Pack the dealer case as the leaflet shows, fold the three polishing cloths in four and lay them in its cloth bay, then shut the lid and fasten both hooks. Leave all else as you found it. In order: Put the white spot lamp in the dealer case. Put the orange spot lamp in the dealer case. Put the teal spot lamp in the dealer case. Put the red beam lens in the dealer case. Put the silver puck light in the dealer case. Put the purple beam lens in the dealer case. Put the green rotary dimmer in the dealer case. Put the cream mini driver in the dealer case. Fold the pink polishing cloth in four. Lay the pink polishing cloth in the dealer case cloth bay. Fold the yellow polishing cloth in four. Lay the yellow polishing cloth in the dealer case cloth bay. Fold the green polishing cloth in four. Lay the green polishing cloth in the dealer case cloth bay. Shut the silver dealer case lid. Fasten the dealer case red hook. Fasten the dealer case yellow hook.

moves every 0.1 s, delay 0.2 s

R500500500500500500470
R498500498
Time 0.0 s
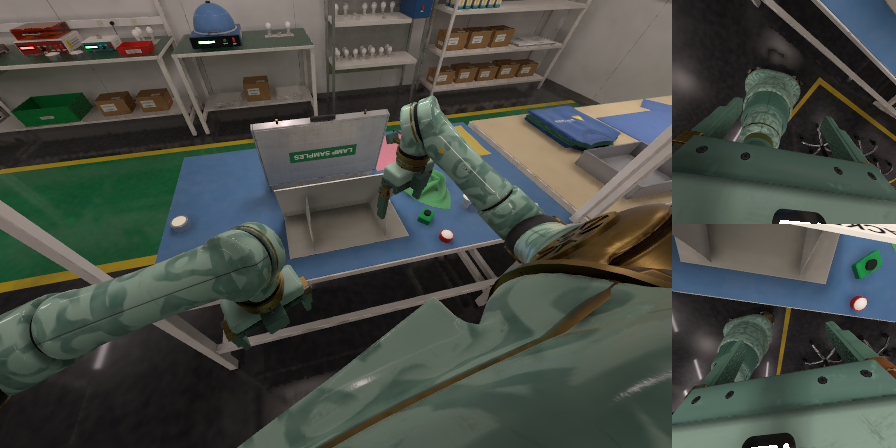C549 R538611359501600499582500557110e586585315 L472615288500600500582501557110e408567256 E466550

R494500494500499500500
R488501490500498500500 L500499499
R484503486500497500500
R479503482500496500500
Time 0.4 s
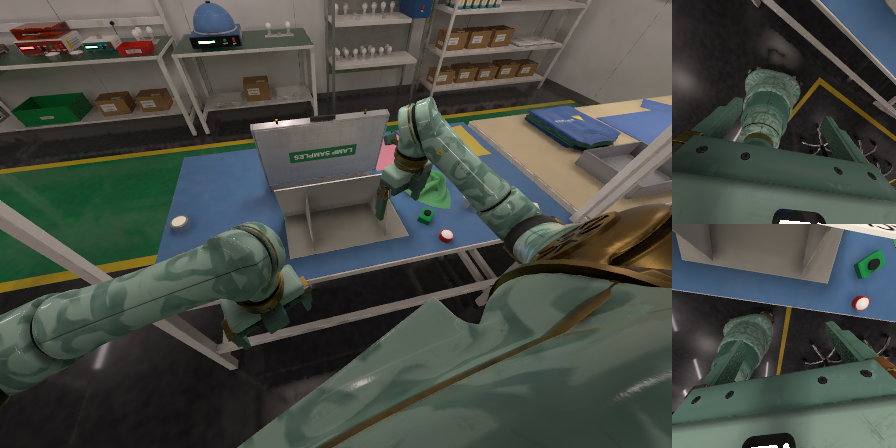C549 R536611358501600500582499558102e586586315 L472615289500600500582501557110e408567256 E466550

R474504478500495501500
R472504477500494501500
R472505476500494501500
R472505476500495500500
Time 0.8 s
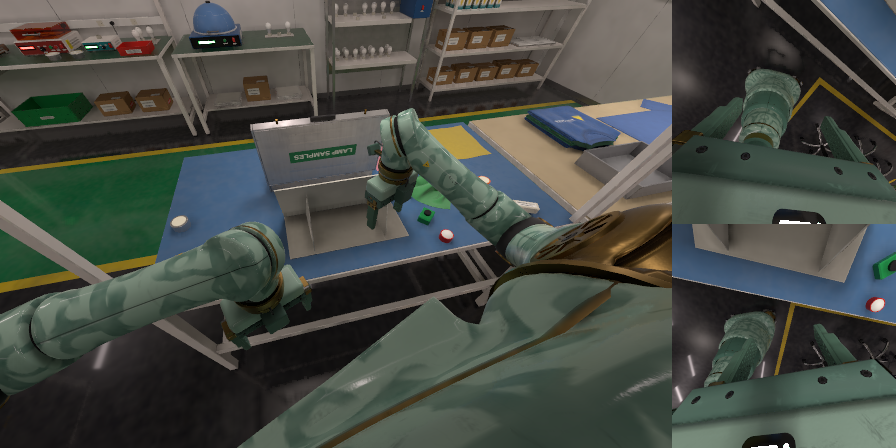C549 R527613350501600500578499563080e583587315 L472615288500600500582501557110e407567256 E466550

R472505476499495500500
R474503479499495501500
R478503482500495501500
R483503485500496501500
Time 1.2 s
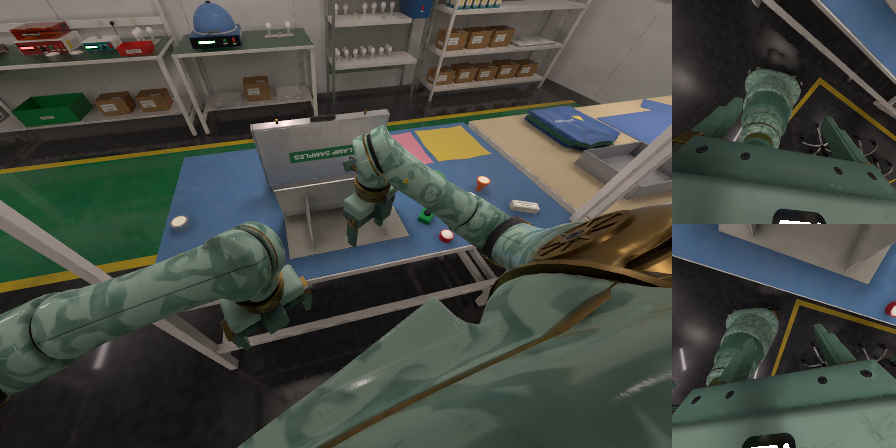C549 R516615341501600500573499568080e577590317 L472615288500600500582501557110e408567257 E466550

R488501489
R492501493
R497500497500499500500
hold
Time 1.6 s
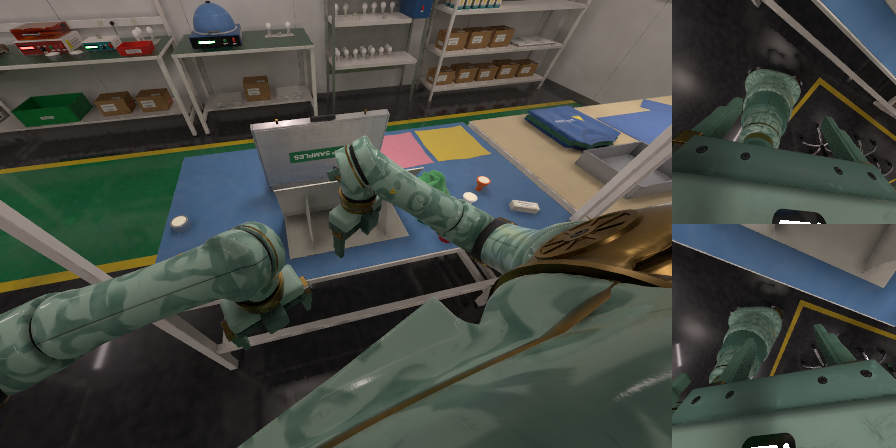C549 R508616334500600500569500572080e572591317 L472615288500600500582501557110e408567257 E466550

hold
R500500500
B501498499
B503492495
B505485489
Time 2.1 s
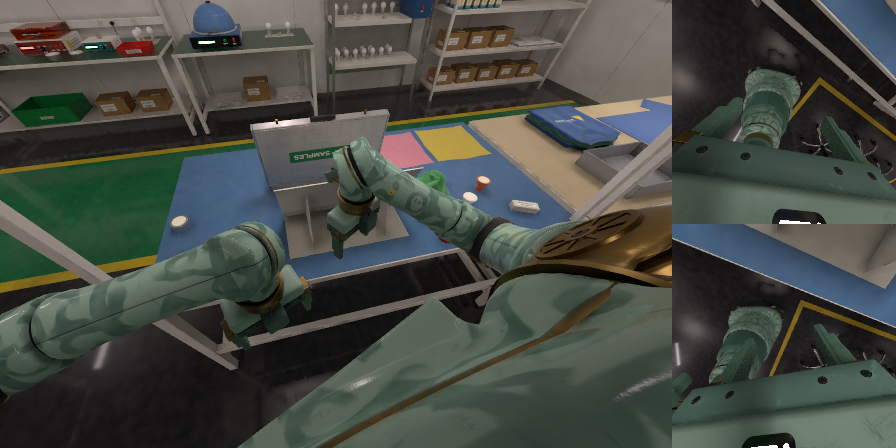C549 R508616333500600500568500573080e571591318 L472615288500600500582501557110e408567256 E466550

B508478484
B511470479
B513462474
B515456470
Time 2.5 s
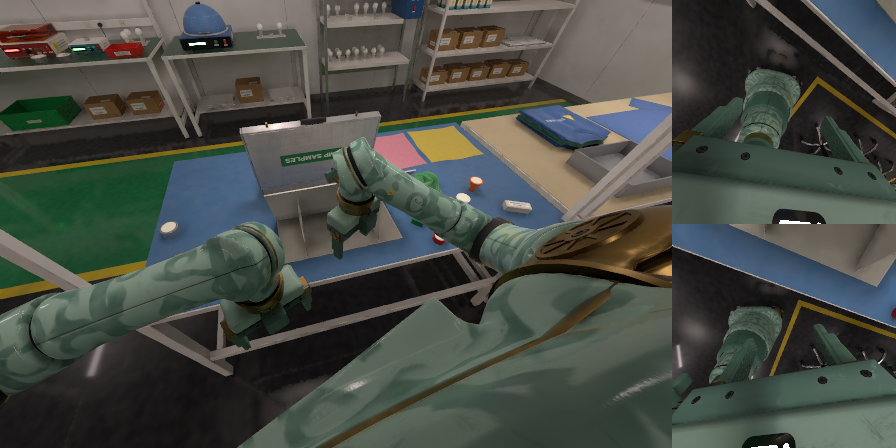C549 R508616334500600500568500573080e572591318 L472615289500600500582500557110e408567257 E466550

B517451467
B518446463
B519441460
B521438458
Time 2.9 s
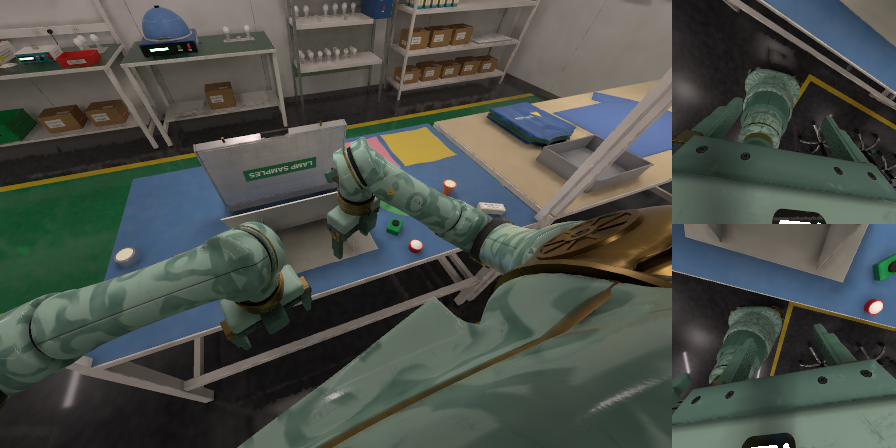C549 R508616334500600500568500573080e572591318 L472615289500600500582500557110e408567257 E466550

B522435455
B522433454
B522431453
B522433454
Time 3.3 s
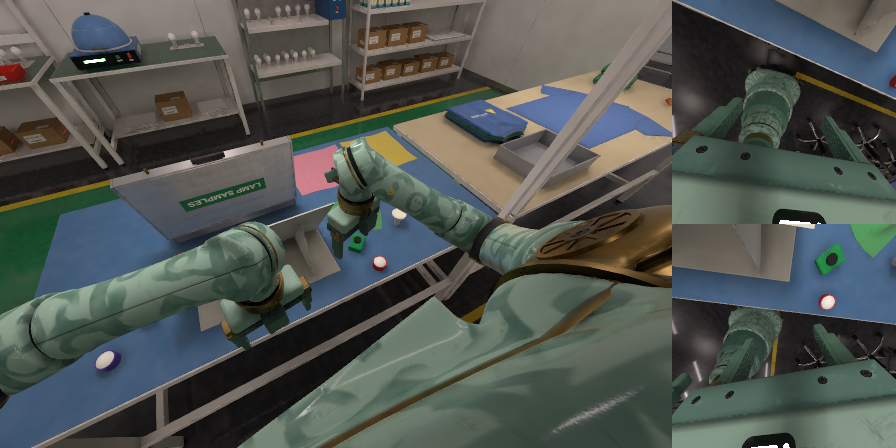C549 R508616333500600500568500573080e572591317 L472615288500600500582501557110e408567256 E466550

B522432454
B521435456
B521438458
B520441460
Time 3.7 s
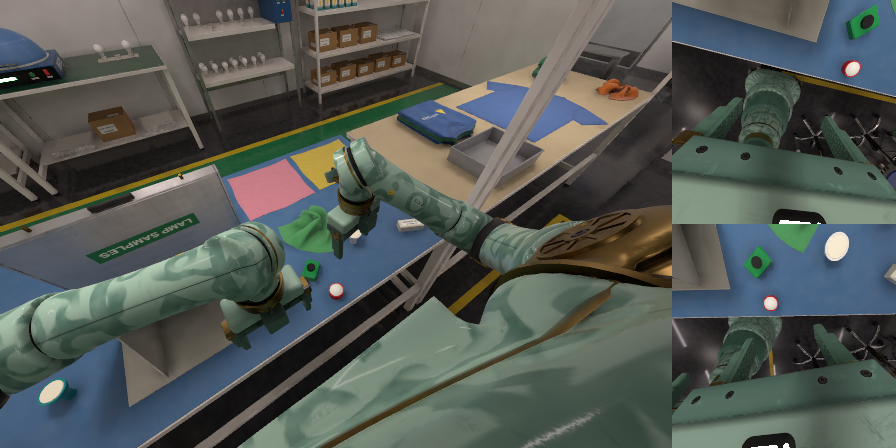C549 R508616333500600500568500573080e572591317 L472615288500600500582501557110e408567256 E466550

B518446463
B516452467
B515457471
B513464475
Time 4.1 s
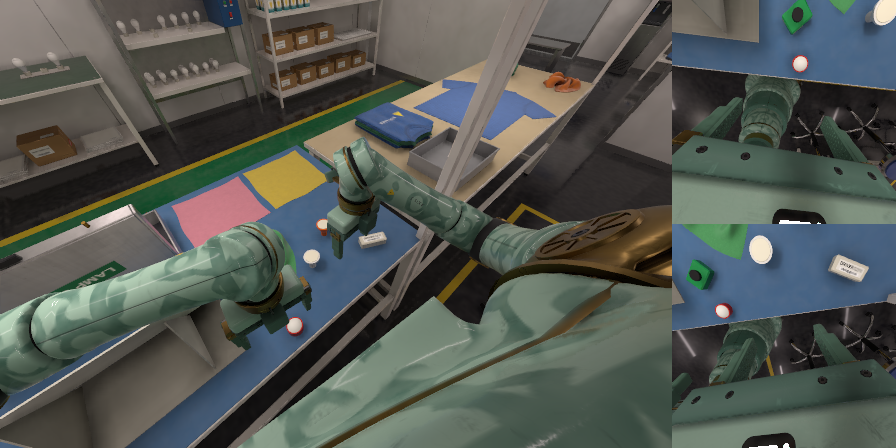C549 R507617333500600500568500573080e571591317 L472615288499600499582501557110e407567256 E466550

B510471480
B507478485
B505487491
B503494496
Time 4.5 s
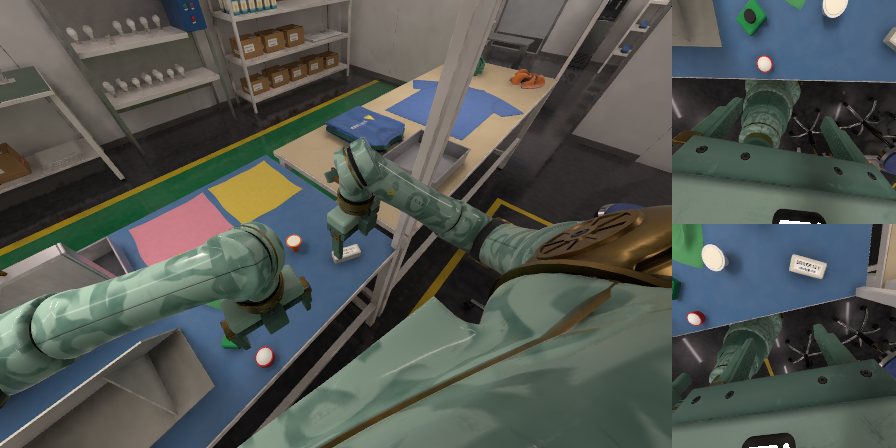C549 R507617333500600500568500573080e571591317 L472615288499600499582501557110e407567256 E466550

hold
L499500499
hold
hold
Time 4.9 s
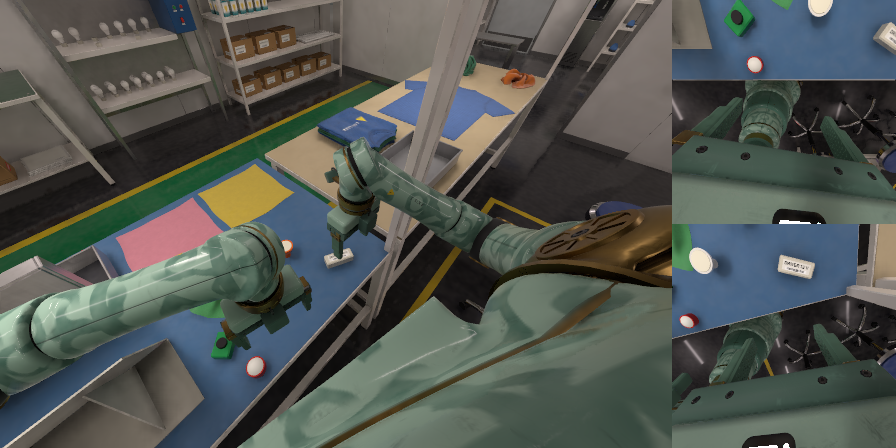C549 R508616333500600500568500573080e572591317 L472615288500600500582501557110e408567256 E466550

hold
hold
hold
hold
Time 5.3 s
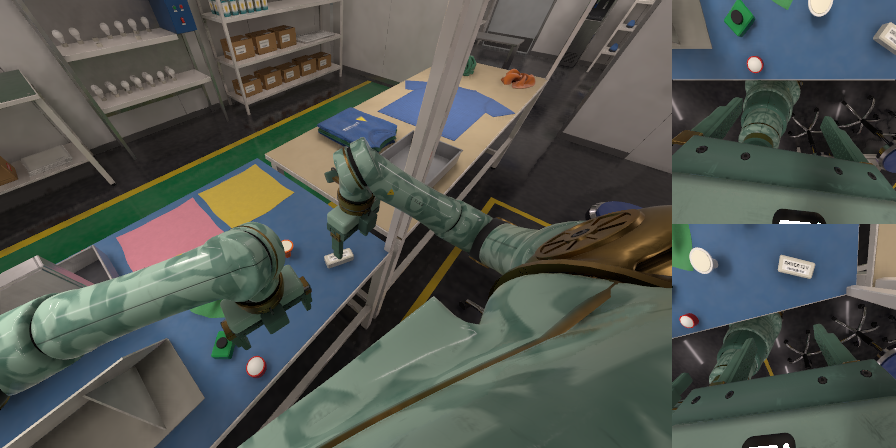C549 R507616333500600500568500573080e571591317 L472615288500600500582501557110e407567256 E466550

hold
R495502502500500500490
R490506506
R484509509
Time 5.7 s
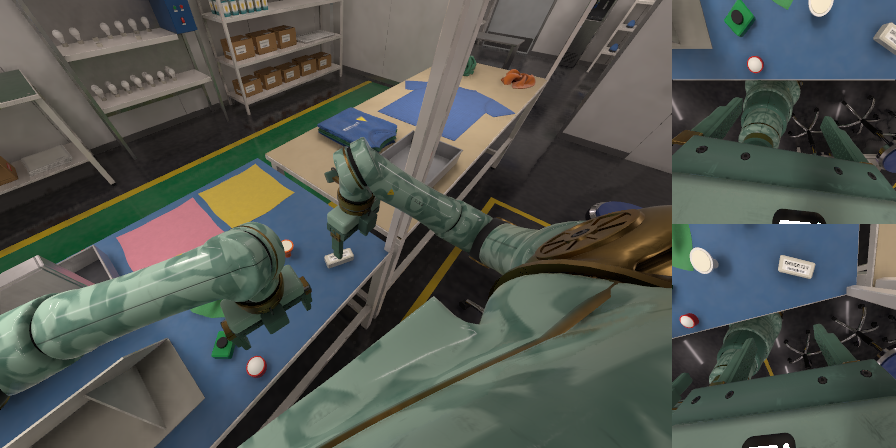C549 R507616334500600500568500573080e571591318 L472615288500600500582501557110e407567256 E466550

R479512512
R474516515
R469519518500499501500
R467519519e464509496
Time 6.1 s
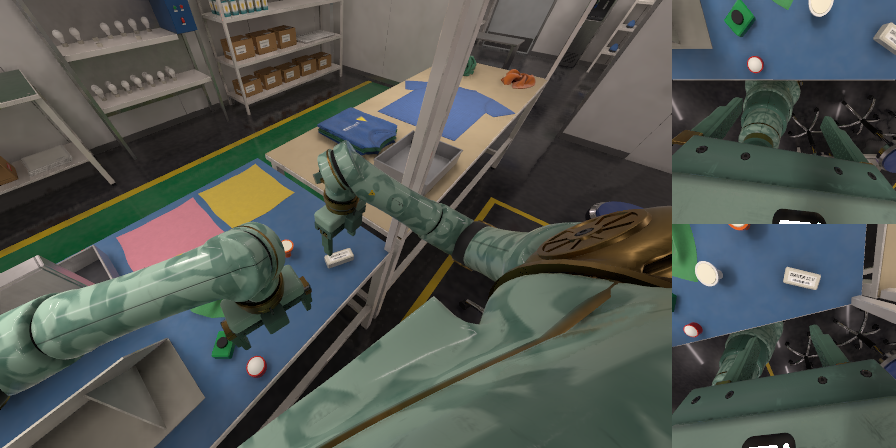C549 R500621338501600500568500573070e564594318 L472615288500600500582501557110e408567256 E466550

R466519519e463506496
R467520519e459507491
R467521520e454508486
R467520520e451505484
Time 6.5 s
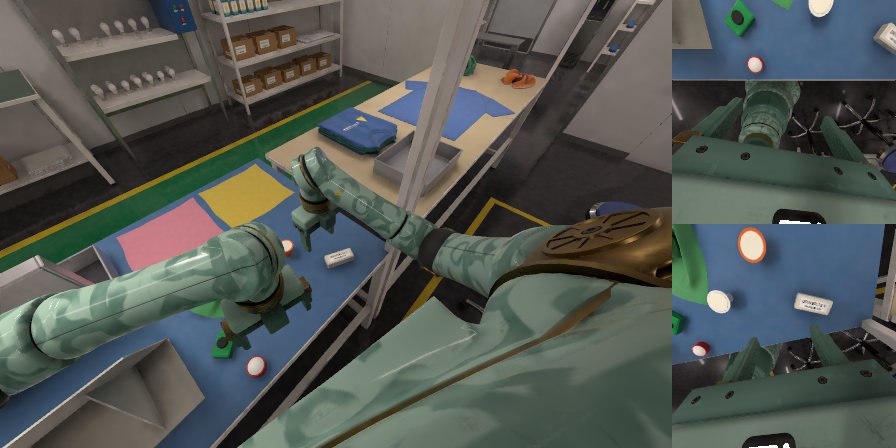C549 R487629345500600499568500574070e549597316 L472615288499600500582501557110e408567256 E466550

R467520519e450499485
R468522519e451494486
R470523518501499501500e454489489
R475522515e462487492
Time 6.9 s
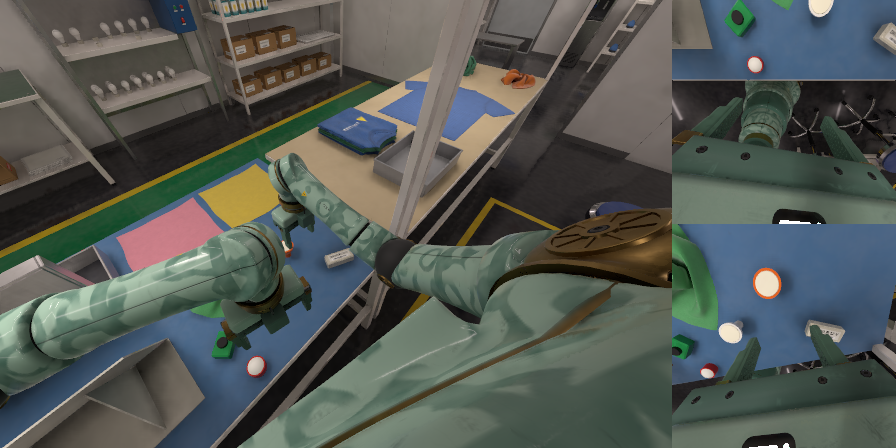C549 R473637354500600499567501574070e529599311 L472615288499600500582501557110e408567256 E466550

R480520512e469485495
R486516509
R490511506
R495506503
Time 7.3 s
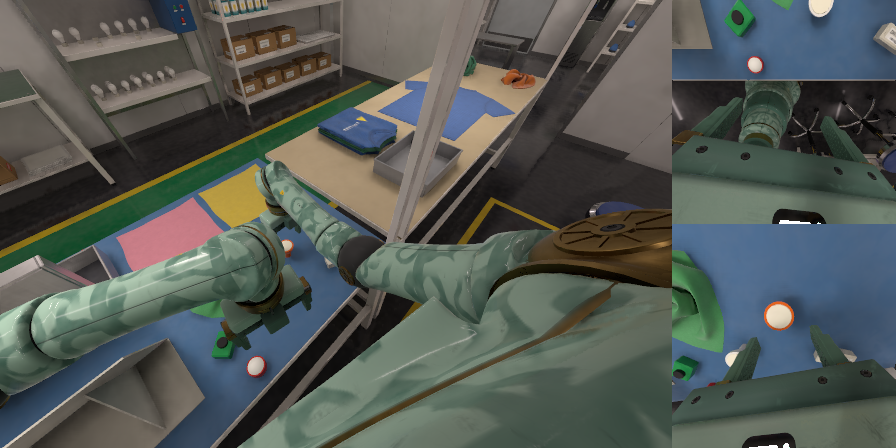C549 R462648361500600499566501575070e511592308 L472615288500600500582501557110e408567256 E466550

hold
hold
hold
hold
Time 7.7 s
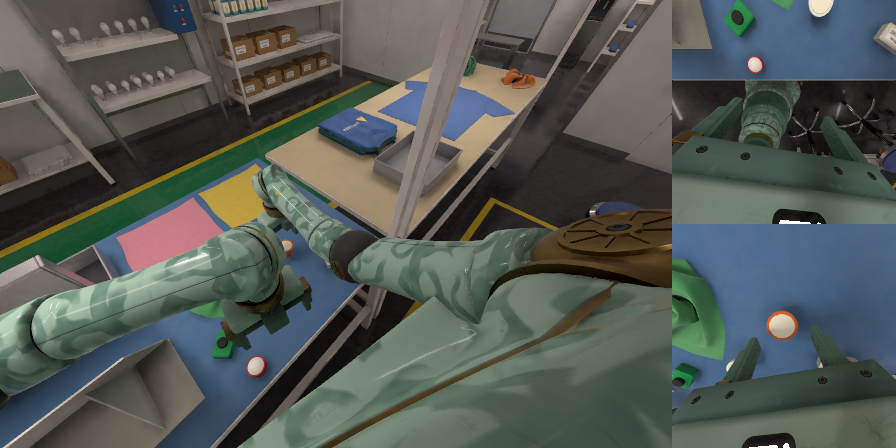C549 R460650362500600500566500575070e508589308 L472615288500600500582501557110e408567256 E466550

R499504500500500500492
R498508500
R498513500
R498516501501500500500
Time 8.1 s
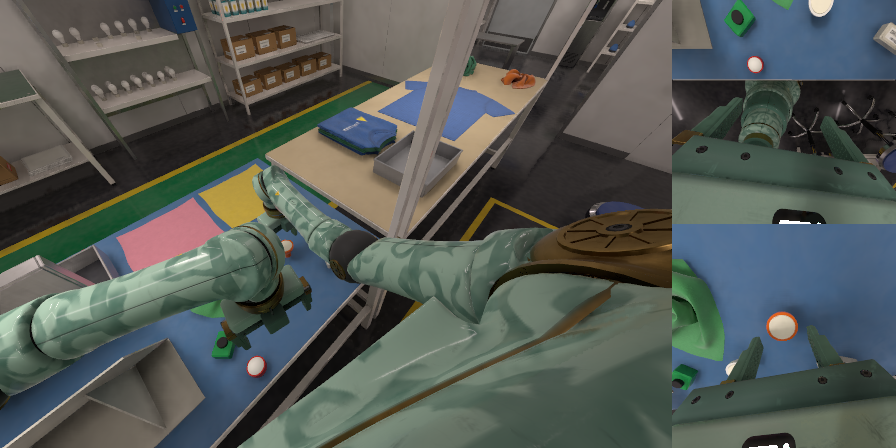C549 R459651362500600500566500575062e508589308 L472615288500600500582501557110e408567256 E466550

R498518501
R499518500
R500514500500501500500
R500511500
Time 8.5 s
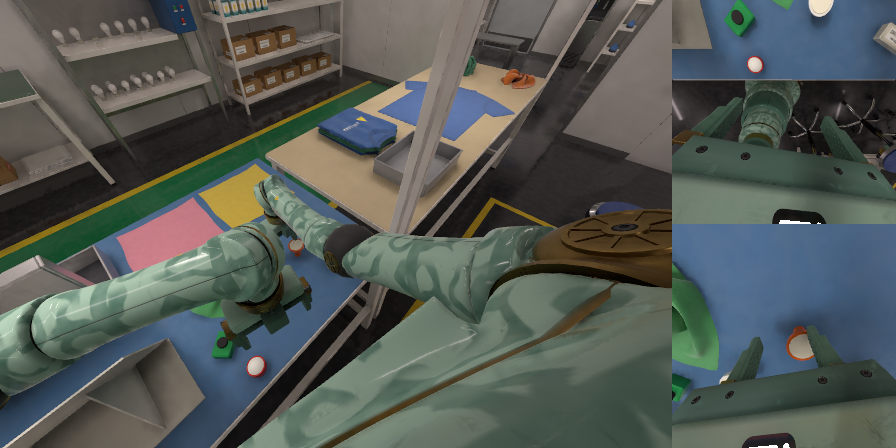C549 R459658363500600500566500575062e505586309 L472615288500600500582501557110e408567256 E466550

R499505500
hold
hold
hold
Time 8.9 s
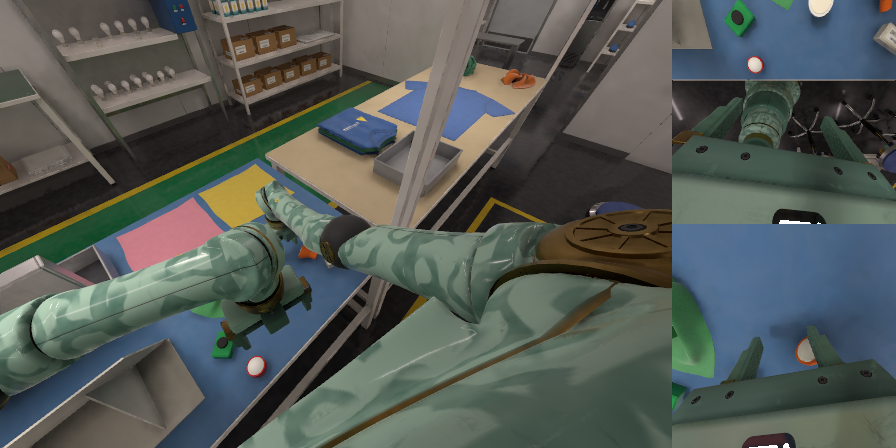C549 R459663362500600500567500574062e504583311 L472615288500600500582501557110e408567256 E466550

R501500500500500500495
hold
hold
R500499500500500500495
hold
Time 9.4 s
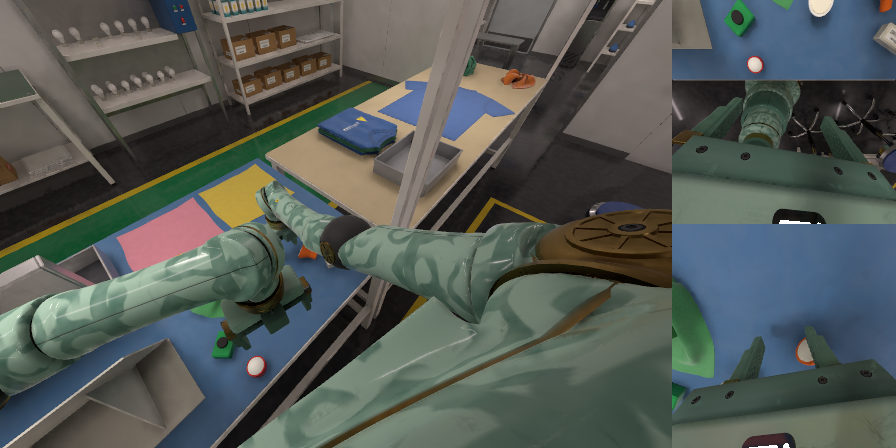C549 R459663362500600500567500574057e504583311 L472615288500600500582501557110e408567256 E466550

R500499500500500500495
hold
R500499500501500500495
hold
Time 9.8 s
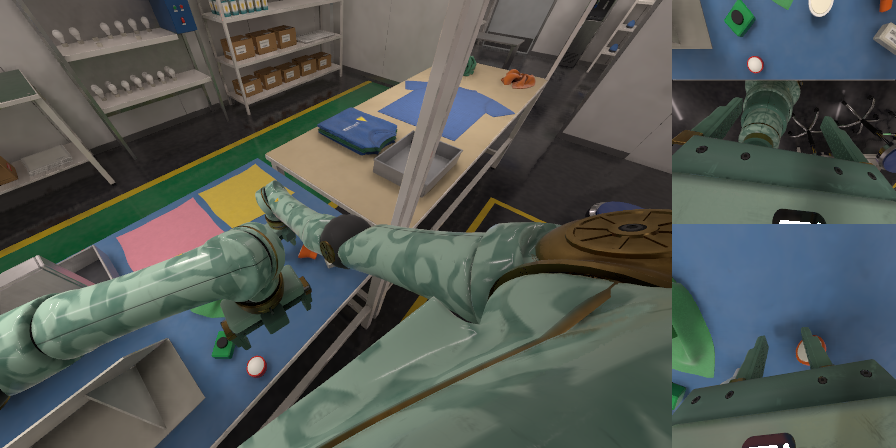C549 R459663362500600500567500574047e504583312 L472615288500600500582501557110e408567256 E466550

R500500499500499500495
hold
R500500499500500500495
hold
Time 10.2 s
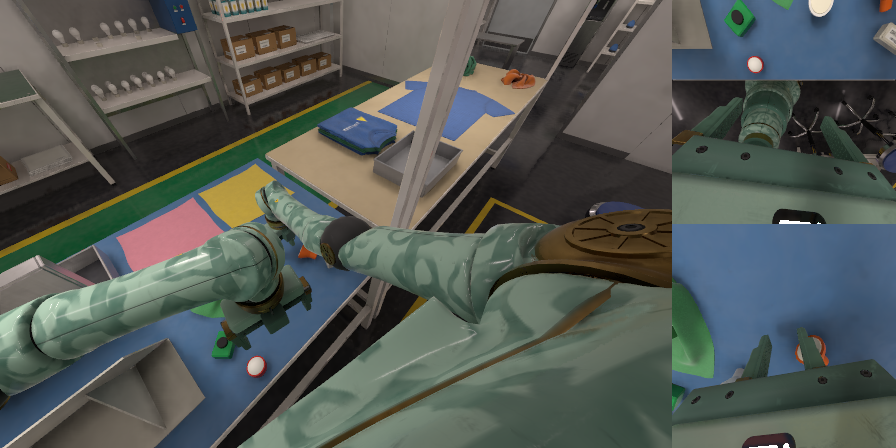C549 R458662363500600501567499575037e504583311 L472615288500600500582501557110e408567256 E466550

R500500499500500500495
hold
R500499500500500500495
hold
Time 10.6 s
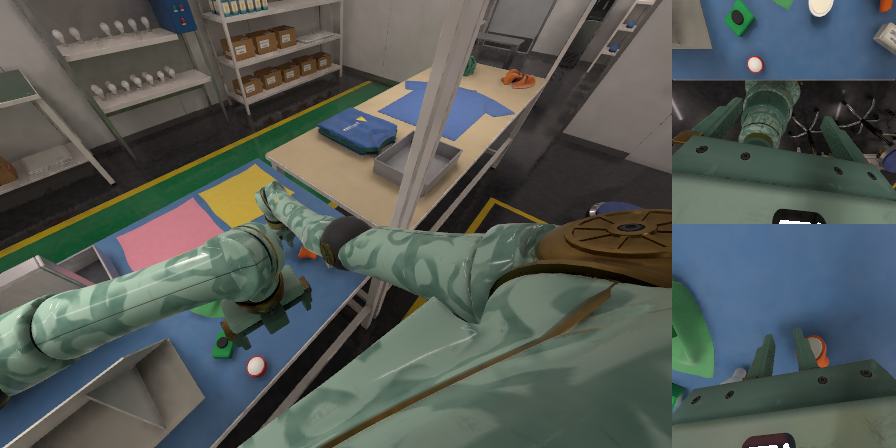C549 R458663362500600501567499575027e504583311 L472615288500600500582501557110e408567256 E466550

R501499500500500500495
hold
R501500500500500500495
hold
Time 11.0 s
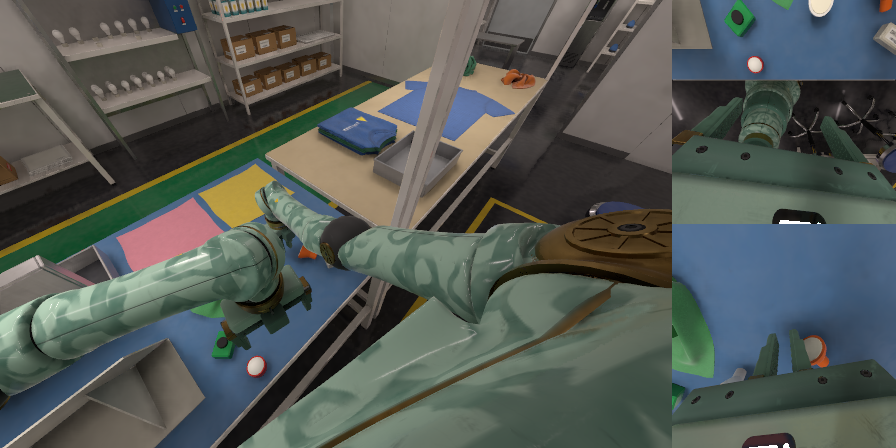C549 R458662362500600500566499575017e504583311 L472615288500600500582501557110e408567256 E466550

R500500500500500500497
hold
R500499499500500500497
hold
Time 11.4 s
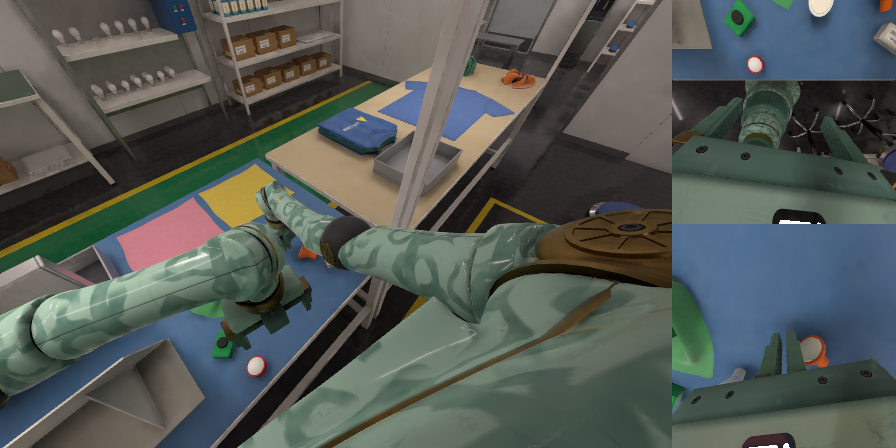C549 R459663363500600500566499575008e504583311 L472615288500600500582501557110e408567256 E466550

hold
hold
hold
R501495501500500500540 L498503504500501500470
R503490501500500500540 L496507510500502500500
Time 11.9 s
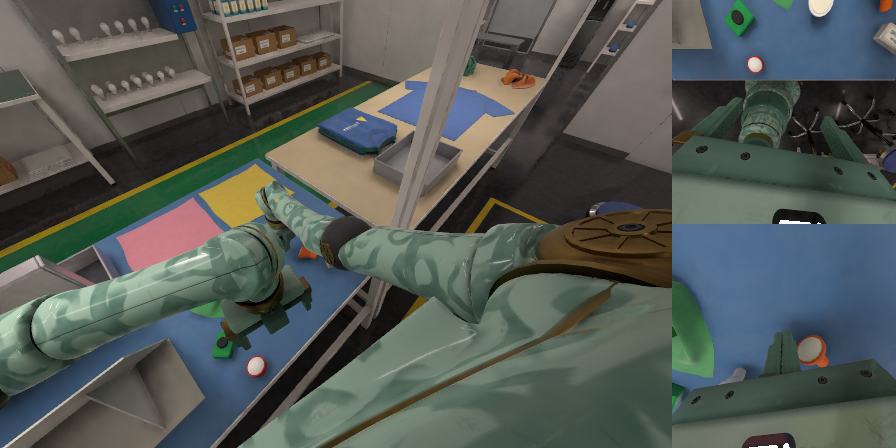C549 R459662362500600500566499575000e504583311 L472615288500600500582501557110e408567256 E466550

R505485501500500500540 L493512517500503500500
R507480502500500500540 L491515522501505500500
R510476502500500500538 L488520528501506500500
R514474502 L486523533501507500500e512519497
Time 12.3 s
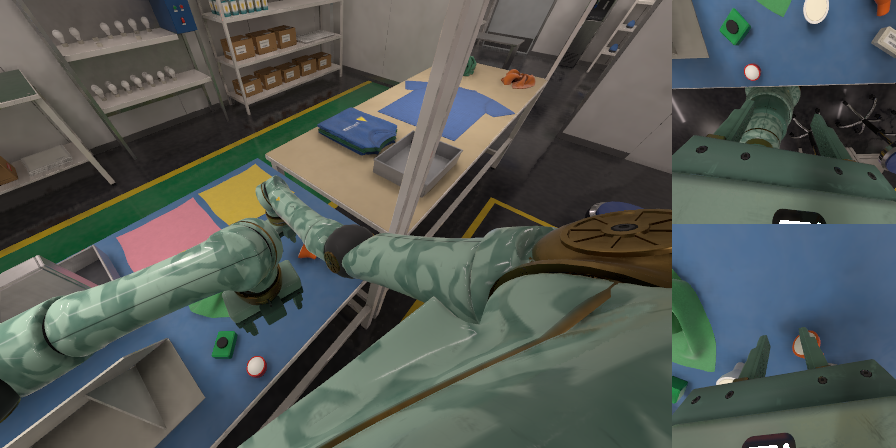C549 R460659363500600500567500575041e506587309 L470618293500600499584501555080e408569256 E466550

R519476502499499500500e513512497 L486523537501507500500e516518499
R524480503499498500500e516511499 L487522537501507500500
R528482504500497500500e521511502 L487522539501507500500
R530485504500497499500e525511504 L487523538501507500500
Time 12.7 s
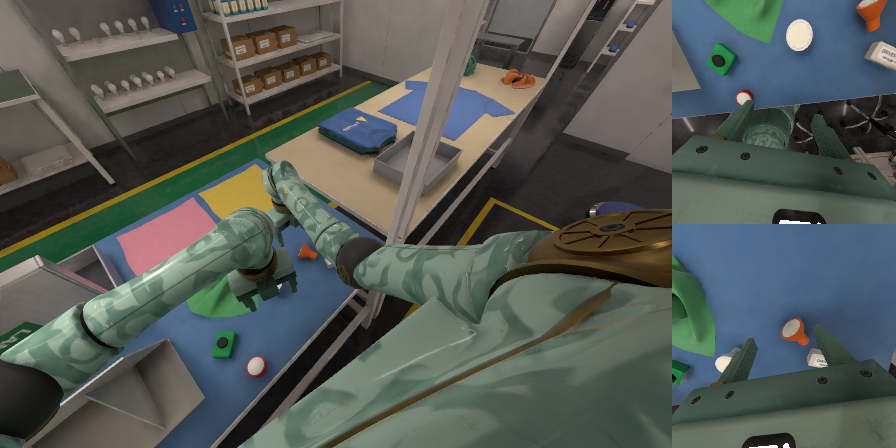C549 R466647364500600500566500575079e511592307 L464629308500600499589500545080e414576255 E466550

R530486503500497499500e526509506 L488525535502507500500
R530486503499497500500 L488528530502506500500
R527487503499497500500 L489527521502504501500
R523490502 L491525514502503501500
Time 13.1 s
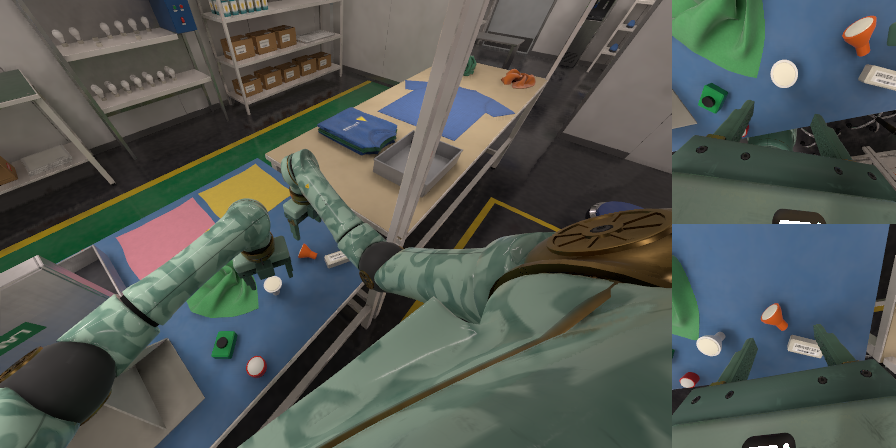C549 R479641365500600501563500578079e521597308 L459640323501600499594500535080e424578259 E466550

R516492501500499499500 L494520510
R512494501500499499500 L495515507501501500500
L497508503
R502499500
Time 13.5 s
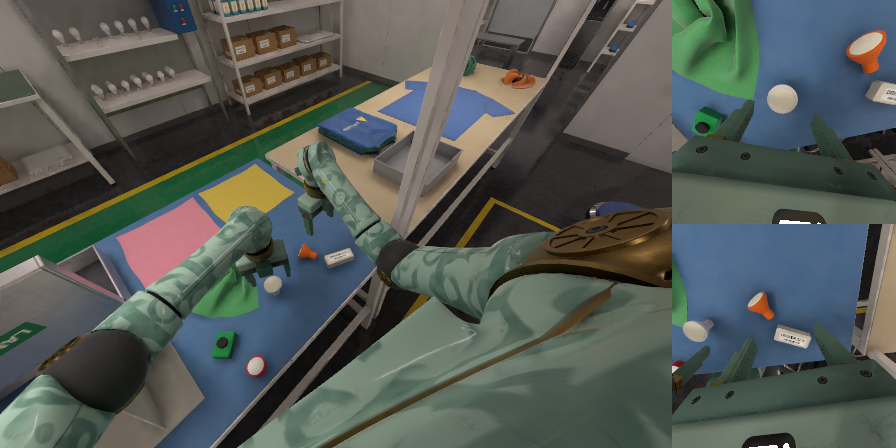C549 R487637366500600500561500580079e530599310 L455650329500600499595500532080e432578262 E466550

L500500500
hold
hold
R501500500 L500500500
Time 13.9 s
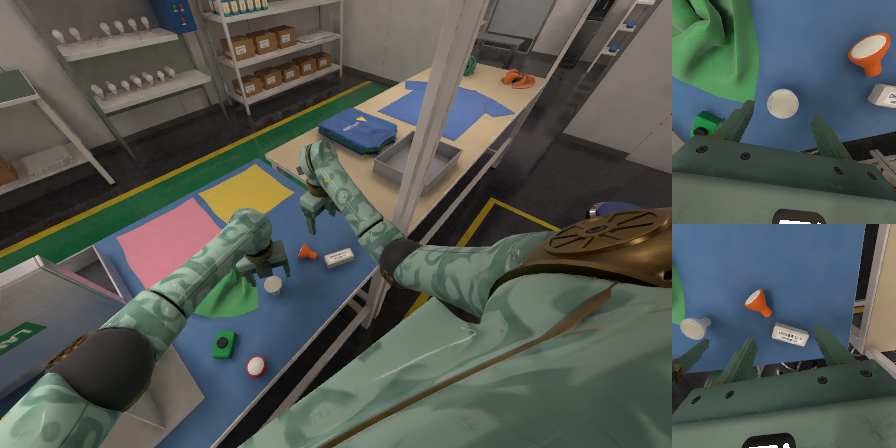C549 R488636367500600500560500580079e531599311 L455651329500600500595500532080e434578262 E466550

R501505501e481508489 L500505500e503510498
R500514500e460517477 L500513500e506525496
R499522498e450519473 L499520500e508535495
R500524499e450515476 L499522500e509537495
R501521499e455509481 L500519500e509535495
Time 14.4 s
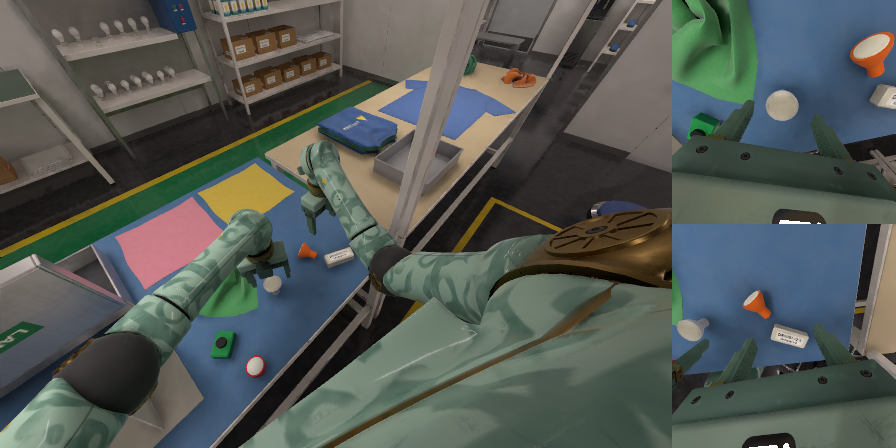C549 R488637367500600500560500580079e523601306 L455652329500600500595500531080e435581261 E466550

R501513498e463500486 L500512501e511527495
Re474493491 L500504500e511514496
Le507504497
L500499500
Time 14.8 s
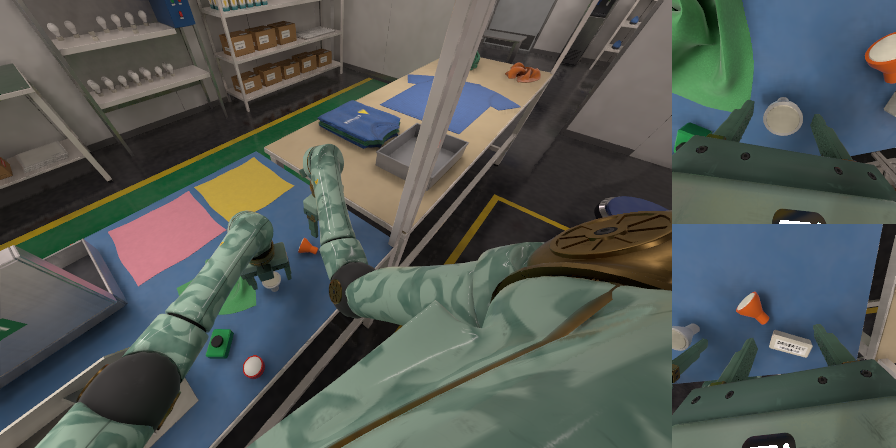C549 R490637365499600500560501580079e506596296 L456651327501600500595500531080e441586257 E466550

hold
hold
L500500499501500500475
hold
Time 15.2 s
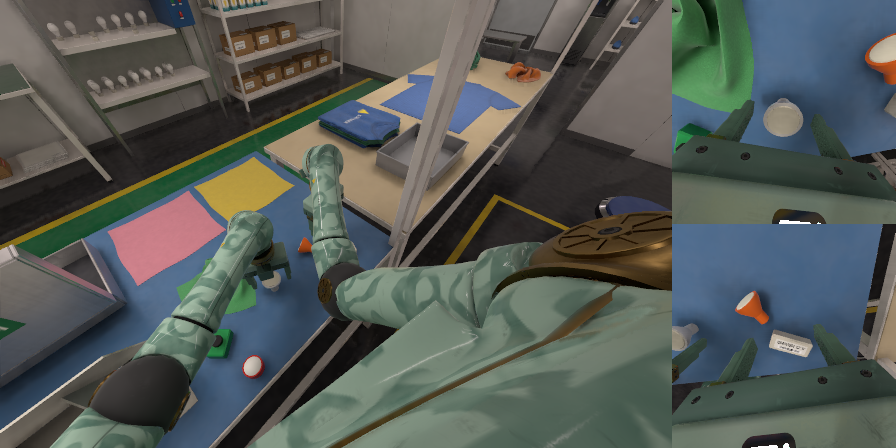C549 R490636365500600500560500580079e503594295 L456651327500600500595500531080e443587257 E466550

L500500498
hold
L500500499
hold
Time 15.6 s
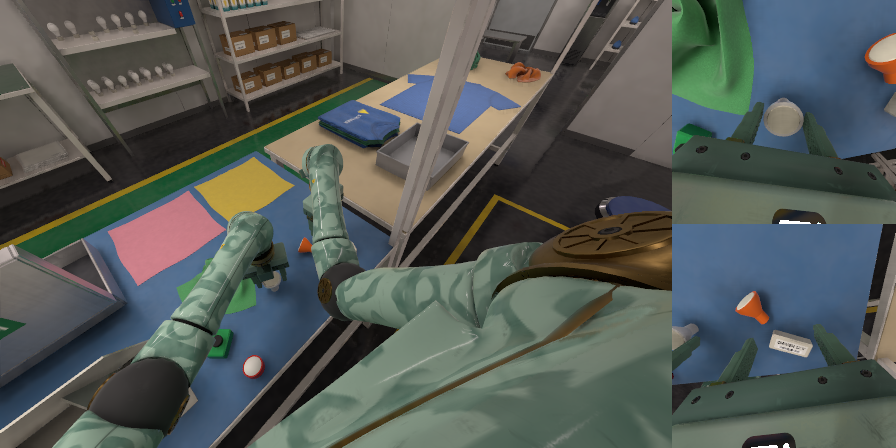C549 R490636365500600500560500580079e503594295 L456651327500600500595500531055e442588256 E466550

hold
L500500500500500501493
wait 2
L500499499500500500497
hold
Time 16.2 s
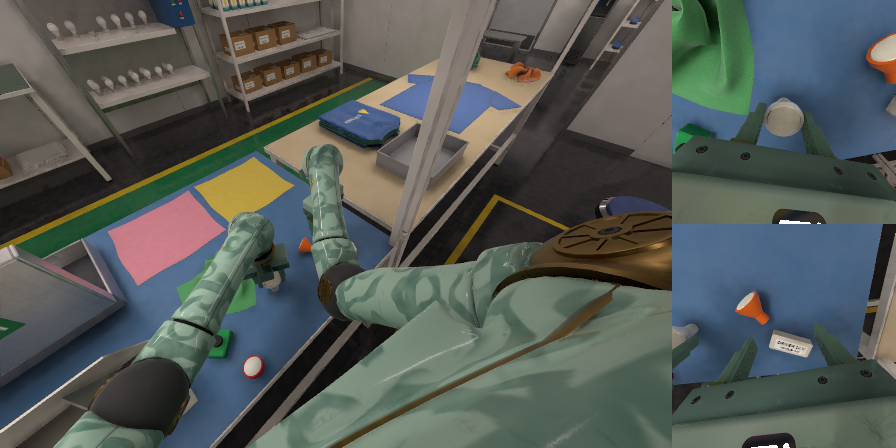C549 R490636365500600500560500580079e503594294 L456651327499600500595500531049e443588256 E466550

L500500500500500500496
L500500500500500500509
hold
hold
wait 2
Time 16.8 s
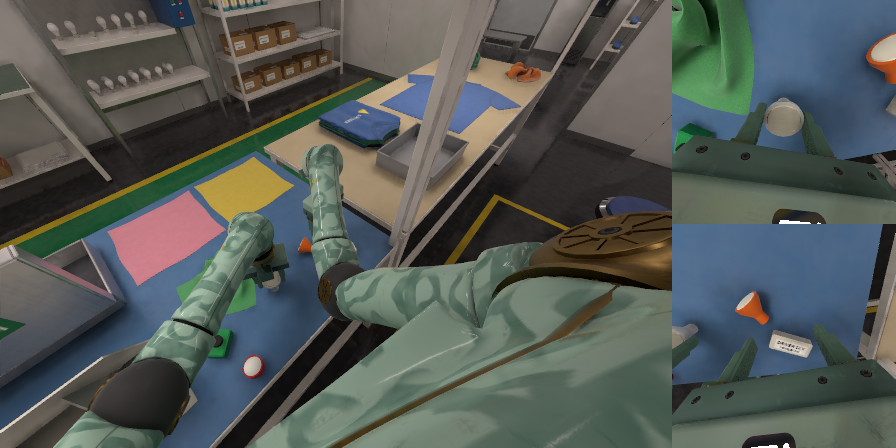C549 R490636365500600500560500580079e503594294 L456651327500600500595500531049e443588256 E466550

L500495499
L500490499
L501485499
L501481498
L502477494
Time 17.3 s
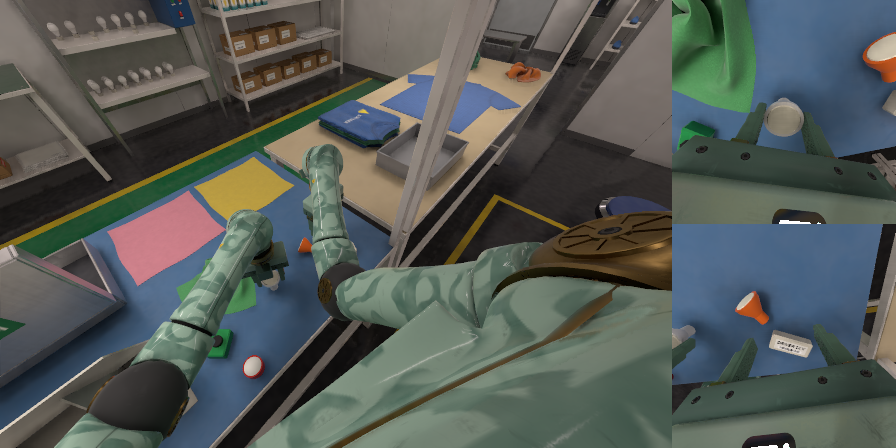C549 R490636365500600500560500580079e503594295 L456649327499600500595500531049e442588255 E466550

L502476489e494506493
L503478484499501500500e490508491
L504480479499502499500e492511488
L506483475499503499500e490512486
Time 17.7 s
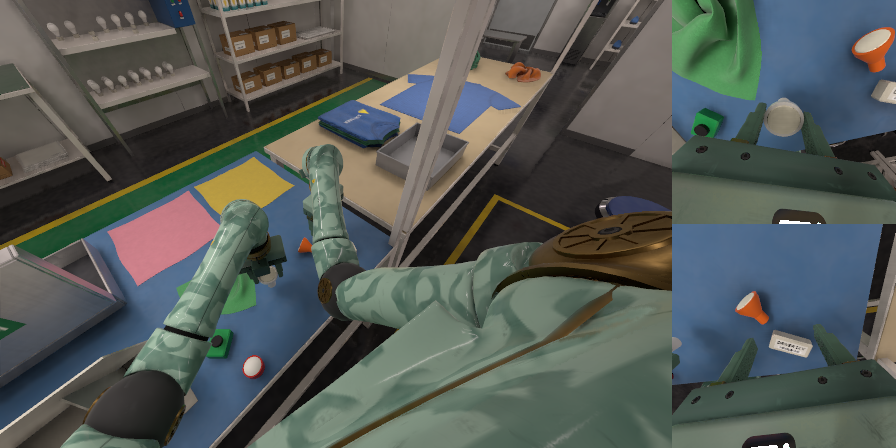C549 R490636365500600500560500580079e503594295 L456639324499600501595500531049e441590253 E466550

L506484473499503500500e483507488
L506488471499502500500e476503489
L506490471499502500500e471499491
L506493469e467495493
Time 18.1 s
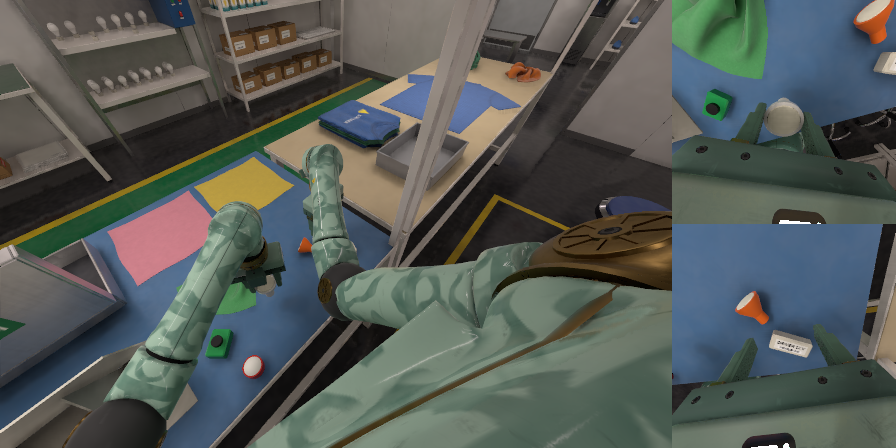C549 R490636365500600500560500580079e503594295 L459632314500600501596500527049e435595248 E466550

L506496469498502499500e466491494
L506497468498502499500e470491494
L506497468
L505497471
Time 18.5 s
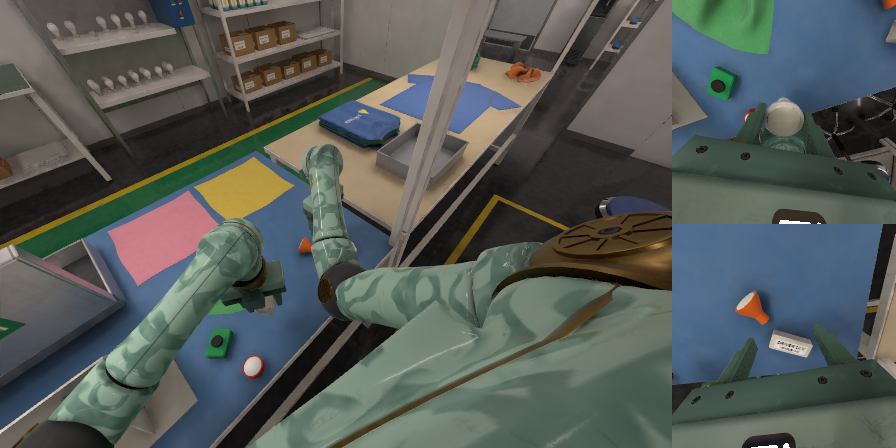C549 R490636365500600500560500580079e503594295 L461629301500600501597500525049e422594243 E466550

L504498477499501500500
L503499483
L503499487499501500500
Le494496500
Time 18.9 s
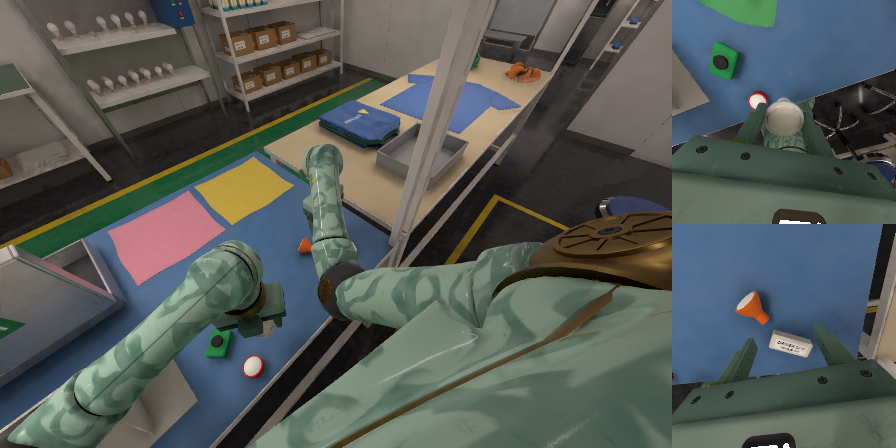C549 R490636365500600500560500580079e503594295 L463628290500600501597500524049e415592240 E466550

hold
hold
hold
R501499500e507504503
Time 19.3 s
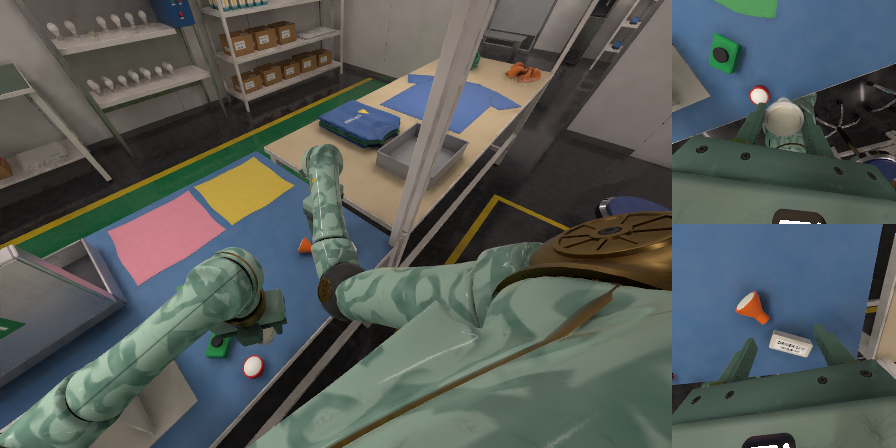C549 R490636365500600500560500580079e503594295 L463628288500600500597500523049e412591239 E466550

Re515508505
R501499500e519510507
Re516507506
L500499499
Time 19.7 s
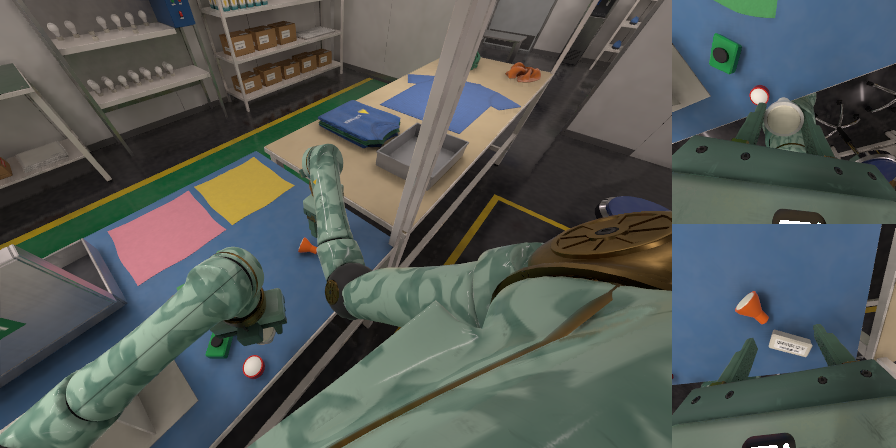C549 R490636365500600500560500580079e506596296 L463628288500600500597500523049e412591239 E466550

hold
L500500499
hold
hold
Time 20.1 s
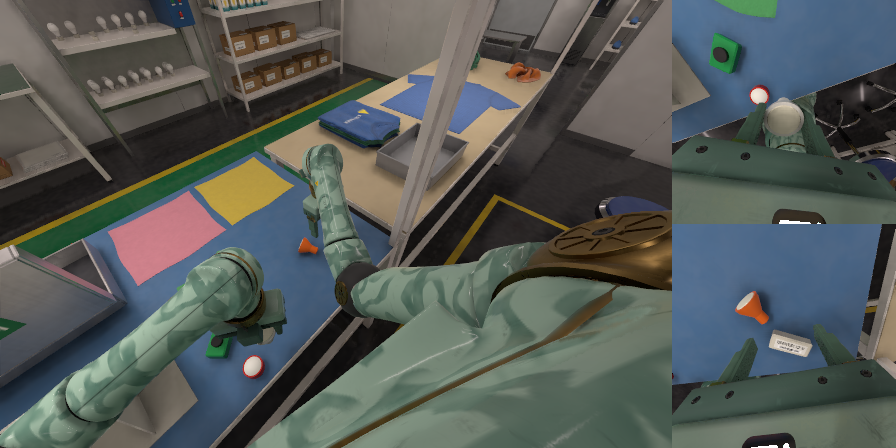C549 R490636365500600500560500580079e510598297 L463628288500600500597500523049e412591239 E466550

B500500504
B500500517
B500500534
B500500549
B500500556
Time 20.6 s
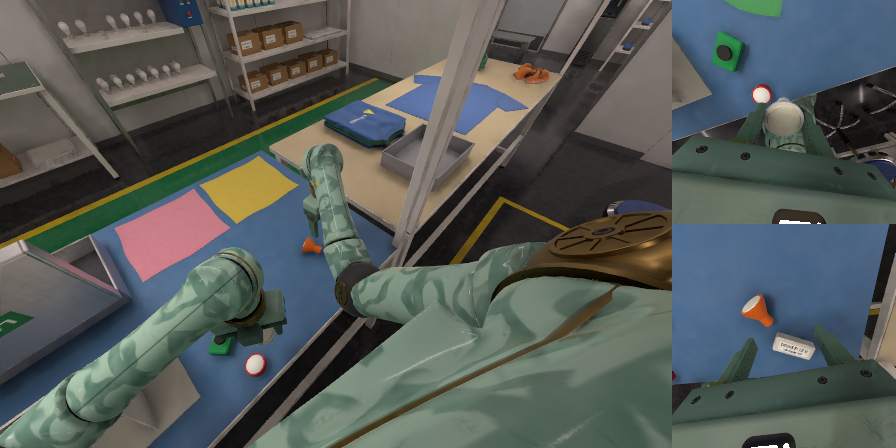C549 R490636365500600500560500580079e511598297 L463628288500600500597500523049e412591240 E466550

B500500555
B500500546
B500500529
hold
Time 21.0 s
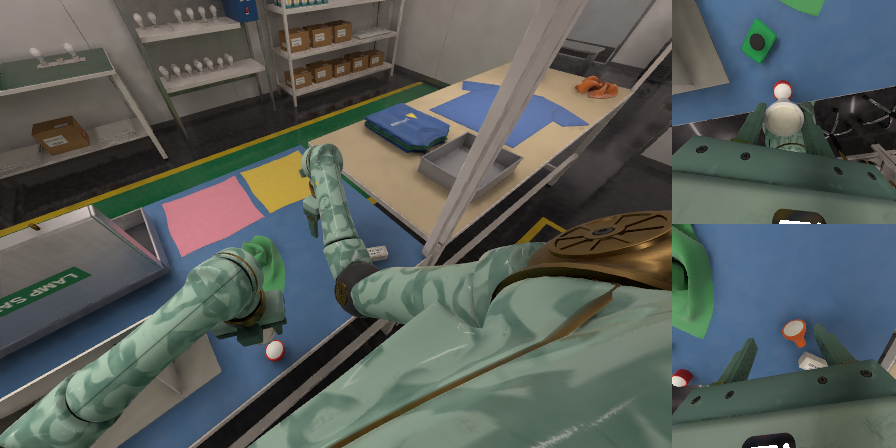C549 R490636365500600500560500580079e512598297 L463628288500600500597500523049e413591241 E466550

hold
hold
hold
hold
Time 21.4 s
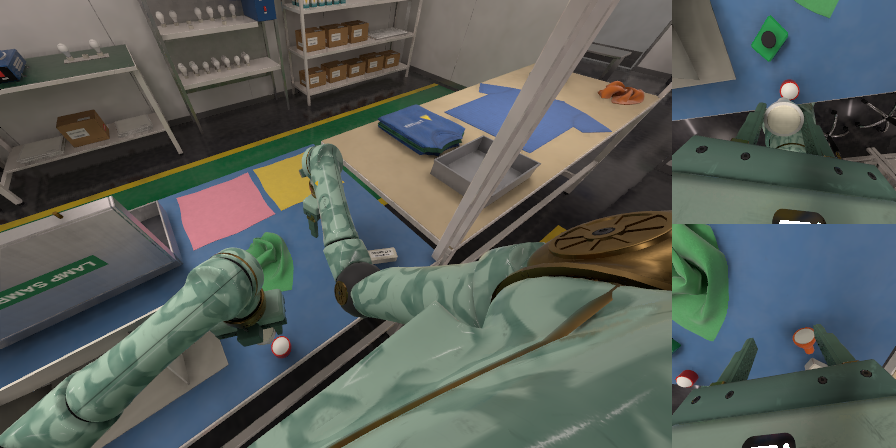C549 R490636365500600500560500580079e510598297 L463628288500600500597500523049e412591239 E466550

R501500500499499499500
R503502500498499497500
R505503501497498495500
R506504501496497493500
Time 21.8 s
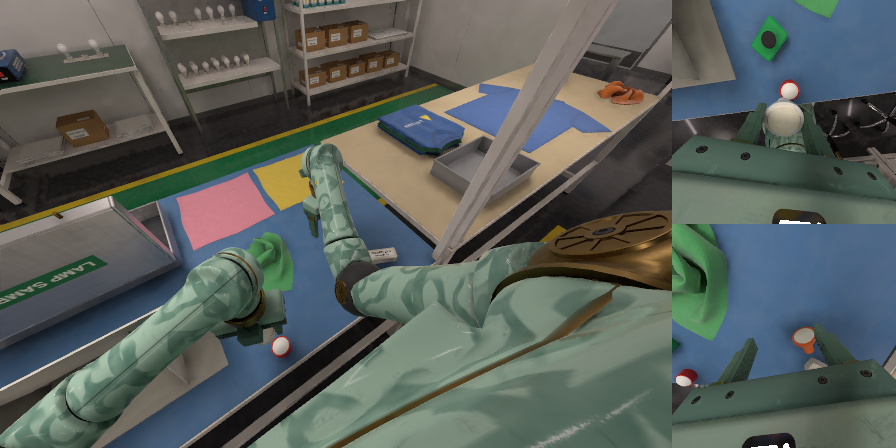C549 R490637365501600500560500580079e510598297 L463628288500600500597500523049e412591239 E466550

R507505500494497492500
R509506501493496490500
R509506501493495490500
R509506501494495490500
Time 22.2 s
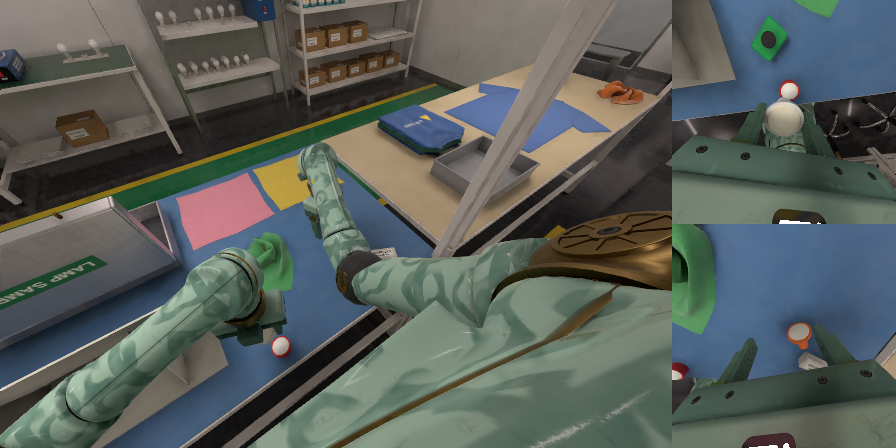C549 R493639365512599492556499583079e511596301 L463628288500600500597500523049e412591239 E466550

R509506501494496490500
R509506502493496490500
R509507502494496491500
R509510500495497492500
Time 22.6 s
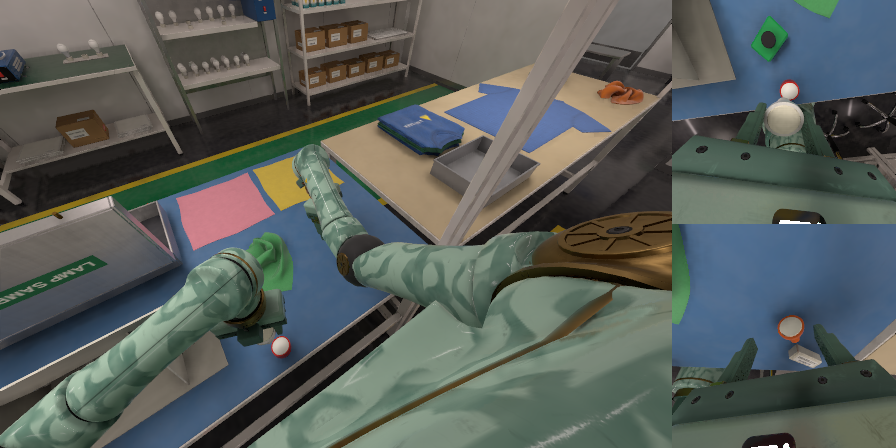C549 R497642366529594484550499586079e511591308 L463628288500600500597500523049e412591239 E466550

R507514498497498495500
R506517497
R505516498
R504512498
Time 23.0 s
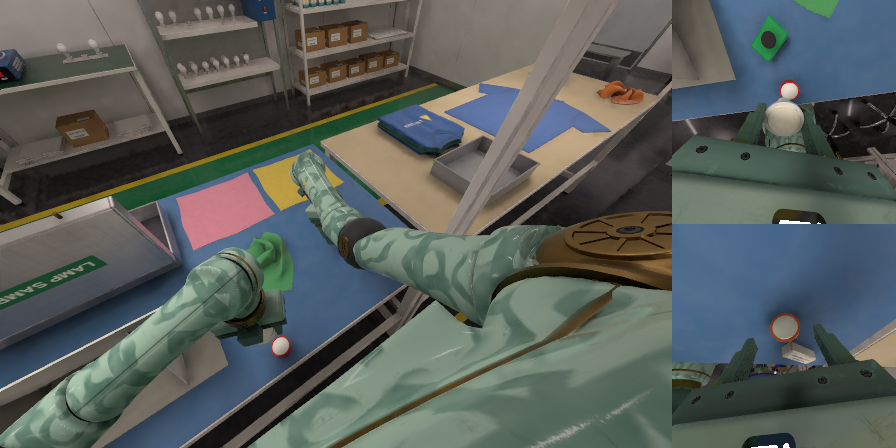C549 R501647366539590479547500588079e511587313 L463628288500600500597500523049e412591239 E466550

R502506498
hold
hold
hold
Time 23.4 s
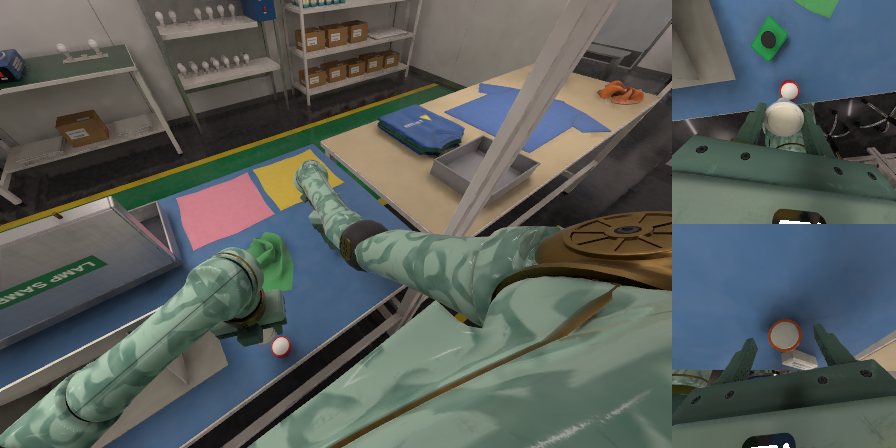C549 R502652365539590479547500588079e512588313 L463628288500600500597500523049e412591239 E466550

hold
R503505499500500500485
R506511498500499499500
R507514497
R506513497
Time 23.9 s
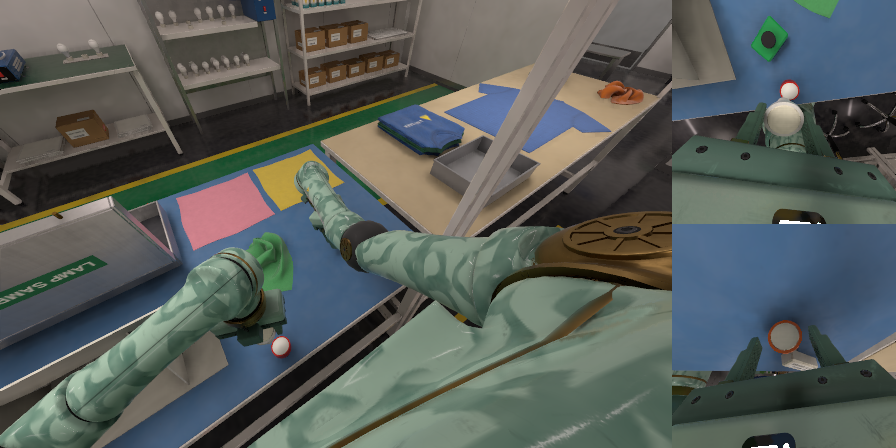C549 R503653365539590479547500588064e513588313 L463628288500600500597500523049e413591239 E466550

R504508498
hold
hold
hold
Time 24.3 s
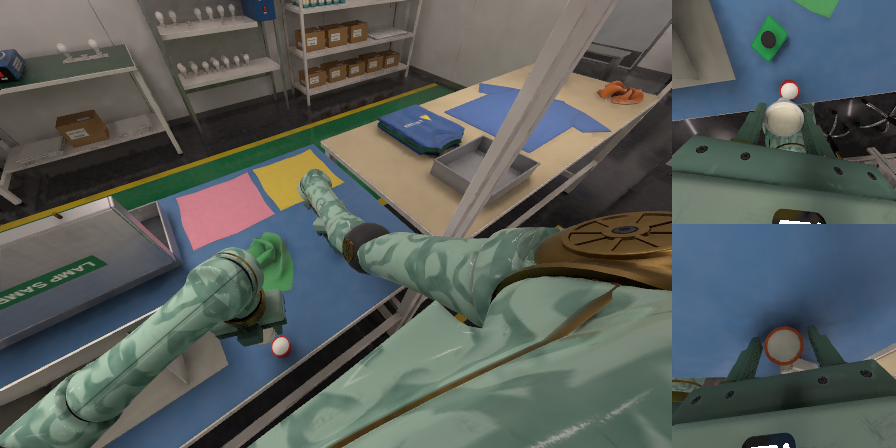C549 R505658364539590480546500589064e514589313 L463628288500600500597500523049e412591239 E466550

hold
R500499499500500500490
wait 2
R500500500
hold
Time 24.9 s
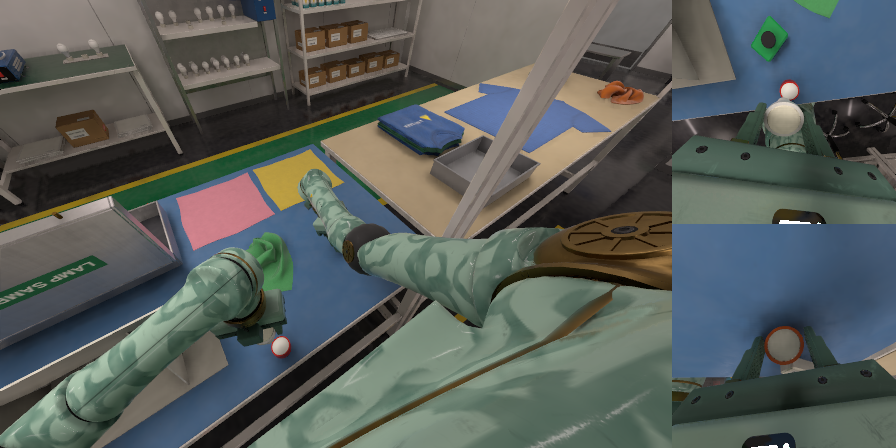C549 R505657364539590480546500589054e514589312 L463628288500600500597500523049e412591239 E466550

hold
hold
R500499500500500500493
hold
hold
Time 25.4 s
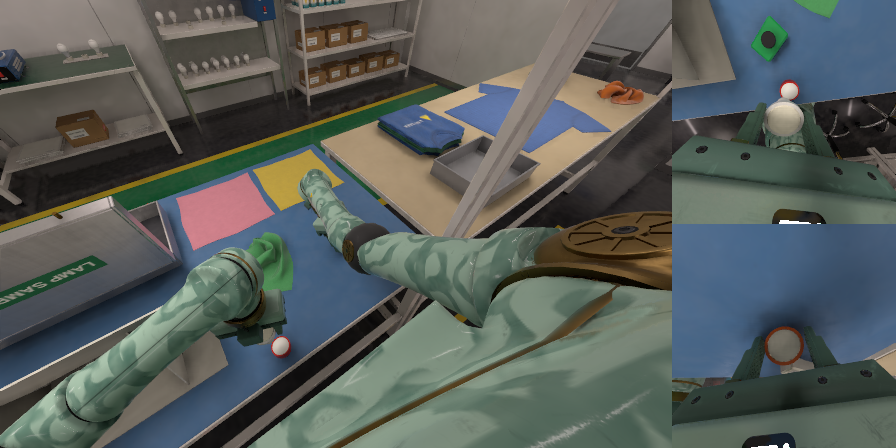C549 R505658364539590480546500589054e514589312 L463628288500600500597500523049e412591239 E466550

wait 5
Re508503502
Re513504504
Re514503506
R500499500500500501500e514501507
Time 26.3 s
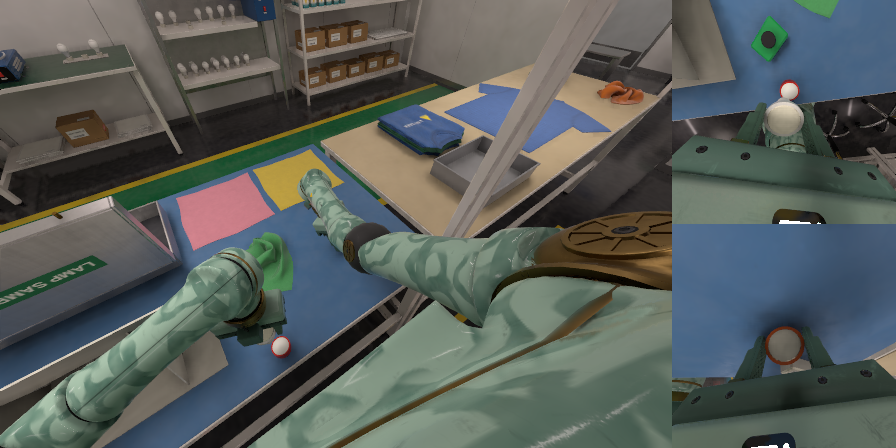C549 R505657364539590480546500589049e515589313 L463628288500600500597500523049e413591239 E466550

Re513500507
R500499500e512499507
Re512498508
R500499500e511497508
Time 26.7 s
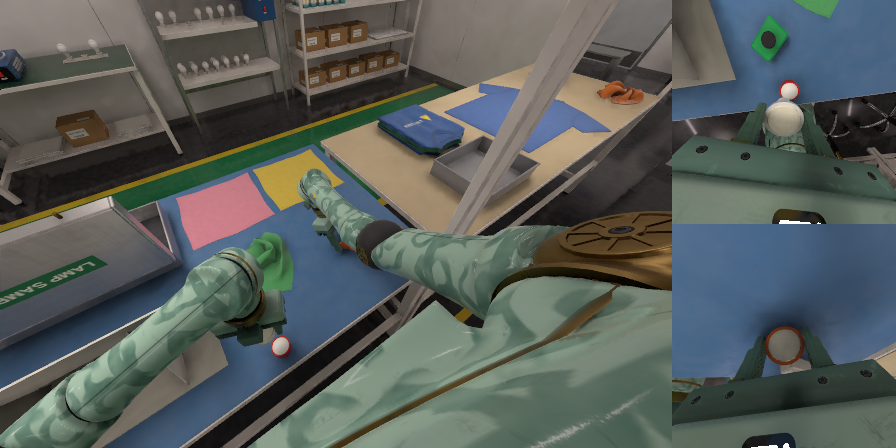C549 R505658364539590480546500589049e520590316 L463628288500600500597500523049e412591239 E466550

Re510496508
R500495500
R500489500e512500506
R501484500e515500506
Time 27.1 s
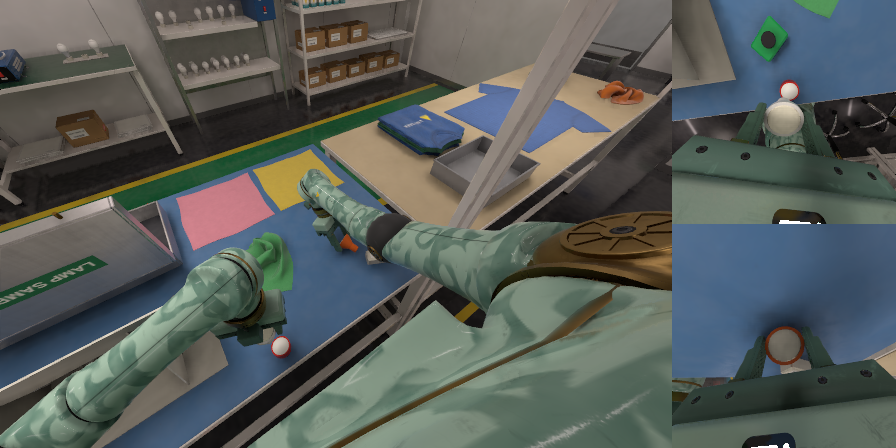C549 R505658364539590480546500589049e525589319 L463628288500600500597500523049e412591239 E466550

R501479500500500501500
R499479501502501504500
R498483502504503507500
R497487504506504509500
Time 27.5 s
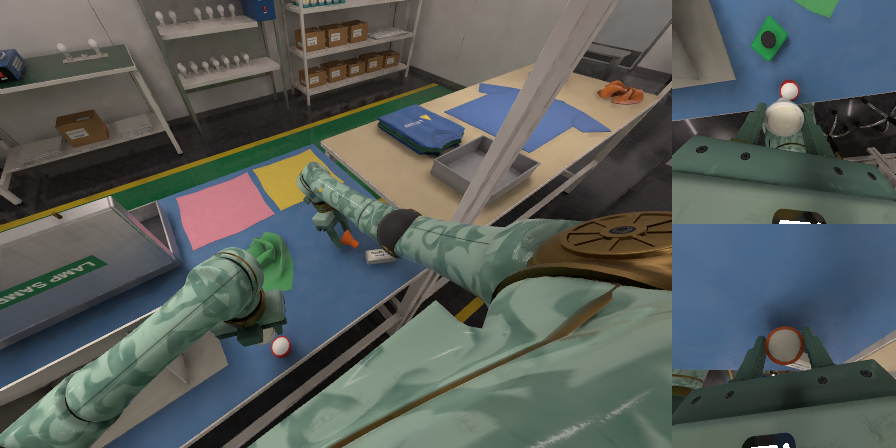C549 R505651364538590480546500589049e531589321 L463628288500600500597500523049e412591239 E466550

R496491505507505511500
R496493505508505511500
R496494506508505511500
R496494506508505512500
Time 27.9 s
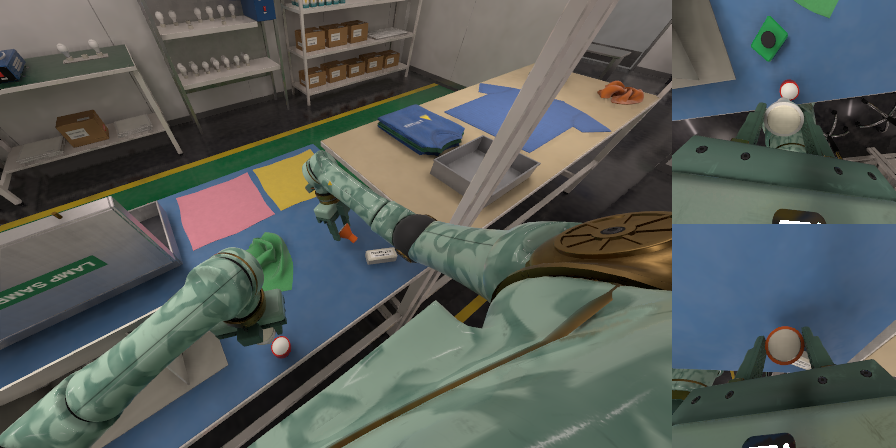C549 R503646366525596486551499586049e538593320 L463628288500600500597500523049e412591239 E466550

R495493506508505512500e509511487
R495493506508505512500
R496493506508504511500
R496493506508505511500
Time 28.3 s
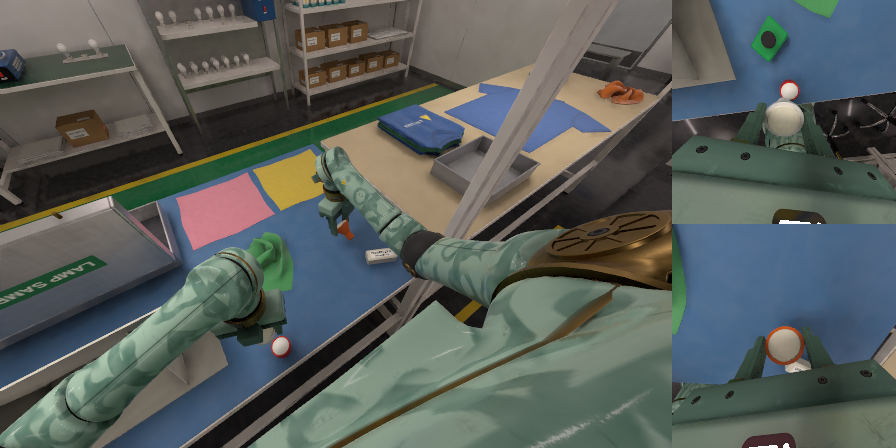C549 R501643368507600497557499582049e542598314 L463628288500600500597500523049e412591239 E466550

R496493507509505511500
R495495507509506510500
R495498508509507509500
R495500509510508508500e492510481
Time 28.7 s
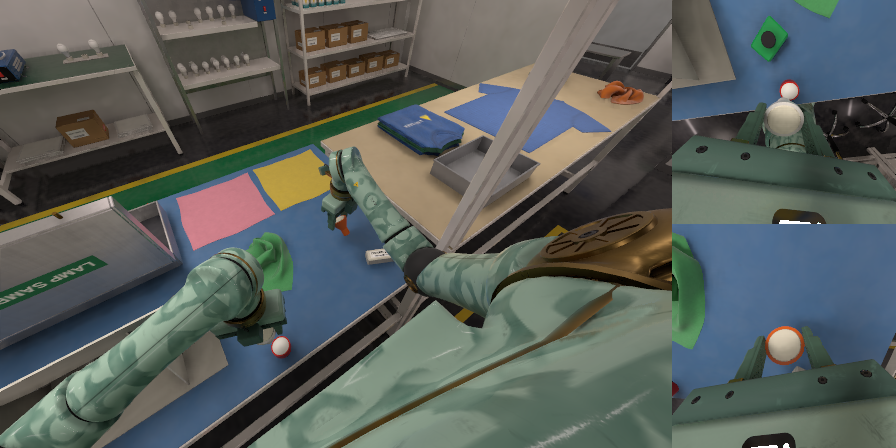C549 R499640371490599509563499578049e543603307 L463628288500600500597500523049e412591239 E466550

R495501509511509507500e491509481
R496501509510509507500
R496500509510509507500
R496500509511508507500
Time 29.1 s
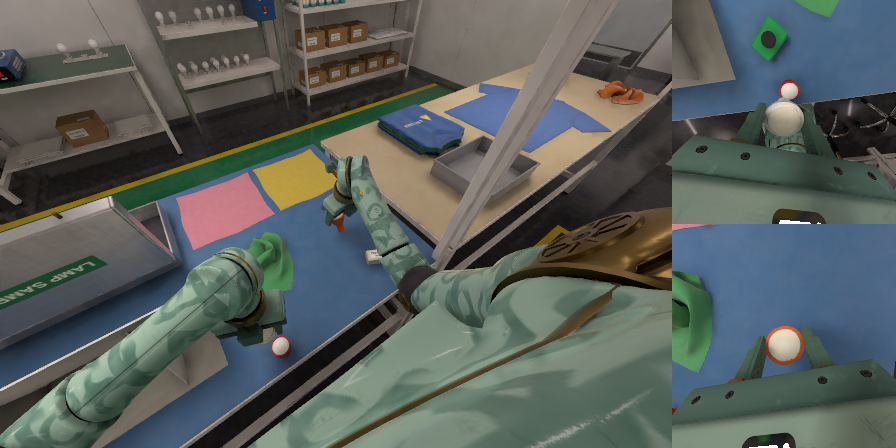C549 R497640375479595525572498570049e539607299 L463628288500600500597500523049e412591239 E466550

R495500509511508507500
R495500509510509507500
R496499509510509507500
R496500509511509507500e490503482
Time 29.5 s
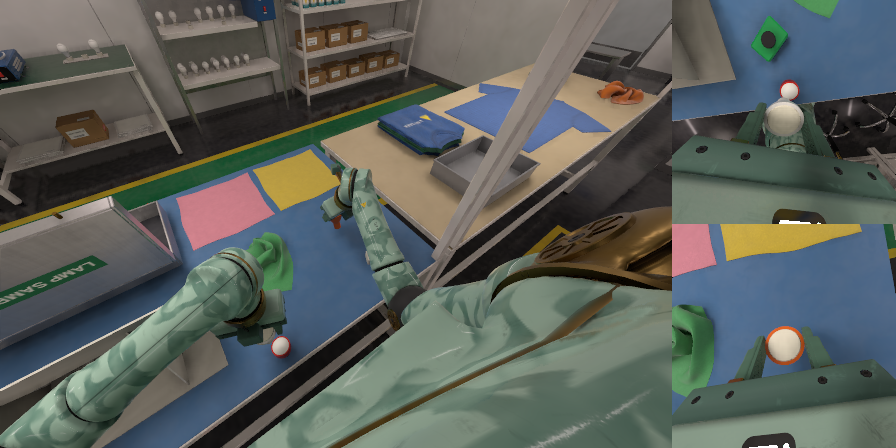C549 R495640379474588539579496561049e534610291 L463628288500600500597500523049e412591239 E466550

R496500509511509507500
R496500508510508507500
R496501508510508507500e493501487
R497506506508506505500e502502492
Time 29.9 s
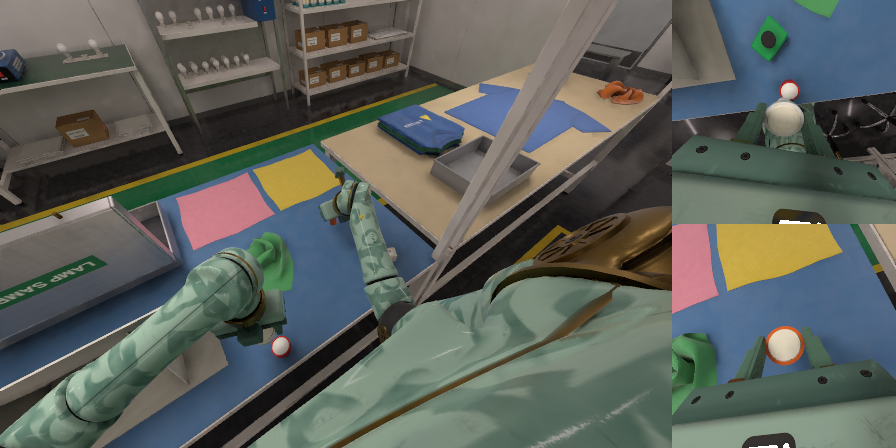C549 R493640383471578555587497550049e529611284 L463628288500600500597500523049e412591239 E466550

R498512503505504503500e504502496
R499515501
R499514500
R500508500
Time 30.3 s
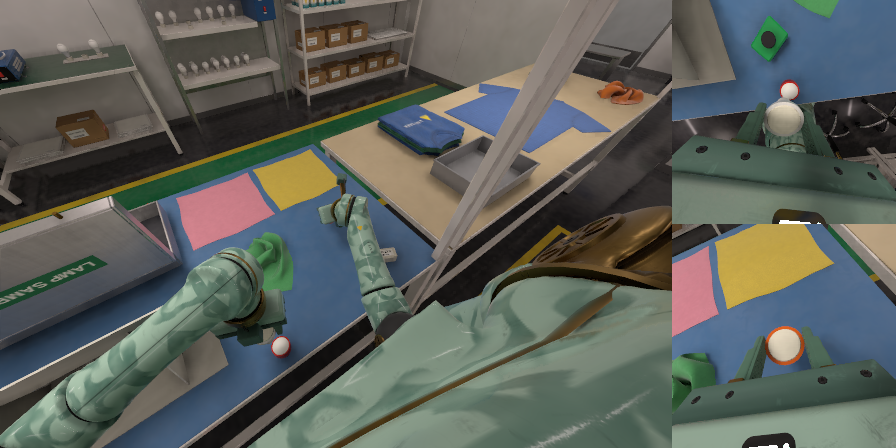C549 R491642386471568567592500540049e528611280 L463628288500600500597500523049e412591239 E466550

R500503499
hold
hold
hold
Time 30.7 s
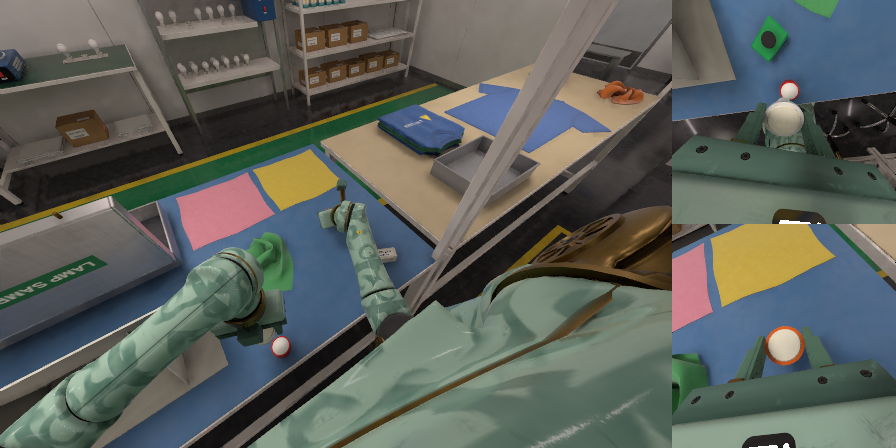C549 R491647386471567568592500539049e528611279 L463628288500600500597500523049e412591239 E466550

hold
R500501500
R500502500
R500504501
R500506500
R500505500
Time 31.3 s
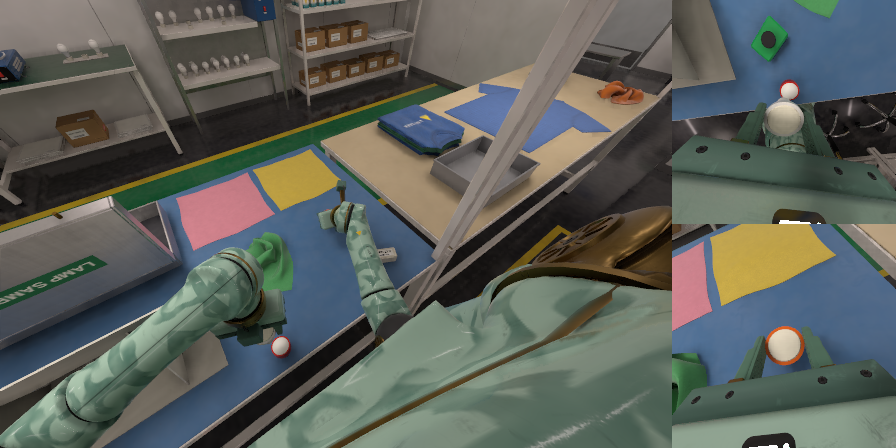C549 R491648386471567568592500540049e528611279 L463628288500600500597500523049e412591239 E466550

R500503500
hold
hold
R501503499500500500504
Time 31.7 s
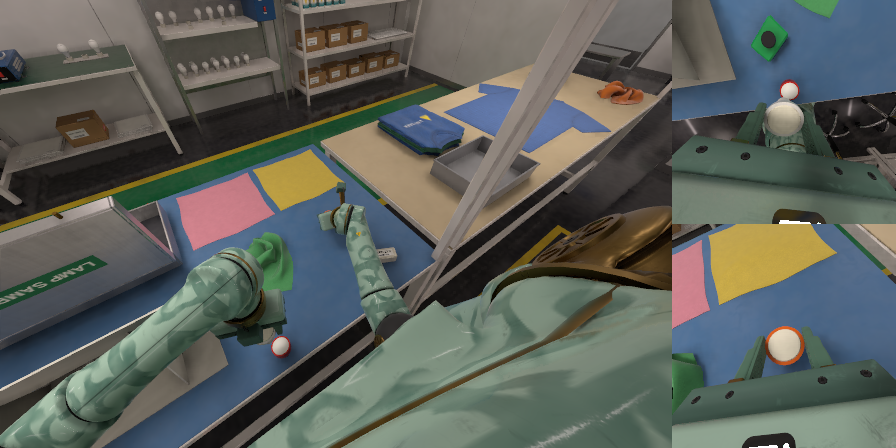C549 R491649387471567568592500540049e527611280 L463628288500600500597500523049e412591239 E466550

hold
hold
hold
R500499500
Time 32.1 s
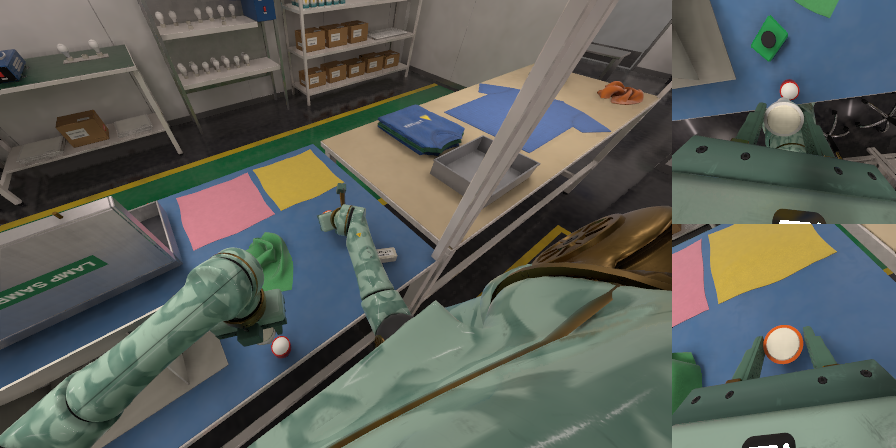C549 R491650387471567568592500540053e528611280 L463628288500600500597500523049e412591239 E466550

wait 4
R500499499500500500532
hold
hold
R500500500
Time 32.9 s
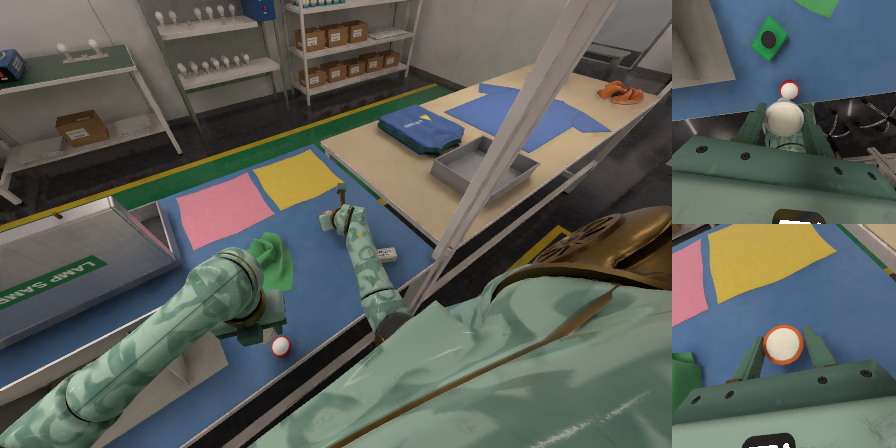C549 R491650387471567568592500540061e528611280 L463628288500600500597500523049e412591239 E466550

hold
hold
R500499500498500500500
R500500499496500499500
R501500499494499497500
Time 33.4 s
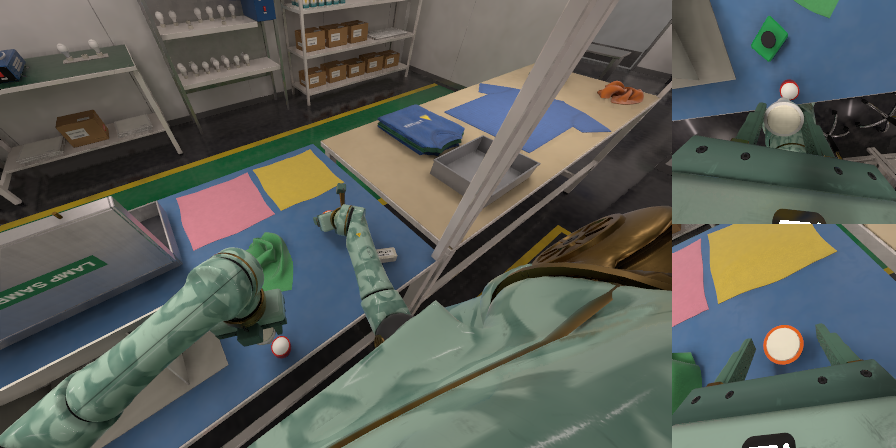C549 R491650387471567568592500540085e528611280 L463628288500600500597500523049e412591239 E466550

R501500499492499496500e495496510
R501500499490499496500e490494513
R500501499488498496500
R500501499487498495500
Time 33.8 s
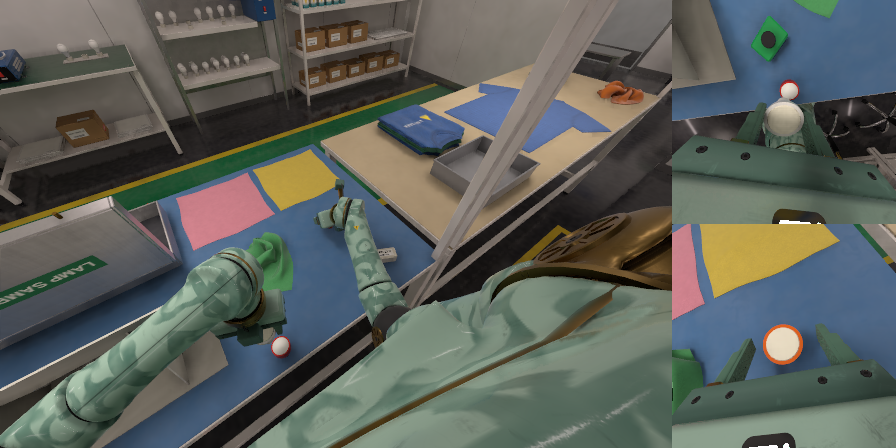C549 R491650386473573562592500540085e527610283 L463628288500600500597500523049e412591239 E466550

R501500498487499494500e492491520
R501500498487499494500e487488519
R500500498487499494500
R499500498487500494500
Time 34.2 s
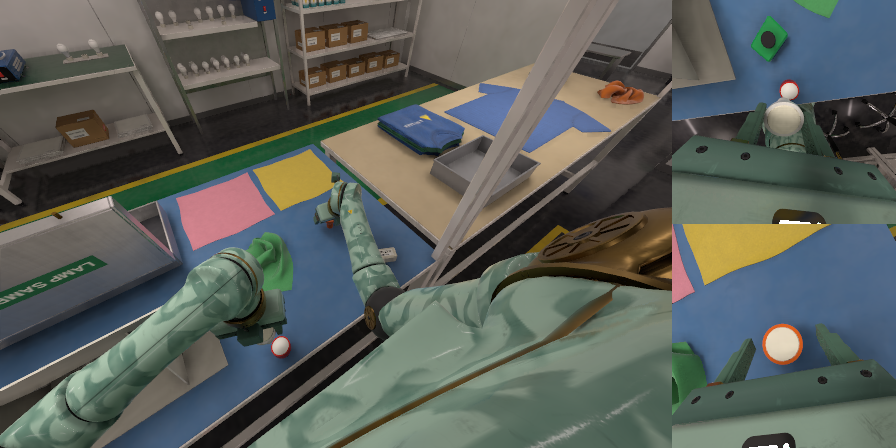C549 R492651386479586545591500542085e523607290 L463628288500600500597500523049e412591239 E466550

R500500498487500494500
R500500498487500495500
R500499498487500495500
R501499498487500494500
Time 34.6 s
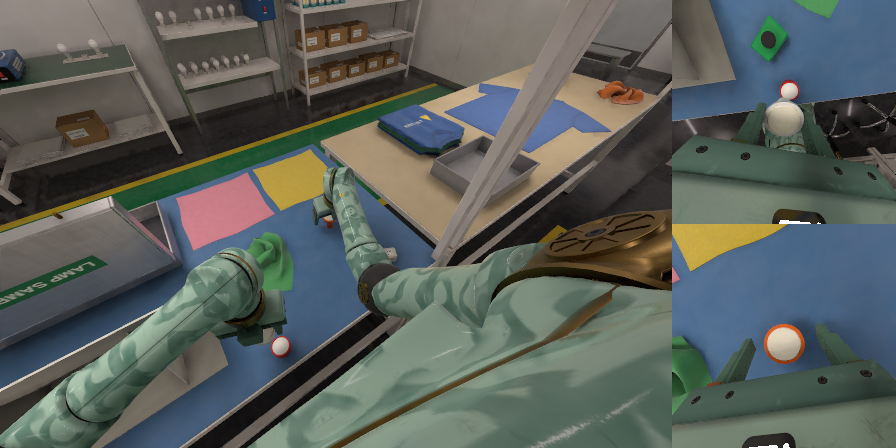C549 R492651385486594530590500543085e521602299 L463628288500600500597500523049e412591239 E466550

R501500498487500494500
R500500499489500495500
R500499499491500496500
R500498498493500498500
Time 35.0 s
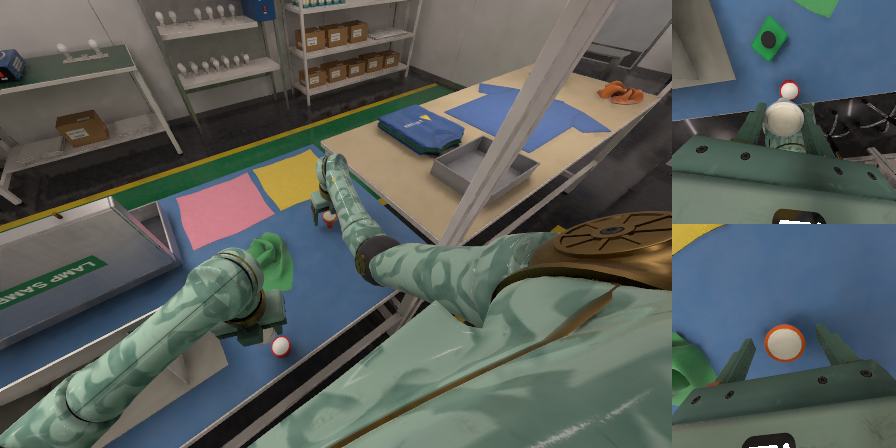C549 R492652385494599512591500542085e520595310 L463628288500600500597500523049e412591239 E466550

R500498499495500498500
hold
hold
hold
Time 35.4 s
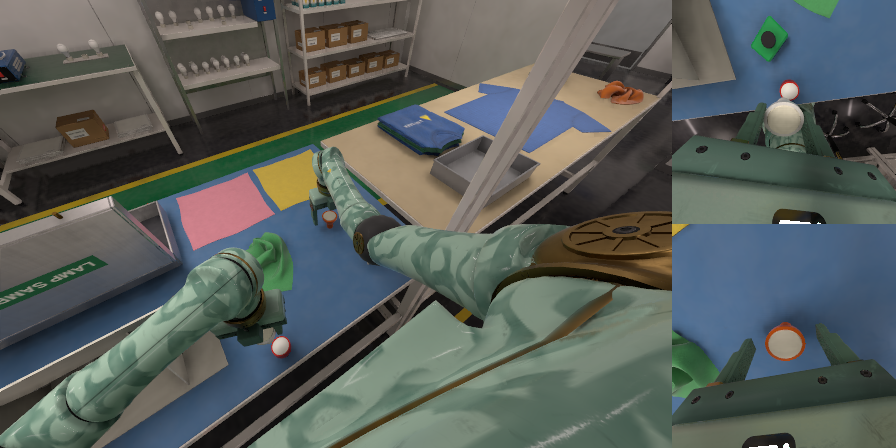C549 R492651384500600501591500542085e519589317 L463628288500600500597500523049e412591239 E466550

hold
hold
hold
R499500499
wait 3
R501499500499499500470
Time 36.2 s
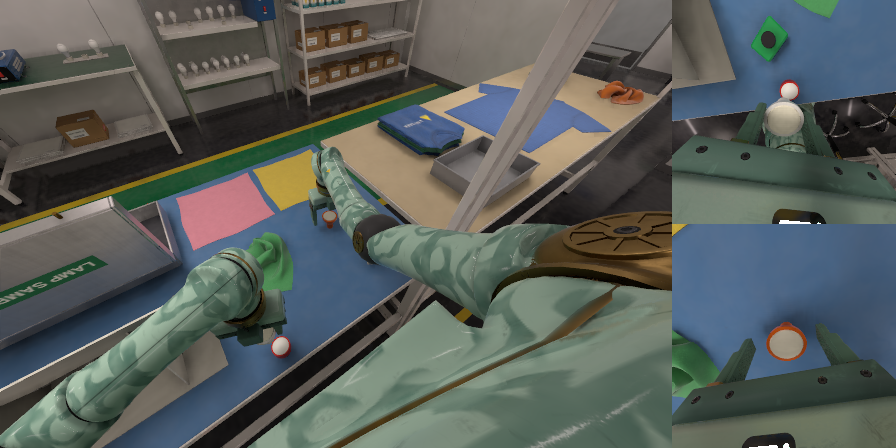C549 R492651384500600501591500542085e518588317 L463628288500600500597500523049e413591239 E466550

hold
R501499499
hold
hold
hold
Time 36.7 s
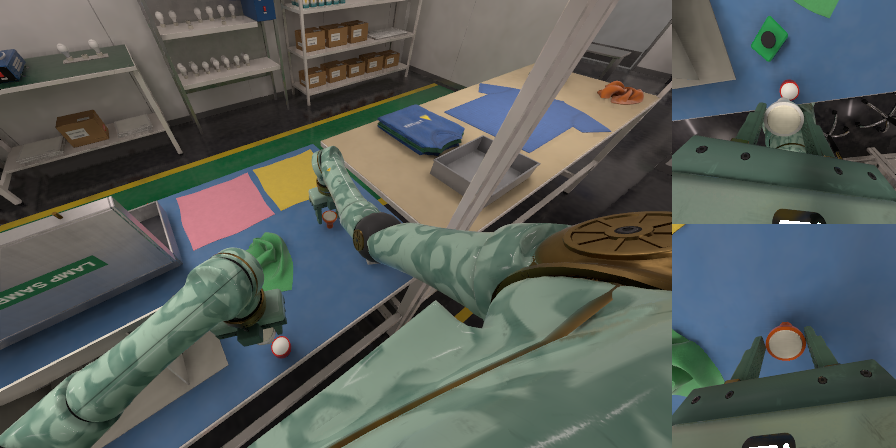C549 R492651384500600500590500543055e519588317 L463628288500600500597500523049e412591239 E466550

hold
R500499500500500500492
hold
hold
hold
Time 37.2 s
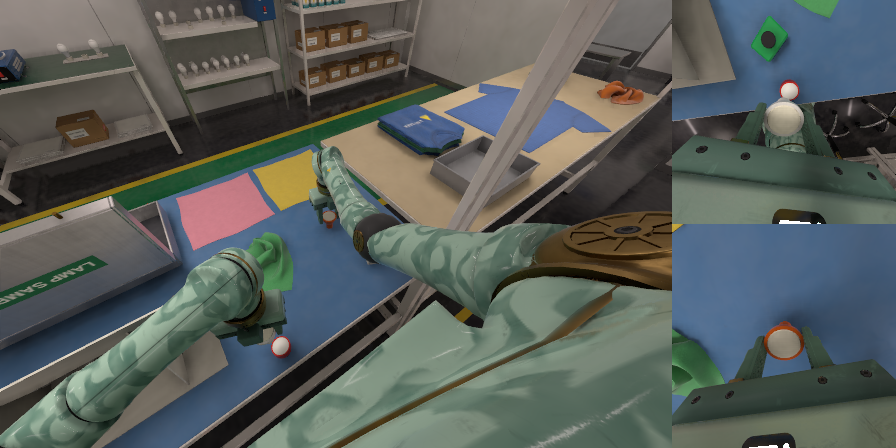C549 R492651384500600500590500543048e519588317 L463628288500600500597500523049e412591239 E466550

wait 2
R501495499
R501489498
R501482497500499500500
R501478494500498499500e506507496
R502477487500497499500
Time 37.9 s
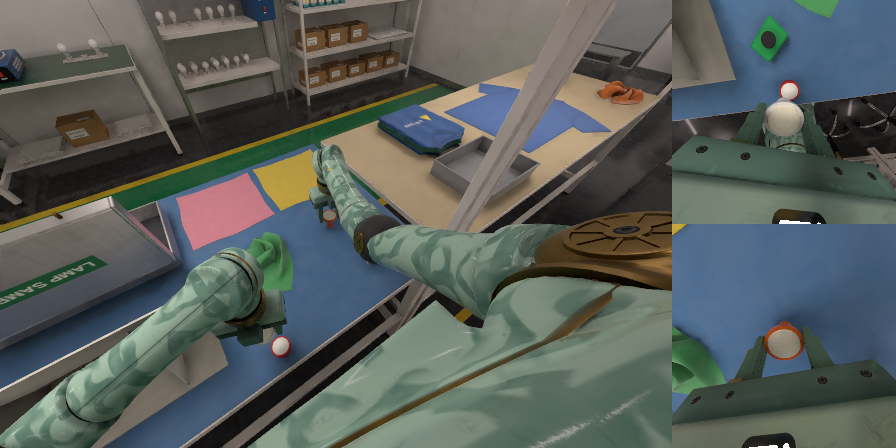C549 R493649384500600500590500543049e519589316 L463628288500600500597500523049e412591239 E466550

R504477480500495500500
R505479473500492500500
R506483468499490500500
R506486466499489500500
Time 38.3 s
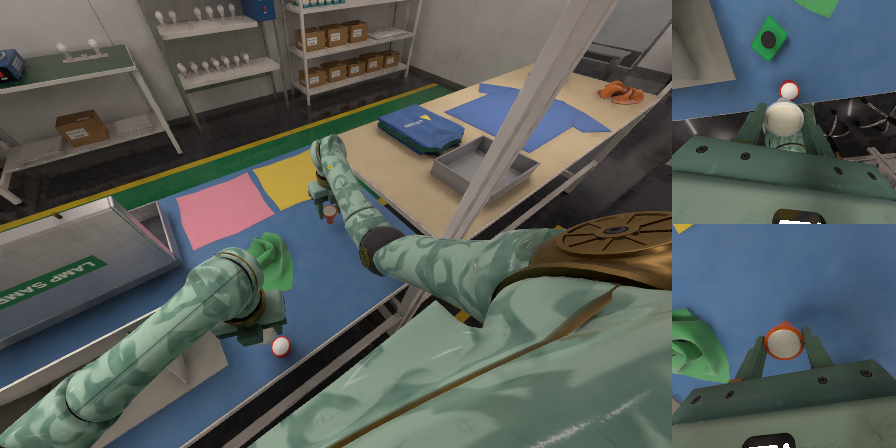C549 R493639379500600500588500547049e522594313 L463628288500600500597500523049e413591239 E466550

R506486465499489500500e535513494
R505488464499490500500e539509498
R506490463499490499500e542505502
R506493463499491499500e543501505
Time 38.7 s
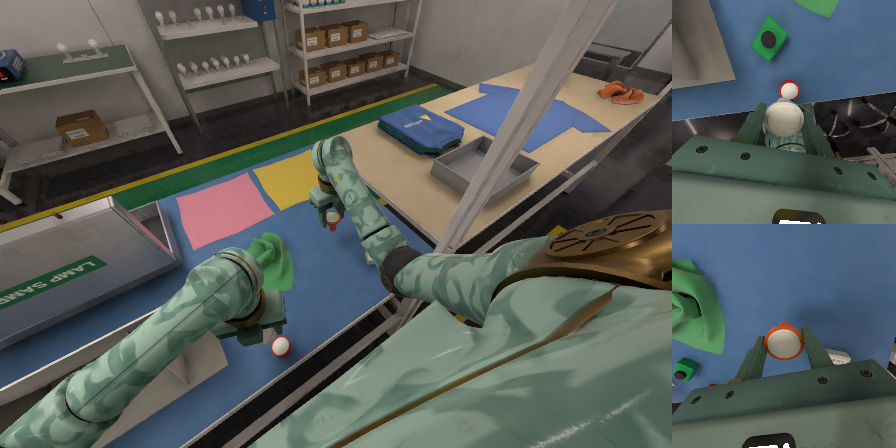C549 R496633365500600501580500560049e534602307 L463628288500600500597500523049e413591239 E466550

R506495462499491500500e541498504
R507497461498492500500e536497501
R508497461498492500500e530497499
R508497462499492500500e526498498
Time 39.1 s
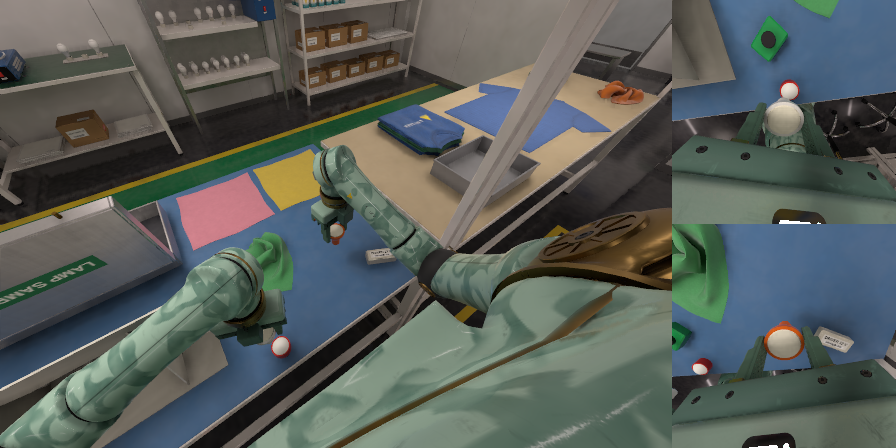C549 R498629349500600501571499570049e551603308 L463628288500600500597500523049e412591239 E466550

R507498463499492500500e523498498
R506498467499493499500e518497498
R505498473499494499500e513497498
R504498480499496500500e510498498
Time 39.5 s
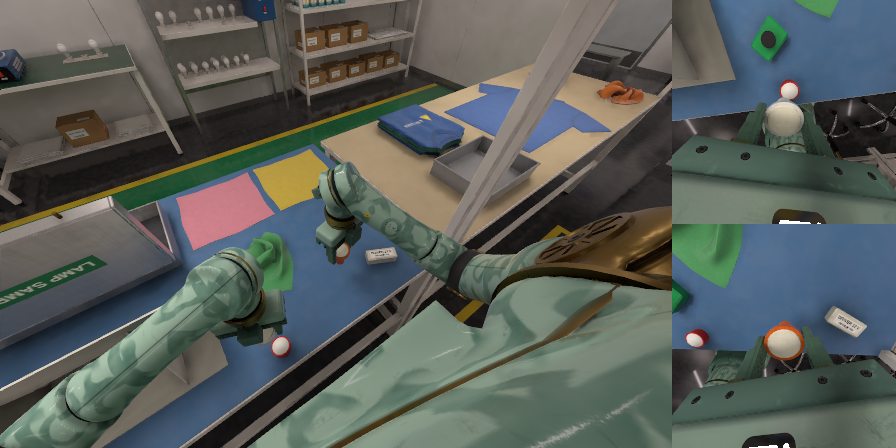C549 R501628335500600501564500577049e563602307 L463628288500600500597500523049e412591239 E466550

R503499486499497500500
R502499492
hold
hold
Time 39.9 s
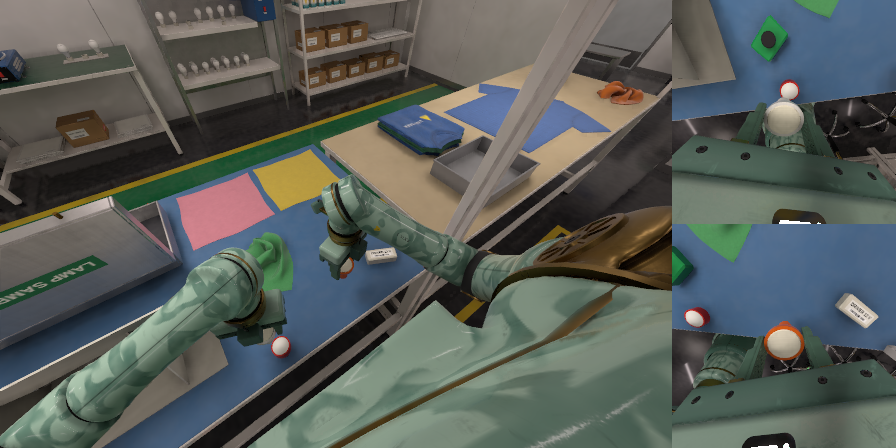C549 R503628324500600500557500582049e567602306 L463628288500600500597500523049e412592239 E466550

hold
B498502501
B493506501
B487513500
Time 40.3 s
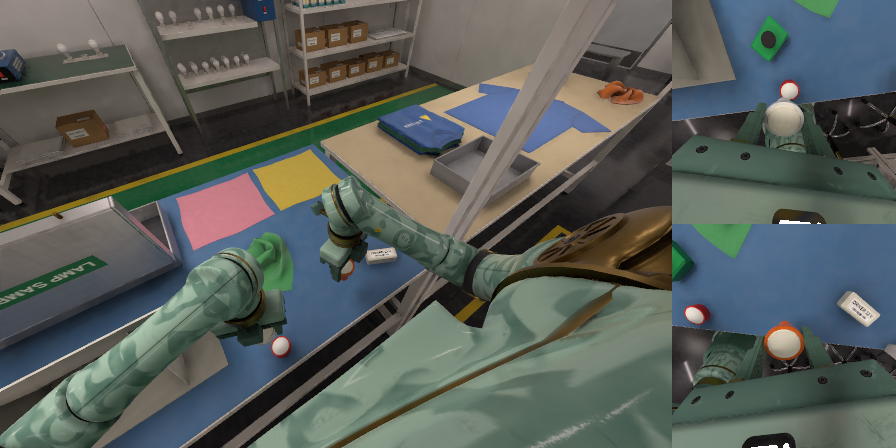C549 R503628323500600500557500582049e567601306 L463628288500600500597500523049e412591239 E466550

B480520500
B474525500
B469530500
B466533500
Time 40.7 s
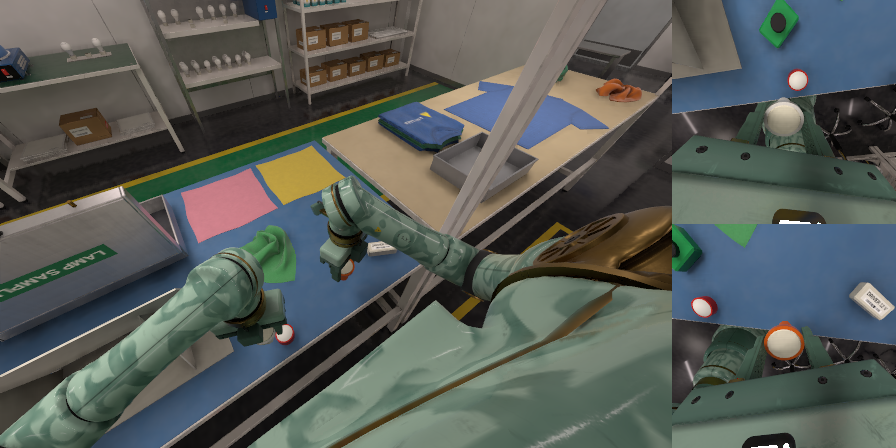C549 R503628323500600499557500582049e568601308 L463628288500600500597500523049e413591241 E466550

B464535501
B464535501
B465534500
B469529500
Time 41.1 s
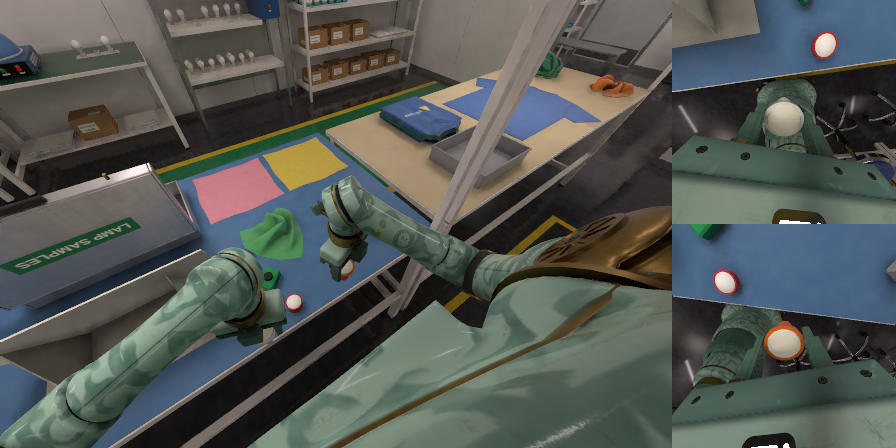C549 R503628323500600499557500582049e568601309 L463628288500600500597500523049e413591242 E466550

B474525500
B480520500
B487513500
B494506501
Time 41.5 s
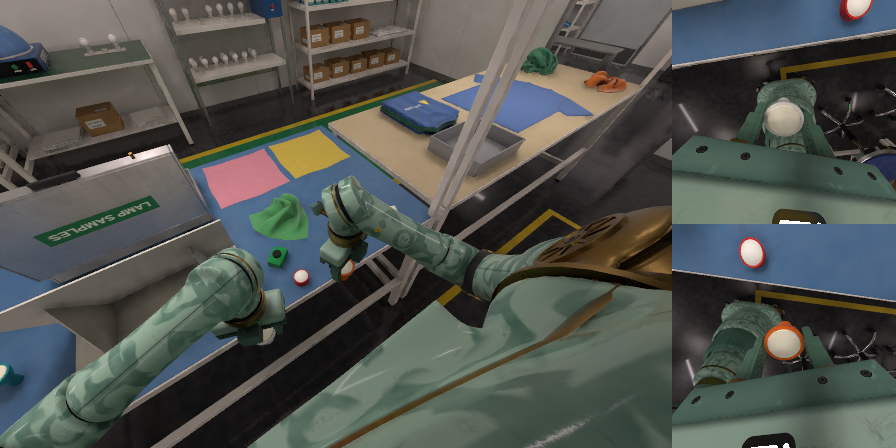C549 R503628323500600500557500582049e567601308 L463628288500600501597500523049e413592241 E466550

B498503500
B499505500
B499509500
B499513500
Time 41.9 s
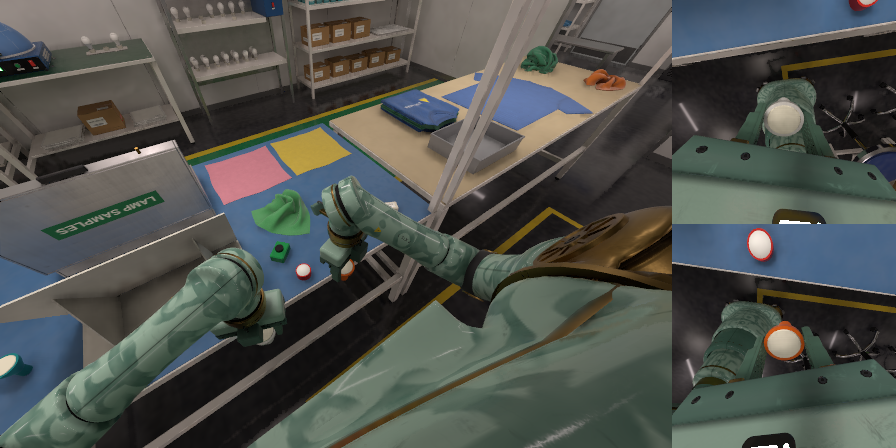C549 R503628323500600499557500582049e567601306 L463628288500600500597500523049e412591239 E466550

B498518500
B498522500
B498525500
B497529500
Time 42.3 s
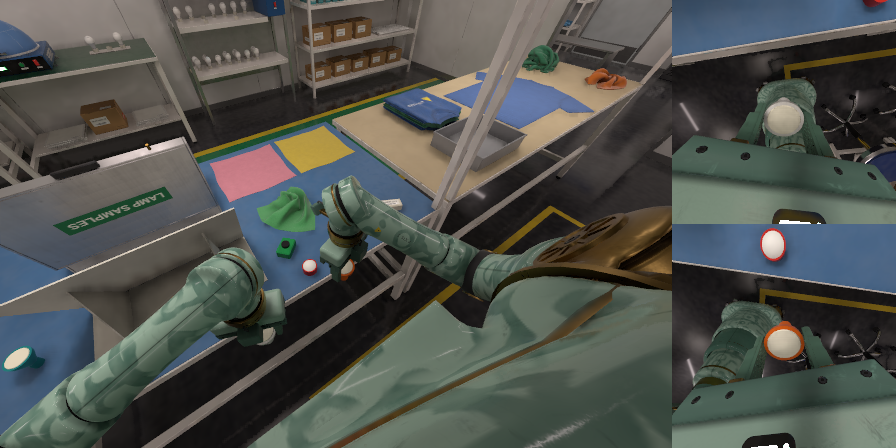C549 R503628323500600499557500582049e567601306 L463628288500600500597500523049e412591239 E466550

B496533500
B495536500
B495540500
B495542500
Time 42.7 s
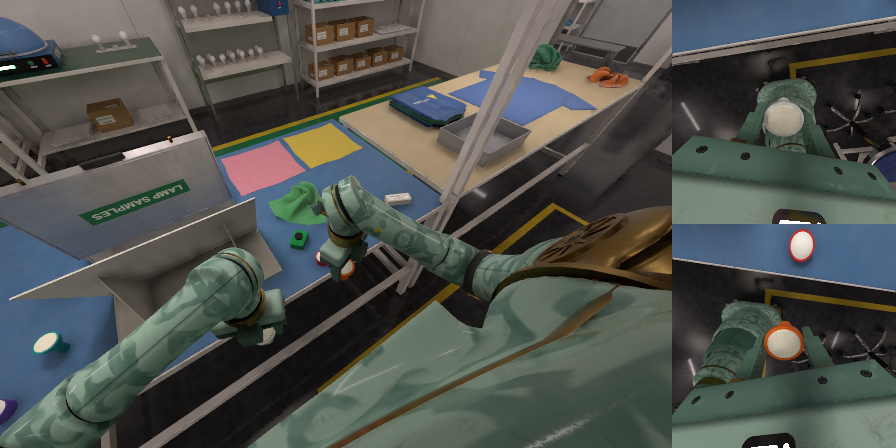C549 R503628323500600499557500582049e569601307 L463628288500600500597500523049e414591240 E466550

B495546500
B495549500
B494552500
B493553500
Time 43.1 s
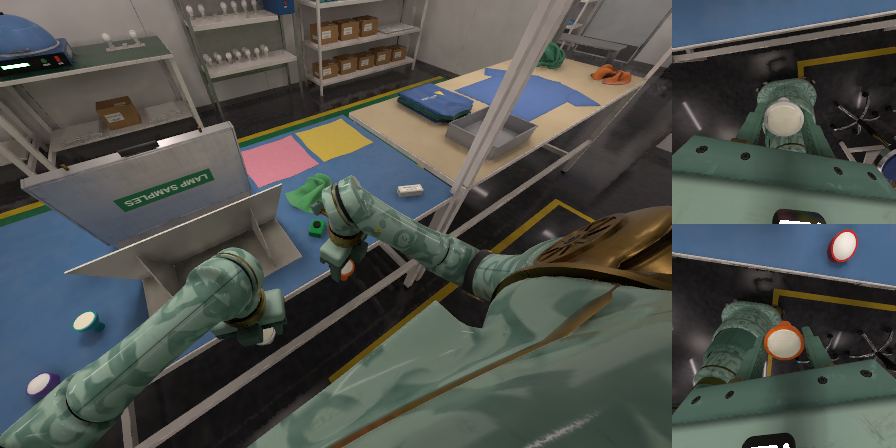C549 R503628323500600499557500582049e569601308 L463628288500600500597500523049e414591241 E466550

B494554500
B494557500
B493558500
B493560500
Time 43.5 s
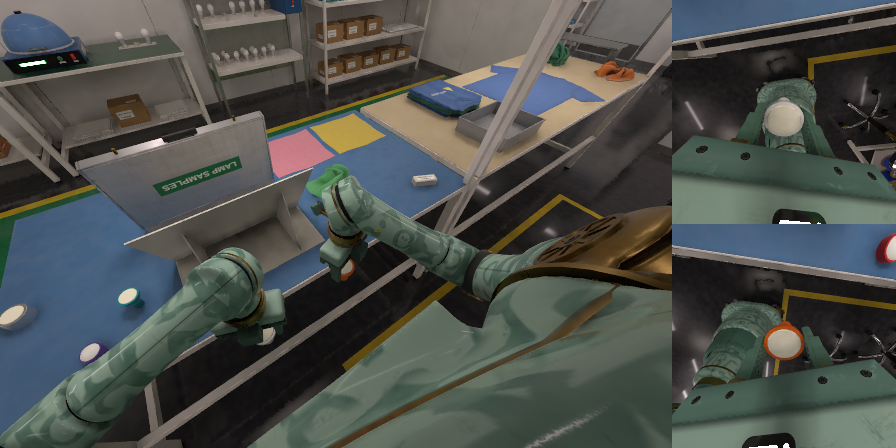C549 R503628323500600500557500582049e569601308 L463628288500600500597500523049e414592241 E466550

B493560500
B493560500
B493561500
B493562500
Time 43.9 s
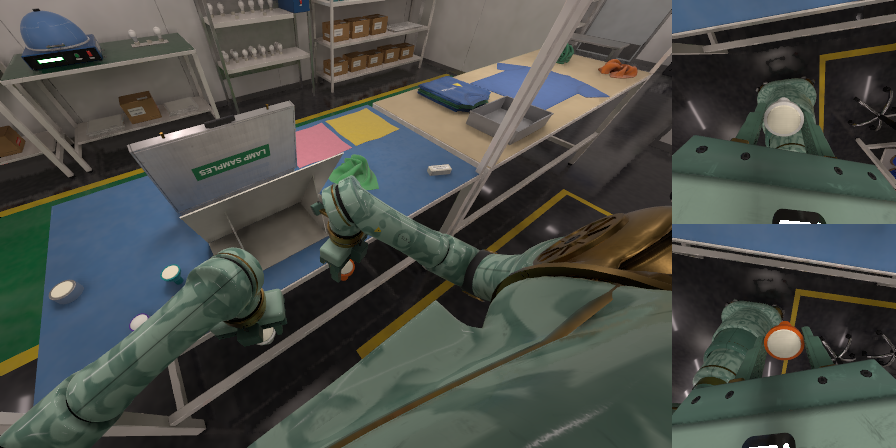C549 R503628323500600500557500582049e570601309 L463628288500600500597500523049e415591241 E466550

B493562500
B493560500
B493559500
B493558500
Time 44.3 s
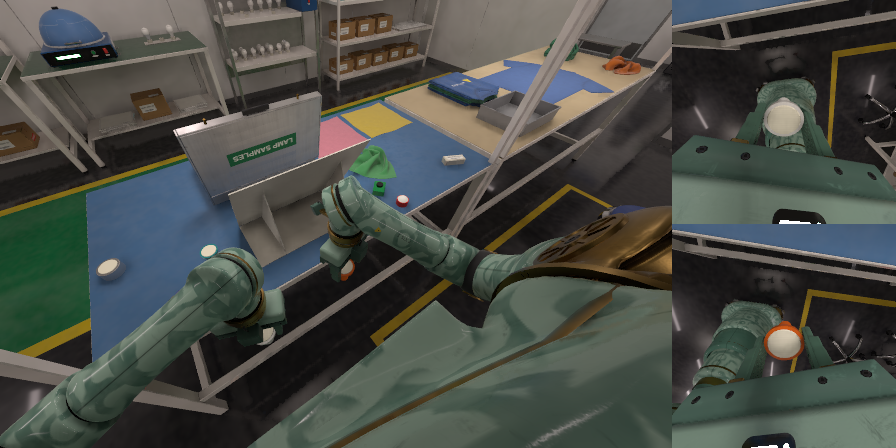C549 R503628323500600500557500582049e570601309 L463628288500600500597500523049e415591242 E466550

B493557500
B494556500
B494554500
B494550500
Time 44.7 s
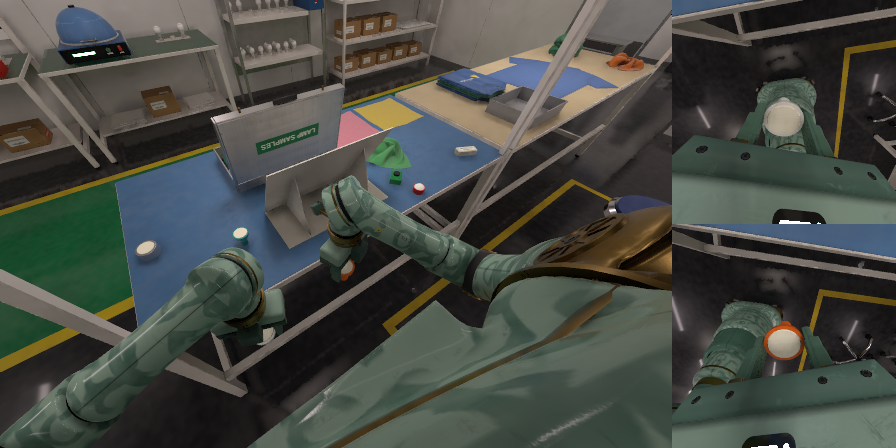C549 R503628323500600500557500582049e570601308 L463628288500600500597500523049e415591241 E466550

B494549500
B495547499
B495544500
B495540500
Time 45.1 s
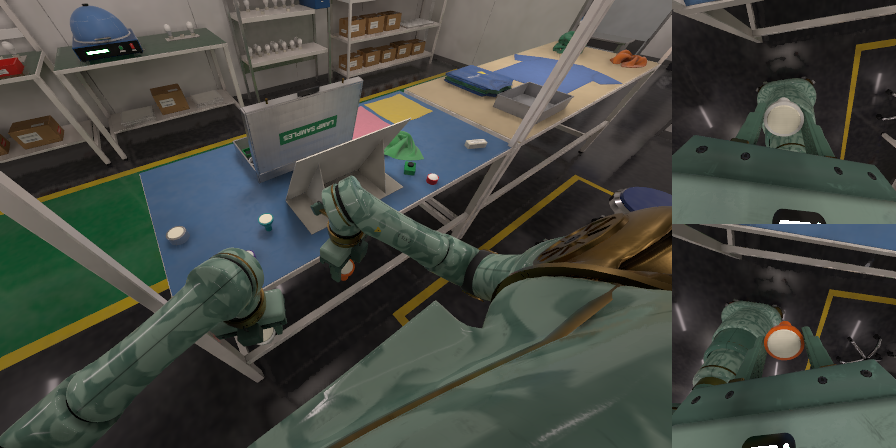C549 R503628323500600499557500582049e569601308 L463628288500600500597500523049e414592241 E466550

B496537500
B496532500
B496530500
B497526500
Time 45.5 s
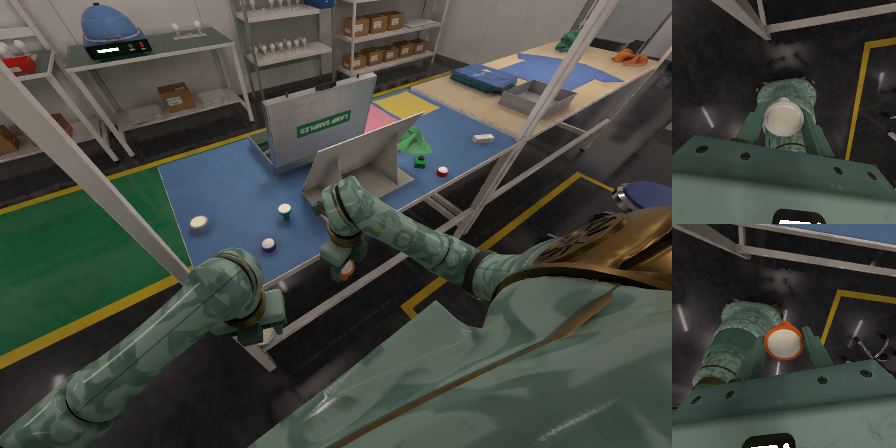C549 R503628323500600500557500582049e569601308 L463628288500600500597500523049e414592241 E466550

B498522500
B498518500
B498513500
B499510500
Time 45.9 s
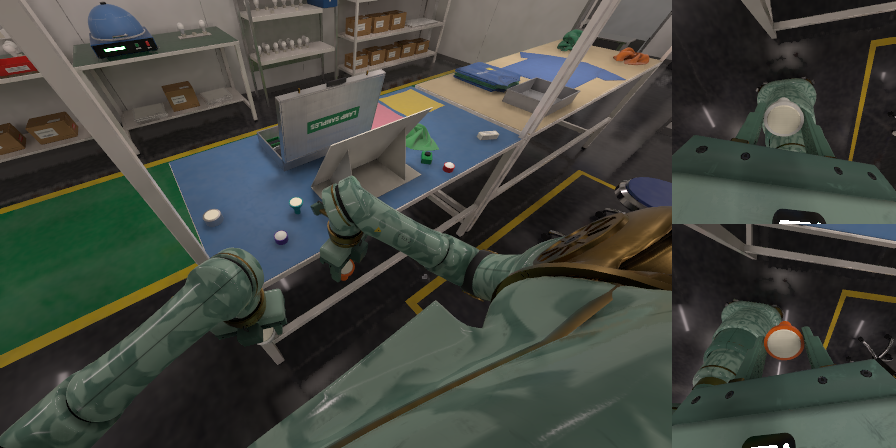C549 R503628323500600500557500582049e568601307 L463628288500600500597500523049e413591240 E466550

B500506500
B500502499
B500503496
B500507492
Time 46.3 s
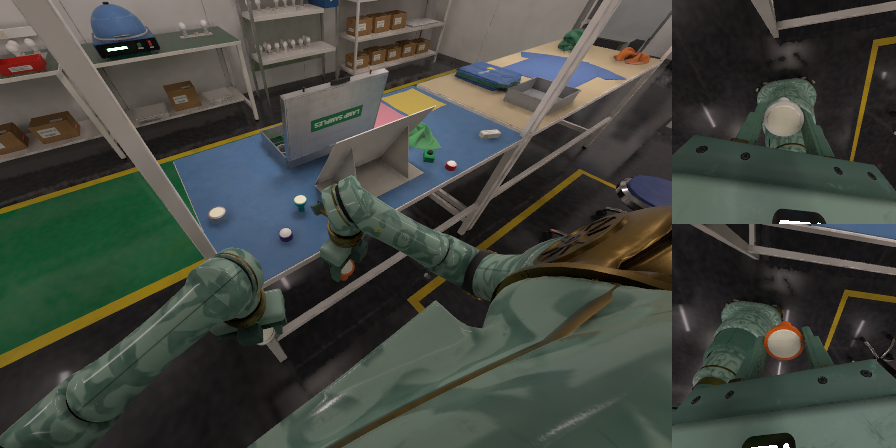C549 R503628323500600500557500582049e568601307 L463628288500600500597500523049e413591239 E466550

B500512487
B500516482
B500521477
B500525472
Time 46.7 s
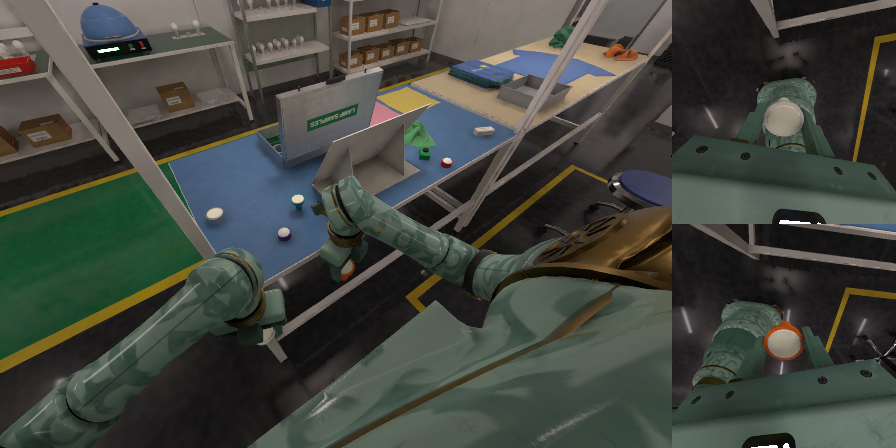C549 R503628323500600499557500582049e567601307 L463628288500600500597500523049e413591239 E466550

B500528468
B501533463
B501537459
B501541455
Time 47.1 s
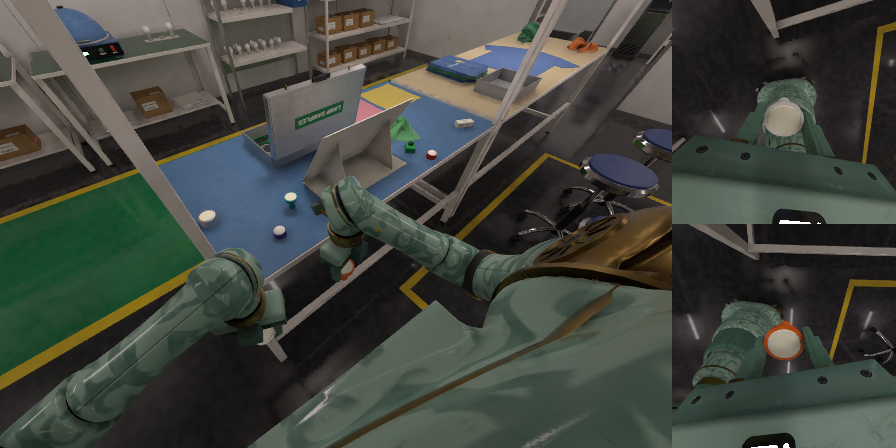C549 R503628323500600499557500582049e567601306 L463628288500600500597500523049e412591239 E466550

B502544451
B502547448
R500500500 B502551444
B502553441
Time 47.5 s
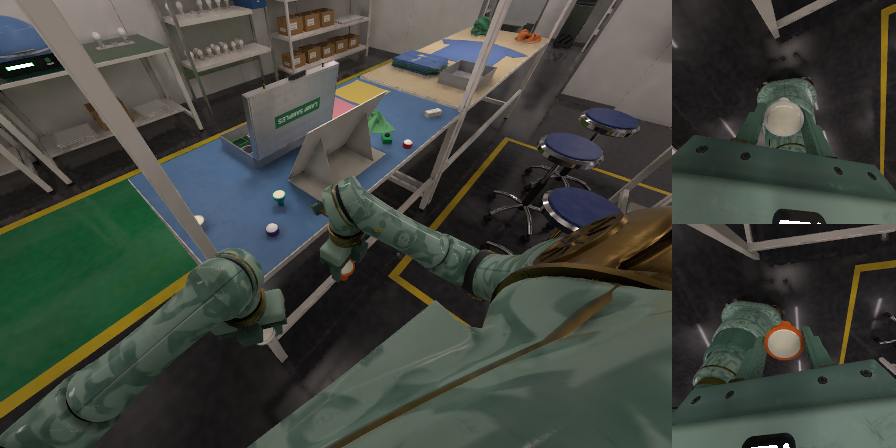C549 R503628323500600500557500582049e567601309 L463628288500600500597500523049e414591239 E466550

B503556437
B503559435
B503560434
B503561432
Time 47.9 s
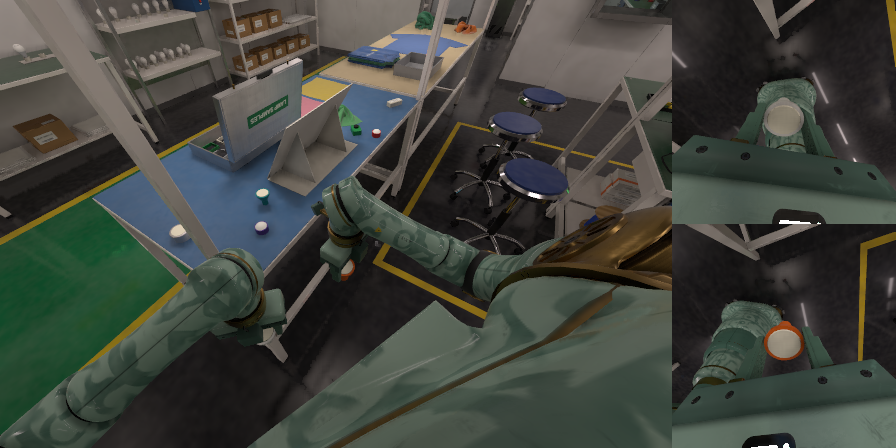C549 R503628323500600500557500582049e568601310 L463628288500600500597500523049e414591239 E466550

B503562431
B503565428
B504564428
B504565428
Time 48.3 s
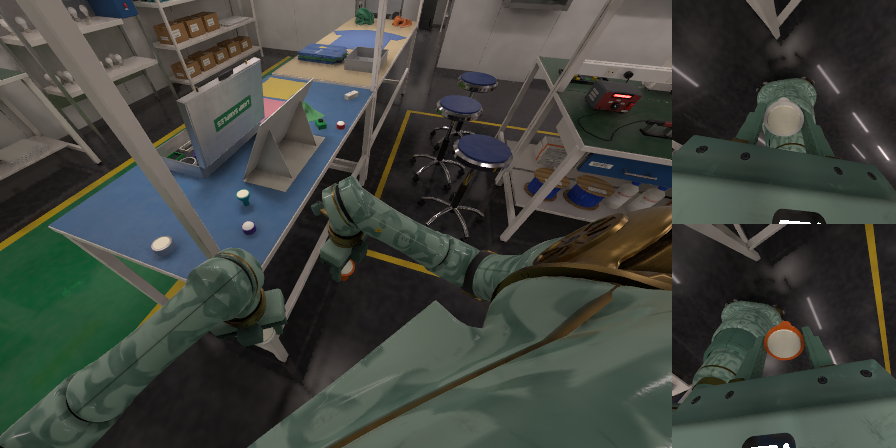C549 R503628323500600499557500582049e567601310 L463628288500600500597500523049e414591239 E466550

B503565429
B503565428
B504564428
B504563430
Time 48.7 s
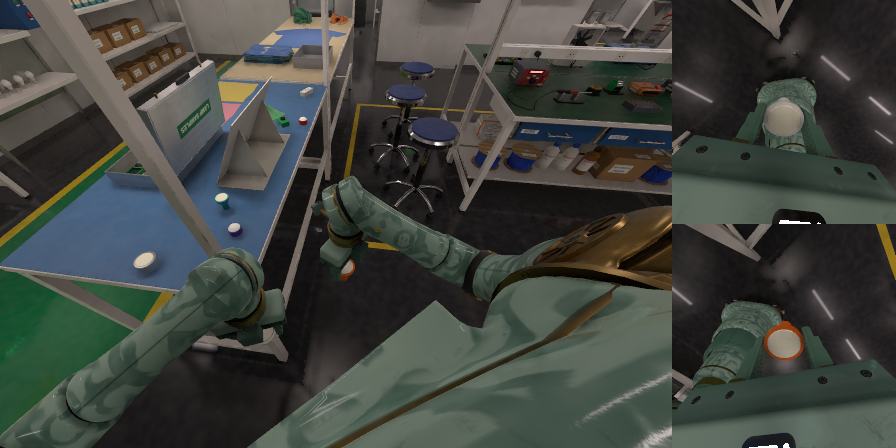C549 R503628323500600499557500582049e568601310 L463628288500600500597500523049e415591239 E466550

B503563430
B503560433
B503558436
B503557438
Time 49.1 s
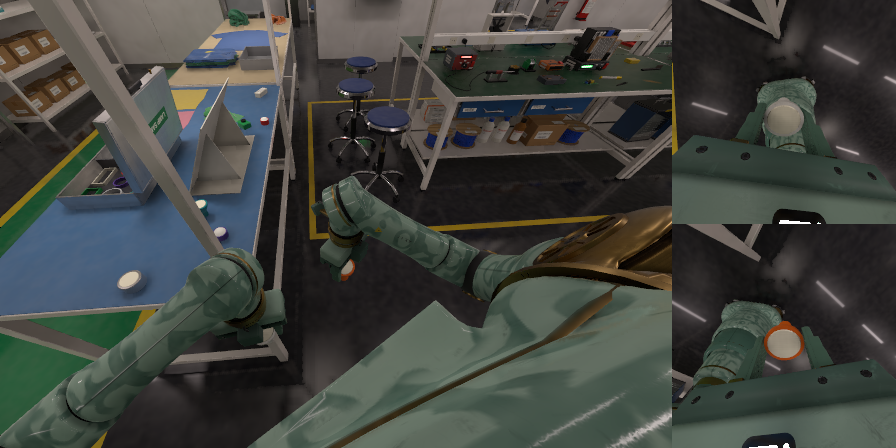C549 R503628323500600500557500582049e568601310 L463628288500600500597500523049e415591239 E466550

B502555439
B502552442
B502549445
B502546449
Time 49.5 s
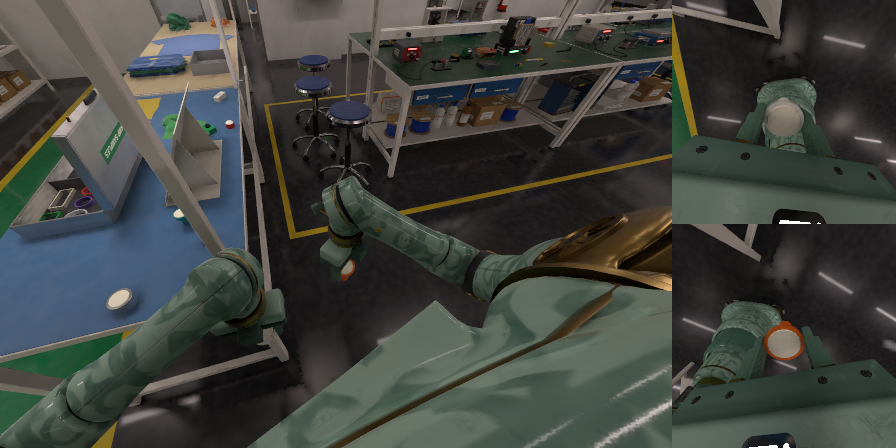C549 R503628323500600500557500582049e568601309 L463628288500600500597500523049e415591239 E466550

B501542453
B501539456
B501535461
B501532466
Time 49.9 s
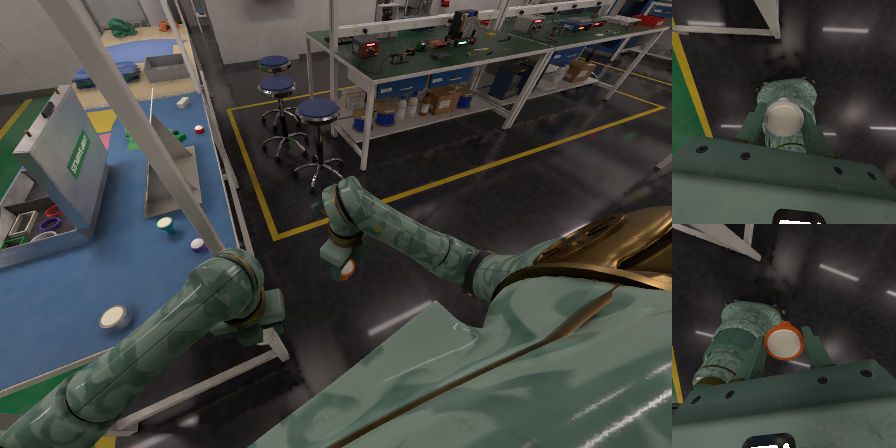C549 R503628323500600499557500582049e567601306 L463628288500600500597500523049e413591239 E466550

B501527470
B500523474
B500518480
B500514485
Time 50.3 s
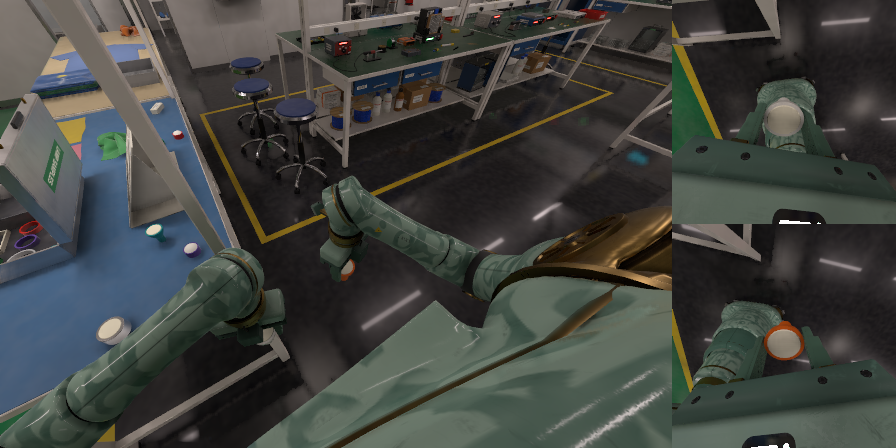C549 R503628323500600500557500582049e568601306 L463628288500600500597500523049e413591239 E466550

B500510489
B500505494
B500503498
B500505500
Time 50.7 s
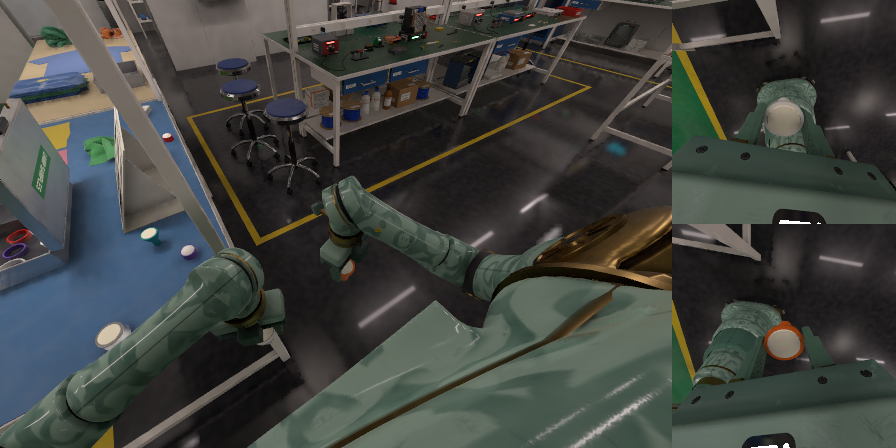C549 R503628323500600500557500582049e568601307 L463628288500600500597500523049e413591239 E466550

B500510500
B500515500
B501521500
B501526500
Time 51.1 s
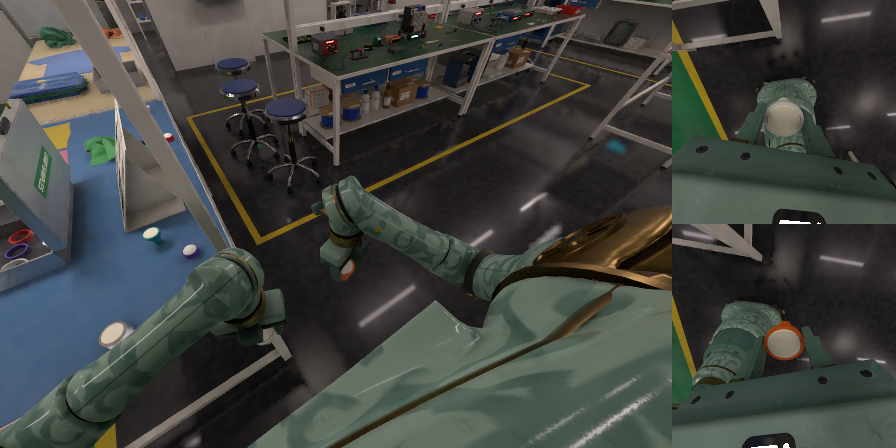C549 R503628323500600499557500582049e568601306 L463628288500600500597500523049e413591239 E466550

B500531499
B500536499
B501540499
B501545499
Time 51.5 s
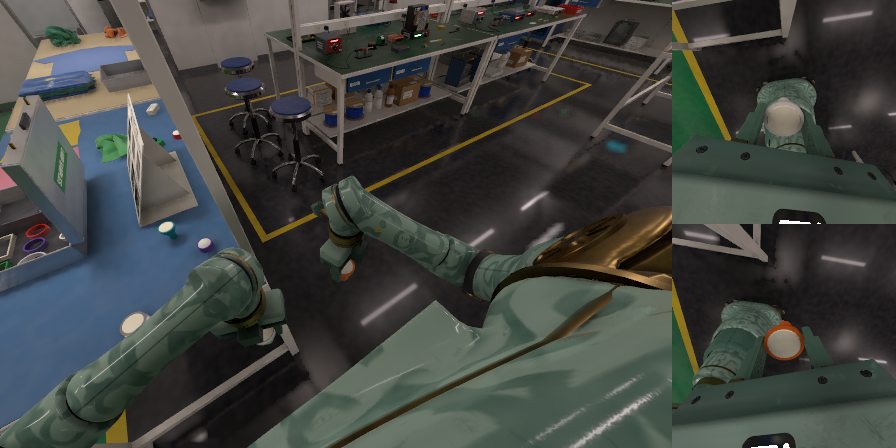C549 R503628323500600499557501582049e567601306 L463628288500600500597500523049e412591239 E466550

B501548499
B501553499
B501556499
B501558498
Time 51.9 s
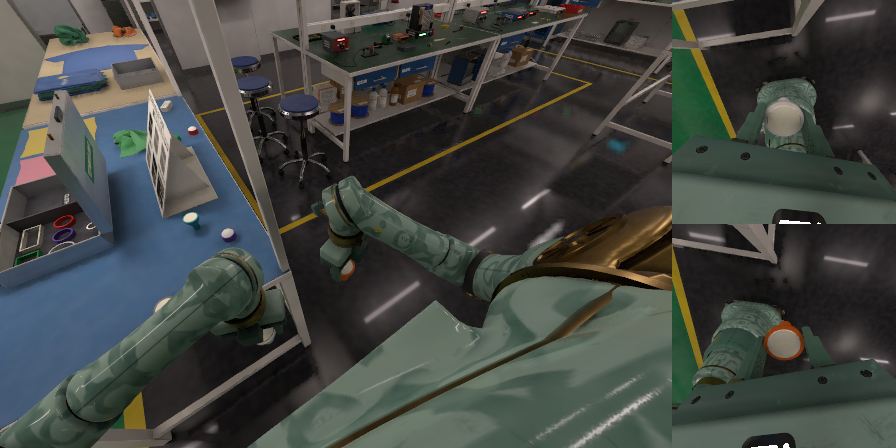C549 R503628323500600499557500582049e567601306 L463628288500600500597500523049e412591239 E466550

B501560498
B501562499
B501563499
B501565498
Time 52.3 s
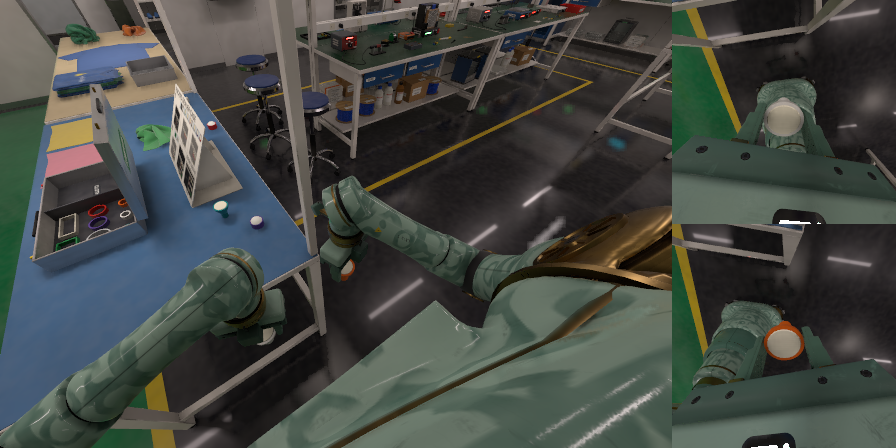C549 R503628323500600499557500582049e567601306 L463628288500600500597500523049e412591239 E466550

B501565498
B501566498
B501565499
B501565499
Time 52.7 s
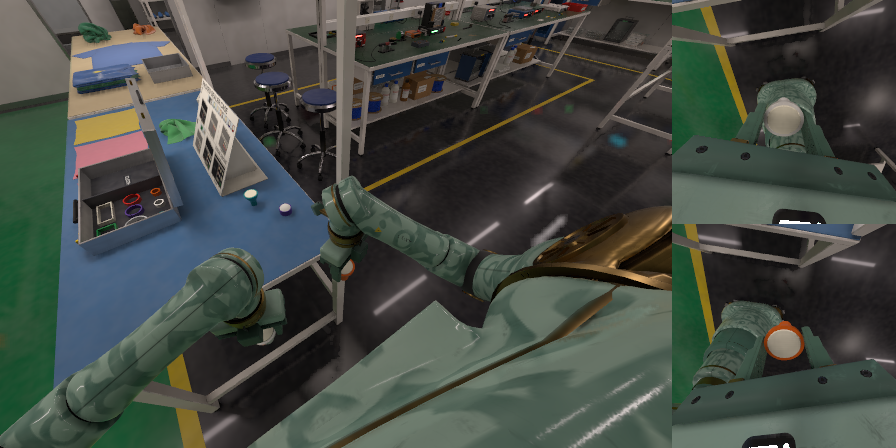C549 R503628323500600499557500582049e570601308 L463628288500600500597500523049e415591241 E466550

B501563499
B501560498
B501558498
B501555499
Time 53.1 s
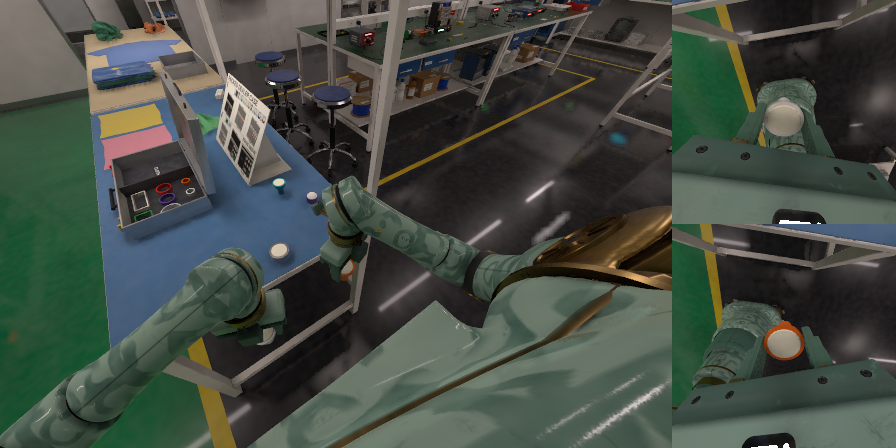C549 R503628323500600500557500582049e570601308 L463628288500600500597500523049e415591241 E466550

B501553499
B501549499
B501545499
B500541499
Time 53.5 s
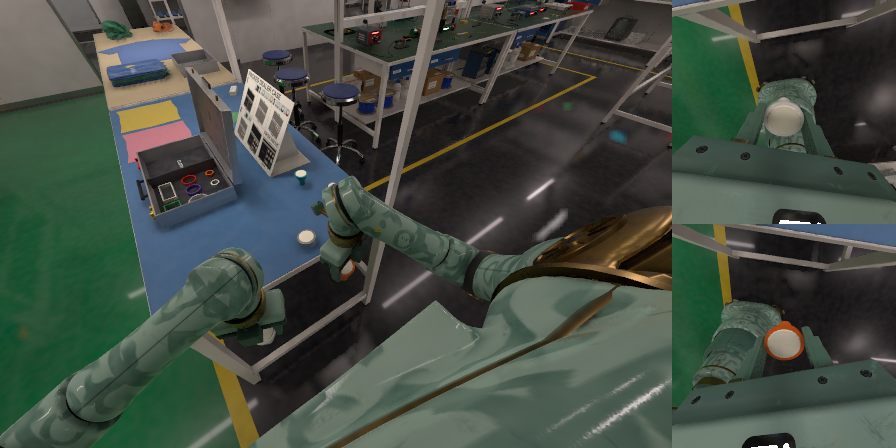C549 R503628323500600500557500582049e570601308 L463628288500600500597500523049e415591241 E466550

B500536499
B501532499
B501527499
B500522500
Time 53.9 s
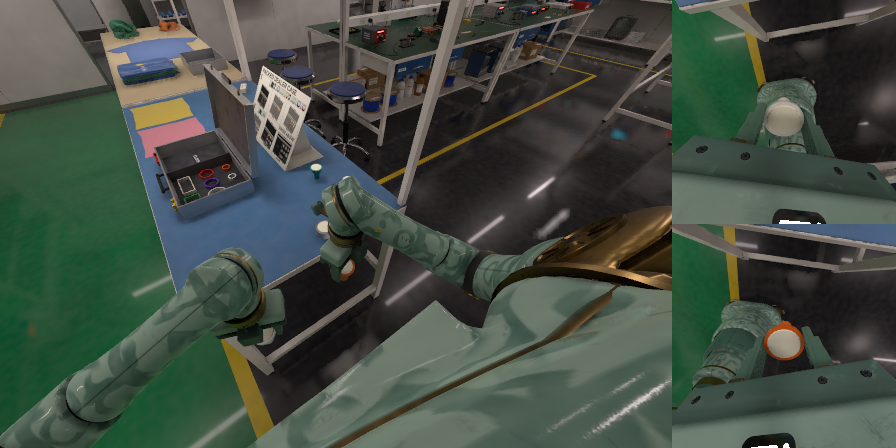C549 R503628323500600500557500582049e569601307 L463628288500600500597500523049e414592240 E466550

B500516500
B500511500
hold
hold
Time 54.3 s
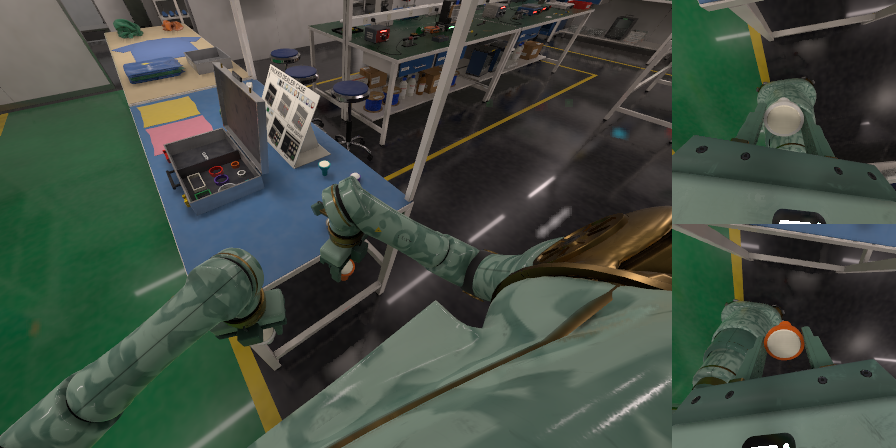C549 R503628323500600500557500582049e568601306 L463628288500600500597500523049e413592239 E466550

hold
hold
hold
hold
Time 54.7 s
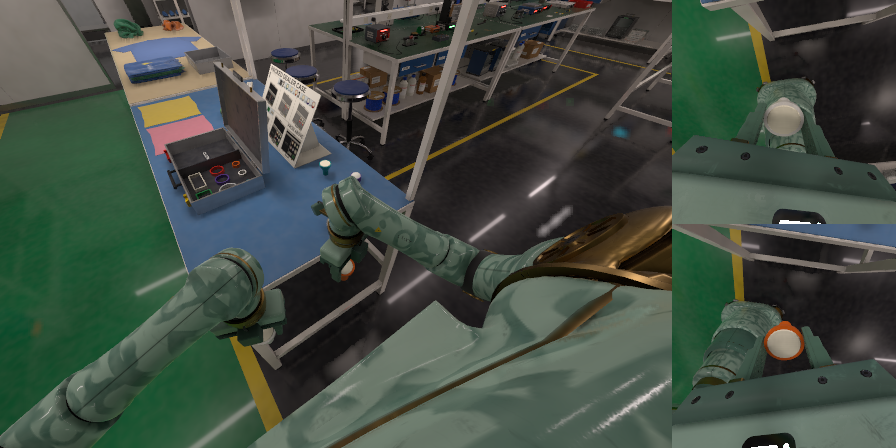C549 R503628323500600499557500582049e567601306 L463628288500600500597500523049e412591239 E466550

hold
hold
B500502498
B501506494
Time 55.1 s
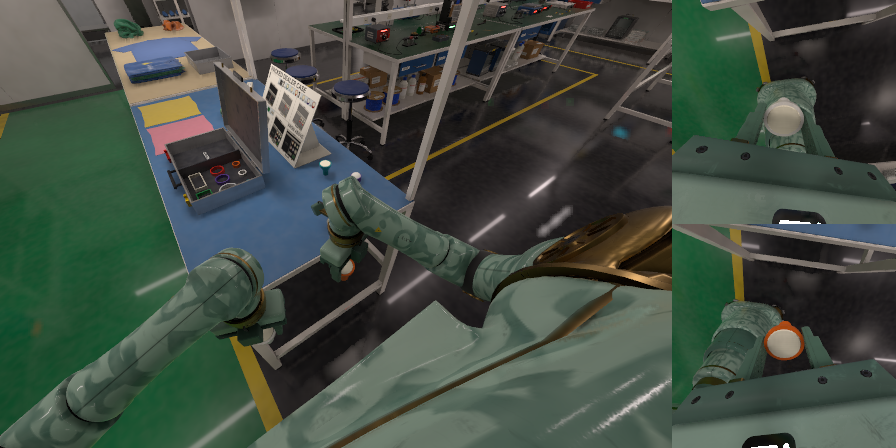C549 R503628323500600499557500582049e567601306 L463628288500600500597500523049e412591239 E466550

B502511488
B503517482
B504523476
B505528470
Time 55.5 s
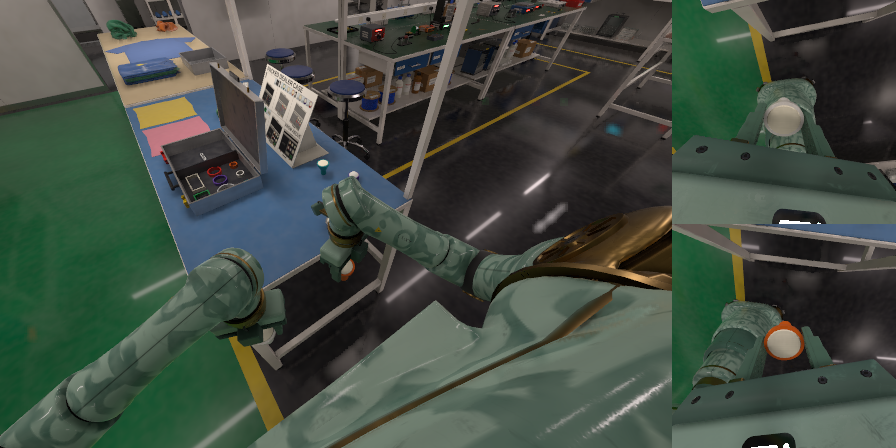C549 R503628323500600499557500582049e567601307 L463628288500600500597500523049e413591239 E466550

B506533465
B508539460
B509543455
B509547450
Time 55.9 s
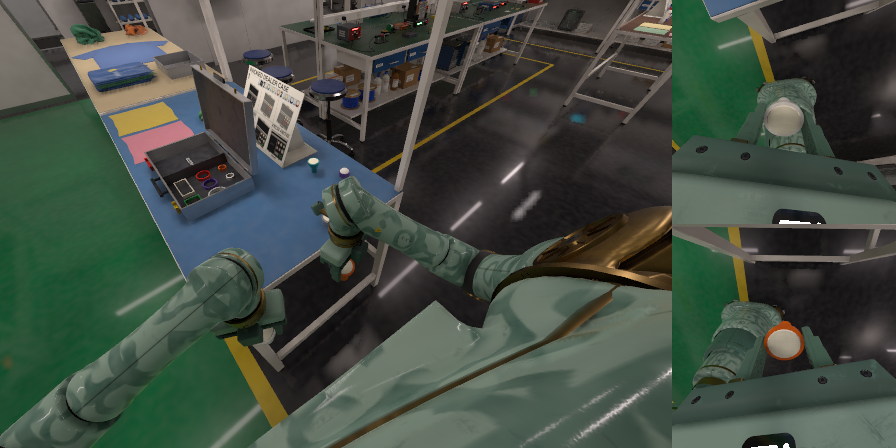C549 R503628323500600499557500582049e568601308 L463628288500600500597500523049e414591239 E466550

B510551445
B512555442
B513559438
B513561435
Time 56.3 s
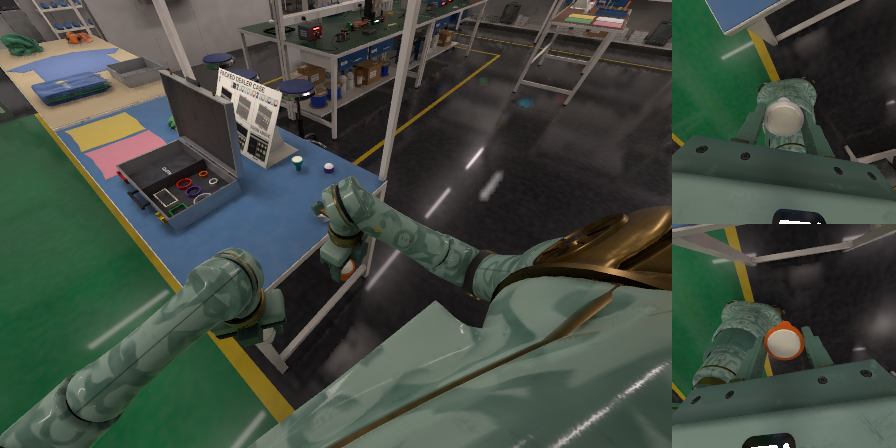C549 R503628323500600499557500582049e567601306 L463628288500600500597500523049e412591239 E466550

B514563433
B515566430
B515567429
B515569428
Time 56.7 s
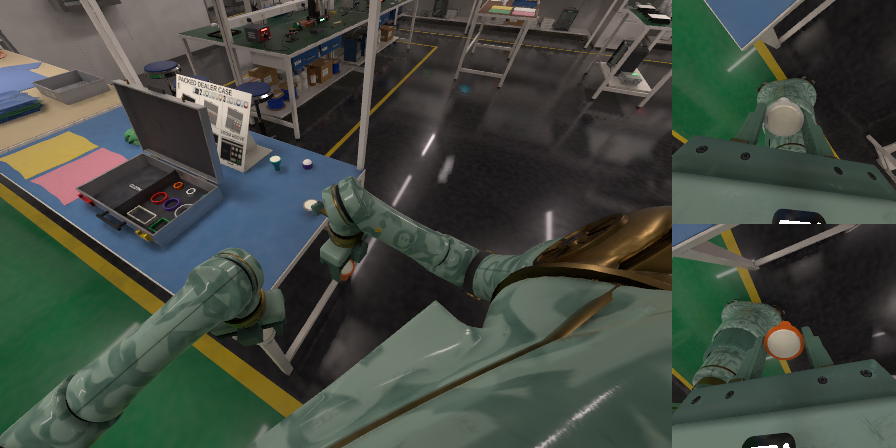C549 R503628323500600499557500582049e567601306 L463628288500600500597500523049e412591239 E466550

B516570426
B516571424
B516570425
B516570426
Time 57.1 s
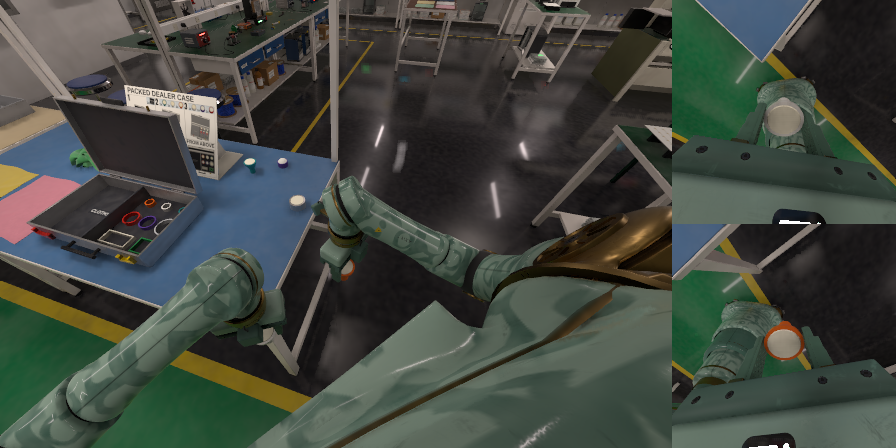C549 R503628323500600500557500582049e568601310 L463628288500600500597500523049e415591239 E466550

B516569427
B515568428
B514565430
B514563433
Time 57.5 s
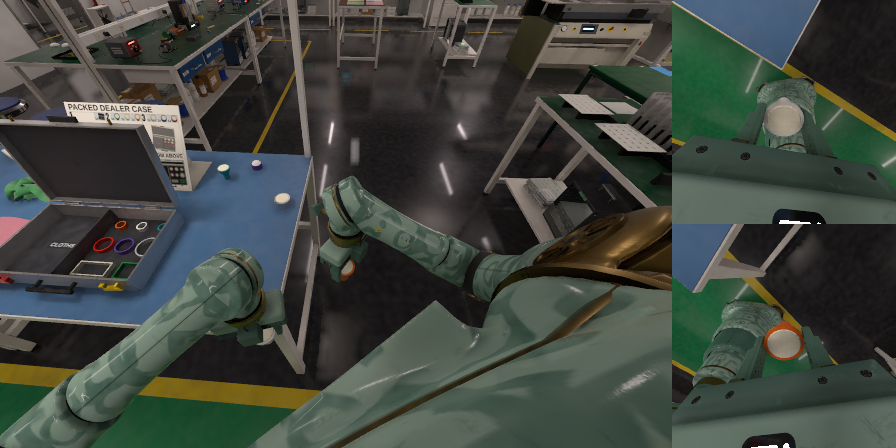C549 R503628323500600500557500582049e568601310 L463628288500600500597500523049e415591239 E466550

B513561436
B512557440
B512554442
B511550446
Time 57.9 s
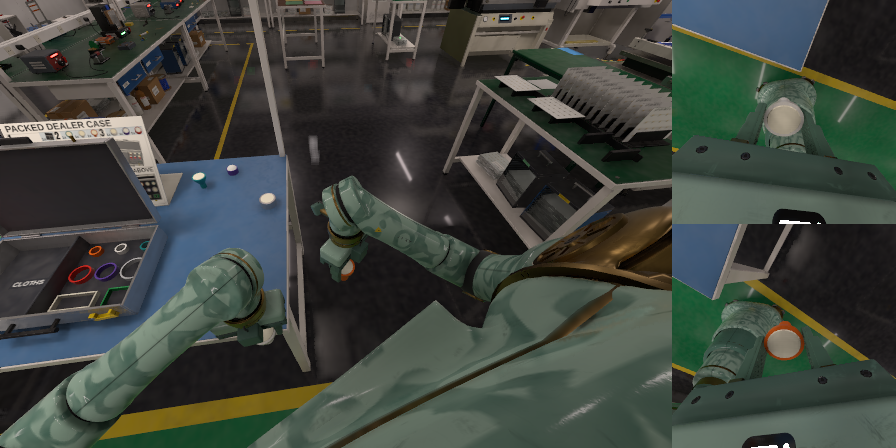C549 R503628323500600500557500582049e568601309 L463628288500600500597500523049e415591239 E466550

B509546451
B508542456
B507537461
B506532467
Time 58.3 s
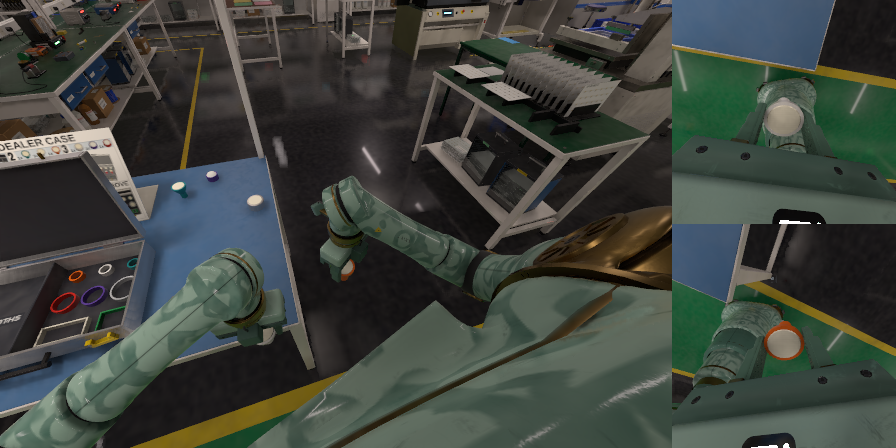C549 R503628323500600500557500582049e568601308 L463628288500600500597500523049e414591239 E466550

B505527472
B504521478
B503516483
B502511489
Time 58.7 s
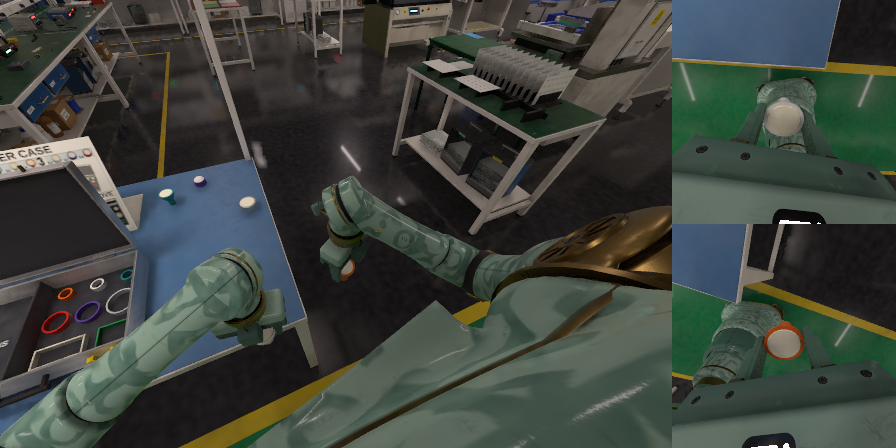C549 R503628323500600500557500582049e568601307 L463628288500600500597500523049e414591239 E466550

B501505495
B501504498
B504509498
B508516497
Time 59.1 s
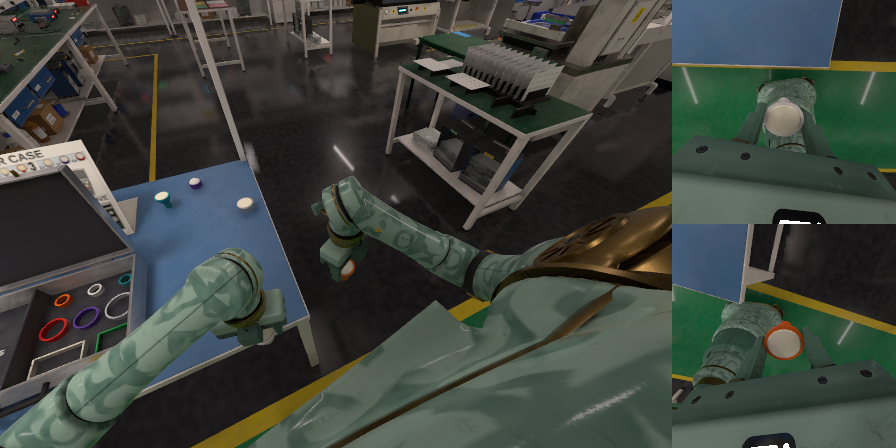C549 R503628323500600500557500582049e568601306 L463628288500600500597500523049e413591239 E466550

B511523496
B515531494
B518537492
B521543491
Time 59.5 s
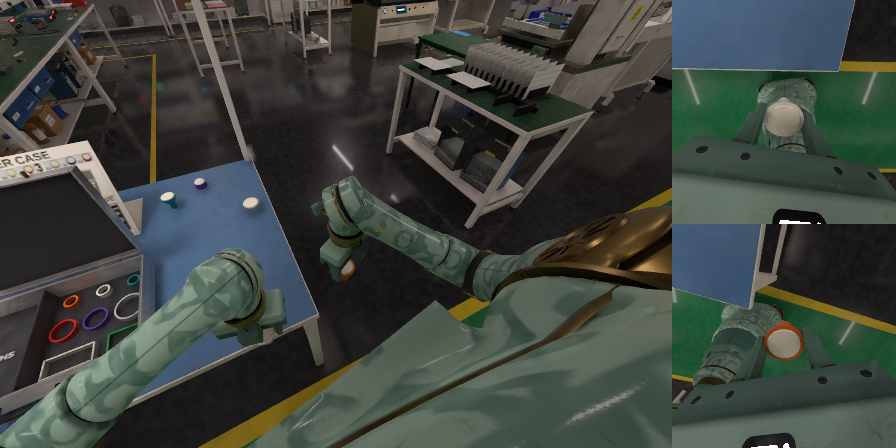C549 R503628323500600499557500582049e567601306 L463628288500600500597500523049e412591239 E466550

B524549490
B526554489
B528557488
B530561488
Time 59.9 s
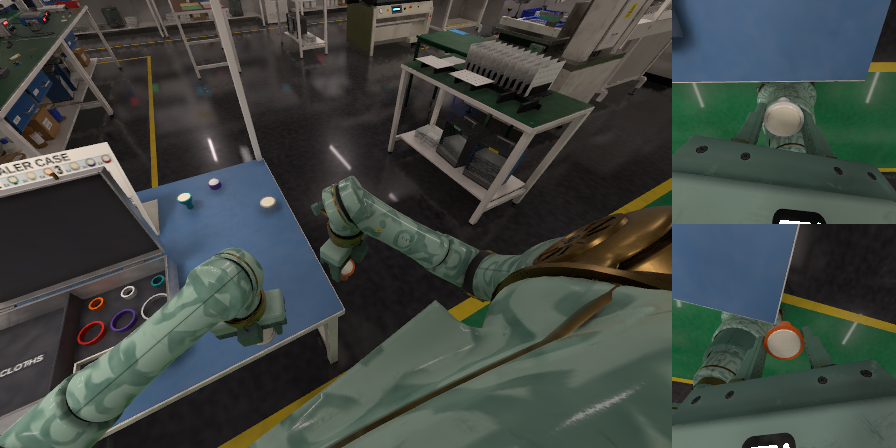C549 R503628323500600499557500582049e567601306 L463628288500600500597500523049e412591239 E466550

B531563487
B531564487
B531564487
B531564487
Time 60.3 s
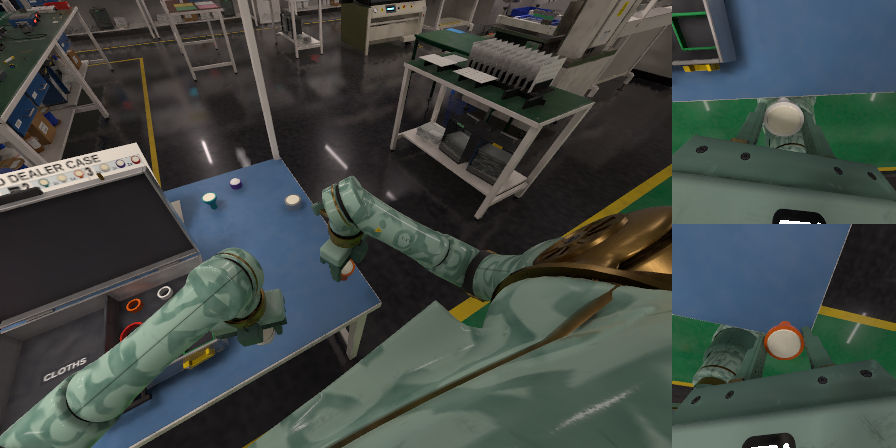C549 R503628323500600500557500582049e571601307 L463628288500600500597500523049e416591239 E466550

B530562487
B529559488
B528557489
B525552490
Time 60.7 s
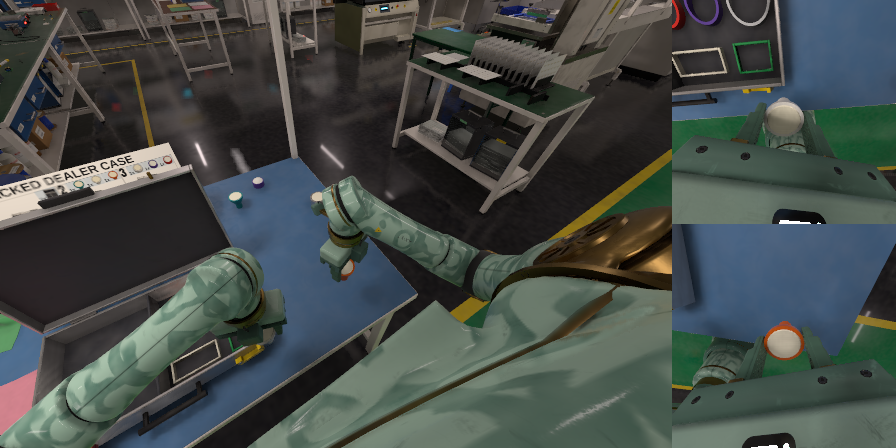C549 R503628323500600500557500582049e571601307 L463628288500600500597500523049e416591239 E466550

B522547490
B520541491
B517535493
B514528495
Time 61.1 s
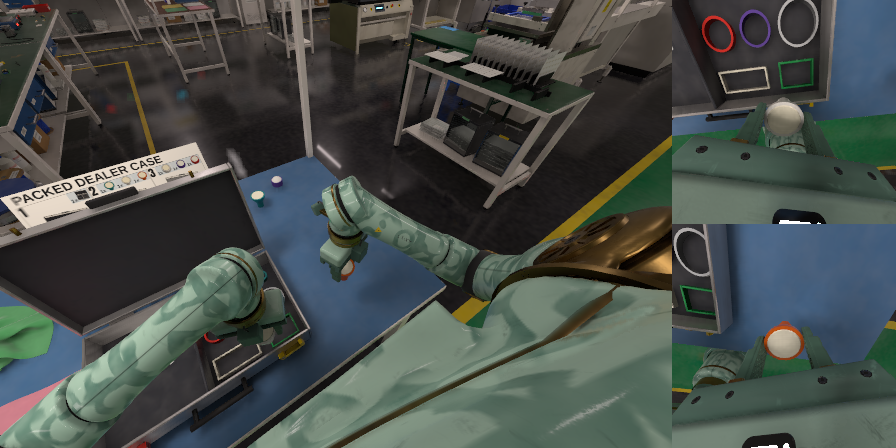C549 R503628323500600500557500582049e568601306 L464628288500600500597500523049e413591239 E466550

B511522496
B507514497
hold
hold
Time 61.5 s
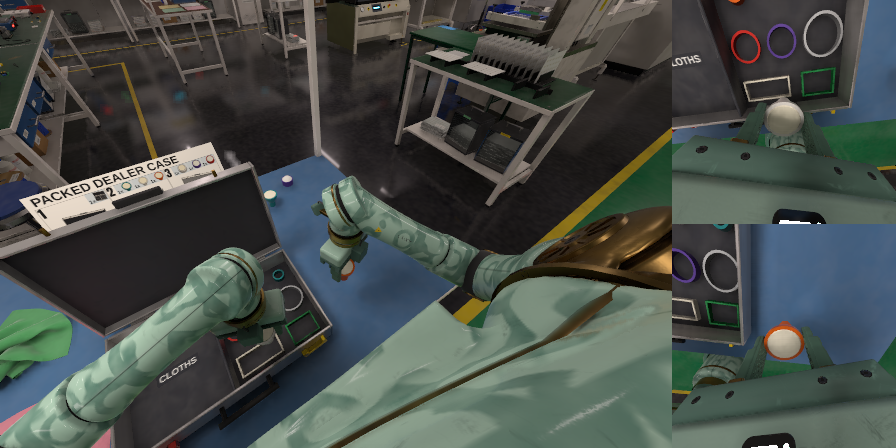C549 R503628323500600500557500582049e569601306 L464628288500600500597500523049e414591239 E466550

hold
hold
hold
hold
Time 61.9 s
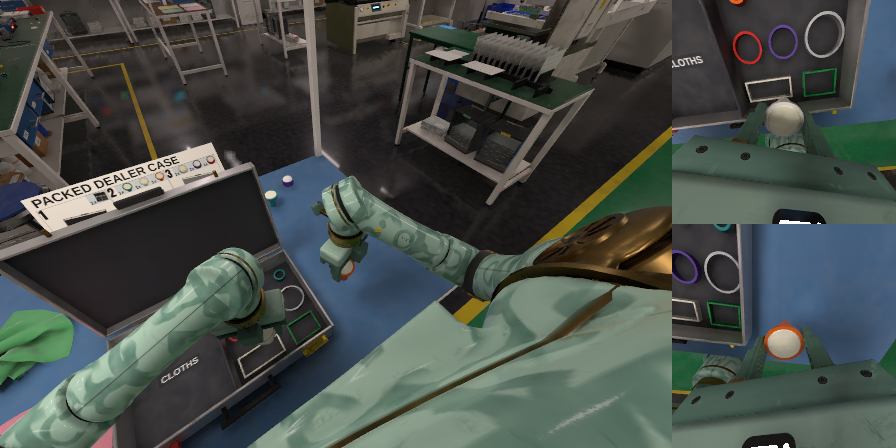C549 R503628323500600499557500582049e567601306 L463628288500600500597500523049e412591239 E466550

hold
L498500505
L494501510500499500500
L491502516500498500500
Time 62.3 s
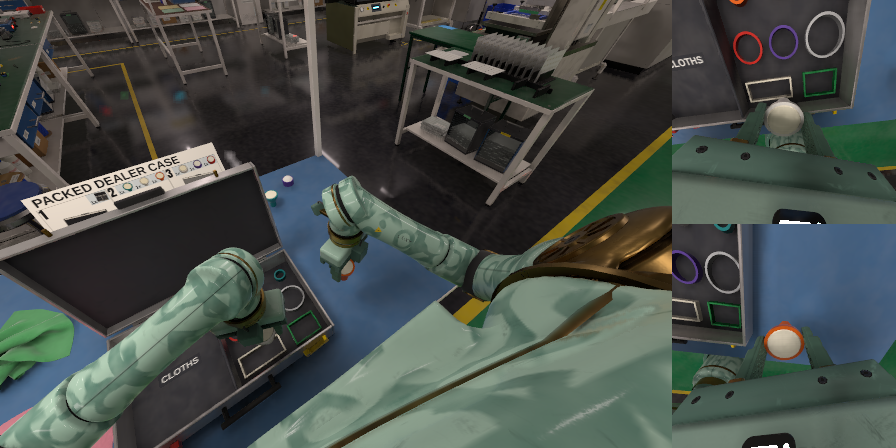C549 R503628323500600499557500582049e567601306 L463628288500600500597500523049e412591239 E466550

L489502521500497500500
L486502528501497500500e509500507
L483503533501497500500e512500508
L482504534501496500500e512498511
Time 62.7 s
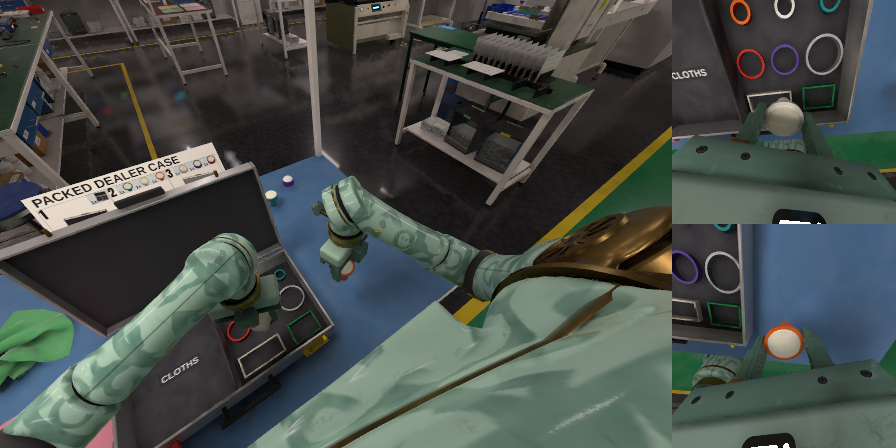C549 R503628323500600500557500582049e567601306 L459629296500600500596500526049e414591241 E466550

L482504535501496500500e511495514
L482505535501496500500e512493515
L483506533501496501500
L484512530501496501500
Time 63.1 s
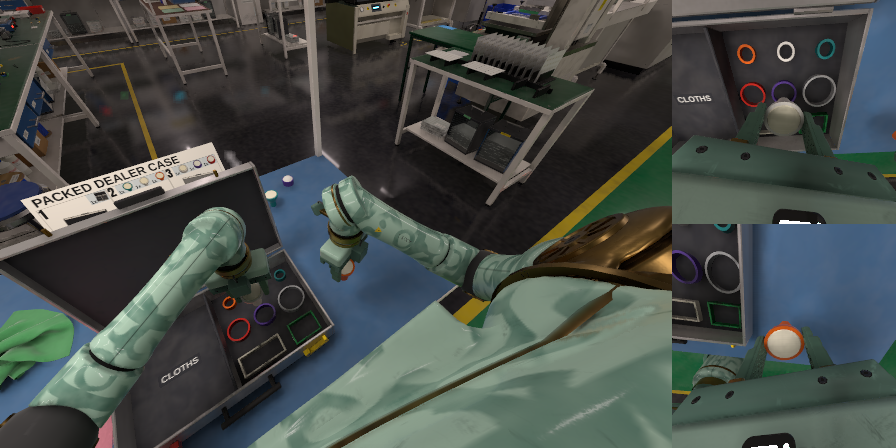C549 R503628323500600500557500582049e567601306 L451631311501600499595500531049e419589246 E466550

L485518527501496500500
L488520521502496500500
L492520514
L496517507
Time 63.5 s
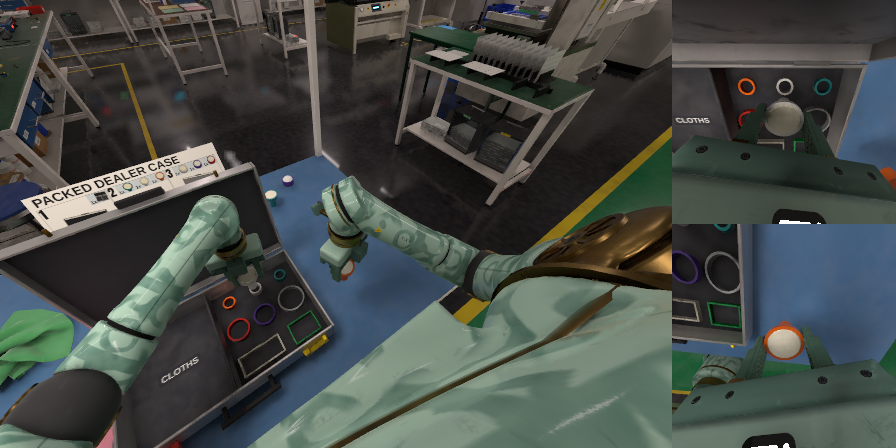C549 R503628323500600500557500582049e567601306 L445637323501600499593500537049e424585253 E466550

L499512503501499500500
L500507500
hold
hold
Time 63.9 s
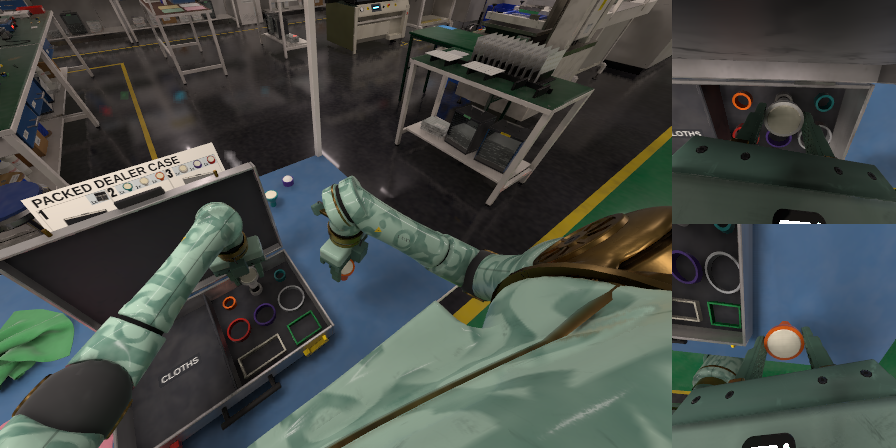C549 R503628323500600500557500582049e567601306 L443644326500600500592500539049e427584255 E466550

hold
L500502499
L501504499
L502505498
L502505498
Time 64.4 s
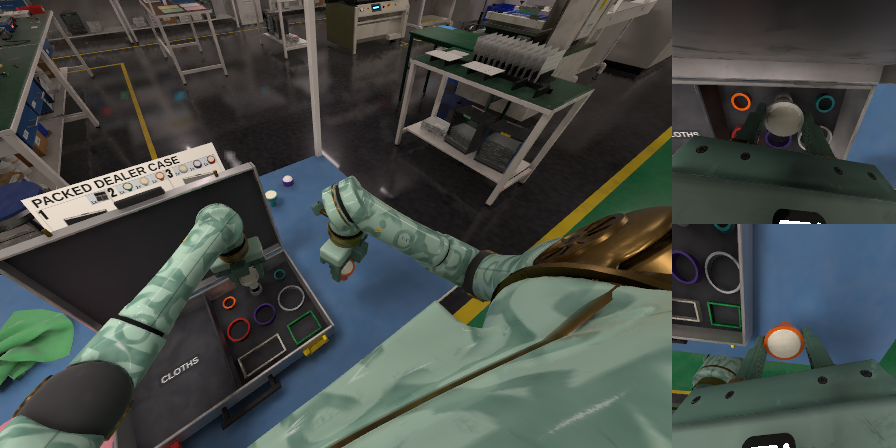C549 R503628323500600499557500582049e567601306 L443645325500600500592500539049e427585255 E466550

hold
hold
hold
hold
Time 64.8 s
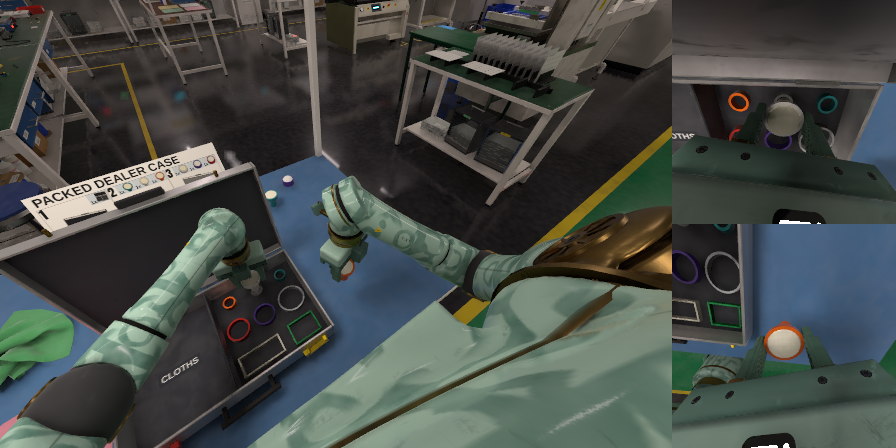C549 R503628323500600499557500582049e567601306 L444647325500600500592500539049e428586254 E466550

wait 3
L500500499
L500502499
L500504500
L500506500
L500506500
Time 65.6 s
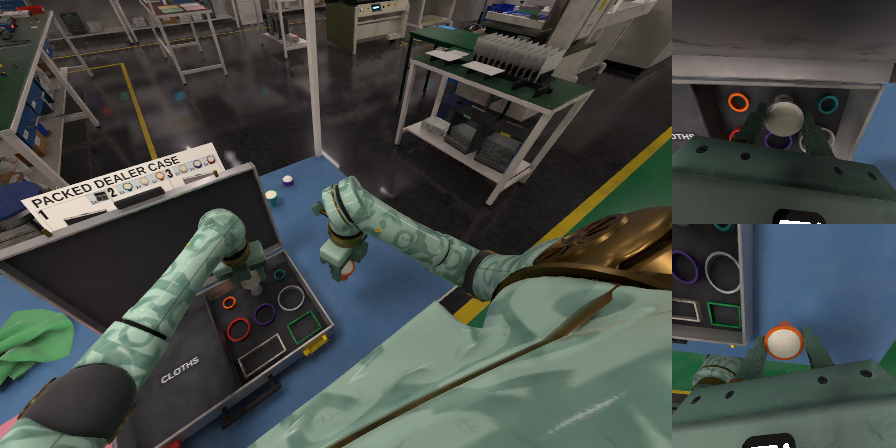C549 R503628323500600499557500582049e567601306 L444648325500600500592500539049e428586254 E466550

L500506499
L500505500
L500504499
L500504499
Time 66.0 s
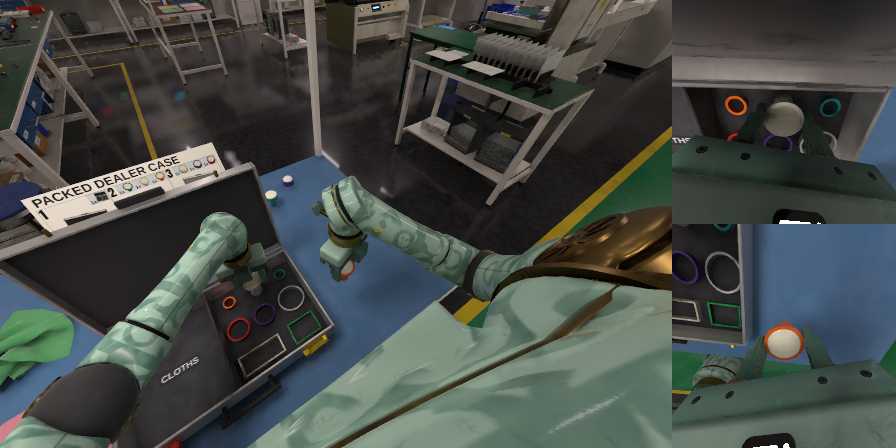C549 R503628323500600500557500582049e567601306 L443650325500600500592500539049e429586254 E466550

hold
hold
hold
L499499499
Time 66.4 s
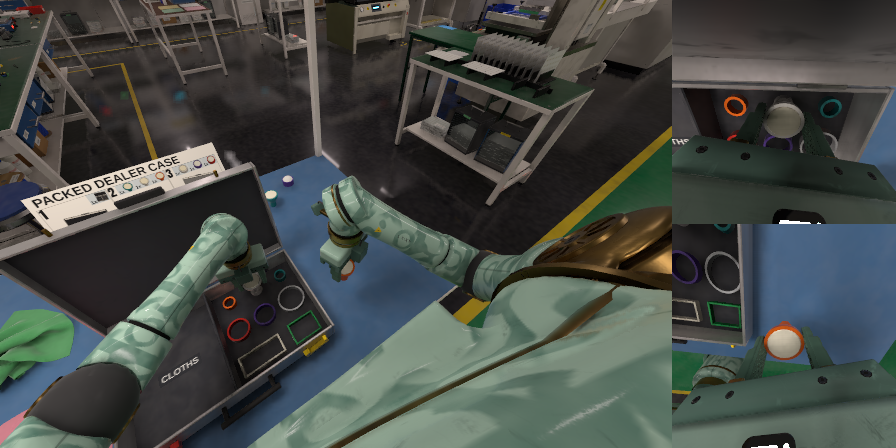C549 R503628323500600499557500582049e567601306 L443651325500600500592500539049e429586254 E466550

L499497499
L500496500
L501496500
L501496500
L500498500
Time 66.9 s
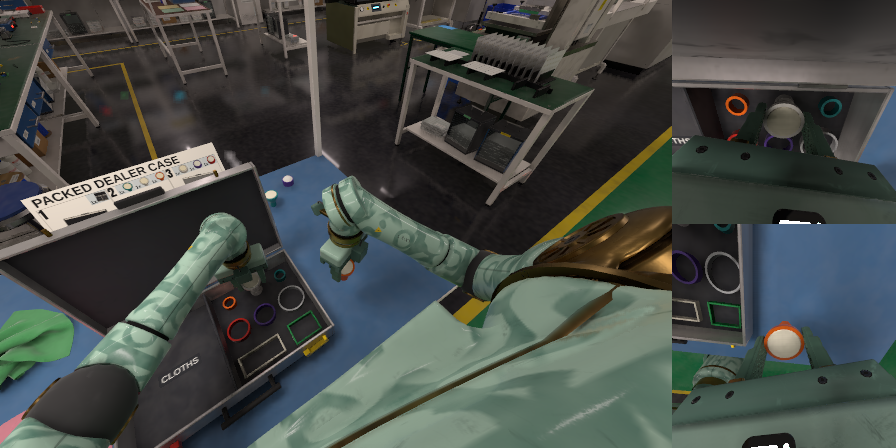C549 R503628323500600499557500582049e567601306 L443650325500600500592500539049e428586254 E466550

hold
hold
hold
L500500500500500500504
L500502499
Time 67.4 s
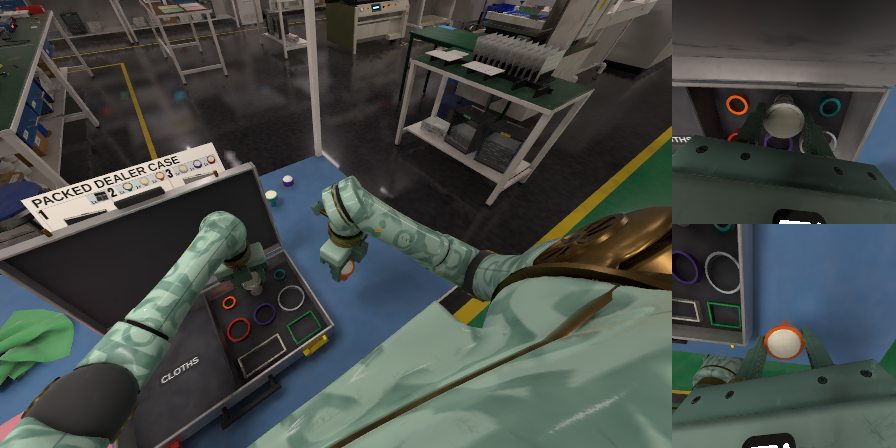C549 R503628323500600499557500582049e567601306 L443649325500600500592500539049e428586254 E466550

L500505499
L500507499
L501506500
L500506500
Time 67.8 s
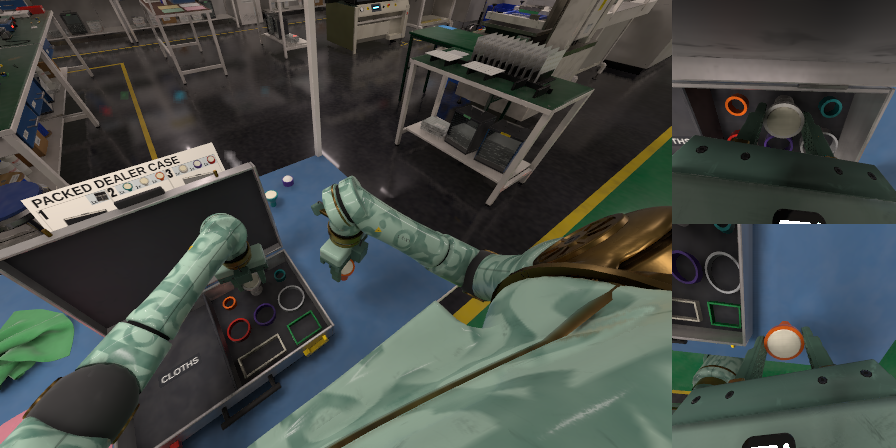C549 R503628323500600499557500582049e567601306 L443651325500600500592500539048e429586254 E466550

hold
L500506499
hold
hold
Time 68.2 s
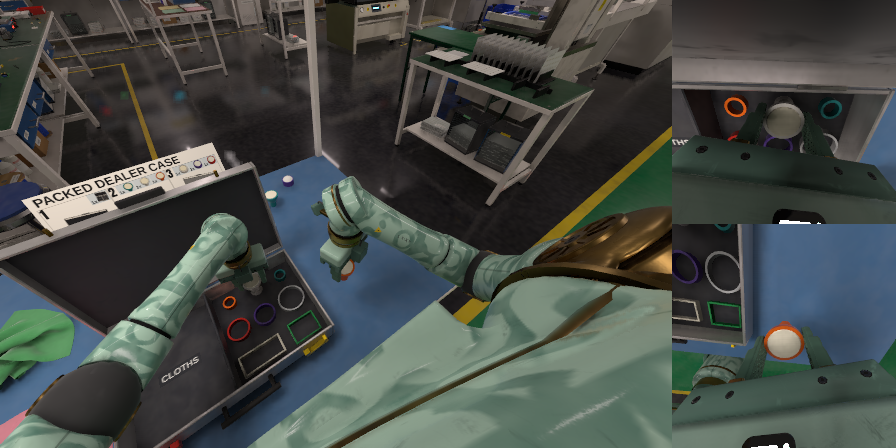C549 R503628323500600500557500582049e567602306 L443651325500600500592500539048e429586255 E466550

L500505498499500500510
L500503499
L500500499
L500493500
L500494499
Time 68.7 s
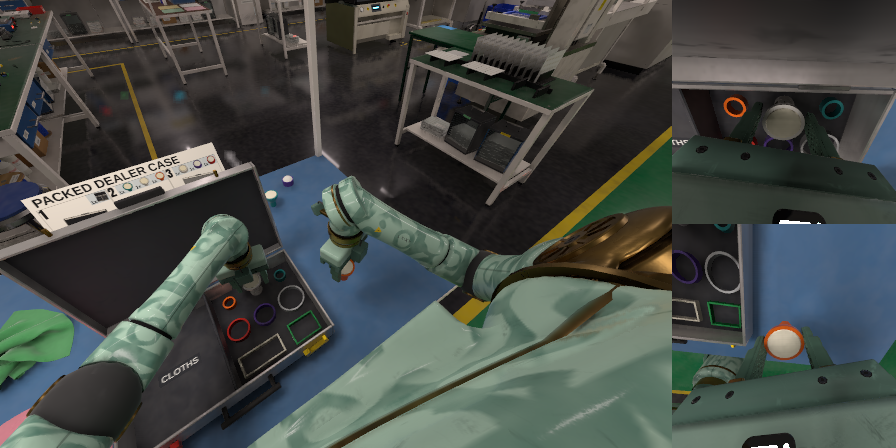C549 R503628323500600499557500582049e567601306 L443652325500600500592500539058e430586255 E466550

L500496499500500500490
hold
L500499500
hold
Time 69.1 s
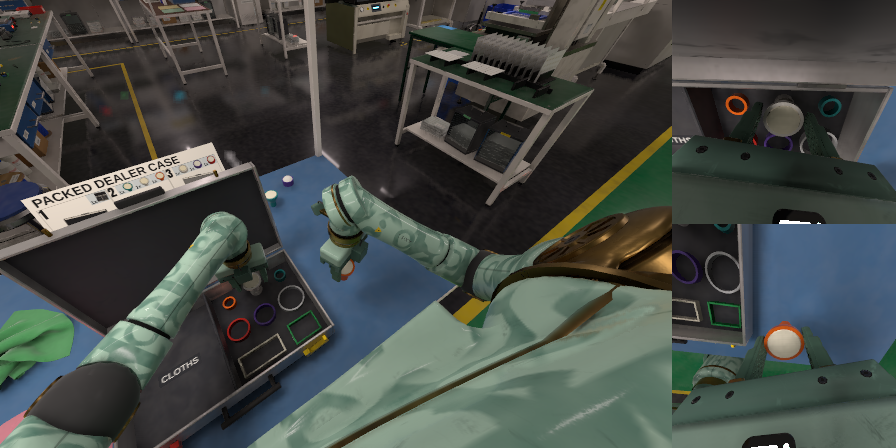C549 R503628323500600500557500582049e567601306 L443650325500600500592500539058e429586254 E466550

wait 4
L500499500501500500515
hold
L500500499500500500500
hold
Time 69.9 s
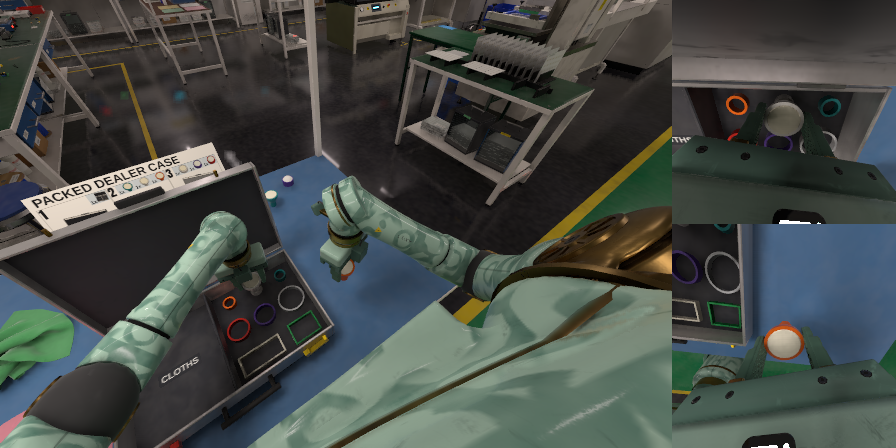C549 R503628323500600499557500582049e567601306 L443649325500600500592500539057e429586254 E466550

hold
hold
L501493499
L501486499
L500479499
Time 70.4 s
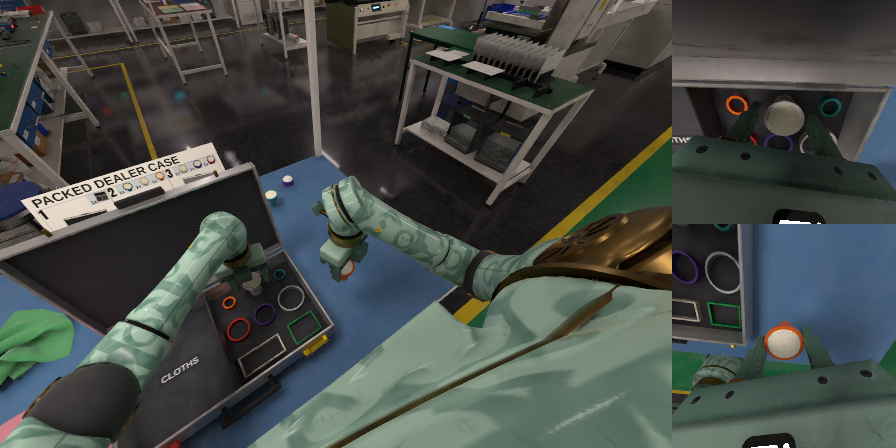C549 R503628323500600499557500582049e567601306 L443650325500600500592500539064e429586254 E466550

L499474497
L497471489
L494473480499501500500
L490479470499502500500e475507480
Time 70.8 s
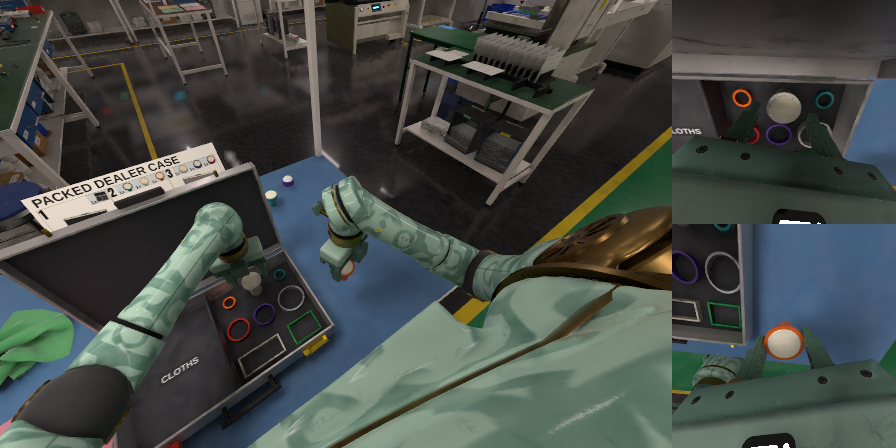C549 R503628323500600499557500582049e567601306 L444643325500600500592500539064e426586253 E466550

L488485463499503500500
L487488459499503500500
L486489458499503500500
L484492458
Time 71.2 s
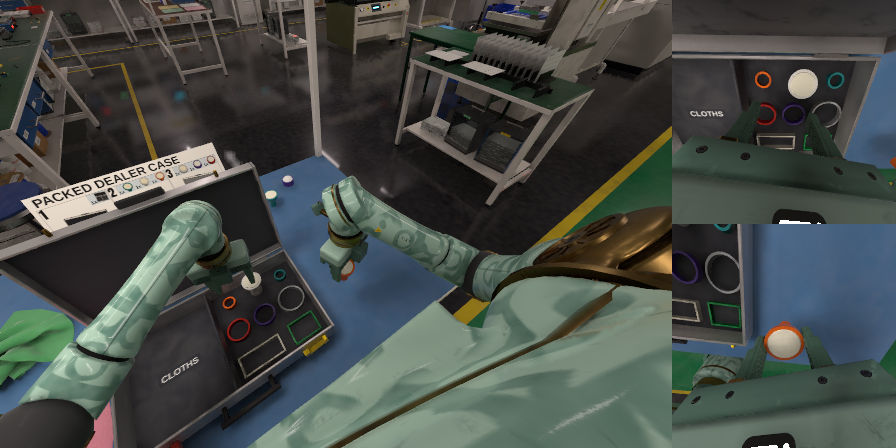C549 R503628323500600499557500582049e567602306 L440632313500600501593500536064e416589245 E466550

L483494459498502500500
L482496459498503500500
L481498459499503500500e477500465
L481499459499502500500e480500462
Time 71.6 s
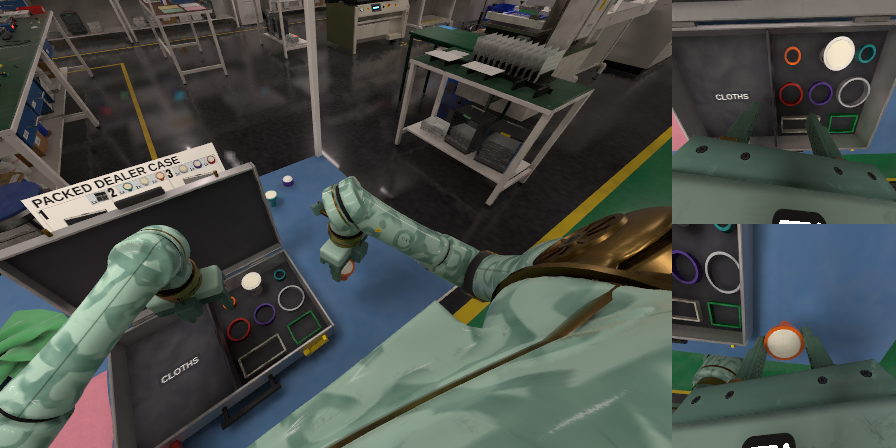C549 R503628323500600499557500582049e567602306 L433628296500600501594500533064e403590231 E466550

L481499460499502500500e481497462
L481498459499502500500e482495460
L481498460498503500500e484494459
L483498465
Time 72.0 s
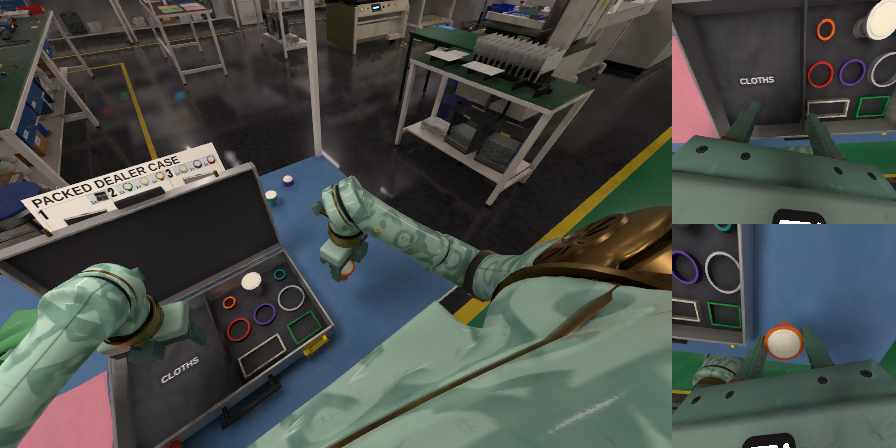C549 R503628323500600499557500582049e567601306 L425626279499600501595500530064e394589215 E466550

L487499471499502500500
L490499478
L493499485
L496500492
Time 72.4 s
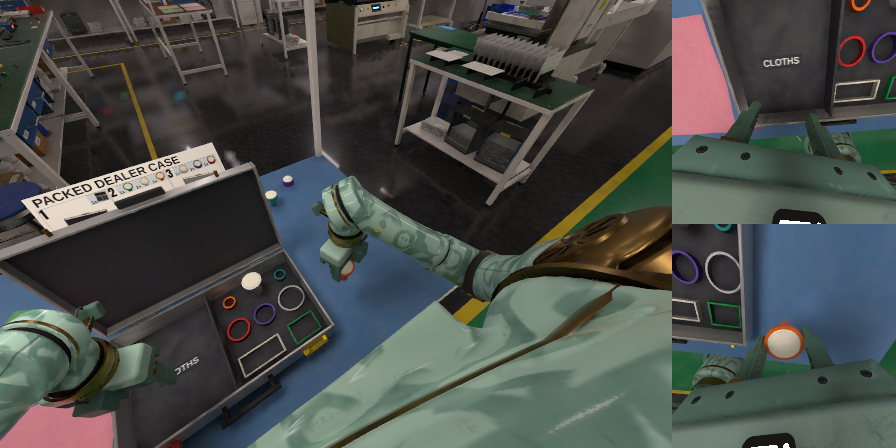C549 R503628323500600499557500582049e567601306 L418626264500600500596500526064e389587199 E466550

hold
hold
hold
hold
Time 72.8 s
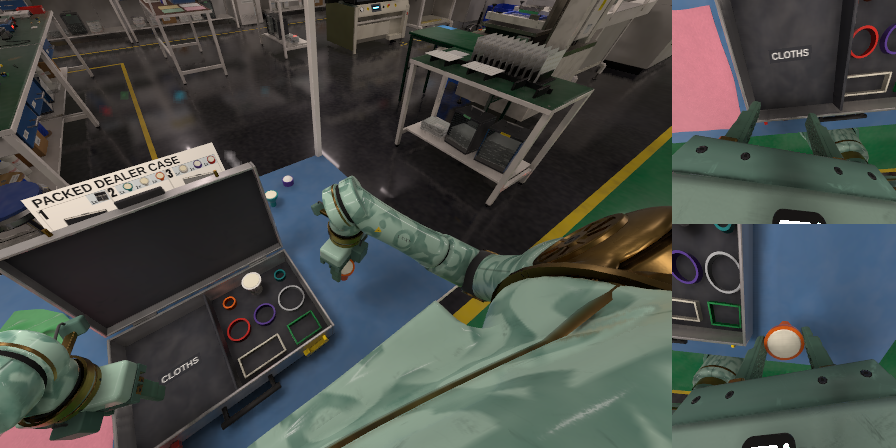C549 R503628323500600499557500582049e567601306 L416625260500600500597500526064e388585195 E466550

Re503496506
Re506492509
R499499500e505491510
R495499499e499495508
R489500497
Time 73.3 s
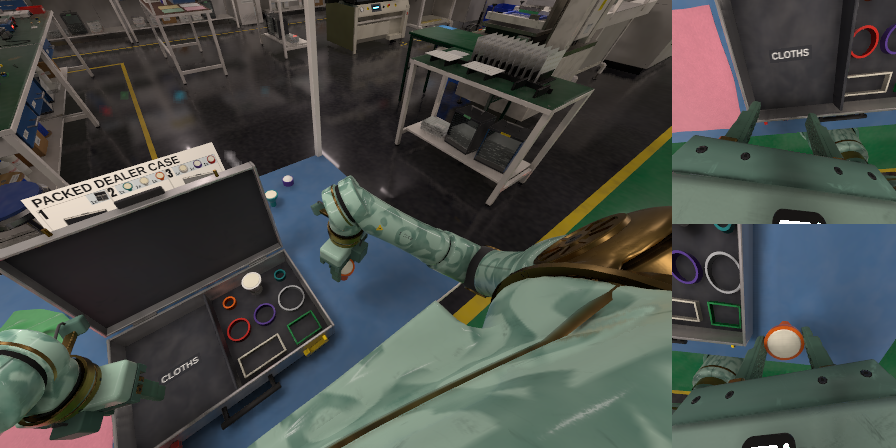C549 R503628323500600500557500582049e569600308 L416625260500600500597500526064e387585195 E466550

R481500496500501500500
R473499495500502500500
R465499494
R460499493500502501500
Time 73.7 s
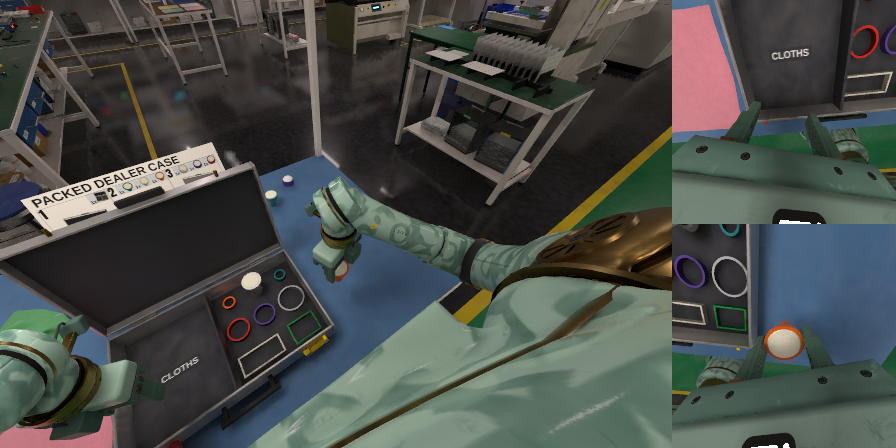C549 R498628322501600500557500582049e565599311 L416625260500600500597500526064e387585195 E466550

R457500492500502501500
R457500492500502501500e459499501
R457499492500502501500
R457499492500502501500
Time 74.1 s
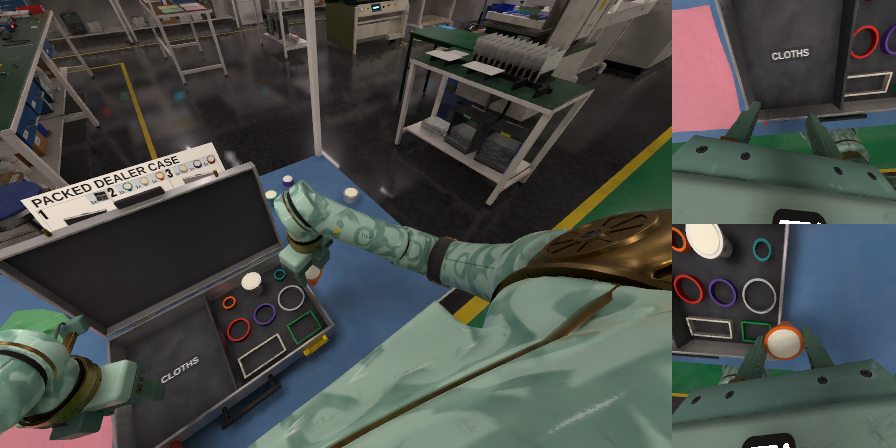C549 R482628319500600500560500580049e549600312 L416625260500600500597500526064e387585195 E466550

R456499492500502501500
R456499492500502501500e458495490
R456500492500502501500e459493488
R457501492500502501500e460493484
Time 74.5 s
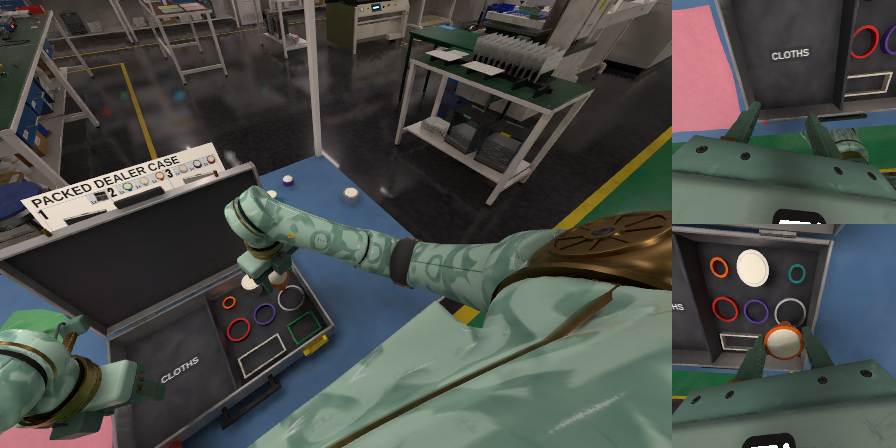C549 R464628316500600500562500578049e531599311 L416625260500600500597501526064e387585195 E466550

R458504495500503501500
R459508499500504501500
R461515502500506501500
R464520504500506501500
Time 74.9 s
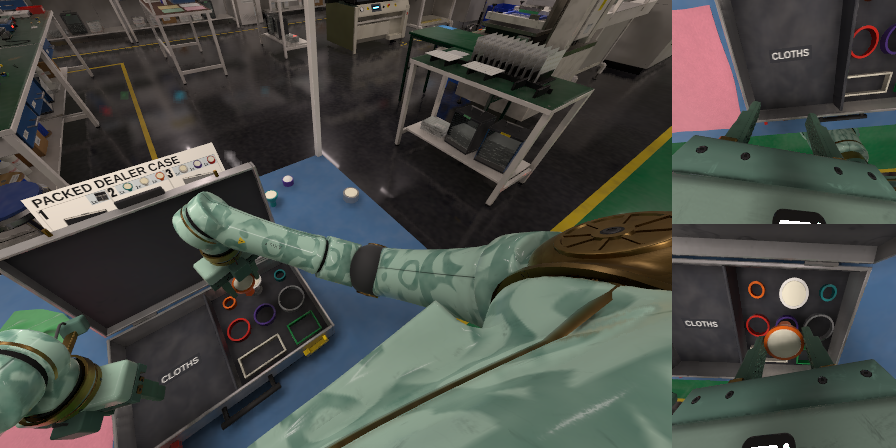C549 R445629313501600500565500576049e513595304 L416625260500600500597500526064e387585195 E466550

R474523503501504501500e475490480
R485523501501502501500e487495487
R494521501e494499491
R498517500e499501496
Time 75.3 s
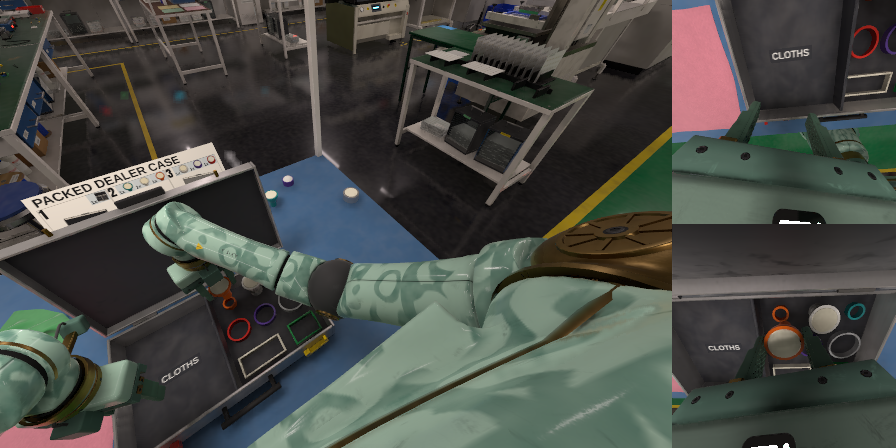C549 R431635314501600499570500572049e499590294 L416625260500600500597500526064e388585195 E466550

R500510500e501502499
R500503500e501502500
hold
hold
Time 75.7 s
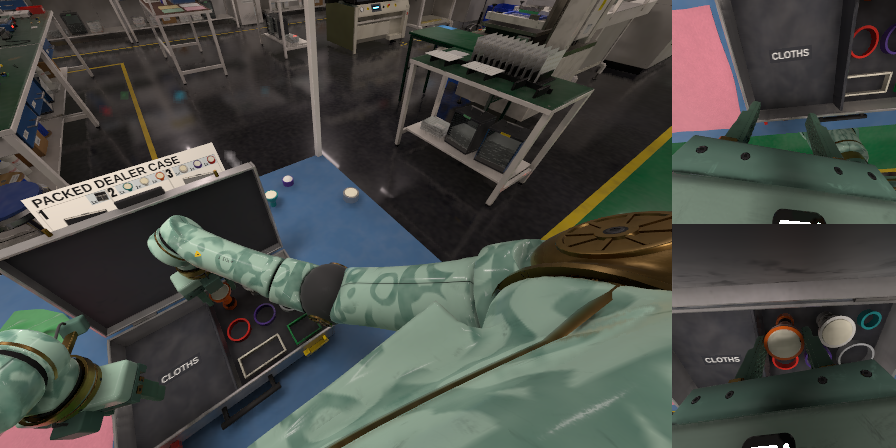C549 R428644315500600500570500571049e497590291 L416625260500600500597500526064e387585195 E466550

hold
hold
R501500500
hold
R501499500
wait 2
R500501500
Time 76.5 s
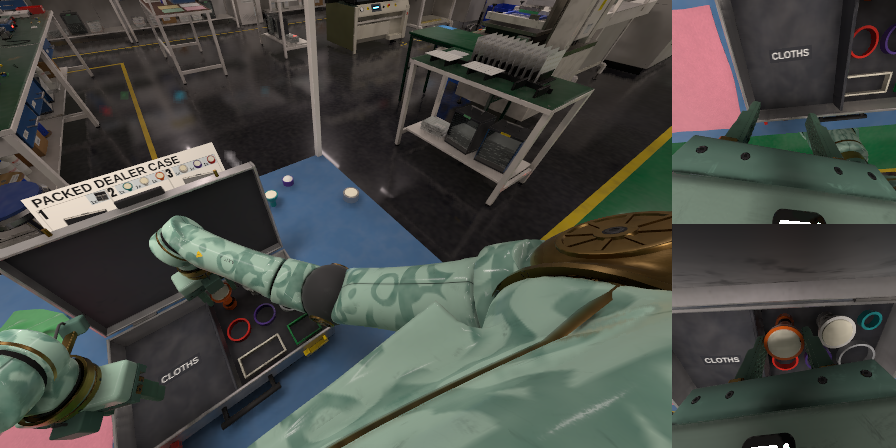C549 R428644315500600500570500571049e497590291 L416625260500600500597500526064e387585195 E466550

R500502500
R500503500
R501505500
R501506499
R500505499e501499502
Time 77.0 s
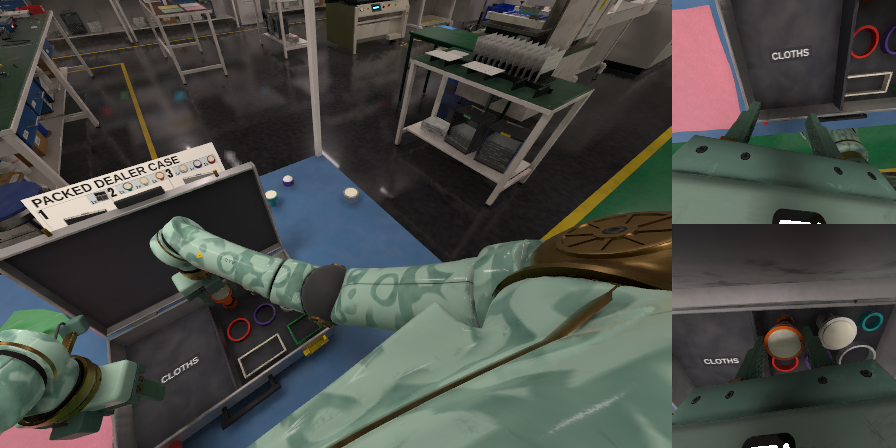C549 R428645315500600500570500571049e497590291 L416625260500600500597500526064e387585195 E466550

R500504500
R500503501500501500500
hold
hold
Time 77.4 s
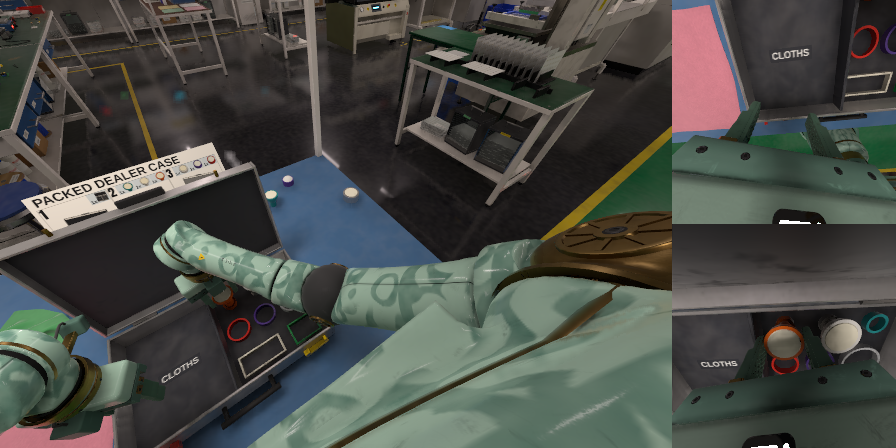C549 R428647315500600500570500571049e497590291 L416626260500600500597500526064e388585195 E466550

hold
R501501499500500500494
R501503499
R500507499
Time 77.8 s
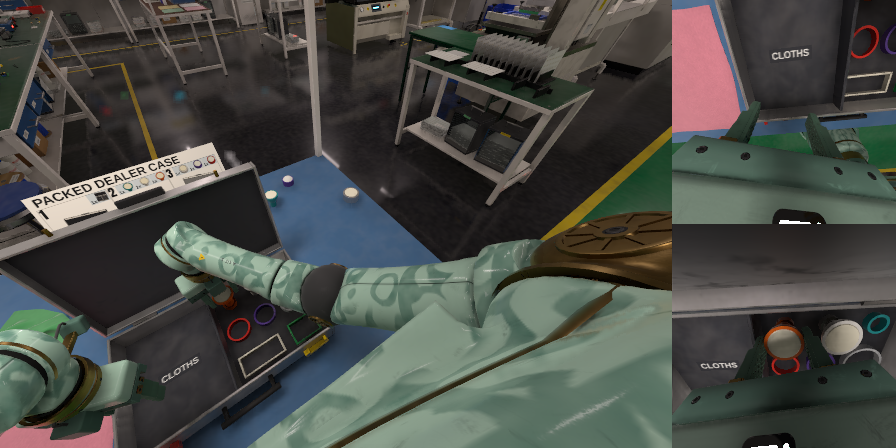C549 R428648315500600500571500570048e497590291 L416626260500600500597500526064e388585195 E466550

R499509500e499499501
R499508500e500499503
R501508500e502500502
Re502501500
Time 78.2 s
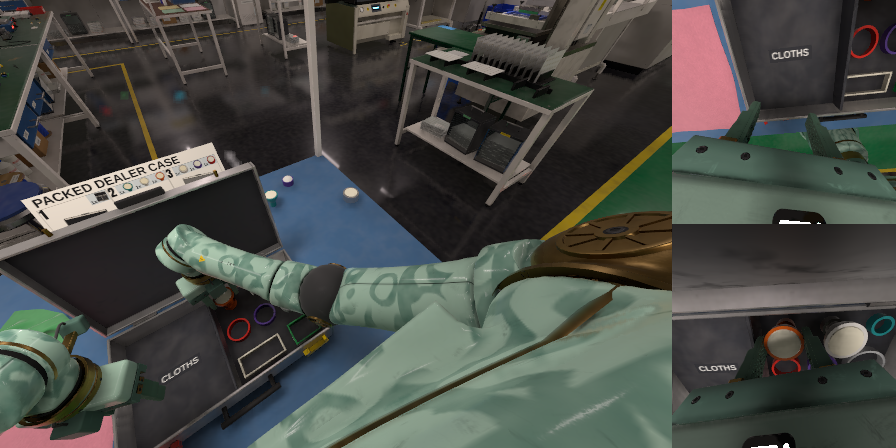C549 R428649315500600500571500571048e496590291 L416625260500600500597500526064e387585195 E466550

R502508500
hold
hold
hold
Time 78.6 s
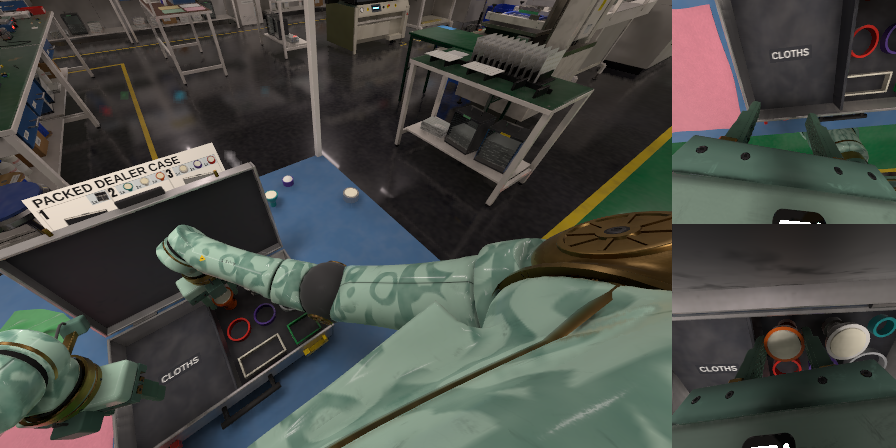C549 R427650315499600500571500571048e496589292 L416625260500600500597500526064e387585195 E466550

R502506500500500499510
R502504500
R500498498
R500493498
R500492499
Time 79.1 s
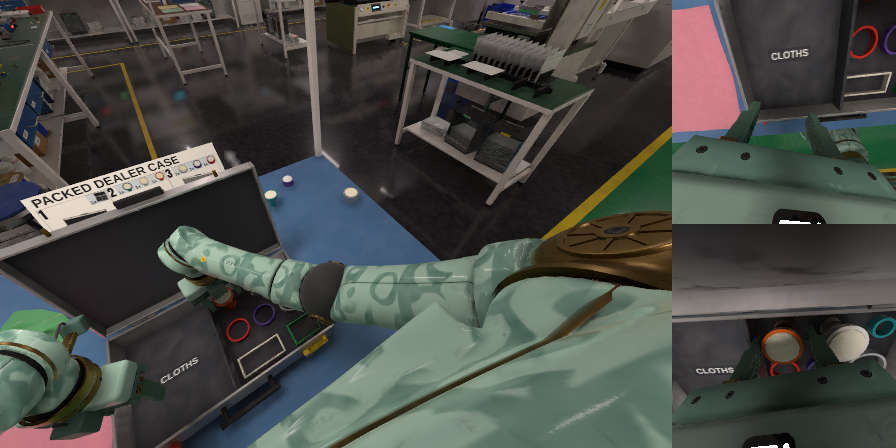C549 R428651315500600500571500570058e496589292 L416625260500600500597500526064e387585195 E466550

R500494499500500501491
R499496500
hold
R500500500500500500497
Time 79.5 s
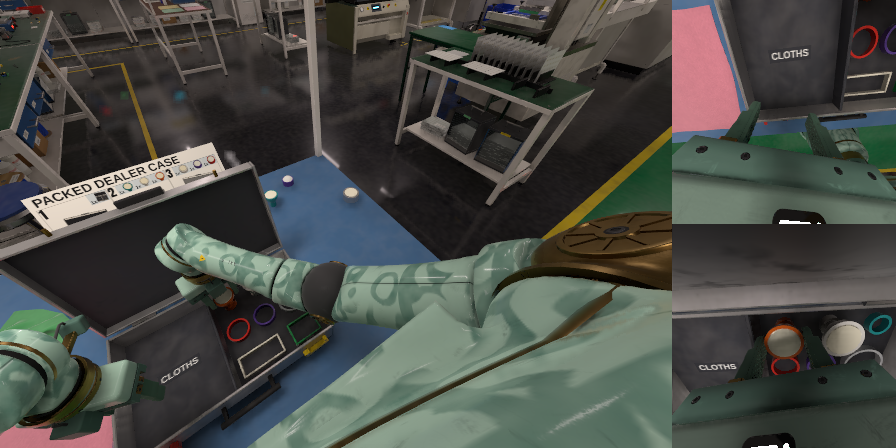C549 R428649314500600500571500570049e497590292 L416625260500600500597500526064e387585195 E466550

R501500499
R501499499500500500490
R501499500500500500490
R500500500
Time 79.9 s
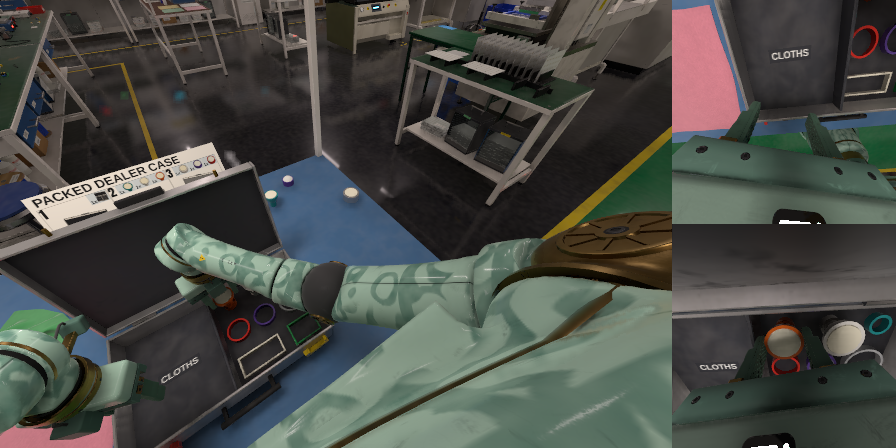C549 R428648315500600500571500570048e497590292 L416625260500600500597500526064e387585195 E466550

R500500500500500500510
R500500500500500500509
hold
hold
hold
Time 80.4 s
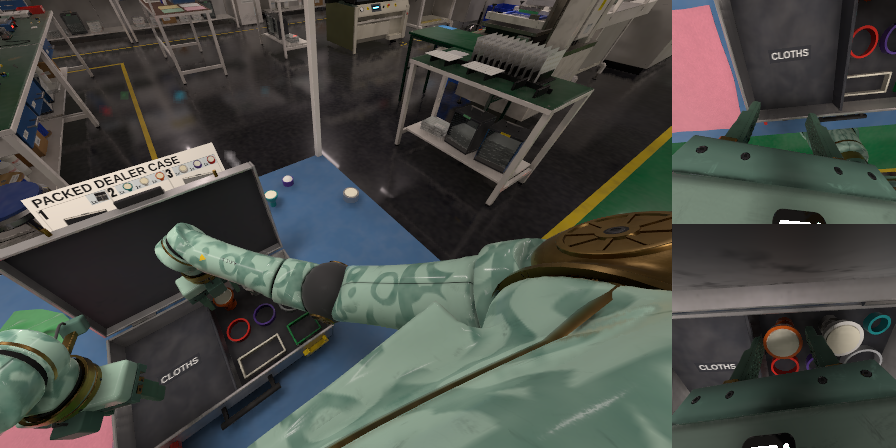C549 R428649315500600500571500570057e497590292 L416625260500600500597500526064e387585195 E466550

hold
R500493499e500501497
R500486499e500502498
R500478499e500501499
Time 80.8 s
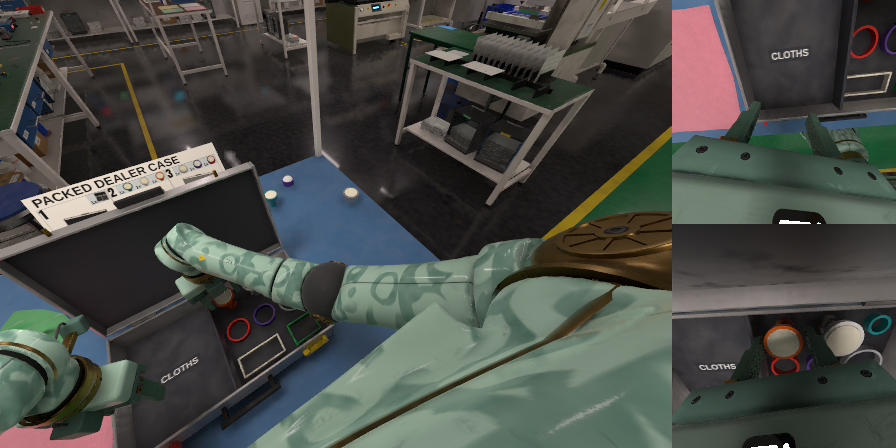C549 R428648315500600500571500571057e497590292 L416625260500600500597500526064e387585195 E466550

R503473501500499500500e501501499
R512472501e509506503
R523475501500498500500e518512507
R534482501500497500500
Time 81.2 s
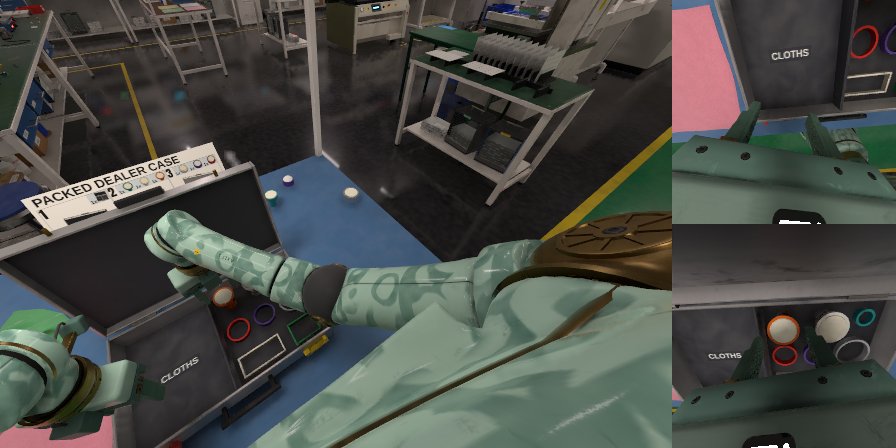C549 R429638315499600500570500571057e497590291 L416625260500600500597500526064e387585195 E466550

R541487501500496499500
R544490501499496499500
R545490501499496499500
R545492502500496499500
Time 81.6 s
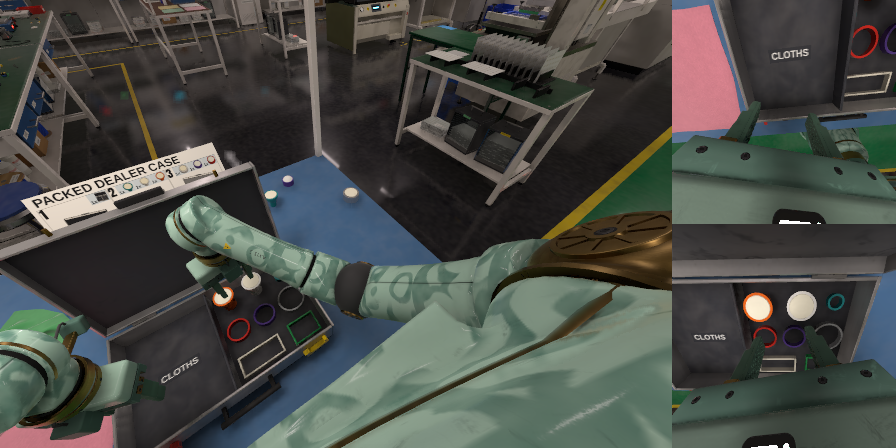C549 R444631315499600501567500574057e509597297 L416626260500600500597500526064e388585195 E466550

R546494504500496499500e544502526
R546496505499497499500
R546497506499497498500
R546498506
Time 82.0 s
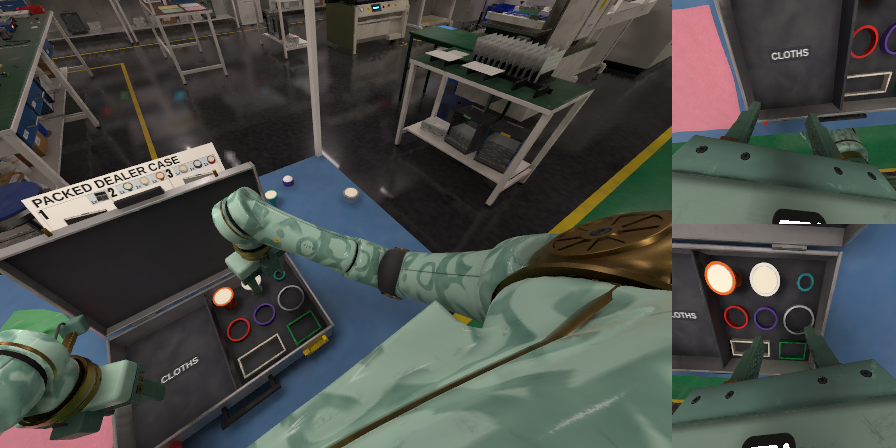C549 R463627316498600501563500578057e528600307 L416625260500600500597500526064e387585195 E466550

R546498506500498499500
R546498506500497499500
R545498506499497499500
R539498505499498499500
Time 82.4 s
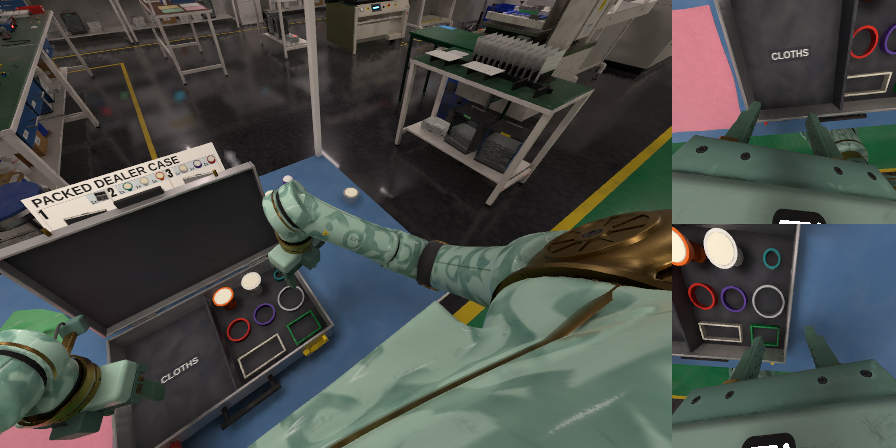C549 R482626319499600500560500580057e546601311 L416625260500600500597500526064e387585195 E466550

R533499505500498499500
R525499504
R517499502500499499500e517495500
R509500501e510496502
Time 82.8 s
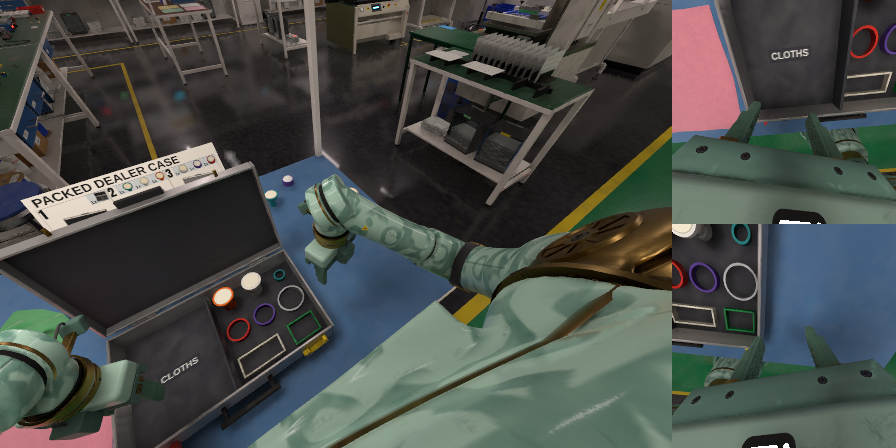C549 R497626322499600500558501582057e562600310 L416625260500600500597500526064e387585195 E466550

hold
R501500500
hold
hold
B499498500
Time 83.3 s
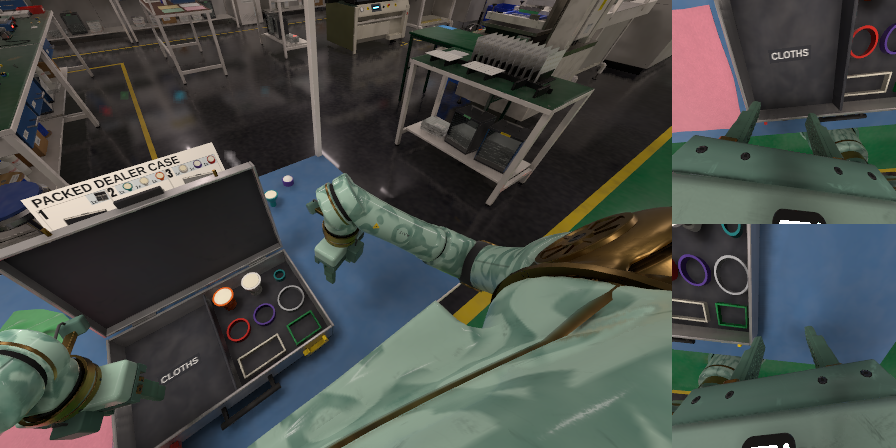C549 R501626322500600500557500582057e566599310 L416625260500600500597500526064e387585195 E466550

B498494500
B496489500
B495484500
B493479500
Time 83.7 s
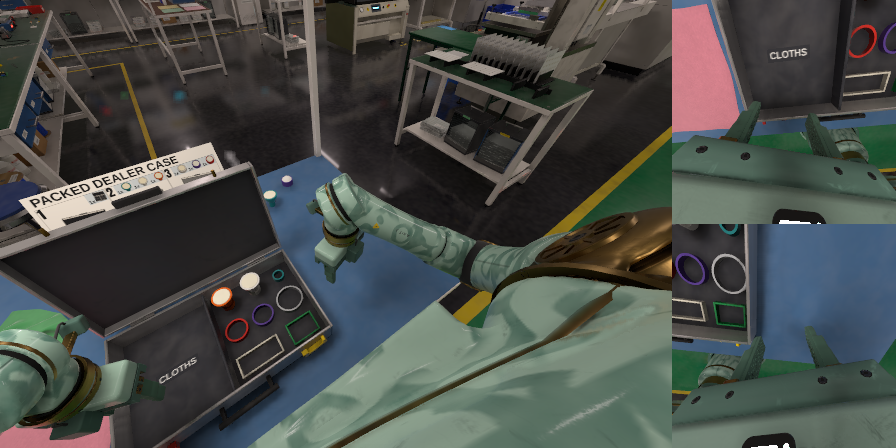C549 R501626322500600500557500582057e566599310 L416625260500600500597500526064e387585195 E466550

B492476500
B490472500
B489467500
B488464500
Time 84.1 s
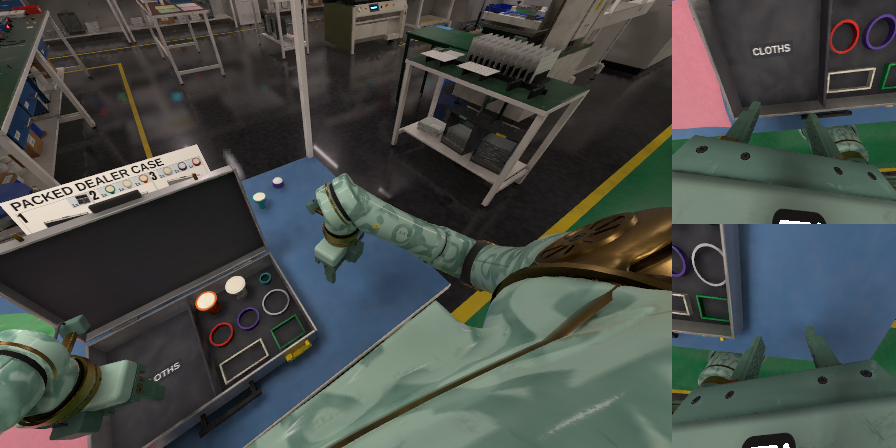C549 R501626322500600500557500582057e565599310 L416625260500600500597500526064e386585194 E466550

B487461500
B486458500
B485456500
B484454499
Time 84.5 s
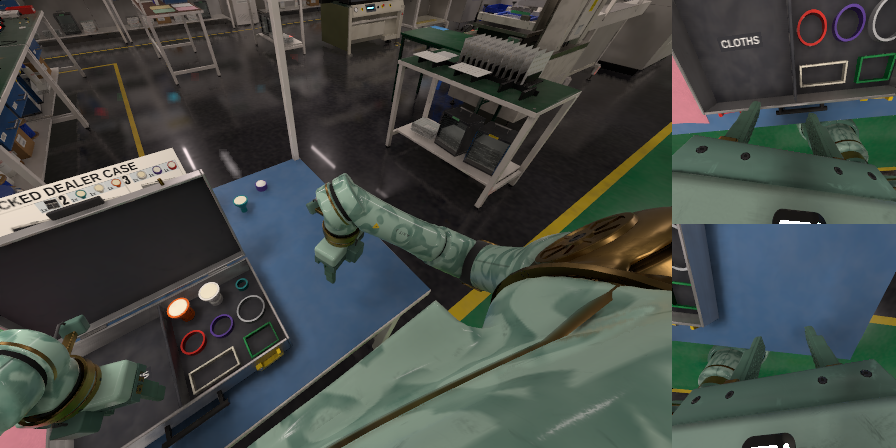C549 R501626322500600500557500582057e564599309 L416625260500600500597500526064e385585194 E466550

B483452499
B483451500
B484450500
B484450500
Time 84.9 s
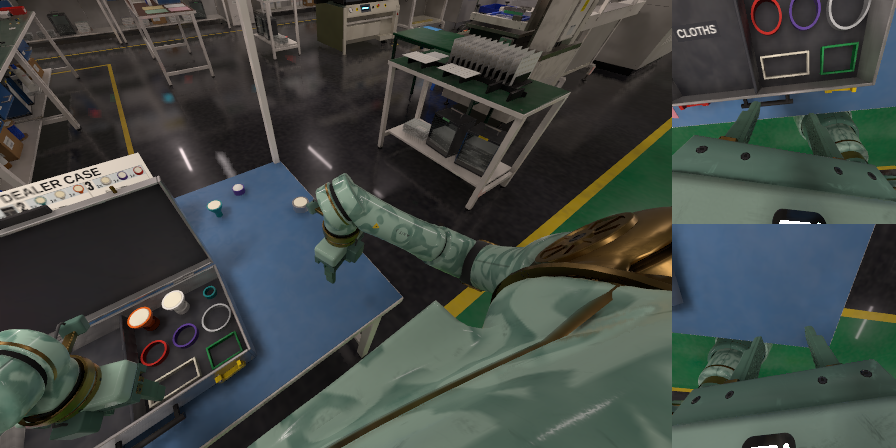C549 R501626322500600500557500582057e564599309 L416625260500600500597500526064e385585194 E466550

B483451500
B483450500
B484452500
B484453500
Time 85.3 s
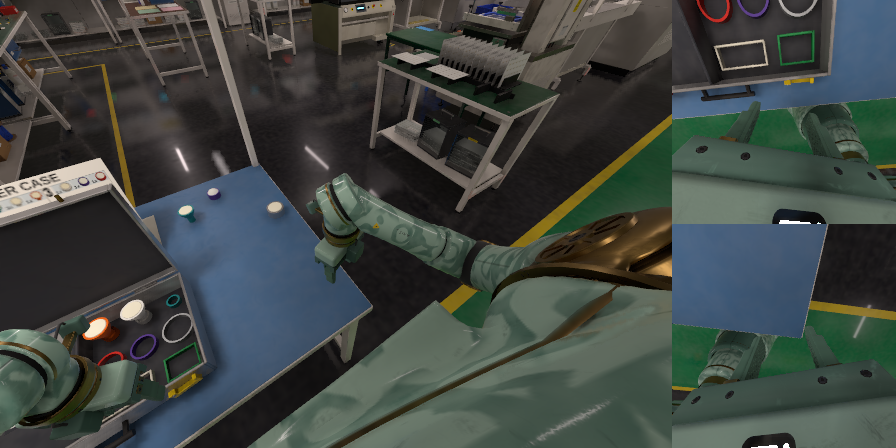C549 R501626322500600500557500582057e564599309 L416625260500600500597500526064e385585194 E466550

B484456499
B485458499
B487461500
B488463500
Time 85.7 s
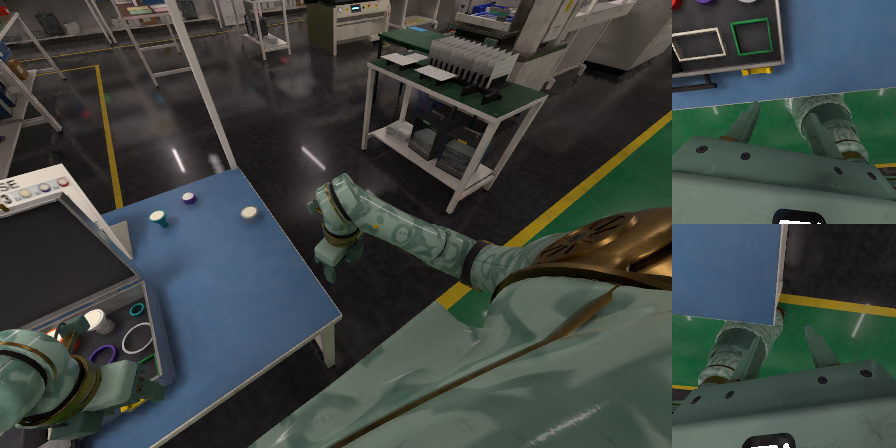C549 R501626322500600500557501582057e564599309 L416625260500600500597500526064e385585194 E466550

L499500500 B489466500
B490471500
B491475500
B493479500
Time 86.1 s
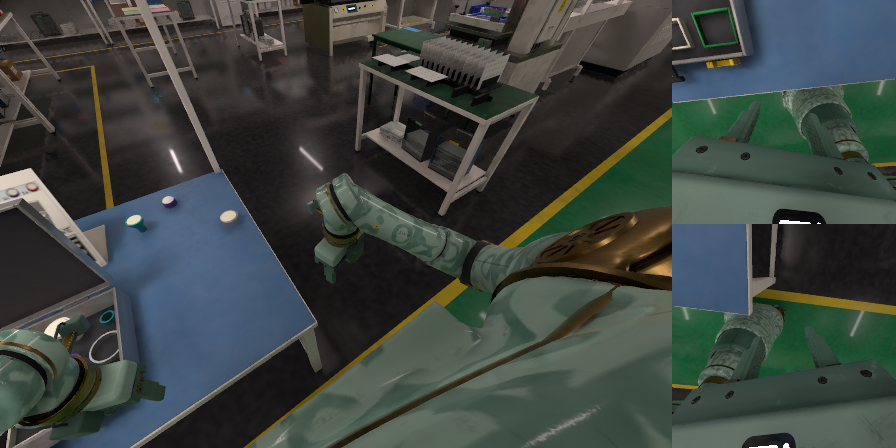C549 R500626322500600500557501582057e564599309 L416625260499600500597501526064e385585194 E466550

B495483500
B496488500
B497493500
B499497500
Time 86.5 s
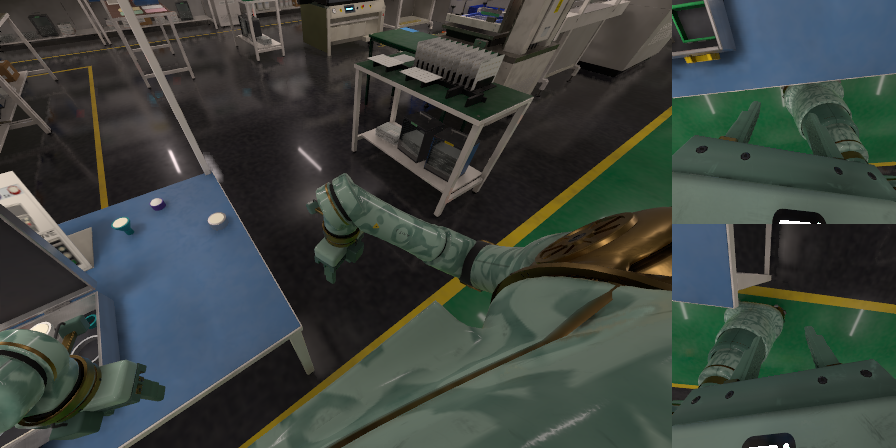C549 R501626322500600500557501582057e565599310 L416625260499600500597501526064e386585194 E466550

B500497502
B500495506
B499491511
B499487515
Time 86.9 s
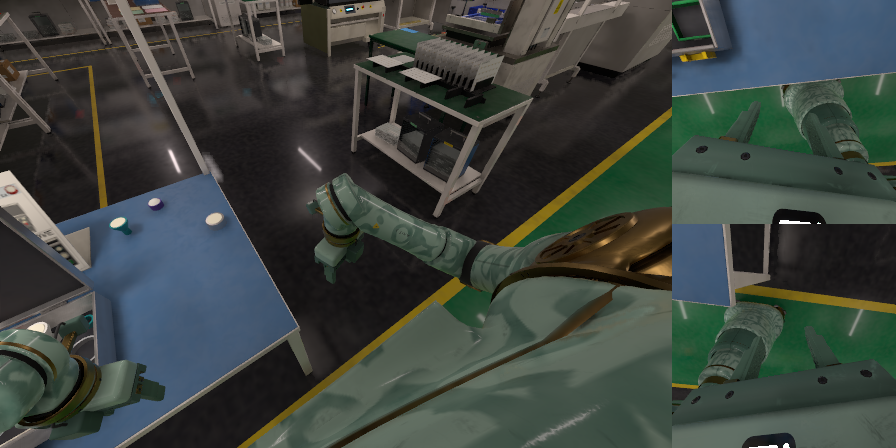C549 R501626322500600500557500582057e567599310 L416625260500600500597500526064e388585195 E466550

B499484519
B498481523
B498477527
B498473530
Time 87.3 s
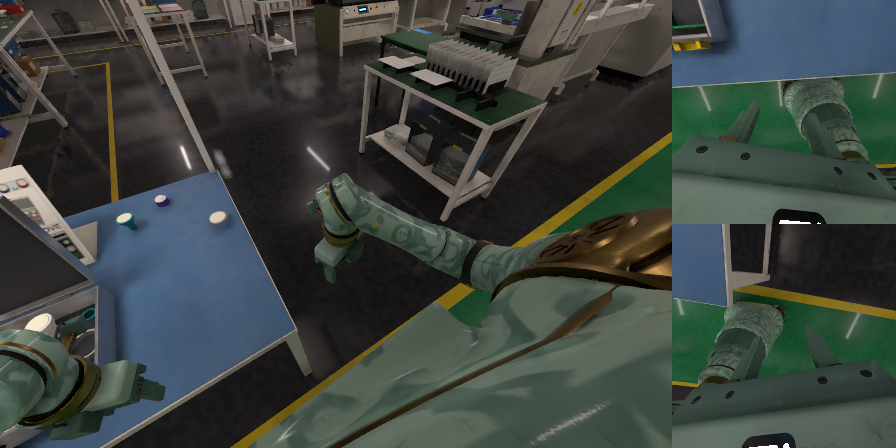C549 R501626322500600500557500582057e566599310 L416625260500600500597500526064e387585195 E466550

B498469534
B498467538
B498463542
B498460545
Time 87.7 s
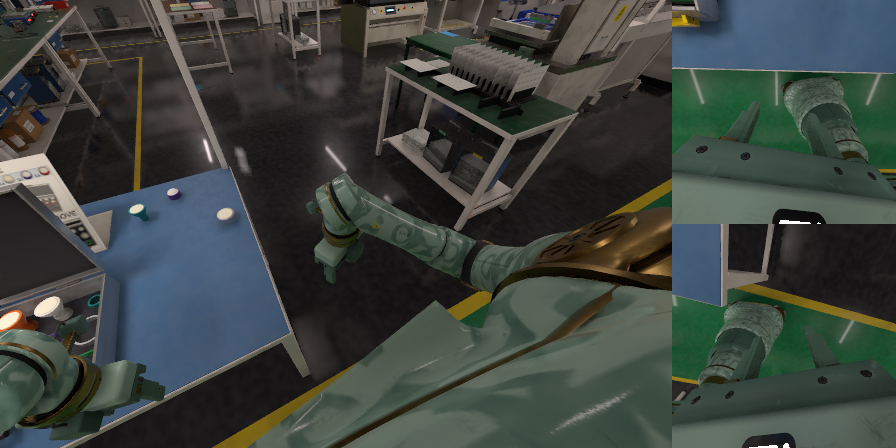C549 R501626322500600500557500582057e566599310 L416625260500600500597500526064e387585195 E466550

B498458548
B498456550
B498453553
B498451556
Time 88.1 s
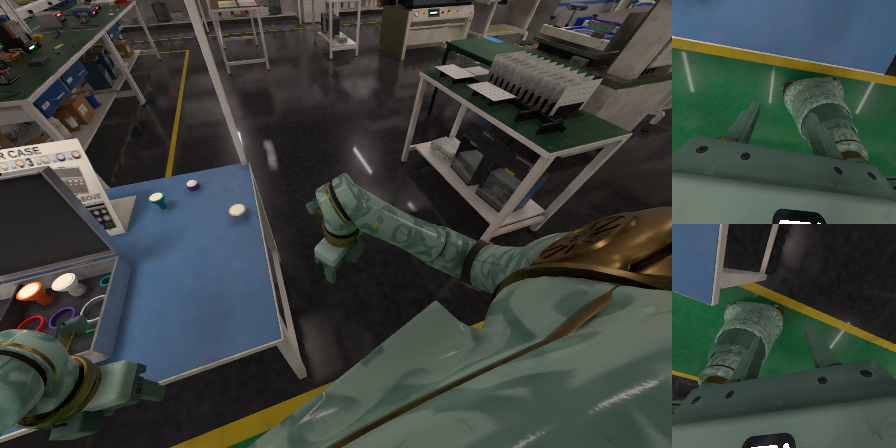C549 R501626322500600500557500582057e566599308 L416625260500600500597500526064e385585196 E466550

B498449558
B498447560
B498445562
B498444564
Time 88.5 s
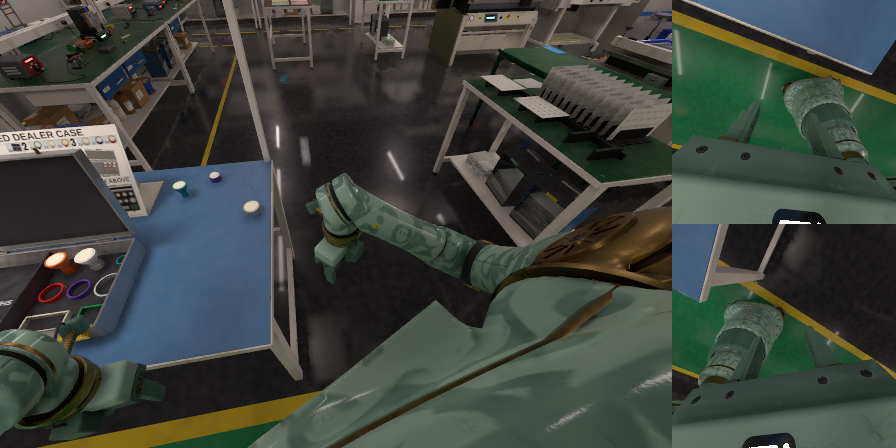C549 R501626322500600500557500582057e566599308 L416625260500600500597500526064e384585196 E466550

B498444564
B498443565
B498441567
B498442565
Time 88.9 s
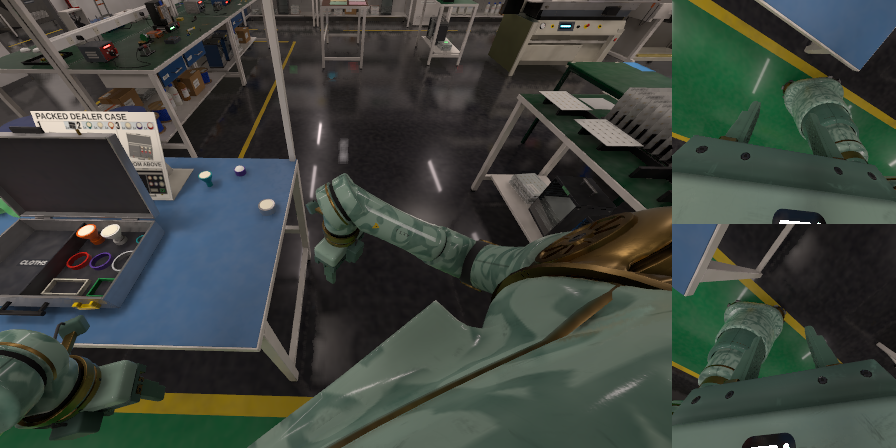C549 R501626322500600500557500582057e566599307 L416625260500600500597500526064e384585197 E466550

B498440567
B498442566
B498442567
B498443566
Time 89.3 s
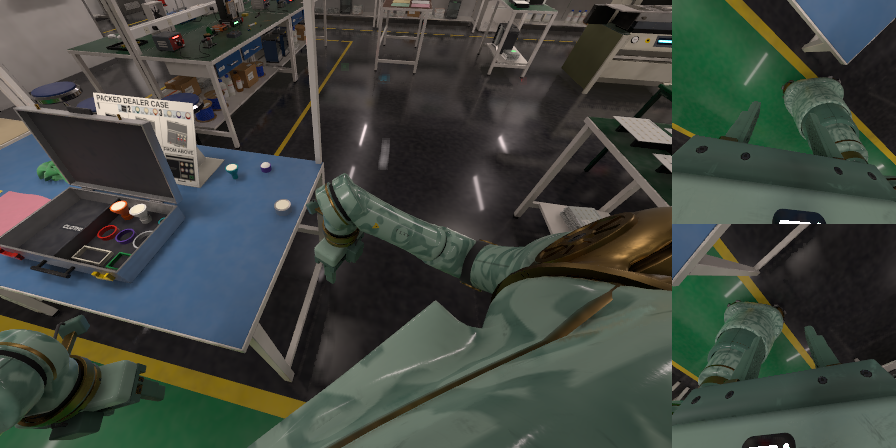C549 R501626322500600500557500582057e566599307 L416625260500600500597500526064e384585196 E466550

B498444564
B498445562
B498445561
B498448559
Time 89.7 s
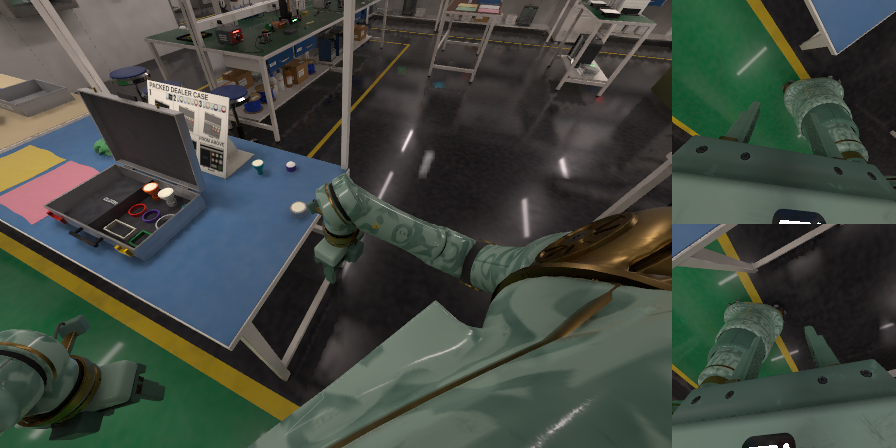C549 R501626322500600500557500582057e566599307 L416625260500600500597500526064e384585196 E466550

B498450558
B498451555
B498452553
B498455551
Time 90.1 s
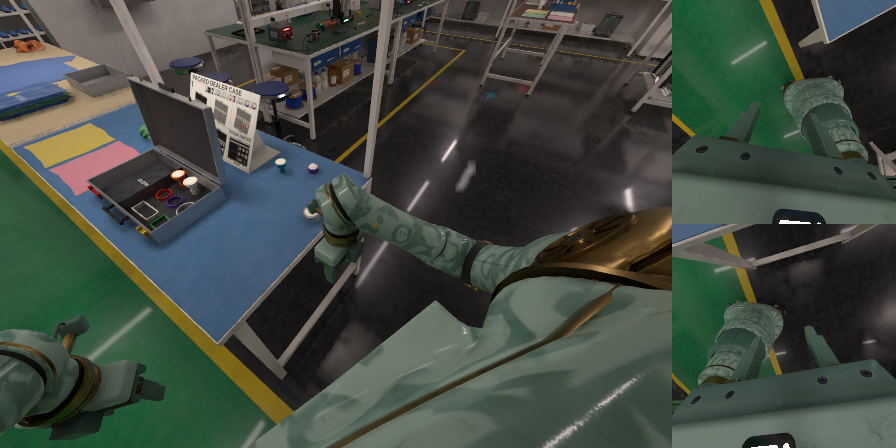C549 R501626322500600500557500582057e566599310 L416625260500600500597500526064e387585195 E466550

B498459547
B498462544
B498464541
B498467537
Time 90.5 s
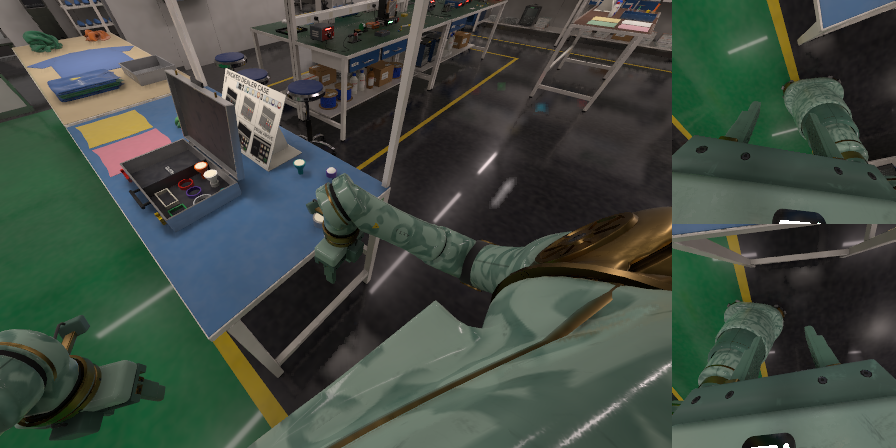C549 R501626322500600500557500582057e566599308 L416625260500600500597500526064e385585196 E466550

B498470534
B498473530
B499477526
B499481522
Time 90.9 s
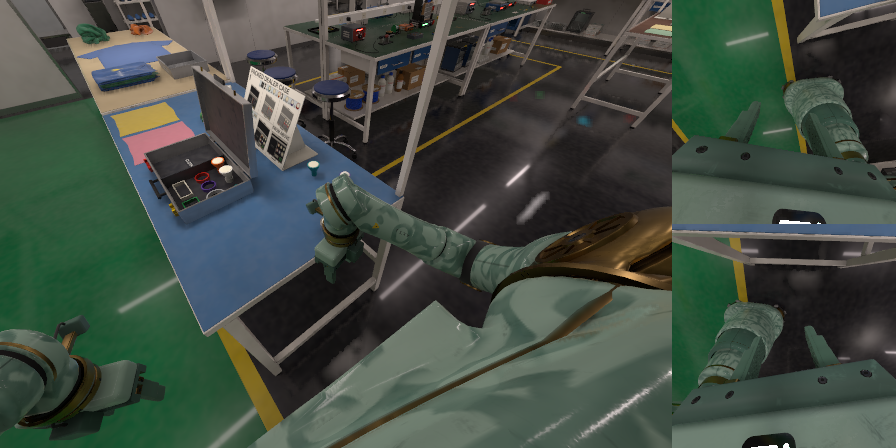C549 R501626322500600500557500582057e566599309 L416625260500600500597500526064e385585195 E466550

B499484519
B499488514
B499491510
B499495506
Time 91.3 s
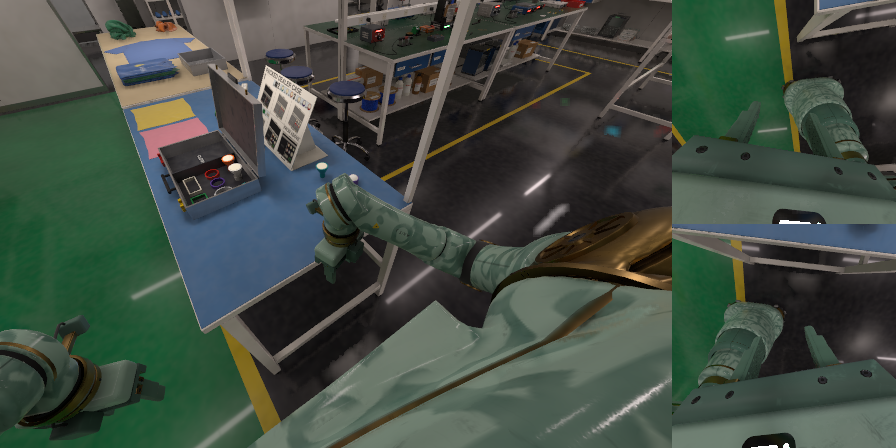C549 R501626322500600500557500582057e566599309 L416625260500600500597500526064e386585195 E466550

B500498502
B500496500
B500492500
B499488500
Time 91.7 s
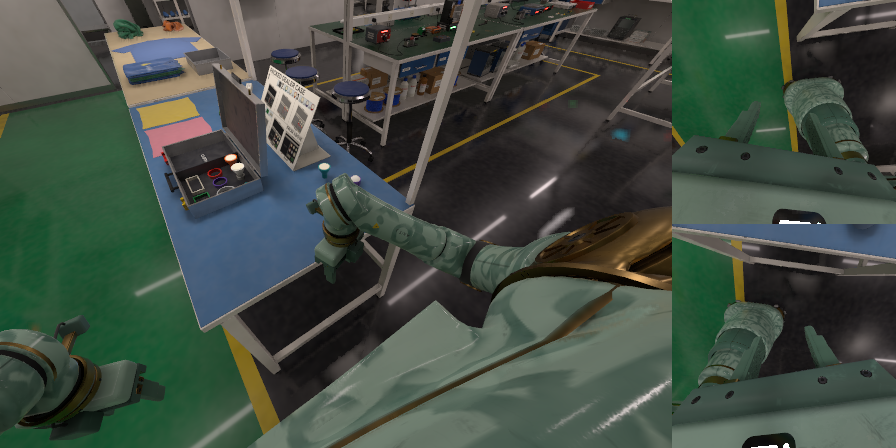C549 R501626322500600500557500582057e566599310 L416625260500600500597500526064e387585195 E466550

B499483500
B499479500
B498475500
B498470499
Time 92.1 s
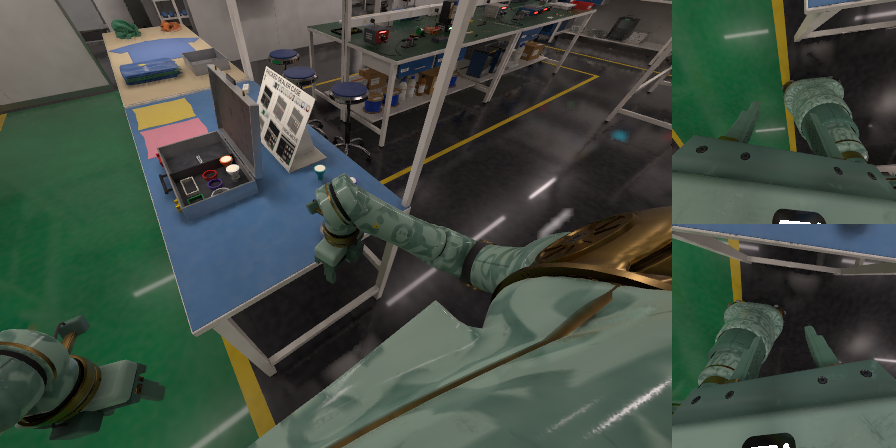C549 R501626322500600500557500582057e566599310 L416625260500600500597500526064e387585194 E466550

B498466500
B497462500
B497459500
B497456500
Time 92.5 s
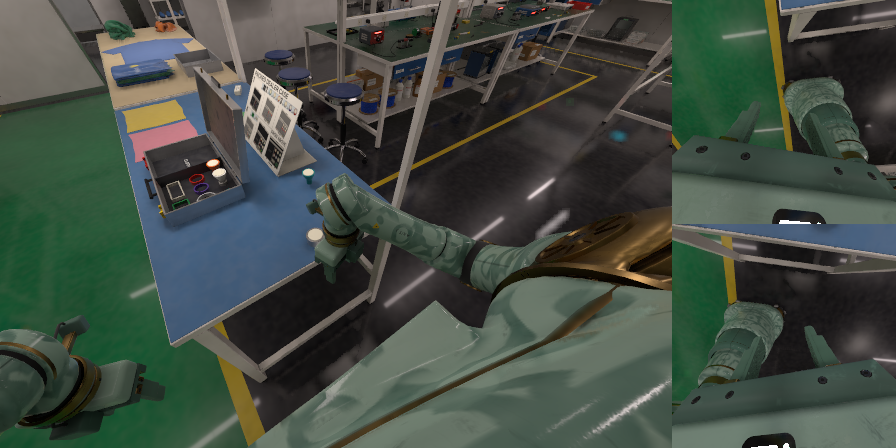C549 R501626322500600500557500582057e565599309 L416625260500600500597500526064e386585194 E466550

B497452500
B497449500
B497447500
B496445500
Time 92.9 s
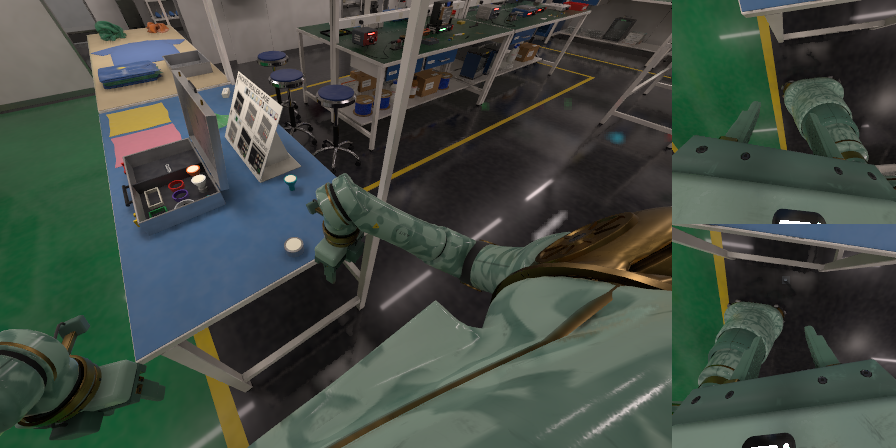C549 R501626322500600500557500582057e564599309 L416625260500600500597500526064e385585193 E466550

B496444500
B497444499
B497442499
B496440500
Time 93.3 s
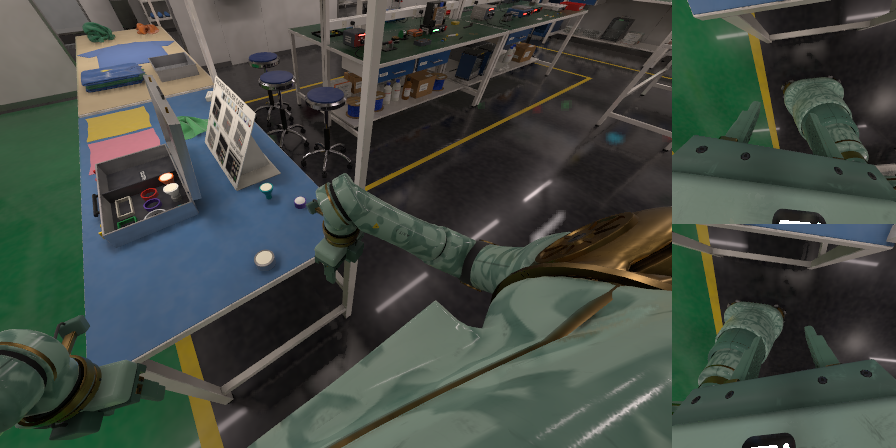C549 R501626322500600500557500582057e564599309 L416625260500600500597500526064e385585193 E466550

B496441500
B496441500
B496443500
B496444500
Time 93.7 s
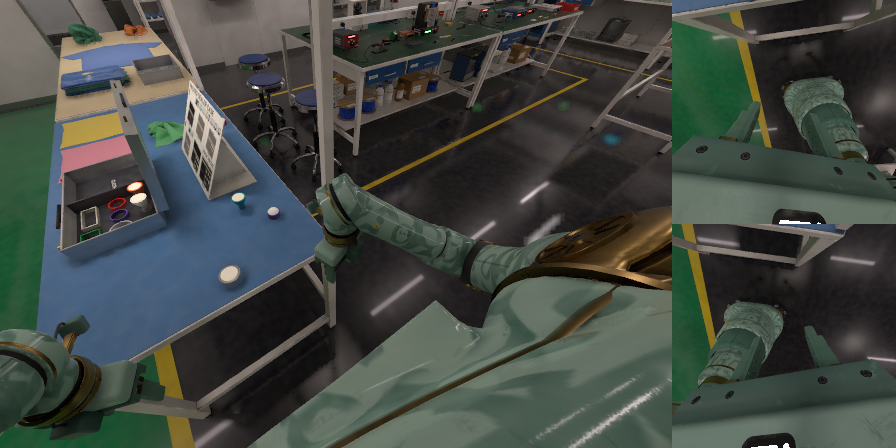C549 R501626322500600500557500582057e563599309 L416625260500600500597500526064e384585193 E466550

B497444500
B497447500
B496448500
B497451500
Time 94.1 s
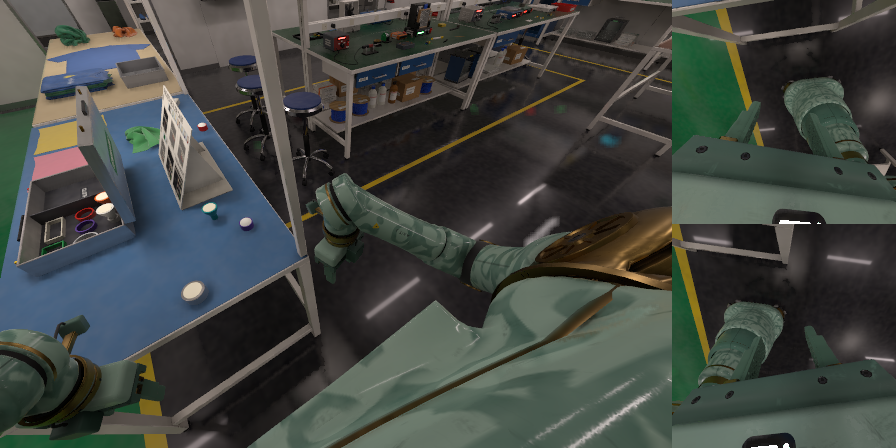C549 R500626322500600500557501582057e564599309 L416625260499600500597501526064e385585193 E466550

B497454500
B497456500
B498461500
B498464500
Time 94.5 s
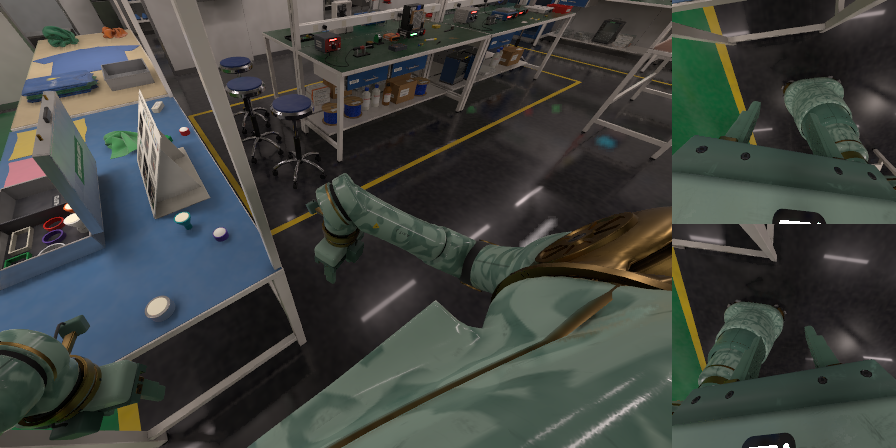C549 R501626322500600500557501582057e564599309 L416625260500600500597500526064e385585194 E466550

B498467500
B498471499
B498476499
B498480500
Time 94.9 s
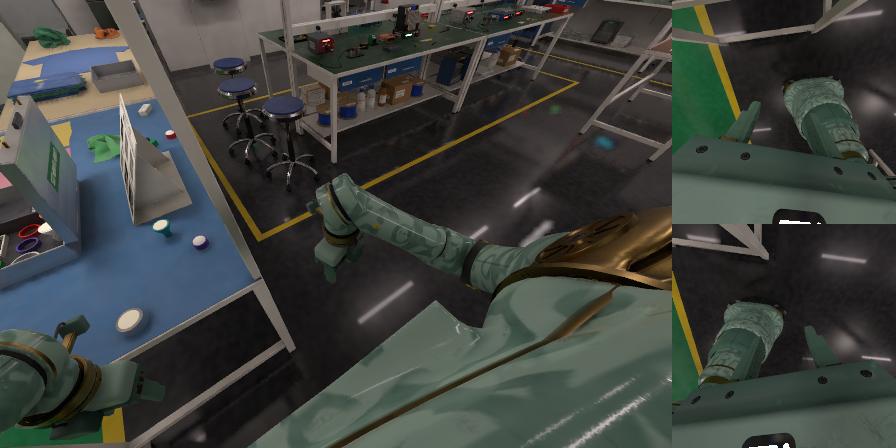C549 R501626322500600500557500582057e566599310 L416625260500600500597500526064e387585195 E466550

B499485500
B500490500
B500494500
B500497501
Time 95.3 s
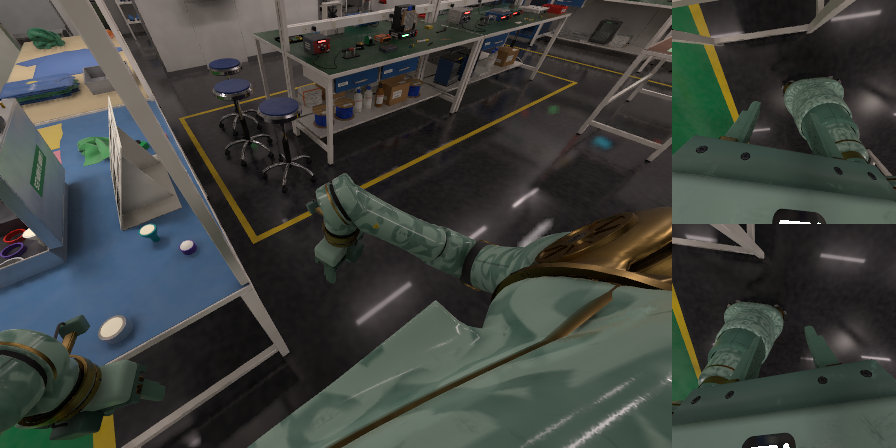C549 R500626322500600500557501582057e566599310 L416625260499600500597501526064e387585194 E466550

B500497503
B500494507
B500490511
B499487515
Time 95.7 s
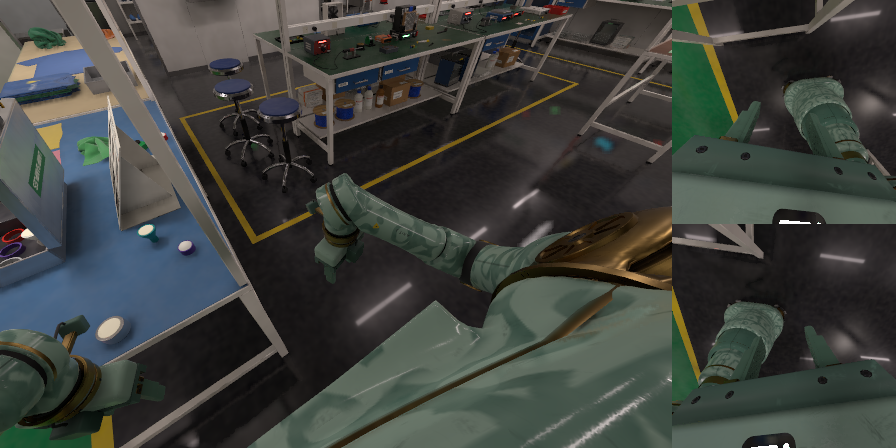C549 R501626322500600500557500582057e567599310 L416625260500600500597500526064e387585195 E466550

B499483519
B500479523
B500475527
B500472530
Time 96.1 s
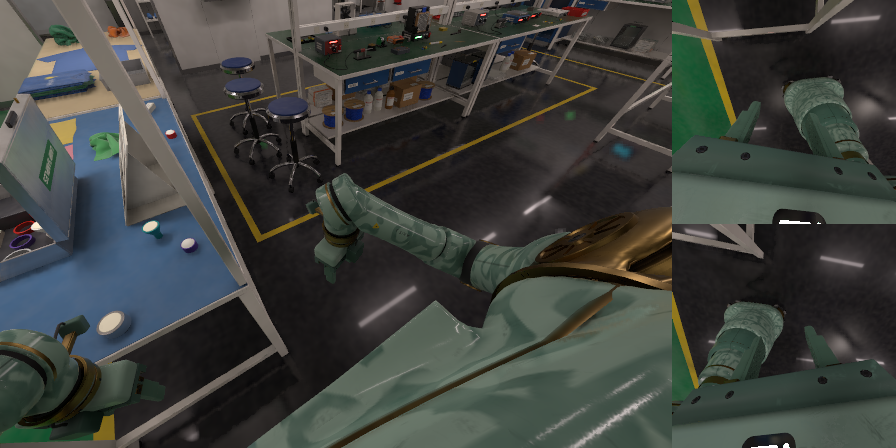C549 R501626322500600500557500582057e566599309 L416625260500600500597500526064e386585196 E466550

B500469534
B500466537
B501463541
B501459544
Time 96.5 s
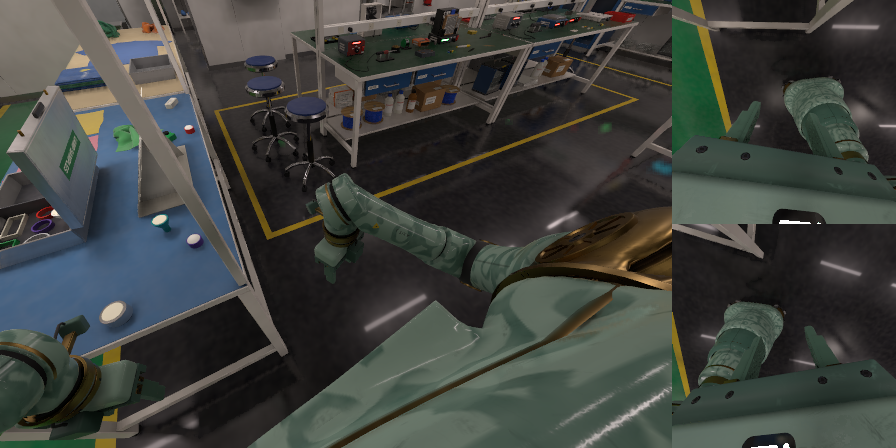C549 R501626322500600500557500582057e566599308 L416625260500600500597500526064e385585195 E466550

B501457547
B501455549
B501452552
B501449555
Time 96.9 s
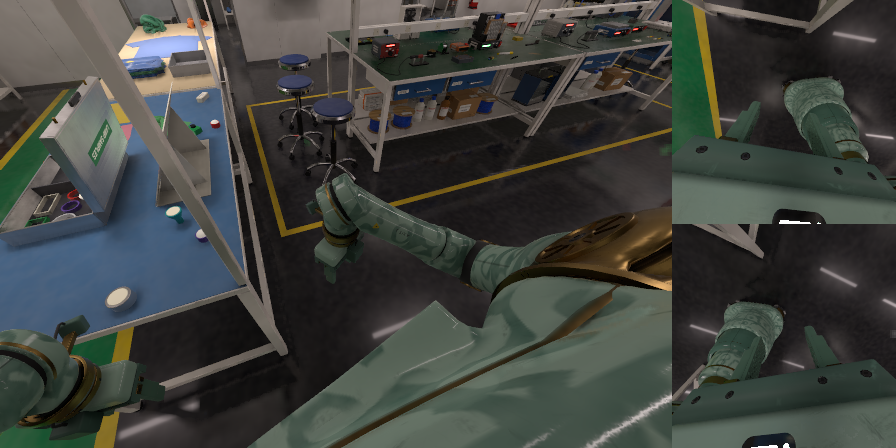C549 R501626322500600500557500582057e566599308 L416625260500600500597500526064e385585196 E466550

B501448556
B501447558
B501445560
B502443562
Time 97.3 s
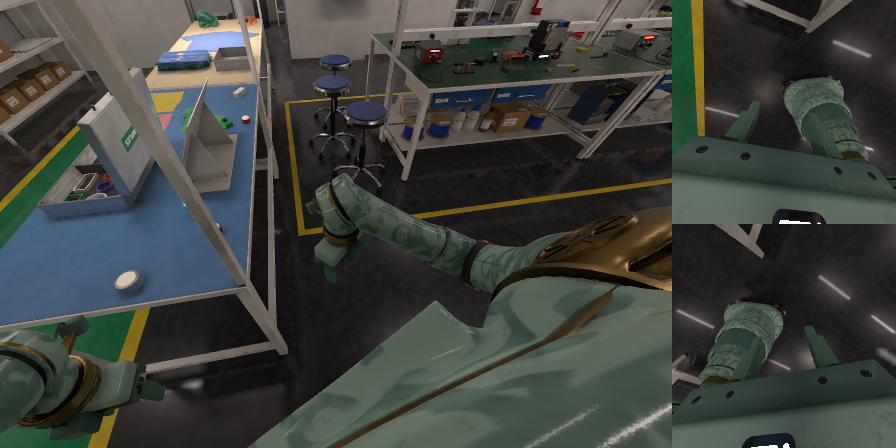C549 R501626322500600500557500582057e566599307 L416625260500600500597500526064e384585196 E466550

B502442563
B502440565
B502441564
B502439566
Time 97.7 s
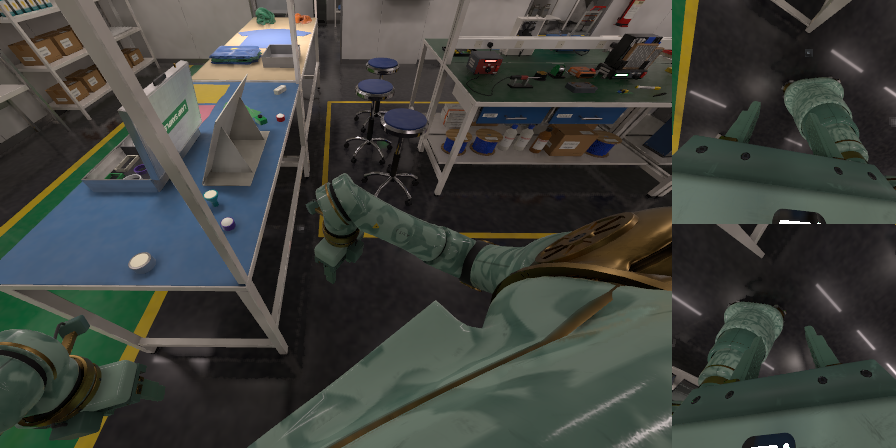C549 R501626322500600500557500582057e567599310 L416625260500600500597500526064e388585195 E466550

B501440566
B502439566
B502440565
B502440566
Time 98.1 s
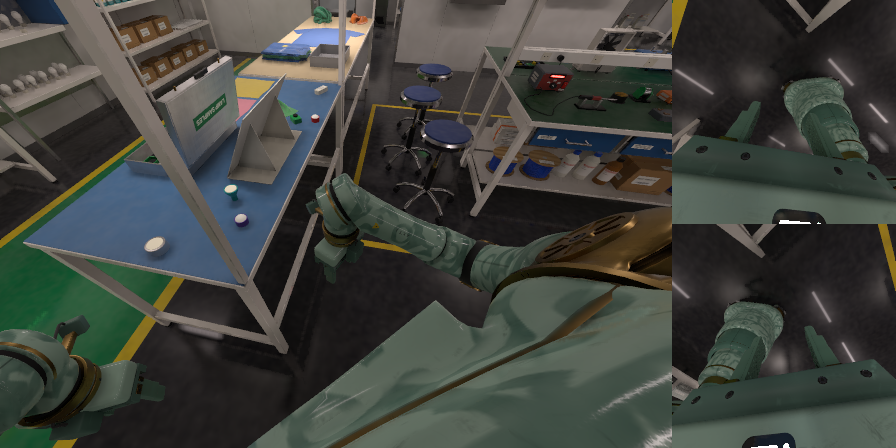C549 R501626322500600500557500582057e566599310 L416625260500600500597500526064e387585195 E466550

B502440566
B502440565
B501442562
B501444560
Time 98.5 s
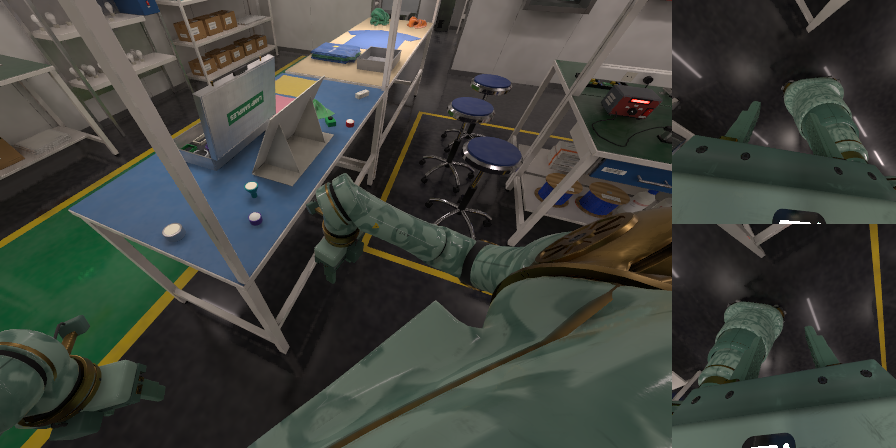C549 R501626322500600500557500582057e566599307 L416625260500600500597500526064e384585196 E466550

B502446559
B502447558
B501448556
B501451553
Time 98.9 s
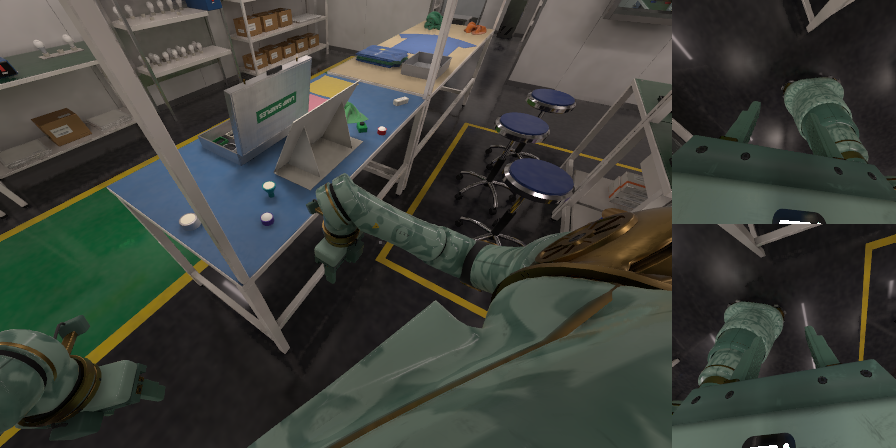C549 R501626322500600500557500582057e566599307 L416625260500600500597500526064e384585196 E466550

B501453551
B501455549
B500458546
B500460543
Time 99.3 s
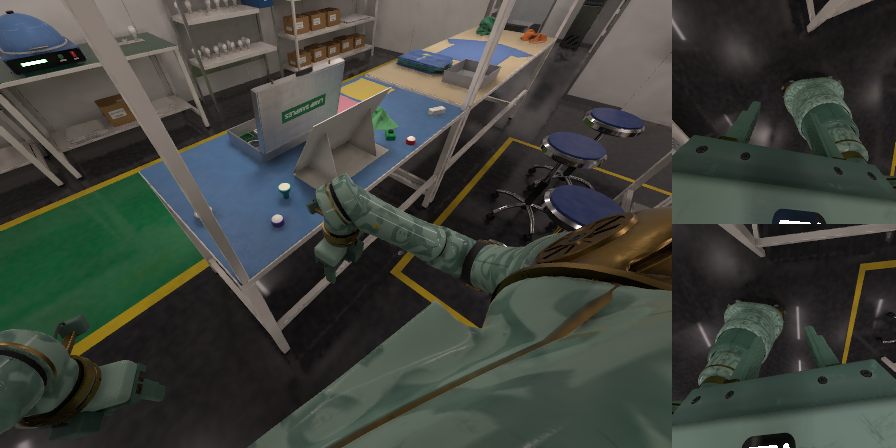C549 R501626322500600500557500582057e566599308 L416625260500600500597500526064e385585196 E466550

B500464539
B501467536
B500470533
B500474528
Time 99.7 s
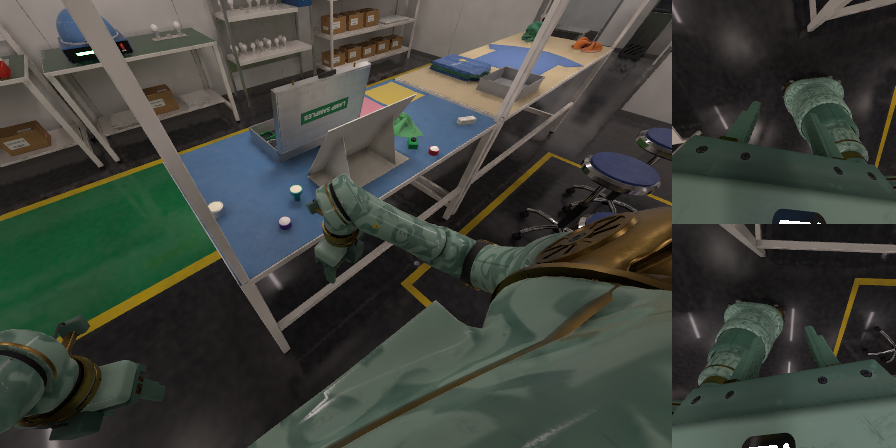C549 R501626322500600500557500582057e566599308 L416625260500600500597500526064e385585195 E466550

B500477525
B500480522
B500484517
B500488513
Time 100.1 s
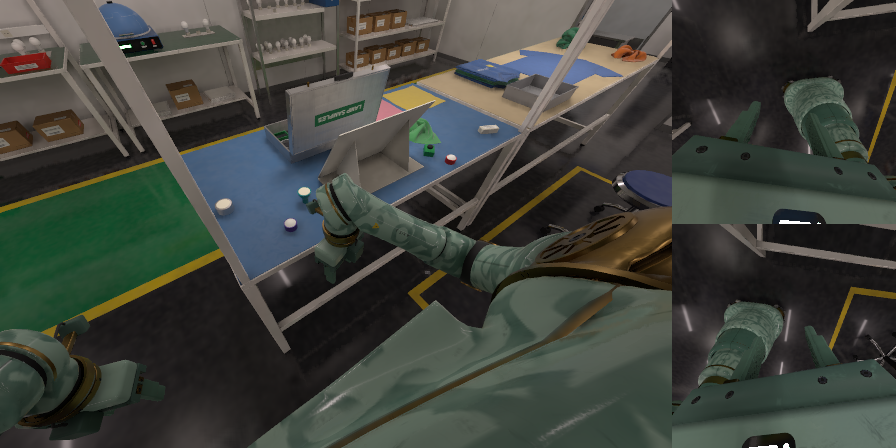C549 R501626322500600500557500582057e566599309 L416625260500600500597500526064e386585195 E466550

B500491510
B500495506
B500497502
B501495500
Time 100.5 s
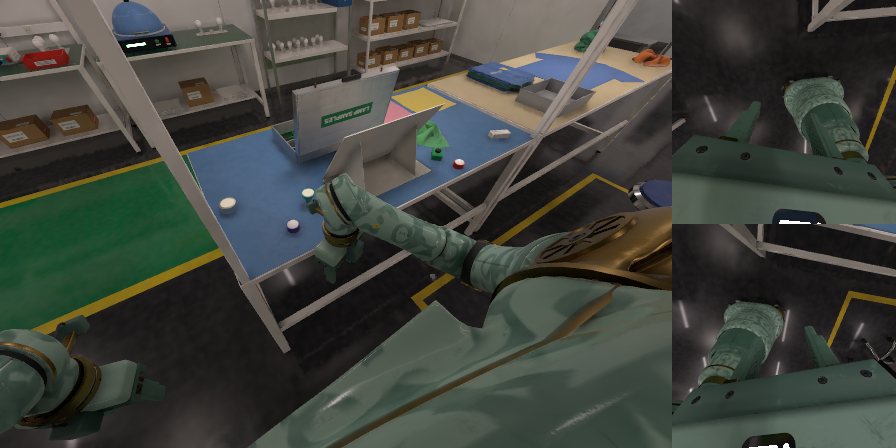C549 R501626322500600500557500582057e566599310 L416625260500600500597500526064e387585195 E466550

B503490500
R501500501 B506483500
B508476500
B510469500
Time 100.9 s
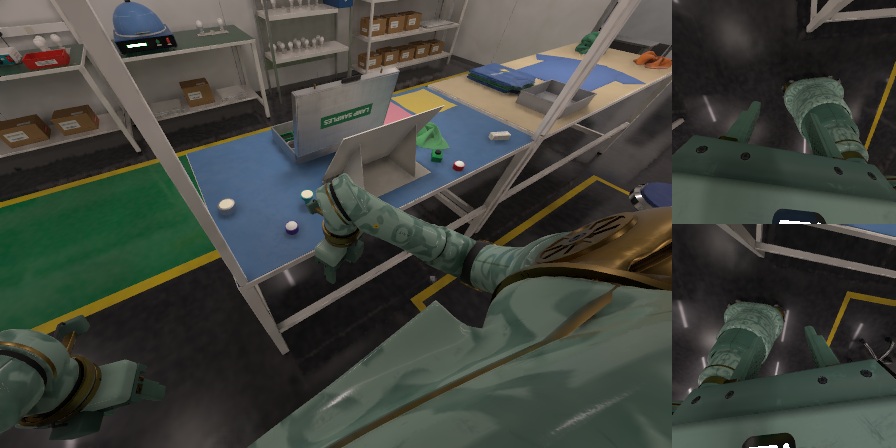C549 R501626322500600500557500582057e566599310 L416625260500600500597500526064e387585195 E466550

B512464500
B514458500
B515453500
B517448501
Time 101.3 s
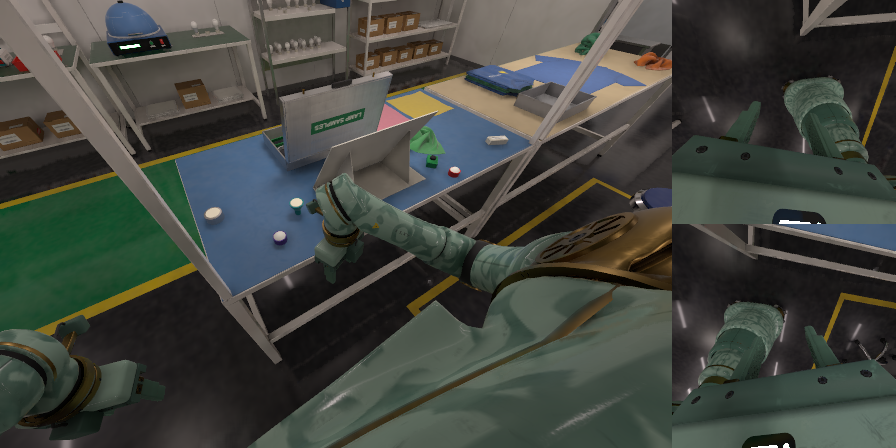C549 R501626322500600500557500582057e565599309 L416625260500600500597500526064e386585193 E466550

B519444501
B519440500
B520436500
B521435501
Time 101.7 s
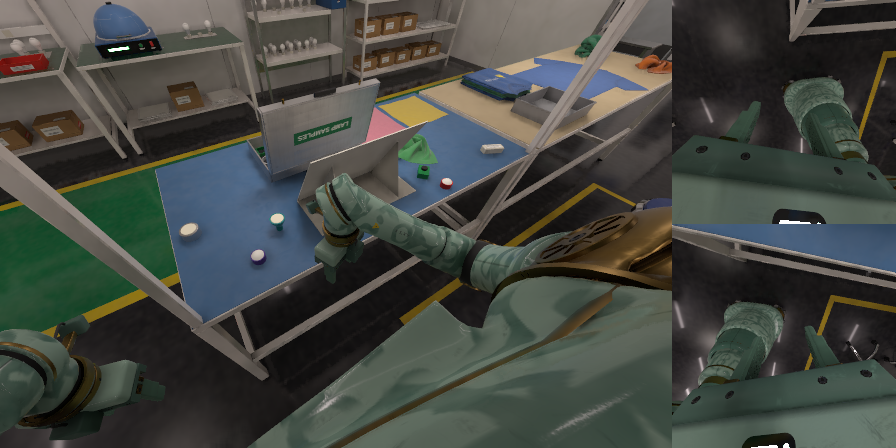C549 R501626322500600500557500582057e566599310 L416625260500600500597500526064e387585195 E466550

B523432501
B523431501
B523430501
B523430500
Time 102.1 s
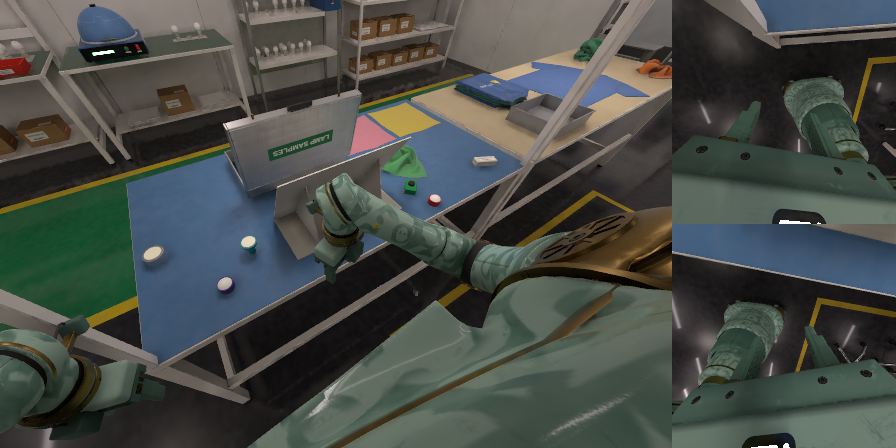C549 R501626322500600500557500582057e564599307 L416625260500600500597500526064e385585192 E466550

B522431500
B522433501
B521435501
B521436500
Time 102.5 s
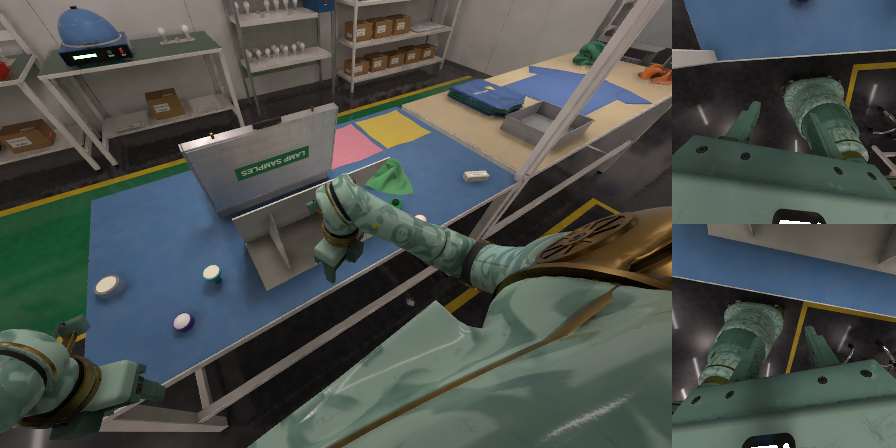C549 R501626322500600500557501582057e564599307 L416625260500600500597500526064e385585192 E466550

B520440500
B518444501
B517448501
B515453500
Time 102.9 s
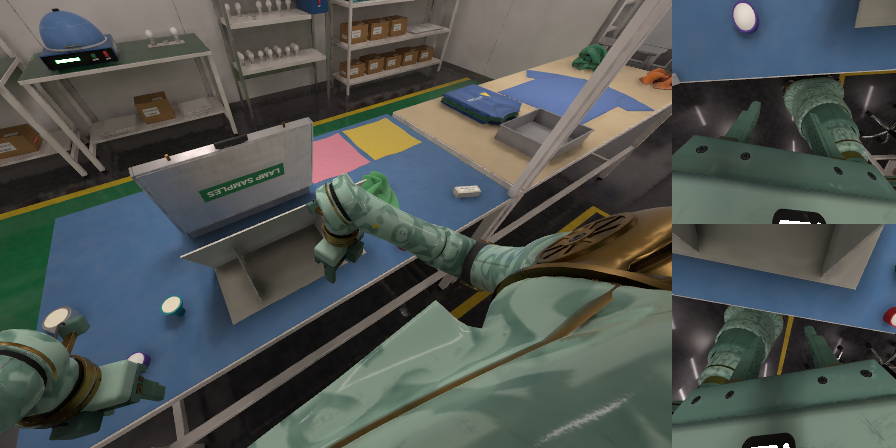C549 R500626322500600499557501582057e564599307 L416625260499600500597501526064e385585192 E466550

B513459500
B512463500
B510470500
B508476500
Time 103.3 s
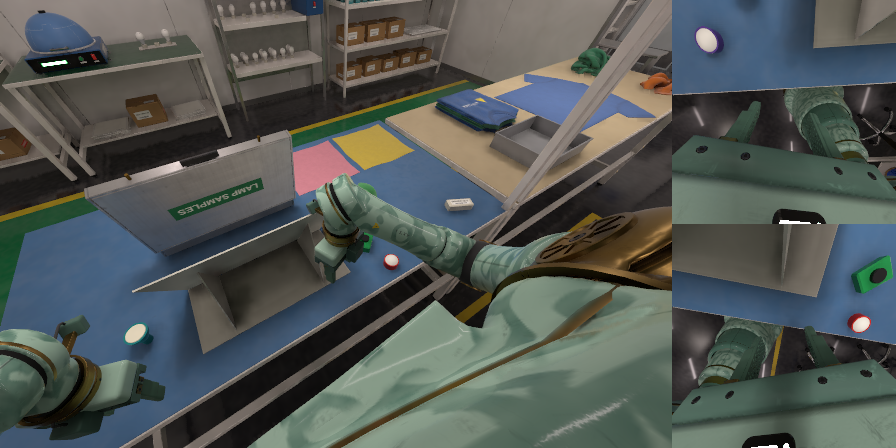C549 R500626322500600500557501582057e565599308 L416625260500600500597501526064e386585193 E466550

B506482501
B503489501
hold
hold
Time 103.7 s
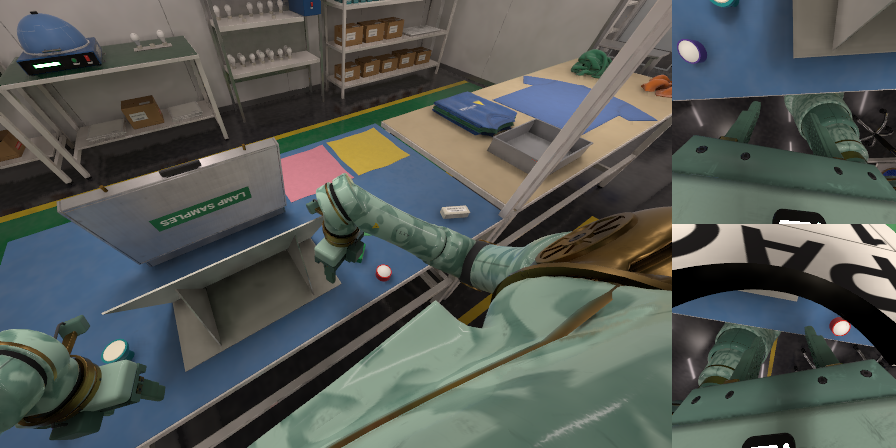C549 R500626322500600499557501582057e566599309 L416625260499600500597501526064e387585194 E466550

hold
hold
hold
hold
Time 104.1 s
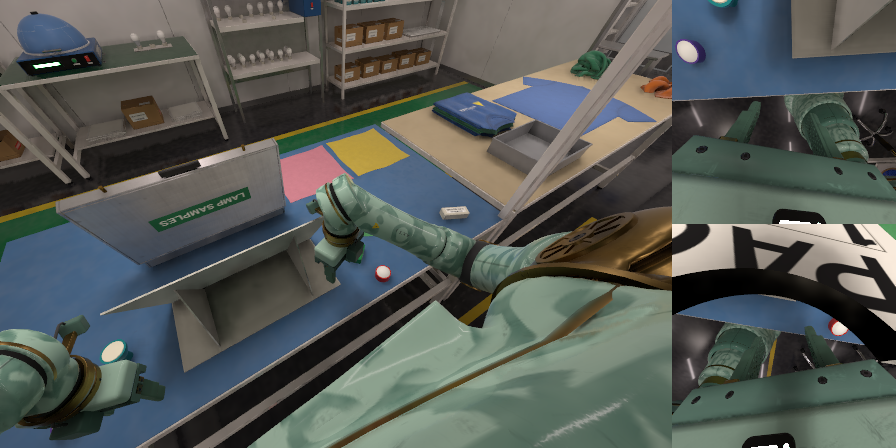C549 R501626322500600500557500582057e567599310 L416625260500600500597500526064e388585195 E466550

hold
R505500500500500500513 L495500499500502500516
R510501500500501500500 L489500497500505500500
R516502500500502500500 L483501496500508500500
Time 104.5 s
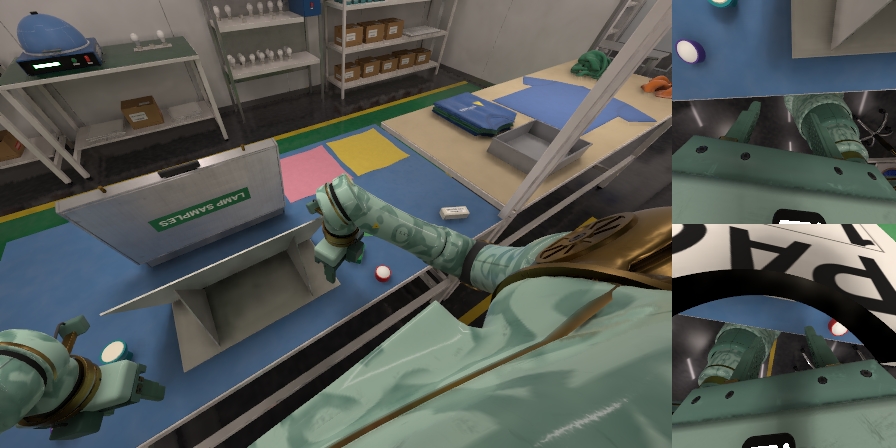C549 R501626322500600500557500582057e566599310 L416625260500600500597500526064e387585195 E466550

R521503500500502500500 L477501495500510500500
R527503501501502500500 L471501493500512500500
R531504501501503499500 L466502493500514500500e500497483
R530507504500503499500 L466503497500514500500e502500489
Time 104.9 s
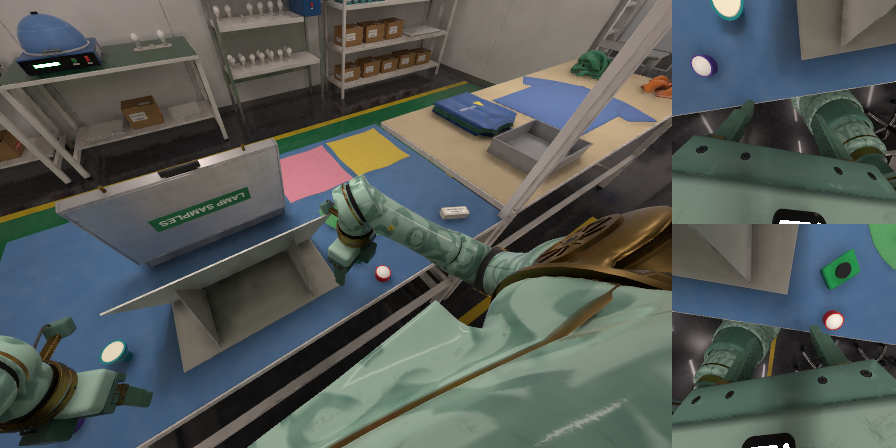C549 R508627322499600500559501581070e572600307 L407626258500600500599500513080e387584190 E466550

R528510509500504499500 L468504505500513501500
R527513514500504500500 L470505517500511501500
R525515516500504500500e511503480 L473506527500509501500
R524516517501504499500e507504482 L474506532500508501500
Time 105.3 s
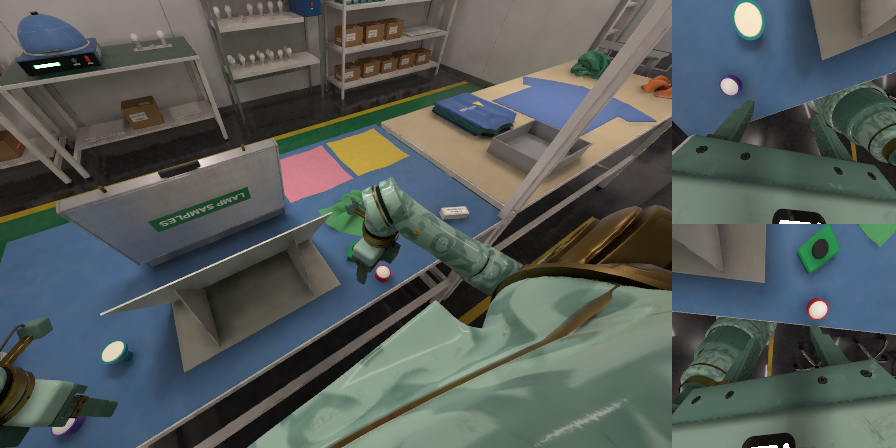C549 R521630325500600500563500577070e582600298 L393628258500600500600500493080e387583186 E466550

R523517517501504499500e499508480 L475507533501507501500
R518520515e491512479 L477509532501506501500
R511523513500502500500e483515480 L479511530501505501500
R505523511e481514485 L486515524501504501500
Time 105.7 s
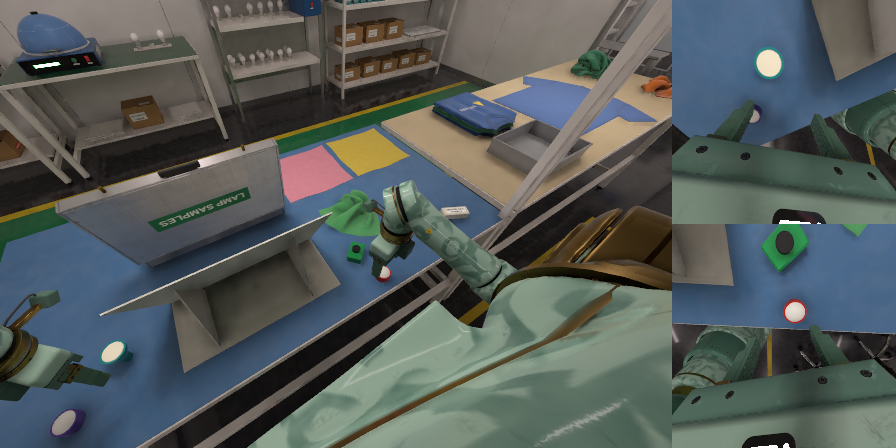C549 R531637332500600500568500574070e584603289 L382631271501600500598499482080e388586198 E466550

R501522508e480512487 L492519518
R500517506e482509490 L496517513
R499511504e486506492 L498512509
R499505502e492504496 L500506505
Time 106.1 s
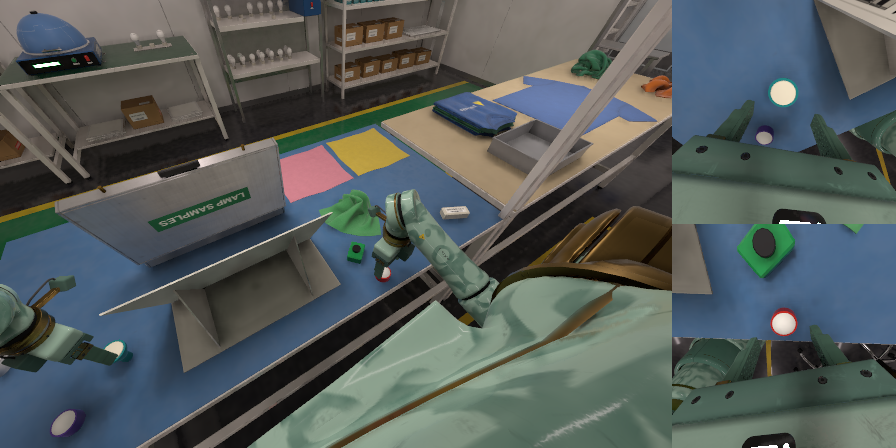C549 R533646336500600499568501573070e577608281 L377637279501600500597499477080e392589209 E466550

R500502500
hold
hold
R499502500500500500490 L501503501
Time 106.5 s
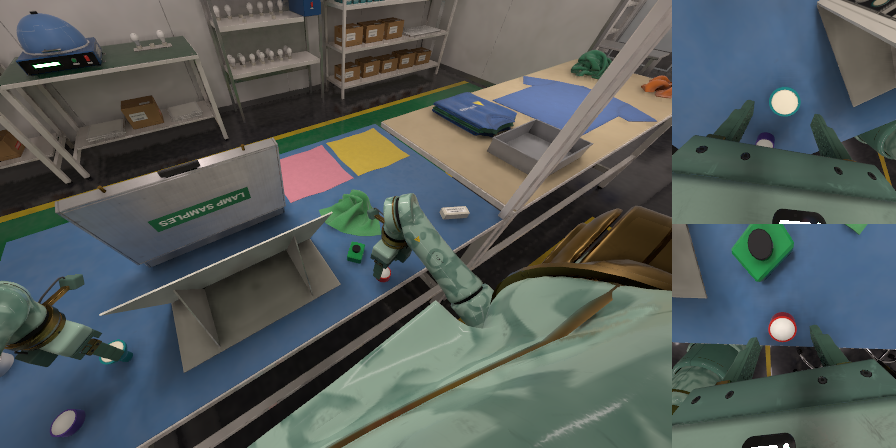C549 R533649337500600500568500573070e573610279 L376640282500600500597500477080e394590211 E466550

R499506501 L501508502
R499509501 L501512503
R498512500e487505491 L501515503500499500500
R499513500501500499500e485506489 L500517502
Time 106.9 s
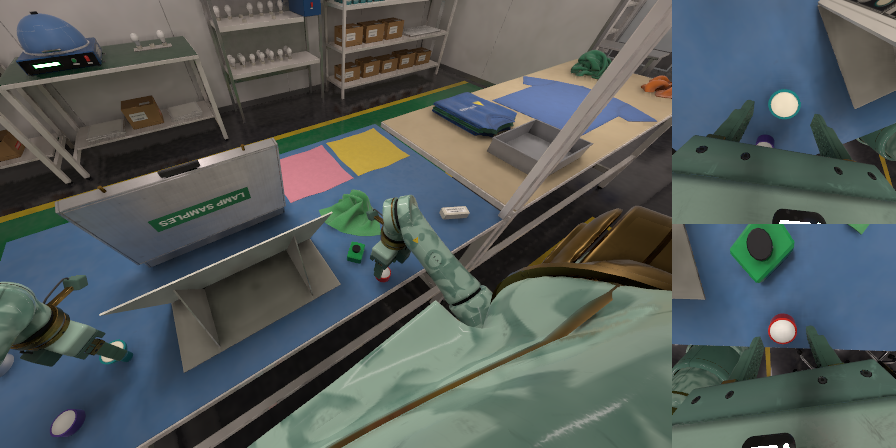C549 R532650337500600500568500573060e572611279 L376642282500600500597500477080e394591212 E466550

R500513500e486505490 L500517500
R500510499e490503492 L500514500
R500507499 L500509500500500501500
hold
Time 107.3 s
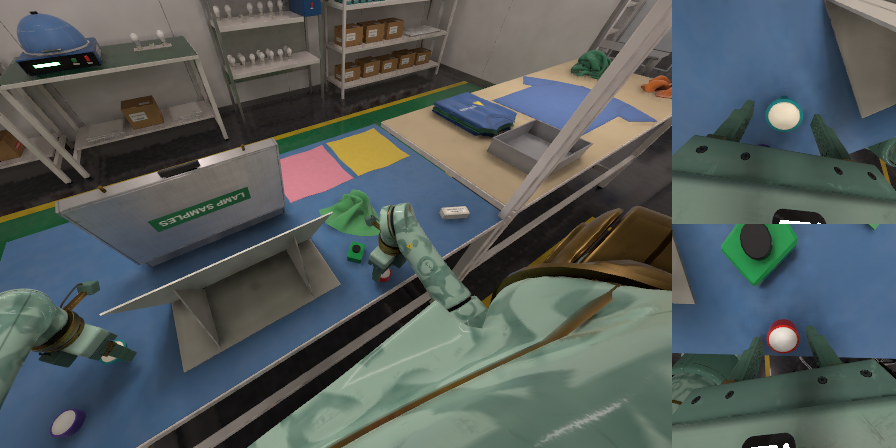C549 R532656338500600500568499573060e567613275 L377650283500600500598500478080e397592213 E466550

hold
L500500500
hold
R500500500500500500489 L500499500500500500475
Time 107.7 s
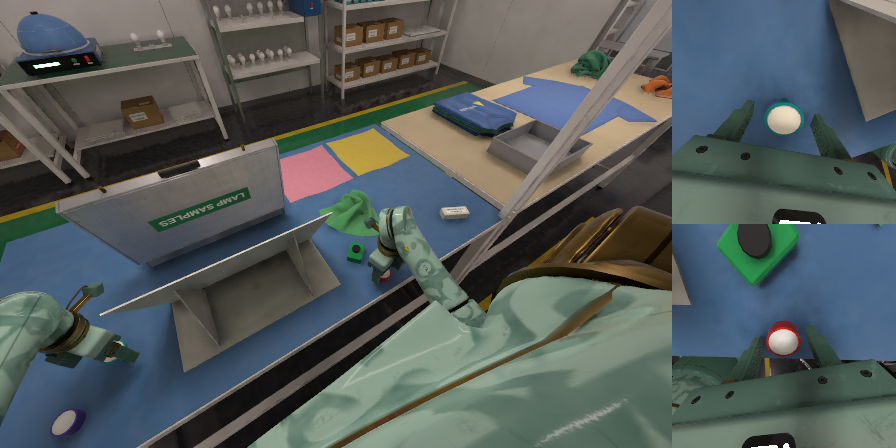C549 R532658338501600500568499573060e565613274 L377652283500600500598500478080e397593214 E466550

L500499500
R500499500500500501500
R500498499 L501500499500501499500
Re496501498
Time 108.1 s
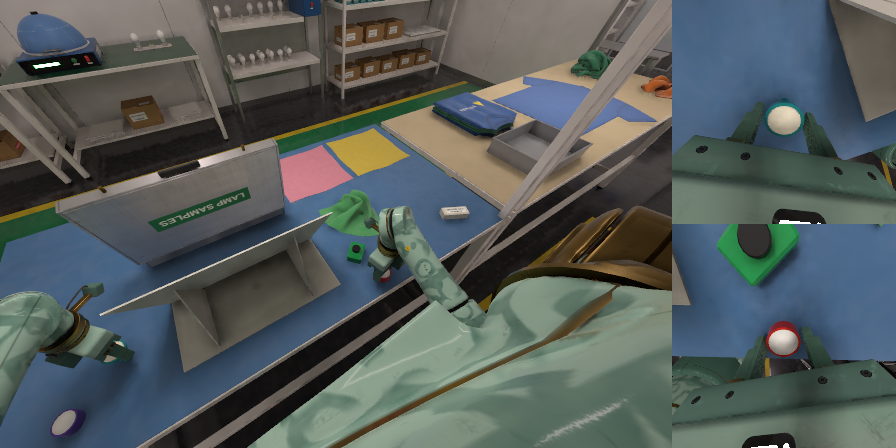C549 R532658338501600500568499573049e565613274 L376652283500600500598500478055e397593214 E466550

hold
hold
hold
R500500500500501500491 L500499500500500500493
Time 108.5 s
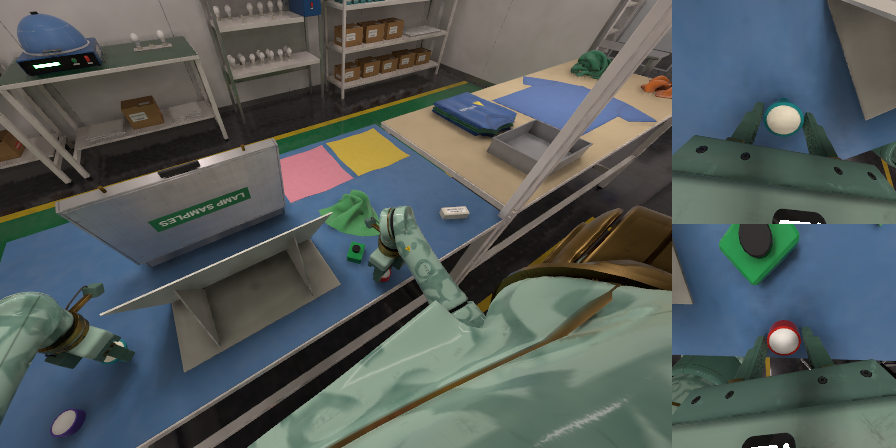C549 R532657337500600500568500573049e564614273 L377652283500600500597500477055e397593214 E466550

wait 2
L500500500500500500497
hold
R501499500500500500496
L500499500501500500496
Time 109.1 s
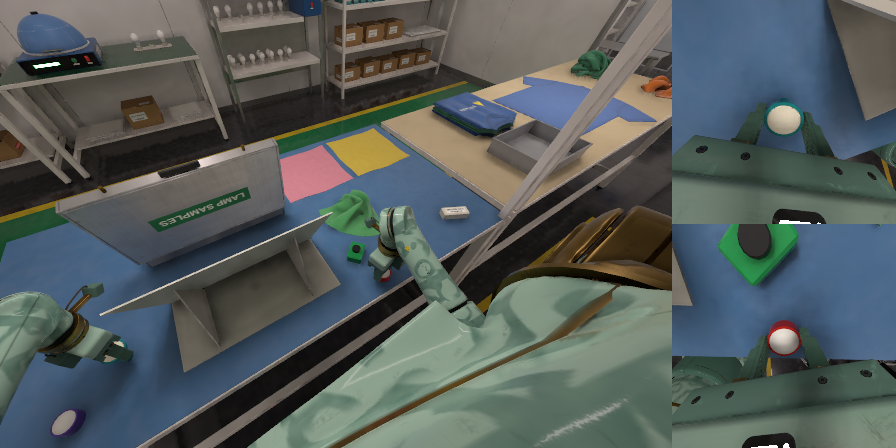C549 R532658337500600500569500573043e564614273 L377652283500600500597499477049e397593214 E466550

L500499500501500500508
R500500499 L500500499500500500500
hold
L501499500
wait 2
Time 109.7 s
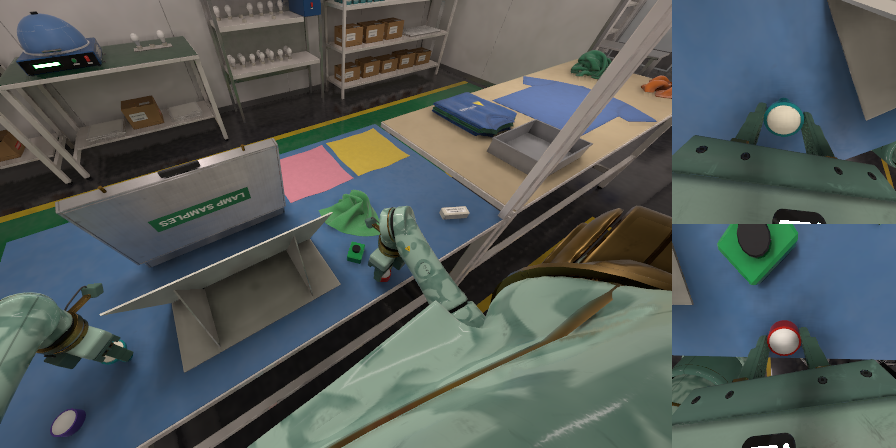C549 R532658337500600500569500573042e564614273 L377652283500600500597500477049e397593213 E466550

L500500500
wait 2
R500497500 L500494499
R500493500 L500488499
R500490500500499500500 L500482499
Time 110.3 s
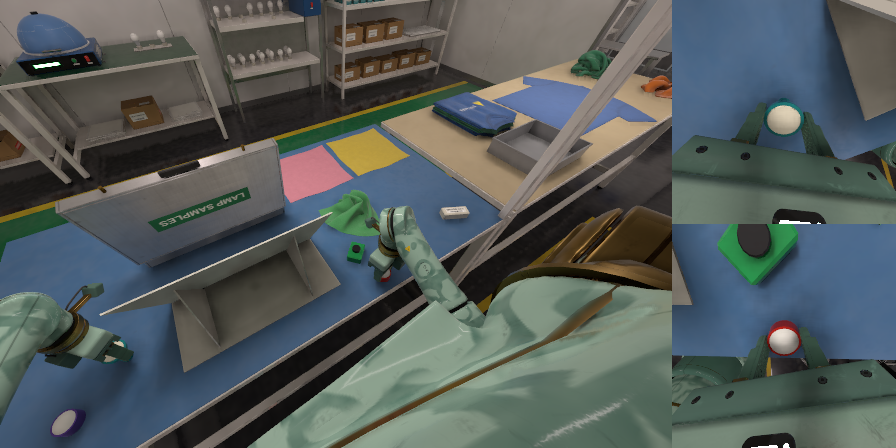C549 R532658337500600500569500573042e564614273 L377652283501600500597500477049e397593214 E466550

R501488499 L501478498500499500500
R501485500 L503475492500498501500
R501482499499500500500 L507475485499497500500
R499481498499499500500 L512478478499495499500
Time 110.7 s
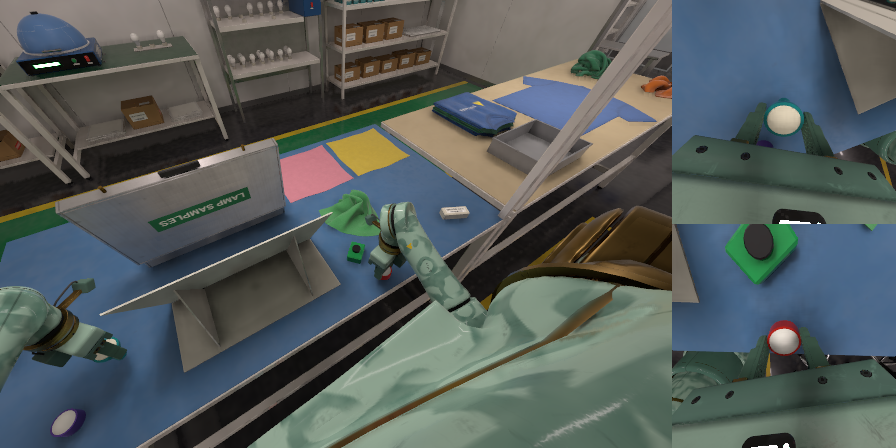C549 R532655337500600500568500573042e566613275 L377646283500600500597500477049e395592212 E466550

R499482497 L514481474499494499500
R498483494500499500500 L516484471500494499500e493496472
R496484491500498500500 L516484471500493499500
R494485489499498500500 L518485472499492500500
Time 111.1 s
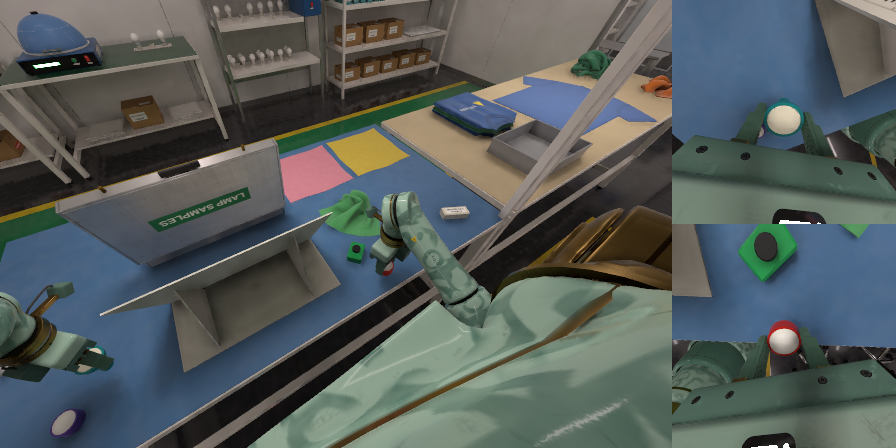C549 R532646337500600500568500574042e571611279 L381635274499600500599501484049e391589203 E466550

R494486489499498500500 L521487474499492499500
R494487489500498500500 L526493479499491499500
R494486488500497501500 L531497482499490499500e499497486
R494486488 L534500484499489499500e502501490
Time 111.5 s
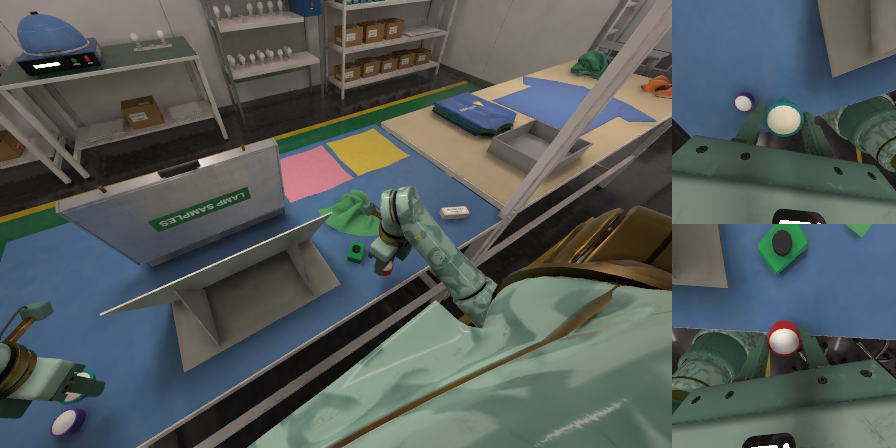C549 R530640333500600500566500575042e576609282 L388629263499600501600501495049e388586191 E466550

R494487488499498500500 L534500486500489499500
R495488491499498500500 L530500488500491499500
R496490493500498500500 L524500490500492499500
R496492494500498500500 L518500493500494499500
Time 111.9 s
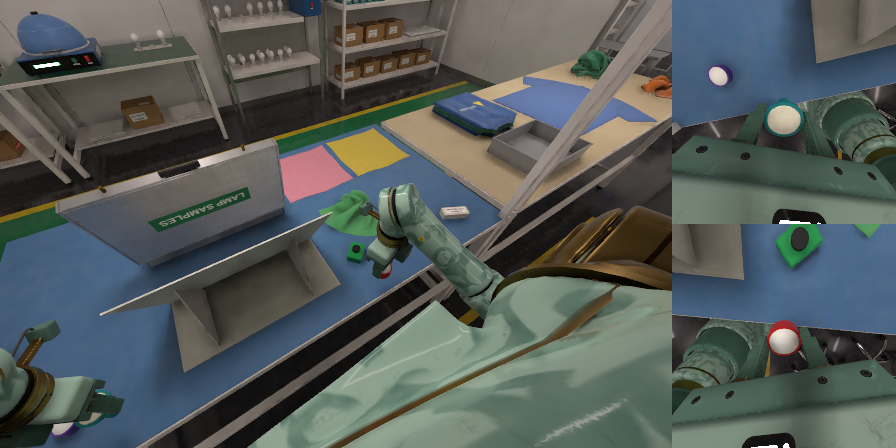C549 R527634327500600500563500577042e580606286 L402628257499600500599501511049e388585186 E466550

R497494495 L513500495500496499500
R499497497 L507500497
L503500498499499500500
hold
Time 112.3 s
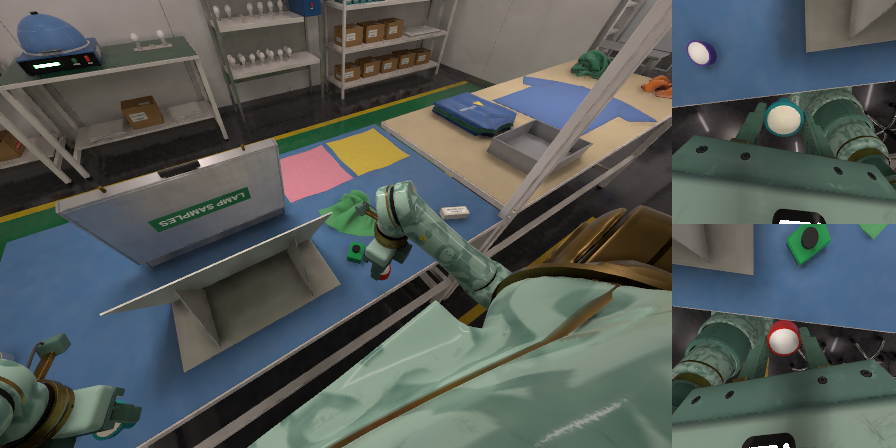C549 R526631325500600500561500579042e582604289 L410628254500600501598500519049e388585185 E466550

L500500500500500500500
hold
hold
L500499500
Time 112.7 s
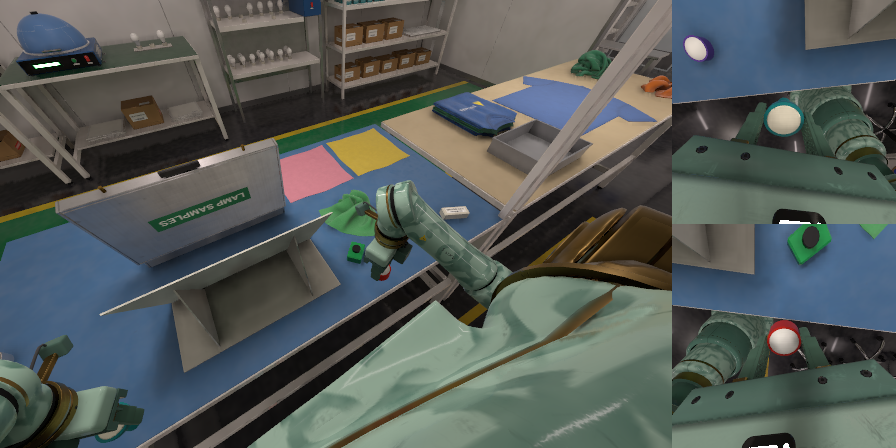C549 R525630325500600500561500579042e582604289 L411628253500600500598500521049e388585185 E466550

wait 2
B497504500
B493509499
B490513498
B488517498
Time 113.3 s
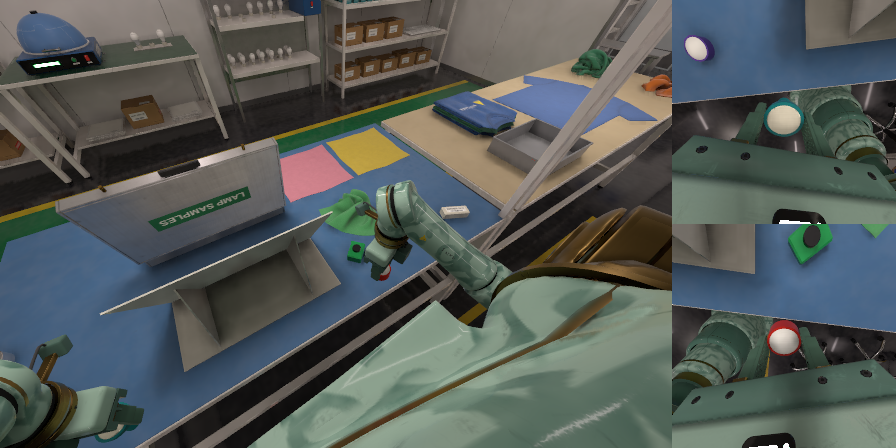C549 R525631324500600499561501579042e582604289 L411628253500600500598500521049e388585185 E466550

B485522498
B482526498
B479529497
B476532497
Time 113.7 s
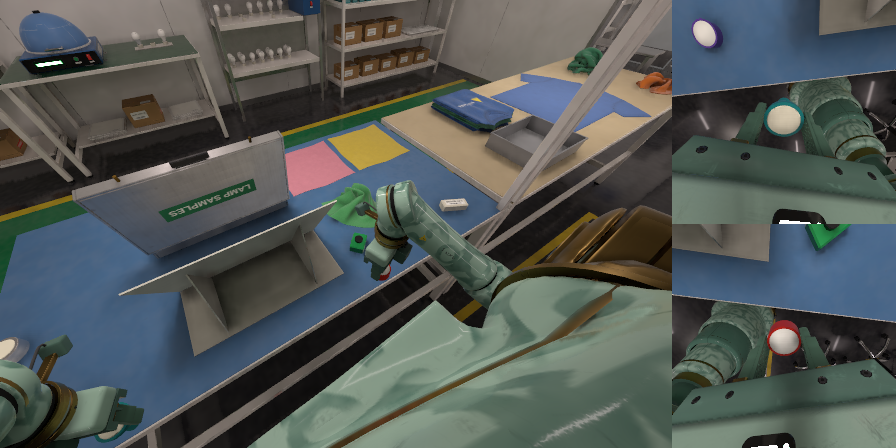C549 R525630324500600499561500579042e582604290 L411628253500600500598500521049e389585186 E466550

B475534497
B474536496
B472539496
B471540496
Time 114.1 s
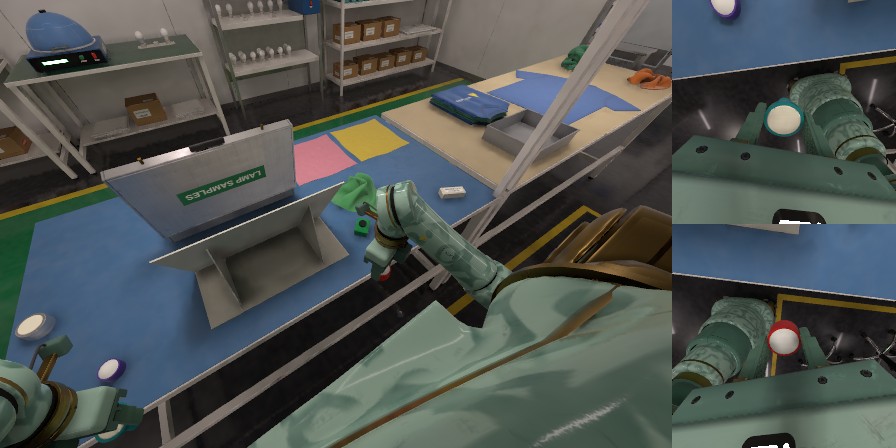C549 R525630325500600500561500579042e582604289 L411628253500600500598500521049e388585185 E466550

B471540496
B471540496
B472539496
B472539496
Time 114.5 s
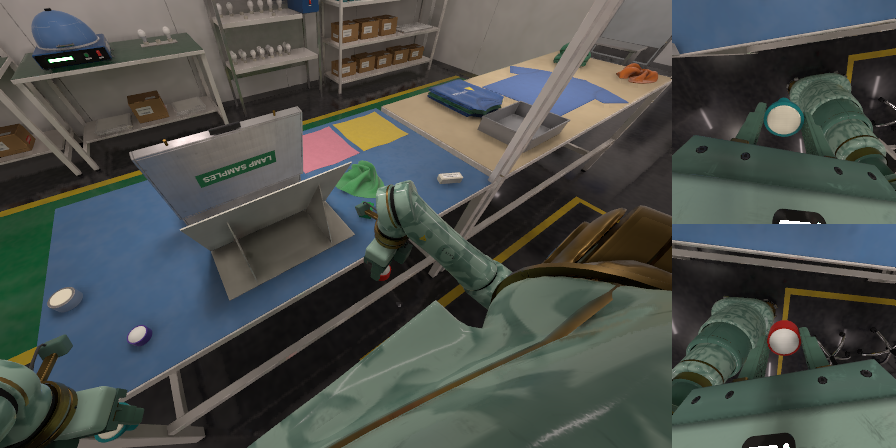C549 R525630325500600500561500579042e583604292 L411628253500600500598500521049e389585188 E466550

B473537496
B475535496
B477532497
B479529497
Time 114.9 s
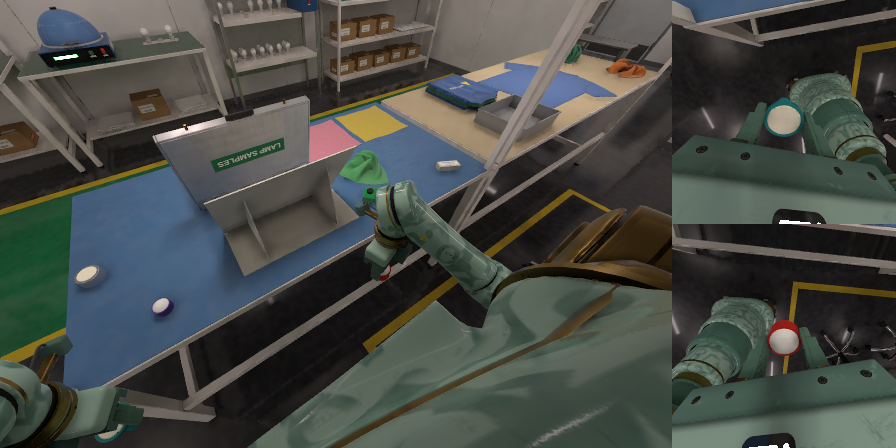C549 R526630325500600500561500579042e583604292 L411628253500600500598500521049e389585188 E466550

B482526497
B484522498
B487517499
B490514499
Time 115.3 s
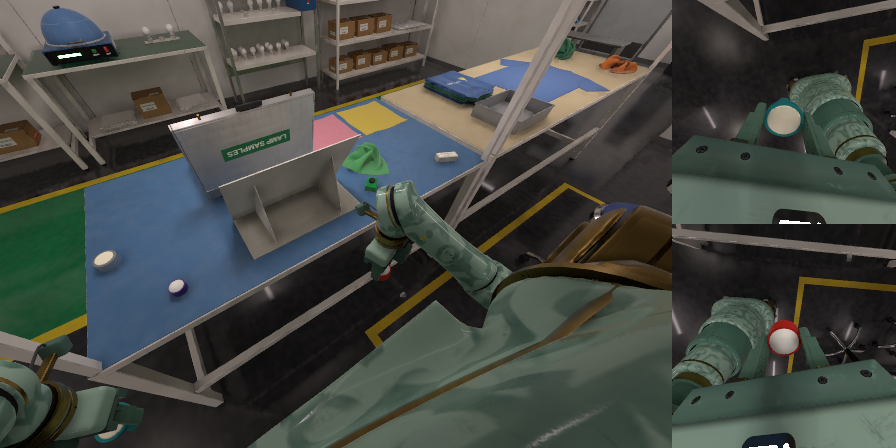C549 R526630325500600500561500579042e582604291 L411628253500600500598500521049e389585187 E466550

B493509499
B496505499
B499504500
B500508500
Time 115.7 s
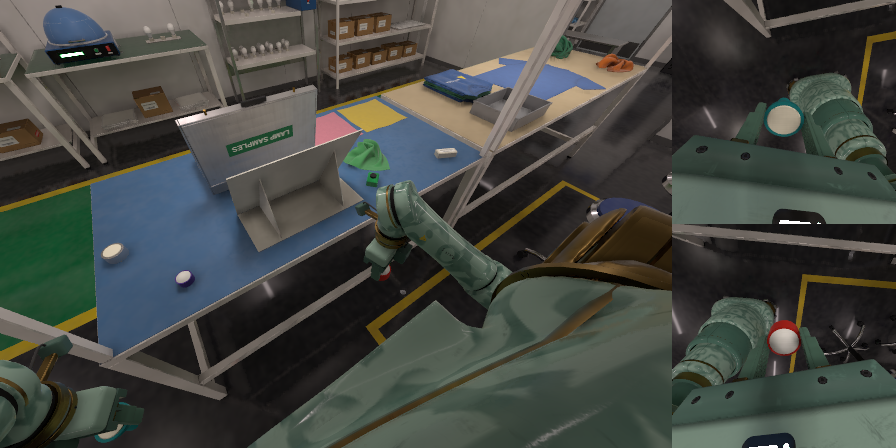C549 R526630325500600500561500579042e582604290 L411628253500600500598500521049e389585185 E466550

B500515500
B499522500
B498529501
B498535501
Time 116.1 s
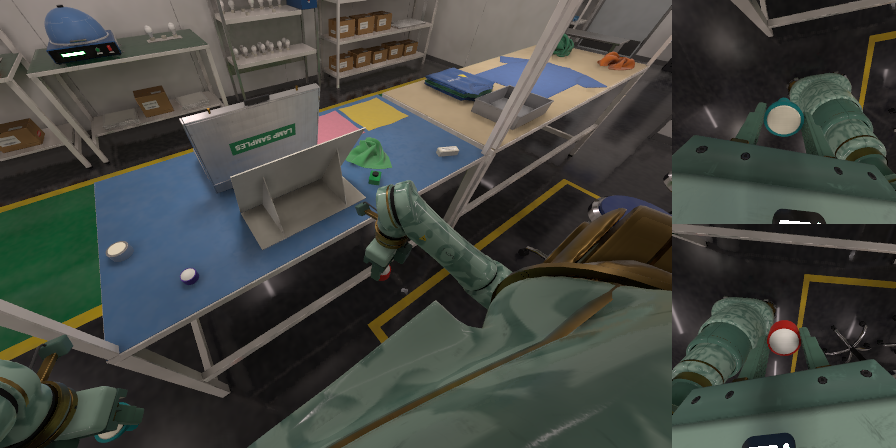C549 R525630324500600499561501579042e582604290 L411628253500600500598500521049e389585185 E466550

B497541500
B497546500
B497549500
B497551501
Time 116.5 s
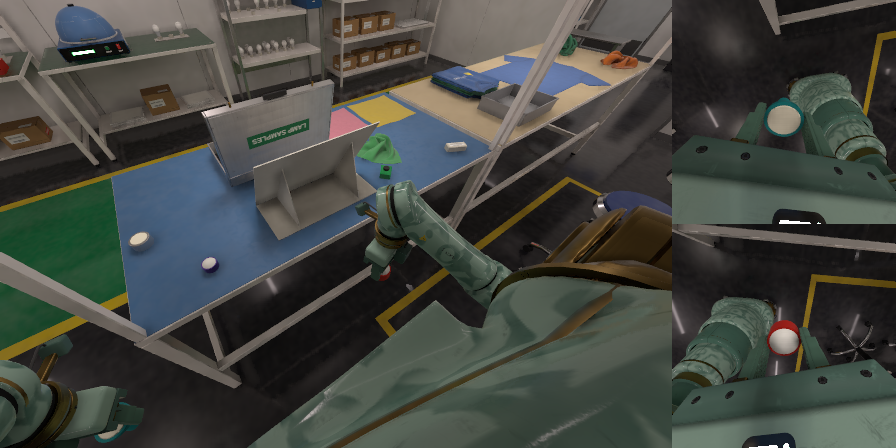C549 R525630324500600499561500579042e581604289 L411628253500600500598500521049e388585185 E466550

B497553501
B497553500
B496553500
B496551501
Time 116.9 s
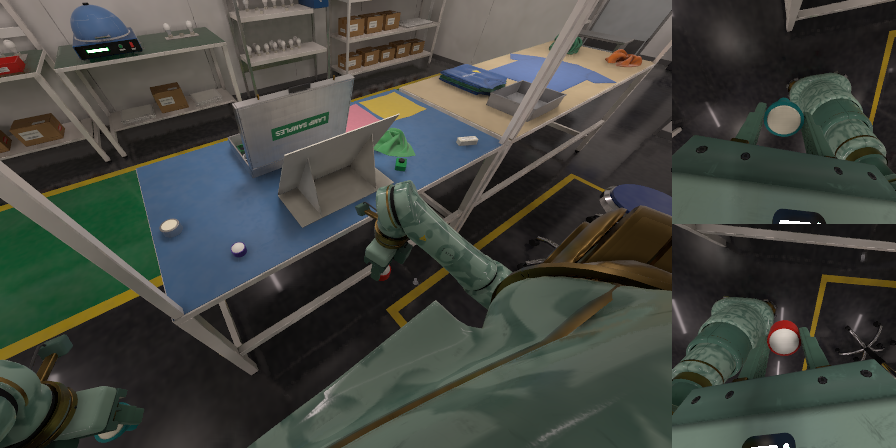C549 R525630325500600500561500579042e584604291 L411628253500600500598500521049e391585187 E466550

B497549501
B498543500
B498539500
B498534500
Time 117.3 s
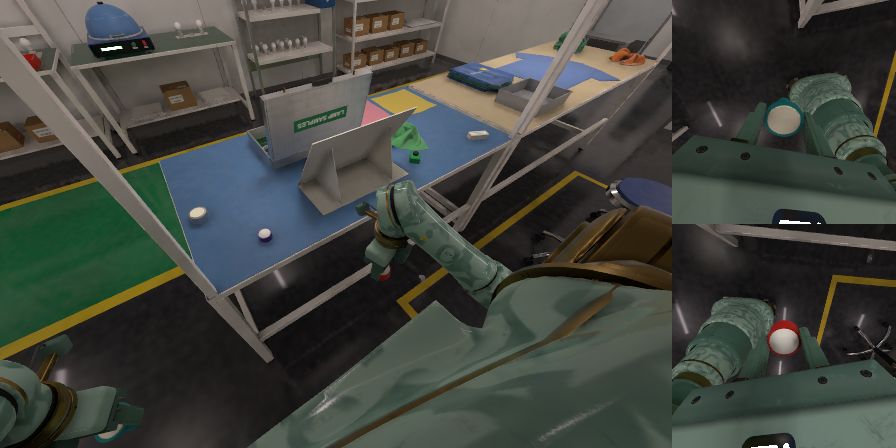C549 R526630325500600500561500579042e584604291 L411628253500600500598500521049e391585187 E466550

B498527500
B498521501
B499513501
B500506500
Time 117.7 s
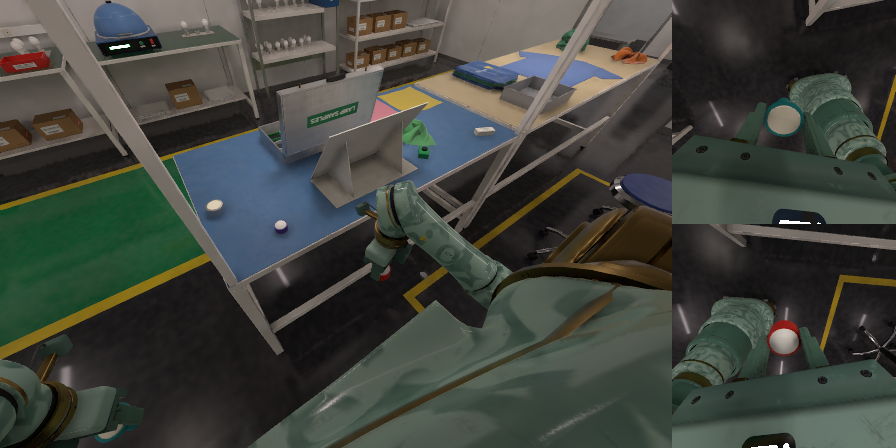C549 R526630325500600500561500579042e582604290 L411628253500600500598500521049e389585185 E466550

B500503498
B500505495
B500508491
L499500499 B500511488
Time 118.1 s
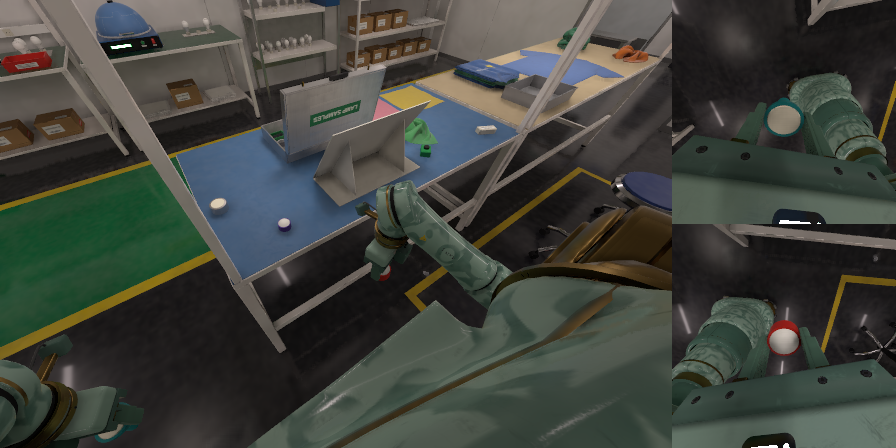C549 R525630324500600500561500579042e582604289 L411628253500600500598500521049e388585185 E466550

B500515484
B500519480
B501522477
B501525474
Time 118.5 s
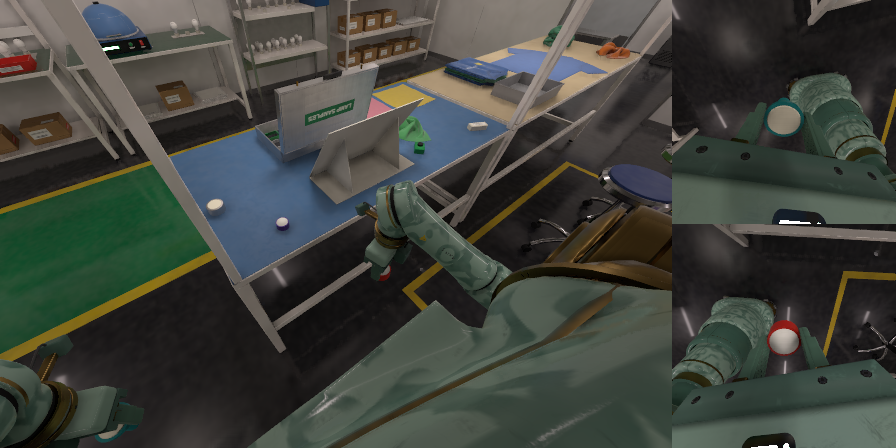C549 R525630324500600500561500579042e582604289 L411628253500600500598500521049e388585185 E466550

B501529469
B501532466
B501535463
B501538460
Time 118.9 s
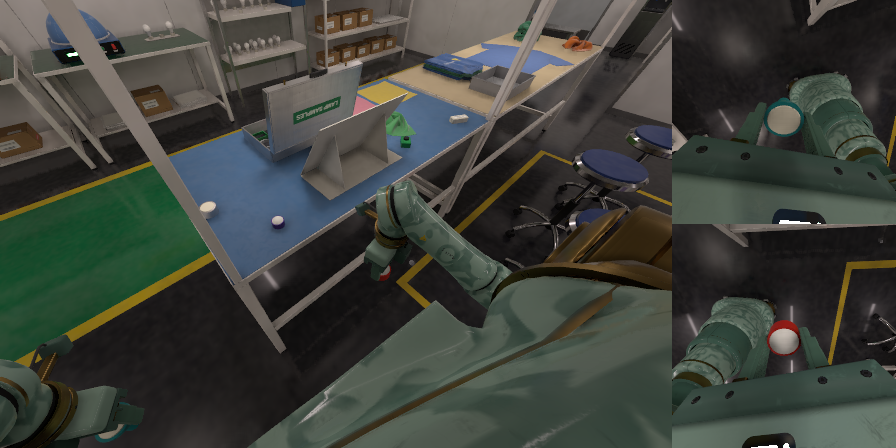C549 R525630324500600500561500579042e582604289 L411628253500600500598500521049e388585185 E466550

B501541457
B502543455
B502546453
B502549449
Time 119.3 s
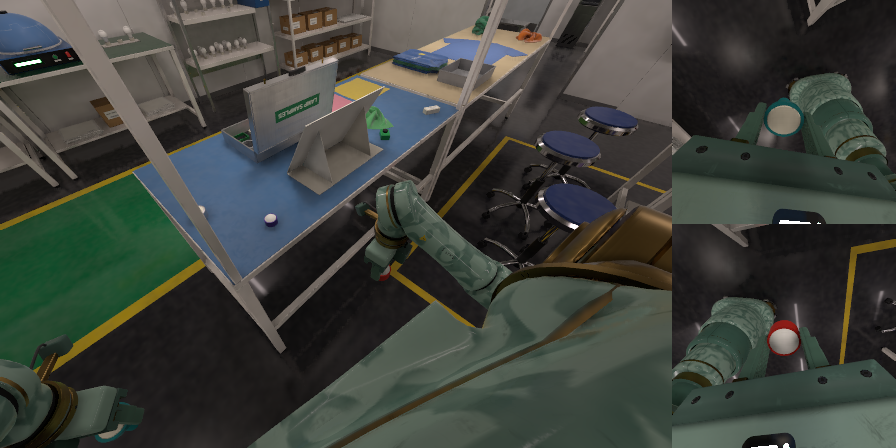C549 R526630325500600500561500579042e583604292 L411628253500600500598500521049e391585185 E466550

B502550448
B503552446
B503553444
B503556441
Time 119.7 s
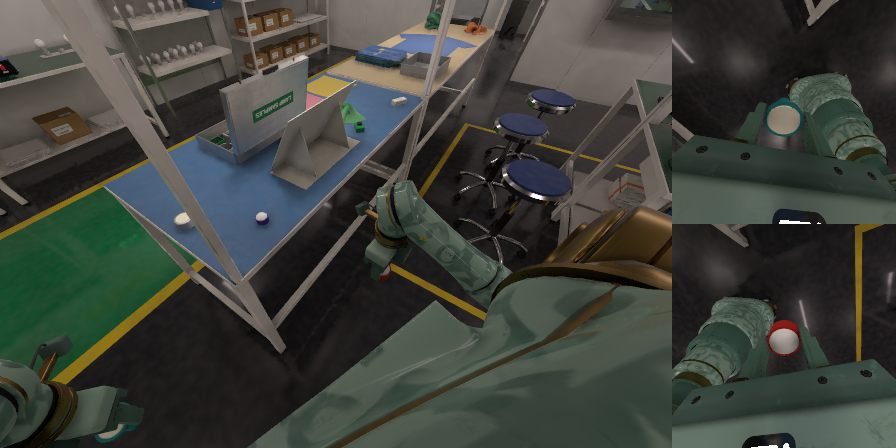C549 R526630325500600500561500579042e583604292 L411628253500600500598500521049e391585185 E466550

B503557440
B503558440
B503559438
B503560437
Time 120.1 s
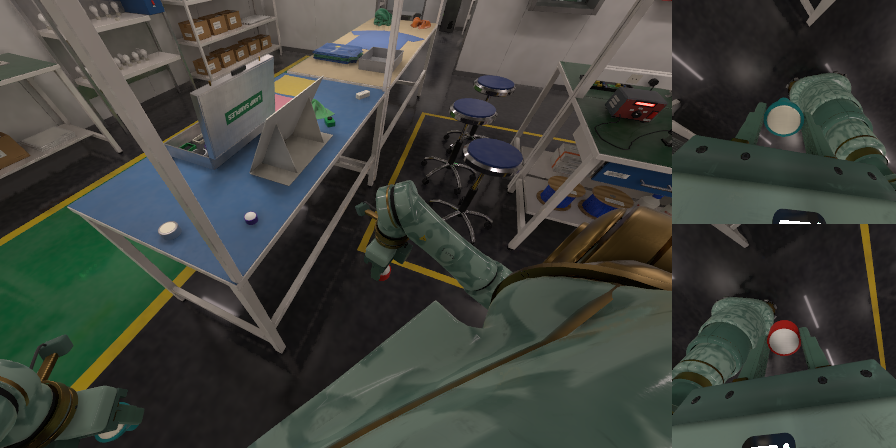C549 R525630325500600500561500579042e583604293 L411628253500600500598500521049e392585185 E466550

B504560437
B504560438
B503560438
B503561437
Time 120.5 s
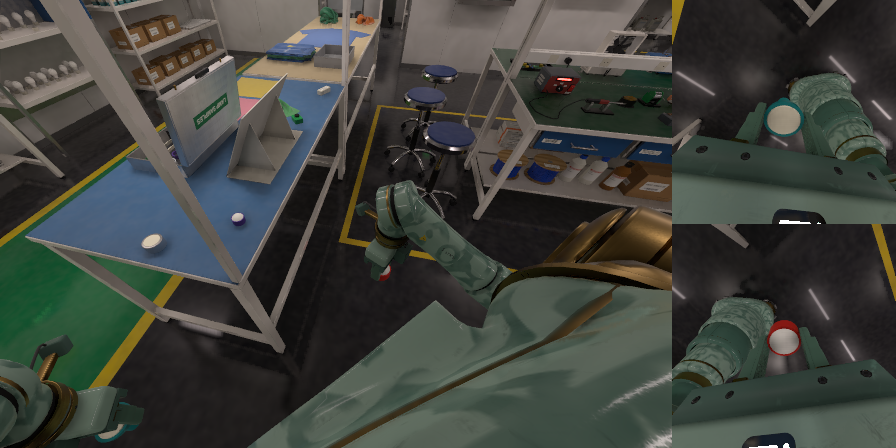C549 R526630325500600500561500579042e583604293 L411628253500600500598500521049e392585185 E466550

B503559438
B503559438
B503557440
B503556441
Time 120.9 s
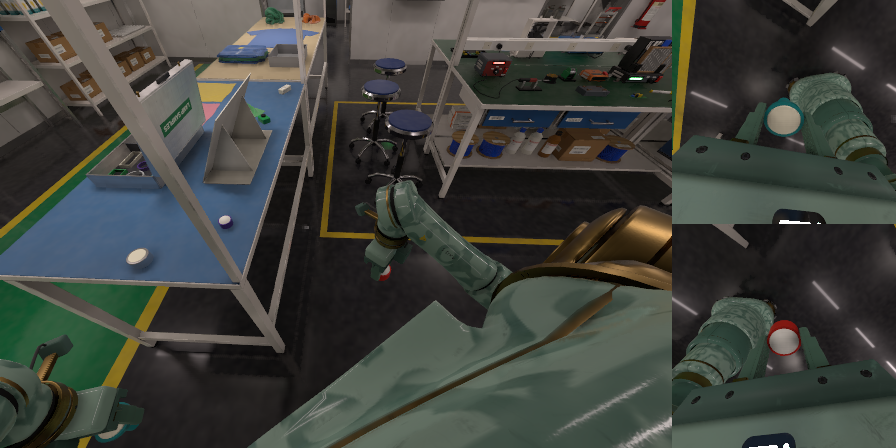C549 R526630325500600500561500579042e583604293 L411628253500600500598500521049e392585185 E466550

B503557441
B503555443
B503552445
B503550447
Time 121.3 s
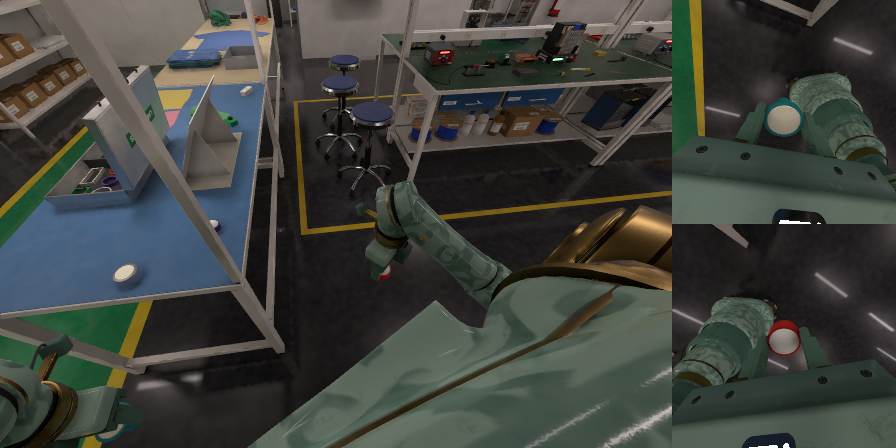C549 R525630325500600500561500579042e581604289 L411628253500600500598500521049e388585185 E466550

B502549449
B502547451
B502544454
B502542457
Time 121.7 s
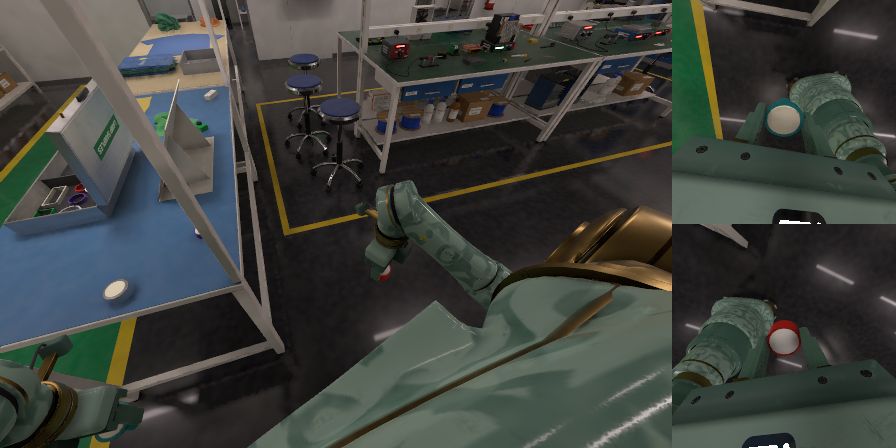C549 R525630324500600500561500579042e582604289 L411628253500600500598500521049e388585185 E466550

B501538461
B501536462
B501533465
B501529469
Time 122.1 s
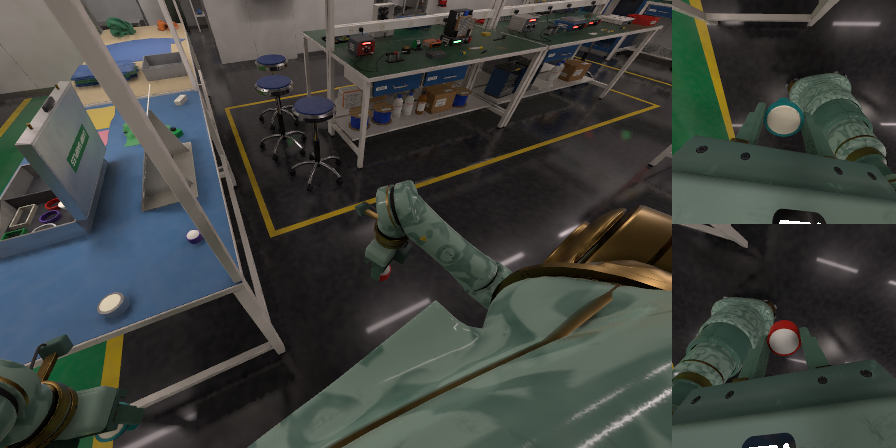C549 R525630325500600500561500579042e582604291 L411628253500600500598500521049e391585184 E466550

B501526472
B501523476
B500520480
B500517483
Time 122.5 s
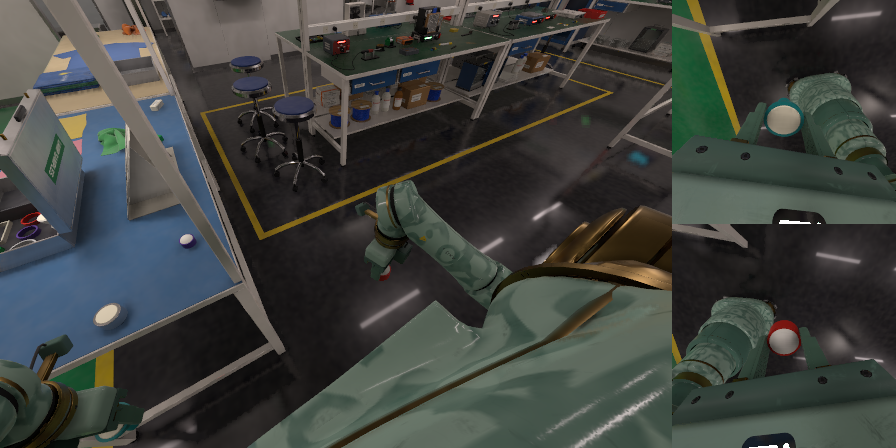C549 R526630325500600500561500579042e582604291 L411628253500600500598500521049e390585185 E466550

B500513486
B500509490
B500506494
hold
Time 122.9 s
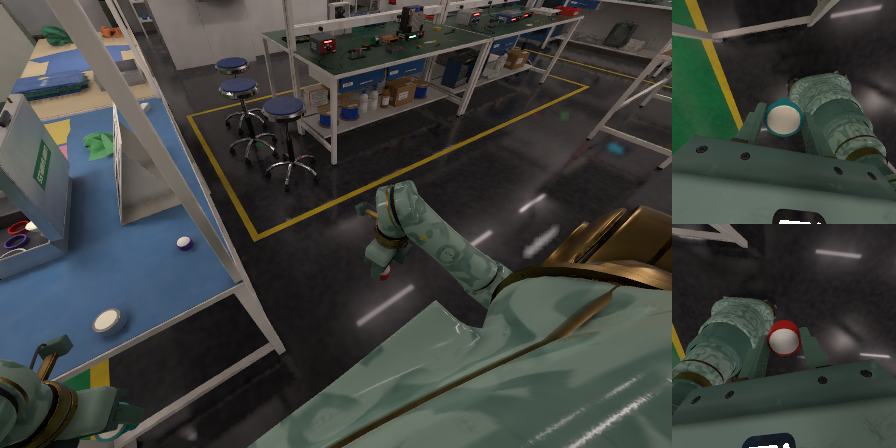C549 R526630325500600500561500579042e582604290 L411628253500600500598500521049e389585185 E466550

B500503500
B501507501
B501512500
B501518500
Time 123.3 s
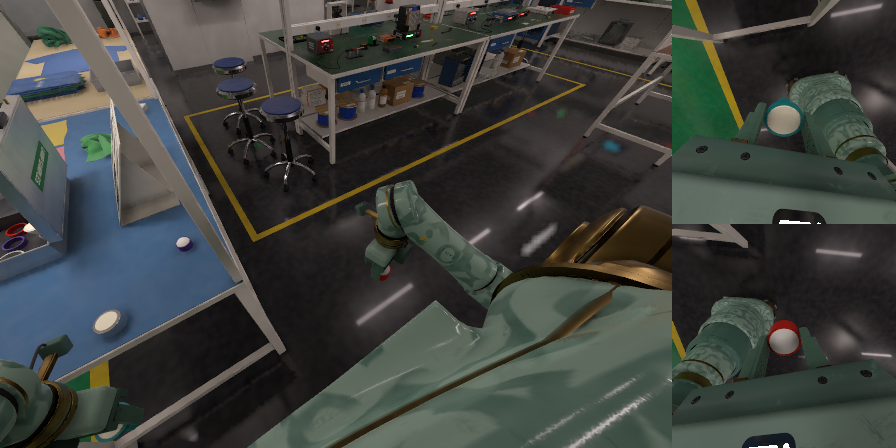C549 R525630324500600500561500579042e582604289 L411628253500600500598500521049e388585185 E466550

B501523500
B502527500
B502532501
B502536501
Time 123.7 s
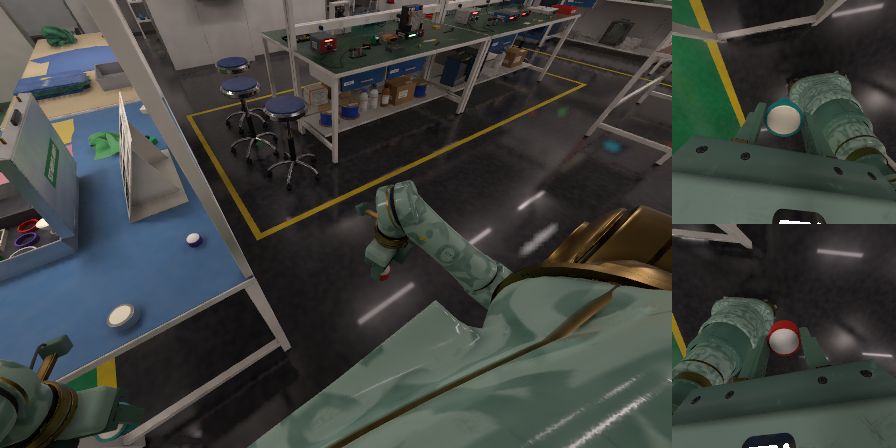C549 R525630325500600500561500579042e583604290 L411628253500600500598500521049e389585186 E466550

B503540500
B503544500
B503548500
B503551501
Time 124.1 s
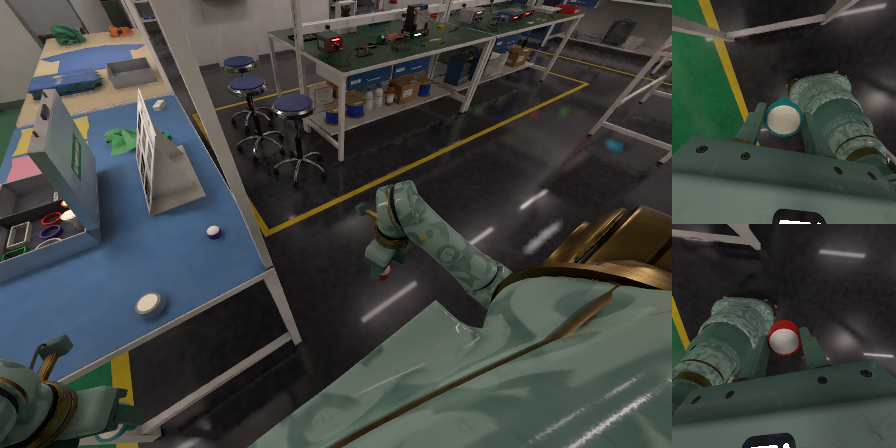C549 R525630325500600500561500579042e584604290 L411628253500600500598500521049e390585186 E466550

B504554501
B504555500
B504558500
B504559501
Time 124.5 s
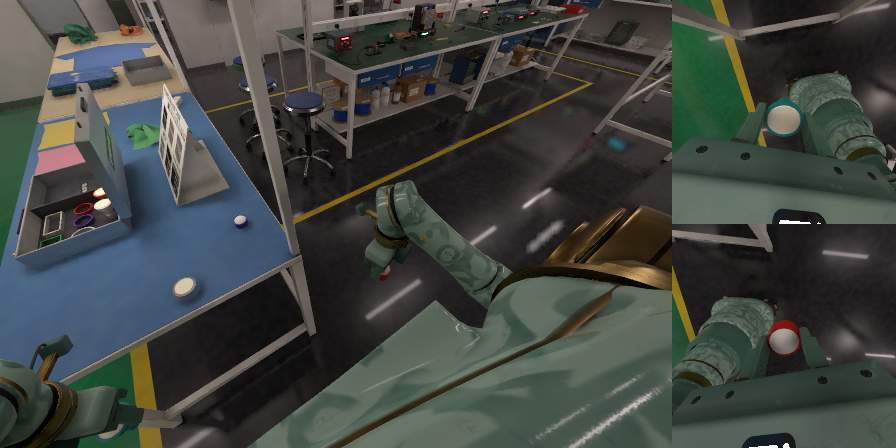C549 R526630325500600500561500579042e582604289 L411628253500600500598500521049e388585185 E466550

B504561501
B503561501
B503561500
B504560500
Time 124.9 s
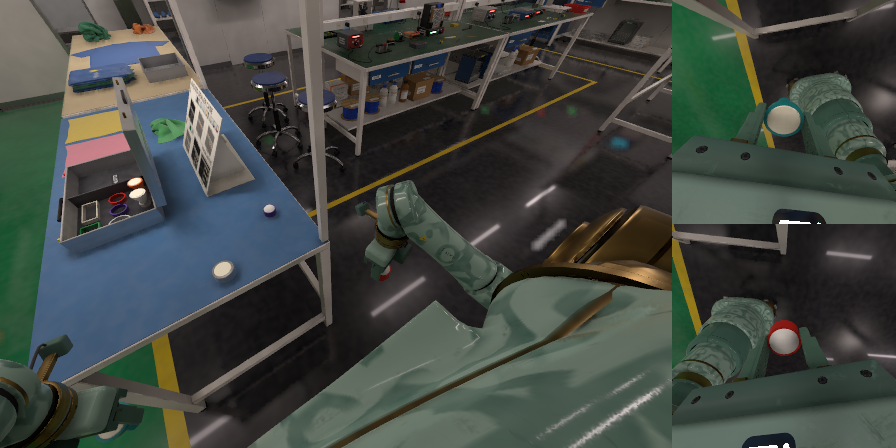C549 R526630325500600500561500579042e585604291 L411628253500600500598500521049e391585187 E466550

B504561501
B504560501
B504559500
B504557500
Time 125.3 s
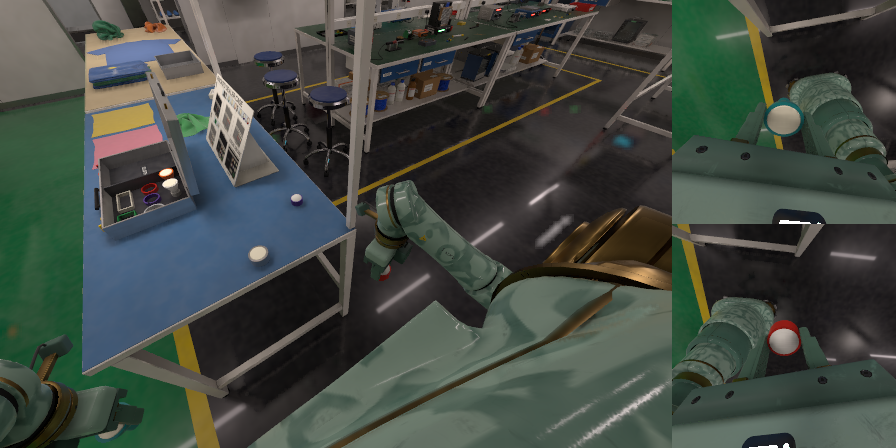C549 R526630325500600500561500579042e585604291 L411628253500600500598500521049e391585187 E466550

B503554501
B503551501
B503548500
B503544500
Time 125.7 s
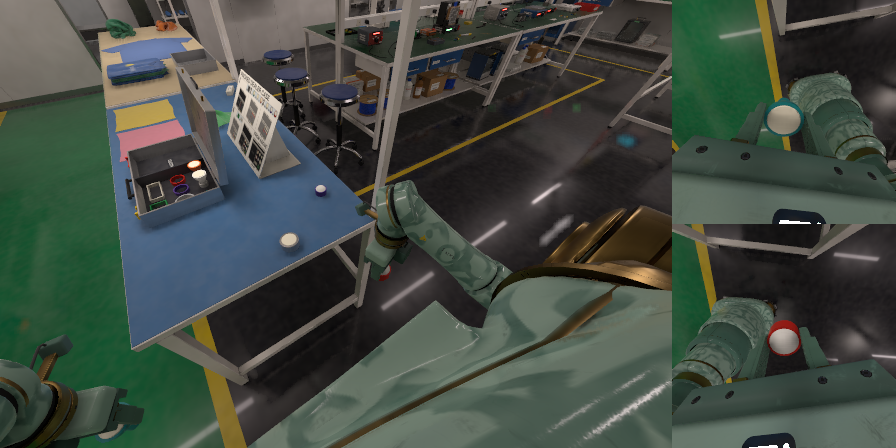C549 R526630325500600500561500579042e584604291 L411628253500600500598500521049e391585187 E466550

B503540501
B502536501
B502532500
B502528500
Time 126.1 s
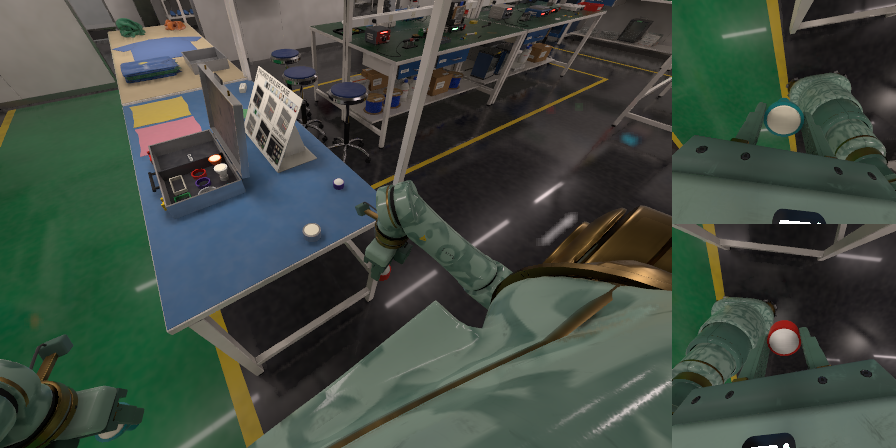C549 R526630325500600500561500579042e584604290 L411628253500600500598500521049e390585186 E466550

B502523500
B501519500
B501513500
B500508500
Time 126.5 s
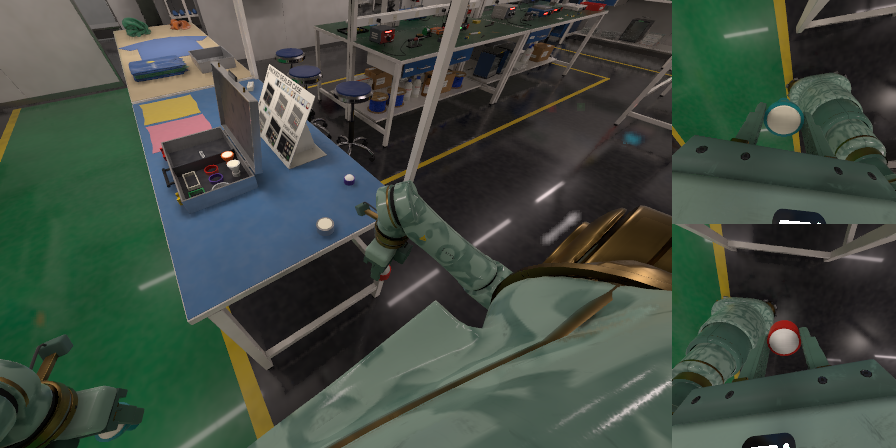C549 R526630325500600500561500579042e582604289 L411628253500600500598500521049e389585185 E466550

hold
hold
hold
hold
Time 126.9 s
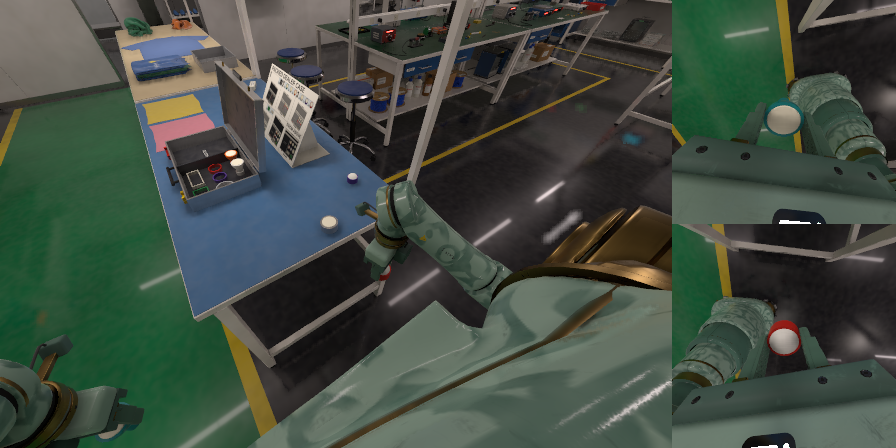C549 R526630325500600500561500579042e582604289 L411628253500600500598500521049e389585185 E466550

hold
B500501499
B501504496
B501509491
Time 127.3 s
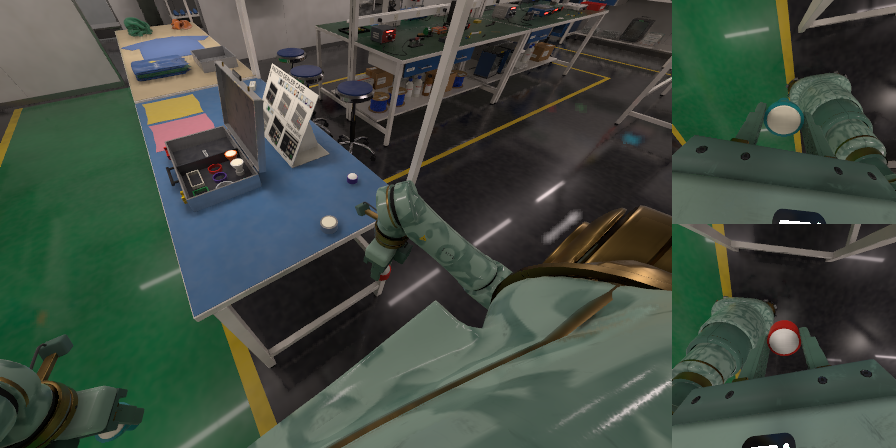C549 R526630325500600500561500579042e582604289 L411628253500600500598500521049e388585185 E466550

B501513487
B502517483
B503522478
B504526474
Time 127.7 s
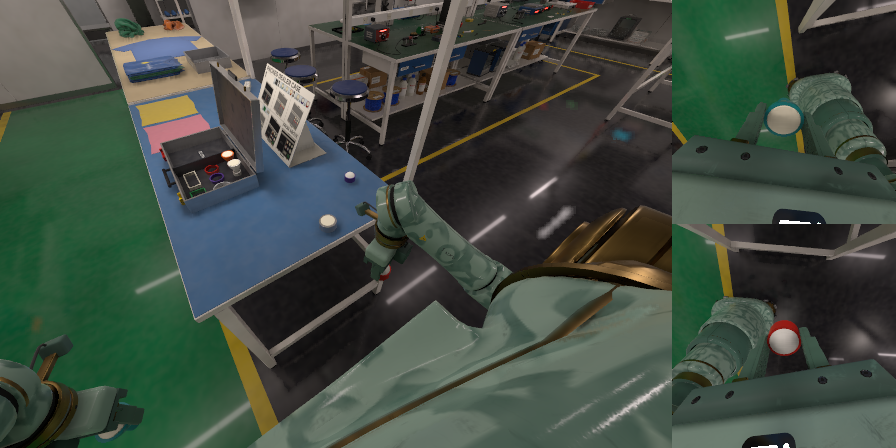C549 R525630325500600500561500579042e582604290 L411628253500600500598500521049e389585185 E466550

B505529471
B505534466
B506537462
B507541459
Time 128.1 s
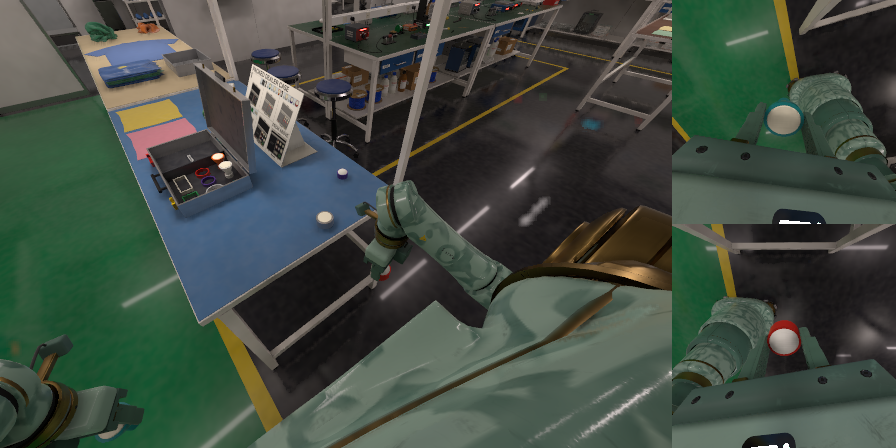C549 R525630325500600500561500579042e582604289 L411628253500600500598500521049e388585185 E466550

B507544456
B508548452
B508550449
B508552448
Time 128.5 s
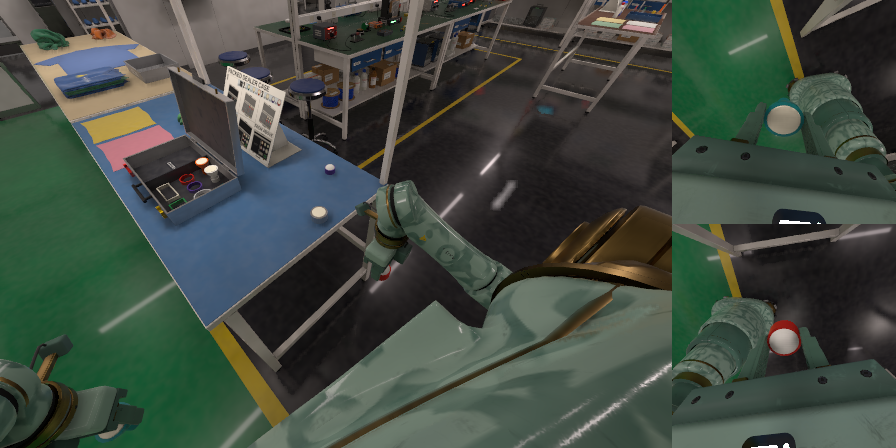C549 R525630324500600500561500579042e583604292 L411628253500600500598500521049e391585184 E466550

B509555445
B510557443
B511558441
B511560439
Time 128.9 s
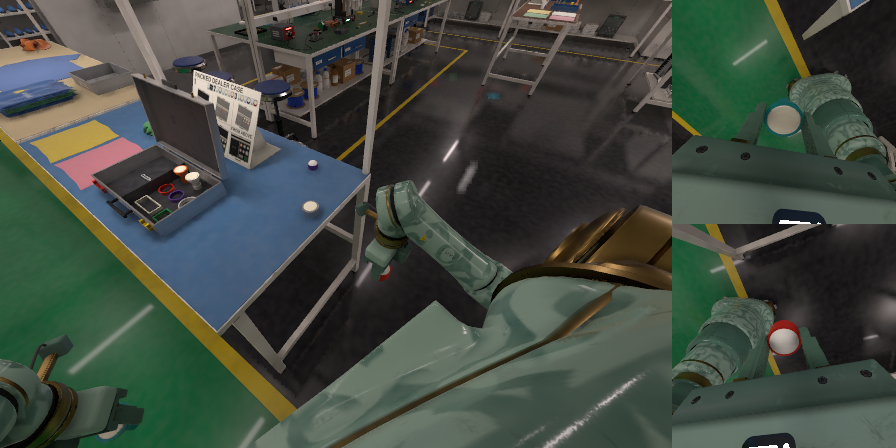C549 R525630325500600500561500579042e583604292 L411628253500600500598500521049e392585184 E466550

B511561439
B511562437
B511564436
B511564436
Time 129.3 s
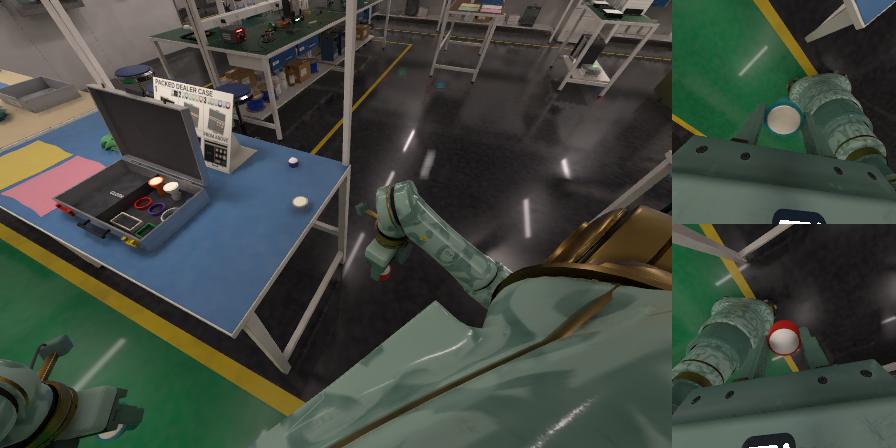C549 R525630325500600500561500579042e583604293 L411628253500600500598500521049e392585184 E466550

B512564436
B512563436
B511563436
B511563437
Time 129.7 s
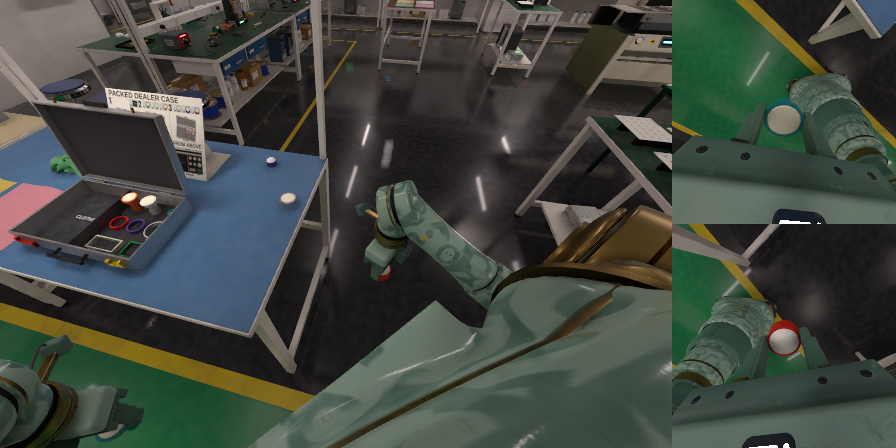C549 R525630325500600500561500579042e582604290 L411628253500600500598500521049e388585186 E466550

B511562437
B511559440
B511560440
B510557443
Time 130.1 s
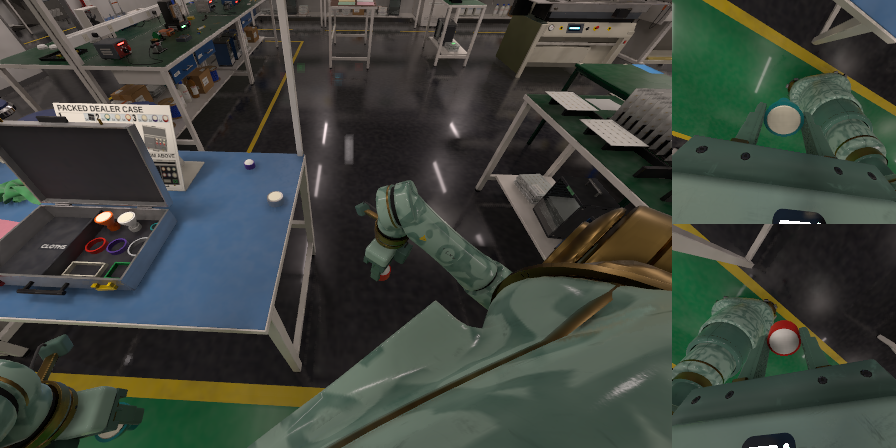C549 R526630325500600500561500579042e583604293 L411628253500600500598500521049e392585184 E466550

B509555445
B509551448
B508549450
B508547453
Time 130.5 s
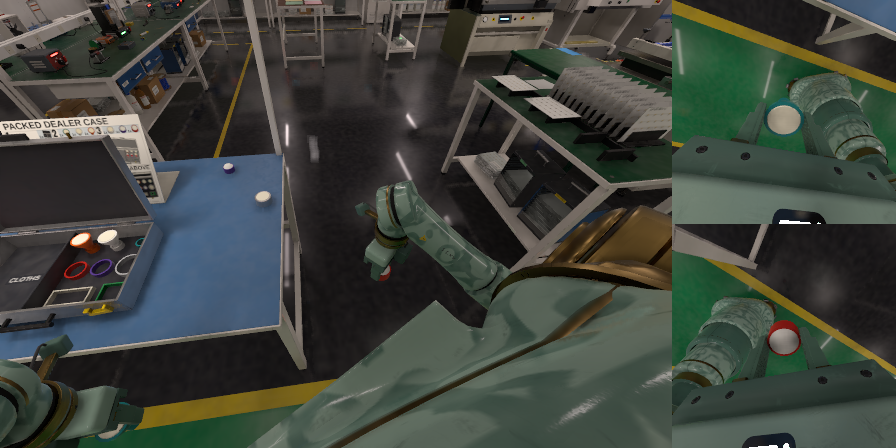C549 R526630325500600500561500579042e582604290 L411628253500600500598500521049e389585186 E466550

B507544457
B506539461
B506536464
B505533467
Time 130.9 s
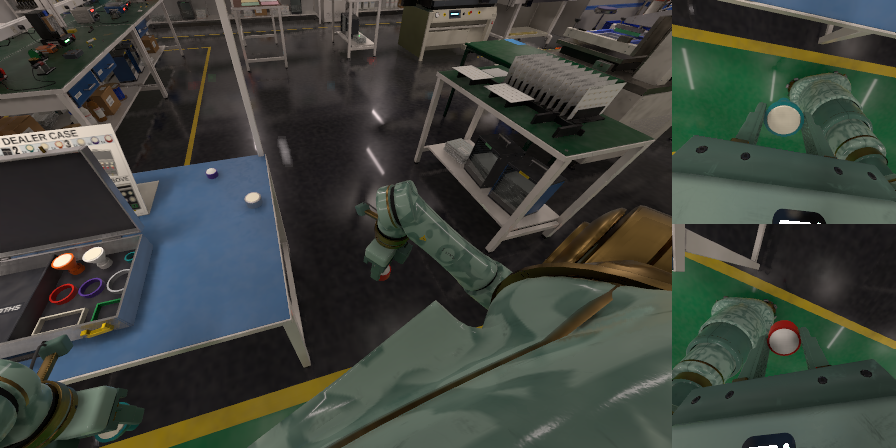C549 R526630325500600500561500579042e582604290 L411628253500600500598500521049e389585185 E466550

B504528471
B504525475
B503521479
B502516484
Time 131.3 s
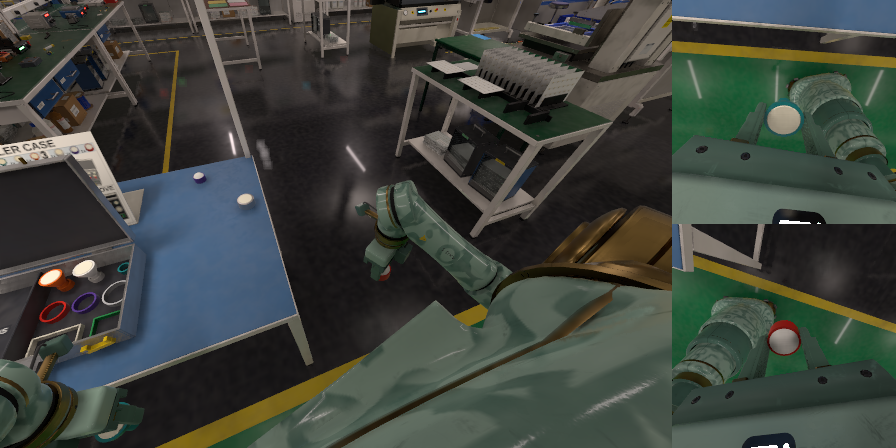C549 R526630325500600500561500579042e583604291 L411628253500600500598500521049e390585185 E466550

B501512488
B501508492
hold
B502504499
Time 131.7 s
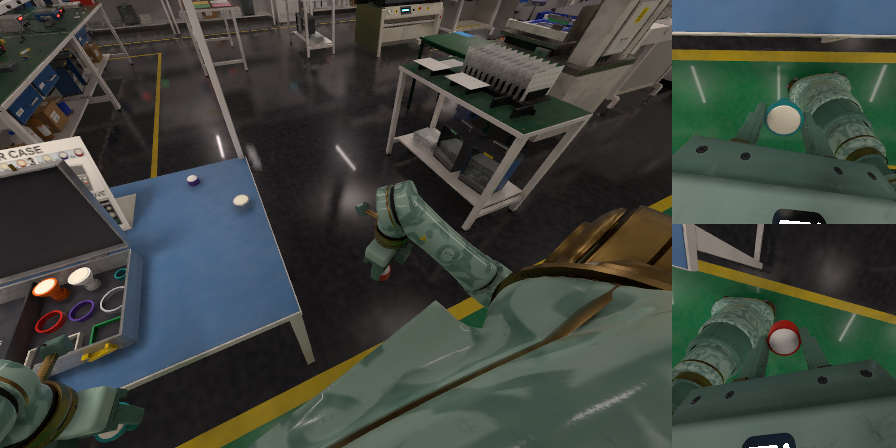C549 R526630325500600500561500579042e582604289 L411628253500600500598500521049e389585185 E466550

B505509498
B509516496
B514522494
B518529493
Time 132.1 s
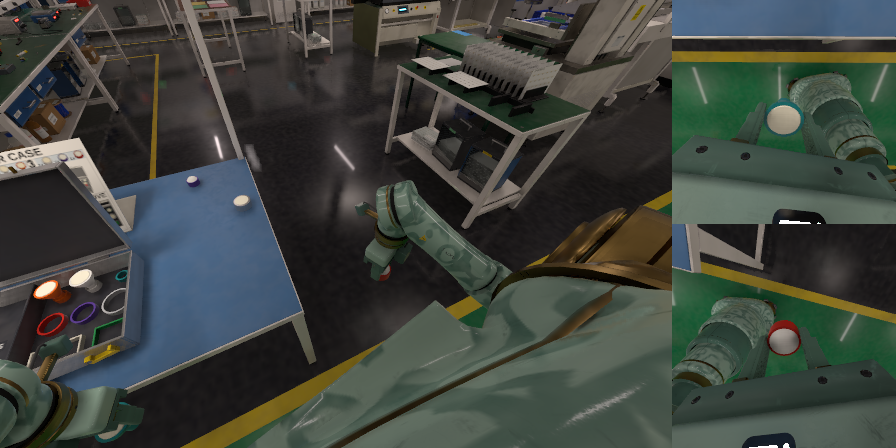C549 R525630325500600500561501579042e582604289 L411628253500600500598500521049e389585185 E466550

B521535492
B524541490
B527545488
B530549488
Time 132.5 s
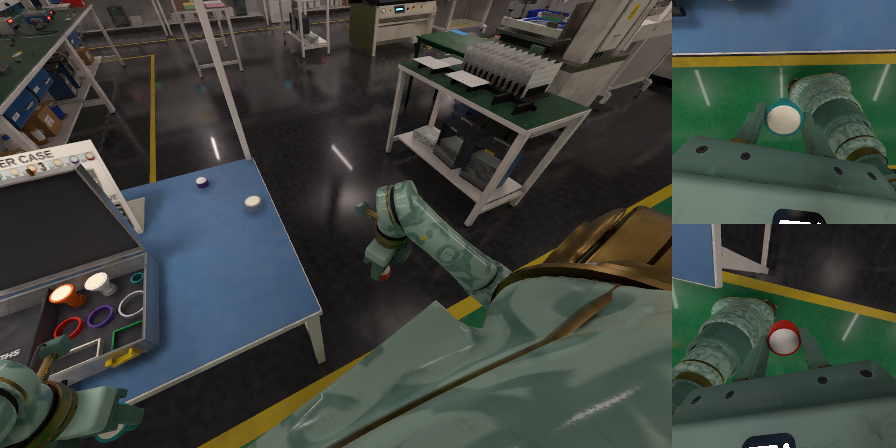C549 R525630324500600500561500579042e581604289 L411628253500600500598500521049e388585185 E466550

B532553487
B533555486
B534557486
B534557486
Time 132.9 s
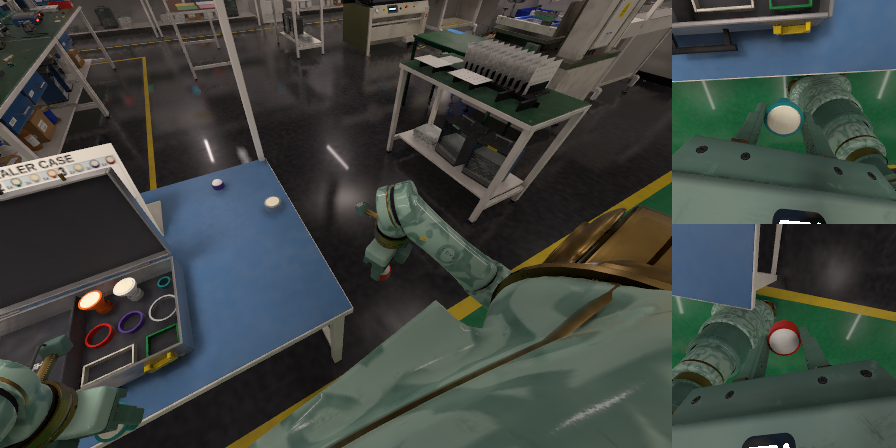C549 R525630324500600500561500579042e585604290 L411628253500600500598500521049e392585185 E466550

B534557486
B533555487
B533554487
B531551488
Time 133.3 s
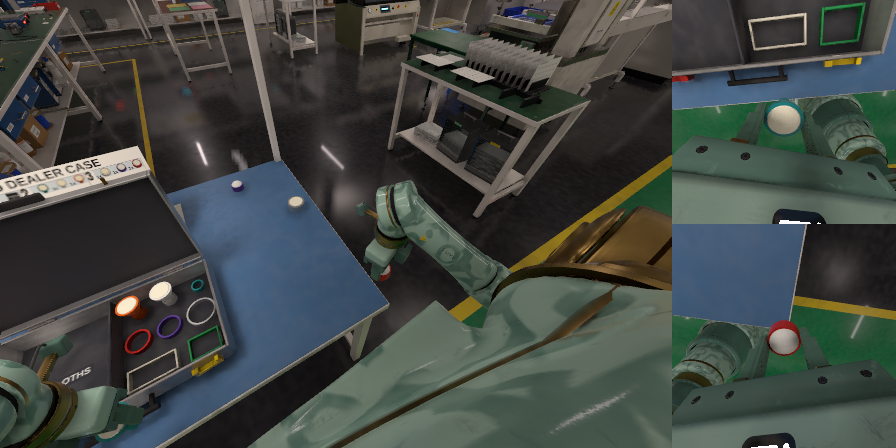C549 R526630325500600500561500579042e582604289 L411628253500600500598500521049e389585185 E466550

B528547489
B525542490
B522536491
B519530492
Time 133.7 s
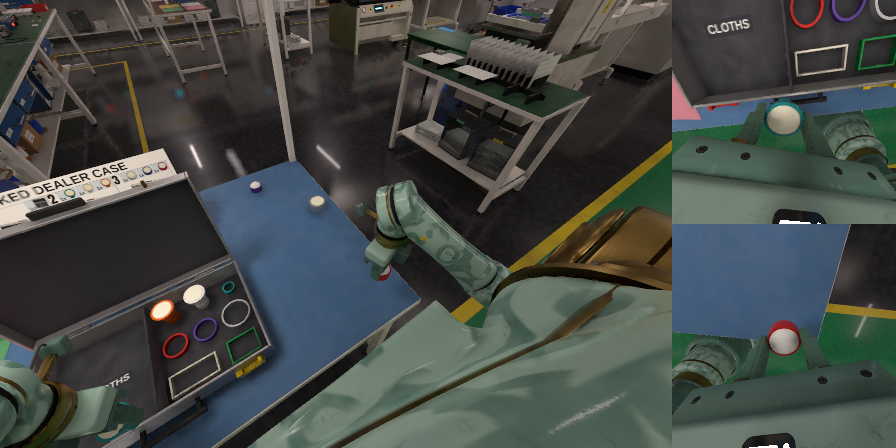C549 R526630325500600500561500579042e585604290 L411628253500600500598500521049e392585185 E466550

B515525494
B510518496
B506511497
hold
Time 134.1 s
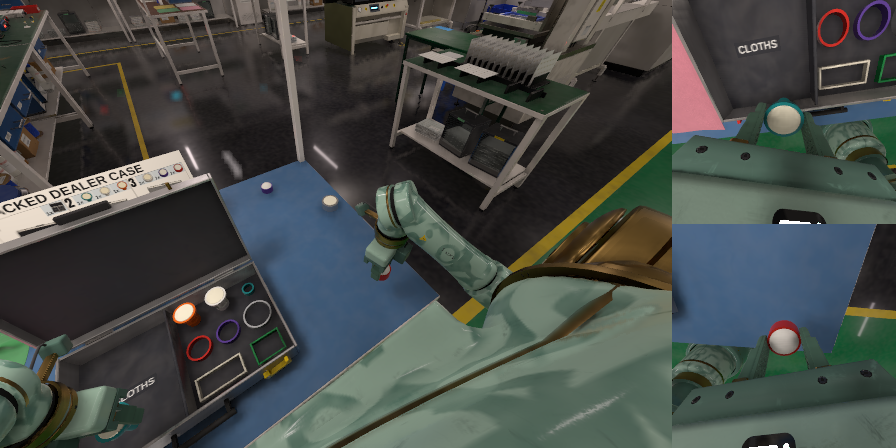C549 R526630324500600500561500579042e583604289 L411628253500600500598500521049e390585185 E466550

hold
hold
hold
L500500500
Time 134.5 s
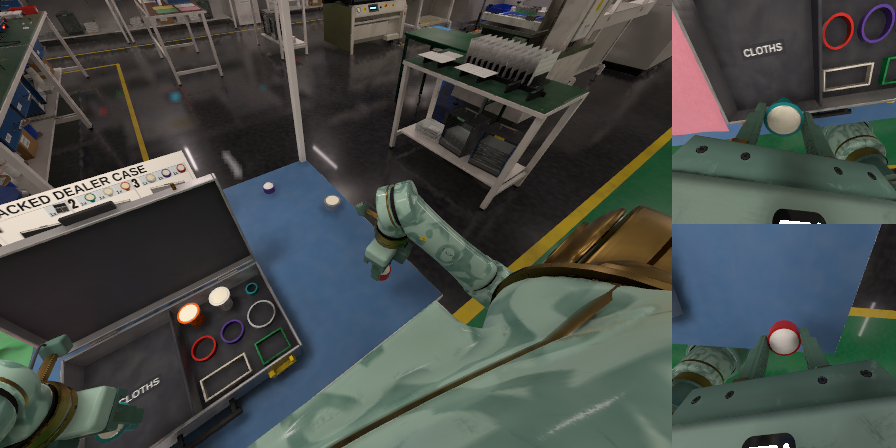C549 R525630325500600500561500579042e582604289 L411628253500600500598500521049e388585185 E466550

L503500505500499500500
L506500510
L509500516500498500500
L512501522500496500500
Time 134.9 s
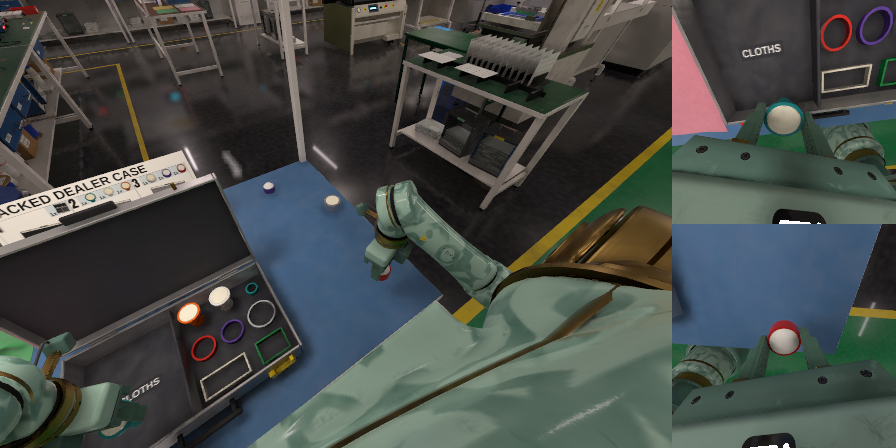C549 R525630325500600500561500579042e582604289 L412628255500600500598500522049e388585186 E466550

L516501529500496500500
L519501534501495500500e511511538
L520501535501495500500e513510538
L520502535501495500500e514507538
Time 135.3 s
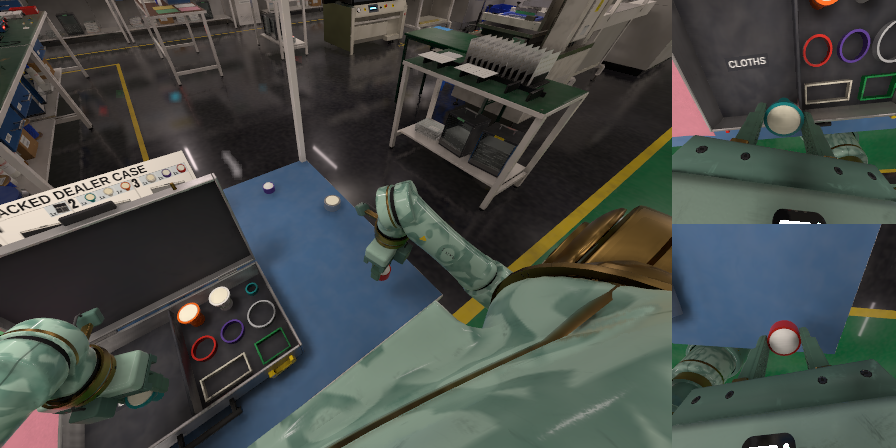C549 R526630325500600500561500579042e582604289 L417629265500600499596501527049e390588198 E466550

L520502535501495500500e515505537
L520501535501495499500e517504536
L520501535501495499500e519503535
L520501536501494500500e521502534
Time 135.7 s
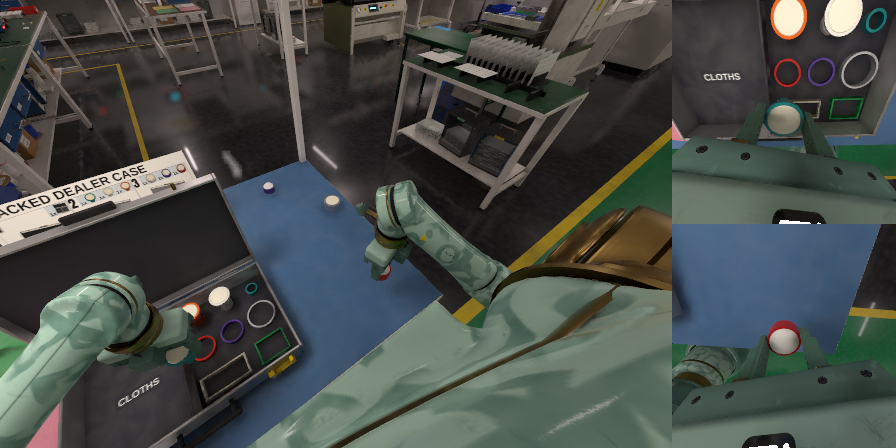C549 R526630325500600500561500579042e582604289 L426630281500600500594500534049e396591215 E466550

L519501536501494500500e523501533
L520502536501495500500e524500532
L520502536501495500500e525498531
L519502535501495500500e526496529
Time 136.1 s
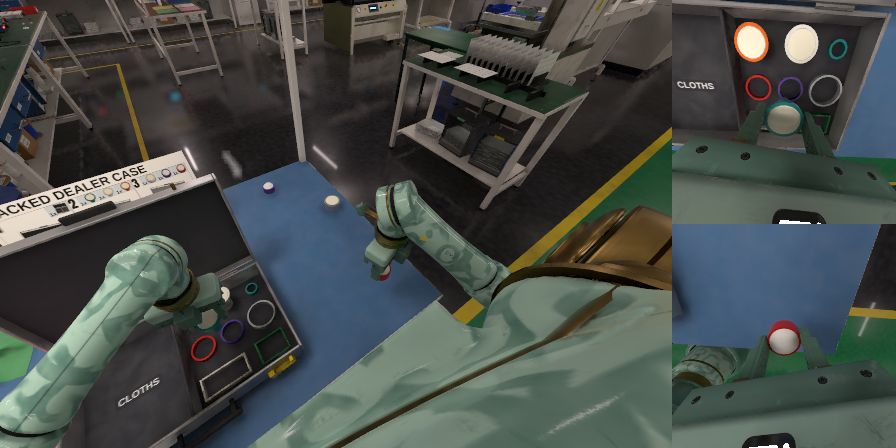C549 R525630325500600500561500579042e582604289 L434631296500600500591500542049e404592230 E466550

L517502535501495500500e527495528
L514505536501494499500
L505511535501493499500
L497516532501493500500
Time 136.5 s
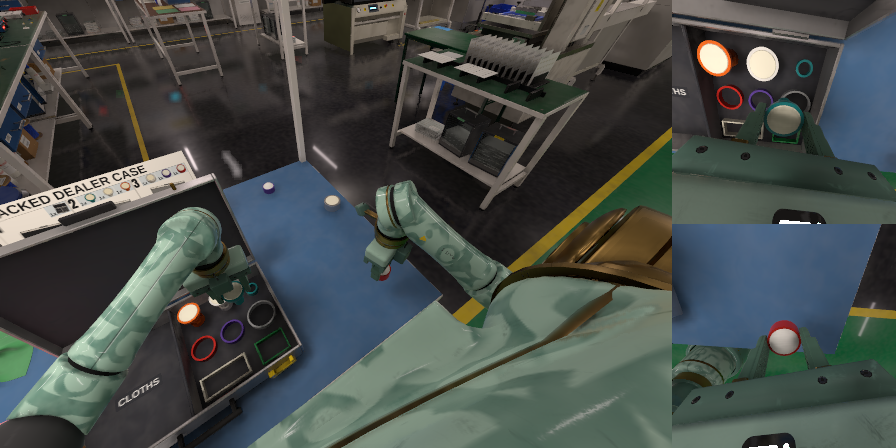C549 R525630325500600500561500579042e582604289 L442632312500600499588501548049e416590243 E466550

L494519523502494500500
L495520515502496500500
L496517507
L498514502
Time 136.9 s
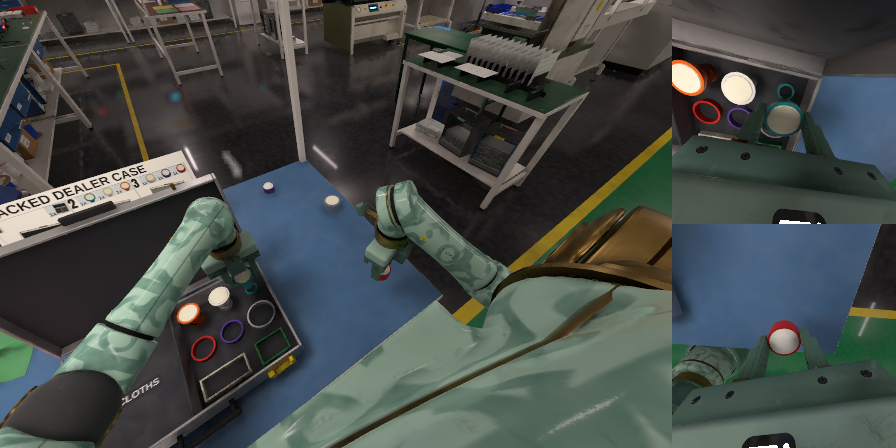C549 R525630324500600500561500579042e582604289 L442638323500600499583500556049e424586252 E466550

L499509500
hold
hold
hold
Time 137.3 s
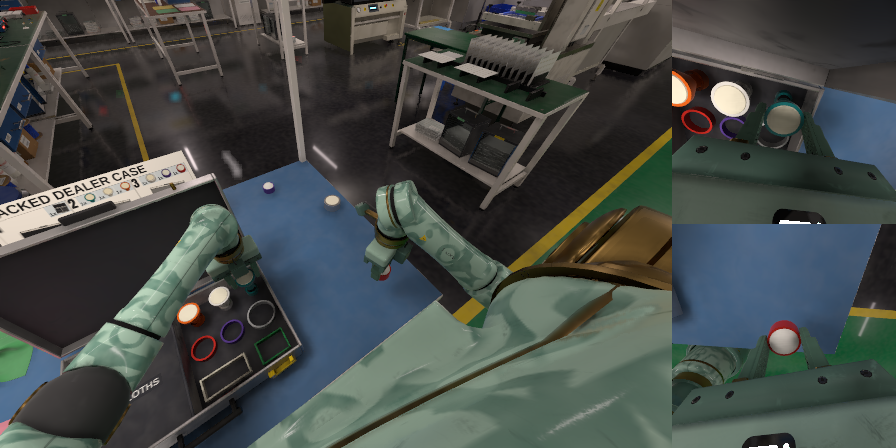C549 R525630325500600500561500579042e582604289 L441644325500600500582500557049e426586253 E466550

L500501500
L500503500
L501506500
L500508499
L500507499
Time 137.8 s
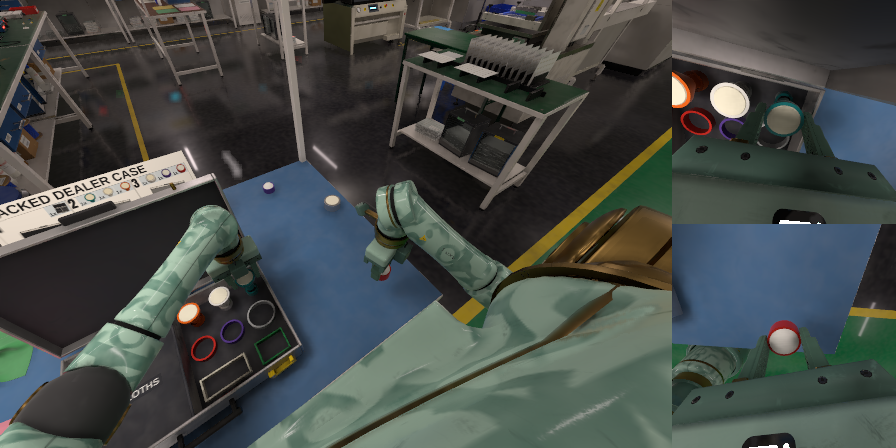C549 R525630325500600500561500579042e582604289 L441645325500600500582500557049e426586253 E466550

L500504500
L500502500
hold
hold
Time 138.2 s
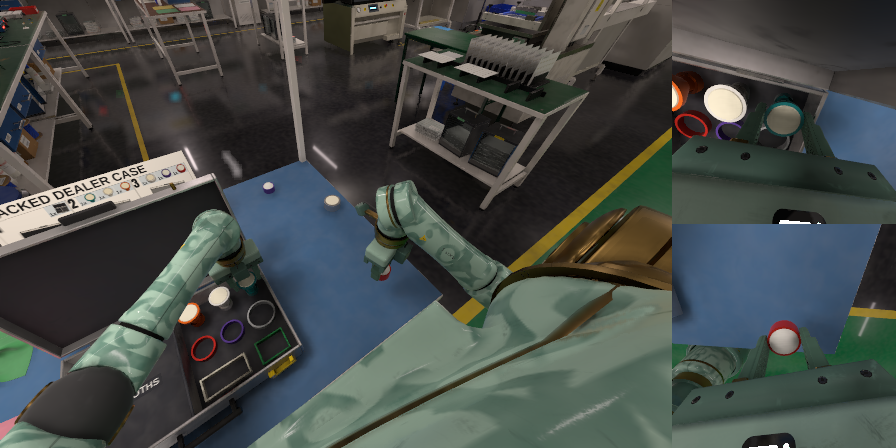C549 R525630325500600500561500579042e582604289 L441648325500600500582500557049e427586253 E466550

hold
L500501500500500500504
L500502500
L500505499
L500508499
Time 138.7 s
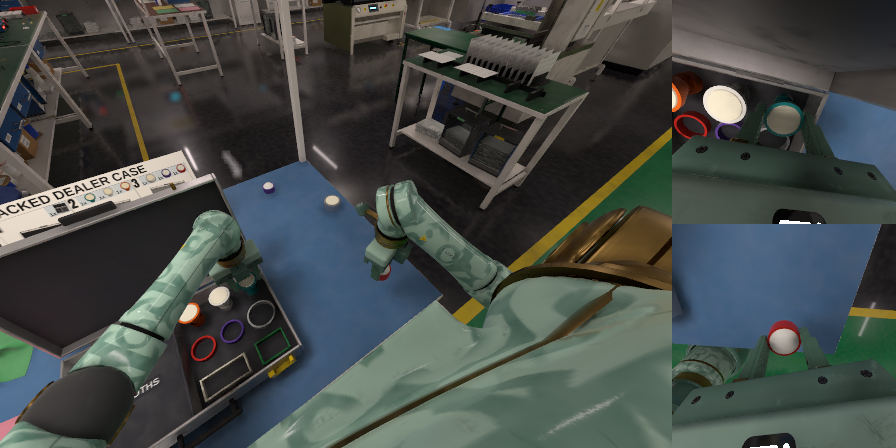C549 R525630325500600500561500579042e582604289 L441648325500600500582500557049e427586254 E466550

L500507499
L500507499
hold
hold
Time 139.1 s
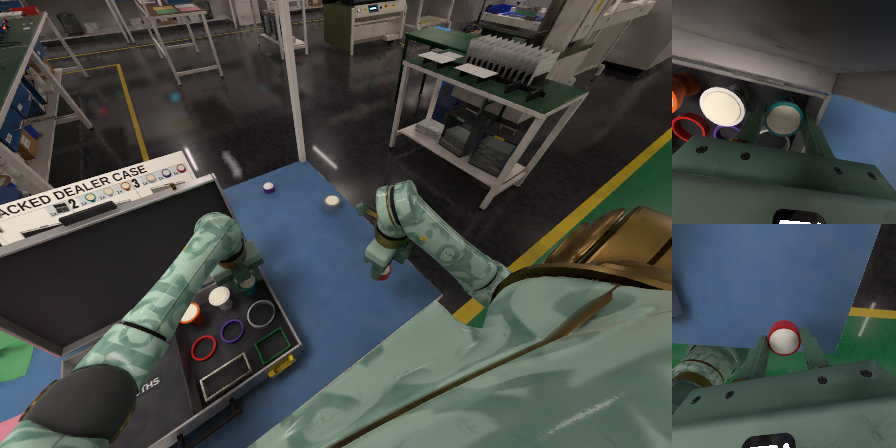C549 R525630325500600500561500579042e582604290 L440650325500600501582500557049e428586254 E466550

hold
L500506498499500500490
L500504498
L500500498
L500497498
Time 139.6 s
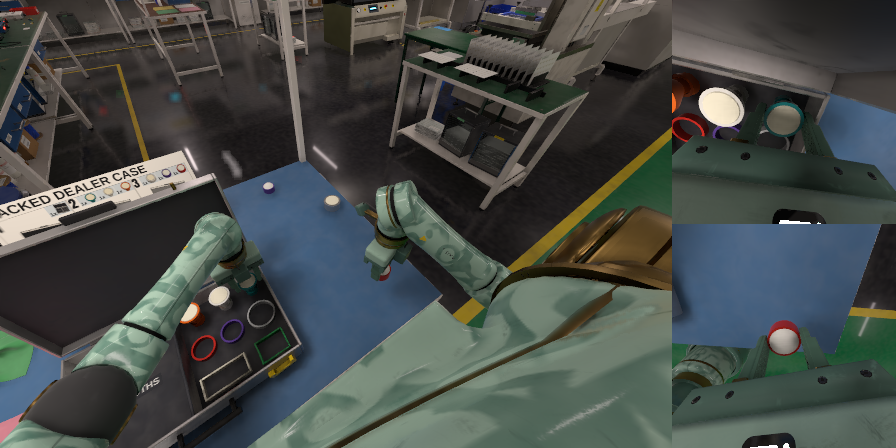C549 R525630325500600500561500579042e582604290 L441650325500600501582500557048e428586254 E466550

L500495499
L500495500
hold
hold
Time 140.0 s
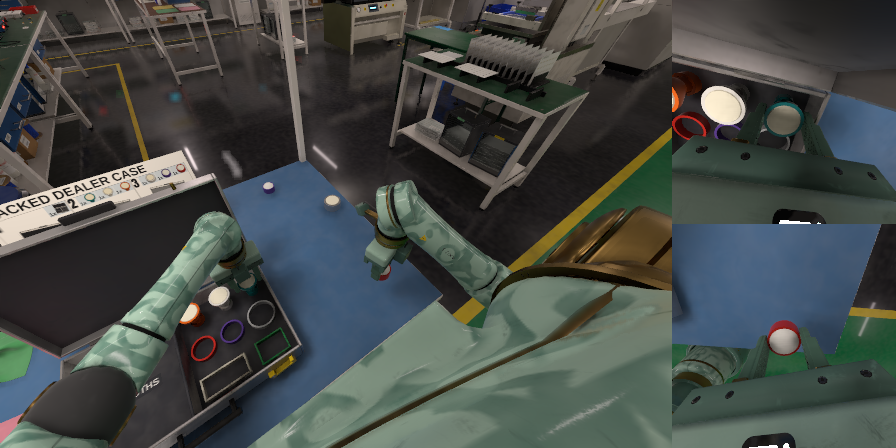C549 R526630325500600500561500579042e582604289 L441649324500600500582500557048e428586253 E466550

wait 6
L500499499500500500504
L500498499
L500497499
L500497499
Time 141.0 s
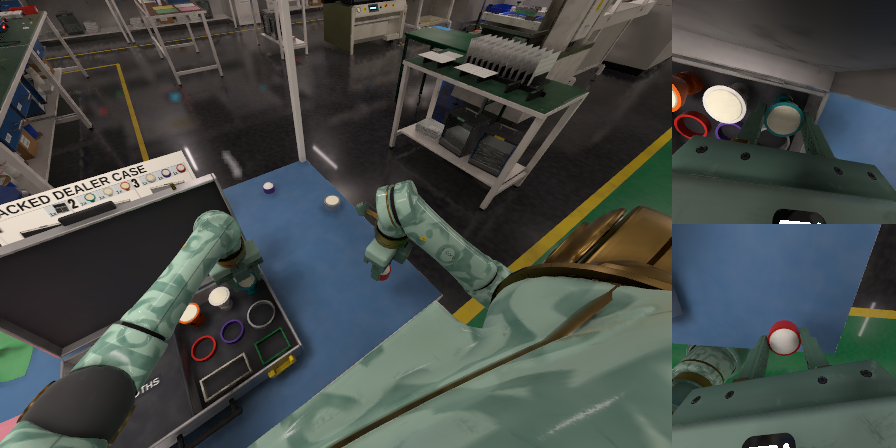C549 R525630325500600500561500579042e582604289 L441648325500600500582500557048e428586254 E466550

L500500500
L500504500
L501506499
L501506499
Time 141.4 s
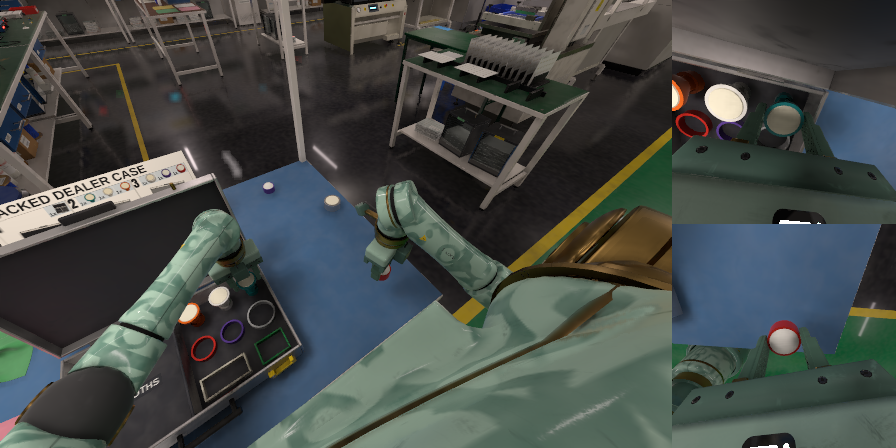C549 R525630325500600500561500579042e582604289 L441648325500600500582500557048e427586253 E466550

L500505500
L500504500
L500505499
L500506499
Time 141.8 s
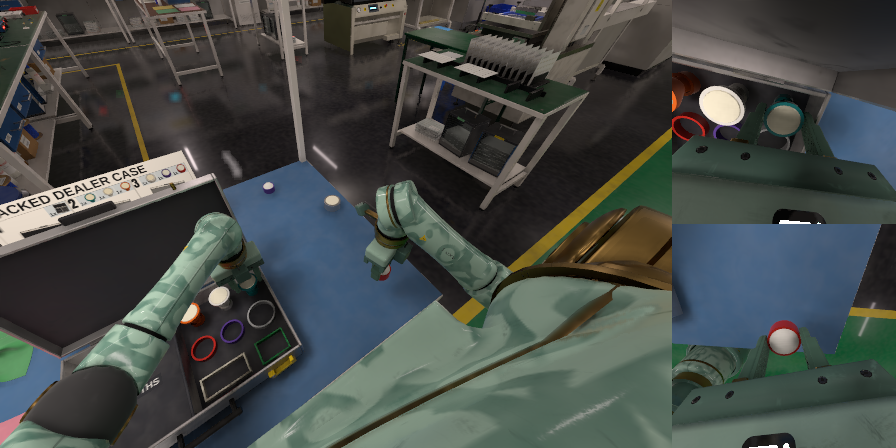C549 R525630325500600500561500579042e582604289 L441650325500600500582500557048e428586254 E466550

hold
hold
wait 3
L500505499500500500510
L500503499
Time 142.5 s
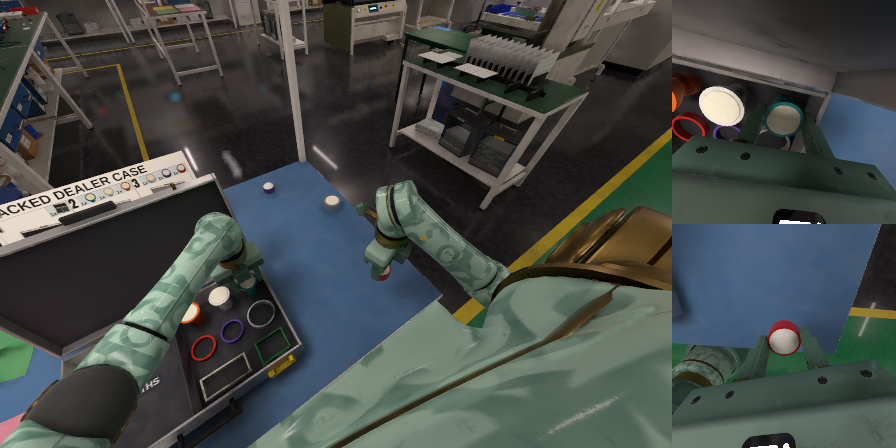C549 R525630325500600500561500579042e582604290 L441650325500600500582500557048e428586254 E466550

L501500500
L501497500
hold
L501497500500499499491
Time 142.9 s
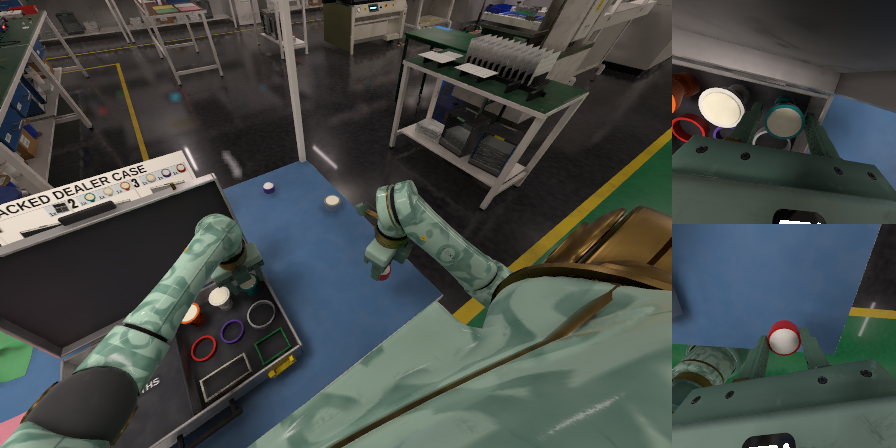C549 R526630325500600500561500579042e582604289 L441651324500600500582500557058e428587253 E466550

hold
L501499500501500500500
L500500500500500500497
L500500499500500500500
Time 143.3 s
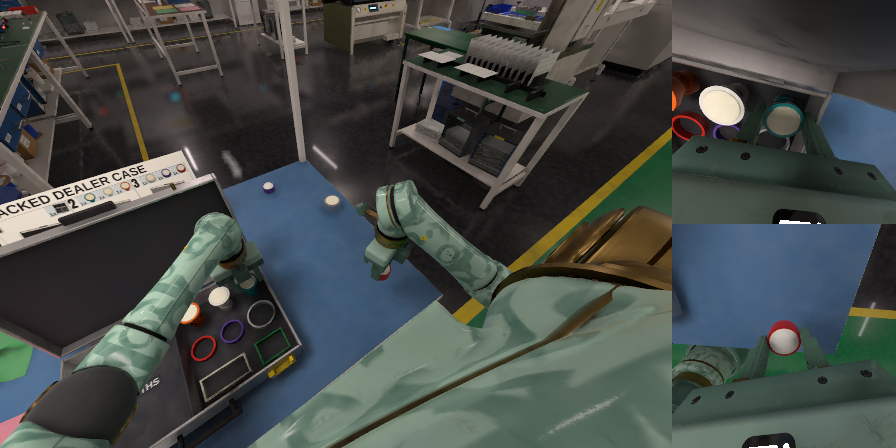C549 R525630325500600500561500579042e582604289 L441650324500600500582500557050e428586253 E466550

L500500500500500500490
L500500499500500500490
hold
hold
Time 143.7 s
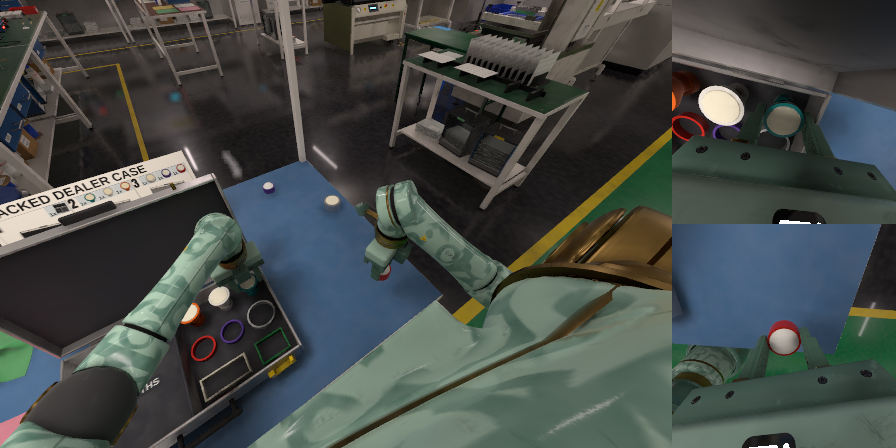C549 R525630325500600500561500579042e582604289 L441650325500600500582500557048e428587253 E466550

L500498500
L500497500
L500497500
L500497499
hold
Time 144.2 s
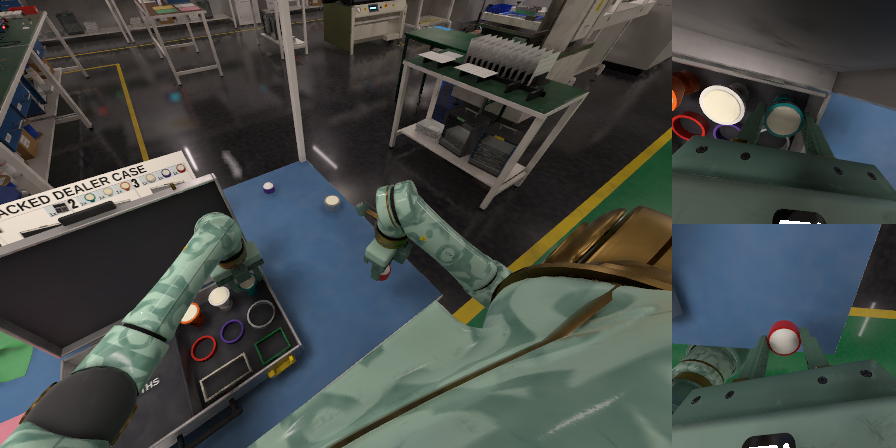C549 R525630325500600500561500579042e582604289 L441649324500600500582500557048e428587253 E466550

hold
L500500500
hold
hold
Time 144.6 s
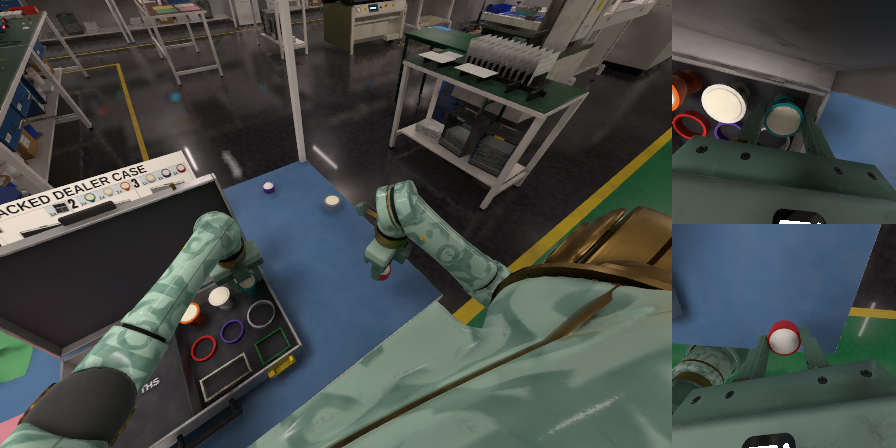C549 R525630325500600500561500579042e582604289 L441649324500600500582500557048e428587253 E466550

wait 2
L500498500500500500505
L500495500
L500491500
L499489499
L499490500
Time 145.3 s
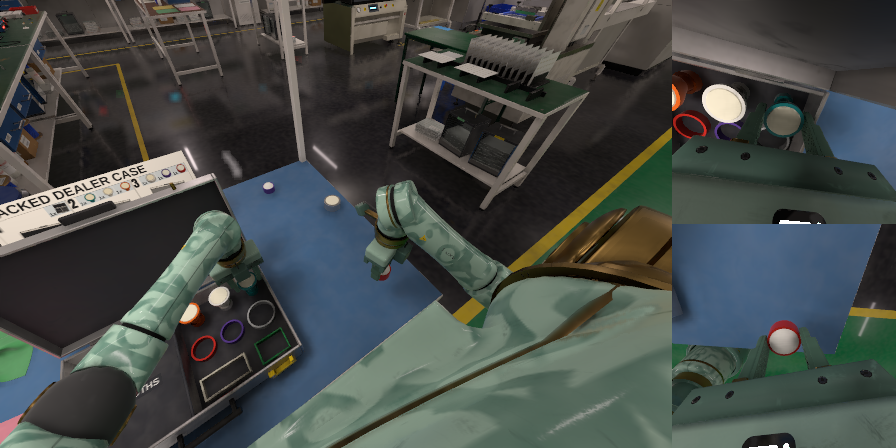C549 R525630325500600500561500579042e582604289 L441648325500600500582500557048e428586253 E466550

L499494500
L501497500
hold
hold
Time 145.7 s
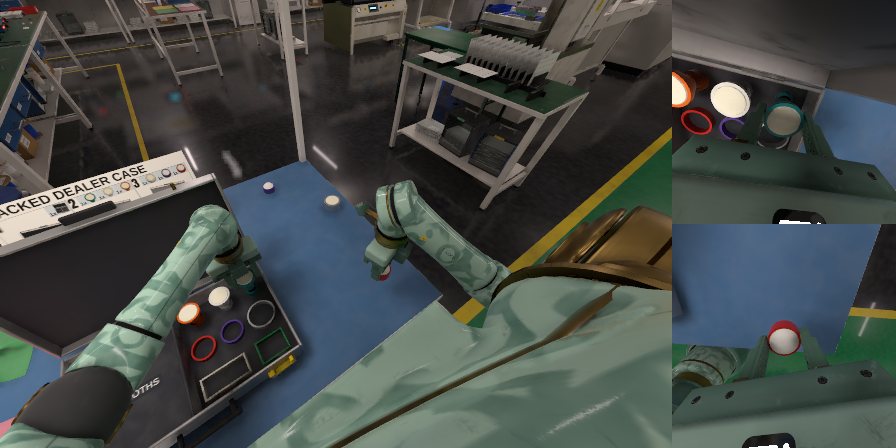C549 R526630325500600500561500579042e582604289 L441644325500600500582500557049e427586253 E466550

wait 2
L500500500
L500502500
L500503500
L500505499
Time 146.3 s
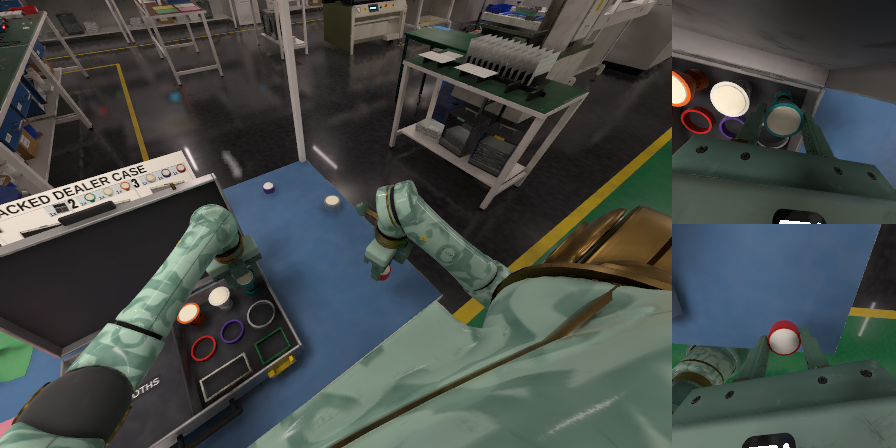C549 R525630325500600500561500579042e582604289 L441644325500600500582500557049e427586253 E466550

L500507499
L500508499
L500508500
L500508500
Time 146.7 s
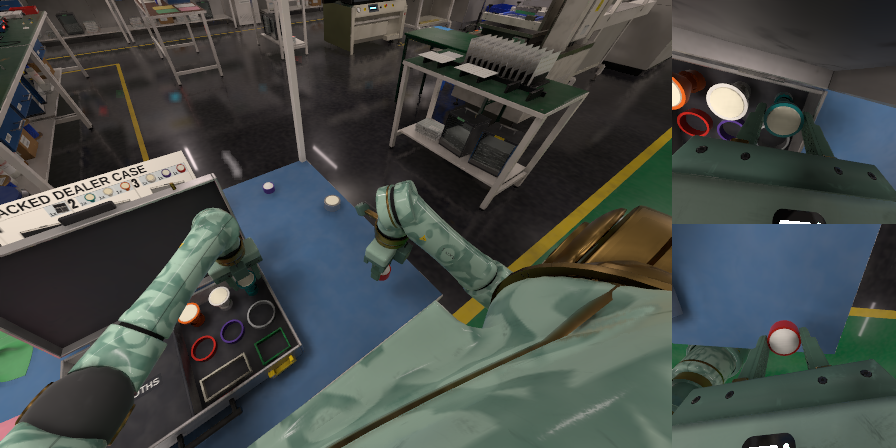C549 R525630325500600500561500579042e582604289 L441647325500600500582500557049e427586253 E466550

L500507500
L500505500
L500505499
L501506499
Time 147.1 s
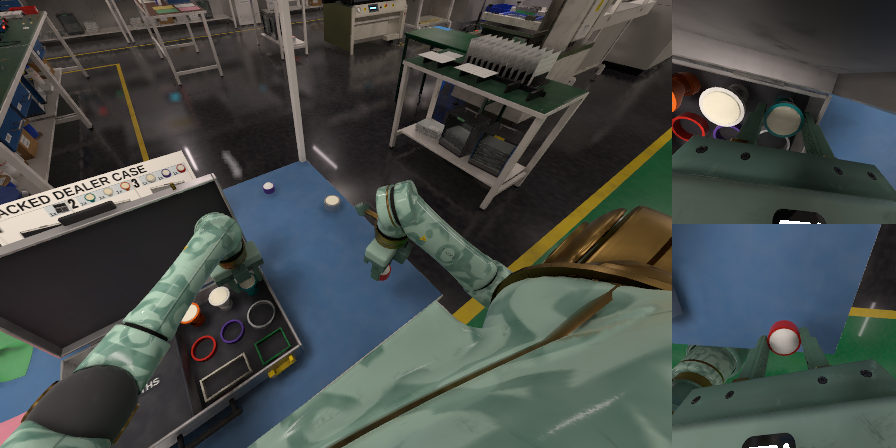C549 R525630325500600500561500579042e582604289 L441650325500600500582500557049e428586254 E466550

L501506499500500500500
L500506499
hold
hold
hold
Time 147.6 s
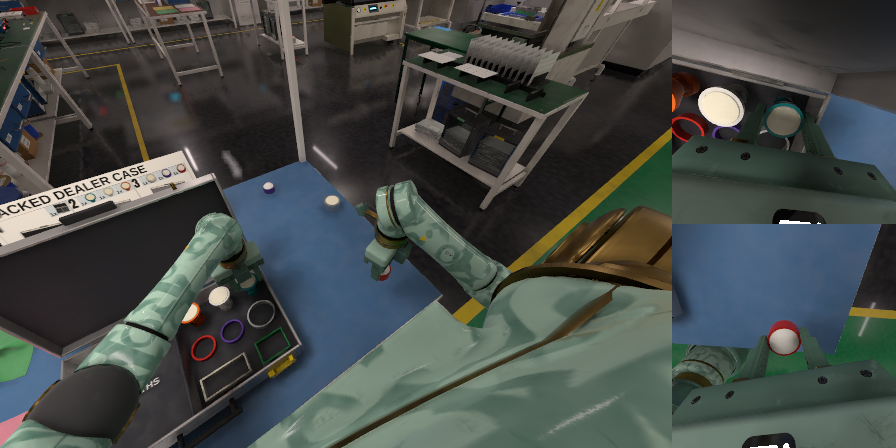C549 R525630325500600500561500579042e582604289 L441650325500600500582500557049e428586254 E466550

L500504499500500500510
L500502499500500500504
L500500499
L501497500
hold
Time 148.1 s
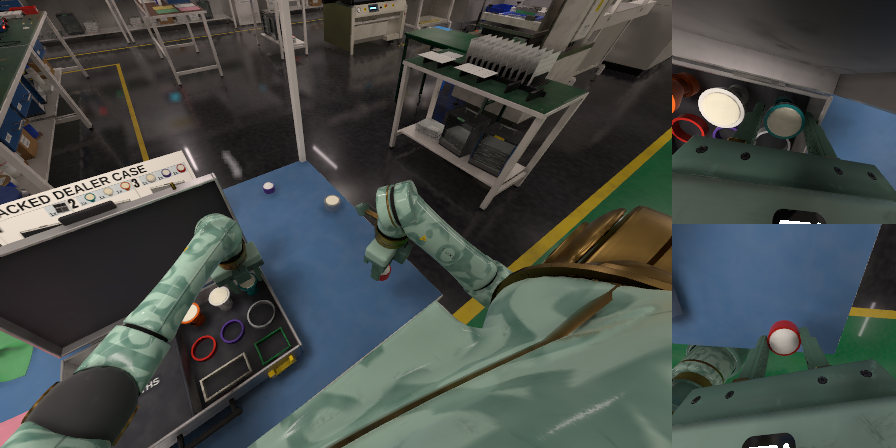C549 R526630325500600500561500579042e582604289 L441651325500600500582500557053e428587253 E466550

L500498499
hold
hold
L500500500500500500497
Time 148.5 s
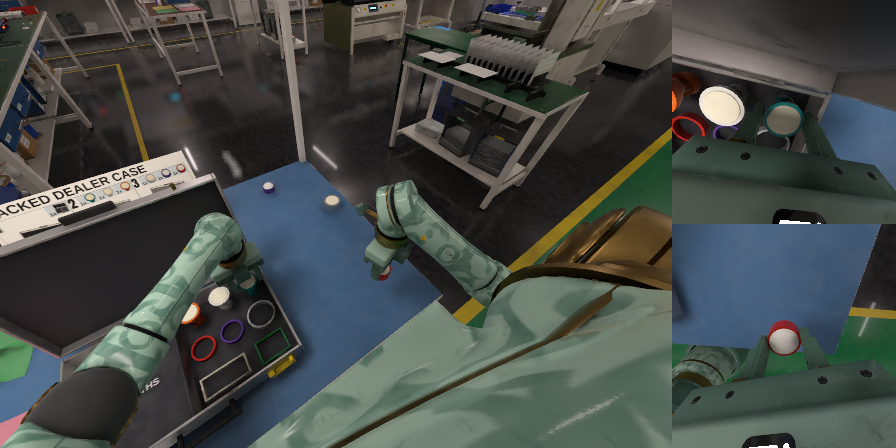C549 R525630325500600500561500579042e582604289 L441650325500600500582500557053e428587253 E466550

L500500500500500500496
hold
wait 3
L500498499
L500497499
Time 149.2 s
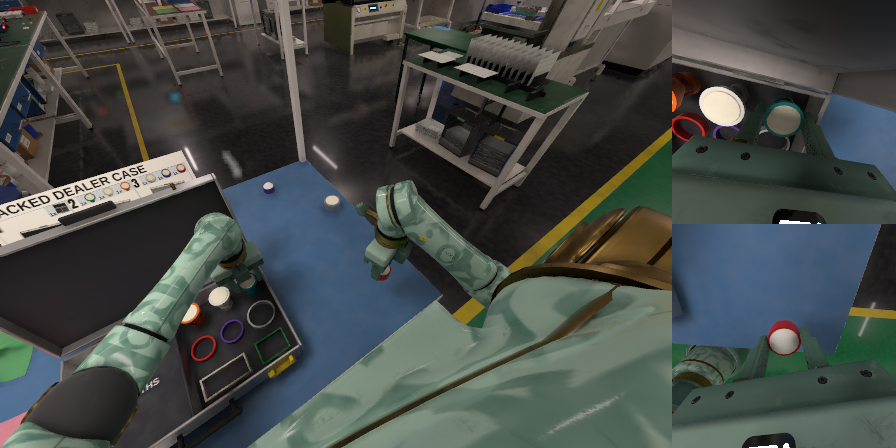C549 R525630325500600500561500579042e582604289 L441650325500600500582500557049e428587253 E466550

L500497500
L500497500
hold
hold
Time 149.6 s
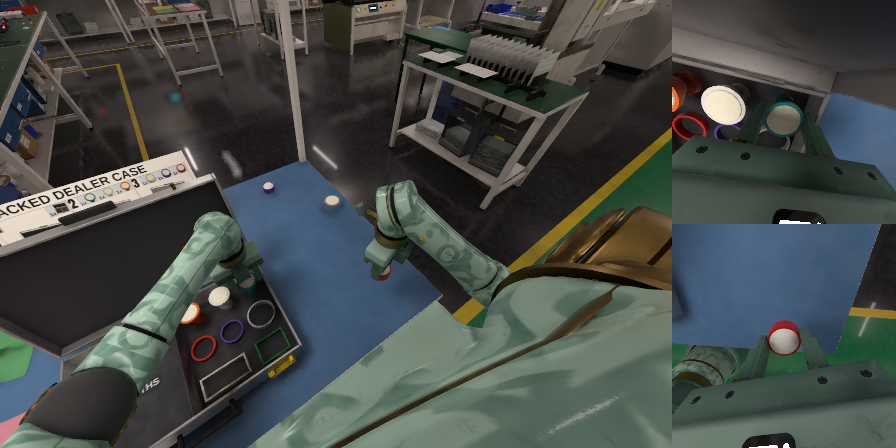C549 R525630325500600500561500579042e582604289 L441649325500600500582500557049e428587253 E466550

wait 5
L500501500
L501502499
L501503499
L501503499
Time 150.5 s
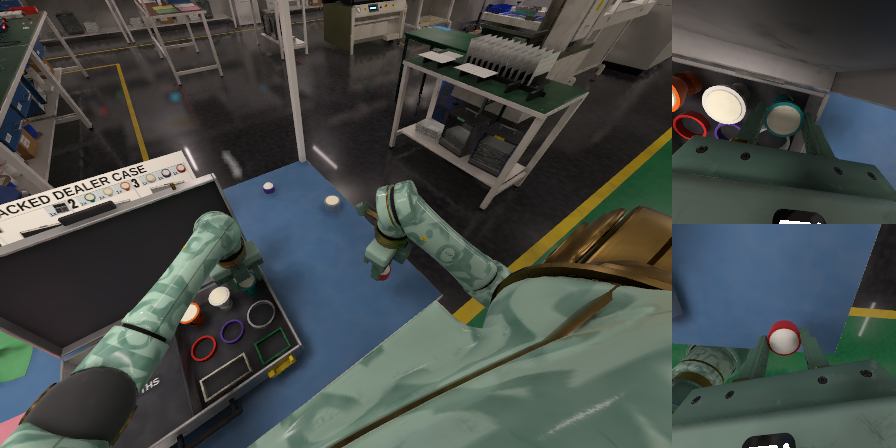C549 R525630325500600500561500579042e582604289 L441649325500600500582500557049e428587253 E466550

hold
hold
hold
L500500500500500500505
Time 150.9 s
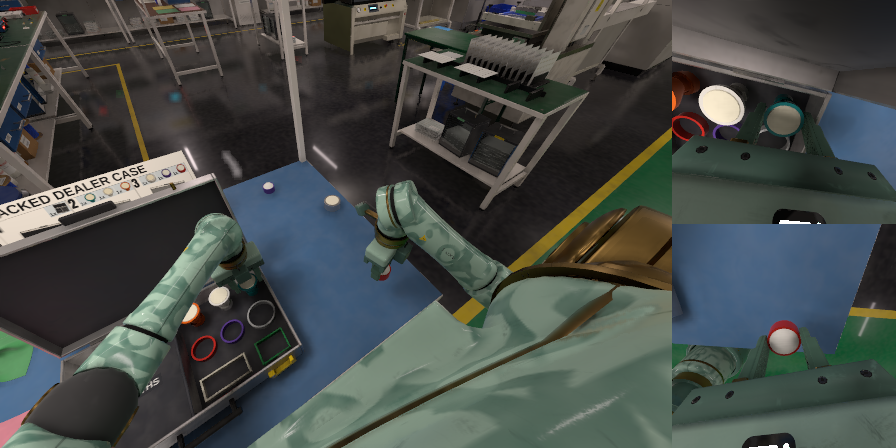C549 R525630325500600500561500579042e582604289 L441650324500600500582500557049e428587253 E466550

hold
hold
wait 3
L500496500500500500503
L500492499
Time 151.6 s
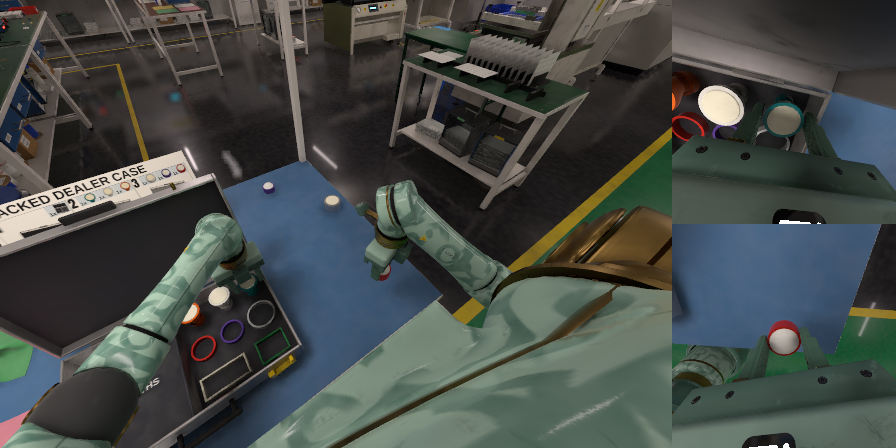C549 R525630325500600500561500579042e582604289 L441650324500600500582500557054e428587253 E466550

L501486500
L500483499500500499500
L495484497
L488488492e485500494
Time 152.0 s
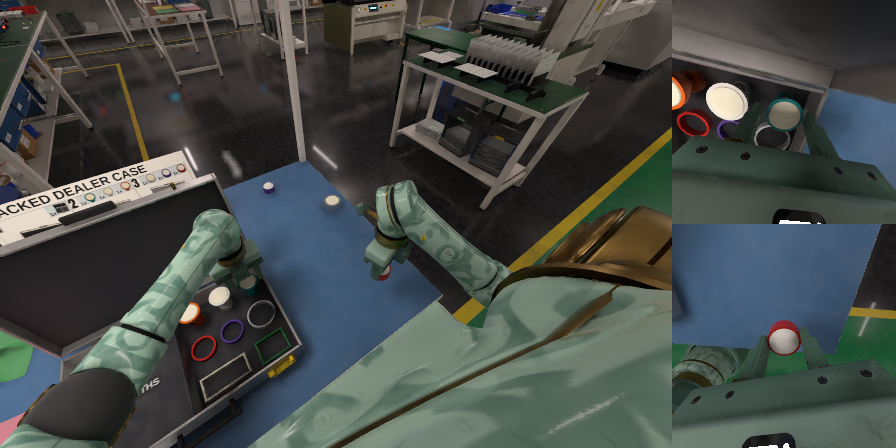C549 R526630325500600500561500579042e582604289 L441646324500600500582500557057e428587253 E466550

L482494488
L478498486
L478501485
L479500485
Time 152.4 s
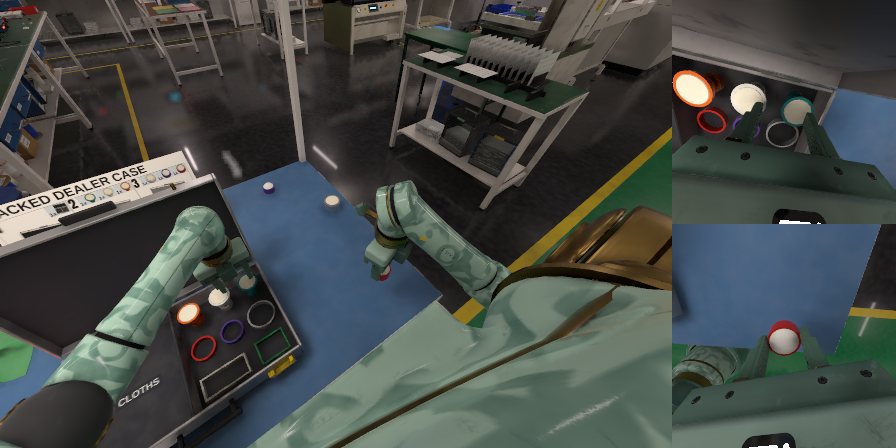C549 R525630325500600500561500579042e582604289 L435642321500600500582500557057e422587250 E466550

L482502488
L486504491
L493506495
L498506498
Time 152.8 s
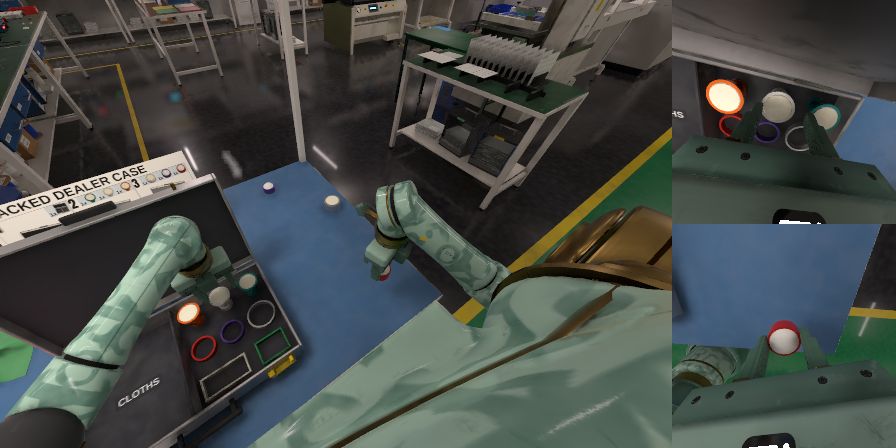C549 R525630325500600500561500579042e582604289 L427643315501600500582499557057e416590244 E466550

L500504500
L500501500
hold
hold
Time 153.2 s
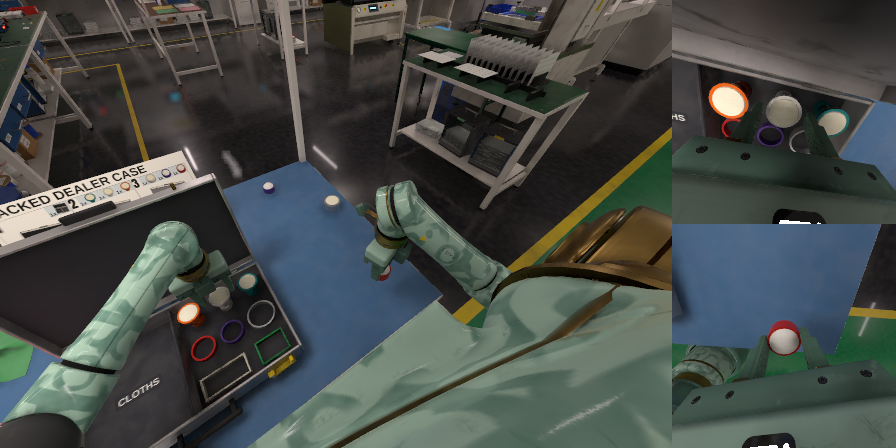C549 R525630325500600500561500579042e582604289 L426645314501600500582500557057e415590242 E466550

hold
L500502500500500500496
L500504500
L500508500
L500510500
L500509500
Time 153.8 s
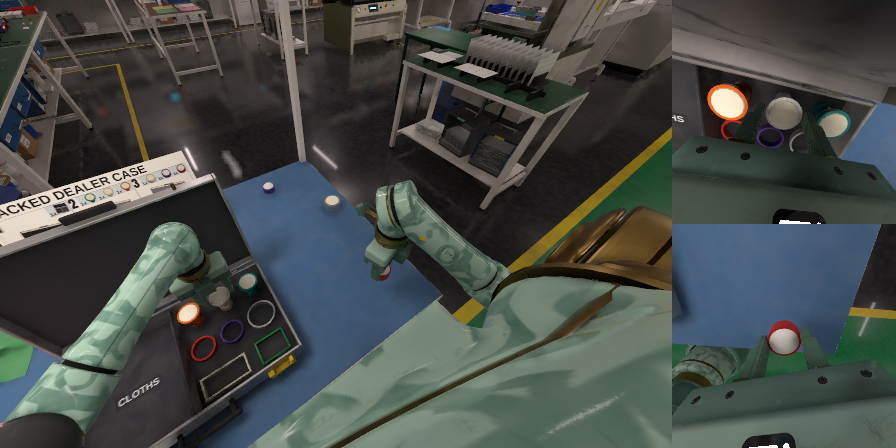C549 R525630325500600500561500579042e582604289 L425646315500600500582500557053e415590243 E466550

L501505500
L501502499
hold
hold
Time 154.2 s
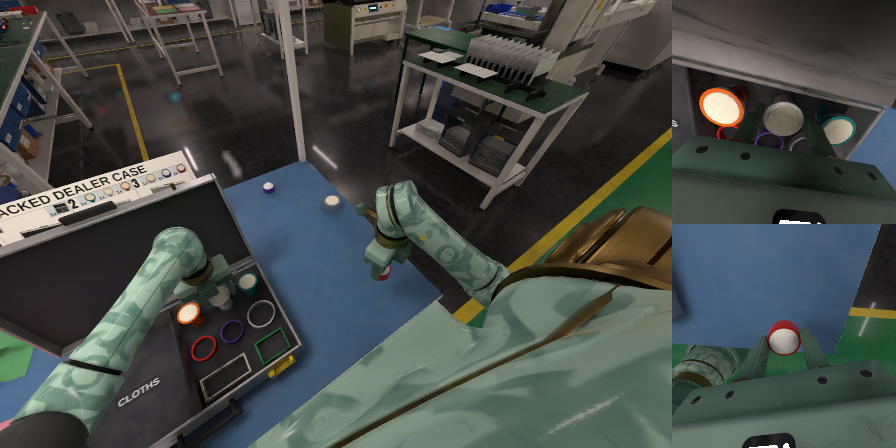C549 R525630325500600500561500579042e582604289 L426650315501600500582500557053e416591243 E466550

hold
L499500500500500500497
L500500500500500500496
L500499500
L500499500500500500497
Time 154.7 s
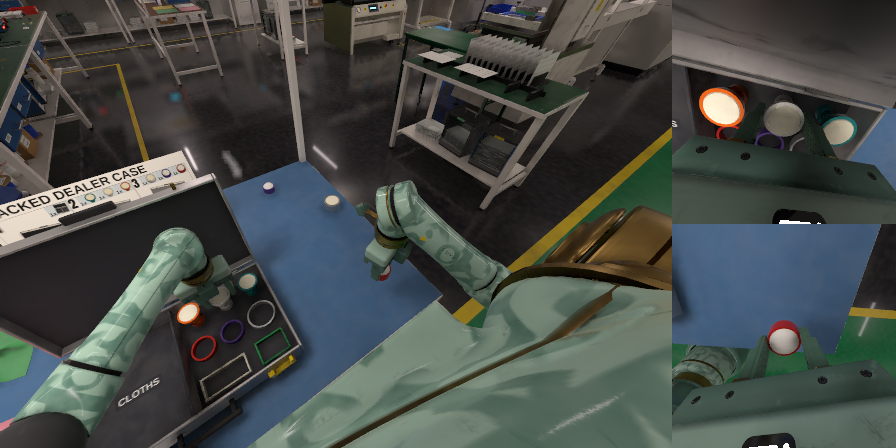C549 R525630325500600500561500579042e582604289 L425650315501600500582500557050e416591242 E466550

hold
hold
L500498499500500500496
L500497499500500500509
L500497499
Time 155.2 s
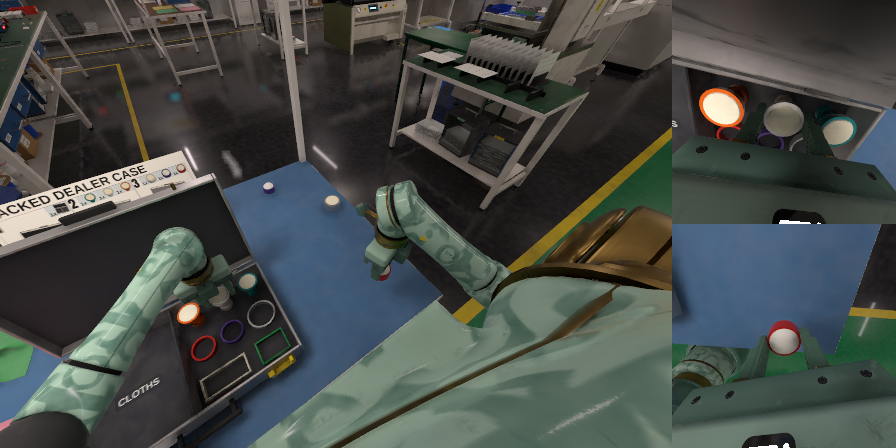C549 R525630325500600500561500579042e582604289 L426650315501600500582500557049e416591243 E466550

L500497500
hold
hold
hold
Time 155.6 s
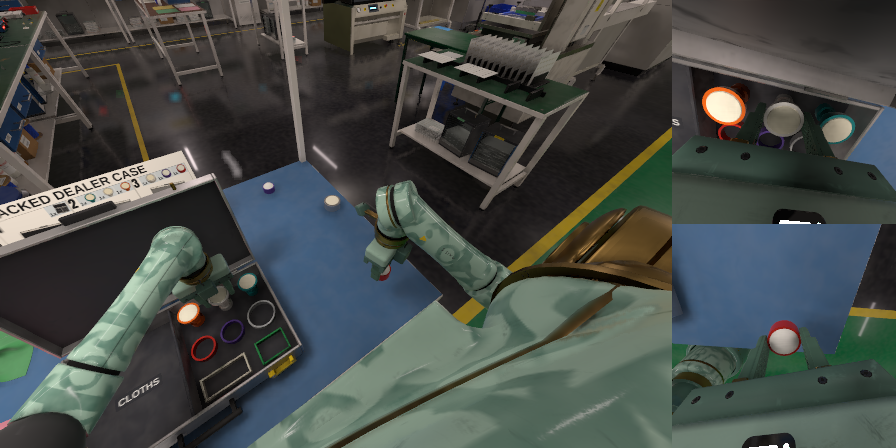C549 R525630325500600500561500579042e582604289 L425649315501600500582500557049e416591243 E466550

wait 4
L501501499
L501502499
L501503500
L500503500
L500502499
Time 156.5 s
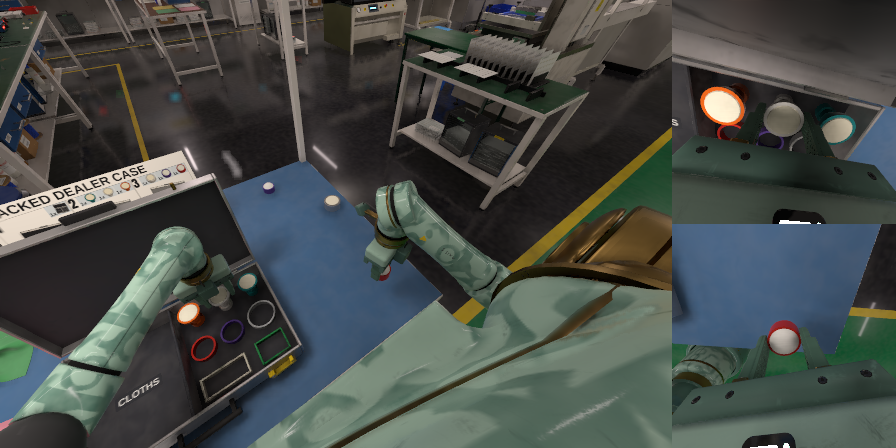C549 R525630325500600500561500579042e582604289 L426649314501600500582500557049e416591243 E466550

hold
hold
hold
L499501500500500500510
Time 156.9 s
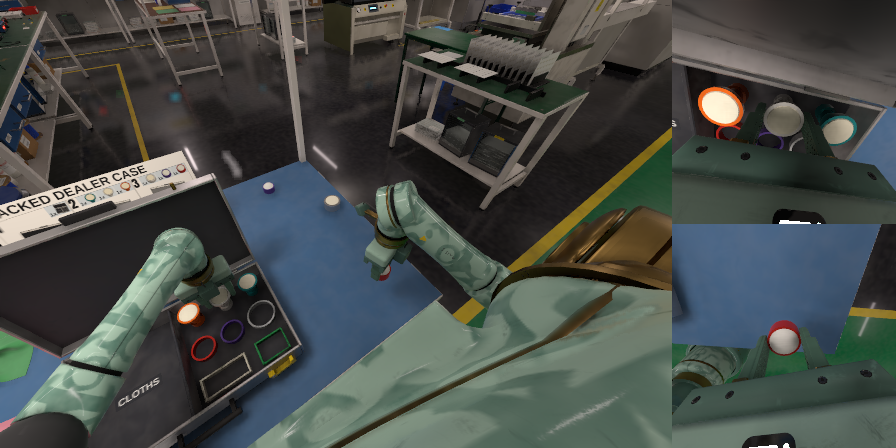C549 R525630325500600500561500579042e582604289 L426650314501600500582499557049e416591243 E466550

L499501500500500500508
L500500500
hold
hold
hold
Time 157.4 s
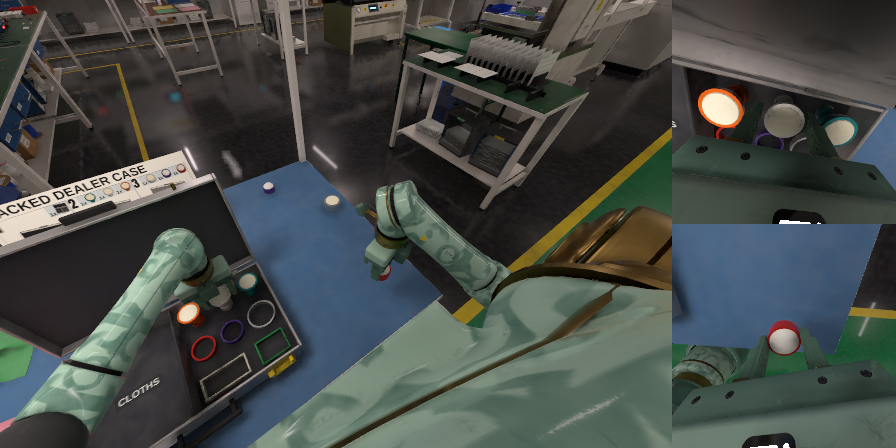C549 R525630325500600500561500579042e582604289 L426650314501600500582499557057e416591243 E466550

L500494499
L500487499500500501500
L500480499
L501475497
L499473491500502500500
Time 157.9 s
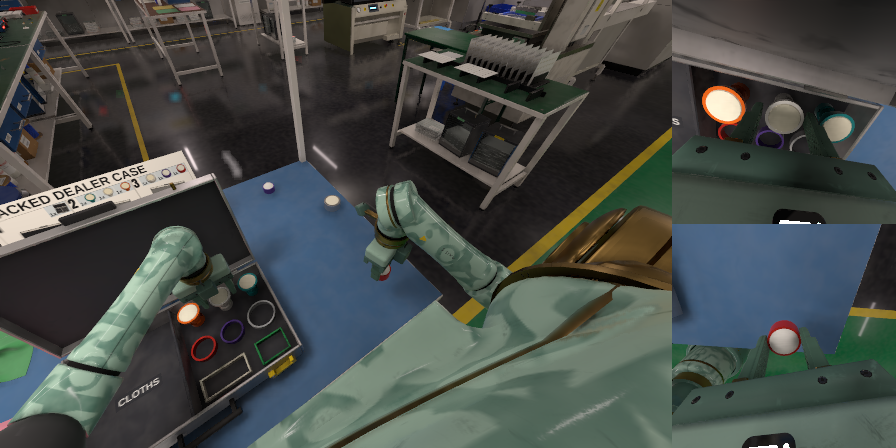C549 R525630325500600500561500579042e582604289 L426648314500600500582500557057e416591242 E466550

L496473483500503500500
L493478473499505500500
L491484464499507500500
L491488461499508500500
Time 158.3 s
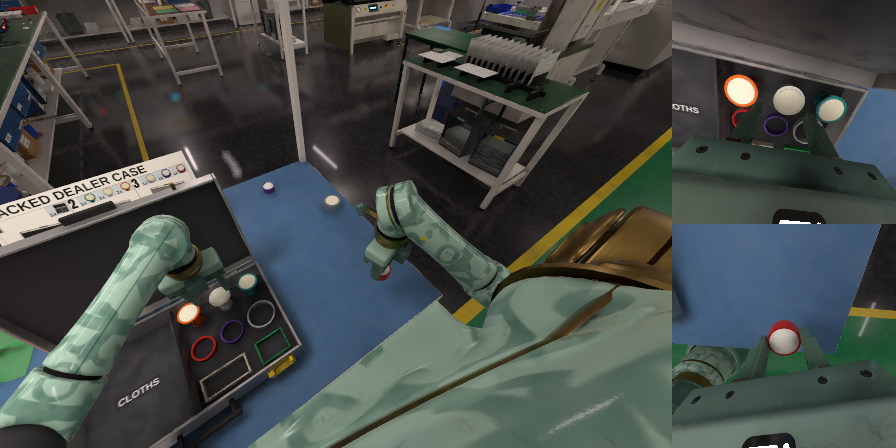C549 R525631325500600500561500579042e582604289 L425638312500600501583500555057e411590239 E466550

L490488460499507500500
L489489460499507500500
L489492460499507500500
L488494460498506499500
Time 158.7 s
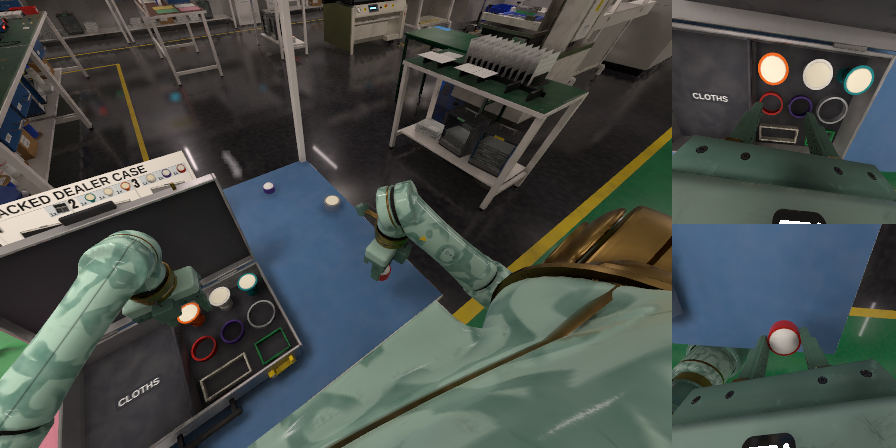C549 R525630325500600500561500579042e582604289 L422631298499600501588500547057e401591227 E466550

L486496460498506499500e484497464
L485497460499506500500
L485498459499505500500
L485498460499505500500
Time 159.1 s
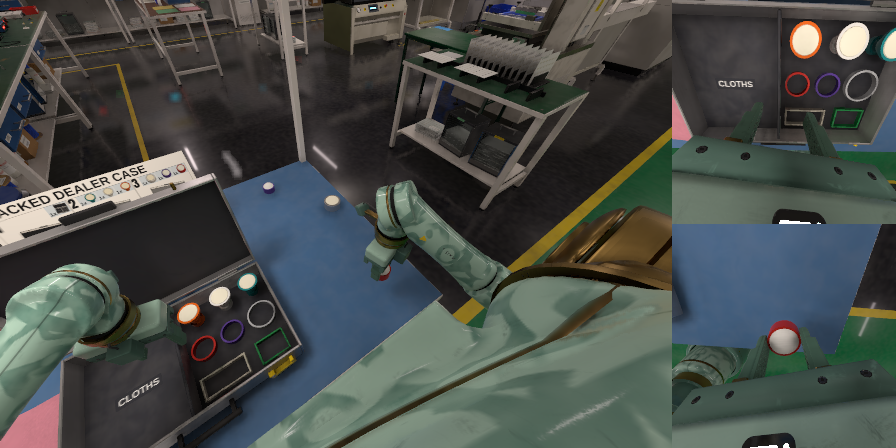C549 R525630325500600500561500579042e582604289 L417627281500600501592500539057e392589212 E466550

L485498462499505500500
L487498466499505500500e495492464
L490498471499504500500
L492499479499503500500
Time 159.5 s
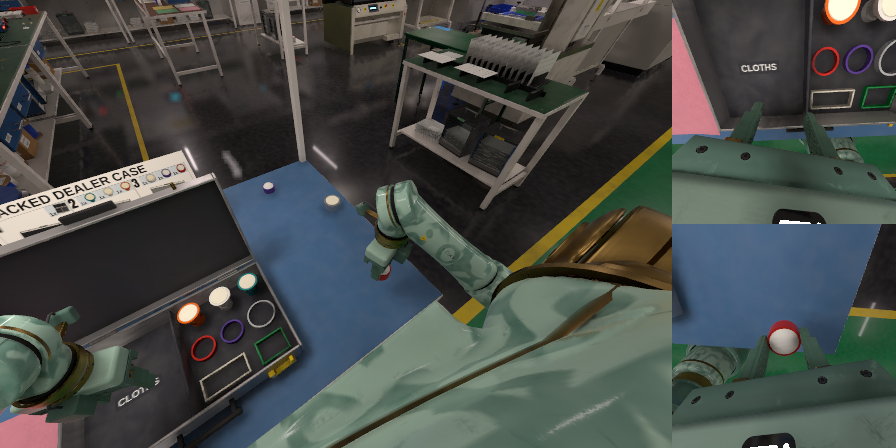C549 R526630325500600500561500579042e582604289 L410626262499600501595500530057e388585194 E466550

L494499485
L497499492500501500500
hold
hold
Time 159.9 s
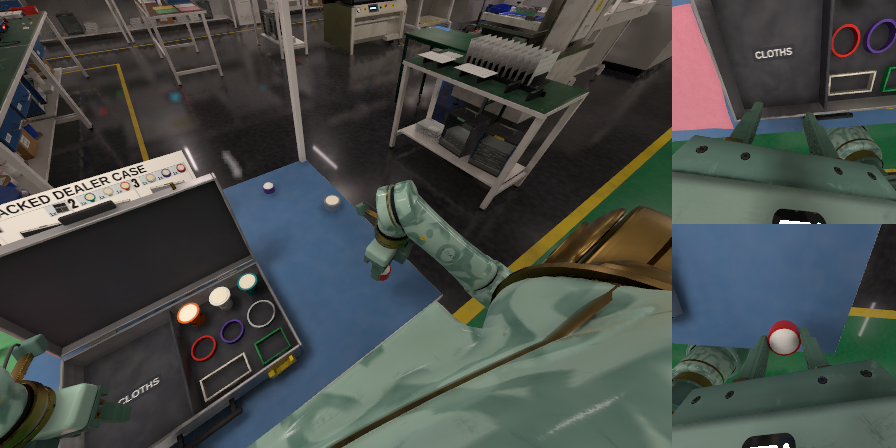C549 R526630325500600500561500579042e582604289 L406625252499600500597501526057e387582183 E466550

hold
hold
L500500499 B500501500
B500507500
B500518500
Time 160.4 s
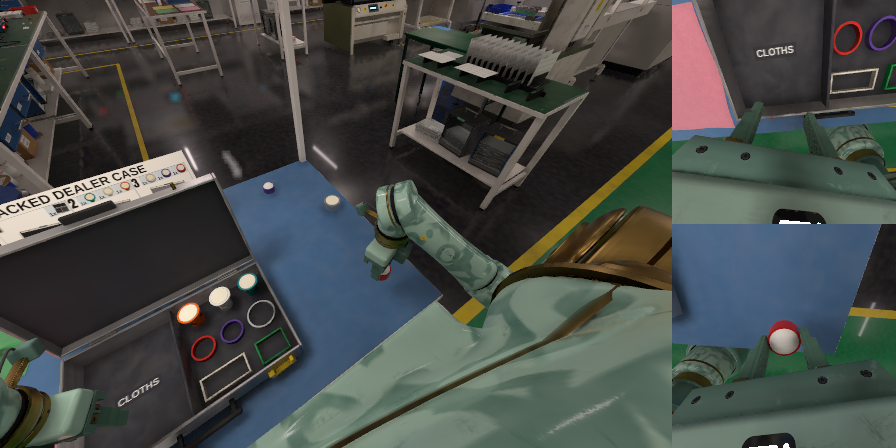C549 R526630325500600500561500579042e582604289 L406625252500600500597500525057e387582183 E466550

B500530500
B500538500
B500541500
B500541500
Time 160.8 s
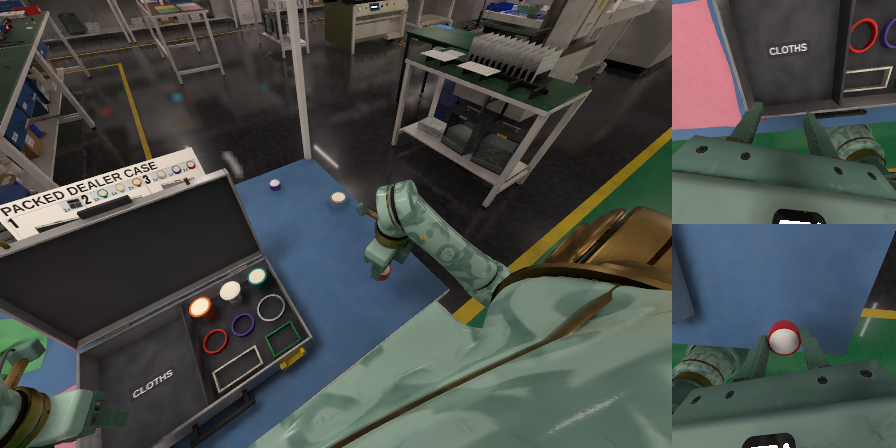C549 R525630324500600499561501579042e583604290 L406625251499600500597501525057e388582183 E466550

B500536500
B500527500
B500515500
hold
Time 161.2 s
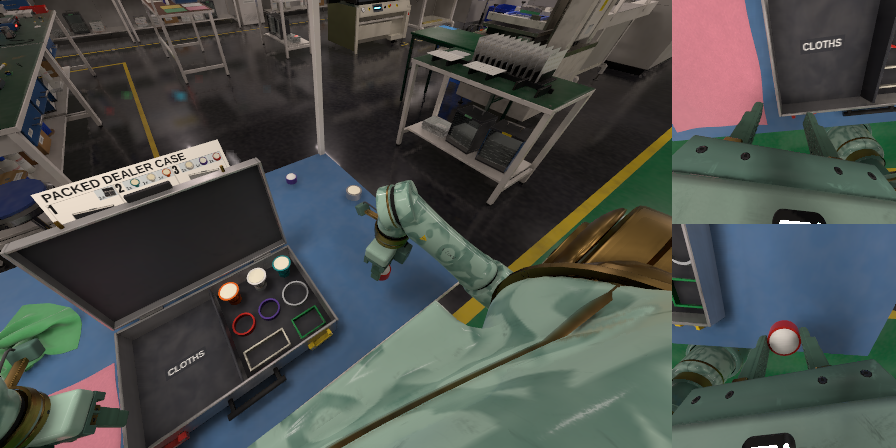C549 R526630325500600500561500579042e584604291 L406625252500600500597500525057e388582184 E466550

hold
hold
hold
hold
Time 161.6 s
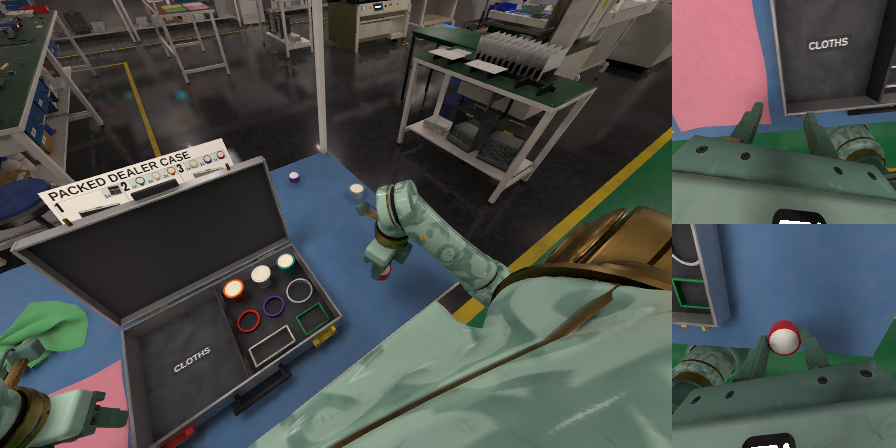C549 R525630324500600500561500579042e581604289 L406625251499600500597501525057e386582182 E466550

hold
R500500500
R494500498500499500500
R486500496500497500500
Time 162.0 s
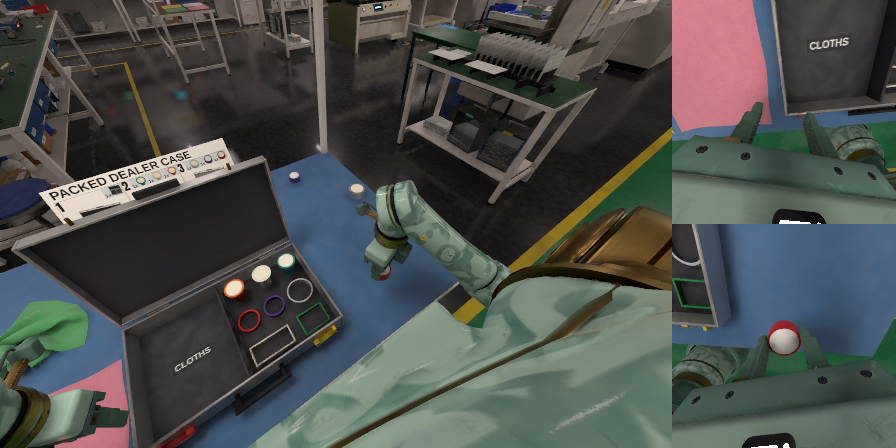C549 R525630324500600500561500579042e582604289 L406625251499600500597500525057e386582182 E466550

R478500494500495500500
R471501493500494500500
R464501491500493501500
R457501489500491501500
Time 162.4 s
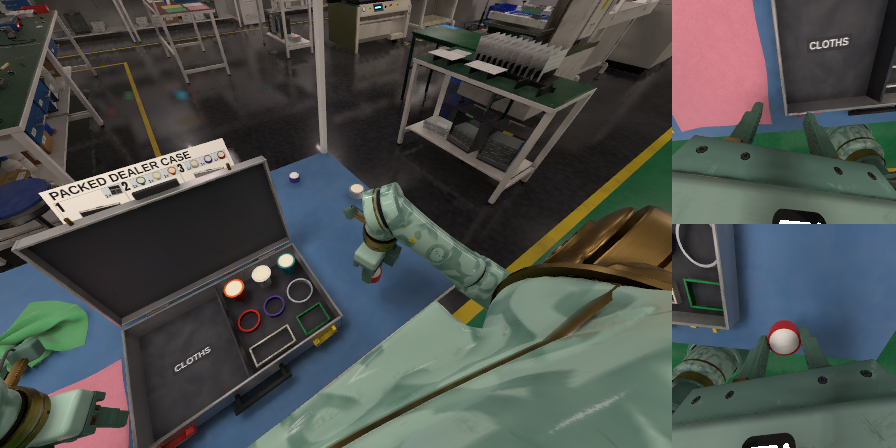C549 R518631323501600500557500582042e579604293 L406625251499600500597500525057e386582182 E466550

R453501488500490501500
R453501488499490501500
R453501488499490501500
R453501487500490501500
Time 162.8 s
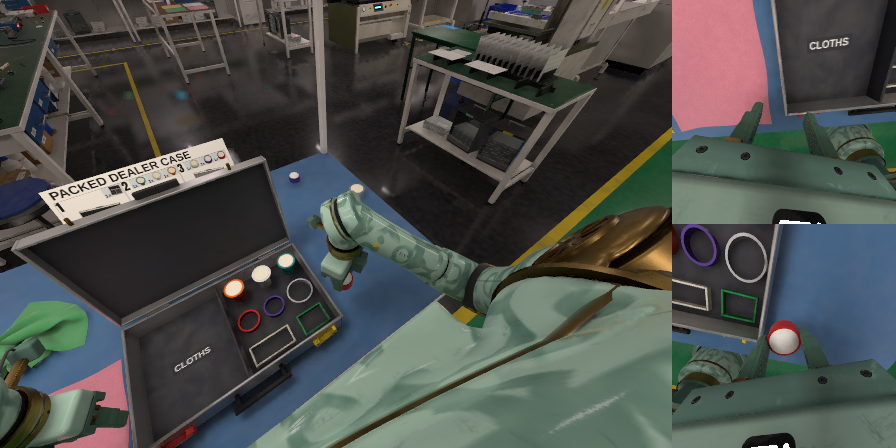C549 R500631318501600500546499589042e567605301 L406625251499600500597501525057e387582182 E466550

R453501487500490501500
R453502488500490501500e457500500
R454502488500491501500
R454503488500491501500
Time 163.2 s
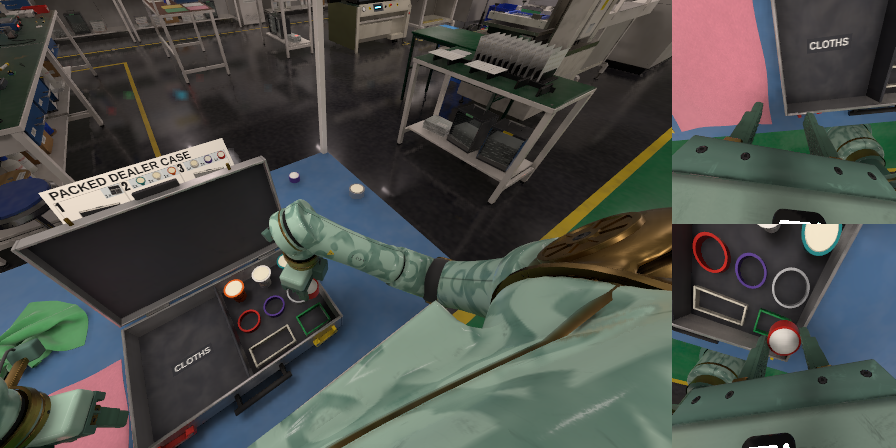C549 R480632313501600500532500595042e549605304 L406625251499600500597501525057e387582182 E466550

R454508488500490501500
R455513488500491501500e460502475
R457515488500492502500e462500473
R460517490500493502500
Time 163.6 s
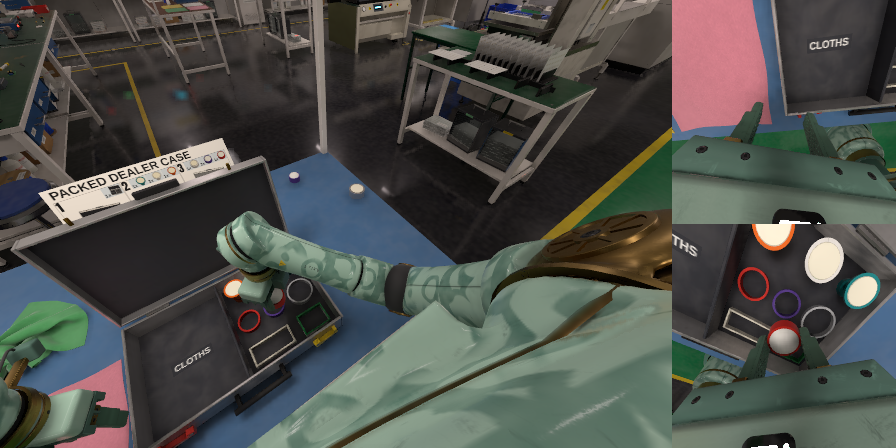C549 R461635308501600500519500598042e530605301 L406625251499600500597501525057e387582182 E466550

R472521493500495501500
R484523495500497501500
R493521497
R497517498
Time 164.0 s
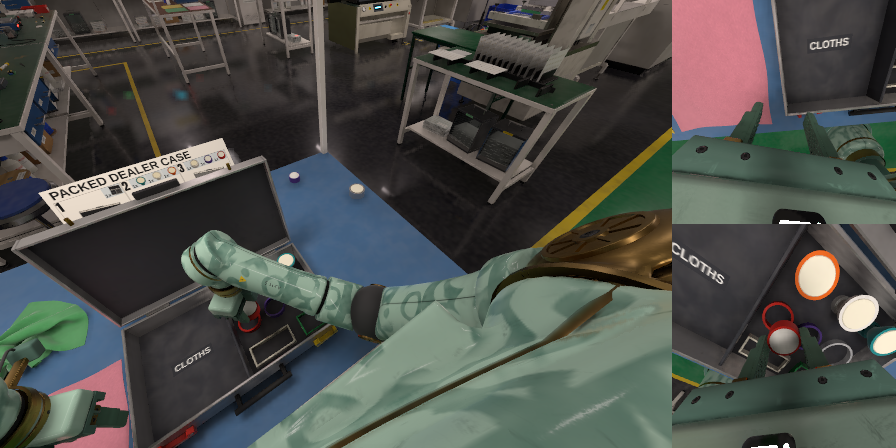C549 R447644304501600500510500600042e516604289 L406625251499600500597500525057e387582182 E466550

R499510499
hold
hold
hold
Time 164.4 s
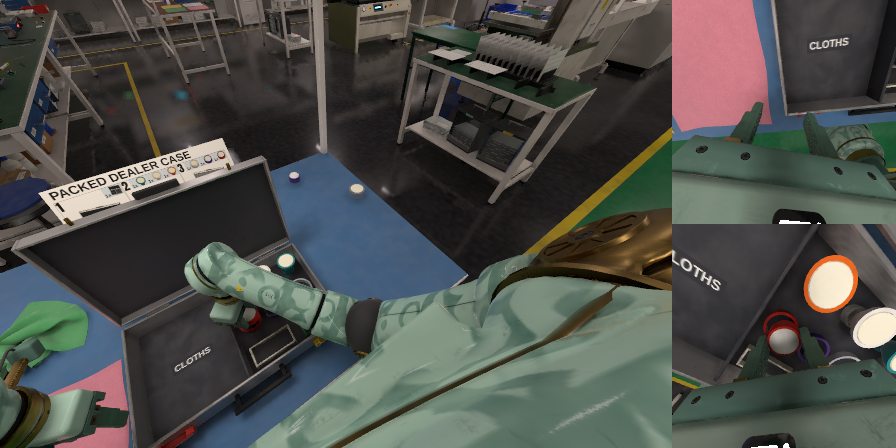C549 R445649304500600500509500600042e514605283 L406625251500600500597500525057e387582182 E466550

hold
R499501499e501499504
R498503498e500499505
R498504498
R498503498
R499501498
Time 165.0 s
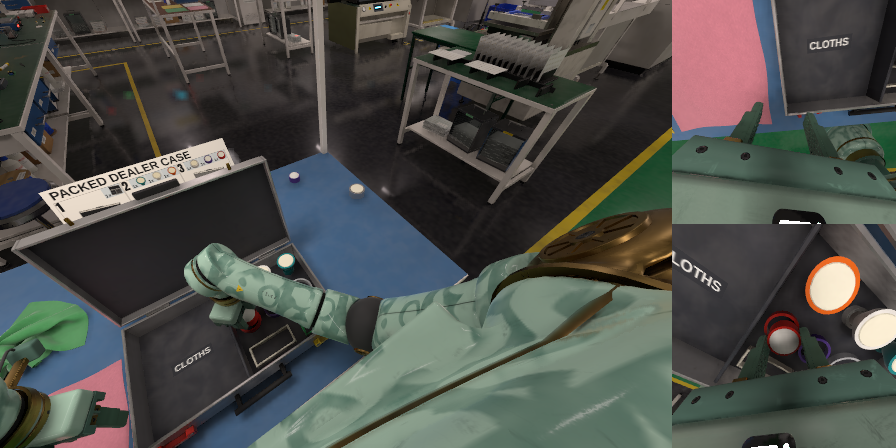C549 R445650303500600500509500600042e514605284 L406625251500600500597500525057e387582182 E466550

hold
R500500500
hold
hold
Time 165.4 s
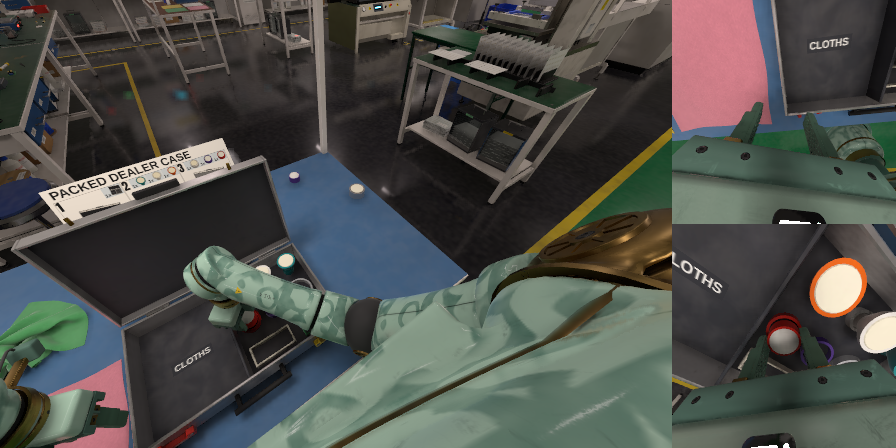C549 R444651303500600500509500600042e514605284 L406625251500600500597500525057e387582182 E466550

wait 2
R500501500e502499505
R500503500
R501504500
R501504499
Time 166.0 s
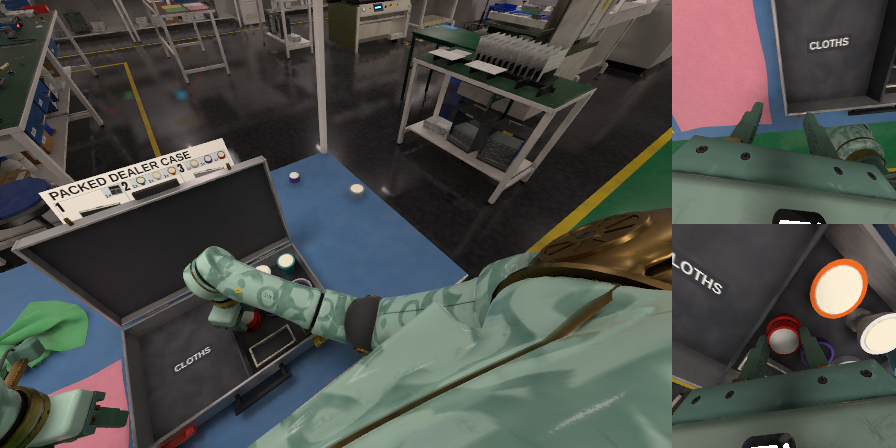C549 R444652303500600500509500600042e514605284 L406625251500600500597500525057e387582182 E466550

R501504499
R500505500
R500505500e501500502
R500504500e501500503
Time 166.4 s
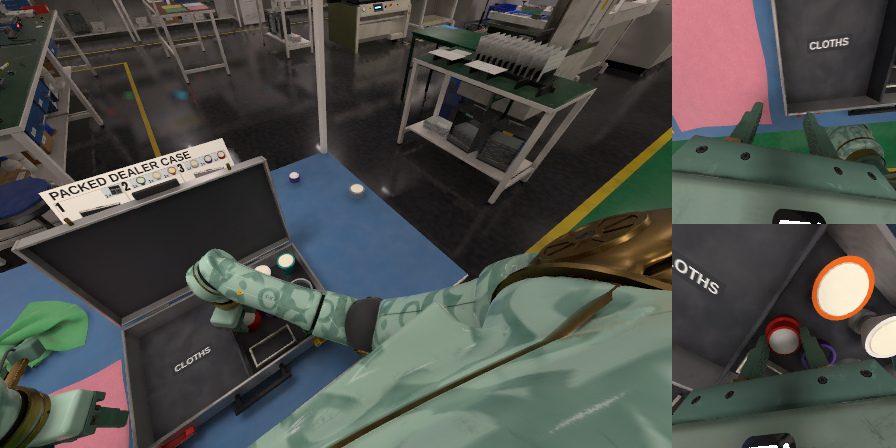C549 R444654303500600500509500600042e514605284 L406625251500600500597500525057e387582182 E466550

R500503501e501500501
R500503500
hold
R501504500
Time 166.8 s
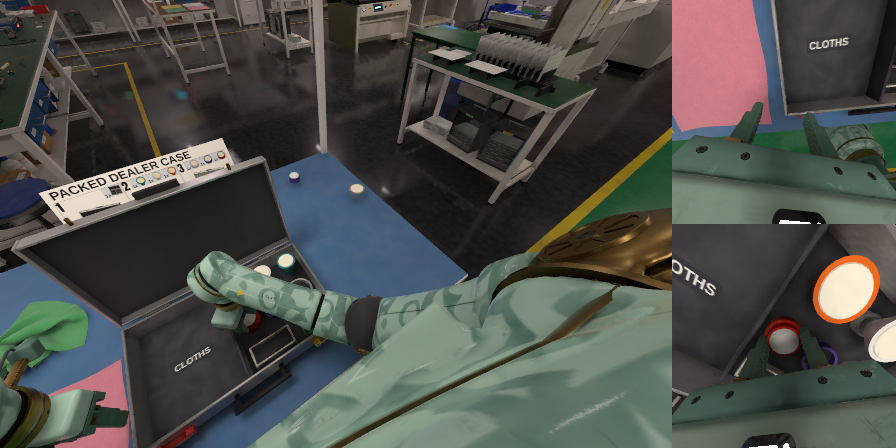C549 R444655303500600500510500600042e514605285 L406625252499600500597500525057e386582183 E466550

hold
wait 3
R500503500499500500510
R500502500499500500505
R501501500
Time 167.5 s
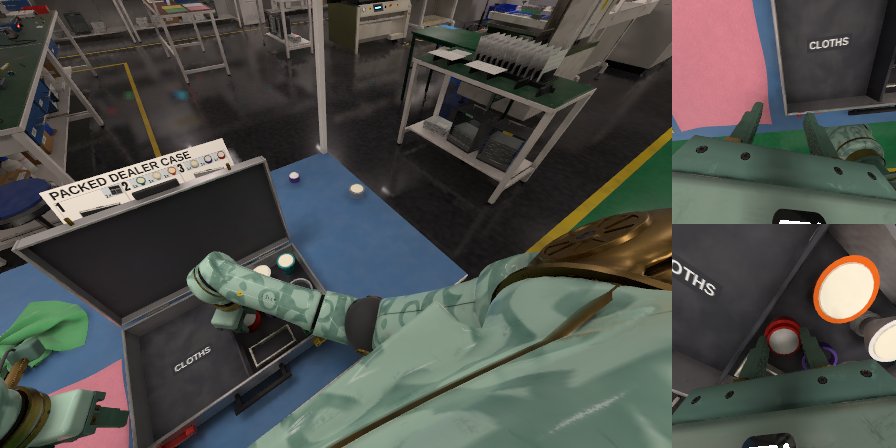C549 R444655303500600501510499600042e514605284 L406625252500600500597500525057e386582183 E466550

R501500500
hold
hold
hold
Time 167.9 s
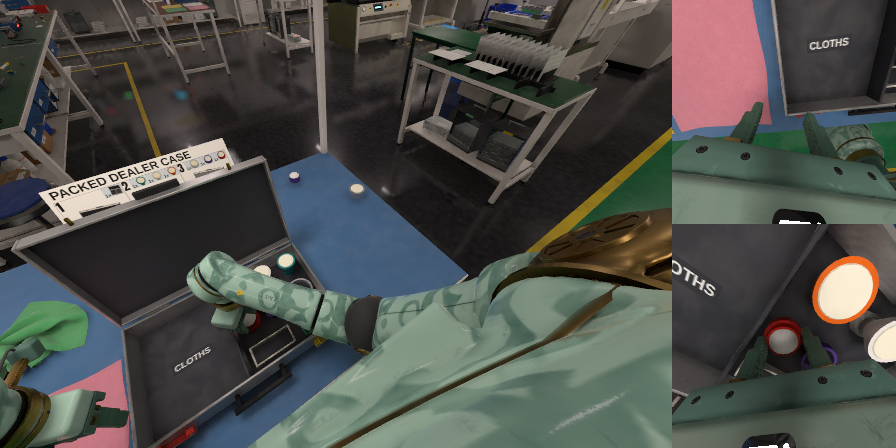C549 R444655303500600500510500600047e514605284 L406625251500600500597500525057e387582182 E466550

R500494499
R500487499
R500479500
R501474500500499500500
R503468501500500500500e503494521
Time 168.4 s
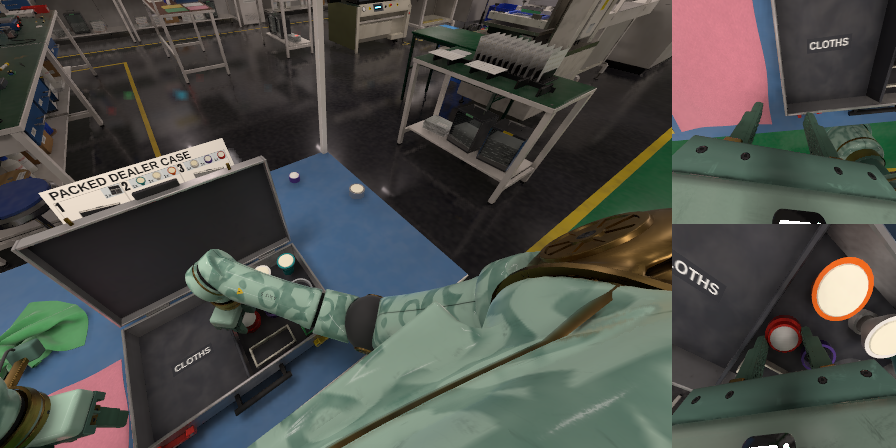C549 R444652303500600500510500600047e514605285 L406625251500600500597500525057e387582182 E466550

R507466503500501500500e506493526
R518473506500504500500e515496525
R529482510500507500500e525501523
R536488513499509499500
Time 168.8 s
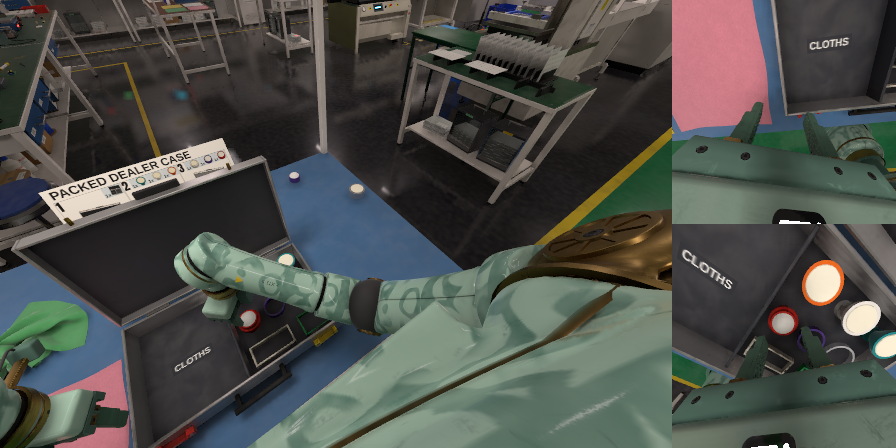C549 R446640303499600500510500599047e516603293 L406625251500600500597500525057e387582182 E466550

R539490514499510499500
R540491514500511499500
R540491513500510499500
R540492512500510499500
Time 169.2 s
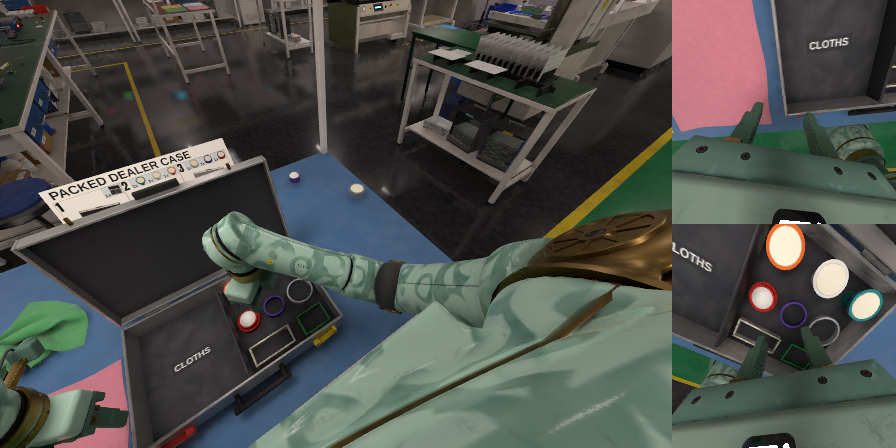C549 R460633309499600500522500597047e528603302 L406625251500600500597500525057e387582182 E466550

R541494511499510499500
R542496510499510500500
R542497509500510500500
R542497509500510499500
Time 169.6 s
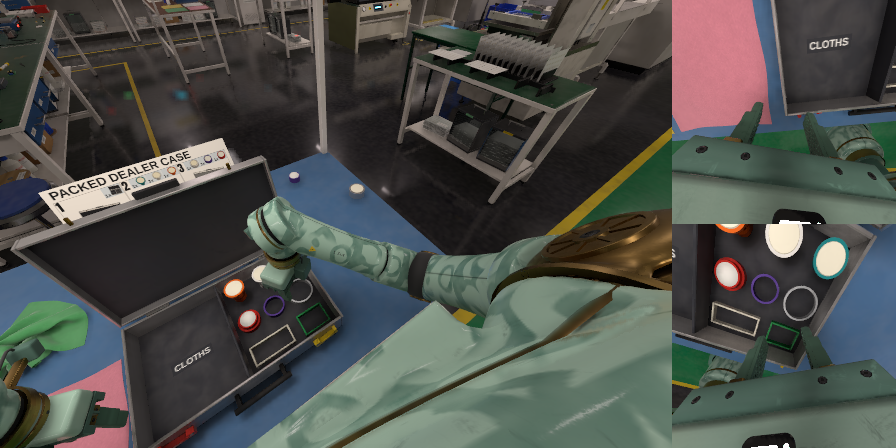C549 R477630314499600500537500593047e543603307 L406625251500600500597500525057e387582182 E466550

R540497509500510499500
R536497508500509499500
R530498506500507499500
R523499505500505499500
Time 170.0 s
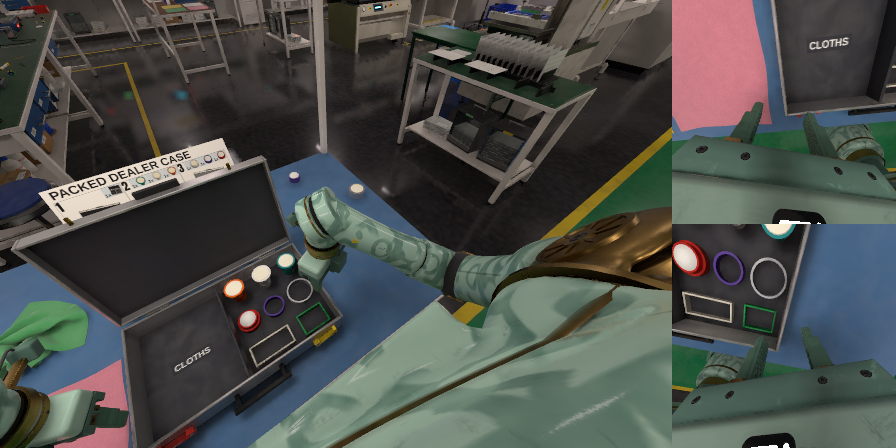C549 R494629318499600500550501587047e560603306 L406625251500600500597500525057e387582182 E466550

R516499503500503499500
R508499502
R503500501
hold
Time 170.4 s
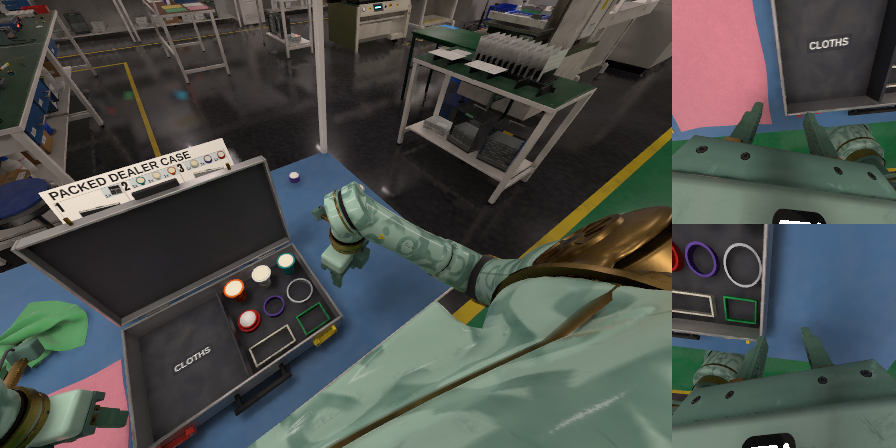C549 R504628320499600500557500582047e569602304 L406625251500600500597500525057e386582182 E466550

hold
hold
R500499500500501500500 B499498500
B498494500
B496489500
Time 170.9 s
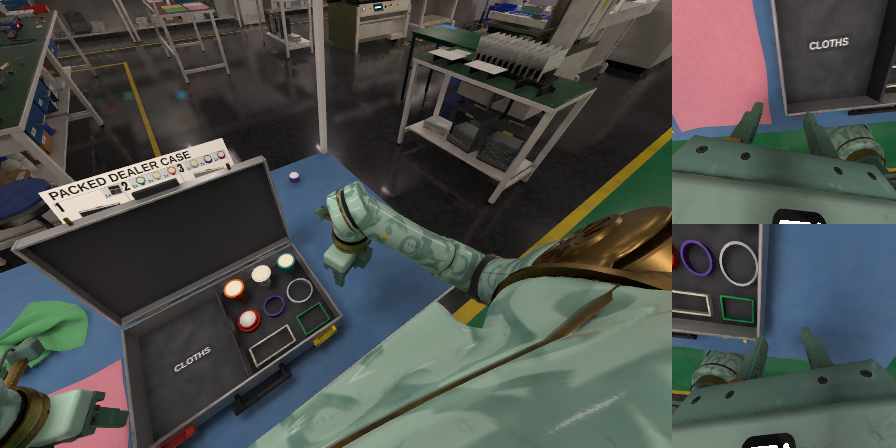C549 R505628320500600500557500582047e569602304 L406625251500600500597500525057e386582182 E466550

B495485500
B494480500
B492475501
B490472501
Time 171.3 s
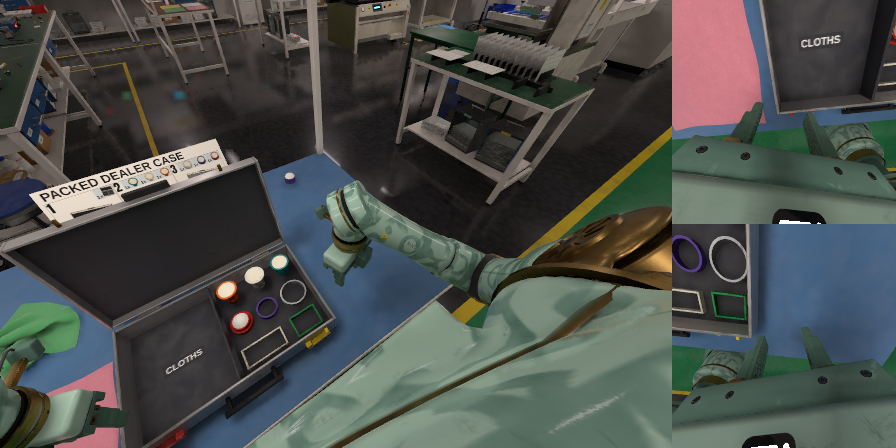C549 R505628320500600500558500582047e568602304 L406625251500600500597500525057e385582182 E466550

B489468500
B488464500
B487461501
B486459501
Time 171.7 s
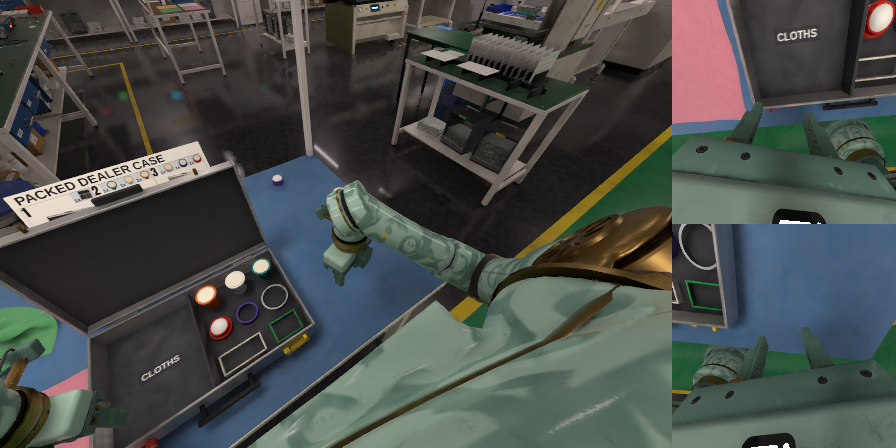C549 R505628320500600500558500582047e568602304 L406625252500600500597500525057e385582182 E466550

B485455500
B484454500
B484452501
B484451501
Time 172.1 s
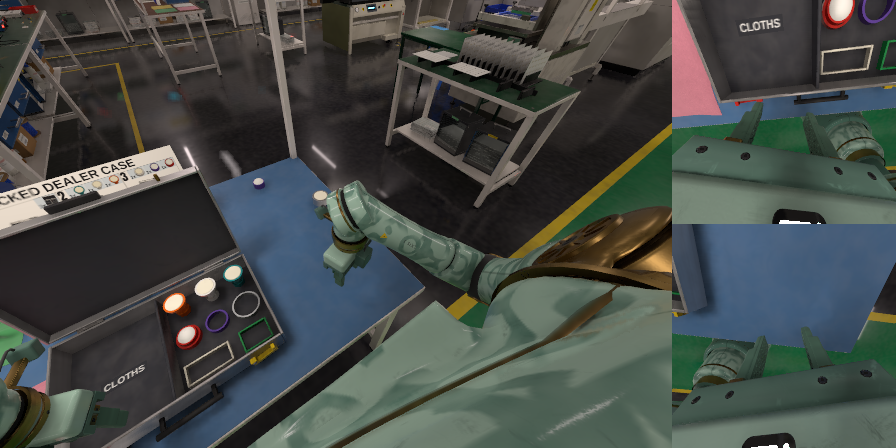C549 R505628320500600500558500582047e567602304 L406625252500600500597500525057e384582182 E466550

B483450500
B483450500
B483450501
B483449501
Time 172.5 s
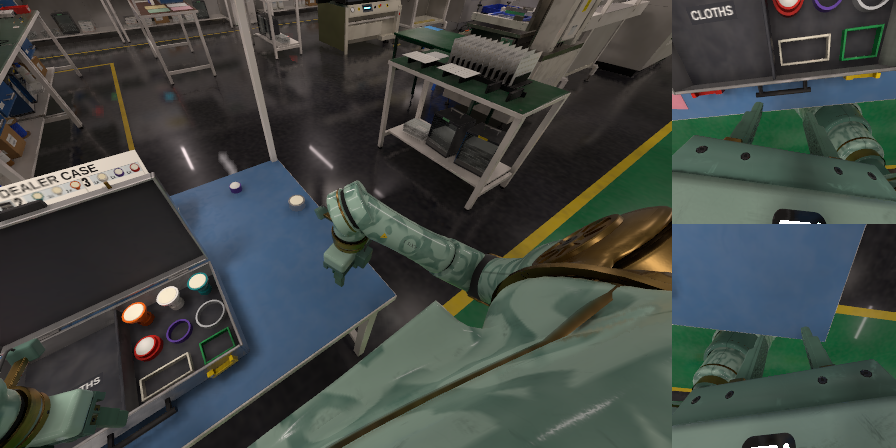C549 R505628320500600500558500582047e567602304 L406625251499600500597500525057e384582181 E466550

B484451501
B484452500
B484454500
B485456501
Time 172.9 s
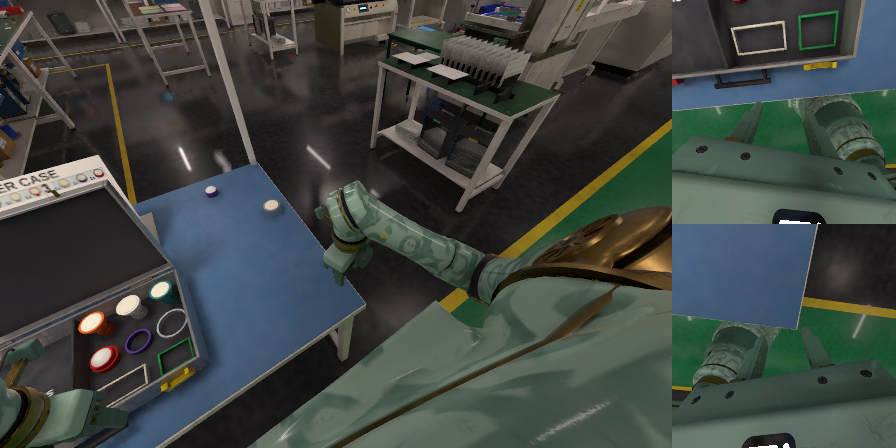C549 R505628320500600500558500582047e569602304 L406625251499600500597500525057e386582182 E466550

B487459501
B487462500
B488466500
B490470500
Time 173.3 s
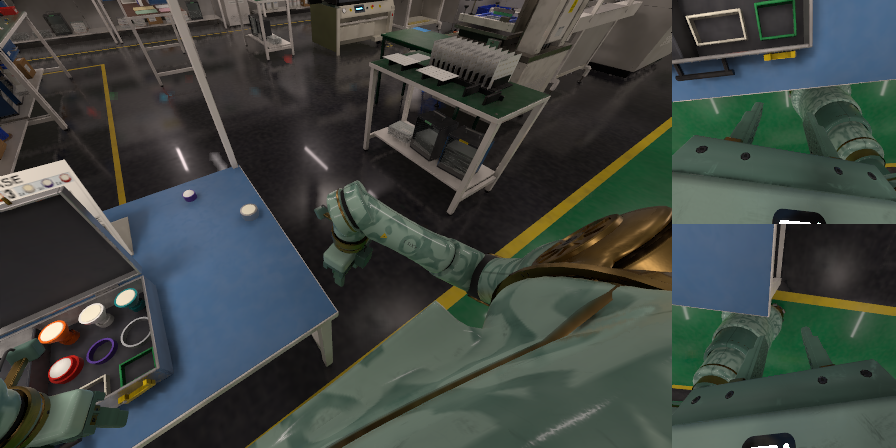C549 R505628320500600500558500582047e567602304 L406625251499600500597500525057e384582182 E466550

B491473501
B492477501
B494481500
B496486500
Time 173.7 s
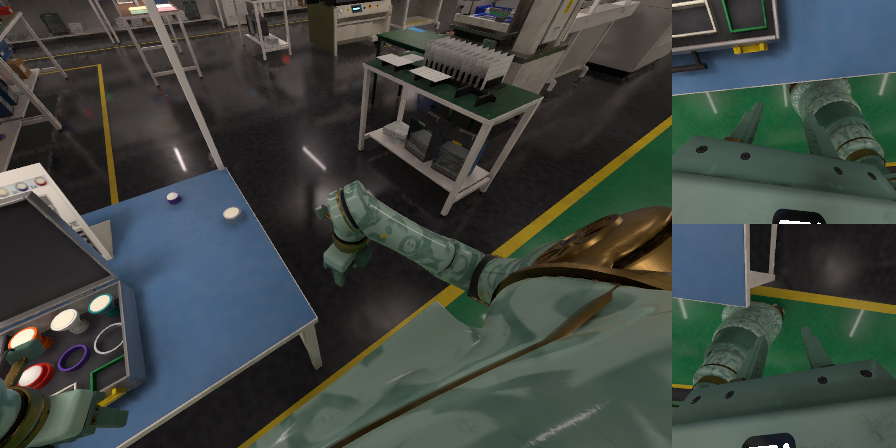C549 R505628320500600500558500582047e569602304 L406625251499600500597501525057e386582182 E466550

B497491500
hold
B499498501
B500495505
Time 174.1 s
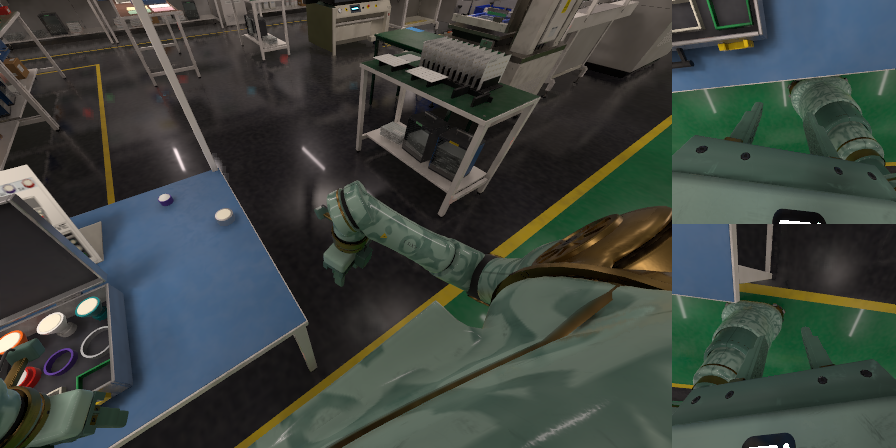C549 R505628320500600500558500582047e569602304 L406625251499600500597501525057e386582182 E466550

B500491510
B499488515
R501500500 B499483520
B499479524
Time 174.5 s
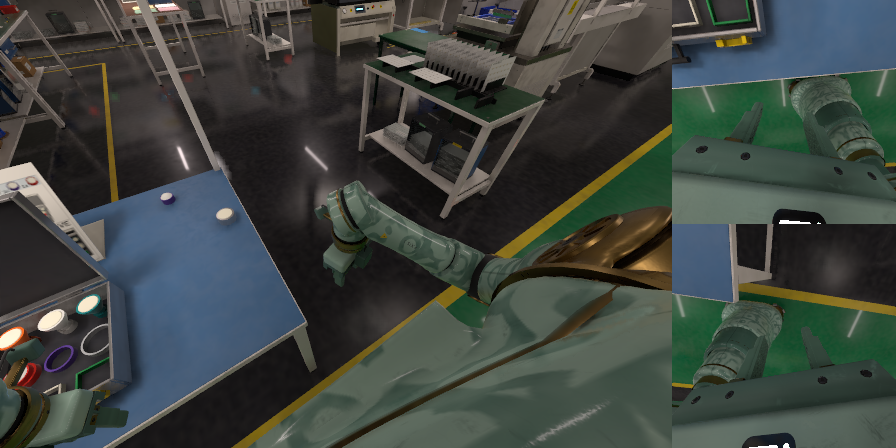C549 R505628320500600500558500582047e569602304 L406625251500600500597500525057e386582183 E466550

B499475528
B499471533
B499468537
B499464541
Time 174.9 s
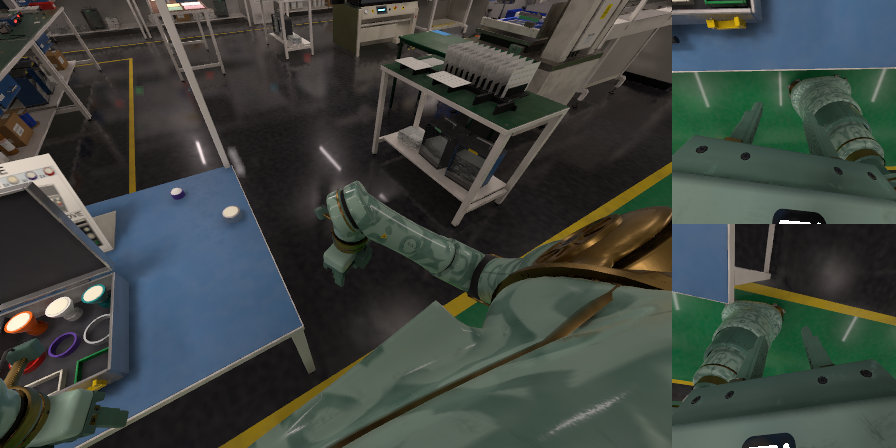C549 R505628320500600500558500582047e569602303 L406625251500600500597500525057e385582183 E466550

B499460545
B499457549
B499454553
B500452554
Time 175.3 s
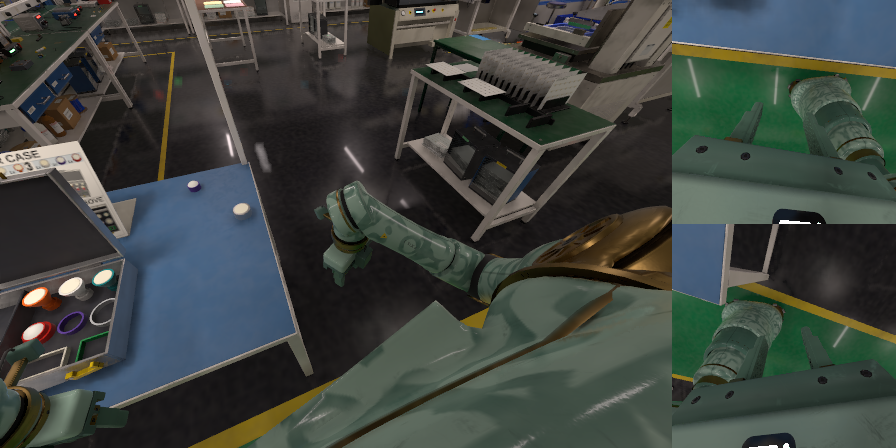C549 R505628320500600500558500582047e569602302 L406625252500600500597500525057e384582184 E466550

B500450557
B499448559
B499445562
B500444564
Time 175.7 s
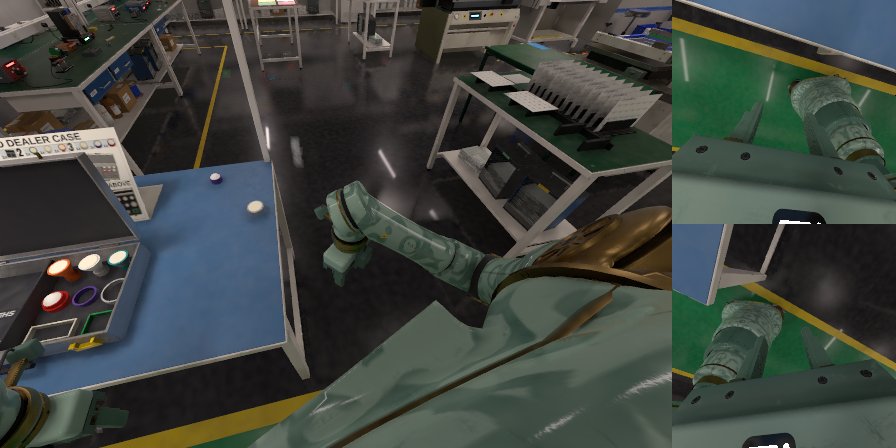C549 R505628320500600500558500582047e569602304 L406625251500600500597500525057e386582182 E466550

B500442566
B500443565
B500441567
B500441567
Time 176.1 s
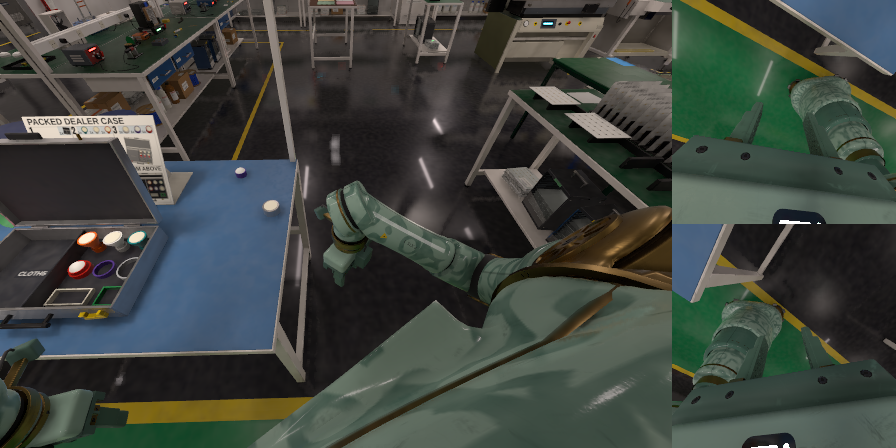C549 R505628320500600500558500582047e569602301 L406625251500600500597500525057e383582184 E466550

B500440568
B500441567
B500441567
B499443565
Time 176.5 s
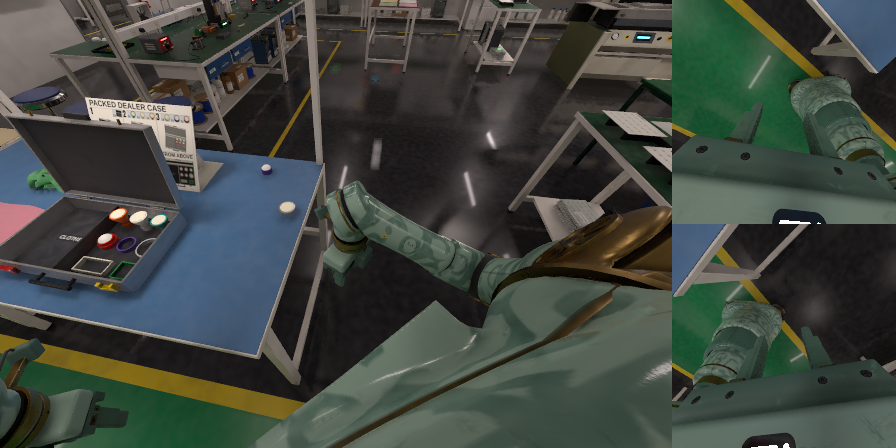C549 R505628320500600500558500582047e569602301 L406625251500600500597500525057e382582184 E466550

B499444565
B500445563
B500447559
B499449558
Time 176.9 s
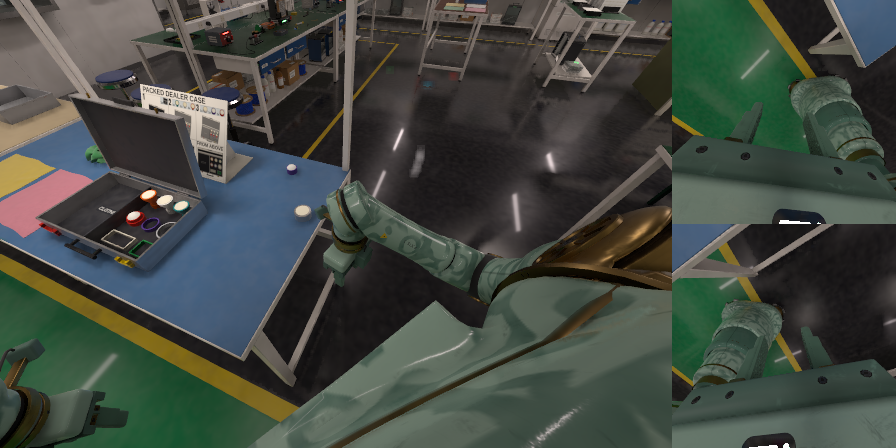C549 R505628320500600500558500582047e569602305 L406625251500600500597500525057e386582183 E466550

B499451556
B499454552
B499457549
B500460546
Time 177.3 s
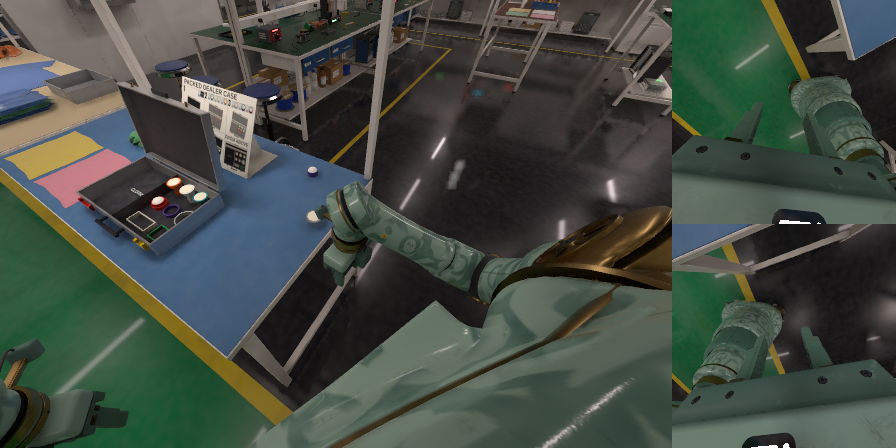C549 R505628320500600500558500582047e569602302 L406625251499600500597500525057e383582184 E466550

B500463542
B499467537
B499471534
B499474530
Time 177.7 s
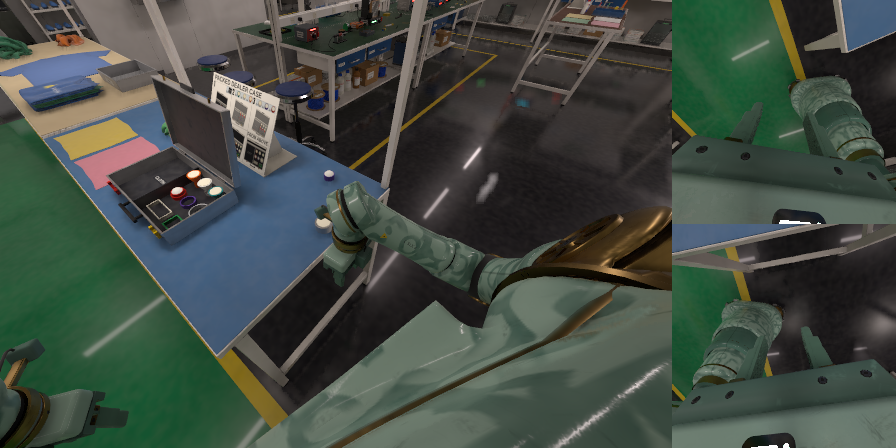C549 R505628320500600500558500582047e569602302 L406625251499600500597500525057e384582183 E466550

B499478525
B499482520
B499486516
B499491511
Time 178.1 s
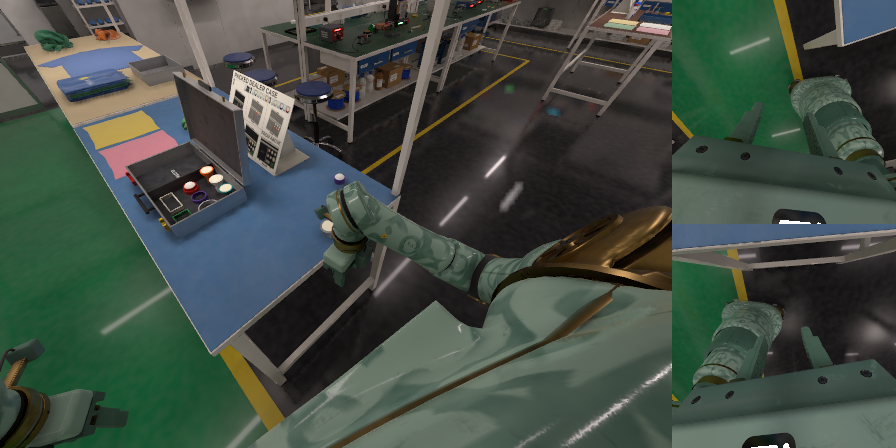C549 R505628320500600500558500582047e569602303 L406625251499600500597501525057e385582183 E466550

B500495506
B501496502
B504491501
B509481503
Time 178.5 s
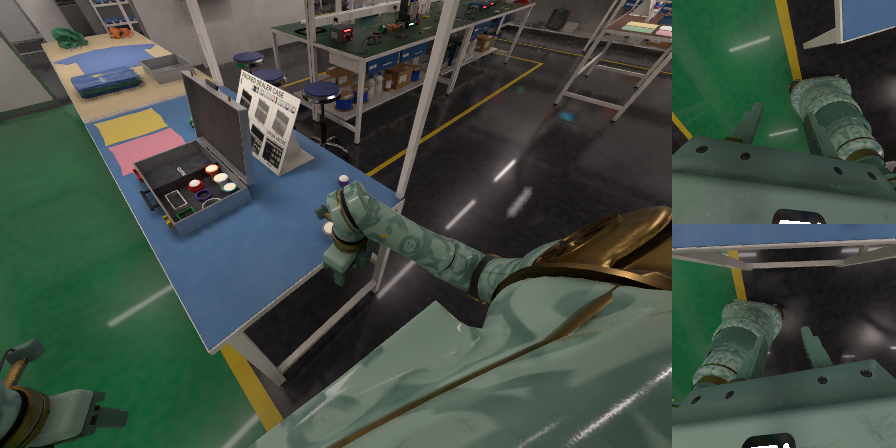C549 R505628320500600500558500582047e569602304 L406625251499600500597500525057e386582182 E466550

B514471505
B518462507
B522454508
B525446510
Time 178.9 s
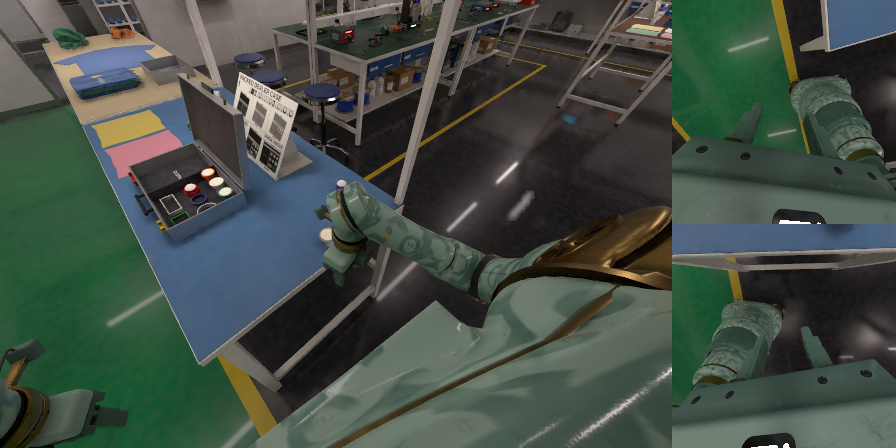C549 R505628320500600500558500582047e569602302 L406625251500600500597500525057e385582181 E466550

B526443510
B528441511
B529440511
B527443510
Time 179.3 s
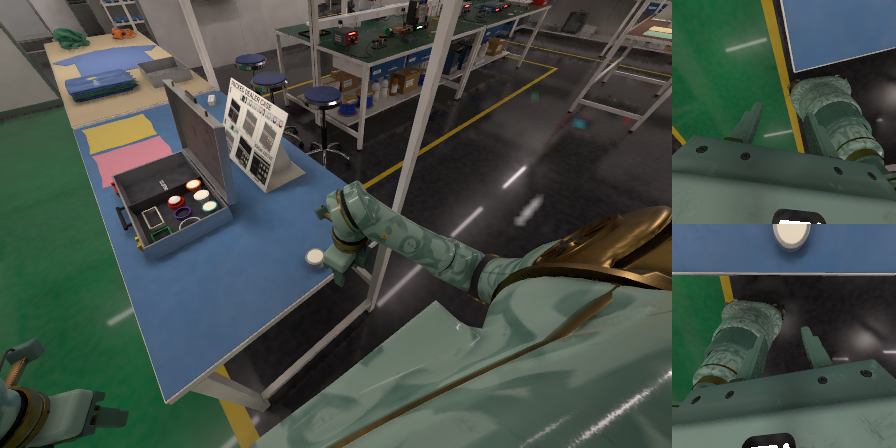C549 R505628320500600500558500582047e568602301 L406625252500600500597500525057e384582180 E466550

B525447509
B522453508
B518460507
B514469506
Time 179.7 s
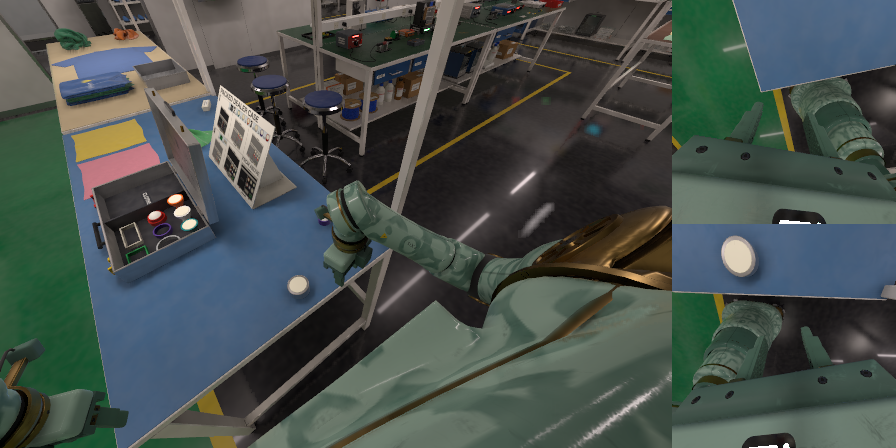C549 R505628320500600500558500582047e568602301 L406625251499600500597501525057e385582180 E466550

B510479504
B505491502
hold
hold
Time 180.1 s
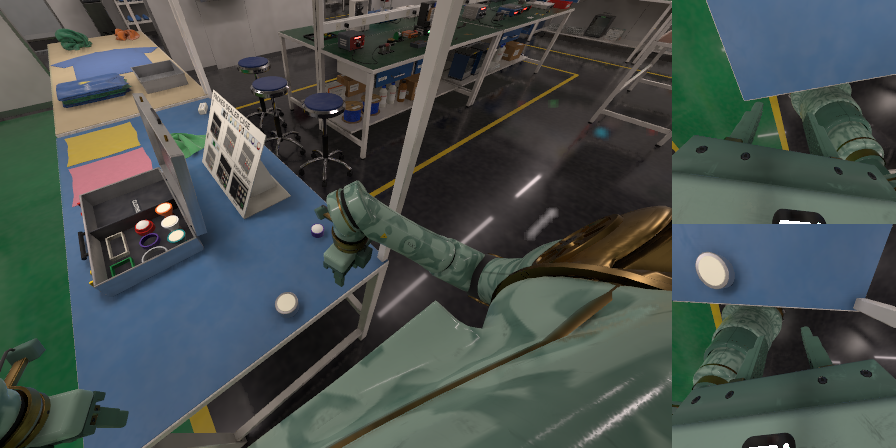C549 R505628320500600500558500582047e569602304 L406625251499600500597501525057e386582182 E466550

hold
hold
hold
hold
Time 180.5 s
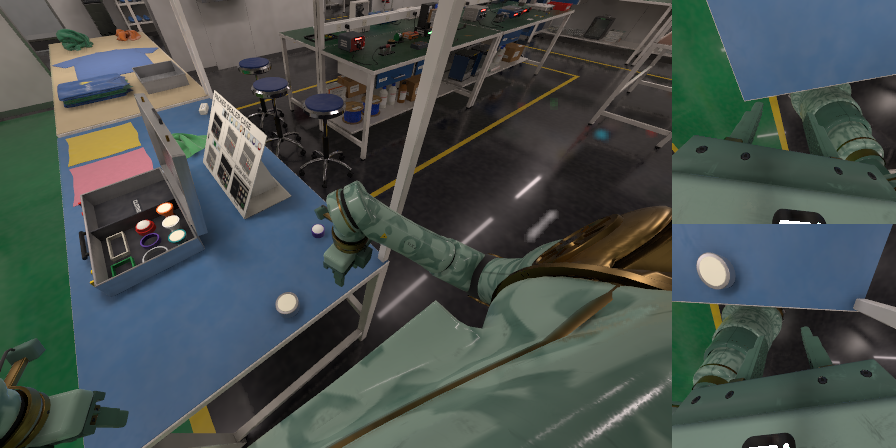C549 R505628320500600500558500582047e569602304 L406625251500600500597500525057e386582182 E466550

R497500503500500500522 L504500504500500500528
R494501508500501500500 L510501509500501500500
R491502514 L516501515500502500500
R489502518500502500500 L521501519500502500500
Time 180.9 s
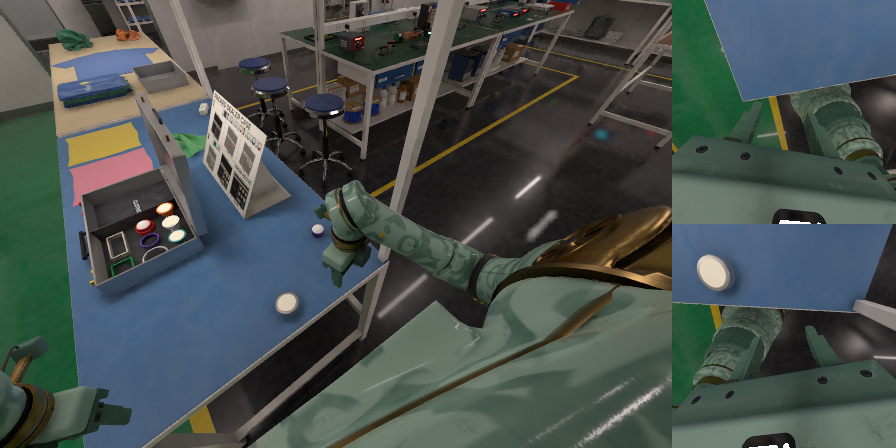C549 R504628321500600500558500582069e569602305 L407625253499600500597501525075e387582184 E466550

R485502522 L527502524500502500500
R482503525500502500500 L531503528500503500500e511515539
R481504528500503500500 L534503531500504499500e515514541
R481504528501503501500e475498507 L533502530500503499500e516511540
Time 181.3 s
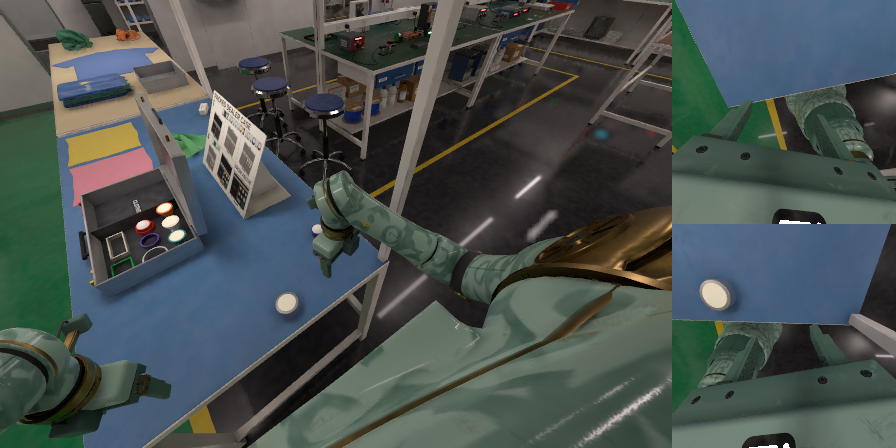C549 R498629330500600500560500580069e562602307 L417626262499600500598501522085e388586195 E466550

R480503528501502501500e474498506 L533502530501503500500
R480503528501502501500e472498505 L534503530501503500500
R481503528500503500500 L533502531501503500500
R482504528500503500500 L533502531500503499500
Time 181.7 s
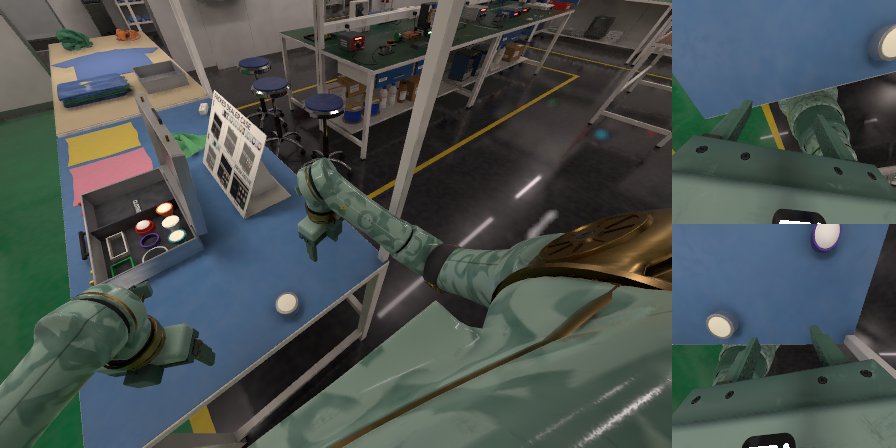C549 R491631340500600500562500578069e551602310 L429627274500600500598501517085e395591213 E466550

R485504528501502501500 L533502530500504499500e526504534
R488506529501502501500 L534503530501504500500e530505531
R495508531 L534503530501503500500e532504530
R501509532 L533503531501503499500e534503528
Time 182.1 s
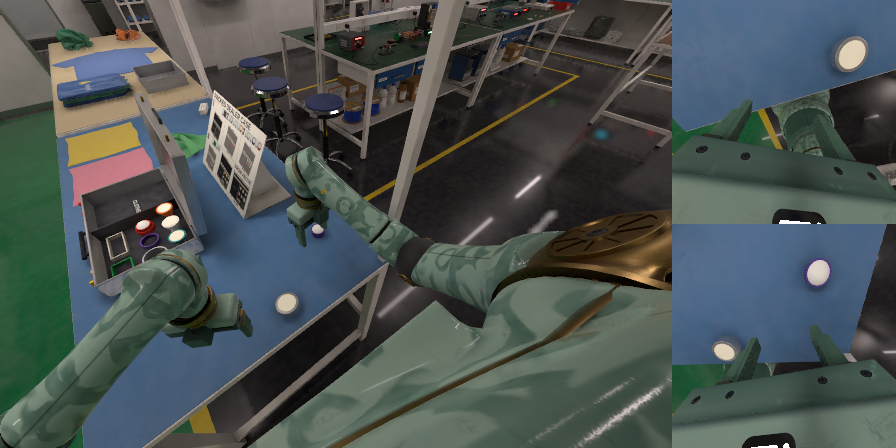C549 R483633352500600499565500576069e539599312 L444629287500600499599500513085e405593229 E466550

R503510533e480493502 L531505531501504499500e536502525
R504511532e476492500 L528509531501504500500e536502521
R504513528e478491501 L524517530501505500500
R503516524 L519524529501506499500
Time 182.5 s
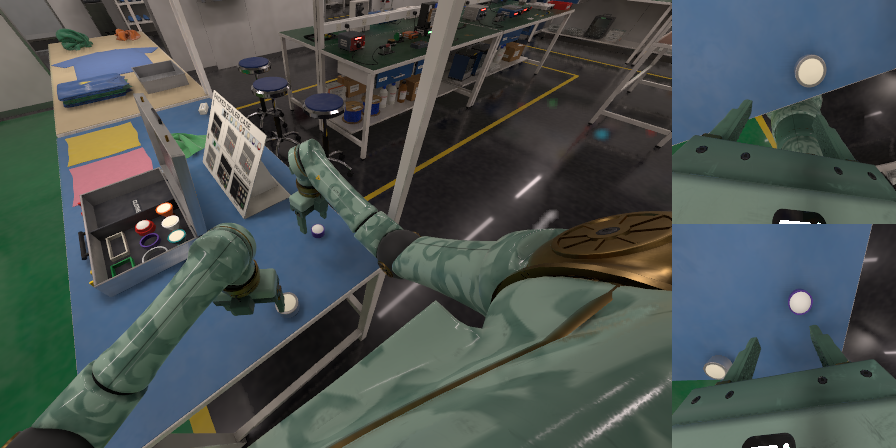C549 R482637368500600499566501575069e530596314 L459631302500600499600500506085e419593242 E466550

R502518516 L513526522501505499500
R502519509 L507524515502503500500
R501516504 L503520507502502500500
R501512501e493500495 L500516502
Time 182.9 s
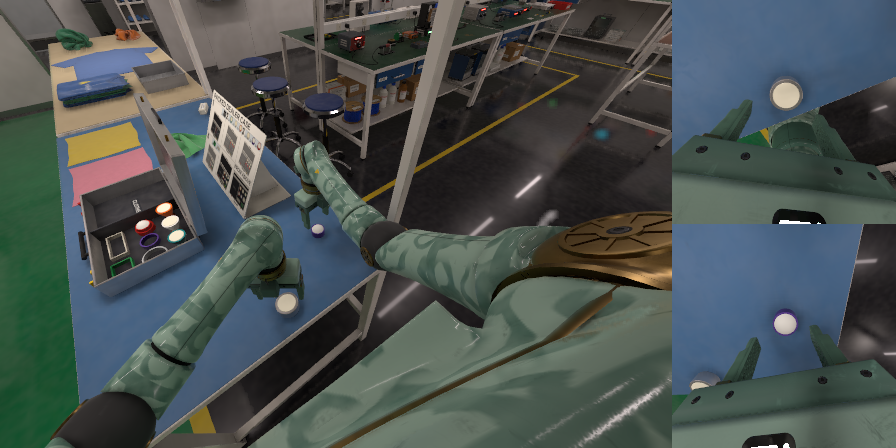C549 R483644376500600499566501575069e522591315 L467641313500600499600500499085e433593249 E466550

R500507500 L499509500
hold
hold
hold
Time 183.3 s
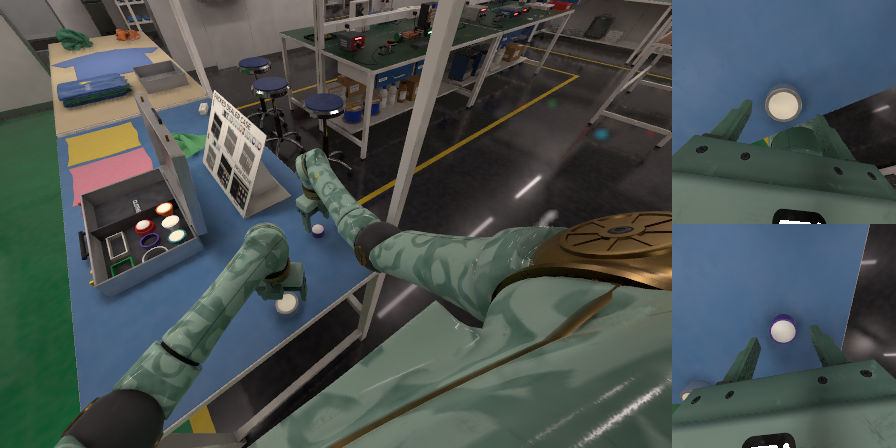C549 R483649377500600499566500575069e519591314 L467646314500600500600500498085e435593249 E466550

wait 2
R501502499500500500488 L501503500500500500489
R501505499 L501507499
R500508499 L500511499
R499510499501501500500 L500513499
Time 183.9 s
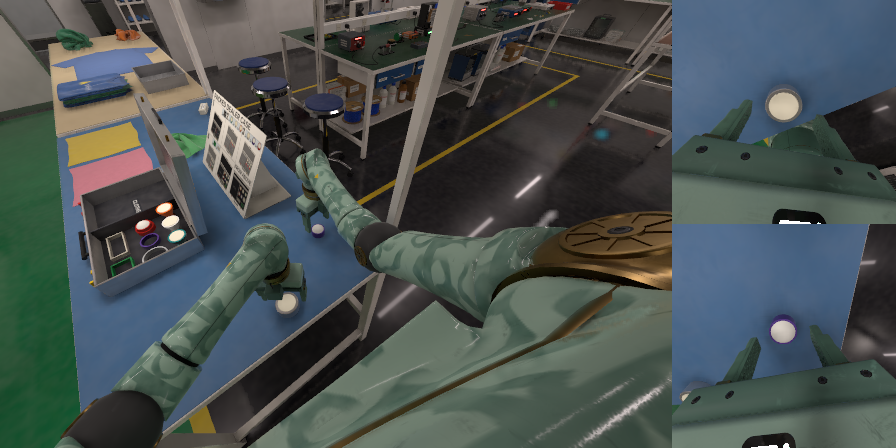C549 R483649377500600500566500575069e519591314 L467647314500600500600500498075e435594249 E466550

R500511499 L500514499
R500512499 L500514499500500500500
R500509499 L500511500
R500506500 L500508500
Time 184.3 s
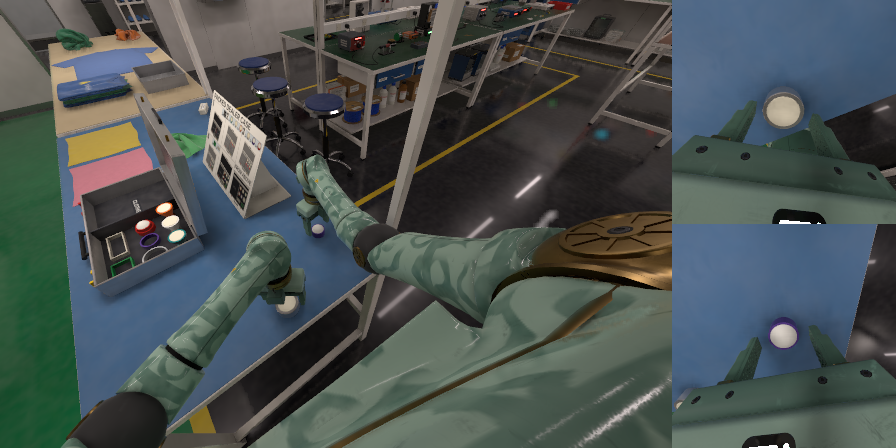C549 R483654377500600500566500575057e518591314 L467652314500600500600500498074e436594248 E466550

R501503500
hold
L500500500
hold
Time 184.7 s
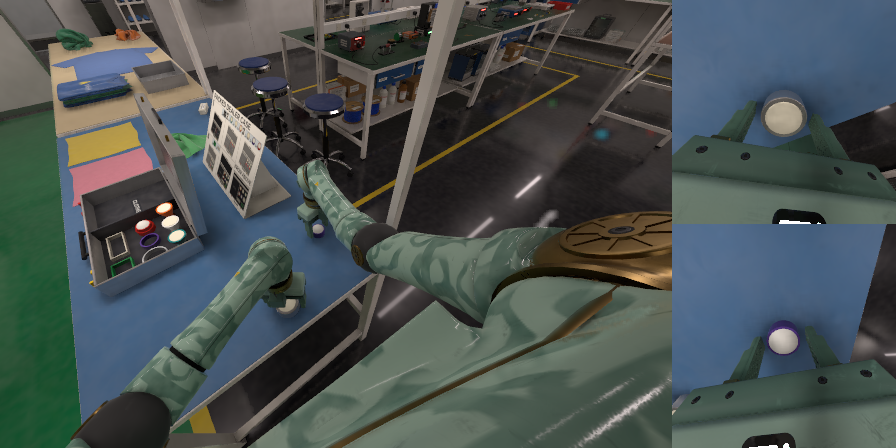C549 R483657377500600500566500575057e518591314 L467656314500600500600500498074e437595248 E466550

hold
R500500499500500500491 L500499499500500500490
hold
hold
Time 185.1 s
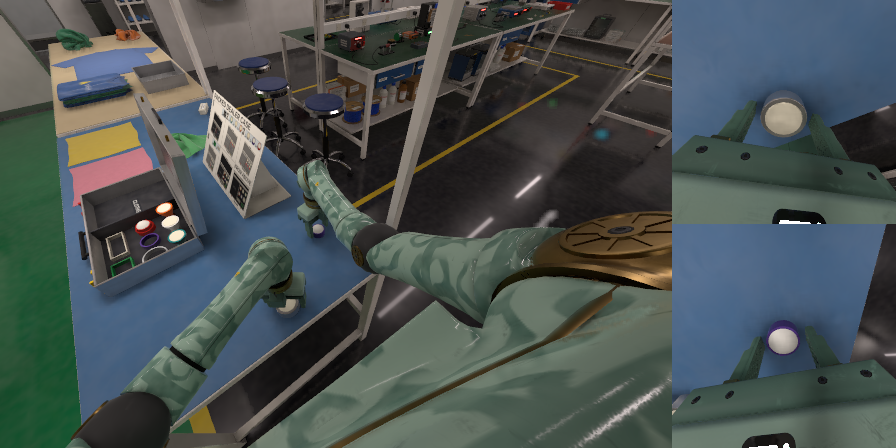C549 R483657377500600500566500575057e518591314 L467656314500600500600500498074e437595248 E466550

R500499500
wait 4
L501500500
hold
hold
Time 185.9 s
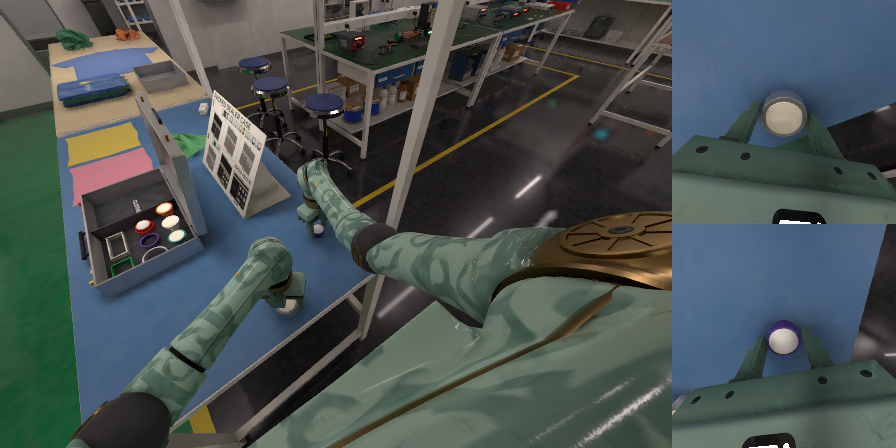C549 R483657377500600500566500575048e518591314 L467656314500600500600500498064e437595248 E466550

hold
R500500500500500500491 L500500500500500500492
hold
hold
hold
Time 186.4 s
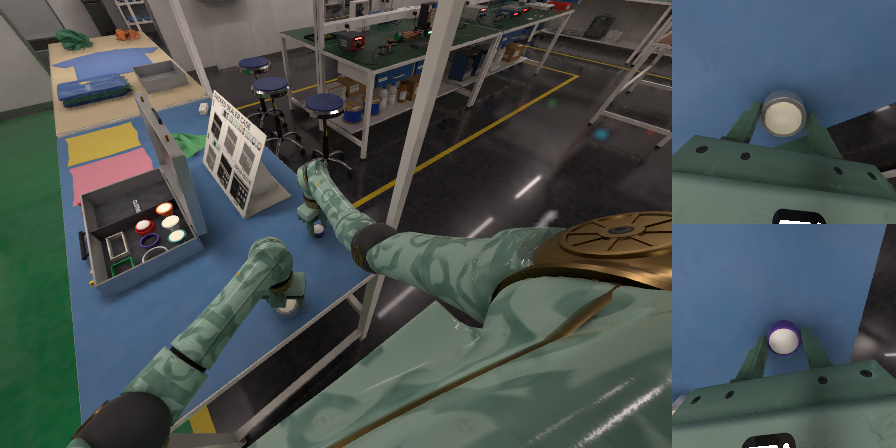C549 R483657377500600500566500575043e518591314 L467656314500600500600500498059e437595248 E466550

R500499499500500500496 L500499500500500500496
hold
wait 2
R501494500 L500493499
R501488500 L500486499
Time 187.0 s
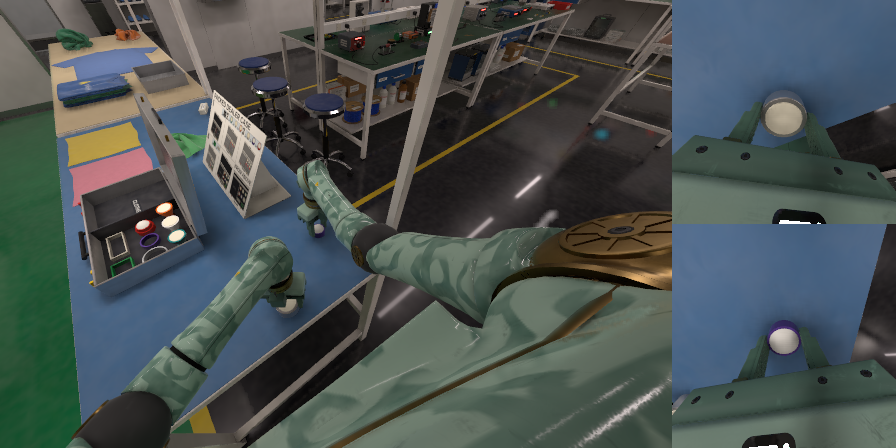C549 R483657377500600500566500575043e518591313 L467656314500600500600500498059e437595248 E466550

R501481500500499500500 L500478499
R500476498 L499472498
R498473491 L493470491500499500500
R496474482499499500500e510510494 L485472483500497500500
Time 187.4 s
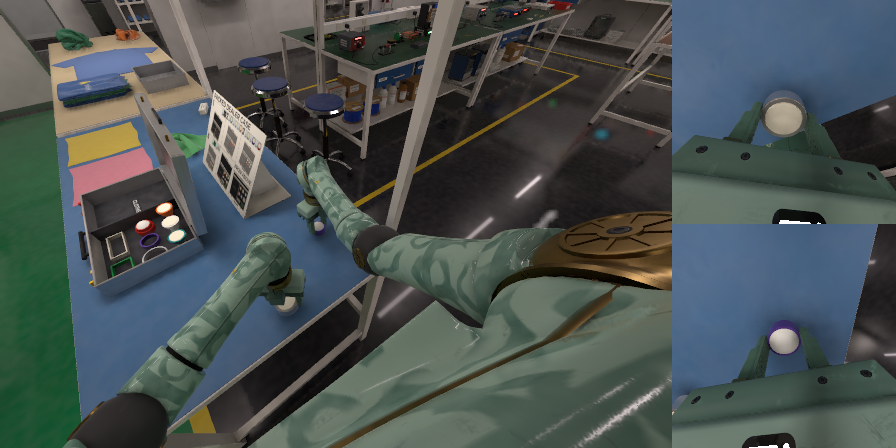C549 R483652377500600501566500575043e518592313 L467651314500600500600500498059e436594248 E466550

R494477474 L478477475500496500500
R492480469499498500500 L474481471499495501500
R491481467 L472483468499494500500
R492481465499498500500 L471484467499494500500
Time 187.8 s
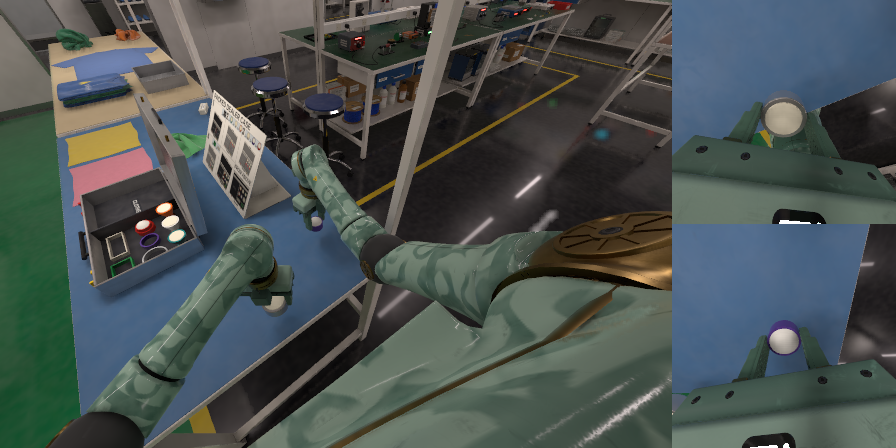C549 R482641370500600501565499576043e522596310 L461639308500600501600500501059e428596243 E466550

R497484465 L471485468499495500500
R503489465499498500500e525509498 L471486468499495500500e458486479
R511493465 L470490467498495500500e457483476
R516496465499498500500 L469495466498496500500
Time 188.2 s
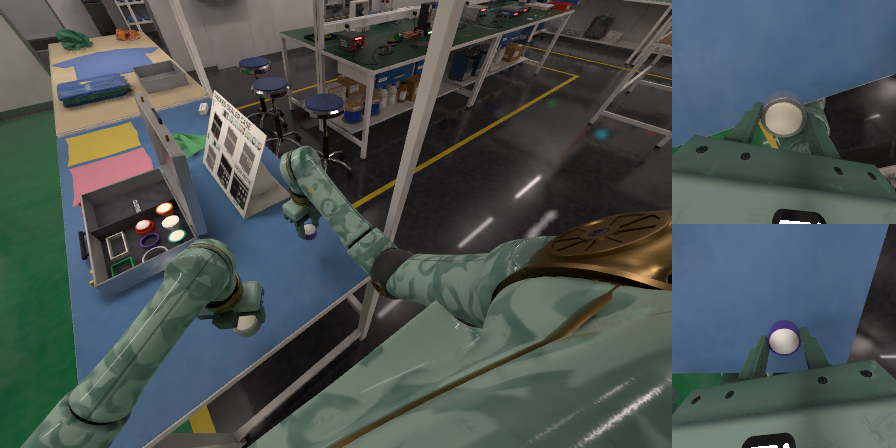C549 R479634356500600501563499577043e528601306 L449632294500600502600500509059e414597233 E466550

R518498464e535506499 L469497466499496500500
R518498464499498499500e538502503 L468497466499496500500
R519498464e537499504 L468497467499496500500
R518498466498499499500e532498502 L469497468499496500500
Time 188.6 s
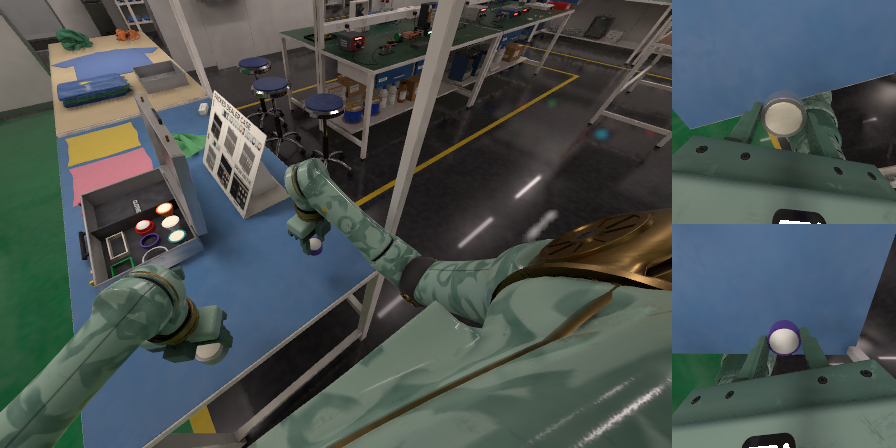C549 R484632343499600501561500579043e542605304 L438630282500600501599500515059e399592220 E466550

R516498469498499500500e526498500 L473498471499496500500
R513498474499499500500e521498499 L477498476500497500500
R510499481e515498500 L483499482500498501500
R508499487500499499500 L488499487
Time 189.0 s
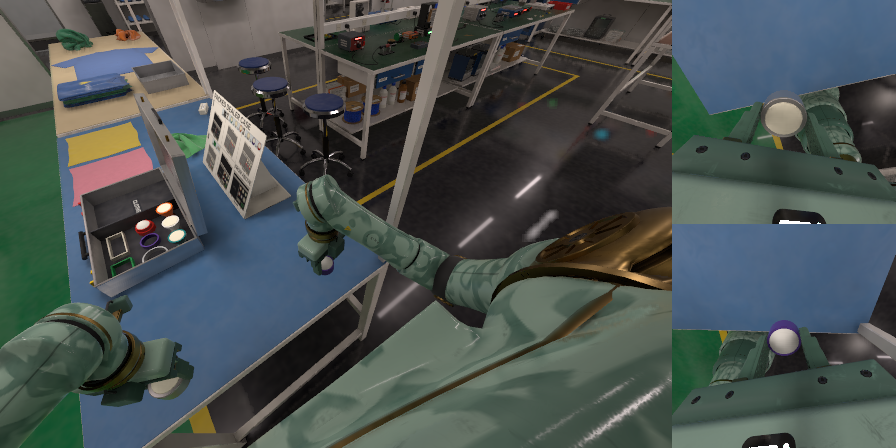C549 R492631327499600500560500580043e556604305 L423628267500600501598500522059e391588204 E466550

R505500493 L493499494499499500500
L498499498
hold
hold
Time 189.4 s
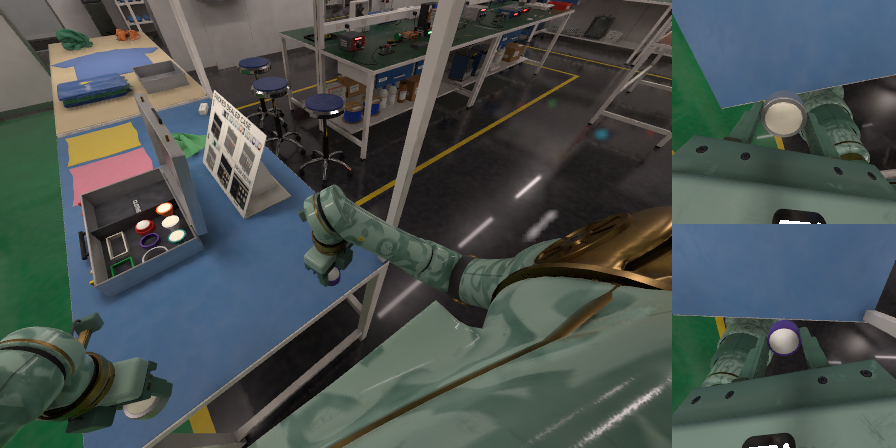C549 R496630321500600501559499581043e561604305 L418628261500600500597500524059e388586196 E466550

R500499500
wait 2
B499502499
B496507498
B493514497
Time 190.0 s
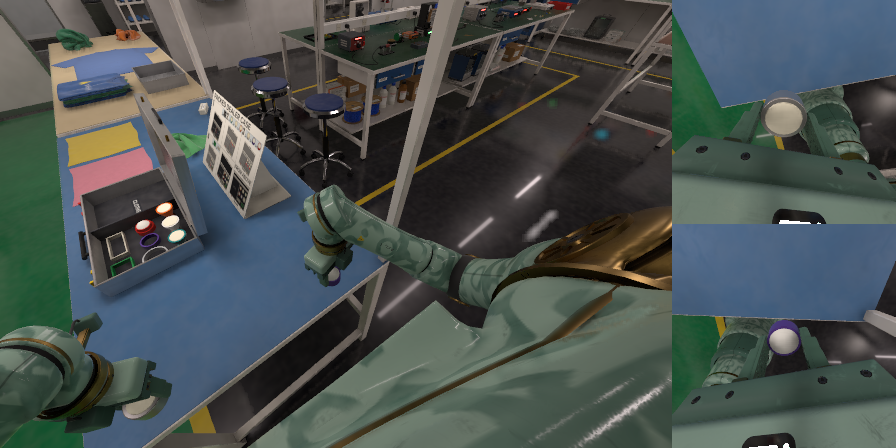C549 R496630321500600500559500581043e561604305 L418628261500600500597500524059e388586196 E466550

R499499498500500500500 B491519496
R499499498 B489524495
B486529494
B484533493
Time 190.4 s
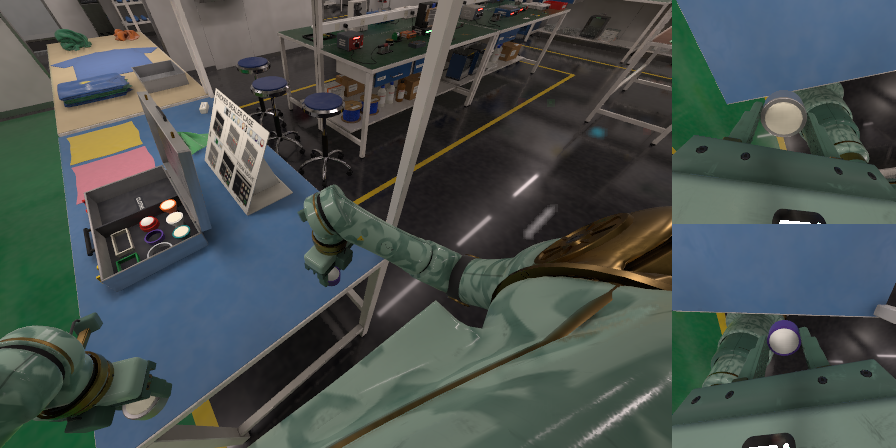C549 R496630321500600500559500581043e561604306 L418628261500600500597500524059e389586198 E466550

B482536492
B480539491
B480542491
B479543491
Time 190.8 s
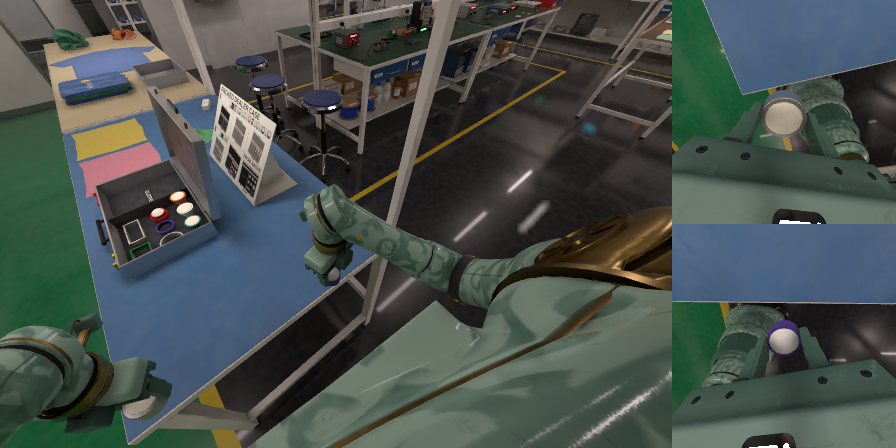C549 R496630321500600500559500581043e561604307 L418628261500600500597500524059e389586198 E466550

B478544490
B478545490
B479543491
B480541491
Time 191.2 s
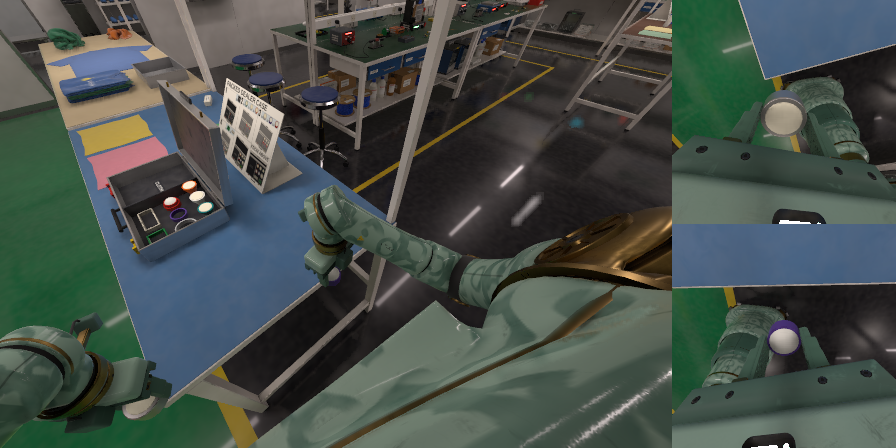C549 R496630321500600500559500581043e561604307 L418628261500600500597500524059e390586198 E466550

B481540491
B483536492
B484532493
B485529494
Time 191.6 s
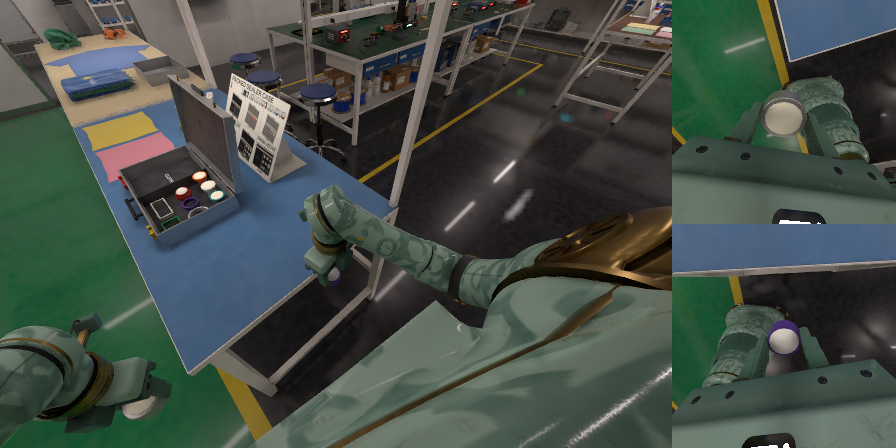C549 R496630321500600500559500581043e561604307 L418628261500600500597500524059e389586198 E466550

B488524495
B491519496
B494513497
B496508499
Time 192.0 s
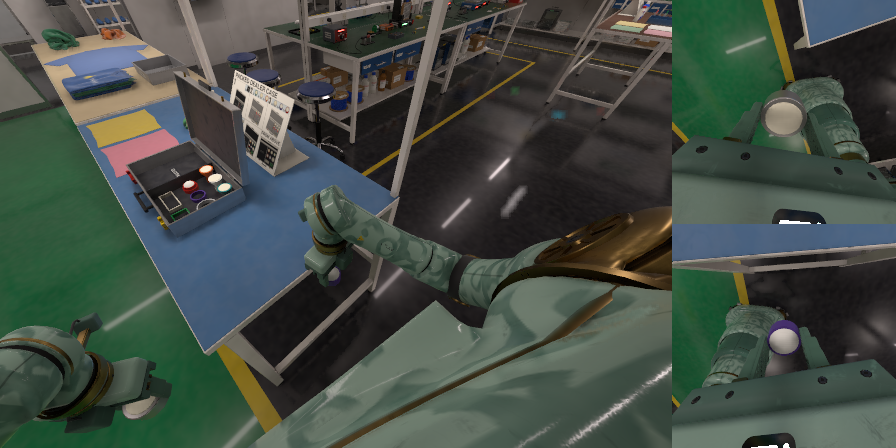C549 R496630321500600500559500581043e561604306 L418628262500600500597500524059e389586198 E466550

B498504499
B500504496
B501507492
B501512487
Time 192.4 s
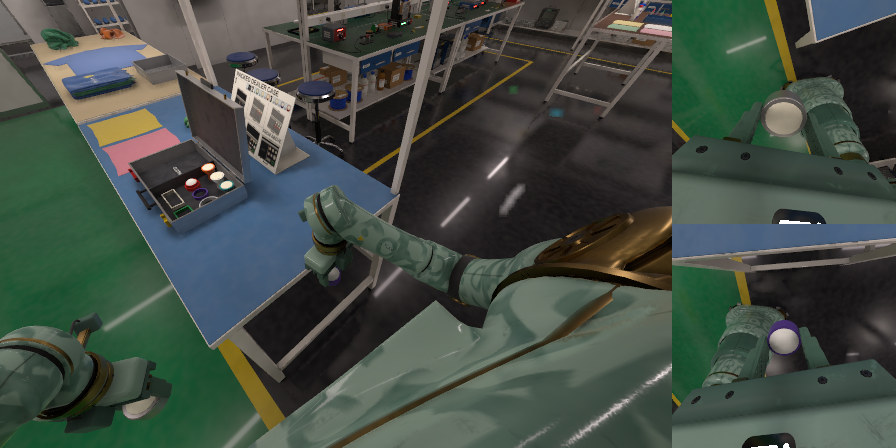C549 R496630321500600500559500581043e561604305 L418628261500600500597500524059e388586196 E466550

B502517481
B502521476
B502526471
B503531467
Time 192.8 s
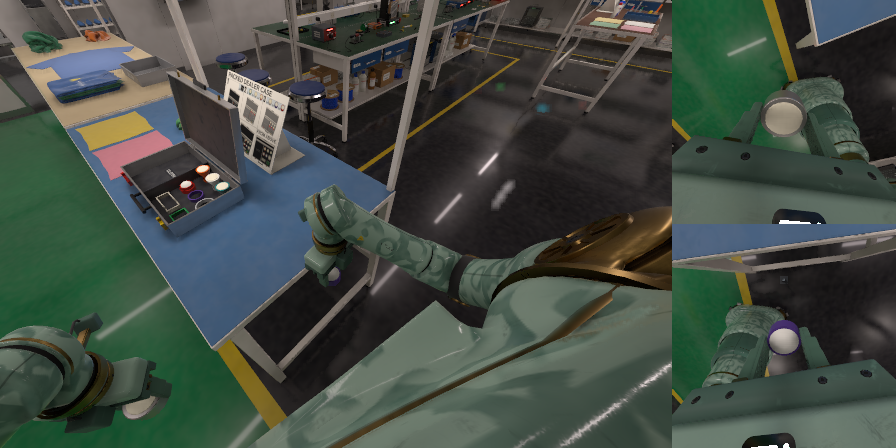C549 R496630321500600500559500581043e560604305 L418628261500600500597500524059e388586196 E466550

B504535462
B504538458
B504542454
B505546450
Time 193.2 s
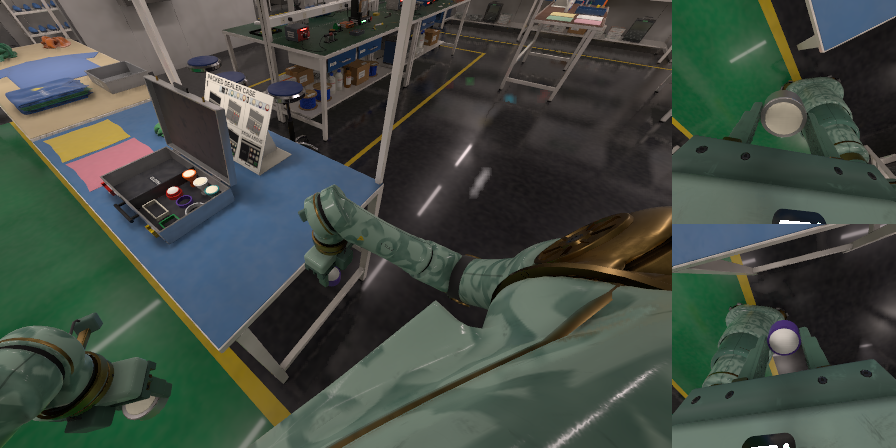C549 R496630321500600500559500581043e561604307 L418628261500600500597500524059e390586196 E466550

B506549447
B506551445
B507554441
B507556438
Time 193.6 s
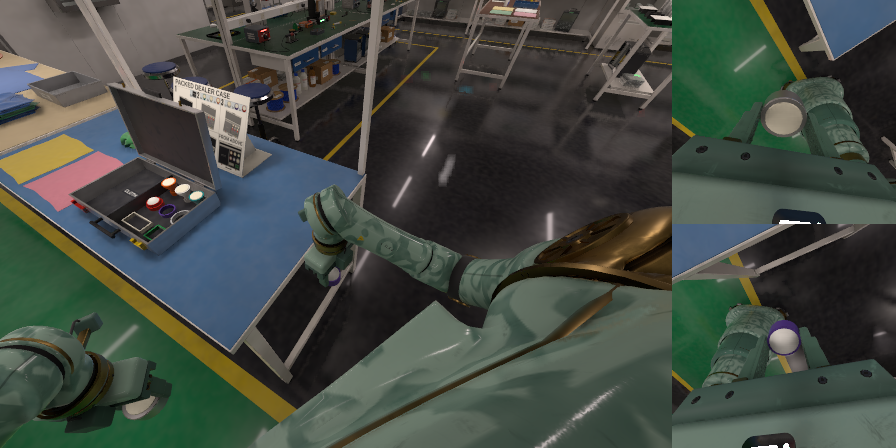C549 R496630321500600500559500581043e560604305 L418628261500600500597500524059e388586197 E466550

B507558436
B507560435
B508561433
B508562432
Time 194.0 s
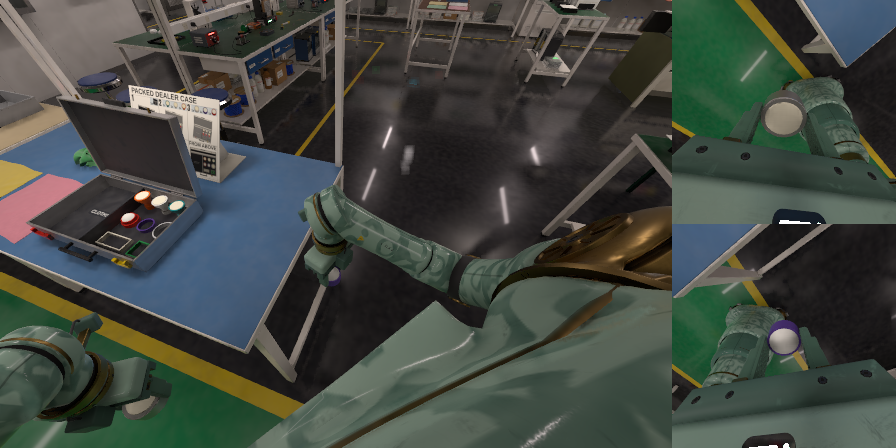C549 R496630321500600500559500581043e561604308 L418628261500600500597500524059e391586195 E466550

B508562432
B508561434
B508562433
B508561433
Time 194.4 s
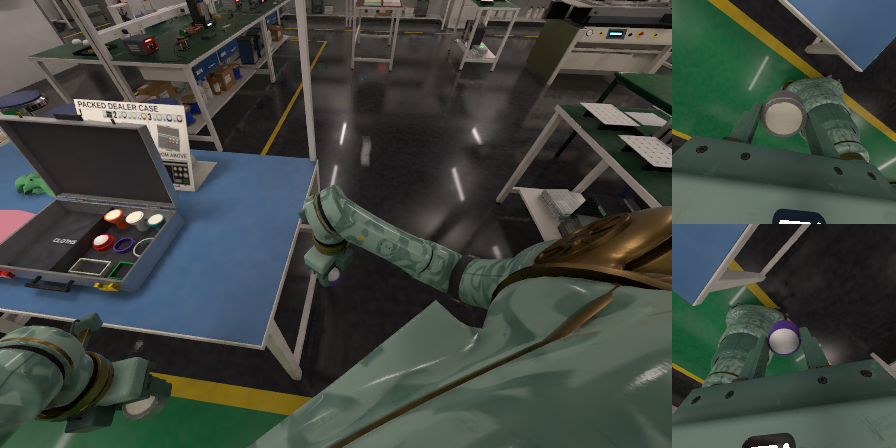C549 R496630321500600500559500581043e561604308 L418628261500600500597500524059e392586195 E466550

B507560434
B507558436
B507556439
B507555441
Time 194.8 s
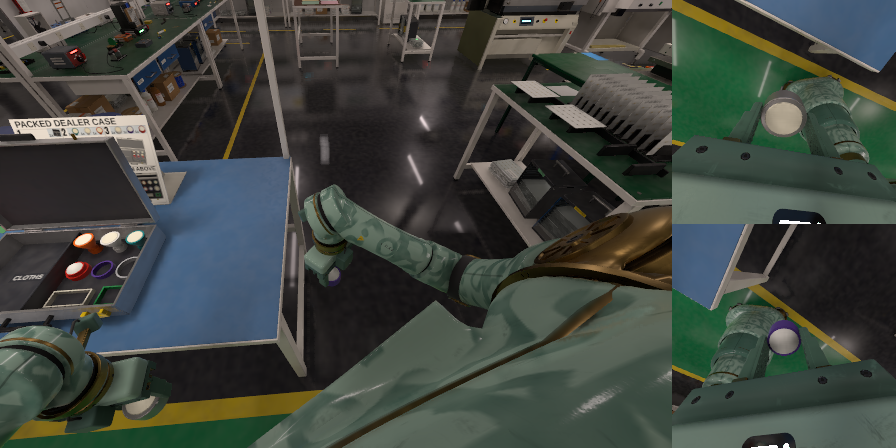C549 R496630321500600500559500581043e561604308 L418628261500600500597500524059e392586195 E466550

B506552443
B506550445
B505547449
B505544452
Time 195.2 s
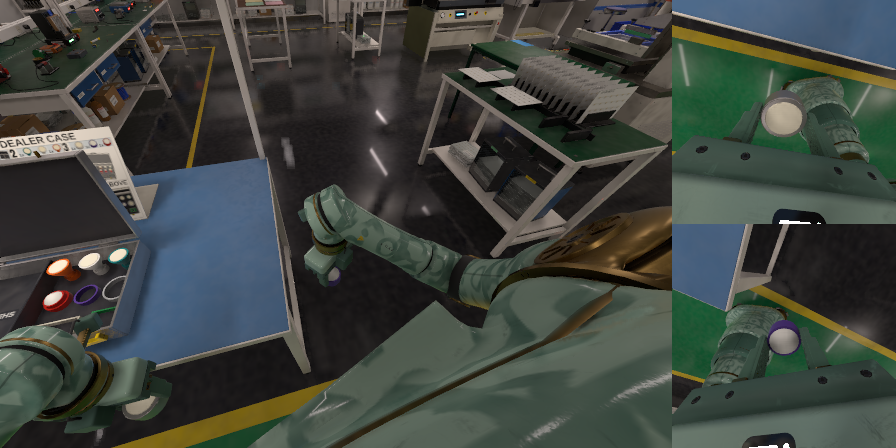C549 R496630321500600500559500581043e561604308 L418628261500600500597500524059e391586196 E466550

B504539457
B504537460
B503533464
B503528469
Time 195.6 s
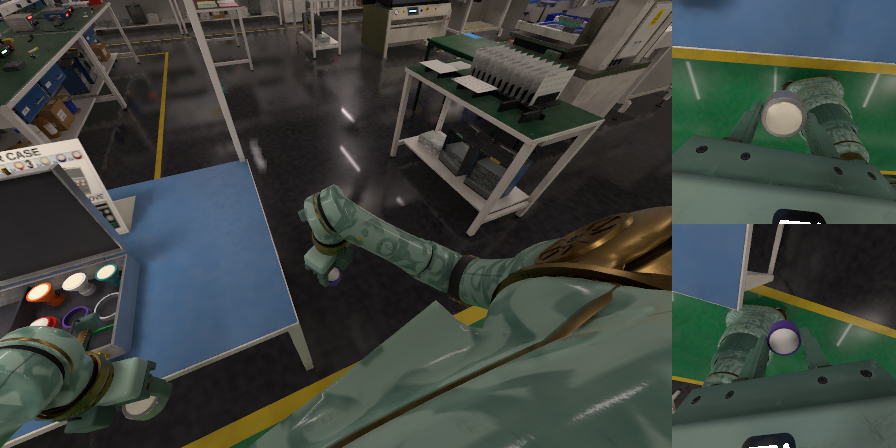C549 R496630321500600500559500581043e561604307 L418628261500600500597500524059e390586196 E466550

B502524474
B502520479
B501515484
B501510489
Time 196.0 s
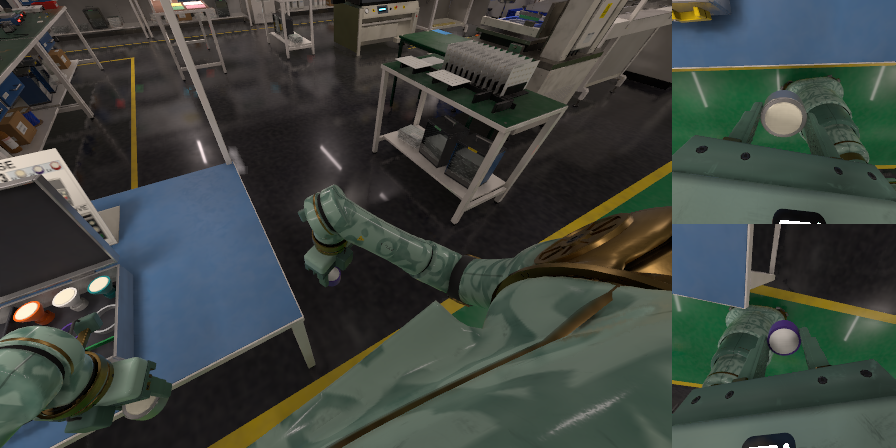C549 R496630321500600500559500581043e561604305 L418628261500600500597500524059e388586196 E466550

B500505494
B501504498
B504508499
B508516498
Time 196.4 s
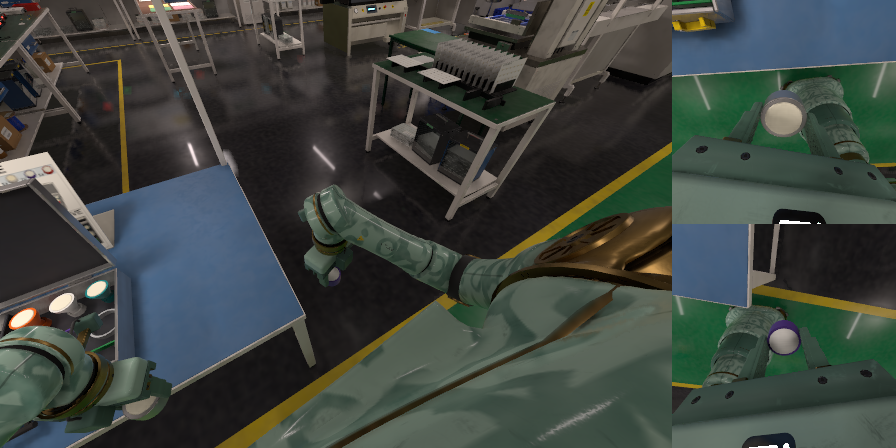C549 R496630321500600500559500581043e561604305 L418628261500600500597500524059e389586196 E466550

B512525497
B516532496
B519540495
B522547494
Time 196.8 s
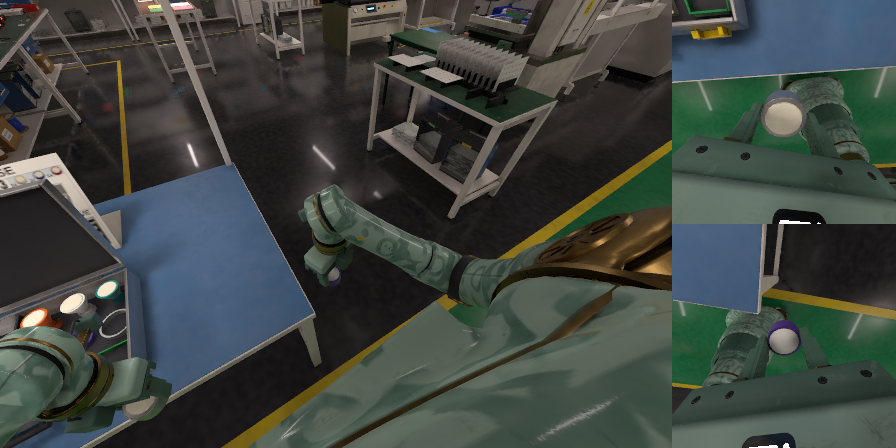C549 R496630321500600500559500581043e562604305 L418628261500600500597500524059e390586196 E466550

B525552493
B528557492
B530560492
B530562492
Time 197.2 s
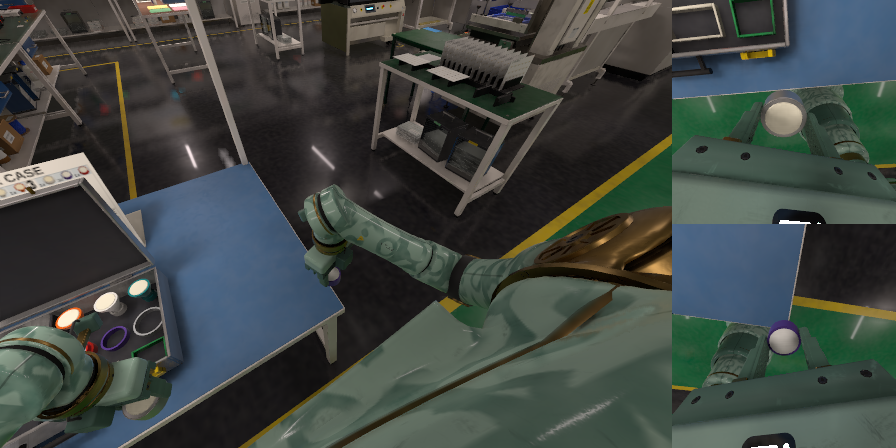C549 R495630321500600500559500581043e560604305 L418628261500600500597500524059e388586196 E466550

B530562491
B530562491
B529560492
B528558493
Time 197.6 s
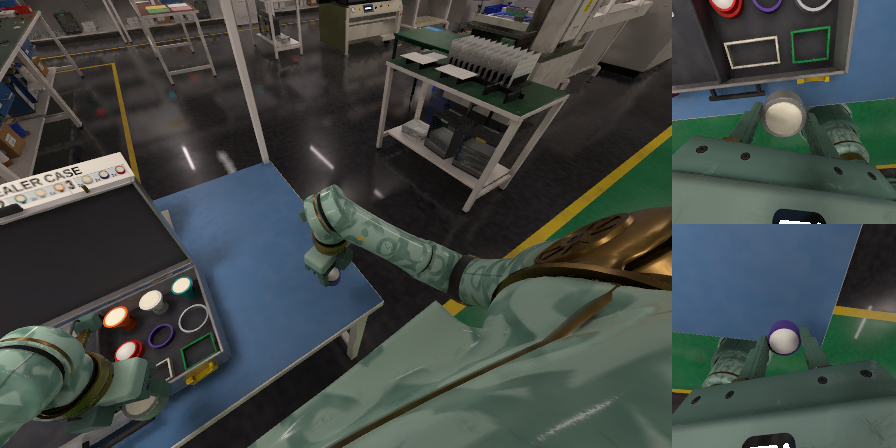C549 R496630321500600500559500581043e564604306 L418628261500600500597500524059e392586197 E466550

B525551493
B523547493
B519539495
B515533496
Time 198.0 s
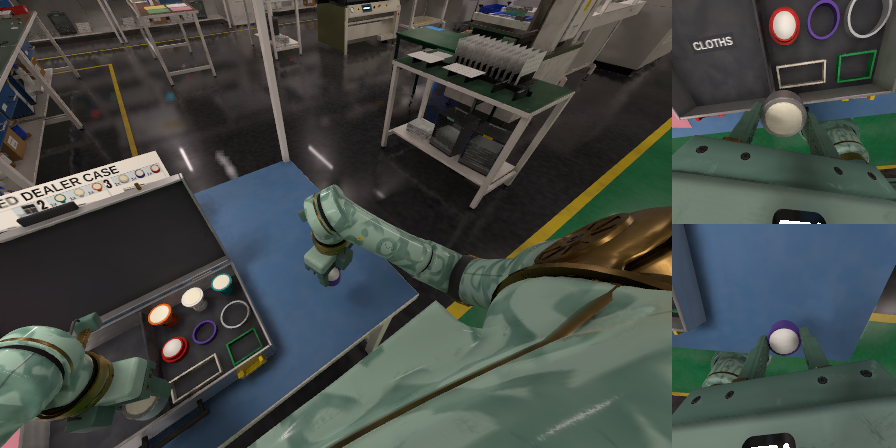C549 R496630321500600500559500581043e564604306 L418628261500600500597500524059e392586197 E466550

B511525497
B508516498
hold
hold
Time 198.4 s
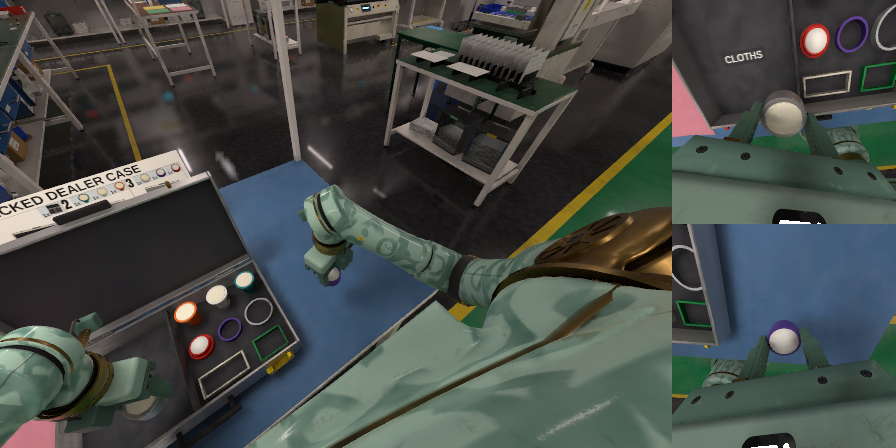C549 R496630321500600500559500581043e562604305 L418628261500600500597500524059e390586197 E466550

hold
hold
hold
hold
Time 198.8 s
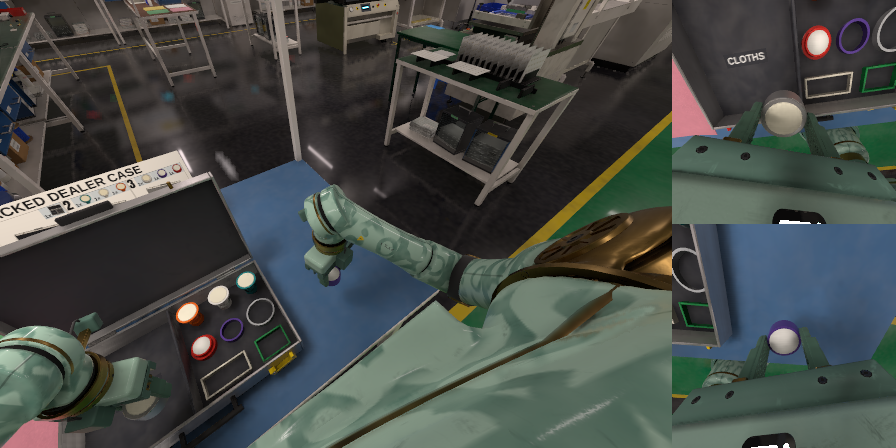C549 R496630321500600500559500581043e560604305 L418628261500600500597500524059e388586196 E466550

hold
L504500505500502500500
L508500511500504500500
L513501517500507500500
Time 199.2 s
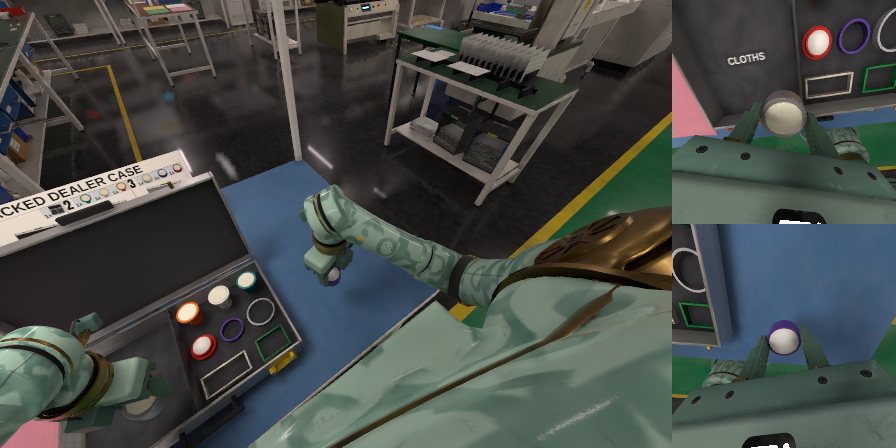C549 R496630321500600500559500581043e560604305 L418628262500600500597500524059e388586196 E466550

L517501523500510500500
L521502529500512500500
L524502534501514500500e519511538
L526502536501514500500e524511539
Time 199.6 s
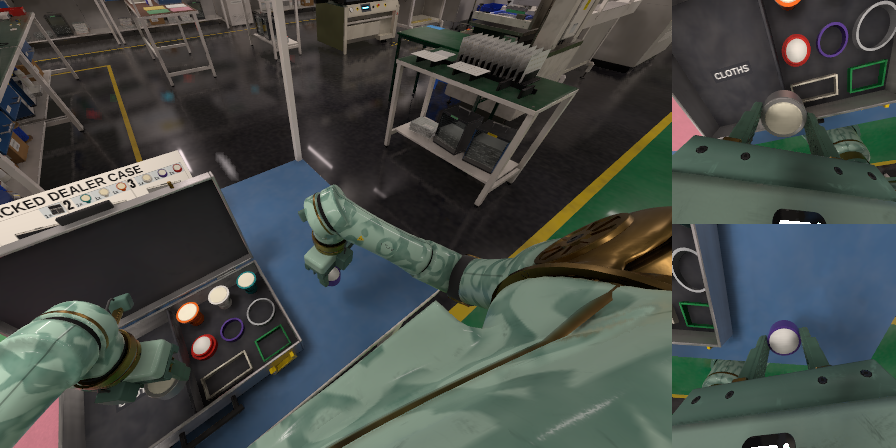C549 R496630321500600500559500581043e561604305 L423628268500600500599500514059e391588205 E466550

L527502537501514500500e526508539
L526504537501514501500e527506536
L526507536501513500500e530507533
L526510536501512500500e533507530
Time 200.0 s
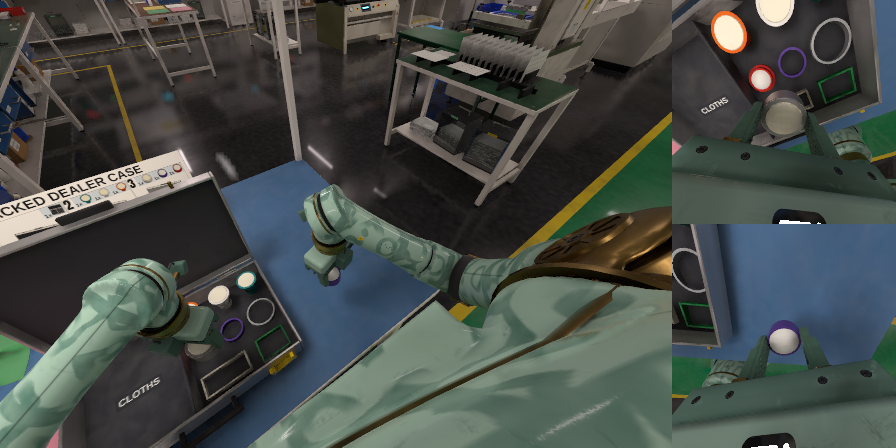C549 R496630321500600500559500581043e560604305 L435630286500600499600500491059e400592222 E466550

L525512536501510500500e534506527
L523514534501509500500
L521517530501508500500
L514521520502505500500
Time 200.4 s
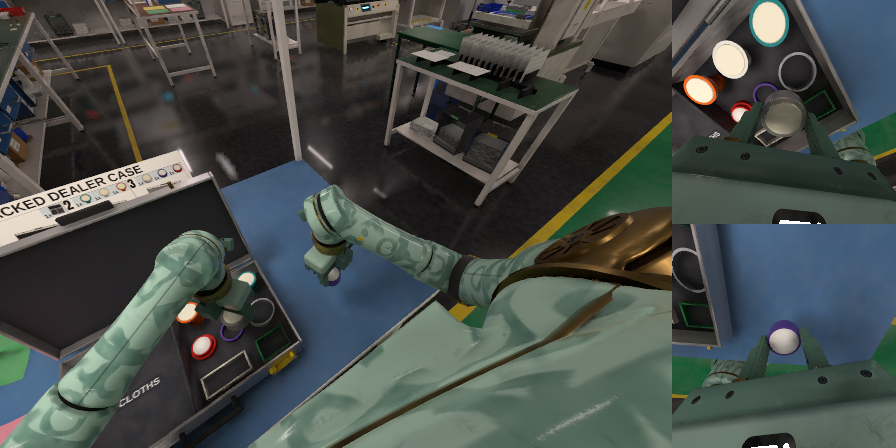C549 R496630321500600500559500581043e560604305 L444634299500600499597500475059e413594236 E466550

L506524509502502500500
L502522503
L501517501
L500509500
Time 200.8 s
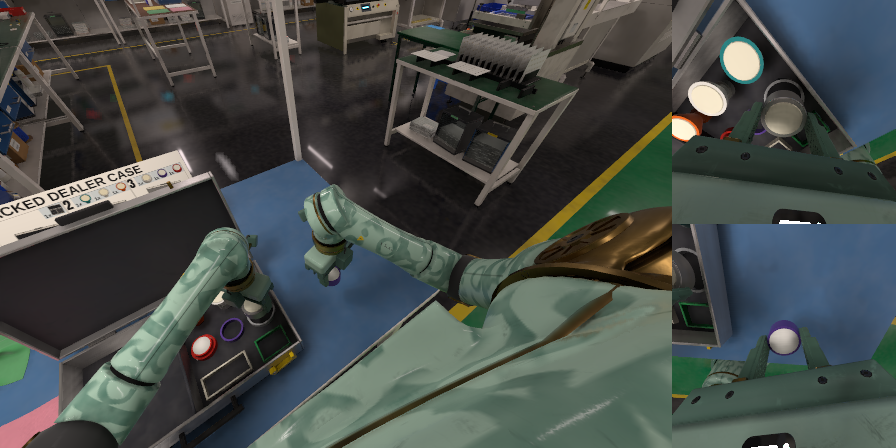C549 R496630321500600500559500581043e560604305 L451644309500600499595500467059e423595242 E466550

hold
hold
hold
hold
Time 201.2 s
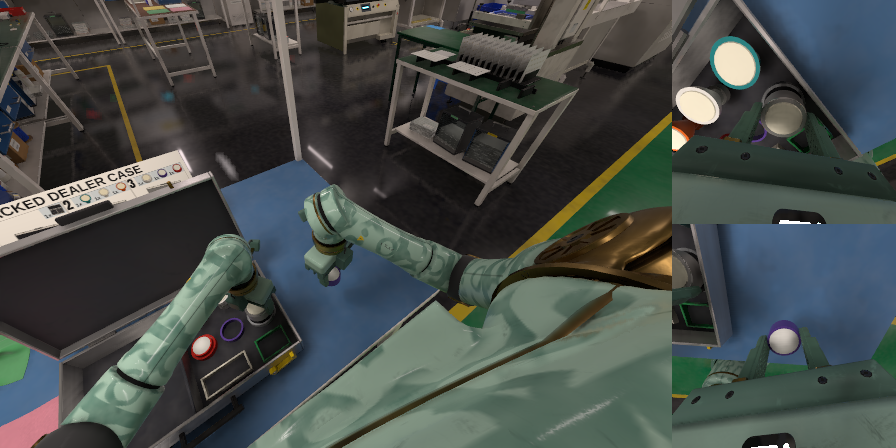C549 R496630321500600500559500581043e560604305 L451648309500600500595500468059e424596241 E466550

hold
hold
hold
L499499499
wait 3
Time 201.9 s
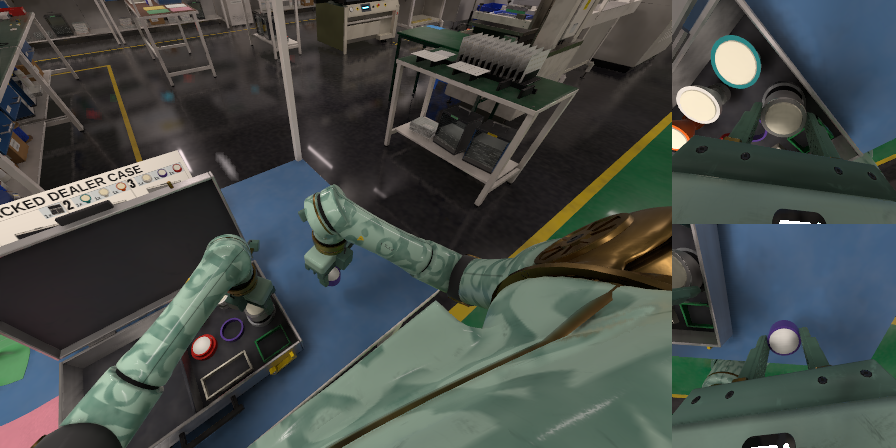C549 R496630321500600500559500581043e560604305 L451648309500600500595500468059e424596241 E466550

L500501500
hold
L501502500
L501503500
L500505500
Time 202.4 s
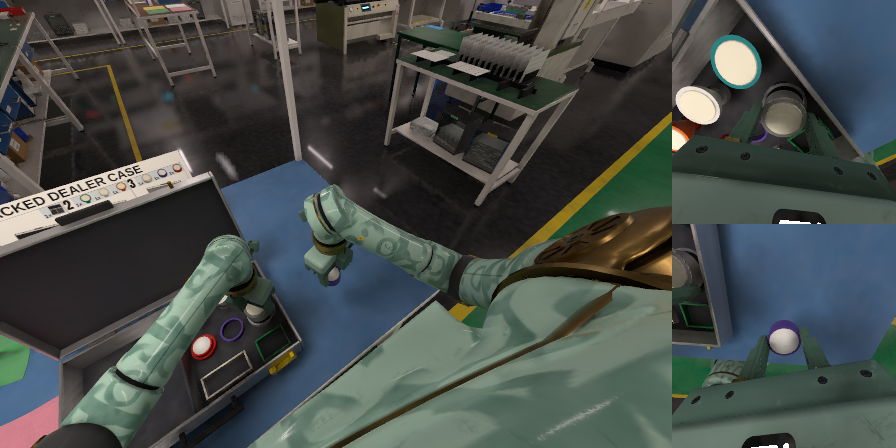C549 R496630321500600500559500581043e560604305 L450648309500600500595500468059e424596241 E466550

L500506500
L500506500
L500505499
L500505499
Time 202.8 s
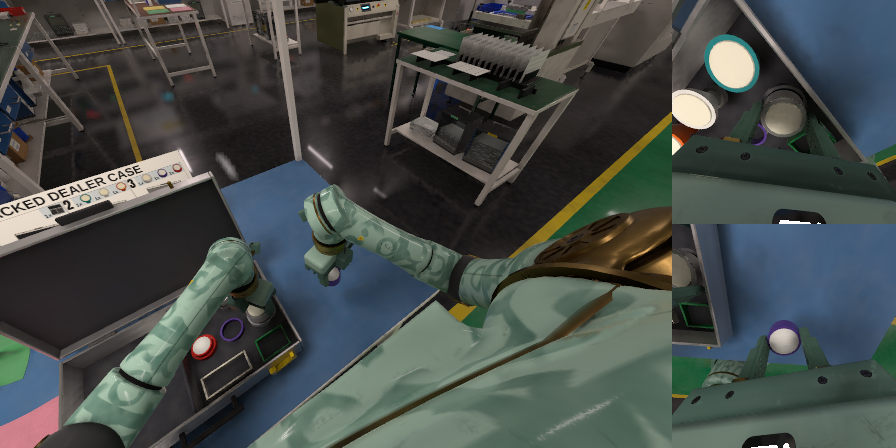C549 R496630321500600500559500581043e560604305 L451651309500600500595500468059e425597241 E466550

L500506499
L500505500
L500503500
L500502500
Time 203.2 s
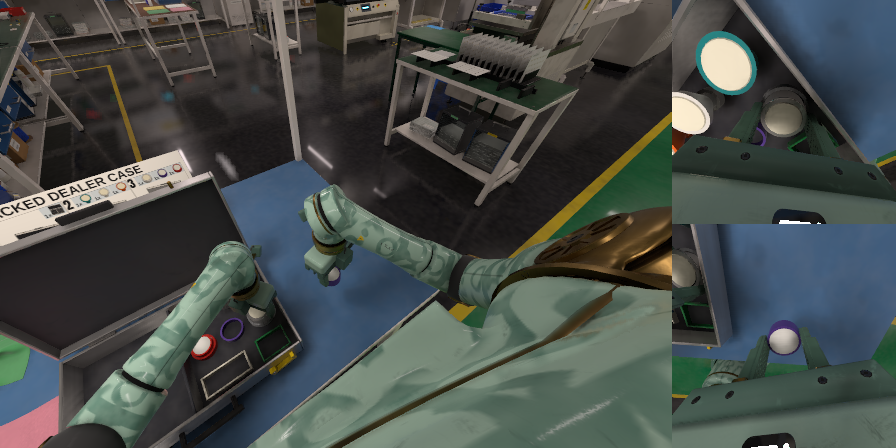C549 R496630321500600500559500581043e560604305 L451653309500600500595500468059e425597241 E466550

L500502500
hold
hold
hold
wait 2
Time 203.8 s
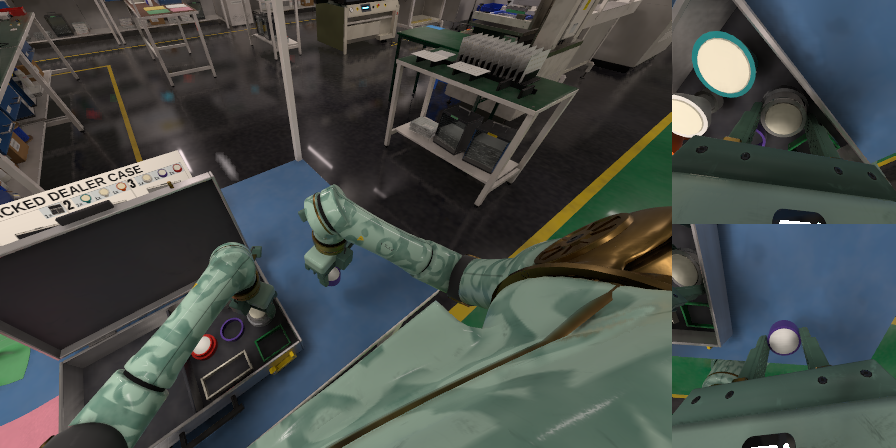C549 R496630321500600500559500581043e560604305 L451654309500600500595500468059e425597241 E466550

L500500500500500500510
L500500500500500500506
L500499500
L500498499
L500498499
hold
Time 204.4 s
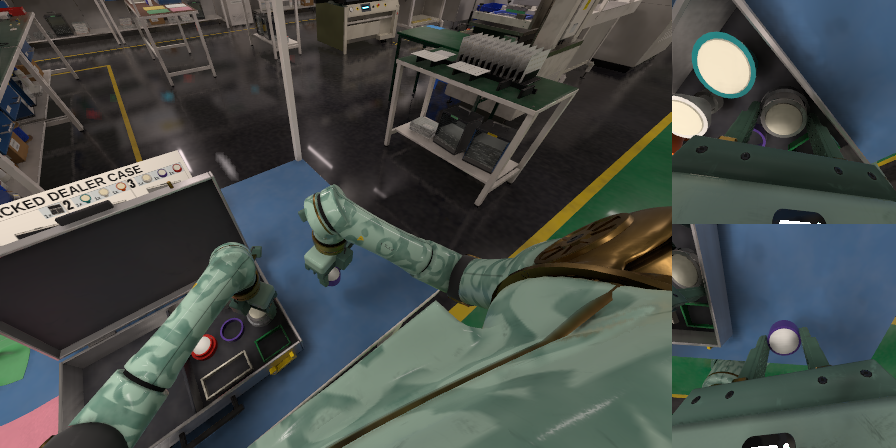C549 R496630321500600500559500581043e560604305 L451654309500600500595500468065e425597241 E466550

hold
L500493500
L500486500
L500478500
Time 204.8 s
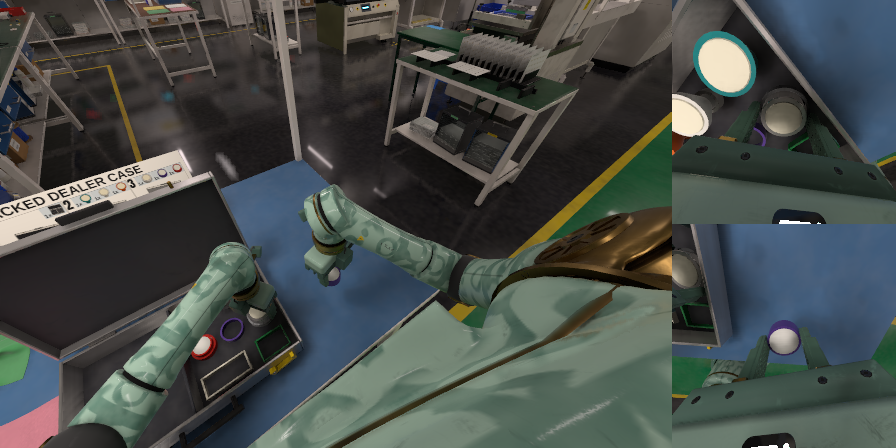C549 R496630321500600500559500581043e560604305 L451654309500600500595500468065e425597241 E466550

L500472498
L498467496500499500500
L493467491500497500500
L485474481499493500500
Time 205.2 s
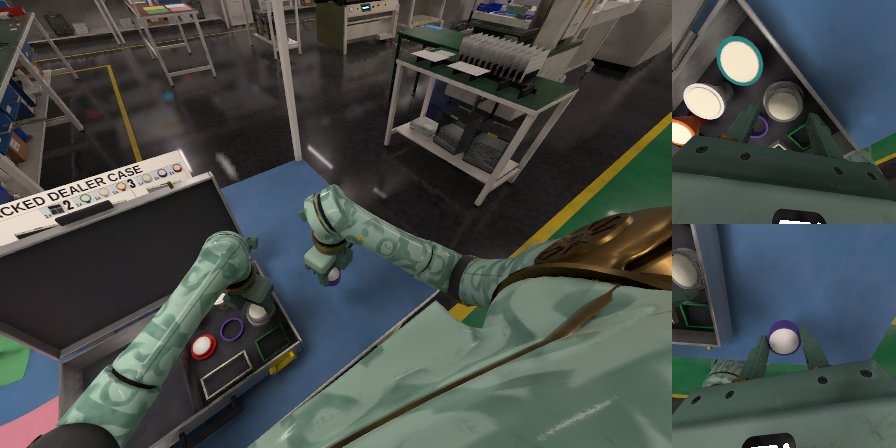C549 R496630321500600500559500581043e560604305 L450644308500600500595500468065e423596241 E466550

L478483471499490500500
L474489465499489500500
L473490464499488500500e470499470
L473491463499488500500e471497468
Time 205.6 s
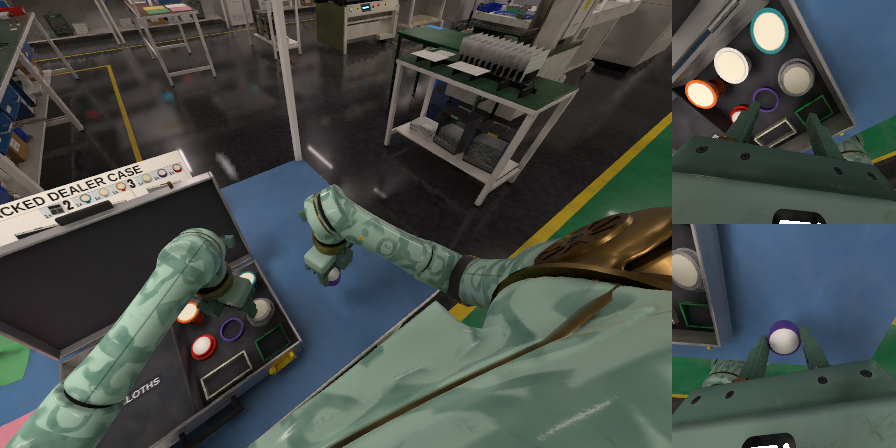C549 R496630321500600500559500581043e560604305 L445634301500600501597500476065e415595236 E466550

L473492464499488500500e471494467
L472495463499488500500e472493465
L473497463499489500500e476493463
L473497463499489500500e479492461
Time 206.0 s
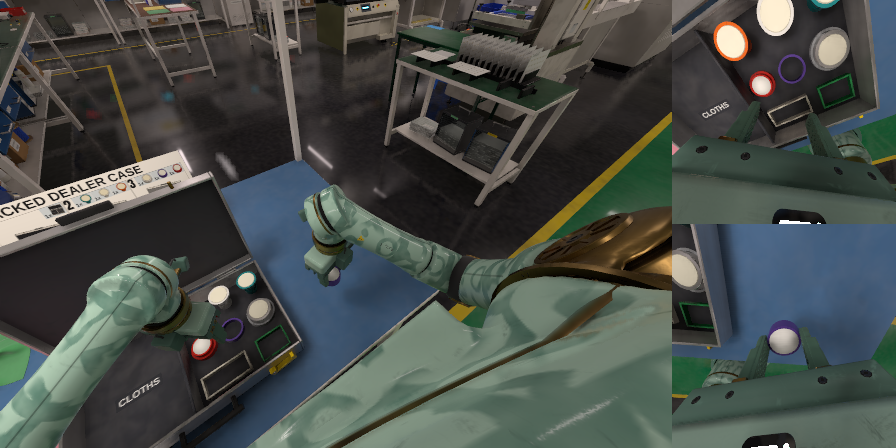C549 R496630321500600500559500581043e560604305 L432630284500600501600500496065e402594223 E466550

L473497463499489500500e481491459
L473498463499489500500e483490458
L474498464499489499500e486488458
L477498469499491500500e489488462
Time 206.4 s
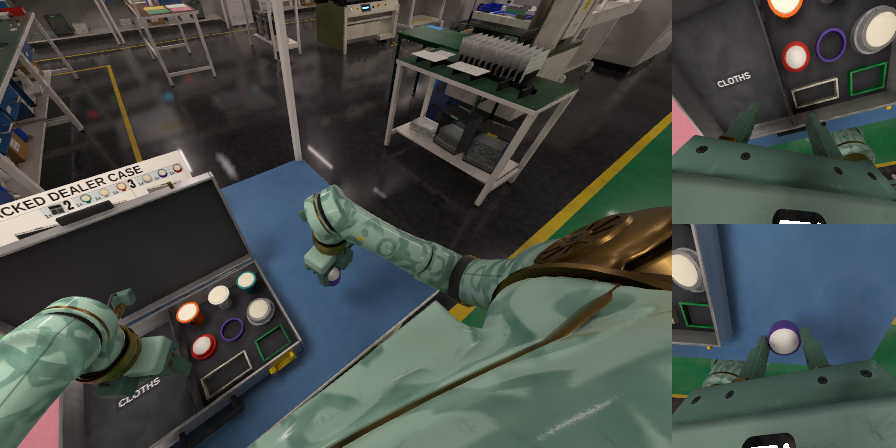C549 R496630321500600500559500581043e560604305 L420628269499600501599500512065e393591206 E466550

L481498474499493500500e492488469
L486498480499494500500
L490499486500496500500
L494500493
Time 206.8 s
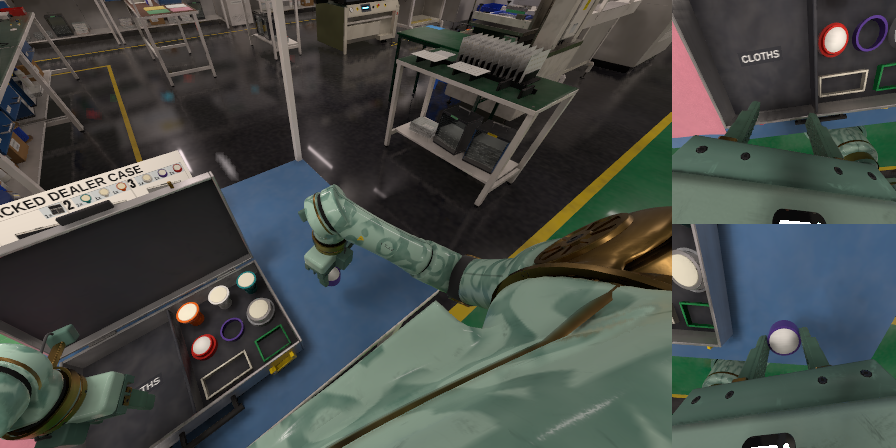C549 R496630321500600500559500581043e560604305 L411628256500600500597500525065e388586189 E466550

hold
hold
hold
hold
Re503496506
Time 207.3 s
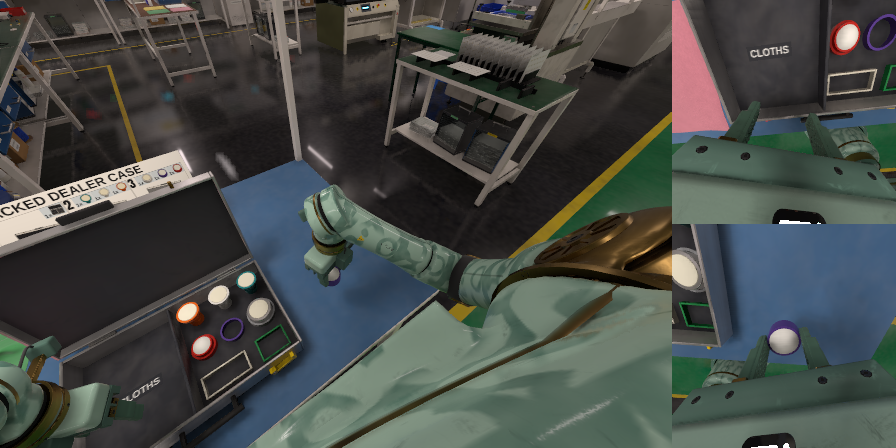C549 R496630321500600500559500581043e560604305 L409628253500600500596500527065e387583185 E466550

Re505493511
R499499500e505492511
R495499498e499495507
R490500495500499500500e492499504
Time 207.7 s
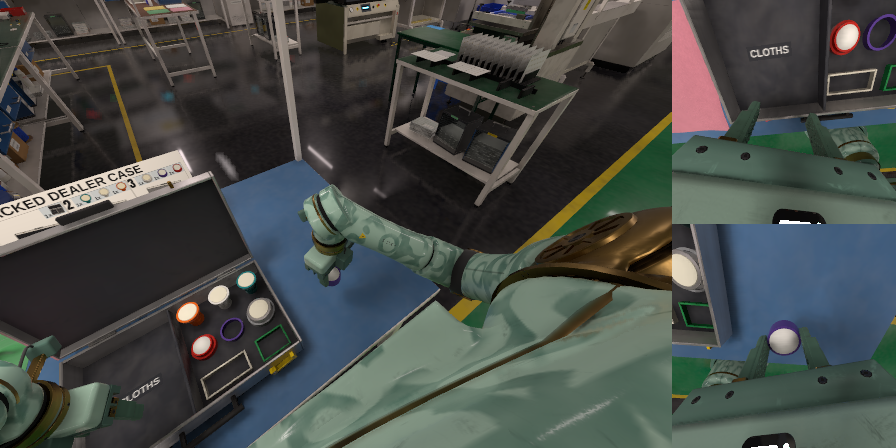C549 R496630321500600500559500581043e562602307 L409627253500600500596500527065e387583185 E466550

R482501492500498500500e484501503
R475501491500498500500
R468501489500497501500
R462502486500497501500
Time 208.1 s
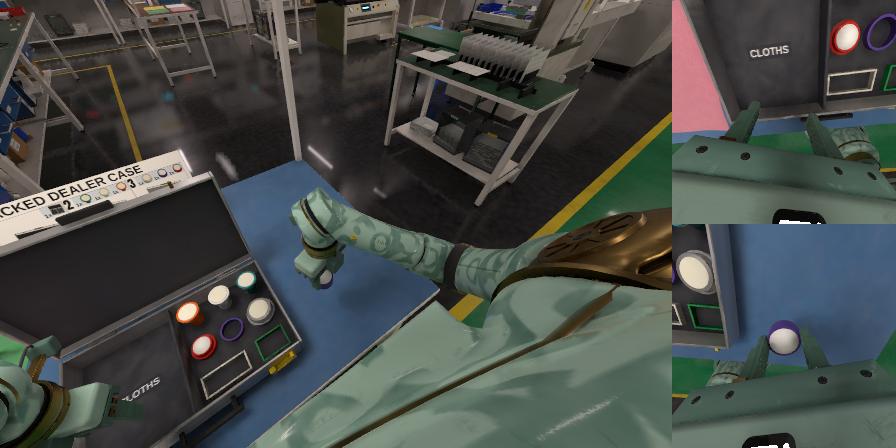C549 R490631318501600500557499582043e558601310 L409628253500600500596500527065e387583185 E466550

R460502484500497500500
R459501484500496500500
R460501485499496501500e463499493
R460502485499497501500e464498490
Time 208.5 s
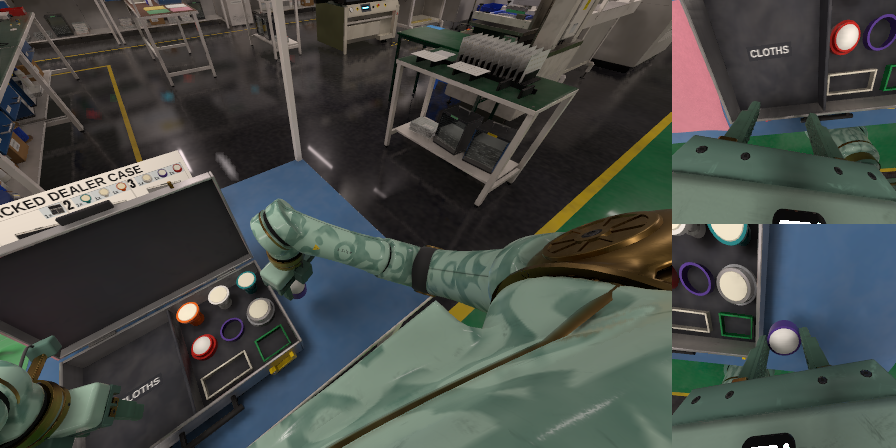C549 R474632313501600501554499584043e543602309 L409628253500600500596500527065e387583185 E466550

R460503484500497501500e463498487
R460505484500496501500e465498485
R461509485500495501500e466498480
R462513485500495501500e467498475
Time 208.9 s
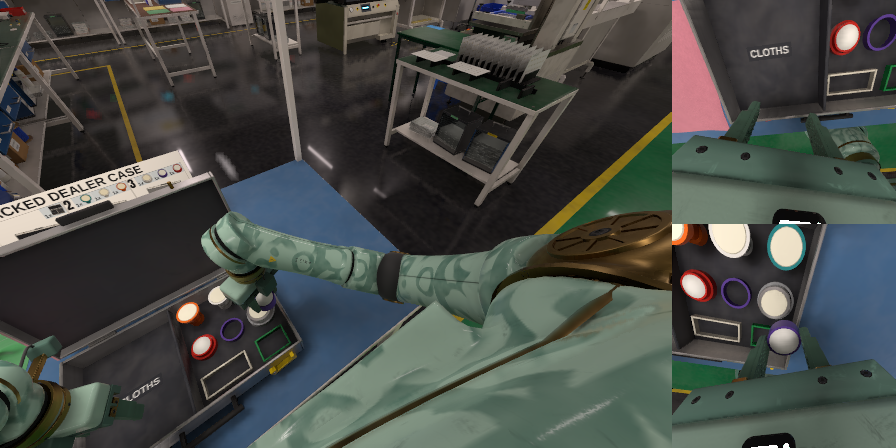C549 R457633306501600500549500587043e527601305 L409628253500600500596500527065e387583185 E466550

R464516486500495501500e470498472
R467518487500496501500e473498473
R477521491e482500476
R488524495500499501500e492502480
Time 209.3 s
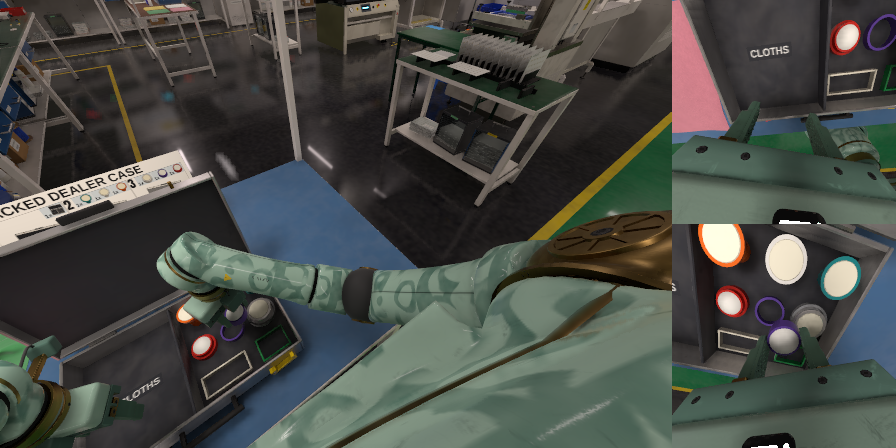C549 R442638301501600500543500590043e512600295 L409628253500600500596500527065e387583185 E466550

R496521498e498503487
R499517499e501502494
R499510499e501502498
R500503500e501501499
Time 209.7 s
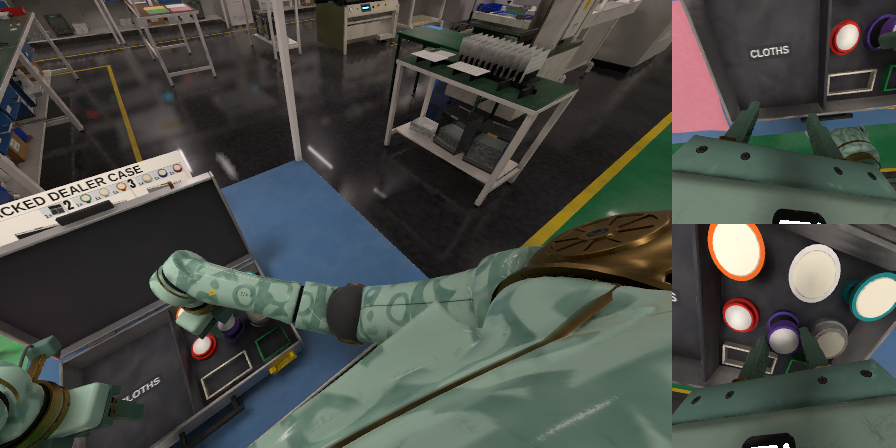C549 R435648298501600500541500591043e506599287 L409628253500600500596500527065e387583185 E466550

Re501501500
hold
hold
hold
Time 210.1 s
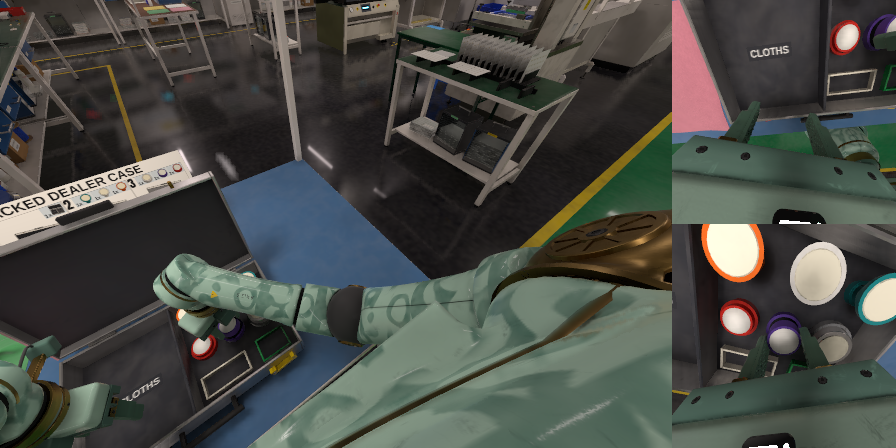C549 R435650298500600500541500591043e507600287 L409628253500600500596500527065e387583185 E466550

R500501500
R500502500
R500503499
R501504499e502500502
R501505500e502500503
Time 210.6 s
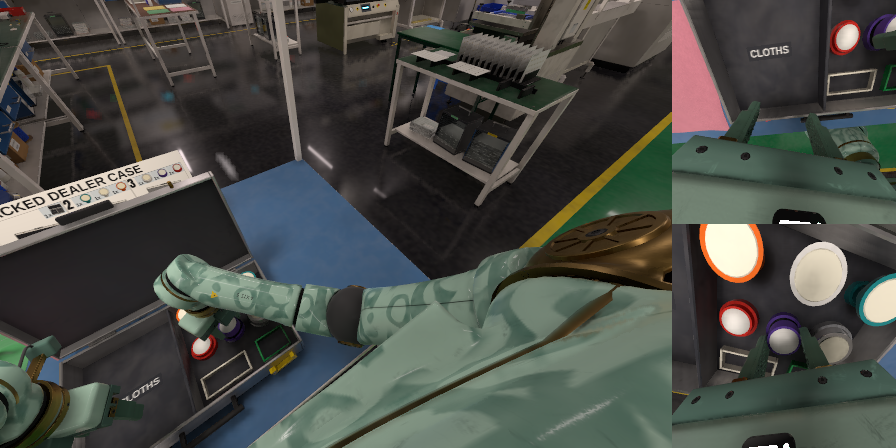C549 R435650298500600500541500591043e507600287 L409627253500600500596500527065e387583185 E466550

R501506501e501500500
R500506500e501500499
R500506499e501500500
R500505499e501500500
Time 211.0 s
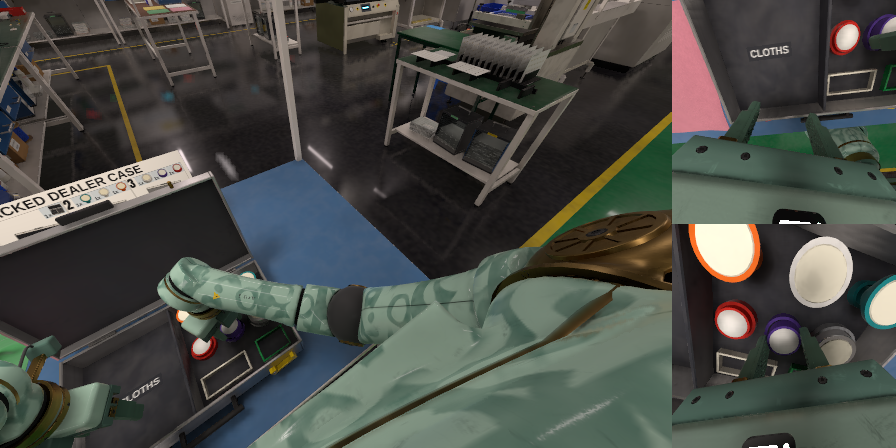C549 R435652298500600500541500591043e507600287 L409628253500600500596500527065e387583185 E466550

R500504500
R500503500
R500503500
hold
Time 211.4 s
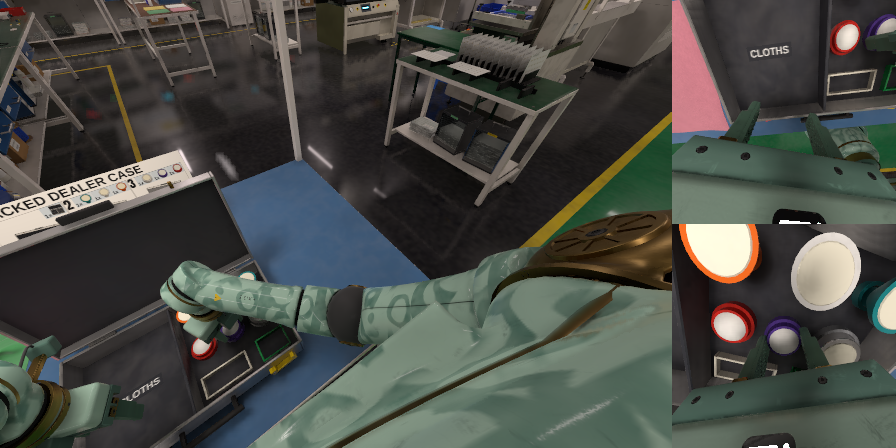C549 R435655298500600500541500591043e507600287 L409628253500600500596500527065e387583185 E466550

hold
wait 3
R500502500500499501510
R500501500500499501506
hold
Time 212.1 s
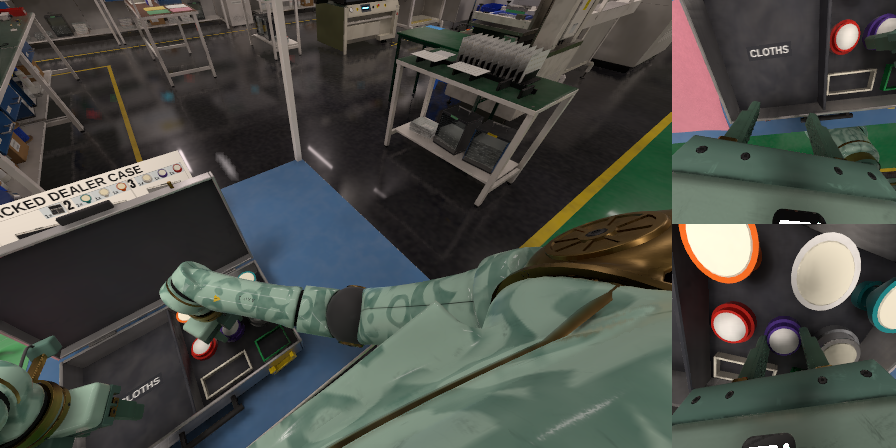C549 R435655298500600500541499591043e506600287 L409628253500600500596500527065e387584185 E466550

R501500500499500500500
hold
hold
hold
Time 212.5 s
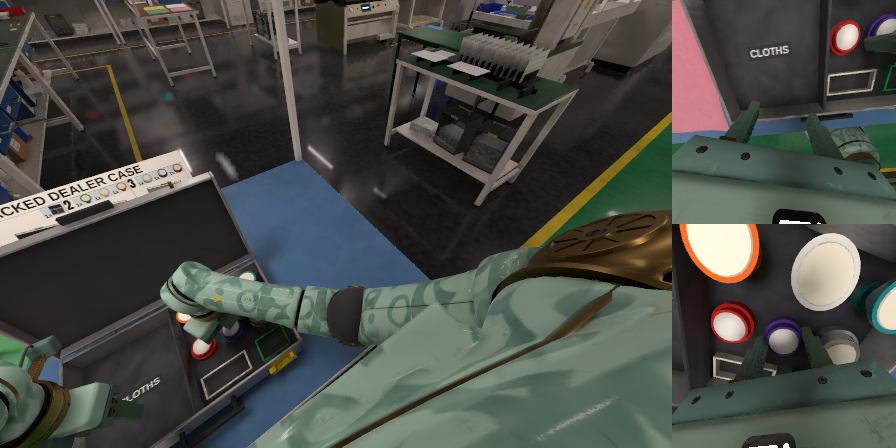C549 R435655298500600500540500591049e507600287 L409628253500600500596500527065e387583185 E466550

R500494499
R500487499
R500478500e499499500
R501472501e499499501
R504467501e500499505
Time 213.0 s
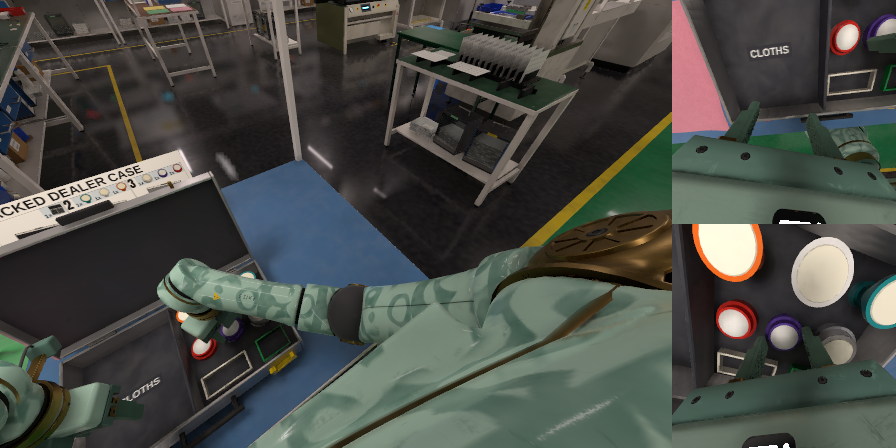C549 R435651298500600500540500591049e507600287 L409628253500600500596500527065e387583185 E466550

R510466504e504499510
R522473509
R533483513
R540488515
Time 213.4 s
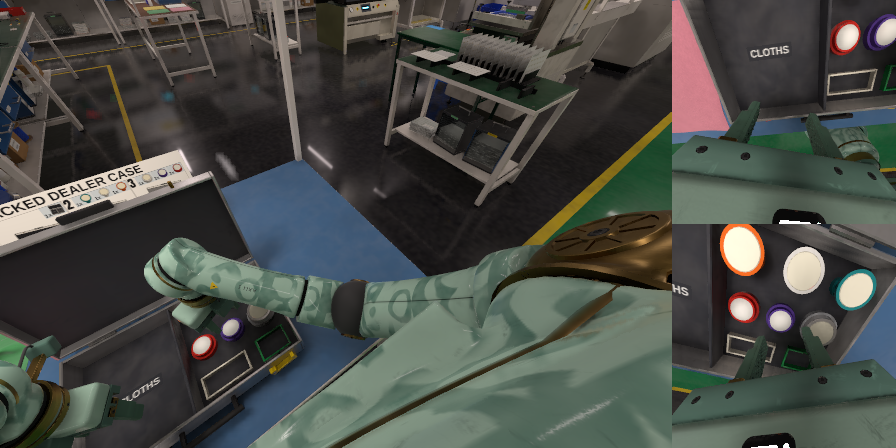C549 R438638299499600500541500591049e508600289 L409628253500600500596500527065e387583185 E466550

R541490515
R542491516
R541491515e538498525
R542493514e539497523
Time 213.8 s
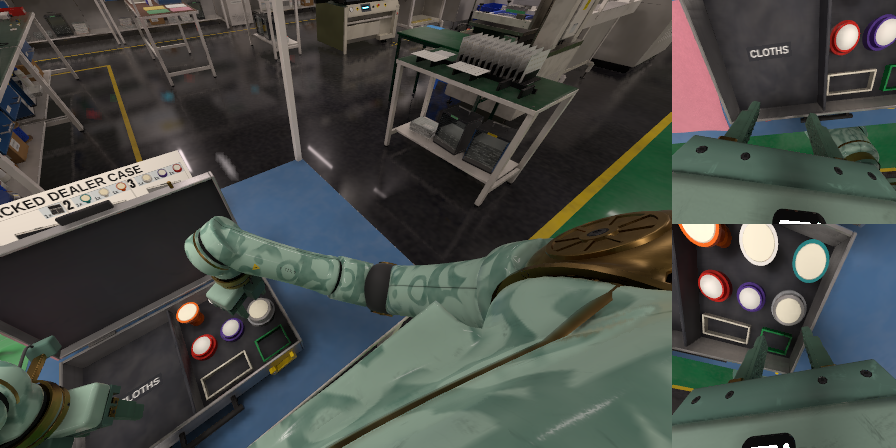C549 R452633304499600500541500591049e521602300 L409628253500600500596500527065e387583185 E466550

R543495514e540498517
R544496513e541499512
R543497512e541498508
R543497512e542497505
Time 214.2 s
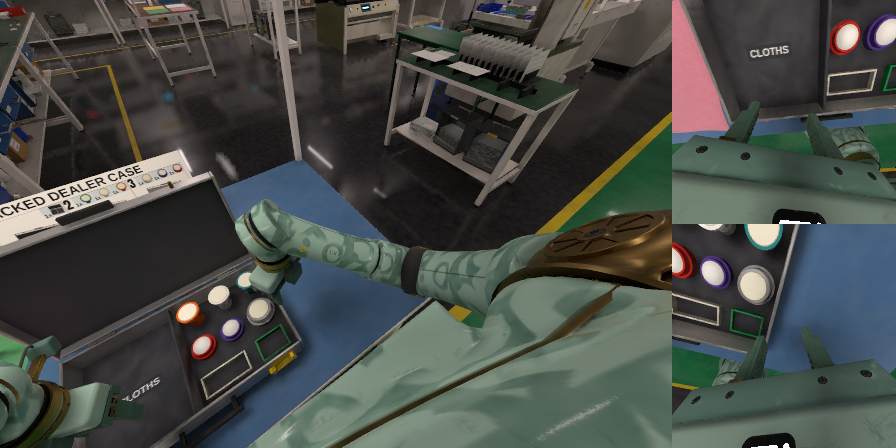C549 R473630312499600500541501591049e538602308 L409628253500600500596500527065e387583185 E466550

R543497512e542496502
R539498511e537496500
R532498509
R523499506501500499500
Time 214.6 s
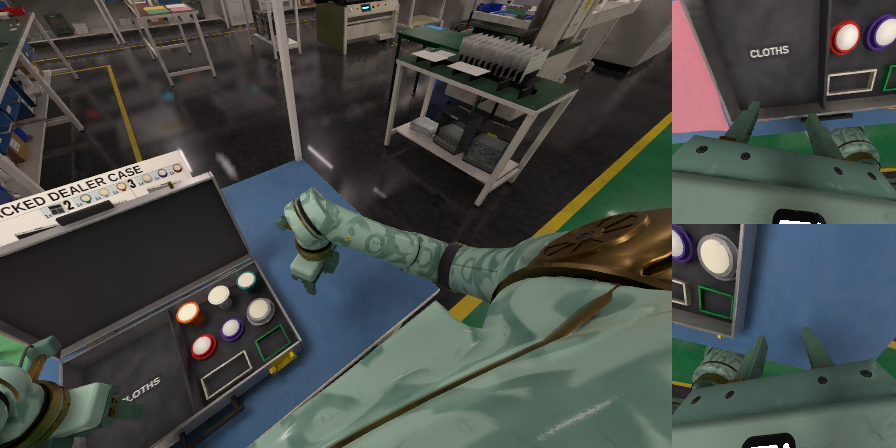C549 R490629317499600499541501591049e555601310 L409628253500600500596500527065e387584185 E466550

R516499504
R509499503
hold
R501500500500500500500
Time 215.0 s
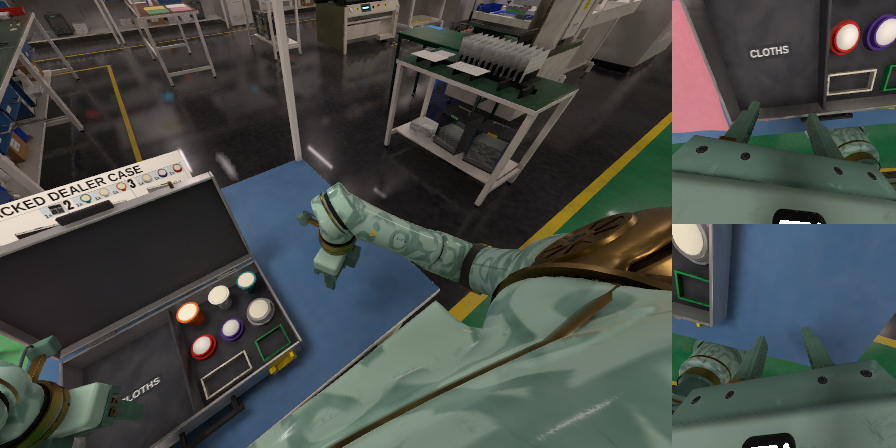C549 R499628319500600500541500591049e565600309 L409628253500600500596500527065e387583185 E466550

hold
hold
L506499503500499500520
L512499507500498500500
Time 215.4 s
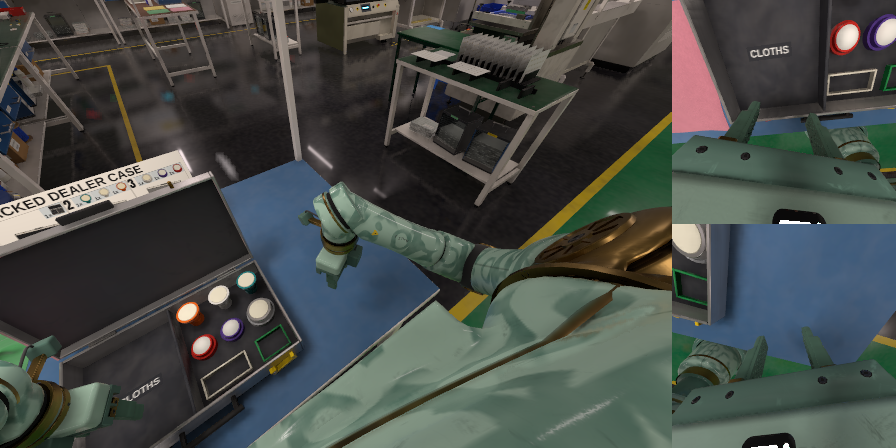C549 R500628319500600500541500591049e566600309 L409628253500600500596500527065e387583185 E466550

L518500512500497500500
L523500515500496500500
L530500520500496500500e508512533
L535500523500495500500e511512539
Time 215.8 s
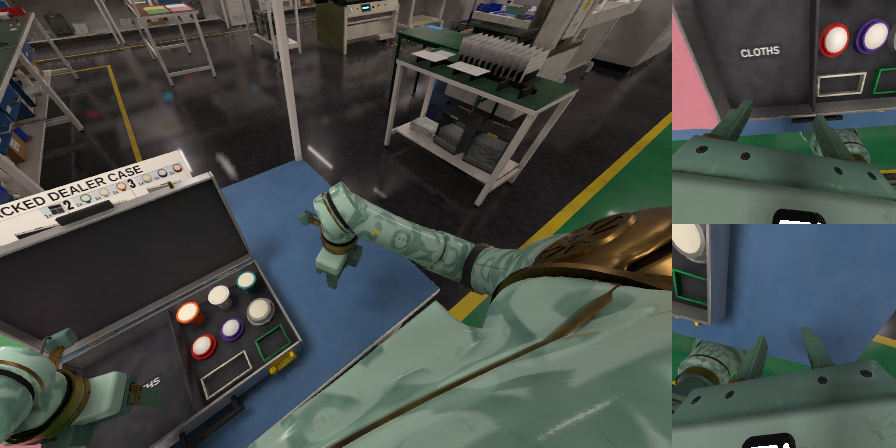C549 R500628319500600500541500591049e566600309 L413628256500600500595500530085e388585189 E466550

L538500525500495500500e512509541
L537499525500495500500e513507541
L538499525500495499500e516506541
L537500524500495499500e517504539
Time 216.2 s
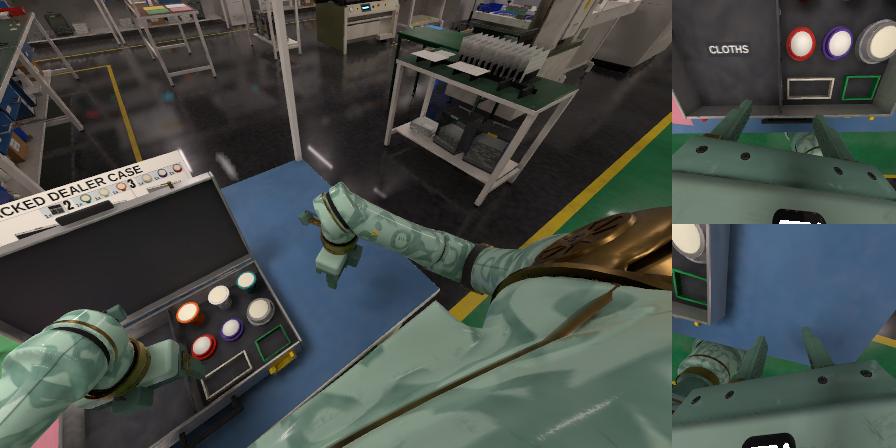C549 R500628319500600500541500591049e566600309 L429628267499600500593501538085e392589205 E466550

L538500525501494500500e520503538
L537499524501494500500e522502536
L532499521500496499500e521501530
L527500517500497499500e519501524
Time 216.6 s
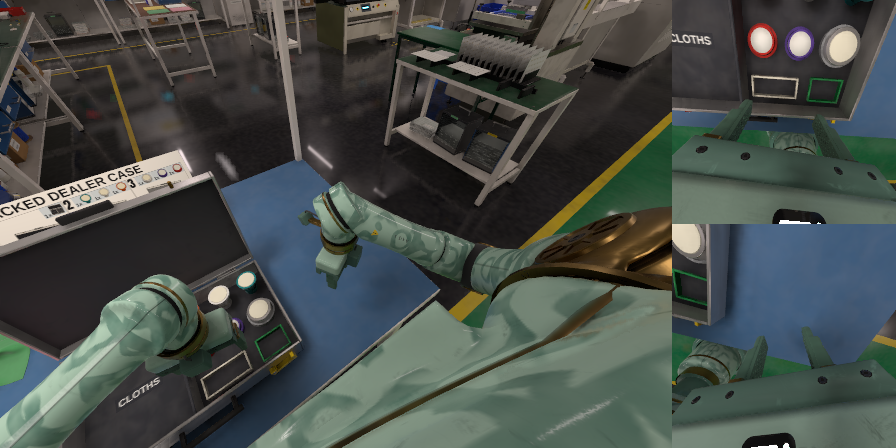C549 R500628319500600500541500591049e566600309 L445628278499600500589501545085e399591223 E466550

L520499513501497499500e515501517
L514499509e511501511
L508500505500499500500e506501505
L503500501
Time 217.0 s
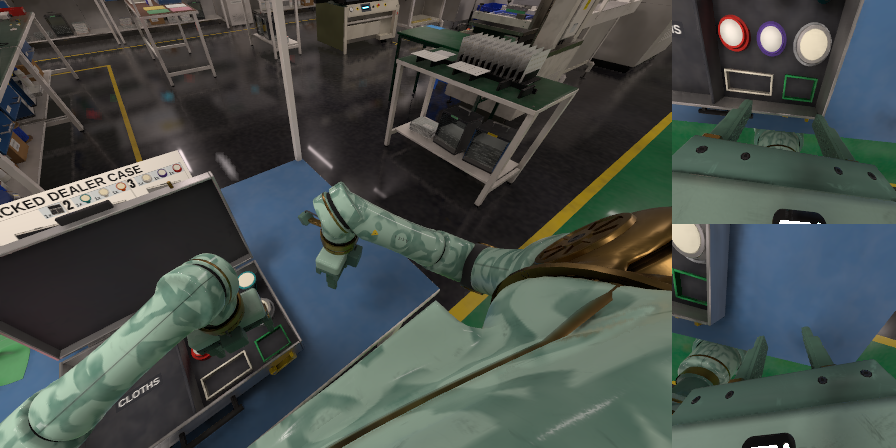C549 R500628319500600500541500591049e566600309 L456628285500600500587501550085e407591234 E466550

hold
hold
hold
B499498500
B498494500
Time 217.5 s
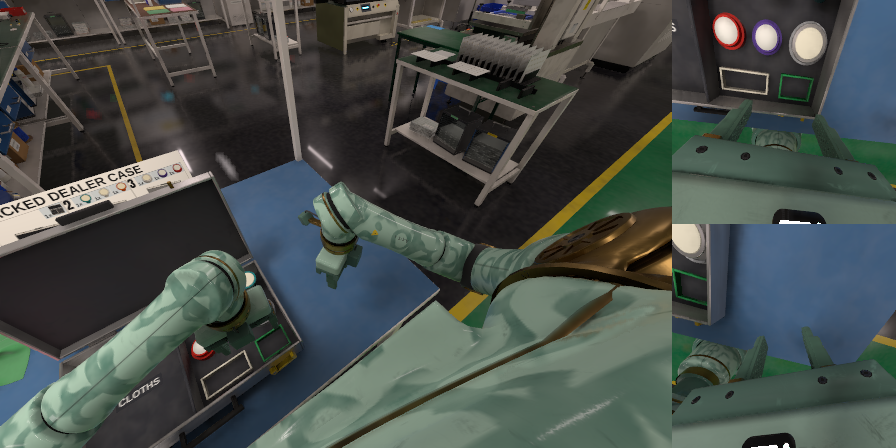C549 R500628319500600500541500591049e566600309 L457628286499600499586501550085e409591236 E466550

B496489500
B494484501
B492480501
B491476501
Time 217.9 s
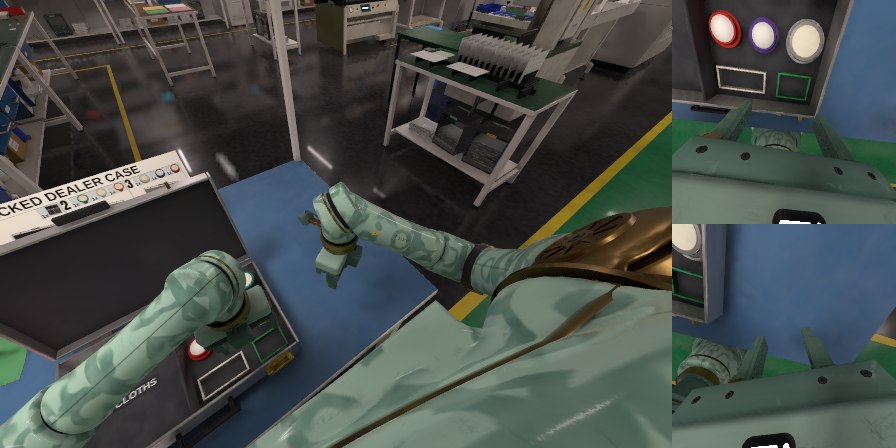C549 R500628319500600500541500591049e567600309 L457628286500600499586501550085e409591236 E466550

B490472501
B488469501
B486465500
B486462501
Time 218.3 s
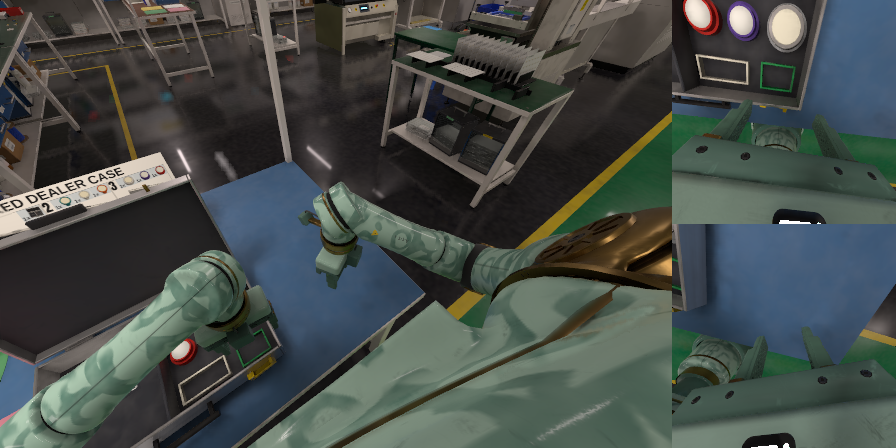C549 R500628319500600500541500591049e567600309 L457628286500600499586501550085e409591236 E466550

B485459501
B484457501
B483456501
B483455501
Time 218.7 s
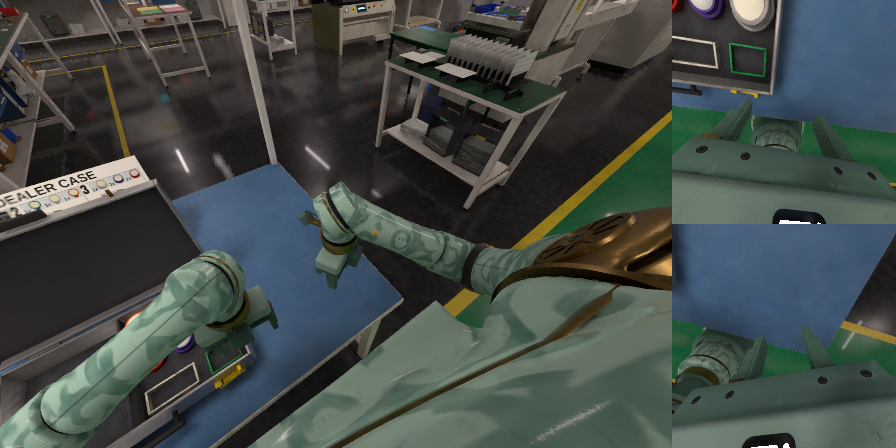C549 R500628319500600500541500591049e567600309 L457628286500600499586501550085e409591236 E466550

B483454501
B483454501
B483454501
B483456502
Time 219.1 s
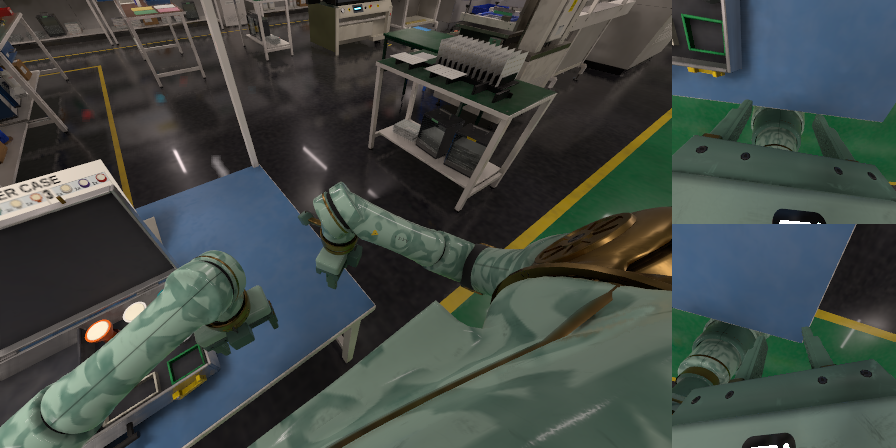C549 R500628319500600500541500591049e566600309 L457628286500600499586501550085e409591236 E466550

B483456502
B484458501
B485460501
B486462501
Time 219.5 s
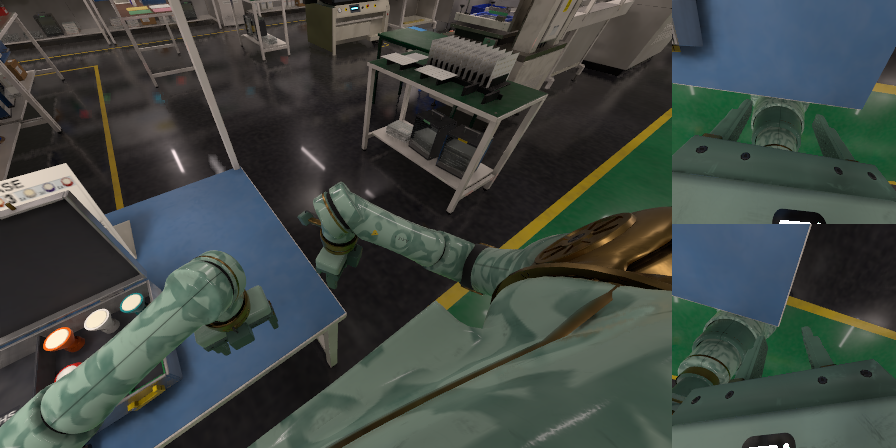C549 R500628319500600500541500591049e566600309 L457628286500600499586501550085e409591236 E466550

B487466501
B488469501
B490473500
B491476500
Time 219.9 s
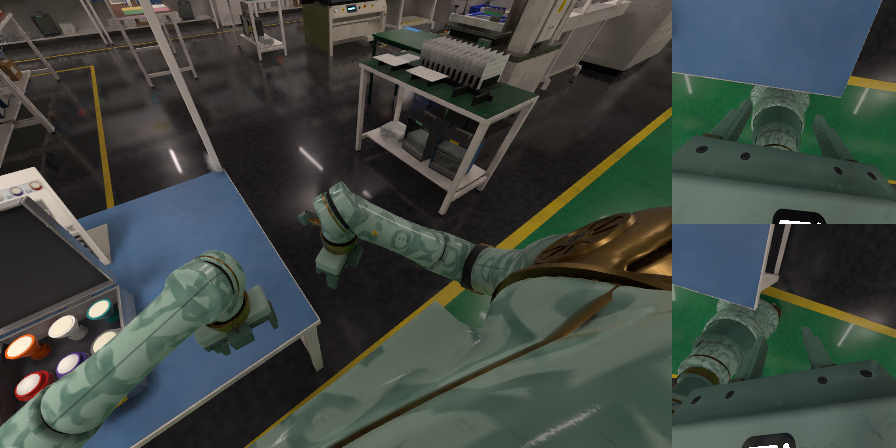C549 R500628319500600500541500591049e566600309 L457628286499600499586501550085e409591236 E466550

B493481501
B494485501
B496490500
B498495500
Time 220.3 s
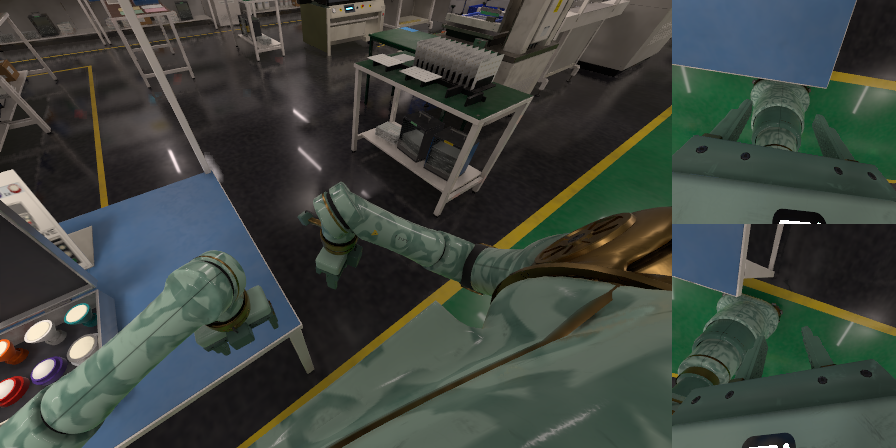C549 R500628319500600500541500591049e567600309 L457628286499600499586501550085e409591236 E466550

B499498501
B500497503
B500494507
B499491510
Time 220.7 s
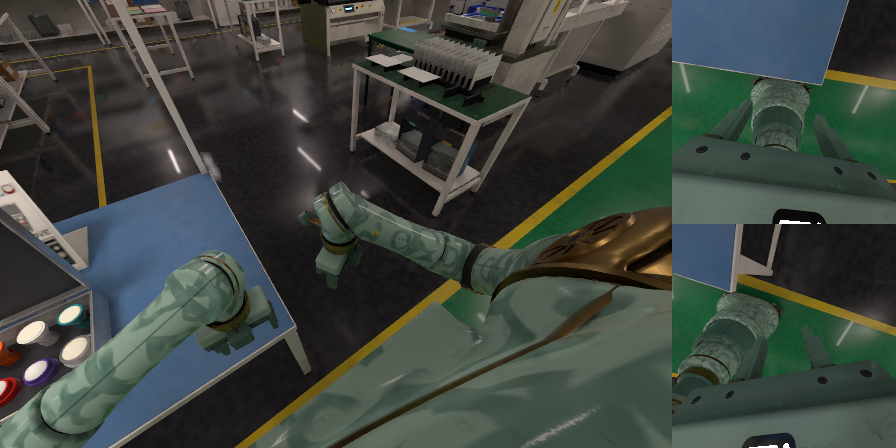C549 R500628319500600500541500591049e566600309 L457628286499600499586501550085e409591236 E466550

B499487514
B499484518
B499481522
B499478525
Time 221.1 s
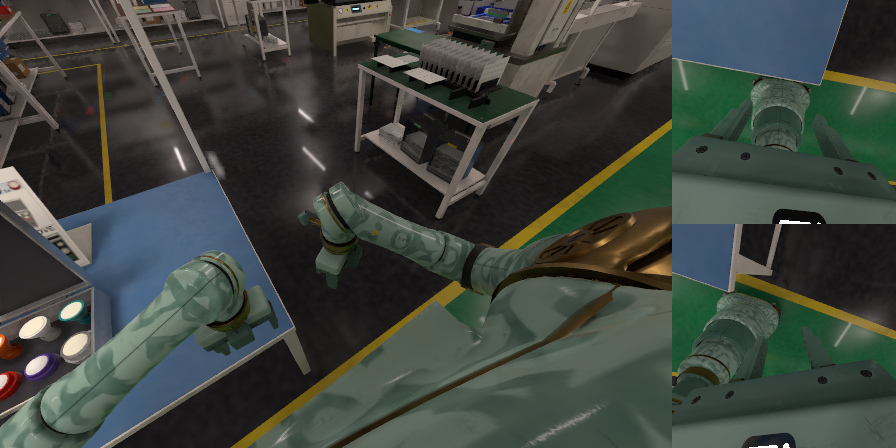C549 R500628319500600500541500591049e566600309 L457628286500600499586501550085e409591236 E466550

B498475528
B498472531
B498468535
B498465539
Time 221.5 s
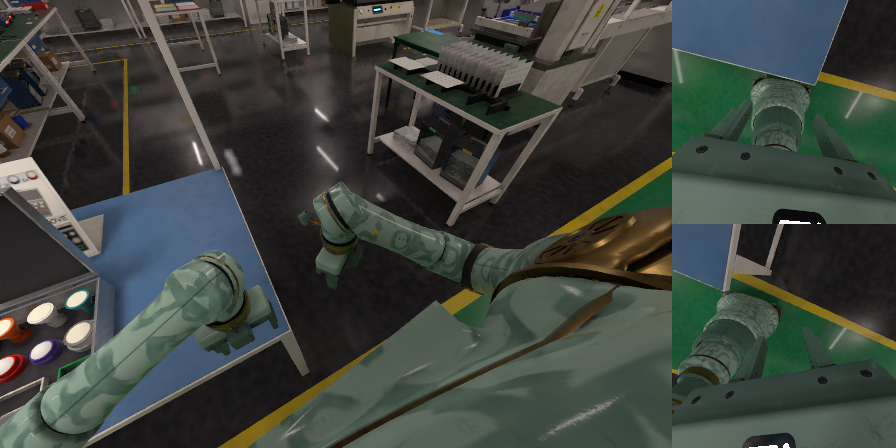C549 R500628319500600500541500591049e566600309 L457628286500600499586501550085e409591236 E466550

B498464541
B498461544
B498459546
B498456549
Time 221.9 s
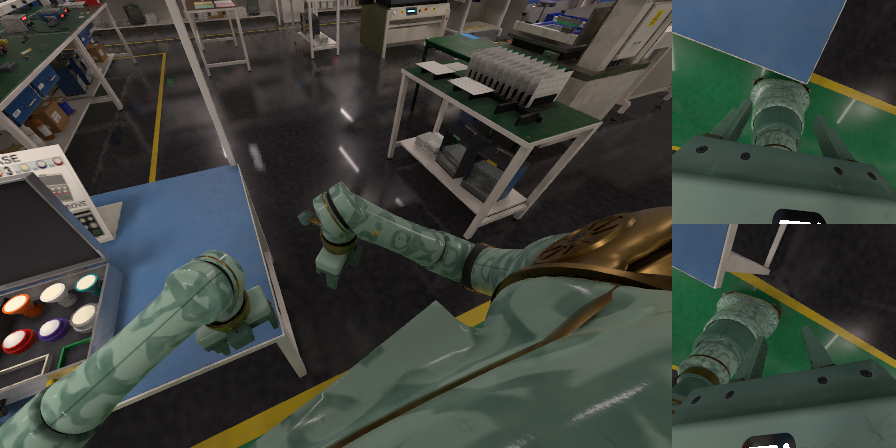C549 R500628319500600500541500591049e566600309 L457628286500600499586501550085e409591236 E466550

B498454551
B498453552
B498451554
B498450556
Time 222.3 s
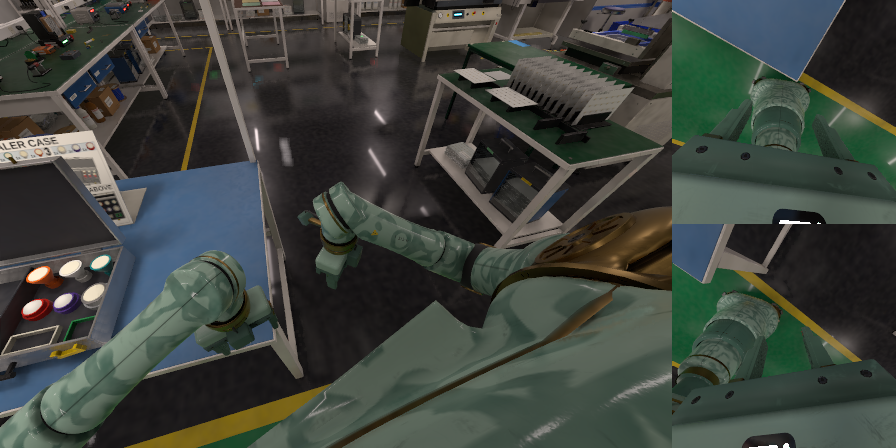C549 R500628319500600500541500591049e566600309 L457628286500600499586501550085e409591236 E466550

B498448557
B498446560
B499445561
B499445561
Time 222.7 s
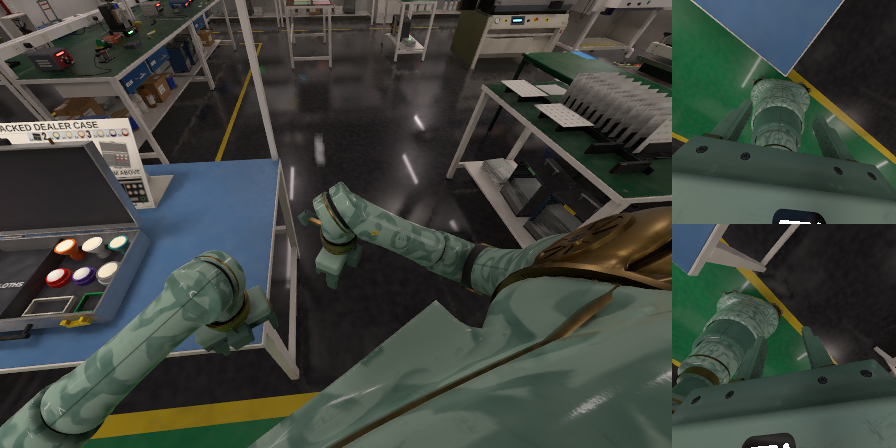C549 R500628319500600500541500591049e566600309 L457628286500600499586501550085e409591236 E466550

B498445562
B498444563
B498444562
B498444562
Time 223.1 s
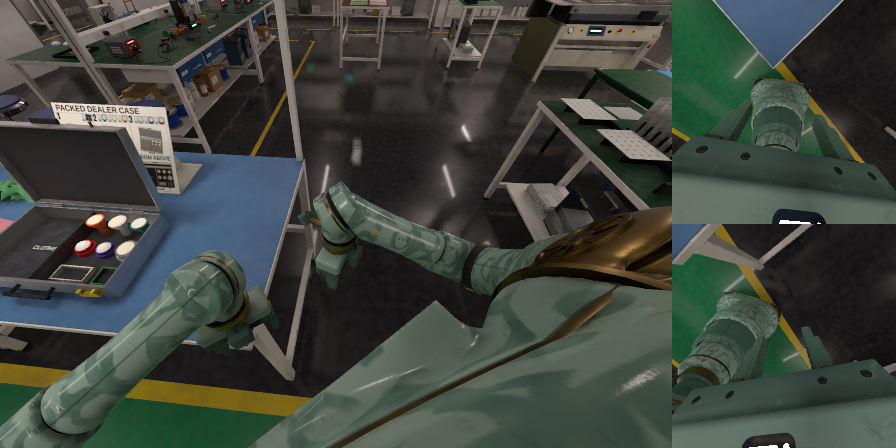C549 R500628319500600500541500591049e567600309 L457628286500600499586501550085e409591236 E466550

B498444563
B498444562
B498445560
B498447559
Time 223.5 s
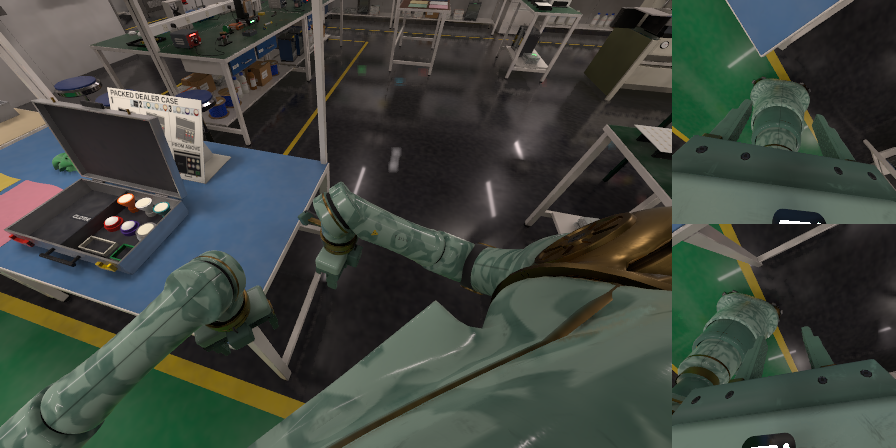C549 R500628319500600500541500591049e566600309 L457628286500600499586501550085e409591236 E466550

B498448559
B499448559
B499450556
B498450555
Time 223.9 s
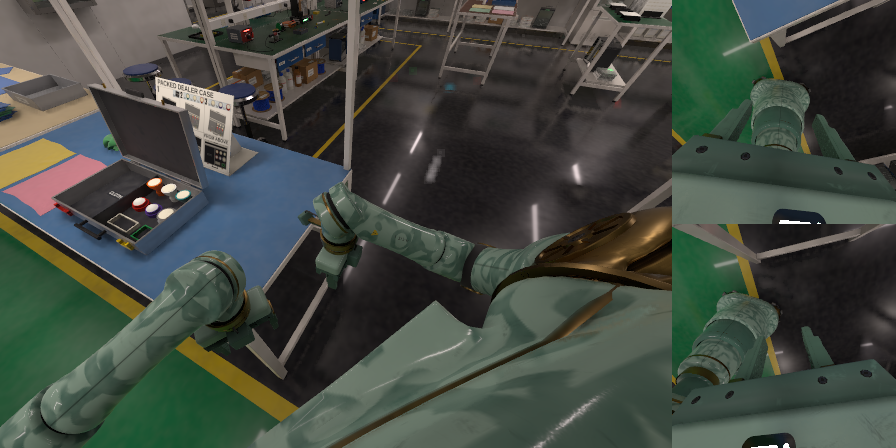C549 R500628319500600500541500591049e567600312 L457628286500600499586501550085e411591235 E466550

B498453552
B498454551
B498457547
B498459546
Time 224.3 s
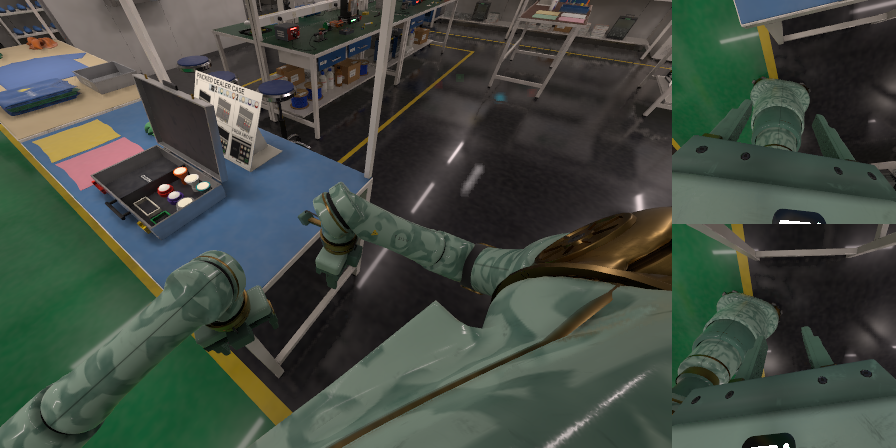C549 R500628319500600500541500591049e567600311 L457628286500600499586501550085e411591235 E466550

B498462543
B498464540
B498467537
B498469534
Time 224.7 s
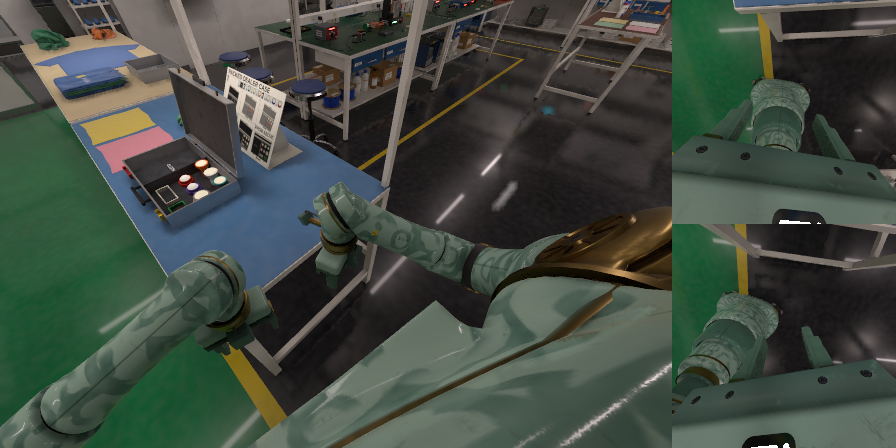C549 R500628319500600500541500591049e566600309 L457628286499600499586501550085e408591236 E466550

B498473530
B499475528
B499478524
B499482520
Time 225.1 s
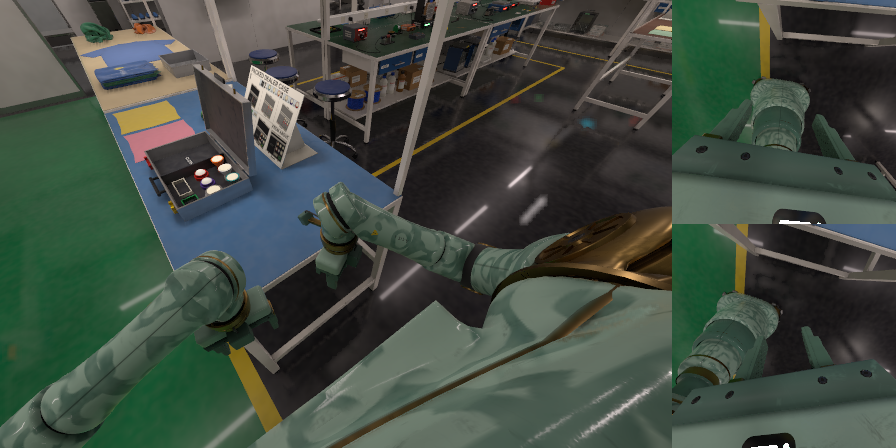C549 R500628319500600500541500591049e566600309 L457628286499600499586501550085e409591236 E466550

B499485517
B499488513
B499491510
B499494507
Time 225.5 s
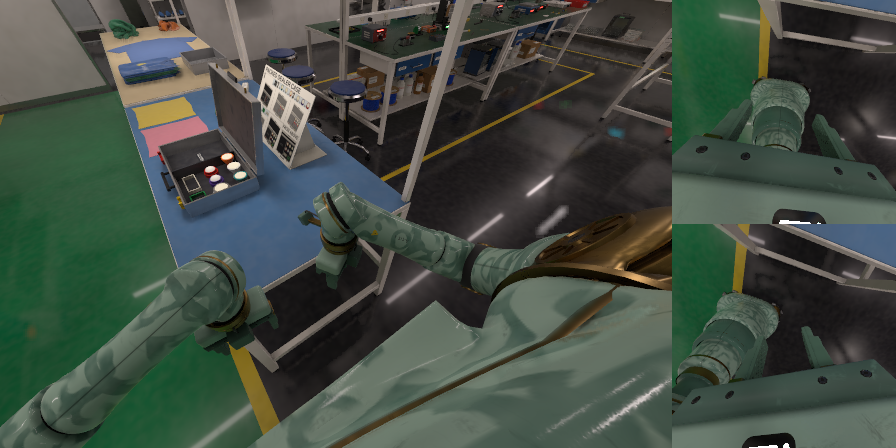C549 R500628319500600500541500591049e566600309 L457628286499600499586501550085e408591236 E466550

hold
B500498500
B500495500
B500490500
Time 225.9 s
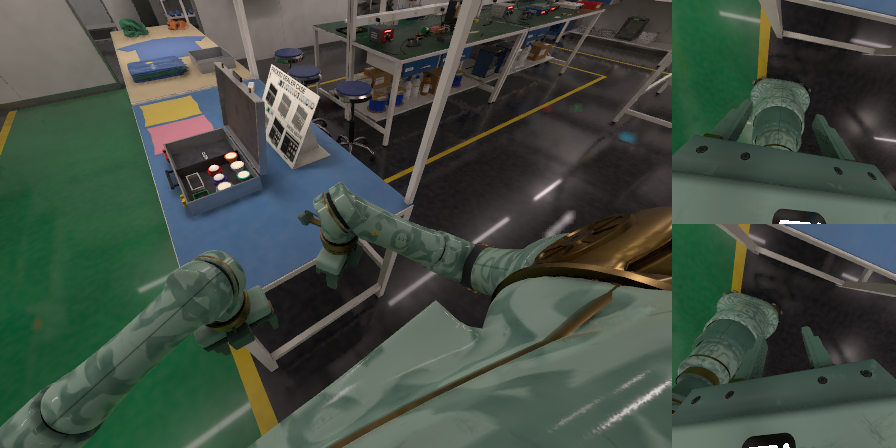C549 R500628319500600500541500591049e566600309 L457628286499600499586501550085e408591236 E466550

B499485500
B499482500
B498477500
B498474500
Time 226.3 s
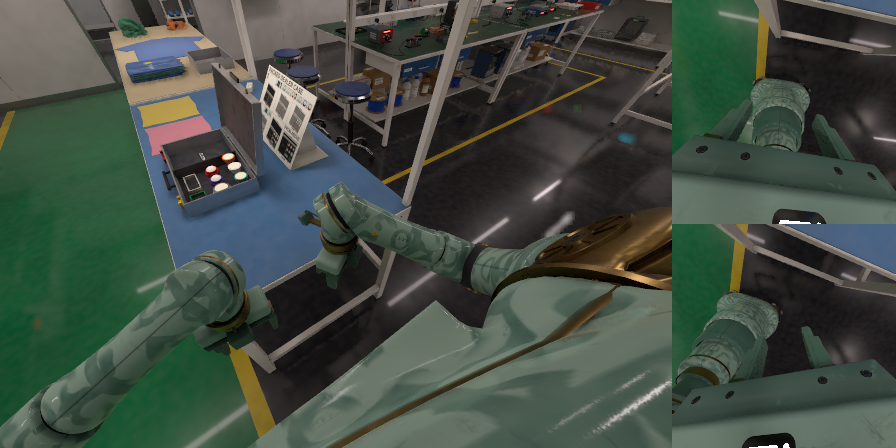C549 R500628319500600500541500591049e566600309 L457628286500600499586501550085e409591236 E466550

B498470501
B498466501
B498462501
B498459501
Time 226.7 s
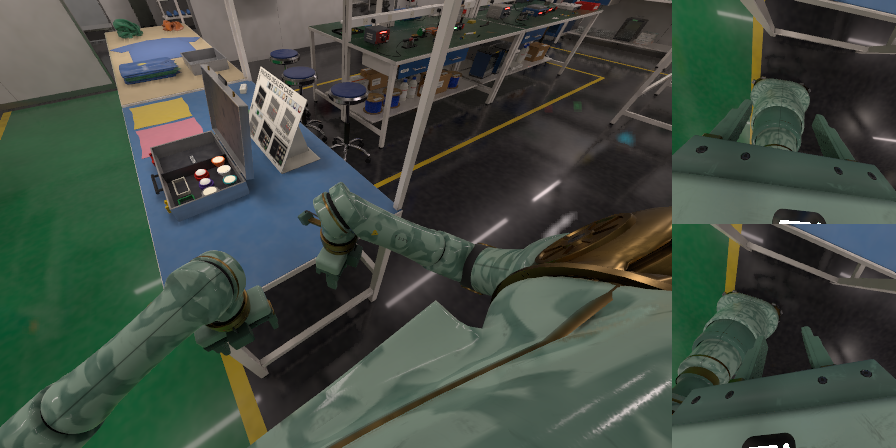C549 R500628319500600500541500591049e566600309 L457628286500600499586501550085e409591236 E466550

B497457500
B497454500
B497452501
B497450501
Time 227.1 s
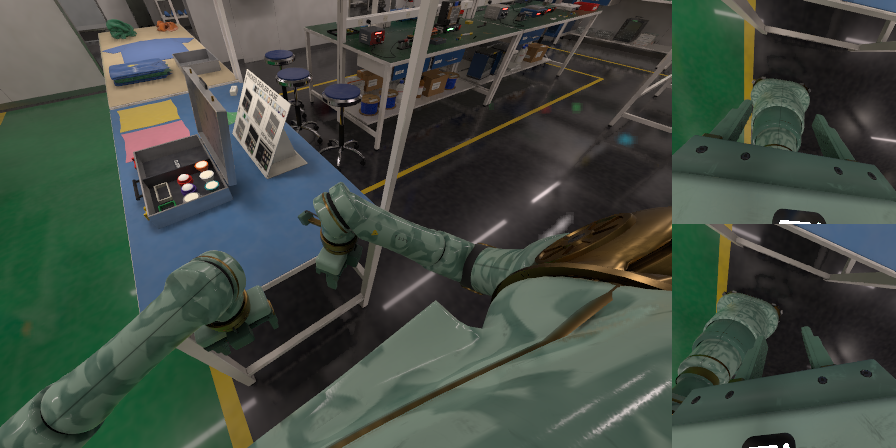C549 R500628319500600500541500591049e566600309 L457628286500600499586501550085e409591236 E466550

B497447501
B497446501
B496445501
B496444501
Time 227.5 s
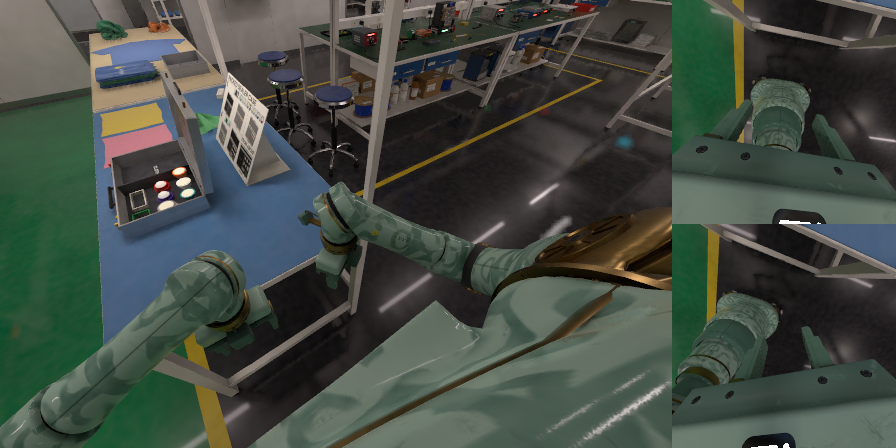C549 R500628319500600500541500591049e567600309 L457628286500600499586501550085e409591236 E466550

B497443501
B497445501
B496444501
B496445501
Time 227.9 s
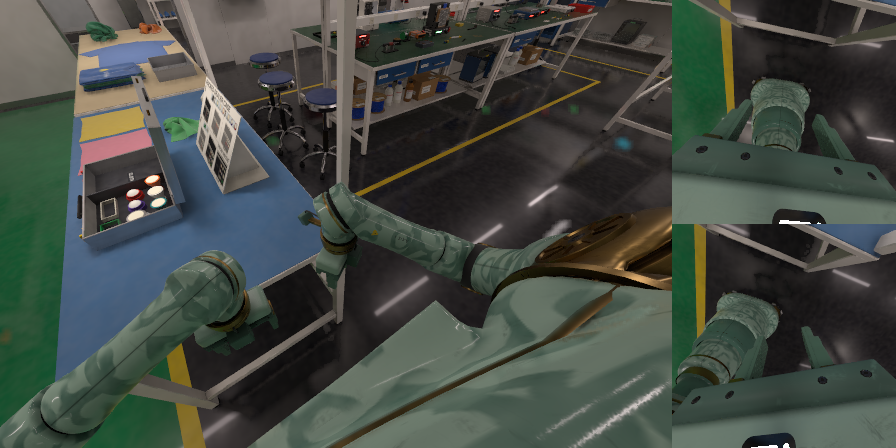C549 R500628319500600500541500591049e566600309 L457628286499600499586501550085e408591236 E466550

B497445501
B497447501
B497449501
B497450500
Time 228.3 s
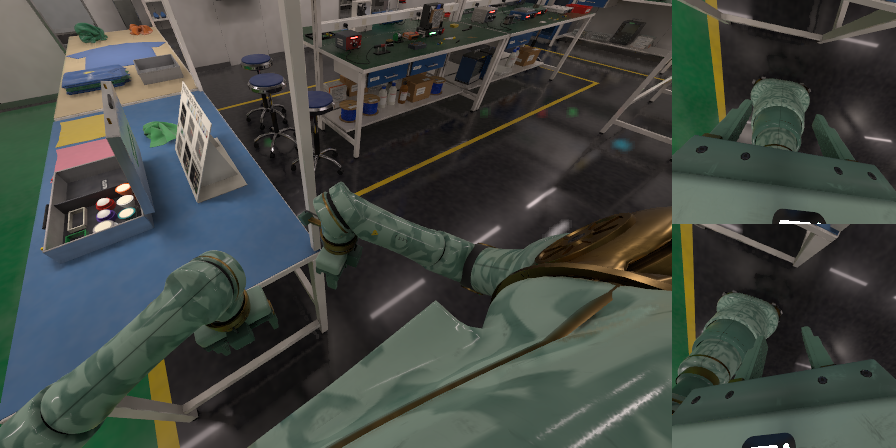C549 R500628319500600500541500591049e569600311 L457628286499600499586501550085e411591238 E466550

B497452500
B497455501
B497457501
B497460501
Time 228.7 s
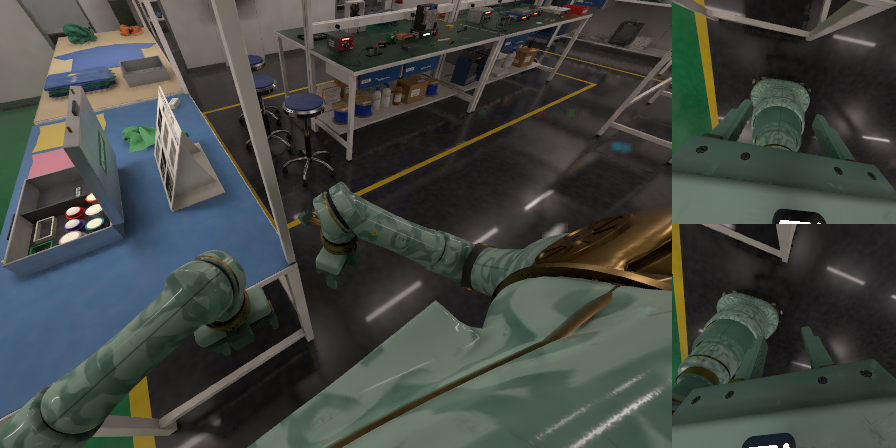C549 R500628319500600500541500591049e566600309 L457628286499600499586501550085e408591236 E466550

B498464501
B498467500
B498470500
B498475501
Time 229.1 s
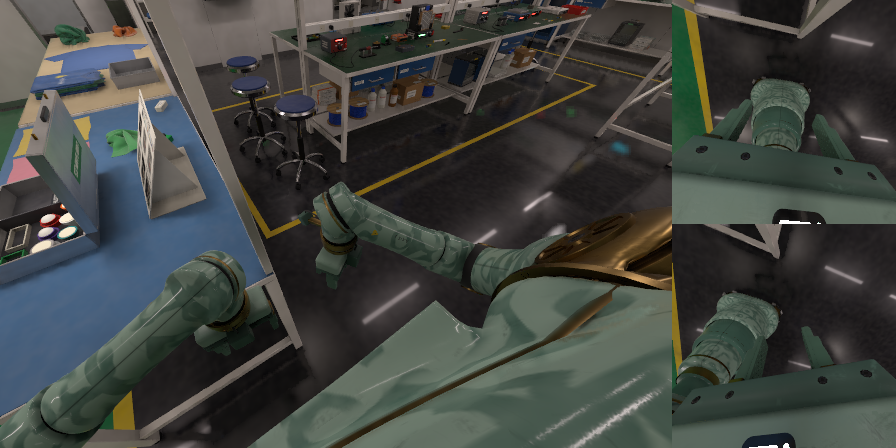C549 R499628319500600500541500591049e566600309 L457628286499600499586501550085e408591236 E466550

B499478501
B499483500
B499487500
B499491500
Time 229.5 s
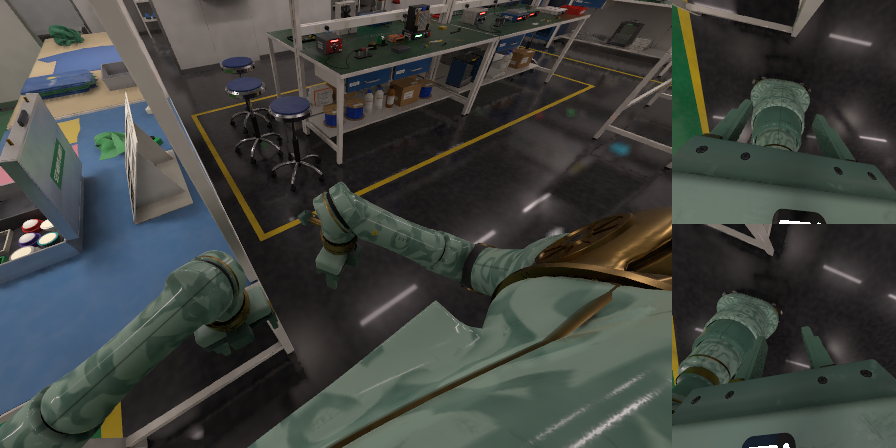C549 R500628319500600500541500591049e566600309 L457628286499600499586501550085e408591236 E466550

B500495500
B500497501
B500497503
B500494506
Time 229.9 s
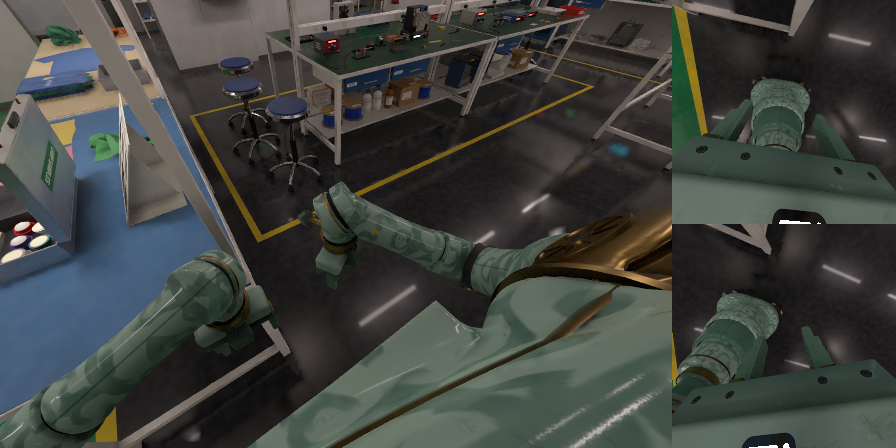C549 R500628319500600500541500591049e566600309 L457628286499600499586501550085e409591236 E466550

B500491510
B500488514
B500484517
B500480520
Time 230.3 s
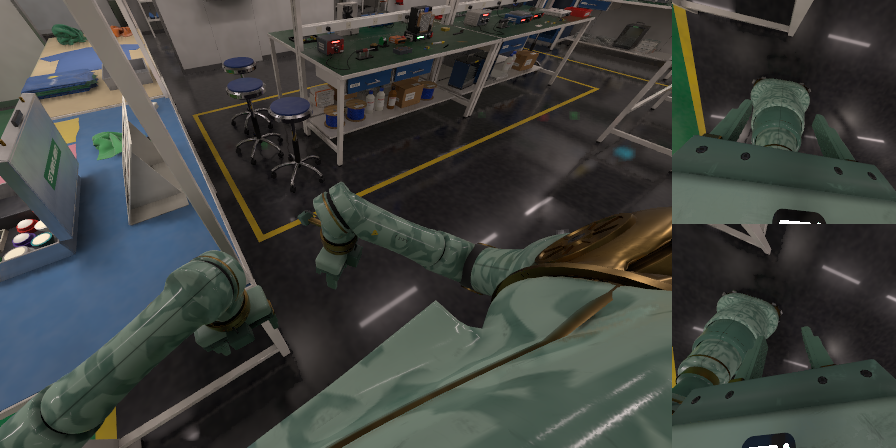C549 R500628319500600500541500591049e567600310 L457628286500600499586501550085e409591236 E466550

B500477523
B500474527
B500472531
B500469533
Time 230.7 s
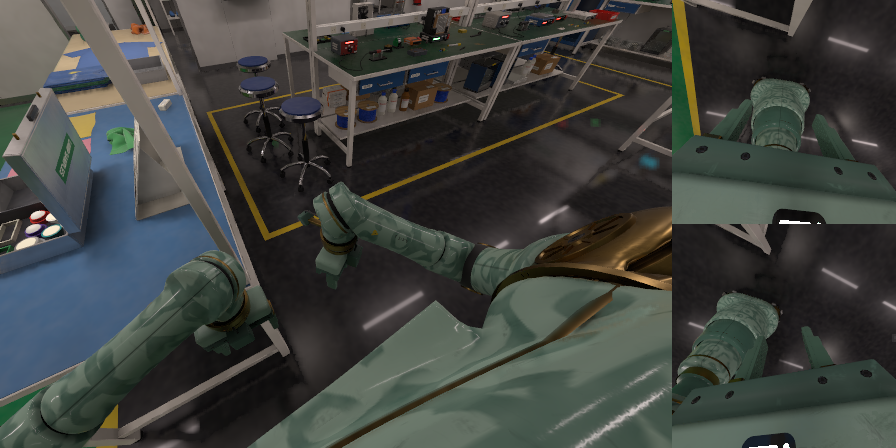C549 R500628319500600500541500591049e566600309 L457628286500600499586501550085e409591236 E466550

B500466535
B500463539
B500461541
B500457545
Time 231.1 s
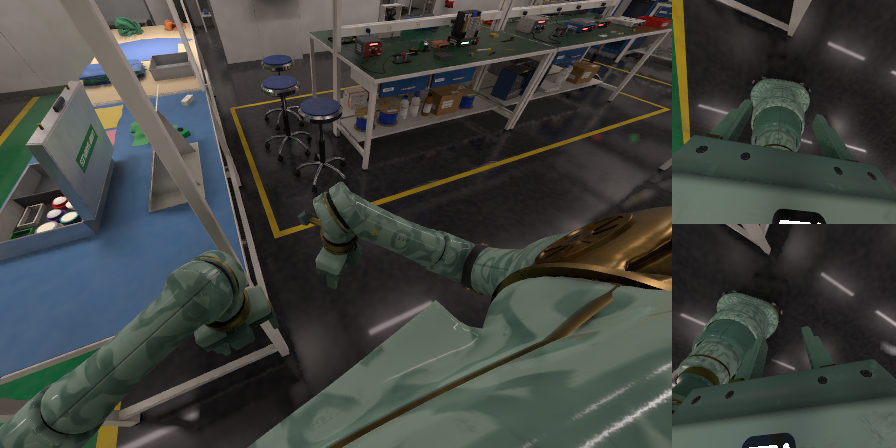C549 R500628319500600500541500591049e567600309 L457628286500600499586501550085e409591236 E466550

B501456546
B501454548
B501452550
B501450552
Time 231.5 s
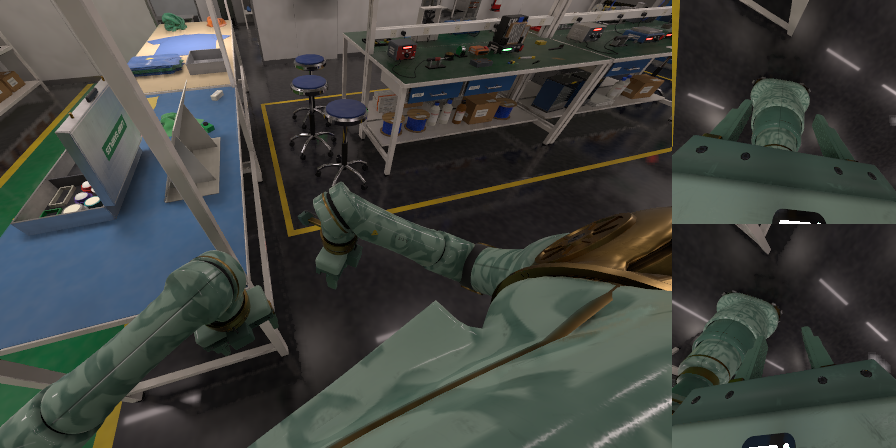C549 R500628319500600500541500591049e566600309 L457628286500600499586501550085e409591236 E466550

B501448555
B501447556
B501446557
B501444558
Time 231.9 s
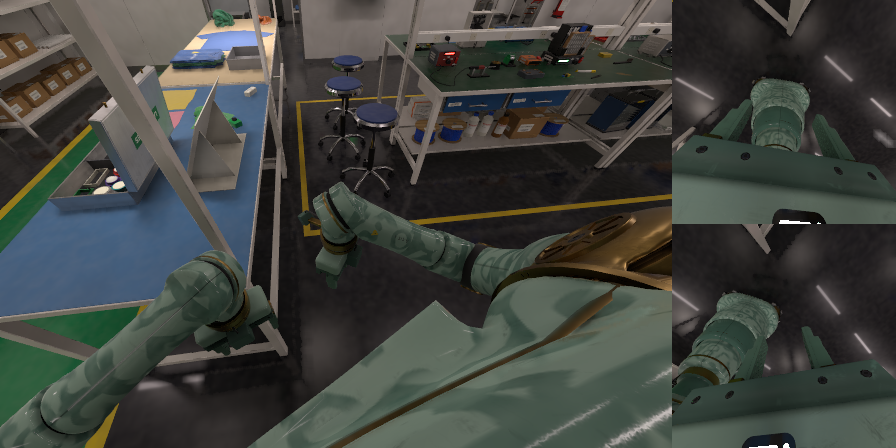C549 R500628319500600500541500591049e566600309 L457628286500600499586501550085e409591236 E466550

B502443559
B502443560
R500500501 B501443560
B501442561
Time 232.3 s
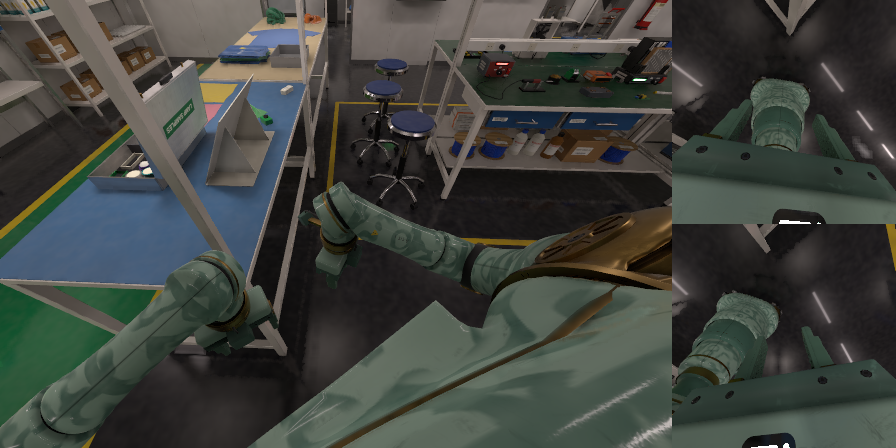C549 R500628320500600500541500591049e566600309 L457628286500600499586501550085e409591236 E466550

B502442561
B502441561
B502442560
B502442561
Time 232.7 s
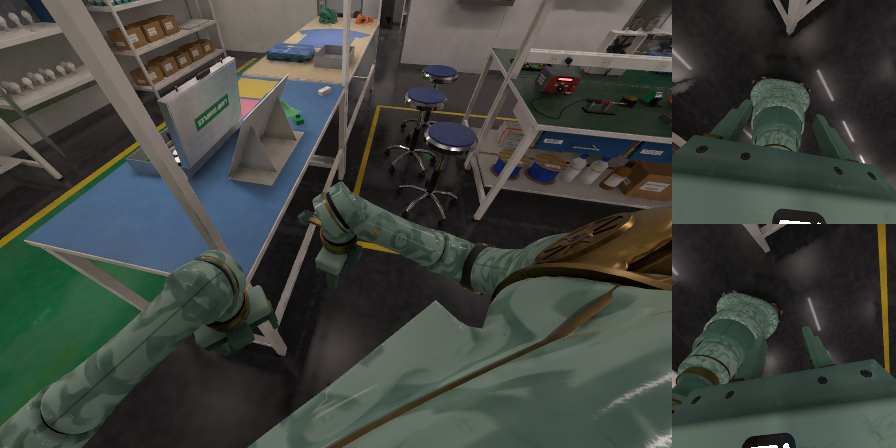C549 R500628320500600500541500591049e566600309 L457628286500600500586501550085e409591236 E466550

B501444559
B501445558
B502445558
B501447556
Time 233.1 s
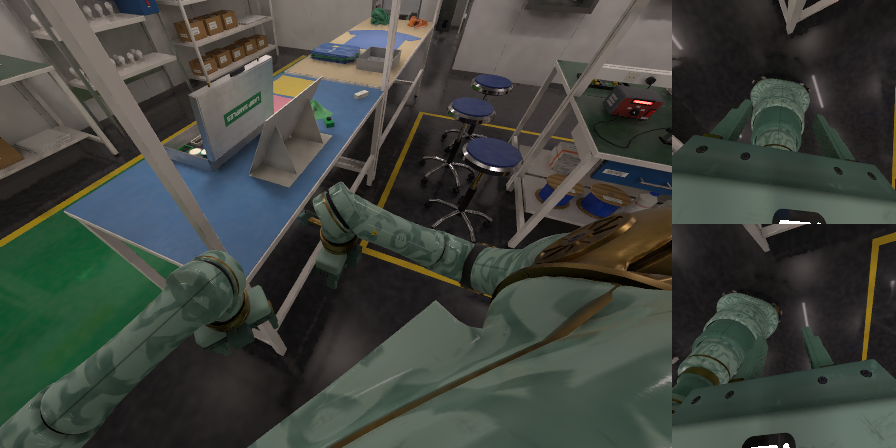C549 R500628319500600500541500591049e566600309 L457628286500600499586501550085e409591236 E466550

B501448555
B501450553
B501451551
B501452549
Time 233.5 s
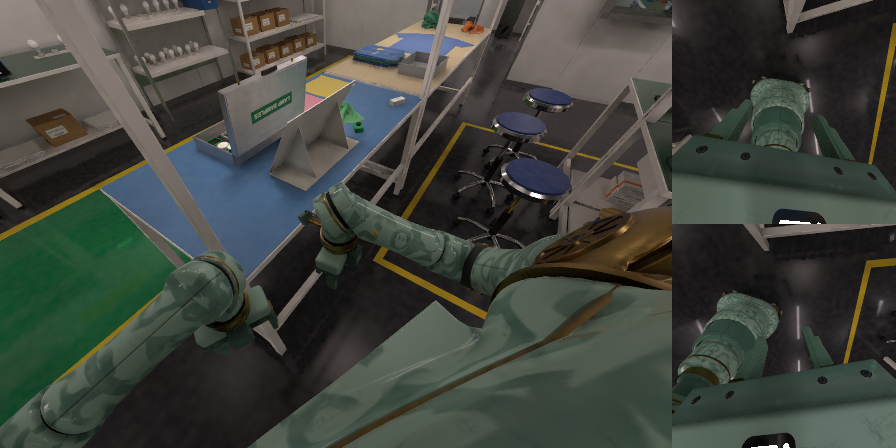C549 R500628319500600500541500591049e566600309 L457628286500600499586501550085e409591236 E466550

B501456546
B500458544
B500459543
B500463539
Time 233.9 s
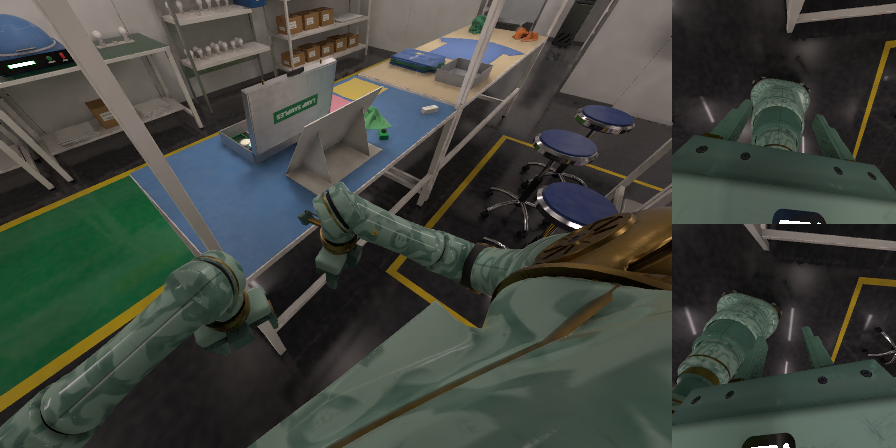C549 R499628319500600500541500591049e566600309 L457628286499600499586501550085e408591236 E466550

B500465537
B500467534
B501470531
B500474528
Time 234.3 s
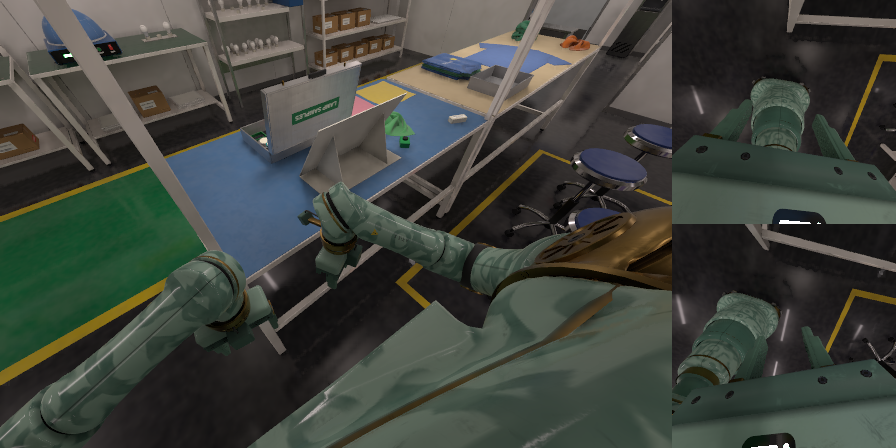C549 R500628319500600500541500591049e566600309 L457628286499600499586501550085e408591236 E466550

B500477525
B500479521
B500482518
B500486515
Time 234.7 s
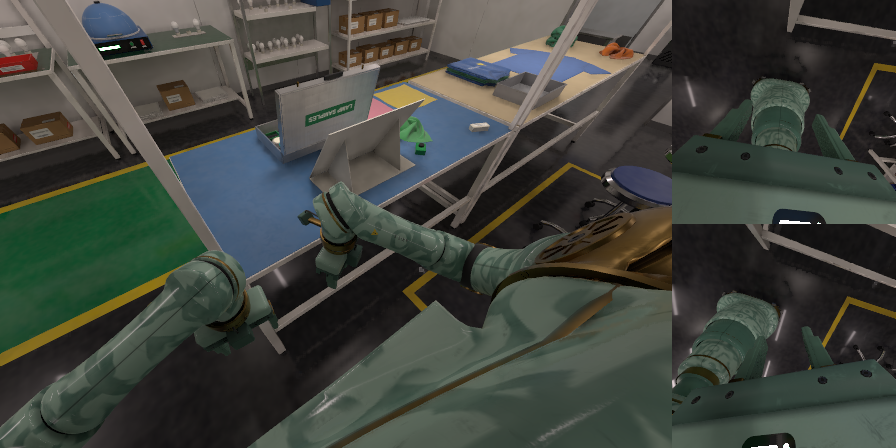C549 R500628319500600500541500591049e566600309 L457628286500600499586501550085e409591236 E466550

B500490511
B500493507
B500496504
B500497502
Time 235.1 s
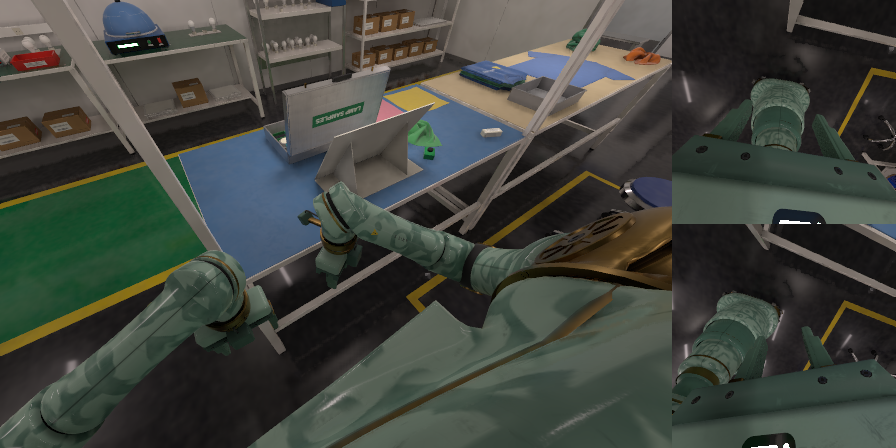C549 R500628319500600500541500591049e566600309 L457628286499600499586501550085e408591236 E466550

B500495500
B501490500
B501484501
B502478502
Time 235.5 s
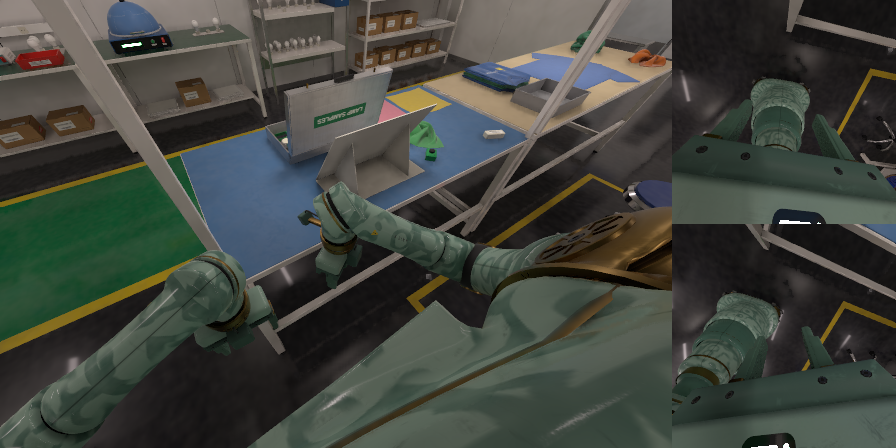C549 R500628320500600500541500591049e567600309 L457628286500600499586501550085e409591236 E466550

B503472502
B503467502
B503463502
B504458503
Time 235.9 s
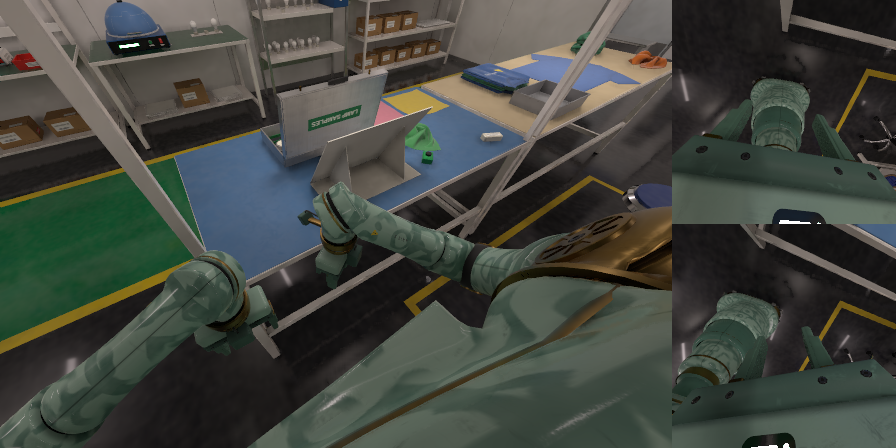C549 R500628320500600500541500591049e566600309 L457628286500600499586501550085e409591236 E466550

B504454503
B504450504
B505448504
B505445504
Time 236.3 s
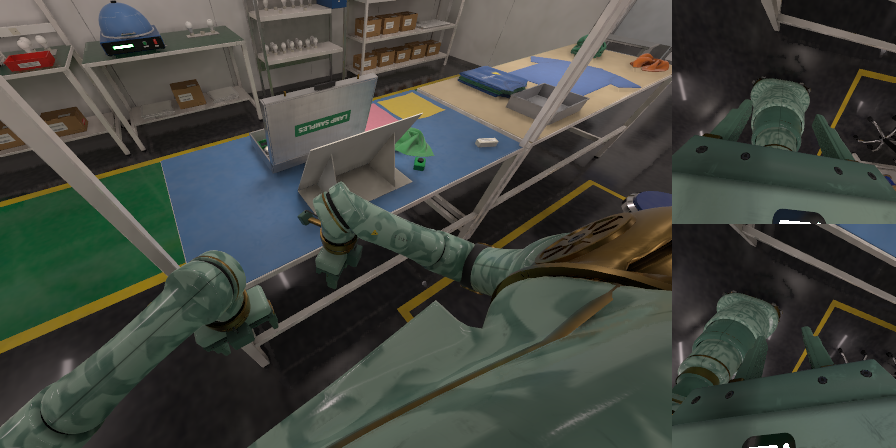C549 R500628320500600500541500591049e566600309 L457628286500600499586501550085e409591236 E466550

B505442504
B506440504
B506441504
B505440504
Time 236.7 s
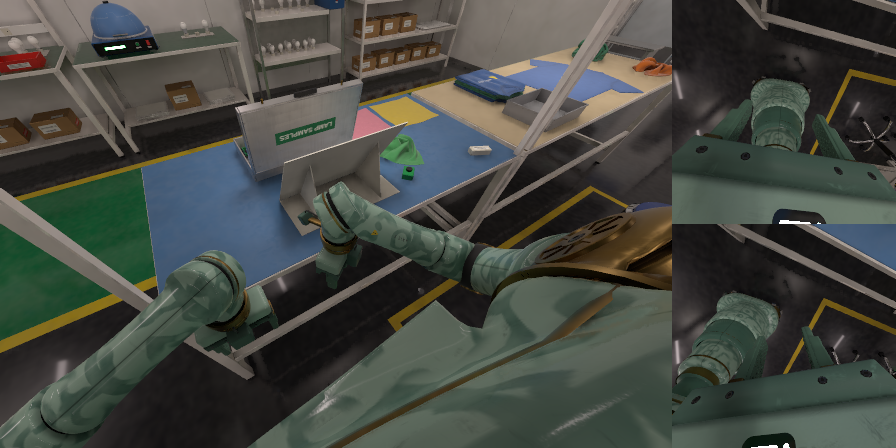C549 R500628320500600500541500591049e567600309 L457628286500600499587501550085e409591236 E466550

B505440504
B505442504
B505442504
B505445504
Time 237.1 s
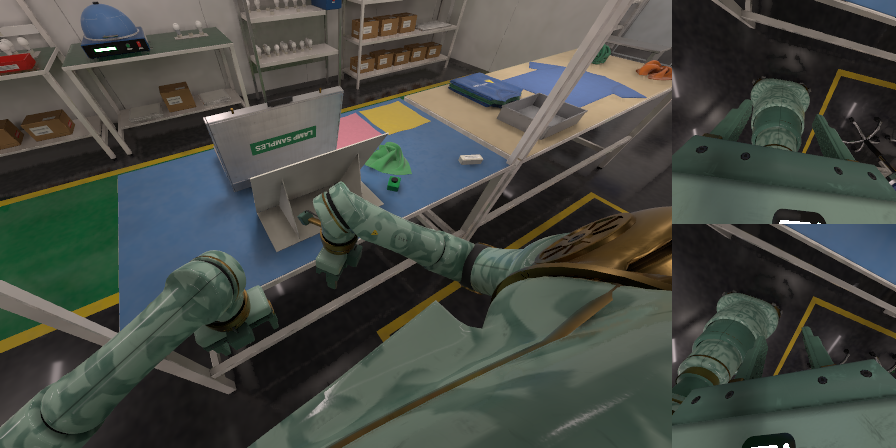C549 R500628319500600500541500591049e566600309 L457628286500600499586501550085e409591236 E466550

B505447504
B505451503
B504454503
B504458503
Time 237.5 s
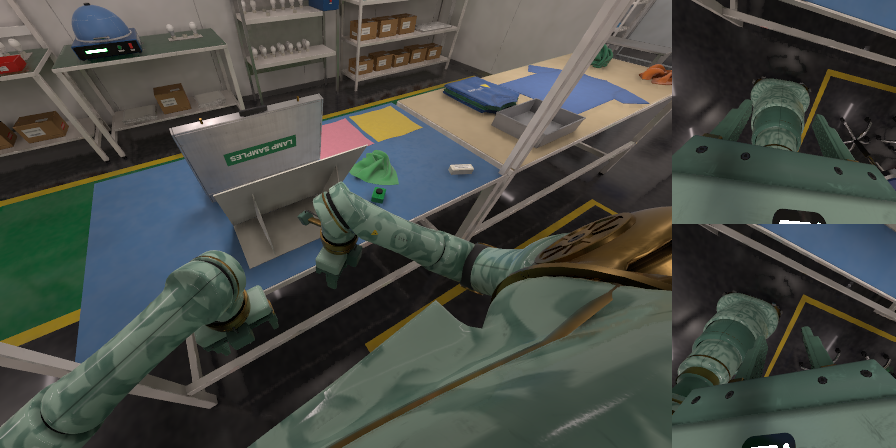C549 R499628319500600500541500591049e568600311 L457628286499600499586501550085e410591237 E466550

B504462503
B503468502
B502473502
B502478502
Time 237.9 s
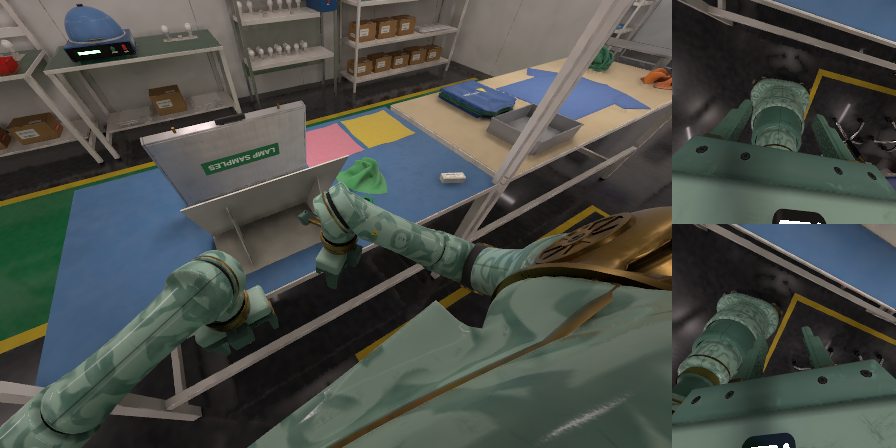C549 R499628319500600500541500591049e567600310 L457628286499600499586501550085e410591237 E466550

B502483501
B501489500
hold
hold
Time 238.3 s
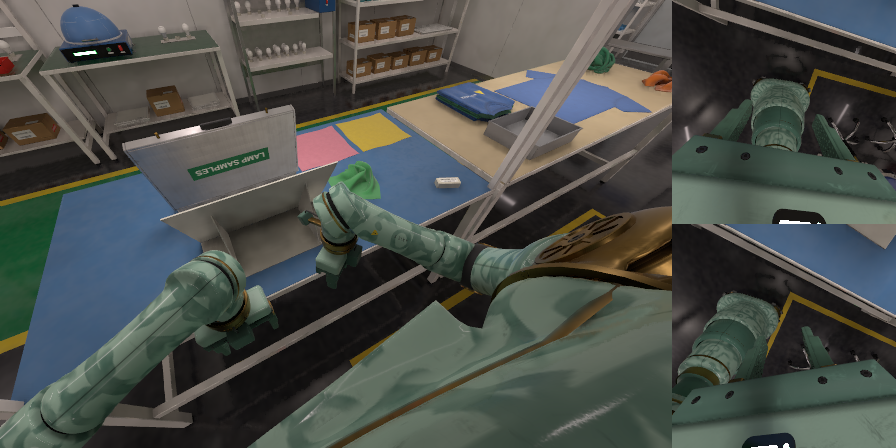C549 R499628319500600500541500591049e566600309 L457628286499600499586501550085e408591236 E466550

hold
hold
hold
B500499500
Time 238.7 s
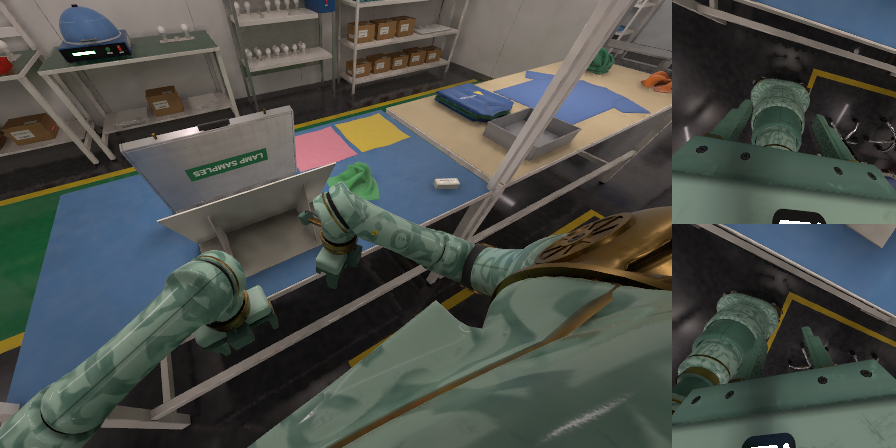C549 R500628320500600500541500591049e566600309 L457628286500600499586501550085e409591236 E466550

B502494500
B504486501
B507476502
B510468502
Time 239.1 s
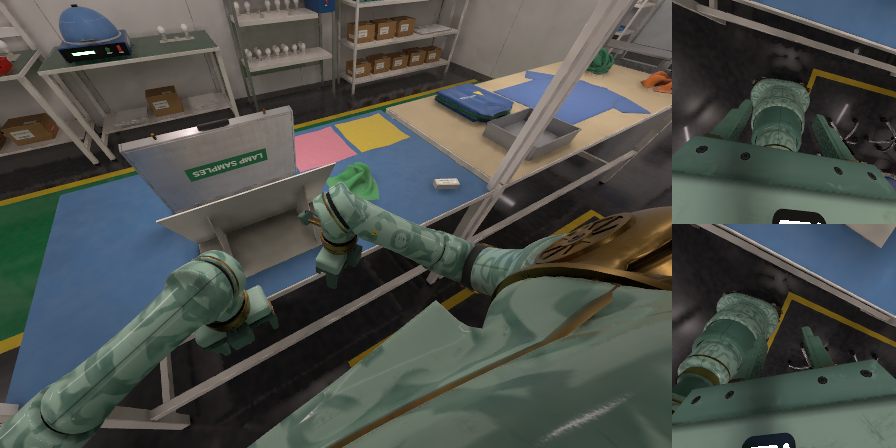C549 R500628320500600500541500591049e567600310 L457628286500600500586501550085e409591237 E466550

B512461502
B513454503
B515449503
B517444503
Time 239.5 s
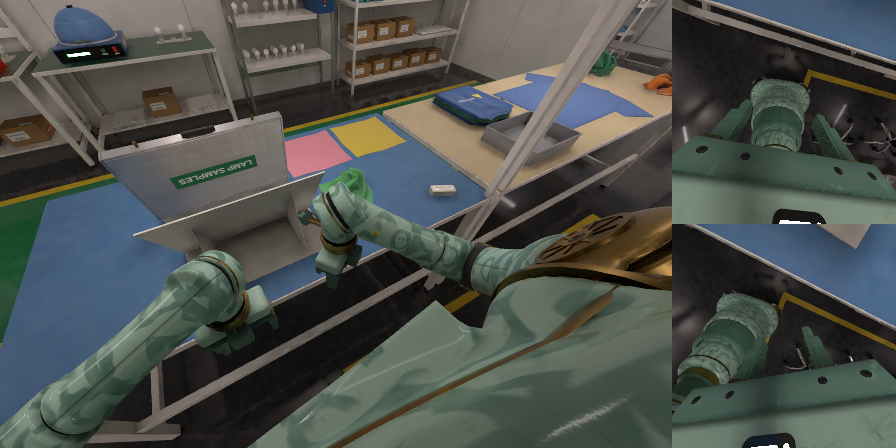C549 R500628320500600500541500591049e566600309 L457628286500600499586501550085e409591236 E466550

B518439504
B519435504
B520434504
B520435504
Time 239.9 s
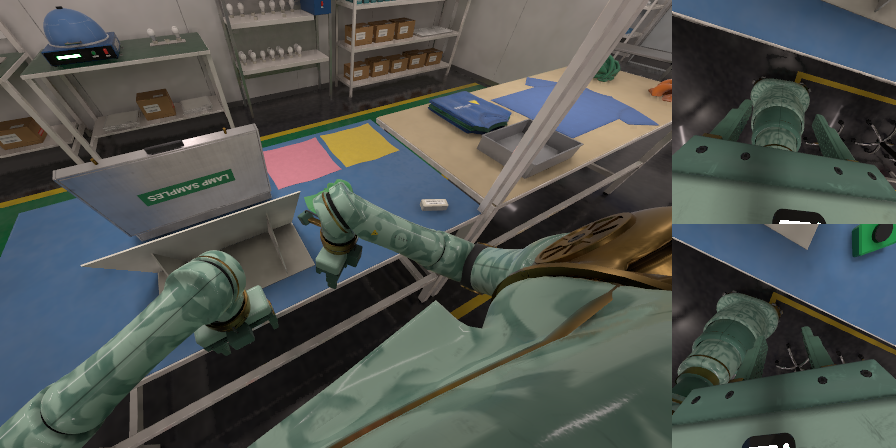C549 R500628320500600500541500591049e567600309 L457628286500600499586501550085e409591236 E466550

B520435504
B519438503
B517441503
B516445503
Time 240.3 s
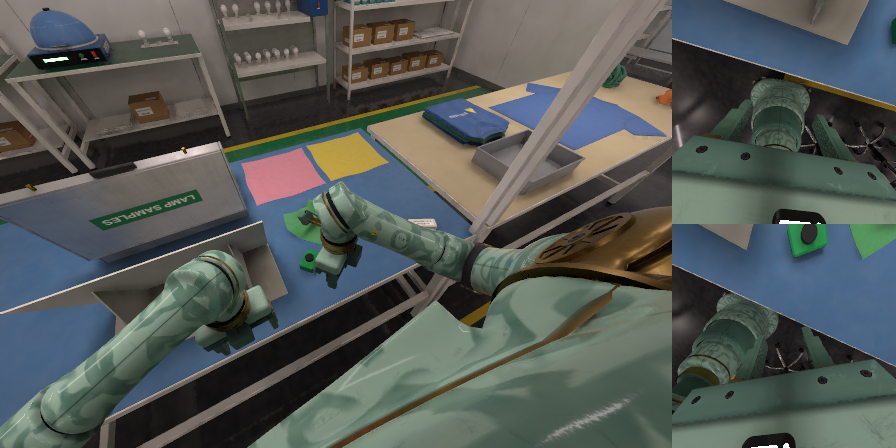C549 R500628319500600500541500591049e566600309 L457628286500600499586501550085e409591236 E466550

B515451503
B513458503
B511464502
B508473501
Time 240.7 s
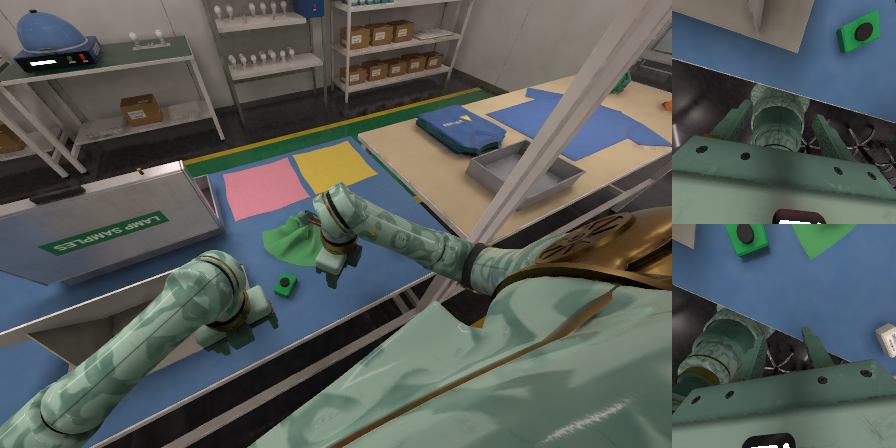C549 R499628319500600500541500591049e567600311 L457628286499600499586501550085e410591237 E466550

B505481501
B503490501
hold
hold
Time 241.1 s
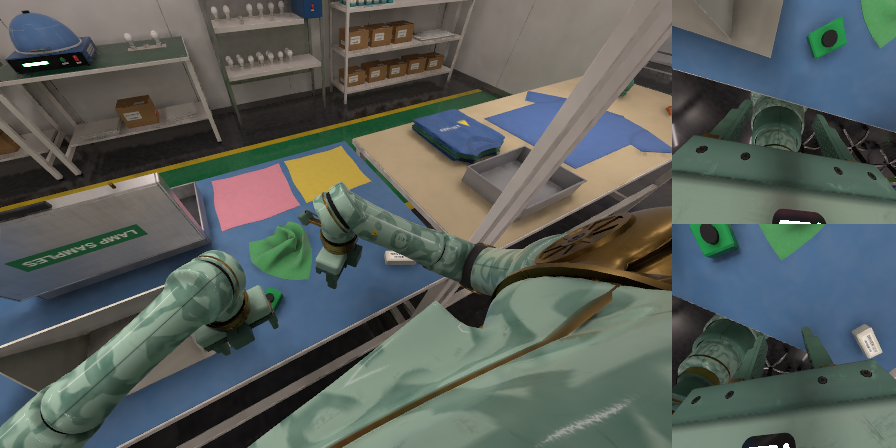C549 R499628319500600500541501591049e566600309 L457628286499600499586501550085e409591236 E466550

hold
hold
hold
hold
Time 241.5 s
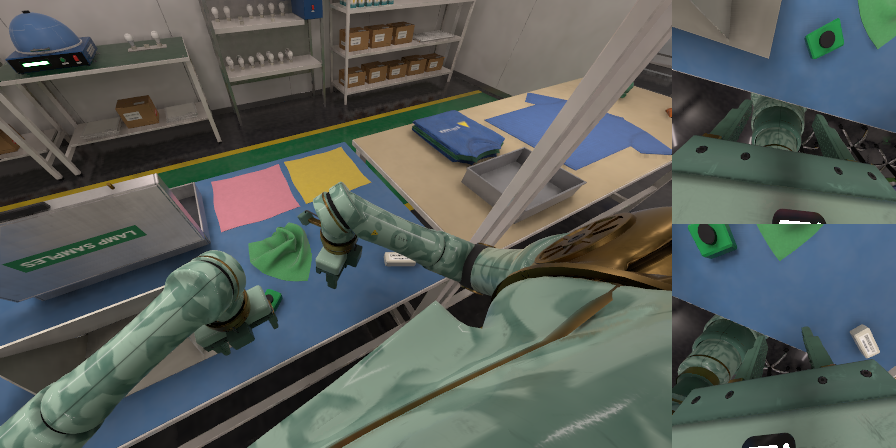C549 R500628319500600500541500591049e566600309 L457628286500600499586501550085e409591236 E466550

hold
R505500502500499500516 L501501502501498501500
R512501506500498500500 L503502506501496502500
R519502510500496500500 L505504510502494503500
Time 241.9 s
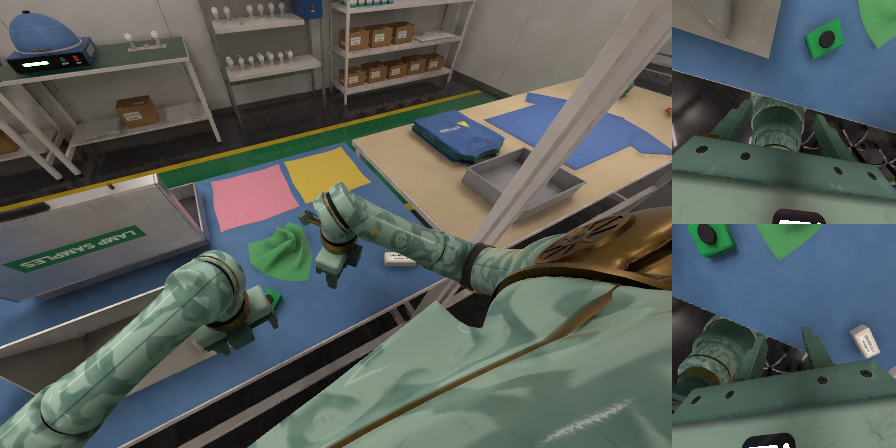C549 R500628319500600500541500591049e566600309 L457628286500600499586501550085e409591236 E466550

R524503512500495500500 L506506513503492503500
R530503516501494500500 L508507516504489504500
R536504519501493500500 L509508518504487505500
R538504520500492499500e523499483 L510508520505487506500
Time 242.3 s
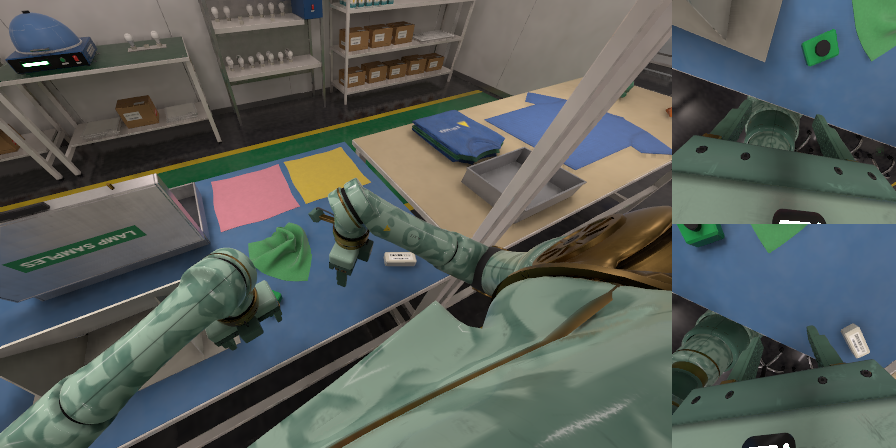C549 R507629323500600500536500593065e573599306 L459630290496600502582502558085e412592238 E466550

R538504520500492499500e517502480 L510509520505487506500
R538504521501492499500e514503479 L509509519505487506500
R538505520501492499500e511503481 L508508519505487505500
R537508521501492499500e507504483 L504510520505487505500
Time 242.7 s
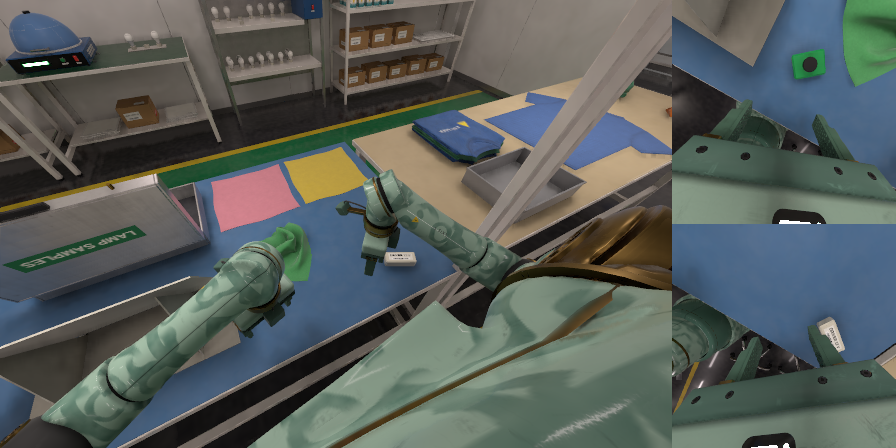C549 R520630331500600500526501596065e582599299 L462633297488599506571505571085e420592244 E466550

R535511522501491499500e501506485 L498512520505487505500
R529516524500489500500e493509488 L488514519506487504500
R525521524500489500500e486511491 L480516518506487503500
R517524518501492499500e482513491 L479517515505489502500
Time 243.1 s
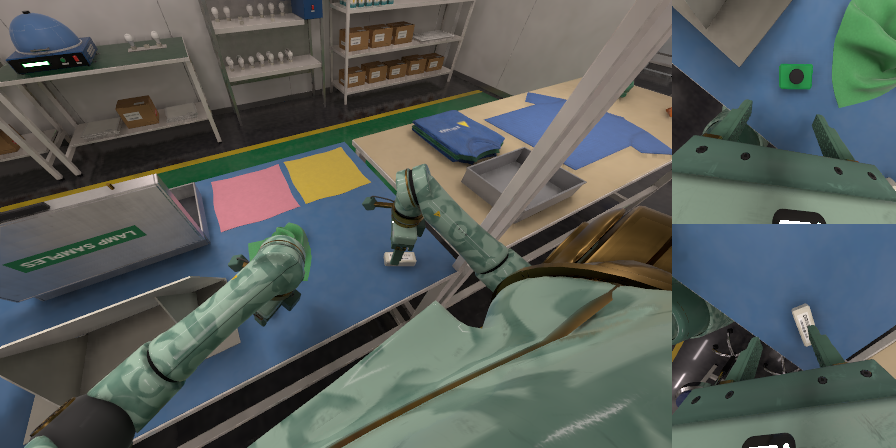C549 R538634341500600500513500599065e585601291 L464638307477597508553505585085e428592248 E466550

R510523511501495499500e480513491 L483515512504493501500
R505519505501497499500e481511491 L489513507503496501500
R501514502e484508492 L493511504
R499508500 L496506502
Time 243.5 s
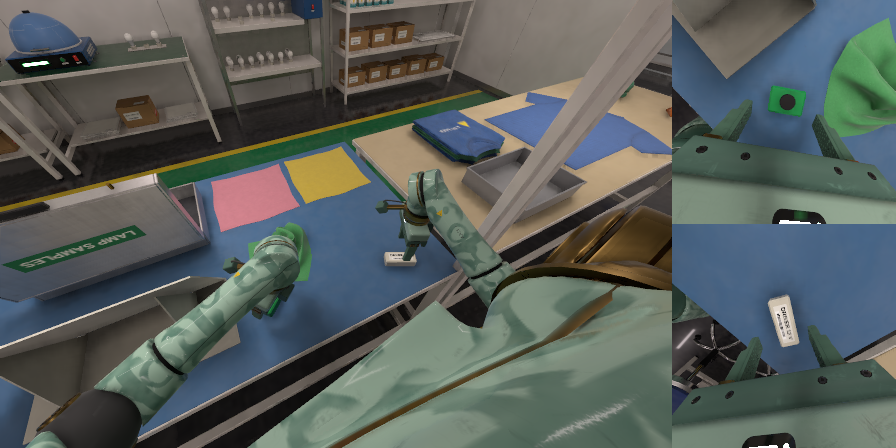C549 R546643349499600499500501600065e579606287 L457645313472595511539501592085e429591249 E466550

hold
hold
hold
hold
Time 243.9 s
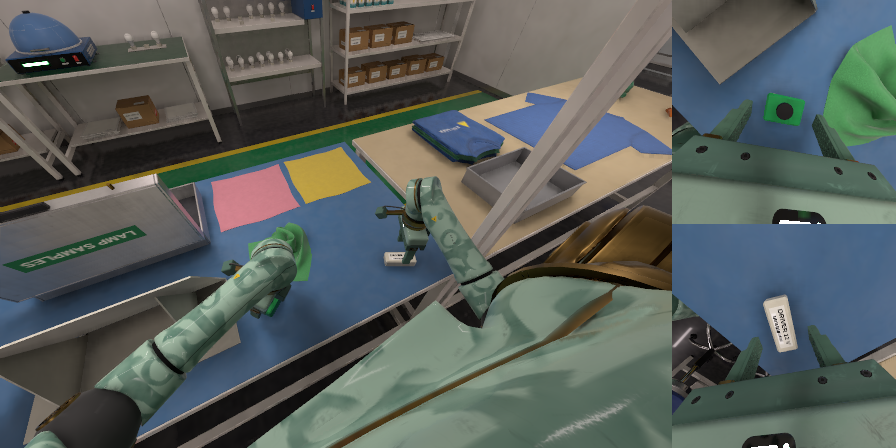C549 R547648350500600500498500600065e575608285 L455648315471595512537500593085e429591249 E466550

R499503499500500500487 L500502500500499500489
R499507499e490505496 L499505500
R499510499e483508493 L498509501
R498513499e479508491 L497511501500499500500
R498515498e478508491 L498512501
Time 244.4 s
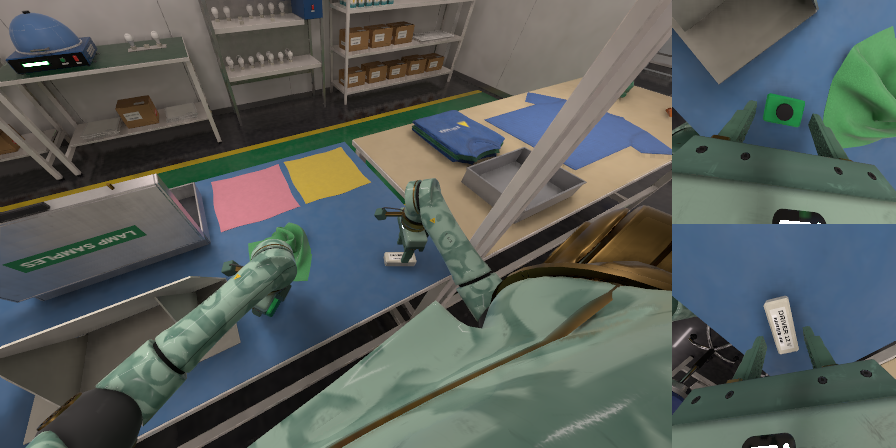C549 R546649350500600500499500600052e573609284 L454649315471595511536500593074e429592249 E466550

R500515498e483506492 L500511500
R500512499 L501509500
R500508500500500500500 L501506500
R500504500 L500504499
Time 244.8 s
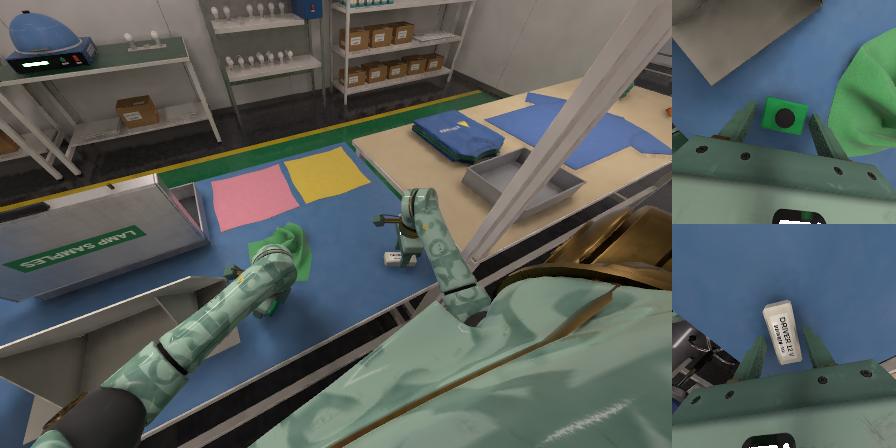C549 R546654349500600500498500600052e565612280 L453654315471595511535500594074e430592249 E466550

hold
hold
L500499500
hold
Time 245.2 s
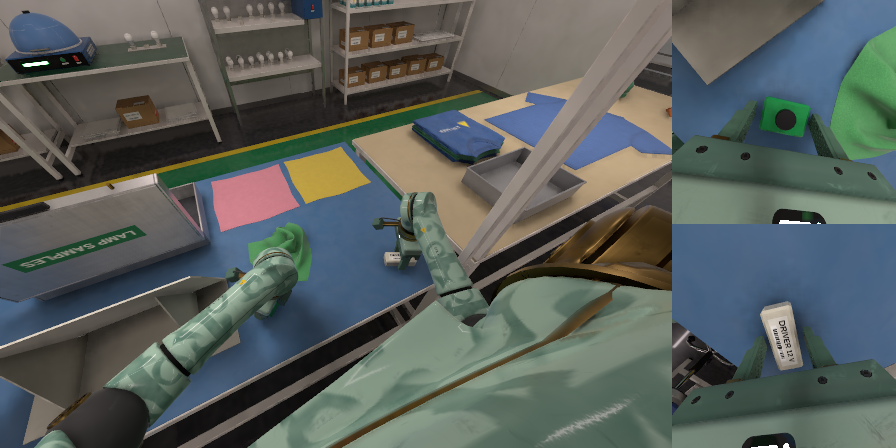C549 R546658349500600500498500600052e563613280 L454656315471595511535500594074e431592249 E466550

hold
hold
L501499501
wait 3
R500499500500500500489 L500500499500500500491
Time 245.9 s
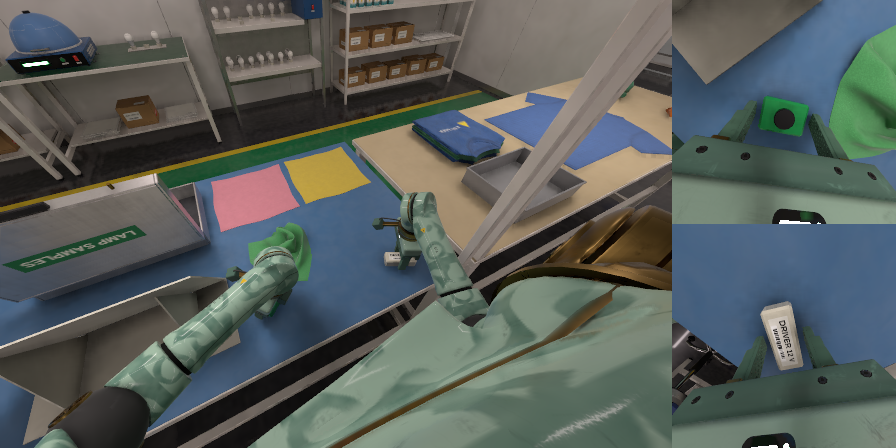C549 R546658349500600500498500600052e563613280 L454656316471595511535500593074e431592249 E466550

hold
hold
hold
hold
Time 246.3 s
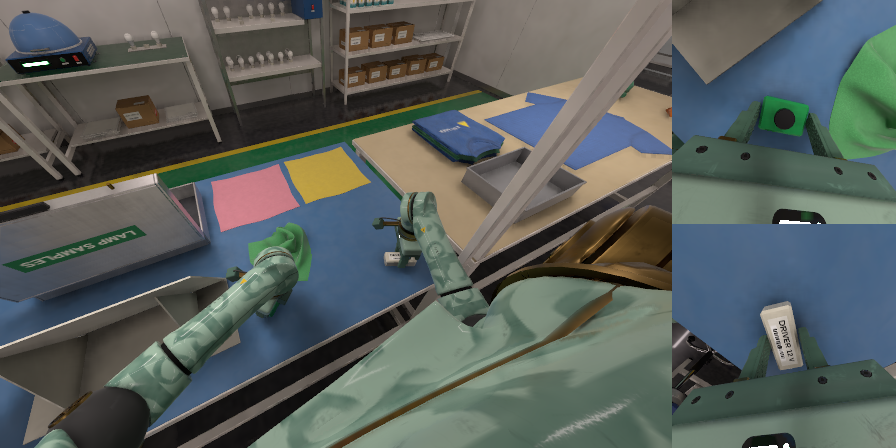C549 R546657349500600500498500600041e563613280 L454656316471595511535500593065e431592249 E466550

hold
R500500499500500500491 L500500500500500500491
hold
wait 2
L500499500500500500495
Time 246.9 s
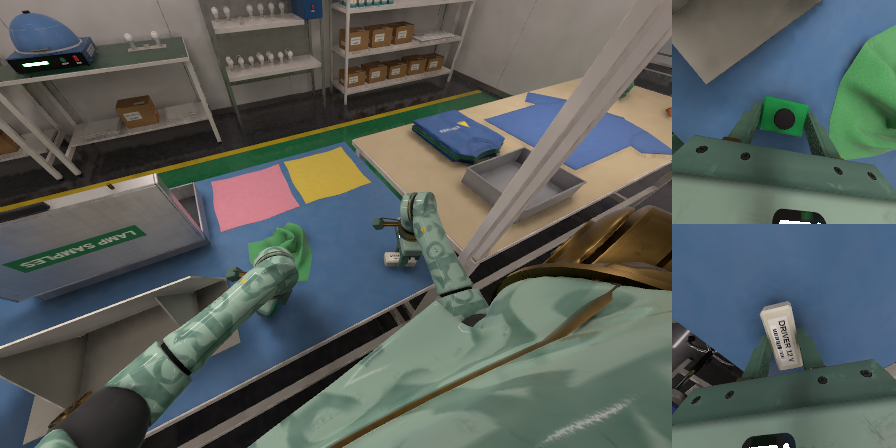C549 R546657349500600500498500600035e563613280 L454656316471595511535500593060e431592249 E466550

R500500500500500500494
hold
L500500499
hold
R500497500 L500497499
R499492500 L501492499
R498486499 L504487497
R498480498 L506482495
R495476497 L509478492
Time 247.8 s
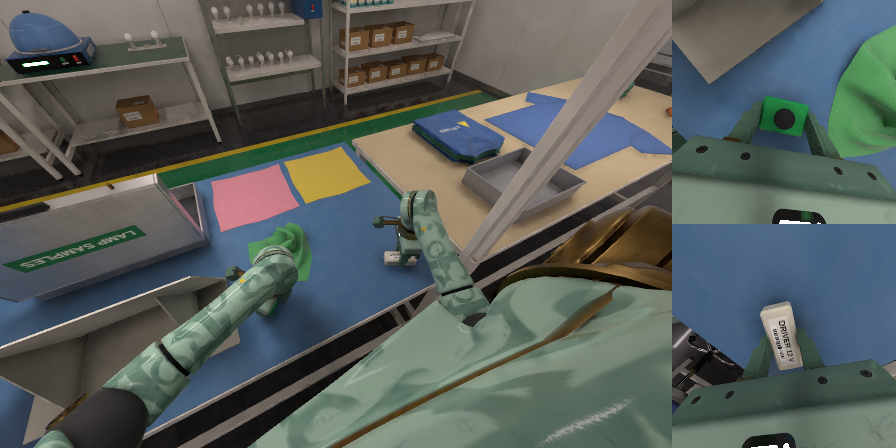C549 R545655349500600500498500600035e564613280 L454654315471595511536500593060e430592249 E466550

R490471495 L514474489
R485470492 L516473487
R483471490 L516474486499501500500
R480475488499498501500 L512478484499503500500
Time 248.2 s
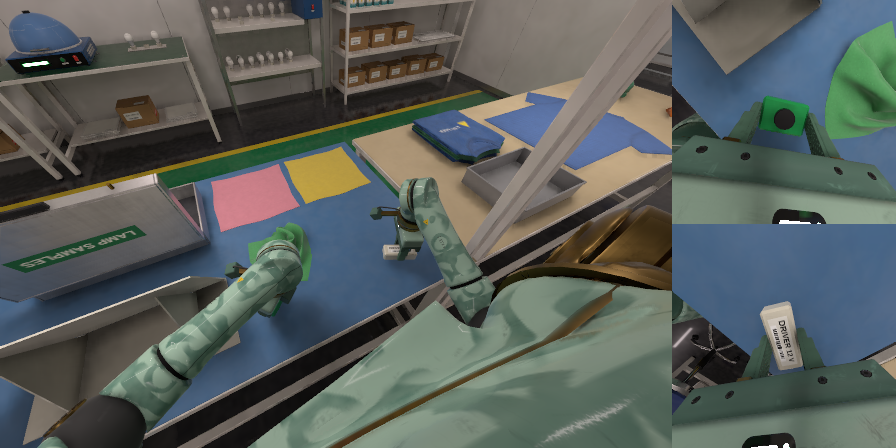C549 R542645347500600500499500600035e569611283 L459644312471595512536499593060e430593248 E466550

R477480486499497501500 L504482483500506500500e493503494
R474485484500496500500 L497485482500509500500
R472489482500494500500 L491488481499512500500
R471492480500493500500 L489490481499513501500
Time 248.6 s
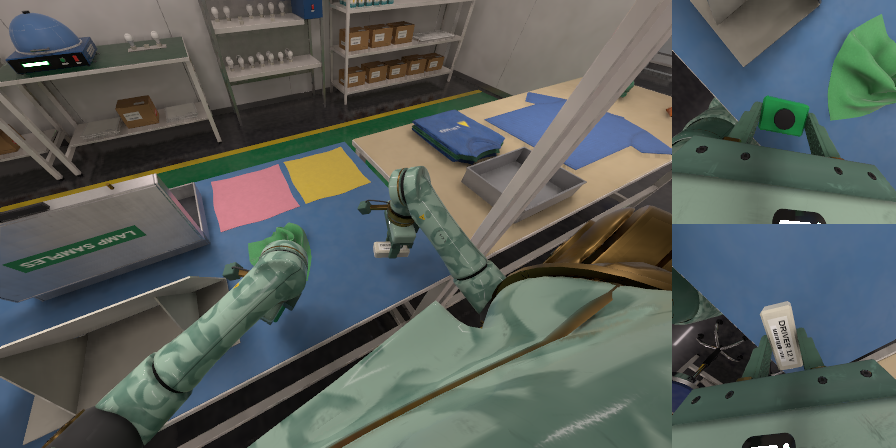C549 R533635342500600500496500600035e575607289 L462635305472595514542499591060e430595245 E466550

R470493479499493501500 L488491481499513501500
R470494480499494501500 L487491481499514500500
R470494480500494500500 L487491480499514500500
R470493480500493500500 L487492481500514500500
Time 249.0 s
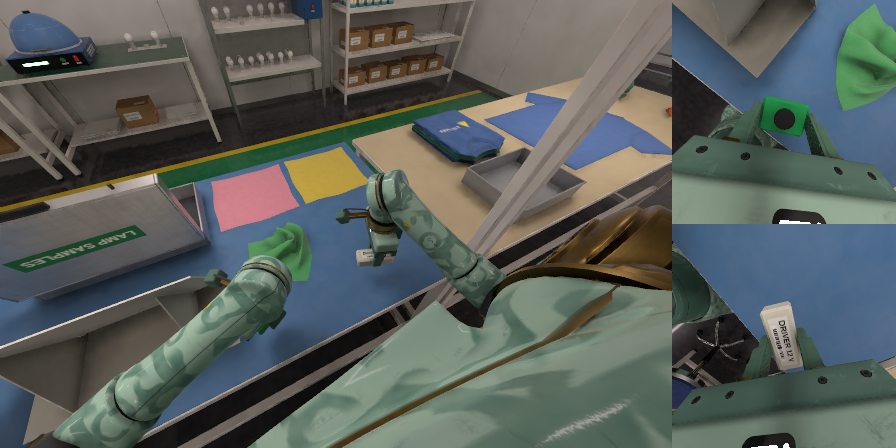C549 R521632334500600500486500599035e575606293 L458631297475595518559500581060e421596240 E466550

R471493480499493501500 L488492481500514500500
R473494481499494501500 L489492482499513500500
R477494484500495501500 L490493484499511501500
R481495487500496501500 L492494488500508501500
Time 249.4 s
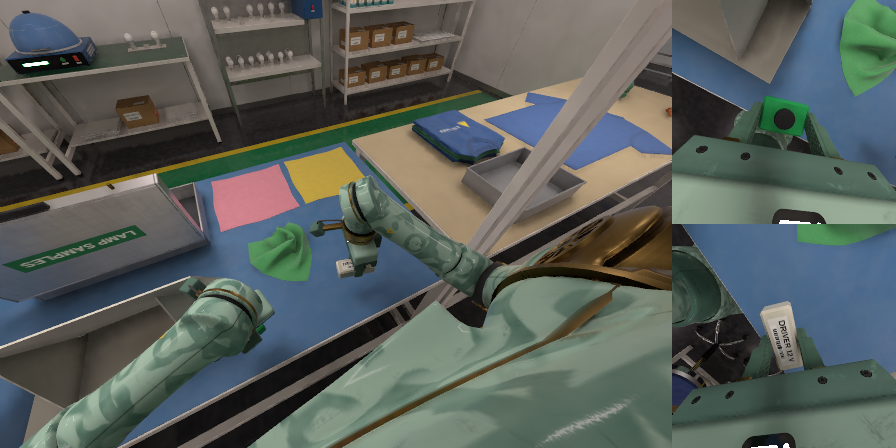C549 R509629325500600500477500597035e572603301 L453627289480595523574499567060e412596232 E466550

R486497491500497500500 L495496491500506500500
R492498494 L497497495
L499499498500502500500
R499499499
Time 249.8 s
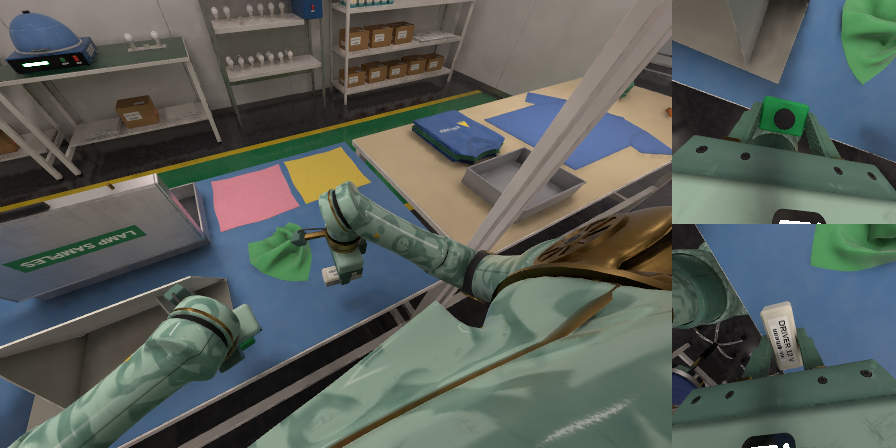C549 R502628320501600501471499596035e567602306 L450625284482595525582500558060e406595227 E466550

L500500499500500500500
hold
L500499500
hold
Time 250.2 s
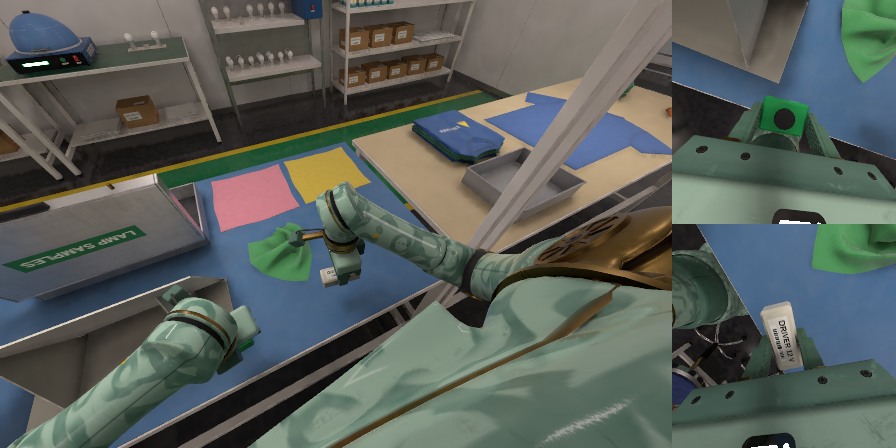C549 R501628320500600501471500596035e566601307 L450625284483595525582500557060e406595226 E466550

B499501499
B495507497
B490514493
B486521489
B481528486
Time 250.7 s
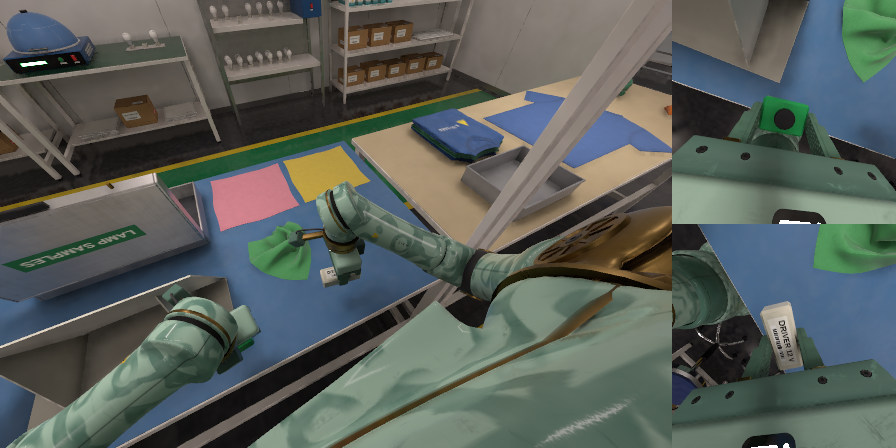C549 R501628320500600500471500596035e566601307 L450625284482595525582500557060e405595226 E466550

B478533484
B475537482
B474538481
B474539481
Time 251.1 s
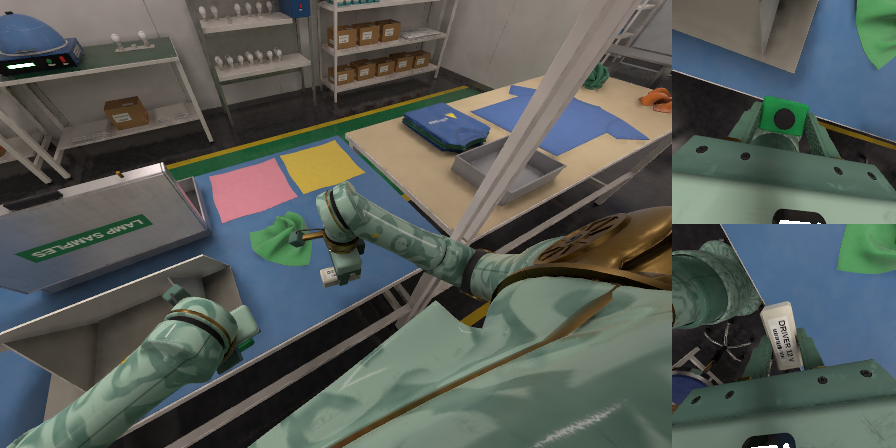C549 R501628320500600500471500596035e566601309 L450625284483595525582500557060e406595228 E466550

B474539481
B476536483
B479531485
B483526487
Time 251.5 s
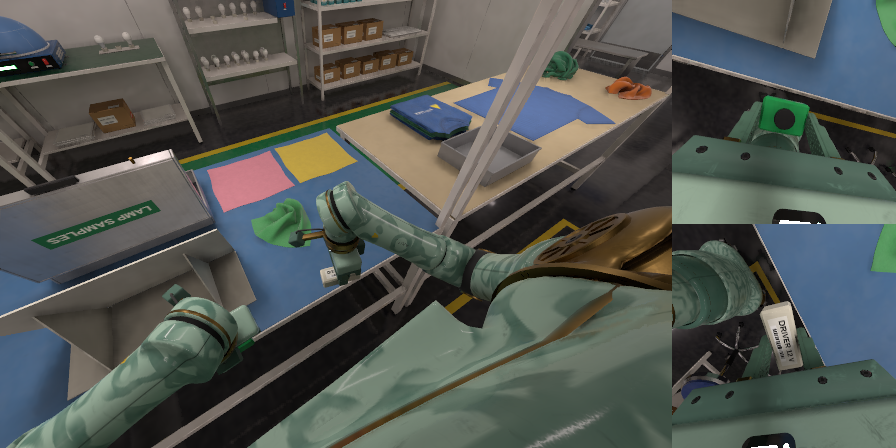C549 R501628320500600501471499596035e567601309 L450625284483595525582500557060e406595228 E466550

R501500501 B487519490
B492511494
B497505498
B499503500
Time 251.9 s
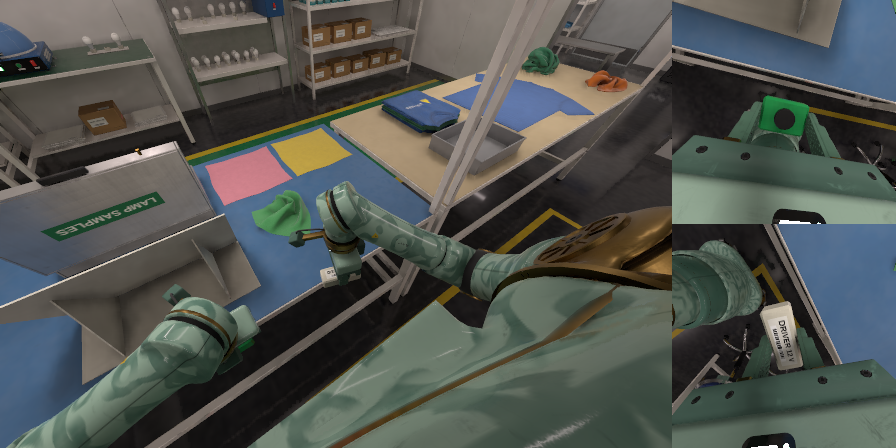C549 R501628320500600501471499596035e566601308 L450625284483595525582500557060e406595227 E466550

B499506500
B499510500
B498513500
B498517500
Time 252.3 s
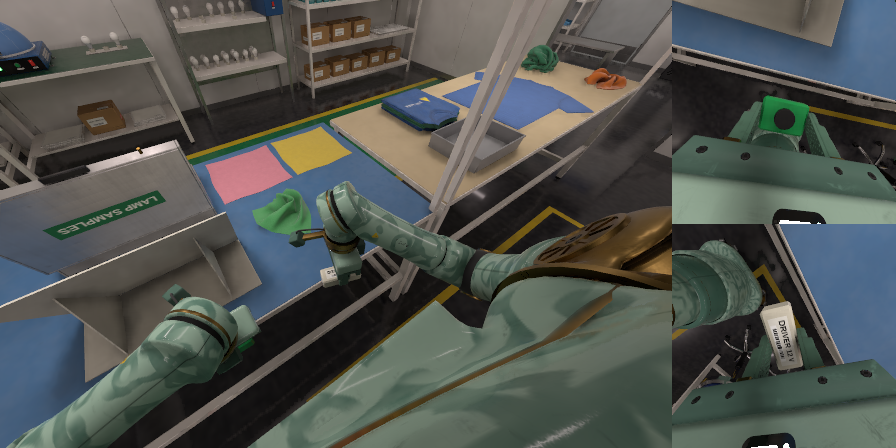C549 R501628320500600500471500596035e566601307 L450625284482595525582500557060e406595226 E466550

B497521500
B496525500
B496528500
B496532500
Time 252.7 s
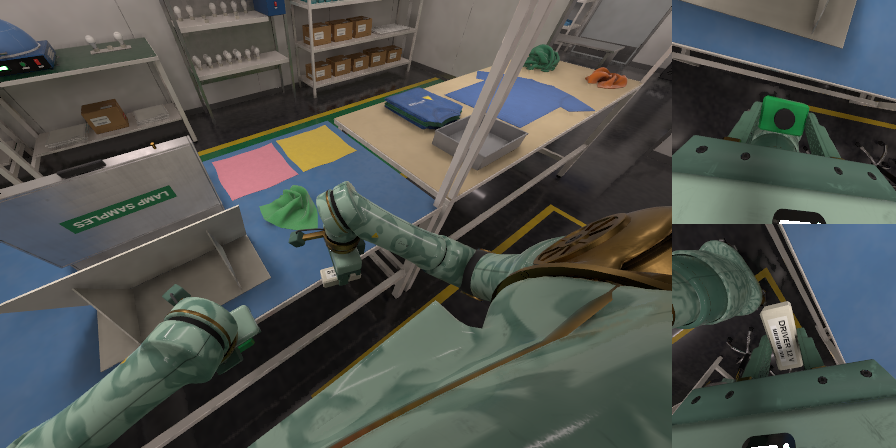C549 R501628320500600500471500596035e566601306 L450625284483595525582500557060e405595226 E466550

B495535500
B494538500
B494541500
B494544500
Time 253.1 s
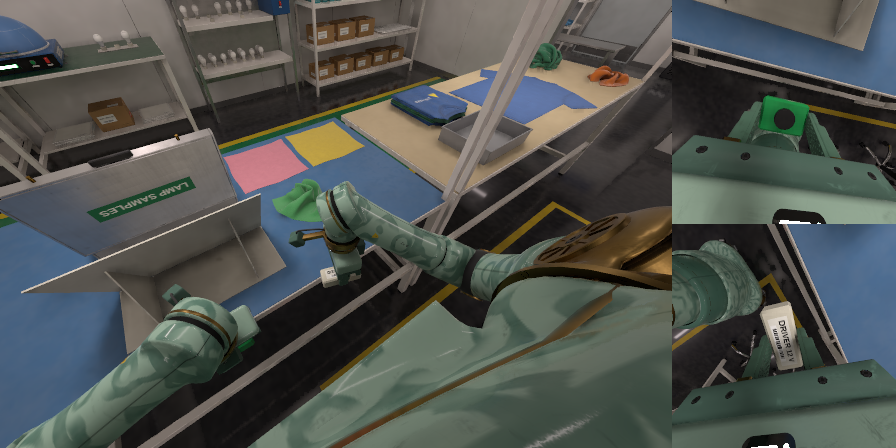C549 R501628320500600500471500596035e568601308 L450625284483595525582500557060e407595228 E466550

B493547500
B493548500
B493551499
B493552499
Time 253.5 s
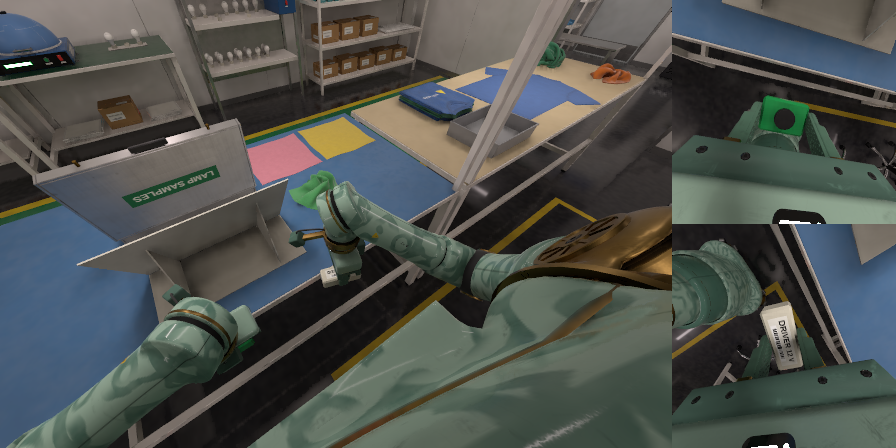C549 R501628320500600500471500596035e568601308 L450625284483595525582500557060e408595228 E466550

B492554500
B492556500
B492556500
B492557500
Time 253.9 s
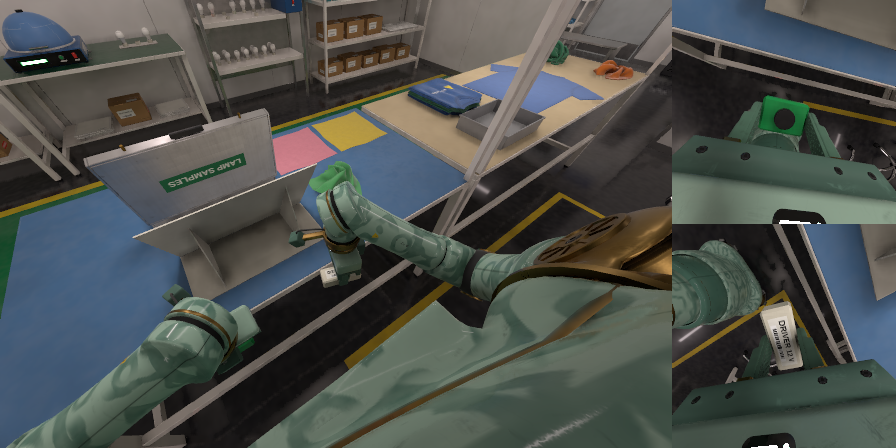C549 R501628320500600500471500596035e568601308 L450625284483595525582500557060e408595228 E466550

B491559500
B491560499
B492559499
B492559500
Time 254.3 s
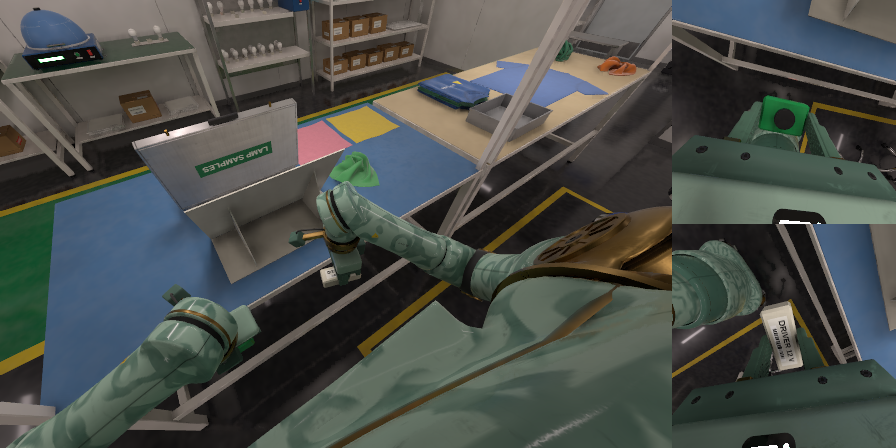C549 R501628320500600500471500596035e568601309 L450625284483595525582500557060e408595228 E466550

B491559500
B491558500
B492557500
B492557500
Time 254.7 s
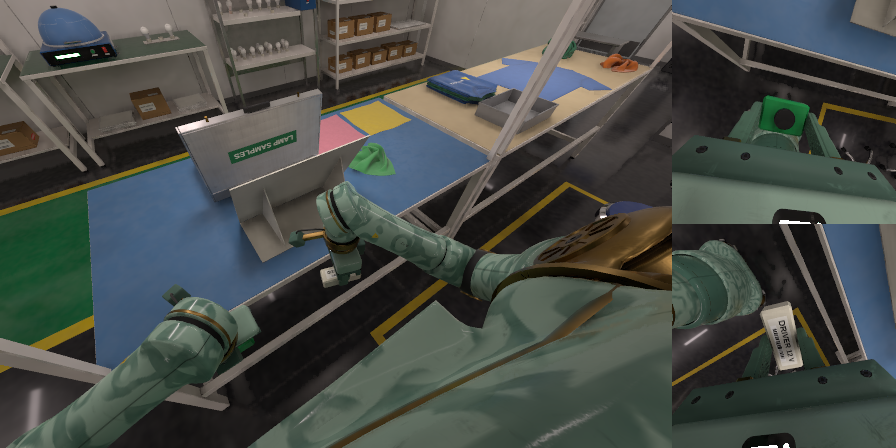C549 R501628320500600500471500596035e566601306 L450625284483595525582500557060e406595226 E466550

B492555500
B492553500
B493552499
B493550499
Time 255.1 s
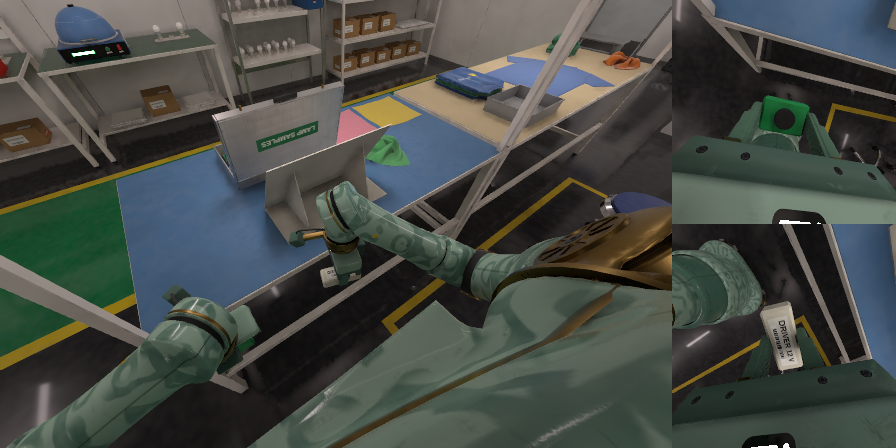C549 R501628320500600501471500596035e568601309 L450625284483595525582500557060e408595228 E466550

B493547500
B494544500
B494542500
B494539500
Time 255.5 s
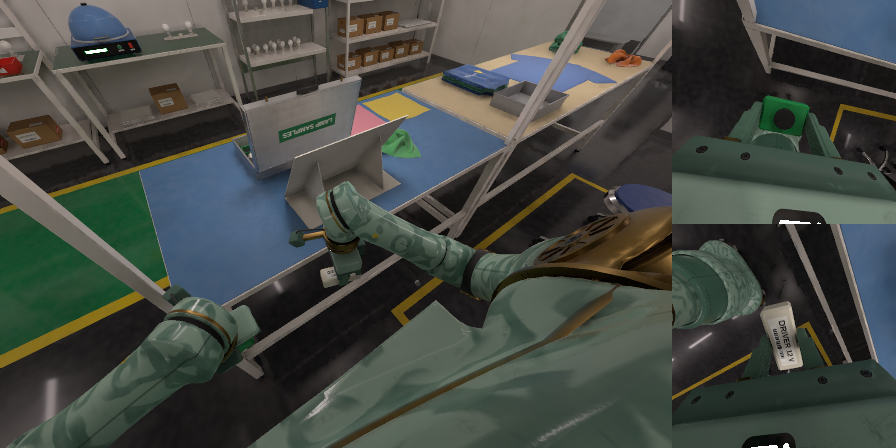C549 R501628320500600501471500596035e567601307 L450625284483595525582500557060e406595227 E466550

B495536500
B495532500
B496530500
B496526500
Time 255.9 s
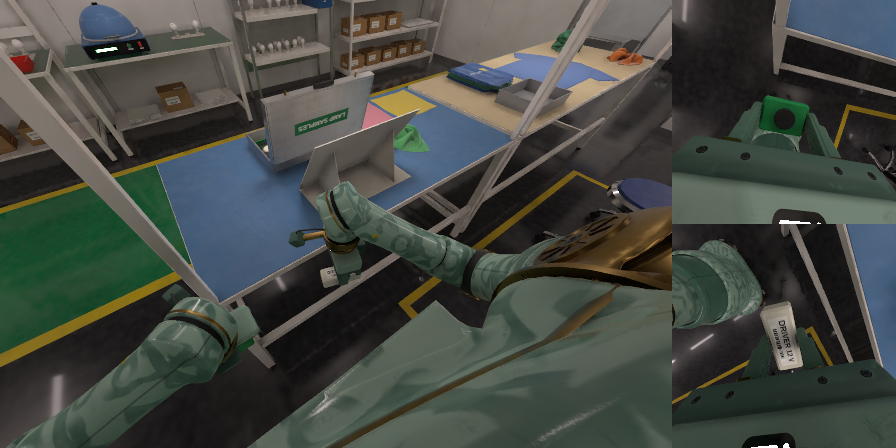C549 R501628320500600501471499596035e568601308 L450625284483595525582500557060e407595228 E466550

B497522500
B497519500
B498516500
B498512500
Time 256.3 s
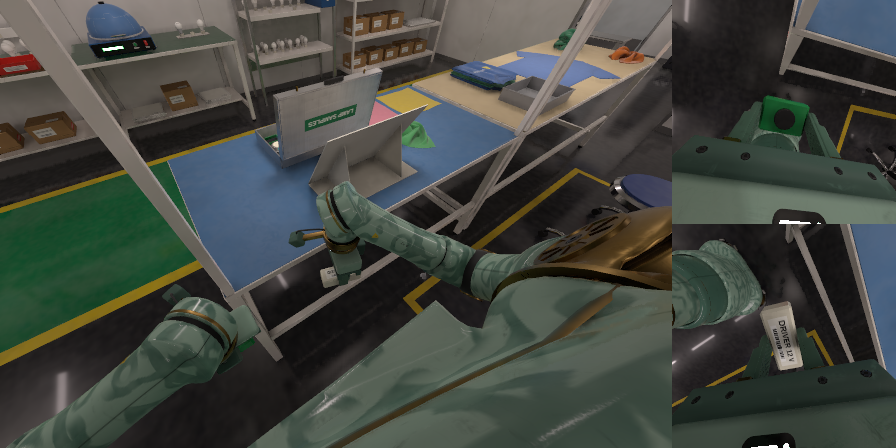C549 R501628320500600501471499596035e567601308 L450625284483595525582500557060e406595227 E466550

B499508500
hold
B500502498
B500504495
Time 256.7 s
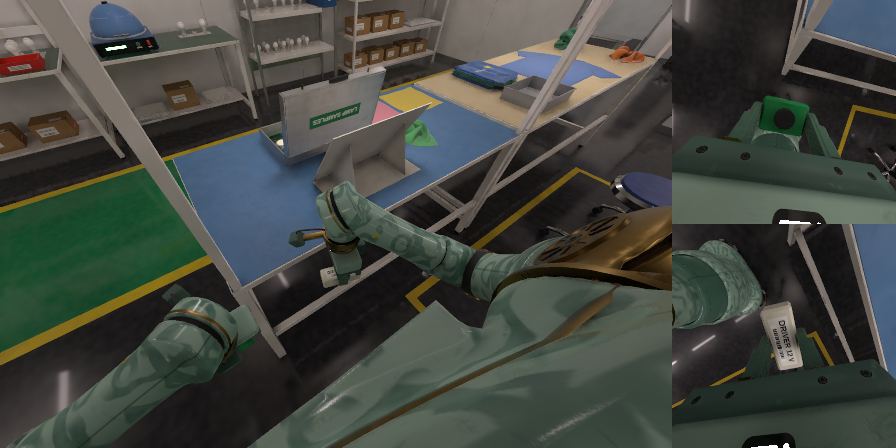C549 R501628320500600501471499596035e567601307 L450625284483595525582500557060e406595227 E466550

B500508492
B499512488
B499516483
B500519479
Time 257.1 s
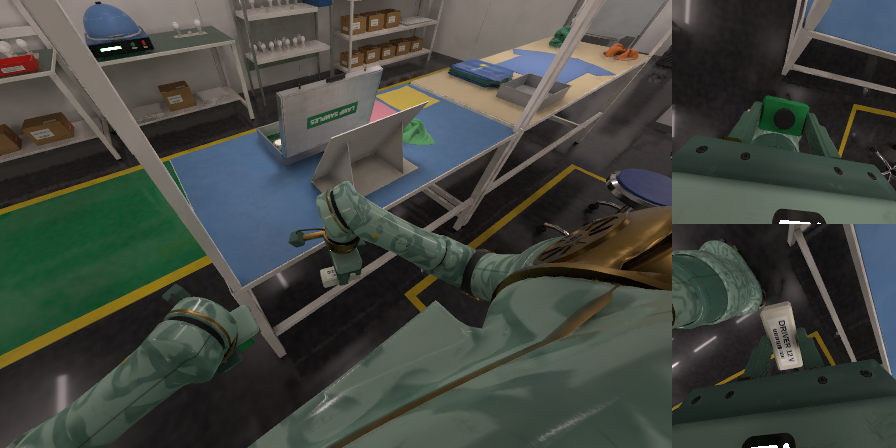C549 R501628320500600500471500596035e566601307 L450625284483595525582500557060e406595226 E466550

B500523476
B500527472
B500530468
B500534464
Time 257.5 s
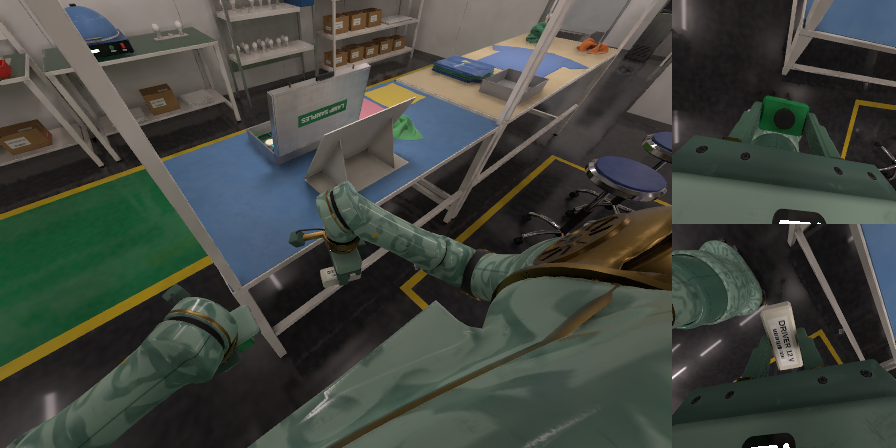C549 R501628320500600500471500596035e566601308 L450625284483595525582500557060e406595226 E466550

B500537461
B500541458
B500544455
B500546451
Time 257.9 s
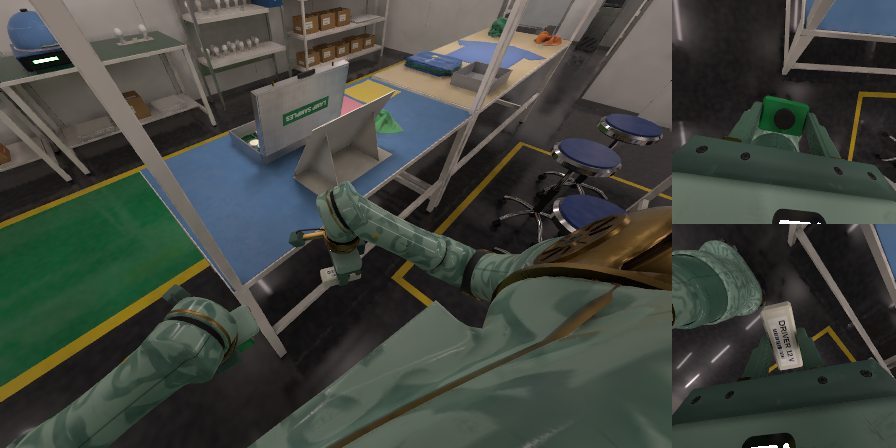C549 R501628320500600501471500596035e566601309 L450625284483595525582500557060e407595226 E466550

B500549448
B501552446
B501553445
B501555442
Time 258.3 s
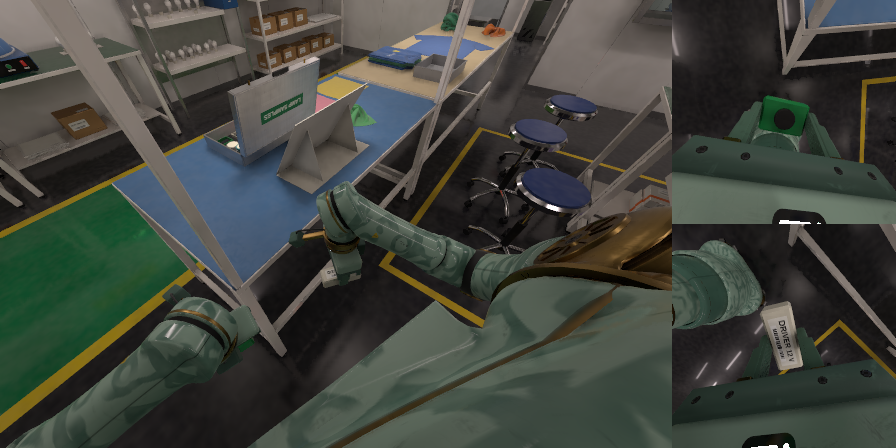C549 R501628320500600501471500596035e566601309 L450625284483595525582500557060e407595226 E466550

B501558440
B501559438
B501560437
B501561436
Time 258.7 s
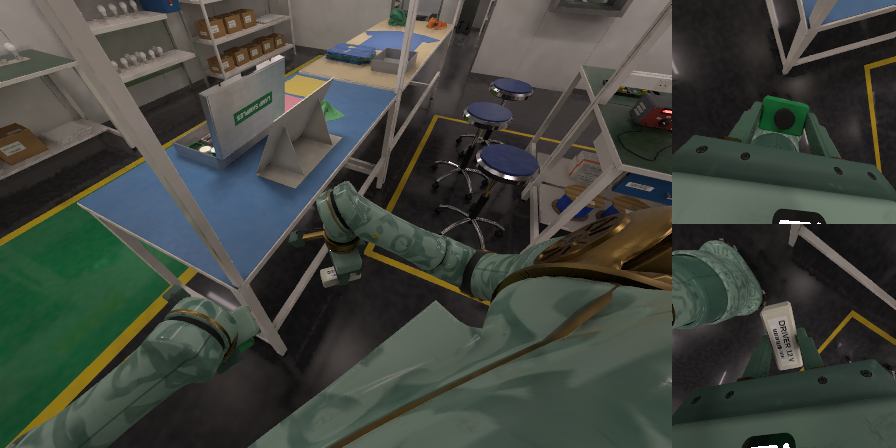C549 R501628320500600501471500596035e566601310 L450625284483595525582500557060e408595226 E466550

B501562435
B502563434
B502563435
B501562435
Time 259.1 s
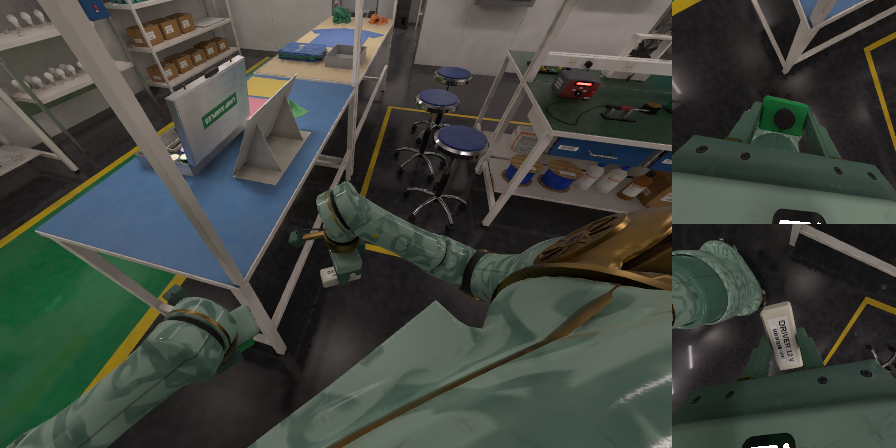C549 R501628320500600501471500596035e566602306 L450625284483595525582500557060e405595226 E466550

B501562435
B501563434
B501561436
B502562436
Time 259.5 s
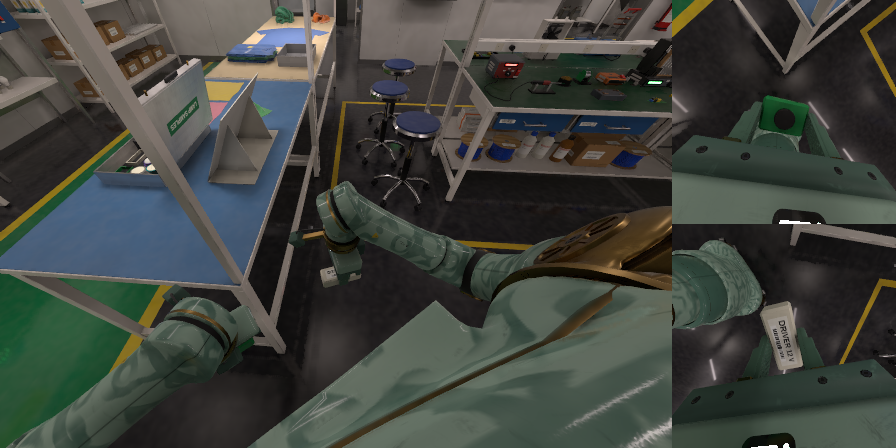C549 R501628320500600501471499596035e567601310 L450625284483595525582500557060e408595226 E466550

B502560437
B501558439
B501556442
B501554443
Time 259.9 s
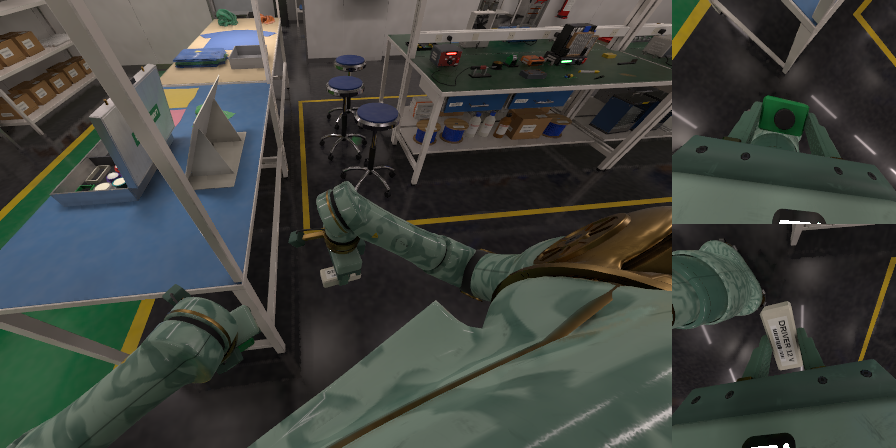C549 R501628320500600501471500596035e567602310 L450625284483595525582500557060e408595226 E466550

B501553444
B500551446
B500547451
B500546453
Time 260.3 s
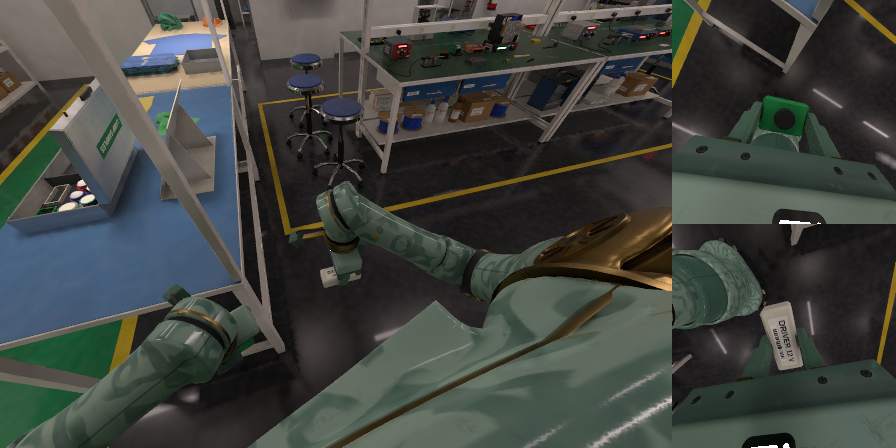C549 R501628320500600501471500596035e567601309 L450625284483595525582500557060e408595226 E466550

B500543455
B500539459
B500536462
B500533465
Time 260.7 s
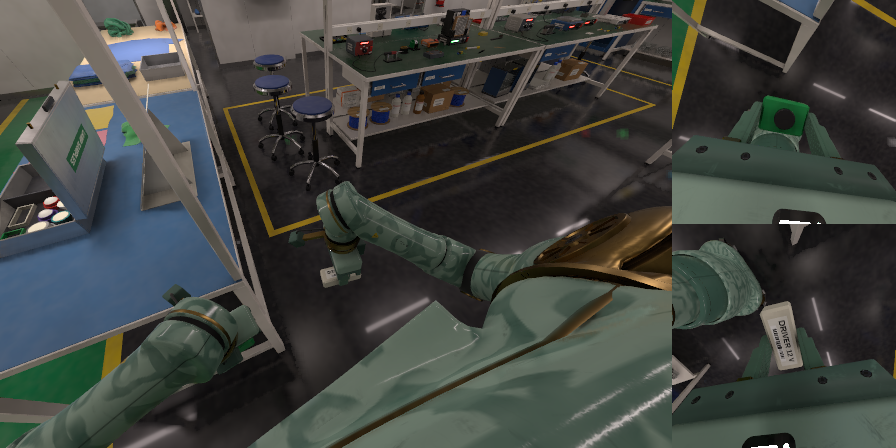C549 R501628320500600501471499596035e567601309 L450625284483595525582500557060e407595227 E466550

B500530469
B500526473
B500523477
B500519481
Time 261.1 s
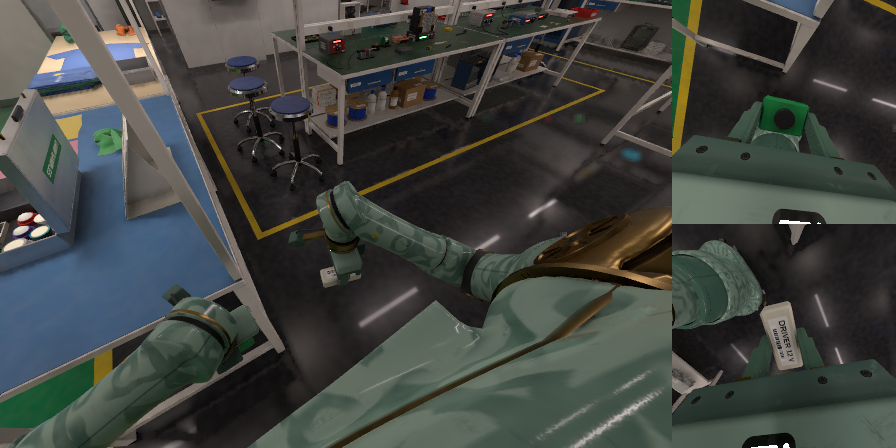C549 R501628320500600501471500596035e567601308 L450625284483595525582500557060e407595227 E466550

B499515484
B499511488
B500507493
B500503497
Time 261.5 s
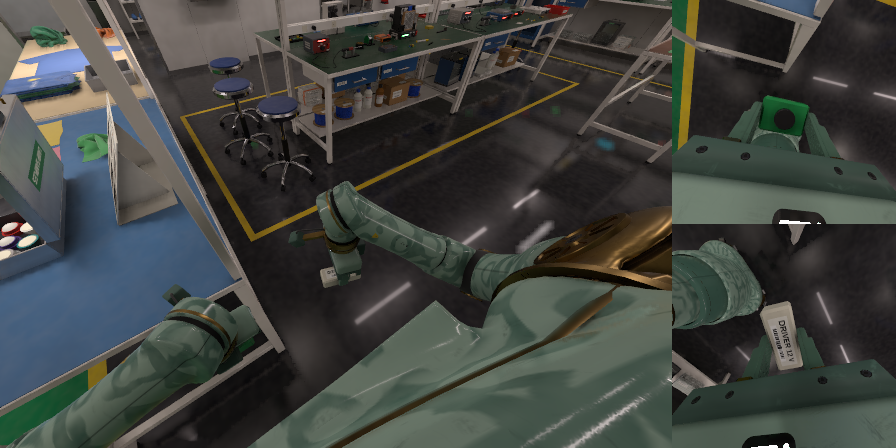C549 R501628320500600501471500596035e567601307 L450625284483595525582500557060e406595227 E466550

B500502499
B500506500
B500511500
B500517500
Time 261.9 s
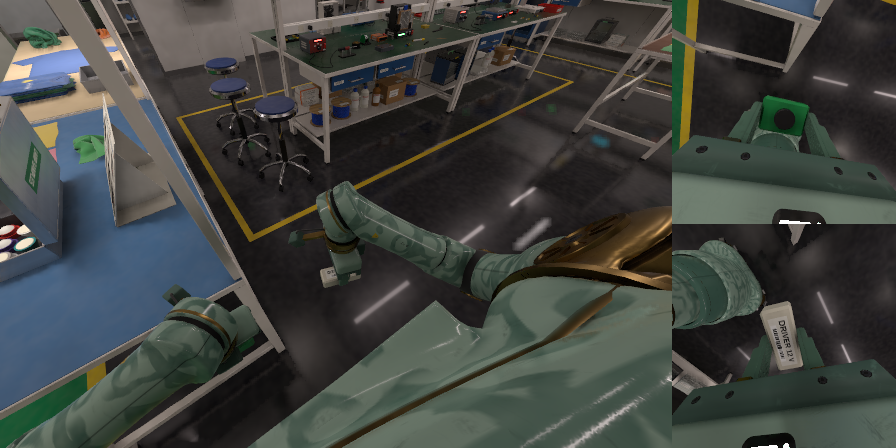C549 R501628320500600500471500596035e566601306 L450625284483595525582500557060e405595226 E466550

B501522500
B501526500
B500531501
B500537501
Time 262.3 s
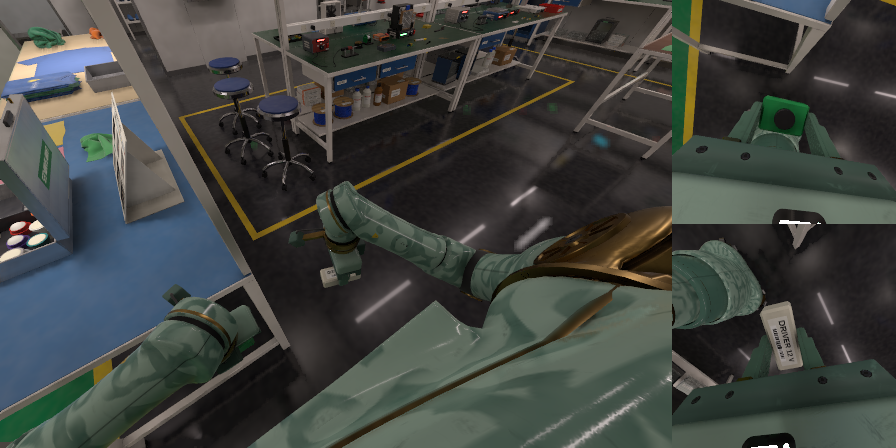C549 R501628320500600501471500596035e567601307 L450625284483595525582500557060e407595227 E466550

B501541500
B501545500
B501548501
B501553501
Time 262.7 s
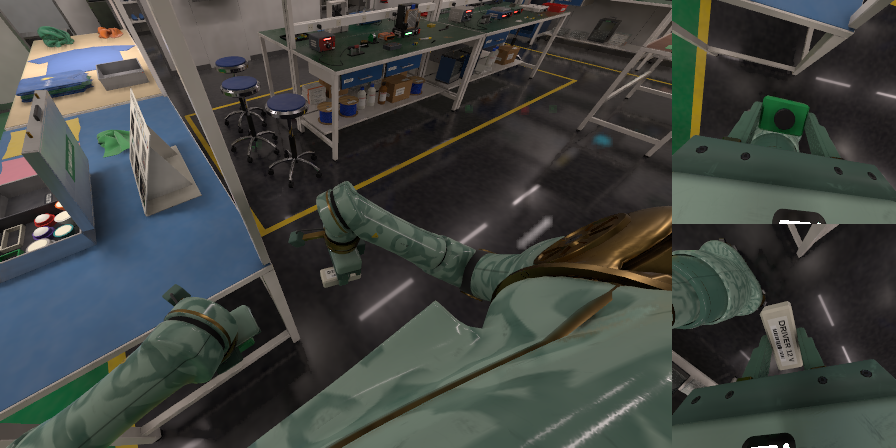C549 R501628320500600501471500596035e568602308 L450625284483595525582500557060e407595228 E466550

B501555500
B501557500
B501559500
B501561501
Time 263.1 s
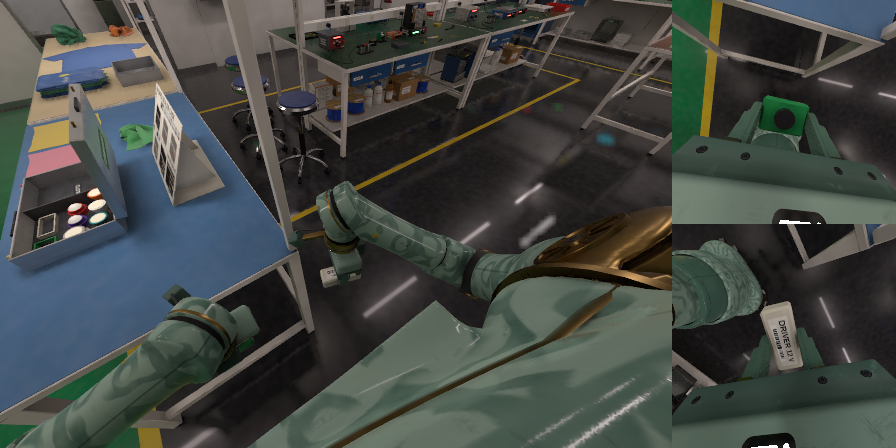C549 R501628320500600501471500596035e569601308 L450625284483595525582500557060e408595228 E466550

B501563501
B501564501
B501564500
B501563500
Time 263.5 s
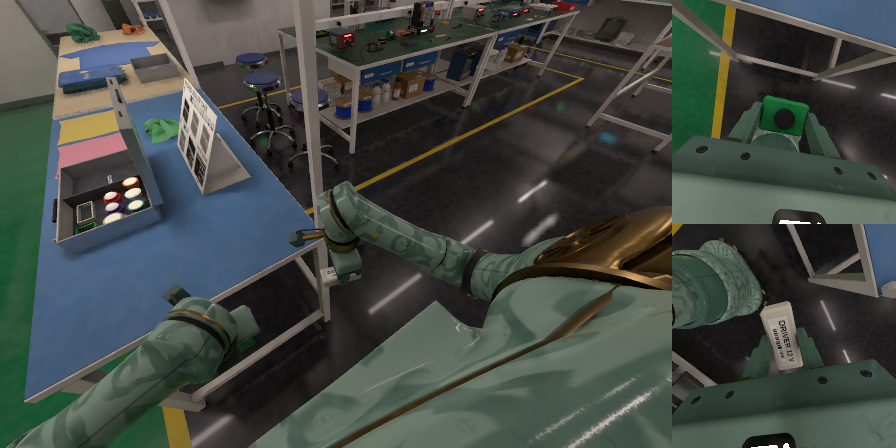C549 R501628320500600501471500596035e569601309 L450625284483595525582500557060e409595229 E466550

B501562501
B501561501
B500560500
B500559500
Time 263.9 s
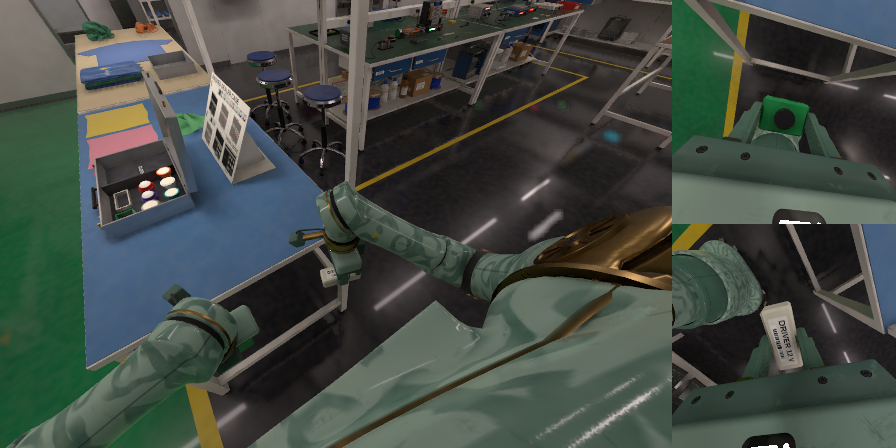C549 R501628320500600501471500596035e569601308 L450625284483595525582500557060e408595228 E466550

B501556501
B501554501
B501551500
B501548500
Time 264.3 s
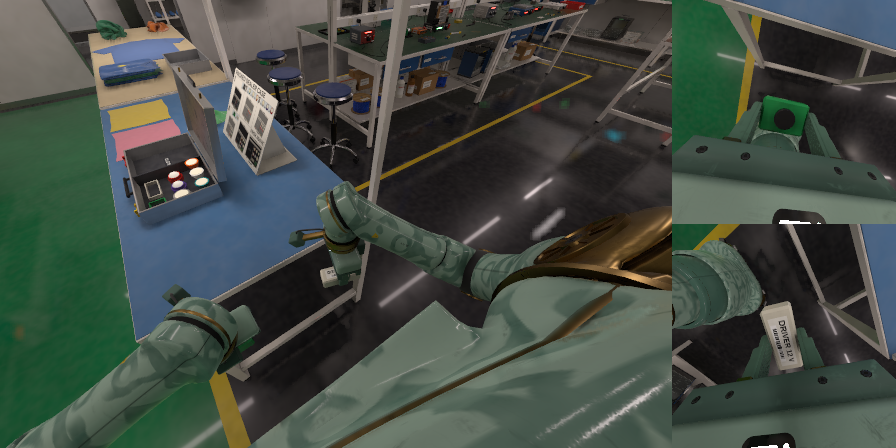C549 R501628320500600501471499596035e566601307 L450625284483595525582500557060e405595227 E466550

B501544500
B500539501
B500535501
B501530500
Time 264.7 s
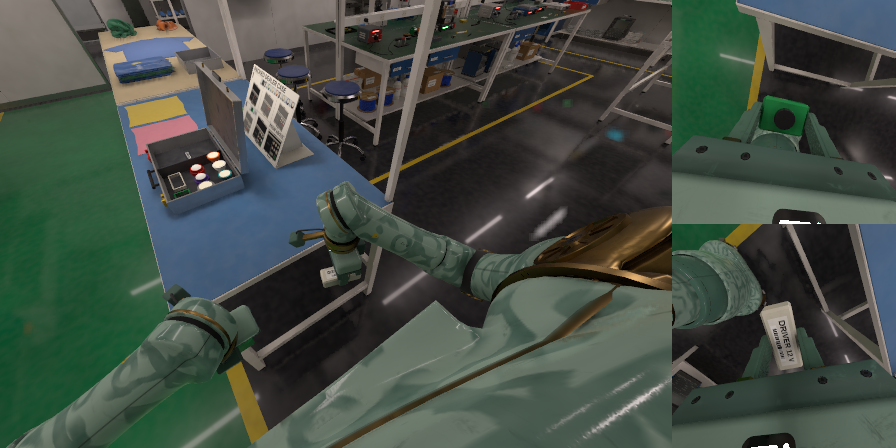C549 R501628320500600501471500596035e568601308 L450625284483595525582500557060e408595228 E466550

B501526500
B500521500
B500515500
B500510500
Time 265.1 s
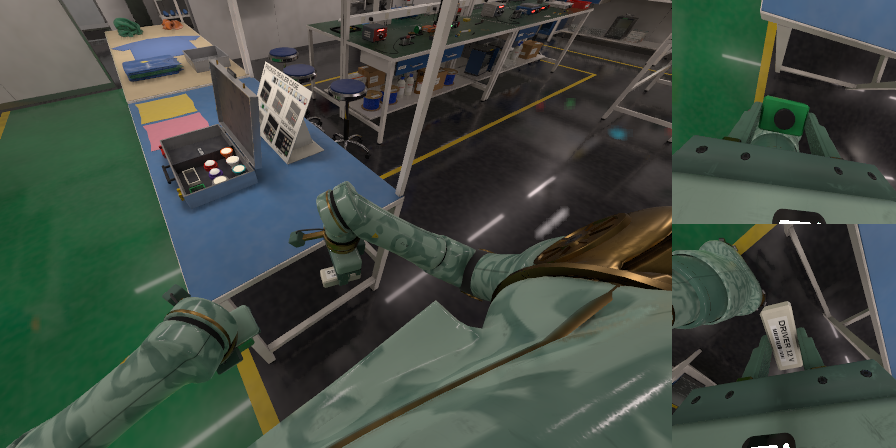C549 R501628320500600501471500596035e567601307 L450625284483595525582500557060e407595227 E466550

hold
hold
hold
hold
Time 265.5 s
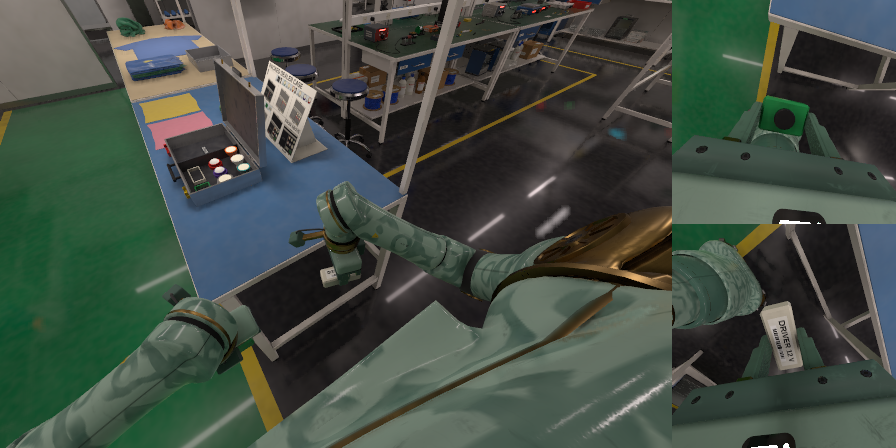C549 R501628320500600501471499596035e567601307 L450625284483595525582500557060e406595227 E466550

hold
hold
hold
hold
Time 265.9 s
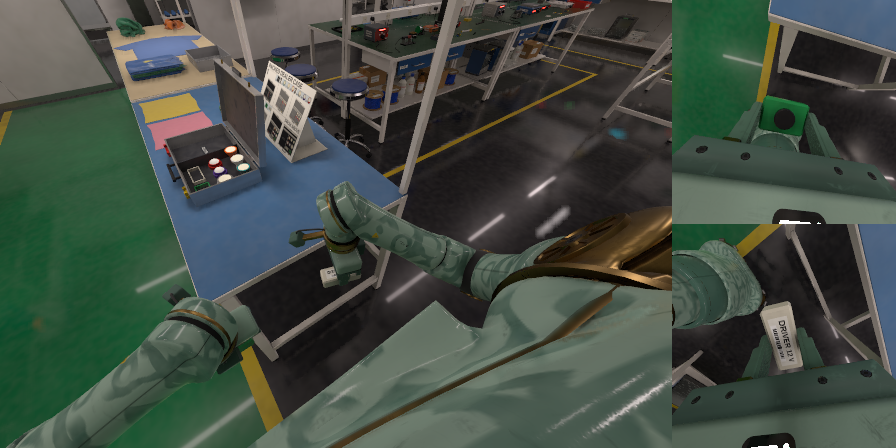C549 R501628320500600501471500596035e566601307 L450625284483595525582500557060e406595227 E466550

B501502498
B502507493
B503513487
B504520481
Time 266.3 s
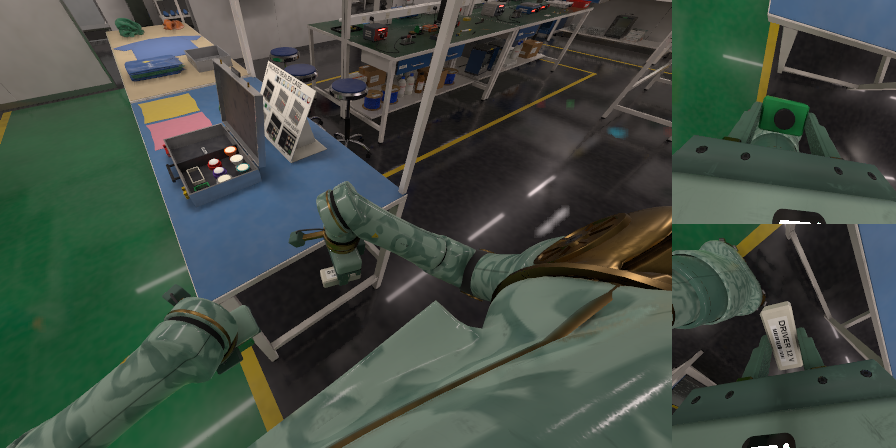C549 R501628320500600501471500596035e566601307 L450625284483595525582500557060e405595226 E466550

B506526475
B508531470
B510536464
B511541459
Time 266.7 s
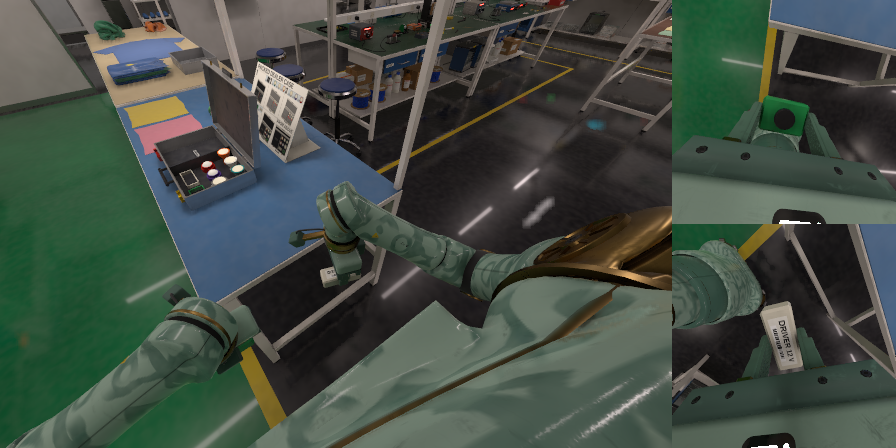C549 R501628320500600501471499596035e567602308 L450625284483595525582500557060e407595226 E466550

B513547454
B514552449
B516556445
B517559442
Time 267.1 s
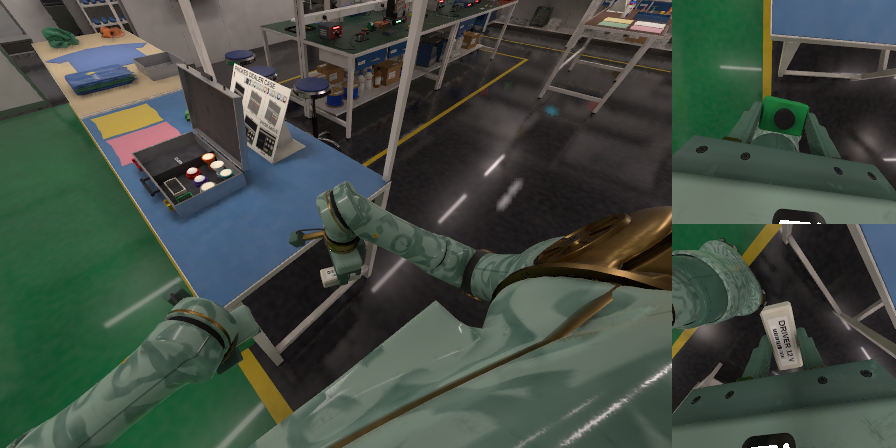C549 R501628320500600501471500596035e567601309 L450625284482595525582500557060e408595226 E466550

B518562439
B519564436
B519566434
B520568433
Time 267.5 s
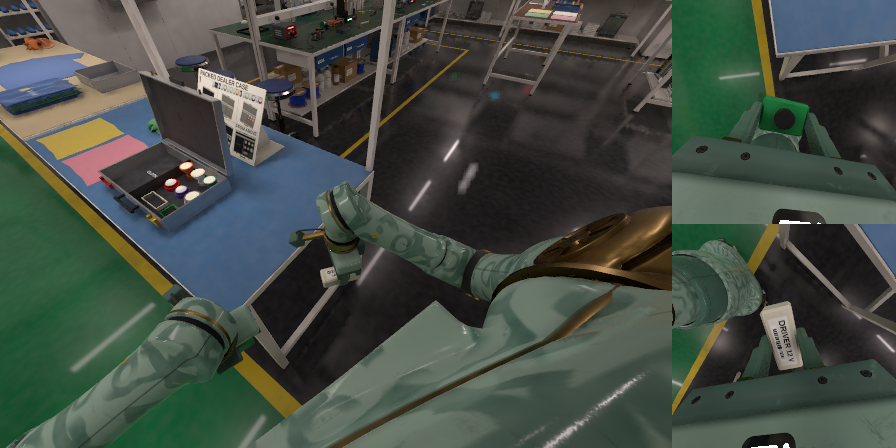C549 R501628320500600501471500596035e566602307 L450625284483595525582500557060e405595227 E466550

B521570431
B521572429
B521571430
B522572429
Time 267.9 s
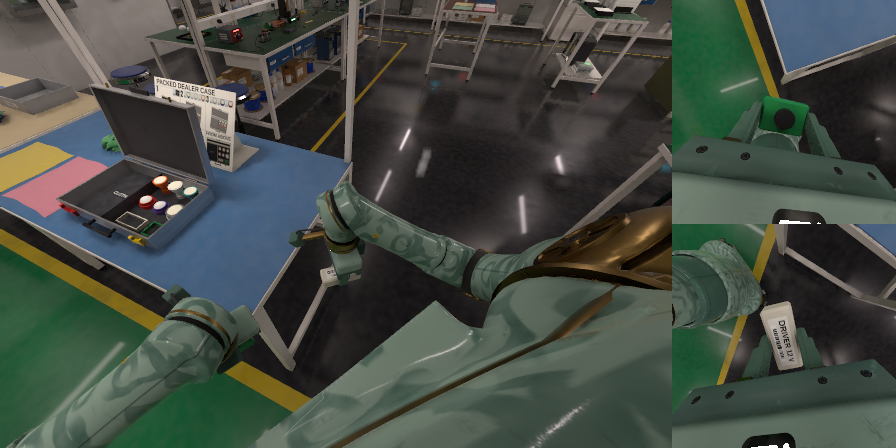C549 R501628320500600501471499596035e568602310 L450625284483595525582500557060e409595226 E466550

B521569431
B520568432
B520568433
B519564436
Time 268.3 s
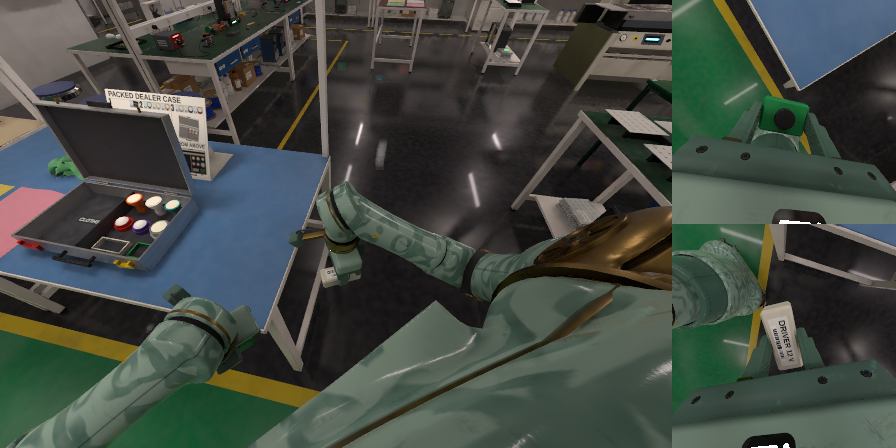C549 R501628320500600501471500596035e568601310 L450625284483595525582500557060e409595225 E466550

B518561439
B516558443
B515555446
B514550451
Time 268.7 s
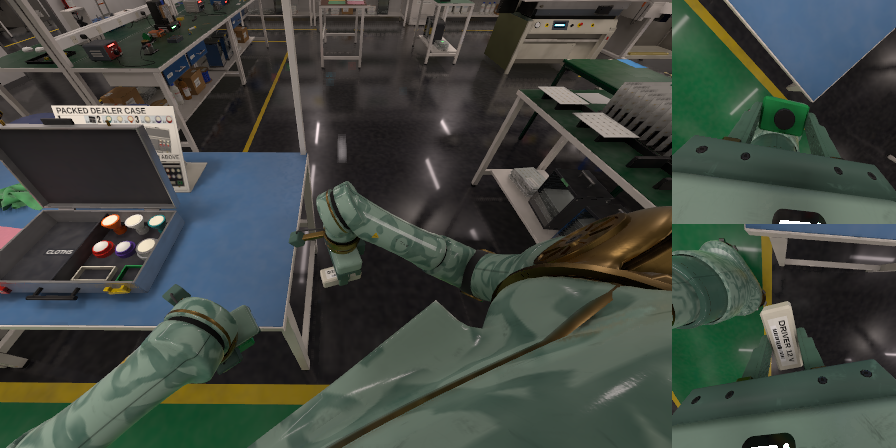C549 R501628320500600501471499596035e567601309 L450625284483595525582500557060e409595226 E466550

B513546455
B511541460
B509535465
B508531470
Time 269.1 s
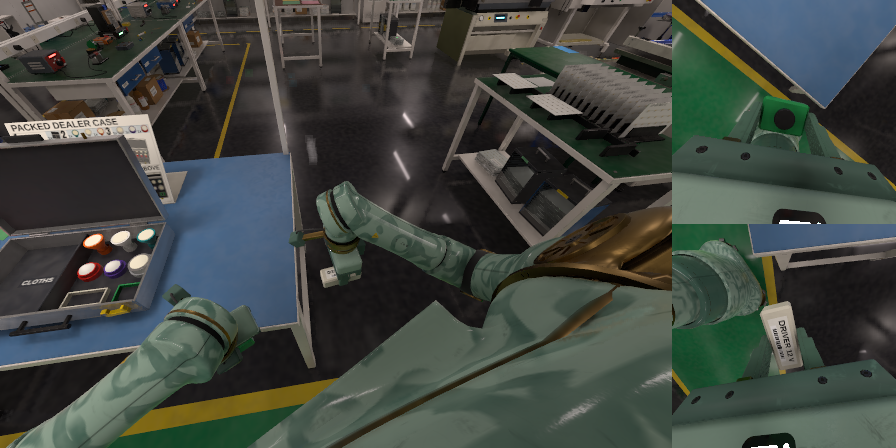C549 R501628320500600501471500596035e568601308 L450625284483595525582500557060e408595226 E466550

B506524476
B505519481
B503513488
B501506494
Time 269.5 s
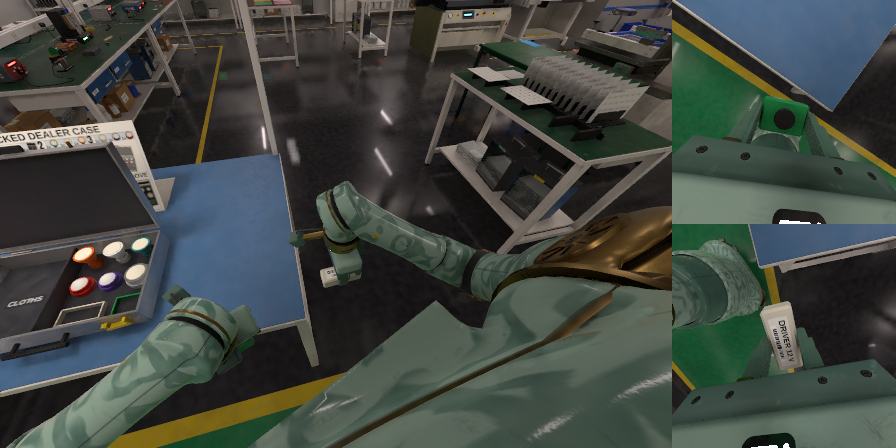C549 R501628320500600501471500596035e567601308 L450625284483595525582500557060e407595226 E466550

B501504497
B503508497
B506514494
B509522491
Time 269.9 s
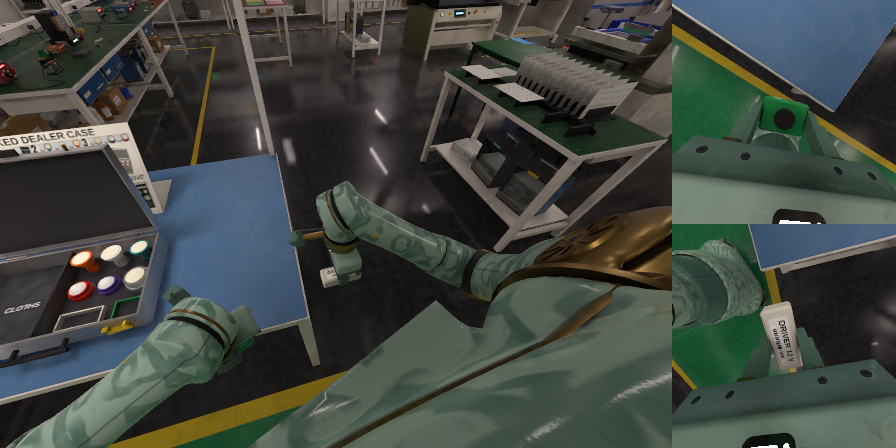C549 R501628320500600501471500596035e566601307 L450625284483595525582500557060e405595227 E466550

B512530488
B514537485
B517543482
B519549480
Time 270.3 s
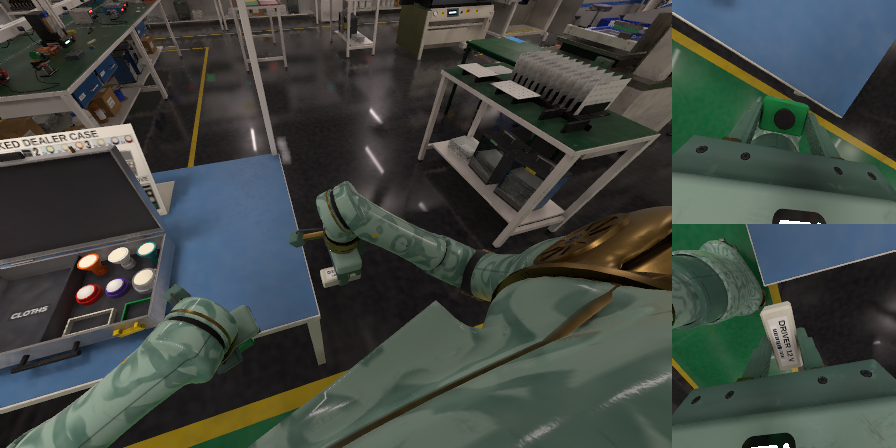C549 R501628320500600501471500596035e567601307 L450625284482595525582500557060e407595226 E466550

B521555477
B523558476
B525562474
B526564473
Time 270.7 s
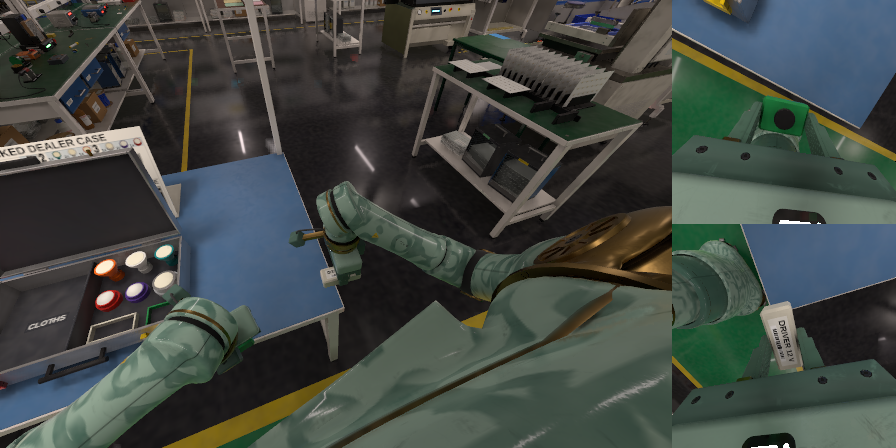C549 R501628320500600501471500596035e566601306 L450625284483595525582500557060e405595226 E466550

B526565473
B527566473
B527566472
B526564473
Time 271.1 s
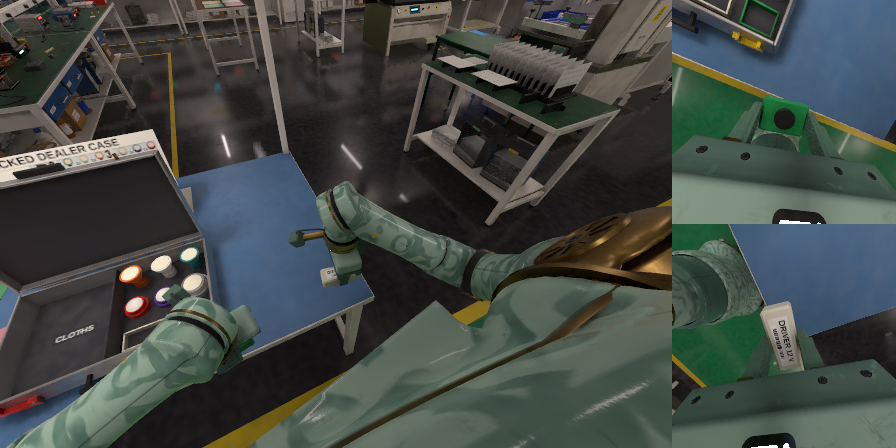C549 R501628320500600501471500596035e569601308 L450625284483595525582500557060e409595226 E466550

B525564474
B524560476
B522556477
B520551478
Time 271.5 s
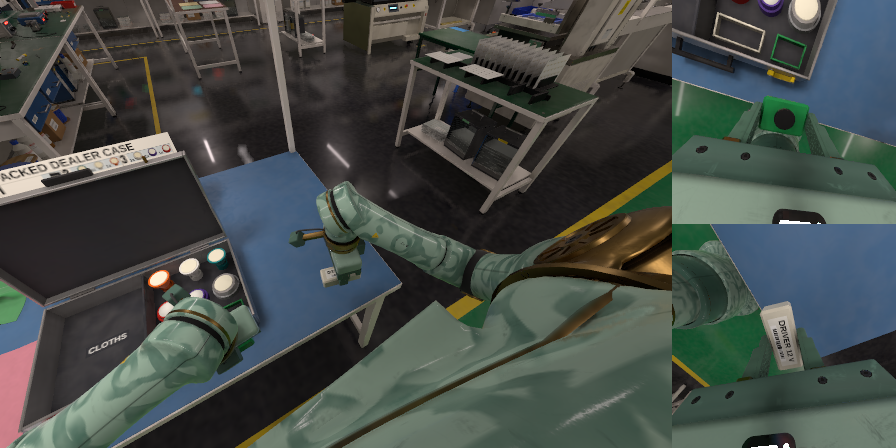C549 R501628320500600501471500596035e569601308 L450625284483595525582500557060e409595227 E466550

B518545481
B516540484
B513534486
B510527489
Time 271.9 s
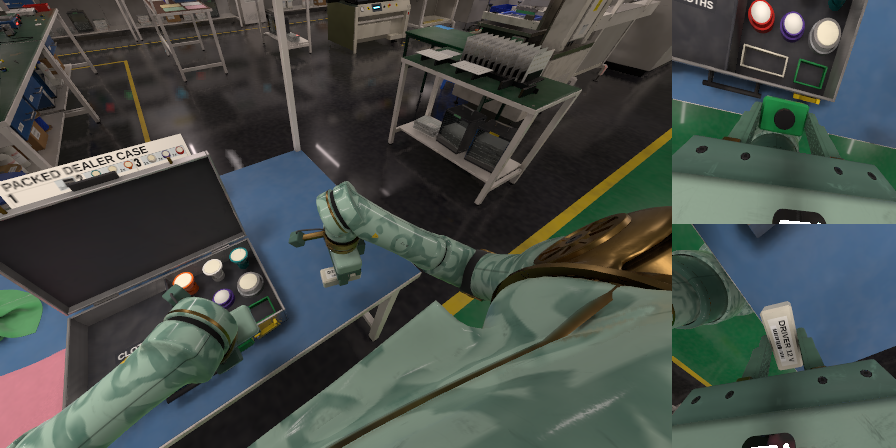C549 R501628320500600501471500596035e568601308 L450625284483595525582500557060e408595227 E466550

B507520492
B504512495
hold
hold
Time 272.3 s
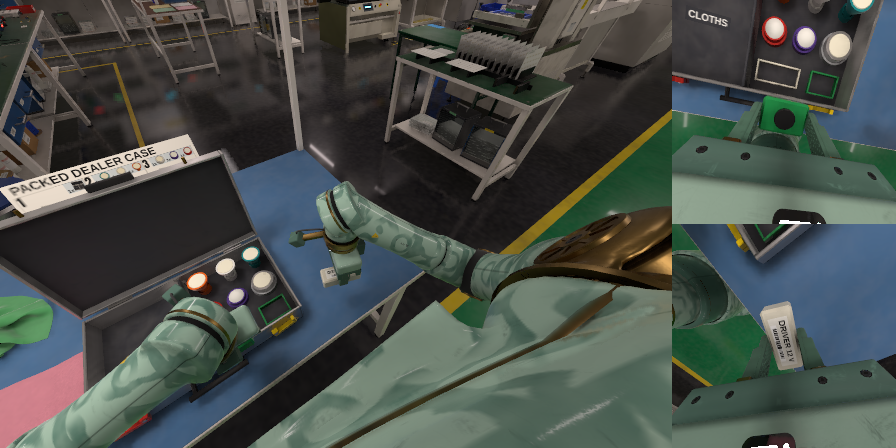C549 R501628320501600501471500596035e567601307 L450625284483595525582500557060e407595227 E466550

hold
hold
hold
hold
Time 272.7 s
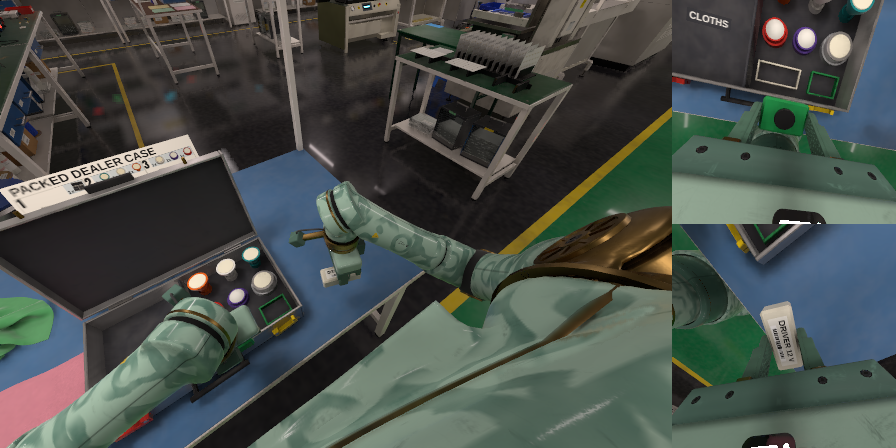C549 R501628320500600501471500596035e566601307 L450625284483595525582500557060e405595226 E466550

hold
E504501
E522504
E553508
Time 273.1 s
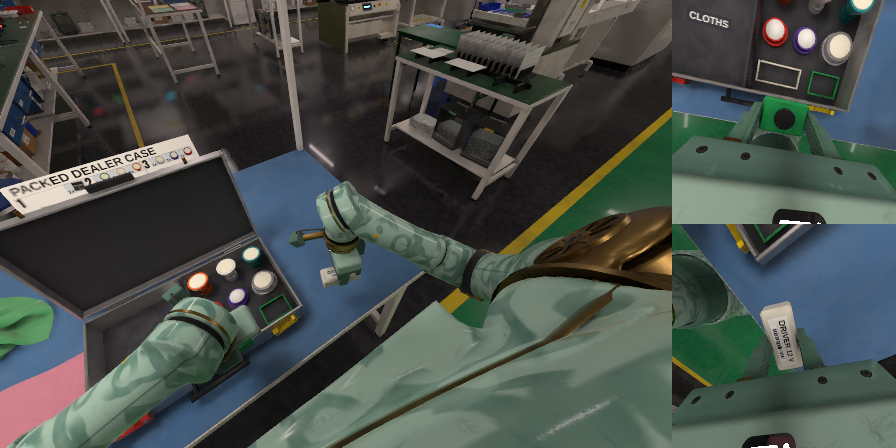C549 R501628320500600501471500596035e566601307 L450625284483595525582500557060e405595227 E466550

E587513
E614518
E628520
E626520
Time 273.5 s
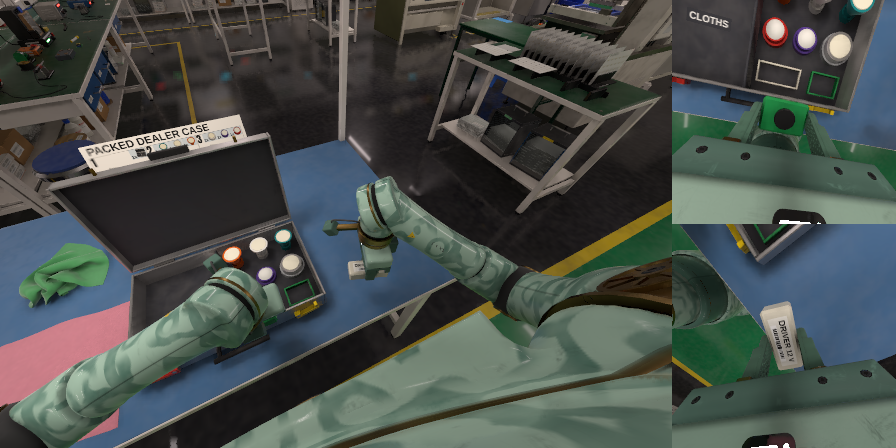C551 R522627318500600500495500600035e582601289 L464624295489595529593500536060e407594249 E479552

E608517
E576512
hold
hold
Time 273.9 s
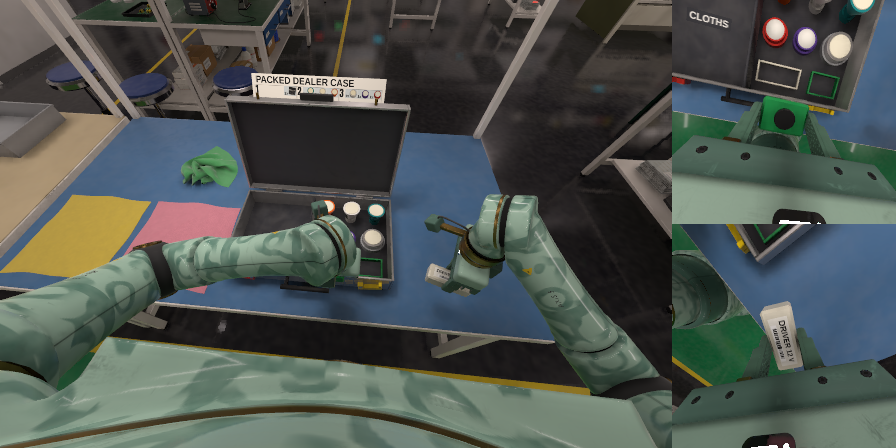C556 R559626299501600500540500591035e600599247 L496623305503595531600500490060e425593290 E506556

hold
hold
hold
hold
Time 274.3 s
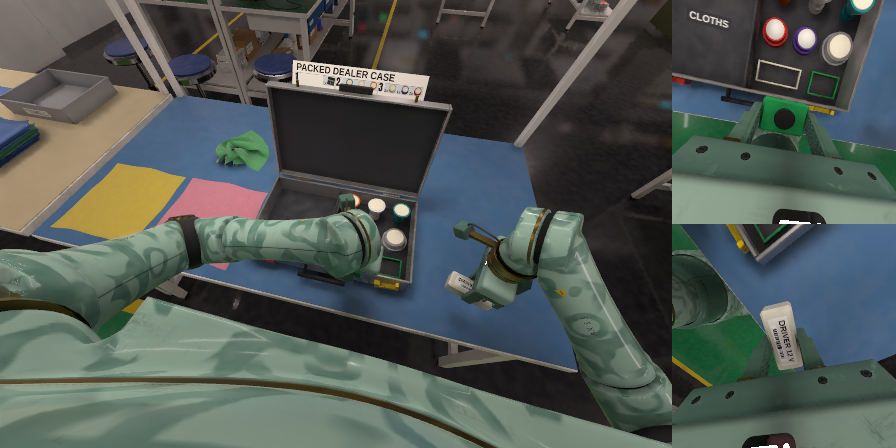C557 R568625290501600500553500585035e601599233 L507622305508595530597500476060e434592300 E514557

hold
L504500501
L508501503
L513503505
L518504506
L523504507
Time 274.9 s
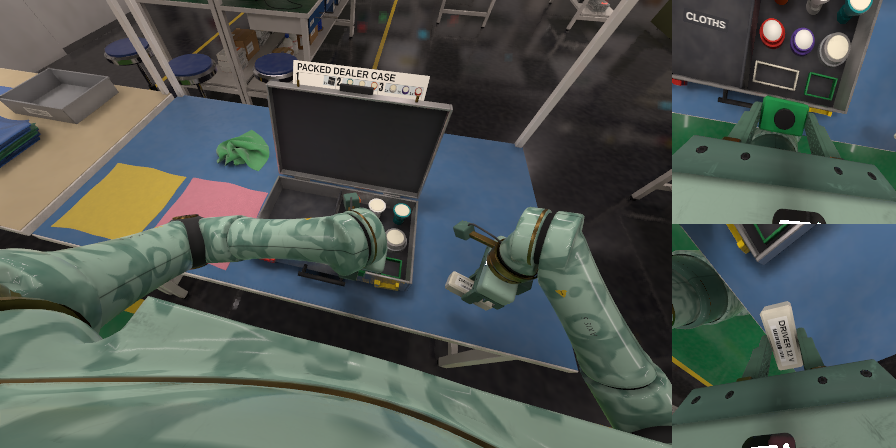C557 R568625290501600500553500585035e601599233 L508623306507595530597500476060e436592301 E514557

L526505509501499499500
L528506509
L529506509501500499500
L528506510
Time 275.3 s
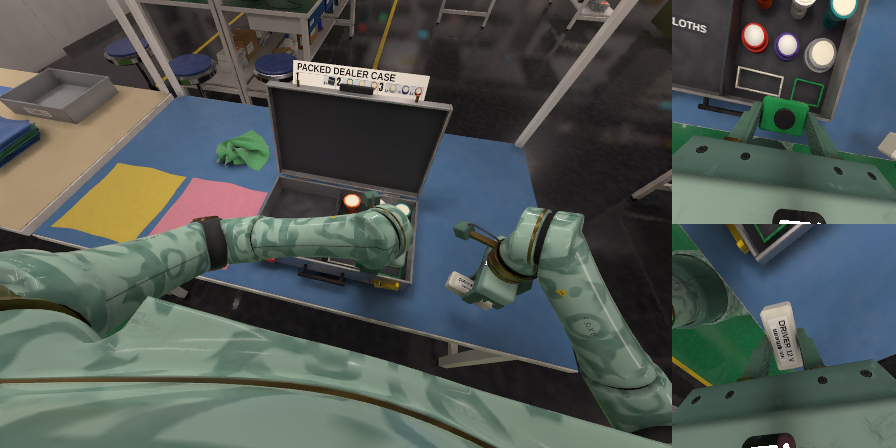C557 R568625290501600500553500585035e601599233 L519626310507595530597500477060e444593300 E514557

L526507509501500499500
L520512507
L514518506
L507524504
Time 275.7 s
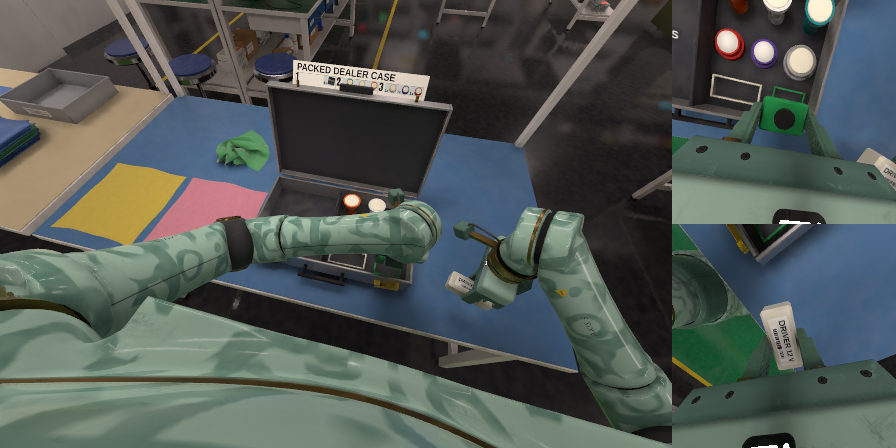C557 R568625290501600500553500585035e600599233 L531629314507595531597500477060e455592299 E514557

L502527502
L500525501
L500521501
L500516500
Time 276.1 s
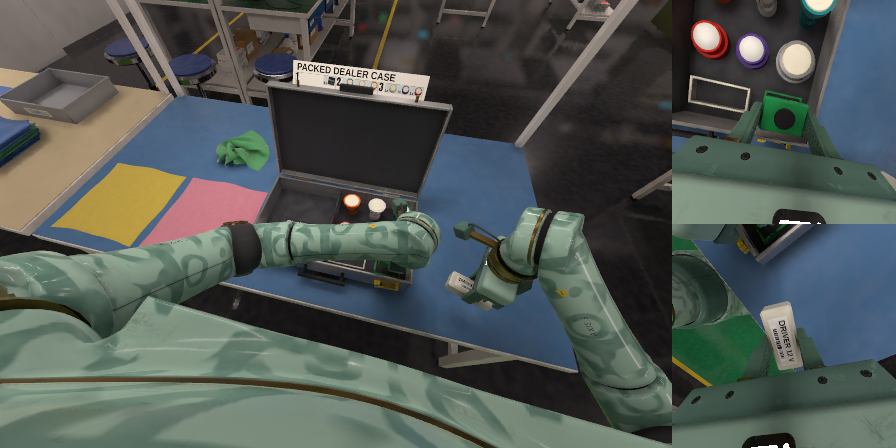C557 R568625290501600500553500585035e601599233 L534640316507595531597500477060e457593298 E514557

L500511500
L499506500
hold
hold
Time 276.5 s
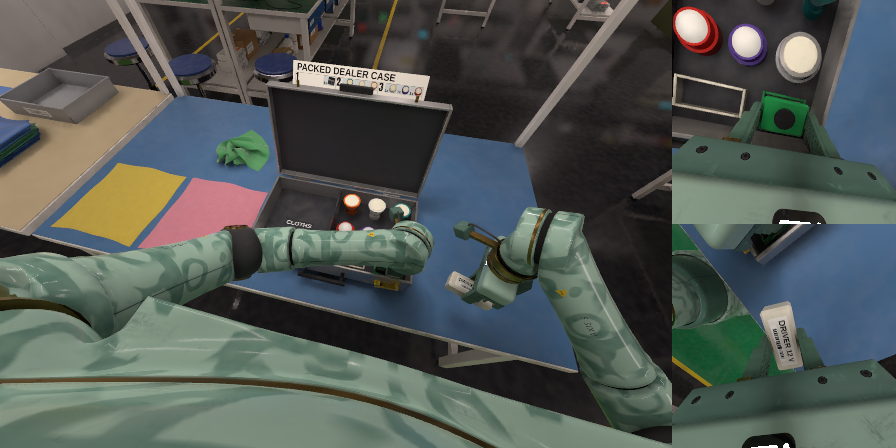C557 R568625290501600500553500585035e601599233 L534646316508595531597500477060e457594296 E514557

L500499499
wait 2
L500501500
L500502500
L500503500500499500500
L500504500
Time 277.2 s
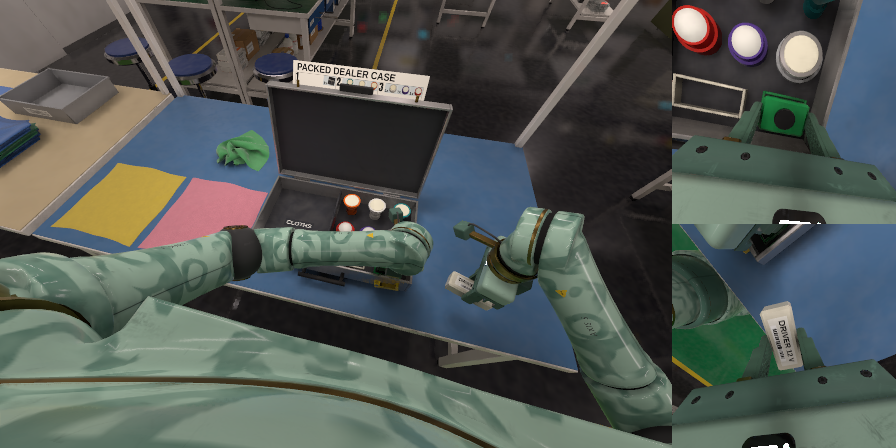C557 R568625290501600500553500585035e601599233 L533646316508595531597500477060e456594296 E514557

L500505500
L500506500
L500507500
L500507500
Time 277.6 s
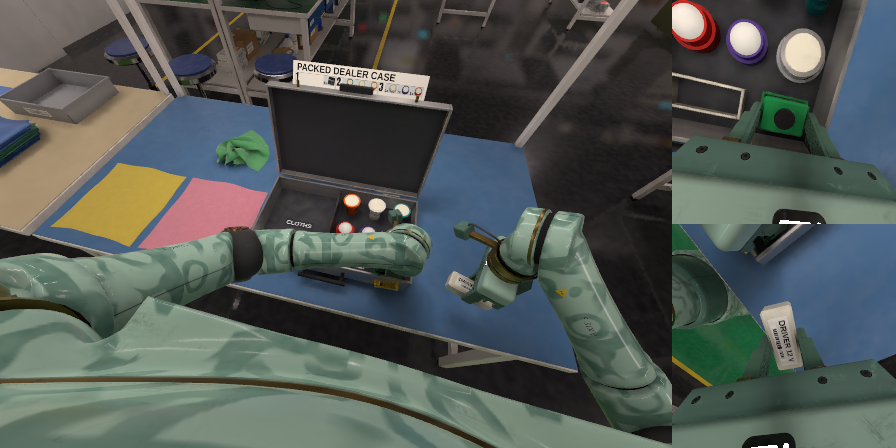C557 R568625290501600500553500585035e600599233 L534648316507595531598500478060e457594296 E514557

L500506500
L500504500
L500503500
L500503500
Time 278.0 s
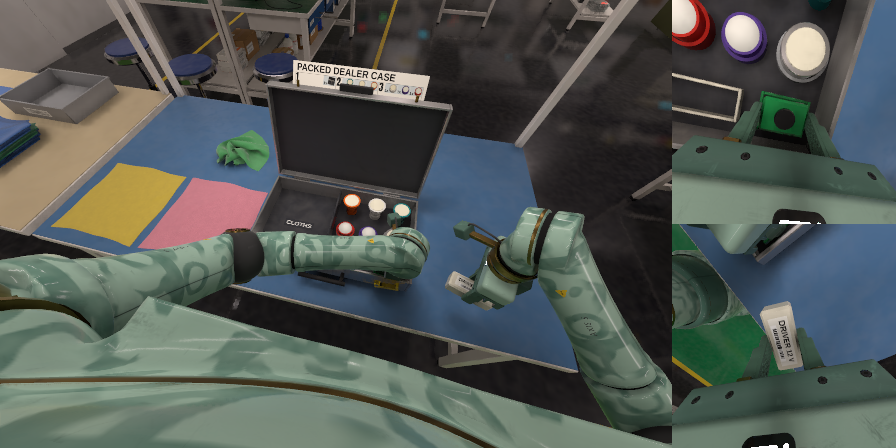C557 R568625290501600500553500585035e601599233 L534651316507595531598500478060e457595295 E514557

hold
hold
hold
hold
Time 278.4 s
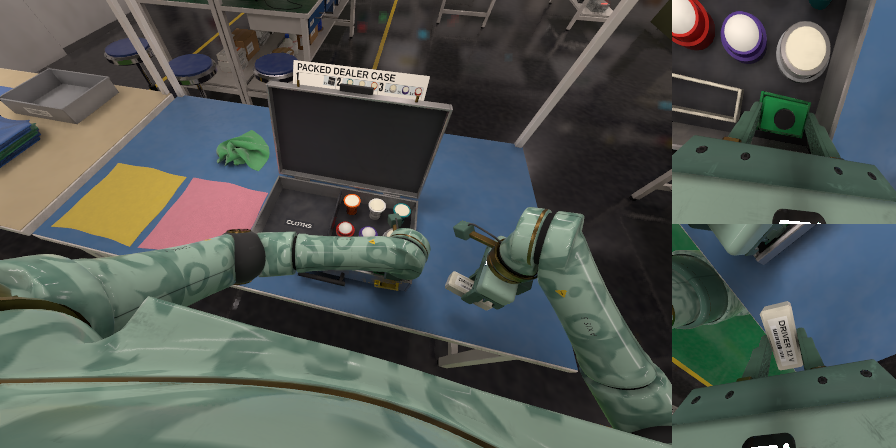C557 R568625290501600500553500585035e601599233 L534652316507595532598501478060e458595295 E514557

hold
L500504500500500499510
L500504500500500499508
L498504500
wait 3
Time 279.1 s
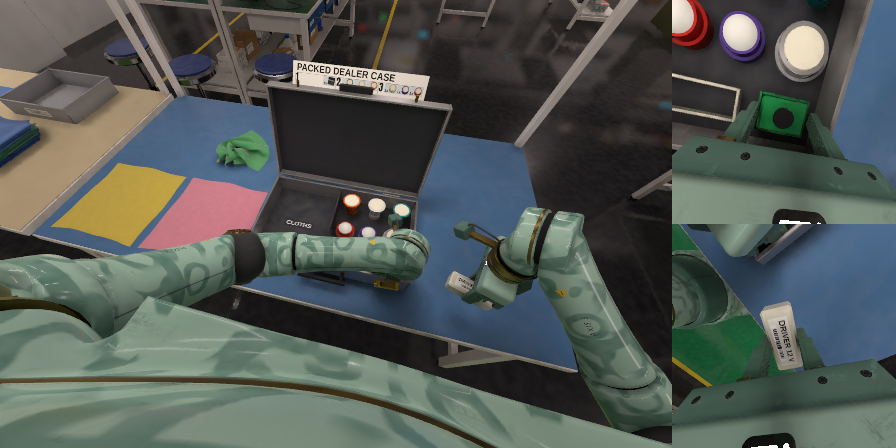C557 R568625290501600500553500585035e600599233 L534652316507595532597500478067e457595295 E514557

L498498500e498497504
L498492500
L499482500
L498475499
L496468498
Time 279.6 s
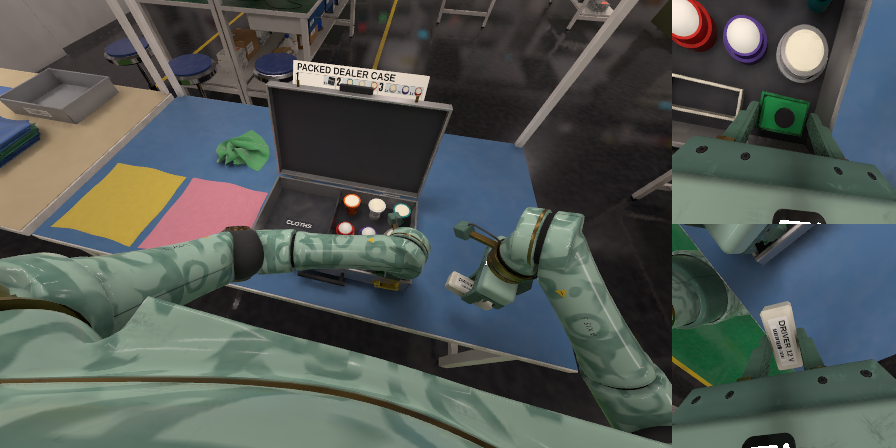C557 R568625290501600500553500585035e600599232 L533650316507595532597500478068e457594296 E514557

L492464497
L487465496499500501500
L482471497498501502500e489496508
L473479498496502502500
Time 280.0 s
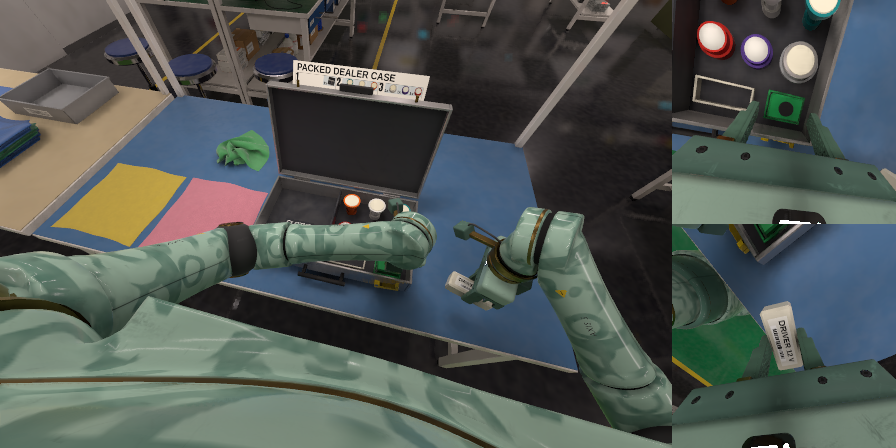C557 R568625290501600500553500585035e600599232 L531636315508595531597499478068e455593298 E514557

L465486500495503502500
L461490500494503503500
L461491500494503503500
L466491501495503503500
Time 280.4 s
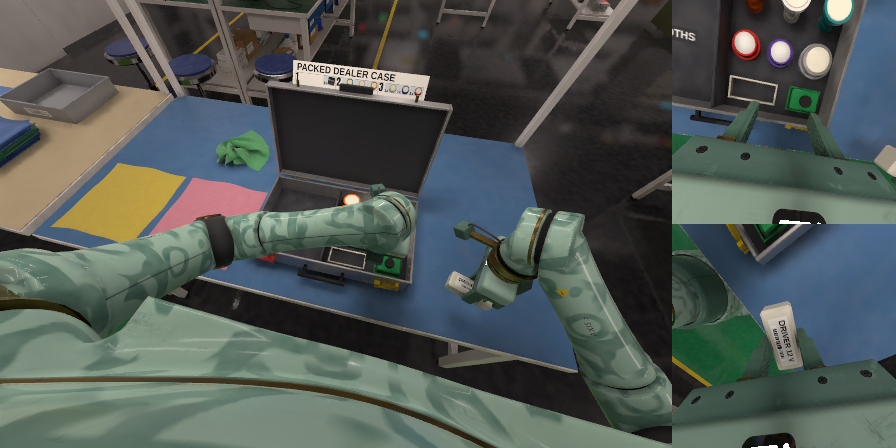C557 R568625290501600500553500585035e600599232 L521628314507596527597500475068e446592301 E514557

L471493501495502503500
L479495500496502502500
L484497500497501502500
L491498500
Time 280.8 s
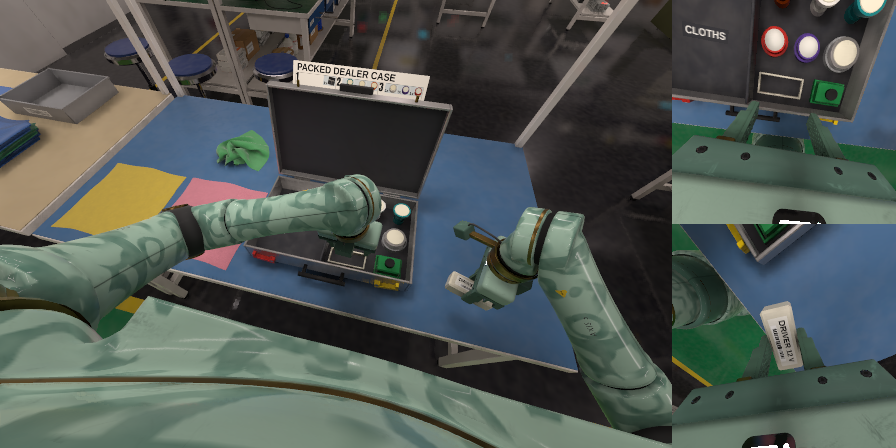C557 R568625290501600500553500585035e601599232 L507624315505598519596501471068e434589303 E514557

hold
hold
hold
hold
hold
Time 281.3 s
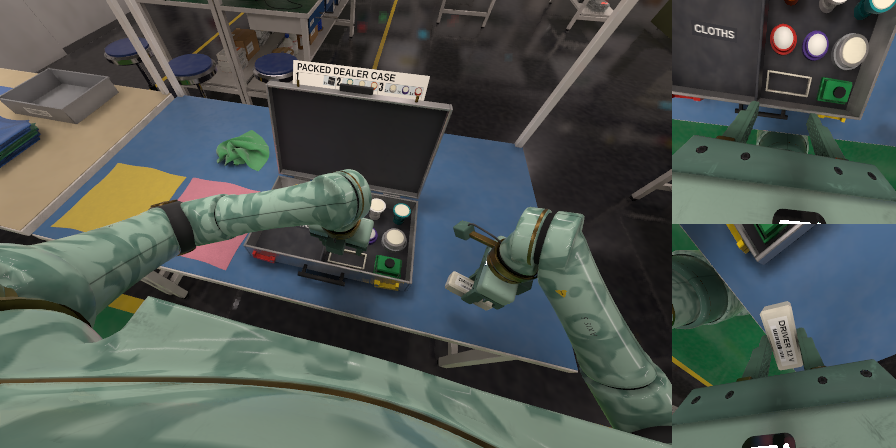C557 R568625290501600500553500585035e601599233 L502623315504599516595501470068e430588304 E514557

L499500499
hold
hold
L500500500
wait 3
Re506496501
Re511492503
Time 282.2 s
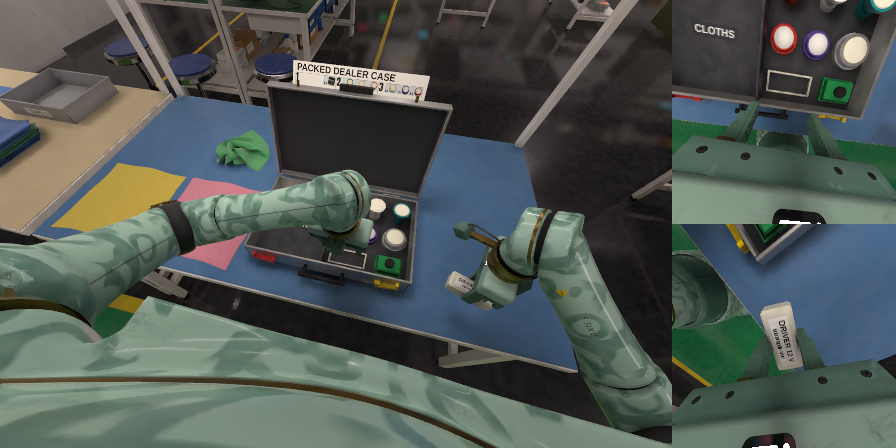C557 R568625290501600500553500585035e601599232 L502623315504599516595501470068e430588304 E514557

R497499501 L497500500500501500500
R492500503500499500500 L492499501500502500500
R486500507500497500500e496499512 L485499501499502500500e486501495
R479500510500496500500e493499518 L478499502499503500500
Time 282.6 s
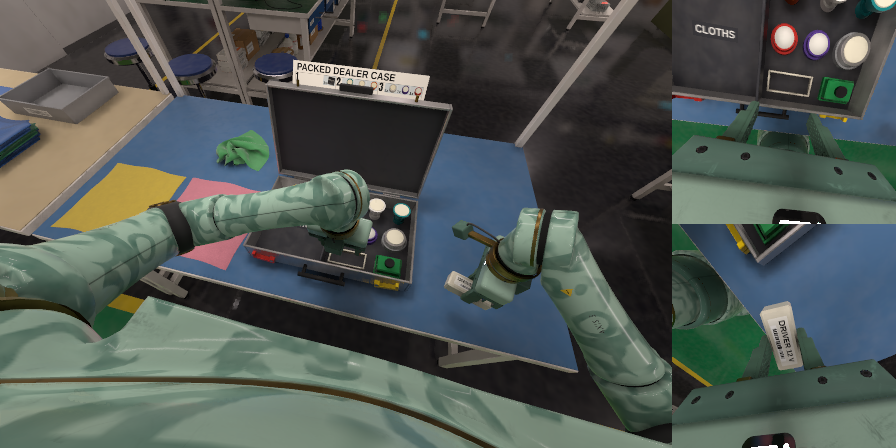C557 R567625290501600500553499585035e603597234 L502623315504599516595502469068e429588304 E514557

R473500513500495501500e487502522 L471499504499505501500
R467501517500494501500e481503527 L465499505498506501500
R463501519500494501500e477503529 L461499504498506501500
R461501519500494501500e474502529 L459498505498506502500
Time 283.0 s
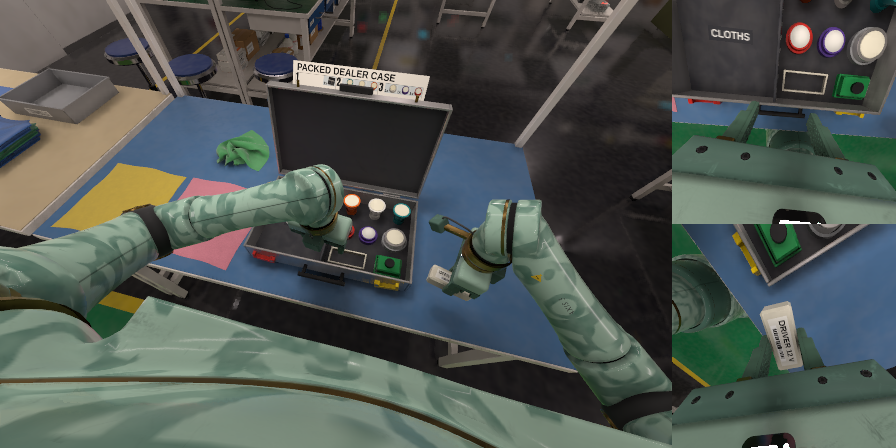C557 R557626295501600500547500588035e600597241 L491623316504599514593501463068e420587302 E514557

R461501519501494500500 L459498505498506502500
R462501519501493500500 L460499505497506501500
R461502519500493501500 L459499505498507501500
R462502519500493501500 L459499505498507502500e467485483
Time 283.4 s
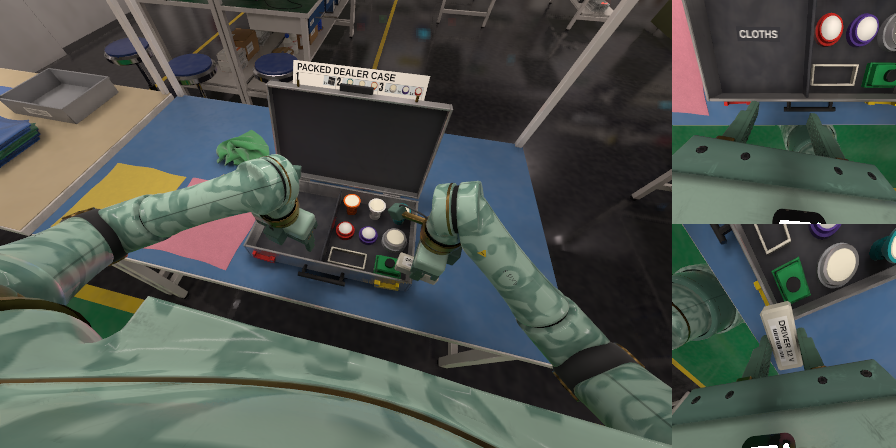C557 R541627304501600500539500592035e589598253 L473622318504599511589501455068e404583297 E514557

R462501519501493501500 L460498504498506502500e469484482
R461501519501494501500 L460498504498506502500e470481482
R463504518501494501500 L460498505498507502500e472478483
R465509518501495501500 L459499505497507501500e473476482
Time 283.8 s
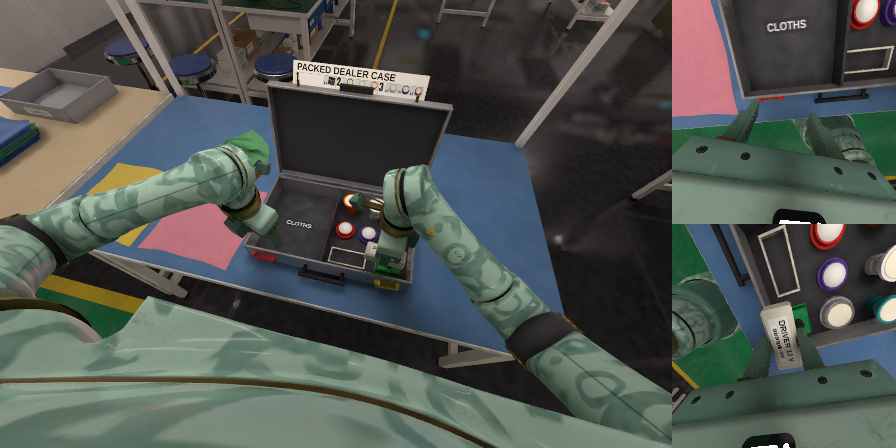C557 R524628312500600499529500596035e574597263 L456622320503600507584501446068e389577289 E514557

R470516517501497501500 L460499505497506501500
R475524514e465502497 L459498505498506502500
R482530510e471504493 L462498505498506502500
R490530505 L467498504498506501500
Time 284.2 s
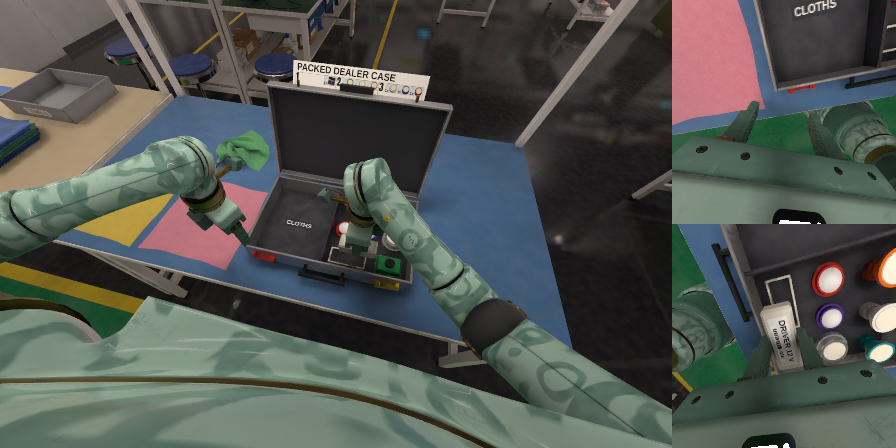C557 R510633320500600499523501597035e558597267 L438621322502600503579500438068e378566282 E514557

R496526501501500500500 L474499503499504501500
R499520500500500500500e494504493 L481498502499503501500
R500513499e499502497 L488499501
hold
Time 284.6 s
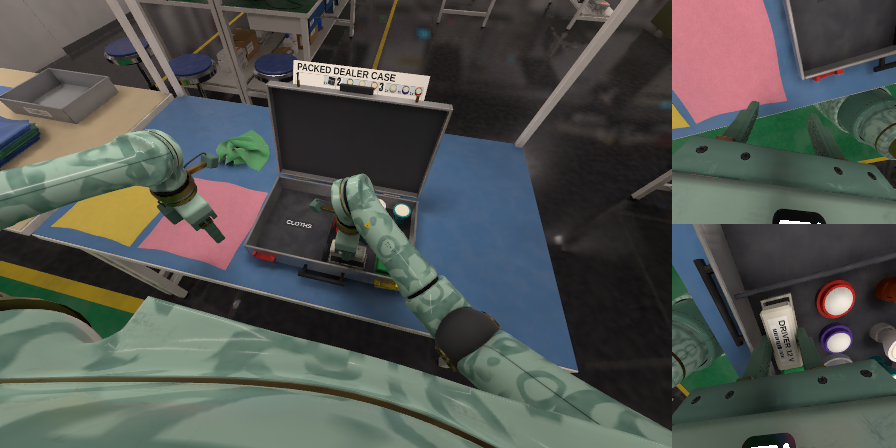C557 R506644322500600500523500597035e548598263 L425621324501600501574500433068e371555277 E514557

R501501499
L500499500
R500500500
hold
hold
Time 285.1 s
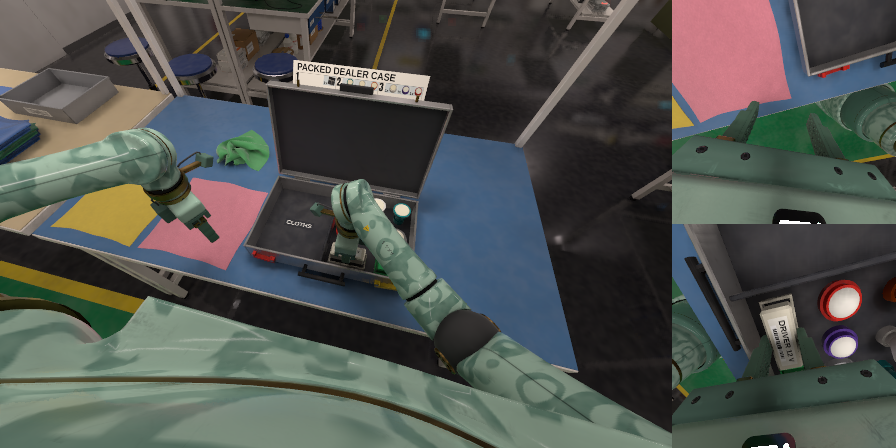C557 R506647322500600500523500597035e548599262 L423621324500600500573500432068e370553276 E514557

hold
R501500500
R501501500
R500503499
R499504499500499500500
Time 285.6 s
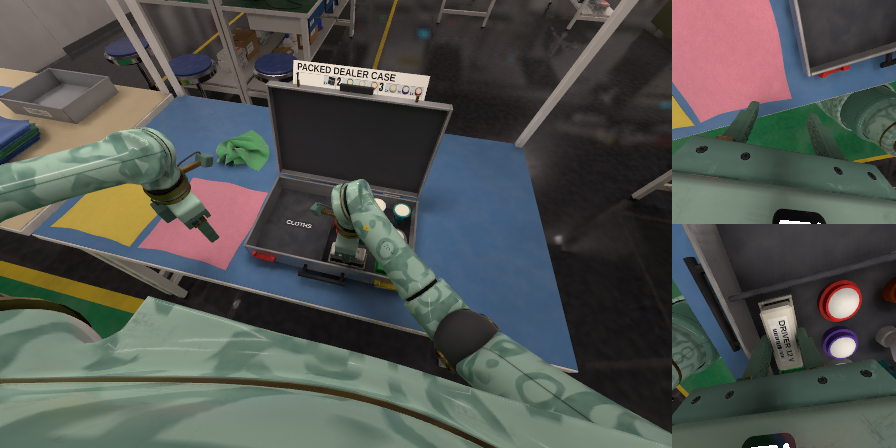C557 R506647322500600500523500597035e547599262 L423621324500600500573500432068e370553276 E514557

R500505499
R500506499e502500500
R500507500e502500500
R501507500e500501499
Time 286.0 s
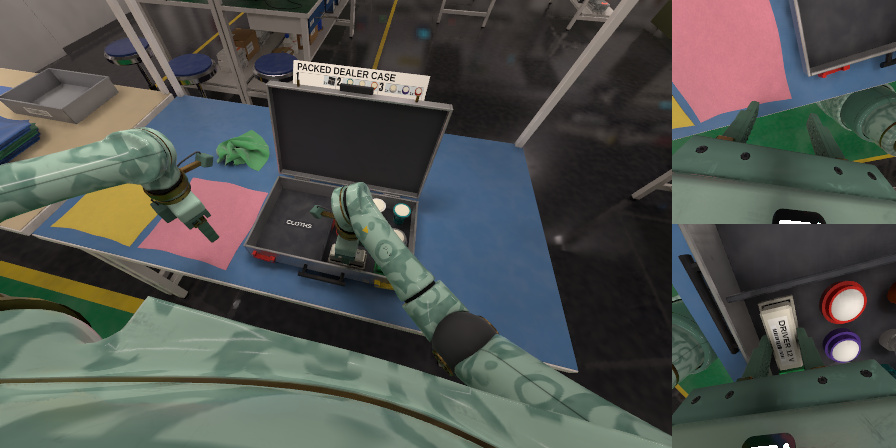C557 R506649321500600500522500598035e547599262 L423621324500600500573500432068e370553276 E514557

R500506499e501501499
R500504500e502500501
R500503500e501499501
R500503500
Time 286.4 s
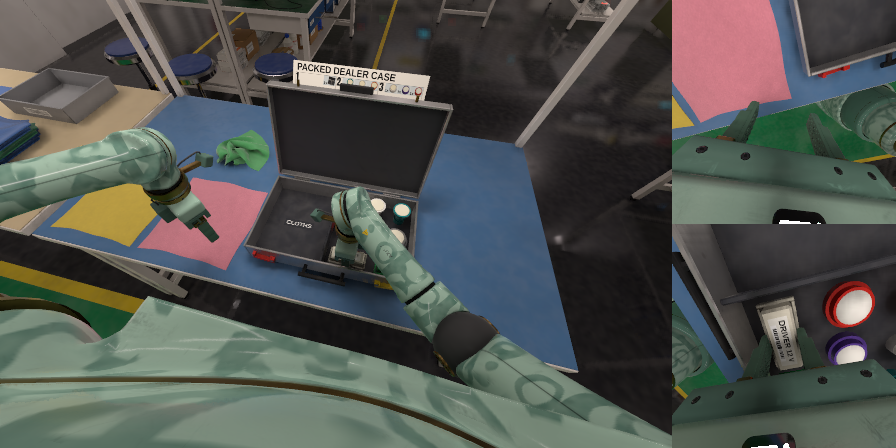C557 R506652321500600500522500598035e547599262 L423621324500600500573500432068e370553276 E514557

hold
hold
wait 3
R500503500500500501510
hold
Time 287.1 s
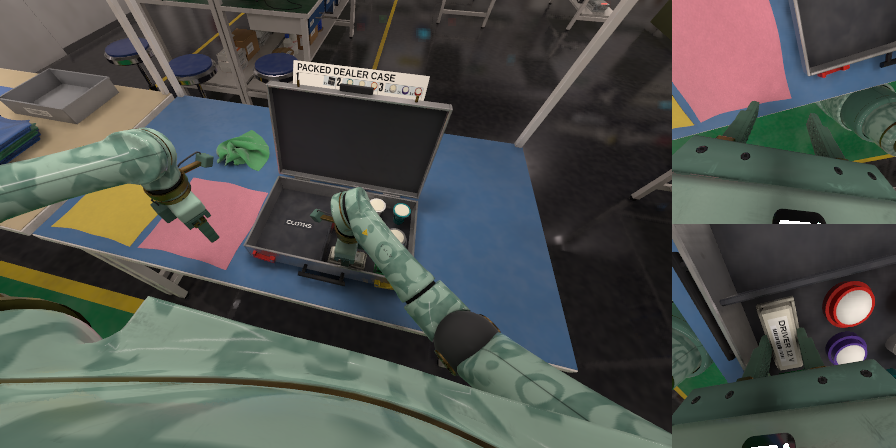C557 R506653322500600500522500598035e548599262 L423621324500600500573500432068e370553276 E514557

hold
hold
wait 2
R501498501 L504500501500503500500
R501492501e499500500 L508500502500506500500
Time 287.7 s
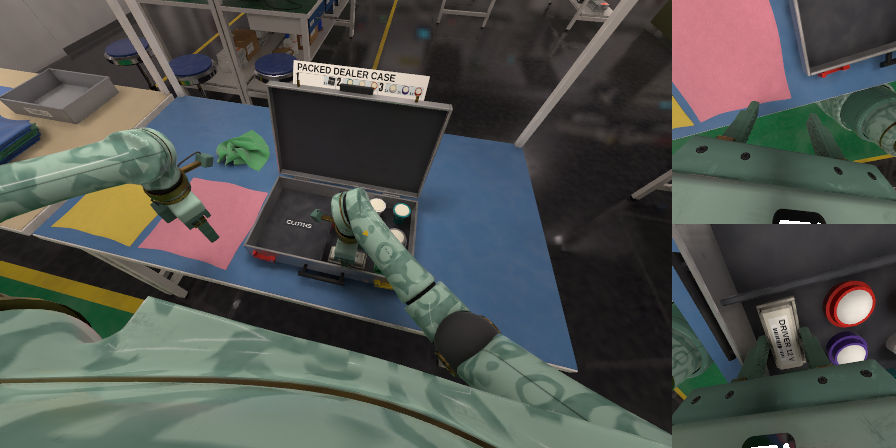C557 R506653322500600500522500597044e548599262 L423621324500600500573500432068e370553276 E514557

R500484500e498499501 L513500502500508500500
R500478499e502498503 L517500501500510500500
R506474498e506499504 L522499502500514500500
R514474497e513500503 L525499504500516500500
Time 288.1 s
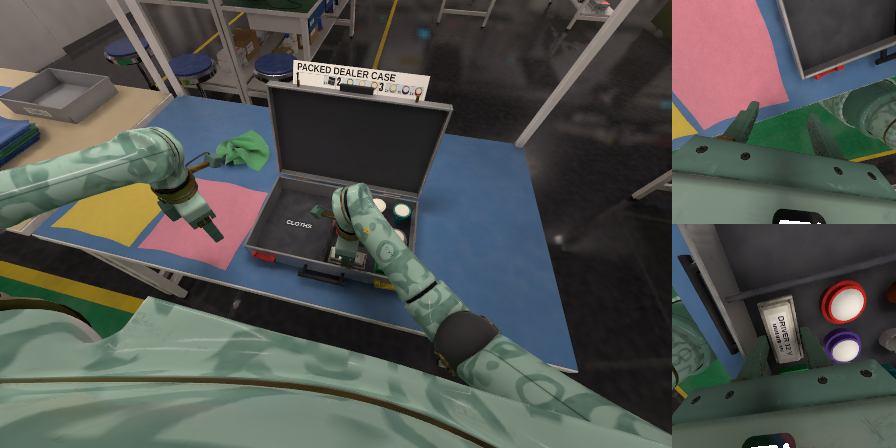C557 R506648321499600500522500598045e548599262 L427621325500600500566500425068e372557277 E514557

R523478495 L527499504501517500500
R530483493 L528499504501517500500
R533485492499500499500 L528499504500517501500
R534485493 L527500504500518501500
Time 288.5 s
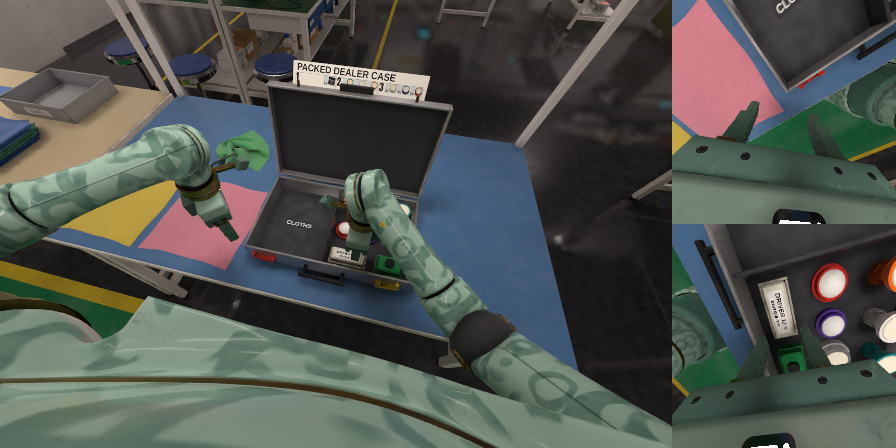C557 R513638320499600501522500597045e554599263 L438620326501600500546500411068e378566282 E514557

R534486493 L527500504500517500500
R534486492e536495499 L527500504500517499500
R534485492e537493499 L527499504500517500500
R534486492e534492497 L527499503501517500500
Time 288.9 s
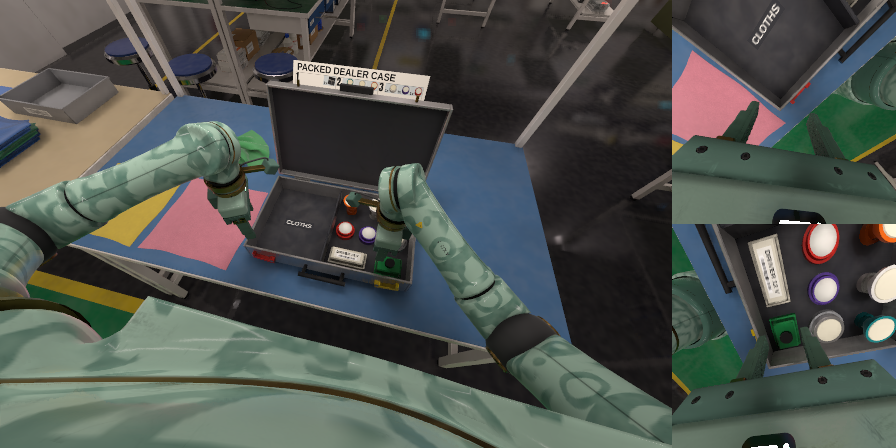C557 R527632317500600500522500597045e568599262 L450621328500600500522500402068e387573290 E514557

R534486492 L527500504501517500500
R533485492 L527500504500517500500
R529487493 L523499503500515500500e522509510
R524490495 L519499502500512500500
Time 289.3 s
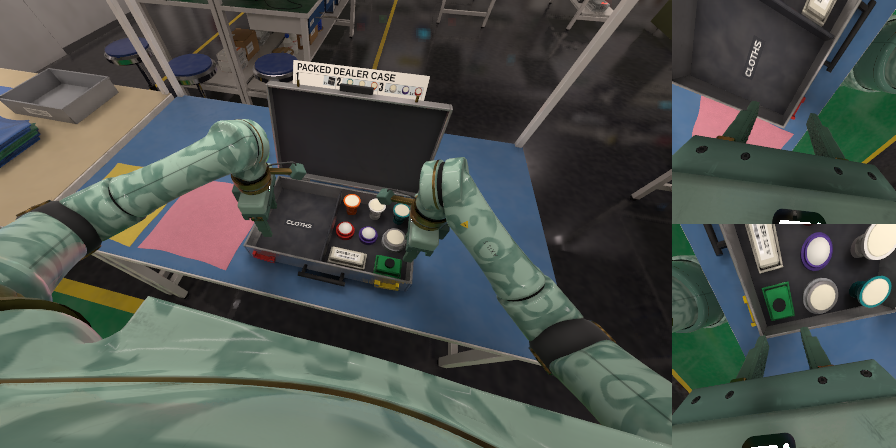C557 R542625314500600500523500597045e582596261 L461621331500600500496500400068e397578296 E514557

R518493496 L514500502500509500500
R513494497 L510500501501507500500
R507497498 L505499500
hold
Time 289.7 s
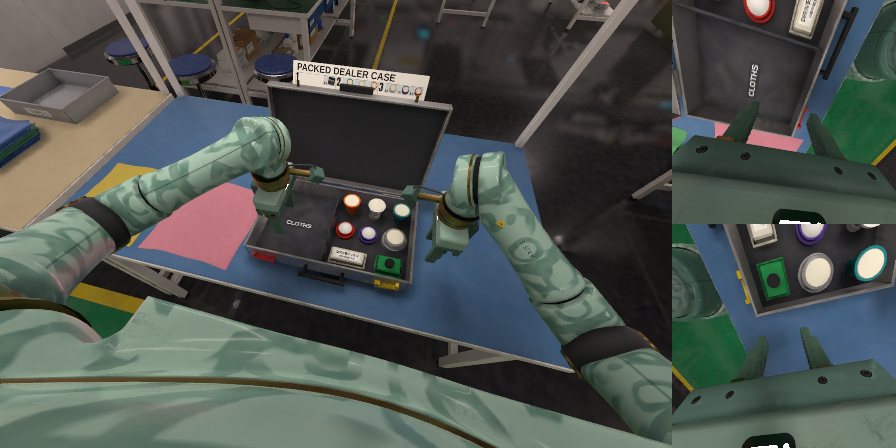C557 R551622312500600500523501597045e591593259 L469621332500600500479500402068e405580300 E514557

L500500500
hold
hold
hold
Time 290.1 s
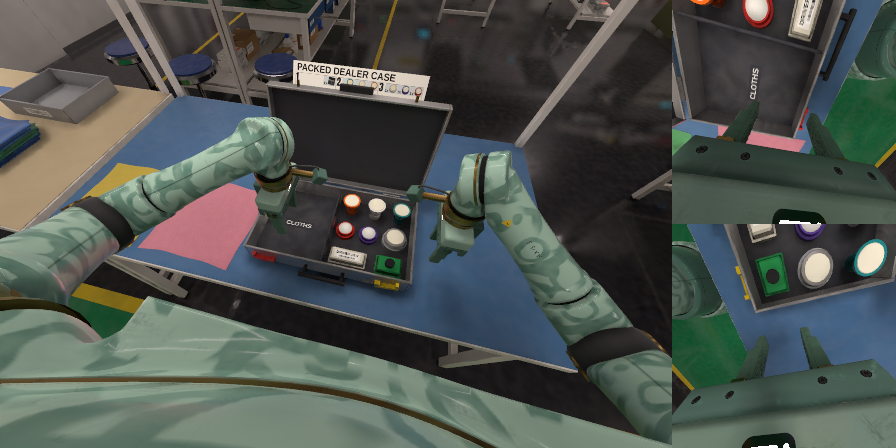C557 R552621312500600499523501597045e593593258 L470620332500600500477500403068e406581301 E514557

B500502500
B500506500
B501512500
B501518501
B501524501
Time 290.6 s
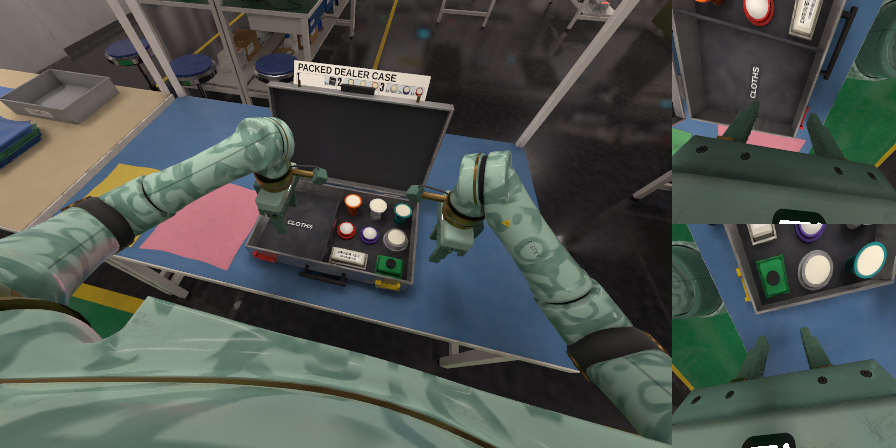C557 R552621312500600499523501597045e593593258 L470620332500600500477500403068e406581301 E514557

B501530501
B501536501
B501541501
B501546501
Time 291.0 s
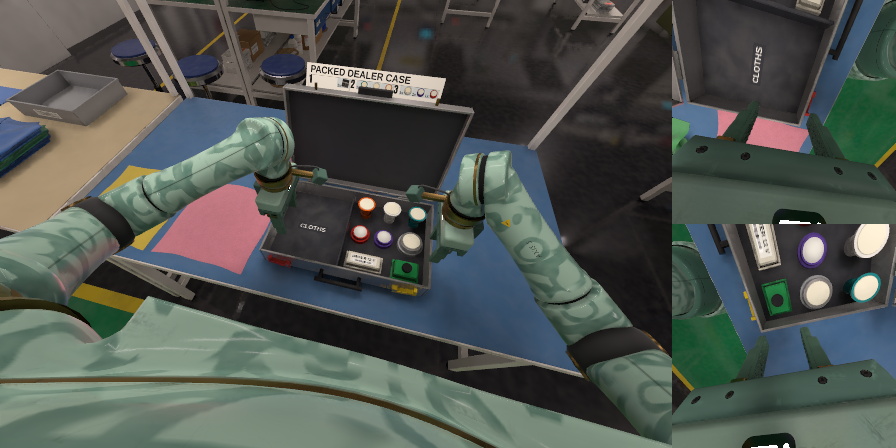C557 R552621312500600499523501597045e594593258 L470620332500600500477500403068e408581300 E514557

B502548501
B502553501
B502556501
B502557502
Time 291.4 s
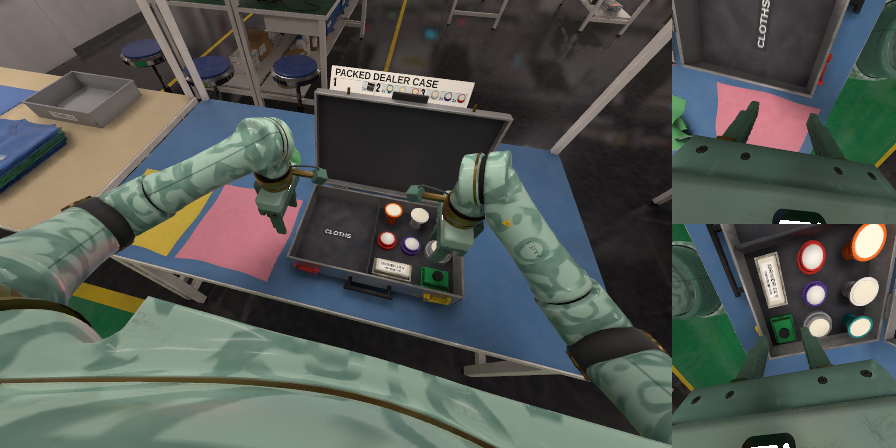C557 R552621312500600499523501597045e595593258 L470620332500600501477500403068e409581300 E514557

B502559502
B502559501
B502560501
B501558502
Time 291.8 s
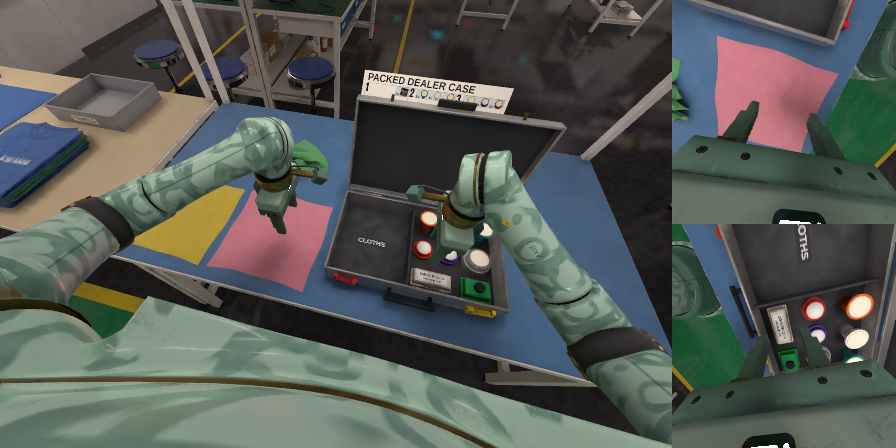C557 R552621312500600499523501597045e593593258 L470621332500600500477500403068e406581301 E514557

B501557502
B502555501
B502552501
B502549501
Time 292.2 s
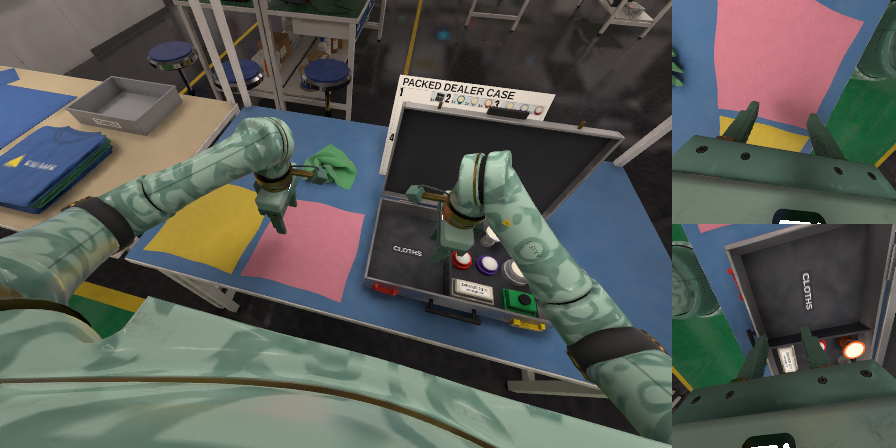C557 R552621312500600499523501597045e596593257 L470620332500600500477500403068e409581300 E514557

B501544501
B501541501
B501535501
B501529501
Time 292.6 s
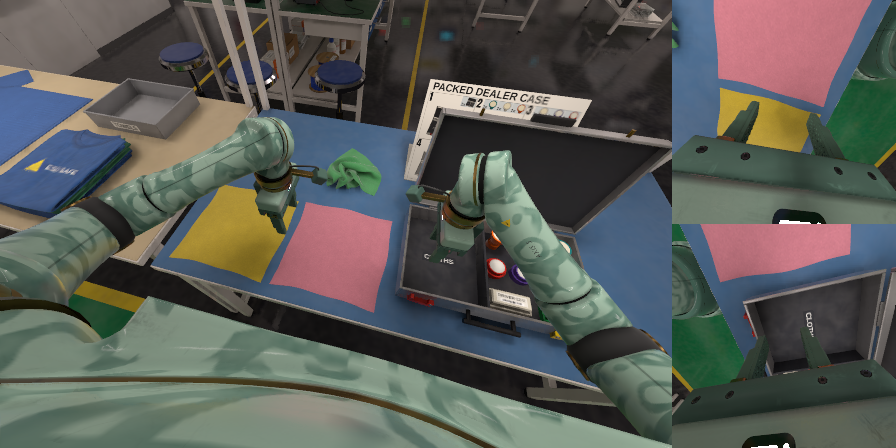C557 R552621312500600499523501597045e595593257 L470621332500600500477500403068e408581300 E514557

B501524501
B501518501
B500511500
hold
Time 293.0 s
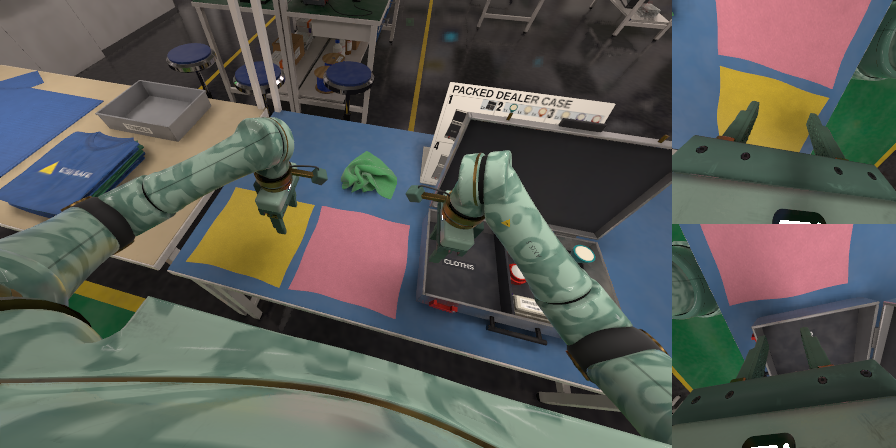C557 R552621312500600499523501597045e593593258 L470621332500600500477500403068e406581301 E514557

hold
hold
hold
hold
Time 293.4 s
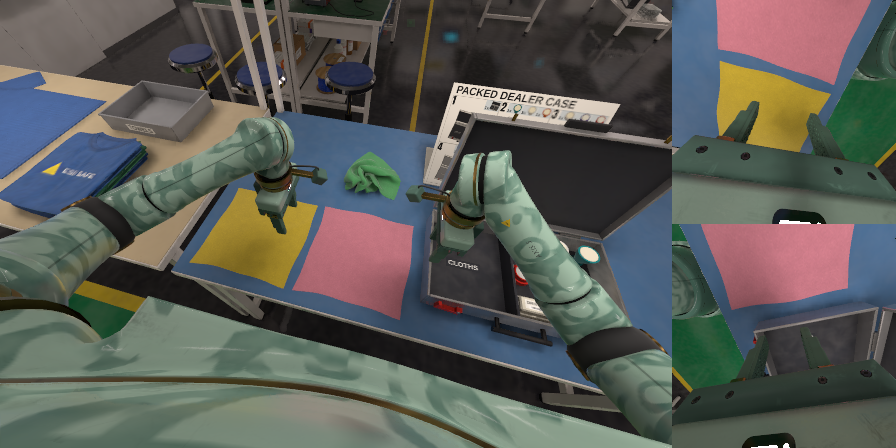C557 R552621312500600499523501597045e593593258 L470620332500600500477500403068e406581301 E514557

E494500
E475500
E453500
E442500
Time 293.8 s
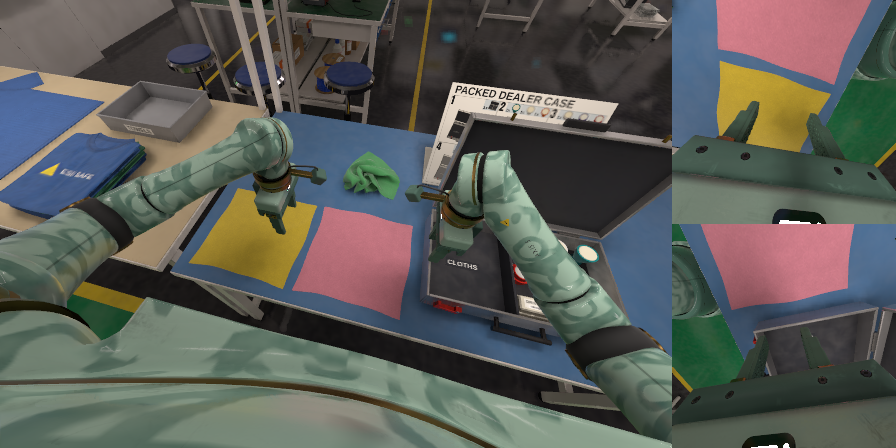C557 R551621313500600499521501598045e592593259 L469620331500600500479500402068e405581299 E514557

E452500
hold
hold
hold
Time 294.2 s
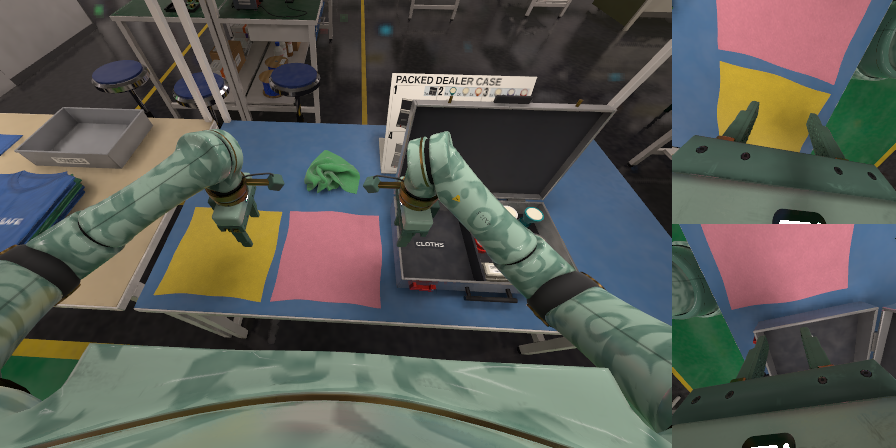C557 R533621322500600499500501600045e585593278 L448620323500600500500500400068e393581278 E501557

hold
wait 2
R499504500500500500505 L503504500500500500483
R497509501 L506509501
R494515502 L509515503
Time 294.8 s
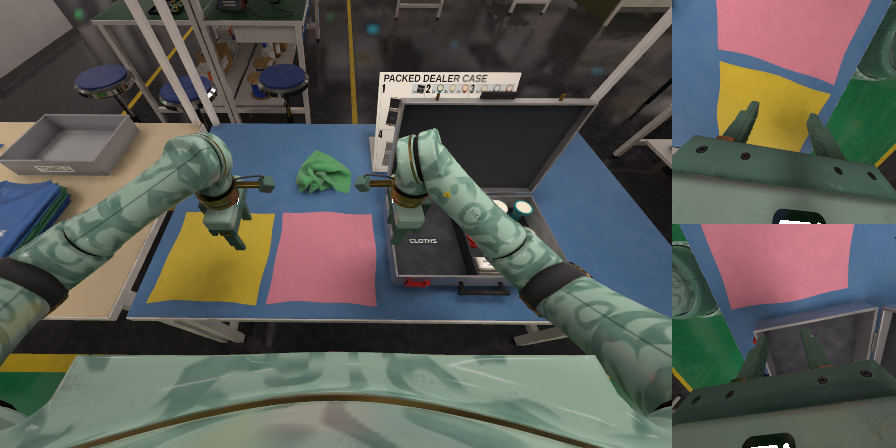C557 R531621323500600499498501600045e584593281 L446620321500600500502500400068e392581275 E500557

R492520502 L511520504
R491526503 L514525505
R490530504 L517529506
R488532503501500500500 L518531506e524520495
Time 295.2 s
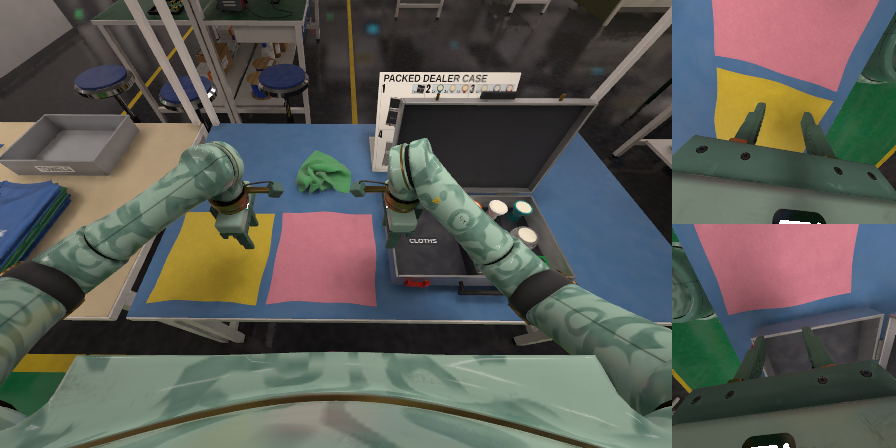C557 R529627323500600499498501600050e579596278 L450627323500600500502500400051e396585275 E500557

R488532503e471516480 L518532506
R491532503e467516478 L516532505
R493532502501501500500e469513479 L513532504
R496529501e474509481 L508528503
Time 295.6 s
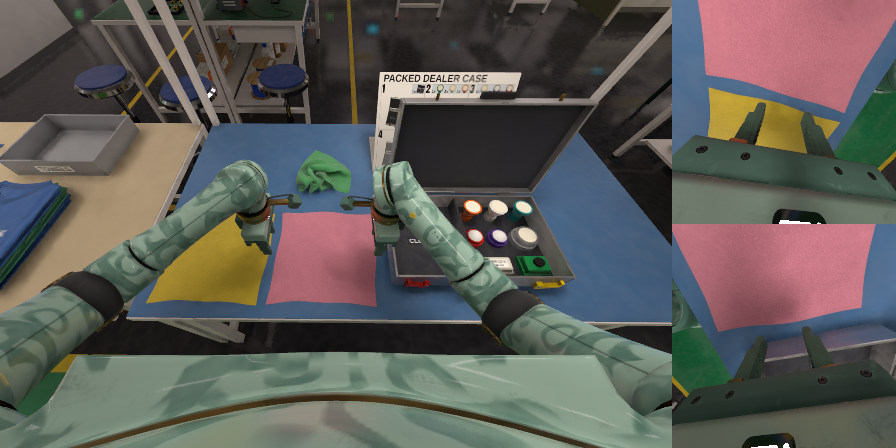C557 R524639325500600499498501600050e568603271 L456638325499600499502499400051e406593274 E500557

R498524500e478507484 L504525501
R500518499e486504489 L501519500501500499500
R500513500e492502493 L500514499
R500508500 L500509500
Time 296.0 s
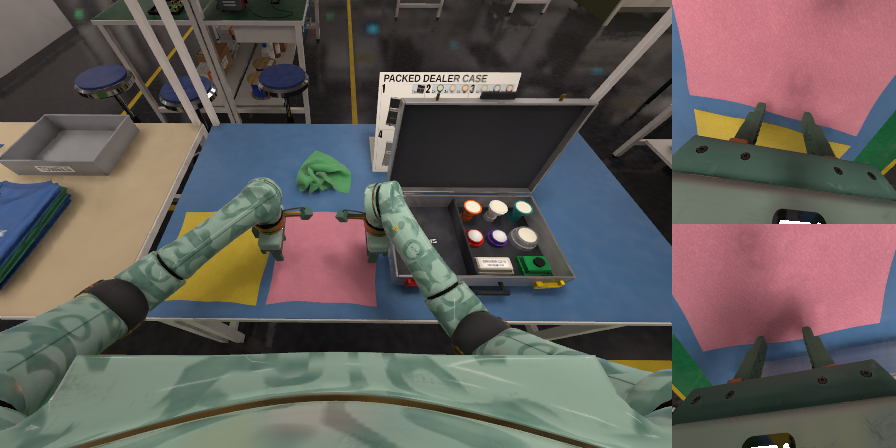C557 R522653326500600499498501600050e557607263 L461653327499600500502500400051e413597273 E500557

R501506500 L500506500
R501504500 L500504500
R500503500 L500503500
R500504500 L500502500
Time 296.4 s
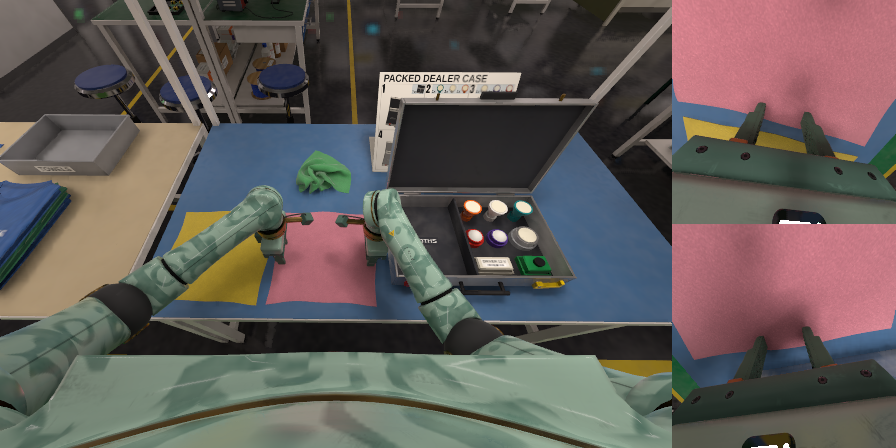C557 R522658326500600500498500600050e554608261 L461658327500600500502500400051e414598271 E500557

L500503500
R500505499
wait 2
R500503500500500500492 L500502500500500500492
R500502500
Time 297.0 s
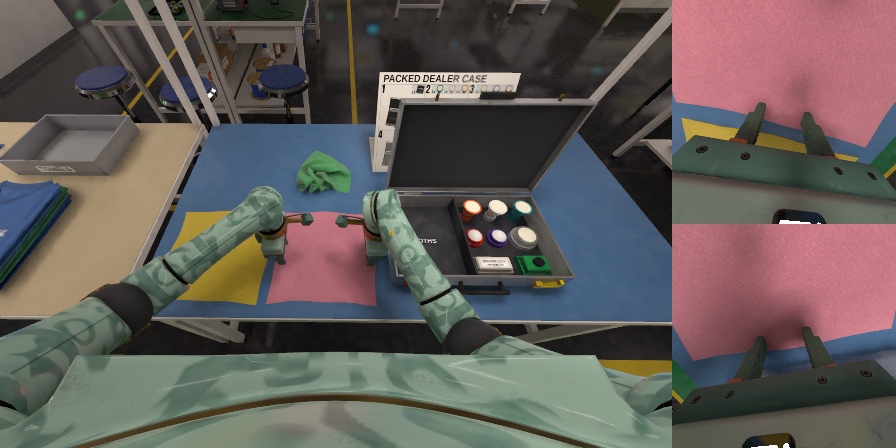C557 R522658326500600500498500600050e554608262 L461658327500600500502500400051e414598272 E500557

R500502500500500501492 L499502500500500500492
R500502499500500501492
R500502499500500500492 L499502500501500500492
R500502499500500500492
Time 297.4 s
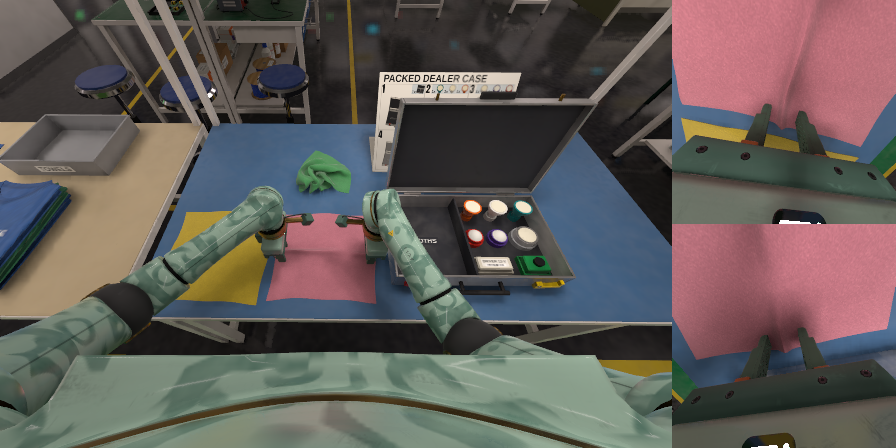C557 R522658326500600500498500600038e554608261 L461658327500600500502500400035e414598272 E500557

R500502500500500500492 L499502500500500500492
R500502500500500500492
R500502500500500500492 L500502500500500500492
R500502500500500500492
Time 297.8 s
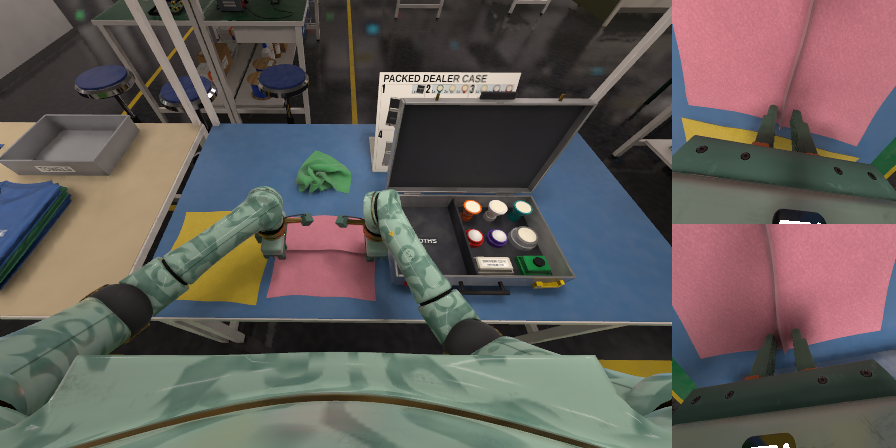C557 R522658326500600500498500600023e554608261 L461658327500600500502500400020e414598272 E500557

R500502500499500500493 L500502500500500500495
R500502500499500500495
R500502500500500500496 L500502500500500500497
hold
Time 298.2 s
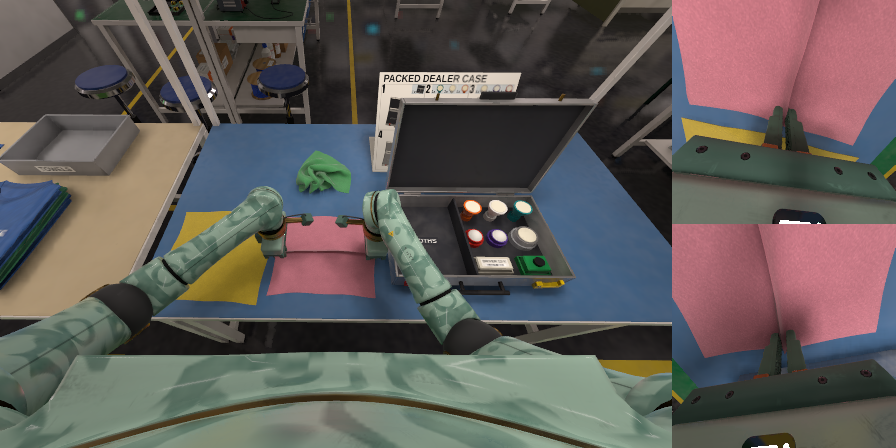C557 R522658326500600500498500600009e554608262 L461658327500600500502500400007e414598272 E500557

R500502499500500500497
hold
L499502499500500500497
hold
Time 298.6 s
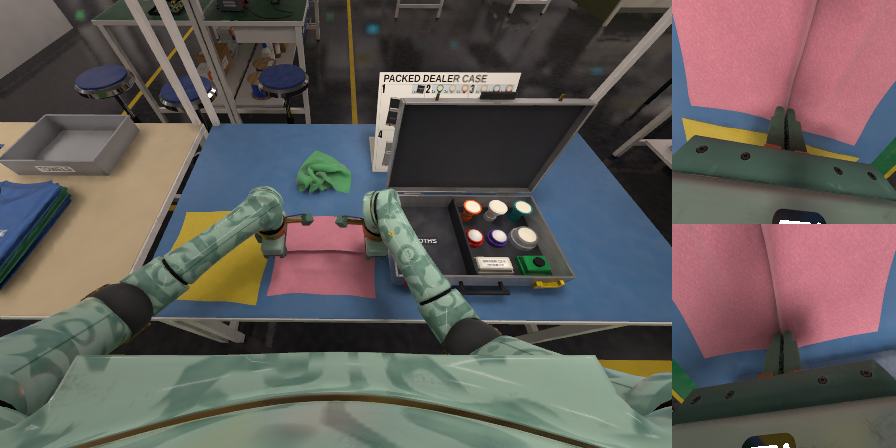C557 R522658326500600500498500600002e554608261 L461658327500600500502500400003e414598272 E500557

R500501500 L500501499
R500498500 L500498499
R500493499 L499493500
R500487499 L499487500
R500482500 L500482500
R501477500 L500477500
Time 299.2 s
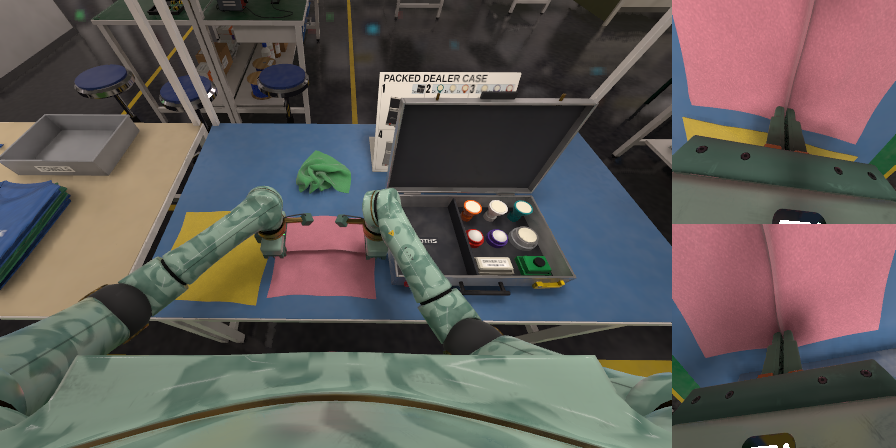C557 R522656326500600500498500600002e555608261 L461657326500600500502500400003e413598271 E500557

R500473501 L500473501
R500473504e513493517 L500473503
R500474507e513491520 L500474506
R500475510e510489521 L500475510
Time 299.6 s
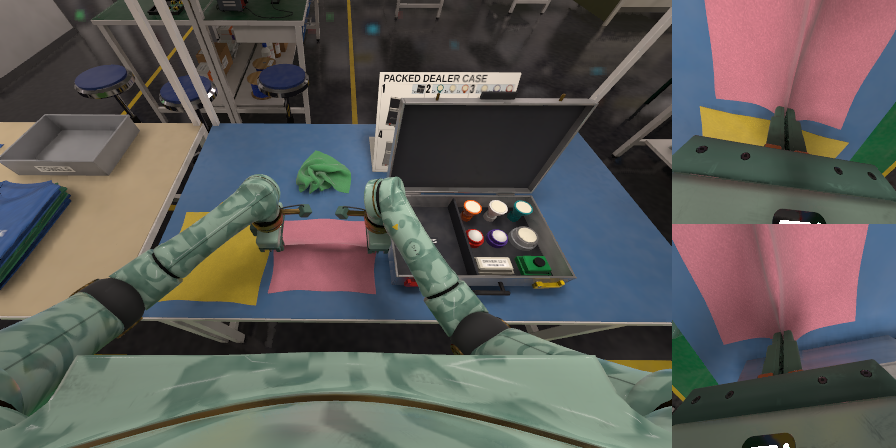C557 R522647326500600501498499600002e558607264 L461647327500600501502501400003e411595273 E500557

R500476513 L500476513
R500476515 L500476515
R500476516 L500476515
R500476516 L500477516
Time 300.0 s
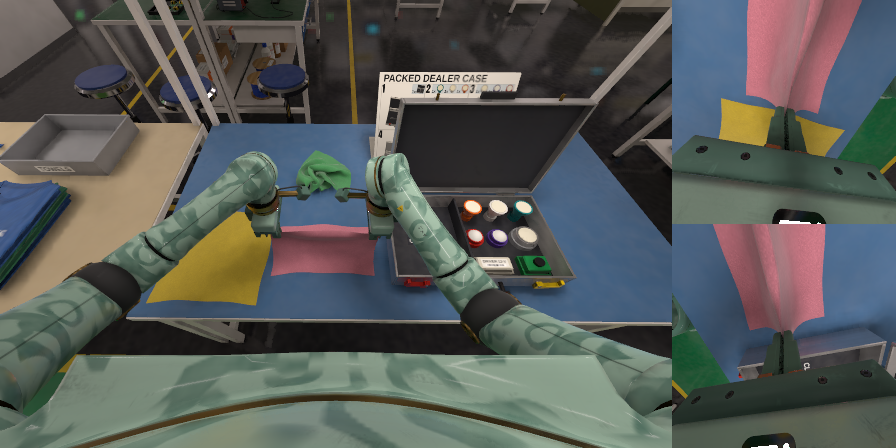C557 R522637329500600500498500600002e562602273 L461638330500600500502500400003e410591279 E500557

R500477515500499501500 L500478515
R500480513 L500479513e505489513
R500484510 L500483511
R500487507 L501487508
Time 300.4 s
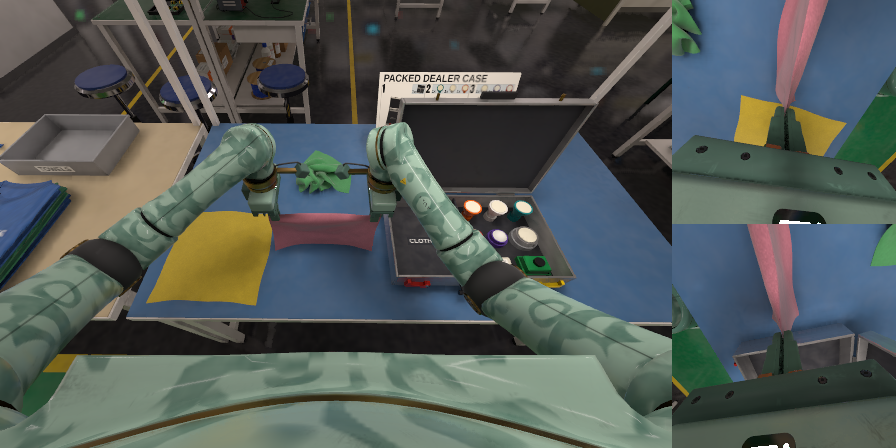C557 R522626337500600500498500600002e563596283 L461626338500600500502500400003e411585286 E500557

R500491506 L501491505
R500495503 L500495503
hold
hold
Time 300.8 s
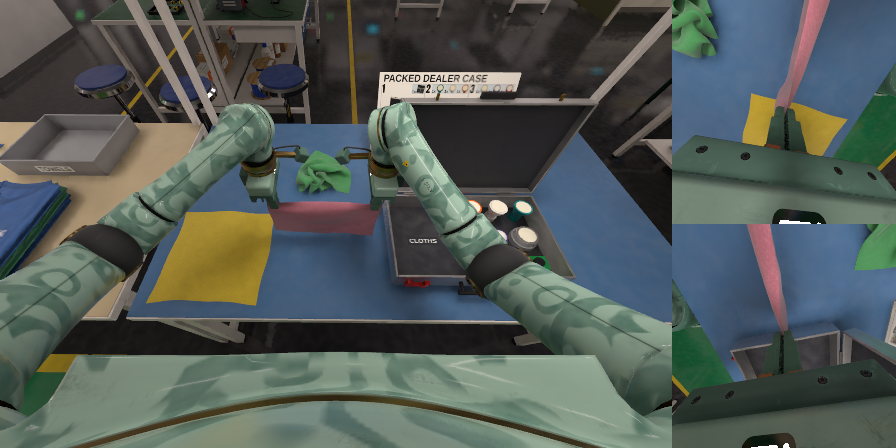C557 R522621341500600500498500600002e564592287 L461621342500600500502500400003e413582289 E500557

hold
hold
hold
hold
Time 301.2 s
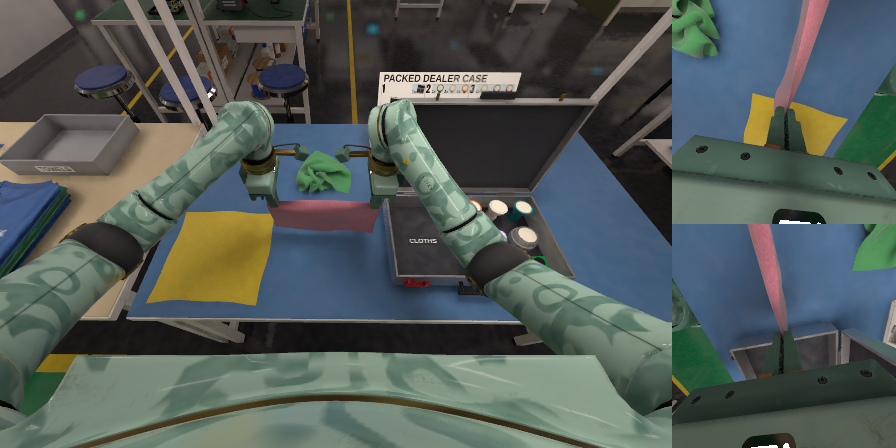C557 R522620341500600500498500600002e564591288 L461620342500600500502500400003e413582290 E500557

hold
hold
hold
hold
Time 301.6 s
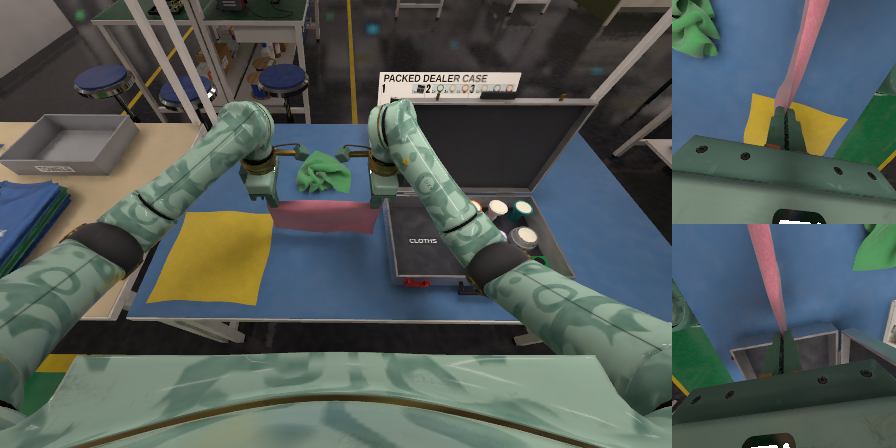C557 R522620341500600500498500600002e564591288 L461620342500600500502500400003e413582290 E500557

hold
hold
hold
hold
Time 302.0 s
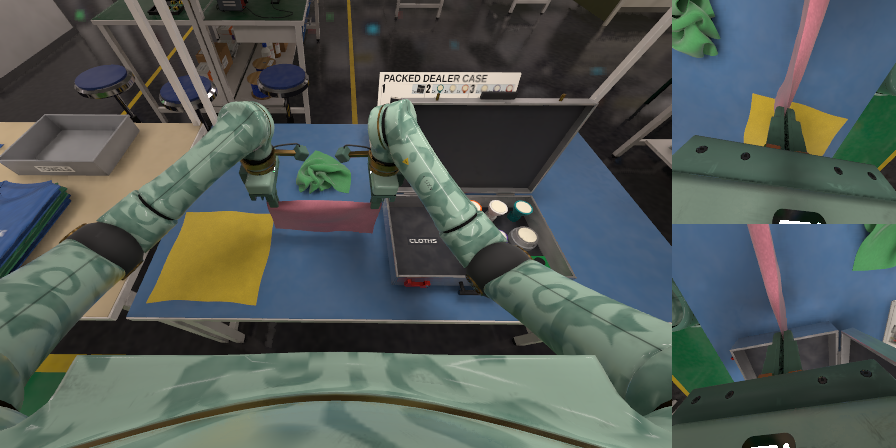C557 R522620341500600500498500600002e564591288 L461620342500600500502500400003e413582290 E500557

hold
hold
hold
R500502498 L500502498
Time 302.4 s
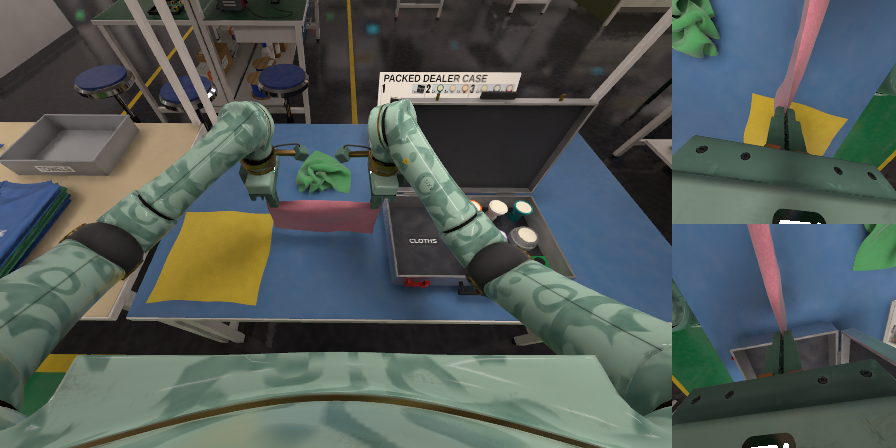C557 R522620341500600500498500600002e564591288 L461620342500600500502500400003e413582290 E500557

R500505497501500500500 L500505496501500500500
R500509495502501500500 L500508493502500500500
R501511493503501500500 L500509492503500500500
R501514491504500499500 L500513489504500500500
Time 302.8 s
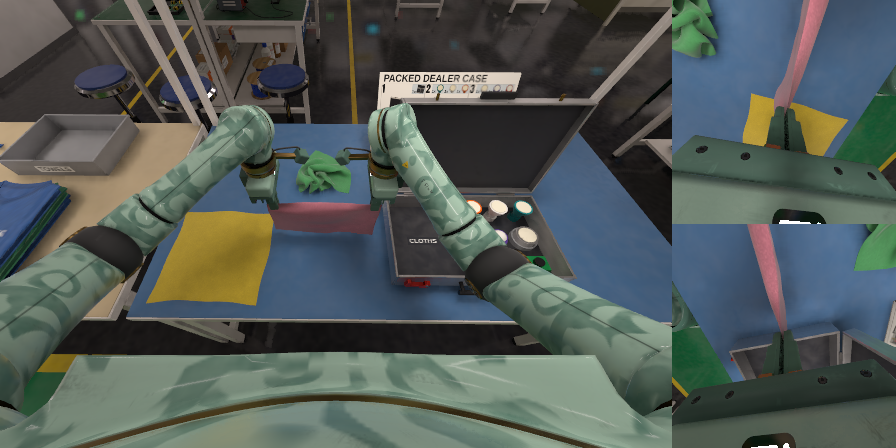C557 R522622340500600501498499600002e563592287 L461622341500600501502501400003e412582289 E500557

R500515489505500499500e500515480 L500514487505500500500
R500514487506501500500e501516478 L500514486505501500500
R500513485506501500500 L500513485505501500500
R500512484506500500500 L500511484506500500500
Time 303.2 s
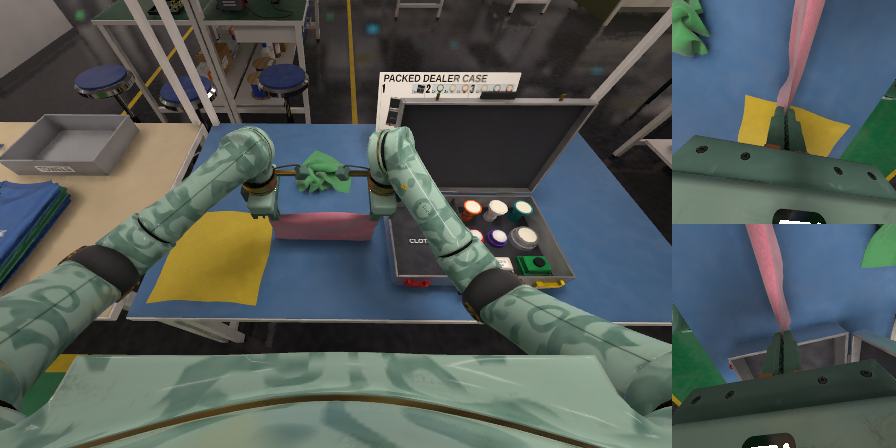C557 R522628336500600507498493600002e563598279 L461628336500600507501507400003e410587283 E500557

R500510483506500499500 L500510483506500500500
R500509482506501499500 L500510482506500500500e494512479
R500510482506501500500 L500510482506500500500
R500511482506500500500 L500510482507501500500
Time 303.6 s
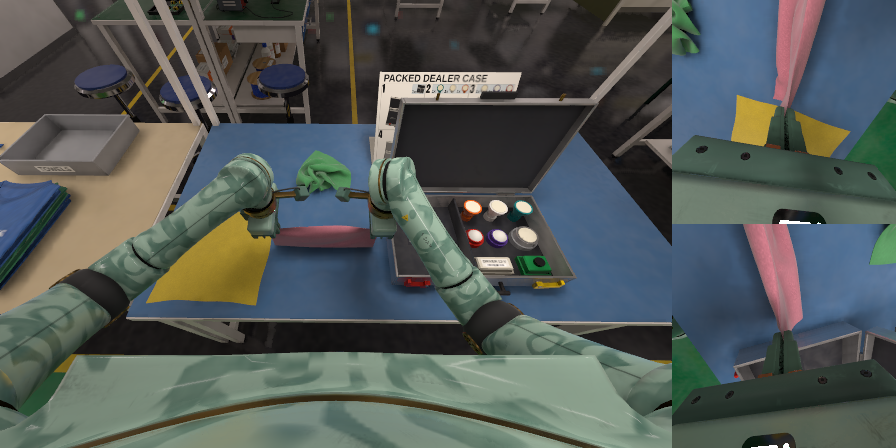C557 R522633329500599517499483599002e563605268 L461632329500599516501516401003e407592276 E500557

R500511483506500500500 L500511483507501500500
R500512484506500499500e500508470 L500512484506500500500
R500513484506500499500e501507470 L500512484506500500500
R501513485507500500500e500506468 L500513484506500500500
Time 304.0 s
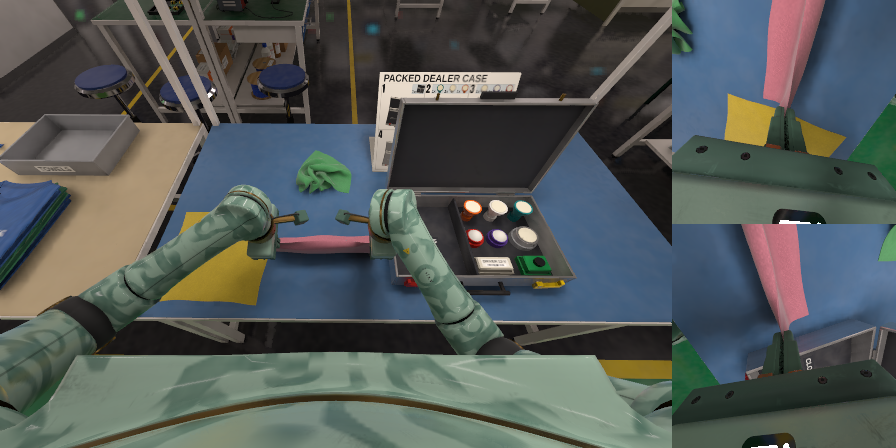C557 R522637323500597524500476597002e562610255 L461637323500597524500524403003e404596266 E500557

R500513485506500500500 L500513485506500500500
R500514485506500500500 L500514485506500500500
R500514485506500500500 L500513485506500500500
R501514485506500500500 L500513485506500500500
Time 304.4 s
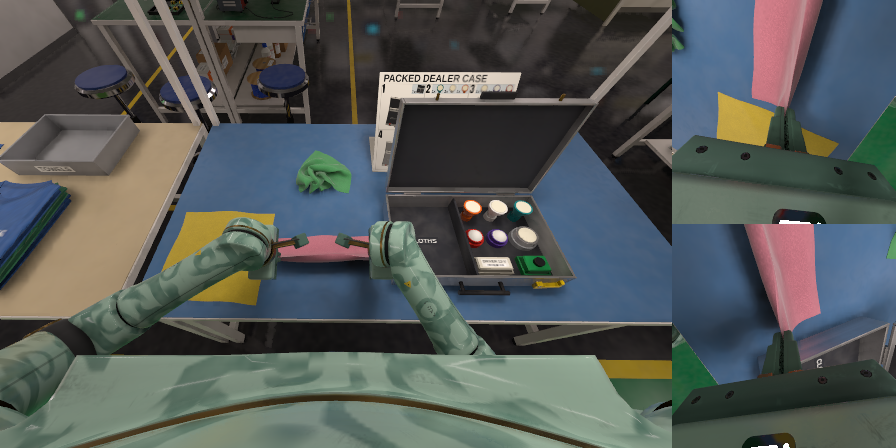C557 R522643316500594534500466594002e562612242 L461643316500594534500534406003e401598258 E500557

R501513485507500499500 L500513485506500500500
R500514485507500499500e505498473 L500514485506500500500
R500513485506500500500 L500513486506500500500
R501512487505500500500 L500512487505500500500
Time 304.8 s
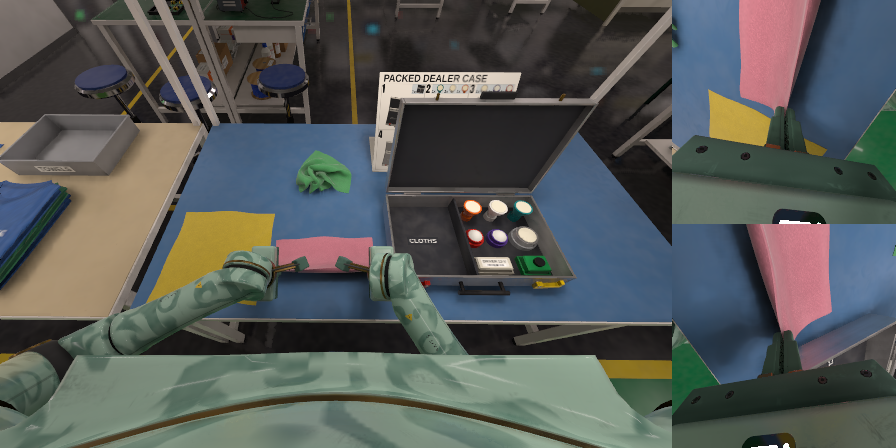C557 R522649309500591542499458591002e562613229 L461649309500591542500542409003e398599251 E500557

R500510489504500500500 L500510489505500500500
R500507492503500500500 L499507492
R500505494502500500500 L499505495502500500500
L500502497
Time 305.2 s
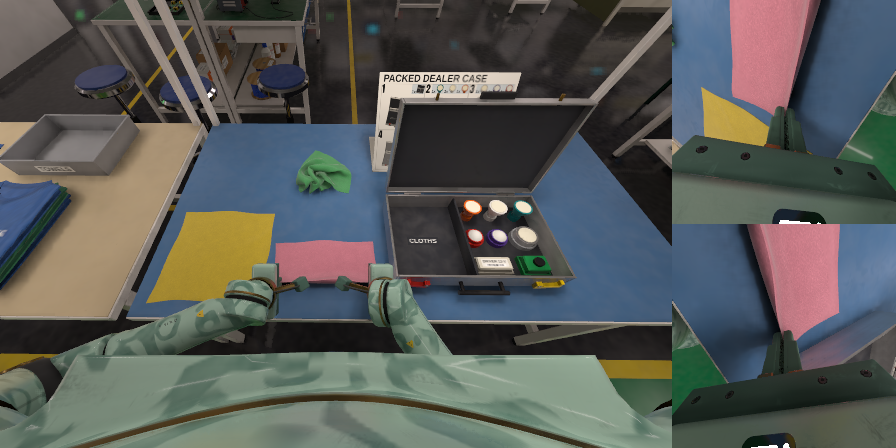C557 R522654305500588548500452588002e565612220 L461654304500588548500548412003e397599245 E500557

hold
hold
L500500500
hold
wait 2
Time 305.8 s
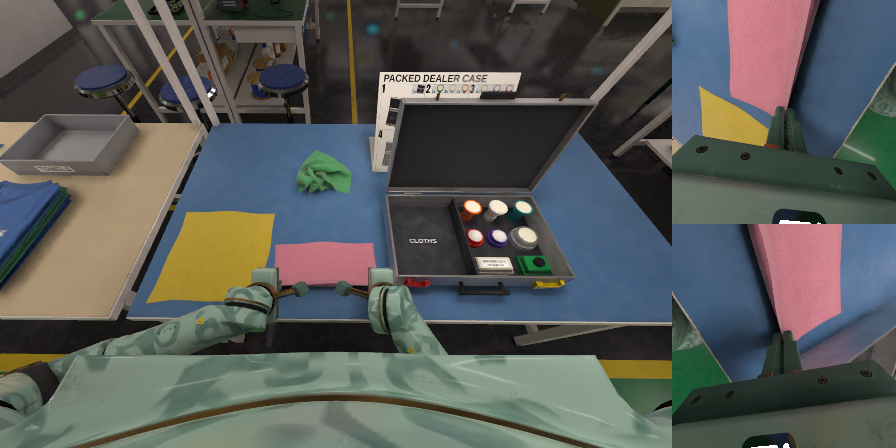C557 R522655303500587550500450587002e565611218 L461655303500587550500550413003e396599244 E500557

R500500500501500500522 L500499500501500500522
hold
L500500500500500500500
hold
hold
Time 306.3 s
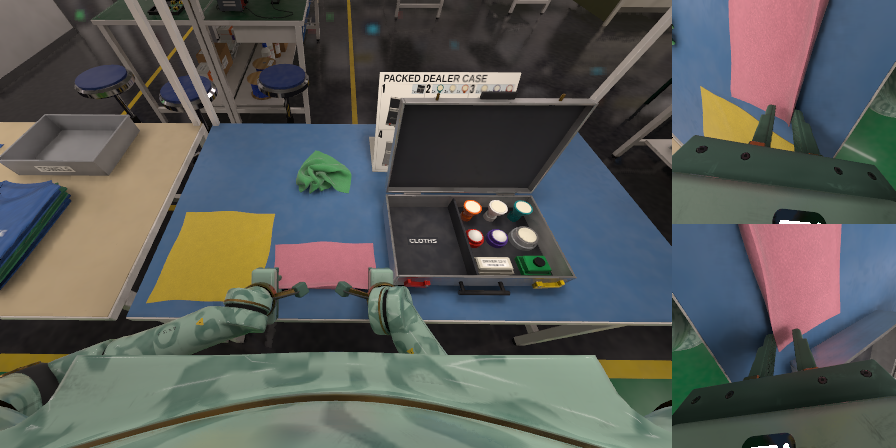C557 R522655303500586550500450586024e565611217 L461655303500586550500550414025e396599243 E500557

hold
R500498498 L500498498
R500496497 L500496496
R500493494 L500493494
R500489492 L500489492
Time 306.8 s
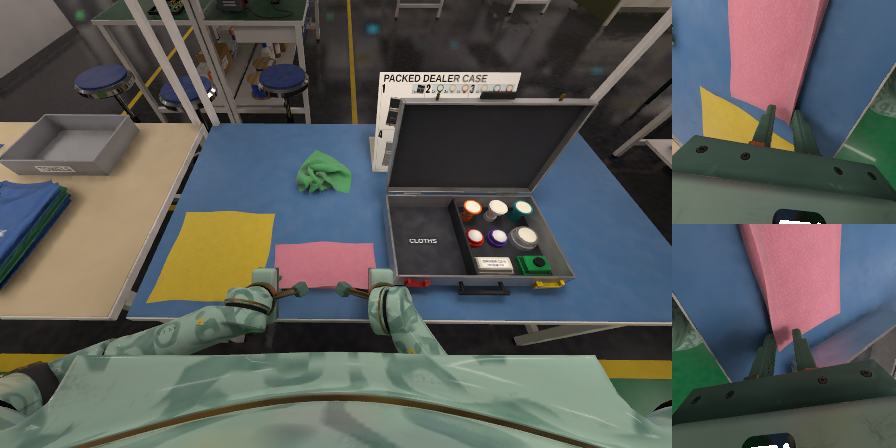C557 R522655303500586550500450586024e565611217 L461655303500587550500550413025e396599243 E500557

R500486491499500500500 L500486491499500500500
R500485491497500500500 L500485491497500500500
R500484493494500500500 L500485493495500500500
R500485496492500500500 L500485496492500500500
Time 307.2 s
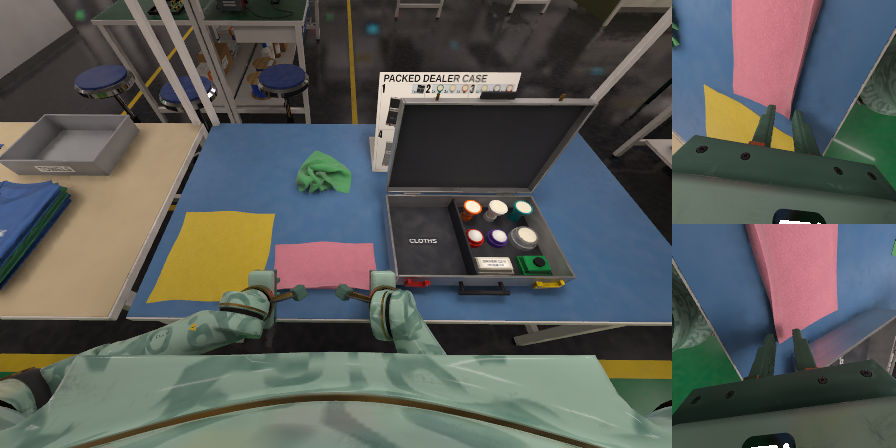C557 R522650300500587550499450587024e565610215 L461650300500587550500550413025e395599241 E500557

R500487498492500500500 L500486498492500500500
R500489499493500500500 L500489499493500500500
R500490499494500500500 L500491499494500501500
R499492500495500500500 L500493499495500501500
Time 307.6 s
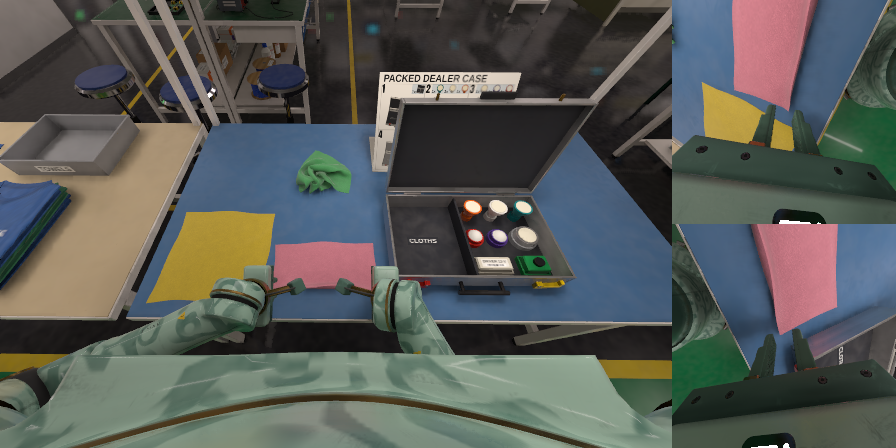C557 R522644298499591541499459591024e563611218 L461644297500591541500541409025e396600242 E500557

R499496500 L500496500
hold
R500500499499500500500
hold
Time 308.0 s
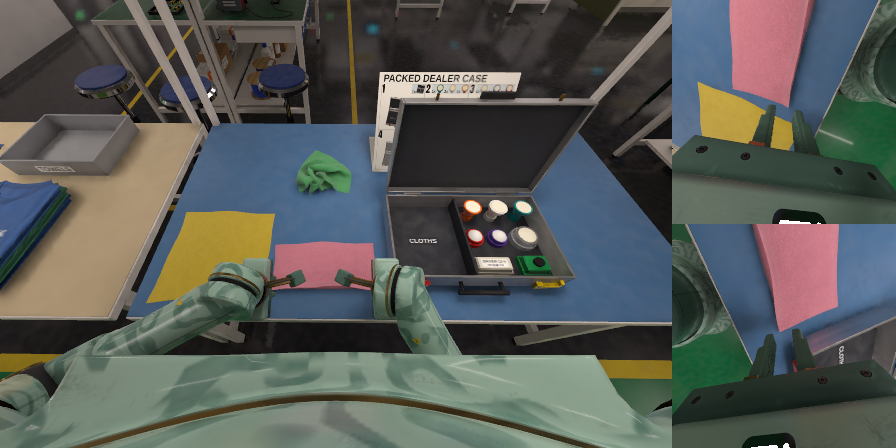C557 R522641297500594535499465594024e562612222 L461641297500594535500535406025e398601244 E500557

hold
R499499503499498500526 L502499500499498499526
R497499507498495500500 L503499500498495498500
R494499511497493501500e503502520 L505499501498492497500
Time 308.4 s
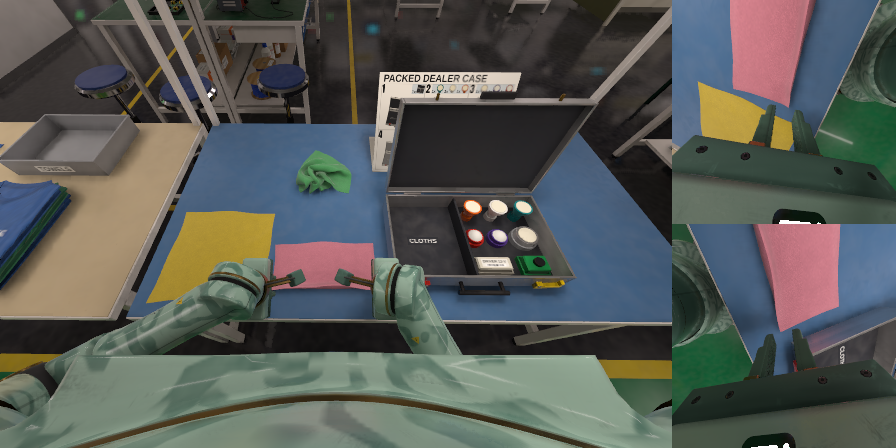C557 R522641297500594534499466594024e562612222 L461641297500594535500535406025e398601244 E500557

R492498514496490501500 L507499501498490497500
R490498518495487501500 L509498501497488496500
R489497521494484502500 L511497502496485495500
R488497522494483502500 L511497502496484494500
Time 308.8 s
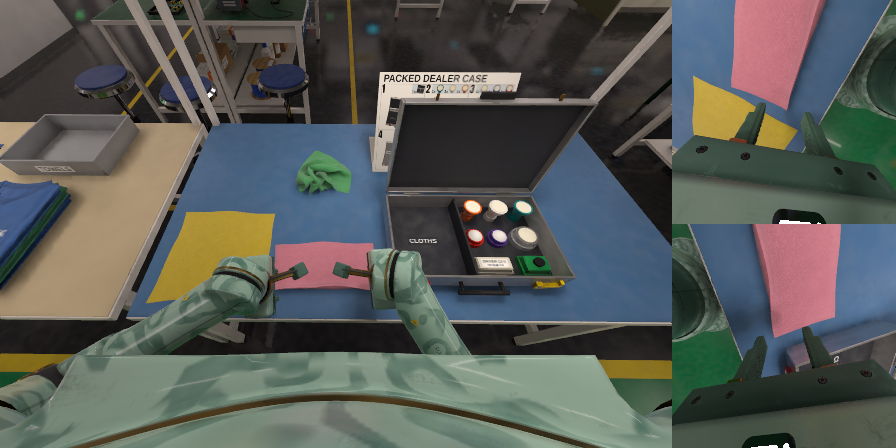C557 R520641301497595531492469595050e562613230 L463641298500595532509532406051e402603243 E500557

R488497521494484502500 L511497502496485494500
R488496521494484502500 L512497502496485494500
R488496522494484502500 L512497502496484495500
R488497522494483502500 L512498501496484495500
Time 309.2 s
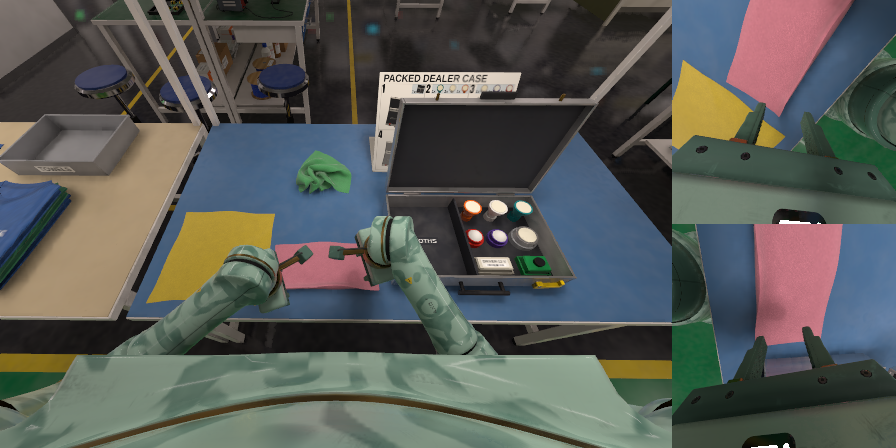C557 R514640311488598519468478592050e561612246 L467640298501596526534524409051e411607242 E500557

R488497522494483502500e488490531 L511497502497484495500
R488496521494484502500e483489528 L511497502497484494500
R488496520494484501500e482488527 L512498502496485494500
R489498517495483501500e483487525 L512499502497485495500
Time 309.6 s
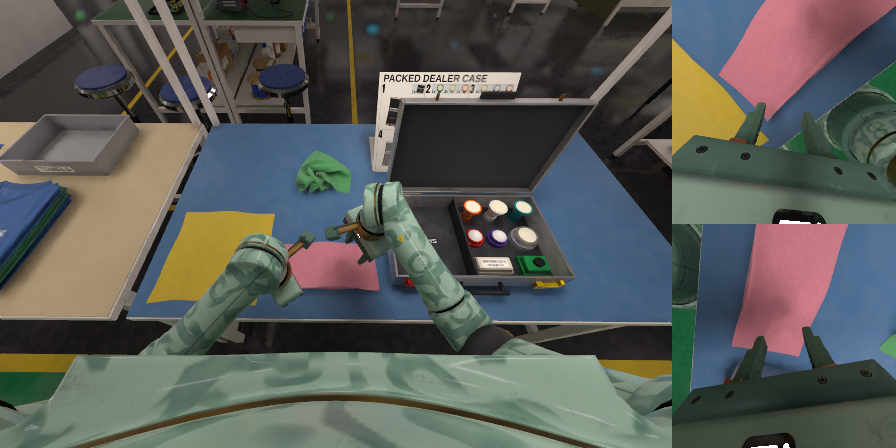C557 R509639320483598506446486583050e558608261 L473638299503598521557516419051e421611241 E500557

R490500513496483501500e485488520 L511501504499484496500
R489502507497483500500e485490514 L511503505501483497500
R489504501498483499500e486493509 L510504505501483498500
R489505499498483499500 L510505505501483498500
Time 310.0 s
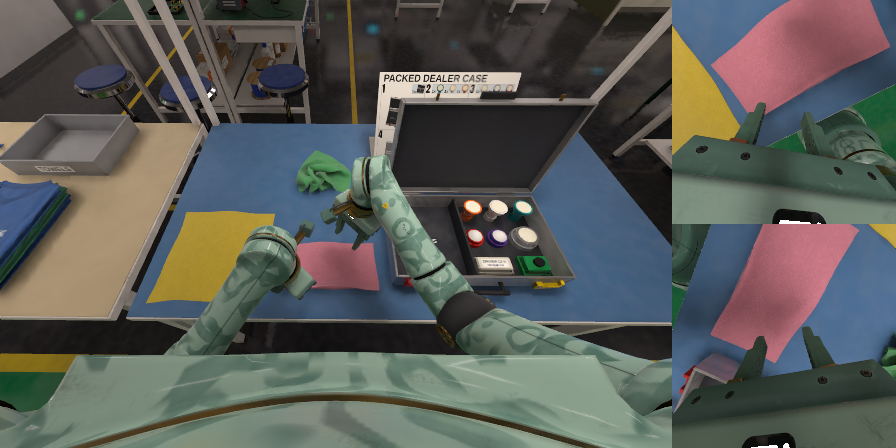C557 R504638328482598493427492568050e551603272 L478638300506598518575507434051e431612239 E500557

R489504499498483499500 L510505505501484497500e510500500
R489505500498483499500 L511505505501484497500e509500500
R489505499498483500500e486492507 L510504505502483498500e512500500
R489505499498483500500 L510504505502483498500
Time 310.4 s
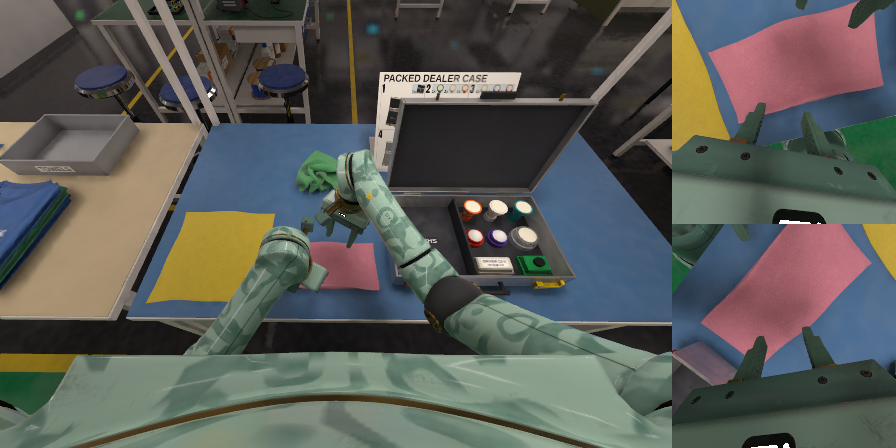C557 R500640328487598485412496547050e546599277 L482641303505598521589506455051e436613239 E500557

R489504499498483499500 L510505505501484497500
R489504500498483499500 L510505505501483497500
R489505500499483499500 L510505505501483498500
R490507499499483499500 L510507504501485498500
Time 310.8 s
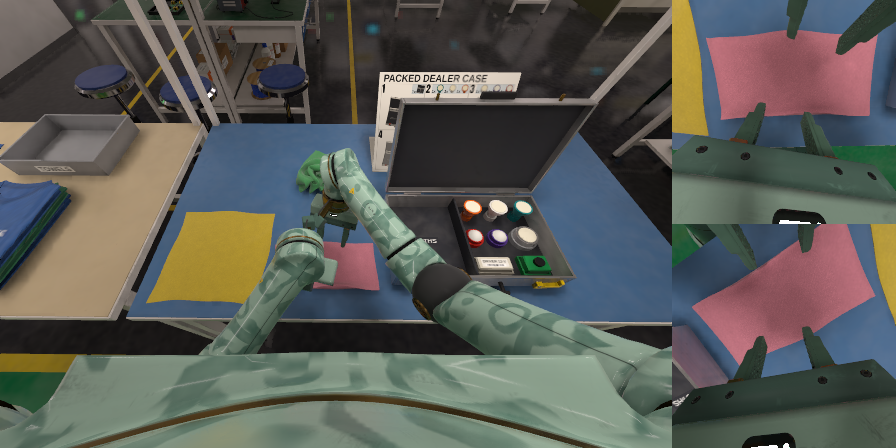C557 R495643328493597478403498523050e540594281 L487643305502597524598503479051e442613239 E500557

R491510500498486500500 L508510504501487498500
R494517500499491500500 L505517502501491498500
R497522500500496500500e492495501 L502521501e489501505
R499521499e496496502 L501520500e487501505
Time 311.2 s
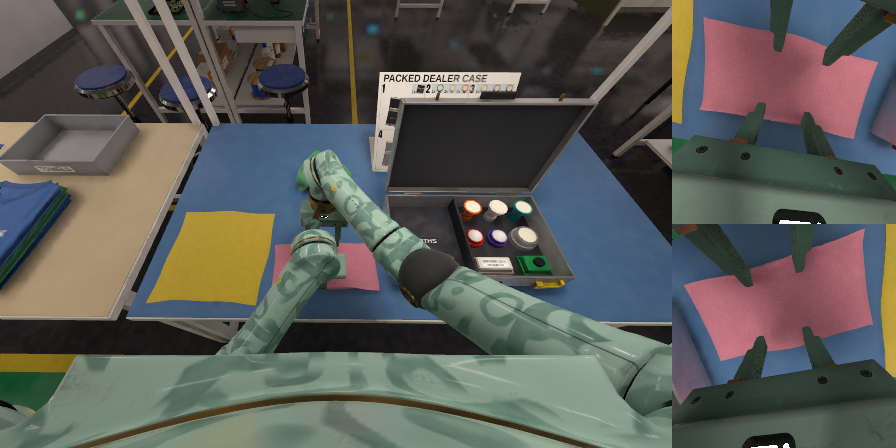C557 R491646328500597474400500499050e534589284 L491646307499597525600501502051e448612239 E500557

R499516500e497497501 L500516500500500500500e491500504
R500511500e498498501 L500510500
R500506500e500499501 L500506499
R500504500 L500504499
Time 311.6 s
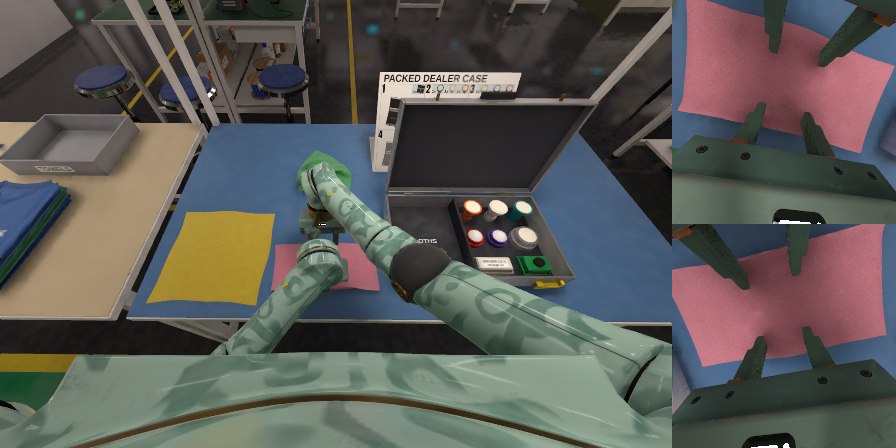C557 R490655328502596474400500495050e531587285 L491655308499597525600500506051e444612240 E500557

R500503500 L500503499
R500503500500500500497 L500502500
R500503500500500500509 L500502500
hold
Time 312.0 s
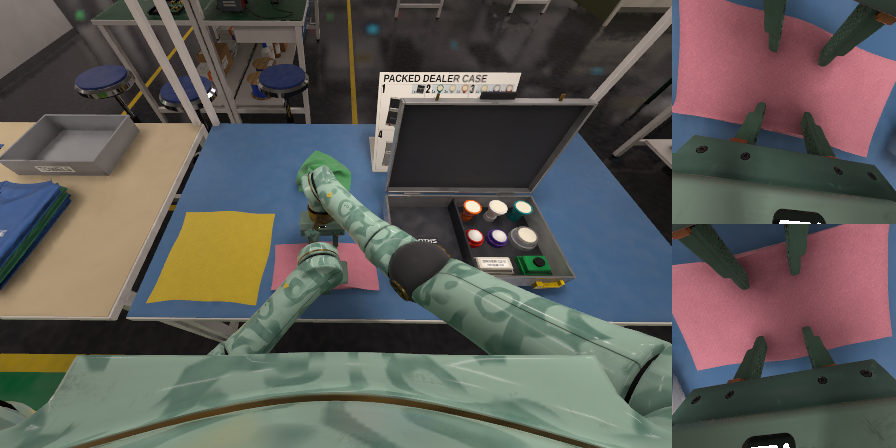C557 R490657328502597474400500495051e530586285 L491657308499597525600500506051e443612241 E500557

hold
hold
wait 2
R501503500500500501492 L500501500500500500492
L500502500
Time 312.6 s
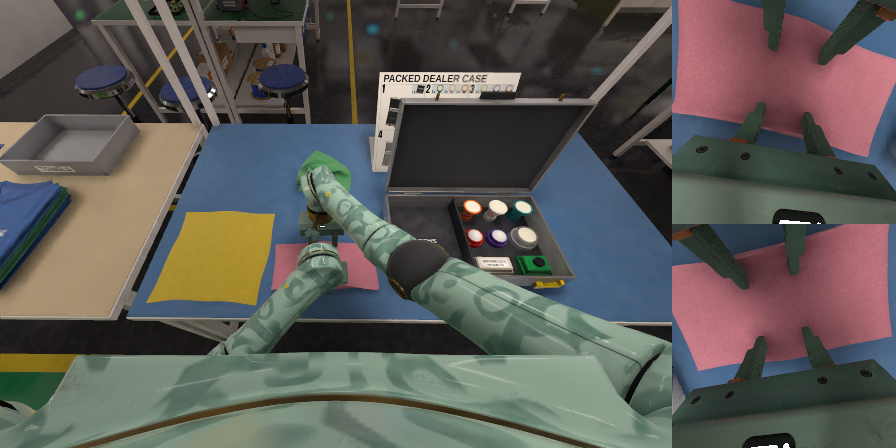C557 R490657328502597474400501495050e530586286 L491657308499597525600500506051e443612241 E500557

L500502500500500500492
hold
L500502500500500499492
hold
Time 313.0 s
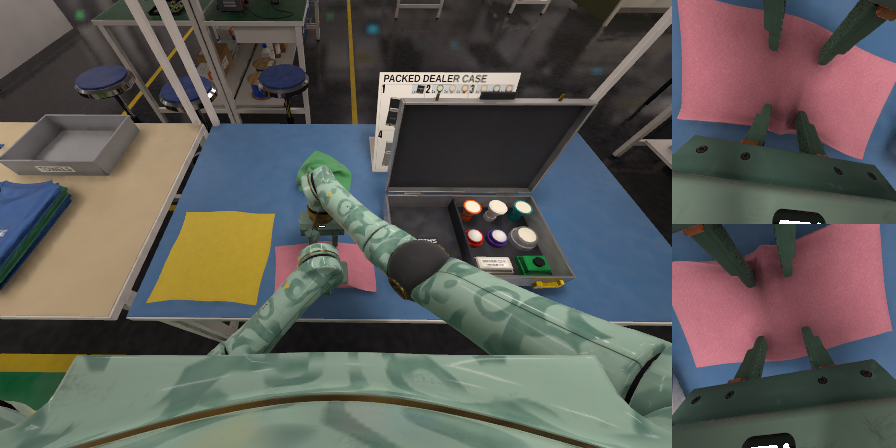C557 R490657328502597474400500495049e530586286 L491657308498597526600500506035e443613241 E500557

R501503499500500500492 L500502500500500500492
hold
R501503499500500501492 L501502500499500500492
hold
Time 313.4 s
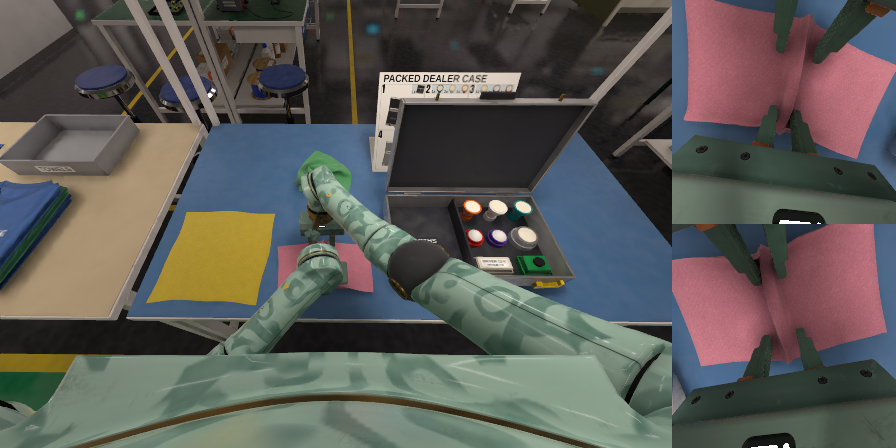C557 R490657328502597475400501495034e530586285 L491657308499597526600500506020e443613241 E500557

R501503499499500500492 L500502500500500500494
hold
R500503499500500500492
hold
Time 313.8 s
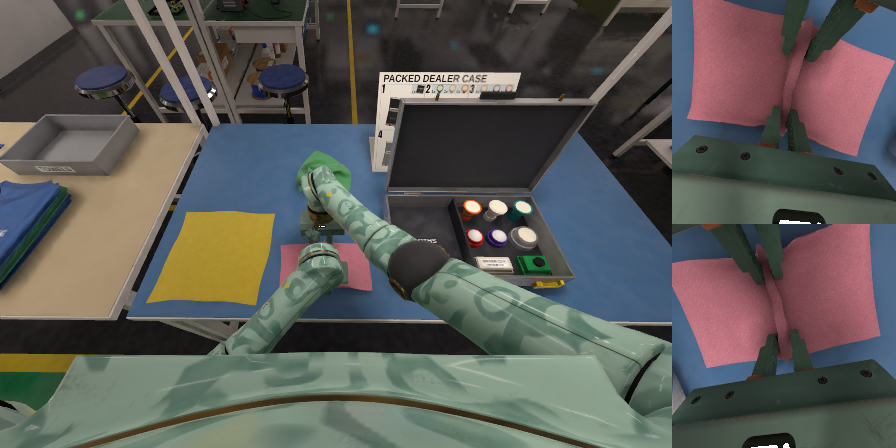C557 R490657328502597474400501495019e530586285 L491657308498597526600500506011e443612241 E500557

R501503499500500501495 L500502500500500499495
hold
hold
R501498499 L500497500
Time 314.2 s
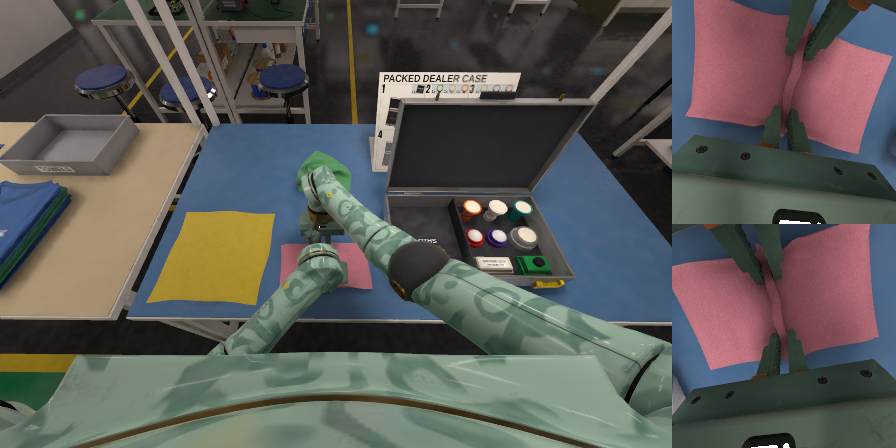C557 R490657328501597475400500495011e530586285 L491657308499597526600499506011e443613241 E500557

R501493499499500500495 L500492500
R501485500e502503498 L500484500
R501478500e501504497 L499477499
R501472499500501499500e504504498 L499472499500501501500e511499500
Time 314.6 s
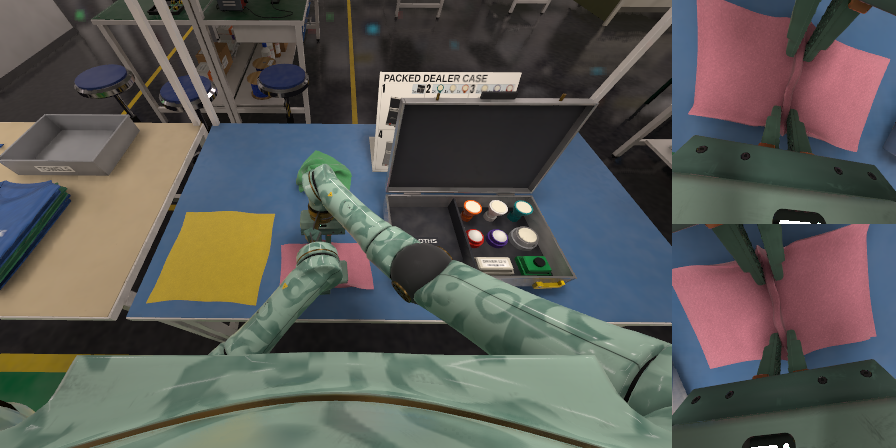C557 R490655328501597474400500495010e531587284 L491655307499597526600499506011e443613240 E500557

R502467500500502499500 L500468500500502501500e508499505
R503466500500505500500 L500466500500505501500e507498508
R505466499499508500500 L499466500499508500500e504498510
R507466499499511500500 L498467499499510500500e502498512
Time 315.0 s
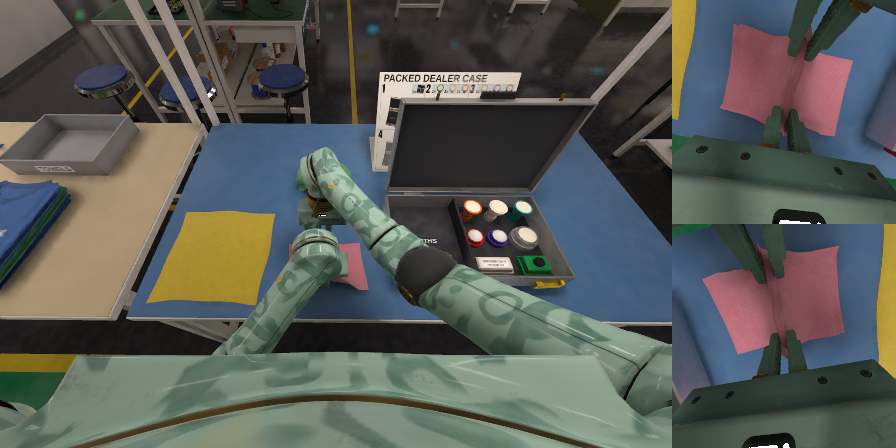C557 R491642328501597475400500498010e534589284 L491642308500597526600499503011e447612240 E500557

R508468499499512500500 L498469500500512501500e503498512
R508472499500512500500 L498473501501513501500e506498509
R507478499500512500500 L499478501501512501500e506498507
R507484499501513500500 L499484502501513501500
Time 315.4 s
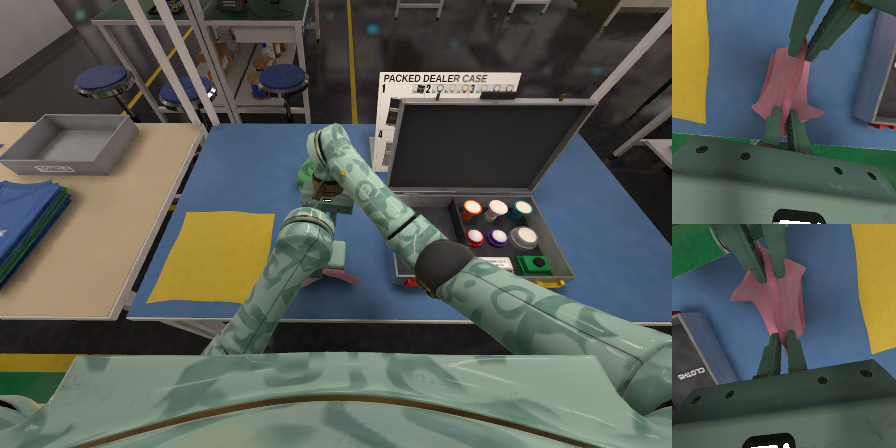C557 R493630328497597475401499512010e542589287 L490630308503597526599500489011e448612244 E500557

R507489499501513500500 L499490503502513501500
R507492499502513501500 L499492504503513501500
R507493499502513501500 L499492504503512501500
R507493498502513501500 L499493503502512501500
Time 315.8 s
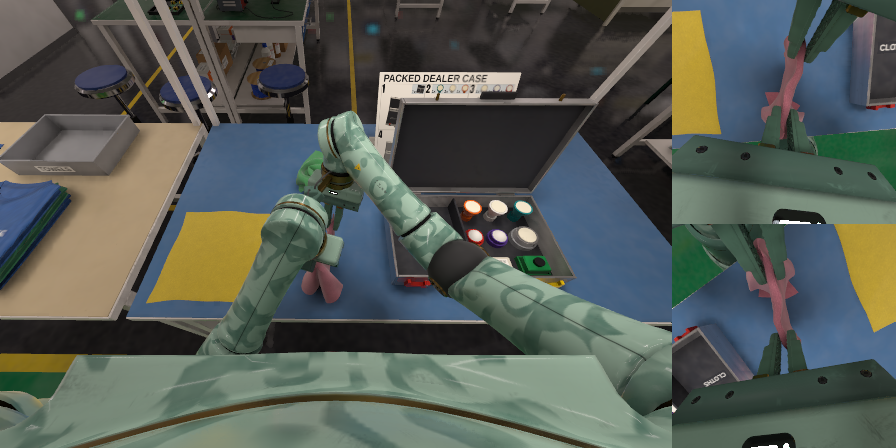C557 R496623327491597479405498532010e547590288 L490622309508596527595501468011e448611247 E500557

R507493499502513501500 L499493503502513501500
R507493499502513500500 L499492503502513501500
R507493499502512500500 L499492503503513501500e489498511
R507493499502512501500 L499493503503513501500
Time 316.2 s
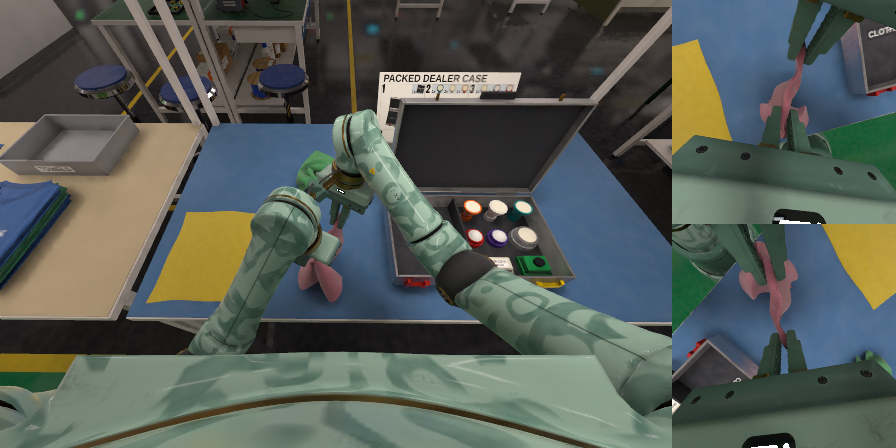C557 R499620327485598485414495551010e551593285 L489619311512595529587504450011e445611250 E500557

R507492499502513501500 L499493503502513501500
R507492499502513500500 L499492503502512501500
R507493499502512500500 L499492504503512501500
R507494499503512501500 L500493504503513501500
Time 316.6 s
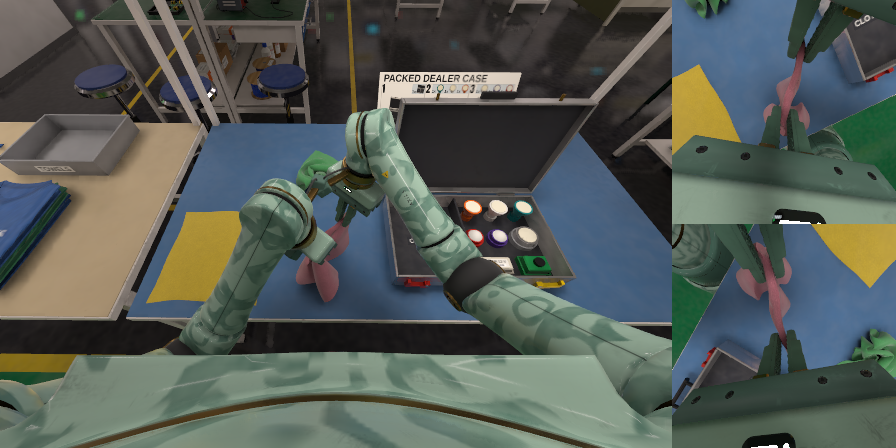C557 R502616327482598491425492566010e554595283 L489616312516594529576507435011e441610255 E500557

R507494499503512502500 L500494505503513501500e484494516
R507495500503512502500 L501495506503512502500e480492520
R507496501503512502500 L502496508503512503500e486492518
R506497501504513502500 L503497509503512503500
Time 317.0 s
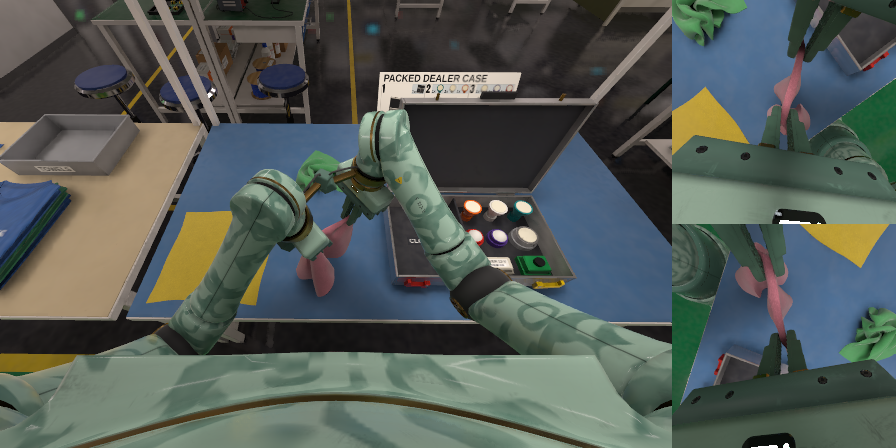C557 R505613326478598499439487578010e557597281 L489613314520593530562512422011e437608260 E500557

R506497500504512502500 L503496508504512503500
R506496500504512503500 L503496508504512503500
R507496501503512503500 L503496509504512503500
R507497500503512503500e498506489 L503496509504512503500
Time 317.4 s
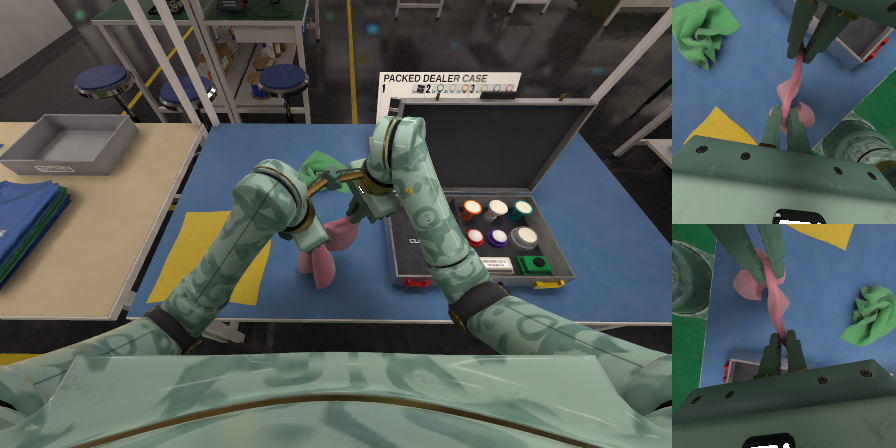C557 R508612327475597509455481587010e557601276 L490612318521593531546519413010e433605266 E500557

R506497500504512502500e497507488 L503496509504512503500
R506497500504512502500e494507487 L503497508504512503500
R506497500503512503500e493506486 L503496508504512503500
R507496500503512503500 L503496508504512503500
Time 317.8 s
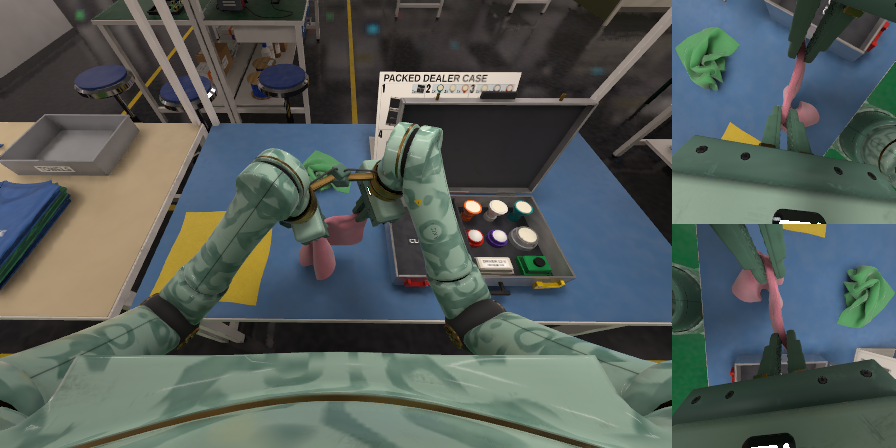C557 R510610327473595519473474593010e556604270 L492610322523592532528525407010e431603270 E500557

R507496501504512502500 L503496508504512503500
R506497501504511502500 L502497507503510502500
R505498500503509502500 L501497506502508502500
R504498500502507501500 L501497505502506502500
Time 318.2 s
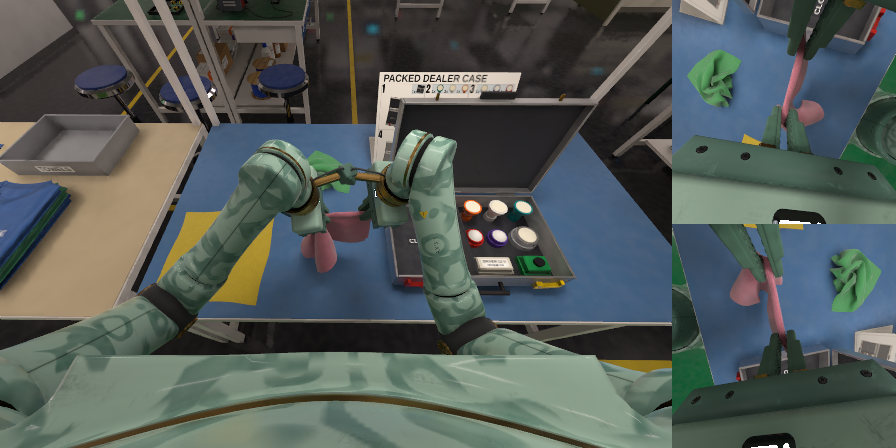C557 R513609327473592528491468594009e552606264 L493609326525591533510531406010e431601274 E500557

R504499500501505500496 L500498504502505501500
R502499500501502500497 L500499502
hold
hold
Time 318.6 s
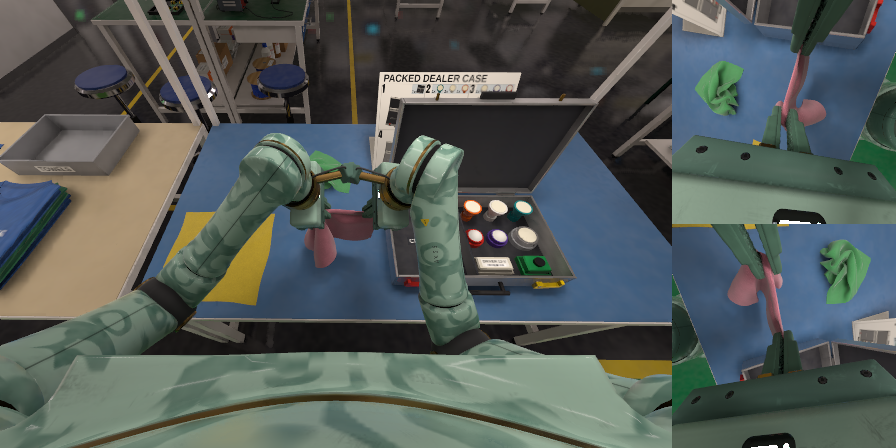C557 R514608327474591533500466594002e549608260 L494608328526591533501534406010e430600276 E500557

hold
hold
hold
hold
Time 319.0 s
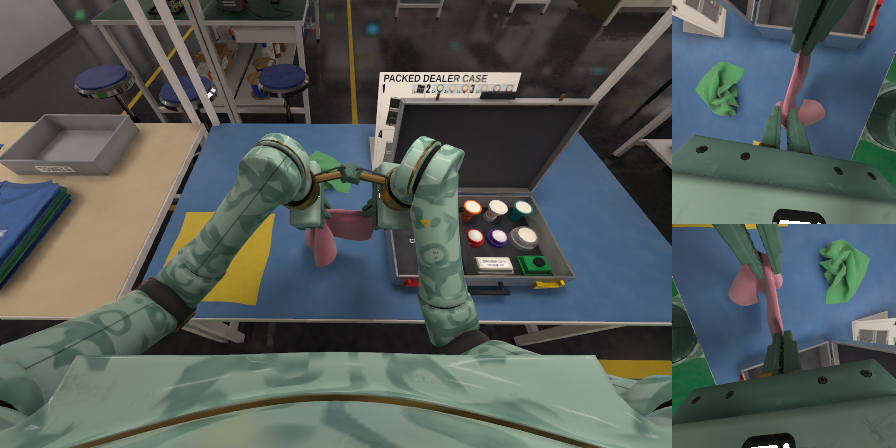C557 R514608327474591533500466594002e548608260 L494608328527591533501534406010e430600276 E500557

hold
hold
hold
hold
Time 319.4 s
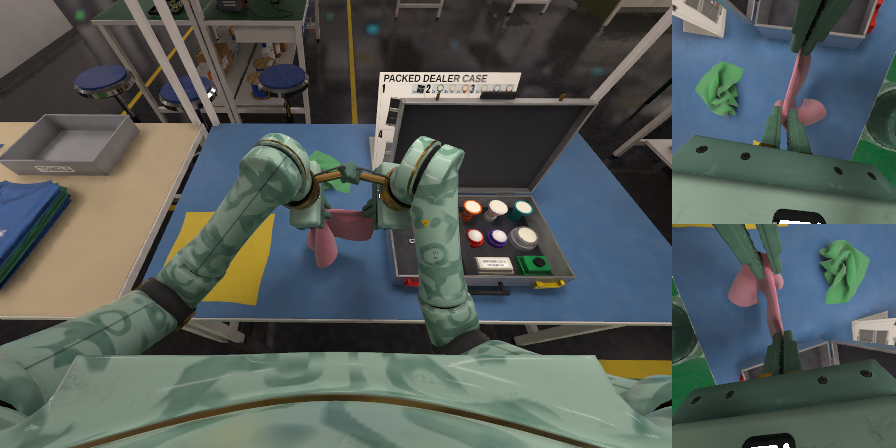C557 R514608327474591533500466594002e548608260 L494608328527591533501534406010e430600276 E500557

hold
hold
hold
hold
hold
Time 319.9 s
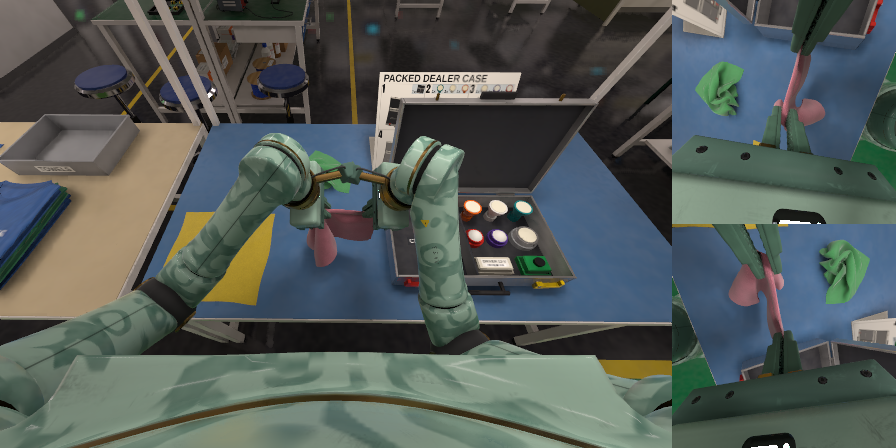C557 R514608327474591533500466594002e548608260 L494608328527591533501534406010e430600276 E500557

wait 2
R500500499499499500500 L500500498500498500500
R499500499499497499500 L499500497499497500500
R498501500499495498500 L499501496498495499500
R497501500498494498500 L499501495498493498500
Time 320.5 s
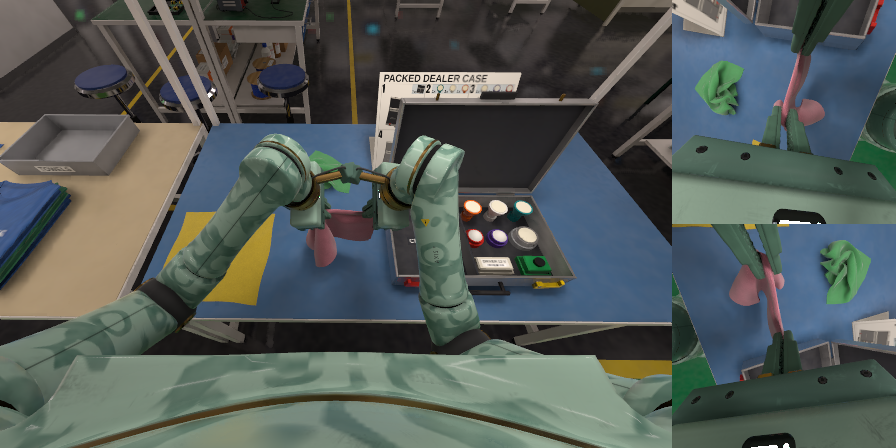C557 R514608327474591533499466594002e549608260 L494608327526591533502534406010e430600275 E500557

R496502499497492498500 L499501494498492498500e504505493
R496502499497490498500 L499502493497491498500
R496502499497489498500 L499502492497490498500
R496501499497489498500 L499502492497489498500
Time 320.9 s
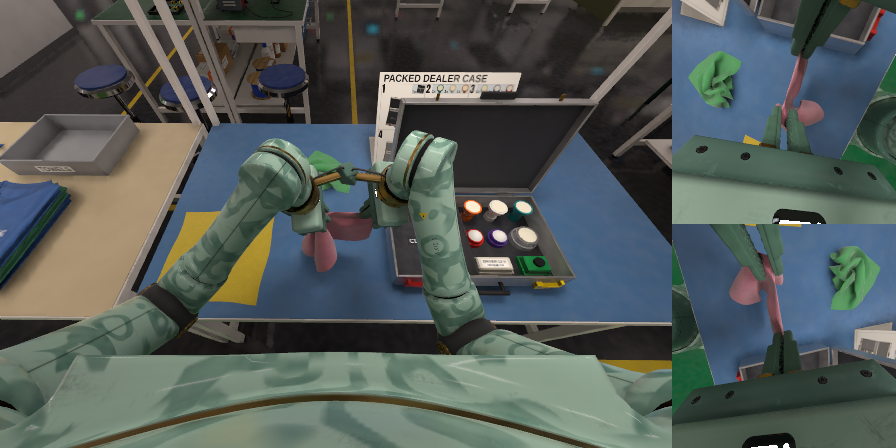C557 R513609327474593528490469594002e552607264 L493609326525591533511531406010e431601274 E500557

R496502499497490498500 L499502492497490497500
R496502499497490498500 L498502492496490497500
R496502499497489498500 L498502492496490498500
R496501499497489498500 L499502492497490498500
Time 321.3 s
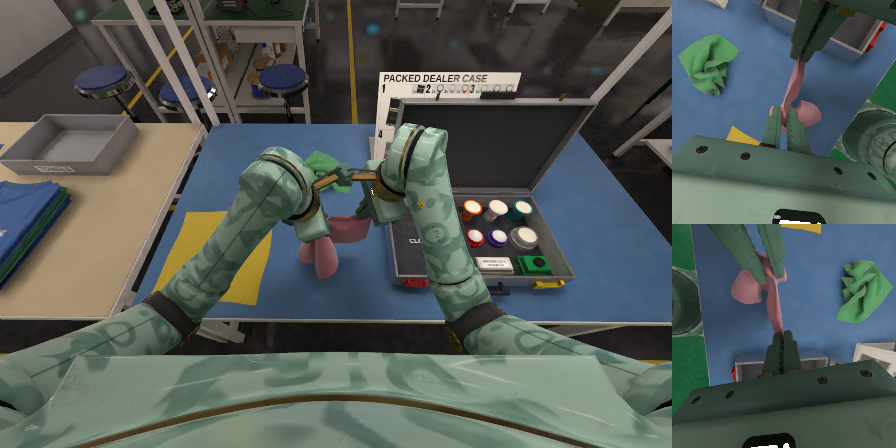C557 R511611327474595518472474593002e556604269 L493610322524592532529525408010e432603271 E500557

R496502499497490498500 L499502492497490498500
R496502499497490497500 L499502492497489497500e498502496
R496501499497490497500 L499502492497490497500e491498502
R496501499497489498500 L498502492497490497500e487496506
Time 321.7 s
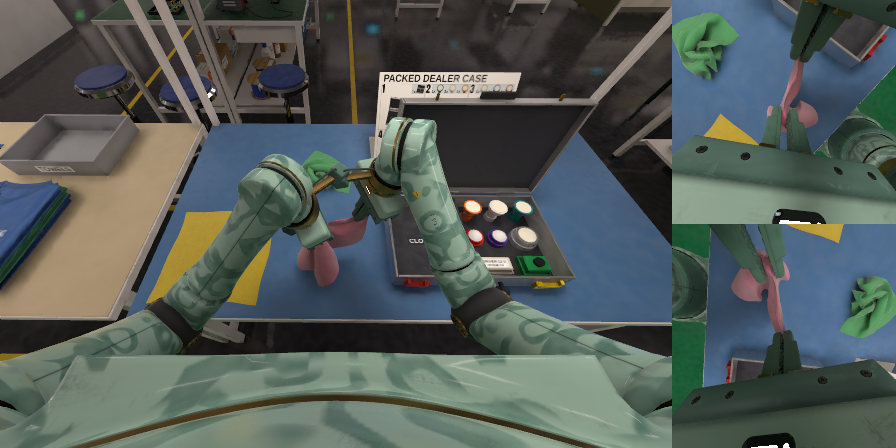C557 R509612327475596510457480588002e558602274 L492611319522592531543520412010e433604269 E500557

R496502499497489498500 L498502492496490498500e487495507
R496502499497490498500 L499502492496490498500e491497504
R496502499497490498500 L500502493497490497500e492497503
R496502499498489498500 L500503493497489498500e491496505
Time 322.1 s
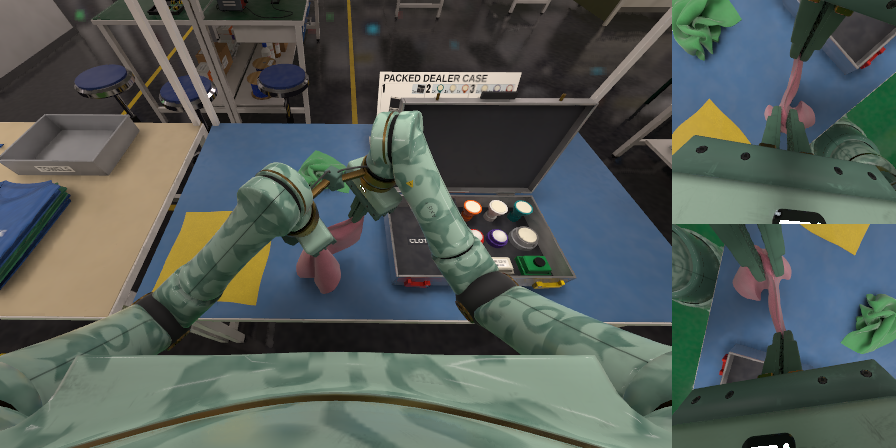C557 R508612326478597502444485582002e560598279 L492612316521593531556515418010e429603270 E500557

R496502500498489498500 L500503495498489498500e496497504
R496503501498489499500 L502503496498490498500e500500501
R496503501499490499500 L503503496498490499500e500498503
R496502500499489499500 L502503496498489499500e497494508
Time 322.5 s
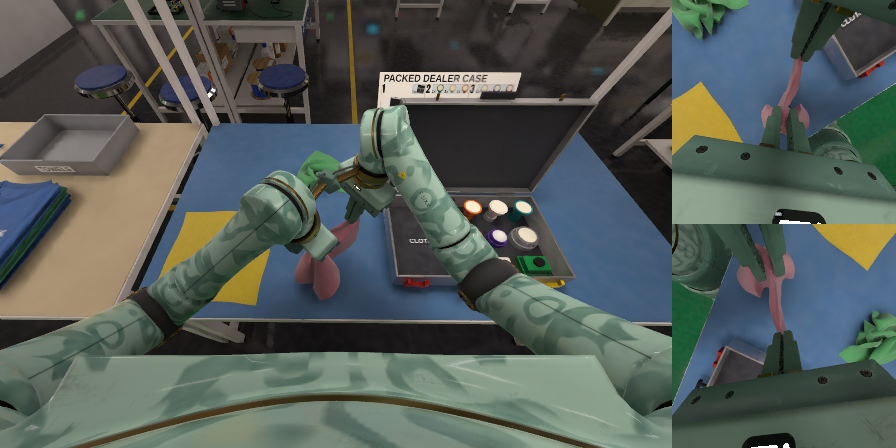C557 R506614326482598494430491571002e560595283 L492613313519593530570509429010e426601272 E500557

R496503500499489499500 L502503496498489499500e499496505
R496503501499489500500 L502503497498489499500e503500502
R496503500498489500500 L503503496498489499500e501498504
R496503500498489499500 L503503496499489499500e497494509
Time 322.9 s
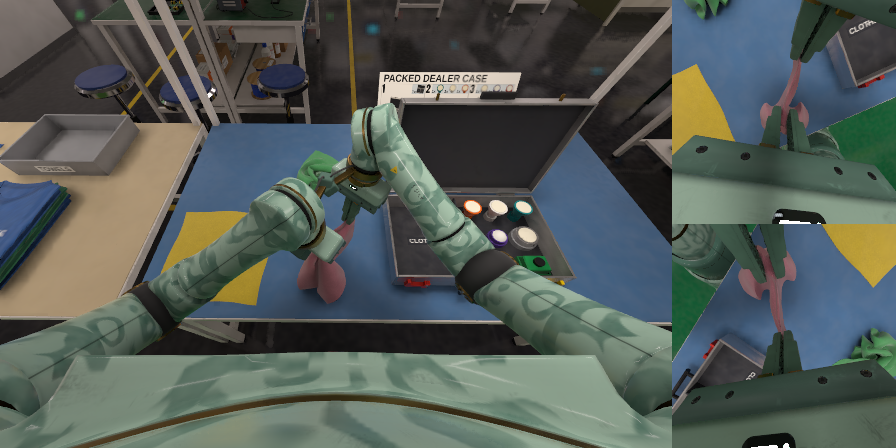C557 R505616327484598490420493559002e559593286 L493615311515594530581506441010e426600273 E500557

R496503501499489499500 L502503496499490499500e495491512
R496503501499489499500 L502504496498490499500e496491512
R496503500499490499500 L503504496498489499500e500494509
R496503501499490499500 L503503497498489499500e501494508
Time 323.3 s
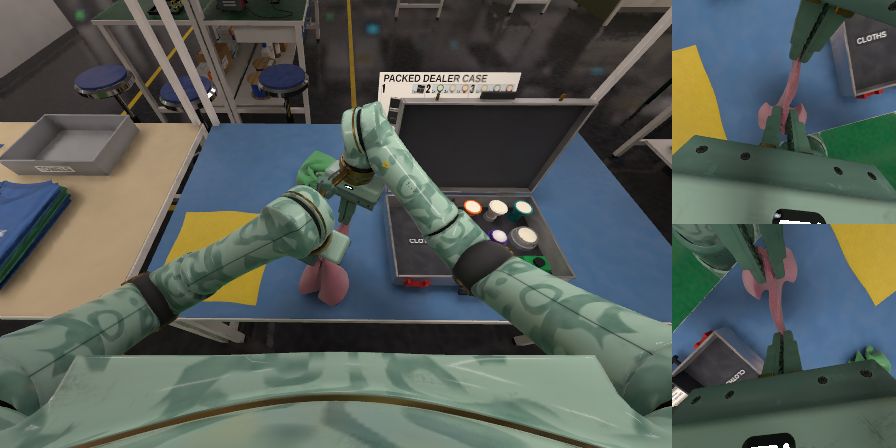C557 R503617327488598485411496545002e558591288 L494616310511594531589504455010e425598277 E500557

R497505502499490499500 L503504498498490498500e500495507
R498506504499491499500 L503506500499491498500e500496505
R500511507500493500500 L503511505500494499500
R502515511501496500500 L504515510501497500500
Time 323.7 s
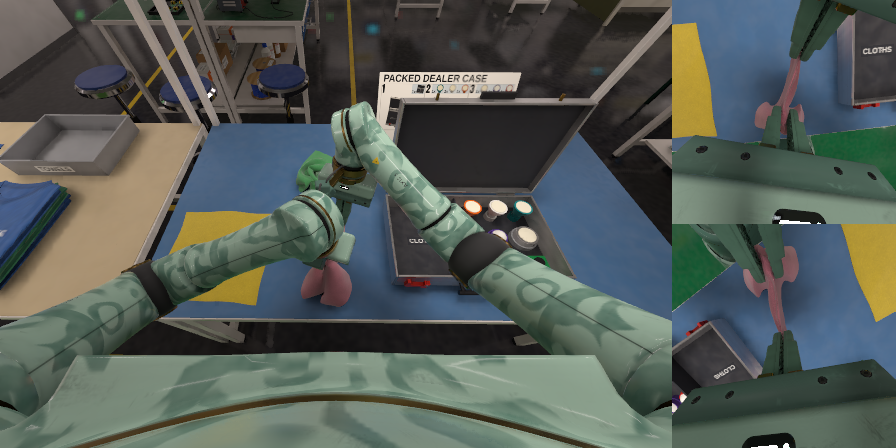C557 R501619328492598481405498531002e556588290 L495618309508595530595501470010e425595280 E500557

R503519515502499500500 L505519513
R504521517503500500500 L505520516502499500500
R505523517503500500500e483507490 L505522516503500499500e503506493
R505524516503500500500e480506489 L504523515e502506493
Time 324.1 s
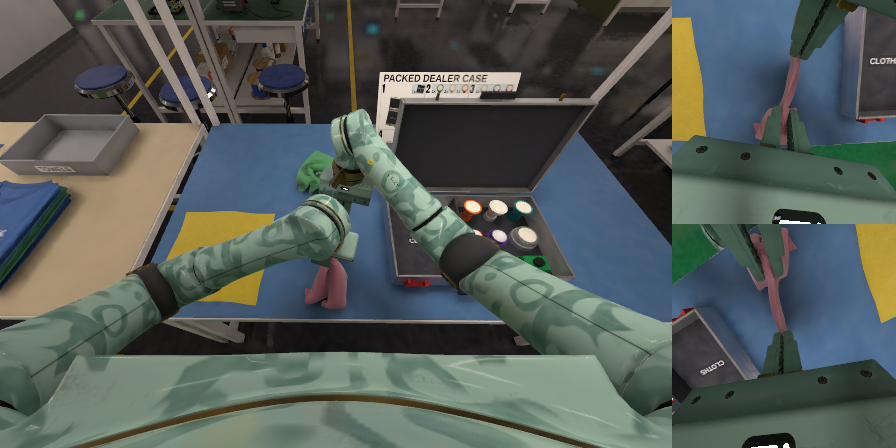C557 R502626333493598481404498526002e552589290 L497626314506595531597502475010e426596279 E500557

R504525514503500499500 L504524514502501500500e501503496
R504526513503500499500 L504525513503500500500e501500499
R504526513503500500500 L504525513
R503524513504501500500 L503524513502501499500
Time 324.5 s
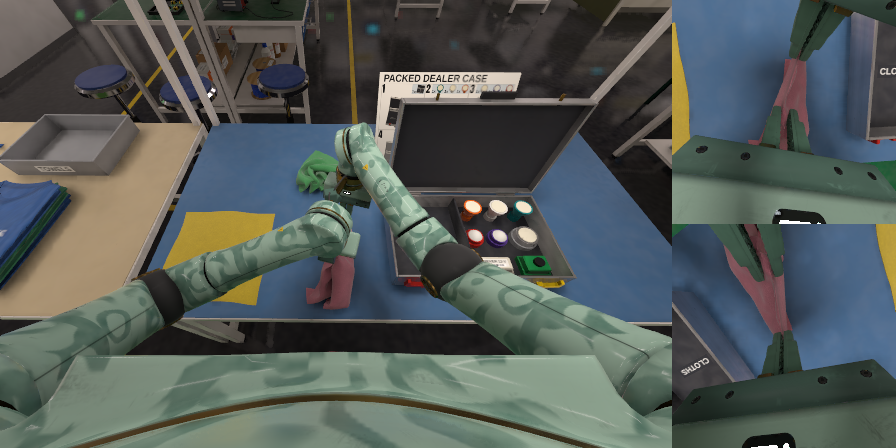C557 R504637340494598484403498526002e544590287 L499636321506594534597503475010e428598278 E500557

R503522512 L503521511502501499500
R503518510 L502517509502500500500
R502513508502500500500 L502513507
R502509505502500500500 L502509505501500500500
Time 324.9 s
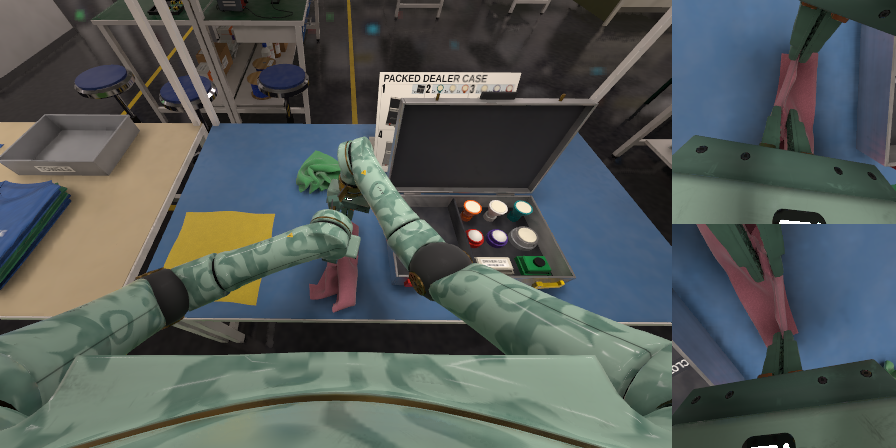C557 R505647345493599487403497526002e540589286 L500646326507593537597503475010e429598278 E500557

R501504503 L501504502
hold
hold
hold
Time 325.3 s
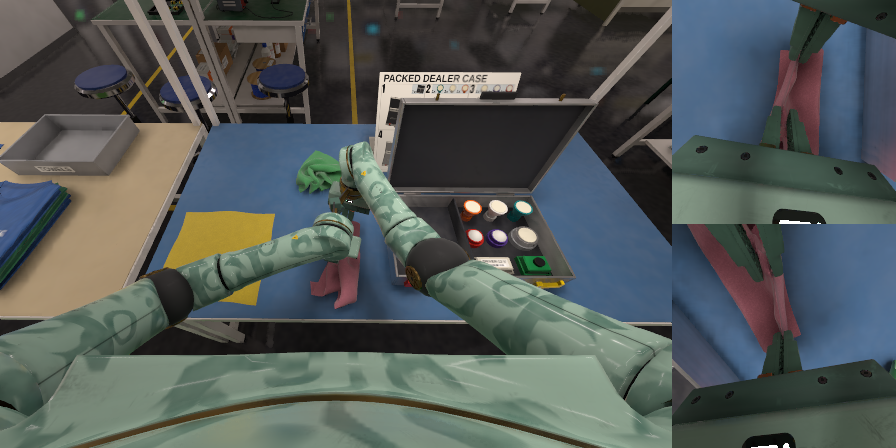C557 R506650347493599488403497526002e538588287 L500650328507592538597503475010e430598278 E500557

hold
R500499500500500500533 L500499499500500500525
hold
hold
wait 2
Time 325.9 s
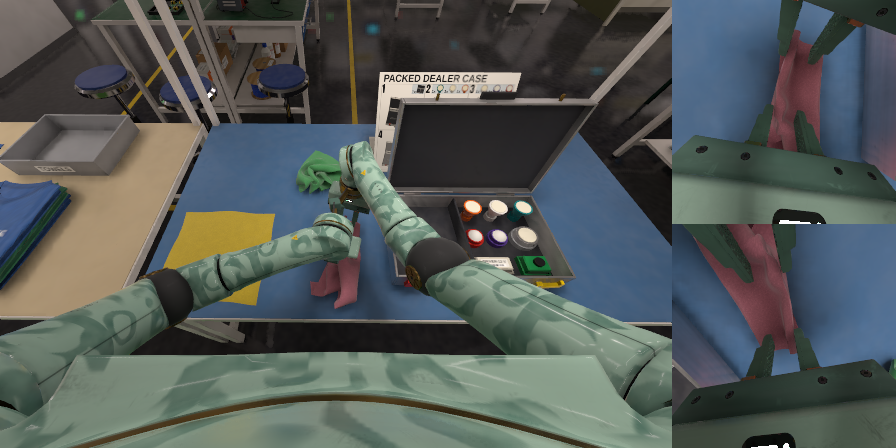C557 R506650347493599488403497526029e538587287 L500650327507592538597503475030e430598278 E500557

L500500500
R500497499 L500497500
R500491499 L500491499
R501484500 L500483498
R502478500 L499477498
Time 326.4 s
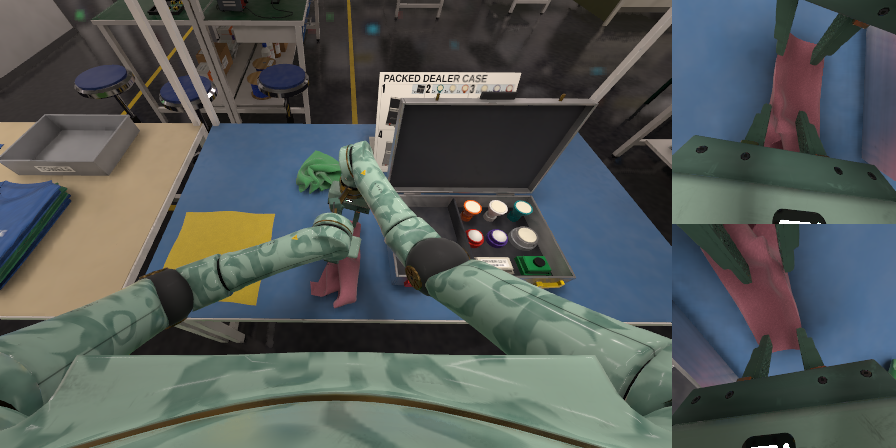C557 R506650347493599488403497526035e538588287 L500649327507592538597503475035e430598278 E500557

R503477497500503500500 L497477497499503500500
R505481493499508500500 L494482495498507501500e489494506
R507488490498512500500 L490488493497511502500
R509493488498515500500e514511493 L488494492496514502500
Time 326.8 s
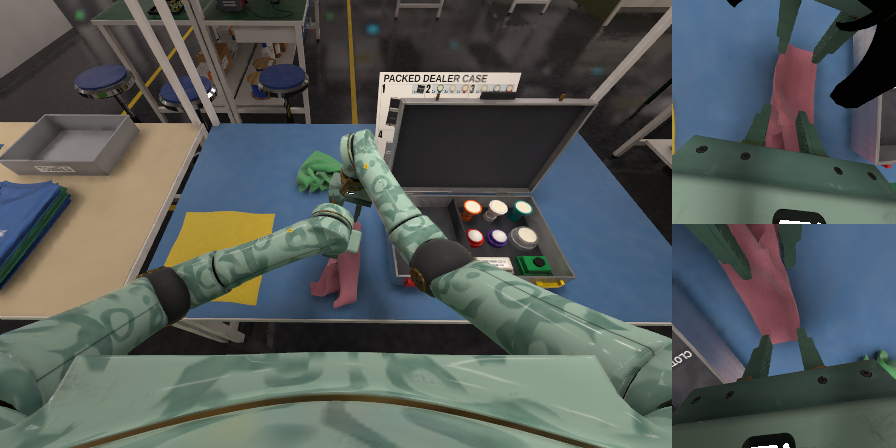C557 R506642347493599489404496528035e540589287 L500641327508593537596503473035e429597279 E500557

R510496487498516500500 L487497491496516502500
R511497487498516500500 L487497491496516502500
R511497487498516499500 L486497491496516502500
R510497487498516499500 L486497492496516502500
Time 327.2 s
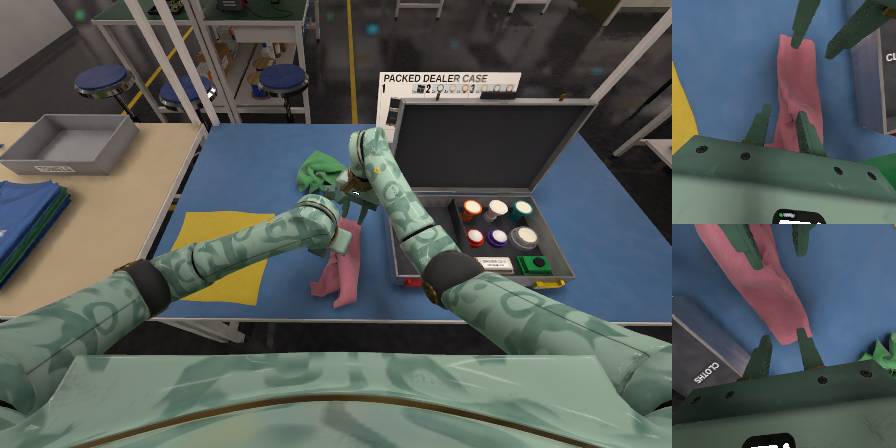C557 R510638342491599489412497547035e546594283 L495637323512594531589503455035e421594280 E500557

R510497487498516500500 L486498491496516502500
R510497487498516500500 L486498491496516502500
R510497487498516500500 L486497491496516502500
R509497487498516500500 L486497491496516502500
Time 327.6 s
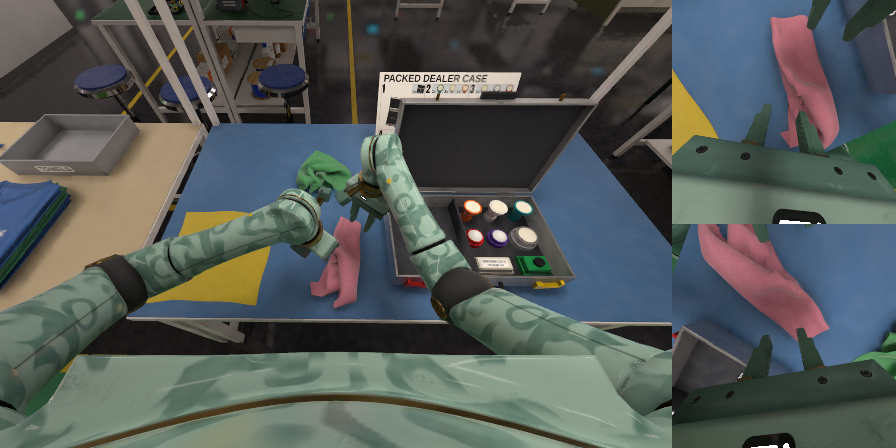C557 R514637337489599490424498564035e550598278 L490636320515596523578503437035e413591281 E500557

R507498485498516500500 L486498491497516502500
R505499482499516500500 L486499491498516501500
R504499480499516500500 L486500492499517501500
R502500480499515500500 L486500492499517501500
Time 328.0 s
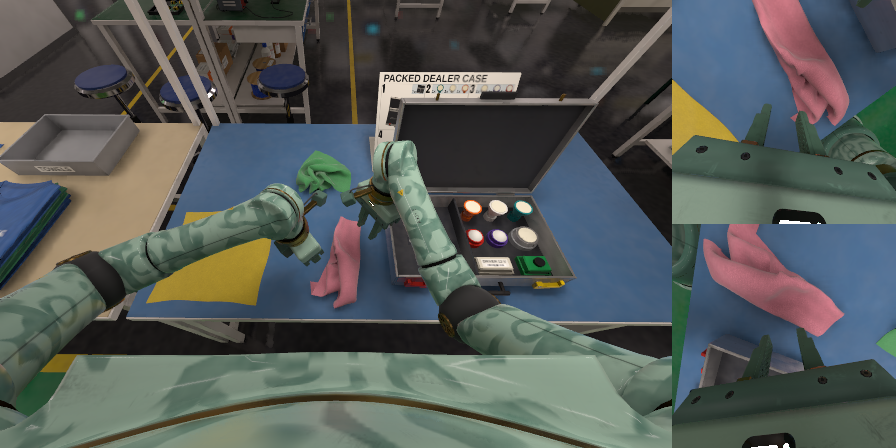C557 R518635331485599491444499583035e553602272 L483635316517598513558500419035e407588280 E500557

R502500480499515499500e505509481 L486500492499516501500
R501500479499516499500e504509480 L486500492500516501500
R502500479500516500500e502508478 L486500492500516501500
R502500480500516500500 L486499491500516501500
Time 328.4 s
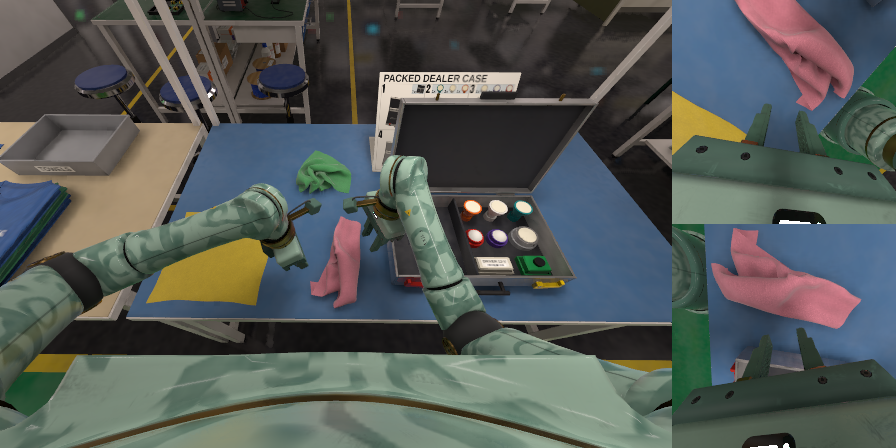C557 R519635323484598494465500594035e555607264 L477635313519598507536499407035e401585279 E500557

R502500482499515500500 L487499492500515501500
R502501484499513500500 L489500494500513501500
R501501487500510500500 L491500495499510501500
R501500490500507500500 L493500496500507501500
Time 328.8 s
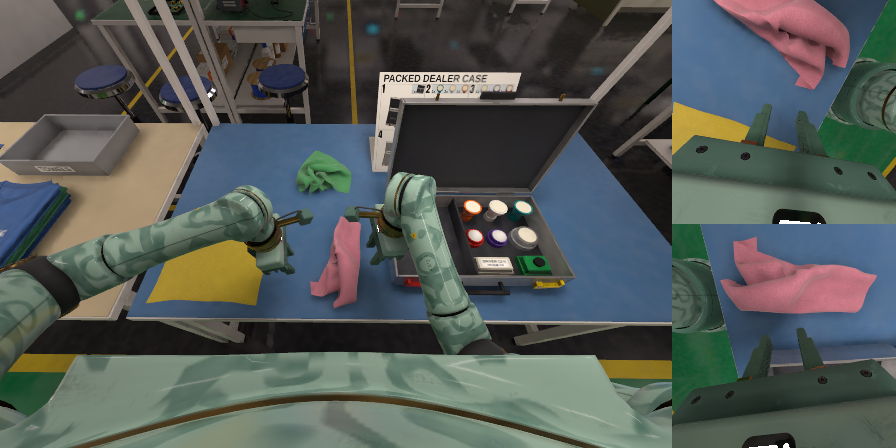C557 R520635314483598498488500599035e555610254 L471635309519598503513500401035e395583276 E500557

R501500494499504499500 L496500497500505500500
hold
R500500500500500500500
hold
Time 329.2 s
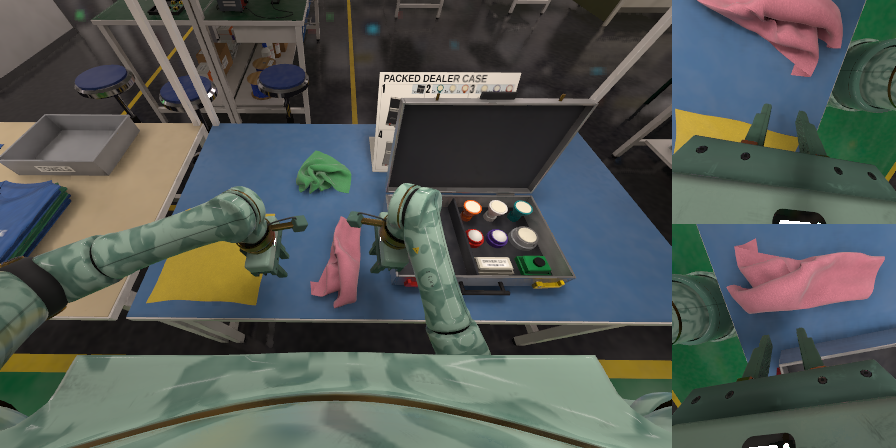C557 R521635310483598500500500600035e554611249 L468635308518598500501500400035e393582275 E500557

hold
hold
L504503499500500501525
L508506497500500502500
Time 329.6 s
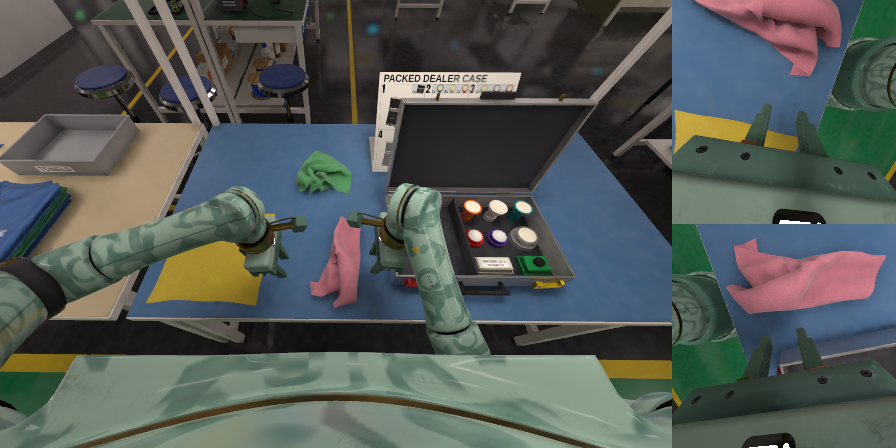C557 R521635310483598500500500600035e554611248 L468635307518598500500500400035e393582275 E500557

L512509495500500502500
L515512494500500502500
L520517492500500503500
L523520491500500504500
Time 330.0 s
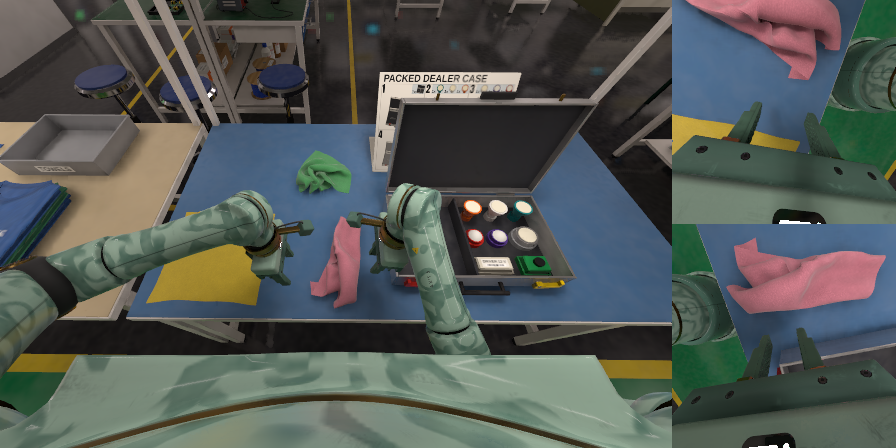C557 R521635310483598500500500600035e554611248 L470637307516599500500500400060e396584276 E500557

L523521491501500504500
L520522492501500504500
L514522494
L506520497
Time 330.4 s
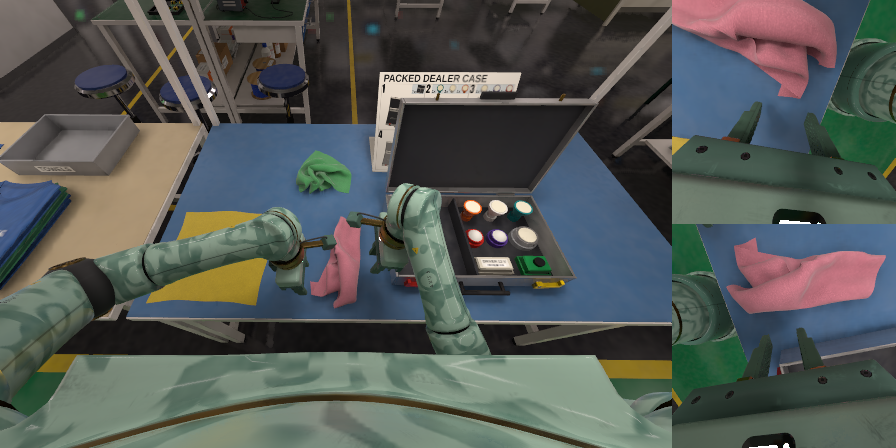C557 R520635310483598500500500600035e554611248 L480646303511599500500500400060e406589278 E500557

L502516499
L500512499
L500508500
L501506500
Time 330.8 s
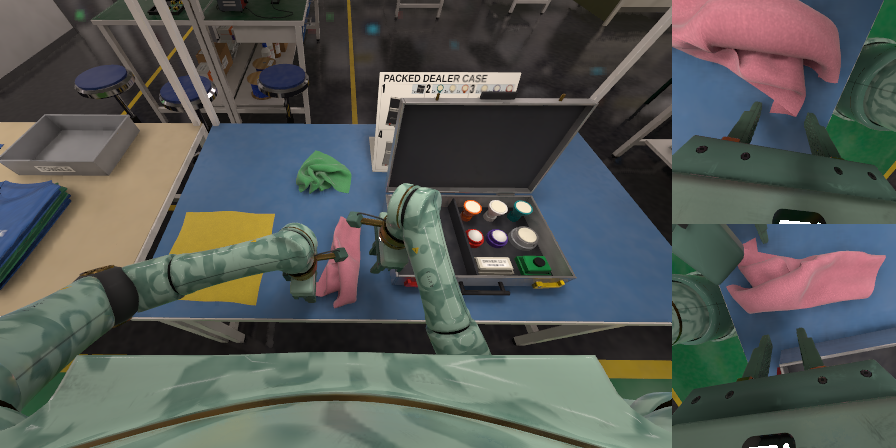C557 R521635310483598500500500600035e554611248 L484655301508600500500500400060e411593277 E500557

L501504500
L500503500
L499502499
L499503499
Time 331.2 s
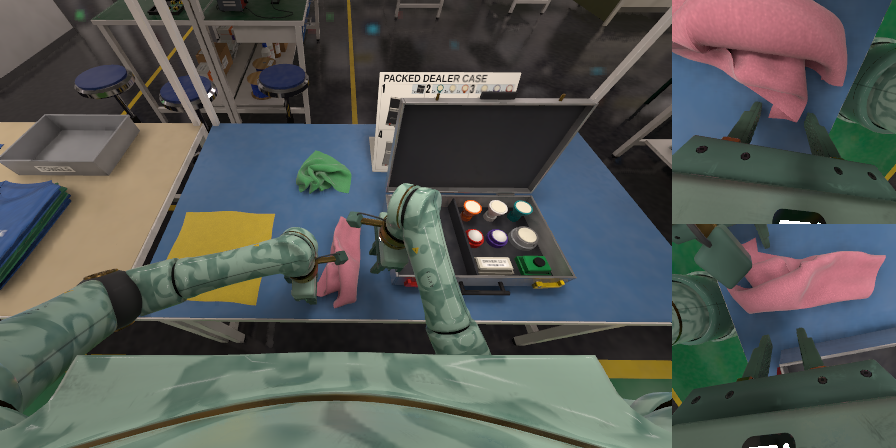C557 R520635310483598500500500600035e554611248 L484658301508600500500500400060e412594276 E500557

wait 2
L499502499500500500492
L500501499
L500501500500500500492
L500501500
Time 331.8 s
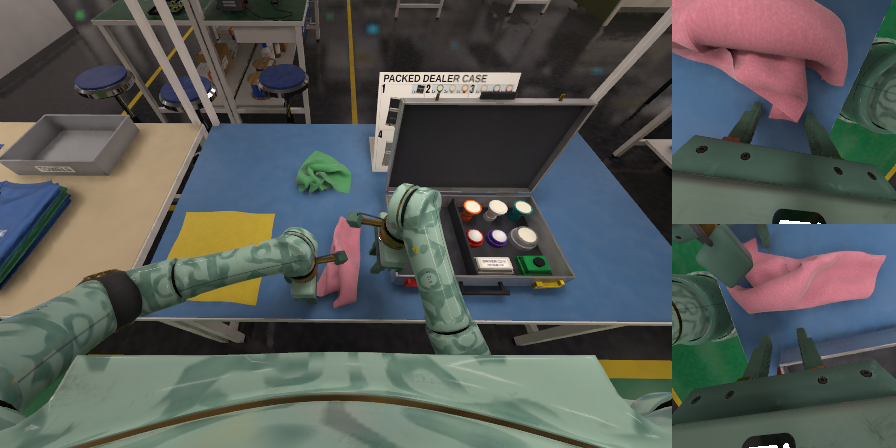C557 R520635310483598500500500600035e553611248 L484658302509600500500500400054e412594276 E500557

L500501500500500500492
hold
L500501500500500500492
hold
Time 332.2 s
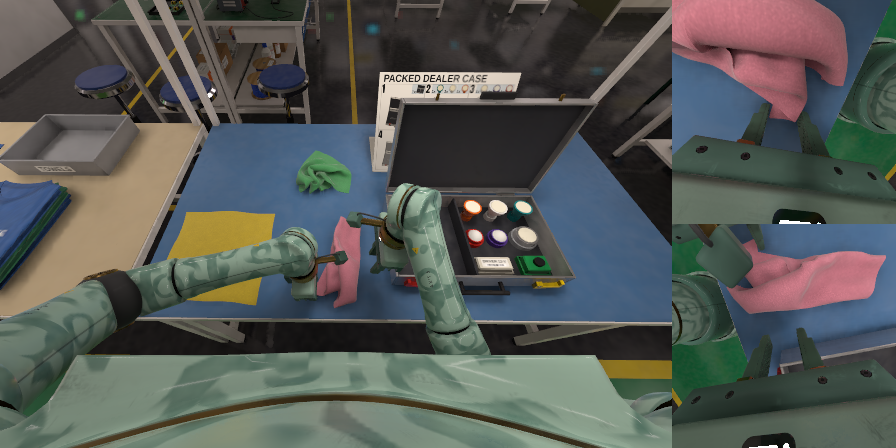C557 R520635310483598500500500600035e554611248 L484658301509600500500500400040e412594276 E500557

L500501500500500500492
hold
L500501499500500500492
hold
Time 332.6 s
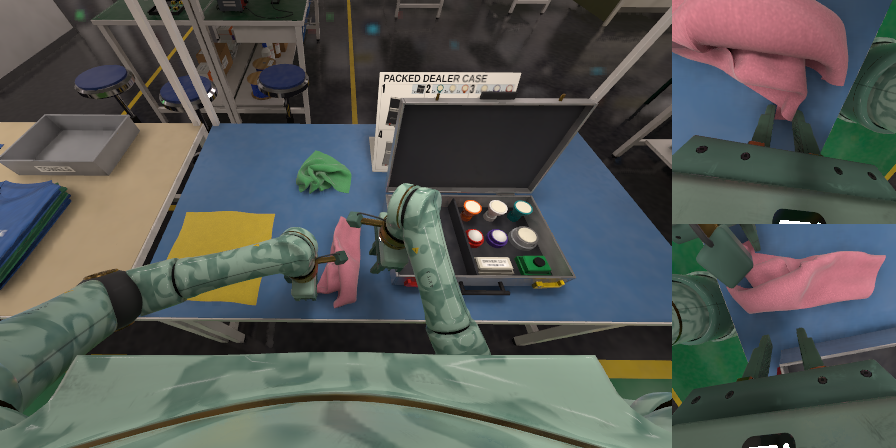C557 R520635310483598500500500600035e554611248 L484658302508600500500500400025e412594276 E500557

L500501500500500500492
hold
L500501500500500500496
hold
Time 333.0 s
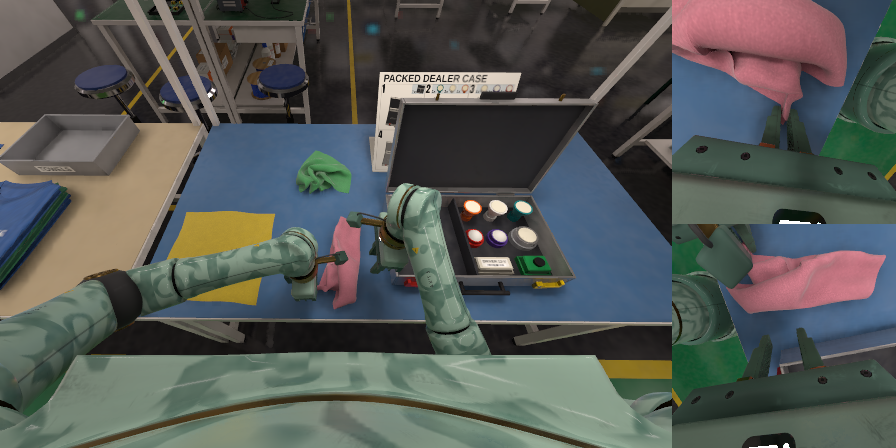C557 R521635310483598500500500600035e554611248 L484658301508600500500500400010e412594276 E500557

L500501500500500500497
hold
hold
L498498499
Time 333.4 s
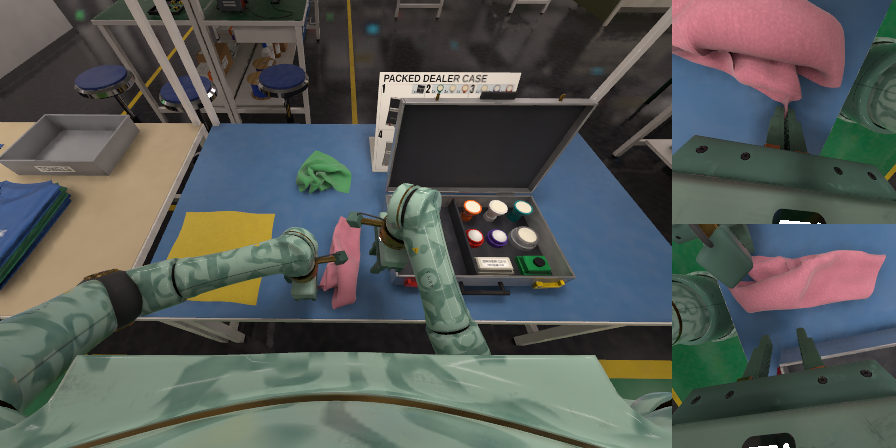C557 R521635310483598500500500600035e554611248 L484658302508600500500500400003e412594276 E500557

L496494499
L494489500
L490487500
L484488500
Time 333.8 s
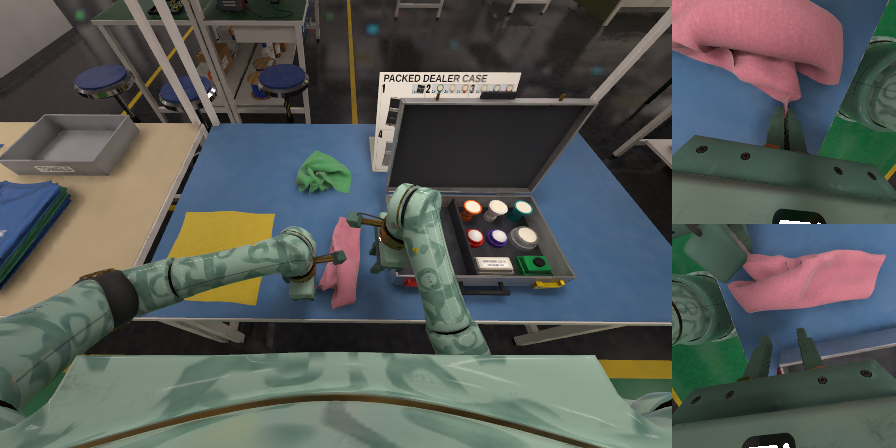C557 R520635310483598500500500600035e554611248 L483656301508600500500500400003e411594276 E500557

L479491500
L476494500e479494491
L474495500
L473496500
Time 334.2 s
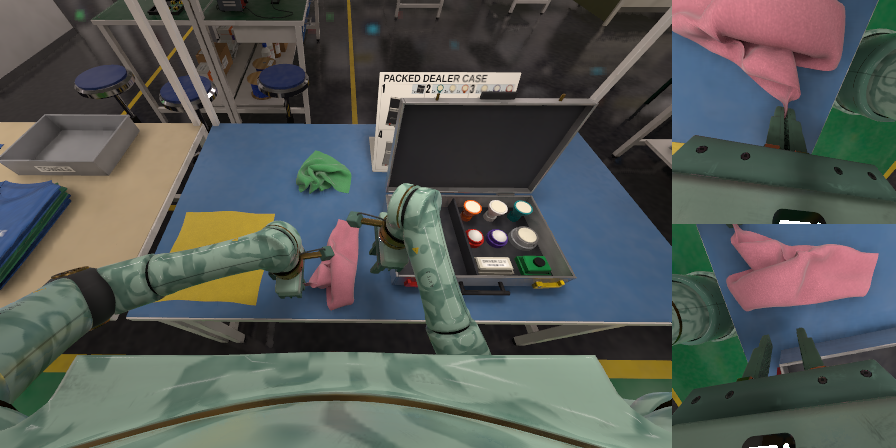C557 R521635310483598500500500600035e554611248 L475652301509600500500500400003e405591275 E500557

L474496500
L478497499
L482497499
L486498500
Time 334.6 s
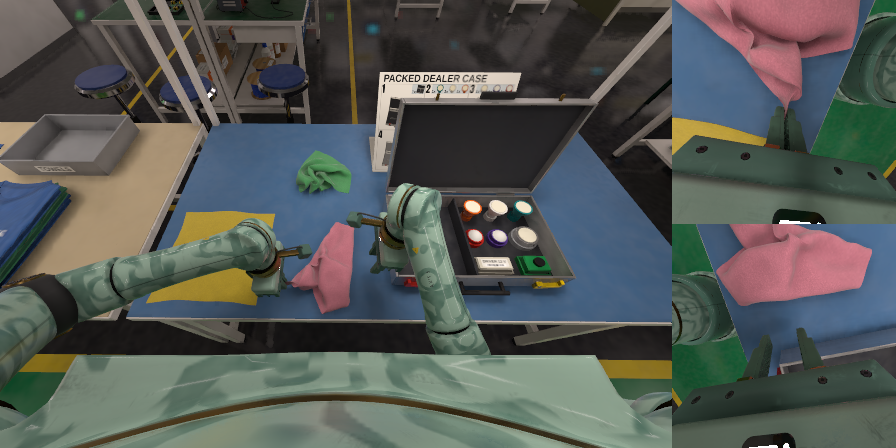C557 R521635310483598500500500600035e554611248 L464650301509600500500500400003e395587271 E500557

L490498500
L494499500
hold
hold
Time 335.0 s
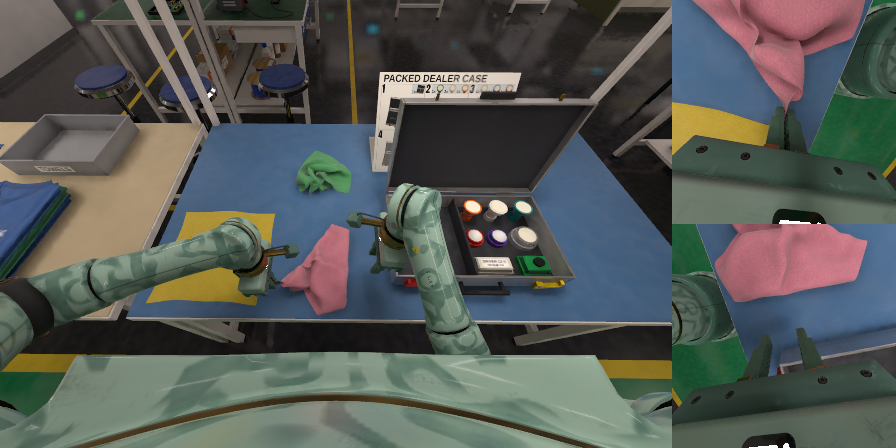C557 R520635310483598500500500600035e554611248 L459649301509600500500500400003e390584269 E500557

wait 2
R497502496500499499525
R492504492500497499500
R487506488500496499500
R483507486500495498500e496501492
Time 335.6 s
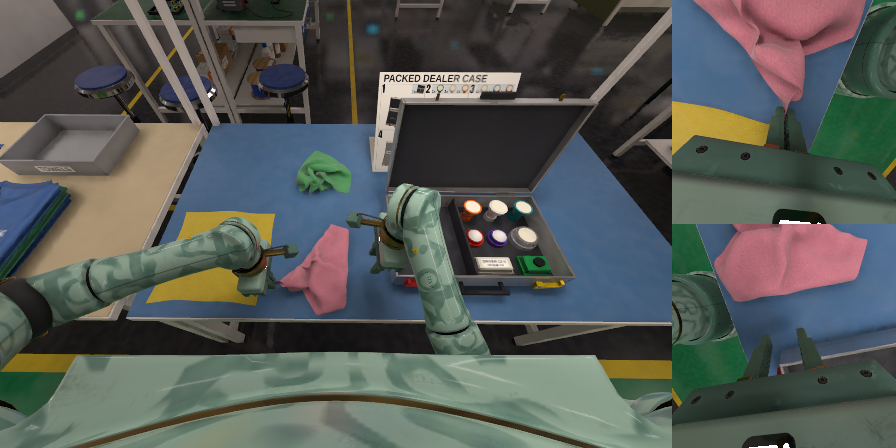C557 R520635310483599500500500600035e553611248 L458650301508600500500500400003e390584268 E500557

R479510482500493497500e499501492
R476512478500492496500e499501490
R474512477501491496500e500501492
R473513477501491497500e502501496
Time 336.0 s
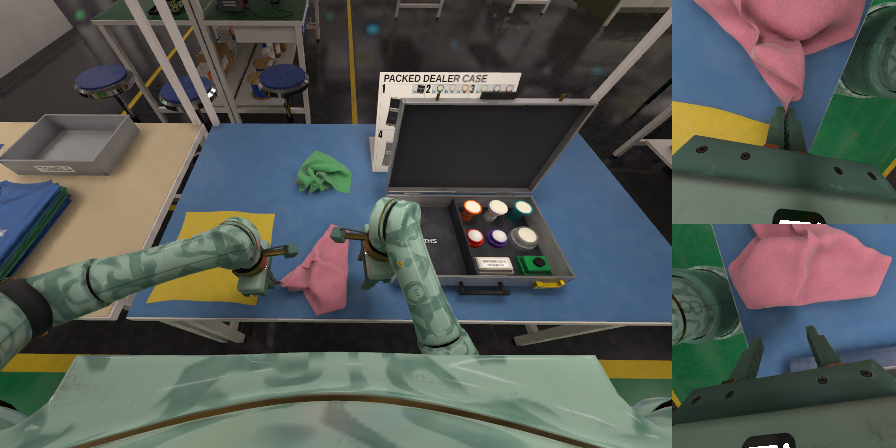C557 R513639303486599499491500600060e551612244 L459649301508600500500500400003e390584268 E500557

R477516479500492497500e500501495
R481519483500494498500e497501493
R489521489500497499500e498501493
R496522495500499500500e501500494
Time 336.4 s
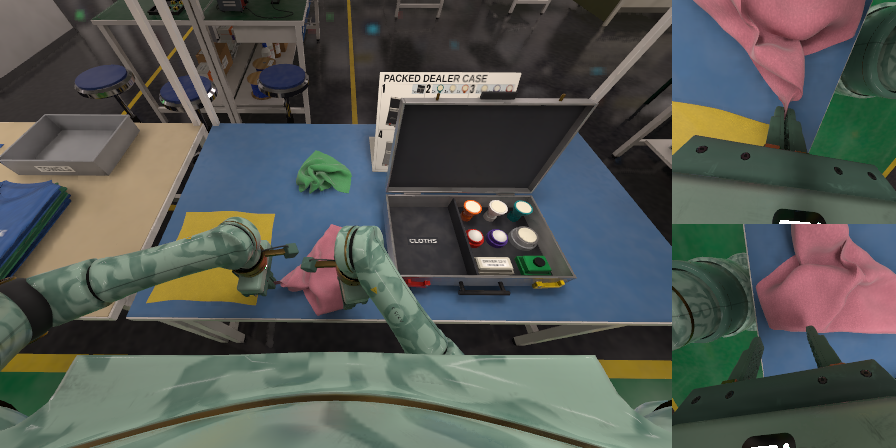C557 R502645294493600499479500598060e551612242 L459649301508600500500500400003e390584268 E500557

R499519499e502500496
R500514500e502500498
R501509500
R501506500
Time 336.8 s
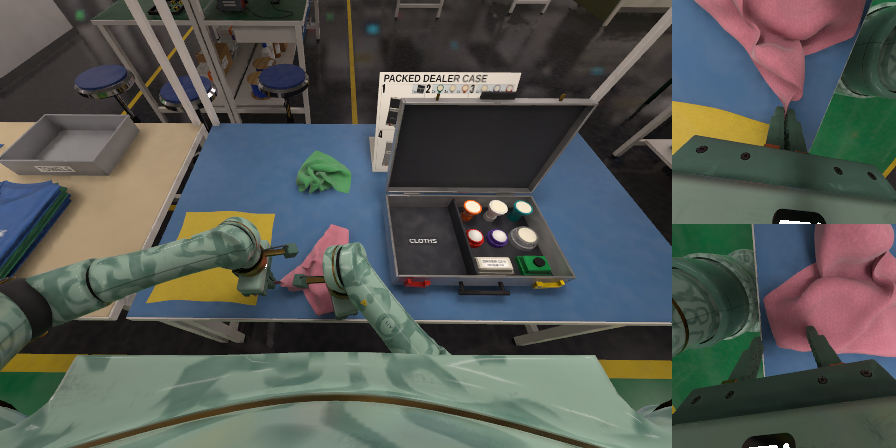C557 R499654291494600498476500597060e551612239 L458649301508600500500500400003e390584268 E500557

R500504500
R500503500
hold
R500503500e504500504
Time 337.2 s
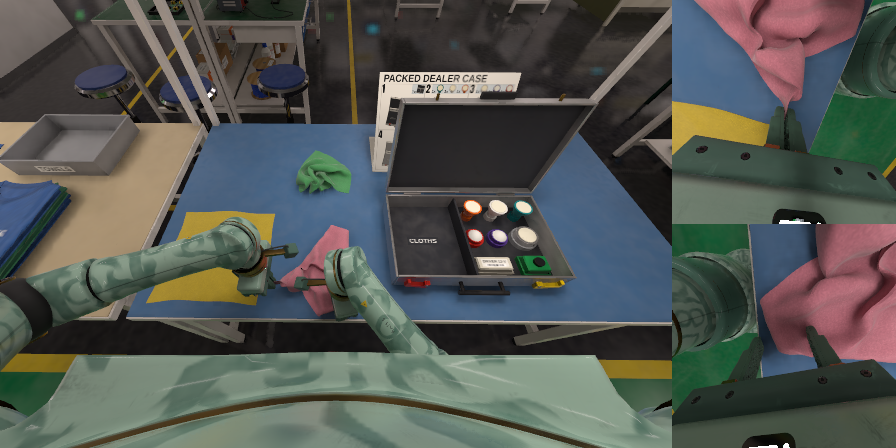C557 R499657291493600498476500597060e551612238 L458649301508600500500500400003e390584269 E500557

hold
R501503499
hold
hold
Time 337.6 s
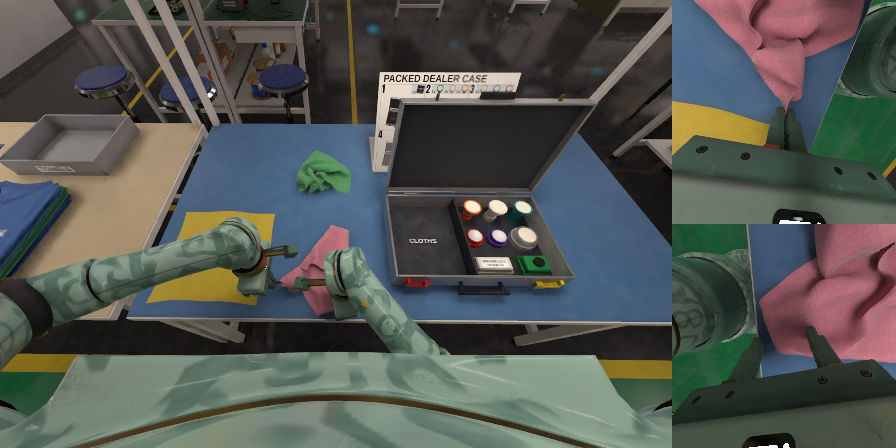C557 R499658291493600499476499597060e552612239 L458650301508600500500500400003e390584269 E500557

R501502499499500500492
hold
R500502499498500500492
hold
R500502499499500500492
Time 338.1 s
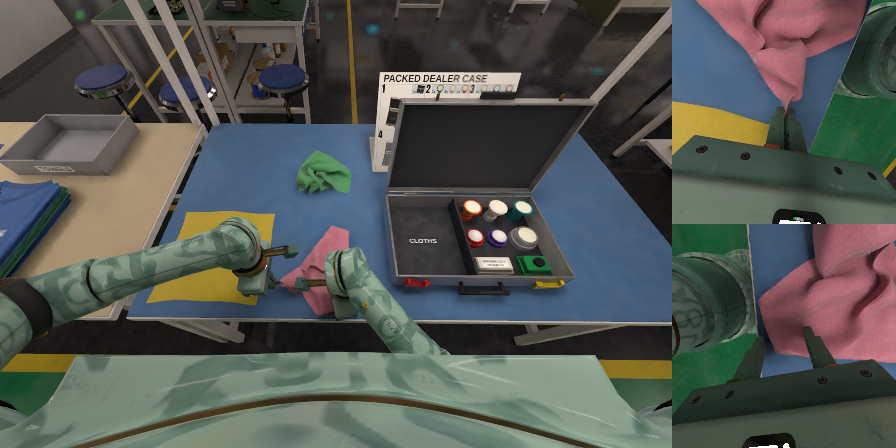C557 R499658291493600500476499597052e552612239 L459650301508600500500500400003e390584268 E500557

hold
R501502499499500500492
hold
R501502499499500499492
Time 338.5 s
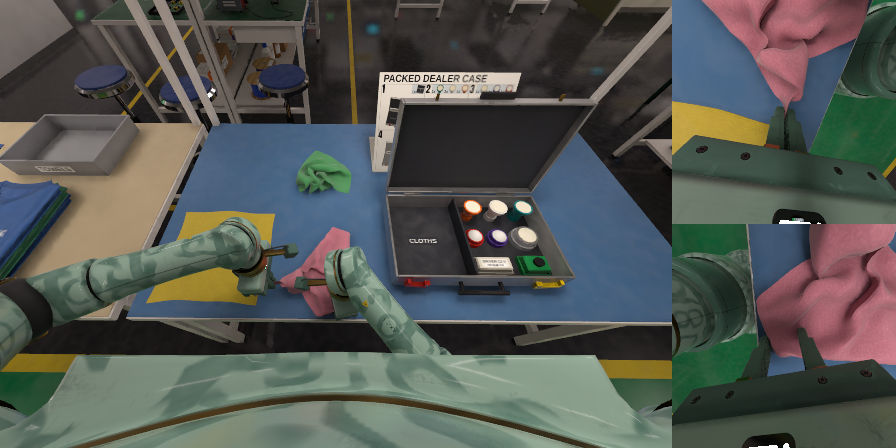C557 R499658291493600499476499597037e552612239 L459650301508600500500500400003e390584269 E500557

hold
R500502499499500500492
hold
R500502498500500500494
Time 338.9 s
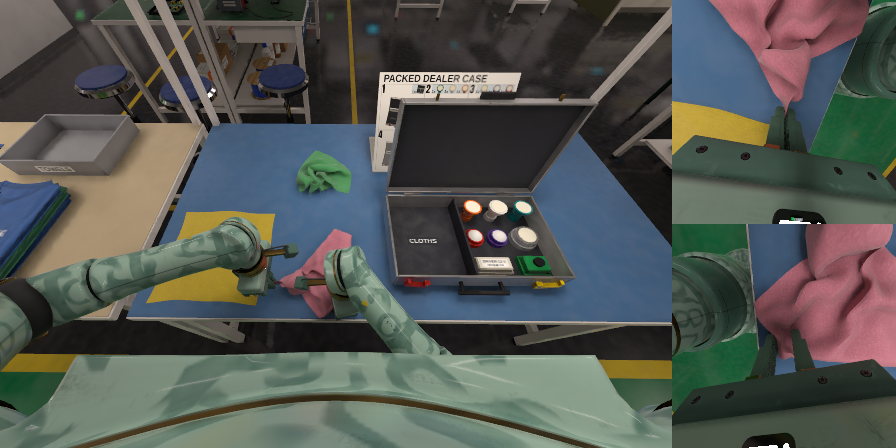C557 R499658291493600499476500597022e552612239 L459650301508600500500500400003e390584268 E500557

hold
R501502499499500500497
hold
hold
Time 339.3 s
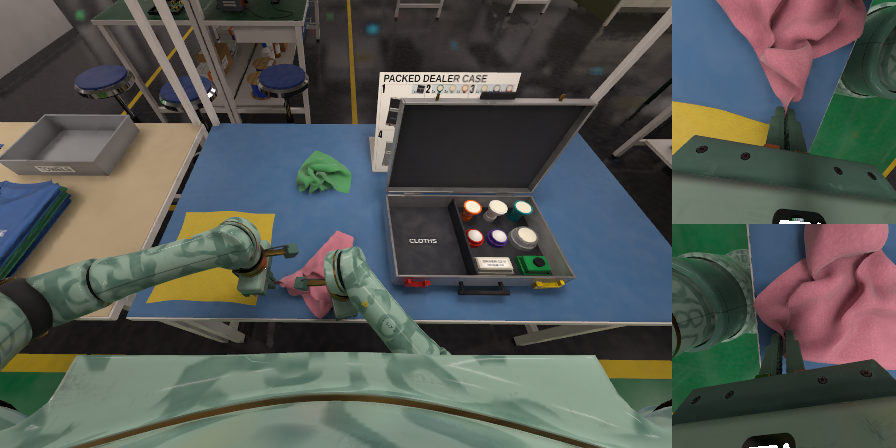C557 R499658291493600499476499597007e552612239 L459650301508600500500500400003e390584268 E500557

hold
R501498501501501500497 L501496502501501500500
R502494504501504500500 L501492504503502500500
R503489508502506500500 L501487507504503500500
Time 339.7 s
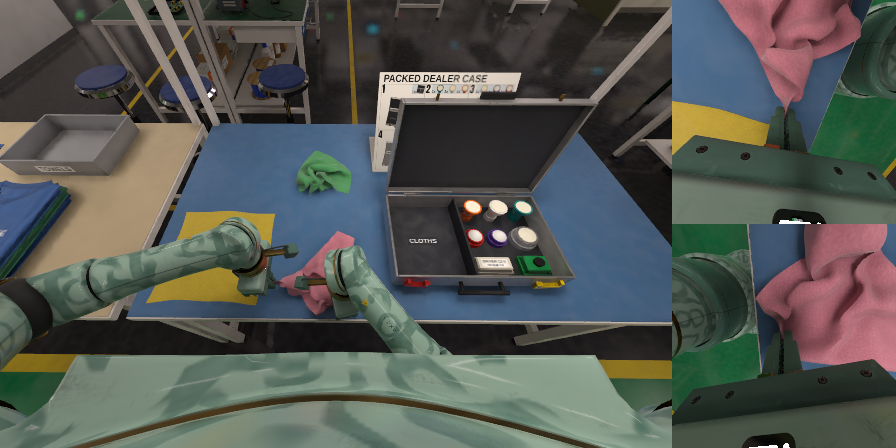C557 R499658291493600498476500597003e552612239 L459650301508600500500500400003e390584269 E500557

R503484510503508501500 L502484509506504501500
R504479513504510501500 L503480512507504501500
R505475515505512501500e503500509 L503476514507504500500
R506474516505513501500e504500511 L503475515507503500500
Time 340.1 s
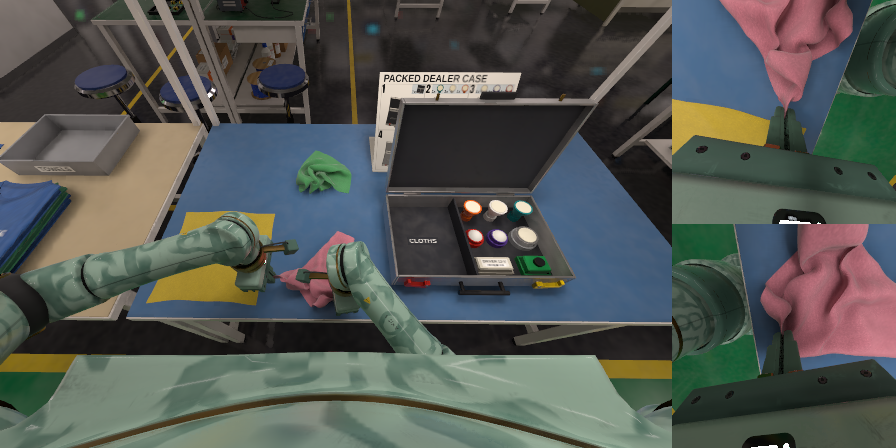C557 R500653294492600502484497599002e552612240 L459645304508600505496506400003e389583270 E500557

R506474516505512501500e503499511 L503475516507501500500
R506474517505509501500e503498514 L504476516506499500500
R507474518505507501500e505497518 L503476516505498499500
R508474520505503500500e508496523 L503476516505498499500
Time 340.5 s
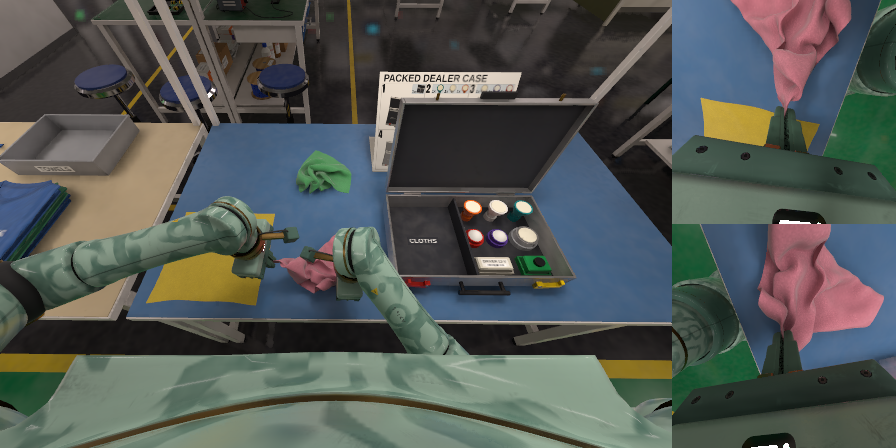C557 R502644300491599510500490600002e553612244 L460635310508599514492515401003e389579273 E500557

R508473522506500500500e509495526 L504476516506498499500
R508472523506498499500 L504476517506497500500
R509473523506497499500 L503476517505497500500
R509472523506497499500 L503476516505498499500
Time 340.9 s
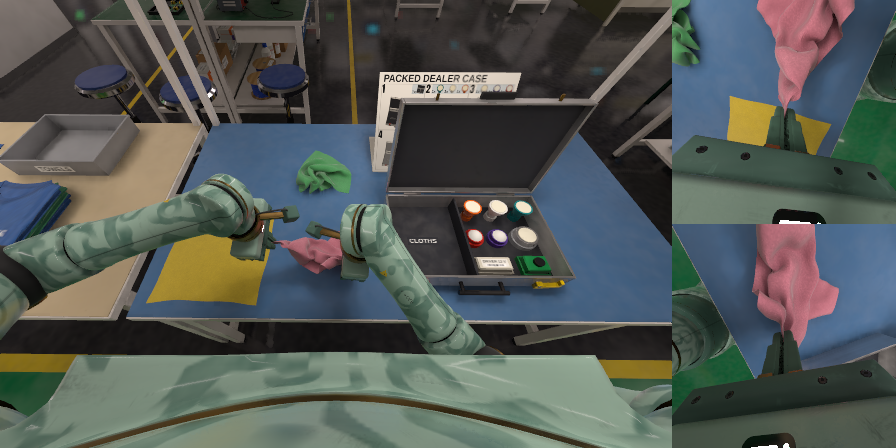C557 R506631309491598520508481598002e556610253 L462624318509597524495524403003e390576277 E500557

R509472523506497499500 L503475516506498499500
R508473523506497500500 L503475516506498500500
R508473523506497500500 L503476516506499500500
R507472522507498499500 L502476517506499500500
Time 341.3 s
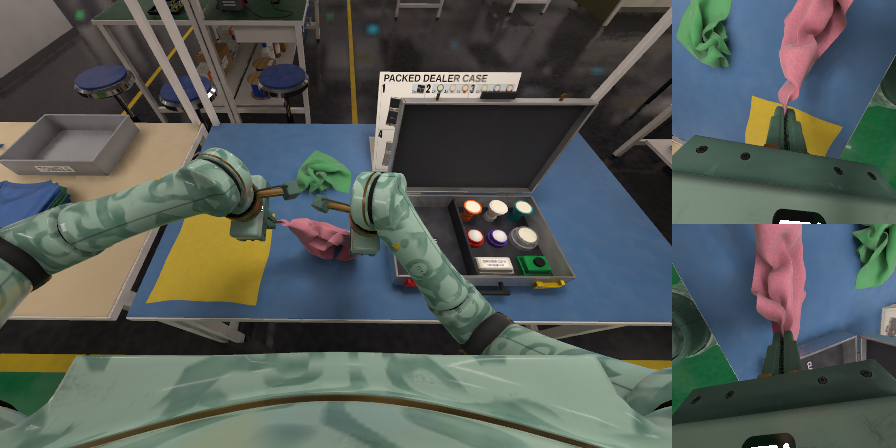C557 R509620318492596527504473596002e561606266 L463614324509595530498531405003e391572282 E500557

R506470521508499499500e508485524 L501475517507499499500
R504469521508499500500e506484523 L500475516507500500500
R503469521508500500500 L500475516507500500500
R502469520508500500500 L501475516507500500500
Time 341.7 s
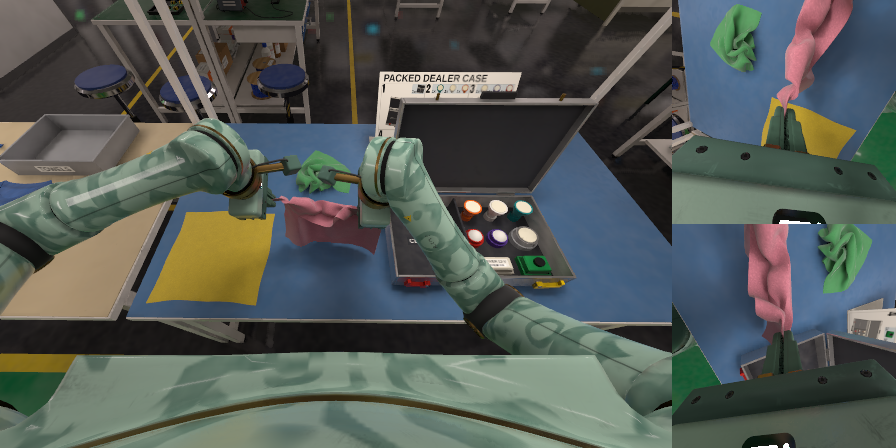C557 R512607329492593537500463593002e564600276 L464602332508591540501540408003e392568286 E500557

R502469520509500500500 L501475516507500500500
R502473517508500500500 L501478514506500500500
R502478514506500500500 L501482511505500500500
R502483511505500500500 L501486509504500500500
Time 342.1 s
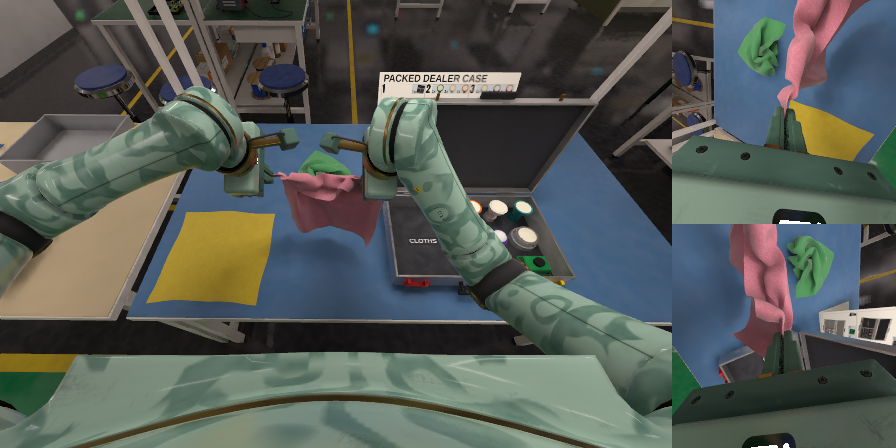C557 R513593339491587548500452588002e564594284 L464592340508587549500549413003e393564290 E500557

R501488507 L500490506503500500500
R501493503502500500500 L500495503502500500500
Le501504499
hold
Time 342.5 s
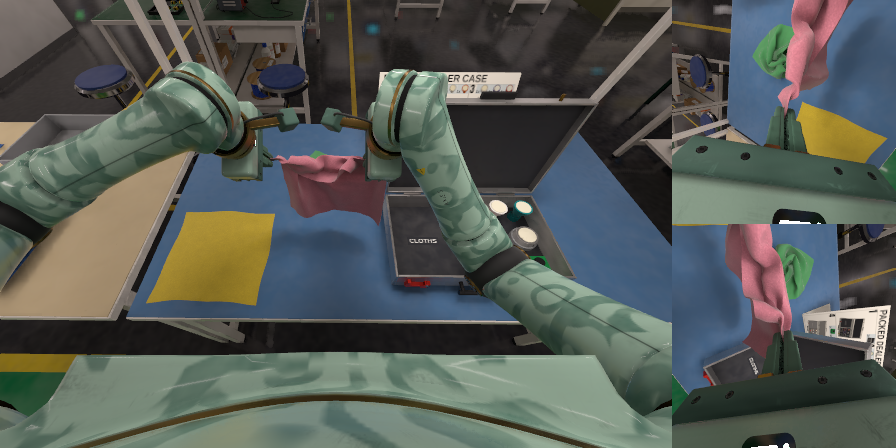C557 R514586344491584553500446584002e563591288 L464586344508584554500554416003e394561291 E500557

R500500500
hold
hold
L500499499
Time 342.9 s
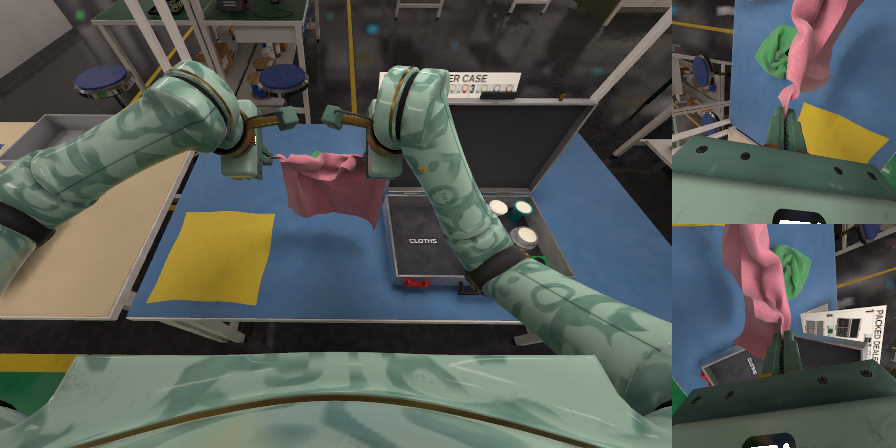C557 R514585344491584554500445584002e563591288 L464585344508584554500555416003e395562291 E500557

hold
hold
hold
hold
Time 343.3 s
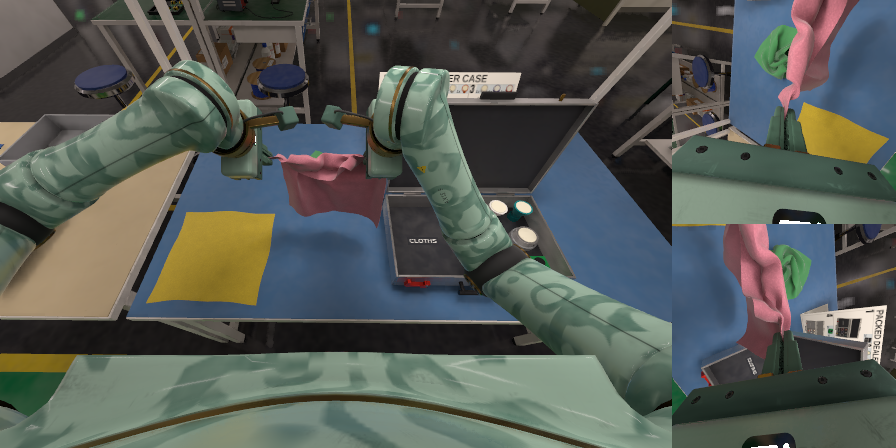C557 R514586344491584554500446584002e563591288 L464585344508584554500554416003e395562291 E500557

hold
hold
hold
hold
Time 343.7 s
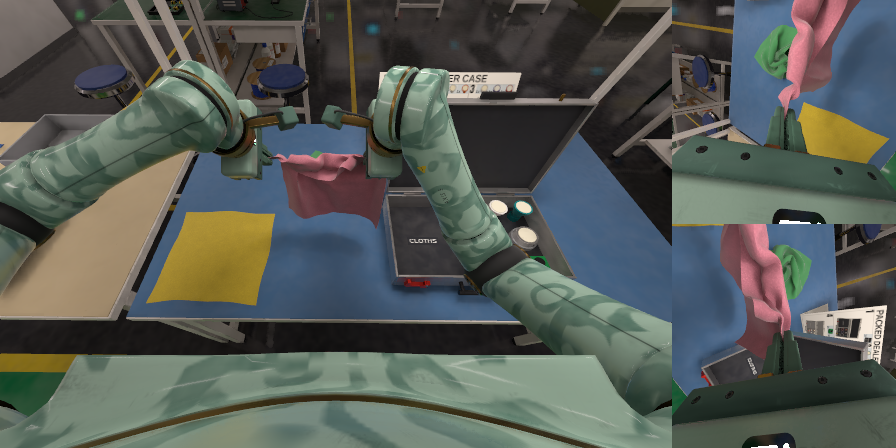C557 R514586344491584554500446584002e563591288 L464585344508584554500554416003e395562291 E500557

hold
hold
hold
hold
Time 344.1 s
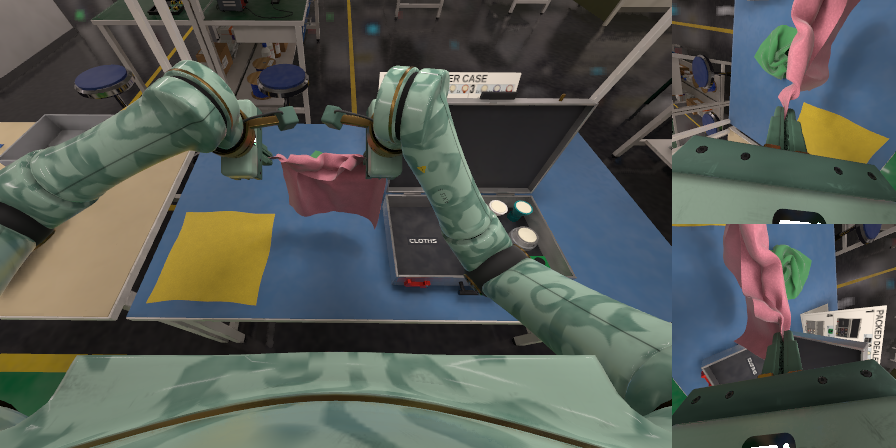C557 R514586344491584554500446584002e563591288 L464585344508584554500554416003e395562291 E500557

R501500500 L498500500
R502500501 L496501501
R504501502 L493501503
R505502503 L491501503
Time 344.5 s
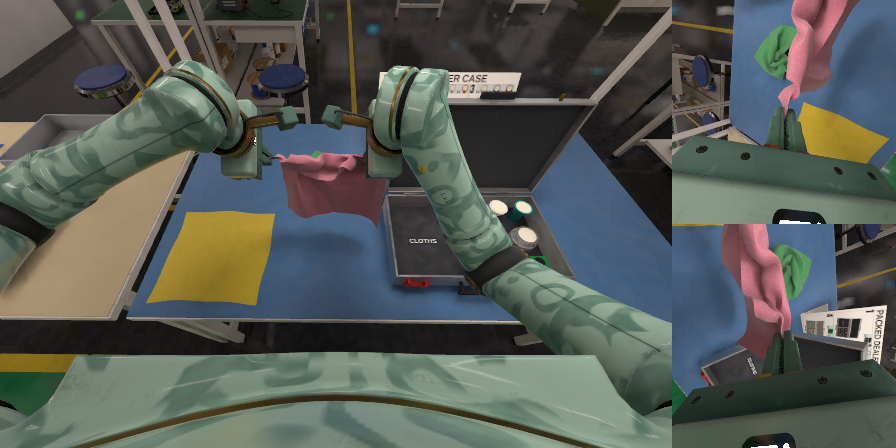C557 R514586344491584554500446584002e563591288 L464585344508584554500554416003e394562291 E500557

R505502504 L490501503
R505501503 L491501504
R504500502e503500500 L492501503
R503500502e503499501 L495501502
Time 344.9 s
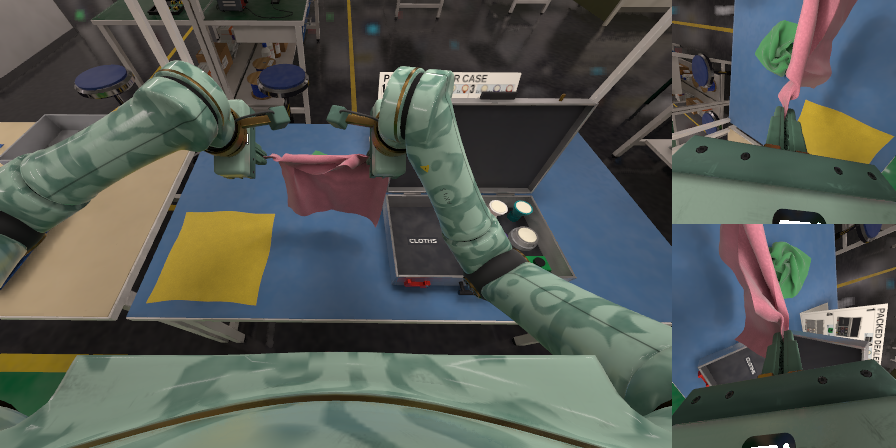C557 R516586346491584554500446584002e563592287 L460586345508584554500554416003e392562289 E500557

hold
hold
L499499499
hold
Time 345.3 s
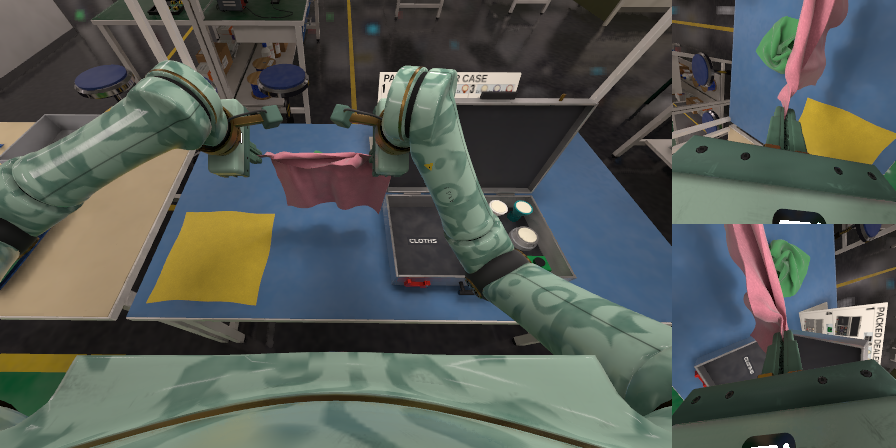C557 R517587346491584554499446584002e563592287 L458587346508584554500554416003e391563288 E500557

hold
hold
hold
hold
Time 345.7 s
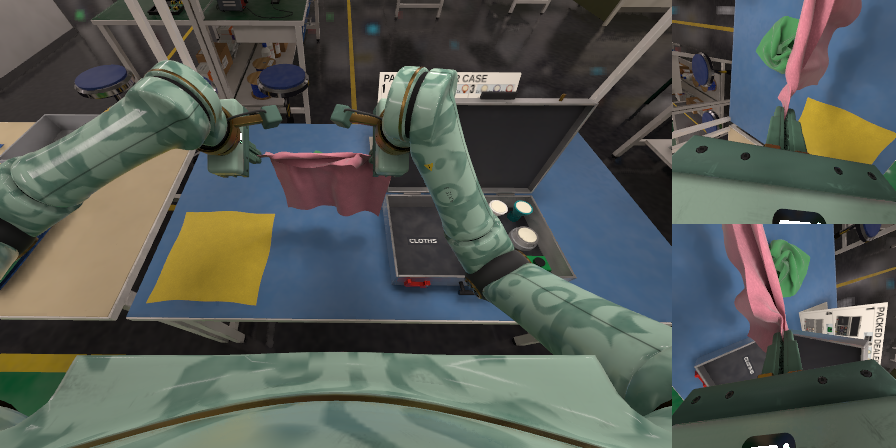C557 R517587346491584554500446584002e563592287 L458587346508584554500554416003e390562288 E500557

hold
hold
hold
hold
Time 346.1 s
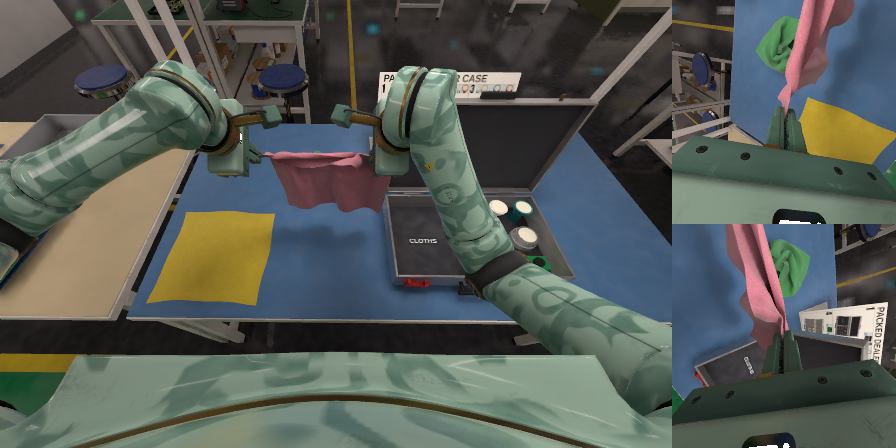C557 R517587346491584554500446584002e563592287 L458587346508584554500554416003e390562288 E500557

hold
hold
hold
hold
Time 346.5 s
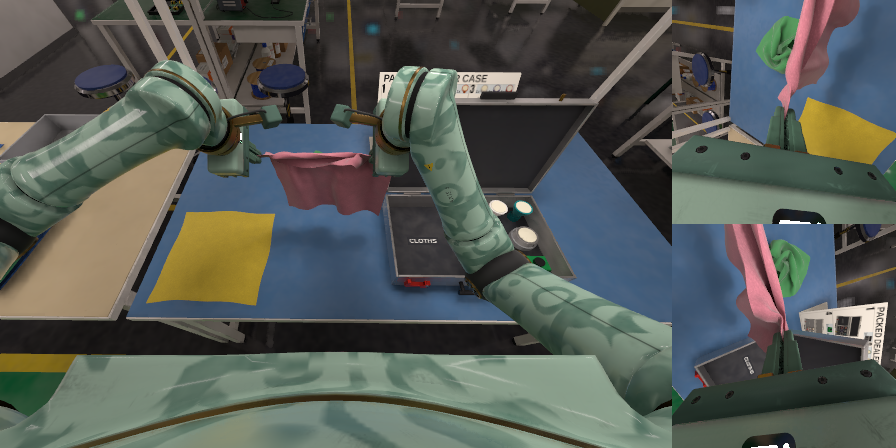C557 R517587346491584554500446584002e563592287 L458587346508584554500554416003e390562288 E500557

hold
hold
hold
hold
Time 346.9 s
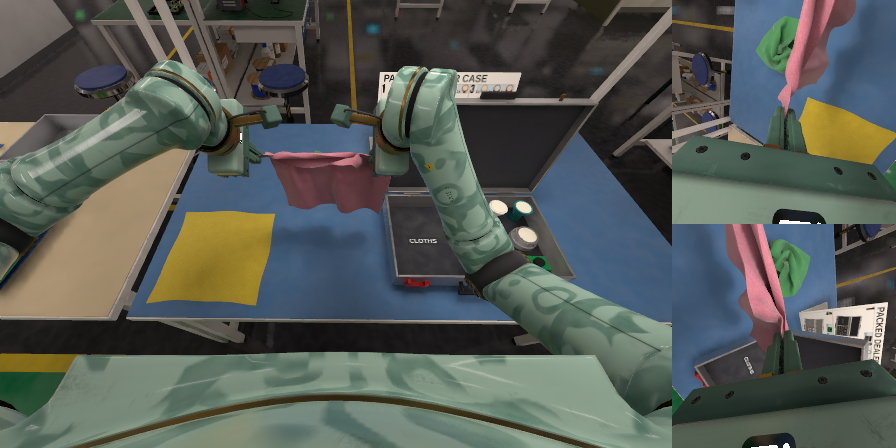C557 R517587346491584554500446584002e563592287 L458587346508584554500554416003e390562288 E500557

hold
hold
R500502502 L500502502
R500505506499500500500 L500505506499500500500
R501508509 L500508510
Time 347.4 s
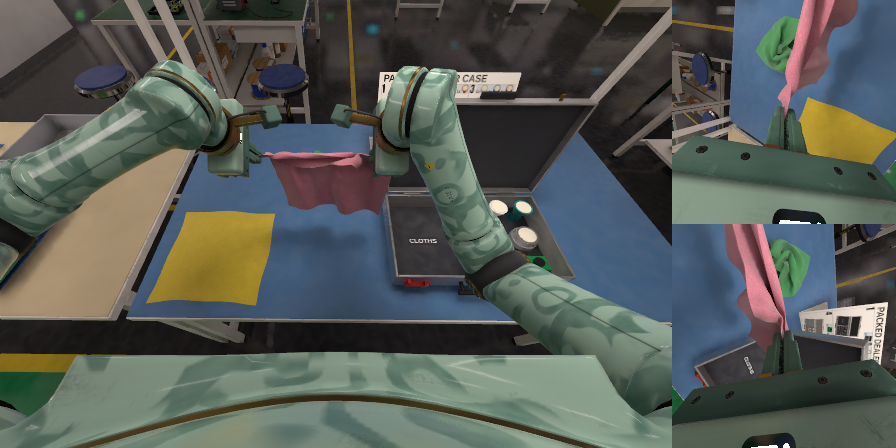C557 R517587347491584554500446584002e563592287 L458587346508584554500554416003e390562288 E500557

R501510512499500500500 L500510513499500500500
R501513516498501500500 L500513515499500500500
R500515517498501500500 L500515516498500500500
R500518514498500500500 L500516514498500500500
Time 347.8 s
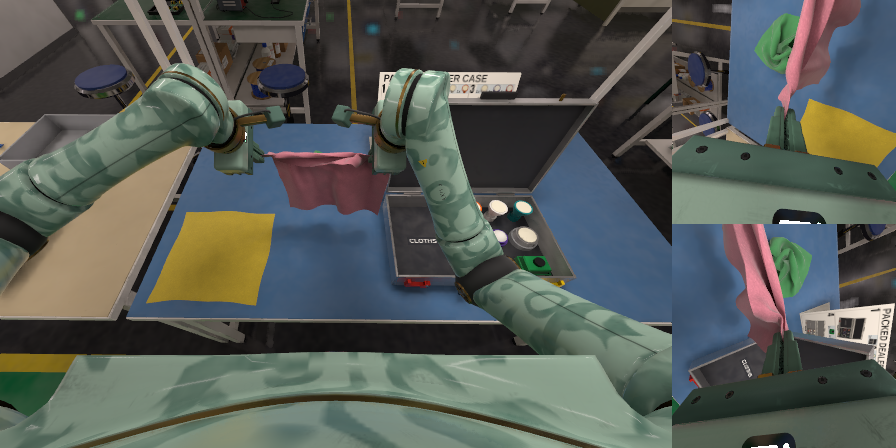C557 R517591351491585552499448585002e560594285 L458591351508585552500553415003e392564288 E500557

R501518508499500500500 L500517509498500500500
R501519499499500500500e497508490 L500519500
R500520492 L500520492499500500500
R500520487499500500500 L499520487498500500500
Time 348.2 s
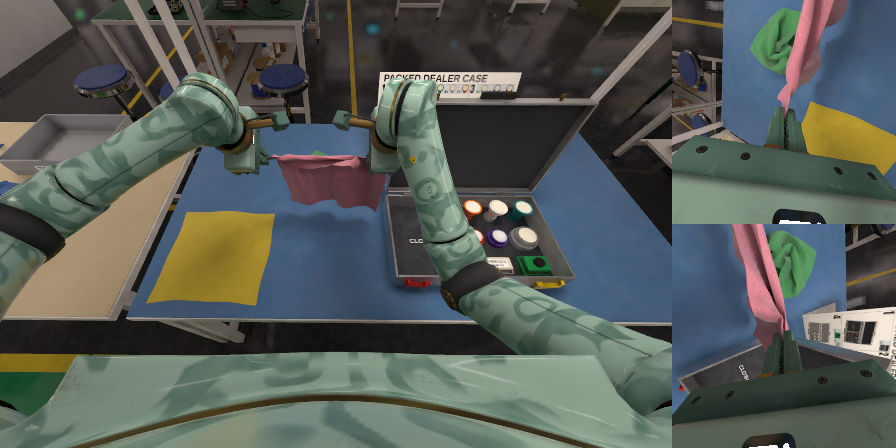C557 R517599356491587549500451587002e554596282 L458598356508587549500549413003e395567289 E500557

R500521484498500500500 L499520484
R500520483 L500520482499500500500
R500518482499501499500 L500518481499500500500
R501517480498501499500e505510482 L500517480
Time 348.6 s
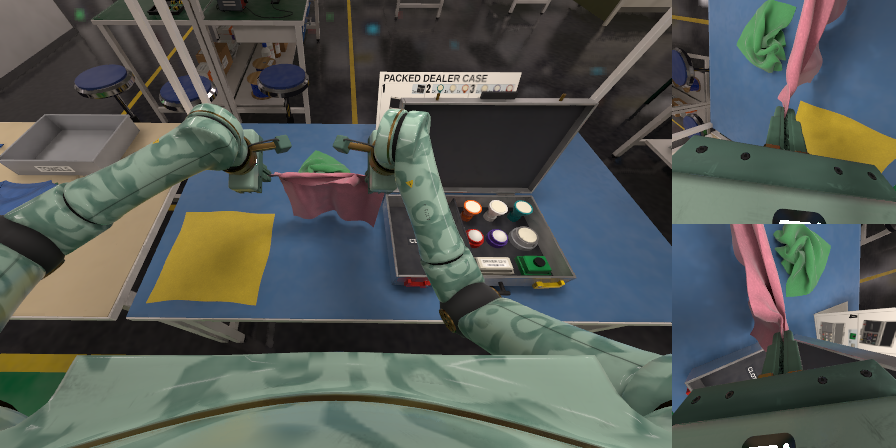C557 R517608351491588547500452588002e553601275 L458607351508588548500548412003e394571285 E500557

R501516479e507510481 L500517479499500500500
R500516479e505510479 L500516479498500500500
R500517478499500500500 L499516479
R500516478 L499516478
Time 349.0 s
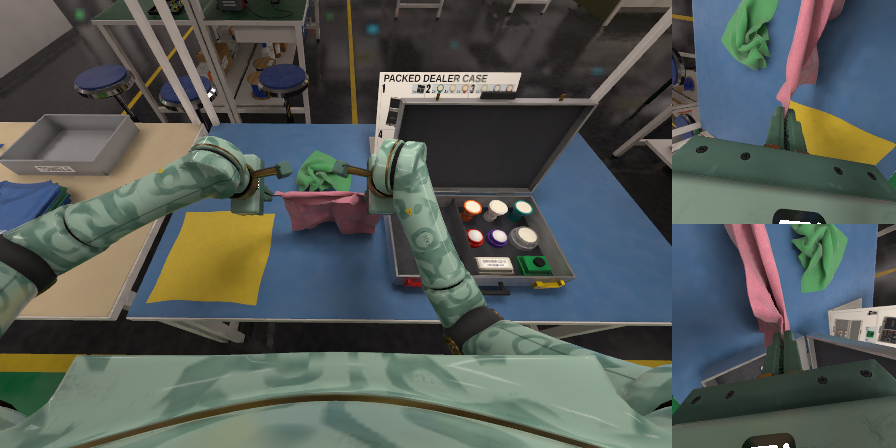C557 R517615342491588546500454589002e555605267 L458615342508588546500547411003e391575280 E500557

R501516478499500500500 L500516478499500500500
R501516479 L500516478
R500516479499500500500 L500516479
R500517479499500499500e504505477 L500516478499500500500
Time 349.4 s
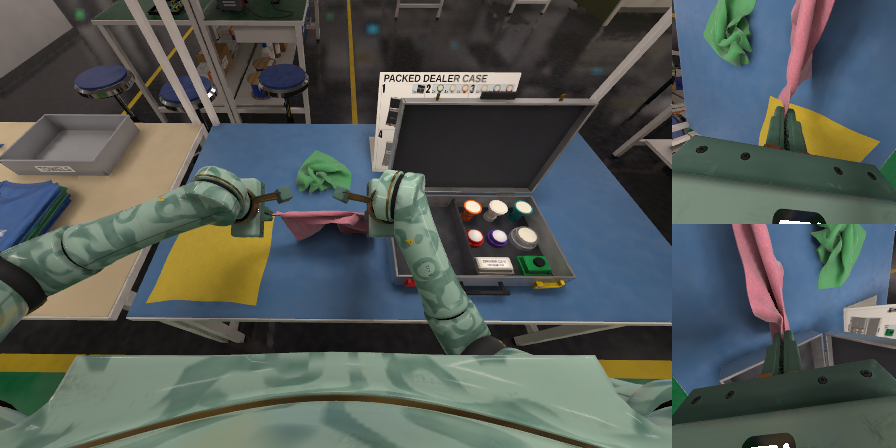C557 R517622333491589545500455589002e556610257 L458622333509589545500545411003e389578275 E500557

R500516479499500499500e505504477 L499516479
R500517478e503504475 L500516479
R500516479e503504474 L500516479
R501517479 L500516479
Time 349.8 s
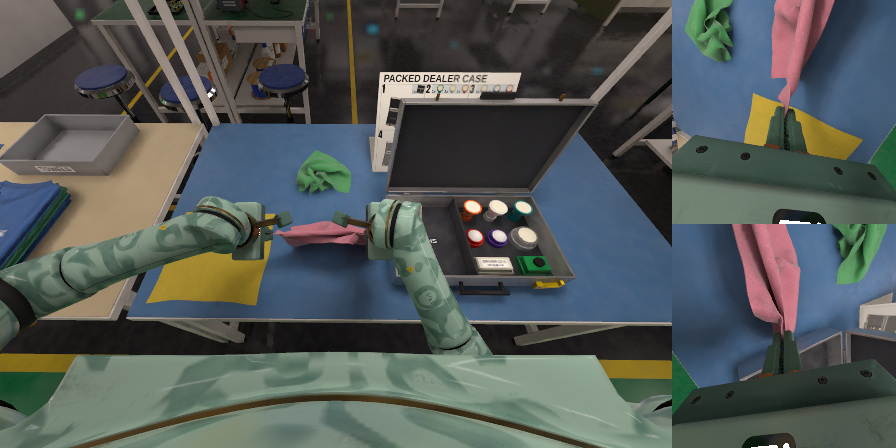C557 R517629324491589544499456590002e557612246 L458629324509589544500544410003e387580270 E500557

R500517479 L500516479
R500516480 L500516479
R500517479 L500517479
R500517479 L500517480
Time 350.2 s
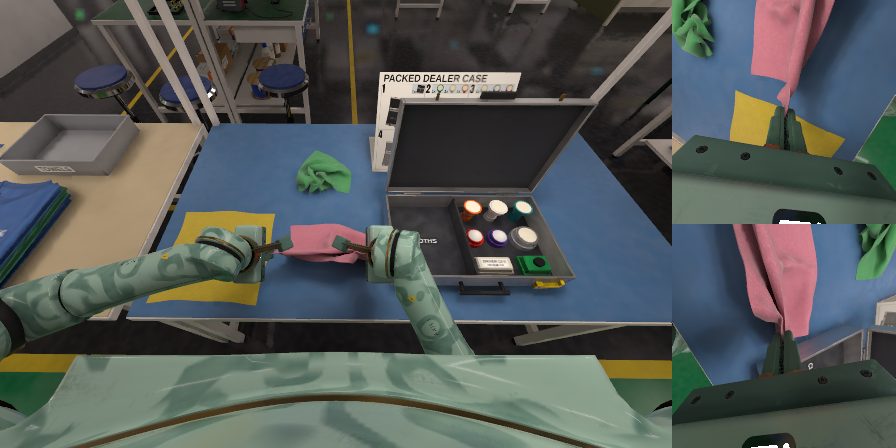C557 R517637315491589544500456590002e558613235 L458636315509589544500544410003e386583264 E500557

R500517479e506498477 L500516480
R500517479 L500516479
R500517480 L500517479499500500500
R500516480 L499517480
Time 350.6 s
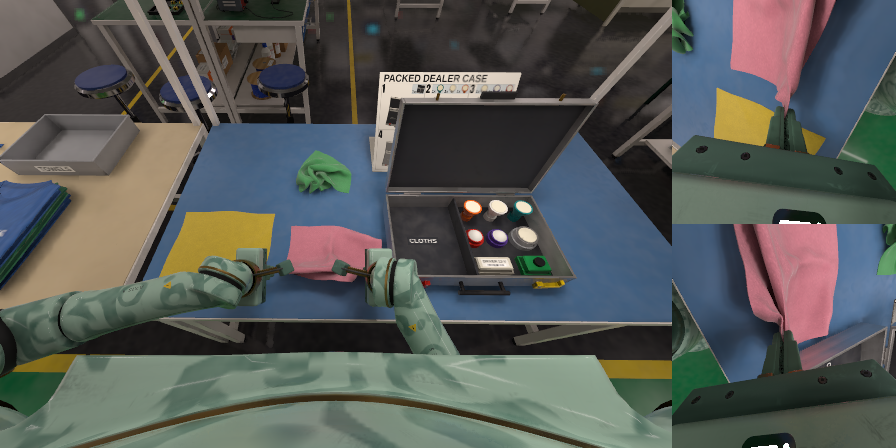C557 R517643307491589544499456590002e559612224 L458643307508589544500545410003e385586259 E500557

R500516480 L500516480
R500515482 L500514482
R501512485 L500512485
R501509489 L500509489
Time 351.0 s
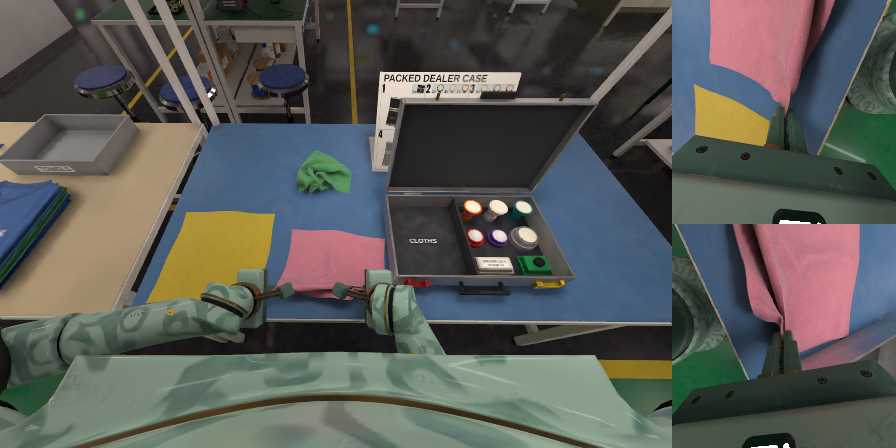C557 R517651298491589544499456590002e561610214 L458651297508590544500544410003e385588253 E500557

R500506492 L500506493
R500503496 L500503496
hold
hold
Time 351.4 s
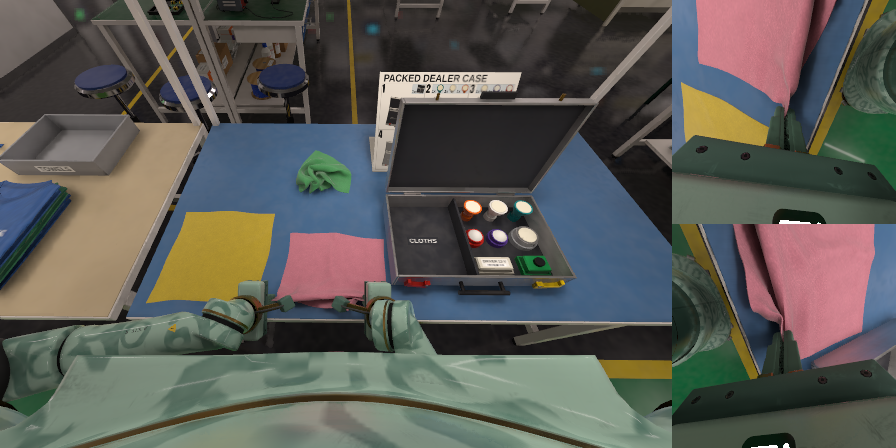C557 R517655293491589544500456590002e562609209 L458654293509590544500544410003e385589250 E500557

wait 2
R500500500500500500523 L500500500500499500523
hold
L500499500500500500500
L500499500
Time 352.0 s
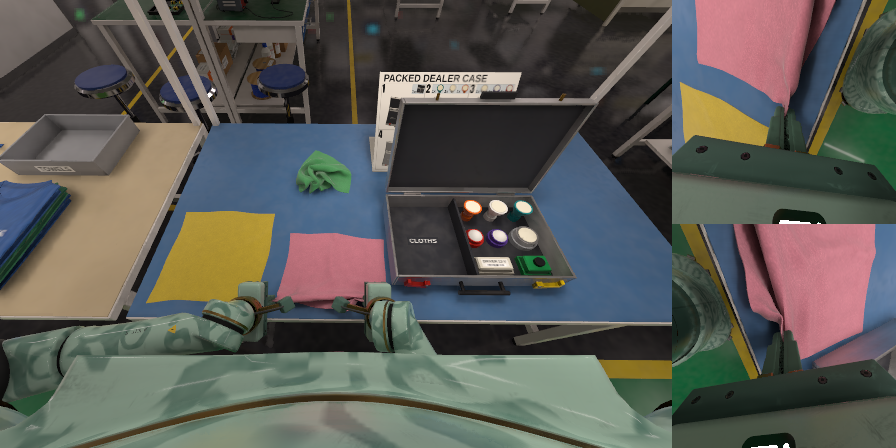C557 R517655293491589544499456590013e562609209 L458655293508590544500544410014e385589250 E500557

hold
hold
R501498499 L500498499
R501495497 L500496497
R501491494 L499492494
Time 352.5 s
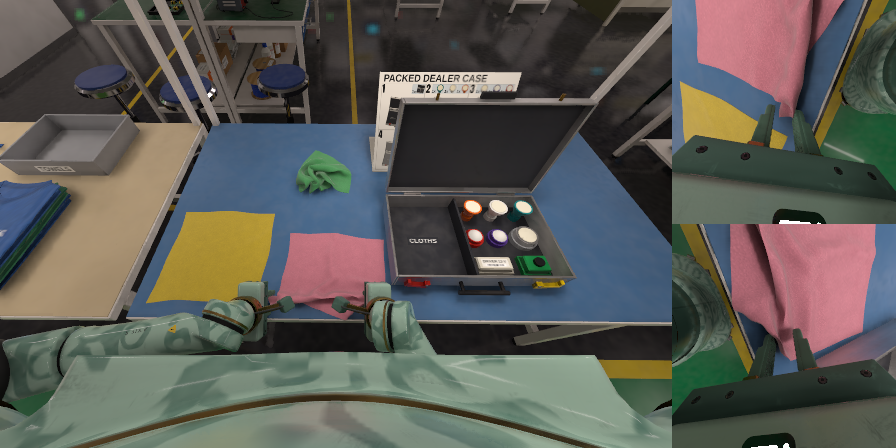C557 R517655293491589544500456590025e562609209 L458655293508590544500544410026e385589250 E500557

R501488492e504498496 L499488492
R502485492499500500500 L498485493499500500500
R504482496497500500500 L497482496497500500500
R507481501494500500500 L496481501495500500500
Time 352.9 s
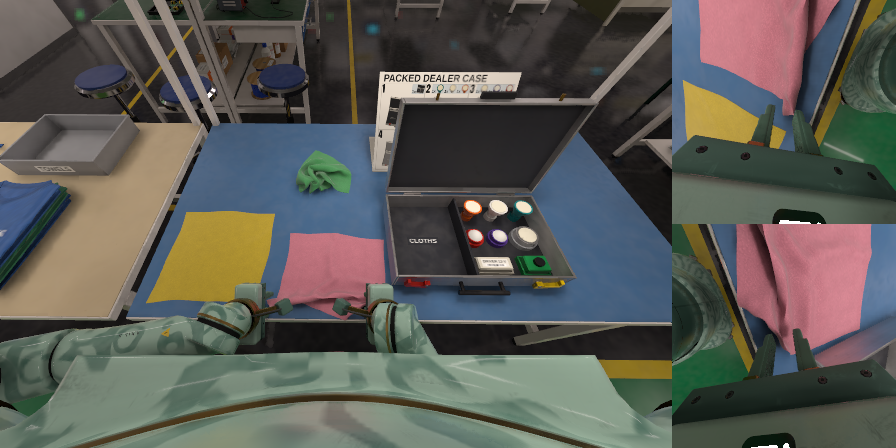C557 R518651291491589544500456590025e563608207 L458651291508590544500544410026e384588249 E500557

R509481507492500500500 L496481506493500501500
R509482509492500500500 L496482509492500501500
R508483509492500500500 L496484509492500500500
R506487507493500500500 L497487506494500500500
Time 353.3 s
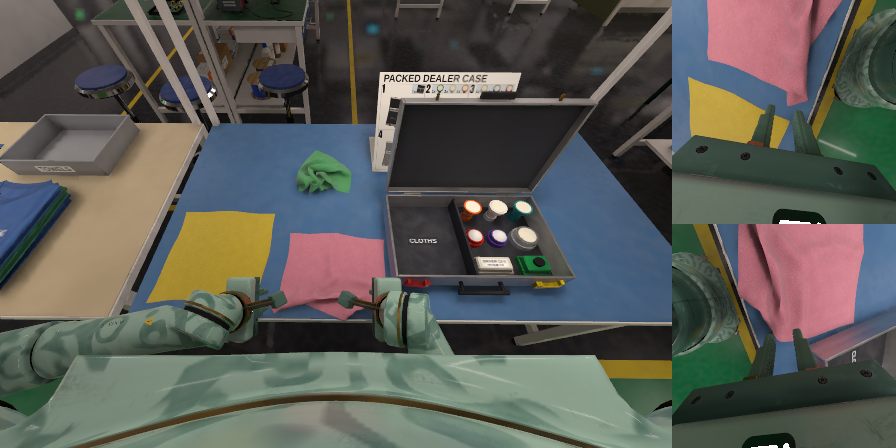C557 R520645290491592538500461592025e563610211 L456645291508592539500539408026e382586251 E500557

R504491505496500500500 L498490504496500500500
R503494503498500500500 L499494503497500500500
hold
R501499500499500500500
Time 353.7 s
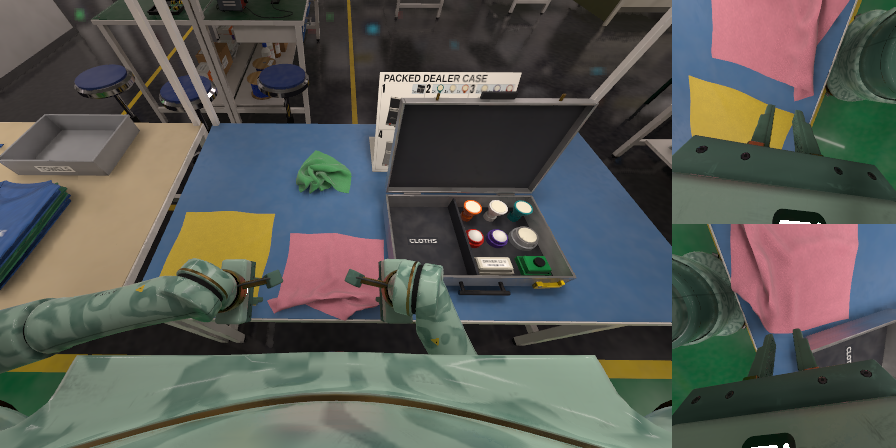C557 R523638294491595529500471596025e564612221 L455638294508595529500529404026e381583255 E500557

R500500500
hold
hold
hold
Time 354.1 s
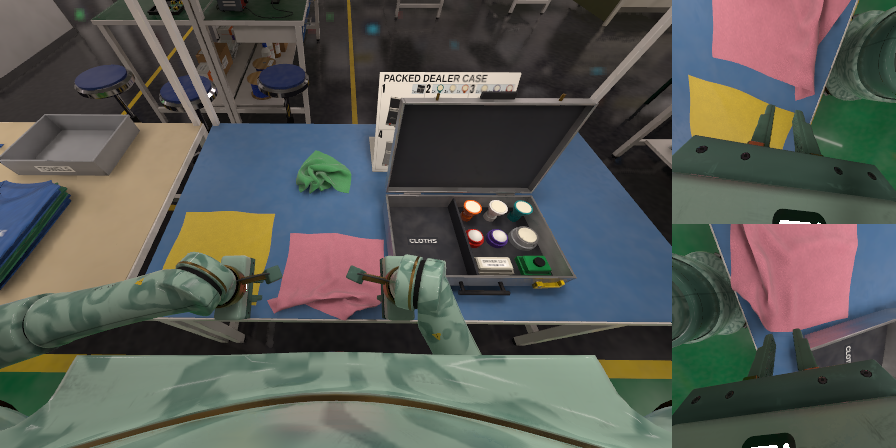C557 R524637294491596527500473596025e564612223 L455637294508596527500527404026e381582256 E500557

R501503501499501500519 L503503503498501501519
R502506504497501499500 L506506506497501501500
R502508507494502498500 L509509510495501502500
R502511509492502498500 L512511512493501503500
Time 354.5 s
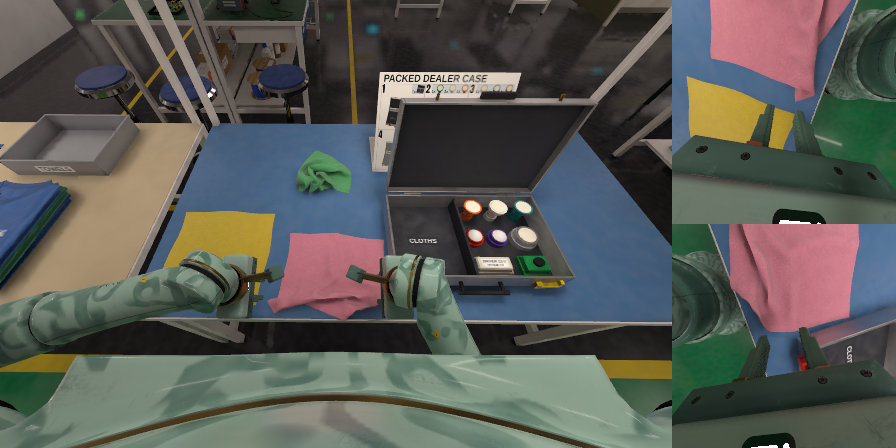C557 R524638295492596526500474597044e564612223 L456638295508596526499526403042e382583257 E500557

R503515510490503498500 L515514516491502503500
R503517512489503497500 L518516518489502503500
R503517512489503497500 L519518519489503504500
R503518511490503498500 L517518518490503504500
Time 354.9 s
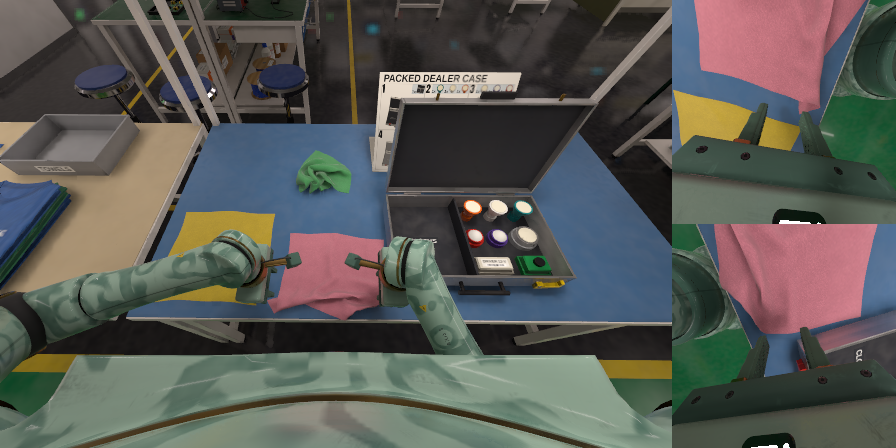C557 R525644299496599514503486599044e563613231 L461644301504599514496514401045e390587264 E500557

R503519508493503499500e495499514 L512518513493501502500
R501518504496502499500 L506518506496500501500
R500515500 L503516502
R500512499 L501512500
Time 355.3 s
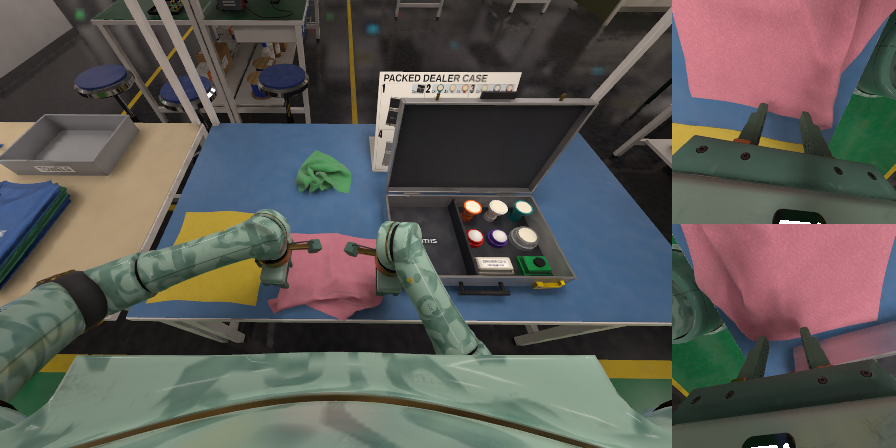C557 R526651303499600502506498600044e561613240 L467651307500600501493501400045e402590273 E500557

R500508500 L500508500
R500505500 L500506500
R501504500 L500504500
R501503500 L500503500
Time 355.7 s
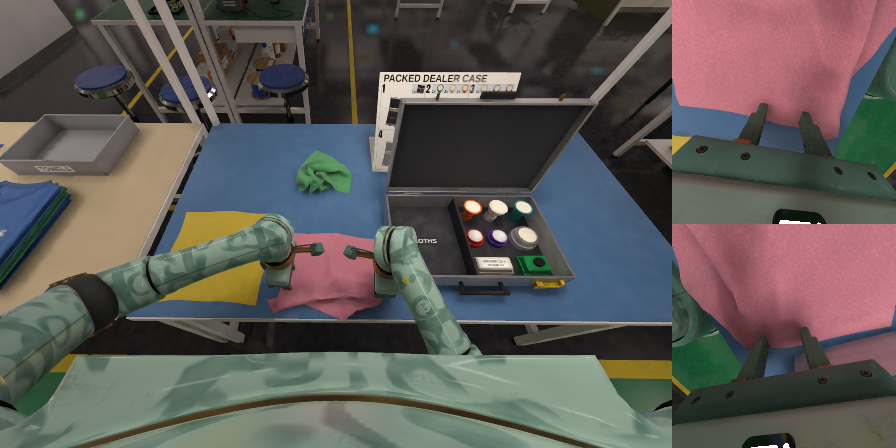C557 R526657303500600500507500600044e558613239 L468657308500600500493500400045e404592273 E500557

R500503500 L500502500
L500502500
hold
hold
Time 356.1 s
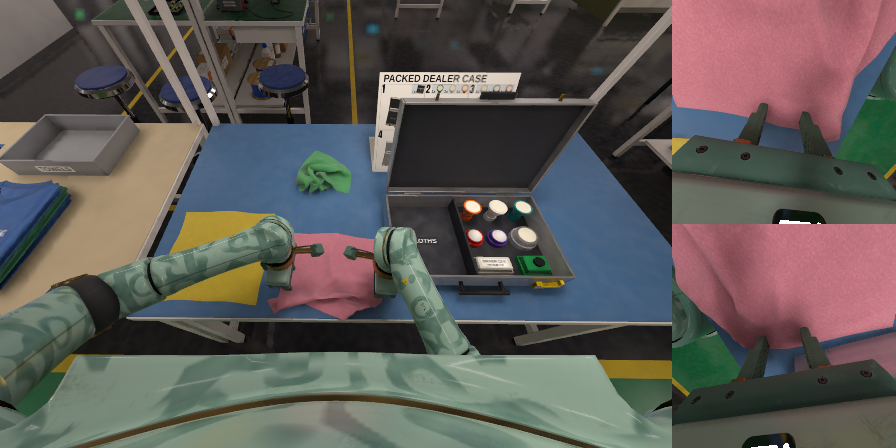C557 R526658304500600500507500600045e557613239 L468658308500600500493500400045e405593273 E500557

R500503500500500500492 L500502500500500500492
hold
R501502500500500500492 L500502500500500500492
hold
R500502500500500500492 L500502500500500500492
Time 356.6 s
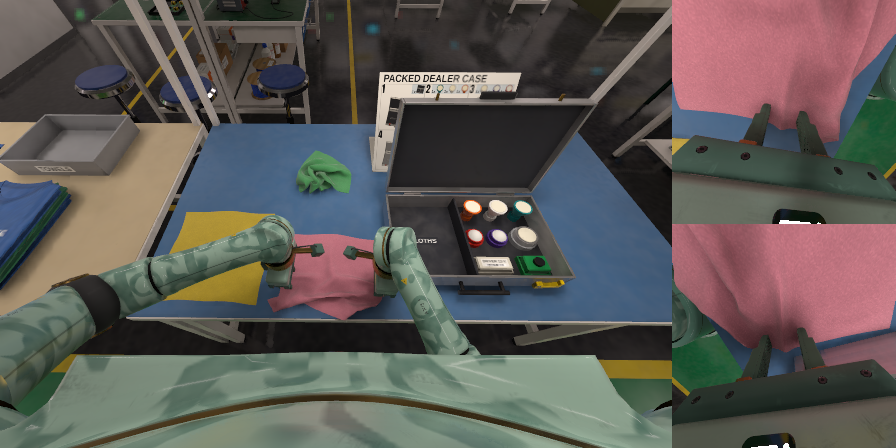C557 R526658304500600500507500600029e557613239 L468658308500600500493500400030e405593273 E500557

hold
R500502499500500500492 L500502500500500500492
hold
R501502500500500500494 L500502500500500500494
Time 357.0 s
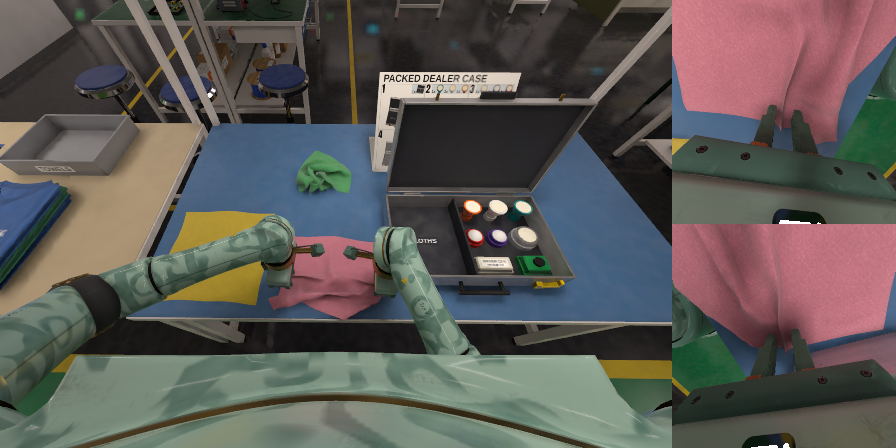C557 R526658304500600500507500600014e557613239 L468658308500600500493500400015e405593273 E500557

hold
R501502500500500500497 L500502500500500500497
hold
R500502500500500500497 L500502499500500500497
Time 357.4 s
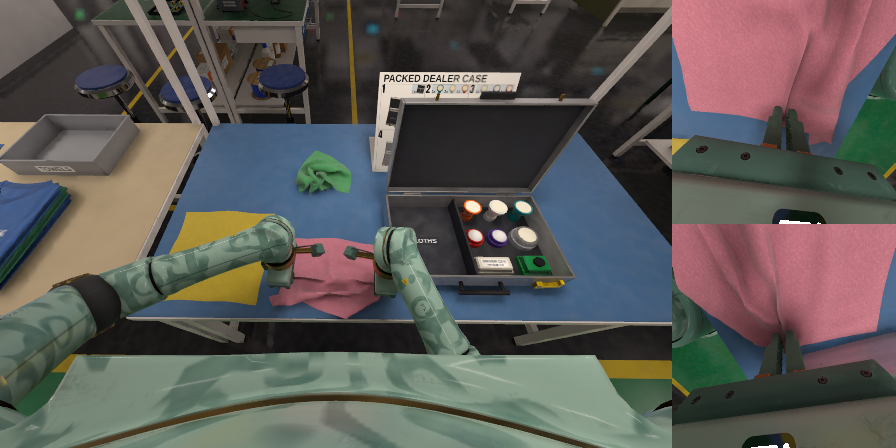C557 R526658304500600500507500600003e557613239 L468658308500600500493500400003e405593273 E500557

hold
hold
R500498500 L499498500
R500493500 L499493500501500499500
R500486501501500500500 L499486500
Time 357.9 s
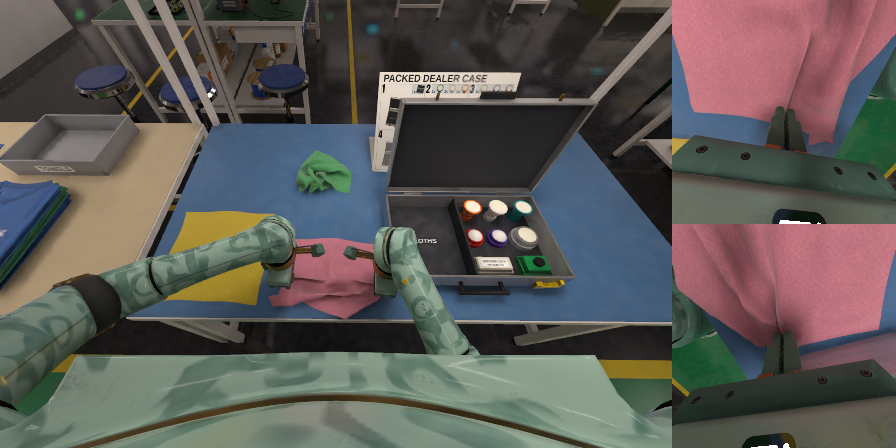C557 R526658303500600500507500600002e557613239 L468658308499600500493500400003e405593273 E500557

R499480502502499500500 L499481500502500500500
R499475503503499500500e513499512 L499476501502500500500
R498471504503500499500e516498517 L499472502503500500500
R498471507503500499500e515496522 L498472504503500500500
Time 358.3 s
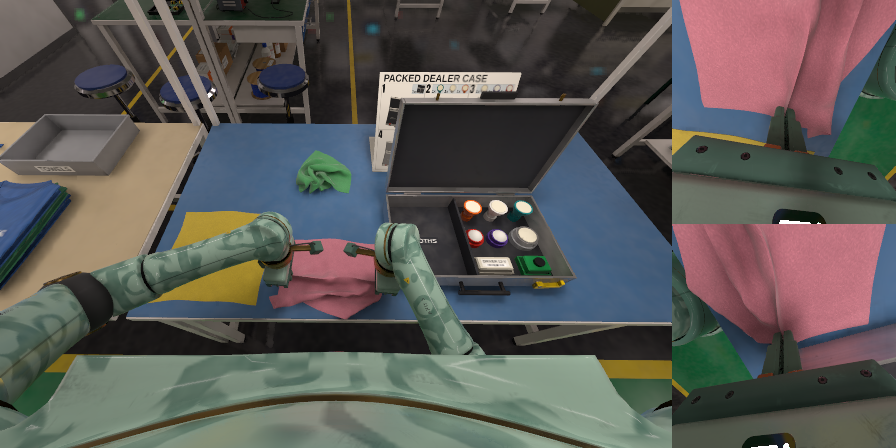C557 R526652304500600502507498600002e559613240 L467653308500600502493502400002e403591274 E500557

R497471509503499500500e514495525 L496472506504499500500
R496471512504498500500e513494527 L495472509504499500500
R496472514505498500500e512492528 L495473511504499500500
R496473516505499500500 L495473512505498500500
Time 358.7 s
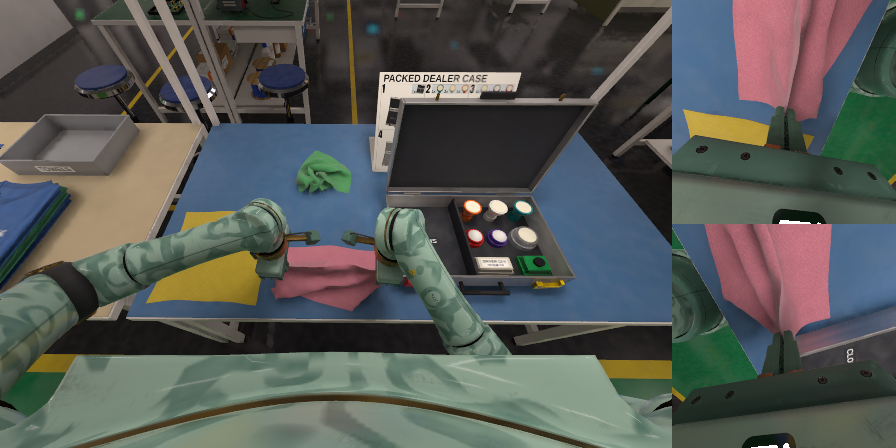C557 R525640307501600508506492600002e565611249 L466641310501600507494507400002e400587276 E500557

R496474517504499500500e512487532 L495473513505498500500
R497478519503498500500e511485533 L496477515503499500500
R497482521e507485530 L496482519502499500500
R498488525499499501500e500487526 L497487523500499500500
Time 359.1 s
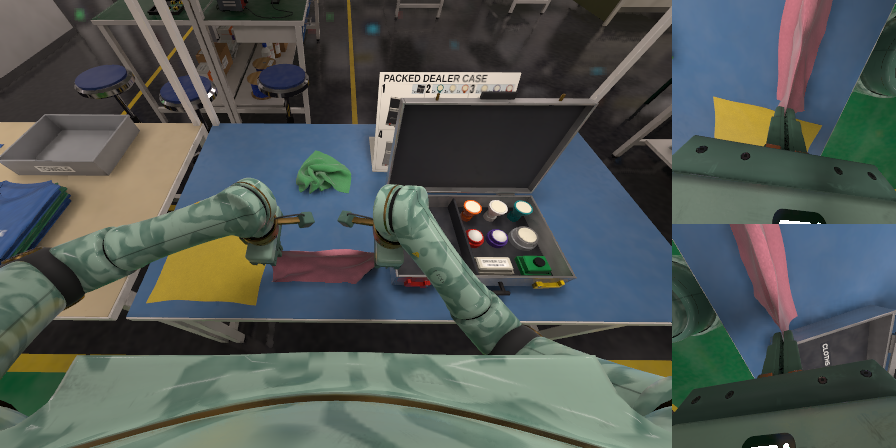C557 R523628313501599515504485599002e570607262 L464629315501599514496514401002e397581280 E500557

R498491528498498501500e493489522 L497491526499498500500
R499494529e489491519 L498493528498498500500
R499495528499499500500e488492516 L499494527498499500500
R499495526498499500500 L499495524498499500500
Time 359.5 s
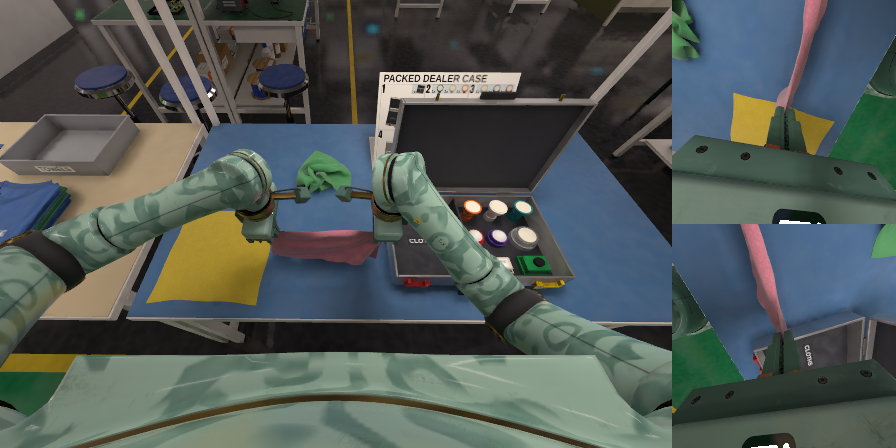C557 R522623324500599514502486599002e571601274 L463623325500599514498514401002e398577284 E500557

R499495521 L499496520499499500500
R499497516500499501500 L498497515
R500498510500499500500 L499497510500500500500
R500498505 L500498505
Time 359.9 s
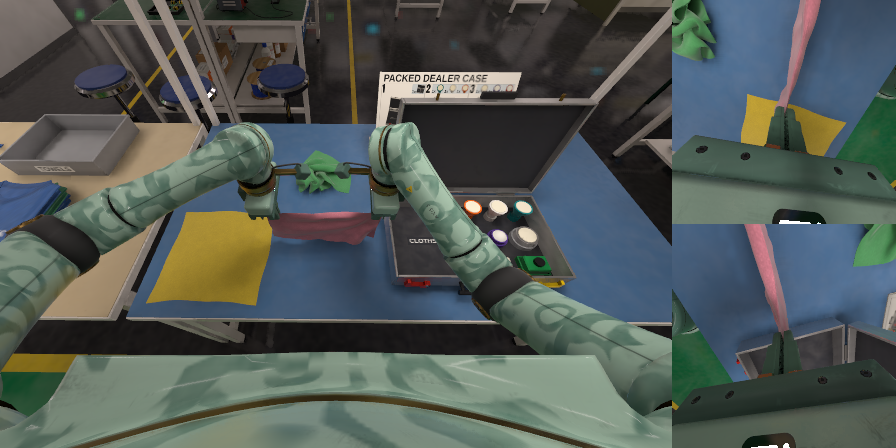C557 R522621335500599511501489599002e566597281 L462621335500599511500511401002e402575289 E500557

R500499501500500500500
hold
hold
hold
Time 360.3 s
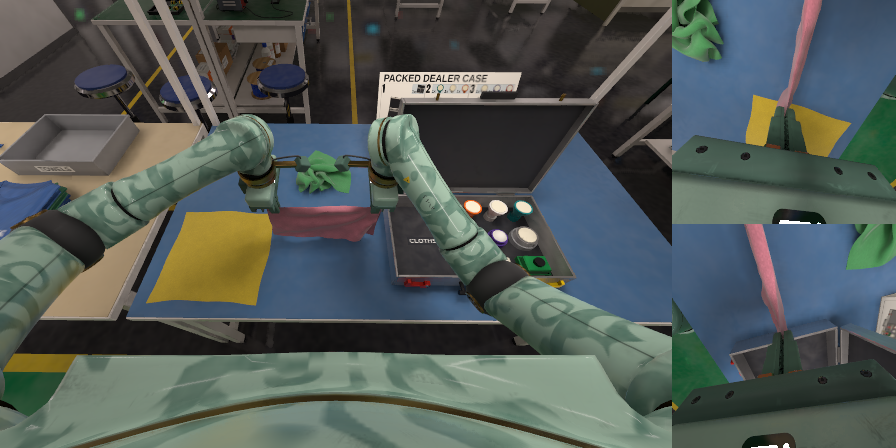C557 R522620338500599510500490599002e564596282 L462620338500599511500511401002e403574290 E500557

hold
hold
hold
hold
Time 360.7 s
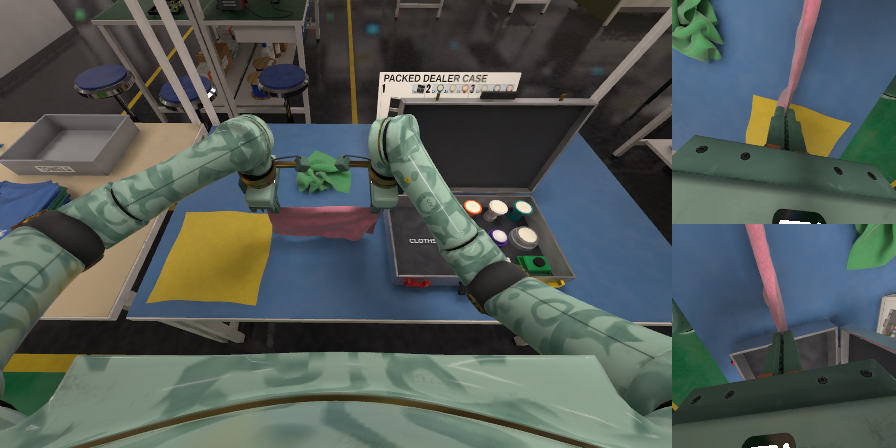C557 R522620338500599510500490599002e564596282 L462620338500599511500511401002e403574290 E500557

R499487499506500500500 L500488499506499500500
R499475495512500500500 L501475494511499500500
R499469478513500500500 L501470476513500500500
R499475468510500499500e533490504 L500475468510500500500
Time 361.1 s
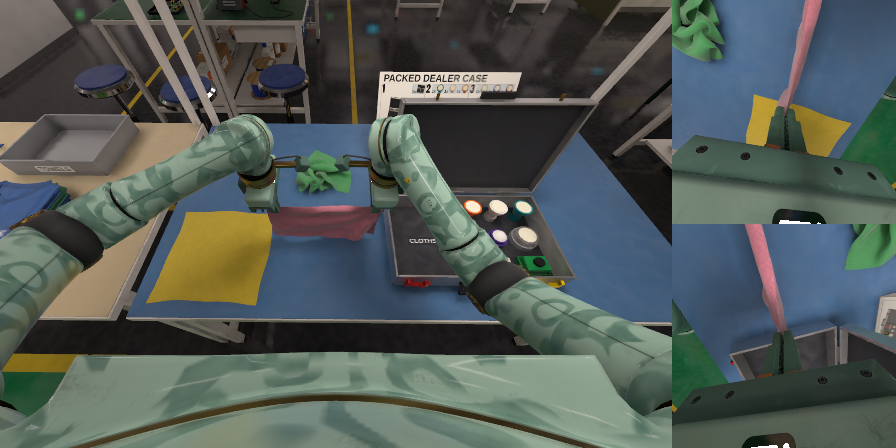C557 R521618338500599514500486599002e565596282 L462618338500599514500514401002e402574289 E500557

R500502504501500499500e504497503 L500502505501500500500
R501526541494500500500e472504501 L501525541494500501500
R500508513498500501500 L500508512498500500500
R500479467506500500500 L500479467506500499500
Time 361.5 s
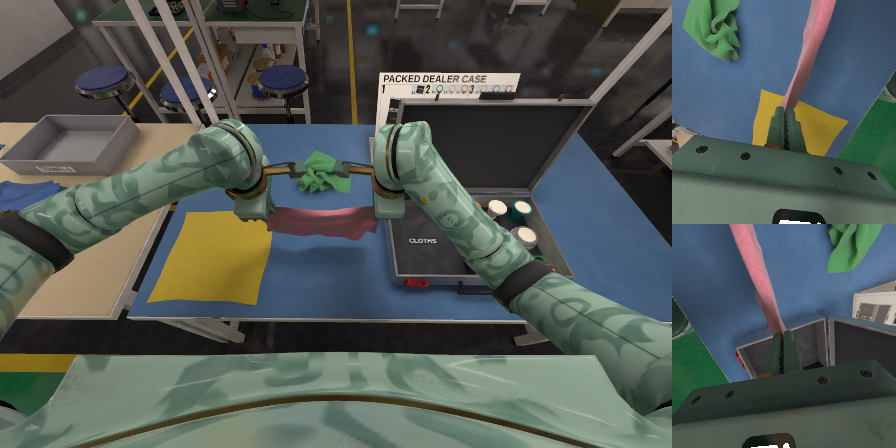C557 R521611334501596527500473596002e572595284 L462611334500596527500527404002e398572290 E500557

R500491485502500500500 L500491486503500500500e496501497
R501524535493500500500 L501523536493500501500e524512508
R500533542488500500500 L500531543488500500500
R499519516490500500500 L499518517491500500500
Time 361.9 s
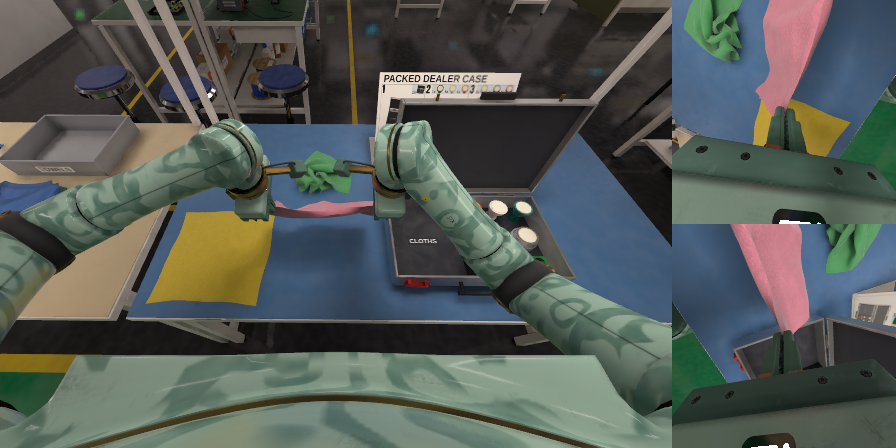C557 R521610334500596528500472596002e572595285 L462610334500596528500528404002e398572290 E500557

R500502495 L500502495497500500500
L501497492
hold
R500502503499500500500 L500502504499500500500
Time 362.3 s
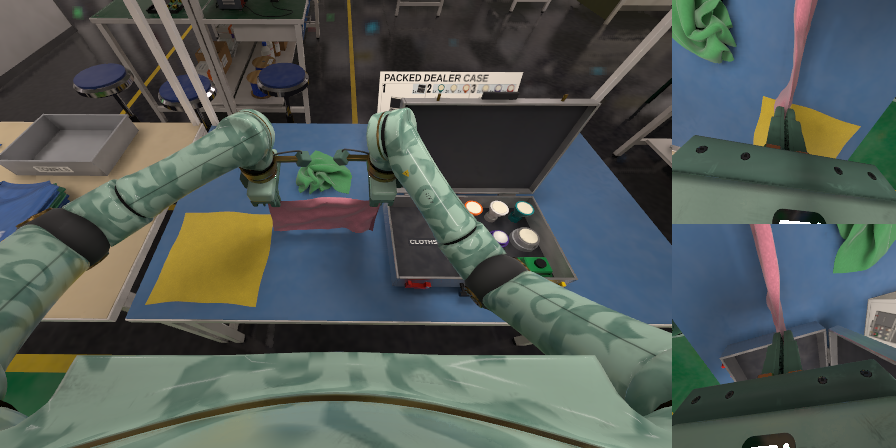C557 R521619342501599514500486599002e564595284 L462619342500599515500515401002e405574291 E500557

L500501502
hold
hold
hold
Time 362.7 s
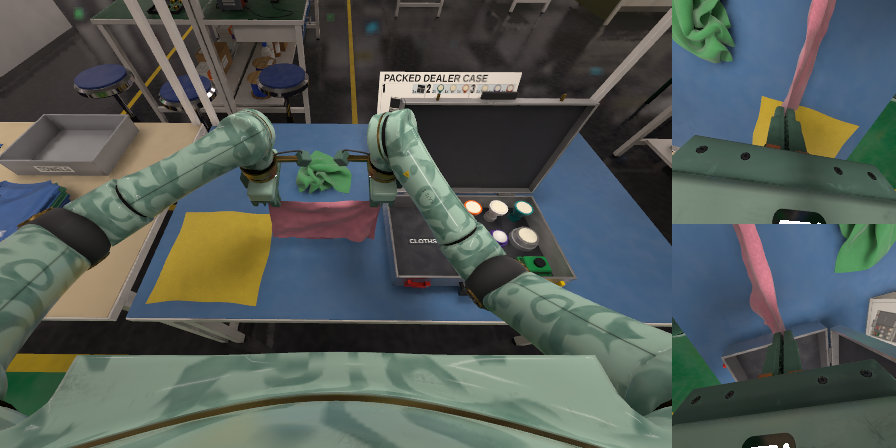C557 R521619342501599514500486599002e564595283 L462619342500599514500514401002e405574290 E500557

hold
hold
hold
L500499499
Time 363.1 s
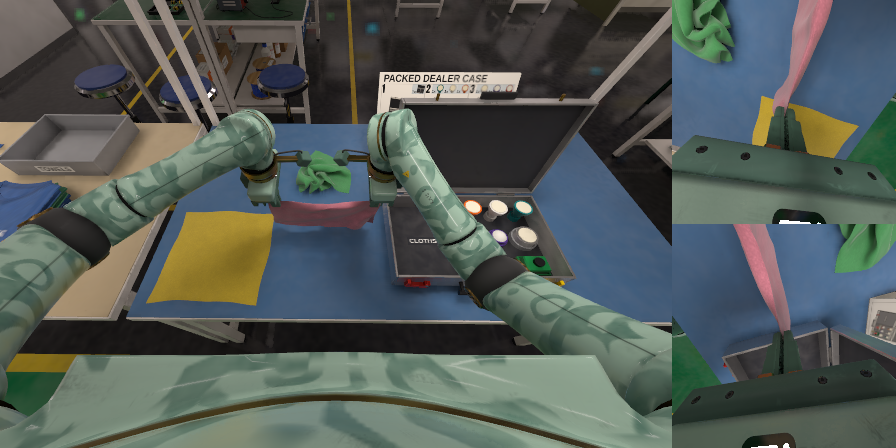C557 R521619342500599514500486599002e564595284 L462619342500599514500514401002e405574291 E500557

L500499499
hold
hold
hold
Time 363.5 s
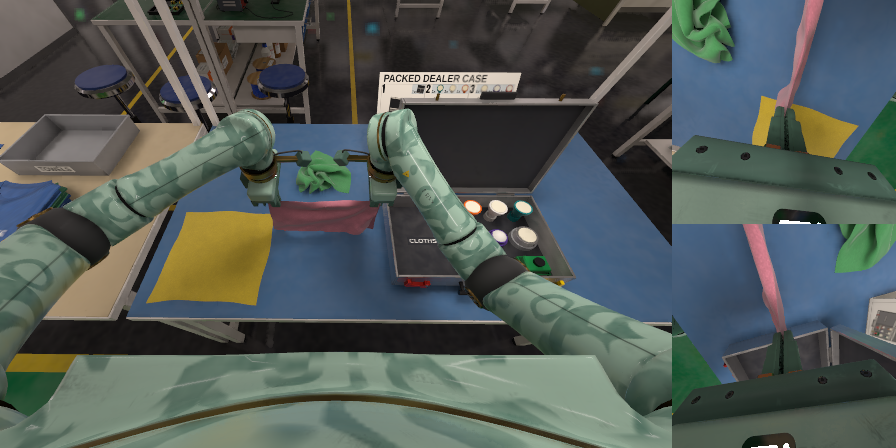C557 R521619342500599514500486599002e564595284 L462619342500599514500514401002e405574291 E500557

hold
hold
hold
hold
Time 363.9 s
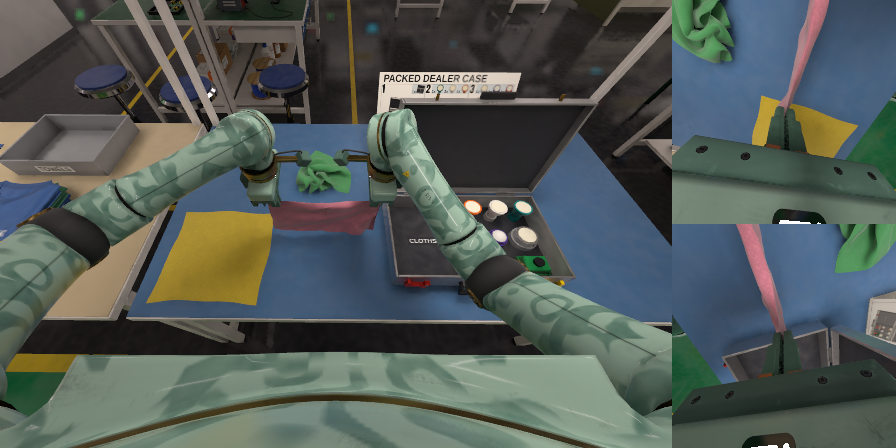C557 R521619342500599514500486599002e564595284 L462619342500599514500514401002e405574291 E500557

hold
hold
hold
hold
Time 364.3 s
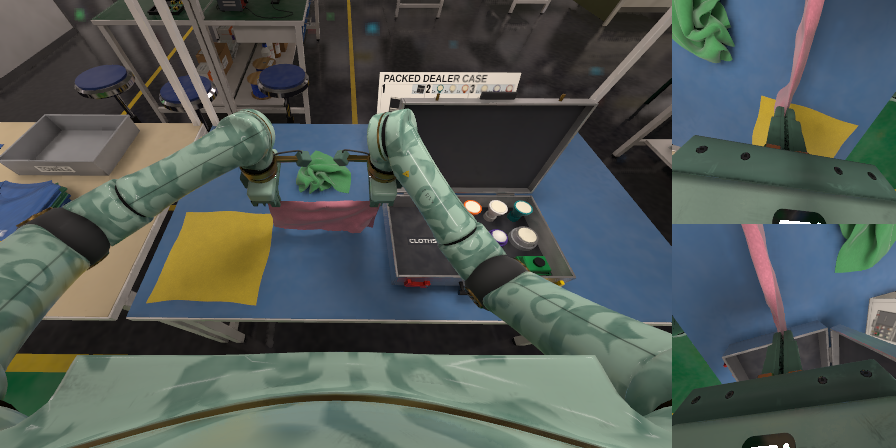C557 R521619342500599514500486599002e564595284 L462619342500599514500514401002e405574291 E500557

hold
hold
hold
hold
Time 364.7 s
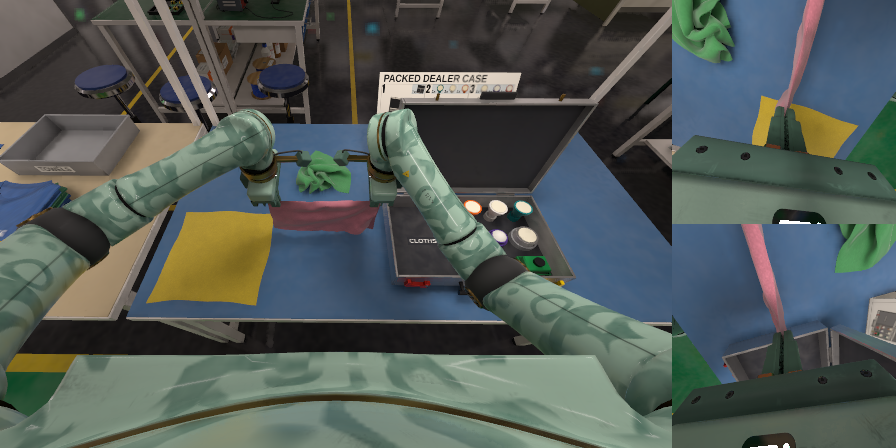C557 R521619342500599514500486599002e564595284 L462619342500599514500514401002e405574291 E500557

hold
hold
hold
hold
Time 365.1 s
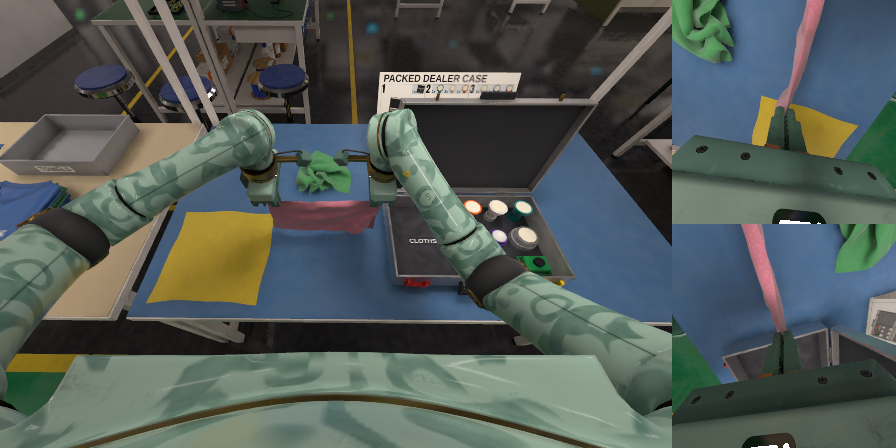C557 R521619342500599514500486599002e564595284 L462619342500599514500514401002e405574291 E500557

hold
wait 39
R500500496 L500500496
R500500492 L500500492
R500500487501500500500 L500500487501500500500
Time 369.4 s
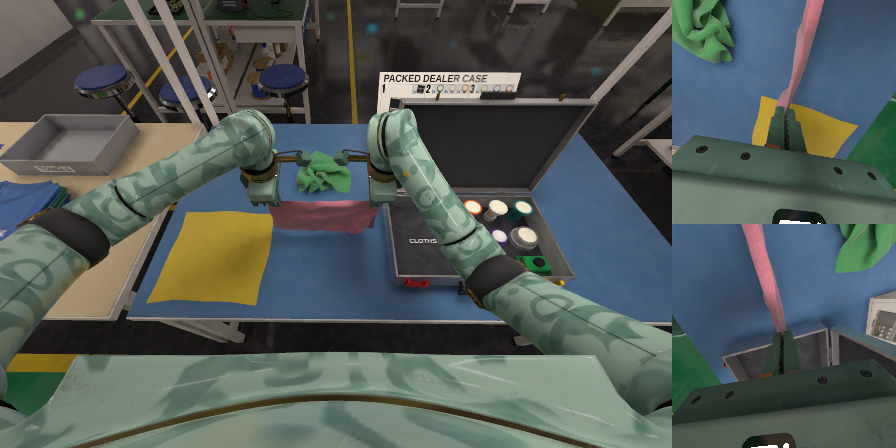C557 R521619342500599514500486599002e564595284 L462619342500599514500514401002e405574291 E500557

R500500483 L500500483
R500501478501500500500e513505491 L500501478501500500500
R500501476502500500500e515506490 L500501475501500500500
R500501474 L500501474502500500500
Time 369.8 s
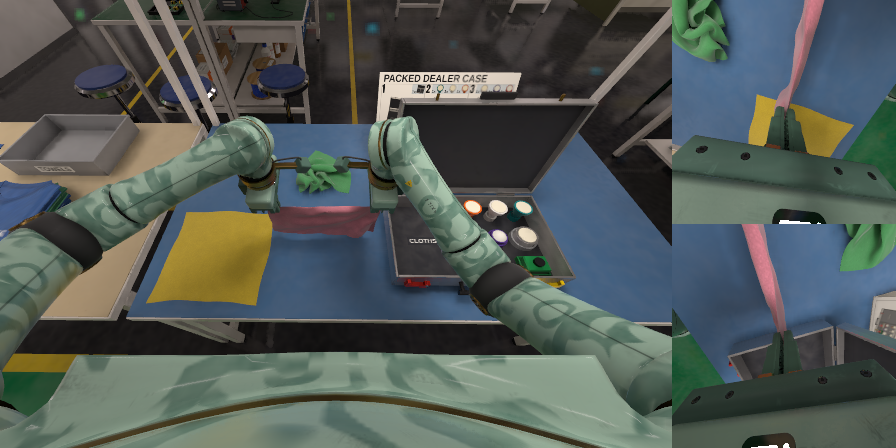C557 R521619337500599515500485599002e566597281 L462619337500599515500515401002e402575289 E500557

R500501474501500500500 L500501473
R500501474502500500500 L499501473501500500500
R500501474 L500501474502500500500
R500501474501500500500 L500501474
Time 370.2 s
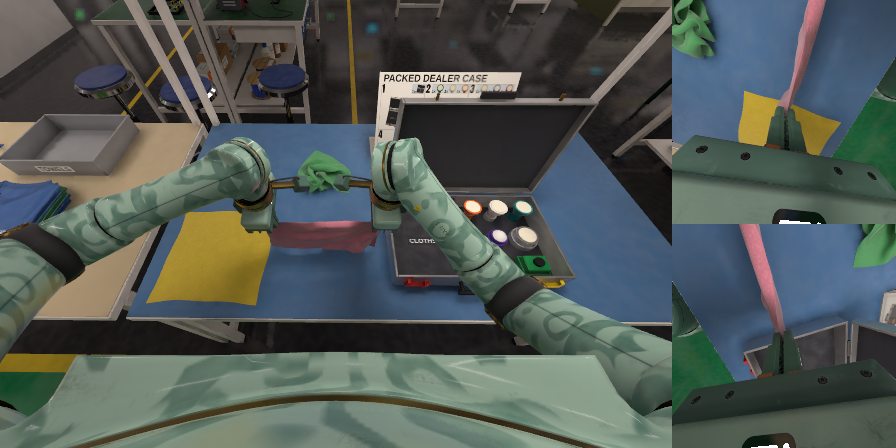C557 R521620328500598518500482598002e572599277 L462620328500598518500518402002e397576285 E500557

R500502474501499499500 L500502474501500500500
R500503474501500499500 L499503474501500500500
R500503474501500500500 L500503474501500500500e495507489
R500504474501500500500e512501491 L500503474501500500500
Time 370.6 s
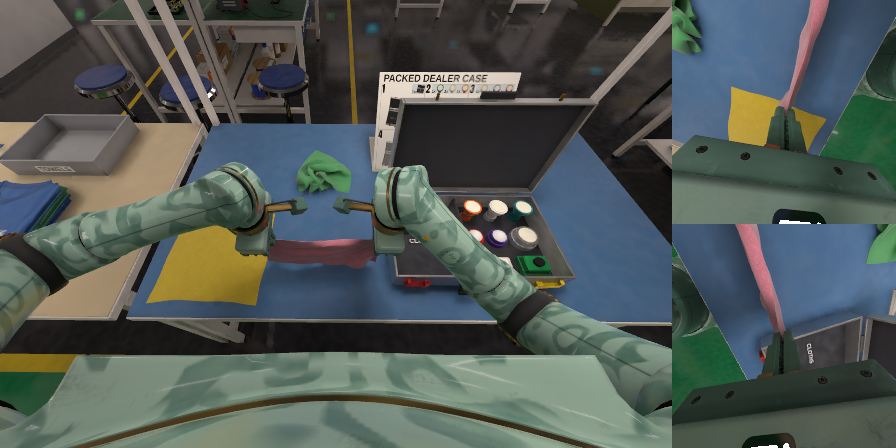C557 R521620315500598521500479598002e577601272 L462620315500598521500521402002e394576281 E500557

R500504474501500500500e513499495 L500504474501500500500
R500505476e510501493 L500505476
R499507478e505503489 L500507478
R500512486497500500500 L499511485498500500500
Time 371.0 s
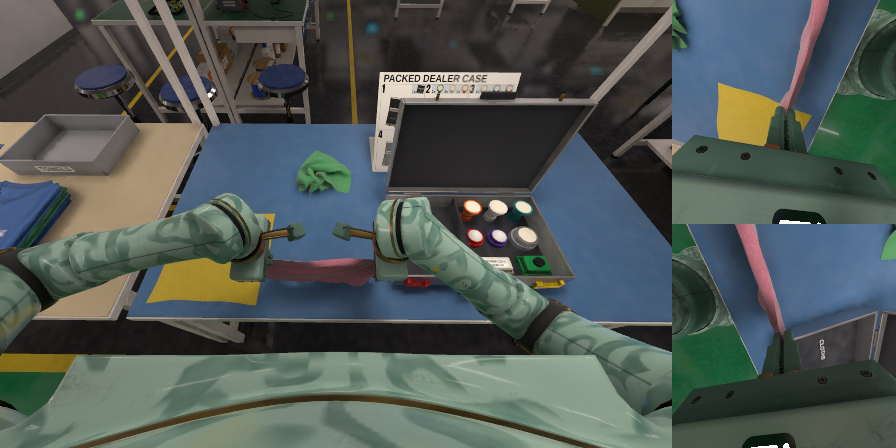C557 R521622304500597523500477597002e581602268 L462622304500597523500523403002e392579277 E500557

R500516494495500500500 L500516494495500500500
R500516504493500500500 L500517504493500500500
R500514511492500500500 L500514511491500500500
R500511517491500500500 L500511517490500500500
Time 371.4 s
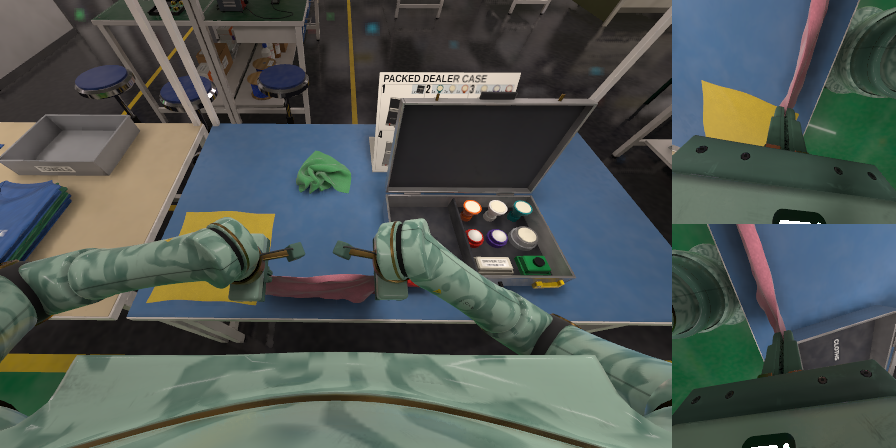C557 R521627298500598519500481598002e582605262 L462627298500598520500520402002e391582274 E500557

R500508519491500500500 L500508520490500500500
R500506520490500501500 L500506521490500500500
R501506521490500501500 L501505521491500500500
R501507521490500501500 L500507520491500500500
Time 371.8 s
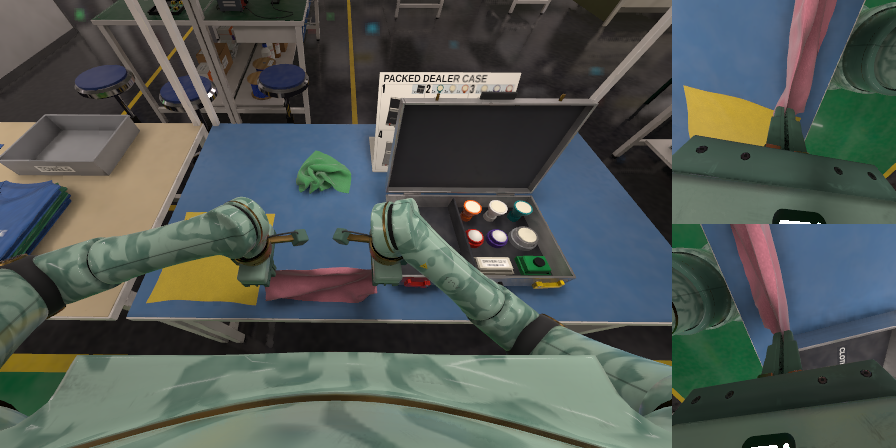C557 R521632303501600508500492600002e577605264 L462632303500600507500507400002e394581277 E500557

R500508520490500500500 L500509520490500500500
R500511518491500500500 L500512519490500500500
R500514518491500500500 L500514518491500500500
R500516516491500500500 L500516517491500500500
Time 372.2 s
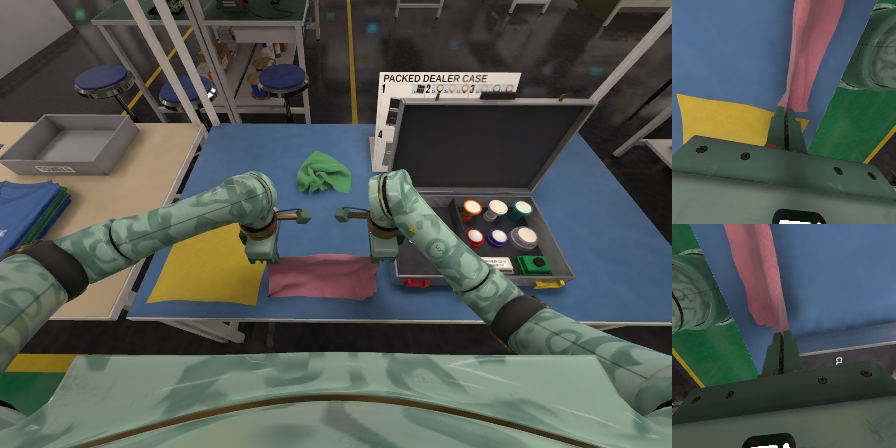C557 R521636313500599490500510599002e572602271 L462636313500600490500490400002e399581282 E500557

R500517516491500500500 L500517516491500500500
R500518516492500501500 L500518516491500500500
R500518516492500501500 L500518516491500500500
R500518516491500500500 L500518516492500500500
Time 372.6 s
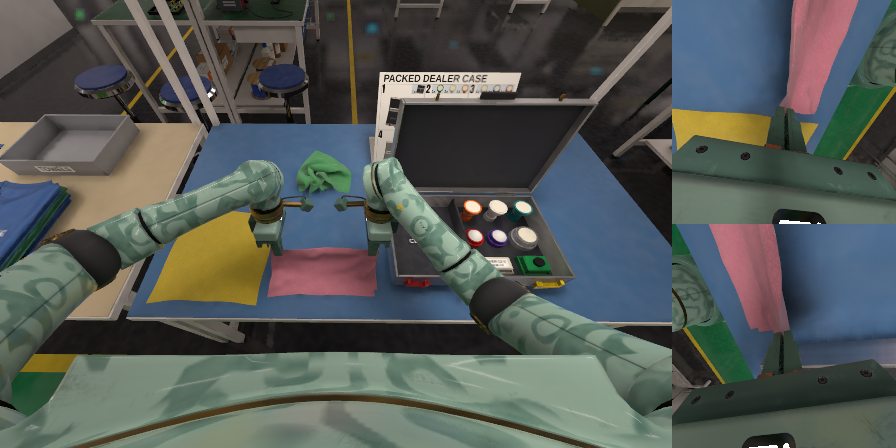C557 R521642319501597477500523597002e565600277 L462642319500597477500477403002e407582287 E500557

R500517516491500500500e471486517 L501517516492500501500
R500515514493500500500e471485515 L500515515493500501500
R500512511495500500500e475483514 L500512512494500500500
R500509508496500499500e480482514 L500508508496500500500
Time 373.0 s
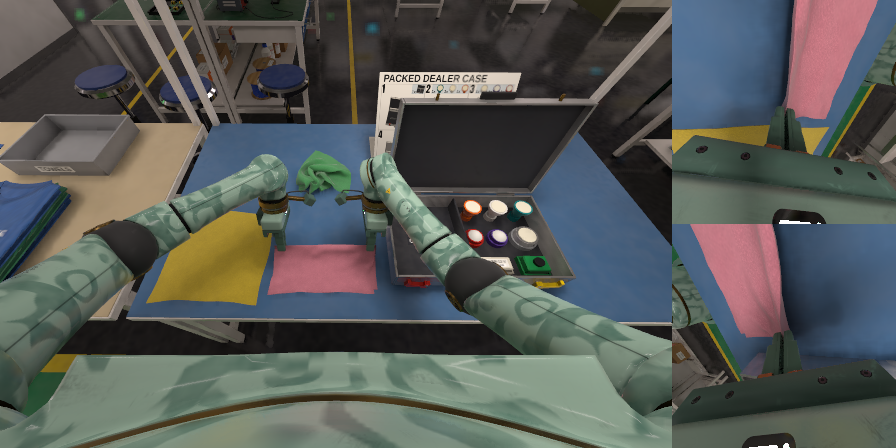C557 R522650327500592461500539592002e554595284 L462650327500592462500462408002e419582292 E500557

R499507505497500499500e485485512 L500506505497500501500
Re493492506 L500503503
hold
hold
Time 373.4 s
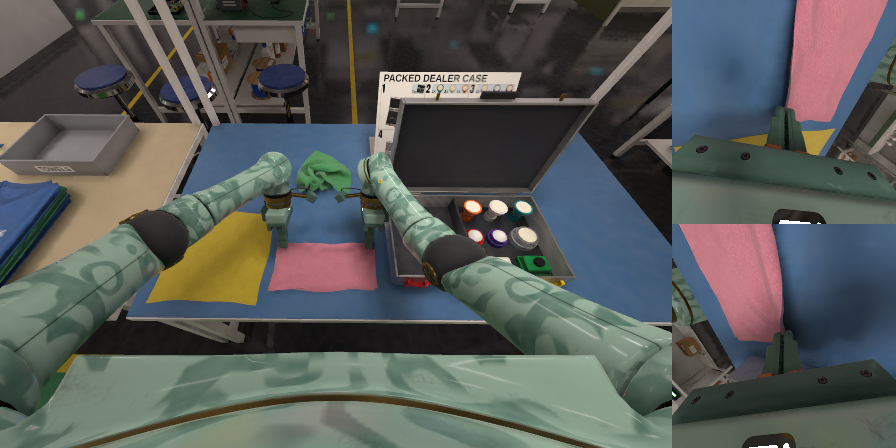C557 R521655331500589455500545589002e545587290 L462654331500589455500455411002e430581295 E500557

hold
hold
R500500500500500500521 L500500500500500500522
hold
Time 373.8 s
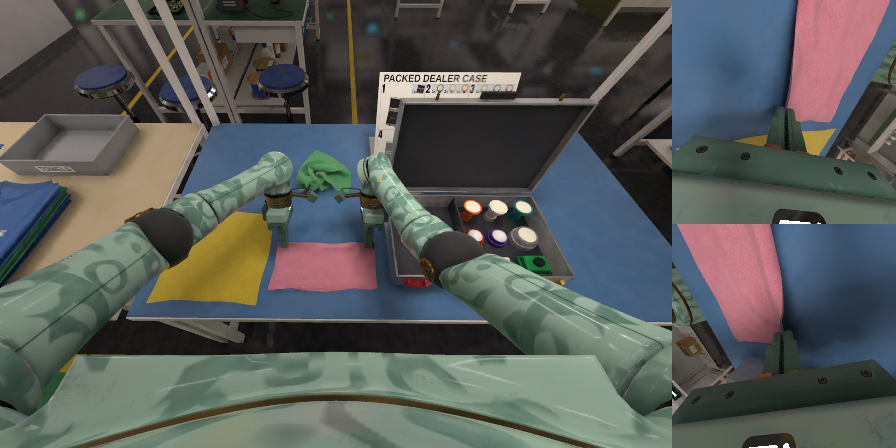C557 R521655331500589455500545589002e544587290 L462655331500589455500455411002e431581295 E500557

hold
hold
hold
hold
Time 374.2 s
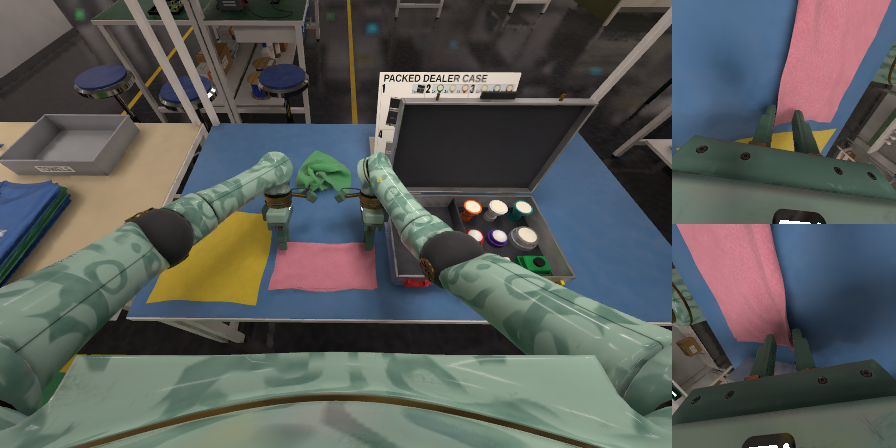C557 R521655331500589455500545589023e544587290 L462655331500589454500454411024e431581295 E500557

R500499500 L500499500
R500496501 L500496501
R500493503501500500500 L500493503501500500500
R501489506502500500500 L500489506502500500500
R501486507502500500500 L500486507503500500500
R500485506504500501500 L500485506504500499500
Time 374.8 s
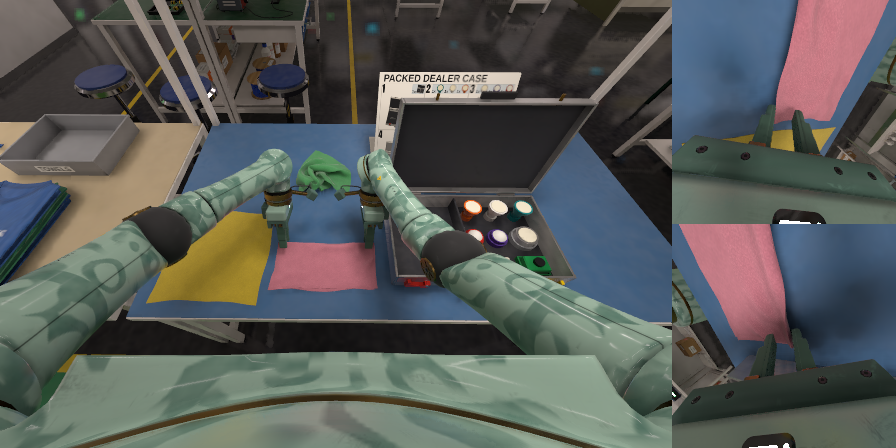C557 R521653332500590456500544590023e544587290 L462653332500589455500455411024e431580296 E500557

R500485504506500501500 L500485503506500499500
R500487498508501501500 L501486498508500498500
R500488494509501501500 L501488494509499498500
R500489493509500502500 L501489492509499498500
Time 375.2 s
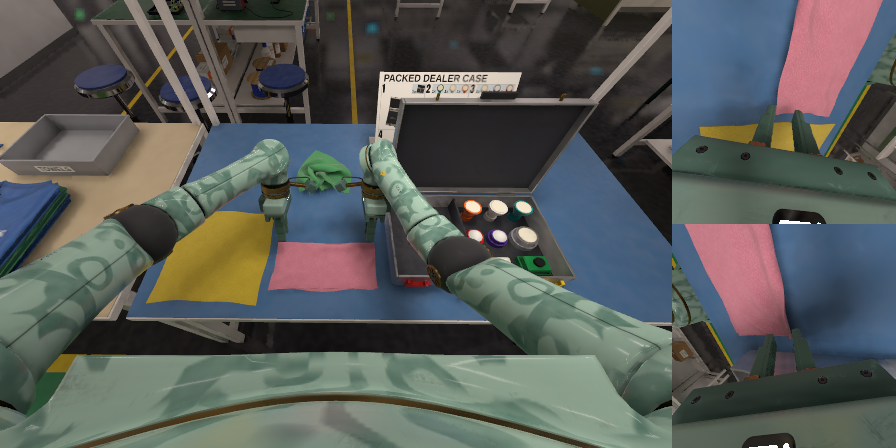C557 R521648335500592461500539592023e547589289 L462647335500592461500461408024e425579296 E500557

R499490493509500502500 L501489493509499498500
R499491494508501502500 L501491494508500498500
R500493495507501501500 L501493495506500498500
R500495496505500501500 L500494497505500499500
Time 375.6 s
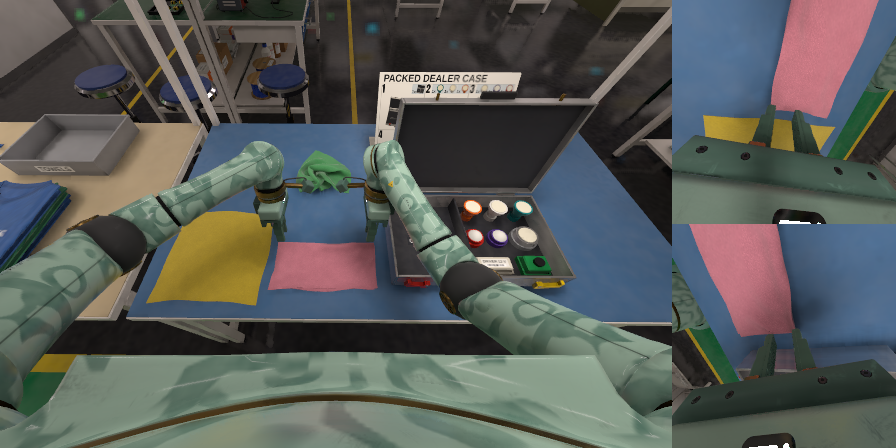C557 R521642332496597476500524597023e553597281 L463642332504597476500476403024e414580291 E500557

R500496497503500500500 L500496497503500499500
L500498498
R500499499500500500500
L501499500500500500500
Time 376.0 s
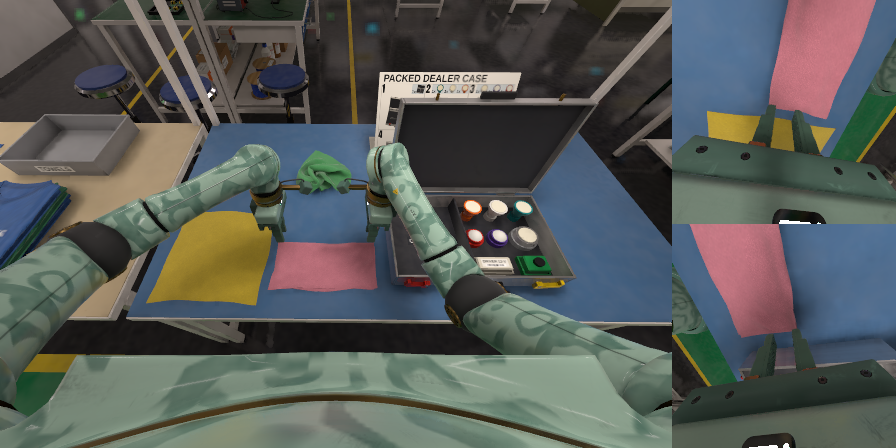C557 R521640331495598483500517599023e556600277 L463640331505598483500483402024e409580289 E500557

hold
hold
hold
R498500500500498501540 L501500497501498500540
R496500501501495501540 L503500494501495500540
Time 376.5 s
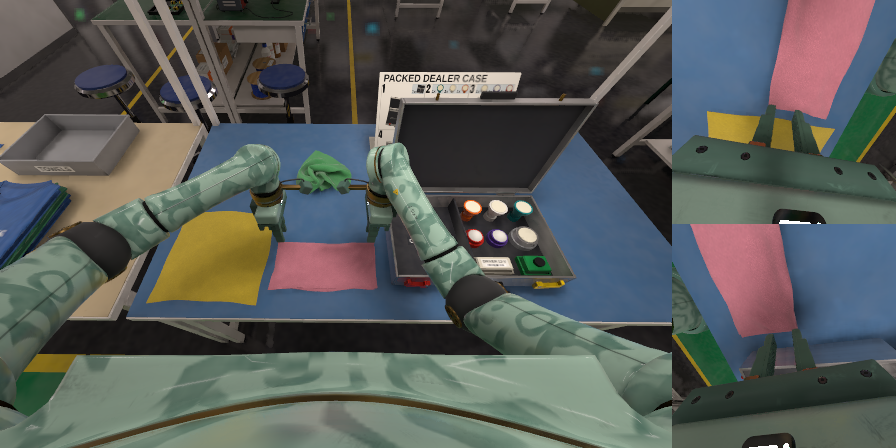C557 R521640331495598483500517598023e556600277 L463640331505598483500483402024e409580289 E500557

R495499501501492501540 L505500491501492499540
R493499501501490502526 L507499489502490499527
R491499502501487503500 L508499485503487499500e493507489
R490498503502485503500 L510499482503484499500
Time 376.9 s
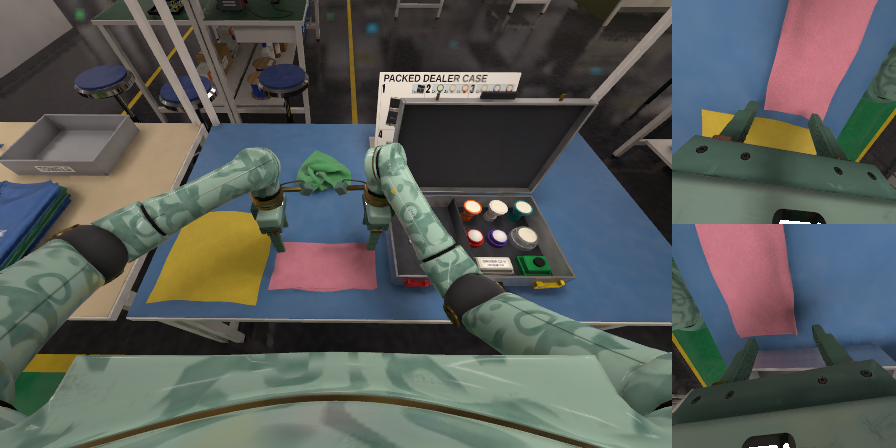C557 R519640331495598483493517598078e555600277 L464640329507599484507484402072e408581288 E500557

R489498503502484503500e498496506 L510499482503483499500
R489499502502484503500 L510499482503484499500
R489499503502484503500 L510499482503484498500
R489498503502484504500 L510499482503484498500
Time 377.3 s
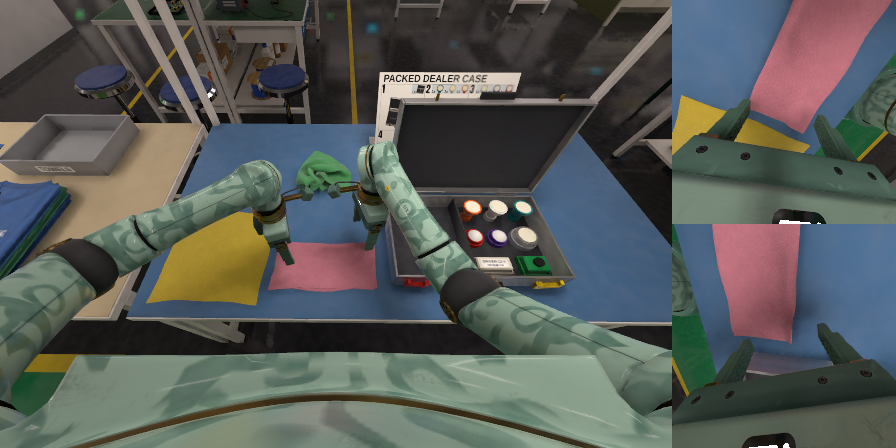C557 R515640332494598484471514595089e553598279 L468640322511599491528488405090e404584283 E500557

R489498503502484504500e490498501 L510499482503484499500
R489499503502484503500 L510499482503483499500
R489499503502483503500 L511499482503483498500
R489499502502484503500 L510499483503484498500
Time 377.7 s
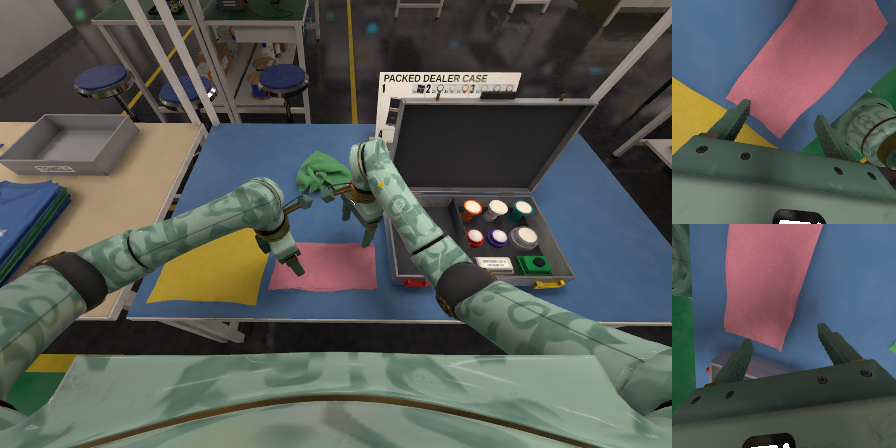C557 R510639334493599484449510585089e551597281 L472639315514599499550492414090e402586279 E500557

R489501500501484503500e489498500 L510501487502484500500
R488503498500484503500e488498500 L510503492501484500500
R489505496499484503500e491496501 L511505497501484500500
R489506495498484503500e493495503 L511506500500483501500
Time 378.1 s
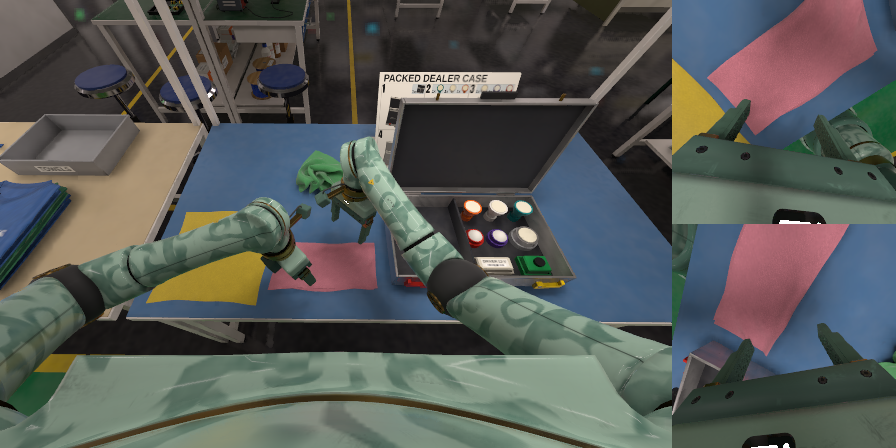C557 R505639335493599484429506570089e547595282 L477639308514599507570495429090e402589275 E500557

R489506495498484503500 L511507502500483502500
R489506495498484503500 L510507502500483501500
R488506495498484502500e486495501 L510506502500483501500
R489507495498484502500e485495501 L510506502500484501500
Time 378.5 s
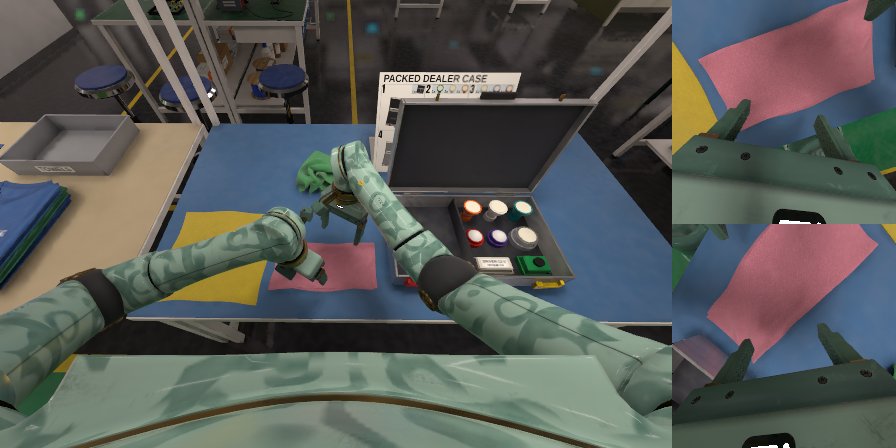C557 R501642333493598480415505553089e543593283 L481642307511599510584496446090e408593275 E500557

R489506495498484503500 L511507501500484501500
R489506495498484503500 L511507502501483501500
R489506495498484502500 L510507502501484501500
R489508495498486502500 L509509501500485501500
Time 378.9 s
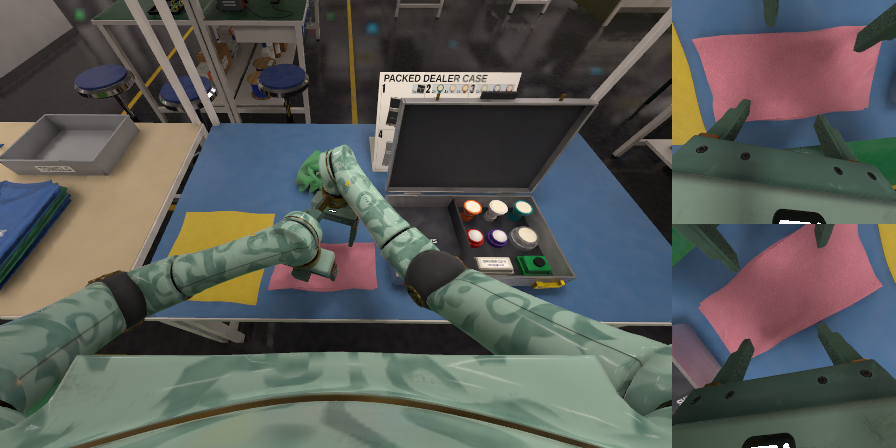C557 R497645331495597475405503530089e538591284 L485645308506599513595498469090e415596275 E500557

R492513497499490502500 L507513500500489501500
R496517499500494501500 L504517500500494501500
R499518499 L502517500500498500500
R499515499 L501515500
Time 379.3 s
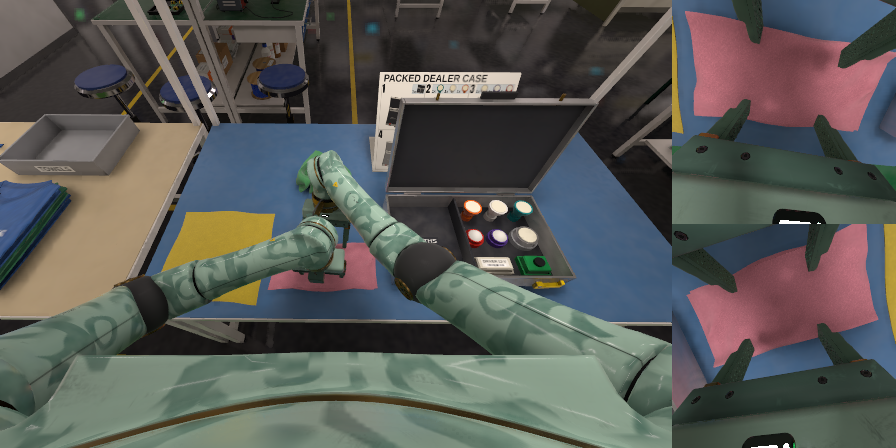C557 R492649329498596471400500507089e532587285 L490650309501599514600500493090e422599275 E500557

R500510500 L500510500
R500506500 L500506500
R500504500 L500504500
R499503500 L500503499
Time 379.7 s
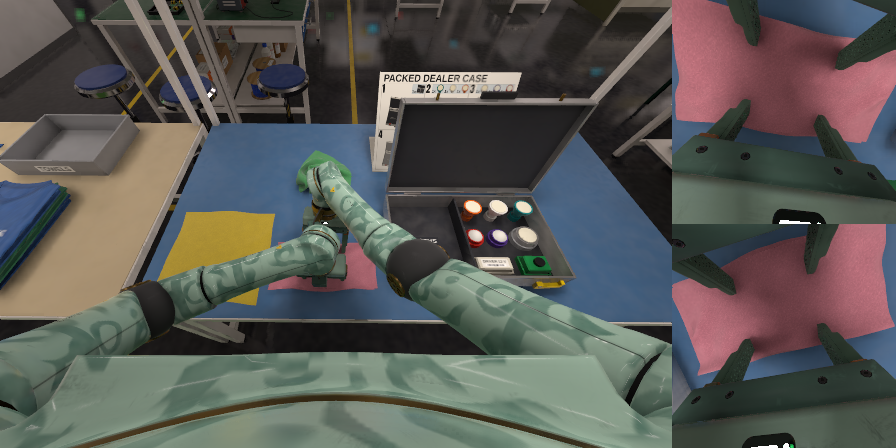C557 R491656329499596471400500505089e530585285 L490656309500599514600500495090e423600273 E500557

R500502500e503499503 L500502499
R500503499500500501500e505500502 L500502500
Re503501501 L500502500
hold
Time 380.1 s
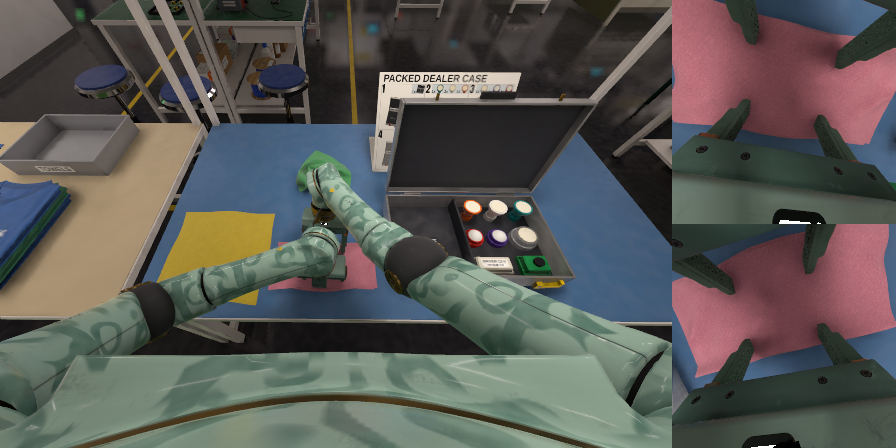C557 R491657329499596471400501505089e529584287 L490657309501599514600500495090e423600273 E500557

hold
hold
R501503499500500501497 L500503500500500500497
hold
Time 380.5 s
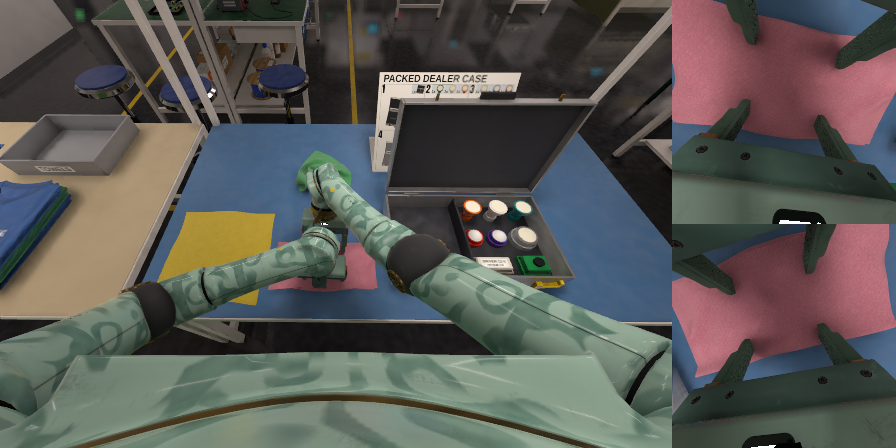C557 R491657329499596471400501505089e530584287 L490658309500599514600500495090e423600273 E500557

R500502500500500501497 L500503500500500500497
hold
R500502500500500501497 L499503500500500499497
R500502499
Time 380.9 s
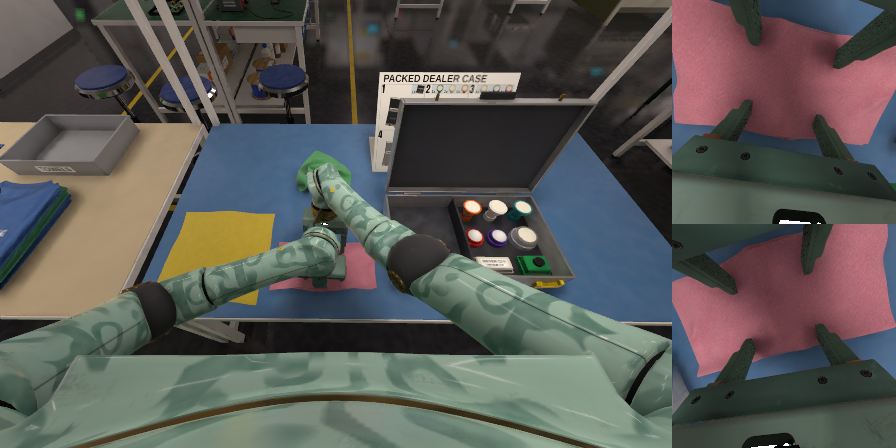C557 R491657329499596471400501505084e530584287 L490658309500599514600501495084e423600273 E500557

R500502499500500501497 L500503499500500500497
hold
R500502500500500501497 L500503500500500500497
hold
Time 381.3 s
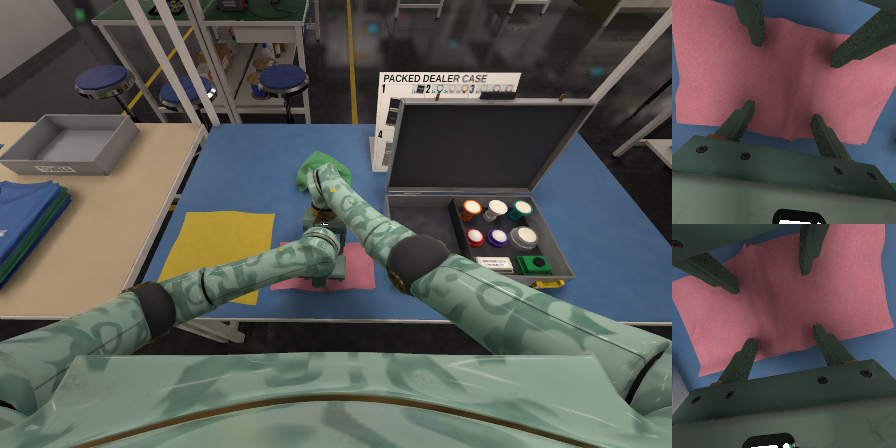C557 R491657329499596471400501505079e530584287 L490658309500599514600501495079e423600273 E500557

R500502499500500501497 L499503500500500500497
hold
R500502500499500501497 L499503500500500500497
hold
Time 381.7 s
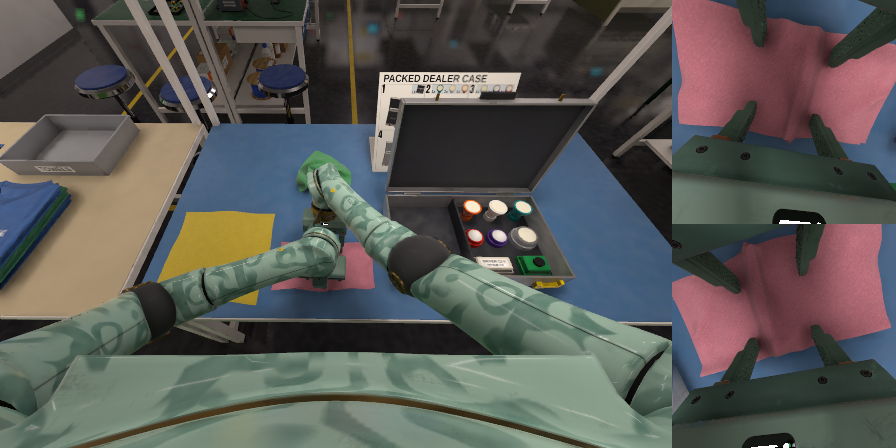C557 R491657329499596471400501505073e530584287 L490658309500599514600500495074e423600273 E500557

R500502500500499501497 L499503500499500500497
R500502499
R500502499500500501497 L500503500500500500497
hold
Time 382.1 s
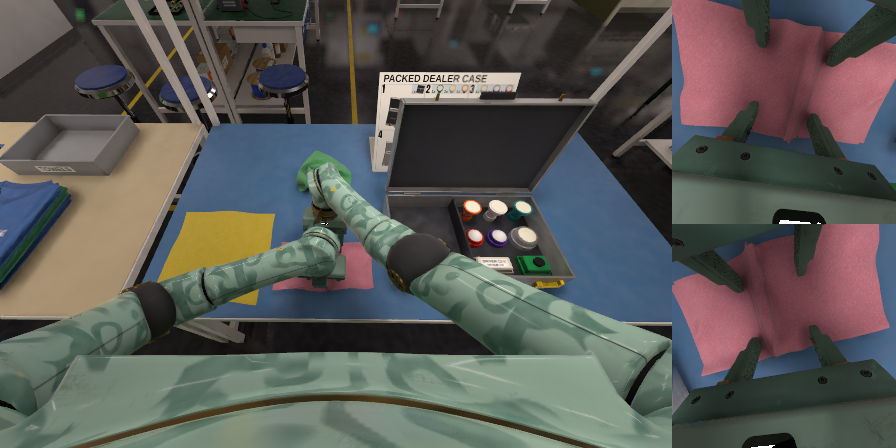C557 R491657329499596471400501505068e530584287 L490658309500599514600500495069e423600273 E500557

R500502500500500501497 L499503499500500500497
hold
R500502500500500501497 L499503500500500500497
hold
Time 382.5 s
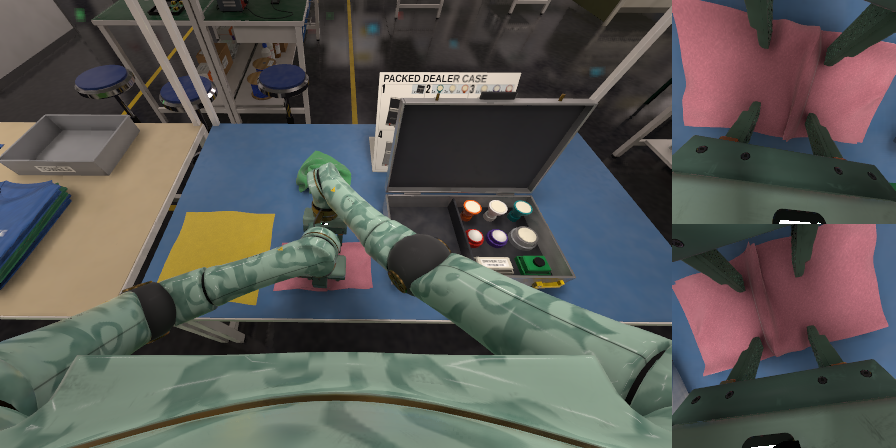C557 R491657329499596471400500505062e530584287 L490658309500599514600500495063e423600273 E500557

R500502499500500500497 L500503500500499500497
hold
R500502500500500501497 L499503499500500500497
hold
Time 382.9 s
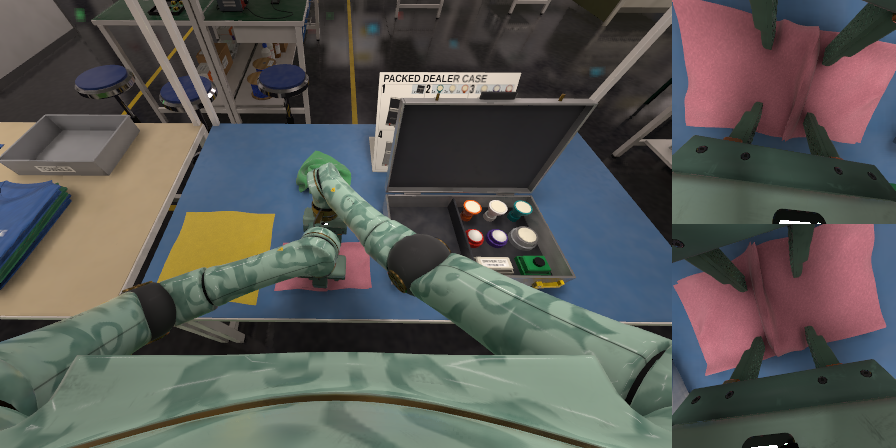C557 R491657329499596471400501505057e530584287 L490658309500599514600500495058e423600273 E500557

R500502499500500501497 L499503500500500500497
hold
R500502500500500500497 L500503500499500500497
hold
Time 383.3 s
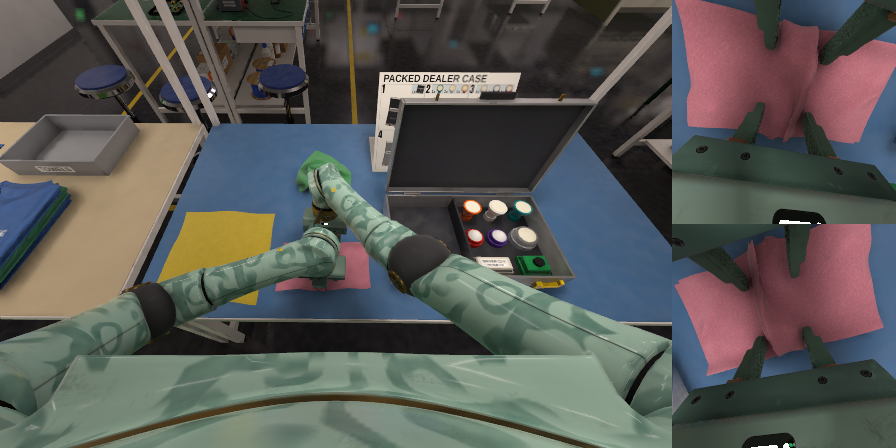C557 R491657329499596471400500505052e530584287 L490658309500599515600500495053e423600273 E500557

R500502500500500501497 L499503500500500500497
hold
R500502499500500501497 L499503499500500500497
hold
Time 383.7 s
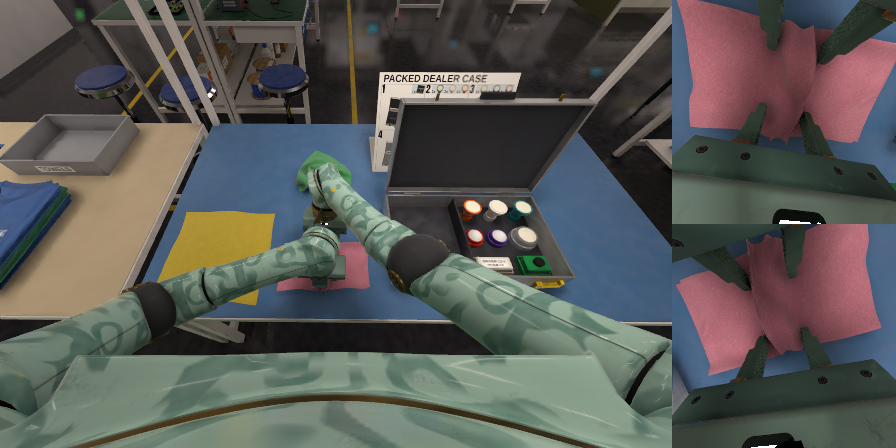C557 R491657329499596471400500505046e530584287 L490658309500599514600500495048e423600273 E500557

R500502499500500500497 L500503500500500500497
R500502499500500500540 L500503500500500500540
R500502500500500501540 L499503500500500500540
R500502500500500501538 L499503500500500500540
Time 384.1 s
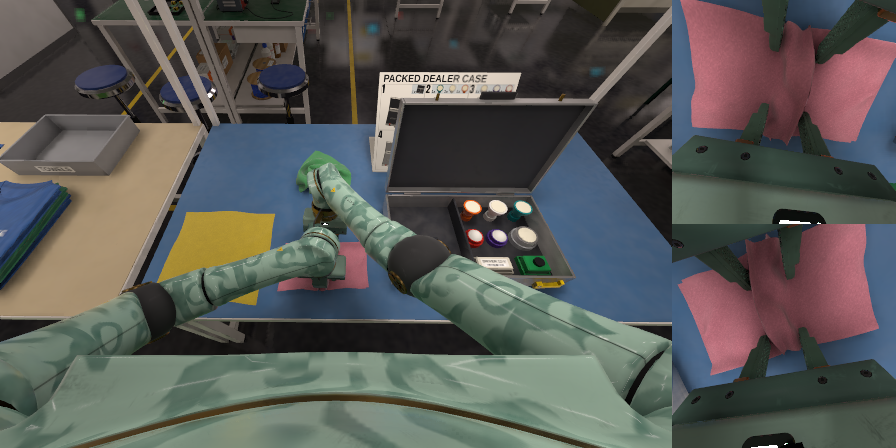C557 R491657329499596471400500505041e530584287 L490658309500599514600500495042e423600273 E500557

L499503500500500500512
hold
hold
hold
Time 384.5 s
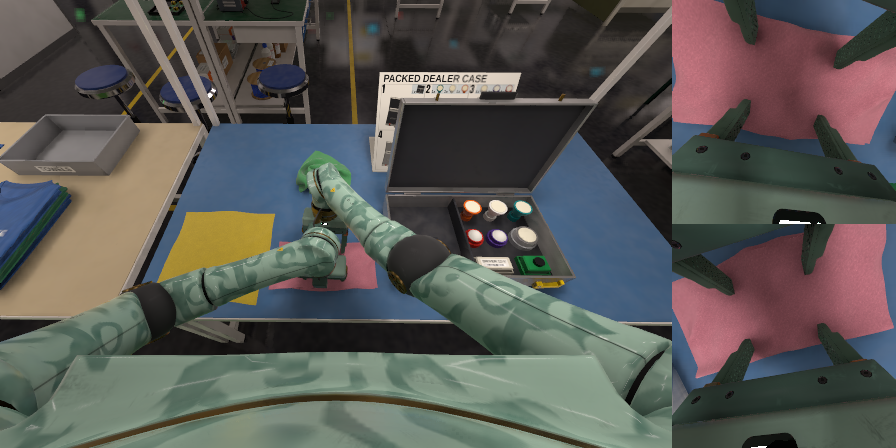C557 R491657329499596471400500505089e530584287 L490658309500599514600500495089e423600273 E500557

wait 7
R501495500 L499496500
R501489499 L499490500
R501491499e501505496 L500490500
Re498501498
hold
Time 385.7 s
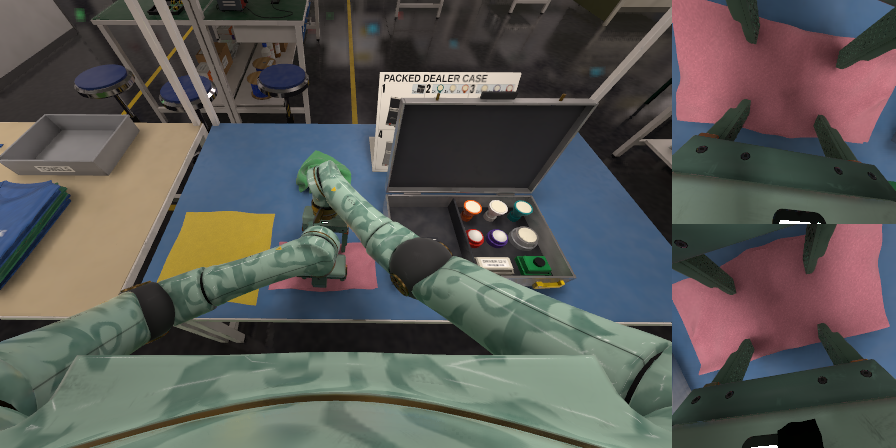C557 R491654329498596471400500505090e531586286 L490656309500599514600500495090e423600273 E500557

hold
R500499500
hold
R500499499500500500460 L500500499500500500460
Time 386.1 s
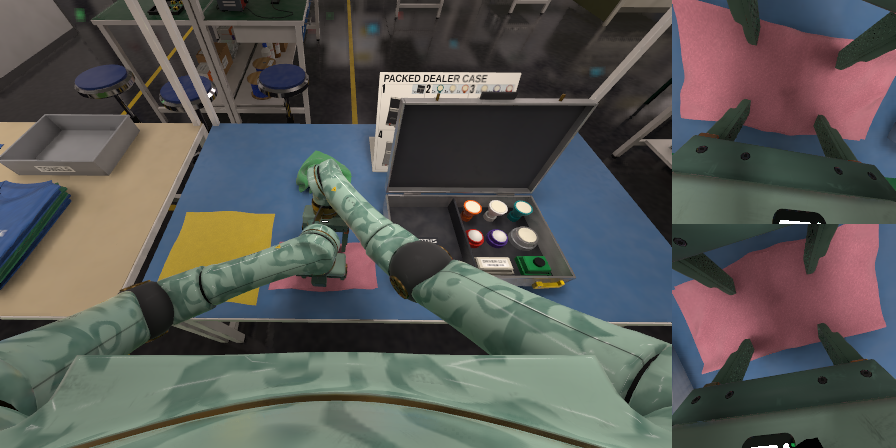C557 R491654329498596471400500505090e531586285 L490655309501599514600500495090e423600273 E500557

R500500499500500500460 L500500500500500500460
R500500500500500500467 L500500500500500500477
R500500500
hold
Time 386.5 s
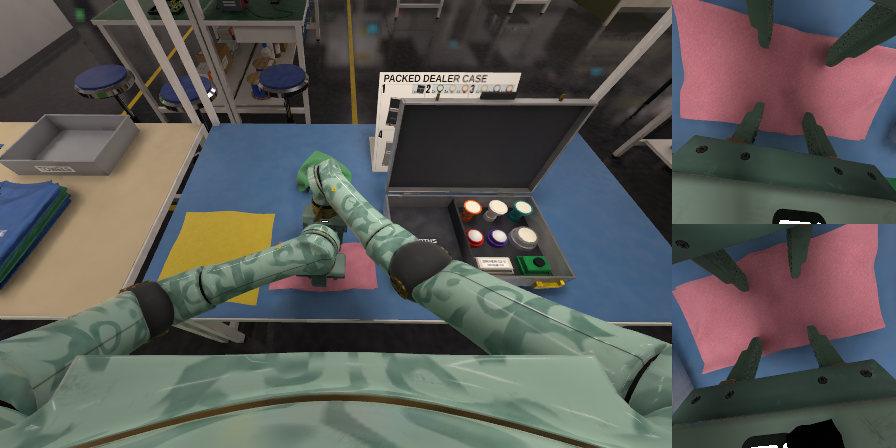C557 R491654329498596471400500505050e531586285 L490655309501599514600500495050e423600273 E500557

hold
R500502499 L500502499
R500506500 L500506499
R500508500 L500508500
R500507500 L500507500
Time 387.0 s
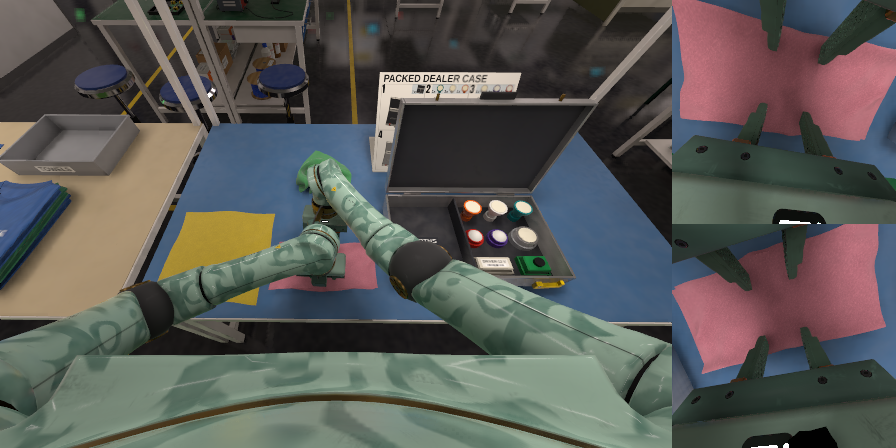C557 R491654329498596471400500505045e531586285 L490655309501599514600500495046e423600273 E500557

R500505500 L501505500
hold
R500502499e503501502 L500503500
Re503501502
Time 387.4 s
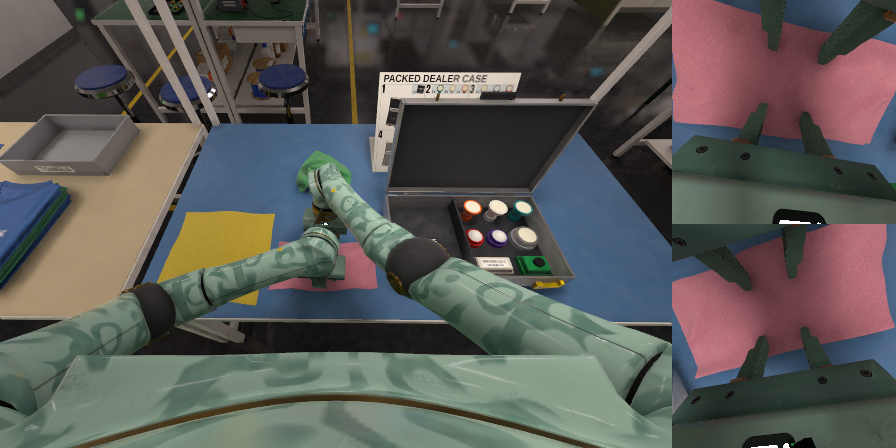C557 R491657329498596471400500505046e529585286 L490658309500599514600500495046e423600273 E500557

hold
hold
R500502500500500500492 L500503499500500500492
hold
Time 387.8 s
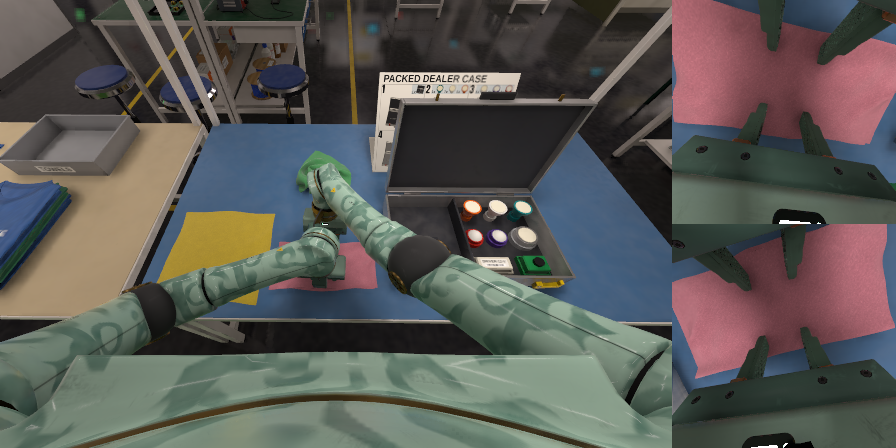C557 R491657329499596471400500505046e530584287 L490658309500599514600500495046e423600273 E500557

R500502499500500500492
R500502499500500501492 L499503500500500500492
R500502500500500501492
R500502500500500501492 L499503500499500500492
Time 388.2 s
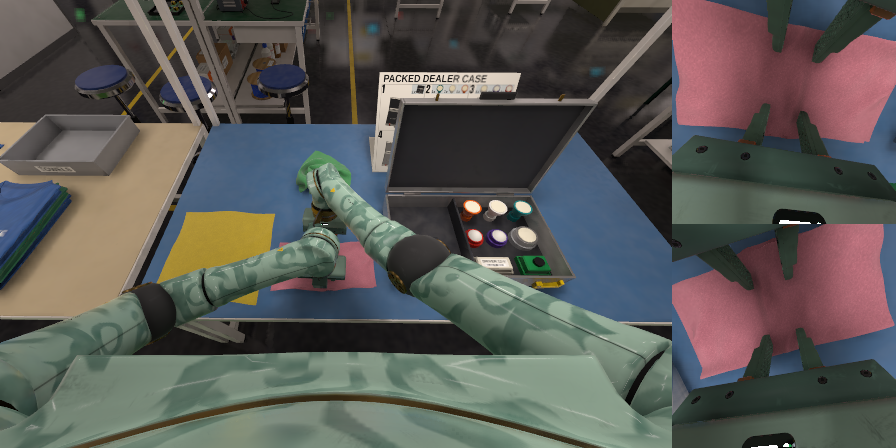C557 R491657329499596471400501505030e530584287 L490658309500599515600500495032e423600273 E500557

R500502500500500500492
R500502500500500500492 L500503500500500500492
R500502500500500500492
L499503499500500500493
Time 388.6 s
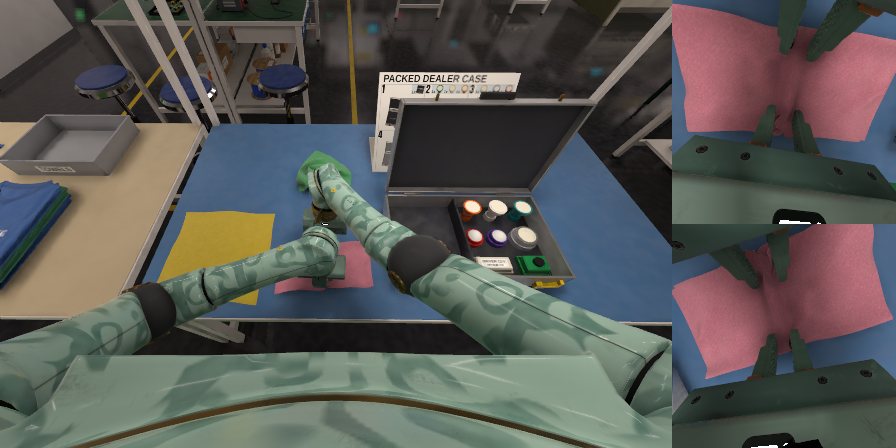C557 R491657329499596471400500505016e530584287 L490658310501599514600500495018e423600273 E500557

hold
hold
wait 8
R501496499 L499497499
R501491499 L499492499
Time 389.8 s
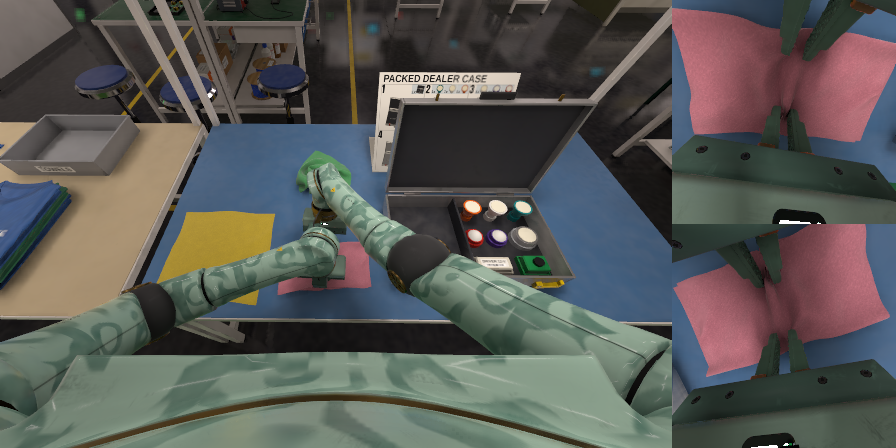C557 R491657329499596471400500505013e530584287 L490658310501599515600500495012e423600273 E500557

R501492500 L500492500
hold
hold
hold
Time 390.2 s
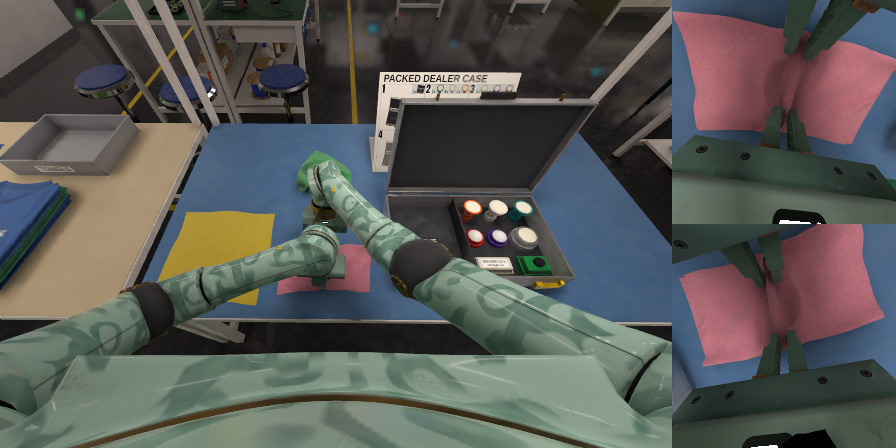C557 R491655329499596471400500505011e531586286 L490655309501599514600500495011e423600273 E500557

R500500500500500500540 L500500500500500500540
R500500500500500500540 L500499499500500500540
R500499499500500500527 L500499499500500500521
L500500500
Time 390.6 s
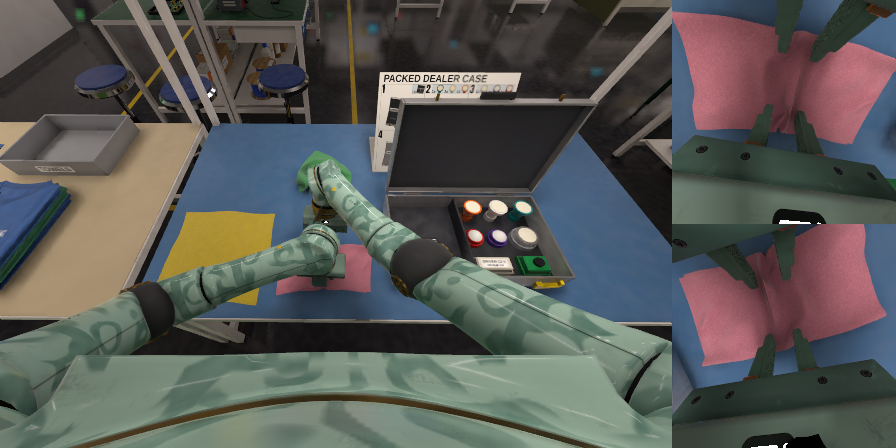C557 R491655329499596471400500505040e531586286 L490655309501599514600500495046e423600273 E500557

hold
R500500500
R500502500 L500501499
R500505500 L500505499
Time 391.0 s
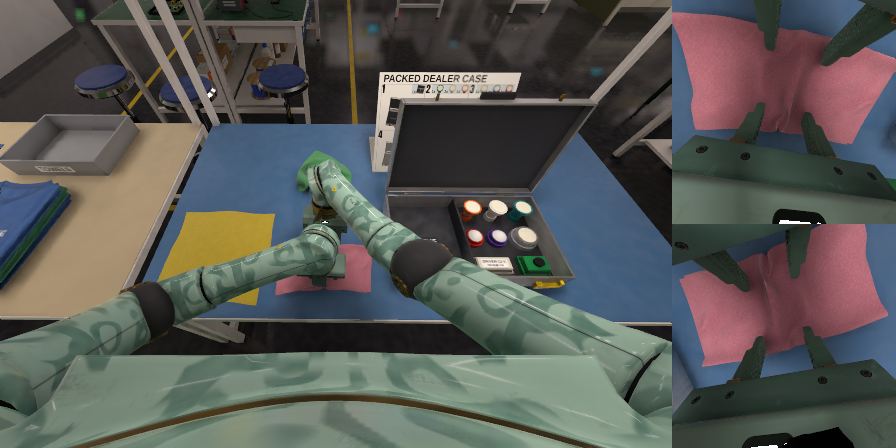C557 R491654329499596471400500505052e531586286 L490655309501599514600500495052e423600273 E500557

R500507500 L500507500
R500506500 L500506500
R500504499 L500504500
R500502499 L500503499
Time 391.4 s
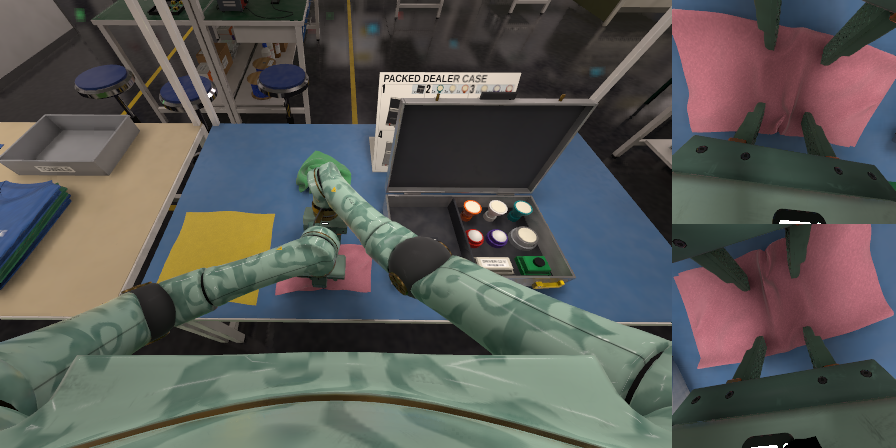C557 R492657329499596471400500505052e530585286 L490657309501599514600500495052e423600273 E500557

R500503499
hold
R500503499500500500497
R500503499500500501490
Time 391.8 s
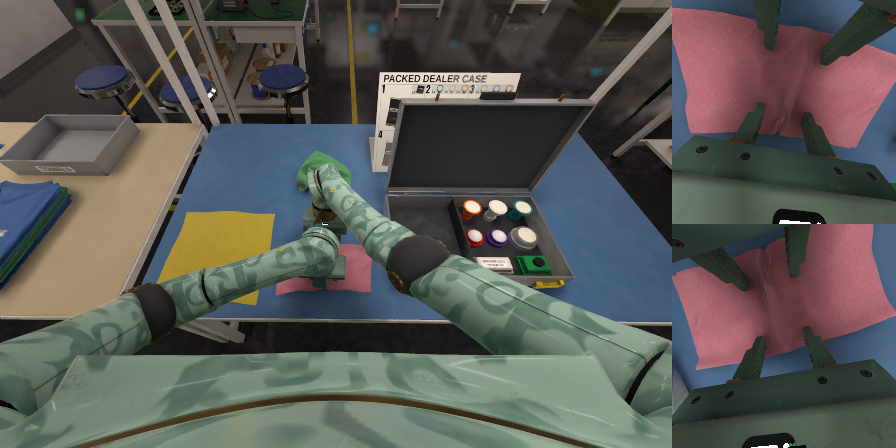C557 R491657329499596471400501505052e530584287 L490658309500599514600500495052e424600273 E500557

R500502499500500501500
R500502499500500501509
hold
hold
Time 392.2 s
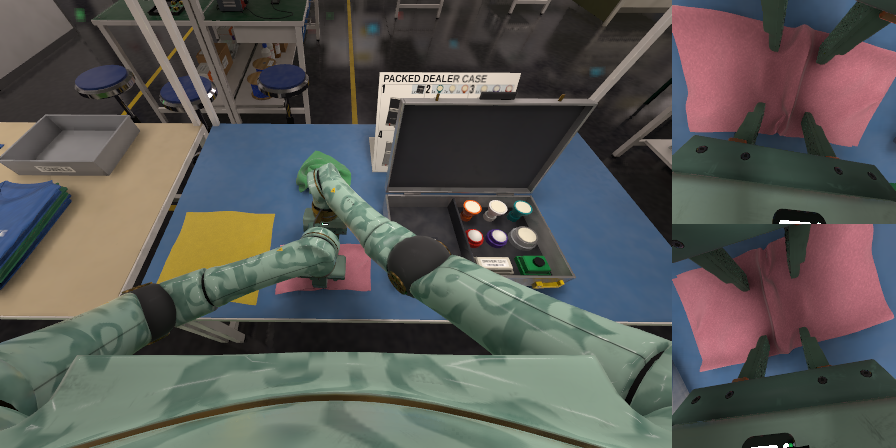C557 R491657329499596471400501505043e530584287 L490658309500599514600500495052e423600273 E500557

R501503499500500500492 L500503500500500500492
hold
R500503499499500501492 L500503499500500500492
L499503499500500500492
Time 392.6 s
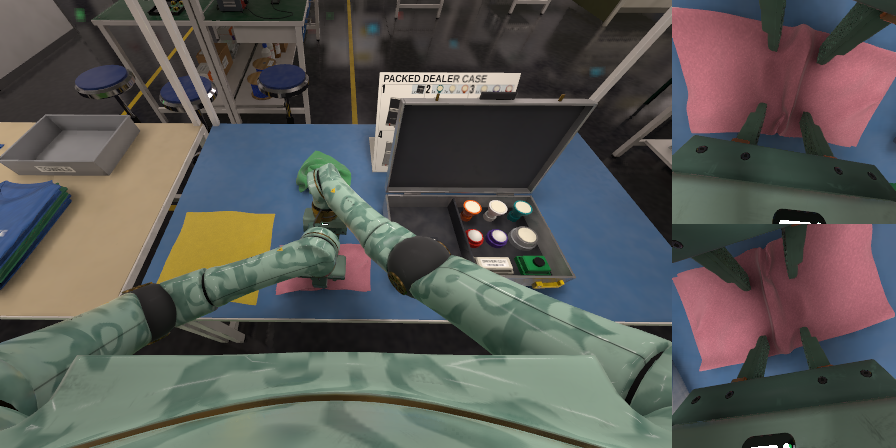C557 R491657329499596471400501505044e530585287 L490658310500599514600500495044e424600273 E500557

R500503499500500500492 L499503500499500500492
L499503500499500500492
R500503499500500501492 L500503500500500500492
L499503500500500500492
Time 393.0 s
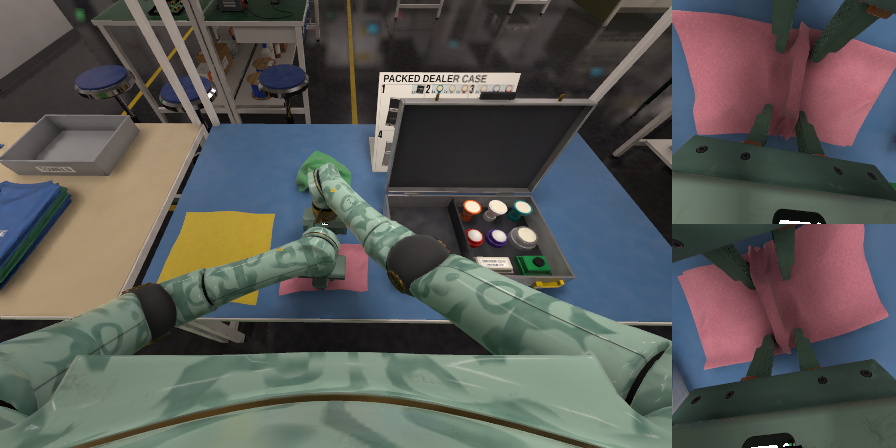C557 R492657329499596471400501506029e530584287 L490658310501599514600500495029e424600273 E500557

R500503499500500500492 L499503499500500500492
R500503499500500500500 L499503499500500500492
R500503499500500500493 L499503500500500500492
hold
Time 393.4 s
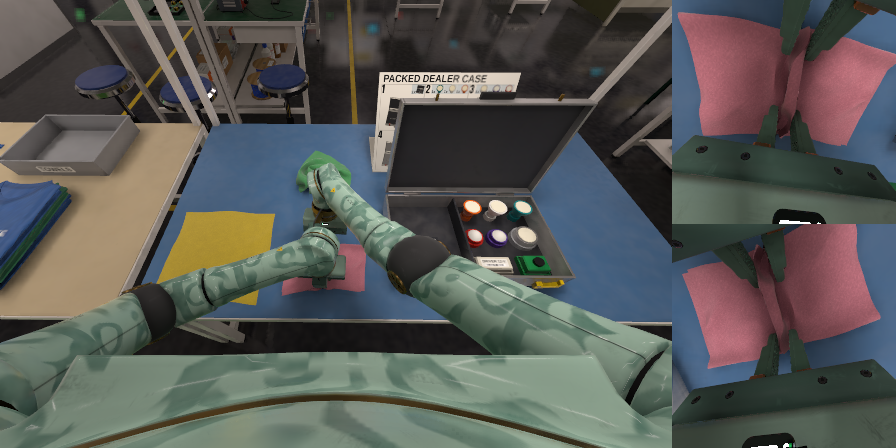C557 R491657329499596471400501506015e530584287 L490658309501599514600500495015e423600273 E500557

R501503499500500500497 L499503500500500500495
hold
R501503499500500500497
hold
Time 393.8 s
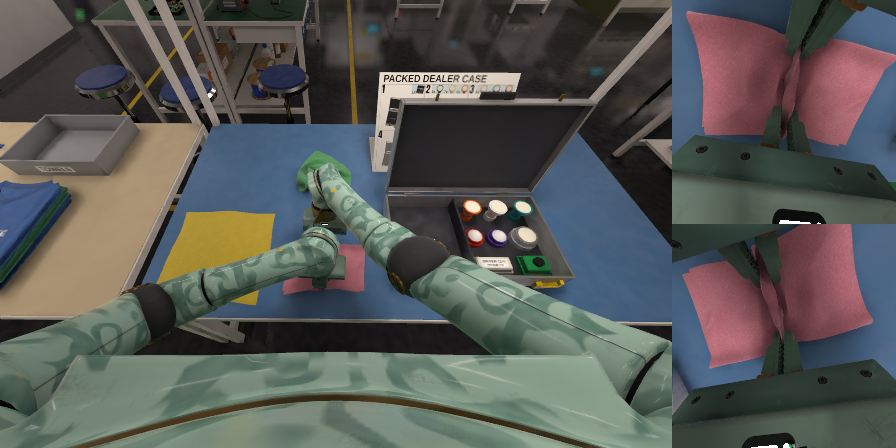C557 R491657329499596471400500506003e530584287 L491658310501599514600500494010e423600273 E500557

L499503500500500501496
hold
hold
hold
hold
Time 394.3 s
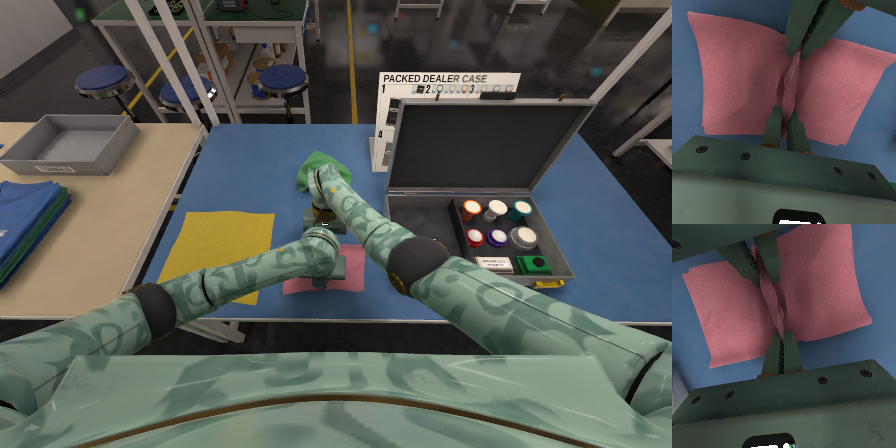C557 R491657329498596471400500506003e530585286 L491658310501599515600500494010e424600273 E500557

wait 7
R501501499 L499501500
R501499499 L499499500
R501496499 L499497499
R500493499 L500494499
R500492499 L500492499500499499496
R501491500 L500490500
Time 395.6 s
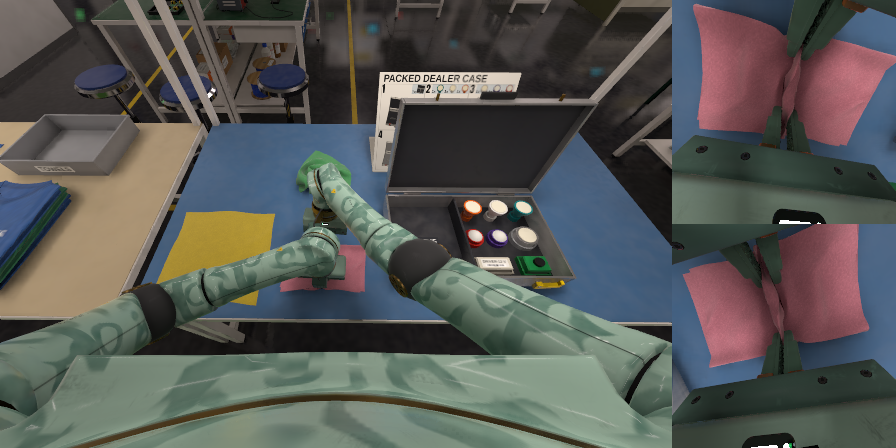C557 R491656329499596471400500506003e531586285 L490657309500599514600501494009e423600272 E500557

R501489500 L500490500500500500497
R500488500 L500489500
R500488500 L500487499
R501487500 L500486499
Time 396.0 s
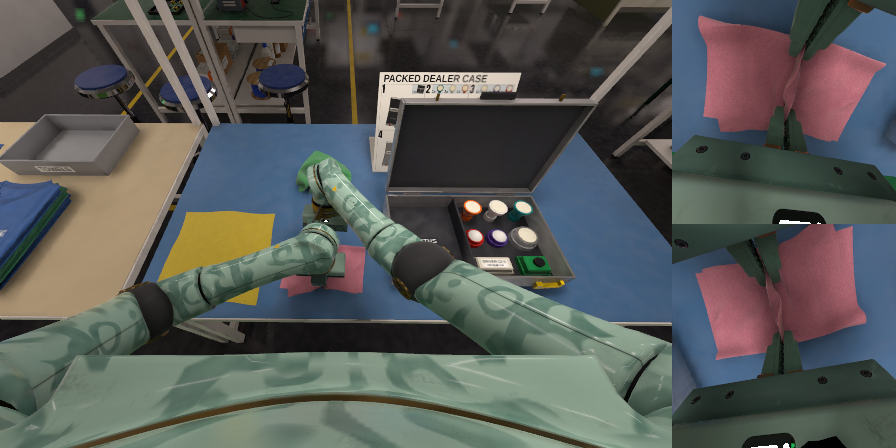C557 R492652329499596472400500506003e532587285 L490653309501599515600500495004e423600273 E500557

R501486500 L500486500
R500486499 L500487500
R499488499 L500488499
R500490500 L500491499
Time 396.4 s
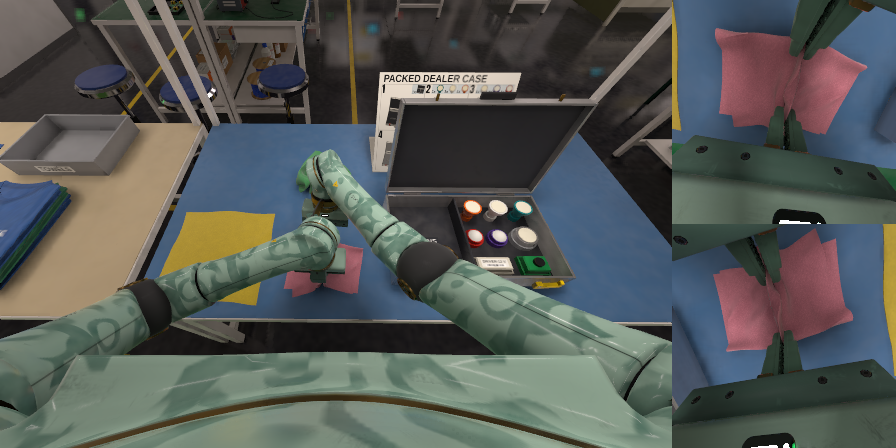C557 R492647329499596471400500506003e534588286 L490648309501599515600500495004e423599274 E500557

R500494500 L500495500
hold
hold
hold
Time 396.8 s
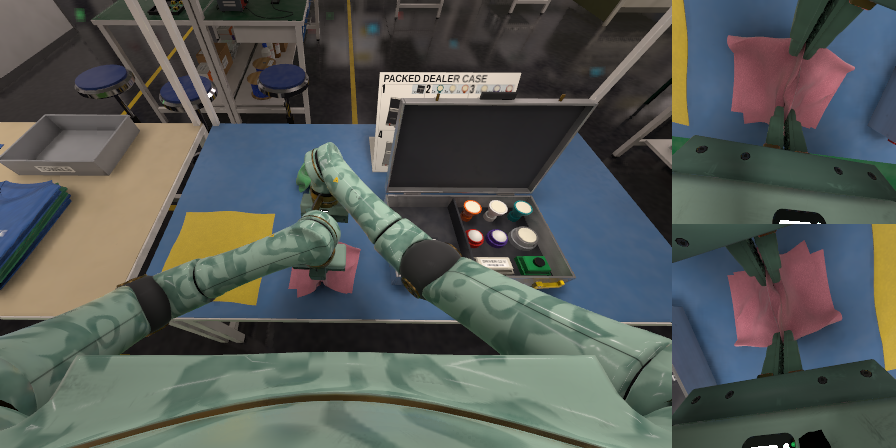C557 R491643329499596471400500506003e535587286 L490644309501599515600500495004e423599275 E500557

hold
R501497500 L500497499
R501494500 L500494499
R500492500 L500492500
R500491499 L500491500
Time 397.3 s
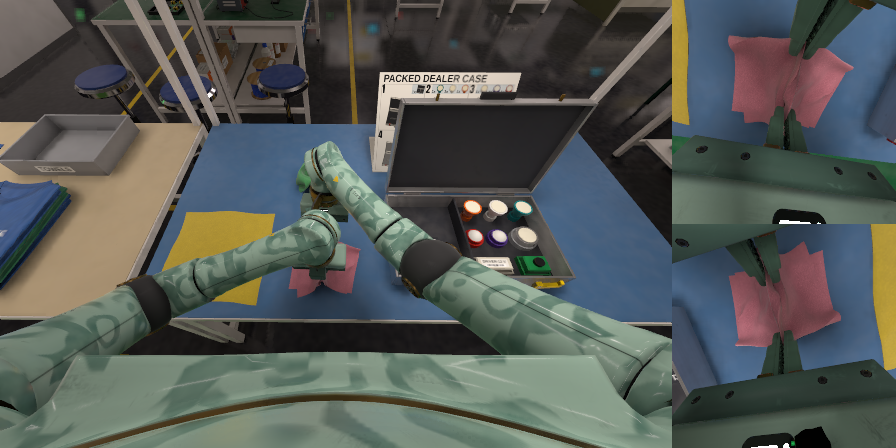C557 R492642329499596471400500506003e536587286 L490643309501599515600500495004e423598275 E500557

R500490499 L500490499
R500490500 L500490499
R500490500 L500490499
R500491500 L501491500
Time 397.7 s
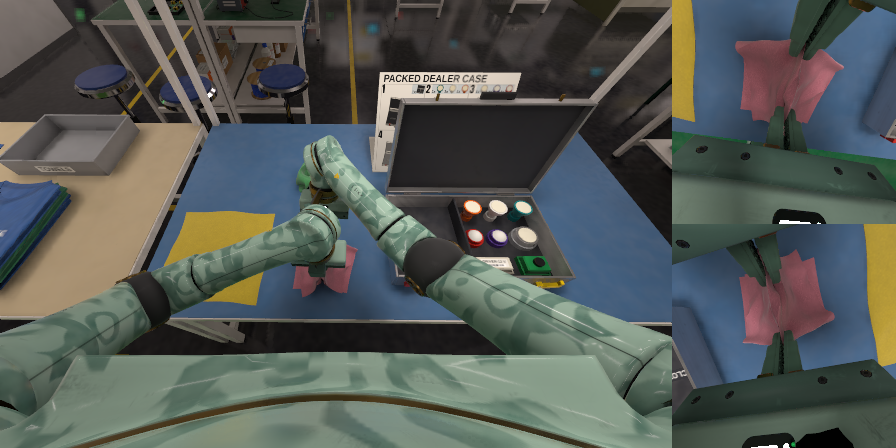C557 R491638329499596472400500506003e537587287 L490639309501599515600500495004e422598276 E500557

L500495500
R500498500 L500498499
hold
R500499499500499500500
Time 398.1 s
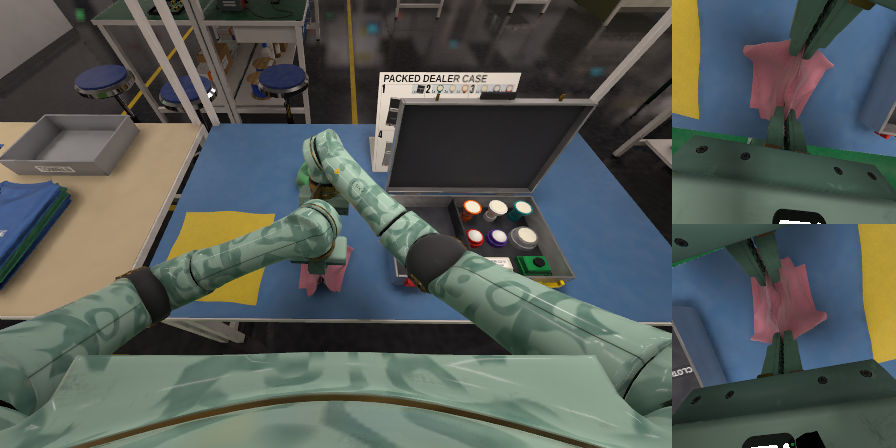C557 R491635329499596471400500506003e538586288 L490636309501599515600500495004e423597278 E500557

hold
hold
hold
R501495500500502500500 L500495500500502500500
R503490500501504500500 L500490500500504500500
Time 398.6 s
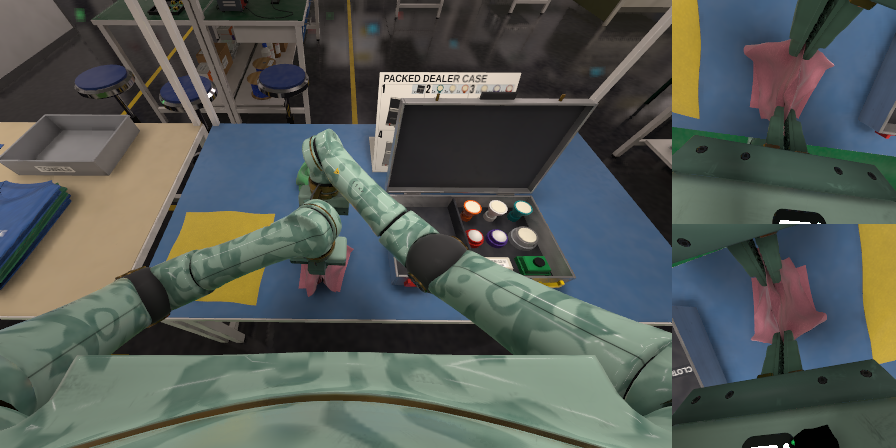C557 R491635329499596471400500505003e538586288 L490636309501599515600500495004e423597278 E500557

R504486500501505500500 L500485499501505500500
R505482499501506500500 L500482499502506500500
R505481499502508500500 L500481500502509501500
R507482499502511500500 L500482501502511501500
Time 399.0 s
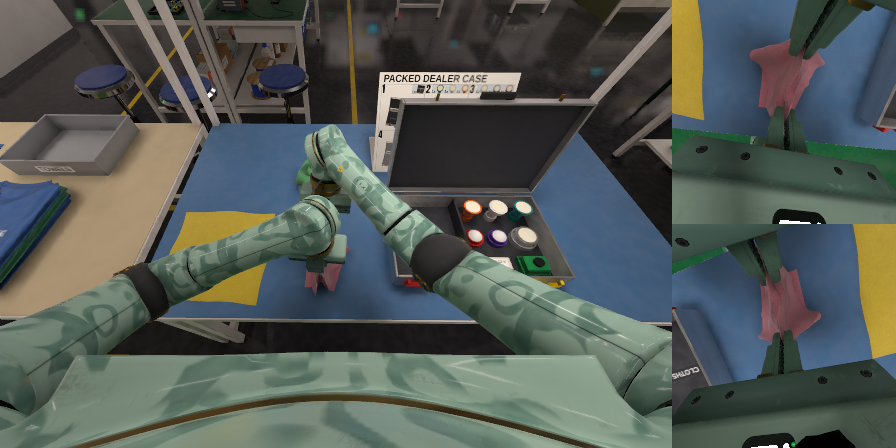C557 R492632329497596472401500510003e540587289 L490632309502599515600500490004e422595279 E500557

R507487499502512500500 L500486502502512501500
R507492499502512500500 L499491503502512501500
R506495499503512500500 L499494503503512500500
R506495498503512500500 L499495503503512500500
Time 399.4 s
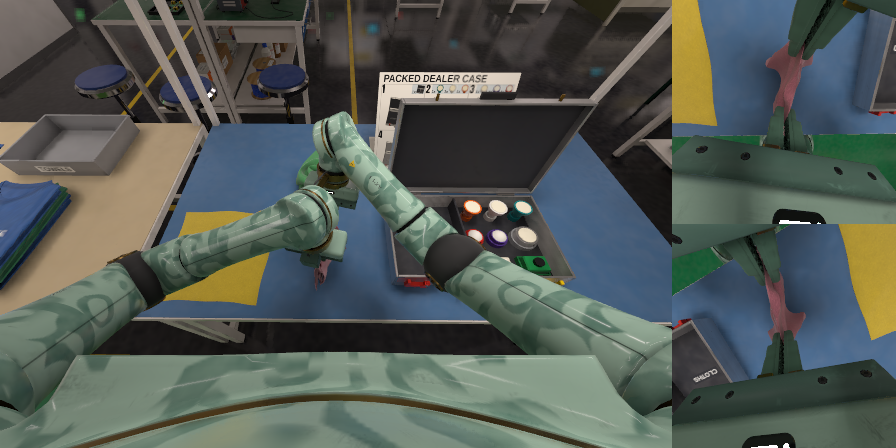C557 R495625329494597476403499522003e546588289 L490626310503598518597501478004e421592283 E500557

R506495499502512500500 L499495502503512500500
R507496499502512501500 L499495503503512501500
R507496499503512501500 L499495503503512501500
R506496498503512500500 L500495503503512500500
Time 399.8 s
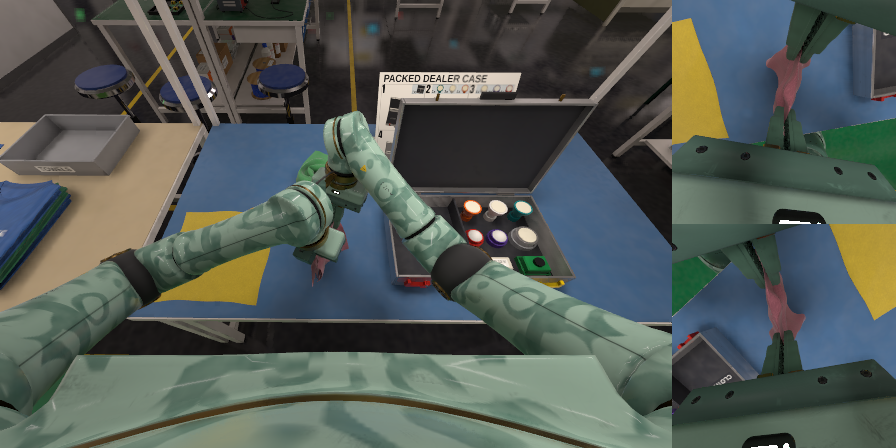C557 R497622328489598482409497542003e549592286 L490623311507598521591503458004e419591283 E500557

R506495499502512500500 L500495502503512500500e497502497
R506495499502512500500 L499495503503511500500e497502497
R507496499503511500500 L499495503503511501500
R507496499503511500500 L499495503503512501500
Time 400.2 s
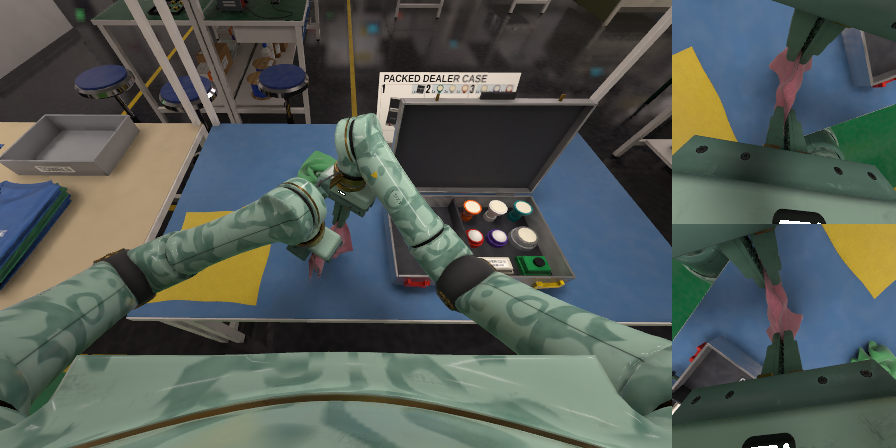C557 R500620328485598489418494557003e551595283 L490621313510597524582505443004e417591283 E500557

R506496499502512500500 L499495503503512501500
R506496499502512501500 L500495503503512500500
R507496499503512501500 L501495504503512501500
R507496499503512501500 L502496505503512502500
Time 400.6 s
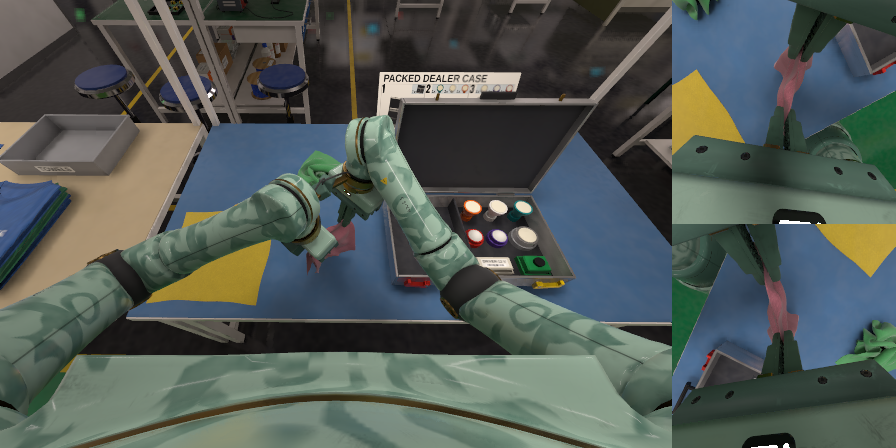C557 R502619327483598495428491569003e553597280 L489619314513596525572509431004e416590283 E500557

R507498500503512502500 L502496506503512502500
R506498500503512502500 L503497507503512502500
R506498500503512502500 L503497507503512502500
R505498499503512502500 L503497507503512502500
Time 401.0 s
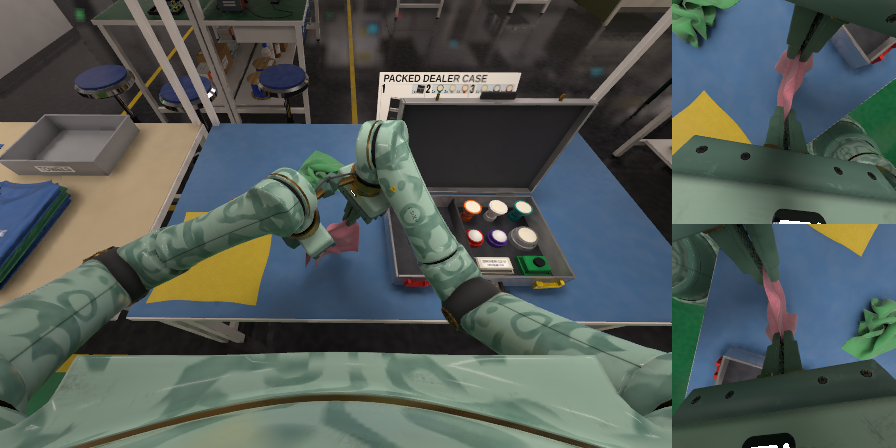C557 R505617327480598503443486581003e554600276 L490617316516595527557513419004e415589283 E500557

R505497499503512502500 L503497507504512502500
R506497500503511502500 L503497507504511502500
R506498500503511502500 L503497507503511502500
R506498499502512503500 L503497507503512503500e504499502
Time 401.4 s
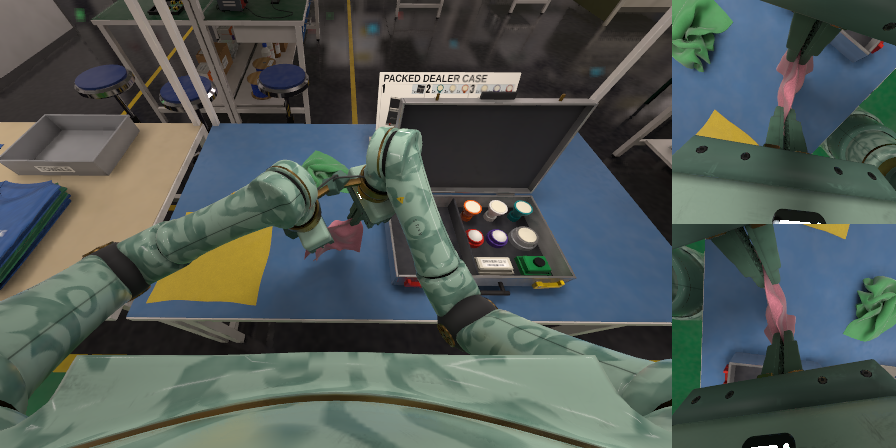C557 R507616327478597510458481589003e552603270 L491616319518594528543518411004e415588285 E500557

R506498499502512503500 L504497506503512503500
R506497499503512502500 L504497507503512502500
R506497500503512502500 L503497507503511502500
R506498500503511502500e497504489 L502497507503511502500
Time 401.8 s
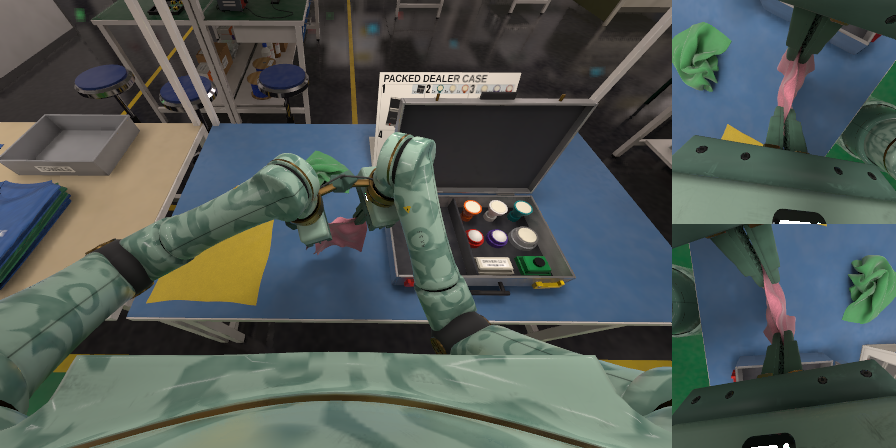C557 R510615327476595519476476594003e549606264 L493615323519594529524524406004e417588286 E500557

R506498500503510502500e502503492 L503497506503510502500
R505498500502508501500e502502494 L503498505503508502500
R504498499501506501500e501502496 L502498504502506501500
R502499499501504501500e502502497 L500498502501505500500
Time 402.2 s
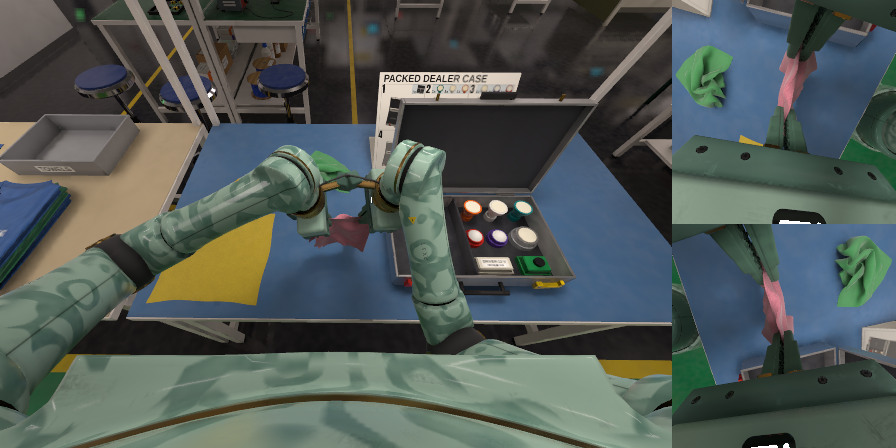C557 R513614327477593527493471595003e547607260 L494614326522593529507528404004e417586287 E500557

L500499501
R501499500500501500500
R501500500500501500500
hold
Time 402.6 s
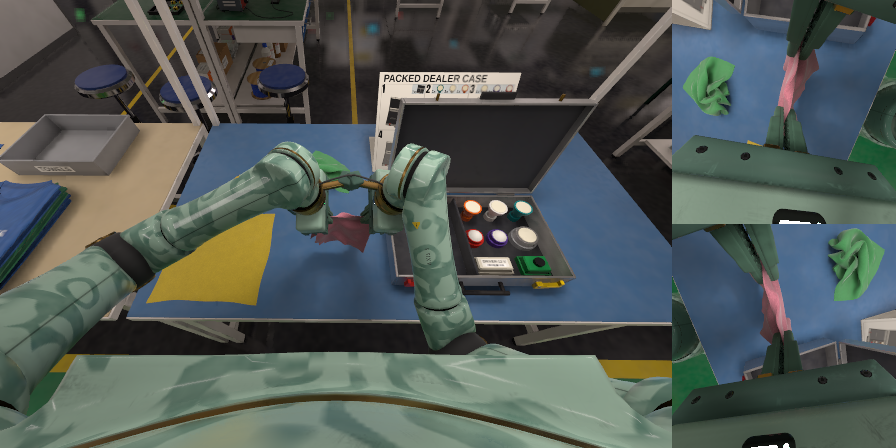C557 R514614327477593530499469595003e547608258 L495614327523593529500530405004e417586288 E500557

hold
hold
hold
R500498504 L499498504
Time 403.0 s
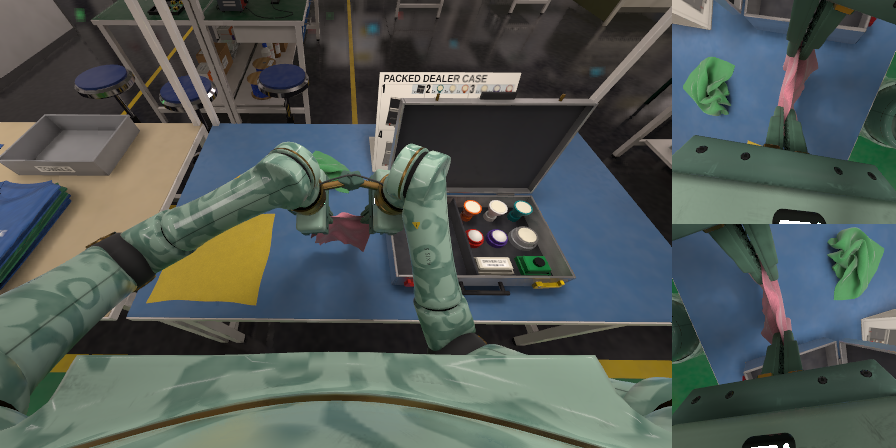C557 R514614327477593530500469595003e547608258 L495614327523593529500530405004e417586288 E500557

R500496510 L499496510
R501494517 L500494517
R501494521 L500493521
R501493523 L500492523
R501492522e498491519 L499492522
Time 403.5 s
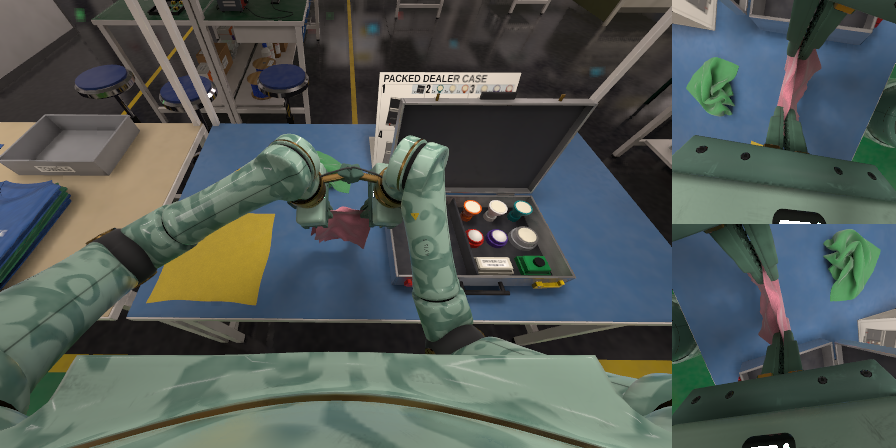C557 R514612331477593530500470595003e546606262 L495613331523593529500530405004e418585290 E500557

R501494518 L499494518501500501500
R502496513 L500495513
R501497506 L500496507
R501498502
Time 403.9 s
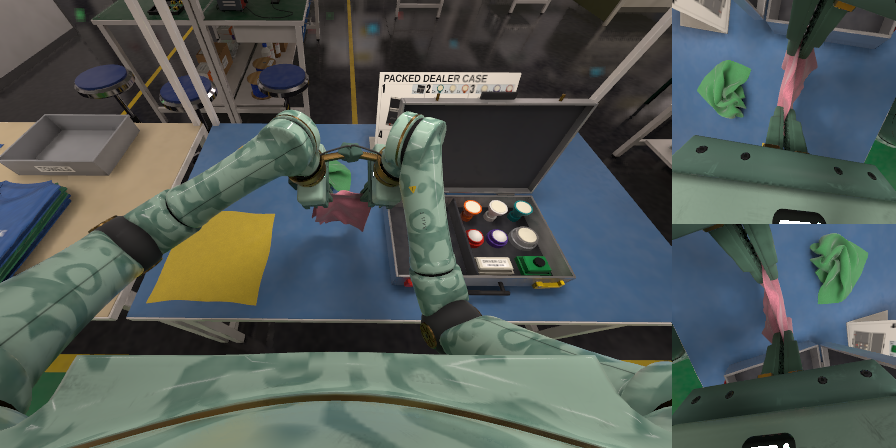C557 R514610340477593529500470595003e545603269 L494610340522593529500530405004e420581293 E500557

hold
hold
hold
hold
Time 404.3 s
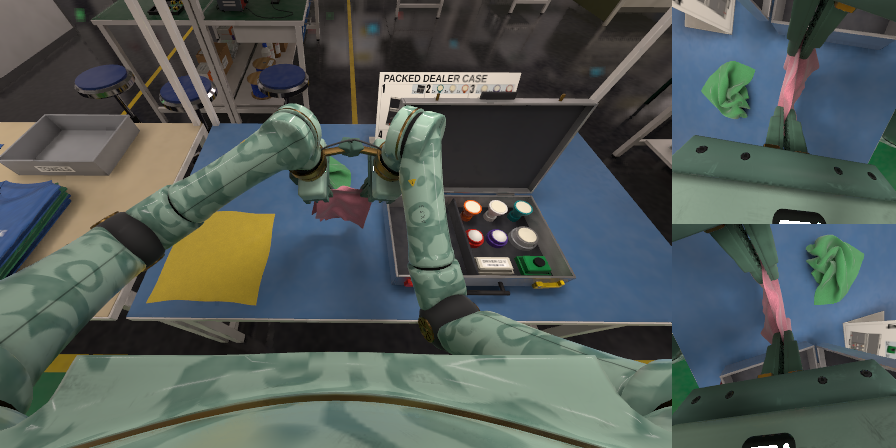C557 R514609342477593530500470595003e544602271 L494609342522593530500531405004e421581294 E500557

B500494500
B500485500
L502500499500500500500 B500475500
B500465500
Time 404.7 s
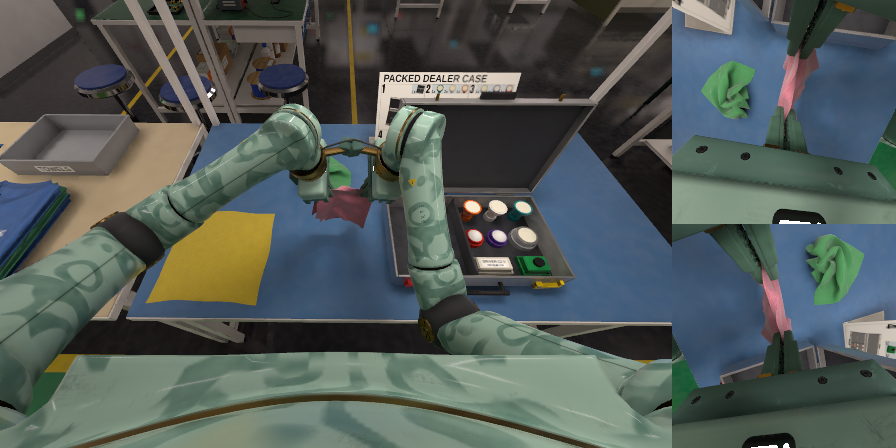C557 R514609342477593530500469595003e545602271 L495609342522593530500531405004e422581294 E500557

L501499500 B500457500
B500451499
B499446499
B499445500
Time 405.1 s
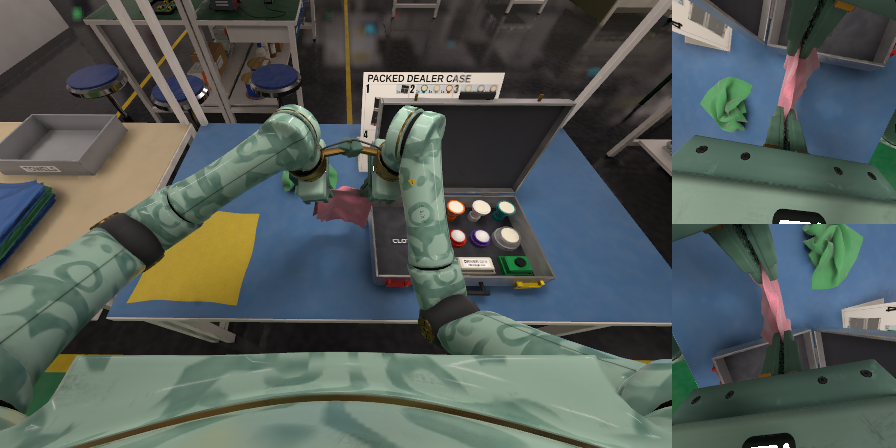C557 R514609342477593530500470595003e545602271 L495609342523593530500530405004e421581293 E500557

B500446500
B500449500
B500455500
B500462499
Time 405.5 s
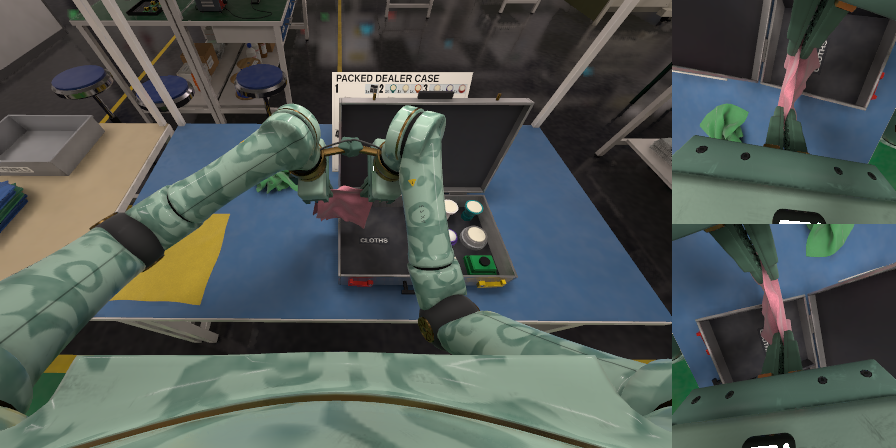C557 R514609342477593530500469595003e544602271 L494609342522593530500530405004e421581294 E500557

B500471499
B500482500
B500492500
hold
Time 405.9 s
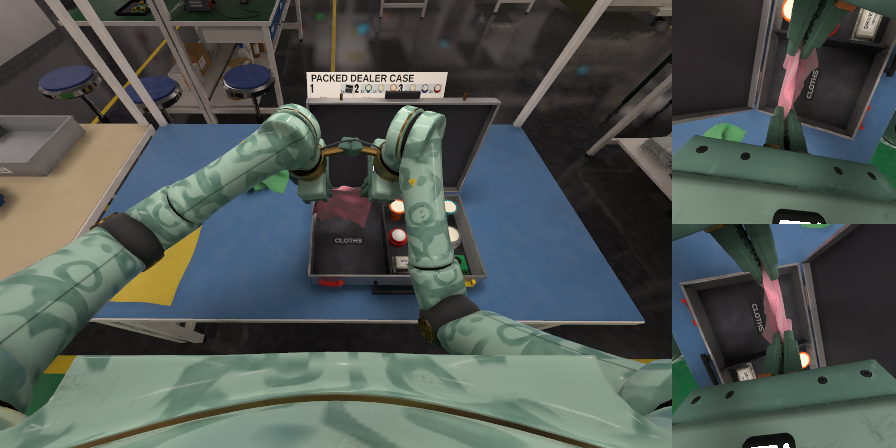C557 R514609342477593530500470595003e543602271 L494609342522593530500530405004e420581294 E500557

hold
hold
hold
R500500500500500500500
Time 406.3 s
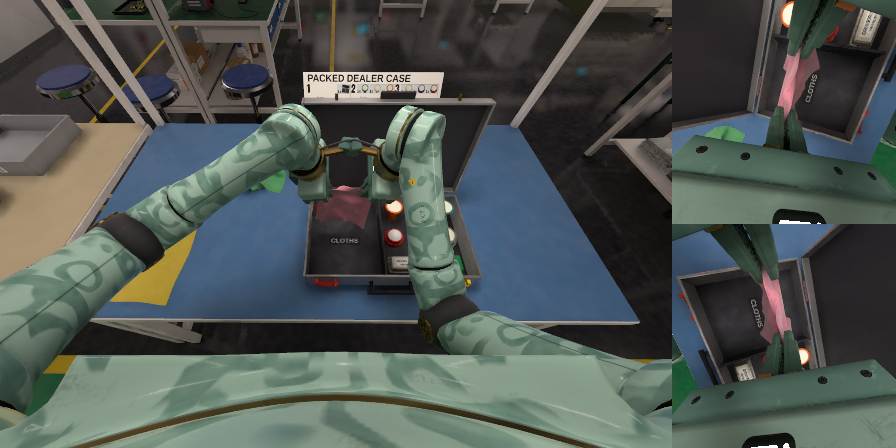C557 R514609342477593530500470595003e544602271 L494609342523593530500530405004e421581293 E500557

hold
hold
R501499499
hold
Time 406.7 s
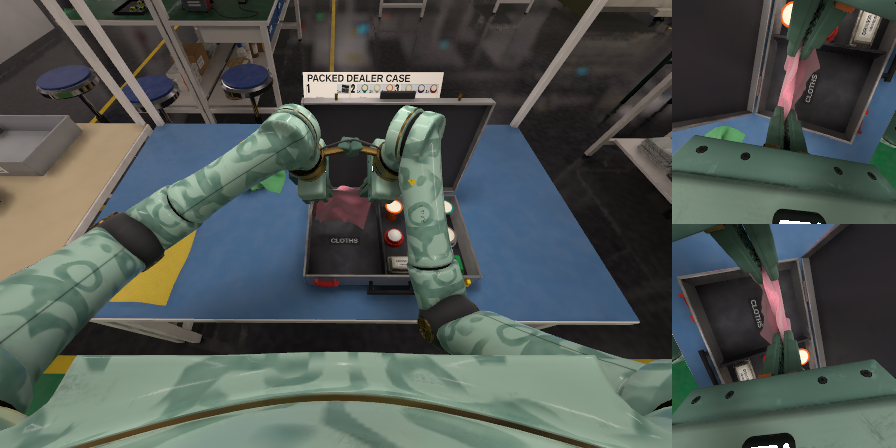C557 R514609342477593530500470595003e544602271 L494609342522593530500530405004e421581293 E500557

hold
hold
R501502502 L501502502
R502505505 L502504505
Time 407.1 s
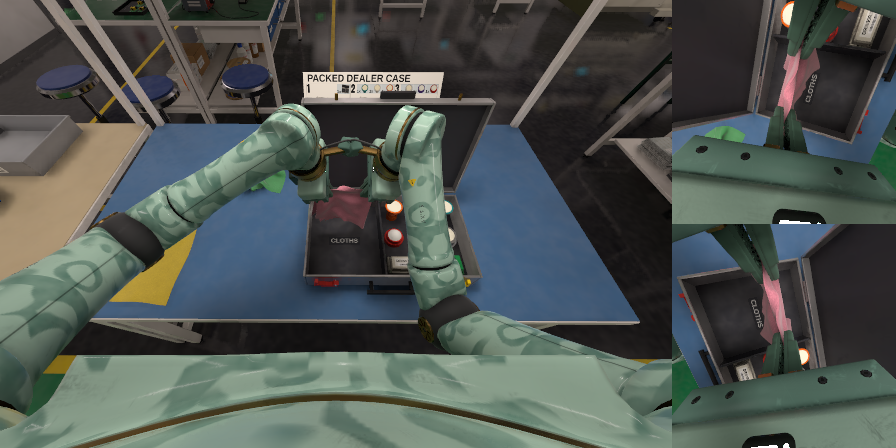C557 R514609342477593530500470595003e544602271 L494609342522593530500530405004e421581294 E500557

R503508508499500500500 L502507508
R503510510 L502509510499500500500
R504512513e499498504 L503512513
R505514515499500499500e504497506 L503514515499500500500
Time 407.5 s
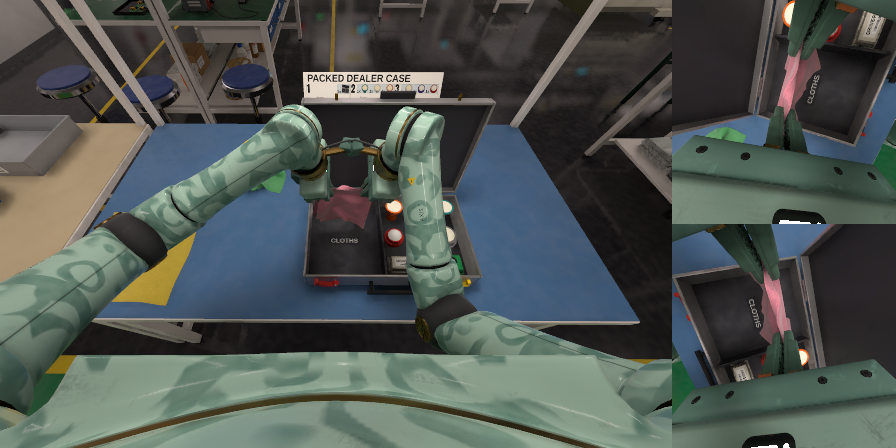C557 R514611344477593529500470596003e543601271 L495611344522593529500530405004e422581294 E500557

R506515516e502496506 L503516515
R505517514e497497503 L503516514499500500500
R504519510500501500500e495500499 L501519510
R503520505e499502497 L501520505
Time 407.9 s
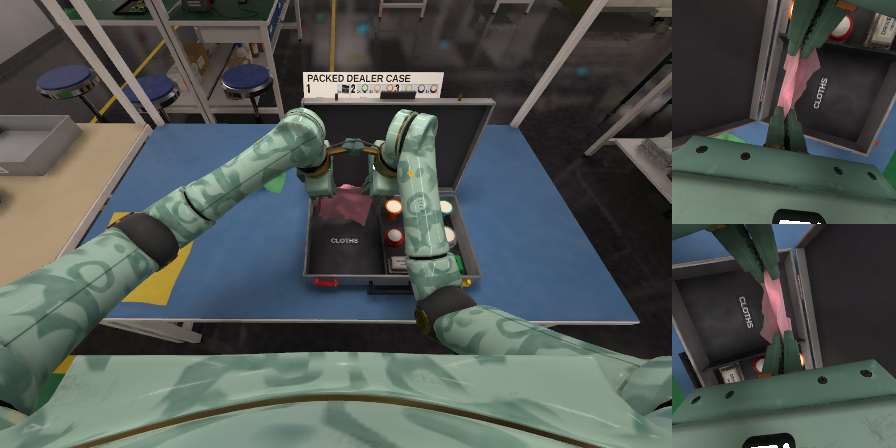C557 R516617350477594527499472596003e543600273 L496618350522594527500528404004e426582294 E500557

R502521500e504505494 L500521500
R501521496e504507490 L499520496501500500500
R501518491502500499500e506509486 L499517490502500500500
R501513486e509511482 L499513484502500500500
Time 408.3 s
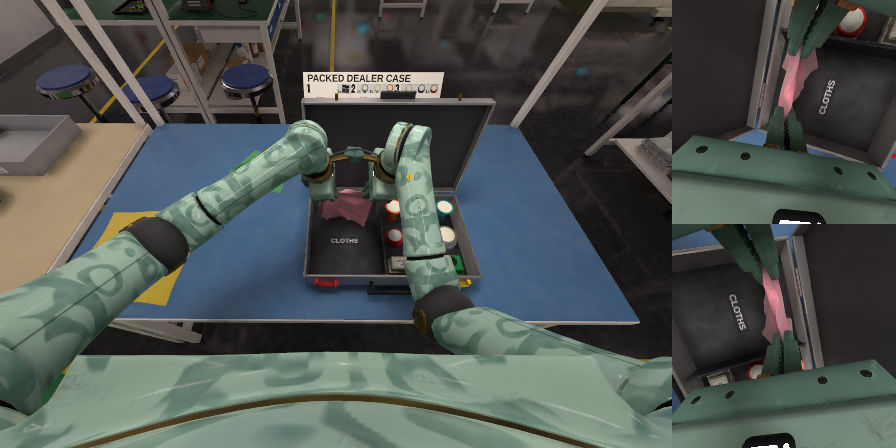C557 R517626353477594527500473596003e542601272 L497626353522594527500527404004e429584293 E500557

R501510481503500500500e508512478 L499510480503500500500
R501509478503500500500e510513475 L499509478503500500500
R502508477503500499500e513512475 L499507477503500500500
R501508478503500499500e511511475 L499507478503500500500
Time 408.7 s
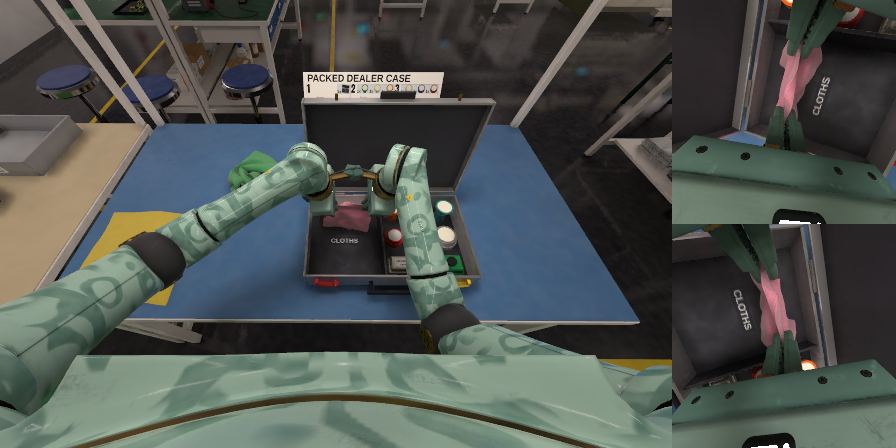C557 R517632349477593529499471596003e545605265 L497632349523593529500530404004e426588288 E500557

R501509479503500500500e509509475 L499509478503500501500
R501511479504501500500e507508473 L498511479504500501500
R501513481504501499500e507507473 L499512481504500500500
R501515482504500499500e506506473 L499514482504500500500
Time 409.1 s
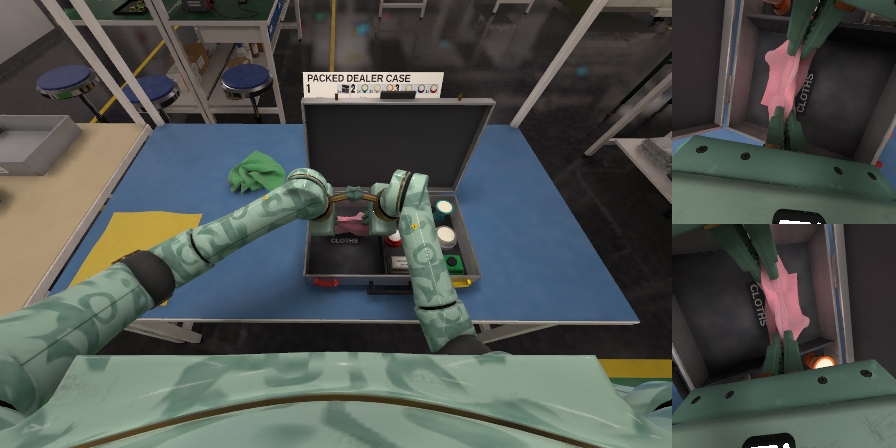C557 R517635340477591533499466594003e549609254 L497635339523591534501534406004e423593283 E500557

R501516483504500500500e507505473 L498516483504500500500
R502516483505500500500e506504472 L499516483505500500500
R502516483505500499500e507503473 L499516483505500500500
R501516483505501499500e505502474 L499516483504500500500
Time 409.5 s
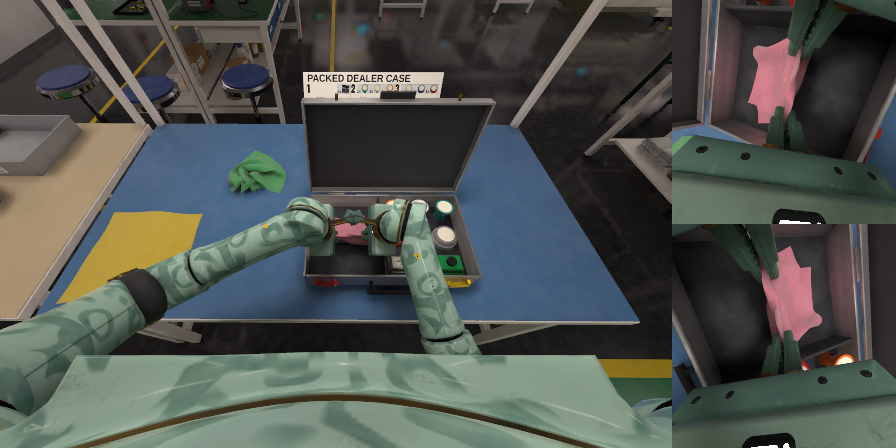C557 R517641332477589538499461592003e552612243 L497641332522589539501540408004e420597276 E500557

R501515485504501499500e502500476 L499514485504500500500
R502512488503500500500 L499511487503500501500
R502508491502500500500 L499508491502500501500
R502506494502501499500 L499506493502500500500
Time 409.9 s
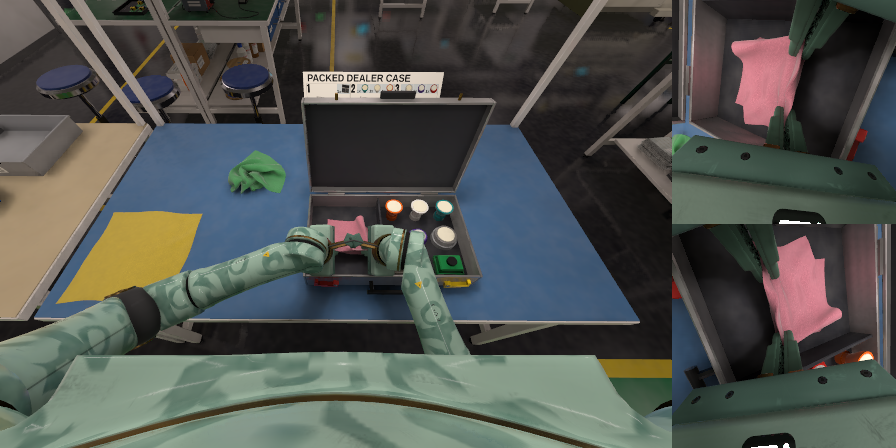C557 R517648325477587544500454589003e554613232 L497648325523587544501545411004e418600270 E500557

R501503497
L498501498
hold
hold
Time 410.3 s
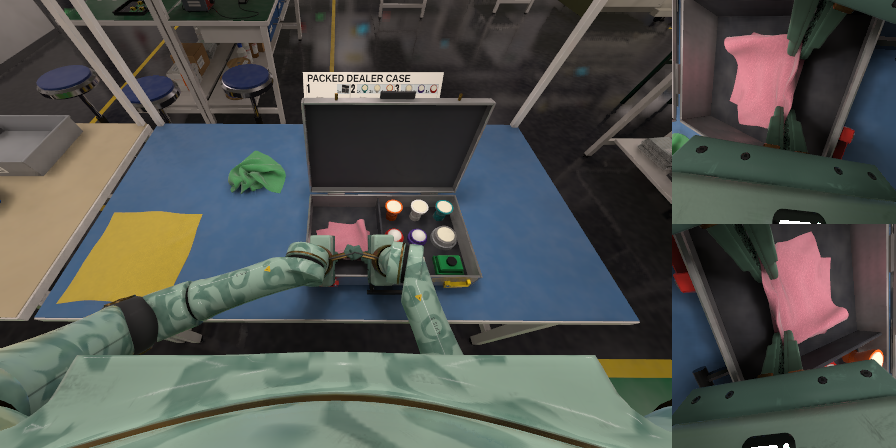C557 R517651322477585547500452588003e553612228 L497651321523585547500549413004e418602267 E500557

hold
R502500500500500500523 L499499500500500501522
hold
hold
hold
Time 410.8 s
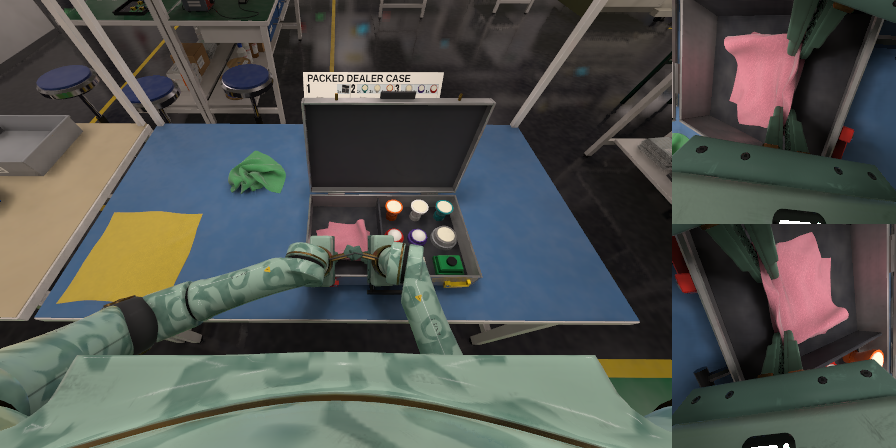C557 R517651322477585547500452588003e554612228 L497652321522585547500549413018e418602267 E500557

R499499499
hold
R500498498 L500498498
R500495497 L499493495499500500500
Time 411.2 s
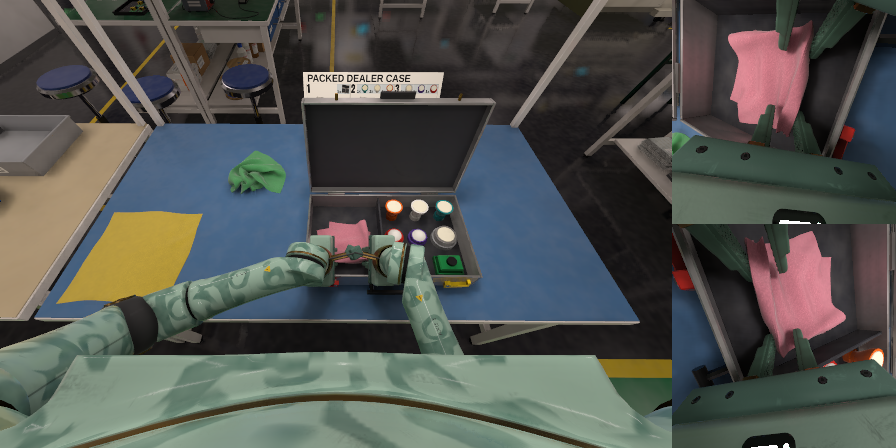C557 R517651322477585547500452588026e554612228 L497651321522585547500549413026e418602268 E500557

R500492495499500500500 L498487492498499500500
R501488492498500500500 L497482489497499500500
R502484491497500499500 L492478491494500501500
R504480492495500499500 L484473495491499503500
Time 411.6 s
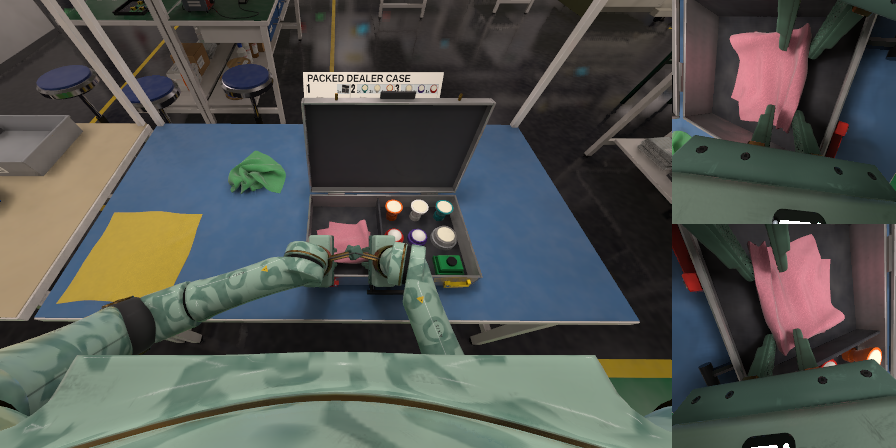C557 R517649320477585547500452588026e554612227 L497648319522586546500547412026e417602267 E500557

R505477496493500498500 L477472499489499504500
R507476499491501498500 L473475502489499504500
R508477501490501497500 L469480504490499504500
R508479502490501497500 L464485505491499504500
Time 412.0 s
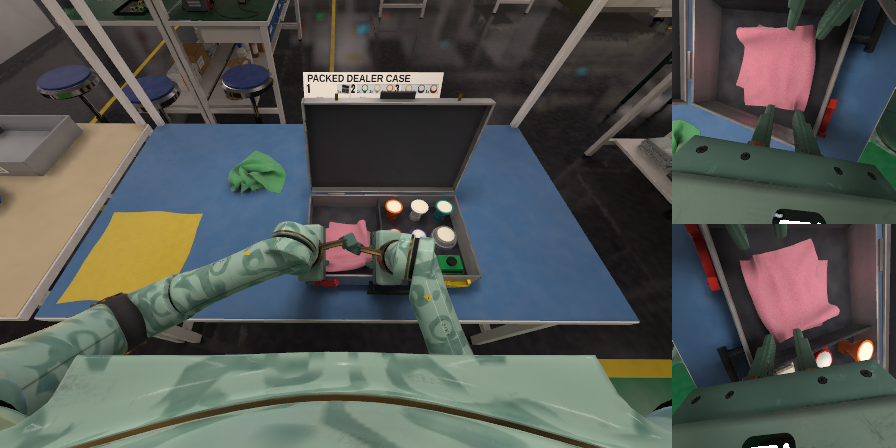C557 R519641317479589541499458591026e556613230 L490638317519591536500537407026e414600269 E500557

R509482504490501496500 L462490507492499504500
R508485507490501496500e521492543 L461491507493499504500
R508488508490501496500 L461491507493499504500
R508489508490500495500 L462491506493499504500
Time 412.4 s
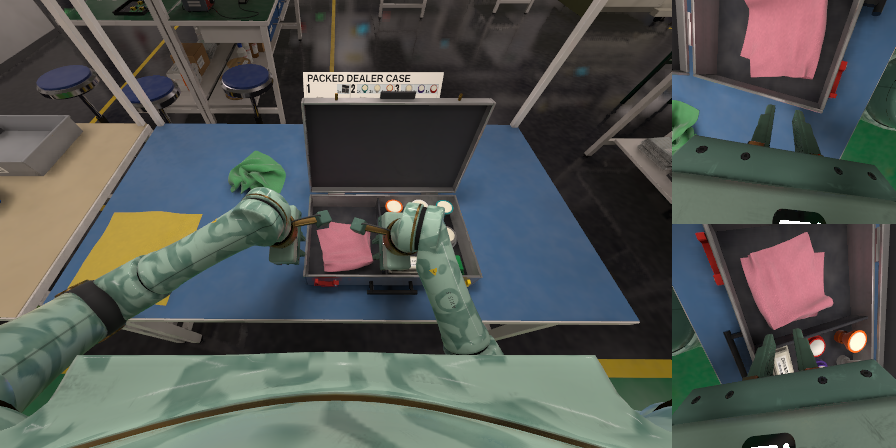C557 R523633318484595528499471596026e562612245 L476631319514596524500524403026e406594272 E500557

R507489508491500496500 L465491506493499504500
R506490507493501497500 L469493505494499504500
R505492504495501497500 L476494504495500503500
R504494503496500498500 L483495503497500502500
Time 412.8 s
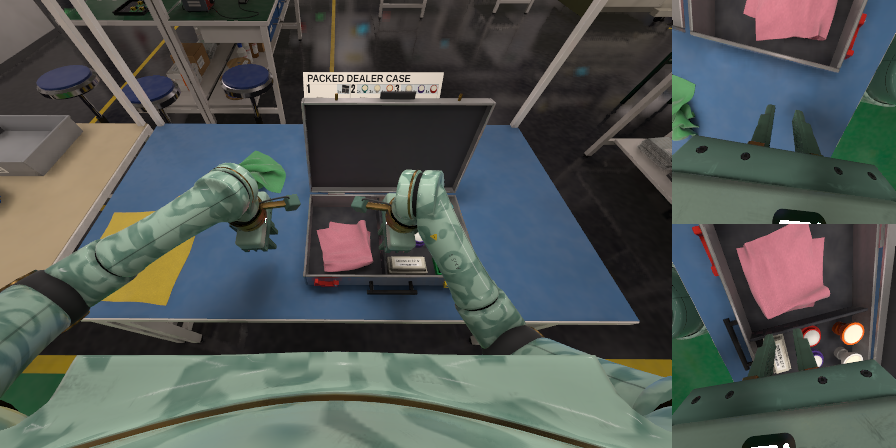C557 R526628321491598515499485599026e570607262 L460627321508599514500514401026e396586273 E500557

R503496502497500499500 L489497501498500501500
hold
hold
hold
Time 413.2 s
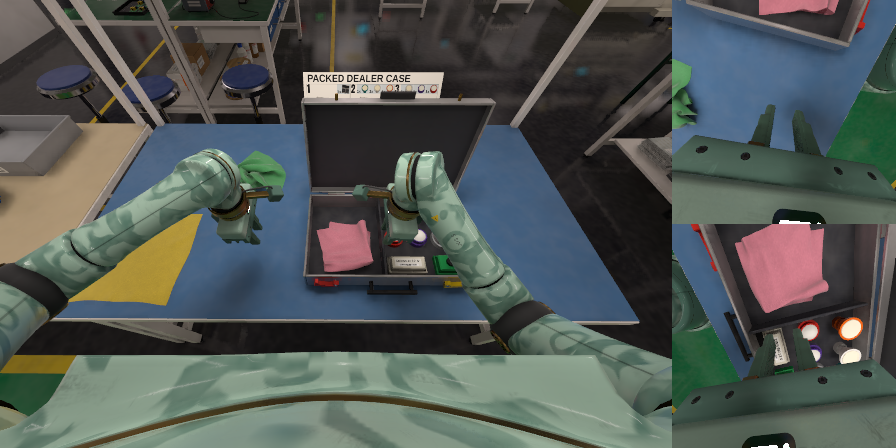C557 R528626323495599509499491600026e574603269 L452625323505599509500509400026e392582274 E500557

R500499500
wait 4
L500500500
L501500500
L501500500
hold
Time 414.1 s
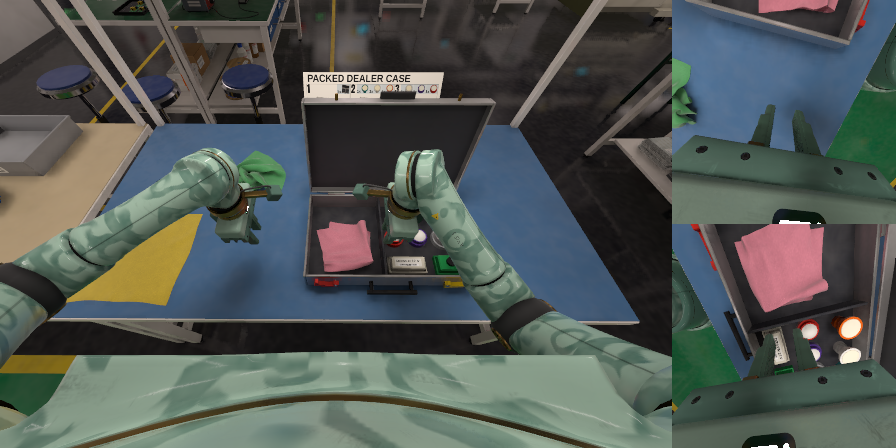C557 R528625323495599509500491600026e574603270 L451625323505599509500509400026e392582274 E500557

hold
B500501500
B500505500
B500510500
B499516500
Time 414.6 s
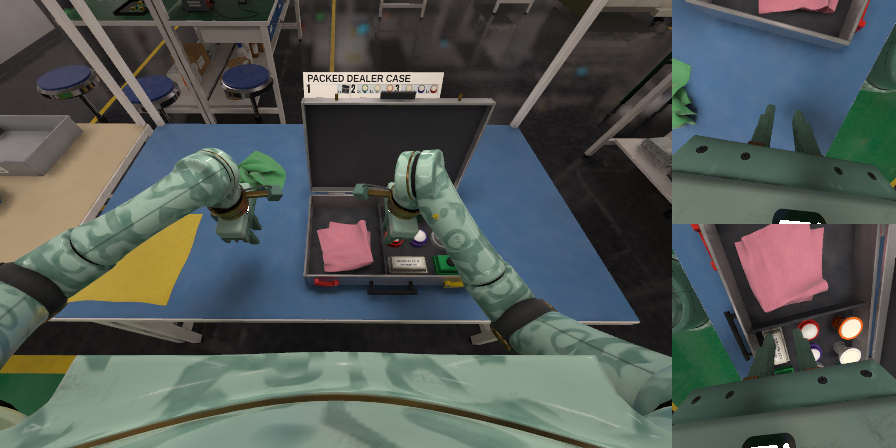C557 R528625323495599509500491600026e574603270 L451625323505599509500509400026e392582274 E500557

B499522500
B499527500
B499531500
B498536500
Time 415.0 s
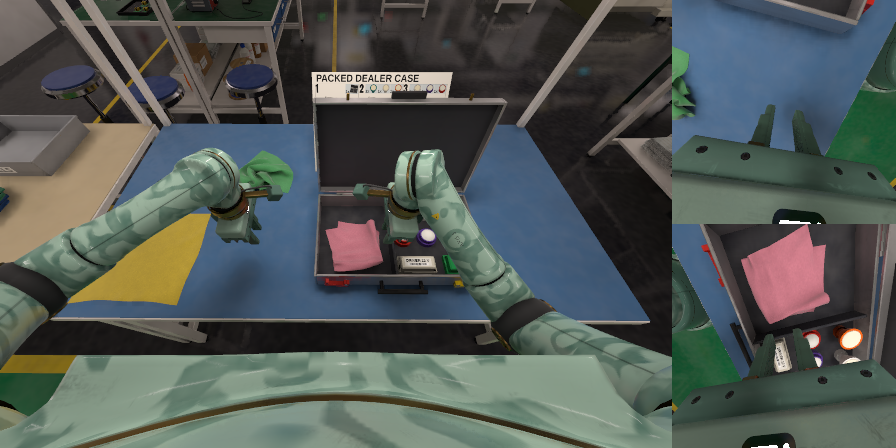C557 R528625323495599509500491600026e575603270 L451625323505599509500509400026e393582274 E500557

B498541500
B498545500
B498548500
L500500500 B498551500
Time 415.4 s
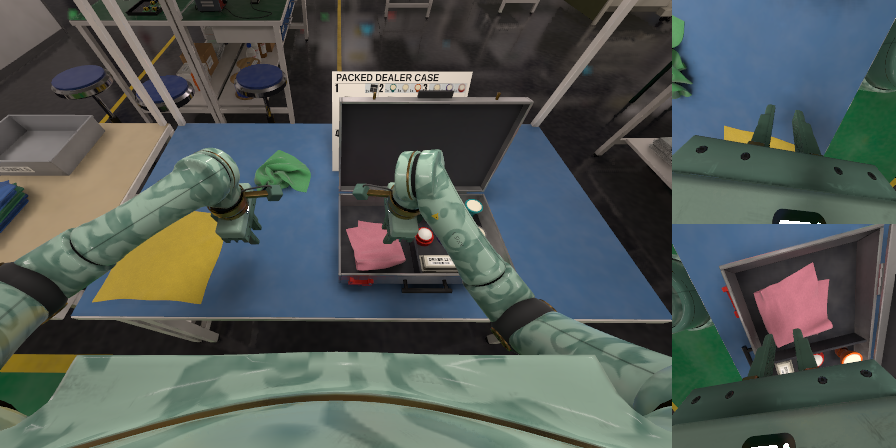C557 R528625323495599509500491600026e576603270 L451625323505599509500509400026e394582274 E500557

B498552500
B498555499
B498555499
B498557500
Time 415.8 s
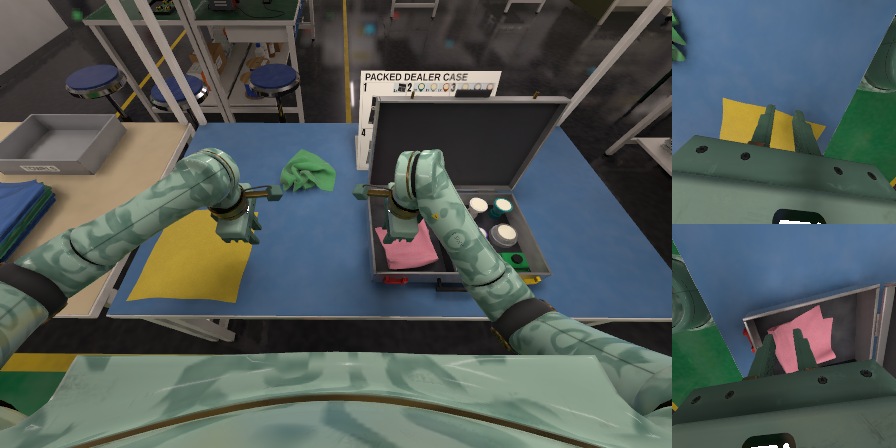C557 R528625323495599509500491600026e577603270 L451625323505599509500509400026e395582274 E500557

B498556500
B498556500
B498555500
B498554500
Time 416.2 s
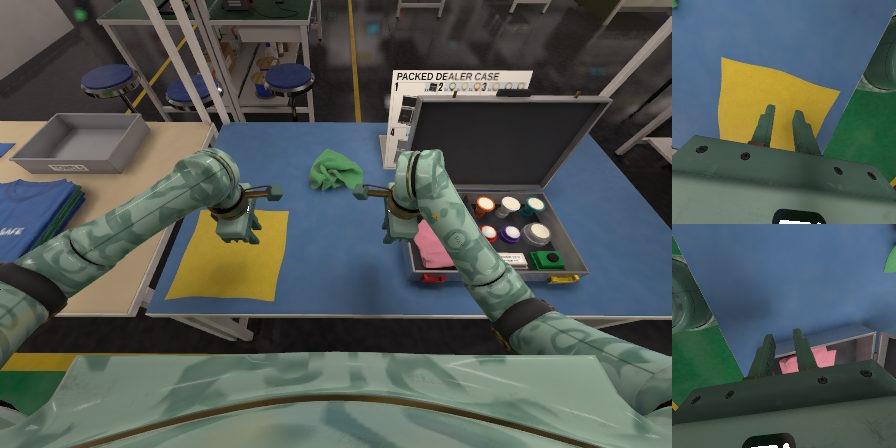C557 R528625323495599509500491600026e577603270 L452625323505599509500509400026e395582274 E500557

B498552500
B498549500
B498545500
B498542500
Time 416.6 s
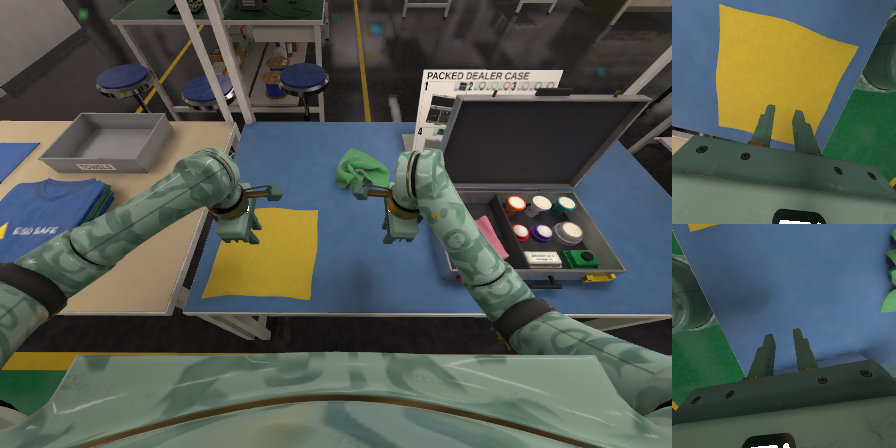C557 R528625323495599509500491600026e574603270 L452625323505599509500509400026e392582274 E500557

B498538500
B499534500
B499529500
B499523500
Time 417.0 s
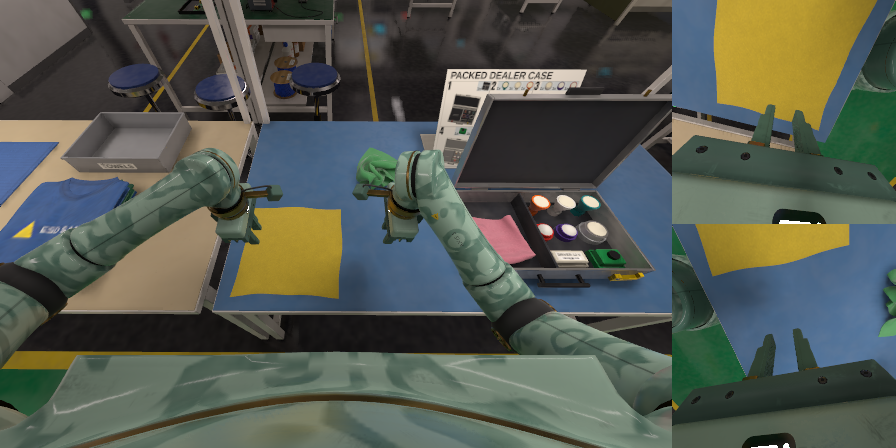C557 R528625323495599509500491600026e576603270 L452625323505599509500509400026e394582274 E500557

B499518500
B500512500
B500506500
hold
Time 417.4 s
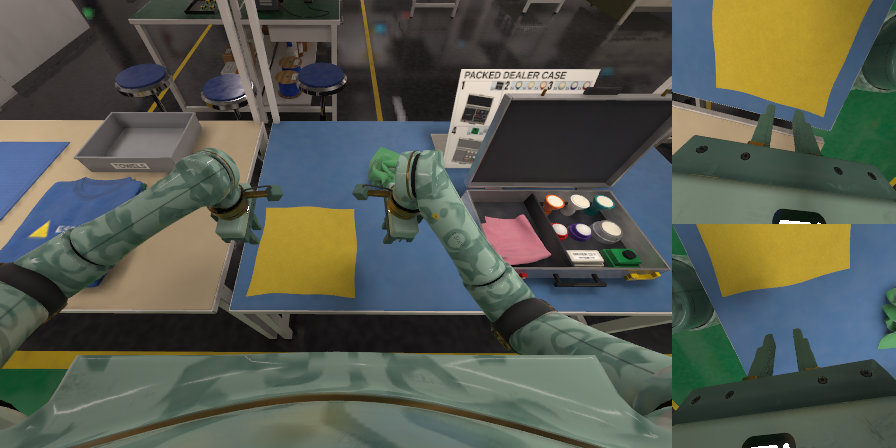C557 R528625323495599509500491600026e574603270 L452625323506599509500509400026e392582274 E500557

hold
hold
hold
R496504501499500500520 L499505502499500500520
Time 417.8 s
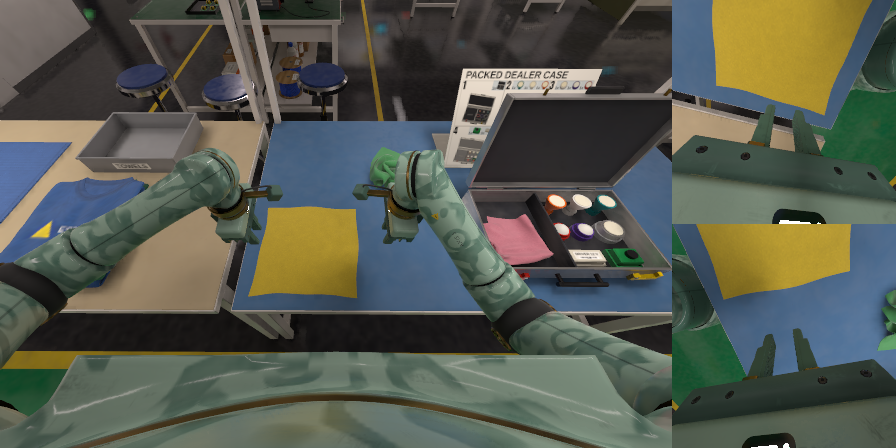C557 R528625323495599509500491600026e574603270 L451625323505599509500509400026e392582274 E500557

R492510503499500499500 L499510504499500501500
R487516506498500499500 L498516507498500501500
R482520508498501499500 L498521509498500501500
R477525510497501498500 L497527512497500502500
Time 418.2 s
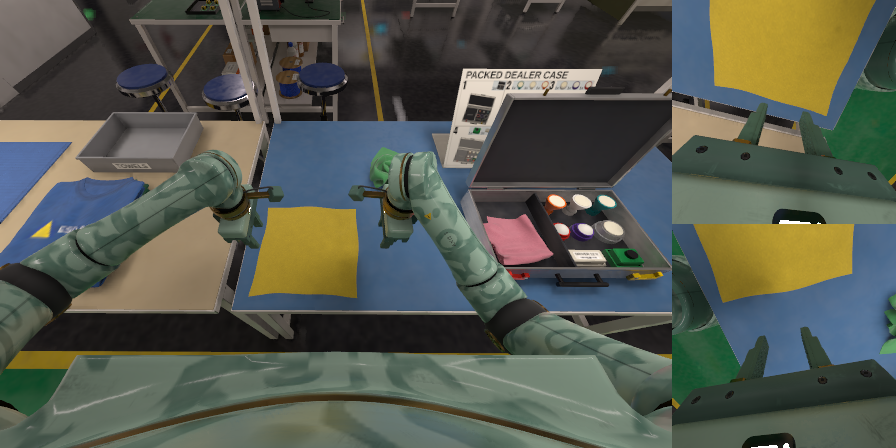C557 R526628324496600507499492600046e571603269 L451628324504600507500507400046e393583274 E500557

R474530511497501498500 L496532513496501503500
R475532511497501498500e462499500 L497534513497501502500
R477533509497501498500e466497500 L498534511498500502500
R485531506e474498497 L499530507
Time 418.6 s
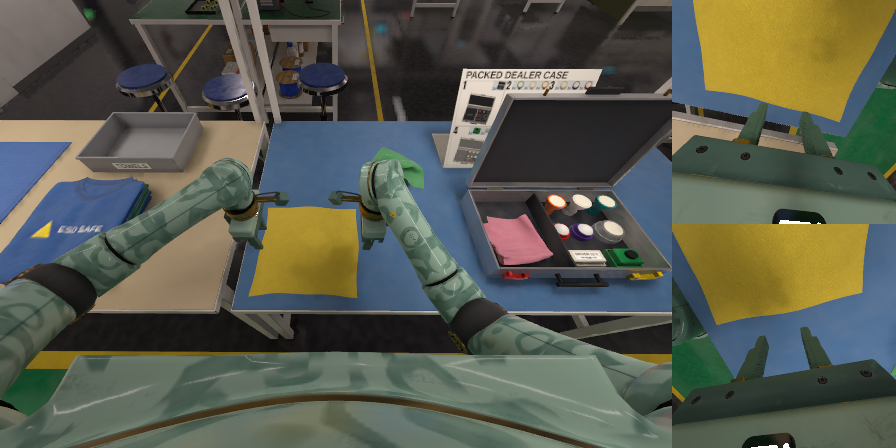C557 R516640329498600502501498600046e557605269 L450641329502600502499502400046e398586275 E500557

R493529503 L500526503
R498523500501500500500 L500519500
R499516499 L500514499
R500510500 L500509500
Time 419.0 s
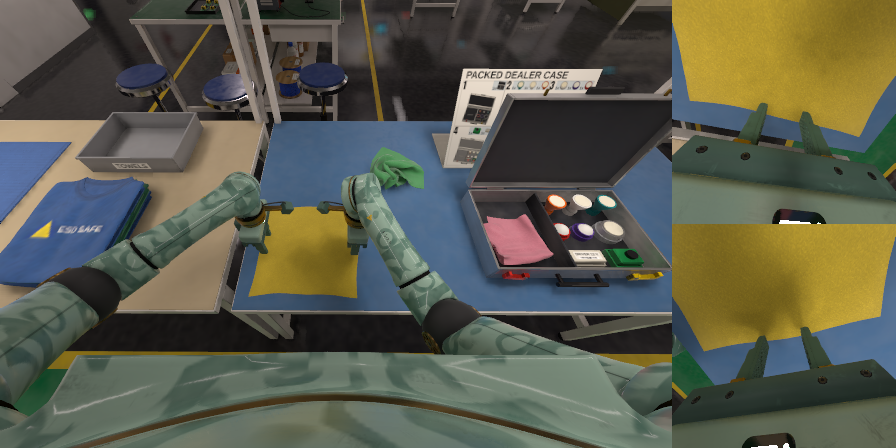C557 R511652331500600500501500600046e546604268 L449653332500600500499500400046e404590275 E500557

R500507500 L500506500500500500500
R501504500 L500504500
R501503500 L500503500
R500503500 L500502499
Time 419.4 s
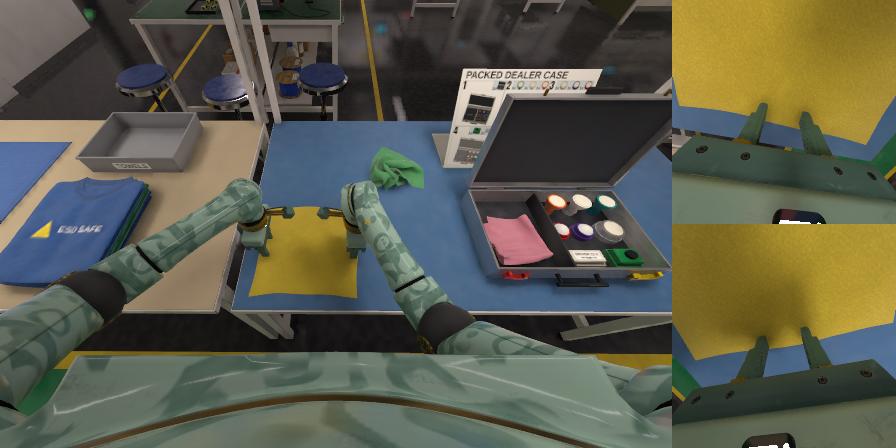C557 R510658331500600500501500600046e543604266 L449658332500600500499500400046e405592274 E500557

hold
L500502500
hold
hold
R501503500500500500492 L500502500500500500492
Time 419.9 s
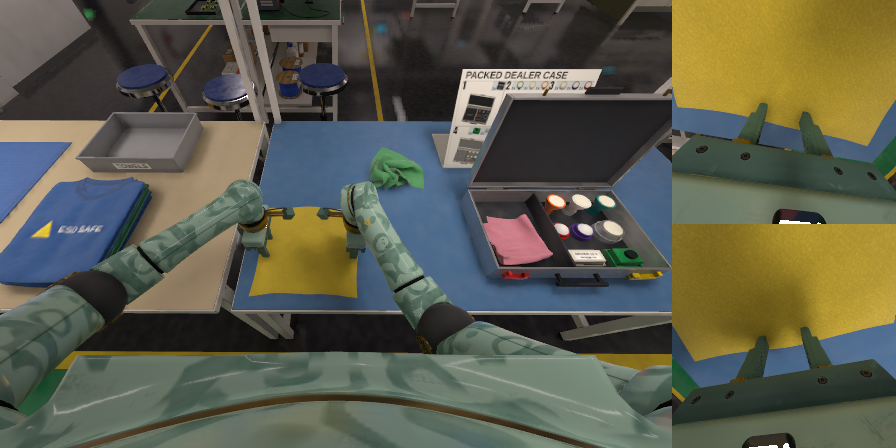C557 R510658331500600500501500600046e543604266 L449658332500600500499500400046e406592275 E500557

R501502500
R500502500500500500492
L500502500500500500492
R500502499500500500492
L500502500501500500492
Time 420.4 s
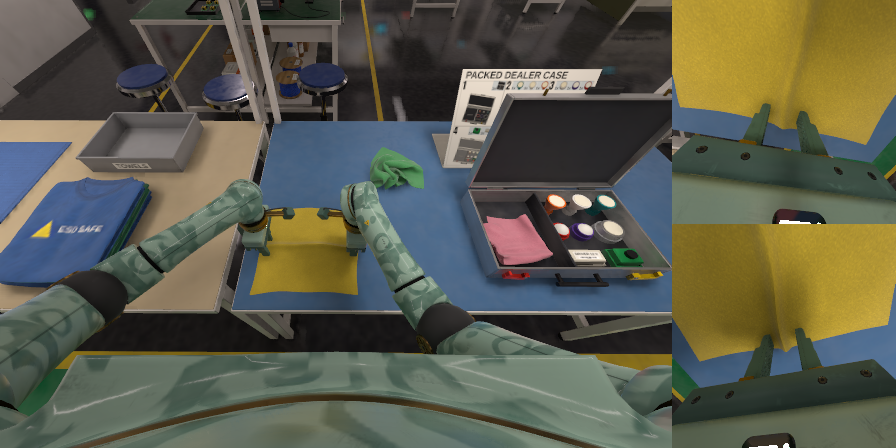C557 R510658331500600500501500600032e543604266 L449658332500600500499500400038e406592275 E500557

R501502500499500500492
L500502500500500500492
R501502500500500500493
L500502500500500500493
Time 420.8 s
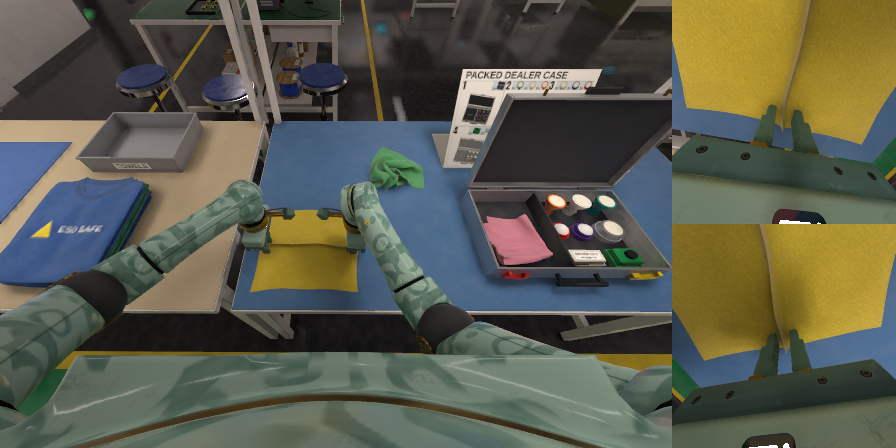C557 R510658331500600500501500600016e543604266 L449658332500600500499500400023e406592275 E500557

R501502499500500500496
L500502500500500500497
R500502500500500500497
L500502500500500500497
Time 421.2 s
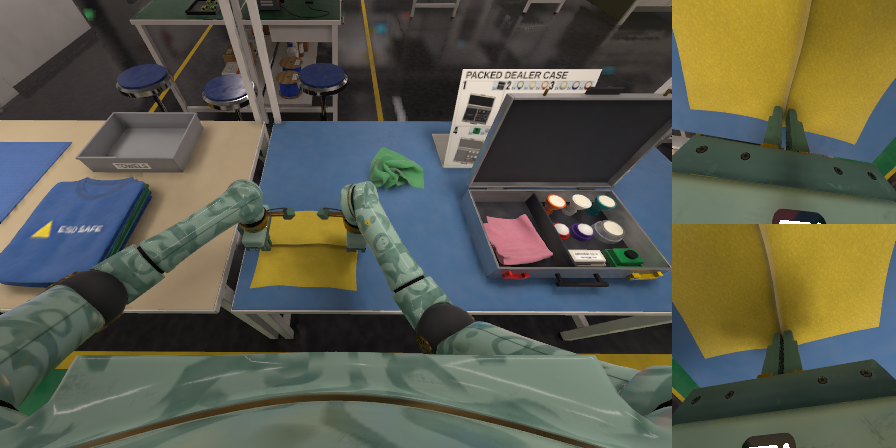C557 R510658331500600500501500600003e543604266 L449658332500600500499500400007e406592275 E500557

L500501500
R501498500 L500498500
R501493500 L500493500
R500487499 L500486499501500500500
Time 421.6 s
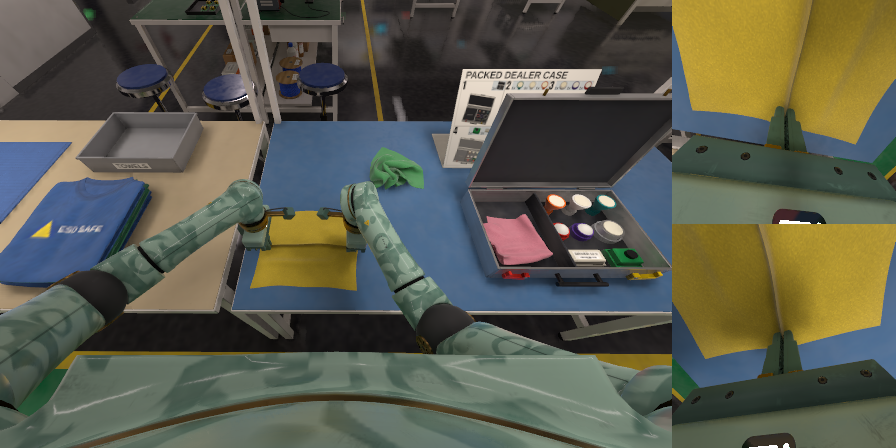C557 R510658331500600500501500600002e543604266 L449658332500600500499500400003e406592275 E500557

R500481499501500500500e508500504 L500481499
R500475499502500500500e511499506 L500476499501500500500
R500472500 L500472500502500500500
R500470500501500500500 L500470499502500500500
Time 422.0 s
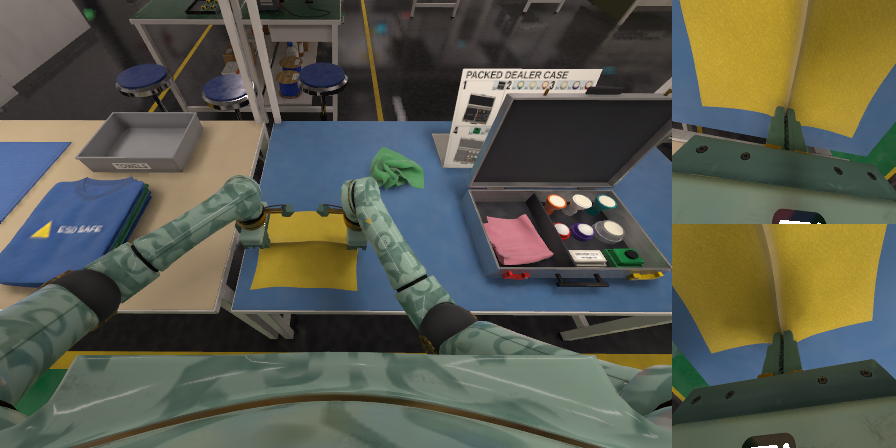C557 R511653331500600501501499600002e545604267 L449653332500600501499501400003e404591275 E500557

R501471499502500500500 L500471498502500500500
R502470499504500500500 L501470498503500500500
R502471498504500500500 L502471497504499500500e492493501
R502471497504499499500 L502471496504499500500e492494501
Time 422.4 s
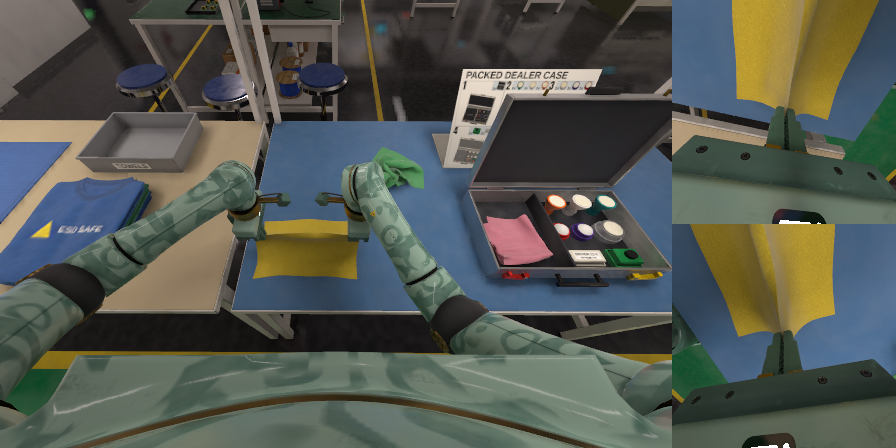C557 R511640331500600505501495600002e550604270 L449641331500600505499505400003e399587276 E500557

R503472496504499499500 L502472495504500500500
R505476492504500500500 L504476491504500500500
R507481488504500500500 L506481486504500500500
R509487481504499500500 L508487481504500500500
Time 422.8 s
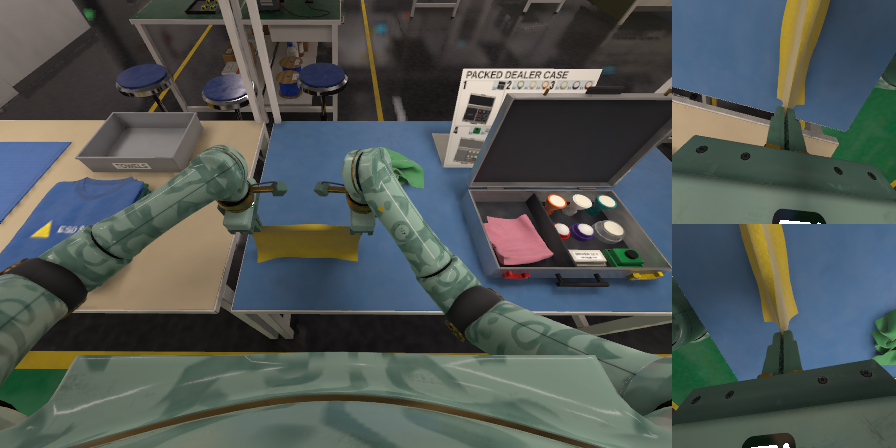C557 R511629330500599511500489599002e556602274 L450629330500599510500510401003e396583276 E500557

R511492476503499500500 L510492477503499500500
R512495474503499500500e529499495 L511495474503499500500
R512496474503500499500e530497497 L511496473503500500500
R512498474502500499500e526498494 L510498473502500500500
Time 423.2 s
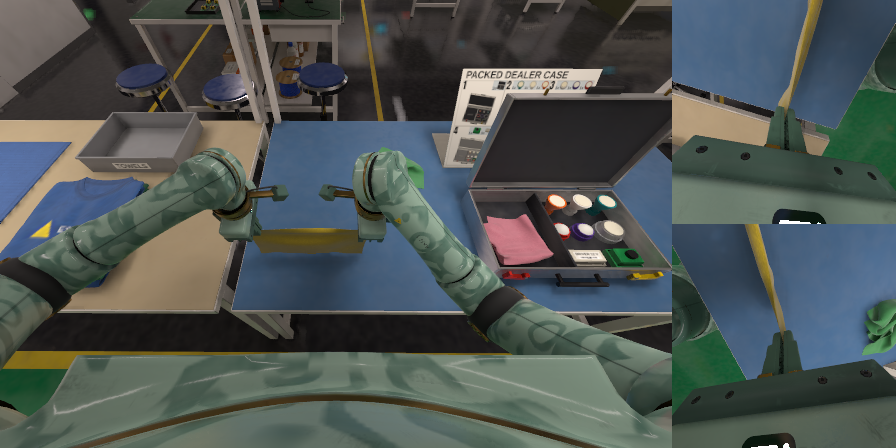C557 R515622322499598518500482598002e566602273 L453622322500598517500517402003e393582275 E500557

R511501474501500500500e524499491 L510500473502500500500
R511503473501500500500e523500489 L510502472
R510504473501500499500e519502487 L509504473501500500500
R510505474501500499500e515503483 L509505473
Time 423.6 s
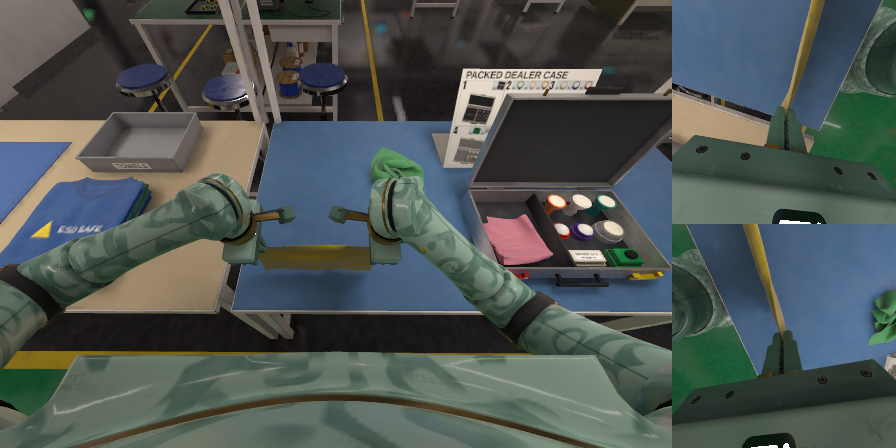C557 R520621311499598522499478598002e577602270 L458621311500598522501522402002e392583273 E500557

R509508476e513504480 L508506475
R507513483498500500500e506507479 L506512482498500500500
R505517492495500500500 L504517491496500500500
R502518504492500500500 L502518503493500500500
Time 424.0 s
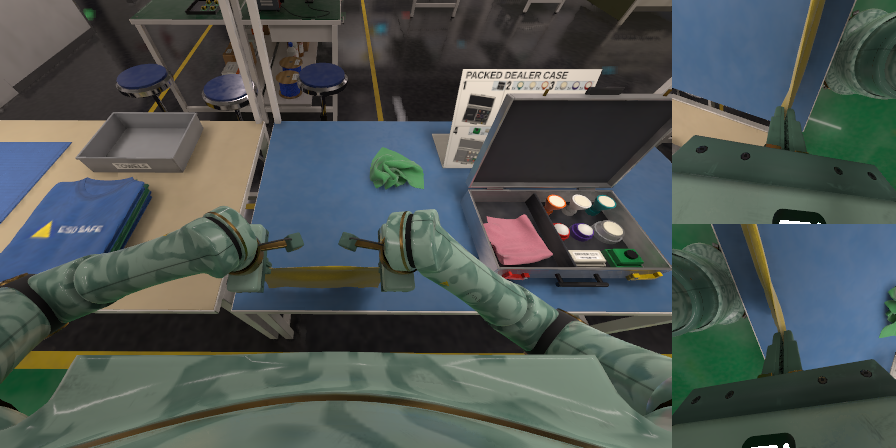C557 R524623300500597523499477597002e584603263 L462623300500597523501523403002e393586270 E500557

R501516514491500500500 L500516513491500500500
R500512520490500500500 L500513520489500500500
R500509522489500500500 L500509523489500500500
R500507523489500500500 L500507525489500500500e513498515
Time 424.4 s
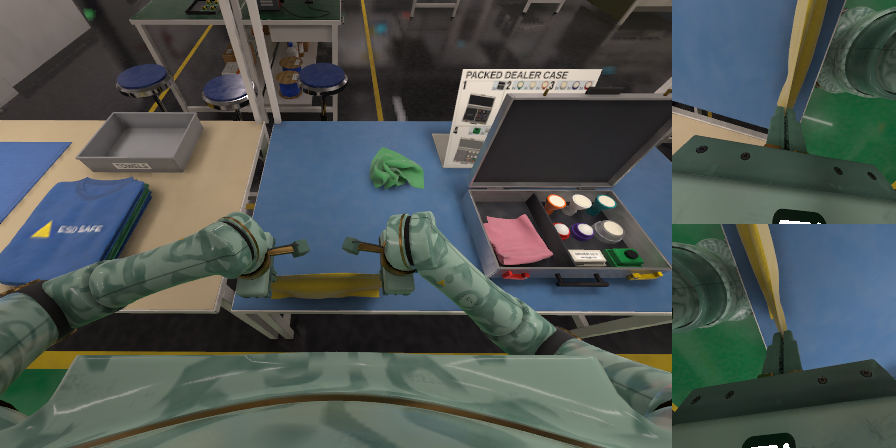C557 R525630300500599514499486599002e582606259 L463629299500599515501515401002e395588270 E500557

R500507524489500500500 L500508525489500500500e514499515
R500509523489500500500 L500509523489500500500e515499515
R500511521489500501500 L500512522489500500500e516499514
R500515520490500501500 L500515521489500500500e519500512
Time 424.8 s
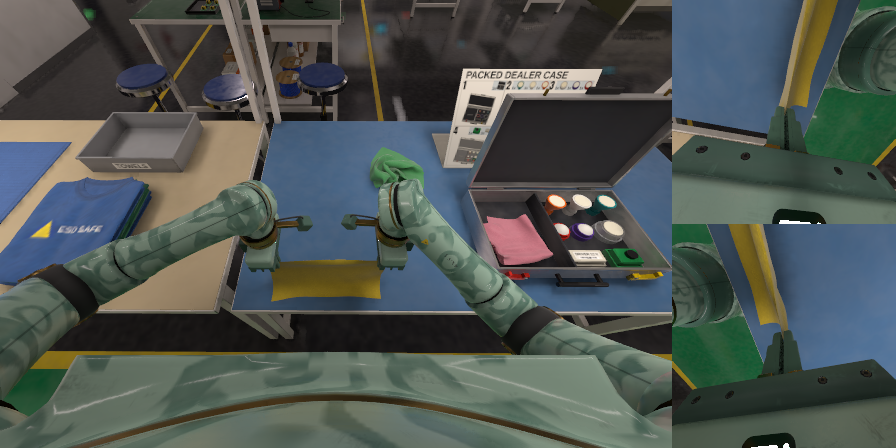C557 R525635310500600495499505600002e576603267 L463634310500600496501496400002e400587276 E500557

R500518518490500500500 L500518519490500500500
R500520518490500500500 L499520518490500500500
R499520518490500500500 L499521518490500500500
R499519519490500500500 L500520519490500500500
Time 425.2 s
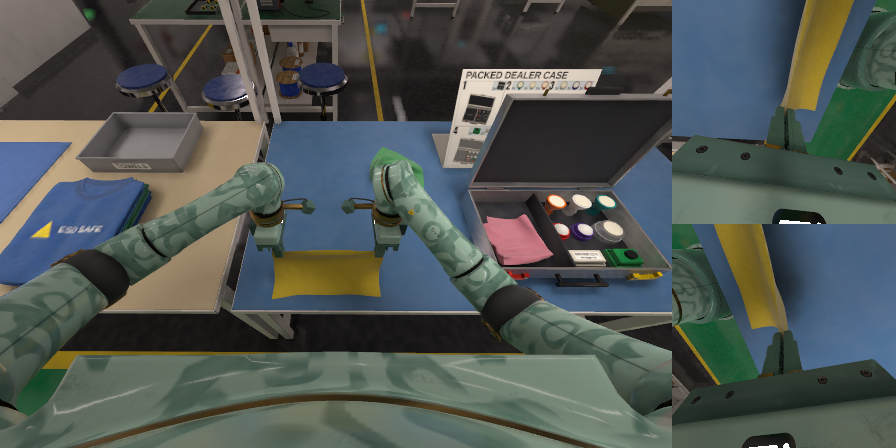C557 R525641319500598479499521598002e569601274 L463641318500598479500479402003e409588282 E500557

R500519518490500500500e468487519 L500519518490500500500
R500517516492500500500e467486517 L500517516492500500500
R500514512493500500500e471484517 L500514513493500501500
R500510509495500500500e477483516 L500510510495500501500
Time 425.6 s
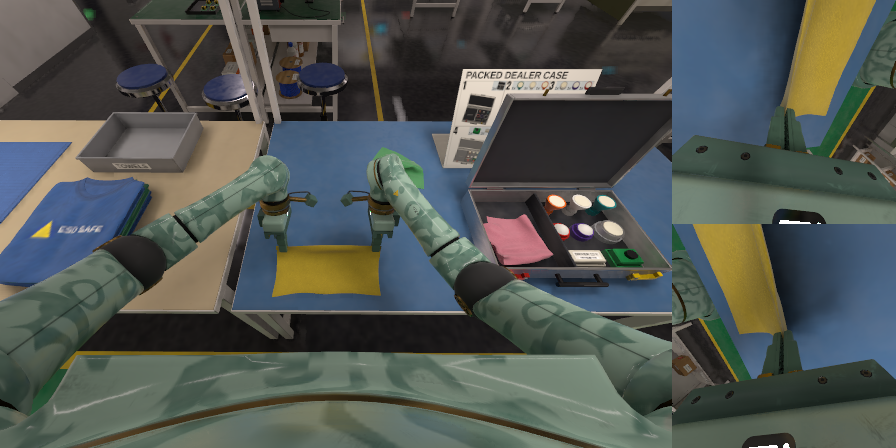C557 R525650327500593463499537593002e557596282 L463650326501593463500463407002e421587288 E500557

R499507506497500499500 L500507507497500500500
R499503503 L500504504499500500500
R499500501500500500500
hold
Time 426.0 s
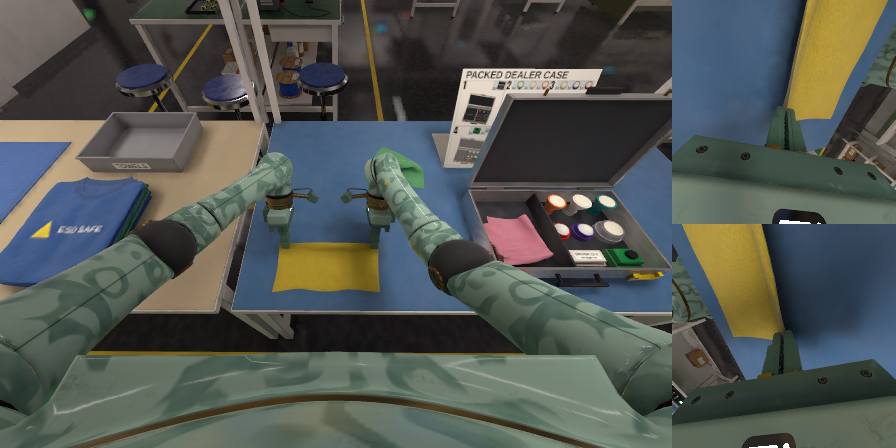C557 R525655331500589455500545589002e547589289 L463655330501589455500455411003e432584293 E500557

hold
hold
R500500499
L499499499
R500500499
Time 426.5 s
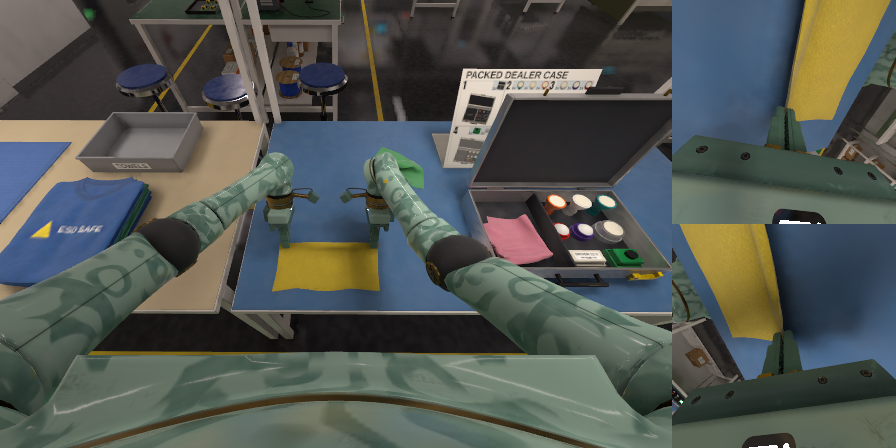C557 R525655331500589455499545589002e547588289 L463655331501589455501455411003e433584293 E500557

hold
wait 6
R500499499500500500521 L500499500500500500522
hold
hold
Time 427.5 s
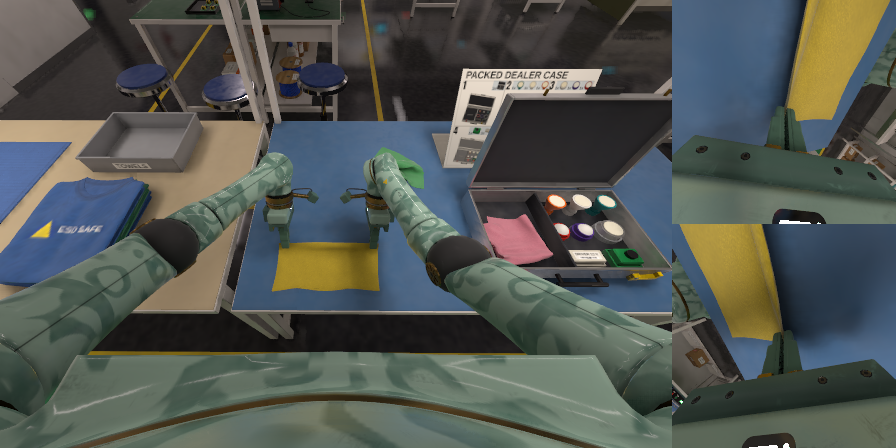C557 R525655331500589455499545589002e547589289 L463655331501589455501455411003e432584293 E500557

R500500500 L500500499
hold
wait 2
R500497501 L500497501
R500494503 L500494503
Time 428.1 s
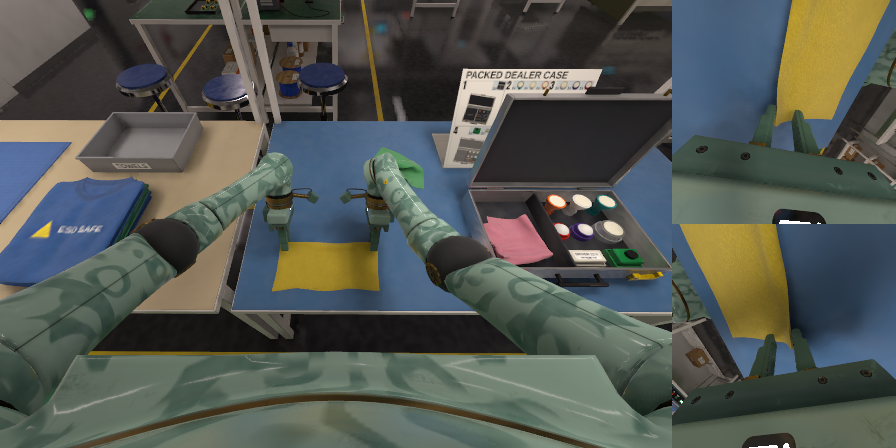C557 R525655331500589455499545589023e547589289 L463655331501589455501455411025e432584293 E500557

R500490506502500500500 L500490506501500500500
R500487507 L500487507502500500500
R500485506504500500500 L500485506504500500500
R500484504506500500500 L501484503506500499500
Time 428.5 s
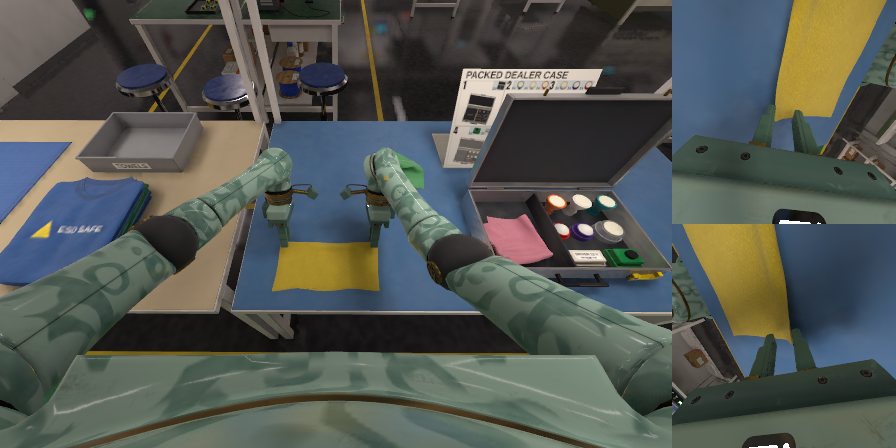C557 R525652333500590456500544590023e547588289 L463652333501590456501456410025e432583294 E500557

R500486499507500501500 L501486499508500499500
R498488495509500502500 L502488495509499499500
R498490493510501502500 L503489493509499498500
R498490493509501502500 L503489493509499497500
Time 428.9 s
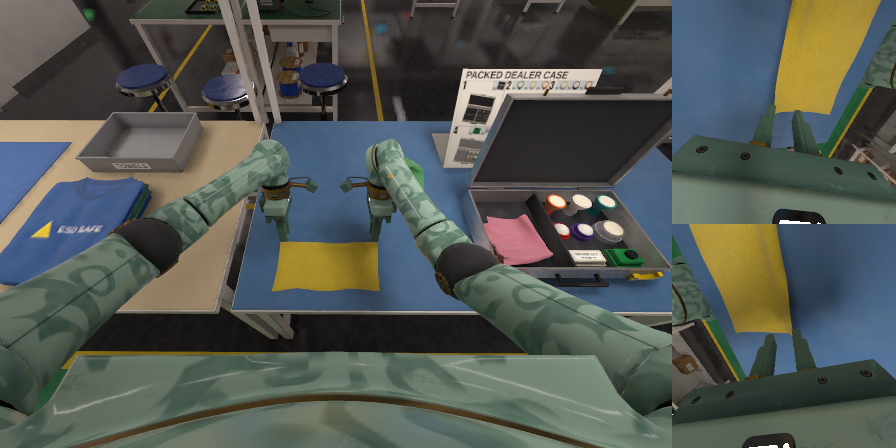C557 R524646334499594465499535594023e551591287 L463646334502594465500465406025e426583292 E500557

R498491494508501502500 L502491494508499498500
R499492495507500501500 L501493495507500499500
R499494496505500501500 L502494496505500499500
R499495497503500501500 L502495497503500499500
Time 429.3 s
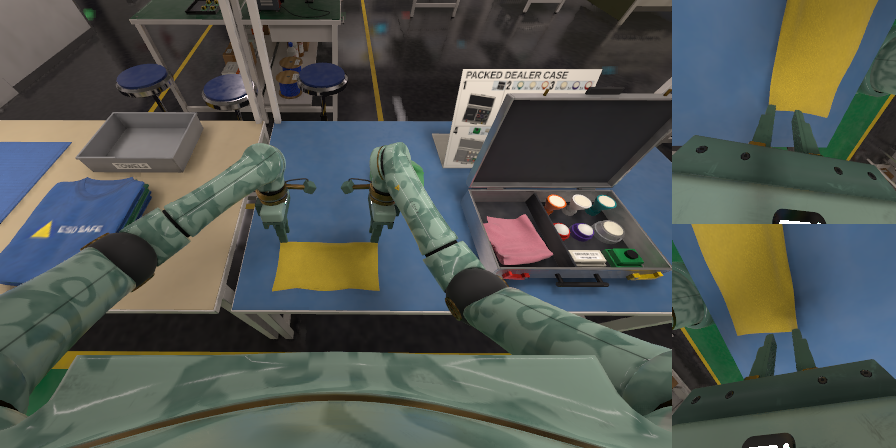C557 R523642332496597477499523597023e556598279 L464642331504597477501477403025e416586288 E500557

R500497498502500500500 L500497498502500499500
R500499499
hold
hold
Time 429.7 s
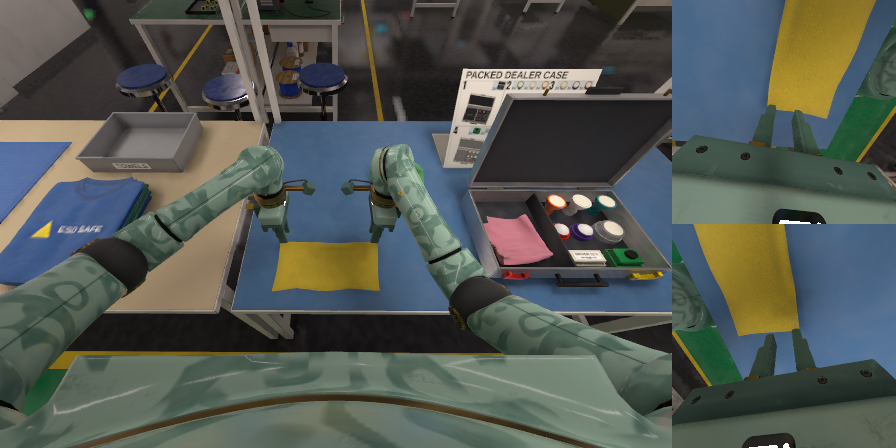C557 R523640331495598483499517598023e557600276 L465640330506598483501483401025e413586286 E500557

hold
hold
R498500500500498501524 L502499497500498500524
R497499501500495501500 L504499494501495500500
R495499501501492501500 L505500491501492500500
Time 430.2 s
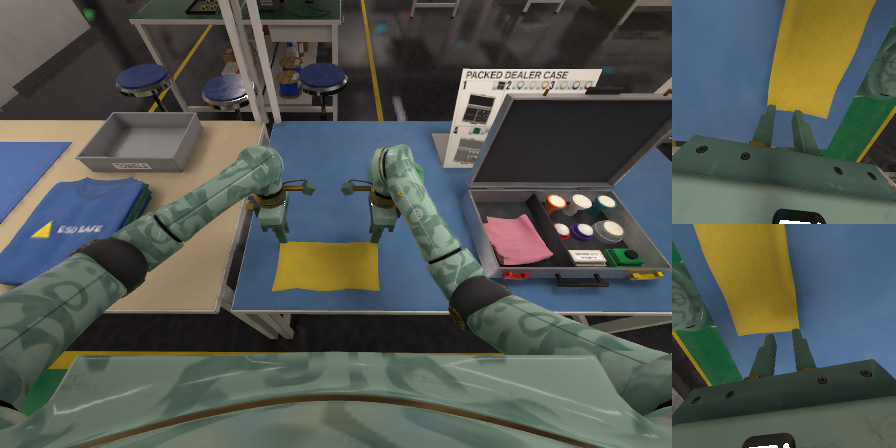C557 R523640330495598483499517598028e557600276 L465640330506598483501483401027e413586285 E500557

R493499501501490502500 L507500488502490499500
R490499502501487503500 L509499485503487499500
R489498503502485503500 L510498483503484499500
R489498503502484503500 L511499481502483499500
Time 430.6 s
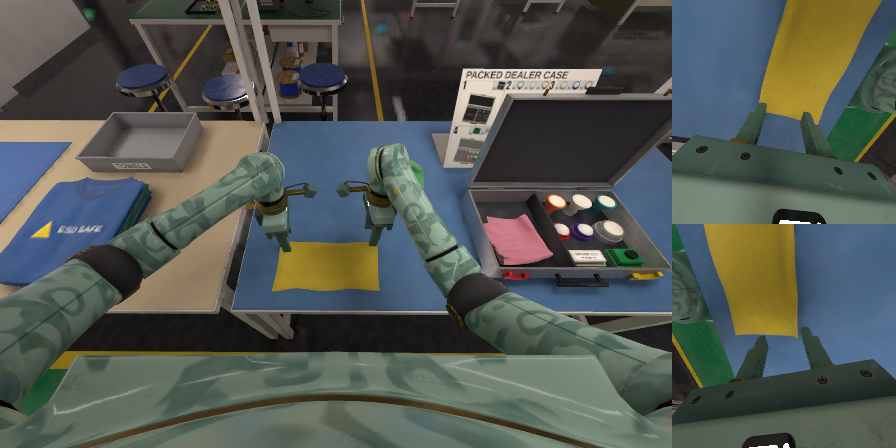C557 R520640331495598483485516598047e556600277 L468640326508599487514486402049e411588283 E500557

R489498503502484503500 L510499482503484499500e495509486
R489499502502484504500e498497505 L510499482503484498500
R489499502502484504500 L511499482503483498500
R489498503502484503500 L511499482503484499500
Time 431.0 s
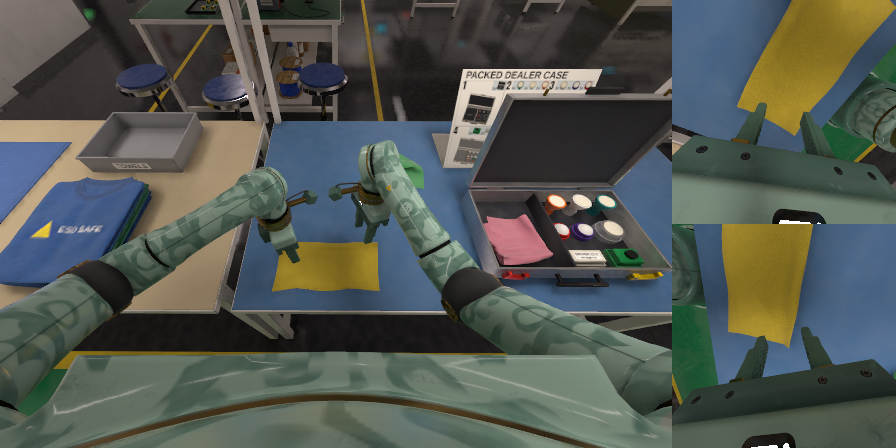C557 R515640333494598484462513591047e554598279 L472640318512599494537490408049e408591278 E500557

R489498503502484503500e489497502 L510499482503484499500
R488499503502484504500 L510499482503484499500
R489500502502484503500 L510499483503483499500
R489501500501483503500e489498500 L511501487502483499500
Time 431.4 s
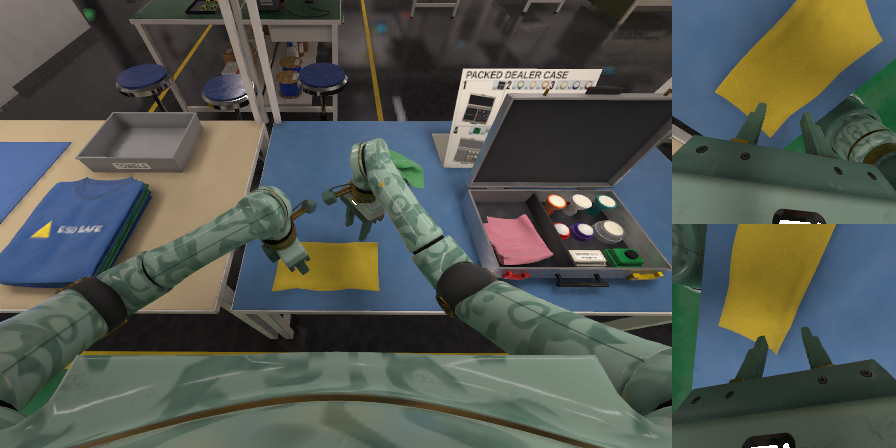C557 R511639334493599484440509580047e552597281 L477639311514599502559493419049e407594273 E500557

R489503498500484503500 L511503493501484500500
R488505496499484503500 L511505498500484501500
R489506496498484503500 L511506501500483501500
R489506495498484503500 L511507502500483501500
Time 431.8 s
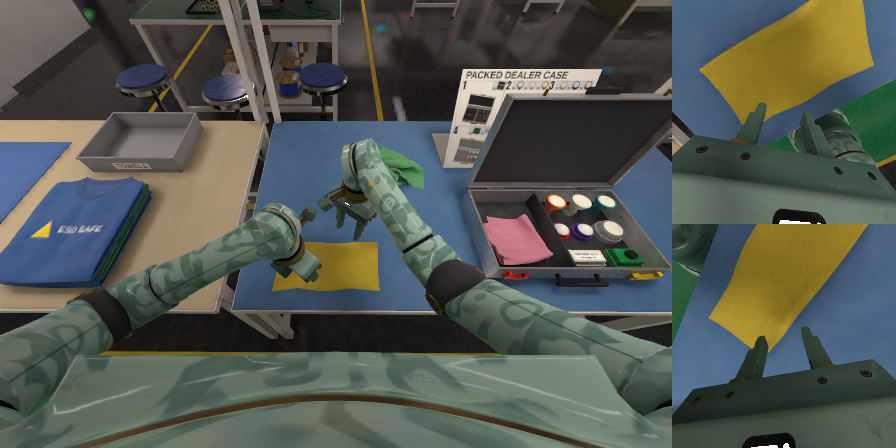C557 R506640334493598483422505563047e547596281 L481640307513599509577495436049e409597269 E500557

R489506495498484502500e487496501 L510507502500483501500
R489506495498483502500 L510506501500483501500
R488506495498483503500 L510506501501483502500
R488506495498484503500 L511507502501484502500
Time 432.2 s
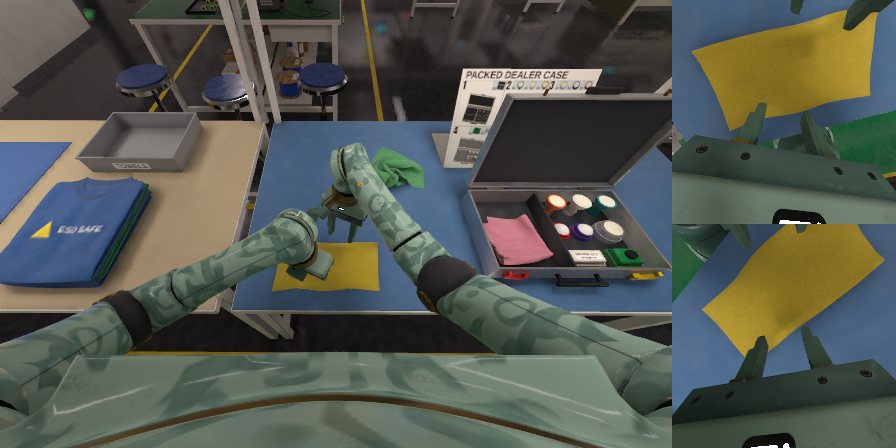C557 R501643332494597477409504541047e543594282 L486643307509599511591497458049e416600269 E500557

R489506495498484503500 L511507502500484501500
R489507496498484502500 L510507502500483501500
R490508496498485502500 L509509502500484501500
R493513497499490502500 L507513501501489501500
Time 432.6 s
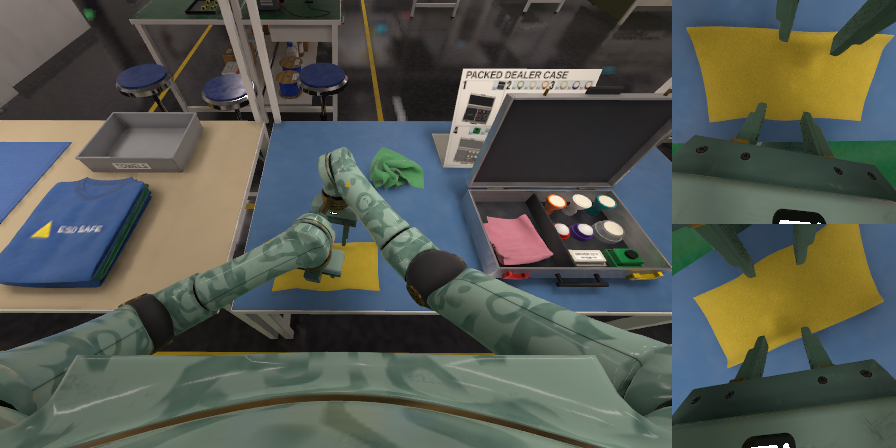C557 R496646330497596473402502518047e538591284 L490646308503599513598499482049e424603269 E500557

R496517498500495501500 L504517500501495500500
R498517499 L502517500
R499514499 L500515500500499500500
R500510500 L500510499
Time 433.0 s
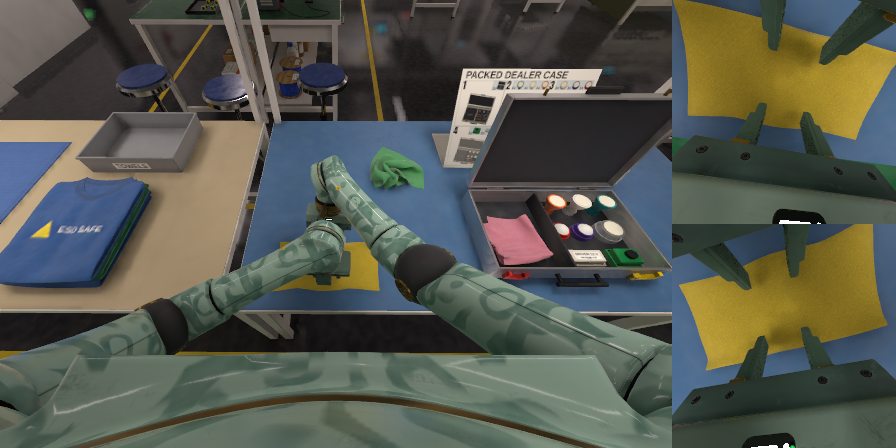C557 R494652329499595470400500504047e533588285 L493653309500599514600500496049e429604267 E500557

R500507500 L500506499
R500504500 L500504499
R500503499 L500503500
R500503500 L500502500
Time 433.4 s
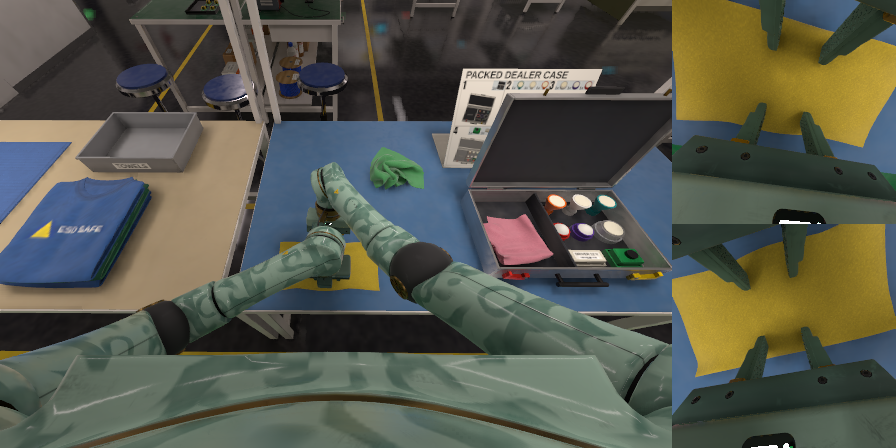C557 R494657329499596471400500504047e531587285 L493657309500599514600501497049e429605267 E500557

L500502500
R500503499
hold
hold
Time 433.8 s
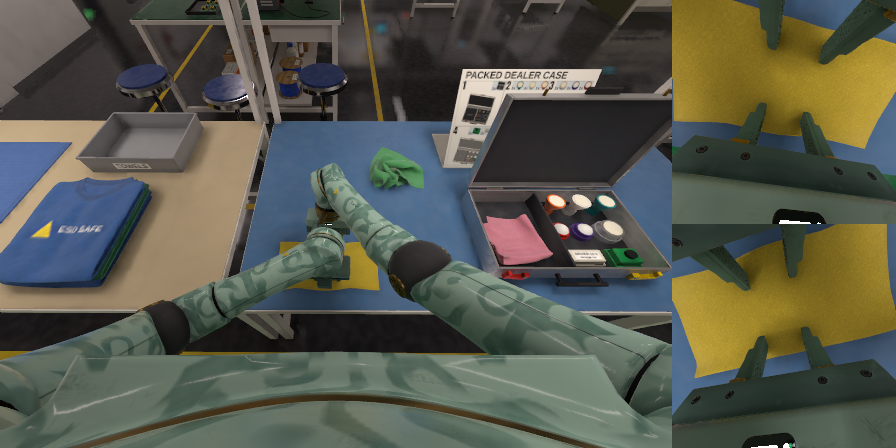C557 R494657329499596471400501504048e531586286 L493658309500599514600501496049e429605267 E500557

R500502499500499501492 L500502500500500500492
hold
L500502500500500500492
R500502500500500501492
L499502500500500500492
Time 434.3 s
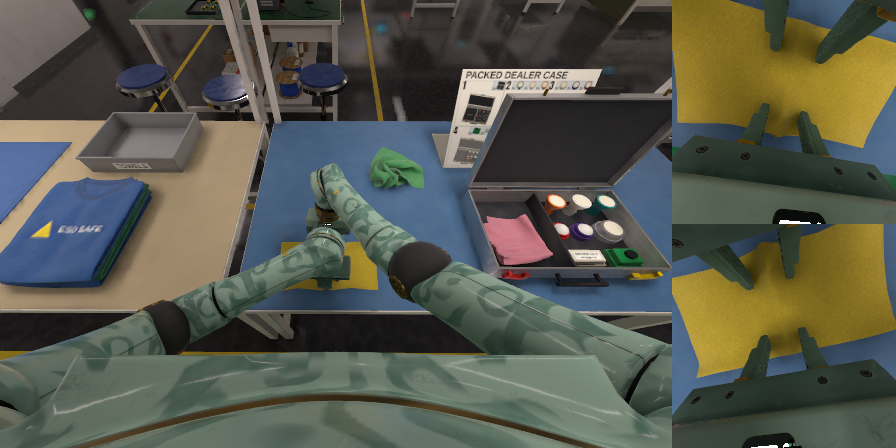C557 R493657329499596471400500503040e531586285 L493658309500599514600501496034e429605267 E500557

R500502499500500500492
L500502500500500500492
R500502499499500500492
L499502499499500500495
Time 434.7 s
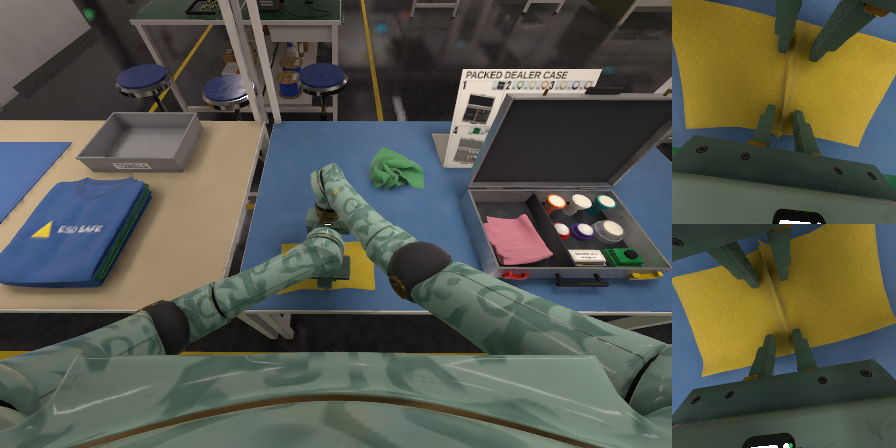C557 R493657329499596471400500503025e531586285 L493658309500599514600500496019e429605267 E500557

R500502500500500501496
L499503500500500500500
hold
hold
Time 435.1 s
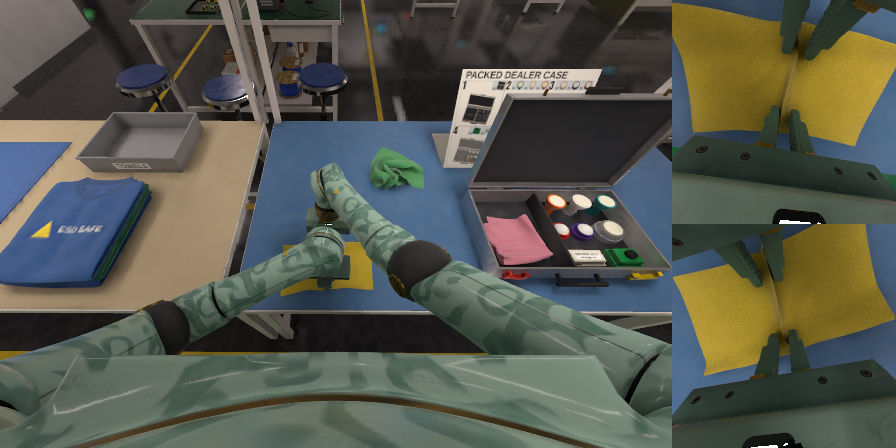C557 R493657329499596471400500503015e530586285 L493658309500599514600500496015e429605267 E500557

hold
R501499499 L499499499
R501496499 L499496499
R500493500 L500494500
R500494500 L500494500
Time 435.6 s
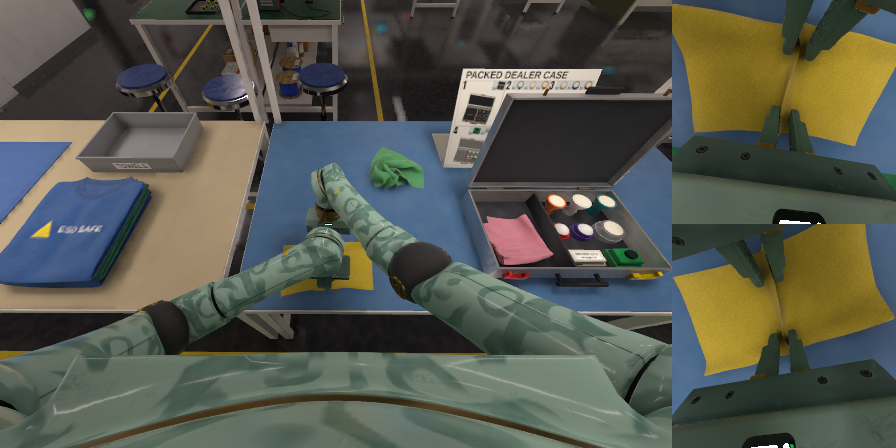C557 R494657329499596471400500503014e531586285 L493657309500599514600500496014e429605266 E500557

hold
hold
hold
R500499500500500500536 L500499500500500500536
hold
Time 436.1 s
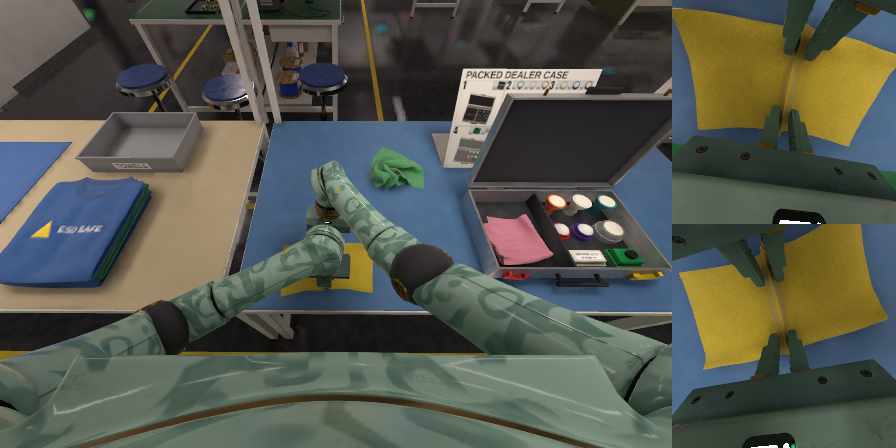C557 R494655329499596471400500503014e532587284 L493656309500599514600500496014e429605266 E500557

hold
hold
L500500499
hold
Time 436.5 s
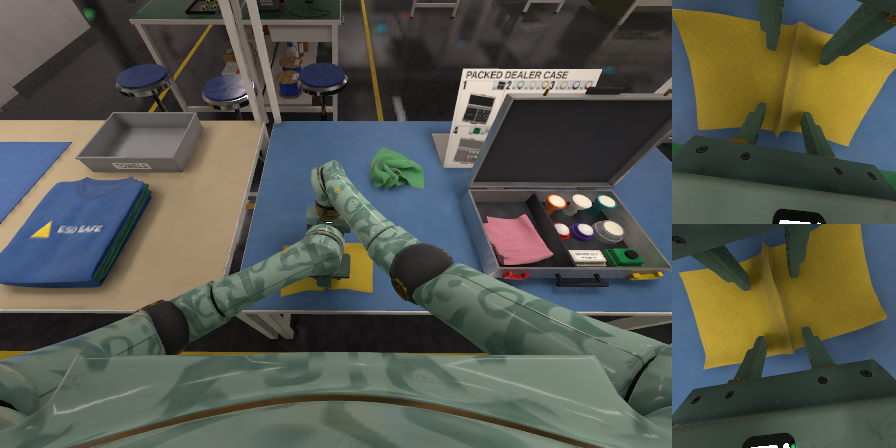C557 R494655329499596471400500503050e532587285 L493655309500599514600500496050e429605267 E500557

R500500499
R500503499 L500503500
R500507499 L500507500
R500506500 L500507500
R500504500 L500504500
R500503500 L500502499
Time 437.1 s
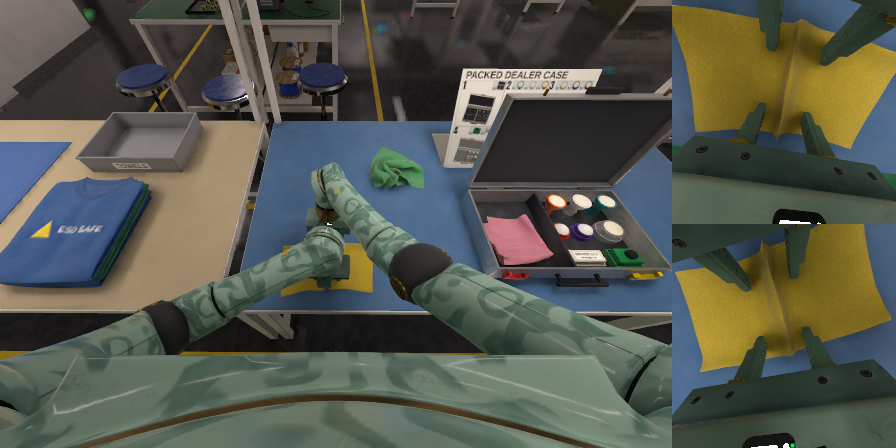C557 R494657328499596470400500503050e531587285 L493657309500599514600500496050e429605266 E500557

R500504500 L500503500
L500503500
hold
hold
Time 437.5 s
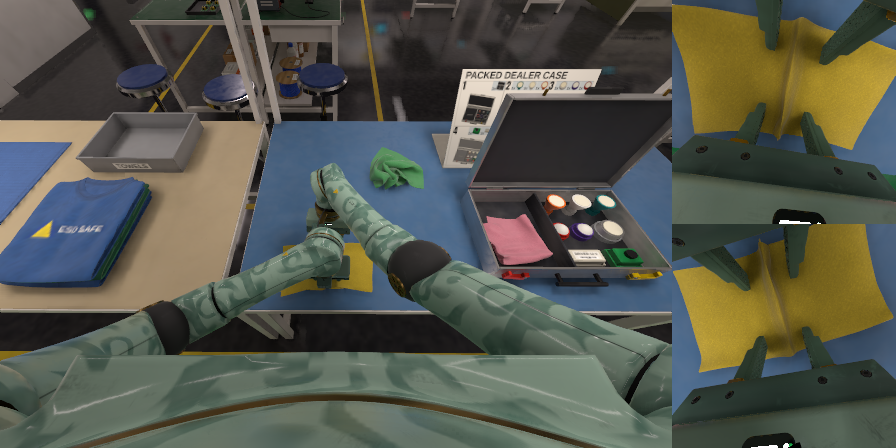C557 R493657329499596471400500504050e530586286 L493658309500599514600500496050e429605267 E500557

R500504499500500501492 L500503500500500500492
hold
R500503499500500501492 L500503500500500500492
L500503500500500500492
R500503499500500501492
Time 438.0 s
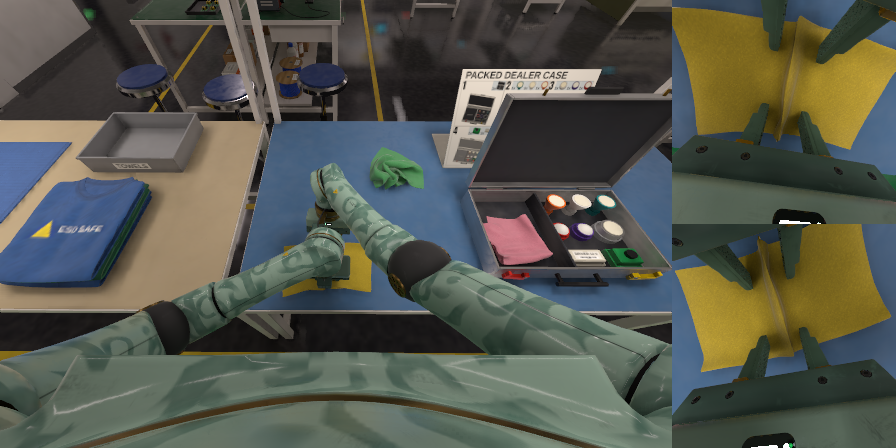C557 R493657329499596471400500504042e530586286 L493658309500599514600500496042e429605267 E500557

L499503499499500500492
R500503499500500500492
L499503500500500500492
R500503499500500501492
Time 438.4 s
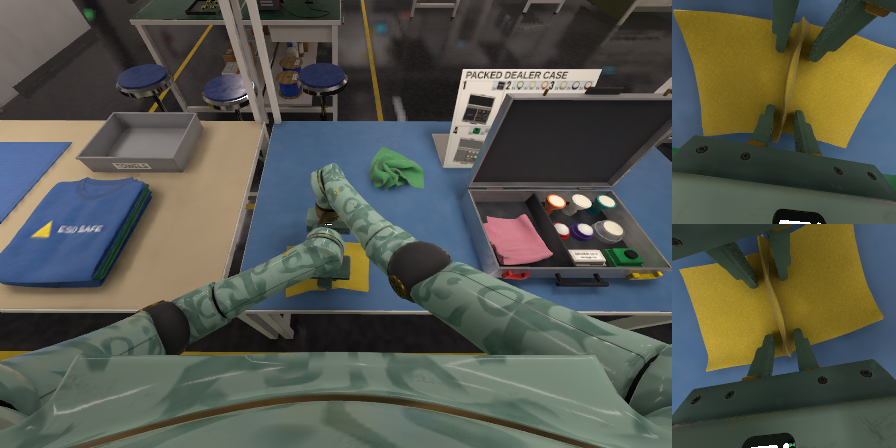C557 R493657329499596471400500504027e530586285 L493658309500599514600500496027e429605267 E500557

L499503499500500500493
hold
hold
hold
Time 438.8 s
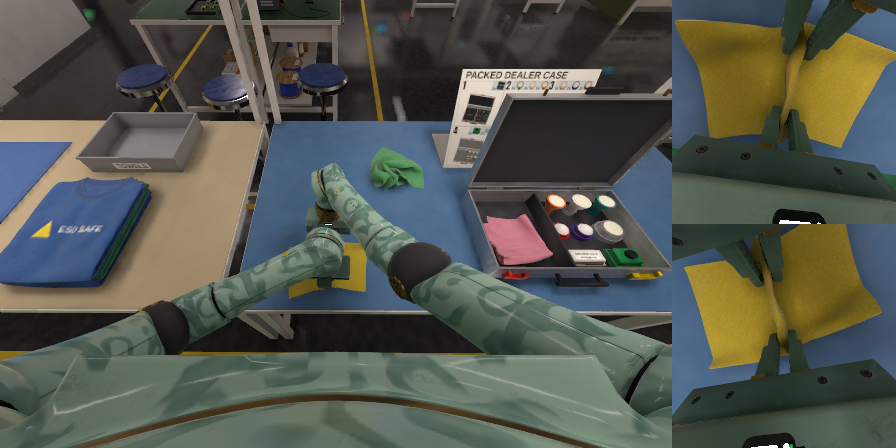C557 R493657329498596471400500504013e531587285 L493658309501599514600500496013e429605267 E500557

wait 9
R500501499 L500501500
R500498499 L500498500
R501498499
R501499499500499500503 L500499499
hold
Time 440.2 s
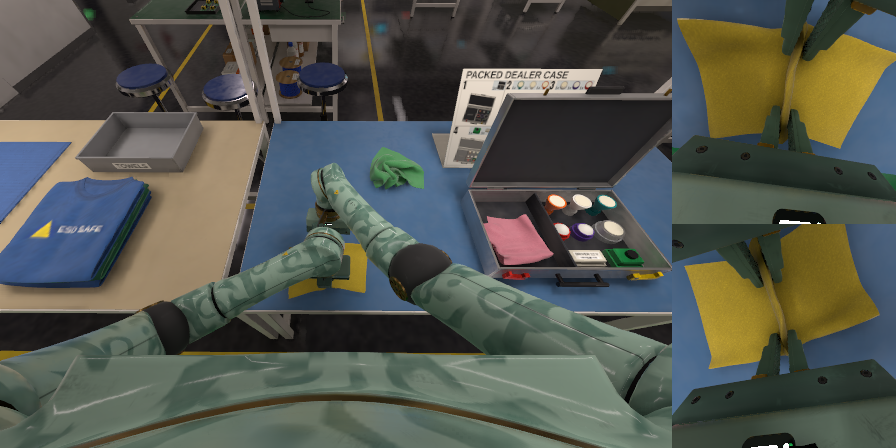C557 R493656329498596471400499504012e531587284 L493657309500599514600500496012e429605266 E500557

R500499500500500500497
hold
R500500500
hold
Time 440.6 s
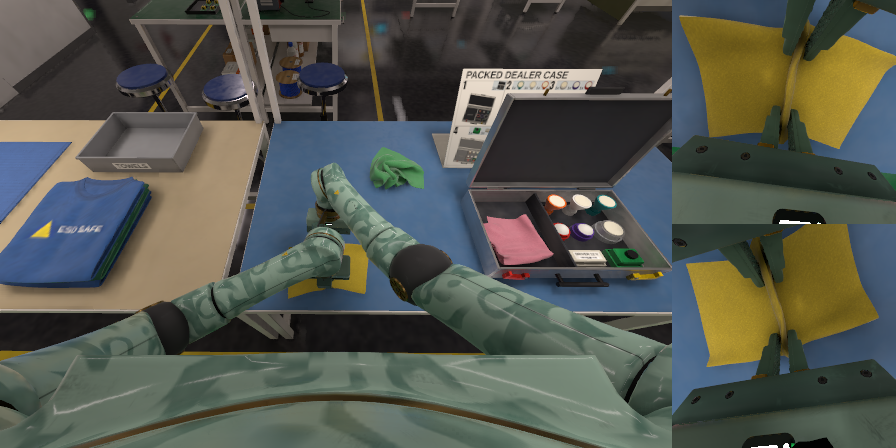C557 R494656329499596471400499503012e531587284 L493657309500599514600500496012e429605266 E500557

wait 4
R501500500
hold
hold
R500499500
hold
R500500500500500500495 L500500500500500500495
hold
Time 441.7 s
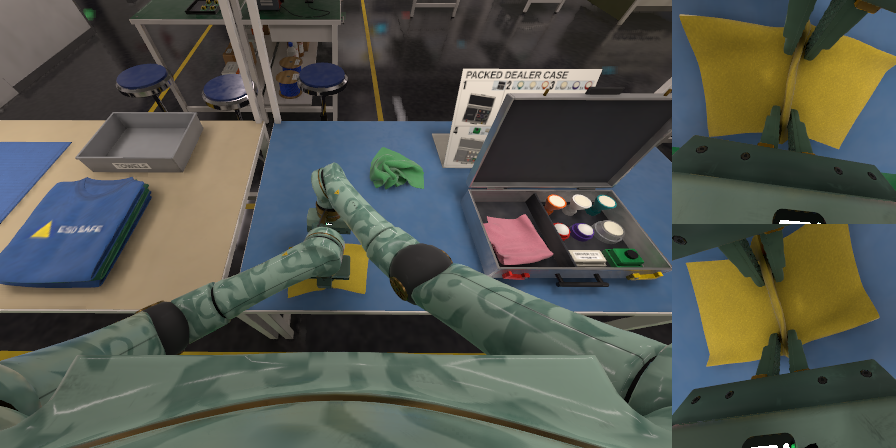C557 R494656329498596471400499503012e531587284 L493657309500599514600500496012e429605266 E500557

R500500500500500500497 L500499500500500500497
hold
hold
L500500499
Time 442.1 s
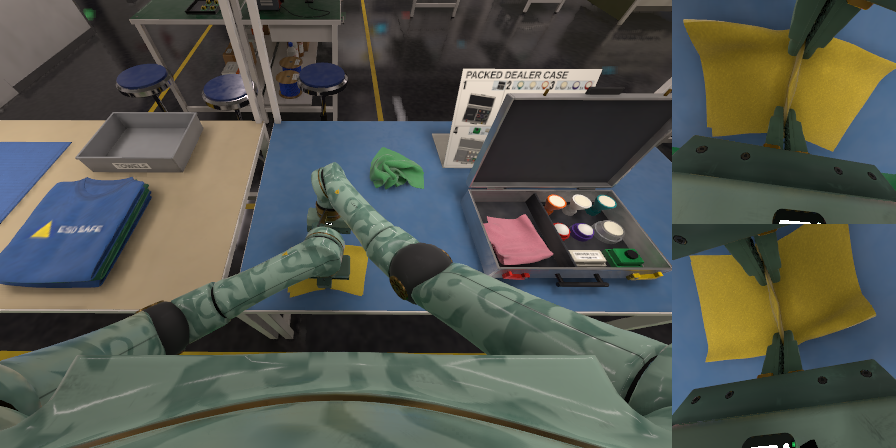C557 R494656329498596471400499503003e531587285 L493657309500599514600500496004e429605266 E500557

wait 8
R500498499 L500498500
R500496499 L500497500
R500495500 L500495500
R500494500 L500494500
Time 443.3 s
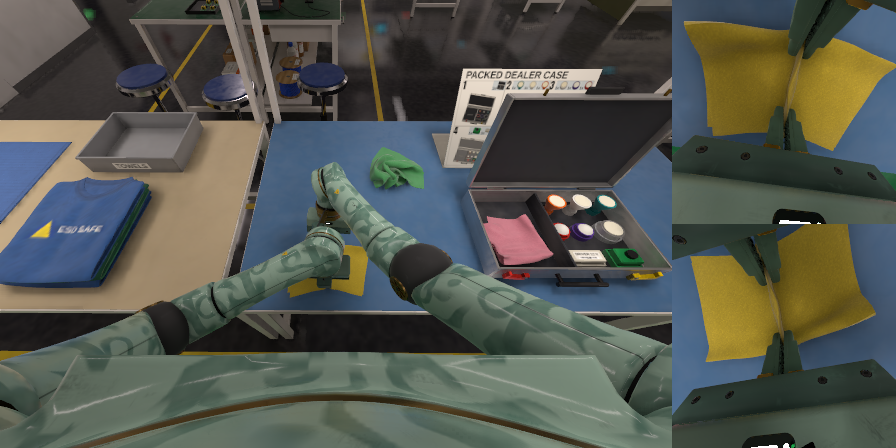C557 R494656329499596471400499503003e531587284 L493657309500599514600500496004e429605266 E500557

R500492500e505501502 L500493500
R500491499 L500491499
R500488500 L500488499
R501487500 L500487500
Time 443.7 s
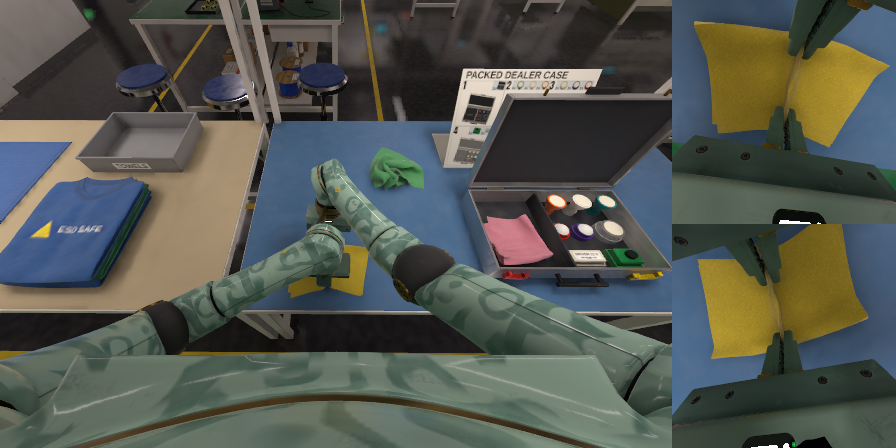C557 R494654329499596471400500503003e532588284 L493655309500599514600500496004e429605266 E500557

R500485500 L500485500
R500484499 L500485499
R500484500 L500485499
R501486500 L500486500
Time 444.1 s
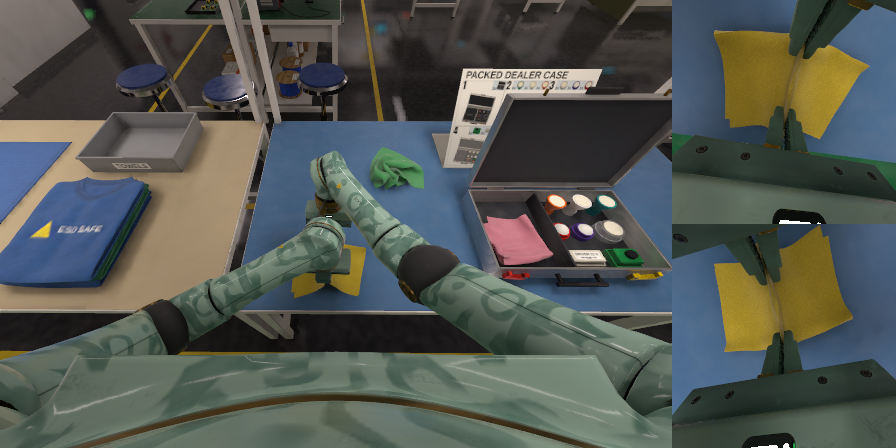C557 R493648329498596471400499503003e535589285 L493648309501599514600500496004e429605267 E500557

R500488500 L500488500
R500491499 L500491500
R500495499
hold
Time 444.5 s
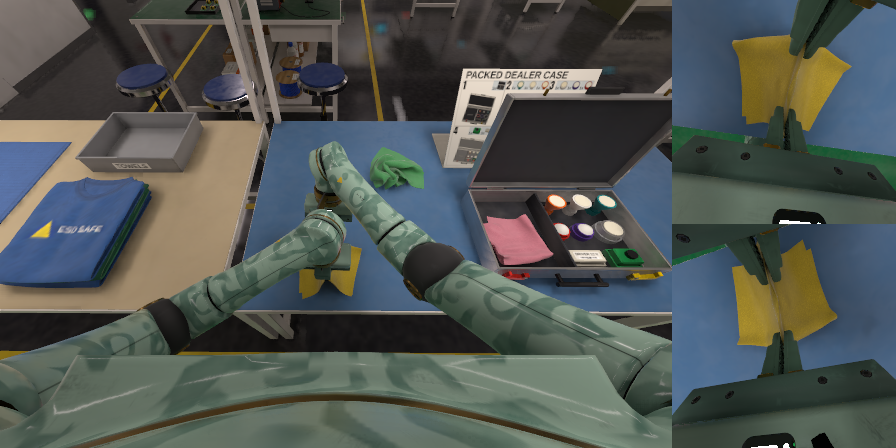C557 R494642329498596471400499504003e537589286 L493643309501599514600500496004e430604267 E500557

L500499499
hold
hold
L500500500
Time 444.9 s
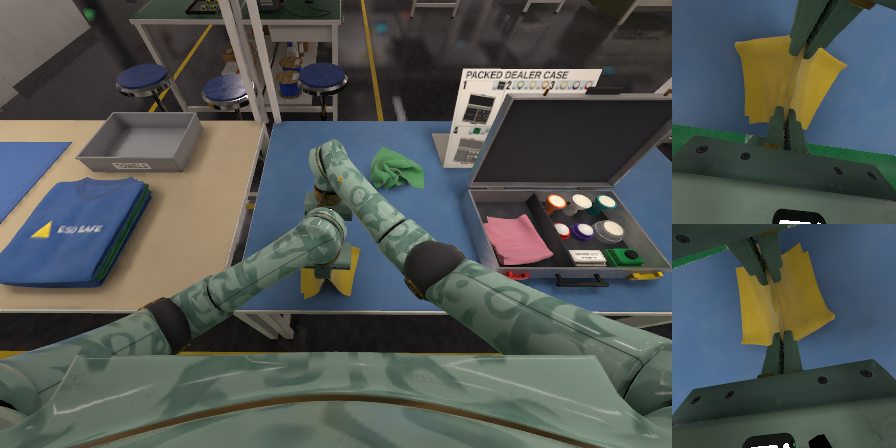C557 R494641329498596471400499504003e537588286 L493642309501599514600500496004e430604268 E500557

R500499500
R500495500 L500495500
R500490500 L500490499
R501485500 L500485499501500500500
R501481499501501500500 L500481500
R502476500501503500500 L500477500501502500500e501495509
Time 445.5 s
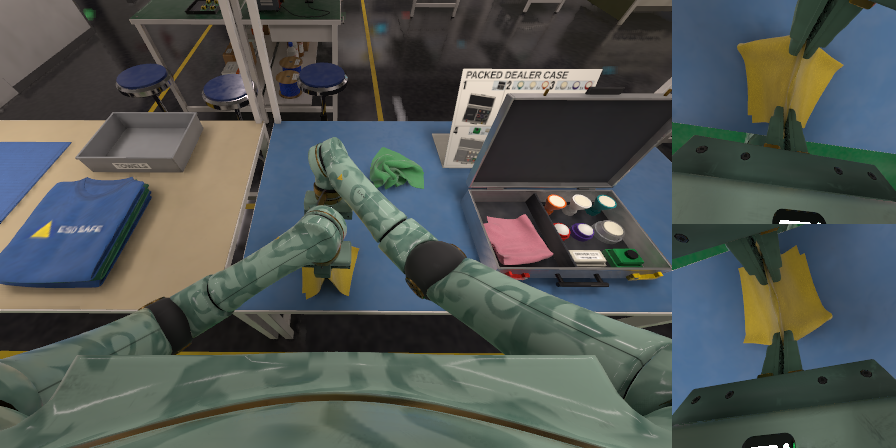C557 R494639329498596471400499504003e538588286 L493640309501599514600500496004e431604268 E500557

R503474500501505499500 L500475500501505500500e496490517
R504476499501507499500 L499477500501508500500e491486522
R506479500501509500500 L499480500501510501500e488483524
R507483500501511500500 L499484501501511501500e488482522
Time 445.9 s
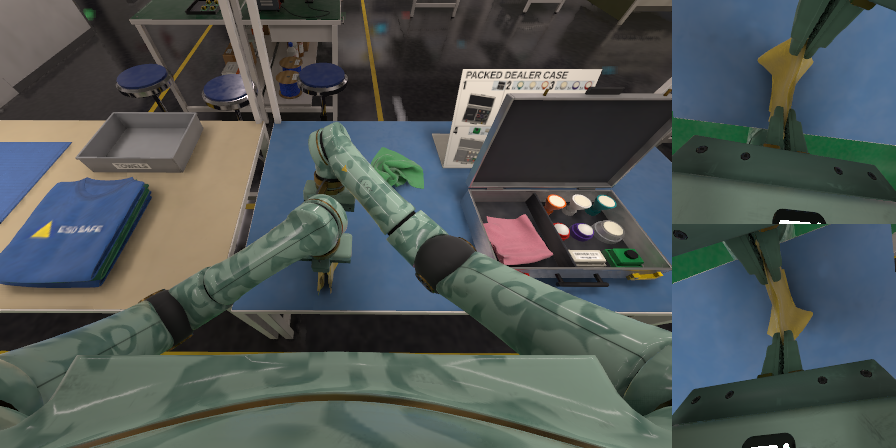C557 R494631329498596473400499507003e542587289 L493632309501599516600500494004e430602272 E500557

R507487500501512500500 L499487503501512500500e488483519
R507492500502512500500 L499490504502512500500e489487514
R506494501502512500500 L499493504503511500500e493492508
R507495501502512500500 L500494505503511500500e496497502
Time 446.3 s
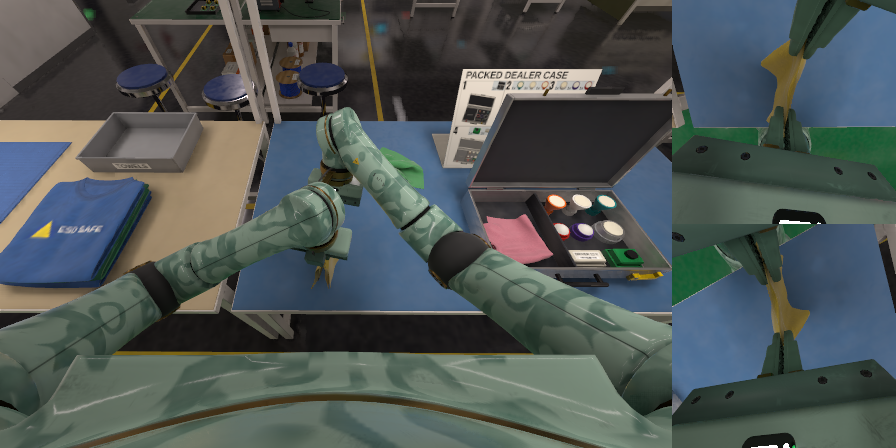C557 R497623329494597476403499523003e547588290 L492623310503598518597501476004e425595281 E500557

R507495501503511501500 L500495505503512501500e498500500
R507495501503511501500 L500495505503512501500
R506496501502512500500 L499495505503512500500
R506496501502512500500 L499494506503512500500
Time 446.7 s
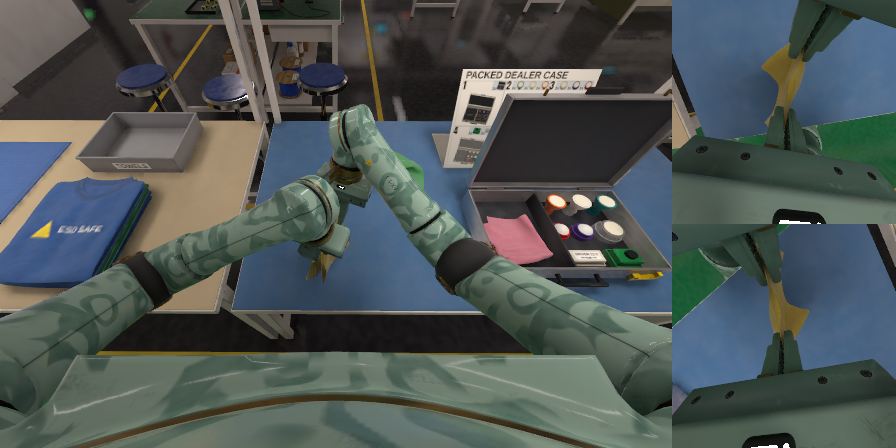C557 R500620329489598481408497540003e551591288 L492621312506598521592503460004e423593283 E500557

R506495501503511500500 L500495505503511501500
R507495501503511500500 L500495505503511501500
R507496501503512500500 L500494505503512500500
R507496501503512500500 L500494505503511500500
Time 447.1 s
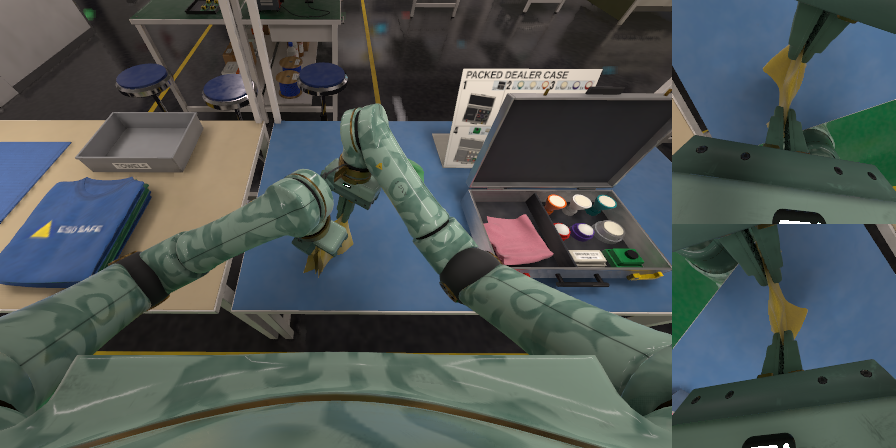C557 R502619330486598487415495553003e553593285 L492619314509597523584505446004e422592283 E500557

R507496501503512500500 L500495505503511501500
R507495502502511501500 L500495505504512501500
R507496502502511501500 L500495506503512501500
R507496503503512501500 L501495508503511501500e500500500
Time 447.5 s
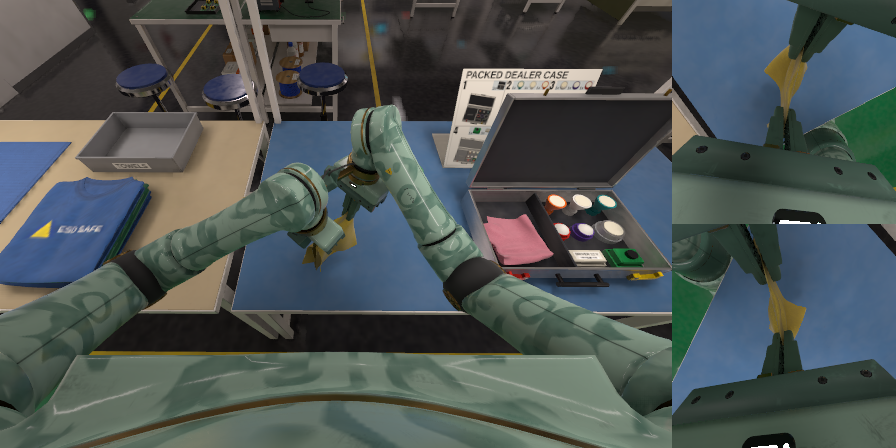C557 R505616331483598495428491568003e555595283 L492616317513596526573508432004e421592283 E500557

R506496505503512501500 L501495510503511502500e502499501
R506496506503511502500 L502496511503512502500
R506497506503511502500e498505493 L502496513503512502500
R506497505503512502500 L502496513503511502500
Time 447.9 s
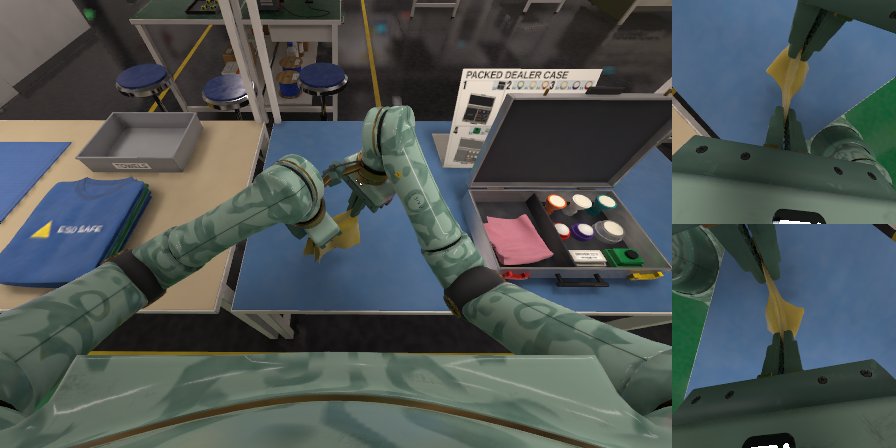C557 R508615332481598501439487578003e555597280 L492615320516595527561512422004e420591284 E500557

R505497505503512502500 L503496512503511503500
R505496505503511502500 L503496512503511503500
R505496505503511502500 L502496513503511502500
R505496505503511502500 L502496513503511502500
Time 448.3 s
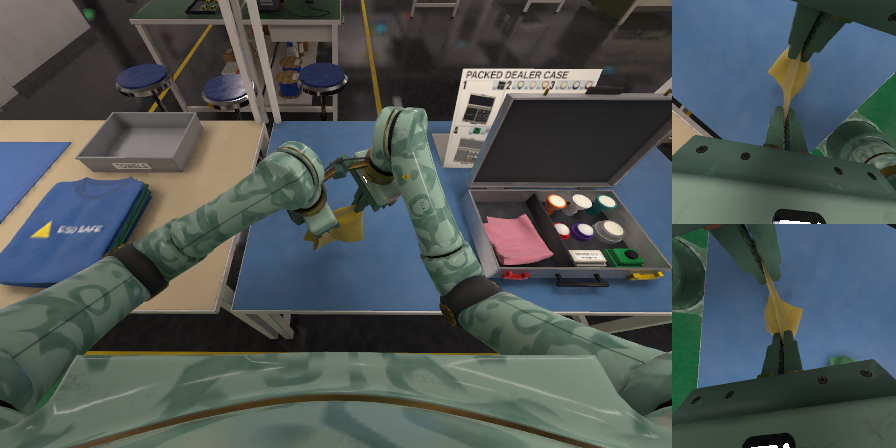C557 R510613334478597509456481588003e553600277 L493613326517594528544518412004e421589286 E500557

R505497505503511502500 L503495512504511502500
R506497505503512502500 L503495512504512502500
R506496506503512502500 L502496513503512502500
R506496506502511502500 L502496513503511502500
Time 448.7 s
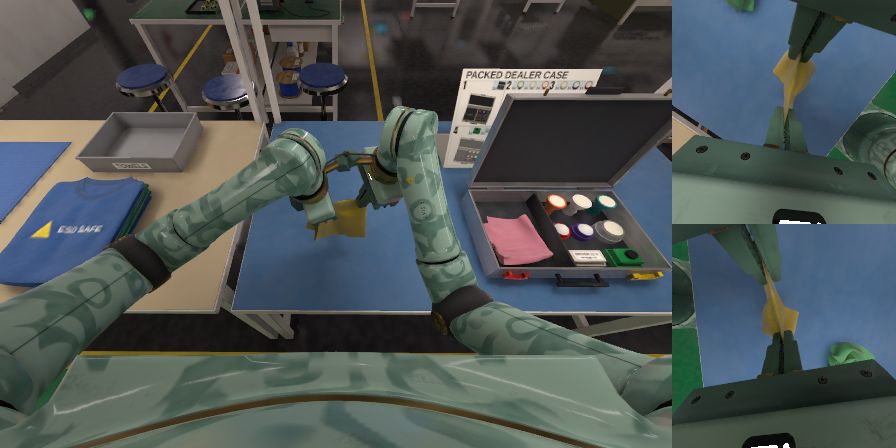C557 R512612337476596517471476593003e549601273 L494612332519594530528524407004e422587288 E500557

R505496505502511503500 L503496512503511502500
R505497504503510502500 L503496511503510502500
R505498503503508501500 L501497509502508502500
R504498503502506501500e499501498 L500498506502506501500
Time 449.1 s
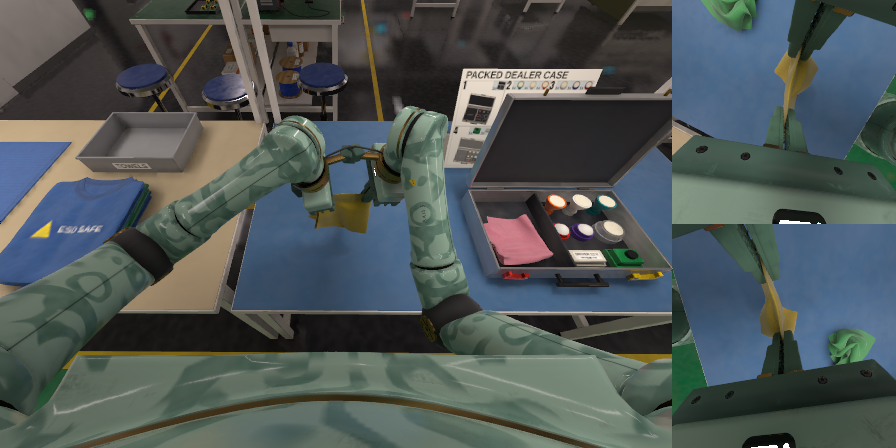C557 R515610339476594524489472595003e544602270 L495610337521593530511528405004e423585290 E500557

R503498502501505500500e504501501 L500498504502504501500
R502499501
hold
hold
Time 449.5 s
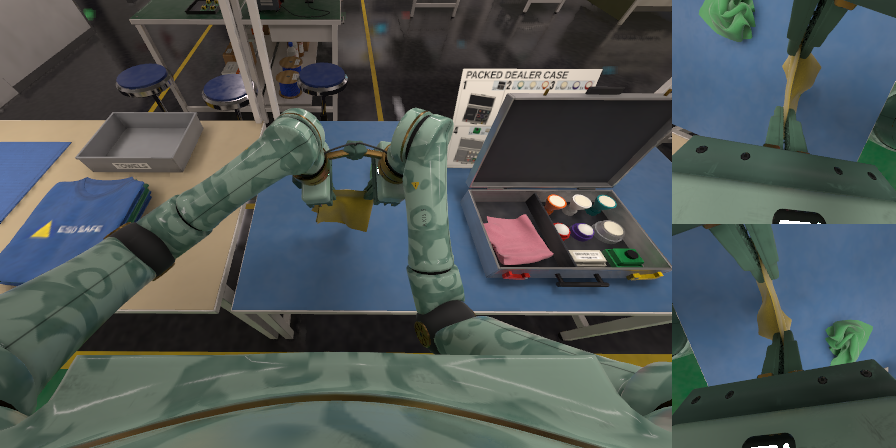C557 R516609341477593530499469595003e543603269 L496609341523593530501531405004e424584292 E500557

hold
L499500500
Re510500503
R501499500e519500506
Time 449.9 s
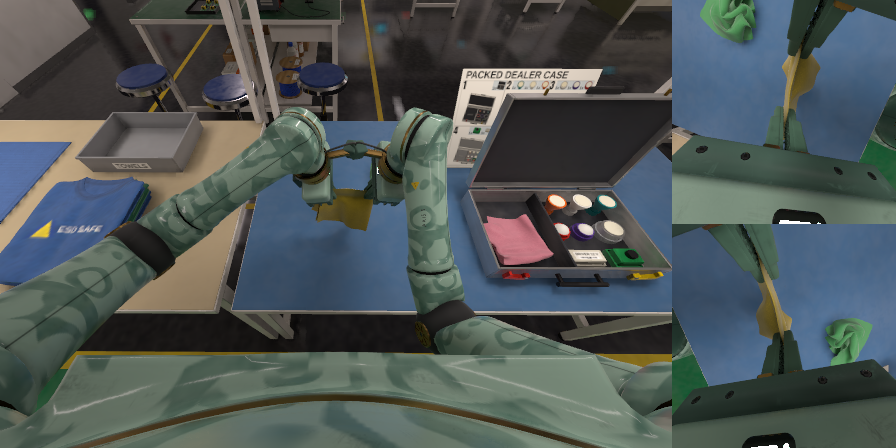C557 R516609341477593530499469595003e543603269 L496609341523593531501531405004e424584292 E500557

R501499500500500500500e517500506
Re509500503
hold
hold
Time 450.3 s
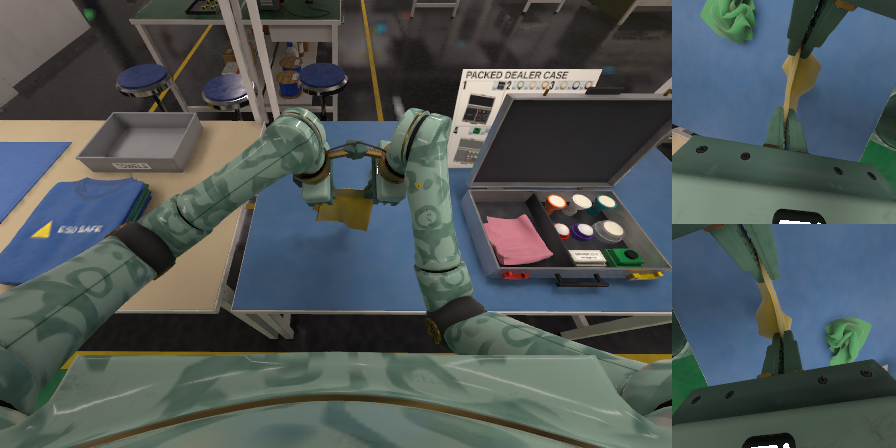C557 R516609341477593530499469595003e548603271 L496609341522593531501531405004e424584292 E500557

hold
hold
B500498500
B500493500
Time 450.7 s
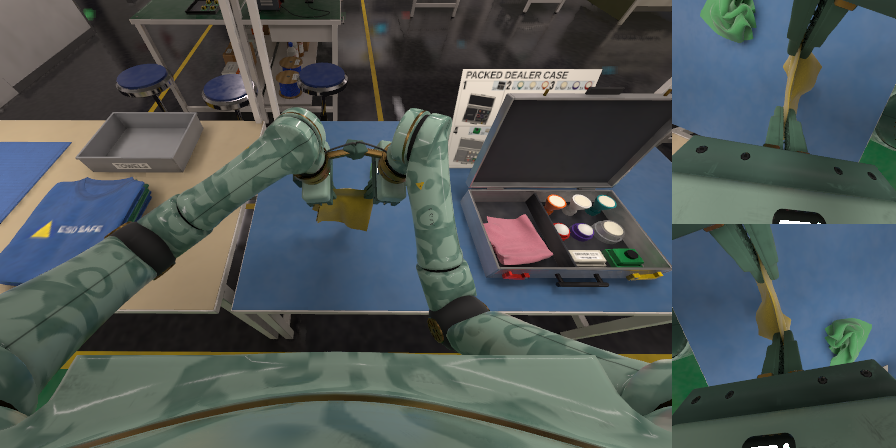C557 R516609341477593530499469595003e548603271 L496609341522593531501531405004e424584292 E500557

B501486500
B501479501
B501472501
B502466501
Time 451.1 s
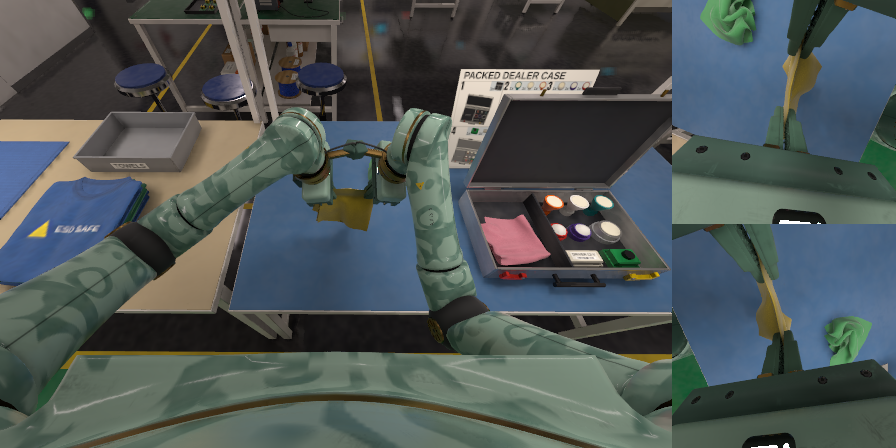C557 R516609341477593530499469595003e549603271 L497609341523592531501531405004e425584292 E500557

B502461501
B502455501
B503450501
B503447501
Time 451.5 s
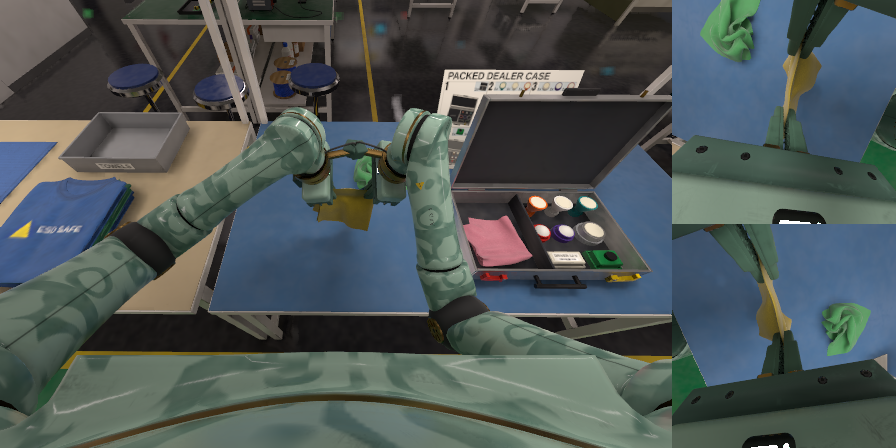C557 R516609341477593530499469595003e549603271 L496609341523593531501531405004e424584292 E500557

B503443501
B503441501
B503439502
B503438502
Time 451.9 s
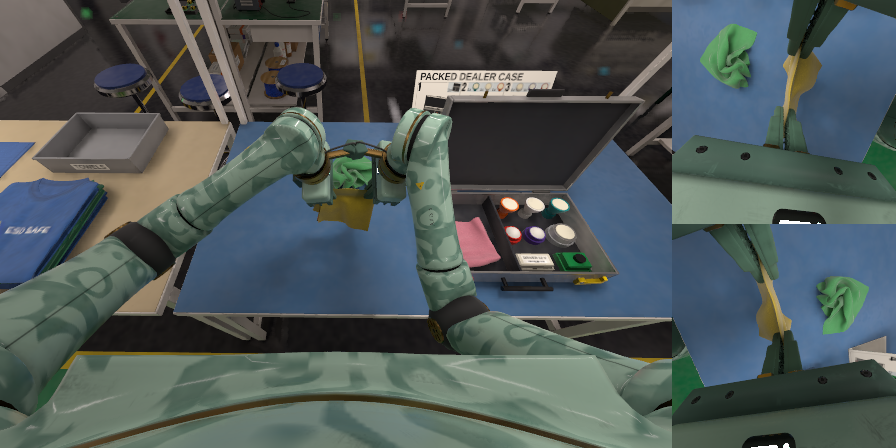C557 R516609341477593530499469595003e548603271 L496609341522593531501531405004e424584292 E500557

B503438501
B503438501
B503440501
B503441501
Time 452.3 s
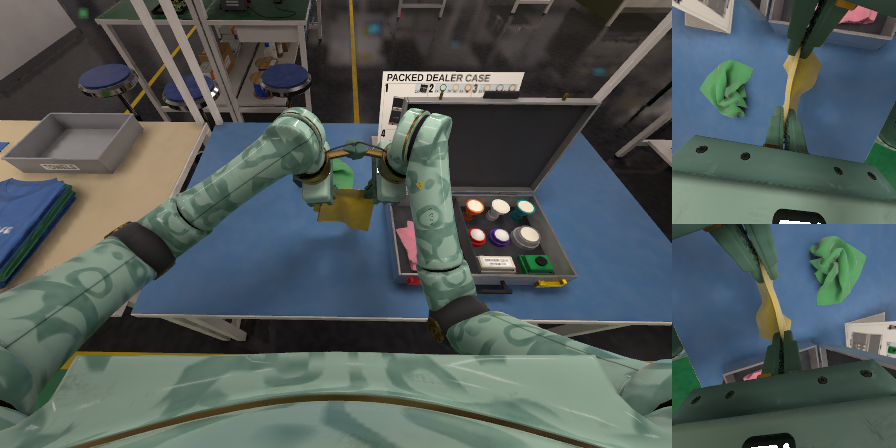C557 R516609341477593530499469595003e548603271 L496609341522593531501531405004e424584292 E500557

B503445501
B503447502
B502451502
B502457501
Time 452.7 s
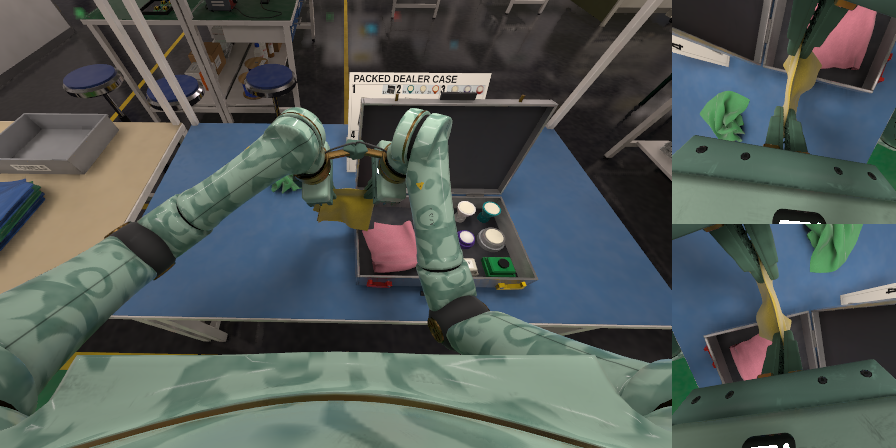C557 R516609341477593530499469595003e551603271 L496609341522593531501531405004e427584292 E500557

B502463500
B502468501
B501474501
B501481500
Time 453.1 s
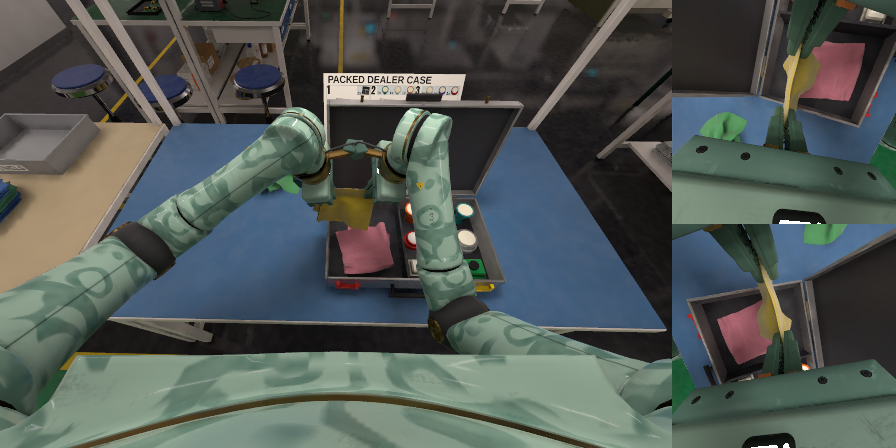C557 R516609341477592530499469595003e549603271 L496609341522593531501531405004e425584292 E500557

B501488500
hold
hold
hold
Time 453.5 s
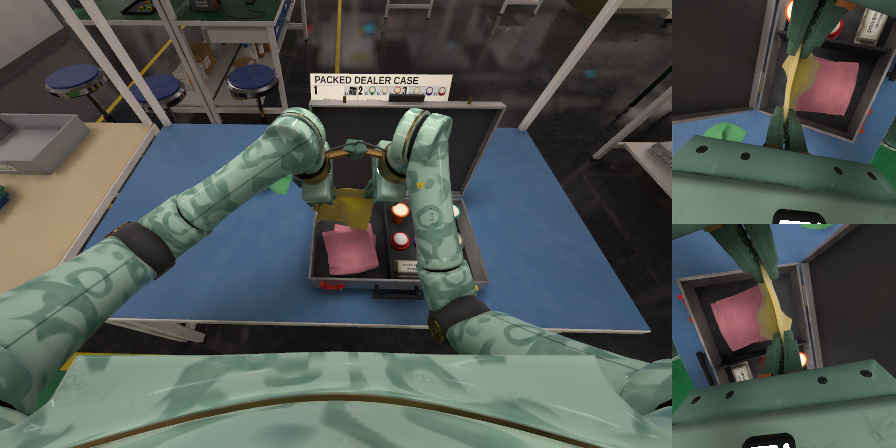C557 R516609341477593530499469595003e548603271 L496609341522593531501531405004e424584292 E500557

hold
hold
hold
hold
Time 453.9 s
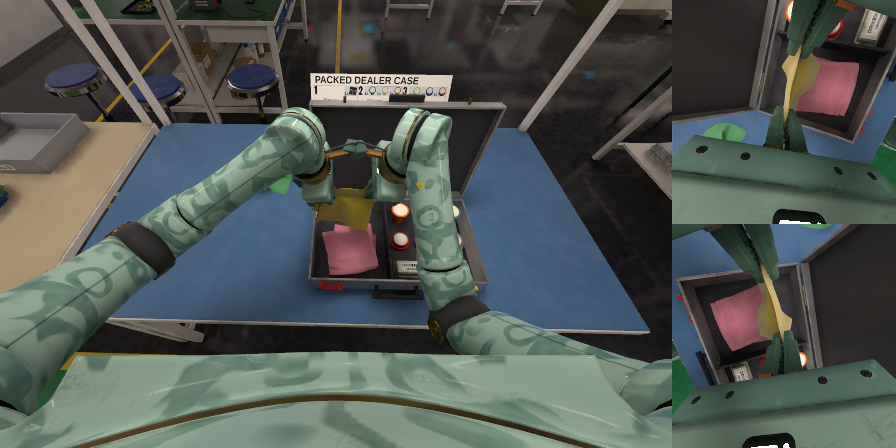C557 R516609341477593530499469595003e549603271 L496609341523593531501531405004e424584292 E500557

R500499499 L500499499500500500500
hold
R500500500 L500500500
R500500500
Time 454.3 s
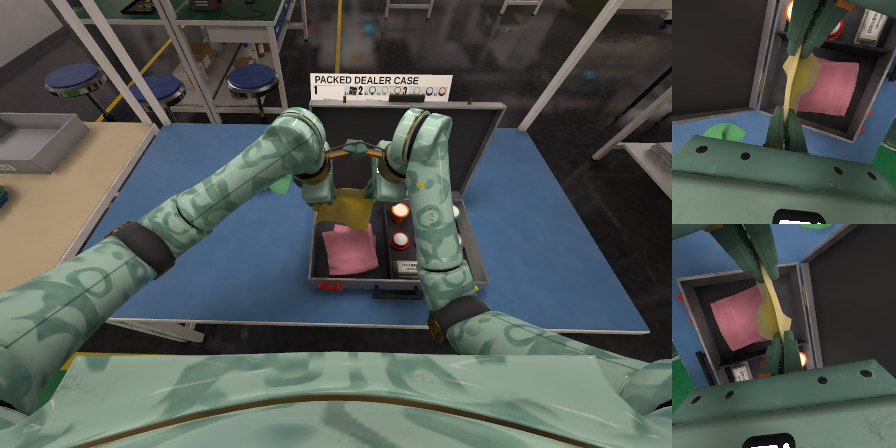C557 R516609341477593530499469595003e549603271 L496609341523593531501531405004e424584292 E500557

hold
hold
hold
R501502502 L501501502
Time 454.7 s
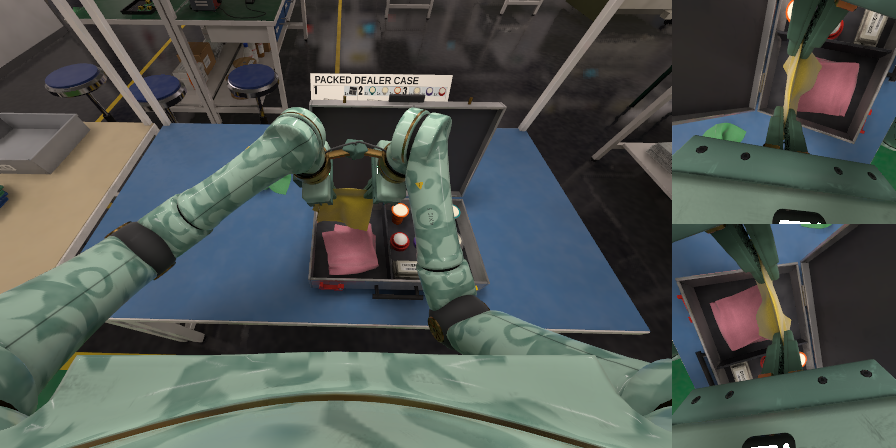C557 R516609341477593530499469595003e549603271 L496609341522593530501531405004e424584292 E500557

R503504505 L502503505
R504506508499501500500 L503505509499501500500
R506507511 L505507511
R508510515499501500500 L506509515499500500500
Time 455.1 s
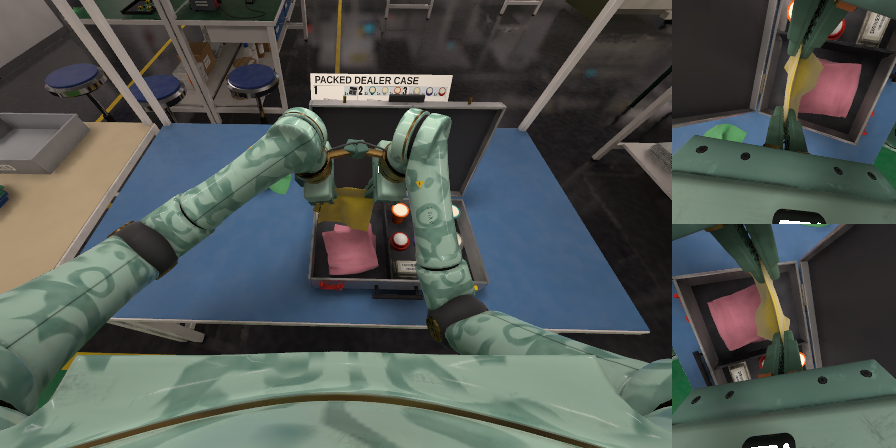C557 R517610343477593529499470595003e548602271 L497610343522593530501531405004e425584292 E500557

R509512517499501500500 L507511517499500500500
R508514516 L506513518499501500500
R507516513499501499500 L505514515
R505518508 L503516510500501500500
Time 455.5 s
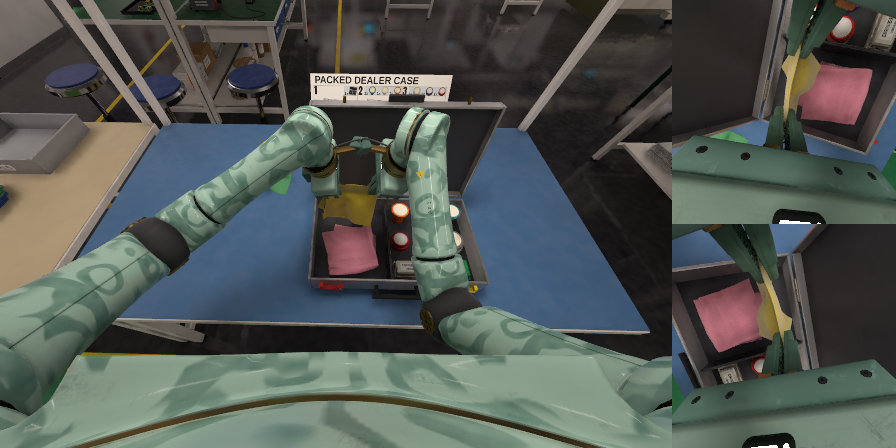C557 R520615349477593527500472596003e545601273 L500615349523593527500528404004e430583293 E500557

R504520503e496503494 L502520504
R502521498501501499500e502507489 L500521498
R501520493502501499500e507509486 L499520494501500500500
R501516488503501500500e510511482 L499516488503500500500
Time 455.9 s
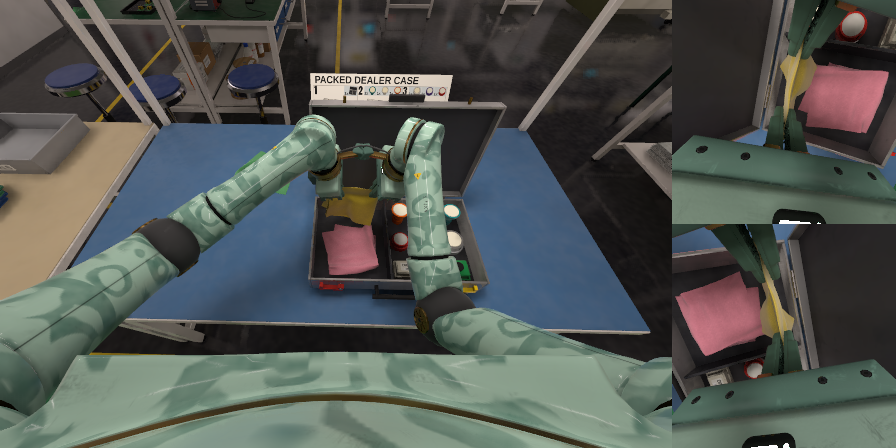C557 R521622352477594527501473596003e542601272 L501622353523594526498527404004e433584293 E500557

R501512482504500500500e511513478 L499511482504500500500
R501509478504500499500e508513474 L498509478504500500500
R501509478504500499500e508512473 L498509478504500500500
R501509478504500499500e511511473 L498509478504500500500
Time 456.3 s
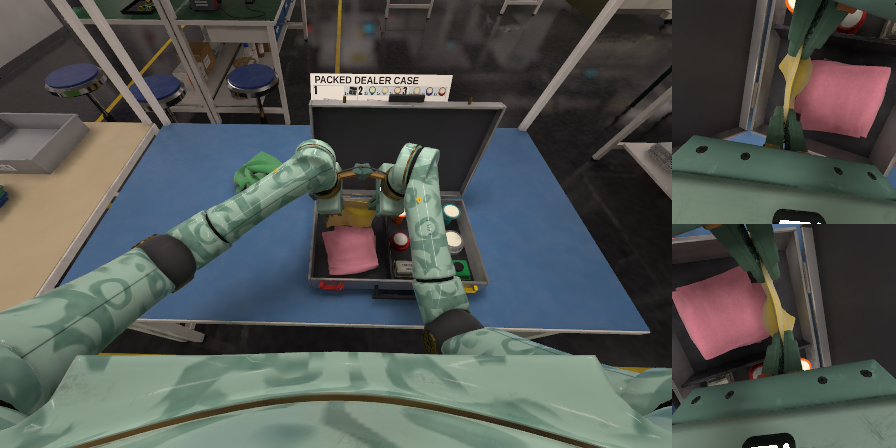C557 R521630347478592531501468595003e546605265 L502630347523592530499532405004e431589289 E500557

R501510478504500500500e509510471 L498509478504499500500
R501512480505500500500e507508471 L499511480505499500500
R501515481506500499500e510507471 L499514482506500500500
R501516483506501499500e511506471 L498516483506500501500
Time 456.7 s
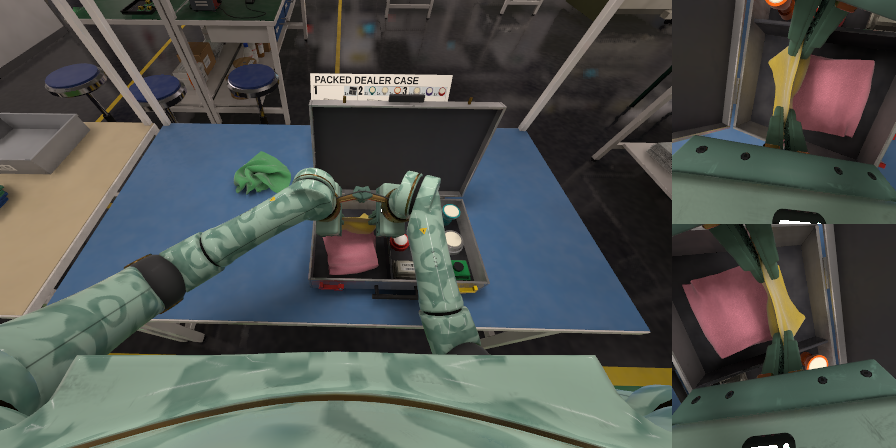C557 R521634338477590537501463593003e549610253 L501634338523590536499537407004e427594282 E500557

R501517484506501499500e507505469 L498517484506500500500
R501517484506500499500e506503469 L498517484506500500500
R501517484506500499500e503502469 L498516484506500500500
R501515486506500499500e500500472 L499514486505500500500
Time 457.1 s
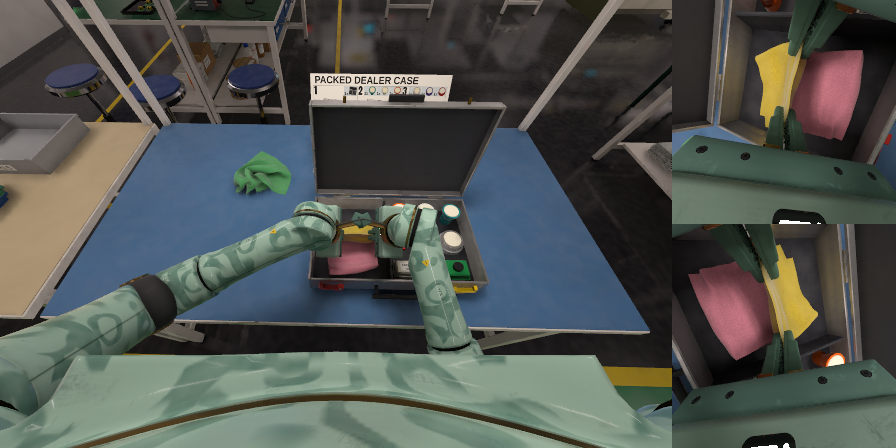C557 R521641331478587544501455589003e553612241 L501641331524587544499545411004e424599275 E500557

R501513488505500500500e499500476 L499512489505500500500
R501509491504501500500e503499484 L498509492504500500500
R501506494e506500490 L498507493
R501504496501500499500
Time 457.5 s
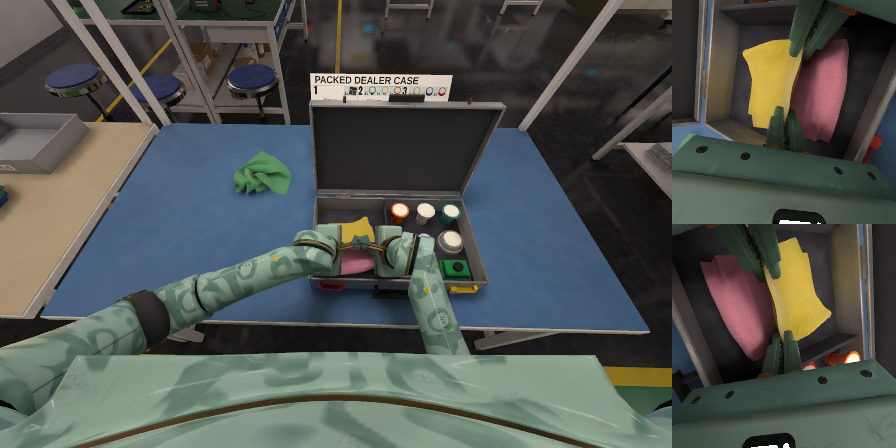C557 R521647325477583550501449586003e553613230 L501647326524583550499552414004e422602270 E500557

hold
hold
hold
hold
R502499500500500500523 L499499500501500501522
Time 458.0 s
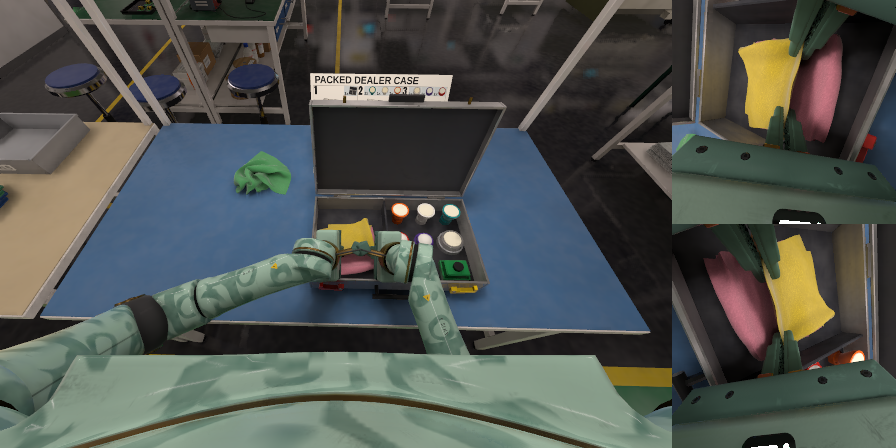C557 R521648324478583552501447585003e555613227 L501648324524583551499552415004e421602268 E500557

hold
hold
hold
hold
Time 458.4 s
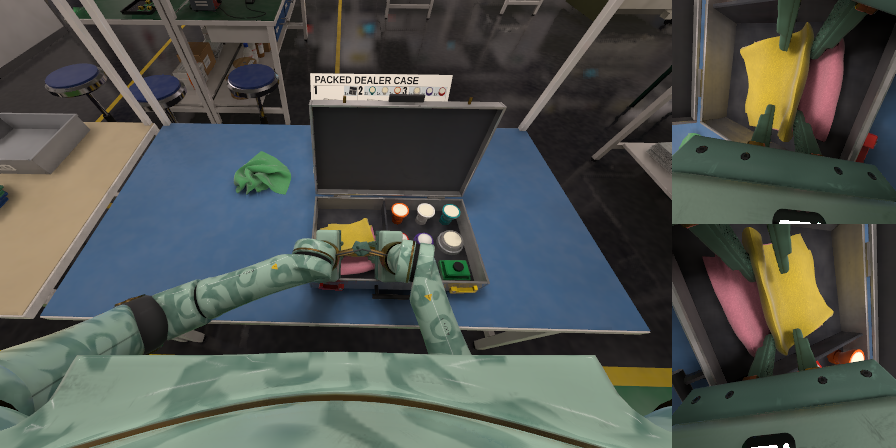C557 R521648324478583552501447585026e555613227 L501648324523583551498553415026e421602268 E500557

hold
R500499499 L500498498
R500498498 L499493494499500500500
R500496497 L498487490498499500500
R500494495499500500500 L496482487496499500500
R500492494 L491478487493500501500
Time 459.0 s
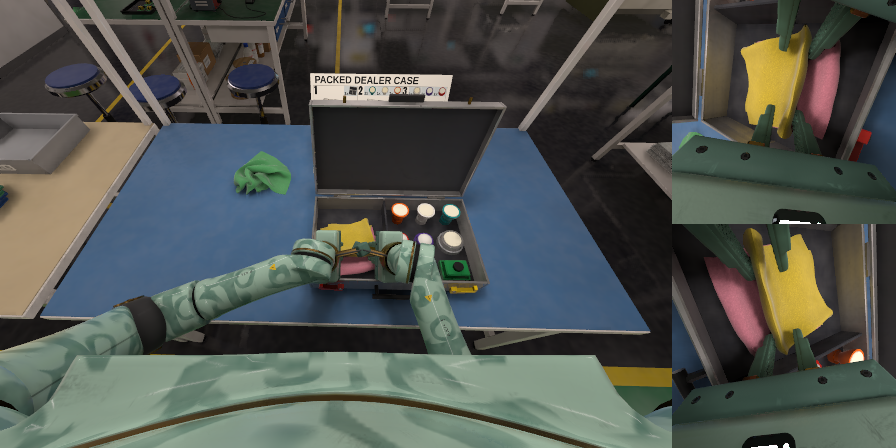C557 R521648324478583552501447585026e555613227 L501646323523583551499552415026e421602268 E500557

R500491493499500500500 L483475489489499503500
R500490493498500500500 L478475492486498503500
R501491493 L476478496486496503500
R501491494498500500500 L477484501489492501500
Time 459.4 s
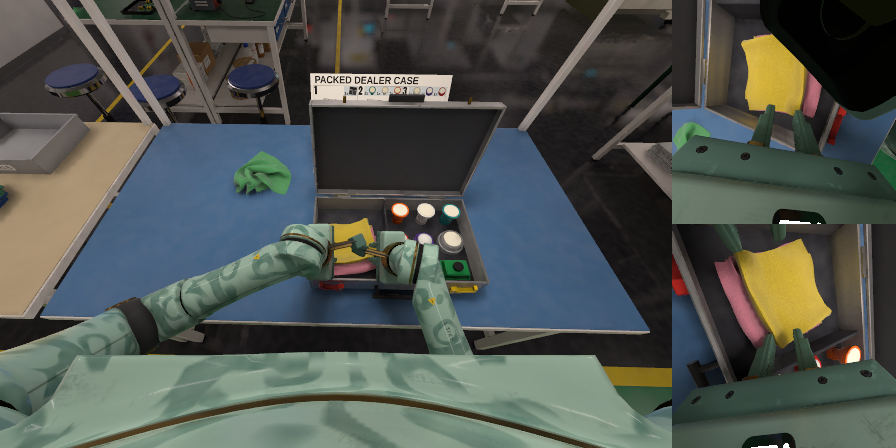C557 R521644321478583550501448586026e556613226 L496636317521589540499541409026e419602267 E500557

R502491494496500499500 L479492505493488499500
R503491496496501499500 L479496508495485498500
R503491497496501499500 L479498509495484497500
R502492497495500499500 L479498508496484497500
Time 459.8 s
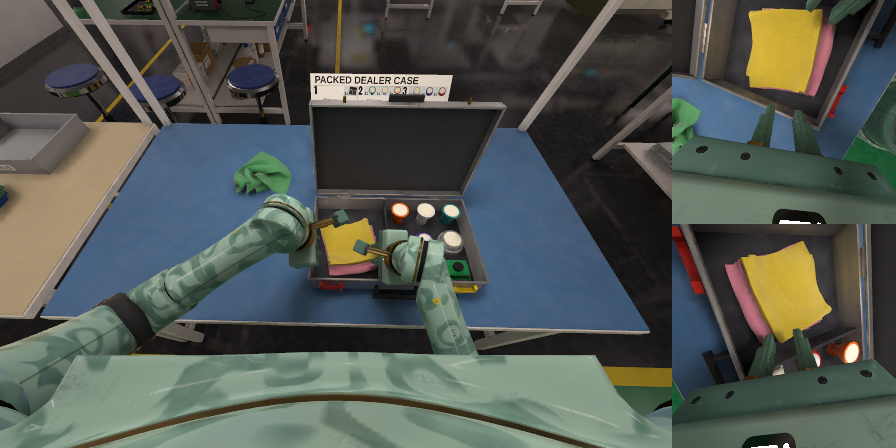C557 R522640318479586547501452588026e557613227 L486631318517594530512528405026e417601269 E500557

R503492497495500499500 L479498508496484497500
R503492498495500499500 L480497509496485497500
R503492498495500499500 L480497509496484497500
R503491498495501499500 L480497509496484497500
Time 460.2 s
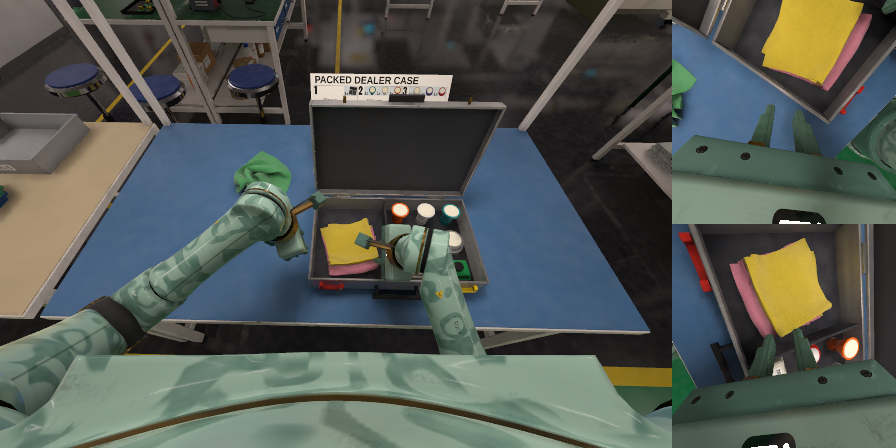C557 R524637317480589541501458591026e559613231 L477630322515595527536521409026e413600267 E500557

R503492497495501499500 L480498509496485497500
R504492497495500499500 L479498508496485497500
R504492497495500499500 L480498508496484497500
R504492497496501499500 L480497509496484498500
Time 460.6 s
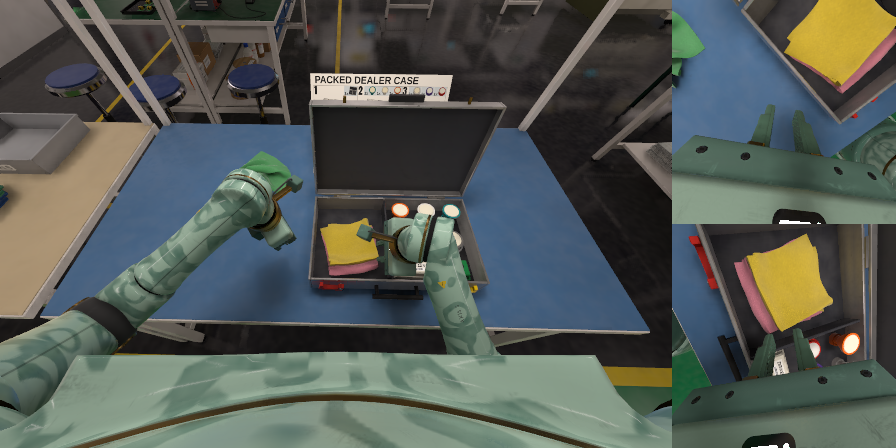C557 R525633316482592535501465594026e562613236 L468629326513596525557513419026e409599267 E500557

R504493497496501498500 L481497509496484497500
R505494496495500497500 L483499509497485497500
R506494495496500497500 L486502511499484498500
R506495495496501497500 L491504512500484499500e505503499
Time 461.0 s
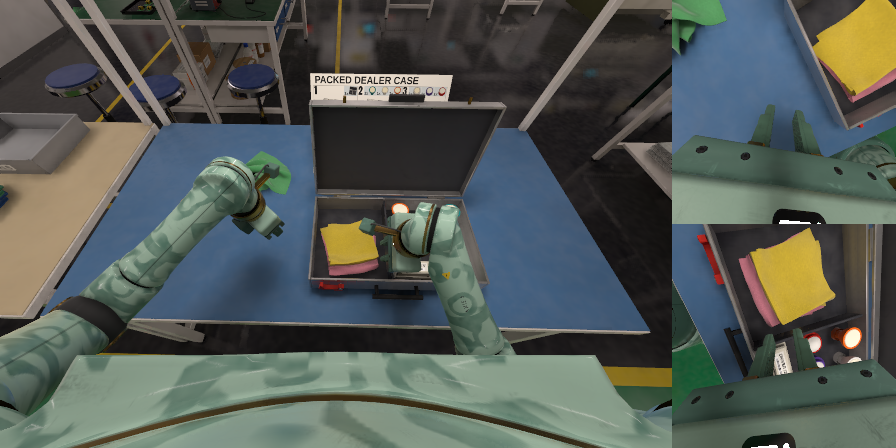C557 R527630315485594529501471596026e566612242 L460628329512597522575506434026e406597267 E500557

R506495495496501497500 L492504512500484499500e507504499
R506494496496501497500 L492504511500484499500
R505494496496500498500 L491505511501484499500
R506494496496500498500 L491504512501484499500
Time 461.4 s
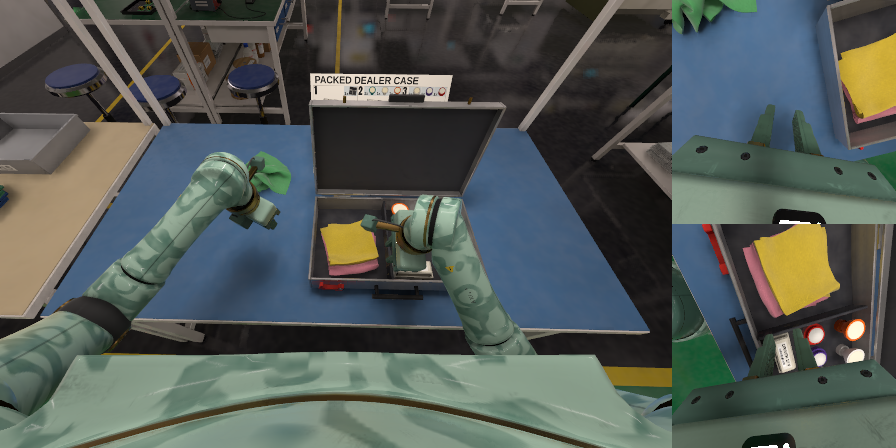C557 R530628313490597524501476597026e572611248 L455630335508597524589504454026e407597267 E500557

R507495495496501497500 L492504512500484499500
R508496495497501498500 L492504512500483499500
R509497495497500499500 L491504511501484499500
R510498495 L491504511501484499500
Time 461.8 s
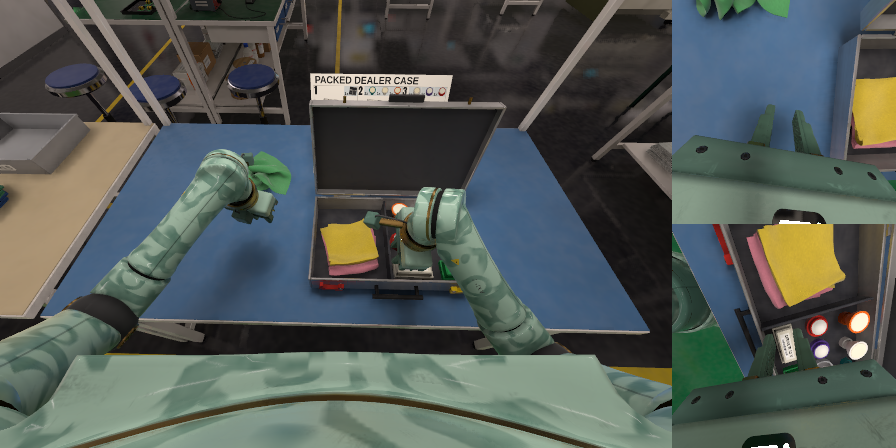C557 R532626311494598519502481598026e578608254 L452632340504597525597502477026e409598268 E500557

R511499495498500499500 L491505511500483499500
R511500496498500500500 L492504511500485499500
R509500496 L493503509500487499500
R507500496499500500500 L494502507501490499500
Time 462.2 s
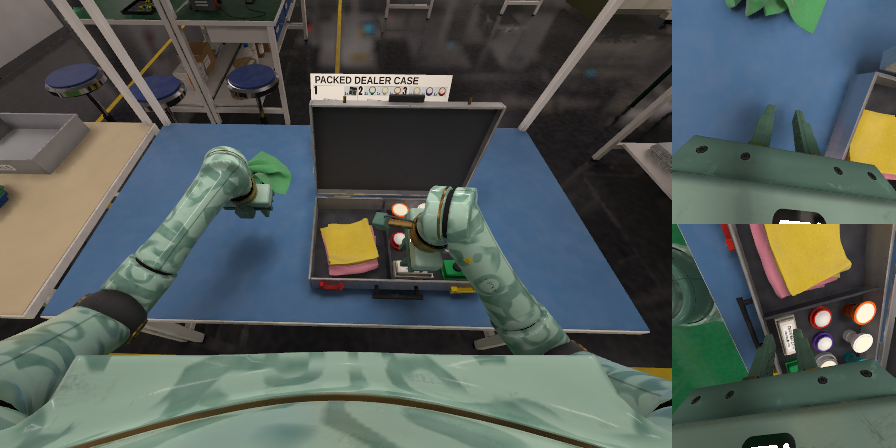C557 R537625309495599516501484599026e583606255 L448634345499597526600501502026e412598270 E500557

R505500497 L496502505501493500500
R503499499 L498501503500495500500
R502499500
hold
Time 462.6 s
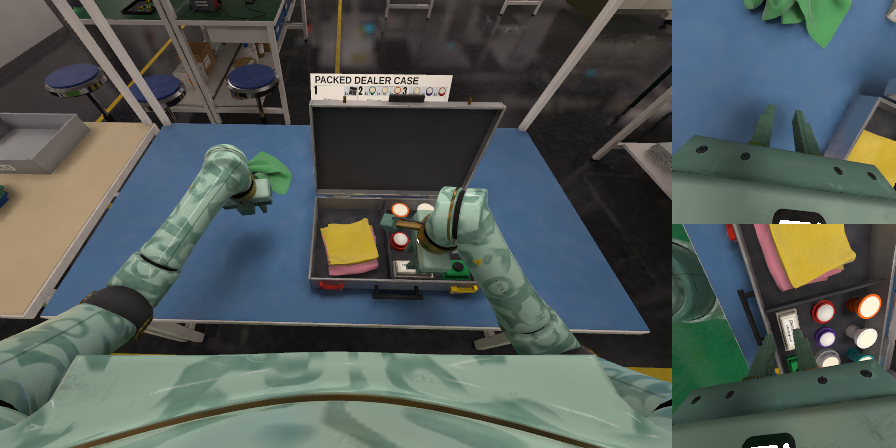C557 R540625308495599514501486599026e585606253 L446635347496597526599500515026e414598271 E500557

R500500499
hold
hold
hold
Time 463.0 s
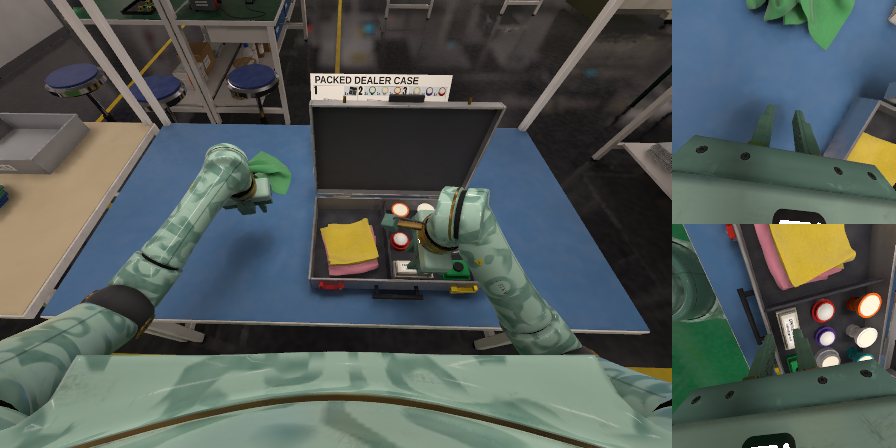C557 R540625308495599514501486599026e586606253 L445635348496597525599500517026e414598271 E500557

B502500500
B507500499
B513500497
B519501495
B523501495
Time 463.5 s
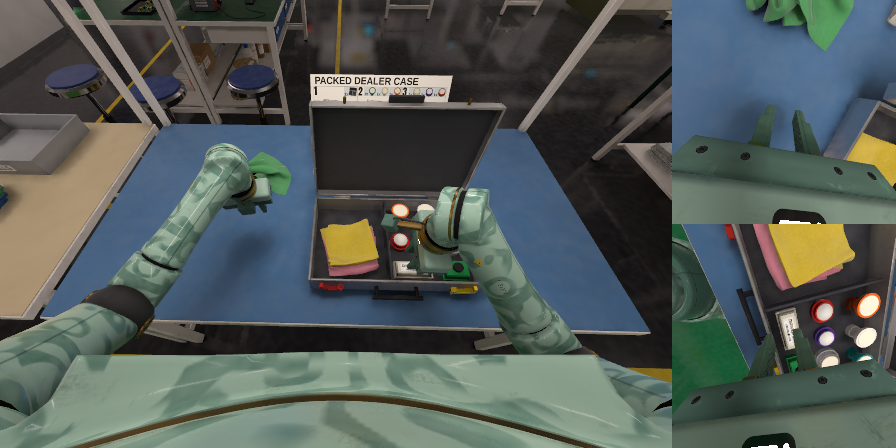C557 R540625308495599515501486599026e586606254 L445635348496597525599500516026e414598272 E500557

B524501495
B522501495
B519501496
B513501498
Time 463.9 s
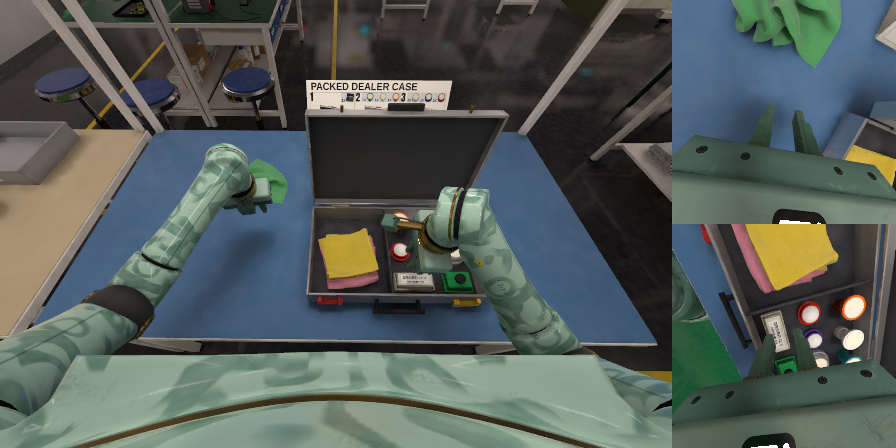C557 R540625308495599514501486599026e586606253 L445635347496597525599500516026e414598271 E500557

hold
hold
R500499498500500500500
hold
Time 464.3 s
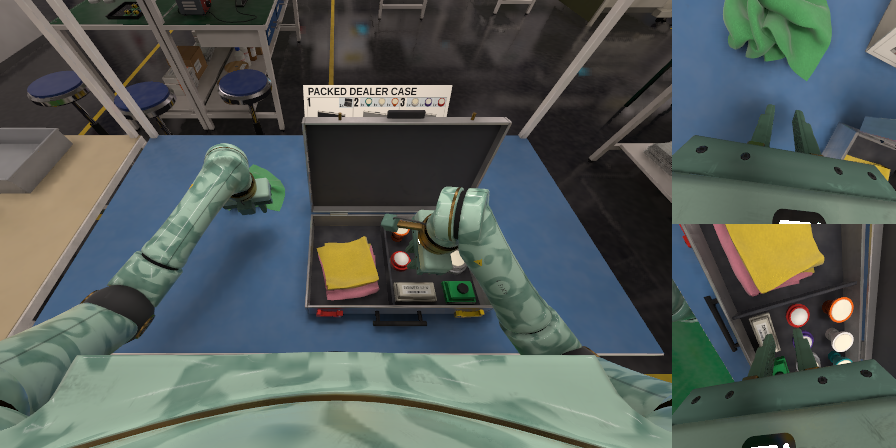C557 R540626308495599514501486599026e586606252 L445636347496597525599500516026e414598271 E500557

hold
hold
hold
L501502504500498500518
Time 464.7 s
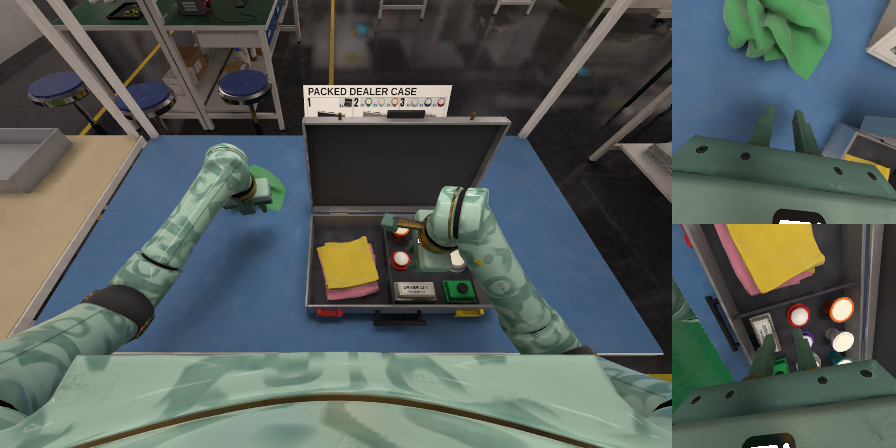C557 R540625308495599514501486599026e586606253 L445635347496597525599500516026e414598271 E500557

L502505510501495500500
L503509515501492500500
L503511519502489500500
L503514525502486501500
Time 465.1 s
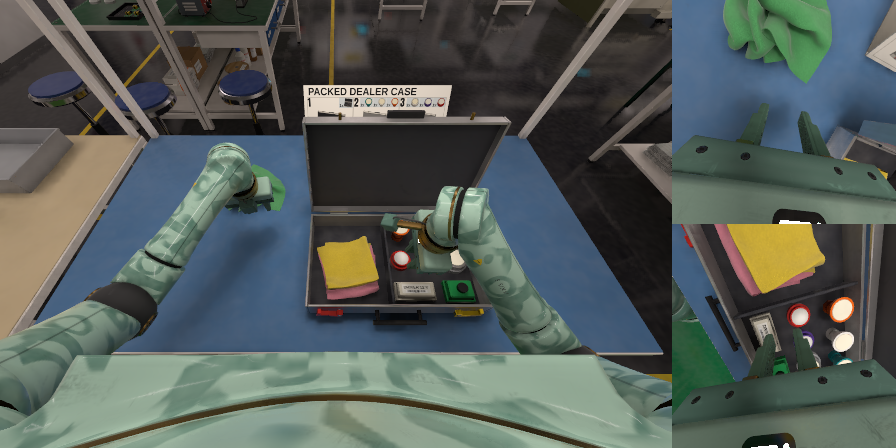C557 R540625308495599514501486599026e586606253 L446636349495597525598500519042e416598273 E500557

L505517529502484501500
L506518531503484501500
L505519529503485501500
L503520520503489500500
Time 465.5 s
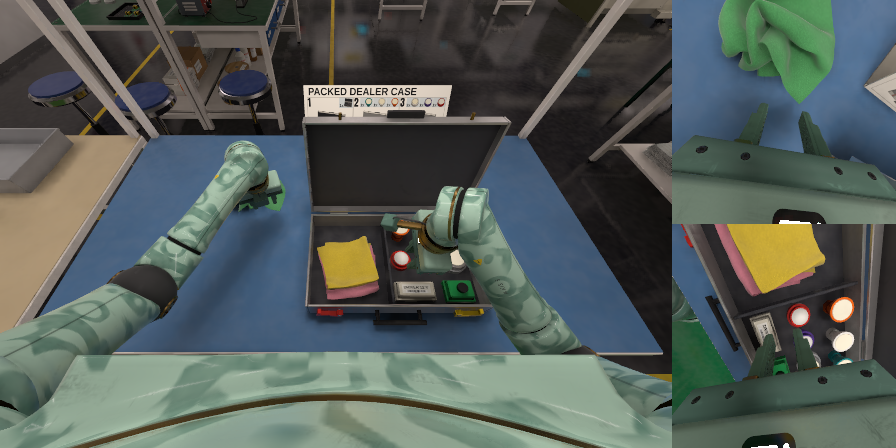C557 R540625308495599514501486599026e586606253 L447643360489596526592501539044e424595280 E500557

L502521511502494500500
L501519505
L500515501501499500500
L501510500
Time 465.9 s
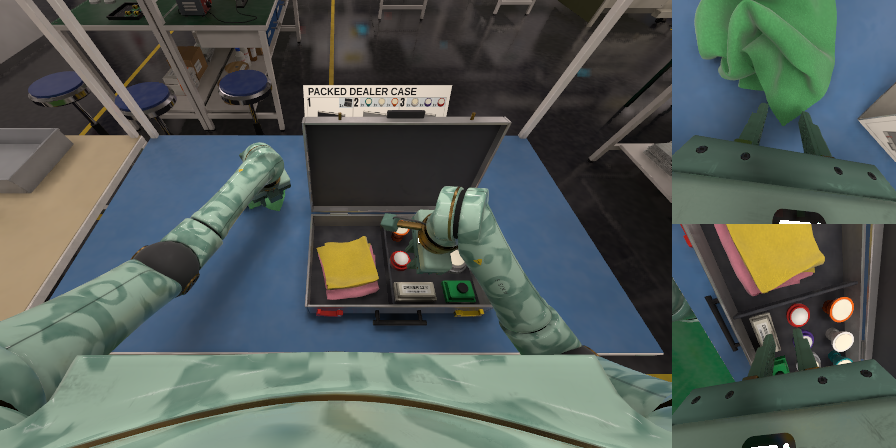C557 R540625308495599514501486599026e586606253 L449652369483595526585500553044e432591287 E500557

L501507499
L500504500
L499503500
L500502500
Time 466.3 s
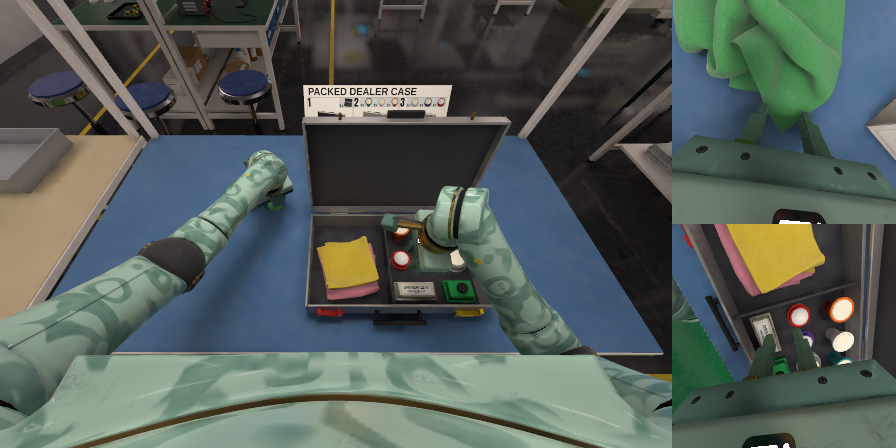C557 R540625308495599514501486599026e586606253 L449657369483595526584500554044e434590288 E500557

hold
hold
L500502500500500500492
hold
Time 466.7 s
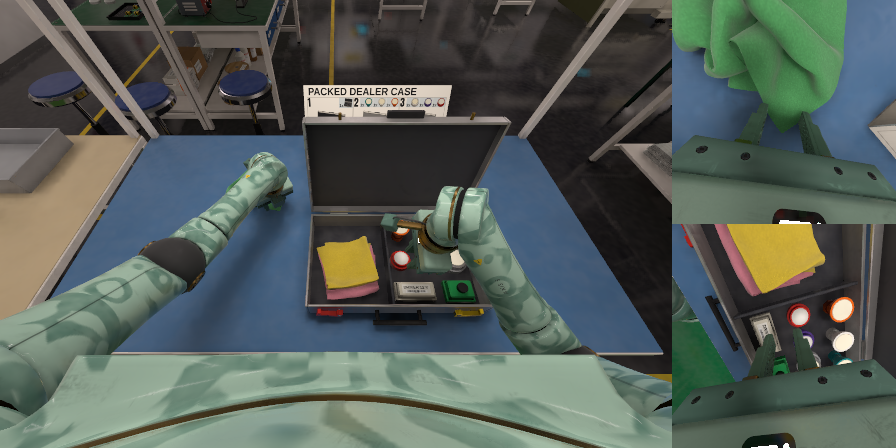C557 R540625308495599514501486599026e586606253 L449658369483595527584500554044e434590288 E500557

L499501499499500500492
hold
L498501499500500500492
L499501499
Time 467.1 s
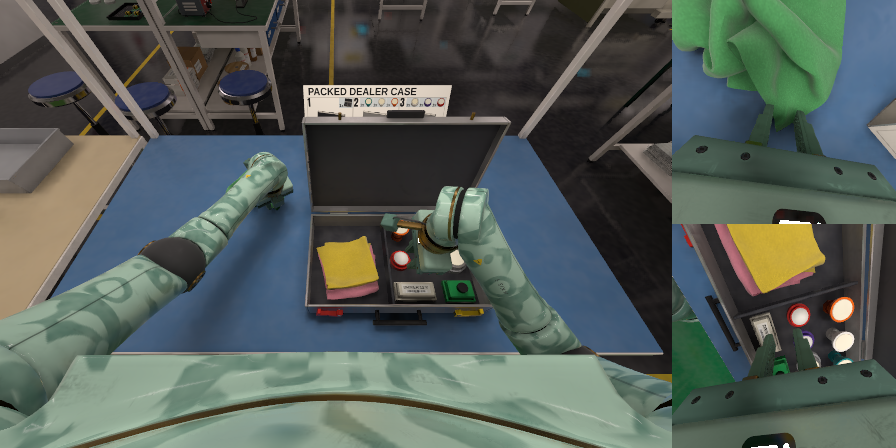C557 R540625308495599514501486599026e586606253 L449658369484595526584500554030e434590288 E500557

L499501499500500501492
hold
L499501499499500500494
hold
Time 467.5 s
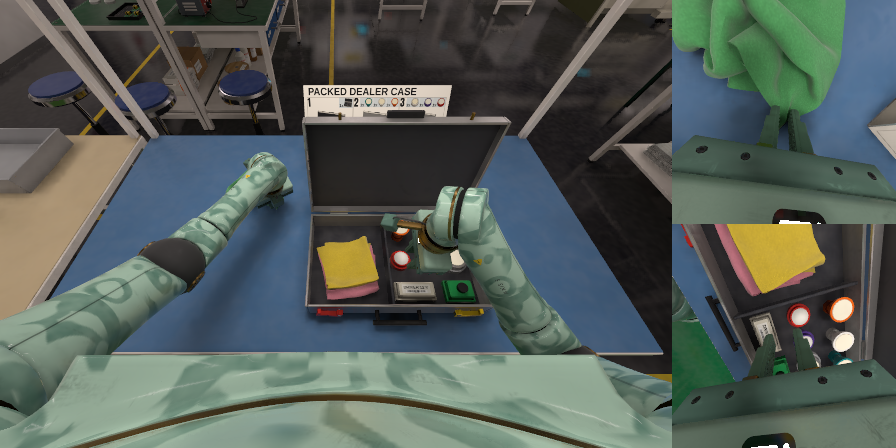C557 R540625308495599514501486599026e586606253 L449658369483595527584499554014e434590288 E500557

L499501499500500500497
hold
hold
hold
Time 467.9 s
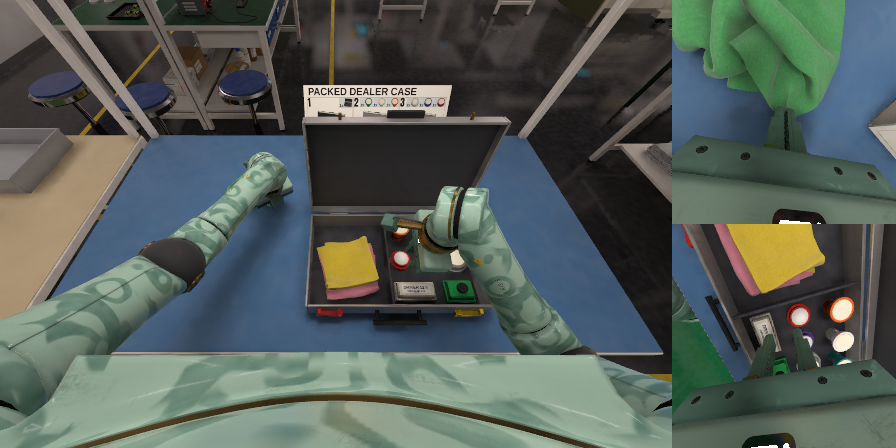C557 R540625308495599514501486599026e586606253 L449658369484595527584499554003e434590288 E500557

L500501500499500500497
hold
hold
L499501499
hold
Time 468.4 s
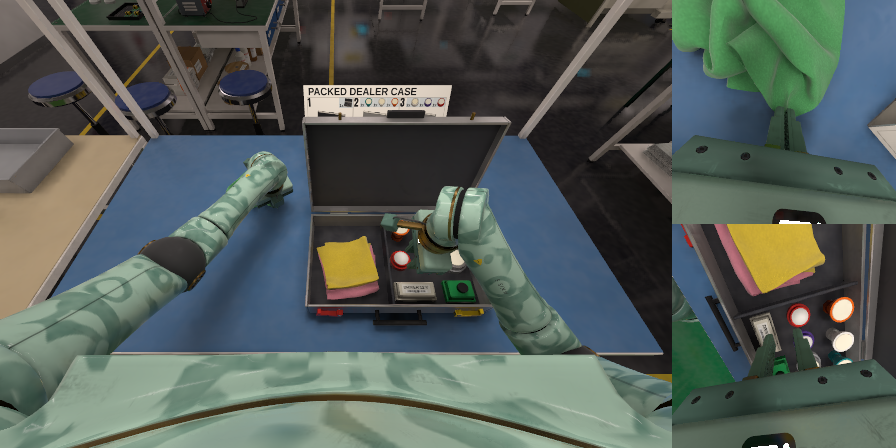C557 R540625308495599514501486599026e586606253 L449658369484595526584500554003e434590288 E500557

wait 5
L500497497
L500493493500501500500
L501488489499502500500
L502486485498503500500
L501486478498505499500e484511484
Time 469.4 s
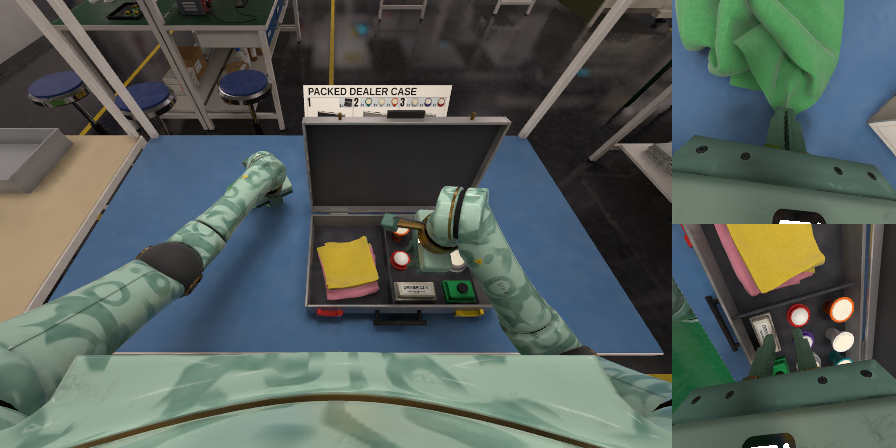C557 R540625308495599514501486599026e586606253 L449656367484595526585500553003e433591286 E500557

L499490472497507499500
L498493467497509499500
L499495465497510499500
L499496465496510499500
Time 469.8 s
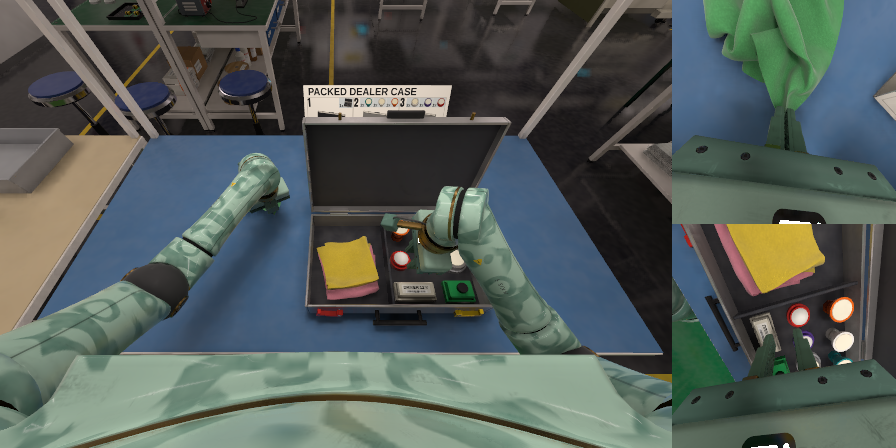C557 R540626308495599514501486599026e586606253 L449651358487596525589500545003e426596279 E500557

L498497466496510499500
L497497467496510499500
L497498468496511499500
L496499470497512500500
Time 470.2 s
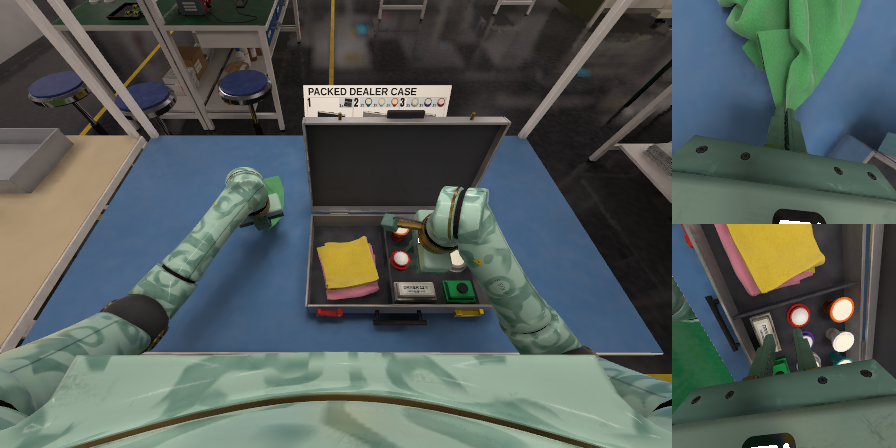C557 R540626308495599514501486599026e585606253 L449649343493597522595500531003e419602268 E500557

L494500473498512500500
L494501474498513500500
L494501475498513500500
L493501475498513501500
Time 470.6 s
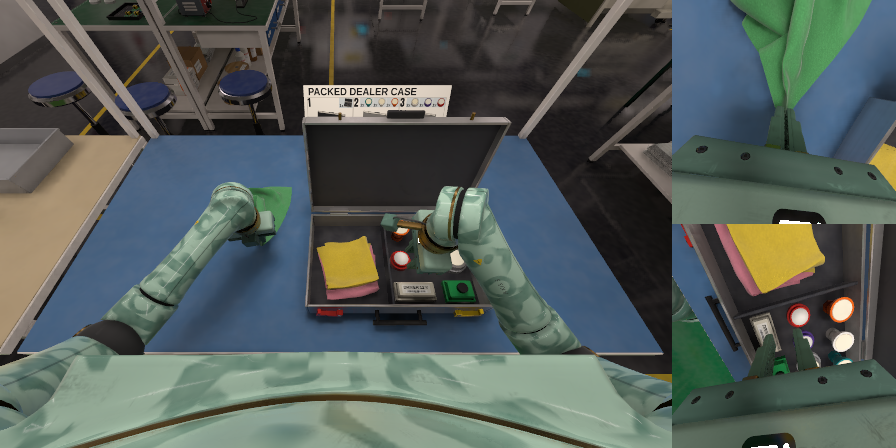C557 R540626308495599514501486599026e585606253 L447648331497598520599500515002e412603259 E500557

L493501475498513500500
L494501476498513500500
L494501475498513500500
L493501475498513501500
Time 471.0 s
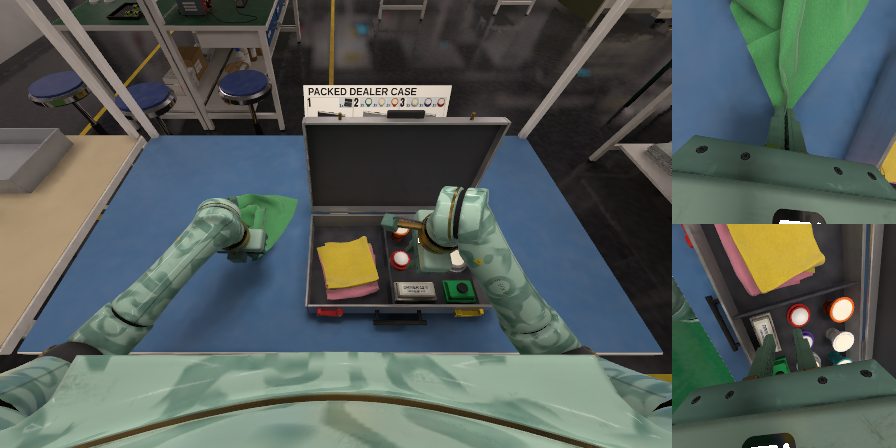C557 R540626308495599514501486599026e586606253 L444649320500598518600500495002e404602251 E500557

L493501476498513500500
L494500479498512500500
L495500482498509500500
L497500486499507500500
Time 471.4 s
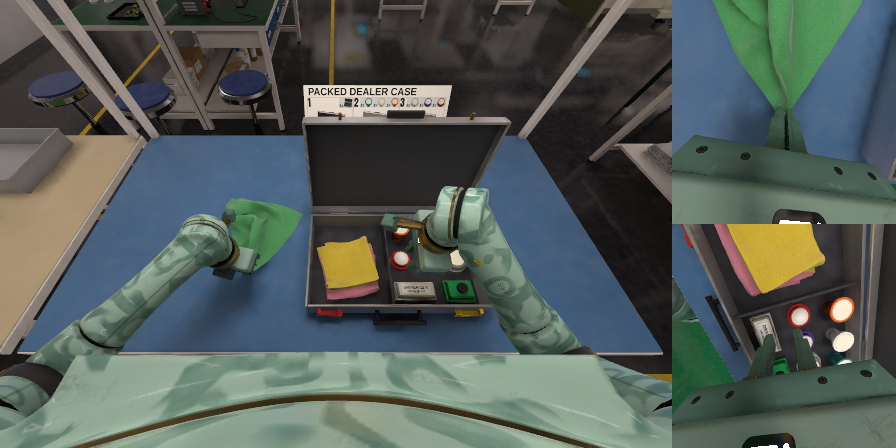C557 R540626308495599514501486599026e586606253 L441649310503599515597500476002e396599245 E500557

L498500491499505500500
L498500495
hold
L500500500
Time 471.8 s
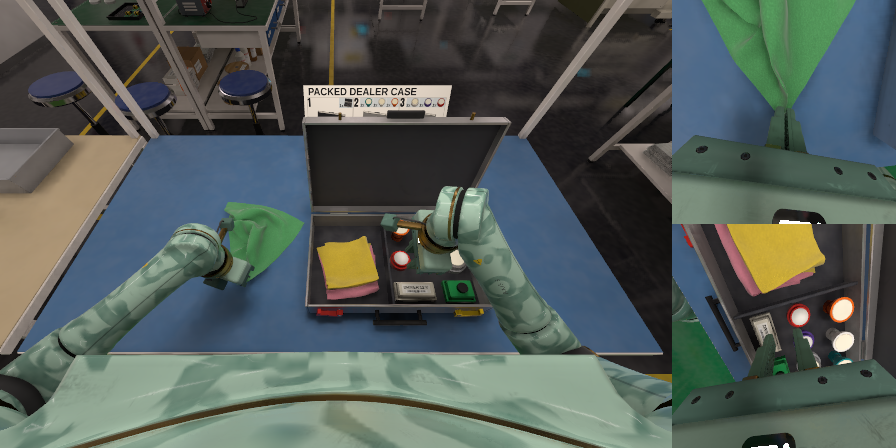C557 R540626308495599514501486599026e586606253 L440649305505599514595500467002e392597241 E500557

hold
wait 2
B499504500
B497510500
B495517500
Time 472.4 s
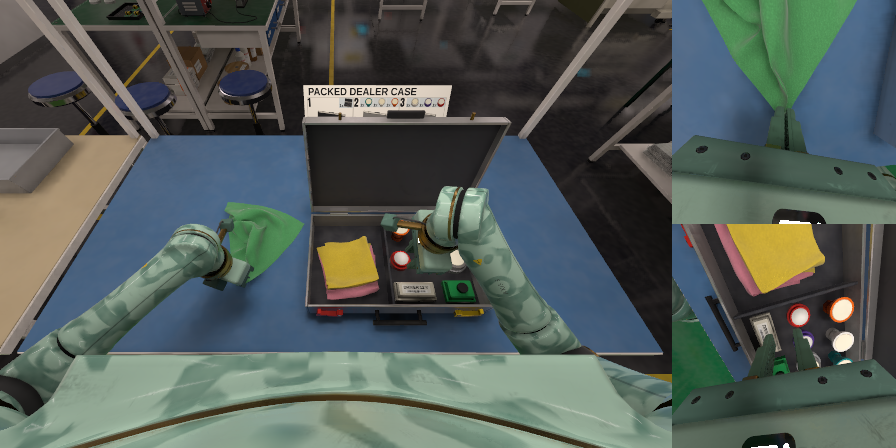C557 R540626308495599514501486599026e586606253 L440649305505599513594500467002e392597241 E500557

B493523500
B491529500
B490535500
B489538500
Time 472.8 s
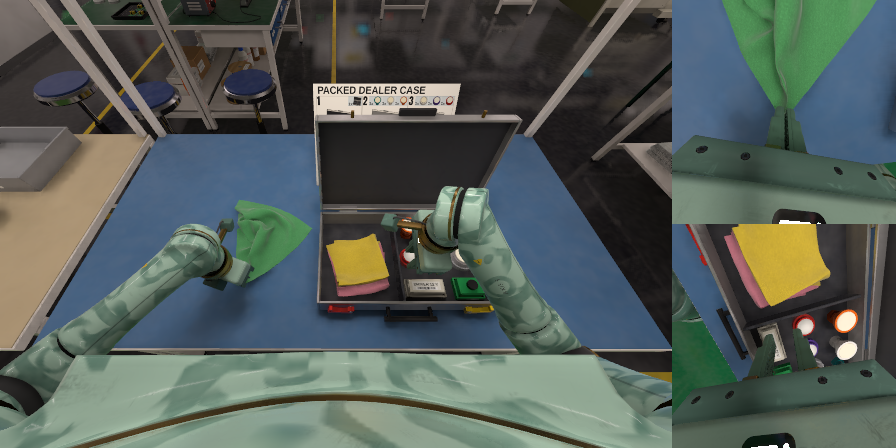C557 R540626308495599514501486599026e587606254 L440649305505599513594500467002e393597241 E500557

B487542500
B486544500
B486545500
B486546501
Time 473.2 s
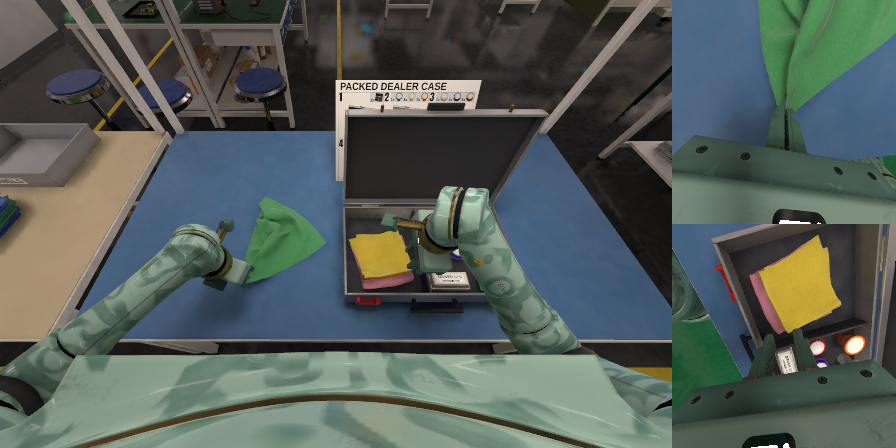C557 R540626308495599514501486599026e588606254 L440649305505599513594500467002e394597241 E500557

B487543501
B488540500
B489537500
B490532500
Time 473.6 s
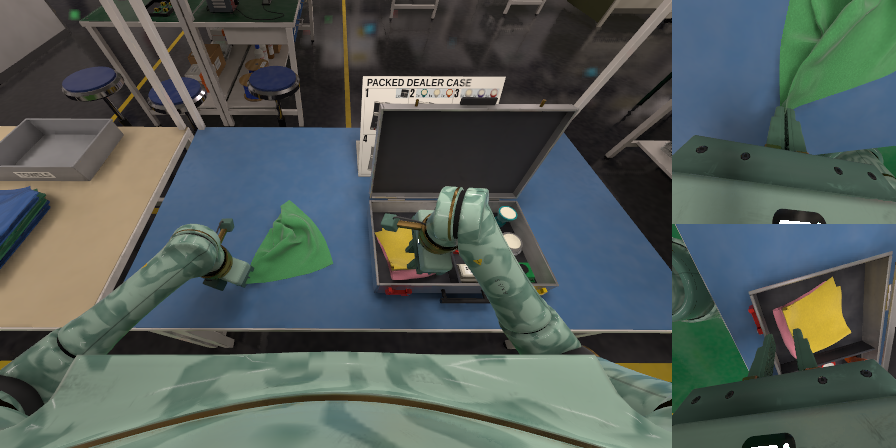C557 R540625308495599514501486599026e586606253 L440649305505599513594500467002e392597241 E500557

B492526500
B494519500
B496513500
hold
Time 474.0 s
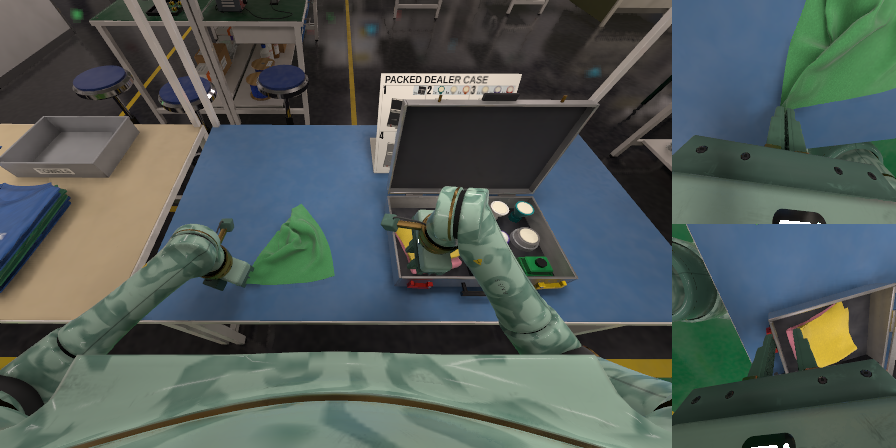C557 R540625308495599514501486599026e587606254 L440649305505599513594500467002e393597241 E500557

hold
hold
hold
hold
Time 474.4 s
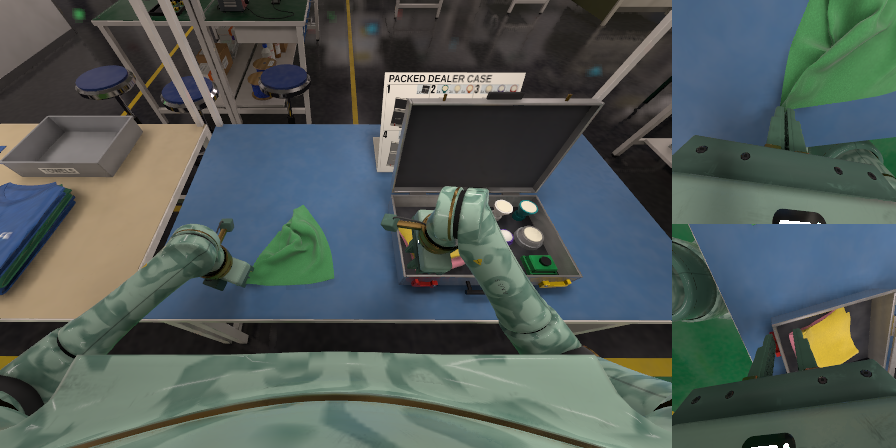C557 R540626308495599514501486599026e585606253 L440649305505599513594500467002e391597241 E500557

hold
Re508496504
Re517490510
R500499500e521487512
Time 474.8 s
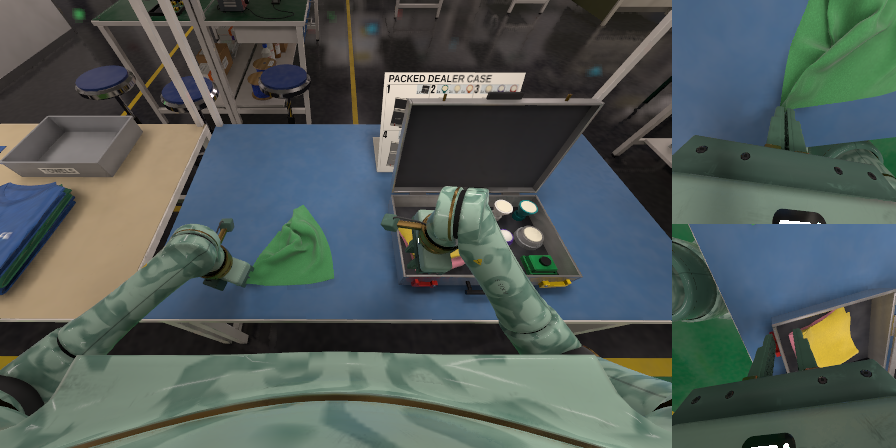C557 R540626308495599514501486599026e586606253 L440649305505599513594500467002e392597241 E500557

Re521485513
R499499500500500500516e520485513
R495501500499501501500e509492510
R490503500499502502500e495501505
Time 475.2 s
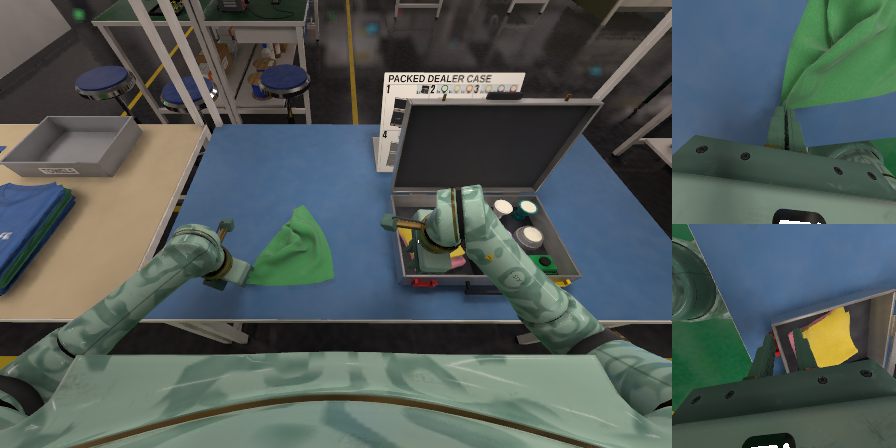C557 R540626308495599514501486599026e594601258 L440649305505599513594500467002e392597241 E500557

R483504501498503502500e484507504
R476506502497505503500e478508506
R469508503496506503500
R463510504496507504500
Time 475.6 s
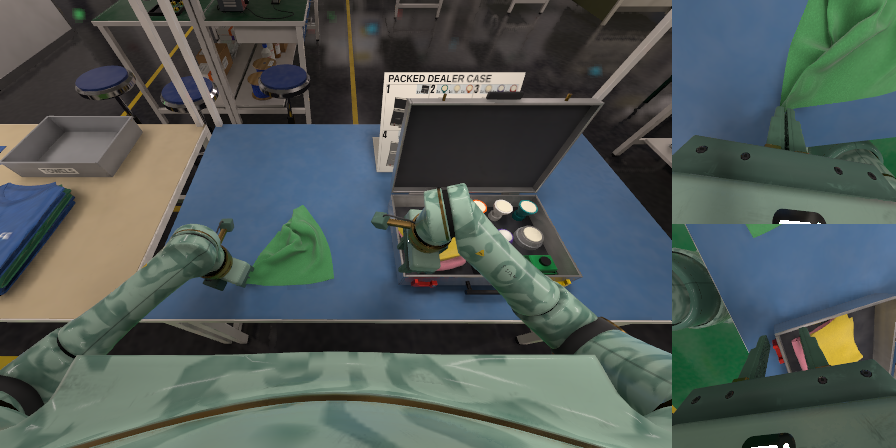C557 R534627309494599512505488599042e593600262 L440649305505599513594500467002e392597241 E500557

R460510504496508504500
R460510504496509504500
R461512504496509504500
R462515503497508505500e463508494
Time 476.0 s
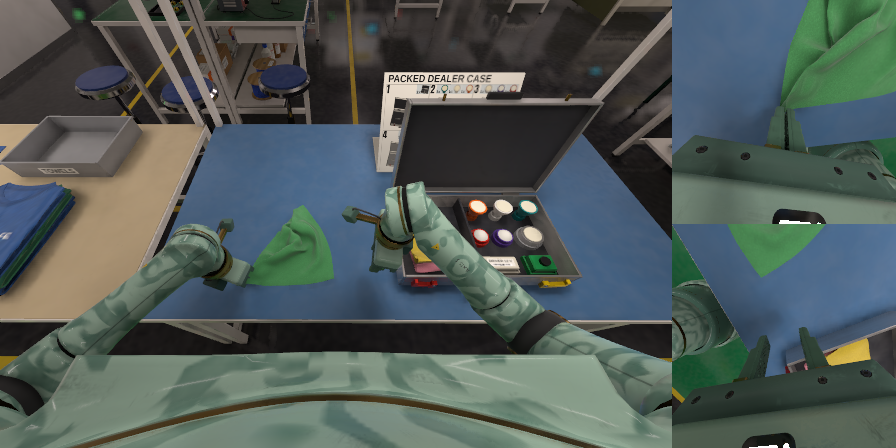C557 R521631310490599507515494599042e579604265 L440649305505599513594500467002e392597241 E500557

R465519503499508505500
R467523503501509504500
R469526502502509503500
R472527502502509503500e467504478
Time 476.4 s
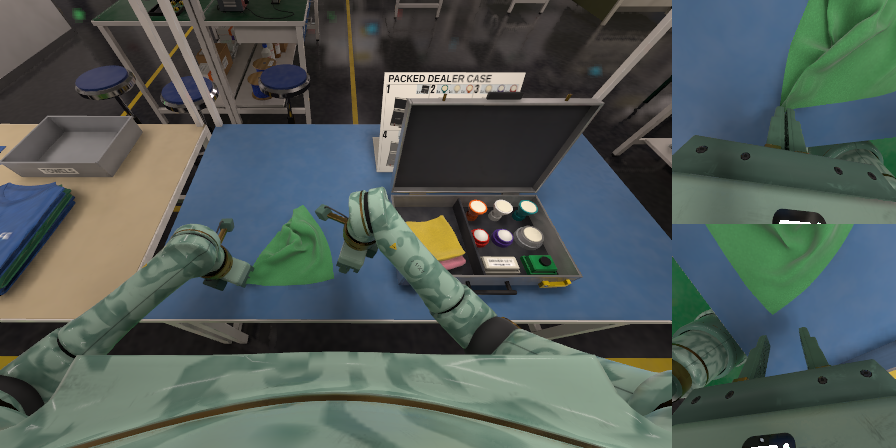C557 R502639312484599504529500596042e562607262 L440649305505599513594500467002e392597241 E500557

R479528501501506503500e479502484
R489526501501503502500e492502491
R497521501501502501500e498502494
R500516500e499501494
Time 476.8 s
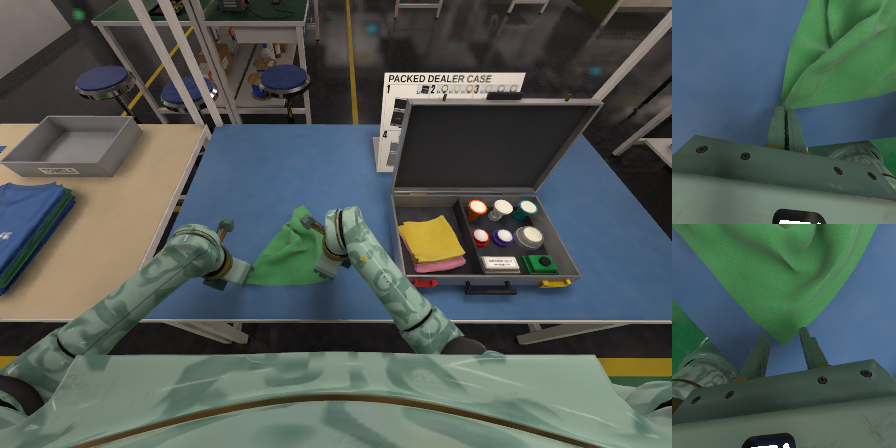C557 R492650312481598507539501592042e549609254 L440649305505599513594500467002e392597241 E500557

R501511499e499501495
R500507499e499501497
R500505500e501500500
R501503501e504500502
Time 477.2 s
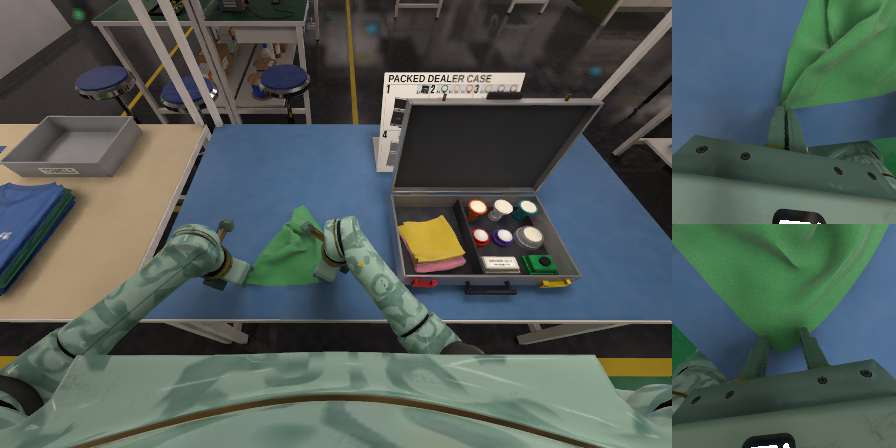C557 R491657312481598508540500592042e548610252 L440649305505599513594500467002e392597241 E500557

R501502500e503500502
R501503500
hold
hold
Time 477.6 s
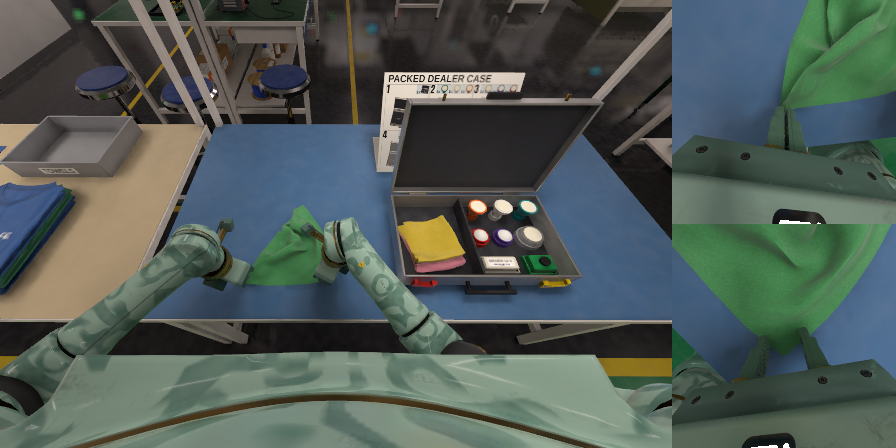C557 R491658313481598509540500592042e549610253 L440649305505599513594500467002e392597241 E500557

R501502500500500500492
hold
R501502499500500500492
hold
R501502499499500500492
hold
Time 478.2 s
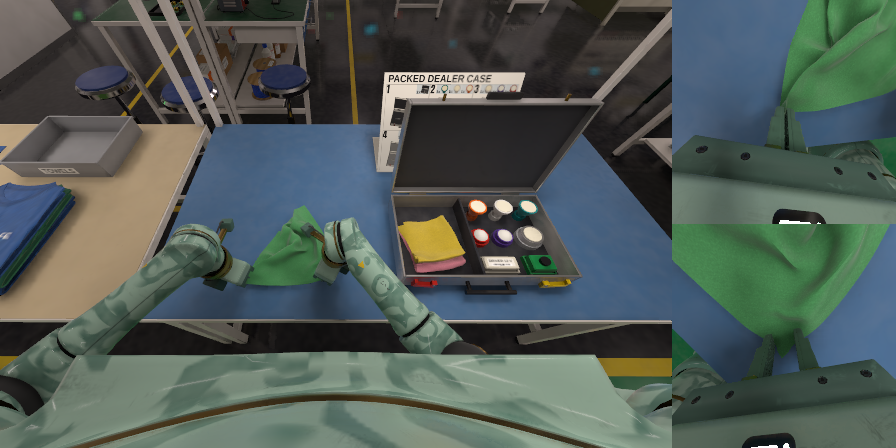C557 R491657313481598509540500592028e549610253 L440649305505599513594500467002e392597241 E500557

R501502500500500500492
hold
R501502500500500499495
hold
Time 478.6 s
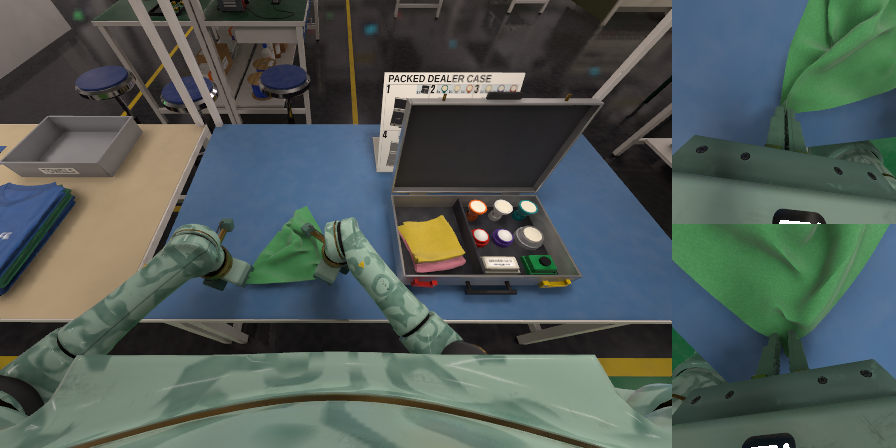C557 R491657313481598509540500592012e549610253 L440649305505599513594500467002e392597241 E500557

R501502500500500500497
hold
hold
hold
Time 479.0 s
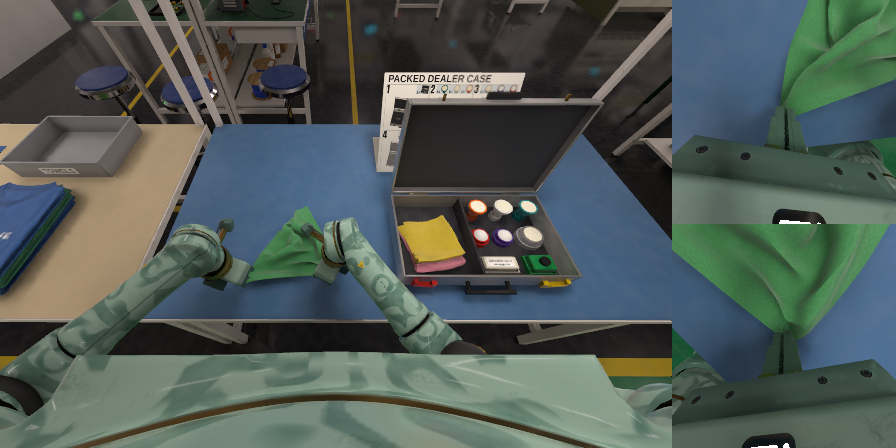C557 R491657313481598509540500592002e549610253 L440649305505599513594500467002e392597241 E500557

R501502500500500500497
hold
R502500500500499499500 L500499500500501500500
R503496500 L501497501500503500500
R504490500501497498500e498500499 L502495501501505501500
R505485500502496498500e496500497 L502493501501507501500
R505481500502495498500e498500499 L502491502501510501500
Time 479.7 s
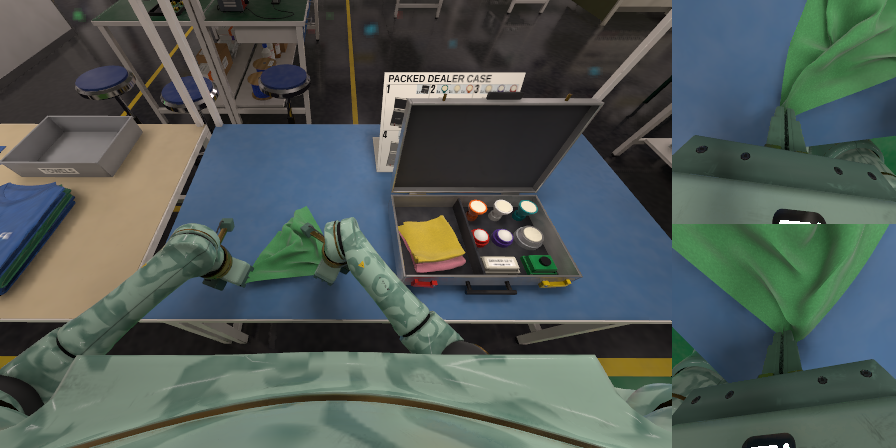C557 R492657313481598509539499592002e549610253 L440649305505599513594500466002e391596241 E500557

R506477500502494497500e503499505 L503489503501512501500
R508474501502494496500e509498512 L503488503501513501500
R508474502503494496500e514497516 L503488503502513501500
R509475504503494497500 L503488503502513501500
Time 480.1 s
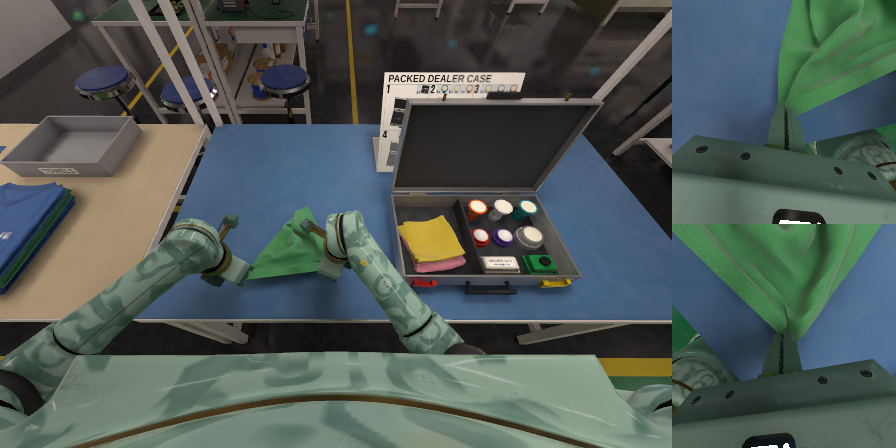C557 R494649313483598511532495595002e549610253 L441645306505599514588502453002e390595243 E500557

R509475507504495497500 L503488503501513501500
R510476510505497498500 L503487505502513502500
R511477511505498498500 L504485507503513502500
R512476512505498497500 L504481510504513503500
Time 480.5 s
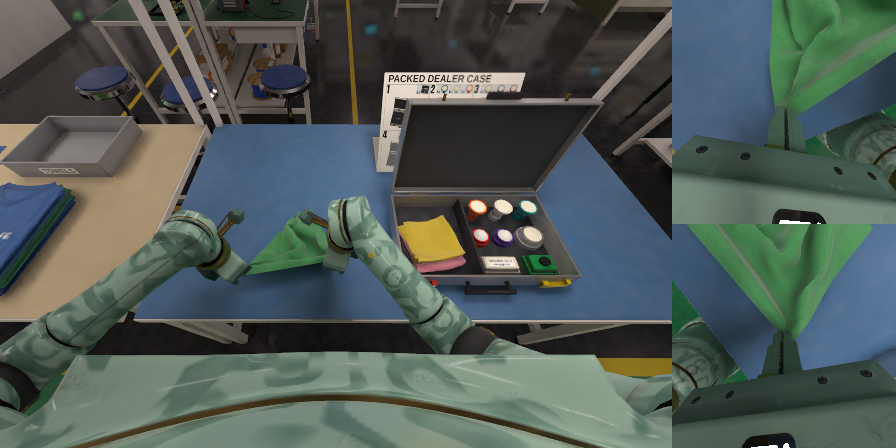C557 R497638314487598515524489596002e554608260 L443640307508599515577504437002e389593246 E500557

R513476513506498497500e516491522 L504480513505512504500
R513476514506498497500 L504479515506511505500
R512477513506498497500 L505478515506511504500
R512477513506498497500 L504478515506511504500
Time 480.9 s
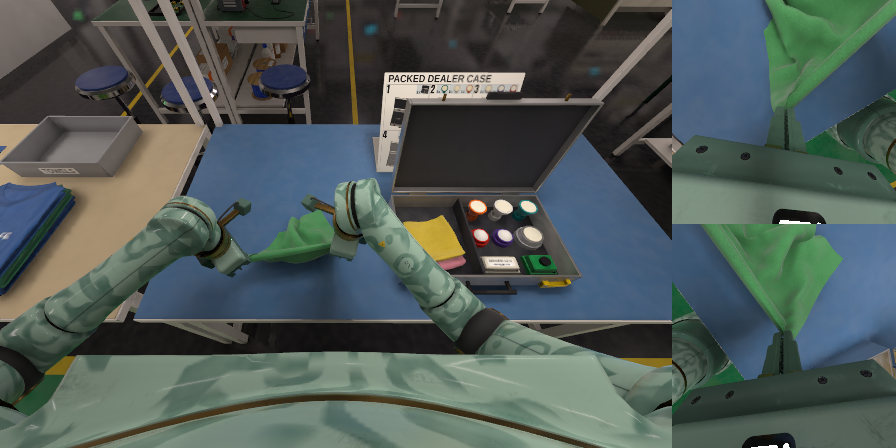C557 R501627319488597522520481596002e559606267 L445632312508598520564510424002e389592252 E500557

R512476513506498497500 L504478514506511505500
R513476514506498497500 L504478515506511505500
R513477514506498497500 L504478516506511505500e506496516
R512478516506499497500 L504478516506511505500e506497515
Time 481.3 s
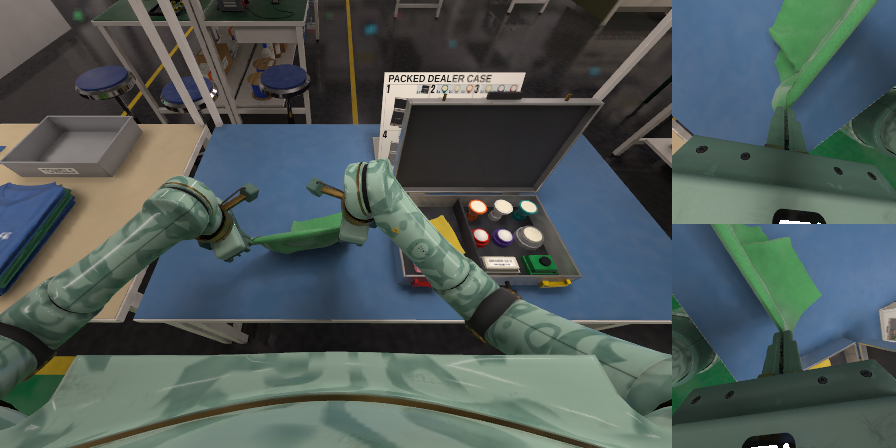C557 R505619324489595528517474595002e564602274 L448624317508596526551518416002e390590259 E500557

R512478518506499498500 L504478516506511505500
R511479519505500498500e509487516 L503478518506509504500
R511480520506500498500e508486516 L503477521506507504500
R511480522506500498500 L504476523507505504500
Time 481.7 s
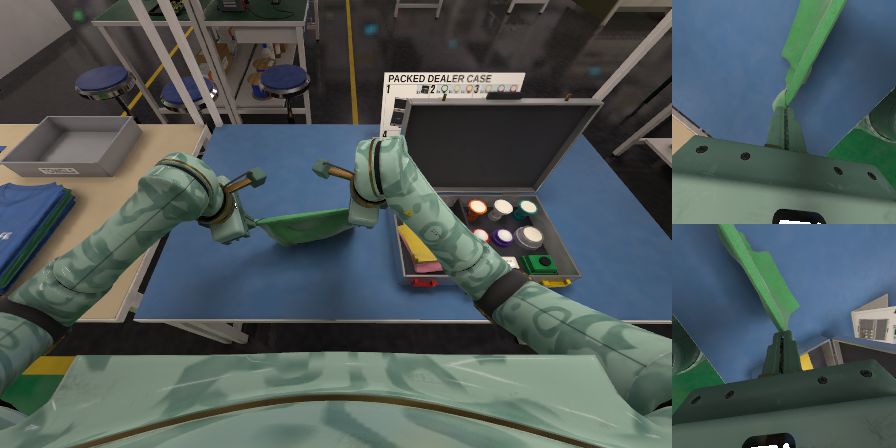C557 R508609330490593536513465593002e567597280 L451614324508594533535528411002e392588266 E500557

R511480522506500498500 L504476525507503503500
R511480521506500498500 L504476527507502503500
R510480521506500499500 L504475527507502503500
R510479522506501499500 L504475527507502503500
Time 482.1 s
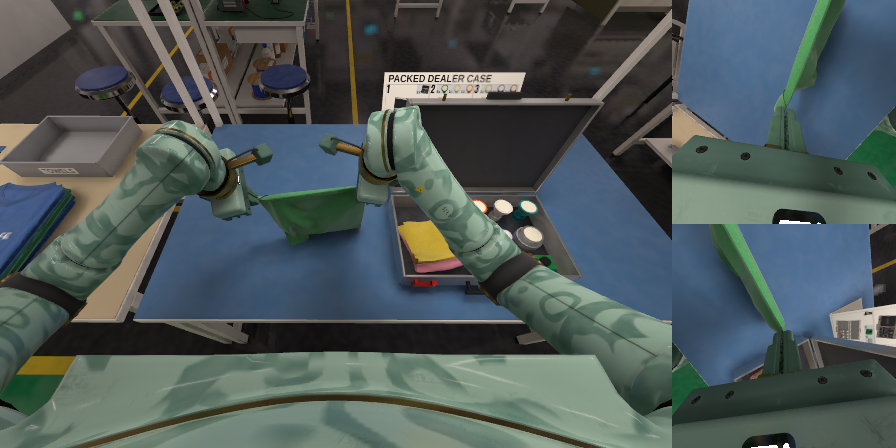C557 R511601338490590543511459590002e569592286 L454605333509591540524537410002e396585274 E500557

R510480521506501498500 L504475526507502503500e513493517
R509482519505500498500 L504477524507502503500e513495515
R508485516504500499500 L503481521506501502500
R508488513504501499500 L502485516505501502500
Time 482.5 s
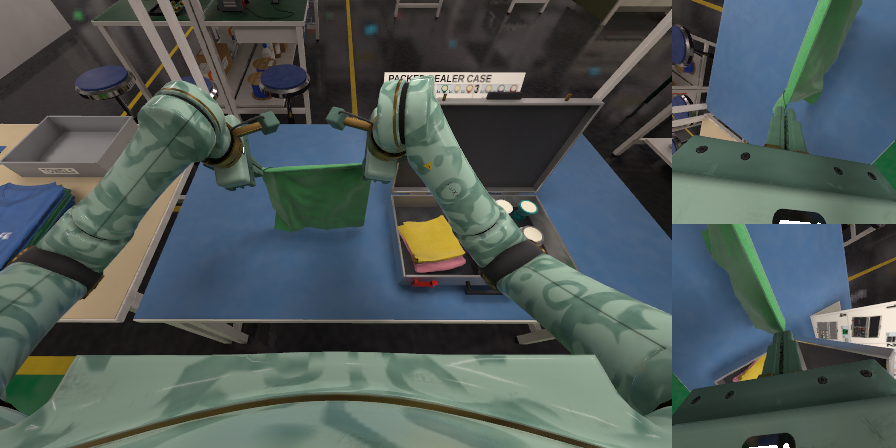C557 R515591347490586550510451586002e568589290 L457593345509587549518547414002e401582282 E500557

R506491510503501499500 L501488512
R504494506 L499492507502500501500
R504497503
hold
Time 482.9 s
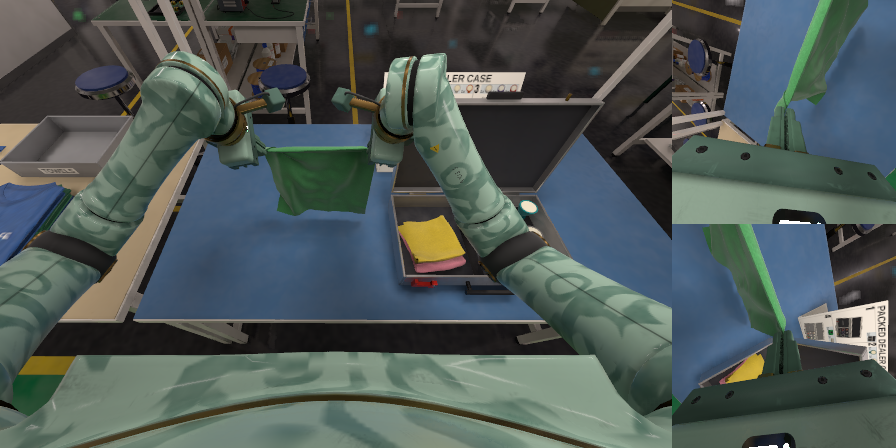C557 R517586353490583554510447584002e568587292 L459586352509584554515553416002e405579287 E500557

hold
hold
L497500501
hold
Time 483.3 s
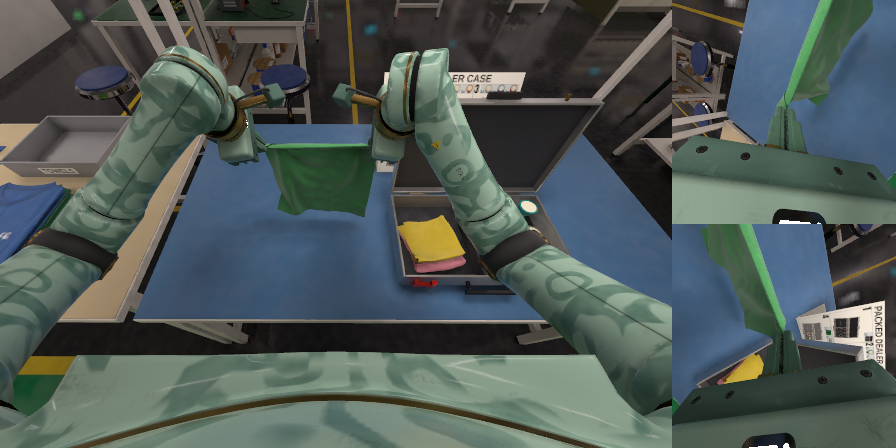C557 R517585353490583554510446584002e568586292 L460586353509583555514553417002e405579287 E500557

hold
hold
hold
hold
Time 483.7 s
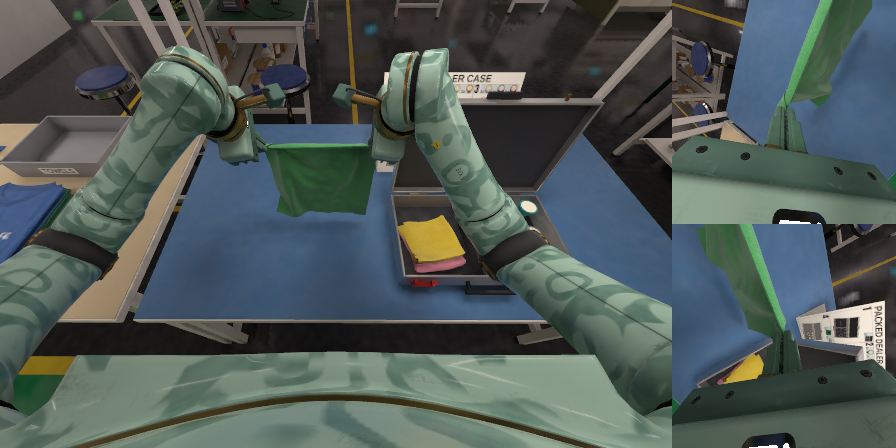C557 R517585353490583554510446584002e568586292 L460586353509583555514553417002e405579287 E500557

hold
hold
hold
hold
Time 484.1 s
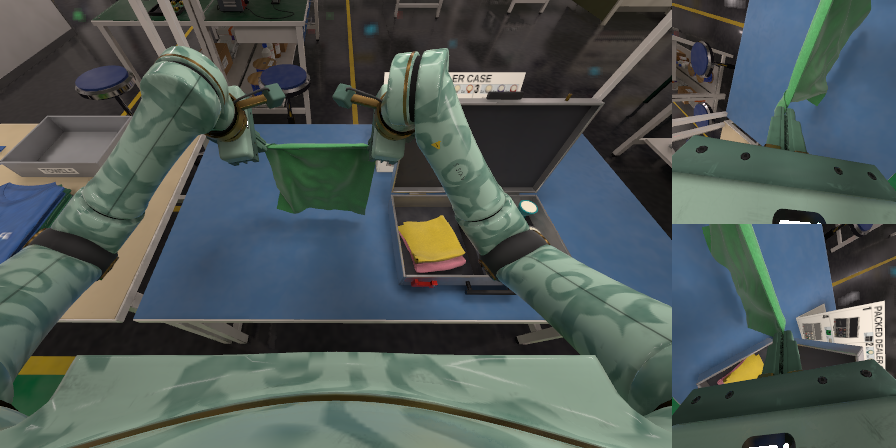C557 R517585353490583554510446584002e568586292 L460586353509583555514553417002e405579287 E500557

hold
hold
hold
hold
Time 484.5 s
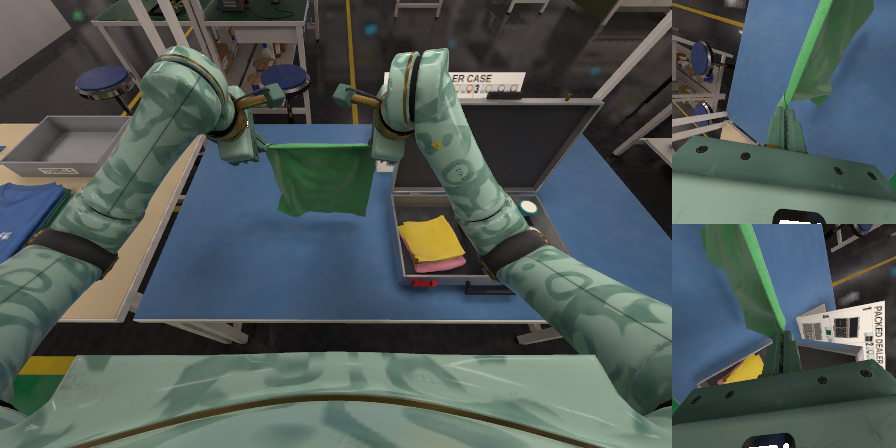C557 R517585353490583554510446584002e568586292 L460586353509583555514553417002e405579287 E500557

R502503503 L498502502
R502507505 L498506504
R501511507499501499500e498503497 L498511507499499501500
R500515508498501499500 L499515509498499501500
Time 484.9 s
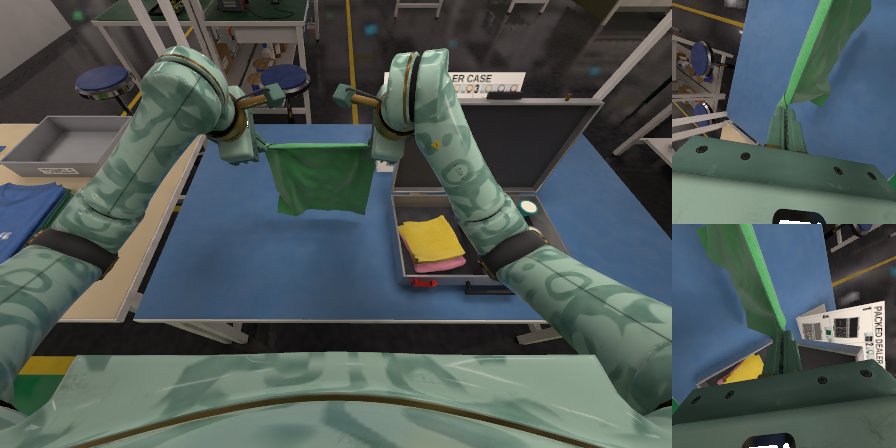C557 R517586354490583554510446584002e568587292 L460586354509583555514553417002e405579288 E500557

R500519508497501499500e489509493 L500518508497499501500
R500522507497500500500e485514488 L500522506497499501500
R500523501498500500500 L500523500498499500500
R501523494498501499500 L500523493498499500500
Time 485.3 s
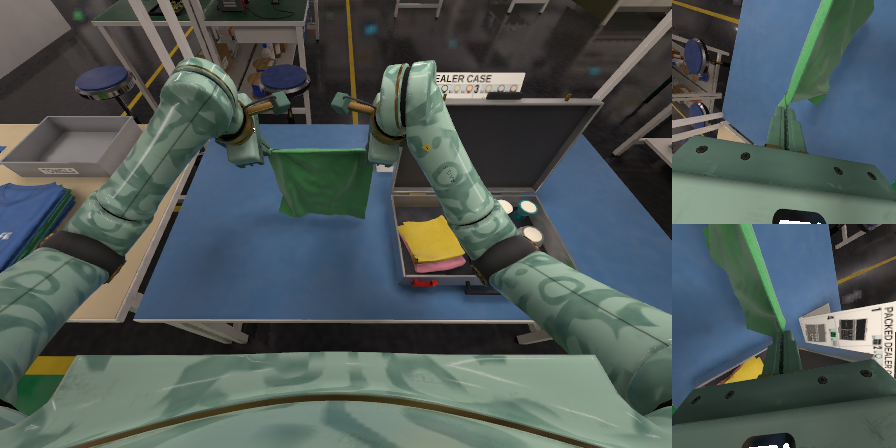C557 R516592357491585552510449585002e564589290 L460592357508585552514551415002e407581287 E500557

R501523488 L499522488
R501523485498500500500 L499522485498500500500
R501521483 L499521482498500500500
R501520481499500499500 L500521481
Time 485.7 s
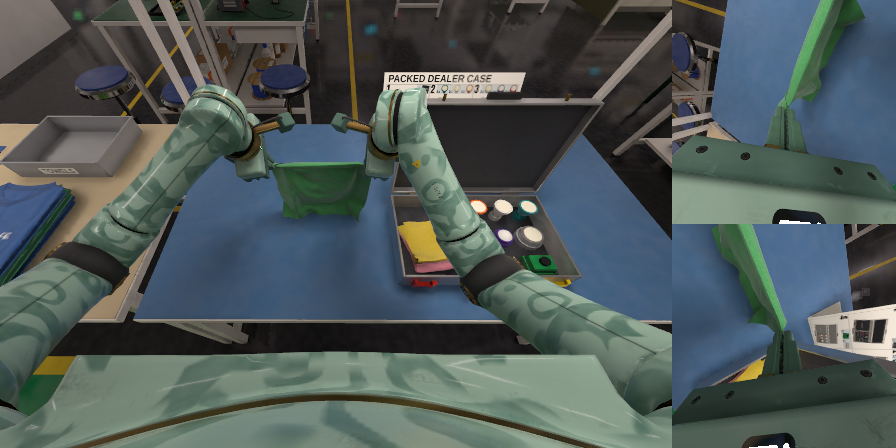C557 R516602355491587549510452587002e561595284 L460602355508586550515548414002e407585283 E500557

R501519480499501499500e506511483 L499519480499500501500
R501518479 L499518478
R501517478499500500500 L499518478499499500500
R501516478 L499517478499499500500e496510482
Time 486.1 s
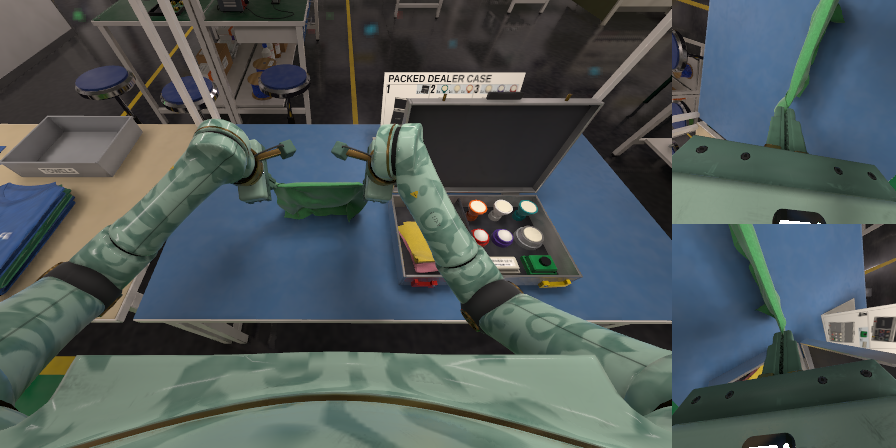C557 R516611347491587548510453588002e563601275 L460611347508587548514547413002e404589277 E500557

R501517478499500499500 L500517477
R501517478 L499517477499500500500
R500516478499500499500e506508481 L499517477
R500516478499500500500e506507481 L499517478499499500500
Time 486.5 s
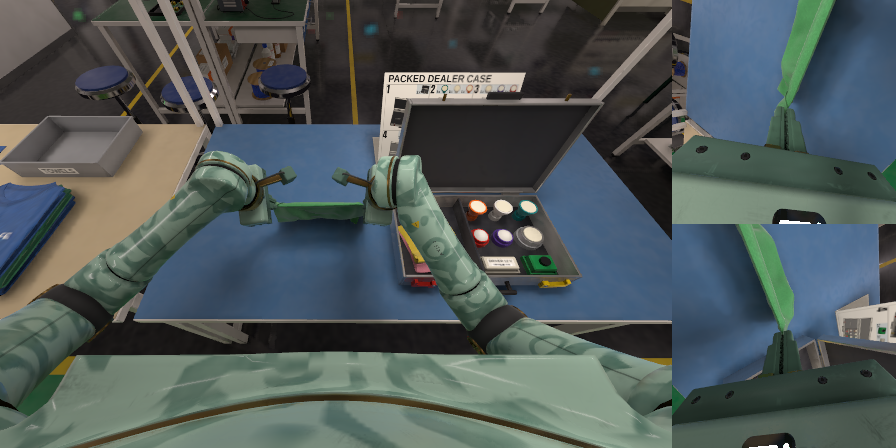C557 R516618338491588547509454588002e564606266 L461618338508588547515546412002e402593269 E500557

R501517479498501500500 L499517478498499501500
R501517478 L499517477
R501517478 L500517477
R501517478 L500517478
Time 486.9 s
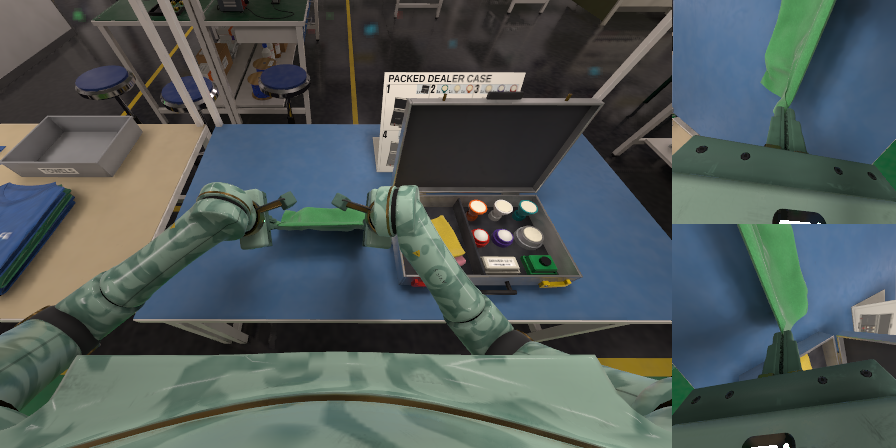C557 R516625329491589545510456589002e566609257 L461625328508589546515544411002e399596262 E500557

R501517479e505504477 L499517479
R501518479 L499518479
R500518480 L499518480
R501518480 L499518479
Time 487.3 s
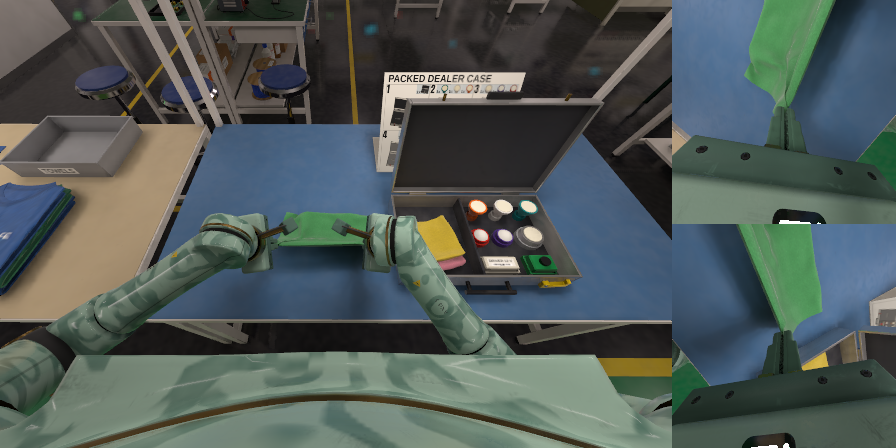C557 R517633319491589545510456589002e568612246 L461633319508589545515544411002e397597254 E500557

R501518480 L499518479
R501519479e505499477 L500519479499500500500
R501518480500500499500 L500518480
R501518480 L499518480500500500500
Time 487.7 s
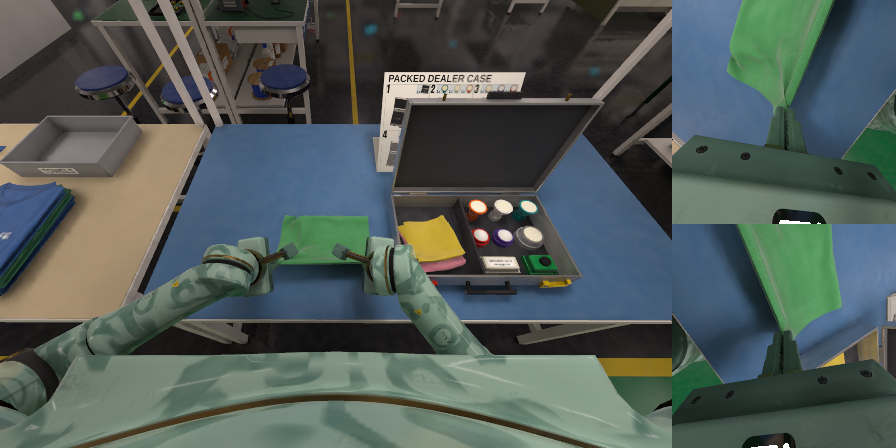C557 R516640310490589545510456589002e569612235 L461640310508589545515544411002e395598247 E500557

R501518479 L499518479
R501518480 L499518479
R501516483 L499516482
R501513486 L499513485
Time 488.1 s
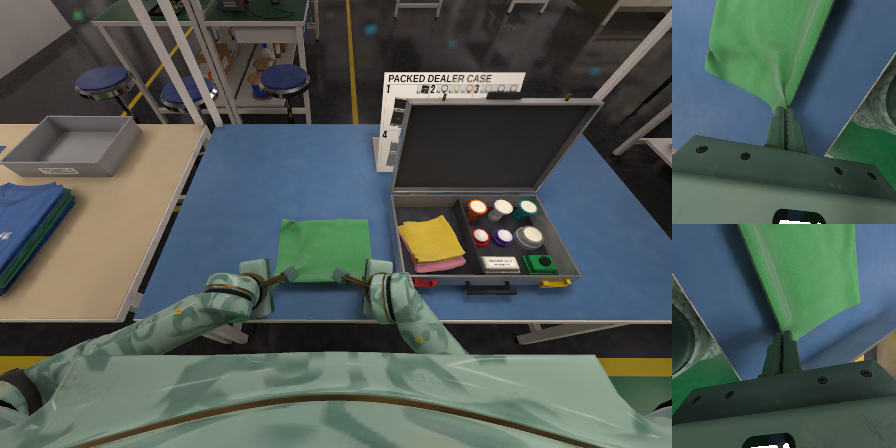C557 R517648302491589545510456589002e571612225 L461648301509589545514543411002e393598241 E500557

R501509489 L499510489
R501507492e504498495 L499507492
R501504496 L499504495
hold
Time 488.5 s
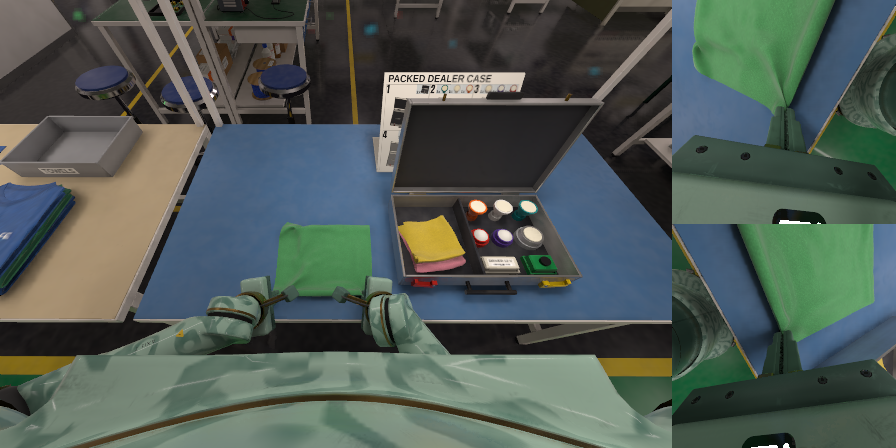C557 R517654295491589545510456589002e572610218 L461654295508589545514543411002e393598236 E500557

hold
hold
R501500501500500500524 L499500501500499500524
hold
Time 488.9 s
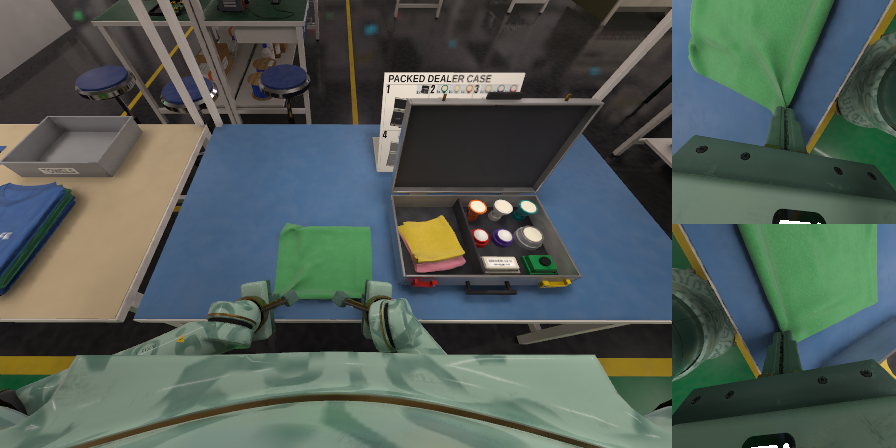C557 R517655294491589545510456589002e573610218 L461655294509589545514543411002e392598235 E500557

hold
hold
hold
hold
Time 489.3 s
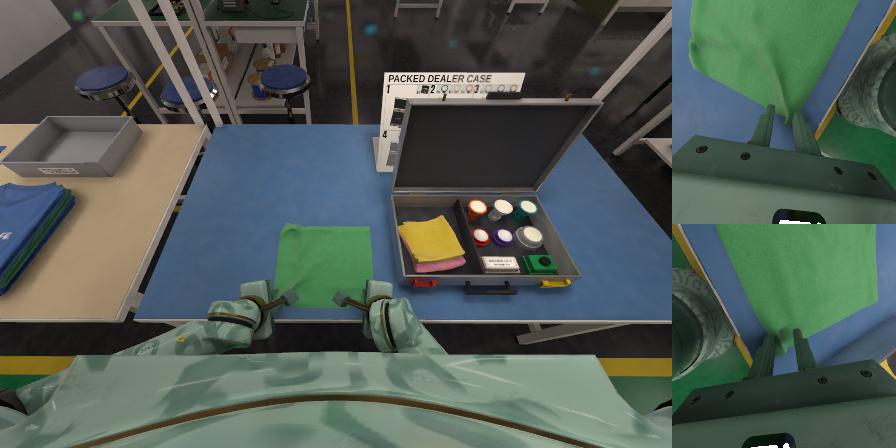C557 R517655294490589545510456589026e573610218 L461655294508589545515543411026e392598235 E500557

hold
R500497498 L500497498
R500494496 L500494496
R501491494 L499490494
R502488492 L499487492
R502486495498500499500 L498485494498501501500
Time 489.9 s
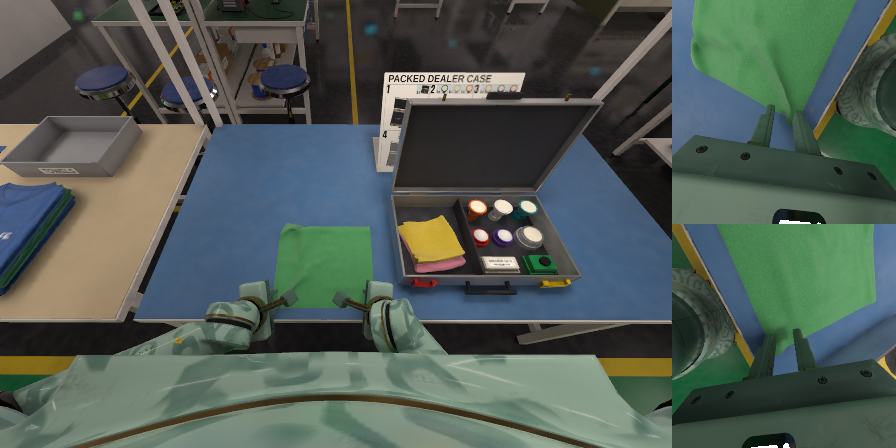C557 R517654294491589545510456589026e573610217 L461654293508589545515543411026e392597235 E500557

R503484500496499499500 L497484500496502501500
R504484508494498499500 L495485509494503502500
R505486514492497498500 L494487515492504503500
R505486518491496498500 L495487517491505502500
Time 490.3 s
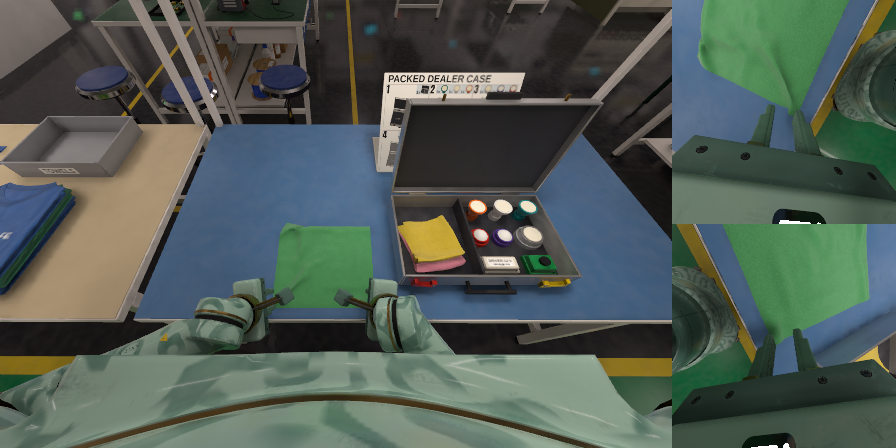C557 R518647292491591541508460591026e573610218 L459647292508591541513540409026e391596235 E500557

R506486518491496498500 L495487518491505502500
R505487516491497498500 L495488516492504502500
R504489514492497499500e506498538 L496489513493504502500
R503491511494498499500 L497491510495503502500
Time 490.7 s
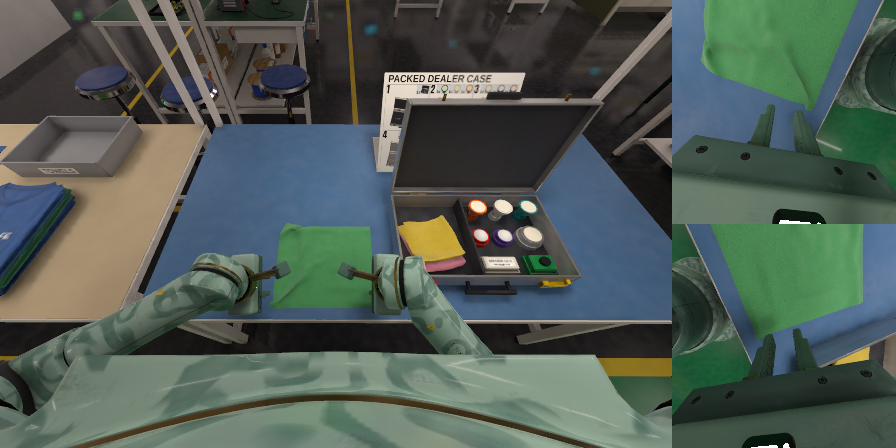C557 R520642298492595531503470595026e573612232 L457642298508595530506530405026e391596244 E500557

R502493507496499499500 L497494507496502501500
R501496504498499500500 L498497504
L499499501499500500500
L500499500
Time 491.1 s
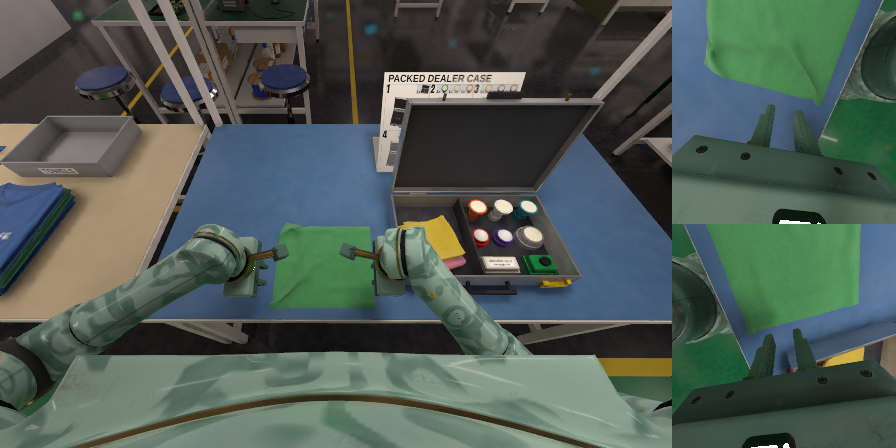C557 R522638303493598521499479598026e575611245 L455638303507597521501521402026e392594251 E500557

hold
hold
R500502504499500499520 L501502504499500501520
R499505508497500499500 L503505509498500501500
R498508514496500499500 L504509515496500501500
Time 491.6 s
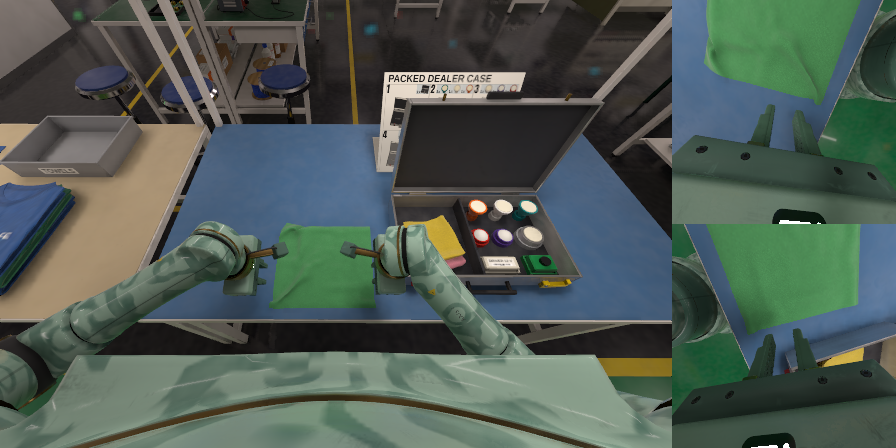C557 R522638304493598521499479598026e575610246 L455638303507598521501521402026e392594252 E500557

R498510519495500498500 L506511519494500502500
R497514523493501498500 L507513523493500503500
R496516527492501498500 L508516528492499503500
R496517528492500497500 L508517529492499503500
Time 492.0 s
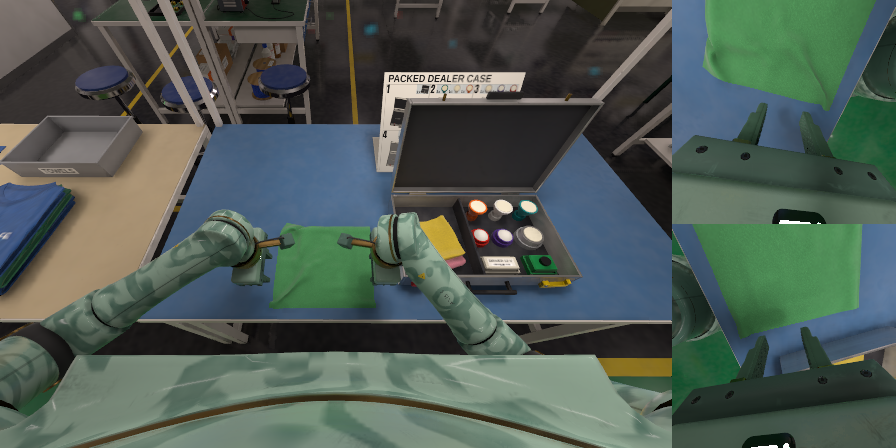C557 R521641309495599515499485599046e572610252 L457641309505599515501515401046e397596258 E500557

R497518526493500497500e475494521 L508517527493500502500
R498518518495500499500e477497510 L506518519495500502500
R499518510497500500500e480500500 L503518510
R500516504e483501495 L501516504
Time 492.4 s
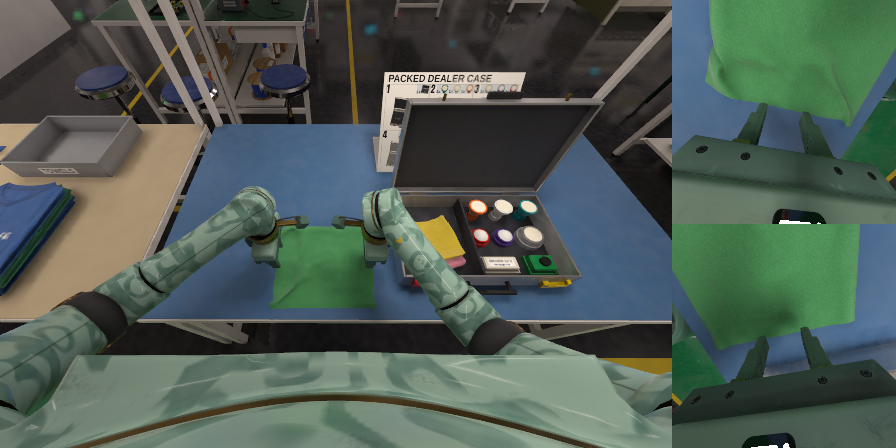C557 R519649321500600503499497600046e562608262 L461649321501600502501502400046e408597269 E500557

R500513501e488502492 L500513501
R500509500501501499500 L500509500500500500500
R500506500 L500506499
R501504500 L500504500
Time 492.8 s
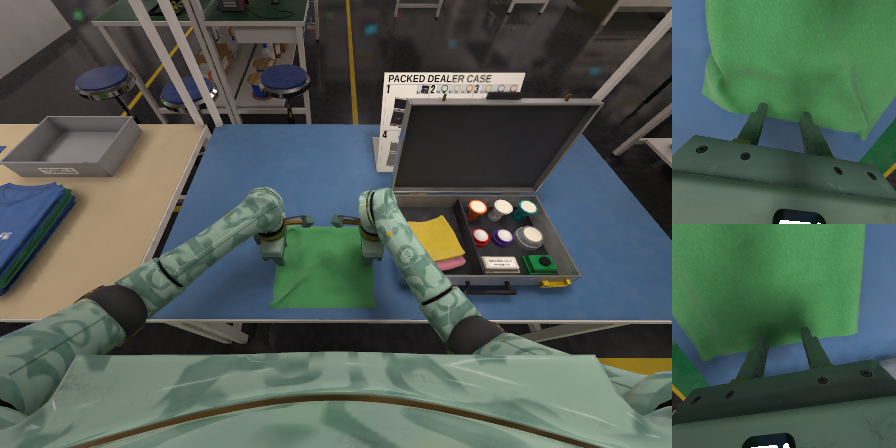C557 R519656324500600499499501600046e555608262 L461656324499600500501500400046e412598271 E500557

R501503499 L500503500
R500502499 L500502500
R500503500 L500502499
hold
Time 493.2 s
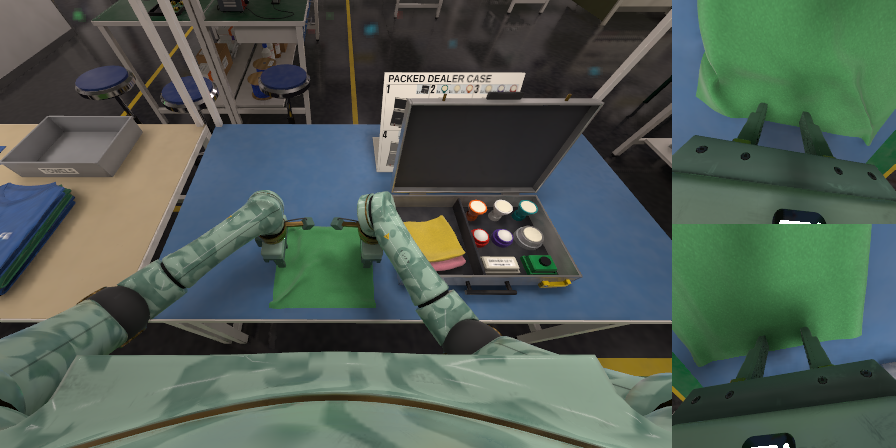C557 R519658324500600500499500600046e554608261 L461658324499600500501500400046e413598270 E500557

hold
R500502499500500500492 L500502500500500500492
hold
R500502500500500500492
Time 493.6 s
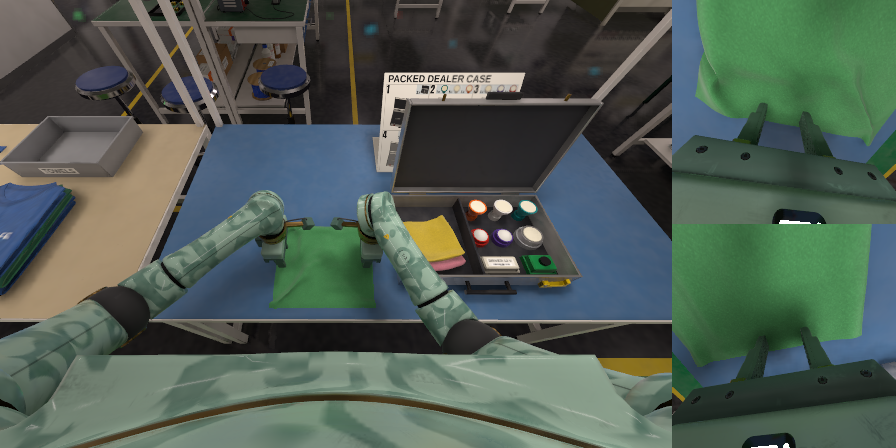C557 R519658324501600500499500600046e554608261 L461658324499600500501500400046e413598271 E500557

R500502500500500500492 L500502500500500500492
R500502500500500500492
R500502499500500501492 L500502500501500500492
R500502500500500501492
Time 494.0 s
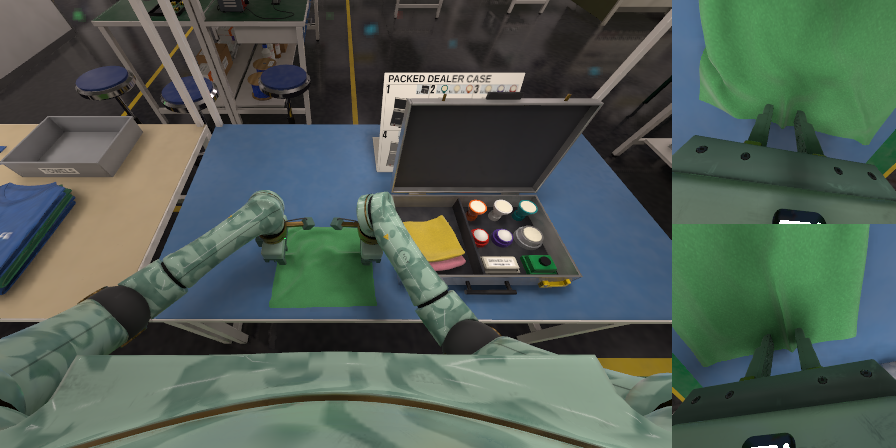C557 R519658324501600500500500600026e554608261 L461658324499600500501500400031e413598271 E500557

R500502500500500500492 L500502499500500500492
R500502500500500500492
R500502499500499500493 L500502500500500500493
R500502499500499500495
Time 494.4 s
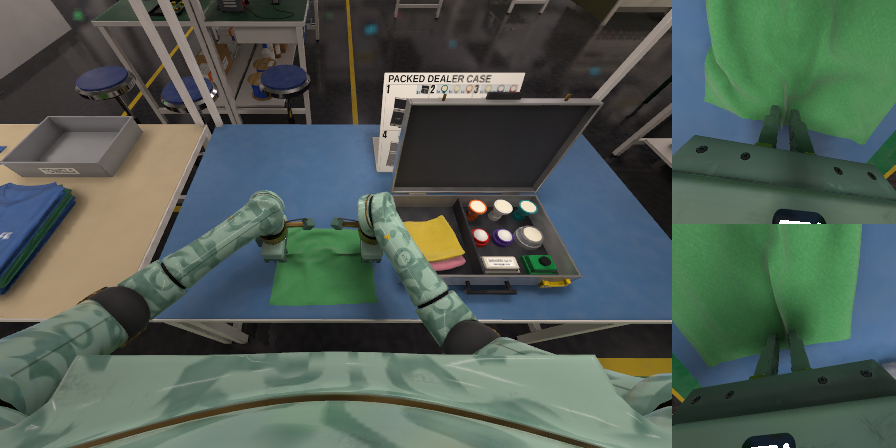C557 R519658324500600500500500600012e554608261 L461658324499600500501500400015e413598271 E500557

R500502499500500500497 L499502500500500500497
R500502499499500500497
L499502500500500500497
hold
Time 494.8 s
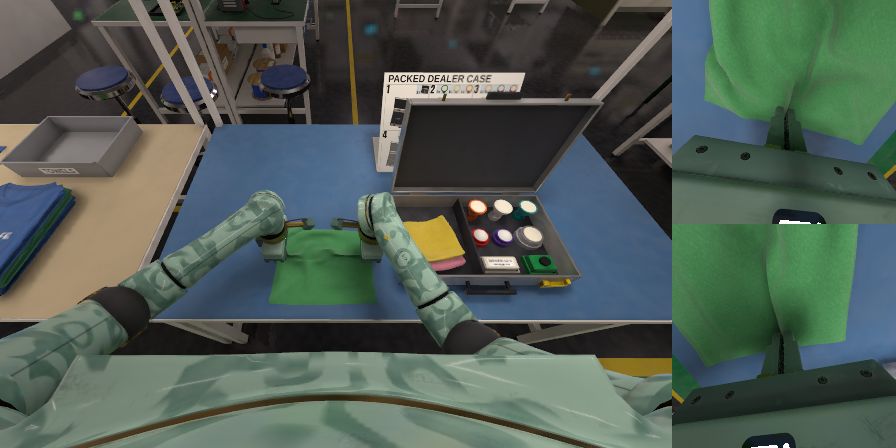C557 R519658324500600501499499600002e554608260 L461658324500600500501500400003e413598271 E500557

R500501499
R500498500500500500497 L499498499
R500493500 L499493499
R500486500501500500500 L500487500501500500500
R500481500 L500482500
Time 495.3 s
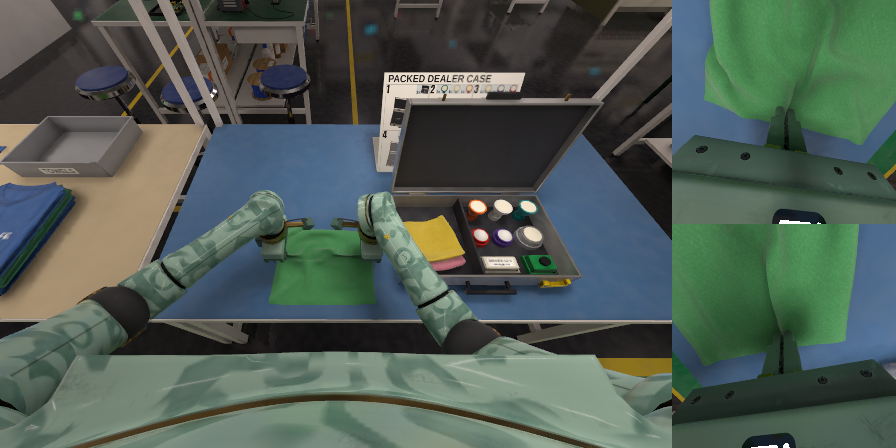C557 R519658324500600500499500600002e554608261 L461658324499600500501500400003e413598270 E500557

R501477500501500500500 L500477499501500500500
R501474500502500500500 L500473499502500500500
R500471500502500500500e515495512 L500470499502500500500
R500471500502500500500e516494515 L500471499502500500500e495495505
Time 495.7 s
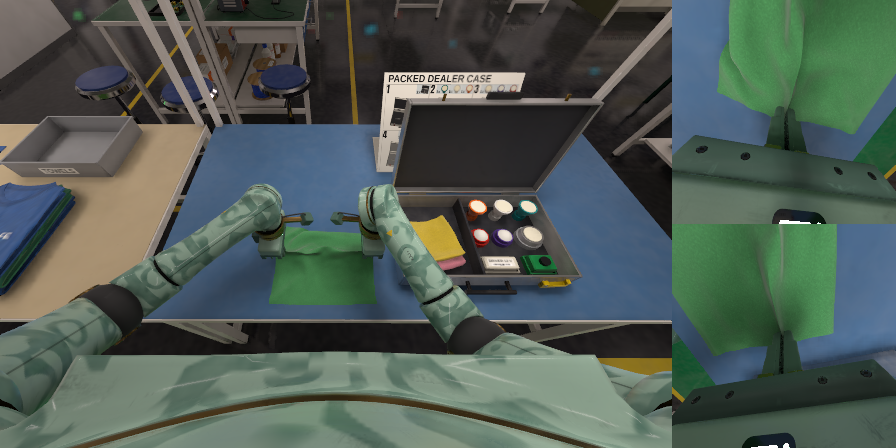C557 R519650324500600502499498600002e556608262 L461651324500600502501502400003e410597271 E500557

R501471500503500500500 L500471499503500500500e495495504
R501471499504500500500 L500471498504500500500
R500471498504500500500 L500471498504500500500
R501472497504500500500 L499473497504500500500
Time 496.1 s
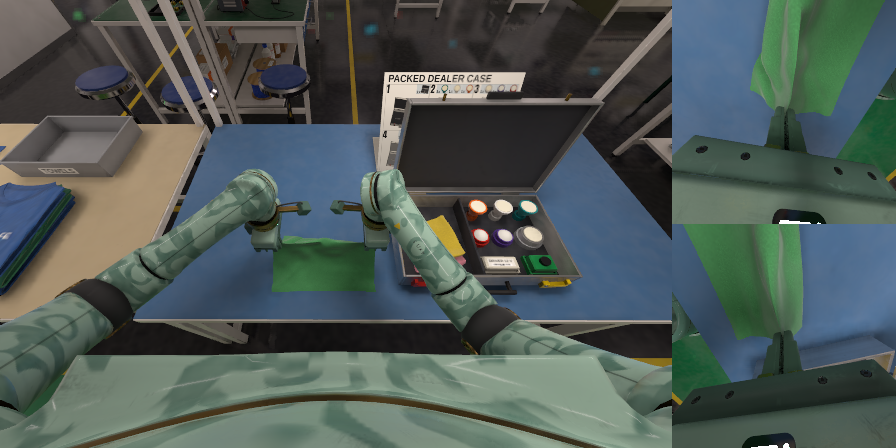C557 R519638324500600506499494600002e563605267 L461638324500600506501506400003e407594273 E500557

R501473494505500500500 L500474494505500500500
R501477491505500500500 L500478490505500501500
R502483487505500500500 L501483487505500501500
R502489486504500500500 L501488486504500500500
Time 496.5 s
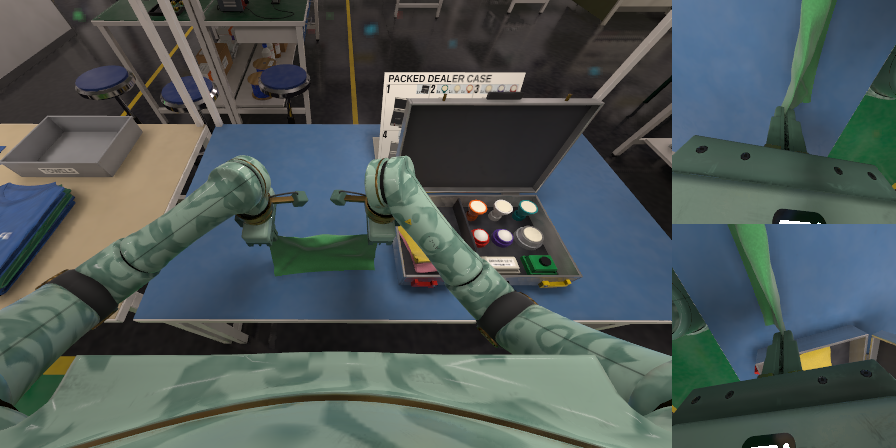C557 R520626323500599514499486599002e569602272 L461626322500599513501513401003e403590275 E500557

R501493488503500500500 L501492488503500500500
R501495492502500500500 L500495491502500500500e498502496
R500497495
R500499498
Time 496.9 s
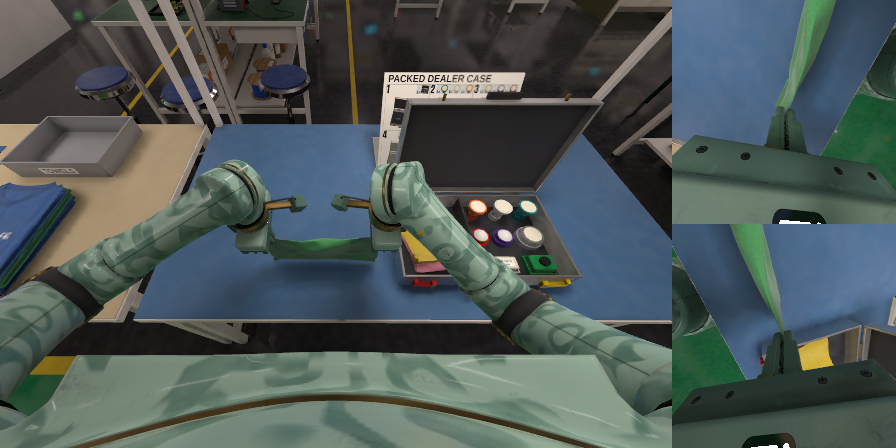C557 R520621318500598519499481598002e574601273 L462621318499598519501519402003e400588275 E500557

hold
hold
L500499499
hold
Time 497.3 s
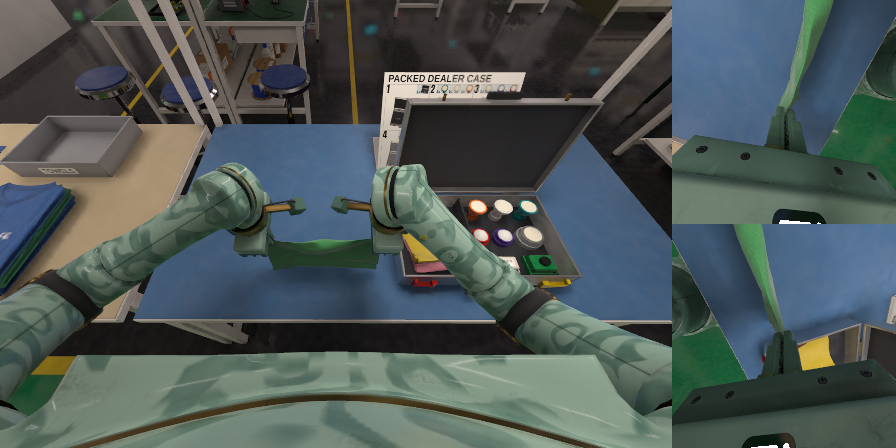C557 R520620316500598521499479598002e575601273 L462620316499598521501521402003e400589274 E500557

hold
L500500500
hold
hold
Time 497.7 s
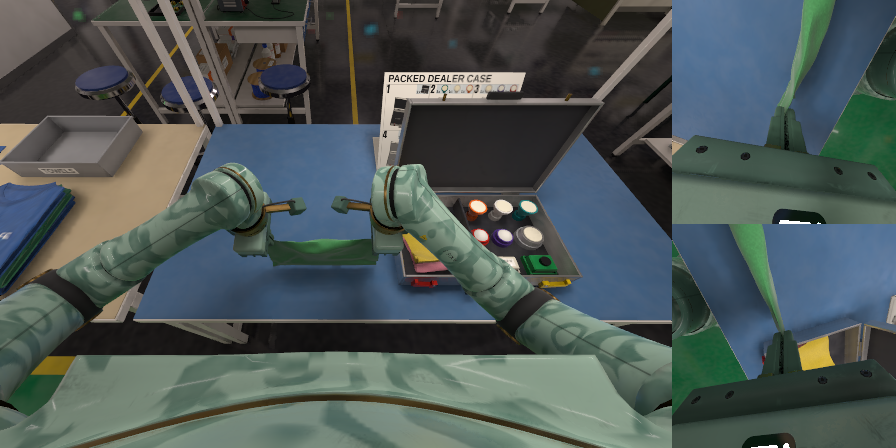C557 R520620316500598521499479598002e575601273 L462620316499598521501521402003e400589274 E500557

hold
hold
hold
hold
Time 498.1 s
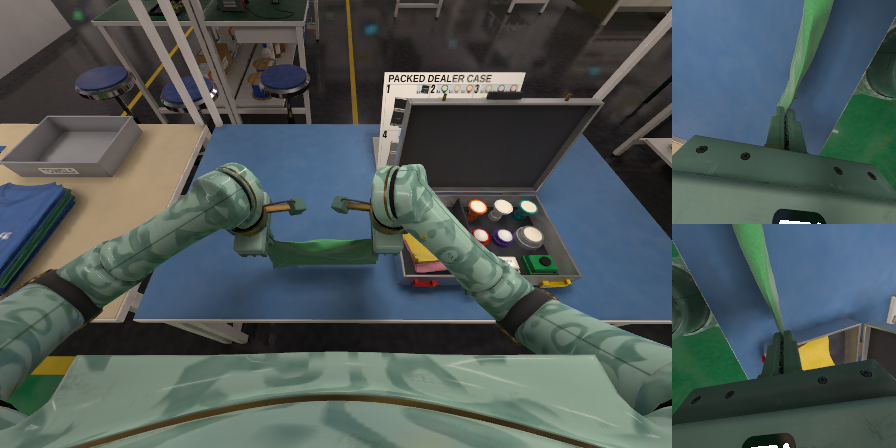C557 R520620316500598521499479598002e575601273 L462620316499598521501521402003e400589274 E500557

hold
hold
hold
hold
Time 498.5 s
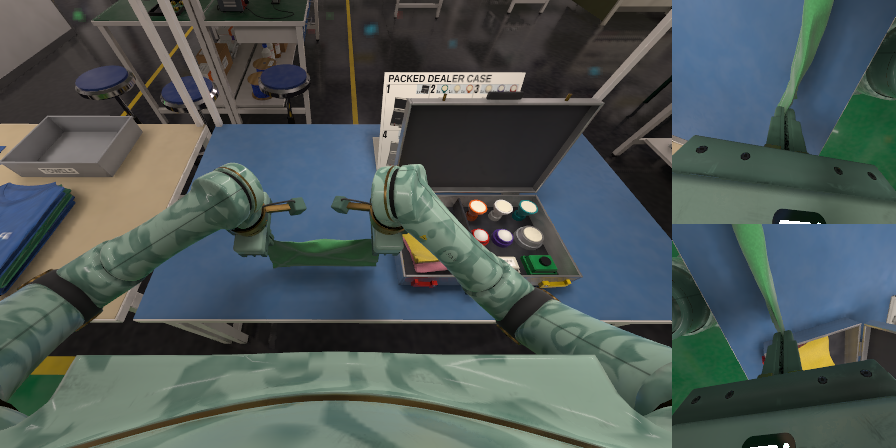C557 R520620316500598521499479598002e575601273 L462620316499598521501521402003e400589274 E500557

hold
hold
R501500496501500500500 L500500496501500500500
R502501492 L501501492
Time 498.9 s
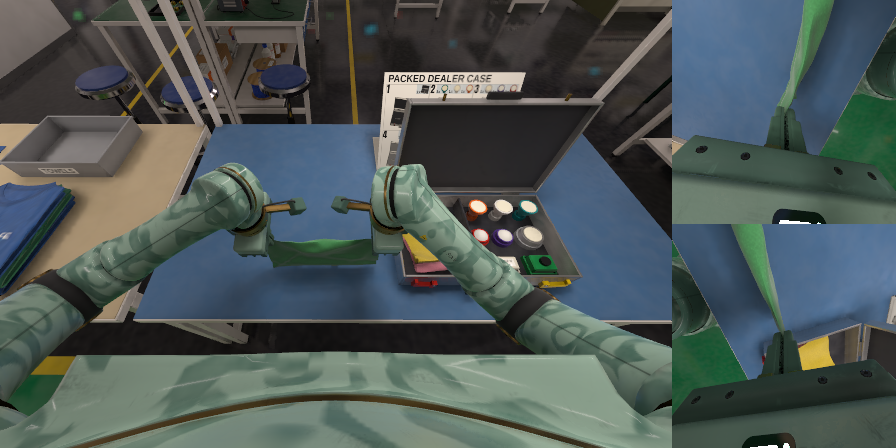C557 R520620316500598521499479598002e575601273 L462620316499598521501521402003e400589274 E500557

R502502487 L501502487
R502503483501500499500e511499495 L501503483
R503504479e515499494 L502504478501500500500
R504504476501500500500e514501490 L503504475
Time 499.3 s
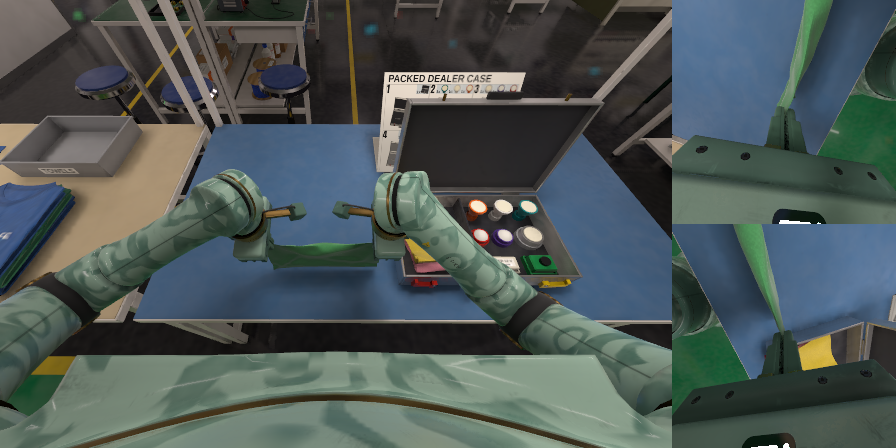C557 R521620313500598521499479598002e577602271 L462620313499598522501522402003e399589273 E500557

R504505474e512504486 L503505474501500500500
R504506475e510504485 L502506475
R504510480e506506483 L502510480499500500500
R503514487497500500500e501508481 L501513488497500500500
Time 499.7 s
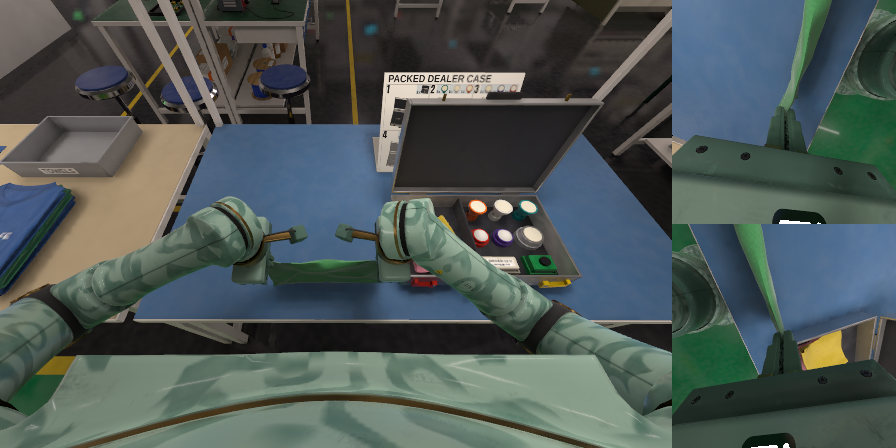C557 R523622304500597523499477597002e582602267 L463622303499597523501523403003e398591268 E500557

R502516497494500500500 L501516498494500500500
R500517507492500500500 L501517507492500500500
R500514515491500500500 L500514514491500500500
R500509518491500500500 L500509519491500500500
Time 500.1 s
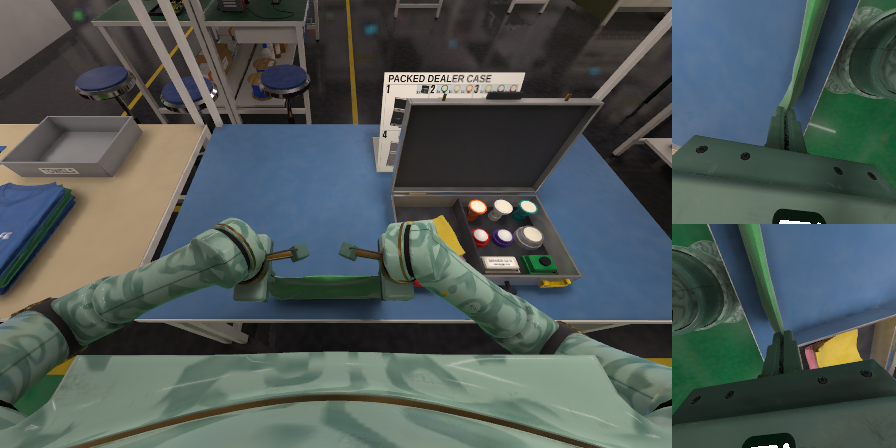C557 R524628298500598519499481598002e583605260 L463628298499598519501519402003e398593265 E500557

R500507520490500500500 L500507521490500500500
R500507521490500500500 L500507521490500500500
R499507521490500501500 L500507521490500499500
R500507521490500501500 L500507521490500499500e514499513
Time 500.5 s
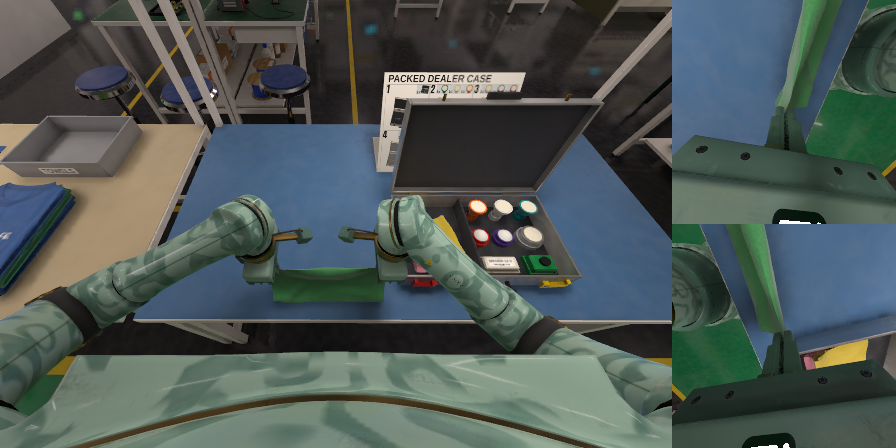C557 R524633305501600504499496600002e578605264 L464633305499600504501504400003e401593270 E500557

R500510520490500500500 L500510520490500500500
R500514518491500500500 L500514518490500501500
R500517517491500500500 L500517517491500500500
R500518516491500500500 L500518516491499500500
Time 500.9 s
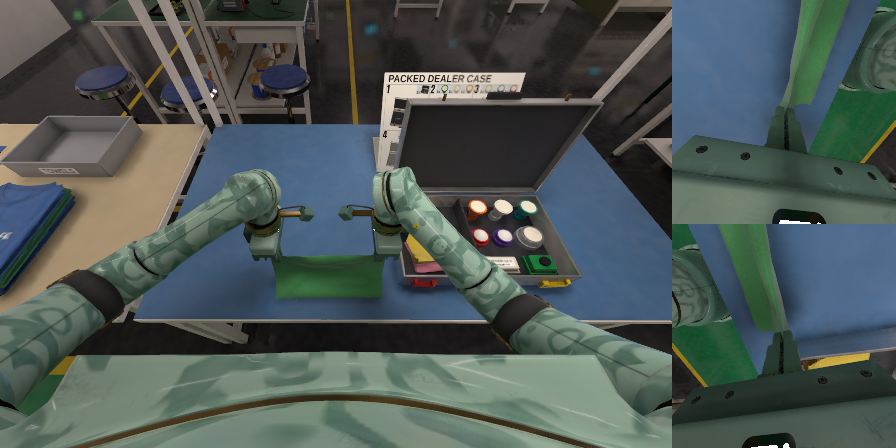C557 R524637314501599488499512599002e573602271 L463637314500599488501488401003e407592276 E500557

R500518516491500500500 L500518516491499500500
R500518516490500500500 L500518517491500500500
R500518516491501500500 L499518517491500500500
R500518516491501500500e470488515 L499518516491500500500
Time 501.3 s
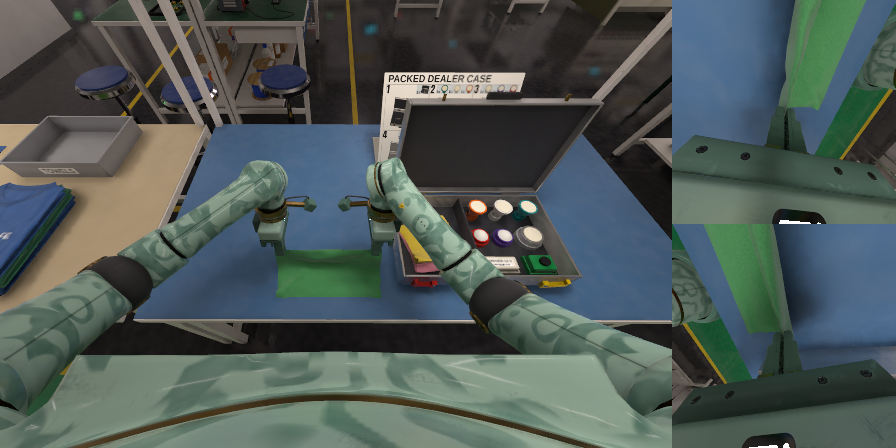C557 R524645322501596473499527596002e564600277 L463645321500596473501473404003e415592281 E500557

R500516514492500500500e469486515 L500516514492500500500
R499513511494500500500e473484515 L500513512494500501500
R500510509496500500500e479484514 L500509509496500501500
R500507506497500500500e486486511 L500506506498500500500
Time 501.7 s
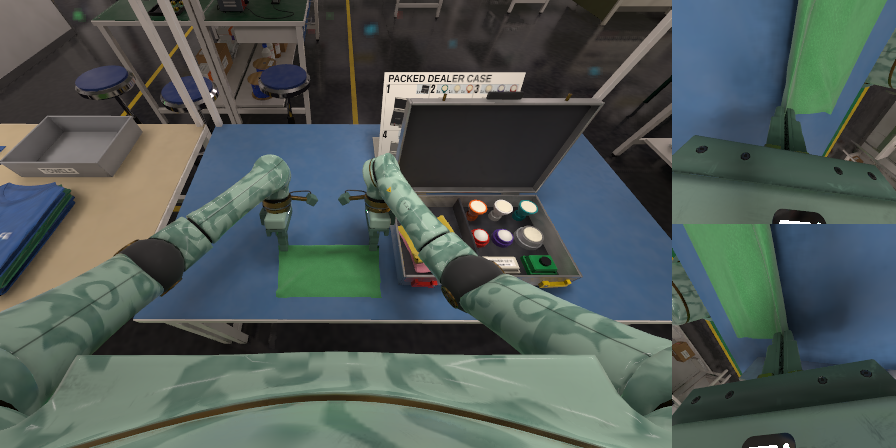C557 R524652328500591459500541591002e552594284 L463652327501591459501459409003e427589288 E500557

Re493492506 L500503503499500500500
hold
hold
R500500499
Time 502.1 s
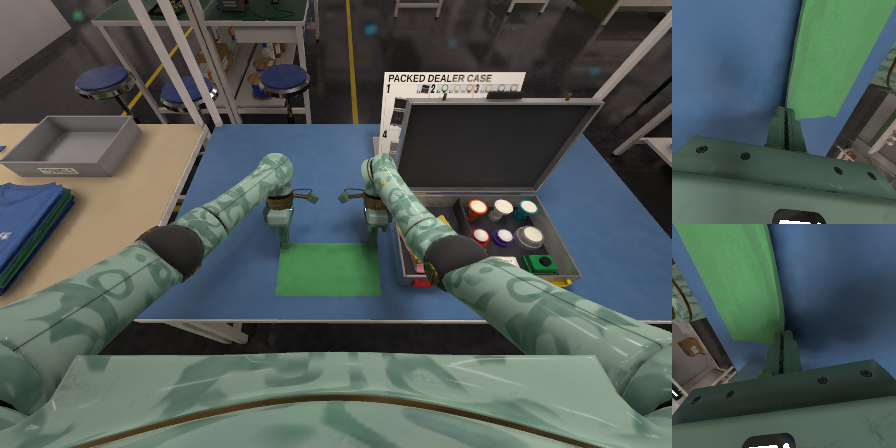C557 R524655331500589454500546589002e546588289 L463655330500589455501455411003e434586291 E500557

hold
hold
hold
R501496501502500500500 L500496501502500500500
R501492502503500500500 L500492502503500500500
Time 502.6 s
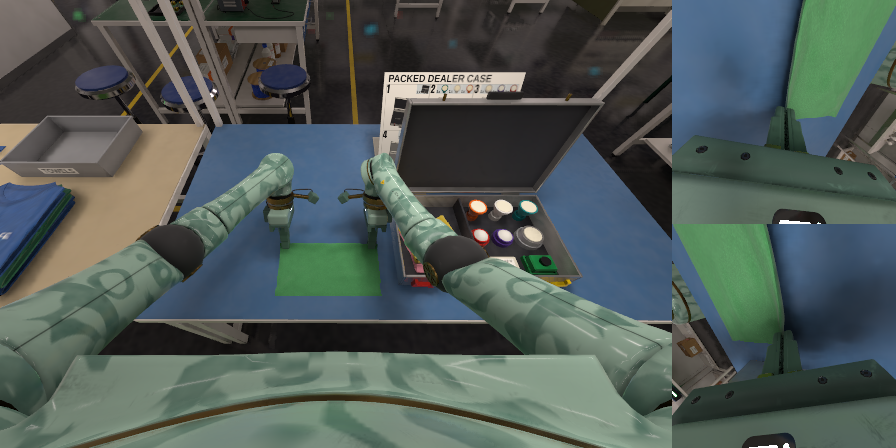C557 R524655331500589455500545589002e546588289 L463655330500589455501455411003e434586291 E500557

R501488503505500500500 L500488502505500500500
R500484504507500500500 L500484503507500500500
R500480505509499500500 L500480505509500500500
R500478505510500500500 L500478505510500500500
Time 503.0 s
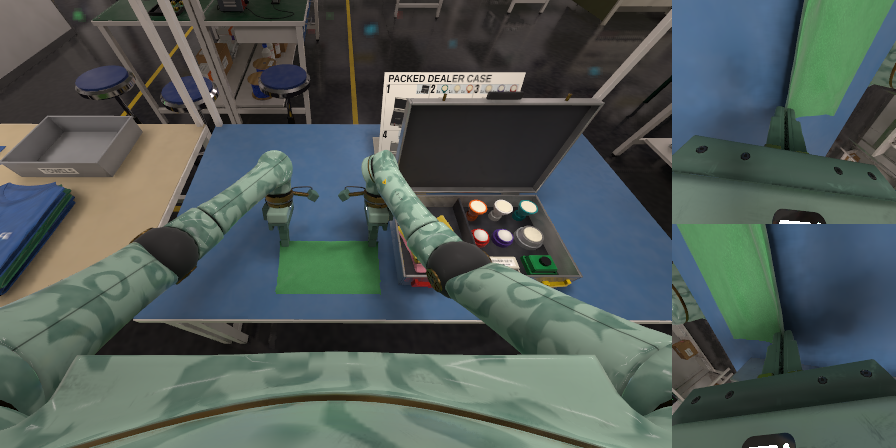C557 R524652332500591459500541591002e548591287 L463652331500591459501459409003e431587290 E500557

R500479506510500500500 L500479505510500500500
R500481506511500500500 L500482506510500500500
R501483507511500499500 L500483507511500500500
R501483507511500499500 L500483507511500500500
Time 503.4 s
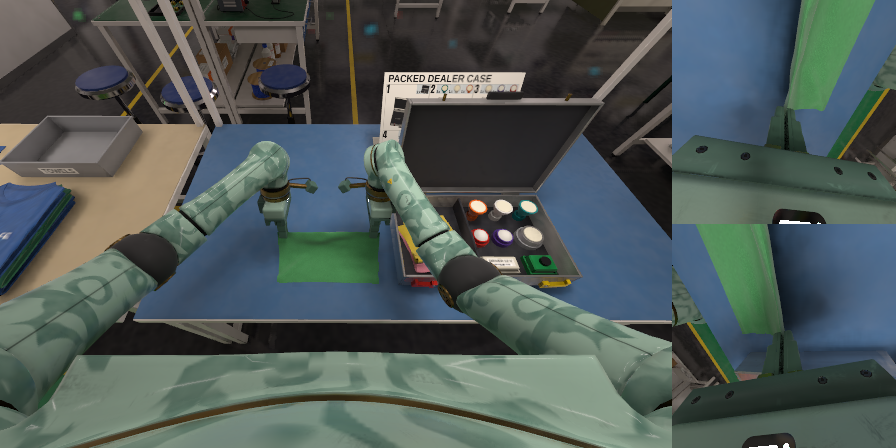C557 R523644334500596473499527596002e553595283 L463644334500596473501473404003e423588288 E500557

R500483507511500500500 L500482507511500500500e491502494
R500483507511500500500 L500482507511500500500
R500481508511500500500e507503497 L500482507512500500500
R500480508511500500500e507502498 L500481508511500500500
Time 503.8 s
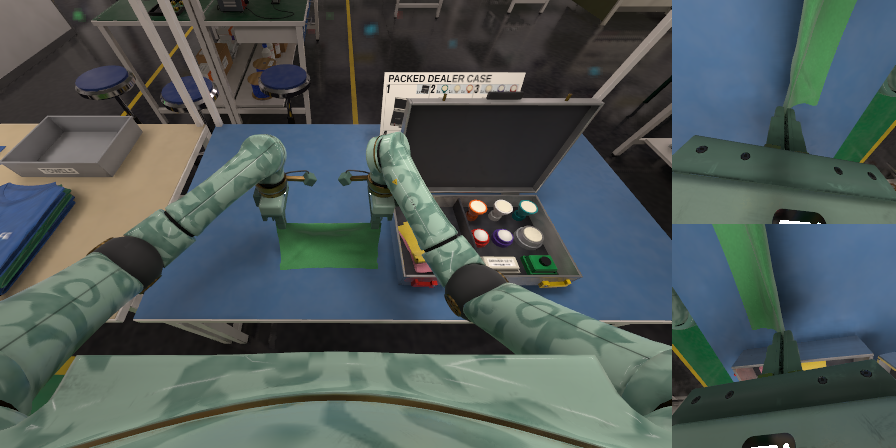C557 R524636337500599490499510599002e556598280 L463636337500599489501489401003e418588286 E500557

R501479509511500500500e504501498 L500479509511500500500
R501479510511500500500e502500499 L500478510511500500500
R500481509510500500500e502500500 L500480509510500500500
R500484507509500500500 L500483507508500500500
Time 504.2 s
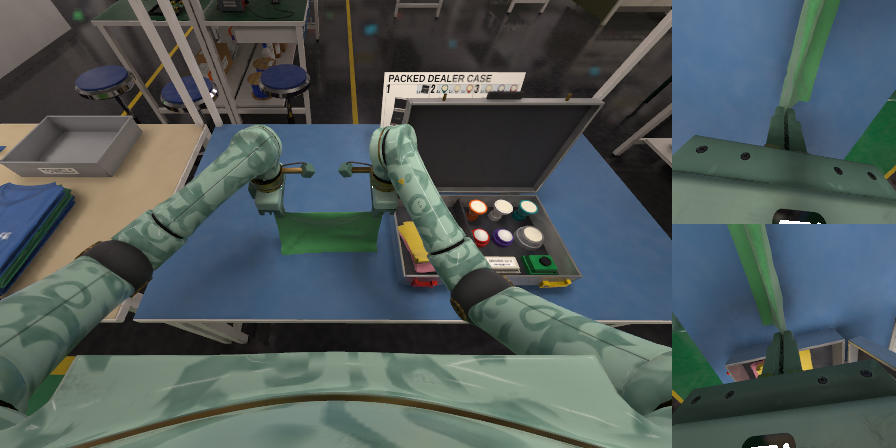C557 R524628341500600506499494600002e558598279 L463628341499600506501506400003e414587285 E500557

R500487506507500500500 L500487505506500500500
R500491504504500500500 L500491504504500500500
L500495502503500500500
R500498500
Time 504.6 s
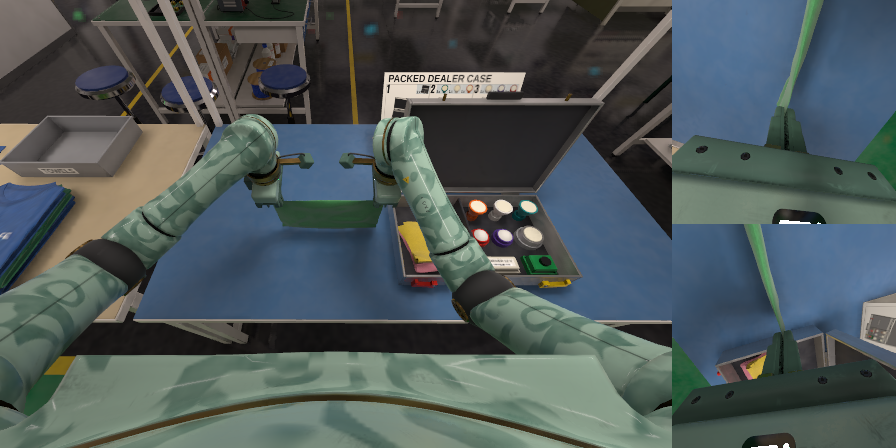C557 R524621345500598519499481598002e559599279 L463621344499598519501519402003e413586286 E500557

hold
hold
hold
hold
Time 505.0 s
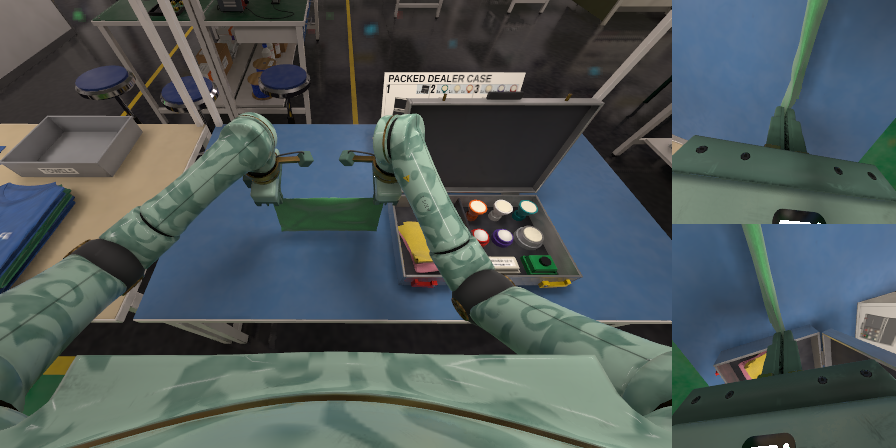C557 R523620345500598521499479598002e559598279 L463620345499598521501521402003e412586285 E500557

hold
hold
hold
hold
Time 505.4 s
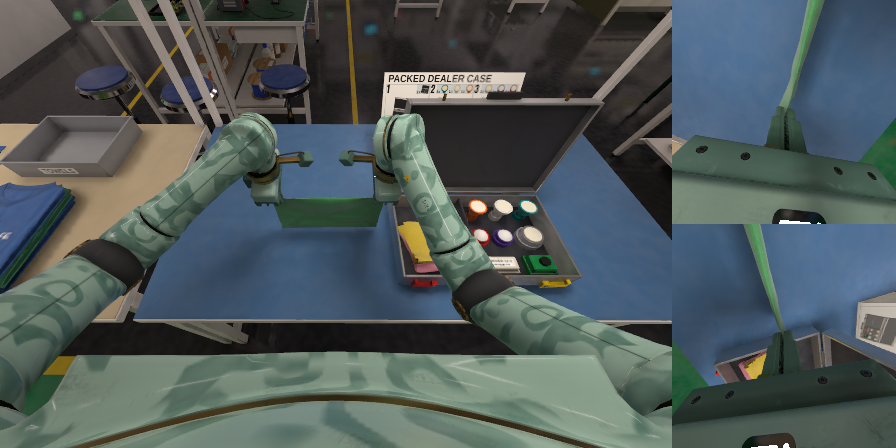C557 R523620345500598521499479598002e559598279 L463620345499598521501521402003e412586285 E500557

hold
hold
hold
hold
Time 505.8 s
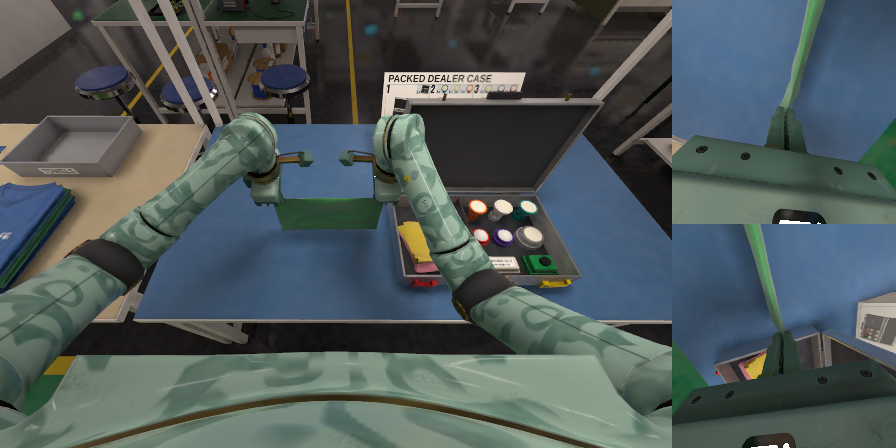C557 R523620345500598520499480598002e559598279 L463620345499598521501521402003e412586285 E500557

hold
hold
hold
hold
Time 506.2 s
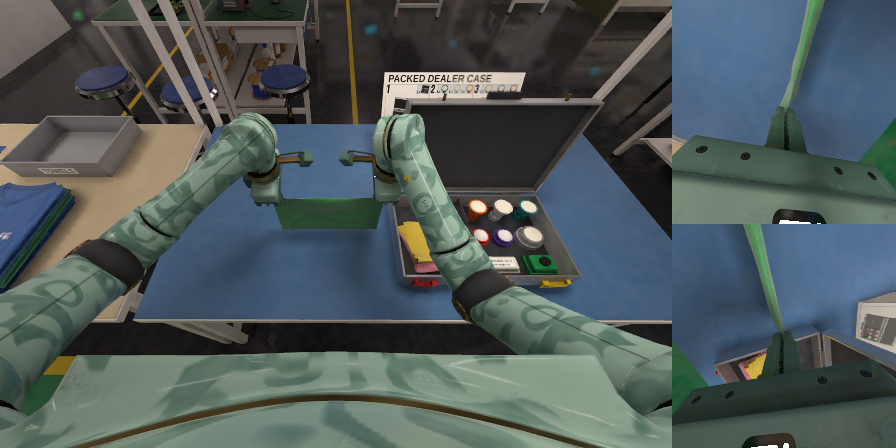C557 R523620345500598520499480598002e559598279 L463620345499598521501521402003e412586285 E500557

hold
hold
hold
R500502498501500500500 L500502498
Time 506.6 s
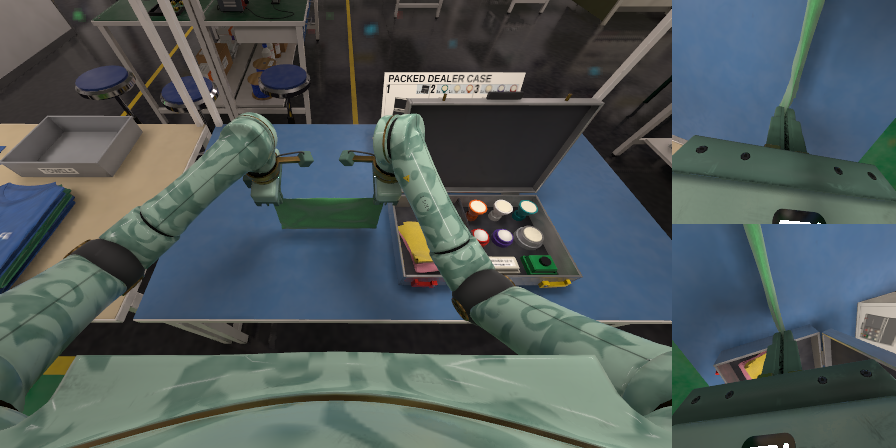C557 R523620345500598520499480598002e559598279 L463620345499598521501521402003e412586285 E500557

R500505496 L500505496
R500509493501500499500 L500509493501501500500
R500510491502500499500 L501511491
R500512487 L500511487502500500500
R500512484502500500500 L500512483
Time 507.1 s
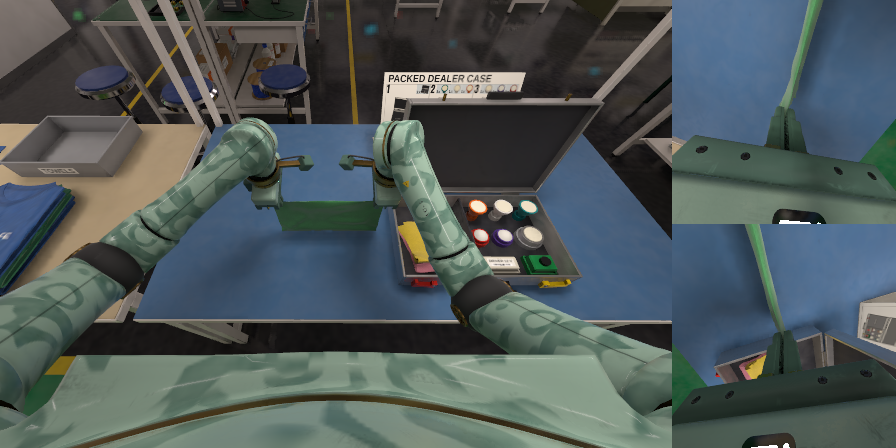C557 R523621344500598521499479598002e558600277 L463621344499598521501521402003e412587284 E500557

R500511481502500500500 L500511481502500500500
R501510480502500500500 L500510480502500500500
R501511481502500500500e504510478 L500510480502500500500
R500512481502500500500e503509477 L500511481502500500500
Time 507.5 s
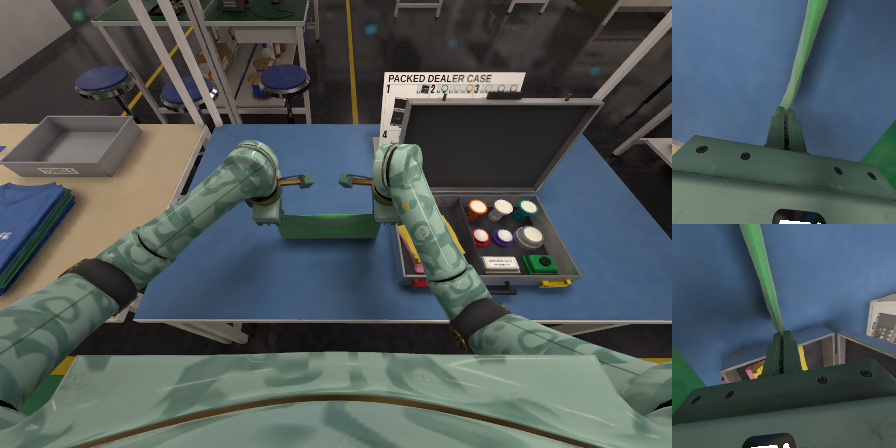C557 R523626338500597524499476597002e558605268 L463627338499597524501524403003e409591278 E500557

R500513481502500500500e501509475 L500513482502500500500
R500514482502500499500e499508474 L500514482503500500500
R500514483503501499500e498507473 L500514482503500500500
R500514484503500500500 L500514483502500500500
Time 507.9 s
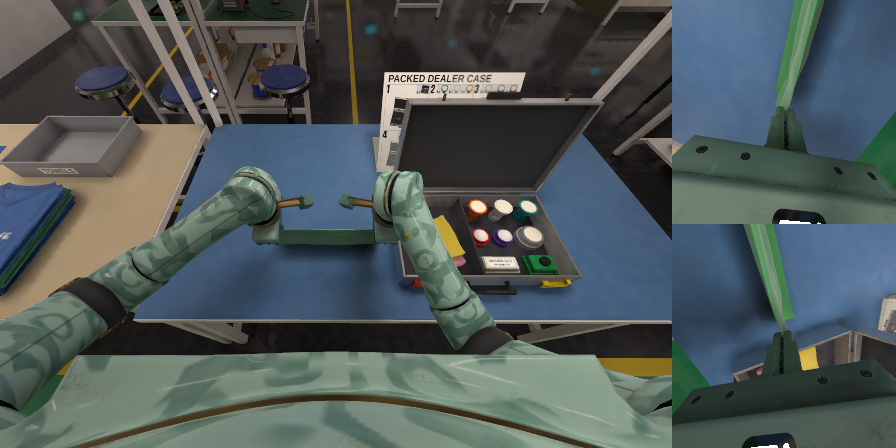C557 R524632329500596527499473596002e559609258 L463632329499596527501527404003e406594272 E500557

R500515483502500500500 L500515484502500500500
R501515484502500500500 L501515484502500500500
R501516484502500500500 L501515484502500500500
R501516484502500500500 L500516484502500500500
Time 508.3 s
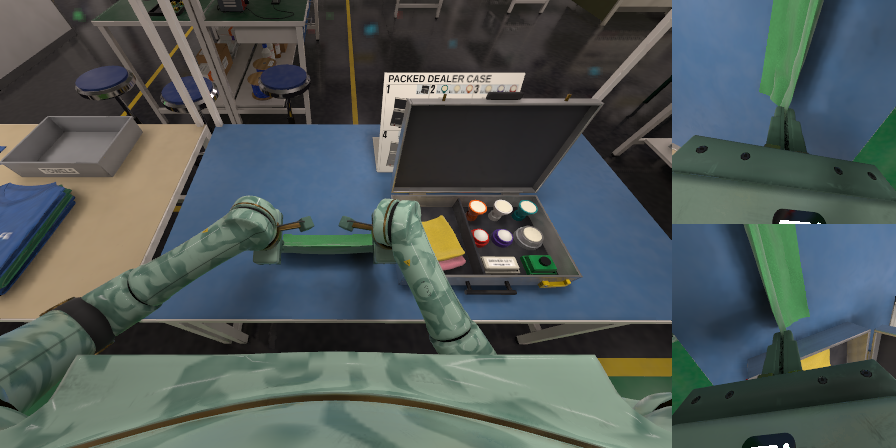C557 R524639322500595531499469595002e558612246 L463639321499595531501531405003e404597265 E500557

R500516484502500500500 L499516484
R500516484e502501479 L500516484501500500500
R500517484501500499500e504500480 L500516485501500500500
R501517485 L500516485501500500500
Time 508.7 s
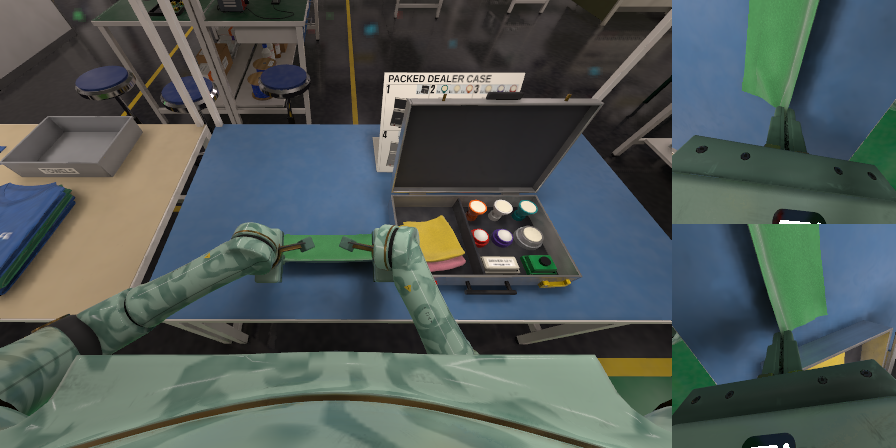C557 R524646315500594533499467594002e557613235 L463646315499594533501533406003e402599259 E500557

R500514487501500500500 L500514487
R500512489 L500512489
R500509492 L500509492
R501506495 L500506494
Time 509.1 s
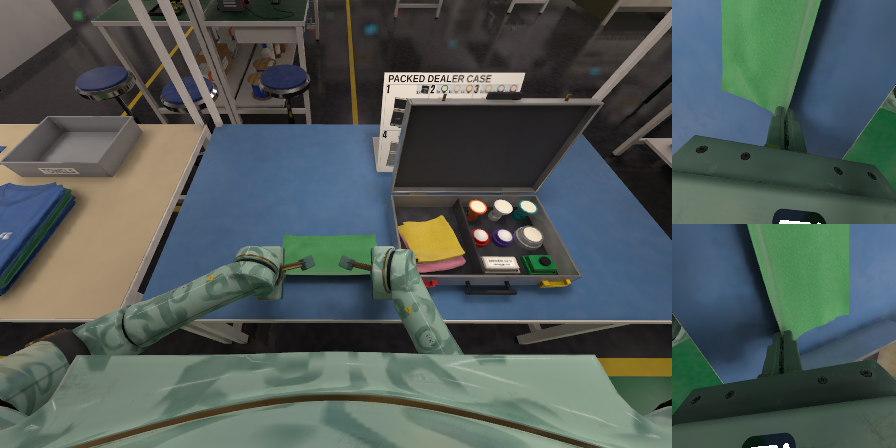C557 R524653309500594534499466594002e558613227 L463653308499594534501534406003e401600254 E500557

R500503497 L500503497
L500501499
hold
hold
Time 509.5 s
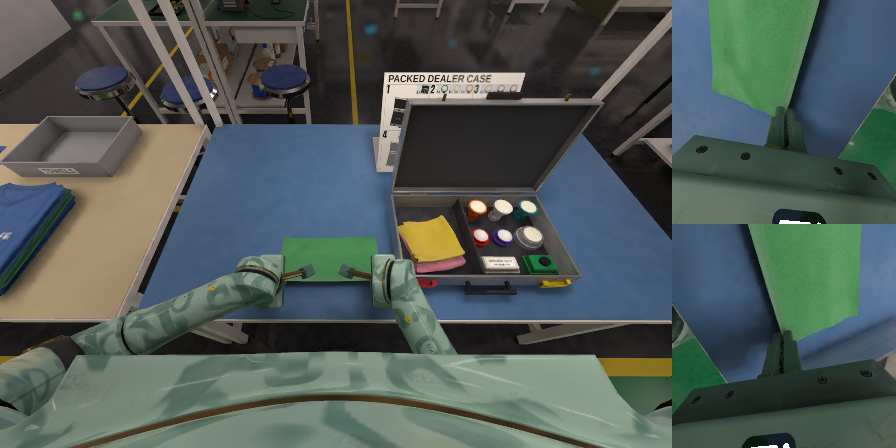C557 R524656306500594535499465594002e558612224 L463656306499594534501534406003e400600252 E500557

hold
R501499500500500500522 L500499500500500500522
hold
R500500500
hold
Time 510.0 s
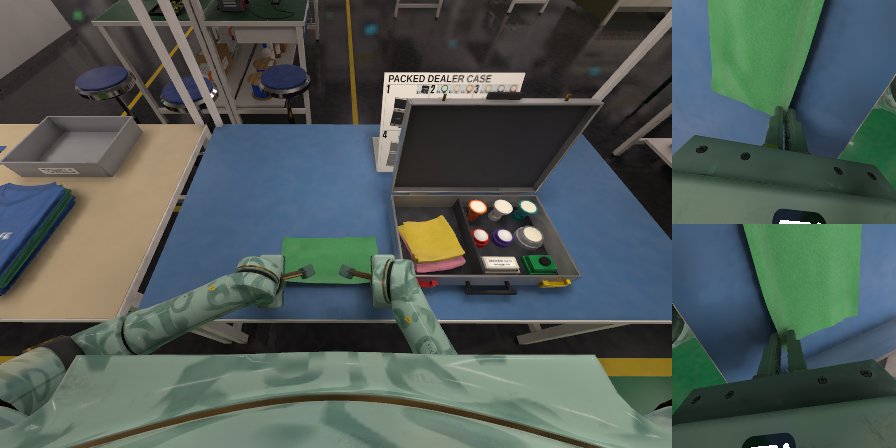C557 R524655306500594535499465594023e558612224 L463656306499594534501534406020e400600252 E500557

hold
hold
R500498499 L500499499
R500496498 L500496498
R500492496 L500492496
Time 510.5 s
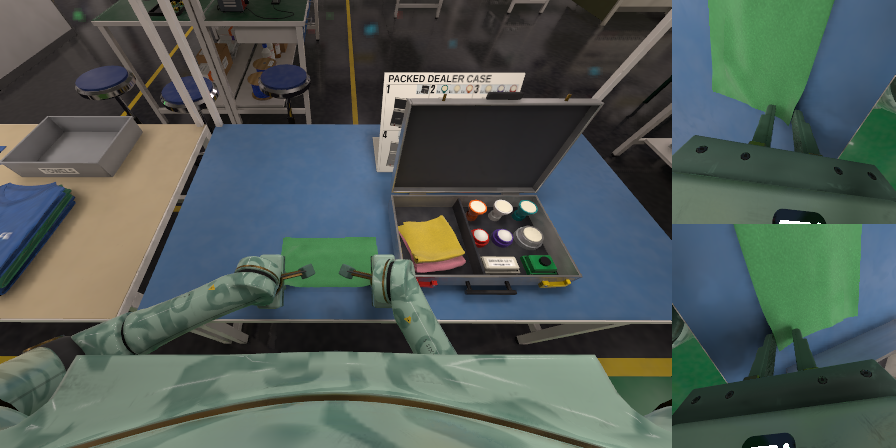C557 R524655306500594535499465594024e558612224 L463655306499594534501534406025e400600252 E500557

R500489494 L500489494
R500486494499500500500 L500486494
R499484496498500501500 L500484496498500499500
R499483500496500502500e503502514 L501483500496501498500
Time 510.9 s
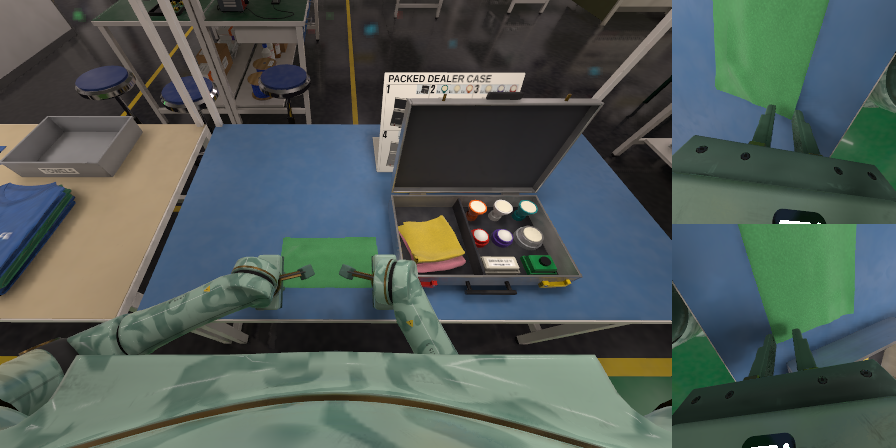C557 R524652304500594534499466594024e559612223 L463652304499594534501534406025e400600251 E500557

R498484505494499502500 L502484505494501498500
R498485508493499502500 L502485508493500498500
R498487508494500502500 L502488508494500498500
R498490506495500502500 L502490506495501498500
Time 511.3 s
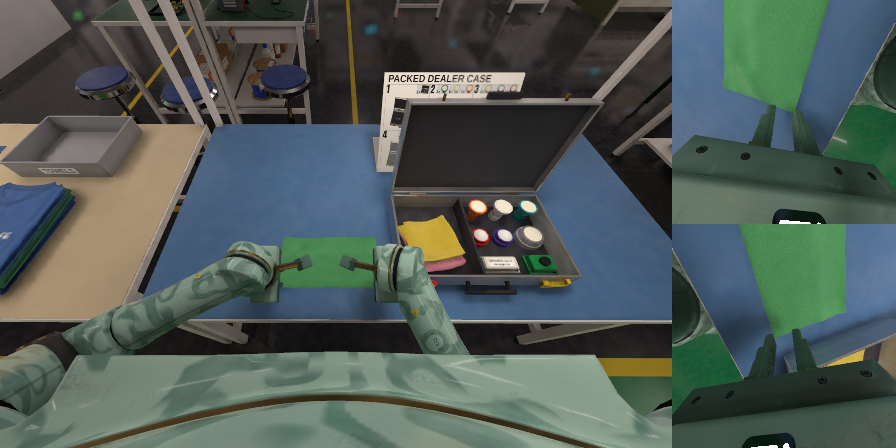C557 R523645305498596528499472596024e559613228 L464645305502596528501528404025e399599253 E500557

R499493504496499502500 L501493504496501499500
R500495503497499501500 L501495502
hold
L500499500
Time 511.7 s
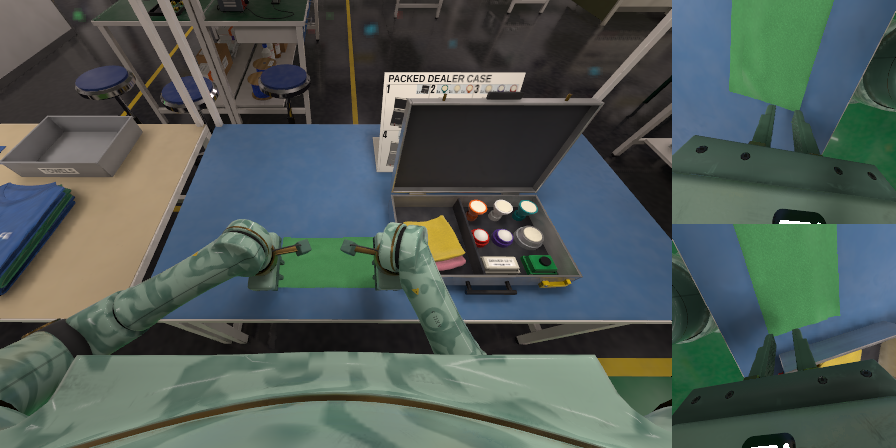C557 R523641307495597522499478598024e560613237 L465641307505598522501522402025e400598258 E500557

hold
hold
hold
R498499502500498500524 L501500499499497499524
R496499505499495500500 L503500499499495499500
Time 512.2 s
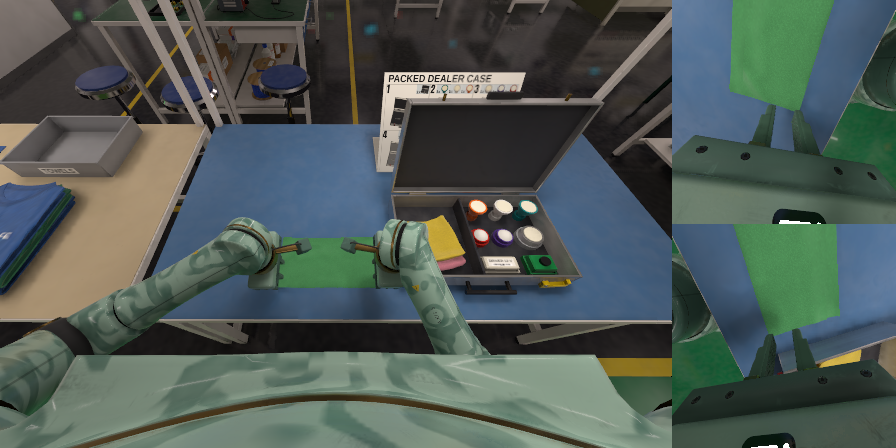C557 R523640308495598521499479598024e560613238 L465640307505598521501521402025e401598258 E500557

R494499508498492501500 L505499499499492498500
R493499511497490501500 L507499498498490498500
R490499515496487501500 L508499497498487497500
R488499517496484501500 L509499497497484497500e513508496
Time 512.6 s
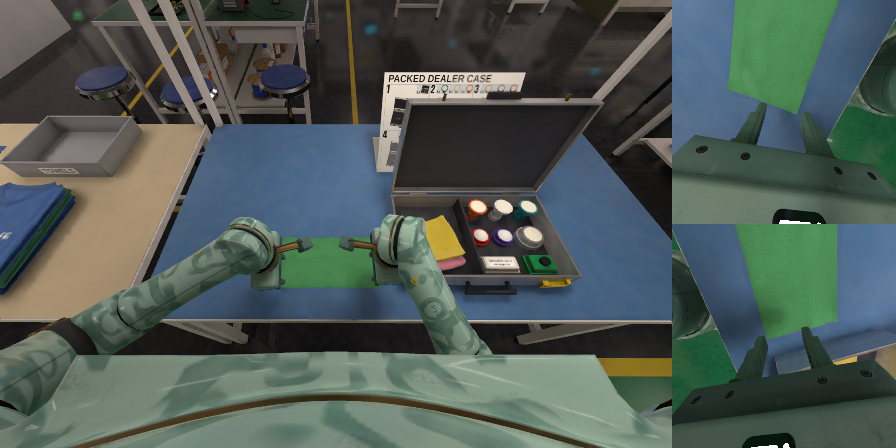C557 R522640309494598519494480598048e560613242 L465640307505598521506520402049e402599259 E500557

R488498518496483501500 L510499497497484496500e515509496
R489498517496483501500 L511499497497484496500
R489498517496483501500 L511499496497483496500
R488498518496484502500 L510499496497484497500
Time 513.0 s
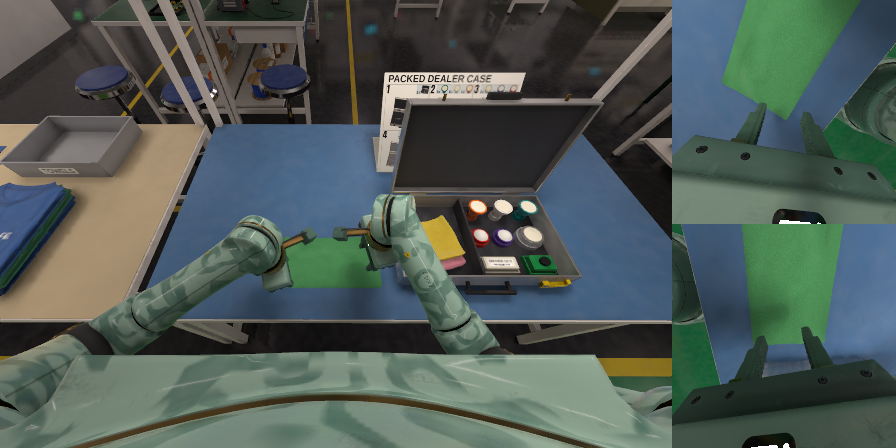C557 R517640316490599512474486595048e560610254 L469640306505598518527516405049e407602257 E500557

R488498518496484502500 L510499497498484497500
R488498517496484501500e487488523 L510499498498483496500
R489498517496484501500e483488521 L510499497497483496500
R489499516497483501500e482488520 L511499497497484496500
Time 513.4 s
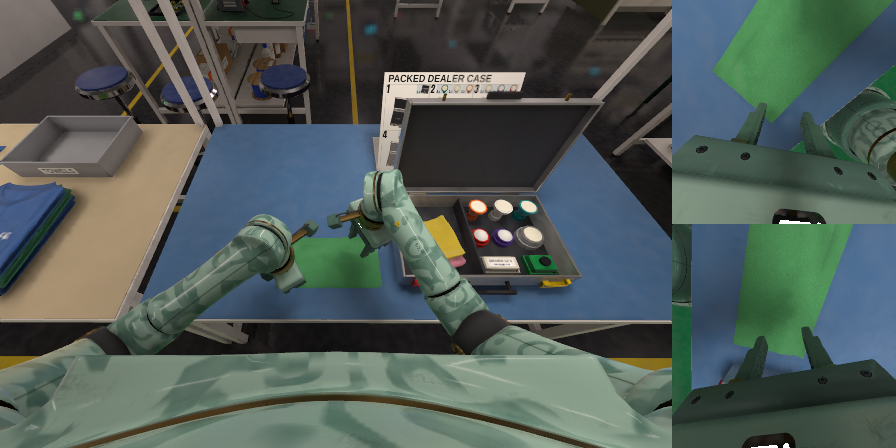C557 R512640324486599501448492585048e557606266 L474640304506599515553510416049e413605256 E500557

R489501511498483501500e483490514 L511501499499484497500
R489503505498483500500e485492509 L511503501501483498500
R489505500499483500500 L511505502501483498500
R489506497499483500500 L511506503502484498500
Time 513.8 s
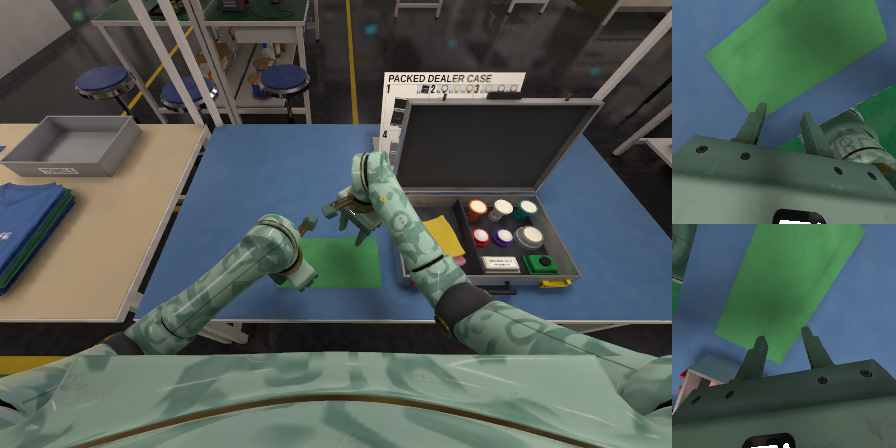C557 R507640331487599492429496570048e550601274 L479640304508599514572504431049e419607255 E500557

R489506496500483500500 L511506504502483498500
R489506496500483500500 L511506504502483498500
R489506496499484500500e487496502 L511506503502483498500
R489506496499483499500 L511506503502484498500
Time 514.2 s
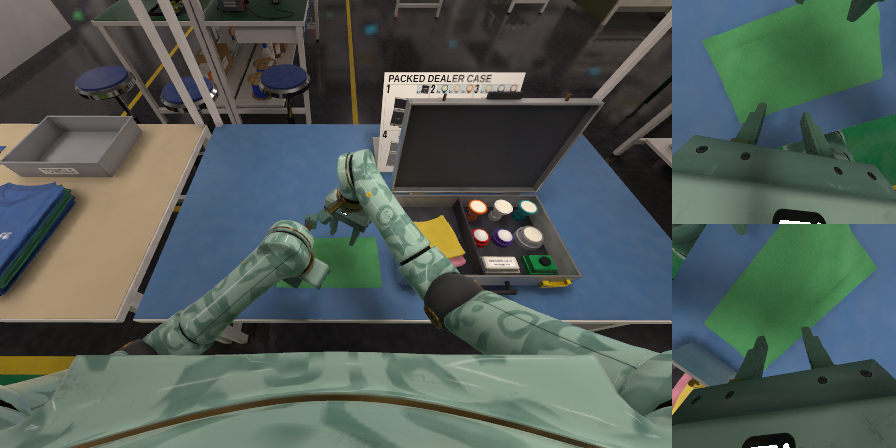C557 R503642330490599487414498552048e546598277 L483642305507598517586503449049e425609252 E500557

R489506496500483499500 L511506503502484498500
R489506496500483500500 L511506503503483499500
R489507496499483500500 L511507503502483499500
R490508497499484500500 L510508503502485498500
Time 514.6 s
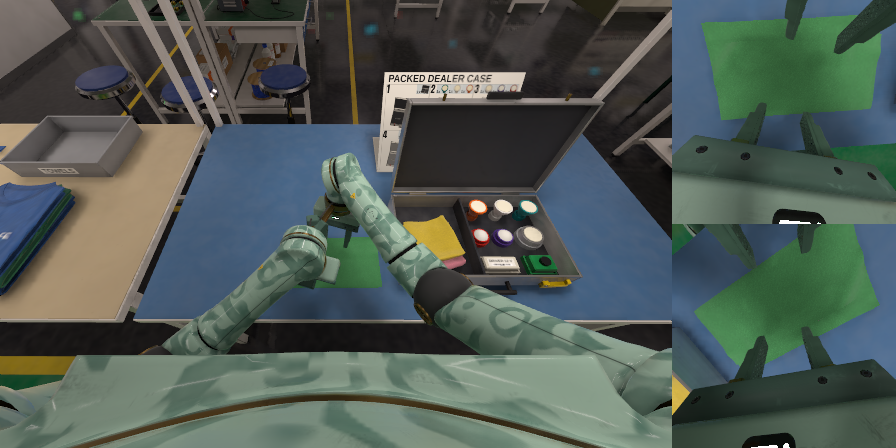C557 R497645329495598483403500525048e541596278 L488645307504598522597501475049e432611250 E500557

R493513498500489500500 L507513502502489498500
R495517498500494500500 L504517501501494499500
R498518498 L501517500
R499515500e498499500 L500515500
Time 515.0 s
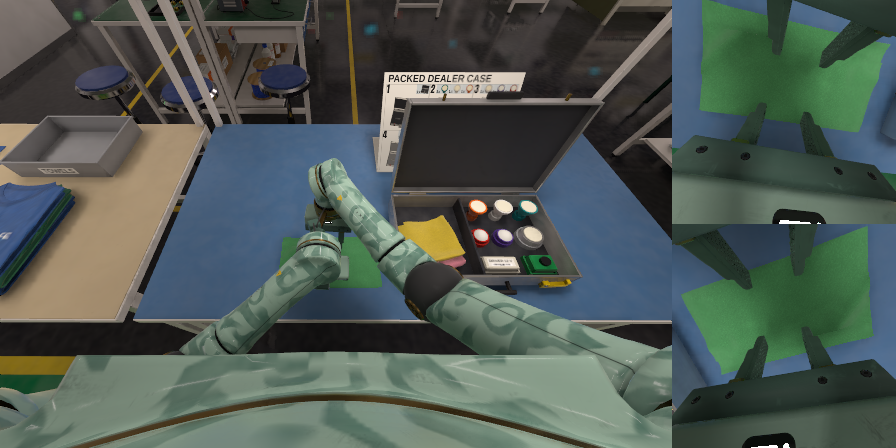C557 R493649327500598481400500503048e537594280 L492650308501597525600500497049e437611248 E500557

R500511500e501499501 L500510500500500500500
R501506500 L500506500
R500504500 L500504499
R500503500 L500503499
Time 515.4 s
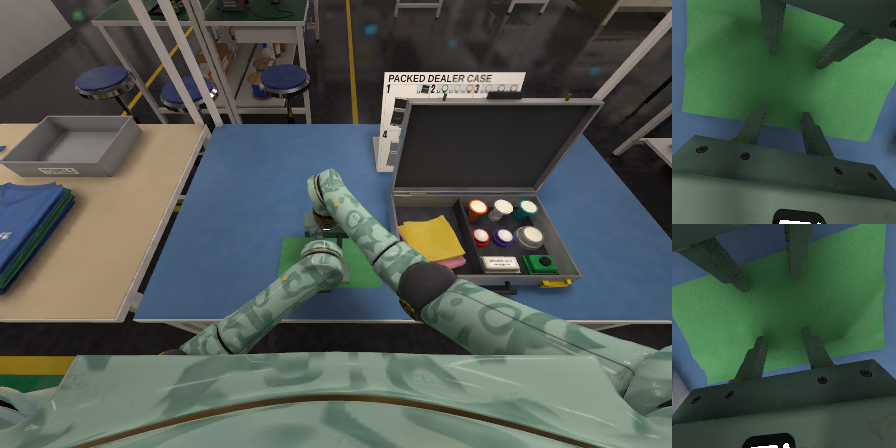C557 R493656327500598481400500501048e535593279 L493656308500597525600500499049e436611249 E500557

R500502500500500500497 L500502500
R500503500500500500509 L500502500
R500503499
L500501500500500500497
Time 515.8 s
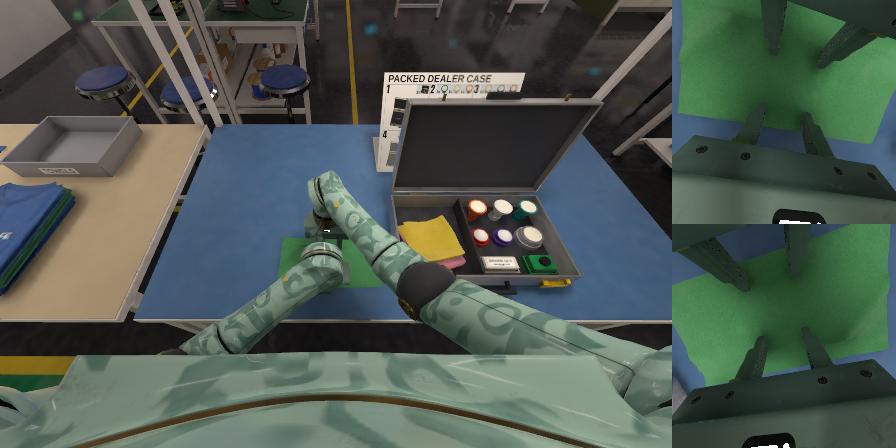C557 R493657327500598481400501501046e535593280 L493658308500597525600500499049e436611250 E500557

L500501500500500500490
R501503499
L500501500500500500509
hold
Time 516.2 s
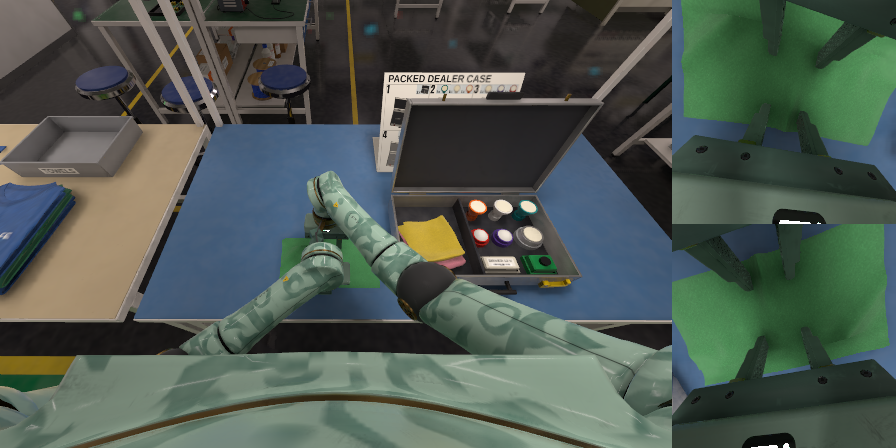C557 R493657328500598481400501501047e534593280 L493658308500597525600500499039e436611250 E500557

hold
hold
R501503499500500501492 L500502500500500499492
hold
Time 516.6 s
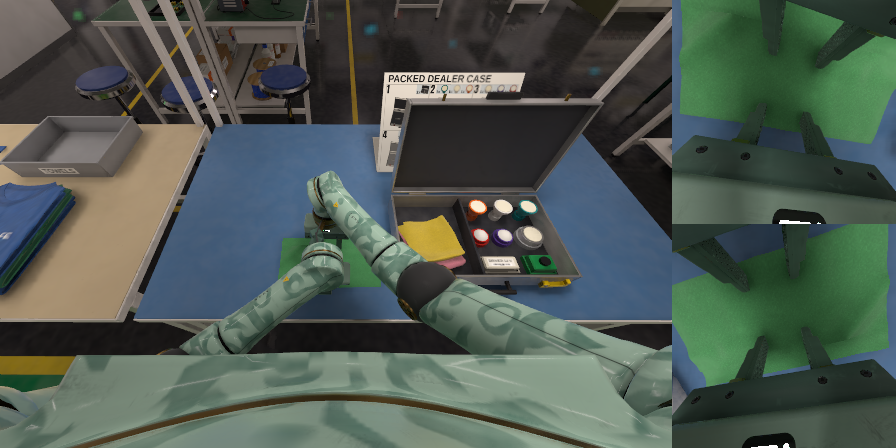C557 R493657328500598481400501501047e534593280 L493658308500597526600500499048e436611250 E500557

R501502499499500500492 L500502499500500500492
hold
R500502499500500501492 L500502500499500500492
hold
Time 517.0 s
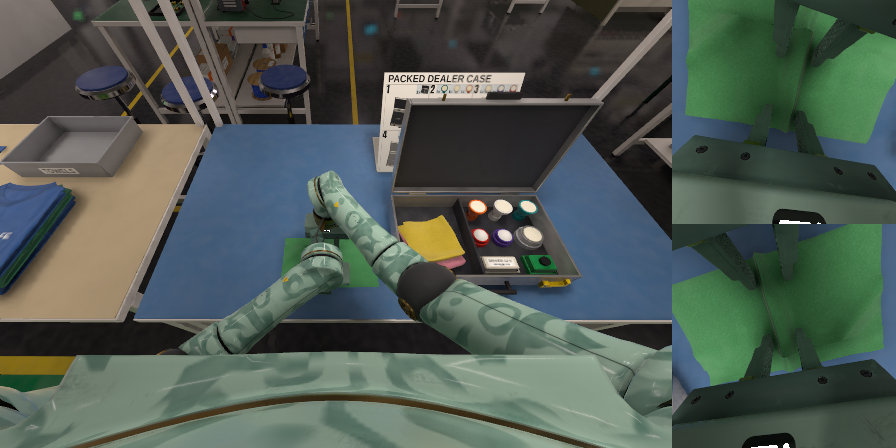C557 R493657328500598481400501501032e535593280 L493658308500597526600500499032e436611250 E500557

R500502499500500500492 L500502500500500500492
hold
R500502499499500500497 L500502500500500500497
hold
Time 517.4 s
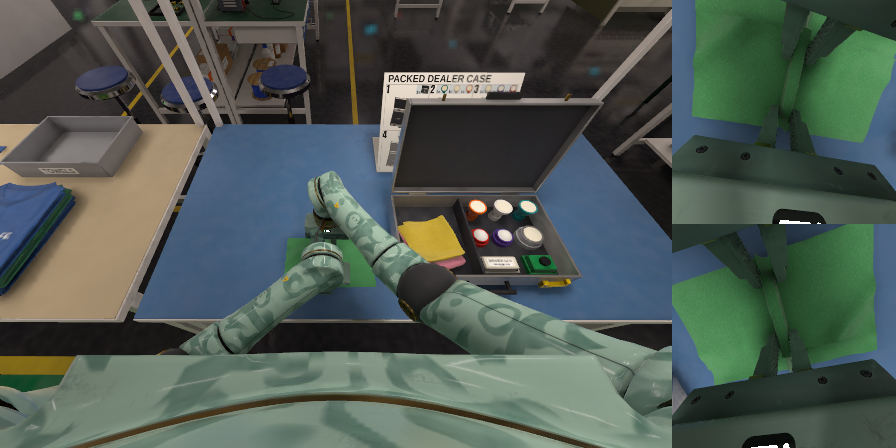C557 R493657328500598482400500501016e535593279 L493658308500597526600500499017e436611250 E500557

hold
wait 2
R500499499 L500499499
R500496499 L500496499e498500501
R501494500 L500494500
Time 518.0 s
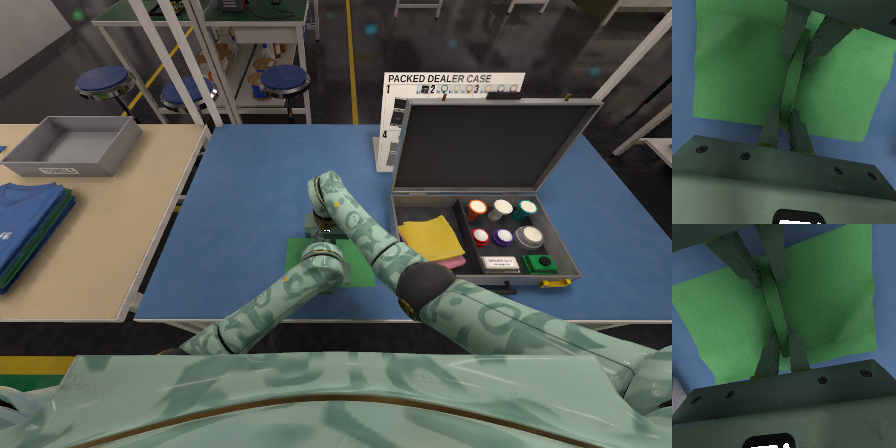C557 R493657327500598481400500501014e535593280 L493658308500597526600500499015e436611250 E500557

R501493500 L500494500
L500496500
hold
hold
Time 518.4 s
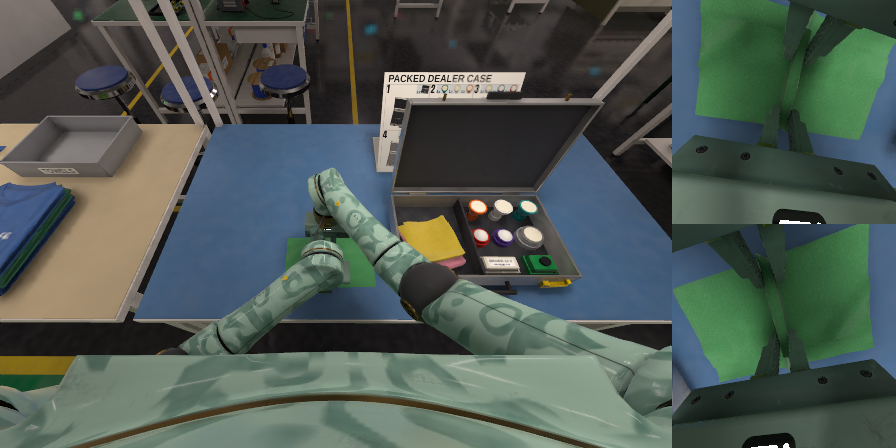C557 R493655327500598481400500501014e536594279 L493656308500597526600500499014e436611250 E500557

hold
R499499499500500500536 L500500499500499500536
hold
R500500500
hold
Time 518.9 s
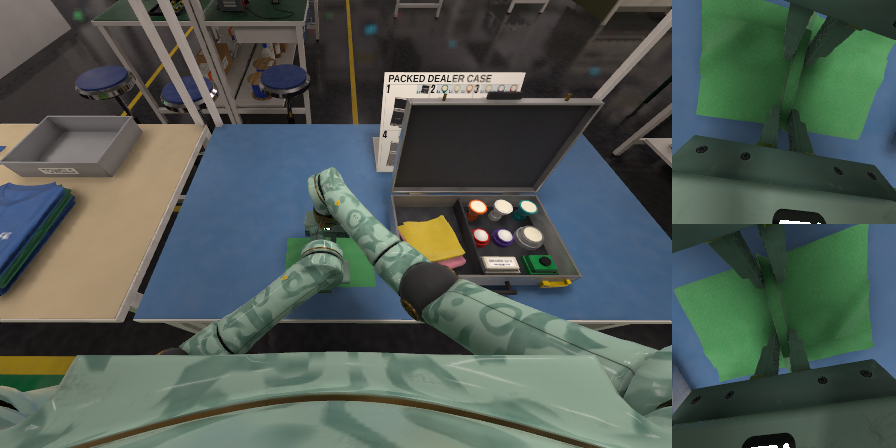C557 R493655327500598481400500501028e536593280 L493655308500597525600500500016e436611249 E500557

hold
hold
R500501499 L500501500
R500505499 L500505500
R500507500 L500507500
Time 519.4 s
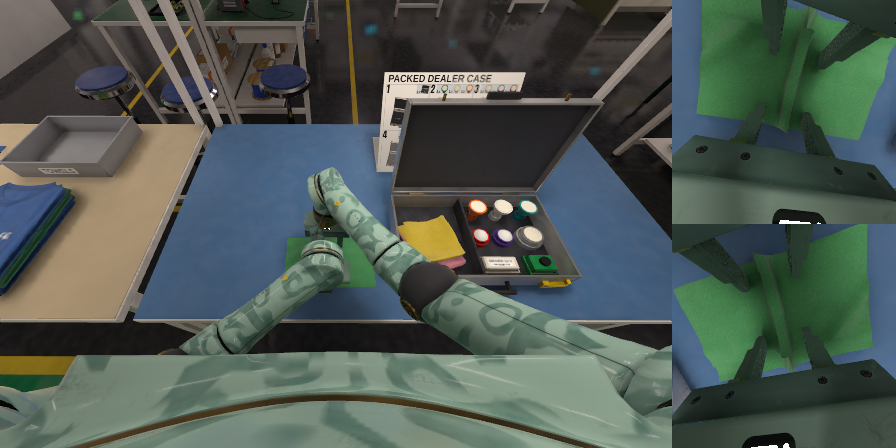C557 R493655327500598481400500501050e535593280 L493655308500597525600500500050e436611249 E500557

R500505500 L500505500
R500503500e503500501 L500503499
Re503500501 L500502499
R501503500
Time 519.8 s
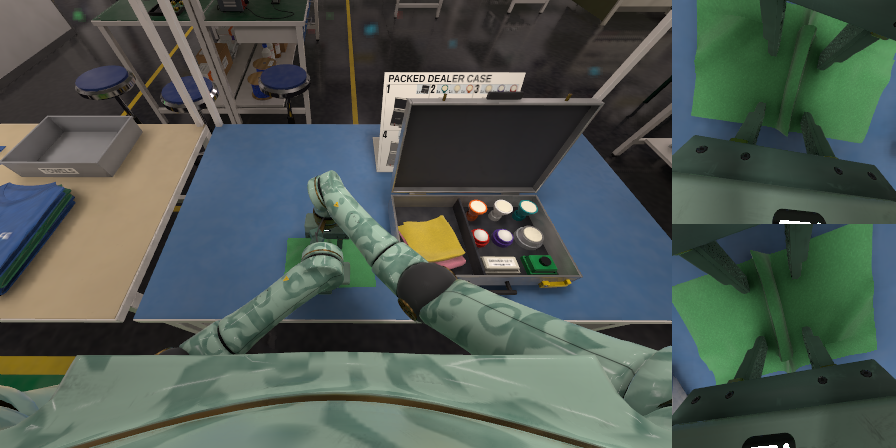C557 R493657327500598481400500501050e535593279 L493658308500597526600500500050e436611250 E500557

hold
hold
R500502499500500501492 L500502500500501499492
hold
hold
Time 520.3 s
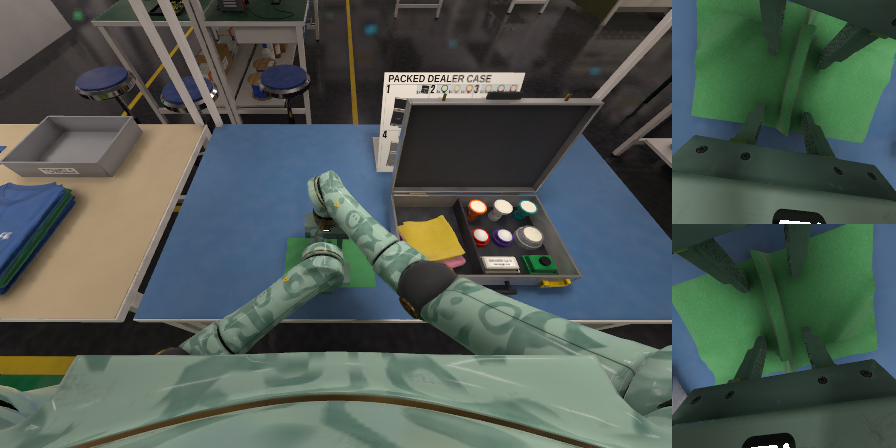C557 R493657328500598481400501501050e535593280 L493658308500597526600501500050e436611250 E500557

R501503500500500500492 L501502499499500500492
hold
R500502499500500500492 L500502500500500500492
L500502500
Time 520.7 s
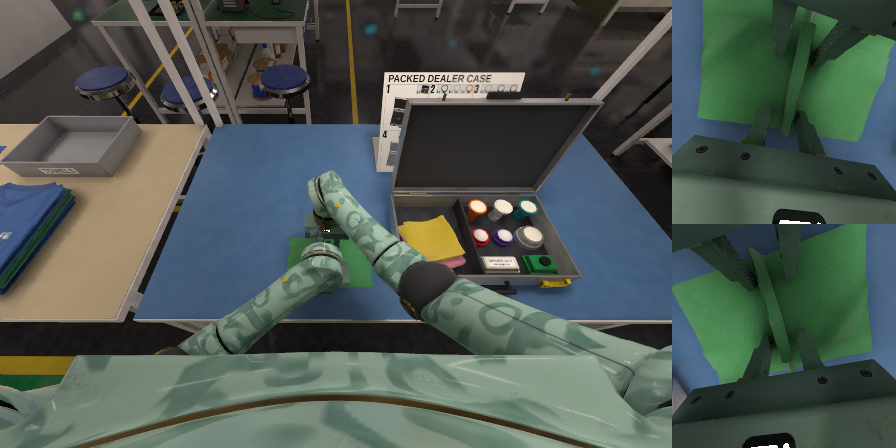C557 R493657328500598481400500501034e535593280 L493658308500597526600500499034e435611250 E500557

R500502499500500501492 L500502499500500500492
hold
R501502500499500500493 L500502499499500499493
hold
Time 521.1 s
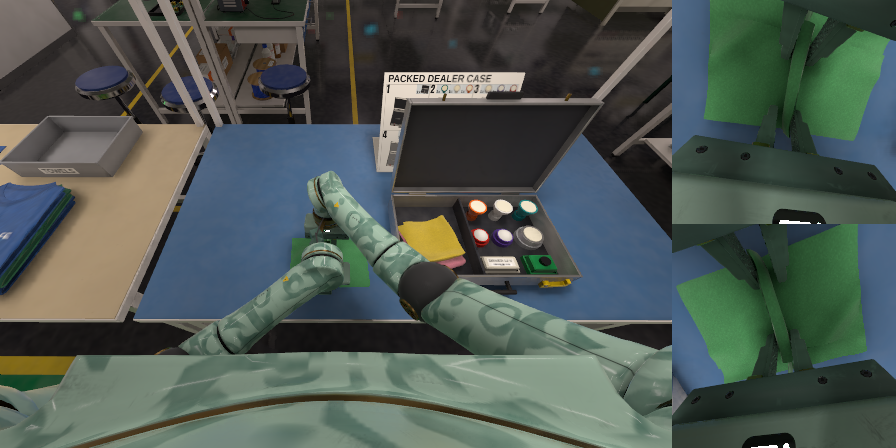C557 R493657327500598481400500501019e535593280 L493658308500597526600500499019e435611250 E500557

L500502500500500500500
R500502499
hold
hold
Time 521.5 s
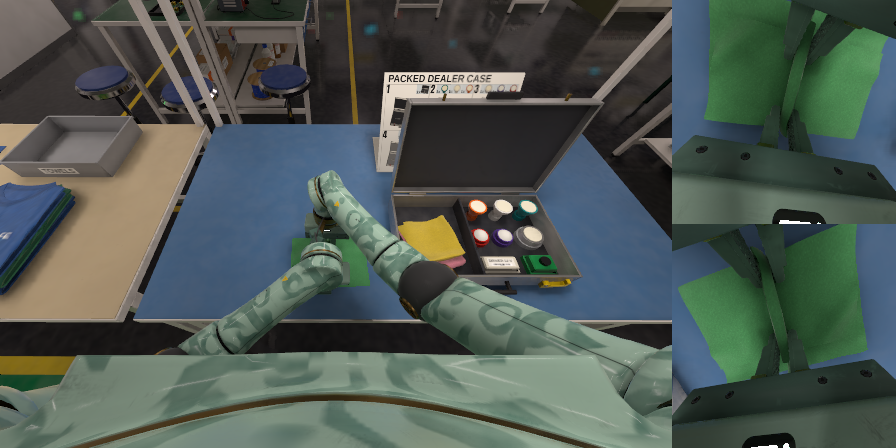C557 R493657328500598481400500501013e535593280 L493658308500597526600500500013e435611250 E500557

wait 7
R500500499 L500500500
R500498499 L500497500
R501498500
R500498500
hold
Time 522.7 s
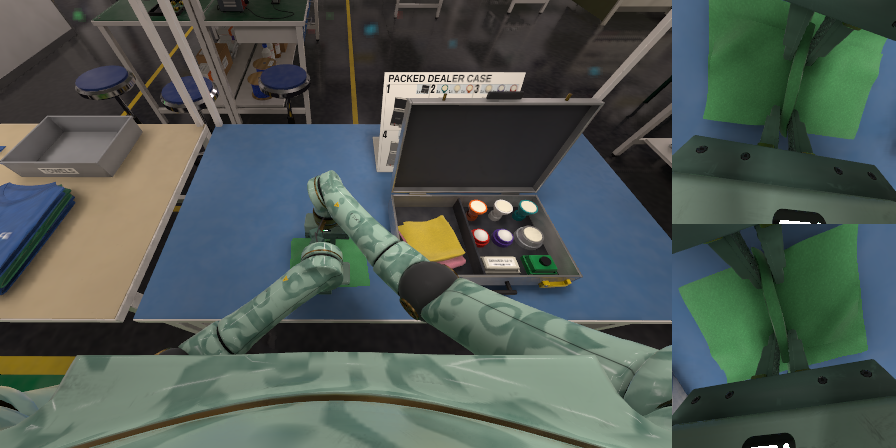C557 R493657327500598481400500502013e535593280 L493657308500597526600500500012e436611249 E500557

hold
hold
R500500499500500500494 L500500499500500500495
hold
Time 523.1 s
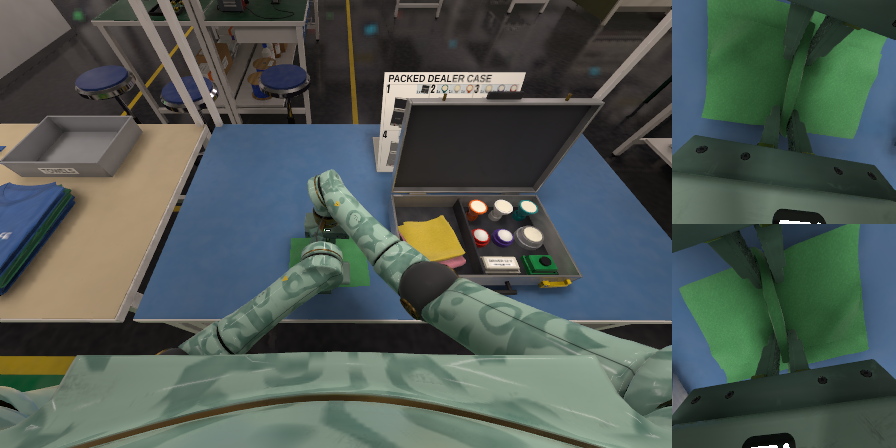C557 R493657327500598481400500501013e535593280 L493657308500597526600500500012e436611249 E500557

L500500499500500500497
hold
R501500500500500500495 L500500500
hold
R500499500 L500500500500500500497
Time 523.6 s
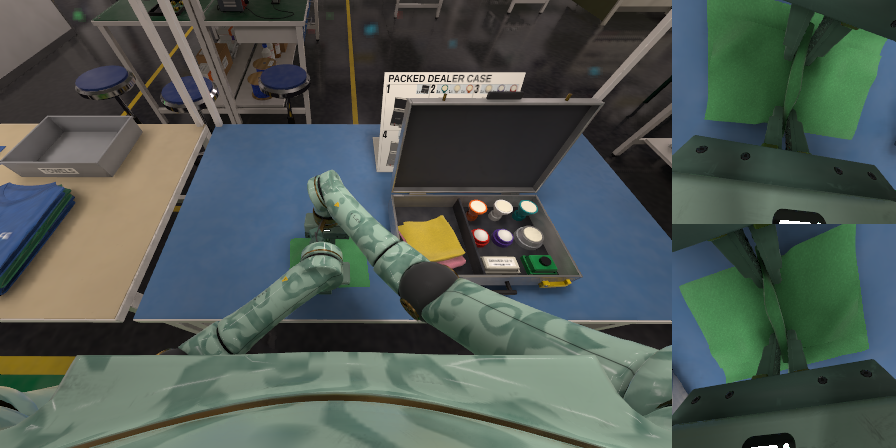C557 R493657327500598481400500501011e535593280 L493657308500597526600500500007e436611249 E500557

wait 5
R500499500 L500499499
R500497500 L500497499
R500495500 L500495500
R500494500 L500494500
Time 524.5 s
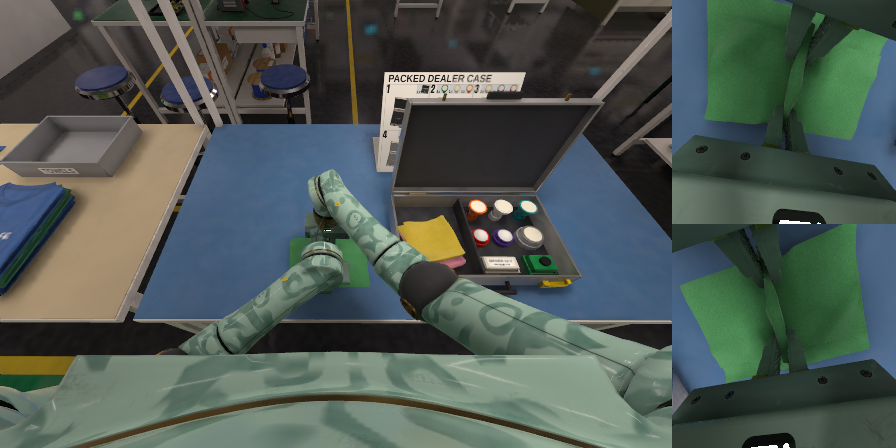C557 R493656327500598481400500501011e536593280 L493657308500597526600500500006e436611249 E500557

R500492500 L500493500
R500491499 L500491500
R501489499 L500489500
R501487500e500501499 L500487499e503499500
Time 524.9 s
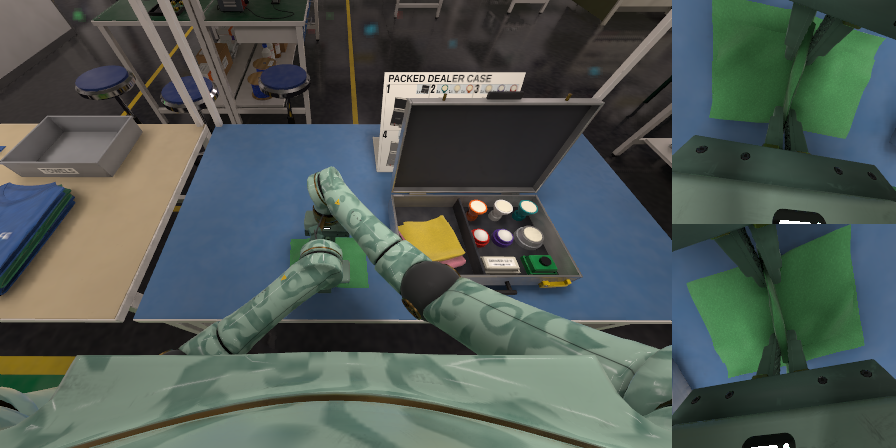C557 R493654327500598481400500502011e536593280 L493654308500597526600500500005e436611249 E500557

R500485500e498500498 L500485500
R500484500 L500484500
R500484500 L500484500
R501486500500499500500 L500486500
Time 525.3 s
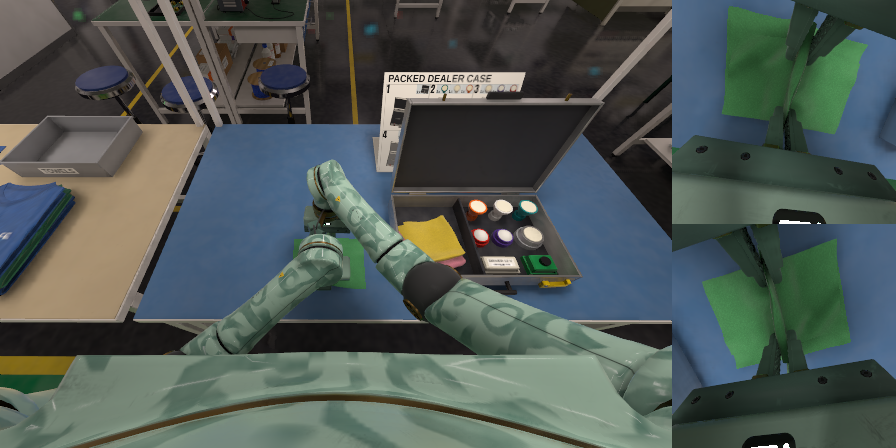C557 R493649327500598481400500502011e537594280 L493649308500597526600500500005e438611249 E500557

R500488500 L500488499
R499491499 L500492499
L500495500
R500498500 L500498500
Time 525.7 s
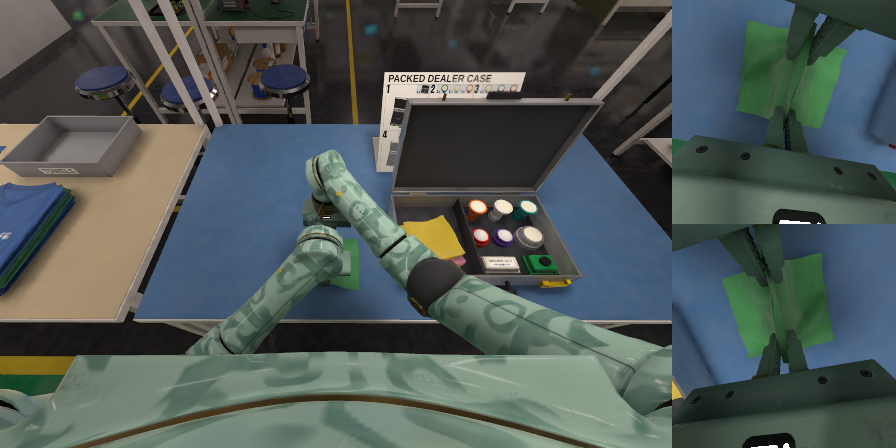C557 R493642327500598481400500501011e538593281 L493643308500597526600500499005e441612247 E500557

hold
hold
hold
hold
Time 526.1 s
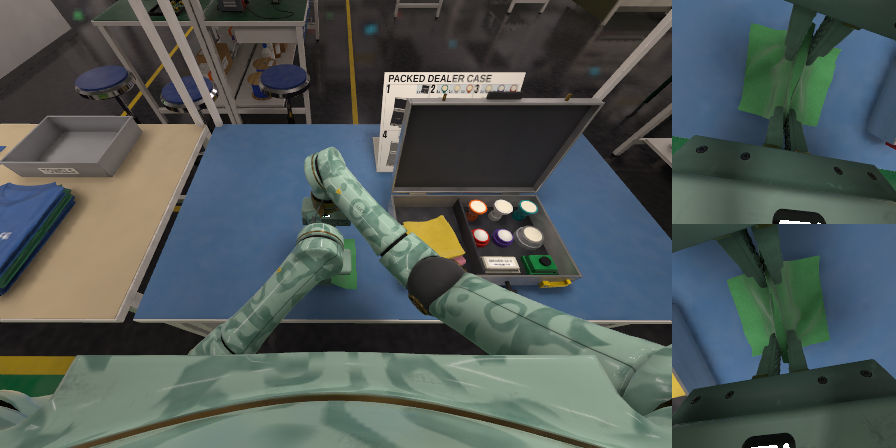C557 R493641327500598481400500501011e539593282 L493642308500597526600500499005e442612247 E500557

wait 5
R500498500 L500498500
R500496500 L500497500
R501495500 L500495499
R501495499 L500495499
L500496499
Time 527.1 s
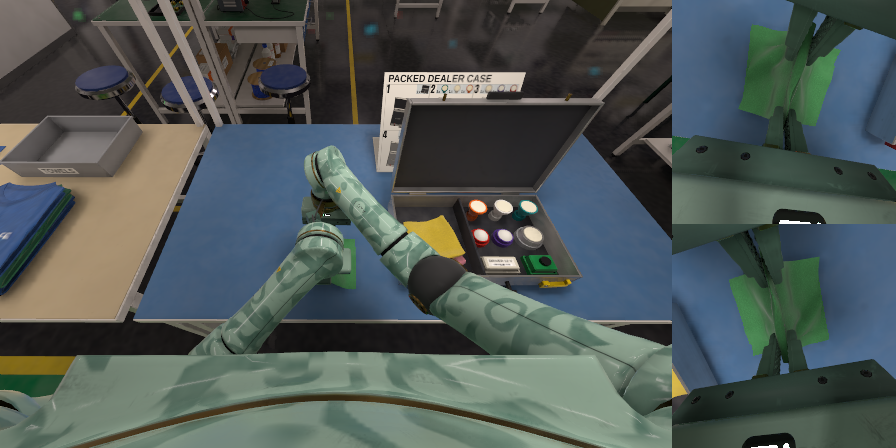C557 R493640327500598481400500501011e539593282 L493641308500597526600500499005e442612247 E500557

hold
hold
R499499500
hold
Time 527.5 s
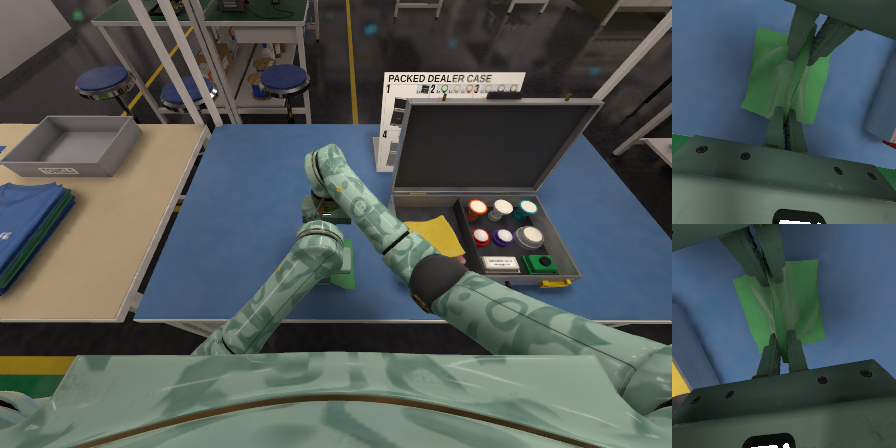C557 R493639327500598481400500501011e540593282 L493640308500597526600500499005e443612247 E500557

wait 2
L500500500
R500499500 L500499500
R500496500500501500500 L500496500
R501492500 L500492499500501500500
R501487499500501500500 L499488499
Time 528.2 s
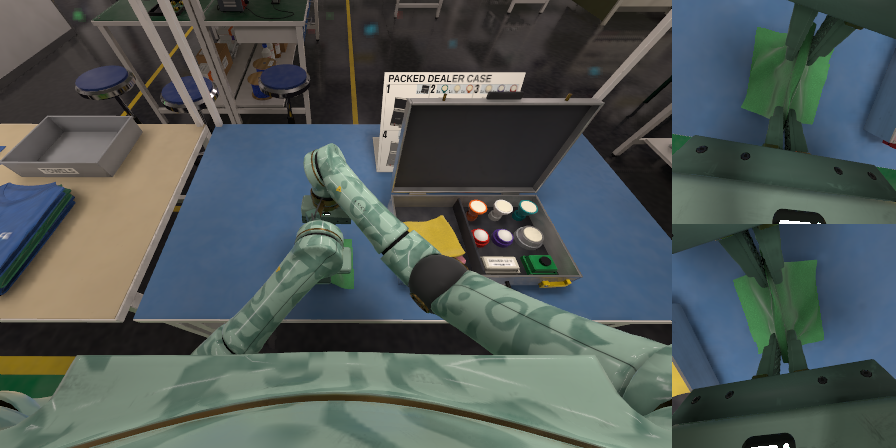C557 R493639327500598481400500501011e539593282 L493640308500597526600500499005e443612247 E500557

R501484499499502500500 L499484500499502501500e510499499
R501480500499504500500 L498481500499504501500e512498500
R502479500499505500500 L498480500499505500500e510498501
R502481499499507500500 L498481499500507500500e505499504
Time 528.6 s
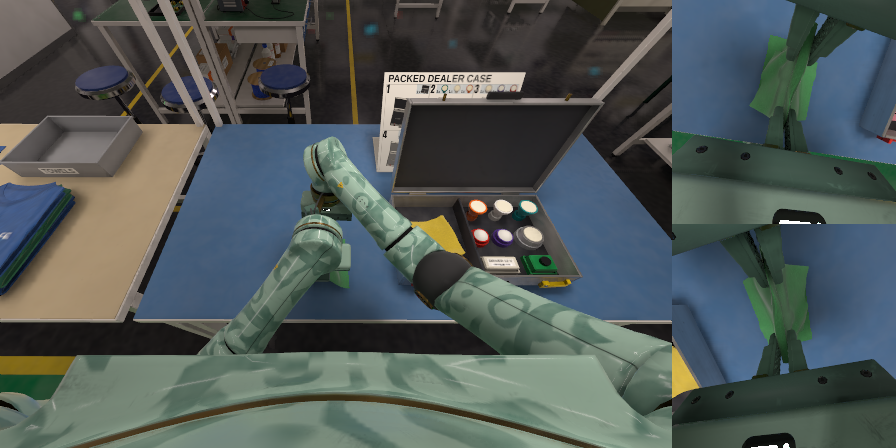C557 R493634327499598481400500503011e541592284 L492635308501597525600500497005e447611246 E500557

R502483499499508500500 L497483500500508501500e503499506
R504485499499509500500 L497485501500509501500e502499507
R504487500500510500500 L498486501500510501500e501498507
R505491501500510500500 L499491502500509501500e499499506
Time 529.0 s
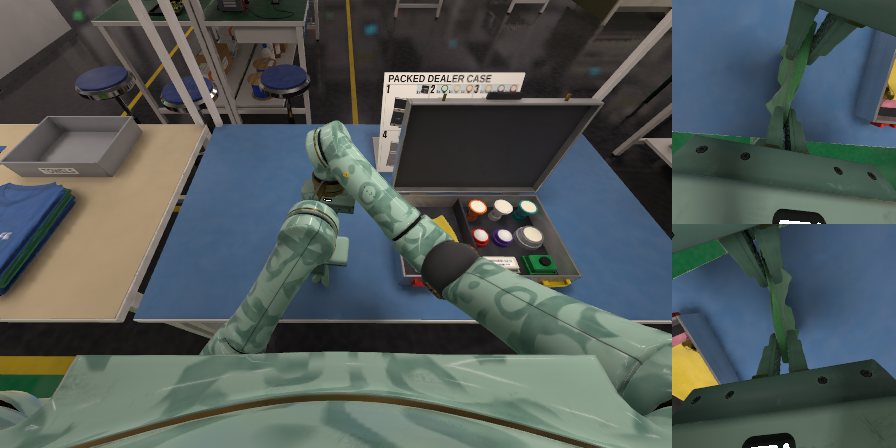C557 R494627327498598480401500512011e545590287 L492628308503597525599500489005e449611248 E500557

R505494500501509501500 L500494503501509501500
R505495500501509501500 L500495504501510501500
R506495501502509501500 L500495503502510501500
R506496501502509500500 L500496503502509500500
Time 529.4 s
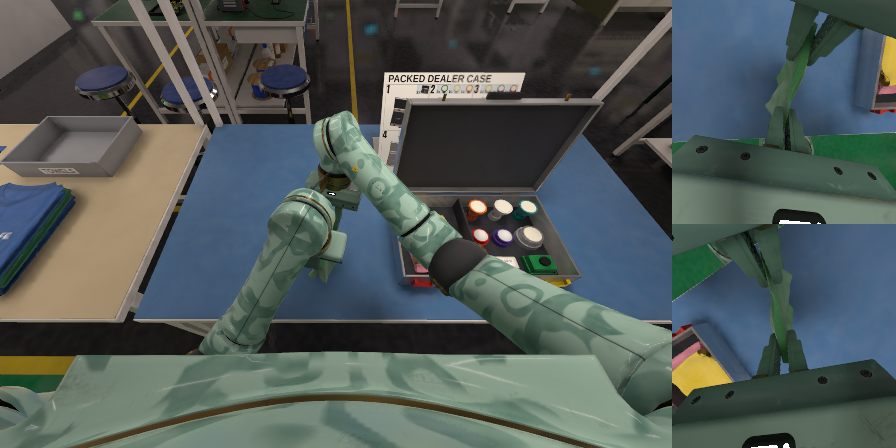C557 R496623327494598481403499526011e548590288 L491623309505597524597501475005e449610251 E500557

R506497500501510500500 L500496504502509500500e485498514
R506496501501510501500 L500496504501510501500e486497515
R506496501502509501500 L500496504501510501500
R506497500502509500500 L501496504502510501500
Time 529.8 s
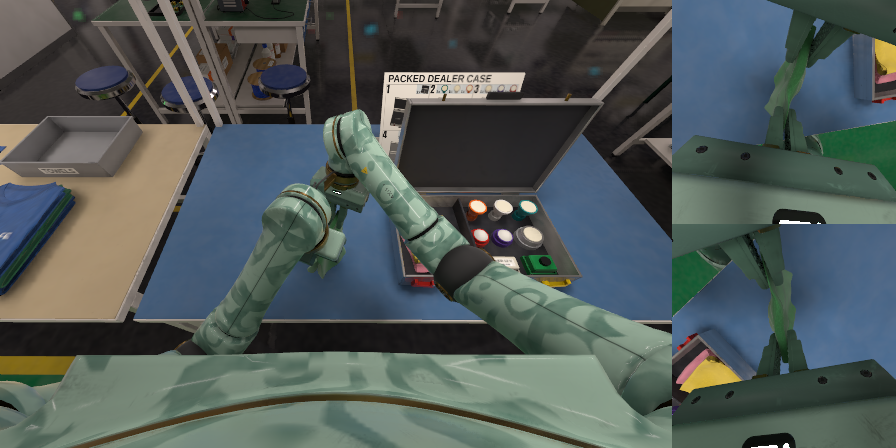C557 R498620327490598485409497541011e550592286 L491621311508596526592503460005e445610255 E500557

R506497500501509500500 L501495503502509501500
R505496501501509501500 L500495503502509501500
R505496501502510501500 L500496504502510500500
R506496501502510501500 L500496504502510500500
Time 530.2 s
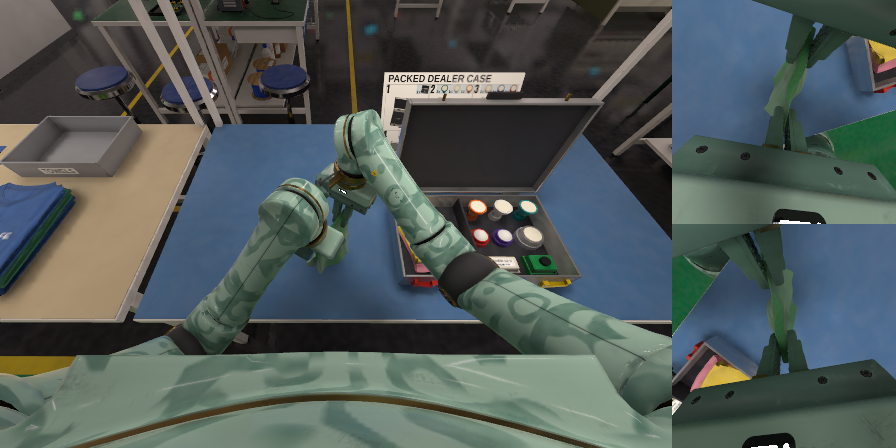C557 R501619328487599489415495553011e552594284 L491619313511596527585505447005e441608259 E500557

R506496501501509500500 L500495504502509501500
R506496500501509500500 L501495504502509501500
R506496501502509501500 L501496504501510501500e488494512
R506496501502509501500 L500496504502510501500e482491517
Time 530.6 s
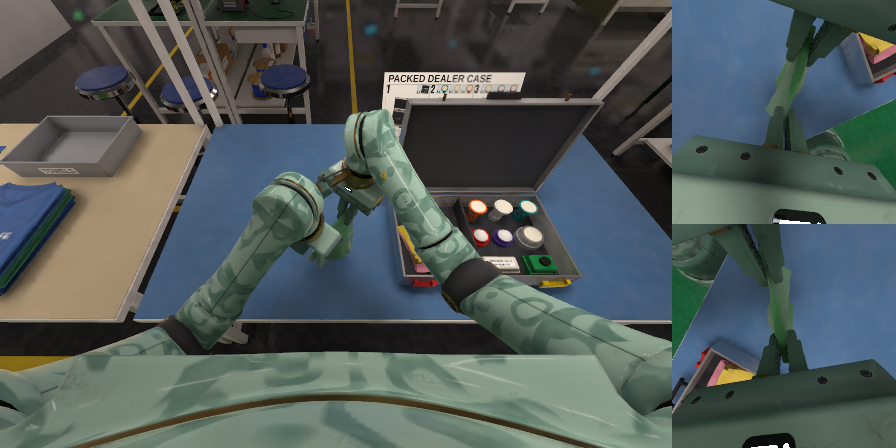C557 R503617328485599494424492565011e554596283 L491617315514595528577508436005e437607263 E500557

R506496501502510501500 L500496504502510501500e481489519
R506496503502509501500 L501496506501509501500e485489518
R506497504502509501500 L502496508501509501500e492491514
R505497505502509501500 L502497509502509502500
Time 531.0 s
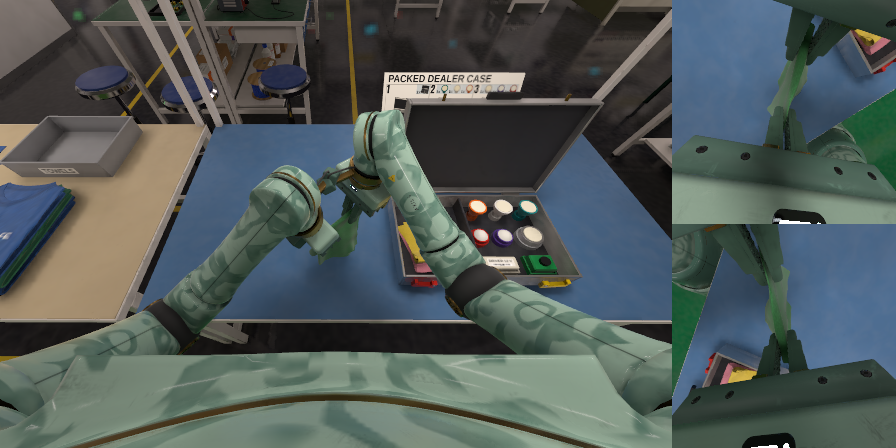C557 R506616329482598499434489574011e556597281 L491616317516595528566511426005e431604269 E500557

R505497505502509502500 L502496510503509502500
R505496505502509502500 L502496511503509502500
R505497505502509502500e499503495 L503496511503509502500
R505497505502509502500e499503495 L503497511502509502500
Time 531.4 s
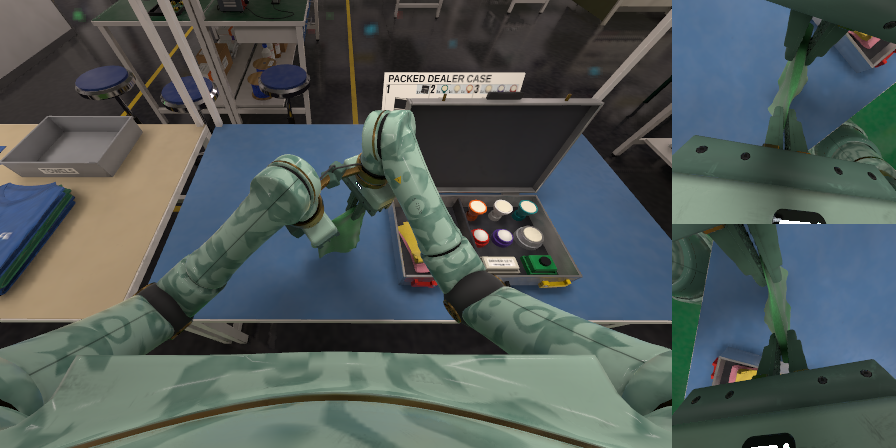C557 R508614331480598504445485582011e555599279 L492614321518594528556514418005e429601274 E500557

R505496505503509502500 L502496511502509502500
R505496505503510502500 L502496511503509502500
R504497505502509502500 L502496510503510502500
R505497505502509502500 L503496510502509502500
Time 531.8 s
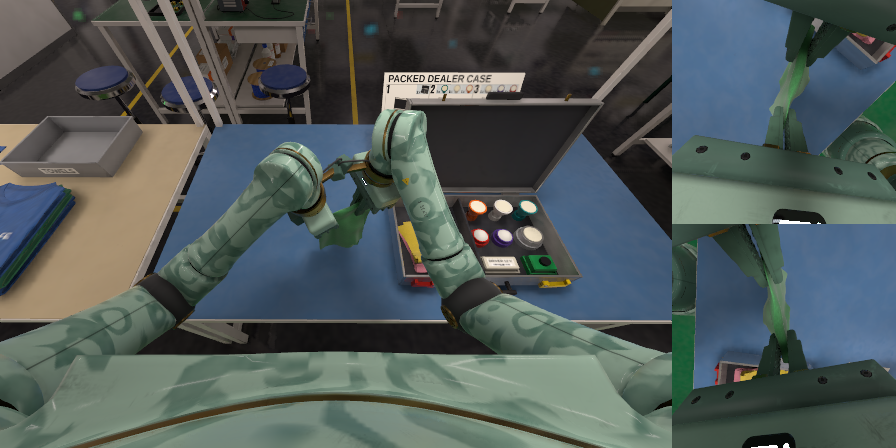C557 R510613333478597510457481588011e554600276 L493613326519594529543518412005e430598277 E500557

R505497505502509501500 L503497511502509502500
R505496505502509501500 L503497511503509502500
R505496505503509502500 L502496511503509502500
R505496505503509502500 L502496511503509502500
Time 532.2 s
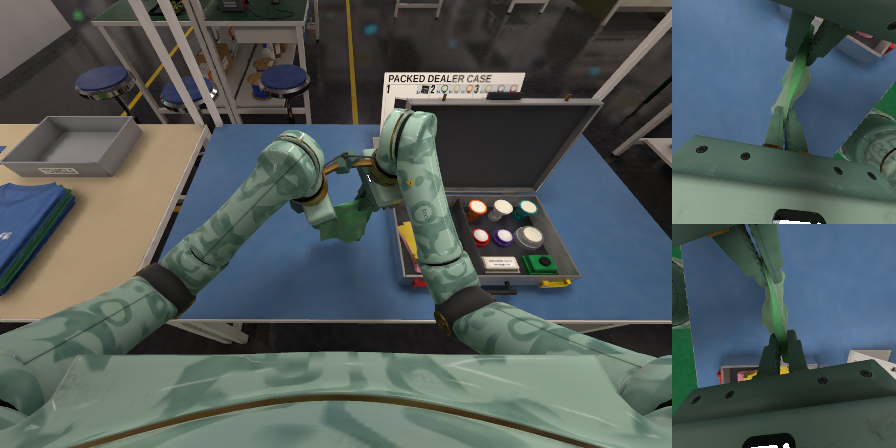C557 R512612336477596517471477593011e551601274 L495612331520594529530522407005e430596281 E500557

R505497504502509502500 L503496511503509502500
R506497505502509502500 L503497510502509502500
R506496505502509502500 L502496510502509502500
R505497504502508501500 L501496509502508502500
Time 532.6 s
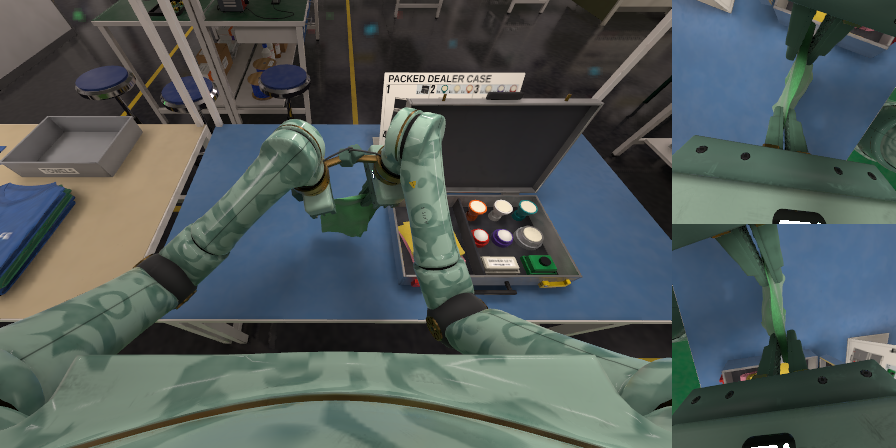C557 R514610338476594523484473595011e547602271 L496610335521593530516527405005e431594284 E500557

R505498503502507501500 L501497508502506502500
R504498503502505501500 L500498506502504502500
R503498502501503500500 L499499503502503501500
hold
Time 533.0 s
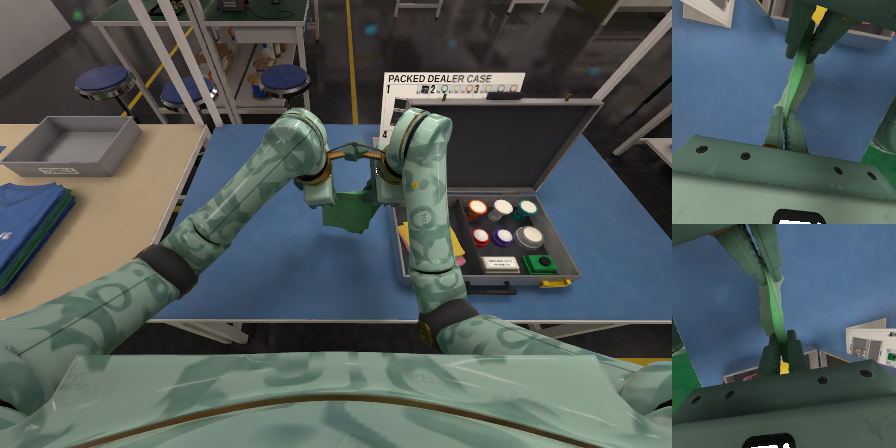C557 R516609340477593528496470595011e544603269 L497609339522593529504529404005e432591286 E500557

L498500501
hold
hold
hold
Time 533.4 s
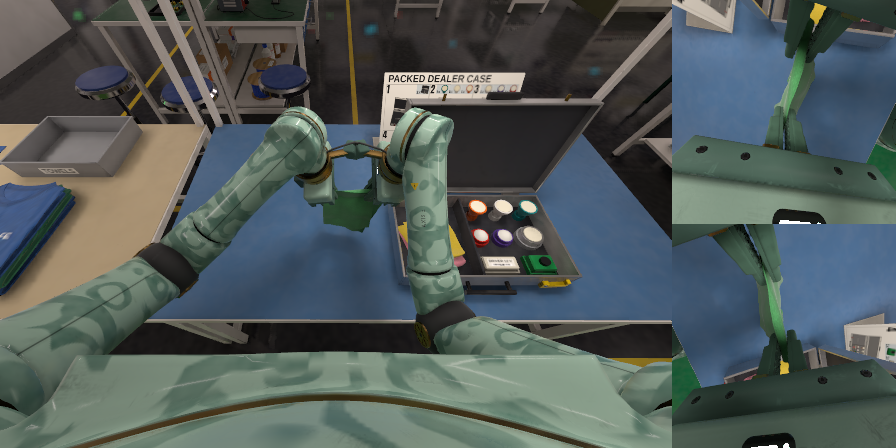C557 R516609340477593530499469595011e543603269 L497609340523593530501531405005e432591287 E500557

hold
hold
hold
hold
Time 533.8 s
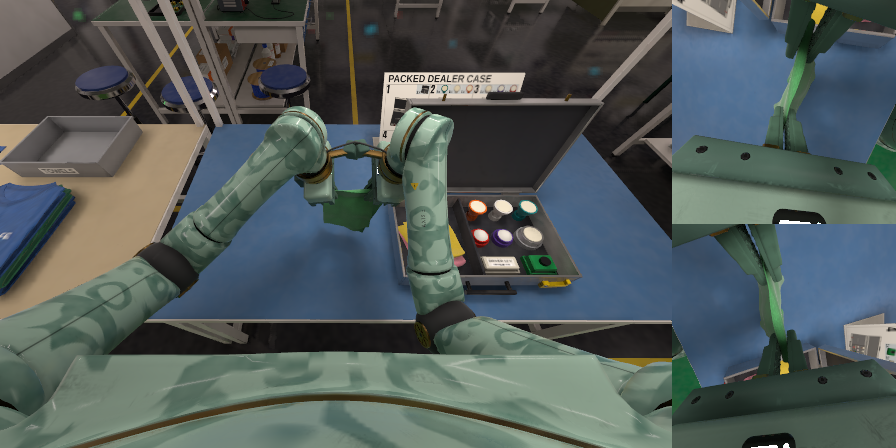C557 R516609340477593530499469595011e543603269 L497609341523593530501531405005e432591287 E500557

hold
R501499500 L498499500
R499495502502501500500 L495495501501500501500
R496490503503501500500e500498504 L492491503503500501500e497500500
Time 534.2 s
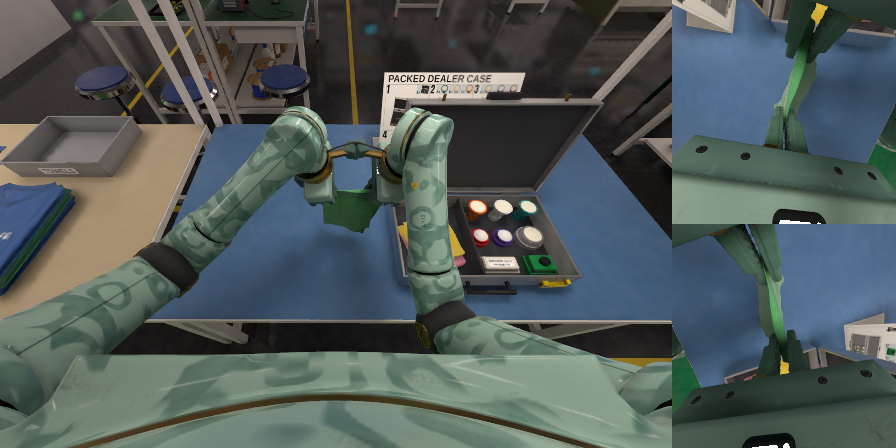C557 R516609340477593530499469595011e543603269 L497609341523593530501531405005e432591287 E500557

R493488504504500500500e502498506 L490489504504499500500
R494489504e503498506 L490490503503499500500
R497493502502500500500e502498504 L493494502
L496497501501500501500
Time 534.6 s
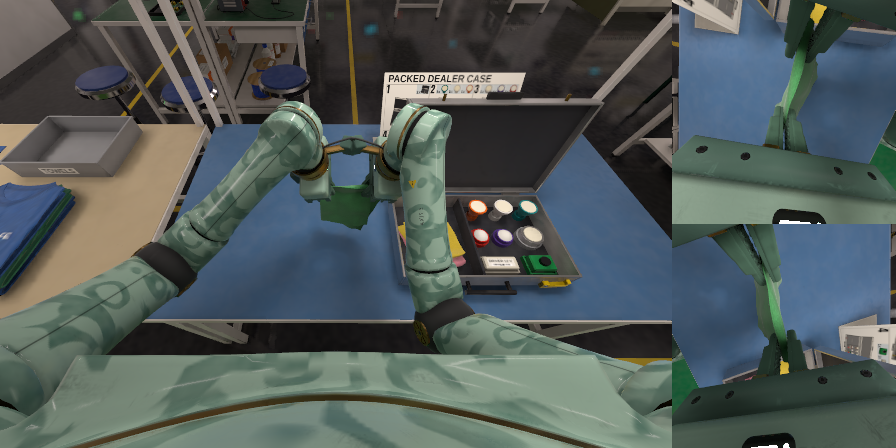C557 R514606342477592533500466594011e542602270 L495606342523591533501534406005e431591287 E500557

hold
hold
hold
hold
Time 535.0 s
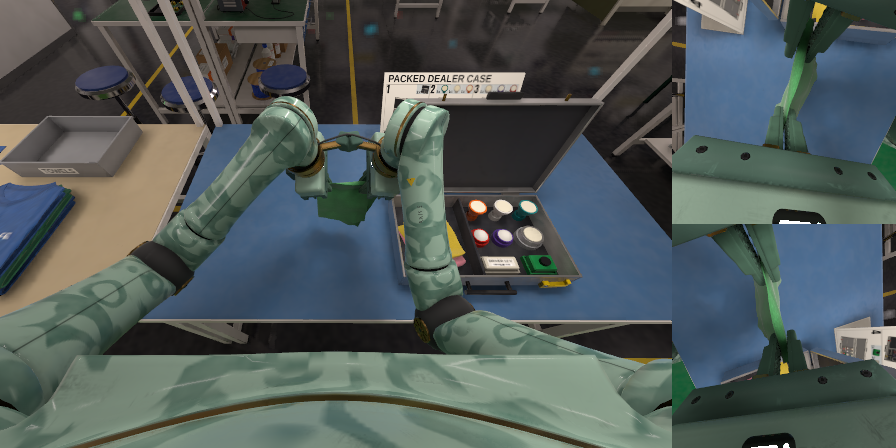C557 R513604342477591535500464593011e542601271 L494604342523591535501535406005e430590287 E500557

B500495500
B500485500
B500475500
B500466500
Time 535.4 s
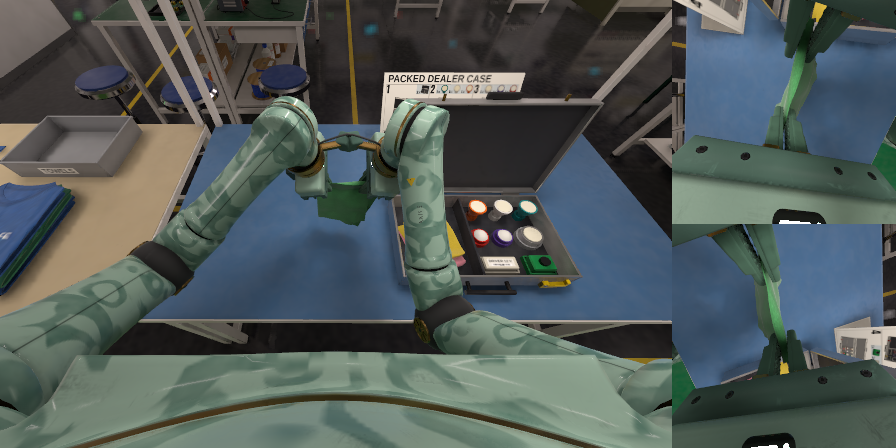C557 R513604342477591535500464593011e543601271 L494604342523591535501535406005e431590287 E500557

B501459501
B501452501
B501448501
B501445500
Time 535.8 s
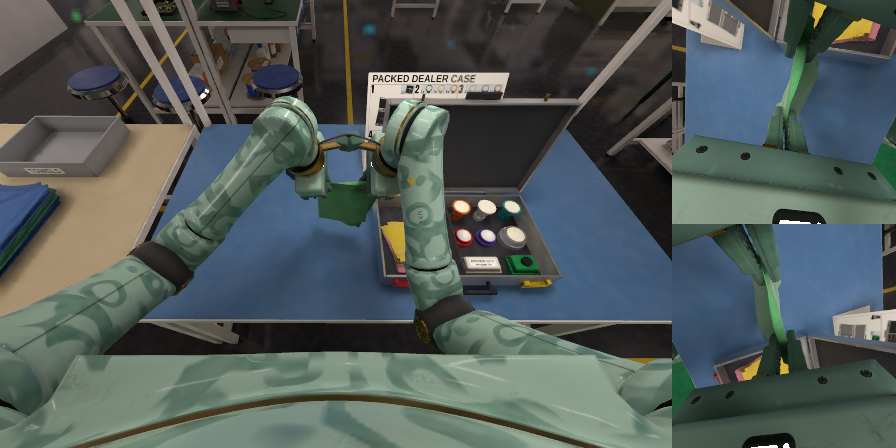C557 R513604342477591535500464593011e542601271 L494604342523591535501535407005e430590287 E500557

B500443500
B500445501
B501448501
B501453501
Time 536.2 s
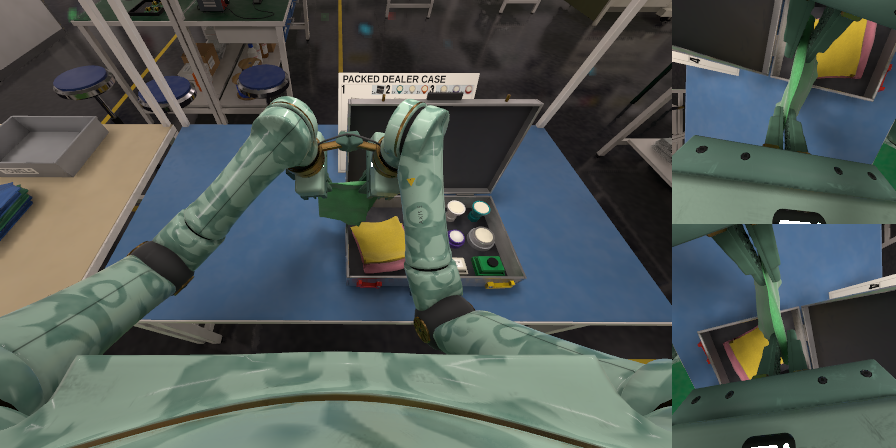C557 R513604342477591535500464593011e545601271 L494604342523591535501535406005e433590287 E500557

B500459500
B500466500
B500475500
B500485500
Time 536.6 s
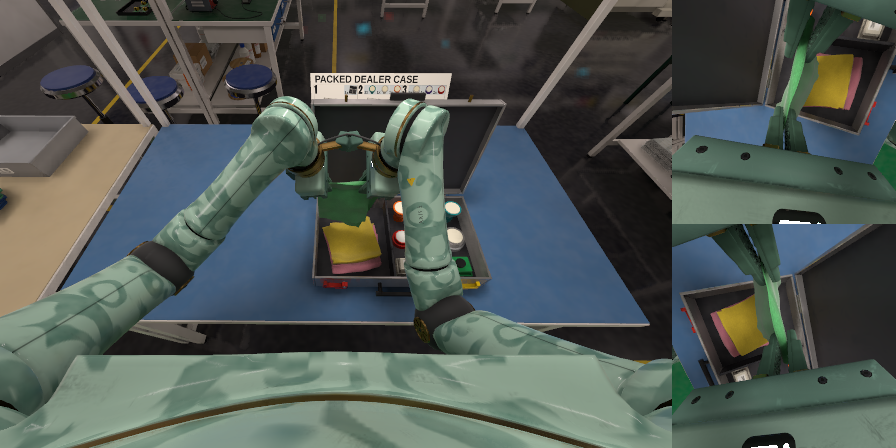C557 R513604342477591535500464593011e542601270 L494604342522591535501535406005e430590287 E500557

hold
hold
hold
L498500500
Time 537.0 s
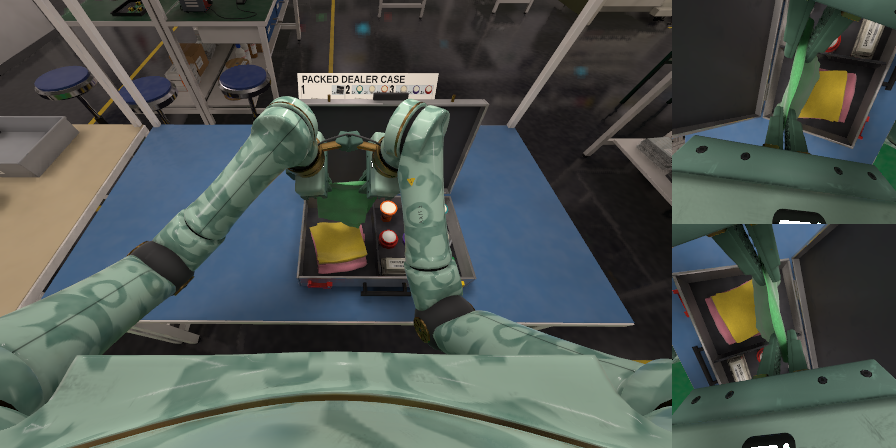C557 R512604342477591535500464593011e542601271 L494604342522591535501535406005e429590287 E500557

hold
hold
hold
R500499499 L500499499500500500500
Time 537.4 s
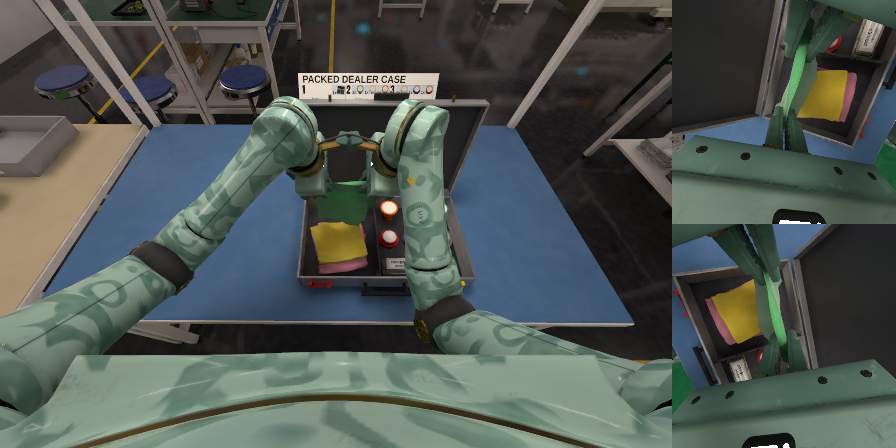C557 R513604342477591535500464593011e542601271 L494604342523591535501535407005e430590287 E500557

hold
L499500500
R500500500 L499500500
hold
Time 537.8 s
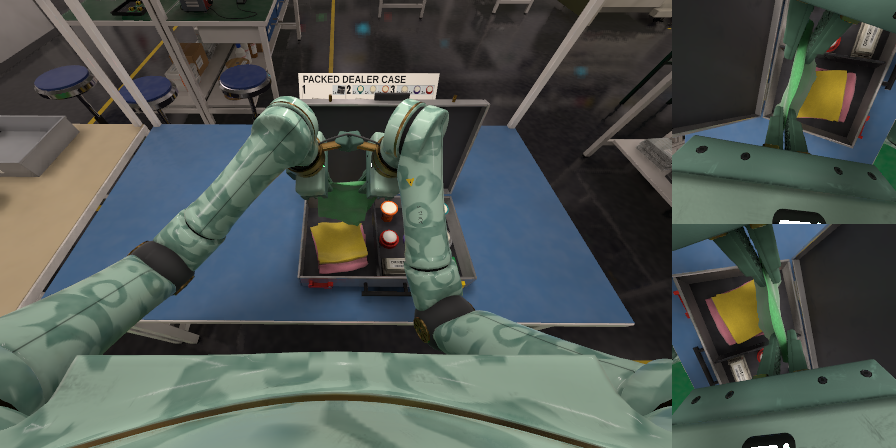C557 R513604342477591535500464593011e542601271 L494604342523591535500535406005e430590287 E500557

hold
hold
hold
hold
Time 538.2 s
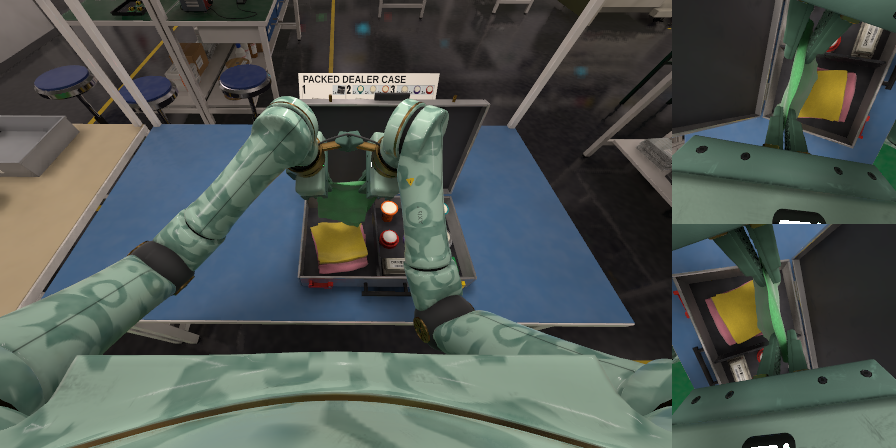C557 R513604342477591535500464593011e542601271 L494604342523591535501535406005e430590287 E500557

hold
hold
hold
hold
hold
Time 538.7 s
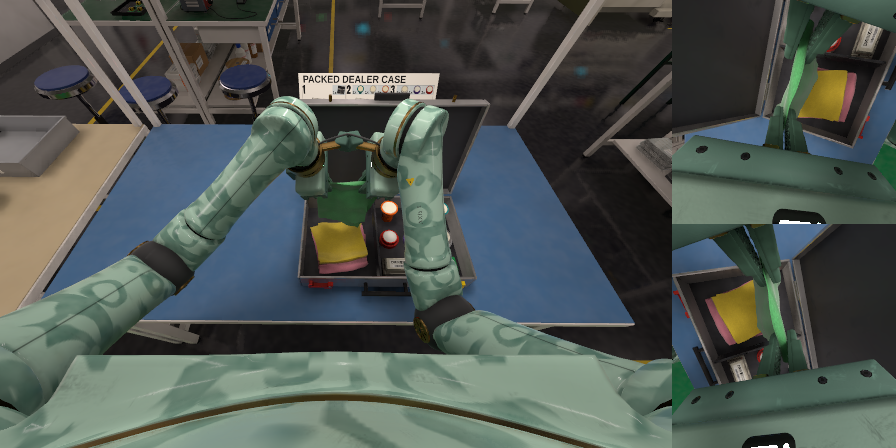C557 R513604342477591535500464593011e542601271 L494604342523591535501535406005e430590287 E500557

R499500502 L498500502
R498501506499500500500e502498505 L497501506
R497502509e505496509 L495502510499500500500
R496503512499500500500e500494509 L494503513498500500500
R494504516498500500500e493492509 L493504516
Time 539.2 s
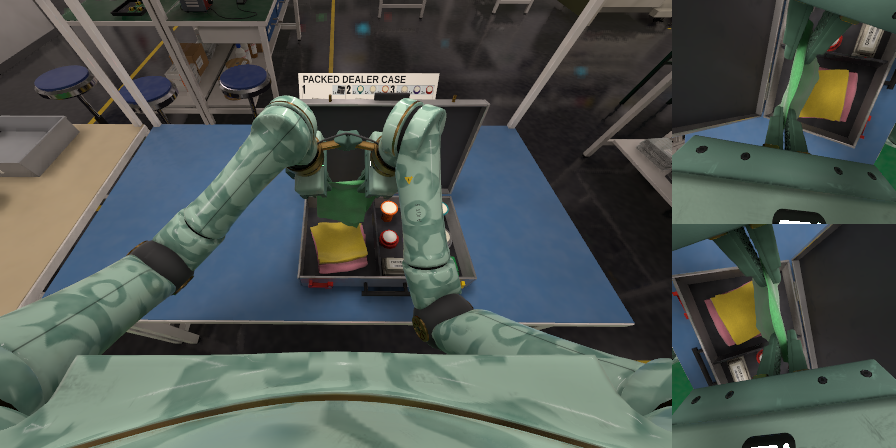C557 R512604343477591534500465594011e542601272 L494604343523591535501535406005e430590288 E500557

R493504519498500500500e493490512 L491505518499500500500
R494506519498500500500e497491513 L491506519498500500500
R495507519e495491511 L492507519
R497510517499500500500 L495511517498500501500
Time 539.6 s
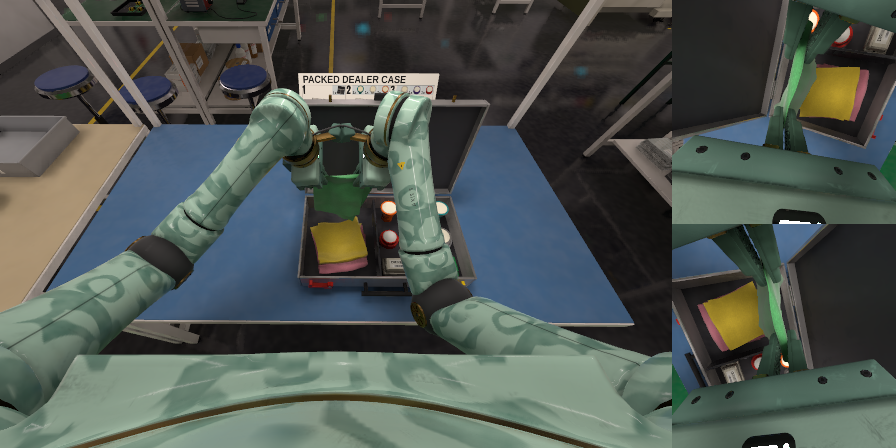C557 R510607350478592531499468595011e541597276 L491607350523592532500533406005e430588289 E500557

R499514514499500500500 L496514514
R500517509 L498516509
R501517503e502504496 L499517503
R502516494e509509492 L499517494
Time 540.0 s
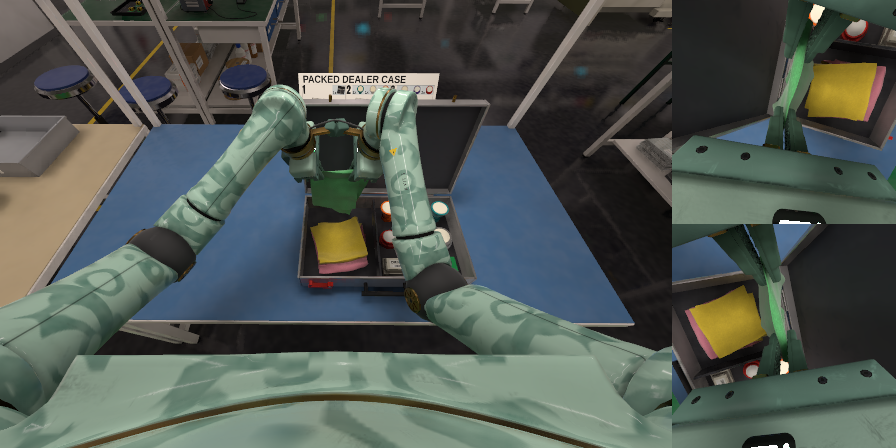C557 R508611357477593529499470595011e538594280 L489611357523593529500530404005e431586291 E500557

R502516487e508513486 L499517488
R502516484502500500500e508514483 L499516484501500500500
R501515483e511514482 L499515482502500500500
R501513482502501500500e510514481 L499514482503499500500
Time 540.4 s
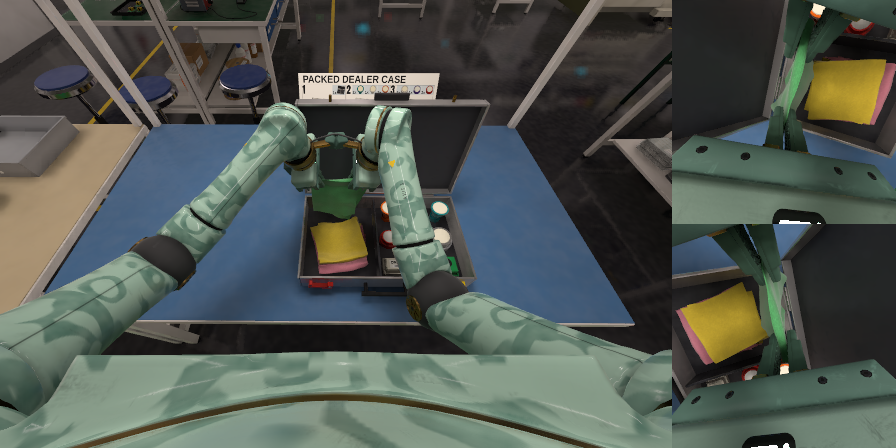C557 R507619356477593529499470595011e539597276 L489618356523593529500530405005e430590288 E500557

R502513482502500500500e510514480 L499514482
R502513482503500500500e512513480 L499513481502500500500
R501513482503500500500e510512479 L499513481503500501500
R501514482503500500500e509511478 L498514482503500501500
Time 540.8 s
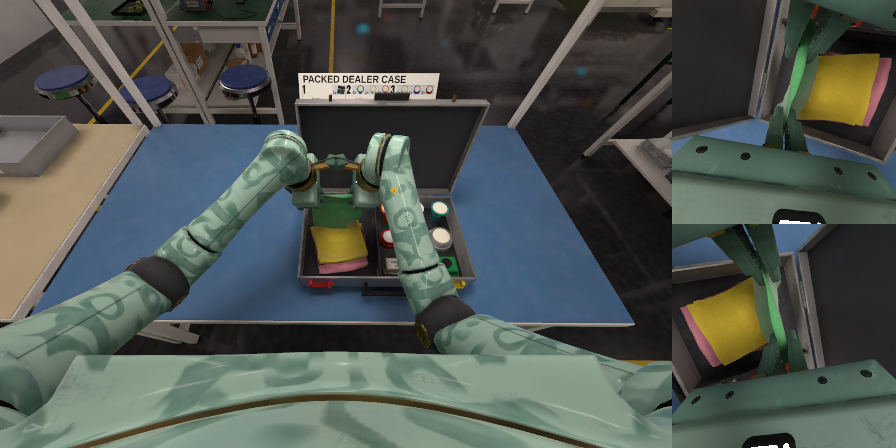C557 R508625349477592532499467594011e543603268 L489625349523592532501533406005e427595281 E500557

R501515482503500500500e508510477 L499515482503500500500
R502515483503500499500e509509477 L499515483503500500500
R502515483504500499500e508508476 L499516483504500500500
R501516484504500500500e509508476 L499516484505500500500
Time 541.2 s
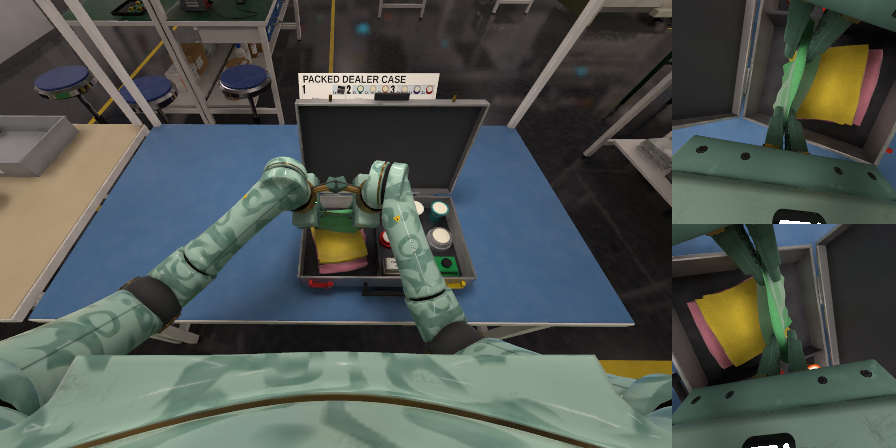C557 R508631341477590536499462593011e547608259 L489631341523590536501537407005e424599274 E500557

R501516484505500500500e508507475 L498516485505500500500
R501516485505500500500e509506475 L499516485505500501500
R502516485505501500500e507505475 L499516485505500501500
R502515487504500500500 L499515486504500500500
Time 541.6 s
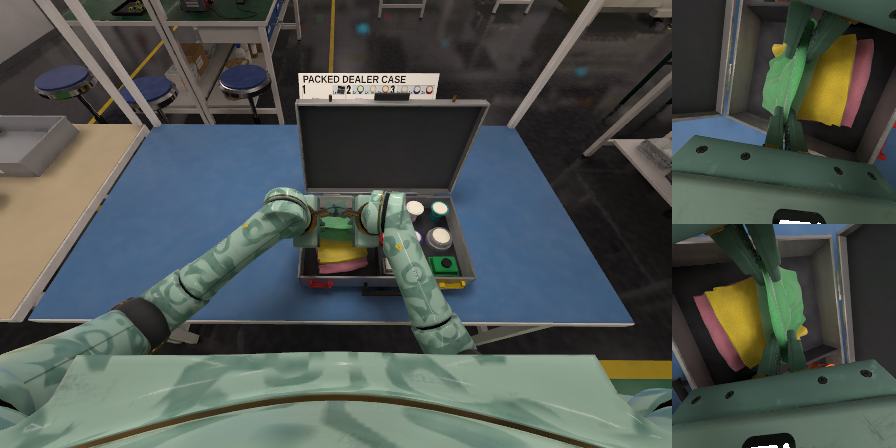C557 R508637334477588542499457590011e550611249 L489637334523588542501543410005e421603267 E500557

R501511489503500500500 L498511489503500500500
R501508492503500500500 L498509492503500500500
R502506494 L499507494
R502503496
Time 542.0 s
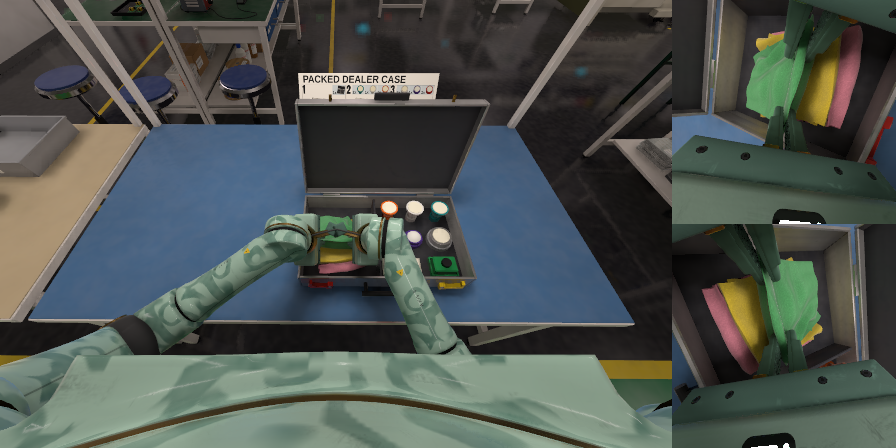C557 R508643329477585547499452588011e552612240 L489643329523585547500548412005e418605261 E500557

hold
hold
R501500500
hold
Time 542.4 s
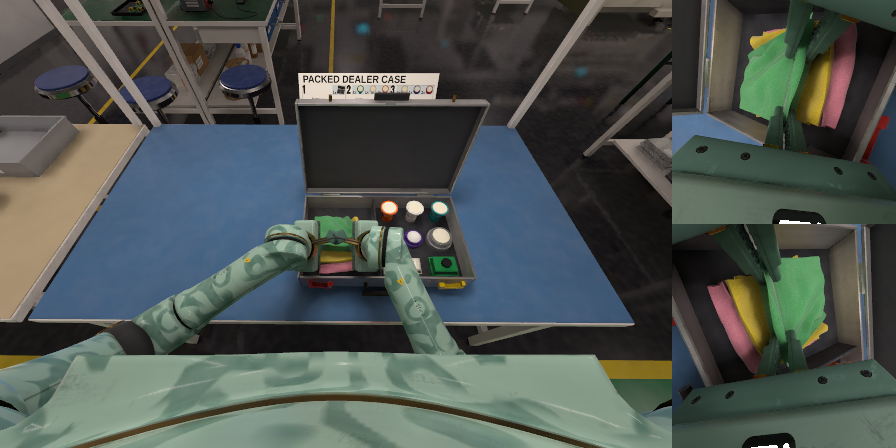C557 R508645328477584548499450587011e552613237 L489645327523584548500550413005e418605259 E500557

hold
R502499499501500499500 L498500499501500501500
R502499498 L498499498
R502499496502501500500 L499499496502499500500
R502498495503501500500 L499498495503499500500
R501498494503500500500 L499498494503500500500
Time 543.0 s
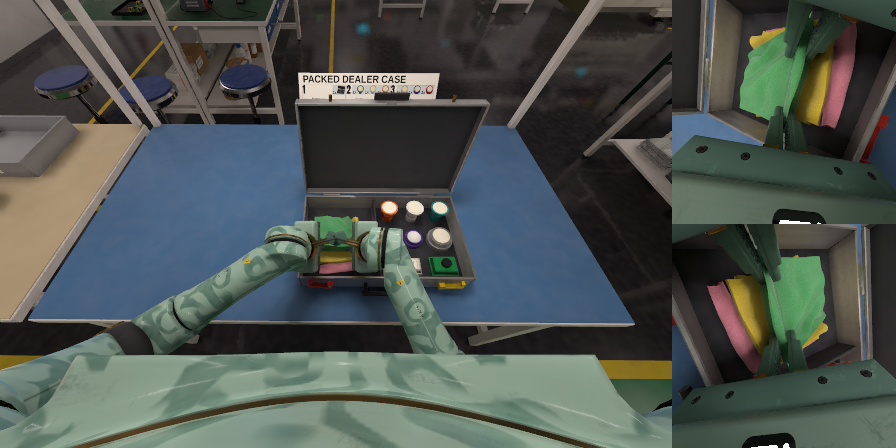C557 R508645327477584549499450586011e552613236 L489645327523584549500550414005e417605258 E500557

R501498493503500500500 L498498493503500500500
R502499493503500500500 L498499493503500500500
R502500492504500499500 L499500492504500501500
R502501493503500499500 L499501493
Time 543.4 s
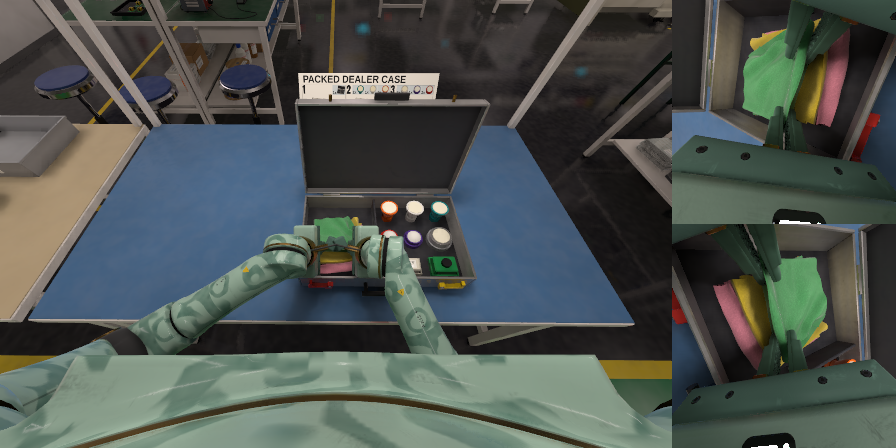C557 R508644325477582552499446584011e552613232 L489644325523582553501554416005e416606256 E500557

R502500494503500500500 L499501495503499500500
R501500496 L499501496
R501501497 L498500497501500500500
L498500498
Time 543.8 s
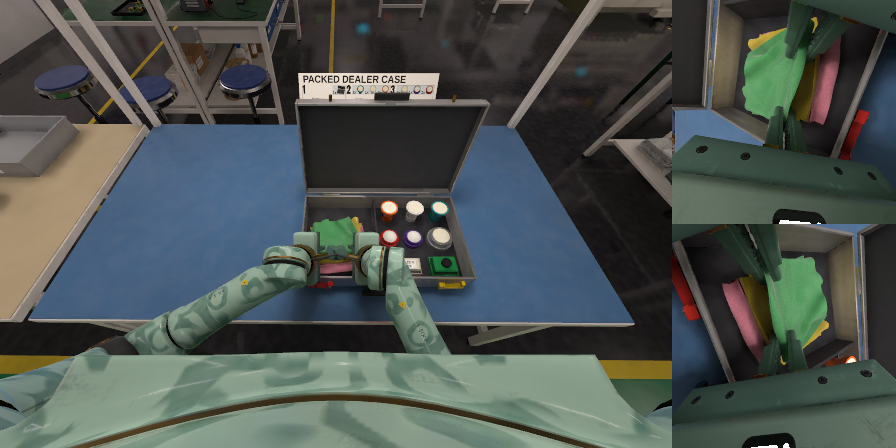C557 R508645322477579556499442582011e552612227 L489645322523579556501558418005e415607253 E500557

hold
hold
hold
hold
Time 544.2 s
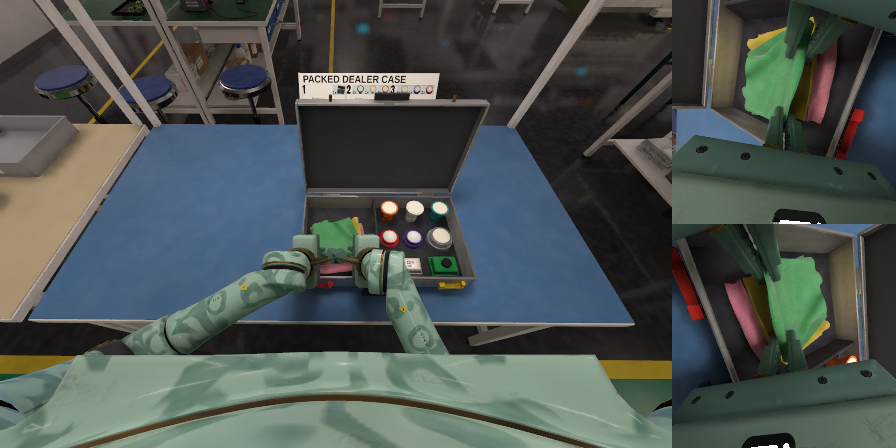C557 R508645322477579557499442581011e552612226 L489645321523579557501558419005e415607252 E500557

R502499499501501500517 L499500500501500501523
hold
R501500499500500500500
L500499500
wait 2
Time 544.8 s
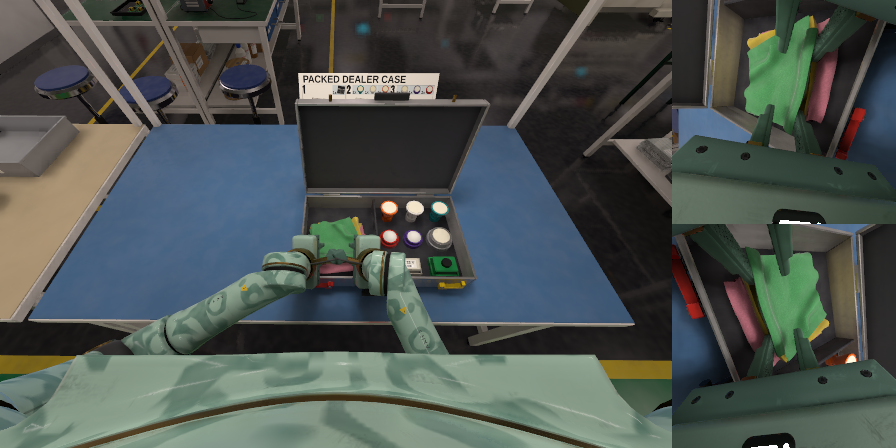C557 R508645321477579557500441581028e552612226 L489645321522579558500559419028e415607252 E500557

R500498499 L500498498
R500496497 L500496497499500500500
R500493495499500500500 L499492495
R501490493498500500500 L499489492498500500500
R502487492498500500500 L497487491497499500500
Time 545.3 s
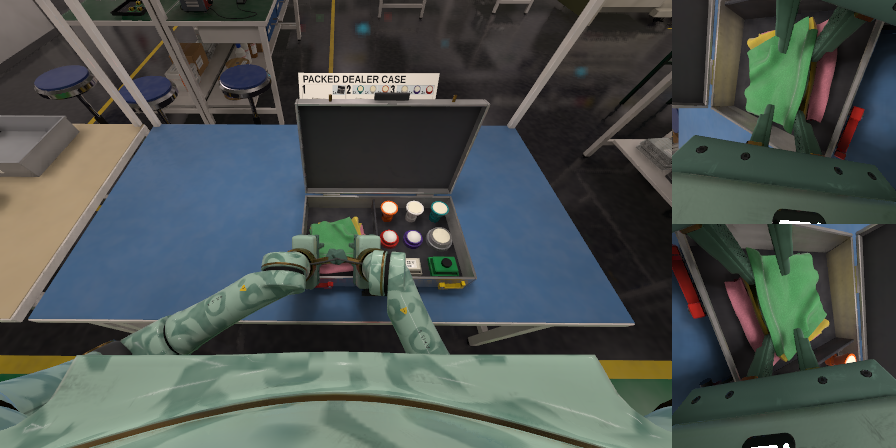C557 R508644321477579557500441581028e552612225 L489644321522579557500559419028e415607252 E500557

R503484491497500500500e505500502 L495484491497499500500
R507483492496500499500 L491483493496500501500
R511484496495501498500 L486485497495500502500
R513485500494501498500 L483486500494499502500
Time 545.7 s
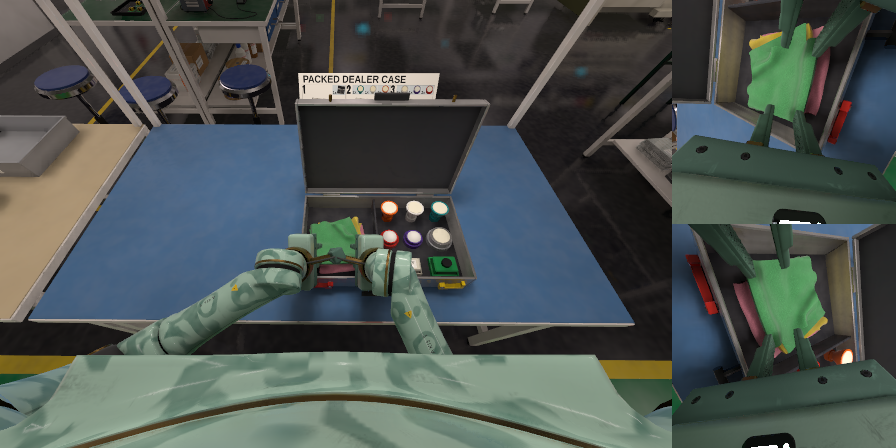C557 R509639318477581555500444583028e554612225 L487638317522581555501556417028e414607250 E500557

R515484502493501498500 L482485501493499502500
R515485501493501499500 L483486501494499502500
R513488501494501499500 L486489501495499502500
R510491500496501499500 L489491500496499501500
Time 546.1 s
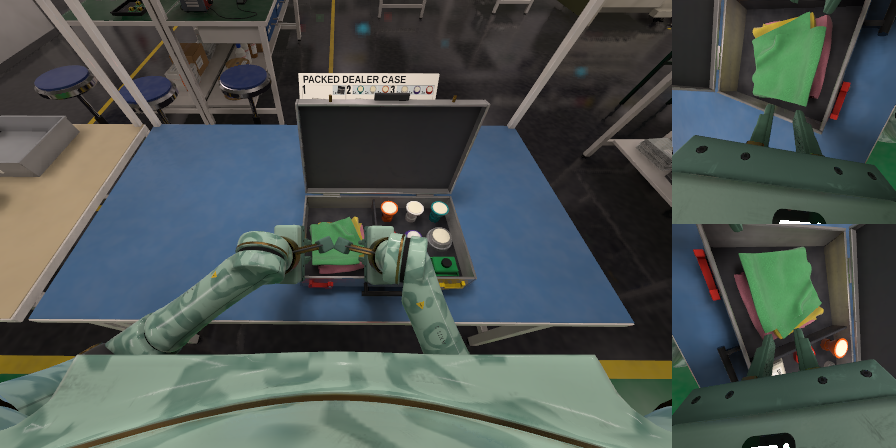C557 R515632317480585548499451587028e557613231 L480632317520586547500548412028e412606251 E500557

R507492501497500499500 L491493500497499501500
R504495501498500499500 L494496500
R502498500
hold
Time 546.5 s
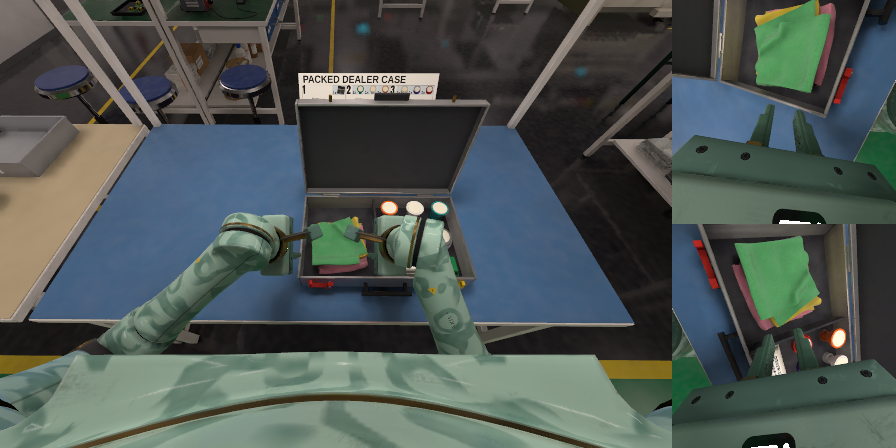C557 R519628317482588543500456590028e560613237 L476628317518589543501543410028e411605253 E500557

L500499500
hold
hold
hold
hold
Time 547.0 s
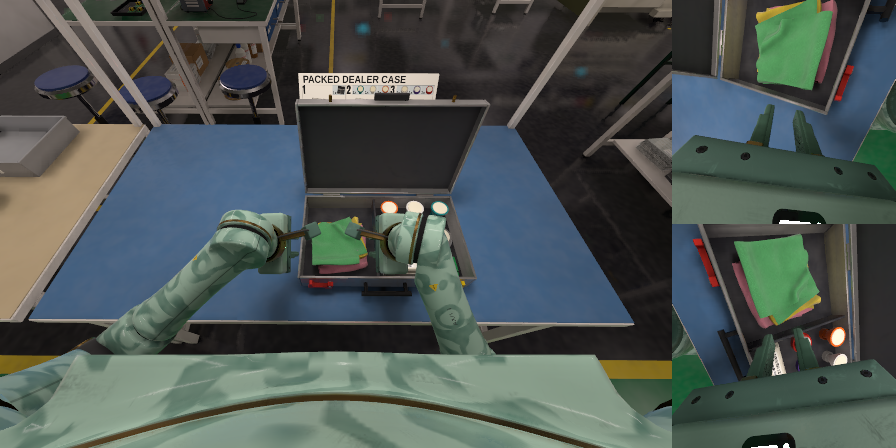C557 R519628317482589542500458591028e560613238 L475627317517589542501543410028e411605253 E500557

hold
L501500500
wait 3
R501497501500498499540 L499500499499499498512
R502494502500496497540 L497500498498497496500
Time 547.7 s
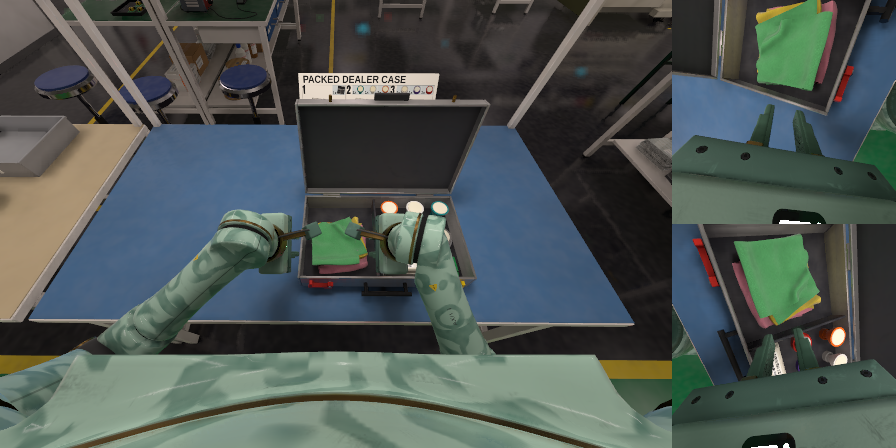C557 R519628317482589542500458591028e560613238 L475627317517589542501543410028e411605253 E500557

R502491503501494495540 L495501498498495494500
R502489504502493494539 L494501498497494492500
R503486505502491493500 L493501496496492490500
R504484506501489492500e520493531 L492501496496491488500
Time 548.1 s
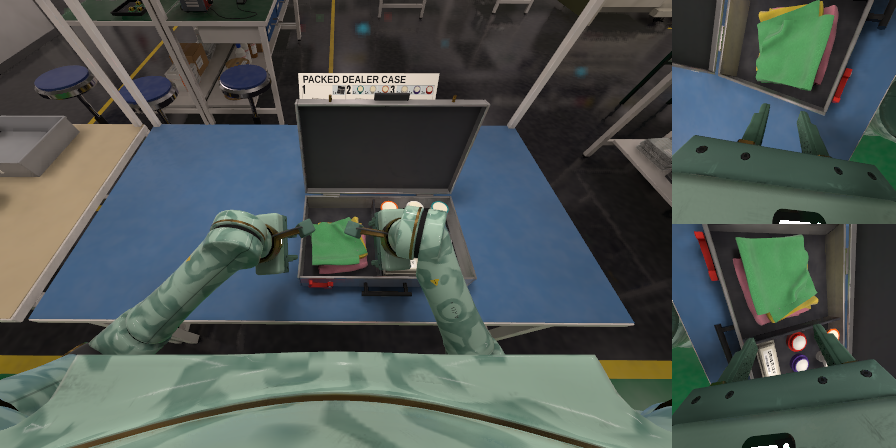C557 R520625318484590541493457590079e562612242 L474628316520589541507541409040e410605251 E500557

R505482507502488491500 L491501496496490488500
R504482507502488491500 L491500496495490488500
R504482506502487491500 L491500496495490487500
R504482506502487491500 L491501496496490487500
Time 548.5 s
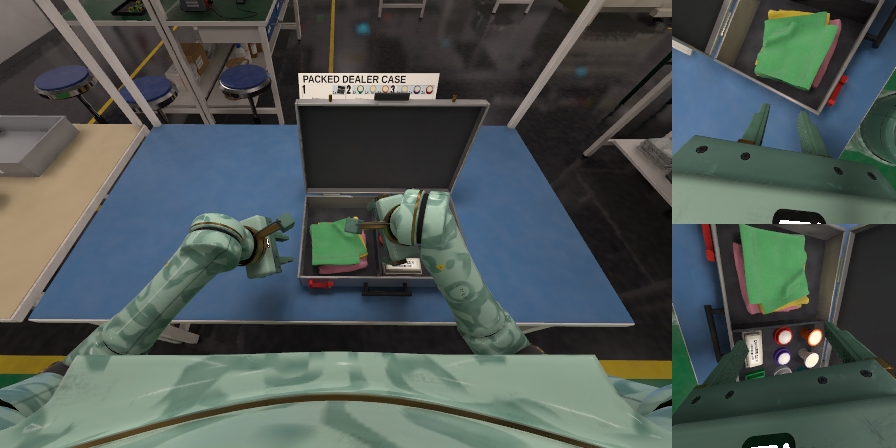C557 R522618321489590542472456585106e570610254 L470628315531587539527531409040e405604246 E500557

R504482507502488491500 L491501496496490487500
R504482508502488491500 L491501496496490487500
R504481510501487491500 L491501497495491487500
R504480512501487491500 L491501496495491488500
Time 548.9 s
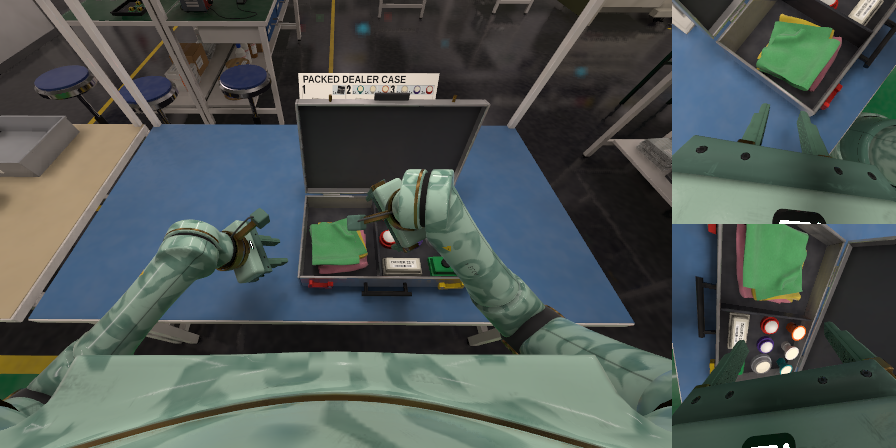C557 R524611323493590543453459578106e577604267 L467629313540583539544520412040e400602238 E500557

R503479515501487492500 L493502495493490489500
R503479516501487493500 L496503494492491490500e501500488
R504478517501487493500 L499504493490491491500
R504479517501487493500 L500504492489491492500
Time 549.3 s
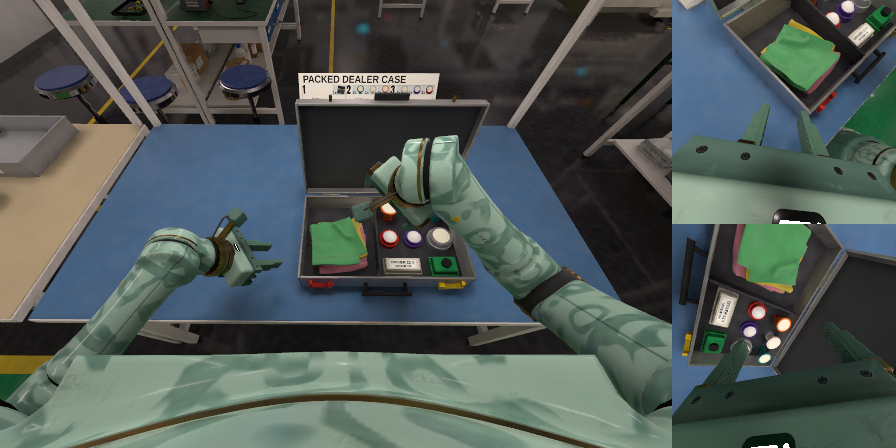C557 R525602330497590544432466564106e582594279 L463629311550578538560501420040e397601231 E500557

R503479518501487493500 L500504492488491492500
R503478518501486492500 L500504492488491492500
R503478518501486492500 L500505492488491492500
R503478517501487493500 L500505492488492492500
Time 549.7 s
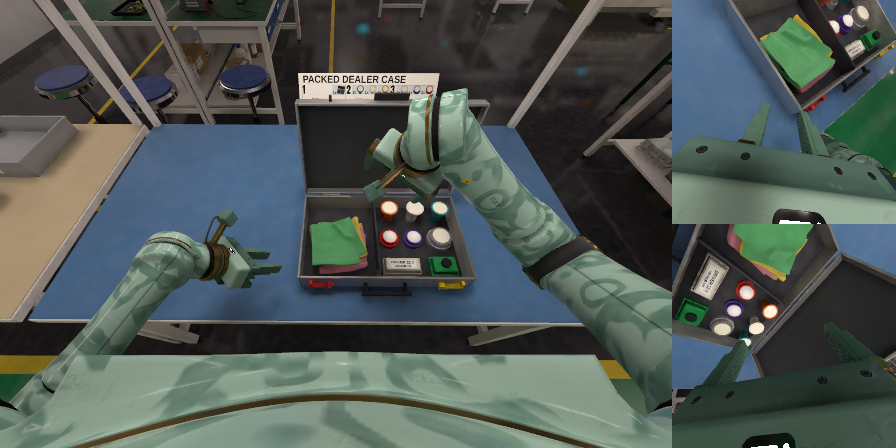C557 R527593337498589545417474549106e584585289 L462631308555577533569480431040e397601228 E500557

R504477518501487493500 L501504492488492492500
R504478518501487493500 L501504493488491492500e502501495
R503479518501487493500 L500504493488491493500e503501494
R503479519501487493500 L501504492488491492500
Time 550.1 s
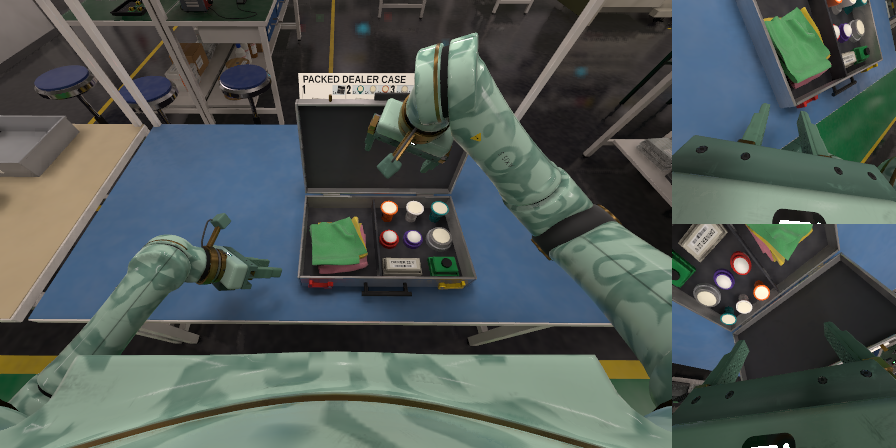C557 R528584345499589545406484531106e584575296 L463633305560575527574460445040e396600226 E500557

R503481523501489494500e493487510 L500504492488492492500
R502484527500491495500e486492509 L500504492488492492500
R501487532498492496500e479494510 L500504493488491492500
R501489535497494498500e474494510 L500504493489491492500
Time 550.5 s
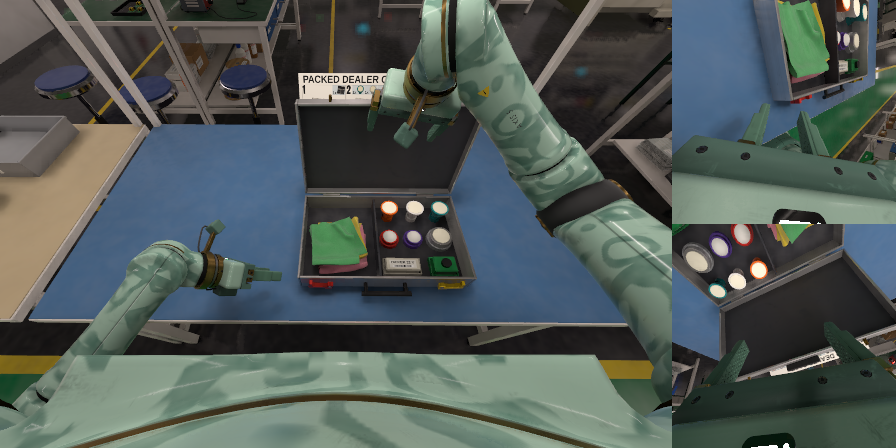C557 R530575355500589546401493513106e583568301 L463635301566572522574443464040e397600224 E500557

R501491538497495498500e470493510 L501504492488491492500
R501491538497496498500e467489510 L501503493488492493500
R501493533498497498500e469488508 L500503494490493494500
R500494527499497499500e473488507 L500502495492494494500
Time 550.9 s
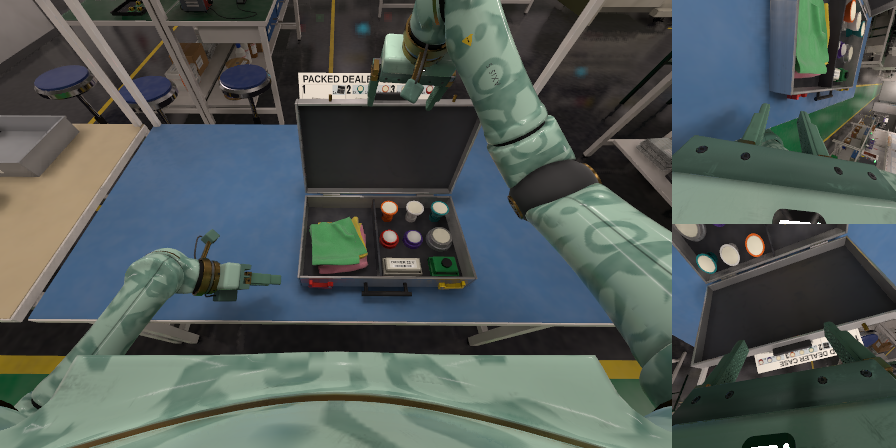C557 R530571368499591541400497505106e572564305 L463637299571568519571431482040e397600221 E500557

R500495519499498499500e480490505 L500501495494495495500
R501497513499499499500e485492503 L500501497496497497500
R500498507 L500500499498498499500
R500499503 L501500499
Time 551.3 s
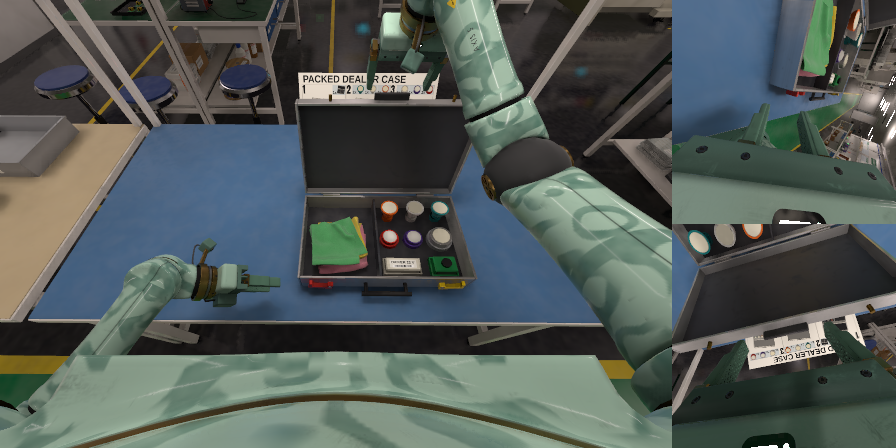C557 R530569380500593537400499500106e561558308 L463638296575564518565424498040e397600219 E500557

R500500500501500500500
hold
hold
hold
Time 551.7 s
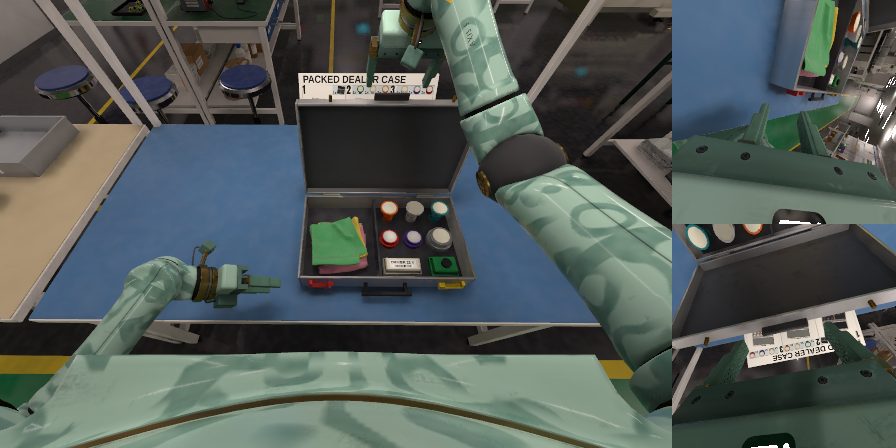C557 R530568382500593537400500500106e559557309 L463638296575563518564423501040e398600218 E500557

R501501500
R501503501
R501505503e493505498
R500507504e490506498
R500509504
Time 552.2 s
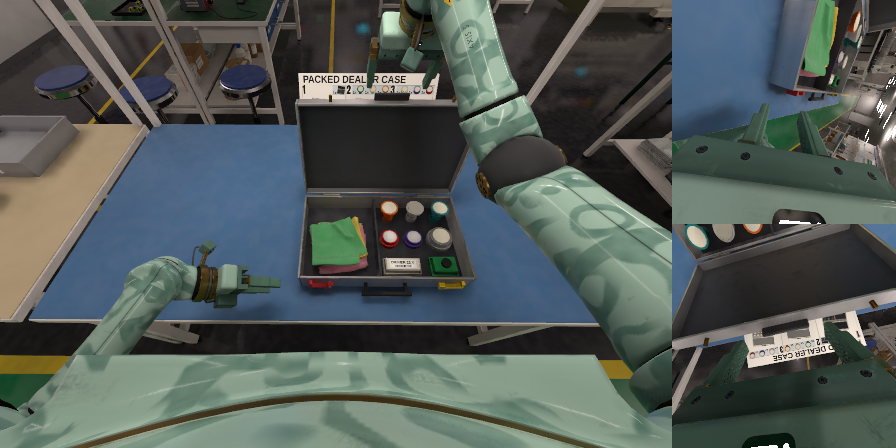C557 R530569382500593537400500500106e559558309 L463638296575563518564423501040e398600218 E500557

R501511505
R501511506
R501511505 L500500500
R500510504e491506497
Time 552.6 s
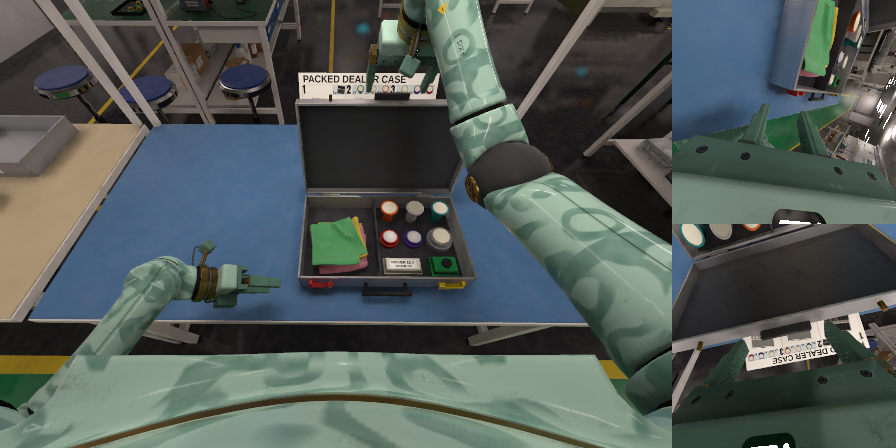C557 R530573384500593537400500499106e555560308 L463638296575563518564424501040e398599218 E500557

R500509503e490506497
R500506502e493504497
R501504502e497502499
Re499501499
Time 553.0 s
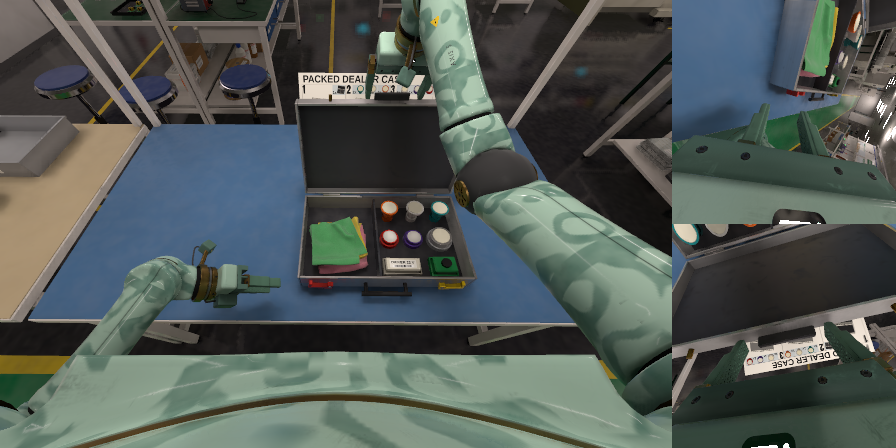C557 R530577386500593537400500499106e552562307 L463638296575563518564423501040e398600218 E500557

hold
hold
hold
R499501501
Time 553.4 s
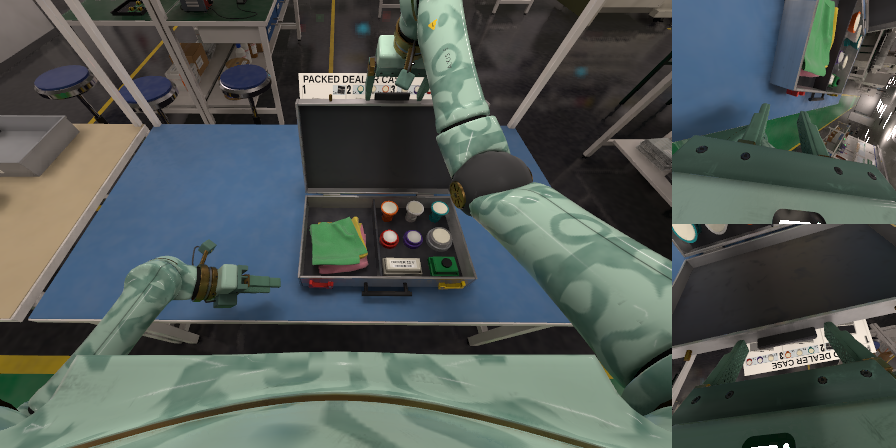C557 R531578387500593538400500499106e551562307 L463638296575563518564423501040e398600218 E500557

R498502501
hold
R498501500
hold
hold
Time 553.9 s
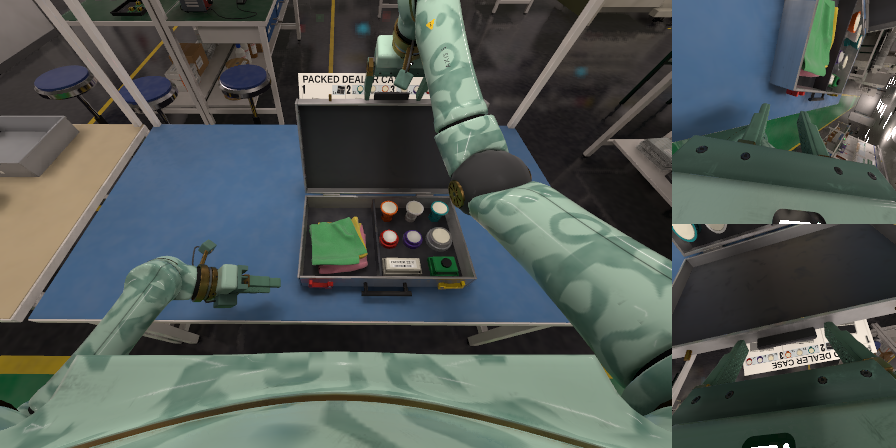C557 R530578388501593538400501499107e550562307 L463638296575564518564424501040e397600218 E500557

R499501499500500501460
R499501499500500501460
R499501499500500501460
R500501500500501501460
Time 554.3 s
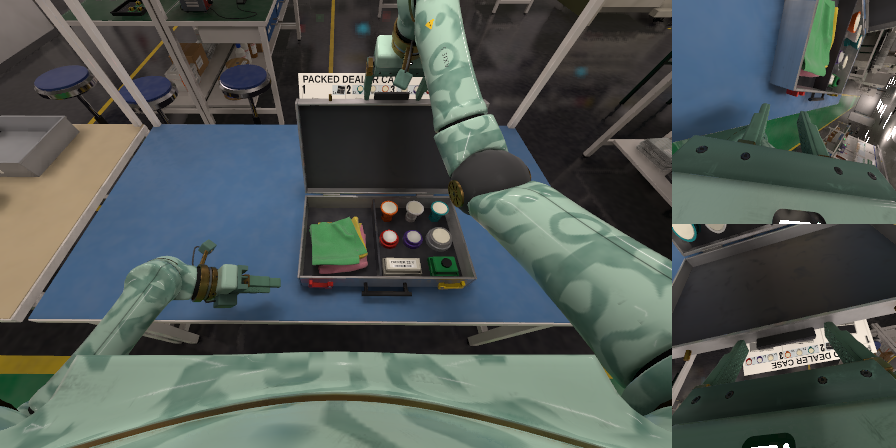C557 R530578388501593538400501499102e550562307 L463638296575563518564424501040e397600218 E500557

R500501500500500501490
R500501499500500501490
R500501499500500501490
hold
hold
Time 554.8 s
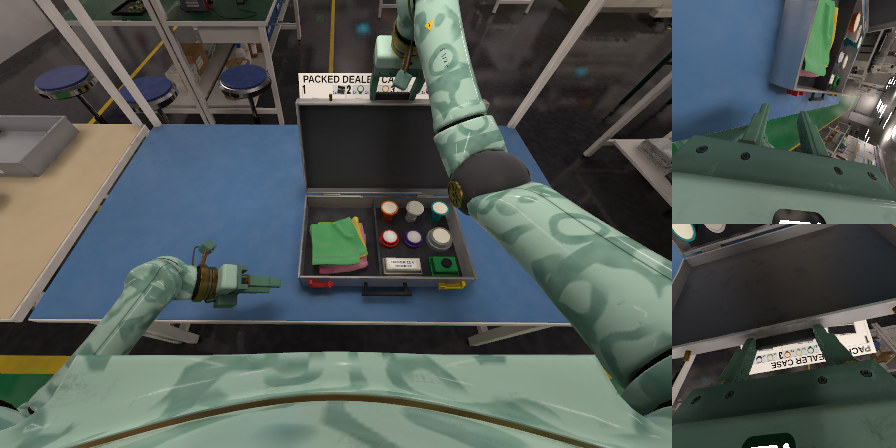C557 R530578388501593538400501499080e550562306 L463638296575563518564423501040e398600218 E500557

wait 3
R501499496
R501498491
R501497487
R501496483500501501500
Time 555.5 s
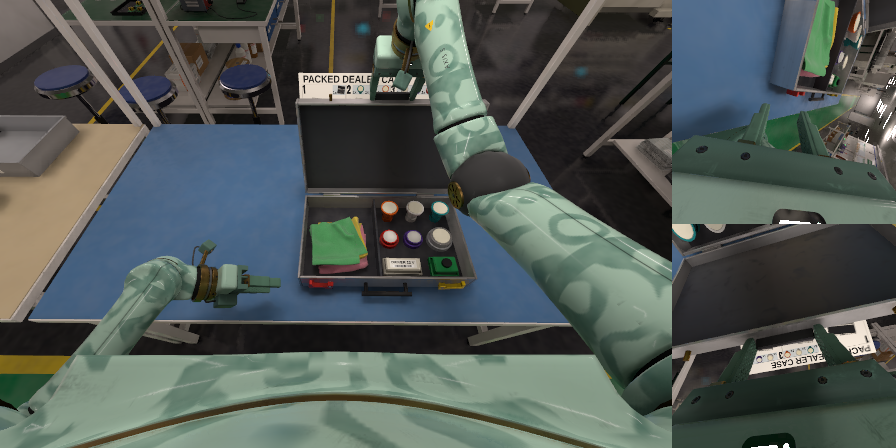C557 R530578387501592538400501499080e550563306 L463638296575563518564423501040e398600218 E500557

R501496480
R501496477500501501500
R502497474500500501500
R502498472500500501500
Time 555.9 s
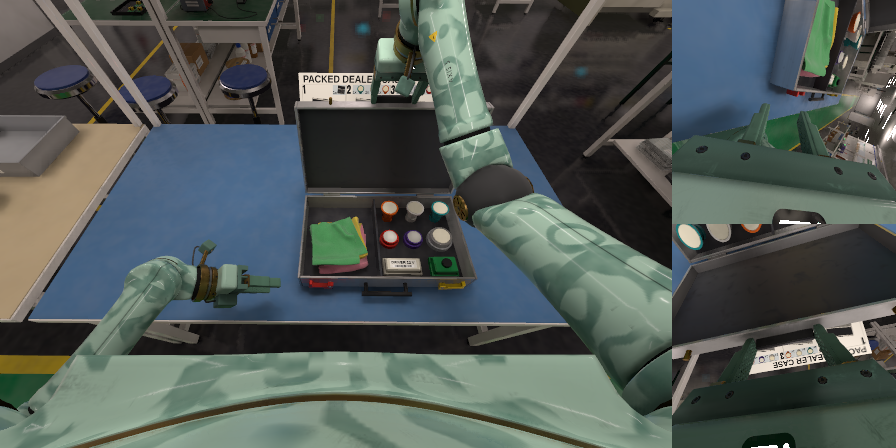C557 R530577381501592540400501499080e554567305 L463638296575563518564423501040e398600218 E500557

R501499472500500501500
R501500471500500501500
R501501471500500501500
R501503471500500501500
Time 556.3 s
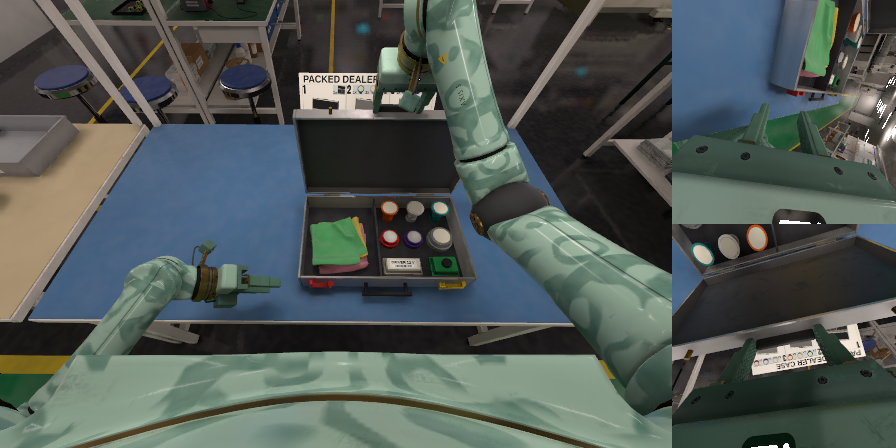C557 R530576370501591542400501500080e563573302 L463638296575563518564423501040e398600218 E500557

R501504472500500501500
R501505472500500501500
R501506472501500500500
R501508472
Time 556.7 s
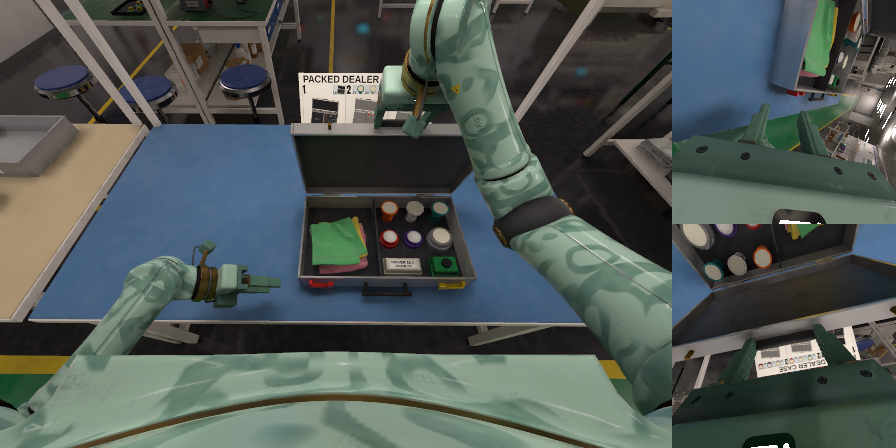C557 R530577358500590544400501500080e572575299 L463638296575563518564423501040e398600218 E500557

R501509473500500501500
R501510473500500501500
R501512474
R501513474500500501500
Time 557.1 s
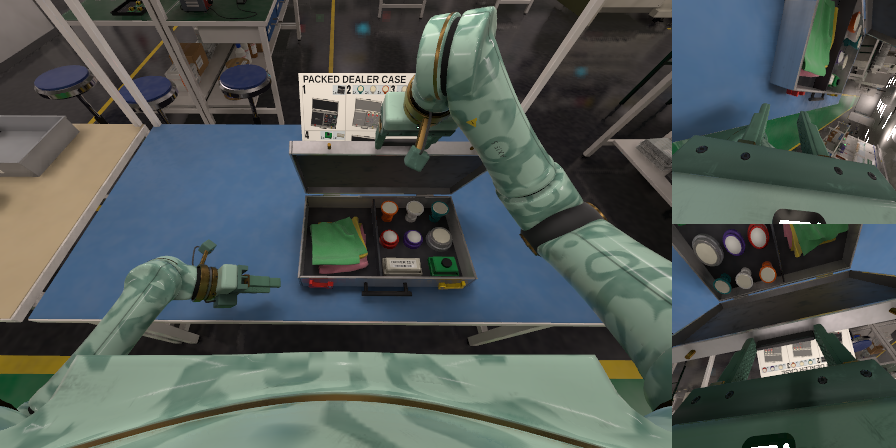C557 R530580346501589546400501500080e582576297 L463638296575563518564423501040e398600218 E500557

R501514475501500501500
R501515476
R501516477500500500500
R501517478500500500500
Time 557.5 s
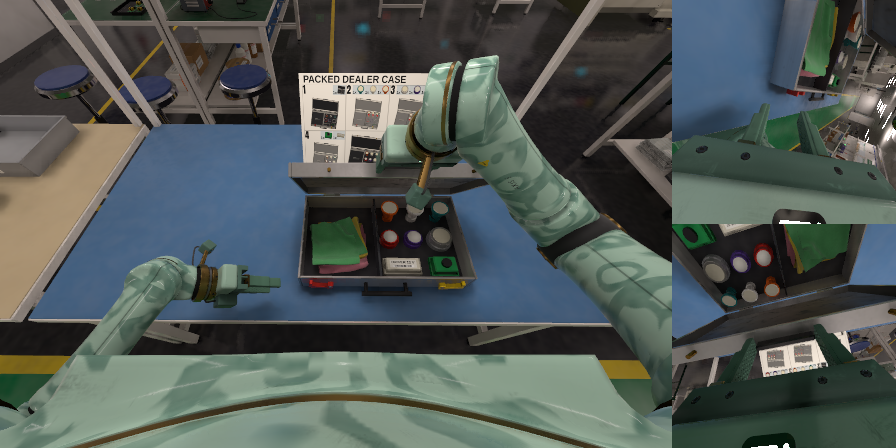C557 R530584336501588548400501500080e587578293 L463638296575563518564423501040e398600218 E500557

R501518479501500500500
R501519480
R502520480501500500500
R502521481
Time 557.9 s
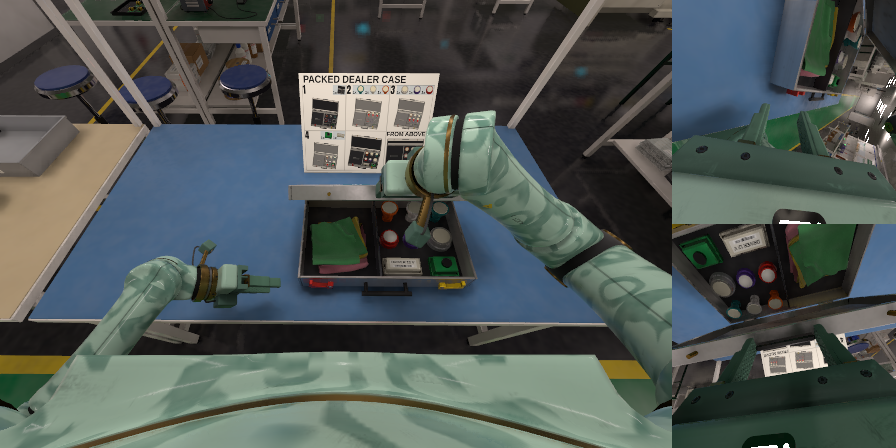C557 R530591326500587550400501500080e591582288 L463638296575563518564423501040e398600218 E500557

R502522483501500500500
R502523484
R502524485501500500500e502520471
R502524486
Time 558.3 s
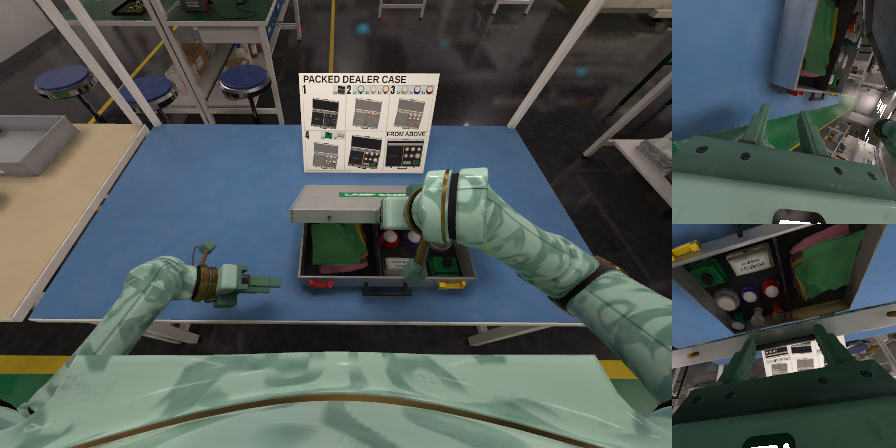C557 R530600317500585552400500500080e592590280 L463638296575563518564423501040e398600218 E500557

R502525488502500500500
R502525489503500500500
R502526490503500500500
R502526491503501500500
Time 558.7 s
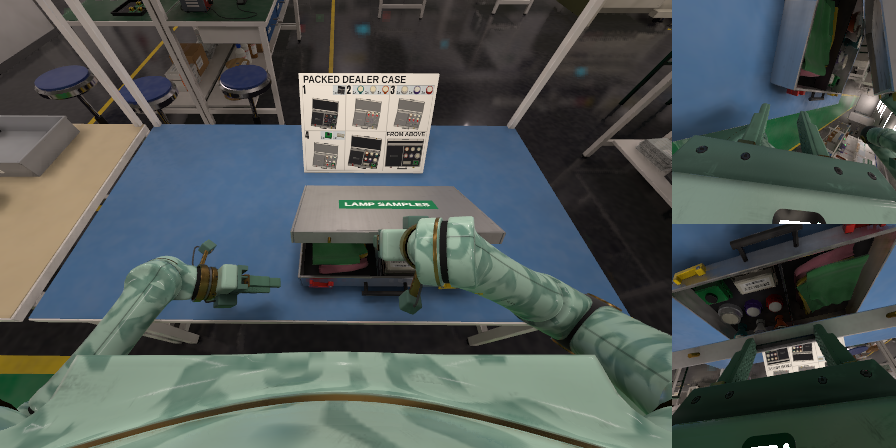C557 R530610310500584554400500500080e592598266 L463638296575563518564423501040e398600219 E500557

R502526493504501500500
R503526493505501500500e507503469
R503524495505501500500
R503523496505501500500
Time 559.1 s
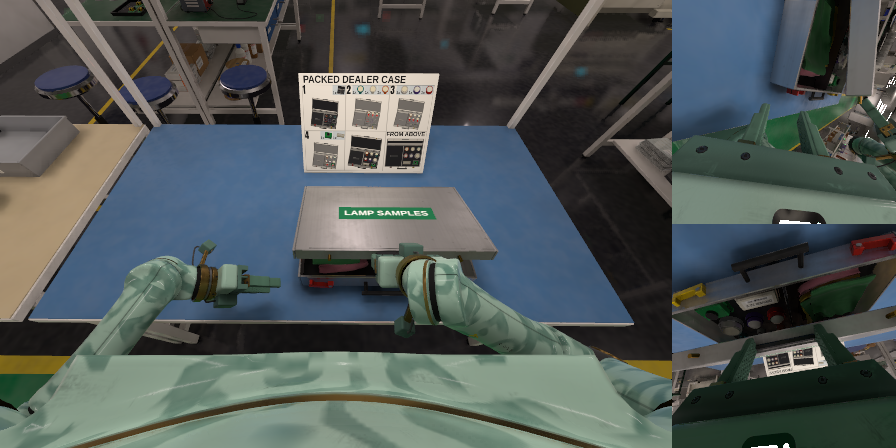C557 R530619305500582558400500499080e593604249 L463638296575563518564423501040e398600219 E500557

R503520497505501499500
R503517498504501499500
R503514499503501499500
R503511500502501499500
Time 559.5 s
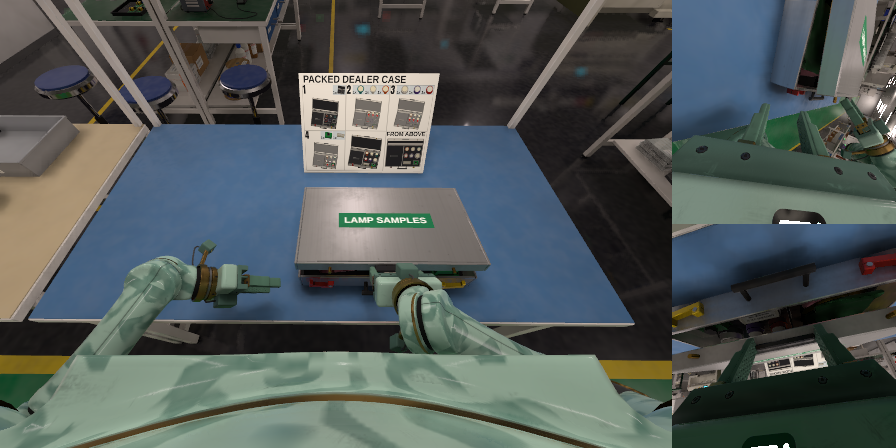C557 R530630302499576565400500499080e596604239 L463638296575563518564423501040e398600218 E500557

R503506501
R503503501
hold
hold
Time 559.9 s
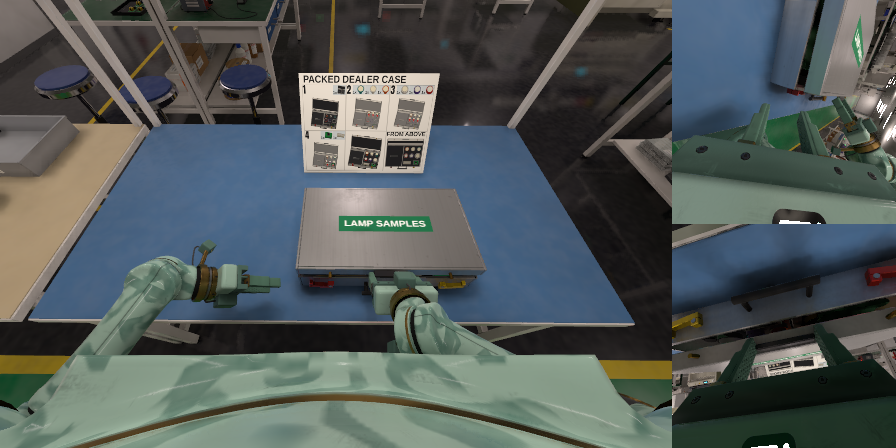C557 R530635301499574567400500499080e597604236 L463638296575563518564423501040e398600218 E500557

hold
R503502501501501500500
R503504501
R503505501502501500500
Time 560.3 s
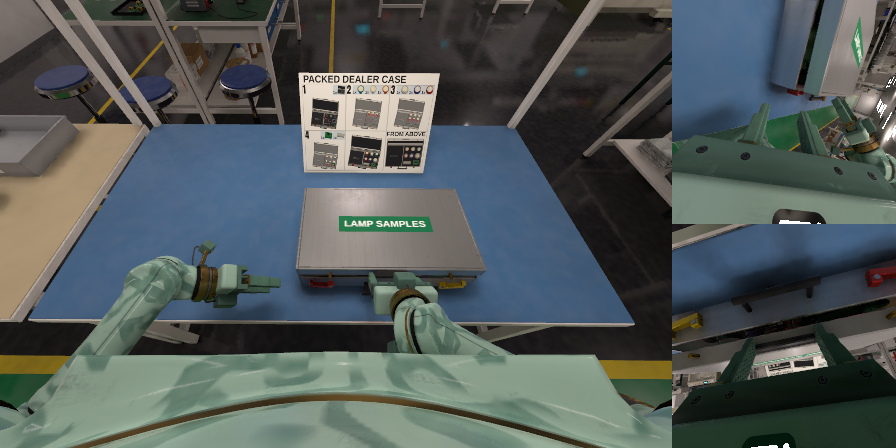C557 R530635301499574567400500499080e597604236 L463638296575563518564423501040e398600218 E500557

R503506501
R503506501501501499500
R503505501
R503504501
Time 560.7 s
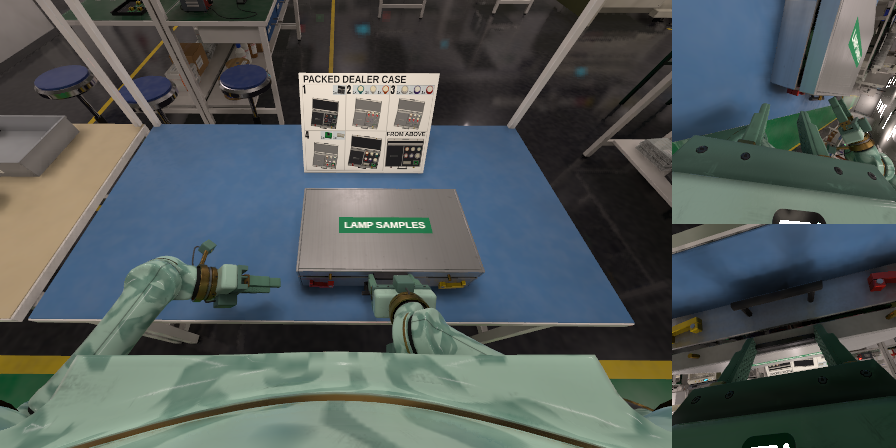C557 R530637301499573569400500499080e597604234 L463638296575563518564423501040e398600218 E500557

R503504501501501500500
hold
hold
hold
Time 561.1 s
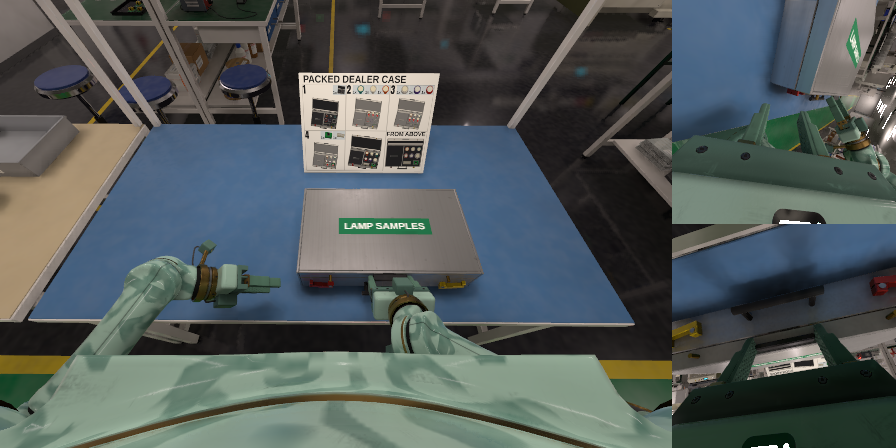C557 R530639301499571570400500499080e597604234 L463638296575563518564423501040e398600218 E500557

R503501501499501500526
hold
hold
hold
R499498500
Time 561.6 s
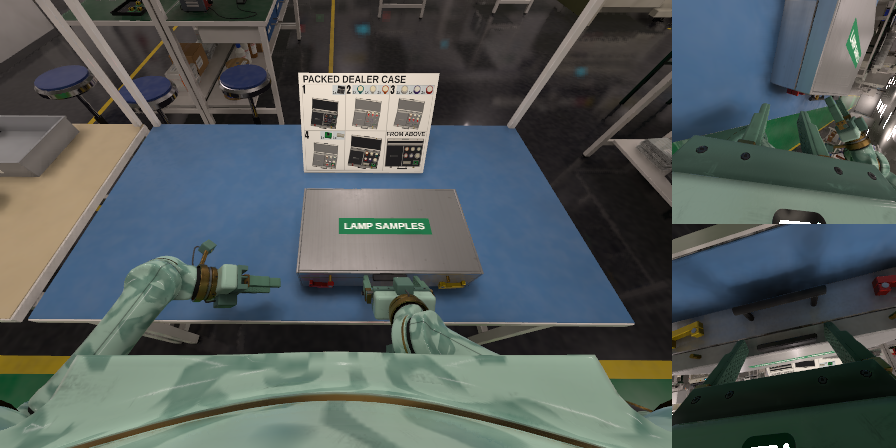C557 R530639301499572569400500499106e597604234 L463638296575564518564424501040e397600218 E500557

R499495499498500500500 L501500500
R500493498495500500500 L503501500
R500490498493500500500 L504502501
R503488498492500500500 L505502501
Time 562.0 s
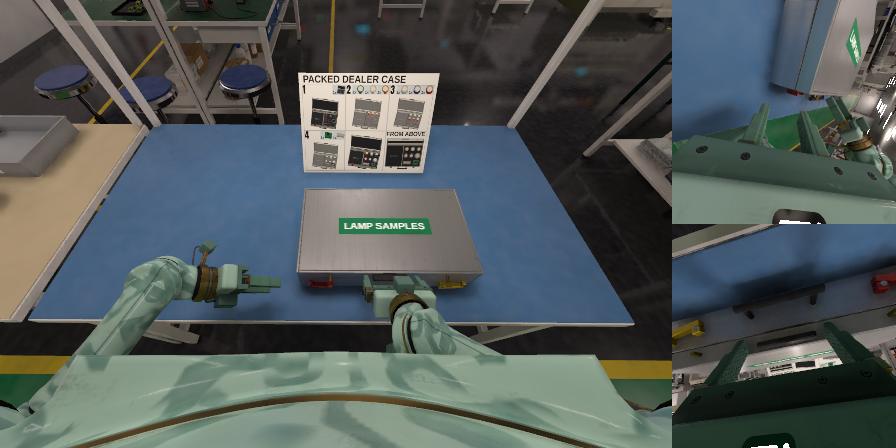C557 R530638301500574568400500500106e597604234 L464638296575564518564424501040e398600218 E500557

R508487498490500500500 L506502501
R516488499489500500500 L507503501
R524491501489500500500 L508503501
R529493502489500500500 L508503500
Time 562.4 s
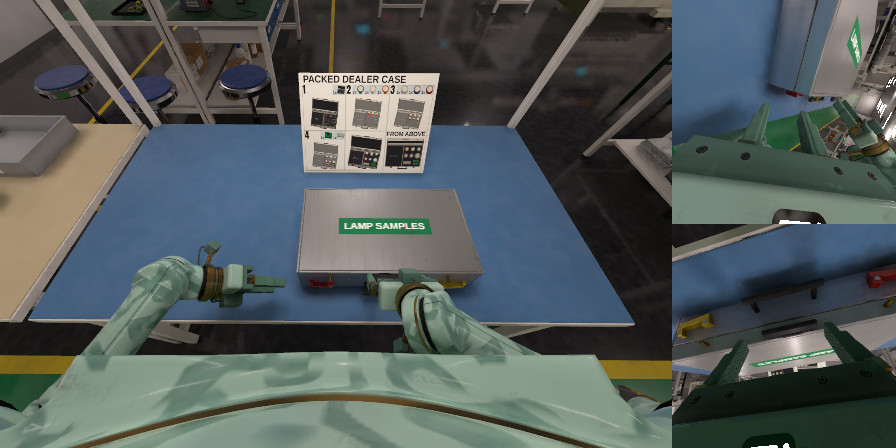C557 R533633300500582558400500500106e597603238 L466639297575563518564423501040e399601219 E500557

R530493502490500500500 L507503501
R529496501490499502500e526479501 L506503501
R526500500491499506500e519486484 L507503501
R521500501493499508500e490509460 L507503501
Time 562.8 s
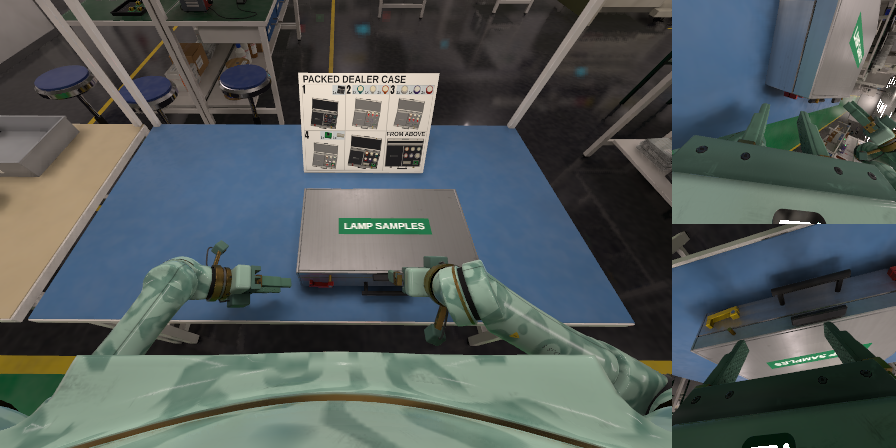C557 R545630301499590544400499499106e606597242 L469641297575563518564424501040e401602220 E500557

R521501499494499508500e454532443 L506503500
R523503497494500507500e436535448 L505502500
R526506496494500507500e435528466 L505502501
R525506496493500507500e445519487 L507503501
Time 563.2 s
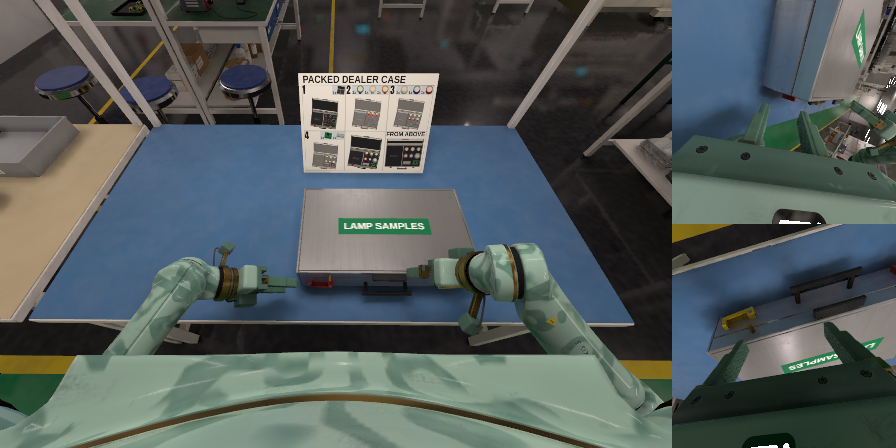C557 R553631301489593535401489498106e602600228 L471642297575564518564424501040e404604220 E500557

R522506496493500509500e456514499 L508504501
R519506497495499510500e466510506 L507503501
R515506497496499510500e474508510 L506503501
R513506497497499511500e480505511 L507503501
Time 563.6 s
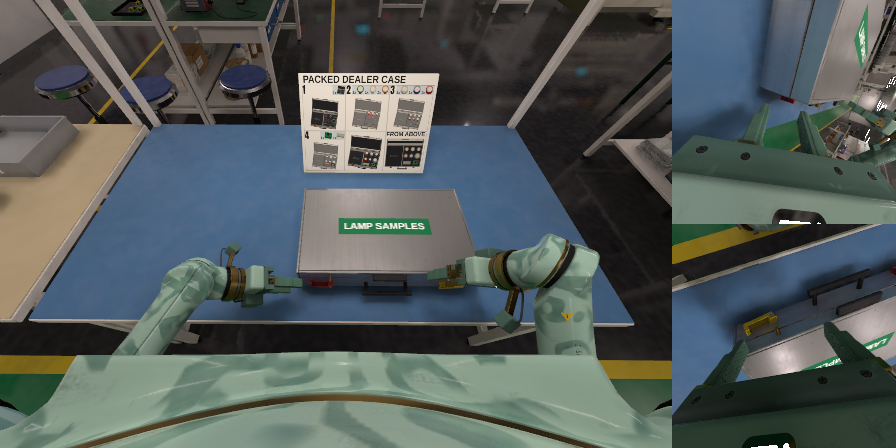C557 R565633299474593525404474499106e579609219 L475644298575564518564424501040e406605221 E500557

R512506498497499511500e487504512 L507503501
R512506498497499511500e493503513 L507503501
R511506498497499511500e498502512 L507503501
R510506498498499511500e501501511 L507503501
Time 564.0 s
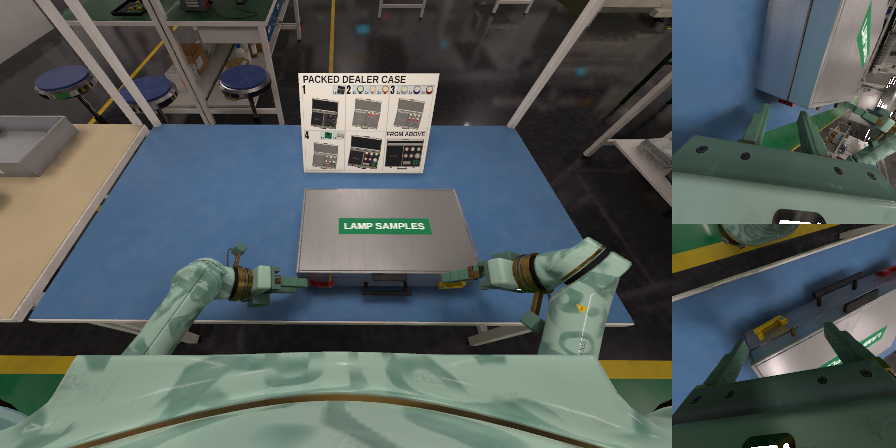C557 R571636298458589520409458499106e570611223 L478645298575563518564423501040e409606222 E500557

R505509499498499510500e498501509 L506502501
R497512500499500508500 L505502501
R494512500499500505500 L504502500
R494509500499500503500 L502501500
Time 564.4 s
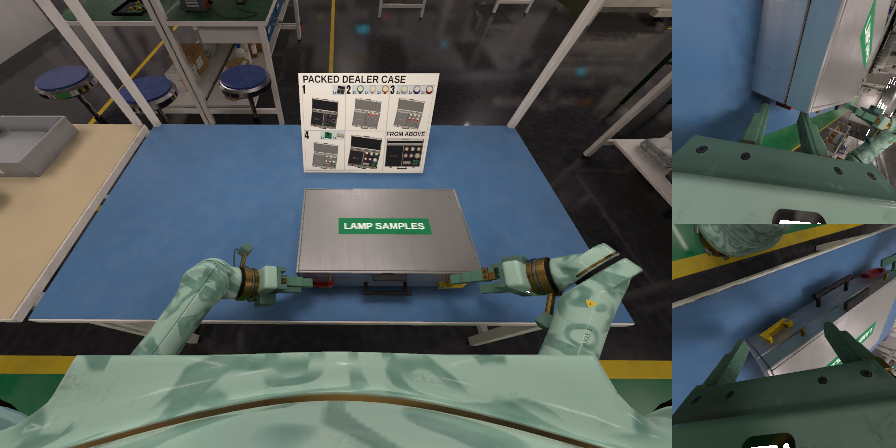C557 R573639298444581516417444499106e569612228 L481646299575564518564424501040e411607222 E500557

R496505500500500502500 L501500500
hold
hold
hold
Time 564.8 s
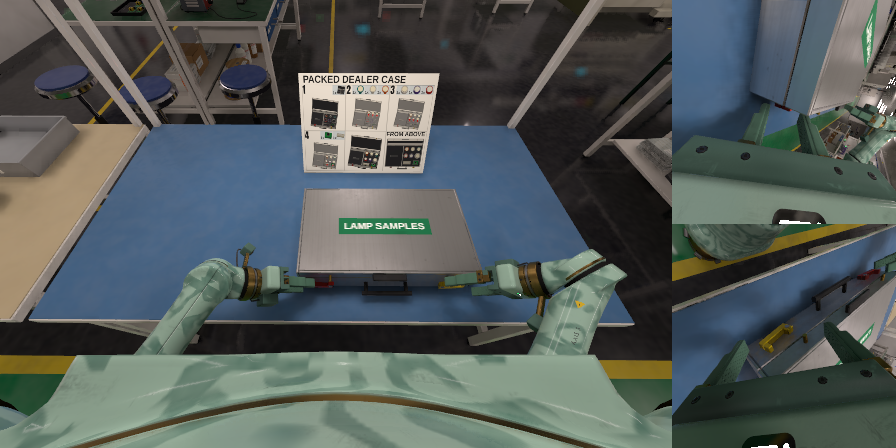C557 R571643298440579516420440500106e566613229 L482647299575564518564424501040e412608223 E500557

hold
R496501503 L503502500
R493502506e490501508 L506505501
R492505506e487501509 L508506502
R493507504e488501506 L507506503
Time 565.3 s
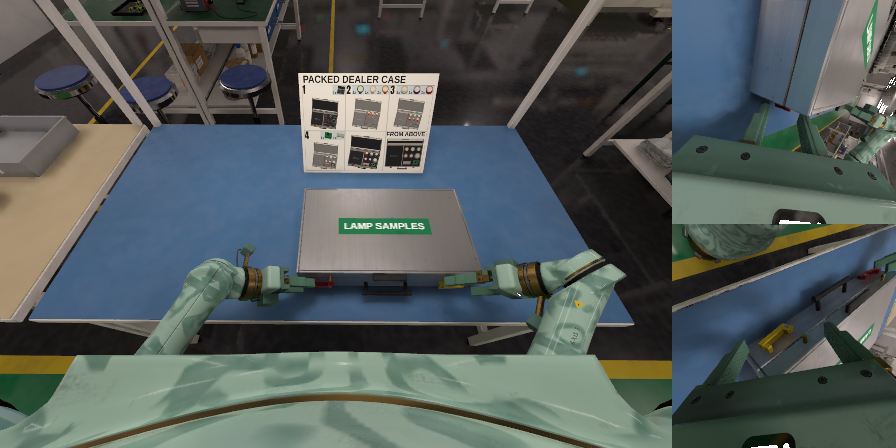C557 R571643298440579516420440500106e566613230 L482647299575564518564424501040e413608223 E500557

R494507502e490501504 L507506502
R495507500e491500502 L507505501
R496505500 L505504500
R497503500 L503502500
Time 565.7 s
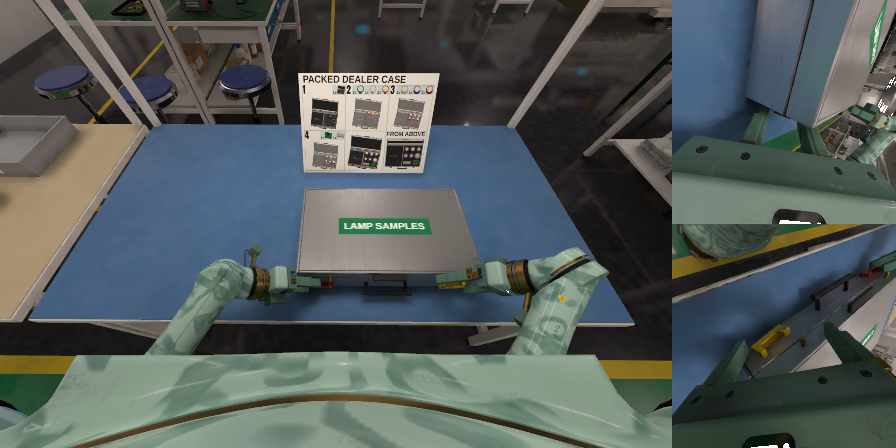C557 R568645300440579516420440500106e561613232 L485650300575564517564424501040e416609224 E500557

R497501500 L503500500
R497499500 L503498500
R498497499 L502496500
R498496499 L501495500
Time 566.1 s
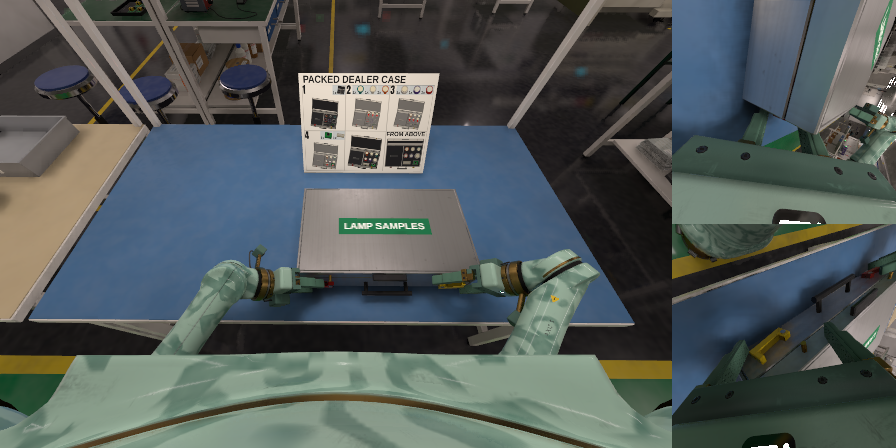C557 R566647300440579516420440500106e558613233 L487651300575564517564424501040e417609224 E500557

R499495500 L500495500
R499494500 L500494500
R499493500 L501493499
R499492500 L501492499
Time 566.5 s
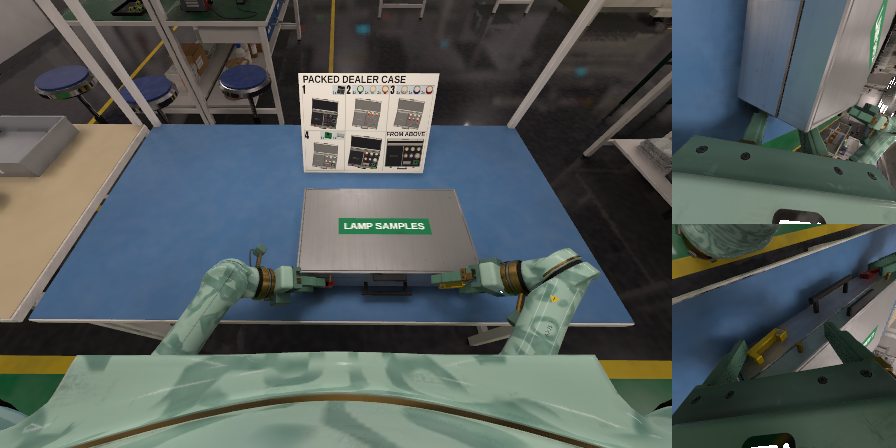C557 R565645300441579516420440500106e558613232 L488650300575564517565424501040e417609224 E500557

R498491500 L501492499
R497491500 L502491500
R496491500 L503491500e503501500
R496491500 L503491500
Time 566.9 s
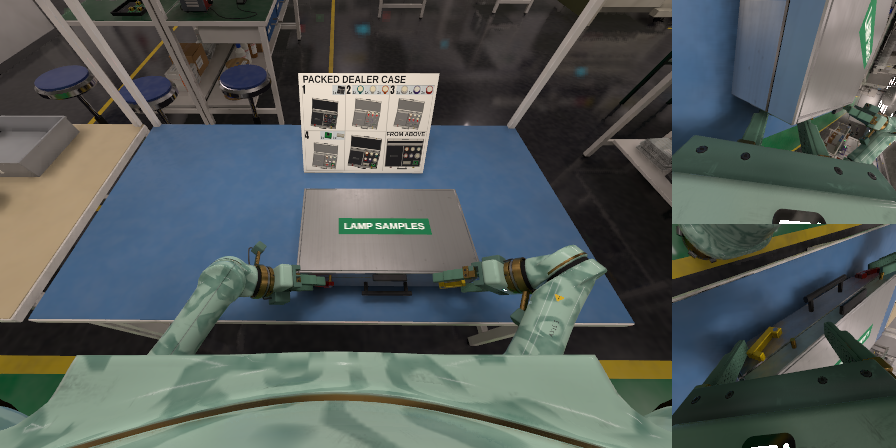C557 R565643300441579516420440500106e560613231 L488647300575564518565424501040e416609225 E500557

R496490500 L503491500
R495491500 L503492500
R495492500 L503493499
R496493500 L504494499
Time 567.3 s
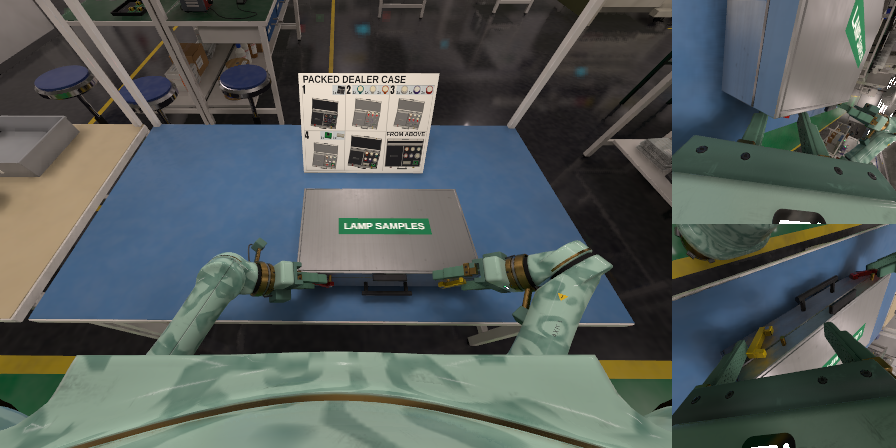C557 R564638300441579516420440500106e561613231 L489643300575564518565424501040e417609225 E500557

R496494500 L504495500
R496495500 L504495500
R496496500 L504495500
R497497499 L503496500
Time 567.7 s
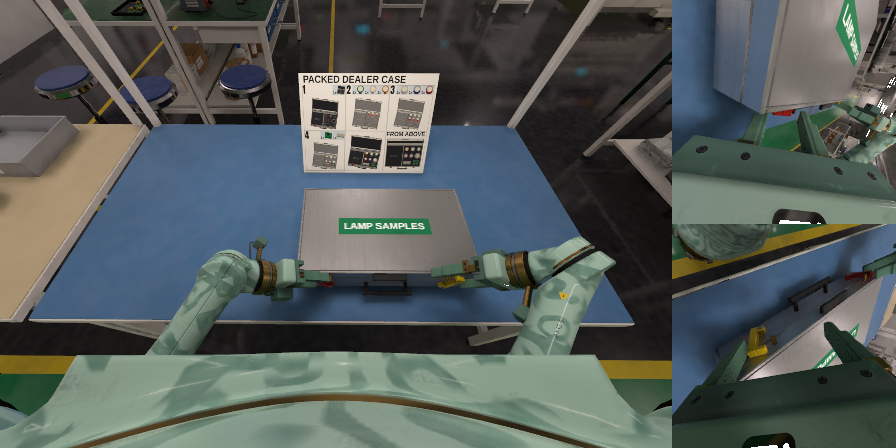C557 R562636300441579516420440500106e562613231 L490640300575564518565424501040e417610226 E500557

R498497499 L502497500
R498498500 L502498500
hold
hold
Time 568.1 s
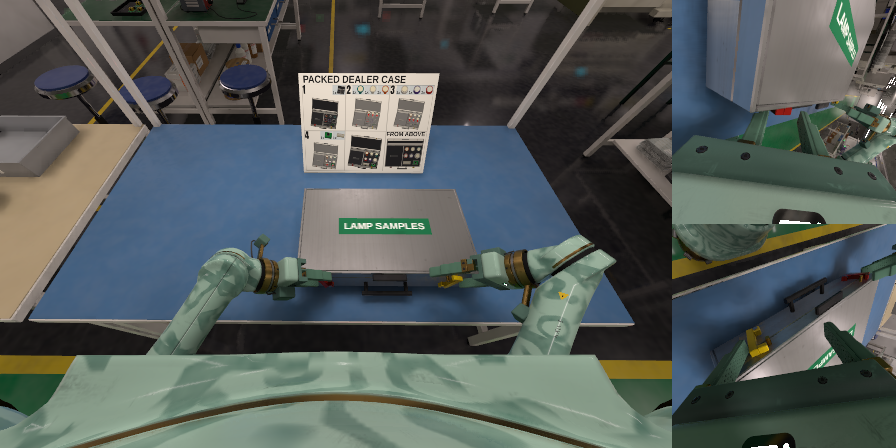C557 R561634300441579516420440500106e562613230 L492639300575564518565424501040e418610226 E500557

hold
R499499500 L501499500
R498498500 L502499500
R498498500 L502498499
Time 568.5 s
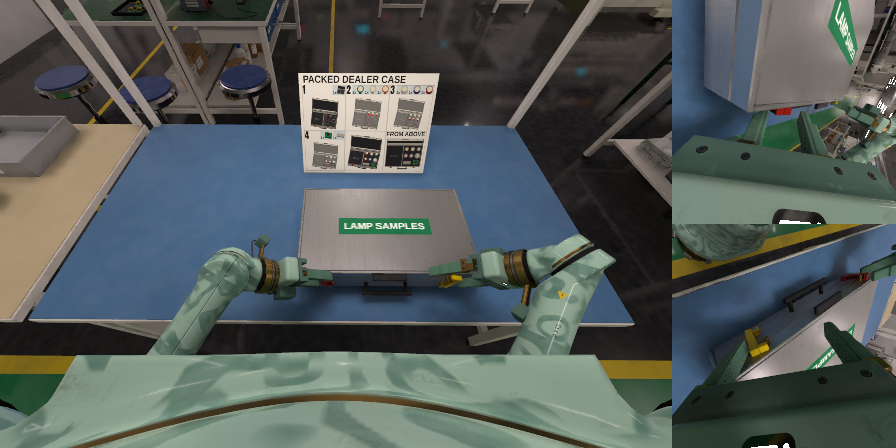C557 R560634300441579516420440500106e561613230 L492638300575564518565424501040e418610226 E500557

R497498499 L502498499
R497498499 L503498500
R497498500 L504498500
R497498500 L503498500
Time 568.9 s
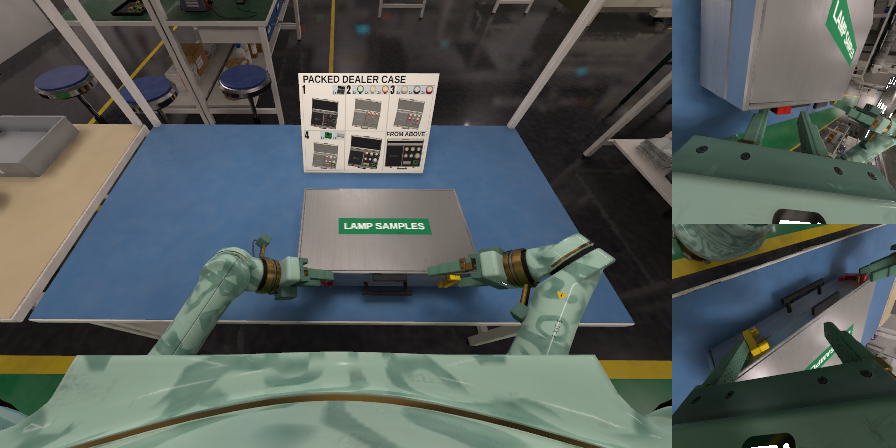C557 R559633300441579516420440500106e561613230 L493638300575564518565424501040e418610226 E500557

R496498500 L503498500
L503498500
R497499500
R498499500 L502499500
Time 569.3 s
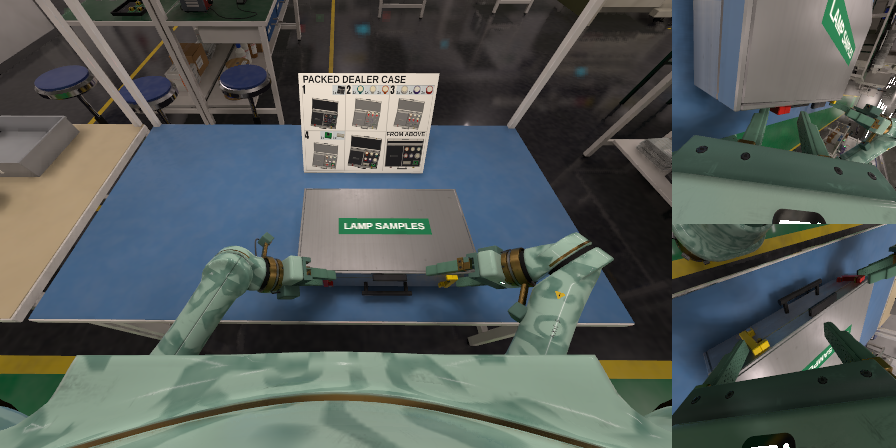C557 R558632300441579516420440500106e561613230 L494637300575564518565424501040e419610227 E500557

R498499500
R498499500 L502499499
hold
L502499500
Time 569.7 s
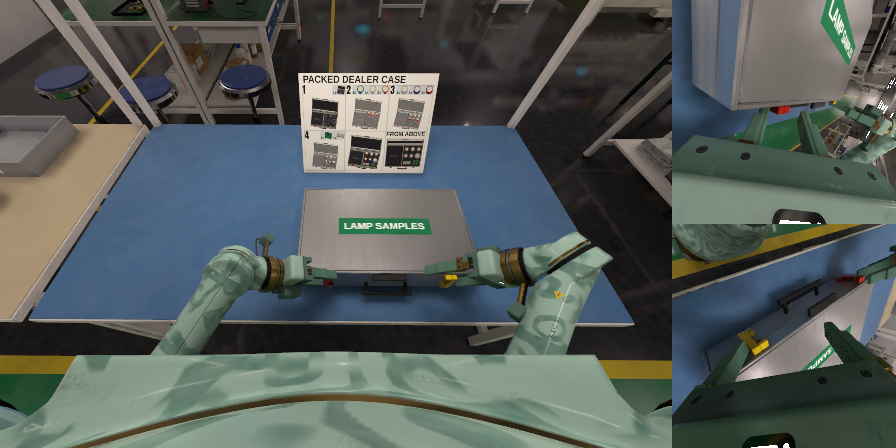C557 R558632300441579516420440500107e560613230 L495637300575564518565424501040e419610227 E500557

hold
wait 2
R501497499500499501503 L499497499500500499540
R503494498 L495495498500500499540
R507491497 L490493497500500499540
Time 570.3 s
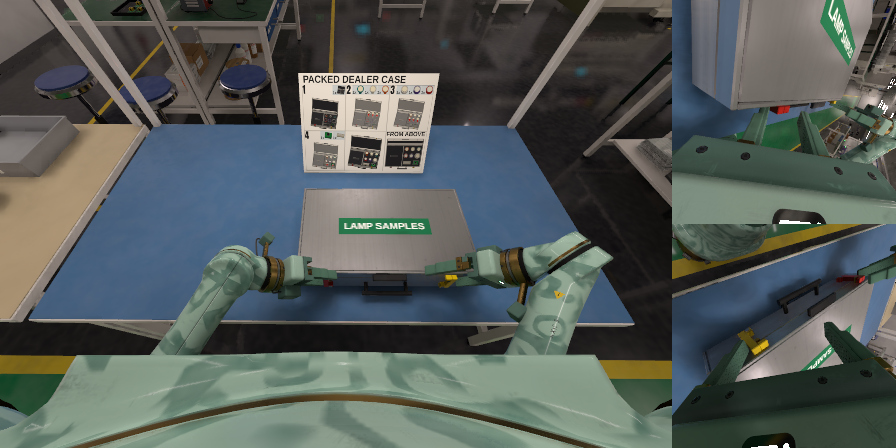C557 R558632300441579516420441500106e561613230 L495637300575564518565424501040e419610227 E500557

R511489497500500500500 L485490496500500500530e489496496
R517488497500501498500 L480489496500500501500
R522489498501501496500 L476489496500500503500
R524490500501500495500 L475489497500500503500
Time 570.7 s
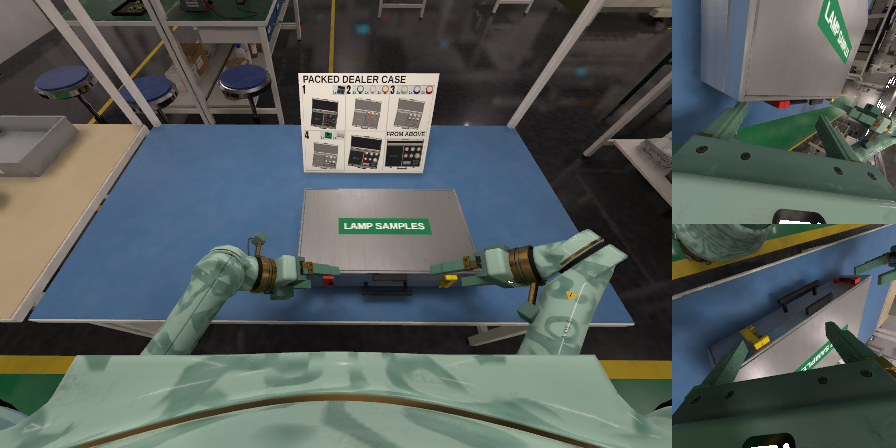C557 R561629299441579516420440499110e566613230 L491634299575564518564424501105e416609226 E500557

R525491501501500494500 L473490498500501504500
R525491501501501494500 L474490498500501504500e478490501
R525491500501501494500 L474490498500500504500e479490499
R526491500502501493500 L473490497500500504500e478488499
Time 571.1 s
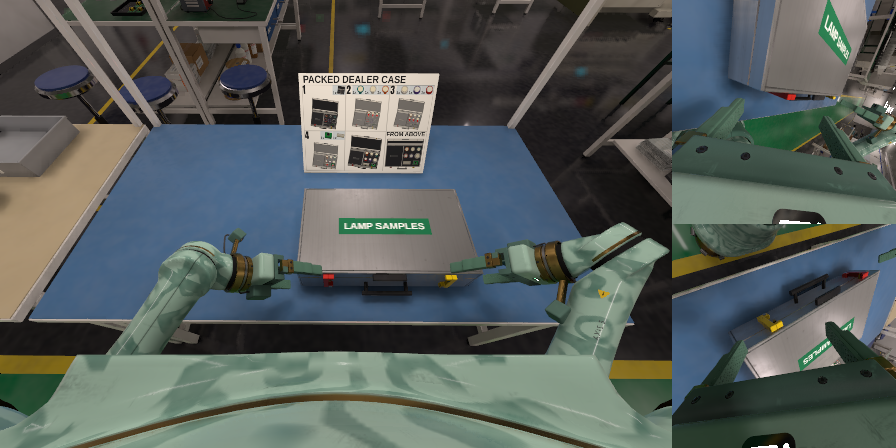C557 R571625299447583517416446499110e575611230 L480629298572567518568427501105e406605226 E500557

R525491500502501493500 L474490497500500503500e478486499
R522492500501500494500 L477491498499500503500e481487499
R518494500501500496500 L481493498499500503500
R513496501501501497500 L486495499
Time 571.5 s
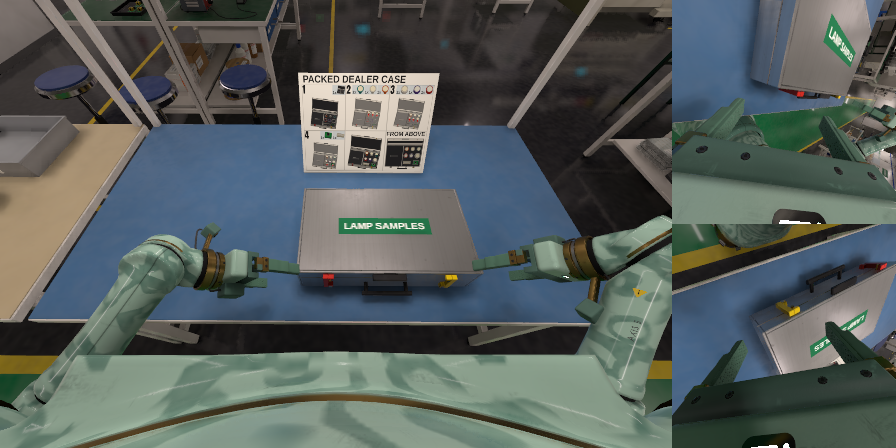C557 R580621299454587520412453500110e584609230 L470625297569571518572430501105e396600225 E500557

R509496500500501498500 L491496499500501501500
R505497500 L495498499
R502499500500500499500 L498499500500500501500
hold
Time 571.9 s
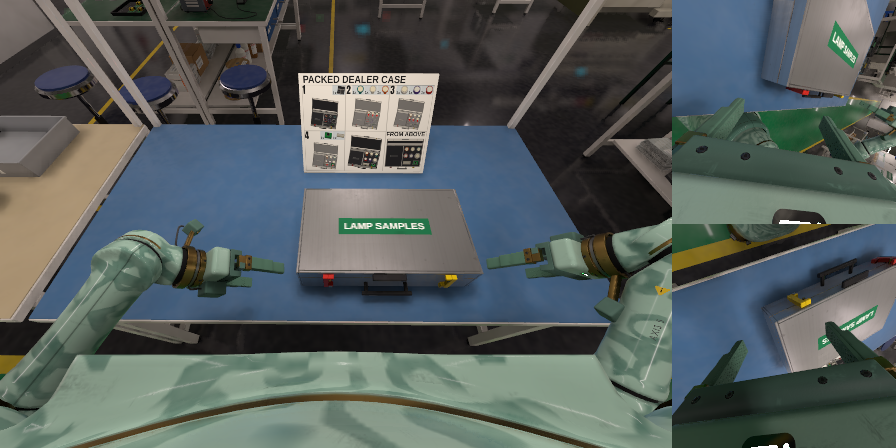C557 R588619300460589521409459500110e588607230 L462622296566573517574433501105e391596225 E500557

L500500500
hold
hold
hold
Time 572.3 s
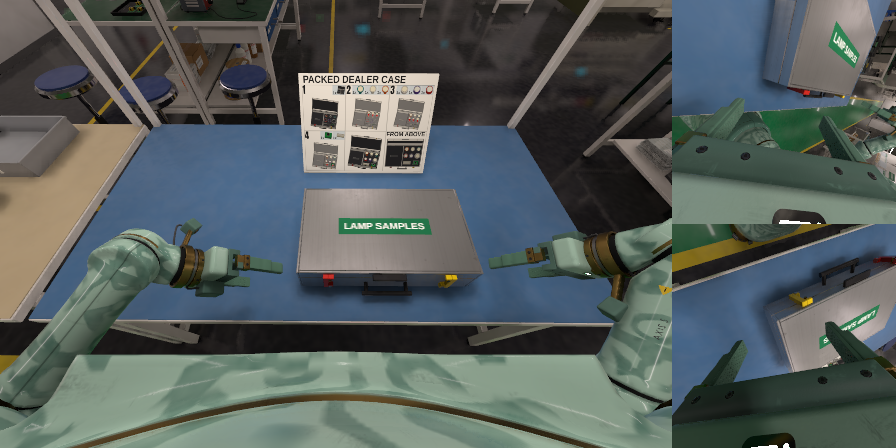C557 R588619300461590521408460500110e589607230 L461622296566574517575433501105e391596225 E500557

hold
hold
hold
hold
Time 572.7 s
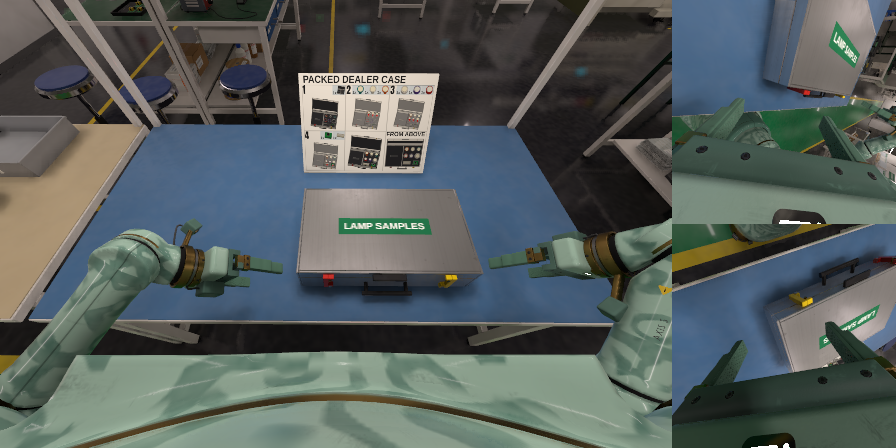C557 R588619300461590521408460500110e589607230 L461622296566574517575433501105e391596225 E500557

hold
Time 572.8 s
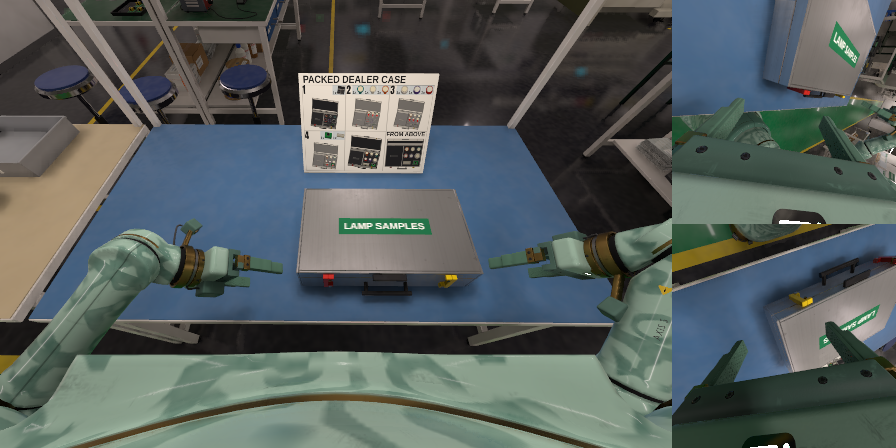C557 R588619300461590521408460500110e589607230 L461622296566574517575433501105e391596225 E500557

hold
hold
hold
hold
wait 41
done
